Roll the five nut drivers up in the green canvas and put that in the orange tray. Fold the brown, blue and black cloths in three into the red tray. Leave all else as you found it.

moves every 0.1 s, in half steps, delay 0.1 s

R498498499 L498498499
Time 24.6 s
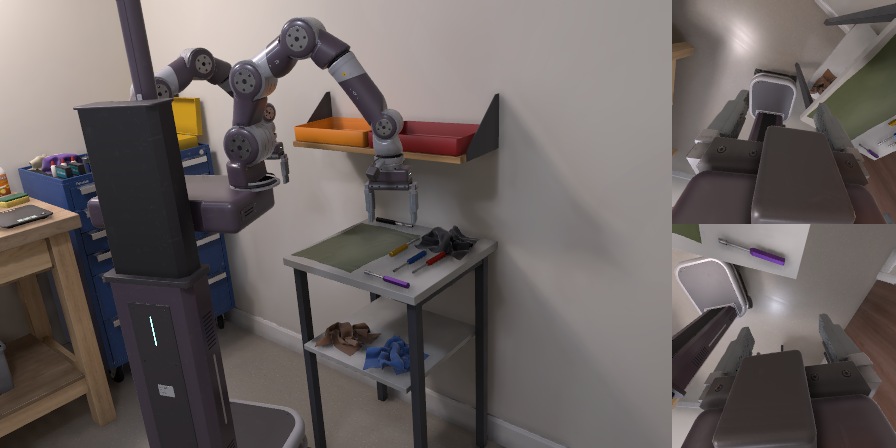C519 R522616574500600500594500466094e478507590 L434621711500600500594500467094e394519676

B499497495
B497490483
B494481467
B491472452
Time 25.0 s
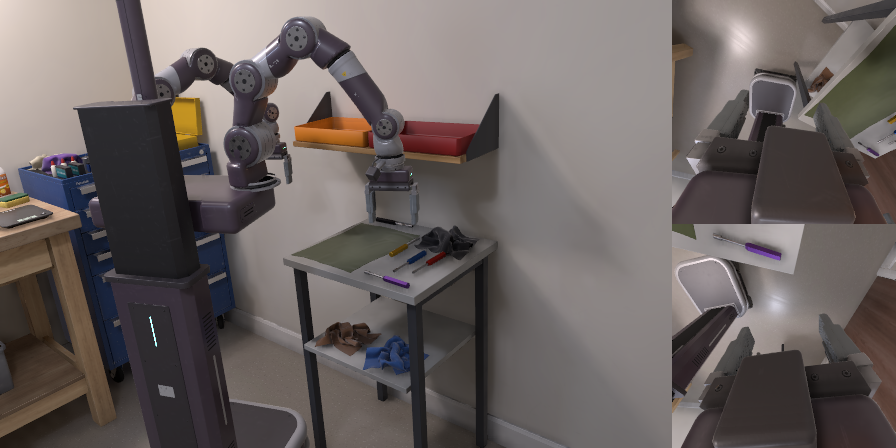C519 R523615569500600499593500463094e479507587 L439621709500600499593499464094e397519675

B489464440
B487460432
B486459429
B486460430
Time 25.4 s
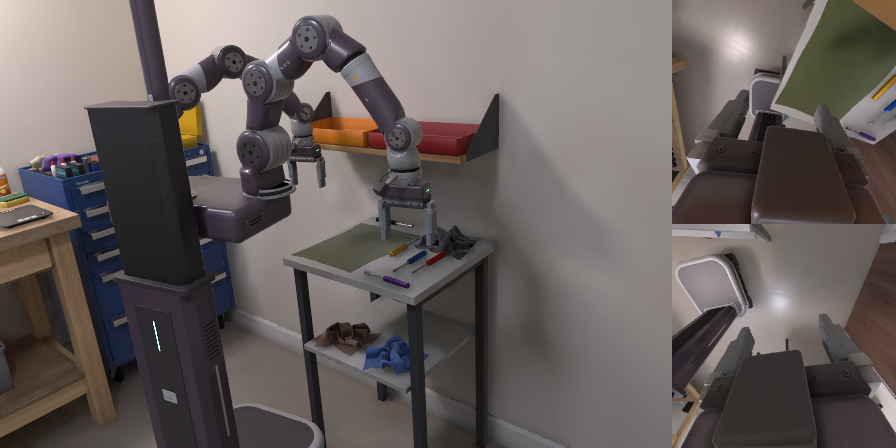C519 R527616535500600500585500447094e486507563 L470621687500600500585500448094e419519663

B488463437
B491469448
B493478461
B496488477
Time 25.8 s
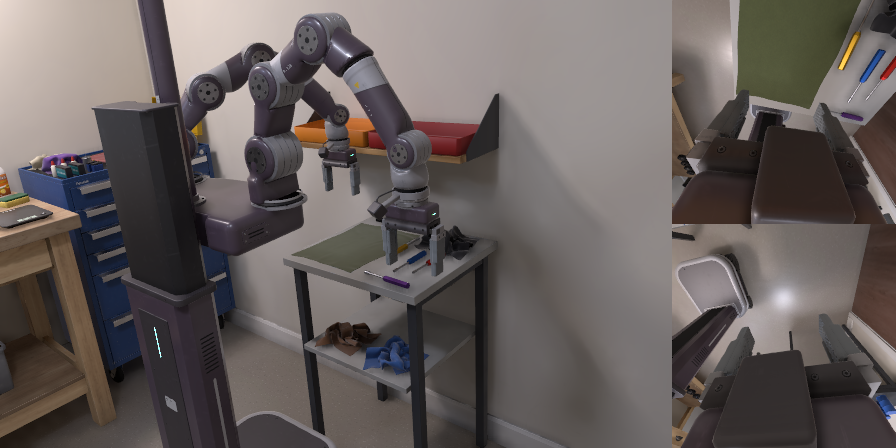C519 R525616504500600500575500434094e489507535 L493621664500600500576500435094e442519646

hold
hold
hold
R500500500
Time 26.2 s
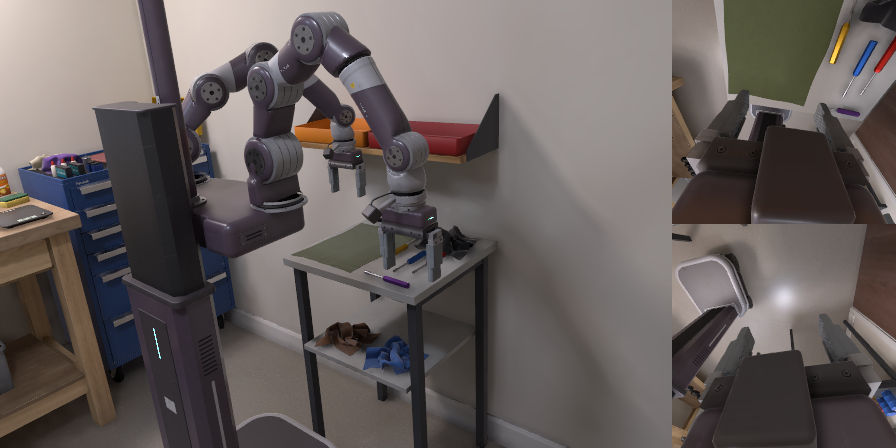C519 R523615498500600500573500431094e489506529 L497621658500600500573500432094e446519642

hold
hold
hold
hold
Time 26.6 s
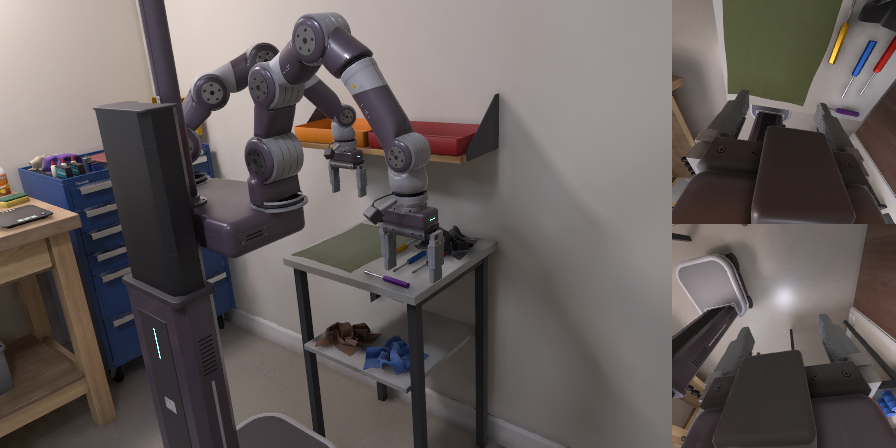C519 R523616497500600500573500431094e489507529 L498621658500600500573500432094e447519642

hold
hold
hold
R497504500 L497504500
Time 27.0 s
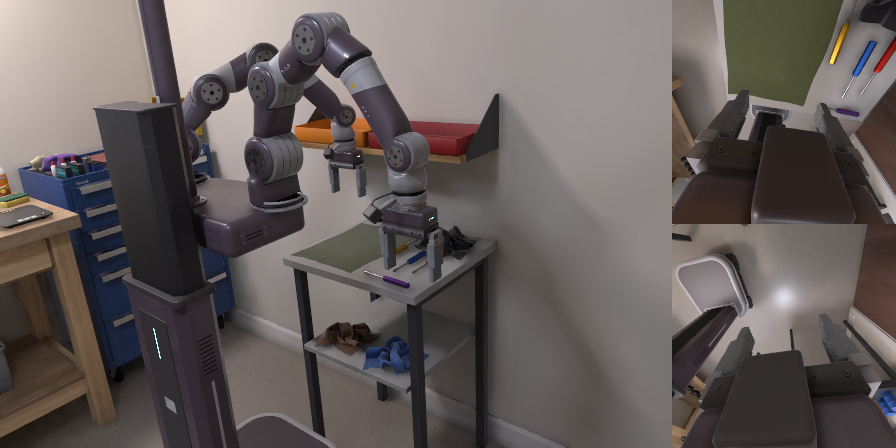C519 R523616497500600500573500431094e489507529 L497621658500600500573500432094e447519642

R497514500e500518500 L497516500e500518500
R497528500e500532500 L497528500e500532500
R497540500e501542498 L497540500e500542500
R497548500e505546496 L497548500e504546501
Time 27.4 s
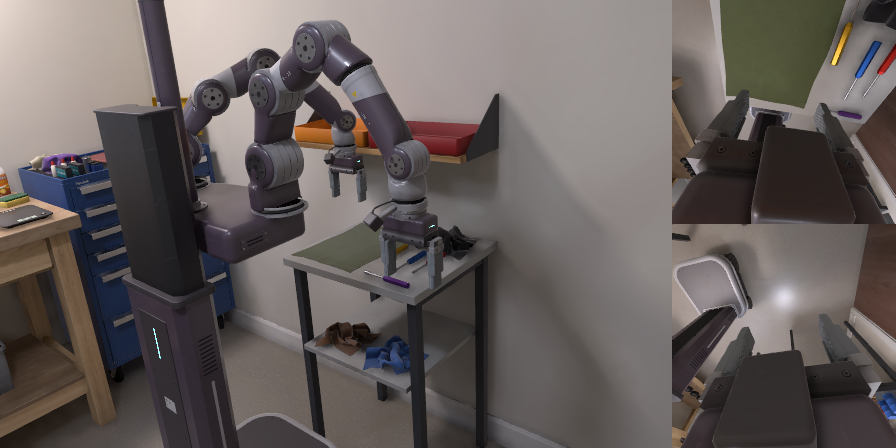C519 R523620497500600500573500431094e489510529 L497625658500600500573500432094e447523642

R497550500e505548496 L497550500e504548501
R499544502e501544498 L497544500e503544500
R497538500e500542500 L497540500e501542498
R497538500e500542500 L497540500e501542498
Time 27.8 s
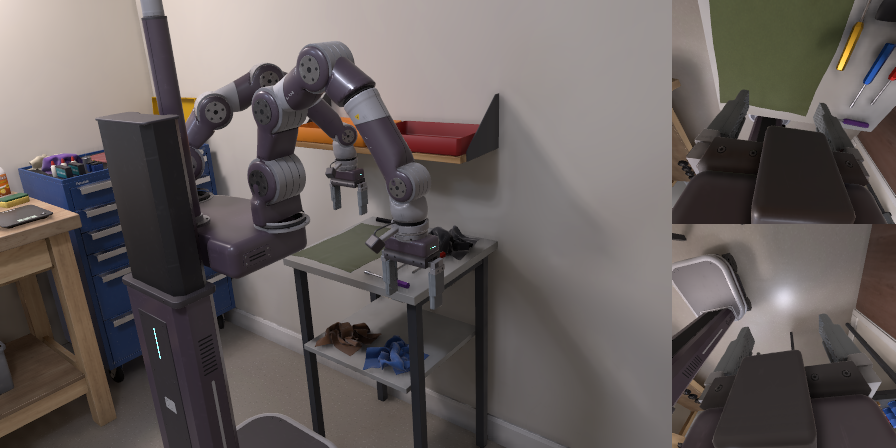C519 R523631497500600500573500431094e490520528 L497636658500600500573500432094e447532642

R497538500e500542500 L498538499e500542500
R497538500e500542500 L498538499e500542500
R497540500e500542500 L499540502e500542500
R497540500e501542498 L499540502e500542500
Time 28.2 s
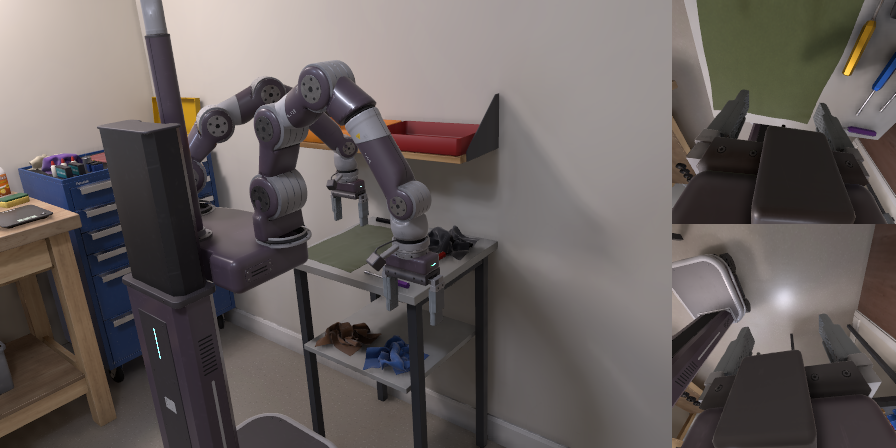C519 R523639497500600500573500431094e490528528 L497644658500600500573500432094e447541642

R499540502e501544498 L497542500e500542500
R499540502e501544498 L498540499e501542498
R497540500e500542500 L497540500e500542500
R498538499e500540500 L497538500e498540499
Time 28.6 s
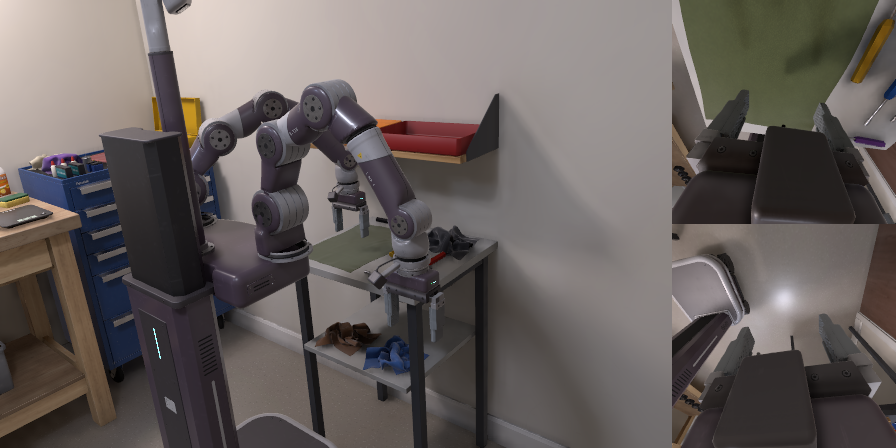C519 R523649498500600500573500431094e490537528 L497653658500600500573500432094e447550642

R498534499e500540500 L497536500e498540499
R497528500e495536504 L498528499e497536498
R497516500e495524504 L497516500e497524498
L497504500
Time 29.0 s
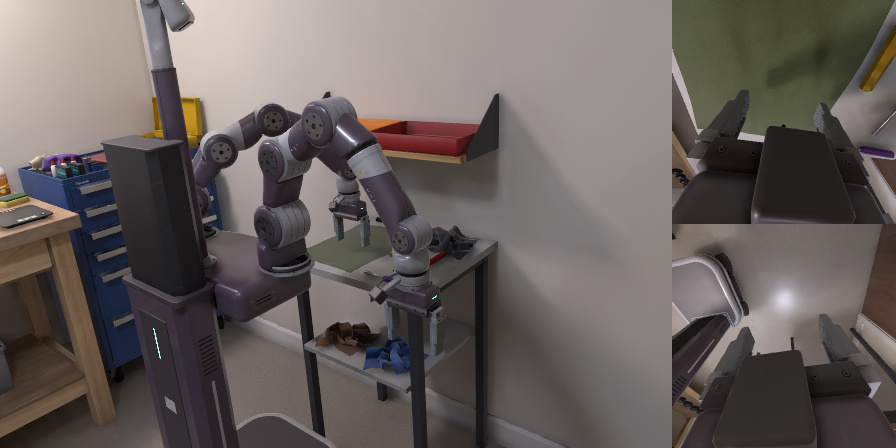C519 R523656498500600500573500431094e489546529 L497660658500600500573500432094e447558642

hold
hold
hold
hold
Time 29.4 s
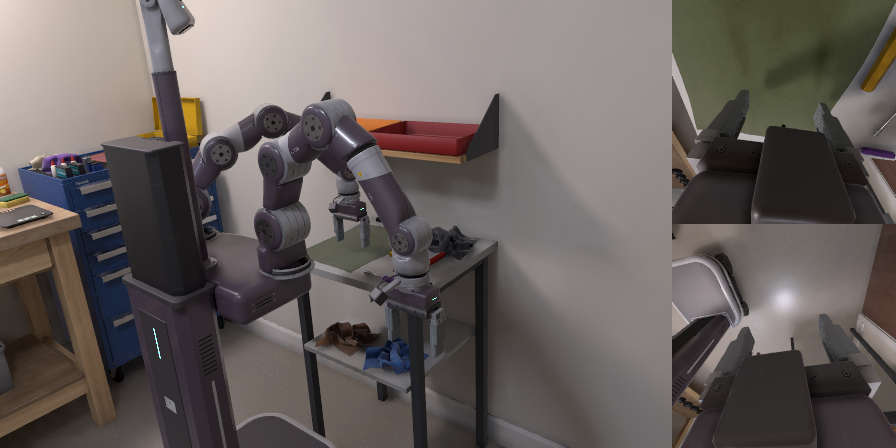C519 R523656497500600500573500431094e489547529 L497660658500600500573500432094e446559642

R501498508 L498500506503504500500
R504498518500500500496 L499500512506510499495
R507498533 L499500522508518499500
R511498548500500500496 L500500530511526498492
R514498558 L501500536515530496500
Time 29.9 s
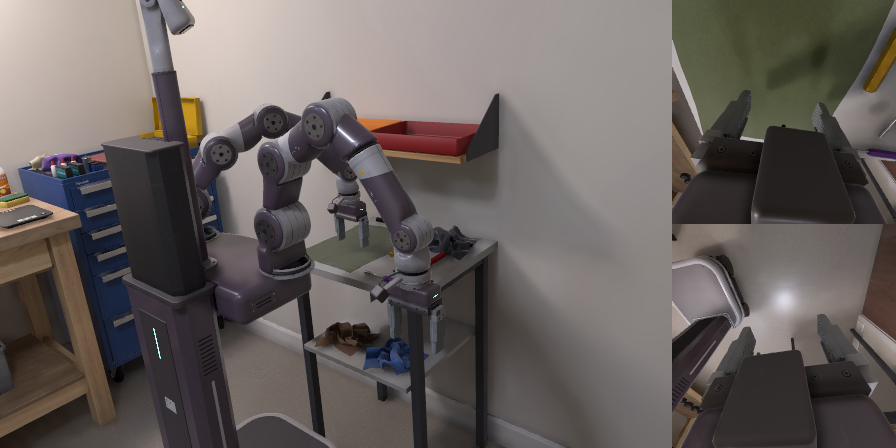C519 R524656501500600500573500431090e489546531 L497661660500600503568502427089e446559642

R516498562500500500497 L502500537517532498495
R516498562 L501500538517534498500
R517496561501500498496 L501500538517534498496
R516496562 L501500538518534496500
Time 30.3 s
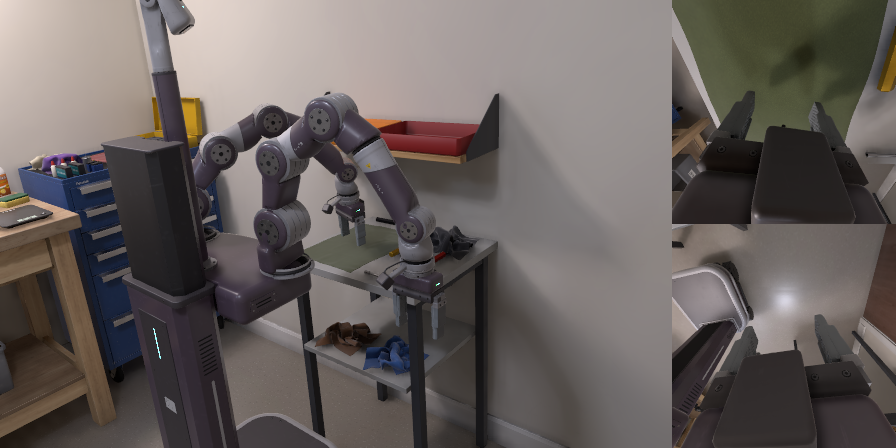C519 R528656512499600499572500431083e491545538 L498661667503599512552509415079e446559643

R516496562503500500497 L502500537518534496495
R516498562 L502500537517532498500
R517498563500500500496 L502498537517532498496
R517498563 L502498537517534498500
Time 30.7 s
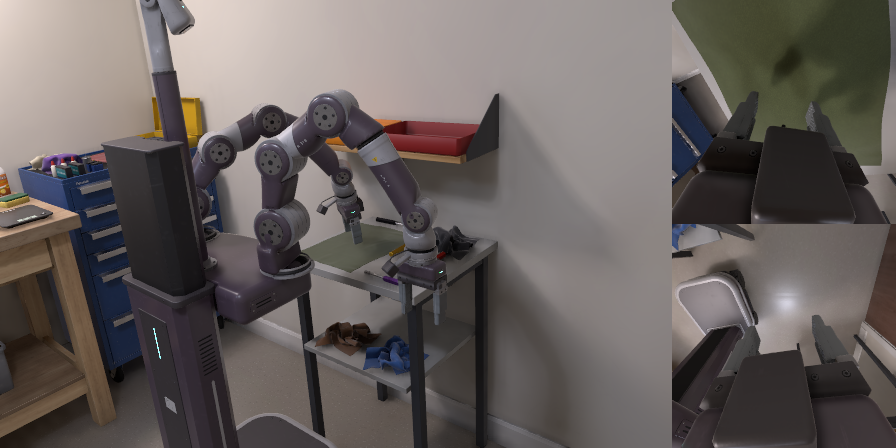C519 R532655527500600500572500431076e492544544 L499661676510596524527521406070e445559644

R516496562501500498497 L502498537518534496495
R516496562 L502500537516532495500
R517496561503500500496 L502498537515532496496
R517498561 L502498537517534498500
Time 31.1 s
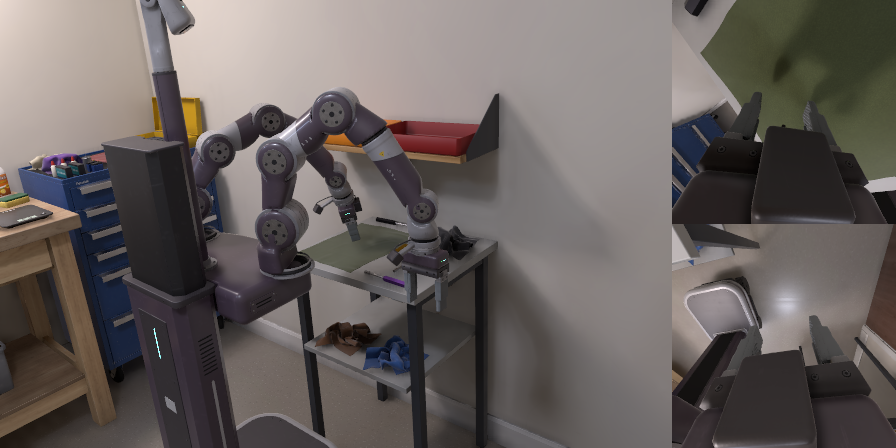C519 R536655540500600499572499431069e494543550 L500662684520593532505532405061e443559646

R516498562503500500497 L503498535517534498495
R517496563 L503498535517532498500
R516496565500498500496 L505498534517532498496
R508500572 L507498533515528496500
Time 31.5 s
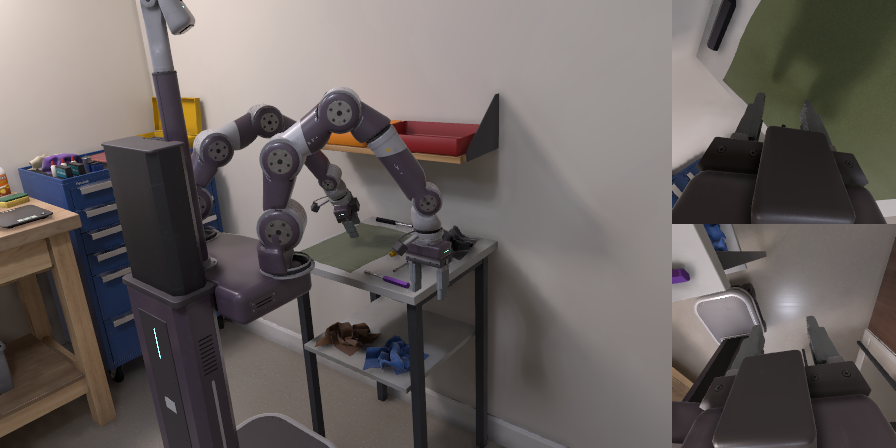C519 R540655553500600500572500431062e496544556 L501662692529588537483543411052e441560649

R497502580501500498497 L511500531512522497500
R488504592 L517500531510516500500
R481506598503500500496 L521500531509512502495
R478508601 L524500531509510502500
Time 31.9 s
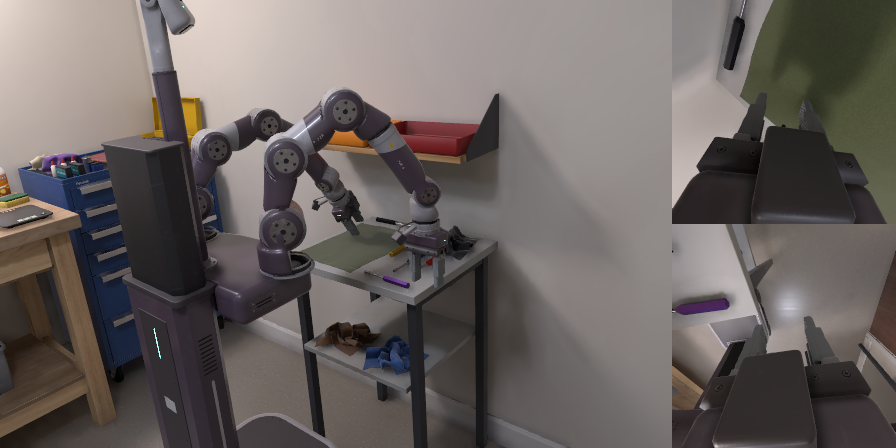C519 R541655570500600499573499431055e496545564 L504662699537584540468551420048e441563652

R478506601502500501496 L523500530510510500497
R477506603 L523500530510510500500
R477506603501500498497 L523500530509510502497
R477508603 L524500531509510502500
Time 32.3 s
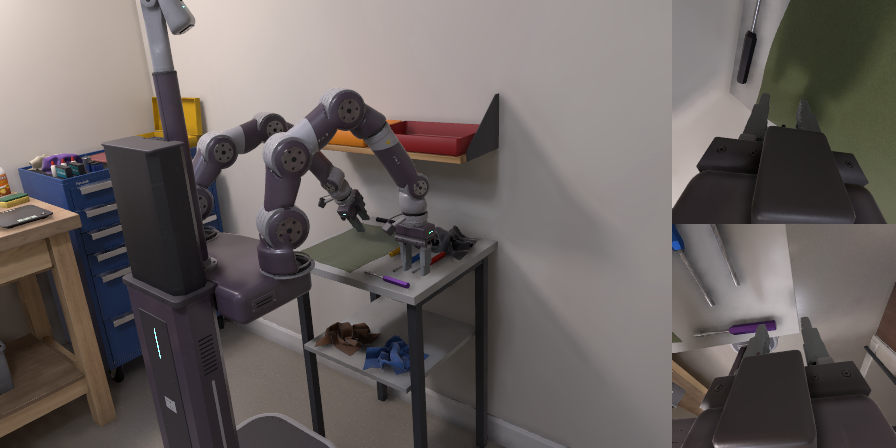C519 R537657591499600499573500431047e496546575 L509663705539582542462556426040e443567656

R477508603503498500496 L525500529509510502497
R477508603 L525500529510510500500
R476508605503500500496 L524500528510510500500
R476508605 L523498530509510502500
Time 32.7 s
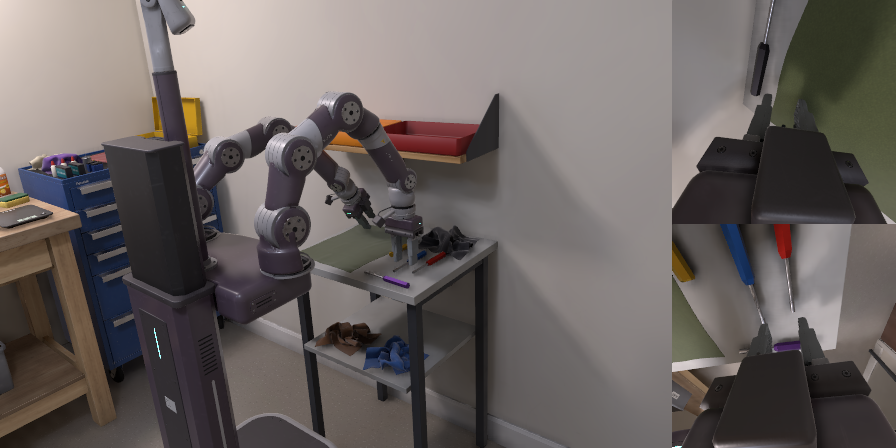C519 R532659613500600499573499432040e495550587 L514663712540580544455559433034e447571659

R477508603502498501497 L524498531509508502495
R479506600 L523500530509508502500
R481506591 L521500526507508500500
R485504569503500500500 L515498519506508499500
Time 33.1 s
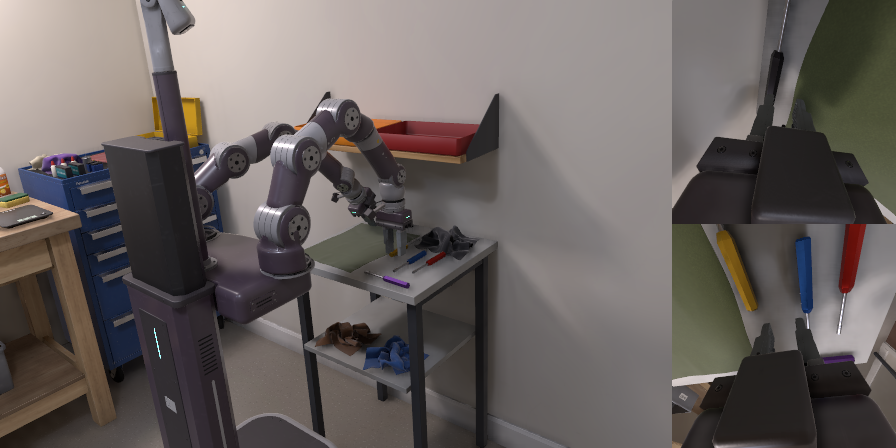C519 R529661632500600499573499432033e494555599 L519663717542578546451562439029e449576662

R491502546 L512498511
R494500521 L505498504503502500500
hold
hold
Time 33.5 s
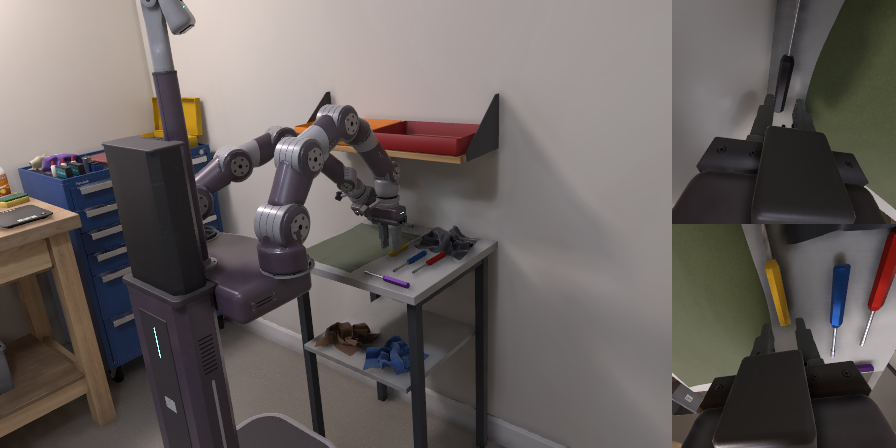C519 R526662645500600499573499432033e493559604 L522664721544577547448564443029e450578663

R500498500
hold
hold
L497498498
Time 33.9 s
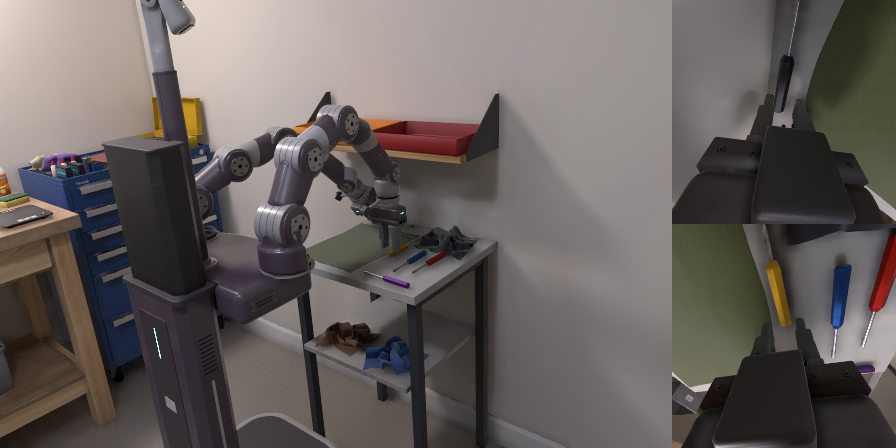C519 R526662645500600500573500432033e493559604 L522664721544577547448564444029e450578663

R497496498 L495496496
hold
hold
hold
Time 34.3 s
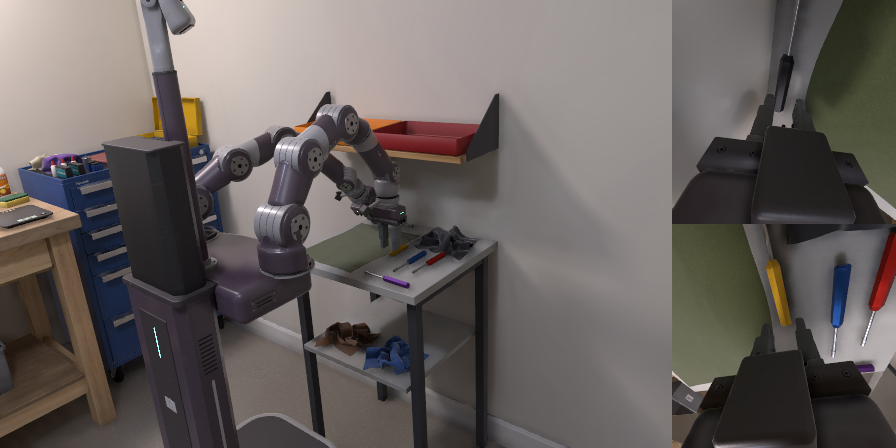C519 R526662645500600500573500432033e493559604 L522663721544577547448564444029e450578663

L500500500499500502500
L503500502496500505497
L508500503493500510500
L512502504489500512500
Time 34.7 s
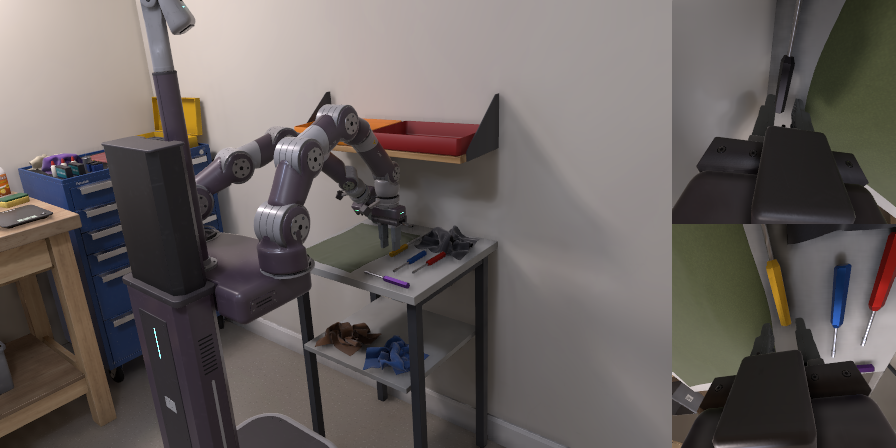C519 R526662645500600500573500432033e493559604 L523664721542578546447563443026e450579663

L515502504485500514500
L513502502485500514500
L510502500487500510500
L506500499492500507497
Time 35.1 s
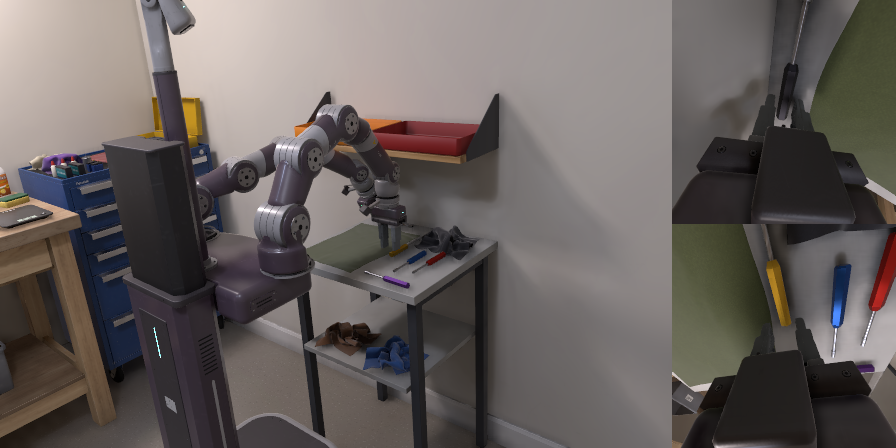C519 R526662645500600500573500432033e493559604 L526665722534587537441550436026e453586665

L503498500498500503497
L500496500500500500500
hold
hold
hold
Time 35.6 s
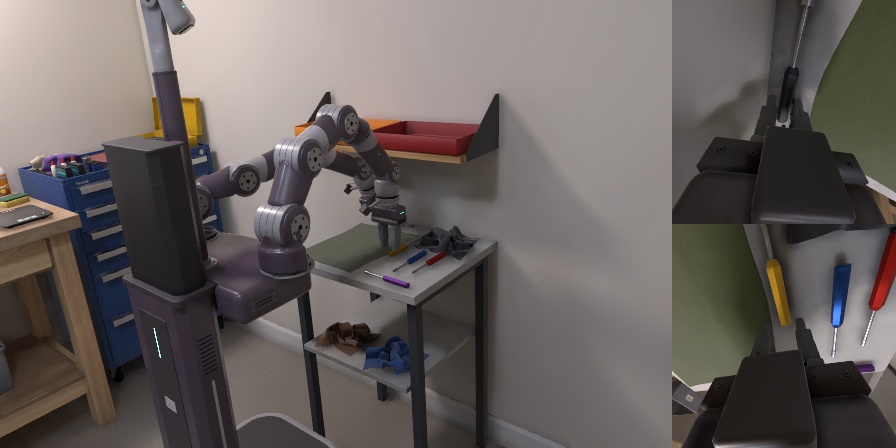C519 R526662645500600500573500432033e493559604 L527665722532588534440547435023e454591666

hold
L498498499
hold
L500502500
L500504503
L499504502
L499502502
L499504502
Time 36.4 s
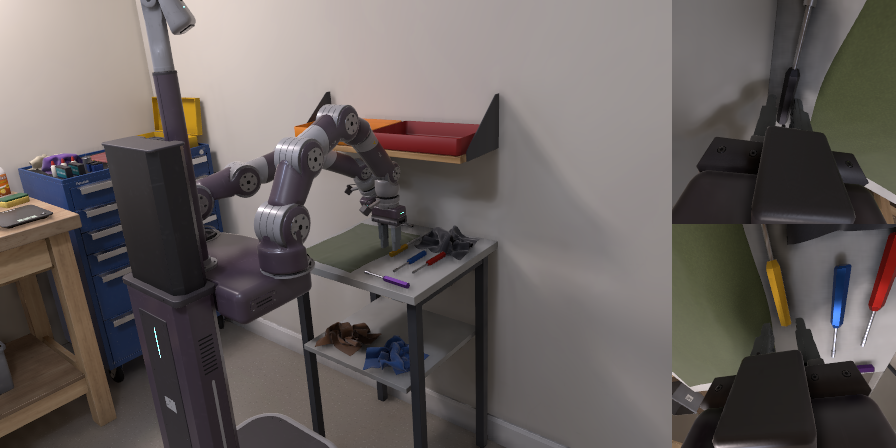C519 R526662645500600500573500432033e493559604 L527666722532588534440547435023e454593666

L500504500
L502506501
L500508503
L498500499
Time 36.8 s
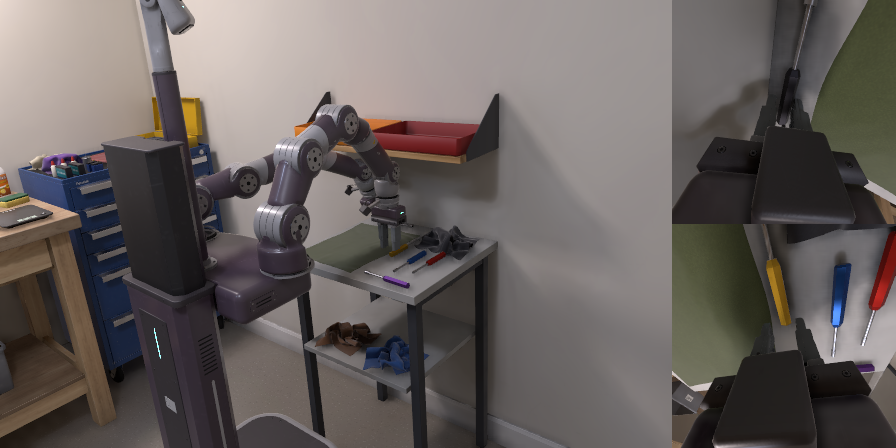C519 R526662645500600500573500432033e493559604 L528666723532588534440547435023e454595666

hold
hold
hold
hold
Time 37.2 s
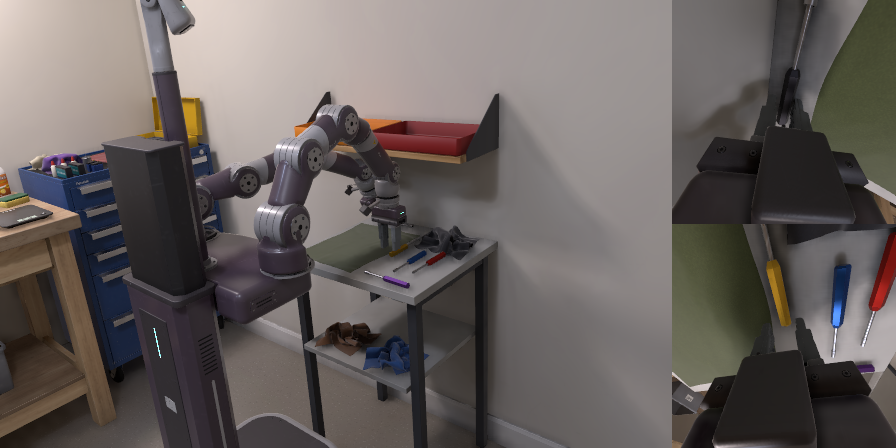C519 R526662645500600500573500432033e493559604 L527666722532588534440547435023e454594666

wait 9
Le495514496
Le495514496
Le495514496
Le495514496
Le495514496
Le495514496
hold
hold
L498500499501500498496
hold
hold
hold
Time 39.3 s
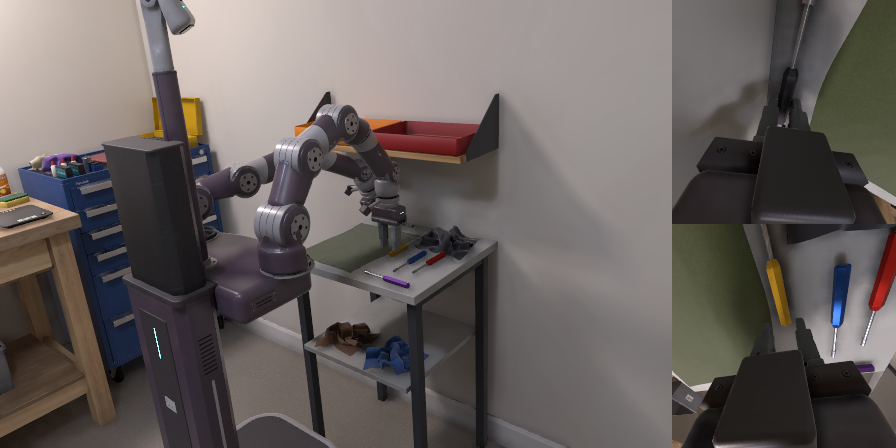C519 R526662645500600500573500432033e493559604 L527666722532588535440547436019e454593666

L498500499500500500489
hold
L498502499500500500492
L498502499500500500492
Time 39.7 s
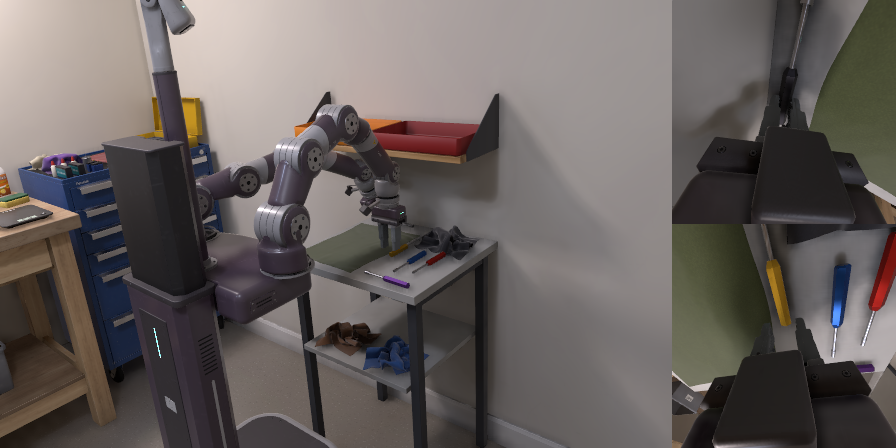C519 R526662645500600500573500432033e493559604 L528666723532588535440547436015e454594666

L497502498500500500492
hold
hold
hold
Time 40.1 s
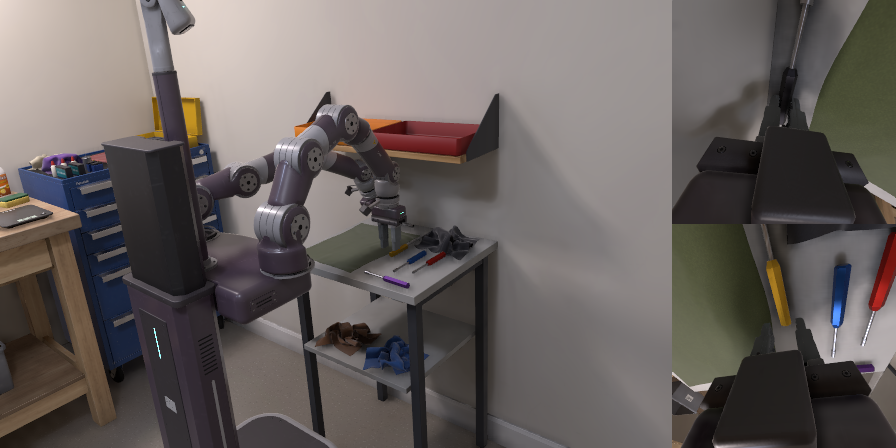C519 R526662645500600500573500432033e493559604 L528666723532588535440548436015e454593666

L496500499501500498500
L495500496504498495500
L494498495509498492500
L492494494511500488500
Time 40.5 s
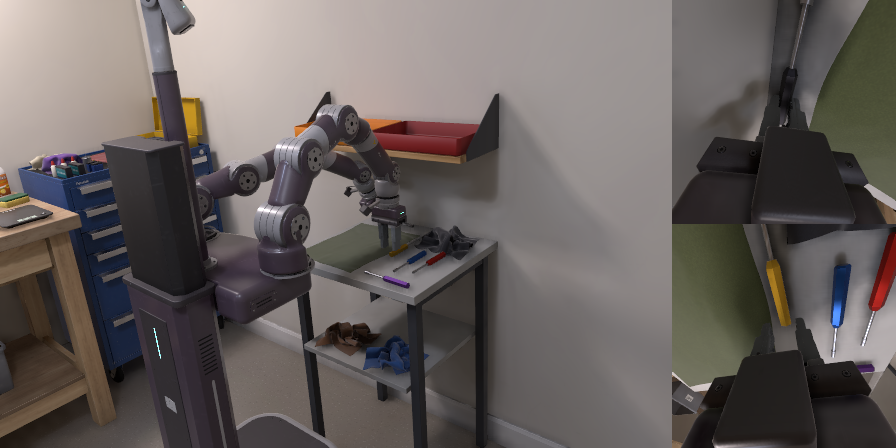C519 R526662645500600500573500432033e493559604 L527666723534587537441550436015e454591666

L489492492514500485500
L488490489516500485500
L483488479512502487500
L473488469507502490500
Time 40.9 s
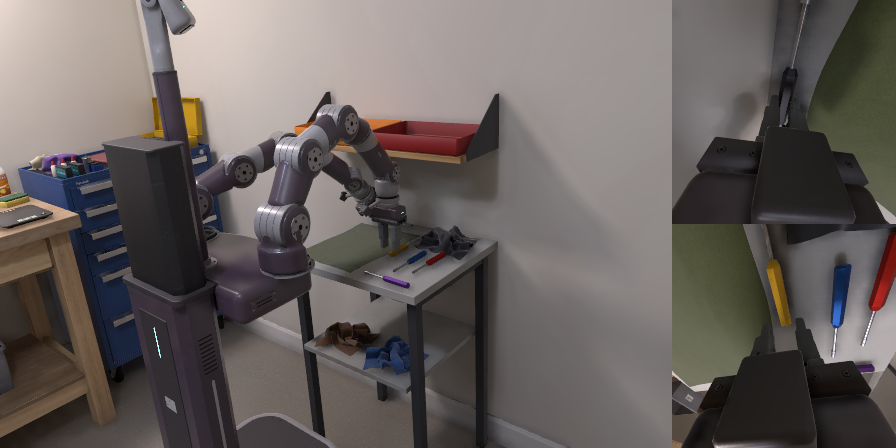C519 R526662645500600500573500432033e493559604 L526665722541579546447562442015e452583664

L460488460504500495500
L451488453
L449488451499500502500
L451492455495500504500
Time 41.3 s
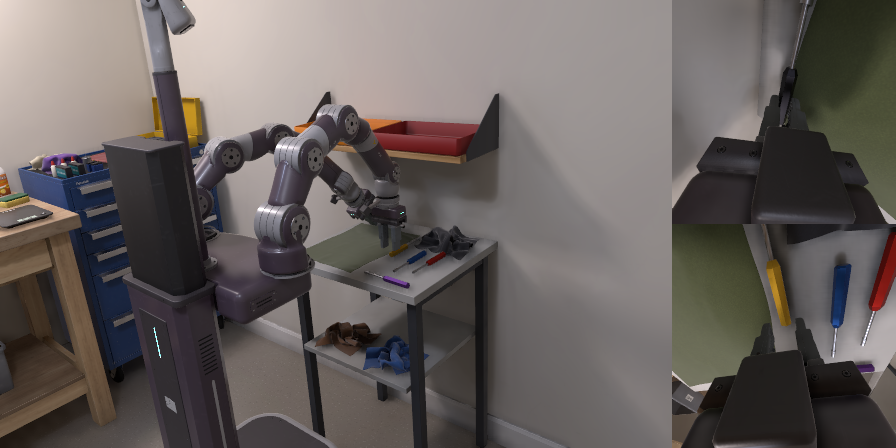C519 R526662645500600500573500432033e493559604 L519663714546575549450567445015e447575659

L457496460490500510500
L463498467488498513500
L466498469485498516500
L467500470484500515500
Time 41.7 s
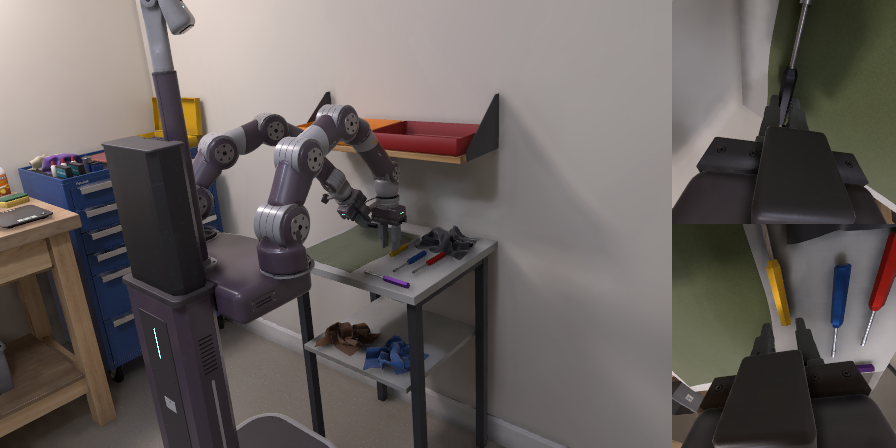C519 R526662645500600500573500432033e493559604 L510662705540581543445559440015e444567655

L467500470482500517500
L466500472482498517500
L467502470482500517500
L470502470484500515500
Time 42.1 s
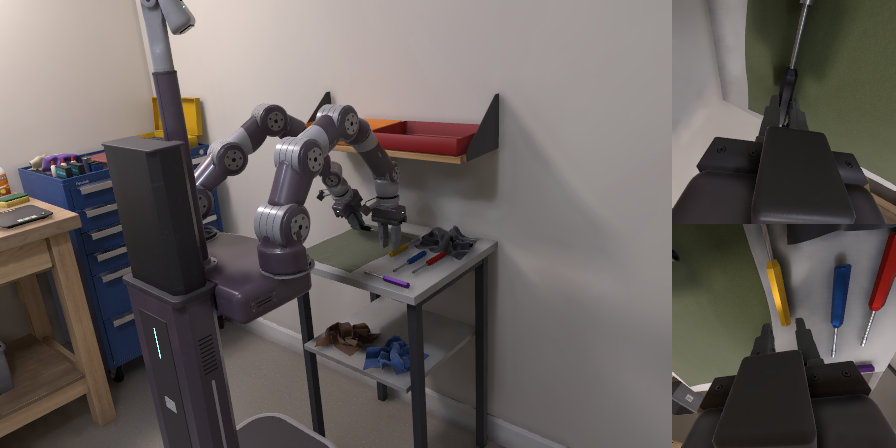C519 R526662645500600500573500432033e493559604 L503662699530590532440544434015e444561656

L475508473488500513500
L482510481491500508500
L488510489
L492508494
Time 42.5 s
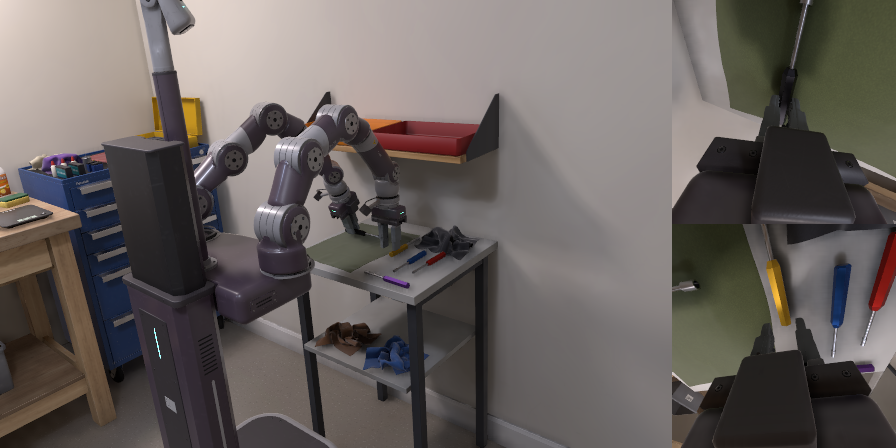C519 R526662645500600500573500432033e493559604 L499664694523594525436534431015e444560655

L495504496
hold
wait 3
L498500499
L498502499
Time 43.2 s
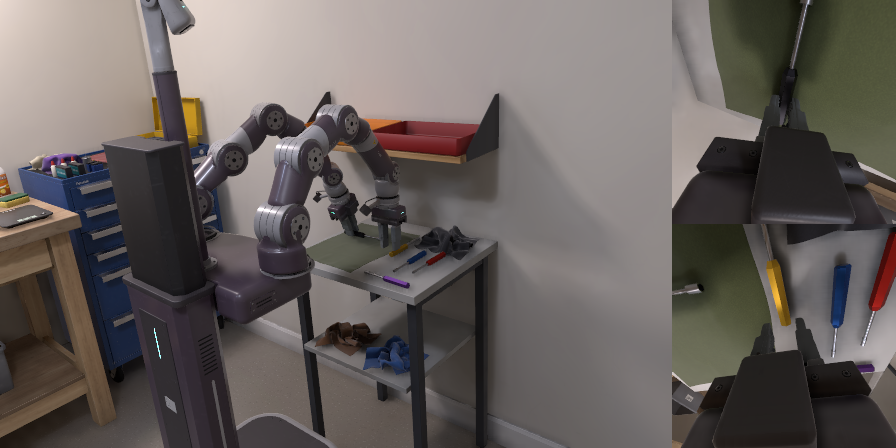C519 R526662645500600500573500432033e493559604 L498665694523594525436534431015e444560656

L500504497
L501504498
L500504500
L498504499
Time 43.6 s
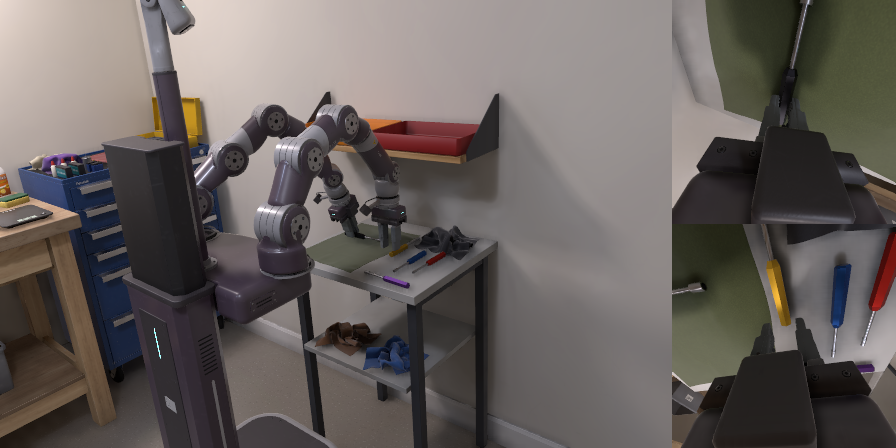C519 R526662645500600500573500432033e493559604 L498666694523594525436534431015e445561656

L498498499
hold
hold
hold
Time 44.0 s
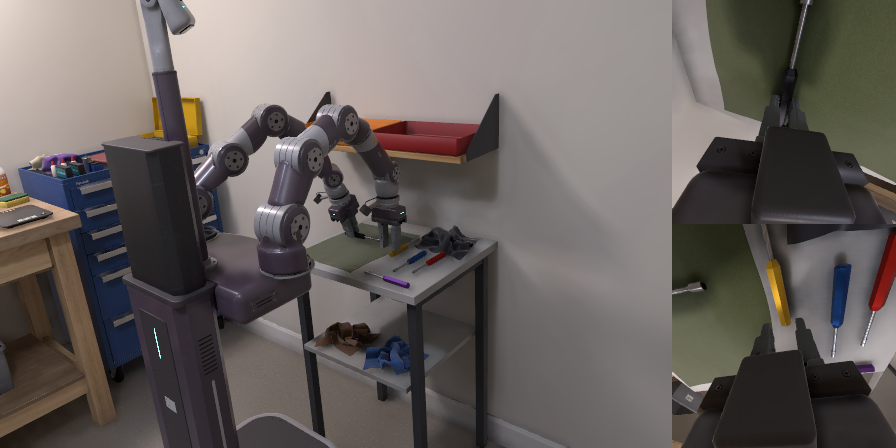C519 R526662645500600500573500432033e493559604 L499666694523594525436534431015e445561656

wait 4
L498498499500500500510
L498500499500500500503
L498500499500500500507
hold
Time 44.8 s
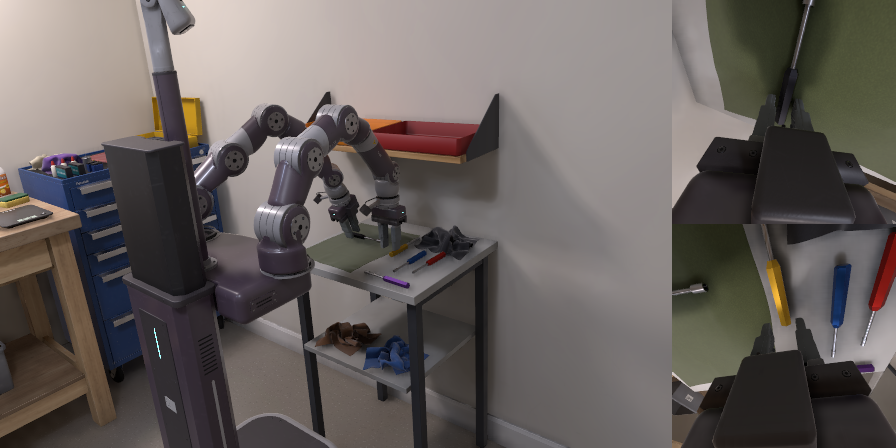C519 R526662645500600500573500432033e493559604 L499666694523594525436534431020e445561656

hold
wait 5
L497492498
L495486496501500498505
L489476494
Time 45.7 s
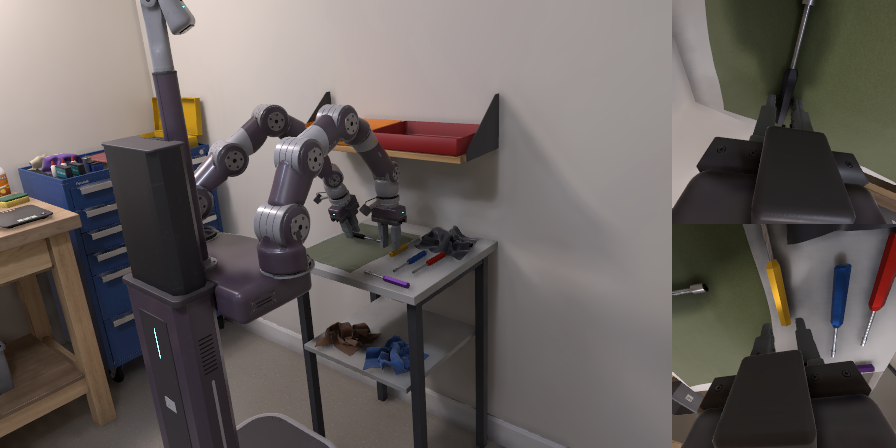C519 R526662645500600500573500432033e493559604 L498666694523594525436534431024e445560656

L482470494500500500505
L466468502501500498500
L447474510502500497506
L430482522502502497500
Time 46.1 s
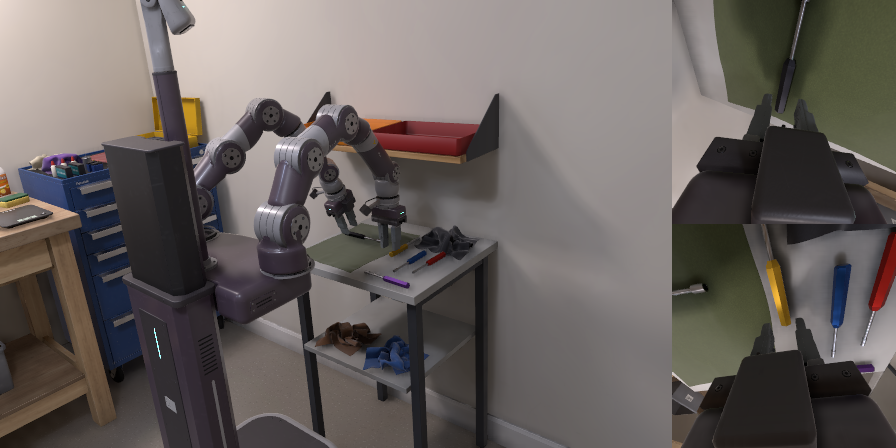C519 R526662645500600500573500432033e493559604 L495660693524594525437535431034e441555654

L420488532504502498504
L419494544
L424498550501500498504
L429502554500498500500
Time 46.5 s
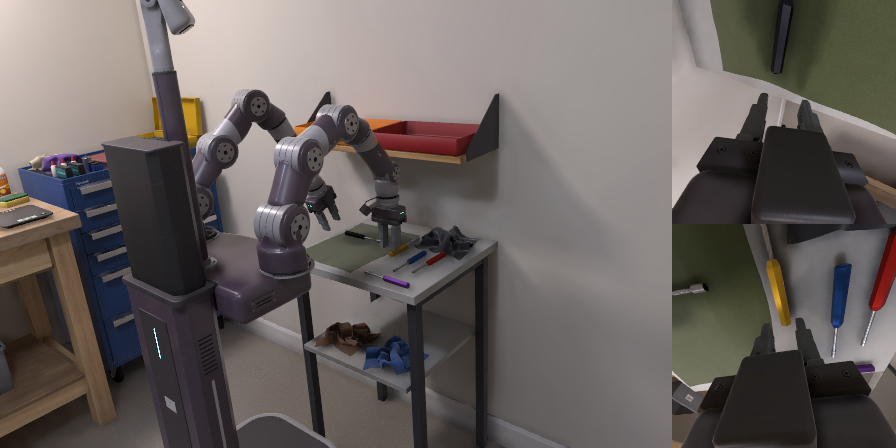C519 R526662645500600500573500432033e493559604 L479658700526593527437538432044e431549658

L434502553
L450502540
L466500525
L482500511
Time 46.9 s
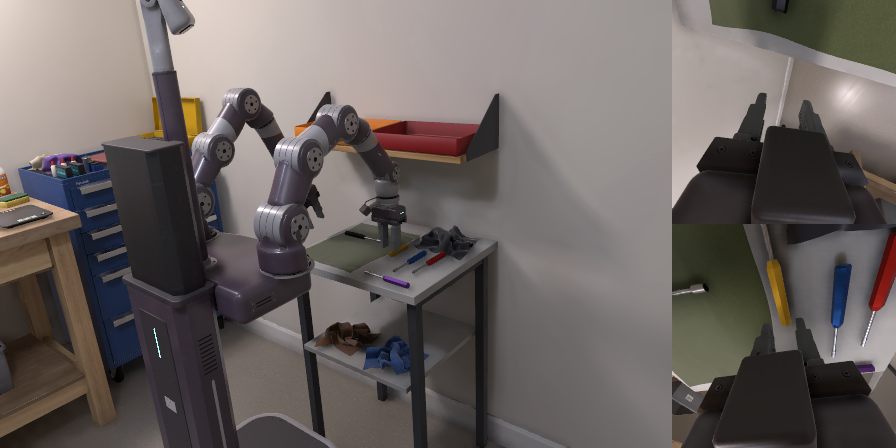C519 R526662645500600500573500432033e493559604 L467659710526593527437538432048e425549664

hold
L497500500502500501500
hold
hold
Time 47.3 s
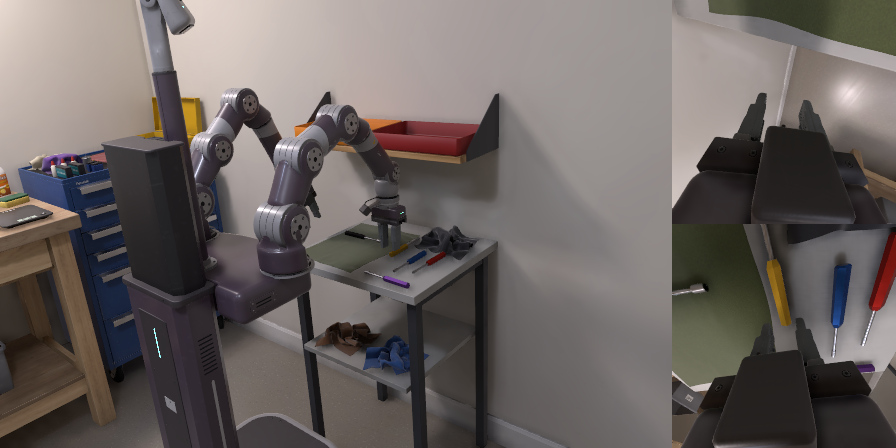C519 R526662645500600500573500432033e493559604 L465659712526593527437538432048e424549665

hold
R500502500
R502506501500500500497
R504512505
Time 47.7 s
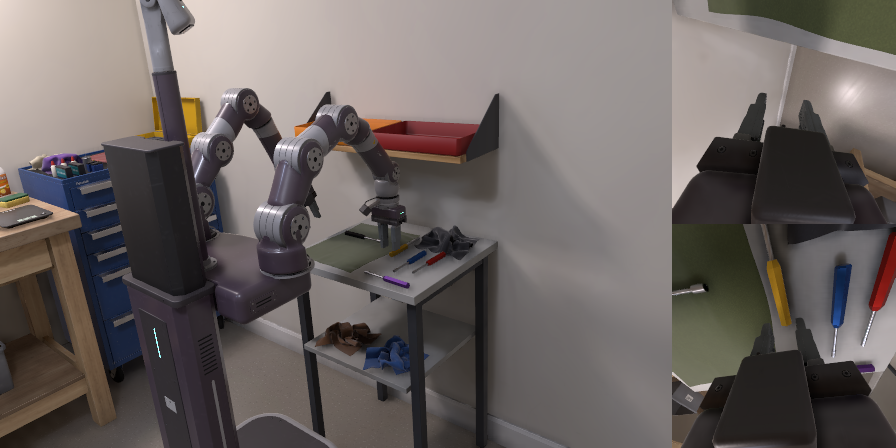C519 R526662645500600500573500432033e493559604 L465659712526593528437538432048e424549665

R505518506
R504516505
R503510502
R500504500
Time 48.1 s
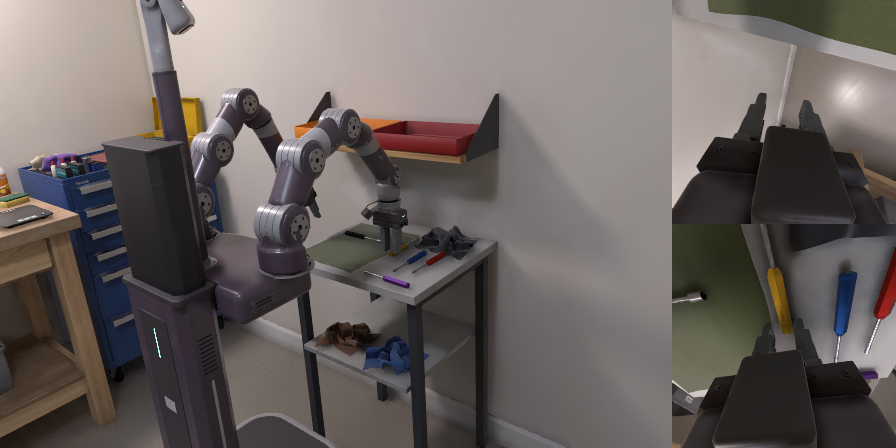C519 R527665646500600500573500432030e494562606 L465659712526593528437538432048e424549665

hold
hold
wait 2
R501500498
R501504498
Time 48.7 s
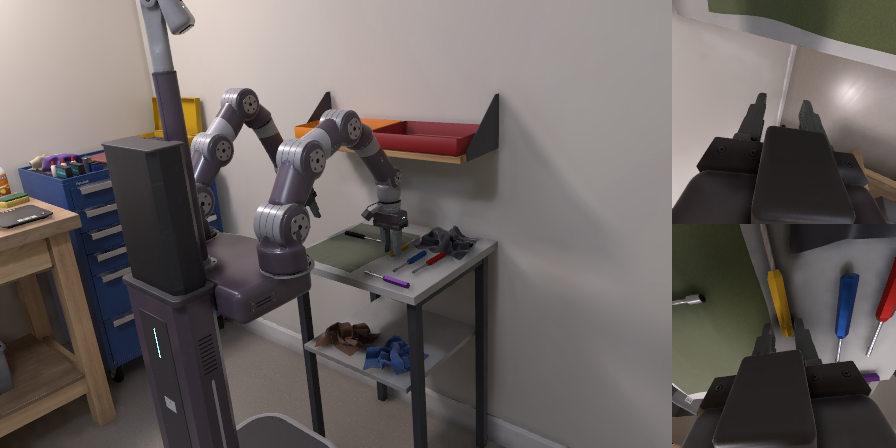C519 R527666647500600500573500432030e494562606 L465659712526593528437538432048e424549665

R498506499
R498506499
R498506499
R498506499
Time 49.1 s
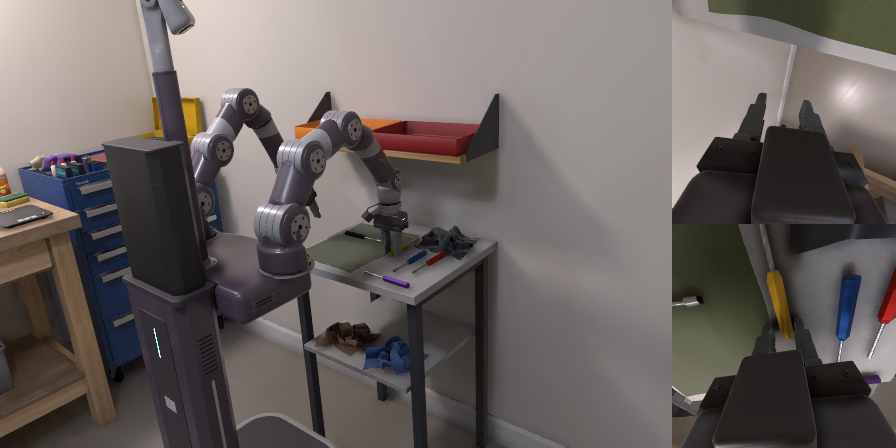C519 R527667647500600500573500432030e495563607 L465659712526593528437538432048e424549665

R498506499
R500506497
R498498499
hold
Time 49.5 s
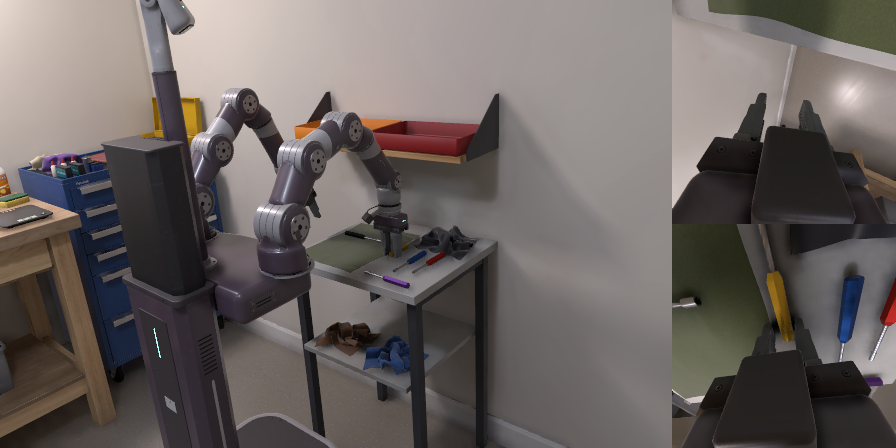C519 R527669647500600500573500432030e495564607 L464659712526593528437538432048e424549665

hold
hold
R500498497
hold
R500498497500500500494
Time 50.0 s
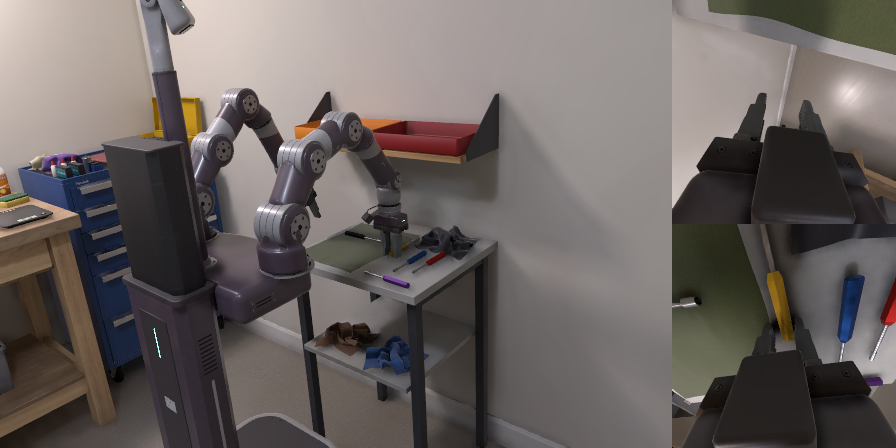C519 R527668647500600500573500432030e495564607 L465659712526593528437538432048e424549665

hold
R500498500500500500485
R500498500
hold
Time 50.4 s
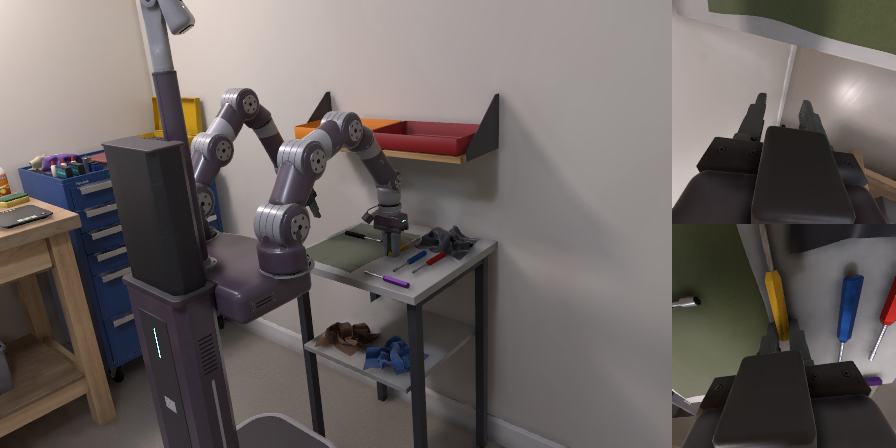C519 R527668647500600500573500432018e495564607 L465659712526593528437538432048e424549665

R498496499501500498491
R498496499501500498491
hold
hold
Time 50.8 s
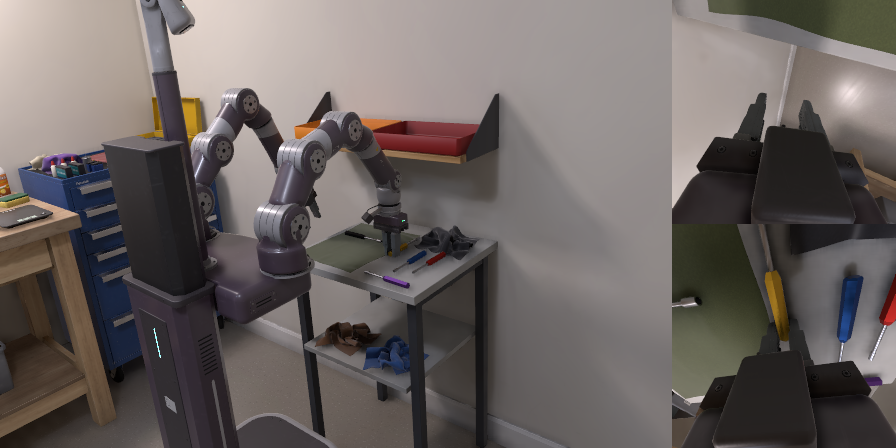C519 R527668647500600500573500432018e495564607 L465659712526593528437538432048e424549665

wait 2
R500494497
R500490497503498500500
R497484498504494498500
R496480499504488495500
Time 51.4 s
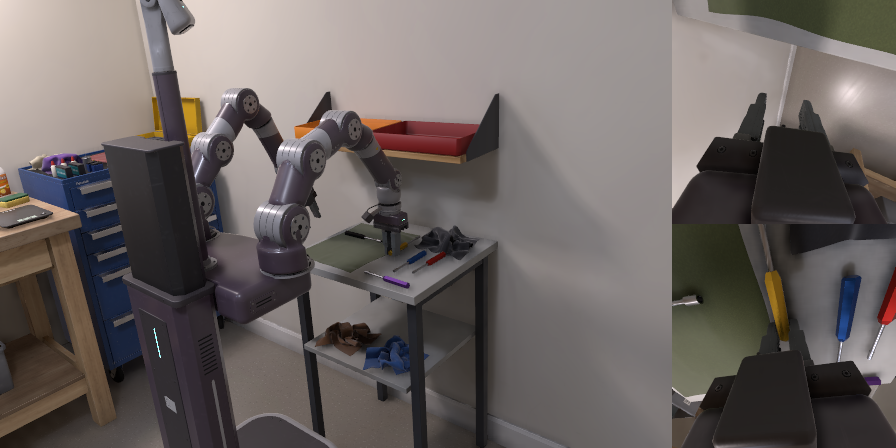C519 R527667647501600501574500433018e495563606 L465659712526593528437538432048e424549665

R496480502504482495500
R495484506504476495500
R494492508501470496500
R494496511499464494500
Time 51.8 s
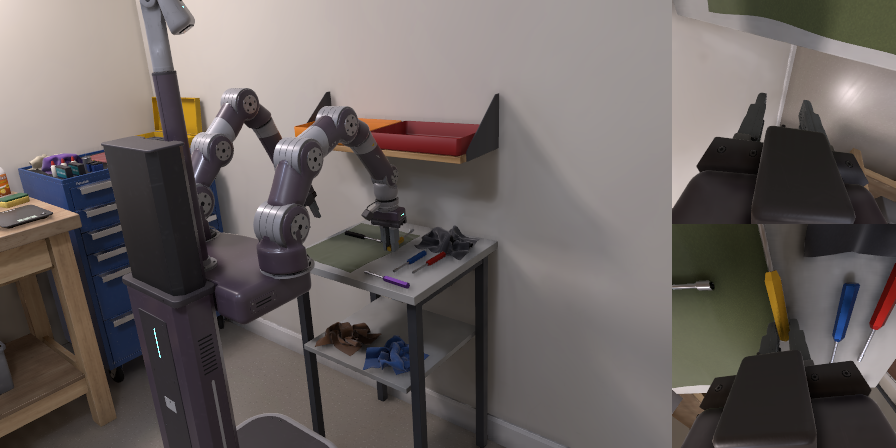C519 R526664648504600504583499444018e493560605 L465659712526593528437538432048e424549665

R496496512499462494500
R495496514499462494500
R493496512501464496500
R493496512501464496500
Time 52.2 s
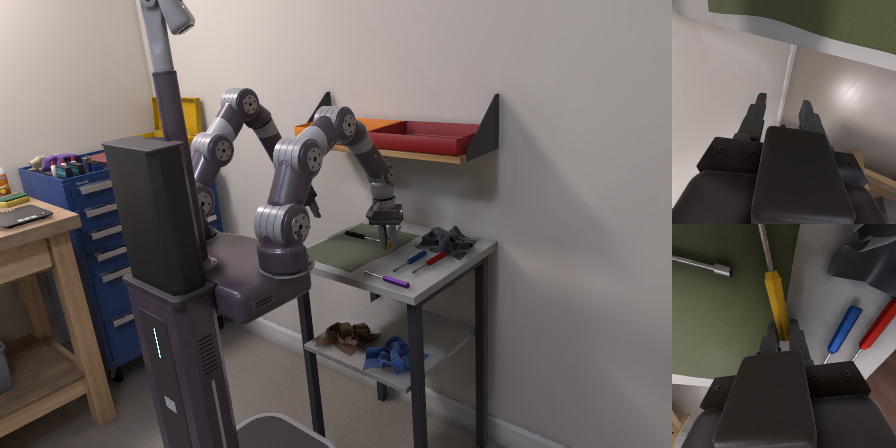C519 R526664651506600504595495469018e491560606 L465659712526593528437538432048e424549665

R496496512499462494500
R495498514499462494500
R495498514499464494500
R493496512501464496500
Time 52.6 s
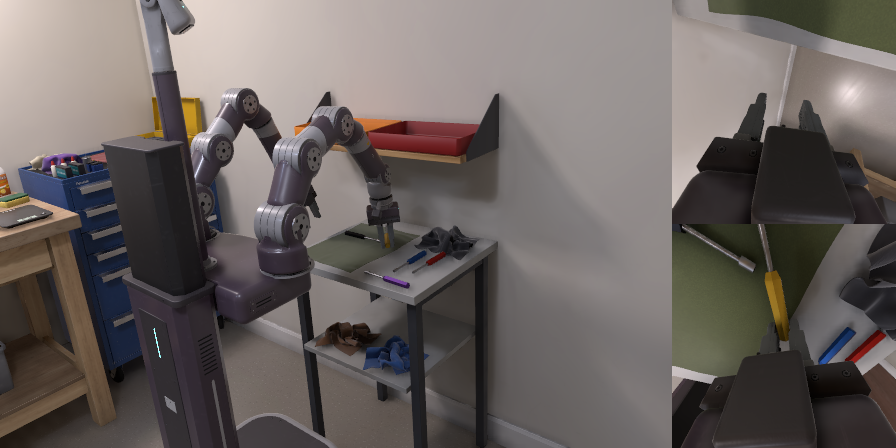C519 R525663653509599506600492496018e490560607 L465659712526593528437538432048e424549665

R493496512501462496500
R493496512499462494500
R495496514499462494500
R495496514499462494500
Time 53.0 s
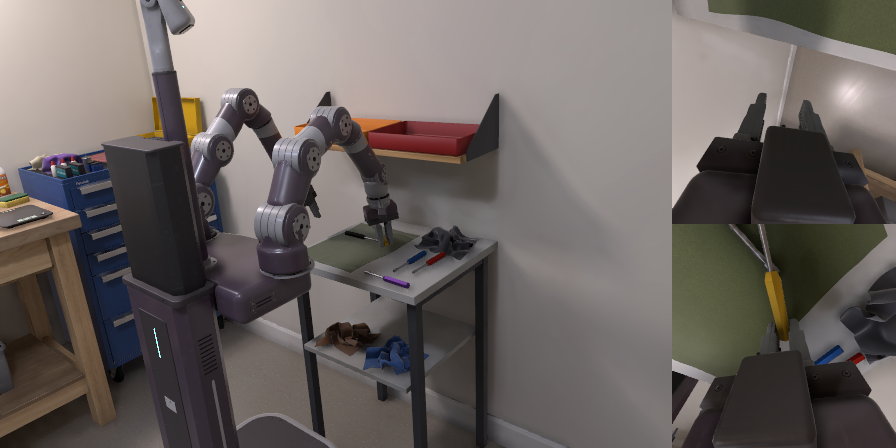C519 R523663656510599507597488523018e489560608 L465659712526593528437538432048e424549665

R495498514501464496500
R493498512501464496500
R493496512498462496500
R493496512498462496500
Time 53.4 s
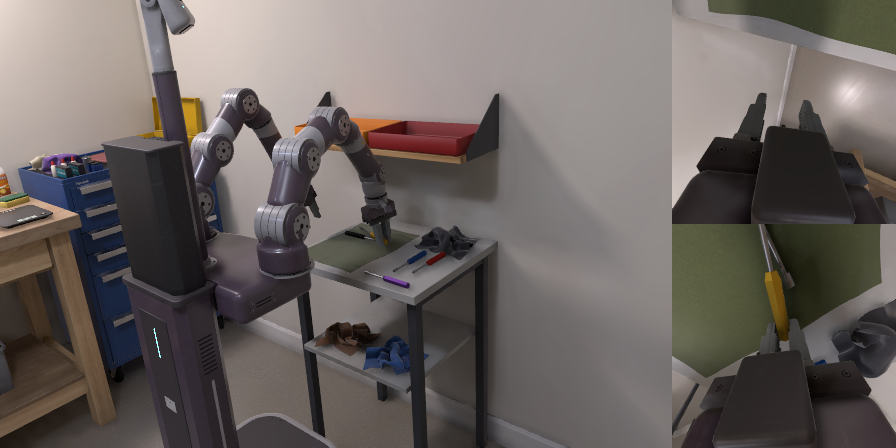C519 R522663660511599510586485549018e488560609 L465659712526593528437538432048e424549665

R495496514499464494500
R495498514501468496500
R498502513500476497500
R499504514501484498500
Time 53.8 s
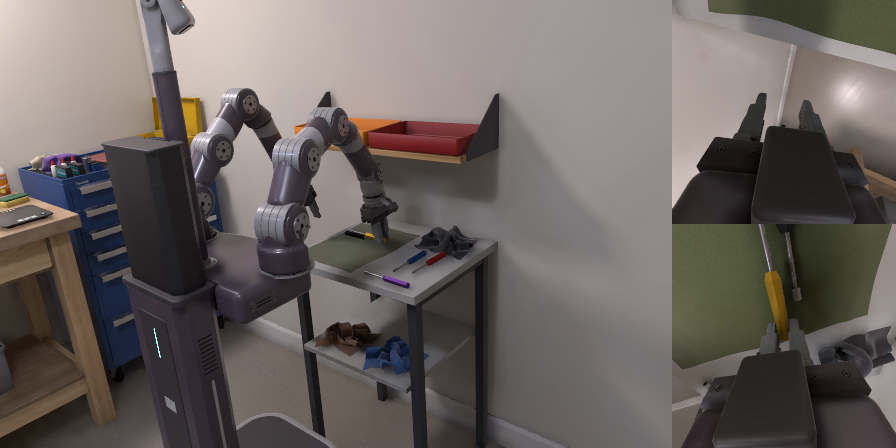C519 R521663663512599512571483569018e487561610 L464659712526593528437538432048e424549665

R500504513
R501502508
R500500503500500500500
hold
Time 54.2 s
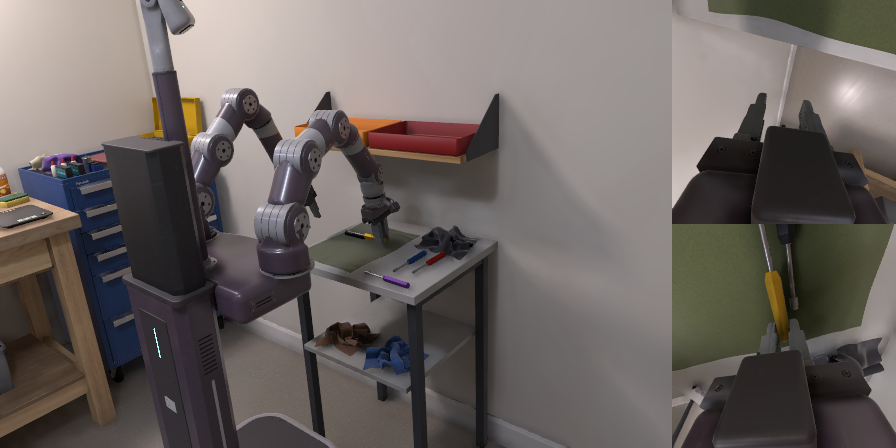C519 R522664665512599513567483572018e487563612 L465659712526593528437538432048e424549665

hold
R500500500
R502502501
R503506502
R503506502
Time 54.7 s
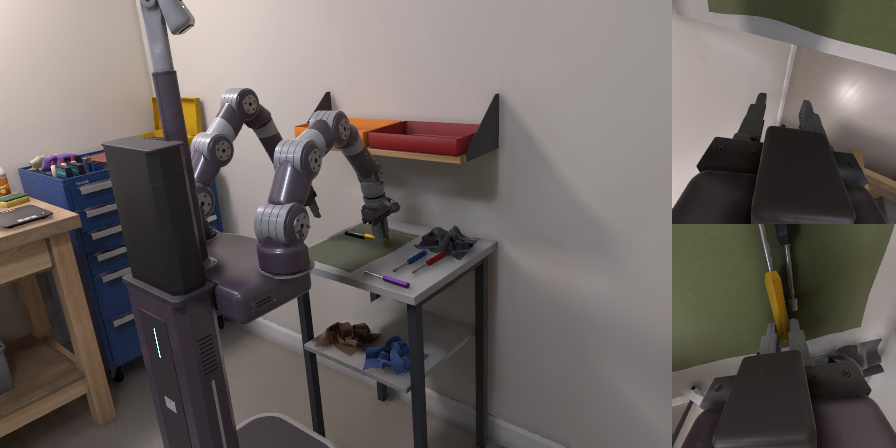C519 R522664666512599512567483572018e488563612 L464659712526593528437538432048e424549665

R502506501
R502504501501500498500
hold
hold
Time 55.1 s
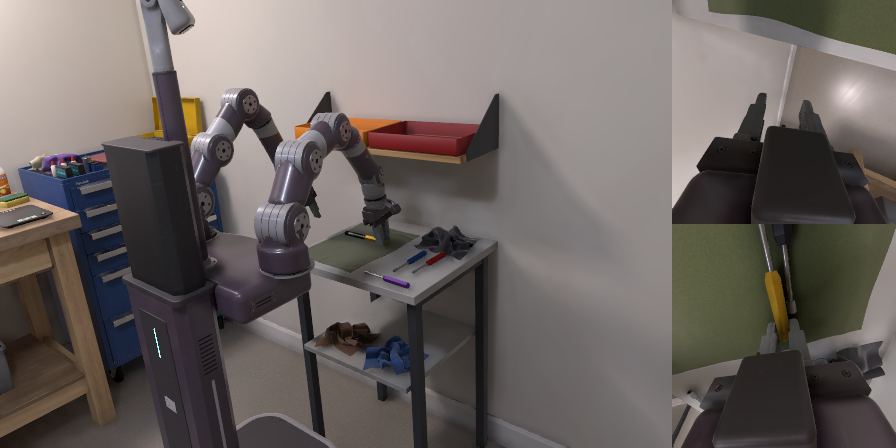C519 R522666666512599512567483572018e488565613 L465659712526593528437538432048e424549665

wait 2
R498500499
R498502499
R500502497
R500502497
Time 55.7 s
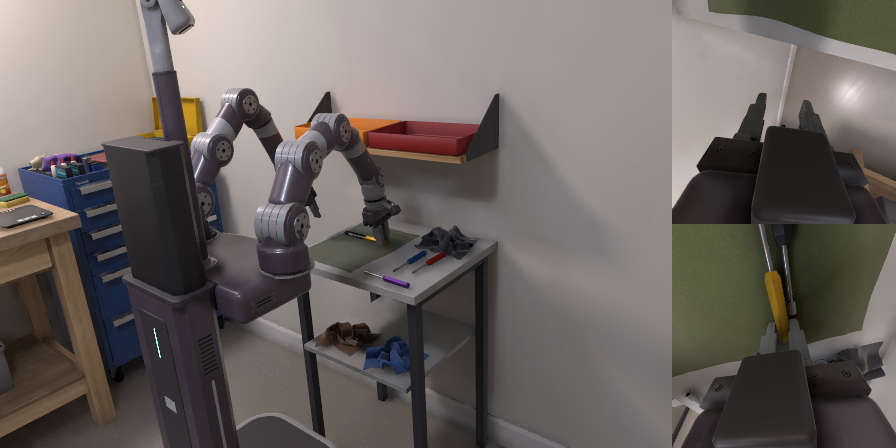C519 R522667666512598513567482572018e488565613 L465659712526593528437538432048e424549665

R500504497
R498504499
R498504499
R498504499
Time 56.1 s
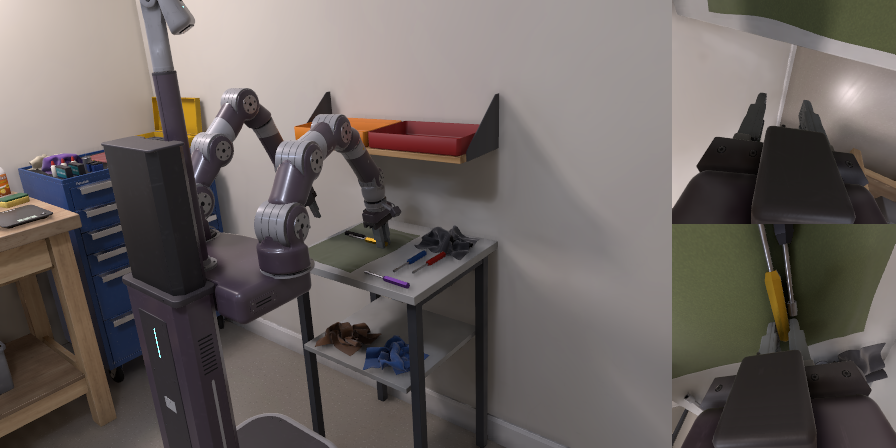C519 R523668666512598513567482572018e488566614 L465659712526593528437538432048e424549665

R500498497
hold
hold
hold
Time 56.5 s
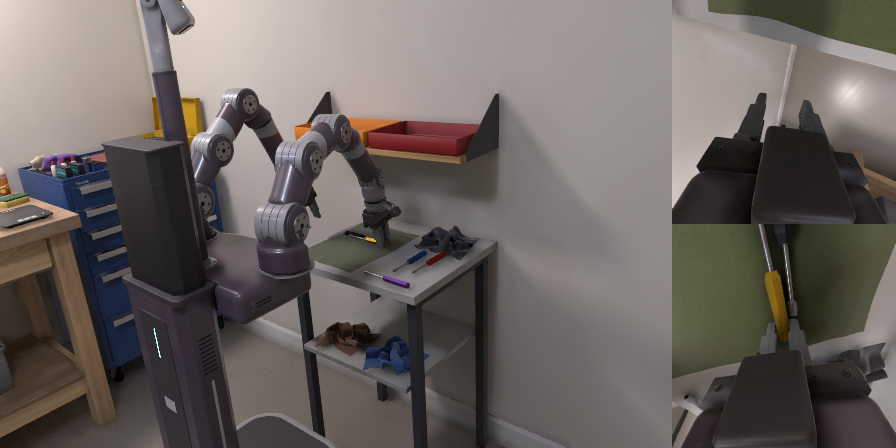C519 R523668666512598513567482572018e488566614 L464659712526593528437538432048e424549665

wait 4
R498498499500498500510
hold
hold
hold
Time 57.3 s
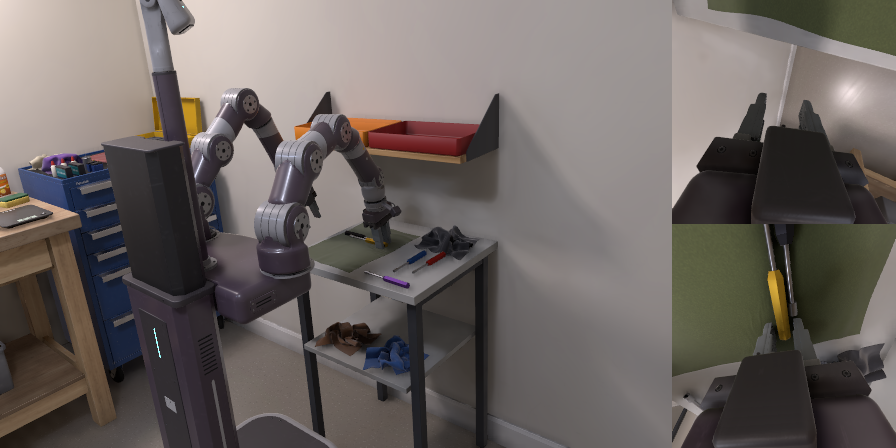C519 R522667666512598513566483573028e488566614 L464659712526593528437538432048e424549665

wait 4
R500498497
R498492496
R496482495502502501500
R496474492
R498476489502508501500
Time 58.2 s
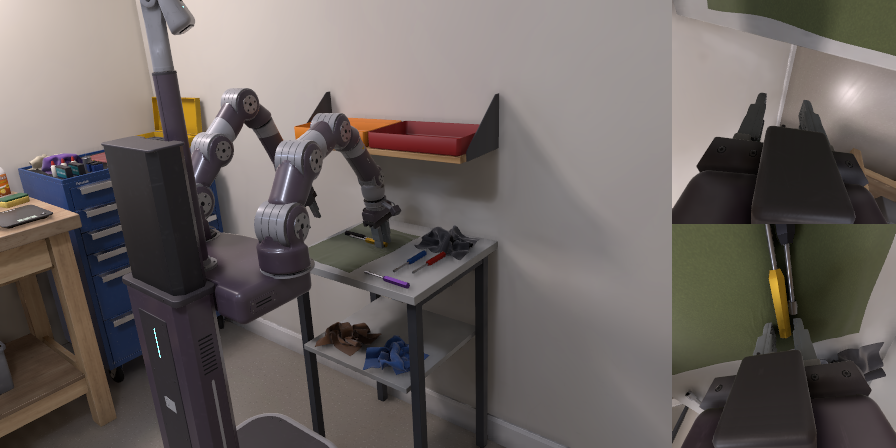C519 R522667666512598513566483573028e488564613 L465659712526593528437538432048e424549665

R502480487502514501500
R509486484503522502500
R516492482505530504500
R519496479505534504500
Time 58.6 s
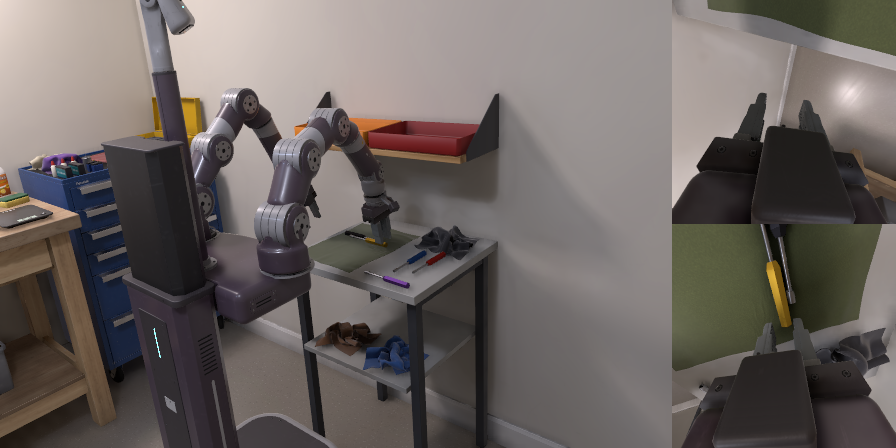C519 R523662664512598513574482565028e488561610 L464659712526593528437538432048e424549665

R520498477504536505500
R520498477505536506500
R521498479506536505503
R521498479506536505500
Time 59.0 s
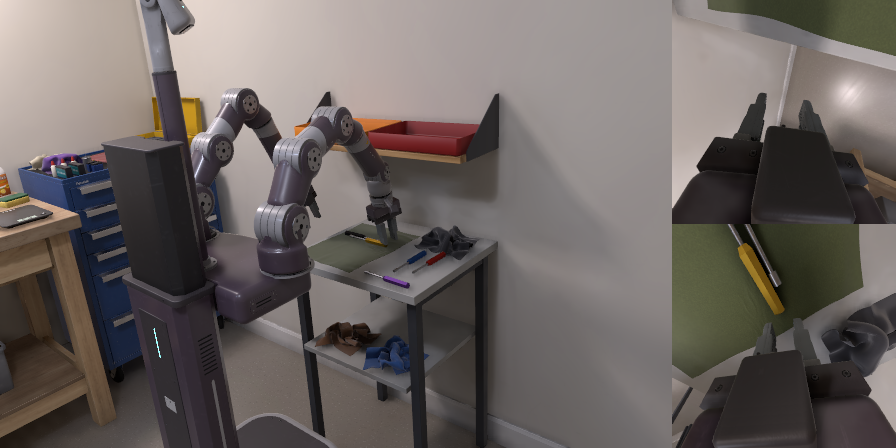C519 R527662659512598514588483544028e490560608 L465659712526593528437538432048e424549665

R520498480505536504500
R520496480505536504500
R520496480506536505500
R520496477506536505500
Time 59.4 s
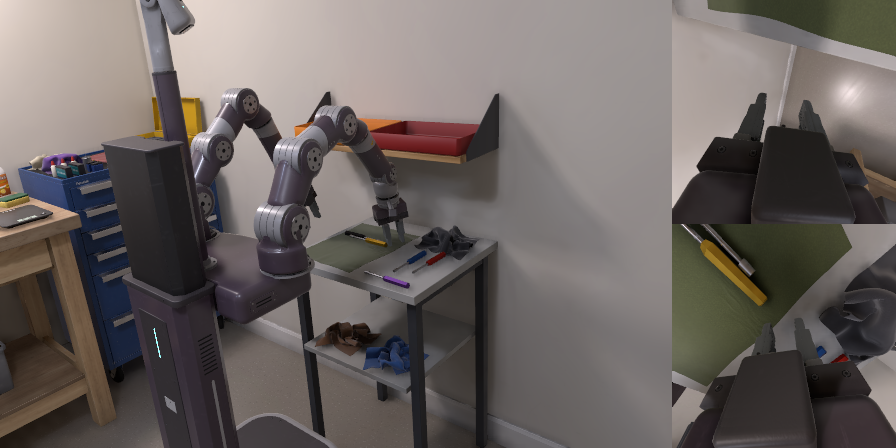C519 R532662655512598515597485518031e492559605 L465659712526593528437538432048e424549665

R520498477505536504500
R521498479505536504500
R520498480506536505500
R520498480506536505500
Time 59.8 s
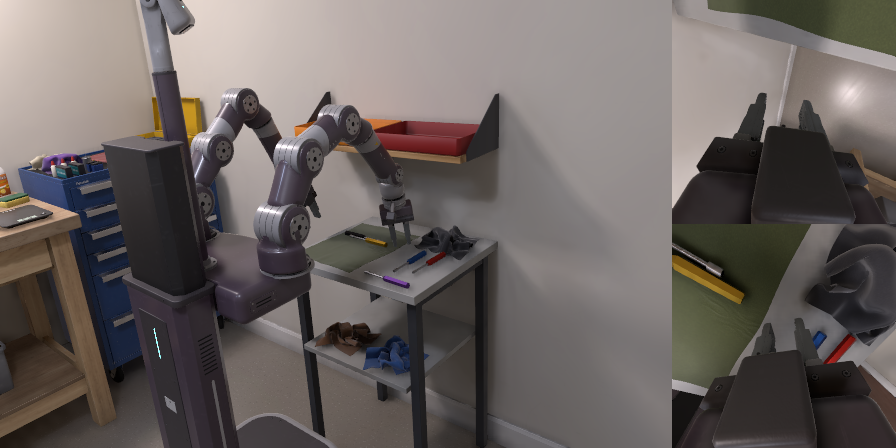C519 R535661651513598516599488495031e494559603 L465659712526593528437538432048e424549665

R520498477505536504500
R520498477505536504500
R521496479506536505500
R520496480506536505500
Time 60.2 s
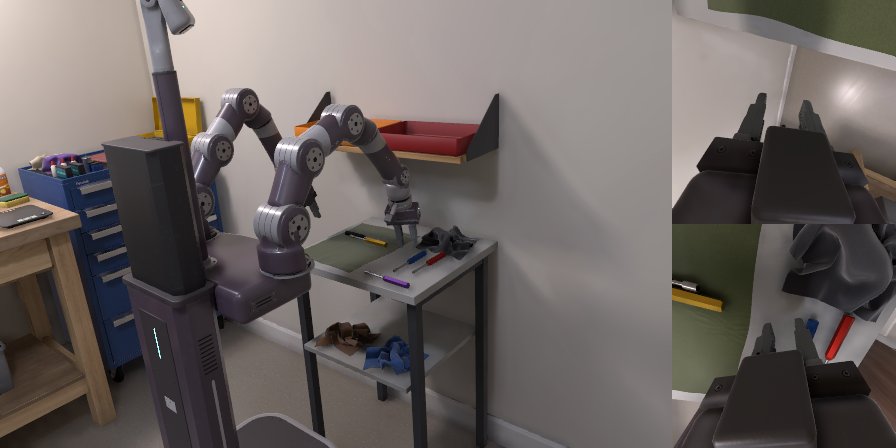C519 R540661647514598516593492465031e496558600 L465659712526593528437538432048e424549665

R520498480506536505500
R520498480504534505500
R520500480504532505500
R519502485501524506500
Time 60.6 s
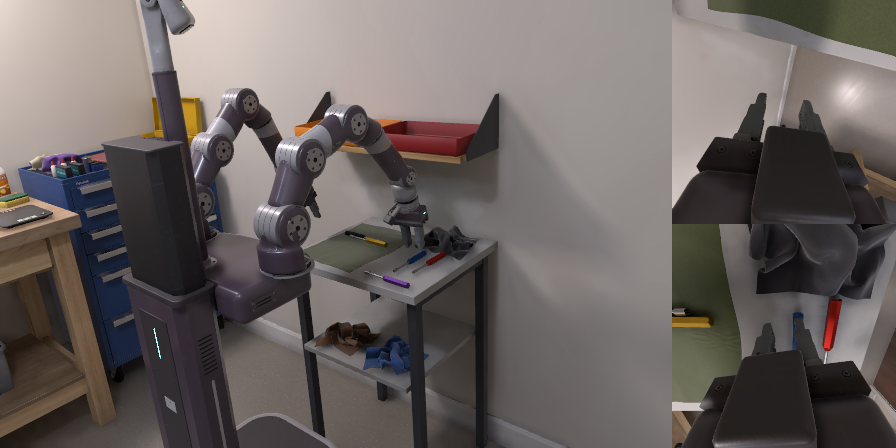C519 R545661643515597517581498442031e498558598 L465659712526593528437538432048e424549665

R516506489498516506500
R511508496496508505500
R507506498496502502500
hold
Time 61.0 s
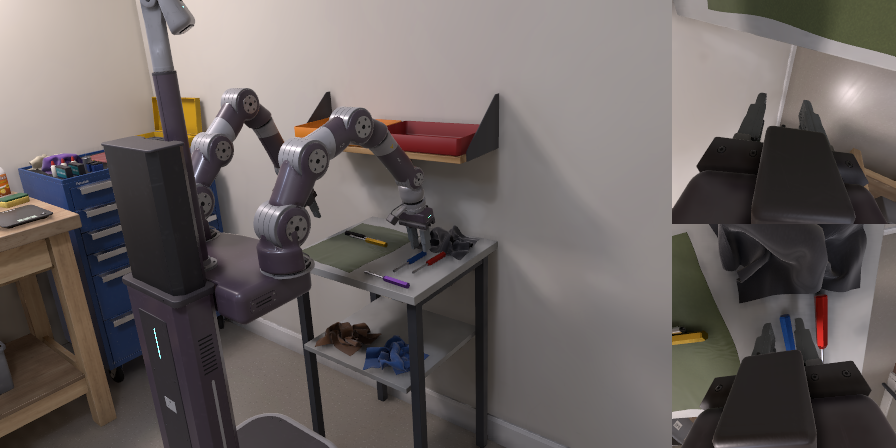C519 R549663640513598514573501432031e501560598 L465659712526593528437538432048e424549665

hold
R498498499500500500500
hold
hold
R498500499
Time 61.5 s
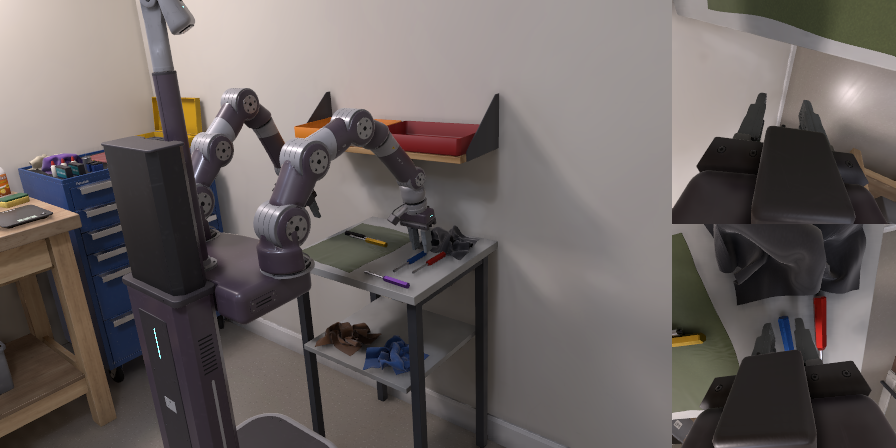C519 R549663640512598513573500432031e502561598 L465659712526593528437538432048e424549665

R498504499
R498510499
R500514500
R500514500499500502500
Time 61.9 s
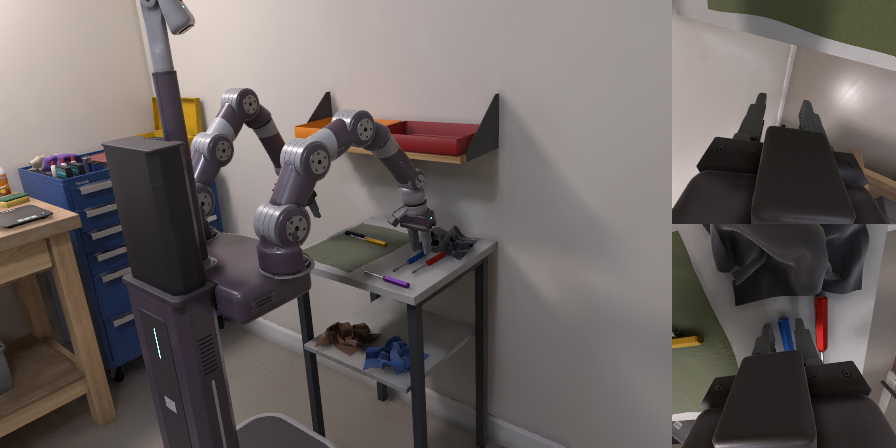C519 R549665640512598513573500432031e502562599 L465659712526593528437538432048e424549665

R500514500
R500510500
R498508499
hold
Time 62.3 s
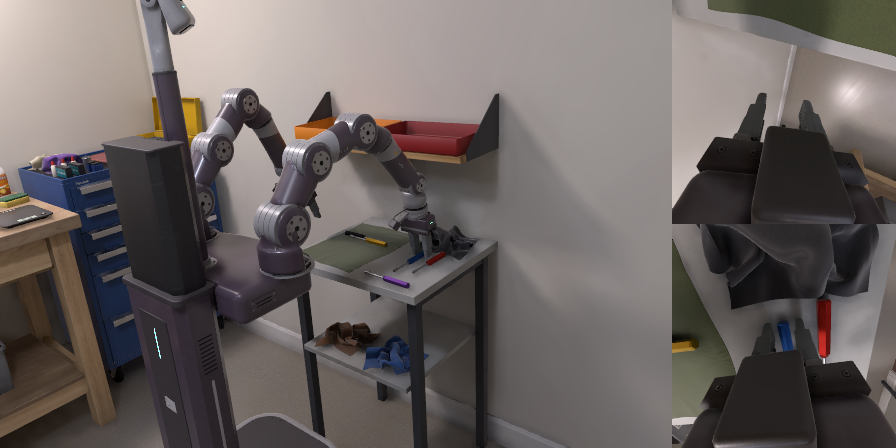C519 R549668641511599512573500432031e503564600 L465659712526593528437538432048e424549665

hold
hold
R498498499500498500493
hold
hold
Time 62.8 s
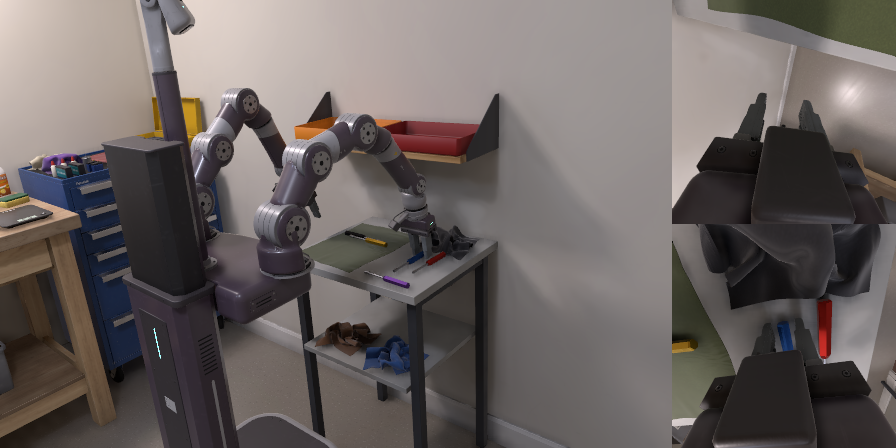C519 R549668640511599512573500432031e504565600 L465659712526593528437538432048e424549665

hold
R498498499500500500485
hold
hold
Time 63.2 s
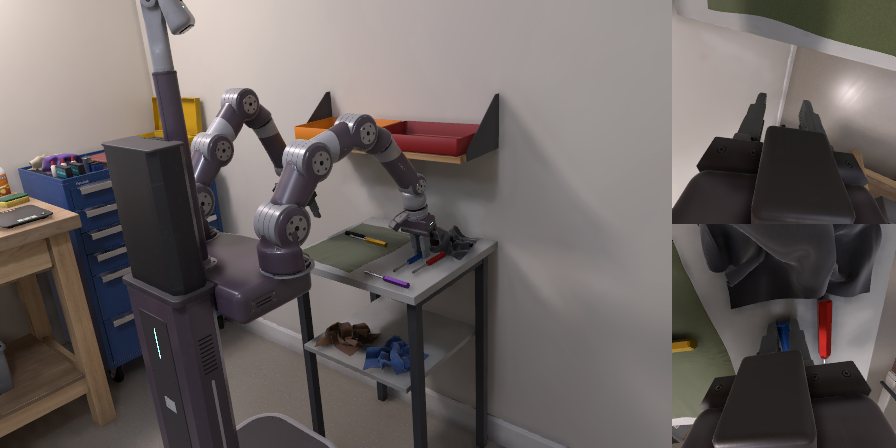C519 R549668640511599512574500432018e504565600 L465659712526593528437538432048e424549665

hold
R498498499500500500491
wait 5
R500494497501500498500
R498490496501498498500
R494484495502494497500
R492480494504492495500
R489476494504490495500
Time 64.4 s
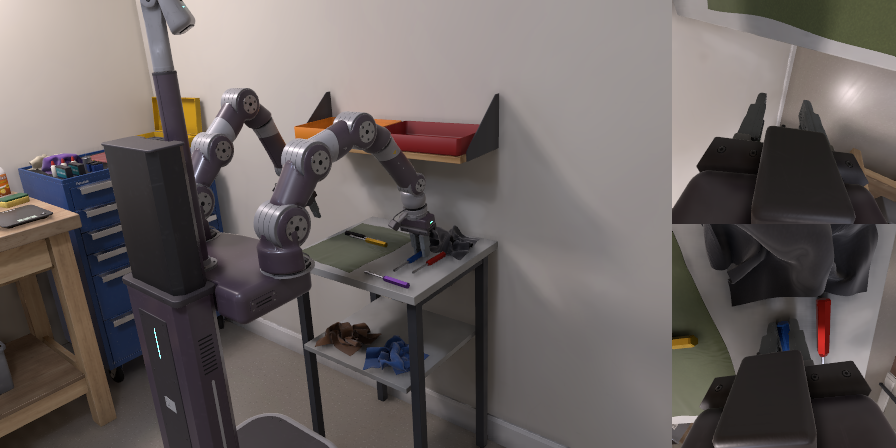C519 R549667640512598514575500434018e503563599 L465659712526593528437538432048e424549665

R485476496502488494500
R475480506502482494500
R468484516501474496500
R459488524501468496500
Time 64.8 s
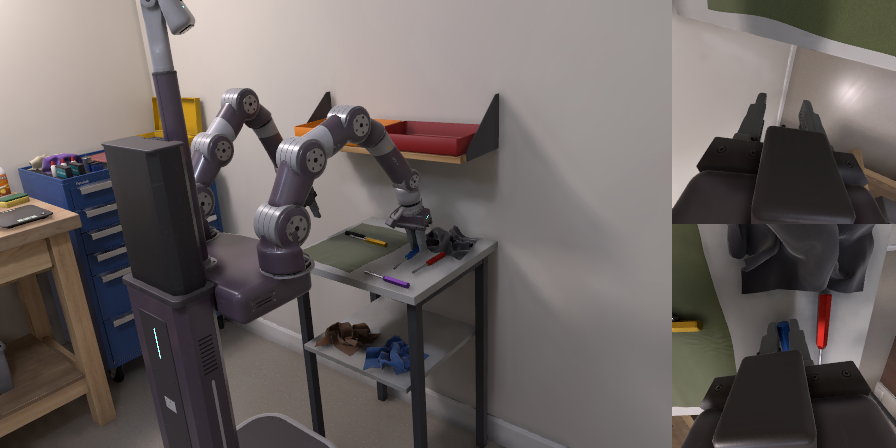C519 R546662640515597517581498441018e499558597 L465659712526593528437538432048e424549665

R454490528501466496500
R453492529500464497500
R451492531500464497500
R451492531500464497500
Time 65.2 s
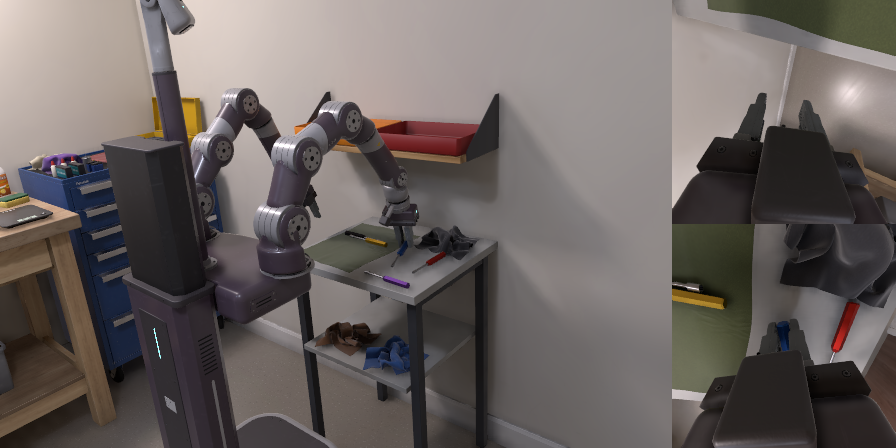C519 R537661646514597520593495462018e494556598 L465659712526593528437538432048e424549665

R450492530502464497500
R451492528502464497500
R453492529501462496500
R453492529500462497500
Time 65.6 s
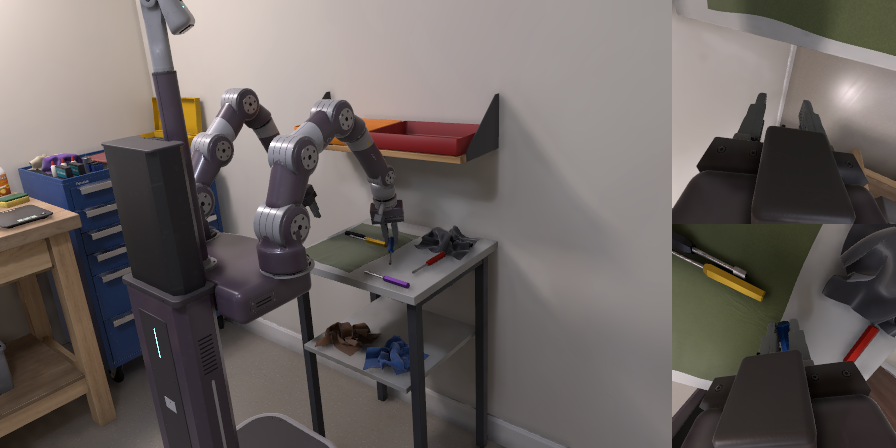C519 R528660652511597524599493485018e489555600 L465659712526593528437538432048e424549665

R451492531500464497500
R451492531500464497500
R450492533500464497500
R448496538500464497500
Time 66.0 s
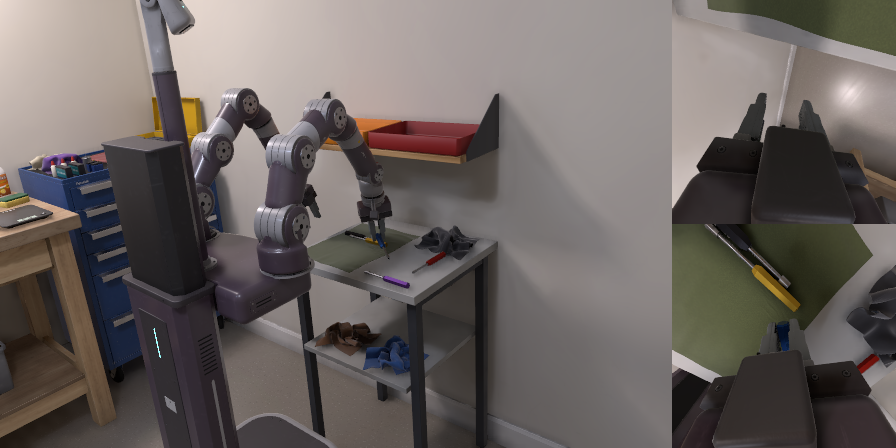C519 R518658659507596526599490512018e485555603 L465659712526593528437538432048e424549665

R446500544500464497500
R446502552498464499500
R444504558496464499500
R443506562496464499500
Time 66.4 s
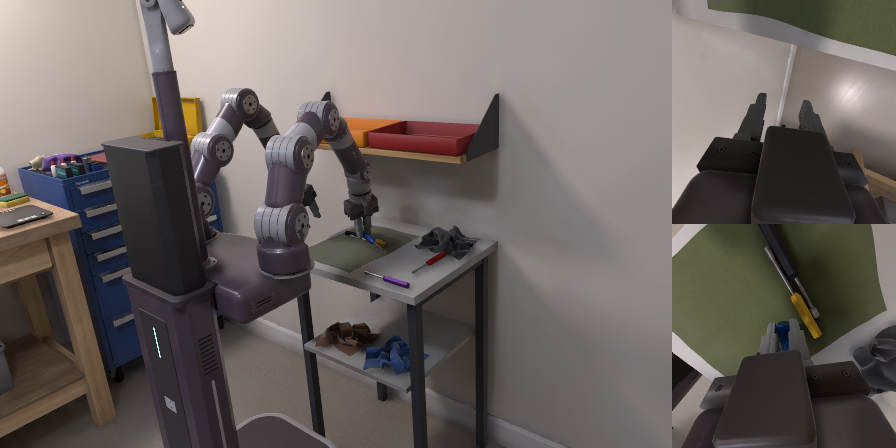C519 R506658669501597525591488540018e481557608 L464659712526593528437538432048e424549665

R442506559496464499500
R445506559497464500500
R449508554498468499500
R462510544498476499500
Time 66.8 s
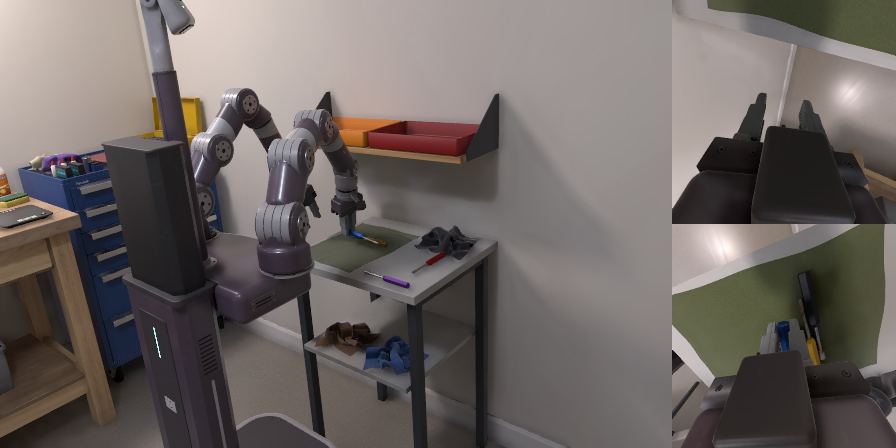C519 R495660680497598521579489560018e477563617 L464659712526593528437538432048e424549665

R476512532500484500500
R490514520500492500500
R497514510
R500512503
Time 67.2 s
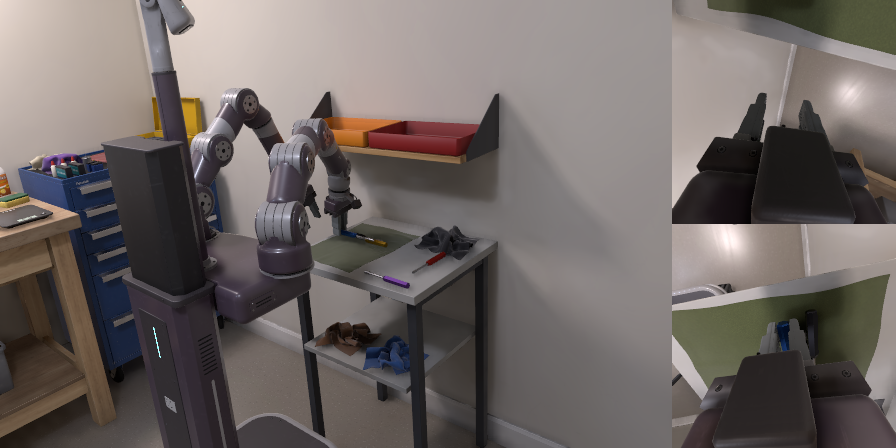C519 R488662689494598519568490573018e475569622 L464659712526593528437538432048e424549665

R502506501
hold
R501500498
hold
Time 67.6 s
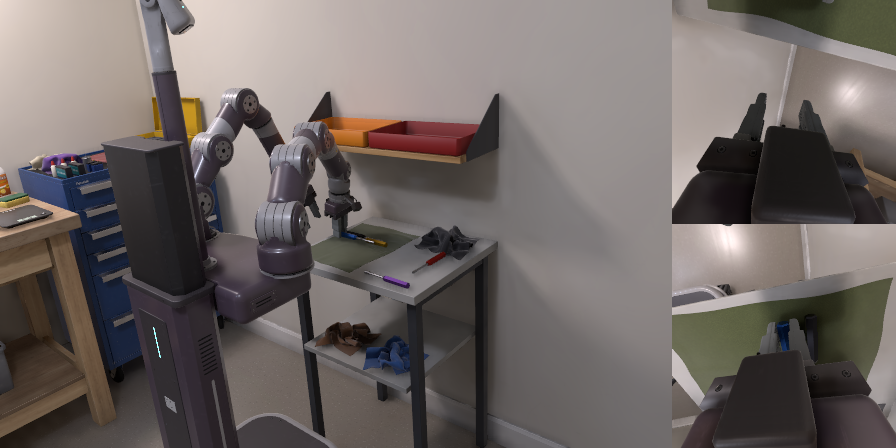C519 R488665691494598519568490573018e475571623 L464659712526593528437538432048e424549665

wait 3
R500496497
hold
R501498496
hold
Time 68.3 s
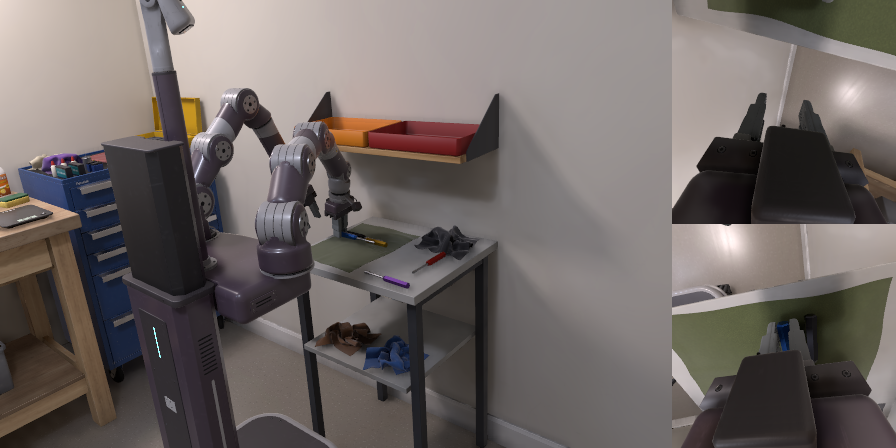C519 R489665691494598519568490573018e475571623 L464659712526593528437538432048e424549665

R500498497
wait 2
R500500500
R502502501
R502504501
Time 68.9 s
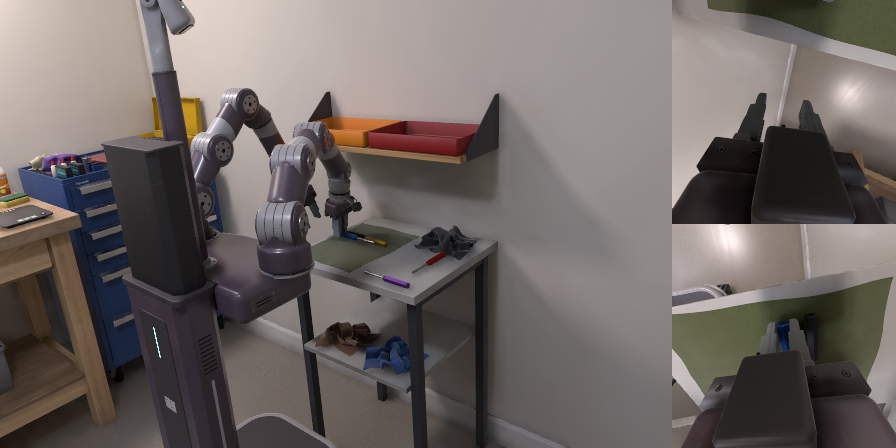C519 R489665691494598519568490573018e475571623 L464659712526593528437538432048e424549665

R502504501501498498500
R502504501
R500504500
R501504498
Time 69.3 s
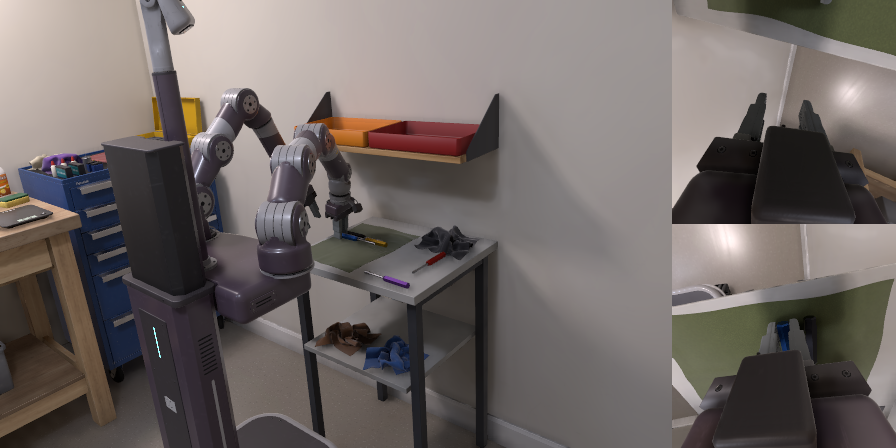C519 R489666691494598519567489573018e475573624 L464659712526593528437538432048e424549665

R501504498
R501504498
R500504497
R500498497
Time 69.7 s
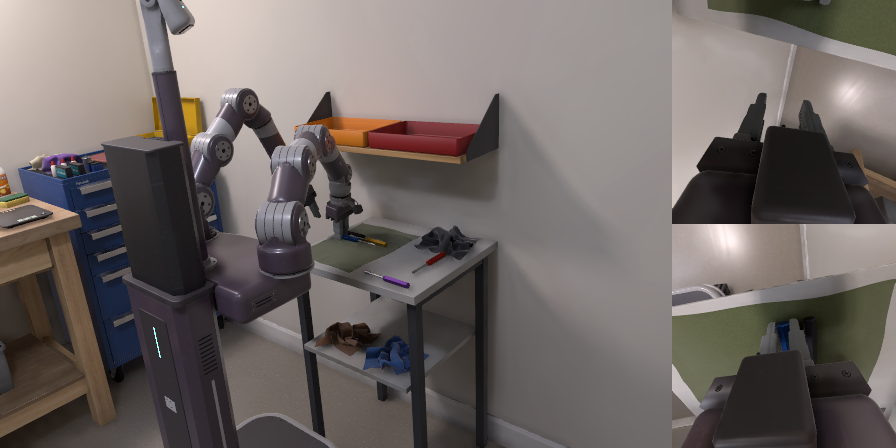C519 R489667692495598519567489573018e475573624 L464659712526593528437538432048e424549665

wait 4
R498498499
hold
hold
R500498497500500500510
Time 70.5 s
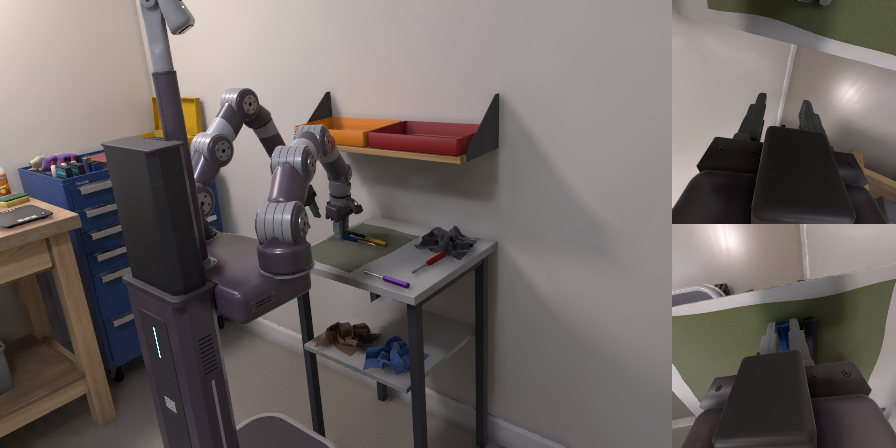C519 R489667692495598519567489573018e475573624 L464659712526593528437538432048e424549665

hold
hold
hold
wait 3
R500500497502500501497
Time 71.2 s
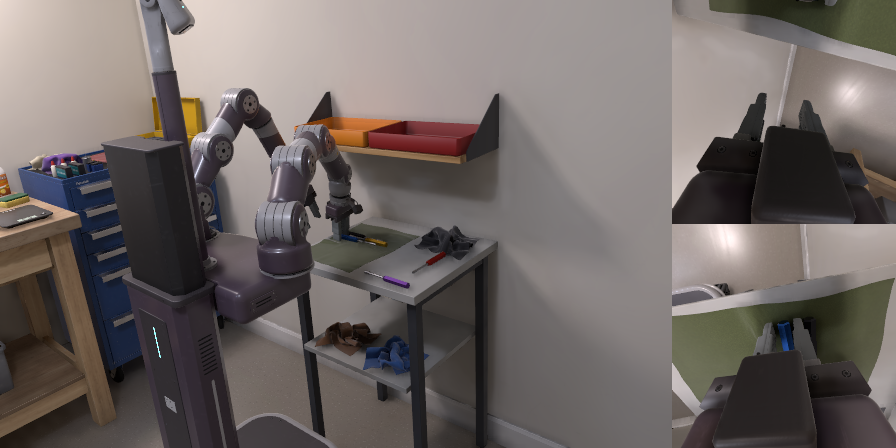C519 R489667692495598519567489573028e475573624 L464659712526593528437538432048e424549665

hold
hold
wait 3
R500494497
R500490497
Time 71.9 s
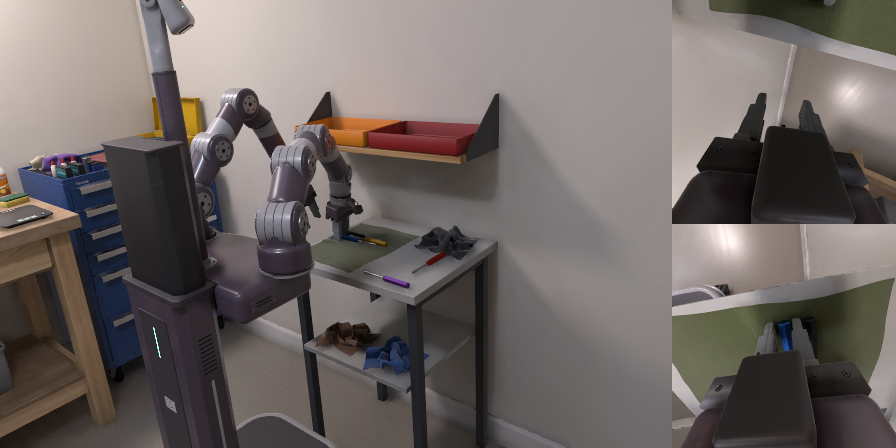C519 R489667691494598520567489573025e476573624 L464659712526593528437538432048e424549665

R501480496
R502474491498500499503
R507470478
R511472458497502498500
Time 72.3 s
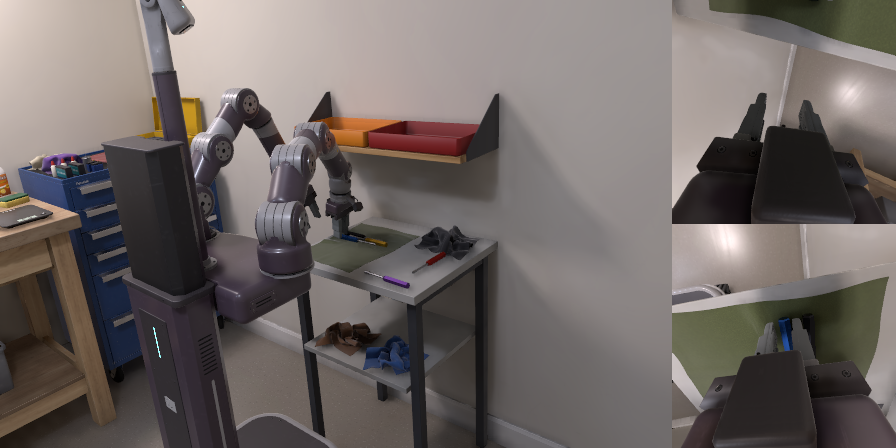C519 R489664691494598519567489573028e475571623 L464659712526593528437538432048e424549665

R520476435495502496500
R525480414492502497504
R529482399490502497500
R531484393490502497500
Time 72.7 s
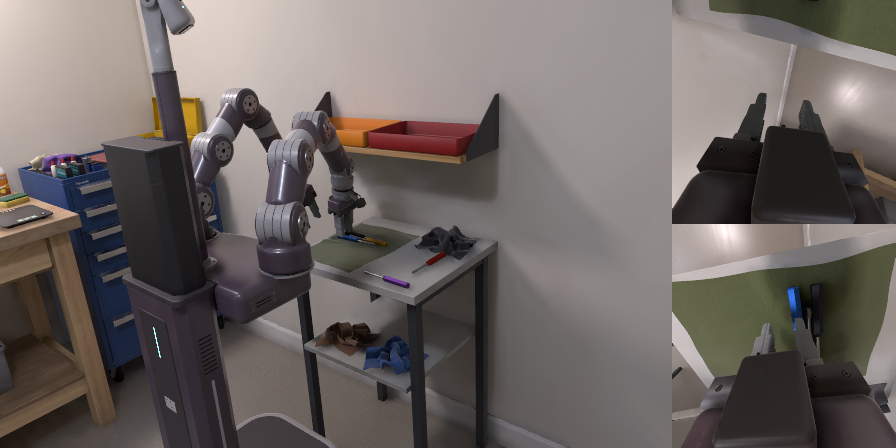C519 R493659679496599517568490573032e476562616 L464659712526593528437538432048e424549665

R535488394492502497500
R539492396492502497500
R540498397491500498500
R543502397493500500500
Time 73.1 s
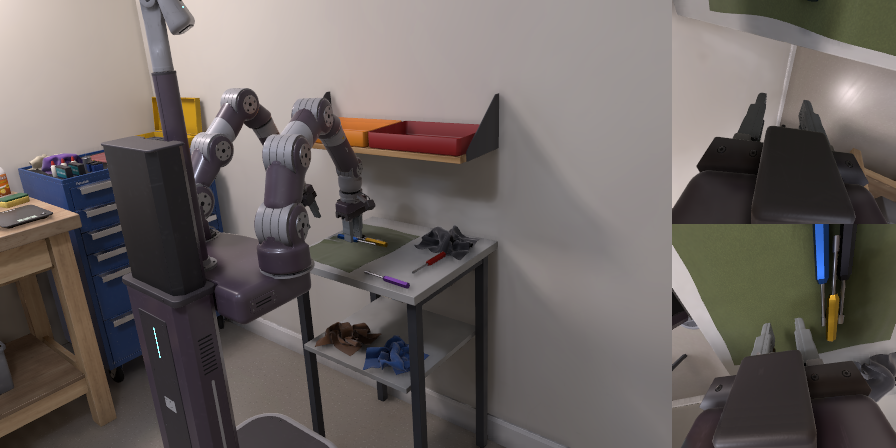C519 R500657657499599512569493572032e478553604 L465659712526593528437538432048e424549665

R545502398493502500500
R546502399494502498500
R543502400494500498500
R545502398494502498500
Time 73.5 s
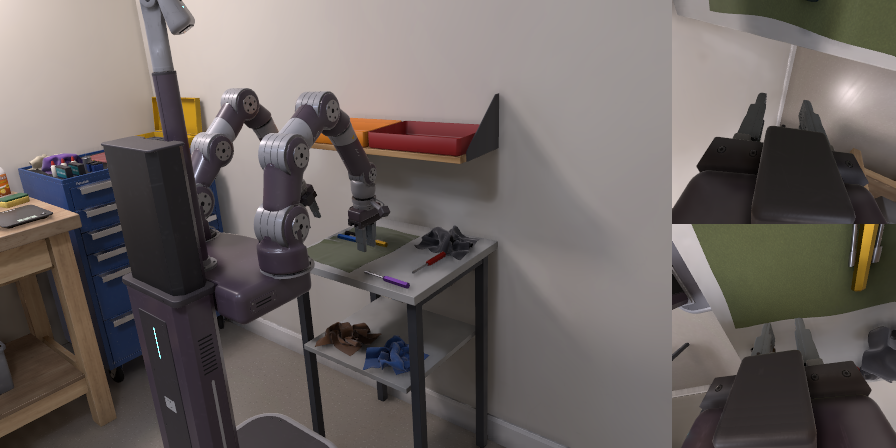C519 R509658636499600508569495572032e482549594 L465659712526593528437538432048e424549665

R545502398493502500500
R546504399493502500500
R545504401494502498500
R545502401494502498500
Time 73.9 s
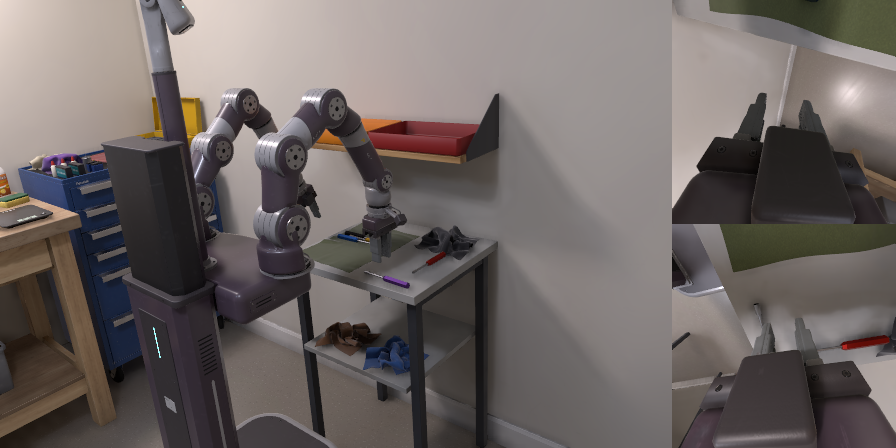C519 R518659615499600504570498571032e487546585 L465659712526593528437538432048e424549665

R540504407494500498500
R536508419494500498500
R526512442
R516514462
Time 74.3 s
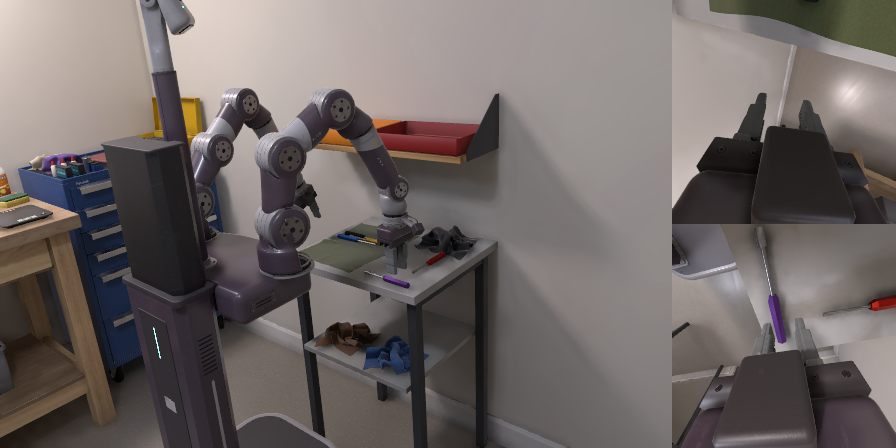C519 R527660597500600502570499571032e491546577 L465659712526593528437538432048e424549665

R507514480
R504510491
hold
hold
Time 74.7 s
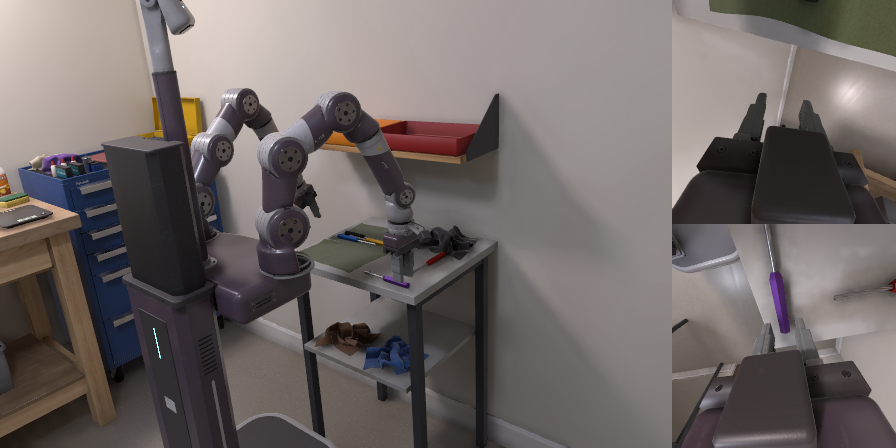C519 R529663592500600501570500571032e494548575 L465659712526593528437538432048e424549665

R498498499
hold
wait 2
R497498500
hold
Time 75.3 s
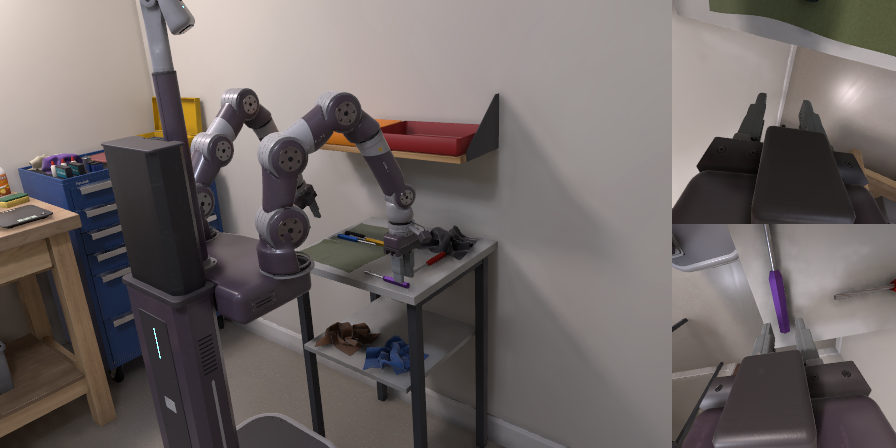C519 R529663591500600500570500571032e494548575 L465659712526593528437538432048e424549665

hold
hold
R500502500
R500506500
R498510499
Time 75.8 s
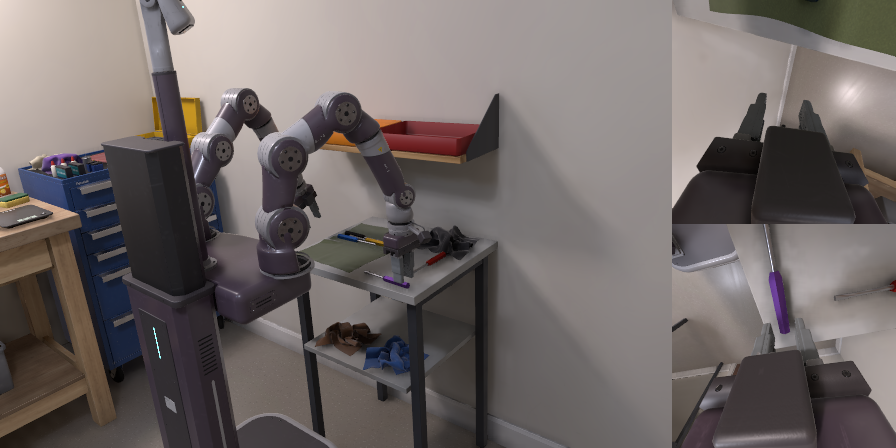C519 R529663592500600500570500571032e494548576 L465659712526593528437538432048e424549665

R498514499500502500500
R500518500
R500518500
R500512500
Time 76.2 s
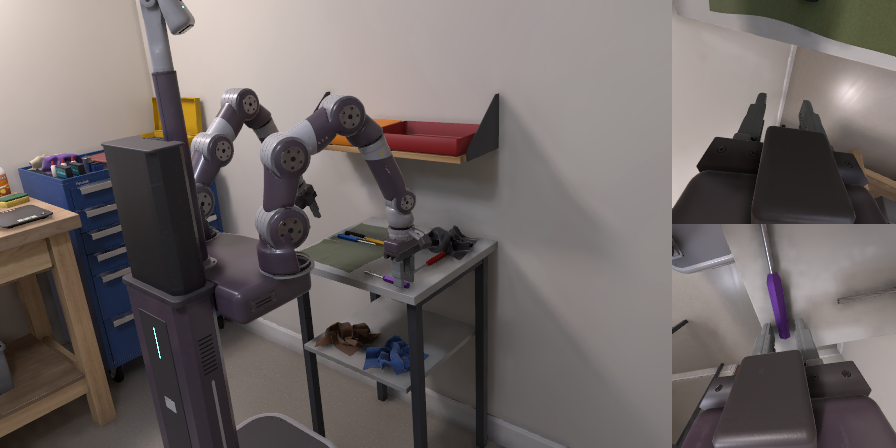C519 R529667592500600500571500570032e496550577 L465659712526593528437538432048e424549665

R500506500
R498502499
hold
hold
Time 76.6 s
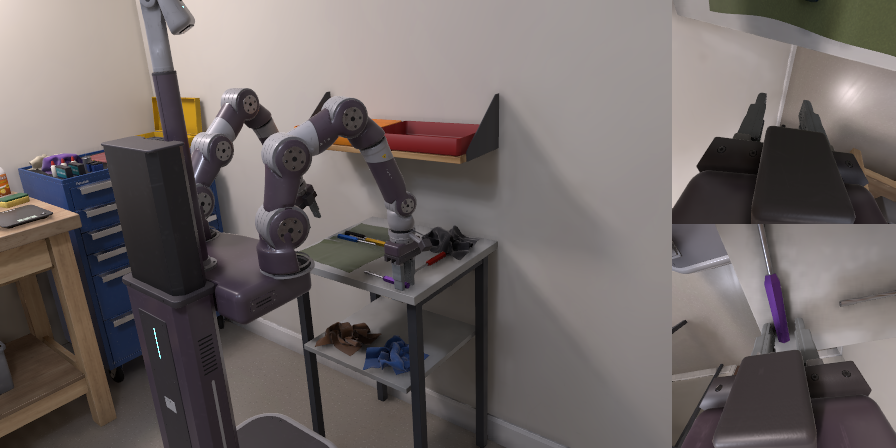C519 R529669592500600500571500570032e497551577 L465659712526593528437538432048e424549665

hold
R498498499500500500492
hold
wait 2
R500498500500500500485
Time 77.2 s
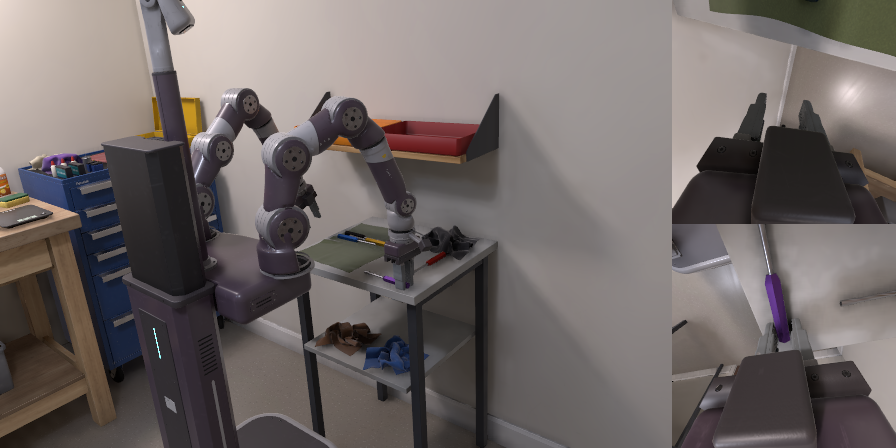C519 R529669592500600500571500570024e497551577 L465659712526593528437538432048e424549665

hold
hold
R498498499
R498498499500500500491
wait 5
R497494500
R497490500
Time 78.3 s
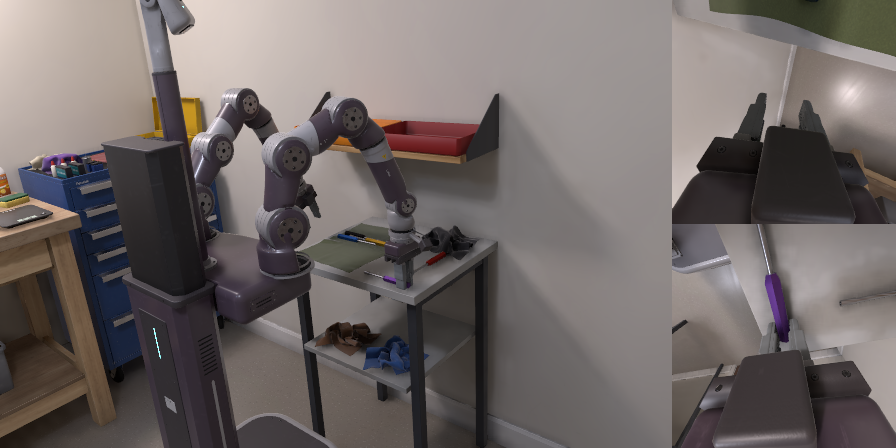C519 R530669592500600500571500570018e497551577 L465659712526593528437538432048e424549665

R497482500
R498476503
R496472509
R493474520
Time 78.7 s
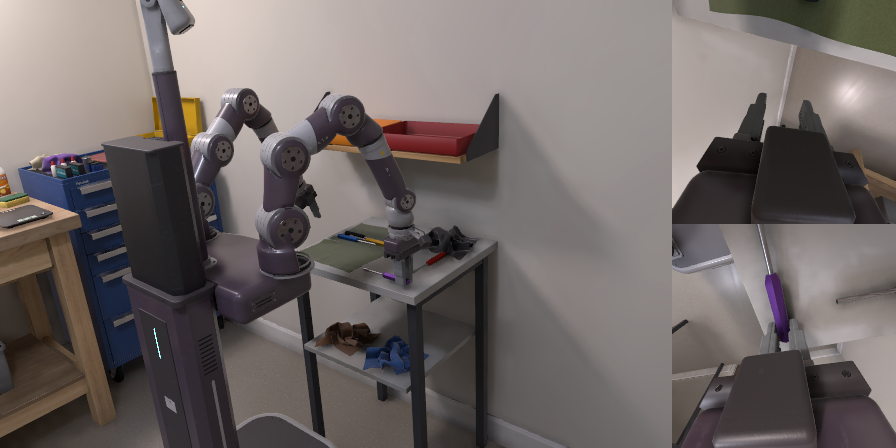C519 R529666592500600500571500570018e495549577 L465659712526593528437538432048e424549665

R489480537
R486488558501500498500
R484494574501498498500
R481496581
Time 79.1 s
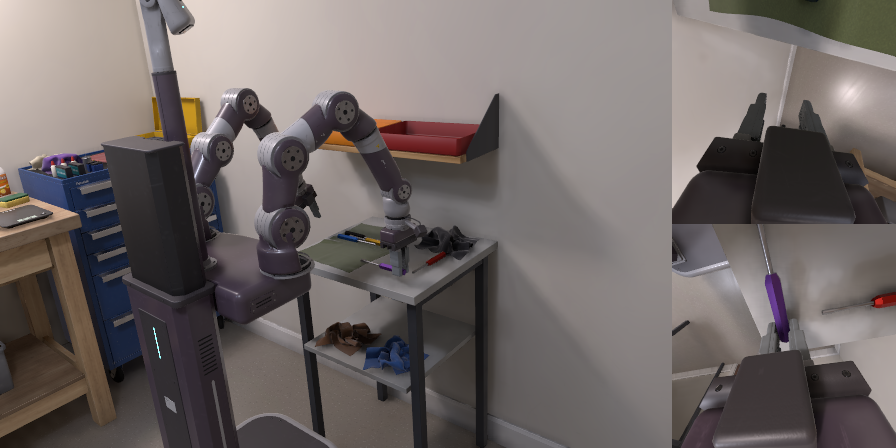C519 R528662600501600500571500570018e492548580 L465659712526593528437538432048e424549665

R481496584503498500500
R480498585504498498500
R480498585504498498500
R480498585
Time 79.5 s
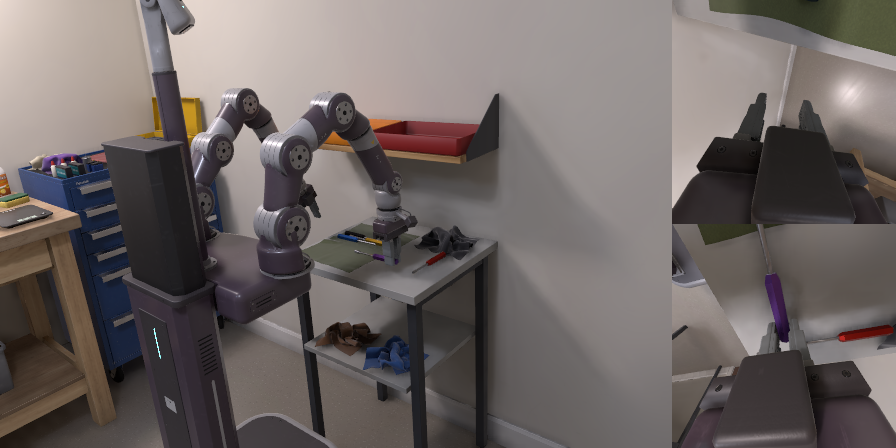C519 R524661617502600500570499571018e490550588 L465659712526593528437538432048e424549665

R480498585503498500500
R481498588504498498500
R482498587504498498500
R481498584
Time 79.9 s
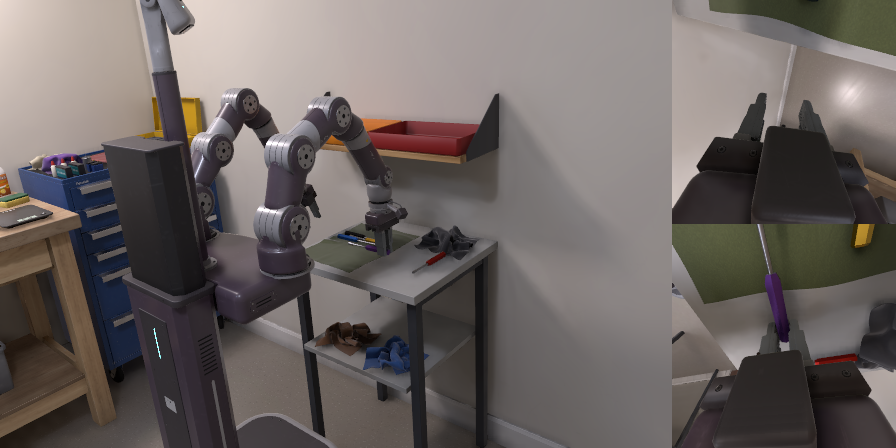C519 R520661636503600501569497572018e488553598 L465659712526593528437538432048e424549665

R482500579503498500500
R484502571
R489506554
R493512535503500500500
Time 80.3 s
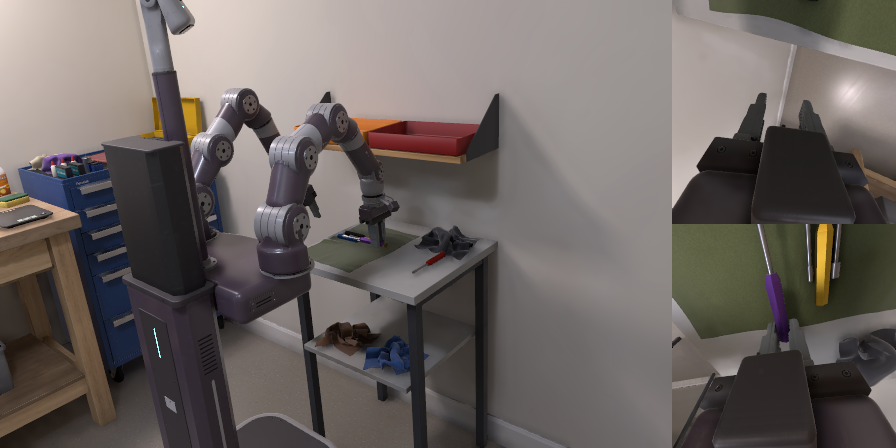C519 R517661653504600502568496573018e487558607 L464659712526593528437538432048e424549665

R497514523
R498514516
R499512512
R498508506
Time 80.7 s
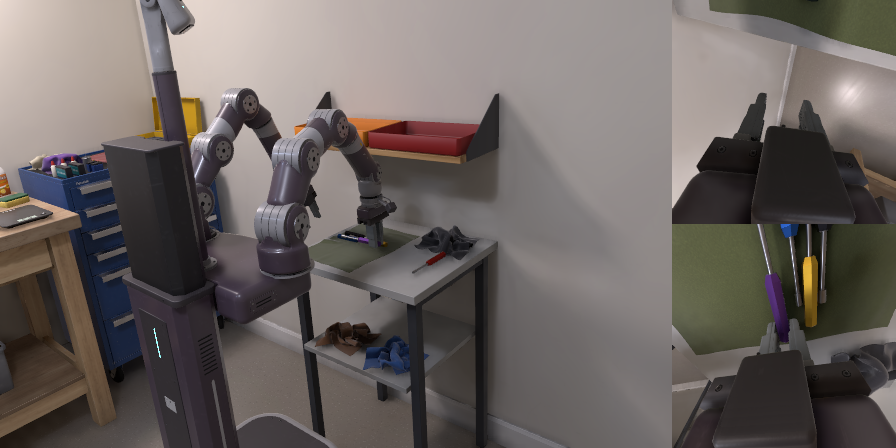C519 R516664659504600503568495573018e487562611 L464659712526593528437538432048e424549665

hold
hold
hold
R501498498
hold
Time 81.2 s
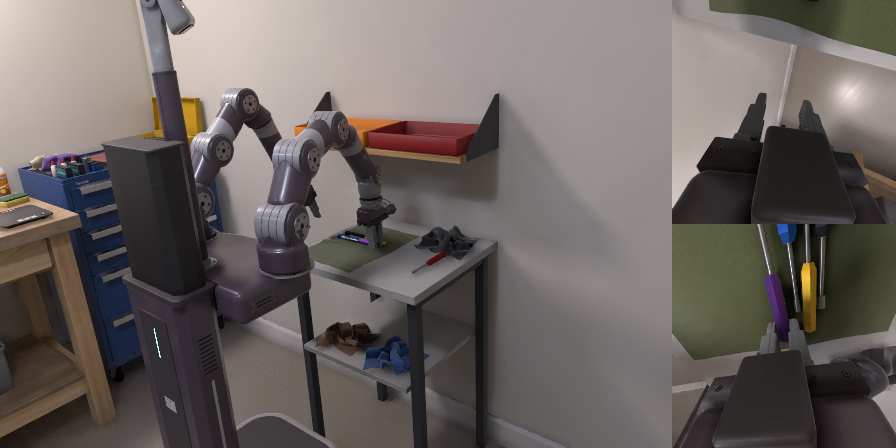C519 R516665660504600503568495573018e487563612 L464659712526593528437538432048e424549665

hold
R500500500
R502504501502498501500
R504506501
R503504500
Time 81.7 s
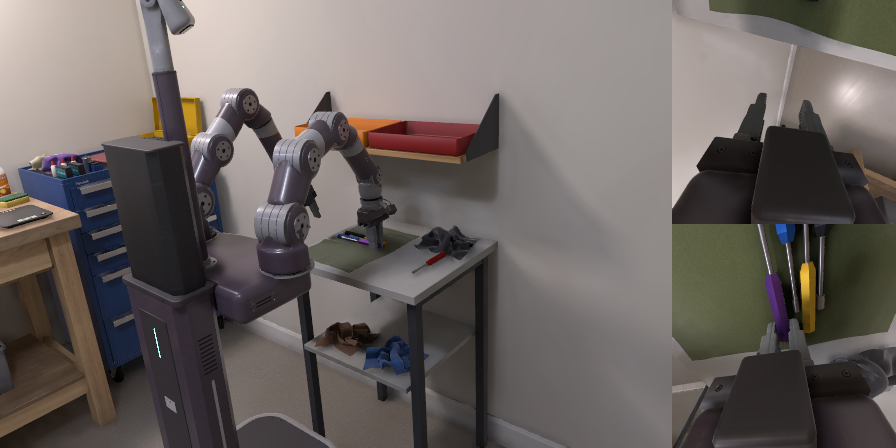C519 R516666660504600503568495573018e487564612 L464659712526593528437538432048e424549665

R501504498
R500506500
R500506500
R500504497
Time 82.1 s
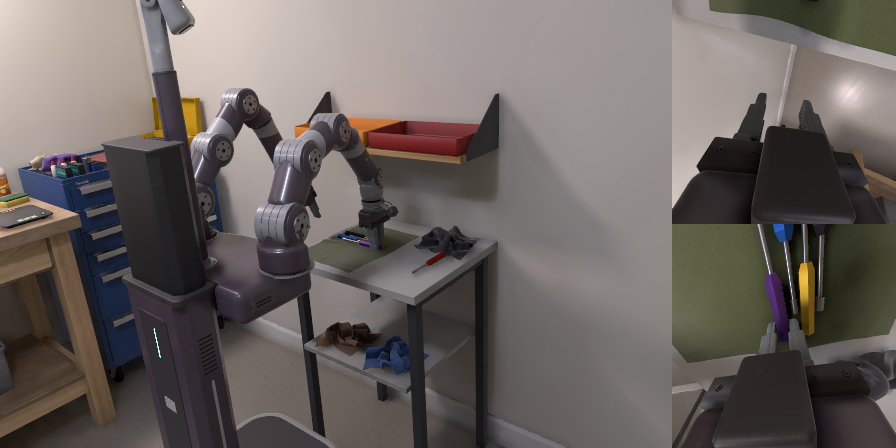C519 R517667660503600504568495573018e488565613 L465659712526593528437538432048e424549665

R500504497
R498498499
hold
R500498497
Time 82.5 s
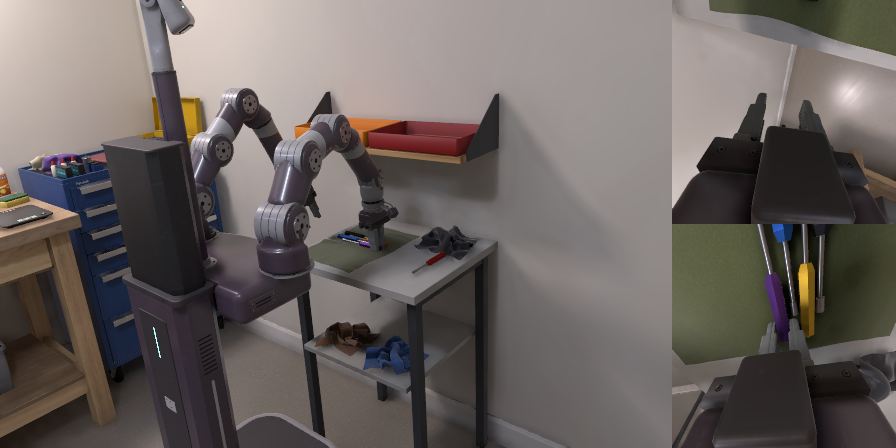C519 R517668660503600504568495573018e488566613 L464659712526593528437538432048e424549665

R500498497
hold
hold
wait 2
R500498497501500498510
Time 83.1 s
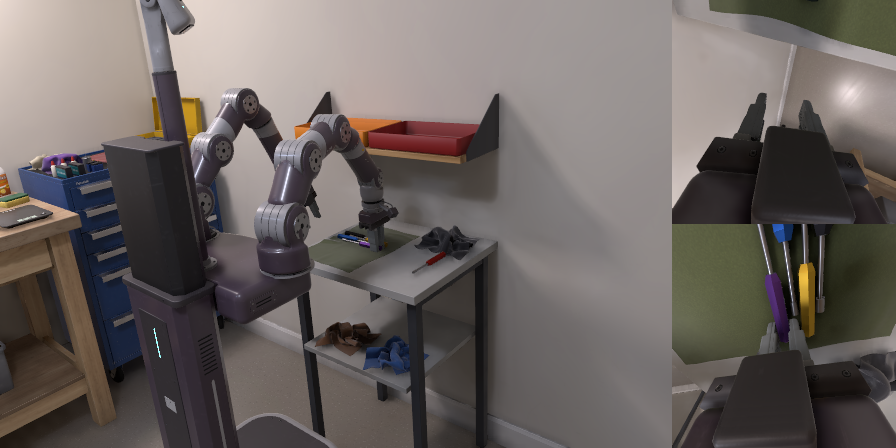C519 R517668660503600504568495573018e488566613 L465659712526593528437538432048e424549665

hold
R498498499500500500506
hold
hold
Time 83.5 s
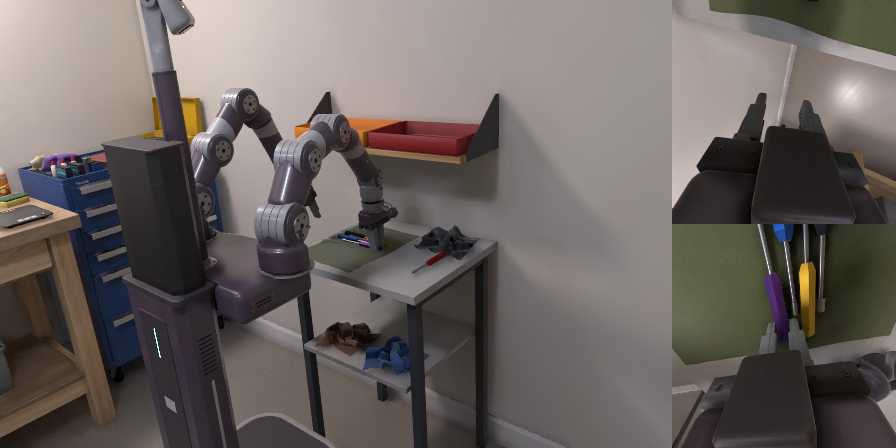C519 R517668660504600504568495573018e488565613 L464659712526593528437538432048e424549665

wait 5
R500496497
R500490497
R500482497
R500474497500500500503
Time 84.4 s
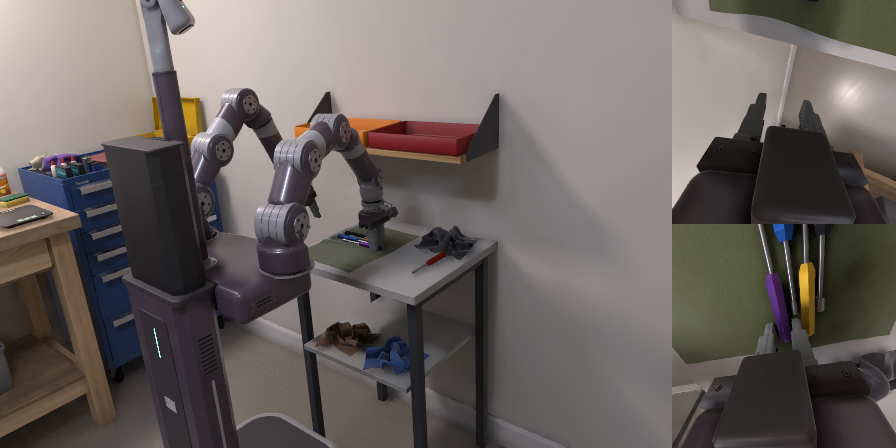C519 R517667660504600504568495573024e488565612 L465659712526593528437538432048e424549665

R502474494502504501500
R507476490502510501500
R515484484502520501500
R520490480503530502500
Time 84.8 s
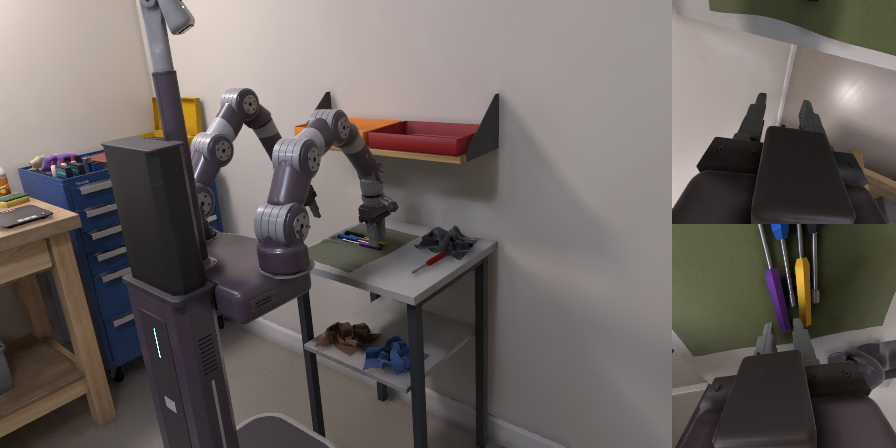C519 R518663659503600505570494571027e487562610 L464659712526593528437538432048e424549665

R525496477504534501500
R527498475504536501500
R528498473504536501500
R528496473503536502500
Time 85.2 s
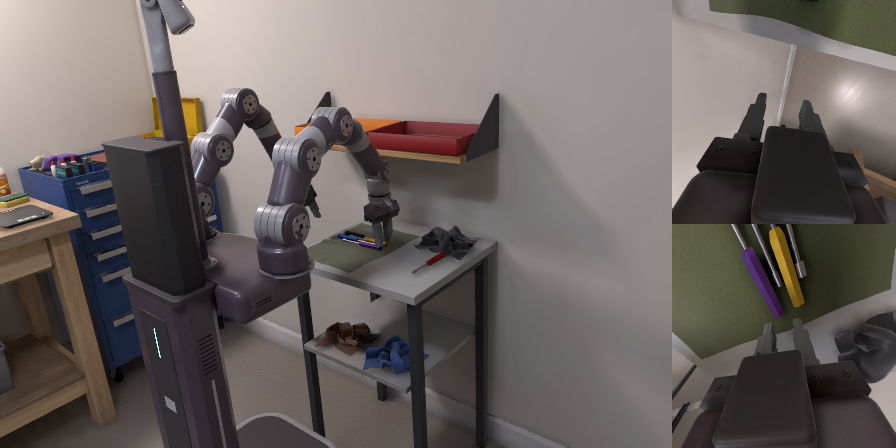C519 R523662655504600507585494553027e490560607 L465659712526593528437538432048e424549665

R528496476502536501500
R528498476503536500503
R527498475504536501500
R526498472504536501500
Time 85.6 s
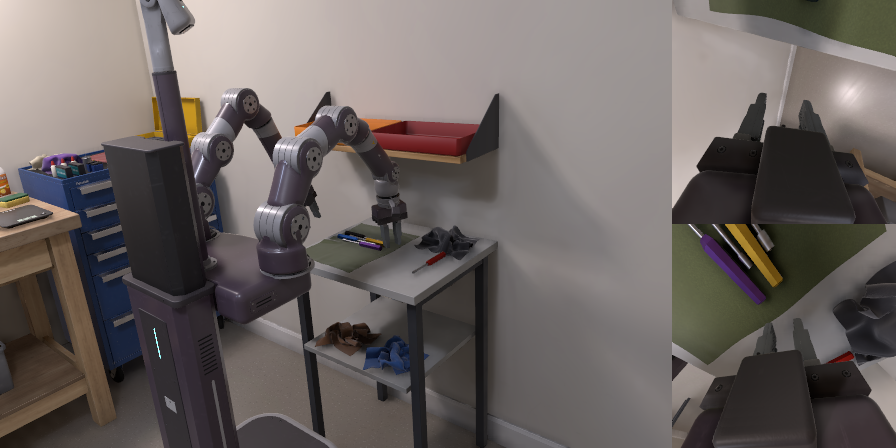C519 R529661650504600508596493529030e493559604 L465659712526593528437538432048e424549665

R528498473504536501500
R528496476504536501500
R527496475503536502500
R527498475502534501500
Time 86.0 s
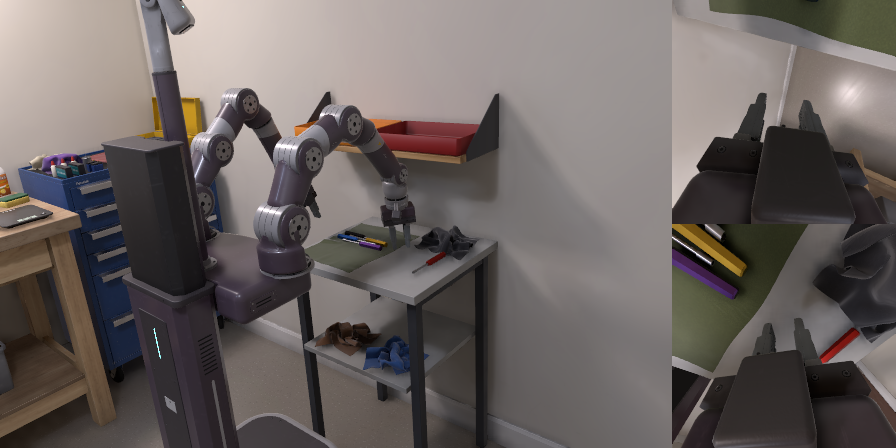C519 R535661645506599510600494502030e495559600 L465659712526593528437538432048e424549665

R528498473503536500500
R528498473504536501500
R527498475504536501500
R527498475503536502500
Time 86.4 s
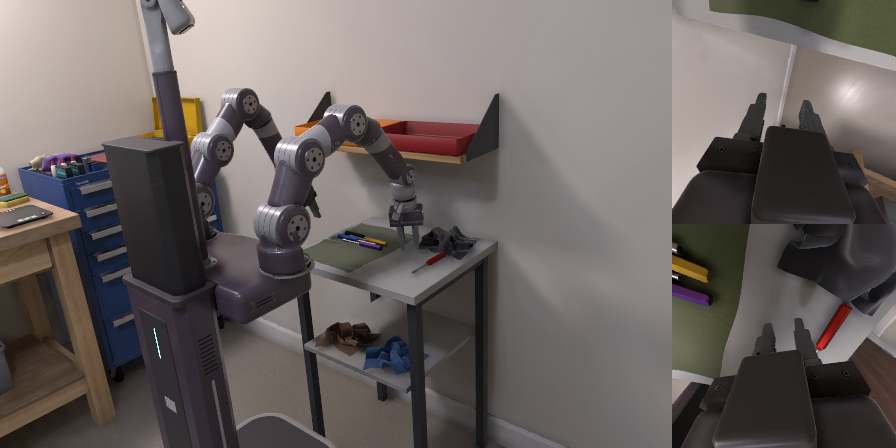C519 R540661640507599511598495479030e498558597 L465659712526593528437538432048e424549665

R527498475503536502500
R528498473504536501503
R528496473503534500500
R527496475503534500500
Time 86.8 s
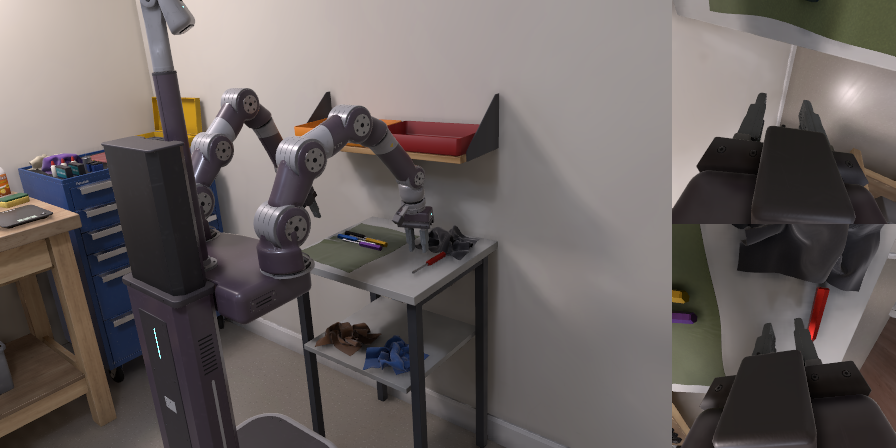C519 R547661634509599512587498451033e501558595 L465659712526593528437538432048e424549665

R526500479502530501500
R525502484500522503500
R524504491498512503500
R520506493495506504500
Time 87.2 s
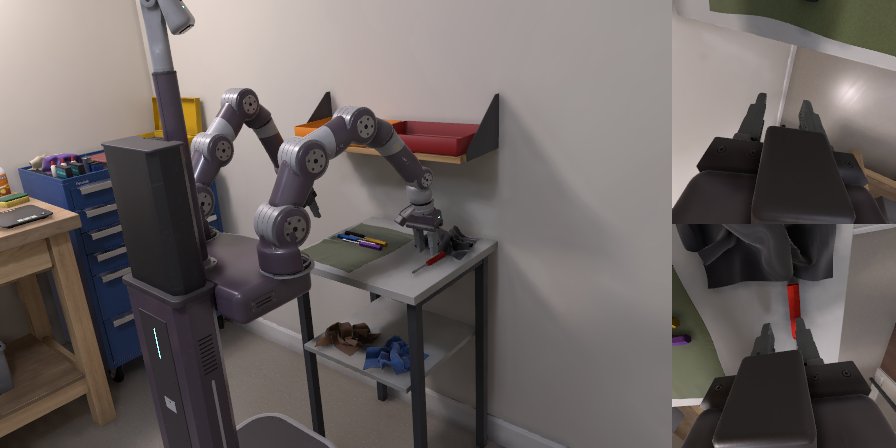C519 R552661630510599511576499435033e504559593 L465659712526593528437538432048e424549665

R514506498495502504500
R508504499
hold
hold
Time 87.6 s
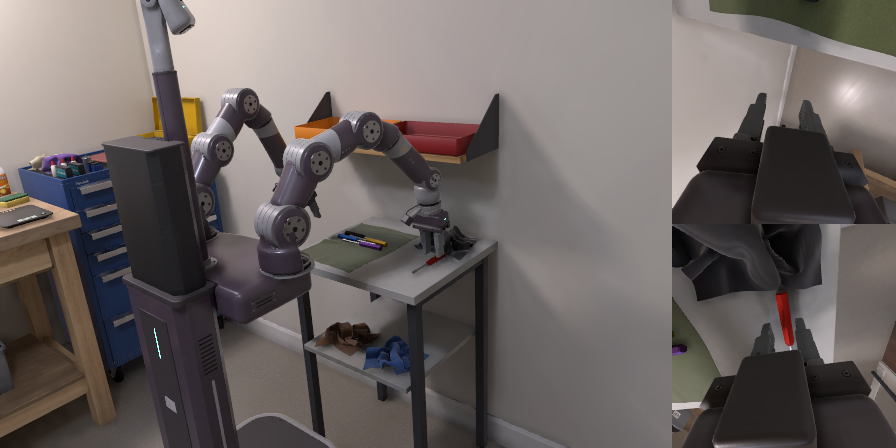C519 R556663629507599508573500432033e507563594 L465659712526593528437538432048e424549665

hold
R498500499
R500504500
R501510498
R501514498502502501497
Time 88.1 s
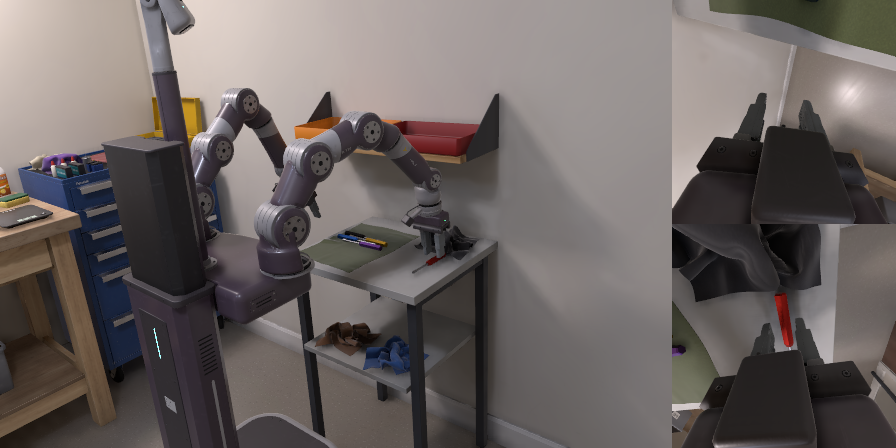C519 R556663629508599508573500432033e507563594 L465659712526593528437538432048e424549665

R501516498
R501516498500502500500
R500512497
R498506499
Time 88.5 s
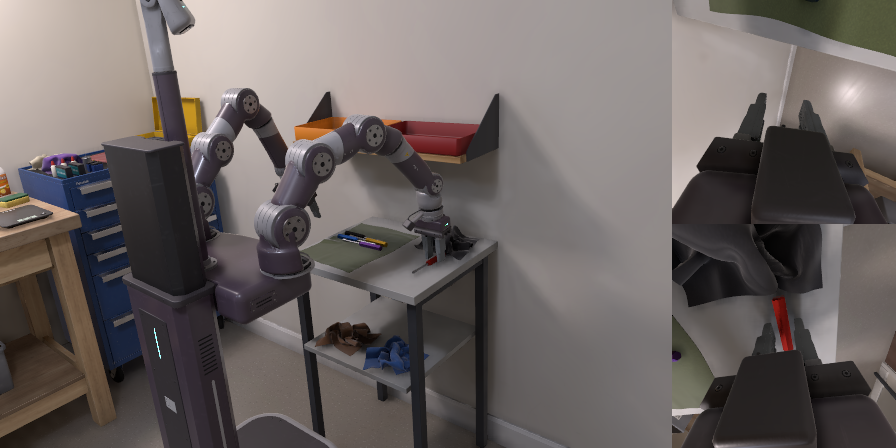C519 R557666629507599508573500431030e508565594 L465659712526593528437538432048e424549665

R498502499
hold
hold
R498498499500500500494
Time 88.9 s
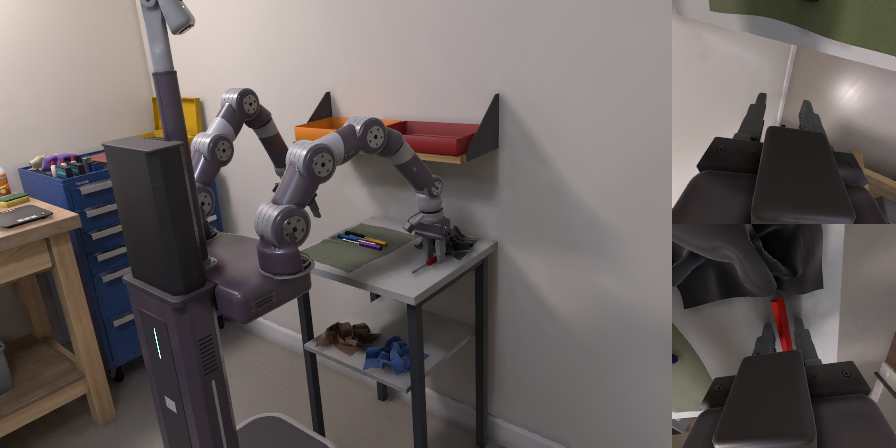C519 R557668629507599508572500431030e509566595 L465659712526593528437538432048e424549665

hold
hold
hold
R500498500500500500485
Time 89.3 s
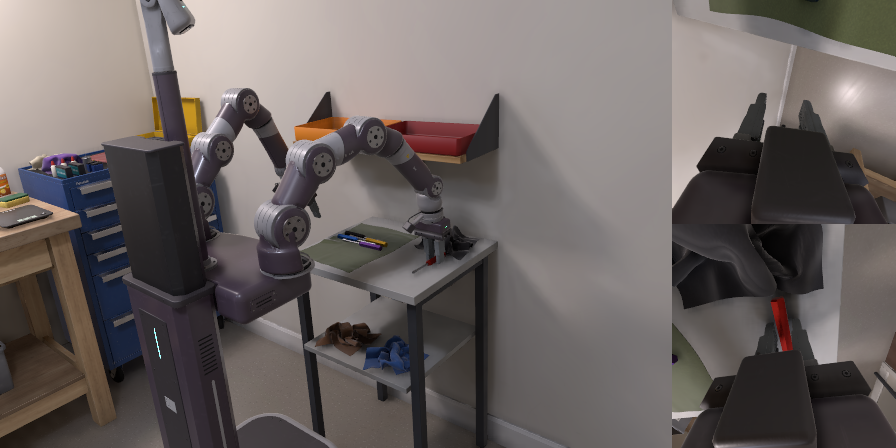C519 R557668629507599508572500431024e509566595 L465659712526593528437538432048e424549665

hold
hold
R498498499500500500491
R498498499500500500491
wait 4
R497494498
R495490496501498498500
R494484495502494497500
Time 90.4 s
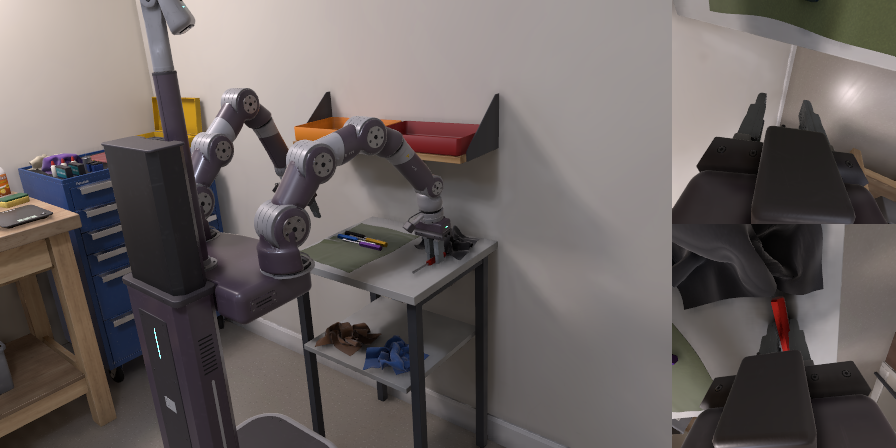C519 R557668629507599508572500431018e509566595 L465659712526593528437538432048e424549665

R491478496504490495500
R486476495505490494500
R484474498505488494500
R477476507504482495500
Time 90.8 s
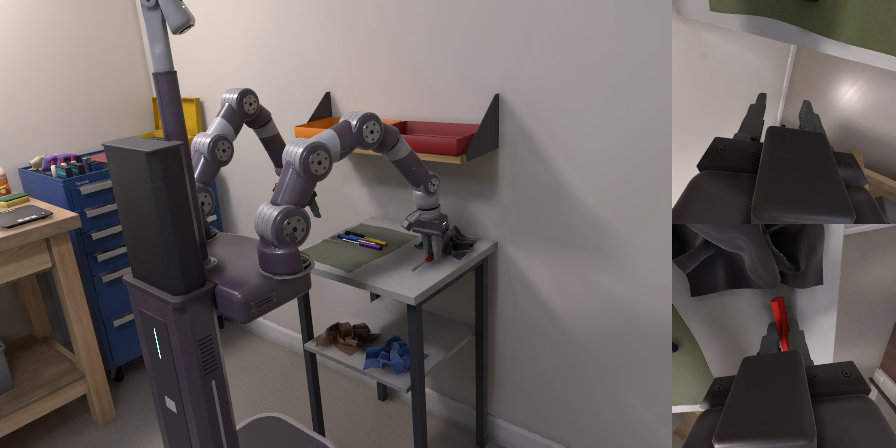C519 R555664628510599511576499435018e506562592 L465659712526593528437538432048e424549665

R468480519501474496500
R458486529499468494500
R452488534499464494500
R448488538501462496500
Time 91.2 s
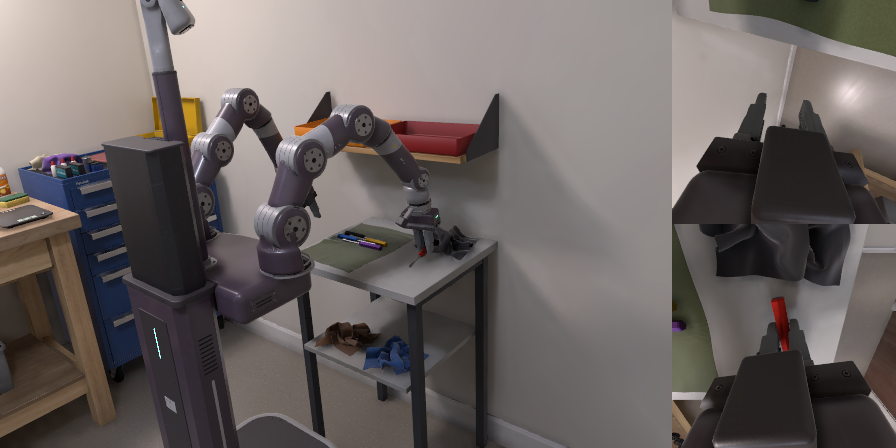C519 R549661632512598514586497449018e501557593 L465659712526593528437538432048e424549665

R448490538501464496500
R448490538501464496500
R448490538501462496500
R447488540501462496500
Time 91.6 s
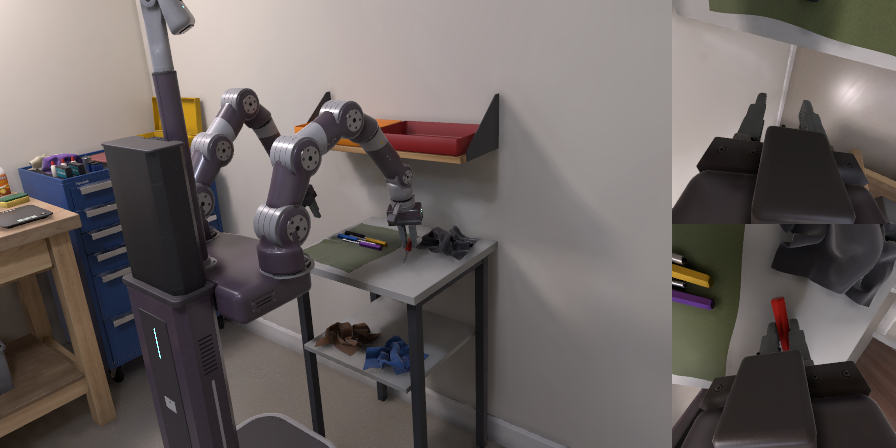C519 R539659640512598517596493474018e495555595 L465659712526593528437538432048e424549665

R448488538501462496500
R448488538501462496500
R448490538501462496500
R449490541499462494500
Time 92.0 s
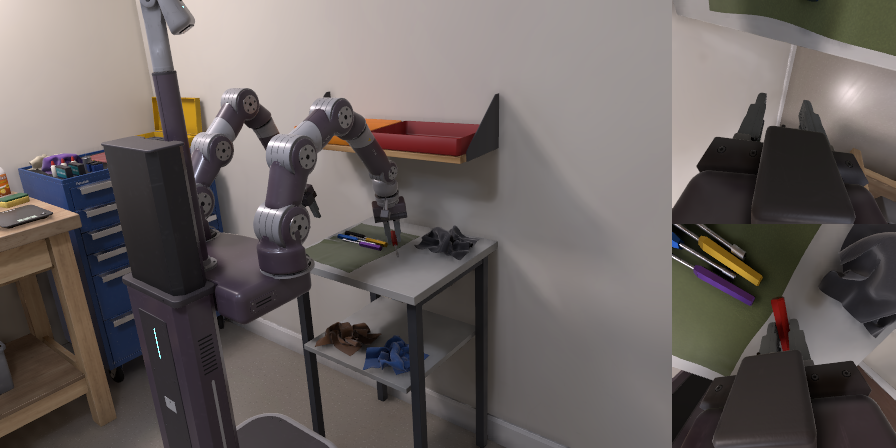C519 R528657649510597520599489502018e489553598 L465659712526593528437538432048e424549665

R449490541499462494500
R448494546498462496500
R447498553500464497500
R448500561497464498500
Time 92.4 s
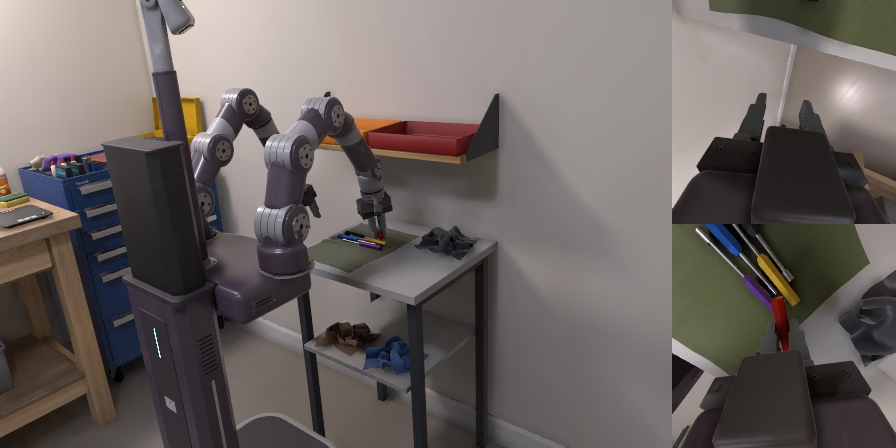C519 R517655658508597521595486529018e484553602 L464659712526593528437538432048e424549665

R449502567497462498500
R448506568497462498500
R449506567498464496500
R454504563498466496500
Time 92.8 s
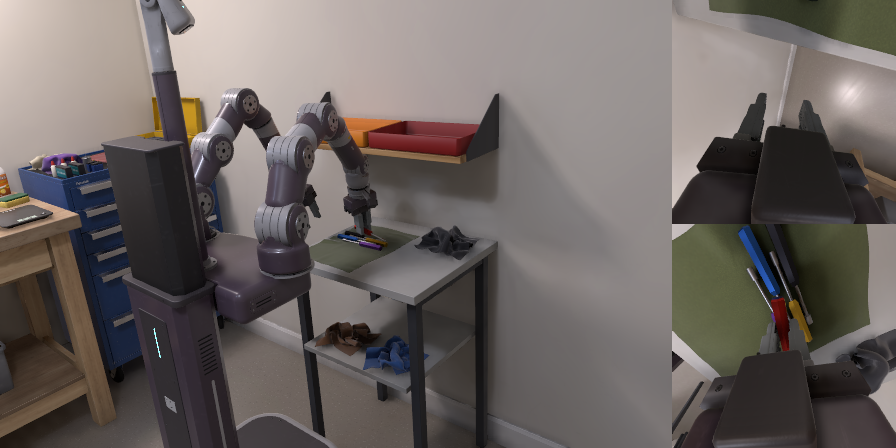C519 R506656672505598520583485554018e480558610 L464659712526593528437538432048e424549665

R459506557497470498500
R473508545498478499500
R485512534500488500500
R494514521500496500500
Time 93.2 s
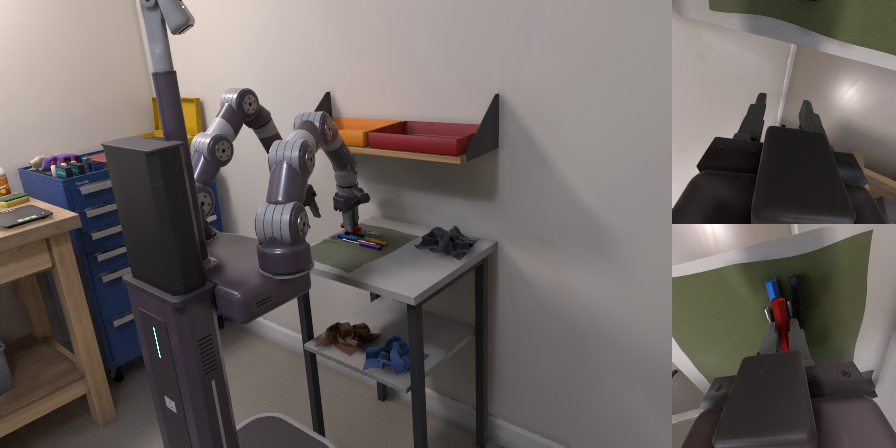C519 R499658683503598518570485570018e477565618 L464659712526593528437538432048e424549665

R499512514
R501508508
R502504504
R500502500
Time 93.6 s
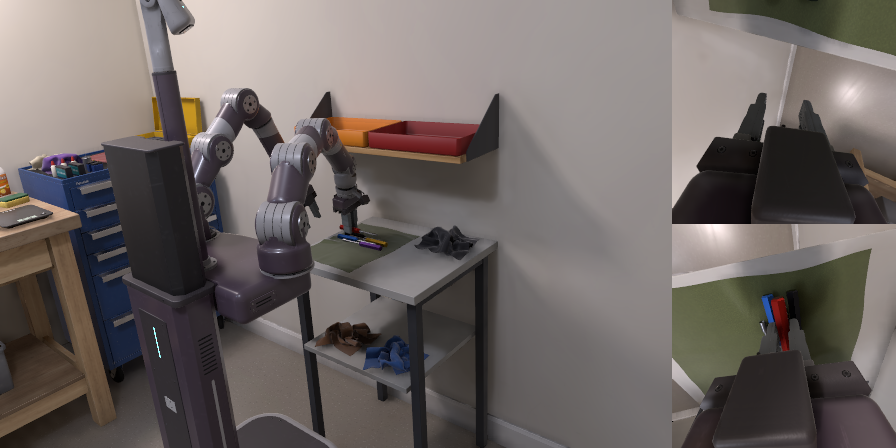C519 R498661688502598518568485572018e477569621 L464659712526593528437538432048e424549665

hold
hold
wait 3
R501498496
hold
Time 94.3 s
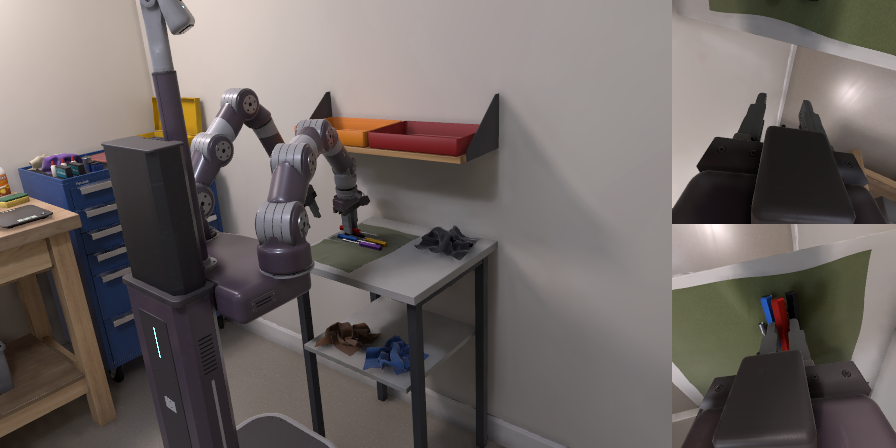C519 R498661689503598518568485572018e477569622 L464659712526593528437538432048e424549665

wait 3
R500500497
R501502498501498498500
R501502498
R500504500
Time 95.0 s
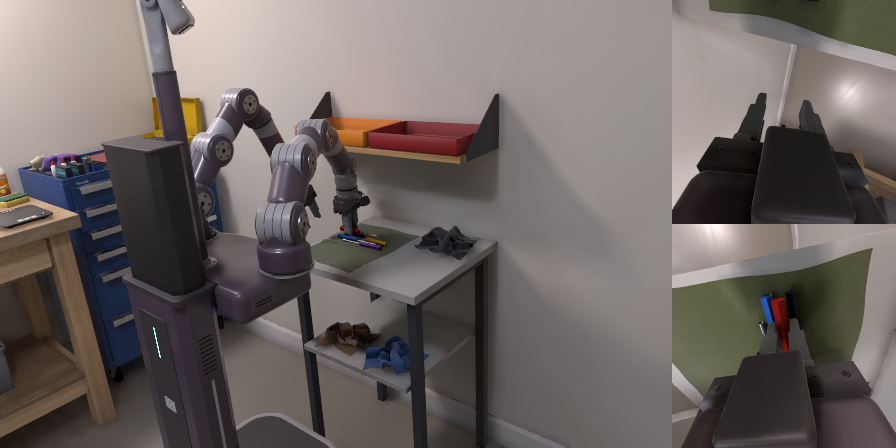C519 R498662688503598518568485572018e477569622 L464659712526593528437538432048e424549665

R498504499
R500504497
R501504498
R501504498
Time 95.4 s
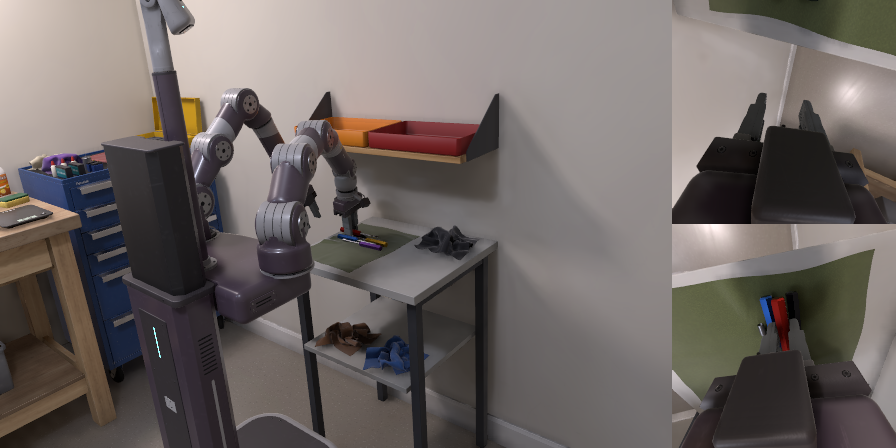C519 R498663688503598518567485573018e477570622 L464659712526593528437538432048e424549665

R500502500
R500498497
hold
hold
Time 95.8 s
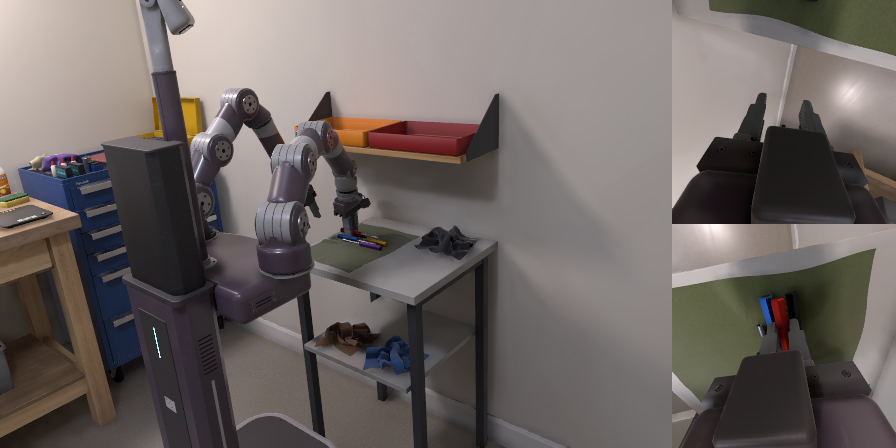C519 R498663689503598518567485573018e477570622 L464659712526593528437538432048e424549665

hold
hold
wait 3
R498498499500500500510
hold
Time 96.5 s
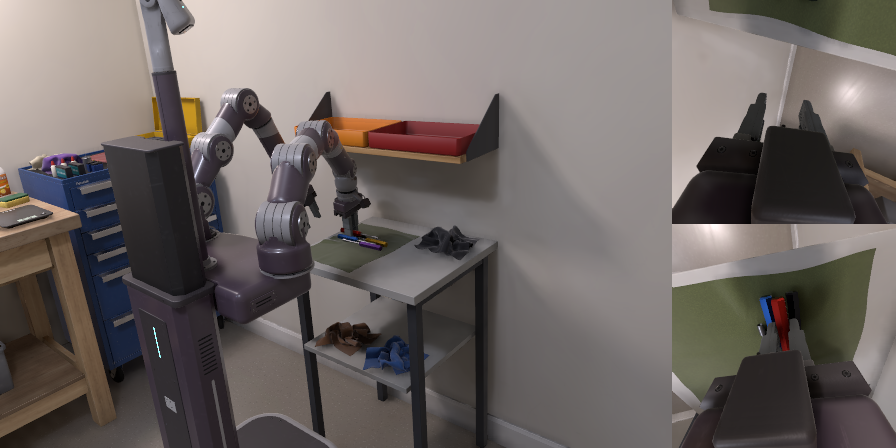C519 R498663688503598518567485573018e477570622 L464659712526593528437538432048e424549665

R500498497502500501506
hold
R501500498
hold
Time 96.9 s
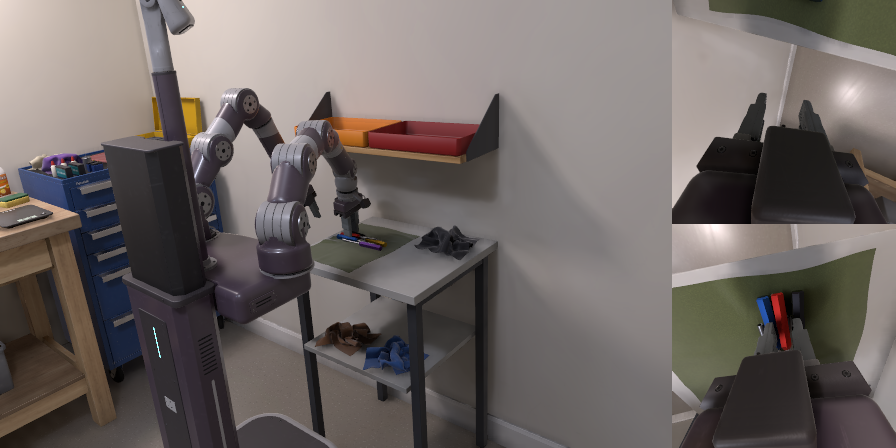C519 R498663688502598519567485572026e477570622 L464659712526593528437538432048e424549665

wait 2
R500496497502500497500 L502498497
R498490496504500495500 L504496495499502502500
R498482493505500494500 L509494492
R499474492507498490503 L514492488499504504497
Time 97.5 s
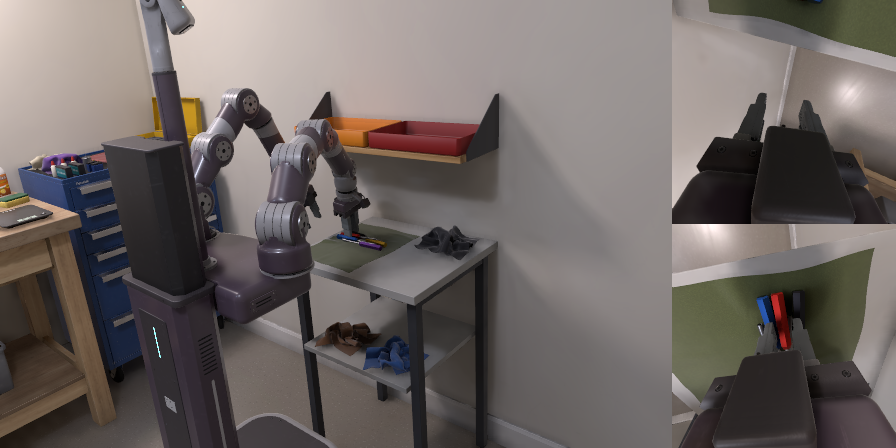C519 R498663688504598520567483572026e477569621 L465659712525593527437537432048e424549665

R505474486508496489500 L518492486501508506500
R511476483507492488500 L521490486501512506500
R521484479504484485500 L526492485504518505500
R529488475501478483503 L532492484508524506500
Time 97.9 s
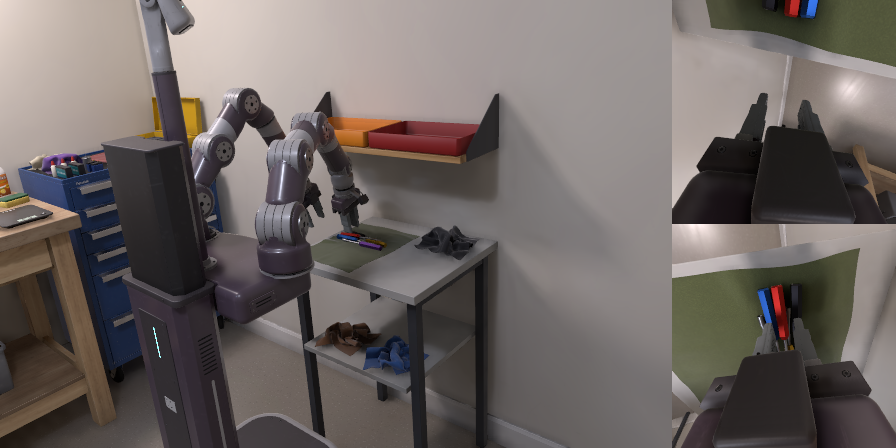C519 R499658686511596525563474573029e475563617 L468658709524594526432535436045e426549663

R536492472499474482500 L533494483508528506500
R536494472497474480500 L535494481508528506497
R538494473497474480500 L533494483508528506500
R538492473497474480500 L533492483510528507500
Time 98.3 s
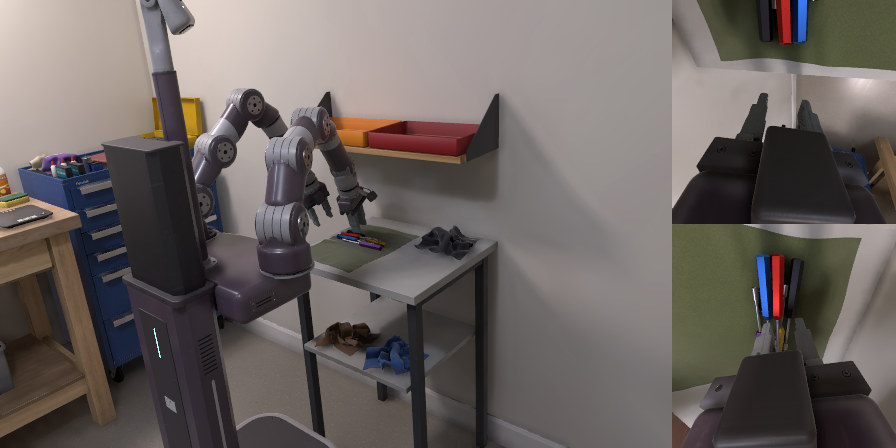C519 R505657681517595527548468582032e476560613 L474657707524593526421534449044e429549661

R537492475497474480500 L534492485511528506500
R535494477497474480503 L532494487511528506500
R535498484496472482500 L530496490511528506500
R532500491495472484500 L530498497512528504500
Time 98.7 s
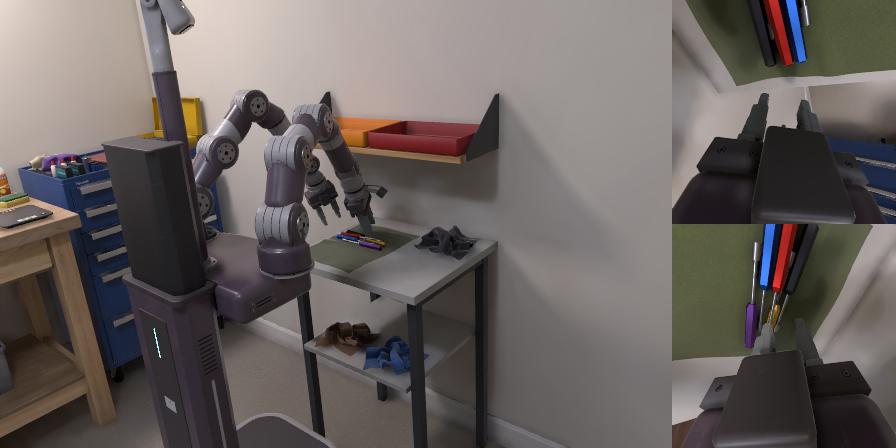C519 R514655676526592530524464590035e478558610 L482656703525593528410533472042e432550658

R530500497495472484500 L529500502512528504500
R528500499495472484500 L526502505514528505500
R529502502495472484500 L525502507514528505500
R529502502496472485500 L525502504515528504500
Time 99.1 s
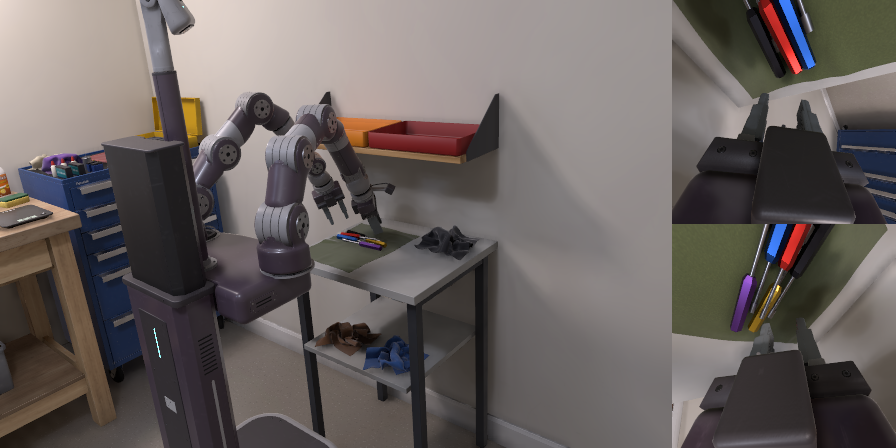C519 R521656675530590532500467594035e480558609 L488656704527591531405530494042e435552658

R529502502496472485500 L526502505515526504500
R527500501495472484500 L526502505515526504497
R527502501494472485500 L526502505514528505497
R528502503494472485503 L526502505514528505500
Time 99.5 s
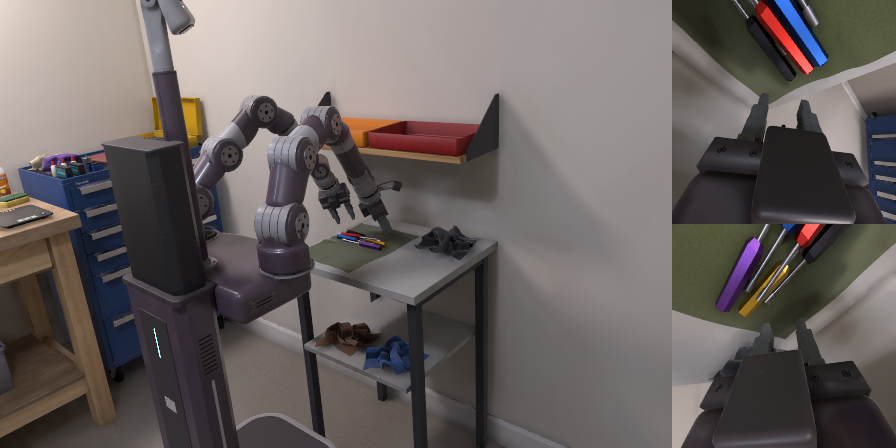C519 R527657675534587535477472593035e483560609 L494657705530589535405527516039e438555658

R530504510494472485500 L527502511514528505500
R531506516494472485500 L528506516514528505500
R530510523494472485500 L532510524515526506500
R533512530494472485500 L535512529516526509500
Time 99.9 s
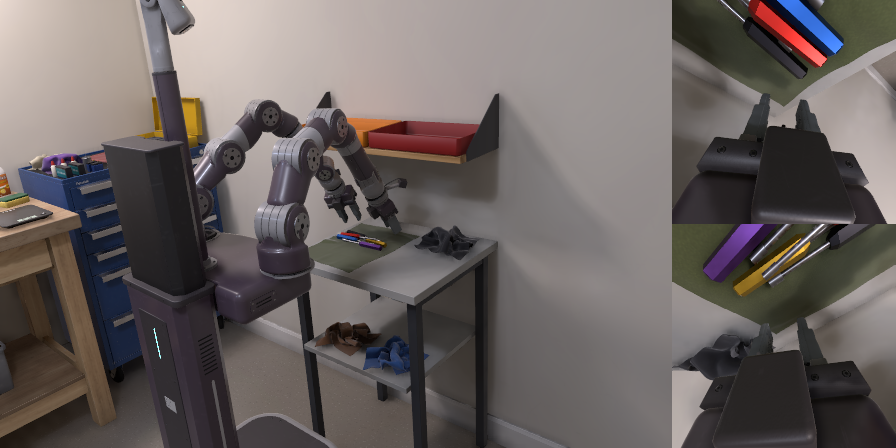C519 R533658677535586538456480587038e487562611 L500658708534587536409520537039e440558659

R535514534492474484500 L537514531516528509500
R535514534491474486500 L536514532514528508500
R533514533491474486500 L535512534514526508500
R530512530492476487500 L533510530512524507500
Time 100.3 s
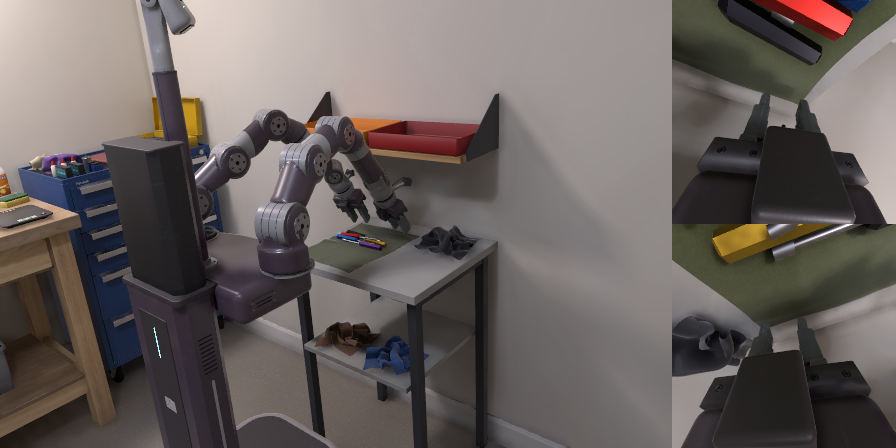C519 R540661683536585539440490579038e491568616 L507661713535585538416510554039e445566662

R522508524496482489500 L523508523511518506500
R512502514498488493500 L515504514508512503500
R506498505 L505500506504506501500
R500498500500498497500 L500498500
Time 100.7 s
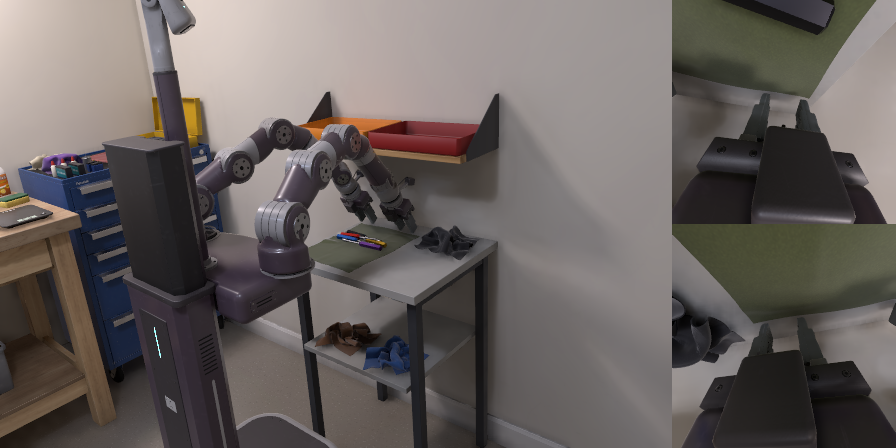C519 R546664690537584540427499568038e494574619 L514664719536584540426500567039e447572664

hold
R498498499
hold
R498500499 L498500499
R497502498 L497502498
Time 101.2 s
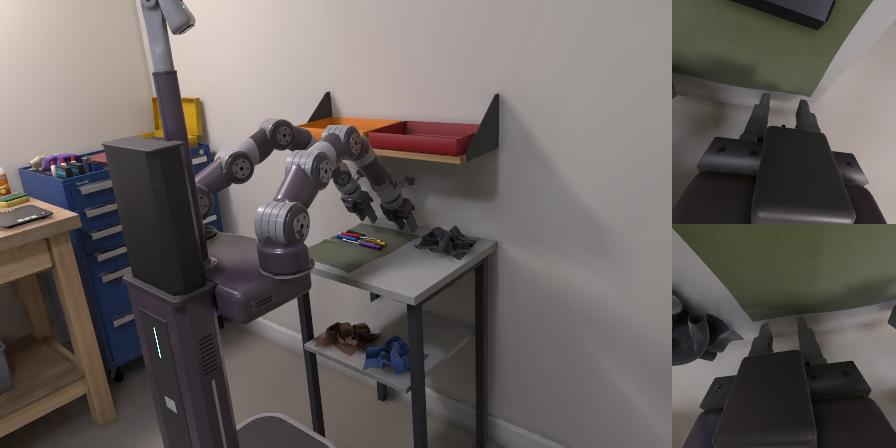C519 R546664690537584540426500568038e494574619 L514664720537584540427500568039e447573665

R495506496502500501500 L495508496
R496506495 L495510494
R496506495 L495508494
R496504495 L495504496
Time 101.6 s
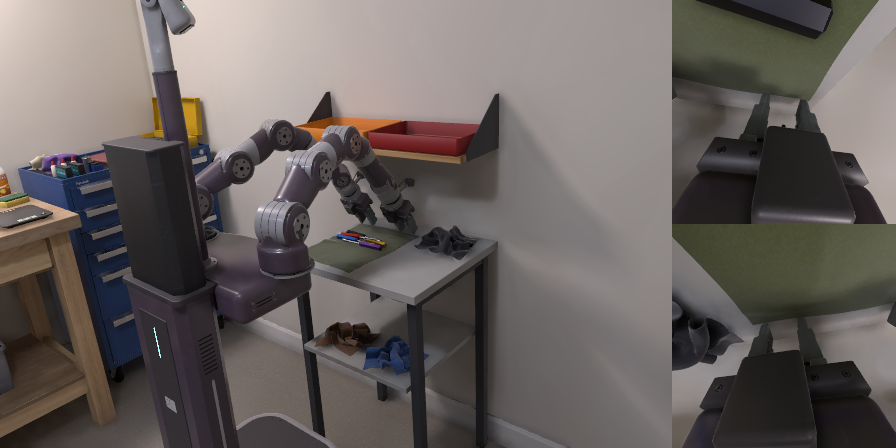C519 R546665689537584541426500568038e494575619 L513665719537584540427500568039e447573665

L497502498
hold
hold
hold
hold
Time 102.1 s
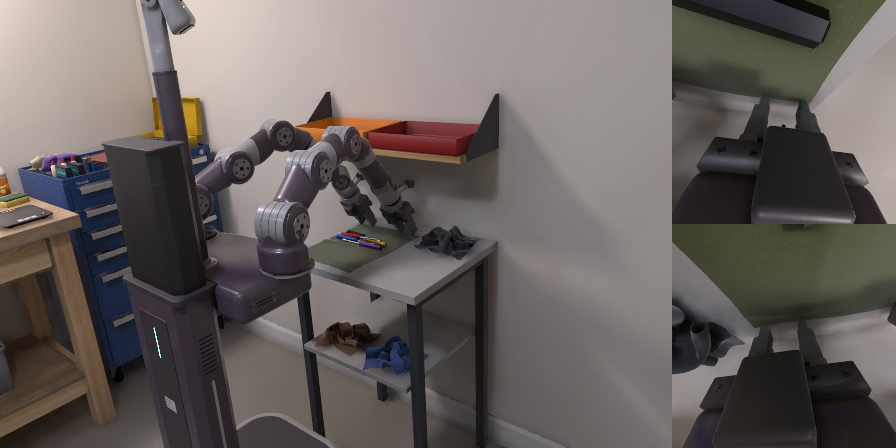C519 R545666689537584541426499568038e494575619 L513666719537584540427500568039e448573665

hold
R497498500
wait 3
R497500498
R498502499 L498502499
R498504499 L498504499
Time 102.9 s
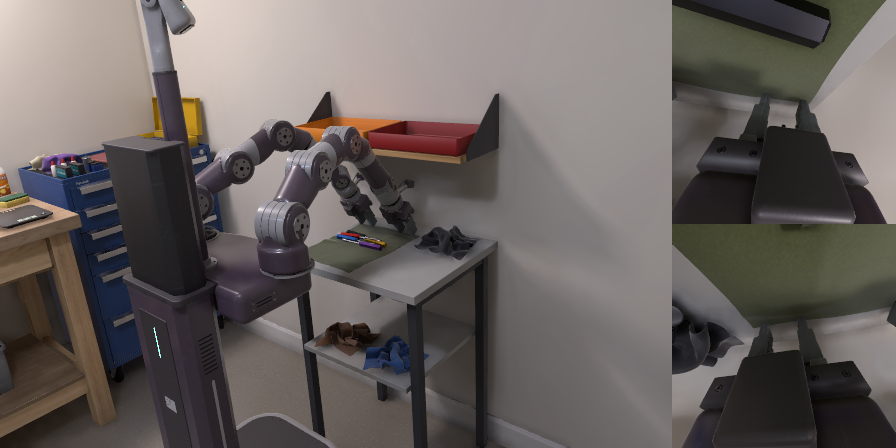C519 R545666689537584541426500568038e494575619 L513666719537584540427500568039e448573665

R498506499 L498506499
R497506498 L497506498500500500497
R498508499
R498508499499500502500
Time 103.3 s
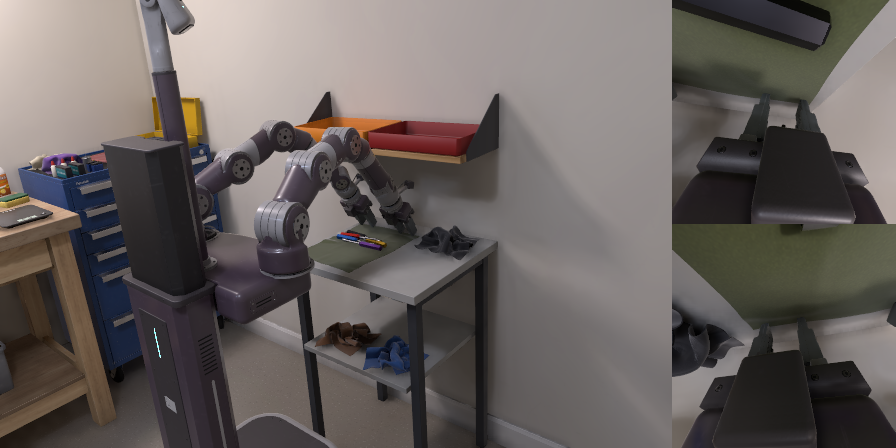C519 R545667689537583541426500568038e494576620 L513667719537584540427500568036e448574665

L498506499
R498506499499500502493 L500506497499500502494
R494506501 L501506496
R493506502500500500493 L502506494500500500493
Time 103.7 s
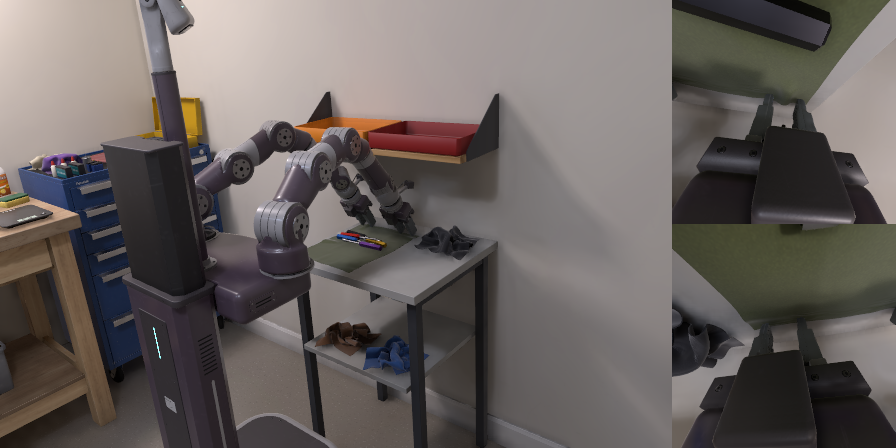C519 R545667689537584541426500568037e494576620 L513667719537584540427500568031e448574665

R493506502 L503506492
R492506504499500502494 L503506492500500500494
R492506504 L503506492
R492506504499500502493 L503506492499500502494
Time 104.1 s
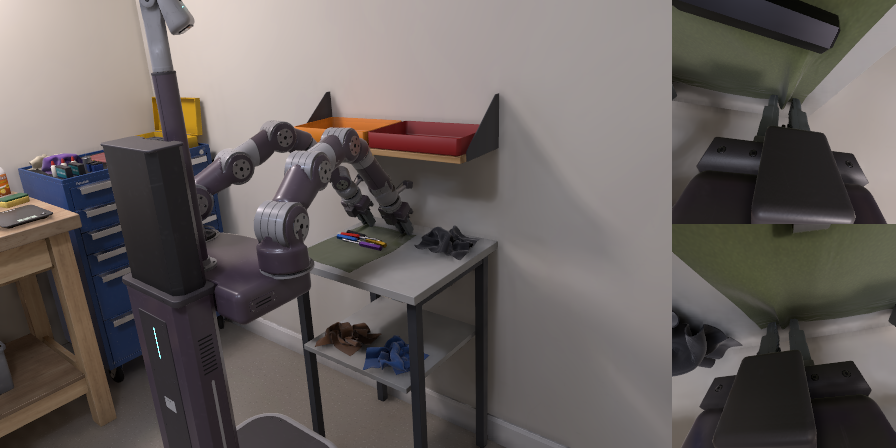C519 R544667690537583540426500568018e494576620 L514667718537583541427500568018e448574664

R490506503 L503506492
R492506501500500500497 L503504492499500502496
R493506502 L505504494
R493506502500500500495 L505506494498500499495
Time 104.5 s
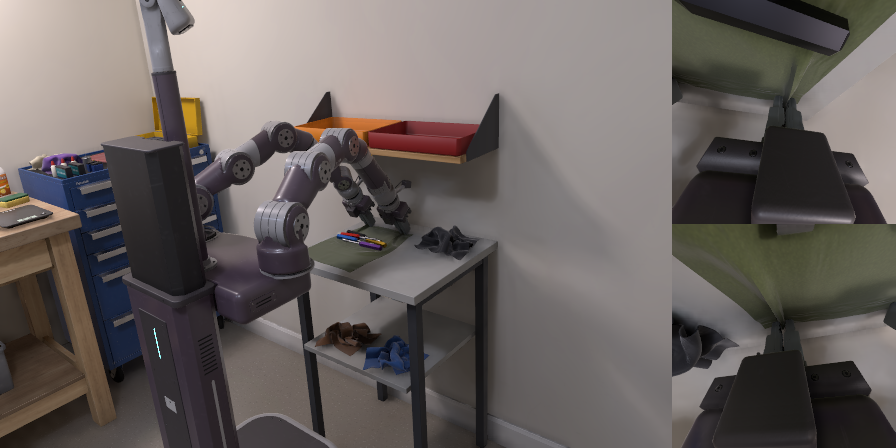C519 R543667691537584540427500568007e493576621 L515667717537584540426500568006e449575664

R493506502 L505504494
R493508502499500502500
R494506501
hold
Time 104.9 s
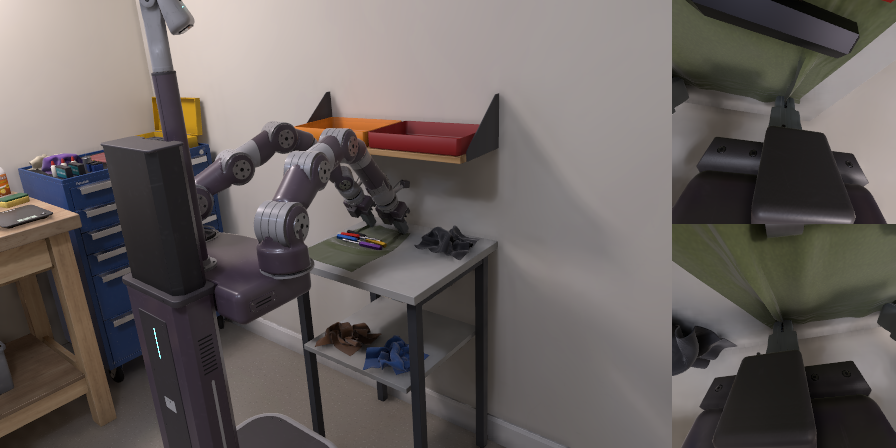C519 R542667692537583541427500568002e492577621 L516667716537584540426500568002e449575663

L500506497
hold
hold
R498502496500500500500 L498502496500500500500
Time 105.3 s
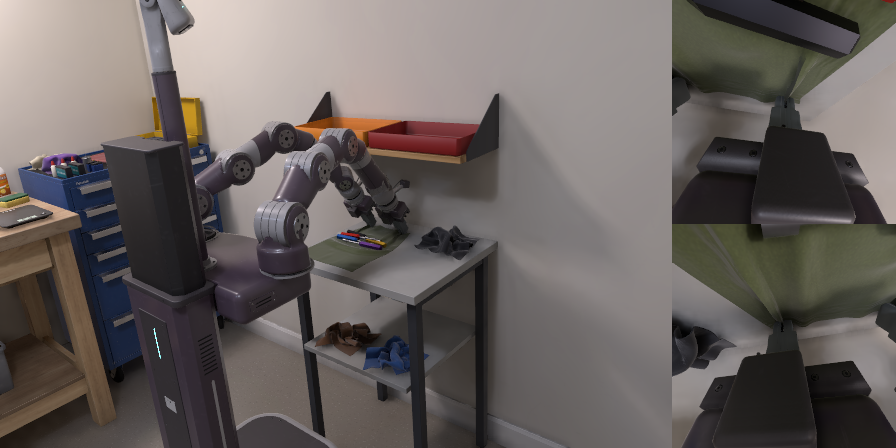C519 R542667692537584540427500568002e492577621 L516667716537584540426500568002e449575663

R496496495501500498500 L496496495501500498500
R493486492505500496500 L495484494505502496500
R490474490506500495500 L492472491506502495500
R487466488508500493500 L488466486508500493500
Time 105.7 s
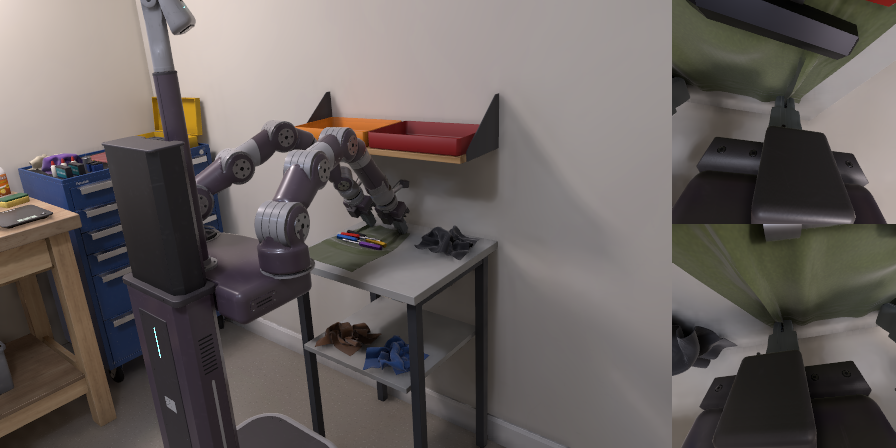C519 R542666692538583542427500568002e492575620 L516666716538583541427500568002e449573663

R485466486508500493500 L485468484508500493500
R485470486508500493500 L486470482508500493500
R485472484506500492500 L483472482508500493500
R483472479506500492500 L482472481508500493500
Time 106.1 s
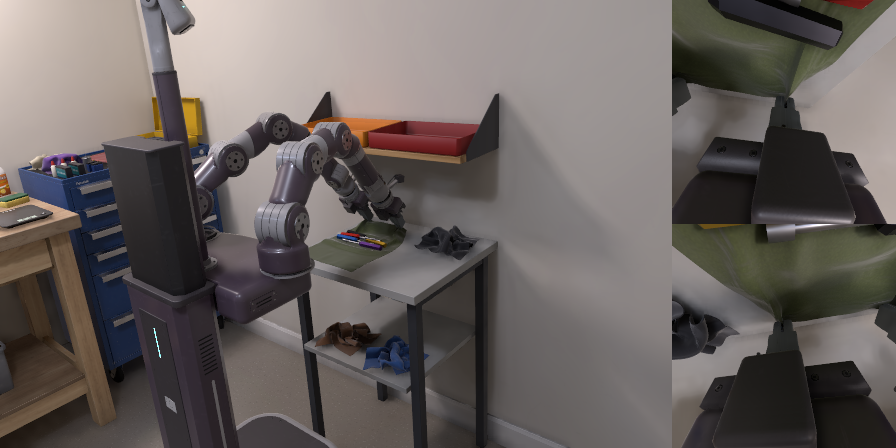C519 R539659689542578546427499568002e488571615 L514659713543578546427500568002e446567659

R481472478508500493500 L480474480508500493500
R481476478508500493500e486498479 L479476479508500493500e476486479
R481478478508500493500 L479478479506500495500
R479480479506500495500 L479482479506500495500
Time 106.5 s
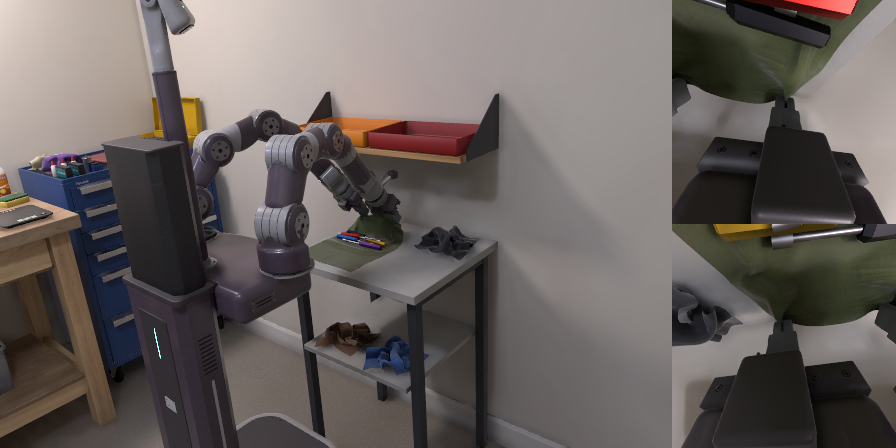C519 R536653685547573550427500568002e482569608 L510653710547573551427500568002e440563654

R478482476506500495500 L478484476505500494500
R477486475505500494500e473518457 L477486475505500494500e486498489
R477488475504500495500 L477488475505500496500
R478490476505500496500 L477488477505500496500
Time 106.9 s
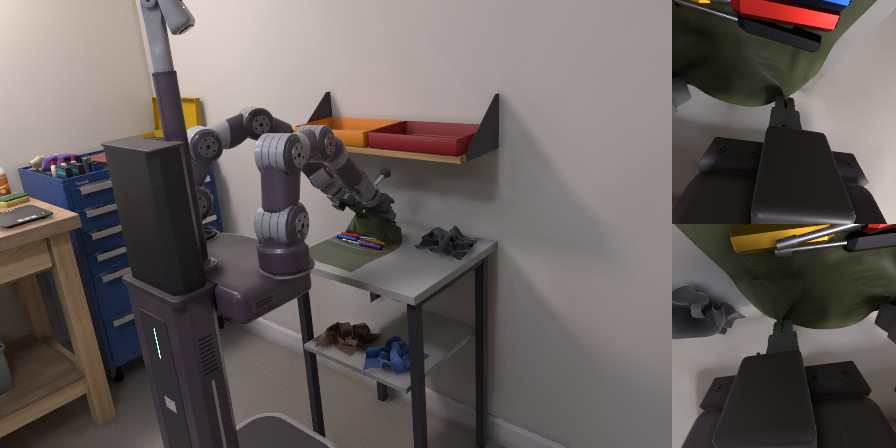C519 R532650681550568554427500568002e477571599 L506649705550568553427500568002e435561650

R481488478505500496500 L479488479505500496500
R485492484502500497500 L483492482502500497500
R488494489 L488494489
R495498494 L494496495501498498500
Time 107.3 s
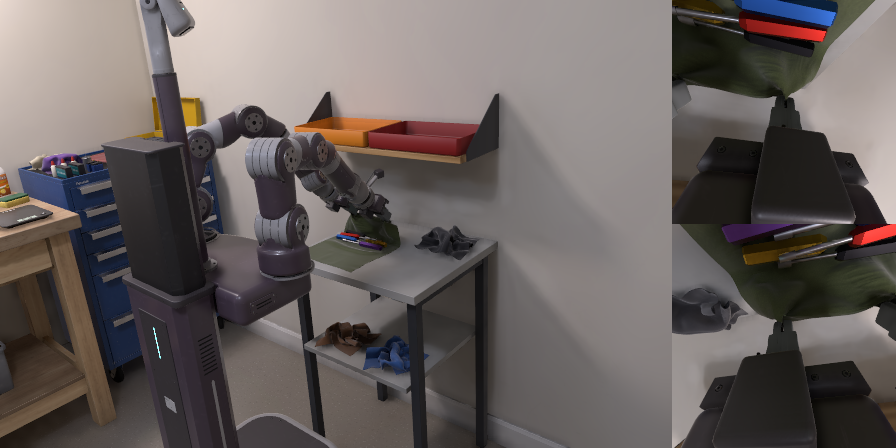C519 R528647677551565556427500568002e472572592 L502647700552565556427500568002e431559646

hold
L498498499500500500500
R498498499501500498500
hold
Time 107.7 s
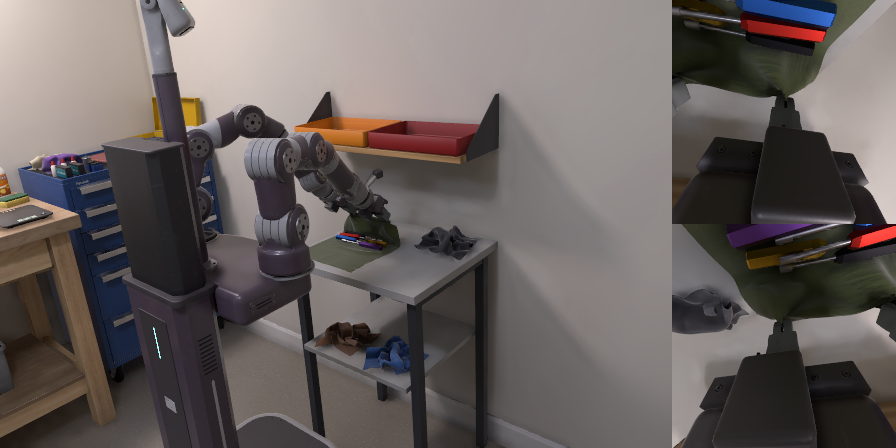C519 R527647676551565556427500568002e472572591 L501647700552565556427500568002e430558645

hold
hold
hold
R496500495 L498500496
R493500492 L495500494501500498500
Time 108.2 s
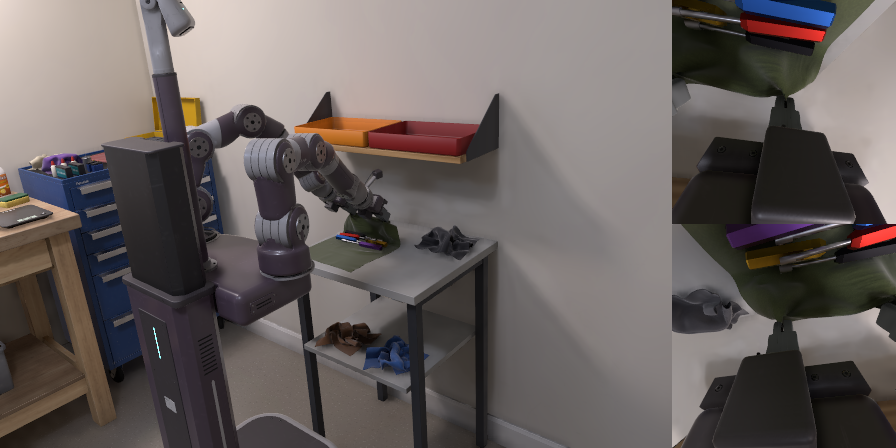C519 R527647676552565556427500568002e472572591 L501647700552565556427500568002e430558646

R490502487502500497500e494500491 L488502489502500497500
R485504484505500496500e491502486 L485504484505500496500e495504496
R483508479504500495500e491498488 L480508480505500496500e493504490
R484506478504500495500e493490492 L480506480505500496500e490504490
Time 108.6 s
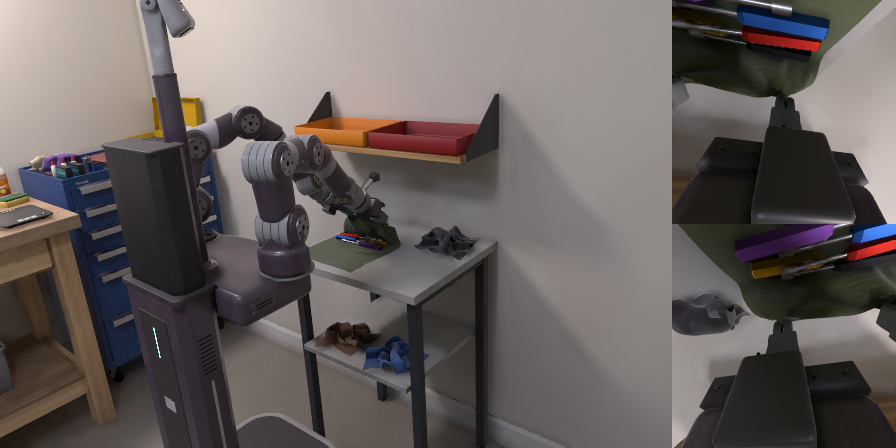C519 R525648673553562558427500568002e470573589 L499648698553562557427500568002e429559644

R483508477e495488494 L480508480504500495500e490506490
R481508478504500498500e494490495 L482508481504500495500e492506491
R482512481505502496500e494496495 L482512481e494508491
R482514481e494498498 L482514481504500498500e496508492
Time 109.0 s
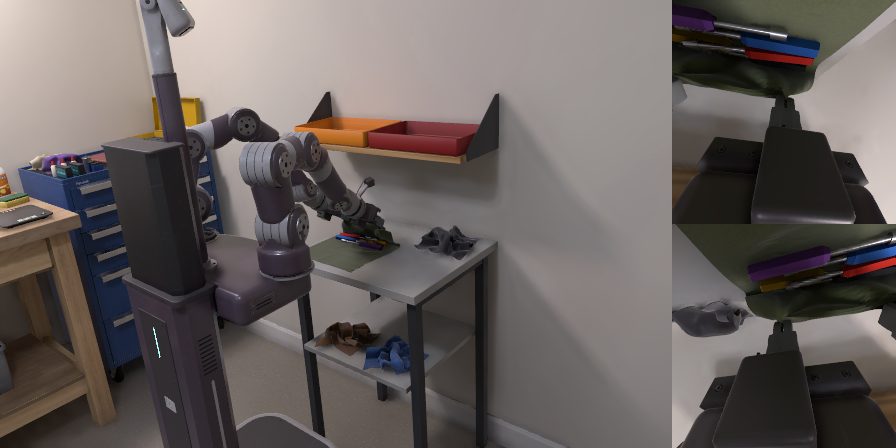C519 R522650669554560559426500568002e469571587 L495650694555559559427500568002e427560642

R482514481502500497500e494498498 L482514481e496510492
R483514482e497496500 L482514481502500497500
R485514481501500498500e496500499 L483514482
R486512482501500498500e496500499 L485514484501500498500
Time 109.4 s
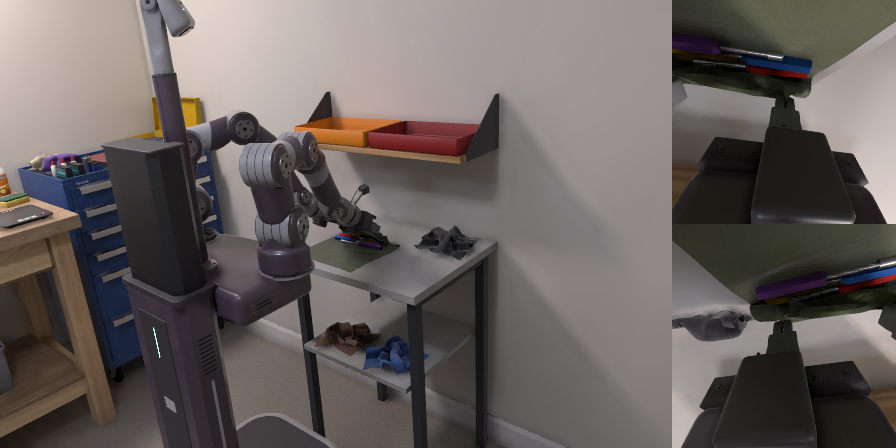C519 R518654666556557560426500568002e468570586 L491654690556557560427500568002e426562640

R488510486501500498500e496502499 L488510489
R492506491e498500503 L492506491501500498500
Re499500502
hold
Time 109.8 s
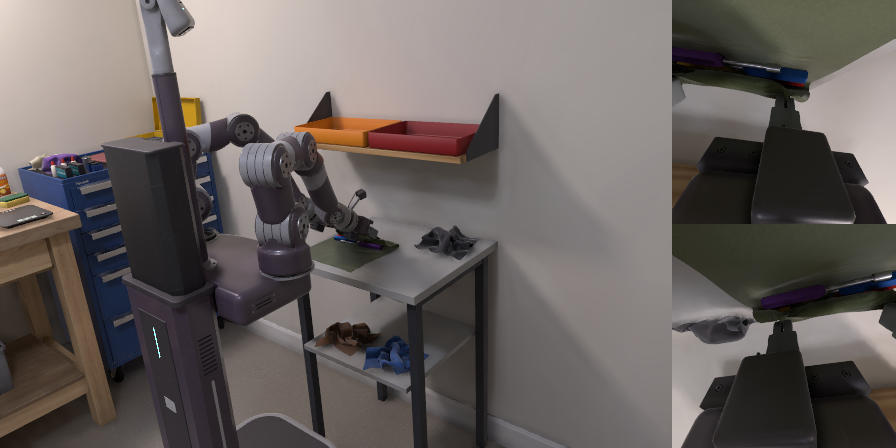C519 R516656663556556561427500568002e467570586 L489656688557556561427500568002e426563639

hold
R497498498 L497498498
R496500495e502494507 L495500496e497500498
R495504494e500496507 L492502494e498504496
R492506491 L490504493e501502498
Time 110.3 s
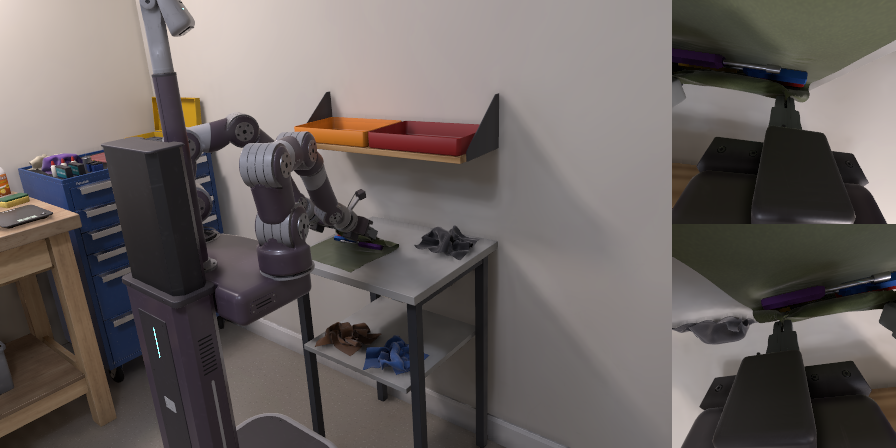C519 R515656663556556561427500568002e467570587 L489656687557556561427500568002e426563639

R491506488501500498500 L488508489
R491506488 L488508489
R491508488 L488508489
R491506488 L489506492
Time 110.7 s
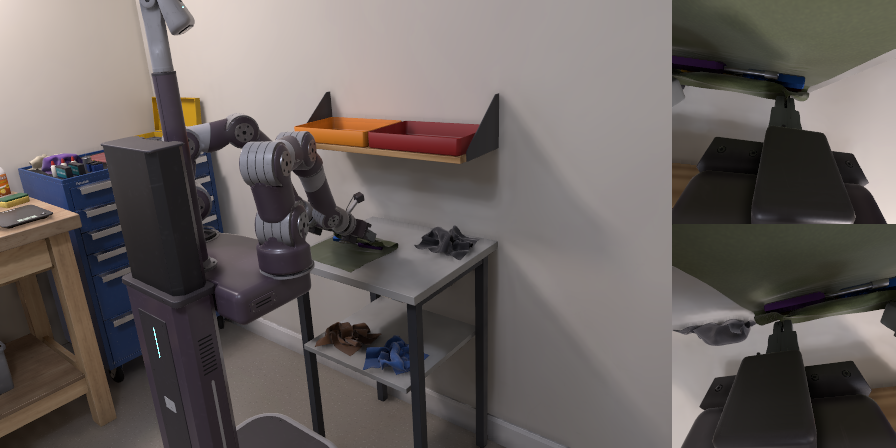C519 R514658661556556561426500568002e467570586 L487658686557556561427500568002e426564638

R492504491 L490504493
R495502494 L492502494
hold
hold
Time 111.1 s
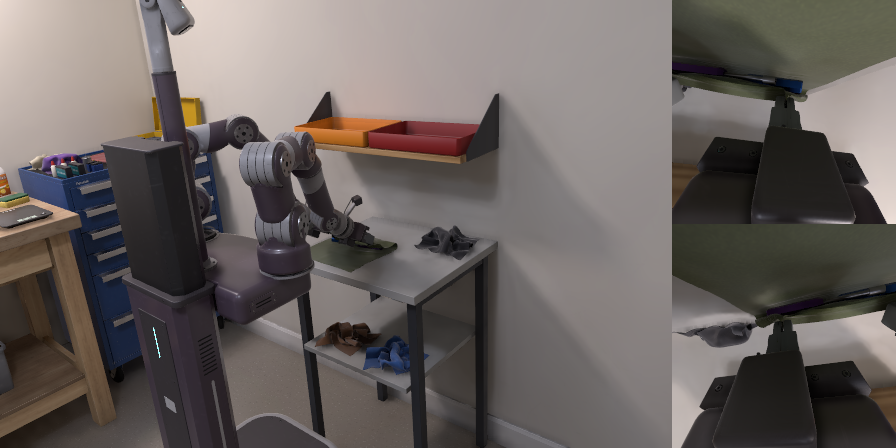C519 R512659660556556561426500568002e466570586 L486659684557556561427500568002e426564638

hold
hold
R497500498 L498500499500500503500
R497502498 L497502498
R496506495497502500500 L496504495499498502500
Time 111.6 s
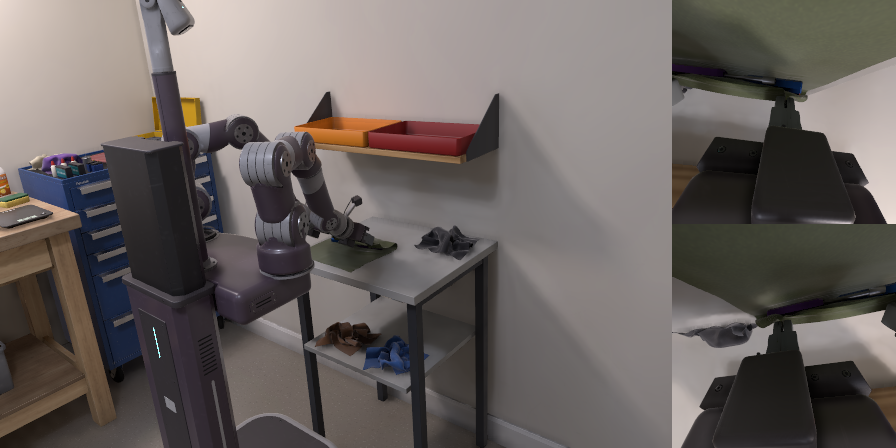C519 R512659659556556561426500568002e466570586 L486659684556556561427499568002e426564638

R496506495 L495506494
R495508494498500503500 L496508495499500502500
R494508495 L496508495498500503500
R494506495499500502500 L496506495
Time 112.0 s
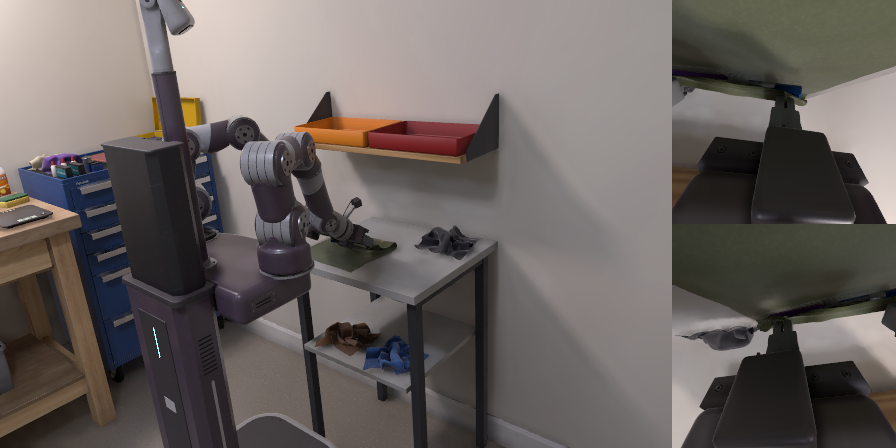C519 R512661659556557560427500568002e466571587 L485661683555557560427499568002e427565638

R494508495497500500500 L494506495499500502500
R496508495 L495510496499500502500
R498508499 L497510498
R500508500 L498510499
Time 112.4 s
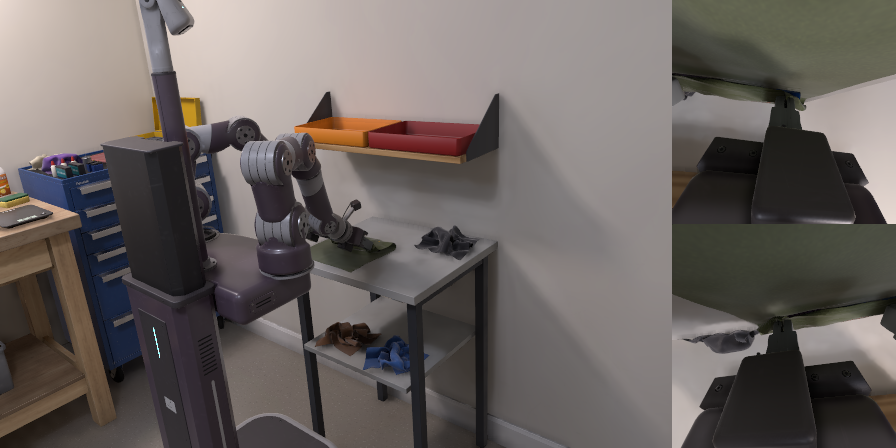C519 R511663658555558559427500568002e466571588 L484662682555559560426499568002e427565638

R500508500 L502508501
R502504501 L502506504
R505502504 L504502505
R505500506 L505502506
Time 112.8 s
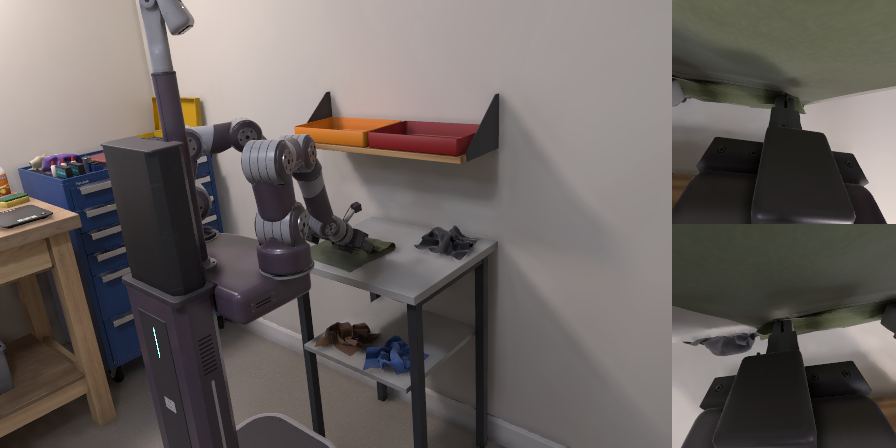C519 R511664658555558559427500568002e467572589 L485664683554559560426499568002e428567638

R505500506 L507500508
R507500508 L507500508
R505500506 L505500506
R505500504 L504500505
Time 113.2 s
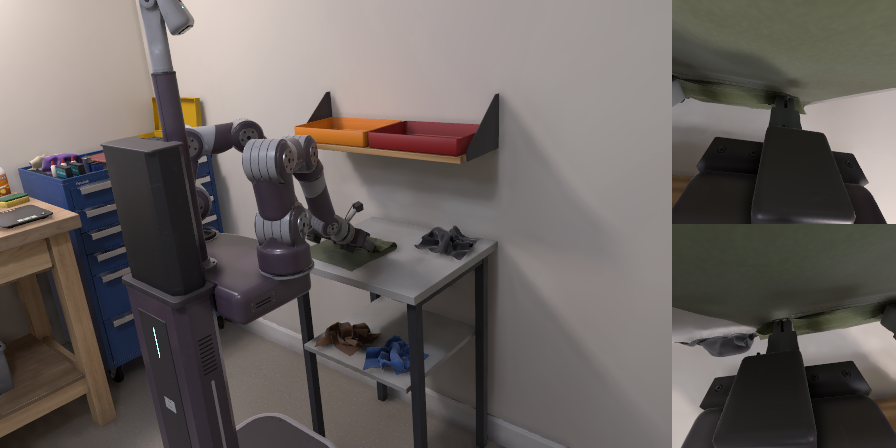C519 R513665660555558559427500568002e467573590 L486665684554559560426499568002e429567639

R502500501
hold
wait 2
R500498500499500502500
R502496501e502494507 L503498500
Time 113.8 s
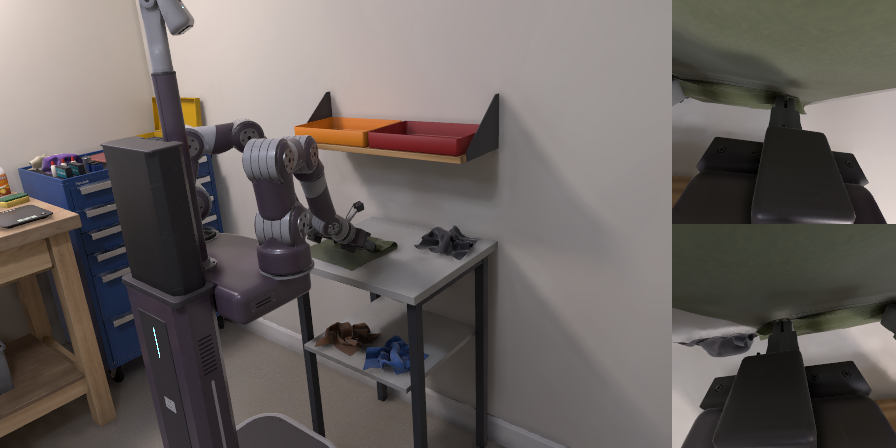C519 R513665660555558559427500568002e468573590 L486665685554559560426499568002e429568639

R503494502 L504496501498500499500
R502496504 L505496504
R502498504 L502498504
R504496505 L504498505
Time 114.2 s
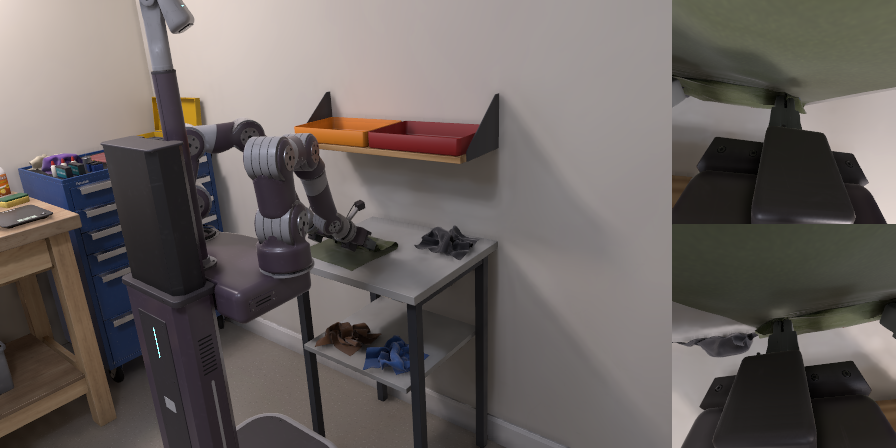C519 R513664661555559559427500568002e468572591 L487664685555559559426500568002e429567640

R505496506 L506498505
R505498506 L506498505
R505498506 L505498506
R504498505 L504498505
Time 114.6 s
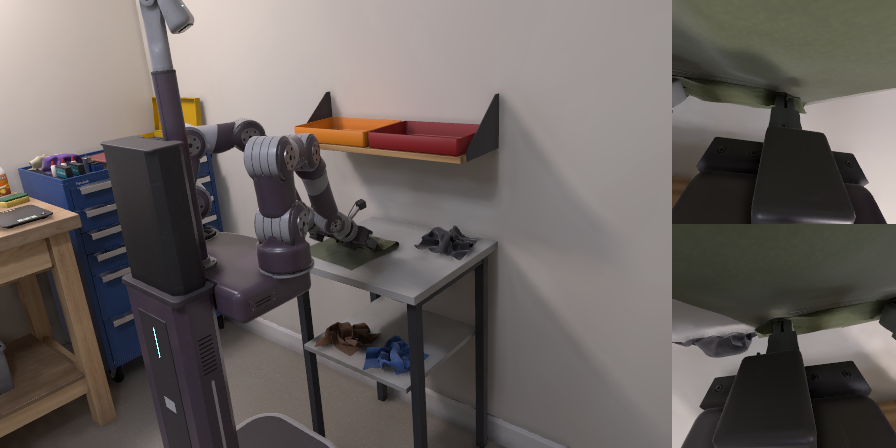C519 R515664662555559559427500568002e469573592 L488664686555559559426500568002e430568640

L502498504
R500498500
L500498500
hold
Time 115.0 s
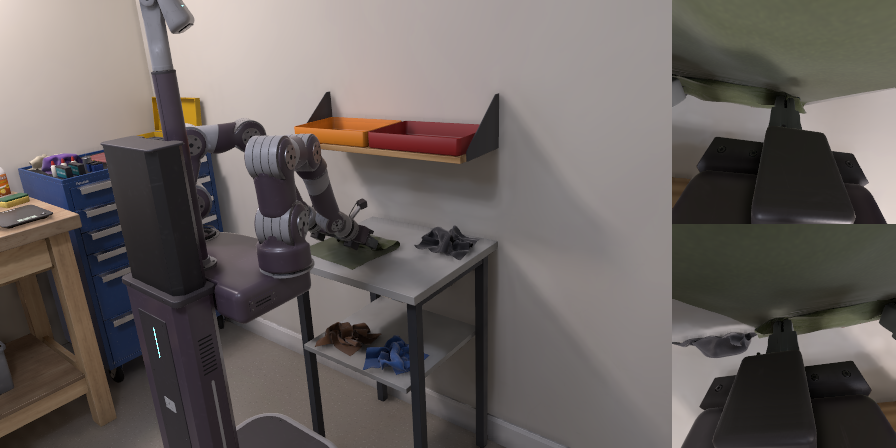C519 R515664663555559559427500568002e469573592 L489664687555559559426500568002e430568641

hold
R501498498500500500510 L498500499500500500510
R502498497500500500511 L497500500500500500511
R504498495e505494506 L495498504e497500500
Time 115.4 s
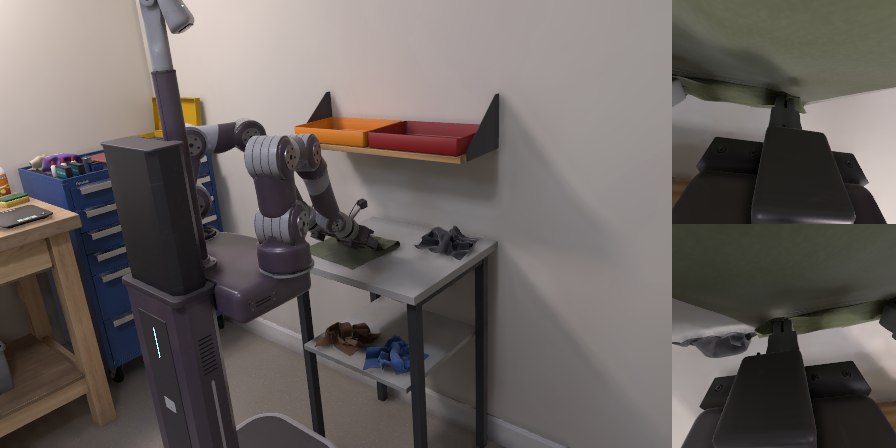C519 R515664663555559559427500568012e469573592 L489664687555559559426500568012e430568641

R503500492502500501511e504494508 L492498504501502498512
R503500492e505494506 L492498504e494502501
R506500492500500500510e502498501 L492500504500500500509e496500505
R506498492 L494498505
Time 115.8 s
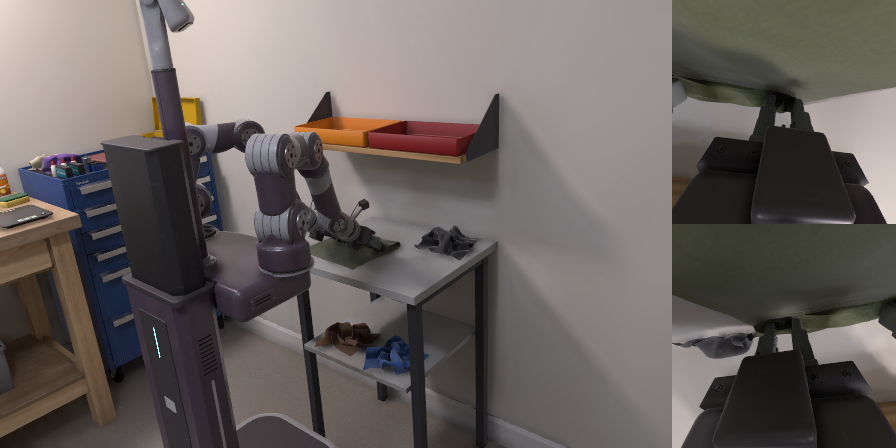C519 R516664662555559559427499568024e470572593 L488664688555559559427500568025e429568641

R505500494500500500504 L491500506500500500504
R504498495
R502498497 L496500502
hold
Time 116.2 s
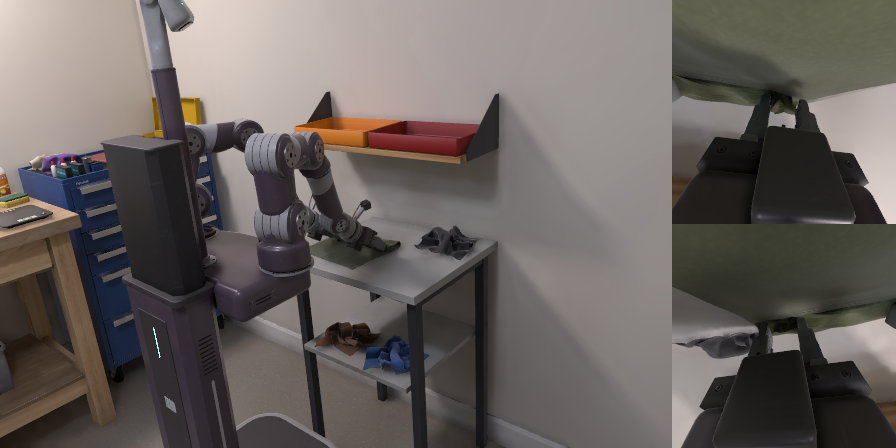C519 R518664661555559559427499568038e471572592 L487664689555559559427500568038e428568642

hold
hold
R493490492 L492490494499500502500
R486482485496500502503 L485482486495500504503
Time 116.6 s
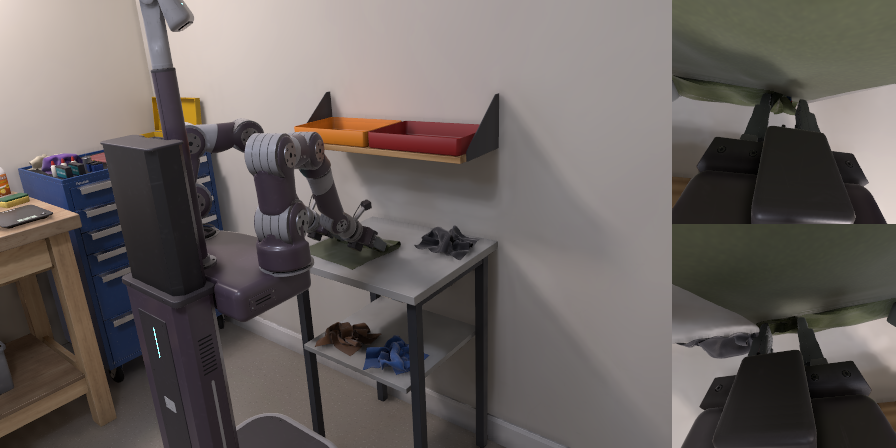C519 R518664661555559559427500568038e471572592 L487664690555559559427500568038e428568642

R480472477494504508500 L479470479491496506500
R477468475493506512500 L475468473488492506500
R477476477494510515500 L480474477484488505500
R482486484497516518500 L483486482482486504500
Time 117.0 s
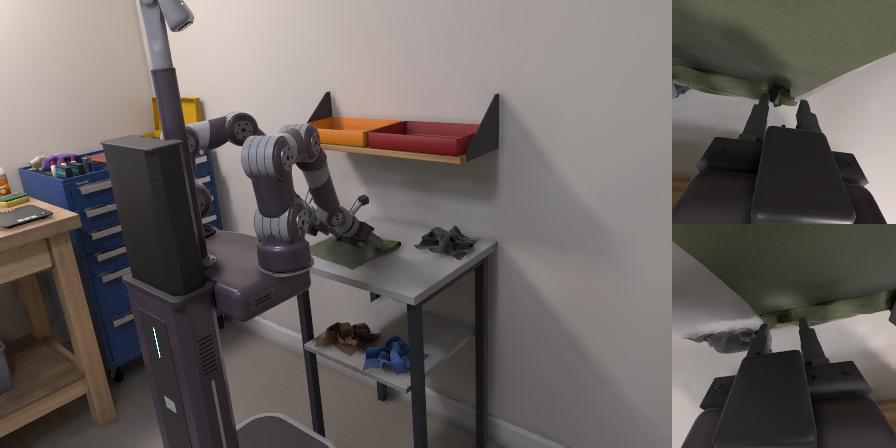C519 R514660657553564556428498570041e469565589 L483660686552564557425502566041e424561640

R487496488498518519500 L487496488482482501500
R488498489498520519500 L488498489480480500500
R488498489499520522500 L491498488478480499500
R488498489499520522500 L488498489480480500500
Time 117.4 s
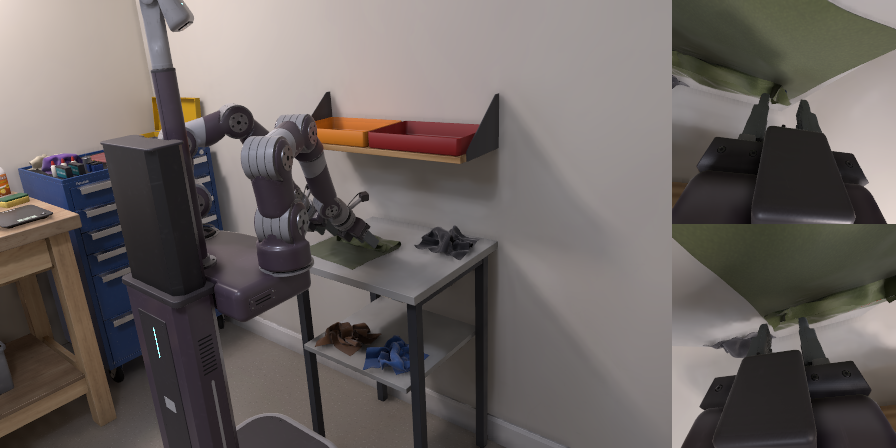C519 R512658654551570550436492577041e468560589 L480658683545571554419508558041e423556638

R488498489498520519500 L488498489480480500500
R488498489498520519500 L490498487480480500500
R487498490500518520500 L490498490481480498500
R488498489500518520503 L488498489481480498503
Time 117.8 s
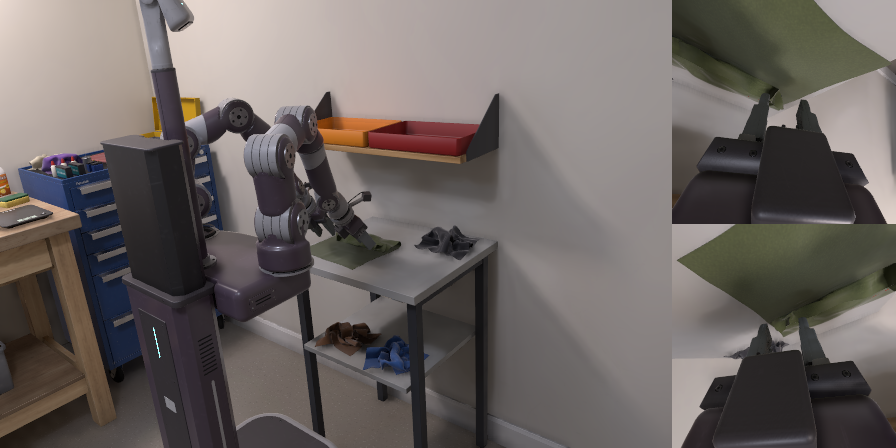C519 R509658652546579541452483586041e469555591 L478658681538579548411517541041e424553639

R488498489498520519500 L490496487480482500500
R487496490498520519500 L490498487480482500500
R487498490500520520500 L491498488480480500500
R490498490500520520500 L490498490480480500500
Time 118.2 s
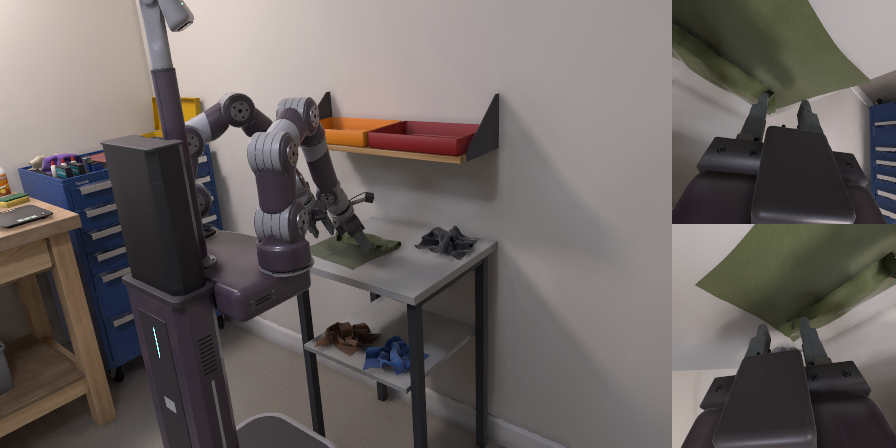C519 R507658650540585535466478591044e470551594 L476658679533585542407522528044e425549640

R488498489500520520500 L490498487480480500500
R487496490498520519500 L490498487481480498500
R487498490498520519500 L490498487481480498500
R487500490497520518500 L491498488483480499500
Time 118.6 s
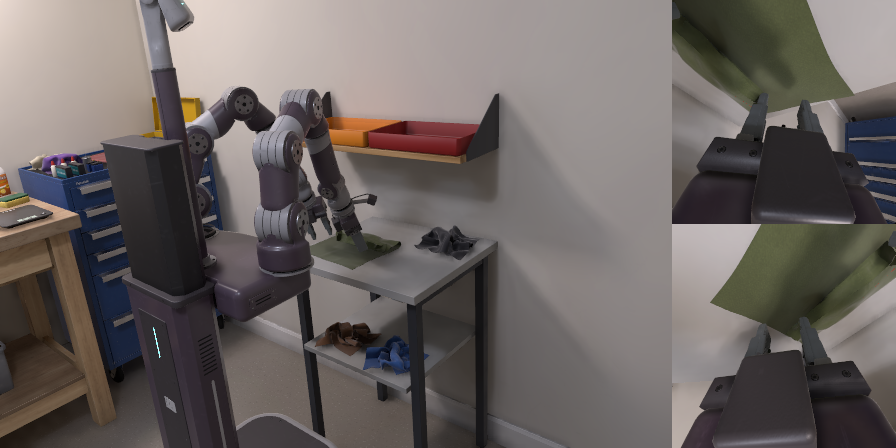C519 R505658648531590529485474595044e472546597 L474658676527591532404526508044e428545642

R489500492496522515500 L492500491485478504500
R490502493496524512500 L492502491486476505500
R492502494496524512500 L492504491489474504500
R492502494494524511500 L493502492490474503500
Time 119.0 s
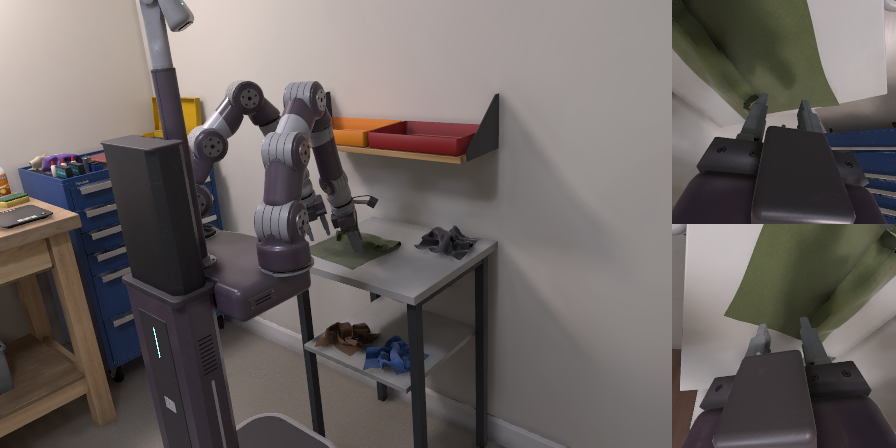C519 R502658646525594523504476597044e475543602 L472658674521595525403524489044e431542645

R490502493494524511500 L493502492489476504500
R490502493494526511500 L492502491489476504500
R489502492494526511500 L493502490488474503500
R488502493496524512500 L493502490488474503500
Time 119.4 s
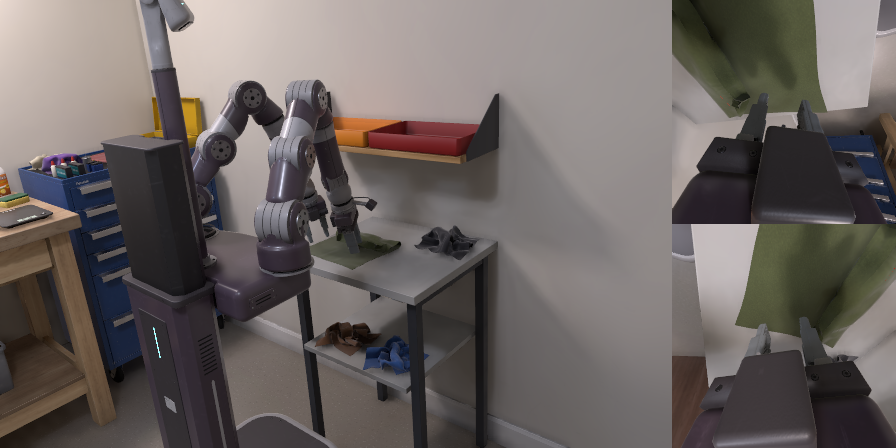C519 R501659644520597515523481596044e476543605 L470659672514597521406519471044e433542645

R488504493496524512500 L491504488489474504500
R490504493494526511500 L493504490489476504500
R490502493494526511500 L493502490489476504500
R489502492494524511500 L493502490488474503500
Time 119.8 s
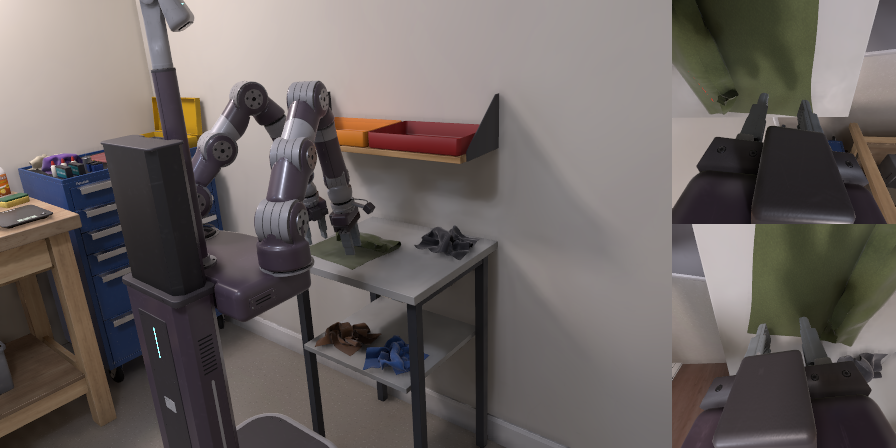C519 R498660643514599508541487590044e476543606 L469660670508599514413514452044e434543646

R489502492494524511500 L493502490488474503500
R489502492496524512500 L493502490488476506500
R489502494496524512500 L493502490488476506500
R490502493496522509500 L493502490489478504500
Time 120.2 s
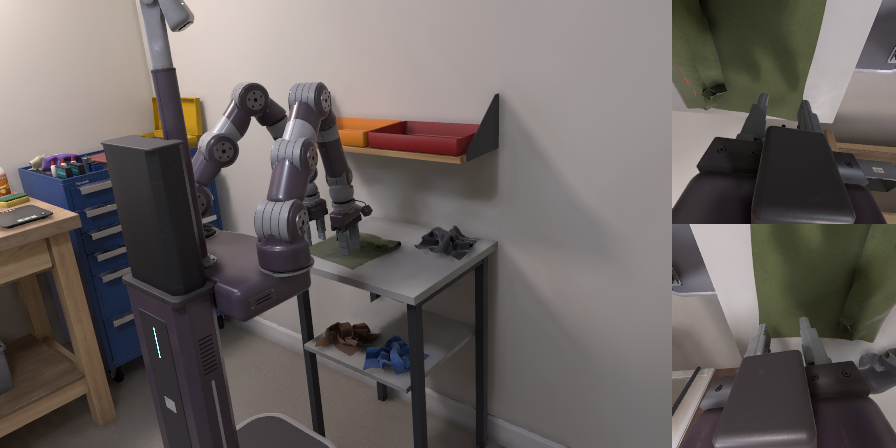C519 R496661642507600503555493583044e477544607 L468661668503600507422507438044e434544647

R492502494495518506500 L493502492493484502500
R495500496498512506500 L495500496496490502500
hold
R498498499 L500498497
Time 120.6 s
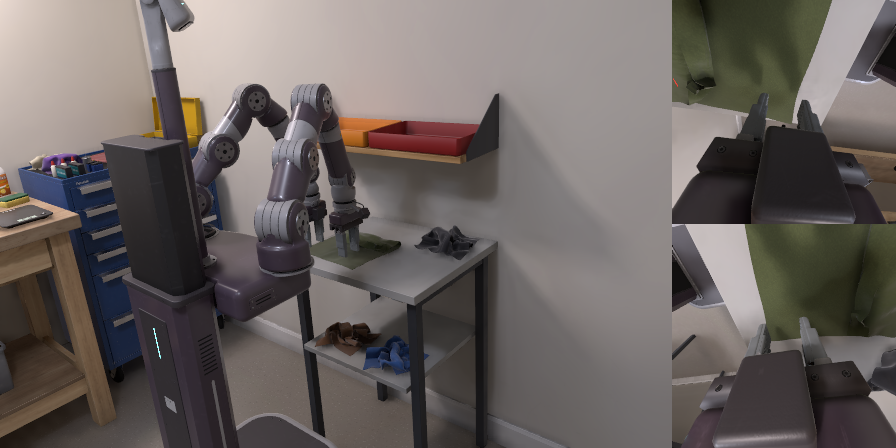C519 R495661641500600500568500574044e478545607 L467661666500600501432500427044e435545648

L500500497500500500500
hold
R498500499
R498502499 L497500500
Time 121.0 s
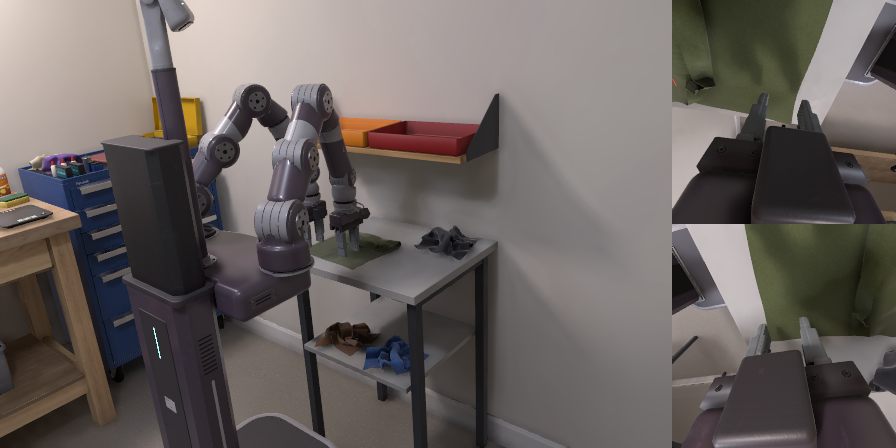C519 R494661641500600500568500573044e478545607 L467662666500600500432500427044e435545648

R497506498500500500494 L496504502500500500494
R497512498 L492512504
R495518496500500500496 L490518507498500499496
R495520496 L490522510
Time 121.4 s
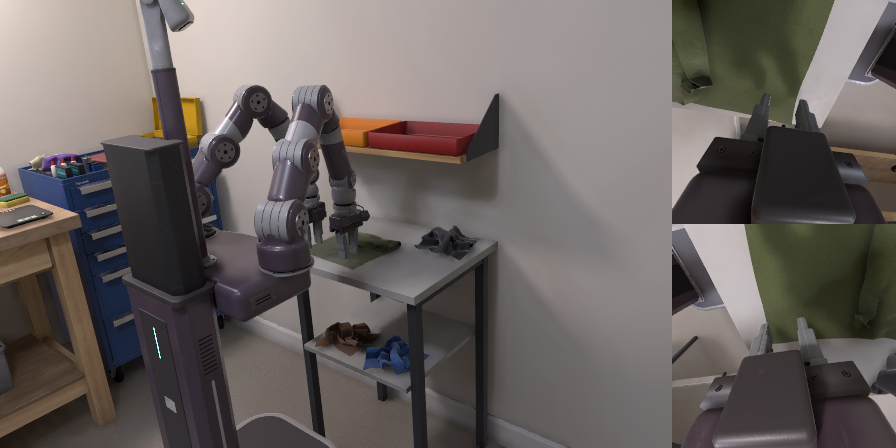C519 R494663641500600500568501573038e479546608 L466663667499600500432500427038e435546649

R494520495 L491520508
R495516496 L494516505
R497510498 L493510502
L496504502501500498500
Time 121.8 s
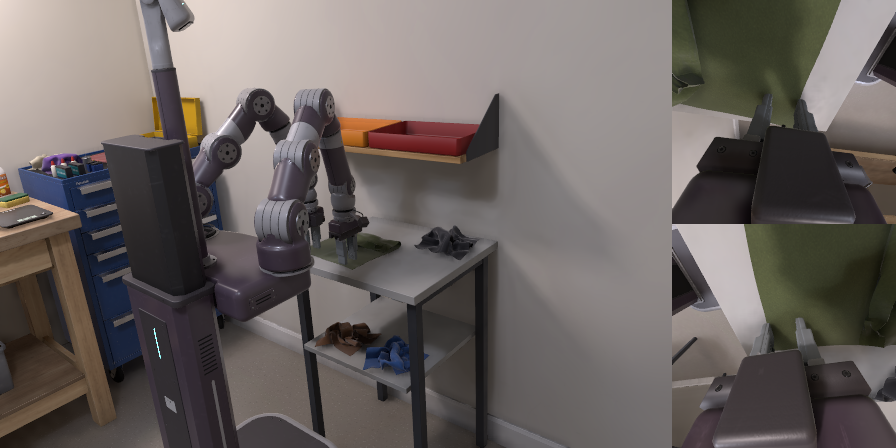C519 R493668640500600499568501573034e479549610 L464668669500600499432499427034e437549652

R498500499501500498497
R498498499501500498497
hold
hold
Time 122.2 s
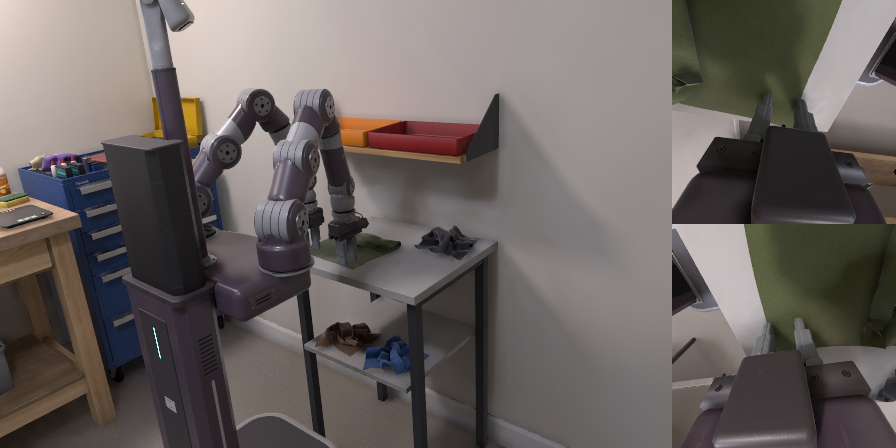C519 R493668640500600500568500573031e479549611 L464668669500600500432500427034e437549653

hold
R498500499
R498502499 L500500497
R498504499 L500502497
R498504499 L498504499
R498504499 L498504499
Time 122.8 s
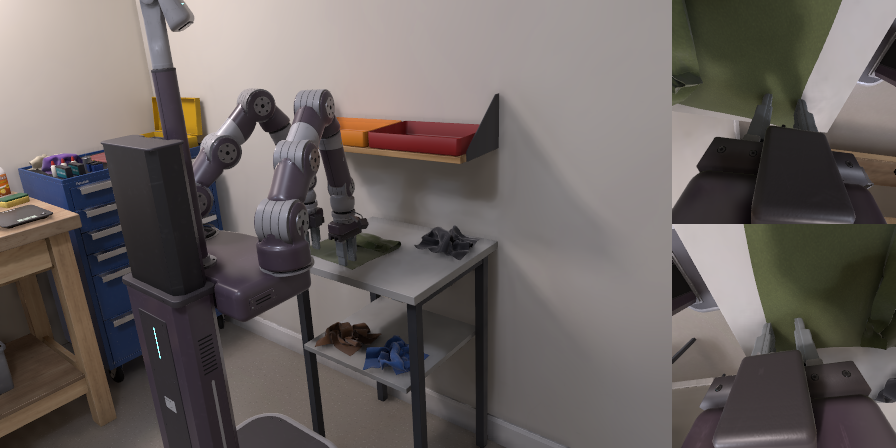C519 R493669640500600500568500573031e479549611 L464668669500600500432500427034e437549653

L498504499500500500497
R500504497500500500493 L498506499500500500490
L497504498
R498504496500500500494 L497504498500500500494
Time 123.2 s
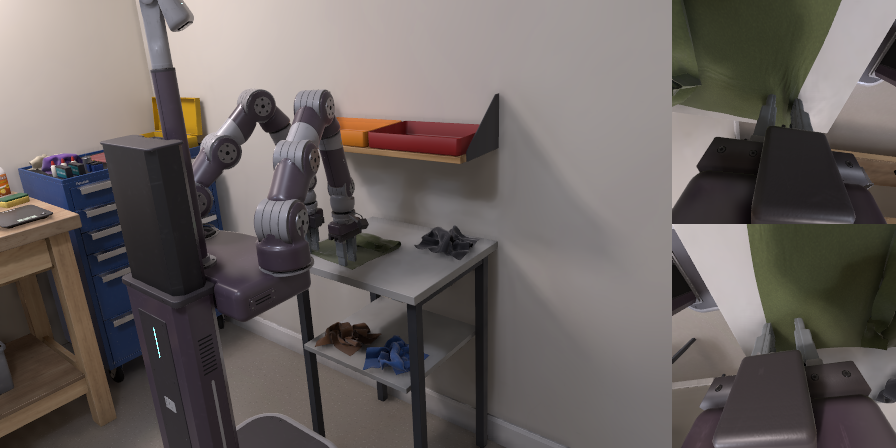C519 R493669640500600500568500573031e480550611 L464669669500600500432500427024e437549653

R496504495 L495504496
R496504495500500500493 L495504496500500500493
R495504494 L496502495
R495504494500500500497 L496502495500500500497
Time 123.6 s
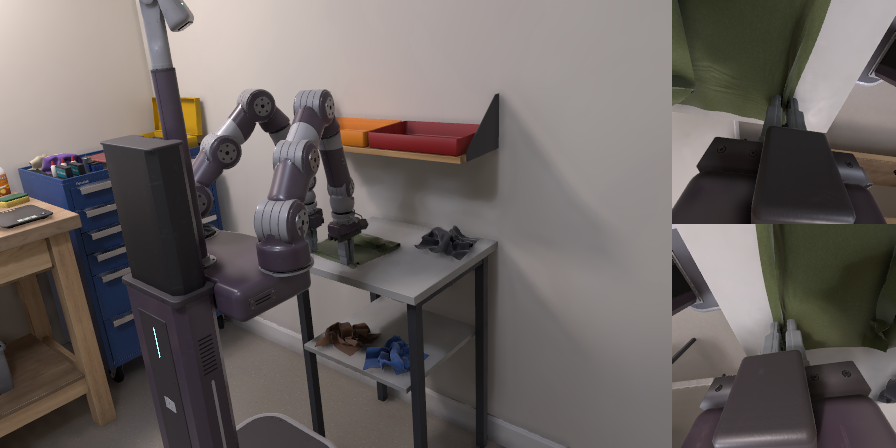C519 R493669640500600500568500573011e479549611 L464669669501600500432500427011e437549653

R495502494 L494504495
R495502494500500500495 L494504495
R495504494 L494502495
L494504495
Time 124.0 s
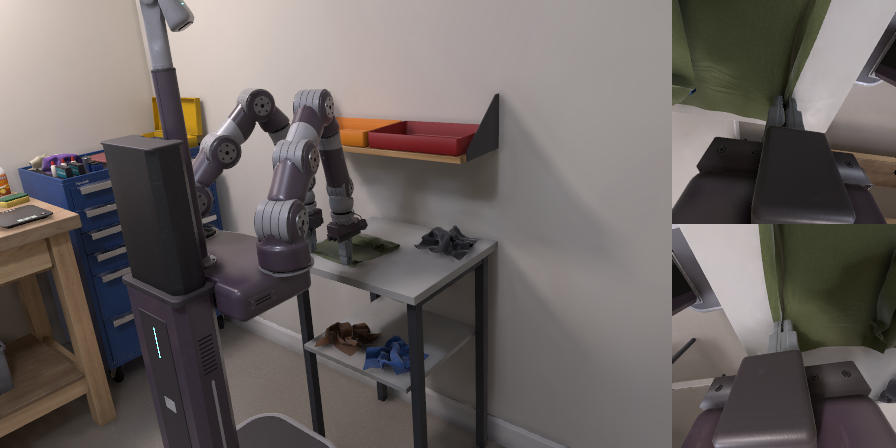C519 R492669639500600500568499574002e479549611 L464669668501600500432500427007e437549653

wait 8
L498498499500500500500
hold
hold
hold
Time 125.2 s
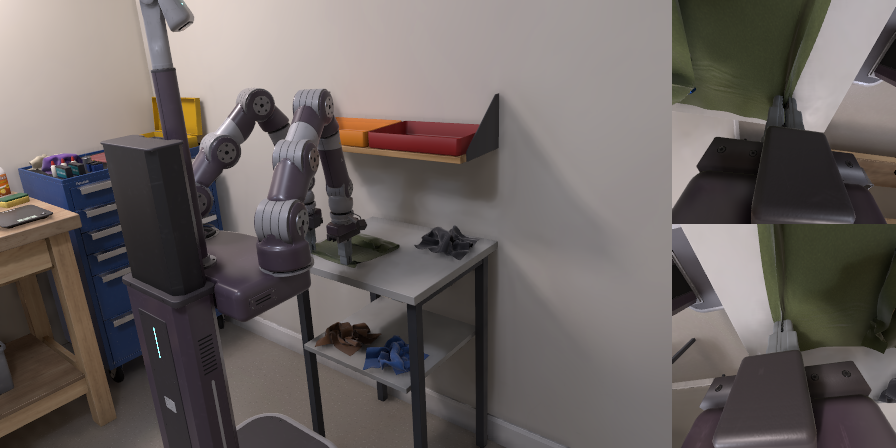C519 R492669639500600501568499574002e479549611 L463669668501600500432500427007e437549652

L498500499500500500497
hold
L498500499500500500505
L500500500500500500495
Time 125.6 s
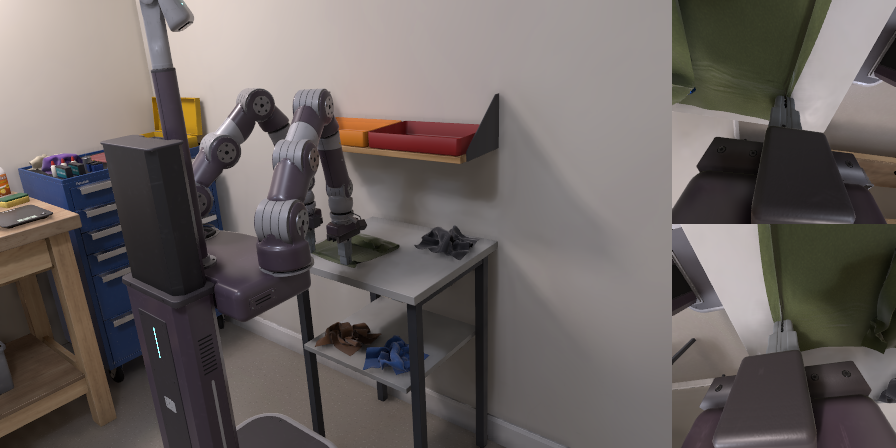C519 R492669639500600501568499574002e479549611 L463669668501600500432500427003e437549652

hold
hold
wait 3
R496502492 L495500494
R494500488497500500500 L490500487500500503500
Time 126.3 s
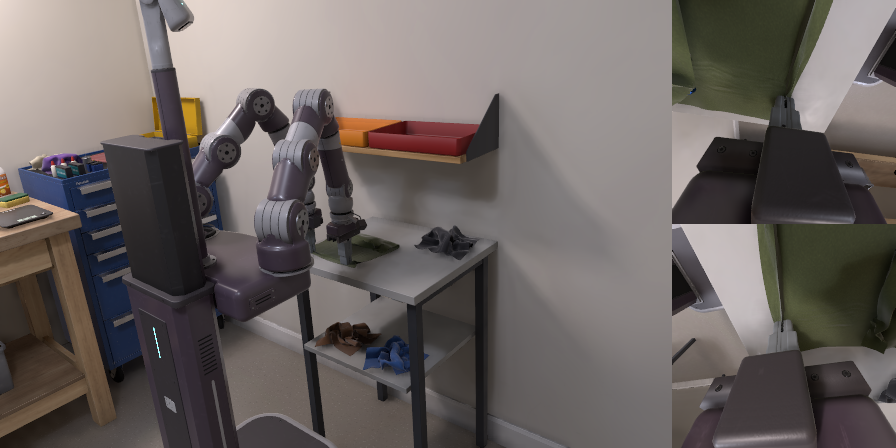C519 R492669639500600501568499574002e479549611 L463669668501600500432500427002e437549652

R489496479 L486496479
R485494474 L481494473
R479492469 L476492469
R475494466 L473492469
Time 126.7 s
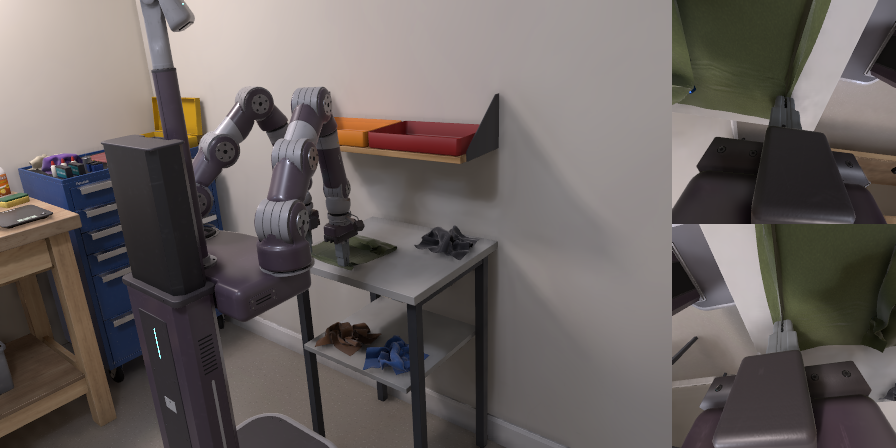C519 R489668635500600500568500574002e478547610 L460668664500600500432500427002e436547650

R474494468 L473494469
R475494471 L473496469
R479490474 L478492476
R486486479 L483486482
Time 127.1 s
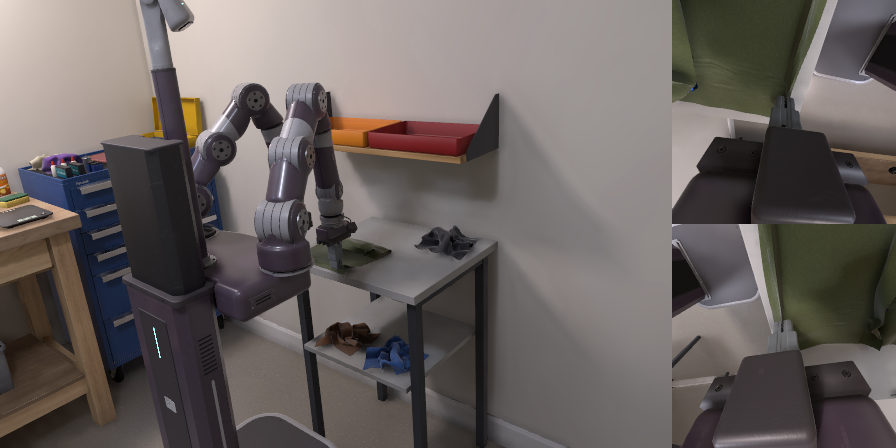C519 R484667629500600500568500574002e475545607 L455667657500600500432500427002e434544647

R494476488 L494476491
R502468497 L504468498
R508464503 L508462503
R511464506 L511462506
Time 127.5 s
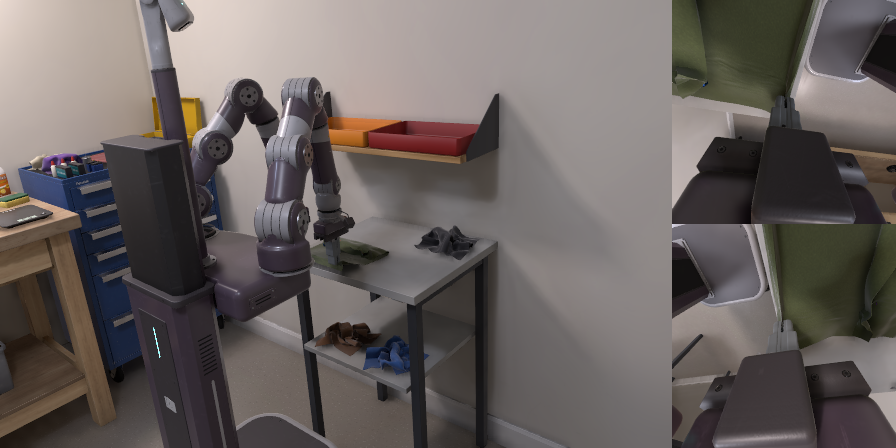C519 R483662627500600500568500574002e473541603 L454662656500600500432500427002e431541644

R514464508 L513464510
R516464512 L514466511
R518468516 L516468515
R518472519 L518470519502500501500
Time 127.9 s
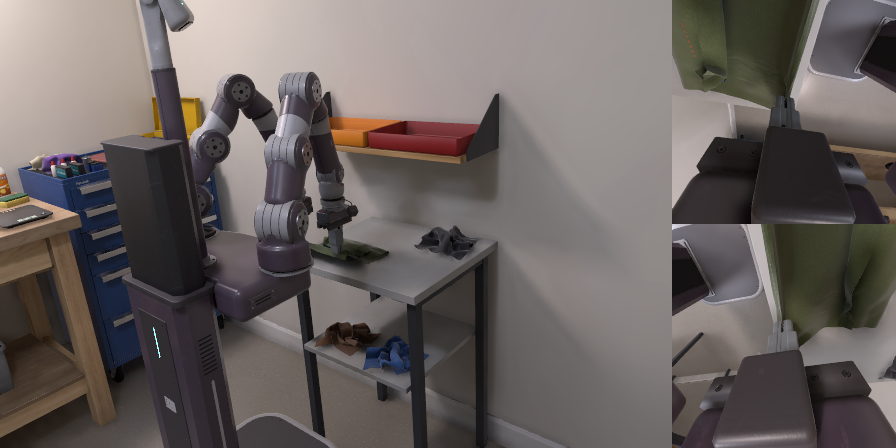C519 R487654629500600499568500574002e473537598 L457654658500600500432500427002e426537642

R520472520 L519472522
R519472522 L520474523
R519474522 L520474523
R520476523 L520474523
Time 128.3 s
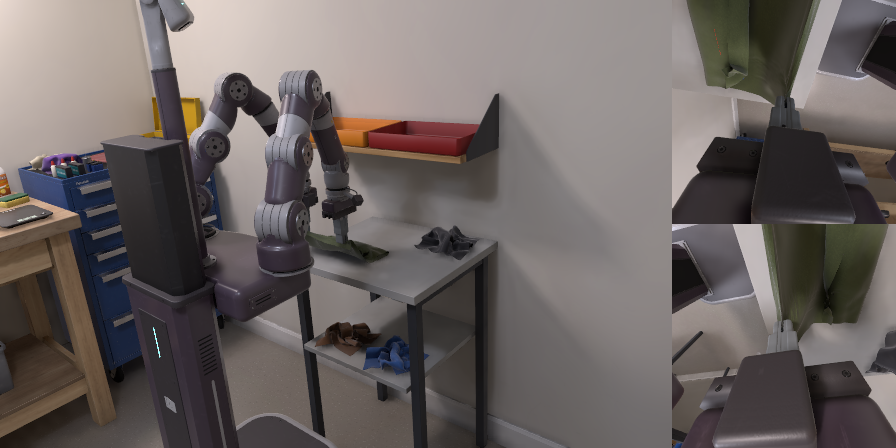C519 R491649634500600499568500574002e473536596 L462649663499600500432499427002e425536642

R522478524 L520478523
R522482524 L522482524
R523488525 L523488525
R525494527 L525494527
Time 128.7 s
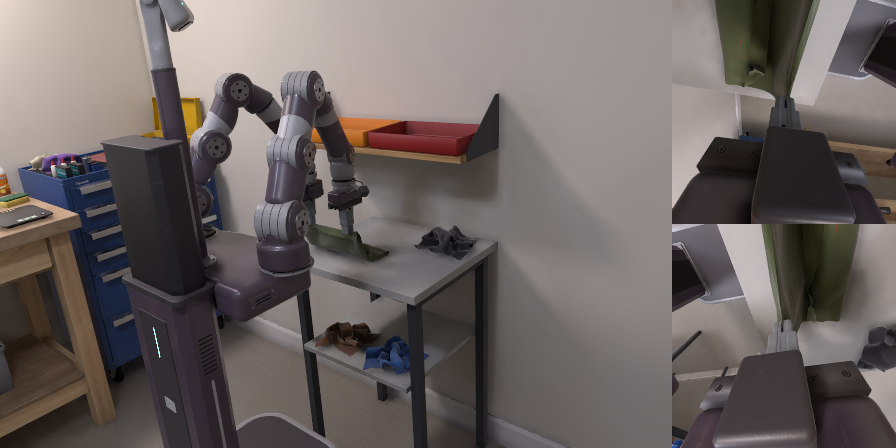C519 R495644639500600499568501574002e474536596 L466644668499600500432499427002e425537644

R527498528 L527498528
R525498529 L525500529
R525502527 L525502529
R525506527 L525504527
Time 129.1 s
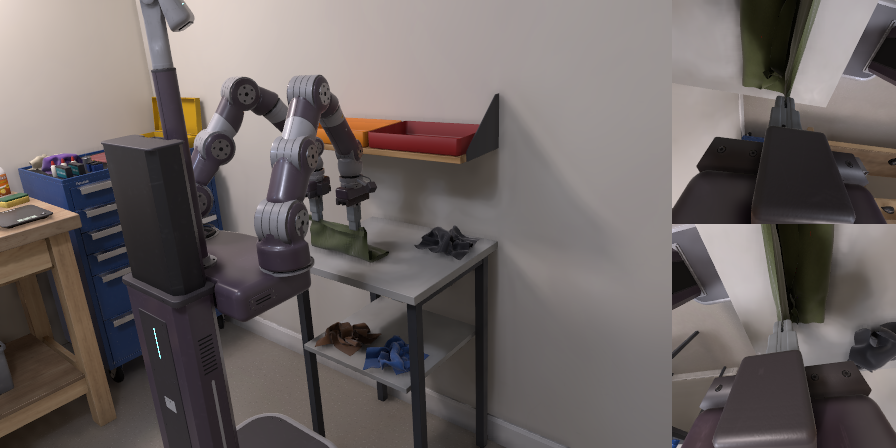C519 R501644645500600499568501574002e477539600 L472644674499600500432499427002e428540647

R522512524 L522512524
R520518523 L520518523
R519522522 L519522522
R520524520 L520524520
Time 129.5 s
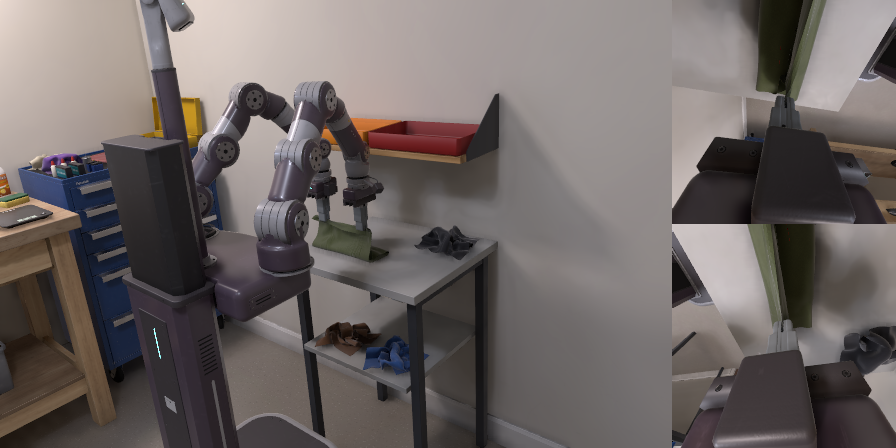C519 R506647650500600499568501573002e481544604 L477647679499600500432499427002e432544651

R518524519 L518524519
R517524518 L517524518
R510518513 L510518513
R507510508 L507510508
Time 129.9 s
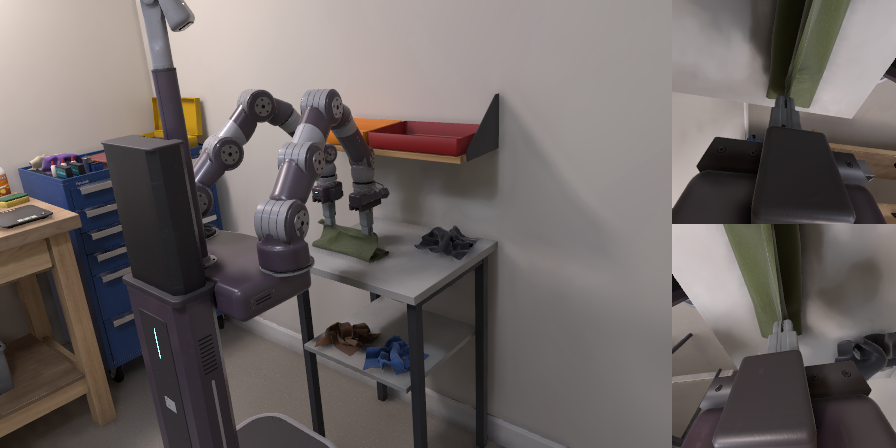C519 R510652654500600499568501573002e484549609 L480652683499600500432499427002e437550654

R503502502 L503502502
hold
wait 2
R500500500 L500500500
R502500501 L502500501501500498500
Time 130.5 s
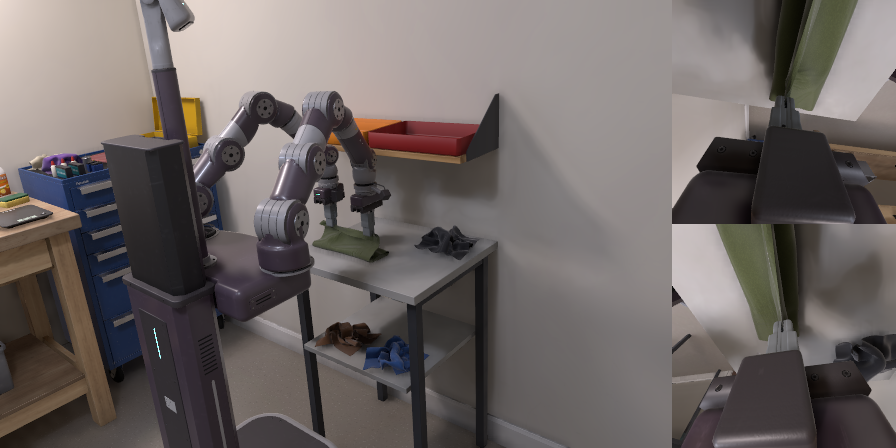C519 R511654655500600499568500573002e485551610 L482654684499600500432500427002e438551655

R502504504504500498500 L502502504502500497500
R504506505505500496500 L504506505504500495500
R504506505505500496500 L505508506504500495500
R505506506505500496500 L505506506505500496500
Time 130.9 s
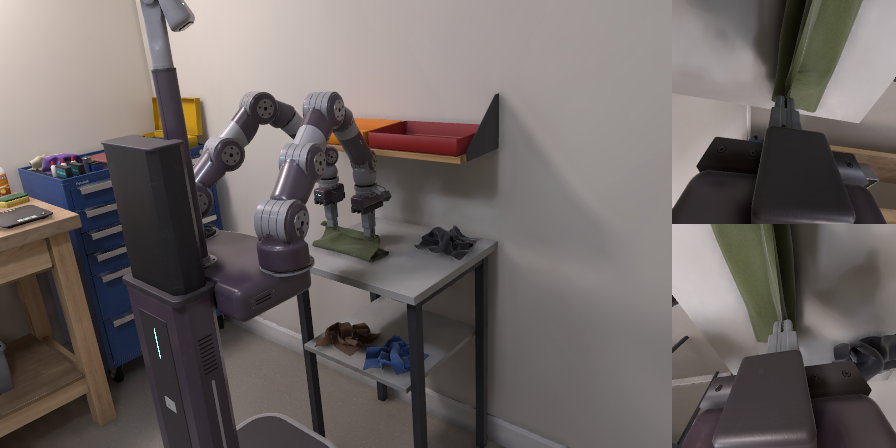C519 R511655656501600501568499573002e485551611 L482654685501600501432501427002e438552656

R505506506505500496500 L505504506505500496500
R506506505505502496500 L506506505504500495500
R506506505505500496500 L506506505505500494500
R505506506505500496500 L505506506
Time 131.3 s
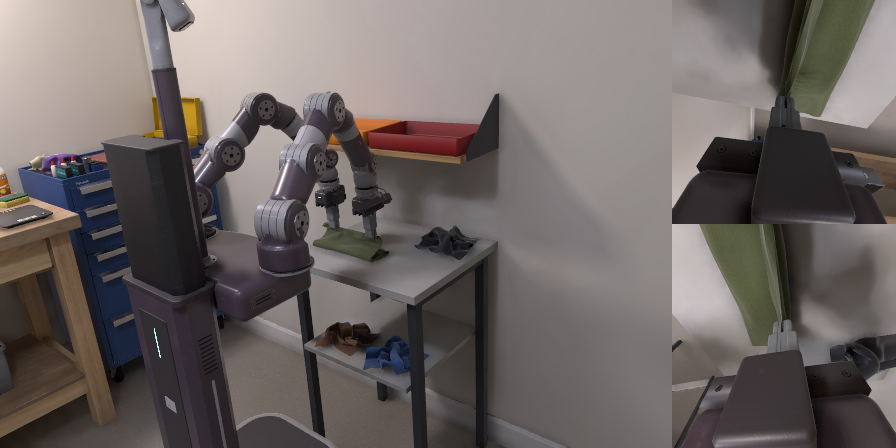C519 R513656658503600504568495573002e485552611 L484656687503600504432505427002e439552656

R505506506504500495500 L505506506505500496500
R504506505504500495500 L505506506
R504506505 L504506505502500497500
R504506505504500498500 L504508505502500497500
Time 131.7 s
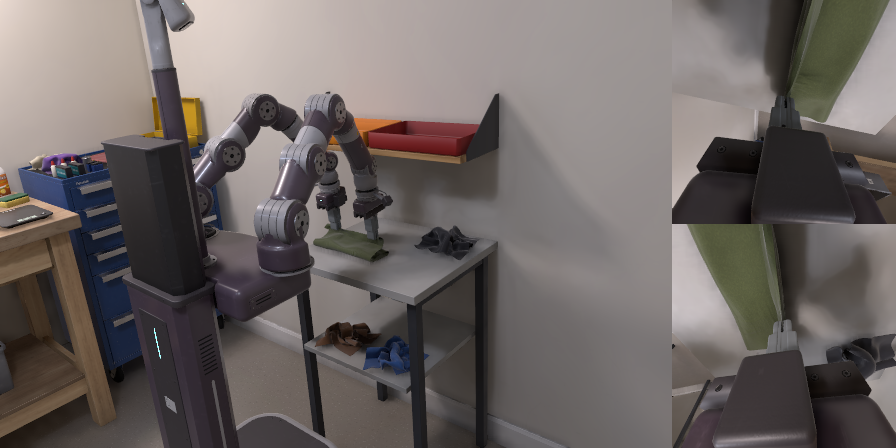C519 R514658659506600507568491573002e486553612 L485658688506600507432510427002e439553656

R505508504 L505508504
R503508502 L505508504502498497500
R505508504501500498500 L503508502
R504508505 L502508504501500498500
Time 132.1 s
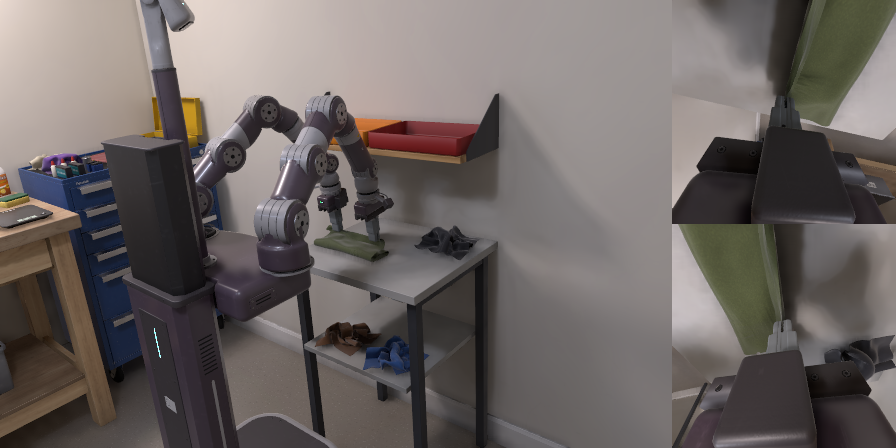C519 R515660660507599509568489573002e486554612 L486660689508599509433512427002e440554657

R504508505502500497500 L504508505
R504508505 L504508505503500500500
R502508501 L503508502
R502508501 L502508501501500498500
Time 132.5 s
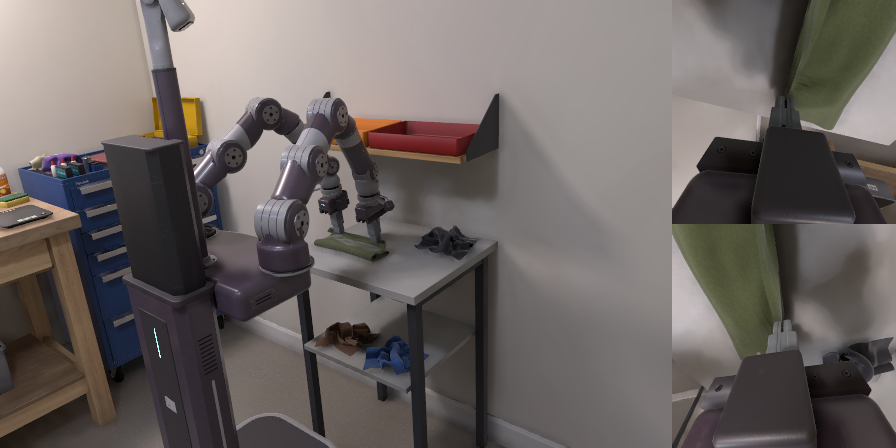C519 R516662662509599510567487573002e487556614 L487662691509599510433513427002e441556658

R500510500 L500510500
R500510500 L498510499500500500500
R498510499499500502500 L498510499
R498508496 L497508498499500502500
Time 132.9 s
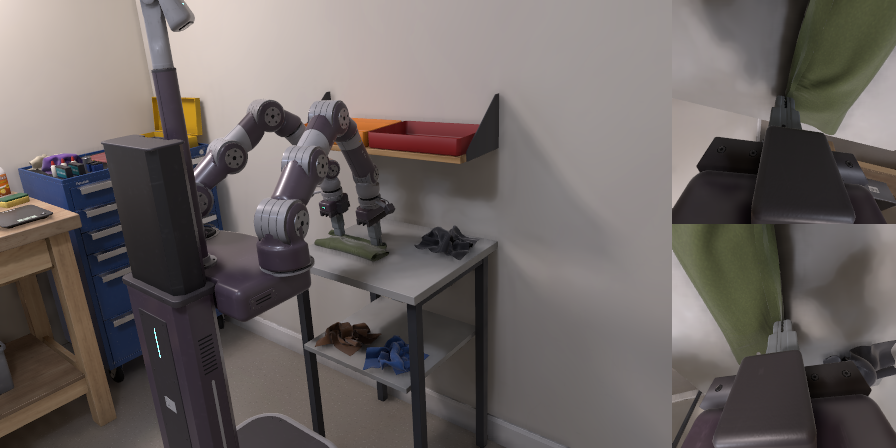C519 R517665662509599510567487573002e488557615 L488665691509599510433513427002e442558658

R496508495 L495508496
R495508494499500502500 L495508494499500502500
R493506492 L493506492499500502500
R493502492497500500500 L493502492
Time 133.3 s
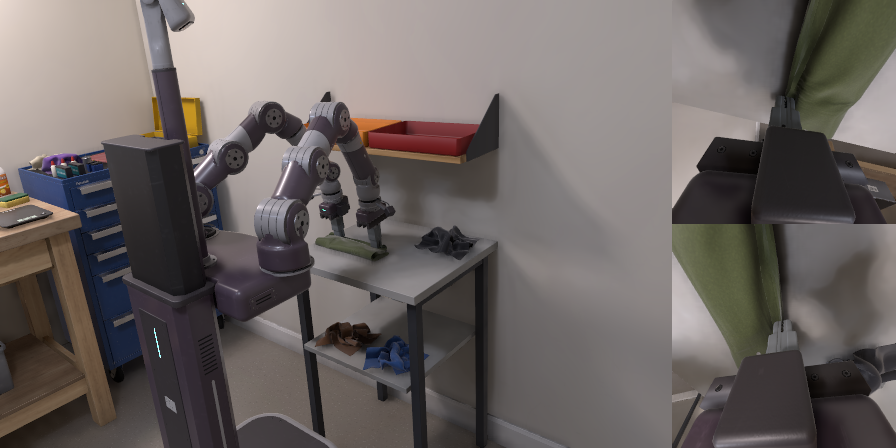C519 R516667661507599509568488573002e488558615 L487667690508599509433512427002e443559659

L495500494497500500500
R497500498
R498500499
hold
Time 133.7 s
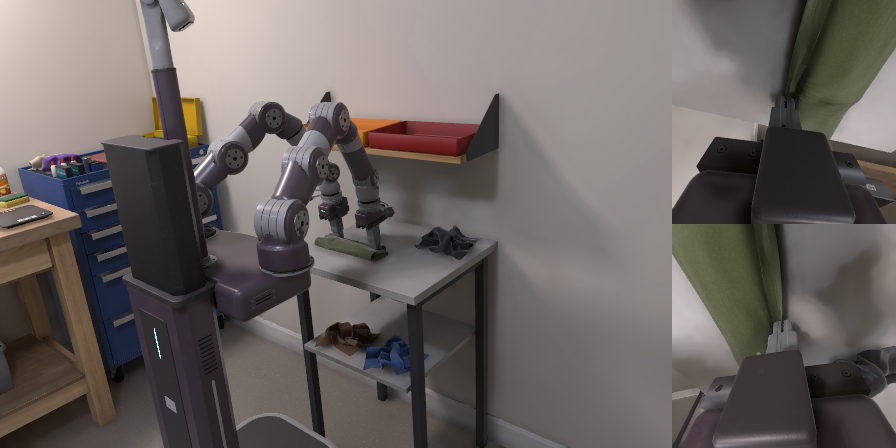C519 R515667661507599508568490573002e488558616 L486667689507599507433511427002e443559659

hold
R500498500500500500510 L500498500502500501510
R502498501502500501511 L500498503503500500511
R503498502503500500500 L504498505
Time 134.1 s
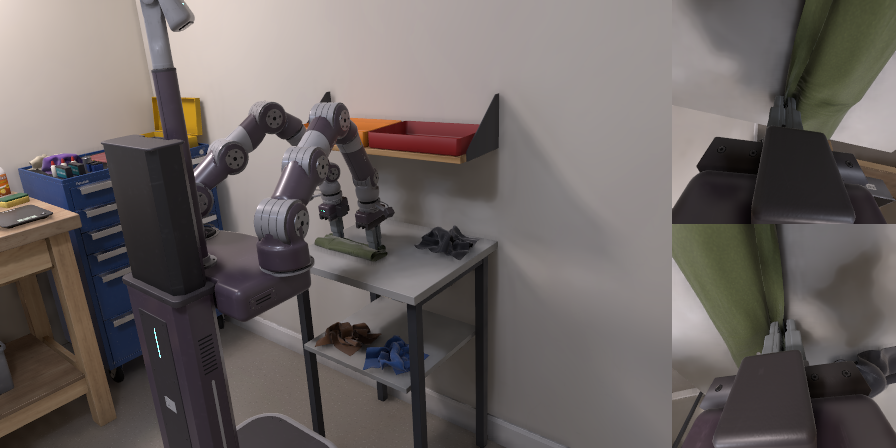C519 R516667661507599508568490573013e488559616 L486667690507599508433511427013e443559659

R504498505502500497510 L505498506501500498510
R505498506502500497500 L507498508502500497500
R505498506502500497503 L507498508504500498503
R505498504 L505496504
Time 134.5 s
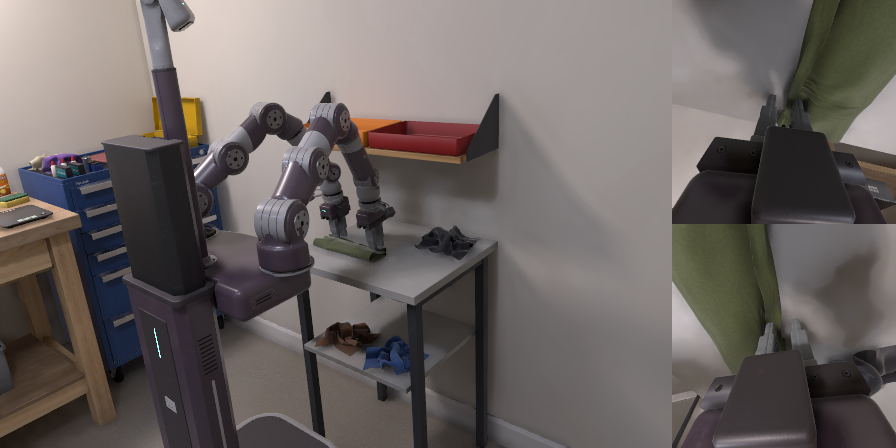C519 R517667662508599509567488573026e488559616 L488667691509599509433513427026e443560659

R503498502 L503496502501500498500
hold
hold
hold
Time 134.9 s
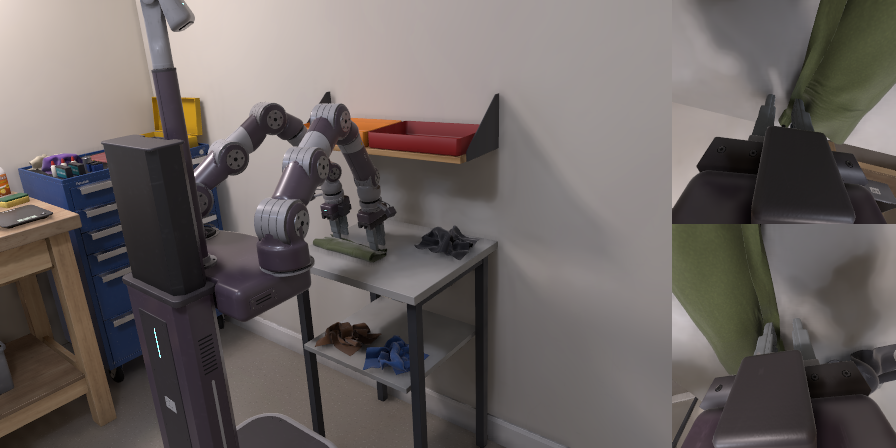C519 R518667663509599510567487573026e488559616 L488667692509599510433514427026e443560659

R498494499501500498503 L498494499501500498503
R498490499503500500507 L498490499501502498507
R500480500503500500500 L498482499
R500474500502500497507 L500474497503500500507
R498468499502500497500 L500468497504500498500
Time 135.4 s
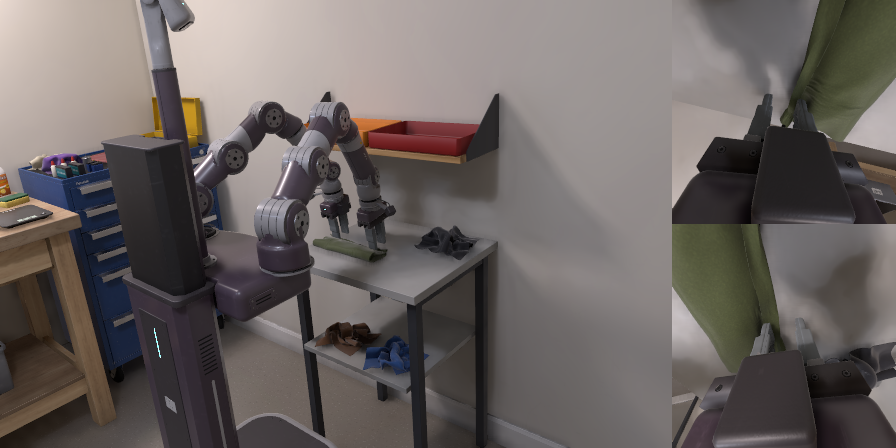C519 R518665663509599511567486573033e488558615 L488665692510599511432515428033e442559659

R494468498501500498513 L496468495501500498513
R489476492499500502500 L491476486497500500500
R479484484495500504517 L487484475495500504517
R470490477491502508500 L481490463491500508500
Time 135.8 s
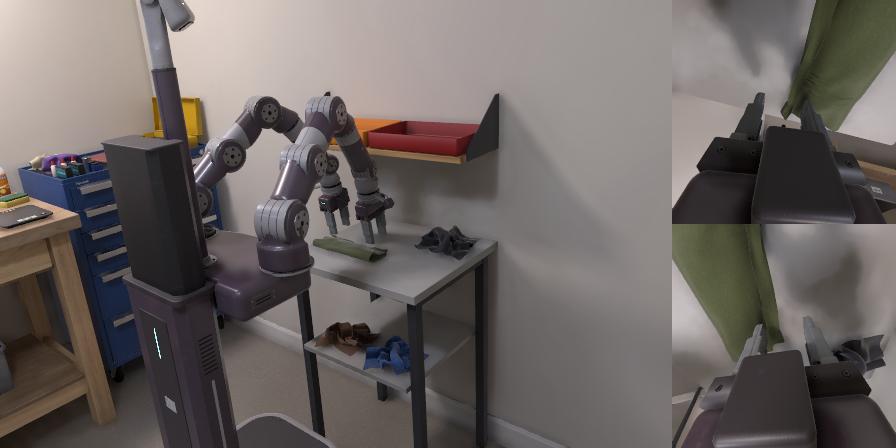C519 R517660662510599512567484573053e486554613 L488659691511599511433516428053e440554657

R465494473490502510515 L475494456489500512515
R465496473489500512500 L475496456489500512500
R467496475490498510505 L476496459490500510505
R475496481492500507500 L483496469492500507500
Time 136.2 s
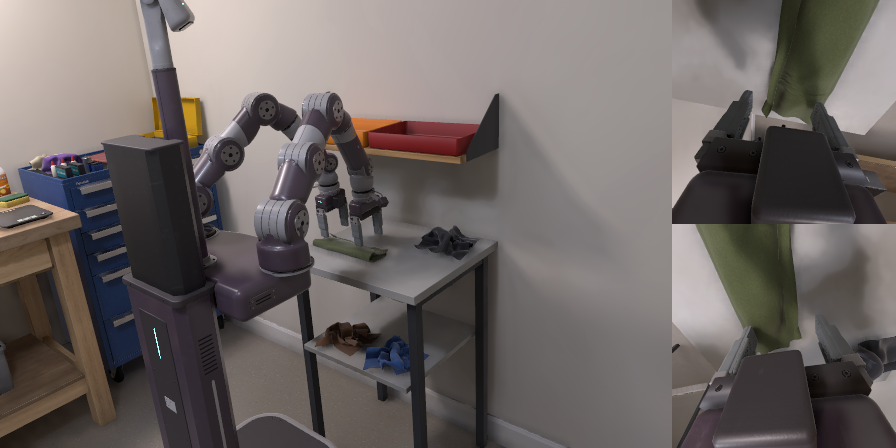C519 R510658657504600505568494573085e484552611 L483658683504600505432506427085e439552654

R482498487494500505500 L487498480494500505500
R490498493 L493500490
hold
hold
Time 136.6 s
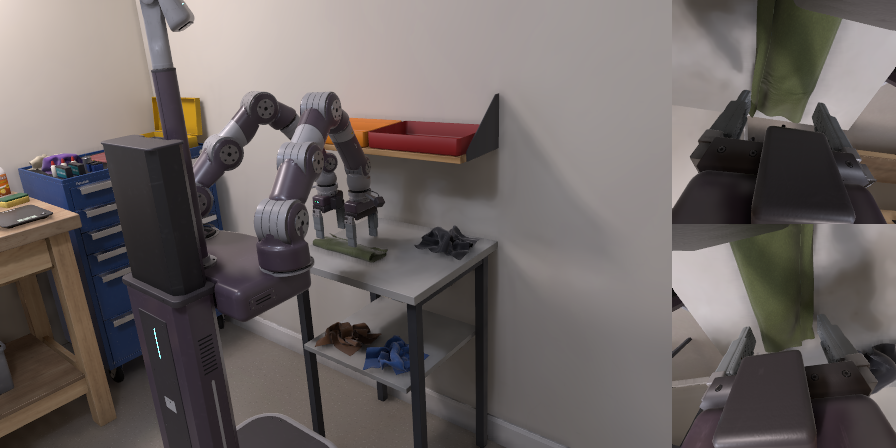C519 R506658655500600500568500573090e483551611 L481658678500600500432500427090e439551653

hold
R497502498 L497500498
R496504495500500500496 L495502496500500500496
R493508492 L495508494
R491512488 L493512492500500500497
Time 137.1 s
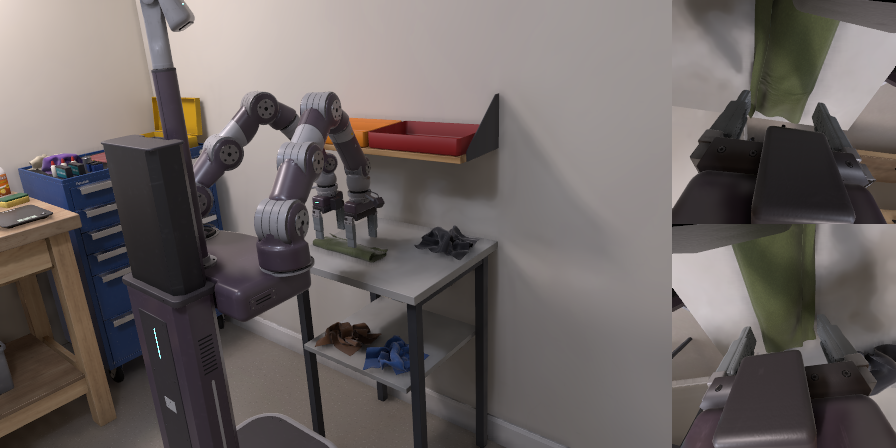C519 R506658654500600500568500573089e483551611 L481658678500600500432500427090e439551653

R488514486 L492514491
R490512487500500500496 L492512491
R492508491 L495508494
R495506494 L495506496
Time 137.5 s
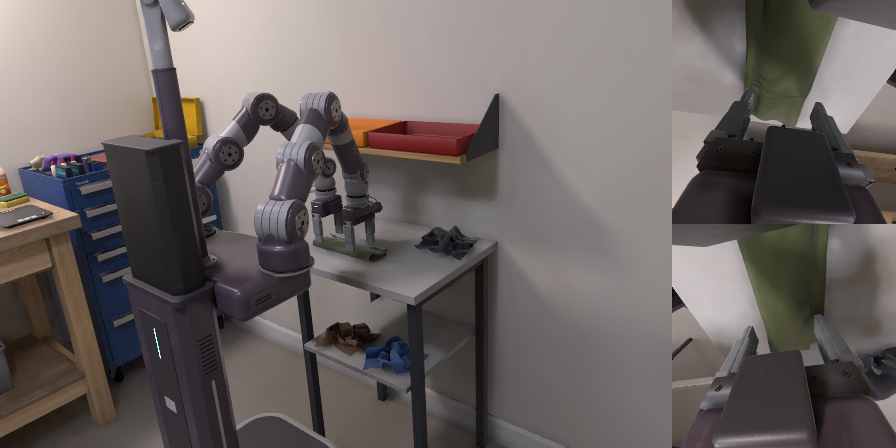C519 R504661652500600500568500573082e483551612 L479661676500600500432500427083e440552653

hold
hold
hold
R498500499
R498502499 L498500499
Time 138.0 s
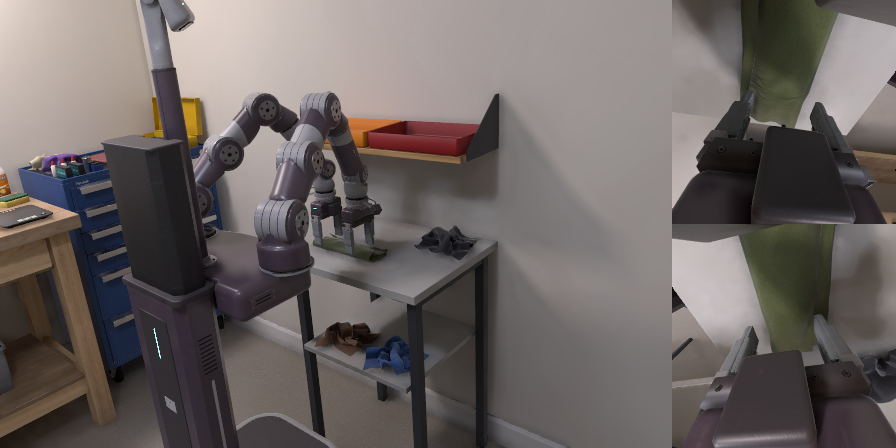C519 R503662651500600500568500573082e483552612 L479662676500600500432500427083e440552653

R498504499 L498504499
R498506499 L500508497501498498500
R498508499 L500510497
R498510499 L498510499
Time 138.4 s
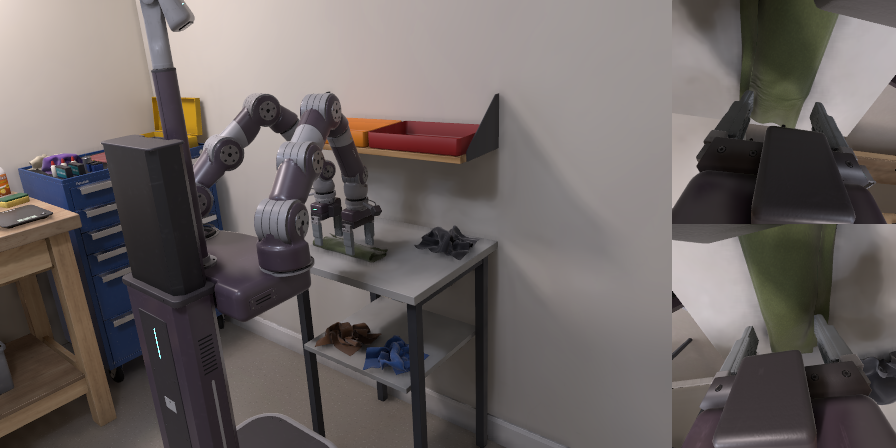C519 R503664652500600500568500573082e483552612 L479664676500600500432500427083e440553653

R498510499 L500508500
R498510499498500499500 L500508500
R498508499 L498508499
R498508499 L498508499498500499500
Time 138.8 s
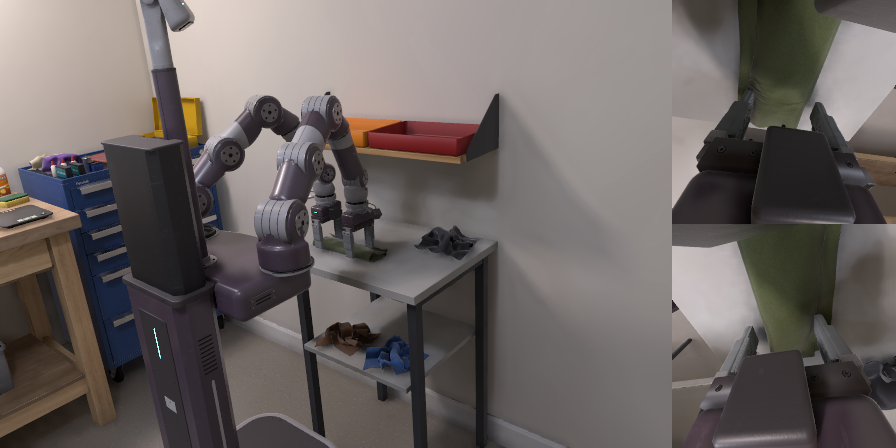C519 R503666651500600500568500573082e484554614 L479666676500600500432501426083e441554654

R498508499 L500508497
R498506499 L500506497
L498504499
R498500499
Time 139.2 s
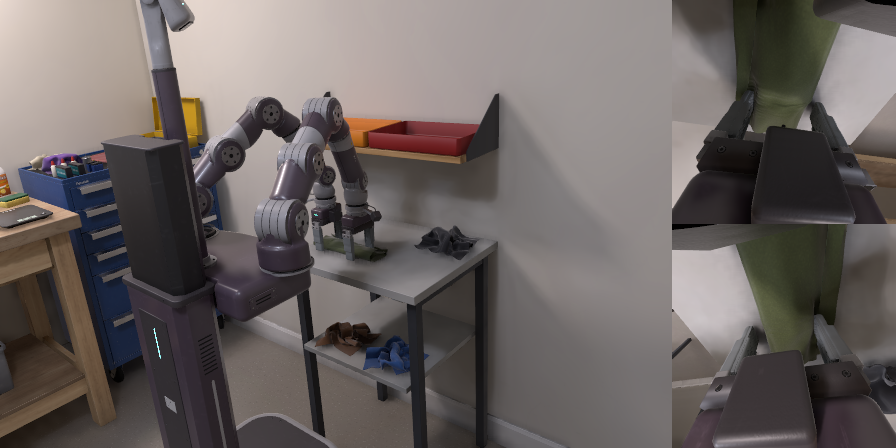C519 R503668651500600499568500573082e484555614 L479668676501600500432500426083e442555654

hold
hold
hold
R500498500500500500497 L498498499500500500497
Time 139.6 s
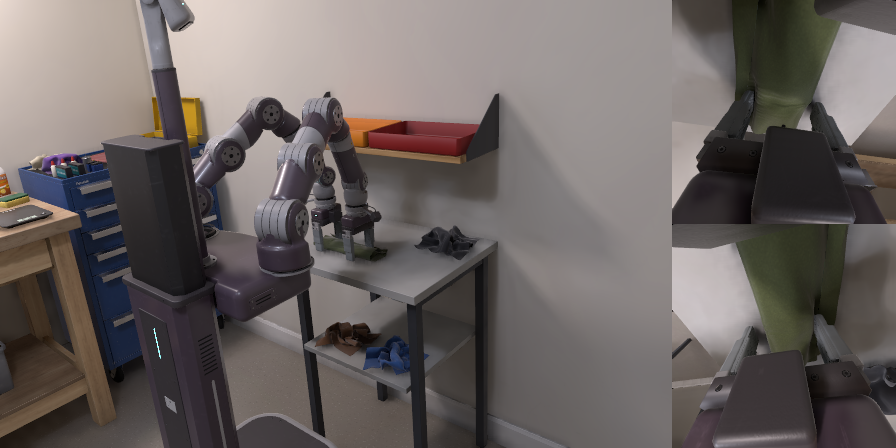C519 R503668651500600499568500573082e484555615 L479668676501600500432500426083e442555655

R502498501 L500498500
R503500502500500500497 L502500501502500501497
R503498502 L502500501
R503498502502500501497 L502498501500500500497
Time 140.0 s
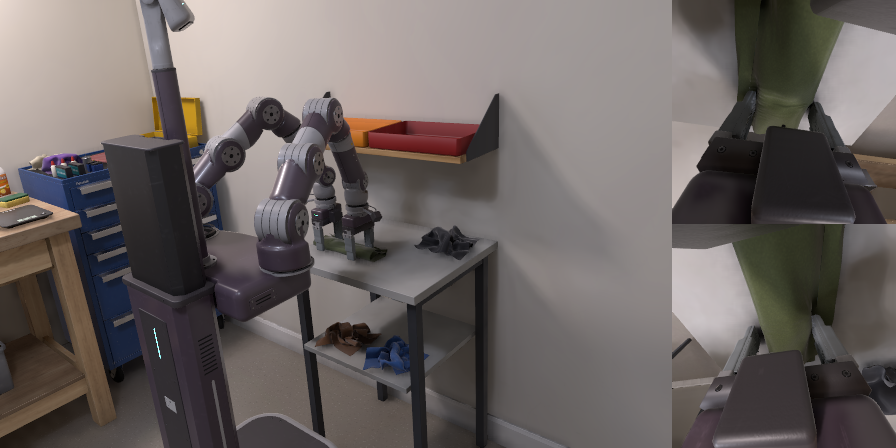C519 R504668652500600499568500573076e484555615 L479668676501600500432501426077e442556655

R503498502 L503498502
R503498502501498498497 L502498504500500500497
R505498504
R502498504500500500497 L502498501500500500497
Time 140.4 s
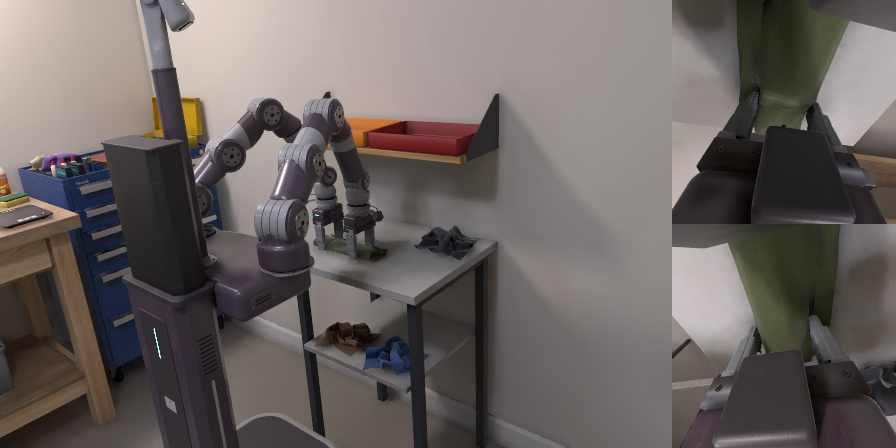C519 R504668653500600500568500574070e485556615 L480668677500600500432500426071e443556655

hold
R500500500500500500497 L500500500500500500497
hold
R500498500500500500497 L498498499502500501497
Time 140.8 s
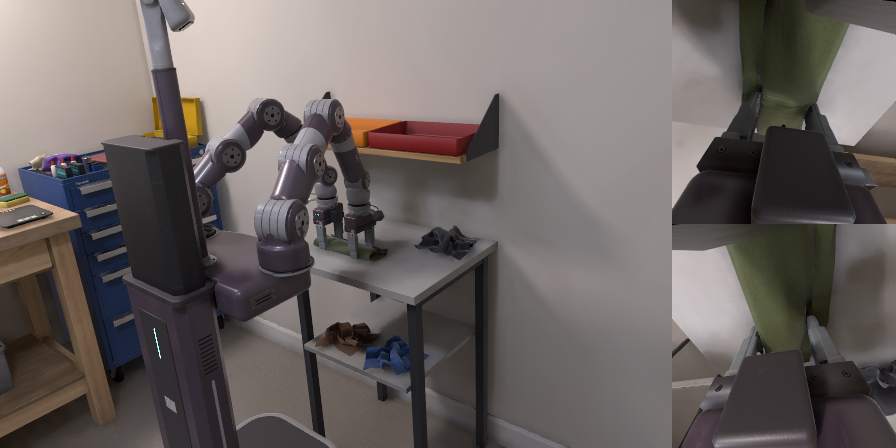C519 R505668653500600500568500574064e485556615 L480668677500600500432500426065e443556655

hold
R498498499500500500497 L498498499500500500497
hold
R498498499500500500497 L498500499500500500497
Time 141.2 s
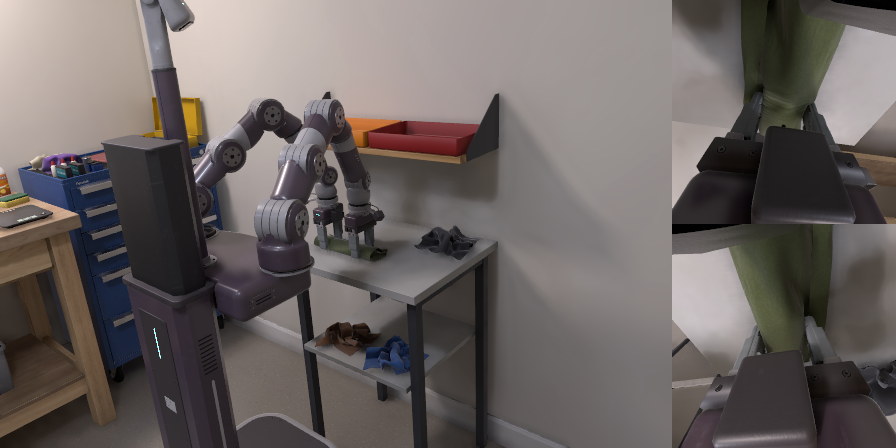C519 R505668653500600500568500574058e485556615 L480668677500600500432500426059e443556655

hold
R498498499501500498497 L500498500500500500497
hold
R498500499500500500497 L498498499500500500497
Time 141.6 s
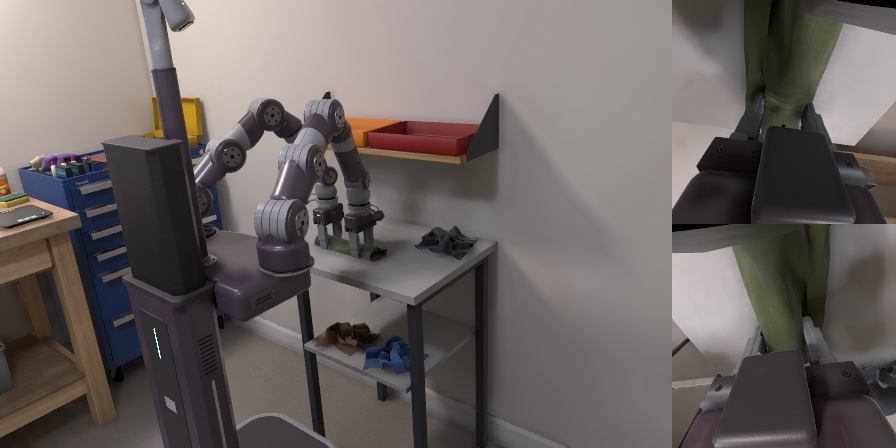C519 R505668653500600500568500574052e485556615 L480668677500600500432500426053e443556655

hold
R501498498500500500497 L500498497500500500497
hold
R498498499500500500497 L498498499500500500497
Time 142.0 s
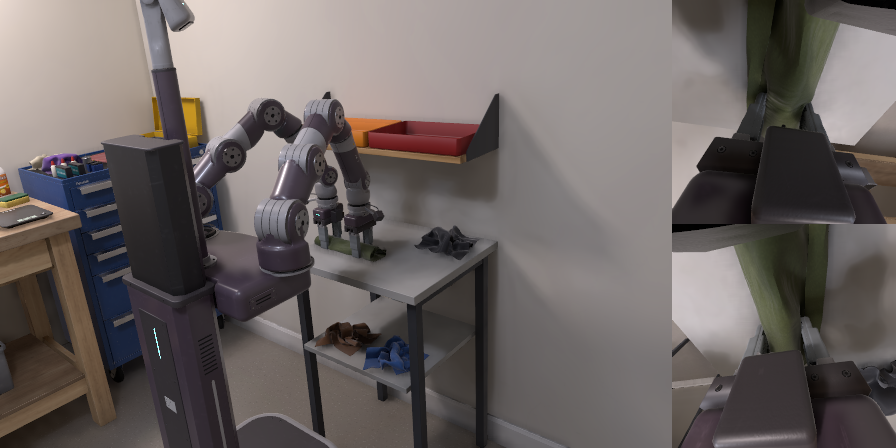C519 R505668653500600500567500574048e485556615 L480668677500600500432500426049e443556655

hold
R498498499500500500497 L498498499500500500497
hold
R500498500500500500497
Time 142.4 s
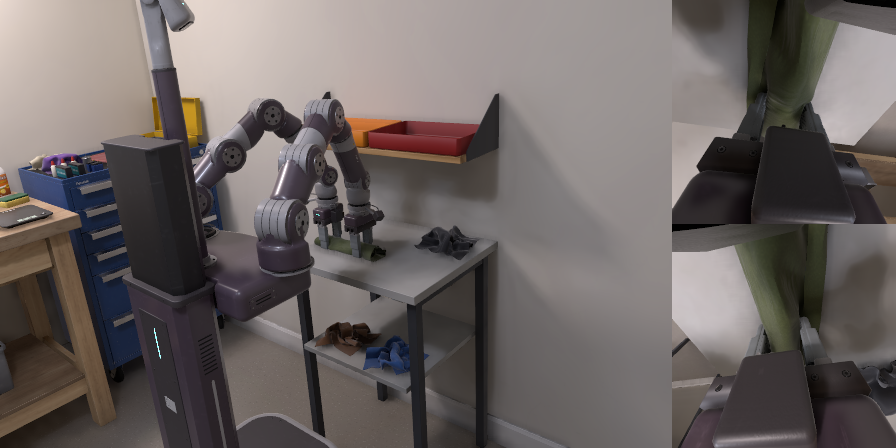C519 R505668653500600500567500574044e485556615 L480668677500600500432500426049e443556655

hold
R498500499501502498497 L498498499500500500497
hold
R498498499500500500497 L500498500500500500497
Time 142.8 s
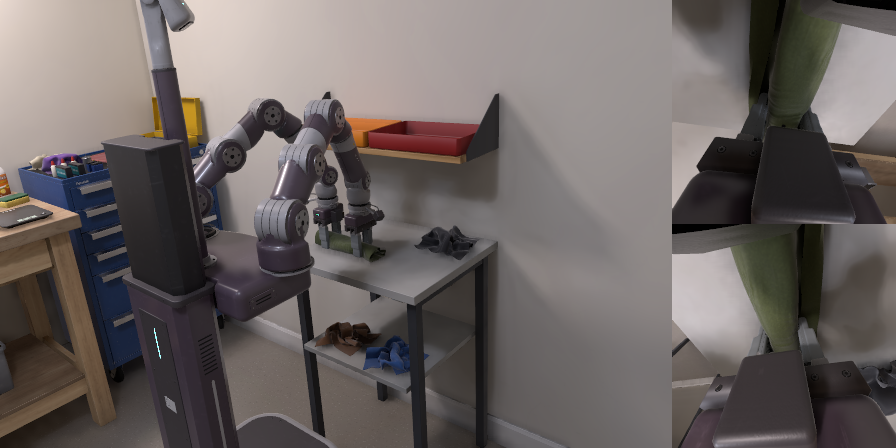C519 R505668653500600500568500574039e485556615 L480668677500600500432500426044e443556655

hold
R498498499500500500497 L498500499500500500497
hold
R500498497500500500497 L498498499500500500497
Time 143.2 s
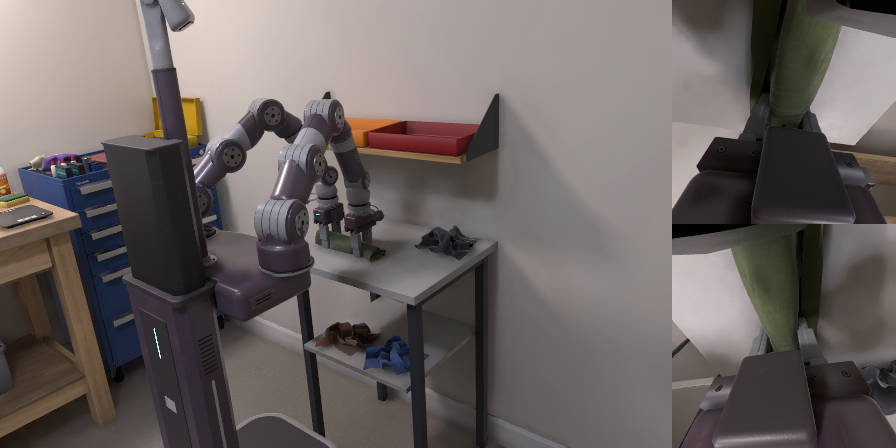C519 R505668653500600500568500573038e485556615 L480668677500600500432500426041e443557655

hold
R498498499 L498498499500500500497
hold
R498496499 L498498499500500500497
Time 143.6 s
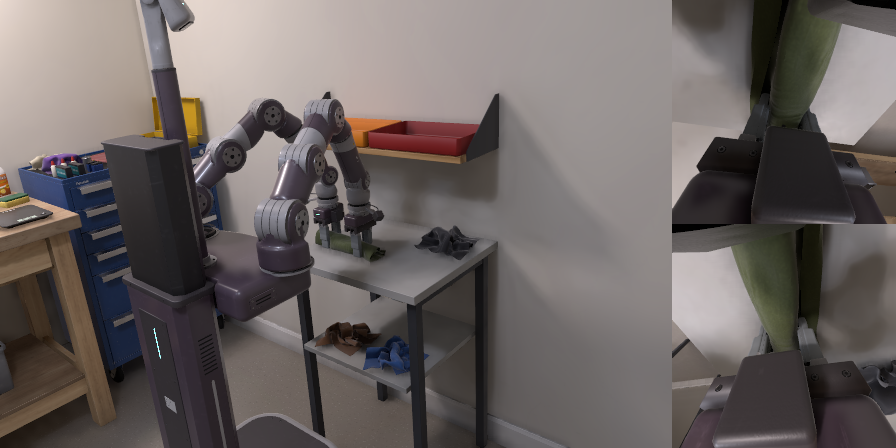C519 R505668653500600500568500573038e485556615 L480668677500600500432500426040e443557655

R498494499500500500497 L498494499
R498490499 L498490499
R498486499500500500497 L500484497500500500497
R498480499500500500497 L498480496501500498497
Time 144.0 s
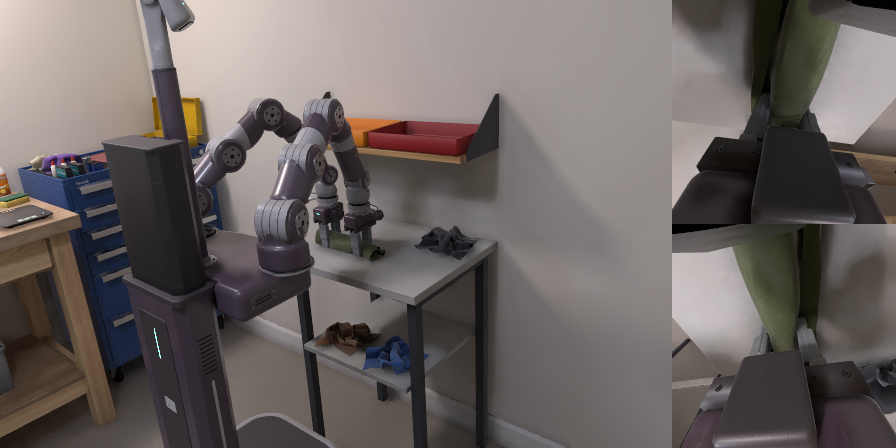C519 R505667653500600500568500573036e485556615 L480667677499600500433500426039e442556655

R498480499500500500497 L498480496501502498497
R497478498 L496478495500502500497
R495474496500500500497 L496474495500500500497
R494470495 L494472495500500500497
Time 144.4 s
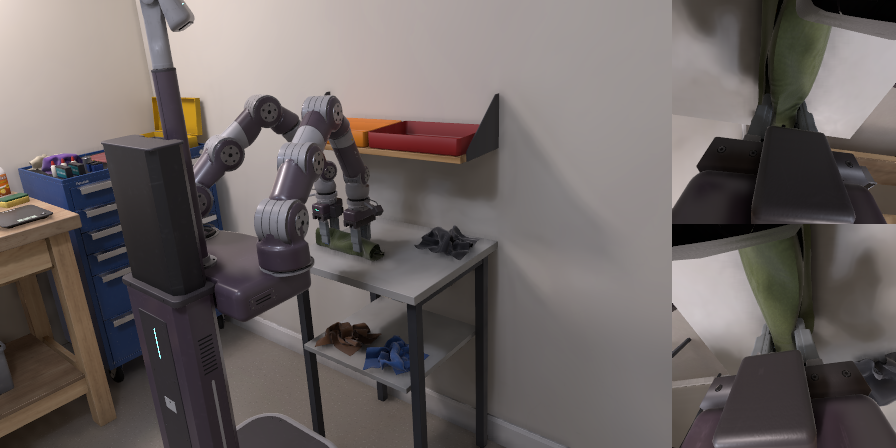C519 R505664653500600500568500573031e484553613 L480663677500600500432500427033e441553654

R493470492500500500497 L492470494500500500497
R493472492 L493470492500500500497
R495474494500500500497 L493472492500500500497
R495478496 L496478495500500500497
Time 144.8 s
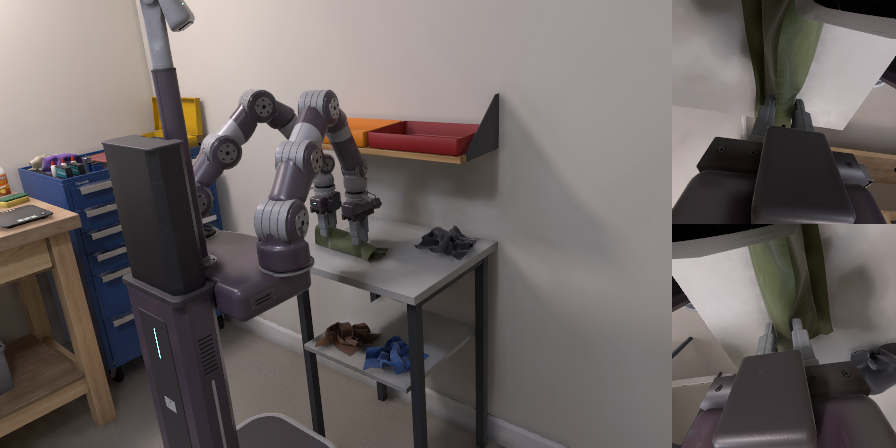C519 R504658652500600500568500573025e482549610 L479658675500600500432500427027e438549652

R497484498500500500497 L495486496499500502497
L497494498500500500497
R498498499500500500497 L498498499500500500497
L498498499500500500497
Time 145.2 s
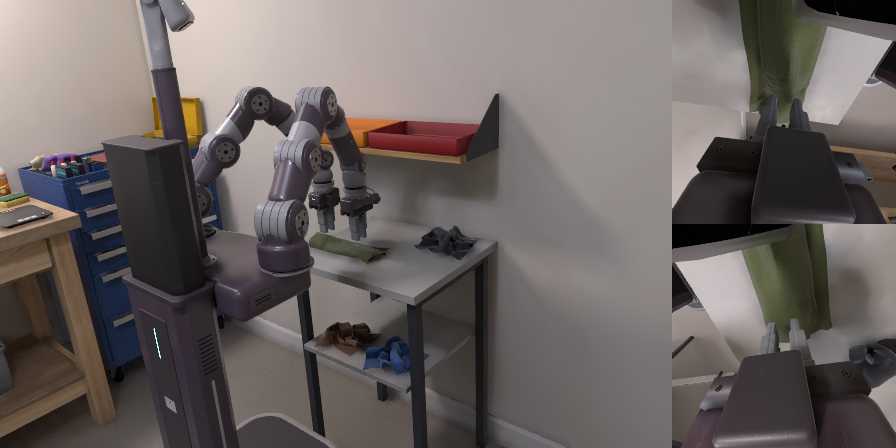C519 R503655652500600500568500573019e481547608 L478654675500600500432500427021e436547651

R498498499500500500497 L500498500500500500497
L500498500500500500497
R500498497500500500497 L498498499500500500497
R498498499 L498498499500500500497
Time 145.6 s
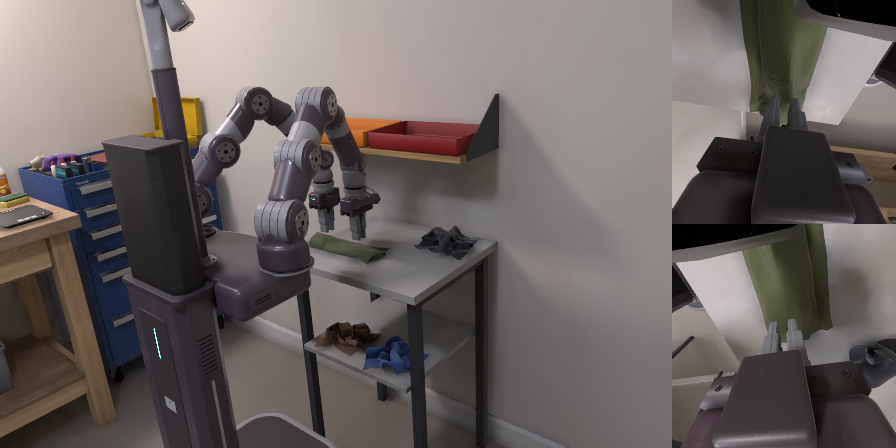C519 R503655652500600500568500573013e481547608 L478654675500600500432500427015e436547651

R498498499500500500511 L498498499500500500510
R500500500 L498500499
R501502498500500500536 L497502500500500500527
R504506495 L494506501
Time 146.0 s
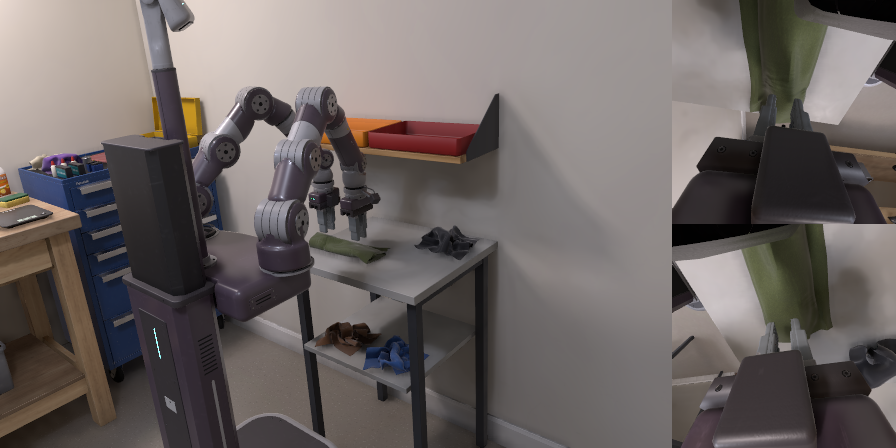C519 R503655652500600500568500573021e481547608 L478654675500600500432500427023e436547651

R505510494500500500526 L493510500500500500525
R508512493 L491512498
R508514493500500500511 L490514500500500500511
R506516495 L493516500
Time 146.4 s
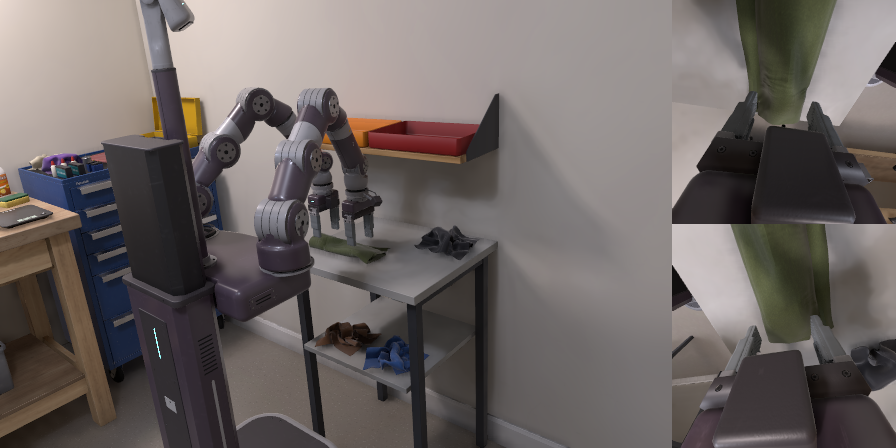C519 R504657651500600500568500573072e482549609 L477657675500600500432500427073e437548651

R502518497 L496520499
R501522498 L497522498
R498522499 L498522499
R498518499 L498516499
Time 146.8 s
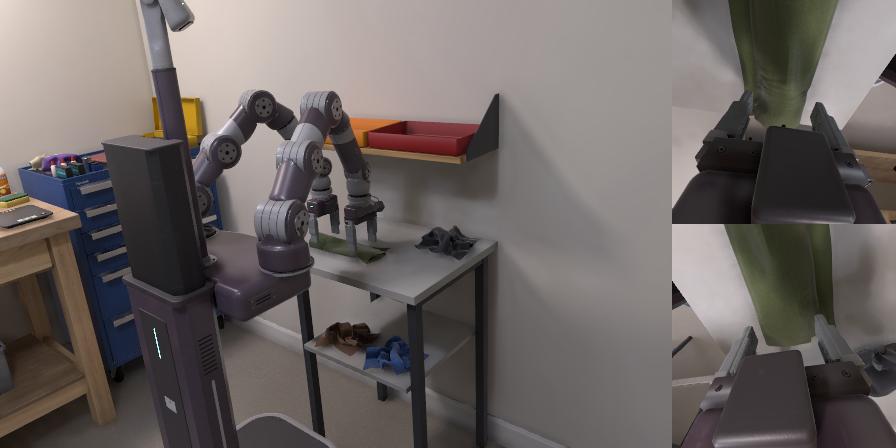C519 R505661650500600500568500573084e484551611 L476661675500600500432499427084e438550653

R498510499 L498510499
R498504499 L498504499
hold
hold
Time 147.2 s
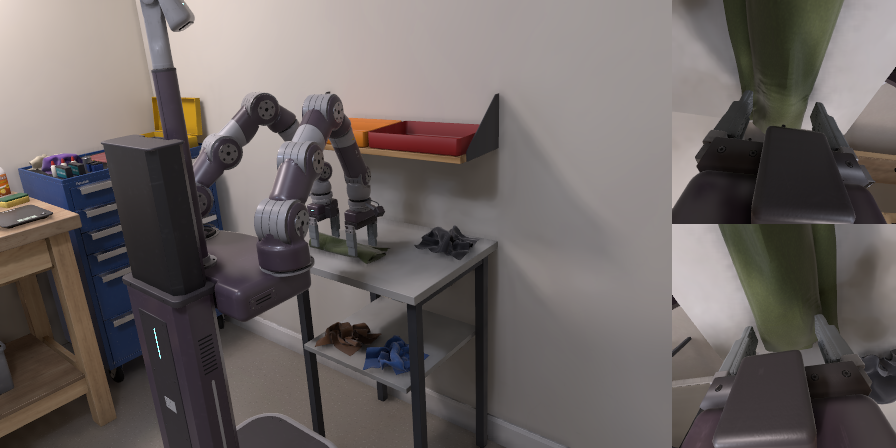C519 R505664650500600500568500573084e484553612 L476664675500600500432499427084e439552653

L498500499
R498500499 L498502499
R498502499 L498504499
R500506500 L498506499501500498500
R500508500 L498508499
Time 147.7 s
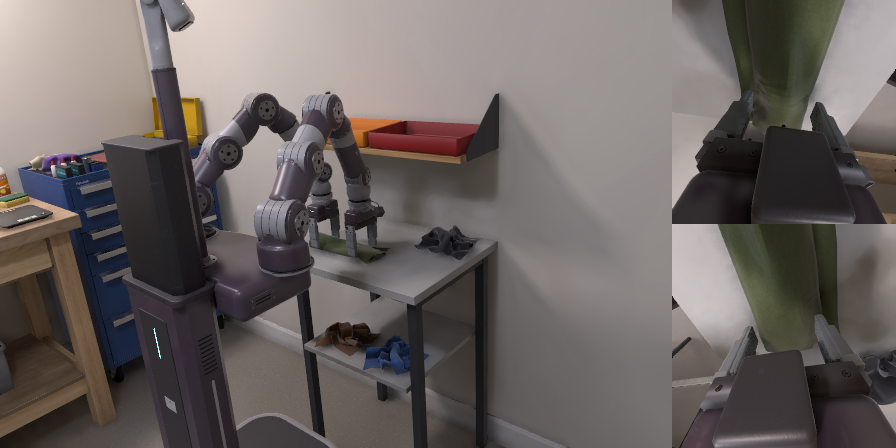C519 R505664650500600500568500573084e484553612 L476664675500600500432500427084e440552654

R500510497 L498508499
R498510499 L500508497
R498510499 L500510497
R498508499 L498510499
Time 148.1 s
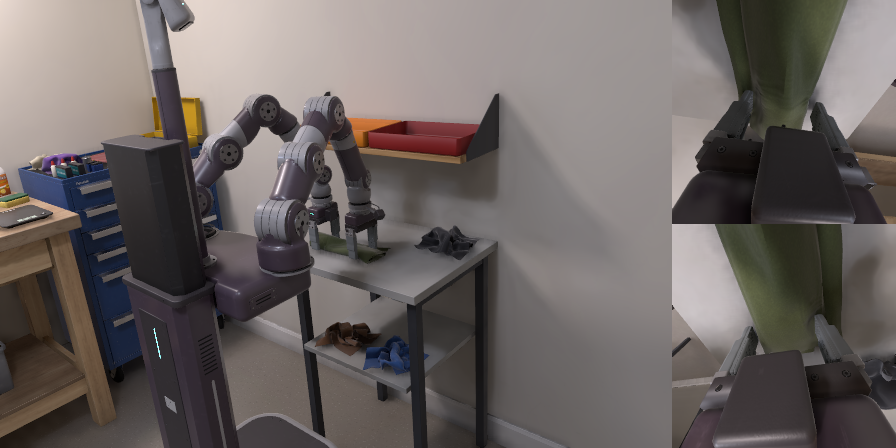C519 R505666650500600500568500573084e485554613 L476666675500600500432500427084e440553654

R498506499 L498508499
R500504500 L498506499
hold
R500500497
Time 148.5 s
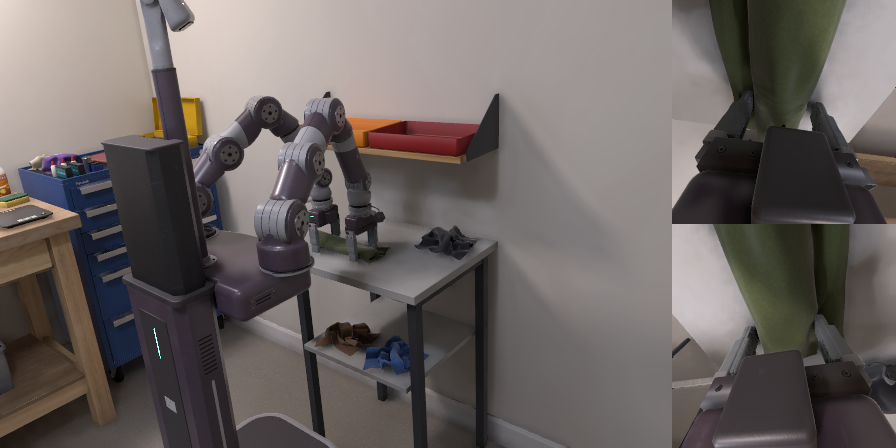C519 R505668651500600500568500573084e485555614 L476669675500600500432500427084e441555654

hold
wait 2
R498500499500500500491 L498500499500500500490
R500500500 L502500501
R500500503500500500488 L502500504500500500488
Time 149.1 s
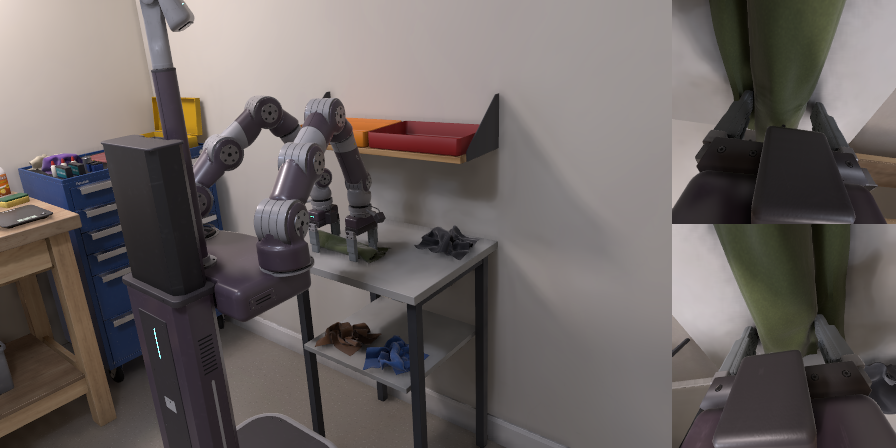C519 R506669651500600500568500573076e486555614 L476669675501600501432501427076e441554654

R504500505 L504500505
R504500505500500500490 L504500505499500502490
R505500504 L505500506
R503500502500500500490 L504500505500500500490
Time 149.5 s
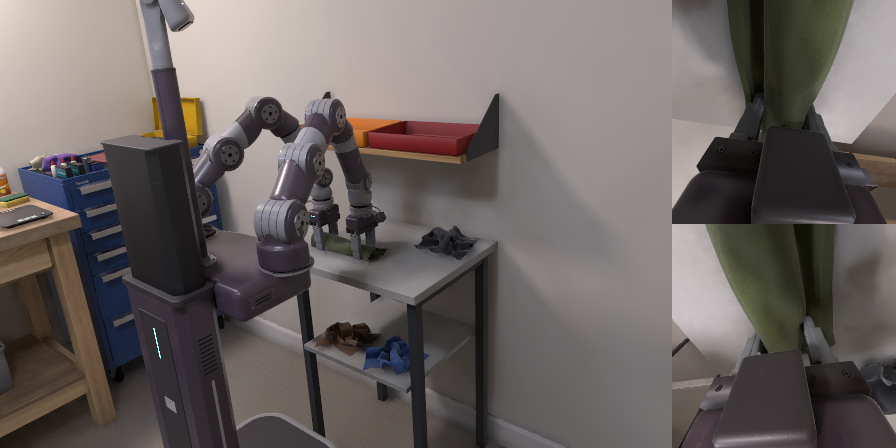C519 R506669651500600500568500573054e486556614 L477669676501600500432501427053e442555655

R503500502 L505500504
R503500502500500500490 L505500504500500500490
R504500505500500500490 L505500506500500500490
R504500505500500500497 L504502505500500500494
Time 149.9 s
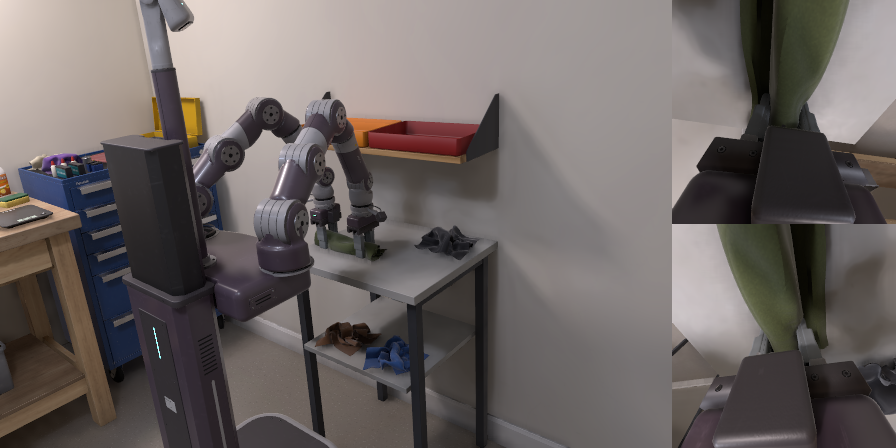C519 R507669652500600500568500574035e486556614 L478669678501600501432501427037e442556656

R503500502
hold
L498500499
R502500501500502500490 L498500499499502502490
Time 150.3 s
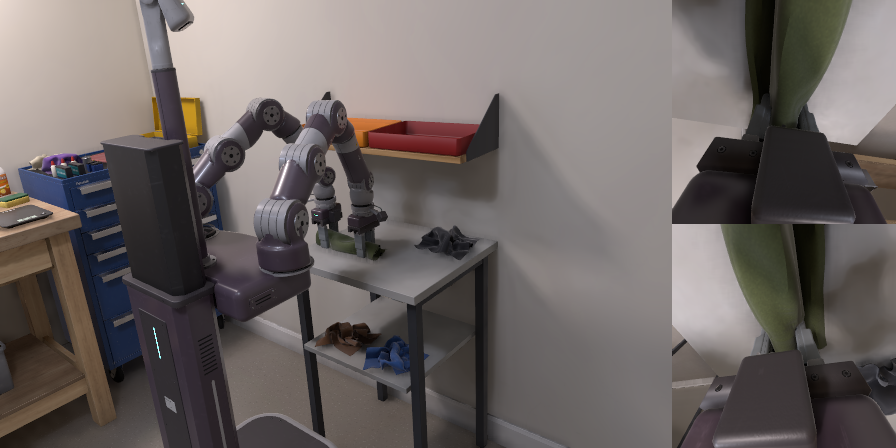C519 R507669653500600500568500574033e486557615 L479669678501600501433501426036e442556656

R502500501500502500490
R502500501501500498490
R502500501501500498490
R502500501501500498490
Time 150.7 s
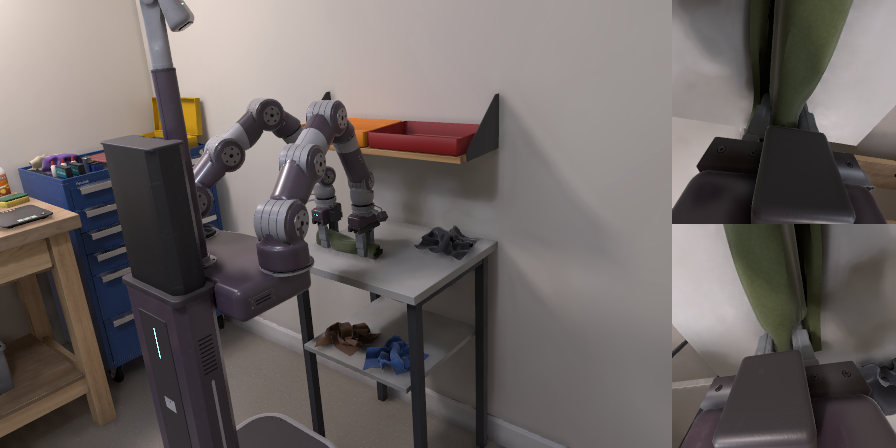C519 R507669653500600500568500573025e487557615 L479668679501600501434501425035e442556656

R502500501501500498490
R502500501501498498490
hold
hold
hold
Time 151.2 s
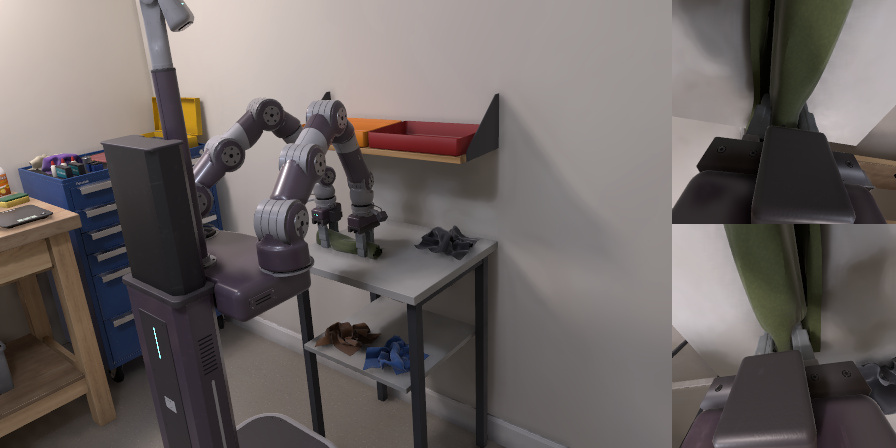C519 R508669653500600500568500573025e486557615 L479668679501600501434501425035e442556656

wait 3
R502498501
R499496502 L498498496499508502500
R499494502 L498496496
R499492502 L498494496499508502500
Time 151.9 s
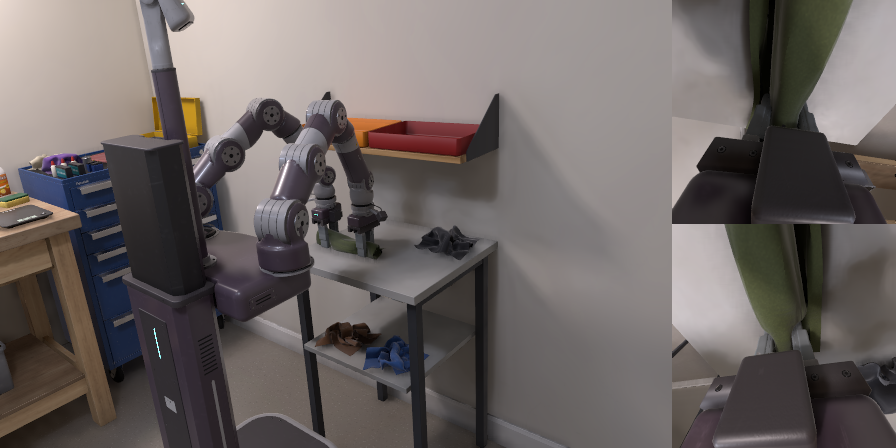C519 R507668652500600500569500573024e486557615 L479668679501600501434501425035e442556656

R499490502 L498492496
R499490502 L498490496499508502500
R500490500 L498492496499508502500
R498492499 L500492497
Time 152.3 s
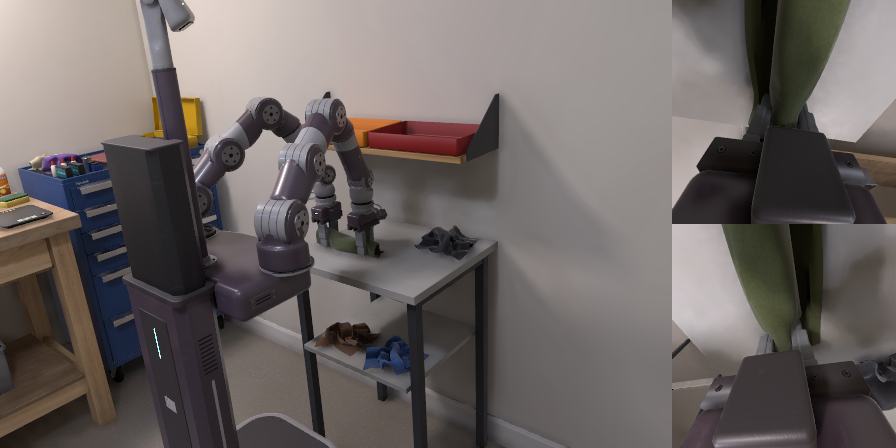C519 R507667653500600500569500572024e486556614 L479667678500600500432500426035e442556656

R498494499 L500492500
R498494499 L500492500
R498494499 L498494499500504500500
R498496499500496500500
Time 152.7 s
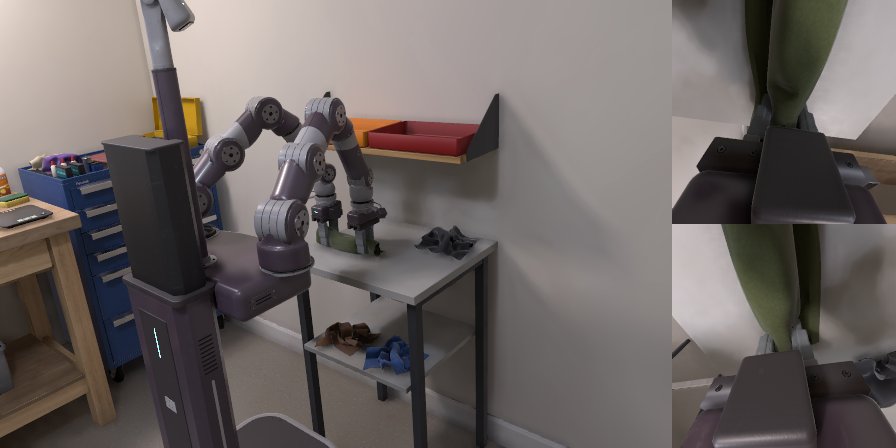C519 R507666653500600500569500572024e486555614 L479666679500600500431500427034e441555655

hold
R498498499
hold
hold
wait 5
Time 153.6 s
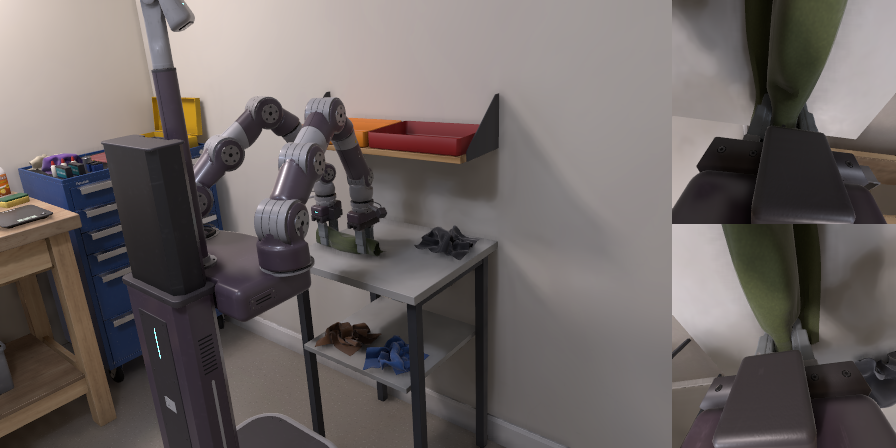C519 R507666653500600500569500573024e486555613 L479666679500600500431500428034e441555655

hold
hold
hold
hold
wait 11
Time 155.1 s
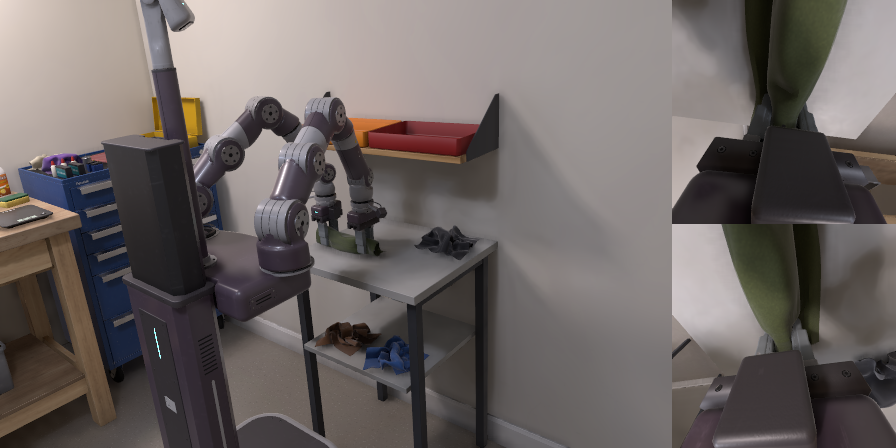C519 R507666653500600500569500573024e486555613 L479666679500600500431500428034e441555655

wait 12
R498496499 L500494497
R498492499e500494500 L500490497e502496501
R498484499e502488501 L498484499e502490504
R498476499e502480501 L498478499e502484504
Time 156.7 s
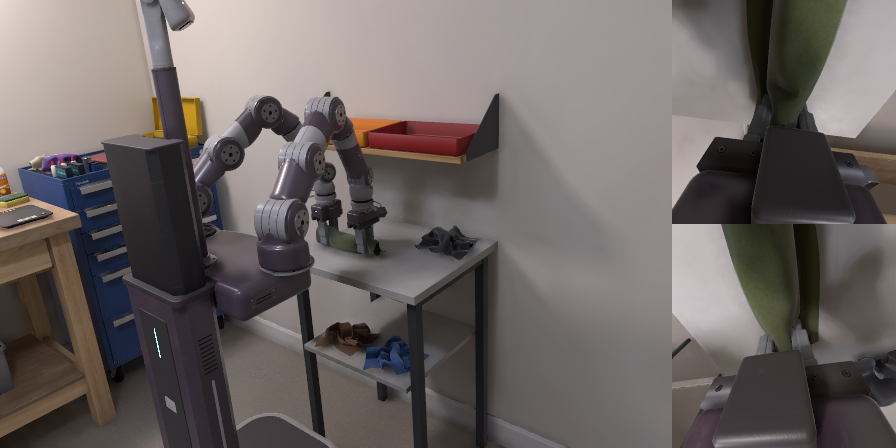C519 R507665653500600500569500573024e486554613 L479665678500600500431500428034e441554655

R498472499e502474501 L498472499e502476504
R498466499e502468501 L498464499e503470502
R498458499e502462501 L500458500e502464504
R497452498e500456500 L500452500e500458503
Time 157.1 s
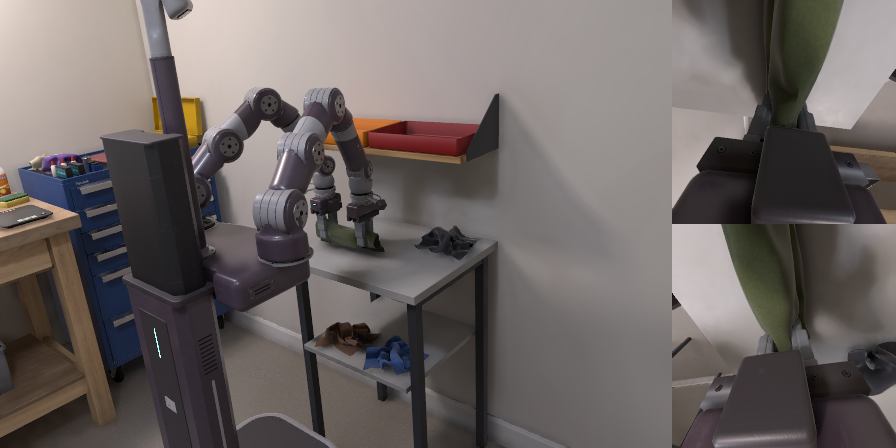C519 R508659653500600500569500573024e486549613 L479659678500600500430500428034e441549655

R497448498e500452497 L500446500e499454502
R497442498e498450496 L500440497e496452499
R497448498e500454497 L500446497e497456500
R497452498e500458500 L500452500e500460503
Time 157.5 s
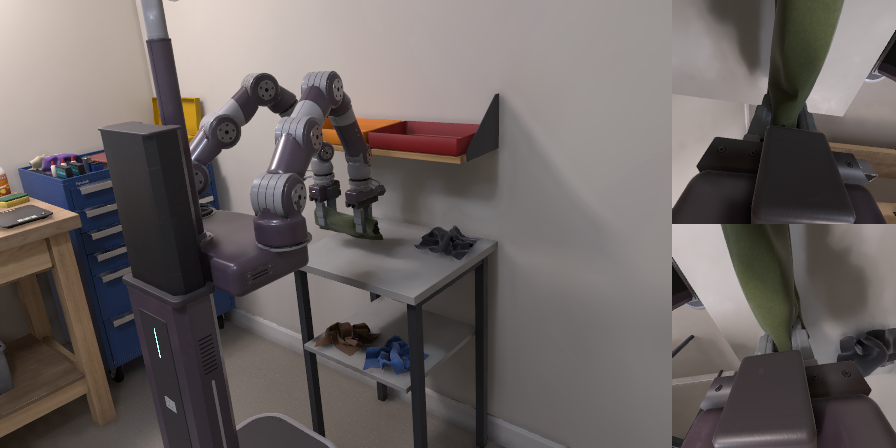C519 R507648653500600500569500573024e485539613 L479648678500600500430500429034e441539655

R498456499e502460501 L500456500e502462504
R498456499e502458501 L500454500e502460504
R497456498e502458501 L500454500e502458504
R497454498e502456501 L500454500e502458504
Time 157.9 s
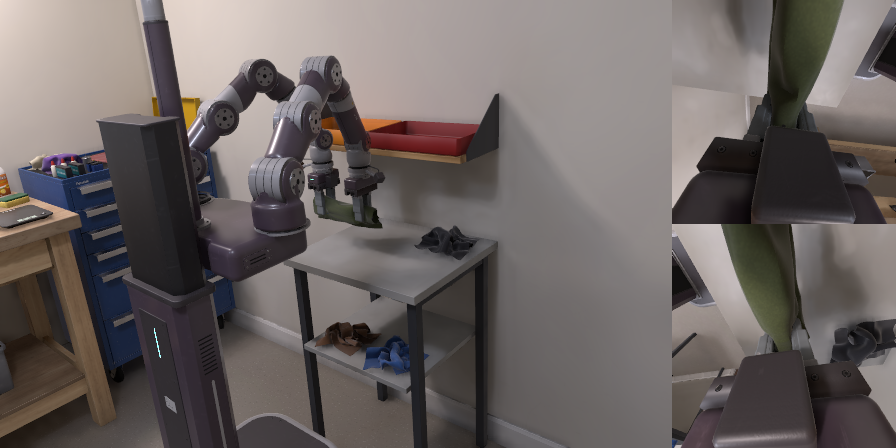C519 R507639653500600500569500573024e485530613 L479639678500600500430500429034e440530655

R498452496e502456501 L500452497e500458503
R500452497e500456500 L501450498e500458503
R498454499e502458501 L500454500e502460504
R498452499e502456501 L500452500e502458504
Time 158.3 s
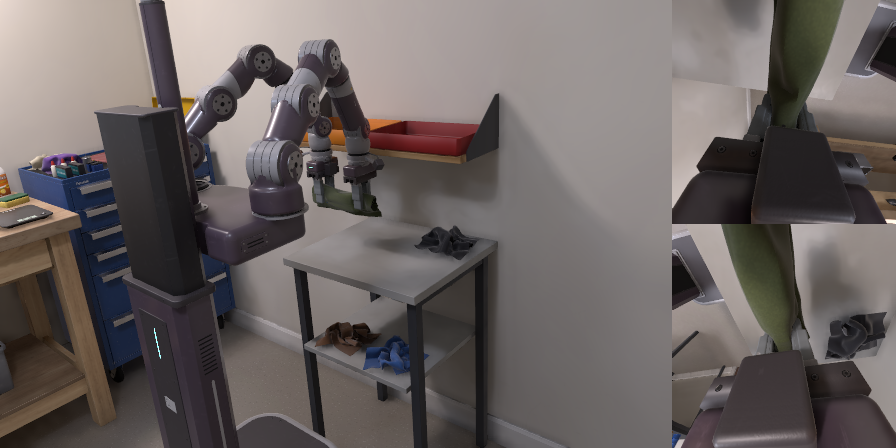C519 R508630653500600500569500573024e485520613 L479631678500600500430500429034e441520655

R497452498e500454500 L498450499e500456503
R497452498e500456500 L498452499e500458503
R497456498e502460501 L498456499e502462504
R497458498e502460501 L498458499e502462504
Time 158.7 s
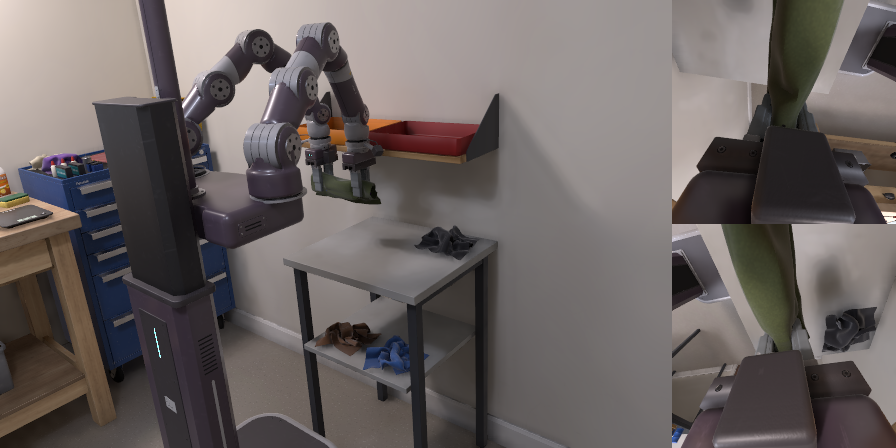C519 R507620653500600500569500573024e485511613 L479620678500600500430500429034e440510655

R497454498e500458500 L500454500e500460503
R497454498e500458500 L500454500e500460503
R497456498e502460501 L500454497e500460503
R497458498e502460501 L500456497e502462504
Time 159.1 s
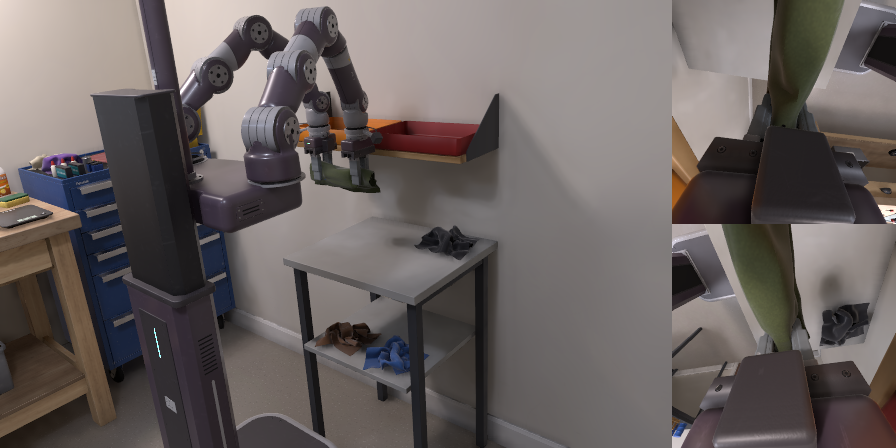C519 R507611653500600500569500573024e485502613 L479611679500600500430500429034e440502655

R497454498e502458501 L500454500e500460503
R498456499e502458501 L500454500e502462504
R497454498e502458501 L498452499e500458503
R498454496e500458500 L500452497e500458503
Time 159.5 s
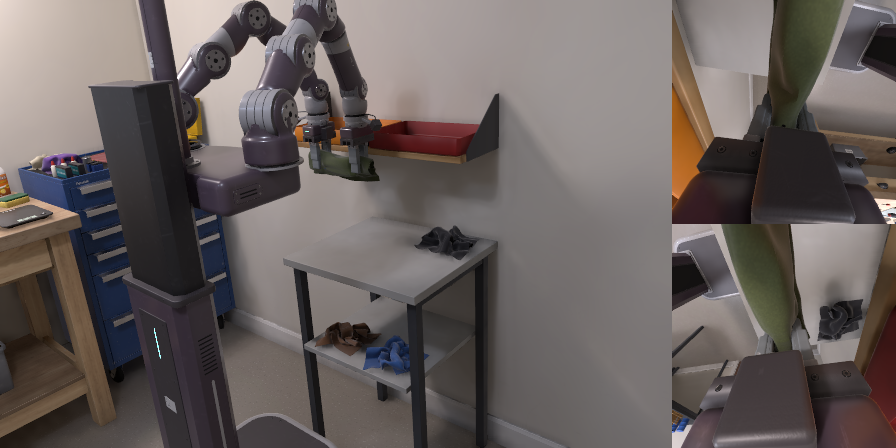C519 R508602653500600500569500573024e485493613 L479602679500600500430500429034e440493655

R498456496e502458501 L500456497e502462504
R497456498e502460501 L498458499e502462504
R498456499e502460501 L500456500e502462504
R498456499e502460501 L500454500e502462504
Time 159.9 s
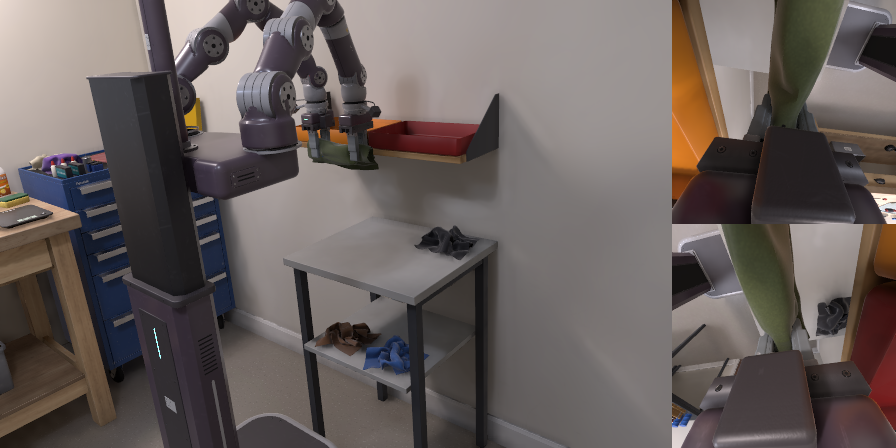C519 R507593653500600500569500573024e485484613 L479593678500600500430500429034e441484655

R497454498e500458500 L498454499e500460503
R497456498e502460501 L498456499e502460504
R497454498e502458501 L498454499e502460504
R497454498e502458501 L500452500e500460503
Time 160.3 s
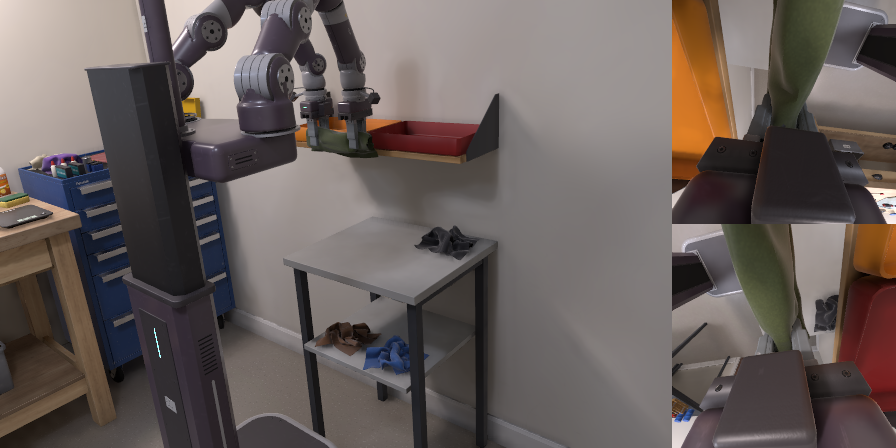C519 R507584653500600500569500573024e485475613 L479584678500600500430500429034e441475655

R497456498e502458501 L500454500e500460503
R497454498e502458501 L500454497e502460504
R498456496e502458501 L500454497e502460504
R498460496e503462502 L498460499e504464505
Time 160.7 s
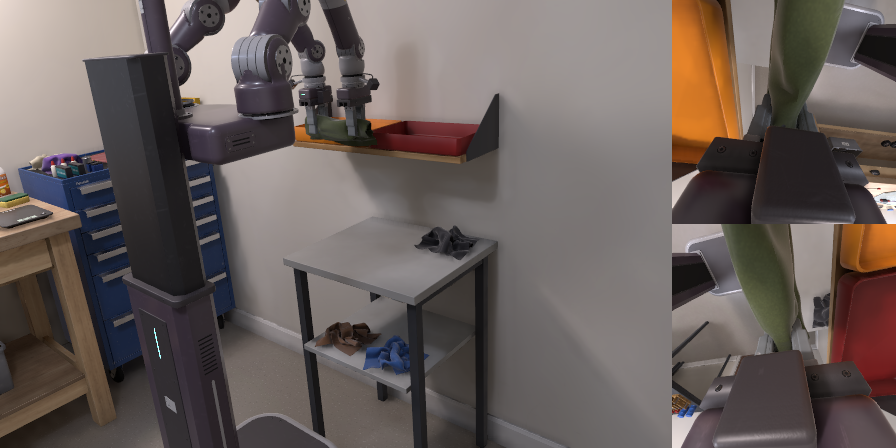C519 R507576653500600500569500573024e485465613 L479576678500600500430500429034e441465655

R497468498e504468505 L498466499e507468508
R498474499e504476505 L500472500e505476506
R498480499e503482502 L500480500e502486504
R497488498 L498488499e500496503
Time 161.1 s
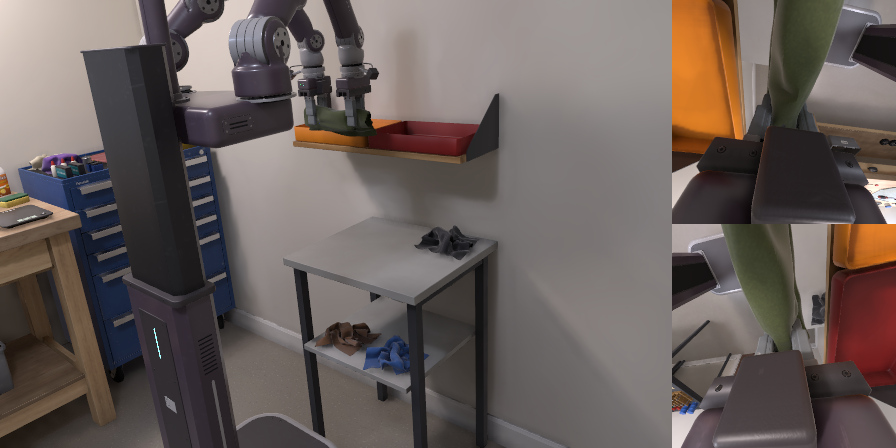C519 R508568653500600500569500573024e486458614 L479569679500600500430500429034e441458655

hold
hold
L500496497500500500490
hold
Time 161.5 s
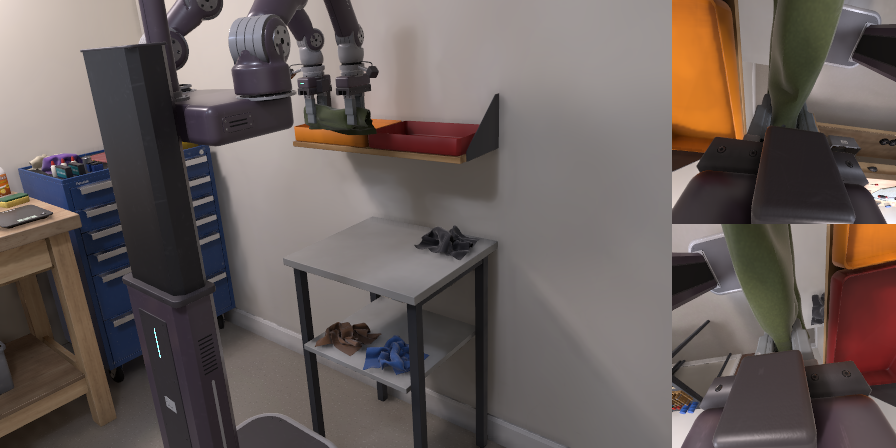C519 R507568653500600500569500573024e486457614 L479568679500600500430500428034e441457655

hold
hold
hold
hold
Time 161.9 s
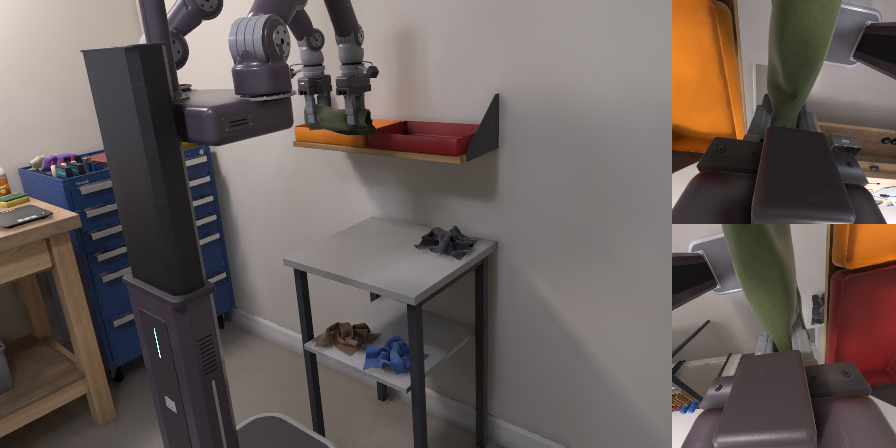C519 R508568653500600500569500573024e486457614 L479568678500600501429500429033e441457655

hold
R500494500 L502492501498498499500
R505490504 L505488506
R512482511 L512482514
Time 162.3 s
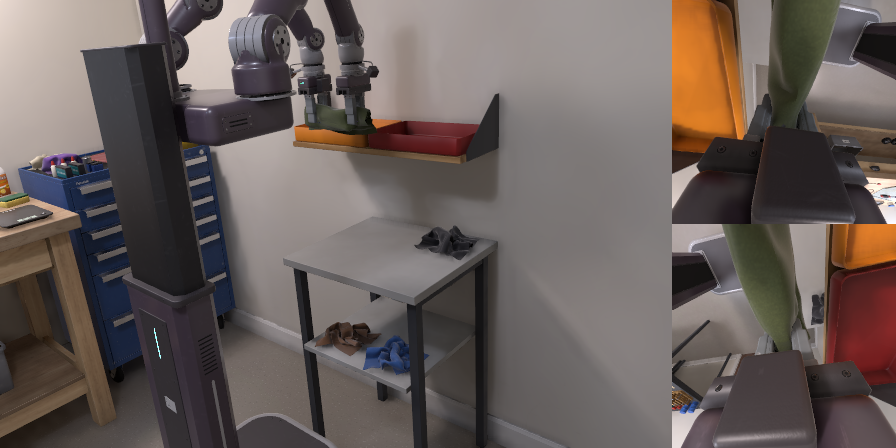C519 R508568653500600500569500573024e486457614 L479568679500600500429500430034e441457655

R517480521 L519480522500496500490
R522484524 L525482527500496500490
R525488529 L527488531500496500490
R525492529 L530492533501498498490
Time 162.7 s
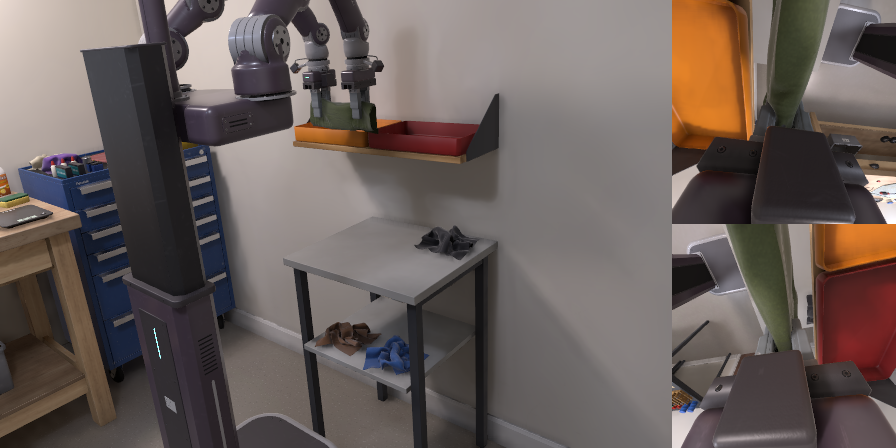C519 R512564658500600500569500572024e487458614 L483565683499600499429499429024e442458657

R522496527 L530494530501498498490
R517498518 L521494521501498498490
R510496510 L515494514501498498490
R500496503 L508494506501498498490
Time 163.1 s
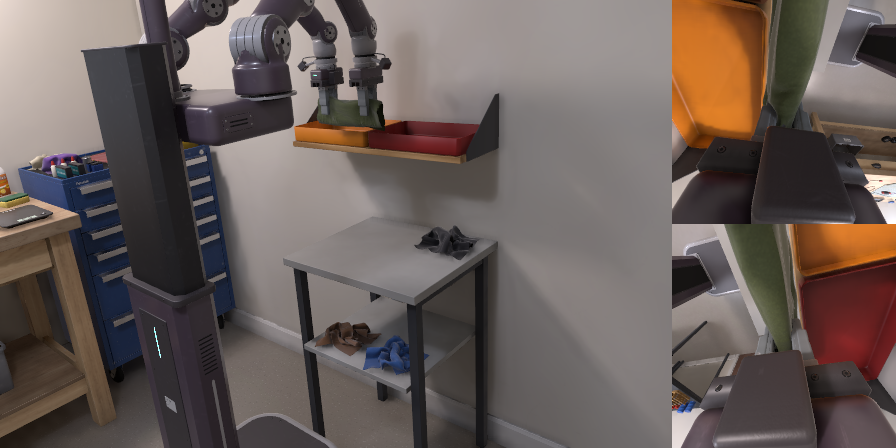C519 R518564664500600500569500572024e489462616 L488564689499600499429499429022e444462659

L503494502
L500496500
hold
hold
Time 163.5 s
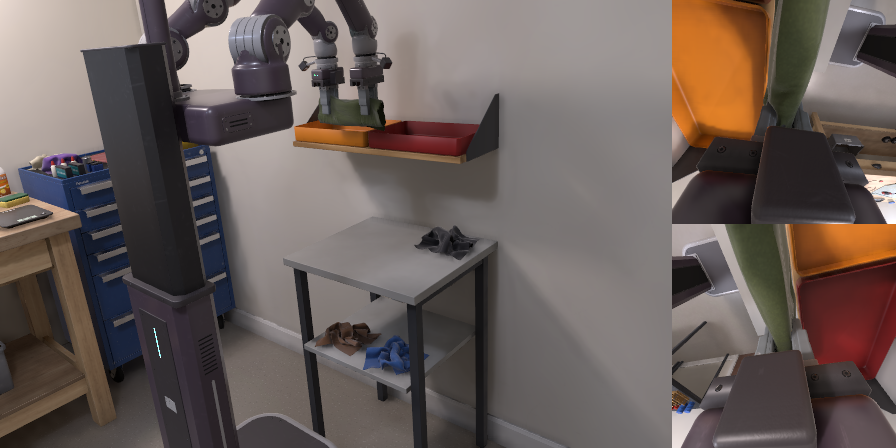C519 R518564664501600501569499572024e490463617 L489564689499600500430499429022e444463660

hold
B501501500
B502503500
B502505500
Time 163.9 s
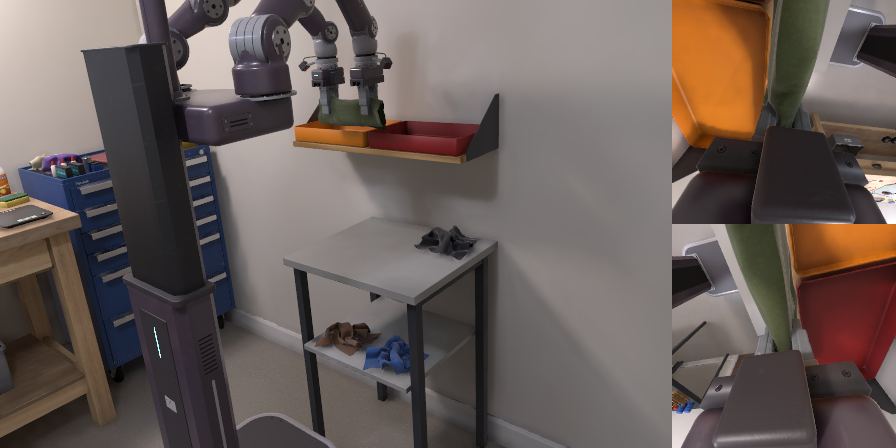C519 R518564664501600501569499572024e490463617 L489564689499600500430499429022e444463660

B503506500
B503506500
B504507500
B504508500
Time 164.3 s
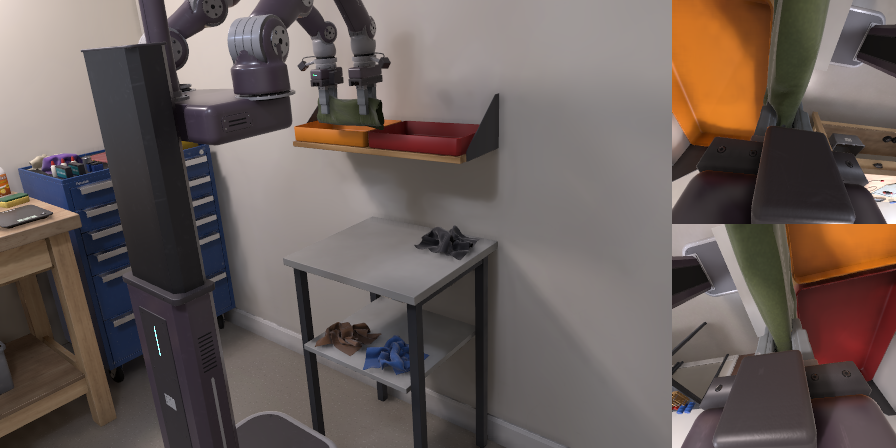C519 R517564667501600501569499572024e489463619 L488564692499600500430499429022e443463662

B505509500
B505509500
B505510500
B505510500
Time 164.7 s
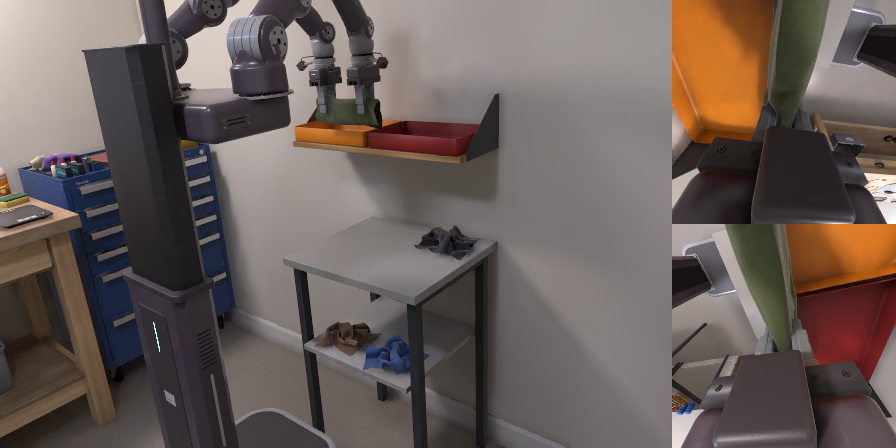C519 R516564671501600501569499572024e488463623 L487564696499600500430499429022e442463666

B505509500
B505508500
B505508500
B504508500
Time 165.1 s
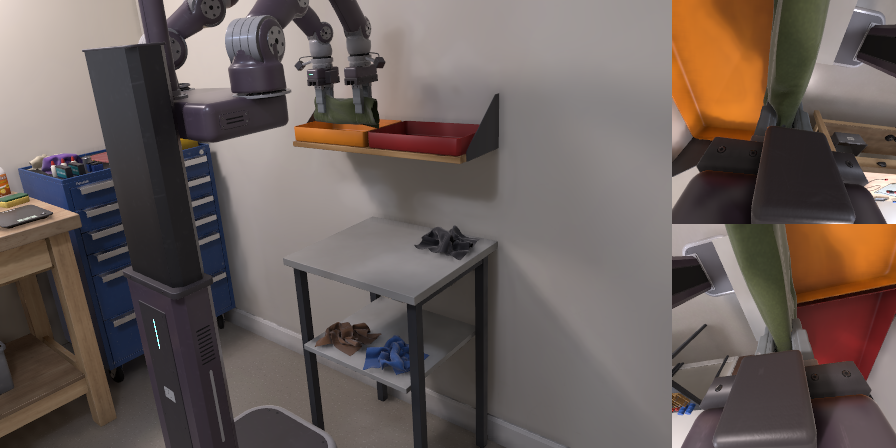C519 R514564675501600501569499572024e486463627 L485564700499600500430499429022e440463670

B504507500
B503506500
B503505500
B502504500
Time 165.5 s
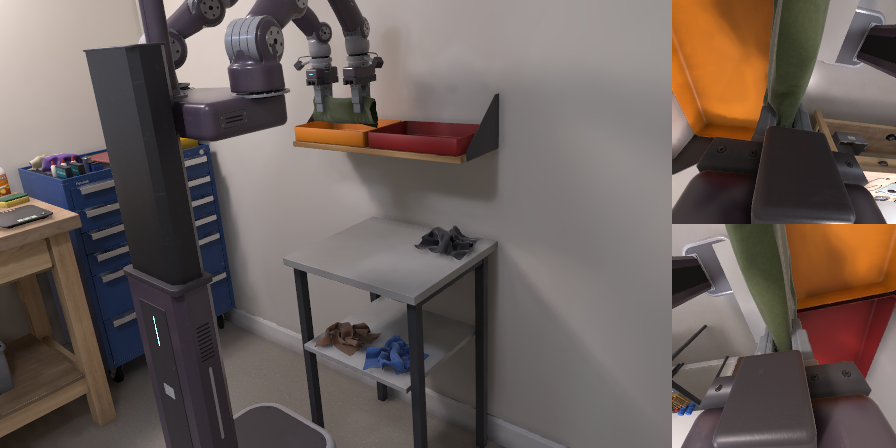C519 R513564678501600500569499572024e485463630 L484564704499600500430499429022e439463673

B501503500
hold
hold
B501501500
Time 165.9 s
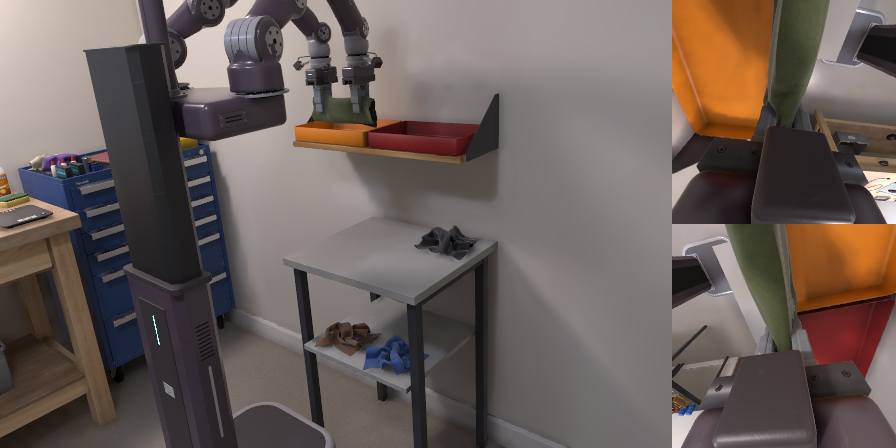C519 R513564679501600500569499572024e484463632 L484564705499600500430499429022e439463675

B502503500
B503504500
R496500499 B503505500
B503507500
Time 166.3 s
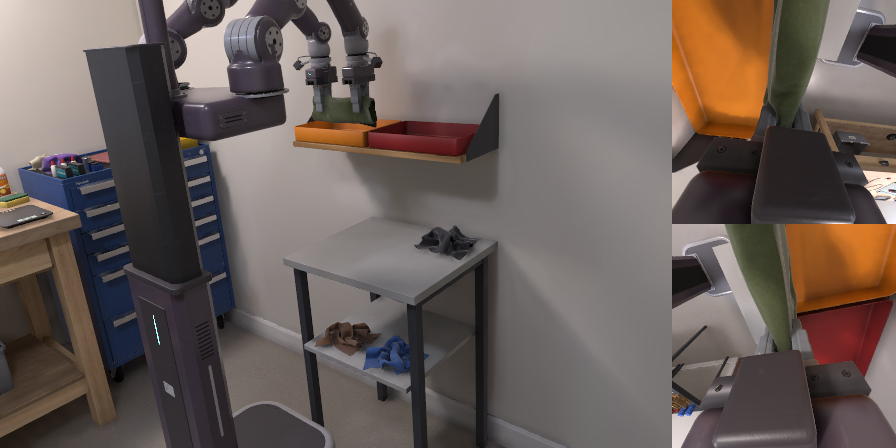C519 R513564680500600501569499572024e484463633 L483564705499600500430499429022e439463676

B504508500
B504508500
B505508500
B505509500
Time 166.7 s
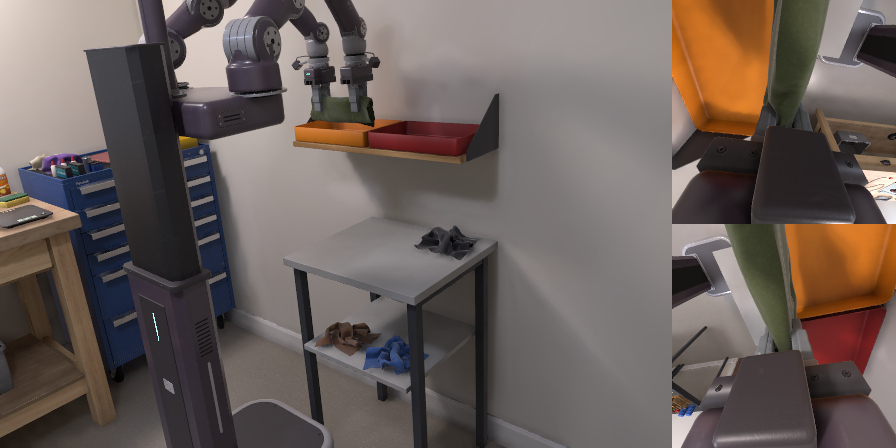C519 R511564684501600501569499572024e483463636 L482564709499600500430499429022e437463679

B505510500
B505510500
B505509500
B505509500
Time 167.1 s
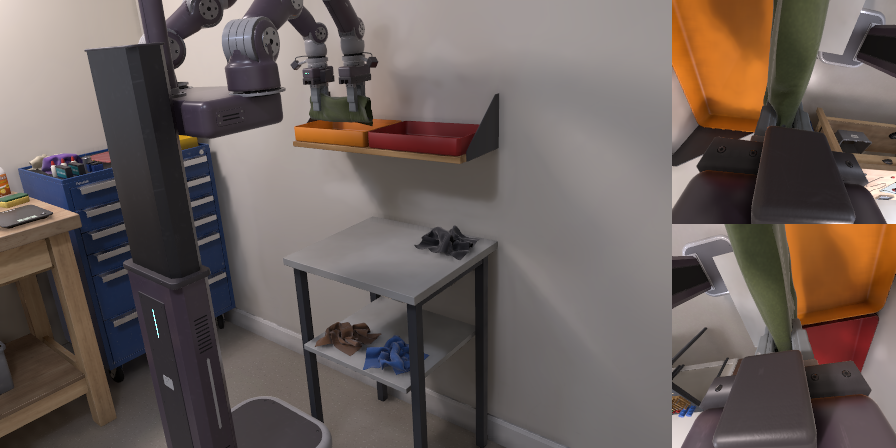C519 R510564688501600501569499572024e482463640 L481564714499600500430499429022e436463683

B505508500
B504508500
B504507500
B503506500
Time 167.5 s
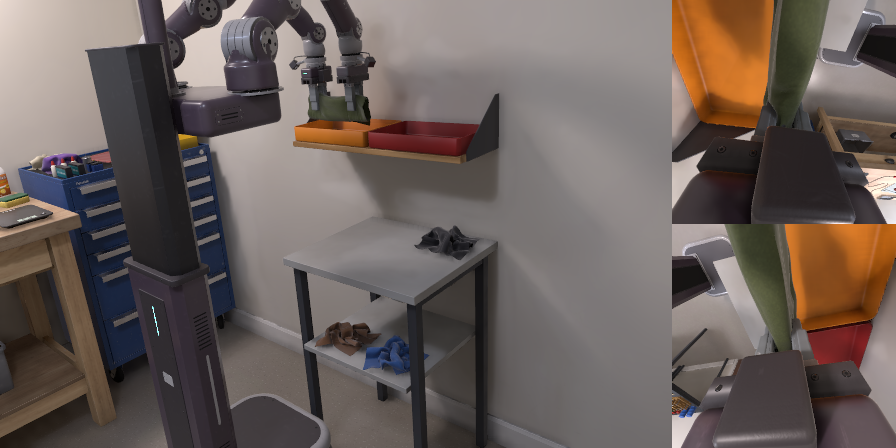C519 R509564692501600501569499572024e480463644 L479564717499600500430499429022e435463687

B503505500
B502504500
B501503500
hold
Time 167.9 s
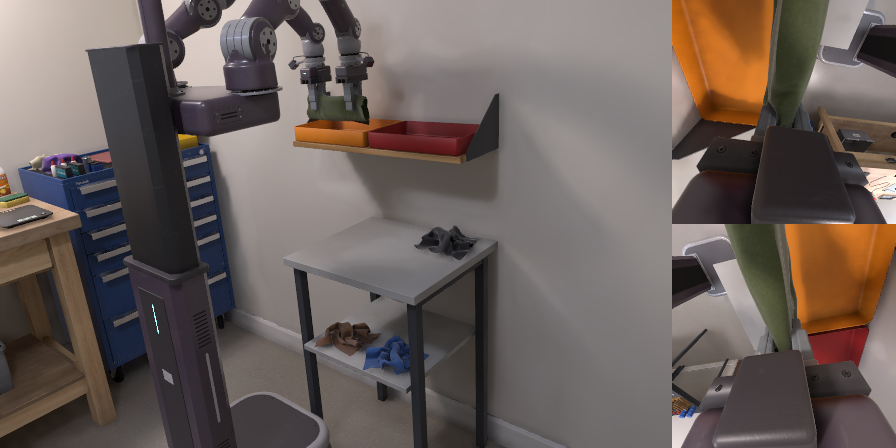C519 R508564694501600501569499572024e480463647 L479564720499600500430499429022e434463690

B501501500
B502502500
B503505500
B503507500
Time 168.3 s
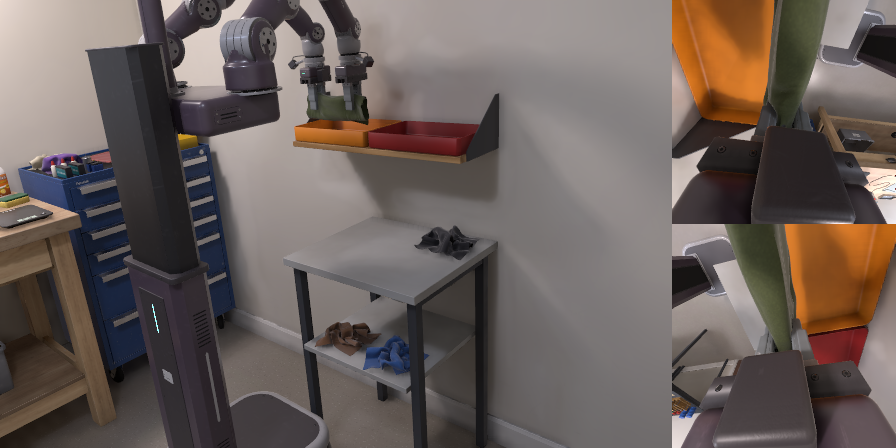C519 R508564695501600501569499572024e479463647 L478564720499600500430499429022e434463690

B504508500
B504508500
B505508500
B504507500
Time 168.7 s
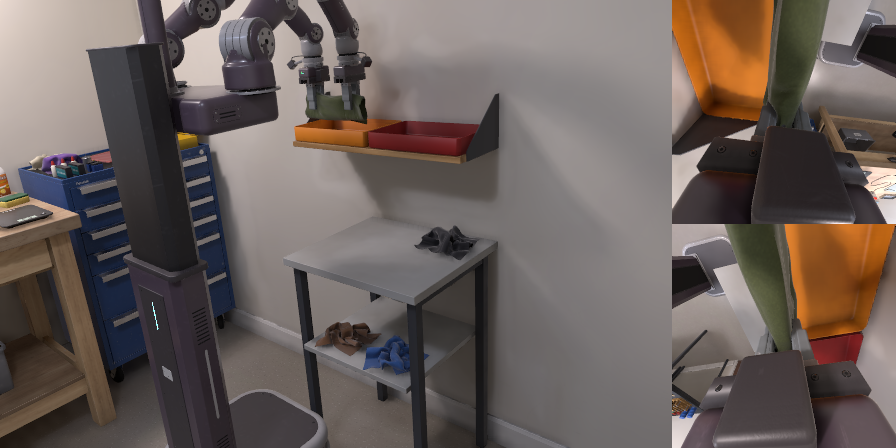C519 R506564699501600500569499572024e478463651 L477564724499600499430499429022e432463694

B503506500
hold
hold
hold
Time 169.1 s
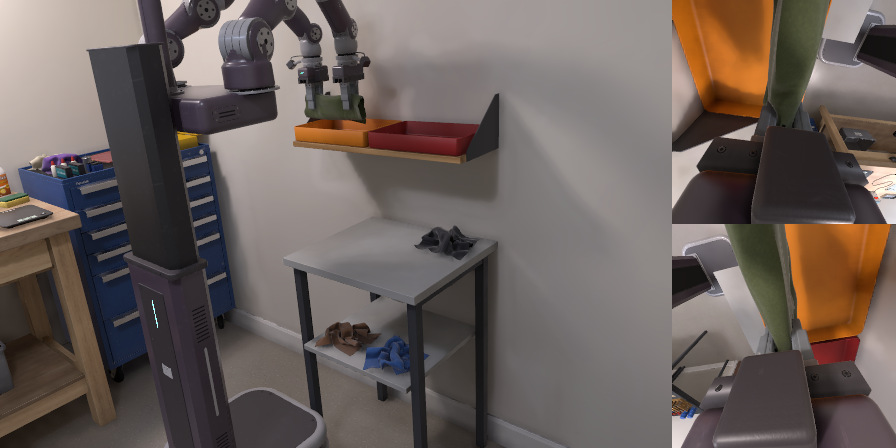C519 R506564701501600500569499572024e477463653 L476564726499600499430499429022e432463696

hold
hold
hold
hold
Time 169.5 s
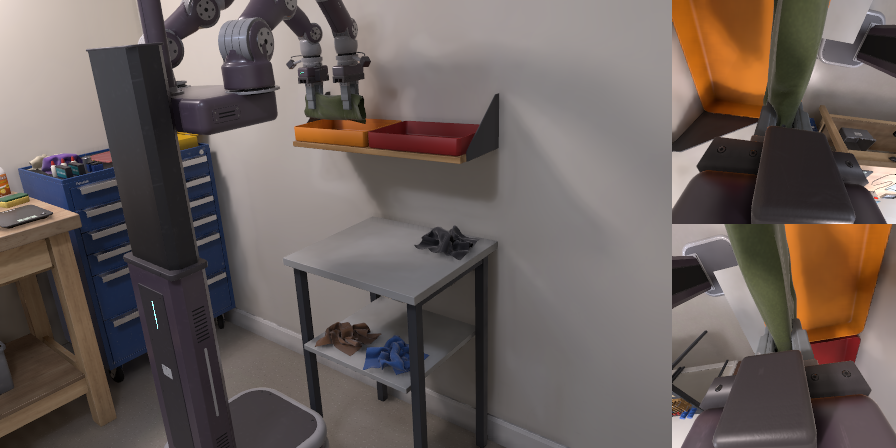C519 R506564700501600501569499572024e477463653 L476564726499600500430499429022e432463696

hold
hold
hold
R500502497500500500500 L498502499500500500500
R498508499 L498508499
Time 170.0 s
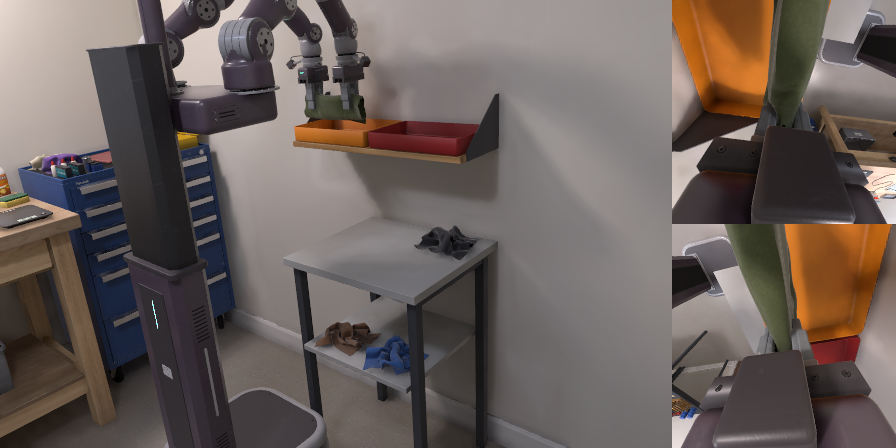C519 R506564701501600501569499572024e477463653 L476564726499600500430499429022e432463696

R498518499 L500518500
R500526500501498498500 L502526501501500498500
R502532501 L502532501
R500534500 L500532500
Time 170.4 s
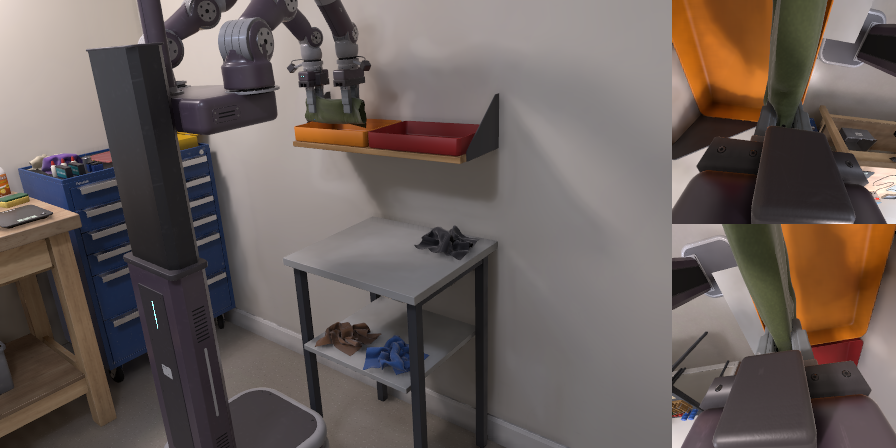C519 R506567701501600500570499571023e478465654 L476567726499600499429498429022e433466697

R500534500 L500534500501498498500
R500532500503498500500 L502532501502498497500
R502530501 L502528501
R502524501501498498500 L500524500
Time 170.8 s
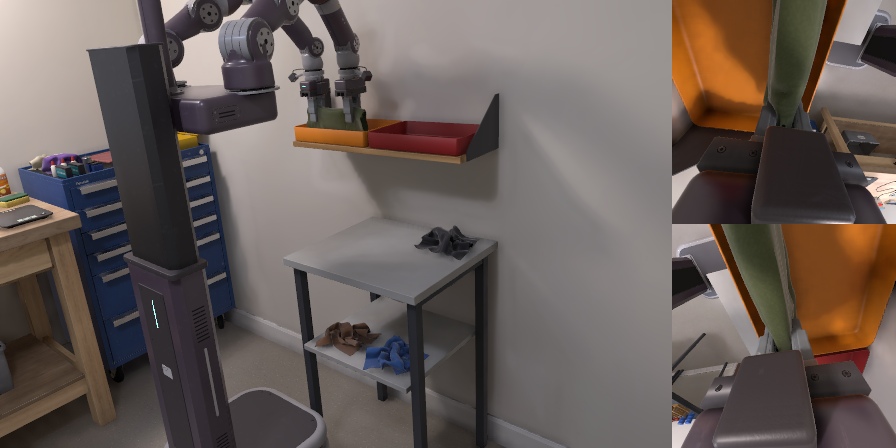C519 R507574702501600501570499571023e480470657 L477575726499600500430500429022e435470698

R500520500501498498500 L500518500501500498500
R500516500502498497500 L500514500
R500514500 L500512500501500498500
R498512499 L500510500
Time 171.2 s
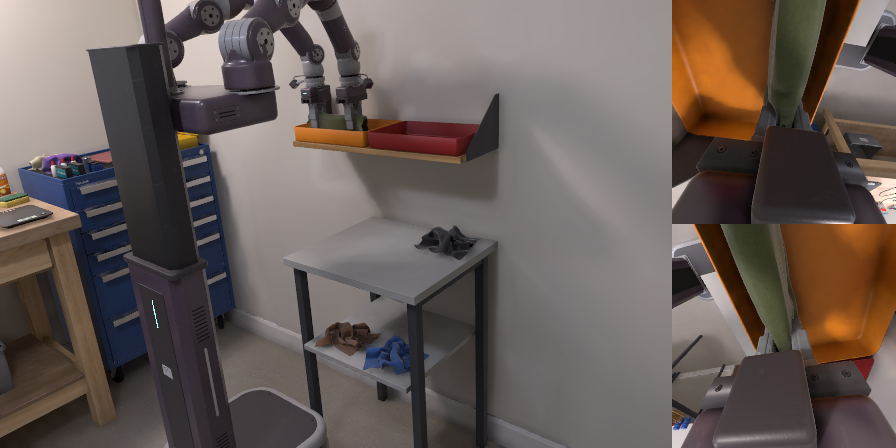C519 R508580702502600502570497572023e480474658 L478581727500600501429501429022e436474699

R498508499 L500508500501500498500
R498504499 L500504500
hold
hold
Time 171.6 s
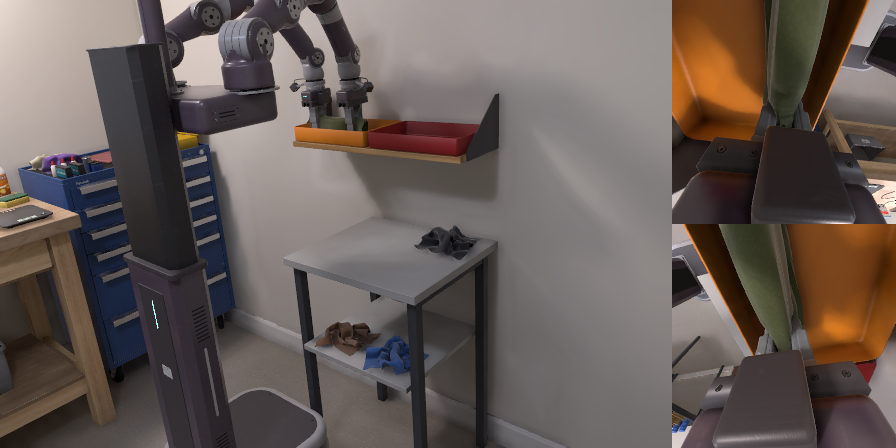C519 R508582703503600503570496572023e481475659 L478583727501600502429502429022e437475700

hold
R498498499 L498498499
R500500500 L500500500
R502500501 L502500501
R502502501501498498500 L503502502501500498500
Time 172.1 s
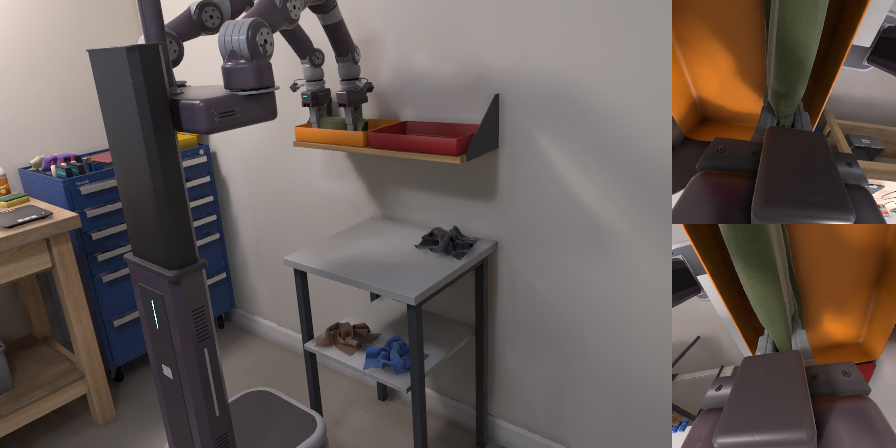C519 R508582703503600503569496572023e481476659 L478583728501600502429502429022e437476700

R503502502 L505502504
R502504504 L505502504
R502502504 L504502505
R502502504 L504502505
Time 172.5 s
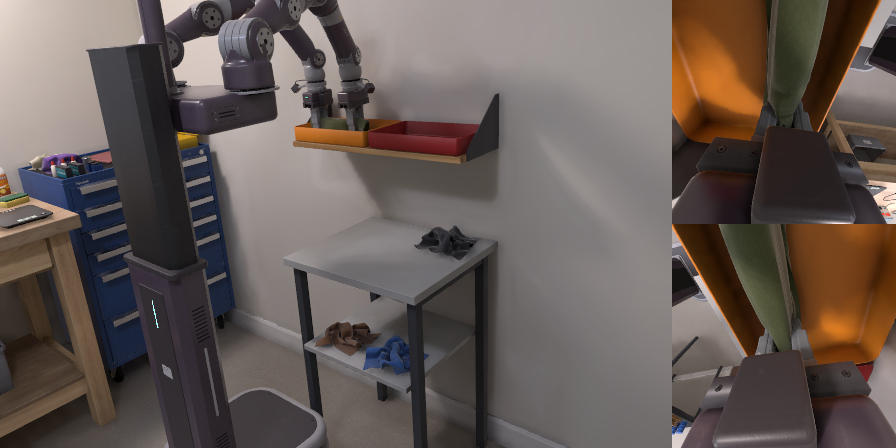C519 R509583704503600503569495572023e481477659 L479584728502600502429502429022e437477700

R503502502 L505502504501498498500
R503502502503500500500 L505502504
R502502504 L505502504
R502504504 L504502505
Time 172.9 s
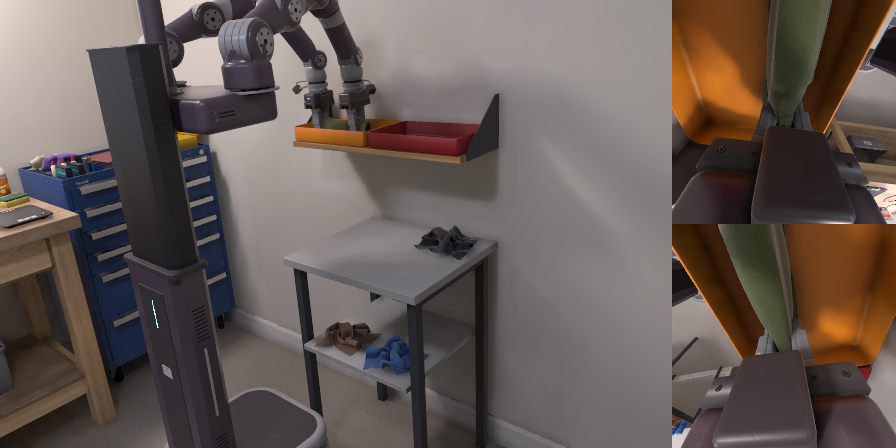C519 R510584705503600504570495572023e482479660 L480585730502600502430503429022e438479701

R502504504 L504504505501500498500
R503502502 L505504504
R505502504 L505504504
R504504505 L505506504
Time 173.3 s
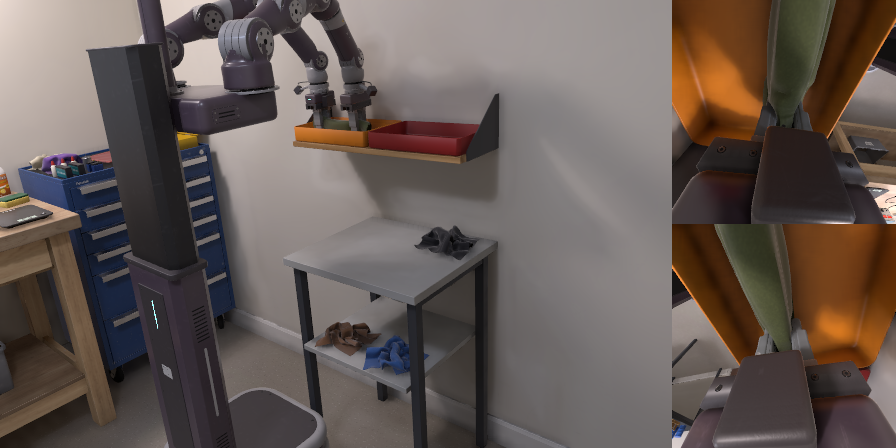C519 R511585706503600504570495571023e482480660 L481586731502600502430503429022e438480701

R504506505 L504508505503500500500
R500500500500500500500 L500500500500500500500
R497500498 L497500498
R497500498501498498500 L497502498
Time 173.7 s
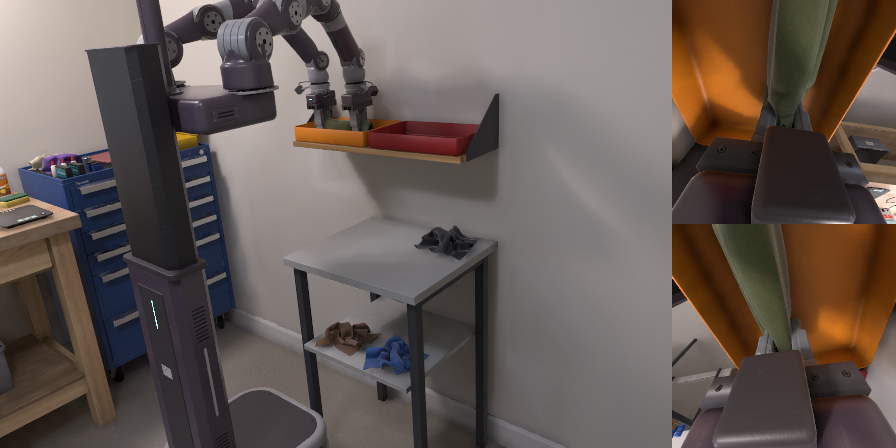C519 R512585707503600504570495572023e483482660 L482586732502600503429503429022e438481702

hold
hold
hold
hold
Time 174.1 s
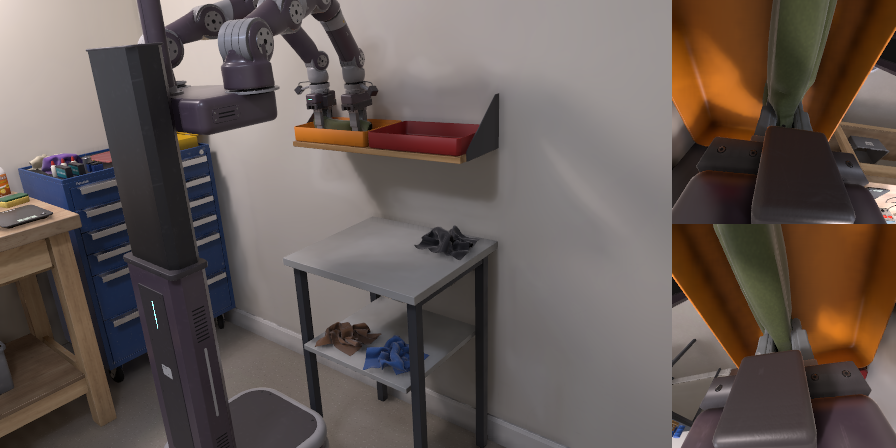C519 R512585707504600504570494572023e482481660 L482586731502600502430503429022e438481702

L498502499503500500500
R500500500
R502498501501498498500 L500500500
R502498504 L503500502501500498500
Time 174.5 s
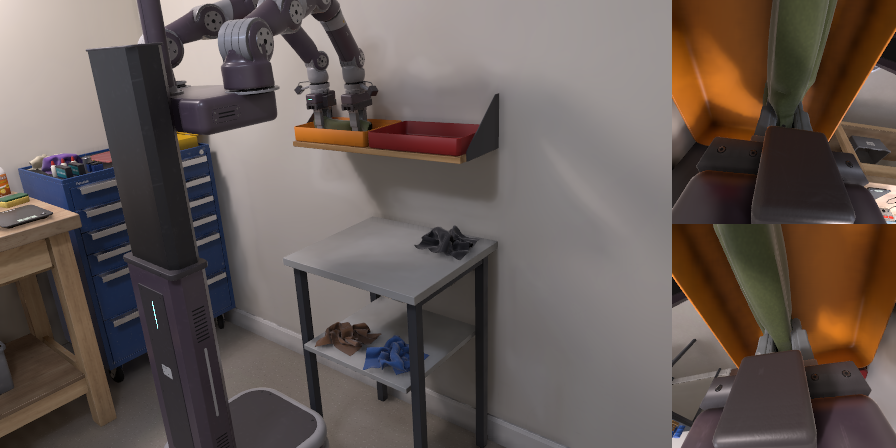C519 R512585707504600504570494572023e482481660 L482586731502600503429504429022e438481701

R505498506502498497500 L505498506502500497500
R507498508 L507498508
R507498508502500497500 L508500509502500497500
R507500508 L508500509
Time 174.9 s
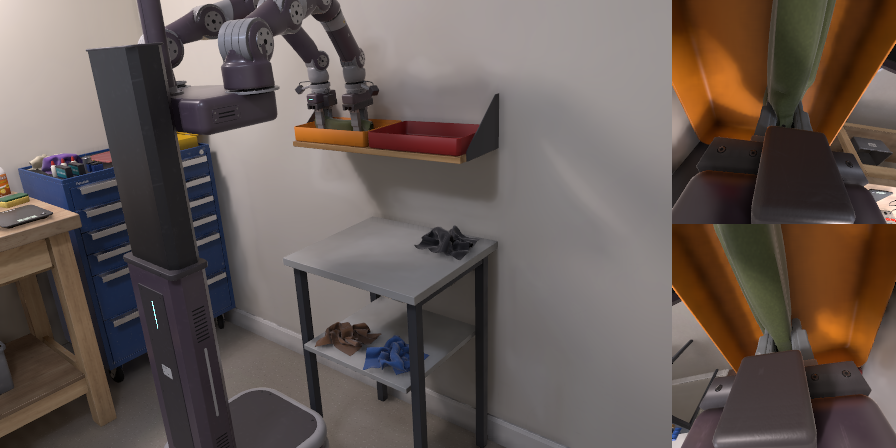C519 R513585708505600506569493572023e483482660 L483585733503600504429505429022e438481702

R507500508 L507500508504498498500
R507500508501498498500 L507502508
R507502508502498497500 L507502508502500497500
R506502509 L507504508
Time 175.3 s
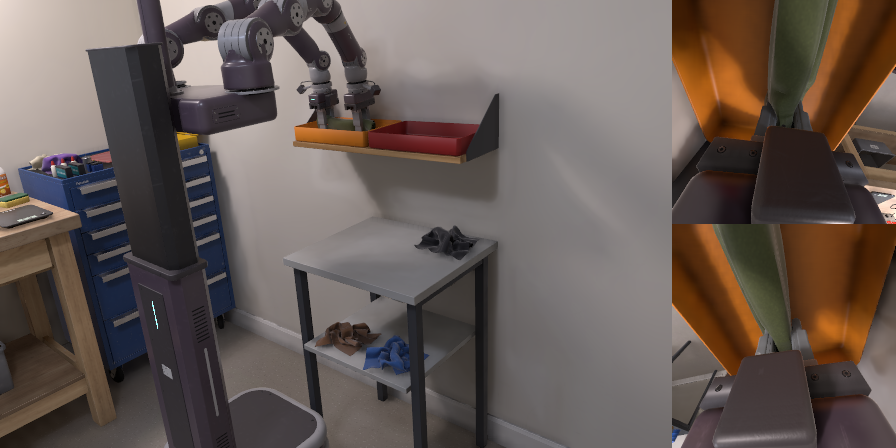C519 R515585710506600506569491572023e483483661 L485585735504600506430507429022e439483702

R504504508502500497500 L507506508502500497500
R505506506 L507508508
R504508505 L506510505504500498500
R497500498 L498500496501500498500
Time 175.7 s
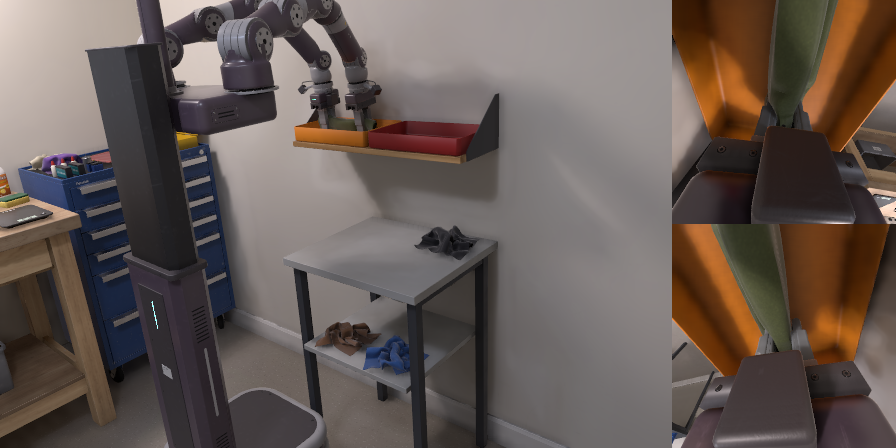C519 R516585712508599507569489571023e483485661 L486585736506600506430508429022e439484703

hold
L498502499500500500500
hold
hold
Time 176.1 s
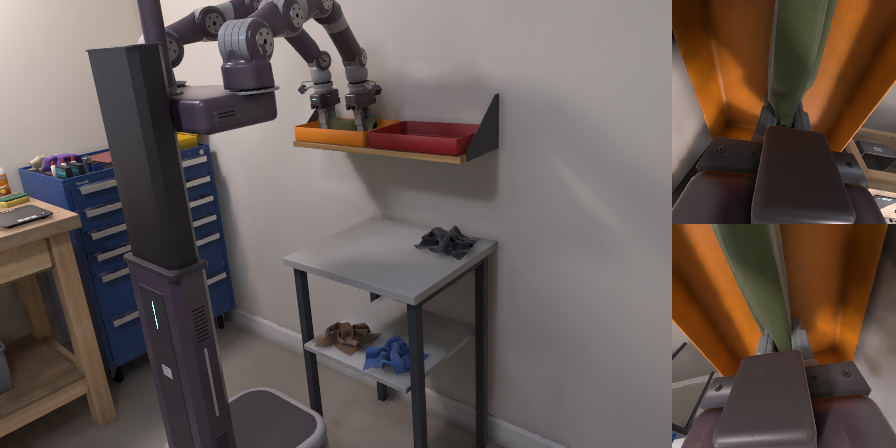C519 R516585712508599508569489571023e483484661 L486585736506600507430509429022e439483702

hold
hold
L498498499
hold
hold
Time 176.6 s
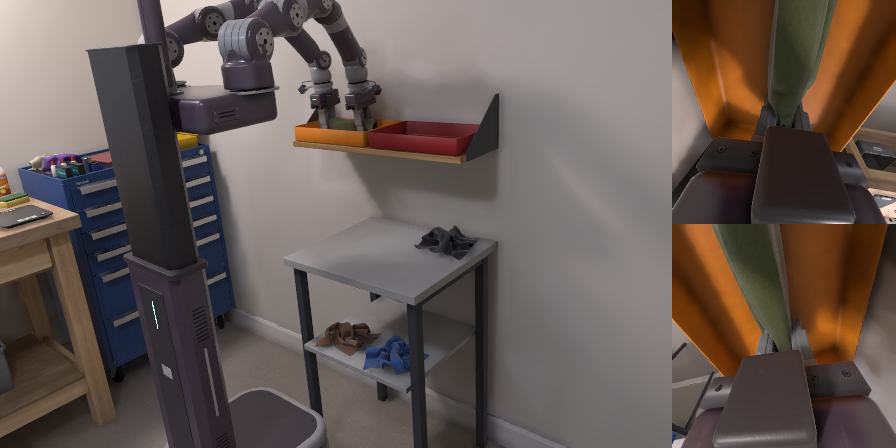C519 R516585712508599508569489571023e483484661 L486585736506600507430509429022e439483702

hold
hold
R498502499 L498502499
R498502499503498500500 L500502497501500498500
R498502499 L501502498504500498500
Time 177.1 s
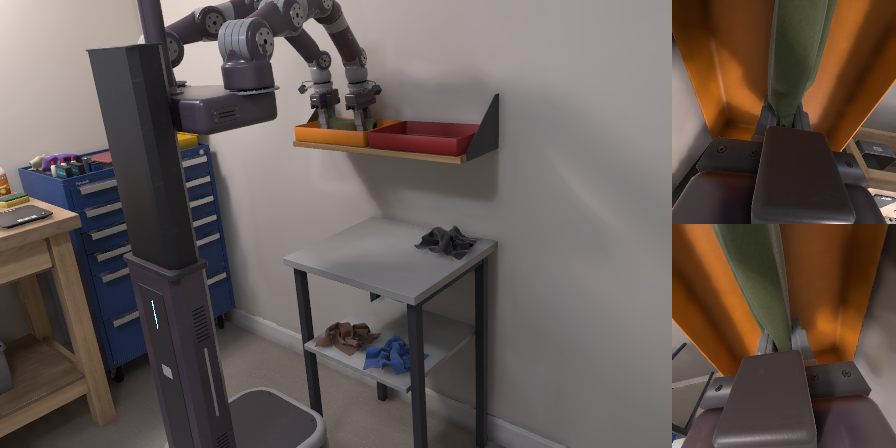C519 R516585712508599508569489571023e483484661 L486585736506600507430509429022e439483702

R500502500501500498510 L502502501504500498510
R503502502501500498504 L503502502501500498504
R504502505502500497500 L503502502501500498500
R504500505502500497507 L502502504501500498504
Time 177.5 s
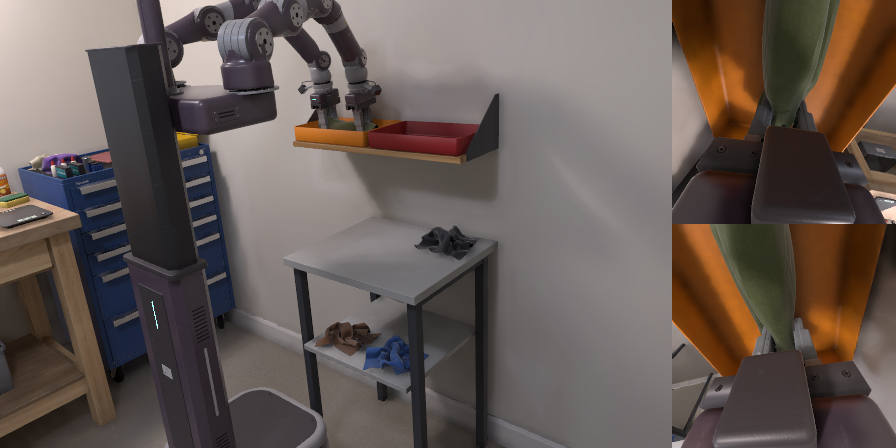C519 R516585712508599509569488571027e483484661 L486585736507599508430511429030e439483702

R504500505504498498512 L504500505502500497512
R505500504504500498500 L504502505502500497500
R505502504502500497505 L504502505504500498505
R505502506502500497500 L505502506504500498500
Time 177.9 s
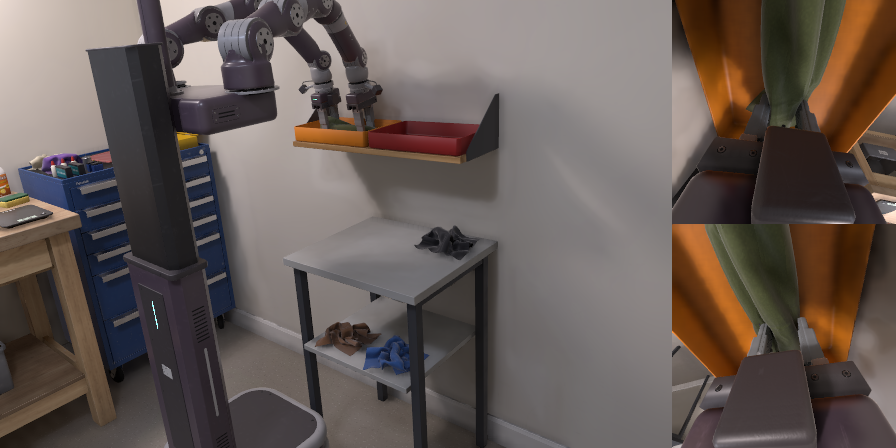C519 R517585713510599511569485571039e483484661 L487585738509599510430513430038e439483702

R505502506504500498505 L507502508504500495506
R508502509505500496500 L507502508504500495500
R510504507505500494505 L507504508505500496505
R508504509505500494500 L507504508505500496500
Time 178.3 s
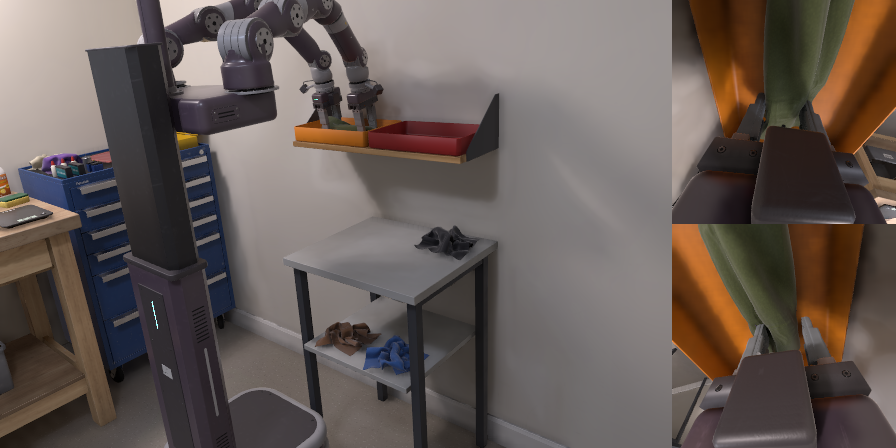C519 R519584715512598513568483571049e483485661 L489585739511599512430516430050e439483702

R505506506505500496500 L505506506504500495500
R506506505 L505506506
L504506505504500498500
R502506501501500498500
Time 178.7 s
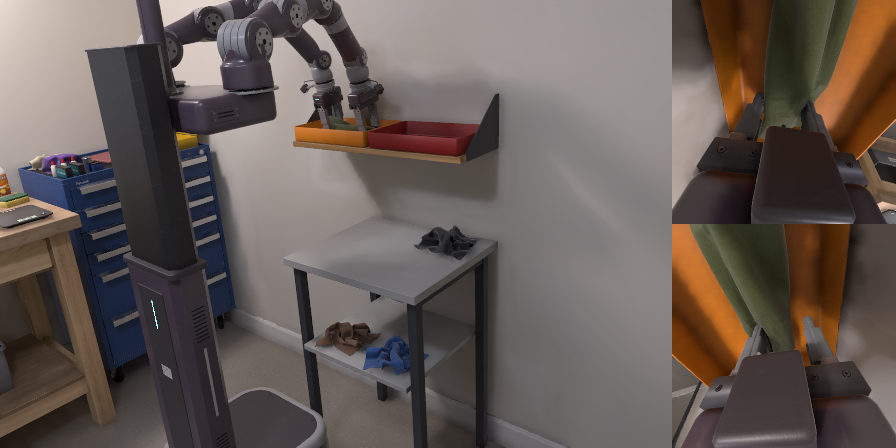C519 R520584716514598515568479571054e483485661 L490584741513598514431519430055e439484702

R500502500501500498503
R498498499501500498503
hold
hold
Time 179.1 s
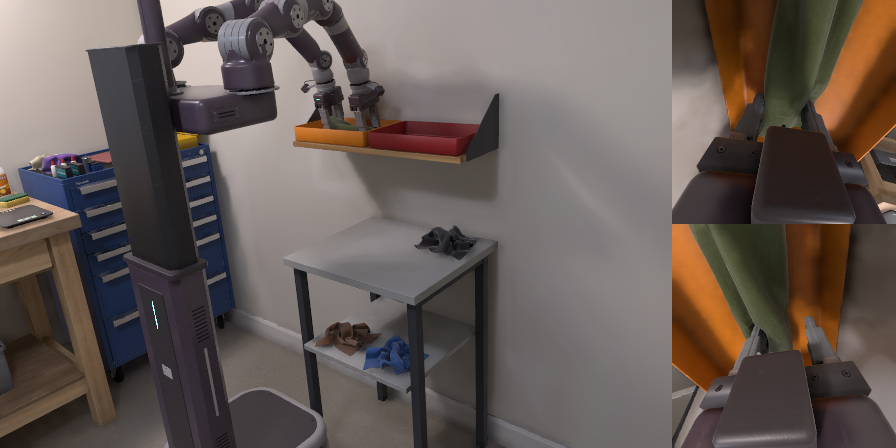C519 R521585717515598516567478571057e483485661 L491584741513598515431520431054e439484702

hold
R500498500 L500506500501500498504
L500506500501500498511
R498496499501500498500 L500504503
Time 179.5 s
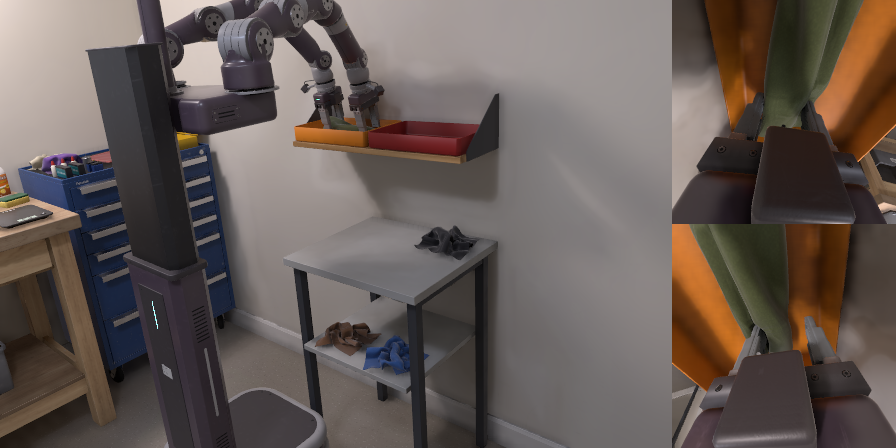C519 R521585717515598516567478571057e483485661 L491584741513598515431520431055e439484702

R498494499 L502504504501500498506
R498492499503500500500 L504502505
R498490499503500500500 L502498504504500498500
R497486498501500498500 L500492503
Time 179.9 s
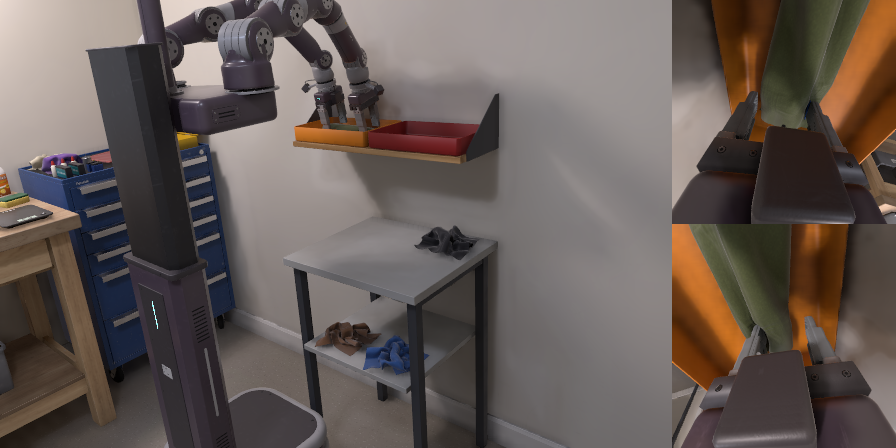C519 R521584717516597517567477570057e483484661 L492584742514598515431520431071e439484703

R497482498501500498503 L498484499502500497500
R495478496501500498500 L497478498
R496476495501500498500 L495476496501500498503
R493474492501500498500 L495476494
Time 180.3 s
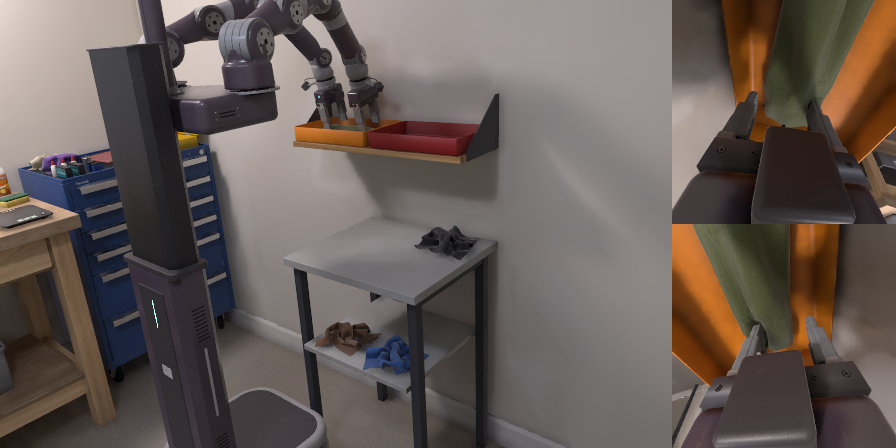C519 R521581717517597518567476570060e482481660 L492581743515597517431522431071e438481702

R491474488501500498507 L493474490503500500500
R486470485 L486470485
R483464479500500500505 L482468481
R481464478 L480466480
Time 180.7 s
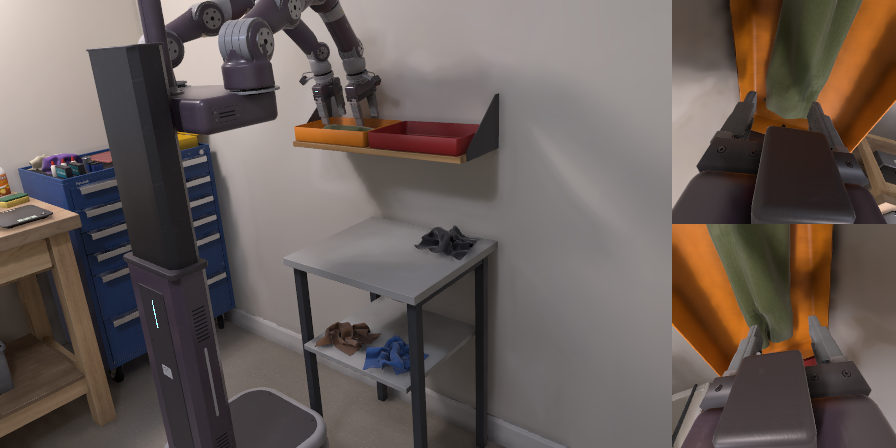C519 R519576715518597519567474570067e481475658 L491576741516597518431524431074e437476700

R482466481 L482468481
R485474486 L485476484
R490482490 L490484490
R495492494 L496492495
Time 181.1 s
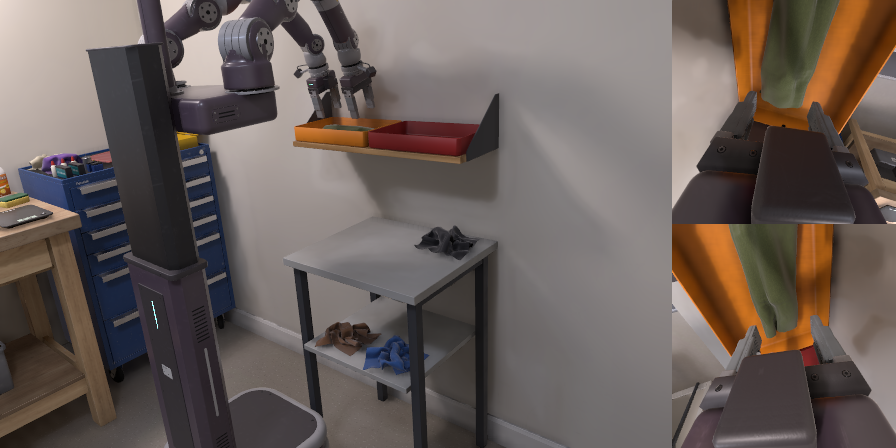C519 R516569711518597519567474570072e479467655 L487570737516597518431524431074e434469698

R498496496500500500503
hold
L497498498
hold
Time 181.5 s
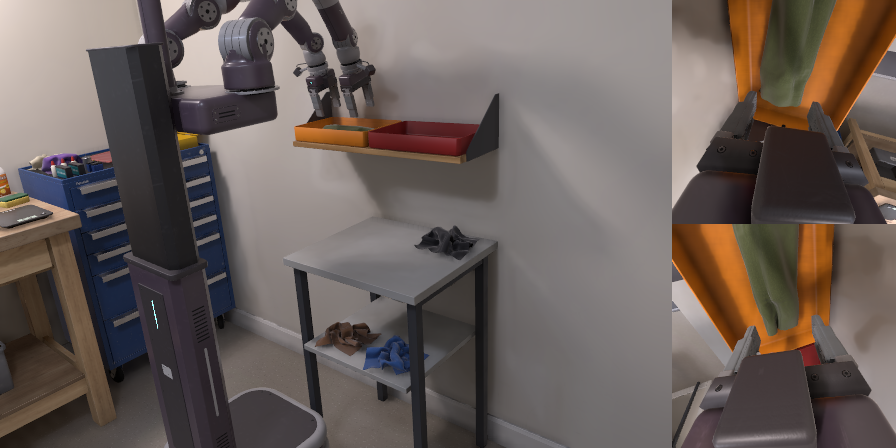C519 R515568711518597519567474570075e478466655 L487569737515597518431524431074e434468697

hold
hold
R498500499
hold
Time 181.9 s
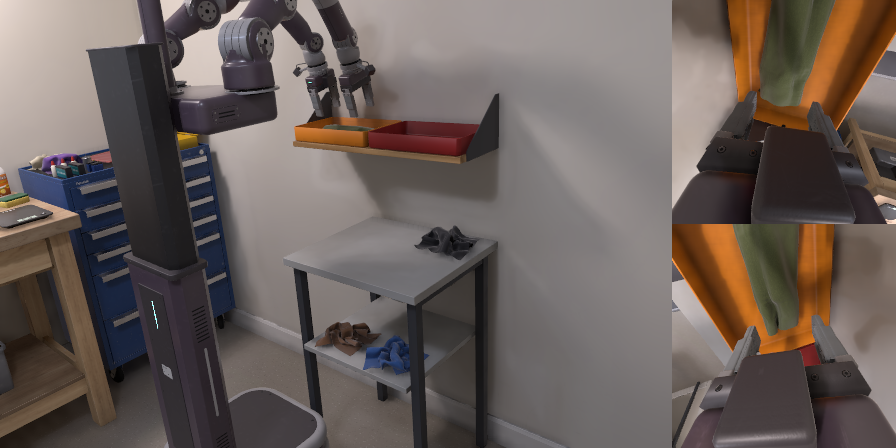C519 R515568711518597519567474570075e478466655 L487569737515597518431524431074e434468697

hold
hold
R497500498499500502495 L497502498498500499496
R495506496499500502485 L496506495497498500486
R492514494498500503500 L496514492
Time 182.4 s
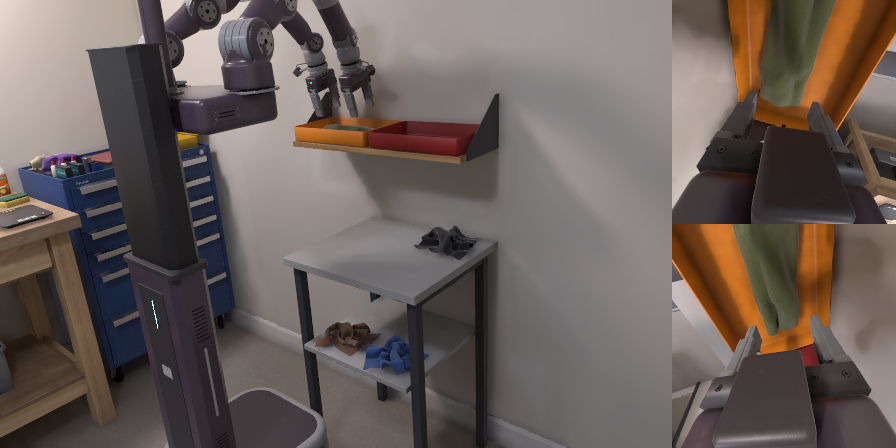C519 R515568711517597519567475570070e478466655 L487569737516597518431523431072e434468698

R490520493496500502488 L496518489497498500488
R489526492495498504500 L494524488496498502500
R488528493495498504490 L494524488495496504489
R488526493495498504500 L494524488
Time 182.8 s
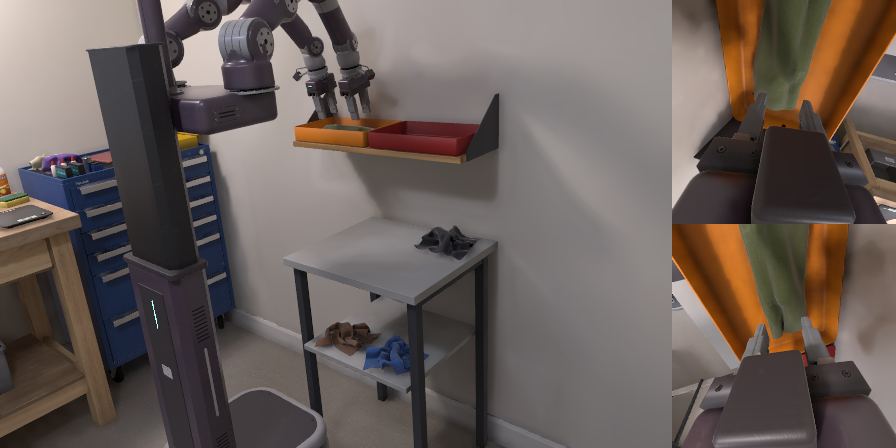C519 R514573710515598516567478571048e479469656 L486573735514598515432521430048e435470698

R488524493496500505496 L493522490496498502497
R490518493498500503500 L494516491
R494510495499500502500 L498508493
R495504496 L498502496
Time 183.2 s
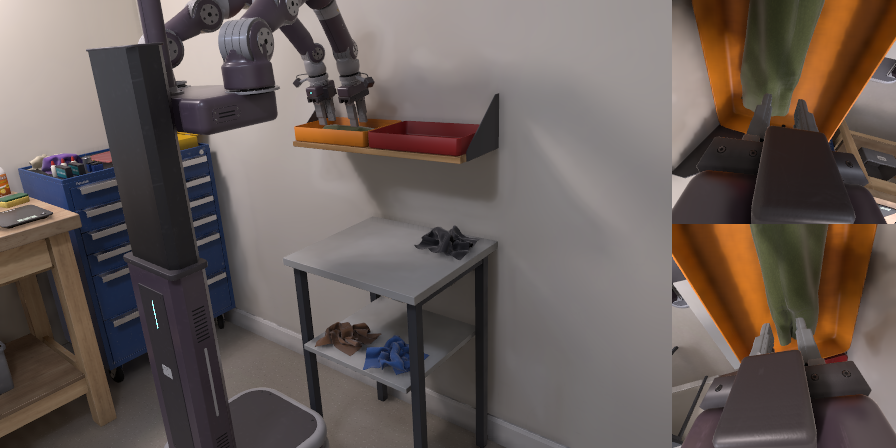C519 R512578709512598513567482572034e479473658 L485578733512598513433518428034e436473699

L497500498
hold
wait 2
R500500497 L498500499
R500502497 L500502497
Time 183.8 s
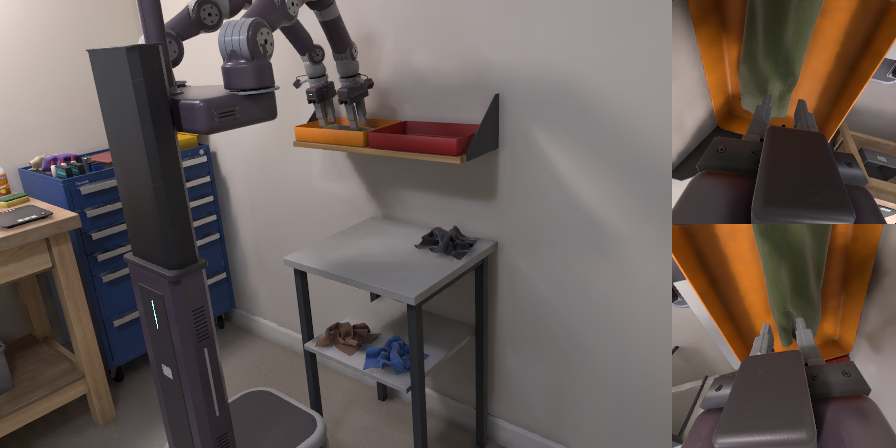C519 R511579708512598513567483572034e479473658 L485579733512598513433518428034e436473699

R498506499 L500506497
R498508499 L498508499
R498508499 L497510498
R498508499 L497508498
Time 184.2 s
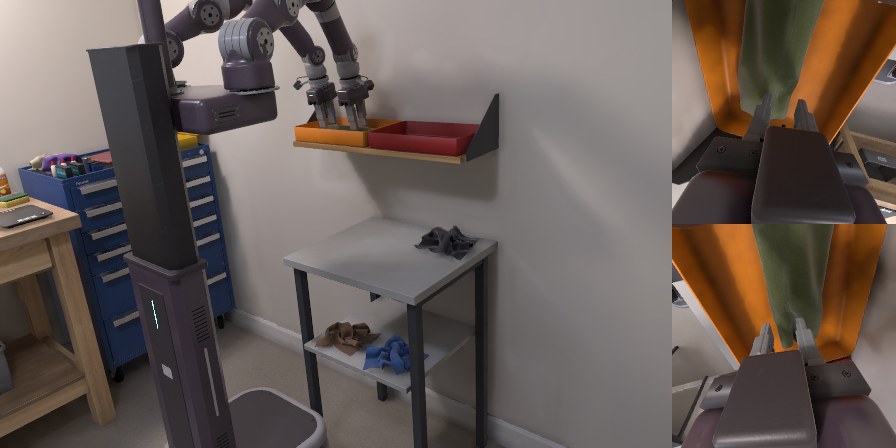C519 R511580708512599513567483572034e480474659 L485580733512598513433518428034e437474699

R498508499 L497508498
R498508499 L498508499
R500508497 L498508499
R498508496 L498508499
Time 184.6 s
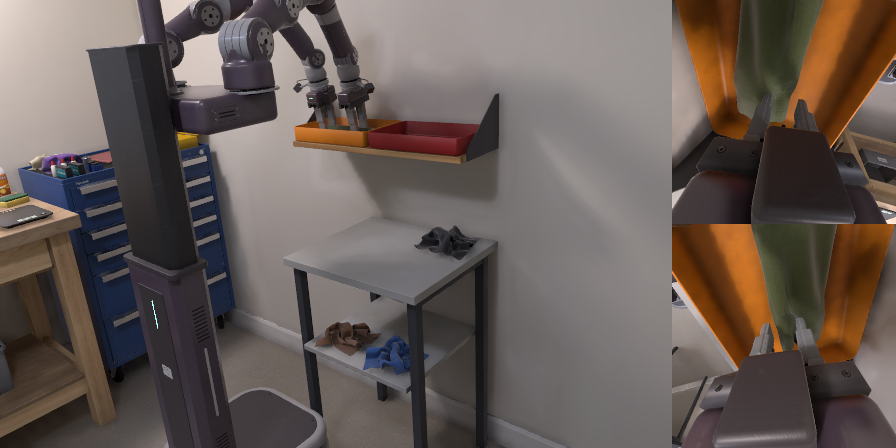C519 R511582709512598513567483572034e480476659 L485582733512598513433518428034e437476699

R498510496 L498510499
R497510498 L497512498499500502500
R500494500 L497498498499500502500
hold
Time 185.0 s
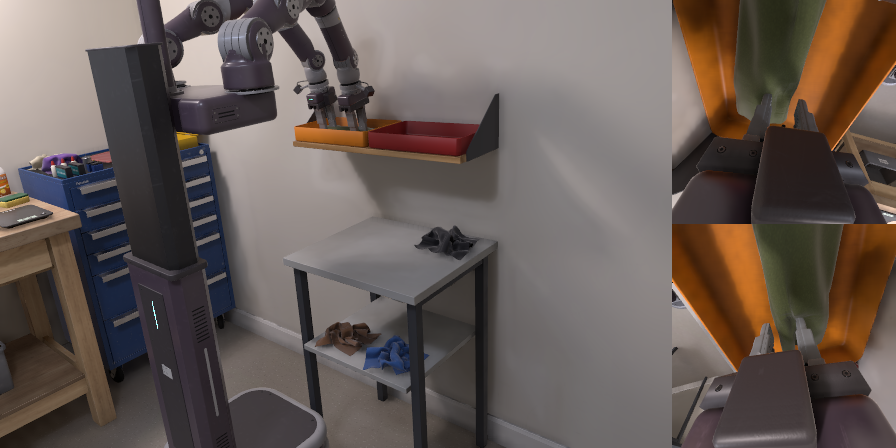C519 R511585708512598513567483572034e480477660 L485583733513598513433518428034e437477699

hold
hold
hold
hold
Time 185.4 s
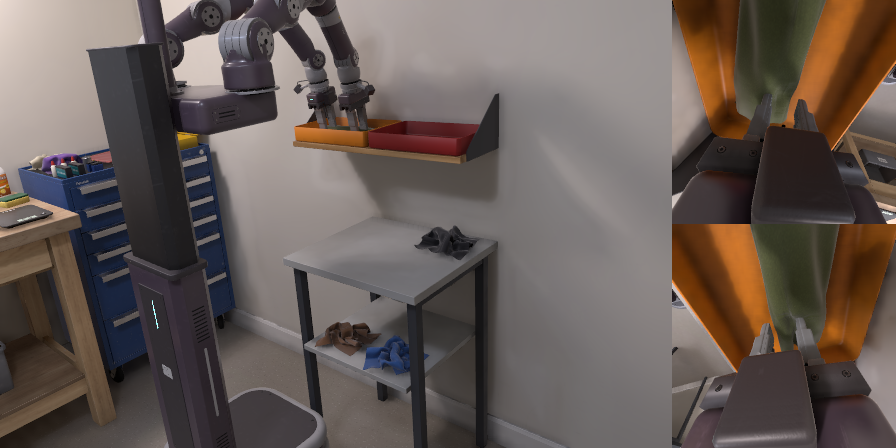C519 R512584709512598513567483572034e480477659 L485583733512598513433518428034e437477699

hold
R497502498 L498500499
R497504498 L498502499
R498506499 L498504496
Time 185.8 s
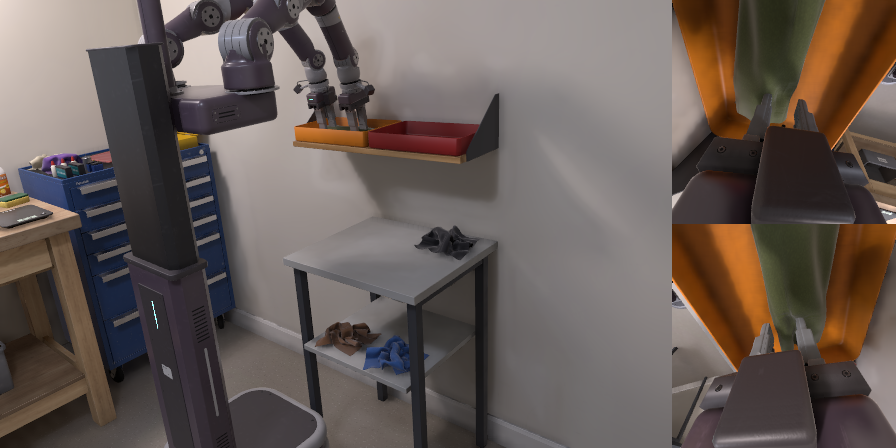C519 R512583708512598513567483572034e480477659 L485583733512598513433518428034e437477699

R498506499500498500500
R498506499 L498504499
R500506500 L498504499
R500508500
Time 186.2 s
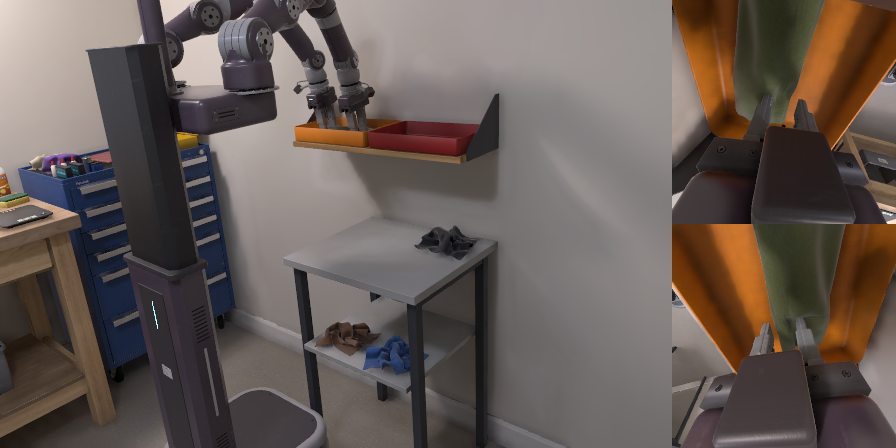C519 R511585708512599513567483573034e480478660 L485583733513598513433518428034e437477699

R500506497 L498502499
R498506496 L498500499
R497504498 L497502498
R497506498 L497504498
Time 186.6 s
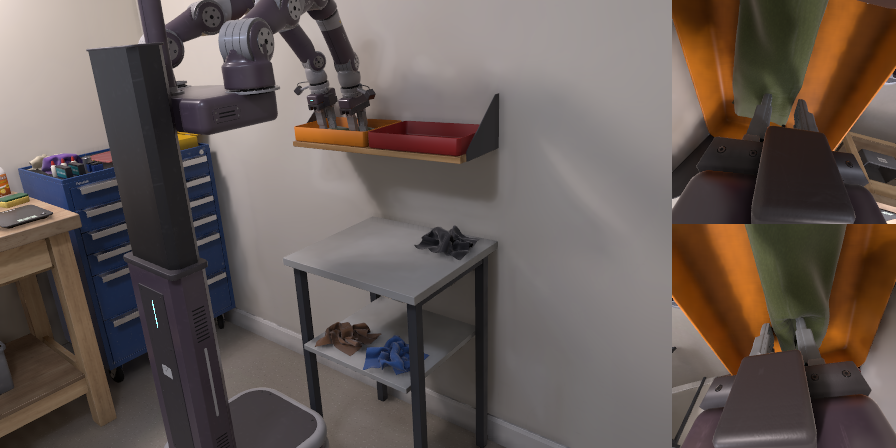C519 R512587709511599513567483573034e481479660 L485584733512598513433517428034e438477699

R498506499 L498506499
R498506499 L498506499
R498506499 L498506499
R498506499
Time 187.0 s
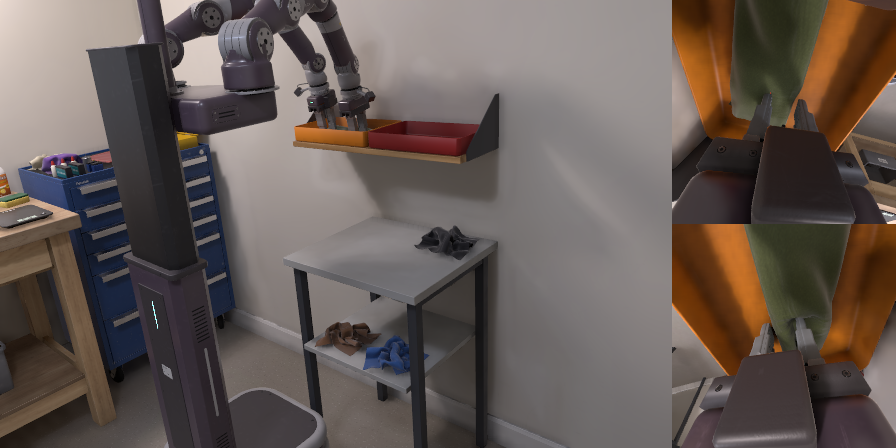C519 R511589709512599513567483573034e481480661 L485586733512598513433518428034e438479700

R497506498 L500502497
R497506498 L500502497
L498502499
L498504499
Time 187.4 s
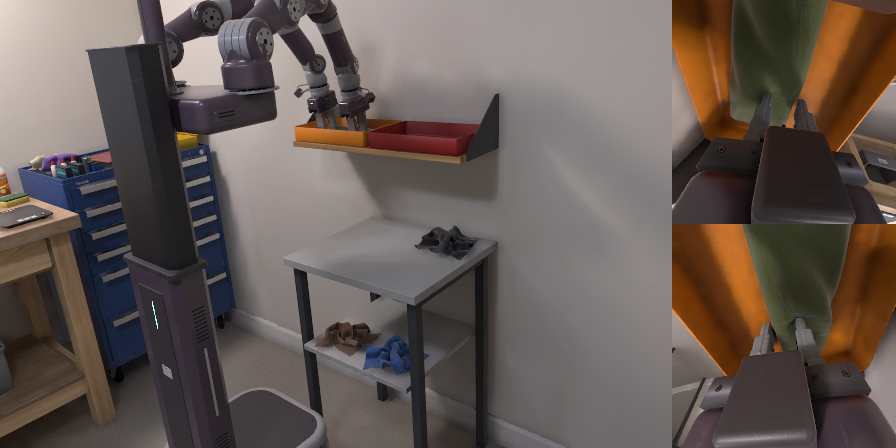C519 R511589709512598513567482573034e481481661 L485587733512598513433518428034e438479700

hold
hold
hold
L497504498499500502496
L495506496
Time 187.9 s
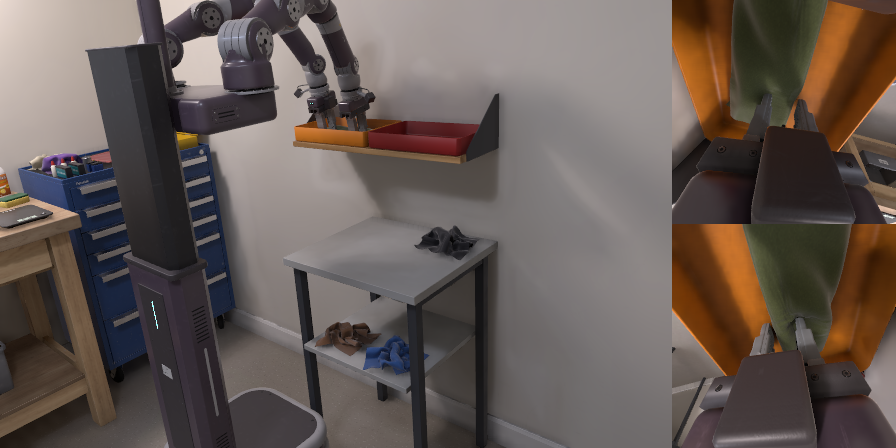C519 R511589709512598513567483573034e481481661 L485587733513598513433518428034e438479700

L494506495499500502494
L492504494
L492504494
L494504495
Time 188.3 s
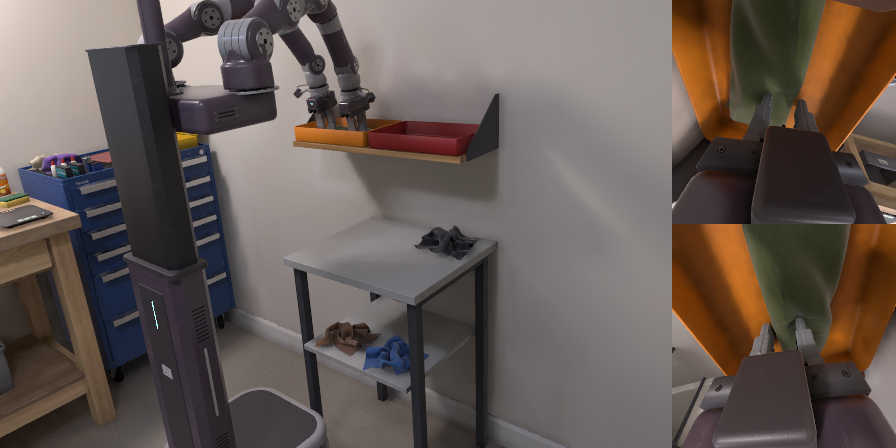C519 R511589709512598513567483573034e481481661 L485587732512598513433518428035e438479700

hold
L497504498
hold
hold
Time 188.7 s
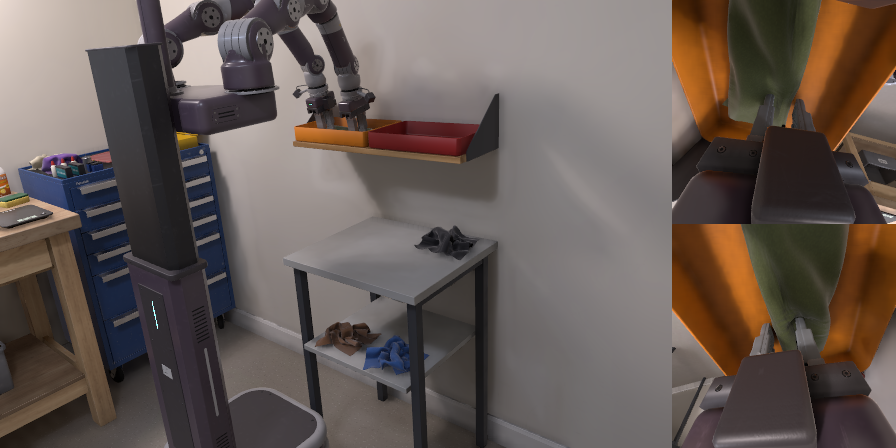C519 R511589709512598513567483573034e481481661 L484587732512598513433518428029e438479700

L497506498
hold
L497504498
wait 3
L497506498
hold
hold
L498506499500500500500
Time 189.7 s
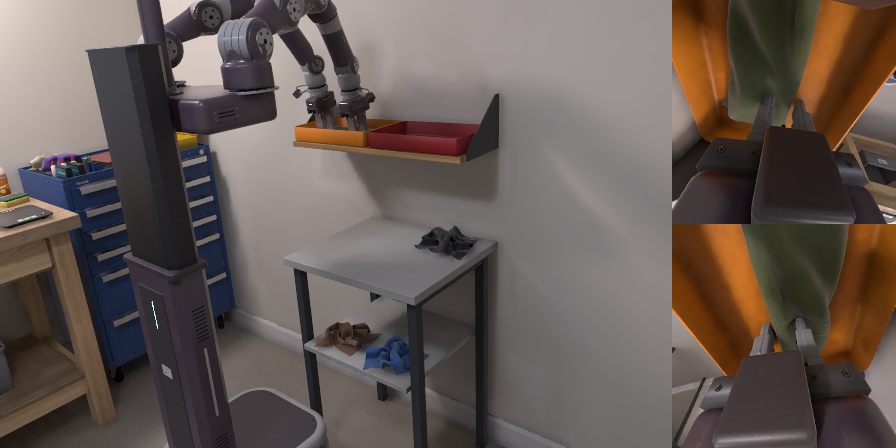C519 R511589709512598513567483573034e481481661 L484587732512598513433518428029e438479699

L498506499502500497500
L497508500506500495500
L496508499510500493500
L496508499512500491500
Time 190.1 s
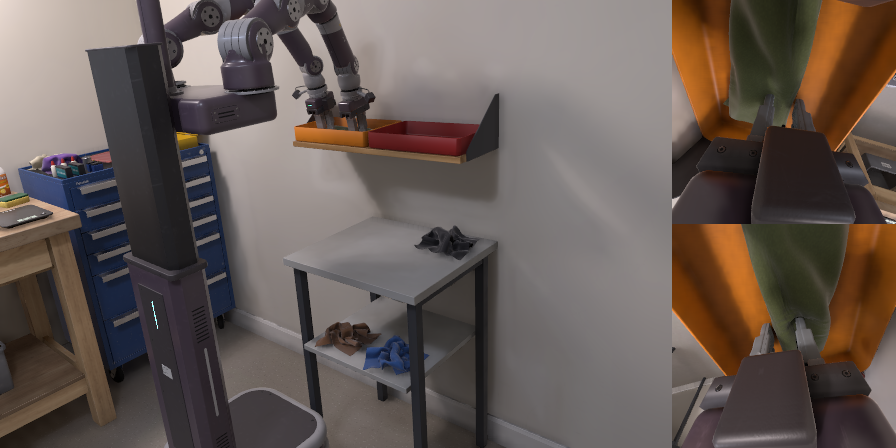C519 R511589709512598513567483573034e481481661 L484587732515598516434522428029e438478699

L498508499511500488500
L497508500513498490500
L498508496511500488500
L499508494510500490497
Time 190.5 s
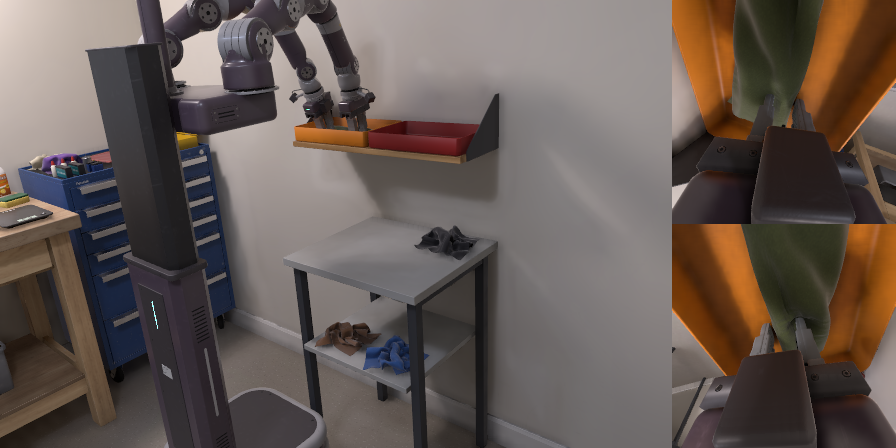C519 R511589709512598513567483573034e481481661 L484588733523594525436534431029e438477697

L496508492509500492496
L496508495508500493500
L496510495505500494504
hold
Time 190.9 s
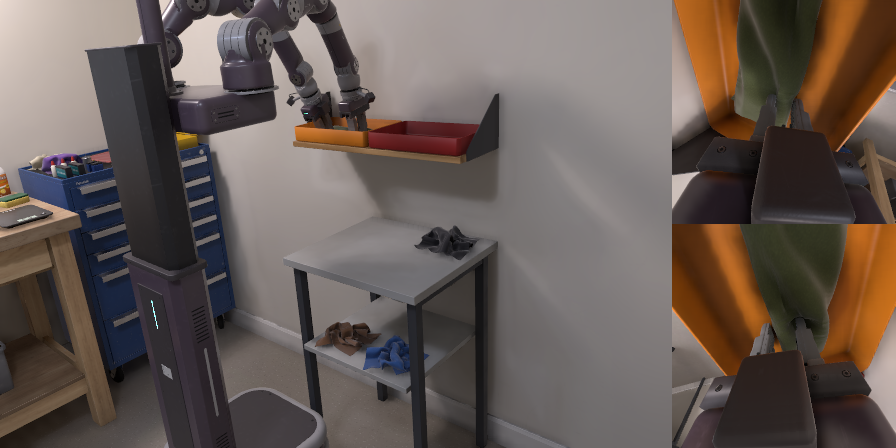C519 R511589709512598513566482573034e481481661 L484588732529590532439543434024e433480693

L496512495
hold
hold
hold
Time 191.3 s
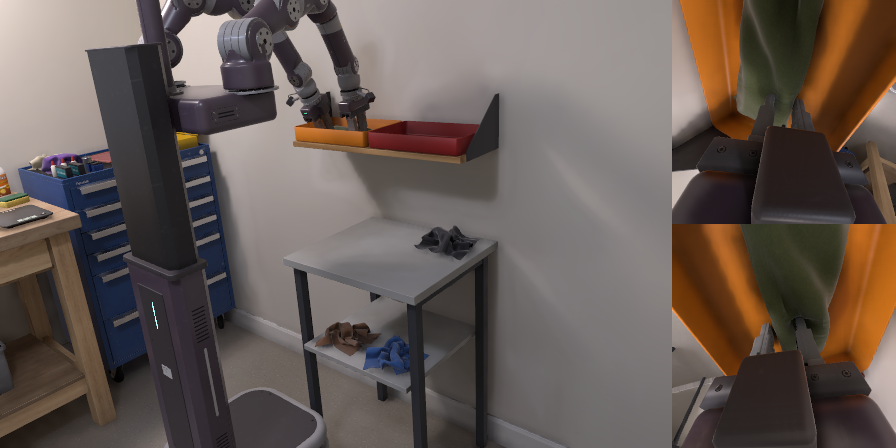C519 R511589709512598513566483573034e481481661 L485588733531589534440545434027e431480692

hold
R498506499500502500494 L498512496499500502493
R498506499500502500486 L498514496499500502490
R498506499500500500500 L500510500498500499491
L500510500
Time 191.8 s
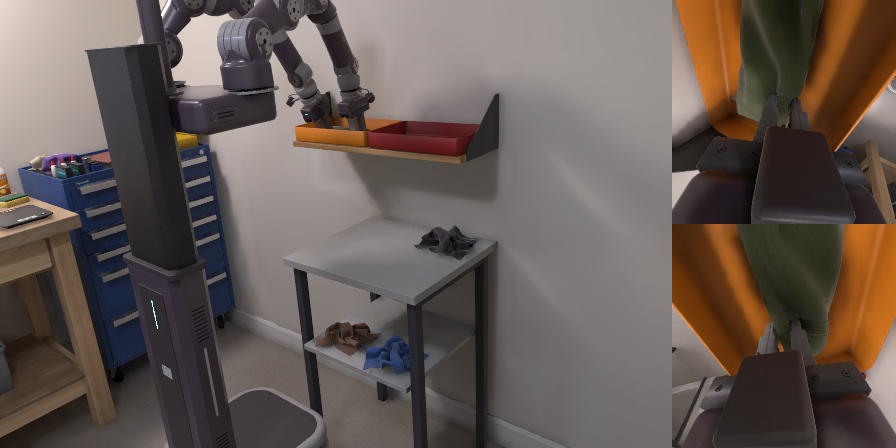C519 R511589708512599512567483572022e481482661 L485588732530589534440545434019e432481692

hold
R500504500500500500490 L498510499500502503491
R500504500500500500490 L498510499500502503491
R502504501503502500490
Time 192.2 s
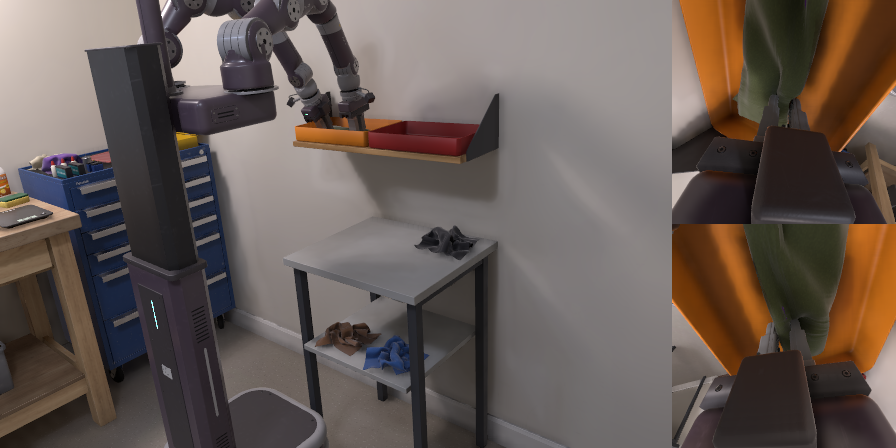C519 R511590708511599512566484573020e481482661 L485588733531589534441546434018e432481693

R500504500501502498490
R500504500500502500490
hold
hold
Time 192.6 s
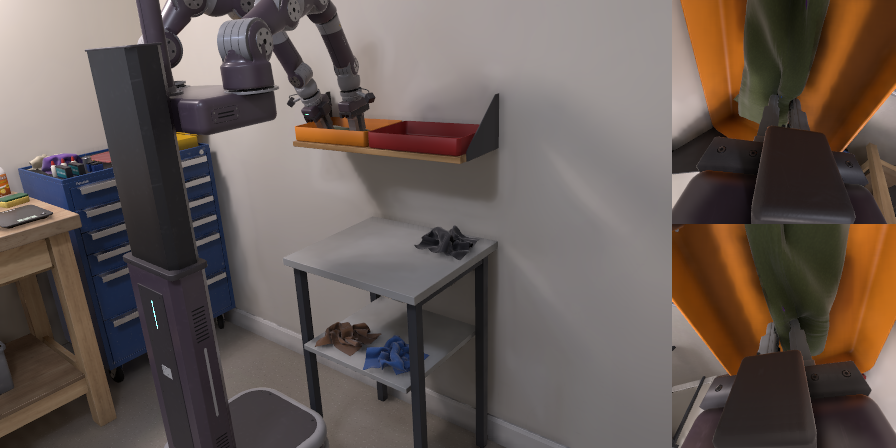C519 R511590708511599512566484573019e481481661 L486588733531589534441546434018e432481692

R502504501
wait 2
R502502501 L492510494496502505500
R502500501 L492508494495502506500
R502496501 L494502495493502510500
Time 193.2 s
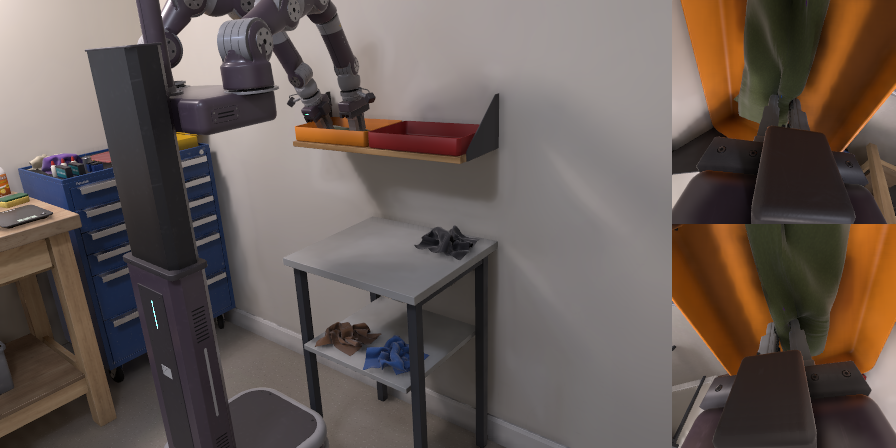C519 R511590708511599512566484573019e481482661 L486588733532589534440546434018e432481693

R500490500500504500500 L492498494493502512500
R498486499500506500500 L489496494492502514500
R494486495499506502500 L484494488489502514500
R490486490498504503500 L479496481486502515500
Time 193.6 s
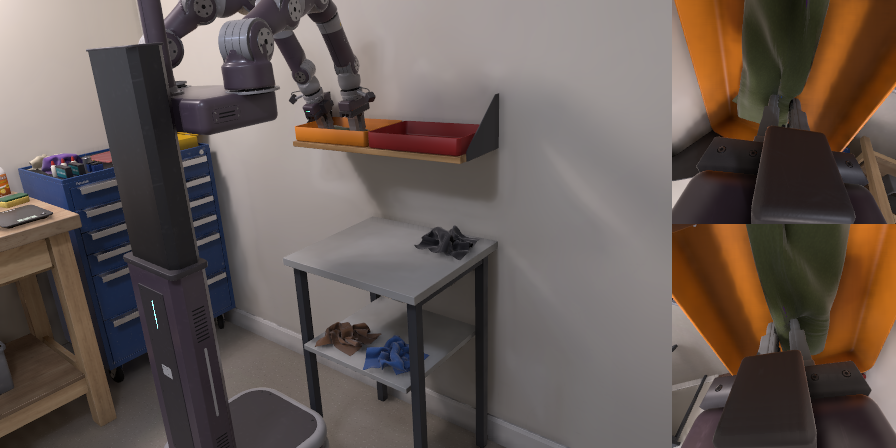C519 R511589708511599511567485573019e481480661 L486587733526592528437538432018e437477696

R487488488498504503500 L475498476485502516500
R486490485498504503500 L475500476484500515500
R486492485498506503500 L475500476484500515500
R486492485498506503500 L477500477486502515500
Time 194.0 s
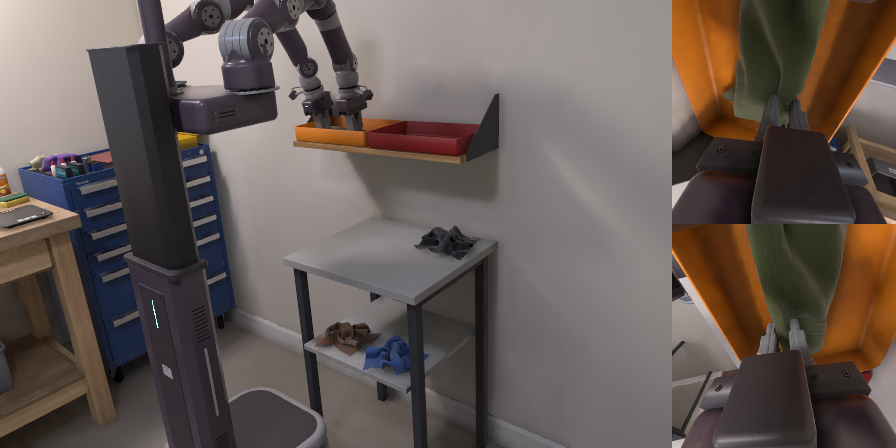C519 R509588705508599508567488574019e480478660 L483587731518596520434527430017e438474698

R488494486498504503500 L477498477486502515500
R490492490 L480496480488502513500
R493488492 L485494484489502512500
R498482499500506500500 L488490489491502508500
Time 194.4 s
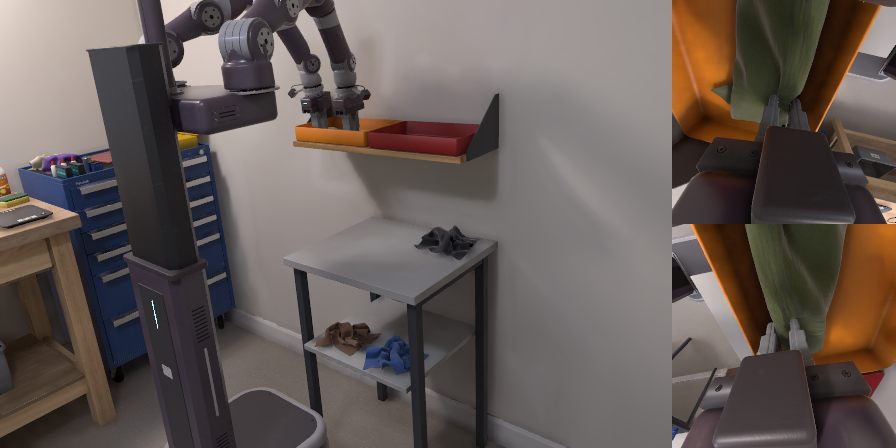C519 R505587702505600506567492574019e479476659 L479586727509599510433513427017e437474698

R504478505 L494484495494502505500
R508476509 L498482499494502505500
R512478511 L500484503
R514480515 L502488504
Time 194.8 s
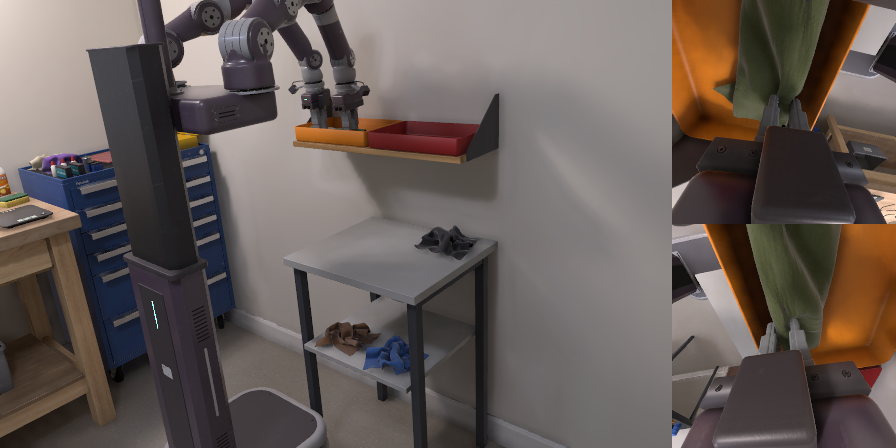C519 R505584701505600504567494574019e479474659 L479583726505600505432507427017e437474698

R515482516 L504488505
R515482516 L505488506
R515484516 L507488508
R515484516 L505488506
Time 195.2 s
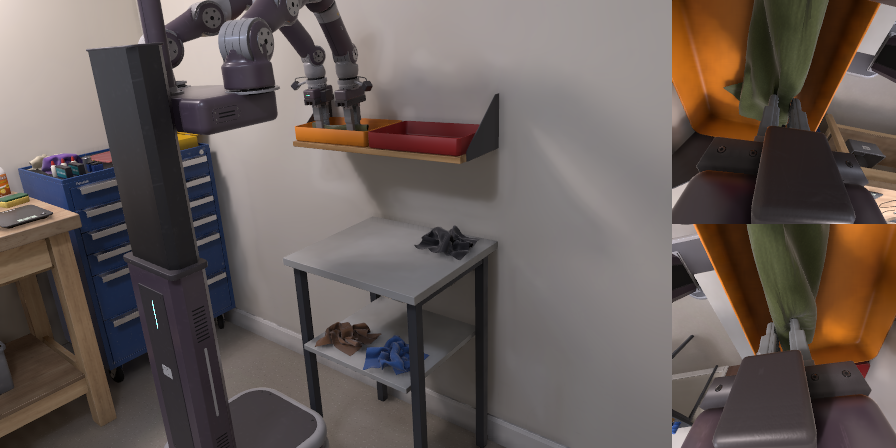C519 R507581704504600504567494574019e480474659 L481581729505600505433507427017e437474699

R515484519 L507490508
R515486519 L506492509
R517490521 L508494509
R518492519 L508496509
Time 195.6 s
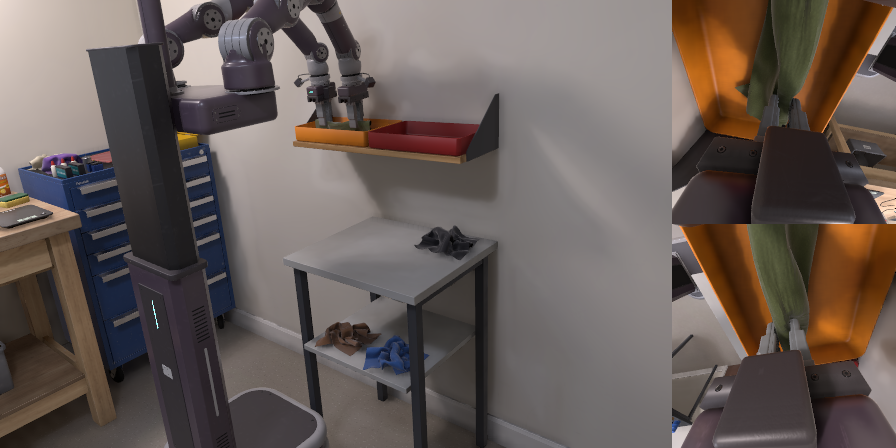C519 R510579707504600504567494574019e480476659 L484579731505600505432507427017e437476700

R518492519 L508496509
R517494521 L508496509
R515494519 L507498508
R514494515 L504498505
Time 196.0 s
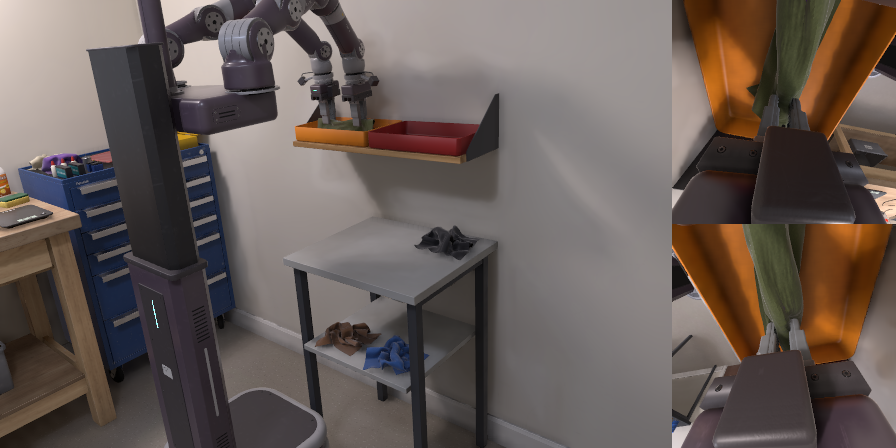C519 R512579709504600504567494574019e482479660 L486578734505600505432507427017e438479701

R510492510 L500498500
R507494508
R504494505
L495498494
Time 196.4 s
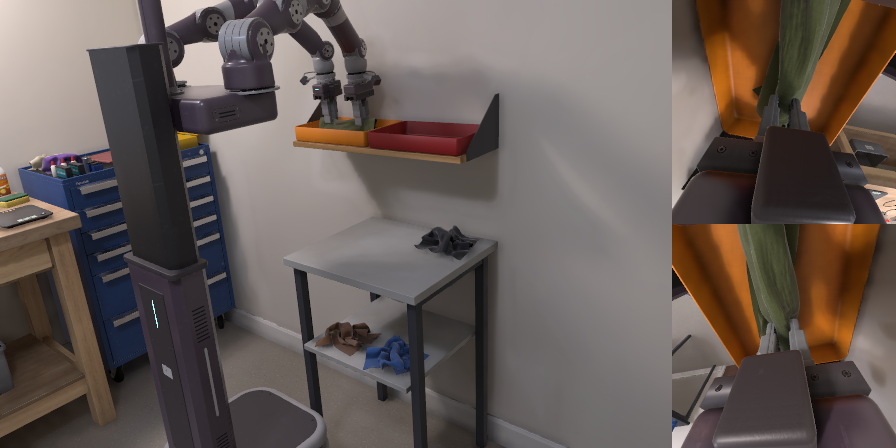C519 R514578712504600504566494574019e482481660 L488578736505600505432507427017e438480701

hold
hold
hold
hold
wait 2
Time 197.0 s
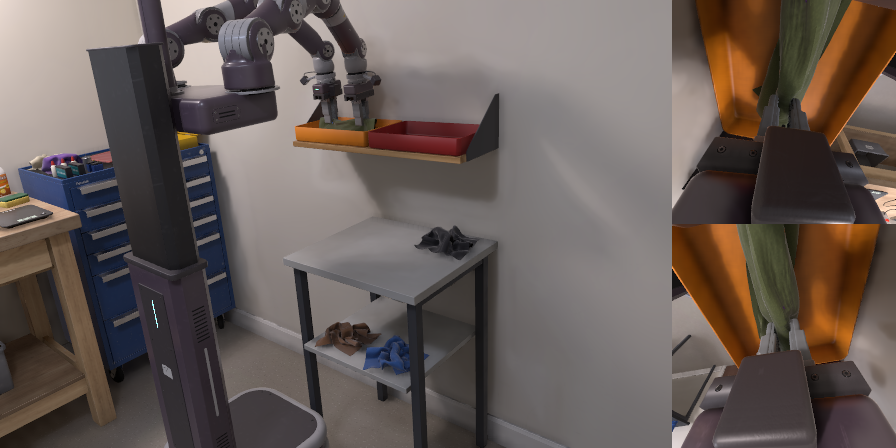C519 R514578712505600504567494574019e482481660 L488578736505600505432507427017e438481701

hold
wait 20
R505494506 L495500496
R508494509 L500500500
R512496511 L505502506
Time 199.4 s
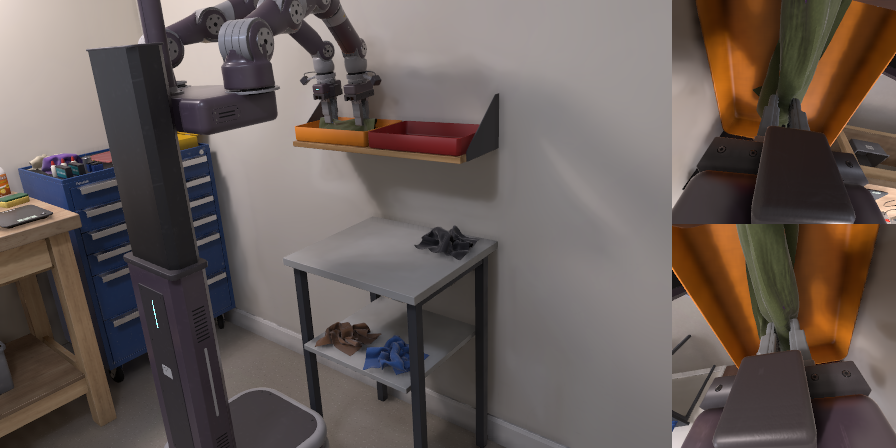C519 R515579712505600504567494574019e482481660 L488578737505600505432507427017e438481702

R514498515504506498500 L510502510
R517500518 L512504514
R518502519505504496500 L514506515502502501500
R519504522 L514508515504502498500
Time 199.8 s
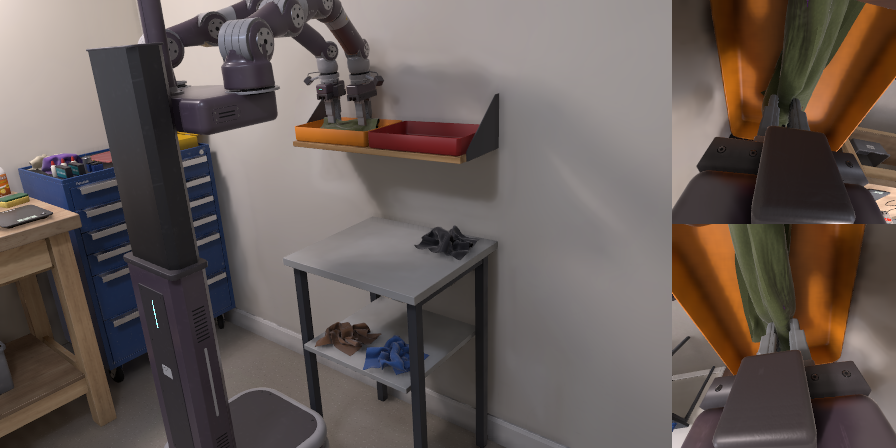C519 R517579715505600505567493574019e483485661 L492579740504600504432506427017e439486703

R521506521506504495500 L514510515
R519508522508506493500 L514510515504500495500
R519508522510506493500 L514512515505500494500
R519508522510504493500 L512512514506502495500
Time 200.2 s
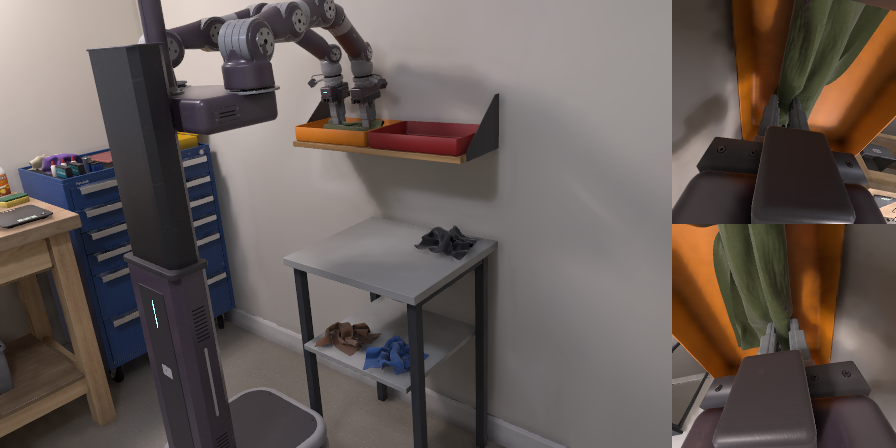C519 R521582719508599508567489573019e484490662 L495582744507599508432510427017e440492704

R519508522509504492500 L510512513506502495500
R515504516 L508508509
R510500510505504496500 L503506502502500497500
hold
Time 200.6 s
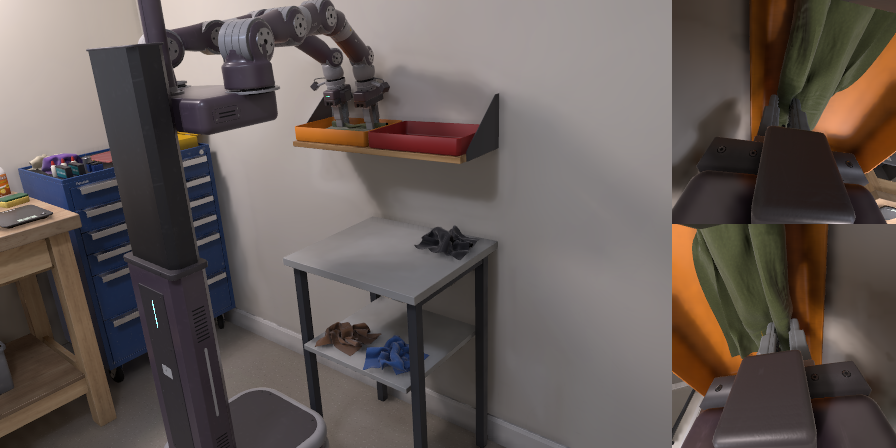C519 R524584722511599511566484573019e485495663 L498584747510599512432515428017e441497705

L496500495
R502494501504506498500
hold
hold
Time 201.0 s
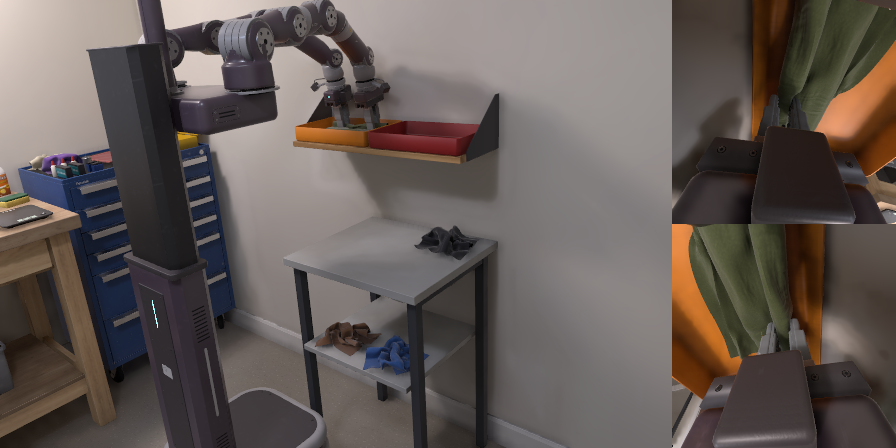C519 R524585722512599512566483573019e485495663 L499584748511599512433517428017e441497705

hold
hold
hold
hold
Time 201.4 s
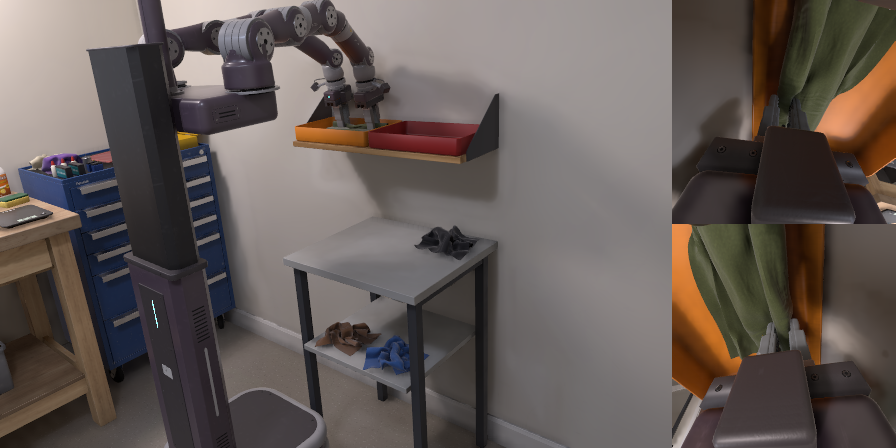C519 R524585722512599512566483573019e485495663 L499584748511599512433517428017e441497705

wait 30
R500496503 L494502495
R500500503 L492506494
R500500500 L493508492
R500500500504506498511 L493508492500500500512
R500498500 L492504491
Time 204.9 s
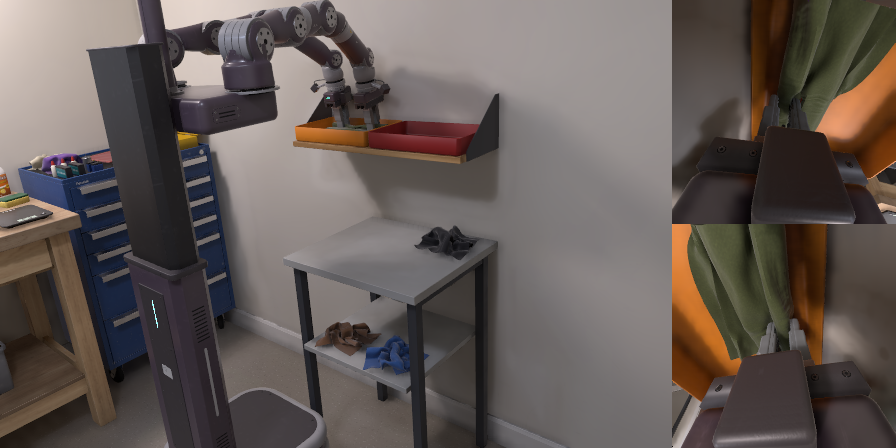C519 R524586722512599512566483573019e485496663 L499585748512599512433517428017e441497705

L493500492
hold
hold
R498498496
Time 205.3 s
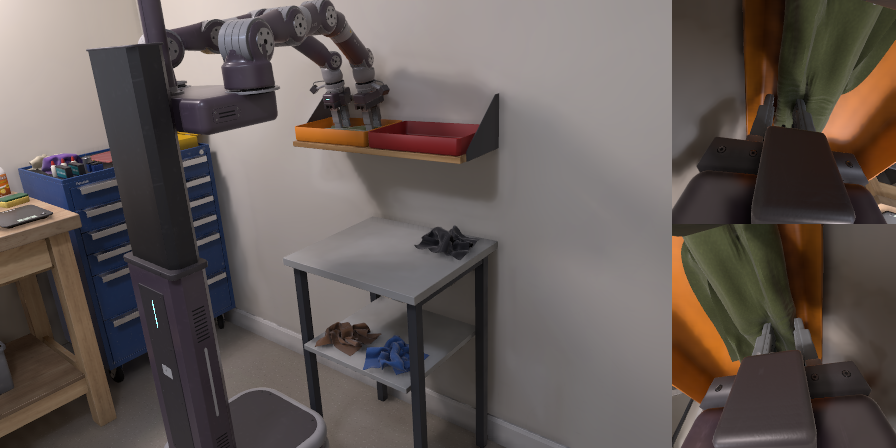C519 R524586723513598514568481571030e485495663 L498586747512599512433517428029e441496704

hold
hold
hold
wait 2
R497498498
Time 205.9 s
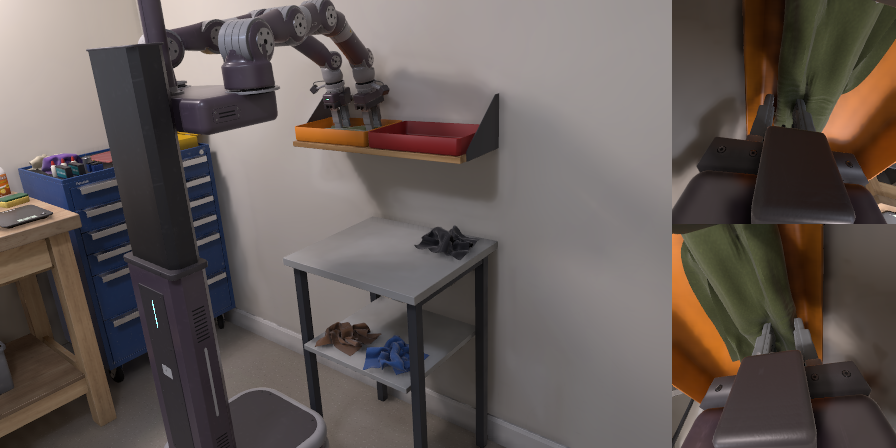C519 R524586722513598514568481571030e485495663 L498586747511599512433517428029e441496704

L495496496
hold
hold
hold
R496492495 L498494496
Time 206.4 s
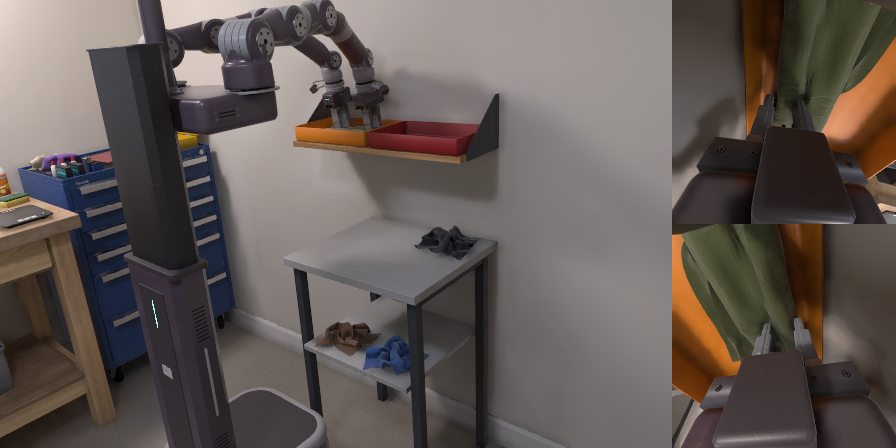C519 R524586722513598514568481571030e485495663 L498586747512599512433517428029e441496704

R496486492499498502497 L498488493499500502500
R495476486498498503500 L497478488
R491472478496498505495 L496470482499500502493
R489474469495498504496 L492472471498500503500
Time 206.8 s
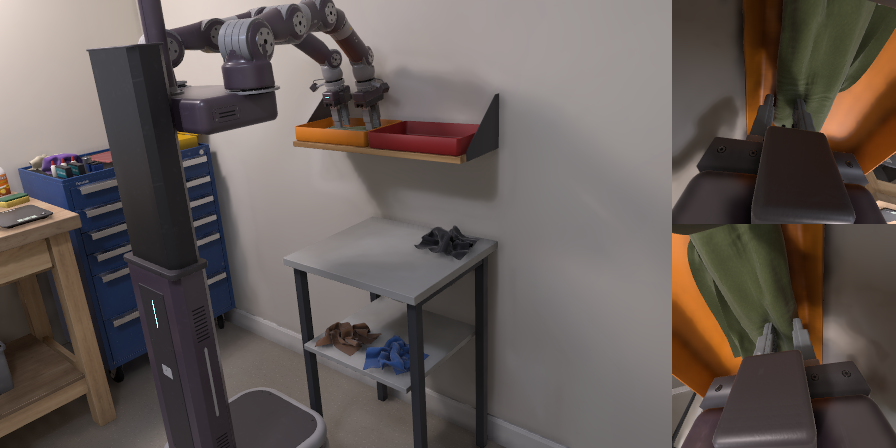C519 R524583721512599513568483572027e485492662 L498584746511599512433516428029e441494704

R487482460495498504492 L487480460496500505491
R487490455495500504500 L483492452495500504500
R485498451496500505493 L483498447495500504493
R483504452498500503500 L484504445
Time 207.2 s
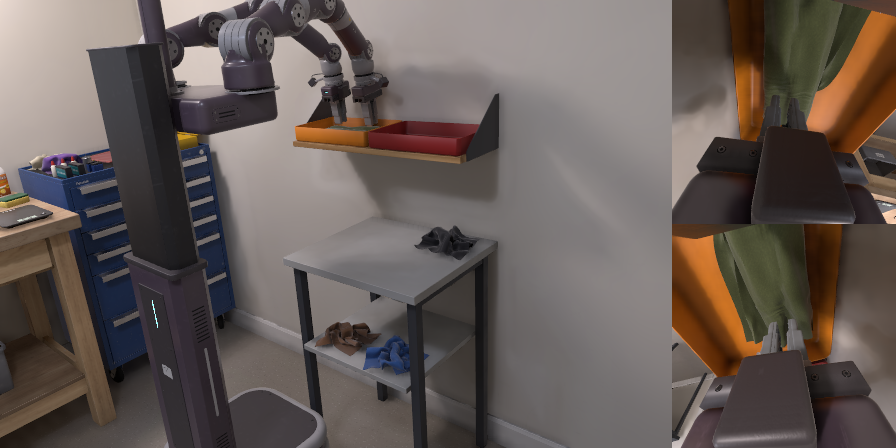C519 R522580715509599510567486573014e485484660 L496580740509599510433513427014e441486701

R484506458496500502495 L483506449499500502495
R487504468 L486504462499500502500
R491502478 L491502476
hold
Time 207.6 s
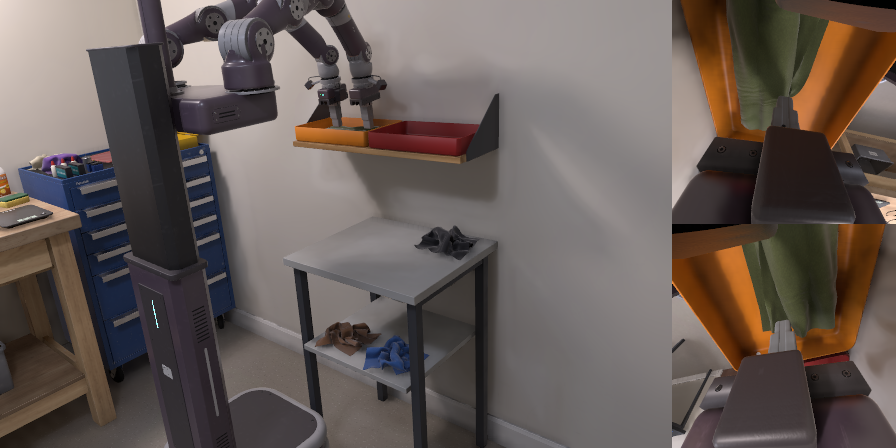C519 R519581706507599508568489573000e485478657 L493581729507599508432511427000e441481697

R496500495
hold
L497498498
hold
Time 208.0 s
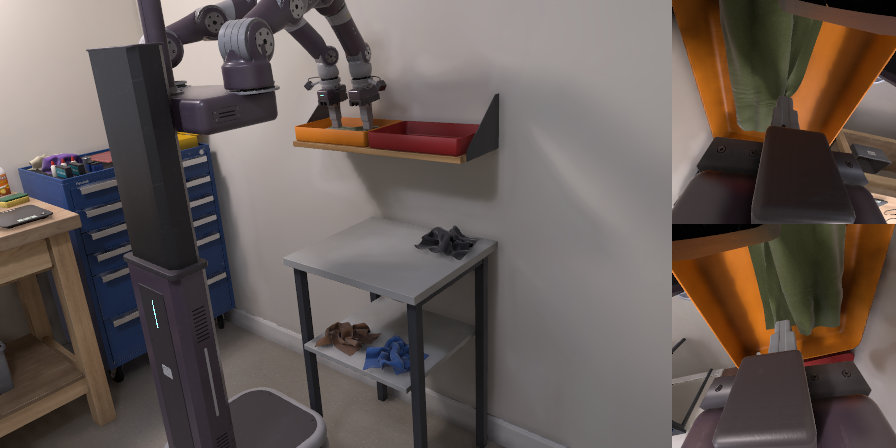C519 R519581705507599508568490573000e485478657 L493582727507599508432510427000e441481696

hold
R498502499 L496500495
R500506497 L494506491
R499512494 L492512487
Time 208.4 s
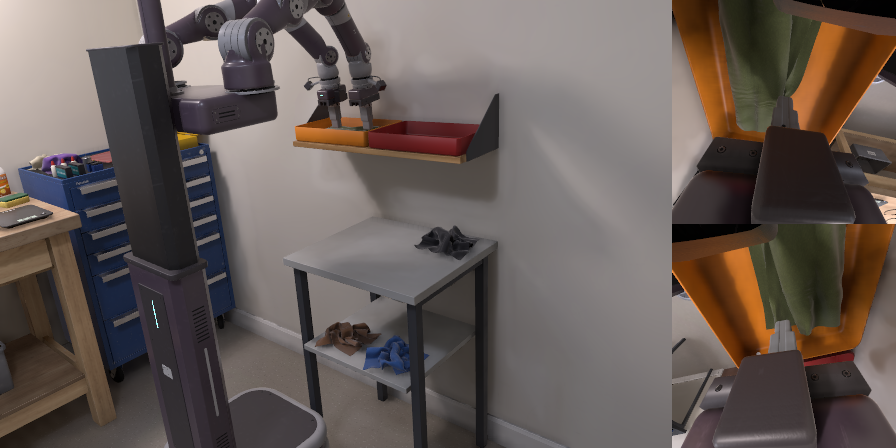C519 R519582705507599508568490573000e485478657 L492582727507599508432510427000e441480696

R498516493 L494516485
R496520495 L494518488
R497520498 L495520494
R500518500 L498518499498500499500
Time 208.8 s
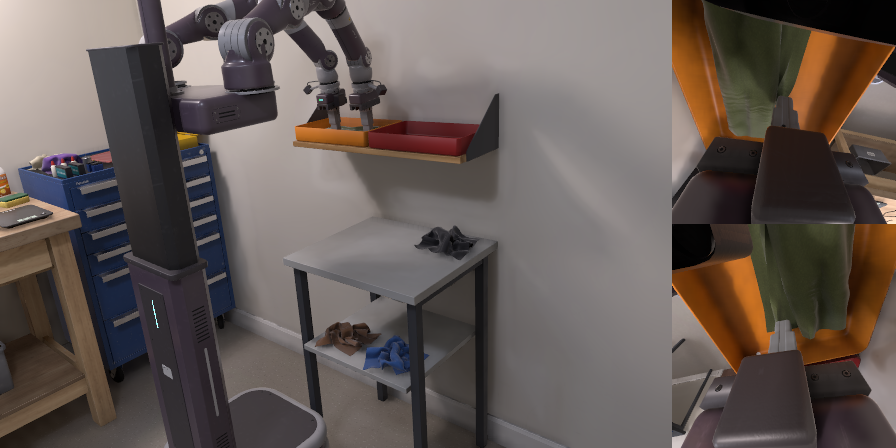C519 R519585704507599508568490573000e486480658 L492585725507599508432510427000e442481695

R502514501 L500516503
R504510505 L502510507
R507504508 L507504508
R505500506 L507500508
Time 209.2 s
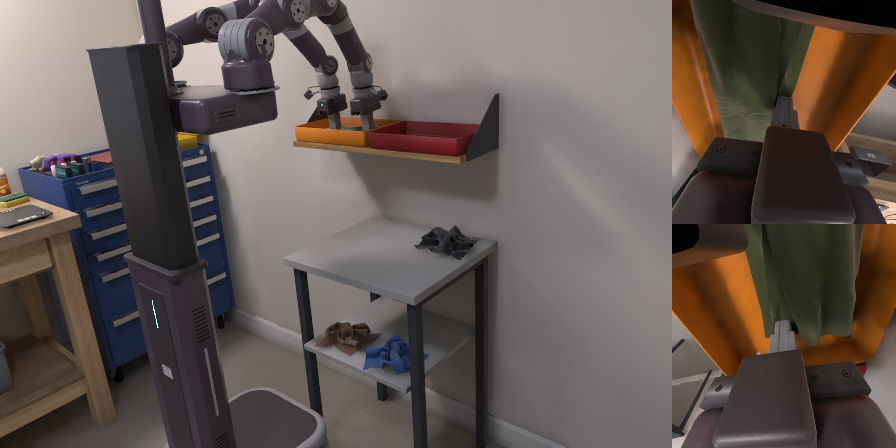C519 R519589704507599507568490573000e486484658 L492589725507600507432510427000e443485696

R502500504 L504500505
hold
R500498500
hold
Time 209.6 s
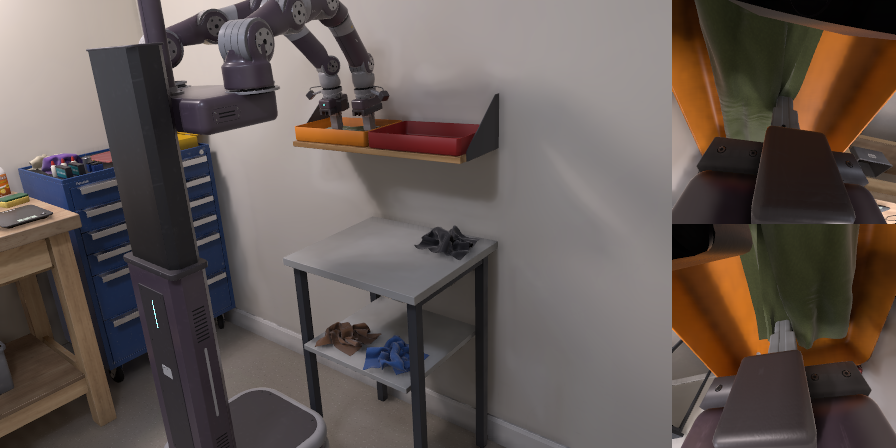C519 R520589706507599507568490573000e487485659 L493589727507599507432510427000e443487697

hold
hold
R497500498 L498500499
R497504498 L498504499
R498504499 L498504499
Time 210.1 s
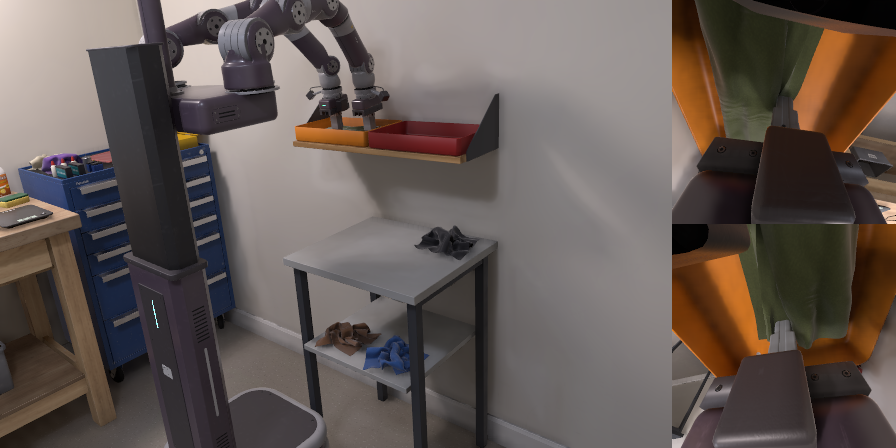C519 R520589706507599508568490573000e487485659 L494589727507599507432510427000e443487697

R498504499 L498504499
R498506499 L498506499
R498506499500500500510 L498504499500500500510
R500504500500500500507 L500504500500500500508
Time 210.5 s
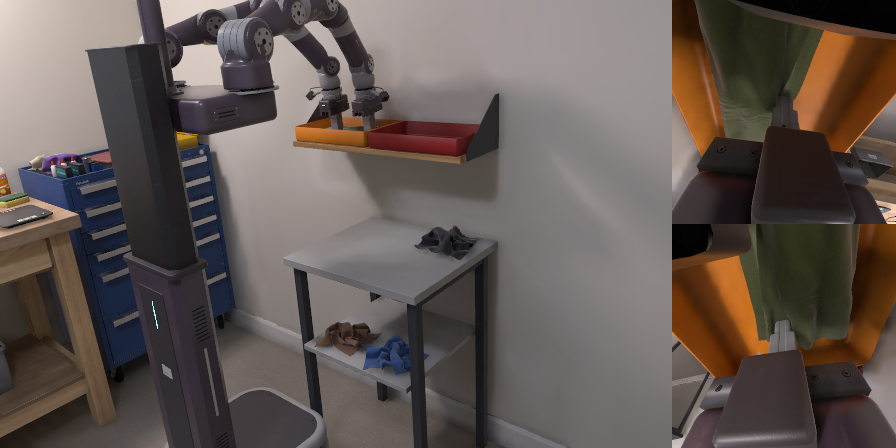C519 R520590706507599508568489573000e487486659 L494590727507599507432510427000e443487697

R502504501500500500509 L502504504500500500512
R502504501 L502504504
R502502501502500501505 L502504504502500501507
R502502501 L504504505
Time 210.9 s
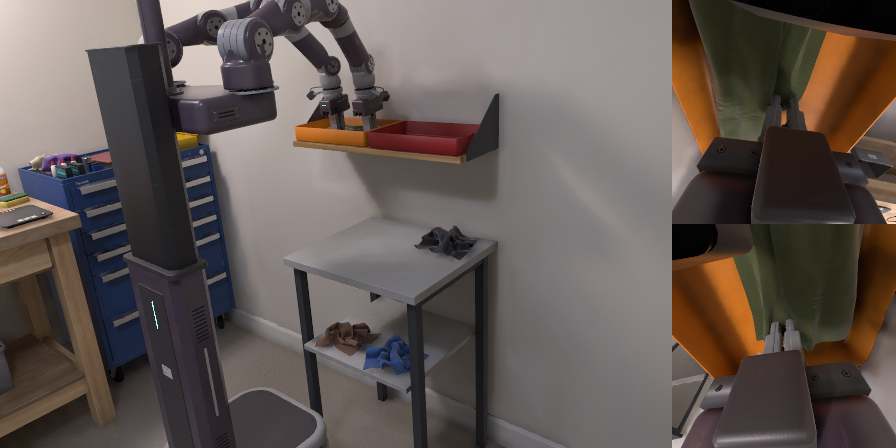C519 R521590706507599508567489573011e487487659 L494589727508599507432510427018e443488697

R502502501500500500504 L504502505500500500506
R500504503 L504502505
R500504503500500500503 L504502505500500500506
L504502505
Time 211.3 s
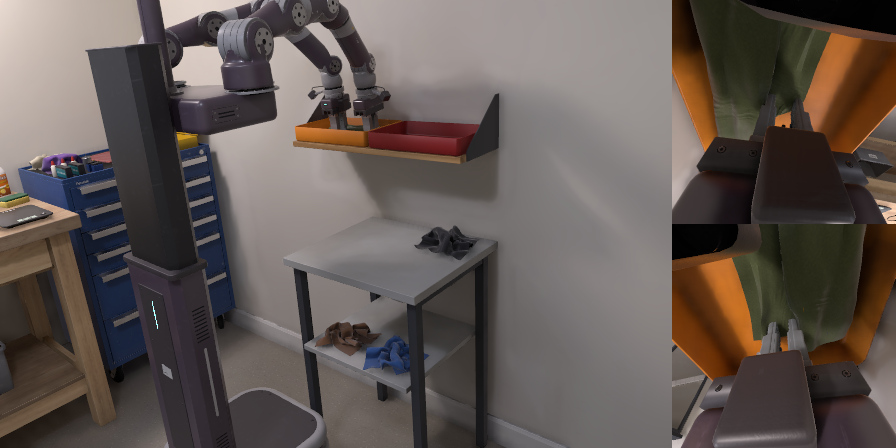C519 R522590707507599508568489573018e487487659 L495589728507599507432510427030e444489697

R500504500500500500504 L504504505502500501506
R502504501 L504504505
R502504501 L504504505501500498500
hold
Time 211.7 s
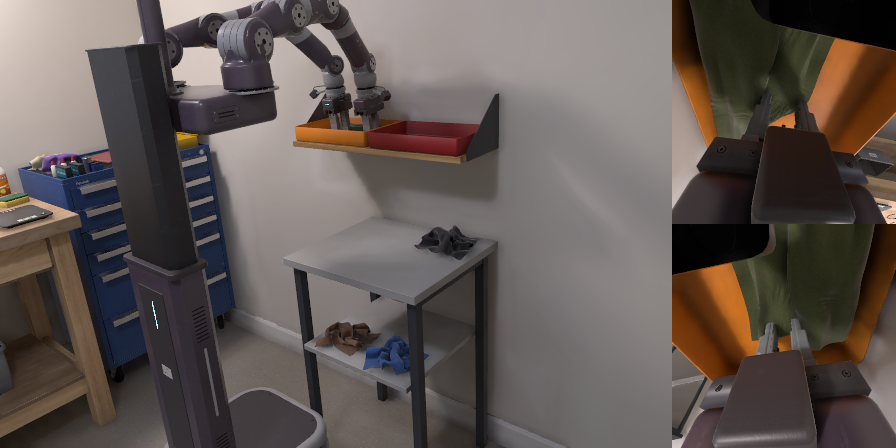C519 R522589708507599508568490573022e487488659 L496589729506600507432509427036e444491698

hold
hold
R500502500 L499500502
R498496499 L499494502503500500497
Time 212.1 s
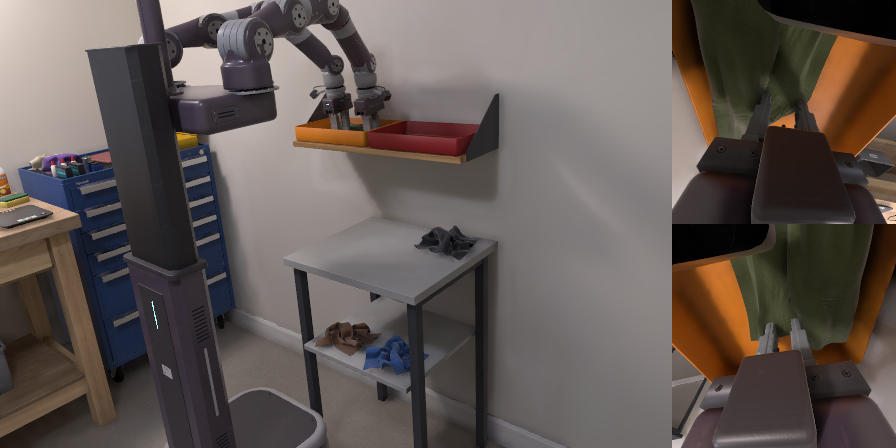C519 R522589708507599508568490573022e487488659 L496589730507600507432510427036e444491698

R498486499 L499484502
R497474498501500498497 L498474499503500500490
R496464499502500497500 L496466499502500497493
R495464504504500495496 L494464505505500496490
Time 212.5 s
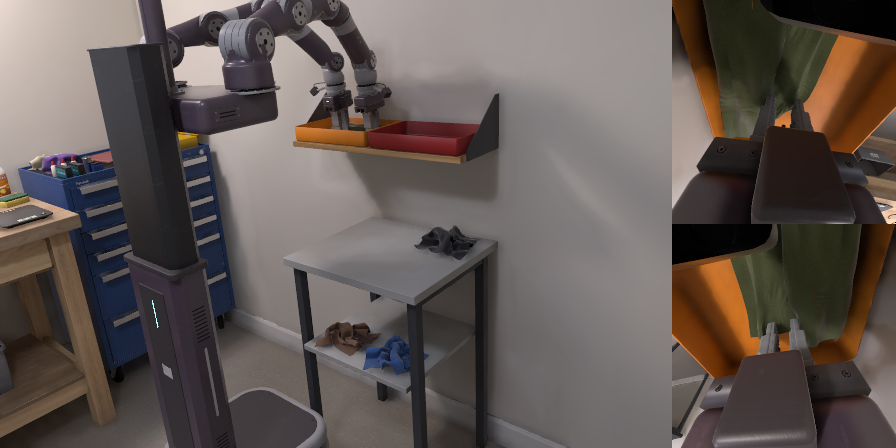C519 R522586708507599508568489573019e487486659 L497586730507599508432511427026e443489698

R498468516508500493500 L498468519508500493500
R503476530512500491493 L503476532510500490494
R510484543514500488500 L511486546512500487500
R513492550515500486494 L514490554515500486492
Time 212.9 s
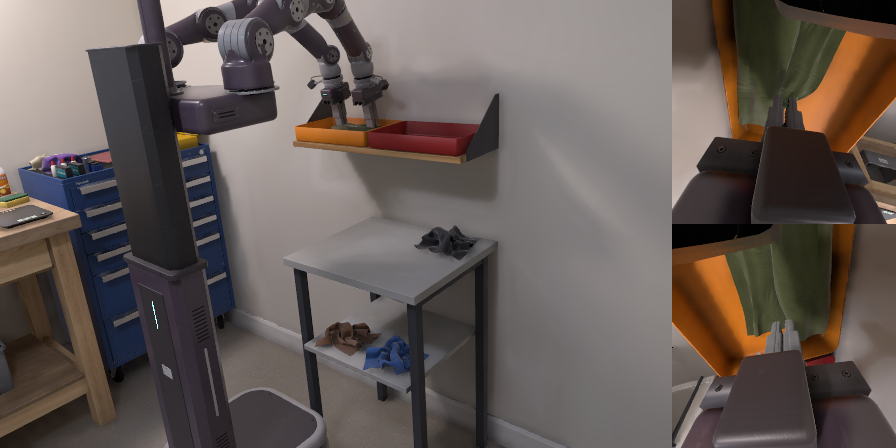C519 R523581711512598513567482572006e485481658 L497581734512598513433518428008e441483698

R511496548512500487500 L514494554515500486500
R510498543511500488500 L512498547514500488500
R509506534509500492500 L509504534509500492500
R509510524508500493500 L509508524506500495500
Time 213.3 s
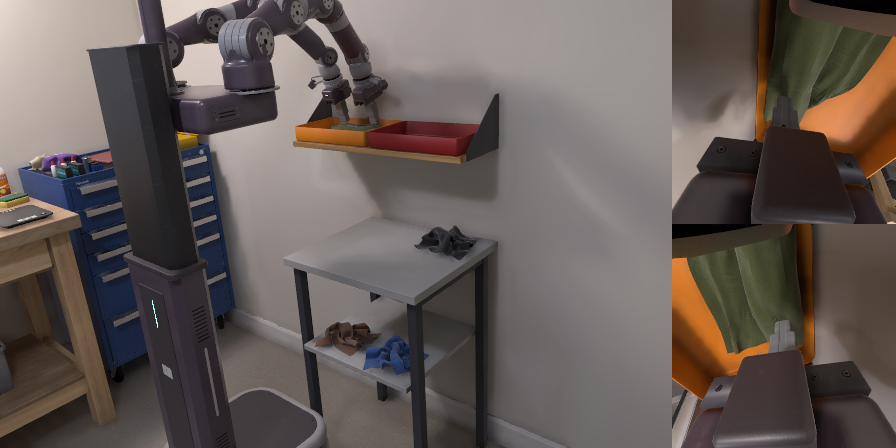C519 R526580722521595522565469570000e483484661 L500580746521595523435532431000e440485701

R506510515 L508508516
R504506508 L504506508
R500504500 L500502503501498498500
hold
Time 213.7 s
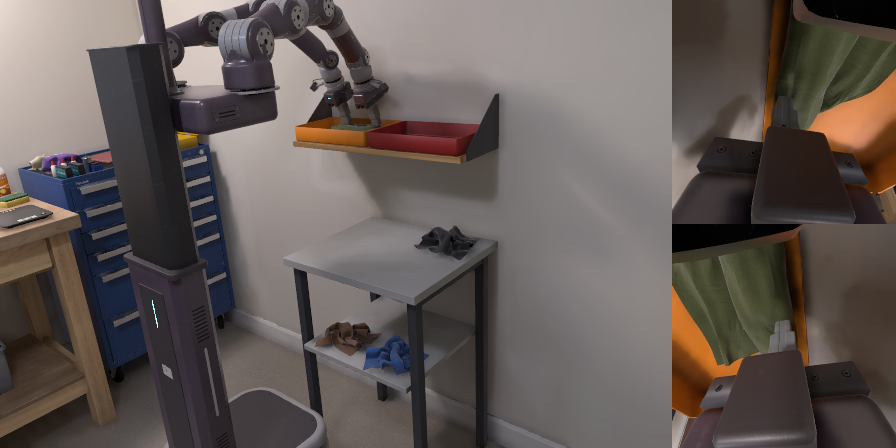C519 R527582726523594524564466569000e483489662 L502582749523594525436534431000e440489702

hold
hold
R498498499
R498500499
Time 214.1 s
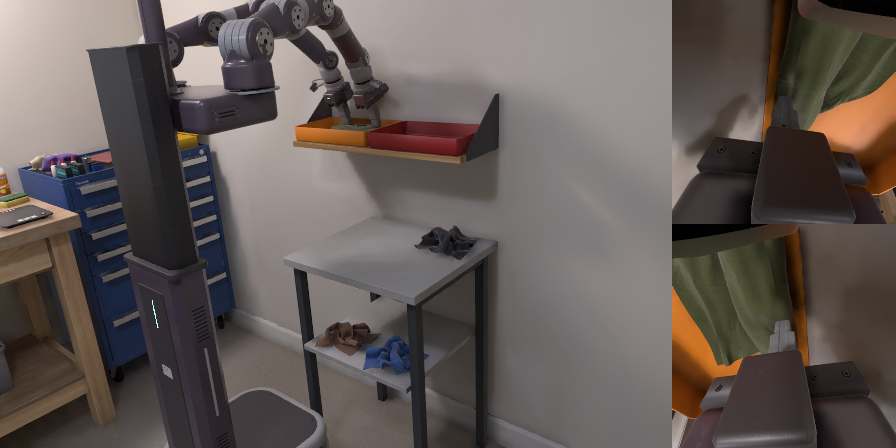C519 R527583726523594525564466569000e484489662 L502582749523594526436534431000e440489702

R498502499 L498500496
R497502498 L498502496
R497502498 L497502498
R498502496
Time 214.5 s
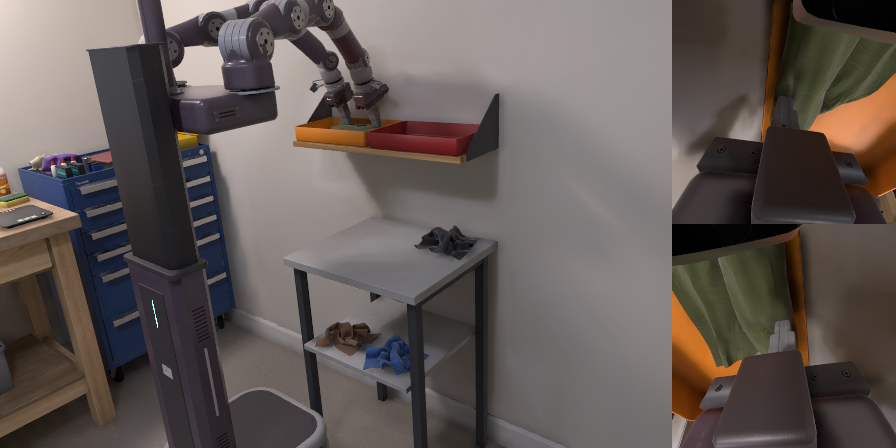C519 R527583726523594525564466569000e484490662 L502582749523594526436534431000e441489702

R498502496 L497502498
R497502498
R498504499 L498502499
L498500499
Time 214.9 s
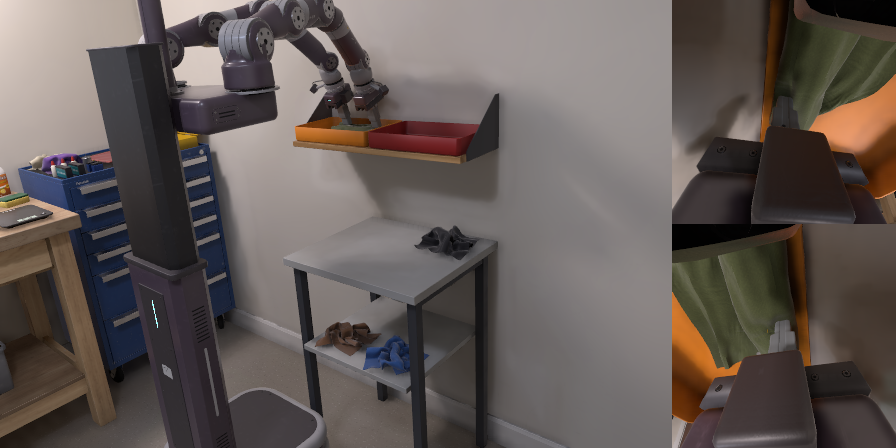C519 R527584726523594525564466569000e484490662 L502583749523594526436534431000e441490702

R498502496 L497502498
R496500495 L496500495
R493502492499500502500 L493500492499500502500
R490502490498500503500 L490500490498500503500
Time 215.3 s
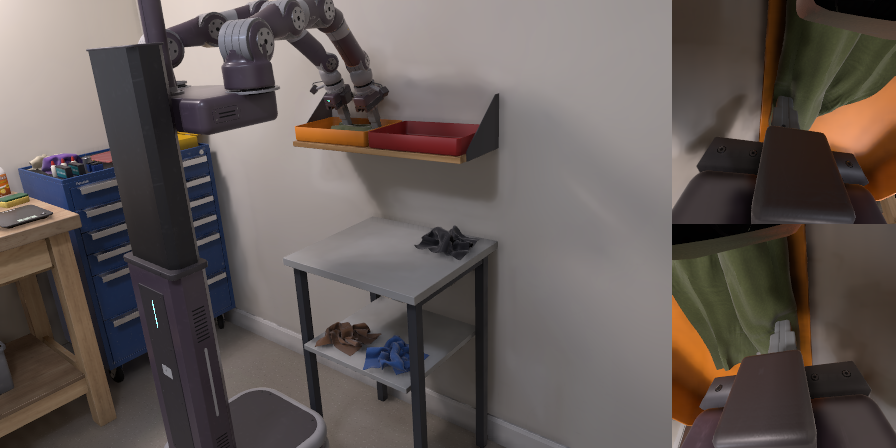C519 R527585725523594525564466569000e484491662 L502584749523594526436534431000e441490702

R488502489496500505500 L487502488495500504500
R488502486495500504500 L488502486495502504500
R488502486495500504500 L487502488495500504500
R487502488 L487502488496500505500
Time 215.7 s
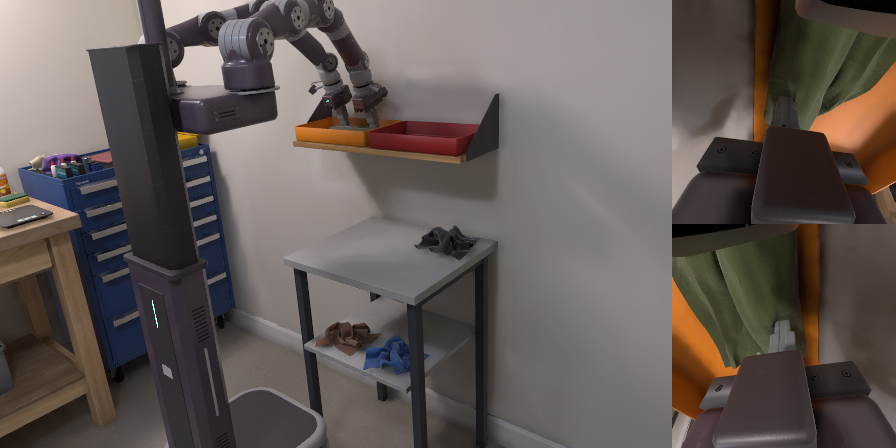C519 R525586724521595522565470570000e484490662 L500584747521595523435531430000e441489702

R488502486496500505500 L485500486496500505500
R486502485496500505500 L486500485496500505500
R488500486495500504500 L488500486495500504500
R487500488495500504500 L488500486495500504500
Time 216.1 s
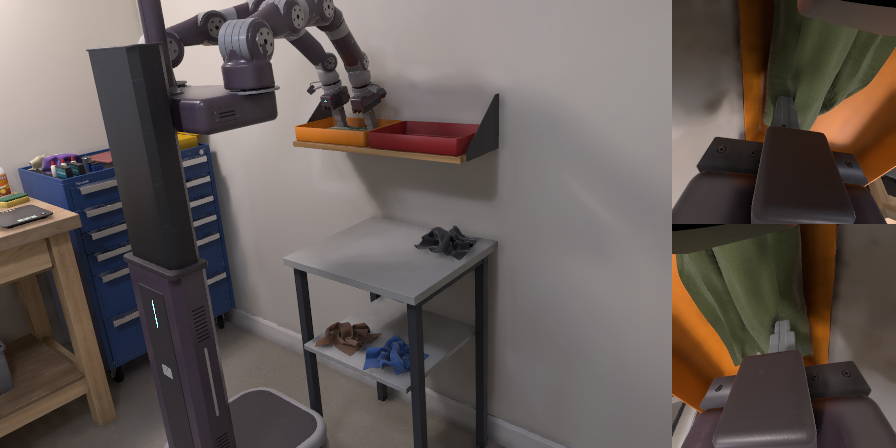C519 R523587721518596520566473570000e483489662 L498585745518596520435527429000e440488702

R487502488496500505500 L487500488495500504500
R488502486496500505500 L487502488496500505500
R489502484495500504500 L485502486496500505500
R488504486495500504500 L486502485496500505500
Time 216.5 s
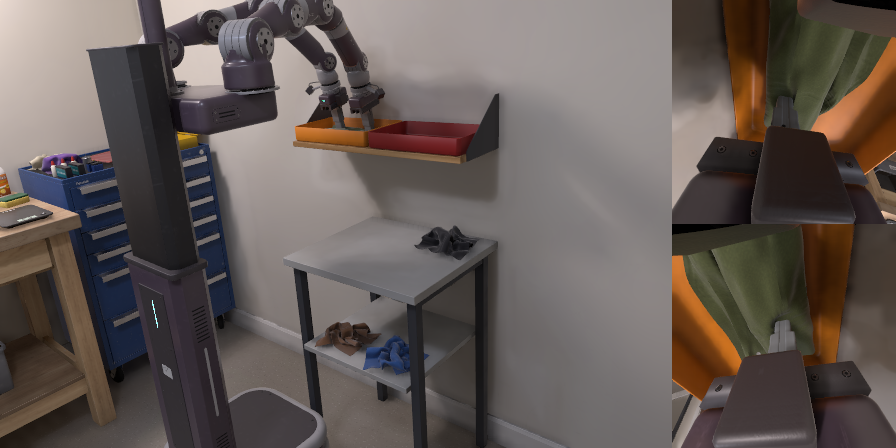C519 R521587719515598516567478571000e483489662 L495586742515598517434522428000e440487702

R488502486495500504500 L488500486495500504500
R490502487 L490500490
R492502491498500503500 L492500491498500503500
hold
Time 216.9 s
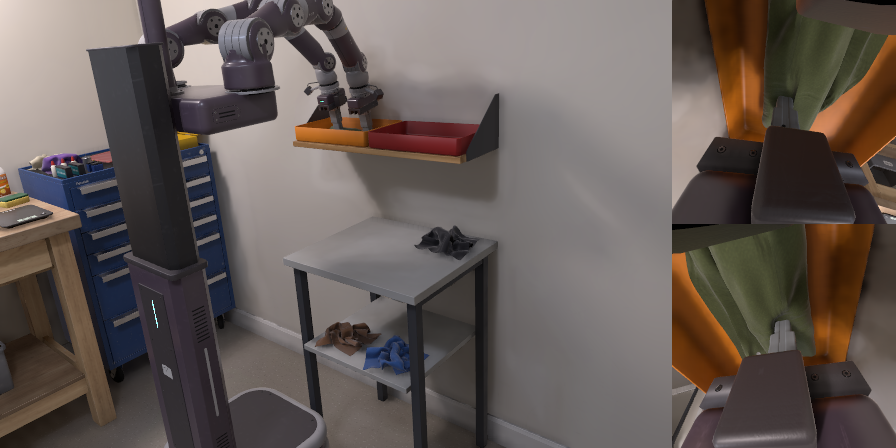C519 R519588717513598513567481572000e483488662 L494586740513598514433519428000e440487702

hold
hold
R497496498 L498494499
R497490498 L498492499
R498482496 L497486498498500499500
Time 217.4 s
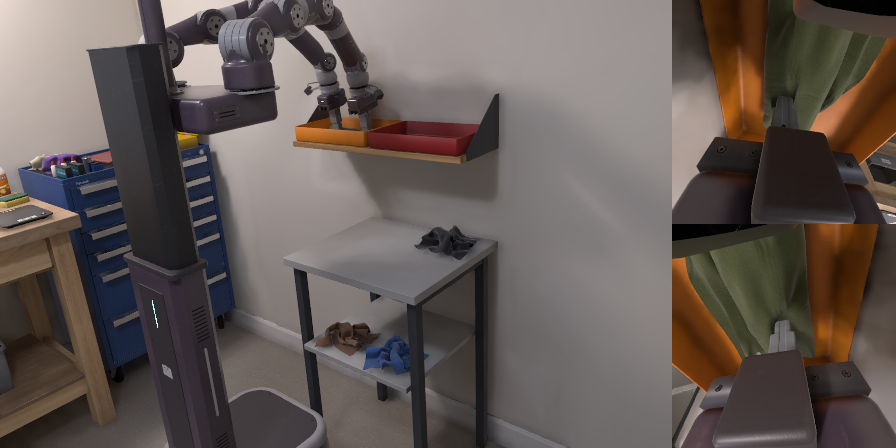C519 R519588716512598513567483572000e483488662 L493586740511598514433518428000e440487702

R496474495 L496480495
R496470489497498500500 L496478489497500500500
R492472481496498502500 L495478481495500504500
R490476470495500504500 L491484468494500505500
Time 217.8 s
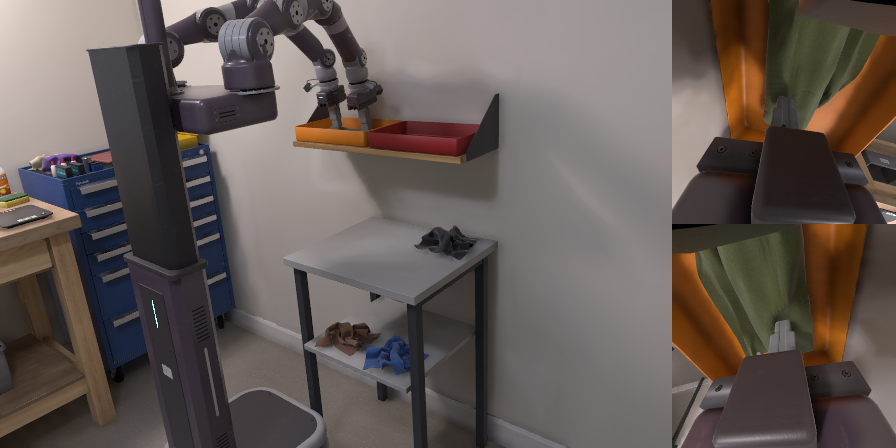C519 R518584715511599512567483573000e483484661 L493583739512599512433517428000e440484701

R489486459494500505500 L489490459495500506500
R489494452495500506500 L486496449495500506500
R487498448495500506500 L486498446495500504500
R486502449494500505500 L484504448495500504500
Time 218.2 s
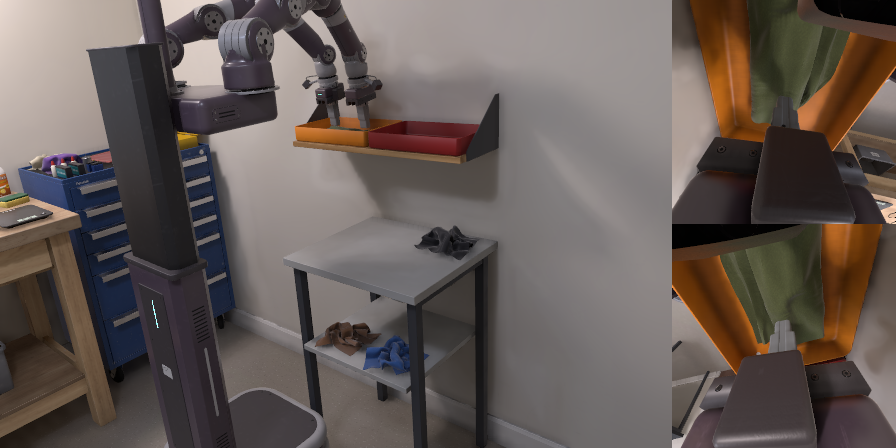C519 R516581708508599509567488573000e483478658 L491581731508599508433511427000e440480698

R487506455495500504500 L487506455495500504500
R490512467496500502500 L491510466
R491514478 L493516477
R495514486499500502500 L492514487499500502500
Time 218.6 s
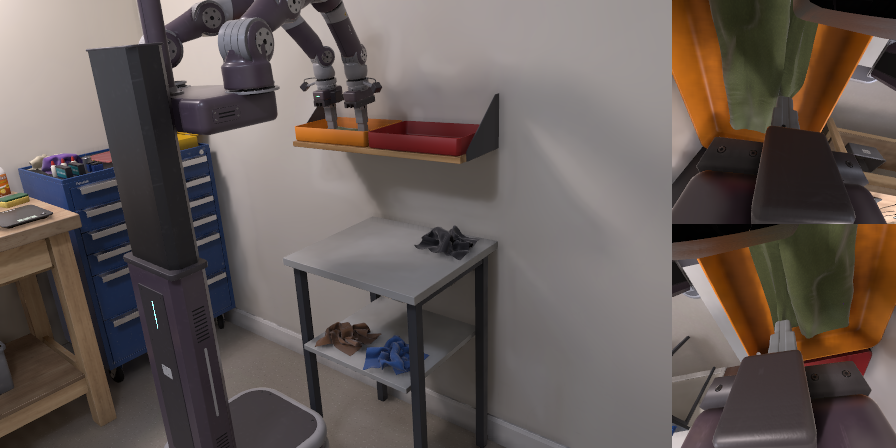C519 R514583699505600506567492574000e484475656 L489582722506600506432508427000e441477695

R498510493 L495510494
hold
hold
hold
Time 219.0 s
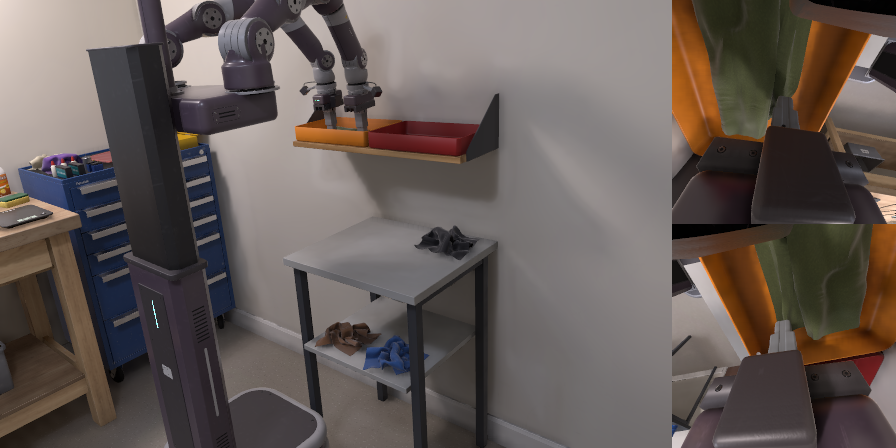C519 R514585697505600505567493574000e484476656 L488585720505600505432507427000e442479694

R497502498 L497502498
R498506499 L497506498
R498510499 L500512497
R501512498 L500514497
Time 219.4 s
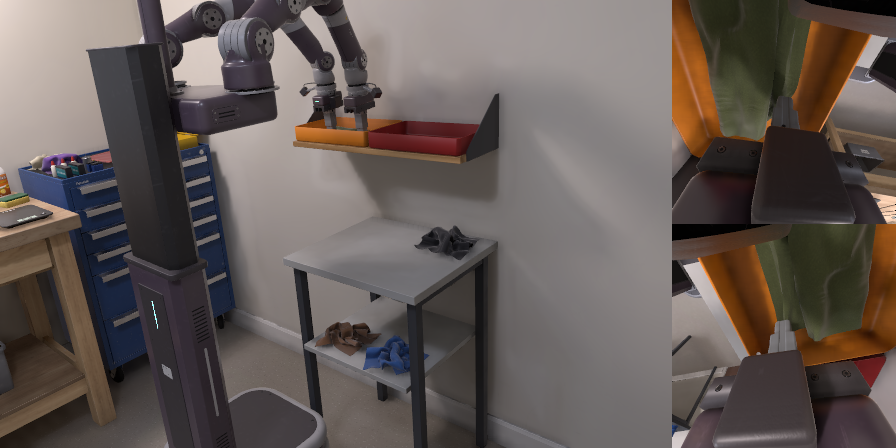C519 R514586697505600505567493574000e484476656 L488586720505600505432507427000e442479694

R501512498498502499500 L500514497
R498508499 L500508497
R497504498 L498504499
L497500498500502500500
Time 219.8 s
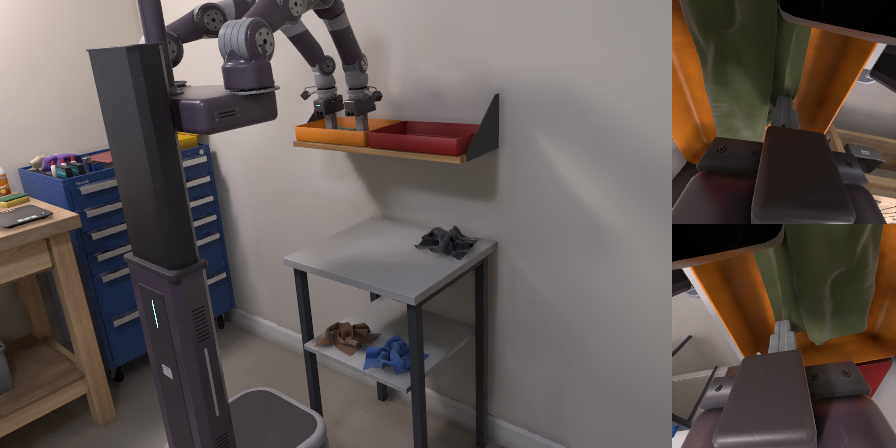C519 R514589697505600504568493573000e485479657 L489589720505600505432507427000e442481694

hold
hold
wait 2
R498500499
R498502499 L498502499
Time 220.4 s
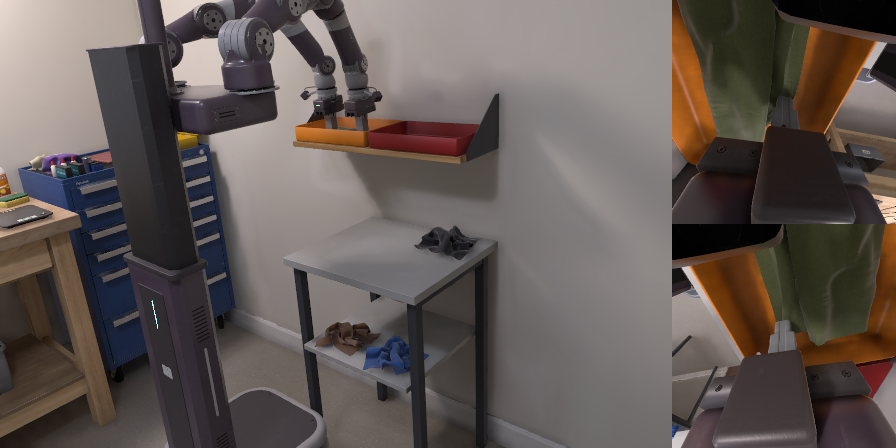C519 R514589697505600504568493573000e485479657 L489589720505600505432507427000e443482694

R498502499
R497502500
R497504500 L496502499
R498504499
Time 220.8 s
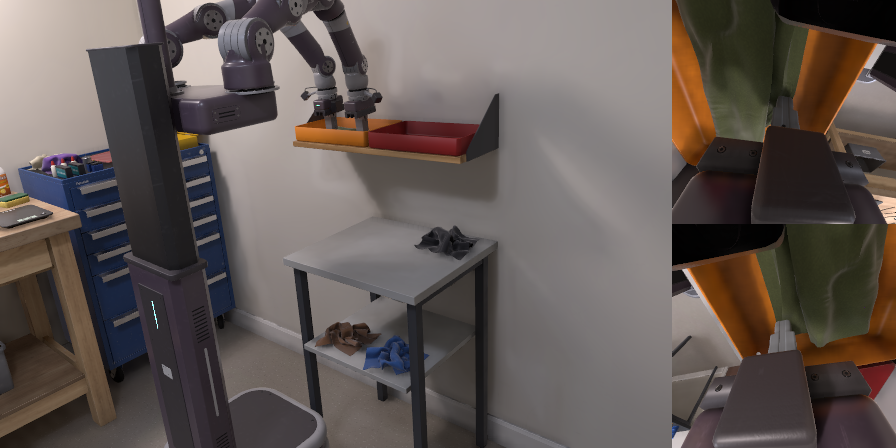C519 R514590697505600504568493573000e485480657 L489589720505600505432507427000e443482694

R500504500500500500510 L500500500500500500510
R502504501500500500508 L503500502500500500508
R503504502500500500504 L504498505500500500508
R505498504 L504498505
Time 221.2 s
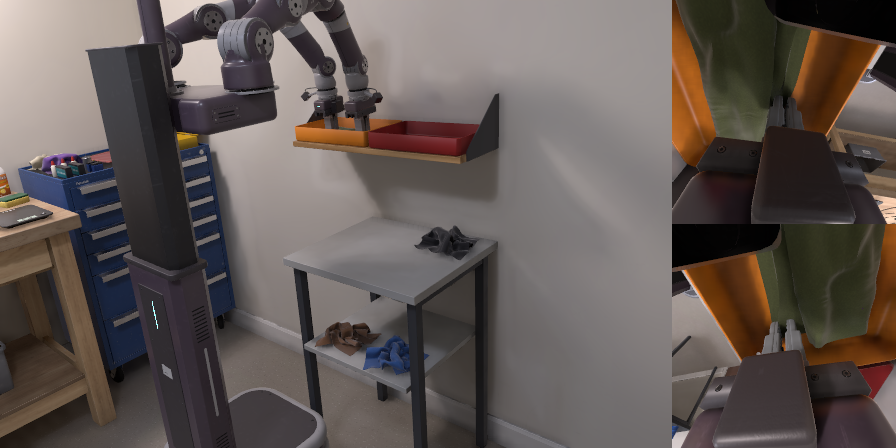C519 R514590698505600505568493573011e485480657 L489590720505600505432507427009e443483695

R503496502500500500506 L505498506500500500507
R504498505 L504498505
R502498504500500500507 L504498505501500498507
R502498504 L504496505
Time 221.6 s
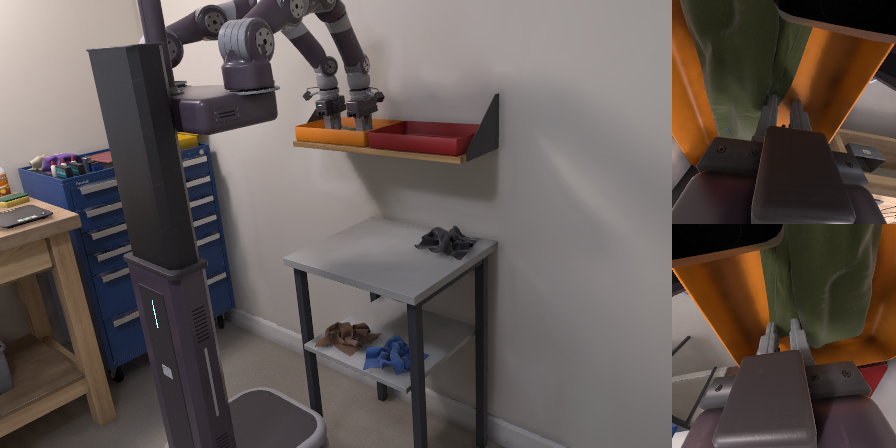C519 R516590699505600505568493573027e485481657 L490590722505600505432506427028e443484695

R502498504500500500507 L504498505500500500507
R504498505 L504498505
R505498504501500498507 L502500504500500500507
R505498504 L504498505
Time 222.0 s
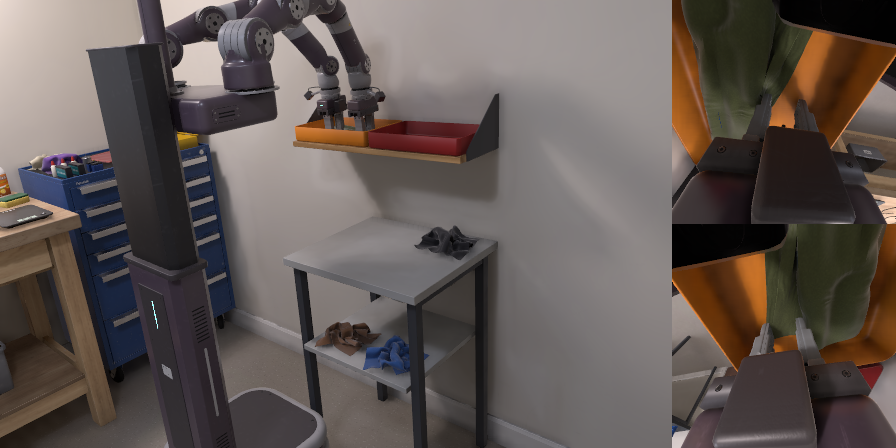C519 R516589700505600504568493573034e486482658 L491589723505600505432507427035e443485696

R504498505500500500506 L504498505500500500507
R504498505 L504498505
R504498505500500500507 L504498505500498500507
R503500502 L504498505
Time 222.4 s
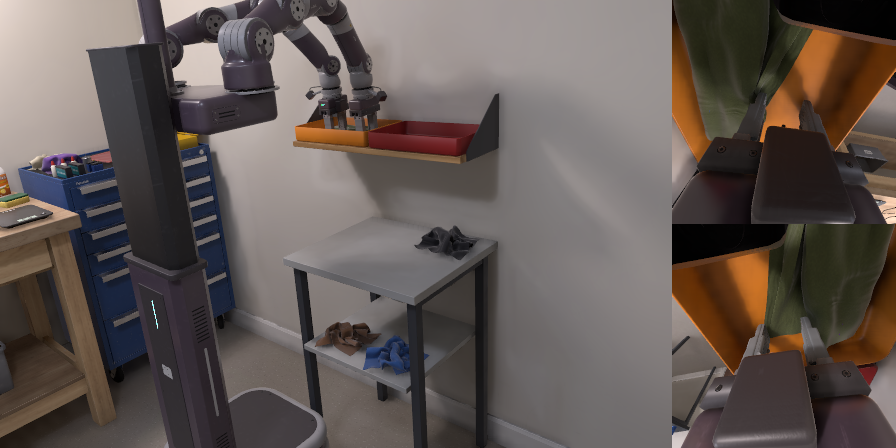C519 R518589702505600504568493573054e486483658 L493589724505600504432506427056e443487696

R503498502 L503498502
R500494500 L500496500
L498496499
hold
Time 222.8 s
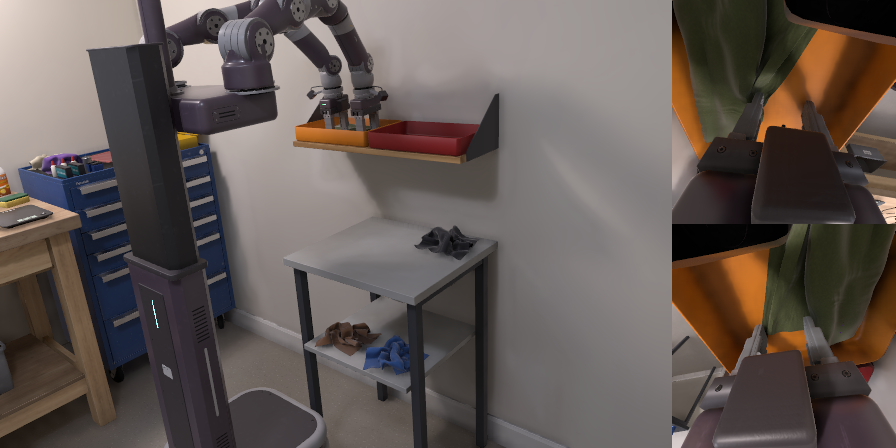C519 R519589702505600505568493573054e486484658 L493589725505600505432506427056e444487696

hold
hold
hold
L497498498498500503500
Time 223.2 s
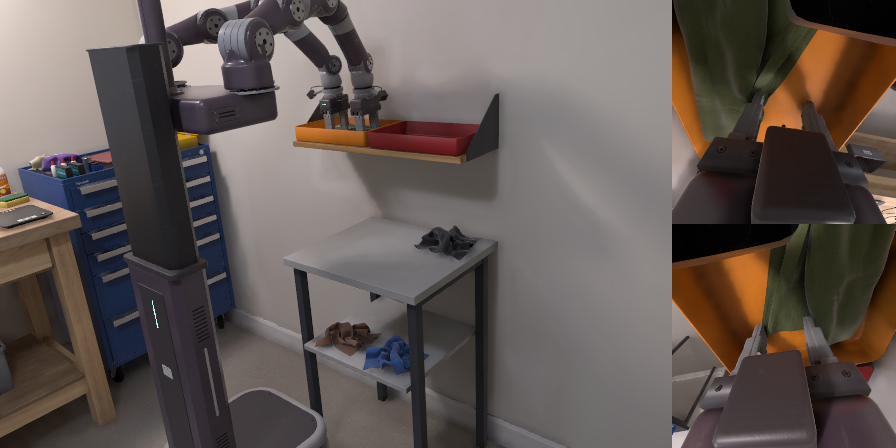C519 R518589702505600505568493573054e486483658 L493589725505600505432506427056e443487696

R498498499 L497498498495500506500
L497500500492500507500
L497500500492500507500
L498500499495502506500
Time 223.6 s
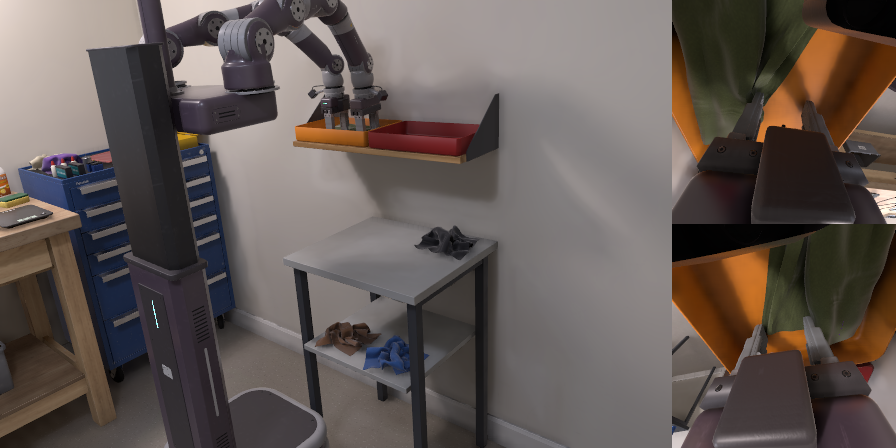C519 R519589702505600505568493573054e486484658 L493589725500600500432501427056e444490697

hold
hold
hold
hold
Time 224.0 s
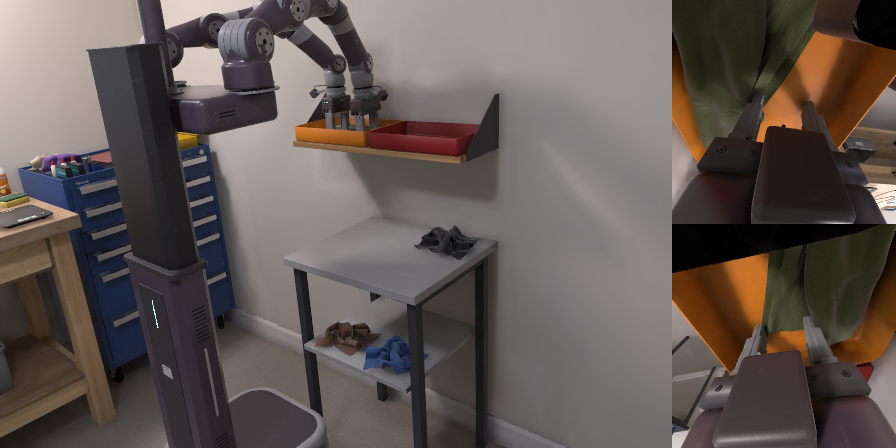C519 R519589702505600505568493573054e486484658 L493589725498600499431498427056e444492698

hold
L497502498
L497504498
hold
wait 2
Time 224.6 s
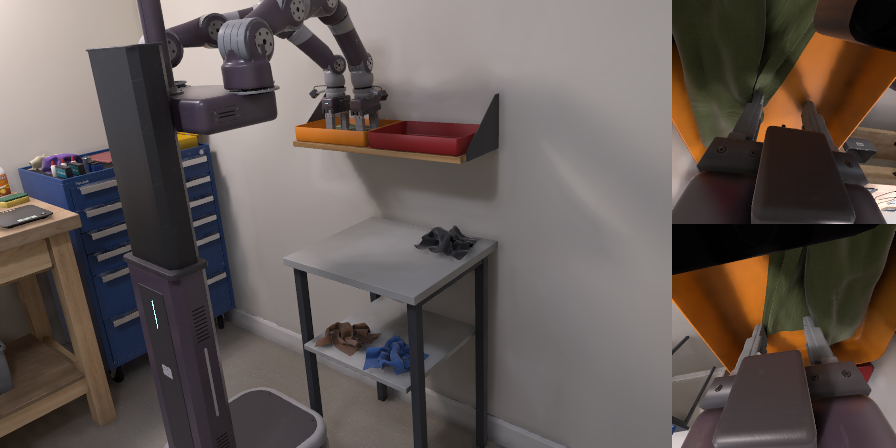C519 R518589702505600505568493573054e486484658 L493590725498600499432499427056e444492697

hold
L495502496497500500494
L494502495
L492502494500500500493
L490502490
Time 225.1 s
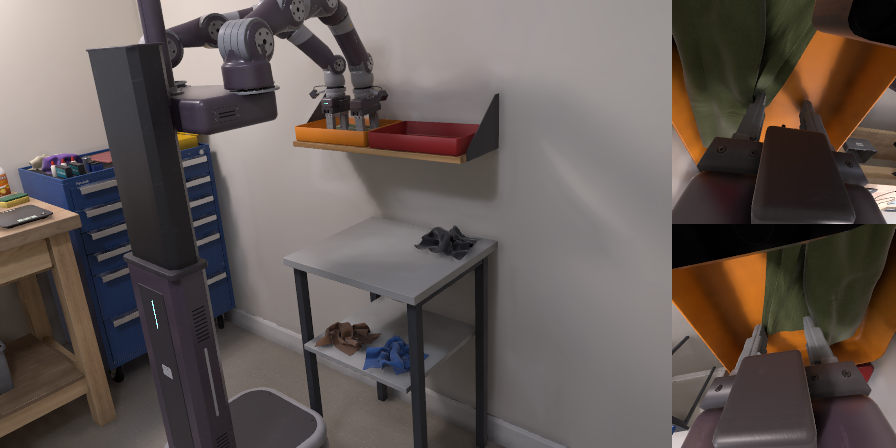C519 R519589702505600505568493573054e486484658 L493590725499600499431498427050e444492698

L490502490499500502494
L489502492
L490502493497500500494
L490502493
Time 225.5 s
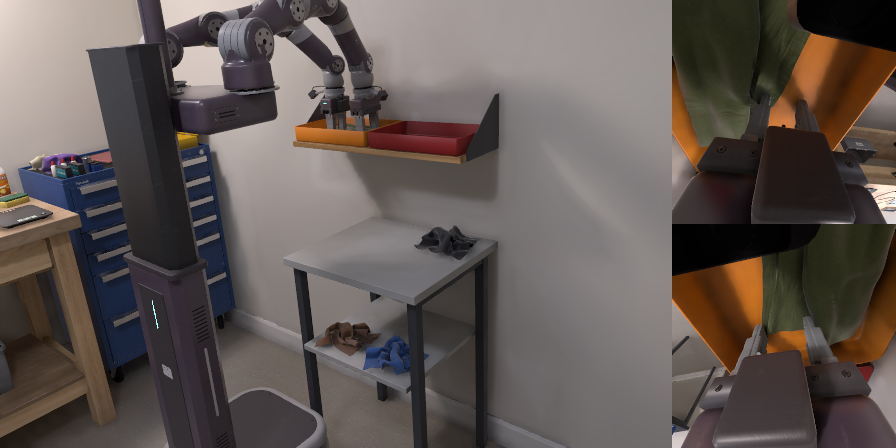C519 R519589702505600505568493573054e486484658 L492590724498600499431498427037e444491697

L490502490500500500493
L490502490
L490502490499498502494
L489502492
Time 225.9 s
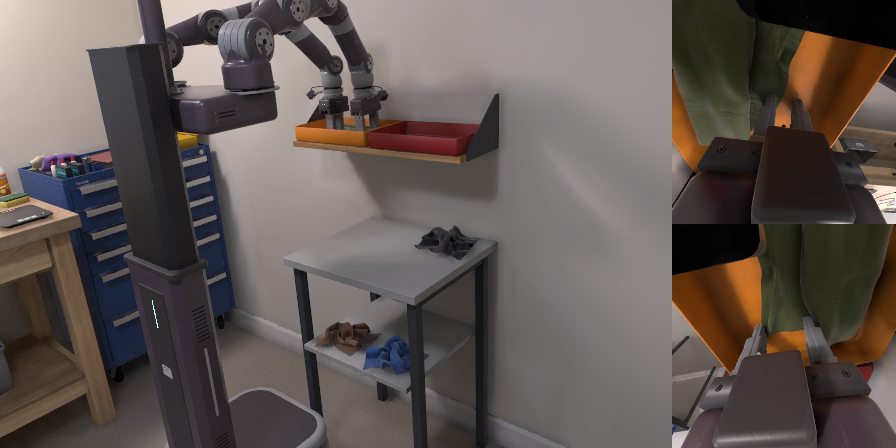C519 R519589702505600505568493573054e486484658 L491590722499600500431499427025e444489696

L489502492499500502494
L490502493
L492502491500500500495
L490502490
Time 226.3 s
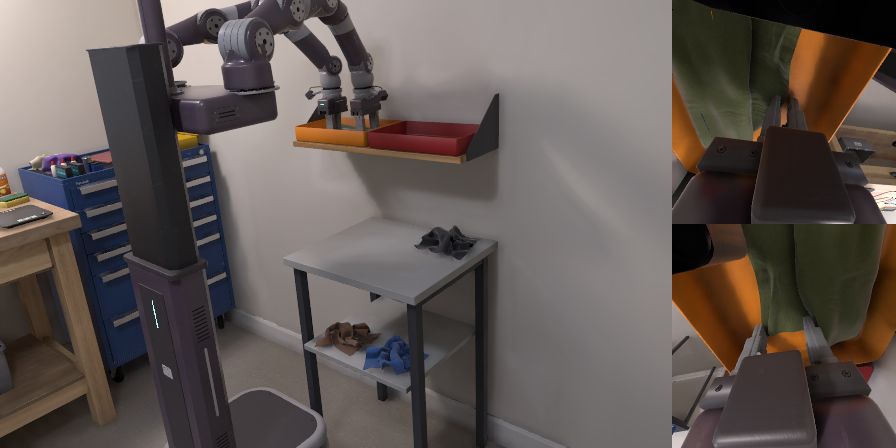C519 R519589702505600505568493573054e486484658 L490590721498600499432498427013e444488696

L489502492497500500495
L489502492
hold
L494504495500500500500
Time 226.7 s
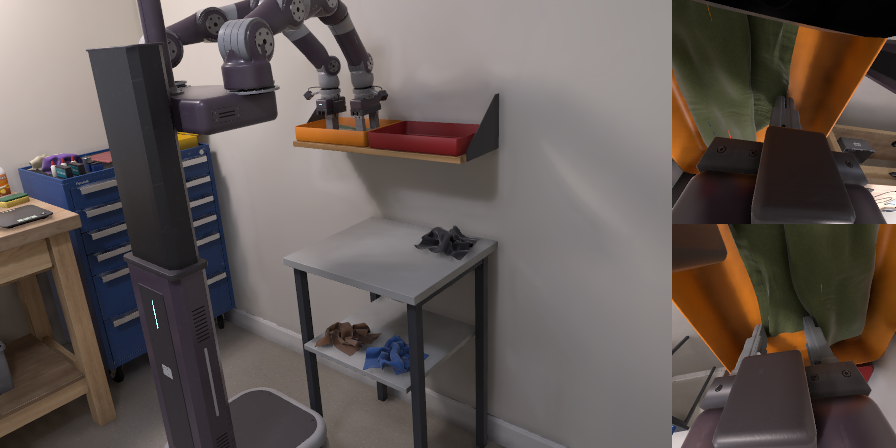C519 R519589702505600505568493573054e486484658 L489590720499600499432498427001e443486696

hold
hold
hold
hold
R497494498500500500497
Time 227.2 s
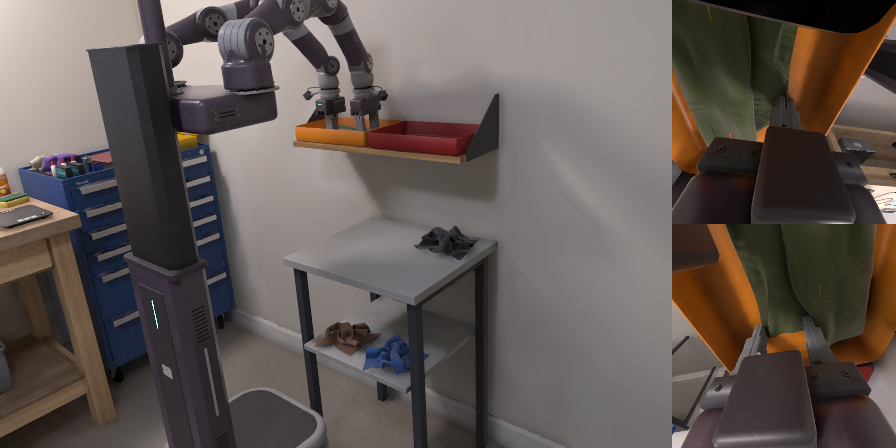C519 R519589702505600505568493573054e486484658 L488590720499600499432499427001e443486696

R495492496500500503487
R492488494
R490488490498500503490
R485492486495498504485
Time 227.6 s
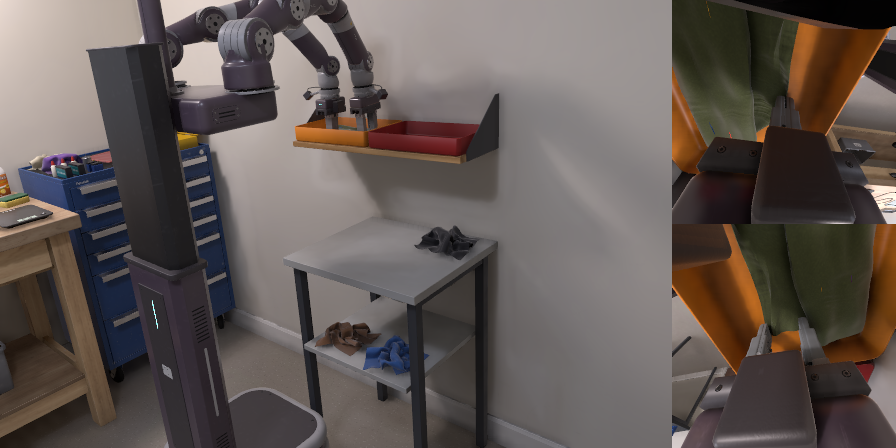C519 R518587701504600505568494573031e486482658 L488590720499600499432499427001e443486696

R482496484494498505489
R482502487496500505500
R487508490498502503500
R494510495
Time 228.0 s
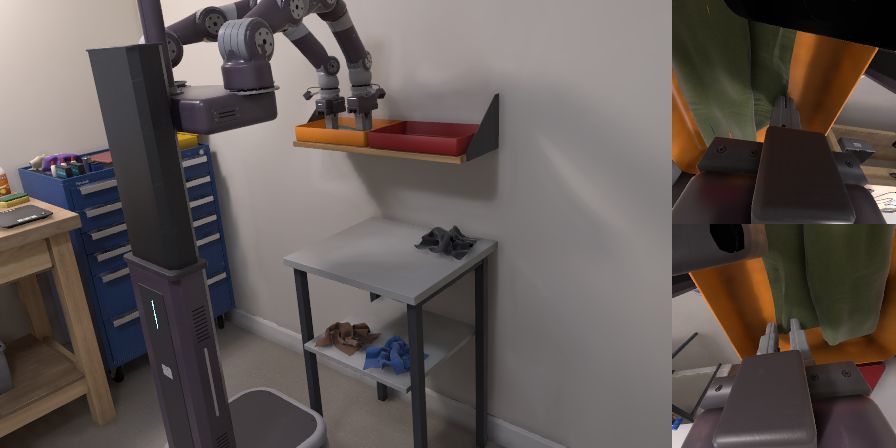C519 R515587699501600501568498574020e486481657 L488590720499600499432499427001e443486696

R497508498
hold
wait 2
R498500499
R498502499
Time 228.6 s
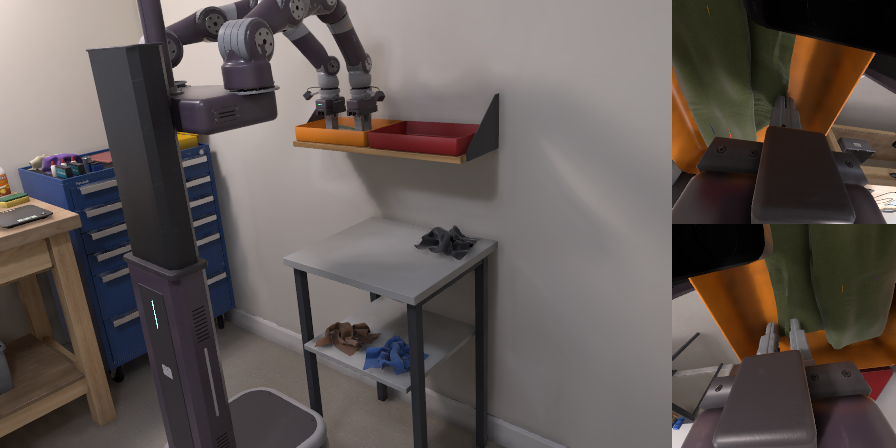C519 R514589698500600501568499573020e486482658 L488590720499600499432499427001e443486696

R498504499
R498504499
R498504499
R498506499
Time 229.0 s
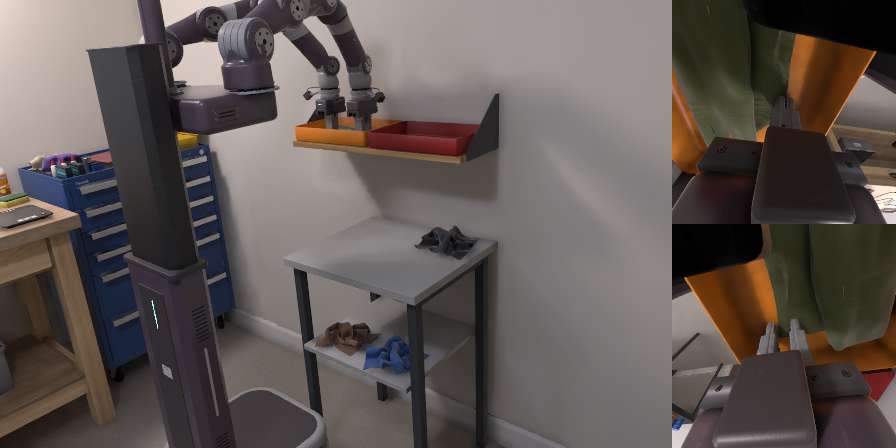C519 R514590698500600501568499573020e486483658 L488590720499600499432499427001e443486696

hold
R498504499
R497504498499500502490
R495504494
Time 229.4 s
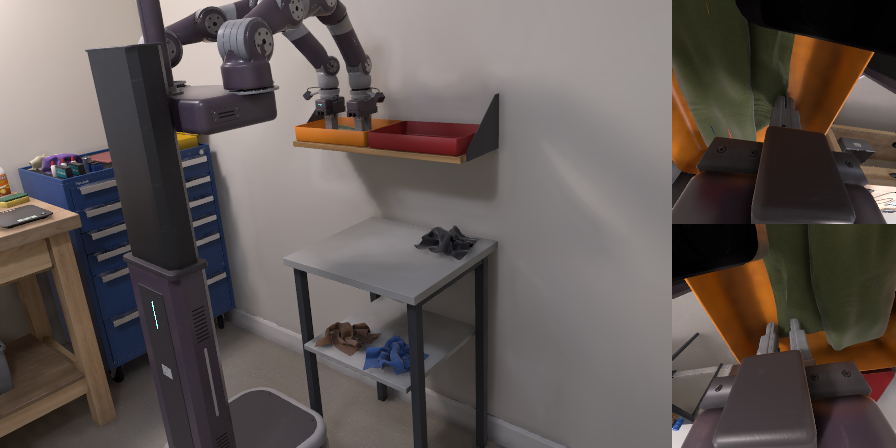C519 R514590698500600501568499573020e486483658 L488590719499600499432499427001e443486696

R492504491499500502494
R490504487500500500495
R490506490
R492506491
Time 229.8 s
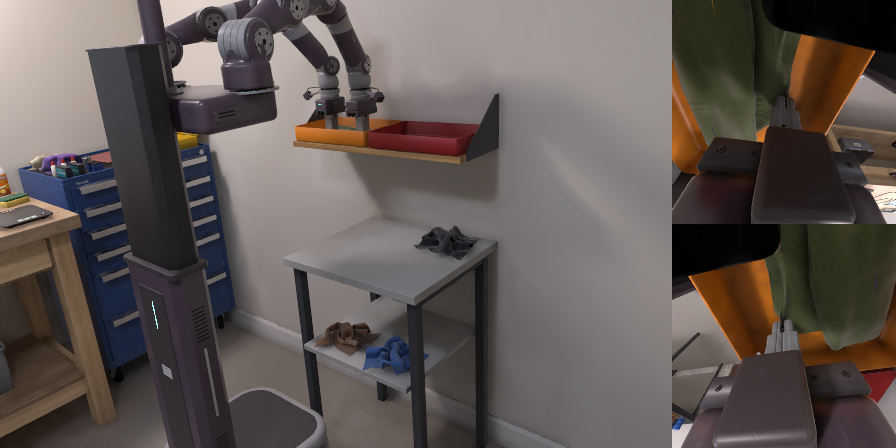C519 R514590698500600501568499573004e486482658 L488590719499600499432498427001e443486696

hold
hold
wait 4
R498502496 L497500500
R497500498 L497496500
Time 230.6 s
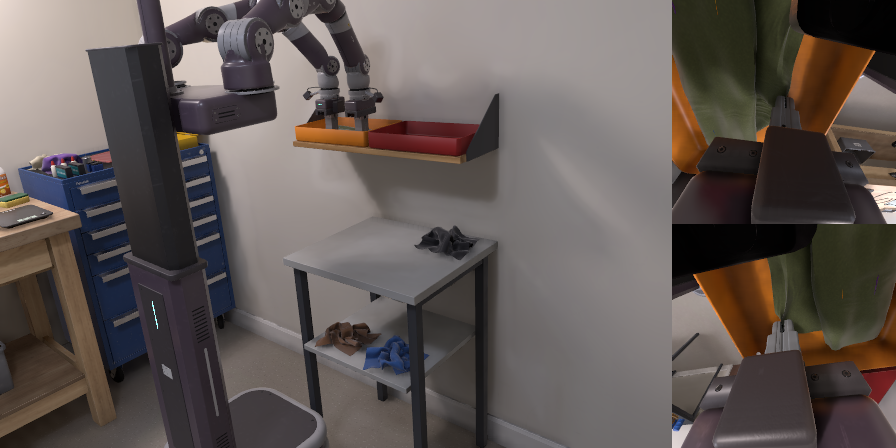C519 R513590697501600501568499573004e486481658 L488590719499600499432498427001e443486696

R498494499497498500500 L500490503501500498500
R502484501 L502484504
R504478505499500502500 L504480505501500498500
R507478508 L505478506501500498500
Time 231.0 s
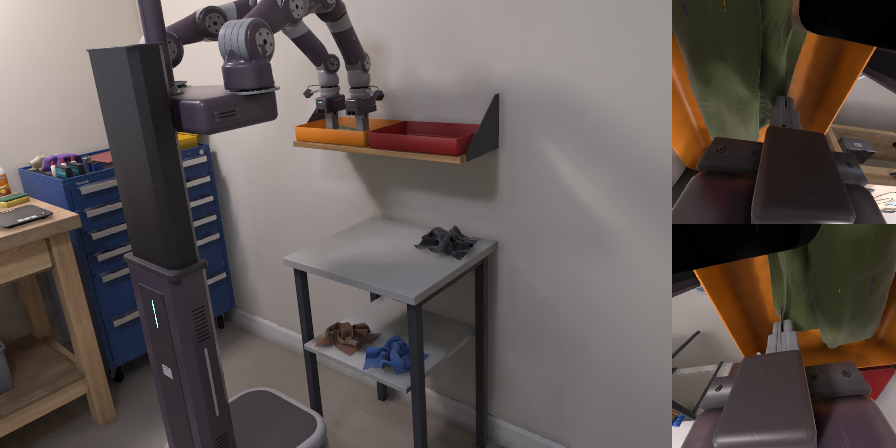C519 R514588698500600500568500574002e486481657 L489588720499600499432499427001e443485696

R508478509500500500500 L508478509504498498500
R512480511501500498500 L509480512
R513480512502500497500 L510480513502500497500
R513480512502500497500 L510482513502500497500
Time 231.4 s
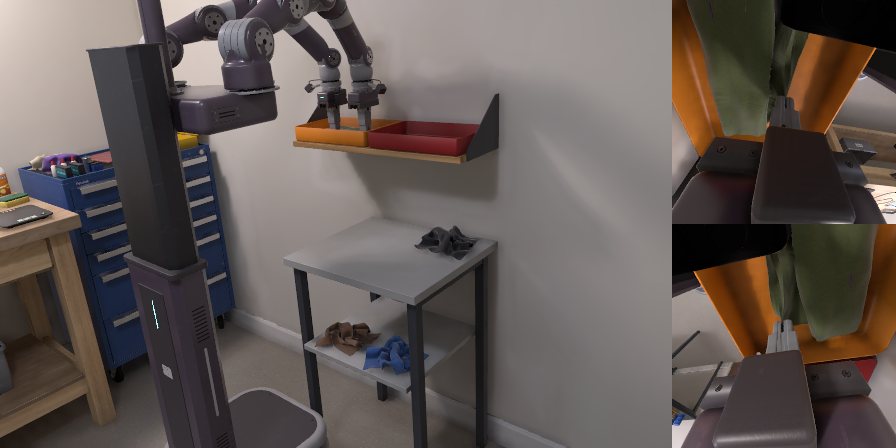C519 R516584700500600500568500574002e486480657 L491584723500600501432501426001e443483696

R514482515502500497500 L512484514502500497500
R515486516504500498500 L512488514504500498500
R515490516504500498500 L514490515504500498500
R517492518504500495500 L515492516504500495500
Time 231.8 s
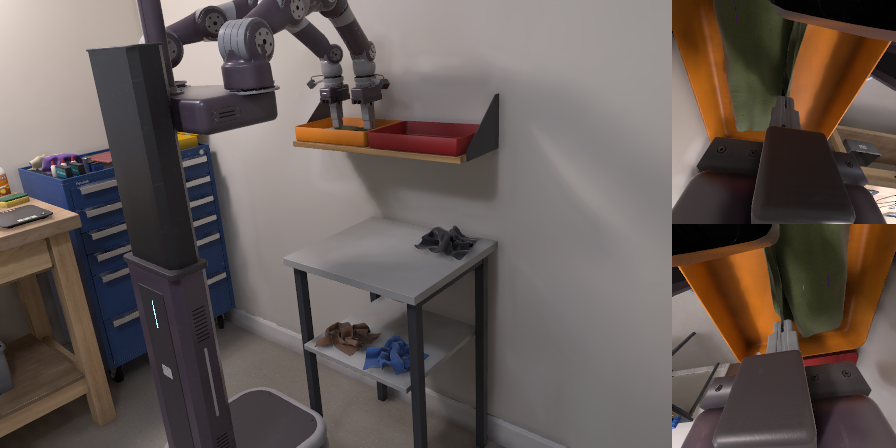C519 R519581703502600502568497574002e486480657 L493581725502600503432503427001e442483696

R517494518504500495500 L514494518504500495500
R515496519505500496500 L514496518504500495500
R515498519505500496500 L515498516505500496500
R517498518504500495500 L515498516
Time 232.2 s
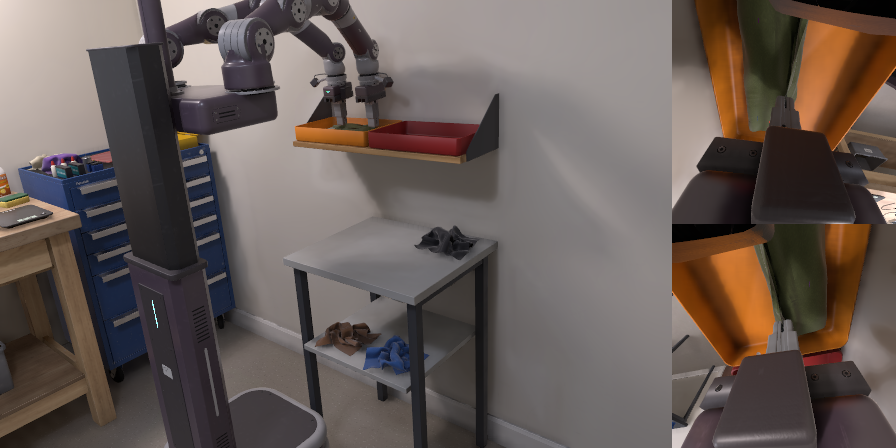C519 R523580707504600505568494573002e487483658 L497580729505600505432507427001e443486697

R515502516504500495500 L514500515505500496500
R514502515 L514502515504500495500
R512504514505500496500 L512502514504500495500
R512502514505500496500 L510502513504500495500
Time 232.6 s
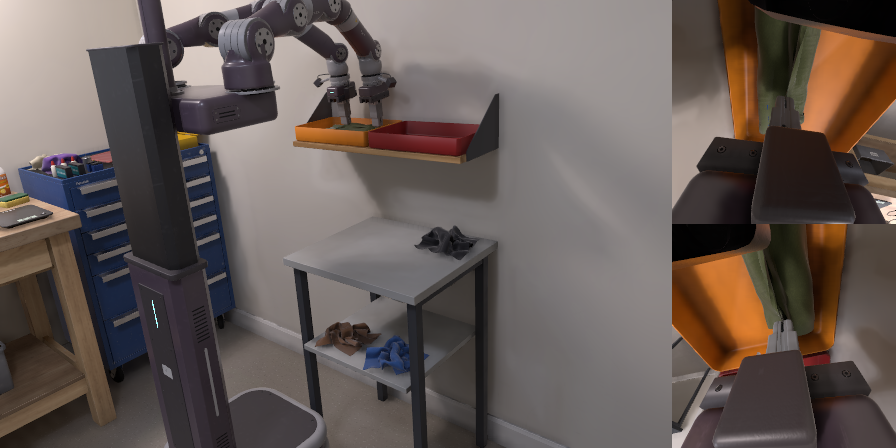C519 R527581711507600507567490573002e488487659 L501580733507599508433511427001e443490698

R508502509 L508500509
R505500506502500497500 L504500505
L500498503501500498500
hold
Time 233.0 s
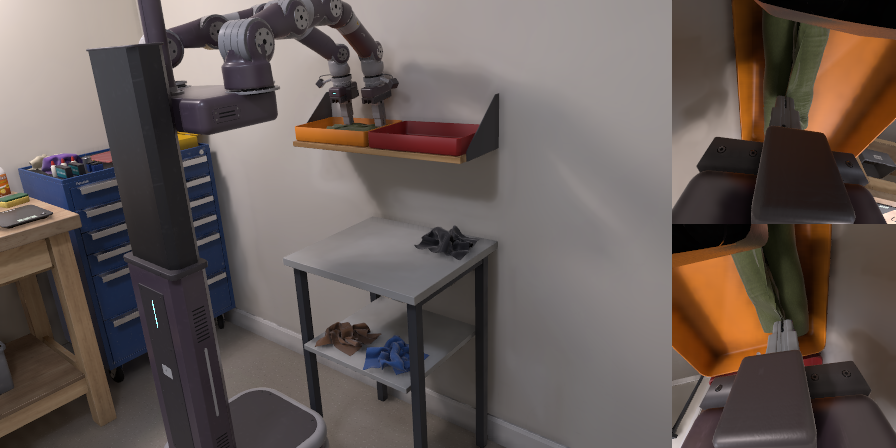C519 R529581714509599509567487573002e489489659 L503581736509599509433513427001e444493699

L497498498
hold
hold
R500498500 L500498500503500500500
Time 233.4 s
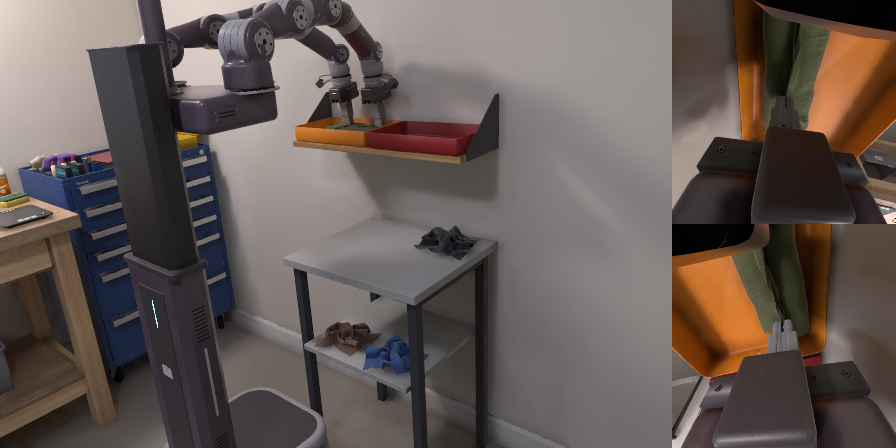C519 R529581714509599510567487573002e489489659 L503581736509599510433514427001e444493699

R502498501501500498500 L502498504
R504498505505500496500 L505498506502500497500
R507500508506500495500 L507500510505500494500
R507500508506500495500 L507502510506500495500
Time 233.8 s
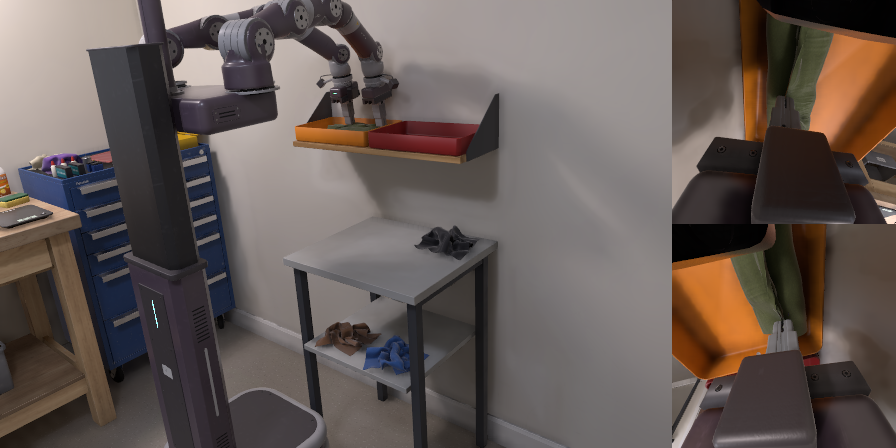C519 R530581715511599512567484573002e489490659 L504581737511599512433516428001e444494699

R507500508506500495500 L507502510506500495500
R507502508506500495500 L508502509506500495500
R505504506506500495500 L508504509506500495500
R504504505504500495500 L507504508506500495500
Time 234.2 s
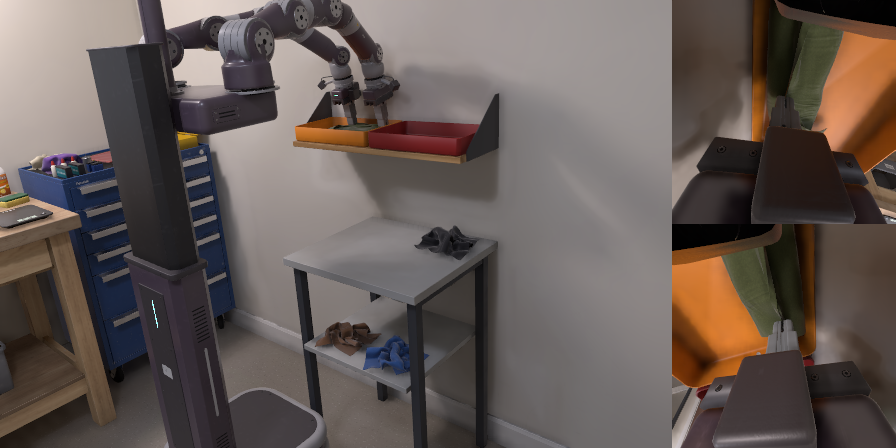C519 R532582716514598515566480572002e489490659 L506582739514598515434521428001e444495699

R502502504502500497500 L504502505
R500500503502500497500 L500500503
hold
hold
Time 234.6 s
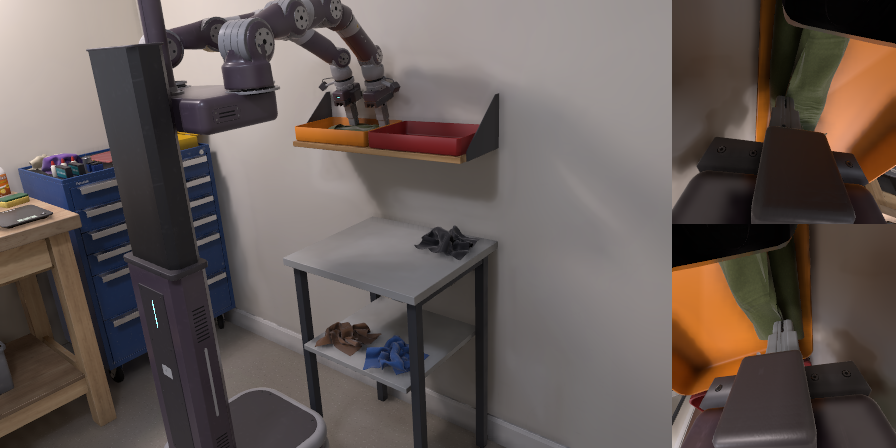C519 R533583718516597518566476571002e489491659 L508583741516597518434524429001e444496699

hold
hold
L497498498500500497512
hold
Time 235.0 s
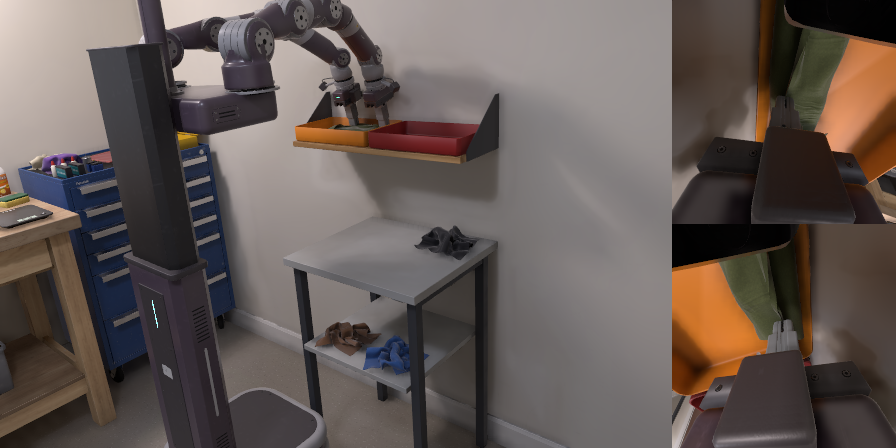C519 R533583718516597518566476571002e489491659 L508583741516597518434524429002e444496699

hold
hold
hold
L497492498
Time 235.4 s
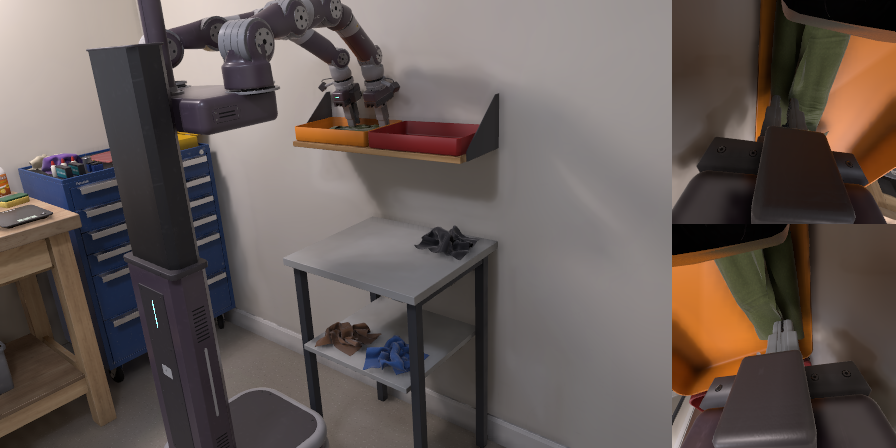C519 R533583718516597518566476571002e489491659 L508583741517597518434524429013e444496699

L495486496499502502500
L492480494
L486478489498500503497
L474482475494500505500
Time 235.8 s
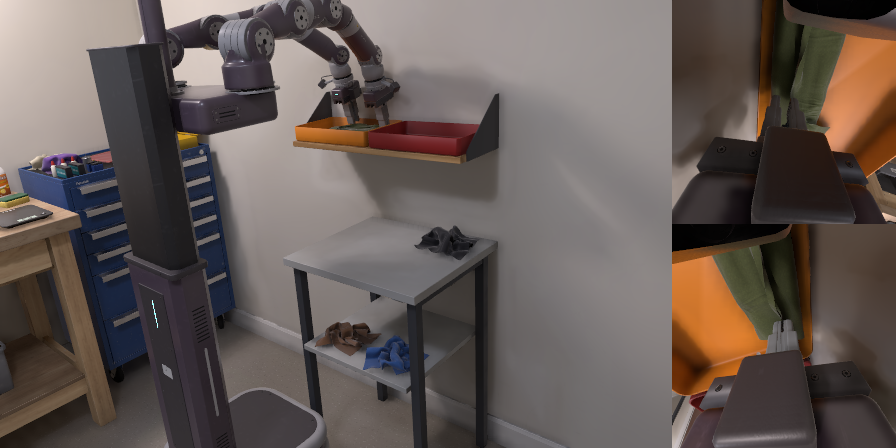C519 R533583718516597518566476571002e489491659 L507580740516597517434524429013e444494699

L463488462491500508497
L457494455490500510500
L453498452490500510500
L457504457491500508500
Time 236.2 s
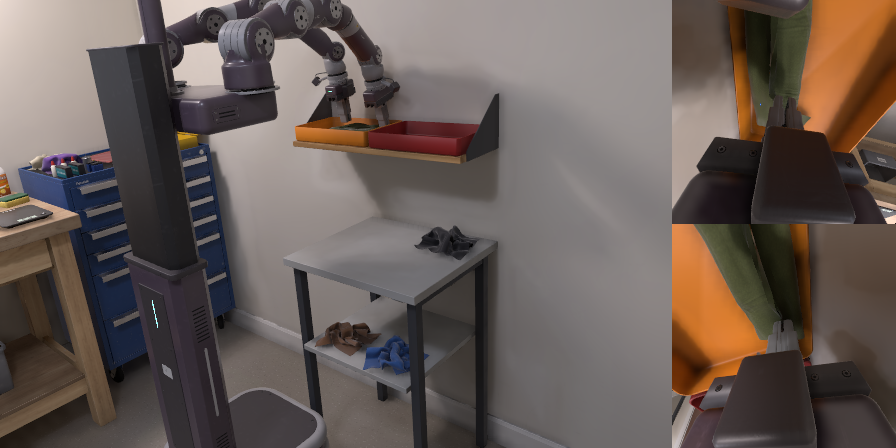C519 R533583718516597518566476571002e489491659 L500578733511599511433515428006e442485697

L462514464491500508494
L468520473
L475522481496500505500
L480524487
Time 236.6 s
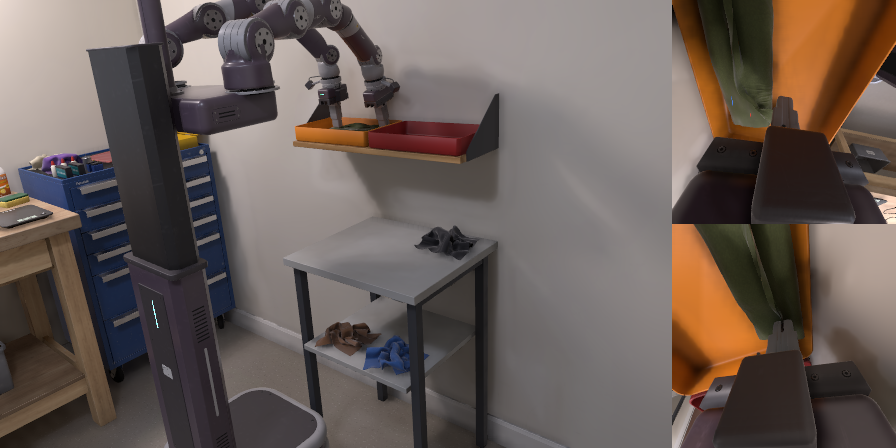C519 R533583718516597518566476571002e489491659 L493582726506600507432509427000e441481696

L486524495
L491520506497500500500
L493512512
L495504519500500500500
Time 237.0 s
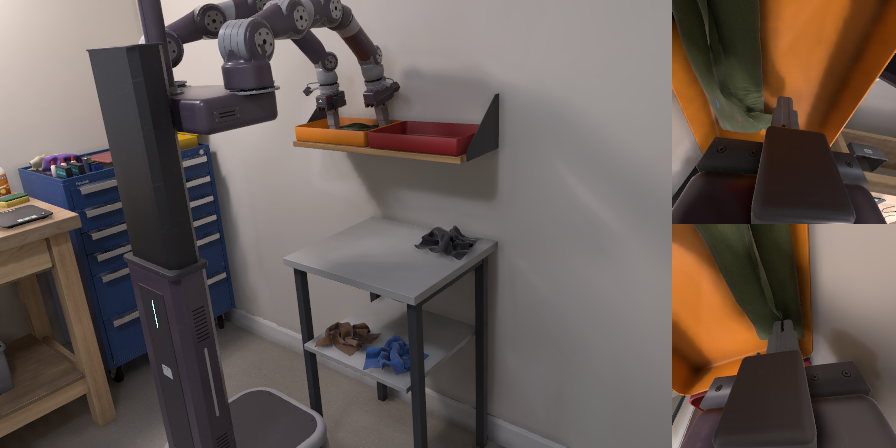C519 R533583718516597518566476571002e489491659 L490587726505600505432507427000e442483697

L495498524
L496492525501500498500
L497488523
L497486523504500498500
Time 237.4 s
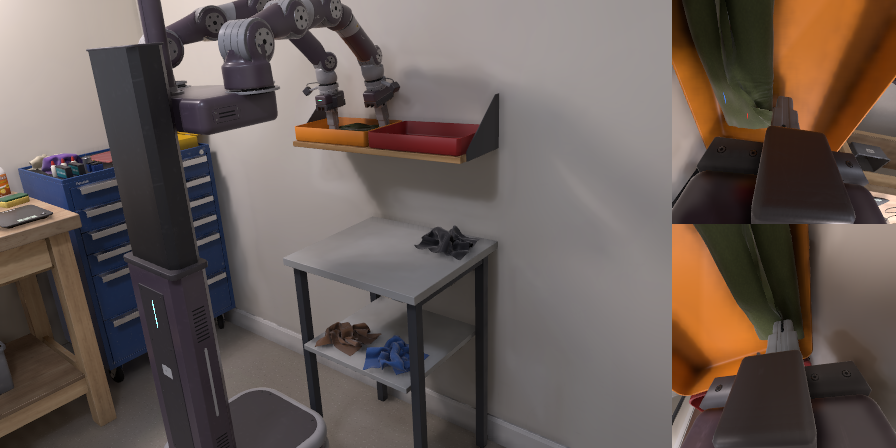C519 R533583718516597518566476571002e489491659 L490586731505600505432507427000e441485699

L497484523505500496500
L497486523
L497488523502500497500
L500492523504500495500
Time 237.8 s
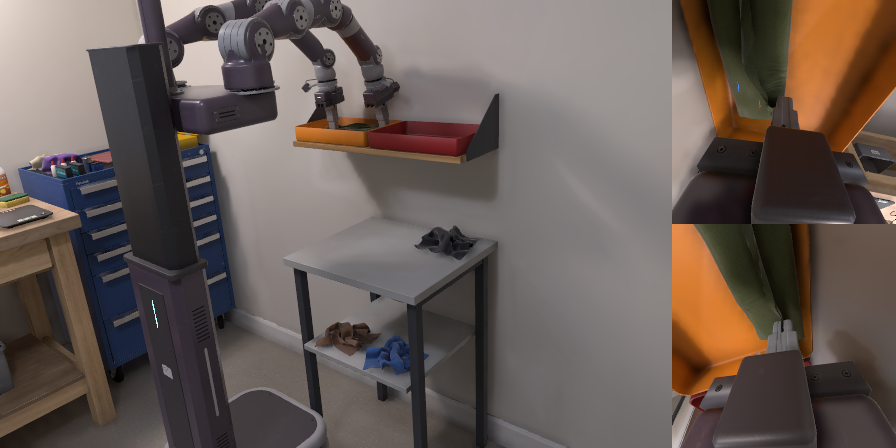C519 R533583718516597518566476571002e489491659 L490584736507599507432510427000e440484701

L503492525505500496500
L502494527505500496500
L501496526505500496500
L502498524506500495500
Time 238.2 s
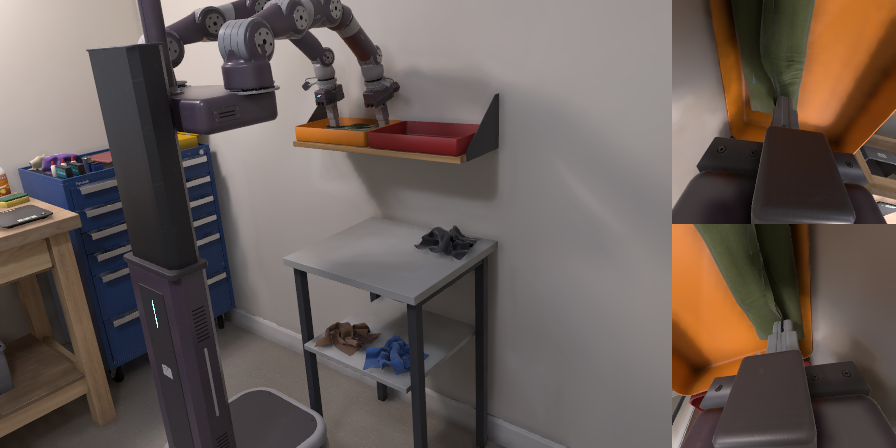C519 R533583718516597518566476571002e489491659 L491583742510599510432514428000e439485703

L503498525506500495500
L505498526505500494500
L506498525505500494500
L504500518506500495500
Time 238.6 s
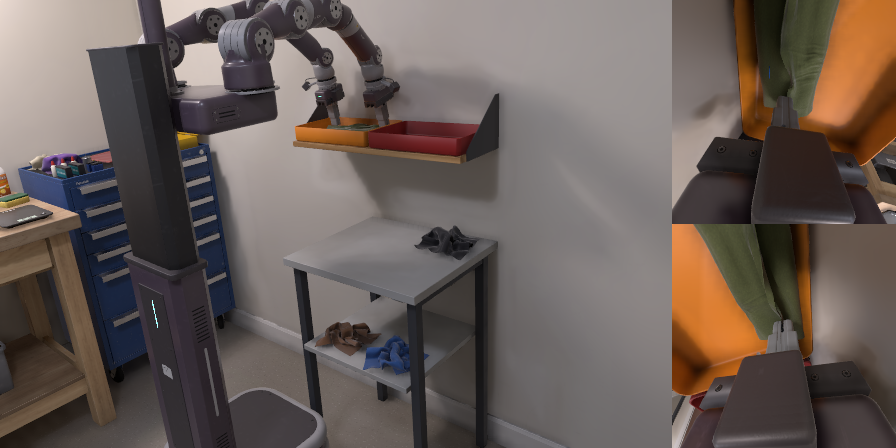C519 R533583718516597518566476571002e489491659 L492583748514598514433520428000e438487705

L503500512
hold
hold
hold
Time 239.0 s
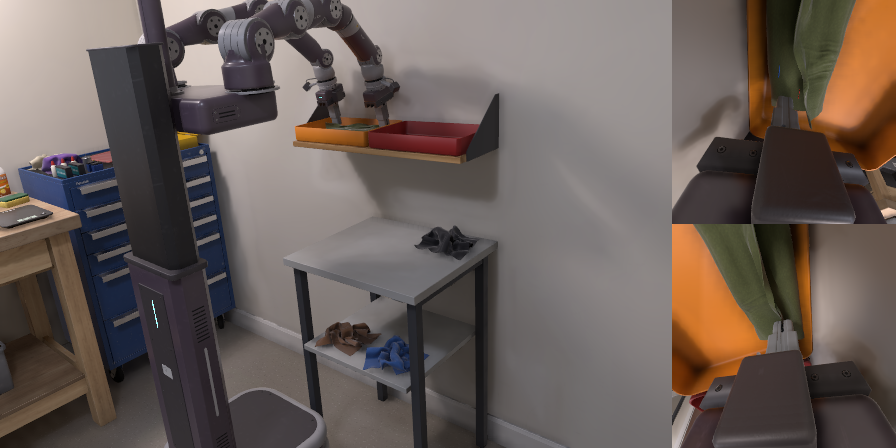C519 R533583718516597518566476571002e489491659 L493583750515598516433522429000e438488706

hold
hold
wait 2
L497492498500500500510
L495484496499500502519
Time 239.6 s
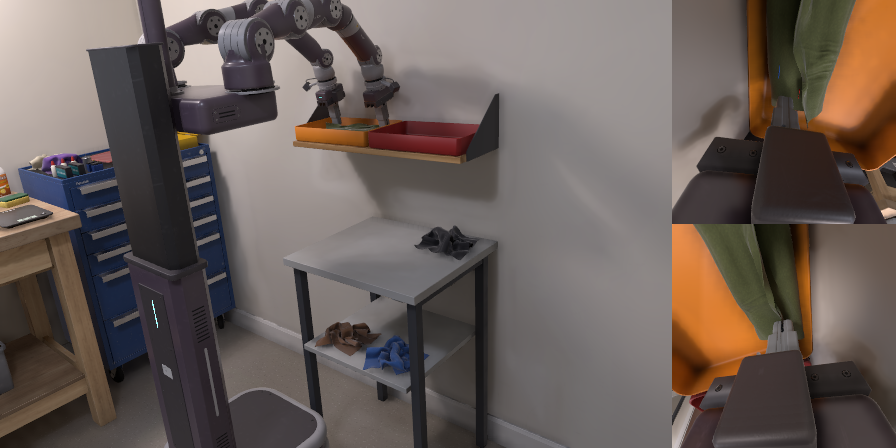C519 R533583718516597518566476571002e489491659 L493583750515597516433522429000e438488706

L494476495496498502500
L490472490495498504513
L482476481494500505500
L474484475492500507508
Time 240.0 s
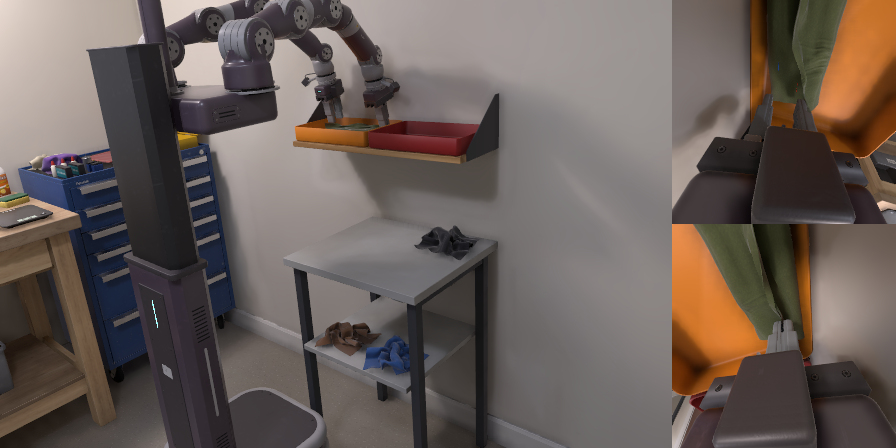C519 R533583718516597518566476571002e489491659 L492578749513598514433519428032e437486706

L471496473491500508500
L475504476492500507500
L485516484
L492524491498500503500
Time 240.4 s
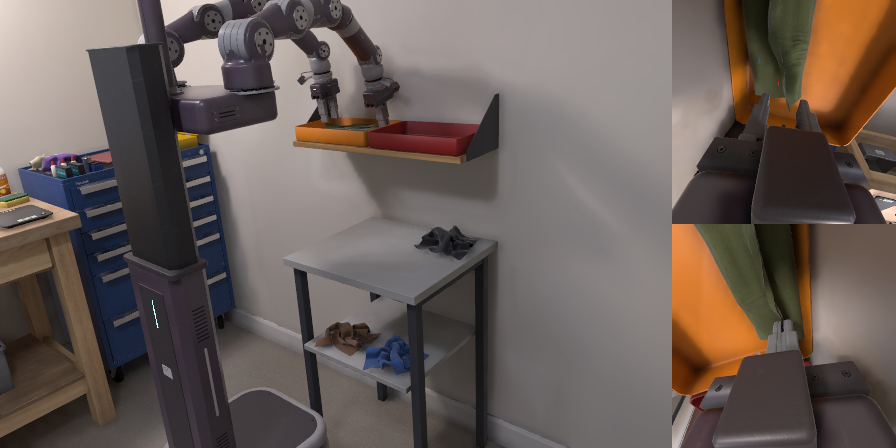C519 R533583718516597518566476571002e489491659 L487578744509599509433512427040e436482705

L496522495
L497516498
hold
hold
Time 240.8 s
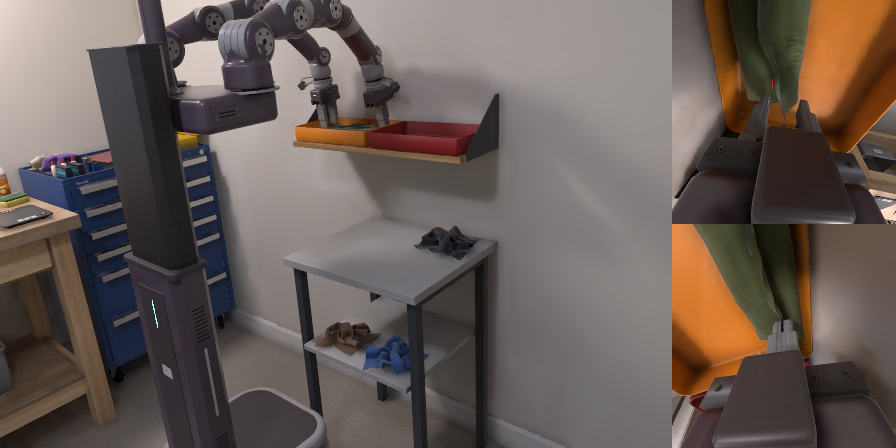C519 R533583718516597518566476571002e489491659 L486583744507599508432511427040e437485705

hold
L500498497500500500481
L500498497500500500460
L500500497
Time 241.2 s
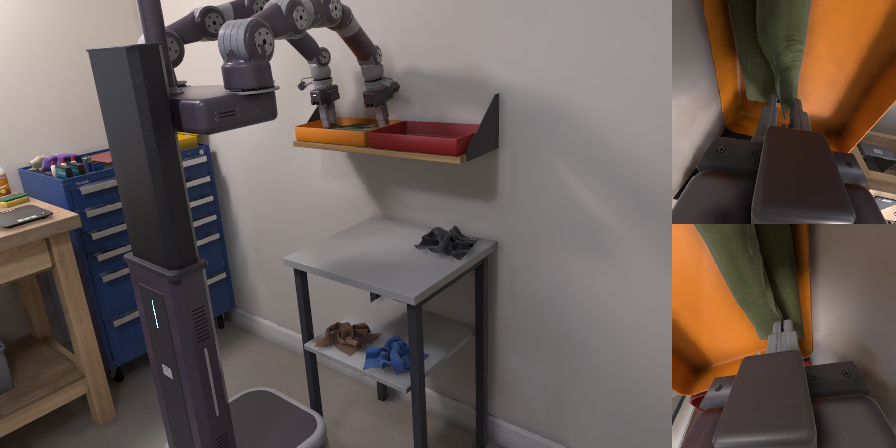C519 R533583718516597518566476571002e489491659 L486583744507599508432511427006e437485705

hold
hold
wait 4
L500498503501500498500
L504496505502500497500
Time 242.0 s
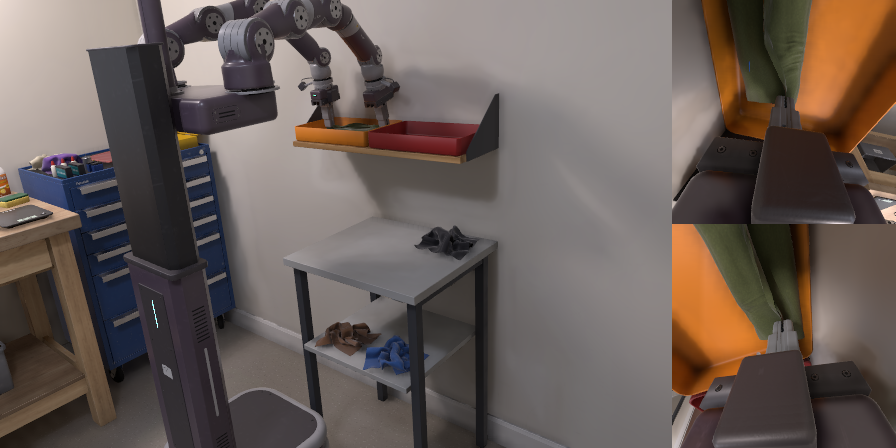C519 R533583718516597518566476571002e489491659 L486583744507599508432511427002e437485705

L506494509505500494500
L507494510508500493500
L509494512508500493500
L510494513508500493500
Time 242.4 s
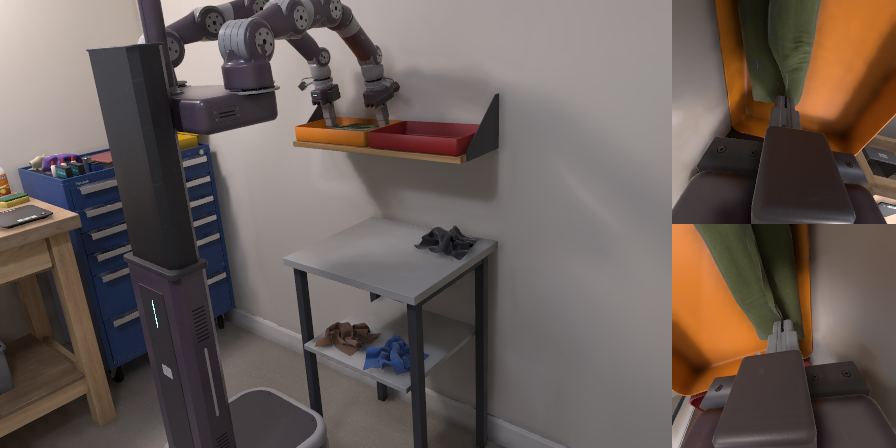C519 R533583718516597518566476571002e489491659 L488583746511599511433515427002e437485705

L509496514506500495500
L510498513506500495500
L510498513508500493500
L510498513508500493500
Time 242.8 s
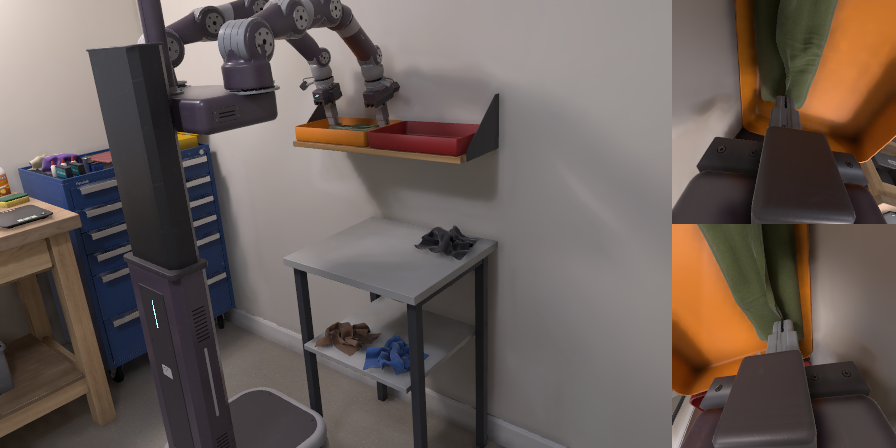C519 R533583718516597518566476571002e489491659 L490582749514598515433520428002e437486706

L509498514508500493500
L510500513506500495500
L507500510505500494500
L505498506504500495500
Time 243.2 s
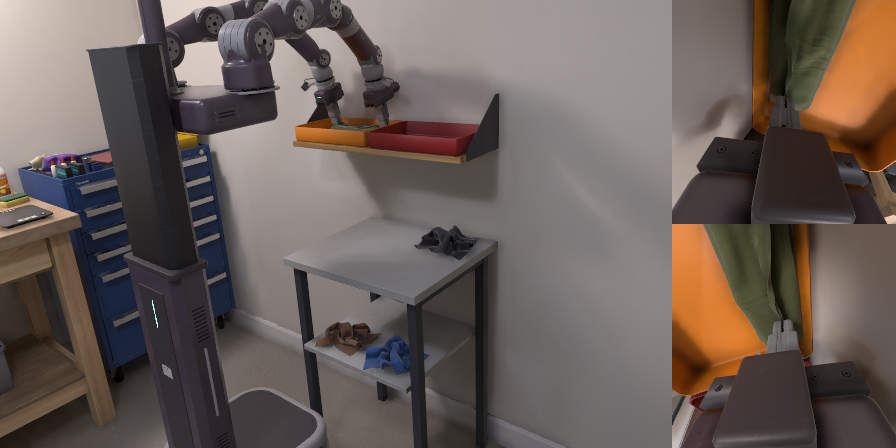C519 R533583718516597518566476571002e489491659 L493582752518596520434527430002e437487706

hold
L500498500
L498498499
hold
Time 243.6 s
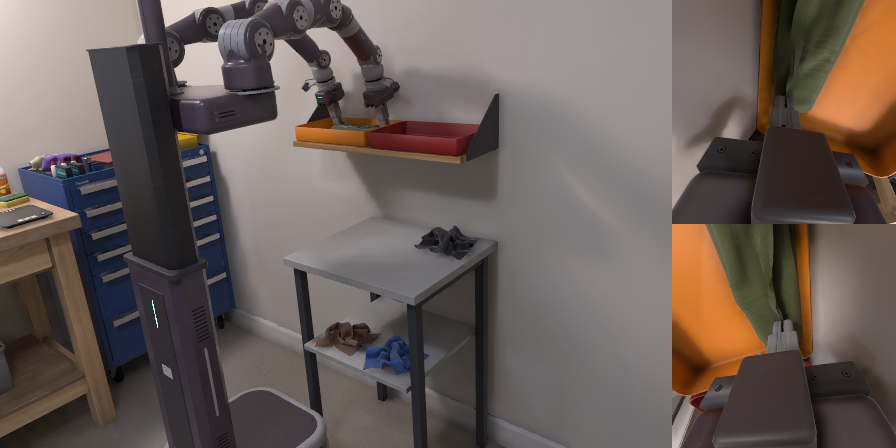C519 R533583718516597518566476571002e489491659 L494582753520596521435529430002e437487706

hold
R500498500504500498500 L500500500504500498500
R502498501506500495500 L502500501505500496500
R503500502509502492500 L503500502506500495500
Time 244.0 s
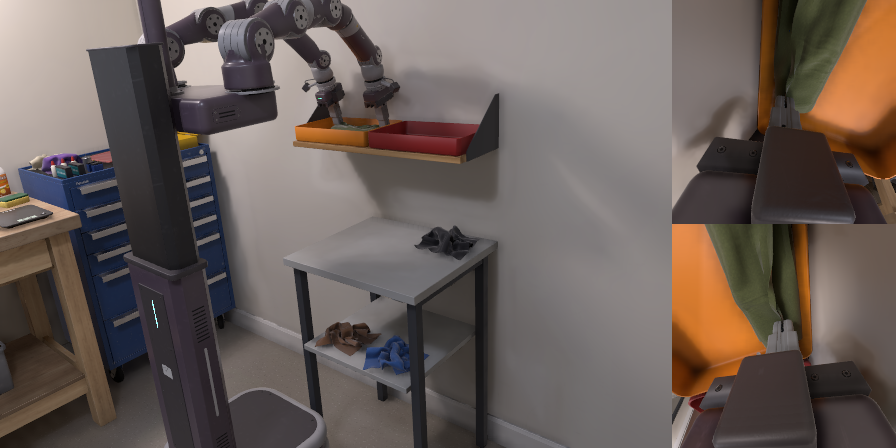C519 R533583718517597519566475571002e489490659 L494583754521595522435530430002e437487706

R503498502509502492500 L503500502506500495500
R502498501506500495500
L500498500
hold
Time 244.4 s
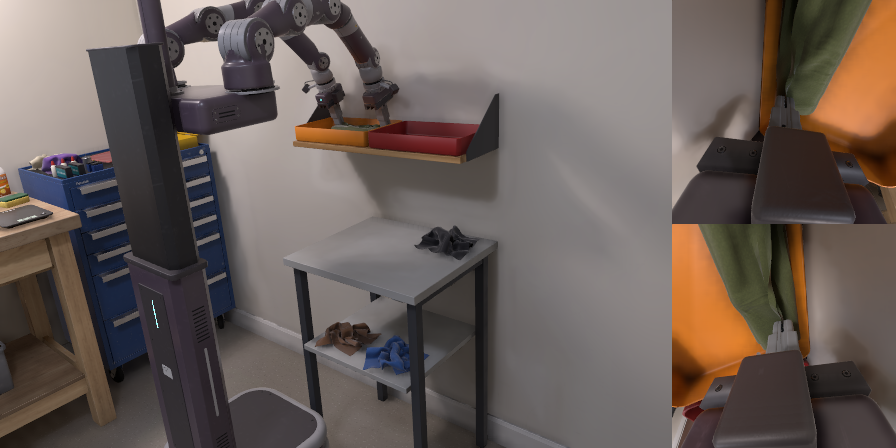C519 R534583719522595524565468569002e488488659 L495583754523594526436534431002e437487706

hold
hold
hold
R495496496500500500512 L495496496498500499511
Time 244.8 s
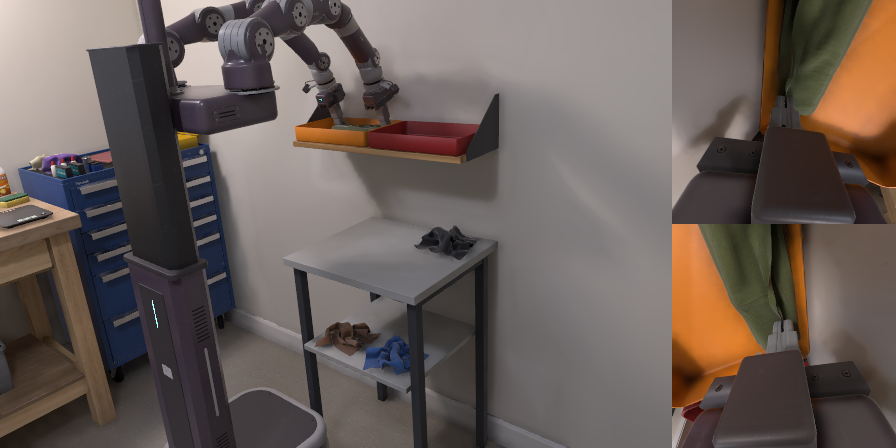C519 R534583719522595524565468569002e488488659 L495583754523594526436534431002e437487706

R495496494
R494496495501500498500 L495498496
hold
hold
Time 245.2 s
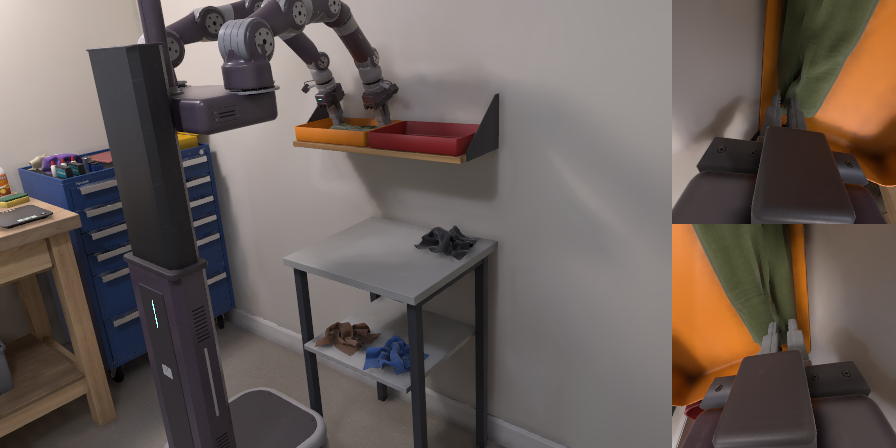C519 R533583718522594524564467569014e488487658 L495583754524594525436534431013e437487706

R500498497
hold
hold
R497494498 L498494496
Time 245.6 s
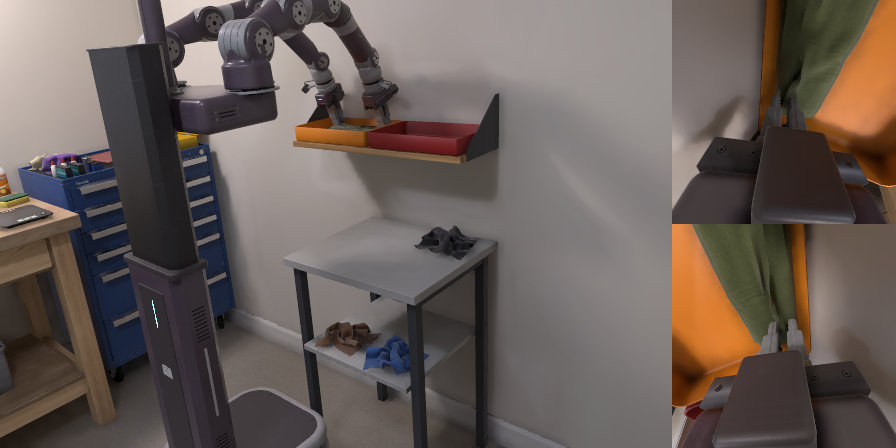C519 R534583718522594524564467569014e488487658 L495583754524594525436534431013e437487706

R497488498 L498488496
R495480496 L496480495
R492472494498500499503 L493474492500498500504
R486466489497500500500 L491466486499498502500
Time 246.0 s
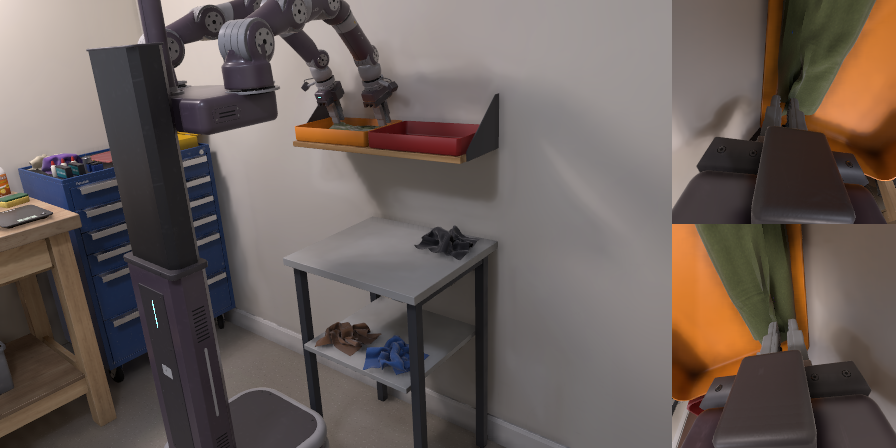C519 R533580718522594524564467569016e488485658 L495580754524594525436534431014e436485705

R481460485498500503505 L488460476498500503506
R471454478496500505500 L485456466496500505500
R462450474494500505506 L483452457494500508505
R459452471492500507500 L481450453491500508500
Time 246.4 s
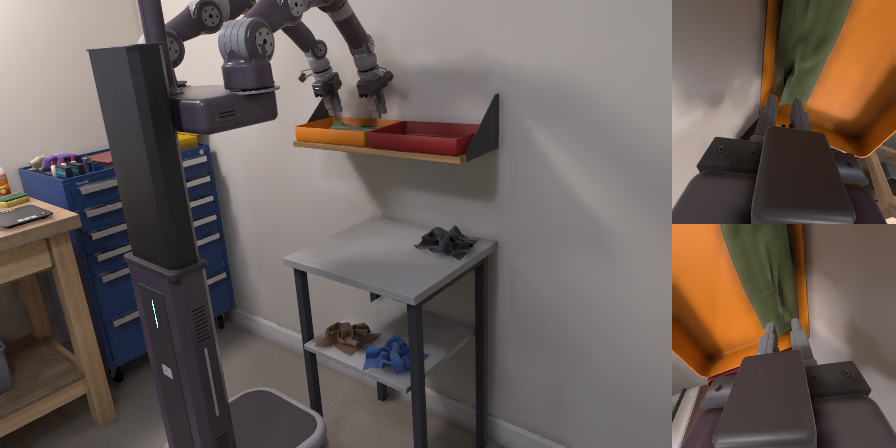C519 R530573716521595523565469570022e485477656 L493573750522595524436532430023e435477703

R461454473492500507500 L482452454492500507500
R470466480 L487466465494500505500
R480478487496500502500 L493478477
R490490493 L496488489
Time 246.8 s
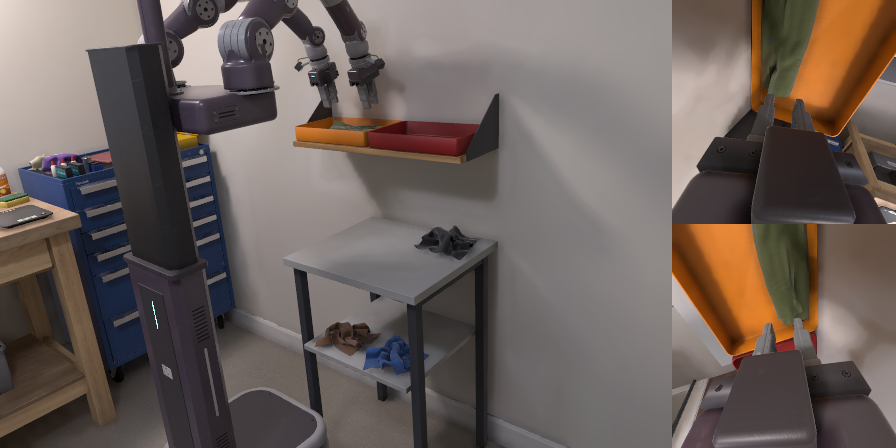C519 R522564711518597519566474571028e481467653 L489564741517597519435526429028e433468698

R497494498499500502500 L498496496499500502503
hold
hold
hold
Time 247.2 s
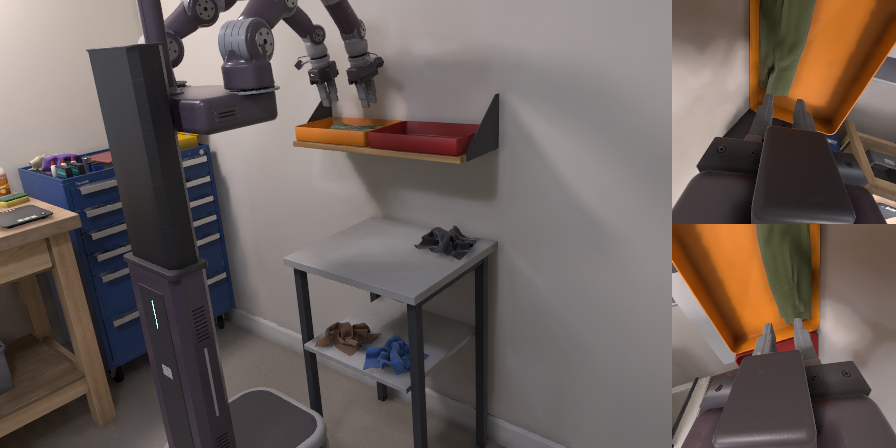C519 R521563710517597517566476571028e481466653 L489563740516597518435524428031e433467698

hold
B498498500
B491494500
B480487500
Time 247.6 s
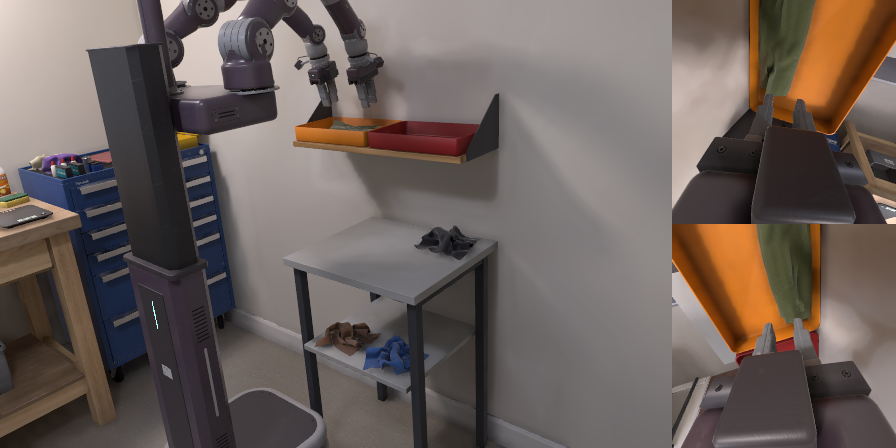C519 R521563710517597517566476571028e481466652 L489563739516597518435524428031e433467697

B469480501
B460474501
B454469501
B448465501
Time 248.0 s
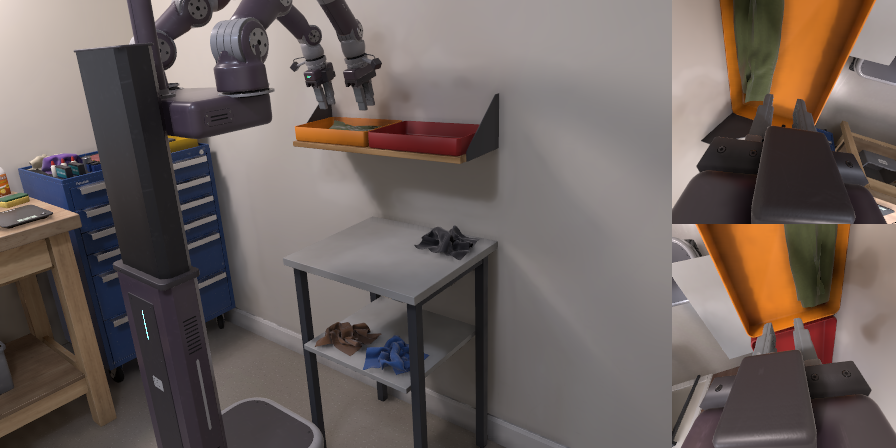C519 R518563694517597517566476571028e478465638 L486563723516597518435524428031e430466683

B445463501
B444463501
B447465501
L497498500 B450467501
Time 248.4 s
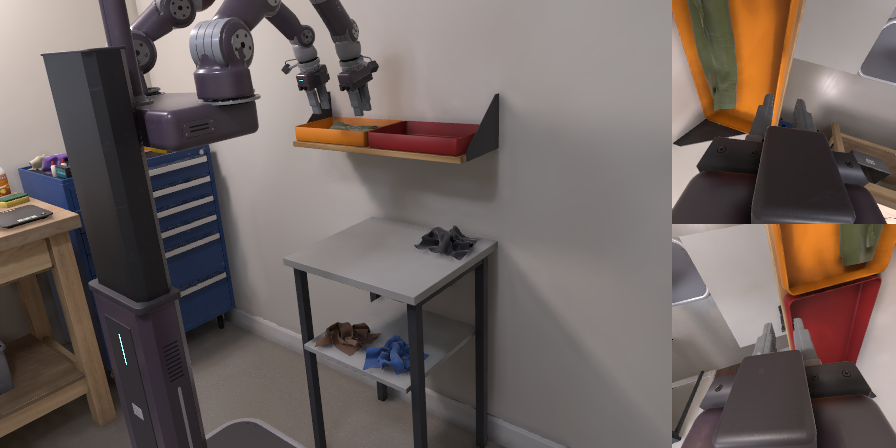C519 R513563666516597517566476572028e474466612 L481563696516597518435524428031e426467657

B455470501
B462475500
B471481500
B482488500
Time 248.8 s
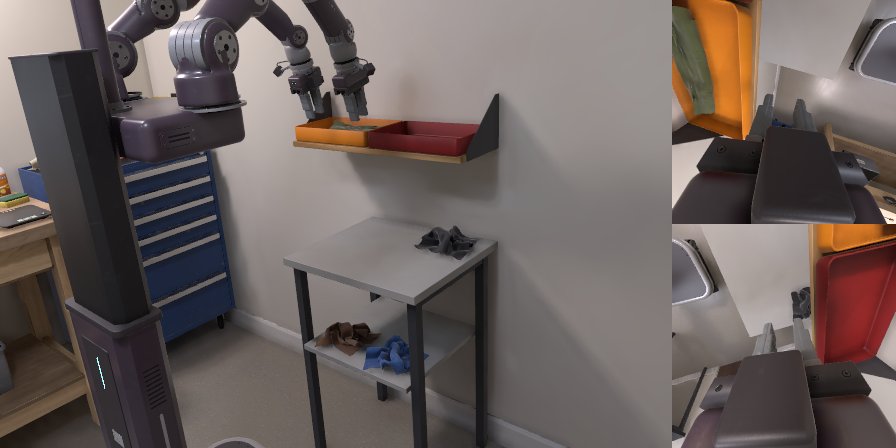C519 R510563645516597518566476572028e470467590 L477563674516597519435525428031e422467634

hold
hold
hold
hold
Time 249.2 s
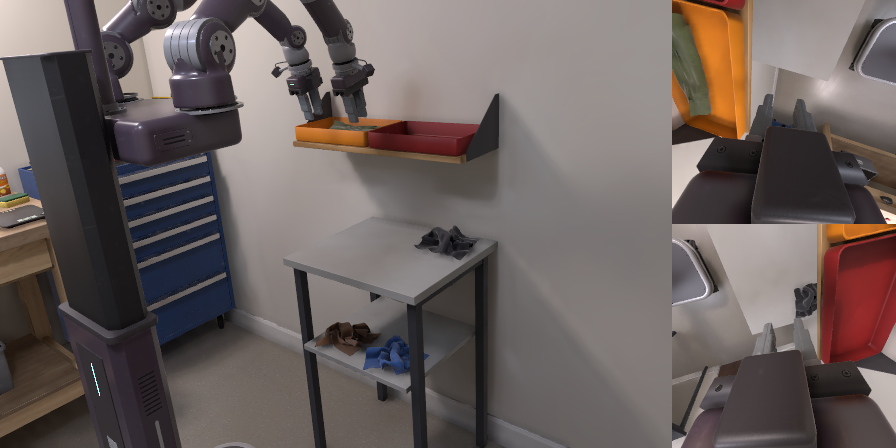C519 R509563642516597518565476572028e469467585 L477563672516597518435524428031e421467629

hold
hold
hold
hold
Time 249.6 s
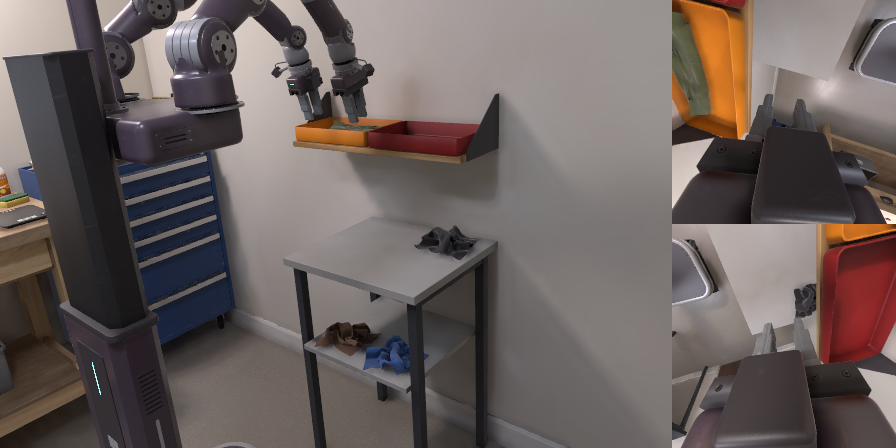C519 R509563642517597518565476572028e469466584 L477563671516597518435524428031e421466629

hold
hold
hold
R495500494500504500500 L495500494500496500500
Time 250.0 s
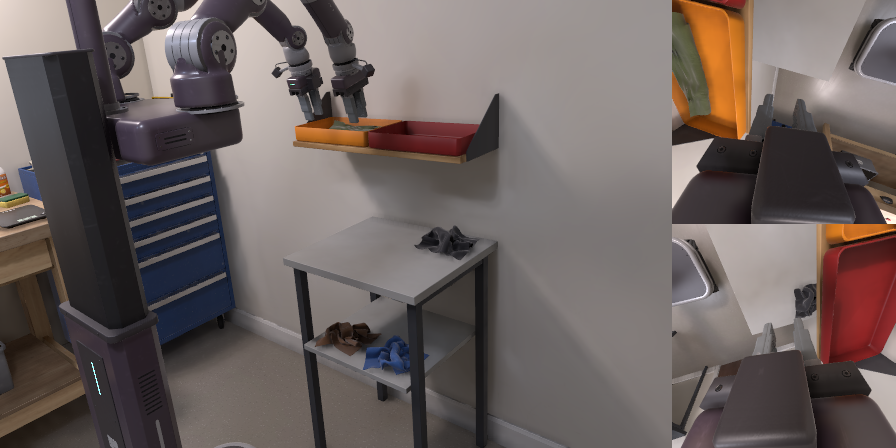C519 R509563642516597517566476572028e469466585 L477563672516597518435524428031e421467629

R491506488502508501500 L491506488498492499500
R486516485503512502500 L486516485498486496500
R482524481504518505500 L482524481496480495500
R479528479505524506500 L480528477495476494500
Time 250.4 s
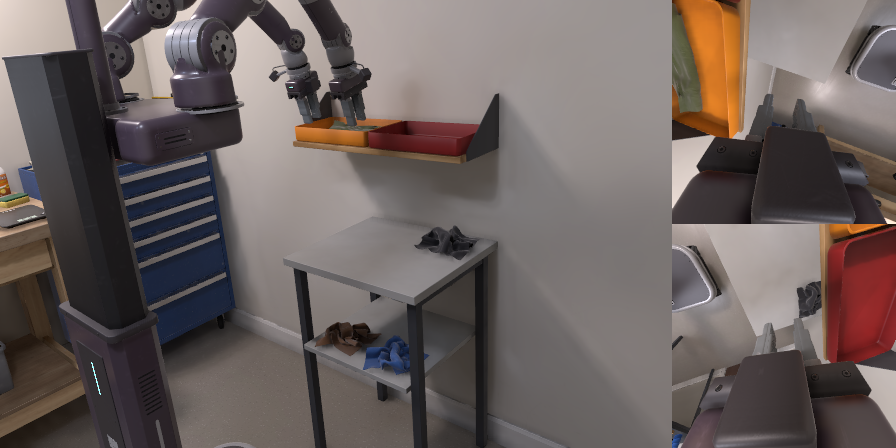C519 R508566640516597518571476567028e469466584 L475566670516597518441524423031e421467629

R477530475505526506500 L478530476494474495500
R477530475504524505500 L478530476494474495500
R477532475504524505500 L478530476495474494500
R478530476505526506500 L478530476495474494500
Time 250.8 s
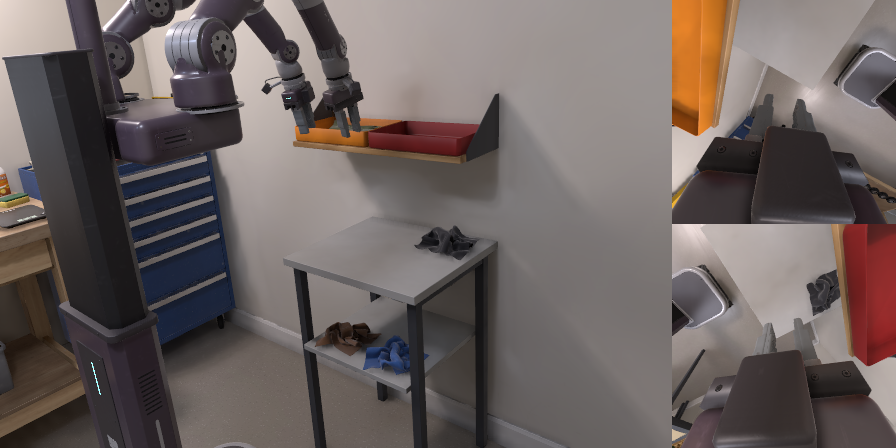C519 R503573636515597518582477552028e468466584 L471573665517597517458523412031e421467628

R477530475505526506500 L477532475494474495500
R477530475505526506500 L477532475494474495500
R478530476505524506500 L478532476495474494500
R478532476504524505500 L478530476495474494500
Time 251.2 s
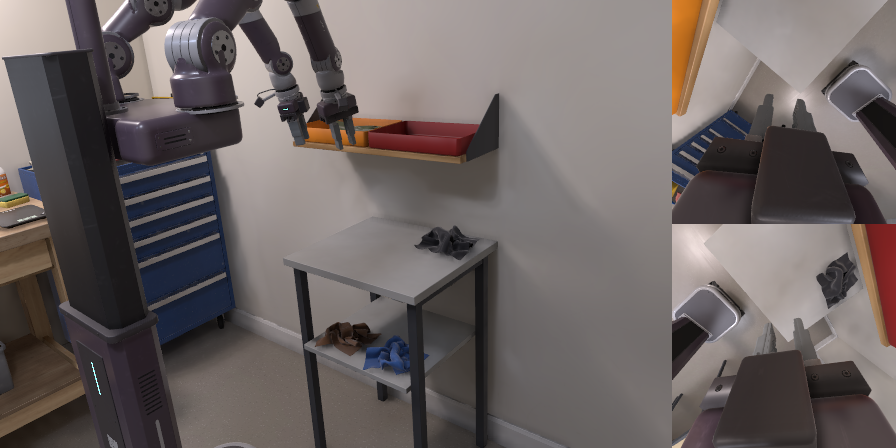C519 R499580631514597519592480535028e468468585 L467580660517597517476520405031e421468628

R478532476504524505500 L478530476495474496500
R477532475505524506500 L477532475494474495500
R475532476506524505500 L477534475495474494500
R474536475505524506500 L477536475495474494500
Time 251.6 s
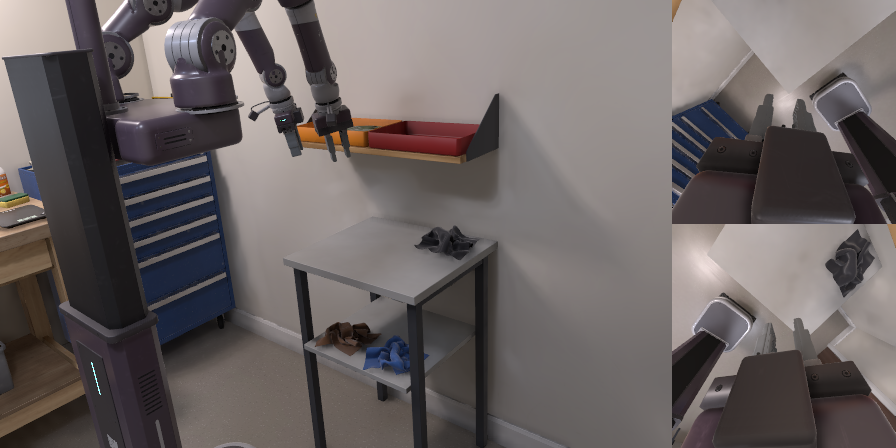C519 R494587626513597520597483517028e468470585 L462587656518597516496517402031e422470627

R474538478505524506500 L477536475494474495500
R474540478504524508500 L475540476494474495500
R471538478502522507500 L474540475494474495500
R473538477504522505500 L475540473495474494500
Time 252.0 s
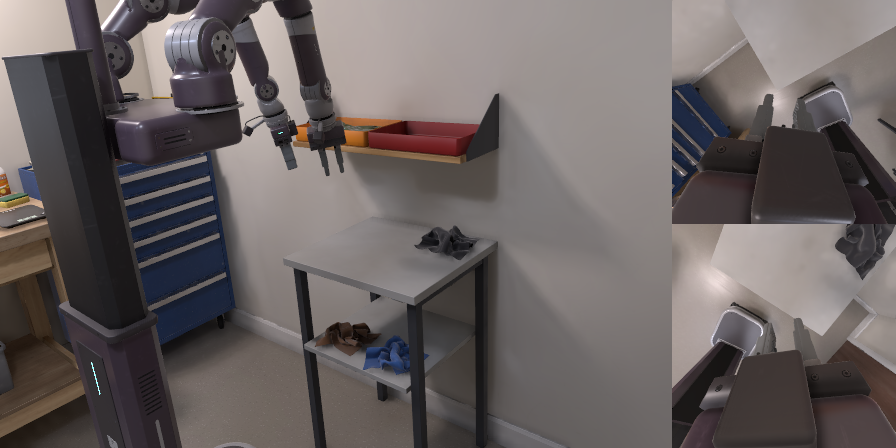C519 R489595622512597521599488499028e468474587 L458595651519597515515513402031e422476627

R473538477505522506500 L475538473495474494500
R474538478505522506500 L472540474495474494500
R473538479505522506500 L472540474494474495500
R474540478505522506500 L472540474494474495500
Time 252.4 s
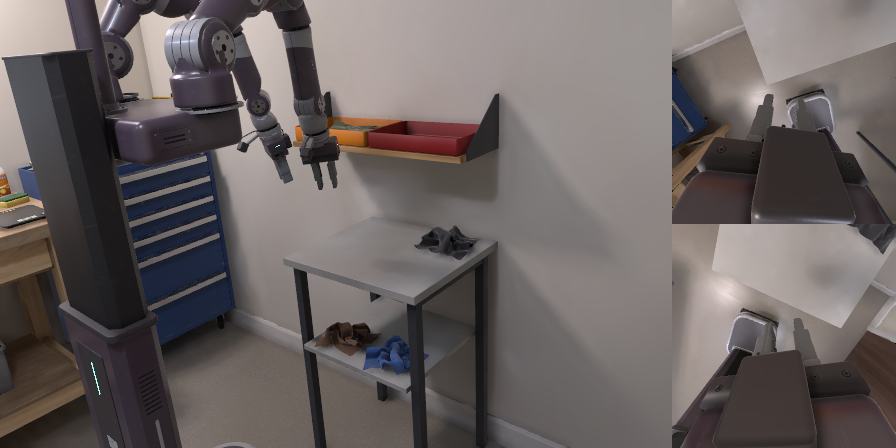C519 R485603618511597522599492485028e468480589 L454603647520597515532508406031e417484623

R474540478505522506500 L474540475494474495500
R474538478504522505500 L475540476494474495500
R476534479504520505500 L477534477496476495500
R484524485504516505500 L482526481498482496500
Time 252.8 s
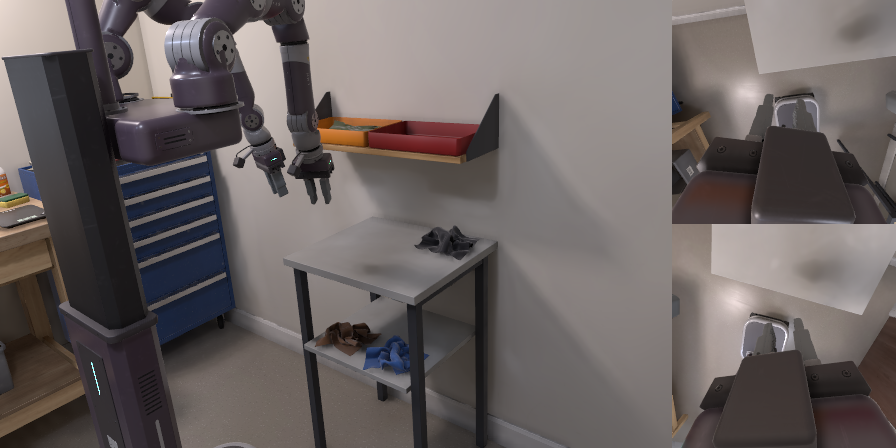C519 R479613613511597523594497467028e467487591 L448613642521597515552502414031e412492619

R488514489502510504500 L488514489497490498500
R494506495 L493508492498496499500
hold
hold
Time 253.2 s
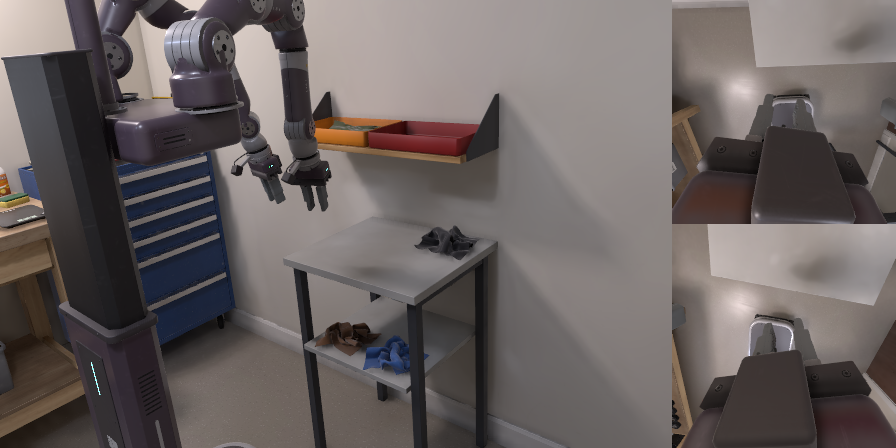C519 R477616612510597524592500461028e467491592 L446616640521597515557500418031e409497616

L498496499500500500500
hold
L498498499
hold
hold
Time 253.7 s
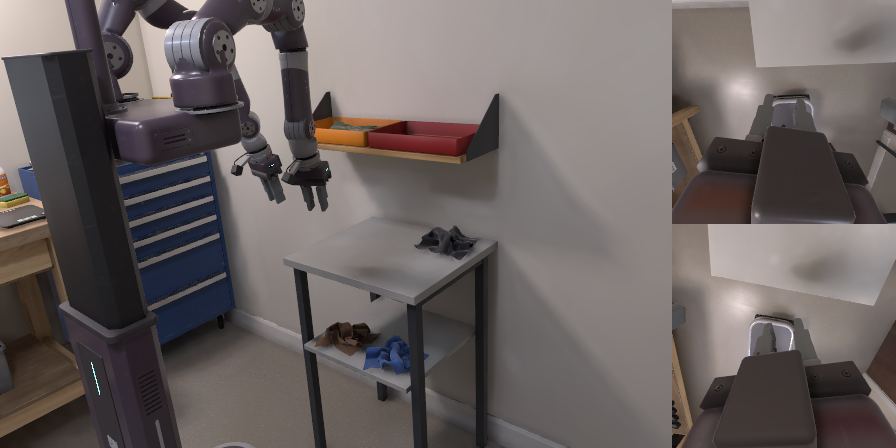C519 R477616612510597524592500461028e467491592 L446616640521597515557500418031e408497616

L498500499
L500500500
hold
hold
hold
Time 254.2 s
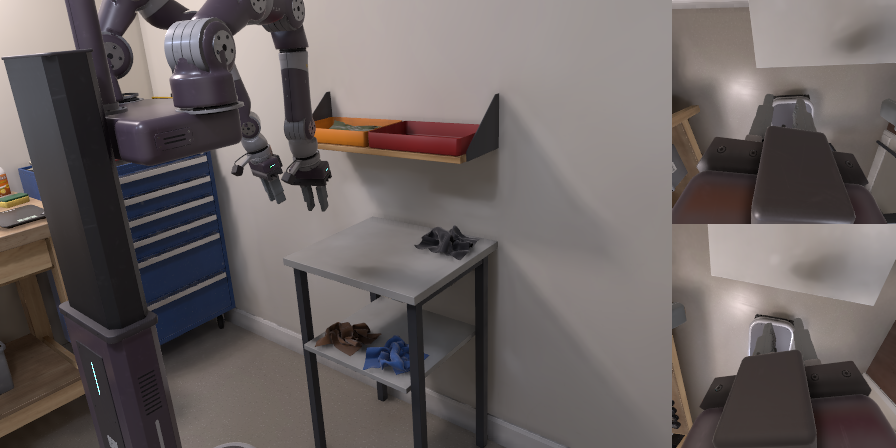C519 R477616612510597524592500461028e467491592 L447616640521597515557500418031e409497616

R500500497 L500500497
R500504497 L500504497
R498510499e500514500 L497512498e502512501
R498518499e500520500 L498518499e502520501
R498524499e500528500 L498524499e502526501
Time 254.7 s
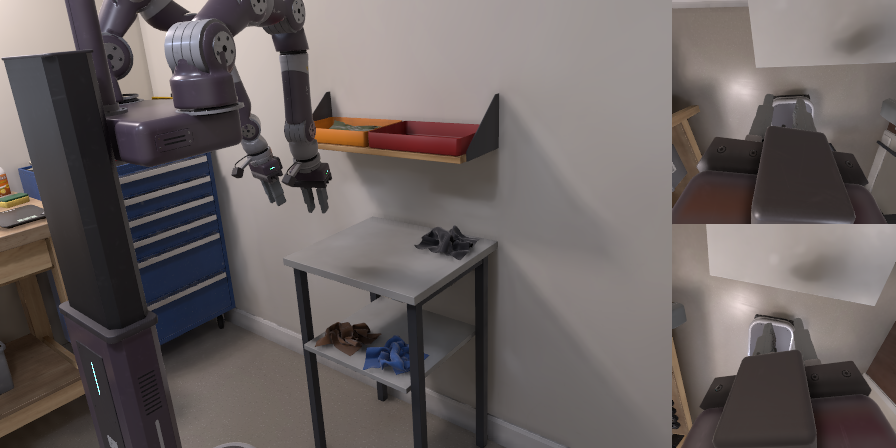C519 R477618612510597524592500461028e467492592 L447618640521597515557500418031e409499616

R498530499e500534500 L498530499e502532501
R498536499e500540500 L498538499e502540501
R498544499e502546501 L498544499e502546501
R498548499e502552501 L500548497e502550501
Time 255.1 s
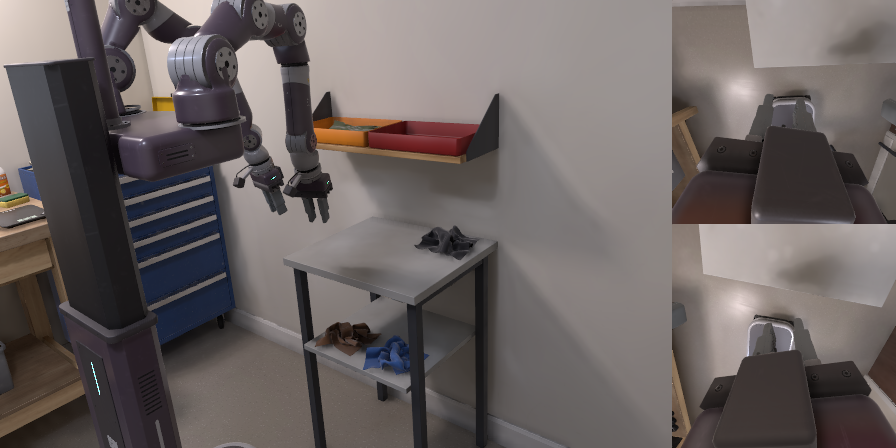C519 R477625612510597524592500461028e467499592 L447625640521597515557500418031e409506617

R498548499e502552501 L500548497e502550501
R498544499e500546500 L498544499e500546500
R498542499e500546500 L498542499e500544500
R498544499e500546500 L497544498e502546501
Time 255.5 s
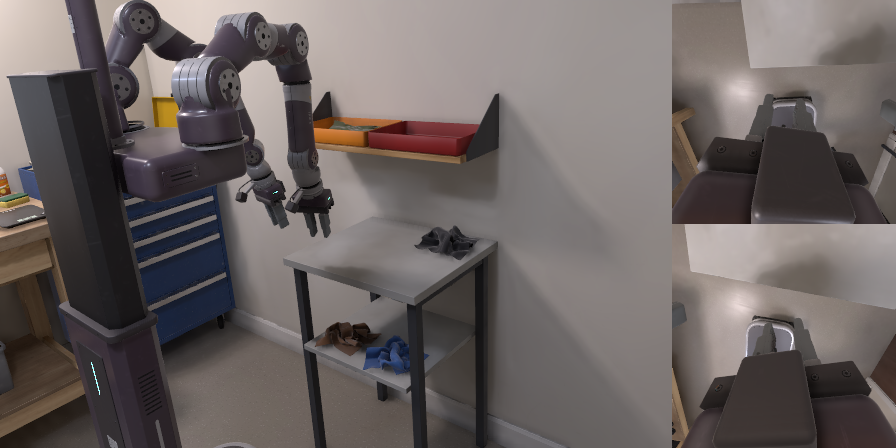C519 R477634612510597524592500461028e467509592 L447634640521597515557500418031e409516616

R498544499e500546500 L497544498e502546501
R501542498e501544498 L498542499e502544501
R501540498e501544498 L498542499e502544501
R498542499e502544501 L500542497e502544501
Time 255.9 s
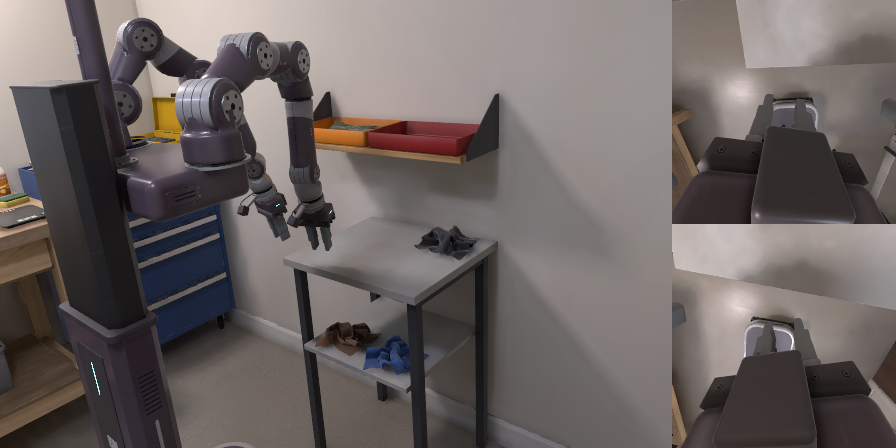C519 R477645612510597524592500461028e467519592 L447645640521597515557500418031e409525617

R497542498e500544503 L500540497e502544501
R498540499e500542500 L498538499e502542501
R498538499e501540498 L498538499e502540501
R498536499e500540500 L498538499e502540501
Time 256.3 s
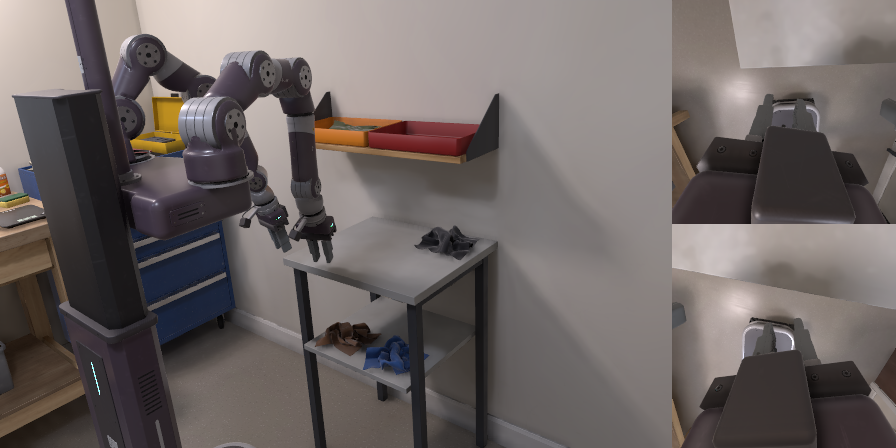C519 R477654612510597524592500461028e467528592 L447654640521597515557500418031e409534616

R498538499e500540500 L498538499e502540501
R500538500e500542500 L498538499e502542501
R498540499e500542500 L498540499e502542501
R500538497e502542501 L498540499e502542501
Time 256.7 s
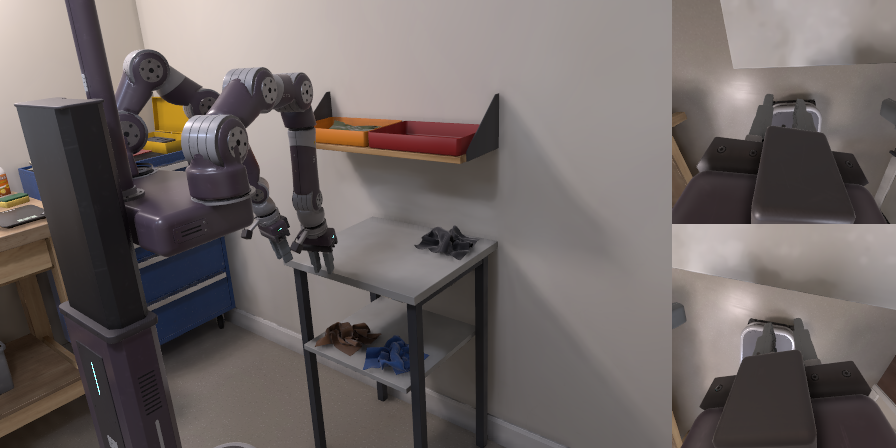C519 R477662612510597524592500461028e467537592 L447662640521597515557500418031e409543617

R500536497e500538500 L498536499e502538501
R500536500e500538500 L500534497e500538500
R498538499e500540500 L500536497e500540500
R498538499e500542500 L498540499e502542501
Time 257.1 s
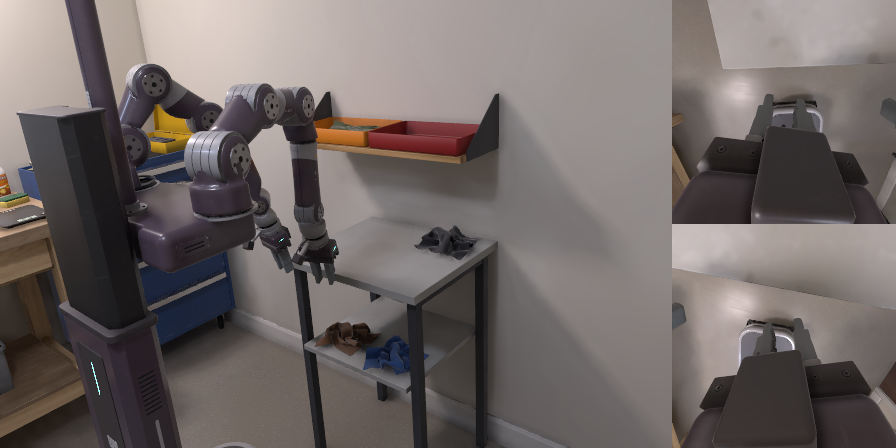C519 R477671612510597524592500461028e467545592 L447671640521597515557500418031e409551616

R498538499e500540500 L500538500e503540502
R498536499e500538500 L498536499e502538501
R498534499e500538500 L498534499e502536501
R498532499e500534500 L498532499e502534501
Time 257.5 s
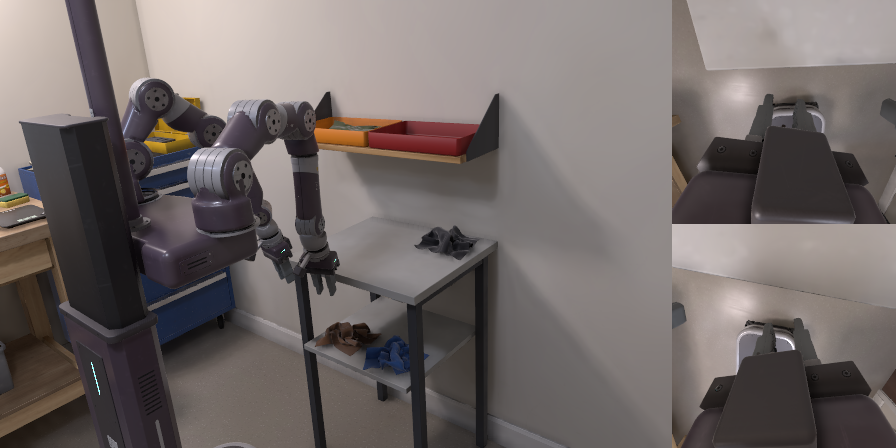C519 R477679612510597524592500461028e467553592 L447679640521597515557500418031e409559617

R498530499e500534500 L498532499e502534501
R498532499e502534501 L498532499e500534500
R500532497e502534501 L498532499e500534500
R500530497e501532498 L500530497e502532501
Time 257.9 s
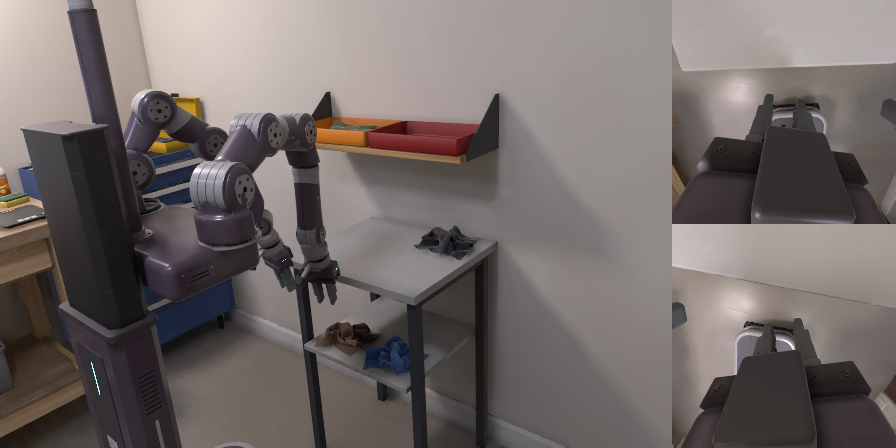C519 R477686612510597524592500461028e467560592 L446686640521597515557500418031e409567617

R500530500e500534500 L501530498e502532501
R500530500e500532500 L498530499e502532501
R498532499e500534500 L498530499e502532501
R498530499e500534500 L498530499e502532501
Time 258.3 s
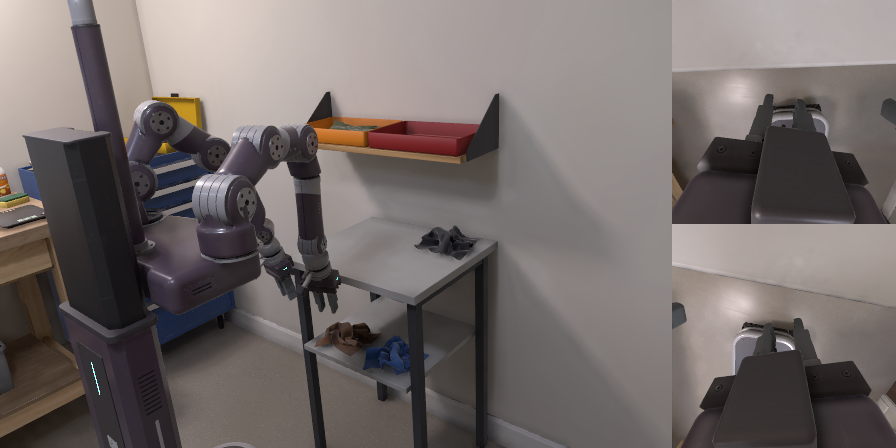C519 R477692612510597524592500461028e467567592 L446693640521597515557500418031e409573617

R498528499e500532500 L498528499e499532502
R500528500e500530500 L498528499e500530500
R498528499e500532500 L500528500e502530501
R498528499e500530500 L501528498e502530501
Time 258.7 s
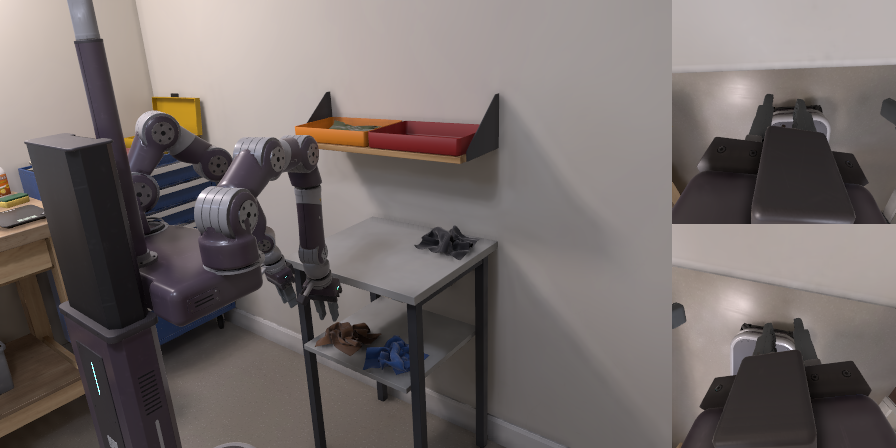C519 R477699612510597524592500461028e467573592 L446699640521597515557500418031e409580616

R498528499e501532498 L498530499e500532500
R500532500e502534501 L498532499e499536502
R500532500e502534501 L498532499e500534503
R500530497e501532498 L498528499e502530501
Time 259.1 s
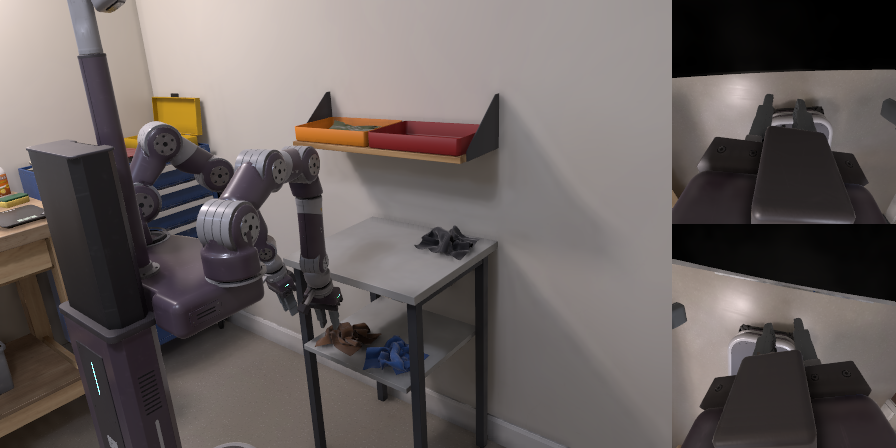C519 R477706612510597524592500461028e467580592 L447706640521597515557500418031e409587616

R500530497e501532498 L498528499e502532501
R498528499e500532500 L501530498e502532501
R500528500e500530500 L501528498e502532501
R500524500e500528500 L498524499e500526503
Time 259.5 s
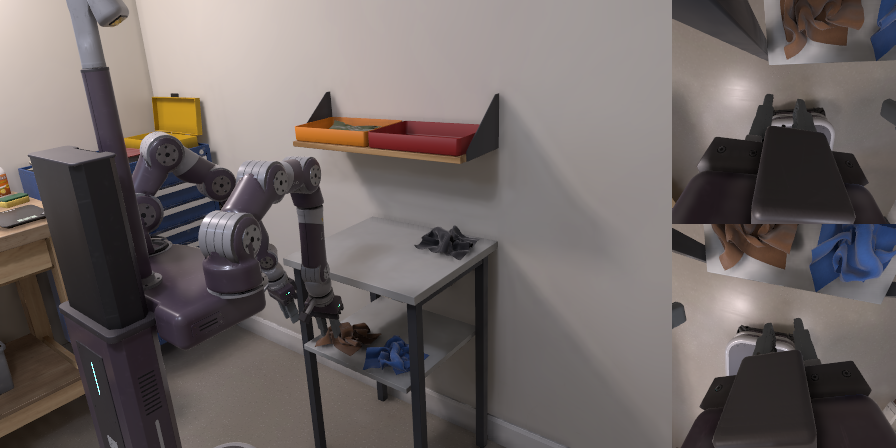C519 R477711612510597524592500461028e467587592 L447712640521597515557500418031e409593616

R498516499e500520500 L498516499e500520503
R498510499e498514499 L498510499e500514503
Re500508497 Le502508501
hold
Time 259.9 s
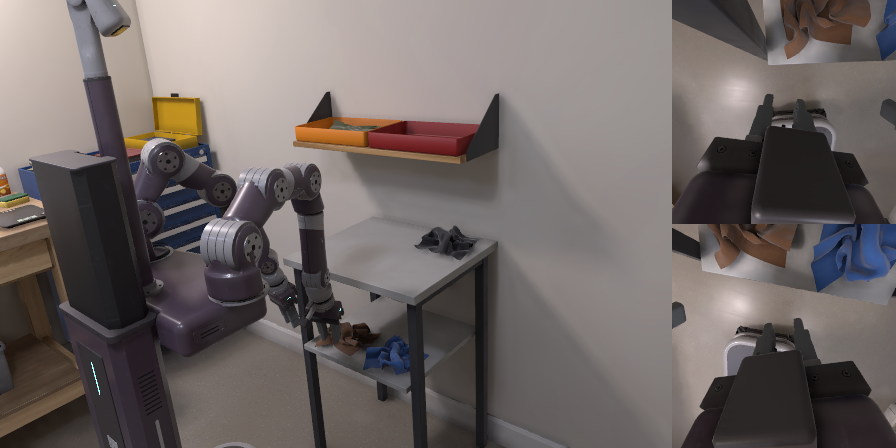C519 R477716612510597524592500461028e467591592 L447716640521597515557500418031e409597616

hold
hold
R500504503503500500500 L503504500501500498500
R504510508507498498500 L506510502502500497497
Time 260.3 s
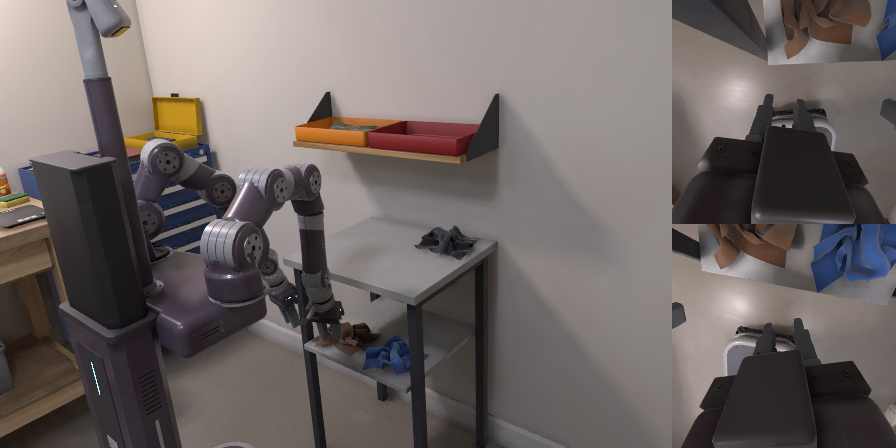C519 R477716612510597524592500461028e467591592 L447716640521597515557500418031e409597616

R511520516511494496500 L512518504505502494500
R513526520512494494500 L516522505504504491500
R509518514510496497500 L512514504503502492500
L504504501
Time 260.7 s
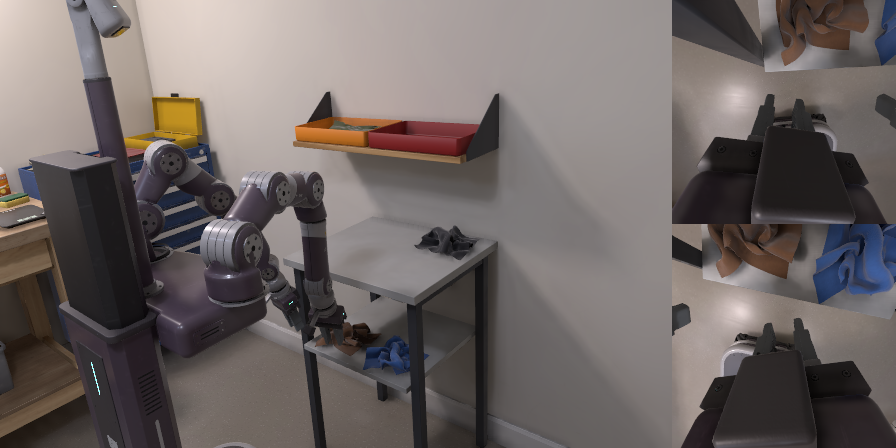C519 R479720615512594531593500464028e468596592 L450720641526595517556500417028e407603615

Le500502500
hold
hold
L498500499e505498504
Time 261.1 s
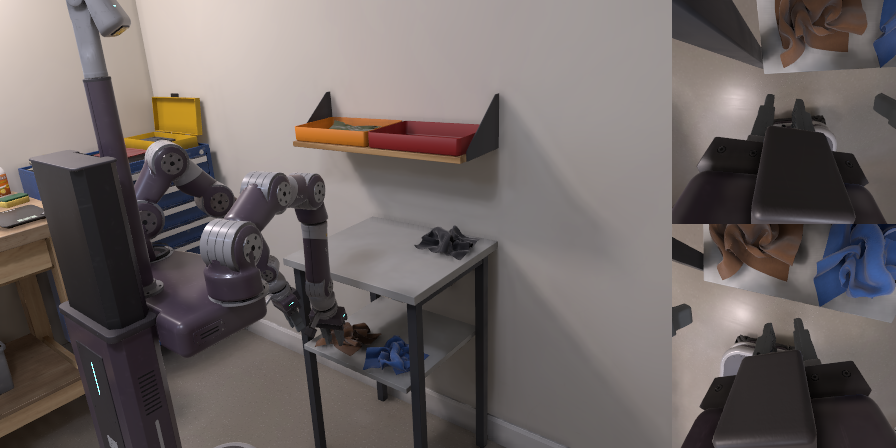C519 R479720615511594532594501465028e469597591 L450720641526595517556500417028e406604615

Le509496504
R502502504501498498497 L501502498501502498500
R509516514508496496500 L510514503505502494500
R511524521514494495500 L514520505506502492500
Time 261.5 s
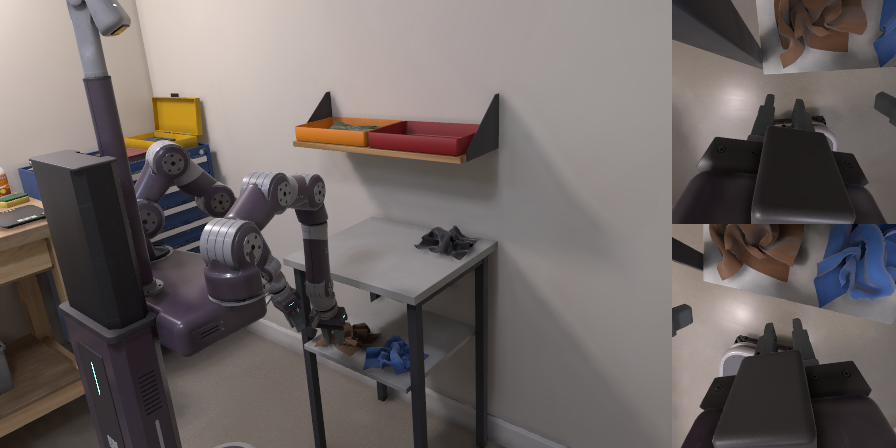C519 R480721616512594533594500466025e469597592 L450721641527594518556500417028e407604615

R506516512 L508514503
L503504500502500497500
hold
hold
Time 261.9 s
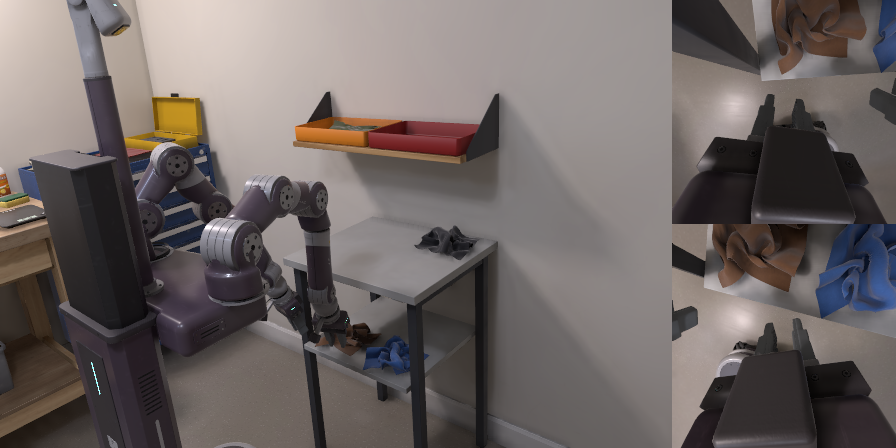C519 R481724619512592538595500468025e470602591 L452723642530593520555500417028e404609613

Le505496504
hold
L497498498500500500500
R503502502501500498500 L499502502501500498497e503500502
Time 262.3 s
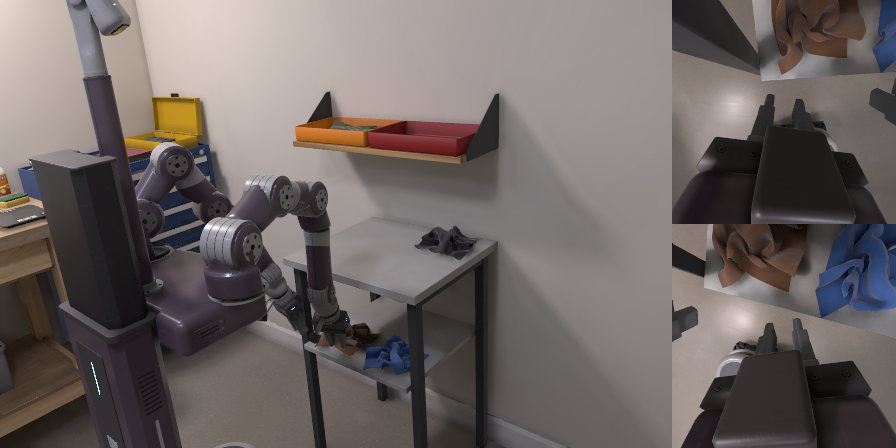C519 R481724619513592538595500468025e470602591 L452723642531593521556500417028e404609613

R506508509507496498500 L505508506506498495500e505514504
R507514518510494497500 L510514510508498489500e504520501
R509514522511492498500 L517516511512498484500
R510514523512492497500 L521518509513496480500
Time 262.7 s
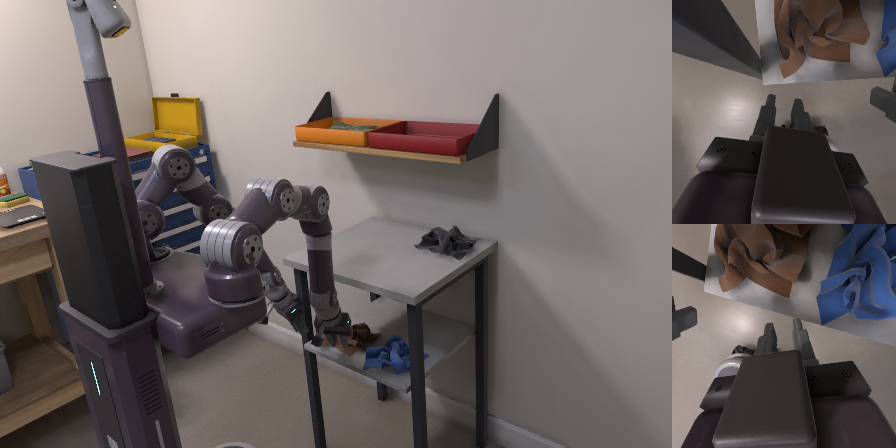C519 R482726621513590542596500470025e471605591 L453725644534591525556502417025e405611613

R510514523512492497500 L524516508511496478500
R510514523512492497500 L519516512512496481500
R509514522512492497500 L518516513513496482500
R507514523512492497500 L516514512513496482497
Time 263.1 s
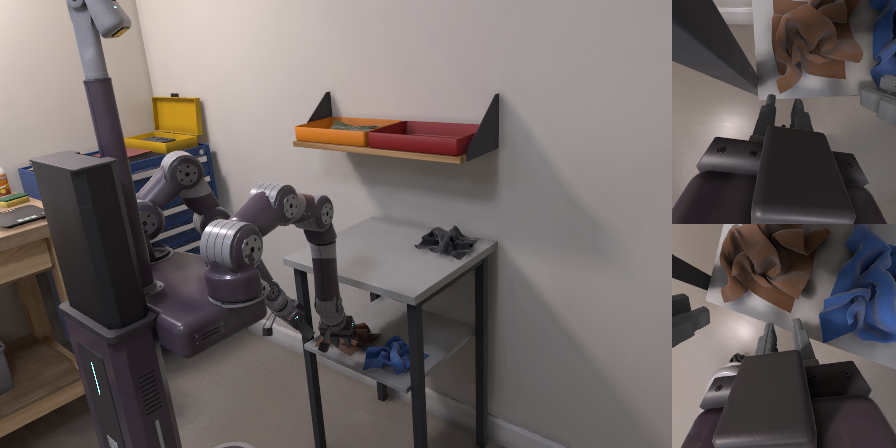C519 R485730626512585551597501476025e473611590 L458729646546583533559500419025e404619612

R509514524512492497500 L516514512513494482500
R510514523512492497500 L516516512513494482500
R510514523511492498500 L516516512513496482500
R510514523511492498500 L516514512513496482500
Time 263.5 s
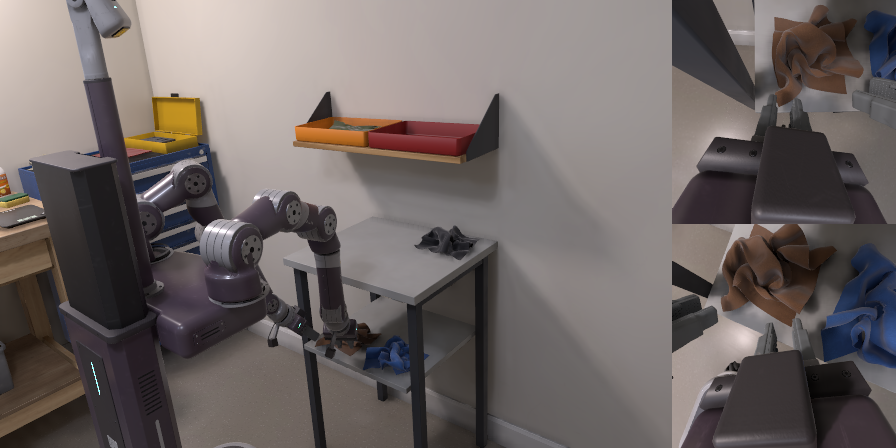C519 R487733631510581558598500482025e474617589 L462733649554573542562500421022e404627611

R507514523510494497500 L516512512511496486500
R504514518507496498500 L514512511507498490500
R504514518 L513512510504500495500
R504514515 L510510510502500497500
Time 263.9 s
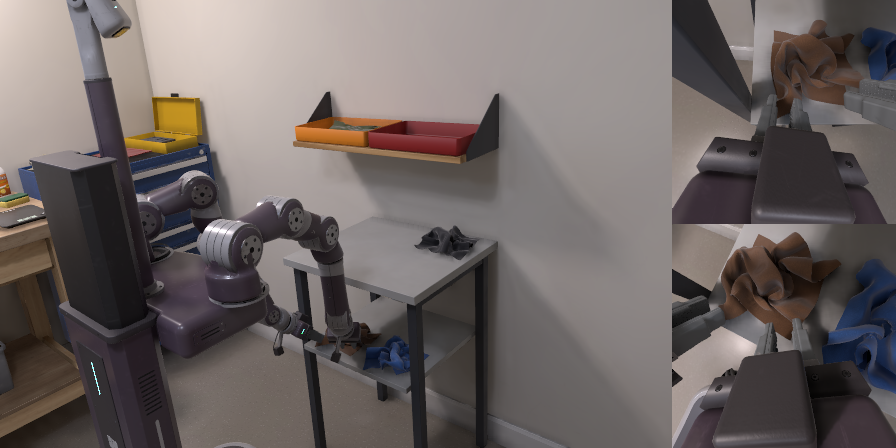C519 R489736636509577563599500486025e475624587 L465736651559565548563500422022e404635610

R500510513 L508506509
R500506507 L505504506
R500502503
hold
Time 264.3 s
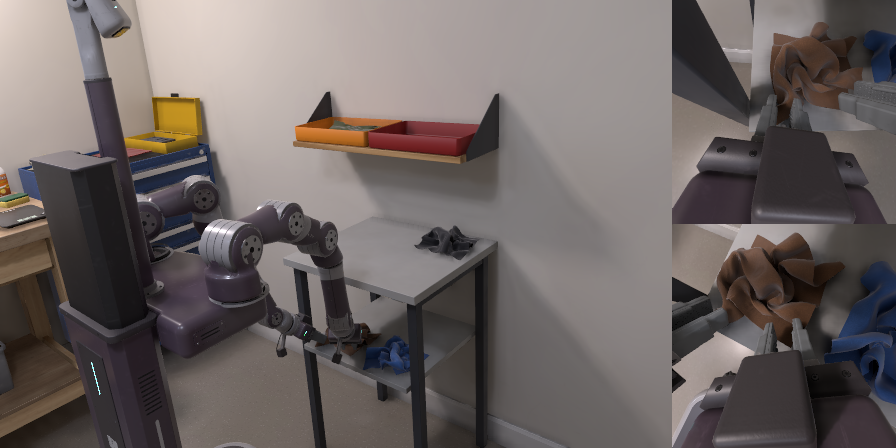C519 R489739638509577563599500486025e474627587 L467738653560564548563500422022e404639611

hold
R498498499
hold
R499500502 L501500498
R499502502502500501497 L503504500
R500504503 L504506501
R501508506501500498500 L506508502
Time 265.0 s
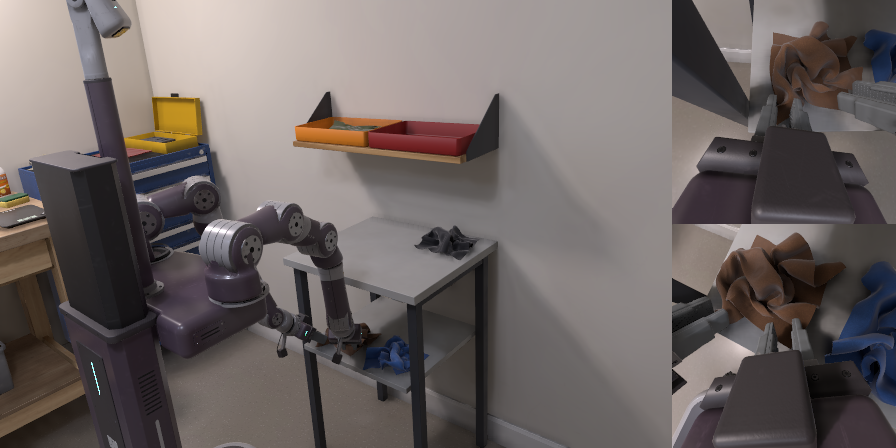C519 R489739639509577563599500486024e474628587 L467738653560564548563500422022e404639611

R499508504 L506508502e514506505
R498506503 L504506501
L502502501
L500500500
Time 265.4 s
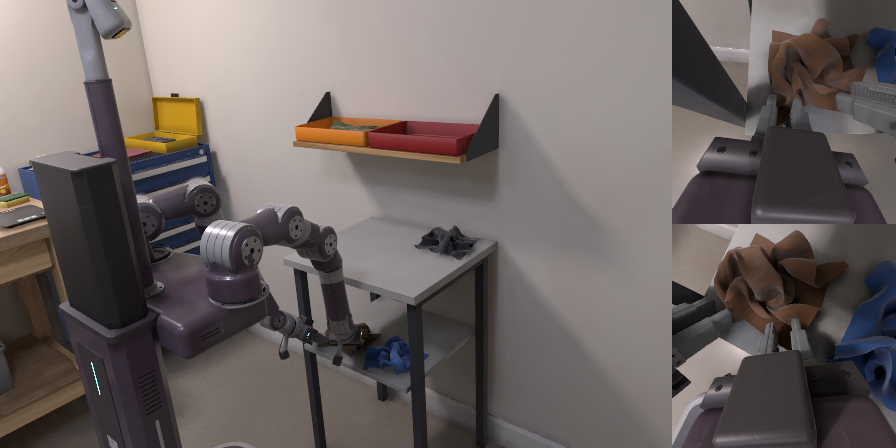C519 R489741640509576564599500486022e473630587 L468740654560564548563500422022e406641611

hold
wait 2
R500500500 L498500499
R500504500 L498502499
R498504499
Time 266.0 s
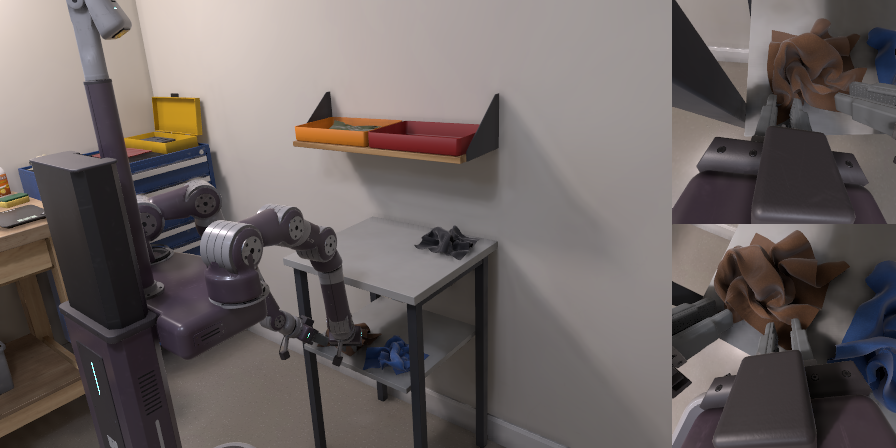C519 R489741640509576564599500486022e473631587 L469740654560564548563500422022e406641611

R500506497 L498504499499500502500
hold
hold
R497504498
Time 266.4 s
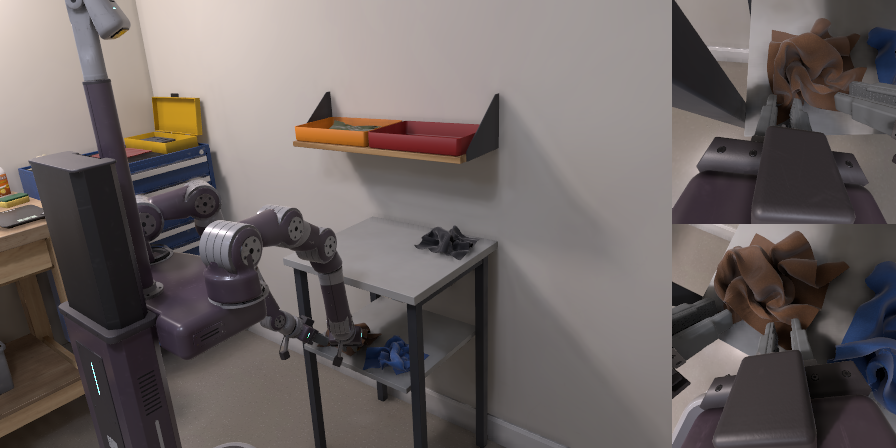C519 R490741640509576564599500486022e473631587 L469740654560564548563500422022e406642612

hold
L498502499
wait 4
R498504499499498502490 L498504499500500500490
hold
R498504496500500500497 L498502499
L498502499499500502497
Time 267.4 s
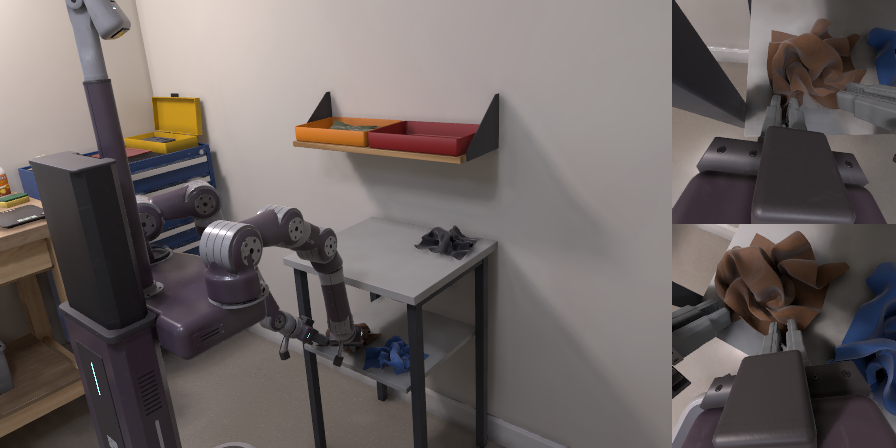C519 R490741640508576564599500487013e473631587 L469740654560564549563500422012e406642611

R497506498
L498504499
R497504498497500500495 L498504499500500500495
hold
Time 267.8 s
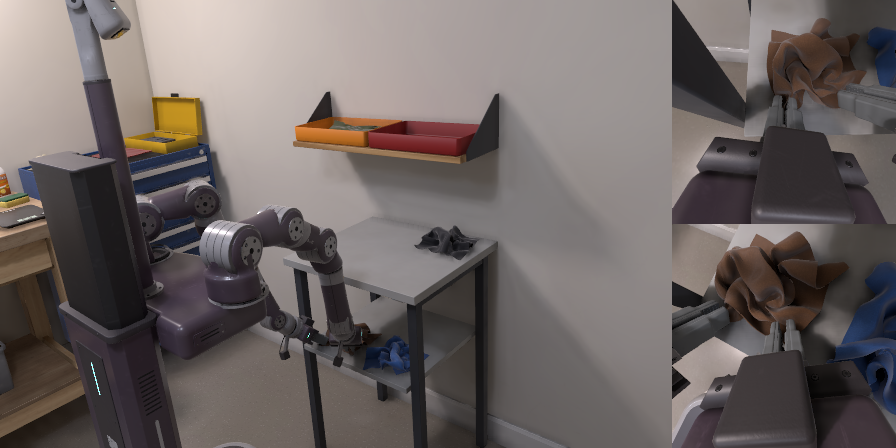C519 R490741640509576565599500487009e473632587 L469740654560564548563500422008e406642611

L498502499
hold
hold
hold
L498504499
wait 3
L498502499
R497506498
hold
R498504496
L498504499
hold
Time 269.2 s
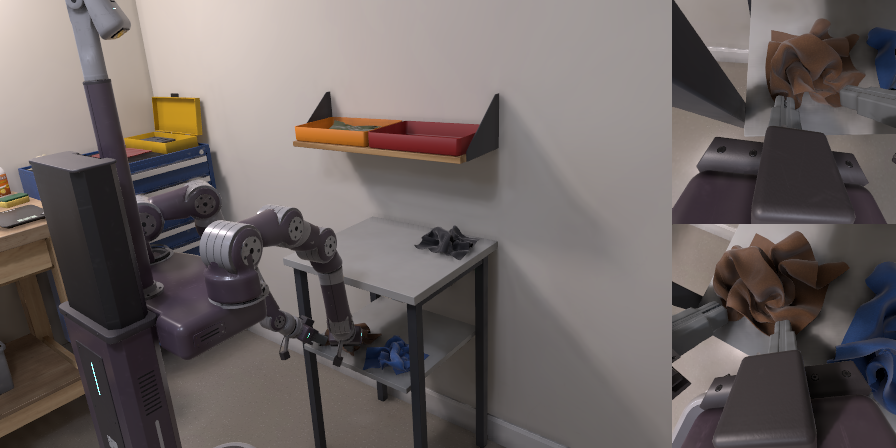C519 R490741640509576564599500487000e473631587 L469740654560564549563500422002e406642611

hold
hold
R497506498 L498502499
hold
hold
R497504498 L498504499
hold
hold
hold
L498502499
hold
hold
hold
L498504499
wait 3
R497506498 L498502499
hold
hold
R498504496 L498504499
hold
hold
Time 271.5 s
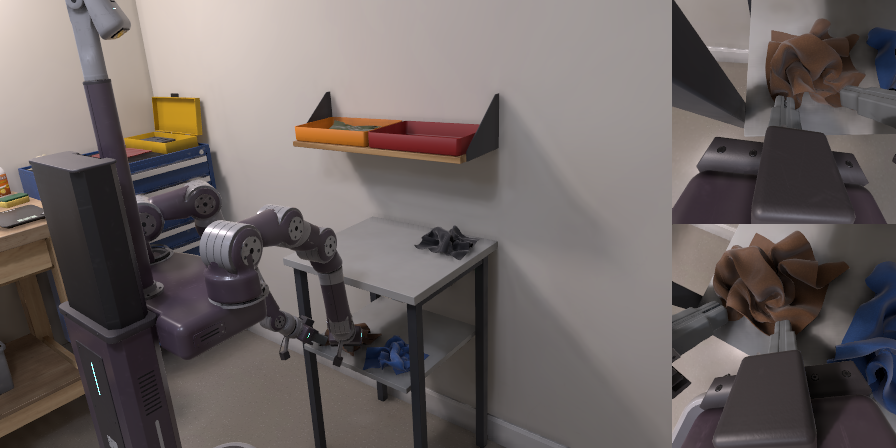C519 R490741640509576564599500487000e473631587 L469740654560564549563500422002e406642611

hold
R498506499 L497502500
hold
R497504498
L500504500
hold
L498504499499500502500
L498502499
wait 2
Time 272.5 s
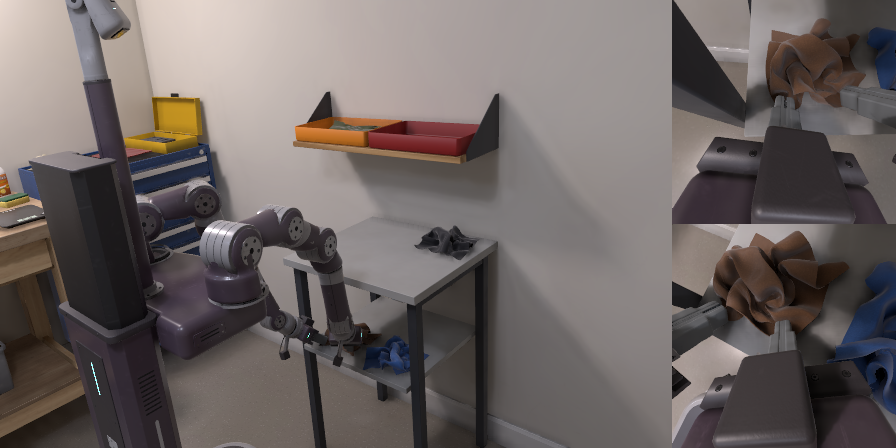C519 R490741640509576564599500487000e473631587 L469740654560564548563500422002e406642611

L498504499
hold
hold
R497506498 L498502499
hold
hold
R497504498 L498504499
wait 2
R498500496499500502509
R498496496499500502524
R498488496
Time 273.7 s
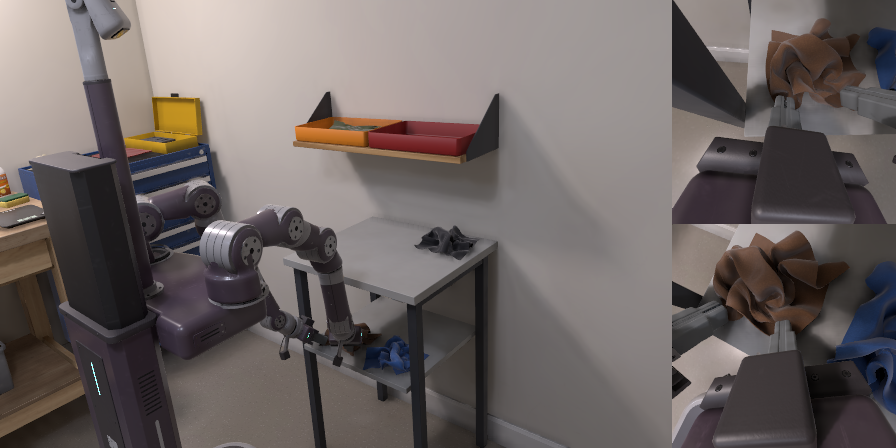C519 R490741640509576564599500487000e473631587 L469740654560564549563500422002e406642611

R498482496500500500508
R500482497
R498486499
R498492499499500502500
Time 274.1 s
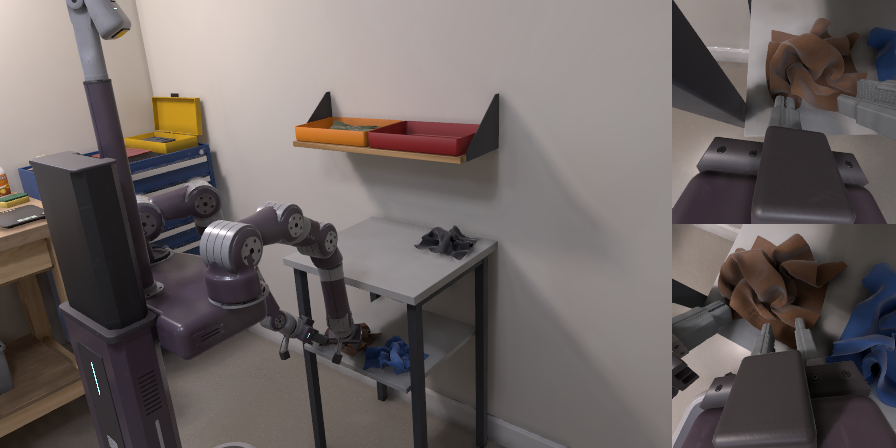C519 R489739639509576564599500486032e474628587 L469740654560564548563500422002e406642611

hold
hold
hold
R500500500498504499500
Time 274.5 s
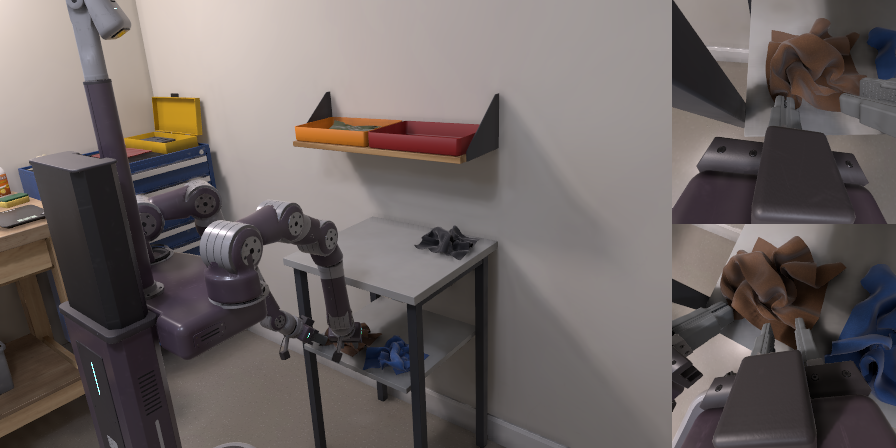C519 R489738639508577563599501486032e474627588 L469740654560564548563500422002e406642611

R501502498498512499504
R501504498497520500500
R501504498496524499500
R503506500496520499500
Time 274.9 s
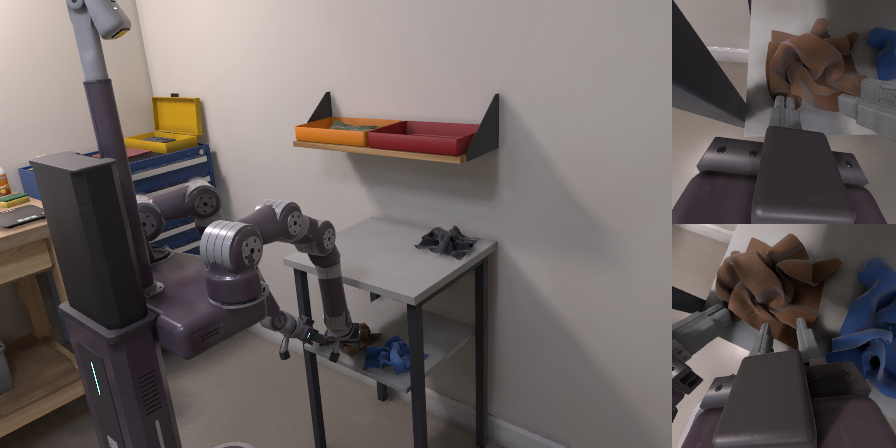C519 R489739639513578562598501479036e472627589 L469740654560564548563500422002e406642611

R503510500498514499500
R500510500
R500506500
R500504500498500499500
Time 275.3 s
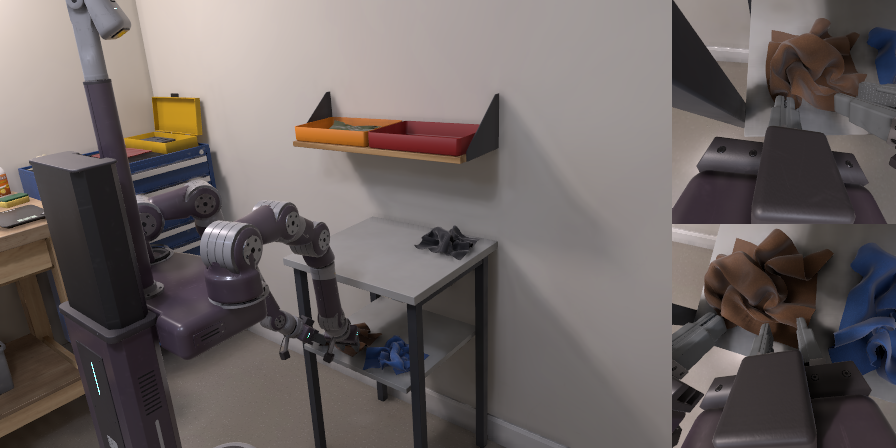C519 R490741639520579559595500468036e469628590 L469740654560564548563500422002e406642611

hold
hold
R498498499
hold
R498502499
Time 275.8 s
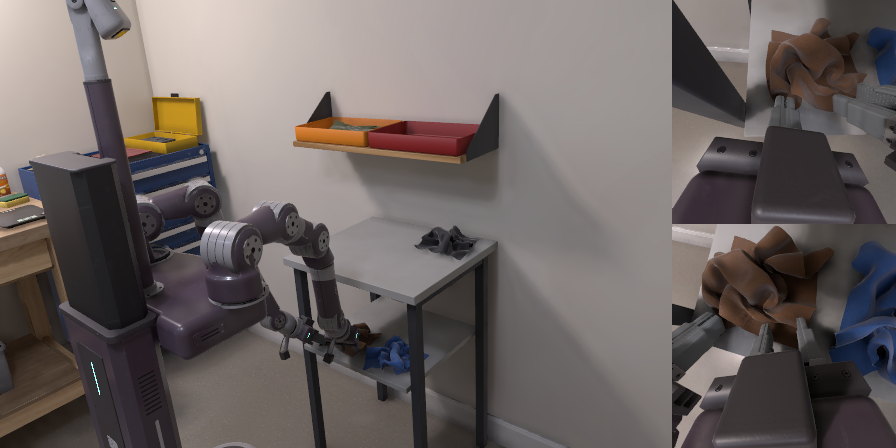C519 R490741639520579558595499468036e469629590 L469740654560564548563500422002e406642611

R500504500
R500506500
R498508499
hold
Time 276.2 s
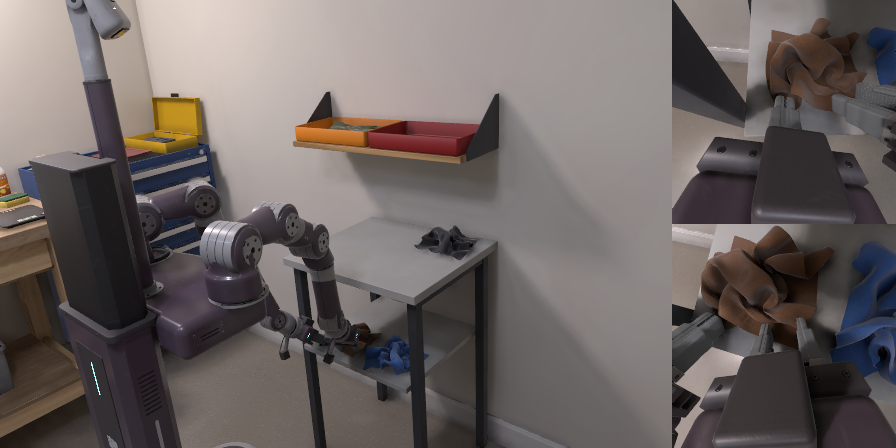C519 R490742639520579559595499468036e469630590 L469740654560564549563500422002e406642611

R498506499
hold
R498506499499500502490
hold
hold
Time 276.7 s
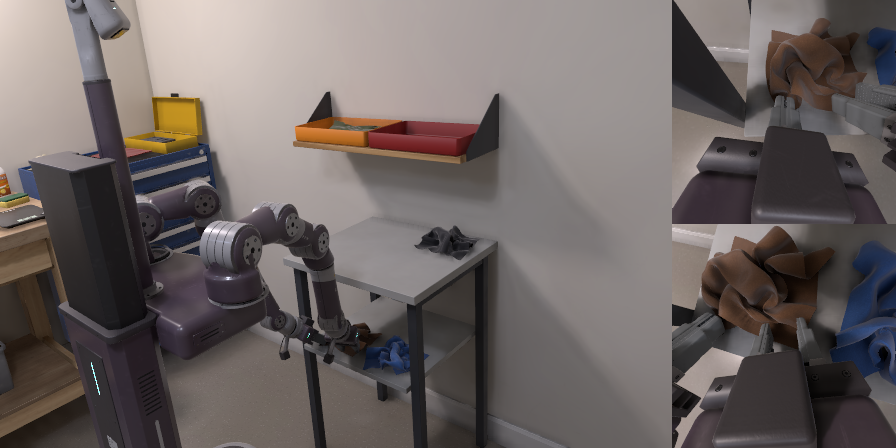C519 R490742639520579559595500468026e469630590 L469740654560564549563500422002e406642611

R498506496500500500497
hold
hold
R498506496497500500490
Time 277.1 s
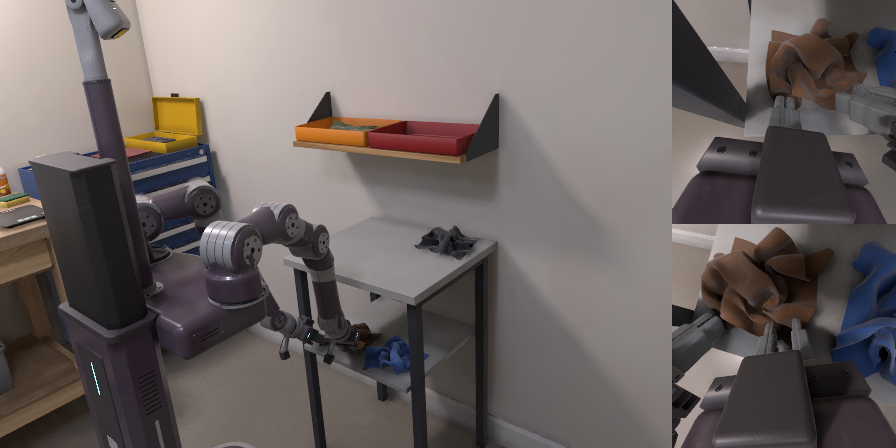C519 R490742639520578559595500468024e469630590 L469740654560564548563500422002e406642611

hold
R498506496499500502497
hold
R498506496498500499494
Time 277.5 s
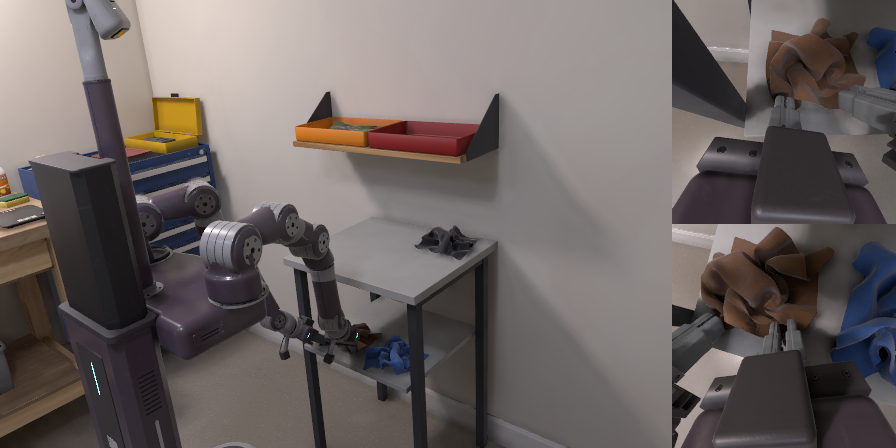C519 R490742639520578559595500468011e469630590 L469740654560564548563500422002e406642611

R498508496498500499494
hold
R498506496
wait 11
R498508496
hold
R498506496
hold
hold
hold
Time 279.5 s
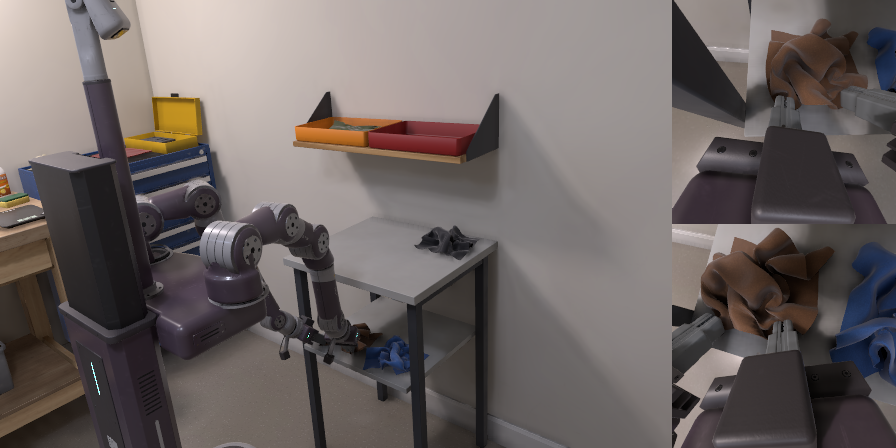C519 R490742639520578559595499468002e469630590 L469740654560564548563500422002e406642611

hold
hold
hold
hold
R498508496
hold
R498506496
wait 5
R498508496
hold
R498506496
hold
hold
hold
hold
R498508496
hold
R498506496
hold
hold
hold
hold
R498508496
hold
R498506496
hold
hold
hold
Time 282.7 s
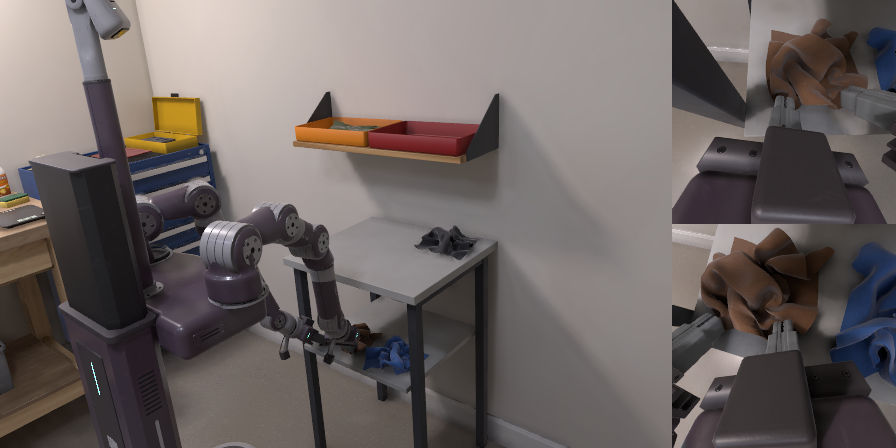C519 R490742639520578559595499468002e469630590 L469740654560564548563500422002e406642611

hold
R498508496
hold
R498506496
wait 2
R496504495 L497500498
R496498492 L495496496
R494490488499500502500 L492488494
R492478487499502502500 L490480493
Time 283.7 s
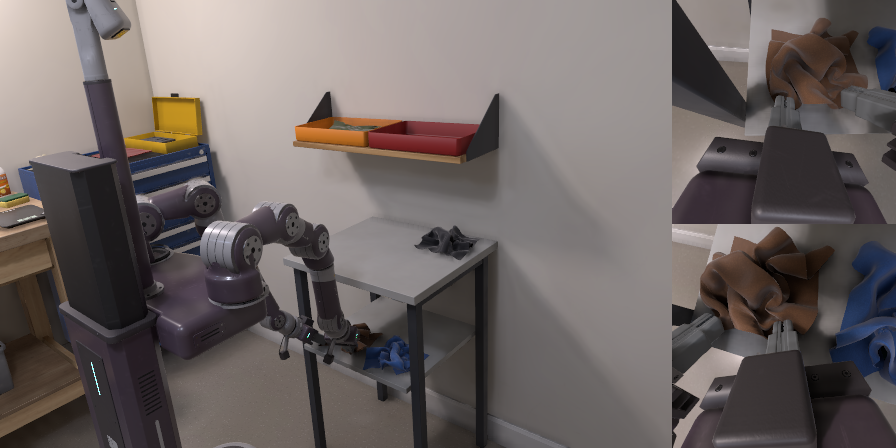C519 R490742639520578559595499468002e469629590 L468740653559565548563500422002e406641611

R489472484498502503500 L489476492499500502500
R491472483496500502500e504480505 L486474492498500503500e491472496
R489476479494500501500 L484476491495500506500
R487476478493502502500 L483478489492498511500
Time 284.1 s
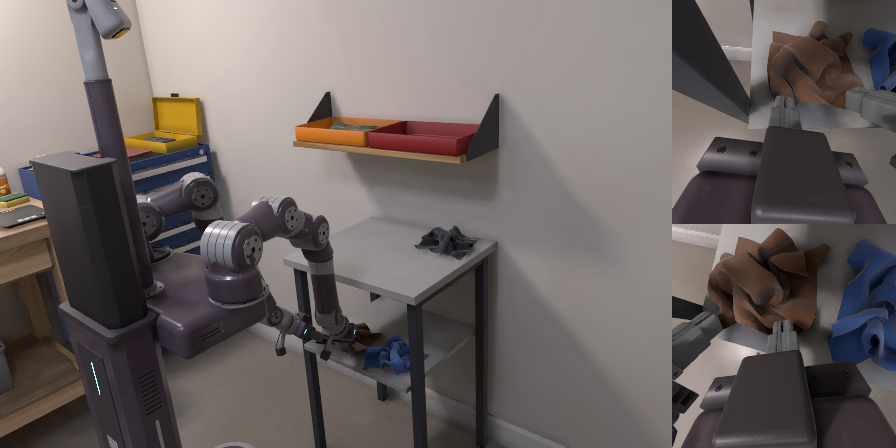C519 R488737636519580557595500467002e469623591 L466736652558566548563500422002e405635611

R485480474490502503500 L480482487486498515500
R485478476489502504500 L481480485485500516500
R484480475489500504500 L479482484487500518500
R485480474489502504500 L480482487487500518500
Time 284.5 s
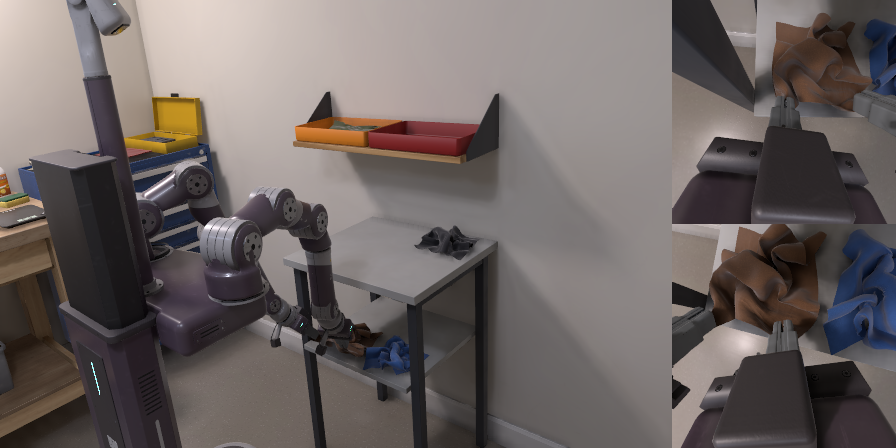C519 R486733631519583553594500466002e469616592 L463732650553573543564499423002e405626611

R486482472489502504500 L480480487485500519500
R485482474489502504500 L480480487484498518500
R485482474489500504500 L478480486484498518500
R485480474490500503500 L478480486487500518500
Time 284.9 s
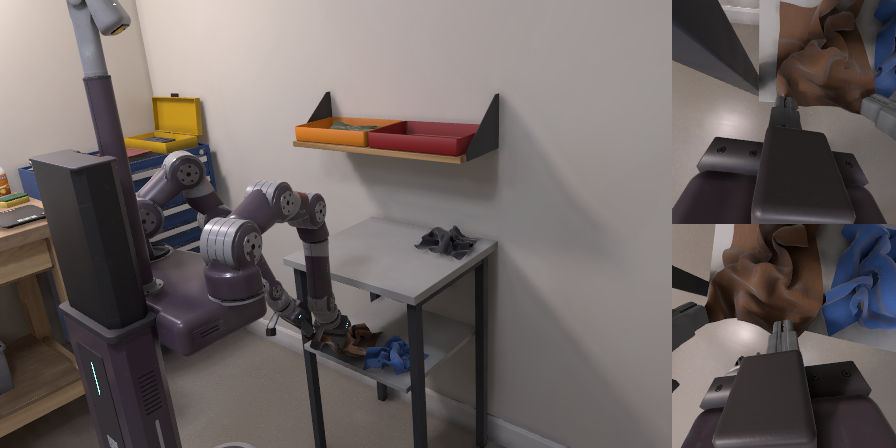C519 R482729625516588545594501465002e468609592 L458728647541585534564500423002e407617612

R487478475490502503500 L481478485487500518500
R487474475489504504500 L481474485488500516500
R487468475486504505500 L480468487489504514500
R489464474486504505500 L480462487489506512500
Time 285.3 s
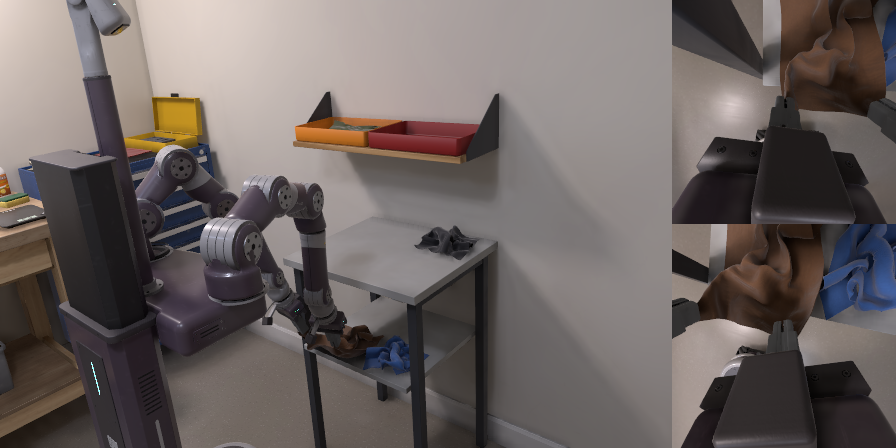C519 R479724620514591538593500464002e467602592 L454724644530592526564500423002e411608615

R491460478488504506500 L480458490491506508500
R491458478488506506500 L480456490494506508500
R493456480488506503500 L480456490494506508500
R492460481489506504500 L482458491494506508500
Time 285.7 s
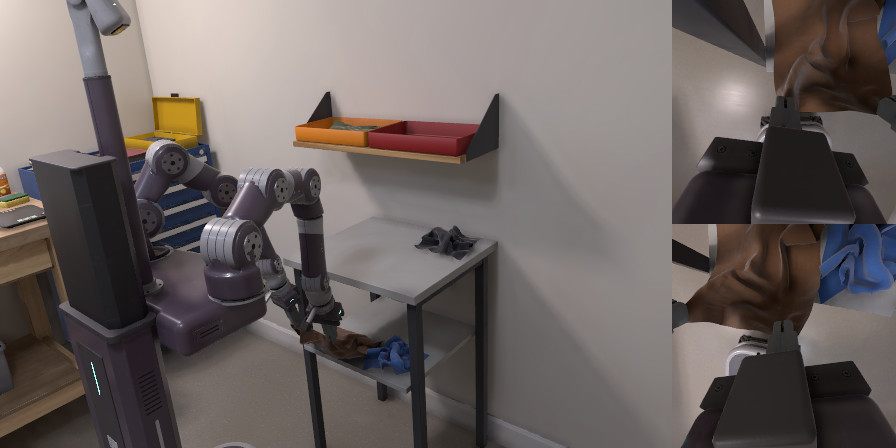C519 R477717616512594531592501461002e466592592 L450717642525595519561500421002e412597617

R495470486492504504500 L488470493495506506500
R497480490493502502500 L491480496
L495490496499502502500
R498494499 L498496499
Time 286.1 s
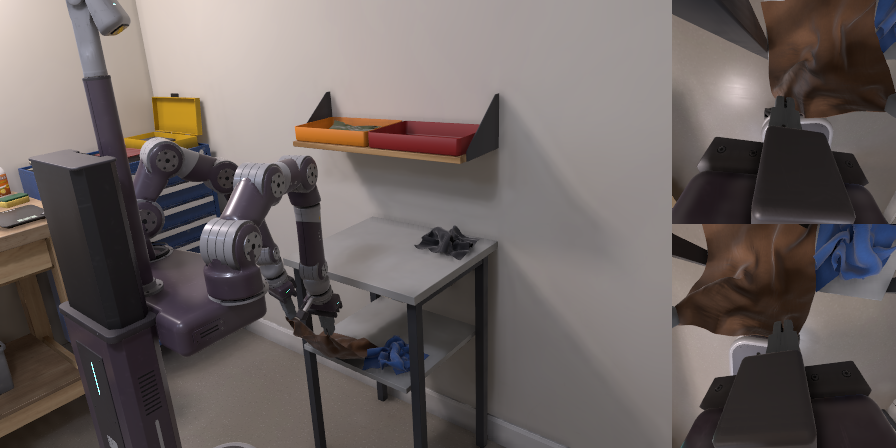C519 R476710612510597523591500458002e465585591 L447709640521597515558500419002e413589619

hold
hold
R500500500
hold
hold
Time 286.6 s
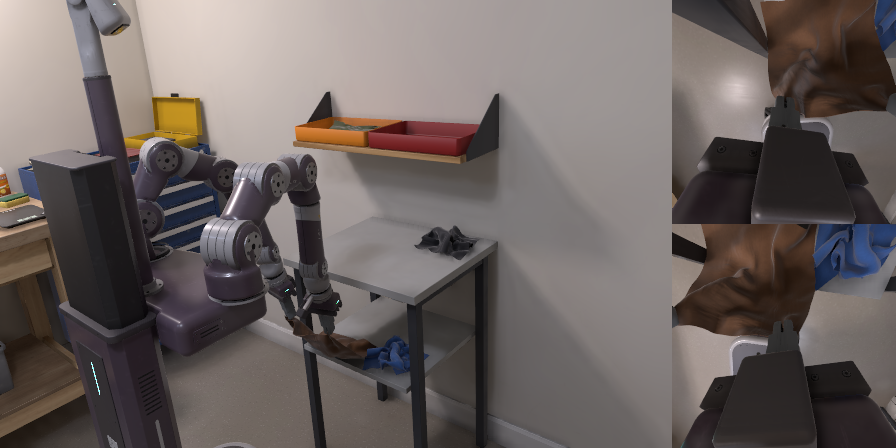C519 R476709612510597522591500458002e465584591 L447709640521597514558500418002e413588619

R498492499 L498492499
R498484499e500486500 L498484499e506484502
R498474499e502478501 L500474500e508474503
R500466500e502470501 L498468499e506468502
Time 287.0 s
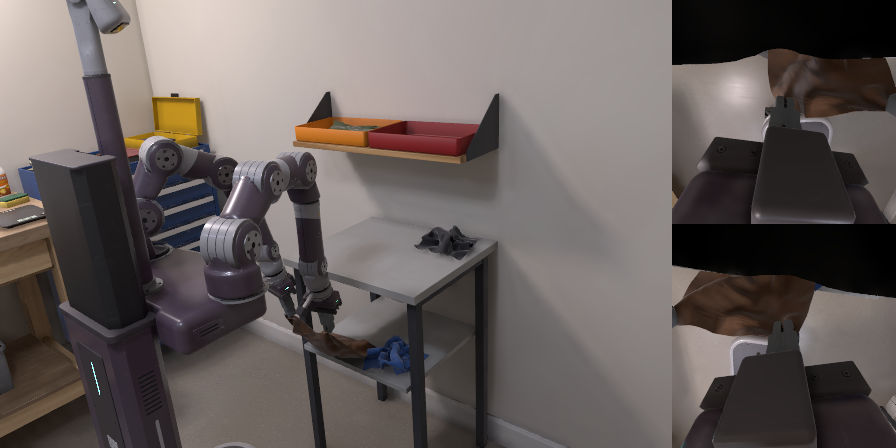C519 R476707612510597522591500458002e465583591 L447707640521597514558499418002e413587619

R500460500e500462500 L500460500e503462500
R498452499e501454498 L498452499e500454500
R498444499e500446497 L498442499e503446500
R498444499e501446498 L498444499e503446500
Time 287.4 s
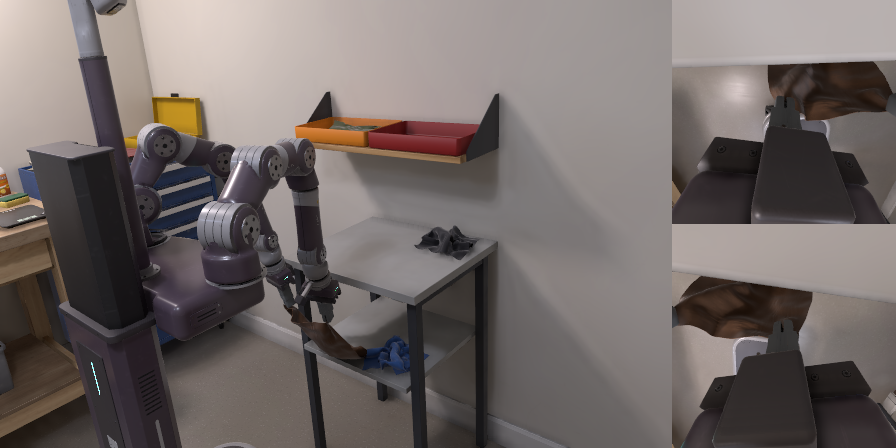C519 R476698612510597522591500458002e465575591 L447698640521597514558499418002e413578619

R498448499e501450498 L498448499e503450500
R498454499e500456500 L498454499e503456500
R500454500e502458501 L500454500e503456500
R501454498e502458501 L500454500e503458500
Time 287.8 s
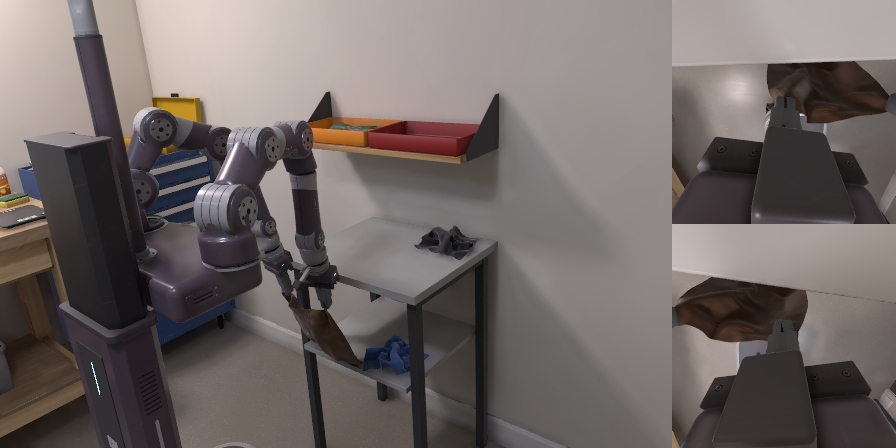C519 R476687612510597522591500458002e465564590 L447687640521597514558499418002e413567619

R500454497e501456498 L500454500e500456500
R498456499e500458500 L498456499e500460500
R498458499e502462501 L498458499e501460498
R498456499e500458500 L498456499e501458498
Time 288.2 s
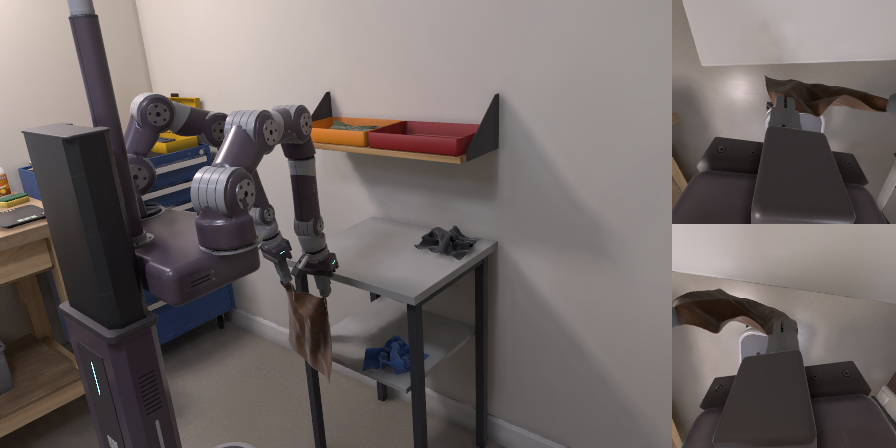C519 R476678612510597522591500458002e465555590 L447678640521597514558499418002e413558619

R498456499e500460500 L500456497e503460500
R500458500e502460501 L500456497e503460500
R498458499e502460501 L498456499e502460501
R500456500e500460500 L500458500e500460500
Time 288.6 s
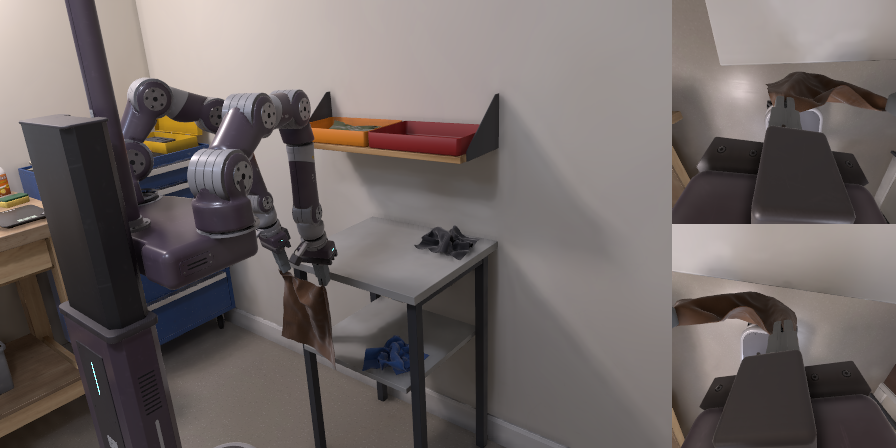C519 R476670612510597522591500458002e465546590 L447669640521597514558499418002e414549619

R498458499e500460500 L500460500e500462500
R498460499e500464500 L498462499e500464500
R498462499e500464500 L498460499e500464500
R498462499e500466500 L498462499e500464500
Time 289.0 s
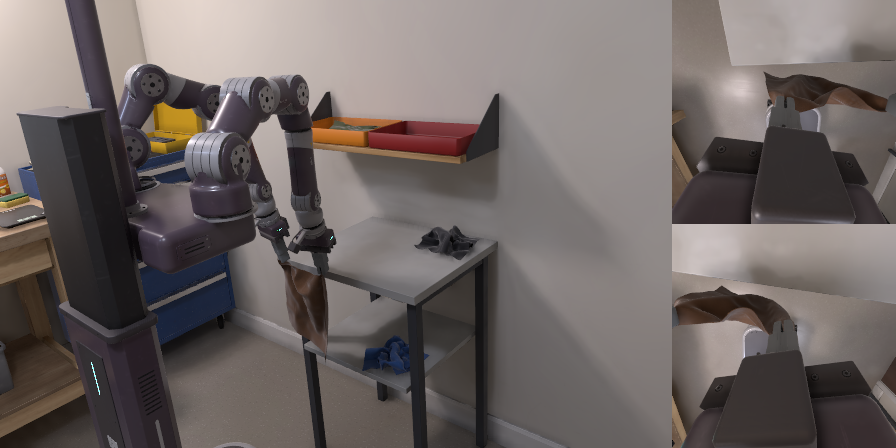C519 R476661612510597522591500458002e465537590 L447661640521597514558499418002e413541619

R498464499e503466500 L498464499e502466501
R500464500e502468501 L498466499e502466501
R501464498e503466500 L498462499e502464501
R500462497e501464498 L498462499e503464500
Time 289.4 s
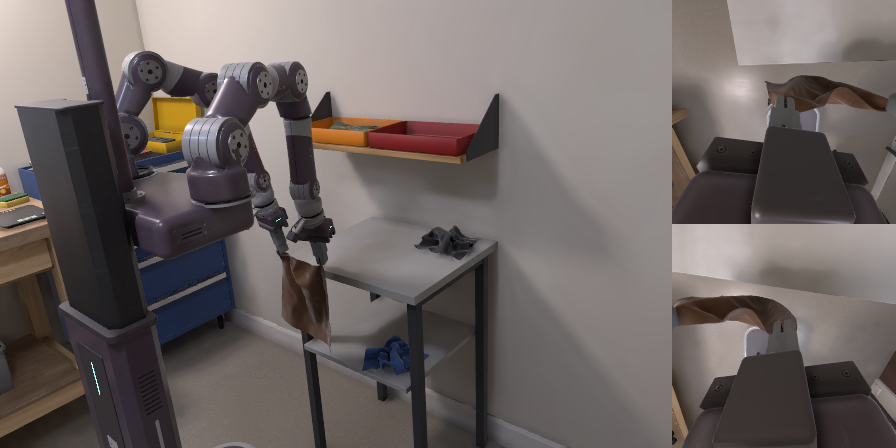C519 R476654612510597522591500458002e465530590 L447653640521597514558499418002e413534619

R498462499e500466500 L498462499e503464500
R498464499e500466500 L498464499e503466500
R498466499e502468501 L498464499e500468500
R498464499e502466501 L498464499e500468500
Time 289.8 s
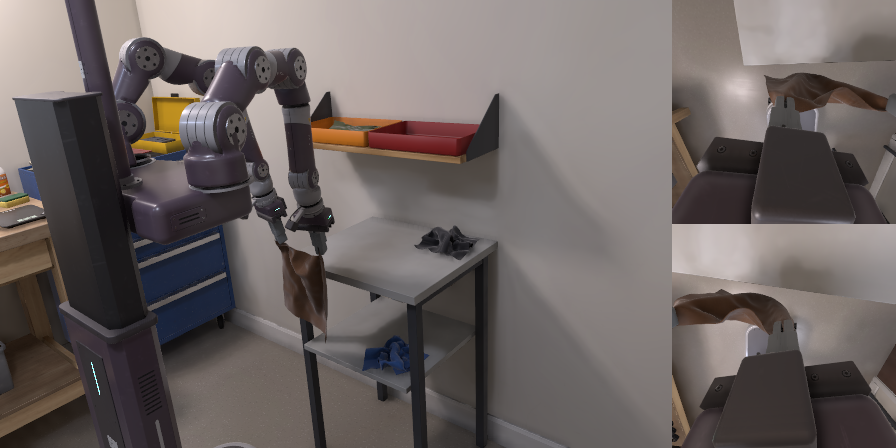C519 R476646612510597522591500458002e465523590 L447646640521597514558499418002e414526619

R498464499e502468501 L498466499e500468500
R498470499e502472501 L498470499e504472501
R498480499e502480504 L498480499e504480501
R498488499e502490504 L501488498e503490500
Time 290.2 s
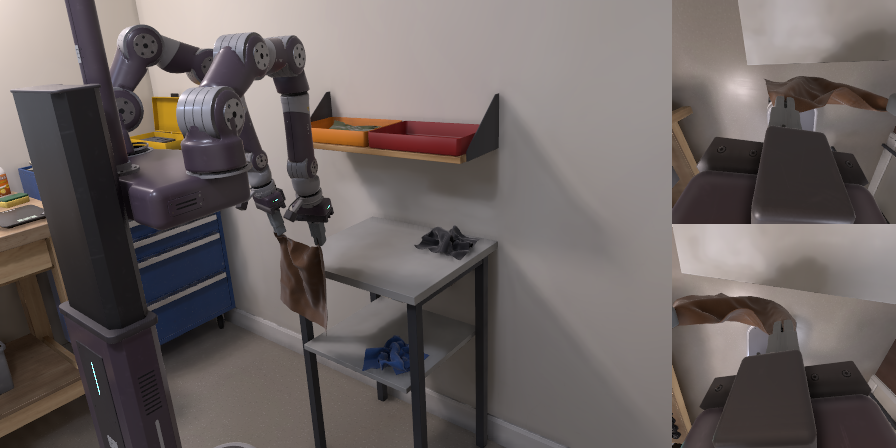C519 R476640612510597522591500458002e465516591 L447640640521597514558499418002e414519619

hold
hold
L498496499
Le497500498
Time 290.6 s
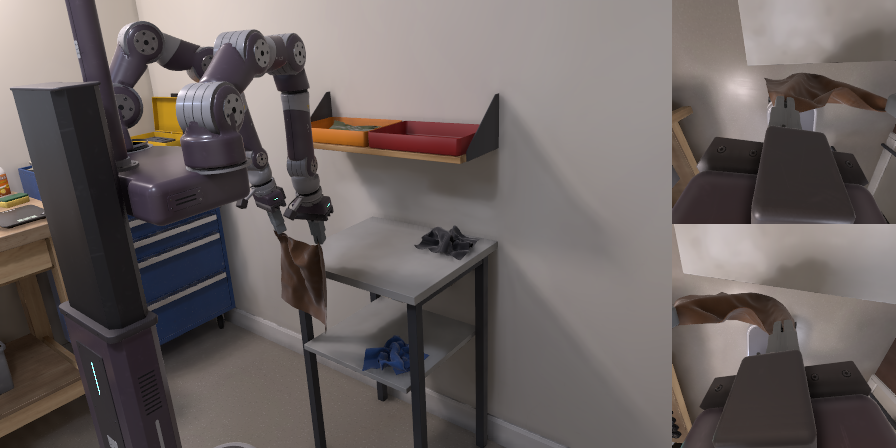C519 R476639612510597522591500458002e465515591 L447639640521597514558499418002e414518619

hold
hold
hold
hold
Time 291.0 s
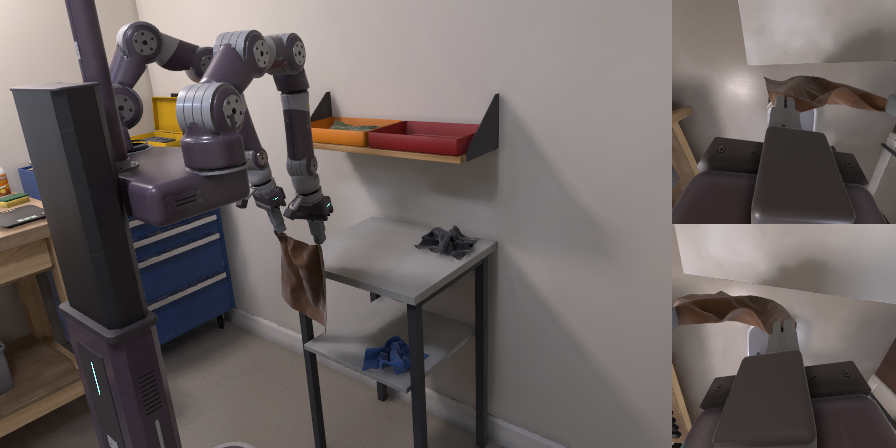C519 R476639612510597522591500458002e465515591 L447639640521597514558499418002e413518619

hold
hold
hold
hold
hold
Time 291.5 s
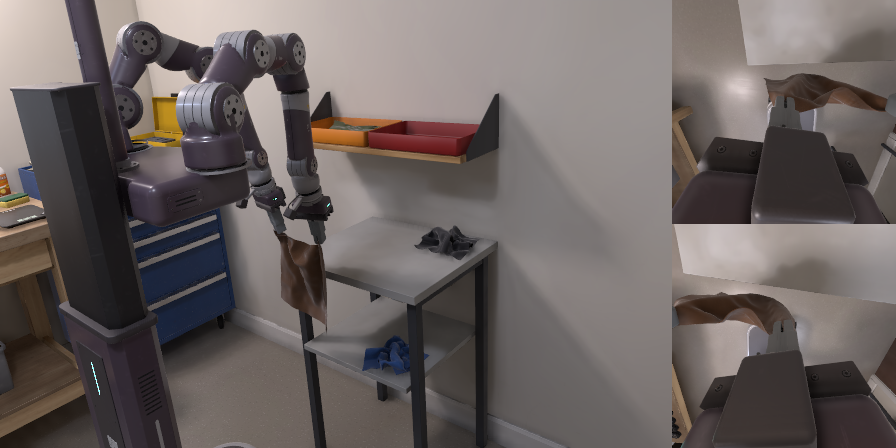C519 R476639612510597522591500458002e465515591 L447639640521597514558499418002e413518619

B506500500
B519500500
B533500500
L505504506499500502500 B544500500
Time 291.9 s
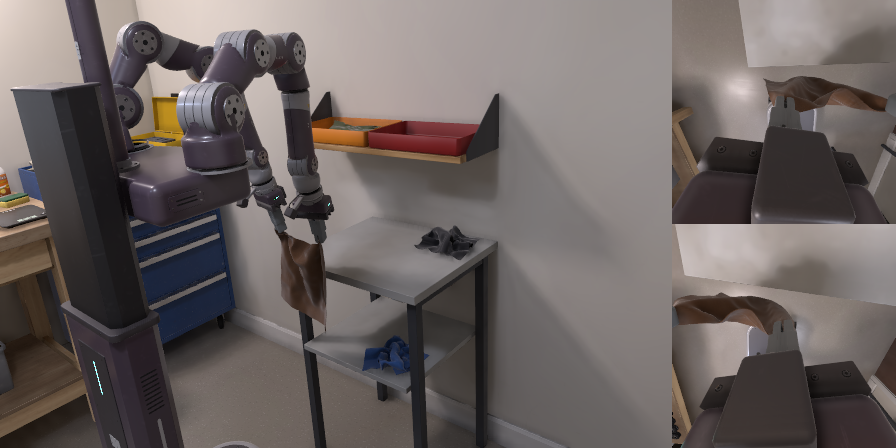C519 R477639614511597523591500458002e467515593 L448638641522596515558500418002e416518622

B551500500
B553500500
B550500500
B542500500
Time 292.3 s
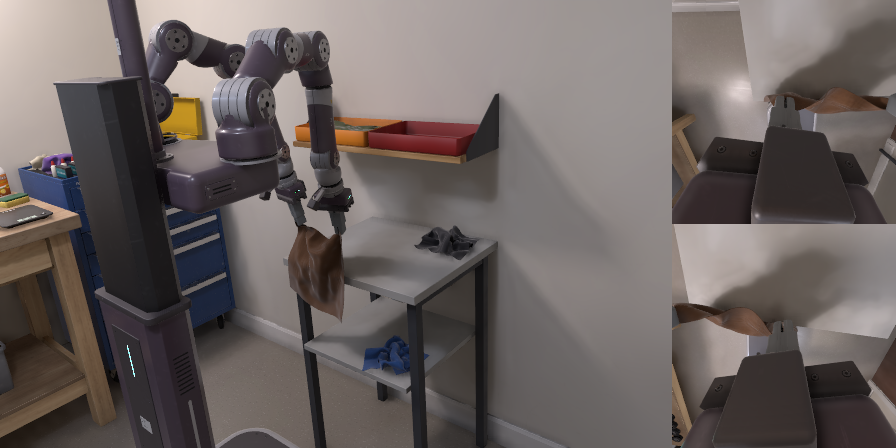C519 R490639627510597522591500458002e481515608 L461639655521597514558499418002e430518637

B530500500
L495494494 B516500500
hold
hold
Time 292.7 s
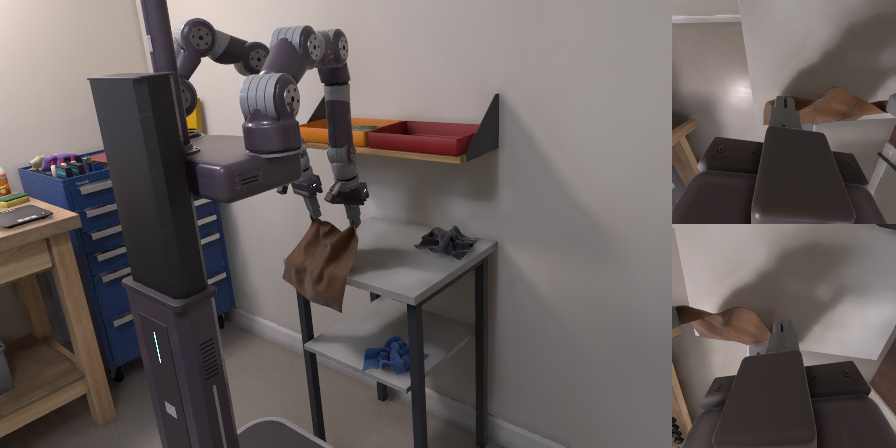C519 R501640640510597522591500458002e490514618 L472639667521597514558499418002e438518646

hold
hold
hold
hold
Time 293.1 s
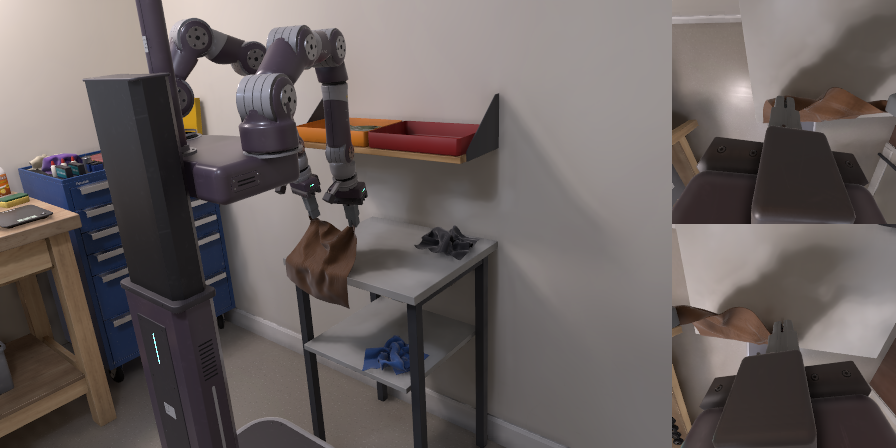C519 R500639639510597522591500458002e490515618 L471639666521597514558500418002e439518646

hold
hold
hold
hold
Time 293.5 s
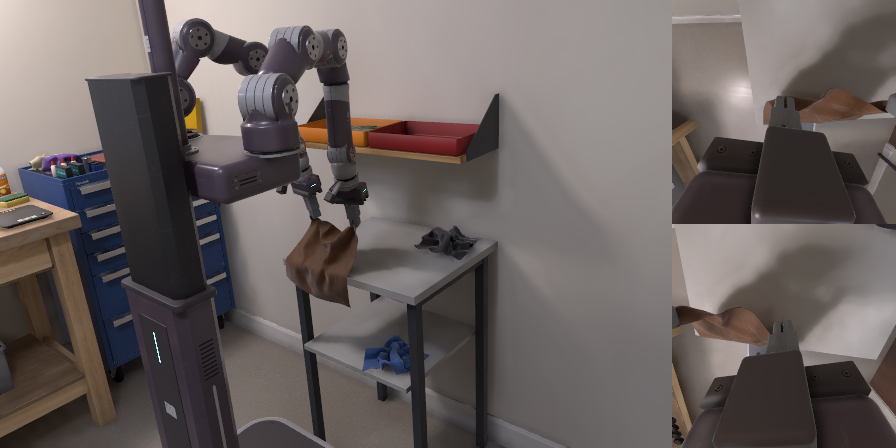C519 R501639639510597522591500458002e490514618 L472639667521597514558499418002e439518646

hold
hold
hold
hold
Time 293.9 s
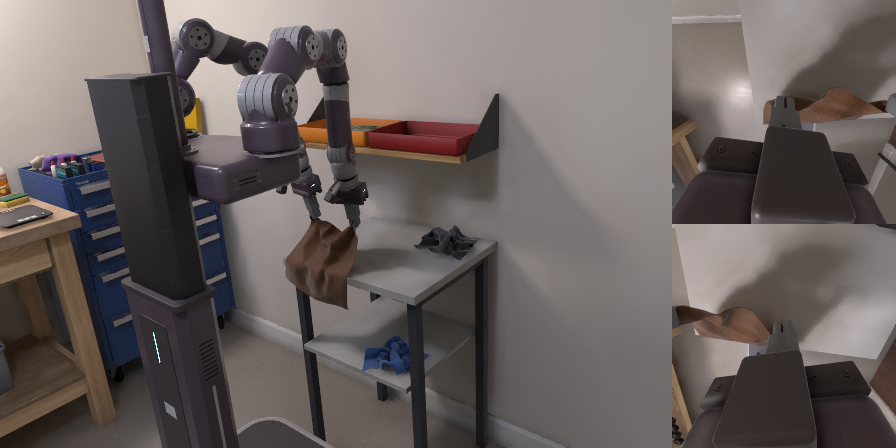C519 R501639639510597522591500458002e490515618 L472639667521597514558499418002e439518646

hold
hold
hold
hold
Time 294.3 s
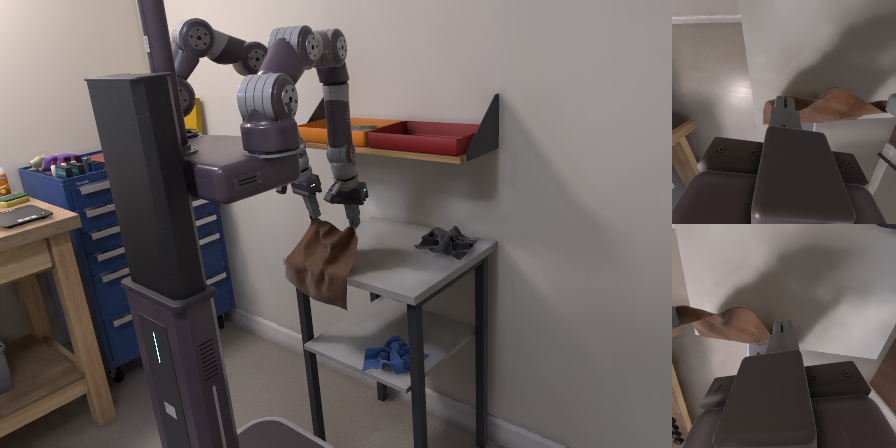C519 R501639639510597522591500458002e490515618 L472639667521597514558499418002e439518646

hold
hold
hold
hold
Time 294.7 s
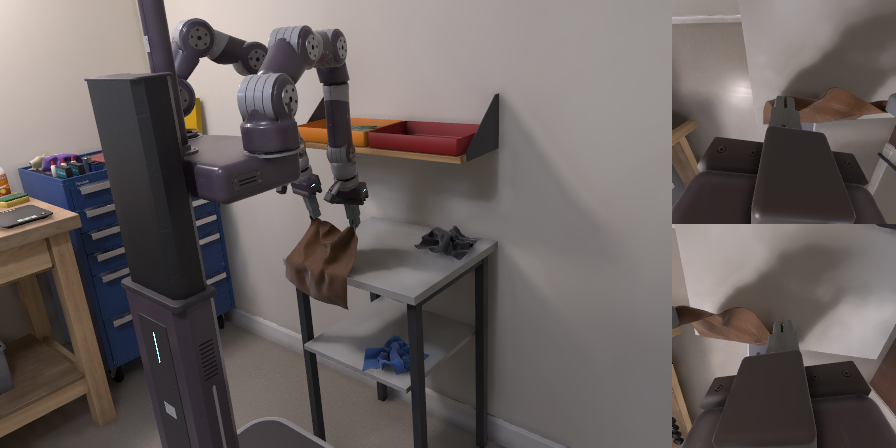C519 R501639639510597522591500458002e490515618 L472639667521597514558499418002e439518646

R501502498 L499502502
R506506499499500502500 L500508503499498502500
R512514501496502502500 L501516508498494503500
R515522504496502502500 L503522512496492505500
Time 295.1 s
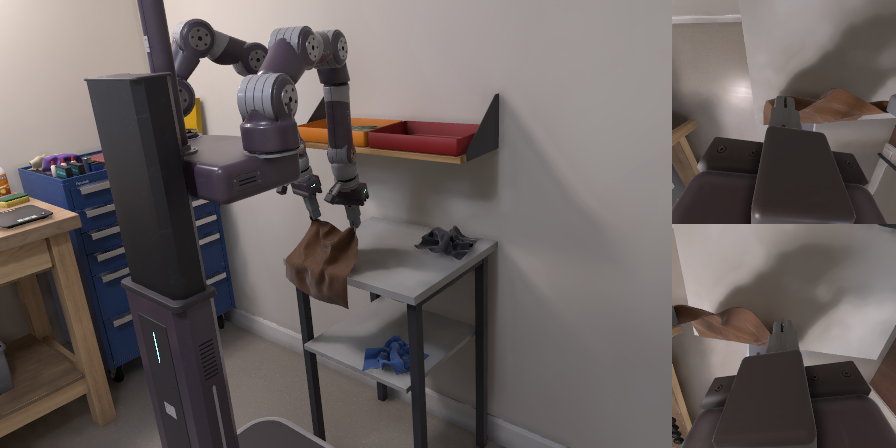C519 R501640639510597522591500458002e491515618 L472640667521597514558499419002e439519647

R518528503494502501500 L504526515496490505500
R520526503493502502500 L505526516496490505500
R520526503495502504500 L505526516496490505500
R519528505496502502500 L505528516496490505500
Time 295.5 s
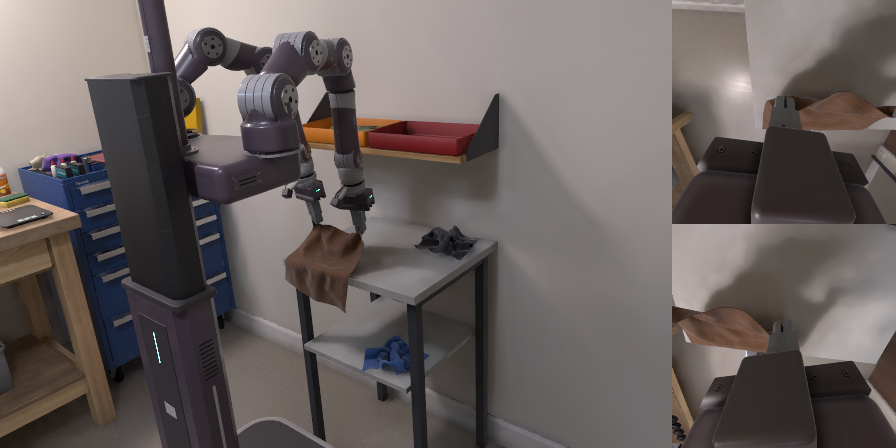C519 R505645640509598518590500457002e493521619 L473645670517598513563499422002e446523653

R521528509497502500500 L508528519
R522528514500502500500 L513528520
R523526520503502500500 L519526525502500497500
R523526523504502498500 L523526525504502495500
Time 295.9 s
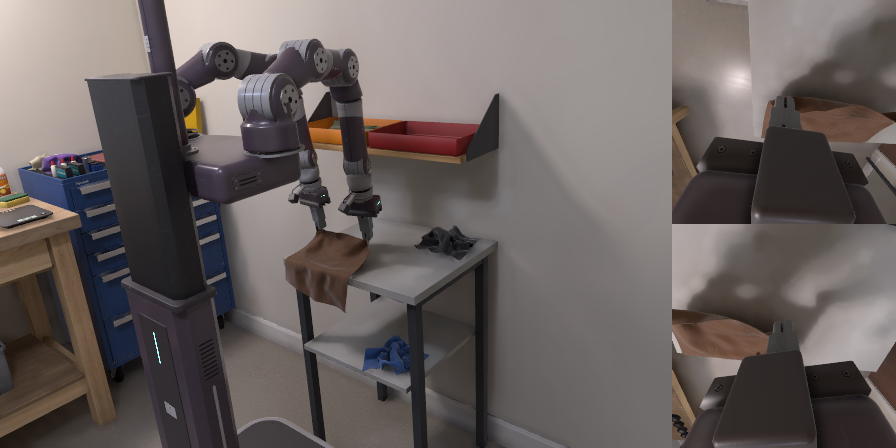C519 R510652642508599515589500455002e496528619 L475652675513599511567500426002e451528658

R523528525505502496500 L525526527506504495500
R524528528508502496500 L525528527506506495500
R524524528508500496500 L527526528505506494500
R525522527508500496500 L527522528505506494500
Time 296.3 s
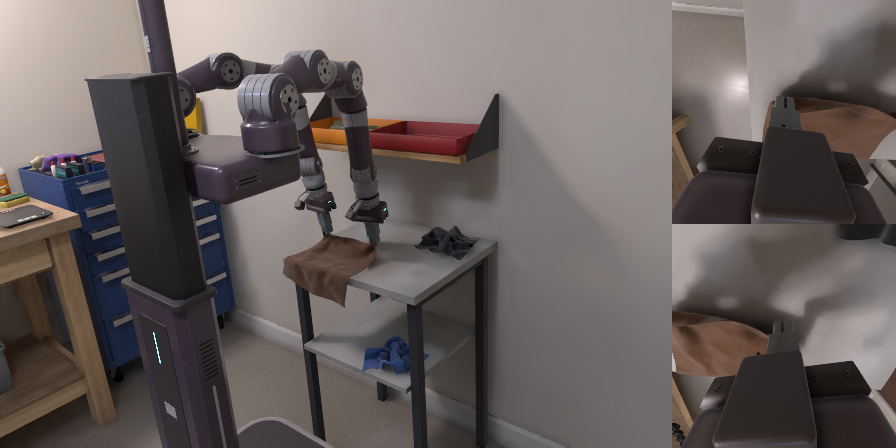C519 R515658648510598518589500454002e498535620 L480658680516598514565500424002e453536660

R527516528508502496500 L525516529505506494500
R527512531508502496500 L527512531505504494500
R526508532508500496500 L528508529506504492500
R526506532507498498500 L528506529506504492500
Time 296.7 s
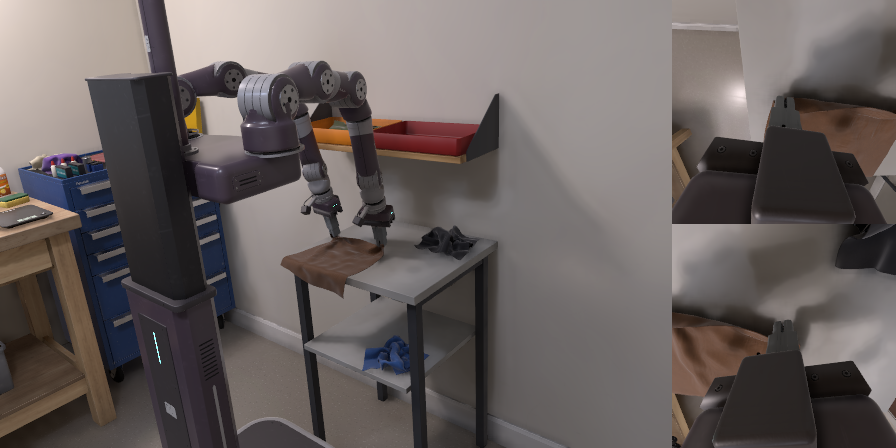C519 R521662654512596523588500453002e500541620 L486662687521597516562500422002e452542662

R524504528507500498500 L528504529505504494500
R523506525507500498500 L525504529505504494500
R523506525506500499500 L524506528505504494500
R523506525506500499500 L523504525505504494500
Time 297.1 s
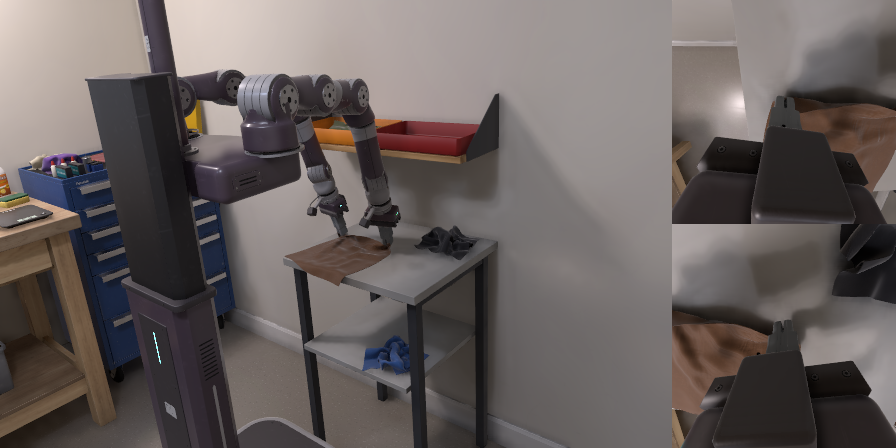C519 R527664660515595528588500453002e501546620 L491664693526595519560500420002e452547664

R518504519 L517502521
R514498515502500501500 L512498514502502497500
R505498506e497514490 L504498508e496510499
R500498500e496512489 Le495508496
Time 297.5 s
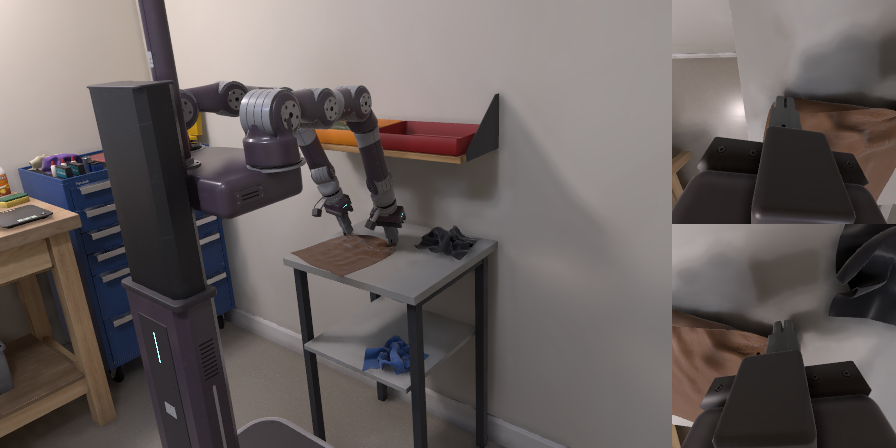C519 R531665665517593532588500453002e503550620 L496665698529593520558500419002e452550665

Re494510491
Re494512491
Re494510491
Re494508491 Le495506496
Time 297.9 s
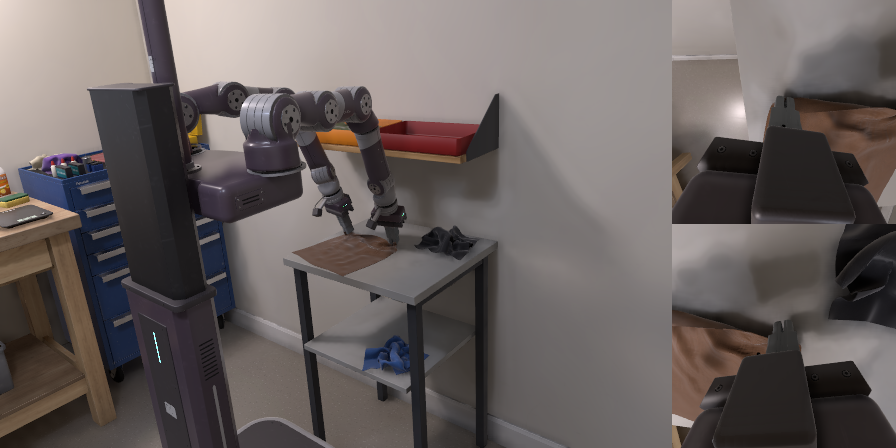C519 R532665665517593532588500453002e503550620 L496665699530593521558500419002e452551665

Re494510491
Re494508491
Re494508491
Re494508491
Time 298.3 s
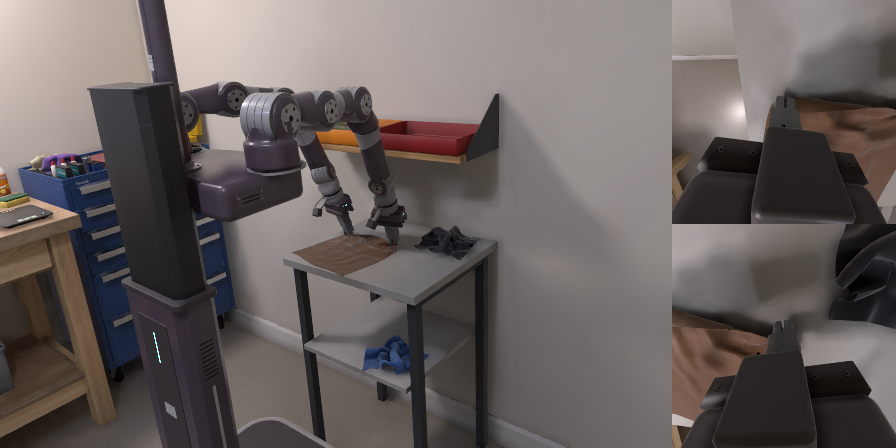C519 R532665665517593532588500453002e503550620 L496665699529593521558500418002e452551665

Re494508491
R498498496e494508491
Re494508491
Re494508491
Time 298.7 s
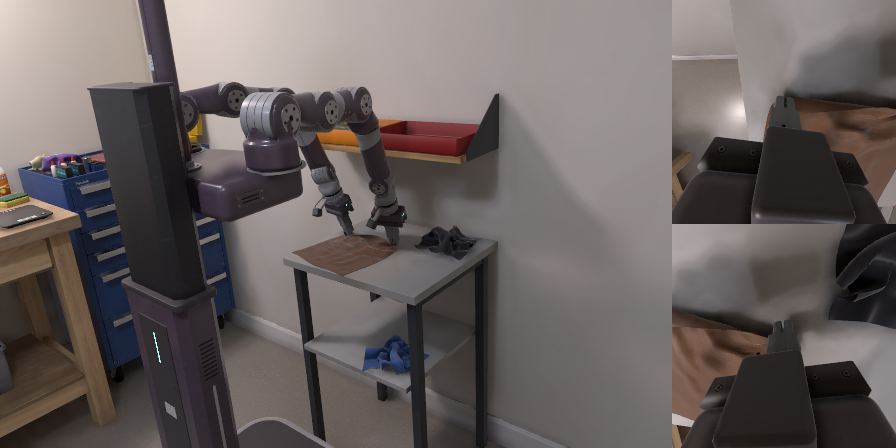C519 R532665665516593531588500453002e503550620 L496665698529593521558500418002e452551665

Re495508494
Re495506494
Re495506494
Re495506494
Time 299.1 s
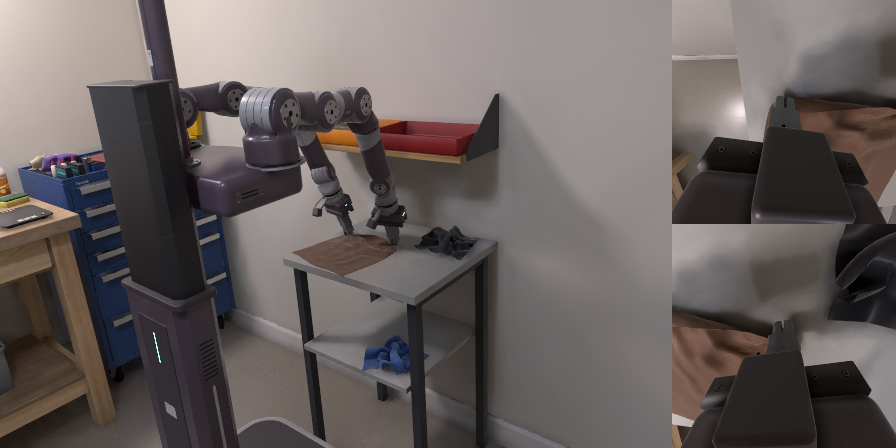C519 R532665665517593532588500453002e503550619 L496665699529593521558500418002e452551665

Re495506494
Re495506494
R496496495e495504494 L498498496
Re495504494
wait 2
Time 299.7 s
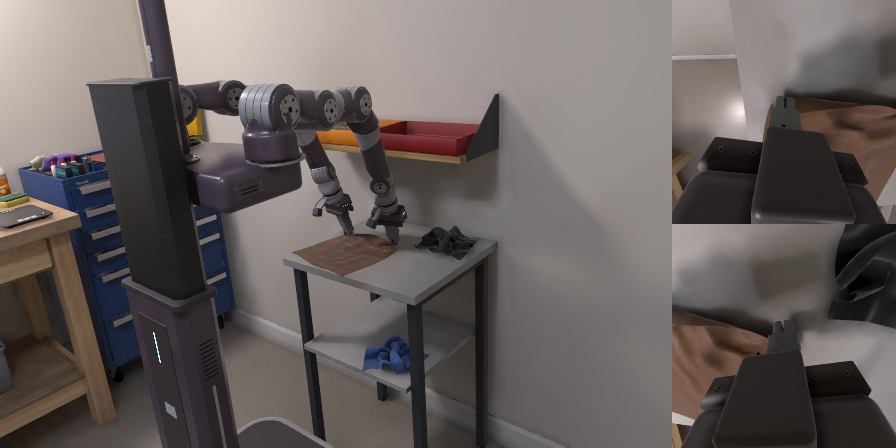C519 R532665665517593532588500453002e503550619 L496665698529593521558500419002e452550665

R498496499
hold
hold
hold
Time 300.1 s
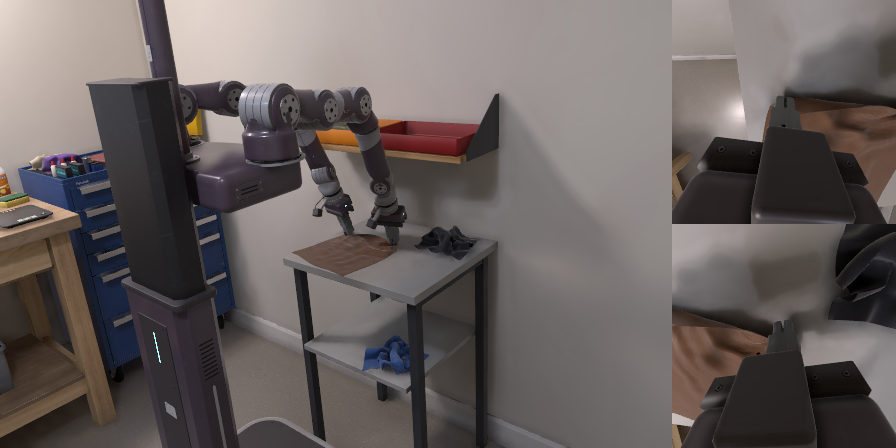C519 R532665665516593532588500453002e502550619 L496665698529593521558500418002e452551665

R498500496500500500512 L497498498500500500513
R498500496500500500528 L497500500500500500528
R500500497 L497502500
R498500499
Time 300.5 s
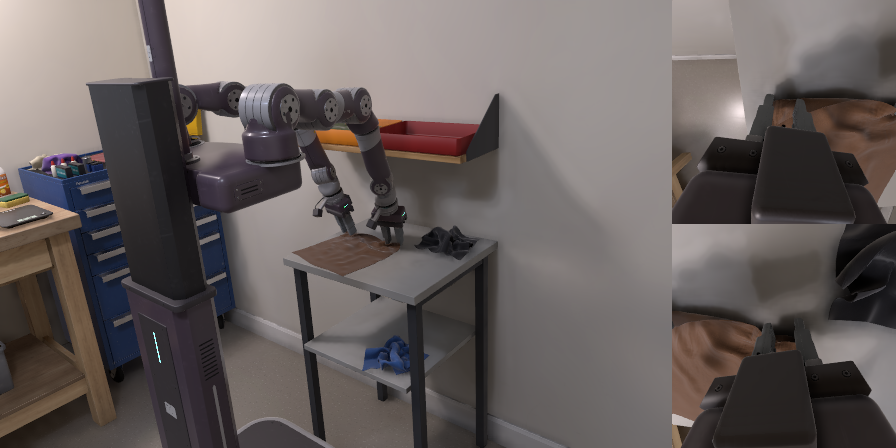C519 R532665665516593532588500453030e503551619 L496665699529593521558500419030e452551665

hold
L498498499
R498498496
hold
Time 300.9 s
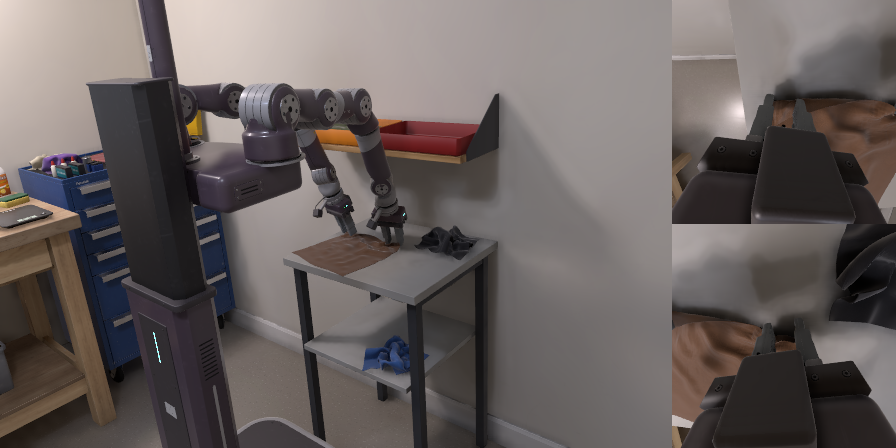C519 R532666666516593532588500453030e502551619 L497666699529593521558500419030e452552665

hold
hold
R498492496 L497492498
R498486496 L497486498500502500500
R498476496 L497478498500504500500
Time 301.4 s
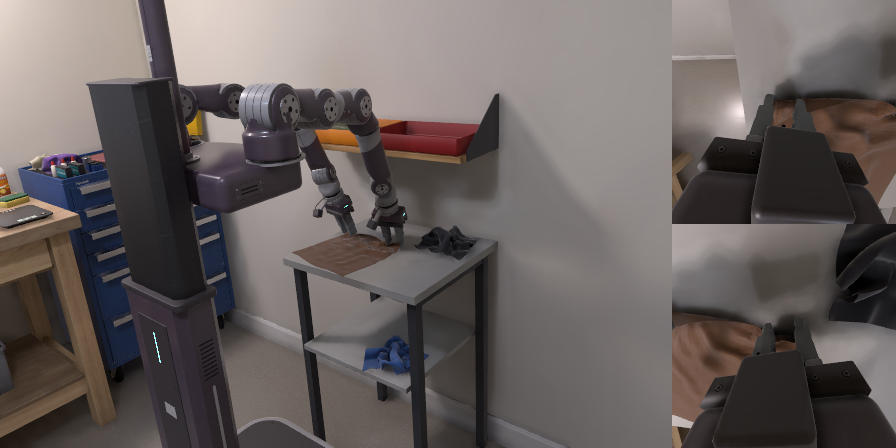C519 R532665666516593532588500453030e503551619 L497665699529593521558500418030e452551665

R496470492498500499503 L494470498500504500503
R494464491500498497503 L489466494500506500500
R488466486 L486466492501506498500
R481468478 L478468486500506500500
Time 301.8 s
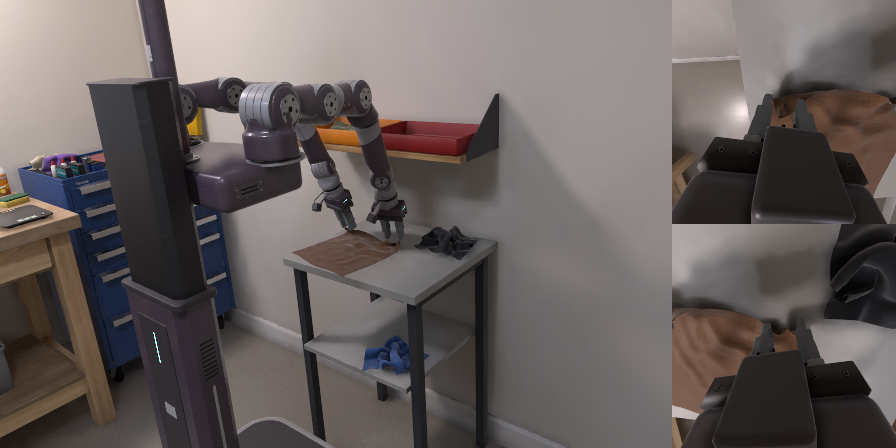C519 R532661665517594531588500453033e503545620 L497661699529593520556500417033e452546666

R474472468502500501500 L471470478500508500500
R469478461 L465476471499508502500
R469476461501500498500 L463478469499508502503
R469478461502500497503 L463480472498508503500
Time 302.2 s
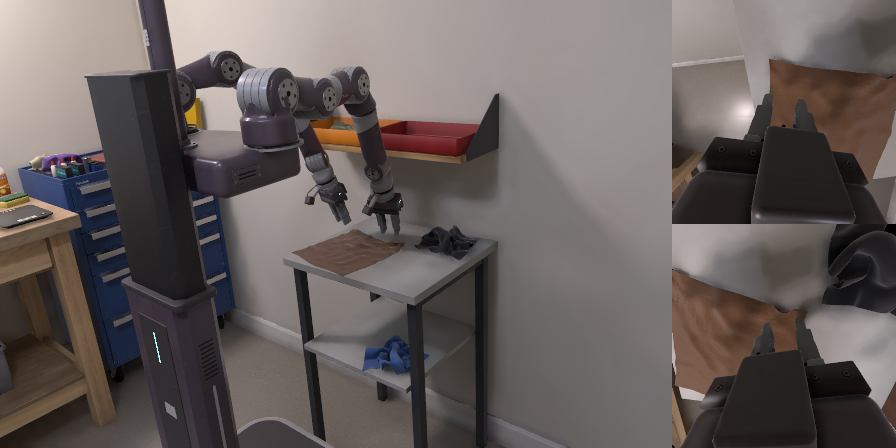C519 R528654661515595528589500454033e502537619 L492654695530594519551501414033e447539663

R469478464e498460509 L467480475498508503500e484474495
R476482469 L473484479499506502500
R485482474500502493500 L481488485
R491486486e448520426 L490490493500502500500e502488504
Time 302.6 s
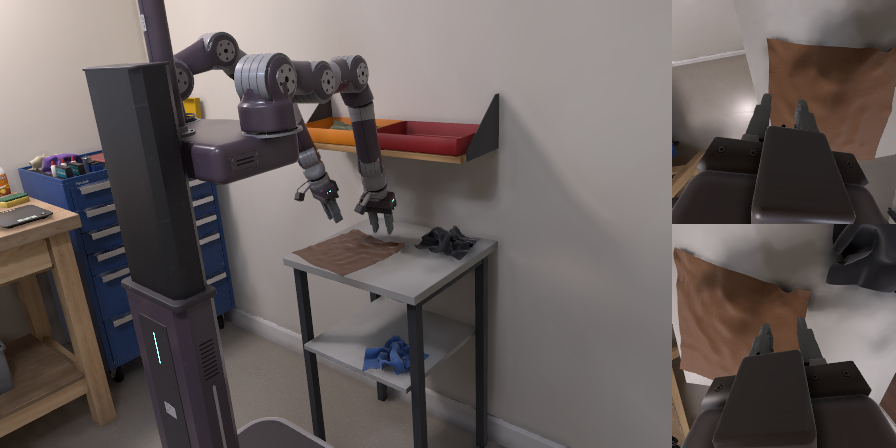C519 R522651654514595529589501454036e502530620 L485650690529594516546501411036e442535660

Re450534424
R498498499e451536423
Re451534423
hold
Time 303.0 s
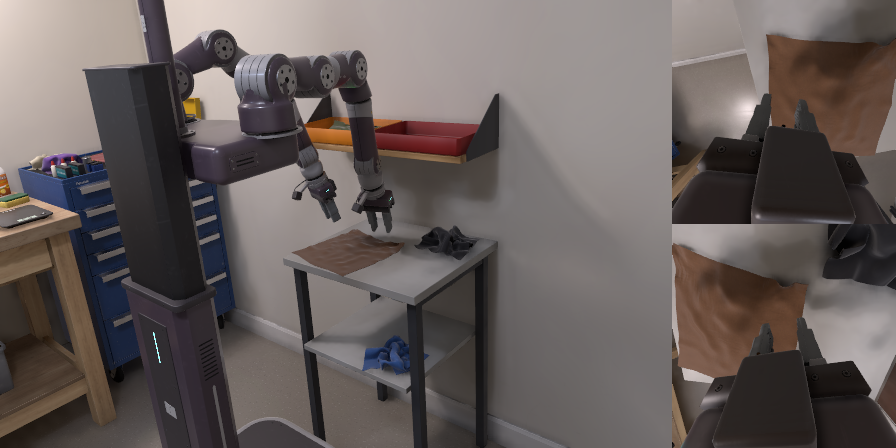C519 R521650653515595529589500454036e501528621 L484649690529594516545501411036e442533660

hold
hold
R498498499500498500500
R498502499497494498500
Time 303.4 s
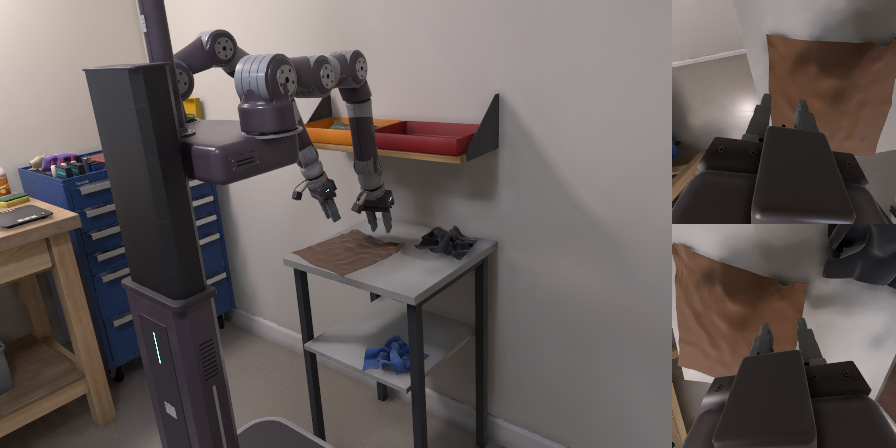C519 R521649653515595529589500454036e501528621 L484649690529594516546501411036e442533660

R496506495494486498500
R495508494491478496500
R492510491486472495500
R487514488485464494500
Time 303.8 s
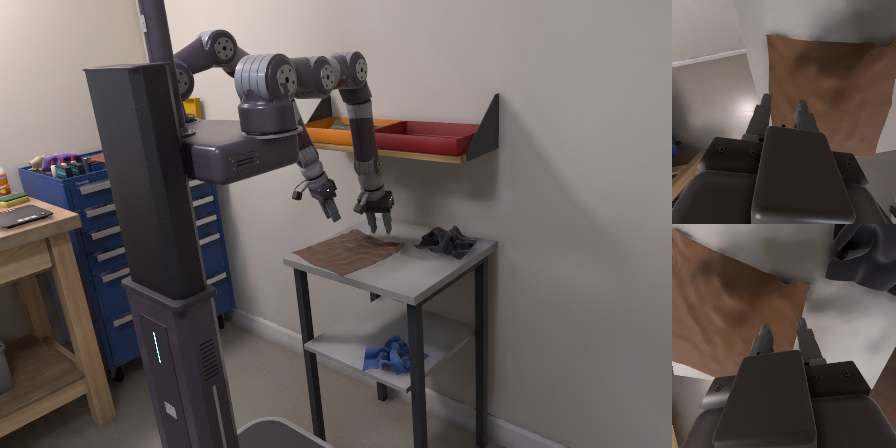C519 R521651652514596526593497462036e501529621 L484649690529595516546501411036e442533660

R483516482484458495500
R480516477481454495500
R476514472481450495500
R470514467481448498500
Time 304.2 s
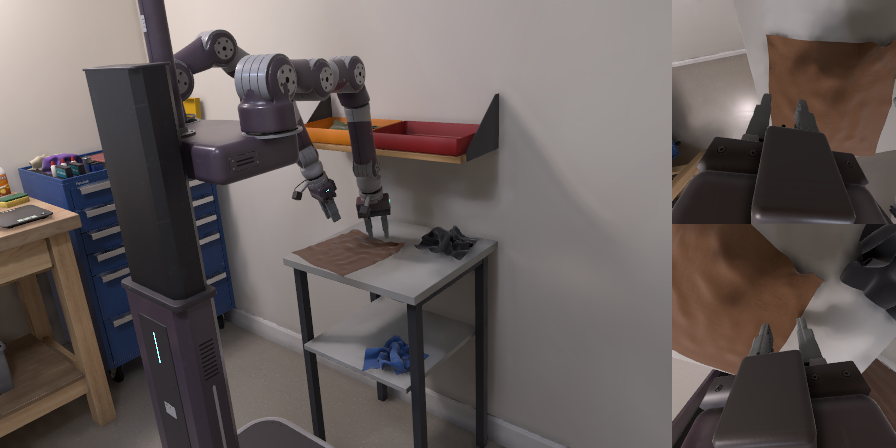C519 R518654649510598518599491492036e500532621 L484649690529594516546501411036e442533660

R466512462483448499500
R463508459484450501500
R461506458486452502500
R464504458486458505500e492502501
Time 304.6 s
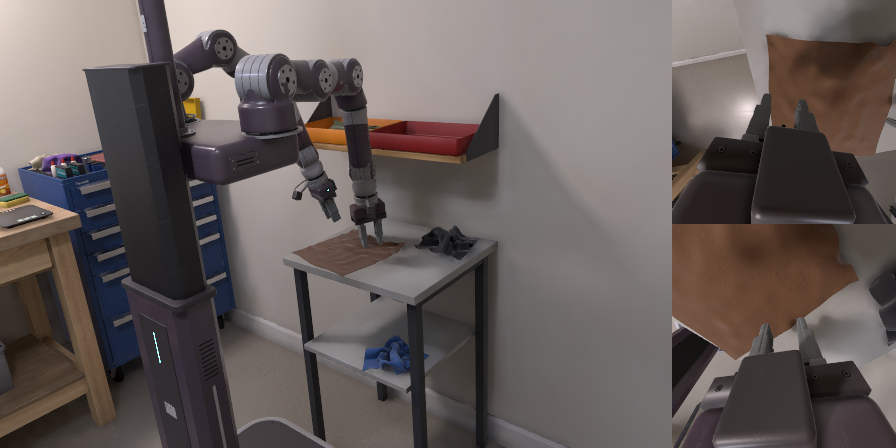C519 R512657642506599508595492530036e498533622 L484649690529595516546501411036e442533660

R466502459489464504500
R471500465491470506500
R478498473494478505500
R486498482498486503500
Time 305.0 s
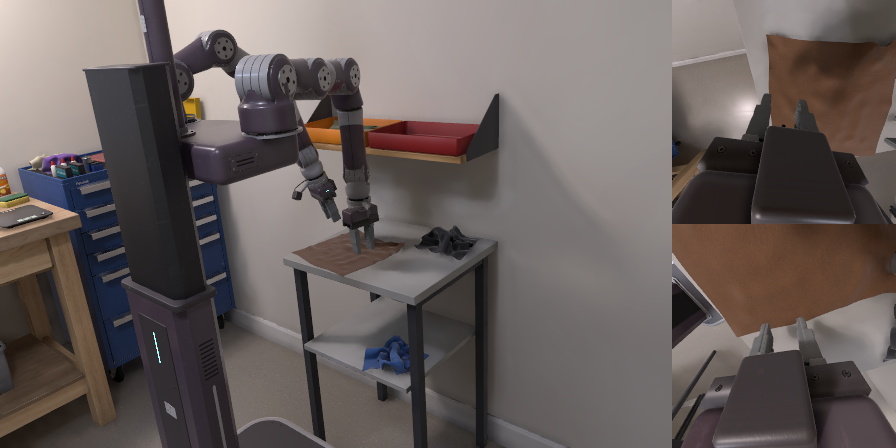C519 R505658635502600501583498555036e497532623 L484649690529594516546501411036e442533660

R492498491e452526411
Re453528409
Re452526411
Re452526411
Re452526411
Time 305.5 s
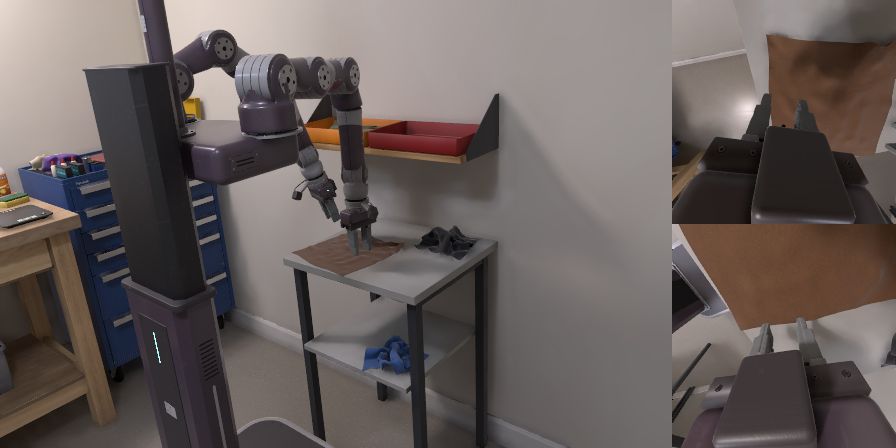C519 R503658633501600500580499560036e497532623 L484649690529594516546501411036e442533660

Re452526411
Re452526411
R500498497500500500500
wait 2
R497498498
L498498499502502501500
L499498502504506501500
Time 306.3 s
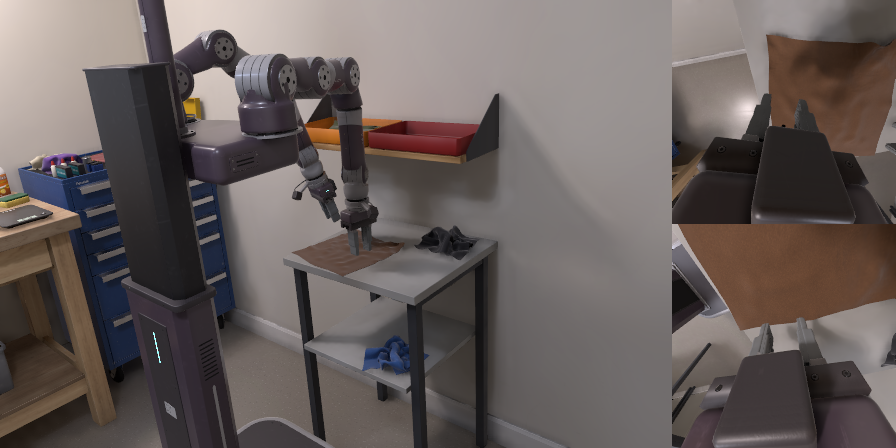C519 R504658633501600500580499560036e497532623 L484649690529594516546501411036e442533660

L496500505506510502500
L497500508510514503500
L496500512512518504500
L493500512514522505500
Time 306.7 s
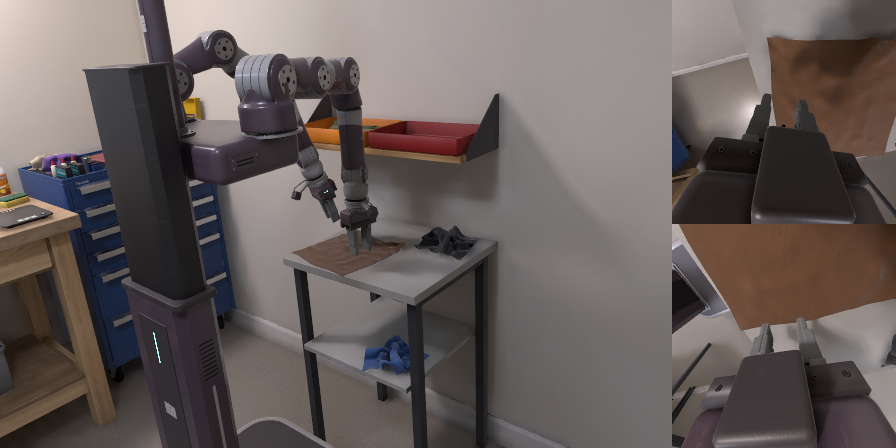C519 R503658633501600500580499560036e497532623 L484650691528594518539506408036e442534660

L490500513516524509500
L488502513516526512500
L484504511516528515500e504506501
L483504509515530516500e500508497
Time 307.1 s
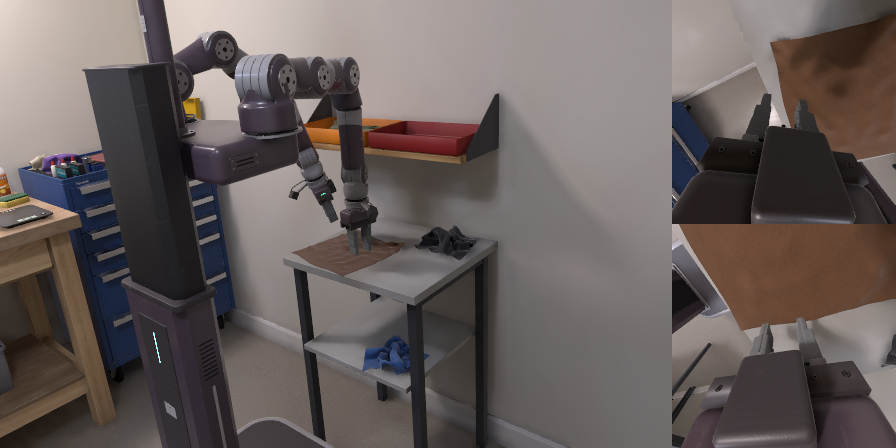C519 R503658633501600500580499560036e497532623 L483650694526594523522517404036e443534661

L478506506514532521500e499510494
L473506502511534526500e496510495
L472506497507536528500e495512494
L473508492502538527500e492514491
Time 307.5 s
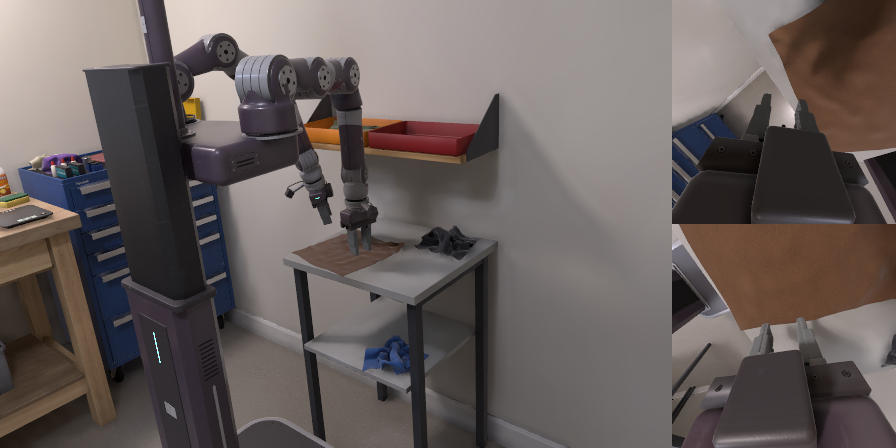C519 R503658633501600500580499560036e497532623 L478652696519594528497529404036e444535661

L472510487498540526500e490516493
L473510482493540525500e492514494
L475510476490540523500e495514494
L480510470488538519500e496512495
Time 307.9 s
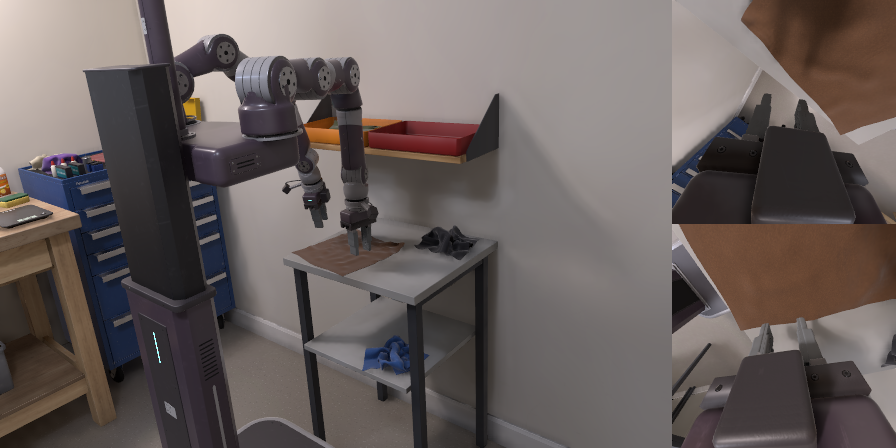C519 R503658633501600500580499560036e497532623 L472654693508597524465525410036e443537660

L483508467488538516500e500508497
L487508468488536513500e501508498
L490506467484534511500e500508500
L493504470485530506500e500506500
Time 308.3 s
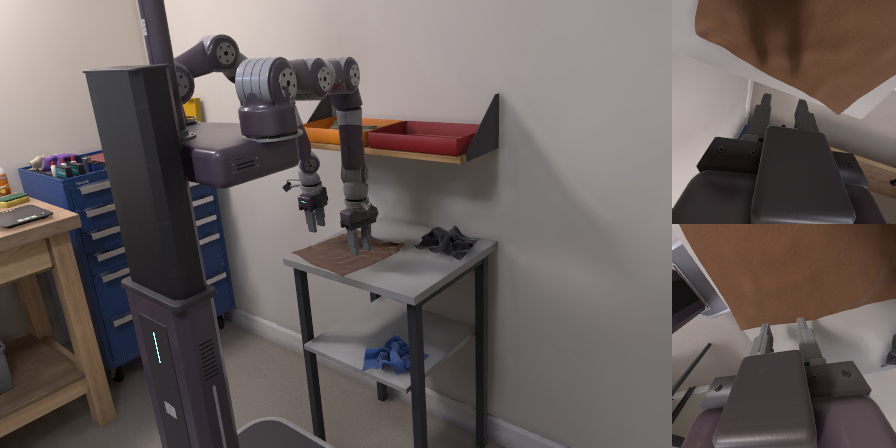C519 R503658633501600500580499560036e497532623 L469657687501599514440512421036e443538659

L496502472488528503500e500504500
L497504475489524502500e500506500
L499502479490518500500
L499500484493514500500
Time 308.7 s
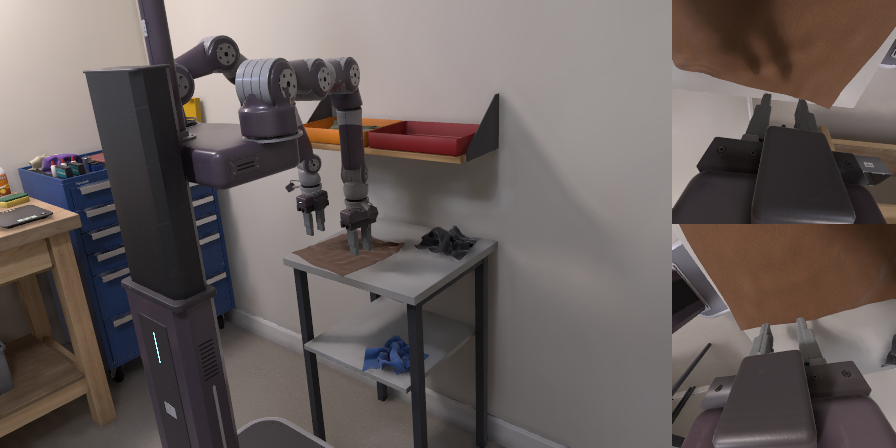C519 R503658633501600500580499560036e497532623 L468658681500600504425502434036e442539659

L500498490496508499500
L499500494497504500500
hold
hold
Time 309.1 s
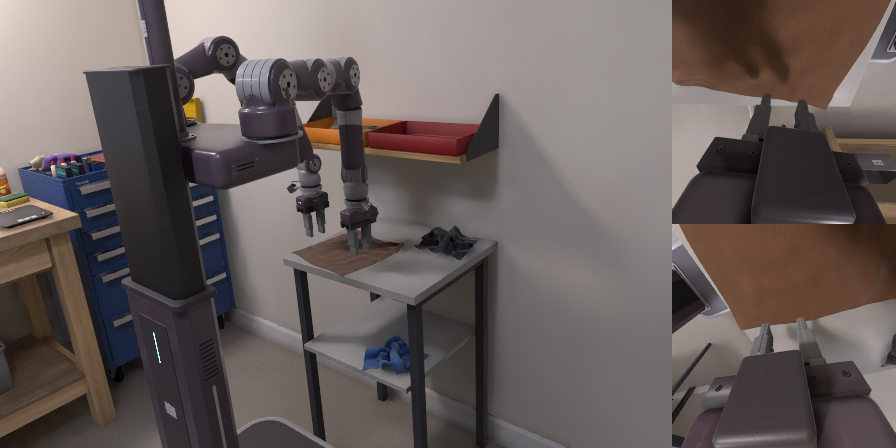C519 R503658633501600500580499560036e497532623 L469658679500600500420500439036e443539659

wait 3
L500496500
hold
hold
L498500499
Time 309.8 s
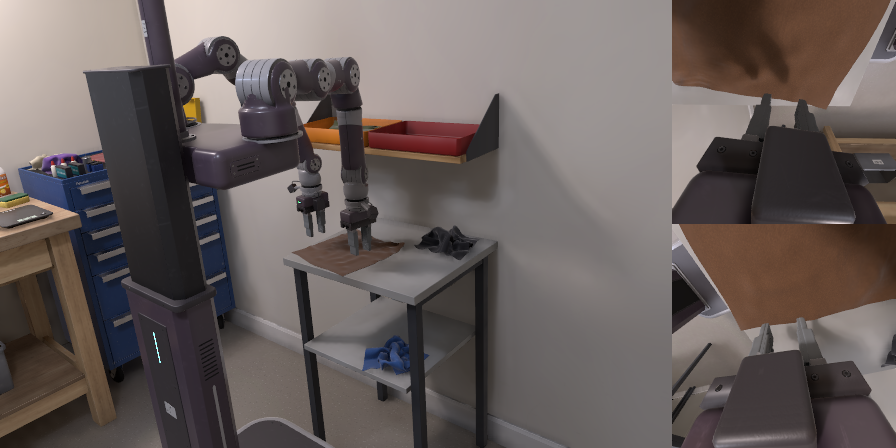C519 R503658633501600500580499560036e497532623 L469658679500600500420500439036e443539659

R498504499 L498504499
R500512500501500498500 L500510500
R501520498 L500518500
R501526498 L500526500
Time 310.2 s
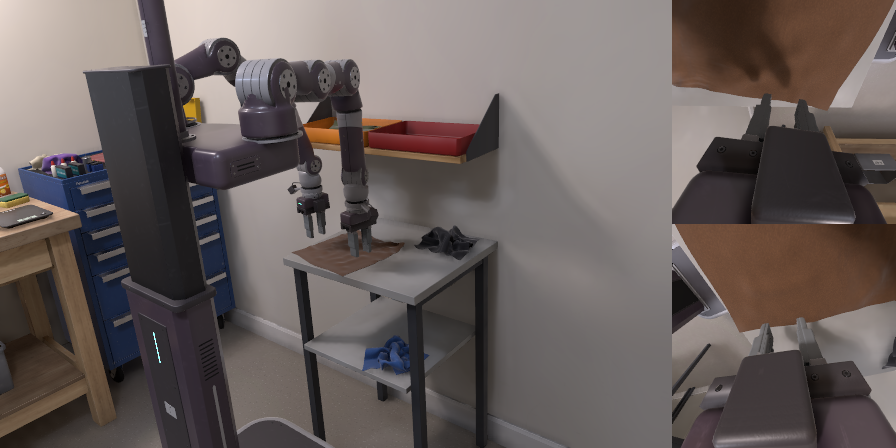C519 R504660633501600501580499560036e497533623 L469660679500600500420500439036e443540659

R500530500 L500530500
R500528503 L500530500
R500522500 L498524499
R500514500 L500514500
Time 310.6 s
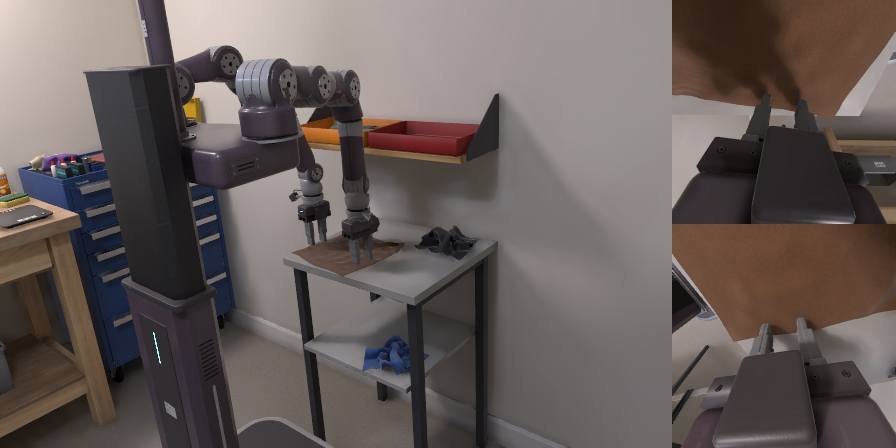C519 R504666634501600500580499560036e496540623 L469666680500600500420499439036e442547659

R500506500 L498506499
hold
hold
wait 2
R500500497
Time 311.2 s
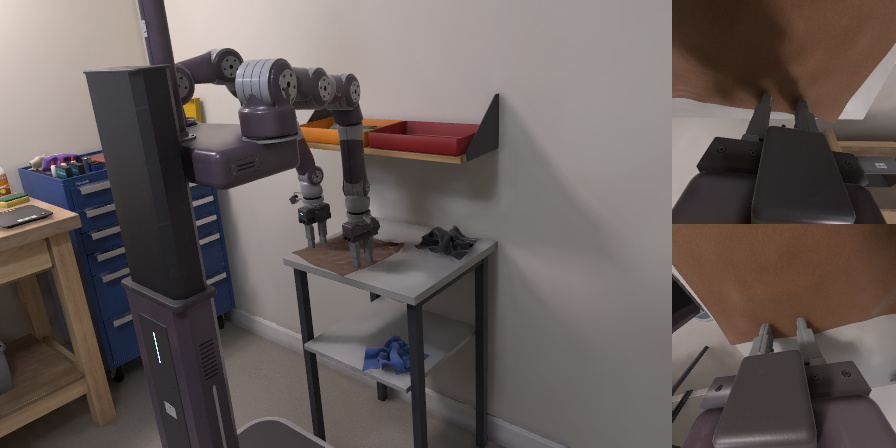C519 R504668634501600501580499560036e496542622 L469668680500600500420500439036e442550659

hold
hold
R500498500
hold
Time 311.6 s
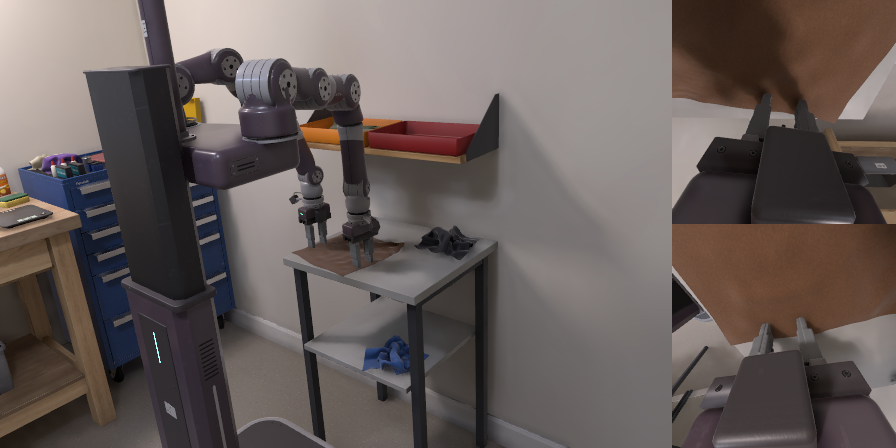C519 R504668634501600501580499560036e496542622 L469668680500600500420500439036e442550659

R498498499
L498500499
R498502499 L498502499
R498504499 L498504499
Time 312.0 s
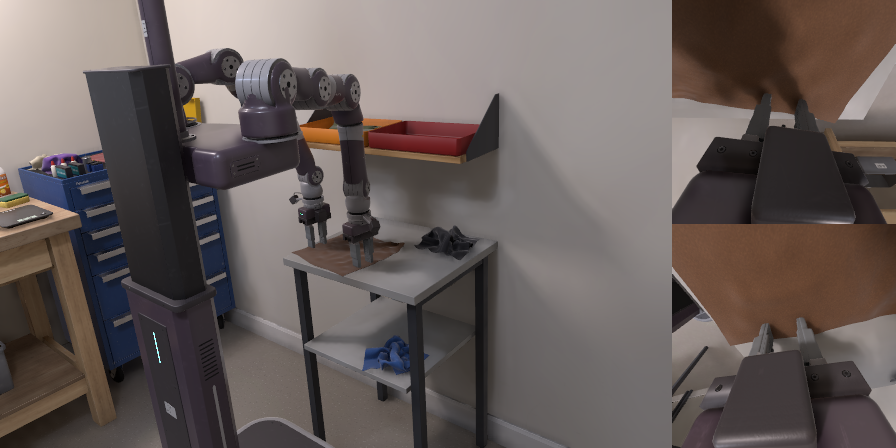C519 R504668634501600501580499560036e496542622 L469668680500600500420500439036e442550659

R500504497 L500504497
R498504496500500500497 L500504497
L498506499
hold
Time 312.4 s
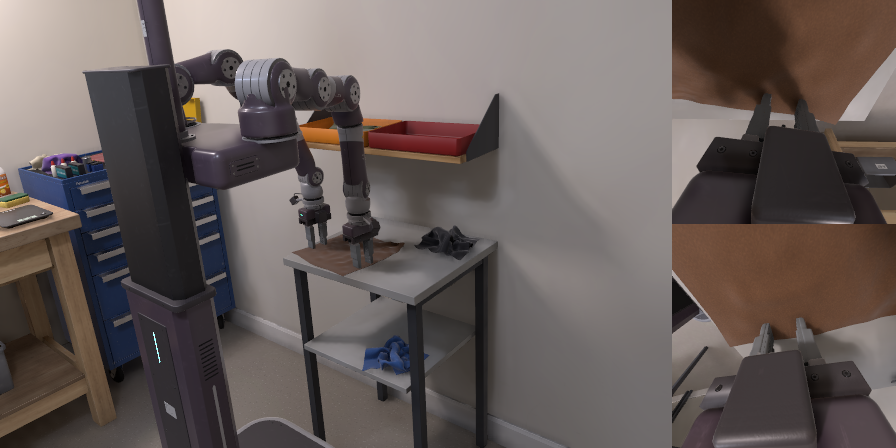C519 R504669634501600501580499560035e496543622 L469669680500600500420500439036e442551659

R500506500 L498504499
R500504500500500500490 L498504499500500500490
L498504499500500500490
L497504498500500500491
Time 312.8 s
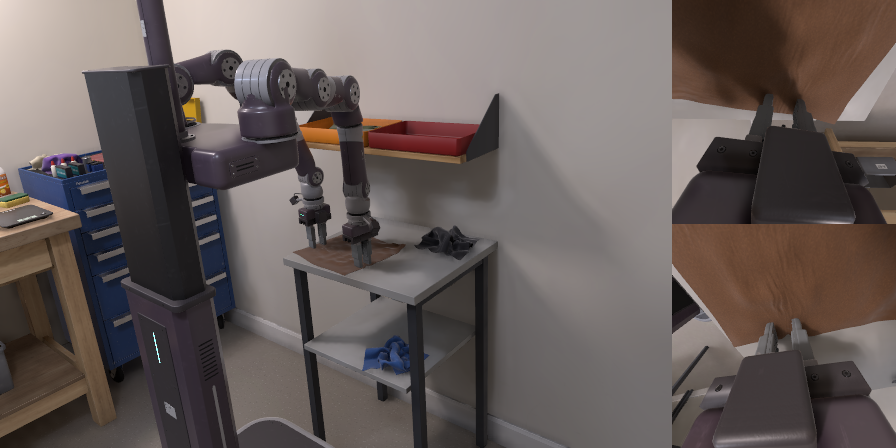C519 R504669634501600500580499560024e496543622 L469669680500600500420500439026e442551659

hold
hold
hold
R501504498500500500490 L497504498500500500490
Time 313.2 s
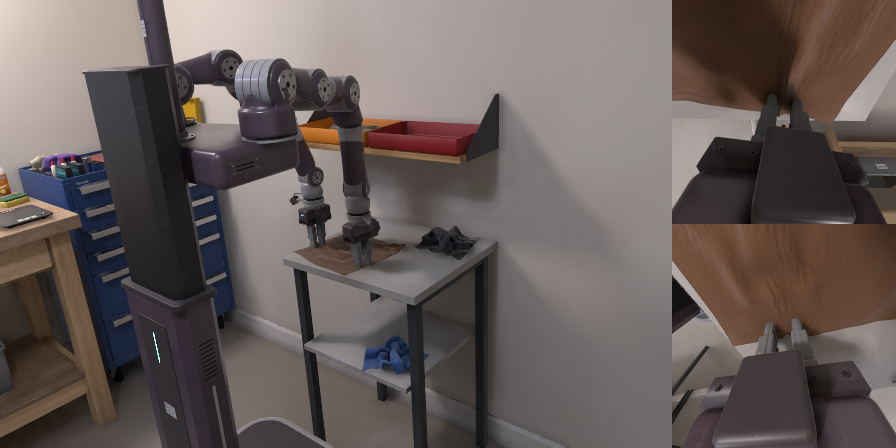C519 R504669634501600500580499560024e496543622 L469669680500600500420500439022e442551659

hold
R498504499501500498492
R498504499
hold
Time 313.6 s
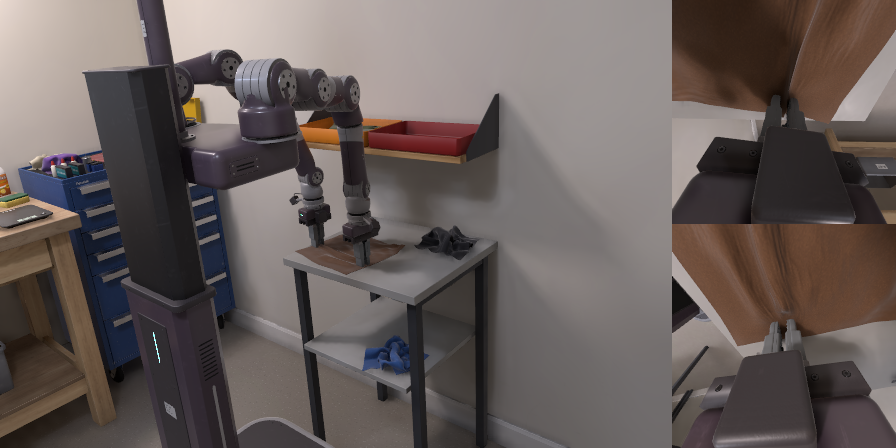C519 R504669634501600500580499560011e496543622 L469669680500600500420500439012e442551659

hold
R498504499500500500495 L497504498500500500494
R498504499500500500495 L497504498500500500494
hold
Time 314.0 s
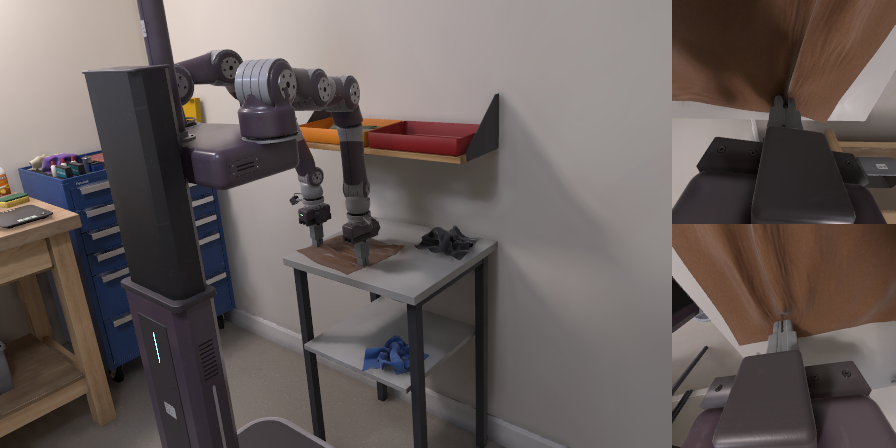C519 R504669634501600500580499560002e496543622 L469669680500600501420500439003e442551659

L497506498500500500495
hold
L498504496
hold
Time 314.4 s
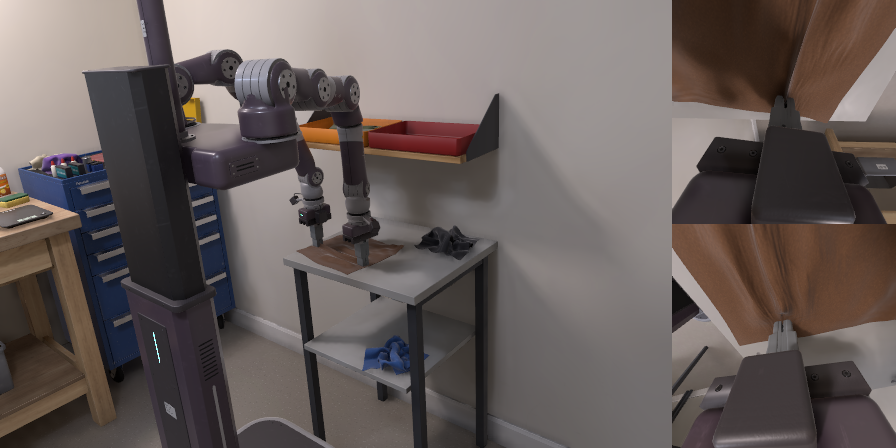C519 R504669634501600500580499560001e496543622 L469669680500600501420501439002e442551659

L497504498
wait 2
R498502499
hold
R500504497 L497506498
hold
L497504498
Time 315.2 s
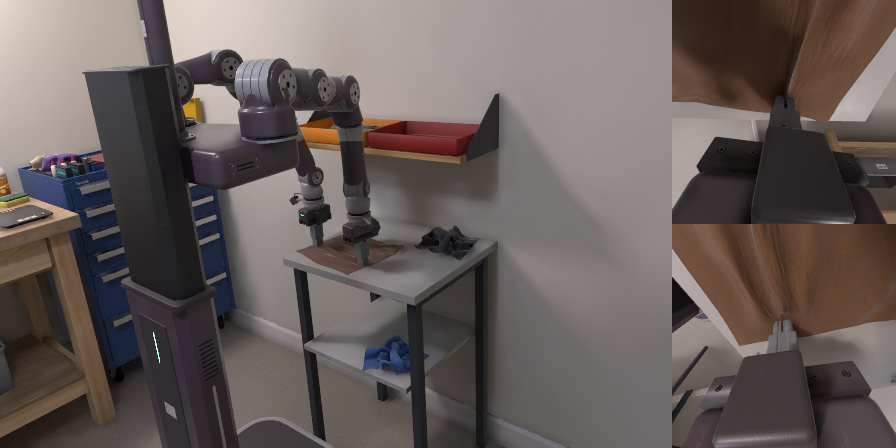C519 R504669634501600500580499560001e496543622 L469669680500600501421501439002e442551659

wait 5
L497506498
R498506499
L497504498
R498504499
hold
hold
L497506498
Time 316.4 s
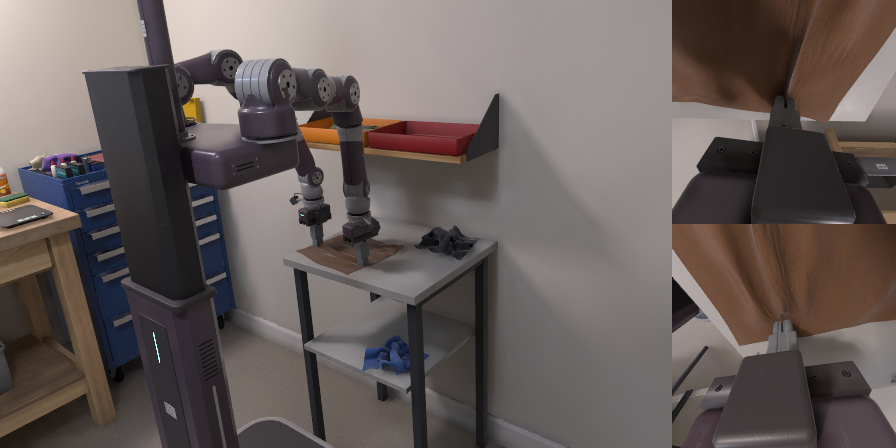C519 R504669634501600500580499560001e496543622 L469669680500600501421501439002e442551659

hold
L497504498
hold
hold
hold
L497506498
hold
L497504498
hold
hold
hold
L497506498
hold
L497504498
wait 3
L497506498
hold
hold
L497504498
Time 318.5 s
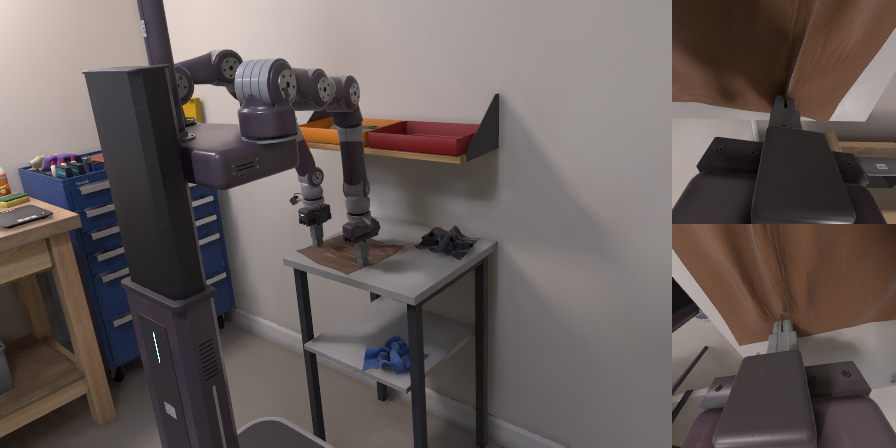C519 R504669634501600500580499560001e496543622 L469669680500600501420501439002e442551659

hold
hold
hold
hold
L497506498
hold
hold
L497504498
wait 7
R498498499
hold
R500500500
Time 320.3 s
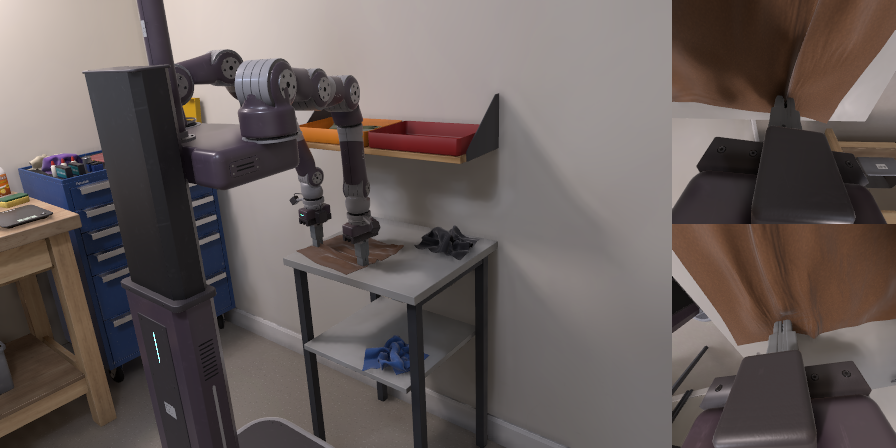C519 R504669634501600500580499560001e496543622 L469669680500600501421500439002e442551659

hold
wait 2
R498500499500500500506
hold
R498500499500500500495
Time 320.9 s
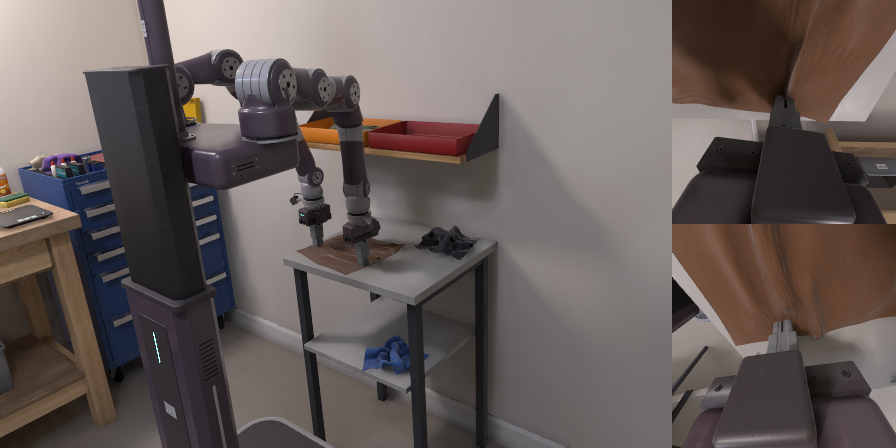C519 R504669634501600500580499560004e496543622 L469669680500600501421501439002e442551659

hold
hold
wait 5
R500498497
R500496497500500500510
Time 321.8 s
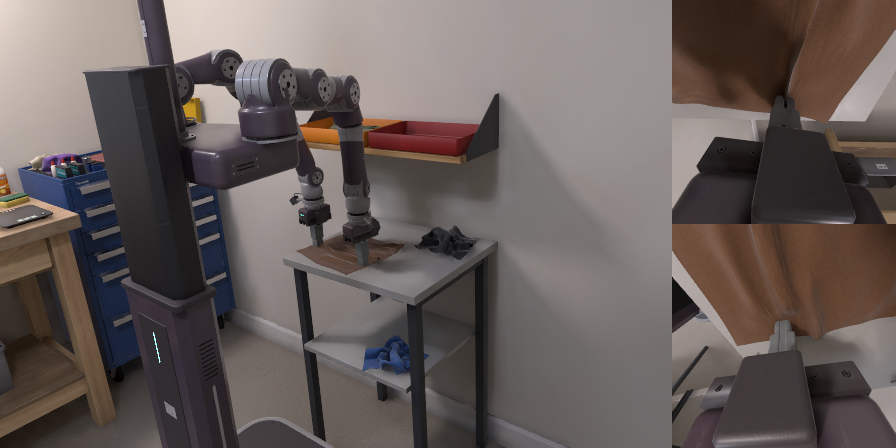C519 R504669634501600500580499560000e496543622 L469669680500600501421501439002e442551659

R500492500500500500506
R502488501499500502524
R503490502
R505494504500500500532
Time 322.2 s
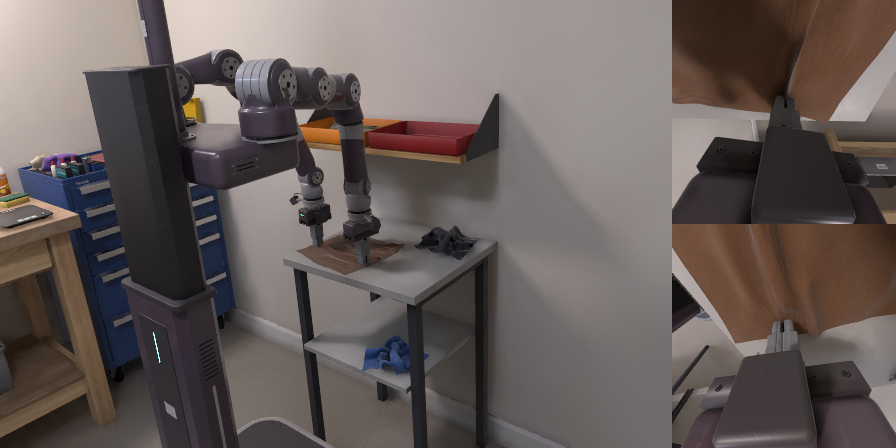C519 R505667634500600500580500560020e497542622 L469669680500600501421500439002e442551659

R505502504
R503508502
R503510500
R501508498
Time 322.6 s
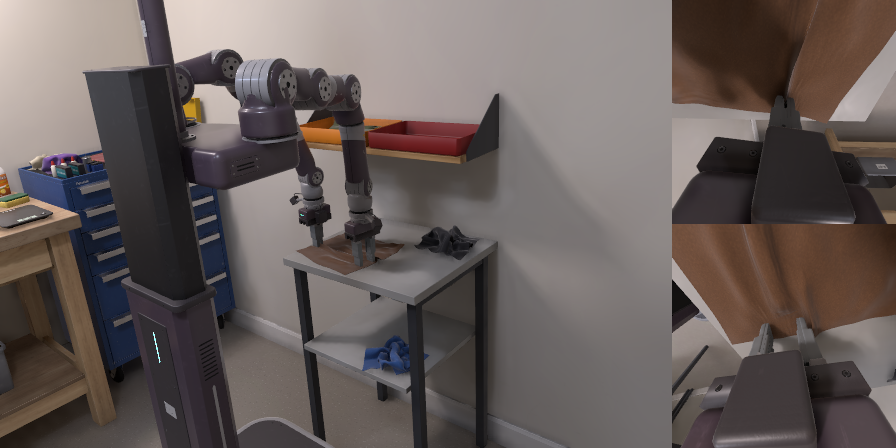C519 R506668635501600500580500560036e497542622 L469669680500600501421500439002e442551659

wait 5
R498502499
R498504499
hold
hold
hold
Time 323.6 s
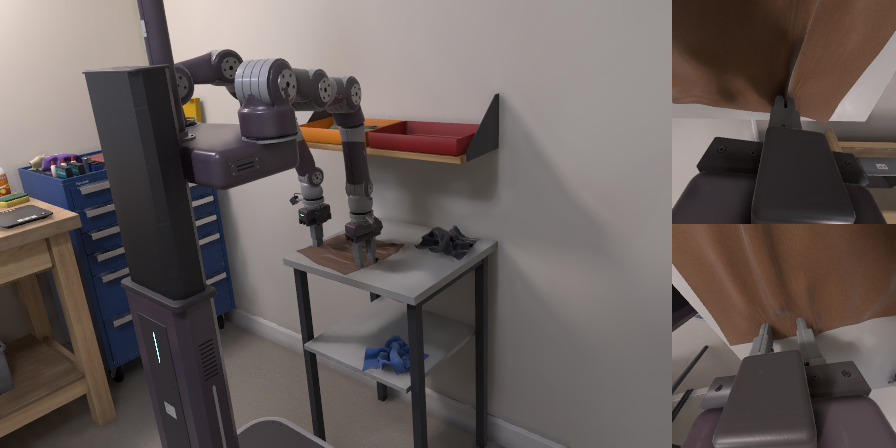C519 R506669635501600500580500560036e497544622 L469669680500600501421501439002e442551659

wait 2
R498504499502500501490
hold
R498504499500500500500
hold
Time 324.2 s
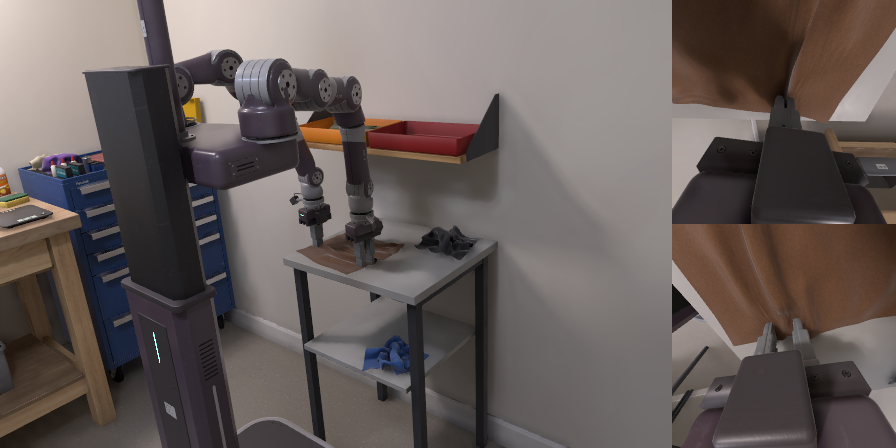C519 R506669635500600500580500560026e497544621 L469669680500600501421501439002e442551659

R498506499500500500490
R498506499500500500490
hold
hold
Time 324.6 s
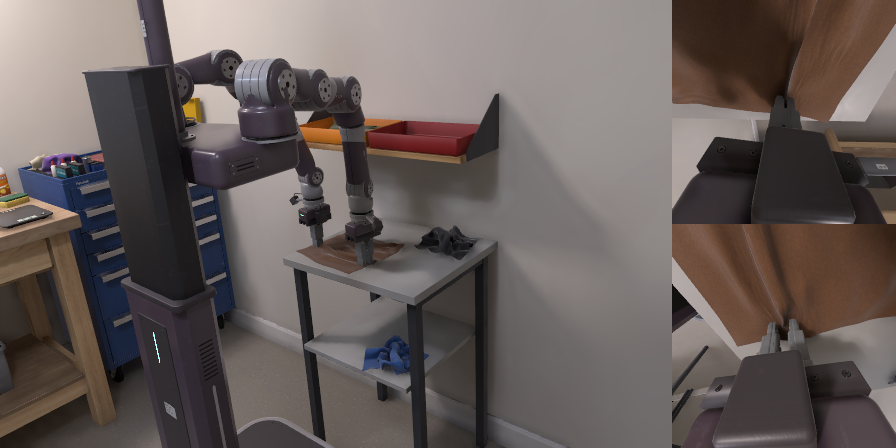C519 R506669635500600500580500560017e497544621 L469669680500600501420501439002e442551659

R498506499500500500492
R498506499500500500492
hold
R497506498500500500495
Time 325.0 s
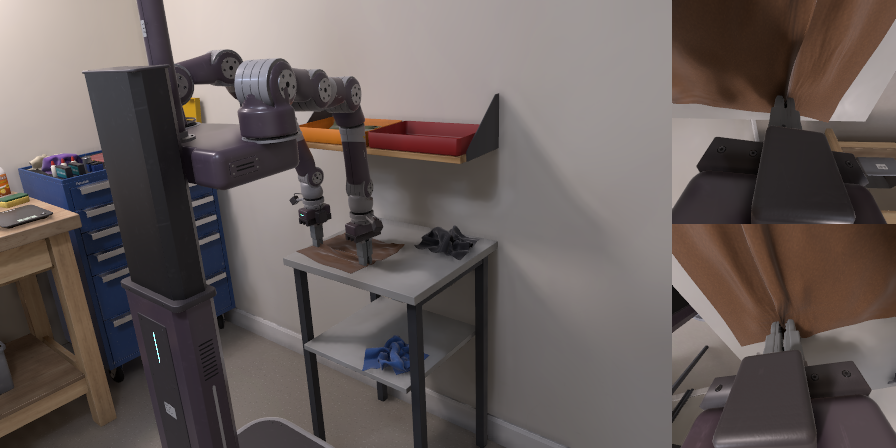C519 R506669635500600500580500560008e497544622 L469669680500600501421501439002e442551659

hold
hold
hold
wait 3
R498502496 L497500498
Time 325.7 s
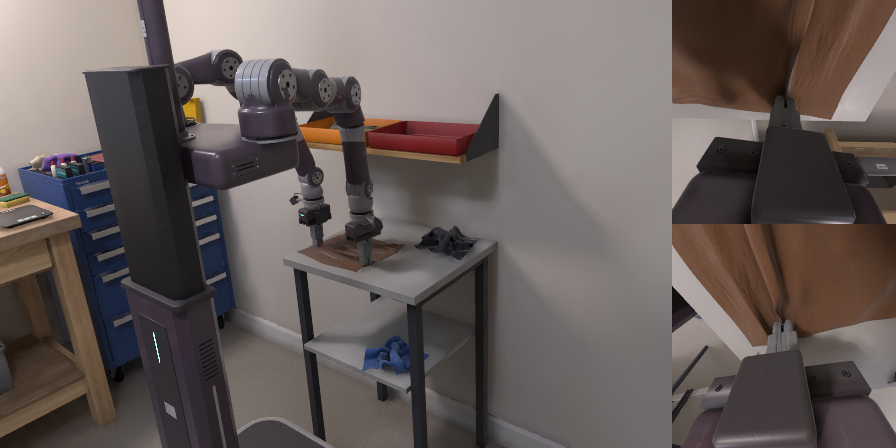C519 R506669635501600500580500560002e497544622 L469669680500600501421501439002e442551659

R498496496 L497494498
R500484497 L497484498
R500472497502500501500 L497472498
R500464497 L498464499
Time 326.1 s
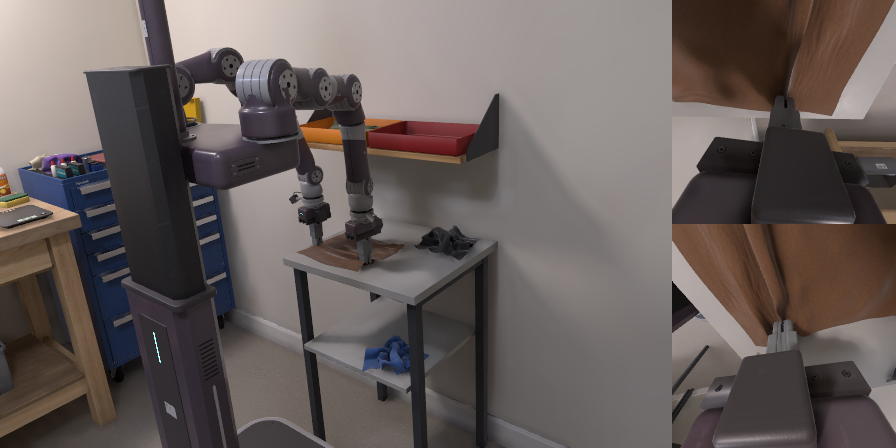C519 R506667635500600500580500560002e497542622 L469667680500600501420501439002e442549659

R501462498500498500500 L497462498497500500500
R502456501500496500500 L497456498
R503450502500496500500 L500450497500496500500
R505442504501494498500 L500442497501494498500
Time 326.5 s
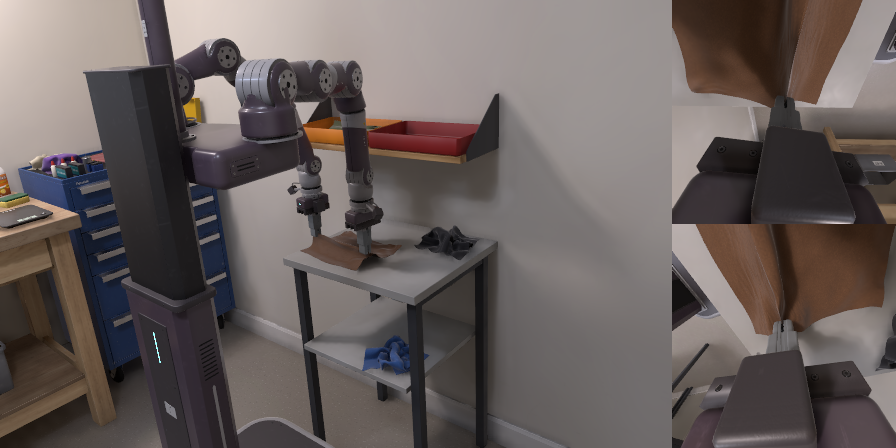C519 R507658635500600501579500561002e498534622 L469658680500600500421500439002e442541659

R506436502501492498500 L498436496501494498500
R506434502501492498500 L498434496501492498500
R506434502501494498500 L500434497503492500500
R503432502501494498500 L500432497503492500500
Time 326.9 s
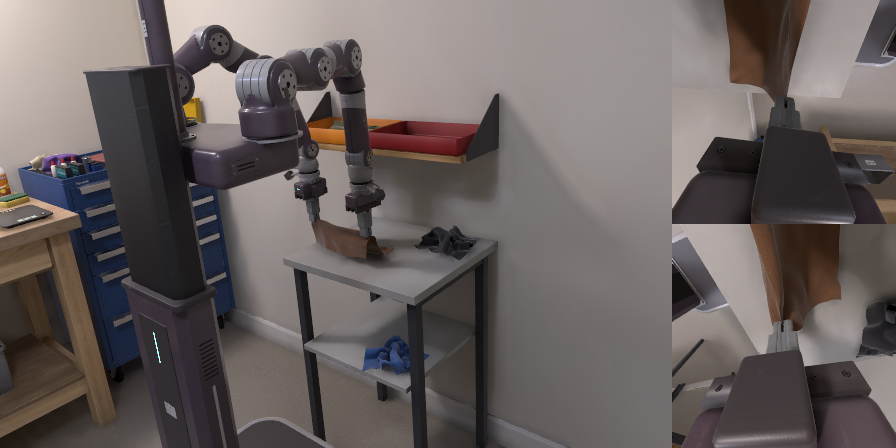C519 R508645636501600502576498565002e499521622 L469645679502600501424502435002e442528659

R503430502501492498500 L498430496501494498500
R503422502 L498422496501494498500
R503416500500496500500 L498414496
R501410498501496498500 L500408497500498500500
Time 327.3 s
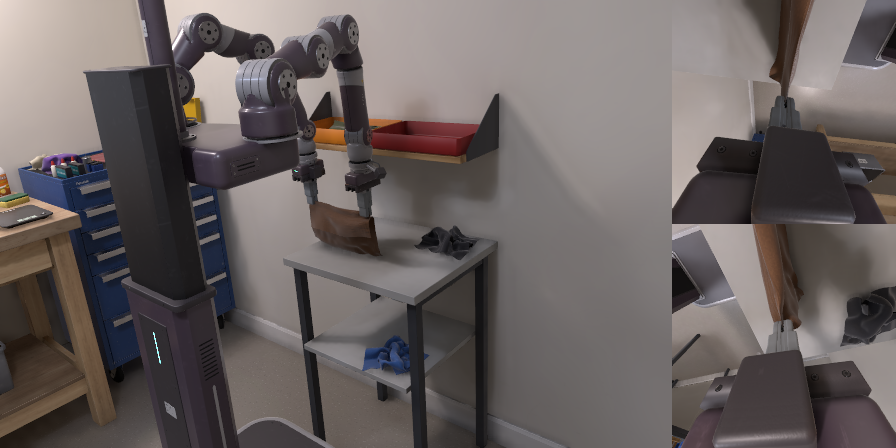C519 R509629637502600503573496568002e498507620 L469629679503600503427504432002e440513657

R500408500 L498408496500498500500
R500406500500498500500 L498406496500496500500
R502406501500498500500 L498406499
R502406501 L498406499500498500500
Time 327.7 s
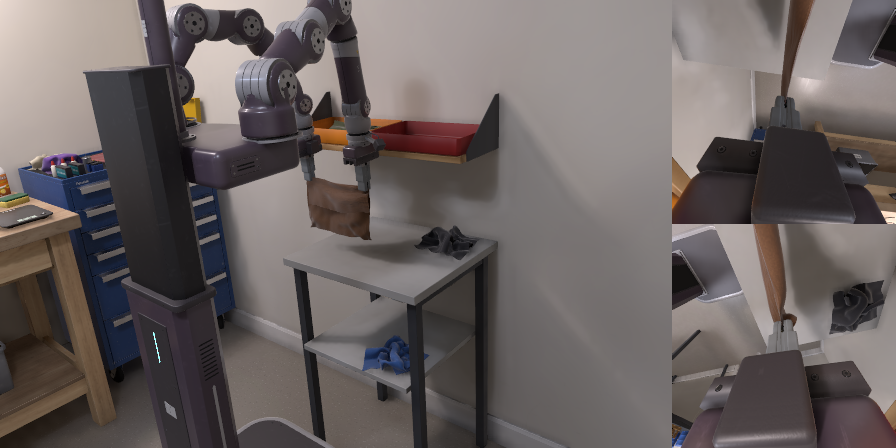C519 R509610637503600504571495570002e494490614 L468610678504600503429505430002e435497653

R502408501501498498500 L500406497501498498500
R500406500 L500404497
R501406498500496500500 L500406497500498500500
R502406501500496500500 L500406497500496500500
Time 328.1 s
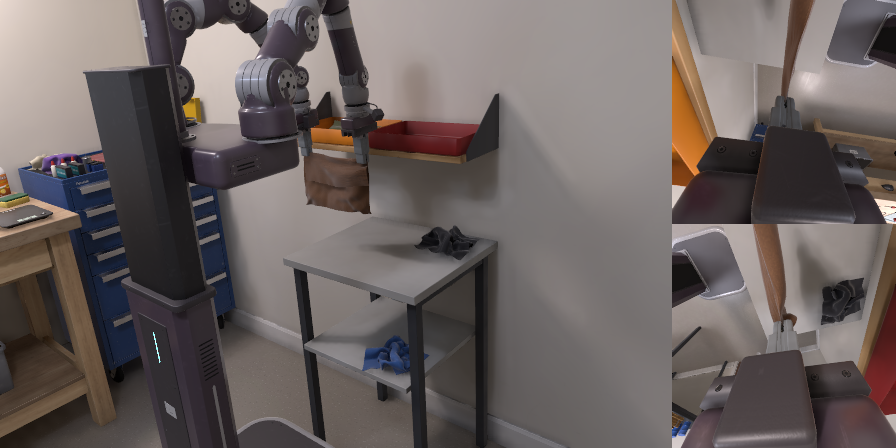C519 R510590637504600505570493571002e489475605 L468590678505600504429506430002e429483648

R502408501 L500404497
R502406501501498498500 L500404497501498498500
R500406500 L498404499
R500410500501498498500 L497408498502498501500
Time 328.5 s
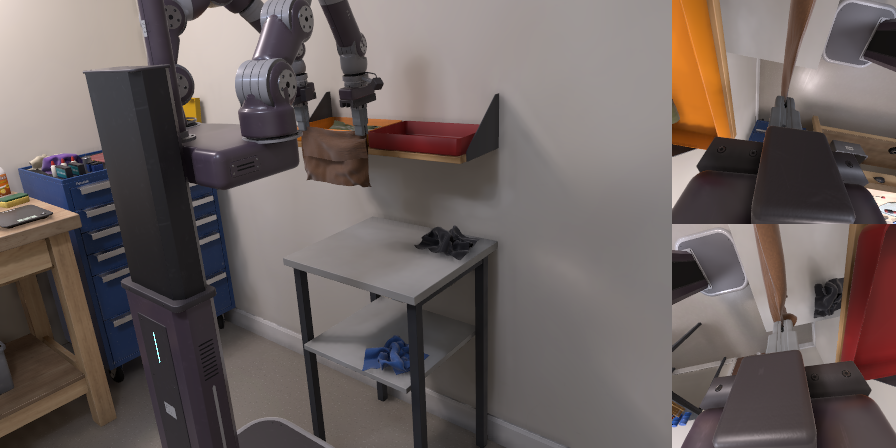C519 R510573637504600506569492572002e483464595 L468573677506600505431507428002e422472642

R500418500 L500416497502498501500
R503438500500498500500 L501436498500498500500
R502458501 L501458498
R500480500 L500480500
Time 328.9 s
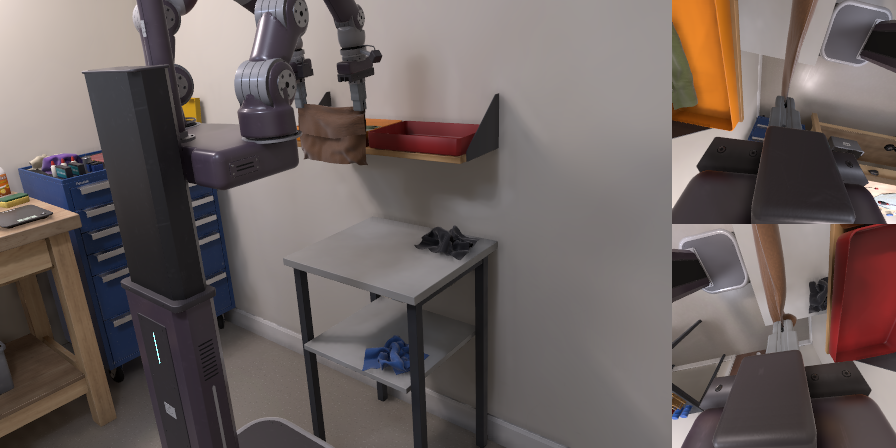C519 R511556637505600507568491573002e478458586 L468555677506600506432508427002e416465638

hold
hold
hold
hold
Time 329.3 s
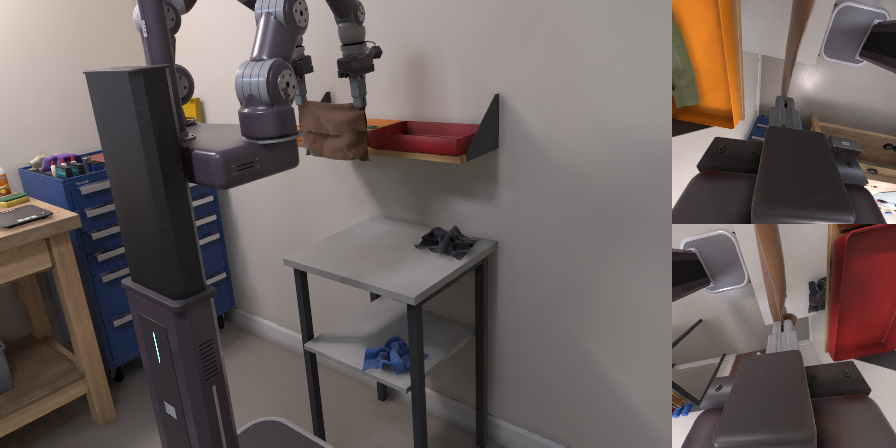C519 R511554637505600507568492573002e478457585 L468554677506600505432508427002e416465637

hold
hold
L498500496
hold
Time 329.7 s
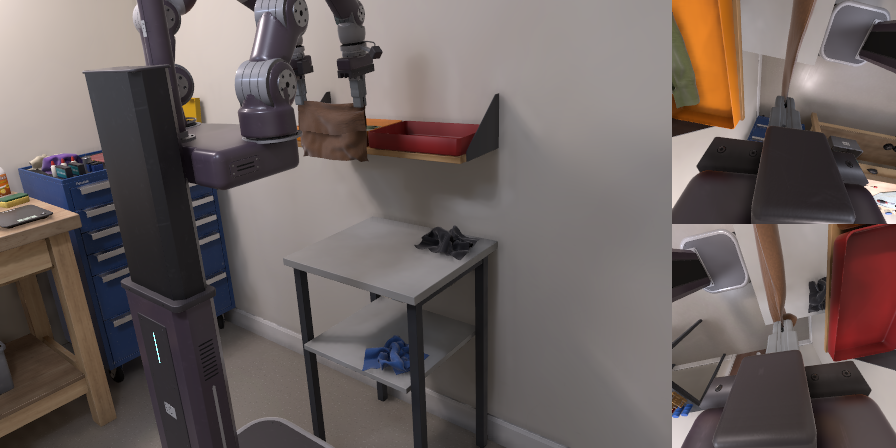C519 R511554637505600507568492573002e478457585 L468554677506600505432508427002e416465637

hold
hold
R498496499 L498496499
R498486499e500488503 L498486499e502486501
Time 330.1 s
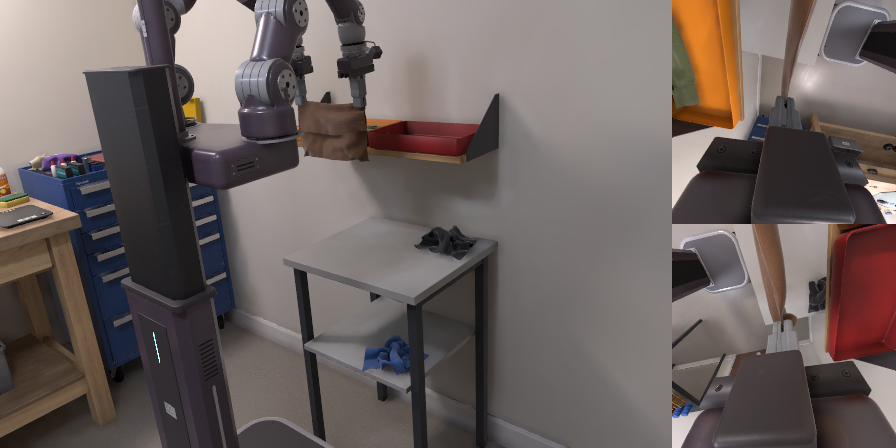C519 R511554637505600507568492573002e478457585 L468554677506600505432508427002e415465637

R498470499e500472503 L498470499e502468501
R498456499e502458501 L498454499e500456500
R500446497e498454499 L497446498e498452499
R500442497e498452496 L497442498e498450499
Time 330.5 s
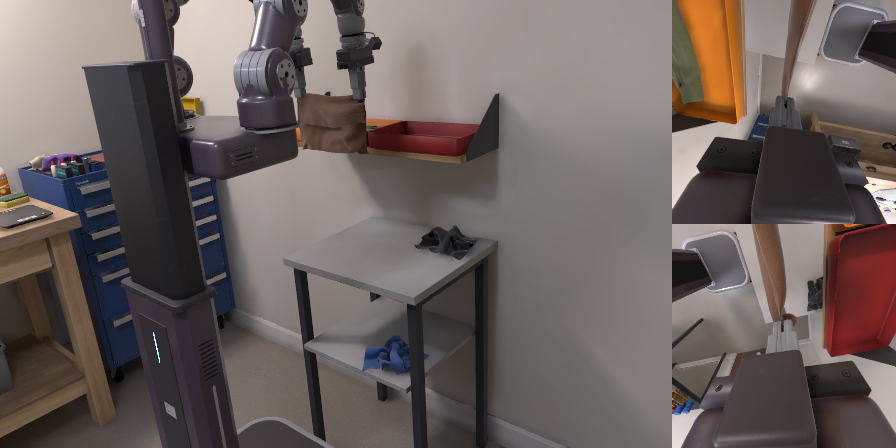C519 R511547638505600507568492573002e477452585 L468547677506600506432508427002e415459637

R497448498e498454499 L498450499e500454500
R498454499e500456503 L498454499e502456501
R498456499498498499500e500456503 L498456499e502456501
R498460499e502458504 L498460499e502458501
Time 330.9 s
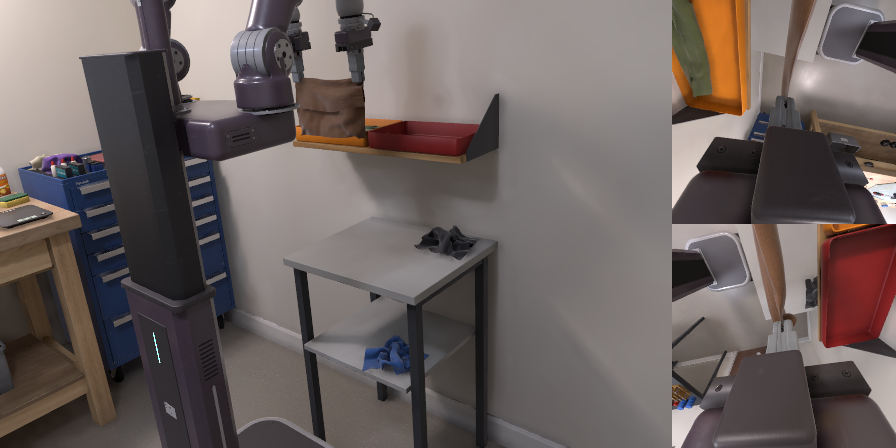C519 R511537637505600507568492573002e477442585 L468536677506600506432508427002e415449637

R498472499e504462505 L500472497e503464502
R498488496
hold
hold
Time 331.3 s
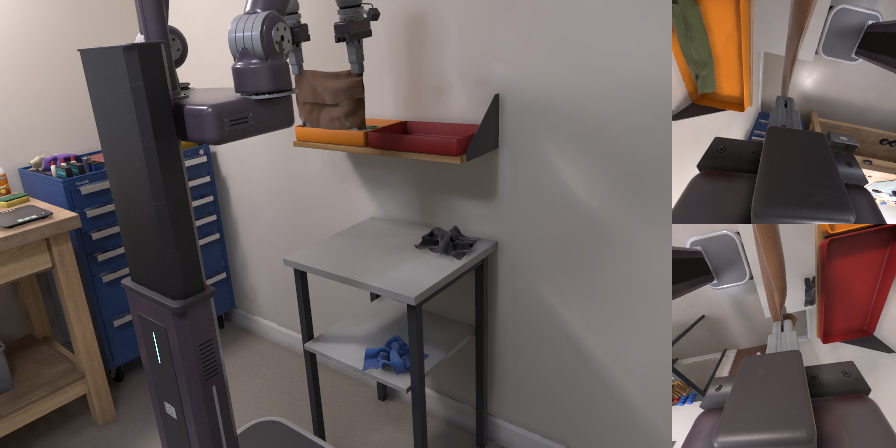C519 R511532637505600506567492573002e478435586 L468532677506600505432508427002e416442637

hold
hold
R498498499 B501499500
B504492500
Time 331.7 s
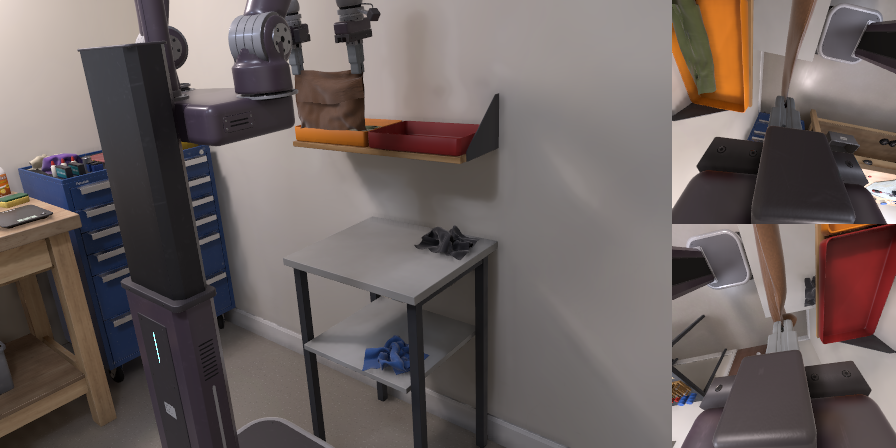C519 R511532637505600506567492573002e478435585 L468532677506600505432508427002e416442637

L498498499 B509480500
R505500496502500501500 B515467500
B520456501
B524448501
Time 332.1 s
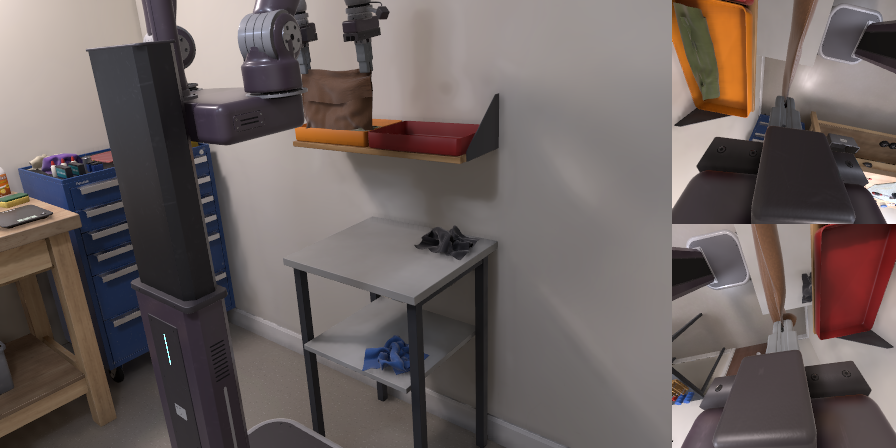C519 R519532635506600506568491573002e486435583 L476532674506600505432508427002e423442635

B526445501
B526445500
B524449500
B520456500
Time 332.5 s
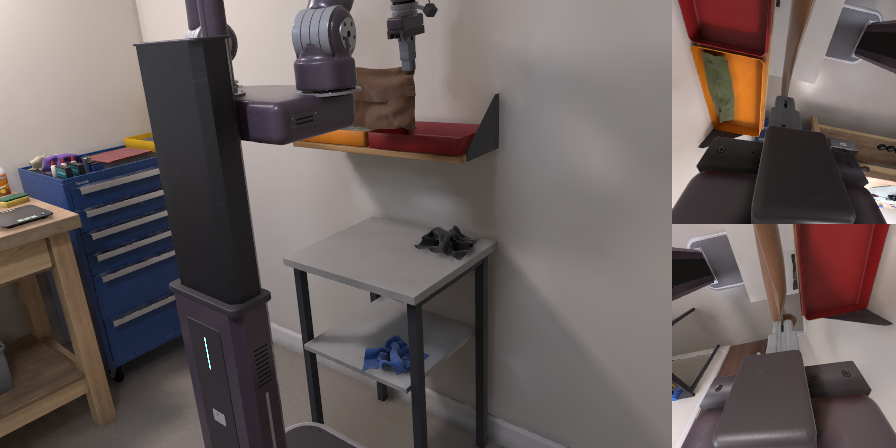C519 R543533627505600507568492573002e509435576 L500532667505600506432508427002e447442627

B515467501
B509479501
hold
hold
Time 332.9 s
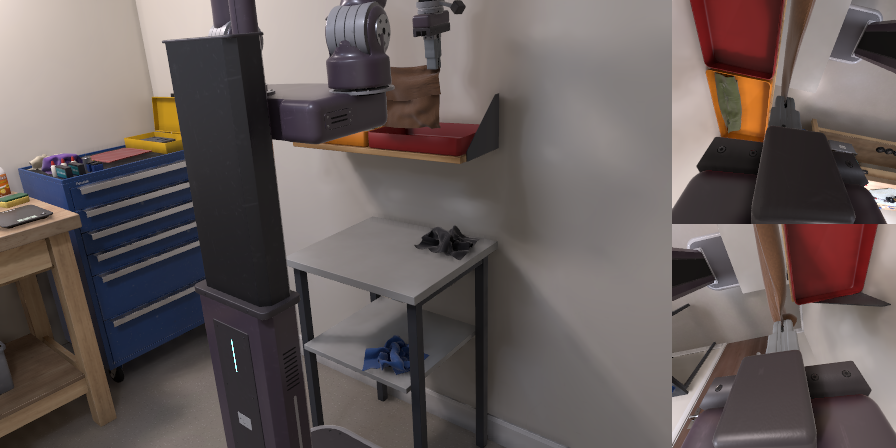C519 R559532622505600507567492573002e524435571 L516532661505600506432508427002e462442622

hold
hold
hold
hold
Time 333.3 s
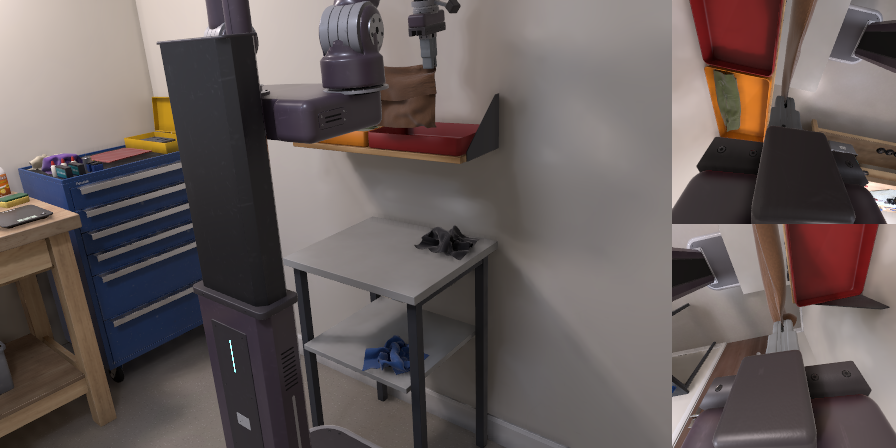C519 R556532623505600507567491574002e524435571 L513532662506600505432508427002e462442622

hold
hold
hold
hold
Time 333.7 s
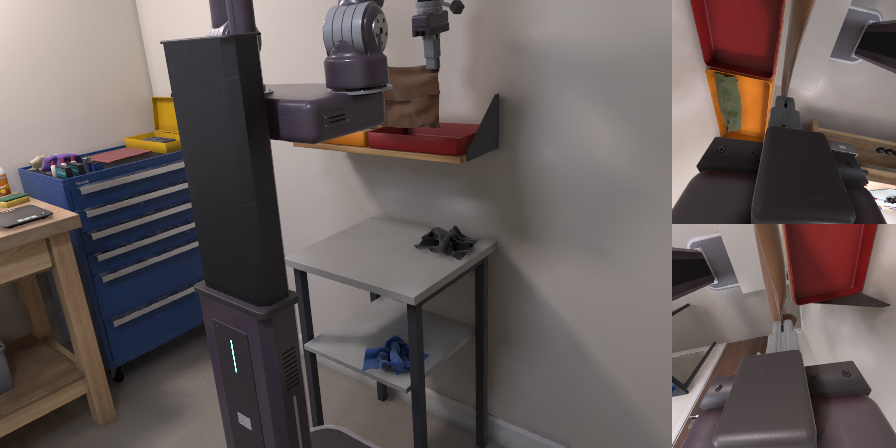C519 R558532623505600507567492573002e525435571 L515532662505600506432508427002e462442622

hold
hold
hold
hold
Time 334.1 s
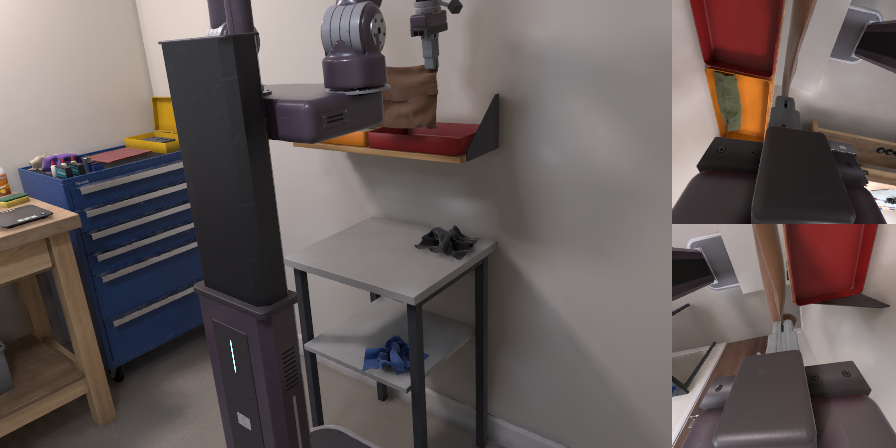C519 R557532623505600507567492574002e525435571 L514532662506600505432508427002e462442622

hold
hold
hold
hold
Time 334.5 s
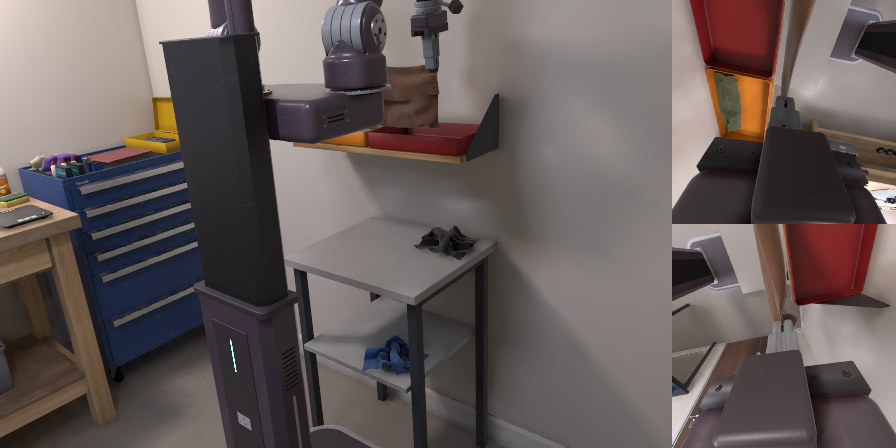C519 R557532623505600507567492574002e525435571 L514532662506600506432508427002e462442622

hold
hold
R500498500 L500496500
R503496502 L503494502
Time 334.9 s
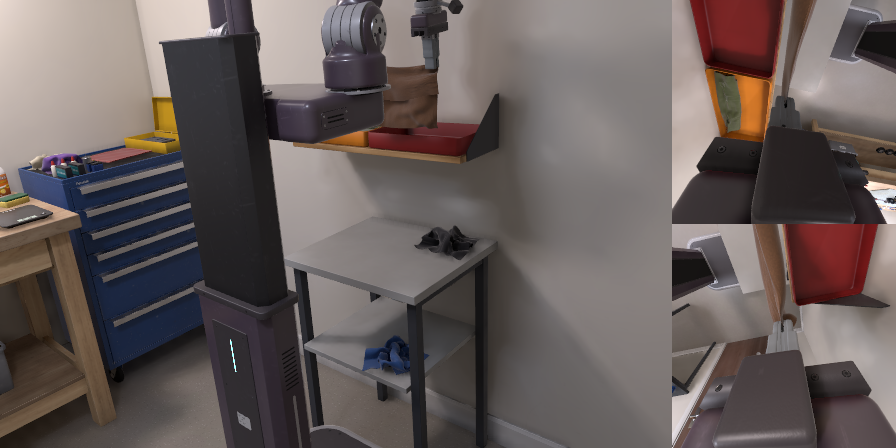C519 R557532623505600507567492574002e525435571 L514532662506600505432508427002e462442622

R508494506501500498500 L508492509501500498500
R513492512e503502502 L515492514e514496511
R520492520501500498500e510508513 L520488520502500497500
R525492527502500497500 L526488525504500498500
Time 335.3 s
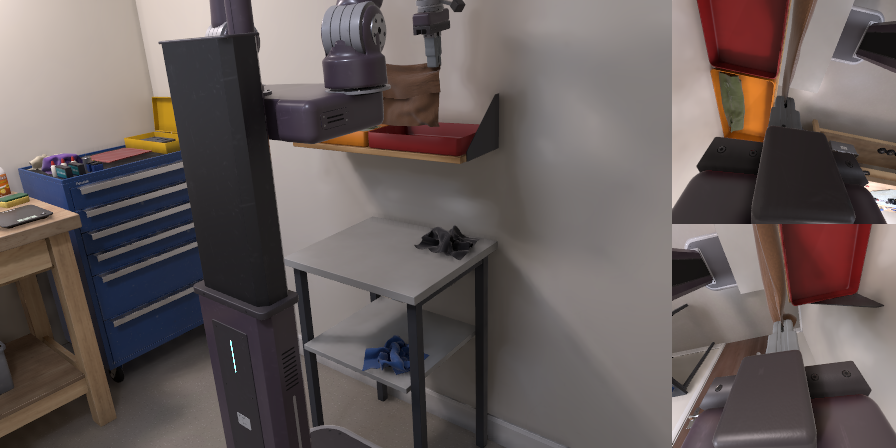C519 R560531625506600507567491573002e525436572 L517531664506600506432508427002e464442623

R530492530 L531488531504498498500
R533494535504500495500 L535490537505498496500
R537496538504500495500 L537492538504500495500
R537498541504500495500 L537496541504500495500
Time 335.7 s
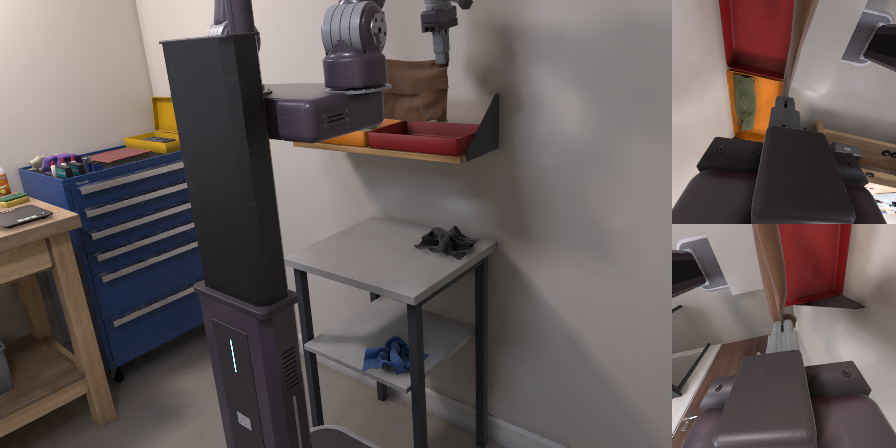C519 R567530632508599508567489573002e529439576 L524529672508599508433511427002e468444627

R535500539505500496500 L537500541505500496500
R534504538505500496500 L535504539506500495500
R532508534505500496500 L532510534
R528512529504500495500 L528512529504500495500
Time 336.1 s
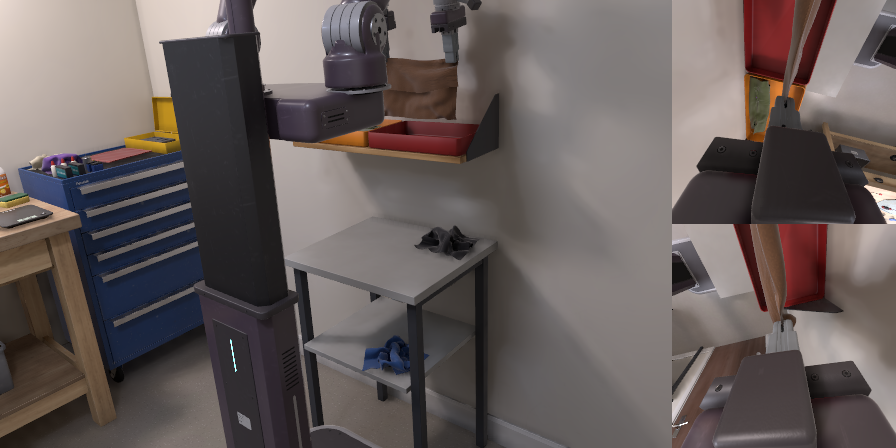C519 R575531641510599511567485573002e533444581 L532529680510599511433515427002e474449633

R523518525 L523518525
R519524522502500497500 L519522522502500497500
R514528515 L514528515
R510530510 L510530510
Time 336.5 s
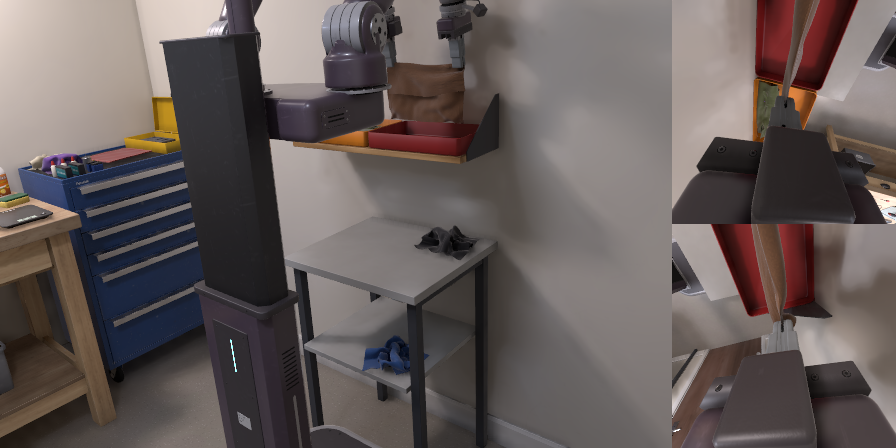C519 R580536646512599512567483573002e537450586 L537534686512599512433517428002e479454637

R507530508 L508530506
R504532505 L505532504
R504530505 L505530504
R504528505 L504528505503500500500
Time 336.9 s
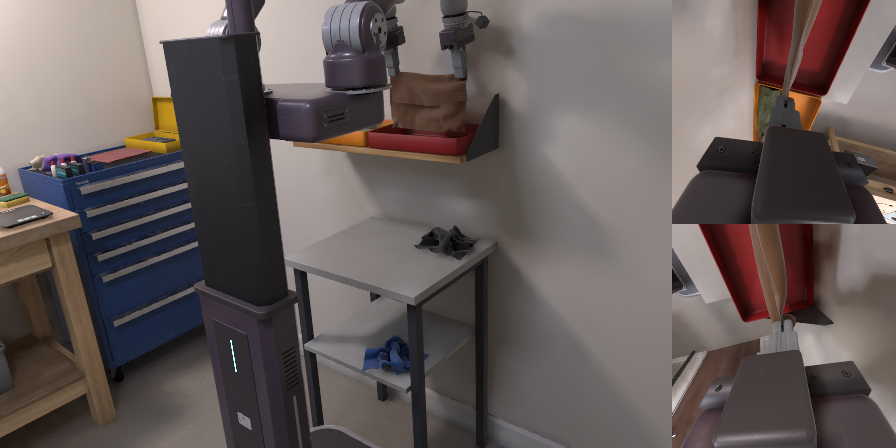C519 R582543648512599512567483573002e539454589 L539541688512599512433517428002e482459639

R505528504503500500500 L504526505
R506526505 L505526506502500497500
R508524509502500497500 L508524509
R510524513502500497500 L512524511502500497500
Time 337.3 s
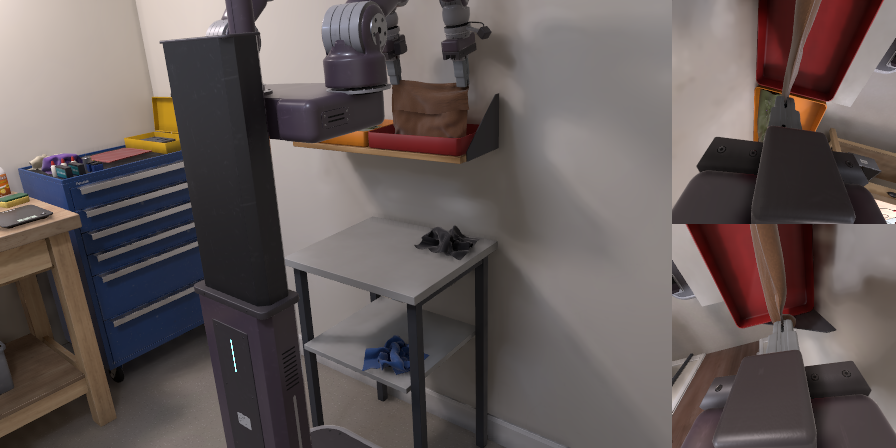C519 R583549650512598513567482572002e541458592 L541547690513598513433518428002e483462641

R512522514504500495500 L512522514504500498500
R514520515 L514522515505500496500
R514520515505500496500 L514520515
R514520515505500496500 L514520515504500495500
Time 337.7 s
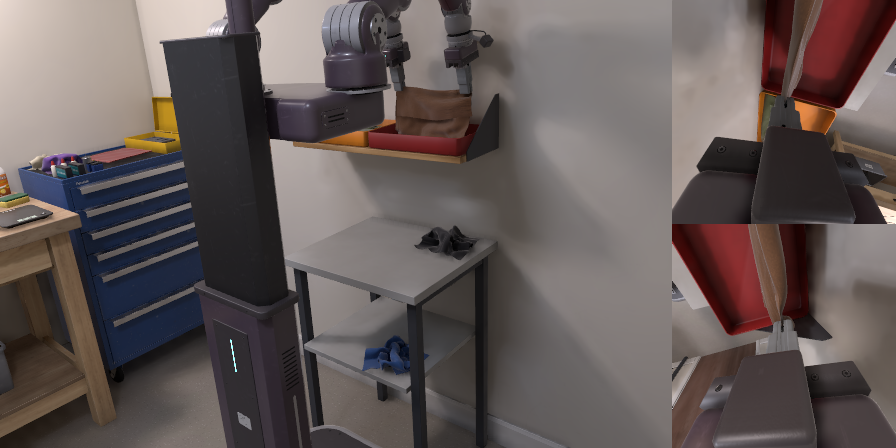C519 R586554653514598515566479572002e543463594 L544552693514598515433521428002e486467643

R515520514 L514520515504500495500
R515522514502500497500 L514520515504500495500
R514522515505500496500 L514520515505500496500
R514520515505500496500 L514522515
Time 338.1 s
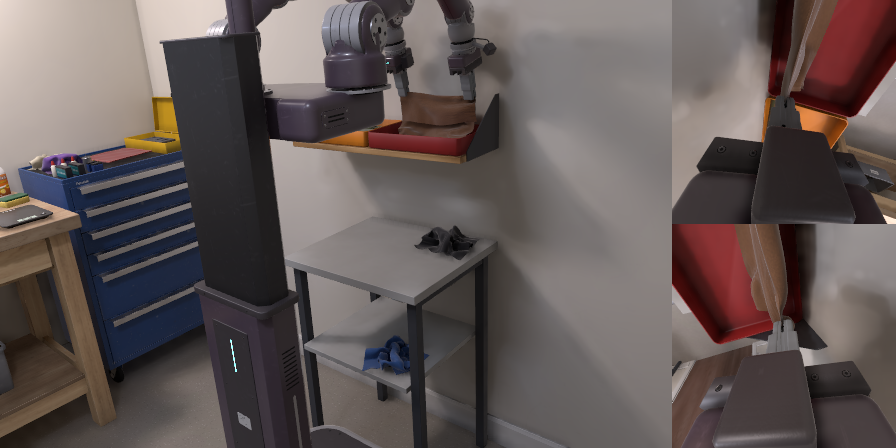C519 R590559657516597517566476571002e545468597 L547557697517597517434524429002e488472645

R514520515504500495500 L515520514502498497500
R515520514504500495500 L514520515504498495500
R512518514 L510518513504500495500
R509514512504500498500 L509514512
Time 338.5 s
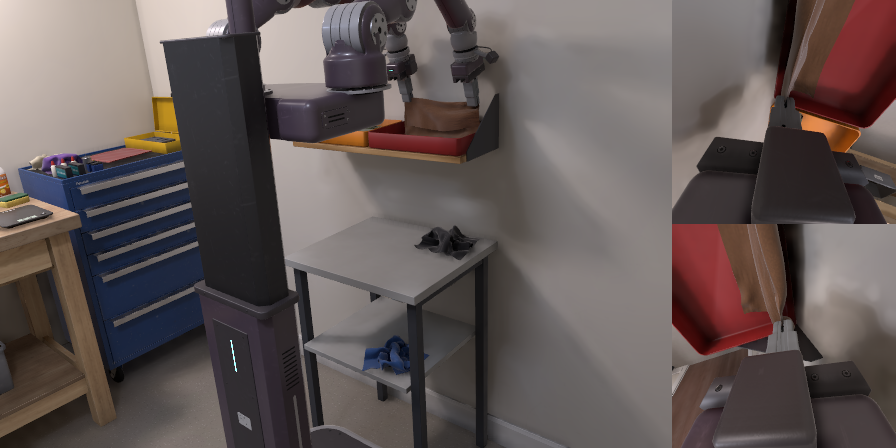C519 R593563661519596520565473571002e547474599 L550562700518596520435527429002e490478648

R507512508 L507512508504500498500
R506508505502500497500 L505508506
R505504504 L503506502
R502502501 L502502501501500498500
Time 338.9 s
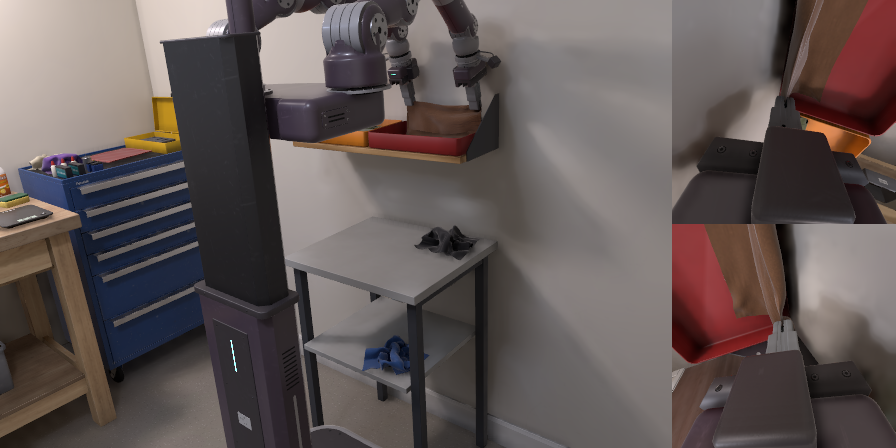C519 R595566662520596521565471570002e548478600 L552565702519596521435529430002e491482649

hold
hold
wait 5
R498500496 L500500497
R498504496 L498504496
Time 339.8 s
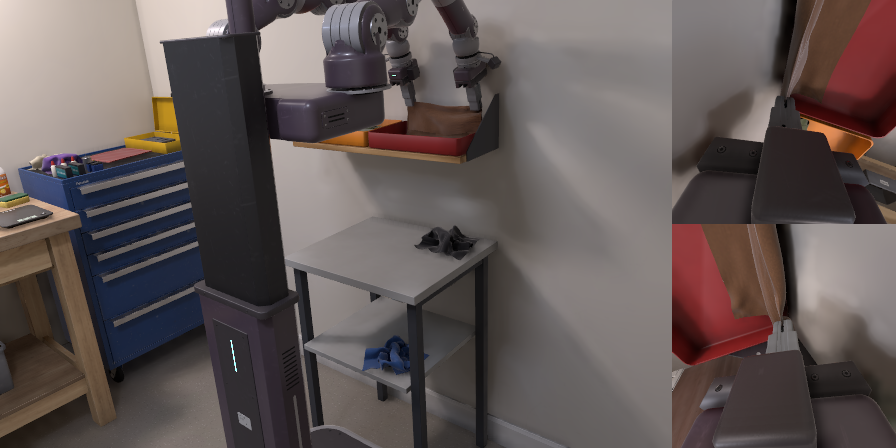C519 R595566663520596521565471570002e548478601 L553565703520596522435529430002e492483649

R498510496 L499512494
R499514494 L499516494
R499516494 L501518496
R499514494503500500500 L499516494
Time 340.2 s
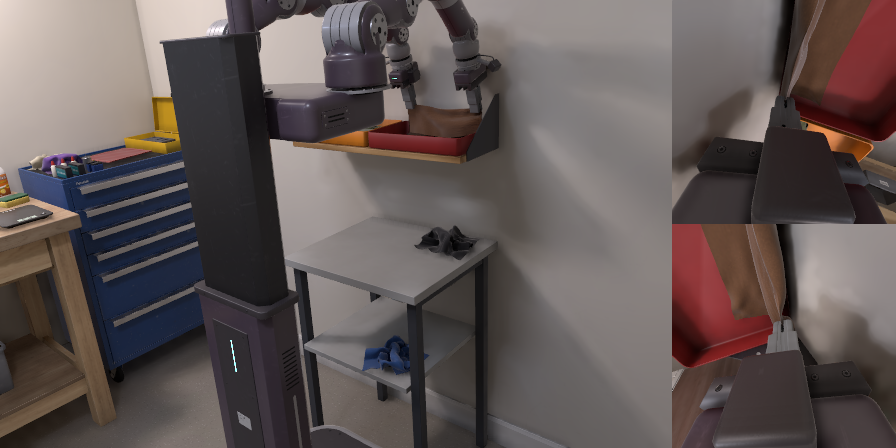C519 R595569662520596521565471570002e548479601 L553568702520596521435529430002e492484649

R499510494 L499514494
R498506496 L498510496
hold
R497500498
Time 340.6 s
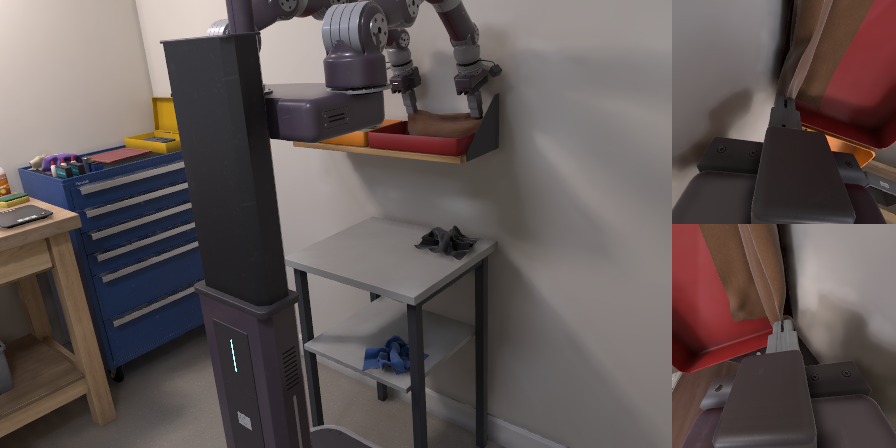C519 R596571662520595522565470570002e549480601 L553571702520596521435529430002e493486649

hold
hold
hold
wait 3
R498496496 L496496495
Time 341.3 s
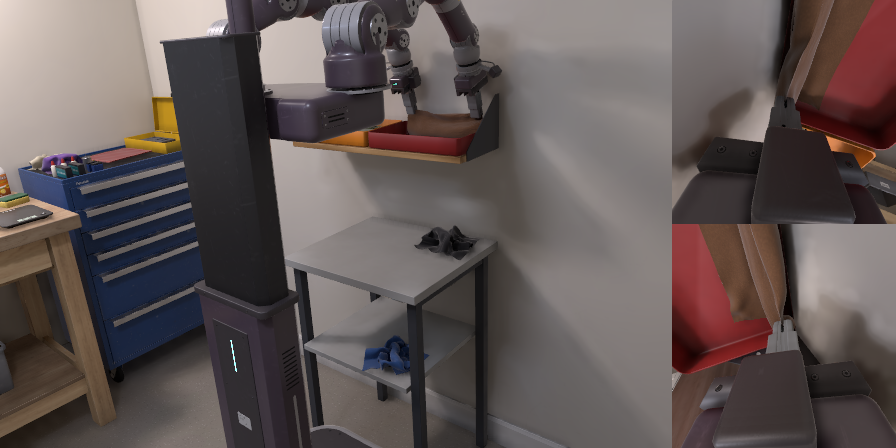C519 R596572662520595522565470570002e549480601 L553571702520596522435529430002e493486649

R496492495499500502500 L495492494
R495488494 L493486492
R494482491 L492482491499500502500
R493478490497500500500 L490474487498500503500
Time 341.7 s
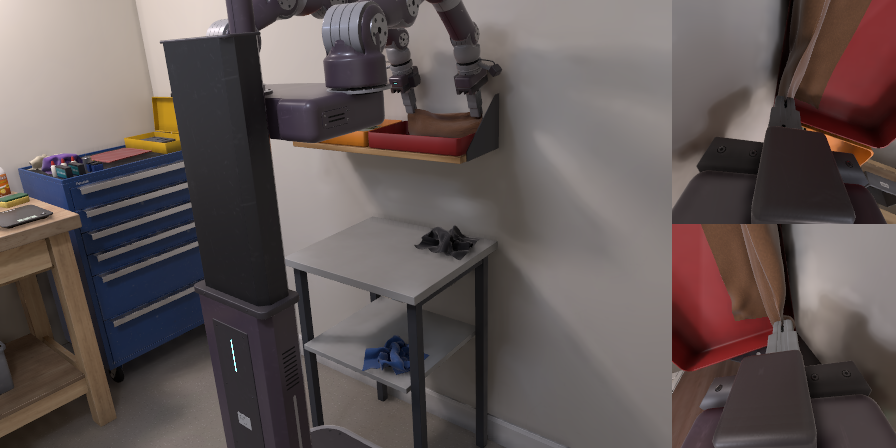C519 R595571662519596522565471570002e549480600 L553570701520596522435529430002e492485648

R491472488496500502500 L488472483496500502500
R490470487496500502500 L486468482496500502500
R491470486498500503500 L483468482
R489470484498500503500 L486466482498502503500
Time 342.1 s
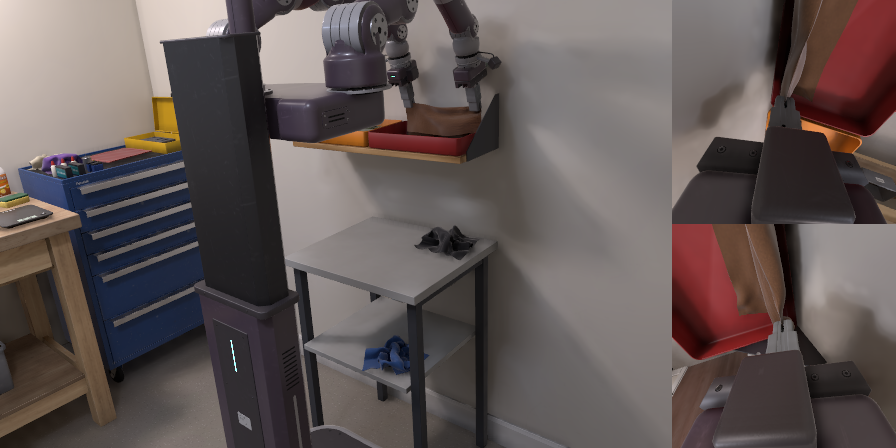C519 R594567660518596520566473571002e548475599 L551566699519596520435527429002e491479647

R489470484496500502500 L486468482498502503500
R488468486496498502500 L486468482498500503500
R486468485496498502500 L485468484498500503500
R485468484498500503500 L483468482496500502500
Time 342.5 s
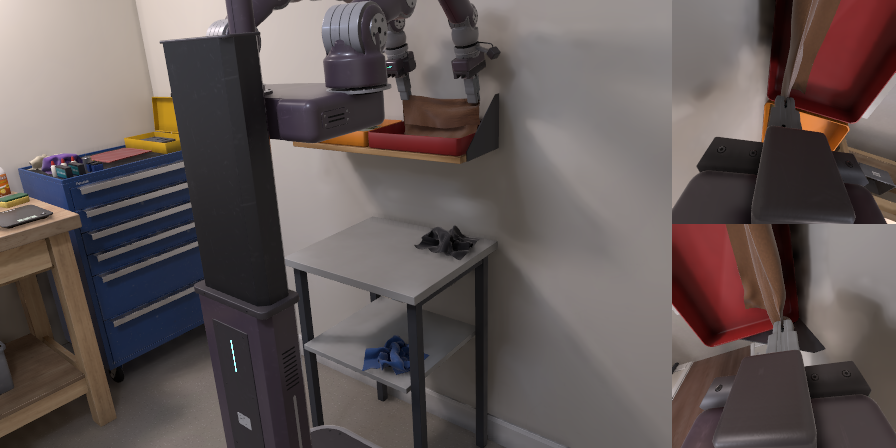C519 R592560657517597518566476571002e546470597 L548559695517597518434525429002e489473645

R483468482498500503500 L483468482496500502500
R483470482498500503500 L483468482498500503500
R485468484496500502500 L485468484498500503500
R485468484496500502500 L485468484496500505500
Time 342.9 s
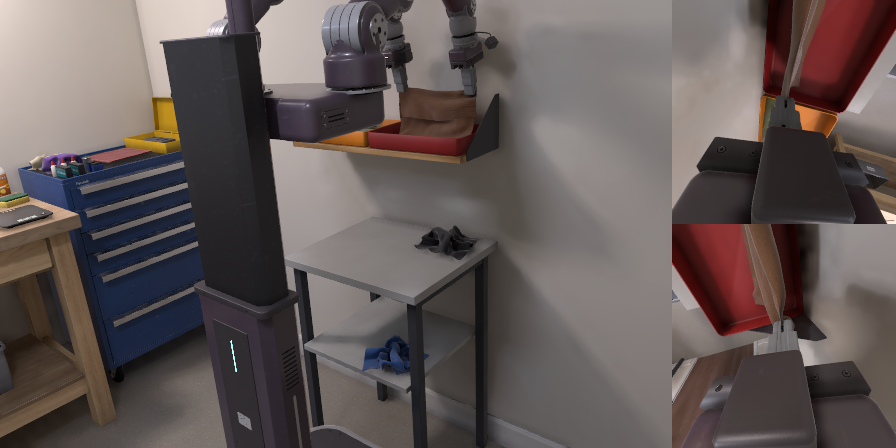C519 R589553654514598516566479572002e545464595 L545552692515598516433522429002e486467643

R483470482498500503500 L484468485
R483472482498500503500 L483472482498500503500
R485474481498500503500 L482476481496500502500
R485478481498500503500 L483478482
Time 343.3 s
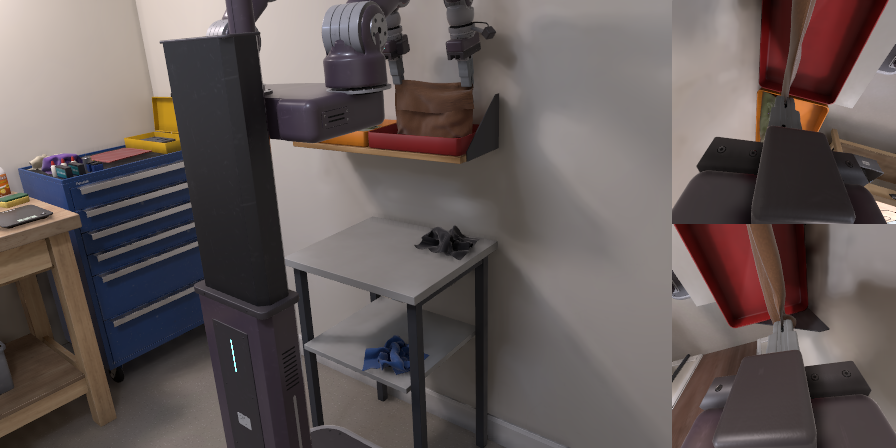C519 R586547650513598514567481572002e542459592 L542546689513598514433519428002e484462641

R483482482 L483482482499500502500
R483488482497500500500 L483488482499500502500
R485490484497500500500 L485490484
R486494485 L485494486499500502500
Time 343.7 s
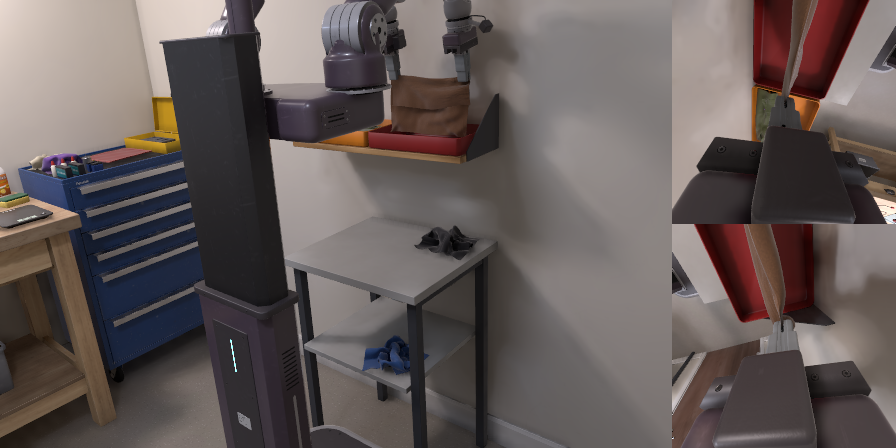C519 R583544647511599512567483572002e540455590 L539542685512598512433517428002e482458638

R487494488499500502500 L488494489
R492496491 L492494491499498502500
R495496494 L495496494
hold
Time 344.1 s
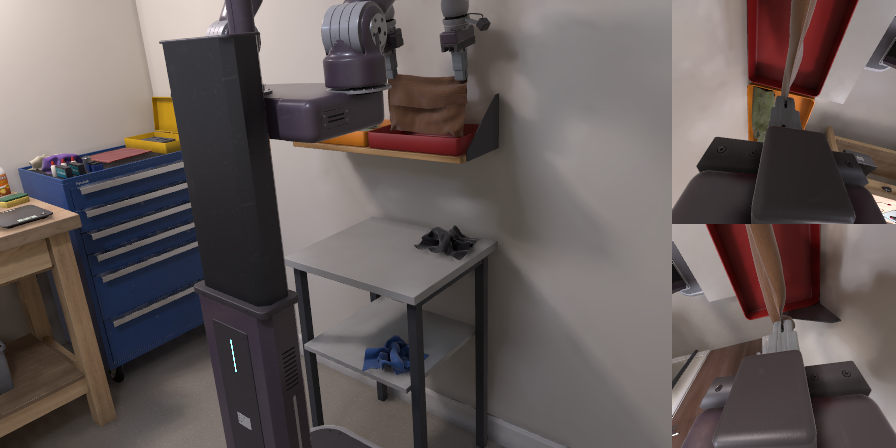C519 R581543645511599511567485573002e539453588 L537541683511599512433516428002e480456637

hold
L497498498
hold
hold
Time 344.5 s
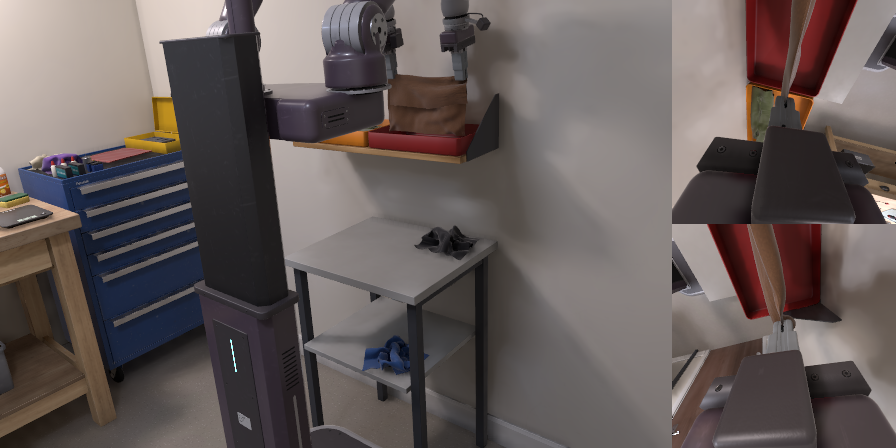C519 R581543645510599511567485573002e539453588 L537541683511599512433516428002e480456637

R497500498 L498500499
R497504498 L498504499
R498510499 L497510498
R498516499 L498516496
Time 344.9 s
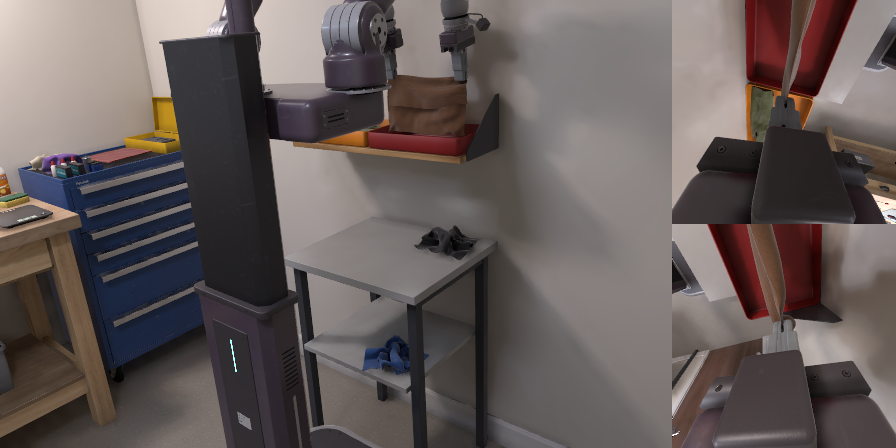C519 R581543645510599511567485573002e539453588 L536542683511599512433516428002e480457637

R498518499 L500520497
R500520500501500498500 L498522499
R504520505 L502520504501500498500
R508520509502500497500 L507520508
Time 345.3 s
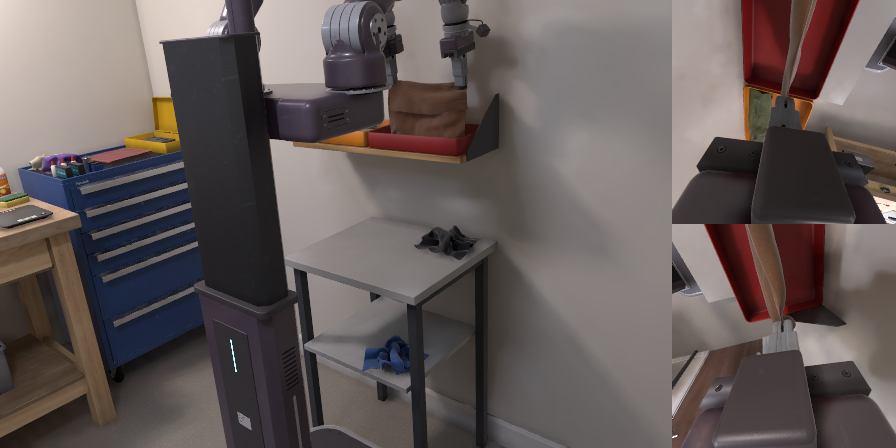C519 R581547645511599511567484573002e540455590 L537546683511599511433516428002e481458638

R510518513504500498500 L510520513502500497500
R512520514504500498500 L514520515504500495500
R514520515502500497500 L514520515
R515520514504500495500 L512518514504500498500
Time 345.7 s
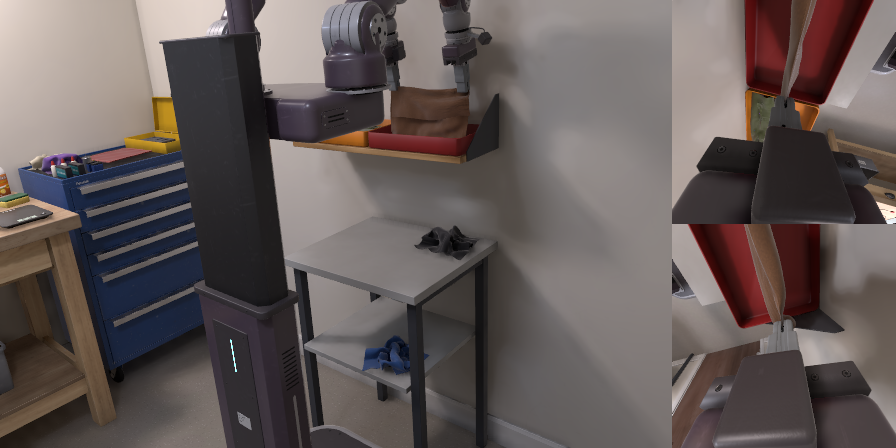C519 R583552648512598513567482572002e542458592 L539551685512598513433518428002e483462640

R514518515 L512518514505500496500
R513518512504500498500 L513520512
R513518512505500496500 L513520512502500497500
R512520514 L513520512502500497500
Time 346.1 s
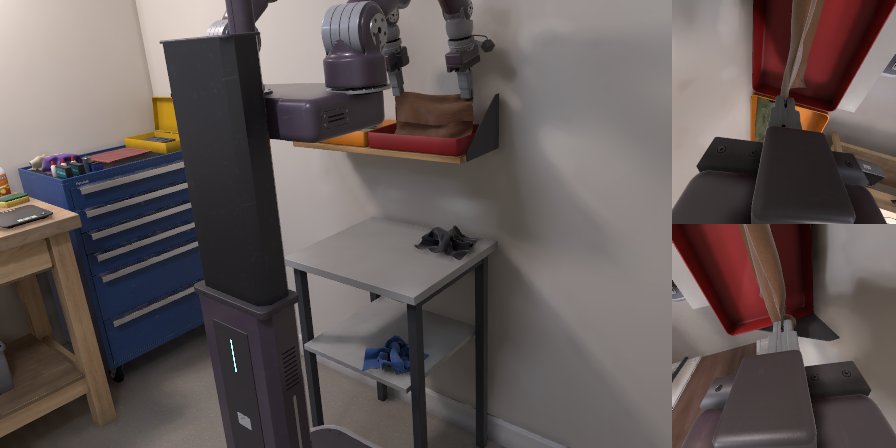C519 R587556651514598515567480572002e544463594 L542555689514598515433521428002e486466642

R512520514502500497500 L514518515504500495500
R512520514504500495500 L514518515505500496500
R514518515 L512518514505500496500
R512518514504500498500 L513520512
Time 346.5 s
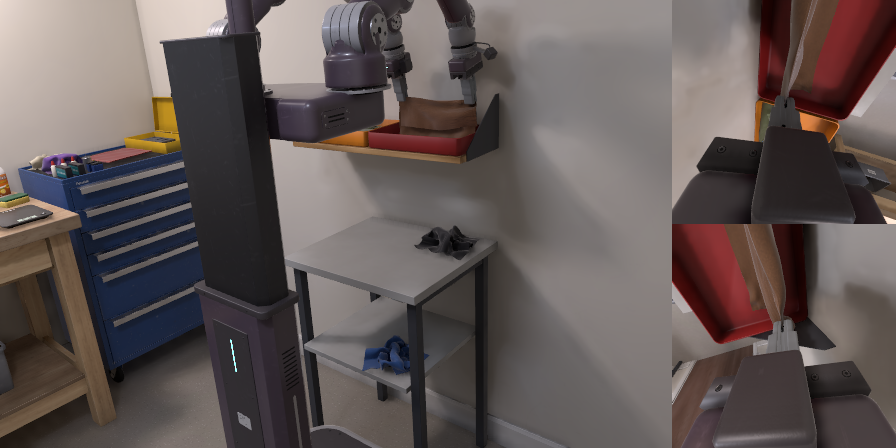C519 R590561654516597517566477571002e546468597 L545560692516597517434523429002e488471644

R513518512505500496500 L512518514502500497500
R513518512 L512520514504500495500
R510514510502500497500 L510514510
R505510506 L506508505
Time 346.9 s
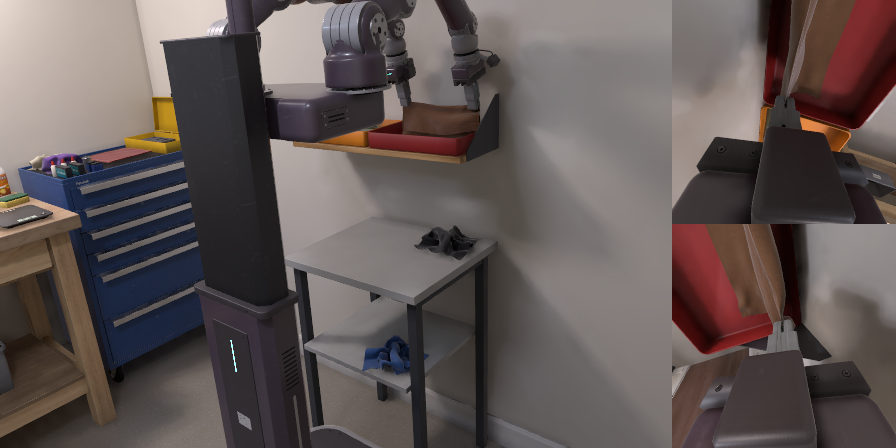C519 R593565658518596519566474571002e547473598 L548564696518597519434526429002e490476646

R500504503 L502502501
R500498500501500498500
R498496499
hold
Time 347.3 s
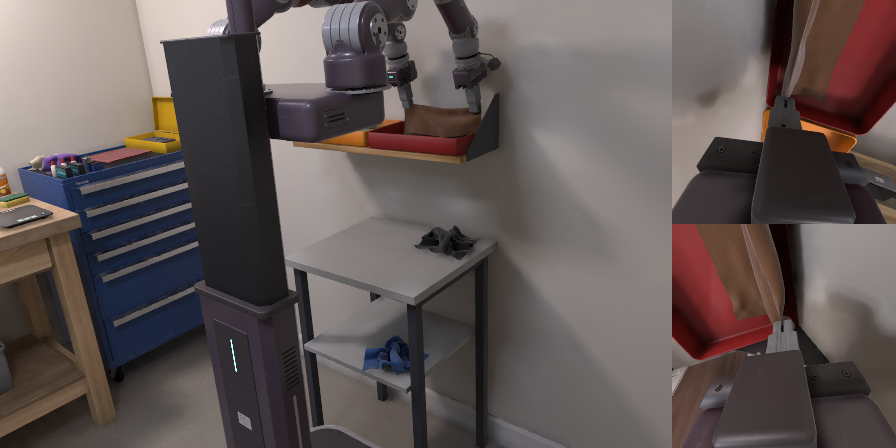C519 R594567659519596520565473571002e548475599 L550566697519596520435527429002e490478646

L498498499
R500500500 L502500501501500498500
R502502501 L502502504
R503502502 L507506508503500500500
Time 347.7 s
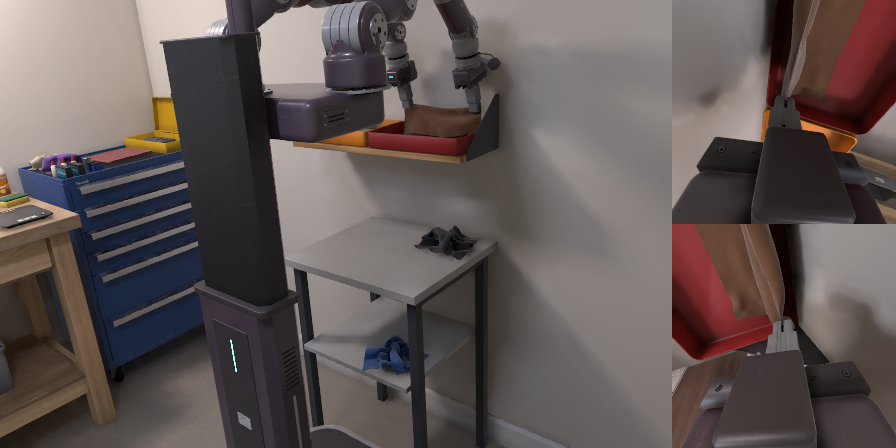C519 R594567659519596520565472570002e548476599 L550566697519596520435527429002e491478646

R505504504503500500500 L512506511
R505508506 L515508514504500498500
R505510506502500497500 L512508514
R502510504 L507512508
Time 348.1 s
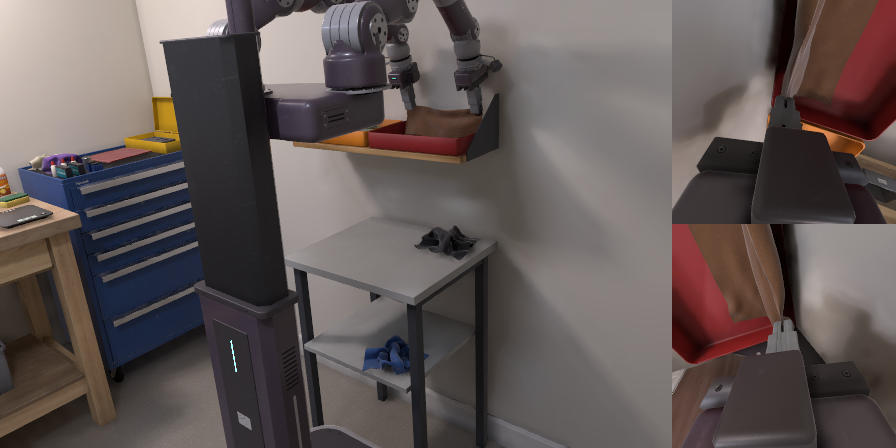C519 R595569660519596521566472570002e549478600 L552568699519596521435528430002e492482648

R498512499 L500512503501500498500
R495514496 L497514498
R495516494 L495516494
R492514491 L492516491
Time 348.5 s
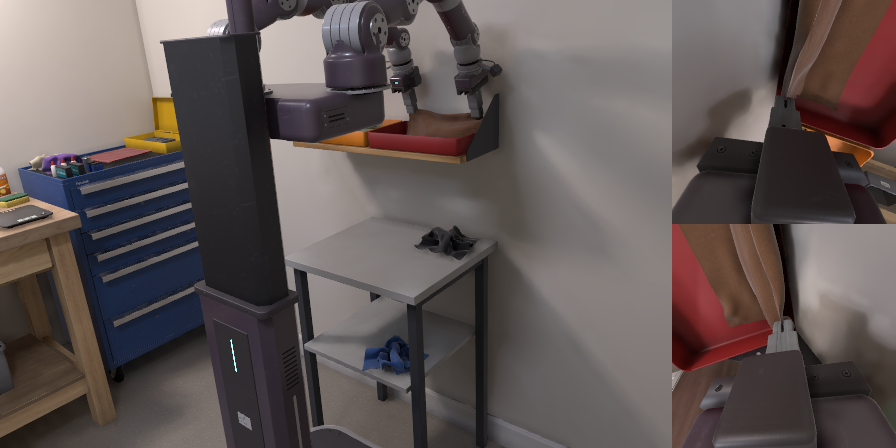C519 R596572661520596521565471570002e549480601 L553571701520596522435529430002e493485648

R490514487 L488514489
R488514486 L487512488
R488514486 L486512485
R488512486 L488512486
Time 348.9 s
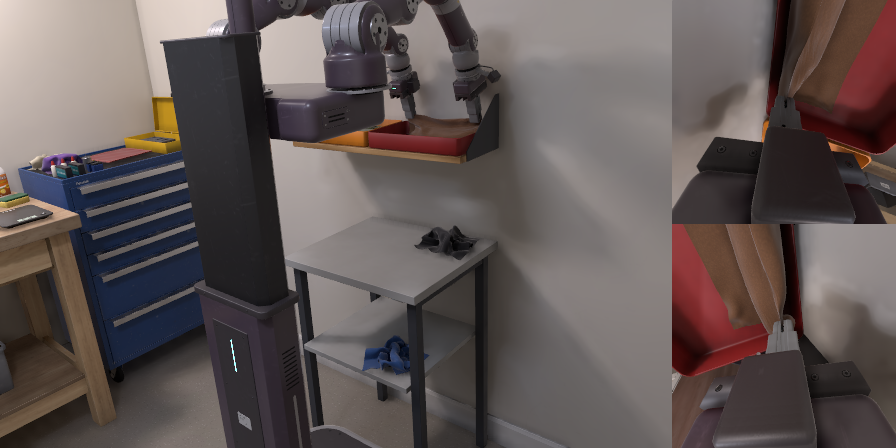C519 R594575659520596522565471570002e549480601 L551575699520596522435529430002e492486648

R488512486 L486514485
R486514485 L488512486
R486514485 L486514485
R486512485 L486512485
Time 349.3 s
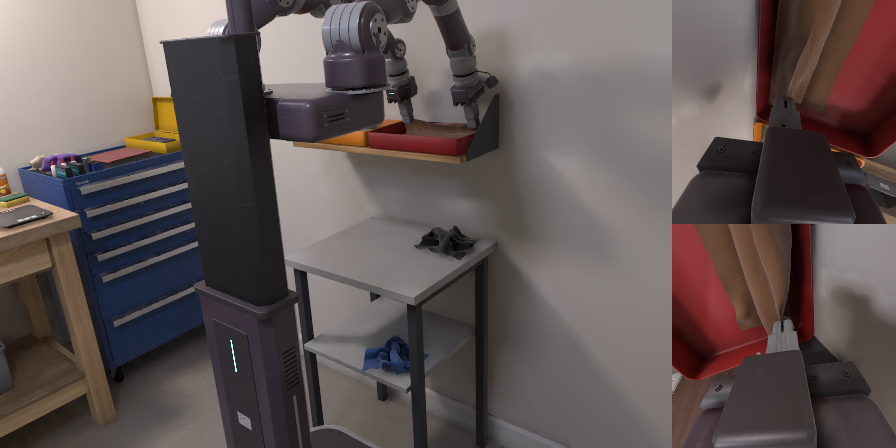C519 R592579657520596522565470570002e548479601 L549578696520596522435530430002e492485647

R486510485 L485512484
R486510485 L486510485
R485512484 L485512486
R485512484 L485510486
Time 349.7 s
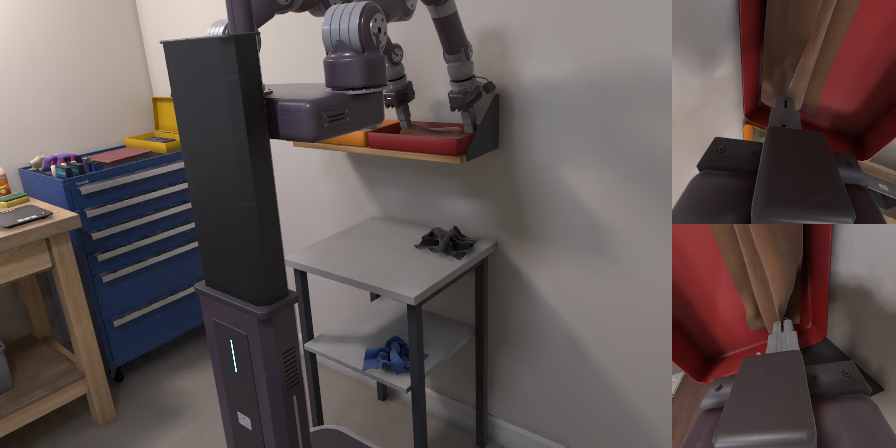C519 R590581654520596522565470570002e548478600 L547580694520596522435530430002e491484646

R486510485 L485510486
R485510486 L486510485
R487508488 L488508486
R488508486 L488508486
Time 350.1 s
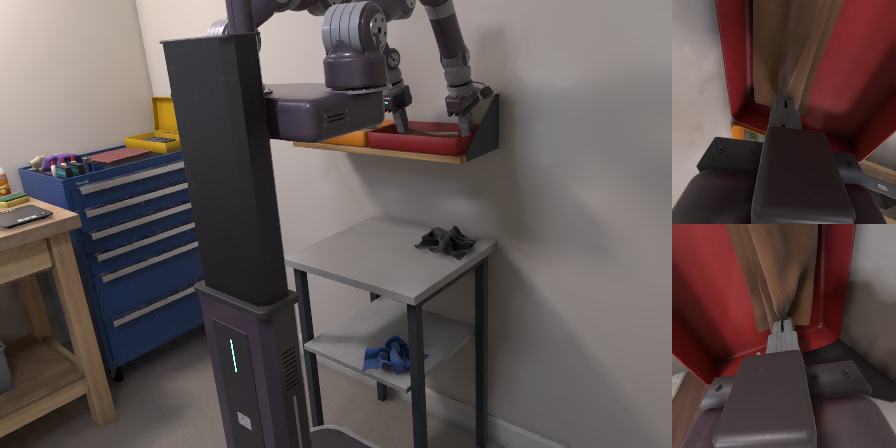C519 R587584651520596522565470570002e547478600 L544583691520596522435530430002e491483645

R490506487 L488508486
R488506489 L488506489
R492504491 L492504491
R495502494 L494502495
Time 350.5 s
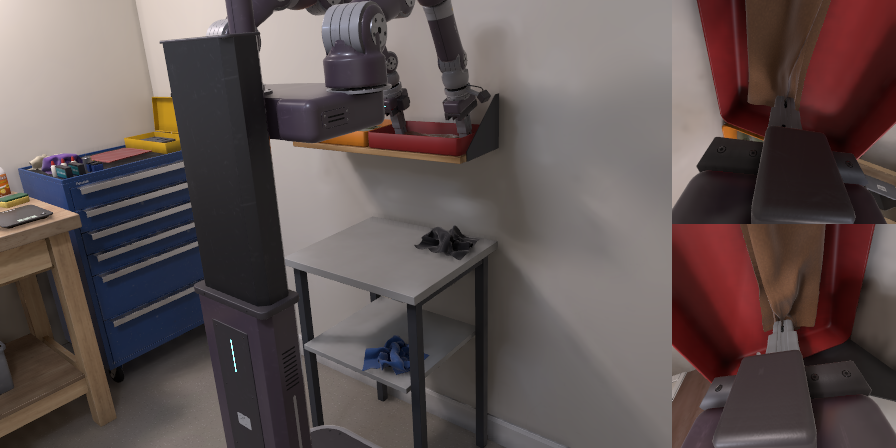C519 R585586649520596522565470570002e547477600 L542585689520596522435530430002e490483645

hold
hold
R495498496500500500510 L496496495500500500510
R493498492500500500524 L493496492498500499524
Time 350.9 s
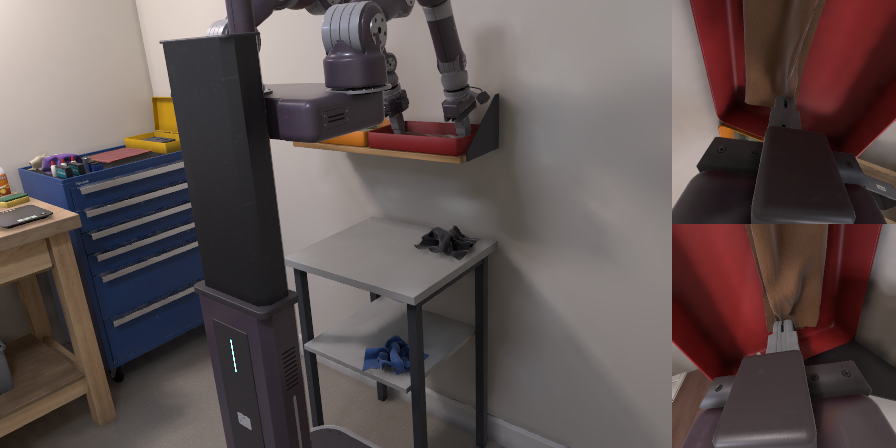C519 R584587649520596522565471570002e547477600 L542586688520596522435530430002e490483644

R490498490 L490498490
R490496490500498500500 L490498490
L493498492
hold
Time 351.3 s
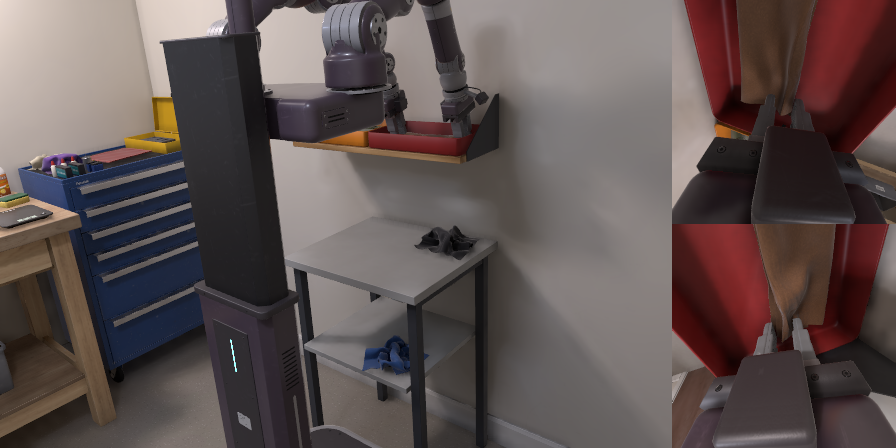C519 R583587647520596521565471570026e547476600 L540586687520596521435529430026e489481644

hold
hold
hold
R497494498 L498492496
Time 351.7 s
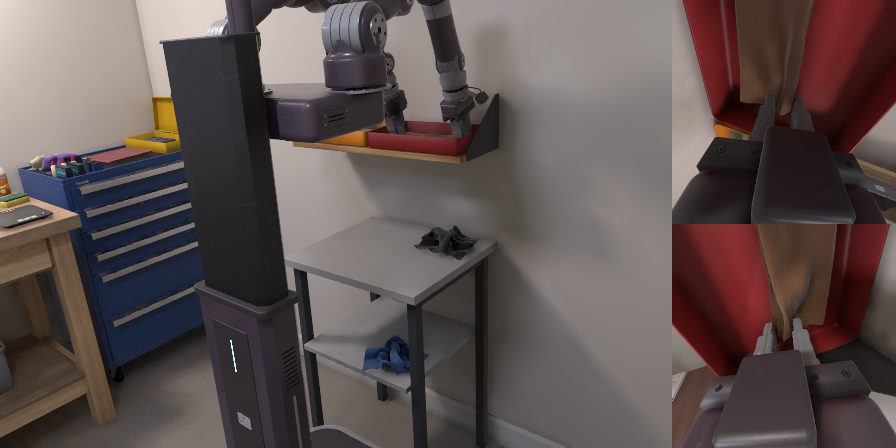C519 R583586647520596522565471571026e547476600 L540586687520596521435529430026e489481644

R496488495499500502500 L496486495
R495476494498502503500 L495478494499500502500
R493468492498502503503 L493472492498498503500
R492462491496500502500 L492464491496498505500
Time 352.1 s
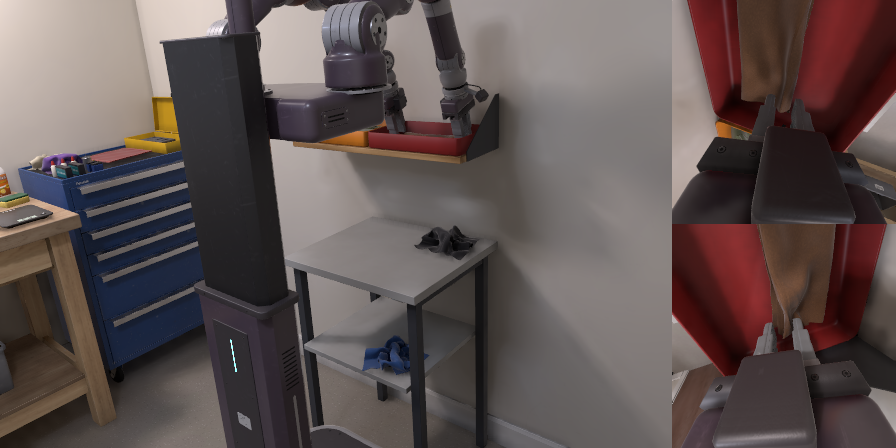C519 R582584646519596521565472570026e546474599 L540584686520596521435529430026e489479643

R488460489495500504500 L488460489496500505503
R485452484495500504500 L485454484494500505500
R480446477494500505500 L480446480494500505500
R477442475492500507500 L477442475492500507500
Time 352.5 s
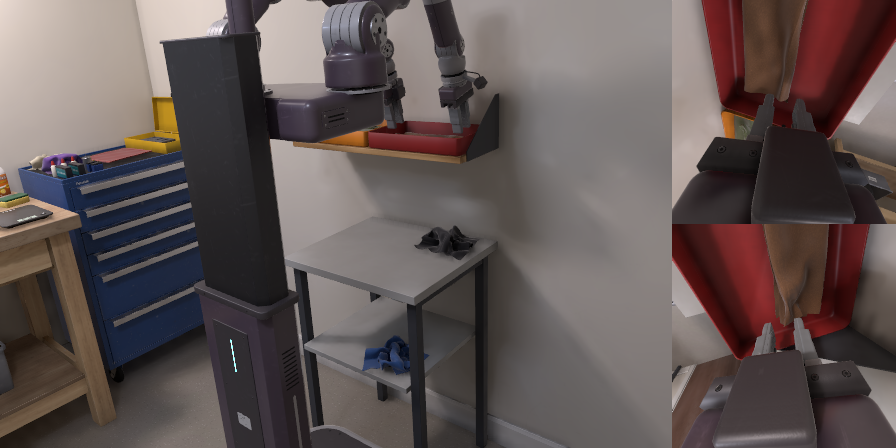C519 R580576644517597518566476571029e544467597 L538576684517597518435525428029e487473642

R477444475494500508500 L477444475492500507500
R482456481495500506500 L482456481
R488470486 L487470488498500503500
R495486494497500500500 L493486492498500503500
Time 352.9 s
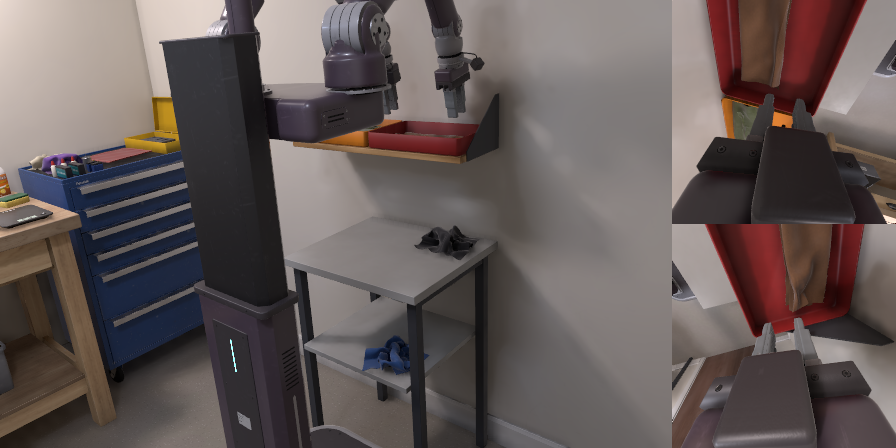C519 R576566640513598514567481572029e541458592 L534566680513598514434519428029e483464639

hold
hold
R498498499
hold
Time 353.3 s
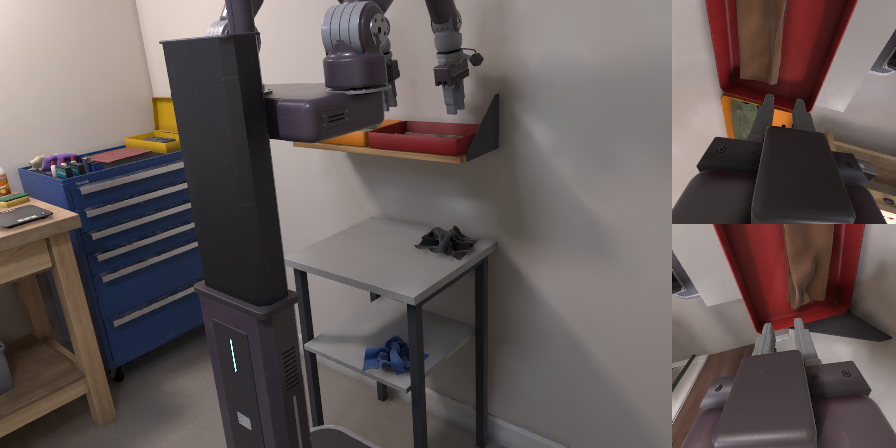C519 R576563639512598513567483572029e541457591 L533563679512598513433518427029e483463638

B494500500
B482499500
B469498500
B458498500
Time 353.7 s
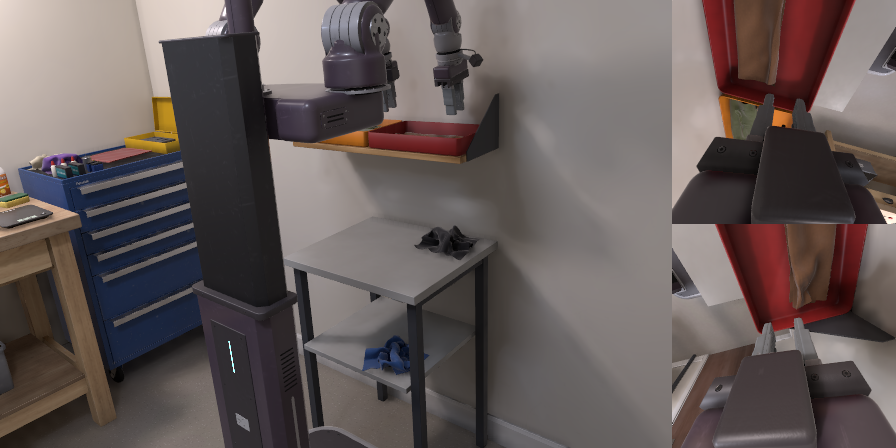C519 R575564638512599512567483572029e538457589 L532564677512599512433517427029e481463636

B448498500
B440497500
B436497501
B435497501
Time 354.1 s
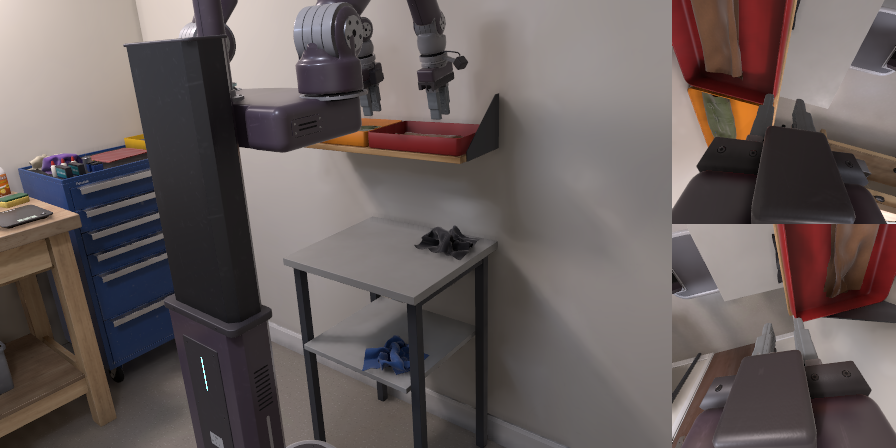C519 R560563620512598513567483572029e525456573 L517563660512598513433518427029e467462619

B435497500
B439497500
B444497500
R498498499 B453498501
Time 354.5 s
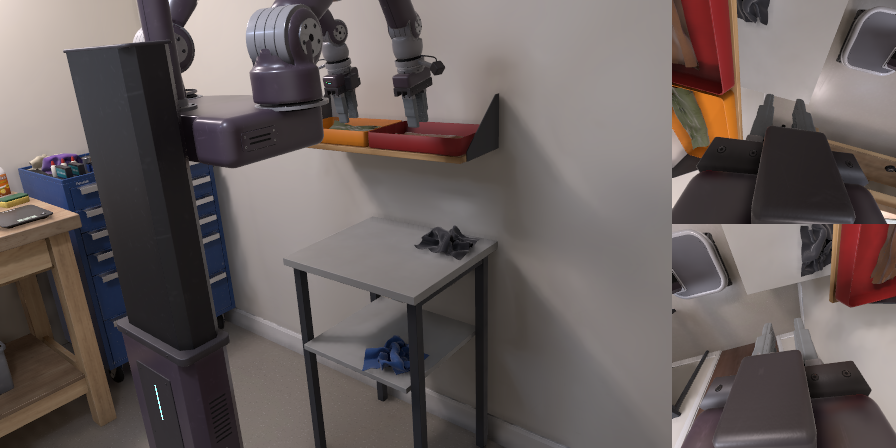C519 R543563600512598513567483572029e508457552 L500563639512598513434518427029e450463599

B462498500
B474499500
B487499500
R504502505499500502500
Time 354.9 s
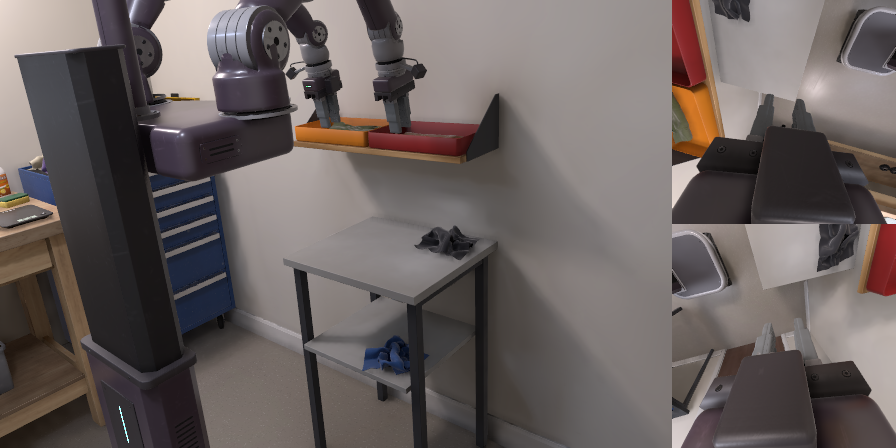C519 R532563587512598513567482572029e497457540 L489563627512598513434518427029e440463586

hold
R505502504
hold
hold
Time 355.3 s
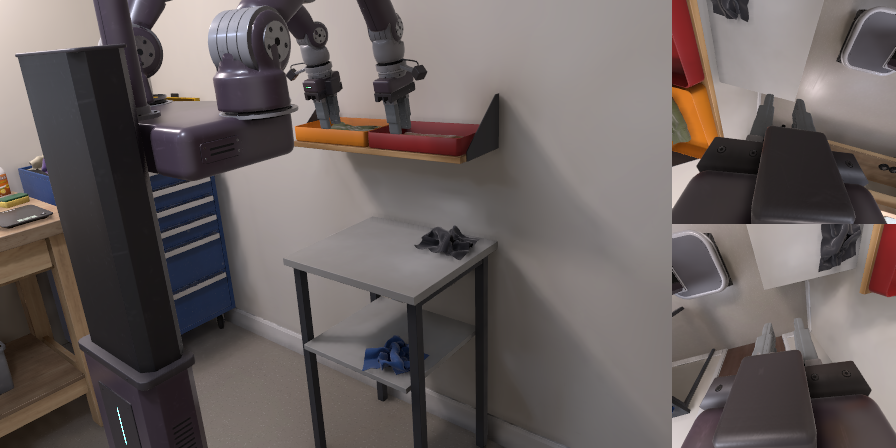C519 R532564587511599512567483572029e497457539 L489563627512598513434517427029e439463586

hold
hold
hold
hold
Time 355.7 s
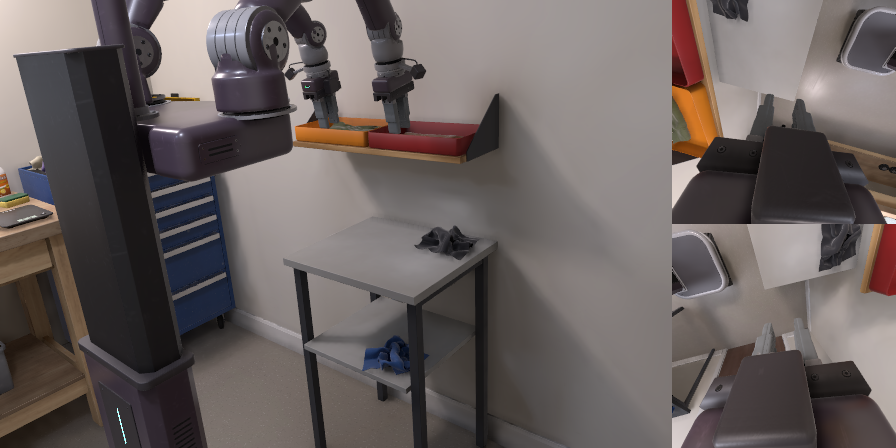C519 R531563586512599513567483572029e497457539 L489563626512598513434518427029e439463585

hold
R495502496500504500500 L496502495500496500500
R492506494502508501500 L493506492498492499500
R489516494503514502500 L493516490498484496500
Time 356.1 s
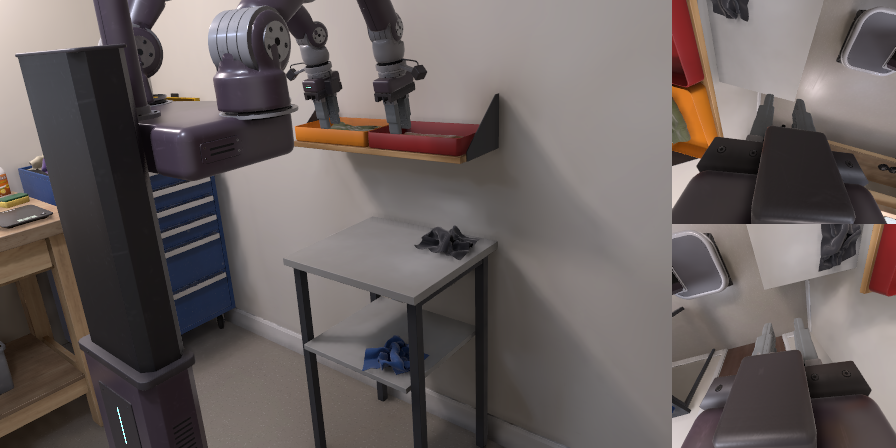C519 R532563587511599512567483572029e497457539 L489563626512598513434517427029e439463585

R486526495503520502503 L494526488498478496503
R484532495502524504500 L494532488497474498500
R483534492504528505500 L492534487495472496500
R483534492505528504500 L491534486496470495500
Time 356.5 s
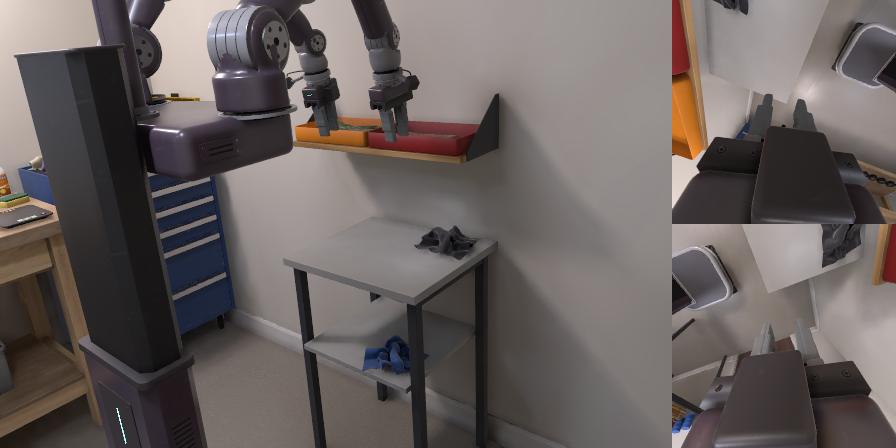C519 R529569586511599512577484562032e497460541 L488569624512598513446517417032e440465586

R483532492505526504500 L492532484496470495500
R483532492504526505500 L492532484496472495500
R482532494504528505500 L492534484495472496500
R482534494505528504500 L492534487495472496500
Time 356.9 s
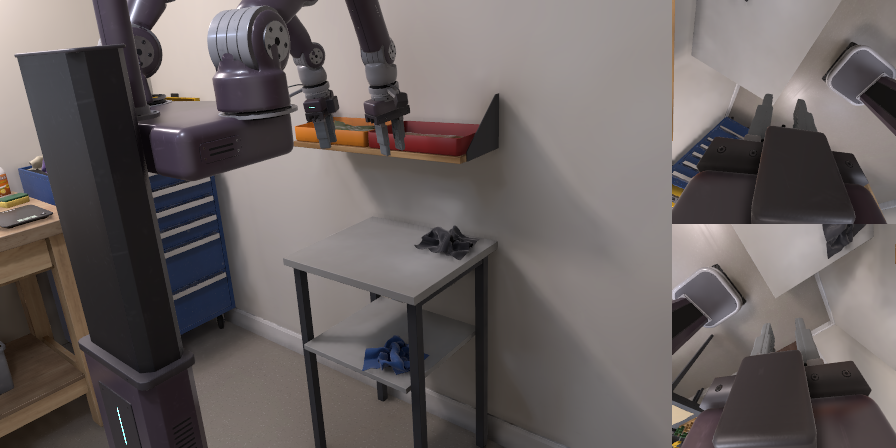C519 R527575585511599513587484547032e498463543 L487575622512598512463516408032e441469586

R482534494505528504500 L492534487496470495500
R483534492504526505500 L491536486496470495500
R483534492504526505503 L492536484496472495503
R483538492504528505500 L492536484495472496500
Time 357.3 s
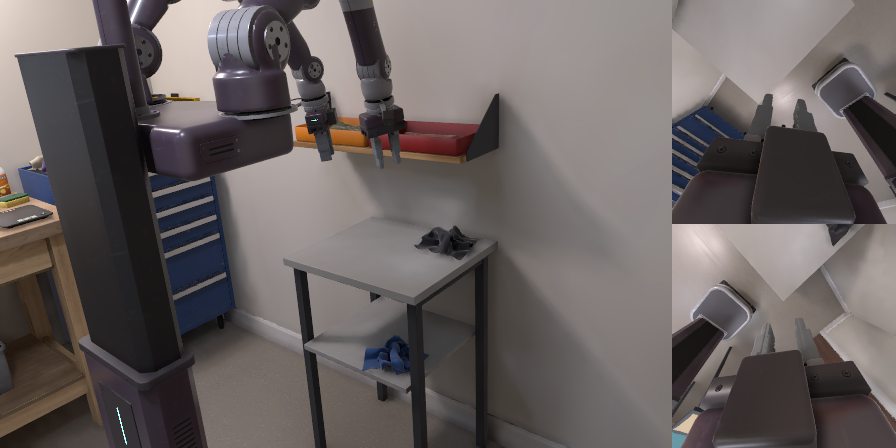C519 R523584584510599514596487525032e498467546 L485584619513598512487514402032e443473586

R483538492505528504500 L493538482495470496500
R482540494505528504500 L493540482496472495500
R480542493504528505500 L493542482496472495500
R482542494504528505500 L492542484496472495500
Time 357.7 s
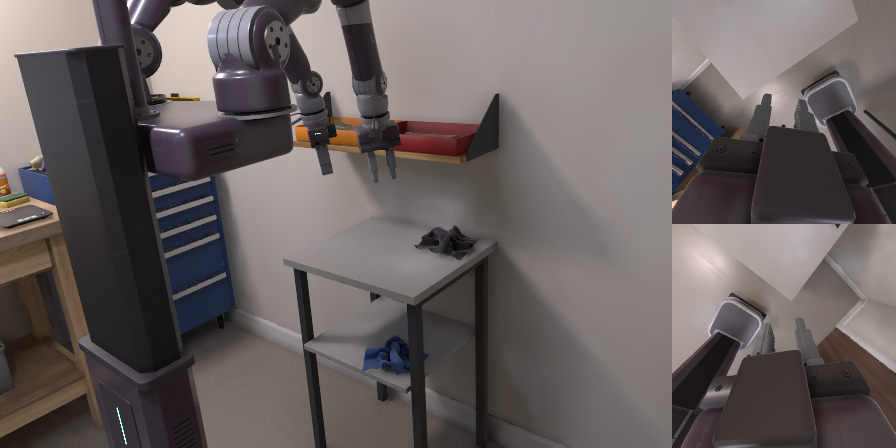C519 R520593583510598515599490505032e498473549 L484592616513598512508511401035e445478586

R483542492504528505500 L492540484496472495500
R483542492504528505500 L492542481495470494500
R482542491505528504500 L493544482495470494500
R480542493505528504500 L495542484496472495500
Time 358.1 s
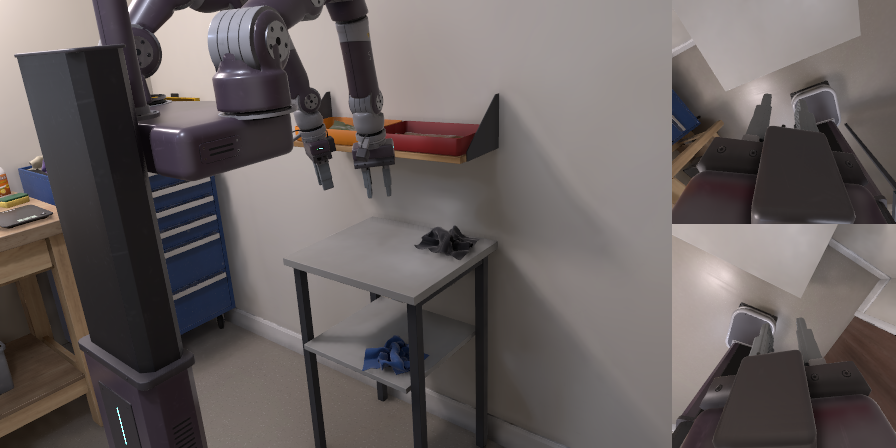C519 R517601582509598515599493486035e498480551 L483601613514598511527507404035e446485587

R482542494505528504500 L493542482495472496500
R482540494504526505500 L493540482495472496500
R485536494504524505500 L494536485496474495500
R488526496502518504500 L494526488498482496500
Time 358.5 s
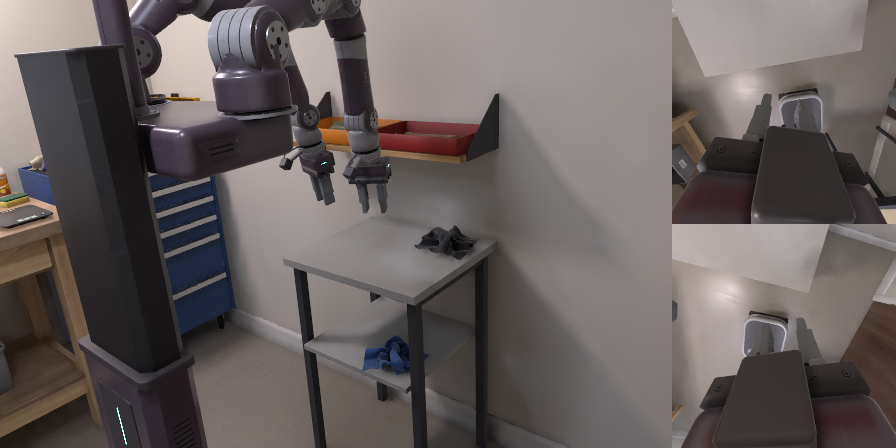C519 R513611581509598516593497464035e497488554 L482611609515598511549502413035e448492586

R491516496503512502500 L496518489498488499500
R494508498
R497502498500502500500
R498498499 L498498499501500498500
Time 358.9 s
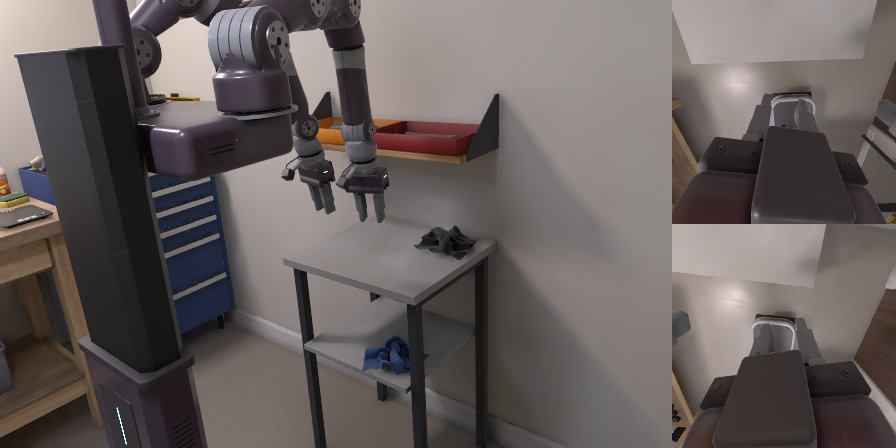C519 R511616580509598517589500455035e497492555 L481616608515598511558500418035e448496586

hold
hold
hold
R500502497 L498502499
R500508497e501510498 L498508499e503510502
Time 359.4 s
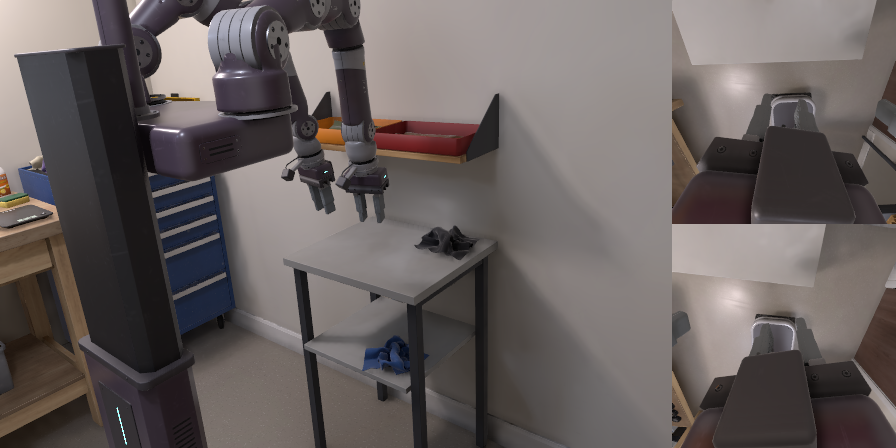C519 R511616580509598517589500455035e497492555 L482616608516598511558500418035e448496586

R498514499e501518498 L498514499e502516501
R498520499e500524500 L498520496e500524500
R498526499e502530501 L500526497e500530500
R498534499e502536501 L498534499e502536501
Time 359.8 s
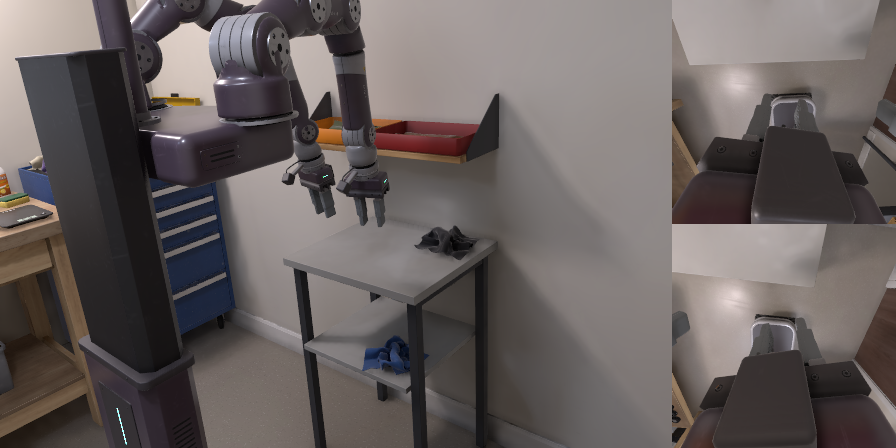C519 R511619580509598517589500455035e497495555 L481619608516598511558500418035e448499586

R498540499e502544501 L498540499e502544504
R498546499e502550501 L498546499e502548501
R498546499e503548500 L498546499e502548501
R498542499e501546498 L498542499e502546501
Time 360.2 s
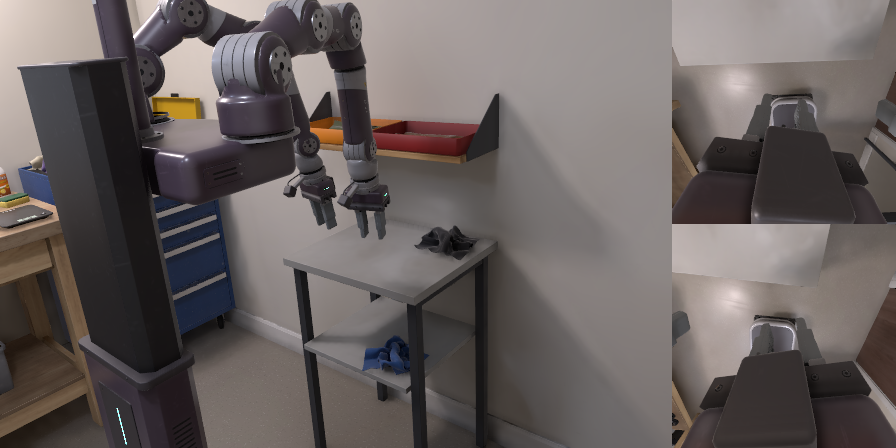C519 R511628580509598517589500455035e497504555 L482628608516598511558500418035e449508586

R498542499e501546498 L500542497e502546501
R498546499e503548500 L498544496e500548500
R500544497e502548501 L497544498e500548500
R498538499e501540498 L500538500e500542503
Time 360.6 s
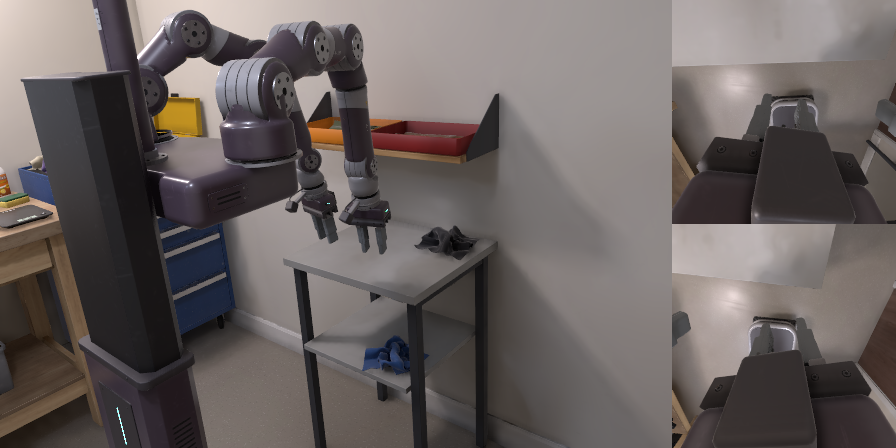C519 R511638580509598517589500455035e497514555 L481638608516598511558500418035e449518586

R498538499e501542498 L500538500e502542501
R498540499e500544500 L500540497e502544501
R498540499e503542500 L498540496e500544500
R498538499e502542501 L498538499e500542500
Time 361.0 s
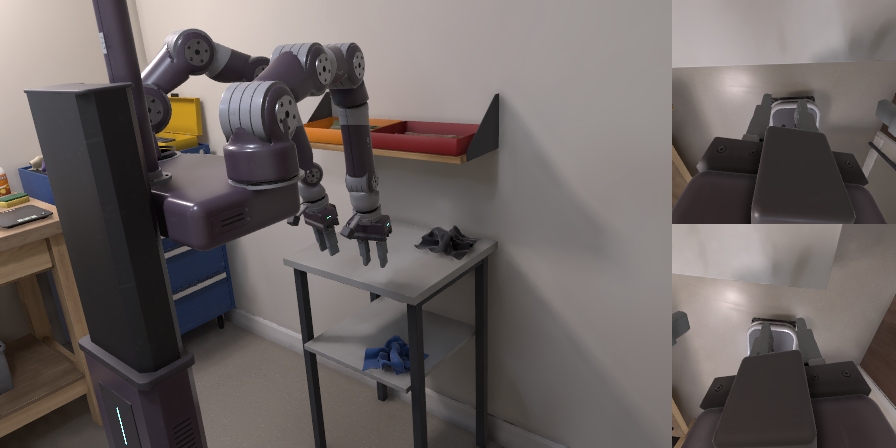C519 R511646580509598517589500455035e497523555 L481647608516598511558500418035e449526586

R498538499e503540500 L498536499e500540503
R498534499e501538498 L498534499e500538503
R498536499e501540498 L498538499e502542501
R498540499e501542498 L498540499e502544501
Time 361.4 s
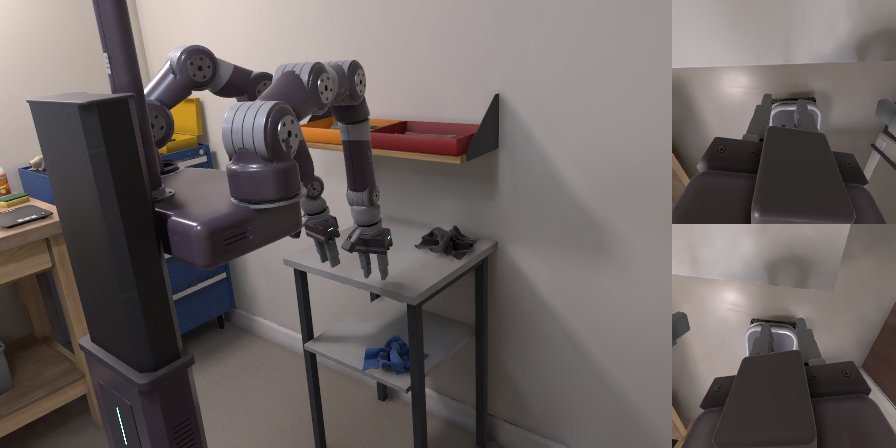C519 R511655580509598517589500455035e497531555 L481655608516598511558500418035e449535586

R500540497e503544500 L500540497e502544501
R498538499e503542500 L500538497e500542500
R498540499e502542501 L498540499e500542500
R498536499e500540500 L498536499e500538503
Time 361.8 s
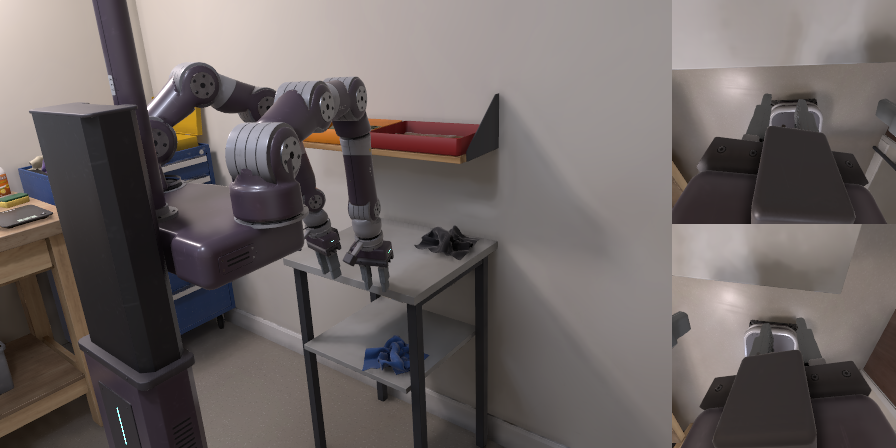C519 R511663580509598517589500455035e497540555 L481664608516598511558500418035e449543586

R498534499e501538498 L498534499e500538503
R498536499e501540498 L498538499e500540500
R500540497e503544500 L498540499e500544500
R498540499e502542501 L500538497e502542501
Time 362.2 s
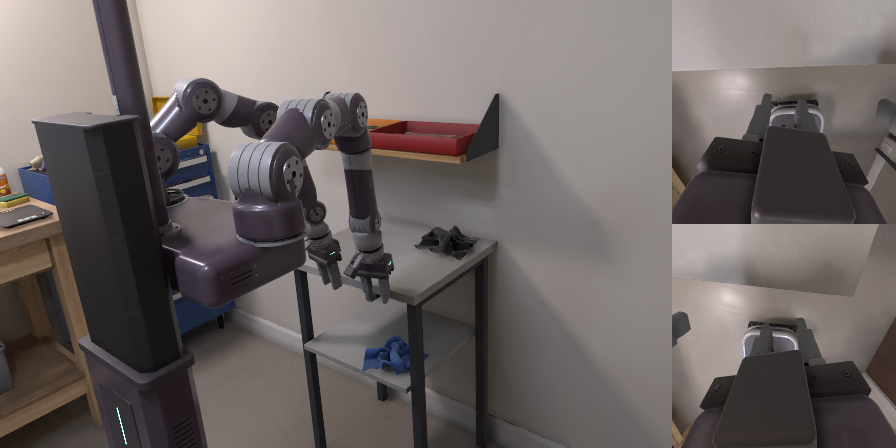C519 R511670580509598517589500455035e497548555 L481671608516598511558500418035e449552586

R498532499e501536498 L500530497e499536502
R498534499e501538498 L500534500e502538501
R498536499e503540500 L498538499e500542503
R500536500e502538501 L498536499e502538501
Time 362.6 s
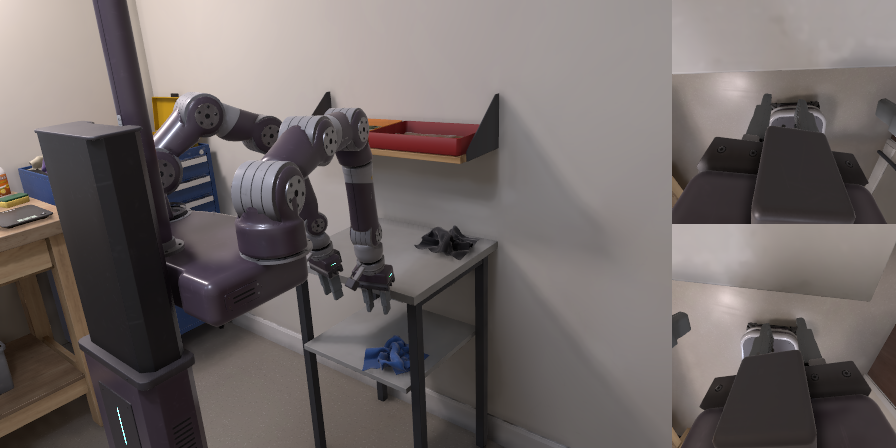C519 R511679580509598517589500455035e497556555 L481680608516598511558500418035e449559586

R500530500e502534501 L498530499e500534500
R498528499e501532498 L498528499e502532501
R498530499e501534498 L500530497e502534501
R498534499e501538498 L500534497e499538502
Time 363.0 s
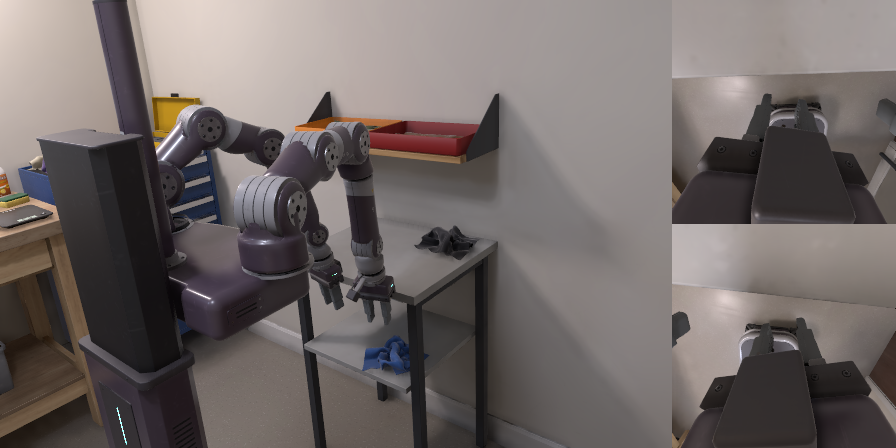C519 R511687580509598517589500455035e497563555 L481687608516598511558500418035e449567586

R498538499e501540498 L498536499e499542502
R498538499e501542498 L498538499e499542502
R500540500e502542501 L500540500e502544501
R500536500e502538501 L498536499e502540501
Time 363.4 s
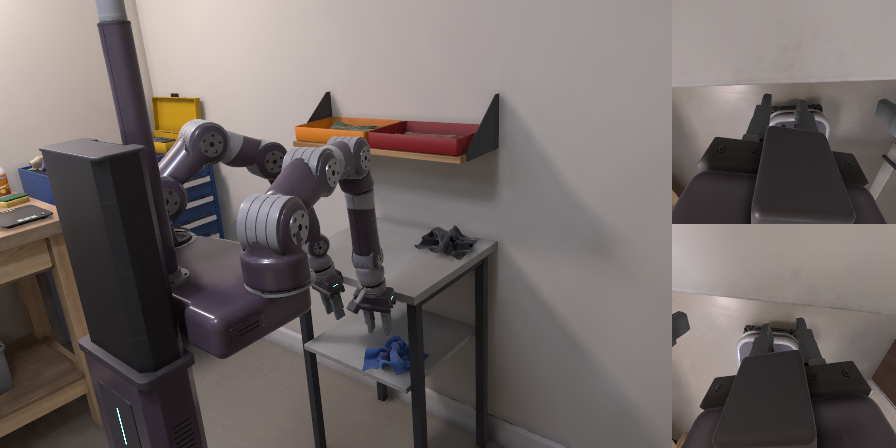C519 R511695580509598517589500455035e497571555 L481695608516598511558500418035e448575586

R498532499e501534498 L498530499e500534503
R498532499e500536500 L498532499e502536501
R498532499e501534498 L501532498e499538502
R498536499e502540501 L501538498e499542502
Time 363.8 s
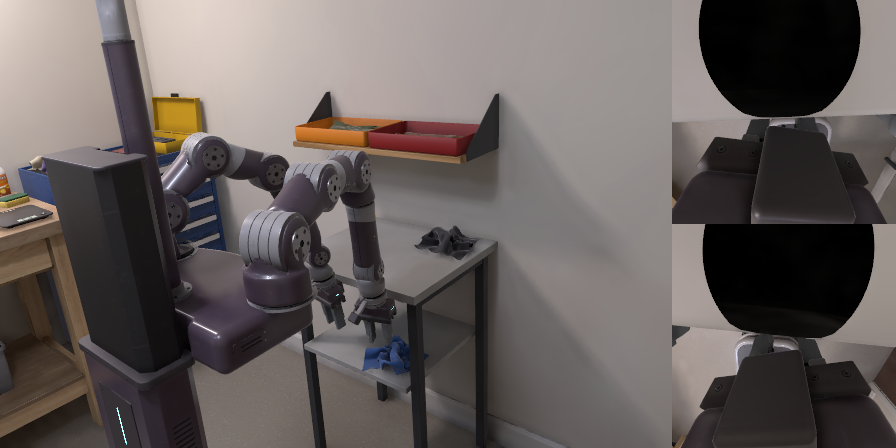C519 R511702580509598517589500455035e497579555 L481702608516598511558500418035e449582586

R500534497e503538500 L498534499e500538503
R498532499e501536498 L497532498e500534503
R500530500e500534500 L498530499e499534502
R500528500e501532498 L500528500e499534502
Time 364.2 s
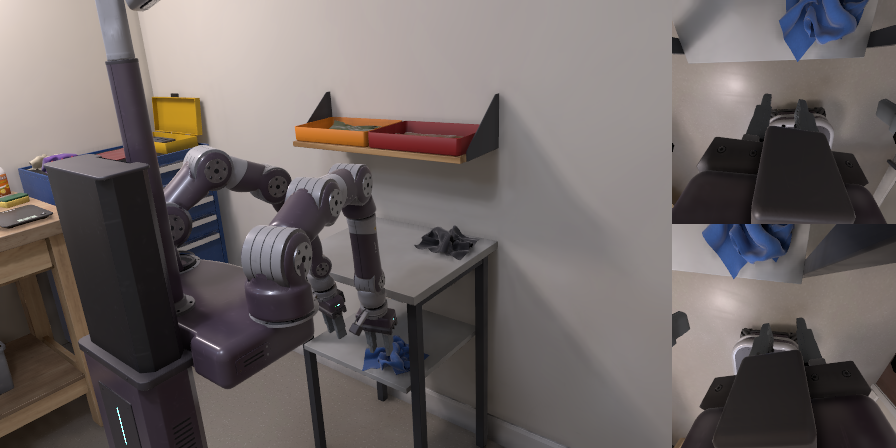C519 R511710580509598517589500455035e497586555 L481710608516598511558500418035e448590586

R498524499e501528498 L500524500e499528502
R498518499e501522498 L500518497e499522502
R498508499e501512498 L500510497e500514500
hold
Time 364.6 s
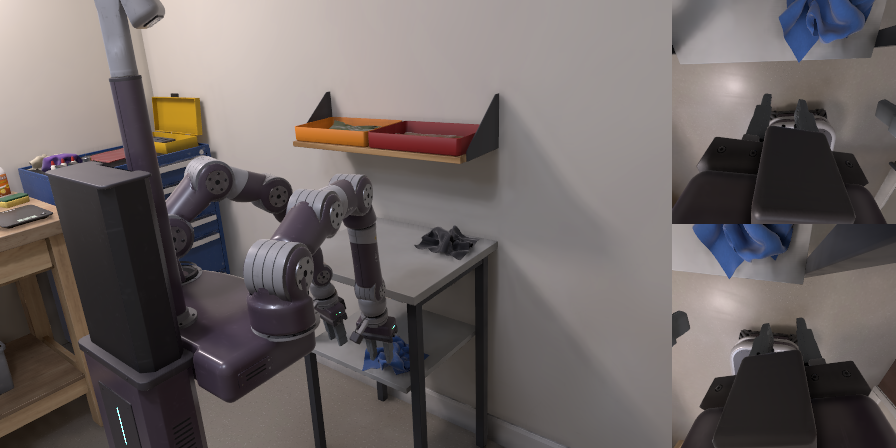C519 R511715580509598517589500455035e497591555 L482715608516598511558500418035e448595586

R498500499
hold
hold
hold
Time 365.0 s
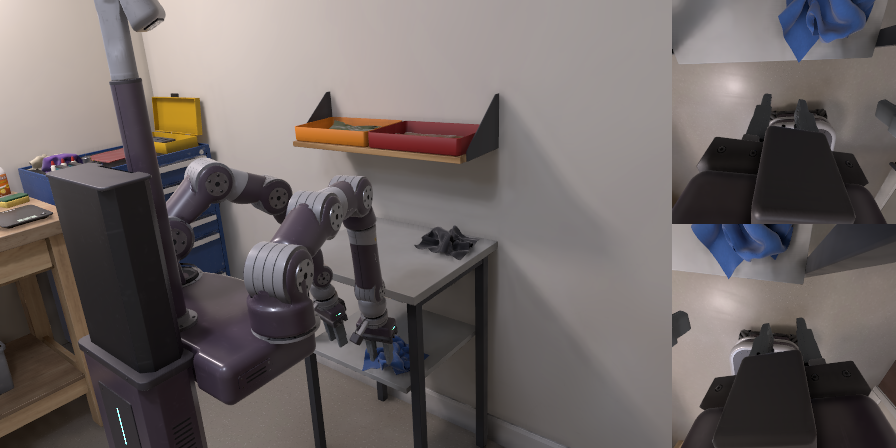C519 R511716580509598517589500455035e497592555 L481716608516598511558500418035e448596586

R502504501503500500500 L504506501
R502508504 L510514503501500498500
R505514506504502498500 L521526506504498495500
R507518510508502496500 L531536509504498491497
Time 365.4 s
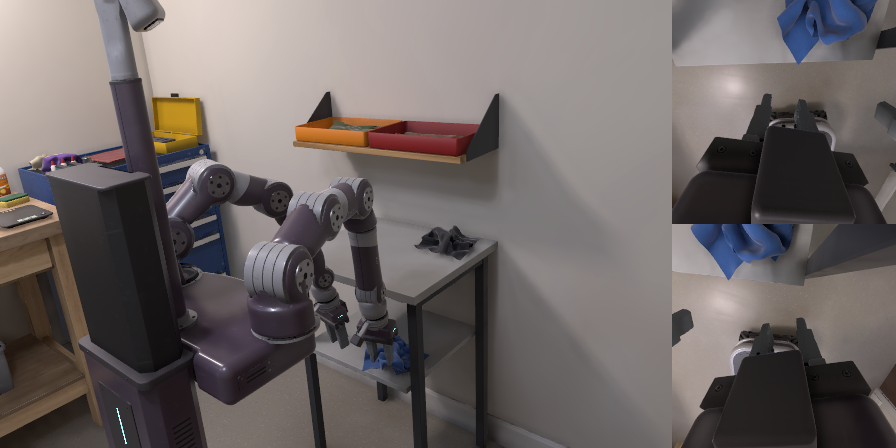C519 R512717581509598518589500455035e497593555 L483718608516598512558500418035e449598586

R507524510508502496500 L534542511504498491500
R506522512508502496500 L536542512506500492500
R506518509507502498500 L536538512506498492500
R504514508505500496500 L536534512506498492500
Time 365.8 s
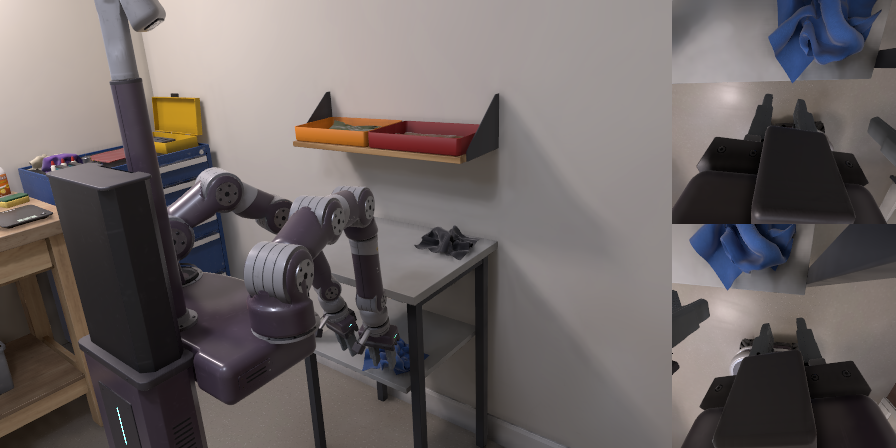C519 R513722583512597523588500453035e497598555 L491727611521597515559500419032e450609585

L535528514506496492500
R500502500 L532526517506496492500
L531522516506496492500
L531522516505496494500
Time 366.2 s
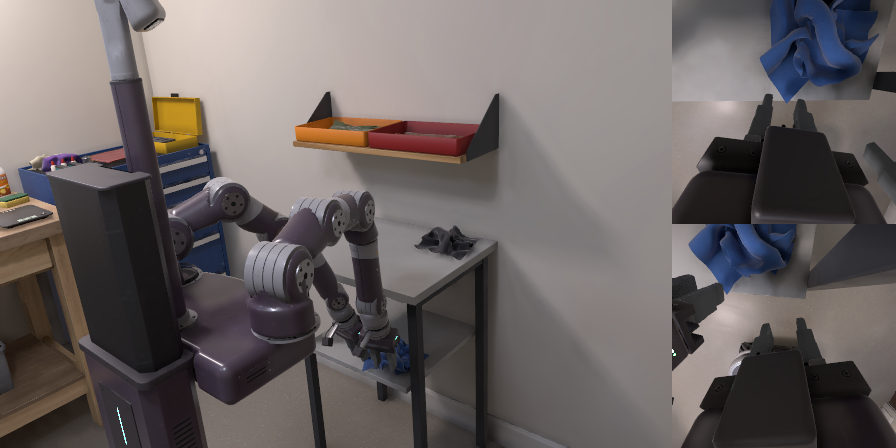C519 R514723584513596524589500454035e497601555 L498733614525595520561500421032e450620583

L529522515505496494500
L526522515505498494500
L518520509
L511518506
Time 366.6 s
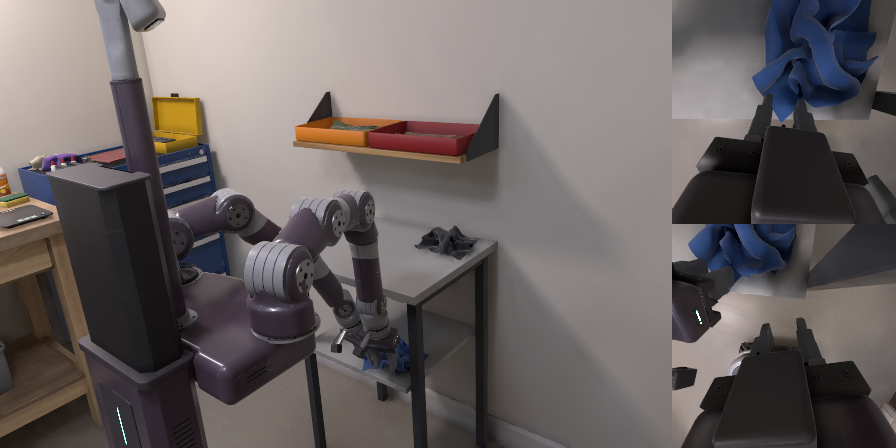C519 R514723584513596524589500454035e497601555 L504738617528593523563500422032e450629582

L505514504501498498500
L502510501
hold
hold
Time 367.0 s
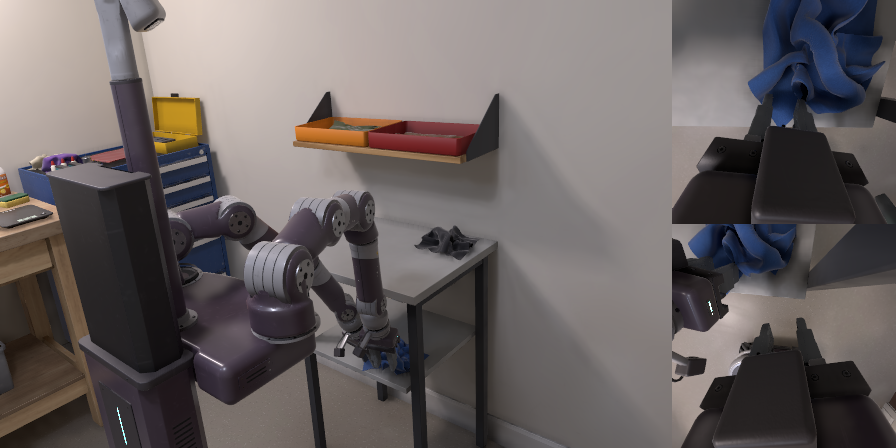C519 R514723584513596524589500454035e497601555 L505742618529593523563500423032e449634582

L500498500
hold
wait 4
R499498502
hold
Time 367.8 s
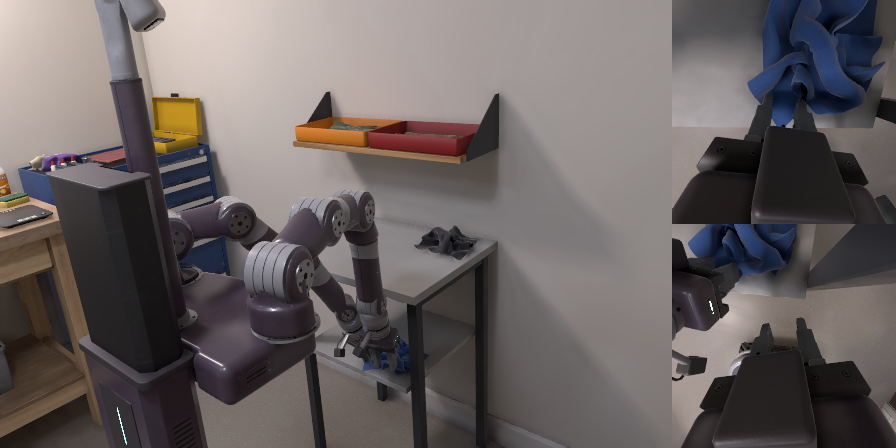C519 R514723584513596524589500454035e497601555 L505742618529593524563500423032e449635582

hold
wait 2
L498502499
L498504499
L498506499
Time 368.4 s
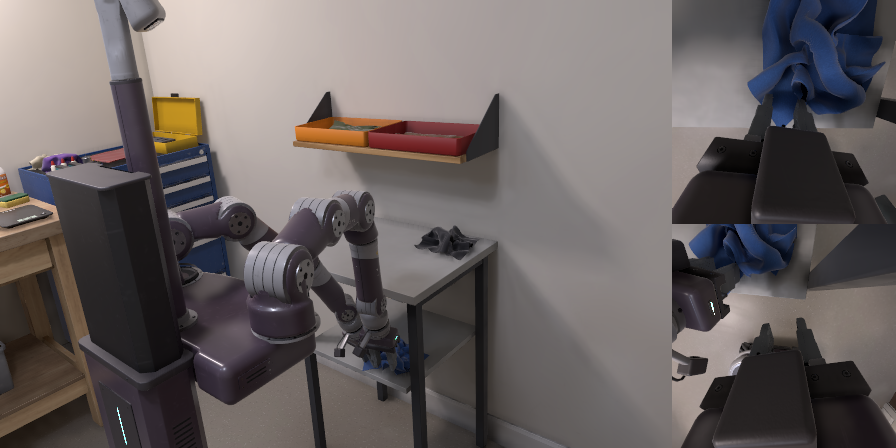C519 R514723584513596524589500454035e497601555 L505742618529593524563500423032e449635582

L498506499
hold
R500500500
L497504498
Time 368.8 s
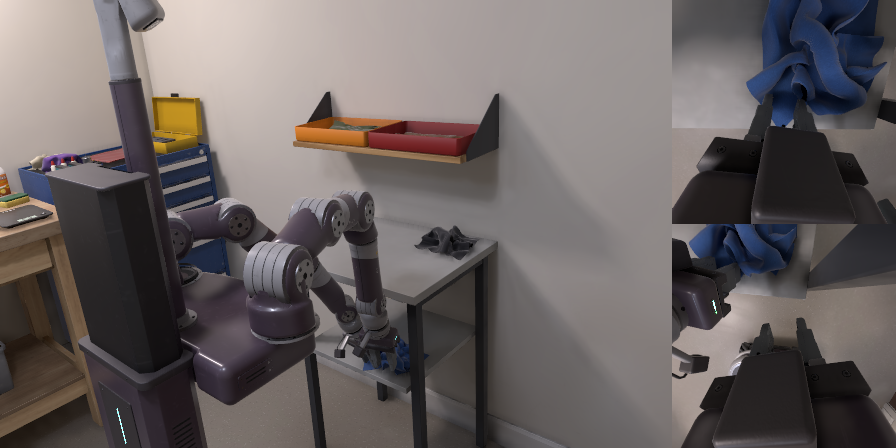C519 R514723584513596524589500454035e497601555 L505742618529593524563500423032e449636582

hold
hold
L497504498500500500490
L497504498500500500490
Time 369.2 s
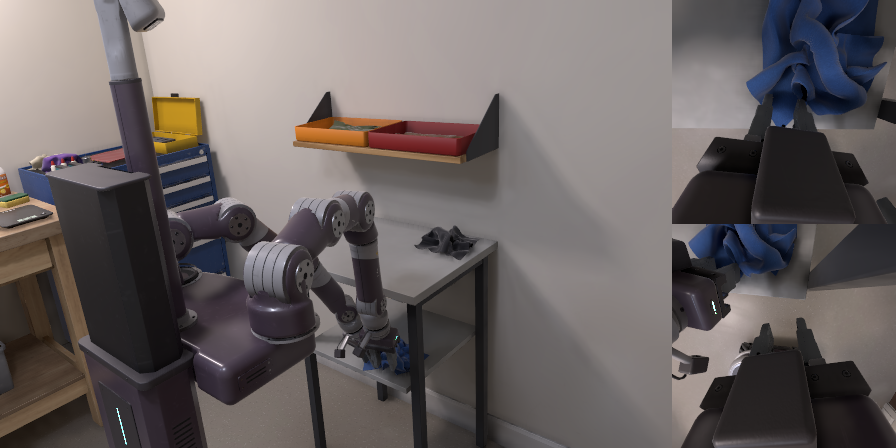C519 R514724584513596524589500454035e497601555 L505742618529593524563500423032e449636582

hold
hold
L497504498500500500492
hold
hold
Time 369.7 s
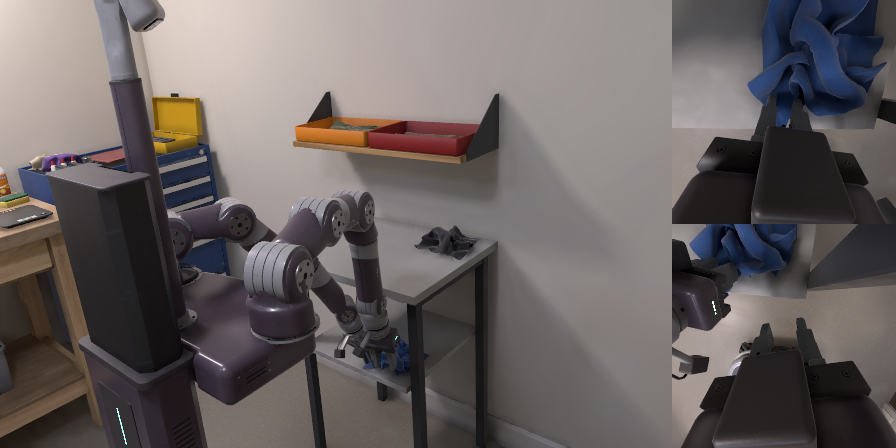C519 R514723584513596524589500454035e497601555 L505742618529593524563500423014e449636582

hold
L497504498499500502493
L497504498499500502493
L497504498500500500495
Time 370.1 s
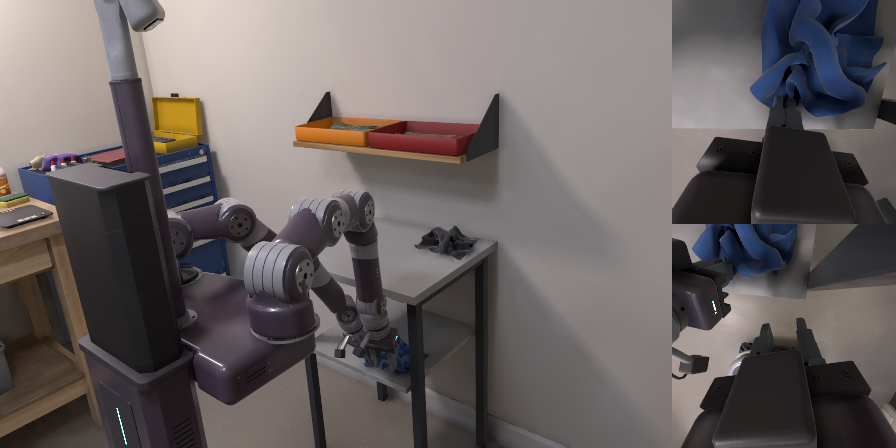C519 R514723584513596524589500454035e497601555 L505742618529593524563500423005e449636582

hold
hold
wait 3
L494502498
L491498498
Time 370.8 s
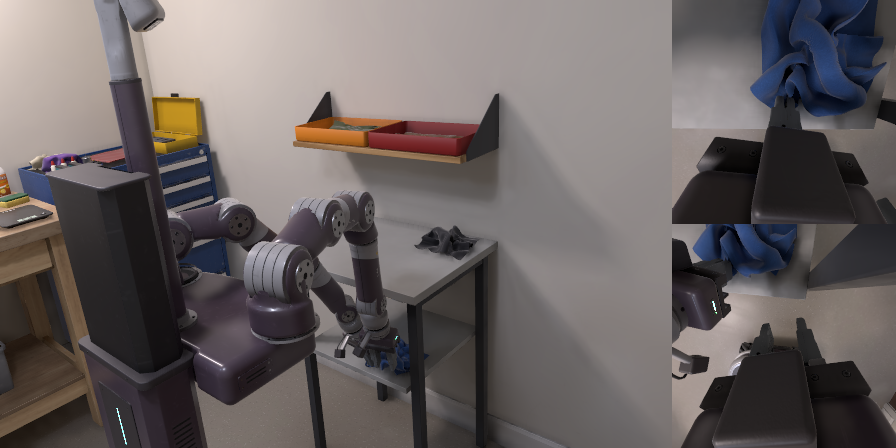C519 R514723584513596524589500454035e497601555 L505742618529593524563500423002e449636582

L487492498
L483484499499502502500
L478482503499504502500
L472484504499506502500
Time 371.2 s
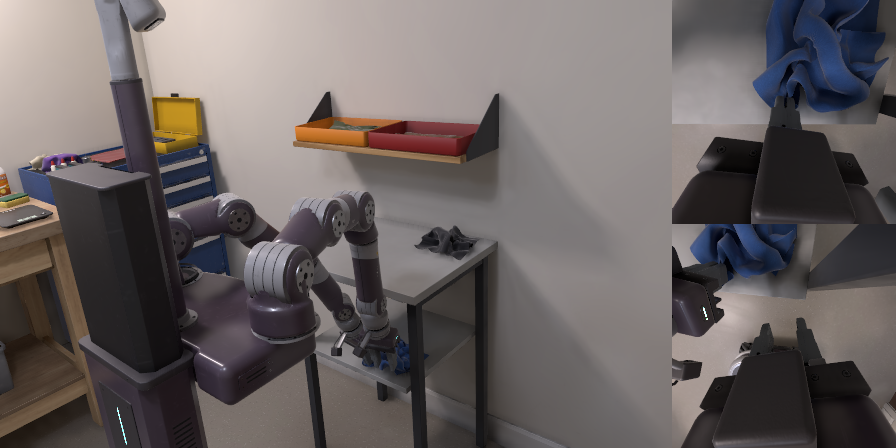C519 R514724584513596524589500454035e497601555 L503741618529593523563500422002e449633583

L467488507499508502500
L464490508499508502500
Re502502501 L464490508499508502500e525456544
L464490508499510502500
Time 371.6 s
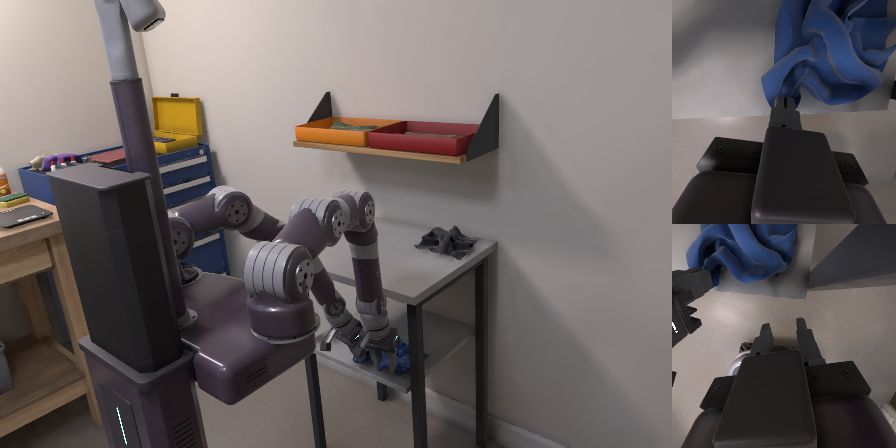C519 R514723584513596524589500454035e497601555 L496738620529593521558500419002e449626587

L464490505498510503500
L468488503498508503500
L473494502499506502500
L483496502
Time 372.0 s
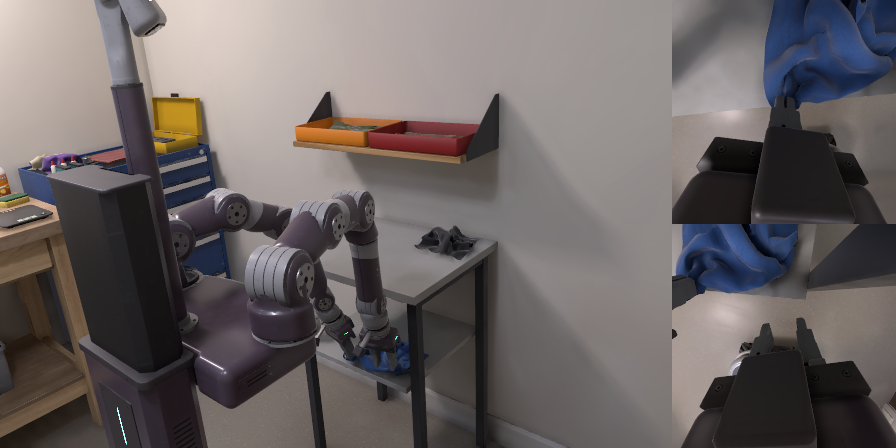C519 R514723584513596524589500454035e497601555 L490737622529594518553500415002e451618595

hold
hold
hold
L497494500
L495490504
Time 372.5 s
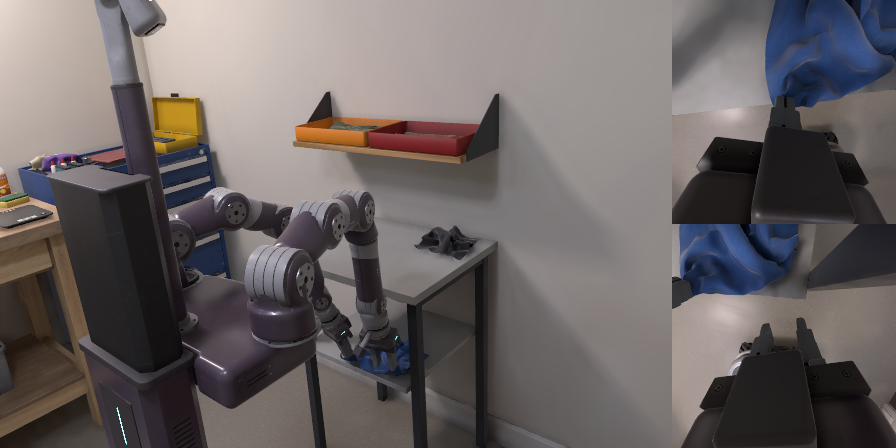C519 R514723584513596524589500454035e497601555 L487736622529594518552500415002e451617596

Re502502501 L491484508501498498500e502484511
L489478512502496497500
L486474512502494497500
L485472514502494497500
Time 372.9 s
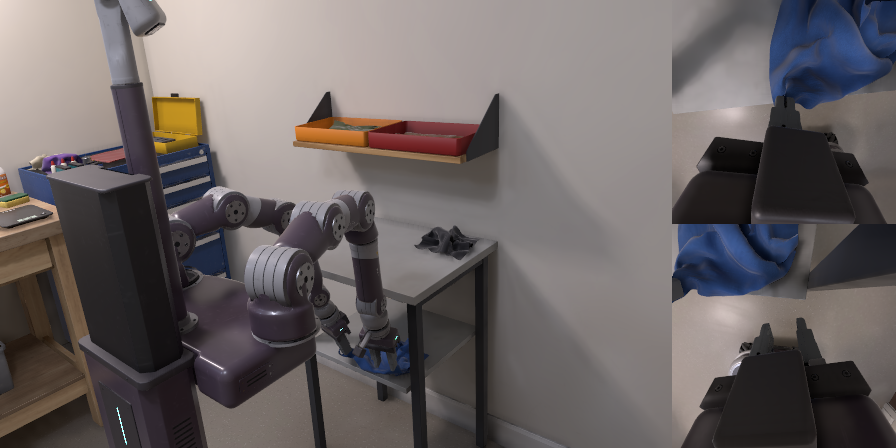C519 R514723584513596524589500454035e498601555 L486733624530593519553500415002e450614598

L487472518504494495500
L485474516502494497500
L485478519502494497500
L481482518502494497500
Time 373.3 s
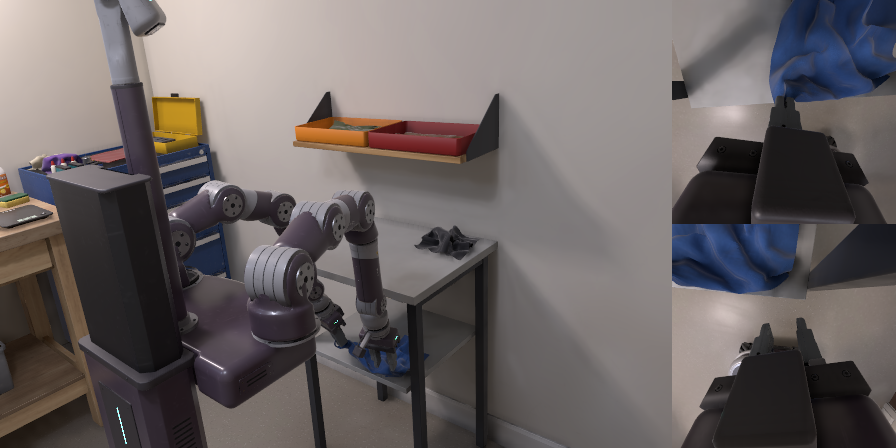C519 R514724584513596524589500454035e498601555 L483729627532592521556500417002e448609600

L481484518502494497500
L483486519502494497500
L483488519504494498500
L482490517504494498500
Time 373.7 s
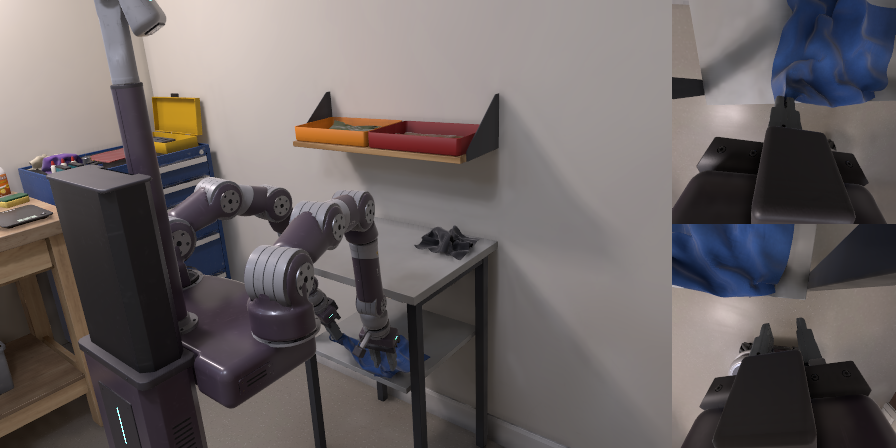C519 R514723584513596524589500454035e498601555 L479725632533591525560500420002e445606603

L485490514502496497500
L493492510
L496496505501498498500
hold
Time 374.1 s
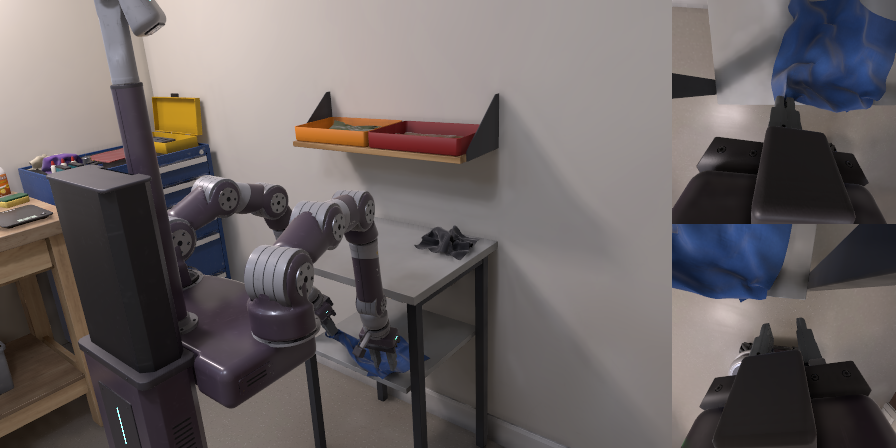C519 R514723584513596524589500454035e498601555 L477723635534590527562500422002e443605604

hold
hold
L500498497
hold
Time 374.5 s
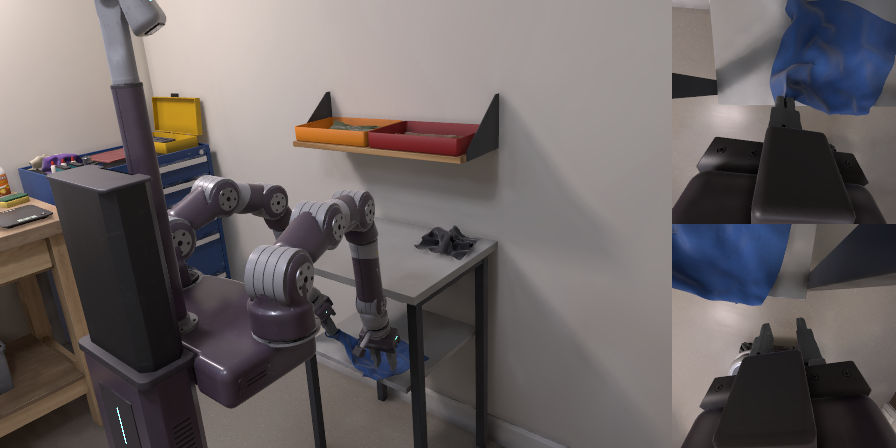C519 R514723584513596524589500454035e498601555 L477723635534590528563500422002e443605604

hold
hold
R498498496500498500500 L496492495498496499500
R496496489500496500504 L492482487498492496500
R492494481499490502500 L487468475496486492500
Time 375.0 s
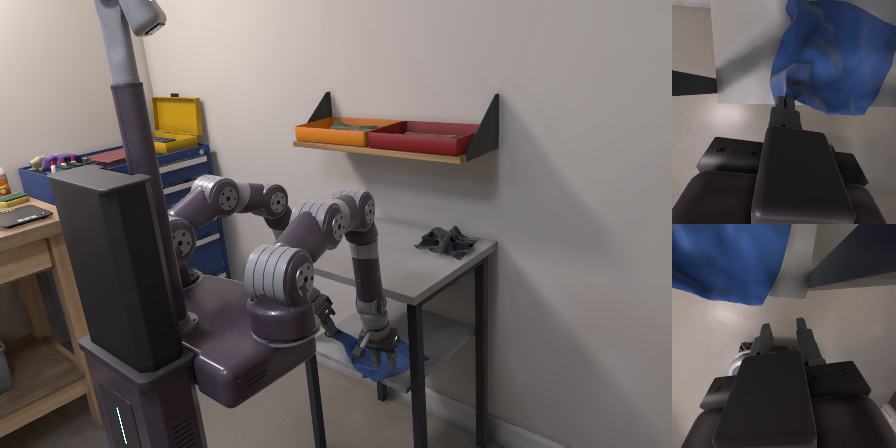C519 R514724584513596524589500454035e498601555 L476723635534590528564500423002e443604604

R490492477499484502509 L482456464494480491500
R486492472498482503500 L479448459494476488500
R486492472496482502500 L479446459492474487500
R487494475496482502500 L482448464491472486500
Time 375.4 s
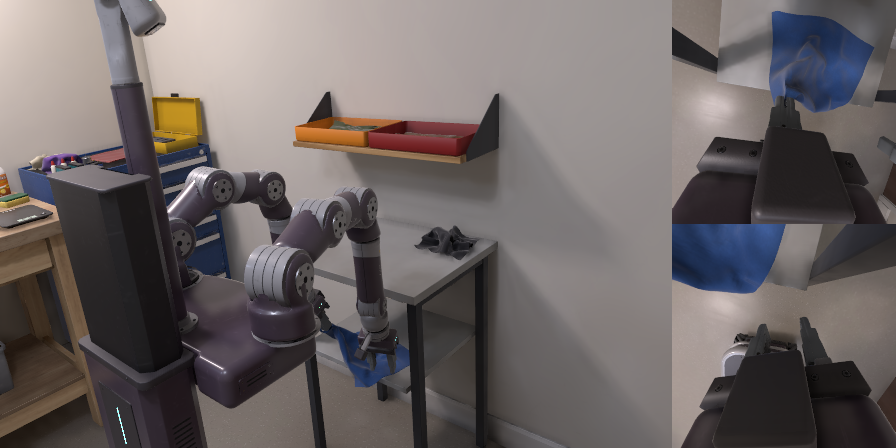C519 R511722579509597524593501464044e499599554 L472713627537588530575491434002e443596602

R489494479497482500504 L486450469490472487500
R491492483497484500500 L491454473490474487500
R494492485499484502500 L493456477490474487500
R492494487499484502500 L496458479490474487500
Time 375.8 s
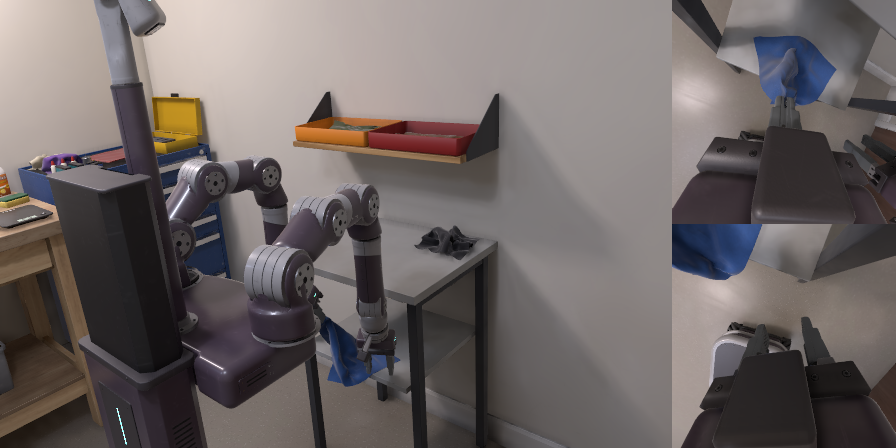C519 R509721575505597523597500476048e500597553 L469703621539587531585480451002e441586598

R492494487498484499504 L496458479490474487500
R491492486498484499500 L493458480490472487500
R492492487499484502500 L493456480490472487500
R492492487499484502500 L494456478490474487500
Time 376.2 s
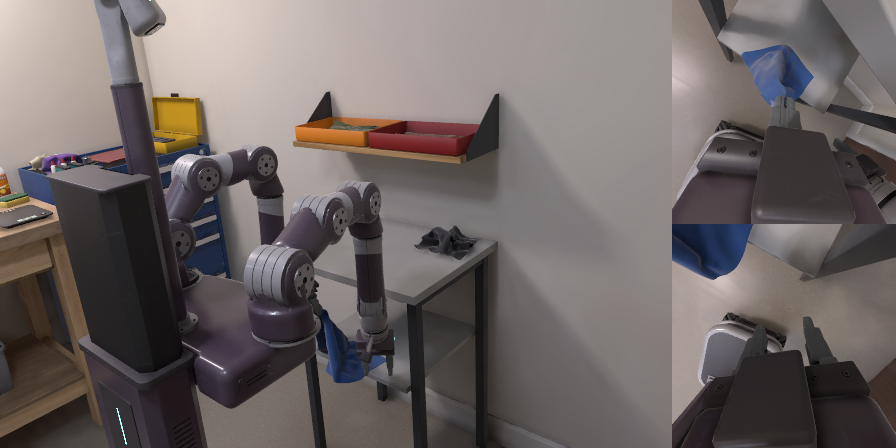C519 R508720572503597522599500488052e501595552 L468695617541585533590469470002e440577594

R494494485497484500504 L496458479490474487500
R494492488498484499500 L496460482491474486500
R494492491500484500500 L498460486491474486500e495468486
R493492492500486500500 L501460486488476486500
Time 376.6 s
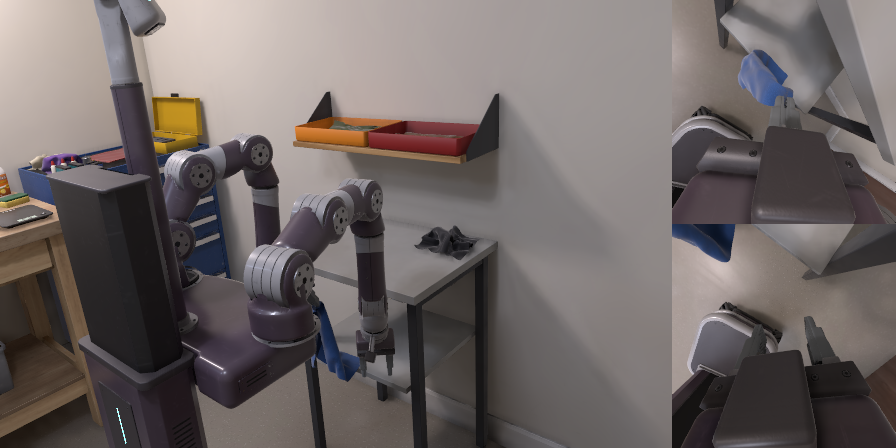C519 R507719570500598521600500500056e502594551 L467686613543584535590458490002e439570590

R493494492500486500500 L501460486488476486500
R493494492500484500500 L500462487489474484500
R495492494500484500503 L501460488489474484500
R496492492500484500500 L502460487489476484500
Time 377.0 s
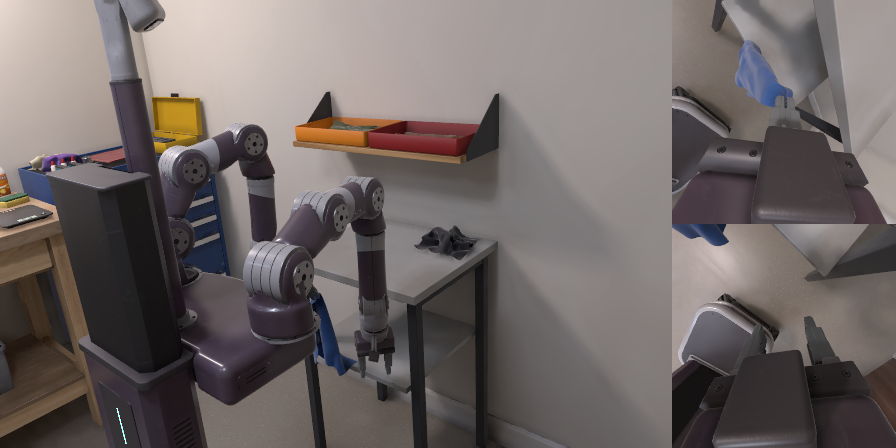C519 R506717569497598521599500511056e503592551 L468678610545582536585449510002e437562586

R496492492500486500500 L502460487489476484500
R495492494500486500500 L501462488491476486500
R495492494500486500500 L502466491490478487500
R496494495500490500500 L503474492493484490500
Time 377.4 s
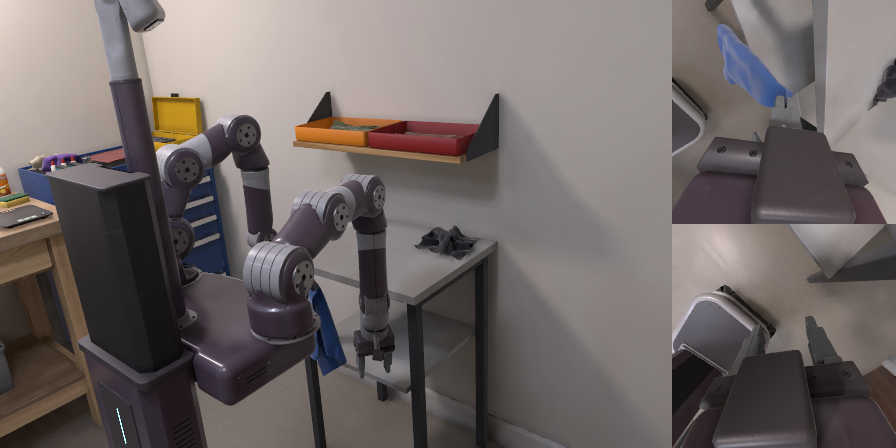C519 R505716567495598520598500522059e503591550 L468670608547580538576441528002e434556581

R498496496500494500500 L500482493495488494500
hold
L498496499
hold
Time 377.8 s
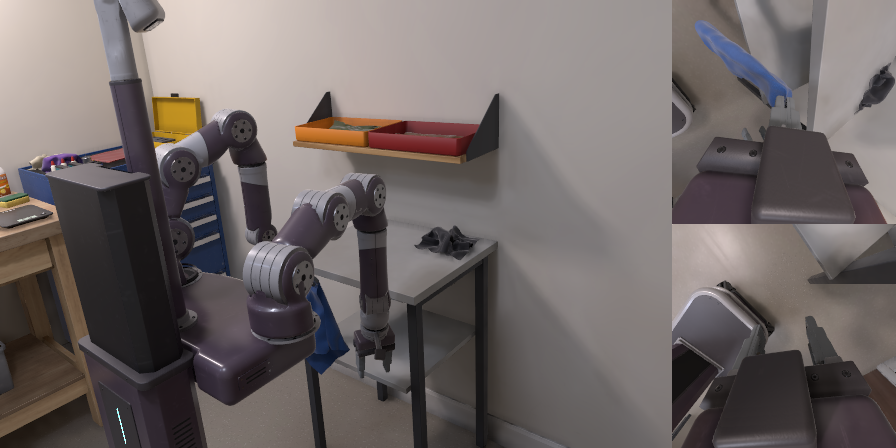C519 R505716567494598520597500526059e504590550 L468667607548579539571439536002e433553579

hold
R498498499
R498494499 L498494499
R498488499 L498488499e500492500
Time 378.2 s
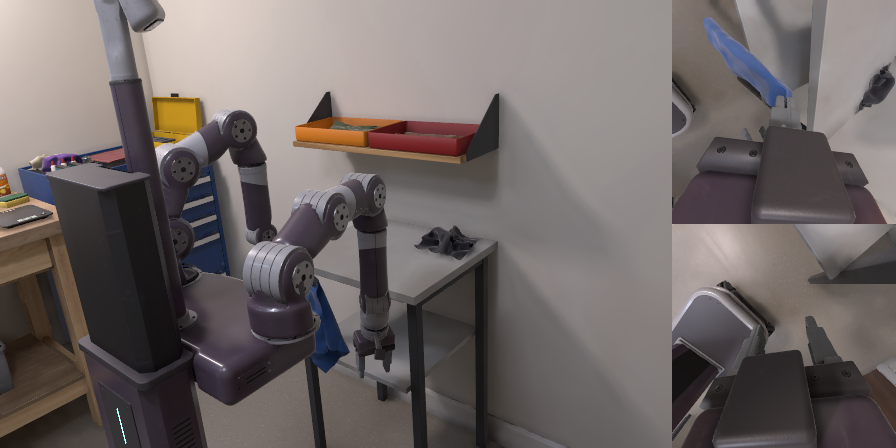C519 R504716567494598520597500526059e504590550 L468667607548579539571440536002e433553579

R498478499e502480501 L498478499e502482501
R498468499e501472498 L500468497e503472502
R498462499e502464501 L501460498e503462502
R500454500e502456501 L498454499e503456502
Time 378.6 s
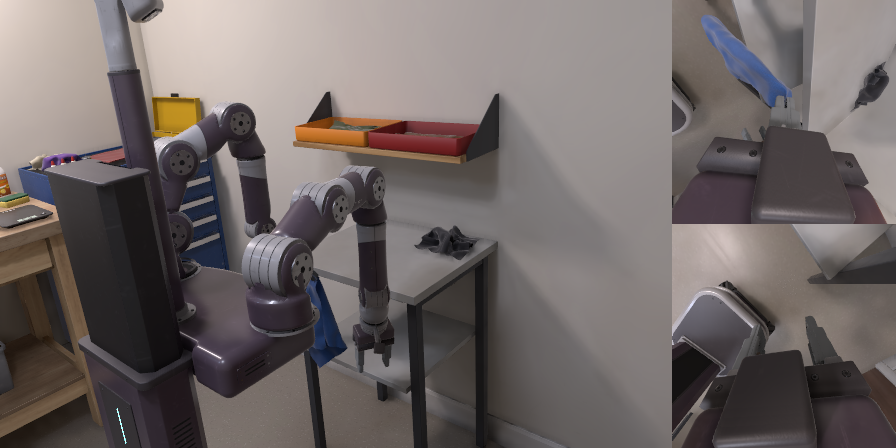C519 R504710567494598520597500526059e504586550 L468662607548579539571440536002e433549579

R500446500e502448501 L500446500e500450500
R500440500e500442497 L498440499e495444496
R498440499e500444497 L498440499e494444495
R497446498e501448498 L498446499e497448498
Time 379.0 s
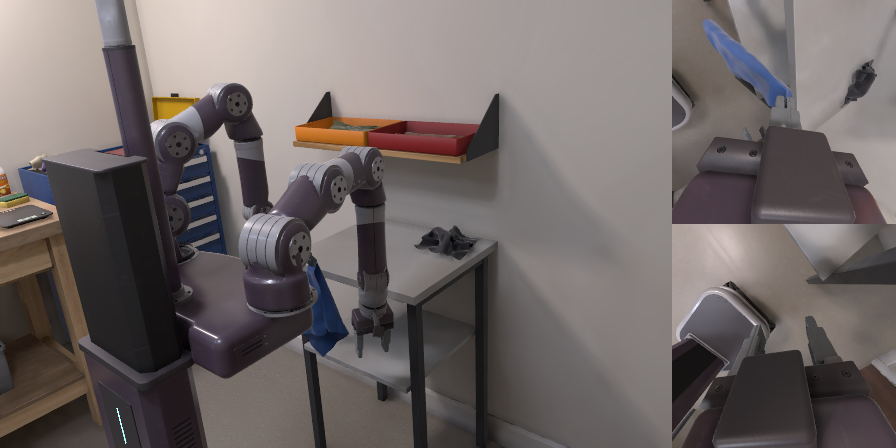C519 R505699567494598520597500526059e504575550 L468650607548579539571439536002e432538578

R498450499e502454501 L498452499e502454501
R500454500e502456501 L498454499e503456502
R500454500e501456498 L498454499e502456501
R500458497e501460498 L498456499e500458500
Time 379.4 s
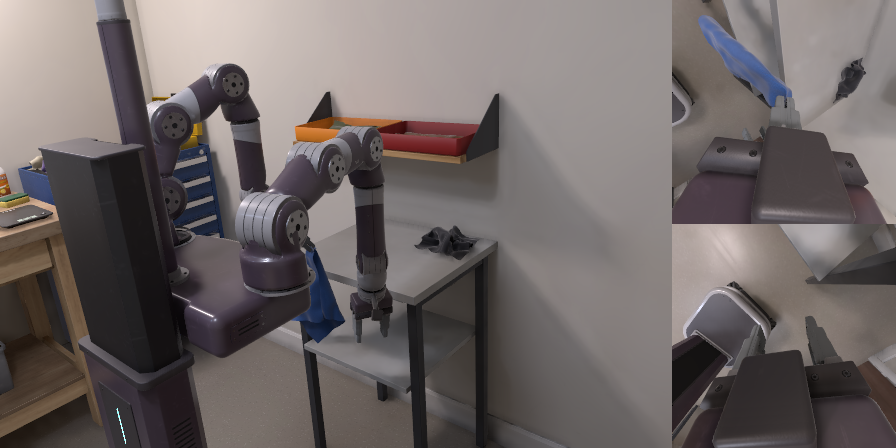C519 R505689567494598520597500526059e504564550 L468640607548579539571440536002e432527578

R500458497e503460500 L498458499e500460500
R498454499e502458501 L501454498e500458500
R498454499e500456500 L501452498e500456500
R498456499e500458500 L498454499e502456501
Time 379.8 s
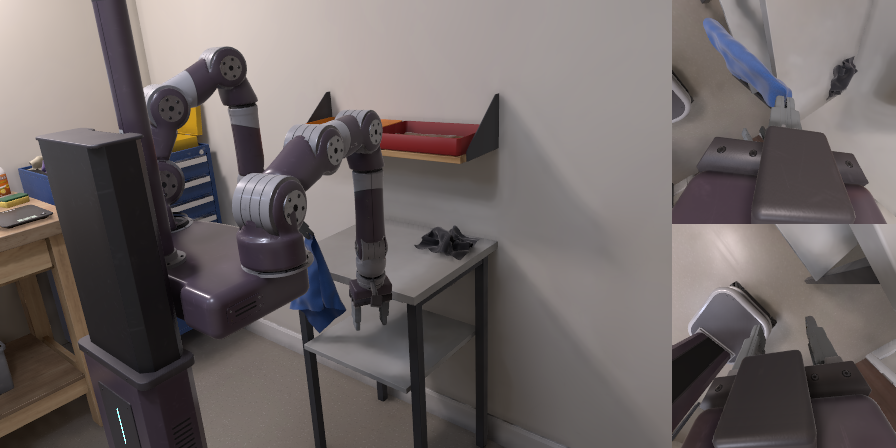C519 R505680567494598520597500526059e504555550 L469631607548579539571439536002e432518578

R498456499e500458500 L497456498e502458501
R498456499e500458500 L498458499e502460501
R498456499e500458500 L500456500e500458500
R498458499e502460501 L498458499e502460501
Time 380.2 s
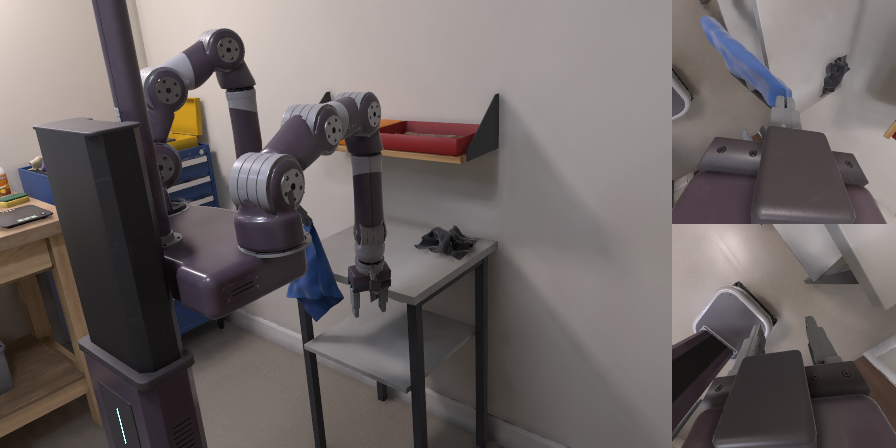C519 R504671567494598520597500526059e503546550 L468622607548579539571440536002e432509578

R498454499e502458501 L498454499e500458500
R498456499e501458498 L498454499e502458501
R498458499e501460498 L498458499e502460501
R500458497e501460498 L500458497e500462500
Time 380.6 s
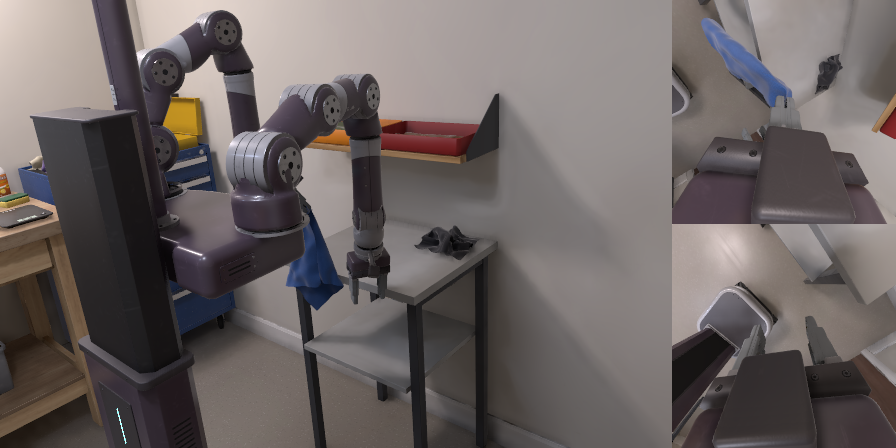C519 R504662567494598520597500526059e503537550 L468613607548579539571440536002e432500578

R500460497e503462500 L500458497e500462500
R498460499e502462501 L498458499e502462501
R498456499e500458500 L498456499e502460501
R498456499e500458500 L498458499e502460501
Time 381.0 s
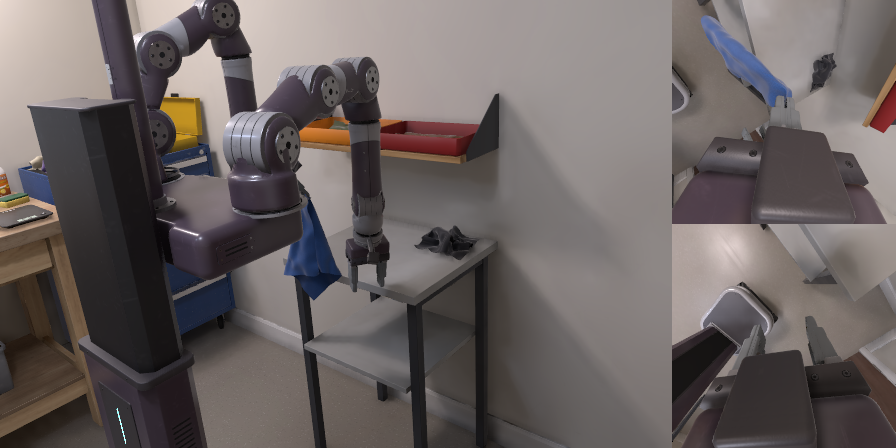C519 R505653567494598520597500526059e504529550 L468604607548579539571439536002e432492578

R498462499e502466501 L498464499e505466504
R498472499e503474502 L498472499e508472506
R498482499e502484501 L498480499e506482505
hold
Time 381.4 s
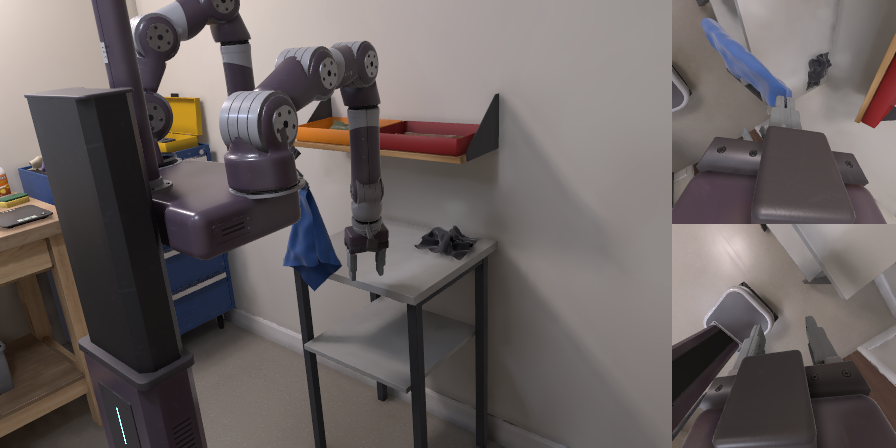C519 R504646567494598520597500526059e504521550 L468597607548579539571439536002e433484579

hold
hold
hold
L500496497
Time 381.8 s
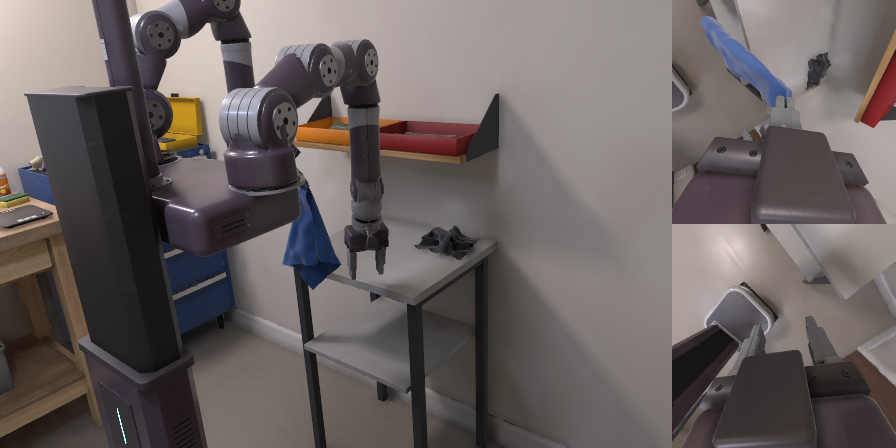C519 R504646567494598520597500526059e504520550 L468597607548579539571440536002e433483579

hold
R497496498502498501500 L498498499500502500500
R496496499504498501500 L498498499500506500500
R493498500509496502500 L498498499500514500500
R489498502514496505500 L498496499500520500500
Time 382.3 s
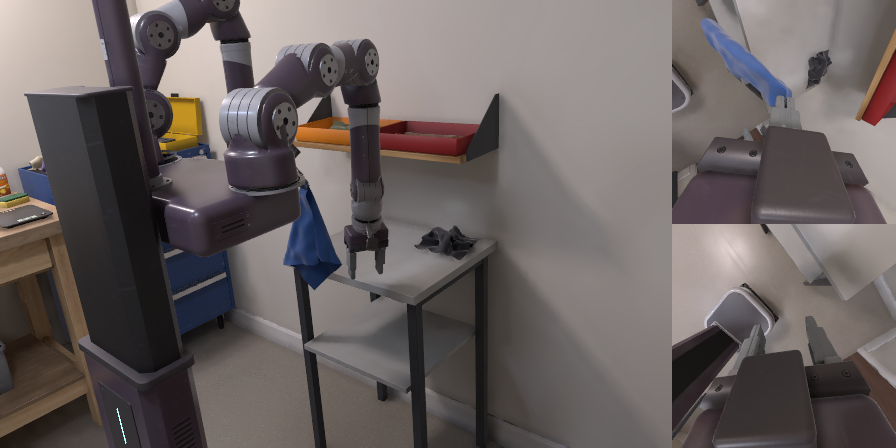C519 R504646567494597522596500527059e504520550 L469597607549579537572440533002e433483579

R484498501515494506500 L498496499500526500500
R484498501518494506500 L498498499498528499500
R486498502518494506500 L497498500498528499500
R486496502518492506500 L497498500500528500500
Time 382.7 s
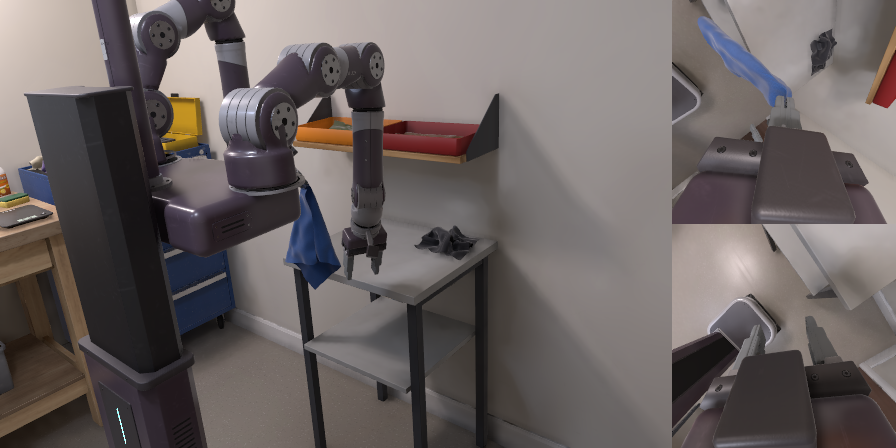C519 R501646568488594533595501531059e506522548 L468597607555579527577440519002e429483584

R484496501518492506500 L498498499500528500500
R484496501518494506500 L498498499501528498500
R484498501518494506500 L498496499500528497500
R484498501517492508500 L497498498498530499500
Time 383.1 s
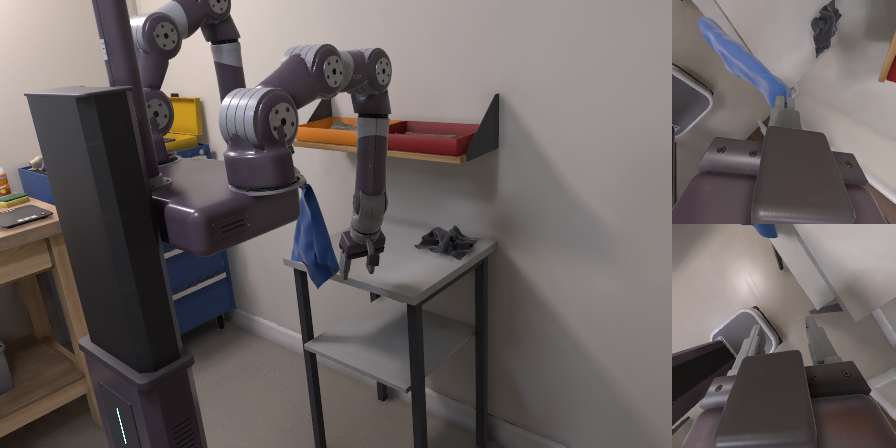C519 R498645568483588543593501536059e510525546 L468597608560579516579439503002e426483589

R483496502520492507500 L497498498500530500500
R486496502520494507500 L497498498500528500500
R486498502517494508500 L497498498500528500500
R483498502517494508500 L497498500500530500500
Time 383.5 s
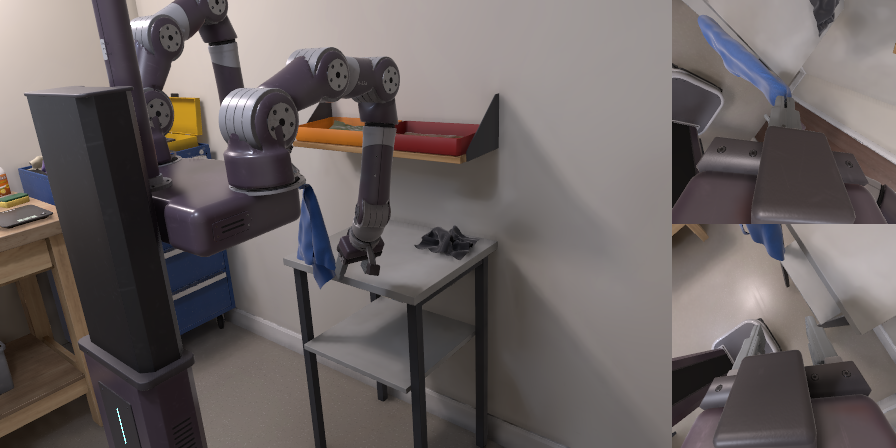C519 R496645569477582552591500540059e513529543 L468597608561579505579439489002e423484593

R482498504517494508500 L498498499500530500500
R480500503517494508500 L498498499500528500500
R481502505517494508500 L498498499501528498500
R481502505517496511500 L497498498500528500500
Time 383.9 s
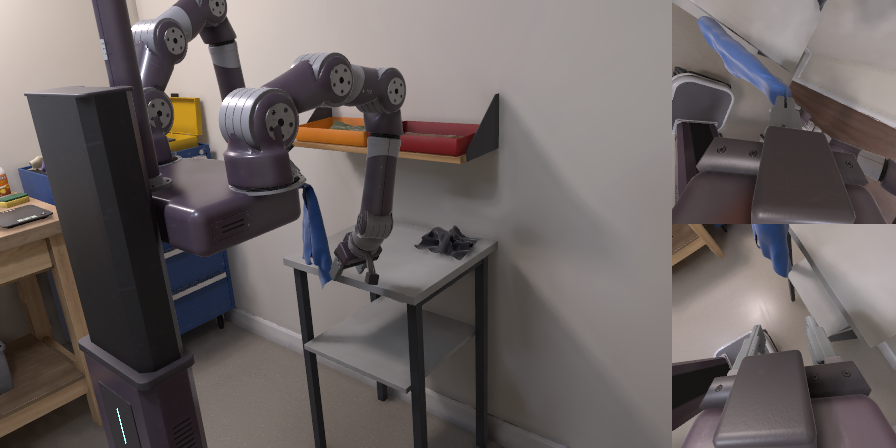C519 R492646570469573561589500545059e516534541 L468597608561579490574439471002e422485598

R481500505517496511500 L497498498500530500500
R482500504517496511500 L498498499500530500500
R482500504517496508500 L498498499500528500500
R482500504517496508500 L497498498500528500500
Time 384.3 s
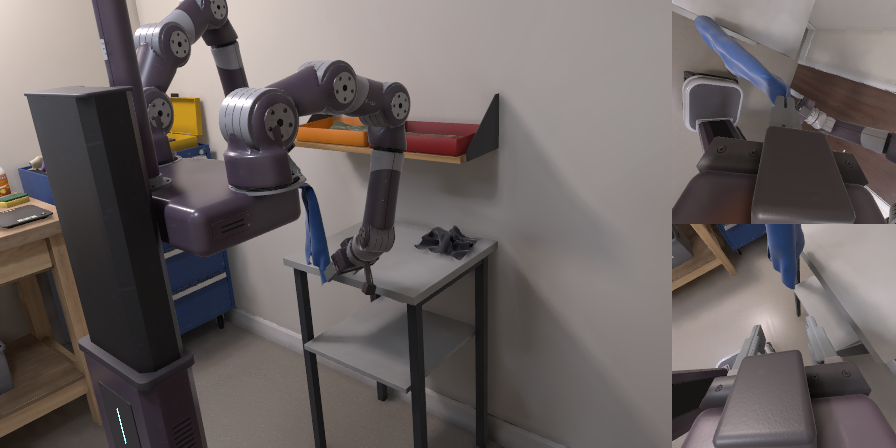C519 R488646572462562568588501548059e517541539 L467597608557579478566439456002e422486601

R481500505516494509500 L496498499498528499500
R481500505517494511500 L496498499500528500500
R484498505517496508500 L496498499500528500500
R483498502515496506500 L496498499500526500500
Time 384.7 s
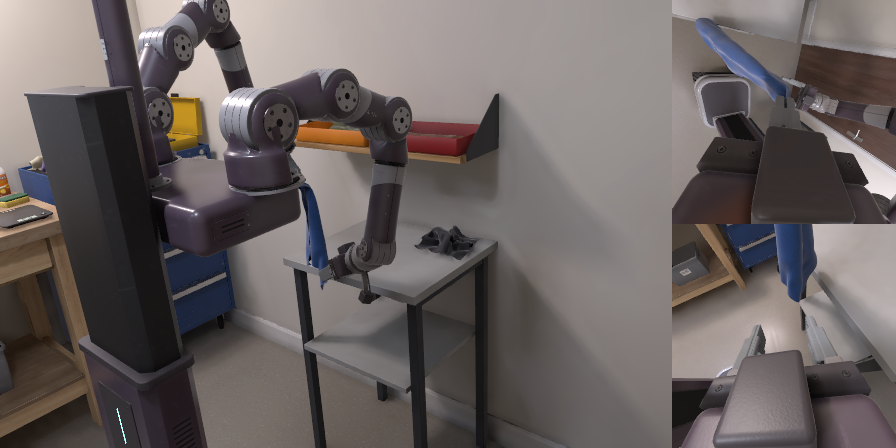C519 R485647573456553573586501551059e518548538 L467597609552579468557439445002e422488603

R487500500512496507500 L497498500500520500500
R492500501508498506500 L498498499500514500500
R496498499 L500500497501508498500
hold
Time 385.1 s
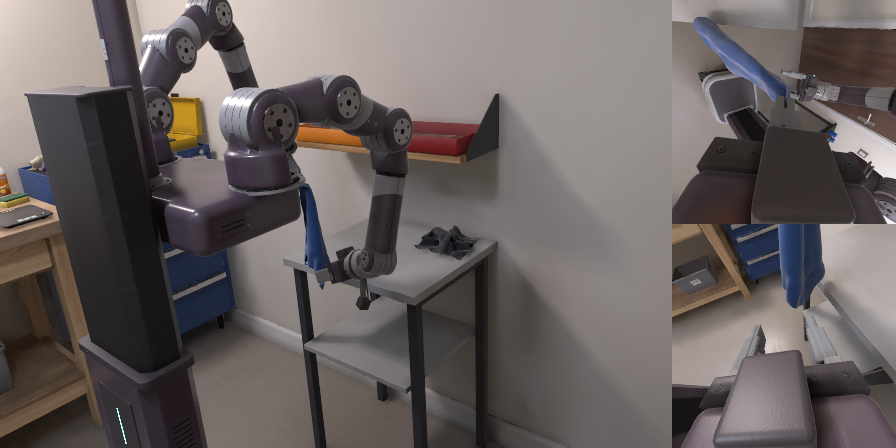C519 R482647574452544576585500553059e517553536 L467597609547579460549439437002e423490605

R497498498 L498498499
hold
hold
hold
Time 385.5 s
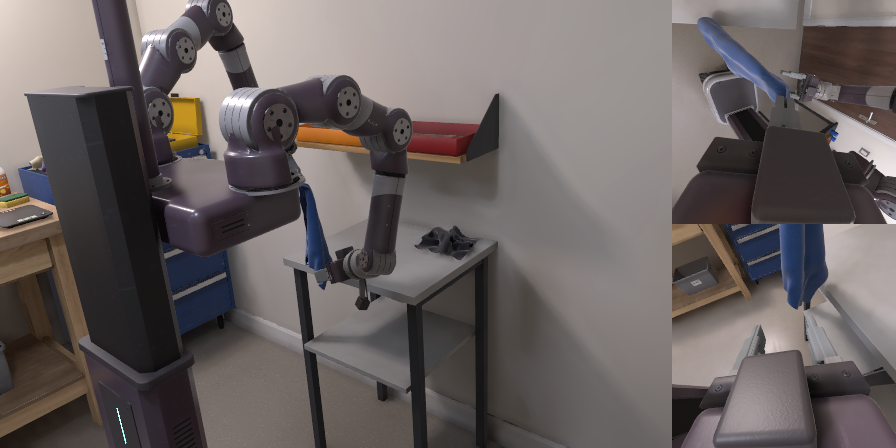C519 R482647574452544576585500553059e517553536 L467597609547579460547439436002e423490605

hold
hold
hold
hold
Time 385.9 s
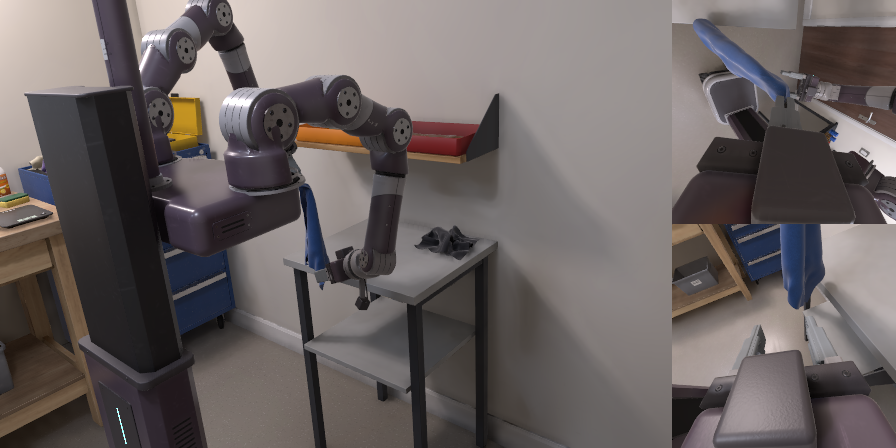C519 R482647574452544576585500553059e517553537 L467597609547579460547439436002e423490605

hold
hold
hold
hold
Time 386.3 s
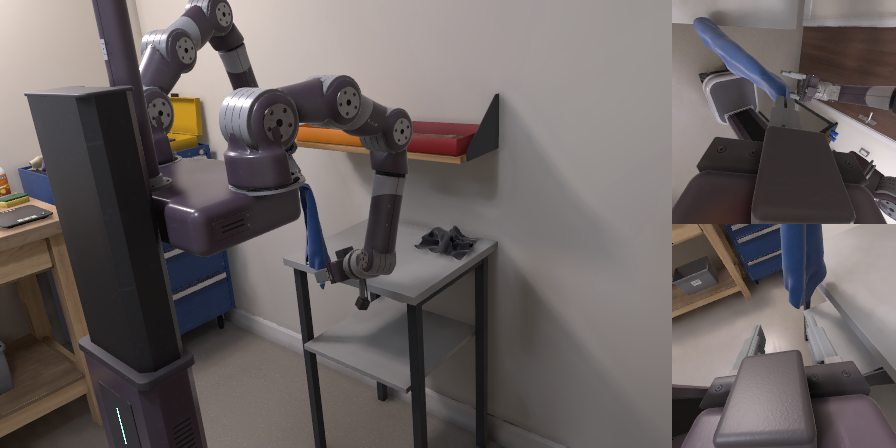C519 R482647574452544576585500553059e517553537 L467597609547579460547439436002e423490605

hold
hold
hold
hold
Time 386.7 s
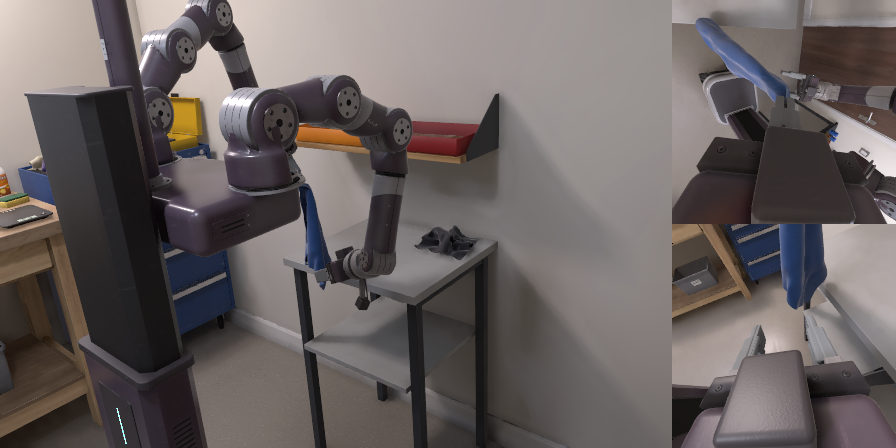C519 R482647574452544576585500553059e517553537 L467597609547579460547439436002e423490605

hold
hold
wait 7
R504496491498500499500 L503498492500498500500
R511494478495502496495 L508498486500496500500
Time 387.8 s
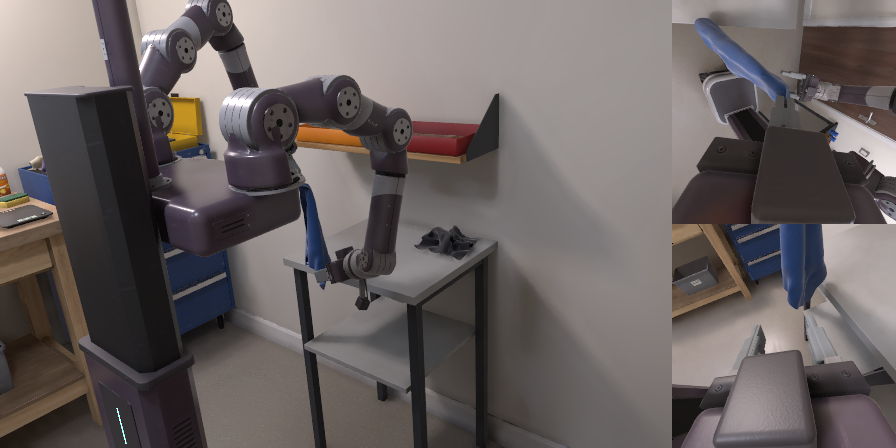C519 R482647574452544576585500553059e517553537 L467597609547579460547439436002e423490605

R523490457489504492500 L515498474500494500500
R533486440483506489495 L522500464500490500500
R540484427478506489500 L528500456500488500500
R544484423477506487495 L529498455501488498500
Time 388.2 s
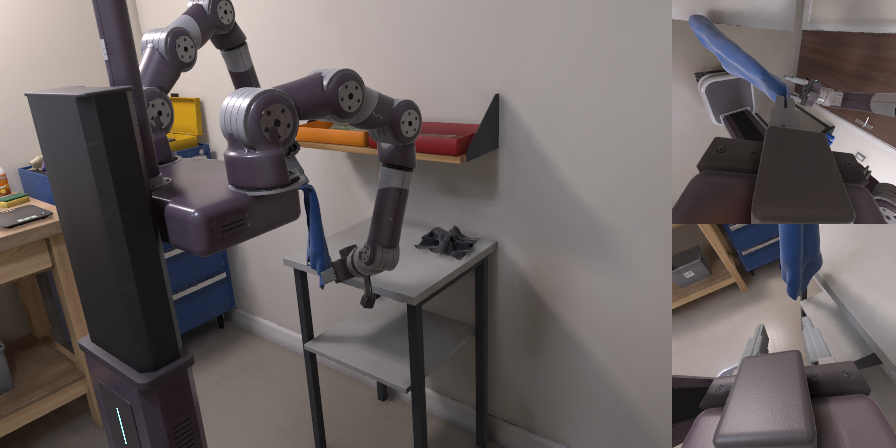C519 R486645566457552574586500551050e523548531 L470597604548579462551439439002e426489602

R544484423477508487500 L529498455501488498500
R544482423475508486496 L529498455500486500500
R544482423475506486500 L529500455500486500500
R544482423475504486500 L529500455500486500500
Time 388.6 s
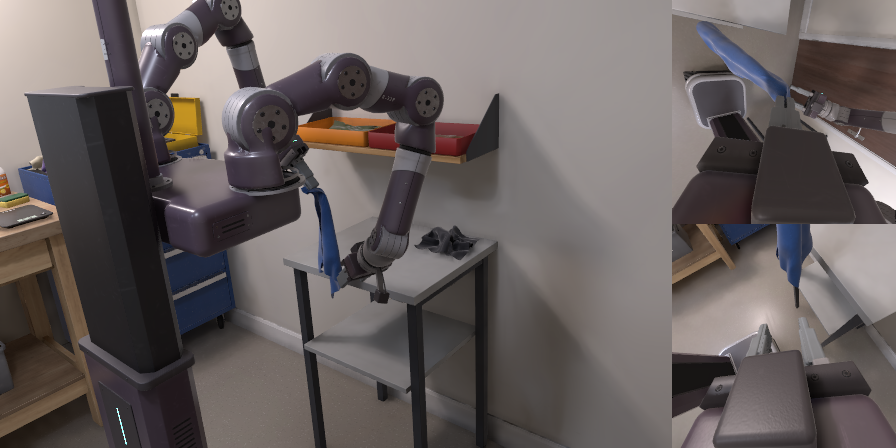C519 R496642550466567566589500546041e531536518 L477597595552579467556439444002e431487596

R544480425476500485500 L529500455500488500500
R546478427475496483497 L529498455500488500500
R544476428475494481500 L529498455501488498500
R545474431475492481500 L529498455500486497500
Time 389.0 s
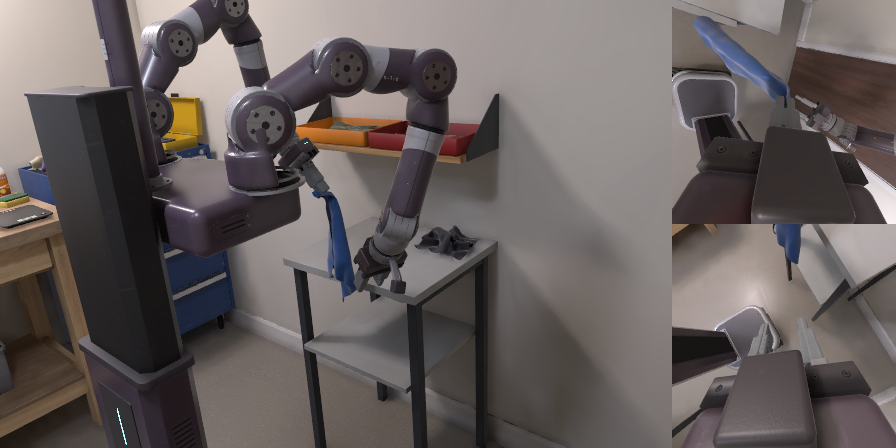C519 R505638534475580554589498545038e534524506 L483597585554579472562440449002e436486588

R544474433475490481500 L529498455498488499500
R545474431475490481500 L529498455500488500500
R542474434476492482500 L528498456500488500500
R539476439479492484500 L526498459501488498500
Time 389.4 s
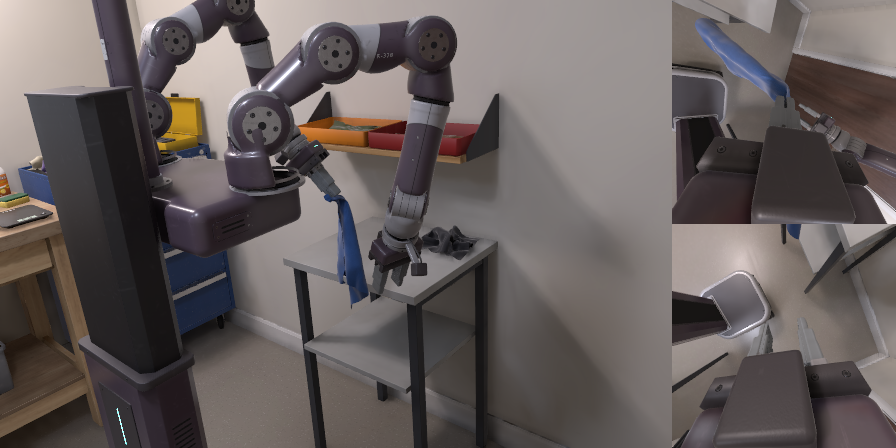C519 R515632519484591538586494551038e532511499 L490598576557579477566440455002e441485579

R529480452482494487500 L520496470501492498500
R519486469489496492500 L510498480500494500500
R508492486494498495500 L503498492
hold
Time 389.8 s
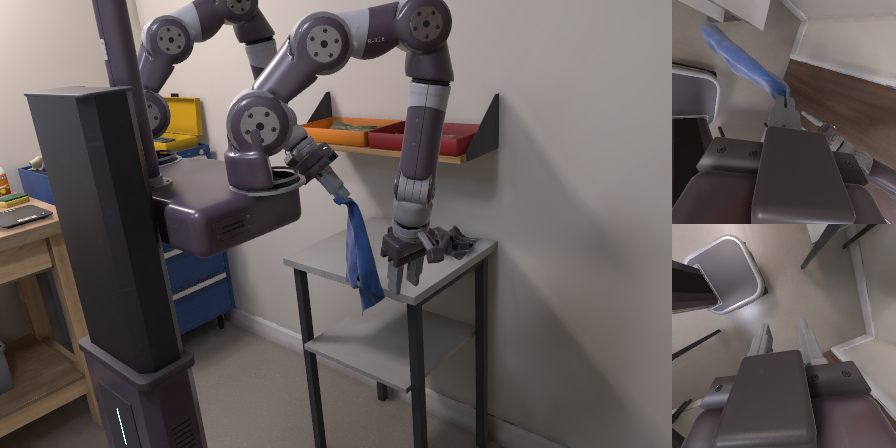C519 R522628509491596526583493555038e529504494 L495597569558579481569440459002e444485572

L497498500
hold
hold
hold
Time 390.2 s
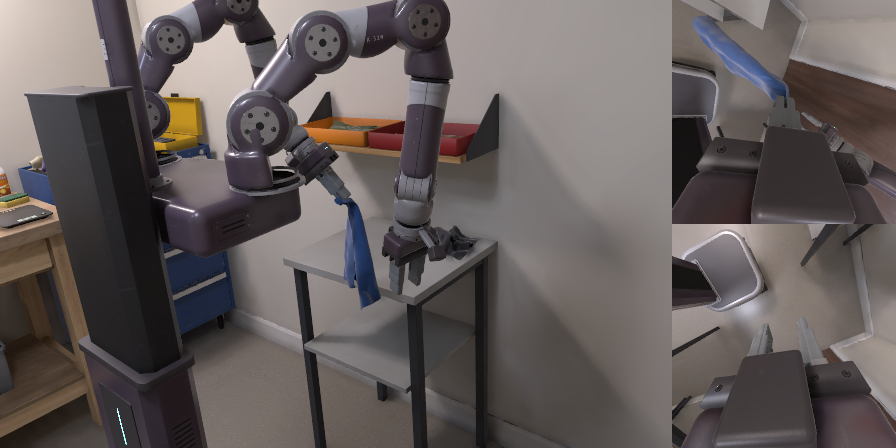C519 R522628508491596525583493556038e529503494 L495597568558579481569440460002e444485572

L496498502
hold
R496500502
hold
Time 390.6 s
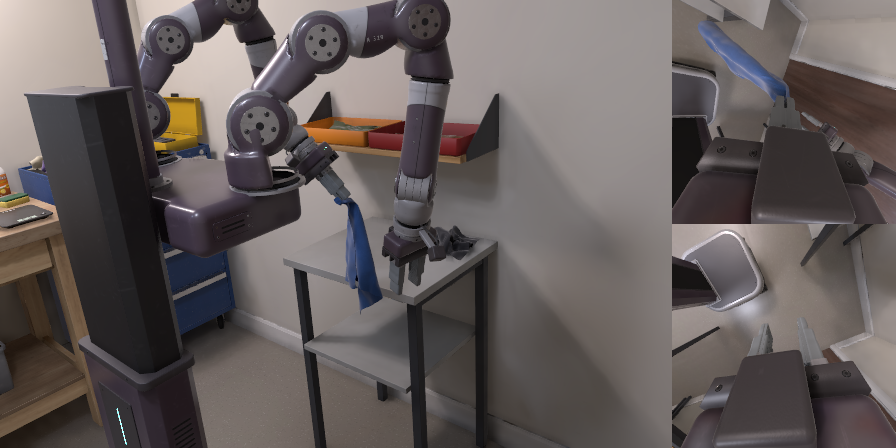C519 R522628508491596525583493556038e529503494 L495597569558579481569440460002e444485572

R497498500
hold
B502501500
B508507500
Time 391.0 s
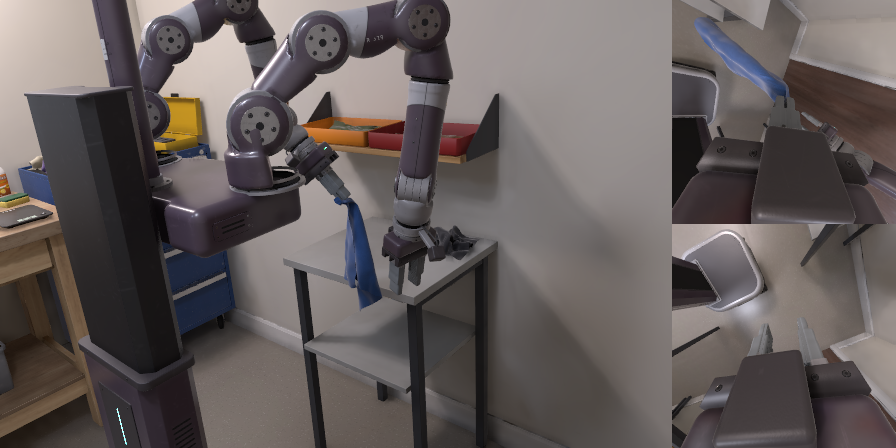C519 R522628508491596525583493556038e529503495 L495597569558579481569440460002e444485572

B519517499
B530527499
B539534499
B543538499
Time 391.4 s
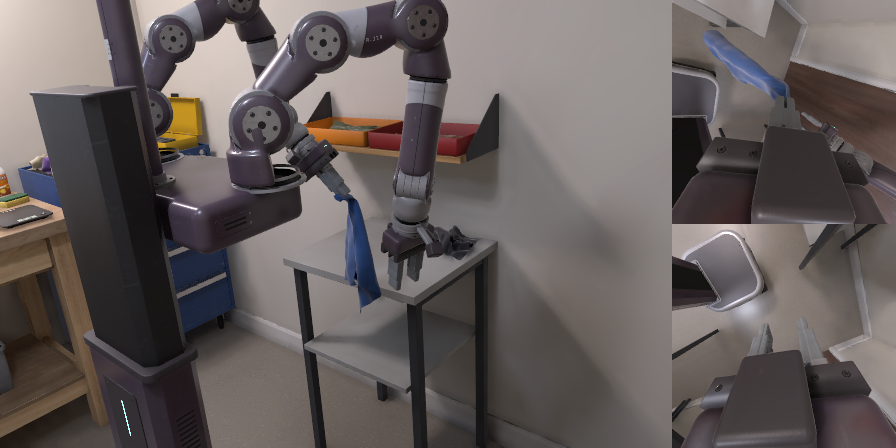C519 R522628513491596526583492555038e529503504 L495597574558579482569440459002e444485582

B546540499
B545540499
B541536499
B533529499
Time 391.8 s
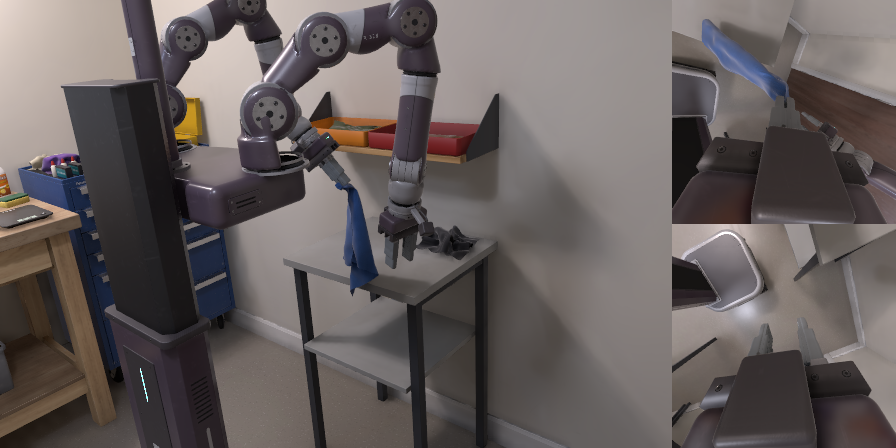C519 R523628543492596525583493555038e530503528 L496598603558579481569440459002e445485606

B524520499
B512511500
hold
hold
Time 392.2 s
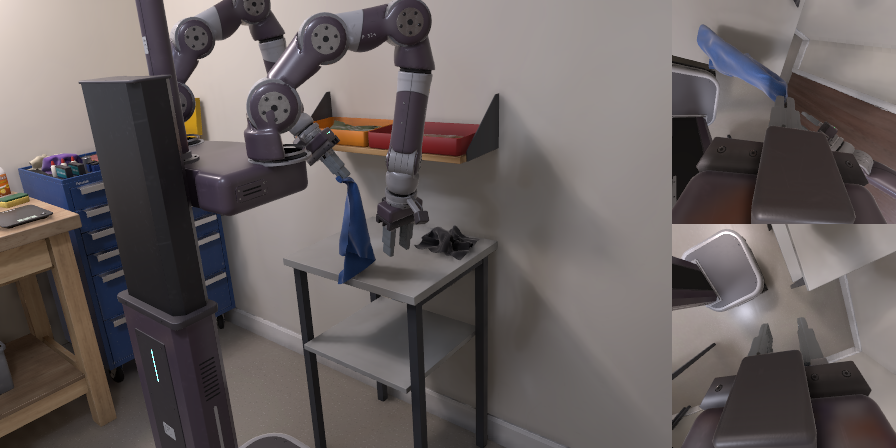C519 R523628557492597525583493555038e530503542 L497598618558579480568439459002e445485620

hold
hold
hold
hold
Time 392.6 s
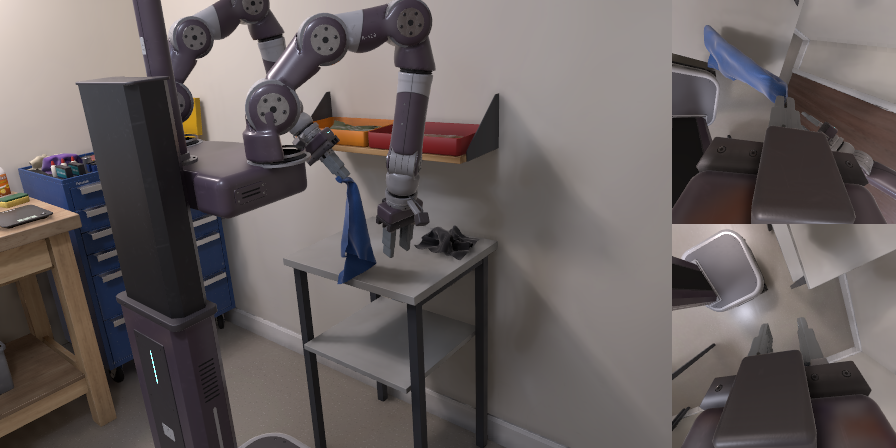C519 R523628555492596525583493555038e530503542 L496597615558579481568440459002e445485620

hold
hold
hold
hold
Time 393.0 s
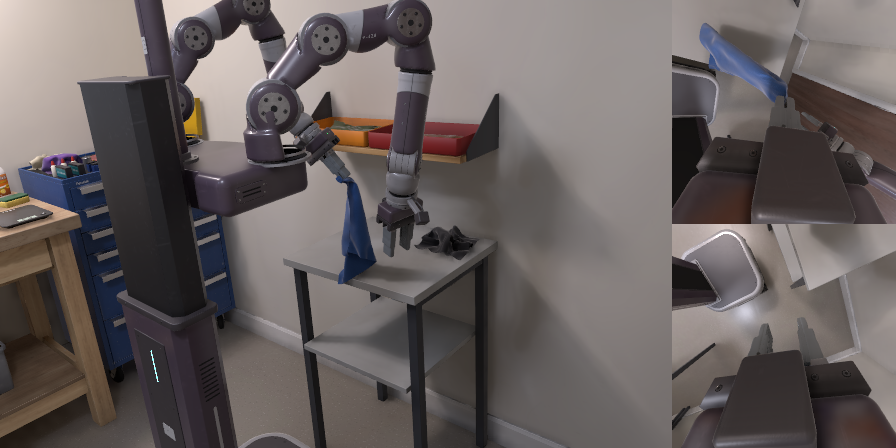C519 R523628556492596525583493555038e530503542 L497597617558579481568440459002e445485620

hold
hold
hold
hold
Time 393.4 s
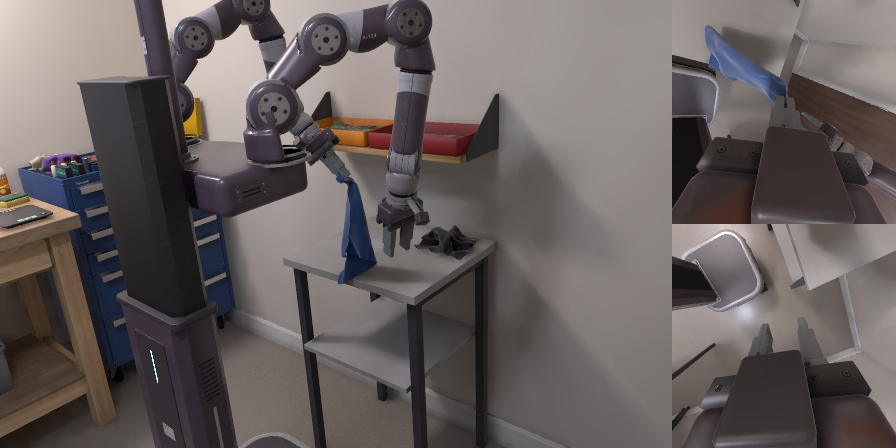C519 R523628556492596525583493555038e530503542 L497597617558579481568440459002e445485620

hold
hold
hold
hold
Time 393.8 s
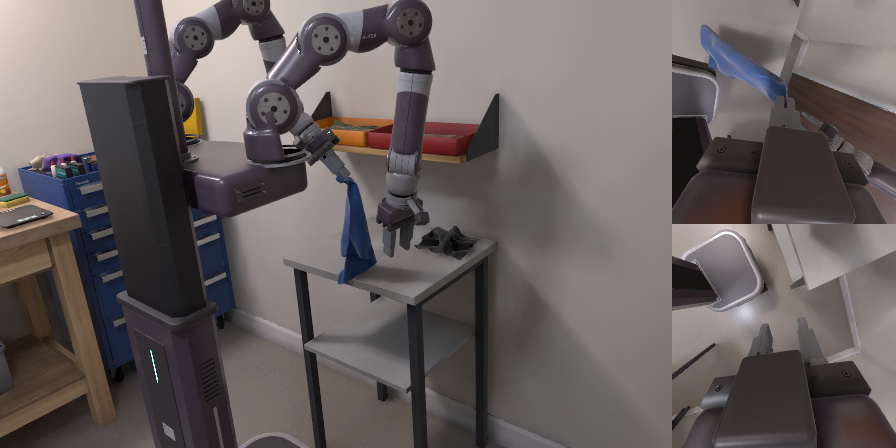C519 R523628556492596525583493555038e530503542 L497597616558579481568440459002e445485620

hold
hold
hold
hold
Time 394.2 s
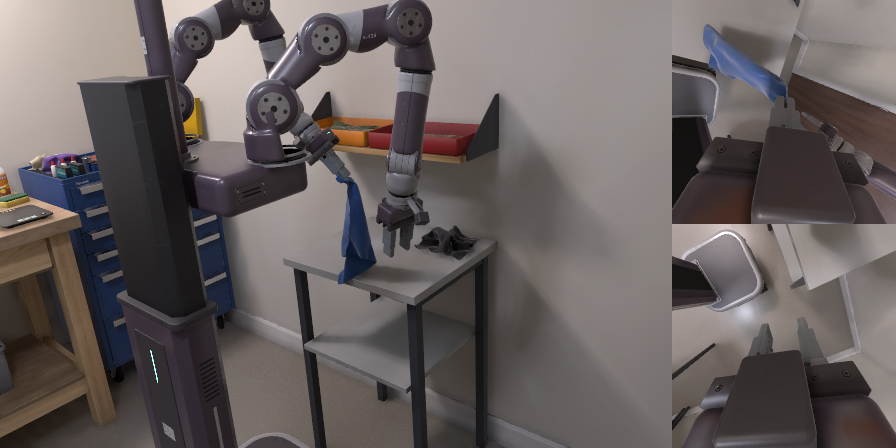C519 R523628556492596525583493555038e530503542 L497597616558579481568440459002e445485620

hold
hold
hold
hold
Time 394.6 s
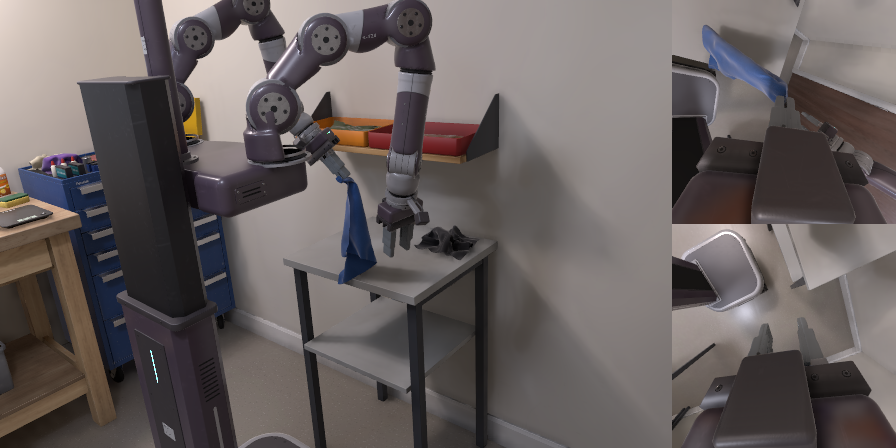C519 R523628556492596525583493555038e530503542 L497597616558579481568440459002e445485620

hold
hold
L497504508500498500500
L497510518500496500500
L497520533501492498500
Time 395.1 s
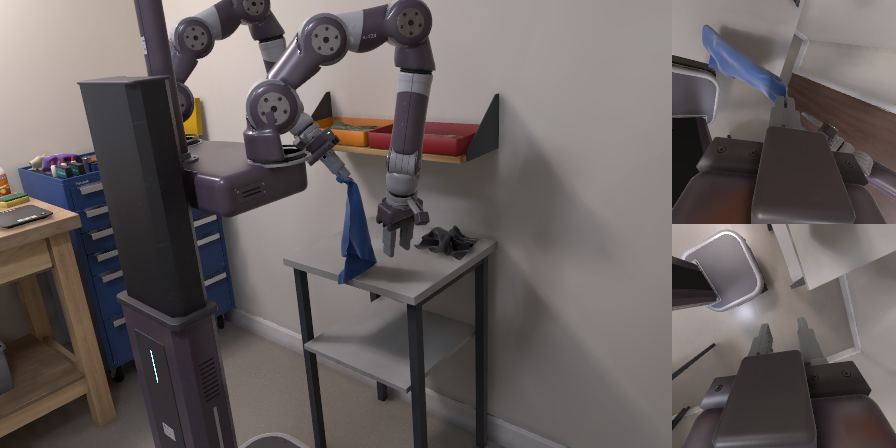C519 R523628556492596525583493555038e530503542 L497598617558579481569440459002e445486621

L498528546504488498500
L498534556504486498500
L498538559504484498500
L495540559506484499500
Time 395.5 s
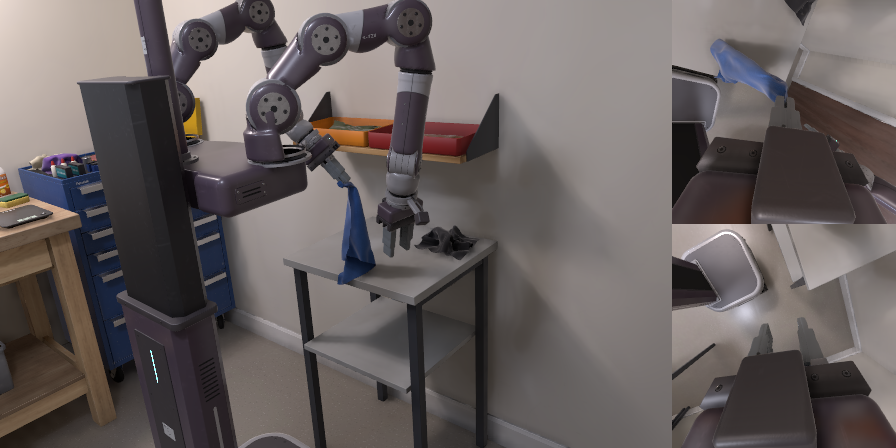C519 R523628556492596525583493555038e530503542 L497603624560579485571440463002e447491626

L495540559504484501500
L494542558504486501500
L492544557506486499500
L492544557506486499500
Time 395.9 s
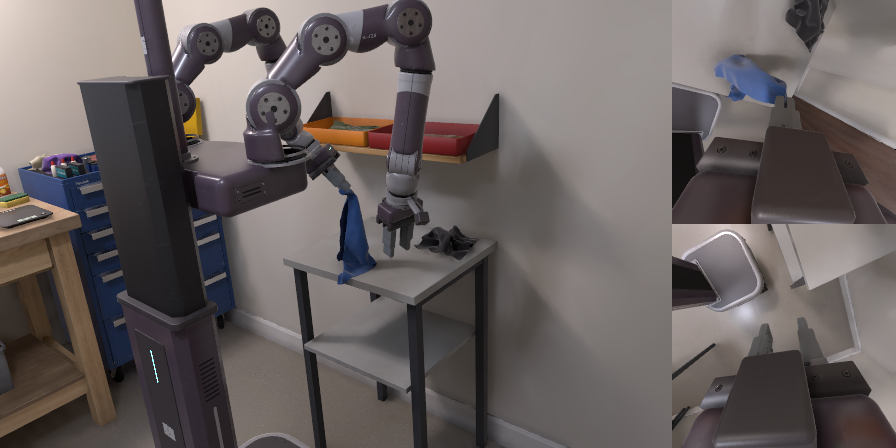C519 R523628556492596525583493555038e530503542 L496613638561579494574440469002e448500634

L492544557506486499500
L492546554504486501500
L492546554504486501500
L493548552504486501500
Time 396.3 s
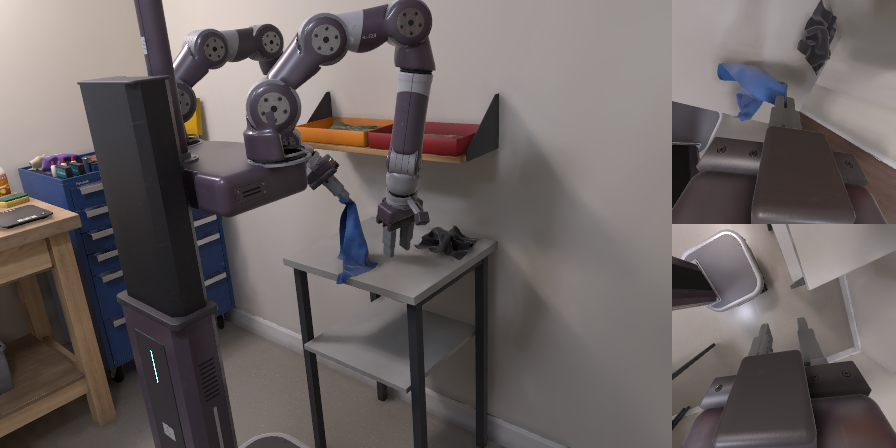C519 R523628556492596525583493555038e530503542 L495621649562579502576441474002e448509640

L493548552506486499500
L493548552506486499500
L494548554504486501500
L493546552504486501500
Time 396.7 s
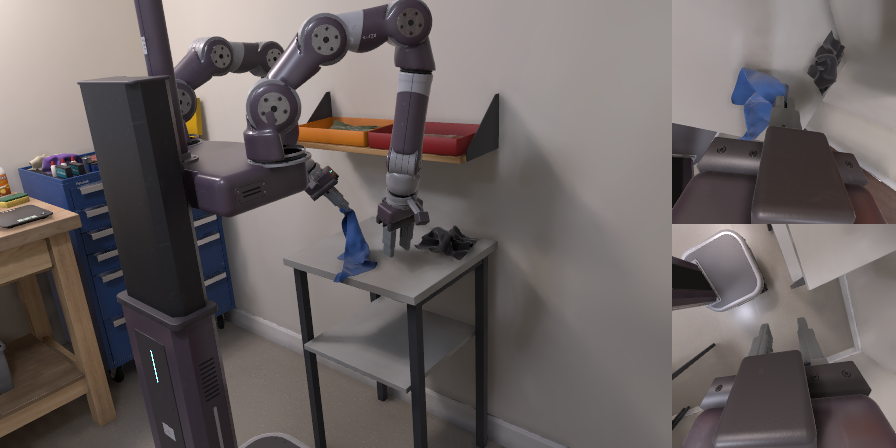C519 R523628556492596525583493555038e530503542 L494633661561579511579442480002e448520646

L492546554504486501500
L493546552504486501500
L492548554504484501500
L494546554506484502500
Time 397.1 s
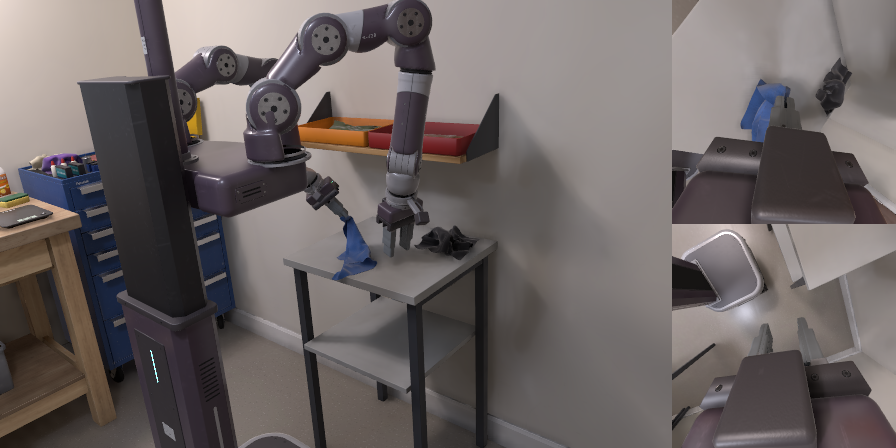C519 R523628556492596525583493555038e530503542 L493643672559579518581443486002e447531650

L492544554506484502500
L493540552504486501500
L493536552503488502500
L494532554505488504500
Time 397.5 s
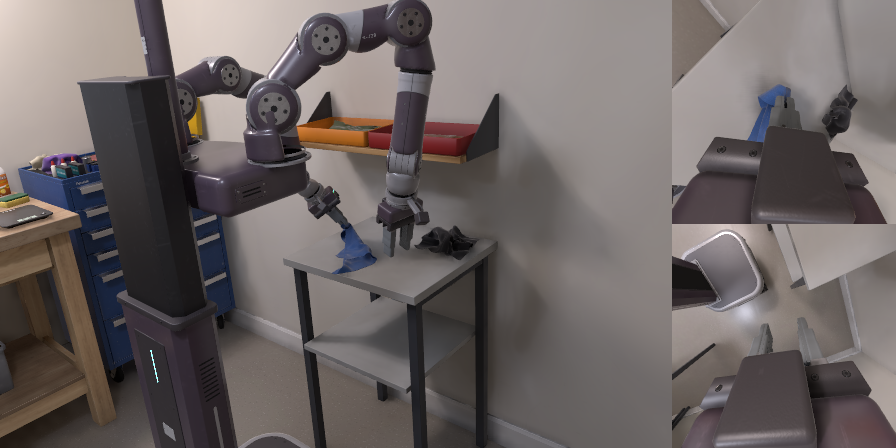C519 R523628556492596525583493555038e530503542 L493652682556579526582444492002e445542653

L494528554506486502500
L494526551506488502500
L493524545505490504500
L496516535503492502500
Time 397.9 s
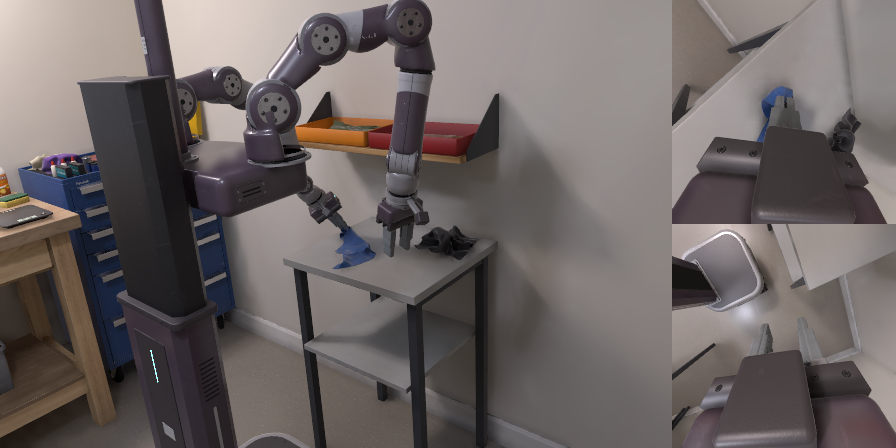C519 R523628556492596525583493555038e530503542 L492660695552579534584446498002e443551654

L497510523502494501500
L497504510
hold
hold
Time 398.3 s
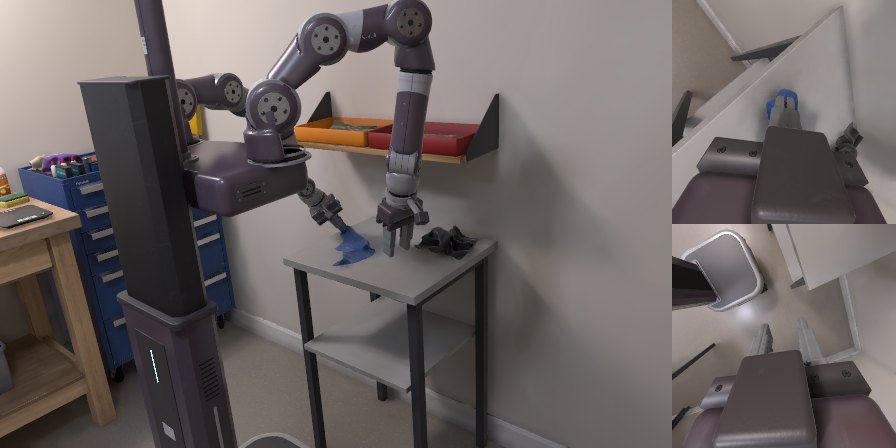C519 R523628556492596525583493555038e530503542 L491663700549579537585447501002e442556655

hold
hold
hold
L500498500
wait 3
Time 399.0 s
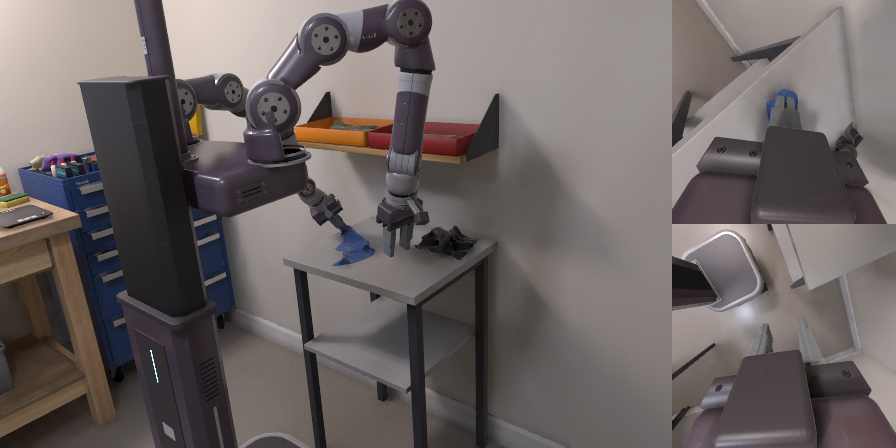C519 R523628556492596525583493555038e530503542 L491663700549579537585447501002e442556655

R494502508503498500497
R491504518505494496500
R486510535510488493500
R480514550516484492500
R477518560519482492500
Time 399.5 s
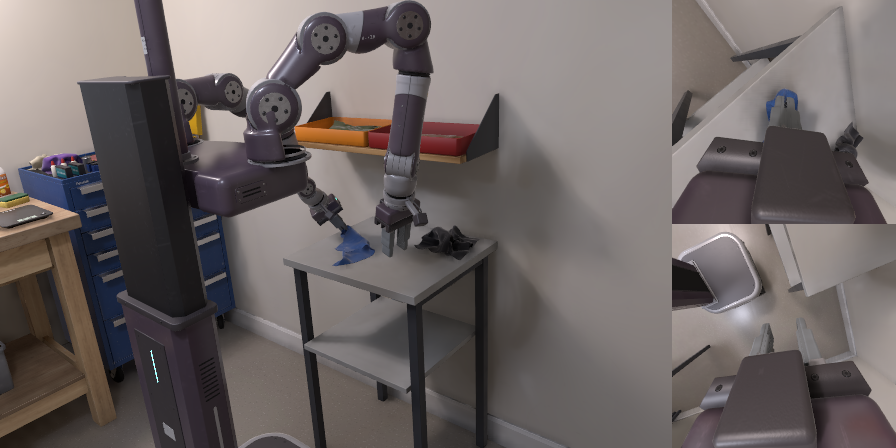C519 R521630560492596528580489559035e529505544 L491663700549579537585447501002e442556655

R475520566522480491500
R475520566522478491500
R475520566522478491497
R473518565521480489500
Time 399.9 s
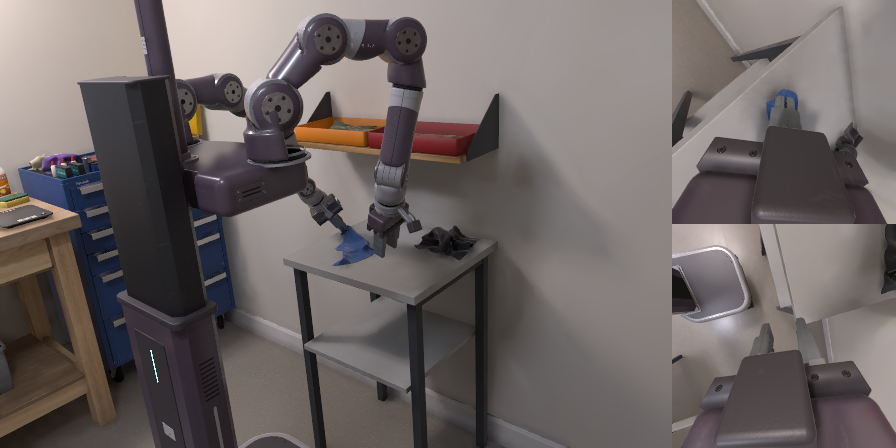C519 R517634574493591540570476567035e528513552 L491663700549579537585447501002e442556655

R473518565523480490500
R472520567523480490500
R475520566521480489500
R479520564520480487500
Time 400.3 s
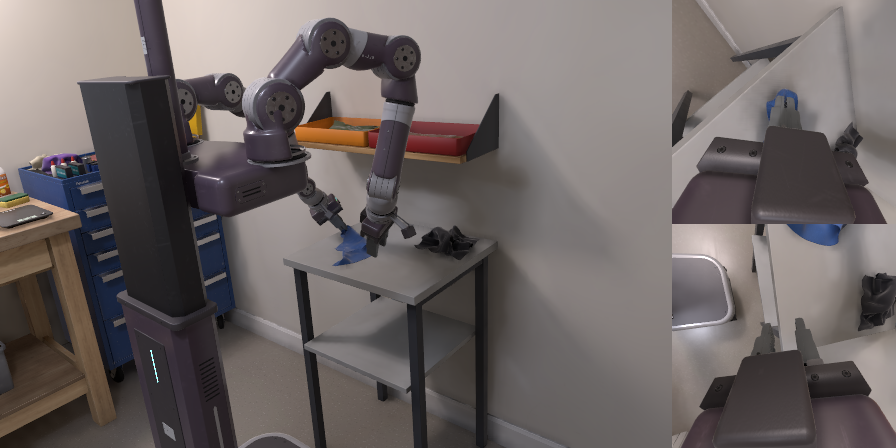C519 R512639588492585552557461572032e526522562 L491663700549579537585447501002e442556655

R478524561519482485500
R481526561519484482500
R481526561520484480500
R483526562520484480500
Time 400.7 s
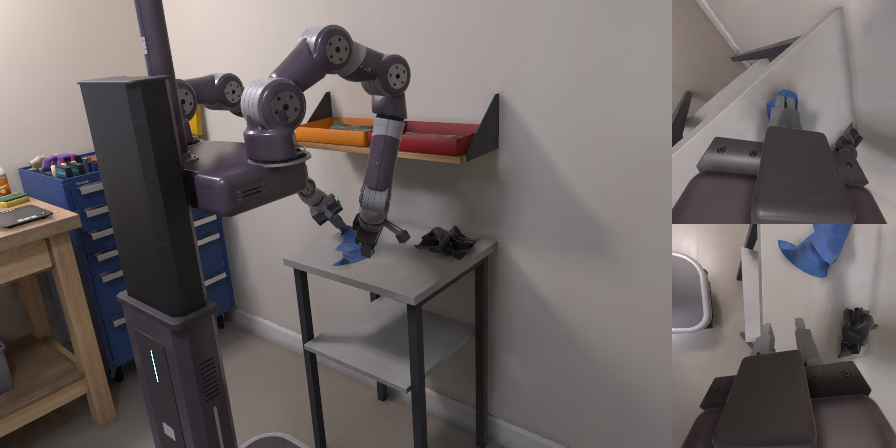C519 R508643600493579561545448573032e521531571 L491663700549579537585447501002e442556655

R482526559519484479500
R484526561519484479500
R484526561519484479500
R482526559519486479500
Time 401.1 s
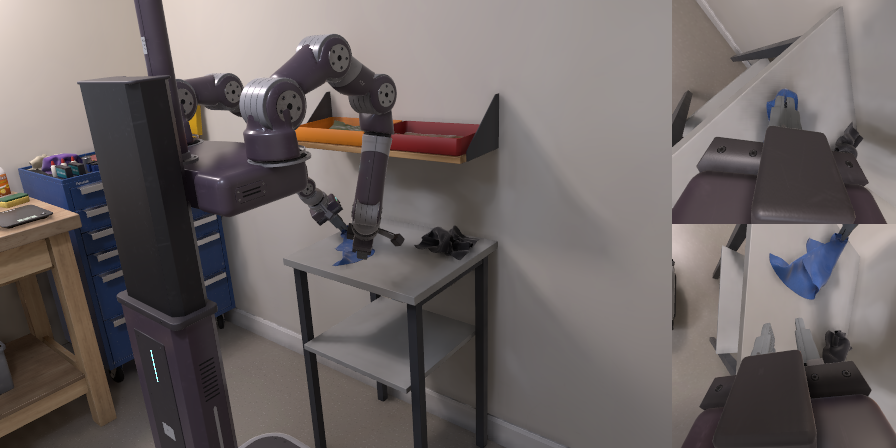C519 R505650615496570571525431568032e513541579 L491663700549579537585447501002e442556655

R482526559517486481500
R485524556517486481500
R487522553516486482500
R488516539512490487500
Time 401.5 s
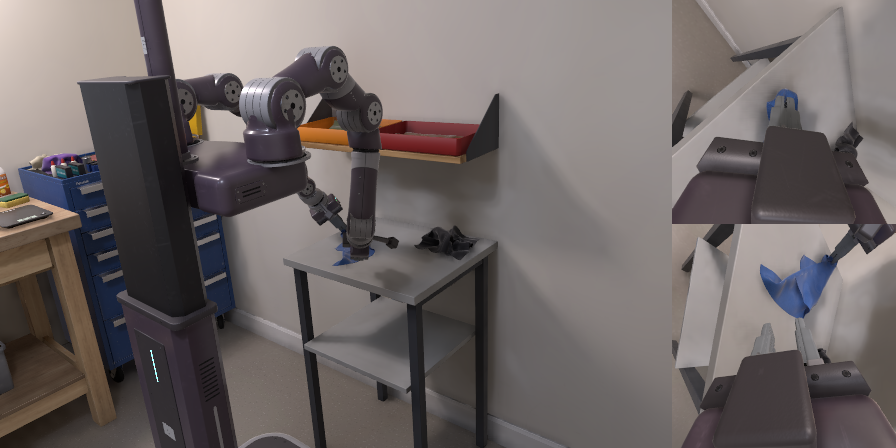C519 R502655626497562578509422562032e506552585 L491663700549579537585447501002e442556655

R491510526509492492500
R496504512504496495500
hold
hold
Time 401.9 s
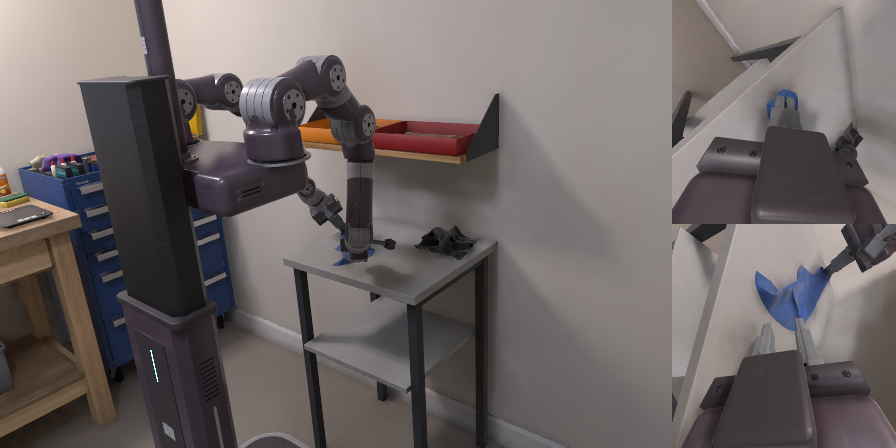C519 R500659634496556583498417556032e502557587 L491663700549579537585447501002e442556655

hold
hold
hold
R501498498
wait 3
R498502509503500500500
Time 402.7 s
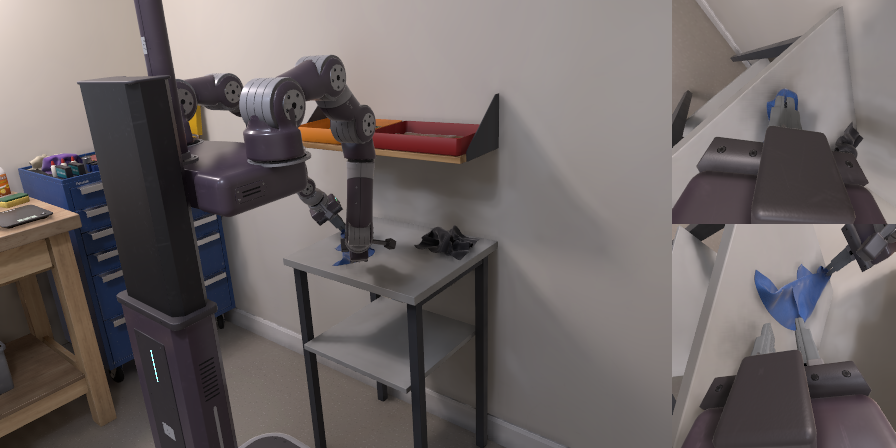C519 R500659634497556583498417556032e502557587 L491663700549579537585447501002e442556655

R498506519
R498510529503500500500
R499512537506500499500
R498514539
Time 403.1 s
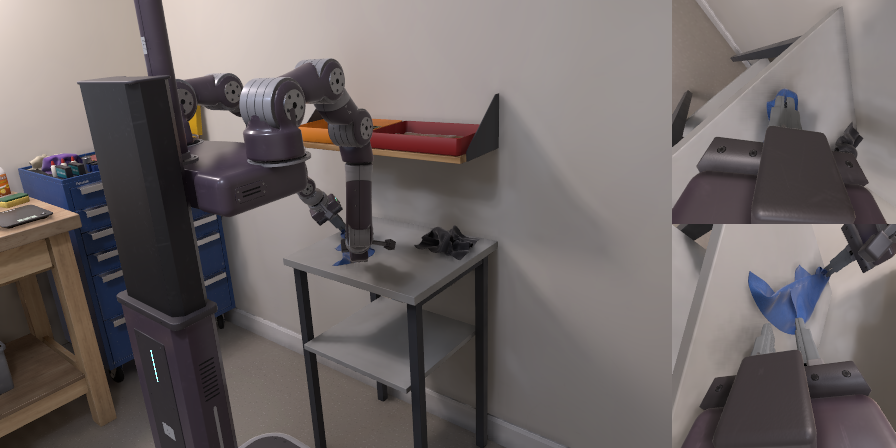C519 R500661639497555584498416555032e501560588 L491663700549579537585447501002e442556655

R497510538503500500500
R497506533
R498500529
R498498526 L500498497
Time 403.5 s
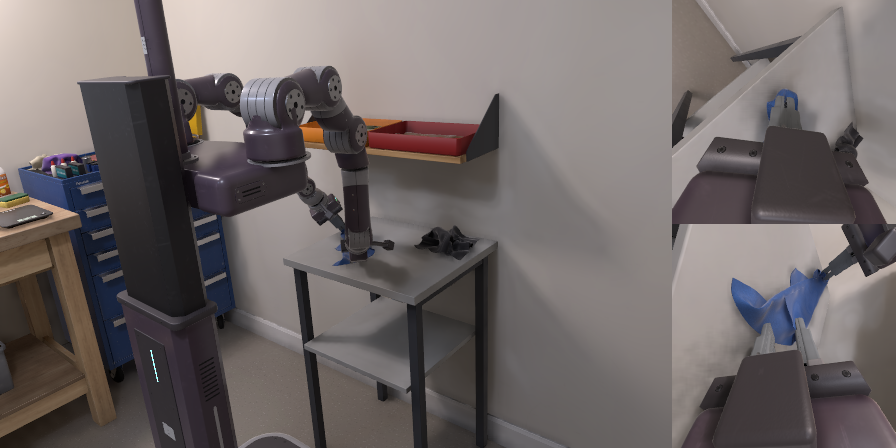C519 R500663647497553585498415553032e497564590 L491663700549579537585447501002e442556655

R498498526
R497498528
R497498528
R498500526
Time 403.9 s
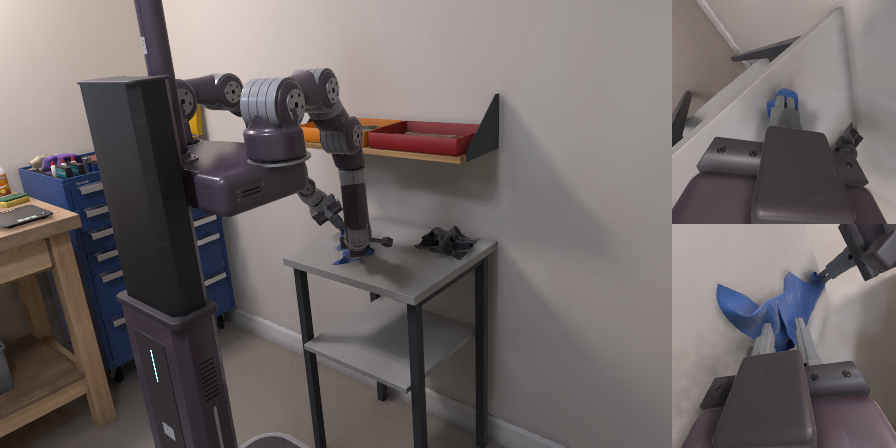C519 R500663653497553585498415553032e495564592 L491663700549579537585447501002e442556655

R498498526
R499498522
R498500516
R498498509
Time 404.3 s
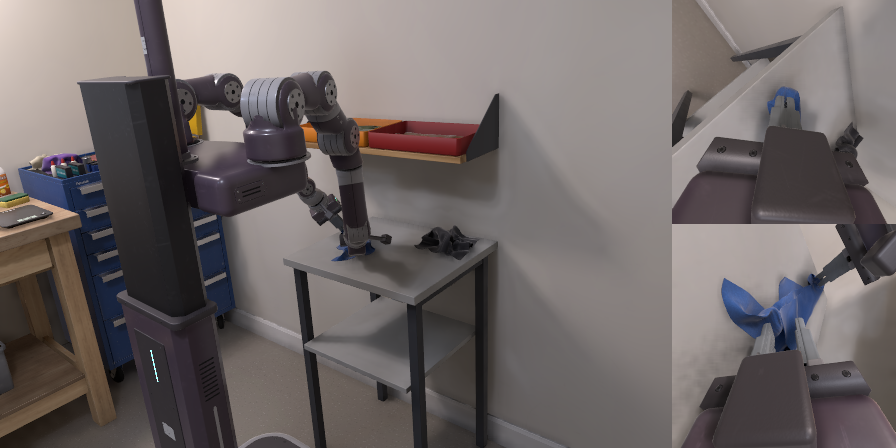C519 R499663659497553585498415553032e493565594 L491663700549579537585447501002e442556655

R499498502
hold
hold
R498498499500500500493
R497498500502500501487
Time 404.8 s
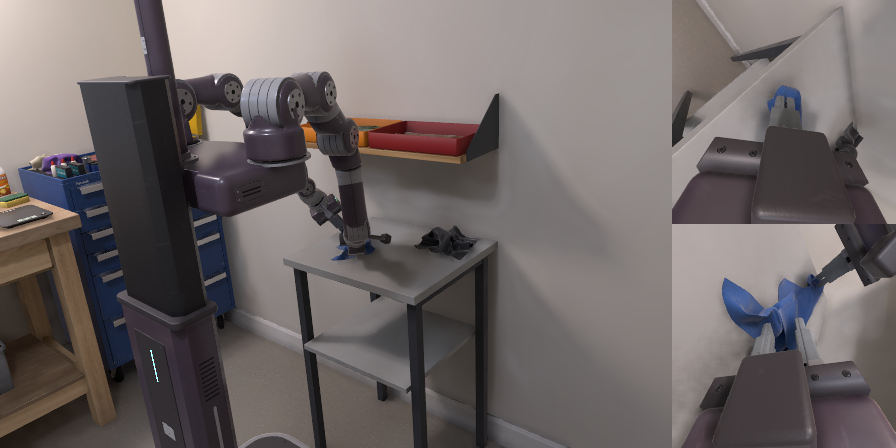C519 R499663659497553585498415553032e493566594 L491663700549579537585447501002e442556655

hold
R497496500
R498498503
R498500506
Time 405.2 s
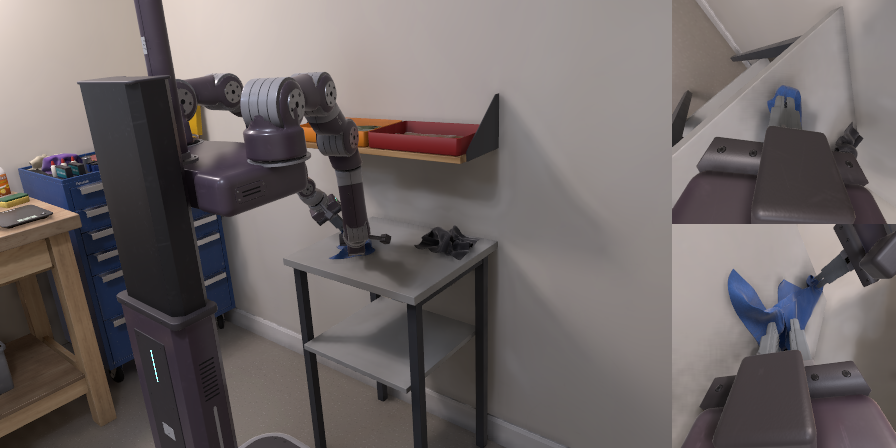C519 R499663660497552585498415552019e492566594 L491663700549579537585447501002e442556655

R497500508
R497500508500500500497
R498502506
R498502506
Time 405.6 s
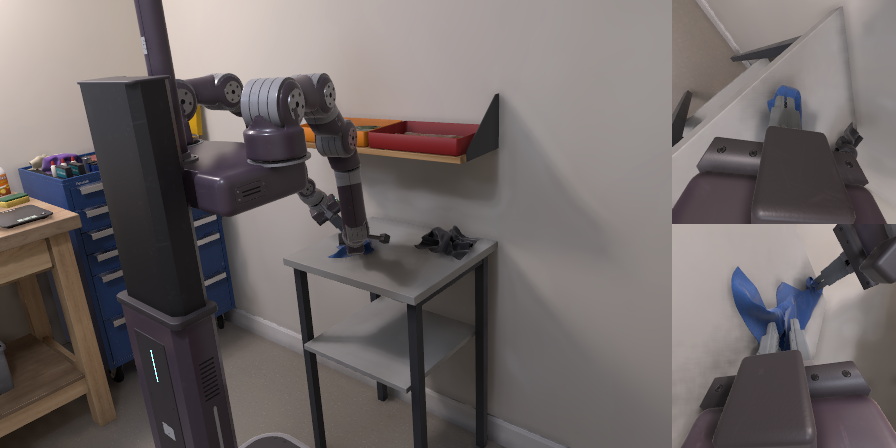C519 R498663662497553585498415552016e491567595 L491663700549579537585447501002e442556655

hold
hold
hold
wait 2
R498498499500500500493
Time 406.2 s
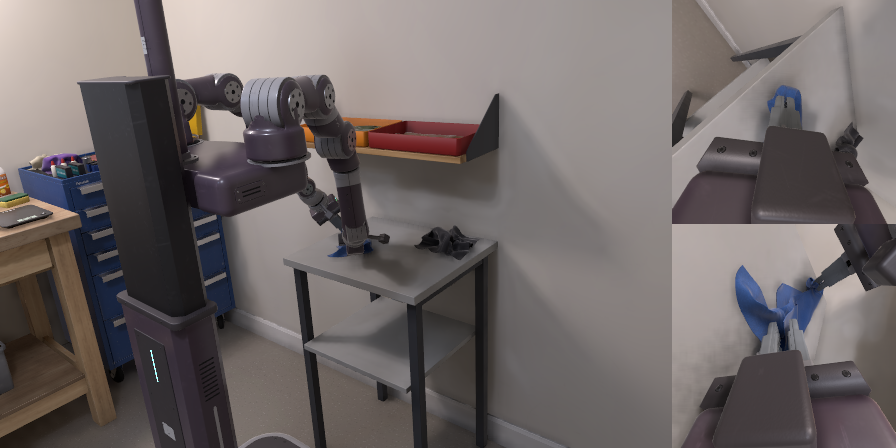C519 R498664663497553585498415552016e491567595 L491663700549579537585447501002e442556655

hold
hold
hold
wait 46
R500498497501500498495
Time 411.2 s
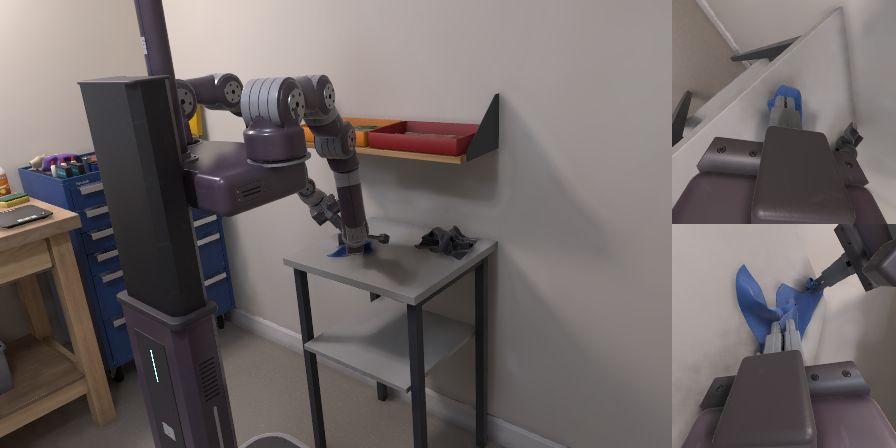C519 R498664663496553585498415553008e491567595 L491663700549579537585447501002e442556655

hold
hold
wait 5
R501492496499502504500 L496492495502502501500
R502484491498502509500 L492484491503504502500
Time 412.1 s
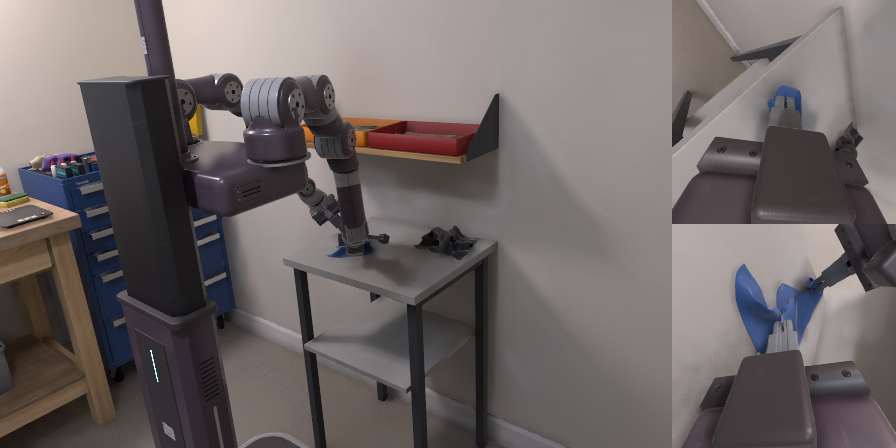C519 R498664663497552585498415552002e491567595 L491663700549579537585447501002e442556655

R502474484495502516500 L486474485505510506500
R504464478493502522500 L483464477506514509500
R507456475494504528500 L479456474507518510500
R506454472493504530500 L478454473507520510500
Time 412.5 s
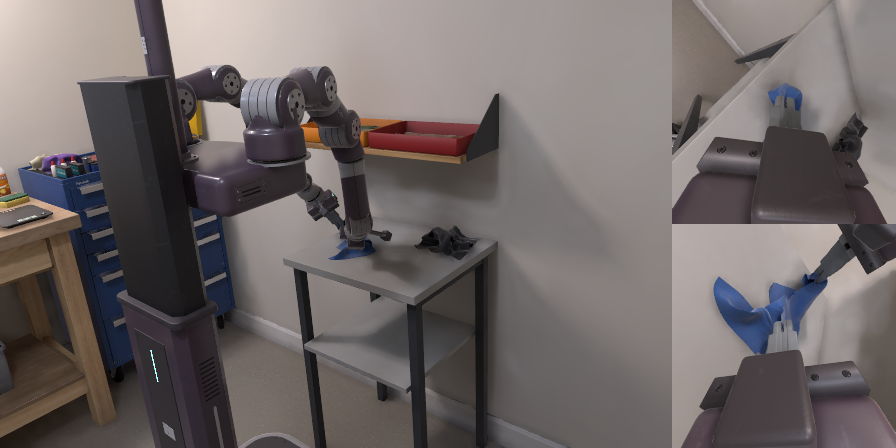C519 R499658659492555583510417555002e494561595 L488657697548580536587451492002e442549655

R506454472491504531500 L476452472506520512500
R506454472491504531500 L476452472508520513500
R503454472491504531500 L476452472508520513500
R500452470491502531500 L474452468508522513500
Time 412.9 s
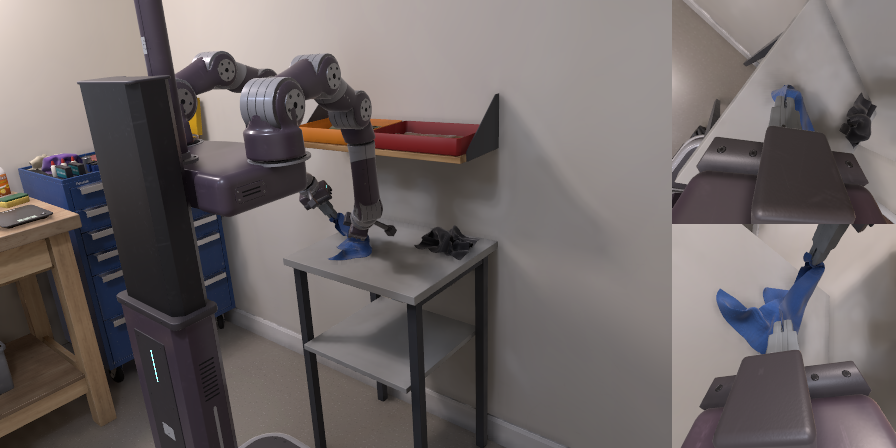C519 R500649653483557581529425559002e501550594 L483648692547582534588459476002e442536655

R494450468490504530500 L469452464505524514500
R491450466487504530500 L466452459504524515500
R487450465487504530500 L464450458504524518500
R488448463487504530500 L464450458504526518500
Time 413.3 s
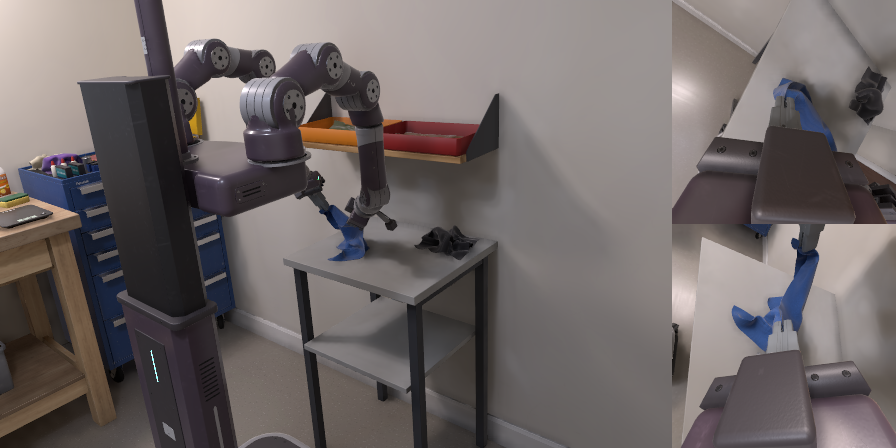C519 R500640648474558577544436563002e506539592 L478639685544585530587468463002e440524653

R486448462487504530500 L464450458505526516500
R486448462487502530500 L463450457505526516500
R483450462487502528500 L463452457502526517500
R482452461487504528500 L463454457502524517500
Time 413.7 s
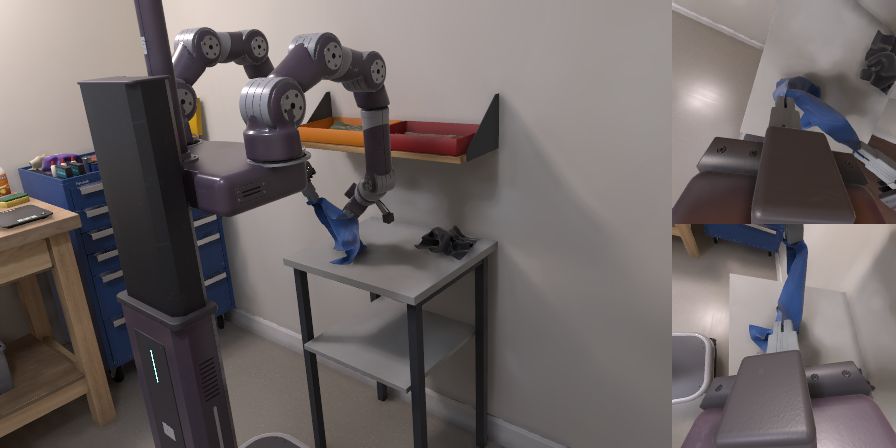C519 R497629639463558572560455567002e510528589 L469627676538589525581481444002e437510649

R476456459486504525500 L458458453501524518500
R471462455483504522500 L454464448499524517500
R465466453483504519500 L451470443497522518500
R462468451484504518500 L450472440497522518500
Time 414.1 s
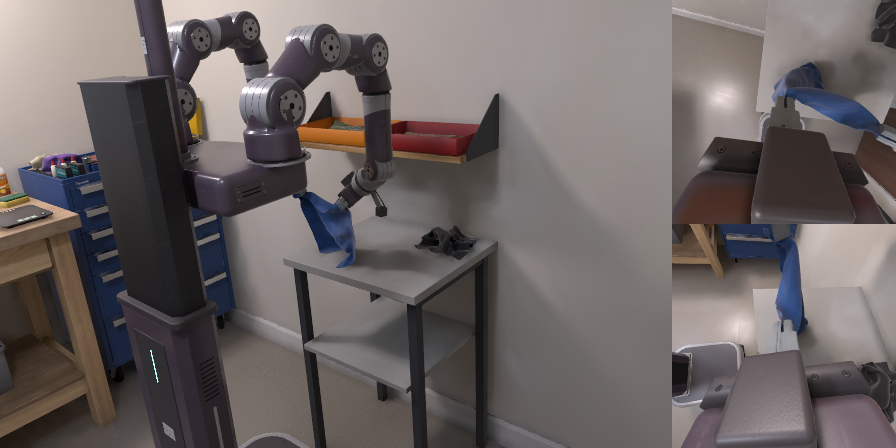C519 R492620630456559567568473568002e512519586 L461619666531593520572491431002e433499644

R460470450484504518500 L450472440497522518500
R460470450484502518500 L449474441494522518500
R463472452482502517500 L452476444495520516500
R465474456484502515500 L456476449495520516500
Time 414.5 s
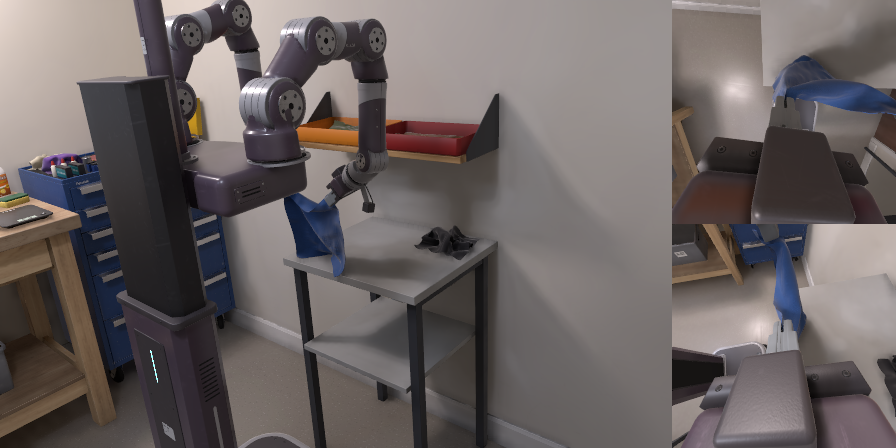C519 R484614620451561562572490568002e511511583 L450614654522597513561496421002e430491638

R474478468489502512500 L465482461498516513500
R481486478494502508500 L477488475498510509500
R491492488 L488494486
R498496496499500502500
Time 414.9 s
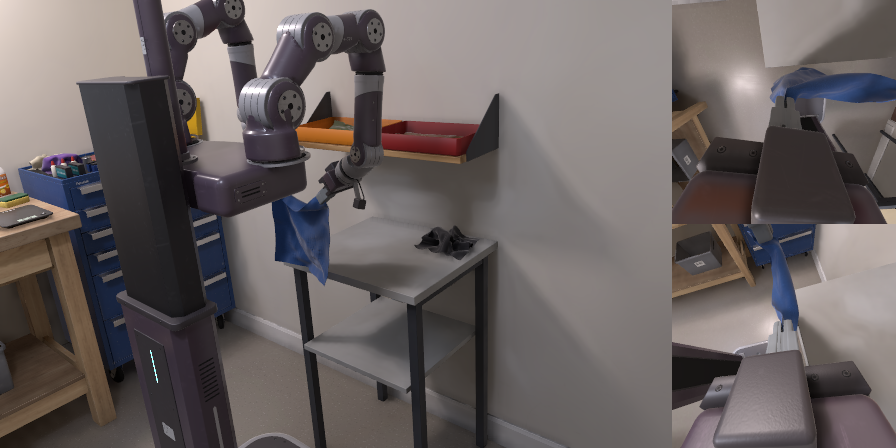C519 R479611614447562558574500567002e510506581 L444611647516598510554500416002e427486633

hold
R498500499
hold
hold
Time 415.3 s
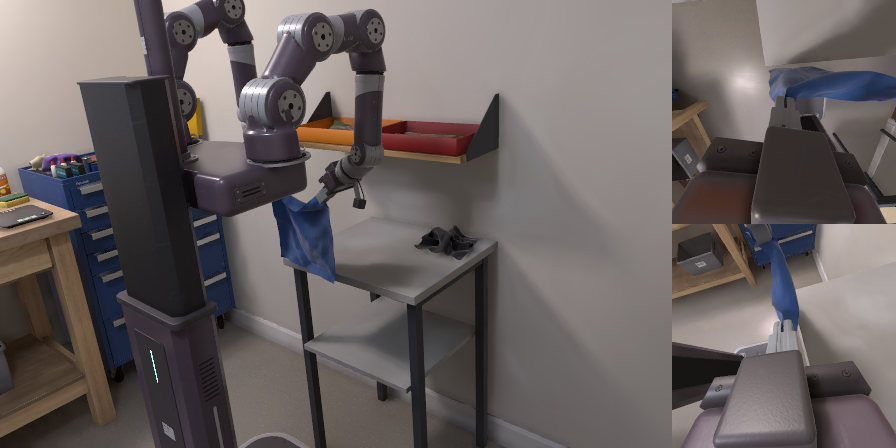C519 R479611614447562558574500567002e510506581 L444611647515598509554500416002e427486633

hold
R497498498
hold
hold
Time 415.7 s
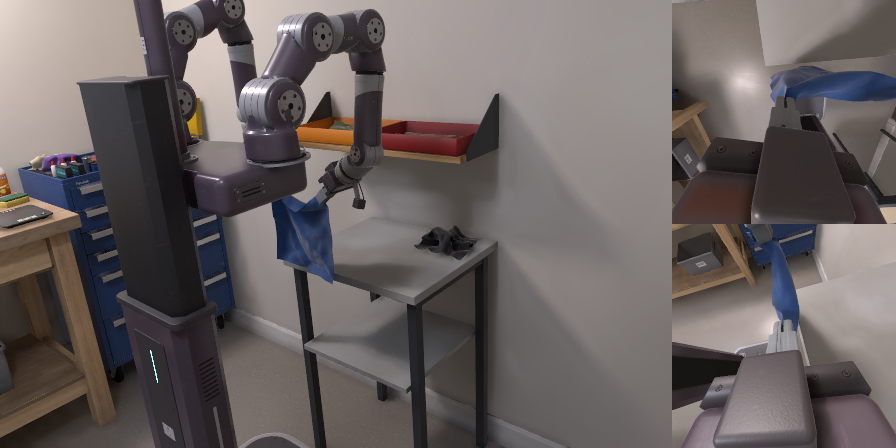C519 R479611614447562558574500567002e510506581 L444611646515598509554500416002e427486633

hold
hold
hold
hold
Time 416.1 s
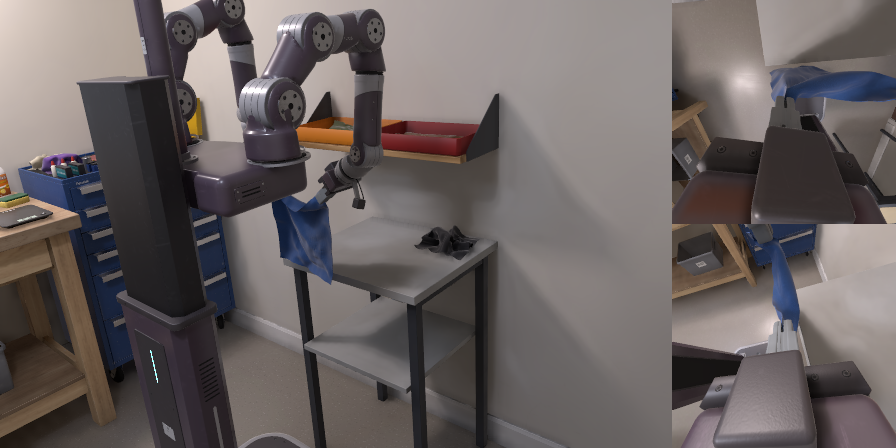C519 R479611614447562558574500567002e510506581 L444611646515598509554500416002e427486633

hold
hold
hold
hold
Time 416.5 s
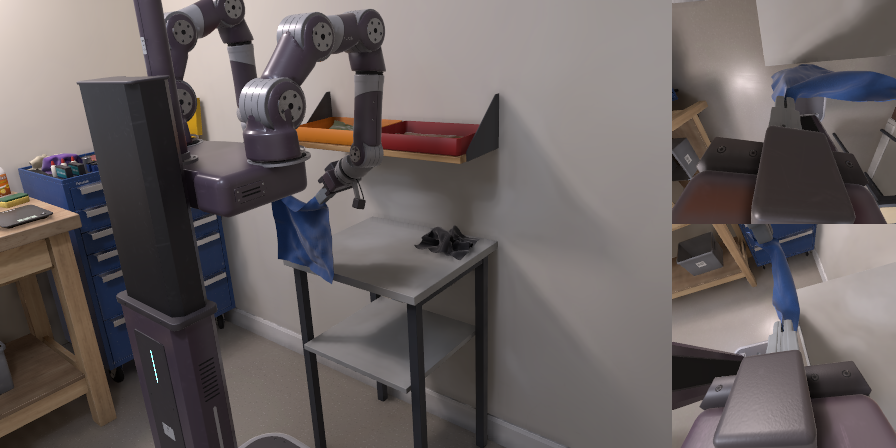C519 R479611614447562558574500567002e510506581 L444611646515598509554500416002e427486633

hold
hold
hold
hold
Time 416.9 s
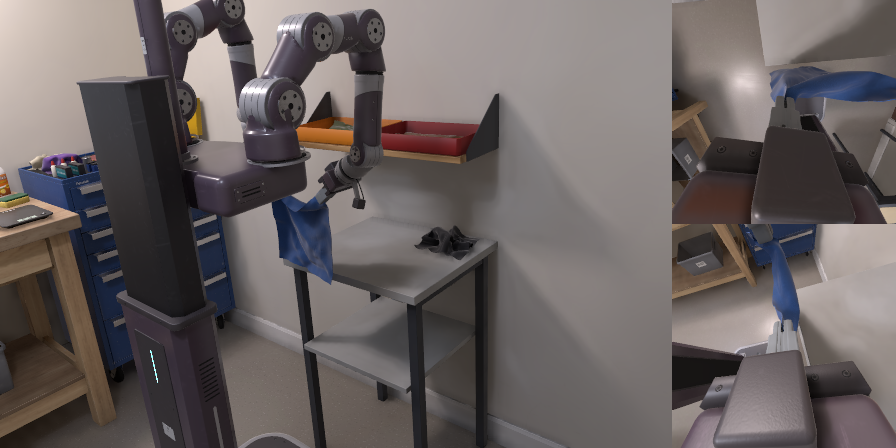C519 R479611614447562558574500567002e510506581 L444611646515598509554500416002e427486633

hold
hold
hold
hold
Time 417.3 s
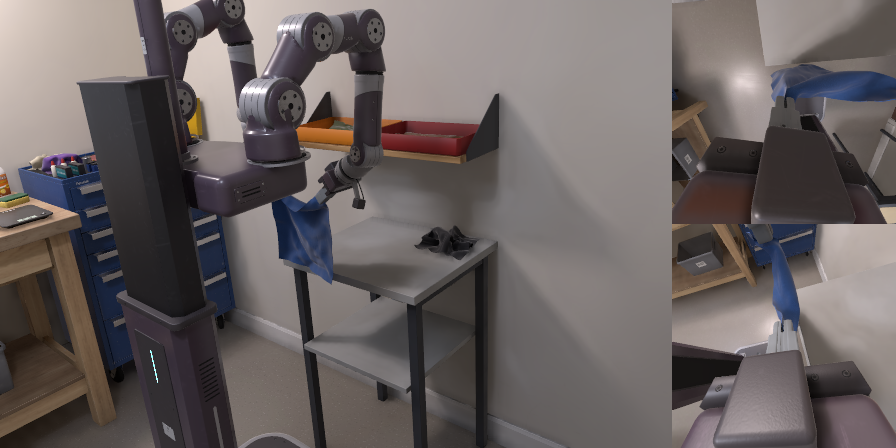C519 R479611614447562558574500567002e510506581 L444611646515598509554500416002e427486633

hold
hold
hold
hold
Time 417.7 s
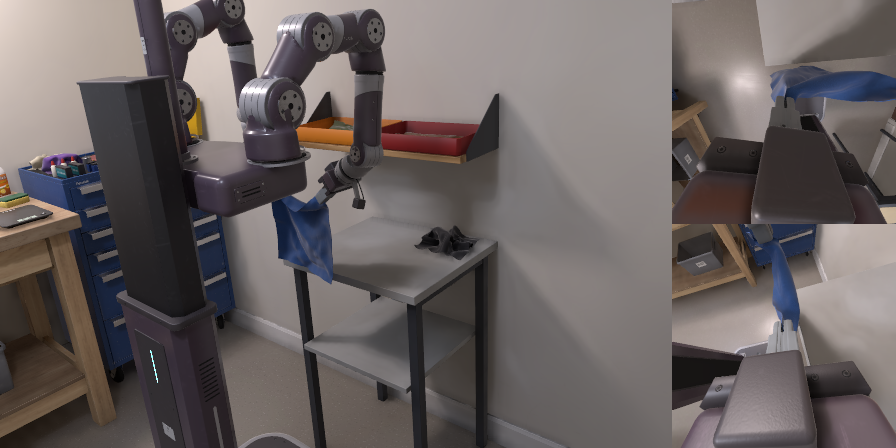C519 R479611614447562558574500567002e510506581 L444611646515598509554500416002e427486633

hold
hold
hold
hold
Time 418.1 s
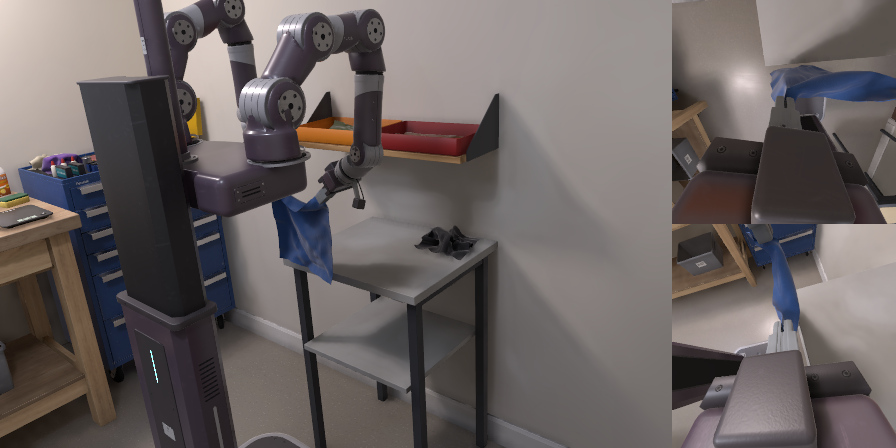C519 R479611614447562558574500567002e510506581 L444611646515598509554500416002e427486633

hold
hold
R500500500 L498500499
R502504501 L500506500
R503512502498502499500 L503514502
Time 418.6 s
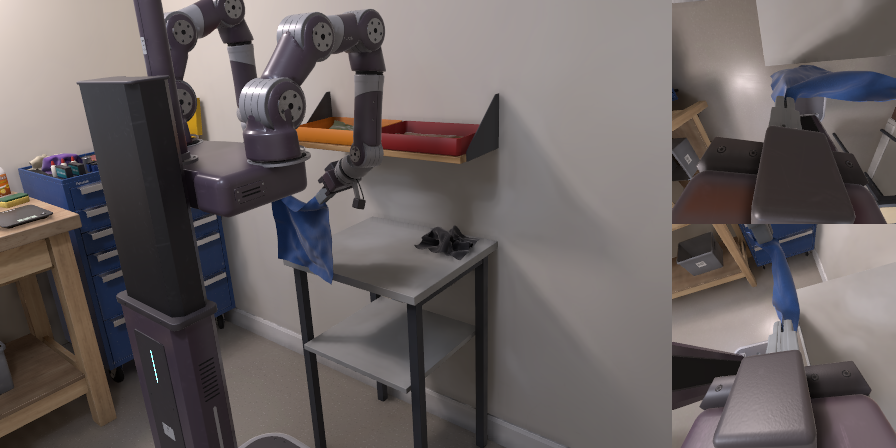C519 R479611614447562558574500567002e510506581 L444611647515598509554500416002e427486633

R508524503497504498500 L505526506
R512536507497504498500 L509536512501502498500
R519536515497508498500 L514538518502502497500
R526532522494512498500 L522534524505500496500
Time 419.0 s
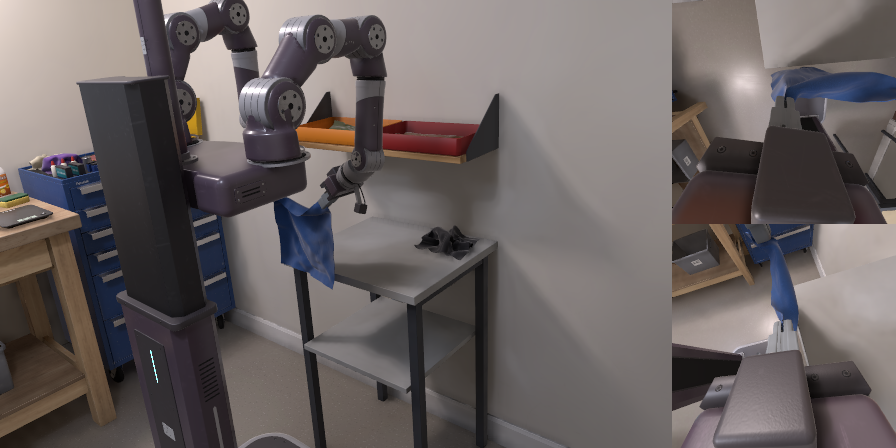C519 R481616615449563558575501566002e511510582 L445616648515598509553500415002e430491636

R534524531494514498500 L530526533505498494500
R539520537494516501500 L535520539506498492500
R541516541493520502500 L539516545507498490500
R541518541493520502500 L539518545507498490500
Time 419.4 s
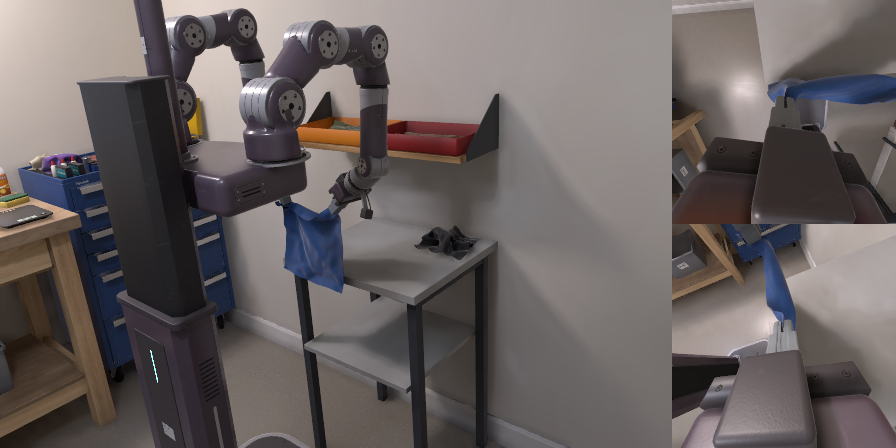C519 R488621622454565560581503558002e512515585 L452623655519597512554500416002e433498640

R540524540492520501500 L537524543506498492500
R538530539492522501500 L537530541506498492500
R538534539493524502500 L537534541506498492500
R537536538493522502500 L535536539506498492500
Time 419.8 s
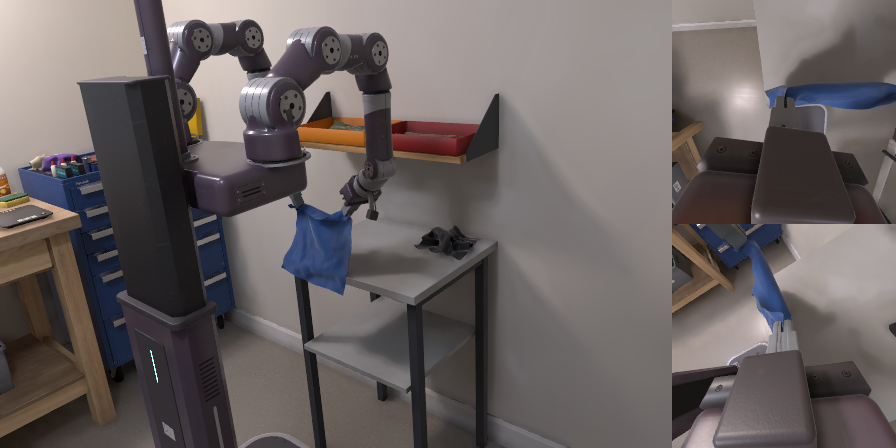C519 R495626630461568562588507547002e512519588 L459627663524596516555500416002e436505644

R536538535492522501500 L537536538506498492500
R535540537492522501500 L535538537506500492500
R535542537493522502500 L533540535506500492500
R533542535495524504500 L532540534505498494500
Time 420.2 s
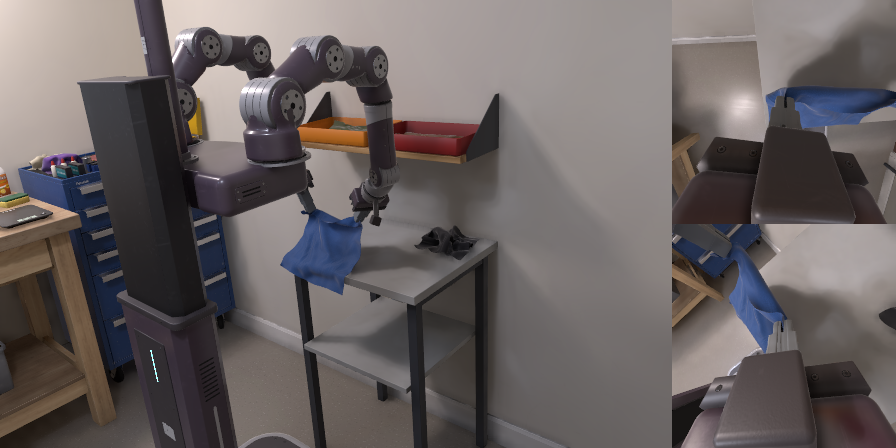C519 R504634638470571564594511532002e512527591 L467635672529594520556500417002e439516648

R533542535495524504500 L533540535505498494500
R533542533493522502500 L533542535505498494500
R532540534493522502500 L532540534505498494500
R532540534495522504500 L532538534505498494500
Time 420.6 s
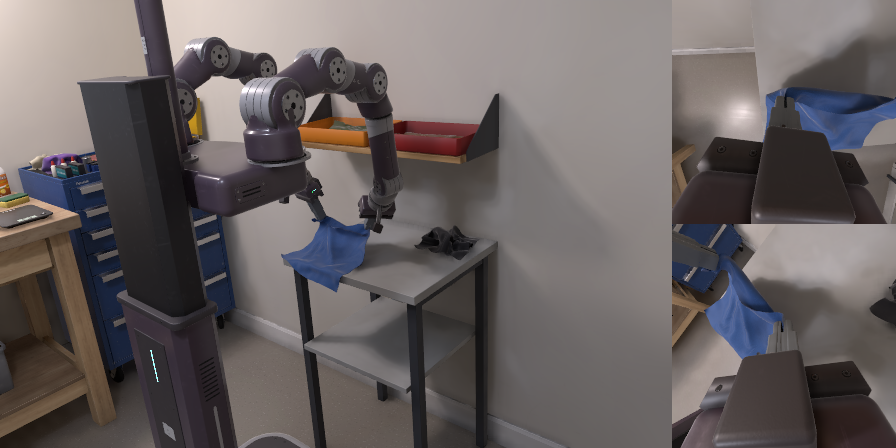C519 R511643646478572565597516516002e511536593 L474645680533592523557500418002e441527651

R532538534495522504500 L530534533505500494500
R533532533495522504500 L529532532505500494500
R532530534495520504500 L529530532504500495500
R530528533496520505500 L527528531504500495500
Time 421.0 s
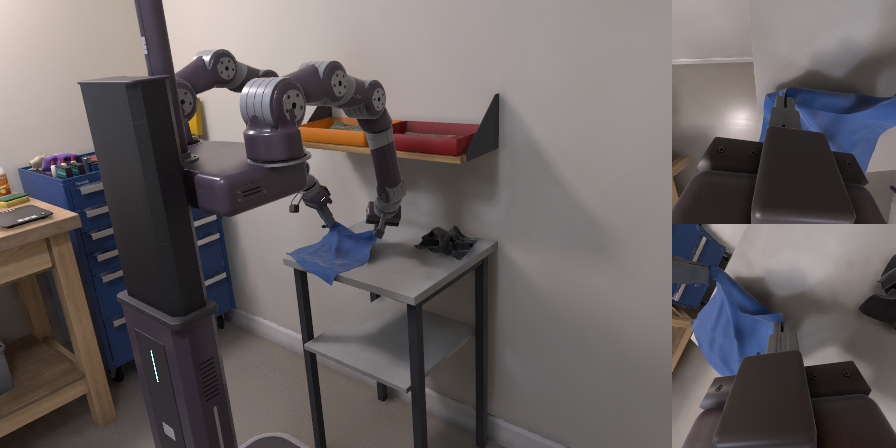C519 R519653655486575565598519498002e510546595 L482654688537589526557500418002e443538653

R530528530496520505500 L528524529
R528526529496520505500 L527522528502500497500
R525522527496518505500 L523518525502500497500
R521518521498514503500 L519516522502500497500
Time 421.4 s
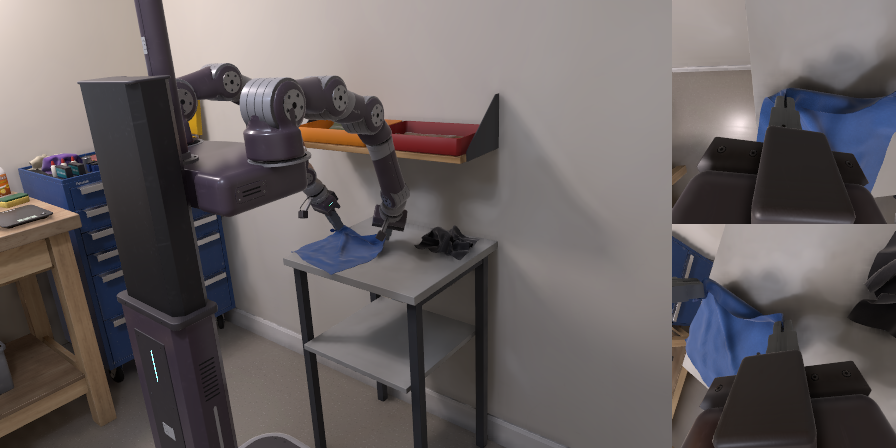C519 R525658661491576564596523486002e508555596 L488659694539588527557500418002e444547655

R518514519498512503500 L518512519502500497500
R517512518498512503500 L516510515
R513508512499510502500 L512506511
R508504506500506500500 L505504506
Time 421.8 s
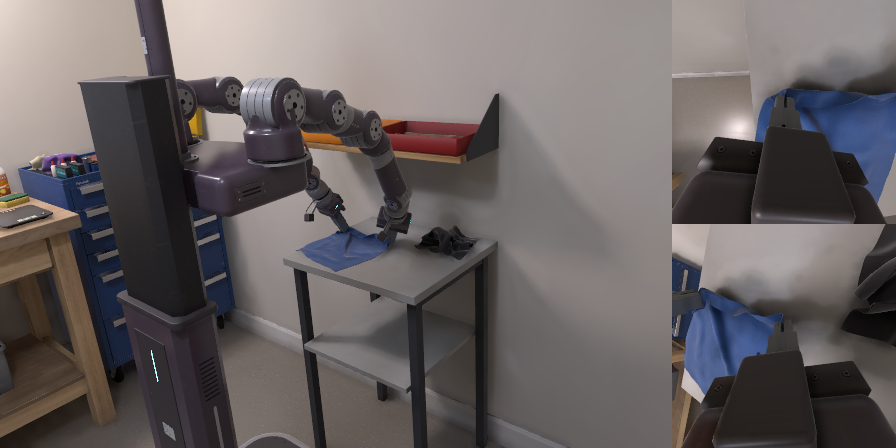C519 R529662666496577563594525476002e506563595 L492663699540587528557500418002e445553656

R502500501 L502500501
hold
hold
hold
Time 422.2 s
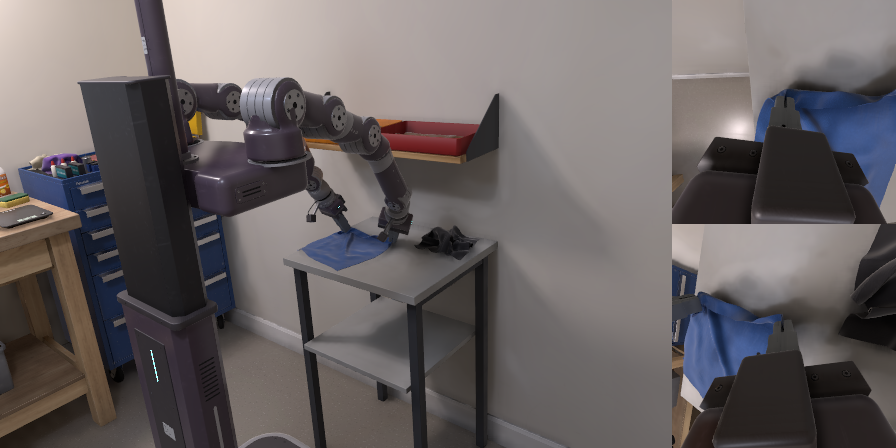C519 R531663668498578563593526472002e506566595 L493664701540587529557500418002e445555656

hold
hold
L496496495
R498496496 L498496493
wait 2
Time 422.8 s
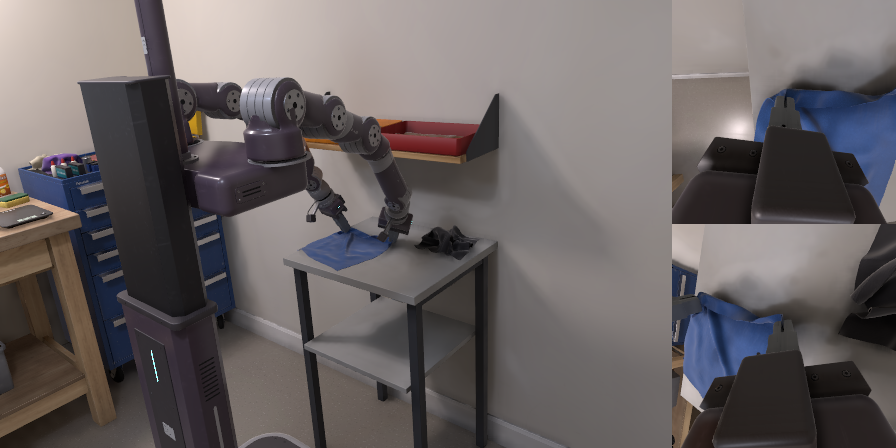C519 R531663668498578563593526472002e506566595 L493664700540587529557500418002e445555656

hold
R501498498501502498500
R506498499501504496500 L499498492501500498500
R514498501503508492500 L502498487
R520500503506510489510 L505498484501500498510
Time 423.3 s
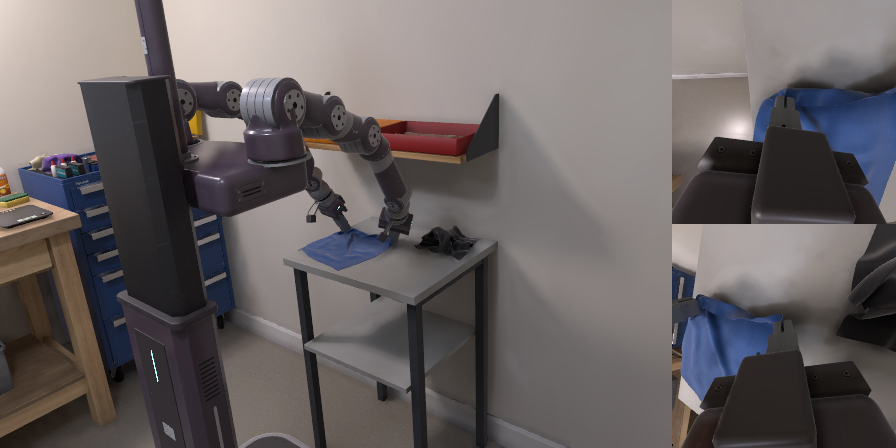C519 R532663668500577563593524471002e505566595 L494664699541587529557500418002e445555655

R522502501507510488505 L506500485500500500505
R518500499504510488509 L505500486
R511498498 L502498491500500500509
R504498498501502498509 L502496497501500498519
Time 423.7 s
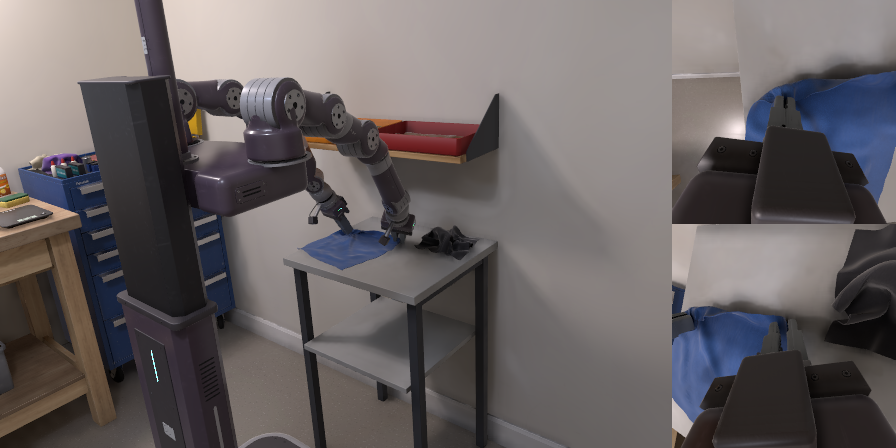C519 R537664669510575566592518465013e504568594 L495664697541587529557500418009e446555654

R502496497501502498500 L500498497
R502494497501502498506 L500496497500500500506
R501490496500500497500 L498488499
R500484493498498496500 L498484499500504503500
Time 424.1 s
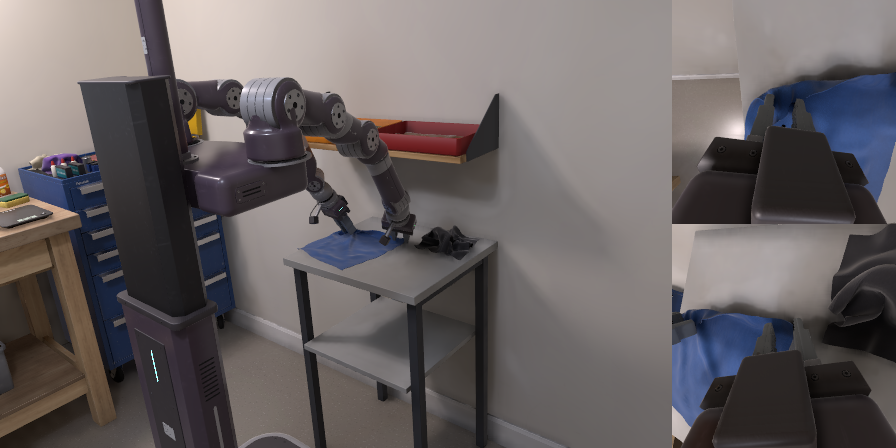C519 R537664669512574566592517464029e504568594 L496664697541586529557500418029e446555654

R500474493495496494500 L497474500502506504500
R500470490493496492504 L495470496504508505503
R495468486493494490500 L494466495505510504500
R489468482491492488500 L487468490504512505500
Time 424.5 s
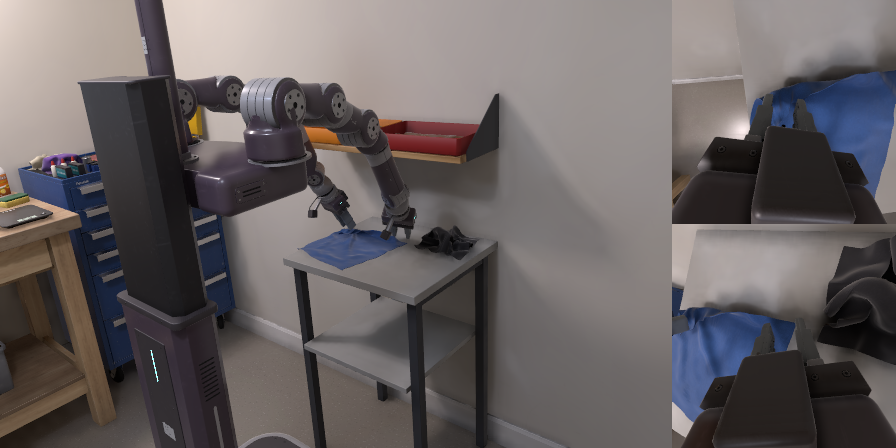C519 R538659667514576563593512466033e505561595 L496659698540587528553503415032e447551654

R479468474488490486500 L480468487506514509500
R470470467484488485500 L472470481507516510503
R463472462481486483500 L470472477507518510500
R462472461480484480503 L468474476507520510500
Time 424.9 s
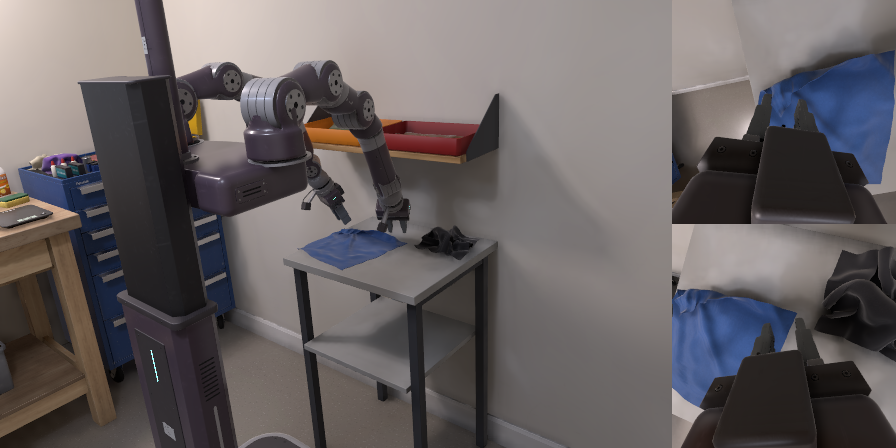C519 R534653662517580557596499473033e503550596 L491653696538588528544510411035e446543654

R462474461480486480500 L468474476507518510500
R467476465482488484500 L471476478507516510500
R473482472486490489500e472480487 L479482484507512508500
R482488481490492493500 L486488489504508505500
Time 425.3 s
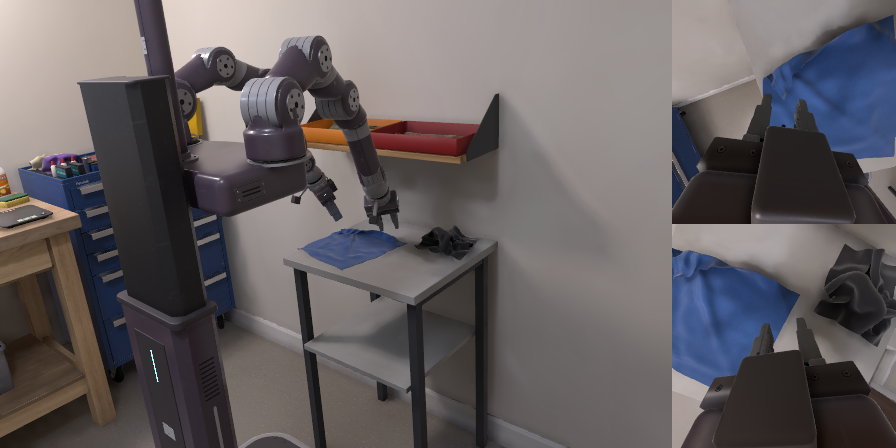C519 R527649656522584549597485482036e494543592 L486649692536589528532516407035e443536651

R490496490495496496500 L492494494
L498498496499502502500
L500498497
hold
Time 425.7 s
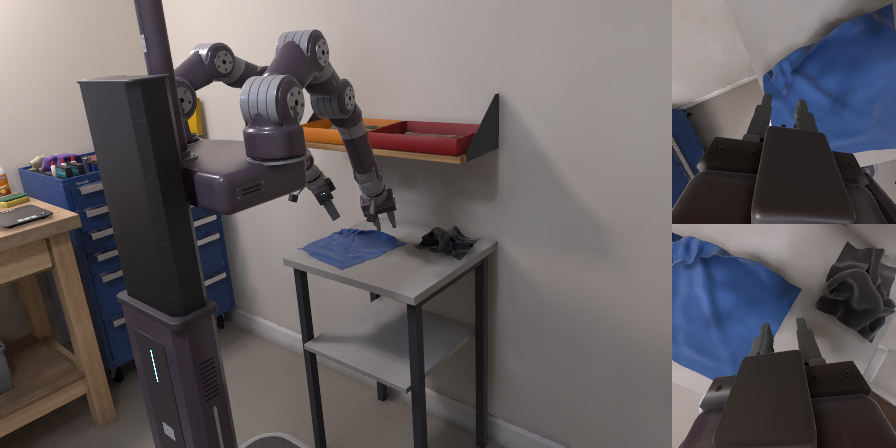C519 R525647654523586546597481487036e492542590 L484647691534590527528518406035e442534651

R497498498498500499500 L498498499501498498497
R494498495497496498500 L497504498501496498500
R489498494494492498500 L495512496500492497488
R483498489487486498500 L494526495496482495500
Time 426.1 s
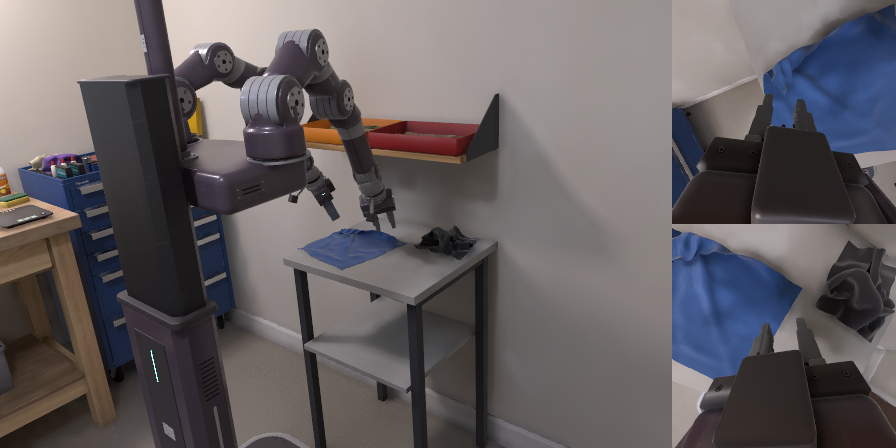C519 R524647653523586545597480489036e491542590 L484648691534590528530518406020e441535650

R475500486481480495500 L491536496494476491490
R472502484479478494500e490490513 L491540496494474491500
R472502484479476494500e492492514 L491540496494474491500
R471502485478476496500 L498536499496474489500
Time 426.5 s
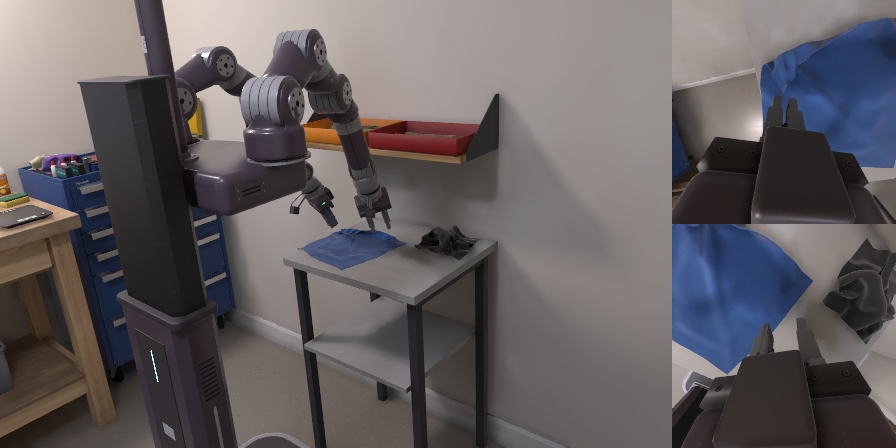C519 R520648651520591536597477505036e490539593 L483656690535589530546512412009e440542649

R471502485478478499500 L504532501496474489497
R472506484479478501500 L510532503497476490500
R474508485479478501500 L515528506497478490500
R476506489482480501500 L518518513500482490500
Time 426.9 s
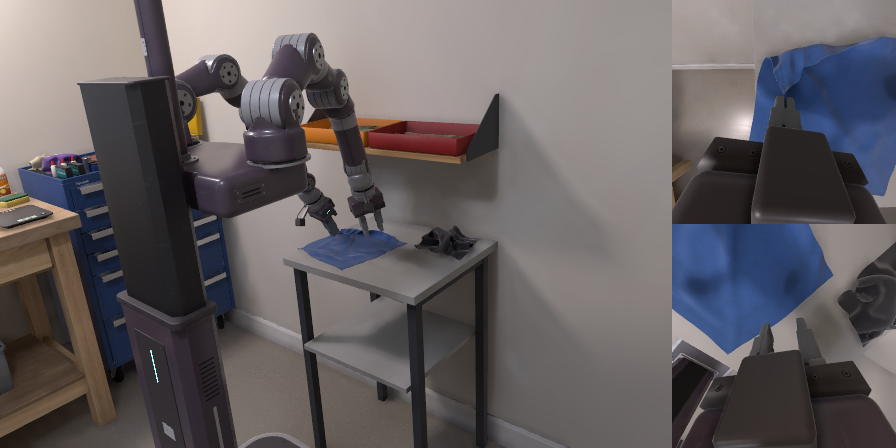C519 R514649648515596525594478525036e489537597 L484664691535587534562505422002e439552646

R480506490486484502500 L521508521502486491500
R484504491489486504500 L522502527503490492500
R486504492490488503500 L523498533503492492500
R486502492490488503500 L522498534505492494497
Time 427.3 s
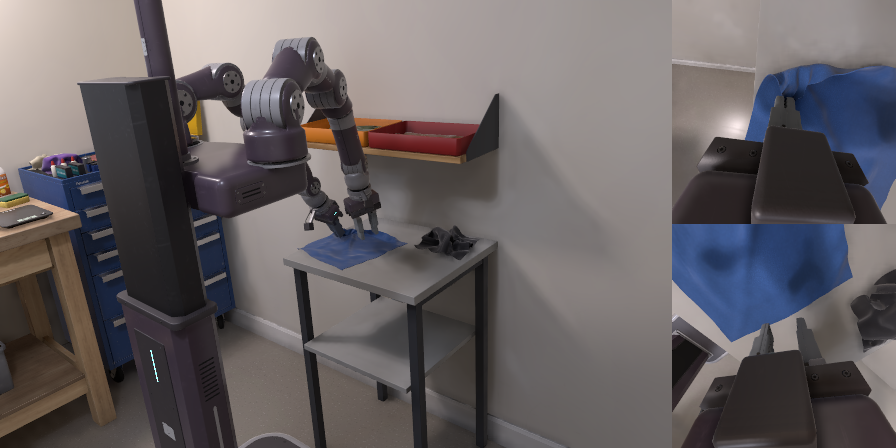C519 R510650647511598516591483538036e488537600 L489666696537585538569502428002e439559645

R486504492490486503500 L523498533504494495500
R488502493490486503500 L523496533504494495505
R486504492492488504500 L521496531505494494500
R486504492492488504500 L519498527506496495500
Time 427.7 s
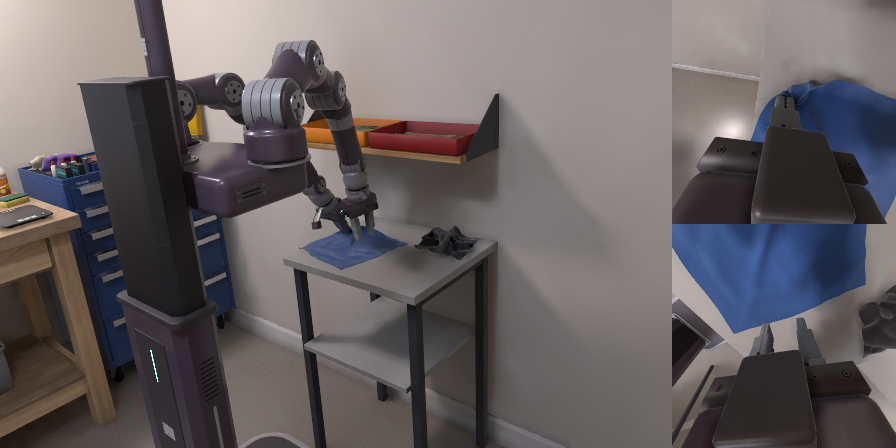C519 R507652645508599510587488548036e487538601 L494666703539582541573500431001e441564647

R488504493492488504500 L518498526506498495500
R488504493494488505500 L518498526506500495500
R488504493492488507500 L518498526506500495500
R488502493492488507500 L517498523505500496500
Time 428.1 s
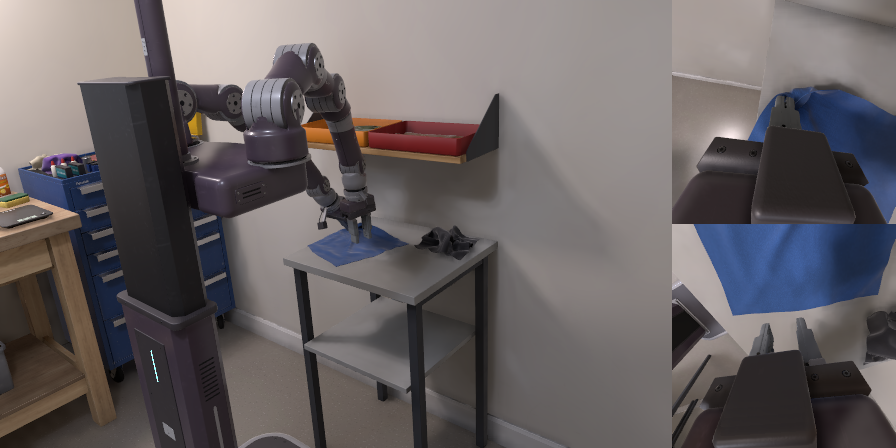C519 R505653644504600505583494556036e487540602 L498666709541579545574500432001e442568649

R488502493494490505500 L516496522504500495500
R492504494495492504500 L513486520504500495500
R494504495496494502500 L509474514505500496506
R497504498 L504466505506502499500
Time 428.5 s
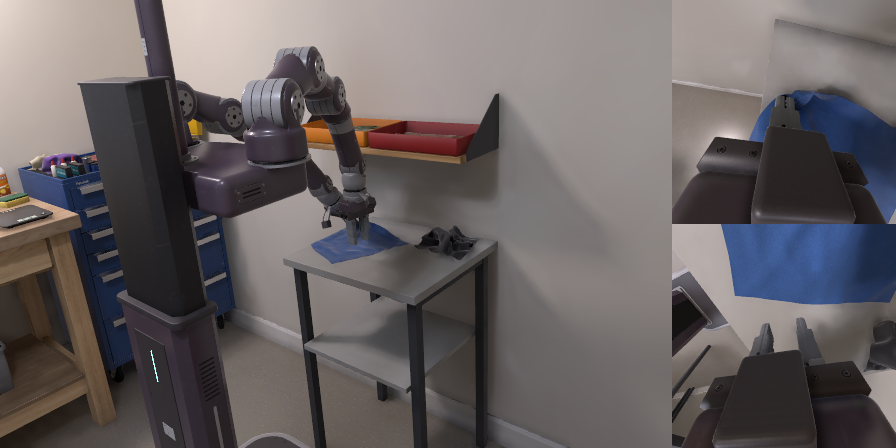C519 R503654643500600500579500562036e487541603 L502665714544577547573500432002e442573650

R500504497 L496466495503506502505
R500502497 L485466484501514508500
L472468474502520514504
L467470467502524517500
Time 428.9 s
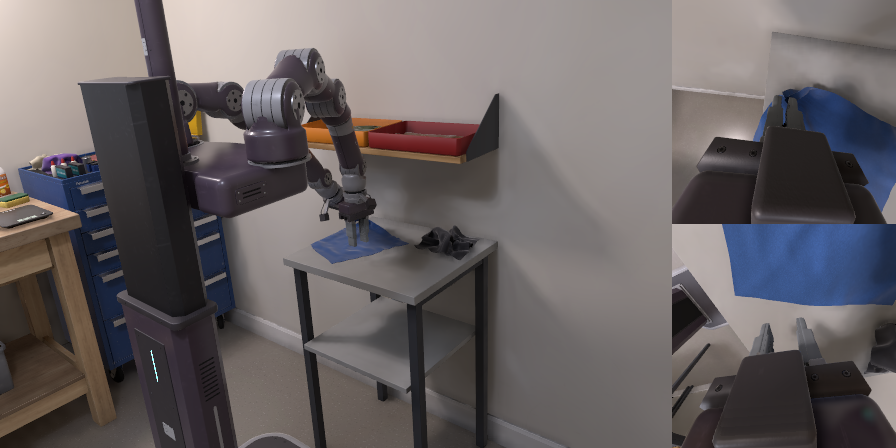C519 R503655643500600500578500562036e487543603 L500659713543577546569505428013e442566650

R500500497 L465474466501528518505
L467474465501528518500
L469474461501526518500
R498500499 L474478468502522517500e500454503
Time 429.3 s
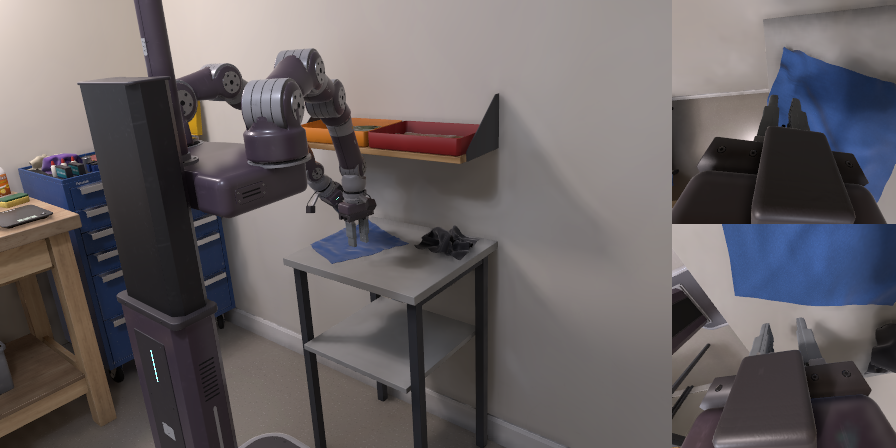C519 R503655643500600500578500562036e487543603 L493653707541582541553515417018e442552652

L480484477500516513500e502466507
R500500497 L488492486500508507500e448552440
L496496492500502503503e446564439
Le446568436
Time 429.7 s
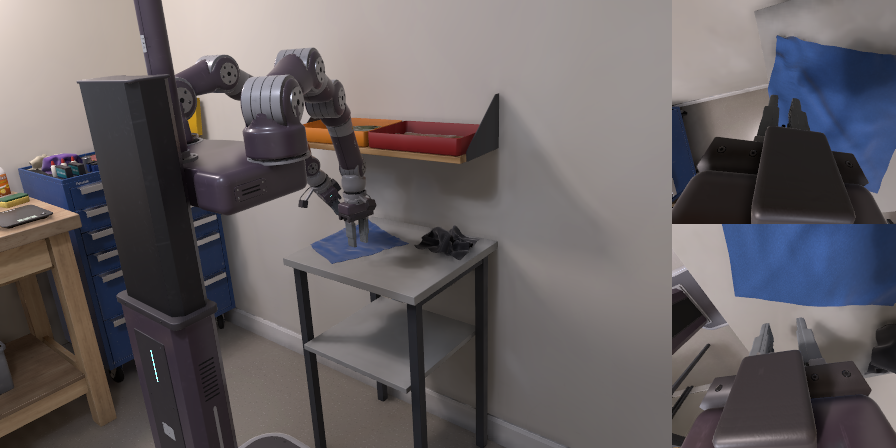C519 R502656643500600500578500562036e487543603 L490651703539584537544519412018e442544653

Le446568436
L498496493e446568436
Le446568436
Le446568436
Le446568436
Le446568436
Le446568436
Le446568436
Le446568436
R501498498 Le446568436
Le446568436
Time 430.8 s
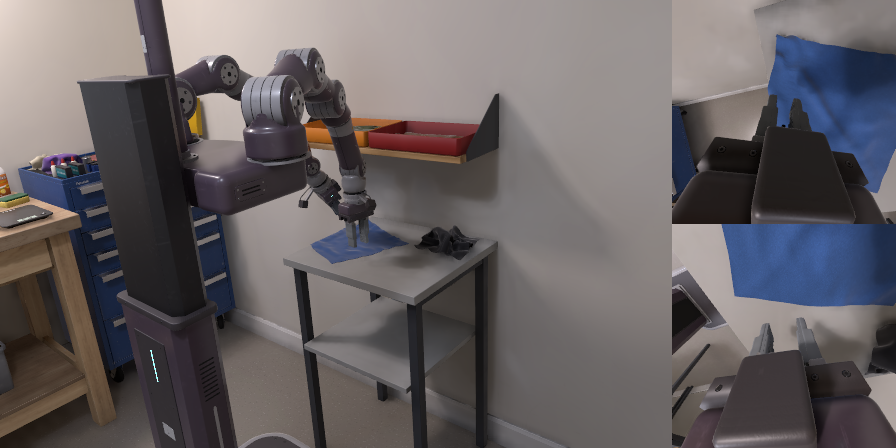C519 R502656643500600500578500562036e487543603 L490651703538584537544519412021e442544653

Le446568436
Le446568436
Le446568436
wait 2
R498500499 L498496493500504503500
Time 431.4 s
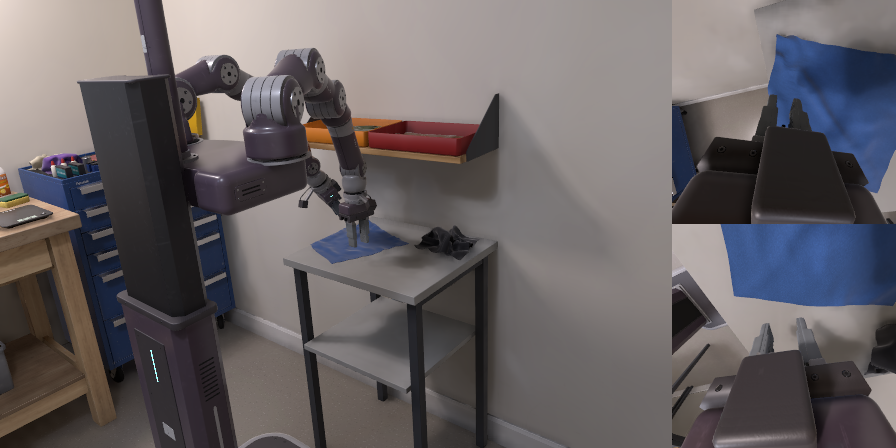C519 R503656643500600500578500562036e487543603 L490651703538584537544519412021e442544652

R499500502500502500500 L496498492500506507500
R496502505500506500500 L491496488502510514500
R497502508500508500500 L489496484503514520503
R496502509500508500500 L487494480503518522500
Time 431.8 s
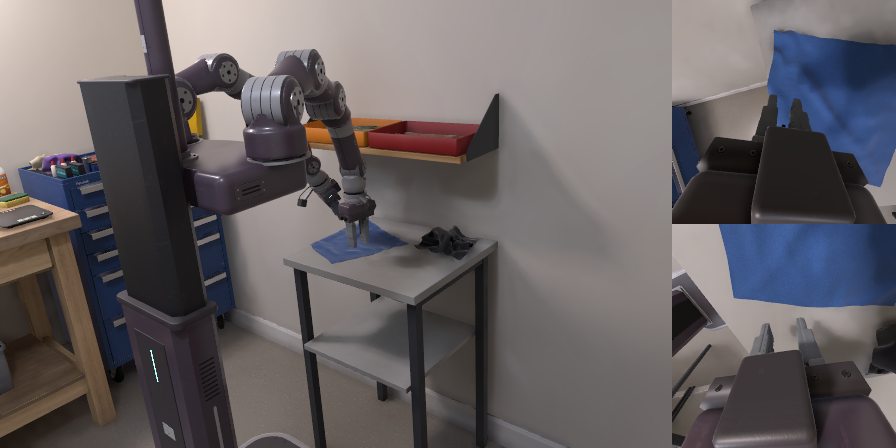C519 R502656644500600500580500561036e487544603 L489651702535586536539522411021e442544651

R497502508500508500500 L486494479503518525500
R497504508501508498500 L486494479503520525500
R497504510501508498500 L487496480501522521500
R496506509500506500500 L486498482498524519500e511488506
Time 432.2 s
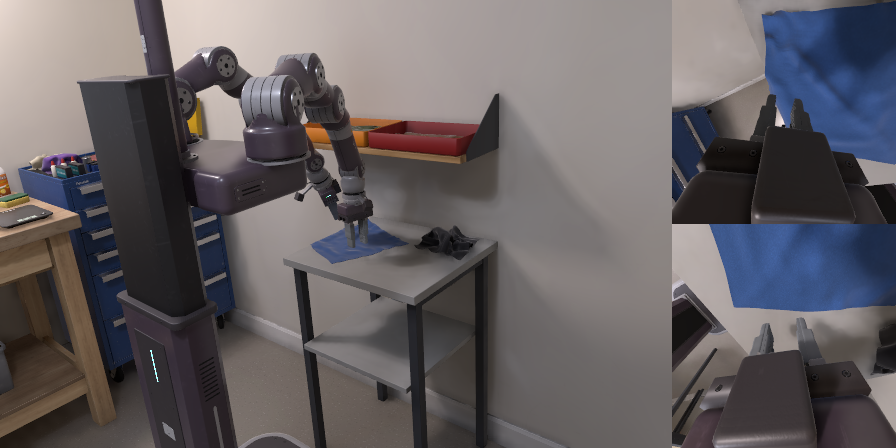C519 R502657646500600500583500556036e486547604 L486650698525591534522529407024e440544646

R496506509502506501500 L486498485495526516503e510486513
R494506508502506501500 L488500486495528514500
R495506506500506500500 L488500486495528514503
R495506506500506500500 L489500484495526514500
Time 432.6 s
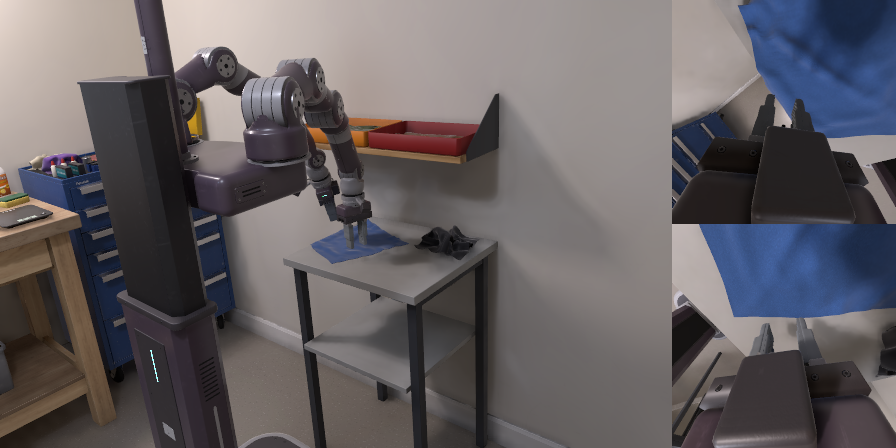C519 R501659648500600500585500552036e485550604 L484650695520594529504528404027e442541648

R495506506500506500500 L488500483494528515500
R495506506500506500500 L486498485494528515500
R496506509501508498500 L488498486495528514500
R495506506 L488500486495528514500
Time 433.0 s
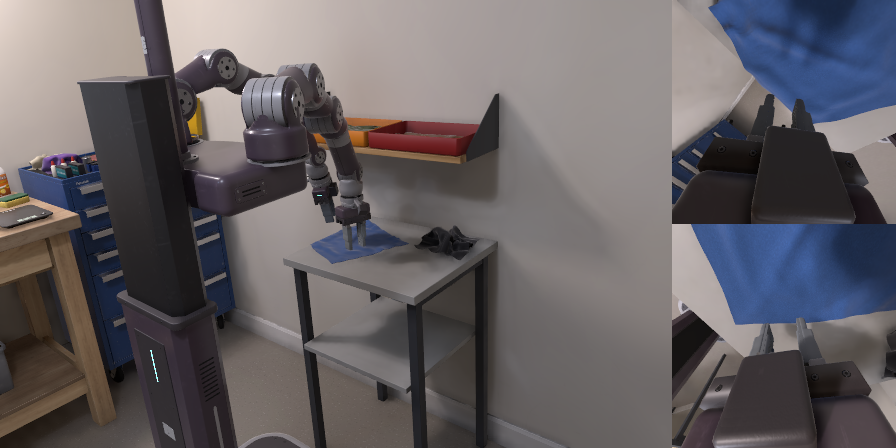C519 R500661650500600499588500548036e484553604 L481650692514597520479523405028e443539650

R496506505500506500500 L486502485495528514503
R498508503 L486502485494528511500
R499508502 L488502486494530508500
R498508499502502501500 L488502483494530508500
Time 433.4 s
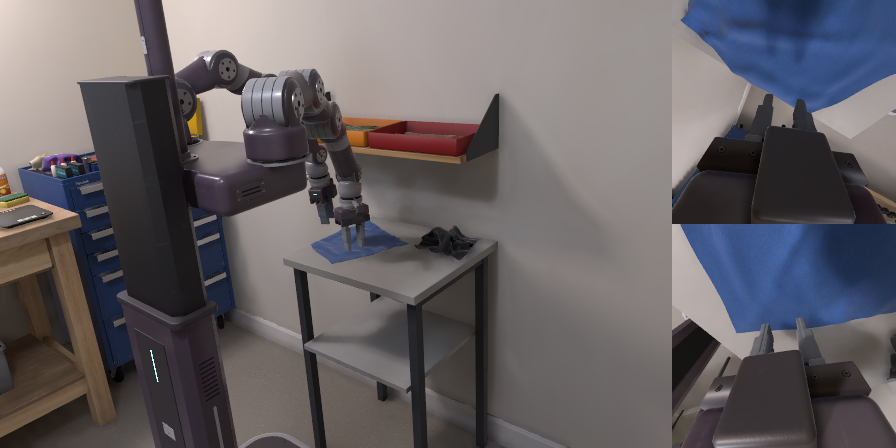C519 R499662652500600499590500544036e484557604 L479651690509599514457516411031e444539651

R498508499 L486502482494530508500
R500508497 L488502483495530506500
R500508497 L486504485495530506503
R500508497501502498500 L486504485495530506500
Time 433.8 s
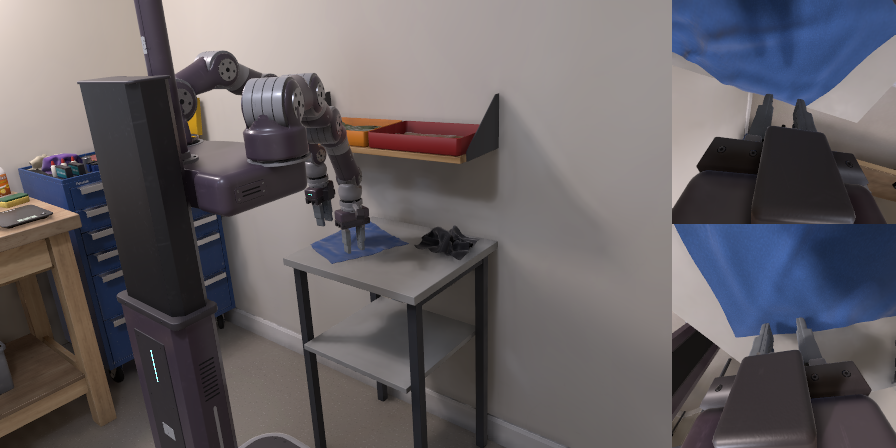C519 R499664652500600500590500543036e484560604 L477652687506599508440510421031e444539651

R500508500 L488504483494530508503
R498508499 L488502483494528508500
R498506499 L488502486495526506500
R498504499500502500500 L491500488496520505500
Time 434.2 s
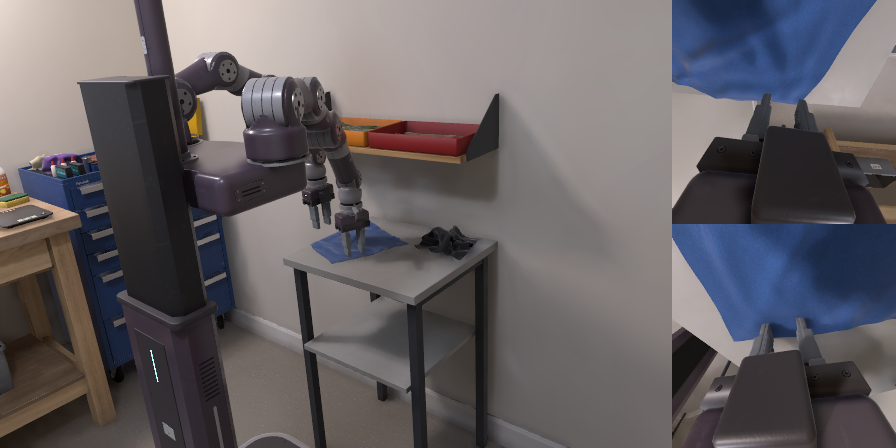C519 R499667652500600500591500542036e483562603 L474653684502600503422503437036e444540651

R500502497 L493500492498512503500
L496498495499506502500
R500498497
hold
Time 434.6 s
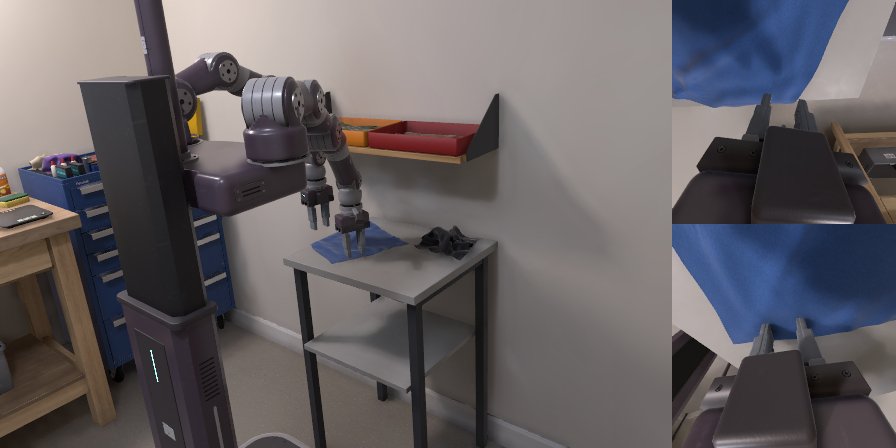C519 R499668653500600500591500542036e483564603 L472654682500600500416500446036e444540652

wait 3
L501498498
L502498501
hold
hold
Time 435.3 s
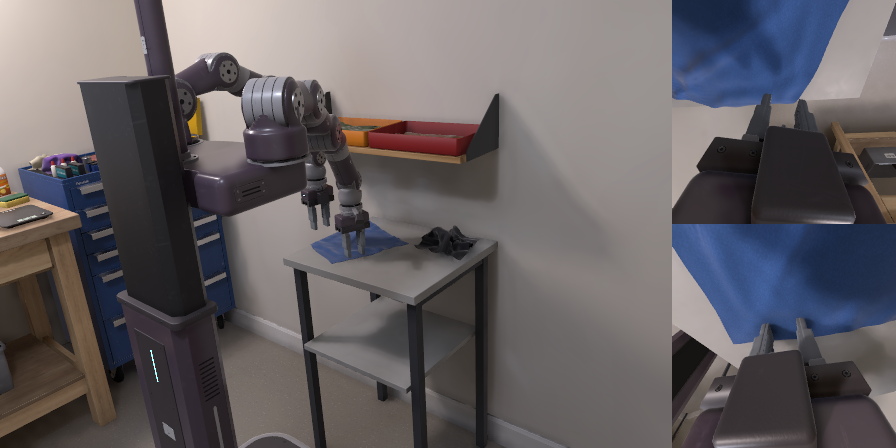C519 R499668653500600500591500542036e483564603 L473654683500600500416500446036e444541652

L500498497
hold
R500500497
R500502497
R500504497
R500506497
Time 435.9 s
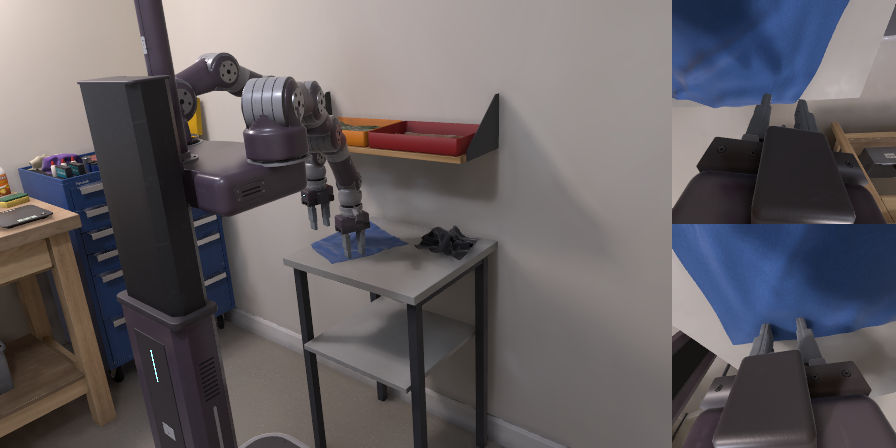C519 R499668653500600500591500542036e483565603 L473654683500600500416500446036e444541652

R500506497
hold
hold
hold
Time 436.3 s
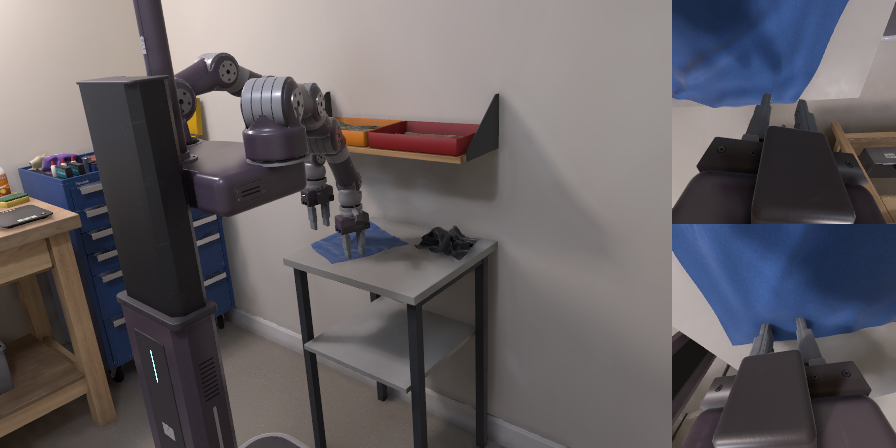C519 R499668653500600500591500542036e483566603 L473654682500600500416500446036e444541652

R500506497502500501490
R498506496502500501490
R498506496500500500490
hold
hold
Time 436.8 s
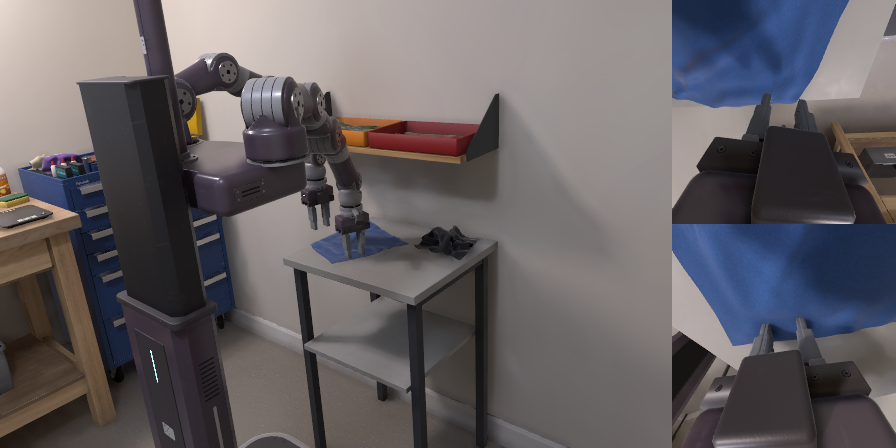C519 R499668653500600500591500542035e483566603 L473654682500600500416500446036e444541652

hold
R499506494
hold
R499506494500500500490
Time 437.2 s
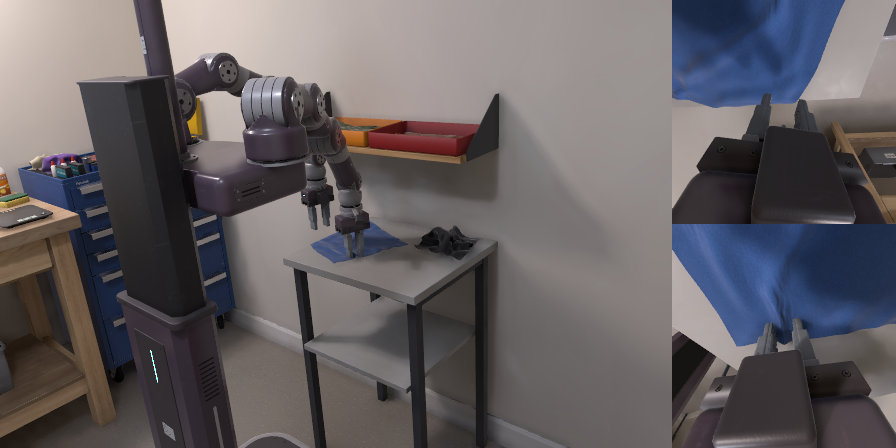C519 R499668653500600500591500542026e483566603 L473654682500600500416500446036e444541652

R499506494500500500490
hold
hold
R499508494502500501492
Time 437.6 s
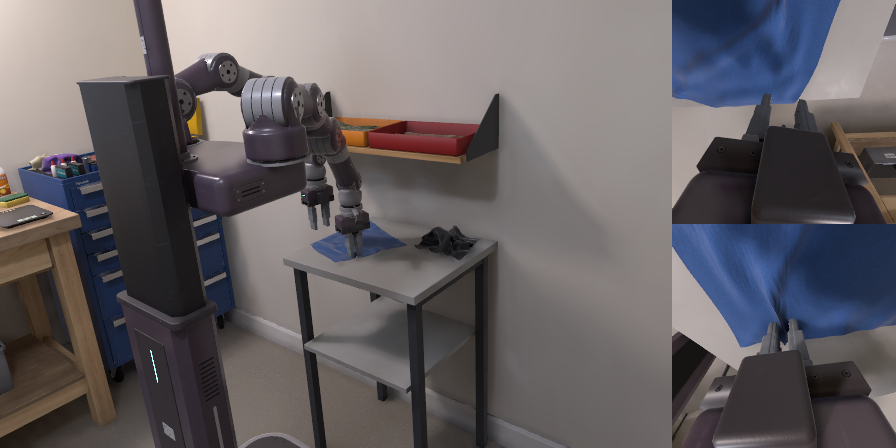C519 R499668653501600500591500542016e483566603 L473654682500600500416500446036e444541652

R499508494502500501492
R499508494500500500495
hold
hold
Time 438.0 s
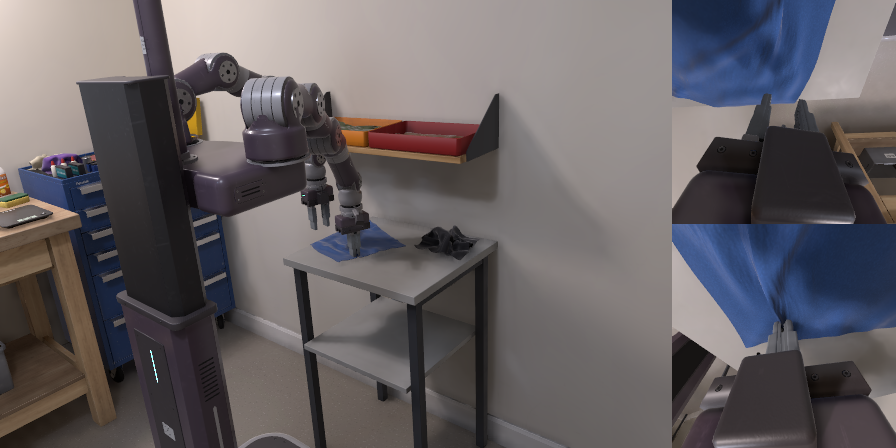C519 R499668653500600500591500542002e483566603 L473654682500600500416500446036e444541652

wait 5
R499504492
R501500488502498501500
R506496479502496501500
R509492469499496502500 L500498497
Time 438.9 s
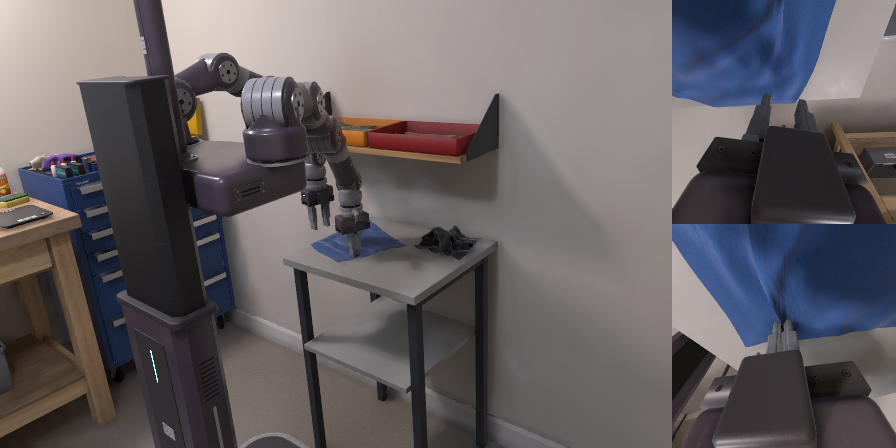C519 R499668653500600500591500542002e483564603 L473654683500600500416500446036e444541652

R512492461499494502500
R514494455500492500500
R516498449500492500500
R517498448500492500500
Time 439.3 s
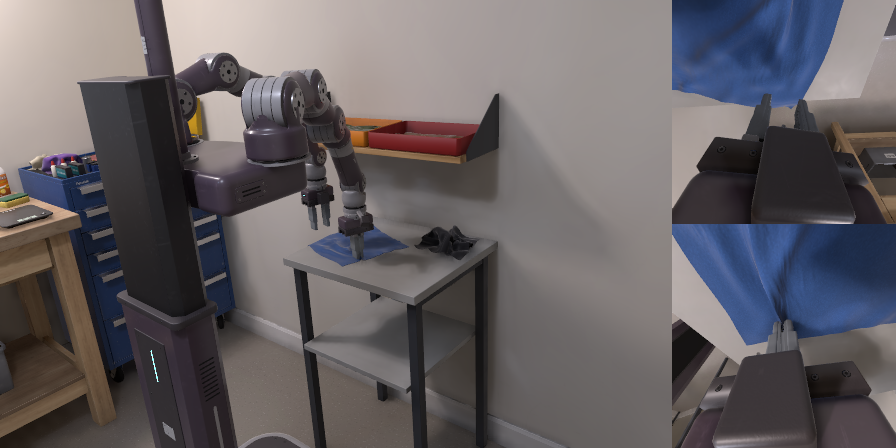C519 R502668645500600500589500546002e486557602 L473654683500600500416500446036e444541652

R516498449498490499500
R516498452498490499500
R512498461
R509498472500496500500
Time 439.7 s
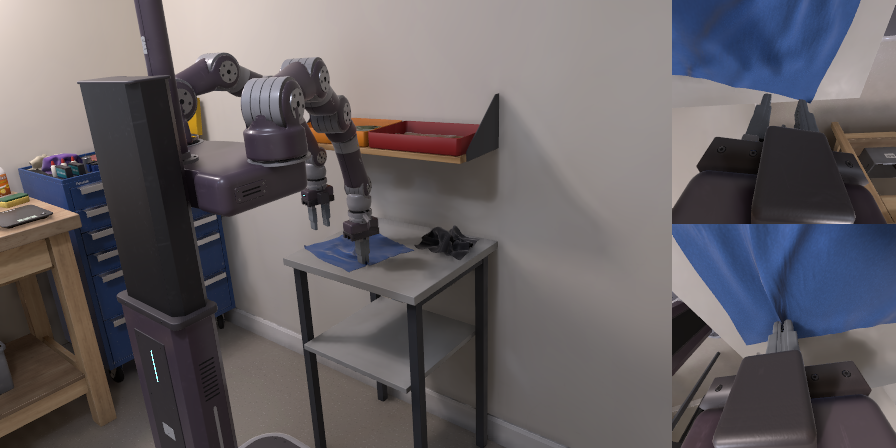C519 R505668635500600500586500552002e490552600 L473654683500600500416500446036e444541652

R505498484
hold
R500498497
hold
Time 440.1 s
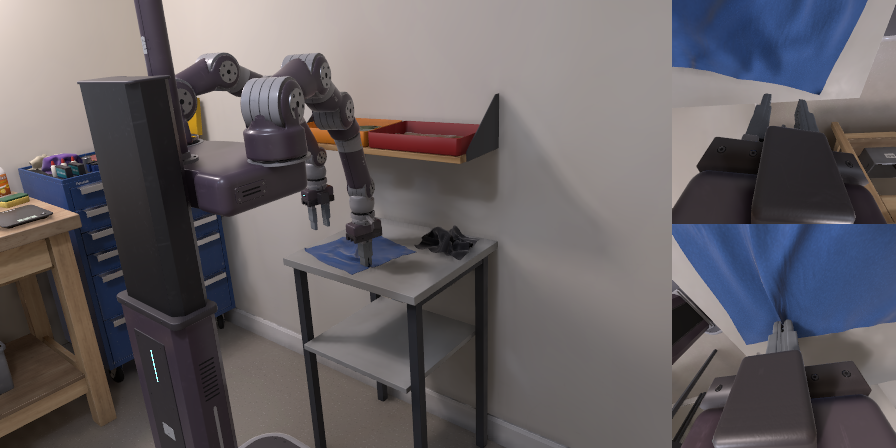C519 R507668632500600500585500553002e491550599 L473654683500600500416500446036e444541652

L500500497
L504506495
L510516493
L517528491498502499500
L523534490498504499500
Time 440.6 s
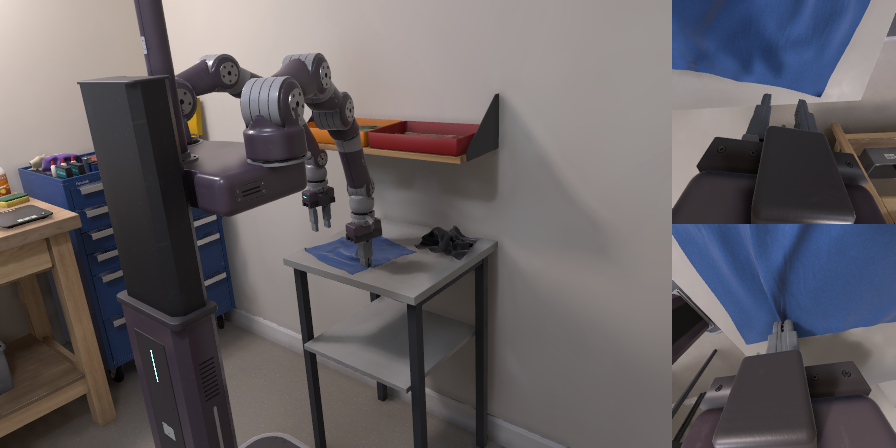C519 R507668631500600500585500553002e491550599 L473655682500600500416500446036e444543651

L520534490
L513530492501502498500
L508528493
L505522496
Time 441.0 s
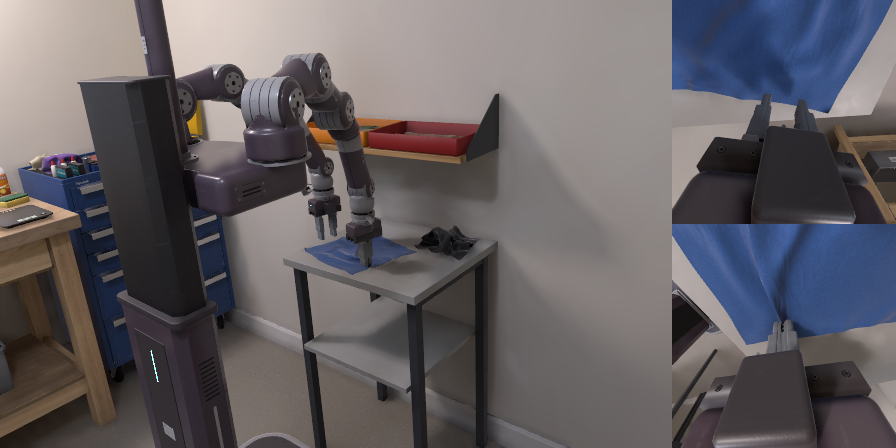C519 R507668632500600500585500553002e491550599 L478663680500600499415500448036e446552649

L504518498
L502512497
hold
L500500497
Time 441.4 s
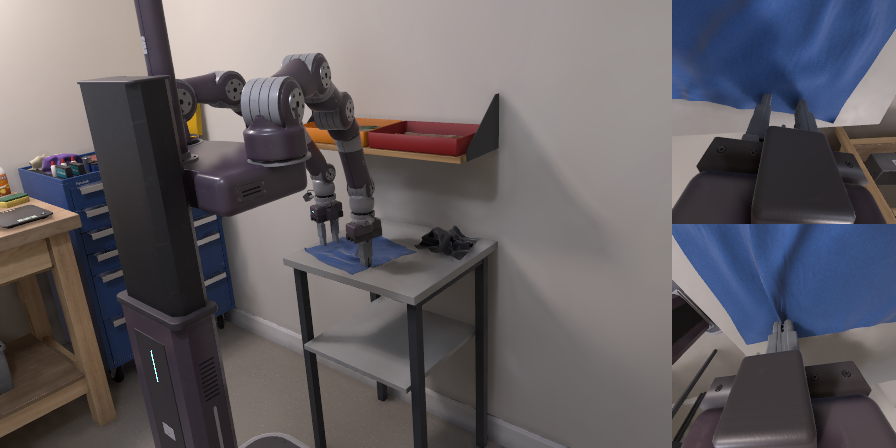C519 R507668632500600500585500553002e491550599 L479667680500600500415500448036e446557649

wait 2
L498498499
L498500499
L498504499
L500504497
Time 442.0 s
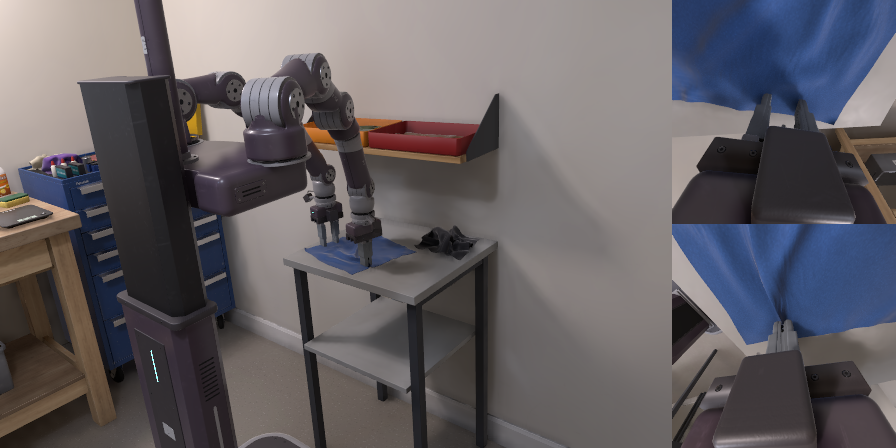C519 R507668632500600500585500553002e491550599 L479668680500600500415500448036e446558649

L500504497
L500506497
L498504499500502500500
hold
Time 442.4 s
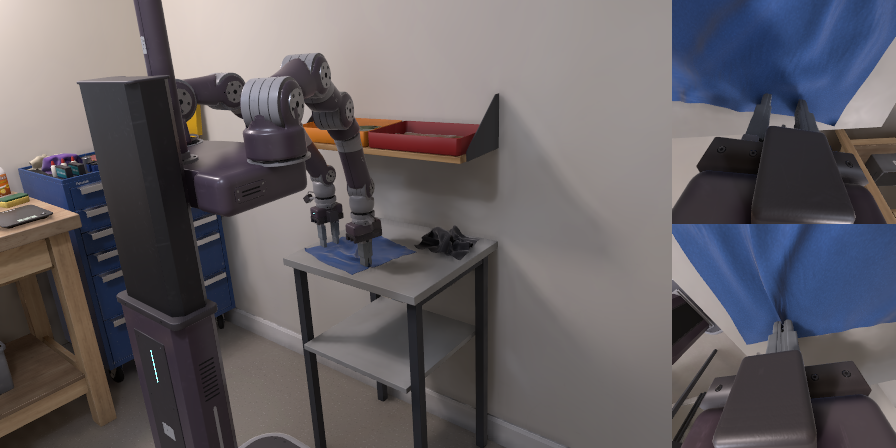C519 R507668631500600500585500553002e491550599 L479668680500600500415500448036e446559648

hold
hold
L498504496500500500490
hold
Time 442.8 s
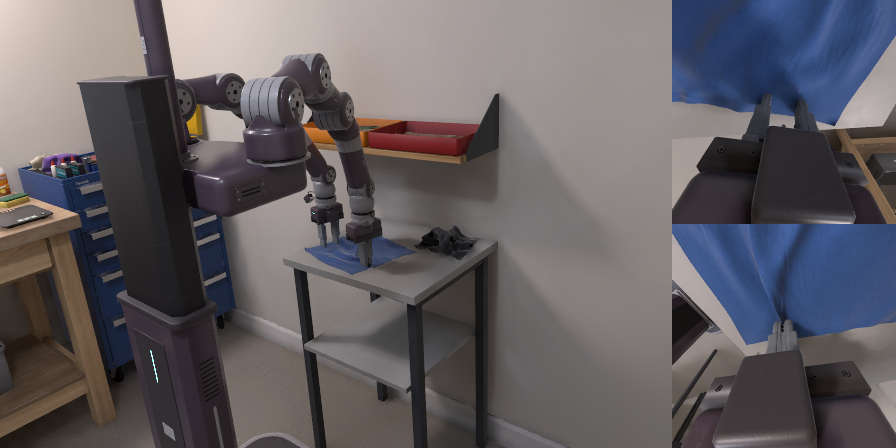C519 R507668631500600500585500553002e491551599 L479668680500600500414500448033e446559648

hold
hold
L497504498500500500490
L497504498500500500490
L497504498500500500492
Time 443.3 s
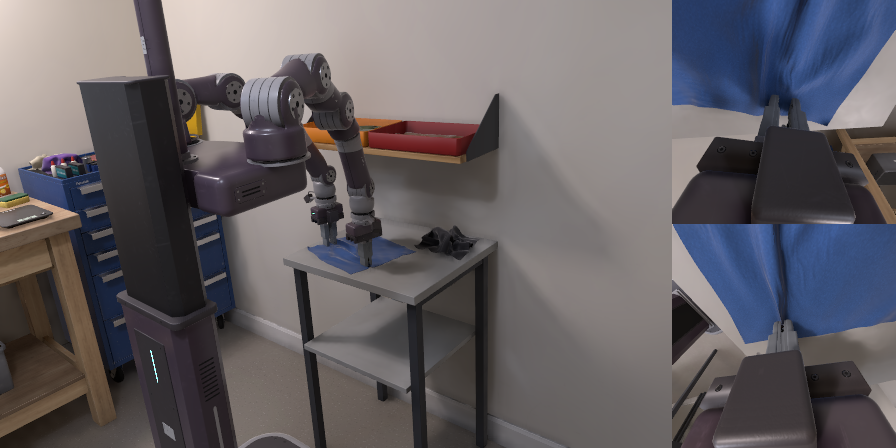C519 R507668631500600500585500553002e491551599 L479668680500600500414500448016e446559648

L497504498500500500492
L495504496500500500495
hold
hold
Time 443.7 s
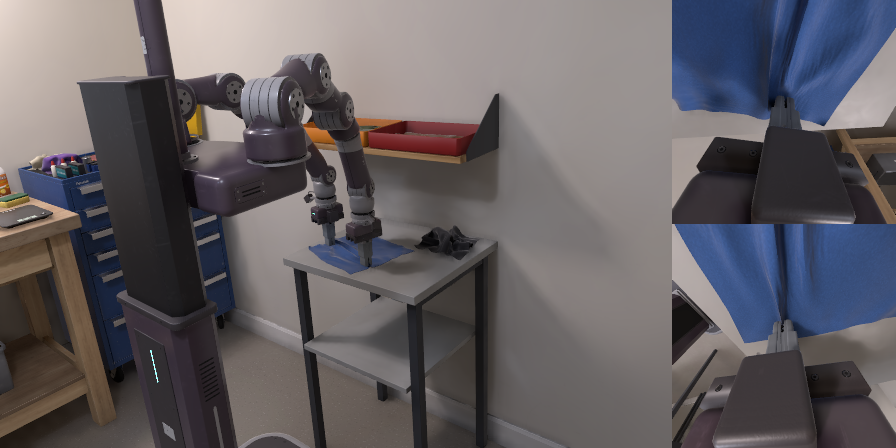C519 R507668632500600500585500553002e491551599 L479668680500600500414501448002e446559648

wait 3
R500494497500498500500 L495500494
R501486496 L494490491499498502500
R503472492500496500500 L492474487499494502500
R504460488500494500500 L491456483500492500500
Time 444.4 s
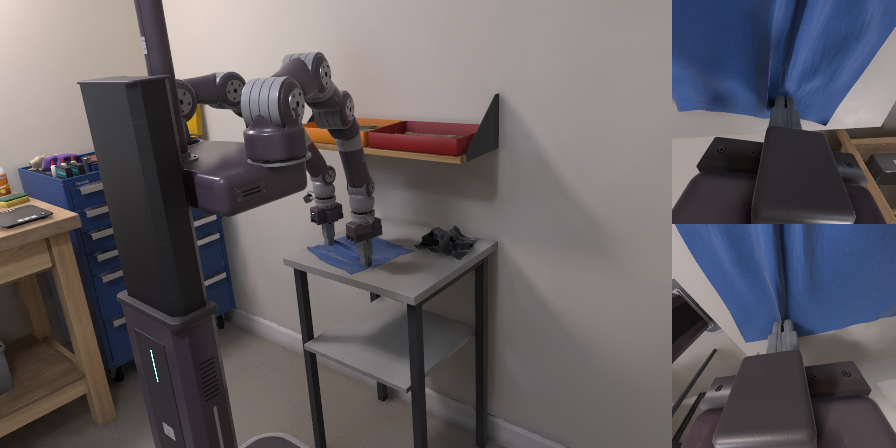C519 R507667631500600500584500554002e491549599 L479668680500600500415500448002e446557648

R505446486500494500500 L488442476500492500500
R505438484500492500500 L486434472500492500500
R507430480500490497500 L487426468500490500500
R509424479500488497500 L485420464501488498500
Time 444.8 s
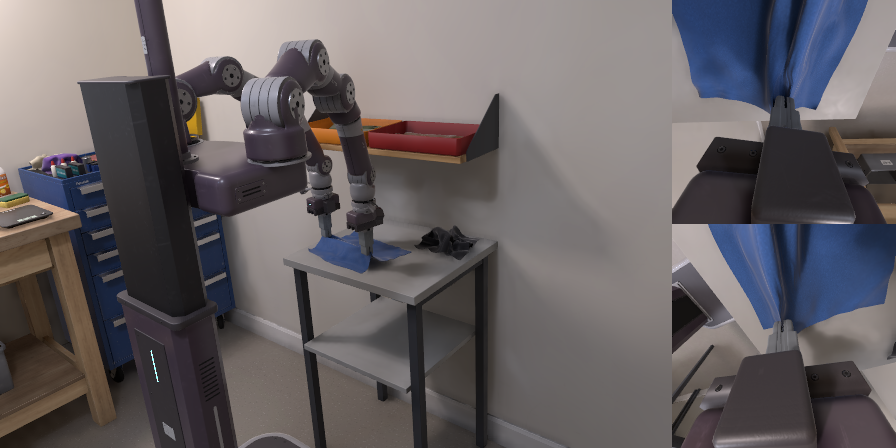C519 R508656629500600501582499557002e492538598 L477658675501600501418501443002e447543648

R509420482501488498500 L485418464501488498500
R509418482501488498500 L485418464501490498500
R509418482501490498500 L488418466500490500500
R508418483501492498500 L490416470500490500500
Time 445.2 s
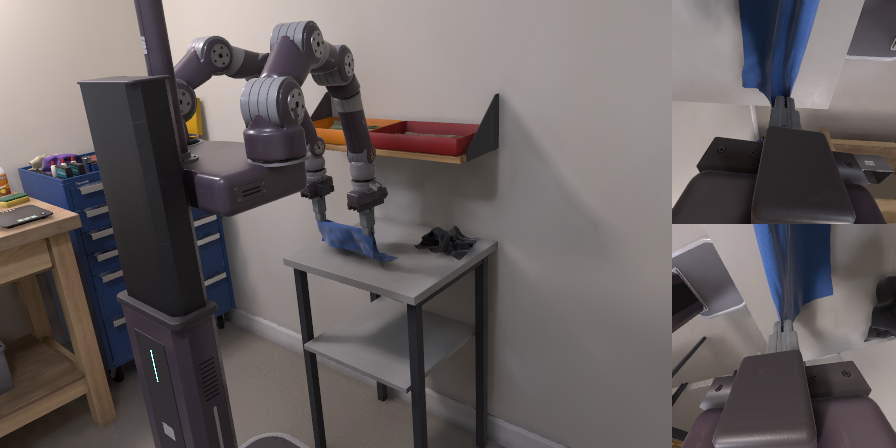C519 R510642626502600502577497563002e493521594 L474643669502600502422503437002e446523644

R508416486501492498500 L494412475501492498500
R508414489500492497500 L497412478501494498500
R508412489498492499500 L497412480500492500500
R508412489500492500500 L499410482500492500500
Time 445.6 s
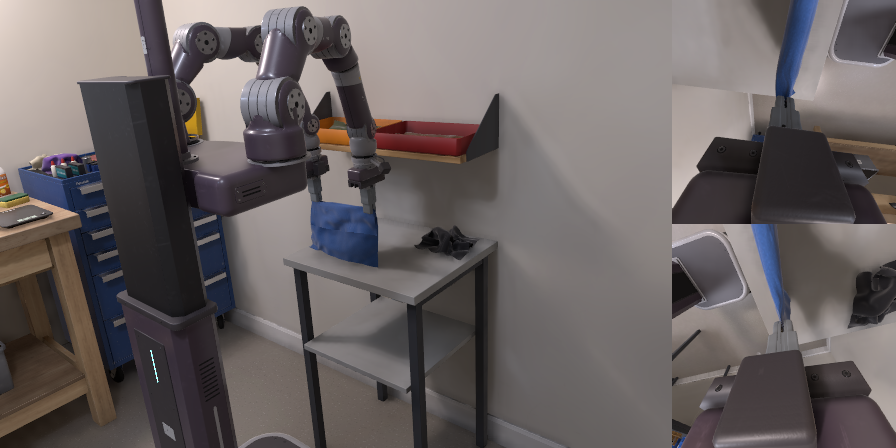C519 R512622622503600504573495569002e492506588 L473623663504600504427505432002e442506638

R509412492501494498500 L499410482500494500500
R509412492501494498500 L499412482501494498500
R507410490500494497500 L499410484501494498500
R506412492 L500410487500496500500
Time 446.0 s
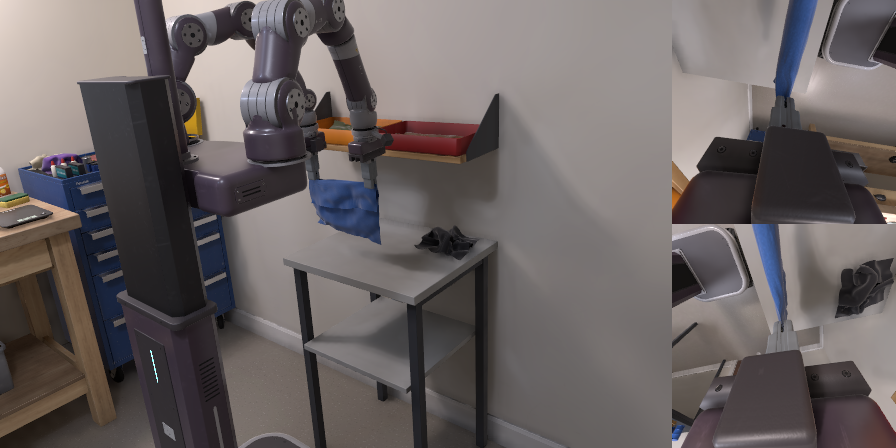C519 R514604620504600505569493572002e489492580 L473605659505600505431507428002e437492631

R504410495500498500500 L500408490500498500500
R502410497500498500500 L501410496500498500500
R502412497 L501410496
R502412497 L502408497500500500500
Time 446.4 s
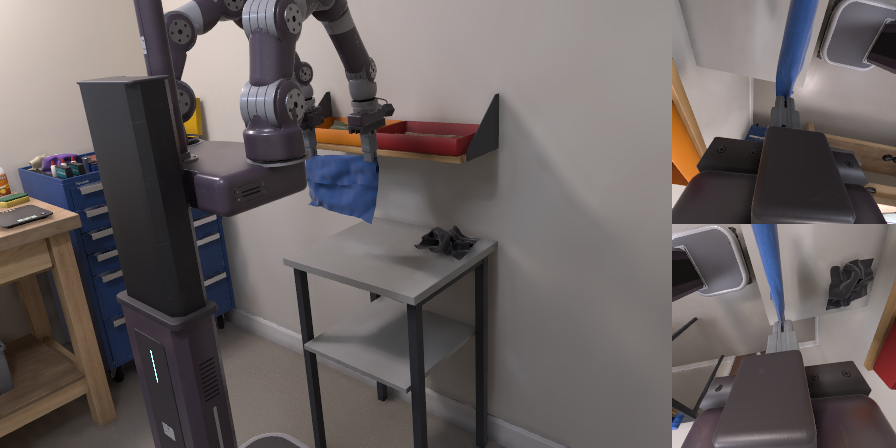C519 R515585619505600506568492573002e485481572 L473586657505600505432508427002e430480625

R501410498500500500500 L502408497
R501410498 L500410497
R502414497 L500414497
R502420497500500500500 L501418498500500500500
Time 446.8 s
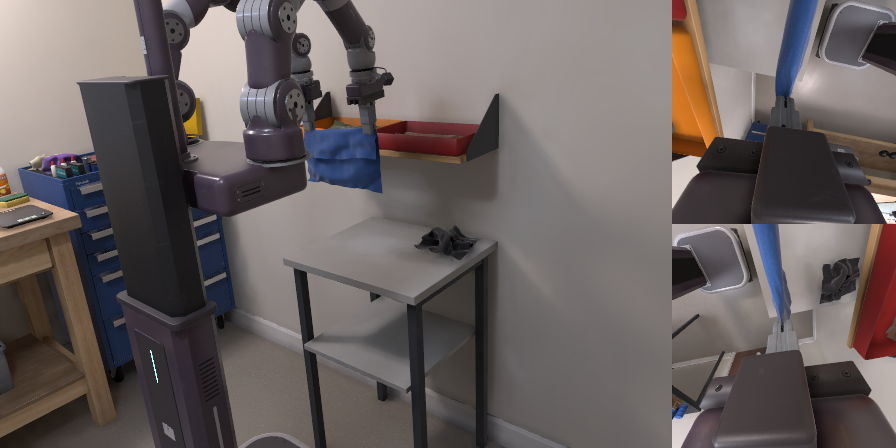C519 R515569618505600506567492573002e481473565 L473570657506600505432508427002e423472620

R501440498 L501438498
R501460498 L500460497
R501482498 L498482499
L500492500
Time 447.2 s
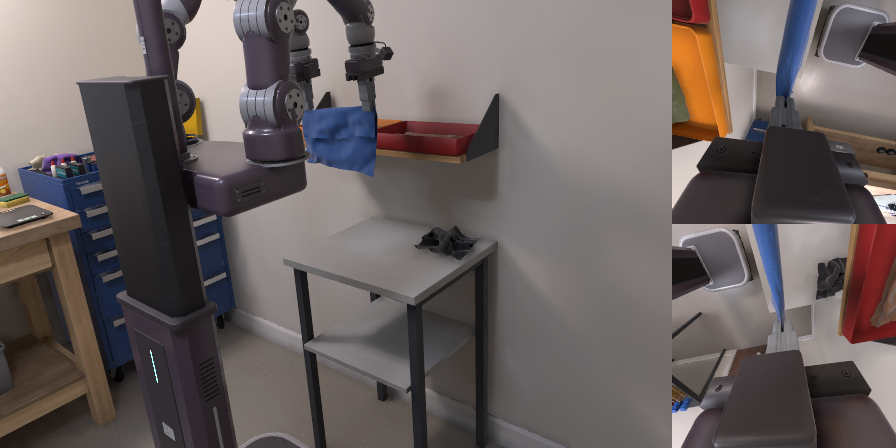C519 R515554618505600506568492573002e479469561 L473555656506600505432508427002e419468617

R498500499501500498500 L498498499
hold
hold
hold
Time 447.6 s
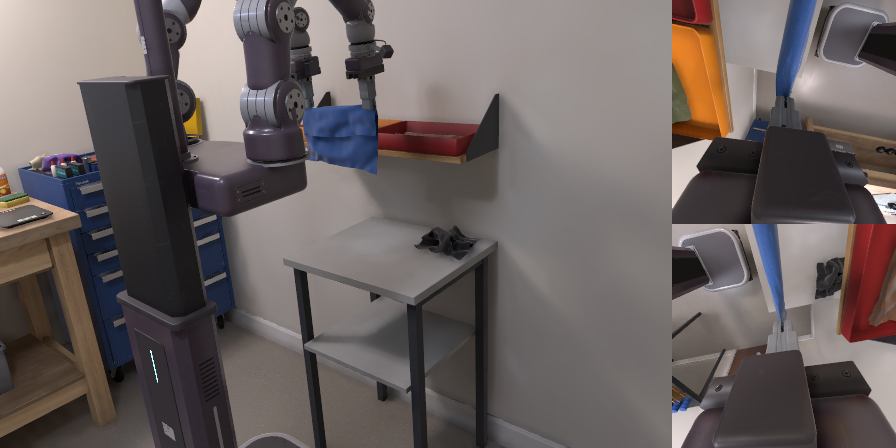C519 R516553618506600506568492573002e479469561 L474554656506600505432508427002e419468617

hold
hold
L497500500
hold
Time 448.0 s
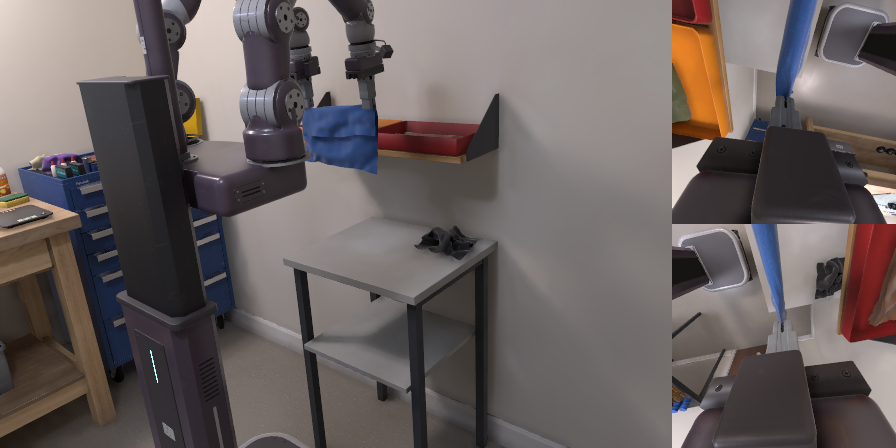C519 R516553618506600506568491573002e479469561 L474554656506600505432508427002e419468617

hold
hold
hold
R498494496e502490501 L498496499e502492501
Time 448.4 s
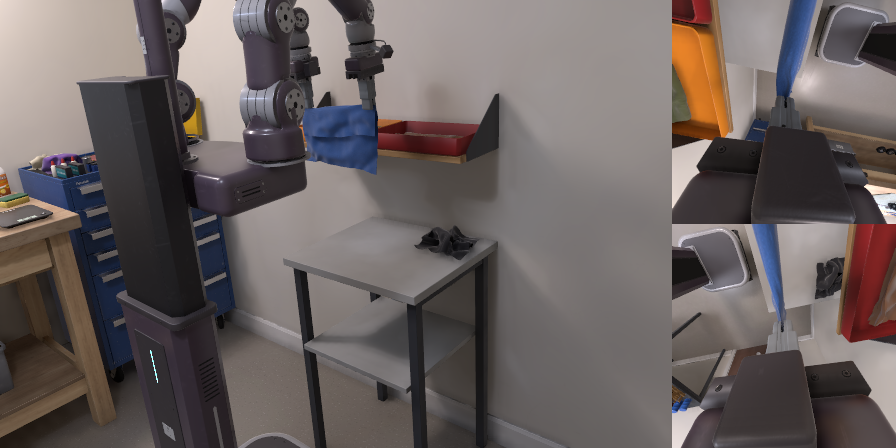C519 R516553618506600506568491573002e479469561 L474554656506600505432508427002e419468617

R500486497e502482501 L498486499e502482501
R498472499e503470502 L498472499e500470500
R498458499e502460501 L498458499e500460500
R497446498e500452500 L498446499e498450499
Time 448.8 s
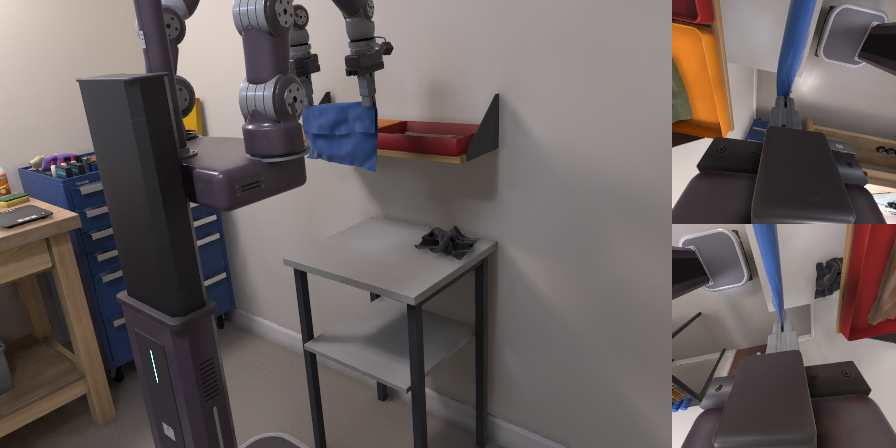C519 R516551618506600506568491573002e479465561 L474551656506600505432508427002e419465617

R500438497e500448497 L497438498e497448498
R500442497e500450500 L497442498e497450498
R498448499e500452500 L498448499e500452500
R498454499e502454501 L498454499e502454501
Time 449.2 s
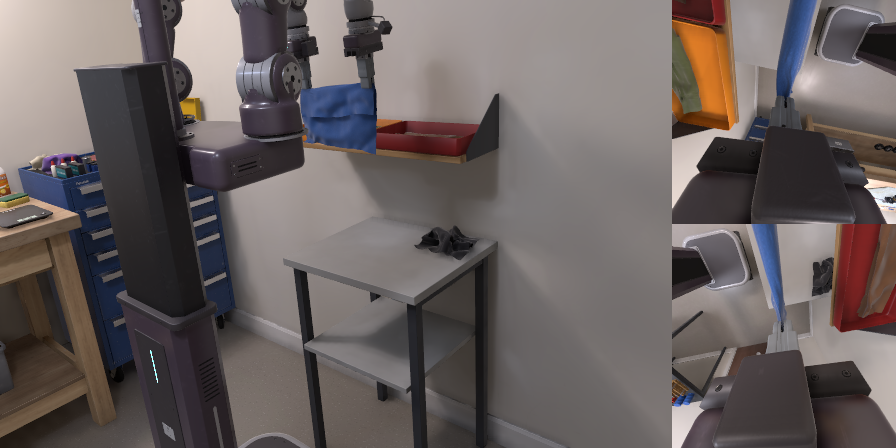C519 R516539618506600507568491573002e479455560 L473539656506600505432508427002e419454616

R498454499e502454501 L498456499e500454500
R500452497e500454500 L498452499e500454500
R498452496e500454500 L498452499e500454500
R498460496e503456502 L498458499e502454501
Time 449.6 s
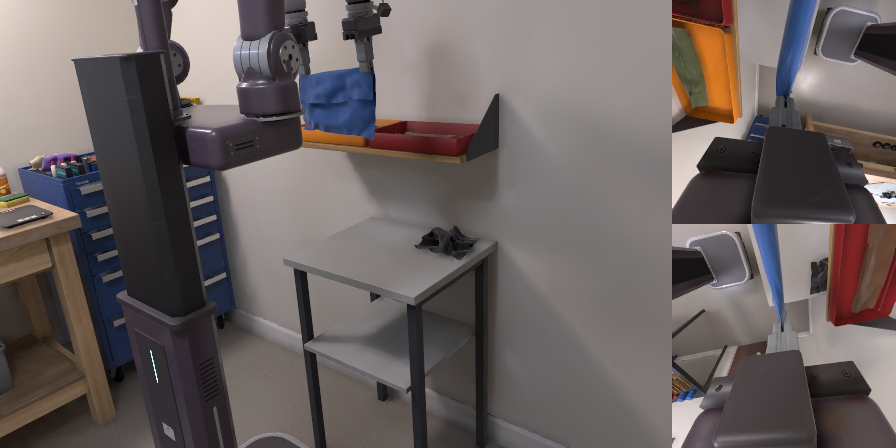C519 R516529618506600506568491573002e479445560 L474530656506600505432508427002e419445616

R497474498e504466505 L497474498e503464502
R498488499
L498498499
hold
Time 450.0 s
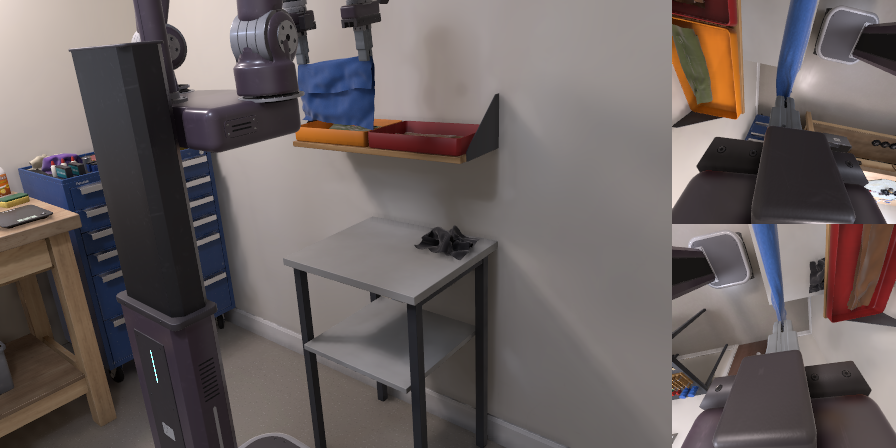C519 R516523618506600506568491573002e479438561 L473524656506600505432508427002e420438617

hold
hold
hold
B505495500
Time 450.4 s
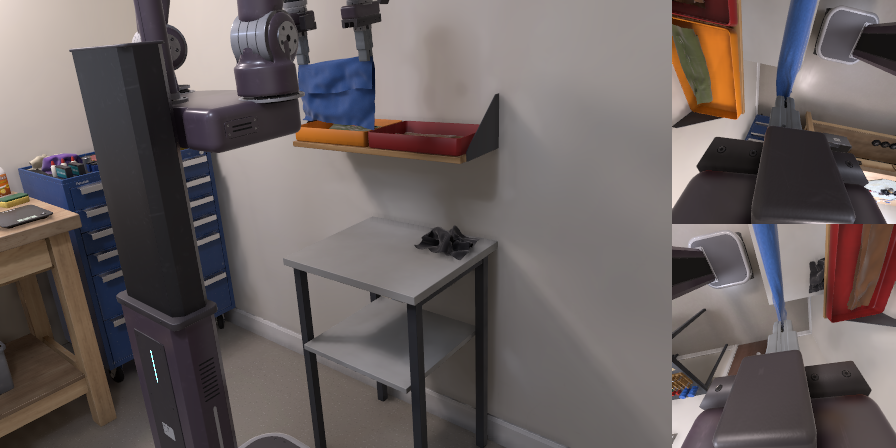C519 R516523618506600506568491573002e479438561 L474524656506600505432508427002e419438617

B515487500
B527477500
L516502499502498501500 B536469500
B543462500
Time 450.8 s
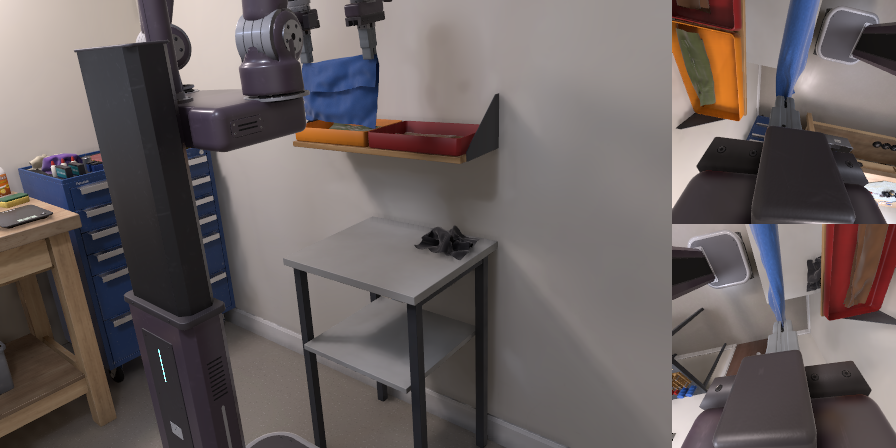C519 R520522618507600506567491573002e486438562 L478524657507600505432509427002e427438618

B545460500
B543462500
B537467500
B529474500
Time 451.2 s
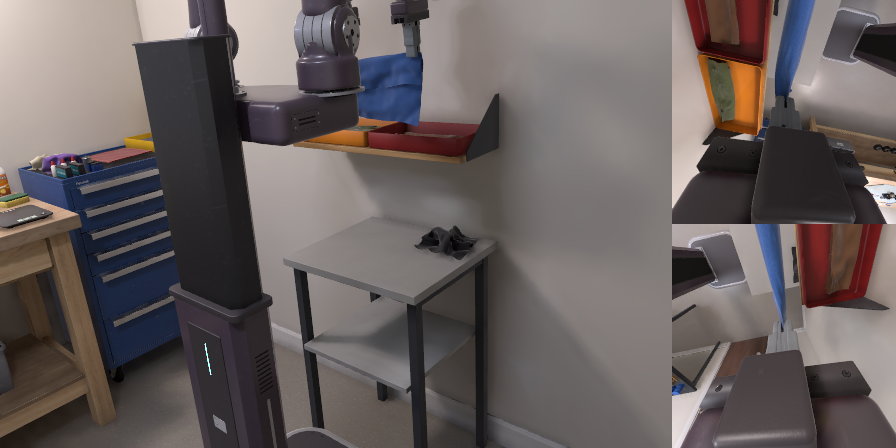C519 R549524621505600506568492573002e510438564 L507525660505600506432508427002e451438620

B519483500
hold
hold
hold
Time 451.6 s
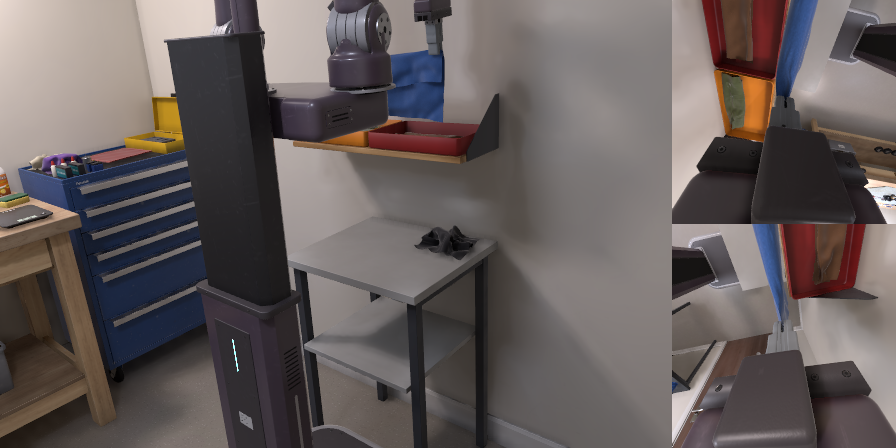C519 R560524622505600506568492573002e521438565 L518524661506600506433508427002e462437620

hold
hold
hold
hold
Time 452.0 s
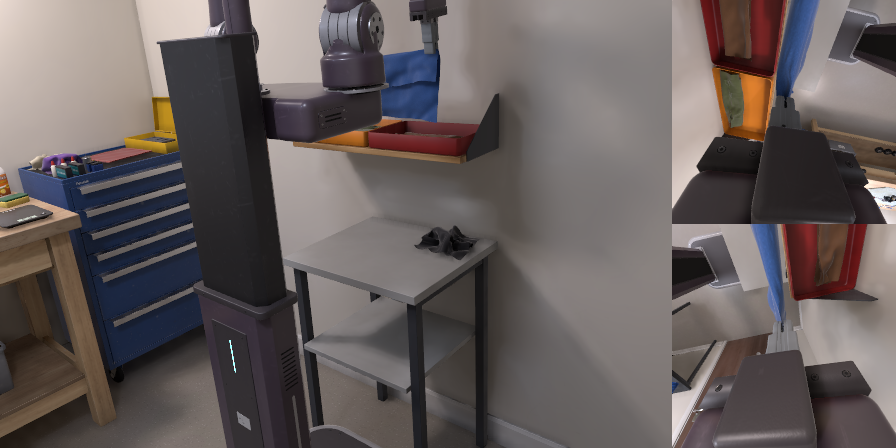C519 R557523622506600506568491573002e522438565 L515524661506600506433509427002e462438621

hold
hold
hold
hold
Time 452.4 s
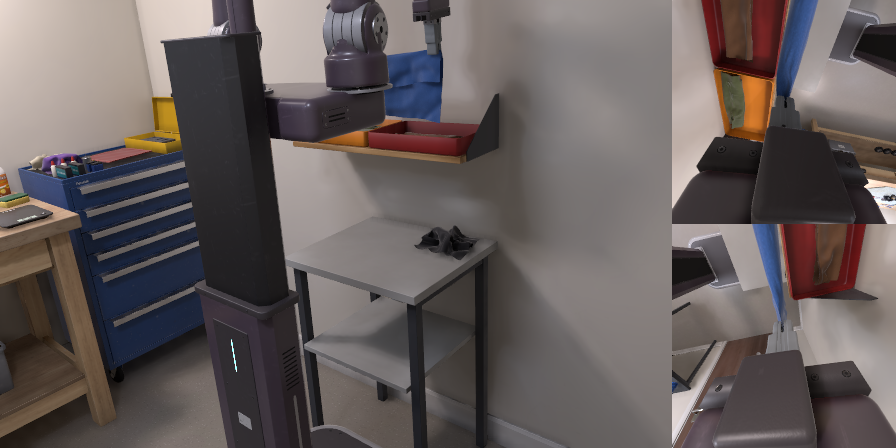C519 R559523622506600506568491573002e522438565 L517524661506600506433508427002e462438621

hold
hold
hold
hold
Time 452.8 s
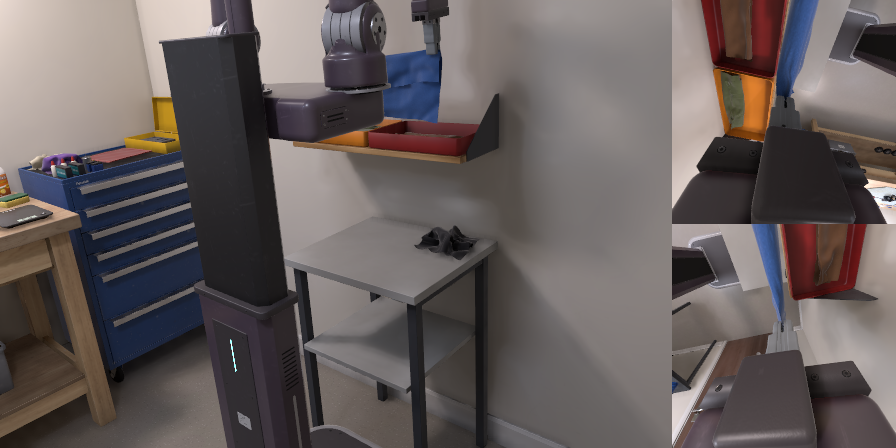C519 R558523622506600506568491573002e522438565 L516524661506600506433508427002e462438621

hold
hold
hold
hold
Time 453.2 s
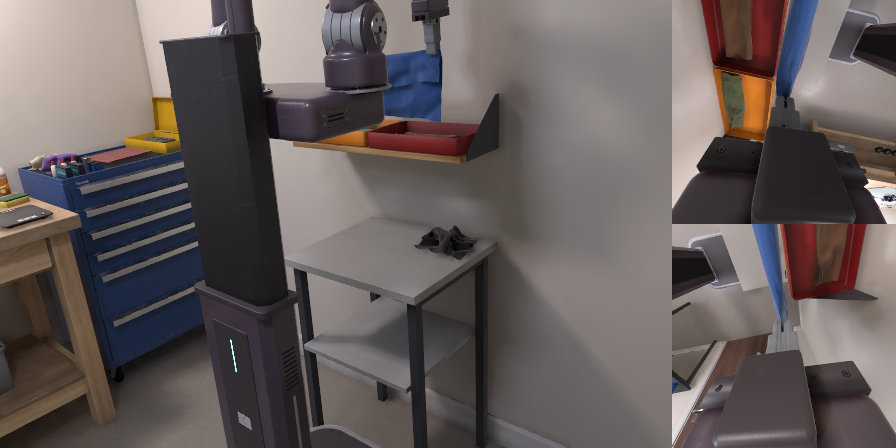C519 R558523622506600506568491573002e522438565 L516524661506600506433508427002e462438621

hold
hold
hold
hold
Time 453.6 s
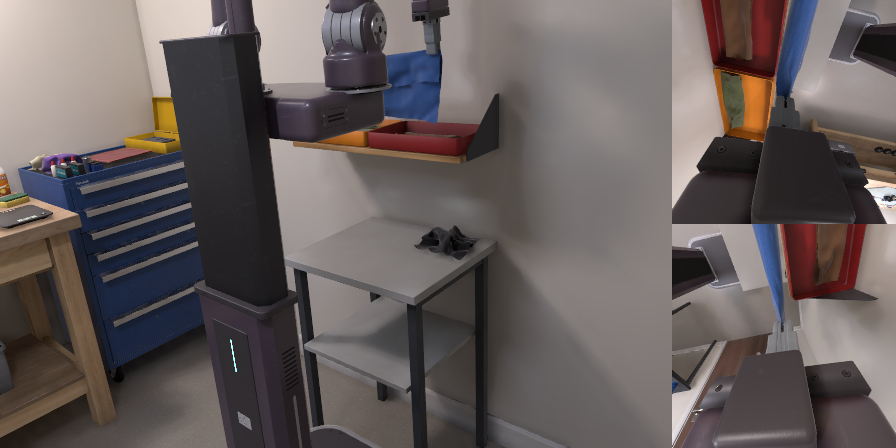C519 R559523622506600506568491573002e522438565 L517524661506600506433508427002e462438621

hold
hold
hold
hold
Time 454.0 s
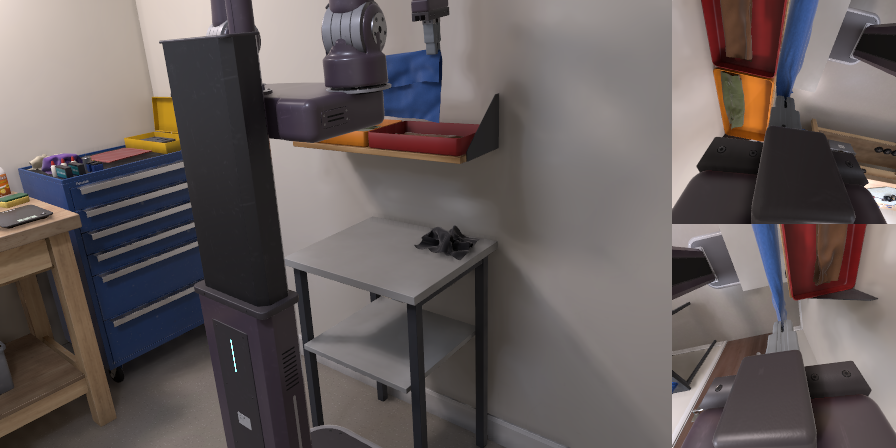C519 R558523622506600506568491573002e522438565 L516524661506600506433508427002e462438621

hold
hold
hold
hold
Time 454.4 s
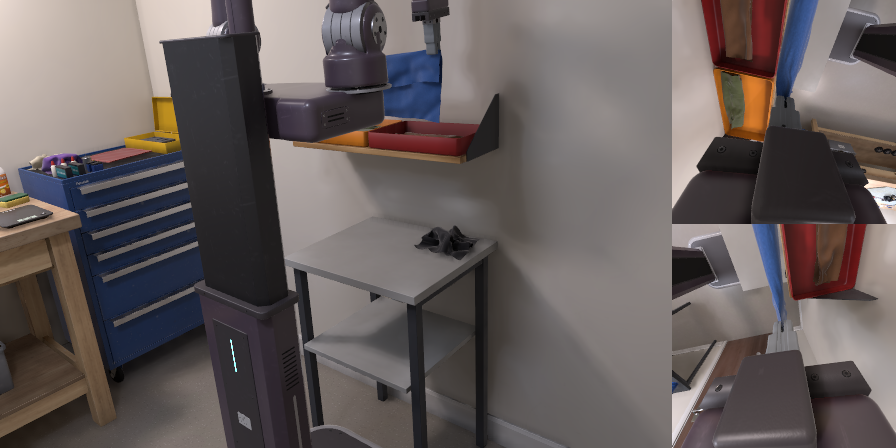C519 R559523622506600506568491573002e522438565 L517524661506600506433508427002e462438621

hold
hold
hold
hold
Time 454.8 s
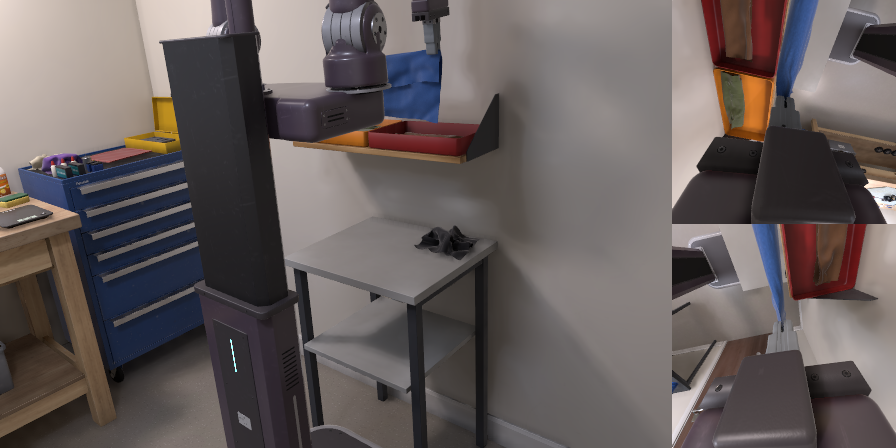C519 R558523622506600506568491573002e522438565 L517524661506600506433508427002e462438621

R510500507502500497500 L510500507504500498500
R522504517506500495500 L522502517506500495500
R534510528509500492500 L537506528509500492500
R542514537510500490500 L545510537510500490500
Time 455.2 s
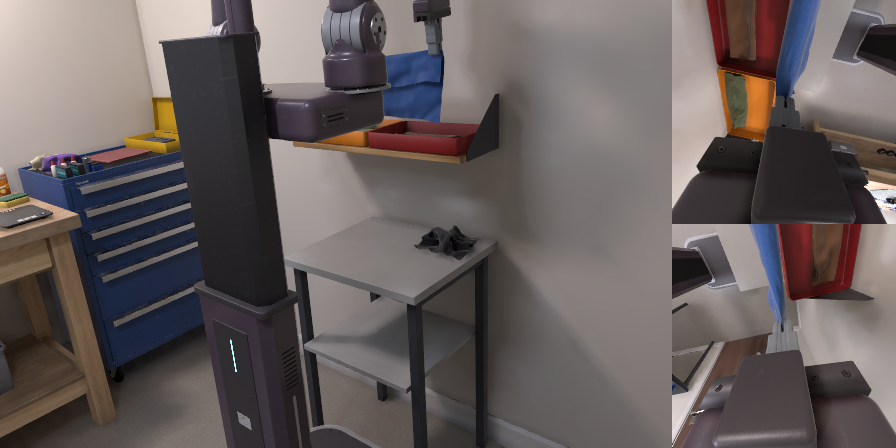C519 R561524624507599508568489573002e523439566 L519525663507599508433511427002e464438622

R539520537510500490500 L542516537510500490500
R531524531509500492500 L533522533509500492500
R523528525506500495500 L525528527508500493500
R519530522505500496500 L519530522
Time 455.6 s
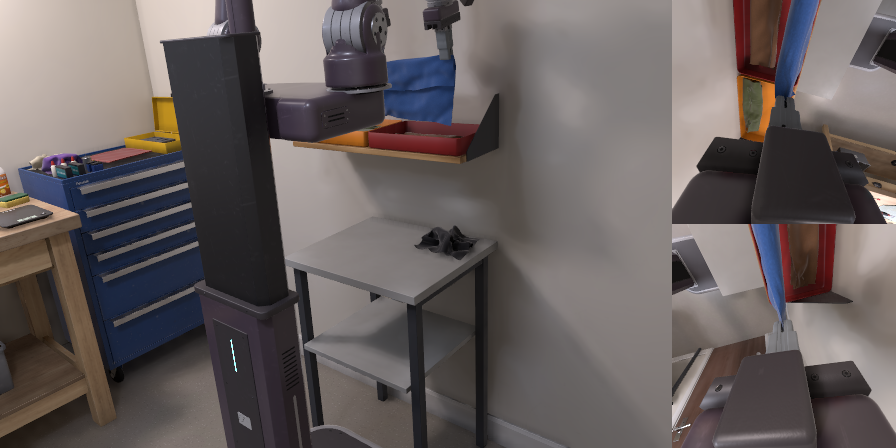C519 R569528632513598514567481572002e527442571 L528528670513598514434519428002e469442626

R512534514 L512534514
R505538506500500500500 L505538506500500500500
R502538501497500500500 L502538501499500502500
R500538500497500500500 L500538500498500503500
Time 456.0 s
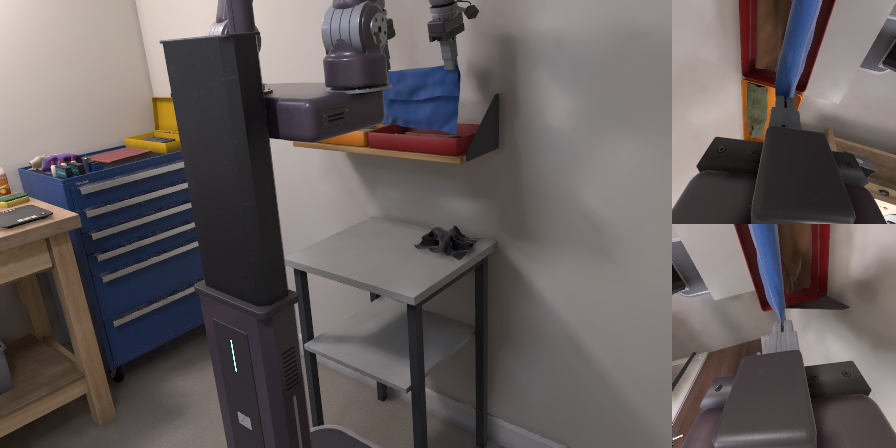C519 R572536635514598515567479572002e530447576 L531536674514598515434521428002e473447629

R500534500498498503500 L498536499498500503500
R498530499498500503500 L497530498498500503500
R498526496498500503500 L497526498
R497526498 L498526499497500500500
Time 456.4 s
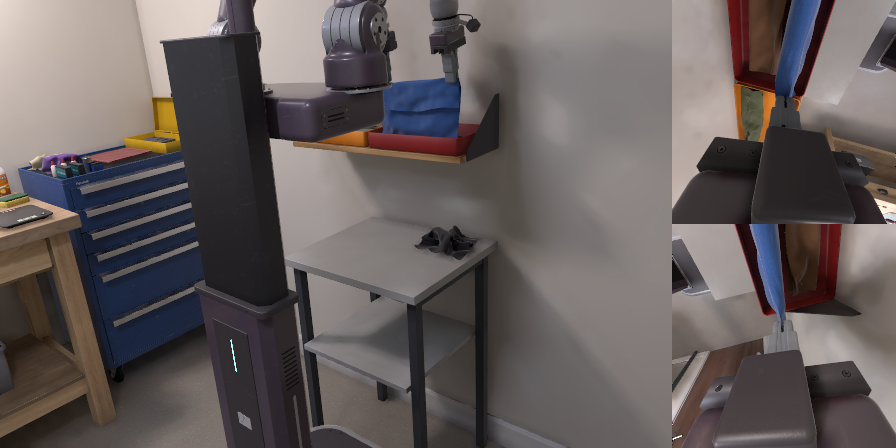C519 R573544636512598513567482572002e532450579 L531544674512598513433518428002e477450632

R500526500499500502500 L500526500497500500500
R503526502 L502526504
R505528506 L505528506
R507528508 L507528508
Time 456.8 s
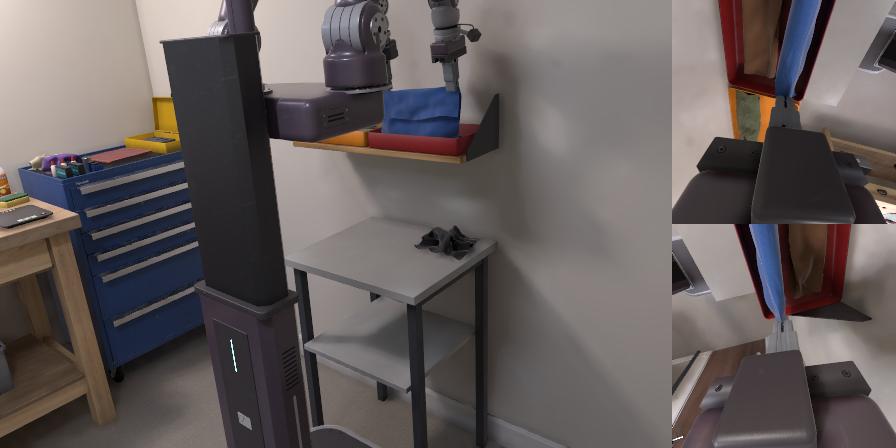C519 R573549636511599512567484572002e534454582 L532549675511599512433516427002e479454634

R508526509 L508526509
R510524510 L509524512
R510524513 L510524513
R510524513 L512524511
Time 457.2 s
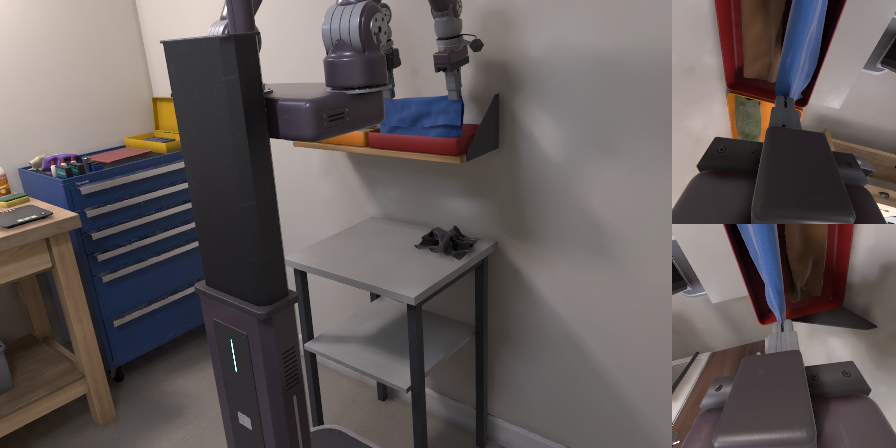C519 R575556638511599512567484572002e537458585 L534556677511599511433516427002e482458637

R510524513 L512524511
R512522511 L510524513
R512522511 L510522513500500500500
R510522513 L512522511
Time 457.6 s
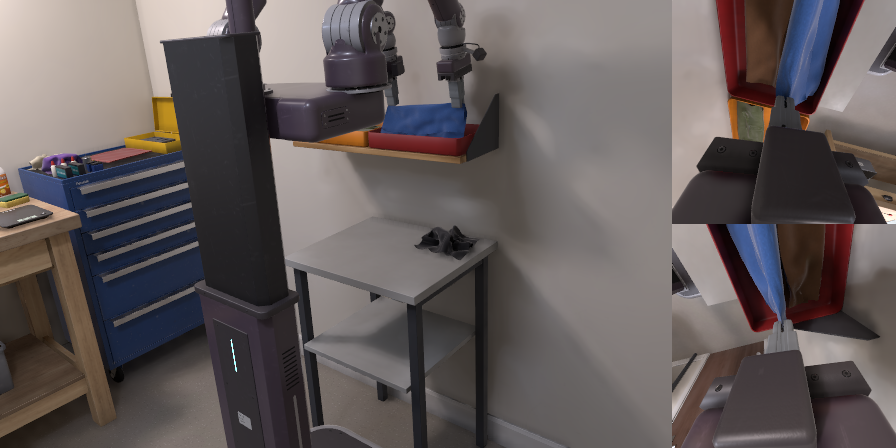C519 R578561641511599512567484572002e539463589 L537561680511599511433516427002e485463639

R510520510 L508518509
R505514506 L507512508
R502506501 L502506504
R498500499
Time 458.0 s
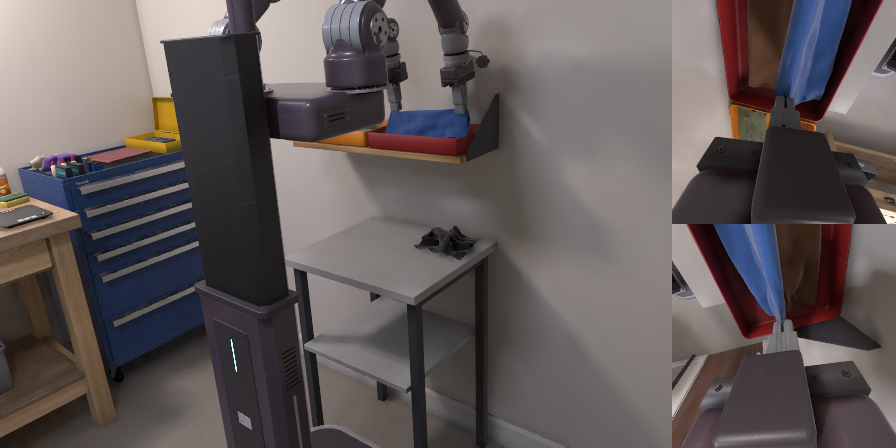C519 R580566644511599512567484572002e541468591 L539565682511599511433516427002e488468641

hold
hold
hold
hold
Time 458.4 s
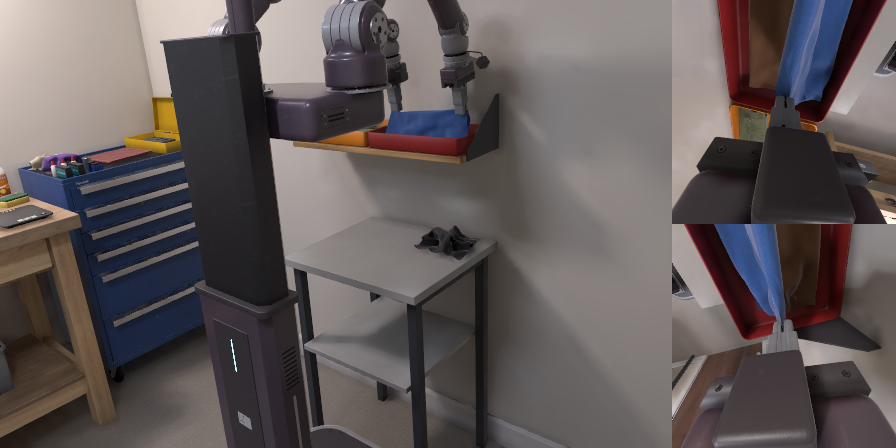C519 R580566644511599512567484572002e541468591 L539566683511599511433516427002e488468642

hold
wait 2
R495486494 L495488494
R492474491 L492474491
R488458486 L488458486
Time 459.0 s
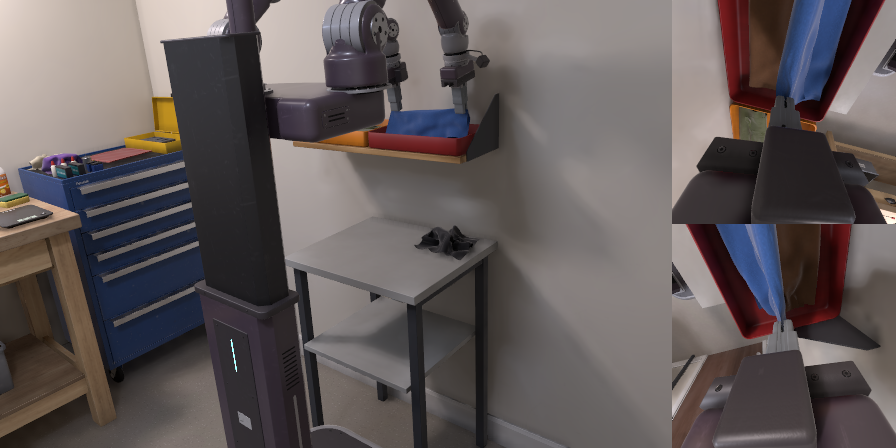C519 R580565644511599512567484572002e541467591 L539565682511599511433516427002e487468641

R485448484497500500500 L483448482
R483444482 L483444479
R485444481 L485444481
R486446482500498500500 L483448482
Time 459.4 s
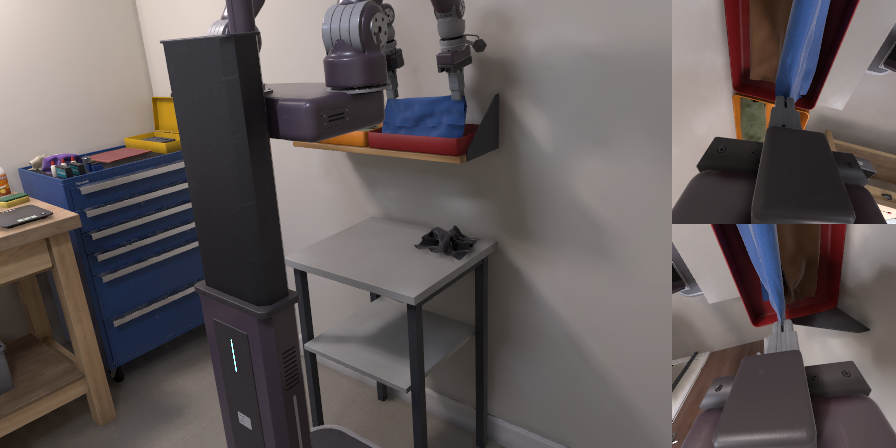C519 R577554641511599511567484572002e538460587 L536554679511599512433516428002e483460638

R485450484 L485450484502500501500
R483454482501500498500 L485452484503500500500
R483456482502500497500 L483454482
R483456482502500497500 L483456482501500498500
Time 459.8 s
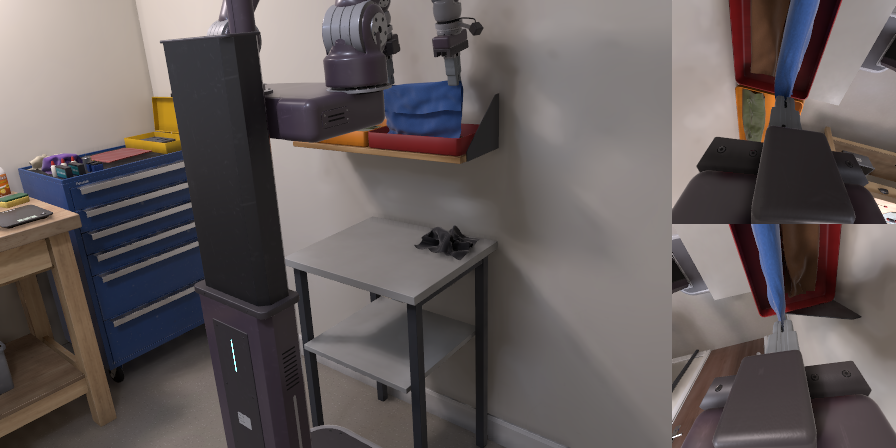C519 R575545638511599512567484573002e534453582 L533545676511599513433517428002e479452633

R485456484502500497500 L483456482502500497500
R485458484 L483458482502500497500
R485460481503500500500 L483462482
R483472479 L483472482
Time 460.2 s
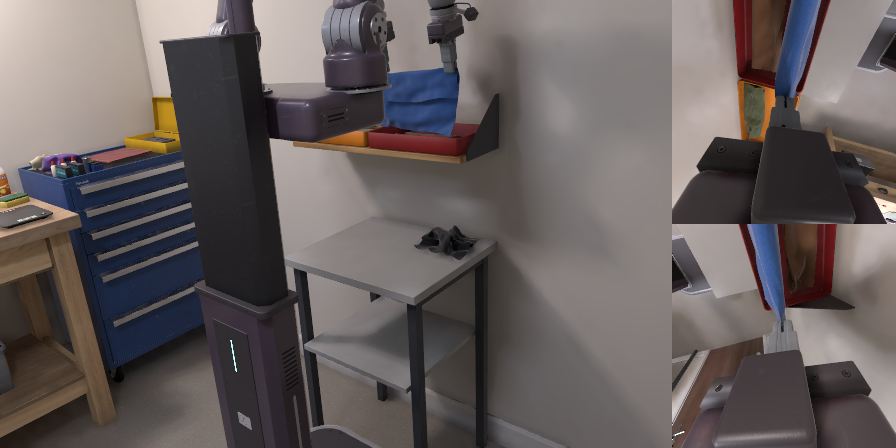C519 R571535634513598514567481572002e530446576 L530535672514598514433520428002e473446629

R481484478500500500500 L481484478
R480494477497500500500 L480494477
R480496477 L479496479499500502500
R479498479498500503500 L479500479498500503500
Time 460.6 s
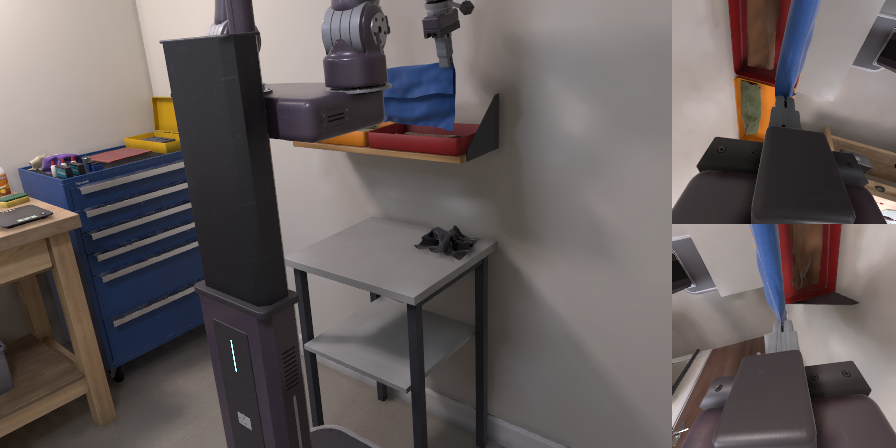C519 R568532630513598514567481572002e527443571 L526532668513598514433520428002e469443625

R480502480498500503500 L480502480498500503500
R486510485 L486510485498500503500
R492518491497500500500 L490518490
R495524494 L495524494499500502500
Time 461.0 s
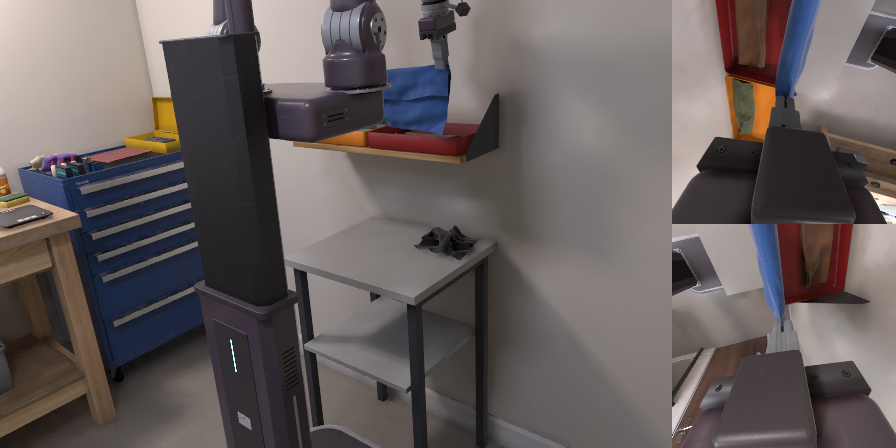C519 R564534626512599513567483572002e525441569 L523534664511599513433517428002e467441624

R497526498499498502500 L498526499
R503524502 L502524504
R507520508499500502500 L507520508500500500500
R512518514 L512516514
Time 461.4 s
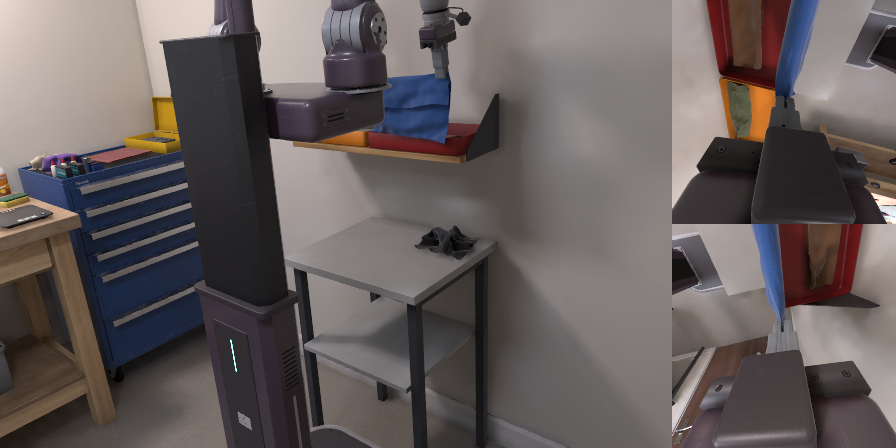C519 R565539627511599511567485573002e526444571 L523539665511599512433516428002e469443625

R517516518 L515516516
R518514519 L518516519
R518514519 L518516519
R515518516 L515516516
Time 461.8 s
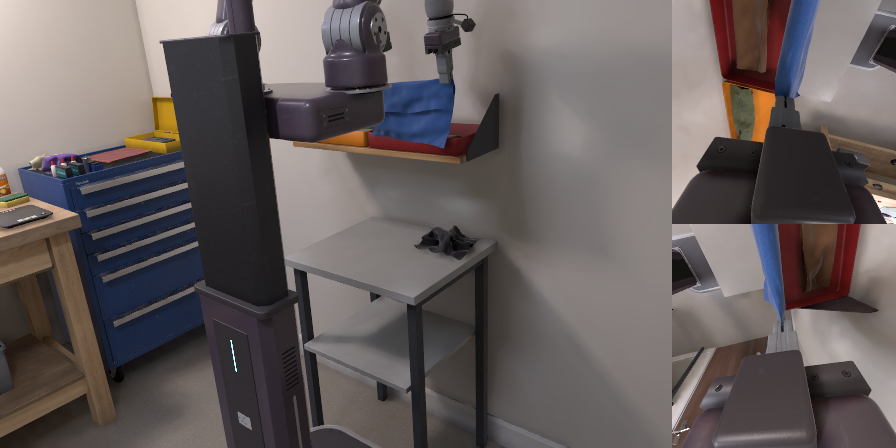C519 R568543631510599510567485573002e530447576 L527543669510599512433515428002e473447628

R514520515 L514518515
R512520514 L514522515
R514522515 L512522514
R514524515 L512522514
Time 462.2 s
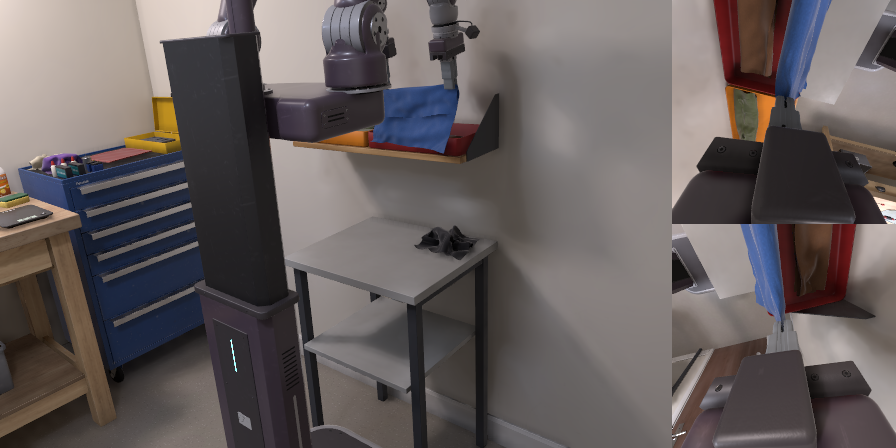C519 R572548634510599510567486573002e533451580 L530548673510599512433516428002e477451632

R514522515 L512522514
R512522514 L512524514
R512524511 L512524514
R512524511 L512524514
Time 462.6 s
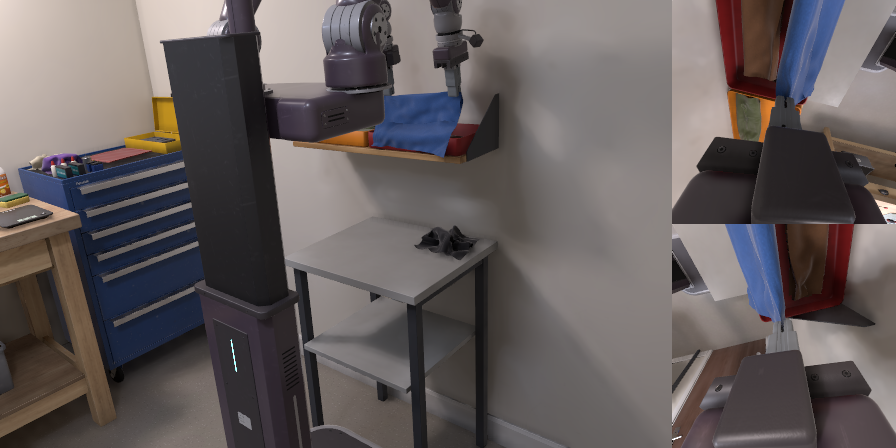C519 R575552637510599510567486573002e536456584 L533552675510599512433516428002e481456635

R510524513 L510524513
R510524513 L512526511
R510524513 L512524511
R512522511 L510520513
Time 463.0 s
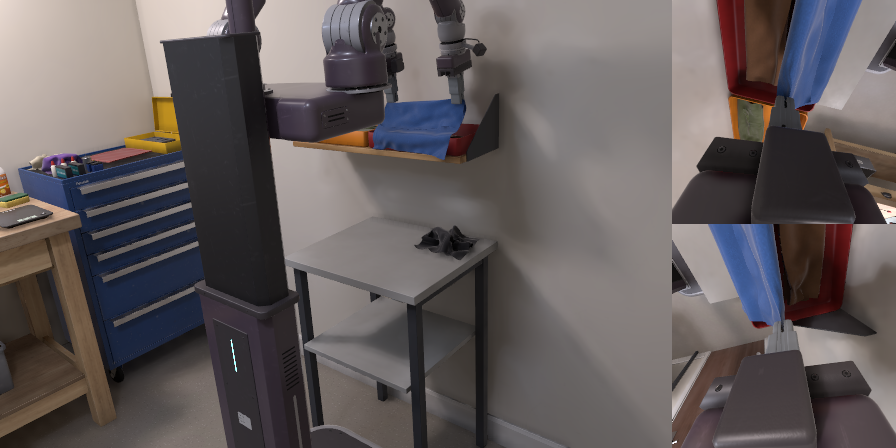C519 R577558640510599511567485573002e539461588 L536558679510599512433516428002e484461638

R512520511 L510520513
R510520510 L512520511
R509518512 L510520510
R508514509 L507514508
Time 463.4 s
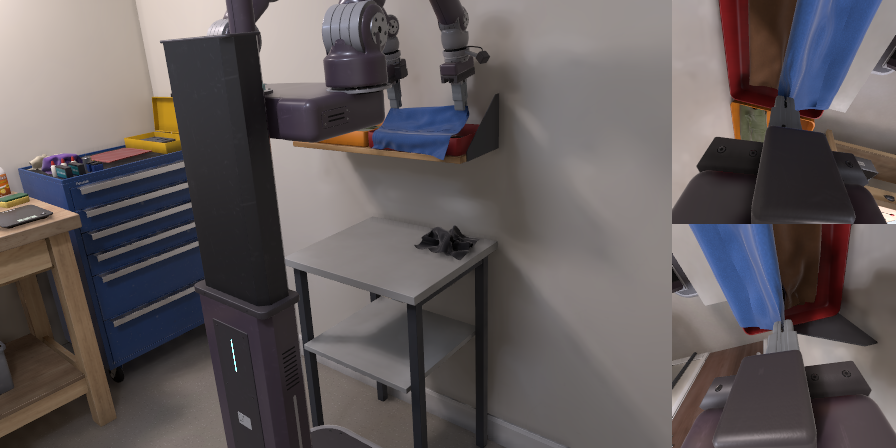C519 R580564643510599510567486573002e541466590 L539563682510599512433516428002e487466641

R505510506 L505510506
hold
R498500499501500498500
hold
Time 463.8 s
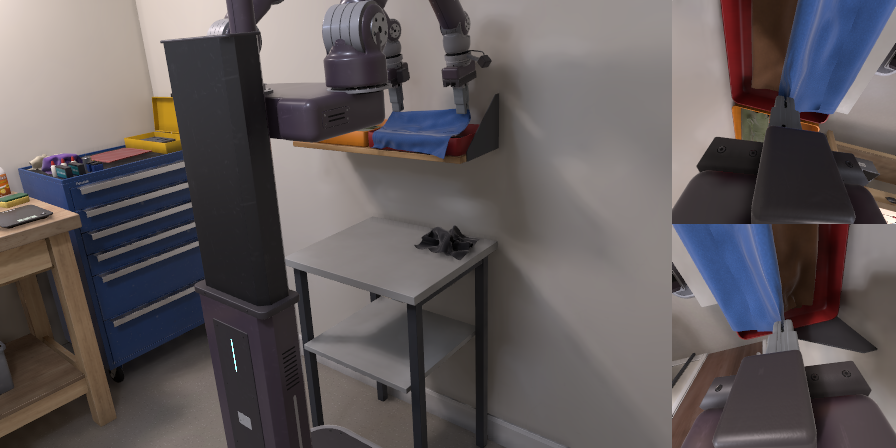C519 R582566645510599511567485573002e542469592 L540566683510599512433516428002e488469642

hold
hold
hold
hold
hold
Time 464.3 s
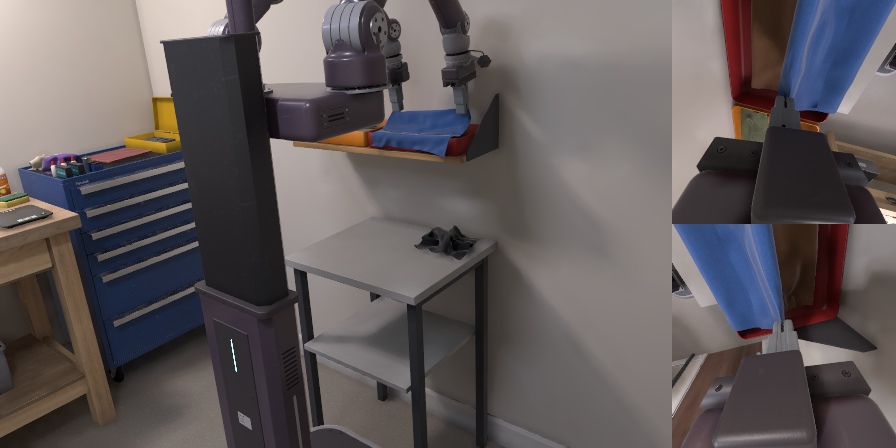C519 R582566645511599511567485573002e542469592 L540566683511599512433516428002e488469642

hold
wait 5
R496486495 L495486496
R492472491 L492472491
R488458486 L487458488
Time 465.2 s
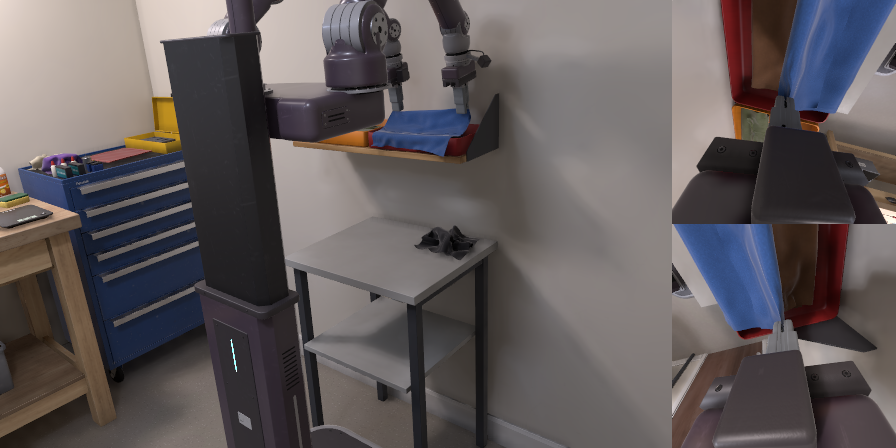C519 R582565645511599511567485573002e542468592 L540565683511599512433516428002e488468642

R485450484 L485450484
R485444484 L483444482
R485446484 L485446484499498502500
R486450485500500500500 L487450488
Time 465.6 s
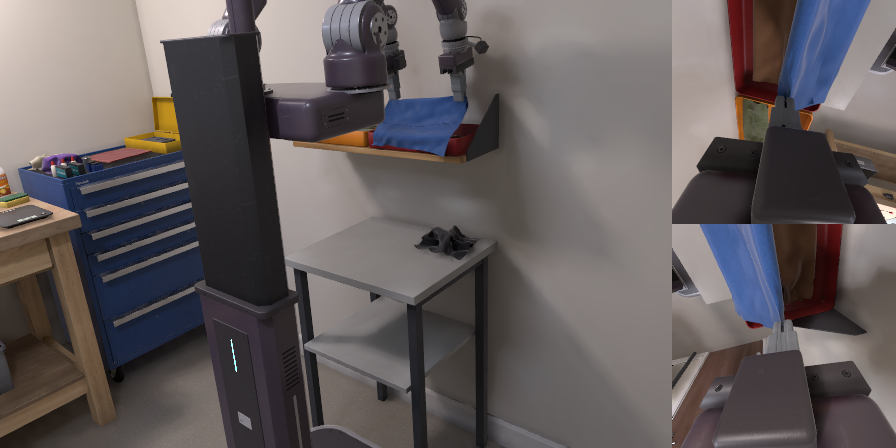C519 R579555642511599511567484573002e539461588 L537555680511599512433516428002e484461638

R488454489 L487456488500500500500
R490462490503500500500 L488462489
R490466490 L490466490501500498500
R490468490502500497500 L492468491502500497500
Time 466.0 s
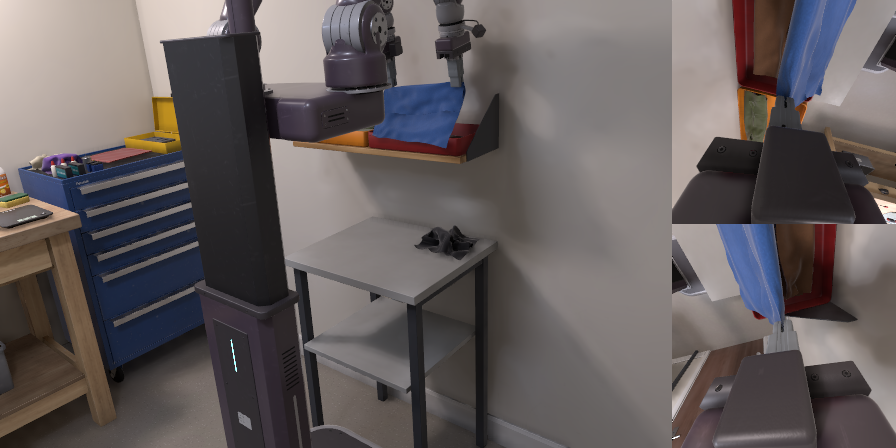C519 R577546640511599512567483572002e536454583 L535546678511599512433516428002e480454635

R490468490 L490468490
R490470490501500498500 L490468490501500498500
R491470488501500498500 L490470490501500498500
R491470488502500497500 L492470491502500497500
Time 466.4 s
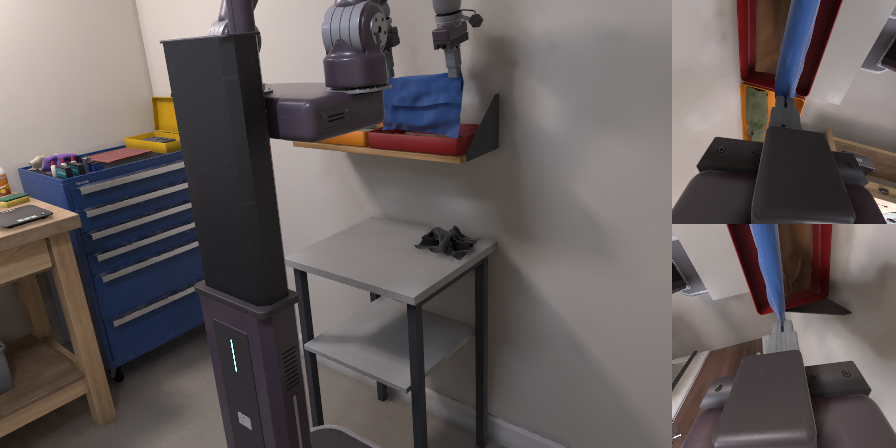C519 R575539638513598514567481572002e533450580 L533539676513598513433518428002e477450632

R492472491 L492474491
R493488492 L492486491
R495504494499500502500 L494504495499500502500
R496514495498500503500 L495516496498500503500
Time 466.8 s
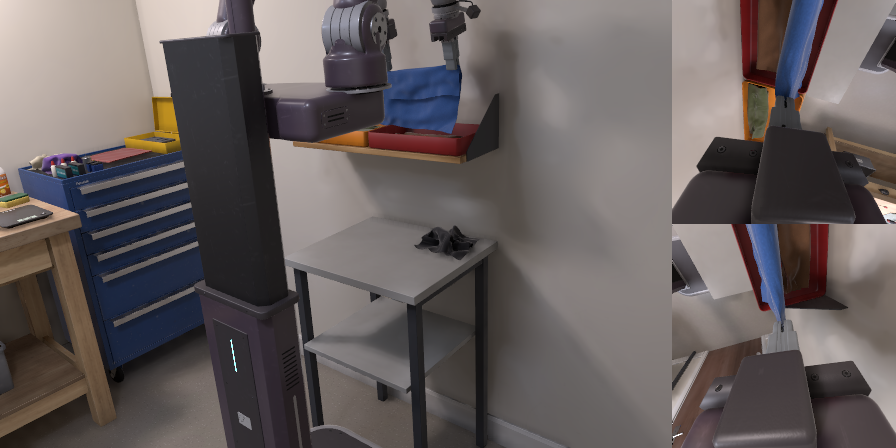C519 R573535636514598515567480572002e531447577 L532535674514598514434520428002e474447630

R495520496498500503500 L495520496498500503500
R495522494498500503500 L495520494498500503500
R492520491 L492520491
R490516490 L490518490
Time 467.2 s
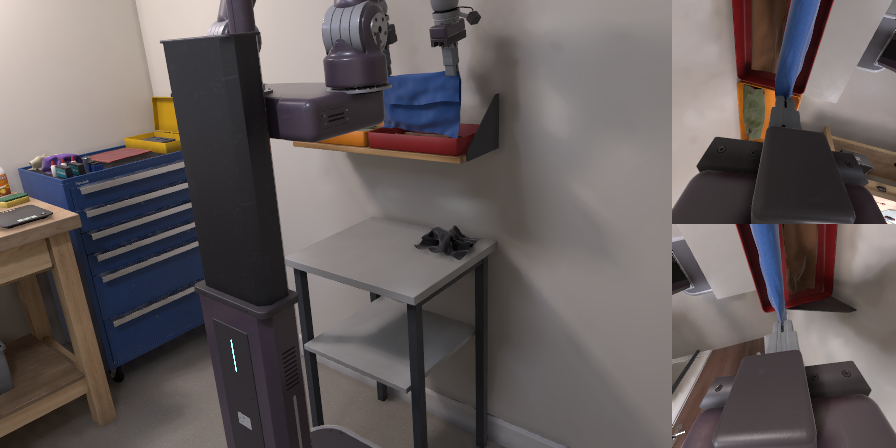C519 R573539635511599513567483572002e532448578 L531539674512599512433517428002e475448631

R490516490499498502500 L490518490499500502500
R492516491 L492516491
R495514494 L495512494
L497506498
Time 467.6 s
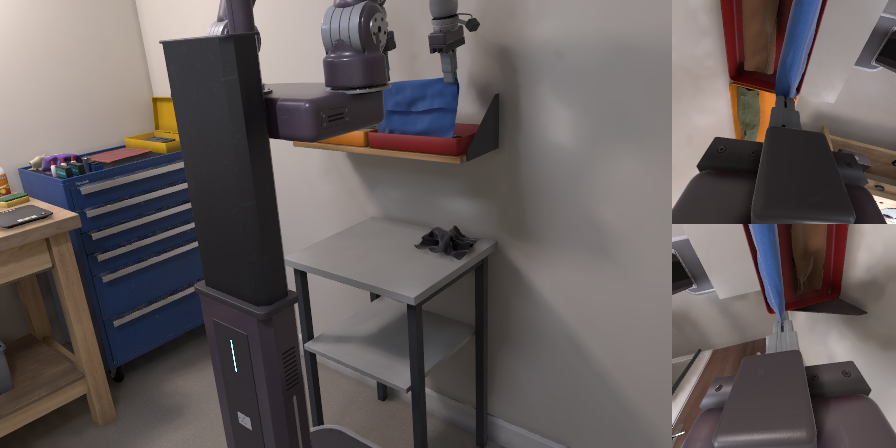C519 R571542634510599512567484573002e532449579 L530543672511599512433516428002e476449631

hold
L497498498
hold
hold
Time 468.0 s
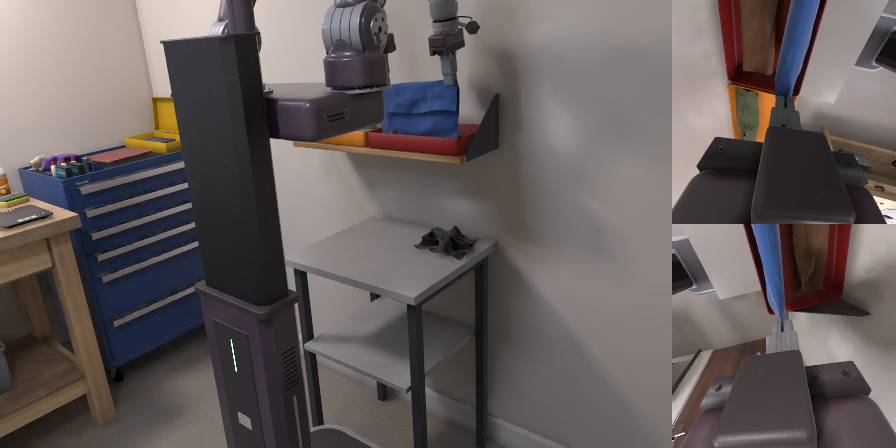C519 R571544634510599512567484573002e532449579 L530544672511599511433516428002e476450631

hold
hold
hold
hold
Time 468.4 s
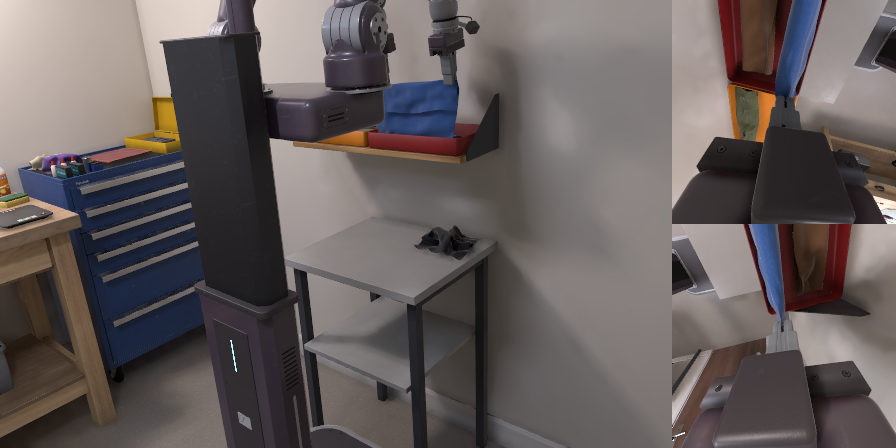C519 R571544634510599512567484573002e532449579 L530544672511599511433516428002e476450631

hold
hold
hold
hold
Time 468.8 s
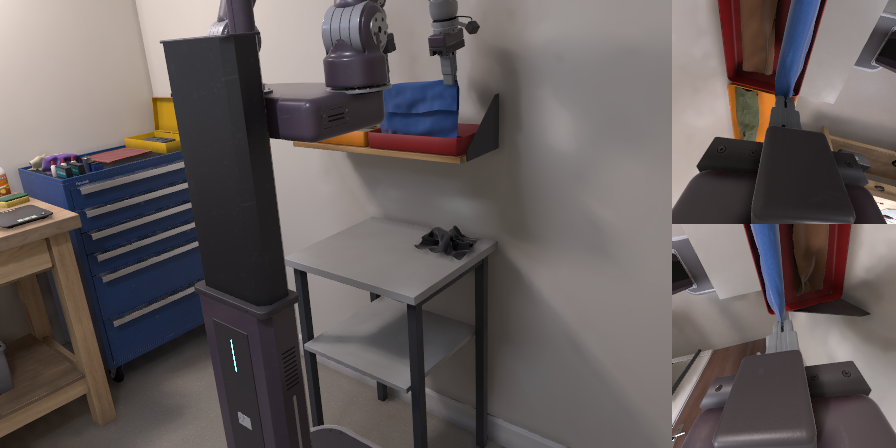C519 R571544634510599512567484573002e532449579 L530544672511599511433516428002e476450631

hold
hold
hold
hold
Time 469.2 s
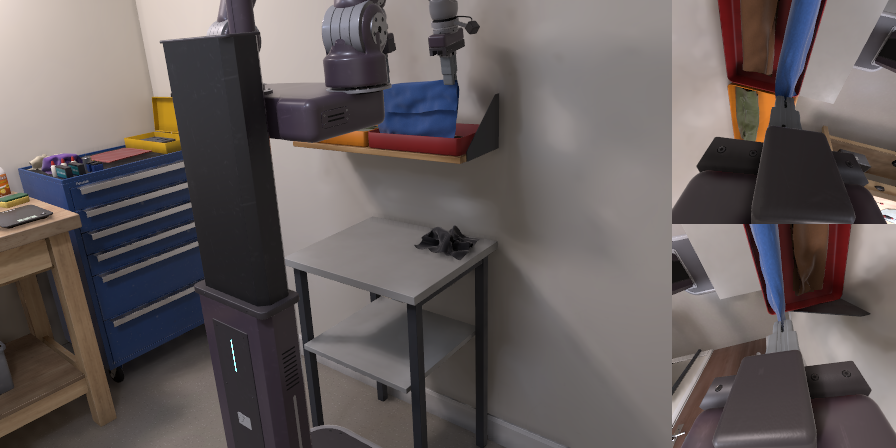C519 R571544634510599512567484573002e532449579 L530544672511599511433516428002e476450631

hold
hold
R495500496 L495502496
R495502494498500499500 L494504495
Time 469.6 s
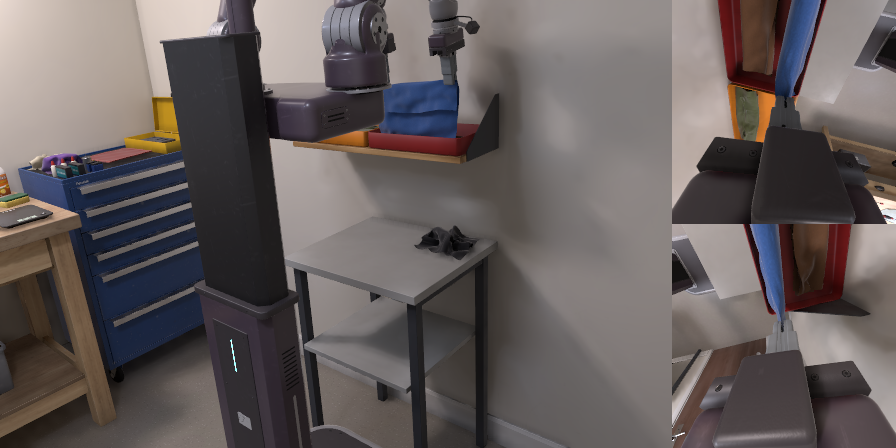C519 R571544634510599512567484573002e532449579 L530544672511599511433516428002e476450631

R495504494 L495506494499500502500
R493506492 L493508492
R493506492499502502500 L493510492
R493506492 L493510492
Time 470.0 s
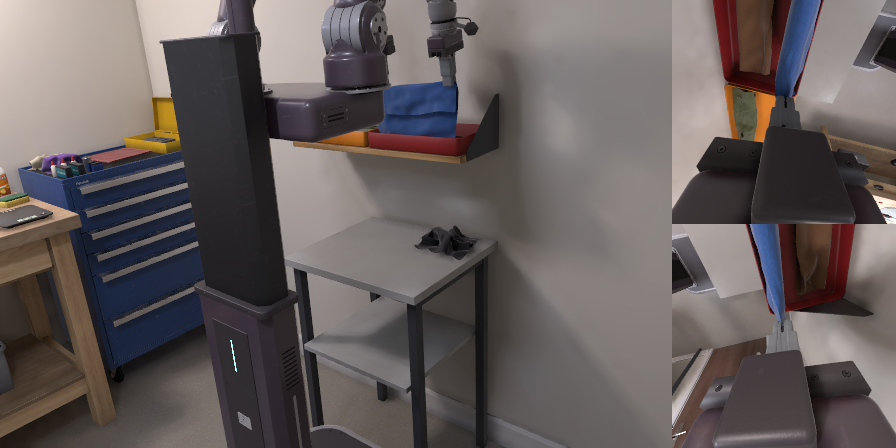C519 R570545633511599511567485573002e532449579 L529546671510599511433515428002e476450631

R493506492 L495510494
R496506495 L495510496499498502500
R502508504 L502512504
R512514514 L512514514
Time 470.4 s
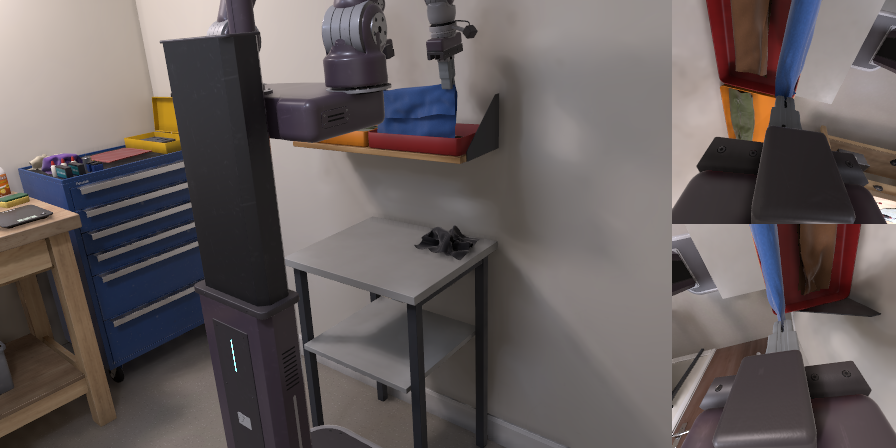C519 R569546632510599511568486572002e532450579 L528548670510599511433514427002e477451631

R518518519 L517518521
R521520521 L519518522501500498500
R519522522 L519520522
R515524519 L517522518502500497500
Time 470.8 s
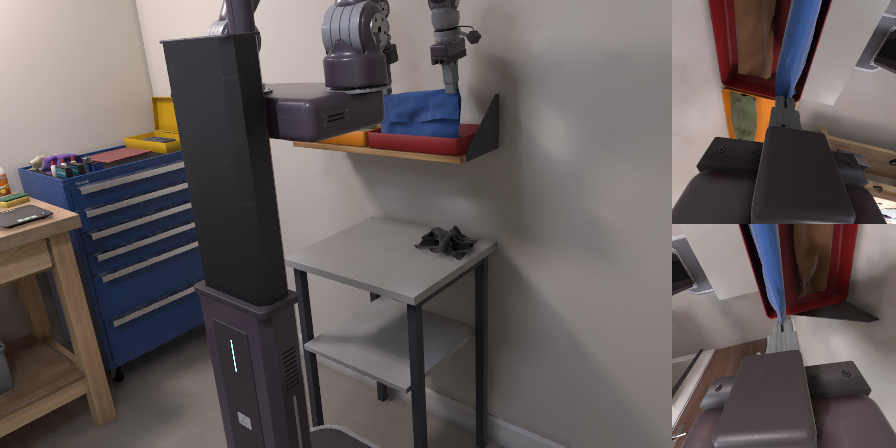C519 R573551636510599510568486572002e535454583 L531552674509599510433513427002e480455635

R517524518502500497500 L517522518
R517524518 L517522518
R515524516 L515522516
R514524515 L514522515501500498500
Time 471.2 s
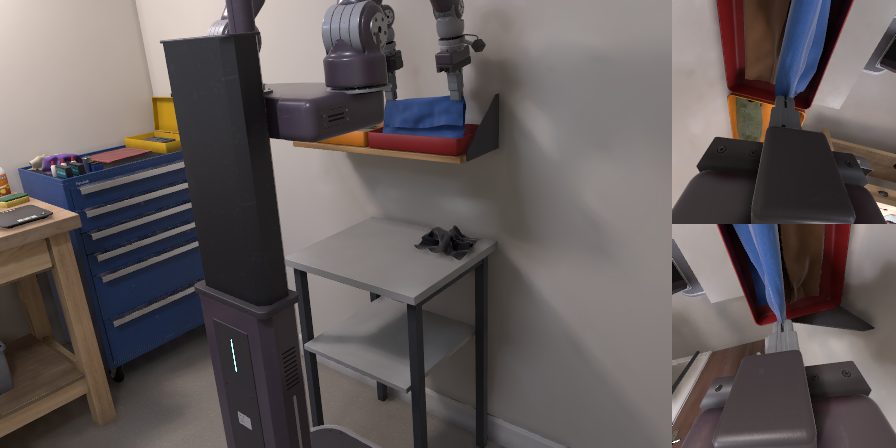C519 R577556640511599511568485572002e538460587 L536557678510599511433515427002e484461638

R514522515 L512520514
R512520514 L512520514
R510520513 L510520513
R512520511 L510518513
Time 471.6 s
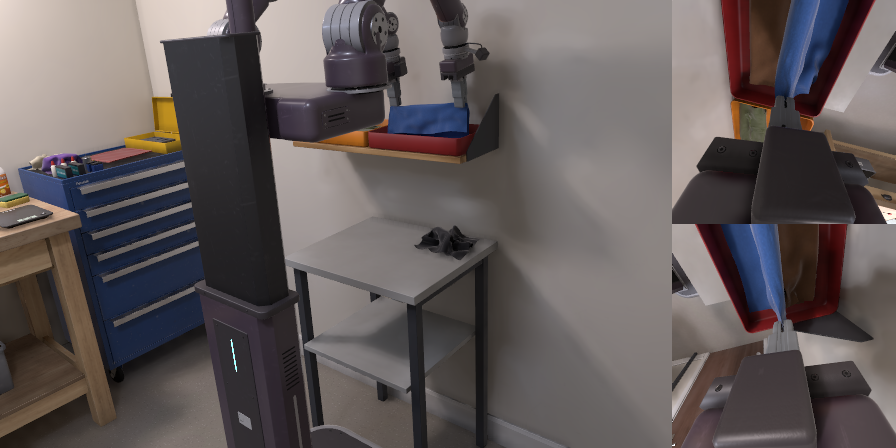C519 R580561643511599511568485572002e541465590 L538561681510599511433515427002e487466641

R510518510 L512516511
R508516509 L508516509
R504508505 L504508505
R500502500
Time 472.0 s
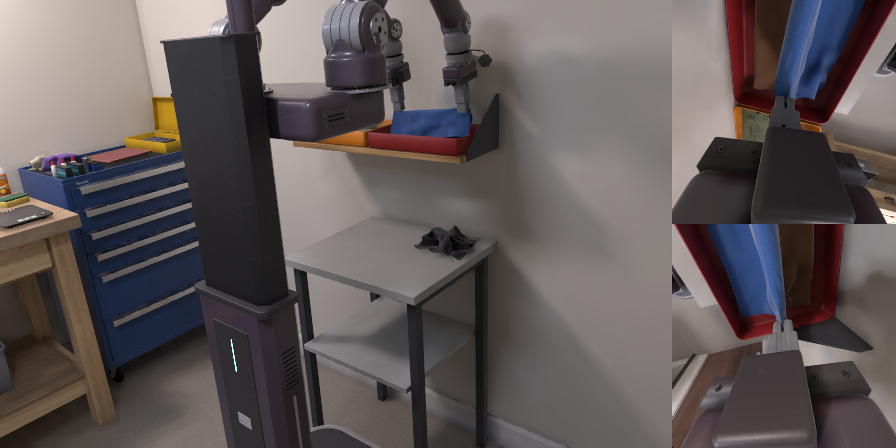C519 R583566646511599511568485572002e543470593 L541566685510599511433515427002e489471643

hold
hold
hold
hold
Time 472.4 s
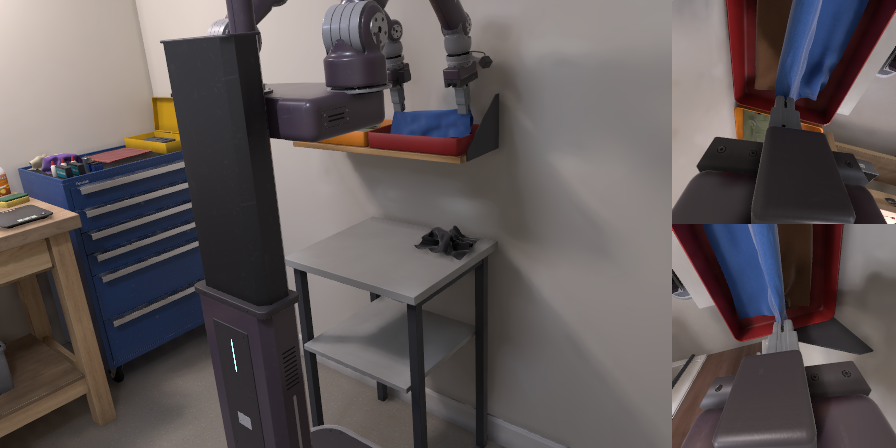C519 R583566646511599511567485572002e543470593 L541566685511599511433515427002e489471643

hold
hold
R500500500 L500502500
R502504501501498498500 L505506504503500500500
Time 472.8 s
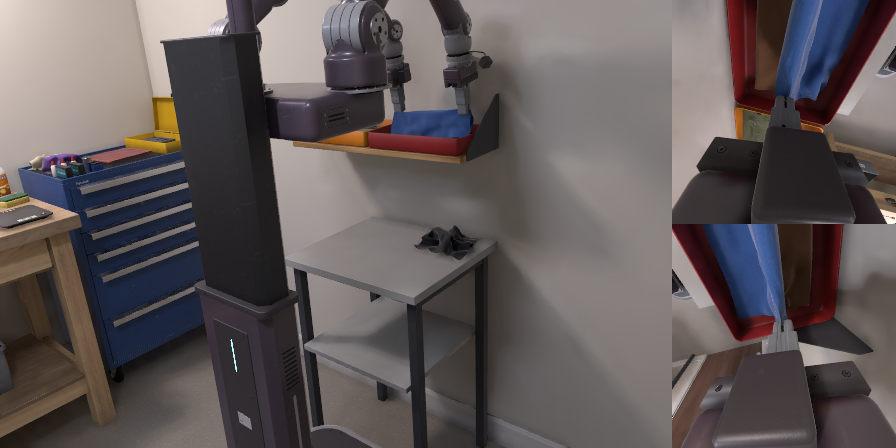C519 R583566647511599511568485572002e543470593 L542566685510599511433515427002e489471643

R504510505502498497500 L508510506504502498500
R505514506 L508512509
R503516502 L505516506
R500516500502500501500 L502516501
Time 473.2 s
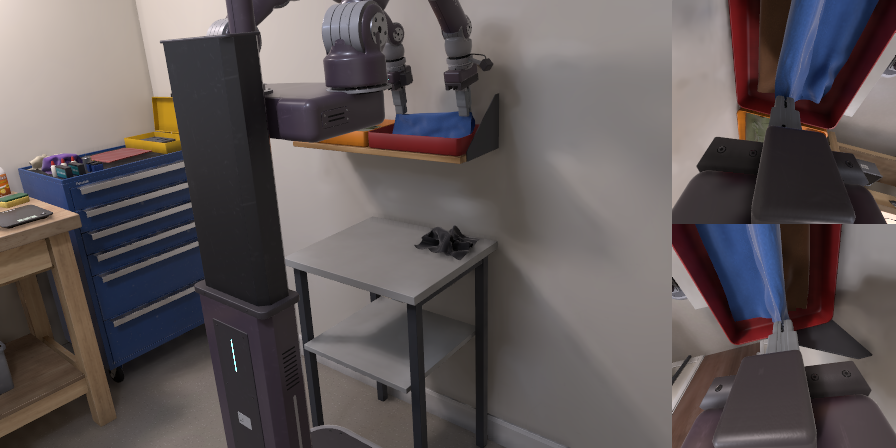C519 R584568648512599512567483573002e544472594 L543569687511599512433517428002e491474644

R495516496 L496518495499500502500
R493516492499500502500 L493516492
R491516488 L488516489499500502500
R488516486496500502500 L485516486499500502500
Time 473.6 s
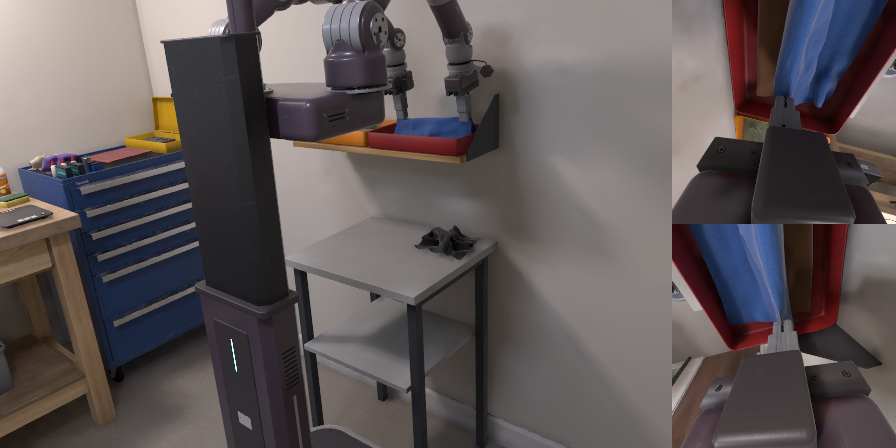C519 R584572648511599512567483572002e544475595 L544572687511599512433516428002e492476645

R485516484 L485516484496500502500
R483518482498500503500 L483518482
R483518482498500503500 L483518482498500503500
R482518481498500503500 L483516482498500503500
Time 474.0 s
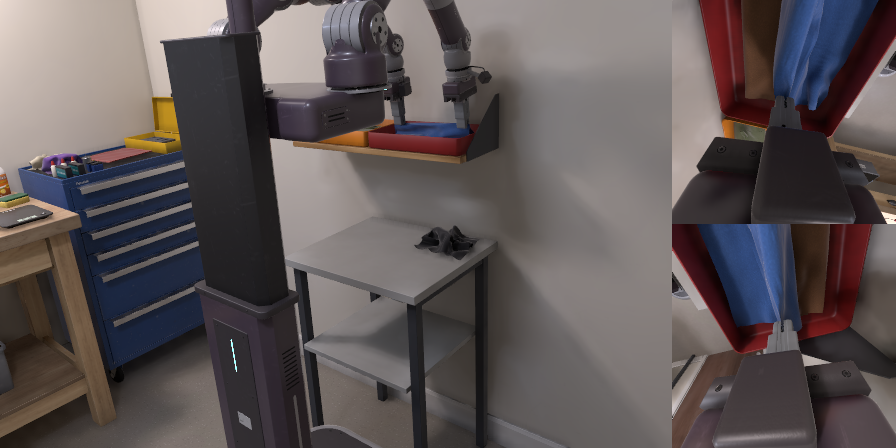C519 R581576645509599510567486573002e544476595 L541577684509599510432513428002e491477645

R482514481496500502500 L483516482498500503500
R483514479496498502500 L482516481498500503500
R483516479495498504500 L482514481495500504500
R483514482496500505500 L482514481495498504500
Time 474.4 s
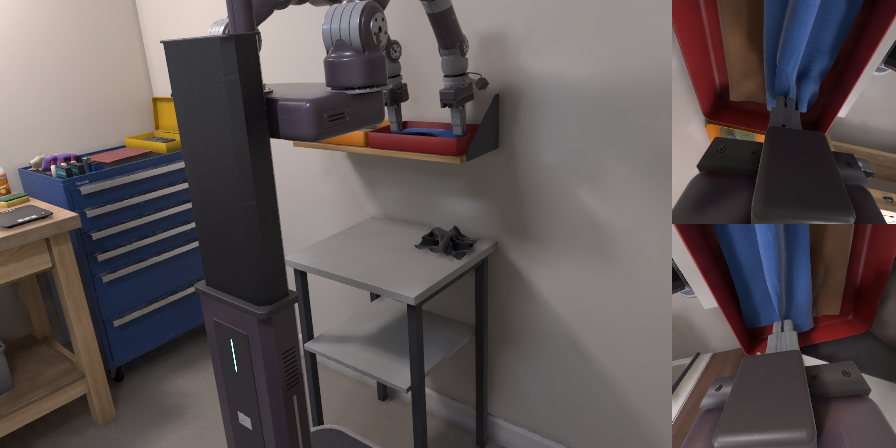C519 R578579642508599508568489573002e544476595 L538580681507599508432511427002e491478644

R485512484496500505500 L483512482
R485512484 L485510484498500503500
R485510484496500502500 L485510484496500505500
R486508485496500502500 L485510484
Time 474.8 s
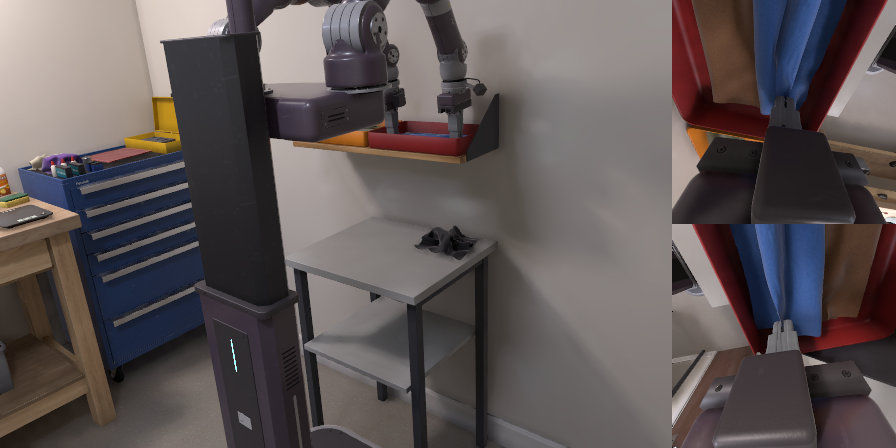C519 R575583638504600505567493574002e544477594 L534583677505600505432507427002e491478644

R488506486498500503500 L488506489496500502500
R490504490498500503500 L492504491
hold
hold
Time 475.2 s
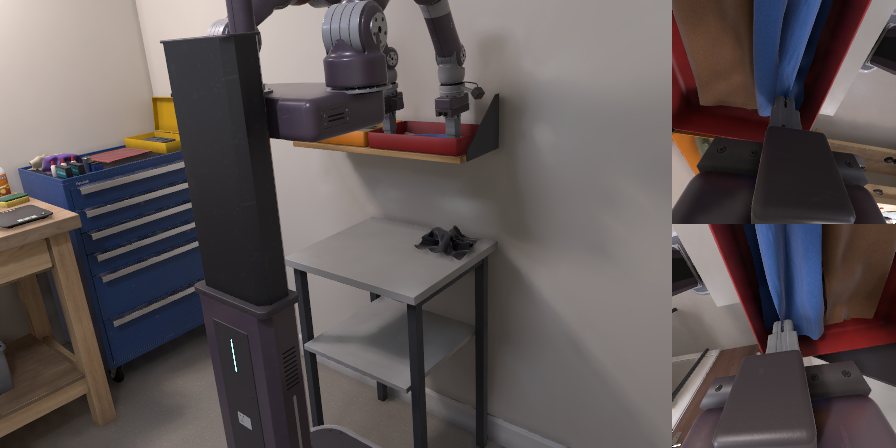C519 R573585636502600503568496574002e543477594 L532585675503600503432504427002e491478644

hold
hold
R498492499501500498500 L500492500
R500484500 L502484504503500500500
R502476501502500497500 L504476508
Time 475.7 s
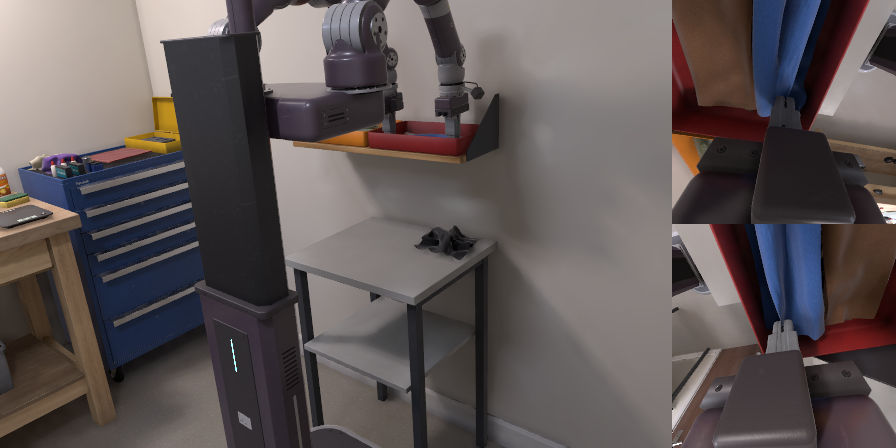C519 R573585636503600503568496573002e543477594 L532585675503600503432504427002e491478644

R503472502502500497500 L508472509504500498500
R505470504504500498500 L510468510502500497500
R507468508505500496500 L510468510502500497500
R510468510504500495500 L510470513505500496500
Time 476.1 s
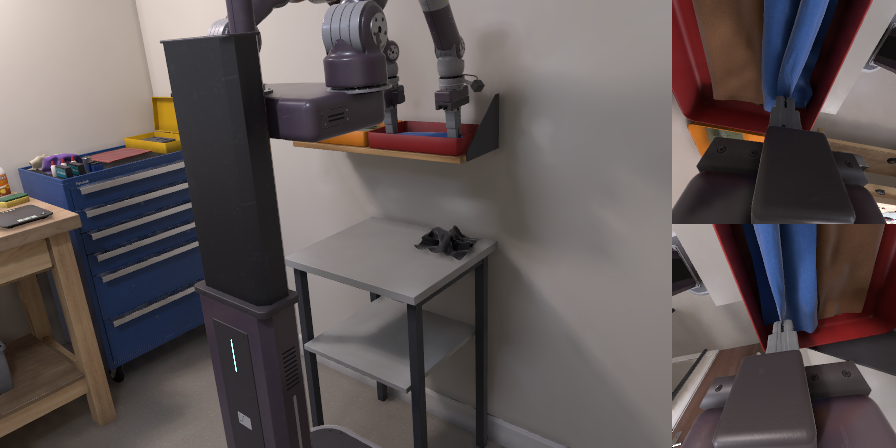C519 R573580636504600504568494573002e542473593 L534581676504600505432506427002e491475643

R512468514504500495500 L514468515506500495500
R512468514504500495500 L514468515505500496500
R514468515505500496500 L514468518504500495500
R515472516505500496500 L514472515504500495500
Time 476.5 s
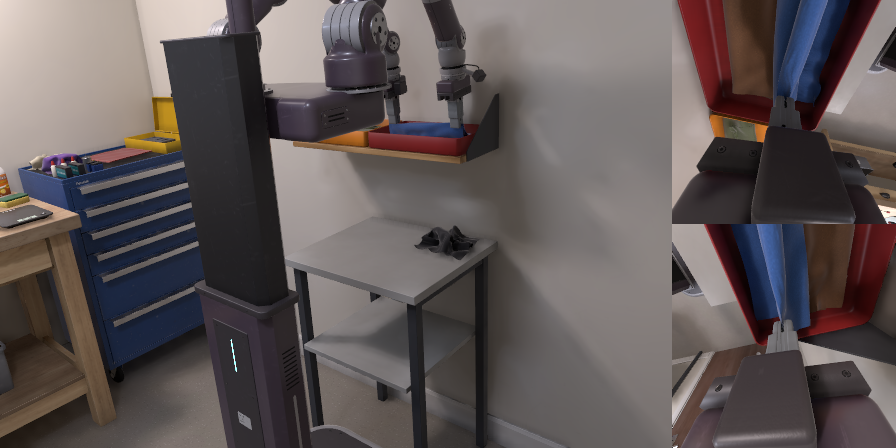C519 R576574639507599507568490573002e542470592 L537574679507599508432510427002e490472643

R515476516505500496500 L514476515505500496500
R515480516504500495500 L515480516505500496500
R517484518504500495500 L517484518505500496500
R517486518505500496500 L517486518504500495500
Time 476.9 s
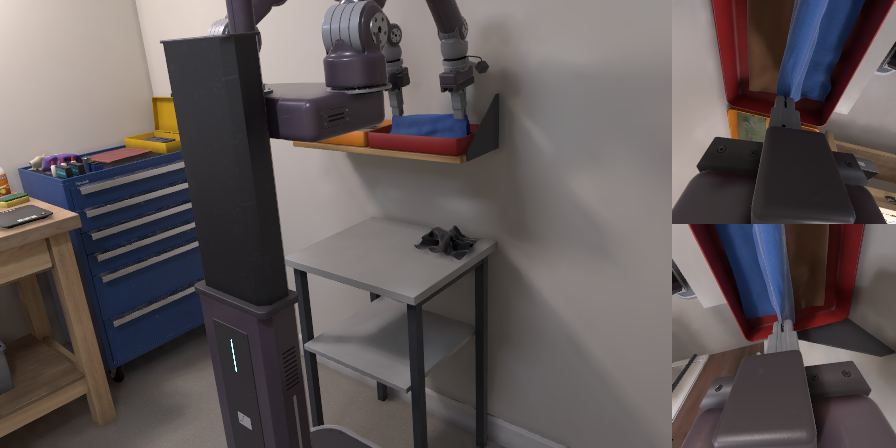C519 R580568643510599511567485572002e542469592 L540569684510599511432515428002e490471643

R517488518505500496500 L517488518504500495500
R514490515504500495500 L514490515505500496500
R514494515504498495500 L512496514
R510500513 L512498514502498497500
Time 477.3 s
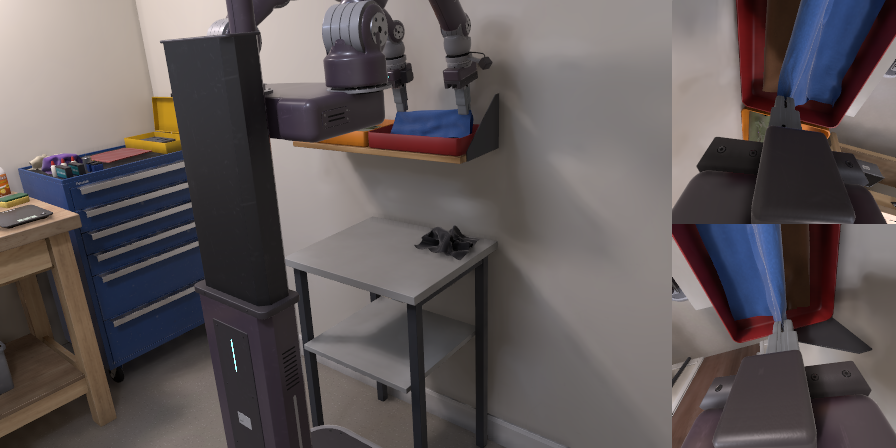C519 R584566647513598514567481572002e543470592 L544567688512598514433518428002e490473644

R510504510501500498500 L510504513
R508504509 L507504510502500497500
R507502508502500497500 L505504506
R505498504504500498500
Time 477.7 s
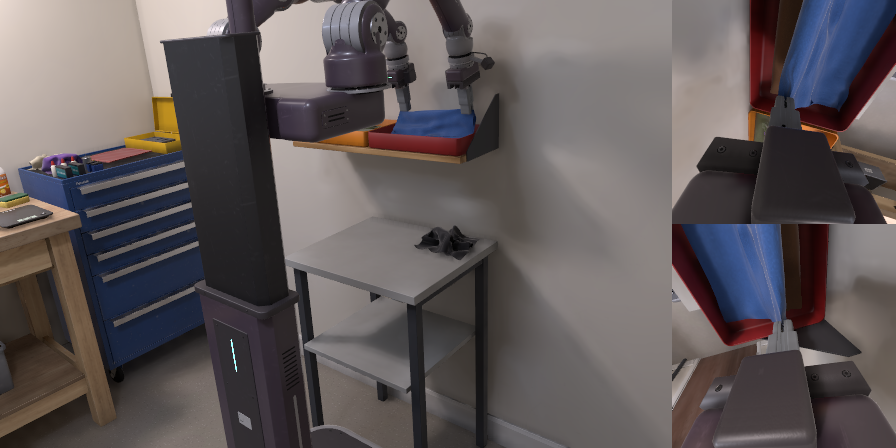C519 R586567650514598514567480572002e544472594 L547567690513598515434520428002e491475645

R498498499
hold
hold
hold
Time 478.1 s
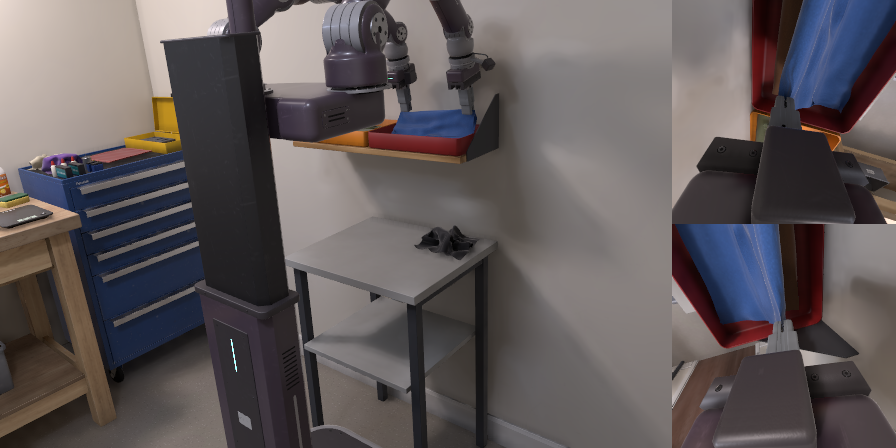C519 R587567650515598516566478572002e544473594 L547567691514598515433521428002e492476645

R498500496 L495500496
R495502494497500500500 L490502493499500502500
R492506491496500502500 L487504488
R488506489 L485506484499500502500
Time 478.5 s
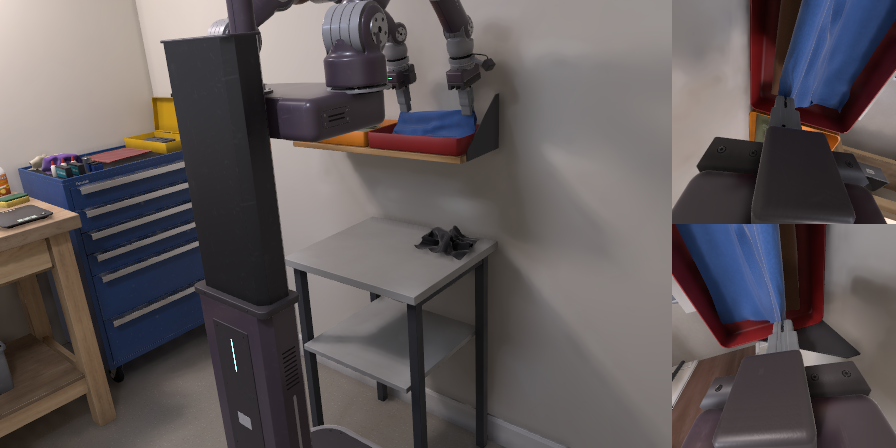C519 R587567650514598516566479572002e544473594 L547568691514598515433521428002e491476645

R490508487498500503500 L485506484498500503500
R490508487498500503500 L485506484
R488512486496500502500 L485510484496500502500
R486514485496500502500 L485516484496500502500
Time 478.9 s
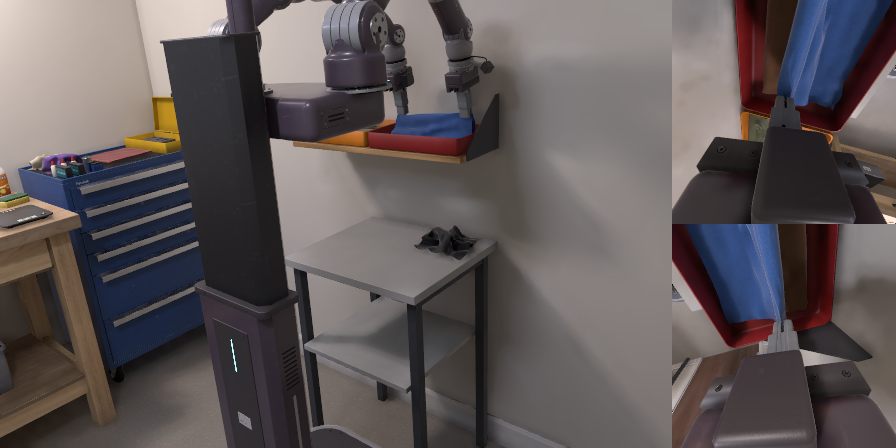C519 R585569648512598513567482572002e544473594 L544570688512598514433518428002e491474644

R485516484498500503500 L485518484496500505500
R485518484498500503500 L483518482498500503500
R485518484498500503500 L483518482496500502500
R483518482495498504500 L483518482496500502500
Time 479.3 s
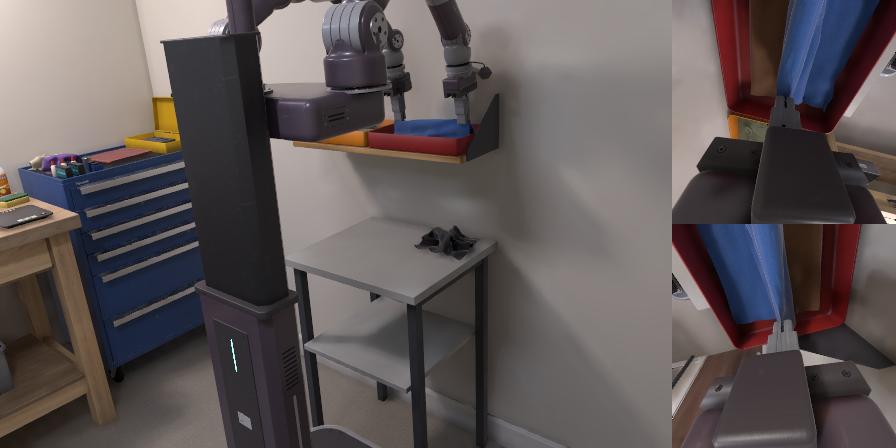C519 R582573645510599511567485572002e544474594 L541573684510599511433515428002e491475644

R483516482 L484516485496500505500
R483518482498500503500 L483516482
R483516482496500505500 L483518482498500503500
R483516482495500504500 L483518482495500504500
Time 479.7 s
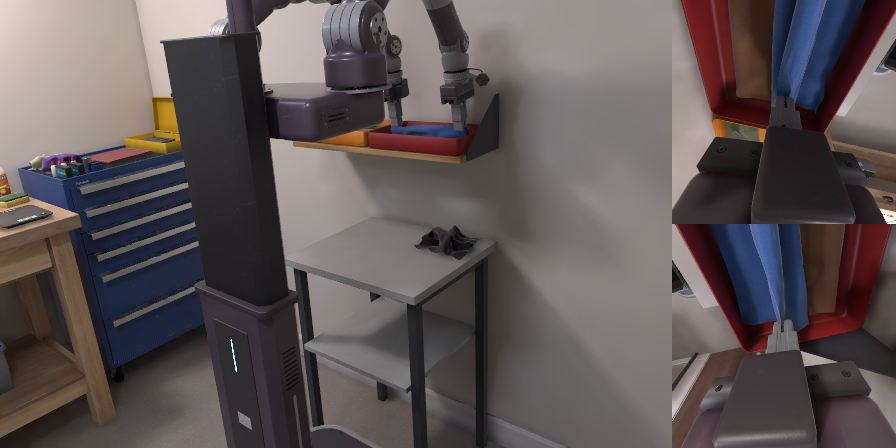C519 R579577642508599508567488573002e544475594 L538577682508599509432512427002e491476644

R485516481496500502500 L483516482495500504500
R483516482498500503500 L483514482498500503500
R485514484498500503500 L485512484498500503500
R486510485496500502500 L486512485498500503500
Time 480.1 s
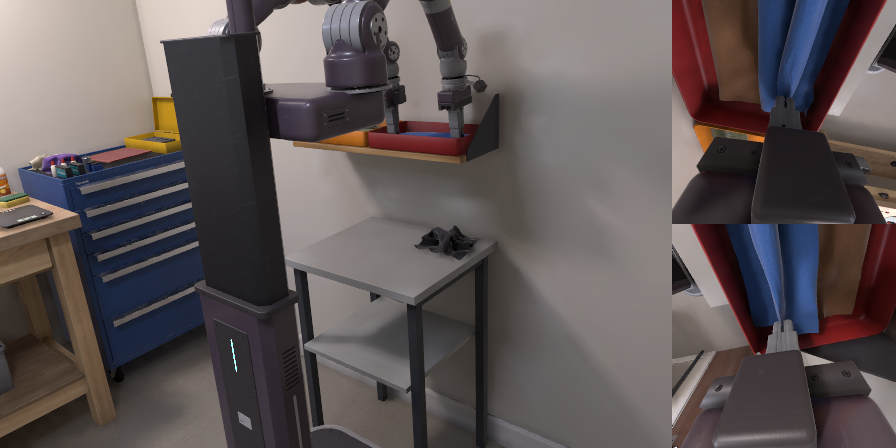C519 R576581639505600506568492573002e543476594 L535581678505600506432508427002e491477644

R486510485496500502500 L485512486496500502500
R488510486498500503500 L487510488496500502500
R488508489498500503500 L488506489
R492504491 L492504491499498502500
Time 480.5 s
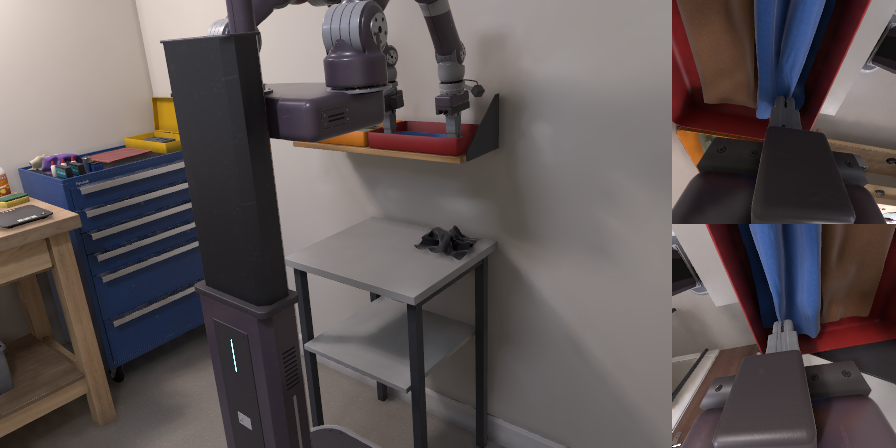C519 R573584636503600503568495573002e543476594 L532584675503600503432505427002e491478644

R495502494 L495502494
hold
hold
hold
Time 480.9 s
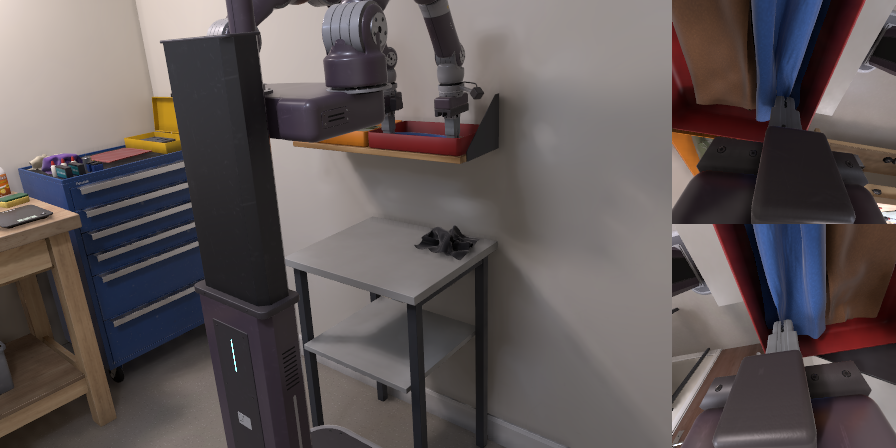C519 R572585635503600503568496573002e543477594 L532585674503600503432504426002e491478643

L498498499500502500510
L498498499500502500504
R498498499500500500510 L498498499500500500496
R498498499500500500506
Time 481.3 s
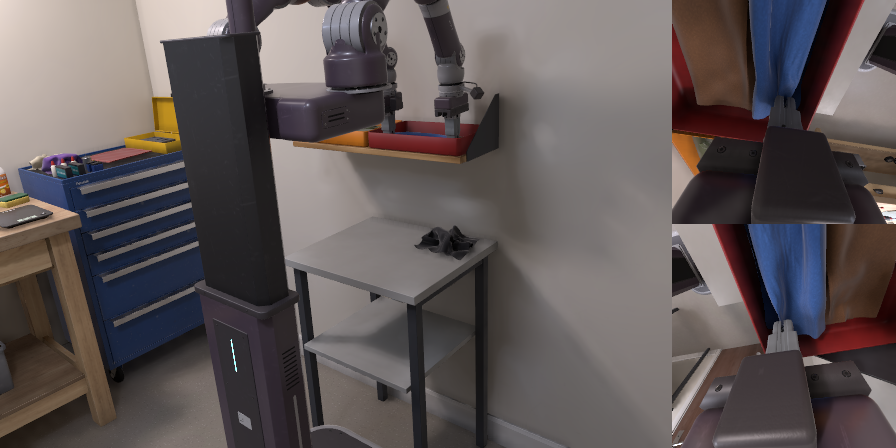C519 R572585635503600503568496573008e543477594 L532585674502600503432504427003e491478643

L497498498500500500504
R498498499500500500503
R498498499500500500507 L498498499500500500503
hold
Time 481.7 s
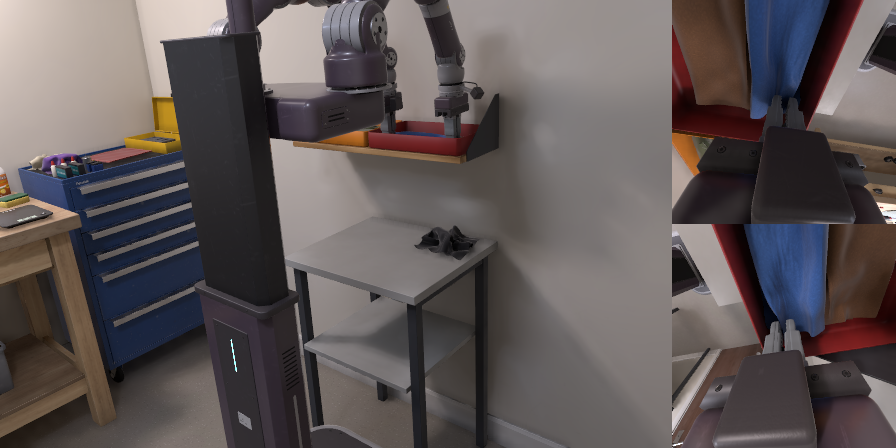C519 R573585635502600502568496573014e543477594 L531585674502600502432503427013e491478644

R500496500500500500503 L498496499500500500504
hold
R498498499500500500503 L498498499500500500503
R498498499 L498496499
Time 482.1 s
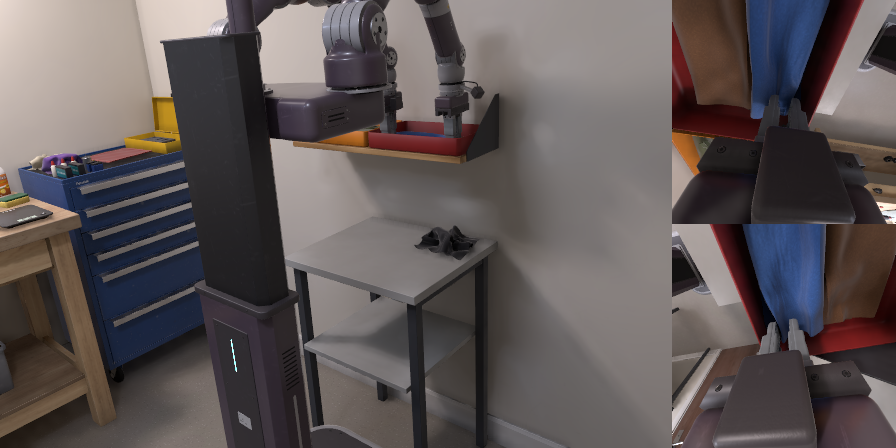C519 R573585635502600502568497573020e543477594 L531585674502600502432503427020e491478644

R498494499 L498492499
R498486499 L497486498
R498480499 L497482498
R498478499 L498478499
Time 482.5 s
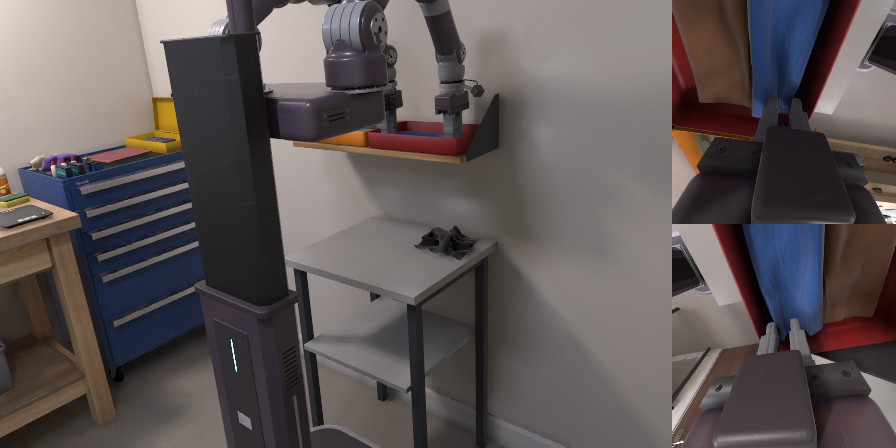C519 R573583635502600502568497573020e543476594 L531583674502600502432503427020e491477643

R497478498 L498478499
R497474498 L497474498503500500500
R497470498501500498504 L496470495503500500504
R496464495504500498500 L495464494502500497500
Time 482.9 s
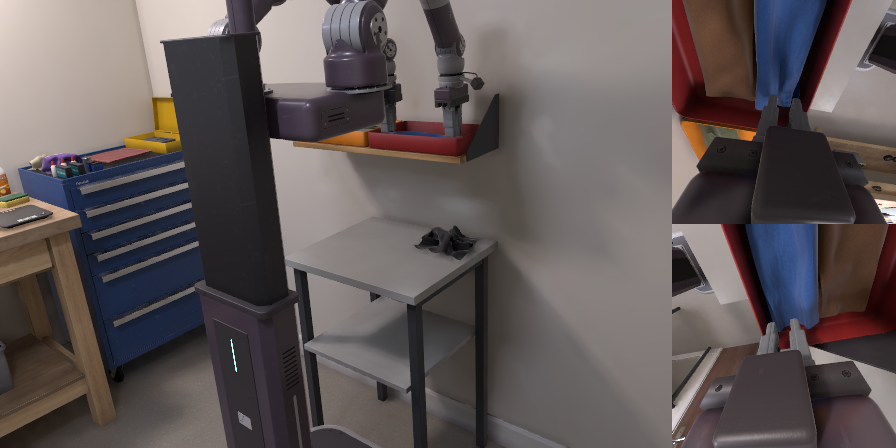C519 R573578635503600503568496573021e542473593 L531578674503600504432504427020e490473642

R495458494505500496504 L495460494504500495507
R492456491504500495500 L493456492505500496500
R490456490504500495505 L492454491505500496506
R490452490506500495500 L490452490505500494500
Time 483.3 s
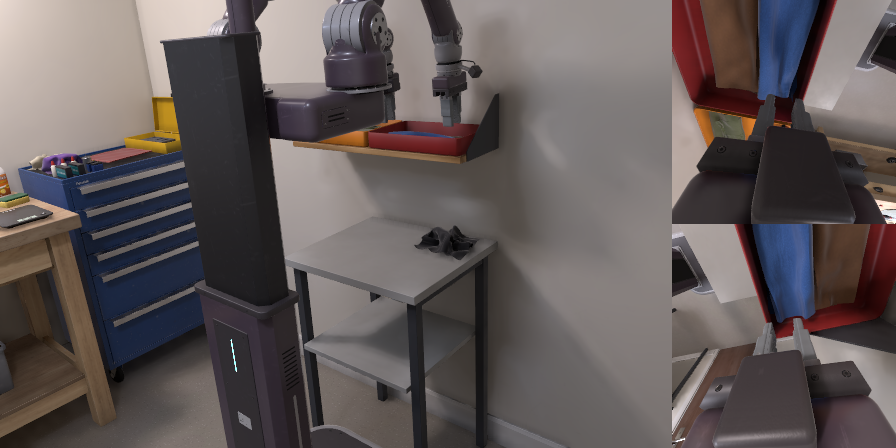C519 R572571634505600505568493573028e540466590 L531571673505600506432508427027e487466639

R488450489506500495504 L487452488505500494503
R488456486 L487456488505500496500
R490466490502500497500 L492466491
R496482495 L496482495
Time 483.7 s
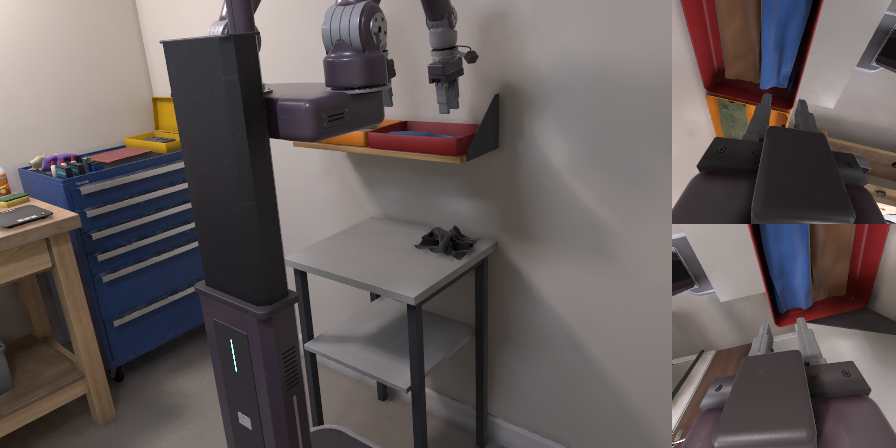C519 R569561632509599509568487573037e536458584 L528561671509599510432514428036e482458635

L500494497500500500500
hold
L498500499
R497498498 B498499500
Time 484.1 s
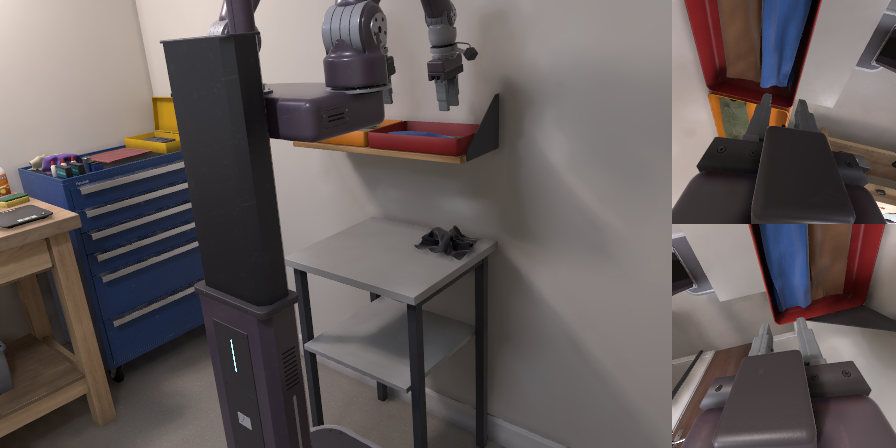C519 R570560632509599510567486573037e535456583 L528560671509599510432514428036e481456634

B490494500
B477487500
B464480499
B454476499
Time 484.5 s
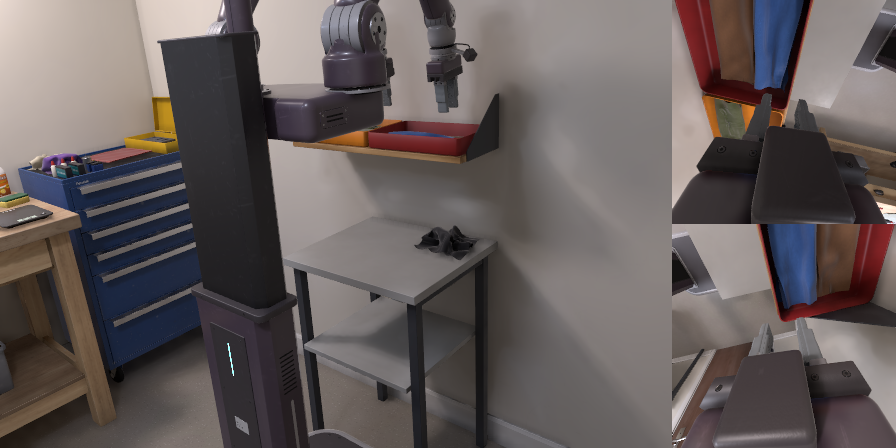C519 R568560627509599509567487573037e533456578 L527561666509599510432513427036e479456629

B452474499
B455476500
B465481500
B478488500
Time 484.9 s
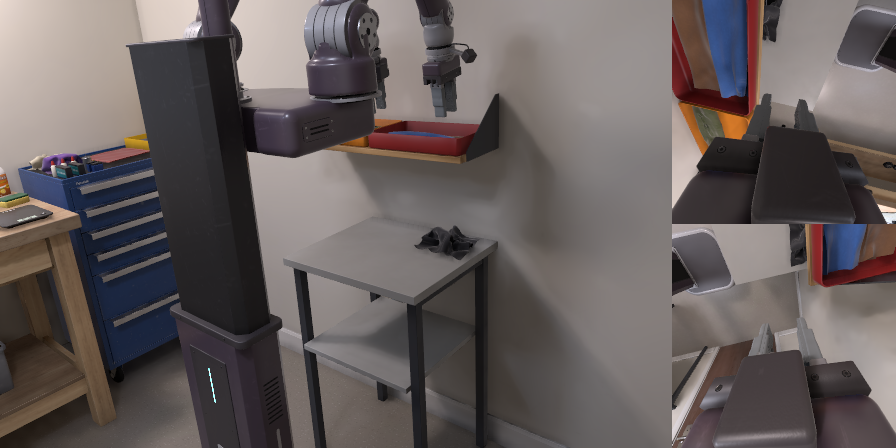C519 R562559601510599511568486572037e528456557 L521559640509599511432514428036e474456608

hold
hold
hold
hold
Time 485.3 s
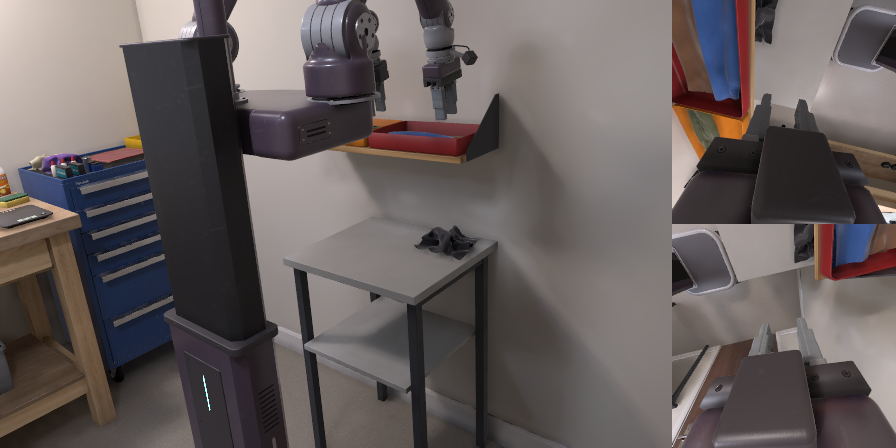C519 R562560600509599510568487572037e527456552 L520560639509599510432514428036e473457603

hold
hold
hold
hold
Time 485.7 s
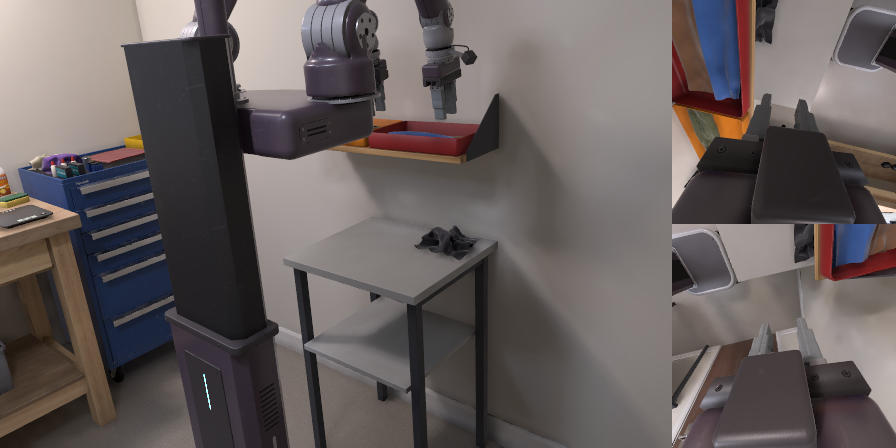C519 R561559600509599510568486572037e527456551 L520559638509599510432514428036e473456602

hold
hold
hold
R496502495 L496502495
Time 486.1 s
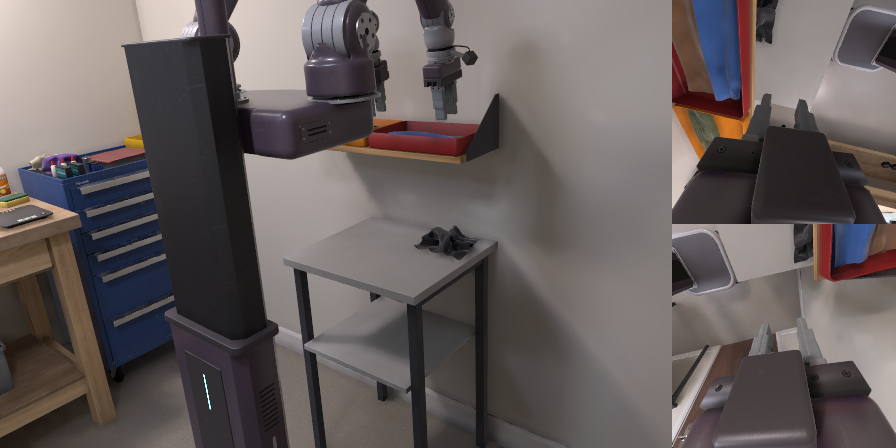C519 R562560600509599510568487572037e527456551 L521560639509599510432513428036e473457603

R496514495e502520501 L496514495e502520501
R498530496e502536501 L498530496e502536501
R500544500e502546501 L498544499e502548501
R500554503e504552505 L500554500e505552504
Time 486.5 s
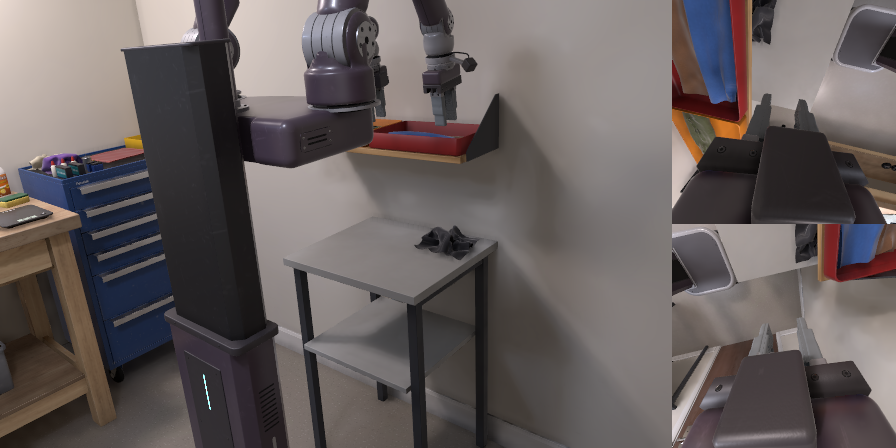C519 R561564599509599510568486572037e527460551 L520564638509599510432514428036e473460603

R498554499e502552504 L497554500e505552504
R497544498e500546500 L498544499e502546501
R497540498e500544500 L497540498e500544500
R497538498e502544501 L498540496e502544501
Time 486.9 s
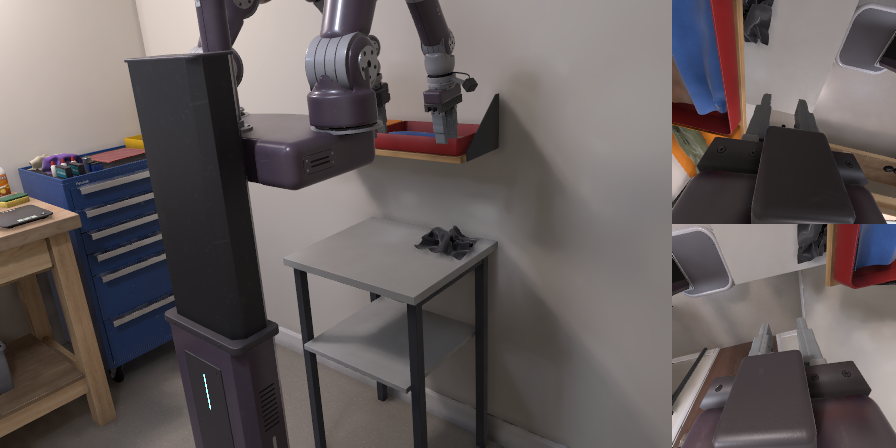C519 R562575600509599510568486572037e527470552 L520576639509599510432514428036e474470603

R498538496e502542501 L497538498e502544501
R498538499e502542501 L498538499e502542501
R500538500e502542501 L498538499e502542501
R498538499e502542501 L498538499e502542501
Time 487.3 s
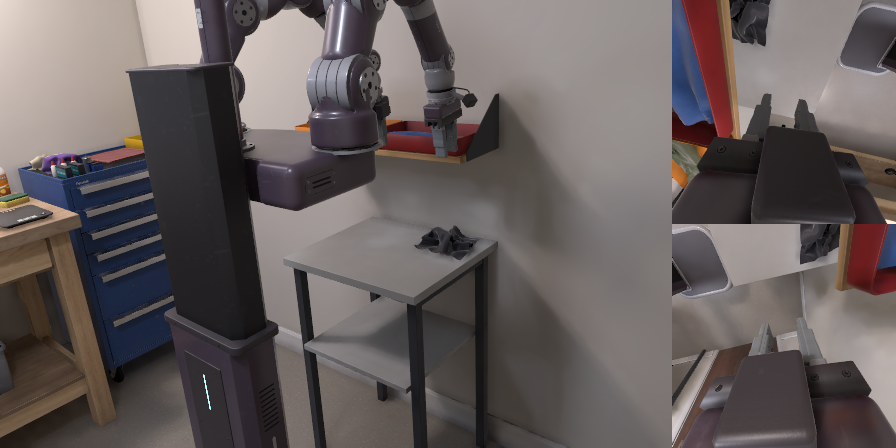C519 R561584600509599510568486572037e527479552 L520584638509599510432514428036e473479603

R498534499e500540500 L498534499e500540500
R497524498e498534496 L498524499e497534498
R498510499 L498510499
hold
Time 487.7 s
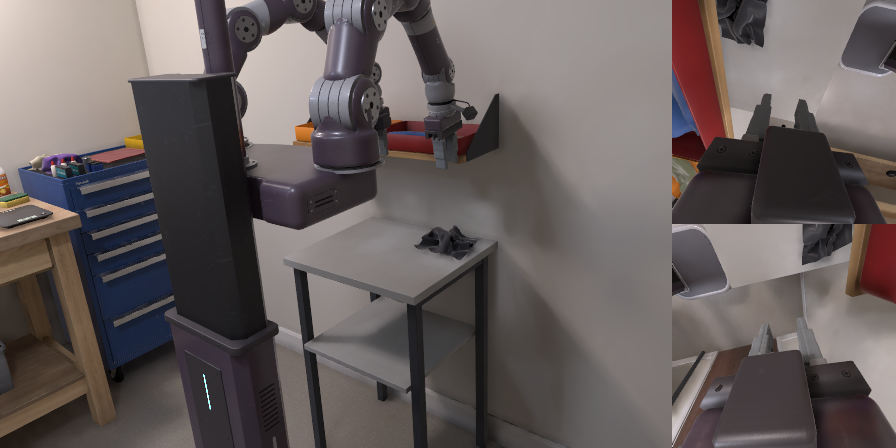C519 R562591600509599510568486572037e527486552 L520591639509599510432514428036e473487603

hold
hold
hold
L498500499
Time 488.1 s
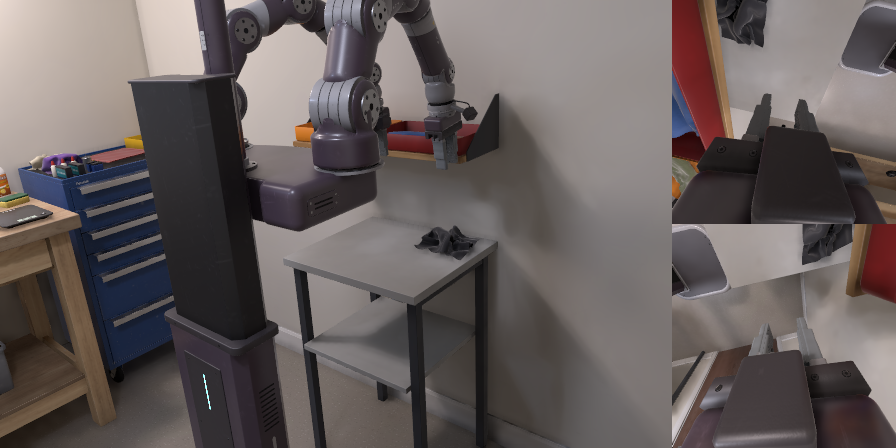C519 R562591600509599510568486572037e527487551 L520591639509599510432514428036e473487603

R497508498e502510501 L497508498e502512501
R497524498e502526501 L498524496e500526500
R500540497e502542501 L500540497e503542502
R501550498e503550502 L500550500e505548504
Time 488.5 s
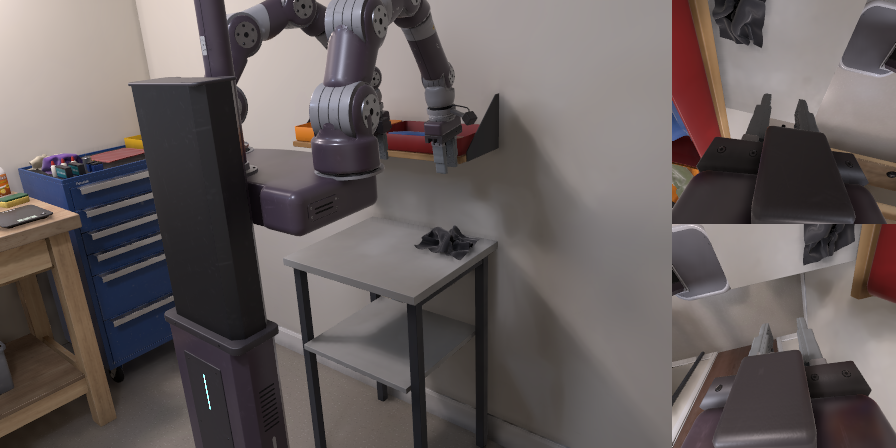C519 R561594600509599510568486572037e527489552 L520594638509599510432514428036e473490603

R498550499e502548504 L498550499e503548502
R498542499e500542503 L498540499e500544500
R497538498e502542501 L497538498e500542500
R497532498e500540500 L497534498e500540500
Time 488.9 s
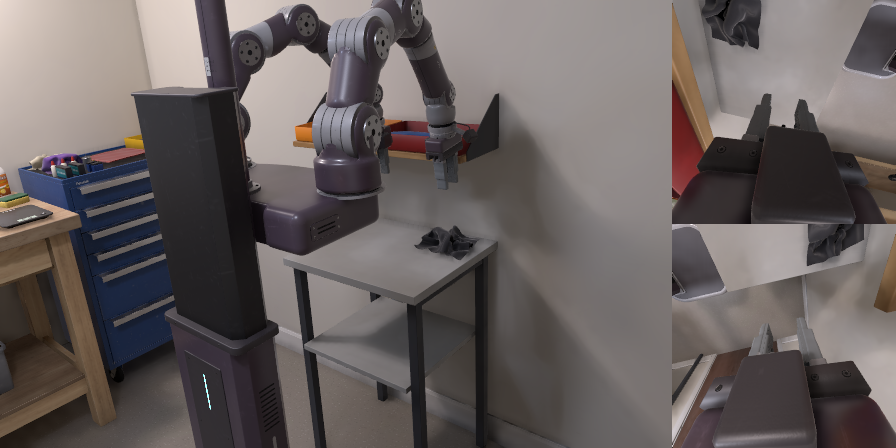C519 R562604600509599510568486572037e527499552 L520605639509599510432514428036e473499603

R498518499e498530496 L498520499e497530498
hold
hold
hold
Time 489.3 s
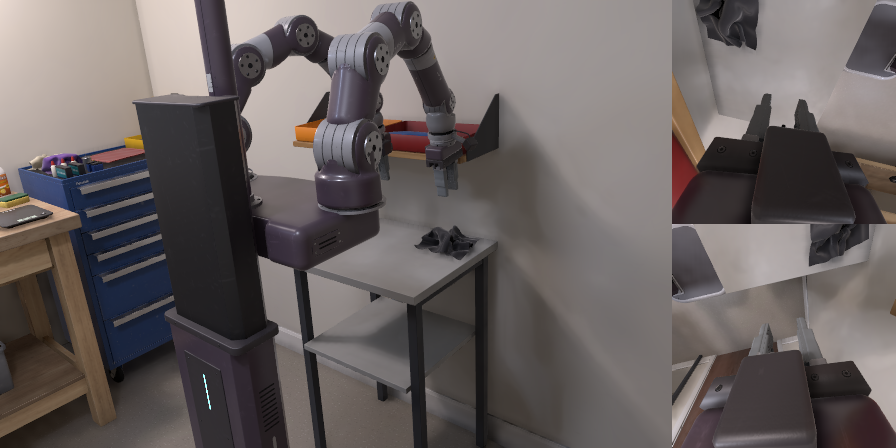C519 R562608600509599510568486572037e527505551 L520608639509599510432514428036e473505602

hold
hold
R498504499502504501500 L498502499500496500500
R496506499502508501500 L500506497500492497500
R496512499504516501500 L498512496499484494500
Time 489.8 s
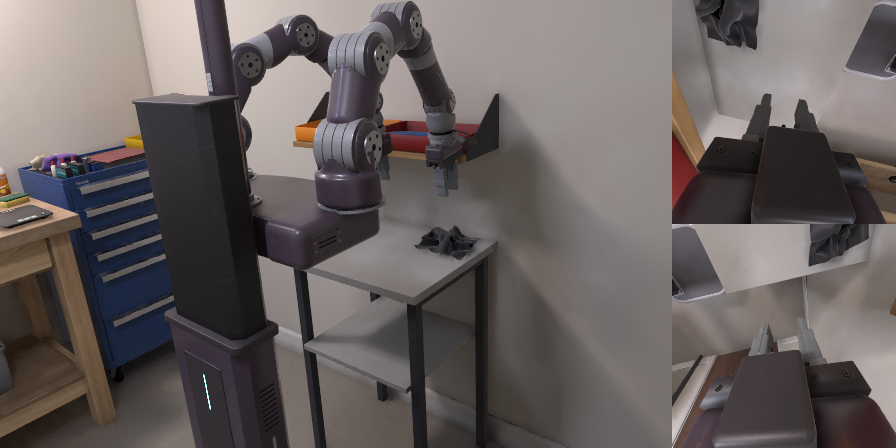C519 R562608600509599510568486572037e527505551 L520609639509599510433514427036e473505602

R496518499506524502500 L498516496498476493500
R494522501508528503500 L498520496496472492500
R494522501509530504500 L498522496496470492500
R494522501509530504500 L498524496496470492500
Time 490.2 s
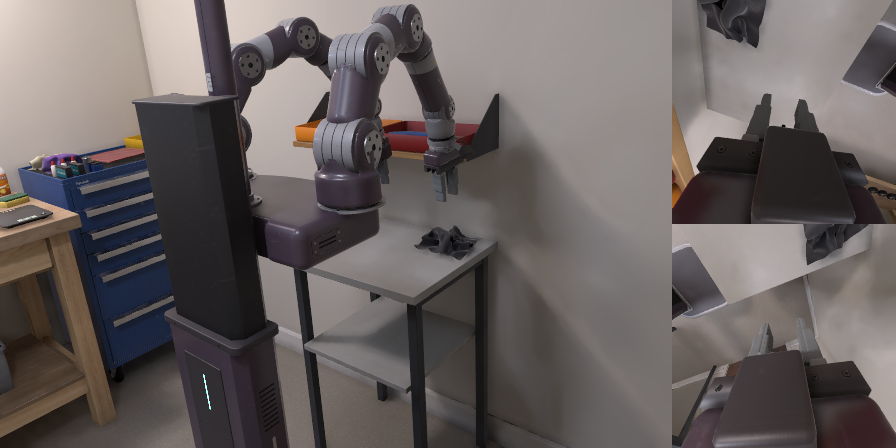C519 R561612600509599512579485560037e527506552 L520612638512599510446515417036e473507603

R493522500509530504500 L500522497496470489500
R493524500509530504500 L500522497496470489500
R494524501509530504500 L497522498496468492500
R496524502509530504500 L500524497496470492500
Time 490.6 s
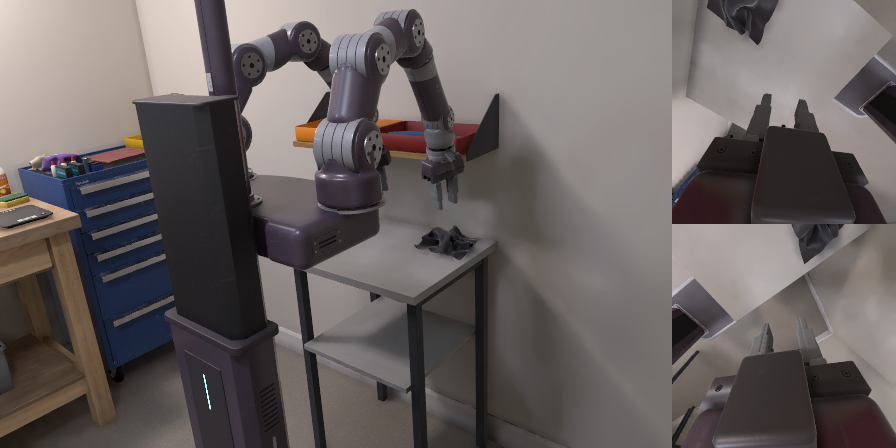C519 R560617601509598517590485540037e528509553 L521617638516598510466515407036e474509604

R496528505511528506500 L504528501497472488500
R499538512514524505500 L509536504496474485500
R504546521519522505500 L516546509496478479500
R508554526524520505500 L524554515495480476500
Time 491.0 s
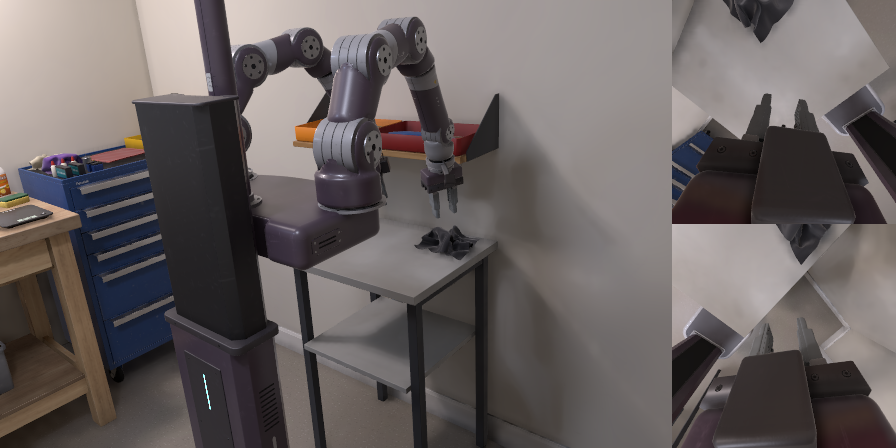C519 R559624602509597523597486520037e530513554 L521624638522597511488514402036e475513606

R510558530525518507500 L524558521497482475500
R511558531524518505500 L527558521498482476500
R512554534525516504500 L528556519498484476500
R513548535522512504500 L530548520497488478500
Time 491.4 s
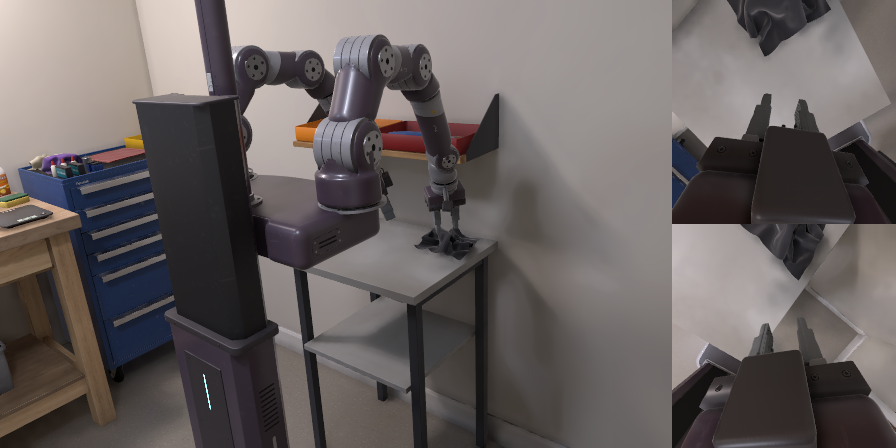C519 R562636609509593537599489504037e531527554 L527636642536593512504511401036e474527608

R515542536518510506500 L534540521496490482500
R515536539514508505500 L539536522496492485500
R517534541512506504500 L539536522497494488500
R517534541512506504500 L537534523497494488500
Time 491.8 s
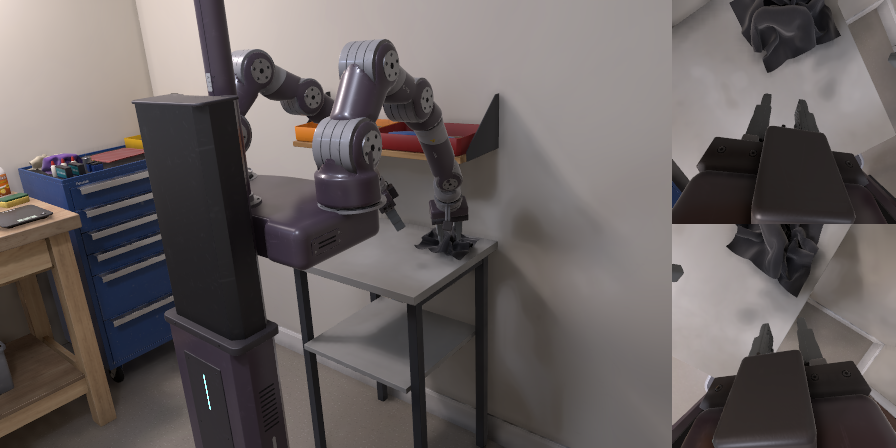C519 R565646616509588547600493494037e532543553 L535646647547588513514507401036e473543609

R518532539514506505500 L539532522495494486500
R517530538512506504500 L537530521496494489500
R516528535509506504500 L533528520497494490500
R512520527508504503500 L526520515497496490500
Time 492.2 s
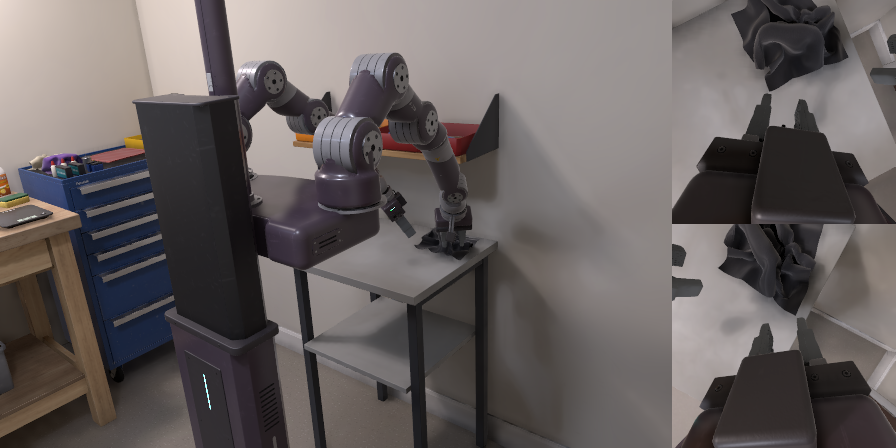C519 R569653625508584554599497489037e534555555 L542653652553584512519502402036e475555612

R507512518506502502500 L517512511498498493500
R501502508504502501500 L508502503
hold
L500498497
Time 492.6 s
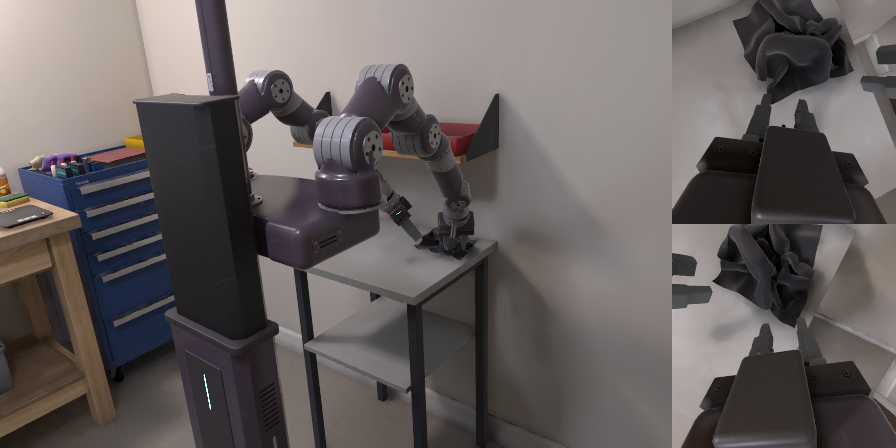C519 R571657629508582556599500487037e535561556 L546657654556582511521500402036e476562614

hold
R500500500
R501502506 L504500501
R503504512 L512504504
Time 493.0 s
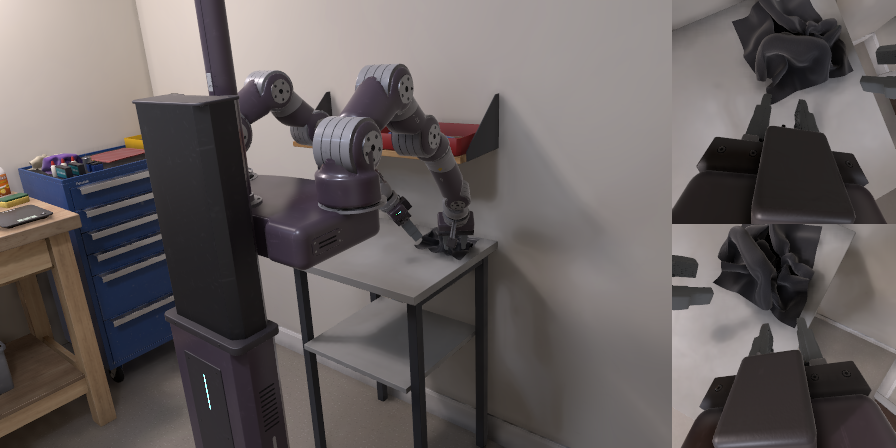C519 R571657629508582557599500486037e535562556 L547657654556582512521500402036e476562614

R505510519 L520510507501498498500
R508512526 L524512508
R508512529 L526512509
R509512527501498498500 L524512508
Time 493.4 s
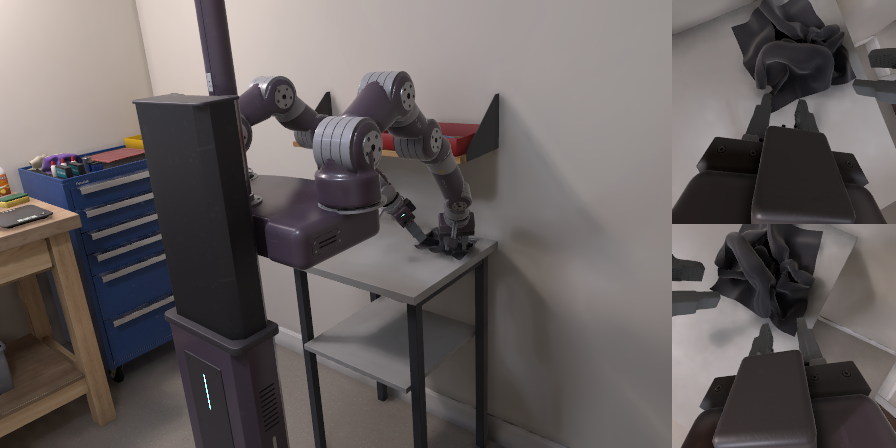C519 R572659632508582557599500486037e537565560 L550659655556582512521500402036e479565615

R507512523 L520514507
R504514518 L516514505
R503514512 L510514503
R502516507 L506516502
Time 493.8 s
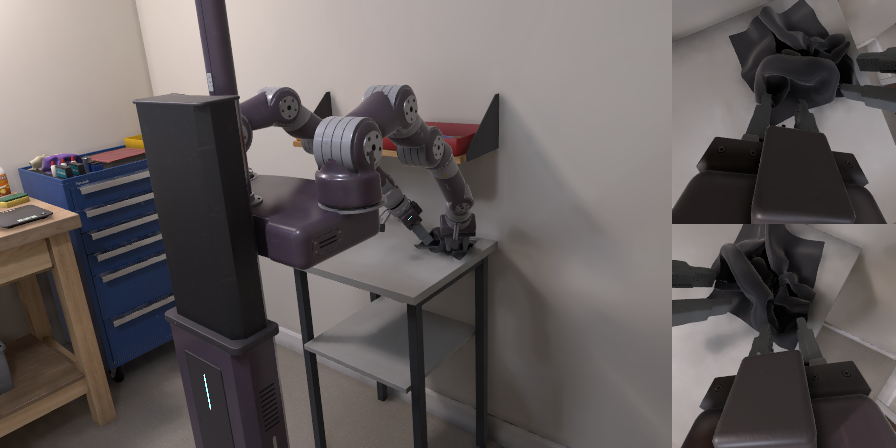C519 R574663639508582557599500487037e538570563 L555663658556582512521500402036e482570616

R500514503 L503516500
R499512502 L501512498
R500504500 L500504500
hold
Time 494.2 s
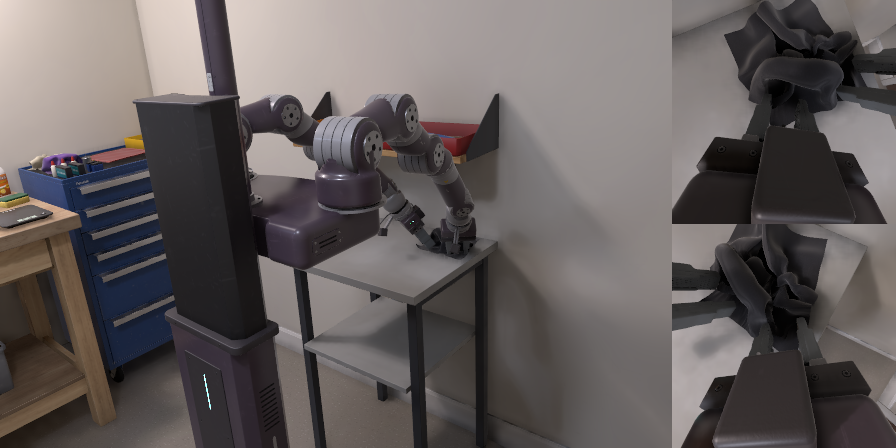C519 R575666640508582557599500487037e538574564 L557666658556582512521500402036e483574616

hold
hold
R498500499
R498504499 L498502499
R497506498
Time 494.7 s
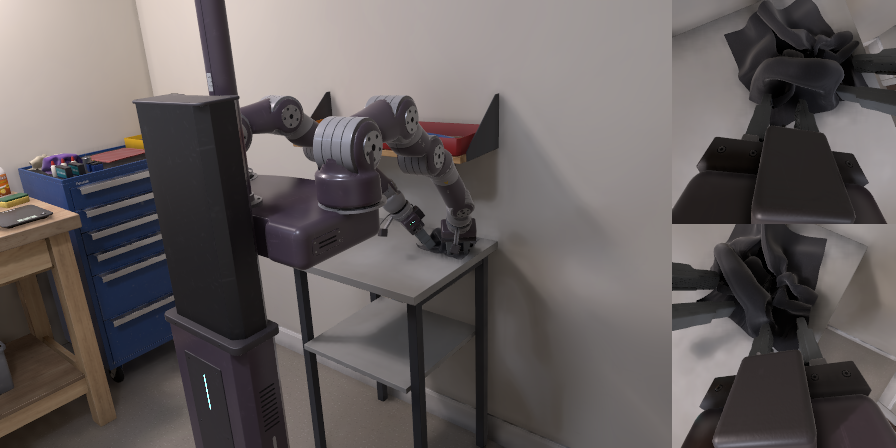C519 R575666640508582557599500487037e538574564 L557666658556582512522500402036e483575616

R497508498 L497504498
hold
hold
L498506499
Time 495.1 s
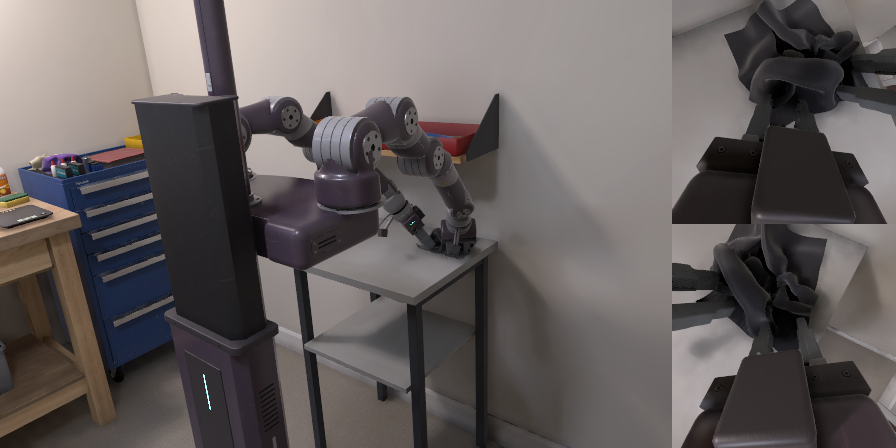C519 R575666640508582557599499487037e538575564 L557666658556582513522500402036e483575617

hold
hold
R497506498499500502490 L497506498502500501490
hold
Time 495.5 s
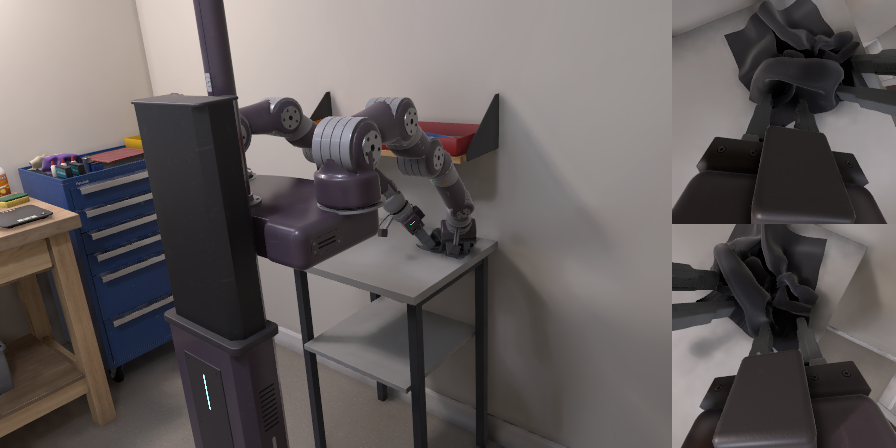C519 R575666640508582557599499487037e539575564 L557666658557582512522500402036e483576617

hold
hold
R498508496500500500490 L497506498499500502490
L497506498499500502490
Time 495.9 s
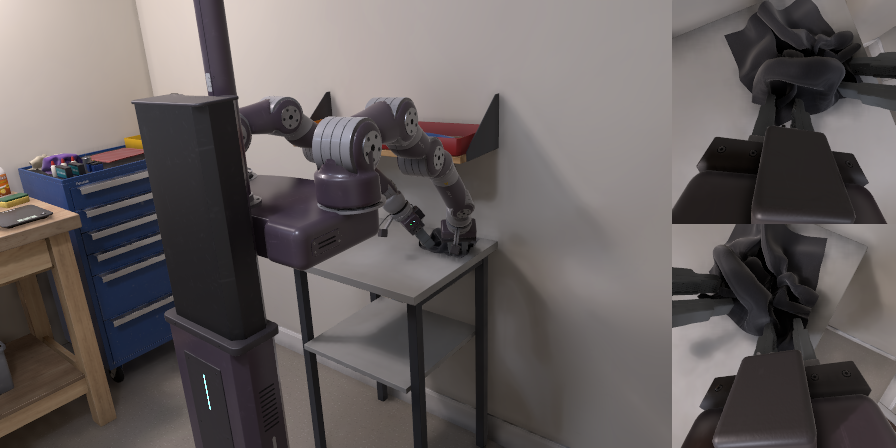C519 R575666640508582557599500487027e539575564 L557666658557581513522501402026e483576616

R497508498499500502492 L497506498500500500492
R497508498497500500492 L497506498500500500492
R495508496497500500495
L498506496499500502495
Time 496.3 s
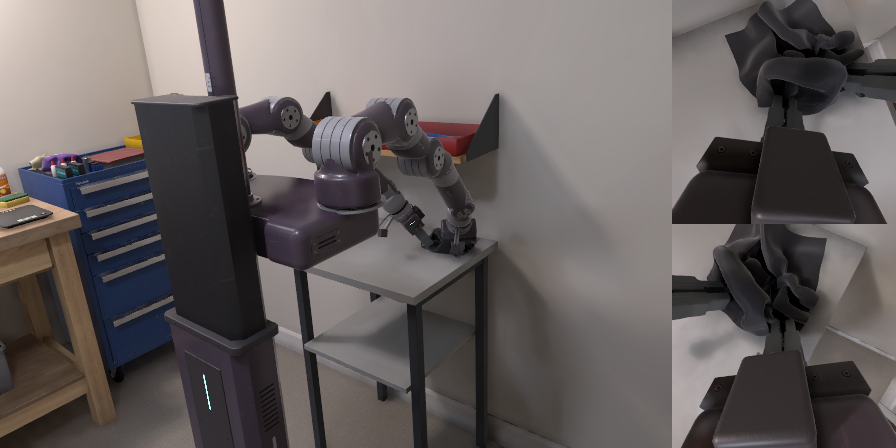C519 R575666640508582557599500487008e539575564 L557666658557581513522500402007e482576616

hold
hold
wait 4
R495506494 L495504496
R493502492 L492502497500500503500
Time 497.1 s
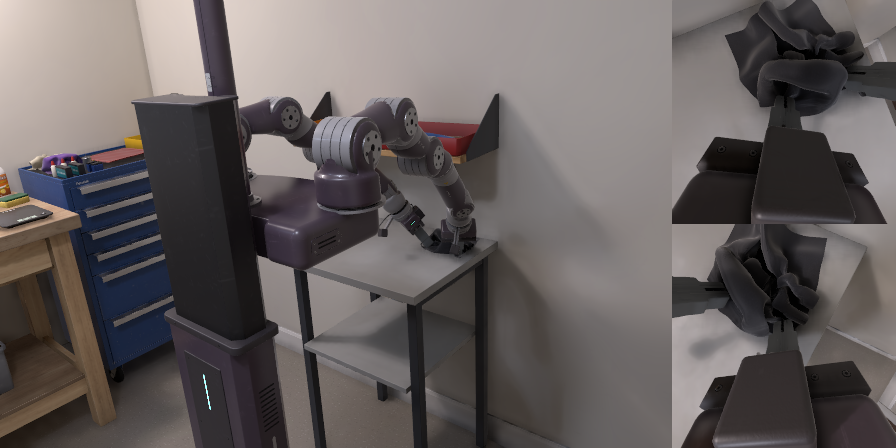C519 R575666640508582557599499487002e539575564 L557666658557581513522500402003e483576617

R493494490497502500500 L486494495499500504500
R490486487496502502500 L479486494499498504500
R485478481496504502500 L470478493499496504500
R478474473496506502500 L461474488498496506500
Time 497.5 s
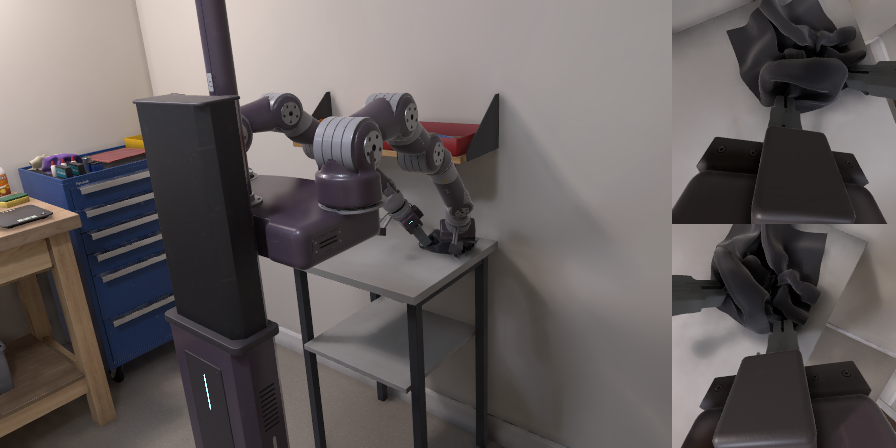C519 R574665639508583556599500486002e538572564 L555665658555583513522500403003e482572616

R473470469494508501500 L451470485498494506500
R469470464494508501500 L445470483498492506500
R468468463493510502500 L442470484498490506500
R468470463493510502500 L444470485498490506500
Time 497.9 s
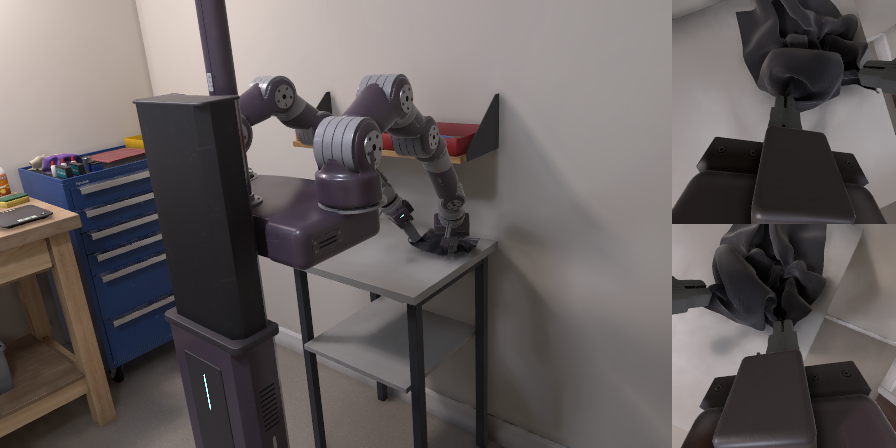C519 R569660633510584553598500480002e535562562 L546660656551585514527500404003e478562615

R468470463493508502500 L444470485498490506500
R468470463494508501500 L443470482497492508500
R465468463493510502500 L445468480497492508500
R465466463492510501500 L446464479497490508500
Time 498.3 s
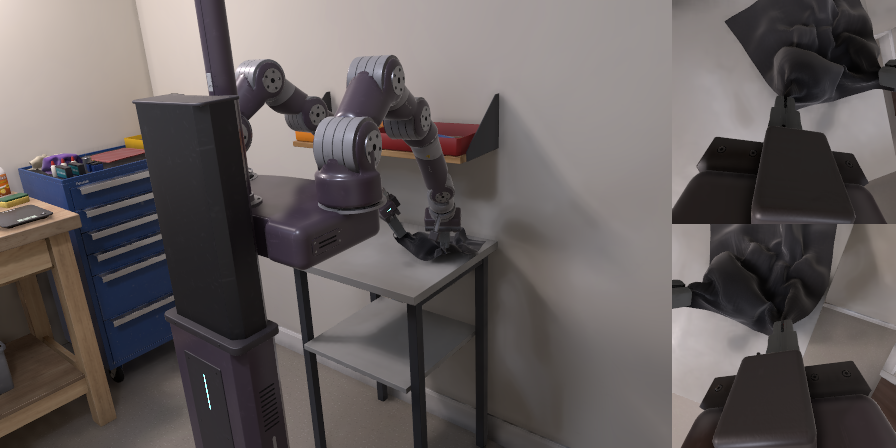C519 R563654626513587548597501474002e530551560 L534654653547587516533500406003e473551612

R462462464490508503500 L447460477497490508500
R459458464490506503500 L450458477496492509500
R461456465492508504500 L451458475496494509500
R461458465492508504500 L452458474497492510500
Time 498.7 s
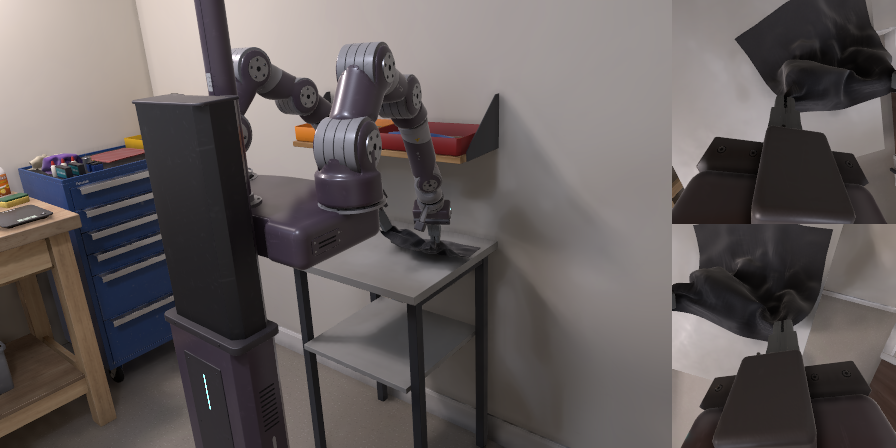C519 R555646619514589542595500468002e526538559 L523646648541590517539500408003e469539609

R463460467490506503500 L452460474497492508500
R465462471490506503500 L455462476497494508500
R473472477493506502500 L466472482497496508500
R482482484 L478482489498496506500
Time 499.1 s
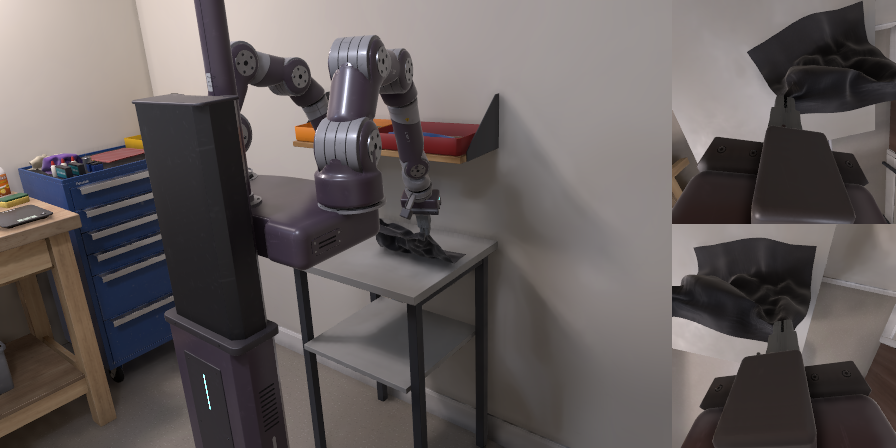C519 R547638613514592536593500463002e523525559 L514638643535592517544500410003e465527607

R492490491 L490490493
hold
hold
hold
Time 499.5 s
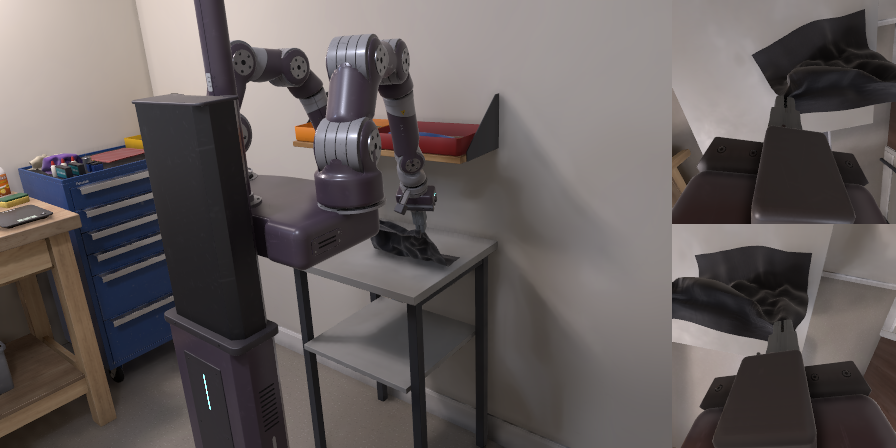C519 R545636611514593535592500462002e521522559 L511635642533593517545500411003e465523607

hold
hold
Le505498506
L498498499
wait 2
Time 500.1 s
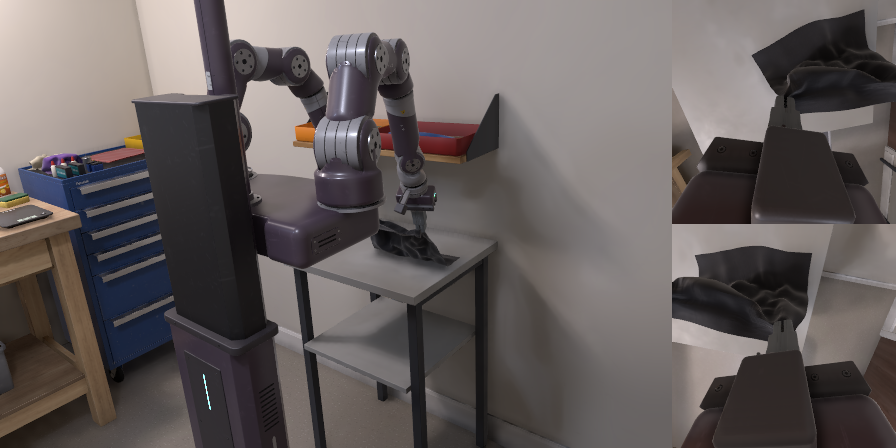C519 R545635611514593535592500462002e521522559 L511635642533593517545500411003e466523607

R496502495499502502500 L492502494499498502500
R493508490497504500500 L486508489
R486514485496506502500 L476516482498496503500
R481520478494506501500 L467524475496492505500e496510495
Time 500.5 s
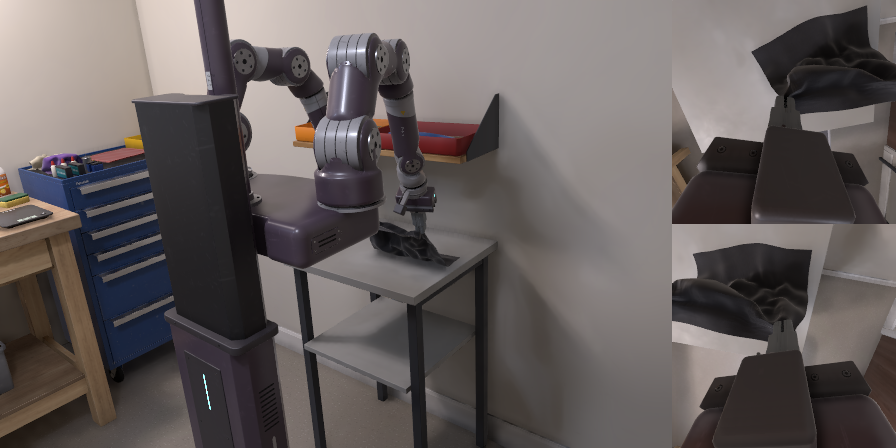C519 R544636610514593534592501461002e521522560 L510636641532593516546500411003e466523607

R478526473493508502500 L460528470498492506500e498512493
R476528469493508502500 L458532466498492506500e499512494
R476528472492508504500 L460530467497492508500e495516494
R478530473492506504500e500506513 L460532470497494508500e490520490
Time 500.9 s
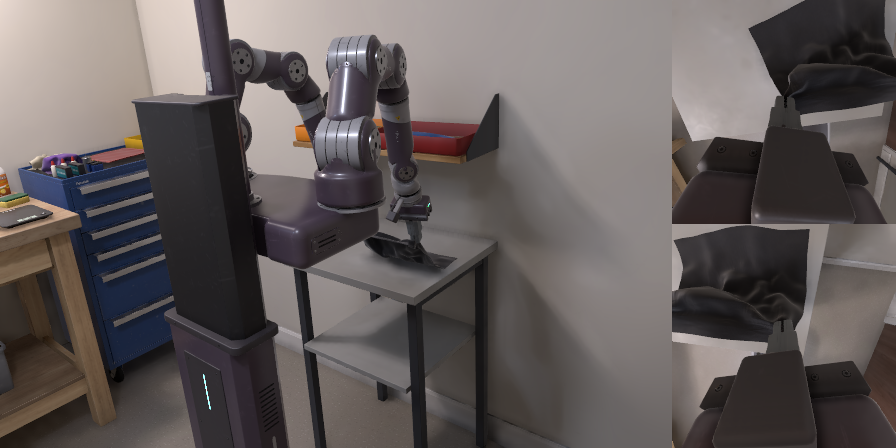C519 R540642605514595529590500456002e520525561 L503642636528595516550500414003e464525605

R478532473493504502500 L463532472495496506500
R478534476493502502500 L466532472495498506500
R480532477493500502500 L466532472497498508500
R481534475493500502500 L468534473497500508500
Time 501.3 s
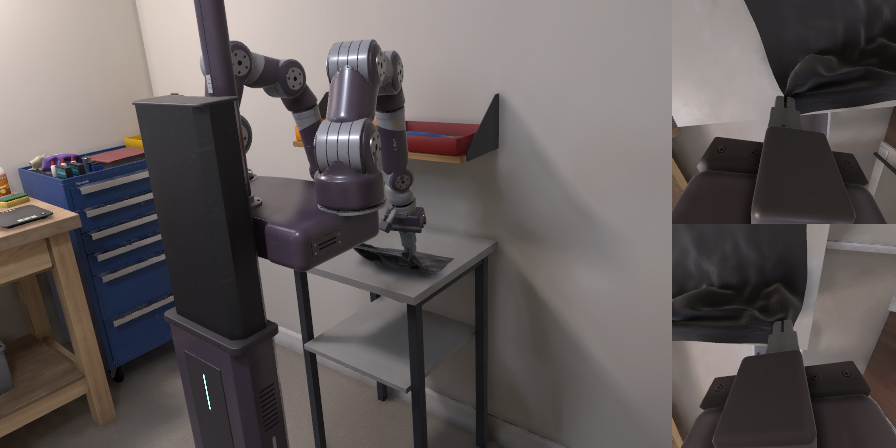C519 R535649600512596523588500453002e518528564 L495649630523596513553499415003e463530604

R483534477493500502500 L468532476498500506500
R483532477493500502500 L470530477498500506500
R486528479 L473528479
R487526480 L476526482499500504500
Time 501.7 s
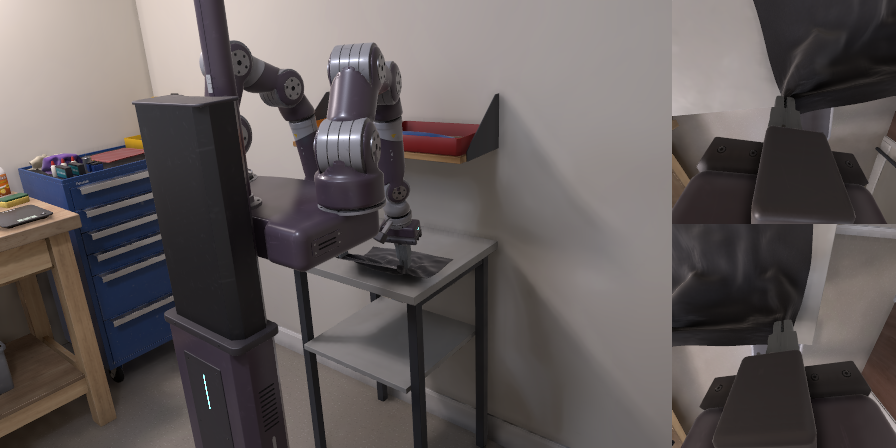C519 R531656597510598519588500453002e517534565 L490656624520597511553499415003e461535602

R489524484 L479522481
R491522483 L479520484
R492522484 L481520485502500501500e510512510
R492518487 L481518485
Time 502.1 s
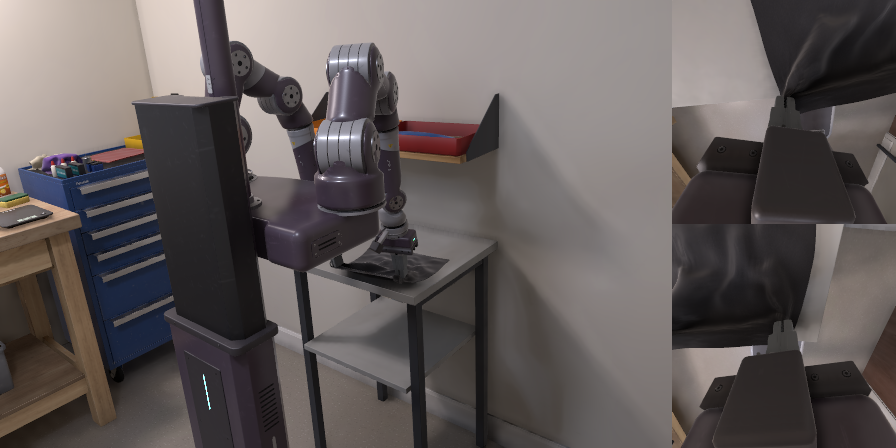C519 R528662594509598518588500453002e515539563 L486662621518598509553498415003e460539600

R496512489 L483514492e515508514
R497510490 L484516495
hold
hold
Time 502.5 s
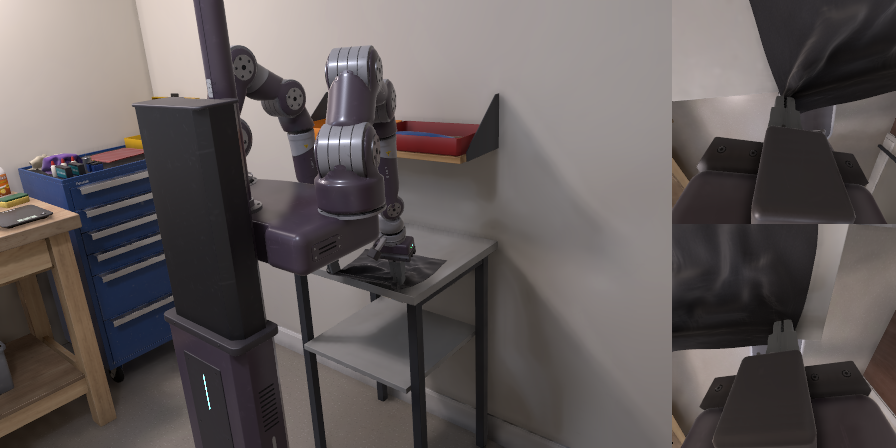C519 R526665592509598518588501453002e514542562 L484665619519598511553499415003e462541602

hold
R500498497500500500500 L500498497500500500500
hold
hold
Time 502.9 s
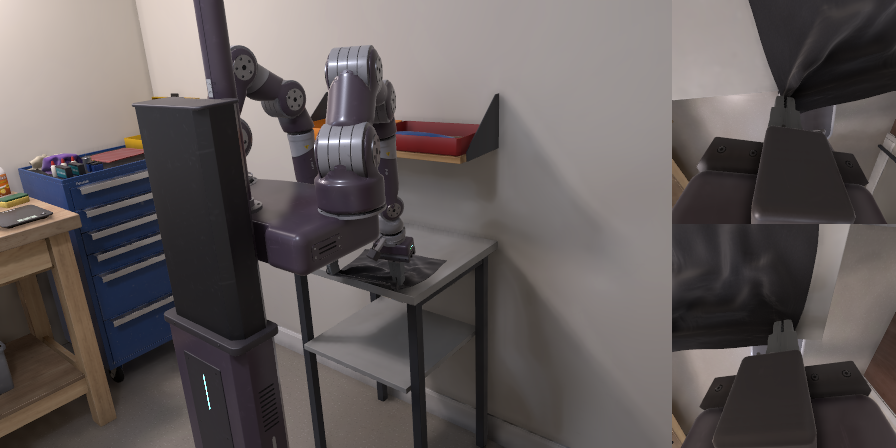C519 R526665592509598518588501453002e514542561 L484665618519598510553499416003e462541602

hold
R498498499500500500500 L498498499
hold
hold
L500498500
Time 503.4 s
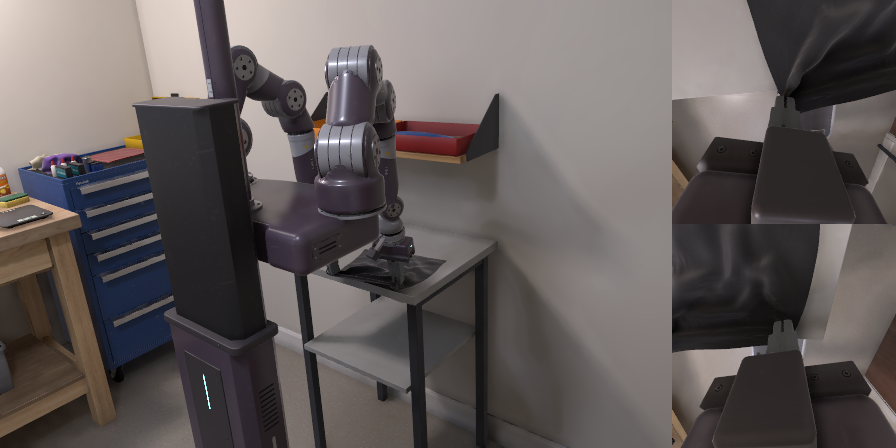C519 R525665592508598518588501452002e514542561 L484665618519598510553499415003e462541602

hold
R498498499 L498498499
hold
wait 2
R502500497500500500510
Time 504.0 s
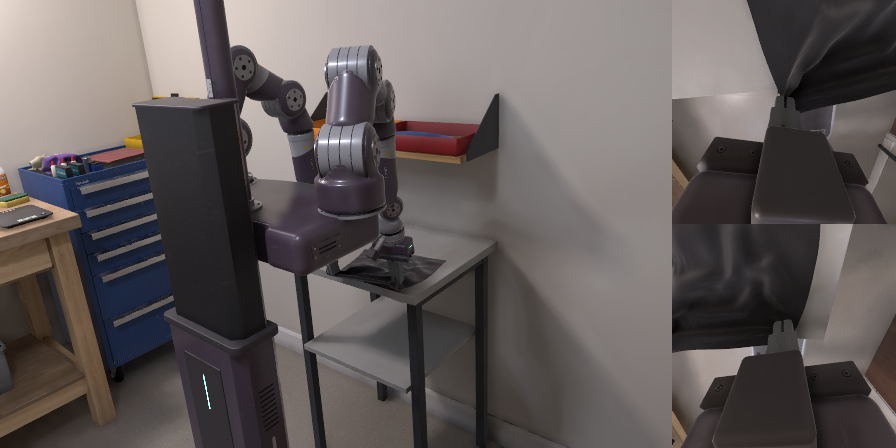C519 R525665593508598518588501453002e514542562 L483665618519598510553499415003e462541602

R506500495500500497504 L498498503502500501500
R508500493500498497497 L498498506502500501510
L498496503502500501507
R501498498498500499508 L498498499502500501503
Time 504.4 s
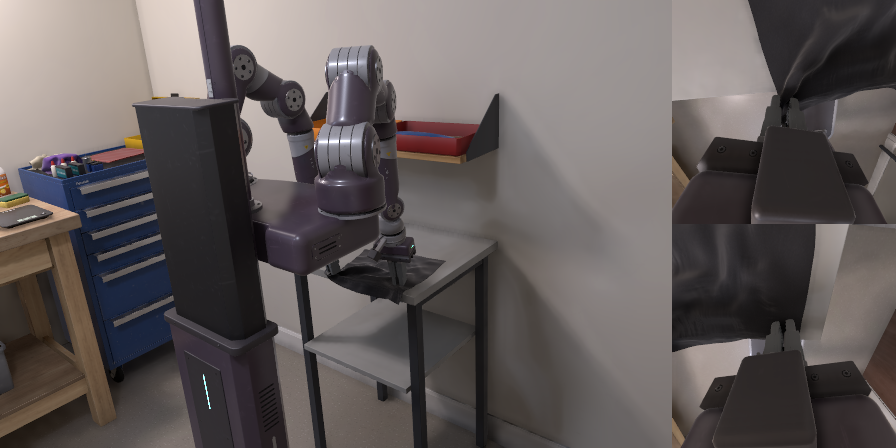C519 R526665592509598518588500453008e514542561 L483665619518598511553500415013e461541602

R500498497 L500498497
R500498497501500498507 L501496498500500500507
hold
R498498499500498500506 L501496498502500501506
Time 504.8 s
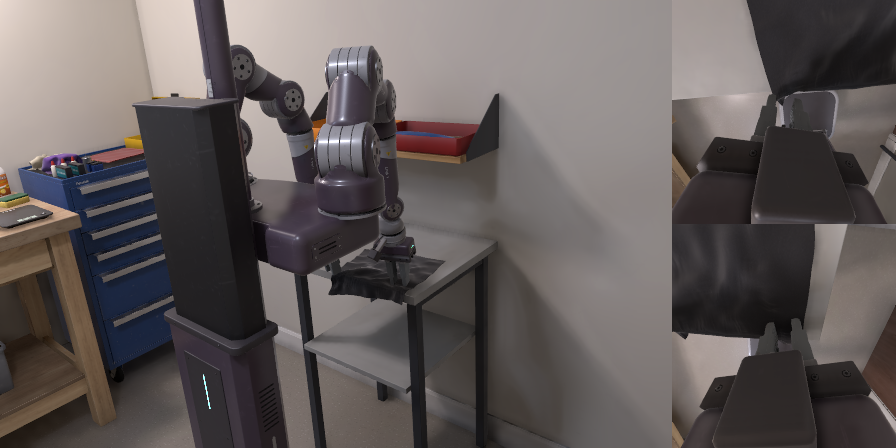C519 R527665592510598518588499453023e514542562 L483665619518598511553500415023e461541601

R498496499 L501494498502502501500
R500490500500498500503 L501490498500502503503
R503482500500496503500 L501482498500504503500
R503476500500492503500 L502474501500508503500
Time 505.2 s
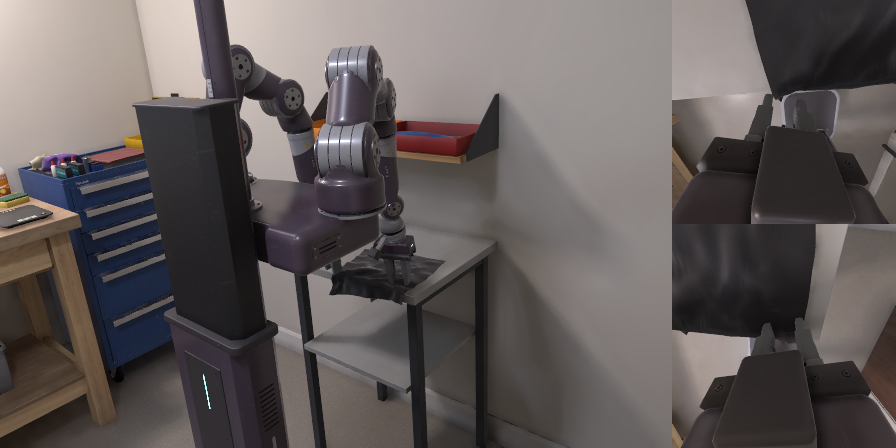C519 R527664592510598518589500455032e514541562 L483663619516598512552501415032e461540600

R504470501500490503500 L502470501499510504500
R503470502499488504500 L503470502499510504500
R508474506498484503500 L505474506499512504500
R511478508497478500503 L507480510500516503503
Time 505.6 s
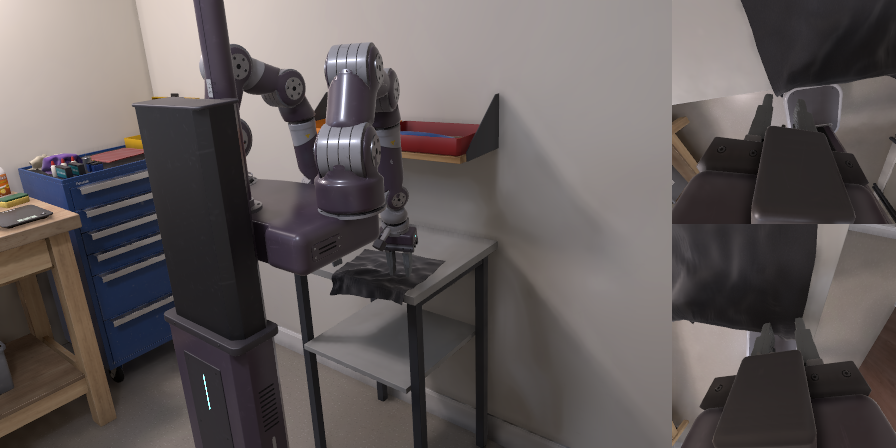C519 R528658593506598518592502462032e516536561 L484657620514598510546503411032e462535601

R514484511497474498500 L510486513500518503500
R516486515497470498500 L514486515500520503500
R516490515496468499500 L512488517500522503500
R519490515497468498500 L512488517502522501500e509492517
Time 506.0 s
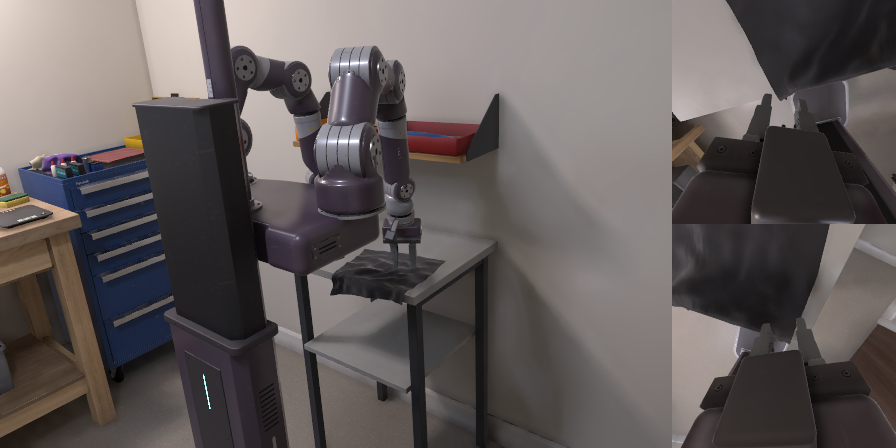C519 R531655595503599517598500481035e520533564 L487654623514599509533504406035e466531606

R519488515497468498500 L512488517502522501500
R516488512497472498500 L511488516502520501500
R508494506498484499500 L504494508
L502498504
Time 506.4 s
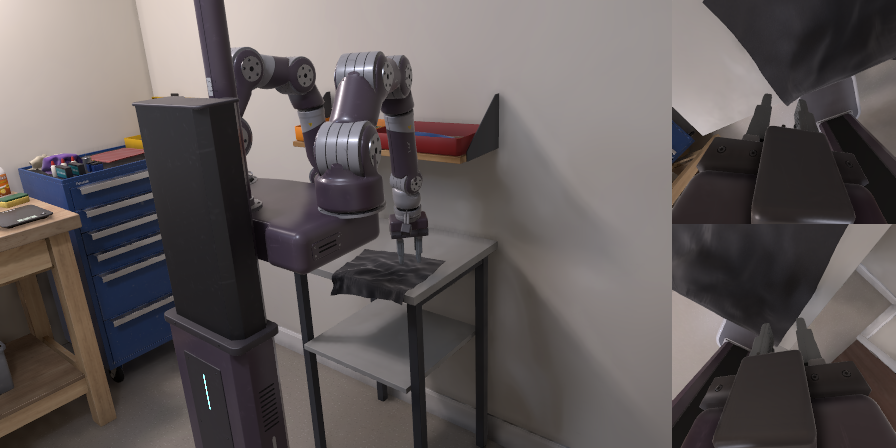C519 R535653598501599515600498502035e524531568 L489653626514599507519504402035e469528610

L500498500502500501500e496504492
L500498497e493504490
Le495504494
L501498498501500498500
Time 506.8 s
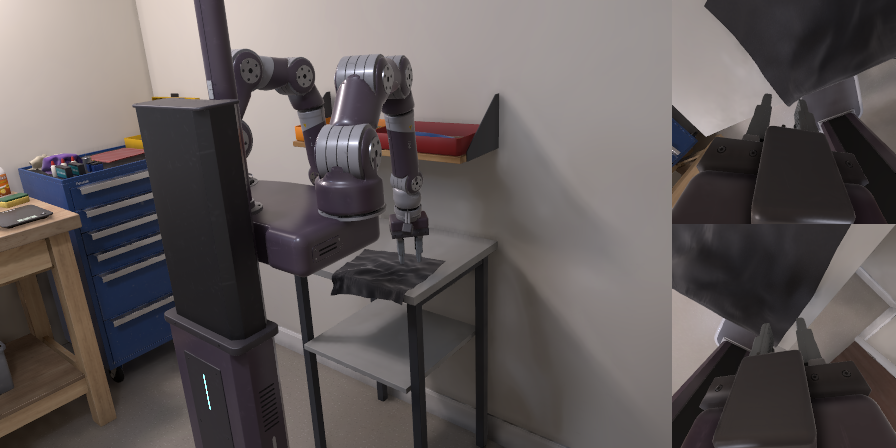C519 R535653598501599515600498503035e524531568 L489653626513599507519505402035e468529609

hold
hold
L500498500
R501498498500498500500
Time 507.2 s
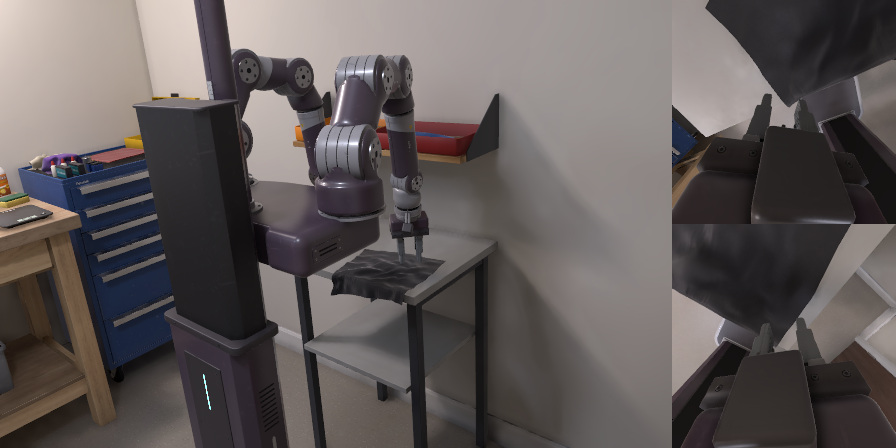C519 R535653598501599515600498503035e524531568 L489652626513599508519505402035e467529608

R506494505498488499500 L506494505500508500500e497500500
R514492511497476498500 L512492511502516501500e501500506
R518492513497470498500 L512490517500522503500
R519494515497468498500 L511492518500524503500
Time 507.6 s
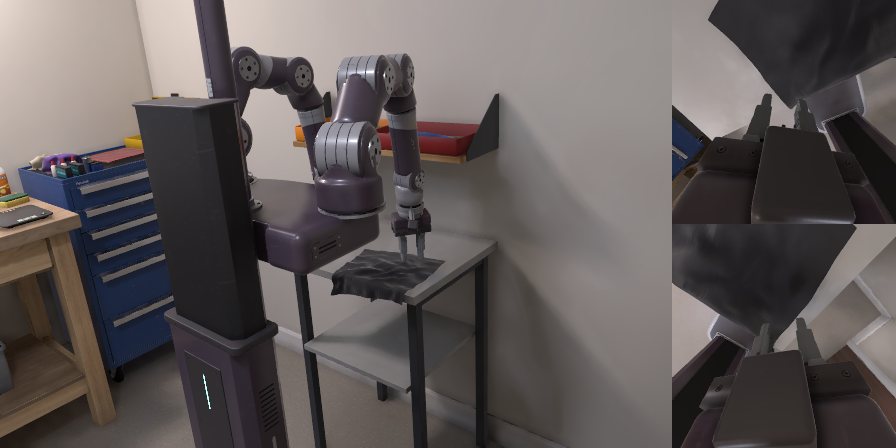C519 R537652600501599513599498514035e525530569 L491651628513599507511505401035e467529609

R518496516497468498500 L512496517499524504500
R515496514497468498500 L514498515501524506500
R515500514495468496500 L514502515501524506500
R515502514495468496500 L514502515501524506500
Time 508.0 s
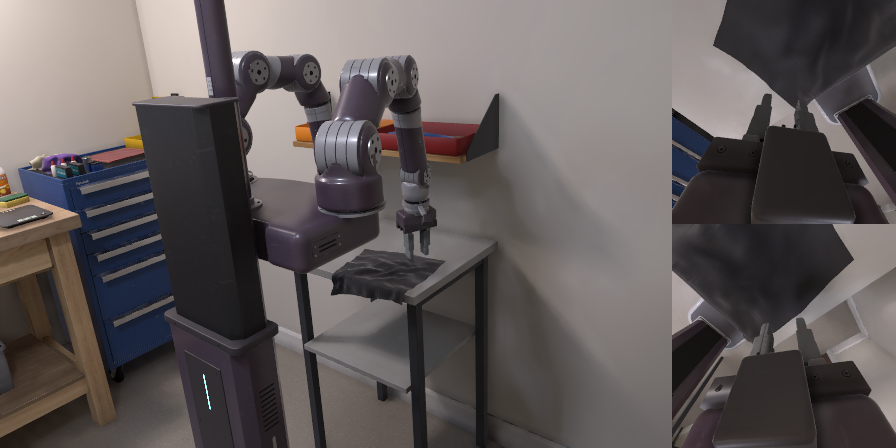C519 R541651603499599510593497537035e527531570 L493651632510599504494505400035e472527614

R515502514497468498500 L514502515499524504500
R515502514496468499500 L514502515499526504500
R515502514494468498500 L514502515501526506500
R515502514495468496500 L512502514500524507500
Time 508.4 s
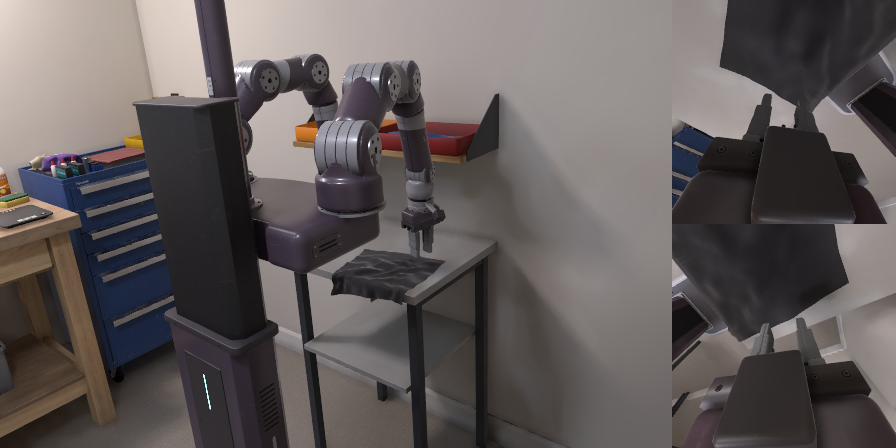C519 R544652607499600506581497558035e529534572 L496652635507600502475504403035e477528619

R516502515497468498500 L511502516501524506500
R516502512497468498500 L512500517501524506500
R515502514497470498500 L512500514499524504500
R513502512497472498500 L512502514499522504500
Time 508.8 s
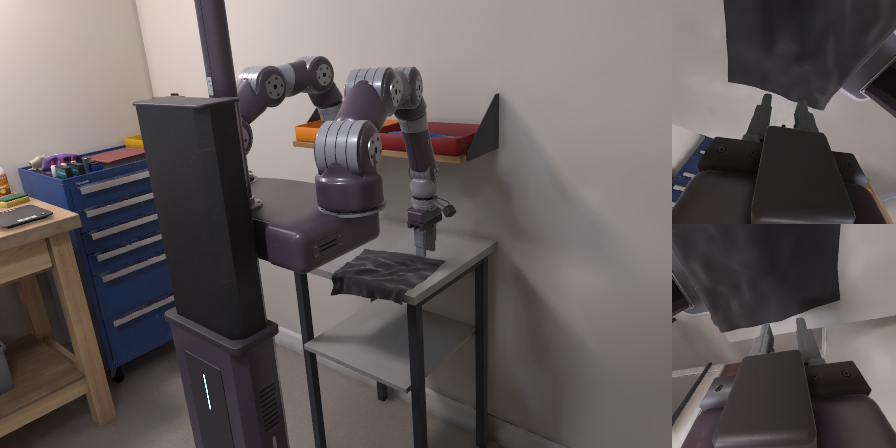C519 R548653610500600503566498575035e530537573 L499652639503600501458502409035e480530621

R511500508497478498500 L510502510499516504500
R508498506498484499500 L505500506500510503500
L502498501502506501500
hold
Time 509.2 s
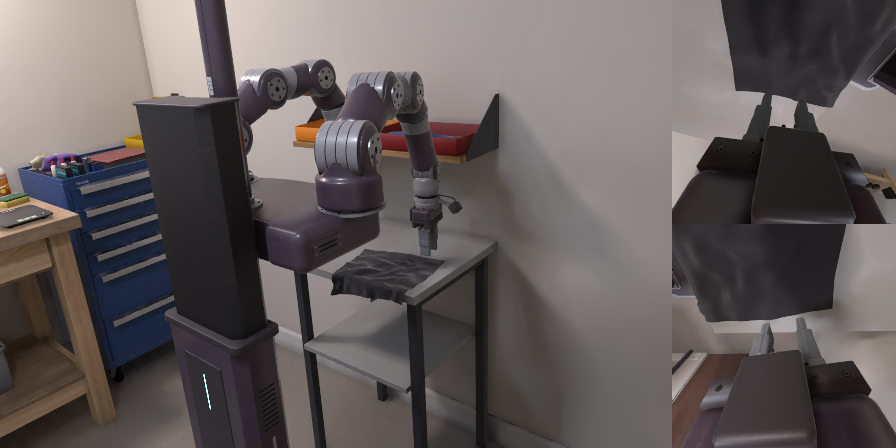C519 R550653612500600501554499584035e530540574 L501653641500600501449501414035e481532622

L500498497500500500500
hold
hold
R498508499 L500508500
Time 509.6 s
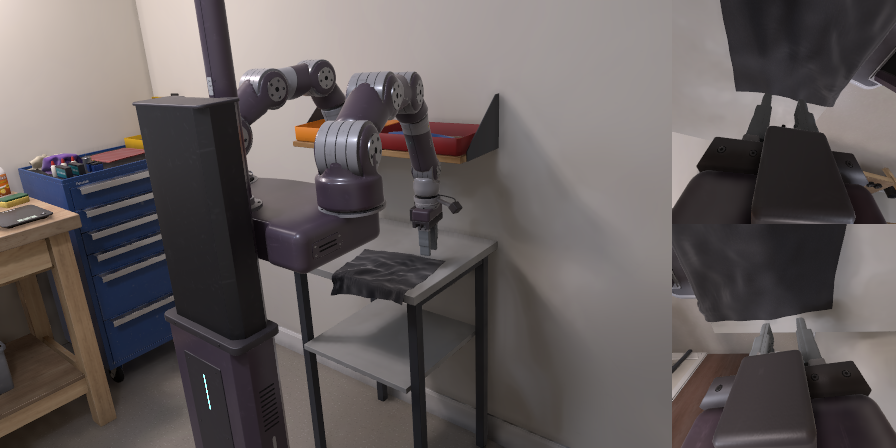C519 R550653612500600501554499584035e530540574 L501653641500600501448501414035e481532621

R497518500 L498518499
R493532502497500500500 L498532499500498500500
R493540502 L497540500
R493538502 L496540499498498499500
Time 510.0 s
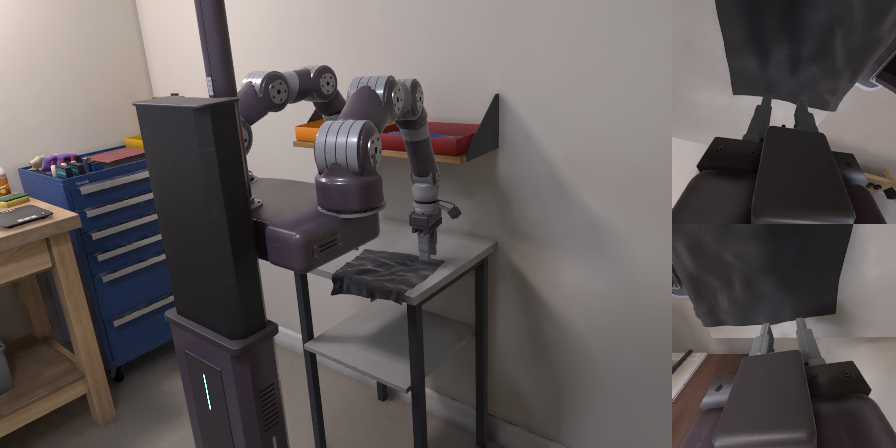C519 R549658612500600499554501584035e530544575 L501658641500600501449500414035e481535622

R496530502 L497532498
R497526500 L497524498500498500500
R497522498 L500520497
R498516499 L501516498
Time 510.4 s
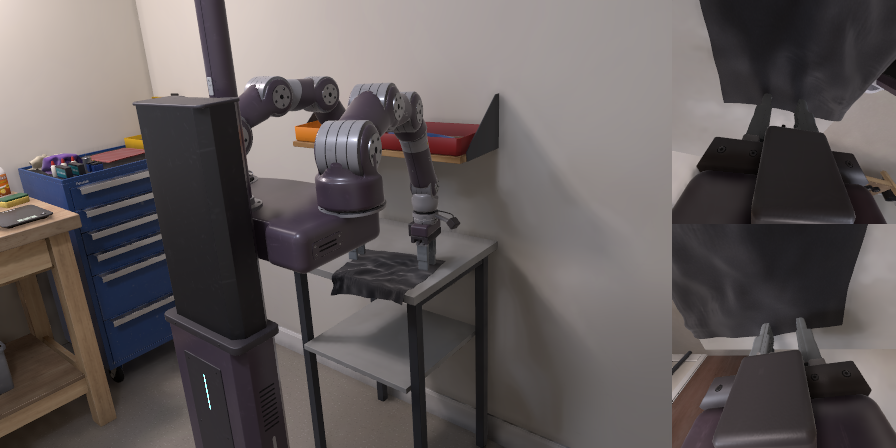C519 R548665613500600499554501584035e530551576 L500665642500600500450500413035e482542624

R498512499 L498512499
L498506499
hold
hold
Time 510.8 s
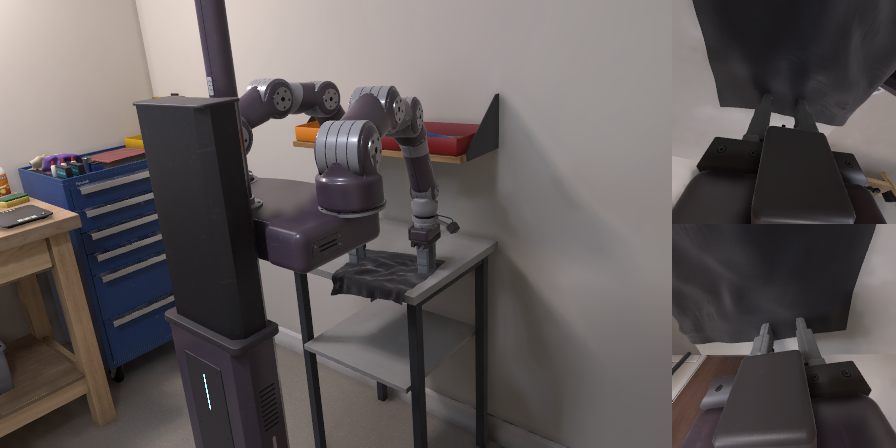C519 R548668613500600499554500584035e530554576 L500668642500600500450500413035e482545624

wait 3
R500502497 L498500499
R500504497 L498502499
R500506497 L500504497
R498506499 L500504497
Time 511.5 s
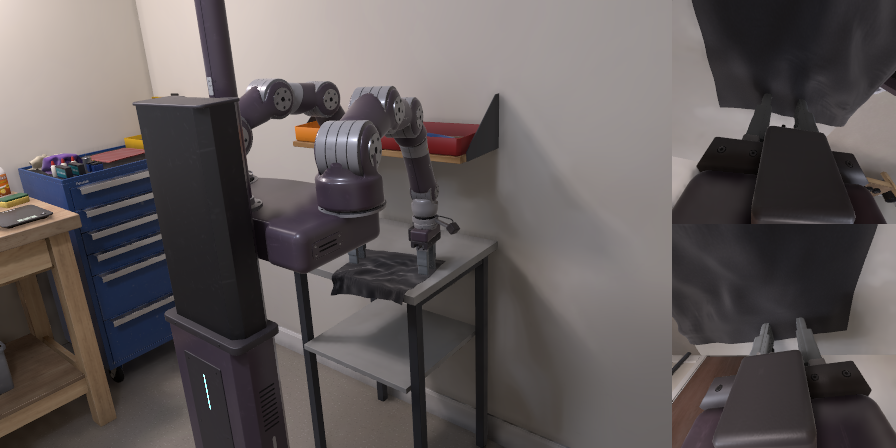C519 R548668613500600500554500584035e530554576 L500668642500600500450500413035e482546624

R498508499 L500506497
L498506499
hold
hold
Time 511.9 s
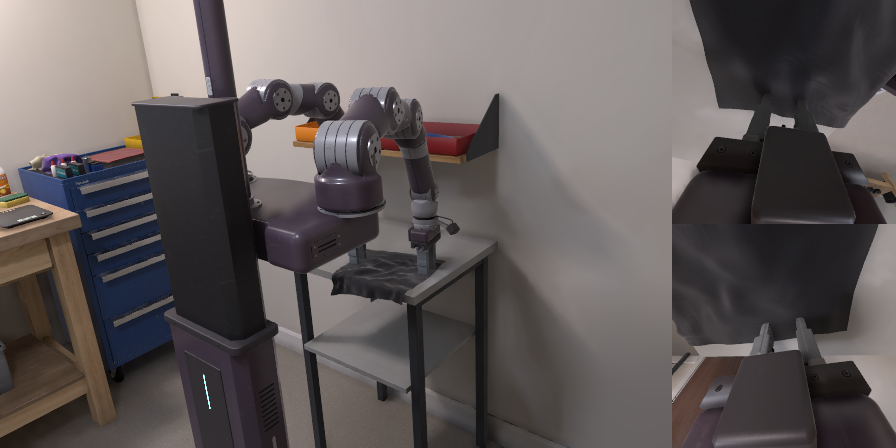C519 R548669613500600500554500584035e530555576 L500669642500600500450500413035e483546624

R500508497500500500490 L498506499500500500490
R500508497500500500490 L498506499500500500490
hold
hold
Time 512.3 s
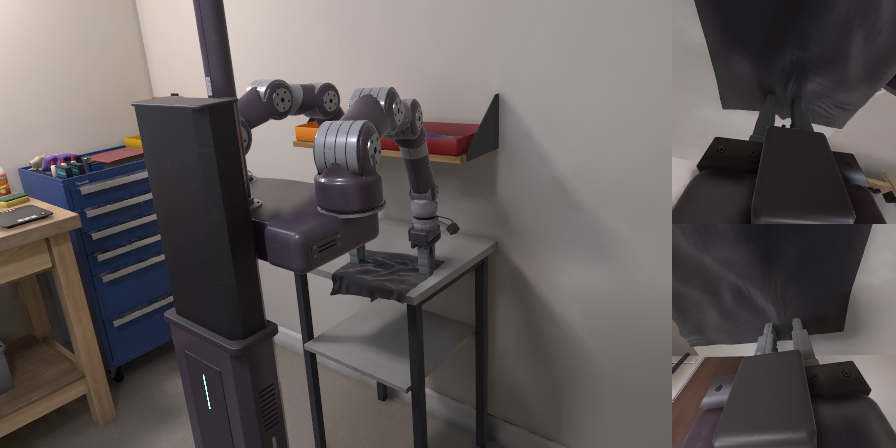C519 R548669613501600500554500584025e530555576 L500669642500600500450500413025e483546624

R498508496499500502490 L500506497500500500490
R498508496499500502490 L500506497500500500490
L498506499500500500503
hold
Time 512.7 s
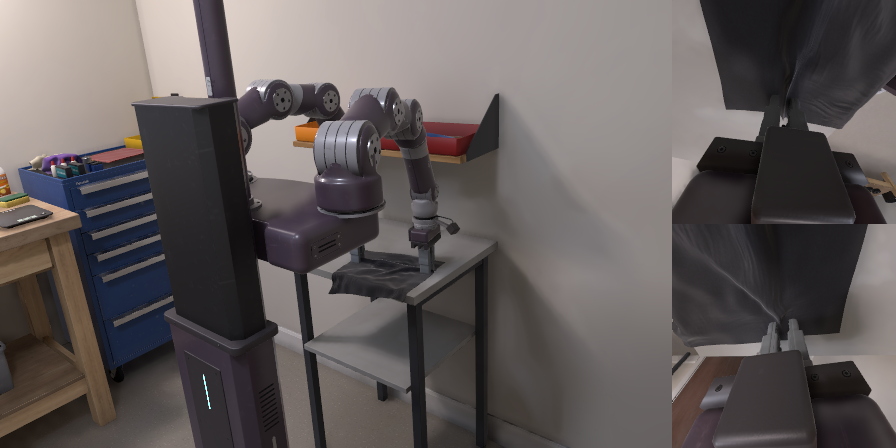C519 R548669613500600500554500584016e530555576 L500669642500600500450500413015e483546624

R498508496500500500492 L500506497500500500491
R498508496500500500492 L500506497500500500491
R498508496500500500495 L498506499498500499495
hold
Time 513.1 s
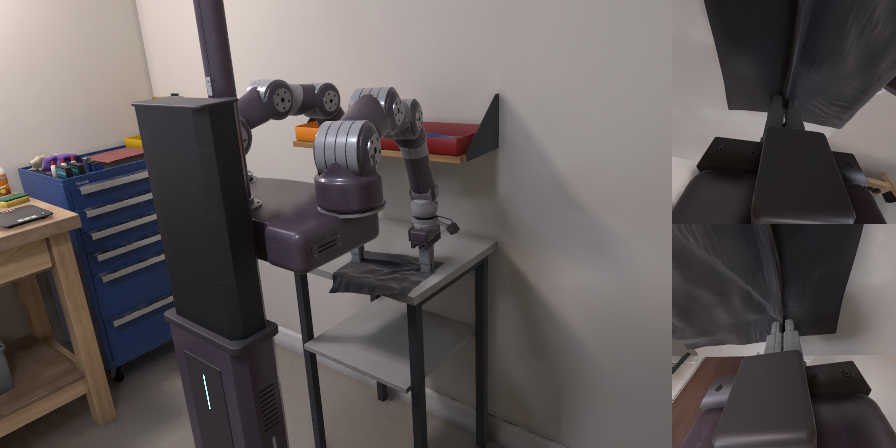C519 R548669613501600500554500584006e530555576 L500669642500600501450500413008e483546624

L498506496500500500500
hold
hold
hold
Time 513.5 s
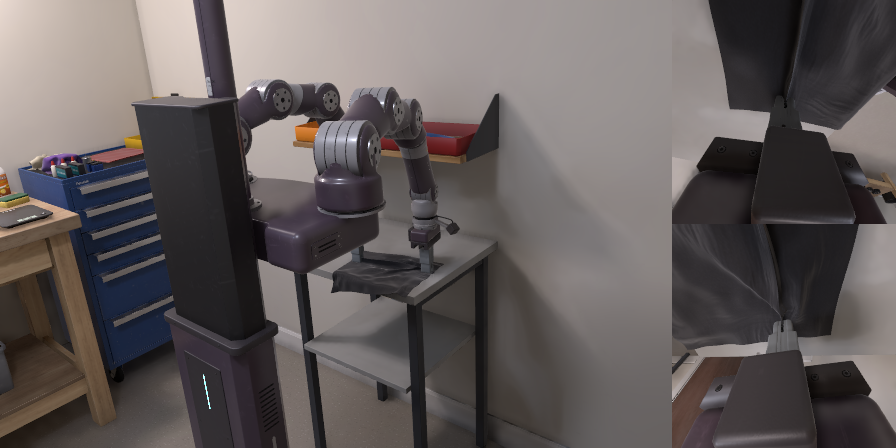C519 R548669613501600500554500584002e530555576 L500669642500600500450500413002e483546624

hold
hold
hold
hold
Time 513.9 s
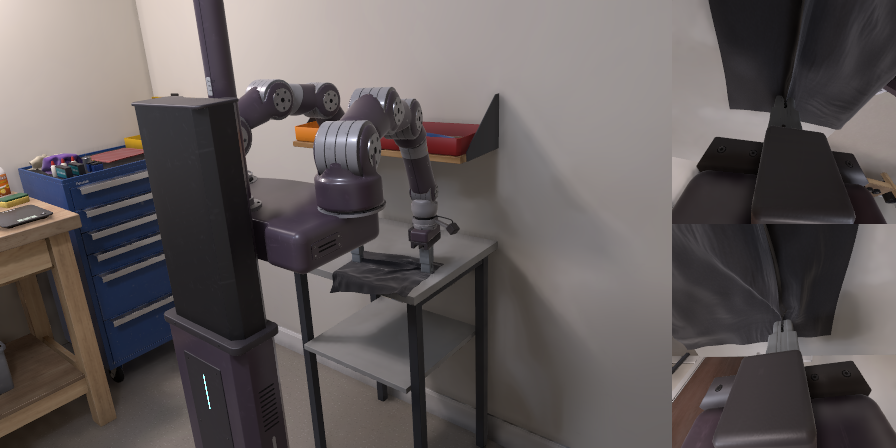C519 R548669613501600500554500584002e530555576 L500669642500600500450500413002e483546624

R498502493 L498500496
R497492490500502503500 L499492494498502499500
R498474486 L500474493498504499500
R499454484500502500500 L502454491500504500500
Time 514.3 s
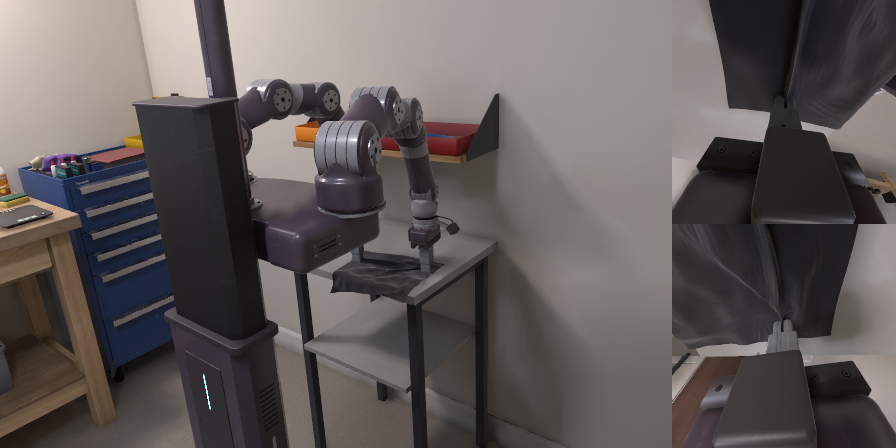C519 R548668613500600500554500584002e530554576 L500668641500600500450500413002e482546624

R499438479500504500500 L503438490500506500500
R498430473500506500500 L504428488501508498500
R500422470501506498500 L508420486504510498500
R501416468502506497500 L509416484504510498500
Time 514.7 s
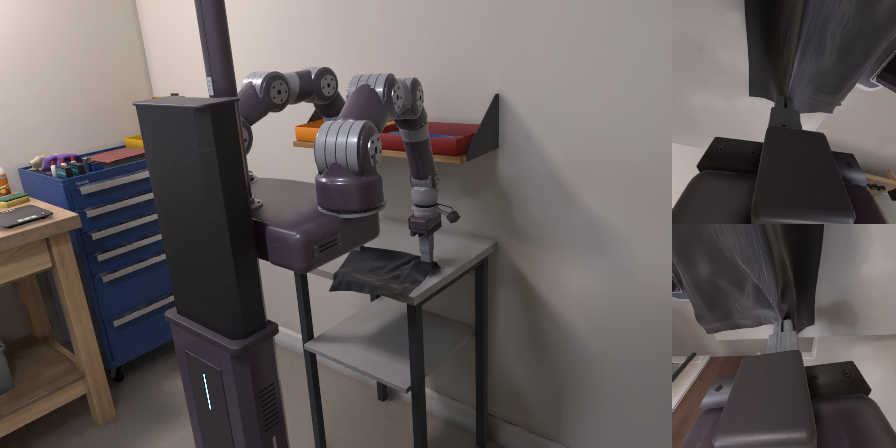C519 R548657609500600501557499582002e530541574 L501657640501600500446501416002e481534621

R500412467502506497500 L509414484502510497500
R500412467502506497500 L508414483502510497500
R500412470502508497500 L508412483503510500500
R502412471501508498500 L508412486503510500500
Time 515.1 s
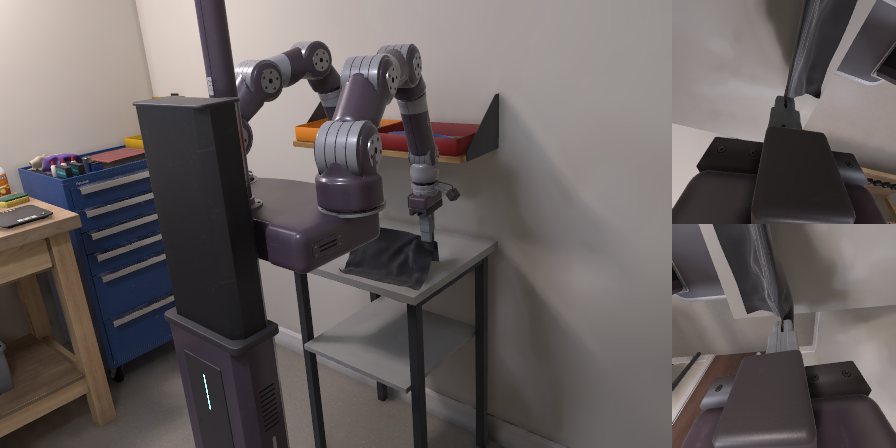C519 R548639603503600504560495580002e528523567 L503639636504600503440505420002e478518615

R502412474501508498500 L510412487503508500500
R504410475501508498500 L510410487501508498500
R504408475501508498500 L510410487501508498500
R503408477501506498500 L510410487503506500500
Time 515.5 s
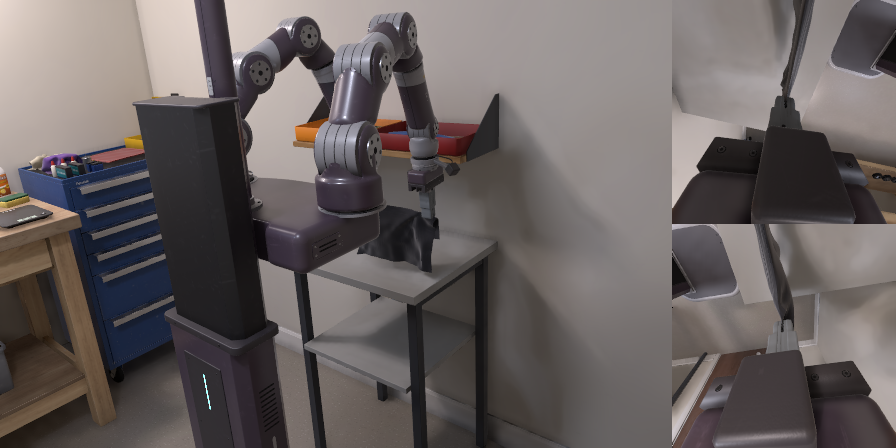C519 R548621597504600506565493576002e525508558 L505620634505600505436507424002e473504607

R503408480501506498500 L508408489503506500500
R506408482 L510408490503504500500
R506408485501502498500 L509408492501502498500
R508408489 L508408493501500498500
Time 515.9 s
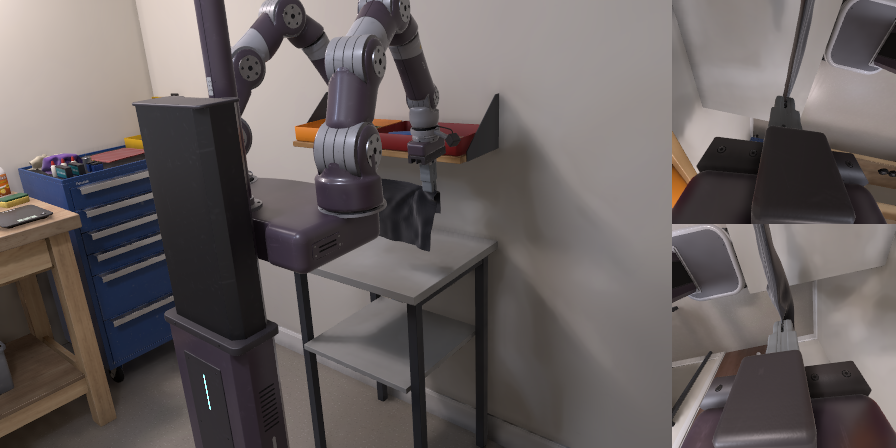C519 R549602593506600507567491573002e521495547 L507601631507600507433509427002e466493599

R507412490501500498500 L508412493501500498500
R506418492501500498500 L506420495503500500500
R505436494 L505438496
R504460495 L502458497
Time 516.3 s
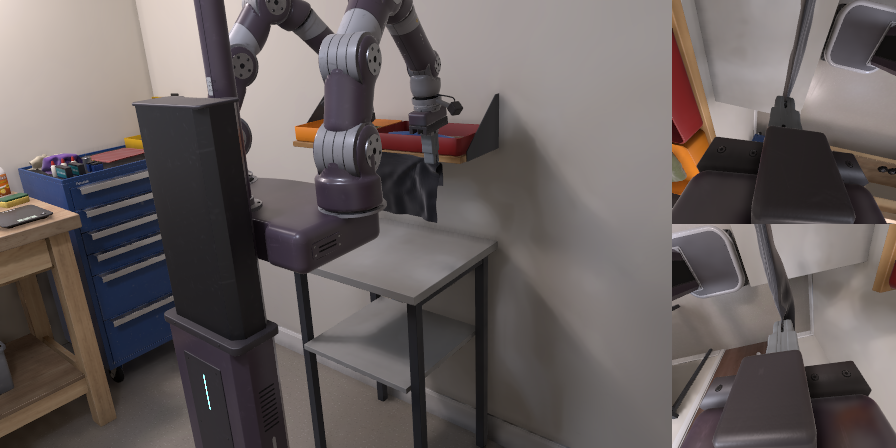C519 R550585591507599509567489573002e516488537 L509585630508599508433511427002e458486592

R502480497 L500480500500500500500
hold
R500498497501500498500
L498498499
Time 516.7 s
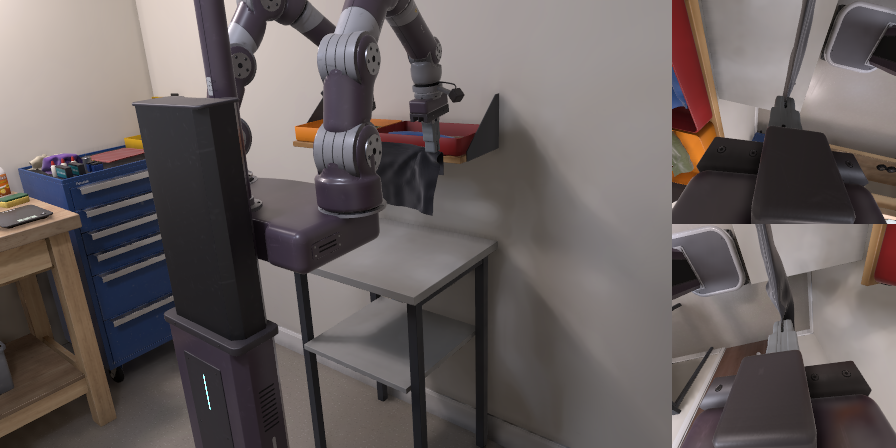C519 R551578591507599509568489573002e515486535 L509578629508599508433512427002e456485591

hold
Re500504500 Le498504499
R500494497 L498494499
R498486499e500490500 L497486500e500488500
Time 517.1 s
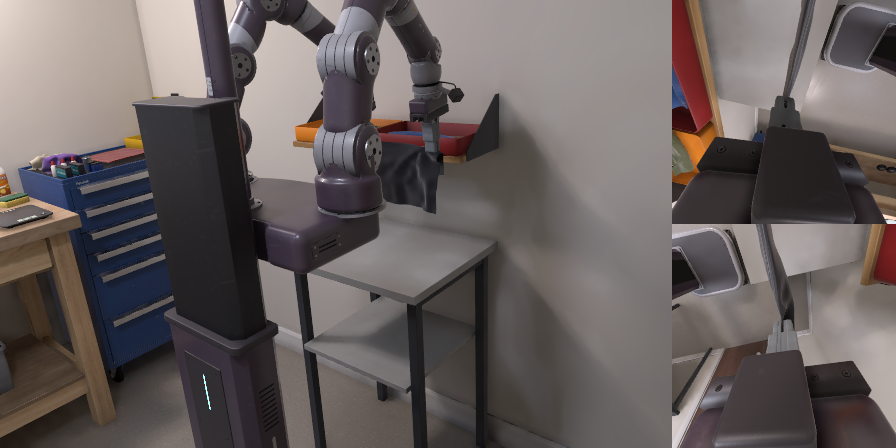C519 R551578591507599509567488573002e515486535 L509578629508599508433512427002e456485590

R498474499e500474503 L497474500e502472501
R500464497e502464504 L498464499e503462502
R500456497e502458501 L498456499e502458501
R500444497e500452500 L498444499e498452499
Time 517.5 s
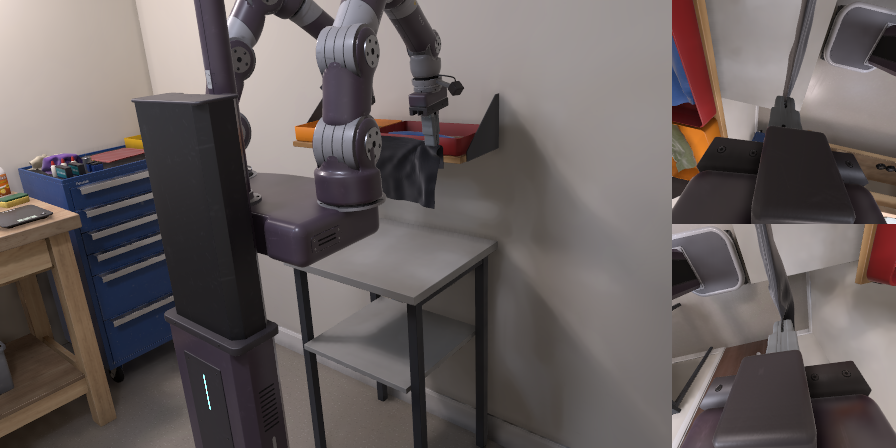C519 R551573591507599509567488573002e515482534 L509573629508599508433512427002e456480590

R500440497e498450499 L497440500e497450498
R500444497e500452500 L497444500e498452499
R498450499e500454503 L498452499e502454501
R498456499e502454504 L498456499e502454501
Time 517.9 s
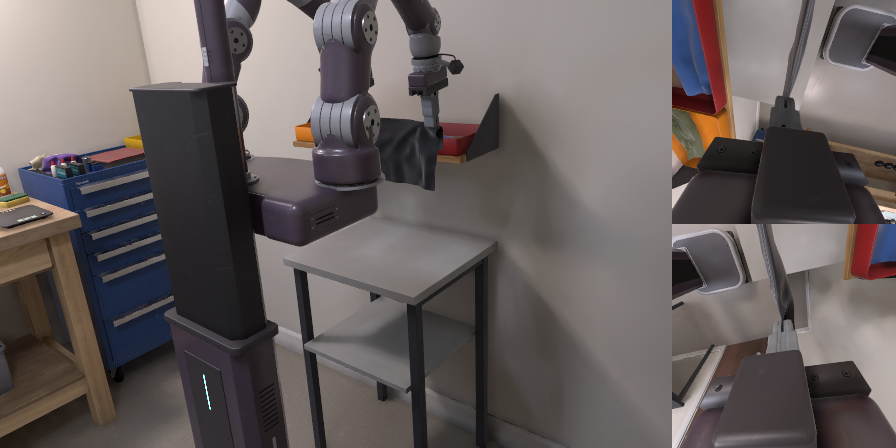C519 R551562590507599509567488573002e514471534 L509561629508599508433512427002e455470590

R501452498e500454503 L497452500e502454501
R501452498e502454501 L497450500e500454500
R500452497e502456501 L498452499e502454501
R497456498e500456503 L498456499e502454501
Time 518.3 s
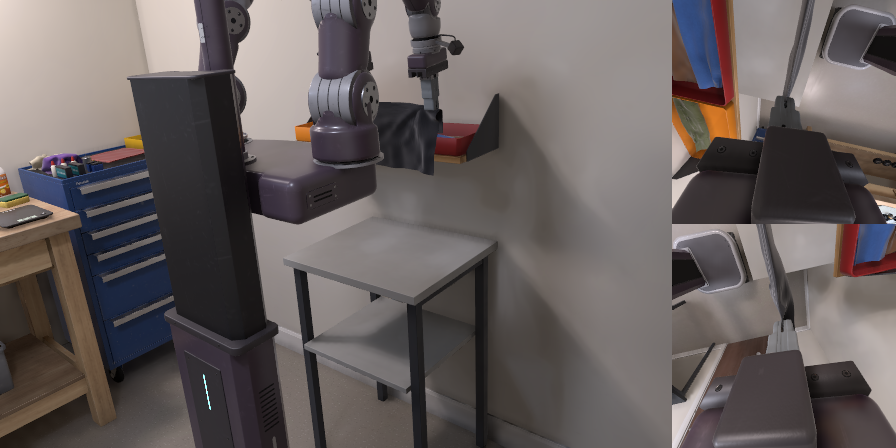C519 R551552591507599509567488573002e514461534 L509551629508599508433512427002e455460590

R498452499e500454503 L498454499e502454501
R500450497e502454501 L497452500e500454500
R500452497e500454500 L498452499e500454500
R500456497e502456501 L497454498e500454500
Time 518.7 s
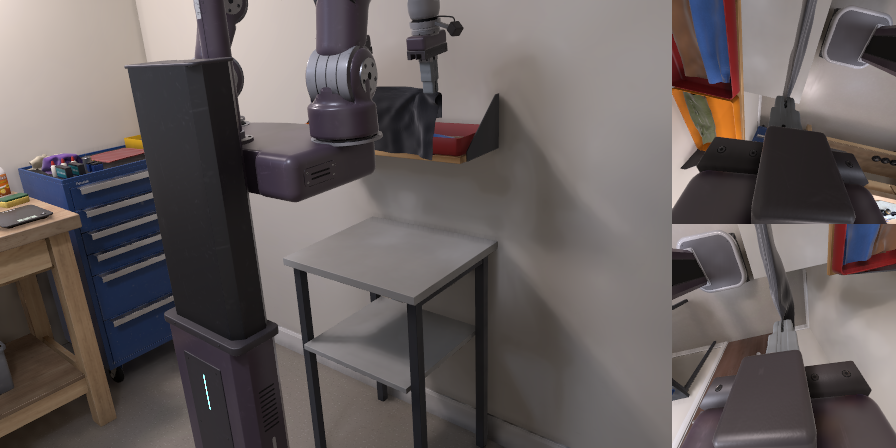C519 R551542591507599509567488573002e514451534 L510542629508599508433512427002e456450590

R500454497e500456503 L497454498e500454500
R498452499e502456501 L497454500e502454501
R498458499e502456504 L497458500e503456502
R500466497e504458505 L498468499e505458504
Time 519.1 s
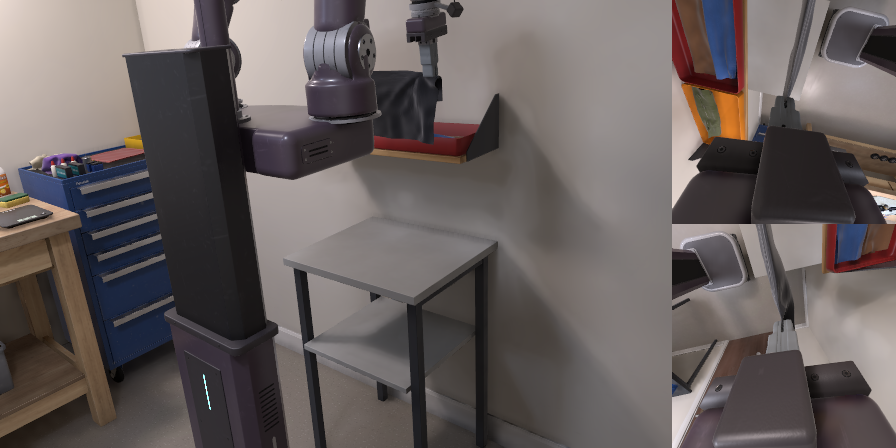C519 R551534591507599509567488573002e514442534 L510533629508599508433512427002e456441590

R500478497e504472505 L498480499e503472502
hold
hold
hold
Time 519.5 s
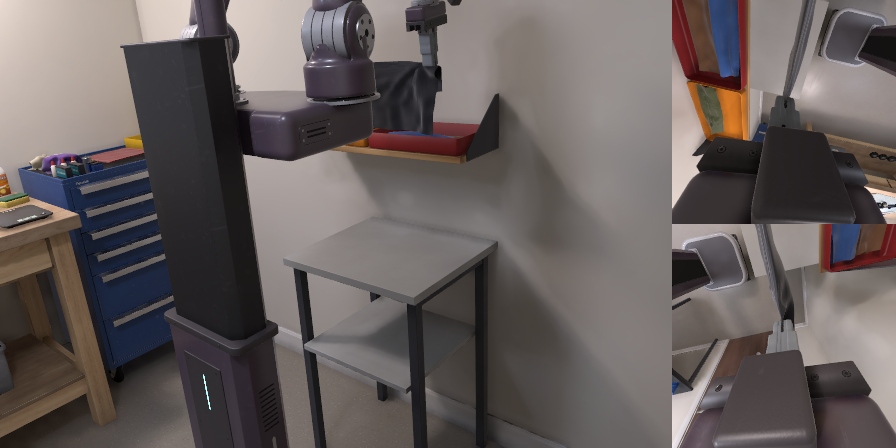C519 R551528591507599509567488573002e515436535 L510528629508599508433512427002e456435590

hold
L497496498
B507504500
B520511500
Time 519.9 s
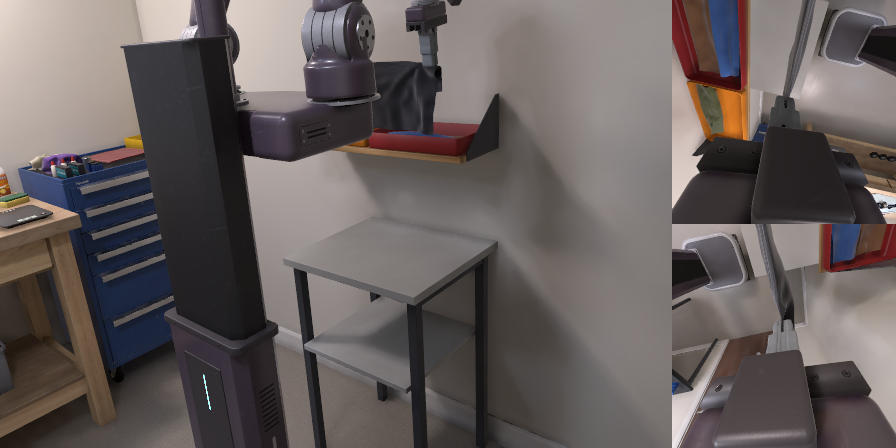C519 R551528591507599509567488573002e515436535 L510528629508599508433512427002e456435590

B534519500
B543525500
B547527500
B544526500
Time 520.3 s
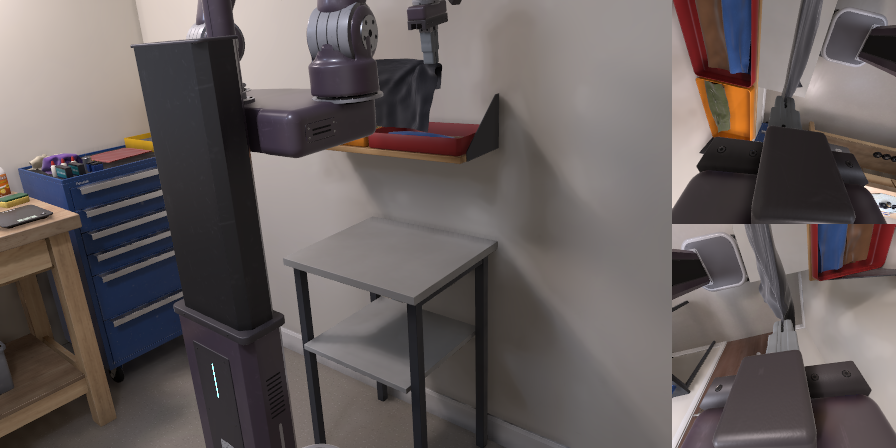C519 R554527602507599510567488573002e518436549 L512527641508599509433512427002e460435604

B536521501
B523514501
B509505500
hold
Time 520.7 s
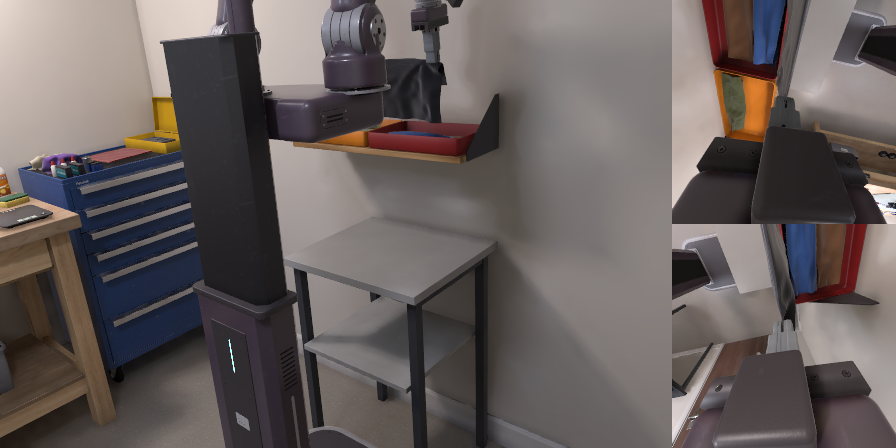C519 R558528625507599508567489573002e521436565 L517529663508599507433511427002e463435621

hold
hold
hold
hold
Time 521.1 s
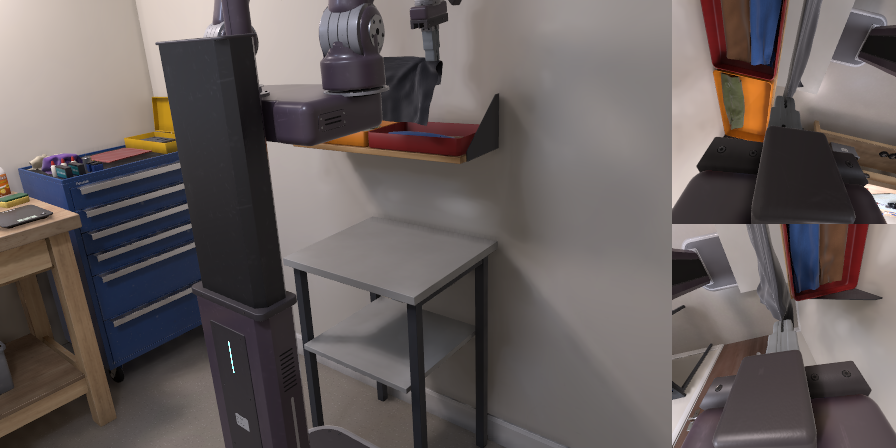C519 R557527620508599510567488573002e522436565 L516527658508599509433512427002e463435621

hold
hold
hold
hold
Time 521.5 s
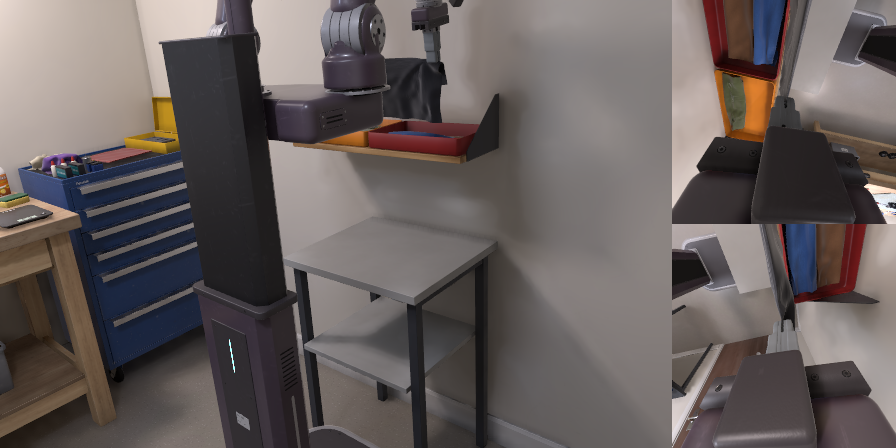C519 R558528623507599509567489573002e522436566 L517528661508599508433511427002e463435621

R500498497
hold
hold
R498498499
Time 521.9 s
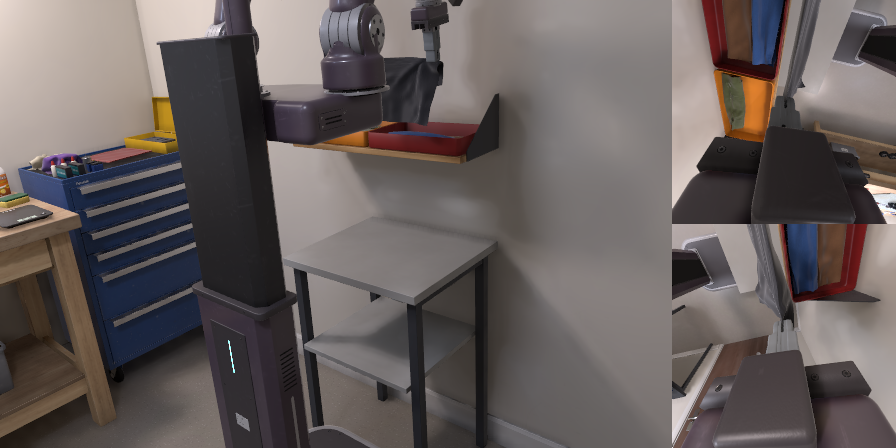C519 R558528622507599509567488573002e522436566 L516528660508599508433512427002e463435621

hold
hold
hold
hold
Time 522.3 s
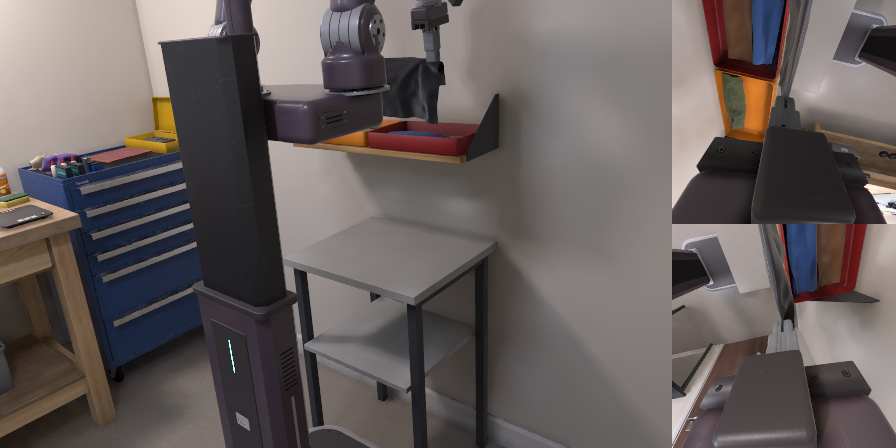C519 R558528622507599509567488573002e522436566 L516528660508599508433512427002e463435621

hold
hold
L498498499
hold
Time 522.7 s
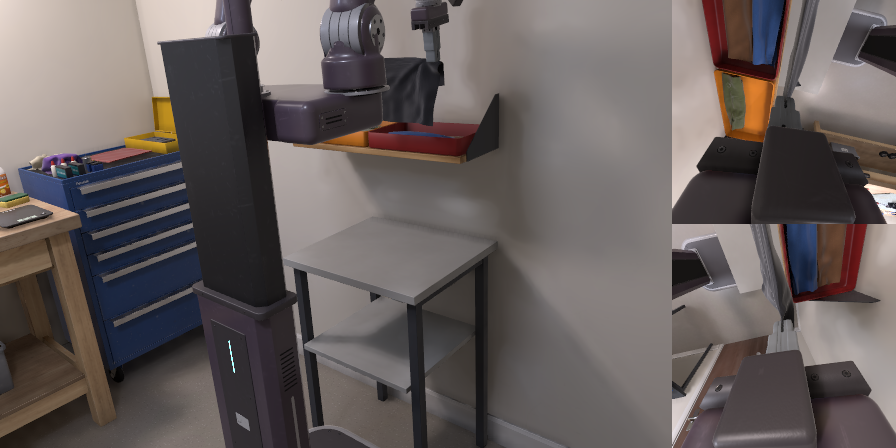C519 R558528622507599509567488573002e522436566 L517528660508599508433511427002e463435621

hold
hold
hold
hold
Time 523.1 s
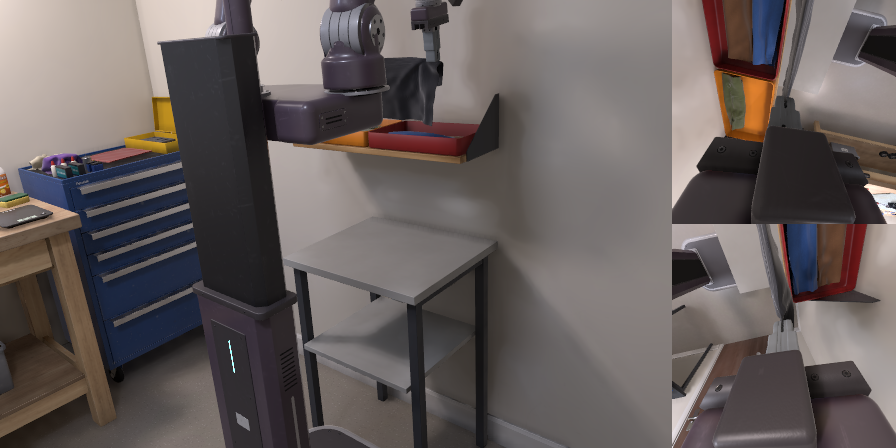C519 R558528622507599509567488573002e522436566 L517528660508599508433512427002e463435621

hold
hold
hold
hold
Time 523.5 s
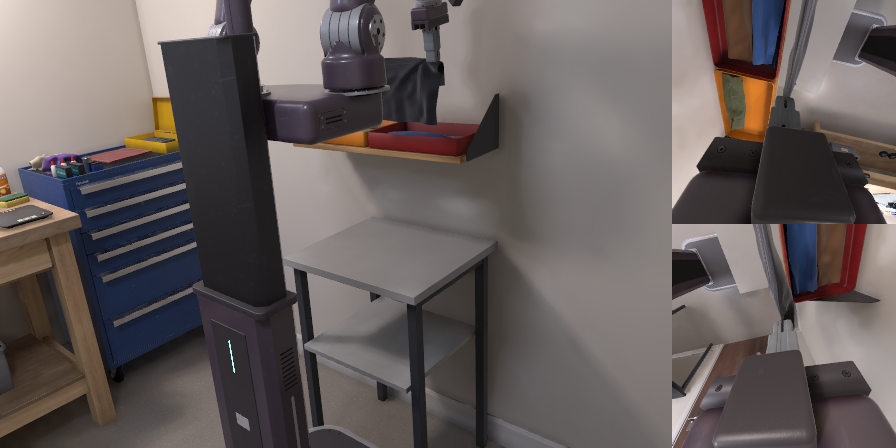C519 R558528622507599509567488573002e522436566 L517528660508599508433512427002e463435621

hold
hold
hold
hold
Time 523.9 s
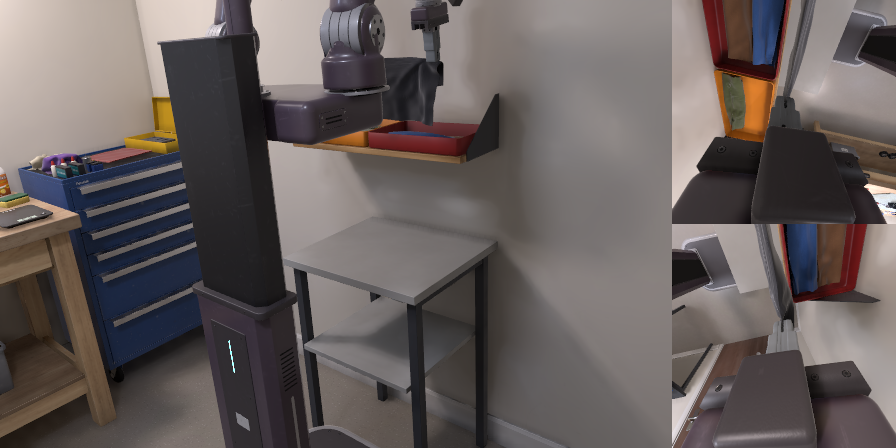C519 R558528622507599509567488573002e522436566 L517528660508599508433512427002e463435621

hold
hold
hold
hold
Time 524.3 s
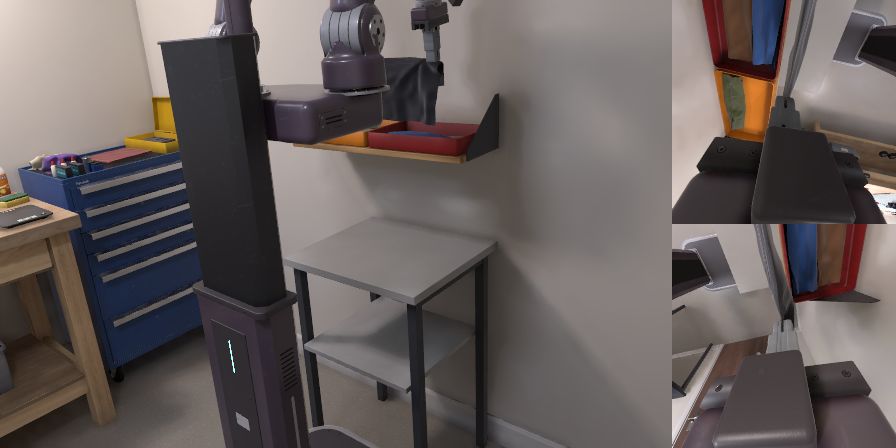C519 R558528622507599509567488573002e522436566 L517528660508599508433512427002e463435621

hold
hold
hold
hold
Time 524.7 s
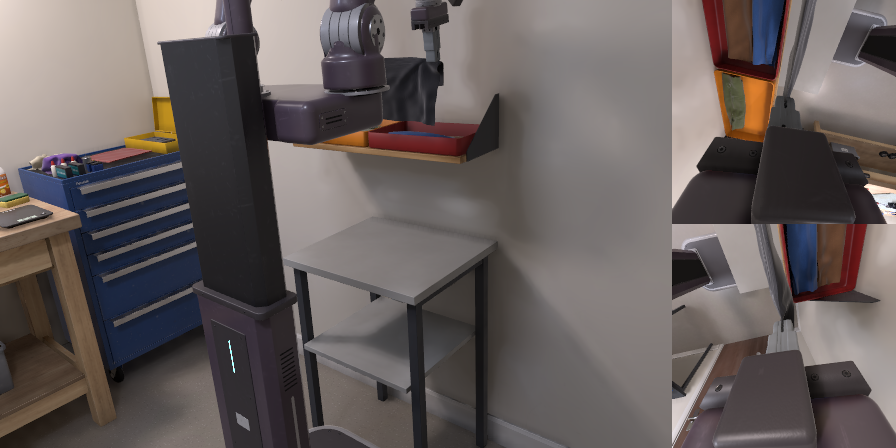C519 R558528622507599509567488573002e522436566 L517528660508599508433512427002e463435621

hold
hold
hold
hold
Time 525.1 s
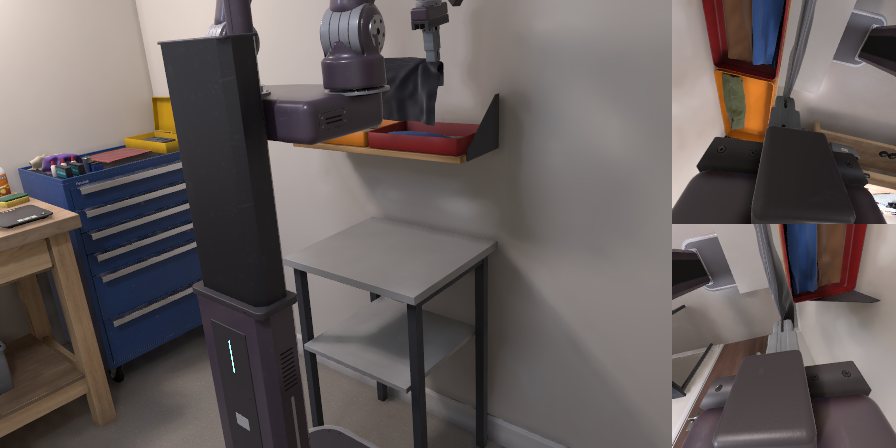C519 R558528622507599509567488573002e522436566 L517528660508599508433512427002e463435621

hold
hold
hold
hold
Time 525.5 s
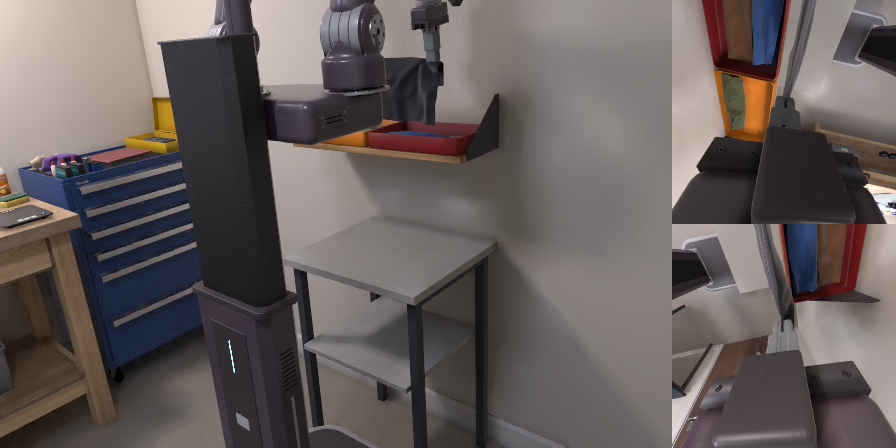C519 R558528622507599509567488573002e522436566 L517528660508599508433512427002e463435621

hold
R503500502 L502500504501500498500
R510500510501500498500 L510502510
R521502521504500495500 L521504521504500498500
R531502531505500494500 L533506530506500495500
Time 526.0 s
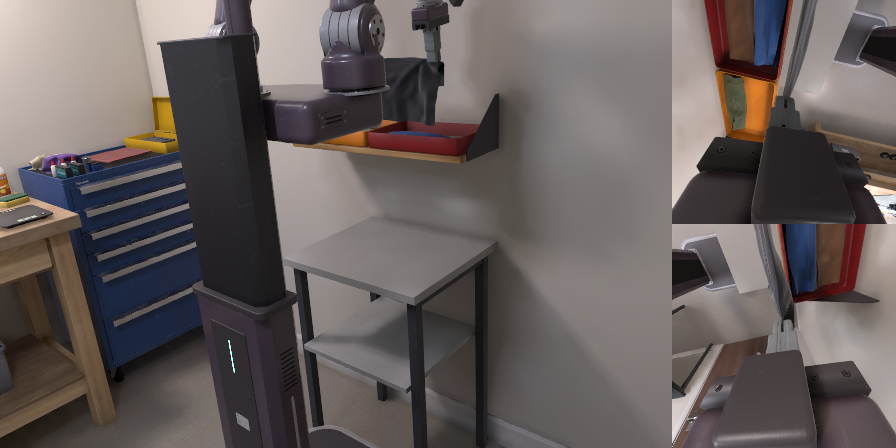C519 R559528623507599509567488573002e523437567 L517528661509599508433512427002e464436622

R535504537508500493500 L539506535508500493500
R537504538508500493500 L539506537508500493500
R537506538508500493500 L538506539509500494500
R535506539508502493500 L537508538508500493500
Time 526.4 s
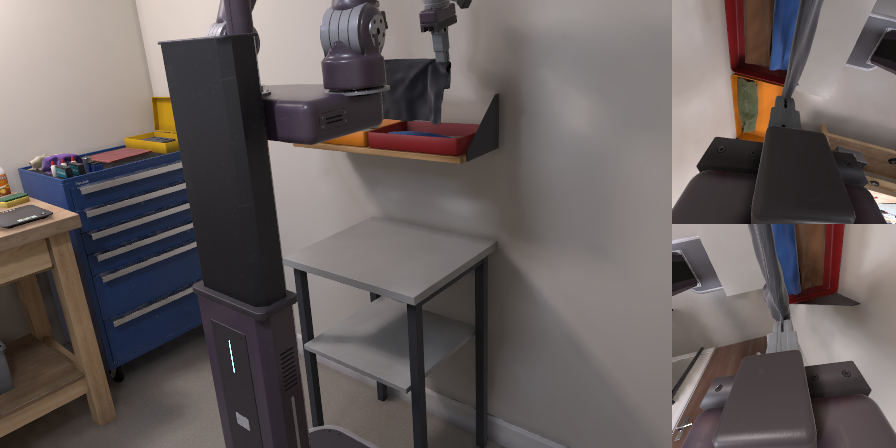C519 R567529631512598513567482573002e526440572 L526530669512599512433517427002e469439626

R534508538508502493500 L535510537508500493500
R534510538505500494500 L535510537506500495500
R535510537505500494500 L535510537506500495500
R535510537506500495500 L534510538506500495500
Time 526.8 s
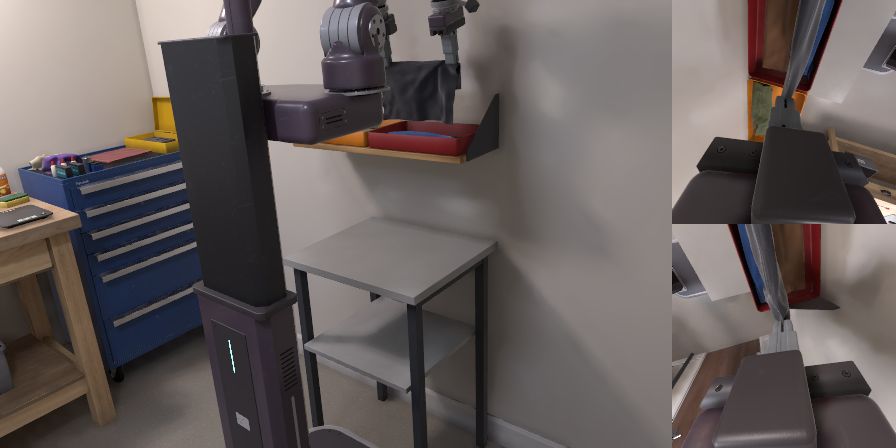C519 R574531639515597517566477571002e531445578 L534532677515597517434523428002e475444631

R534510538506500495500 L532512537506500495500
R531510536506500495500 L532512534505500494500
R529510532506500495500 L530512530504502495500
R525512527 L525512527505502496500
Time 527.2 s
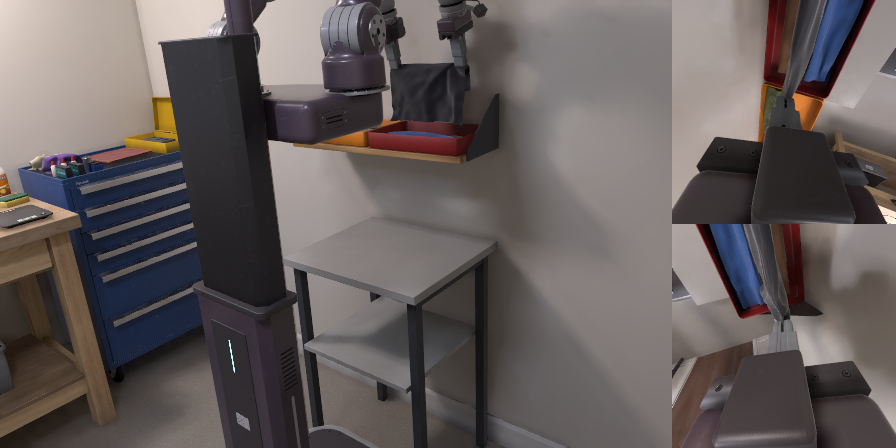C519 R581534646518596519565473571002e535450583 L540534684518596520435527429002e480450635

R519514522502500497500 L520512523505500496500
R515514519502500497500 L518512519
R515512519505500496500 L515512516502500497500
R515514516 L515514516502500497500
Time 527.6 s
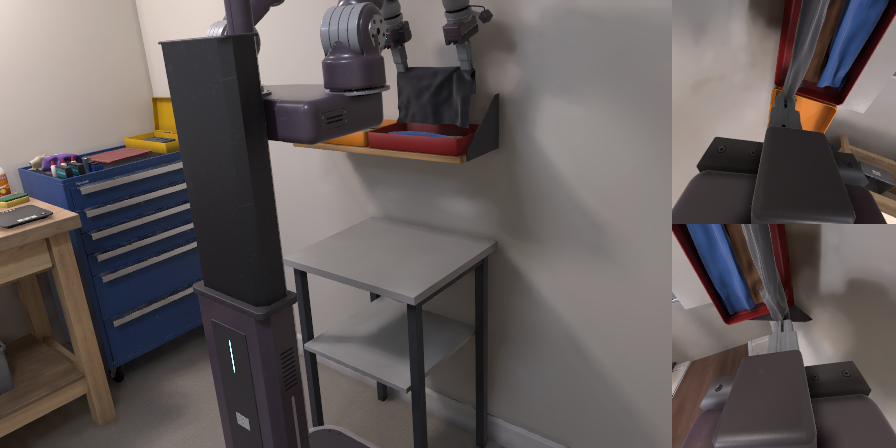C519 R587537653520595522565470570002e538455587 L546538690520595522435530430002e484455639

R514514515 L515514516
R514514515502500497500 L514514515502500497500
R512512511 L509514512
R505510506 L505512506
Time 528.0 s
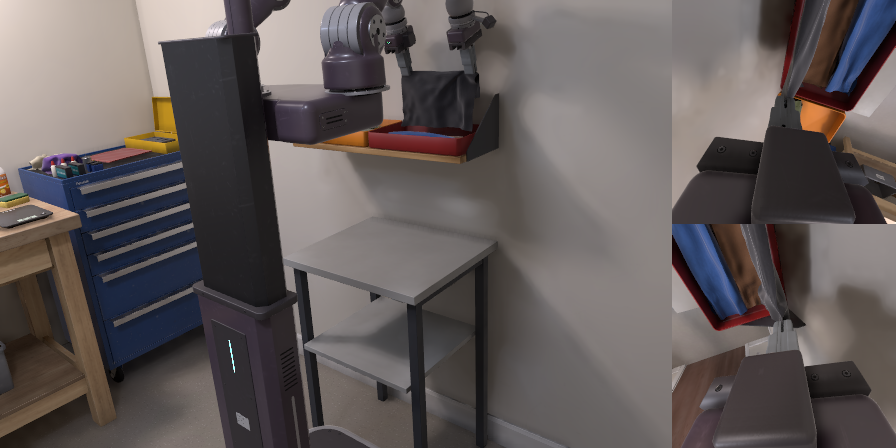C519 R591540656522595523564468570002e540460590 L550541694522595523436532430002e486460641

R503508502 L502508504
R502506501 L502506501
R502506501 L500504500
L500504500
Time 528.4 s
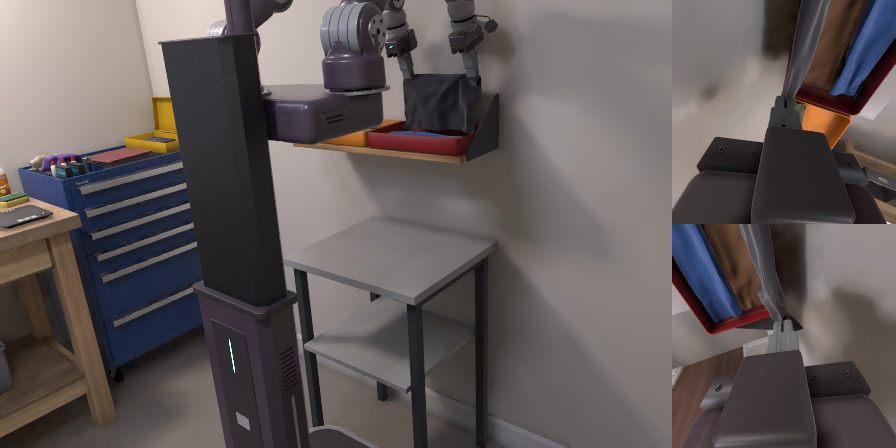C519 R592543658522595524564467570002e541462591 L551544696522595524436533431002e487462642

R498500499
hold
hold
hold
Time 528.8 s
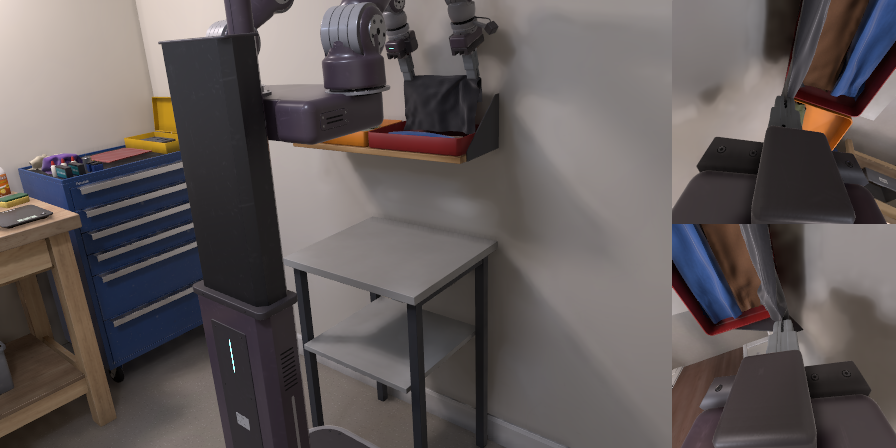C519 R592543658522595524564467570002e542463592 L551544696522595524436533431002e488463643

hold
hold
hold
hold
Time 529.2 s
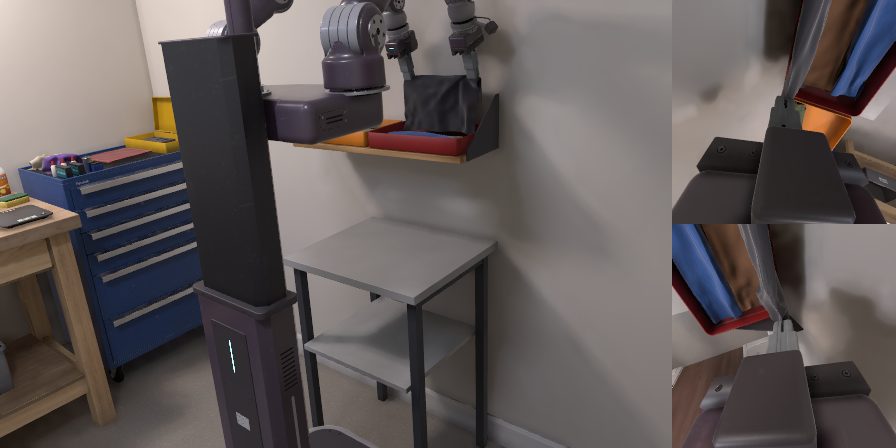C519 R592543658522595524564467570002e542463592 L551544696522595524436533431002e488463643

hold
hold
hold
hold
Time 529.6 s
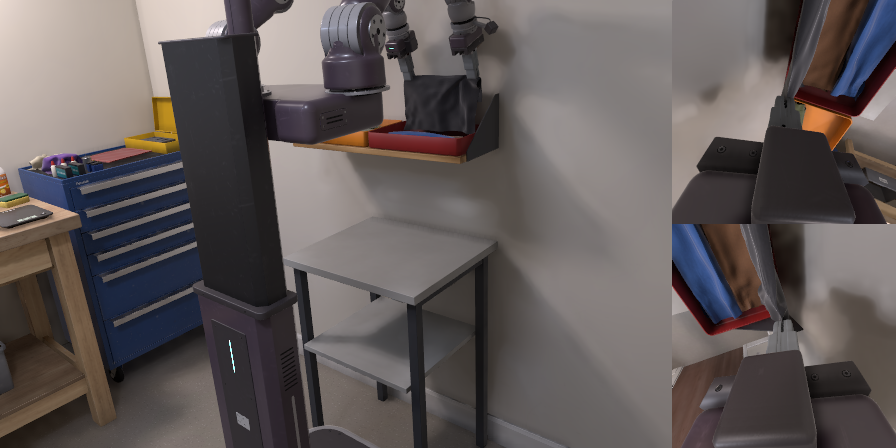C519 R592543658522595524564467570002e542463592 L551544696522595524436533431002e488463643

hold
hold
hold
R498502499 L497500498
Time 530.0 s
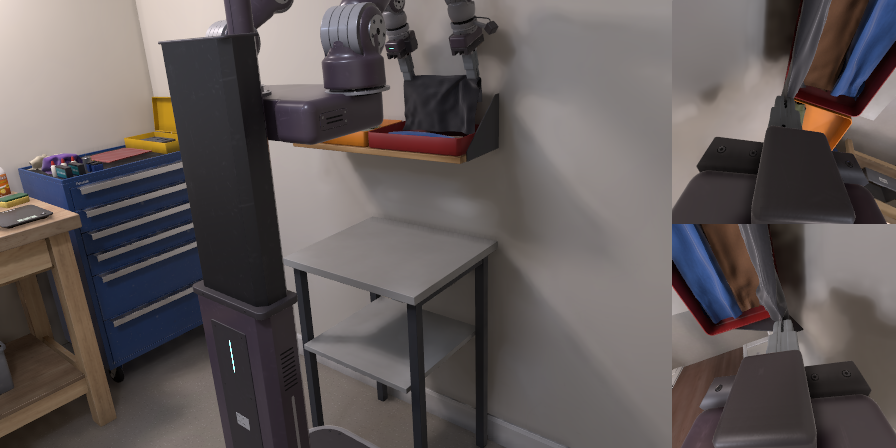C519 R592543658522595524564467570002e542463592 L551544696522595524436533431002e488463643

R498506499 L497504498
R498508499 L498508499
R497510498 L497512498502500501500
R494512495 L494512495
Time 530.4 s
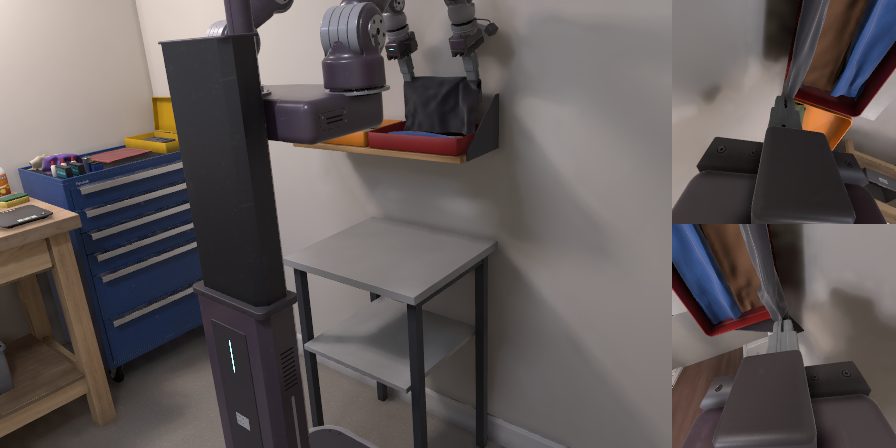C519 R592544658522595524564467570002e542464592 L551545696522595524436533431002e488463643

R490512490499502502500 L490512490499500502500
R485512484498502503500 L485512484496500502500
R479512479498500503500 L479514479496500502500
R477518475498500503500 L477518475496500505500
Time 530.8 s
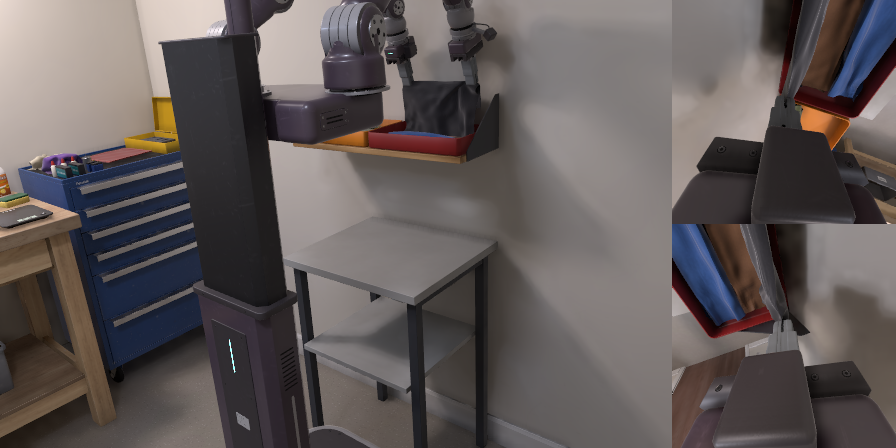C519 R591548657521595523565469569002e542464592 L550549695521595523435531430002e488463643

R477522475495500504500 L477522475496500505500
R478522476495500504500 L478524476496500505500
R478526476494500505500 L478524476495500504500
R480526477496500505500 L480526477495500504500
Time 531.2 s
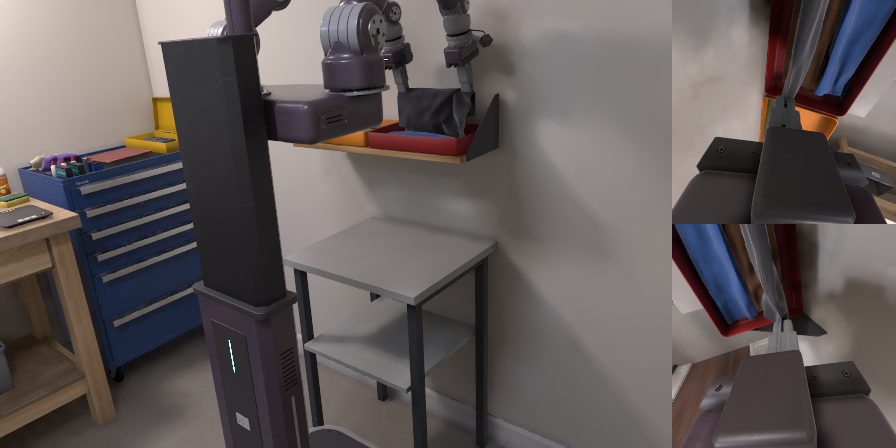C519 R586552652519596520566472570002e541462591 L545553690518596521435527429002e487462642

R480524477496500505500 L479524479495500504500
R481520478 L480522480496500505500
R482520481496500502500 L482520481498500503500
R483520482496500502500 L483520482498500503500
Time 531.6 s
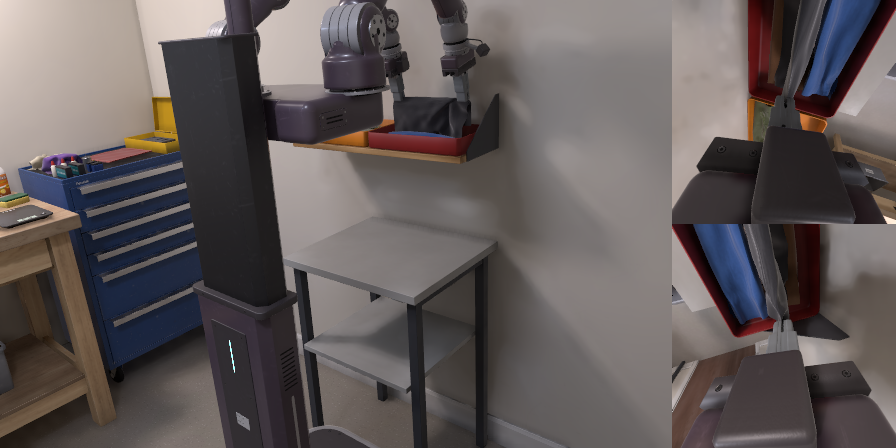C519 R582558648516597517567477571002e540462591 L541559686515597517434523429002e487462641

R483522482495500504500 L483520482496500502500
R485518484498500503500 L485518484496500502500
R488514486498500503500 L488514486498500503500
R492506491 L492508491
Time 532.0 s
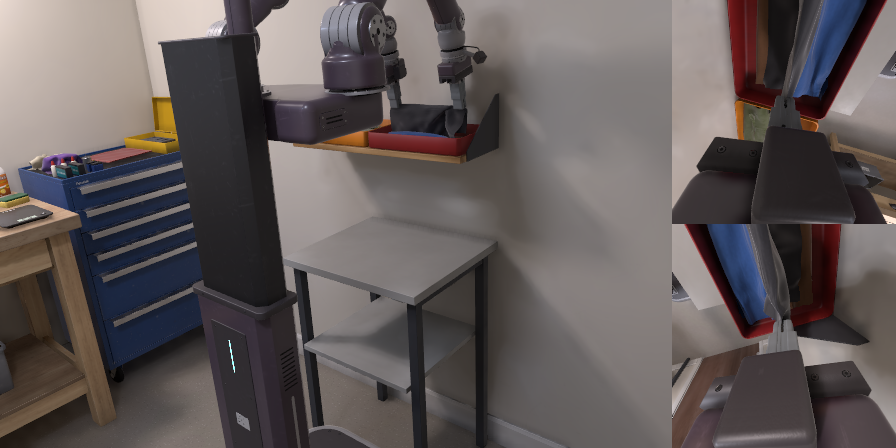C519 R579563645514598515567480572002e540463591 L538563683514598515434520428002e487463641

R496502495
hold
hold
hold
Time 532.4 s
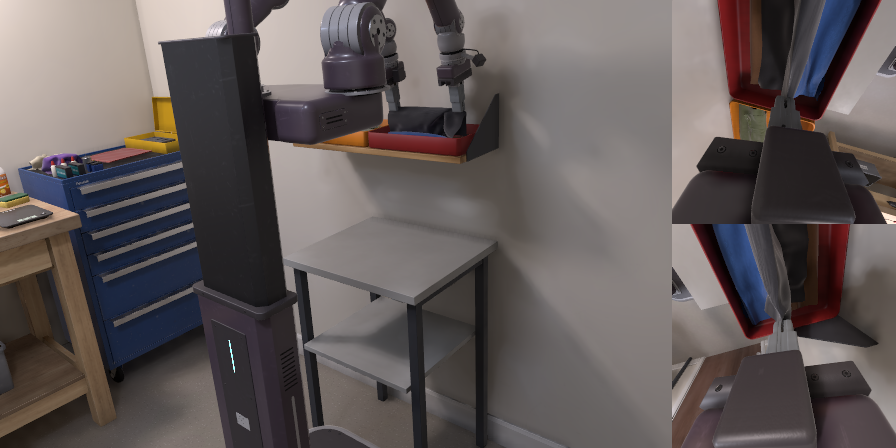C519 R579564644513598514567481572002e540463591 L538565682512598514433519428002e488463641

hold
R494500495 L495500494
R490502490499500502500 L491502488497500500500
R488506486 L488504486496500502500
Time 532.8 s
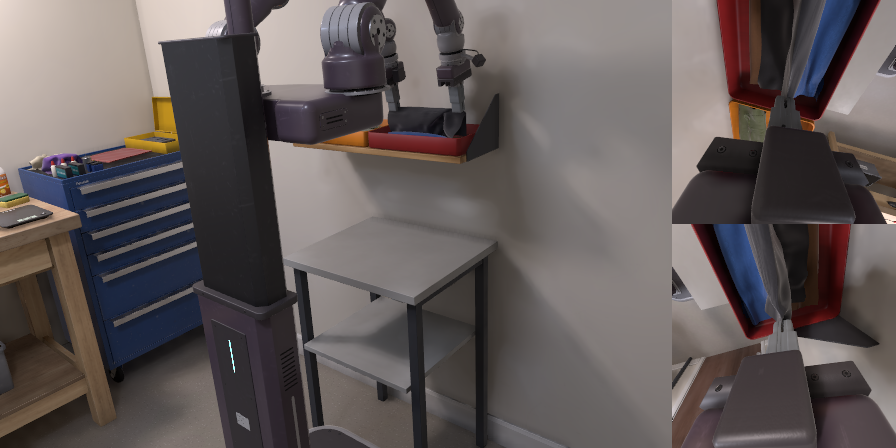C519 R578564643513598514567481572002e540463591 L537565681512598514433519428002e488463641

R486508485496500502500 L486506485496502502500
R487510488496500502500 L487510488496502502500
R490512490498500503500 L492512491496500502500
R496514495498500503500 L495514496498500503500
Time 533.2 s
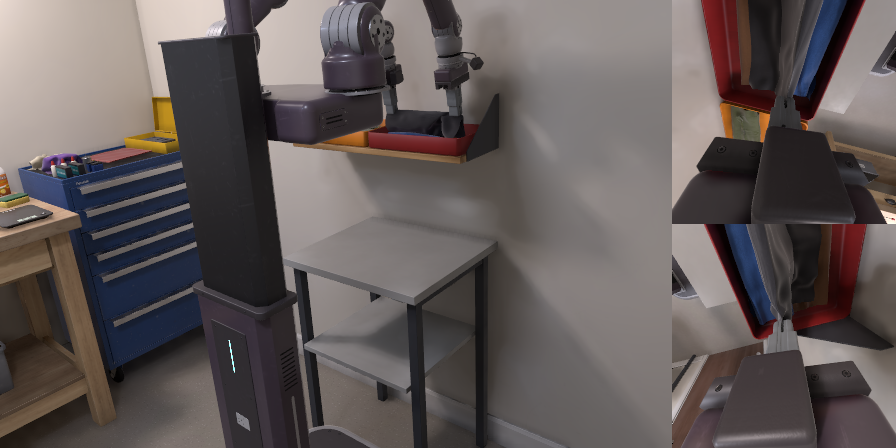C519 R576566641511599512567483572002e540463591 L535566679511599512433516428002e487463641

R500516500 L500514500
R505516506499500502500 L505516504499500502500
R508516509 L508516509
R512514511 L510516513
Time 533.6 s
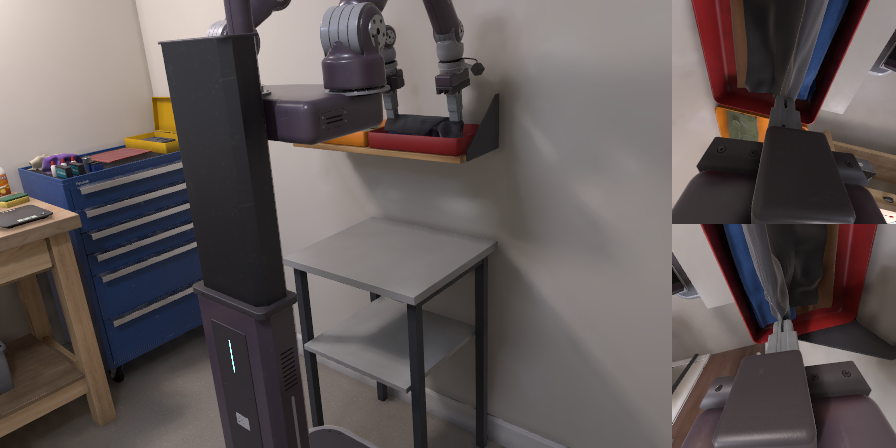C519 R576570641510599510567486573002e541466592 L535570679510599510432514428002e489466642

R510516513 L510514513
R510516513 L510514513
R510514513 L512514514
R513514512 L512516514
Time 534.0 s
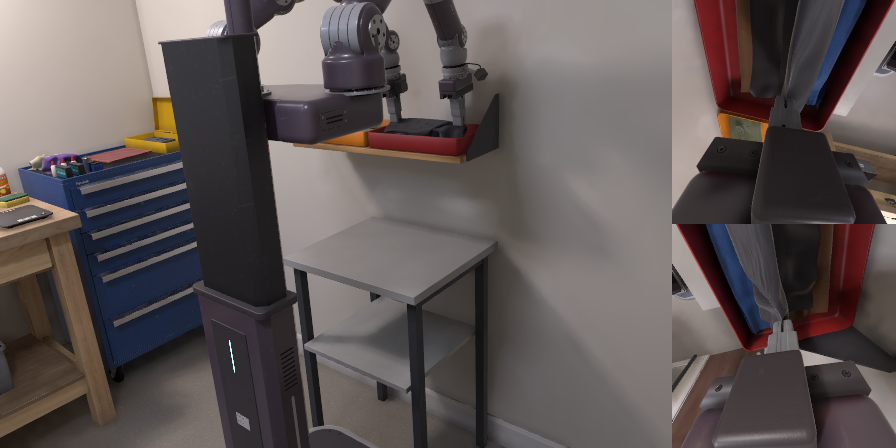C519 R579573644509599510567486573002e543471595 L538574682509599510432514427002e491471644

R513514512 L512516511
R512514514 L513514512
R512514514 L514512515
R512514514 L512514514
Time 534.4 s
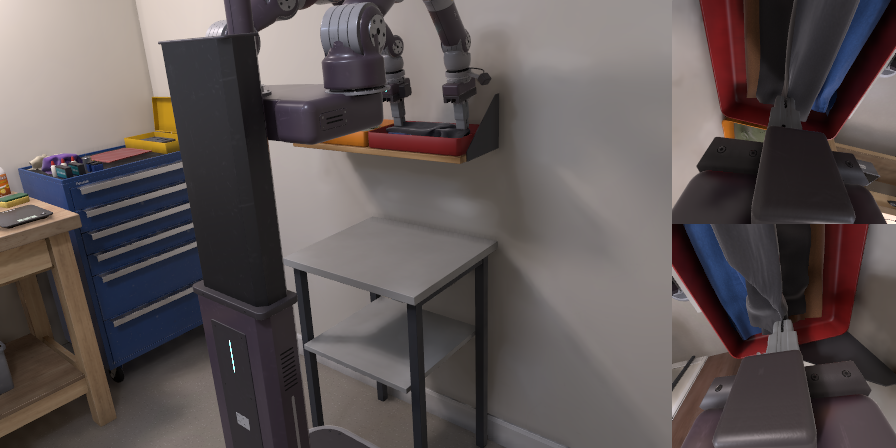C519 R582577648509599510567486573002e545476597 L542577686509599510432514428002e493476646

R512512514 L510514513
R512512511 L510512510
R510510510 L510508510
R508508509 L510508510
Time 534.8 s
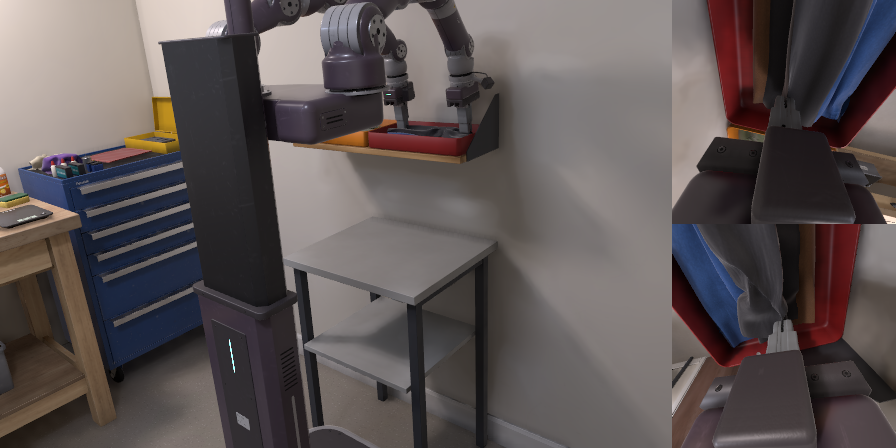C519 R585580651509599510567486573002e546482599 L544581689509599510432514428002e494482648

R507508508 L508508509
R507506508 L505506506
R505504506 L504504505
hold
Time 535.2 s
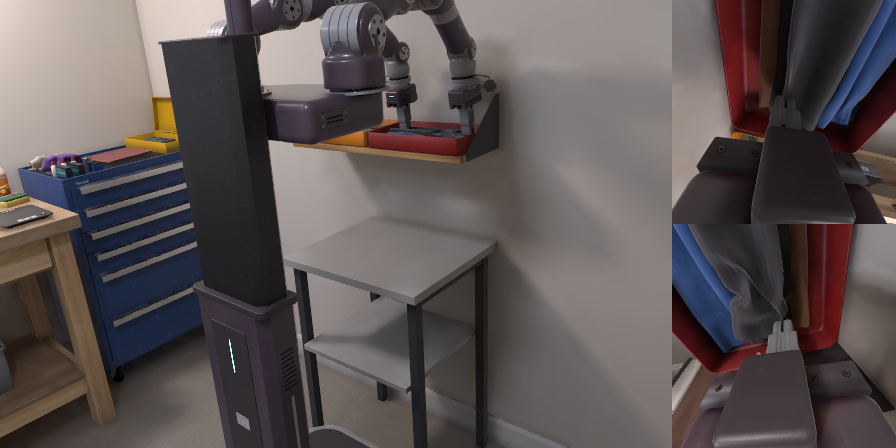C519 R587582653509599510567486573002e547486600 L546582691510599510432514427002e495486649

L498500499
hold
hold
R498498499500500500510 L498498499500500500510
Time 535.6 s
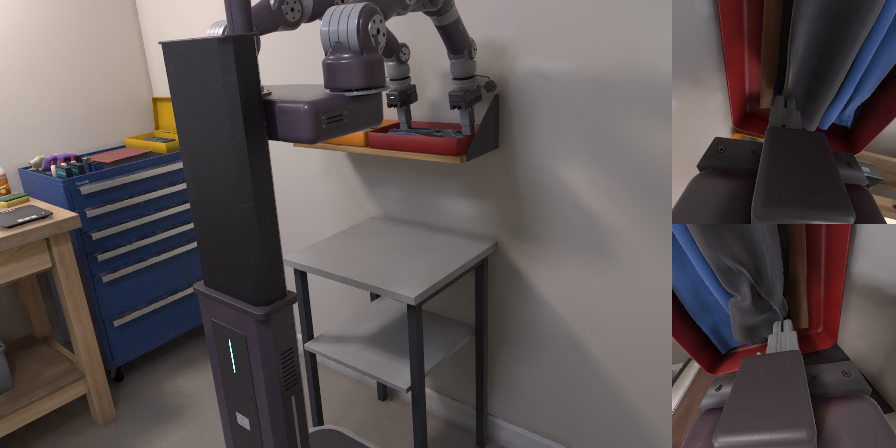C519 R587582653510599511567486573002e548487600 L547583691510599510433514428002e495487649

R498498499500500500504 L498498499500500500504
R498498499 L498498499500500500496
R498498499500500500506 L498496499
R500498500500500500509 L498496499500500500504
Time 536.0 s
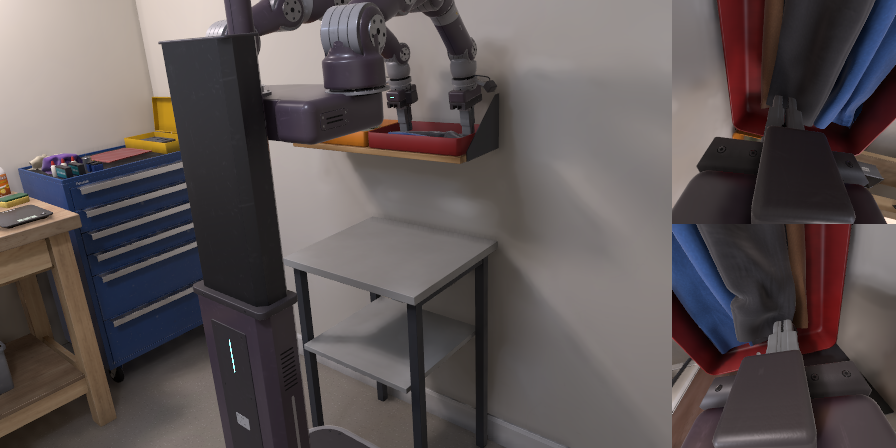C519 R587582653509599511567486573002e548487600 L547583691510599510433514427007e495487649

L500496500
R501498498500500500504 L500498500500500500504
hold
R500498500500500500505 L498498499500500500505
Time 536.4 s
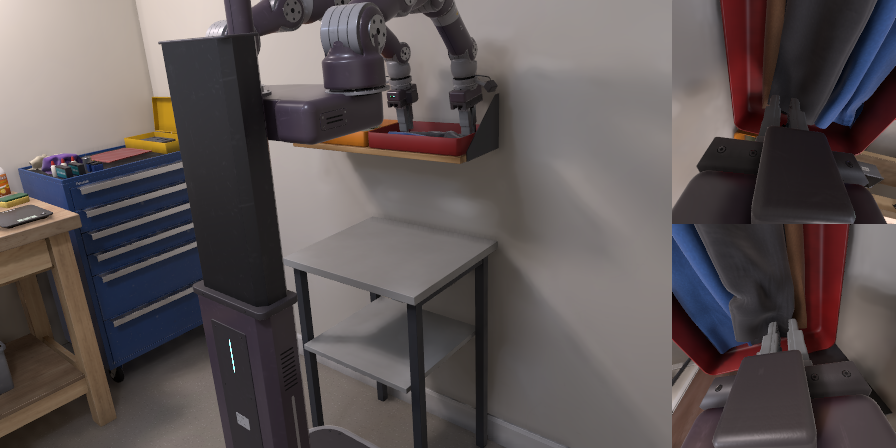C519 R588582654509599510567486573015e548488600 L547583692510599510432514427015e495488650

L500496500
R500496500
R500494500 L498494499
R498490499 L498492499
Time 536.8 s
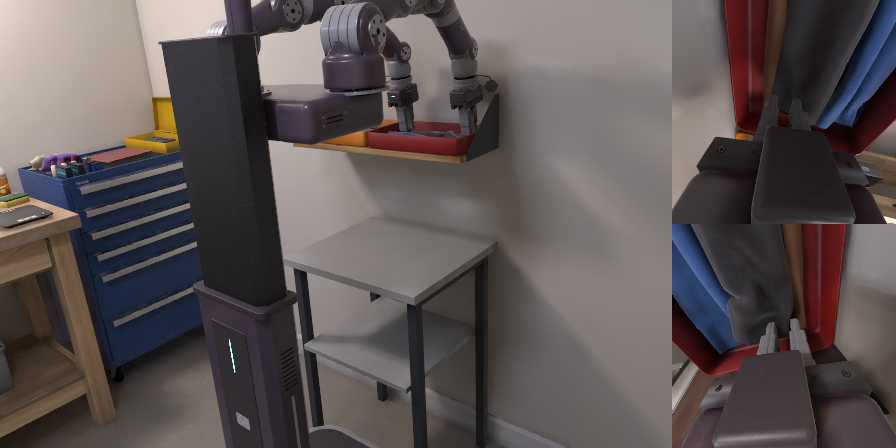C519 R588582654509599510567486573020e548488600 L547582692509599510432513427020e496488650

R498486499 L498484499
R498480499500500500503 L498480499503500500503
R498478499 L498478499
R498476496 L500476497
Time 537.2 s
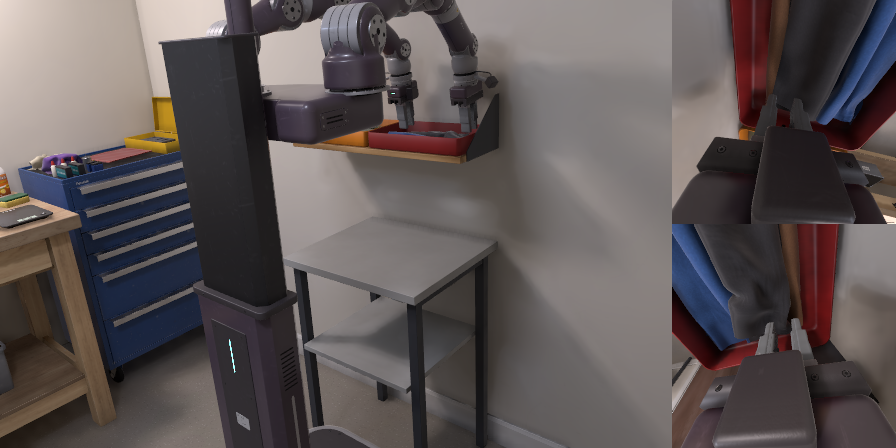C519 R588579654509599510567486573023e548487600 L547579692510599511432514428023e495486649

R496470495 L496470495
R493466492501500498504 L493466492500500500504
R490462490 L489462492
R488458489501500498503 L488458489501500498503
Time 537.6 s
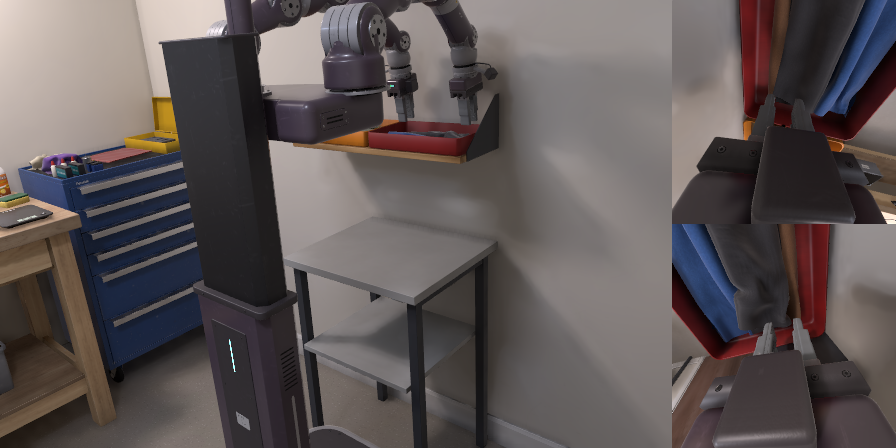C519 R588574654510599511567485573027e547482599 L547574691510599511432515428027e494482648

R487456488501500498500 L487456488502500497500
R486454485501500498504 L486454485502500497504
R485450481502500497500 L483450482
R483450479 L482450481501500498500
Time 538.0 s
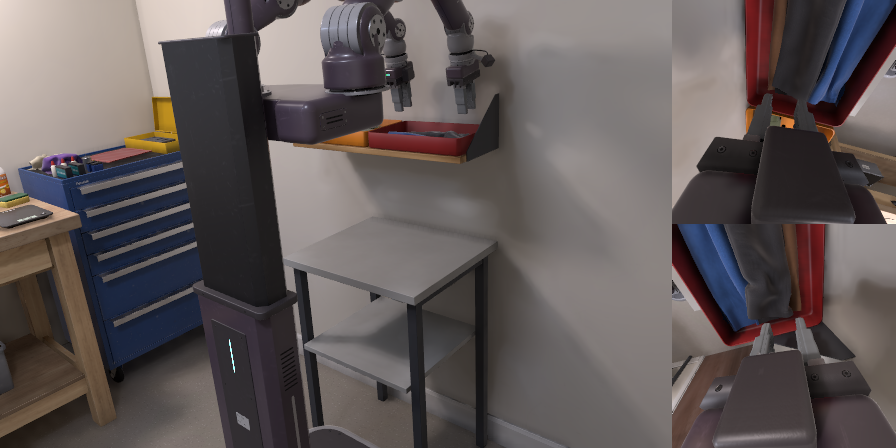C519 R586564651511599512567483572034e545473596 L545564689512599512433517428034e491472646

R482456481502500497500 L483454482504500498500
R484464485 L486464485
R492478491 L492478491
R497492498500500500503 L495492496500500500503
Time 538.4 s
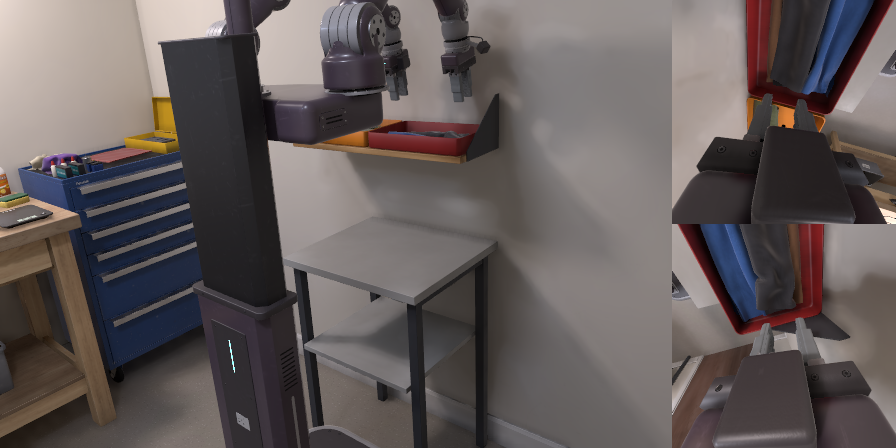C519 R583557648513598514567481572034e541463592 L542557686513598515433520428034e488463642

R500500500
hold
L500498497
hold
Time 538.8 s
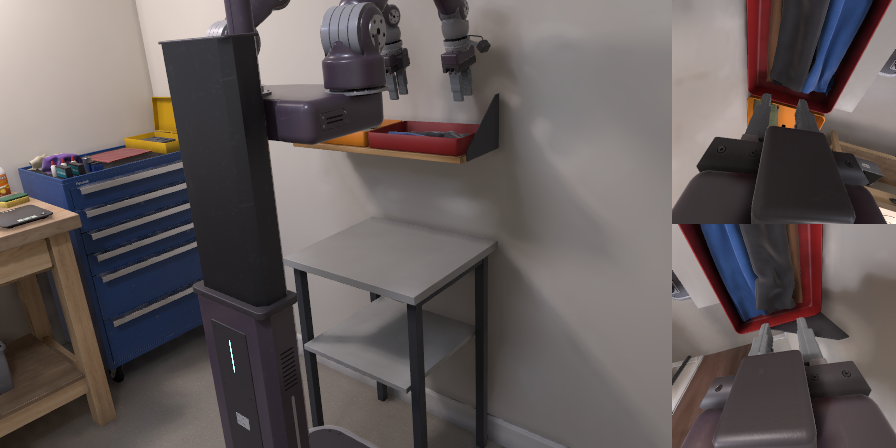C519 R583556648513598514567481572037e541463591 L542556686513598514433519428037e487462642

hold
hold
hold
hold
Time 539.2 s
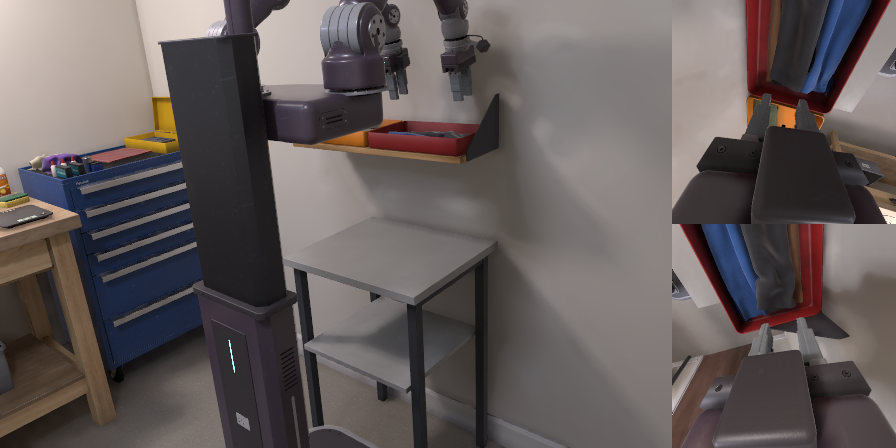C519 R582556648513598514567481572037e541463591 L542556686513598515433520428037e487462641

hold
R494494488500498500503 L488494493500500500503
R485490476499498502513 L475490486497500500513
R475480456499500502500 L457482475
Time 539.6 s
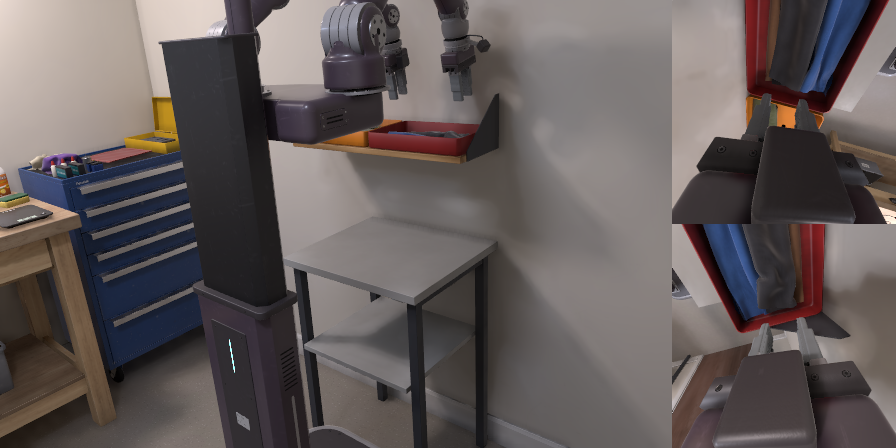C519 R582555647513598514566481572049e540462591 L541555685513598514433519428049e487462641

R466474439499500502512 L439476464498498503512
R460470427498500503500 L427470457498498503500
R456472422498500503511 L422470454496500502511
R456480422498500503500 L422478454496500502500
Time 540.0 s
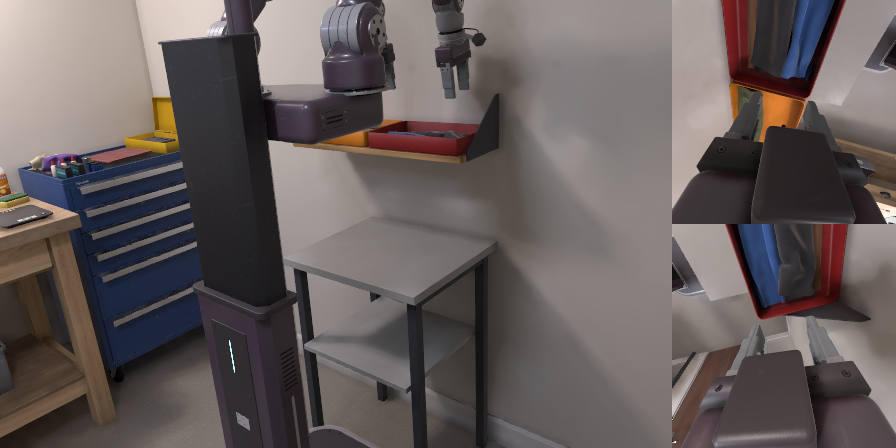C519 R576551637512598513566482573062e536453583 L530551679512598513434517427062e480452637

R456488422495500504509 L421488452496500505509
R455496421 L419496454496500505500
R455500421495500504509 L419500454496500505509
R456502422 L421502455
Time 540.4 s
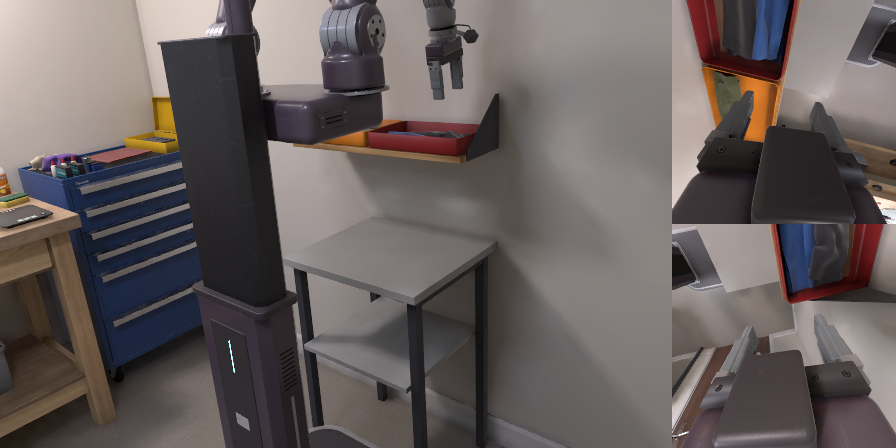C519 R566549619510599511567485573091e531444573 L512549669510599510433515427091e470443631

R458502426498500503503 L427502457498500503503
R468500443 L443502466
R479500464 L463502477498500503500
R491500483 L483500489
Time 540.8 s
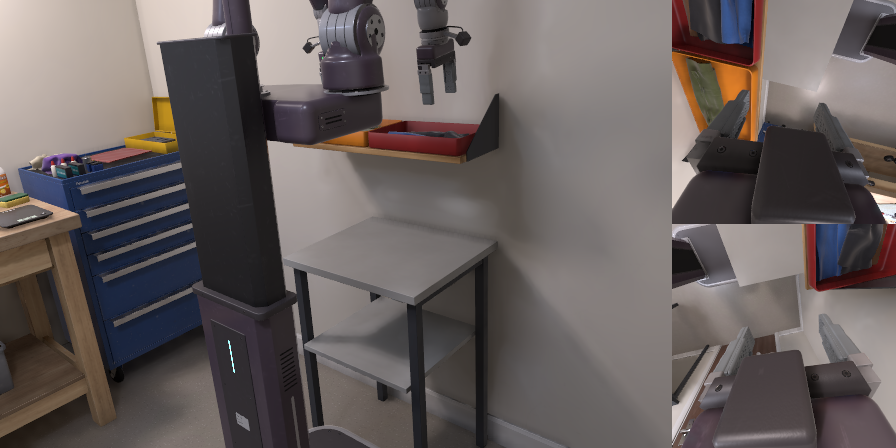C519 R558549605509599510567487573094e526440565 L498549661509599509433513427094e462438626

hold
R500500500497500500500
hold
hold
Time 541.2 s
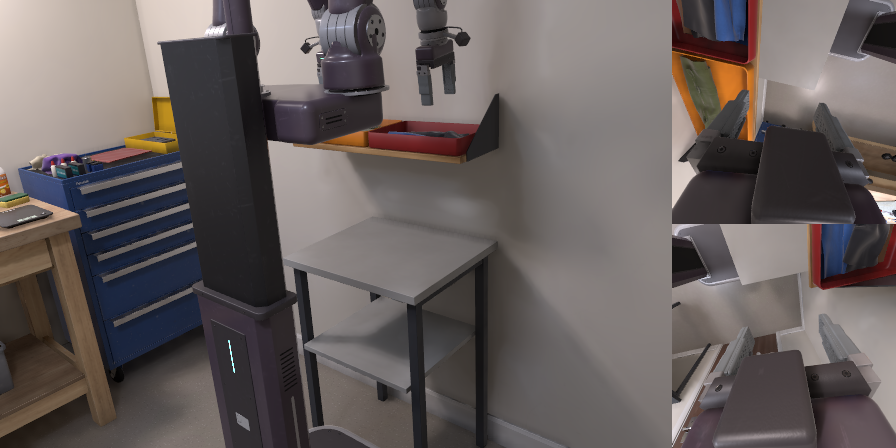C519 R558550605508599509567488573094e525439564 L497549661508599509433512427094e461438626

hold
hold
hold
R498498499
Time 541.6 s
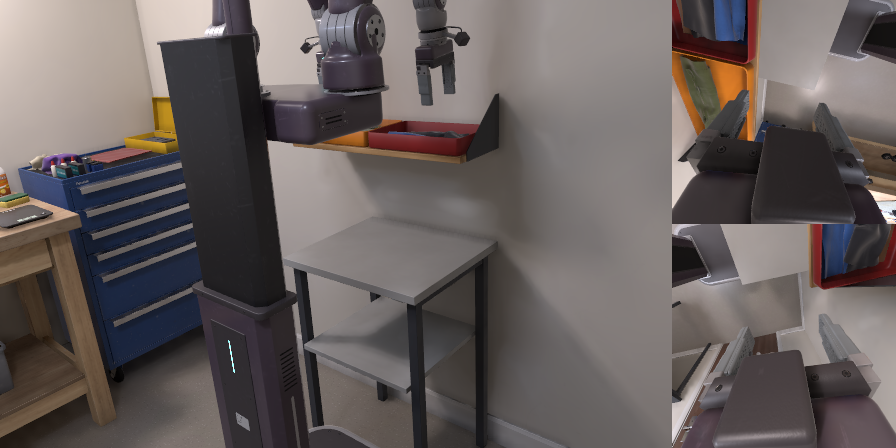C519 R558549604508599509567488573094e525439564 L497549660508599509433512427094e461438626

hold
hold
hold
hold
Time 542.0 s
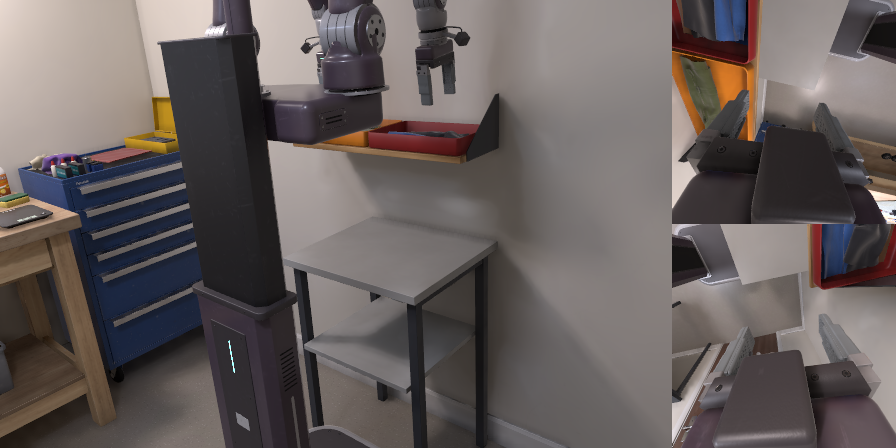C519 R558549604508599509567488573094e525439564 L497549661508599509433512427094e461438626

hold
hold
hold
hold
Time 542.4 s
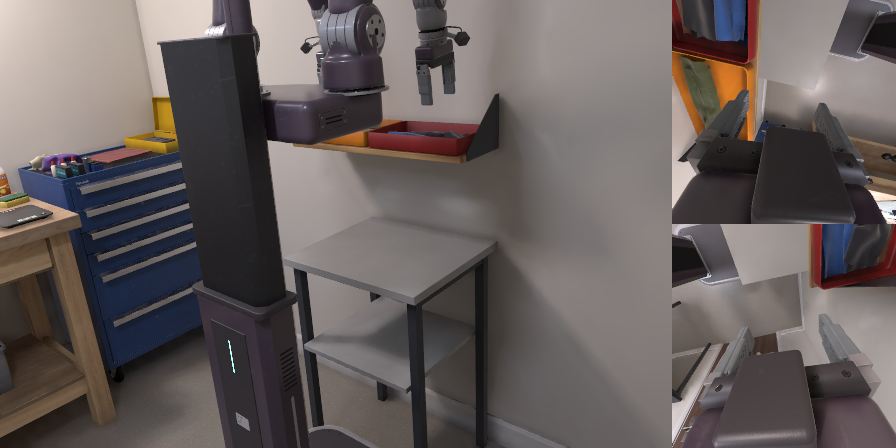C519 R558549604508599509567488573094e525439564 L497549660508599509433512427094e461438626

hold
hold
hold
hold
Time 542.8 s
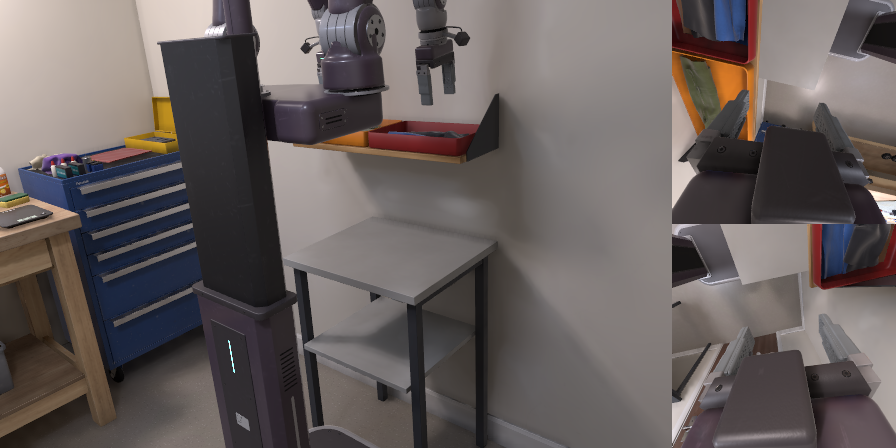C519 R558549604508599509567488573094e525439564 L497549661508599509433512427094e461438626

done
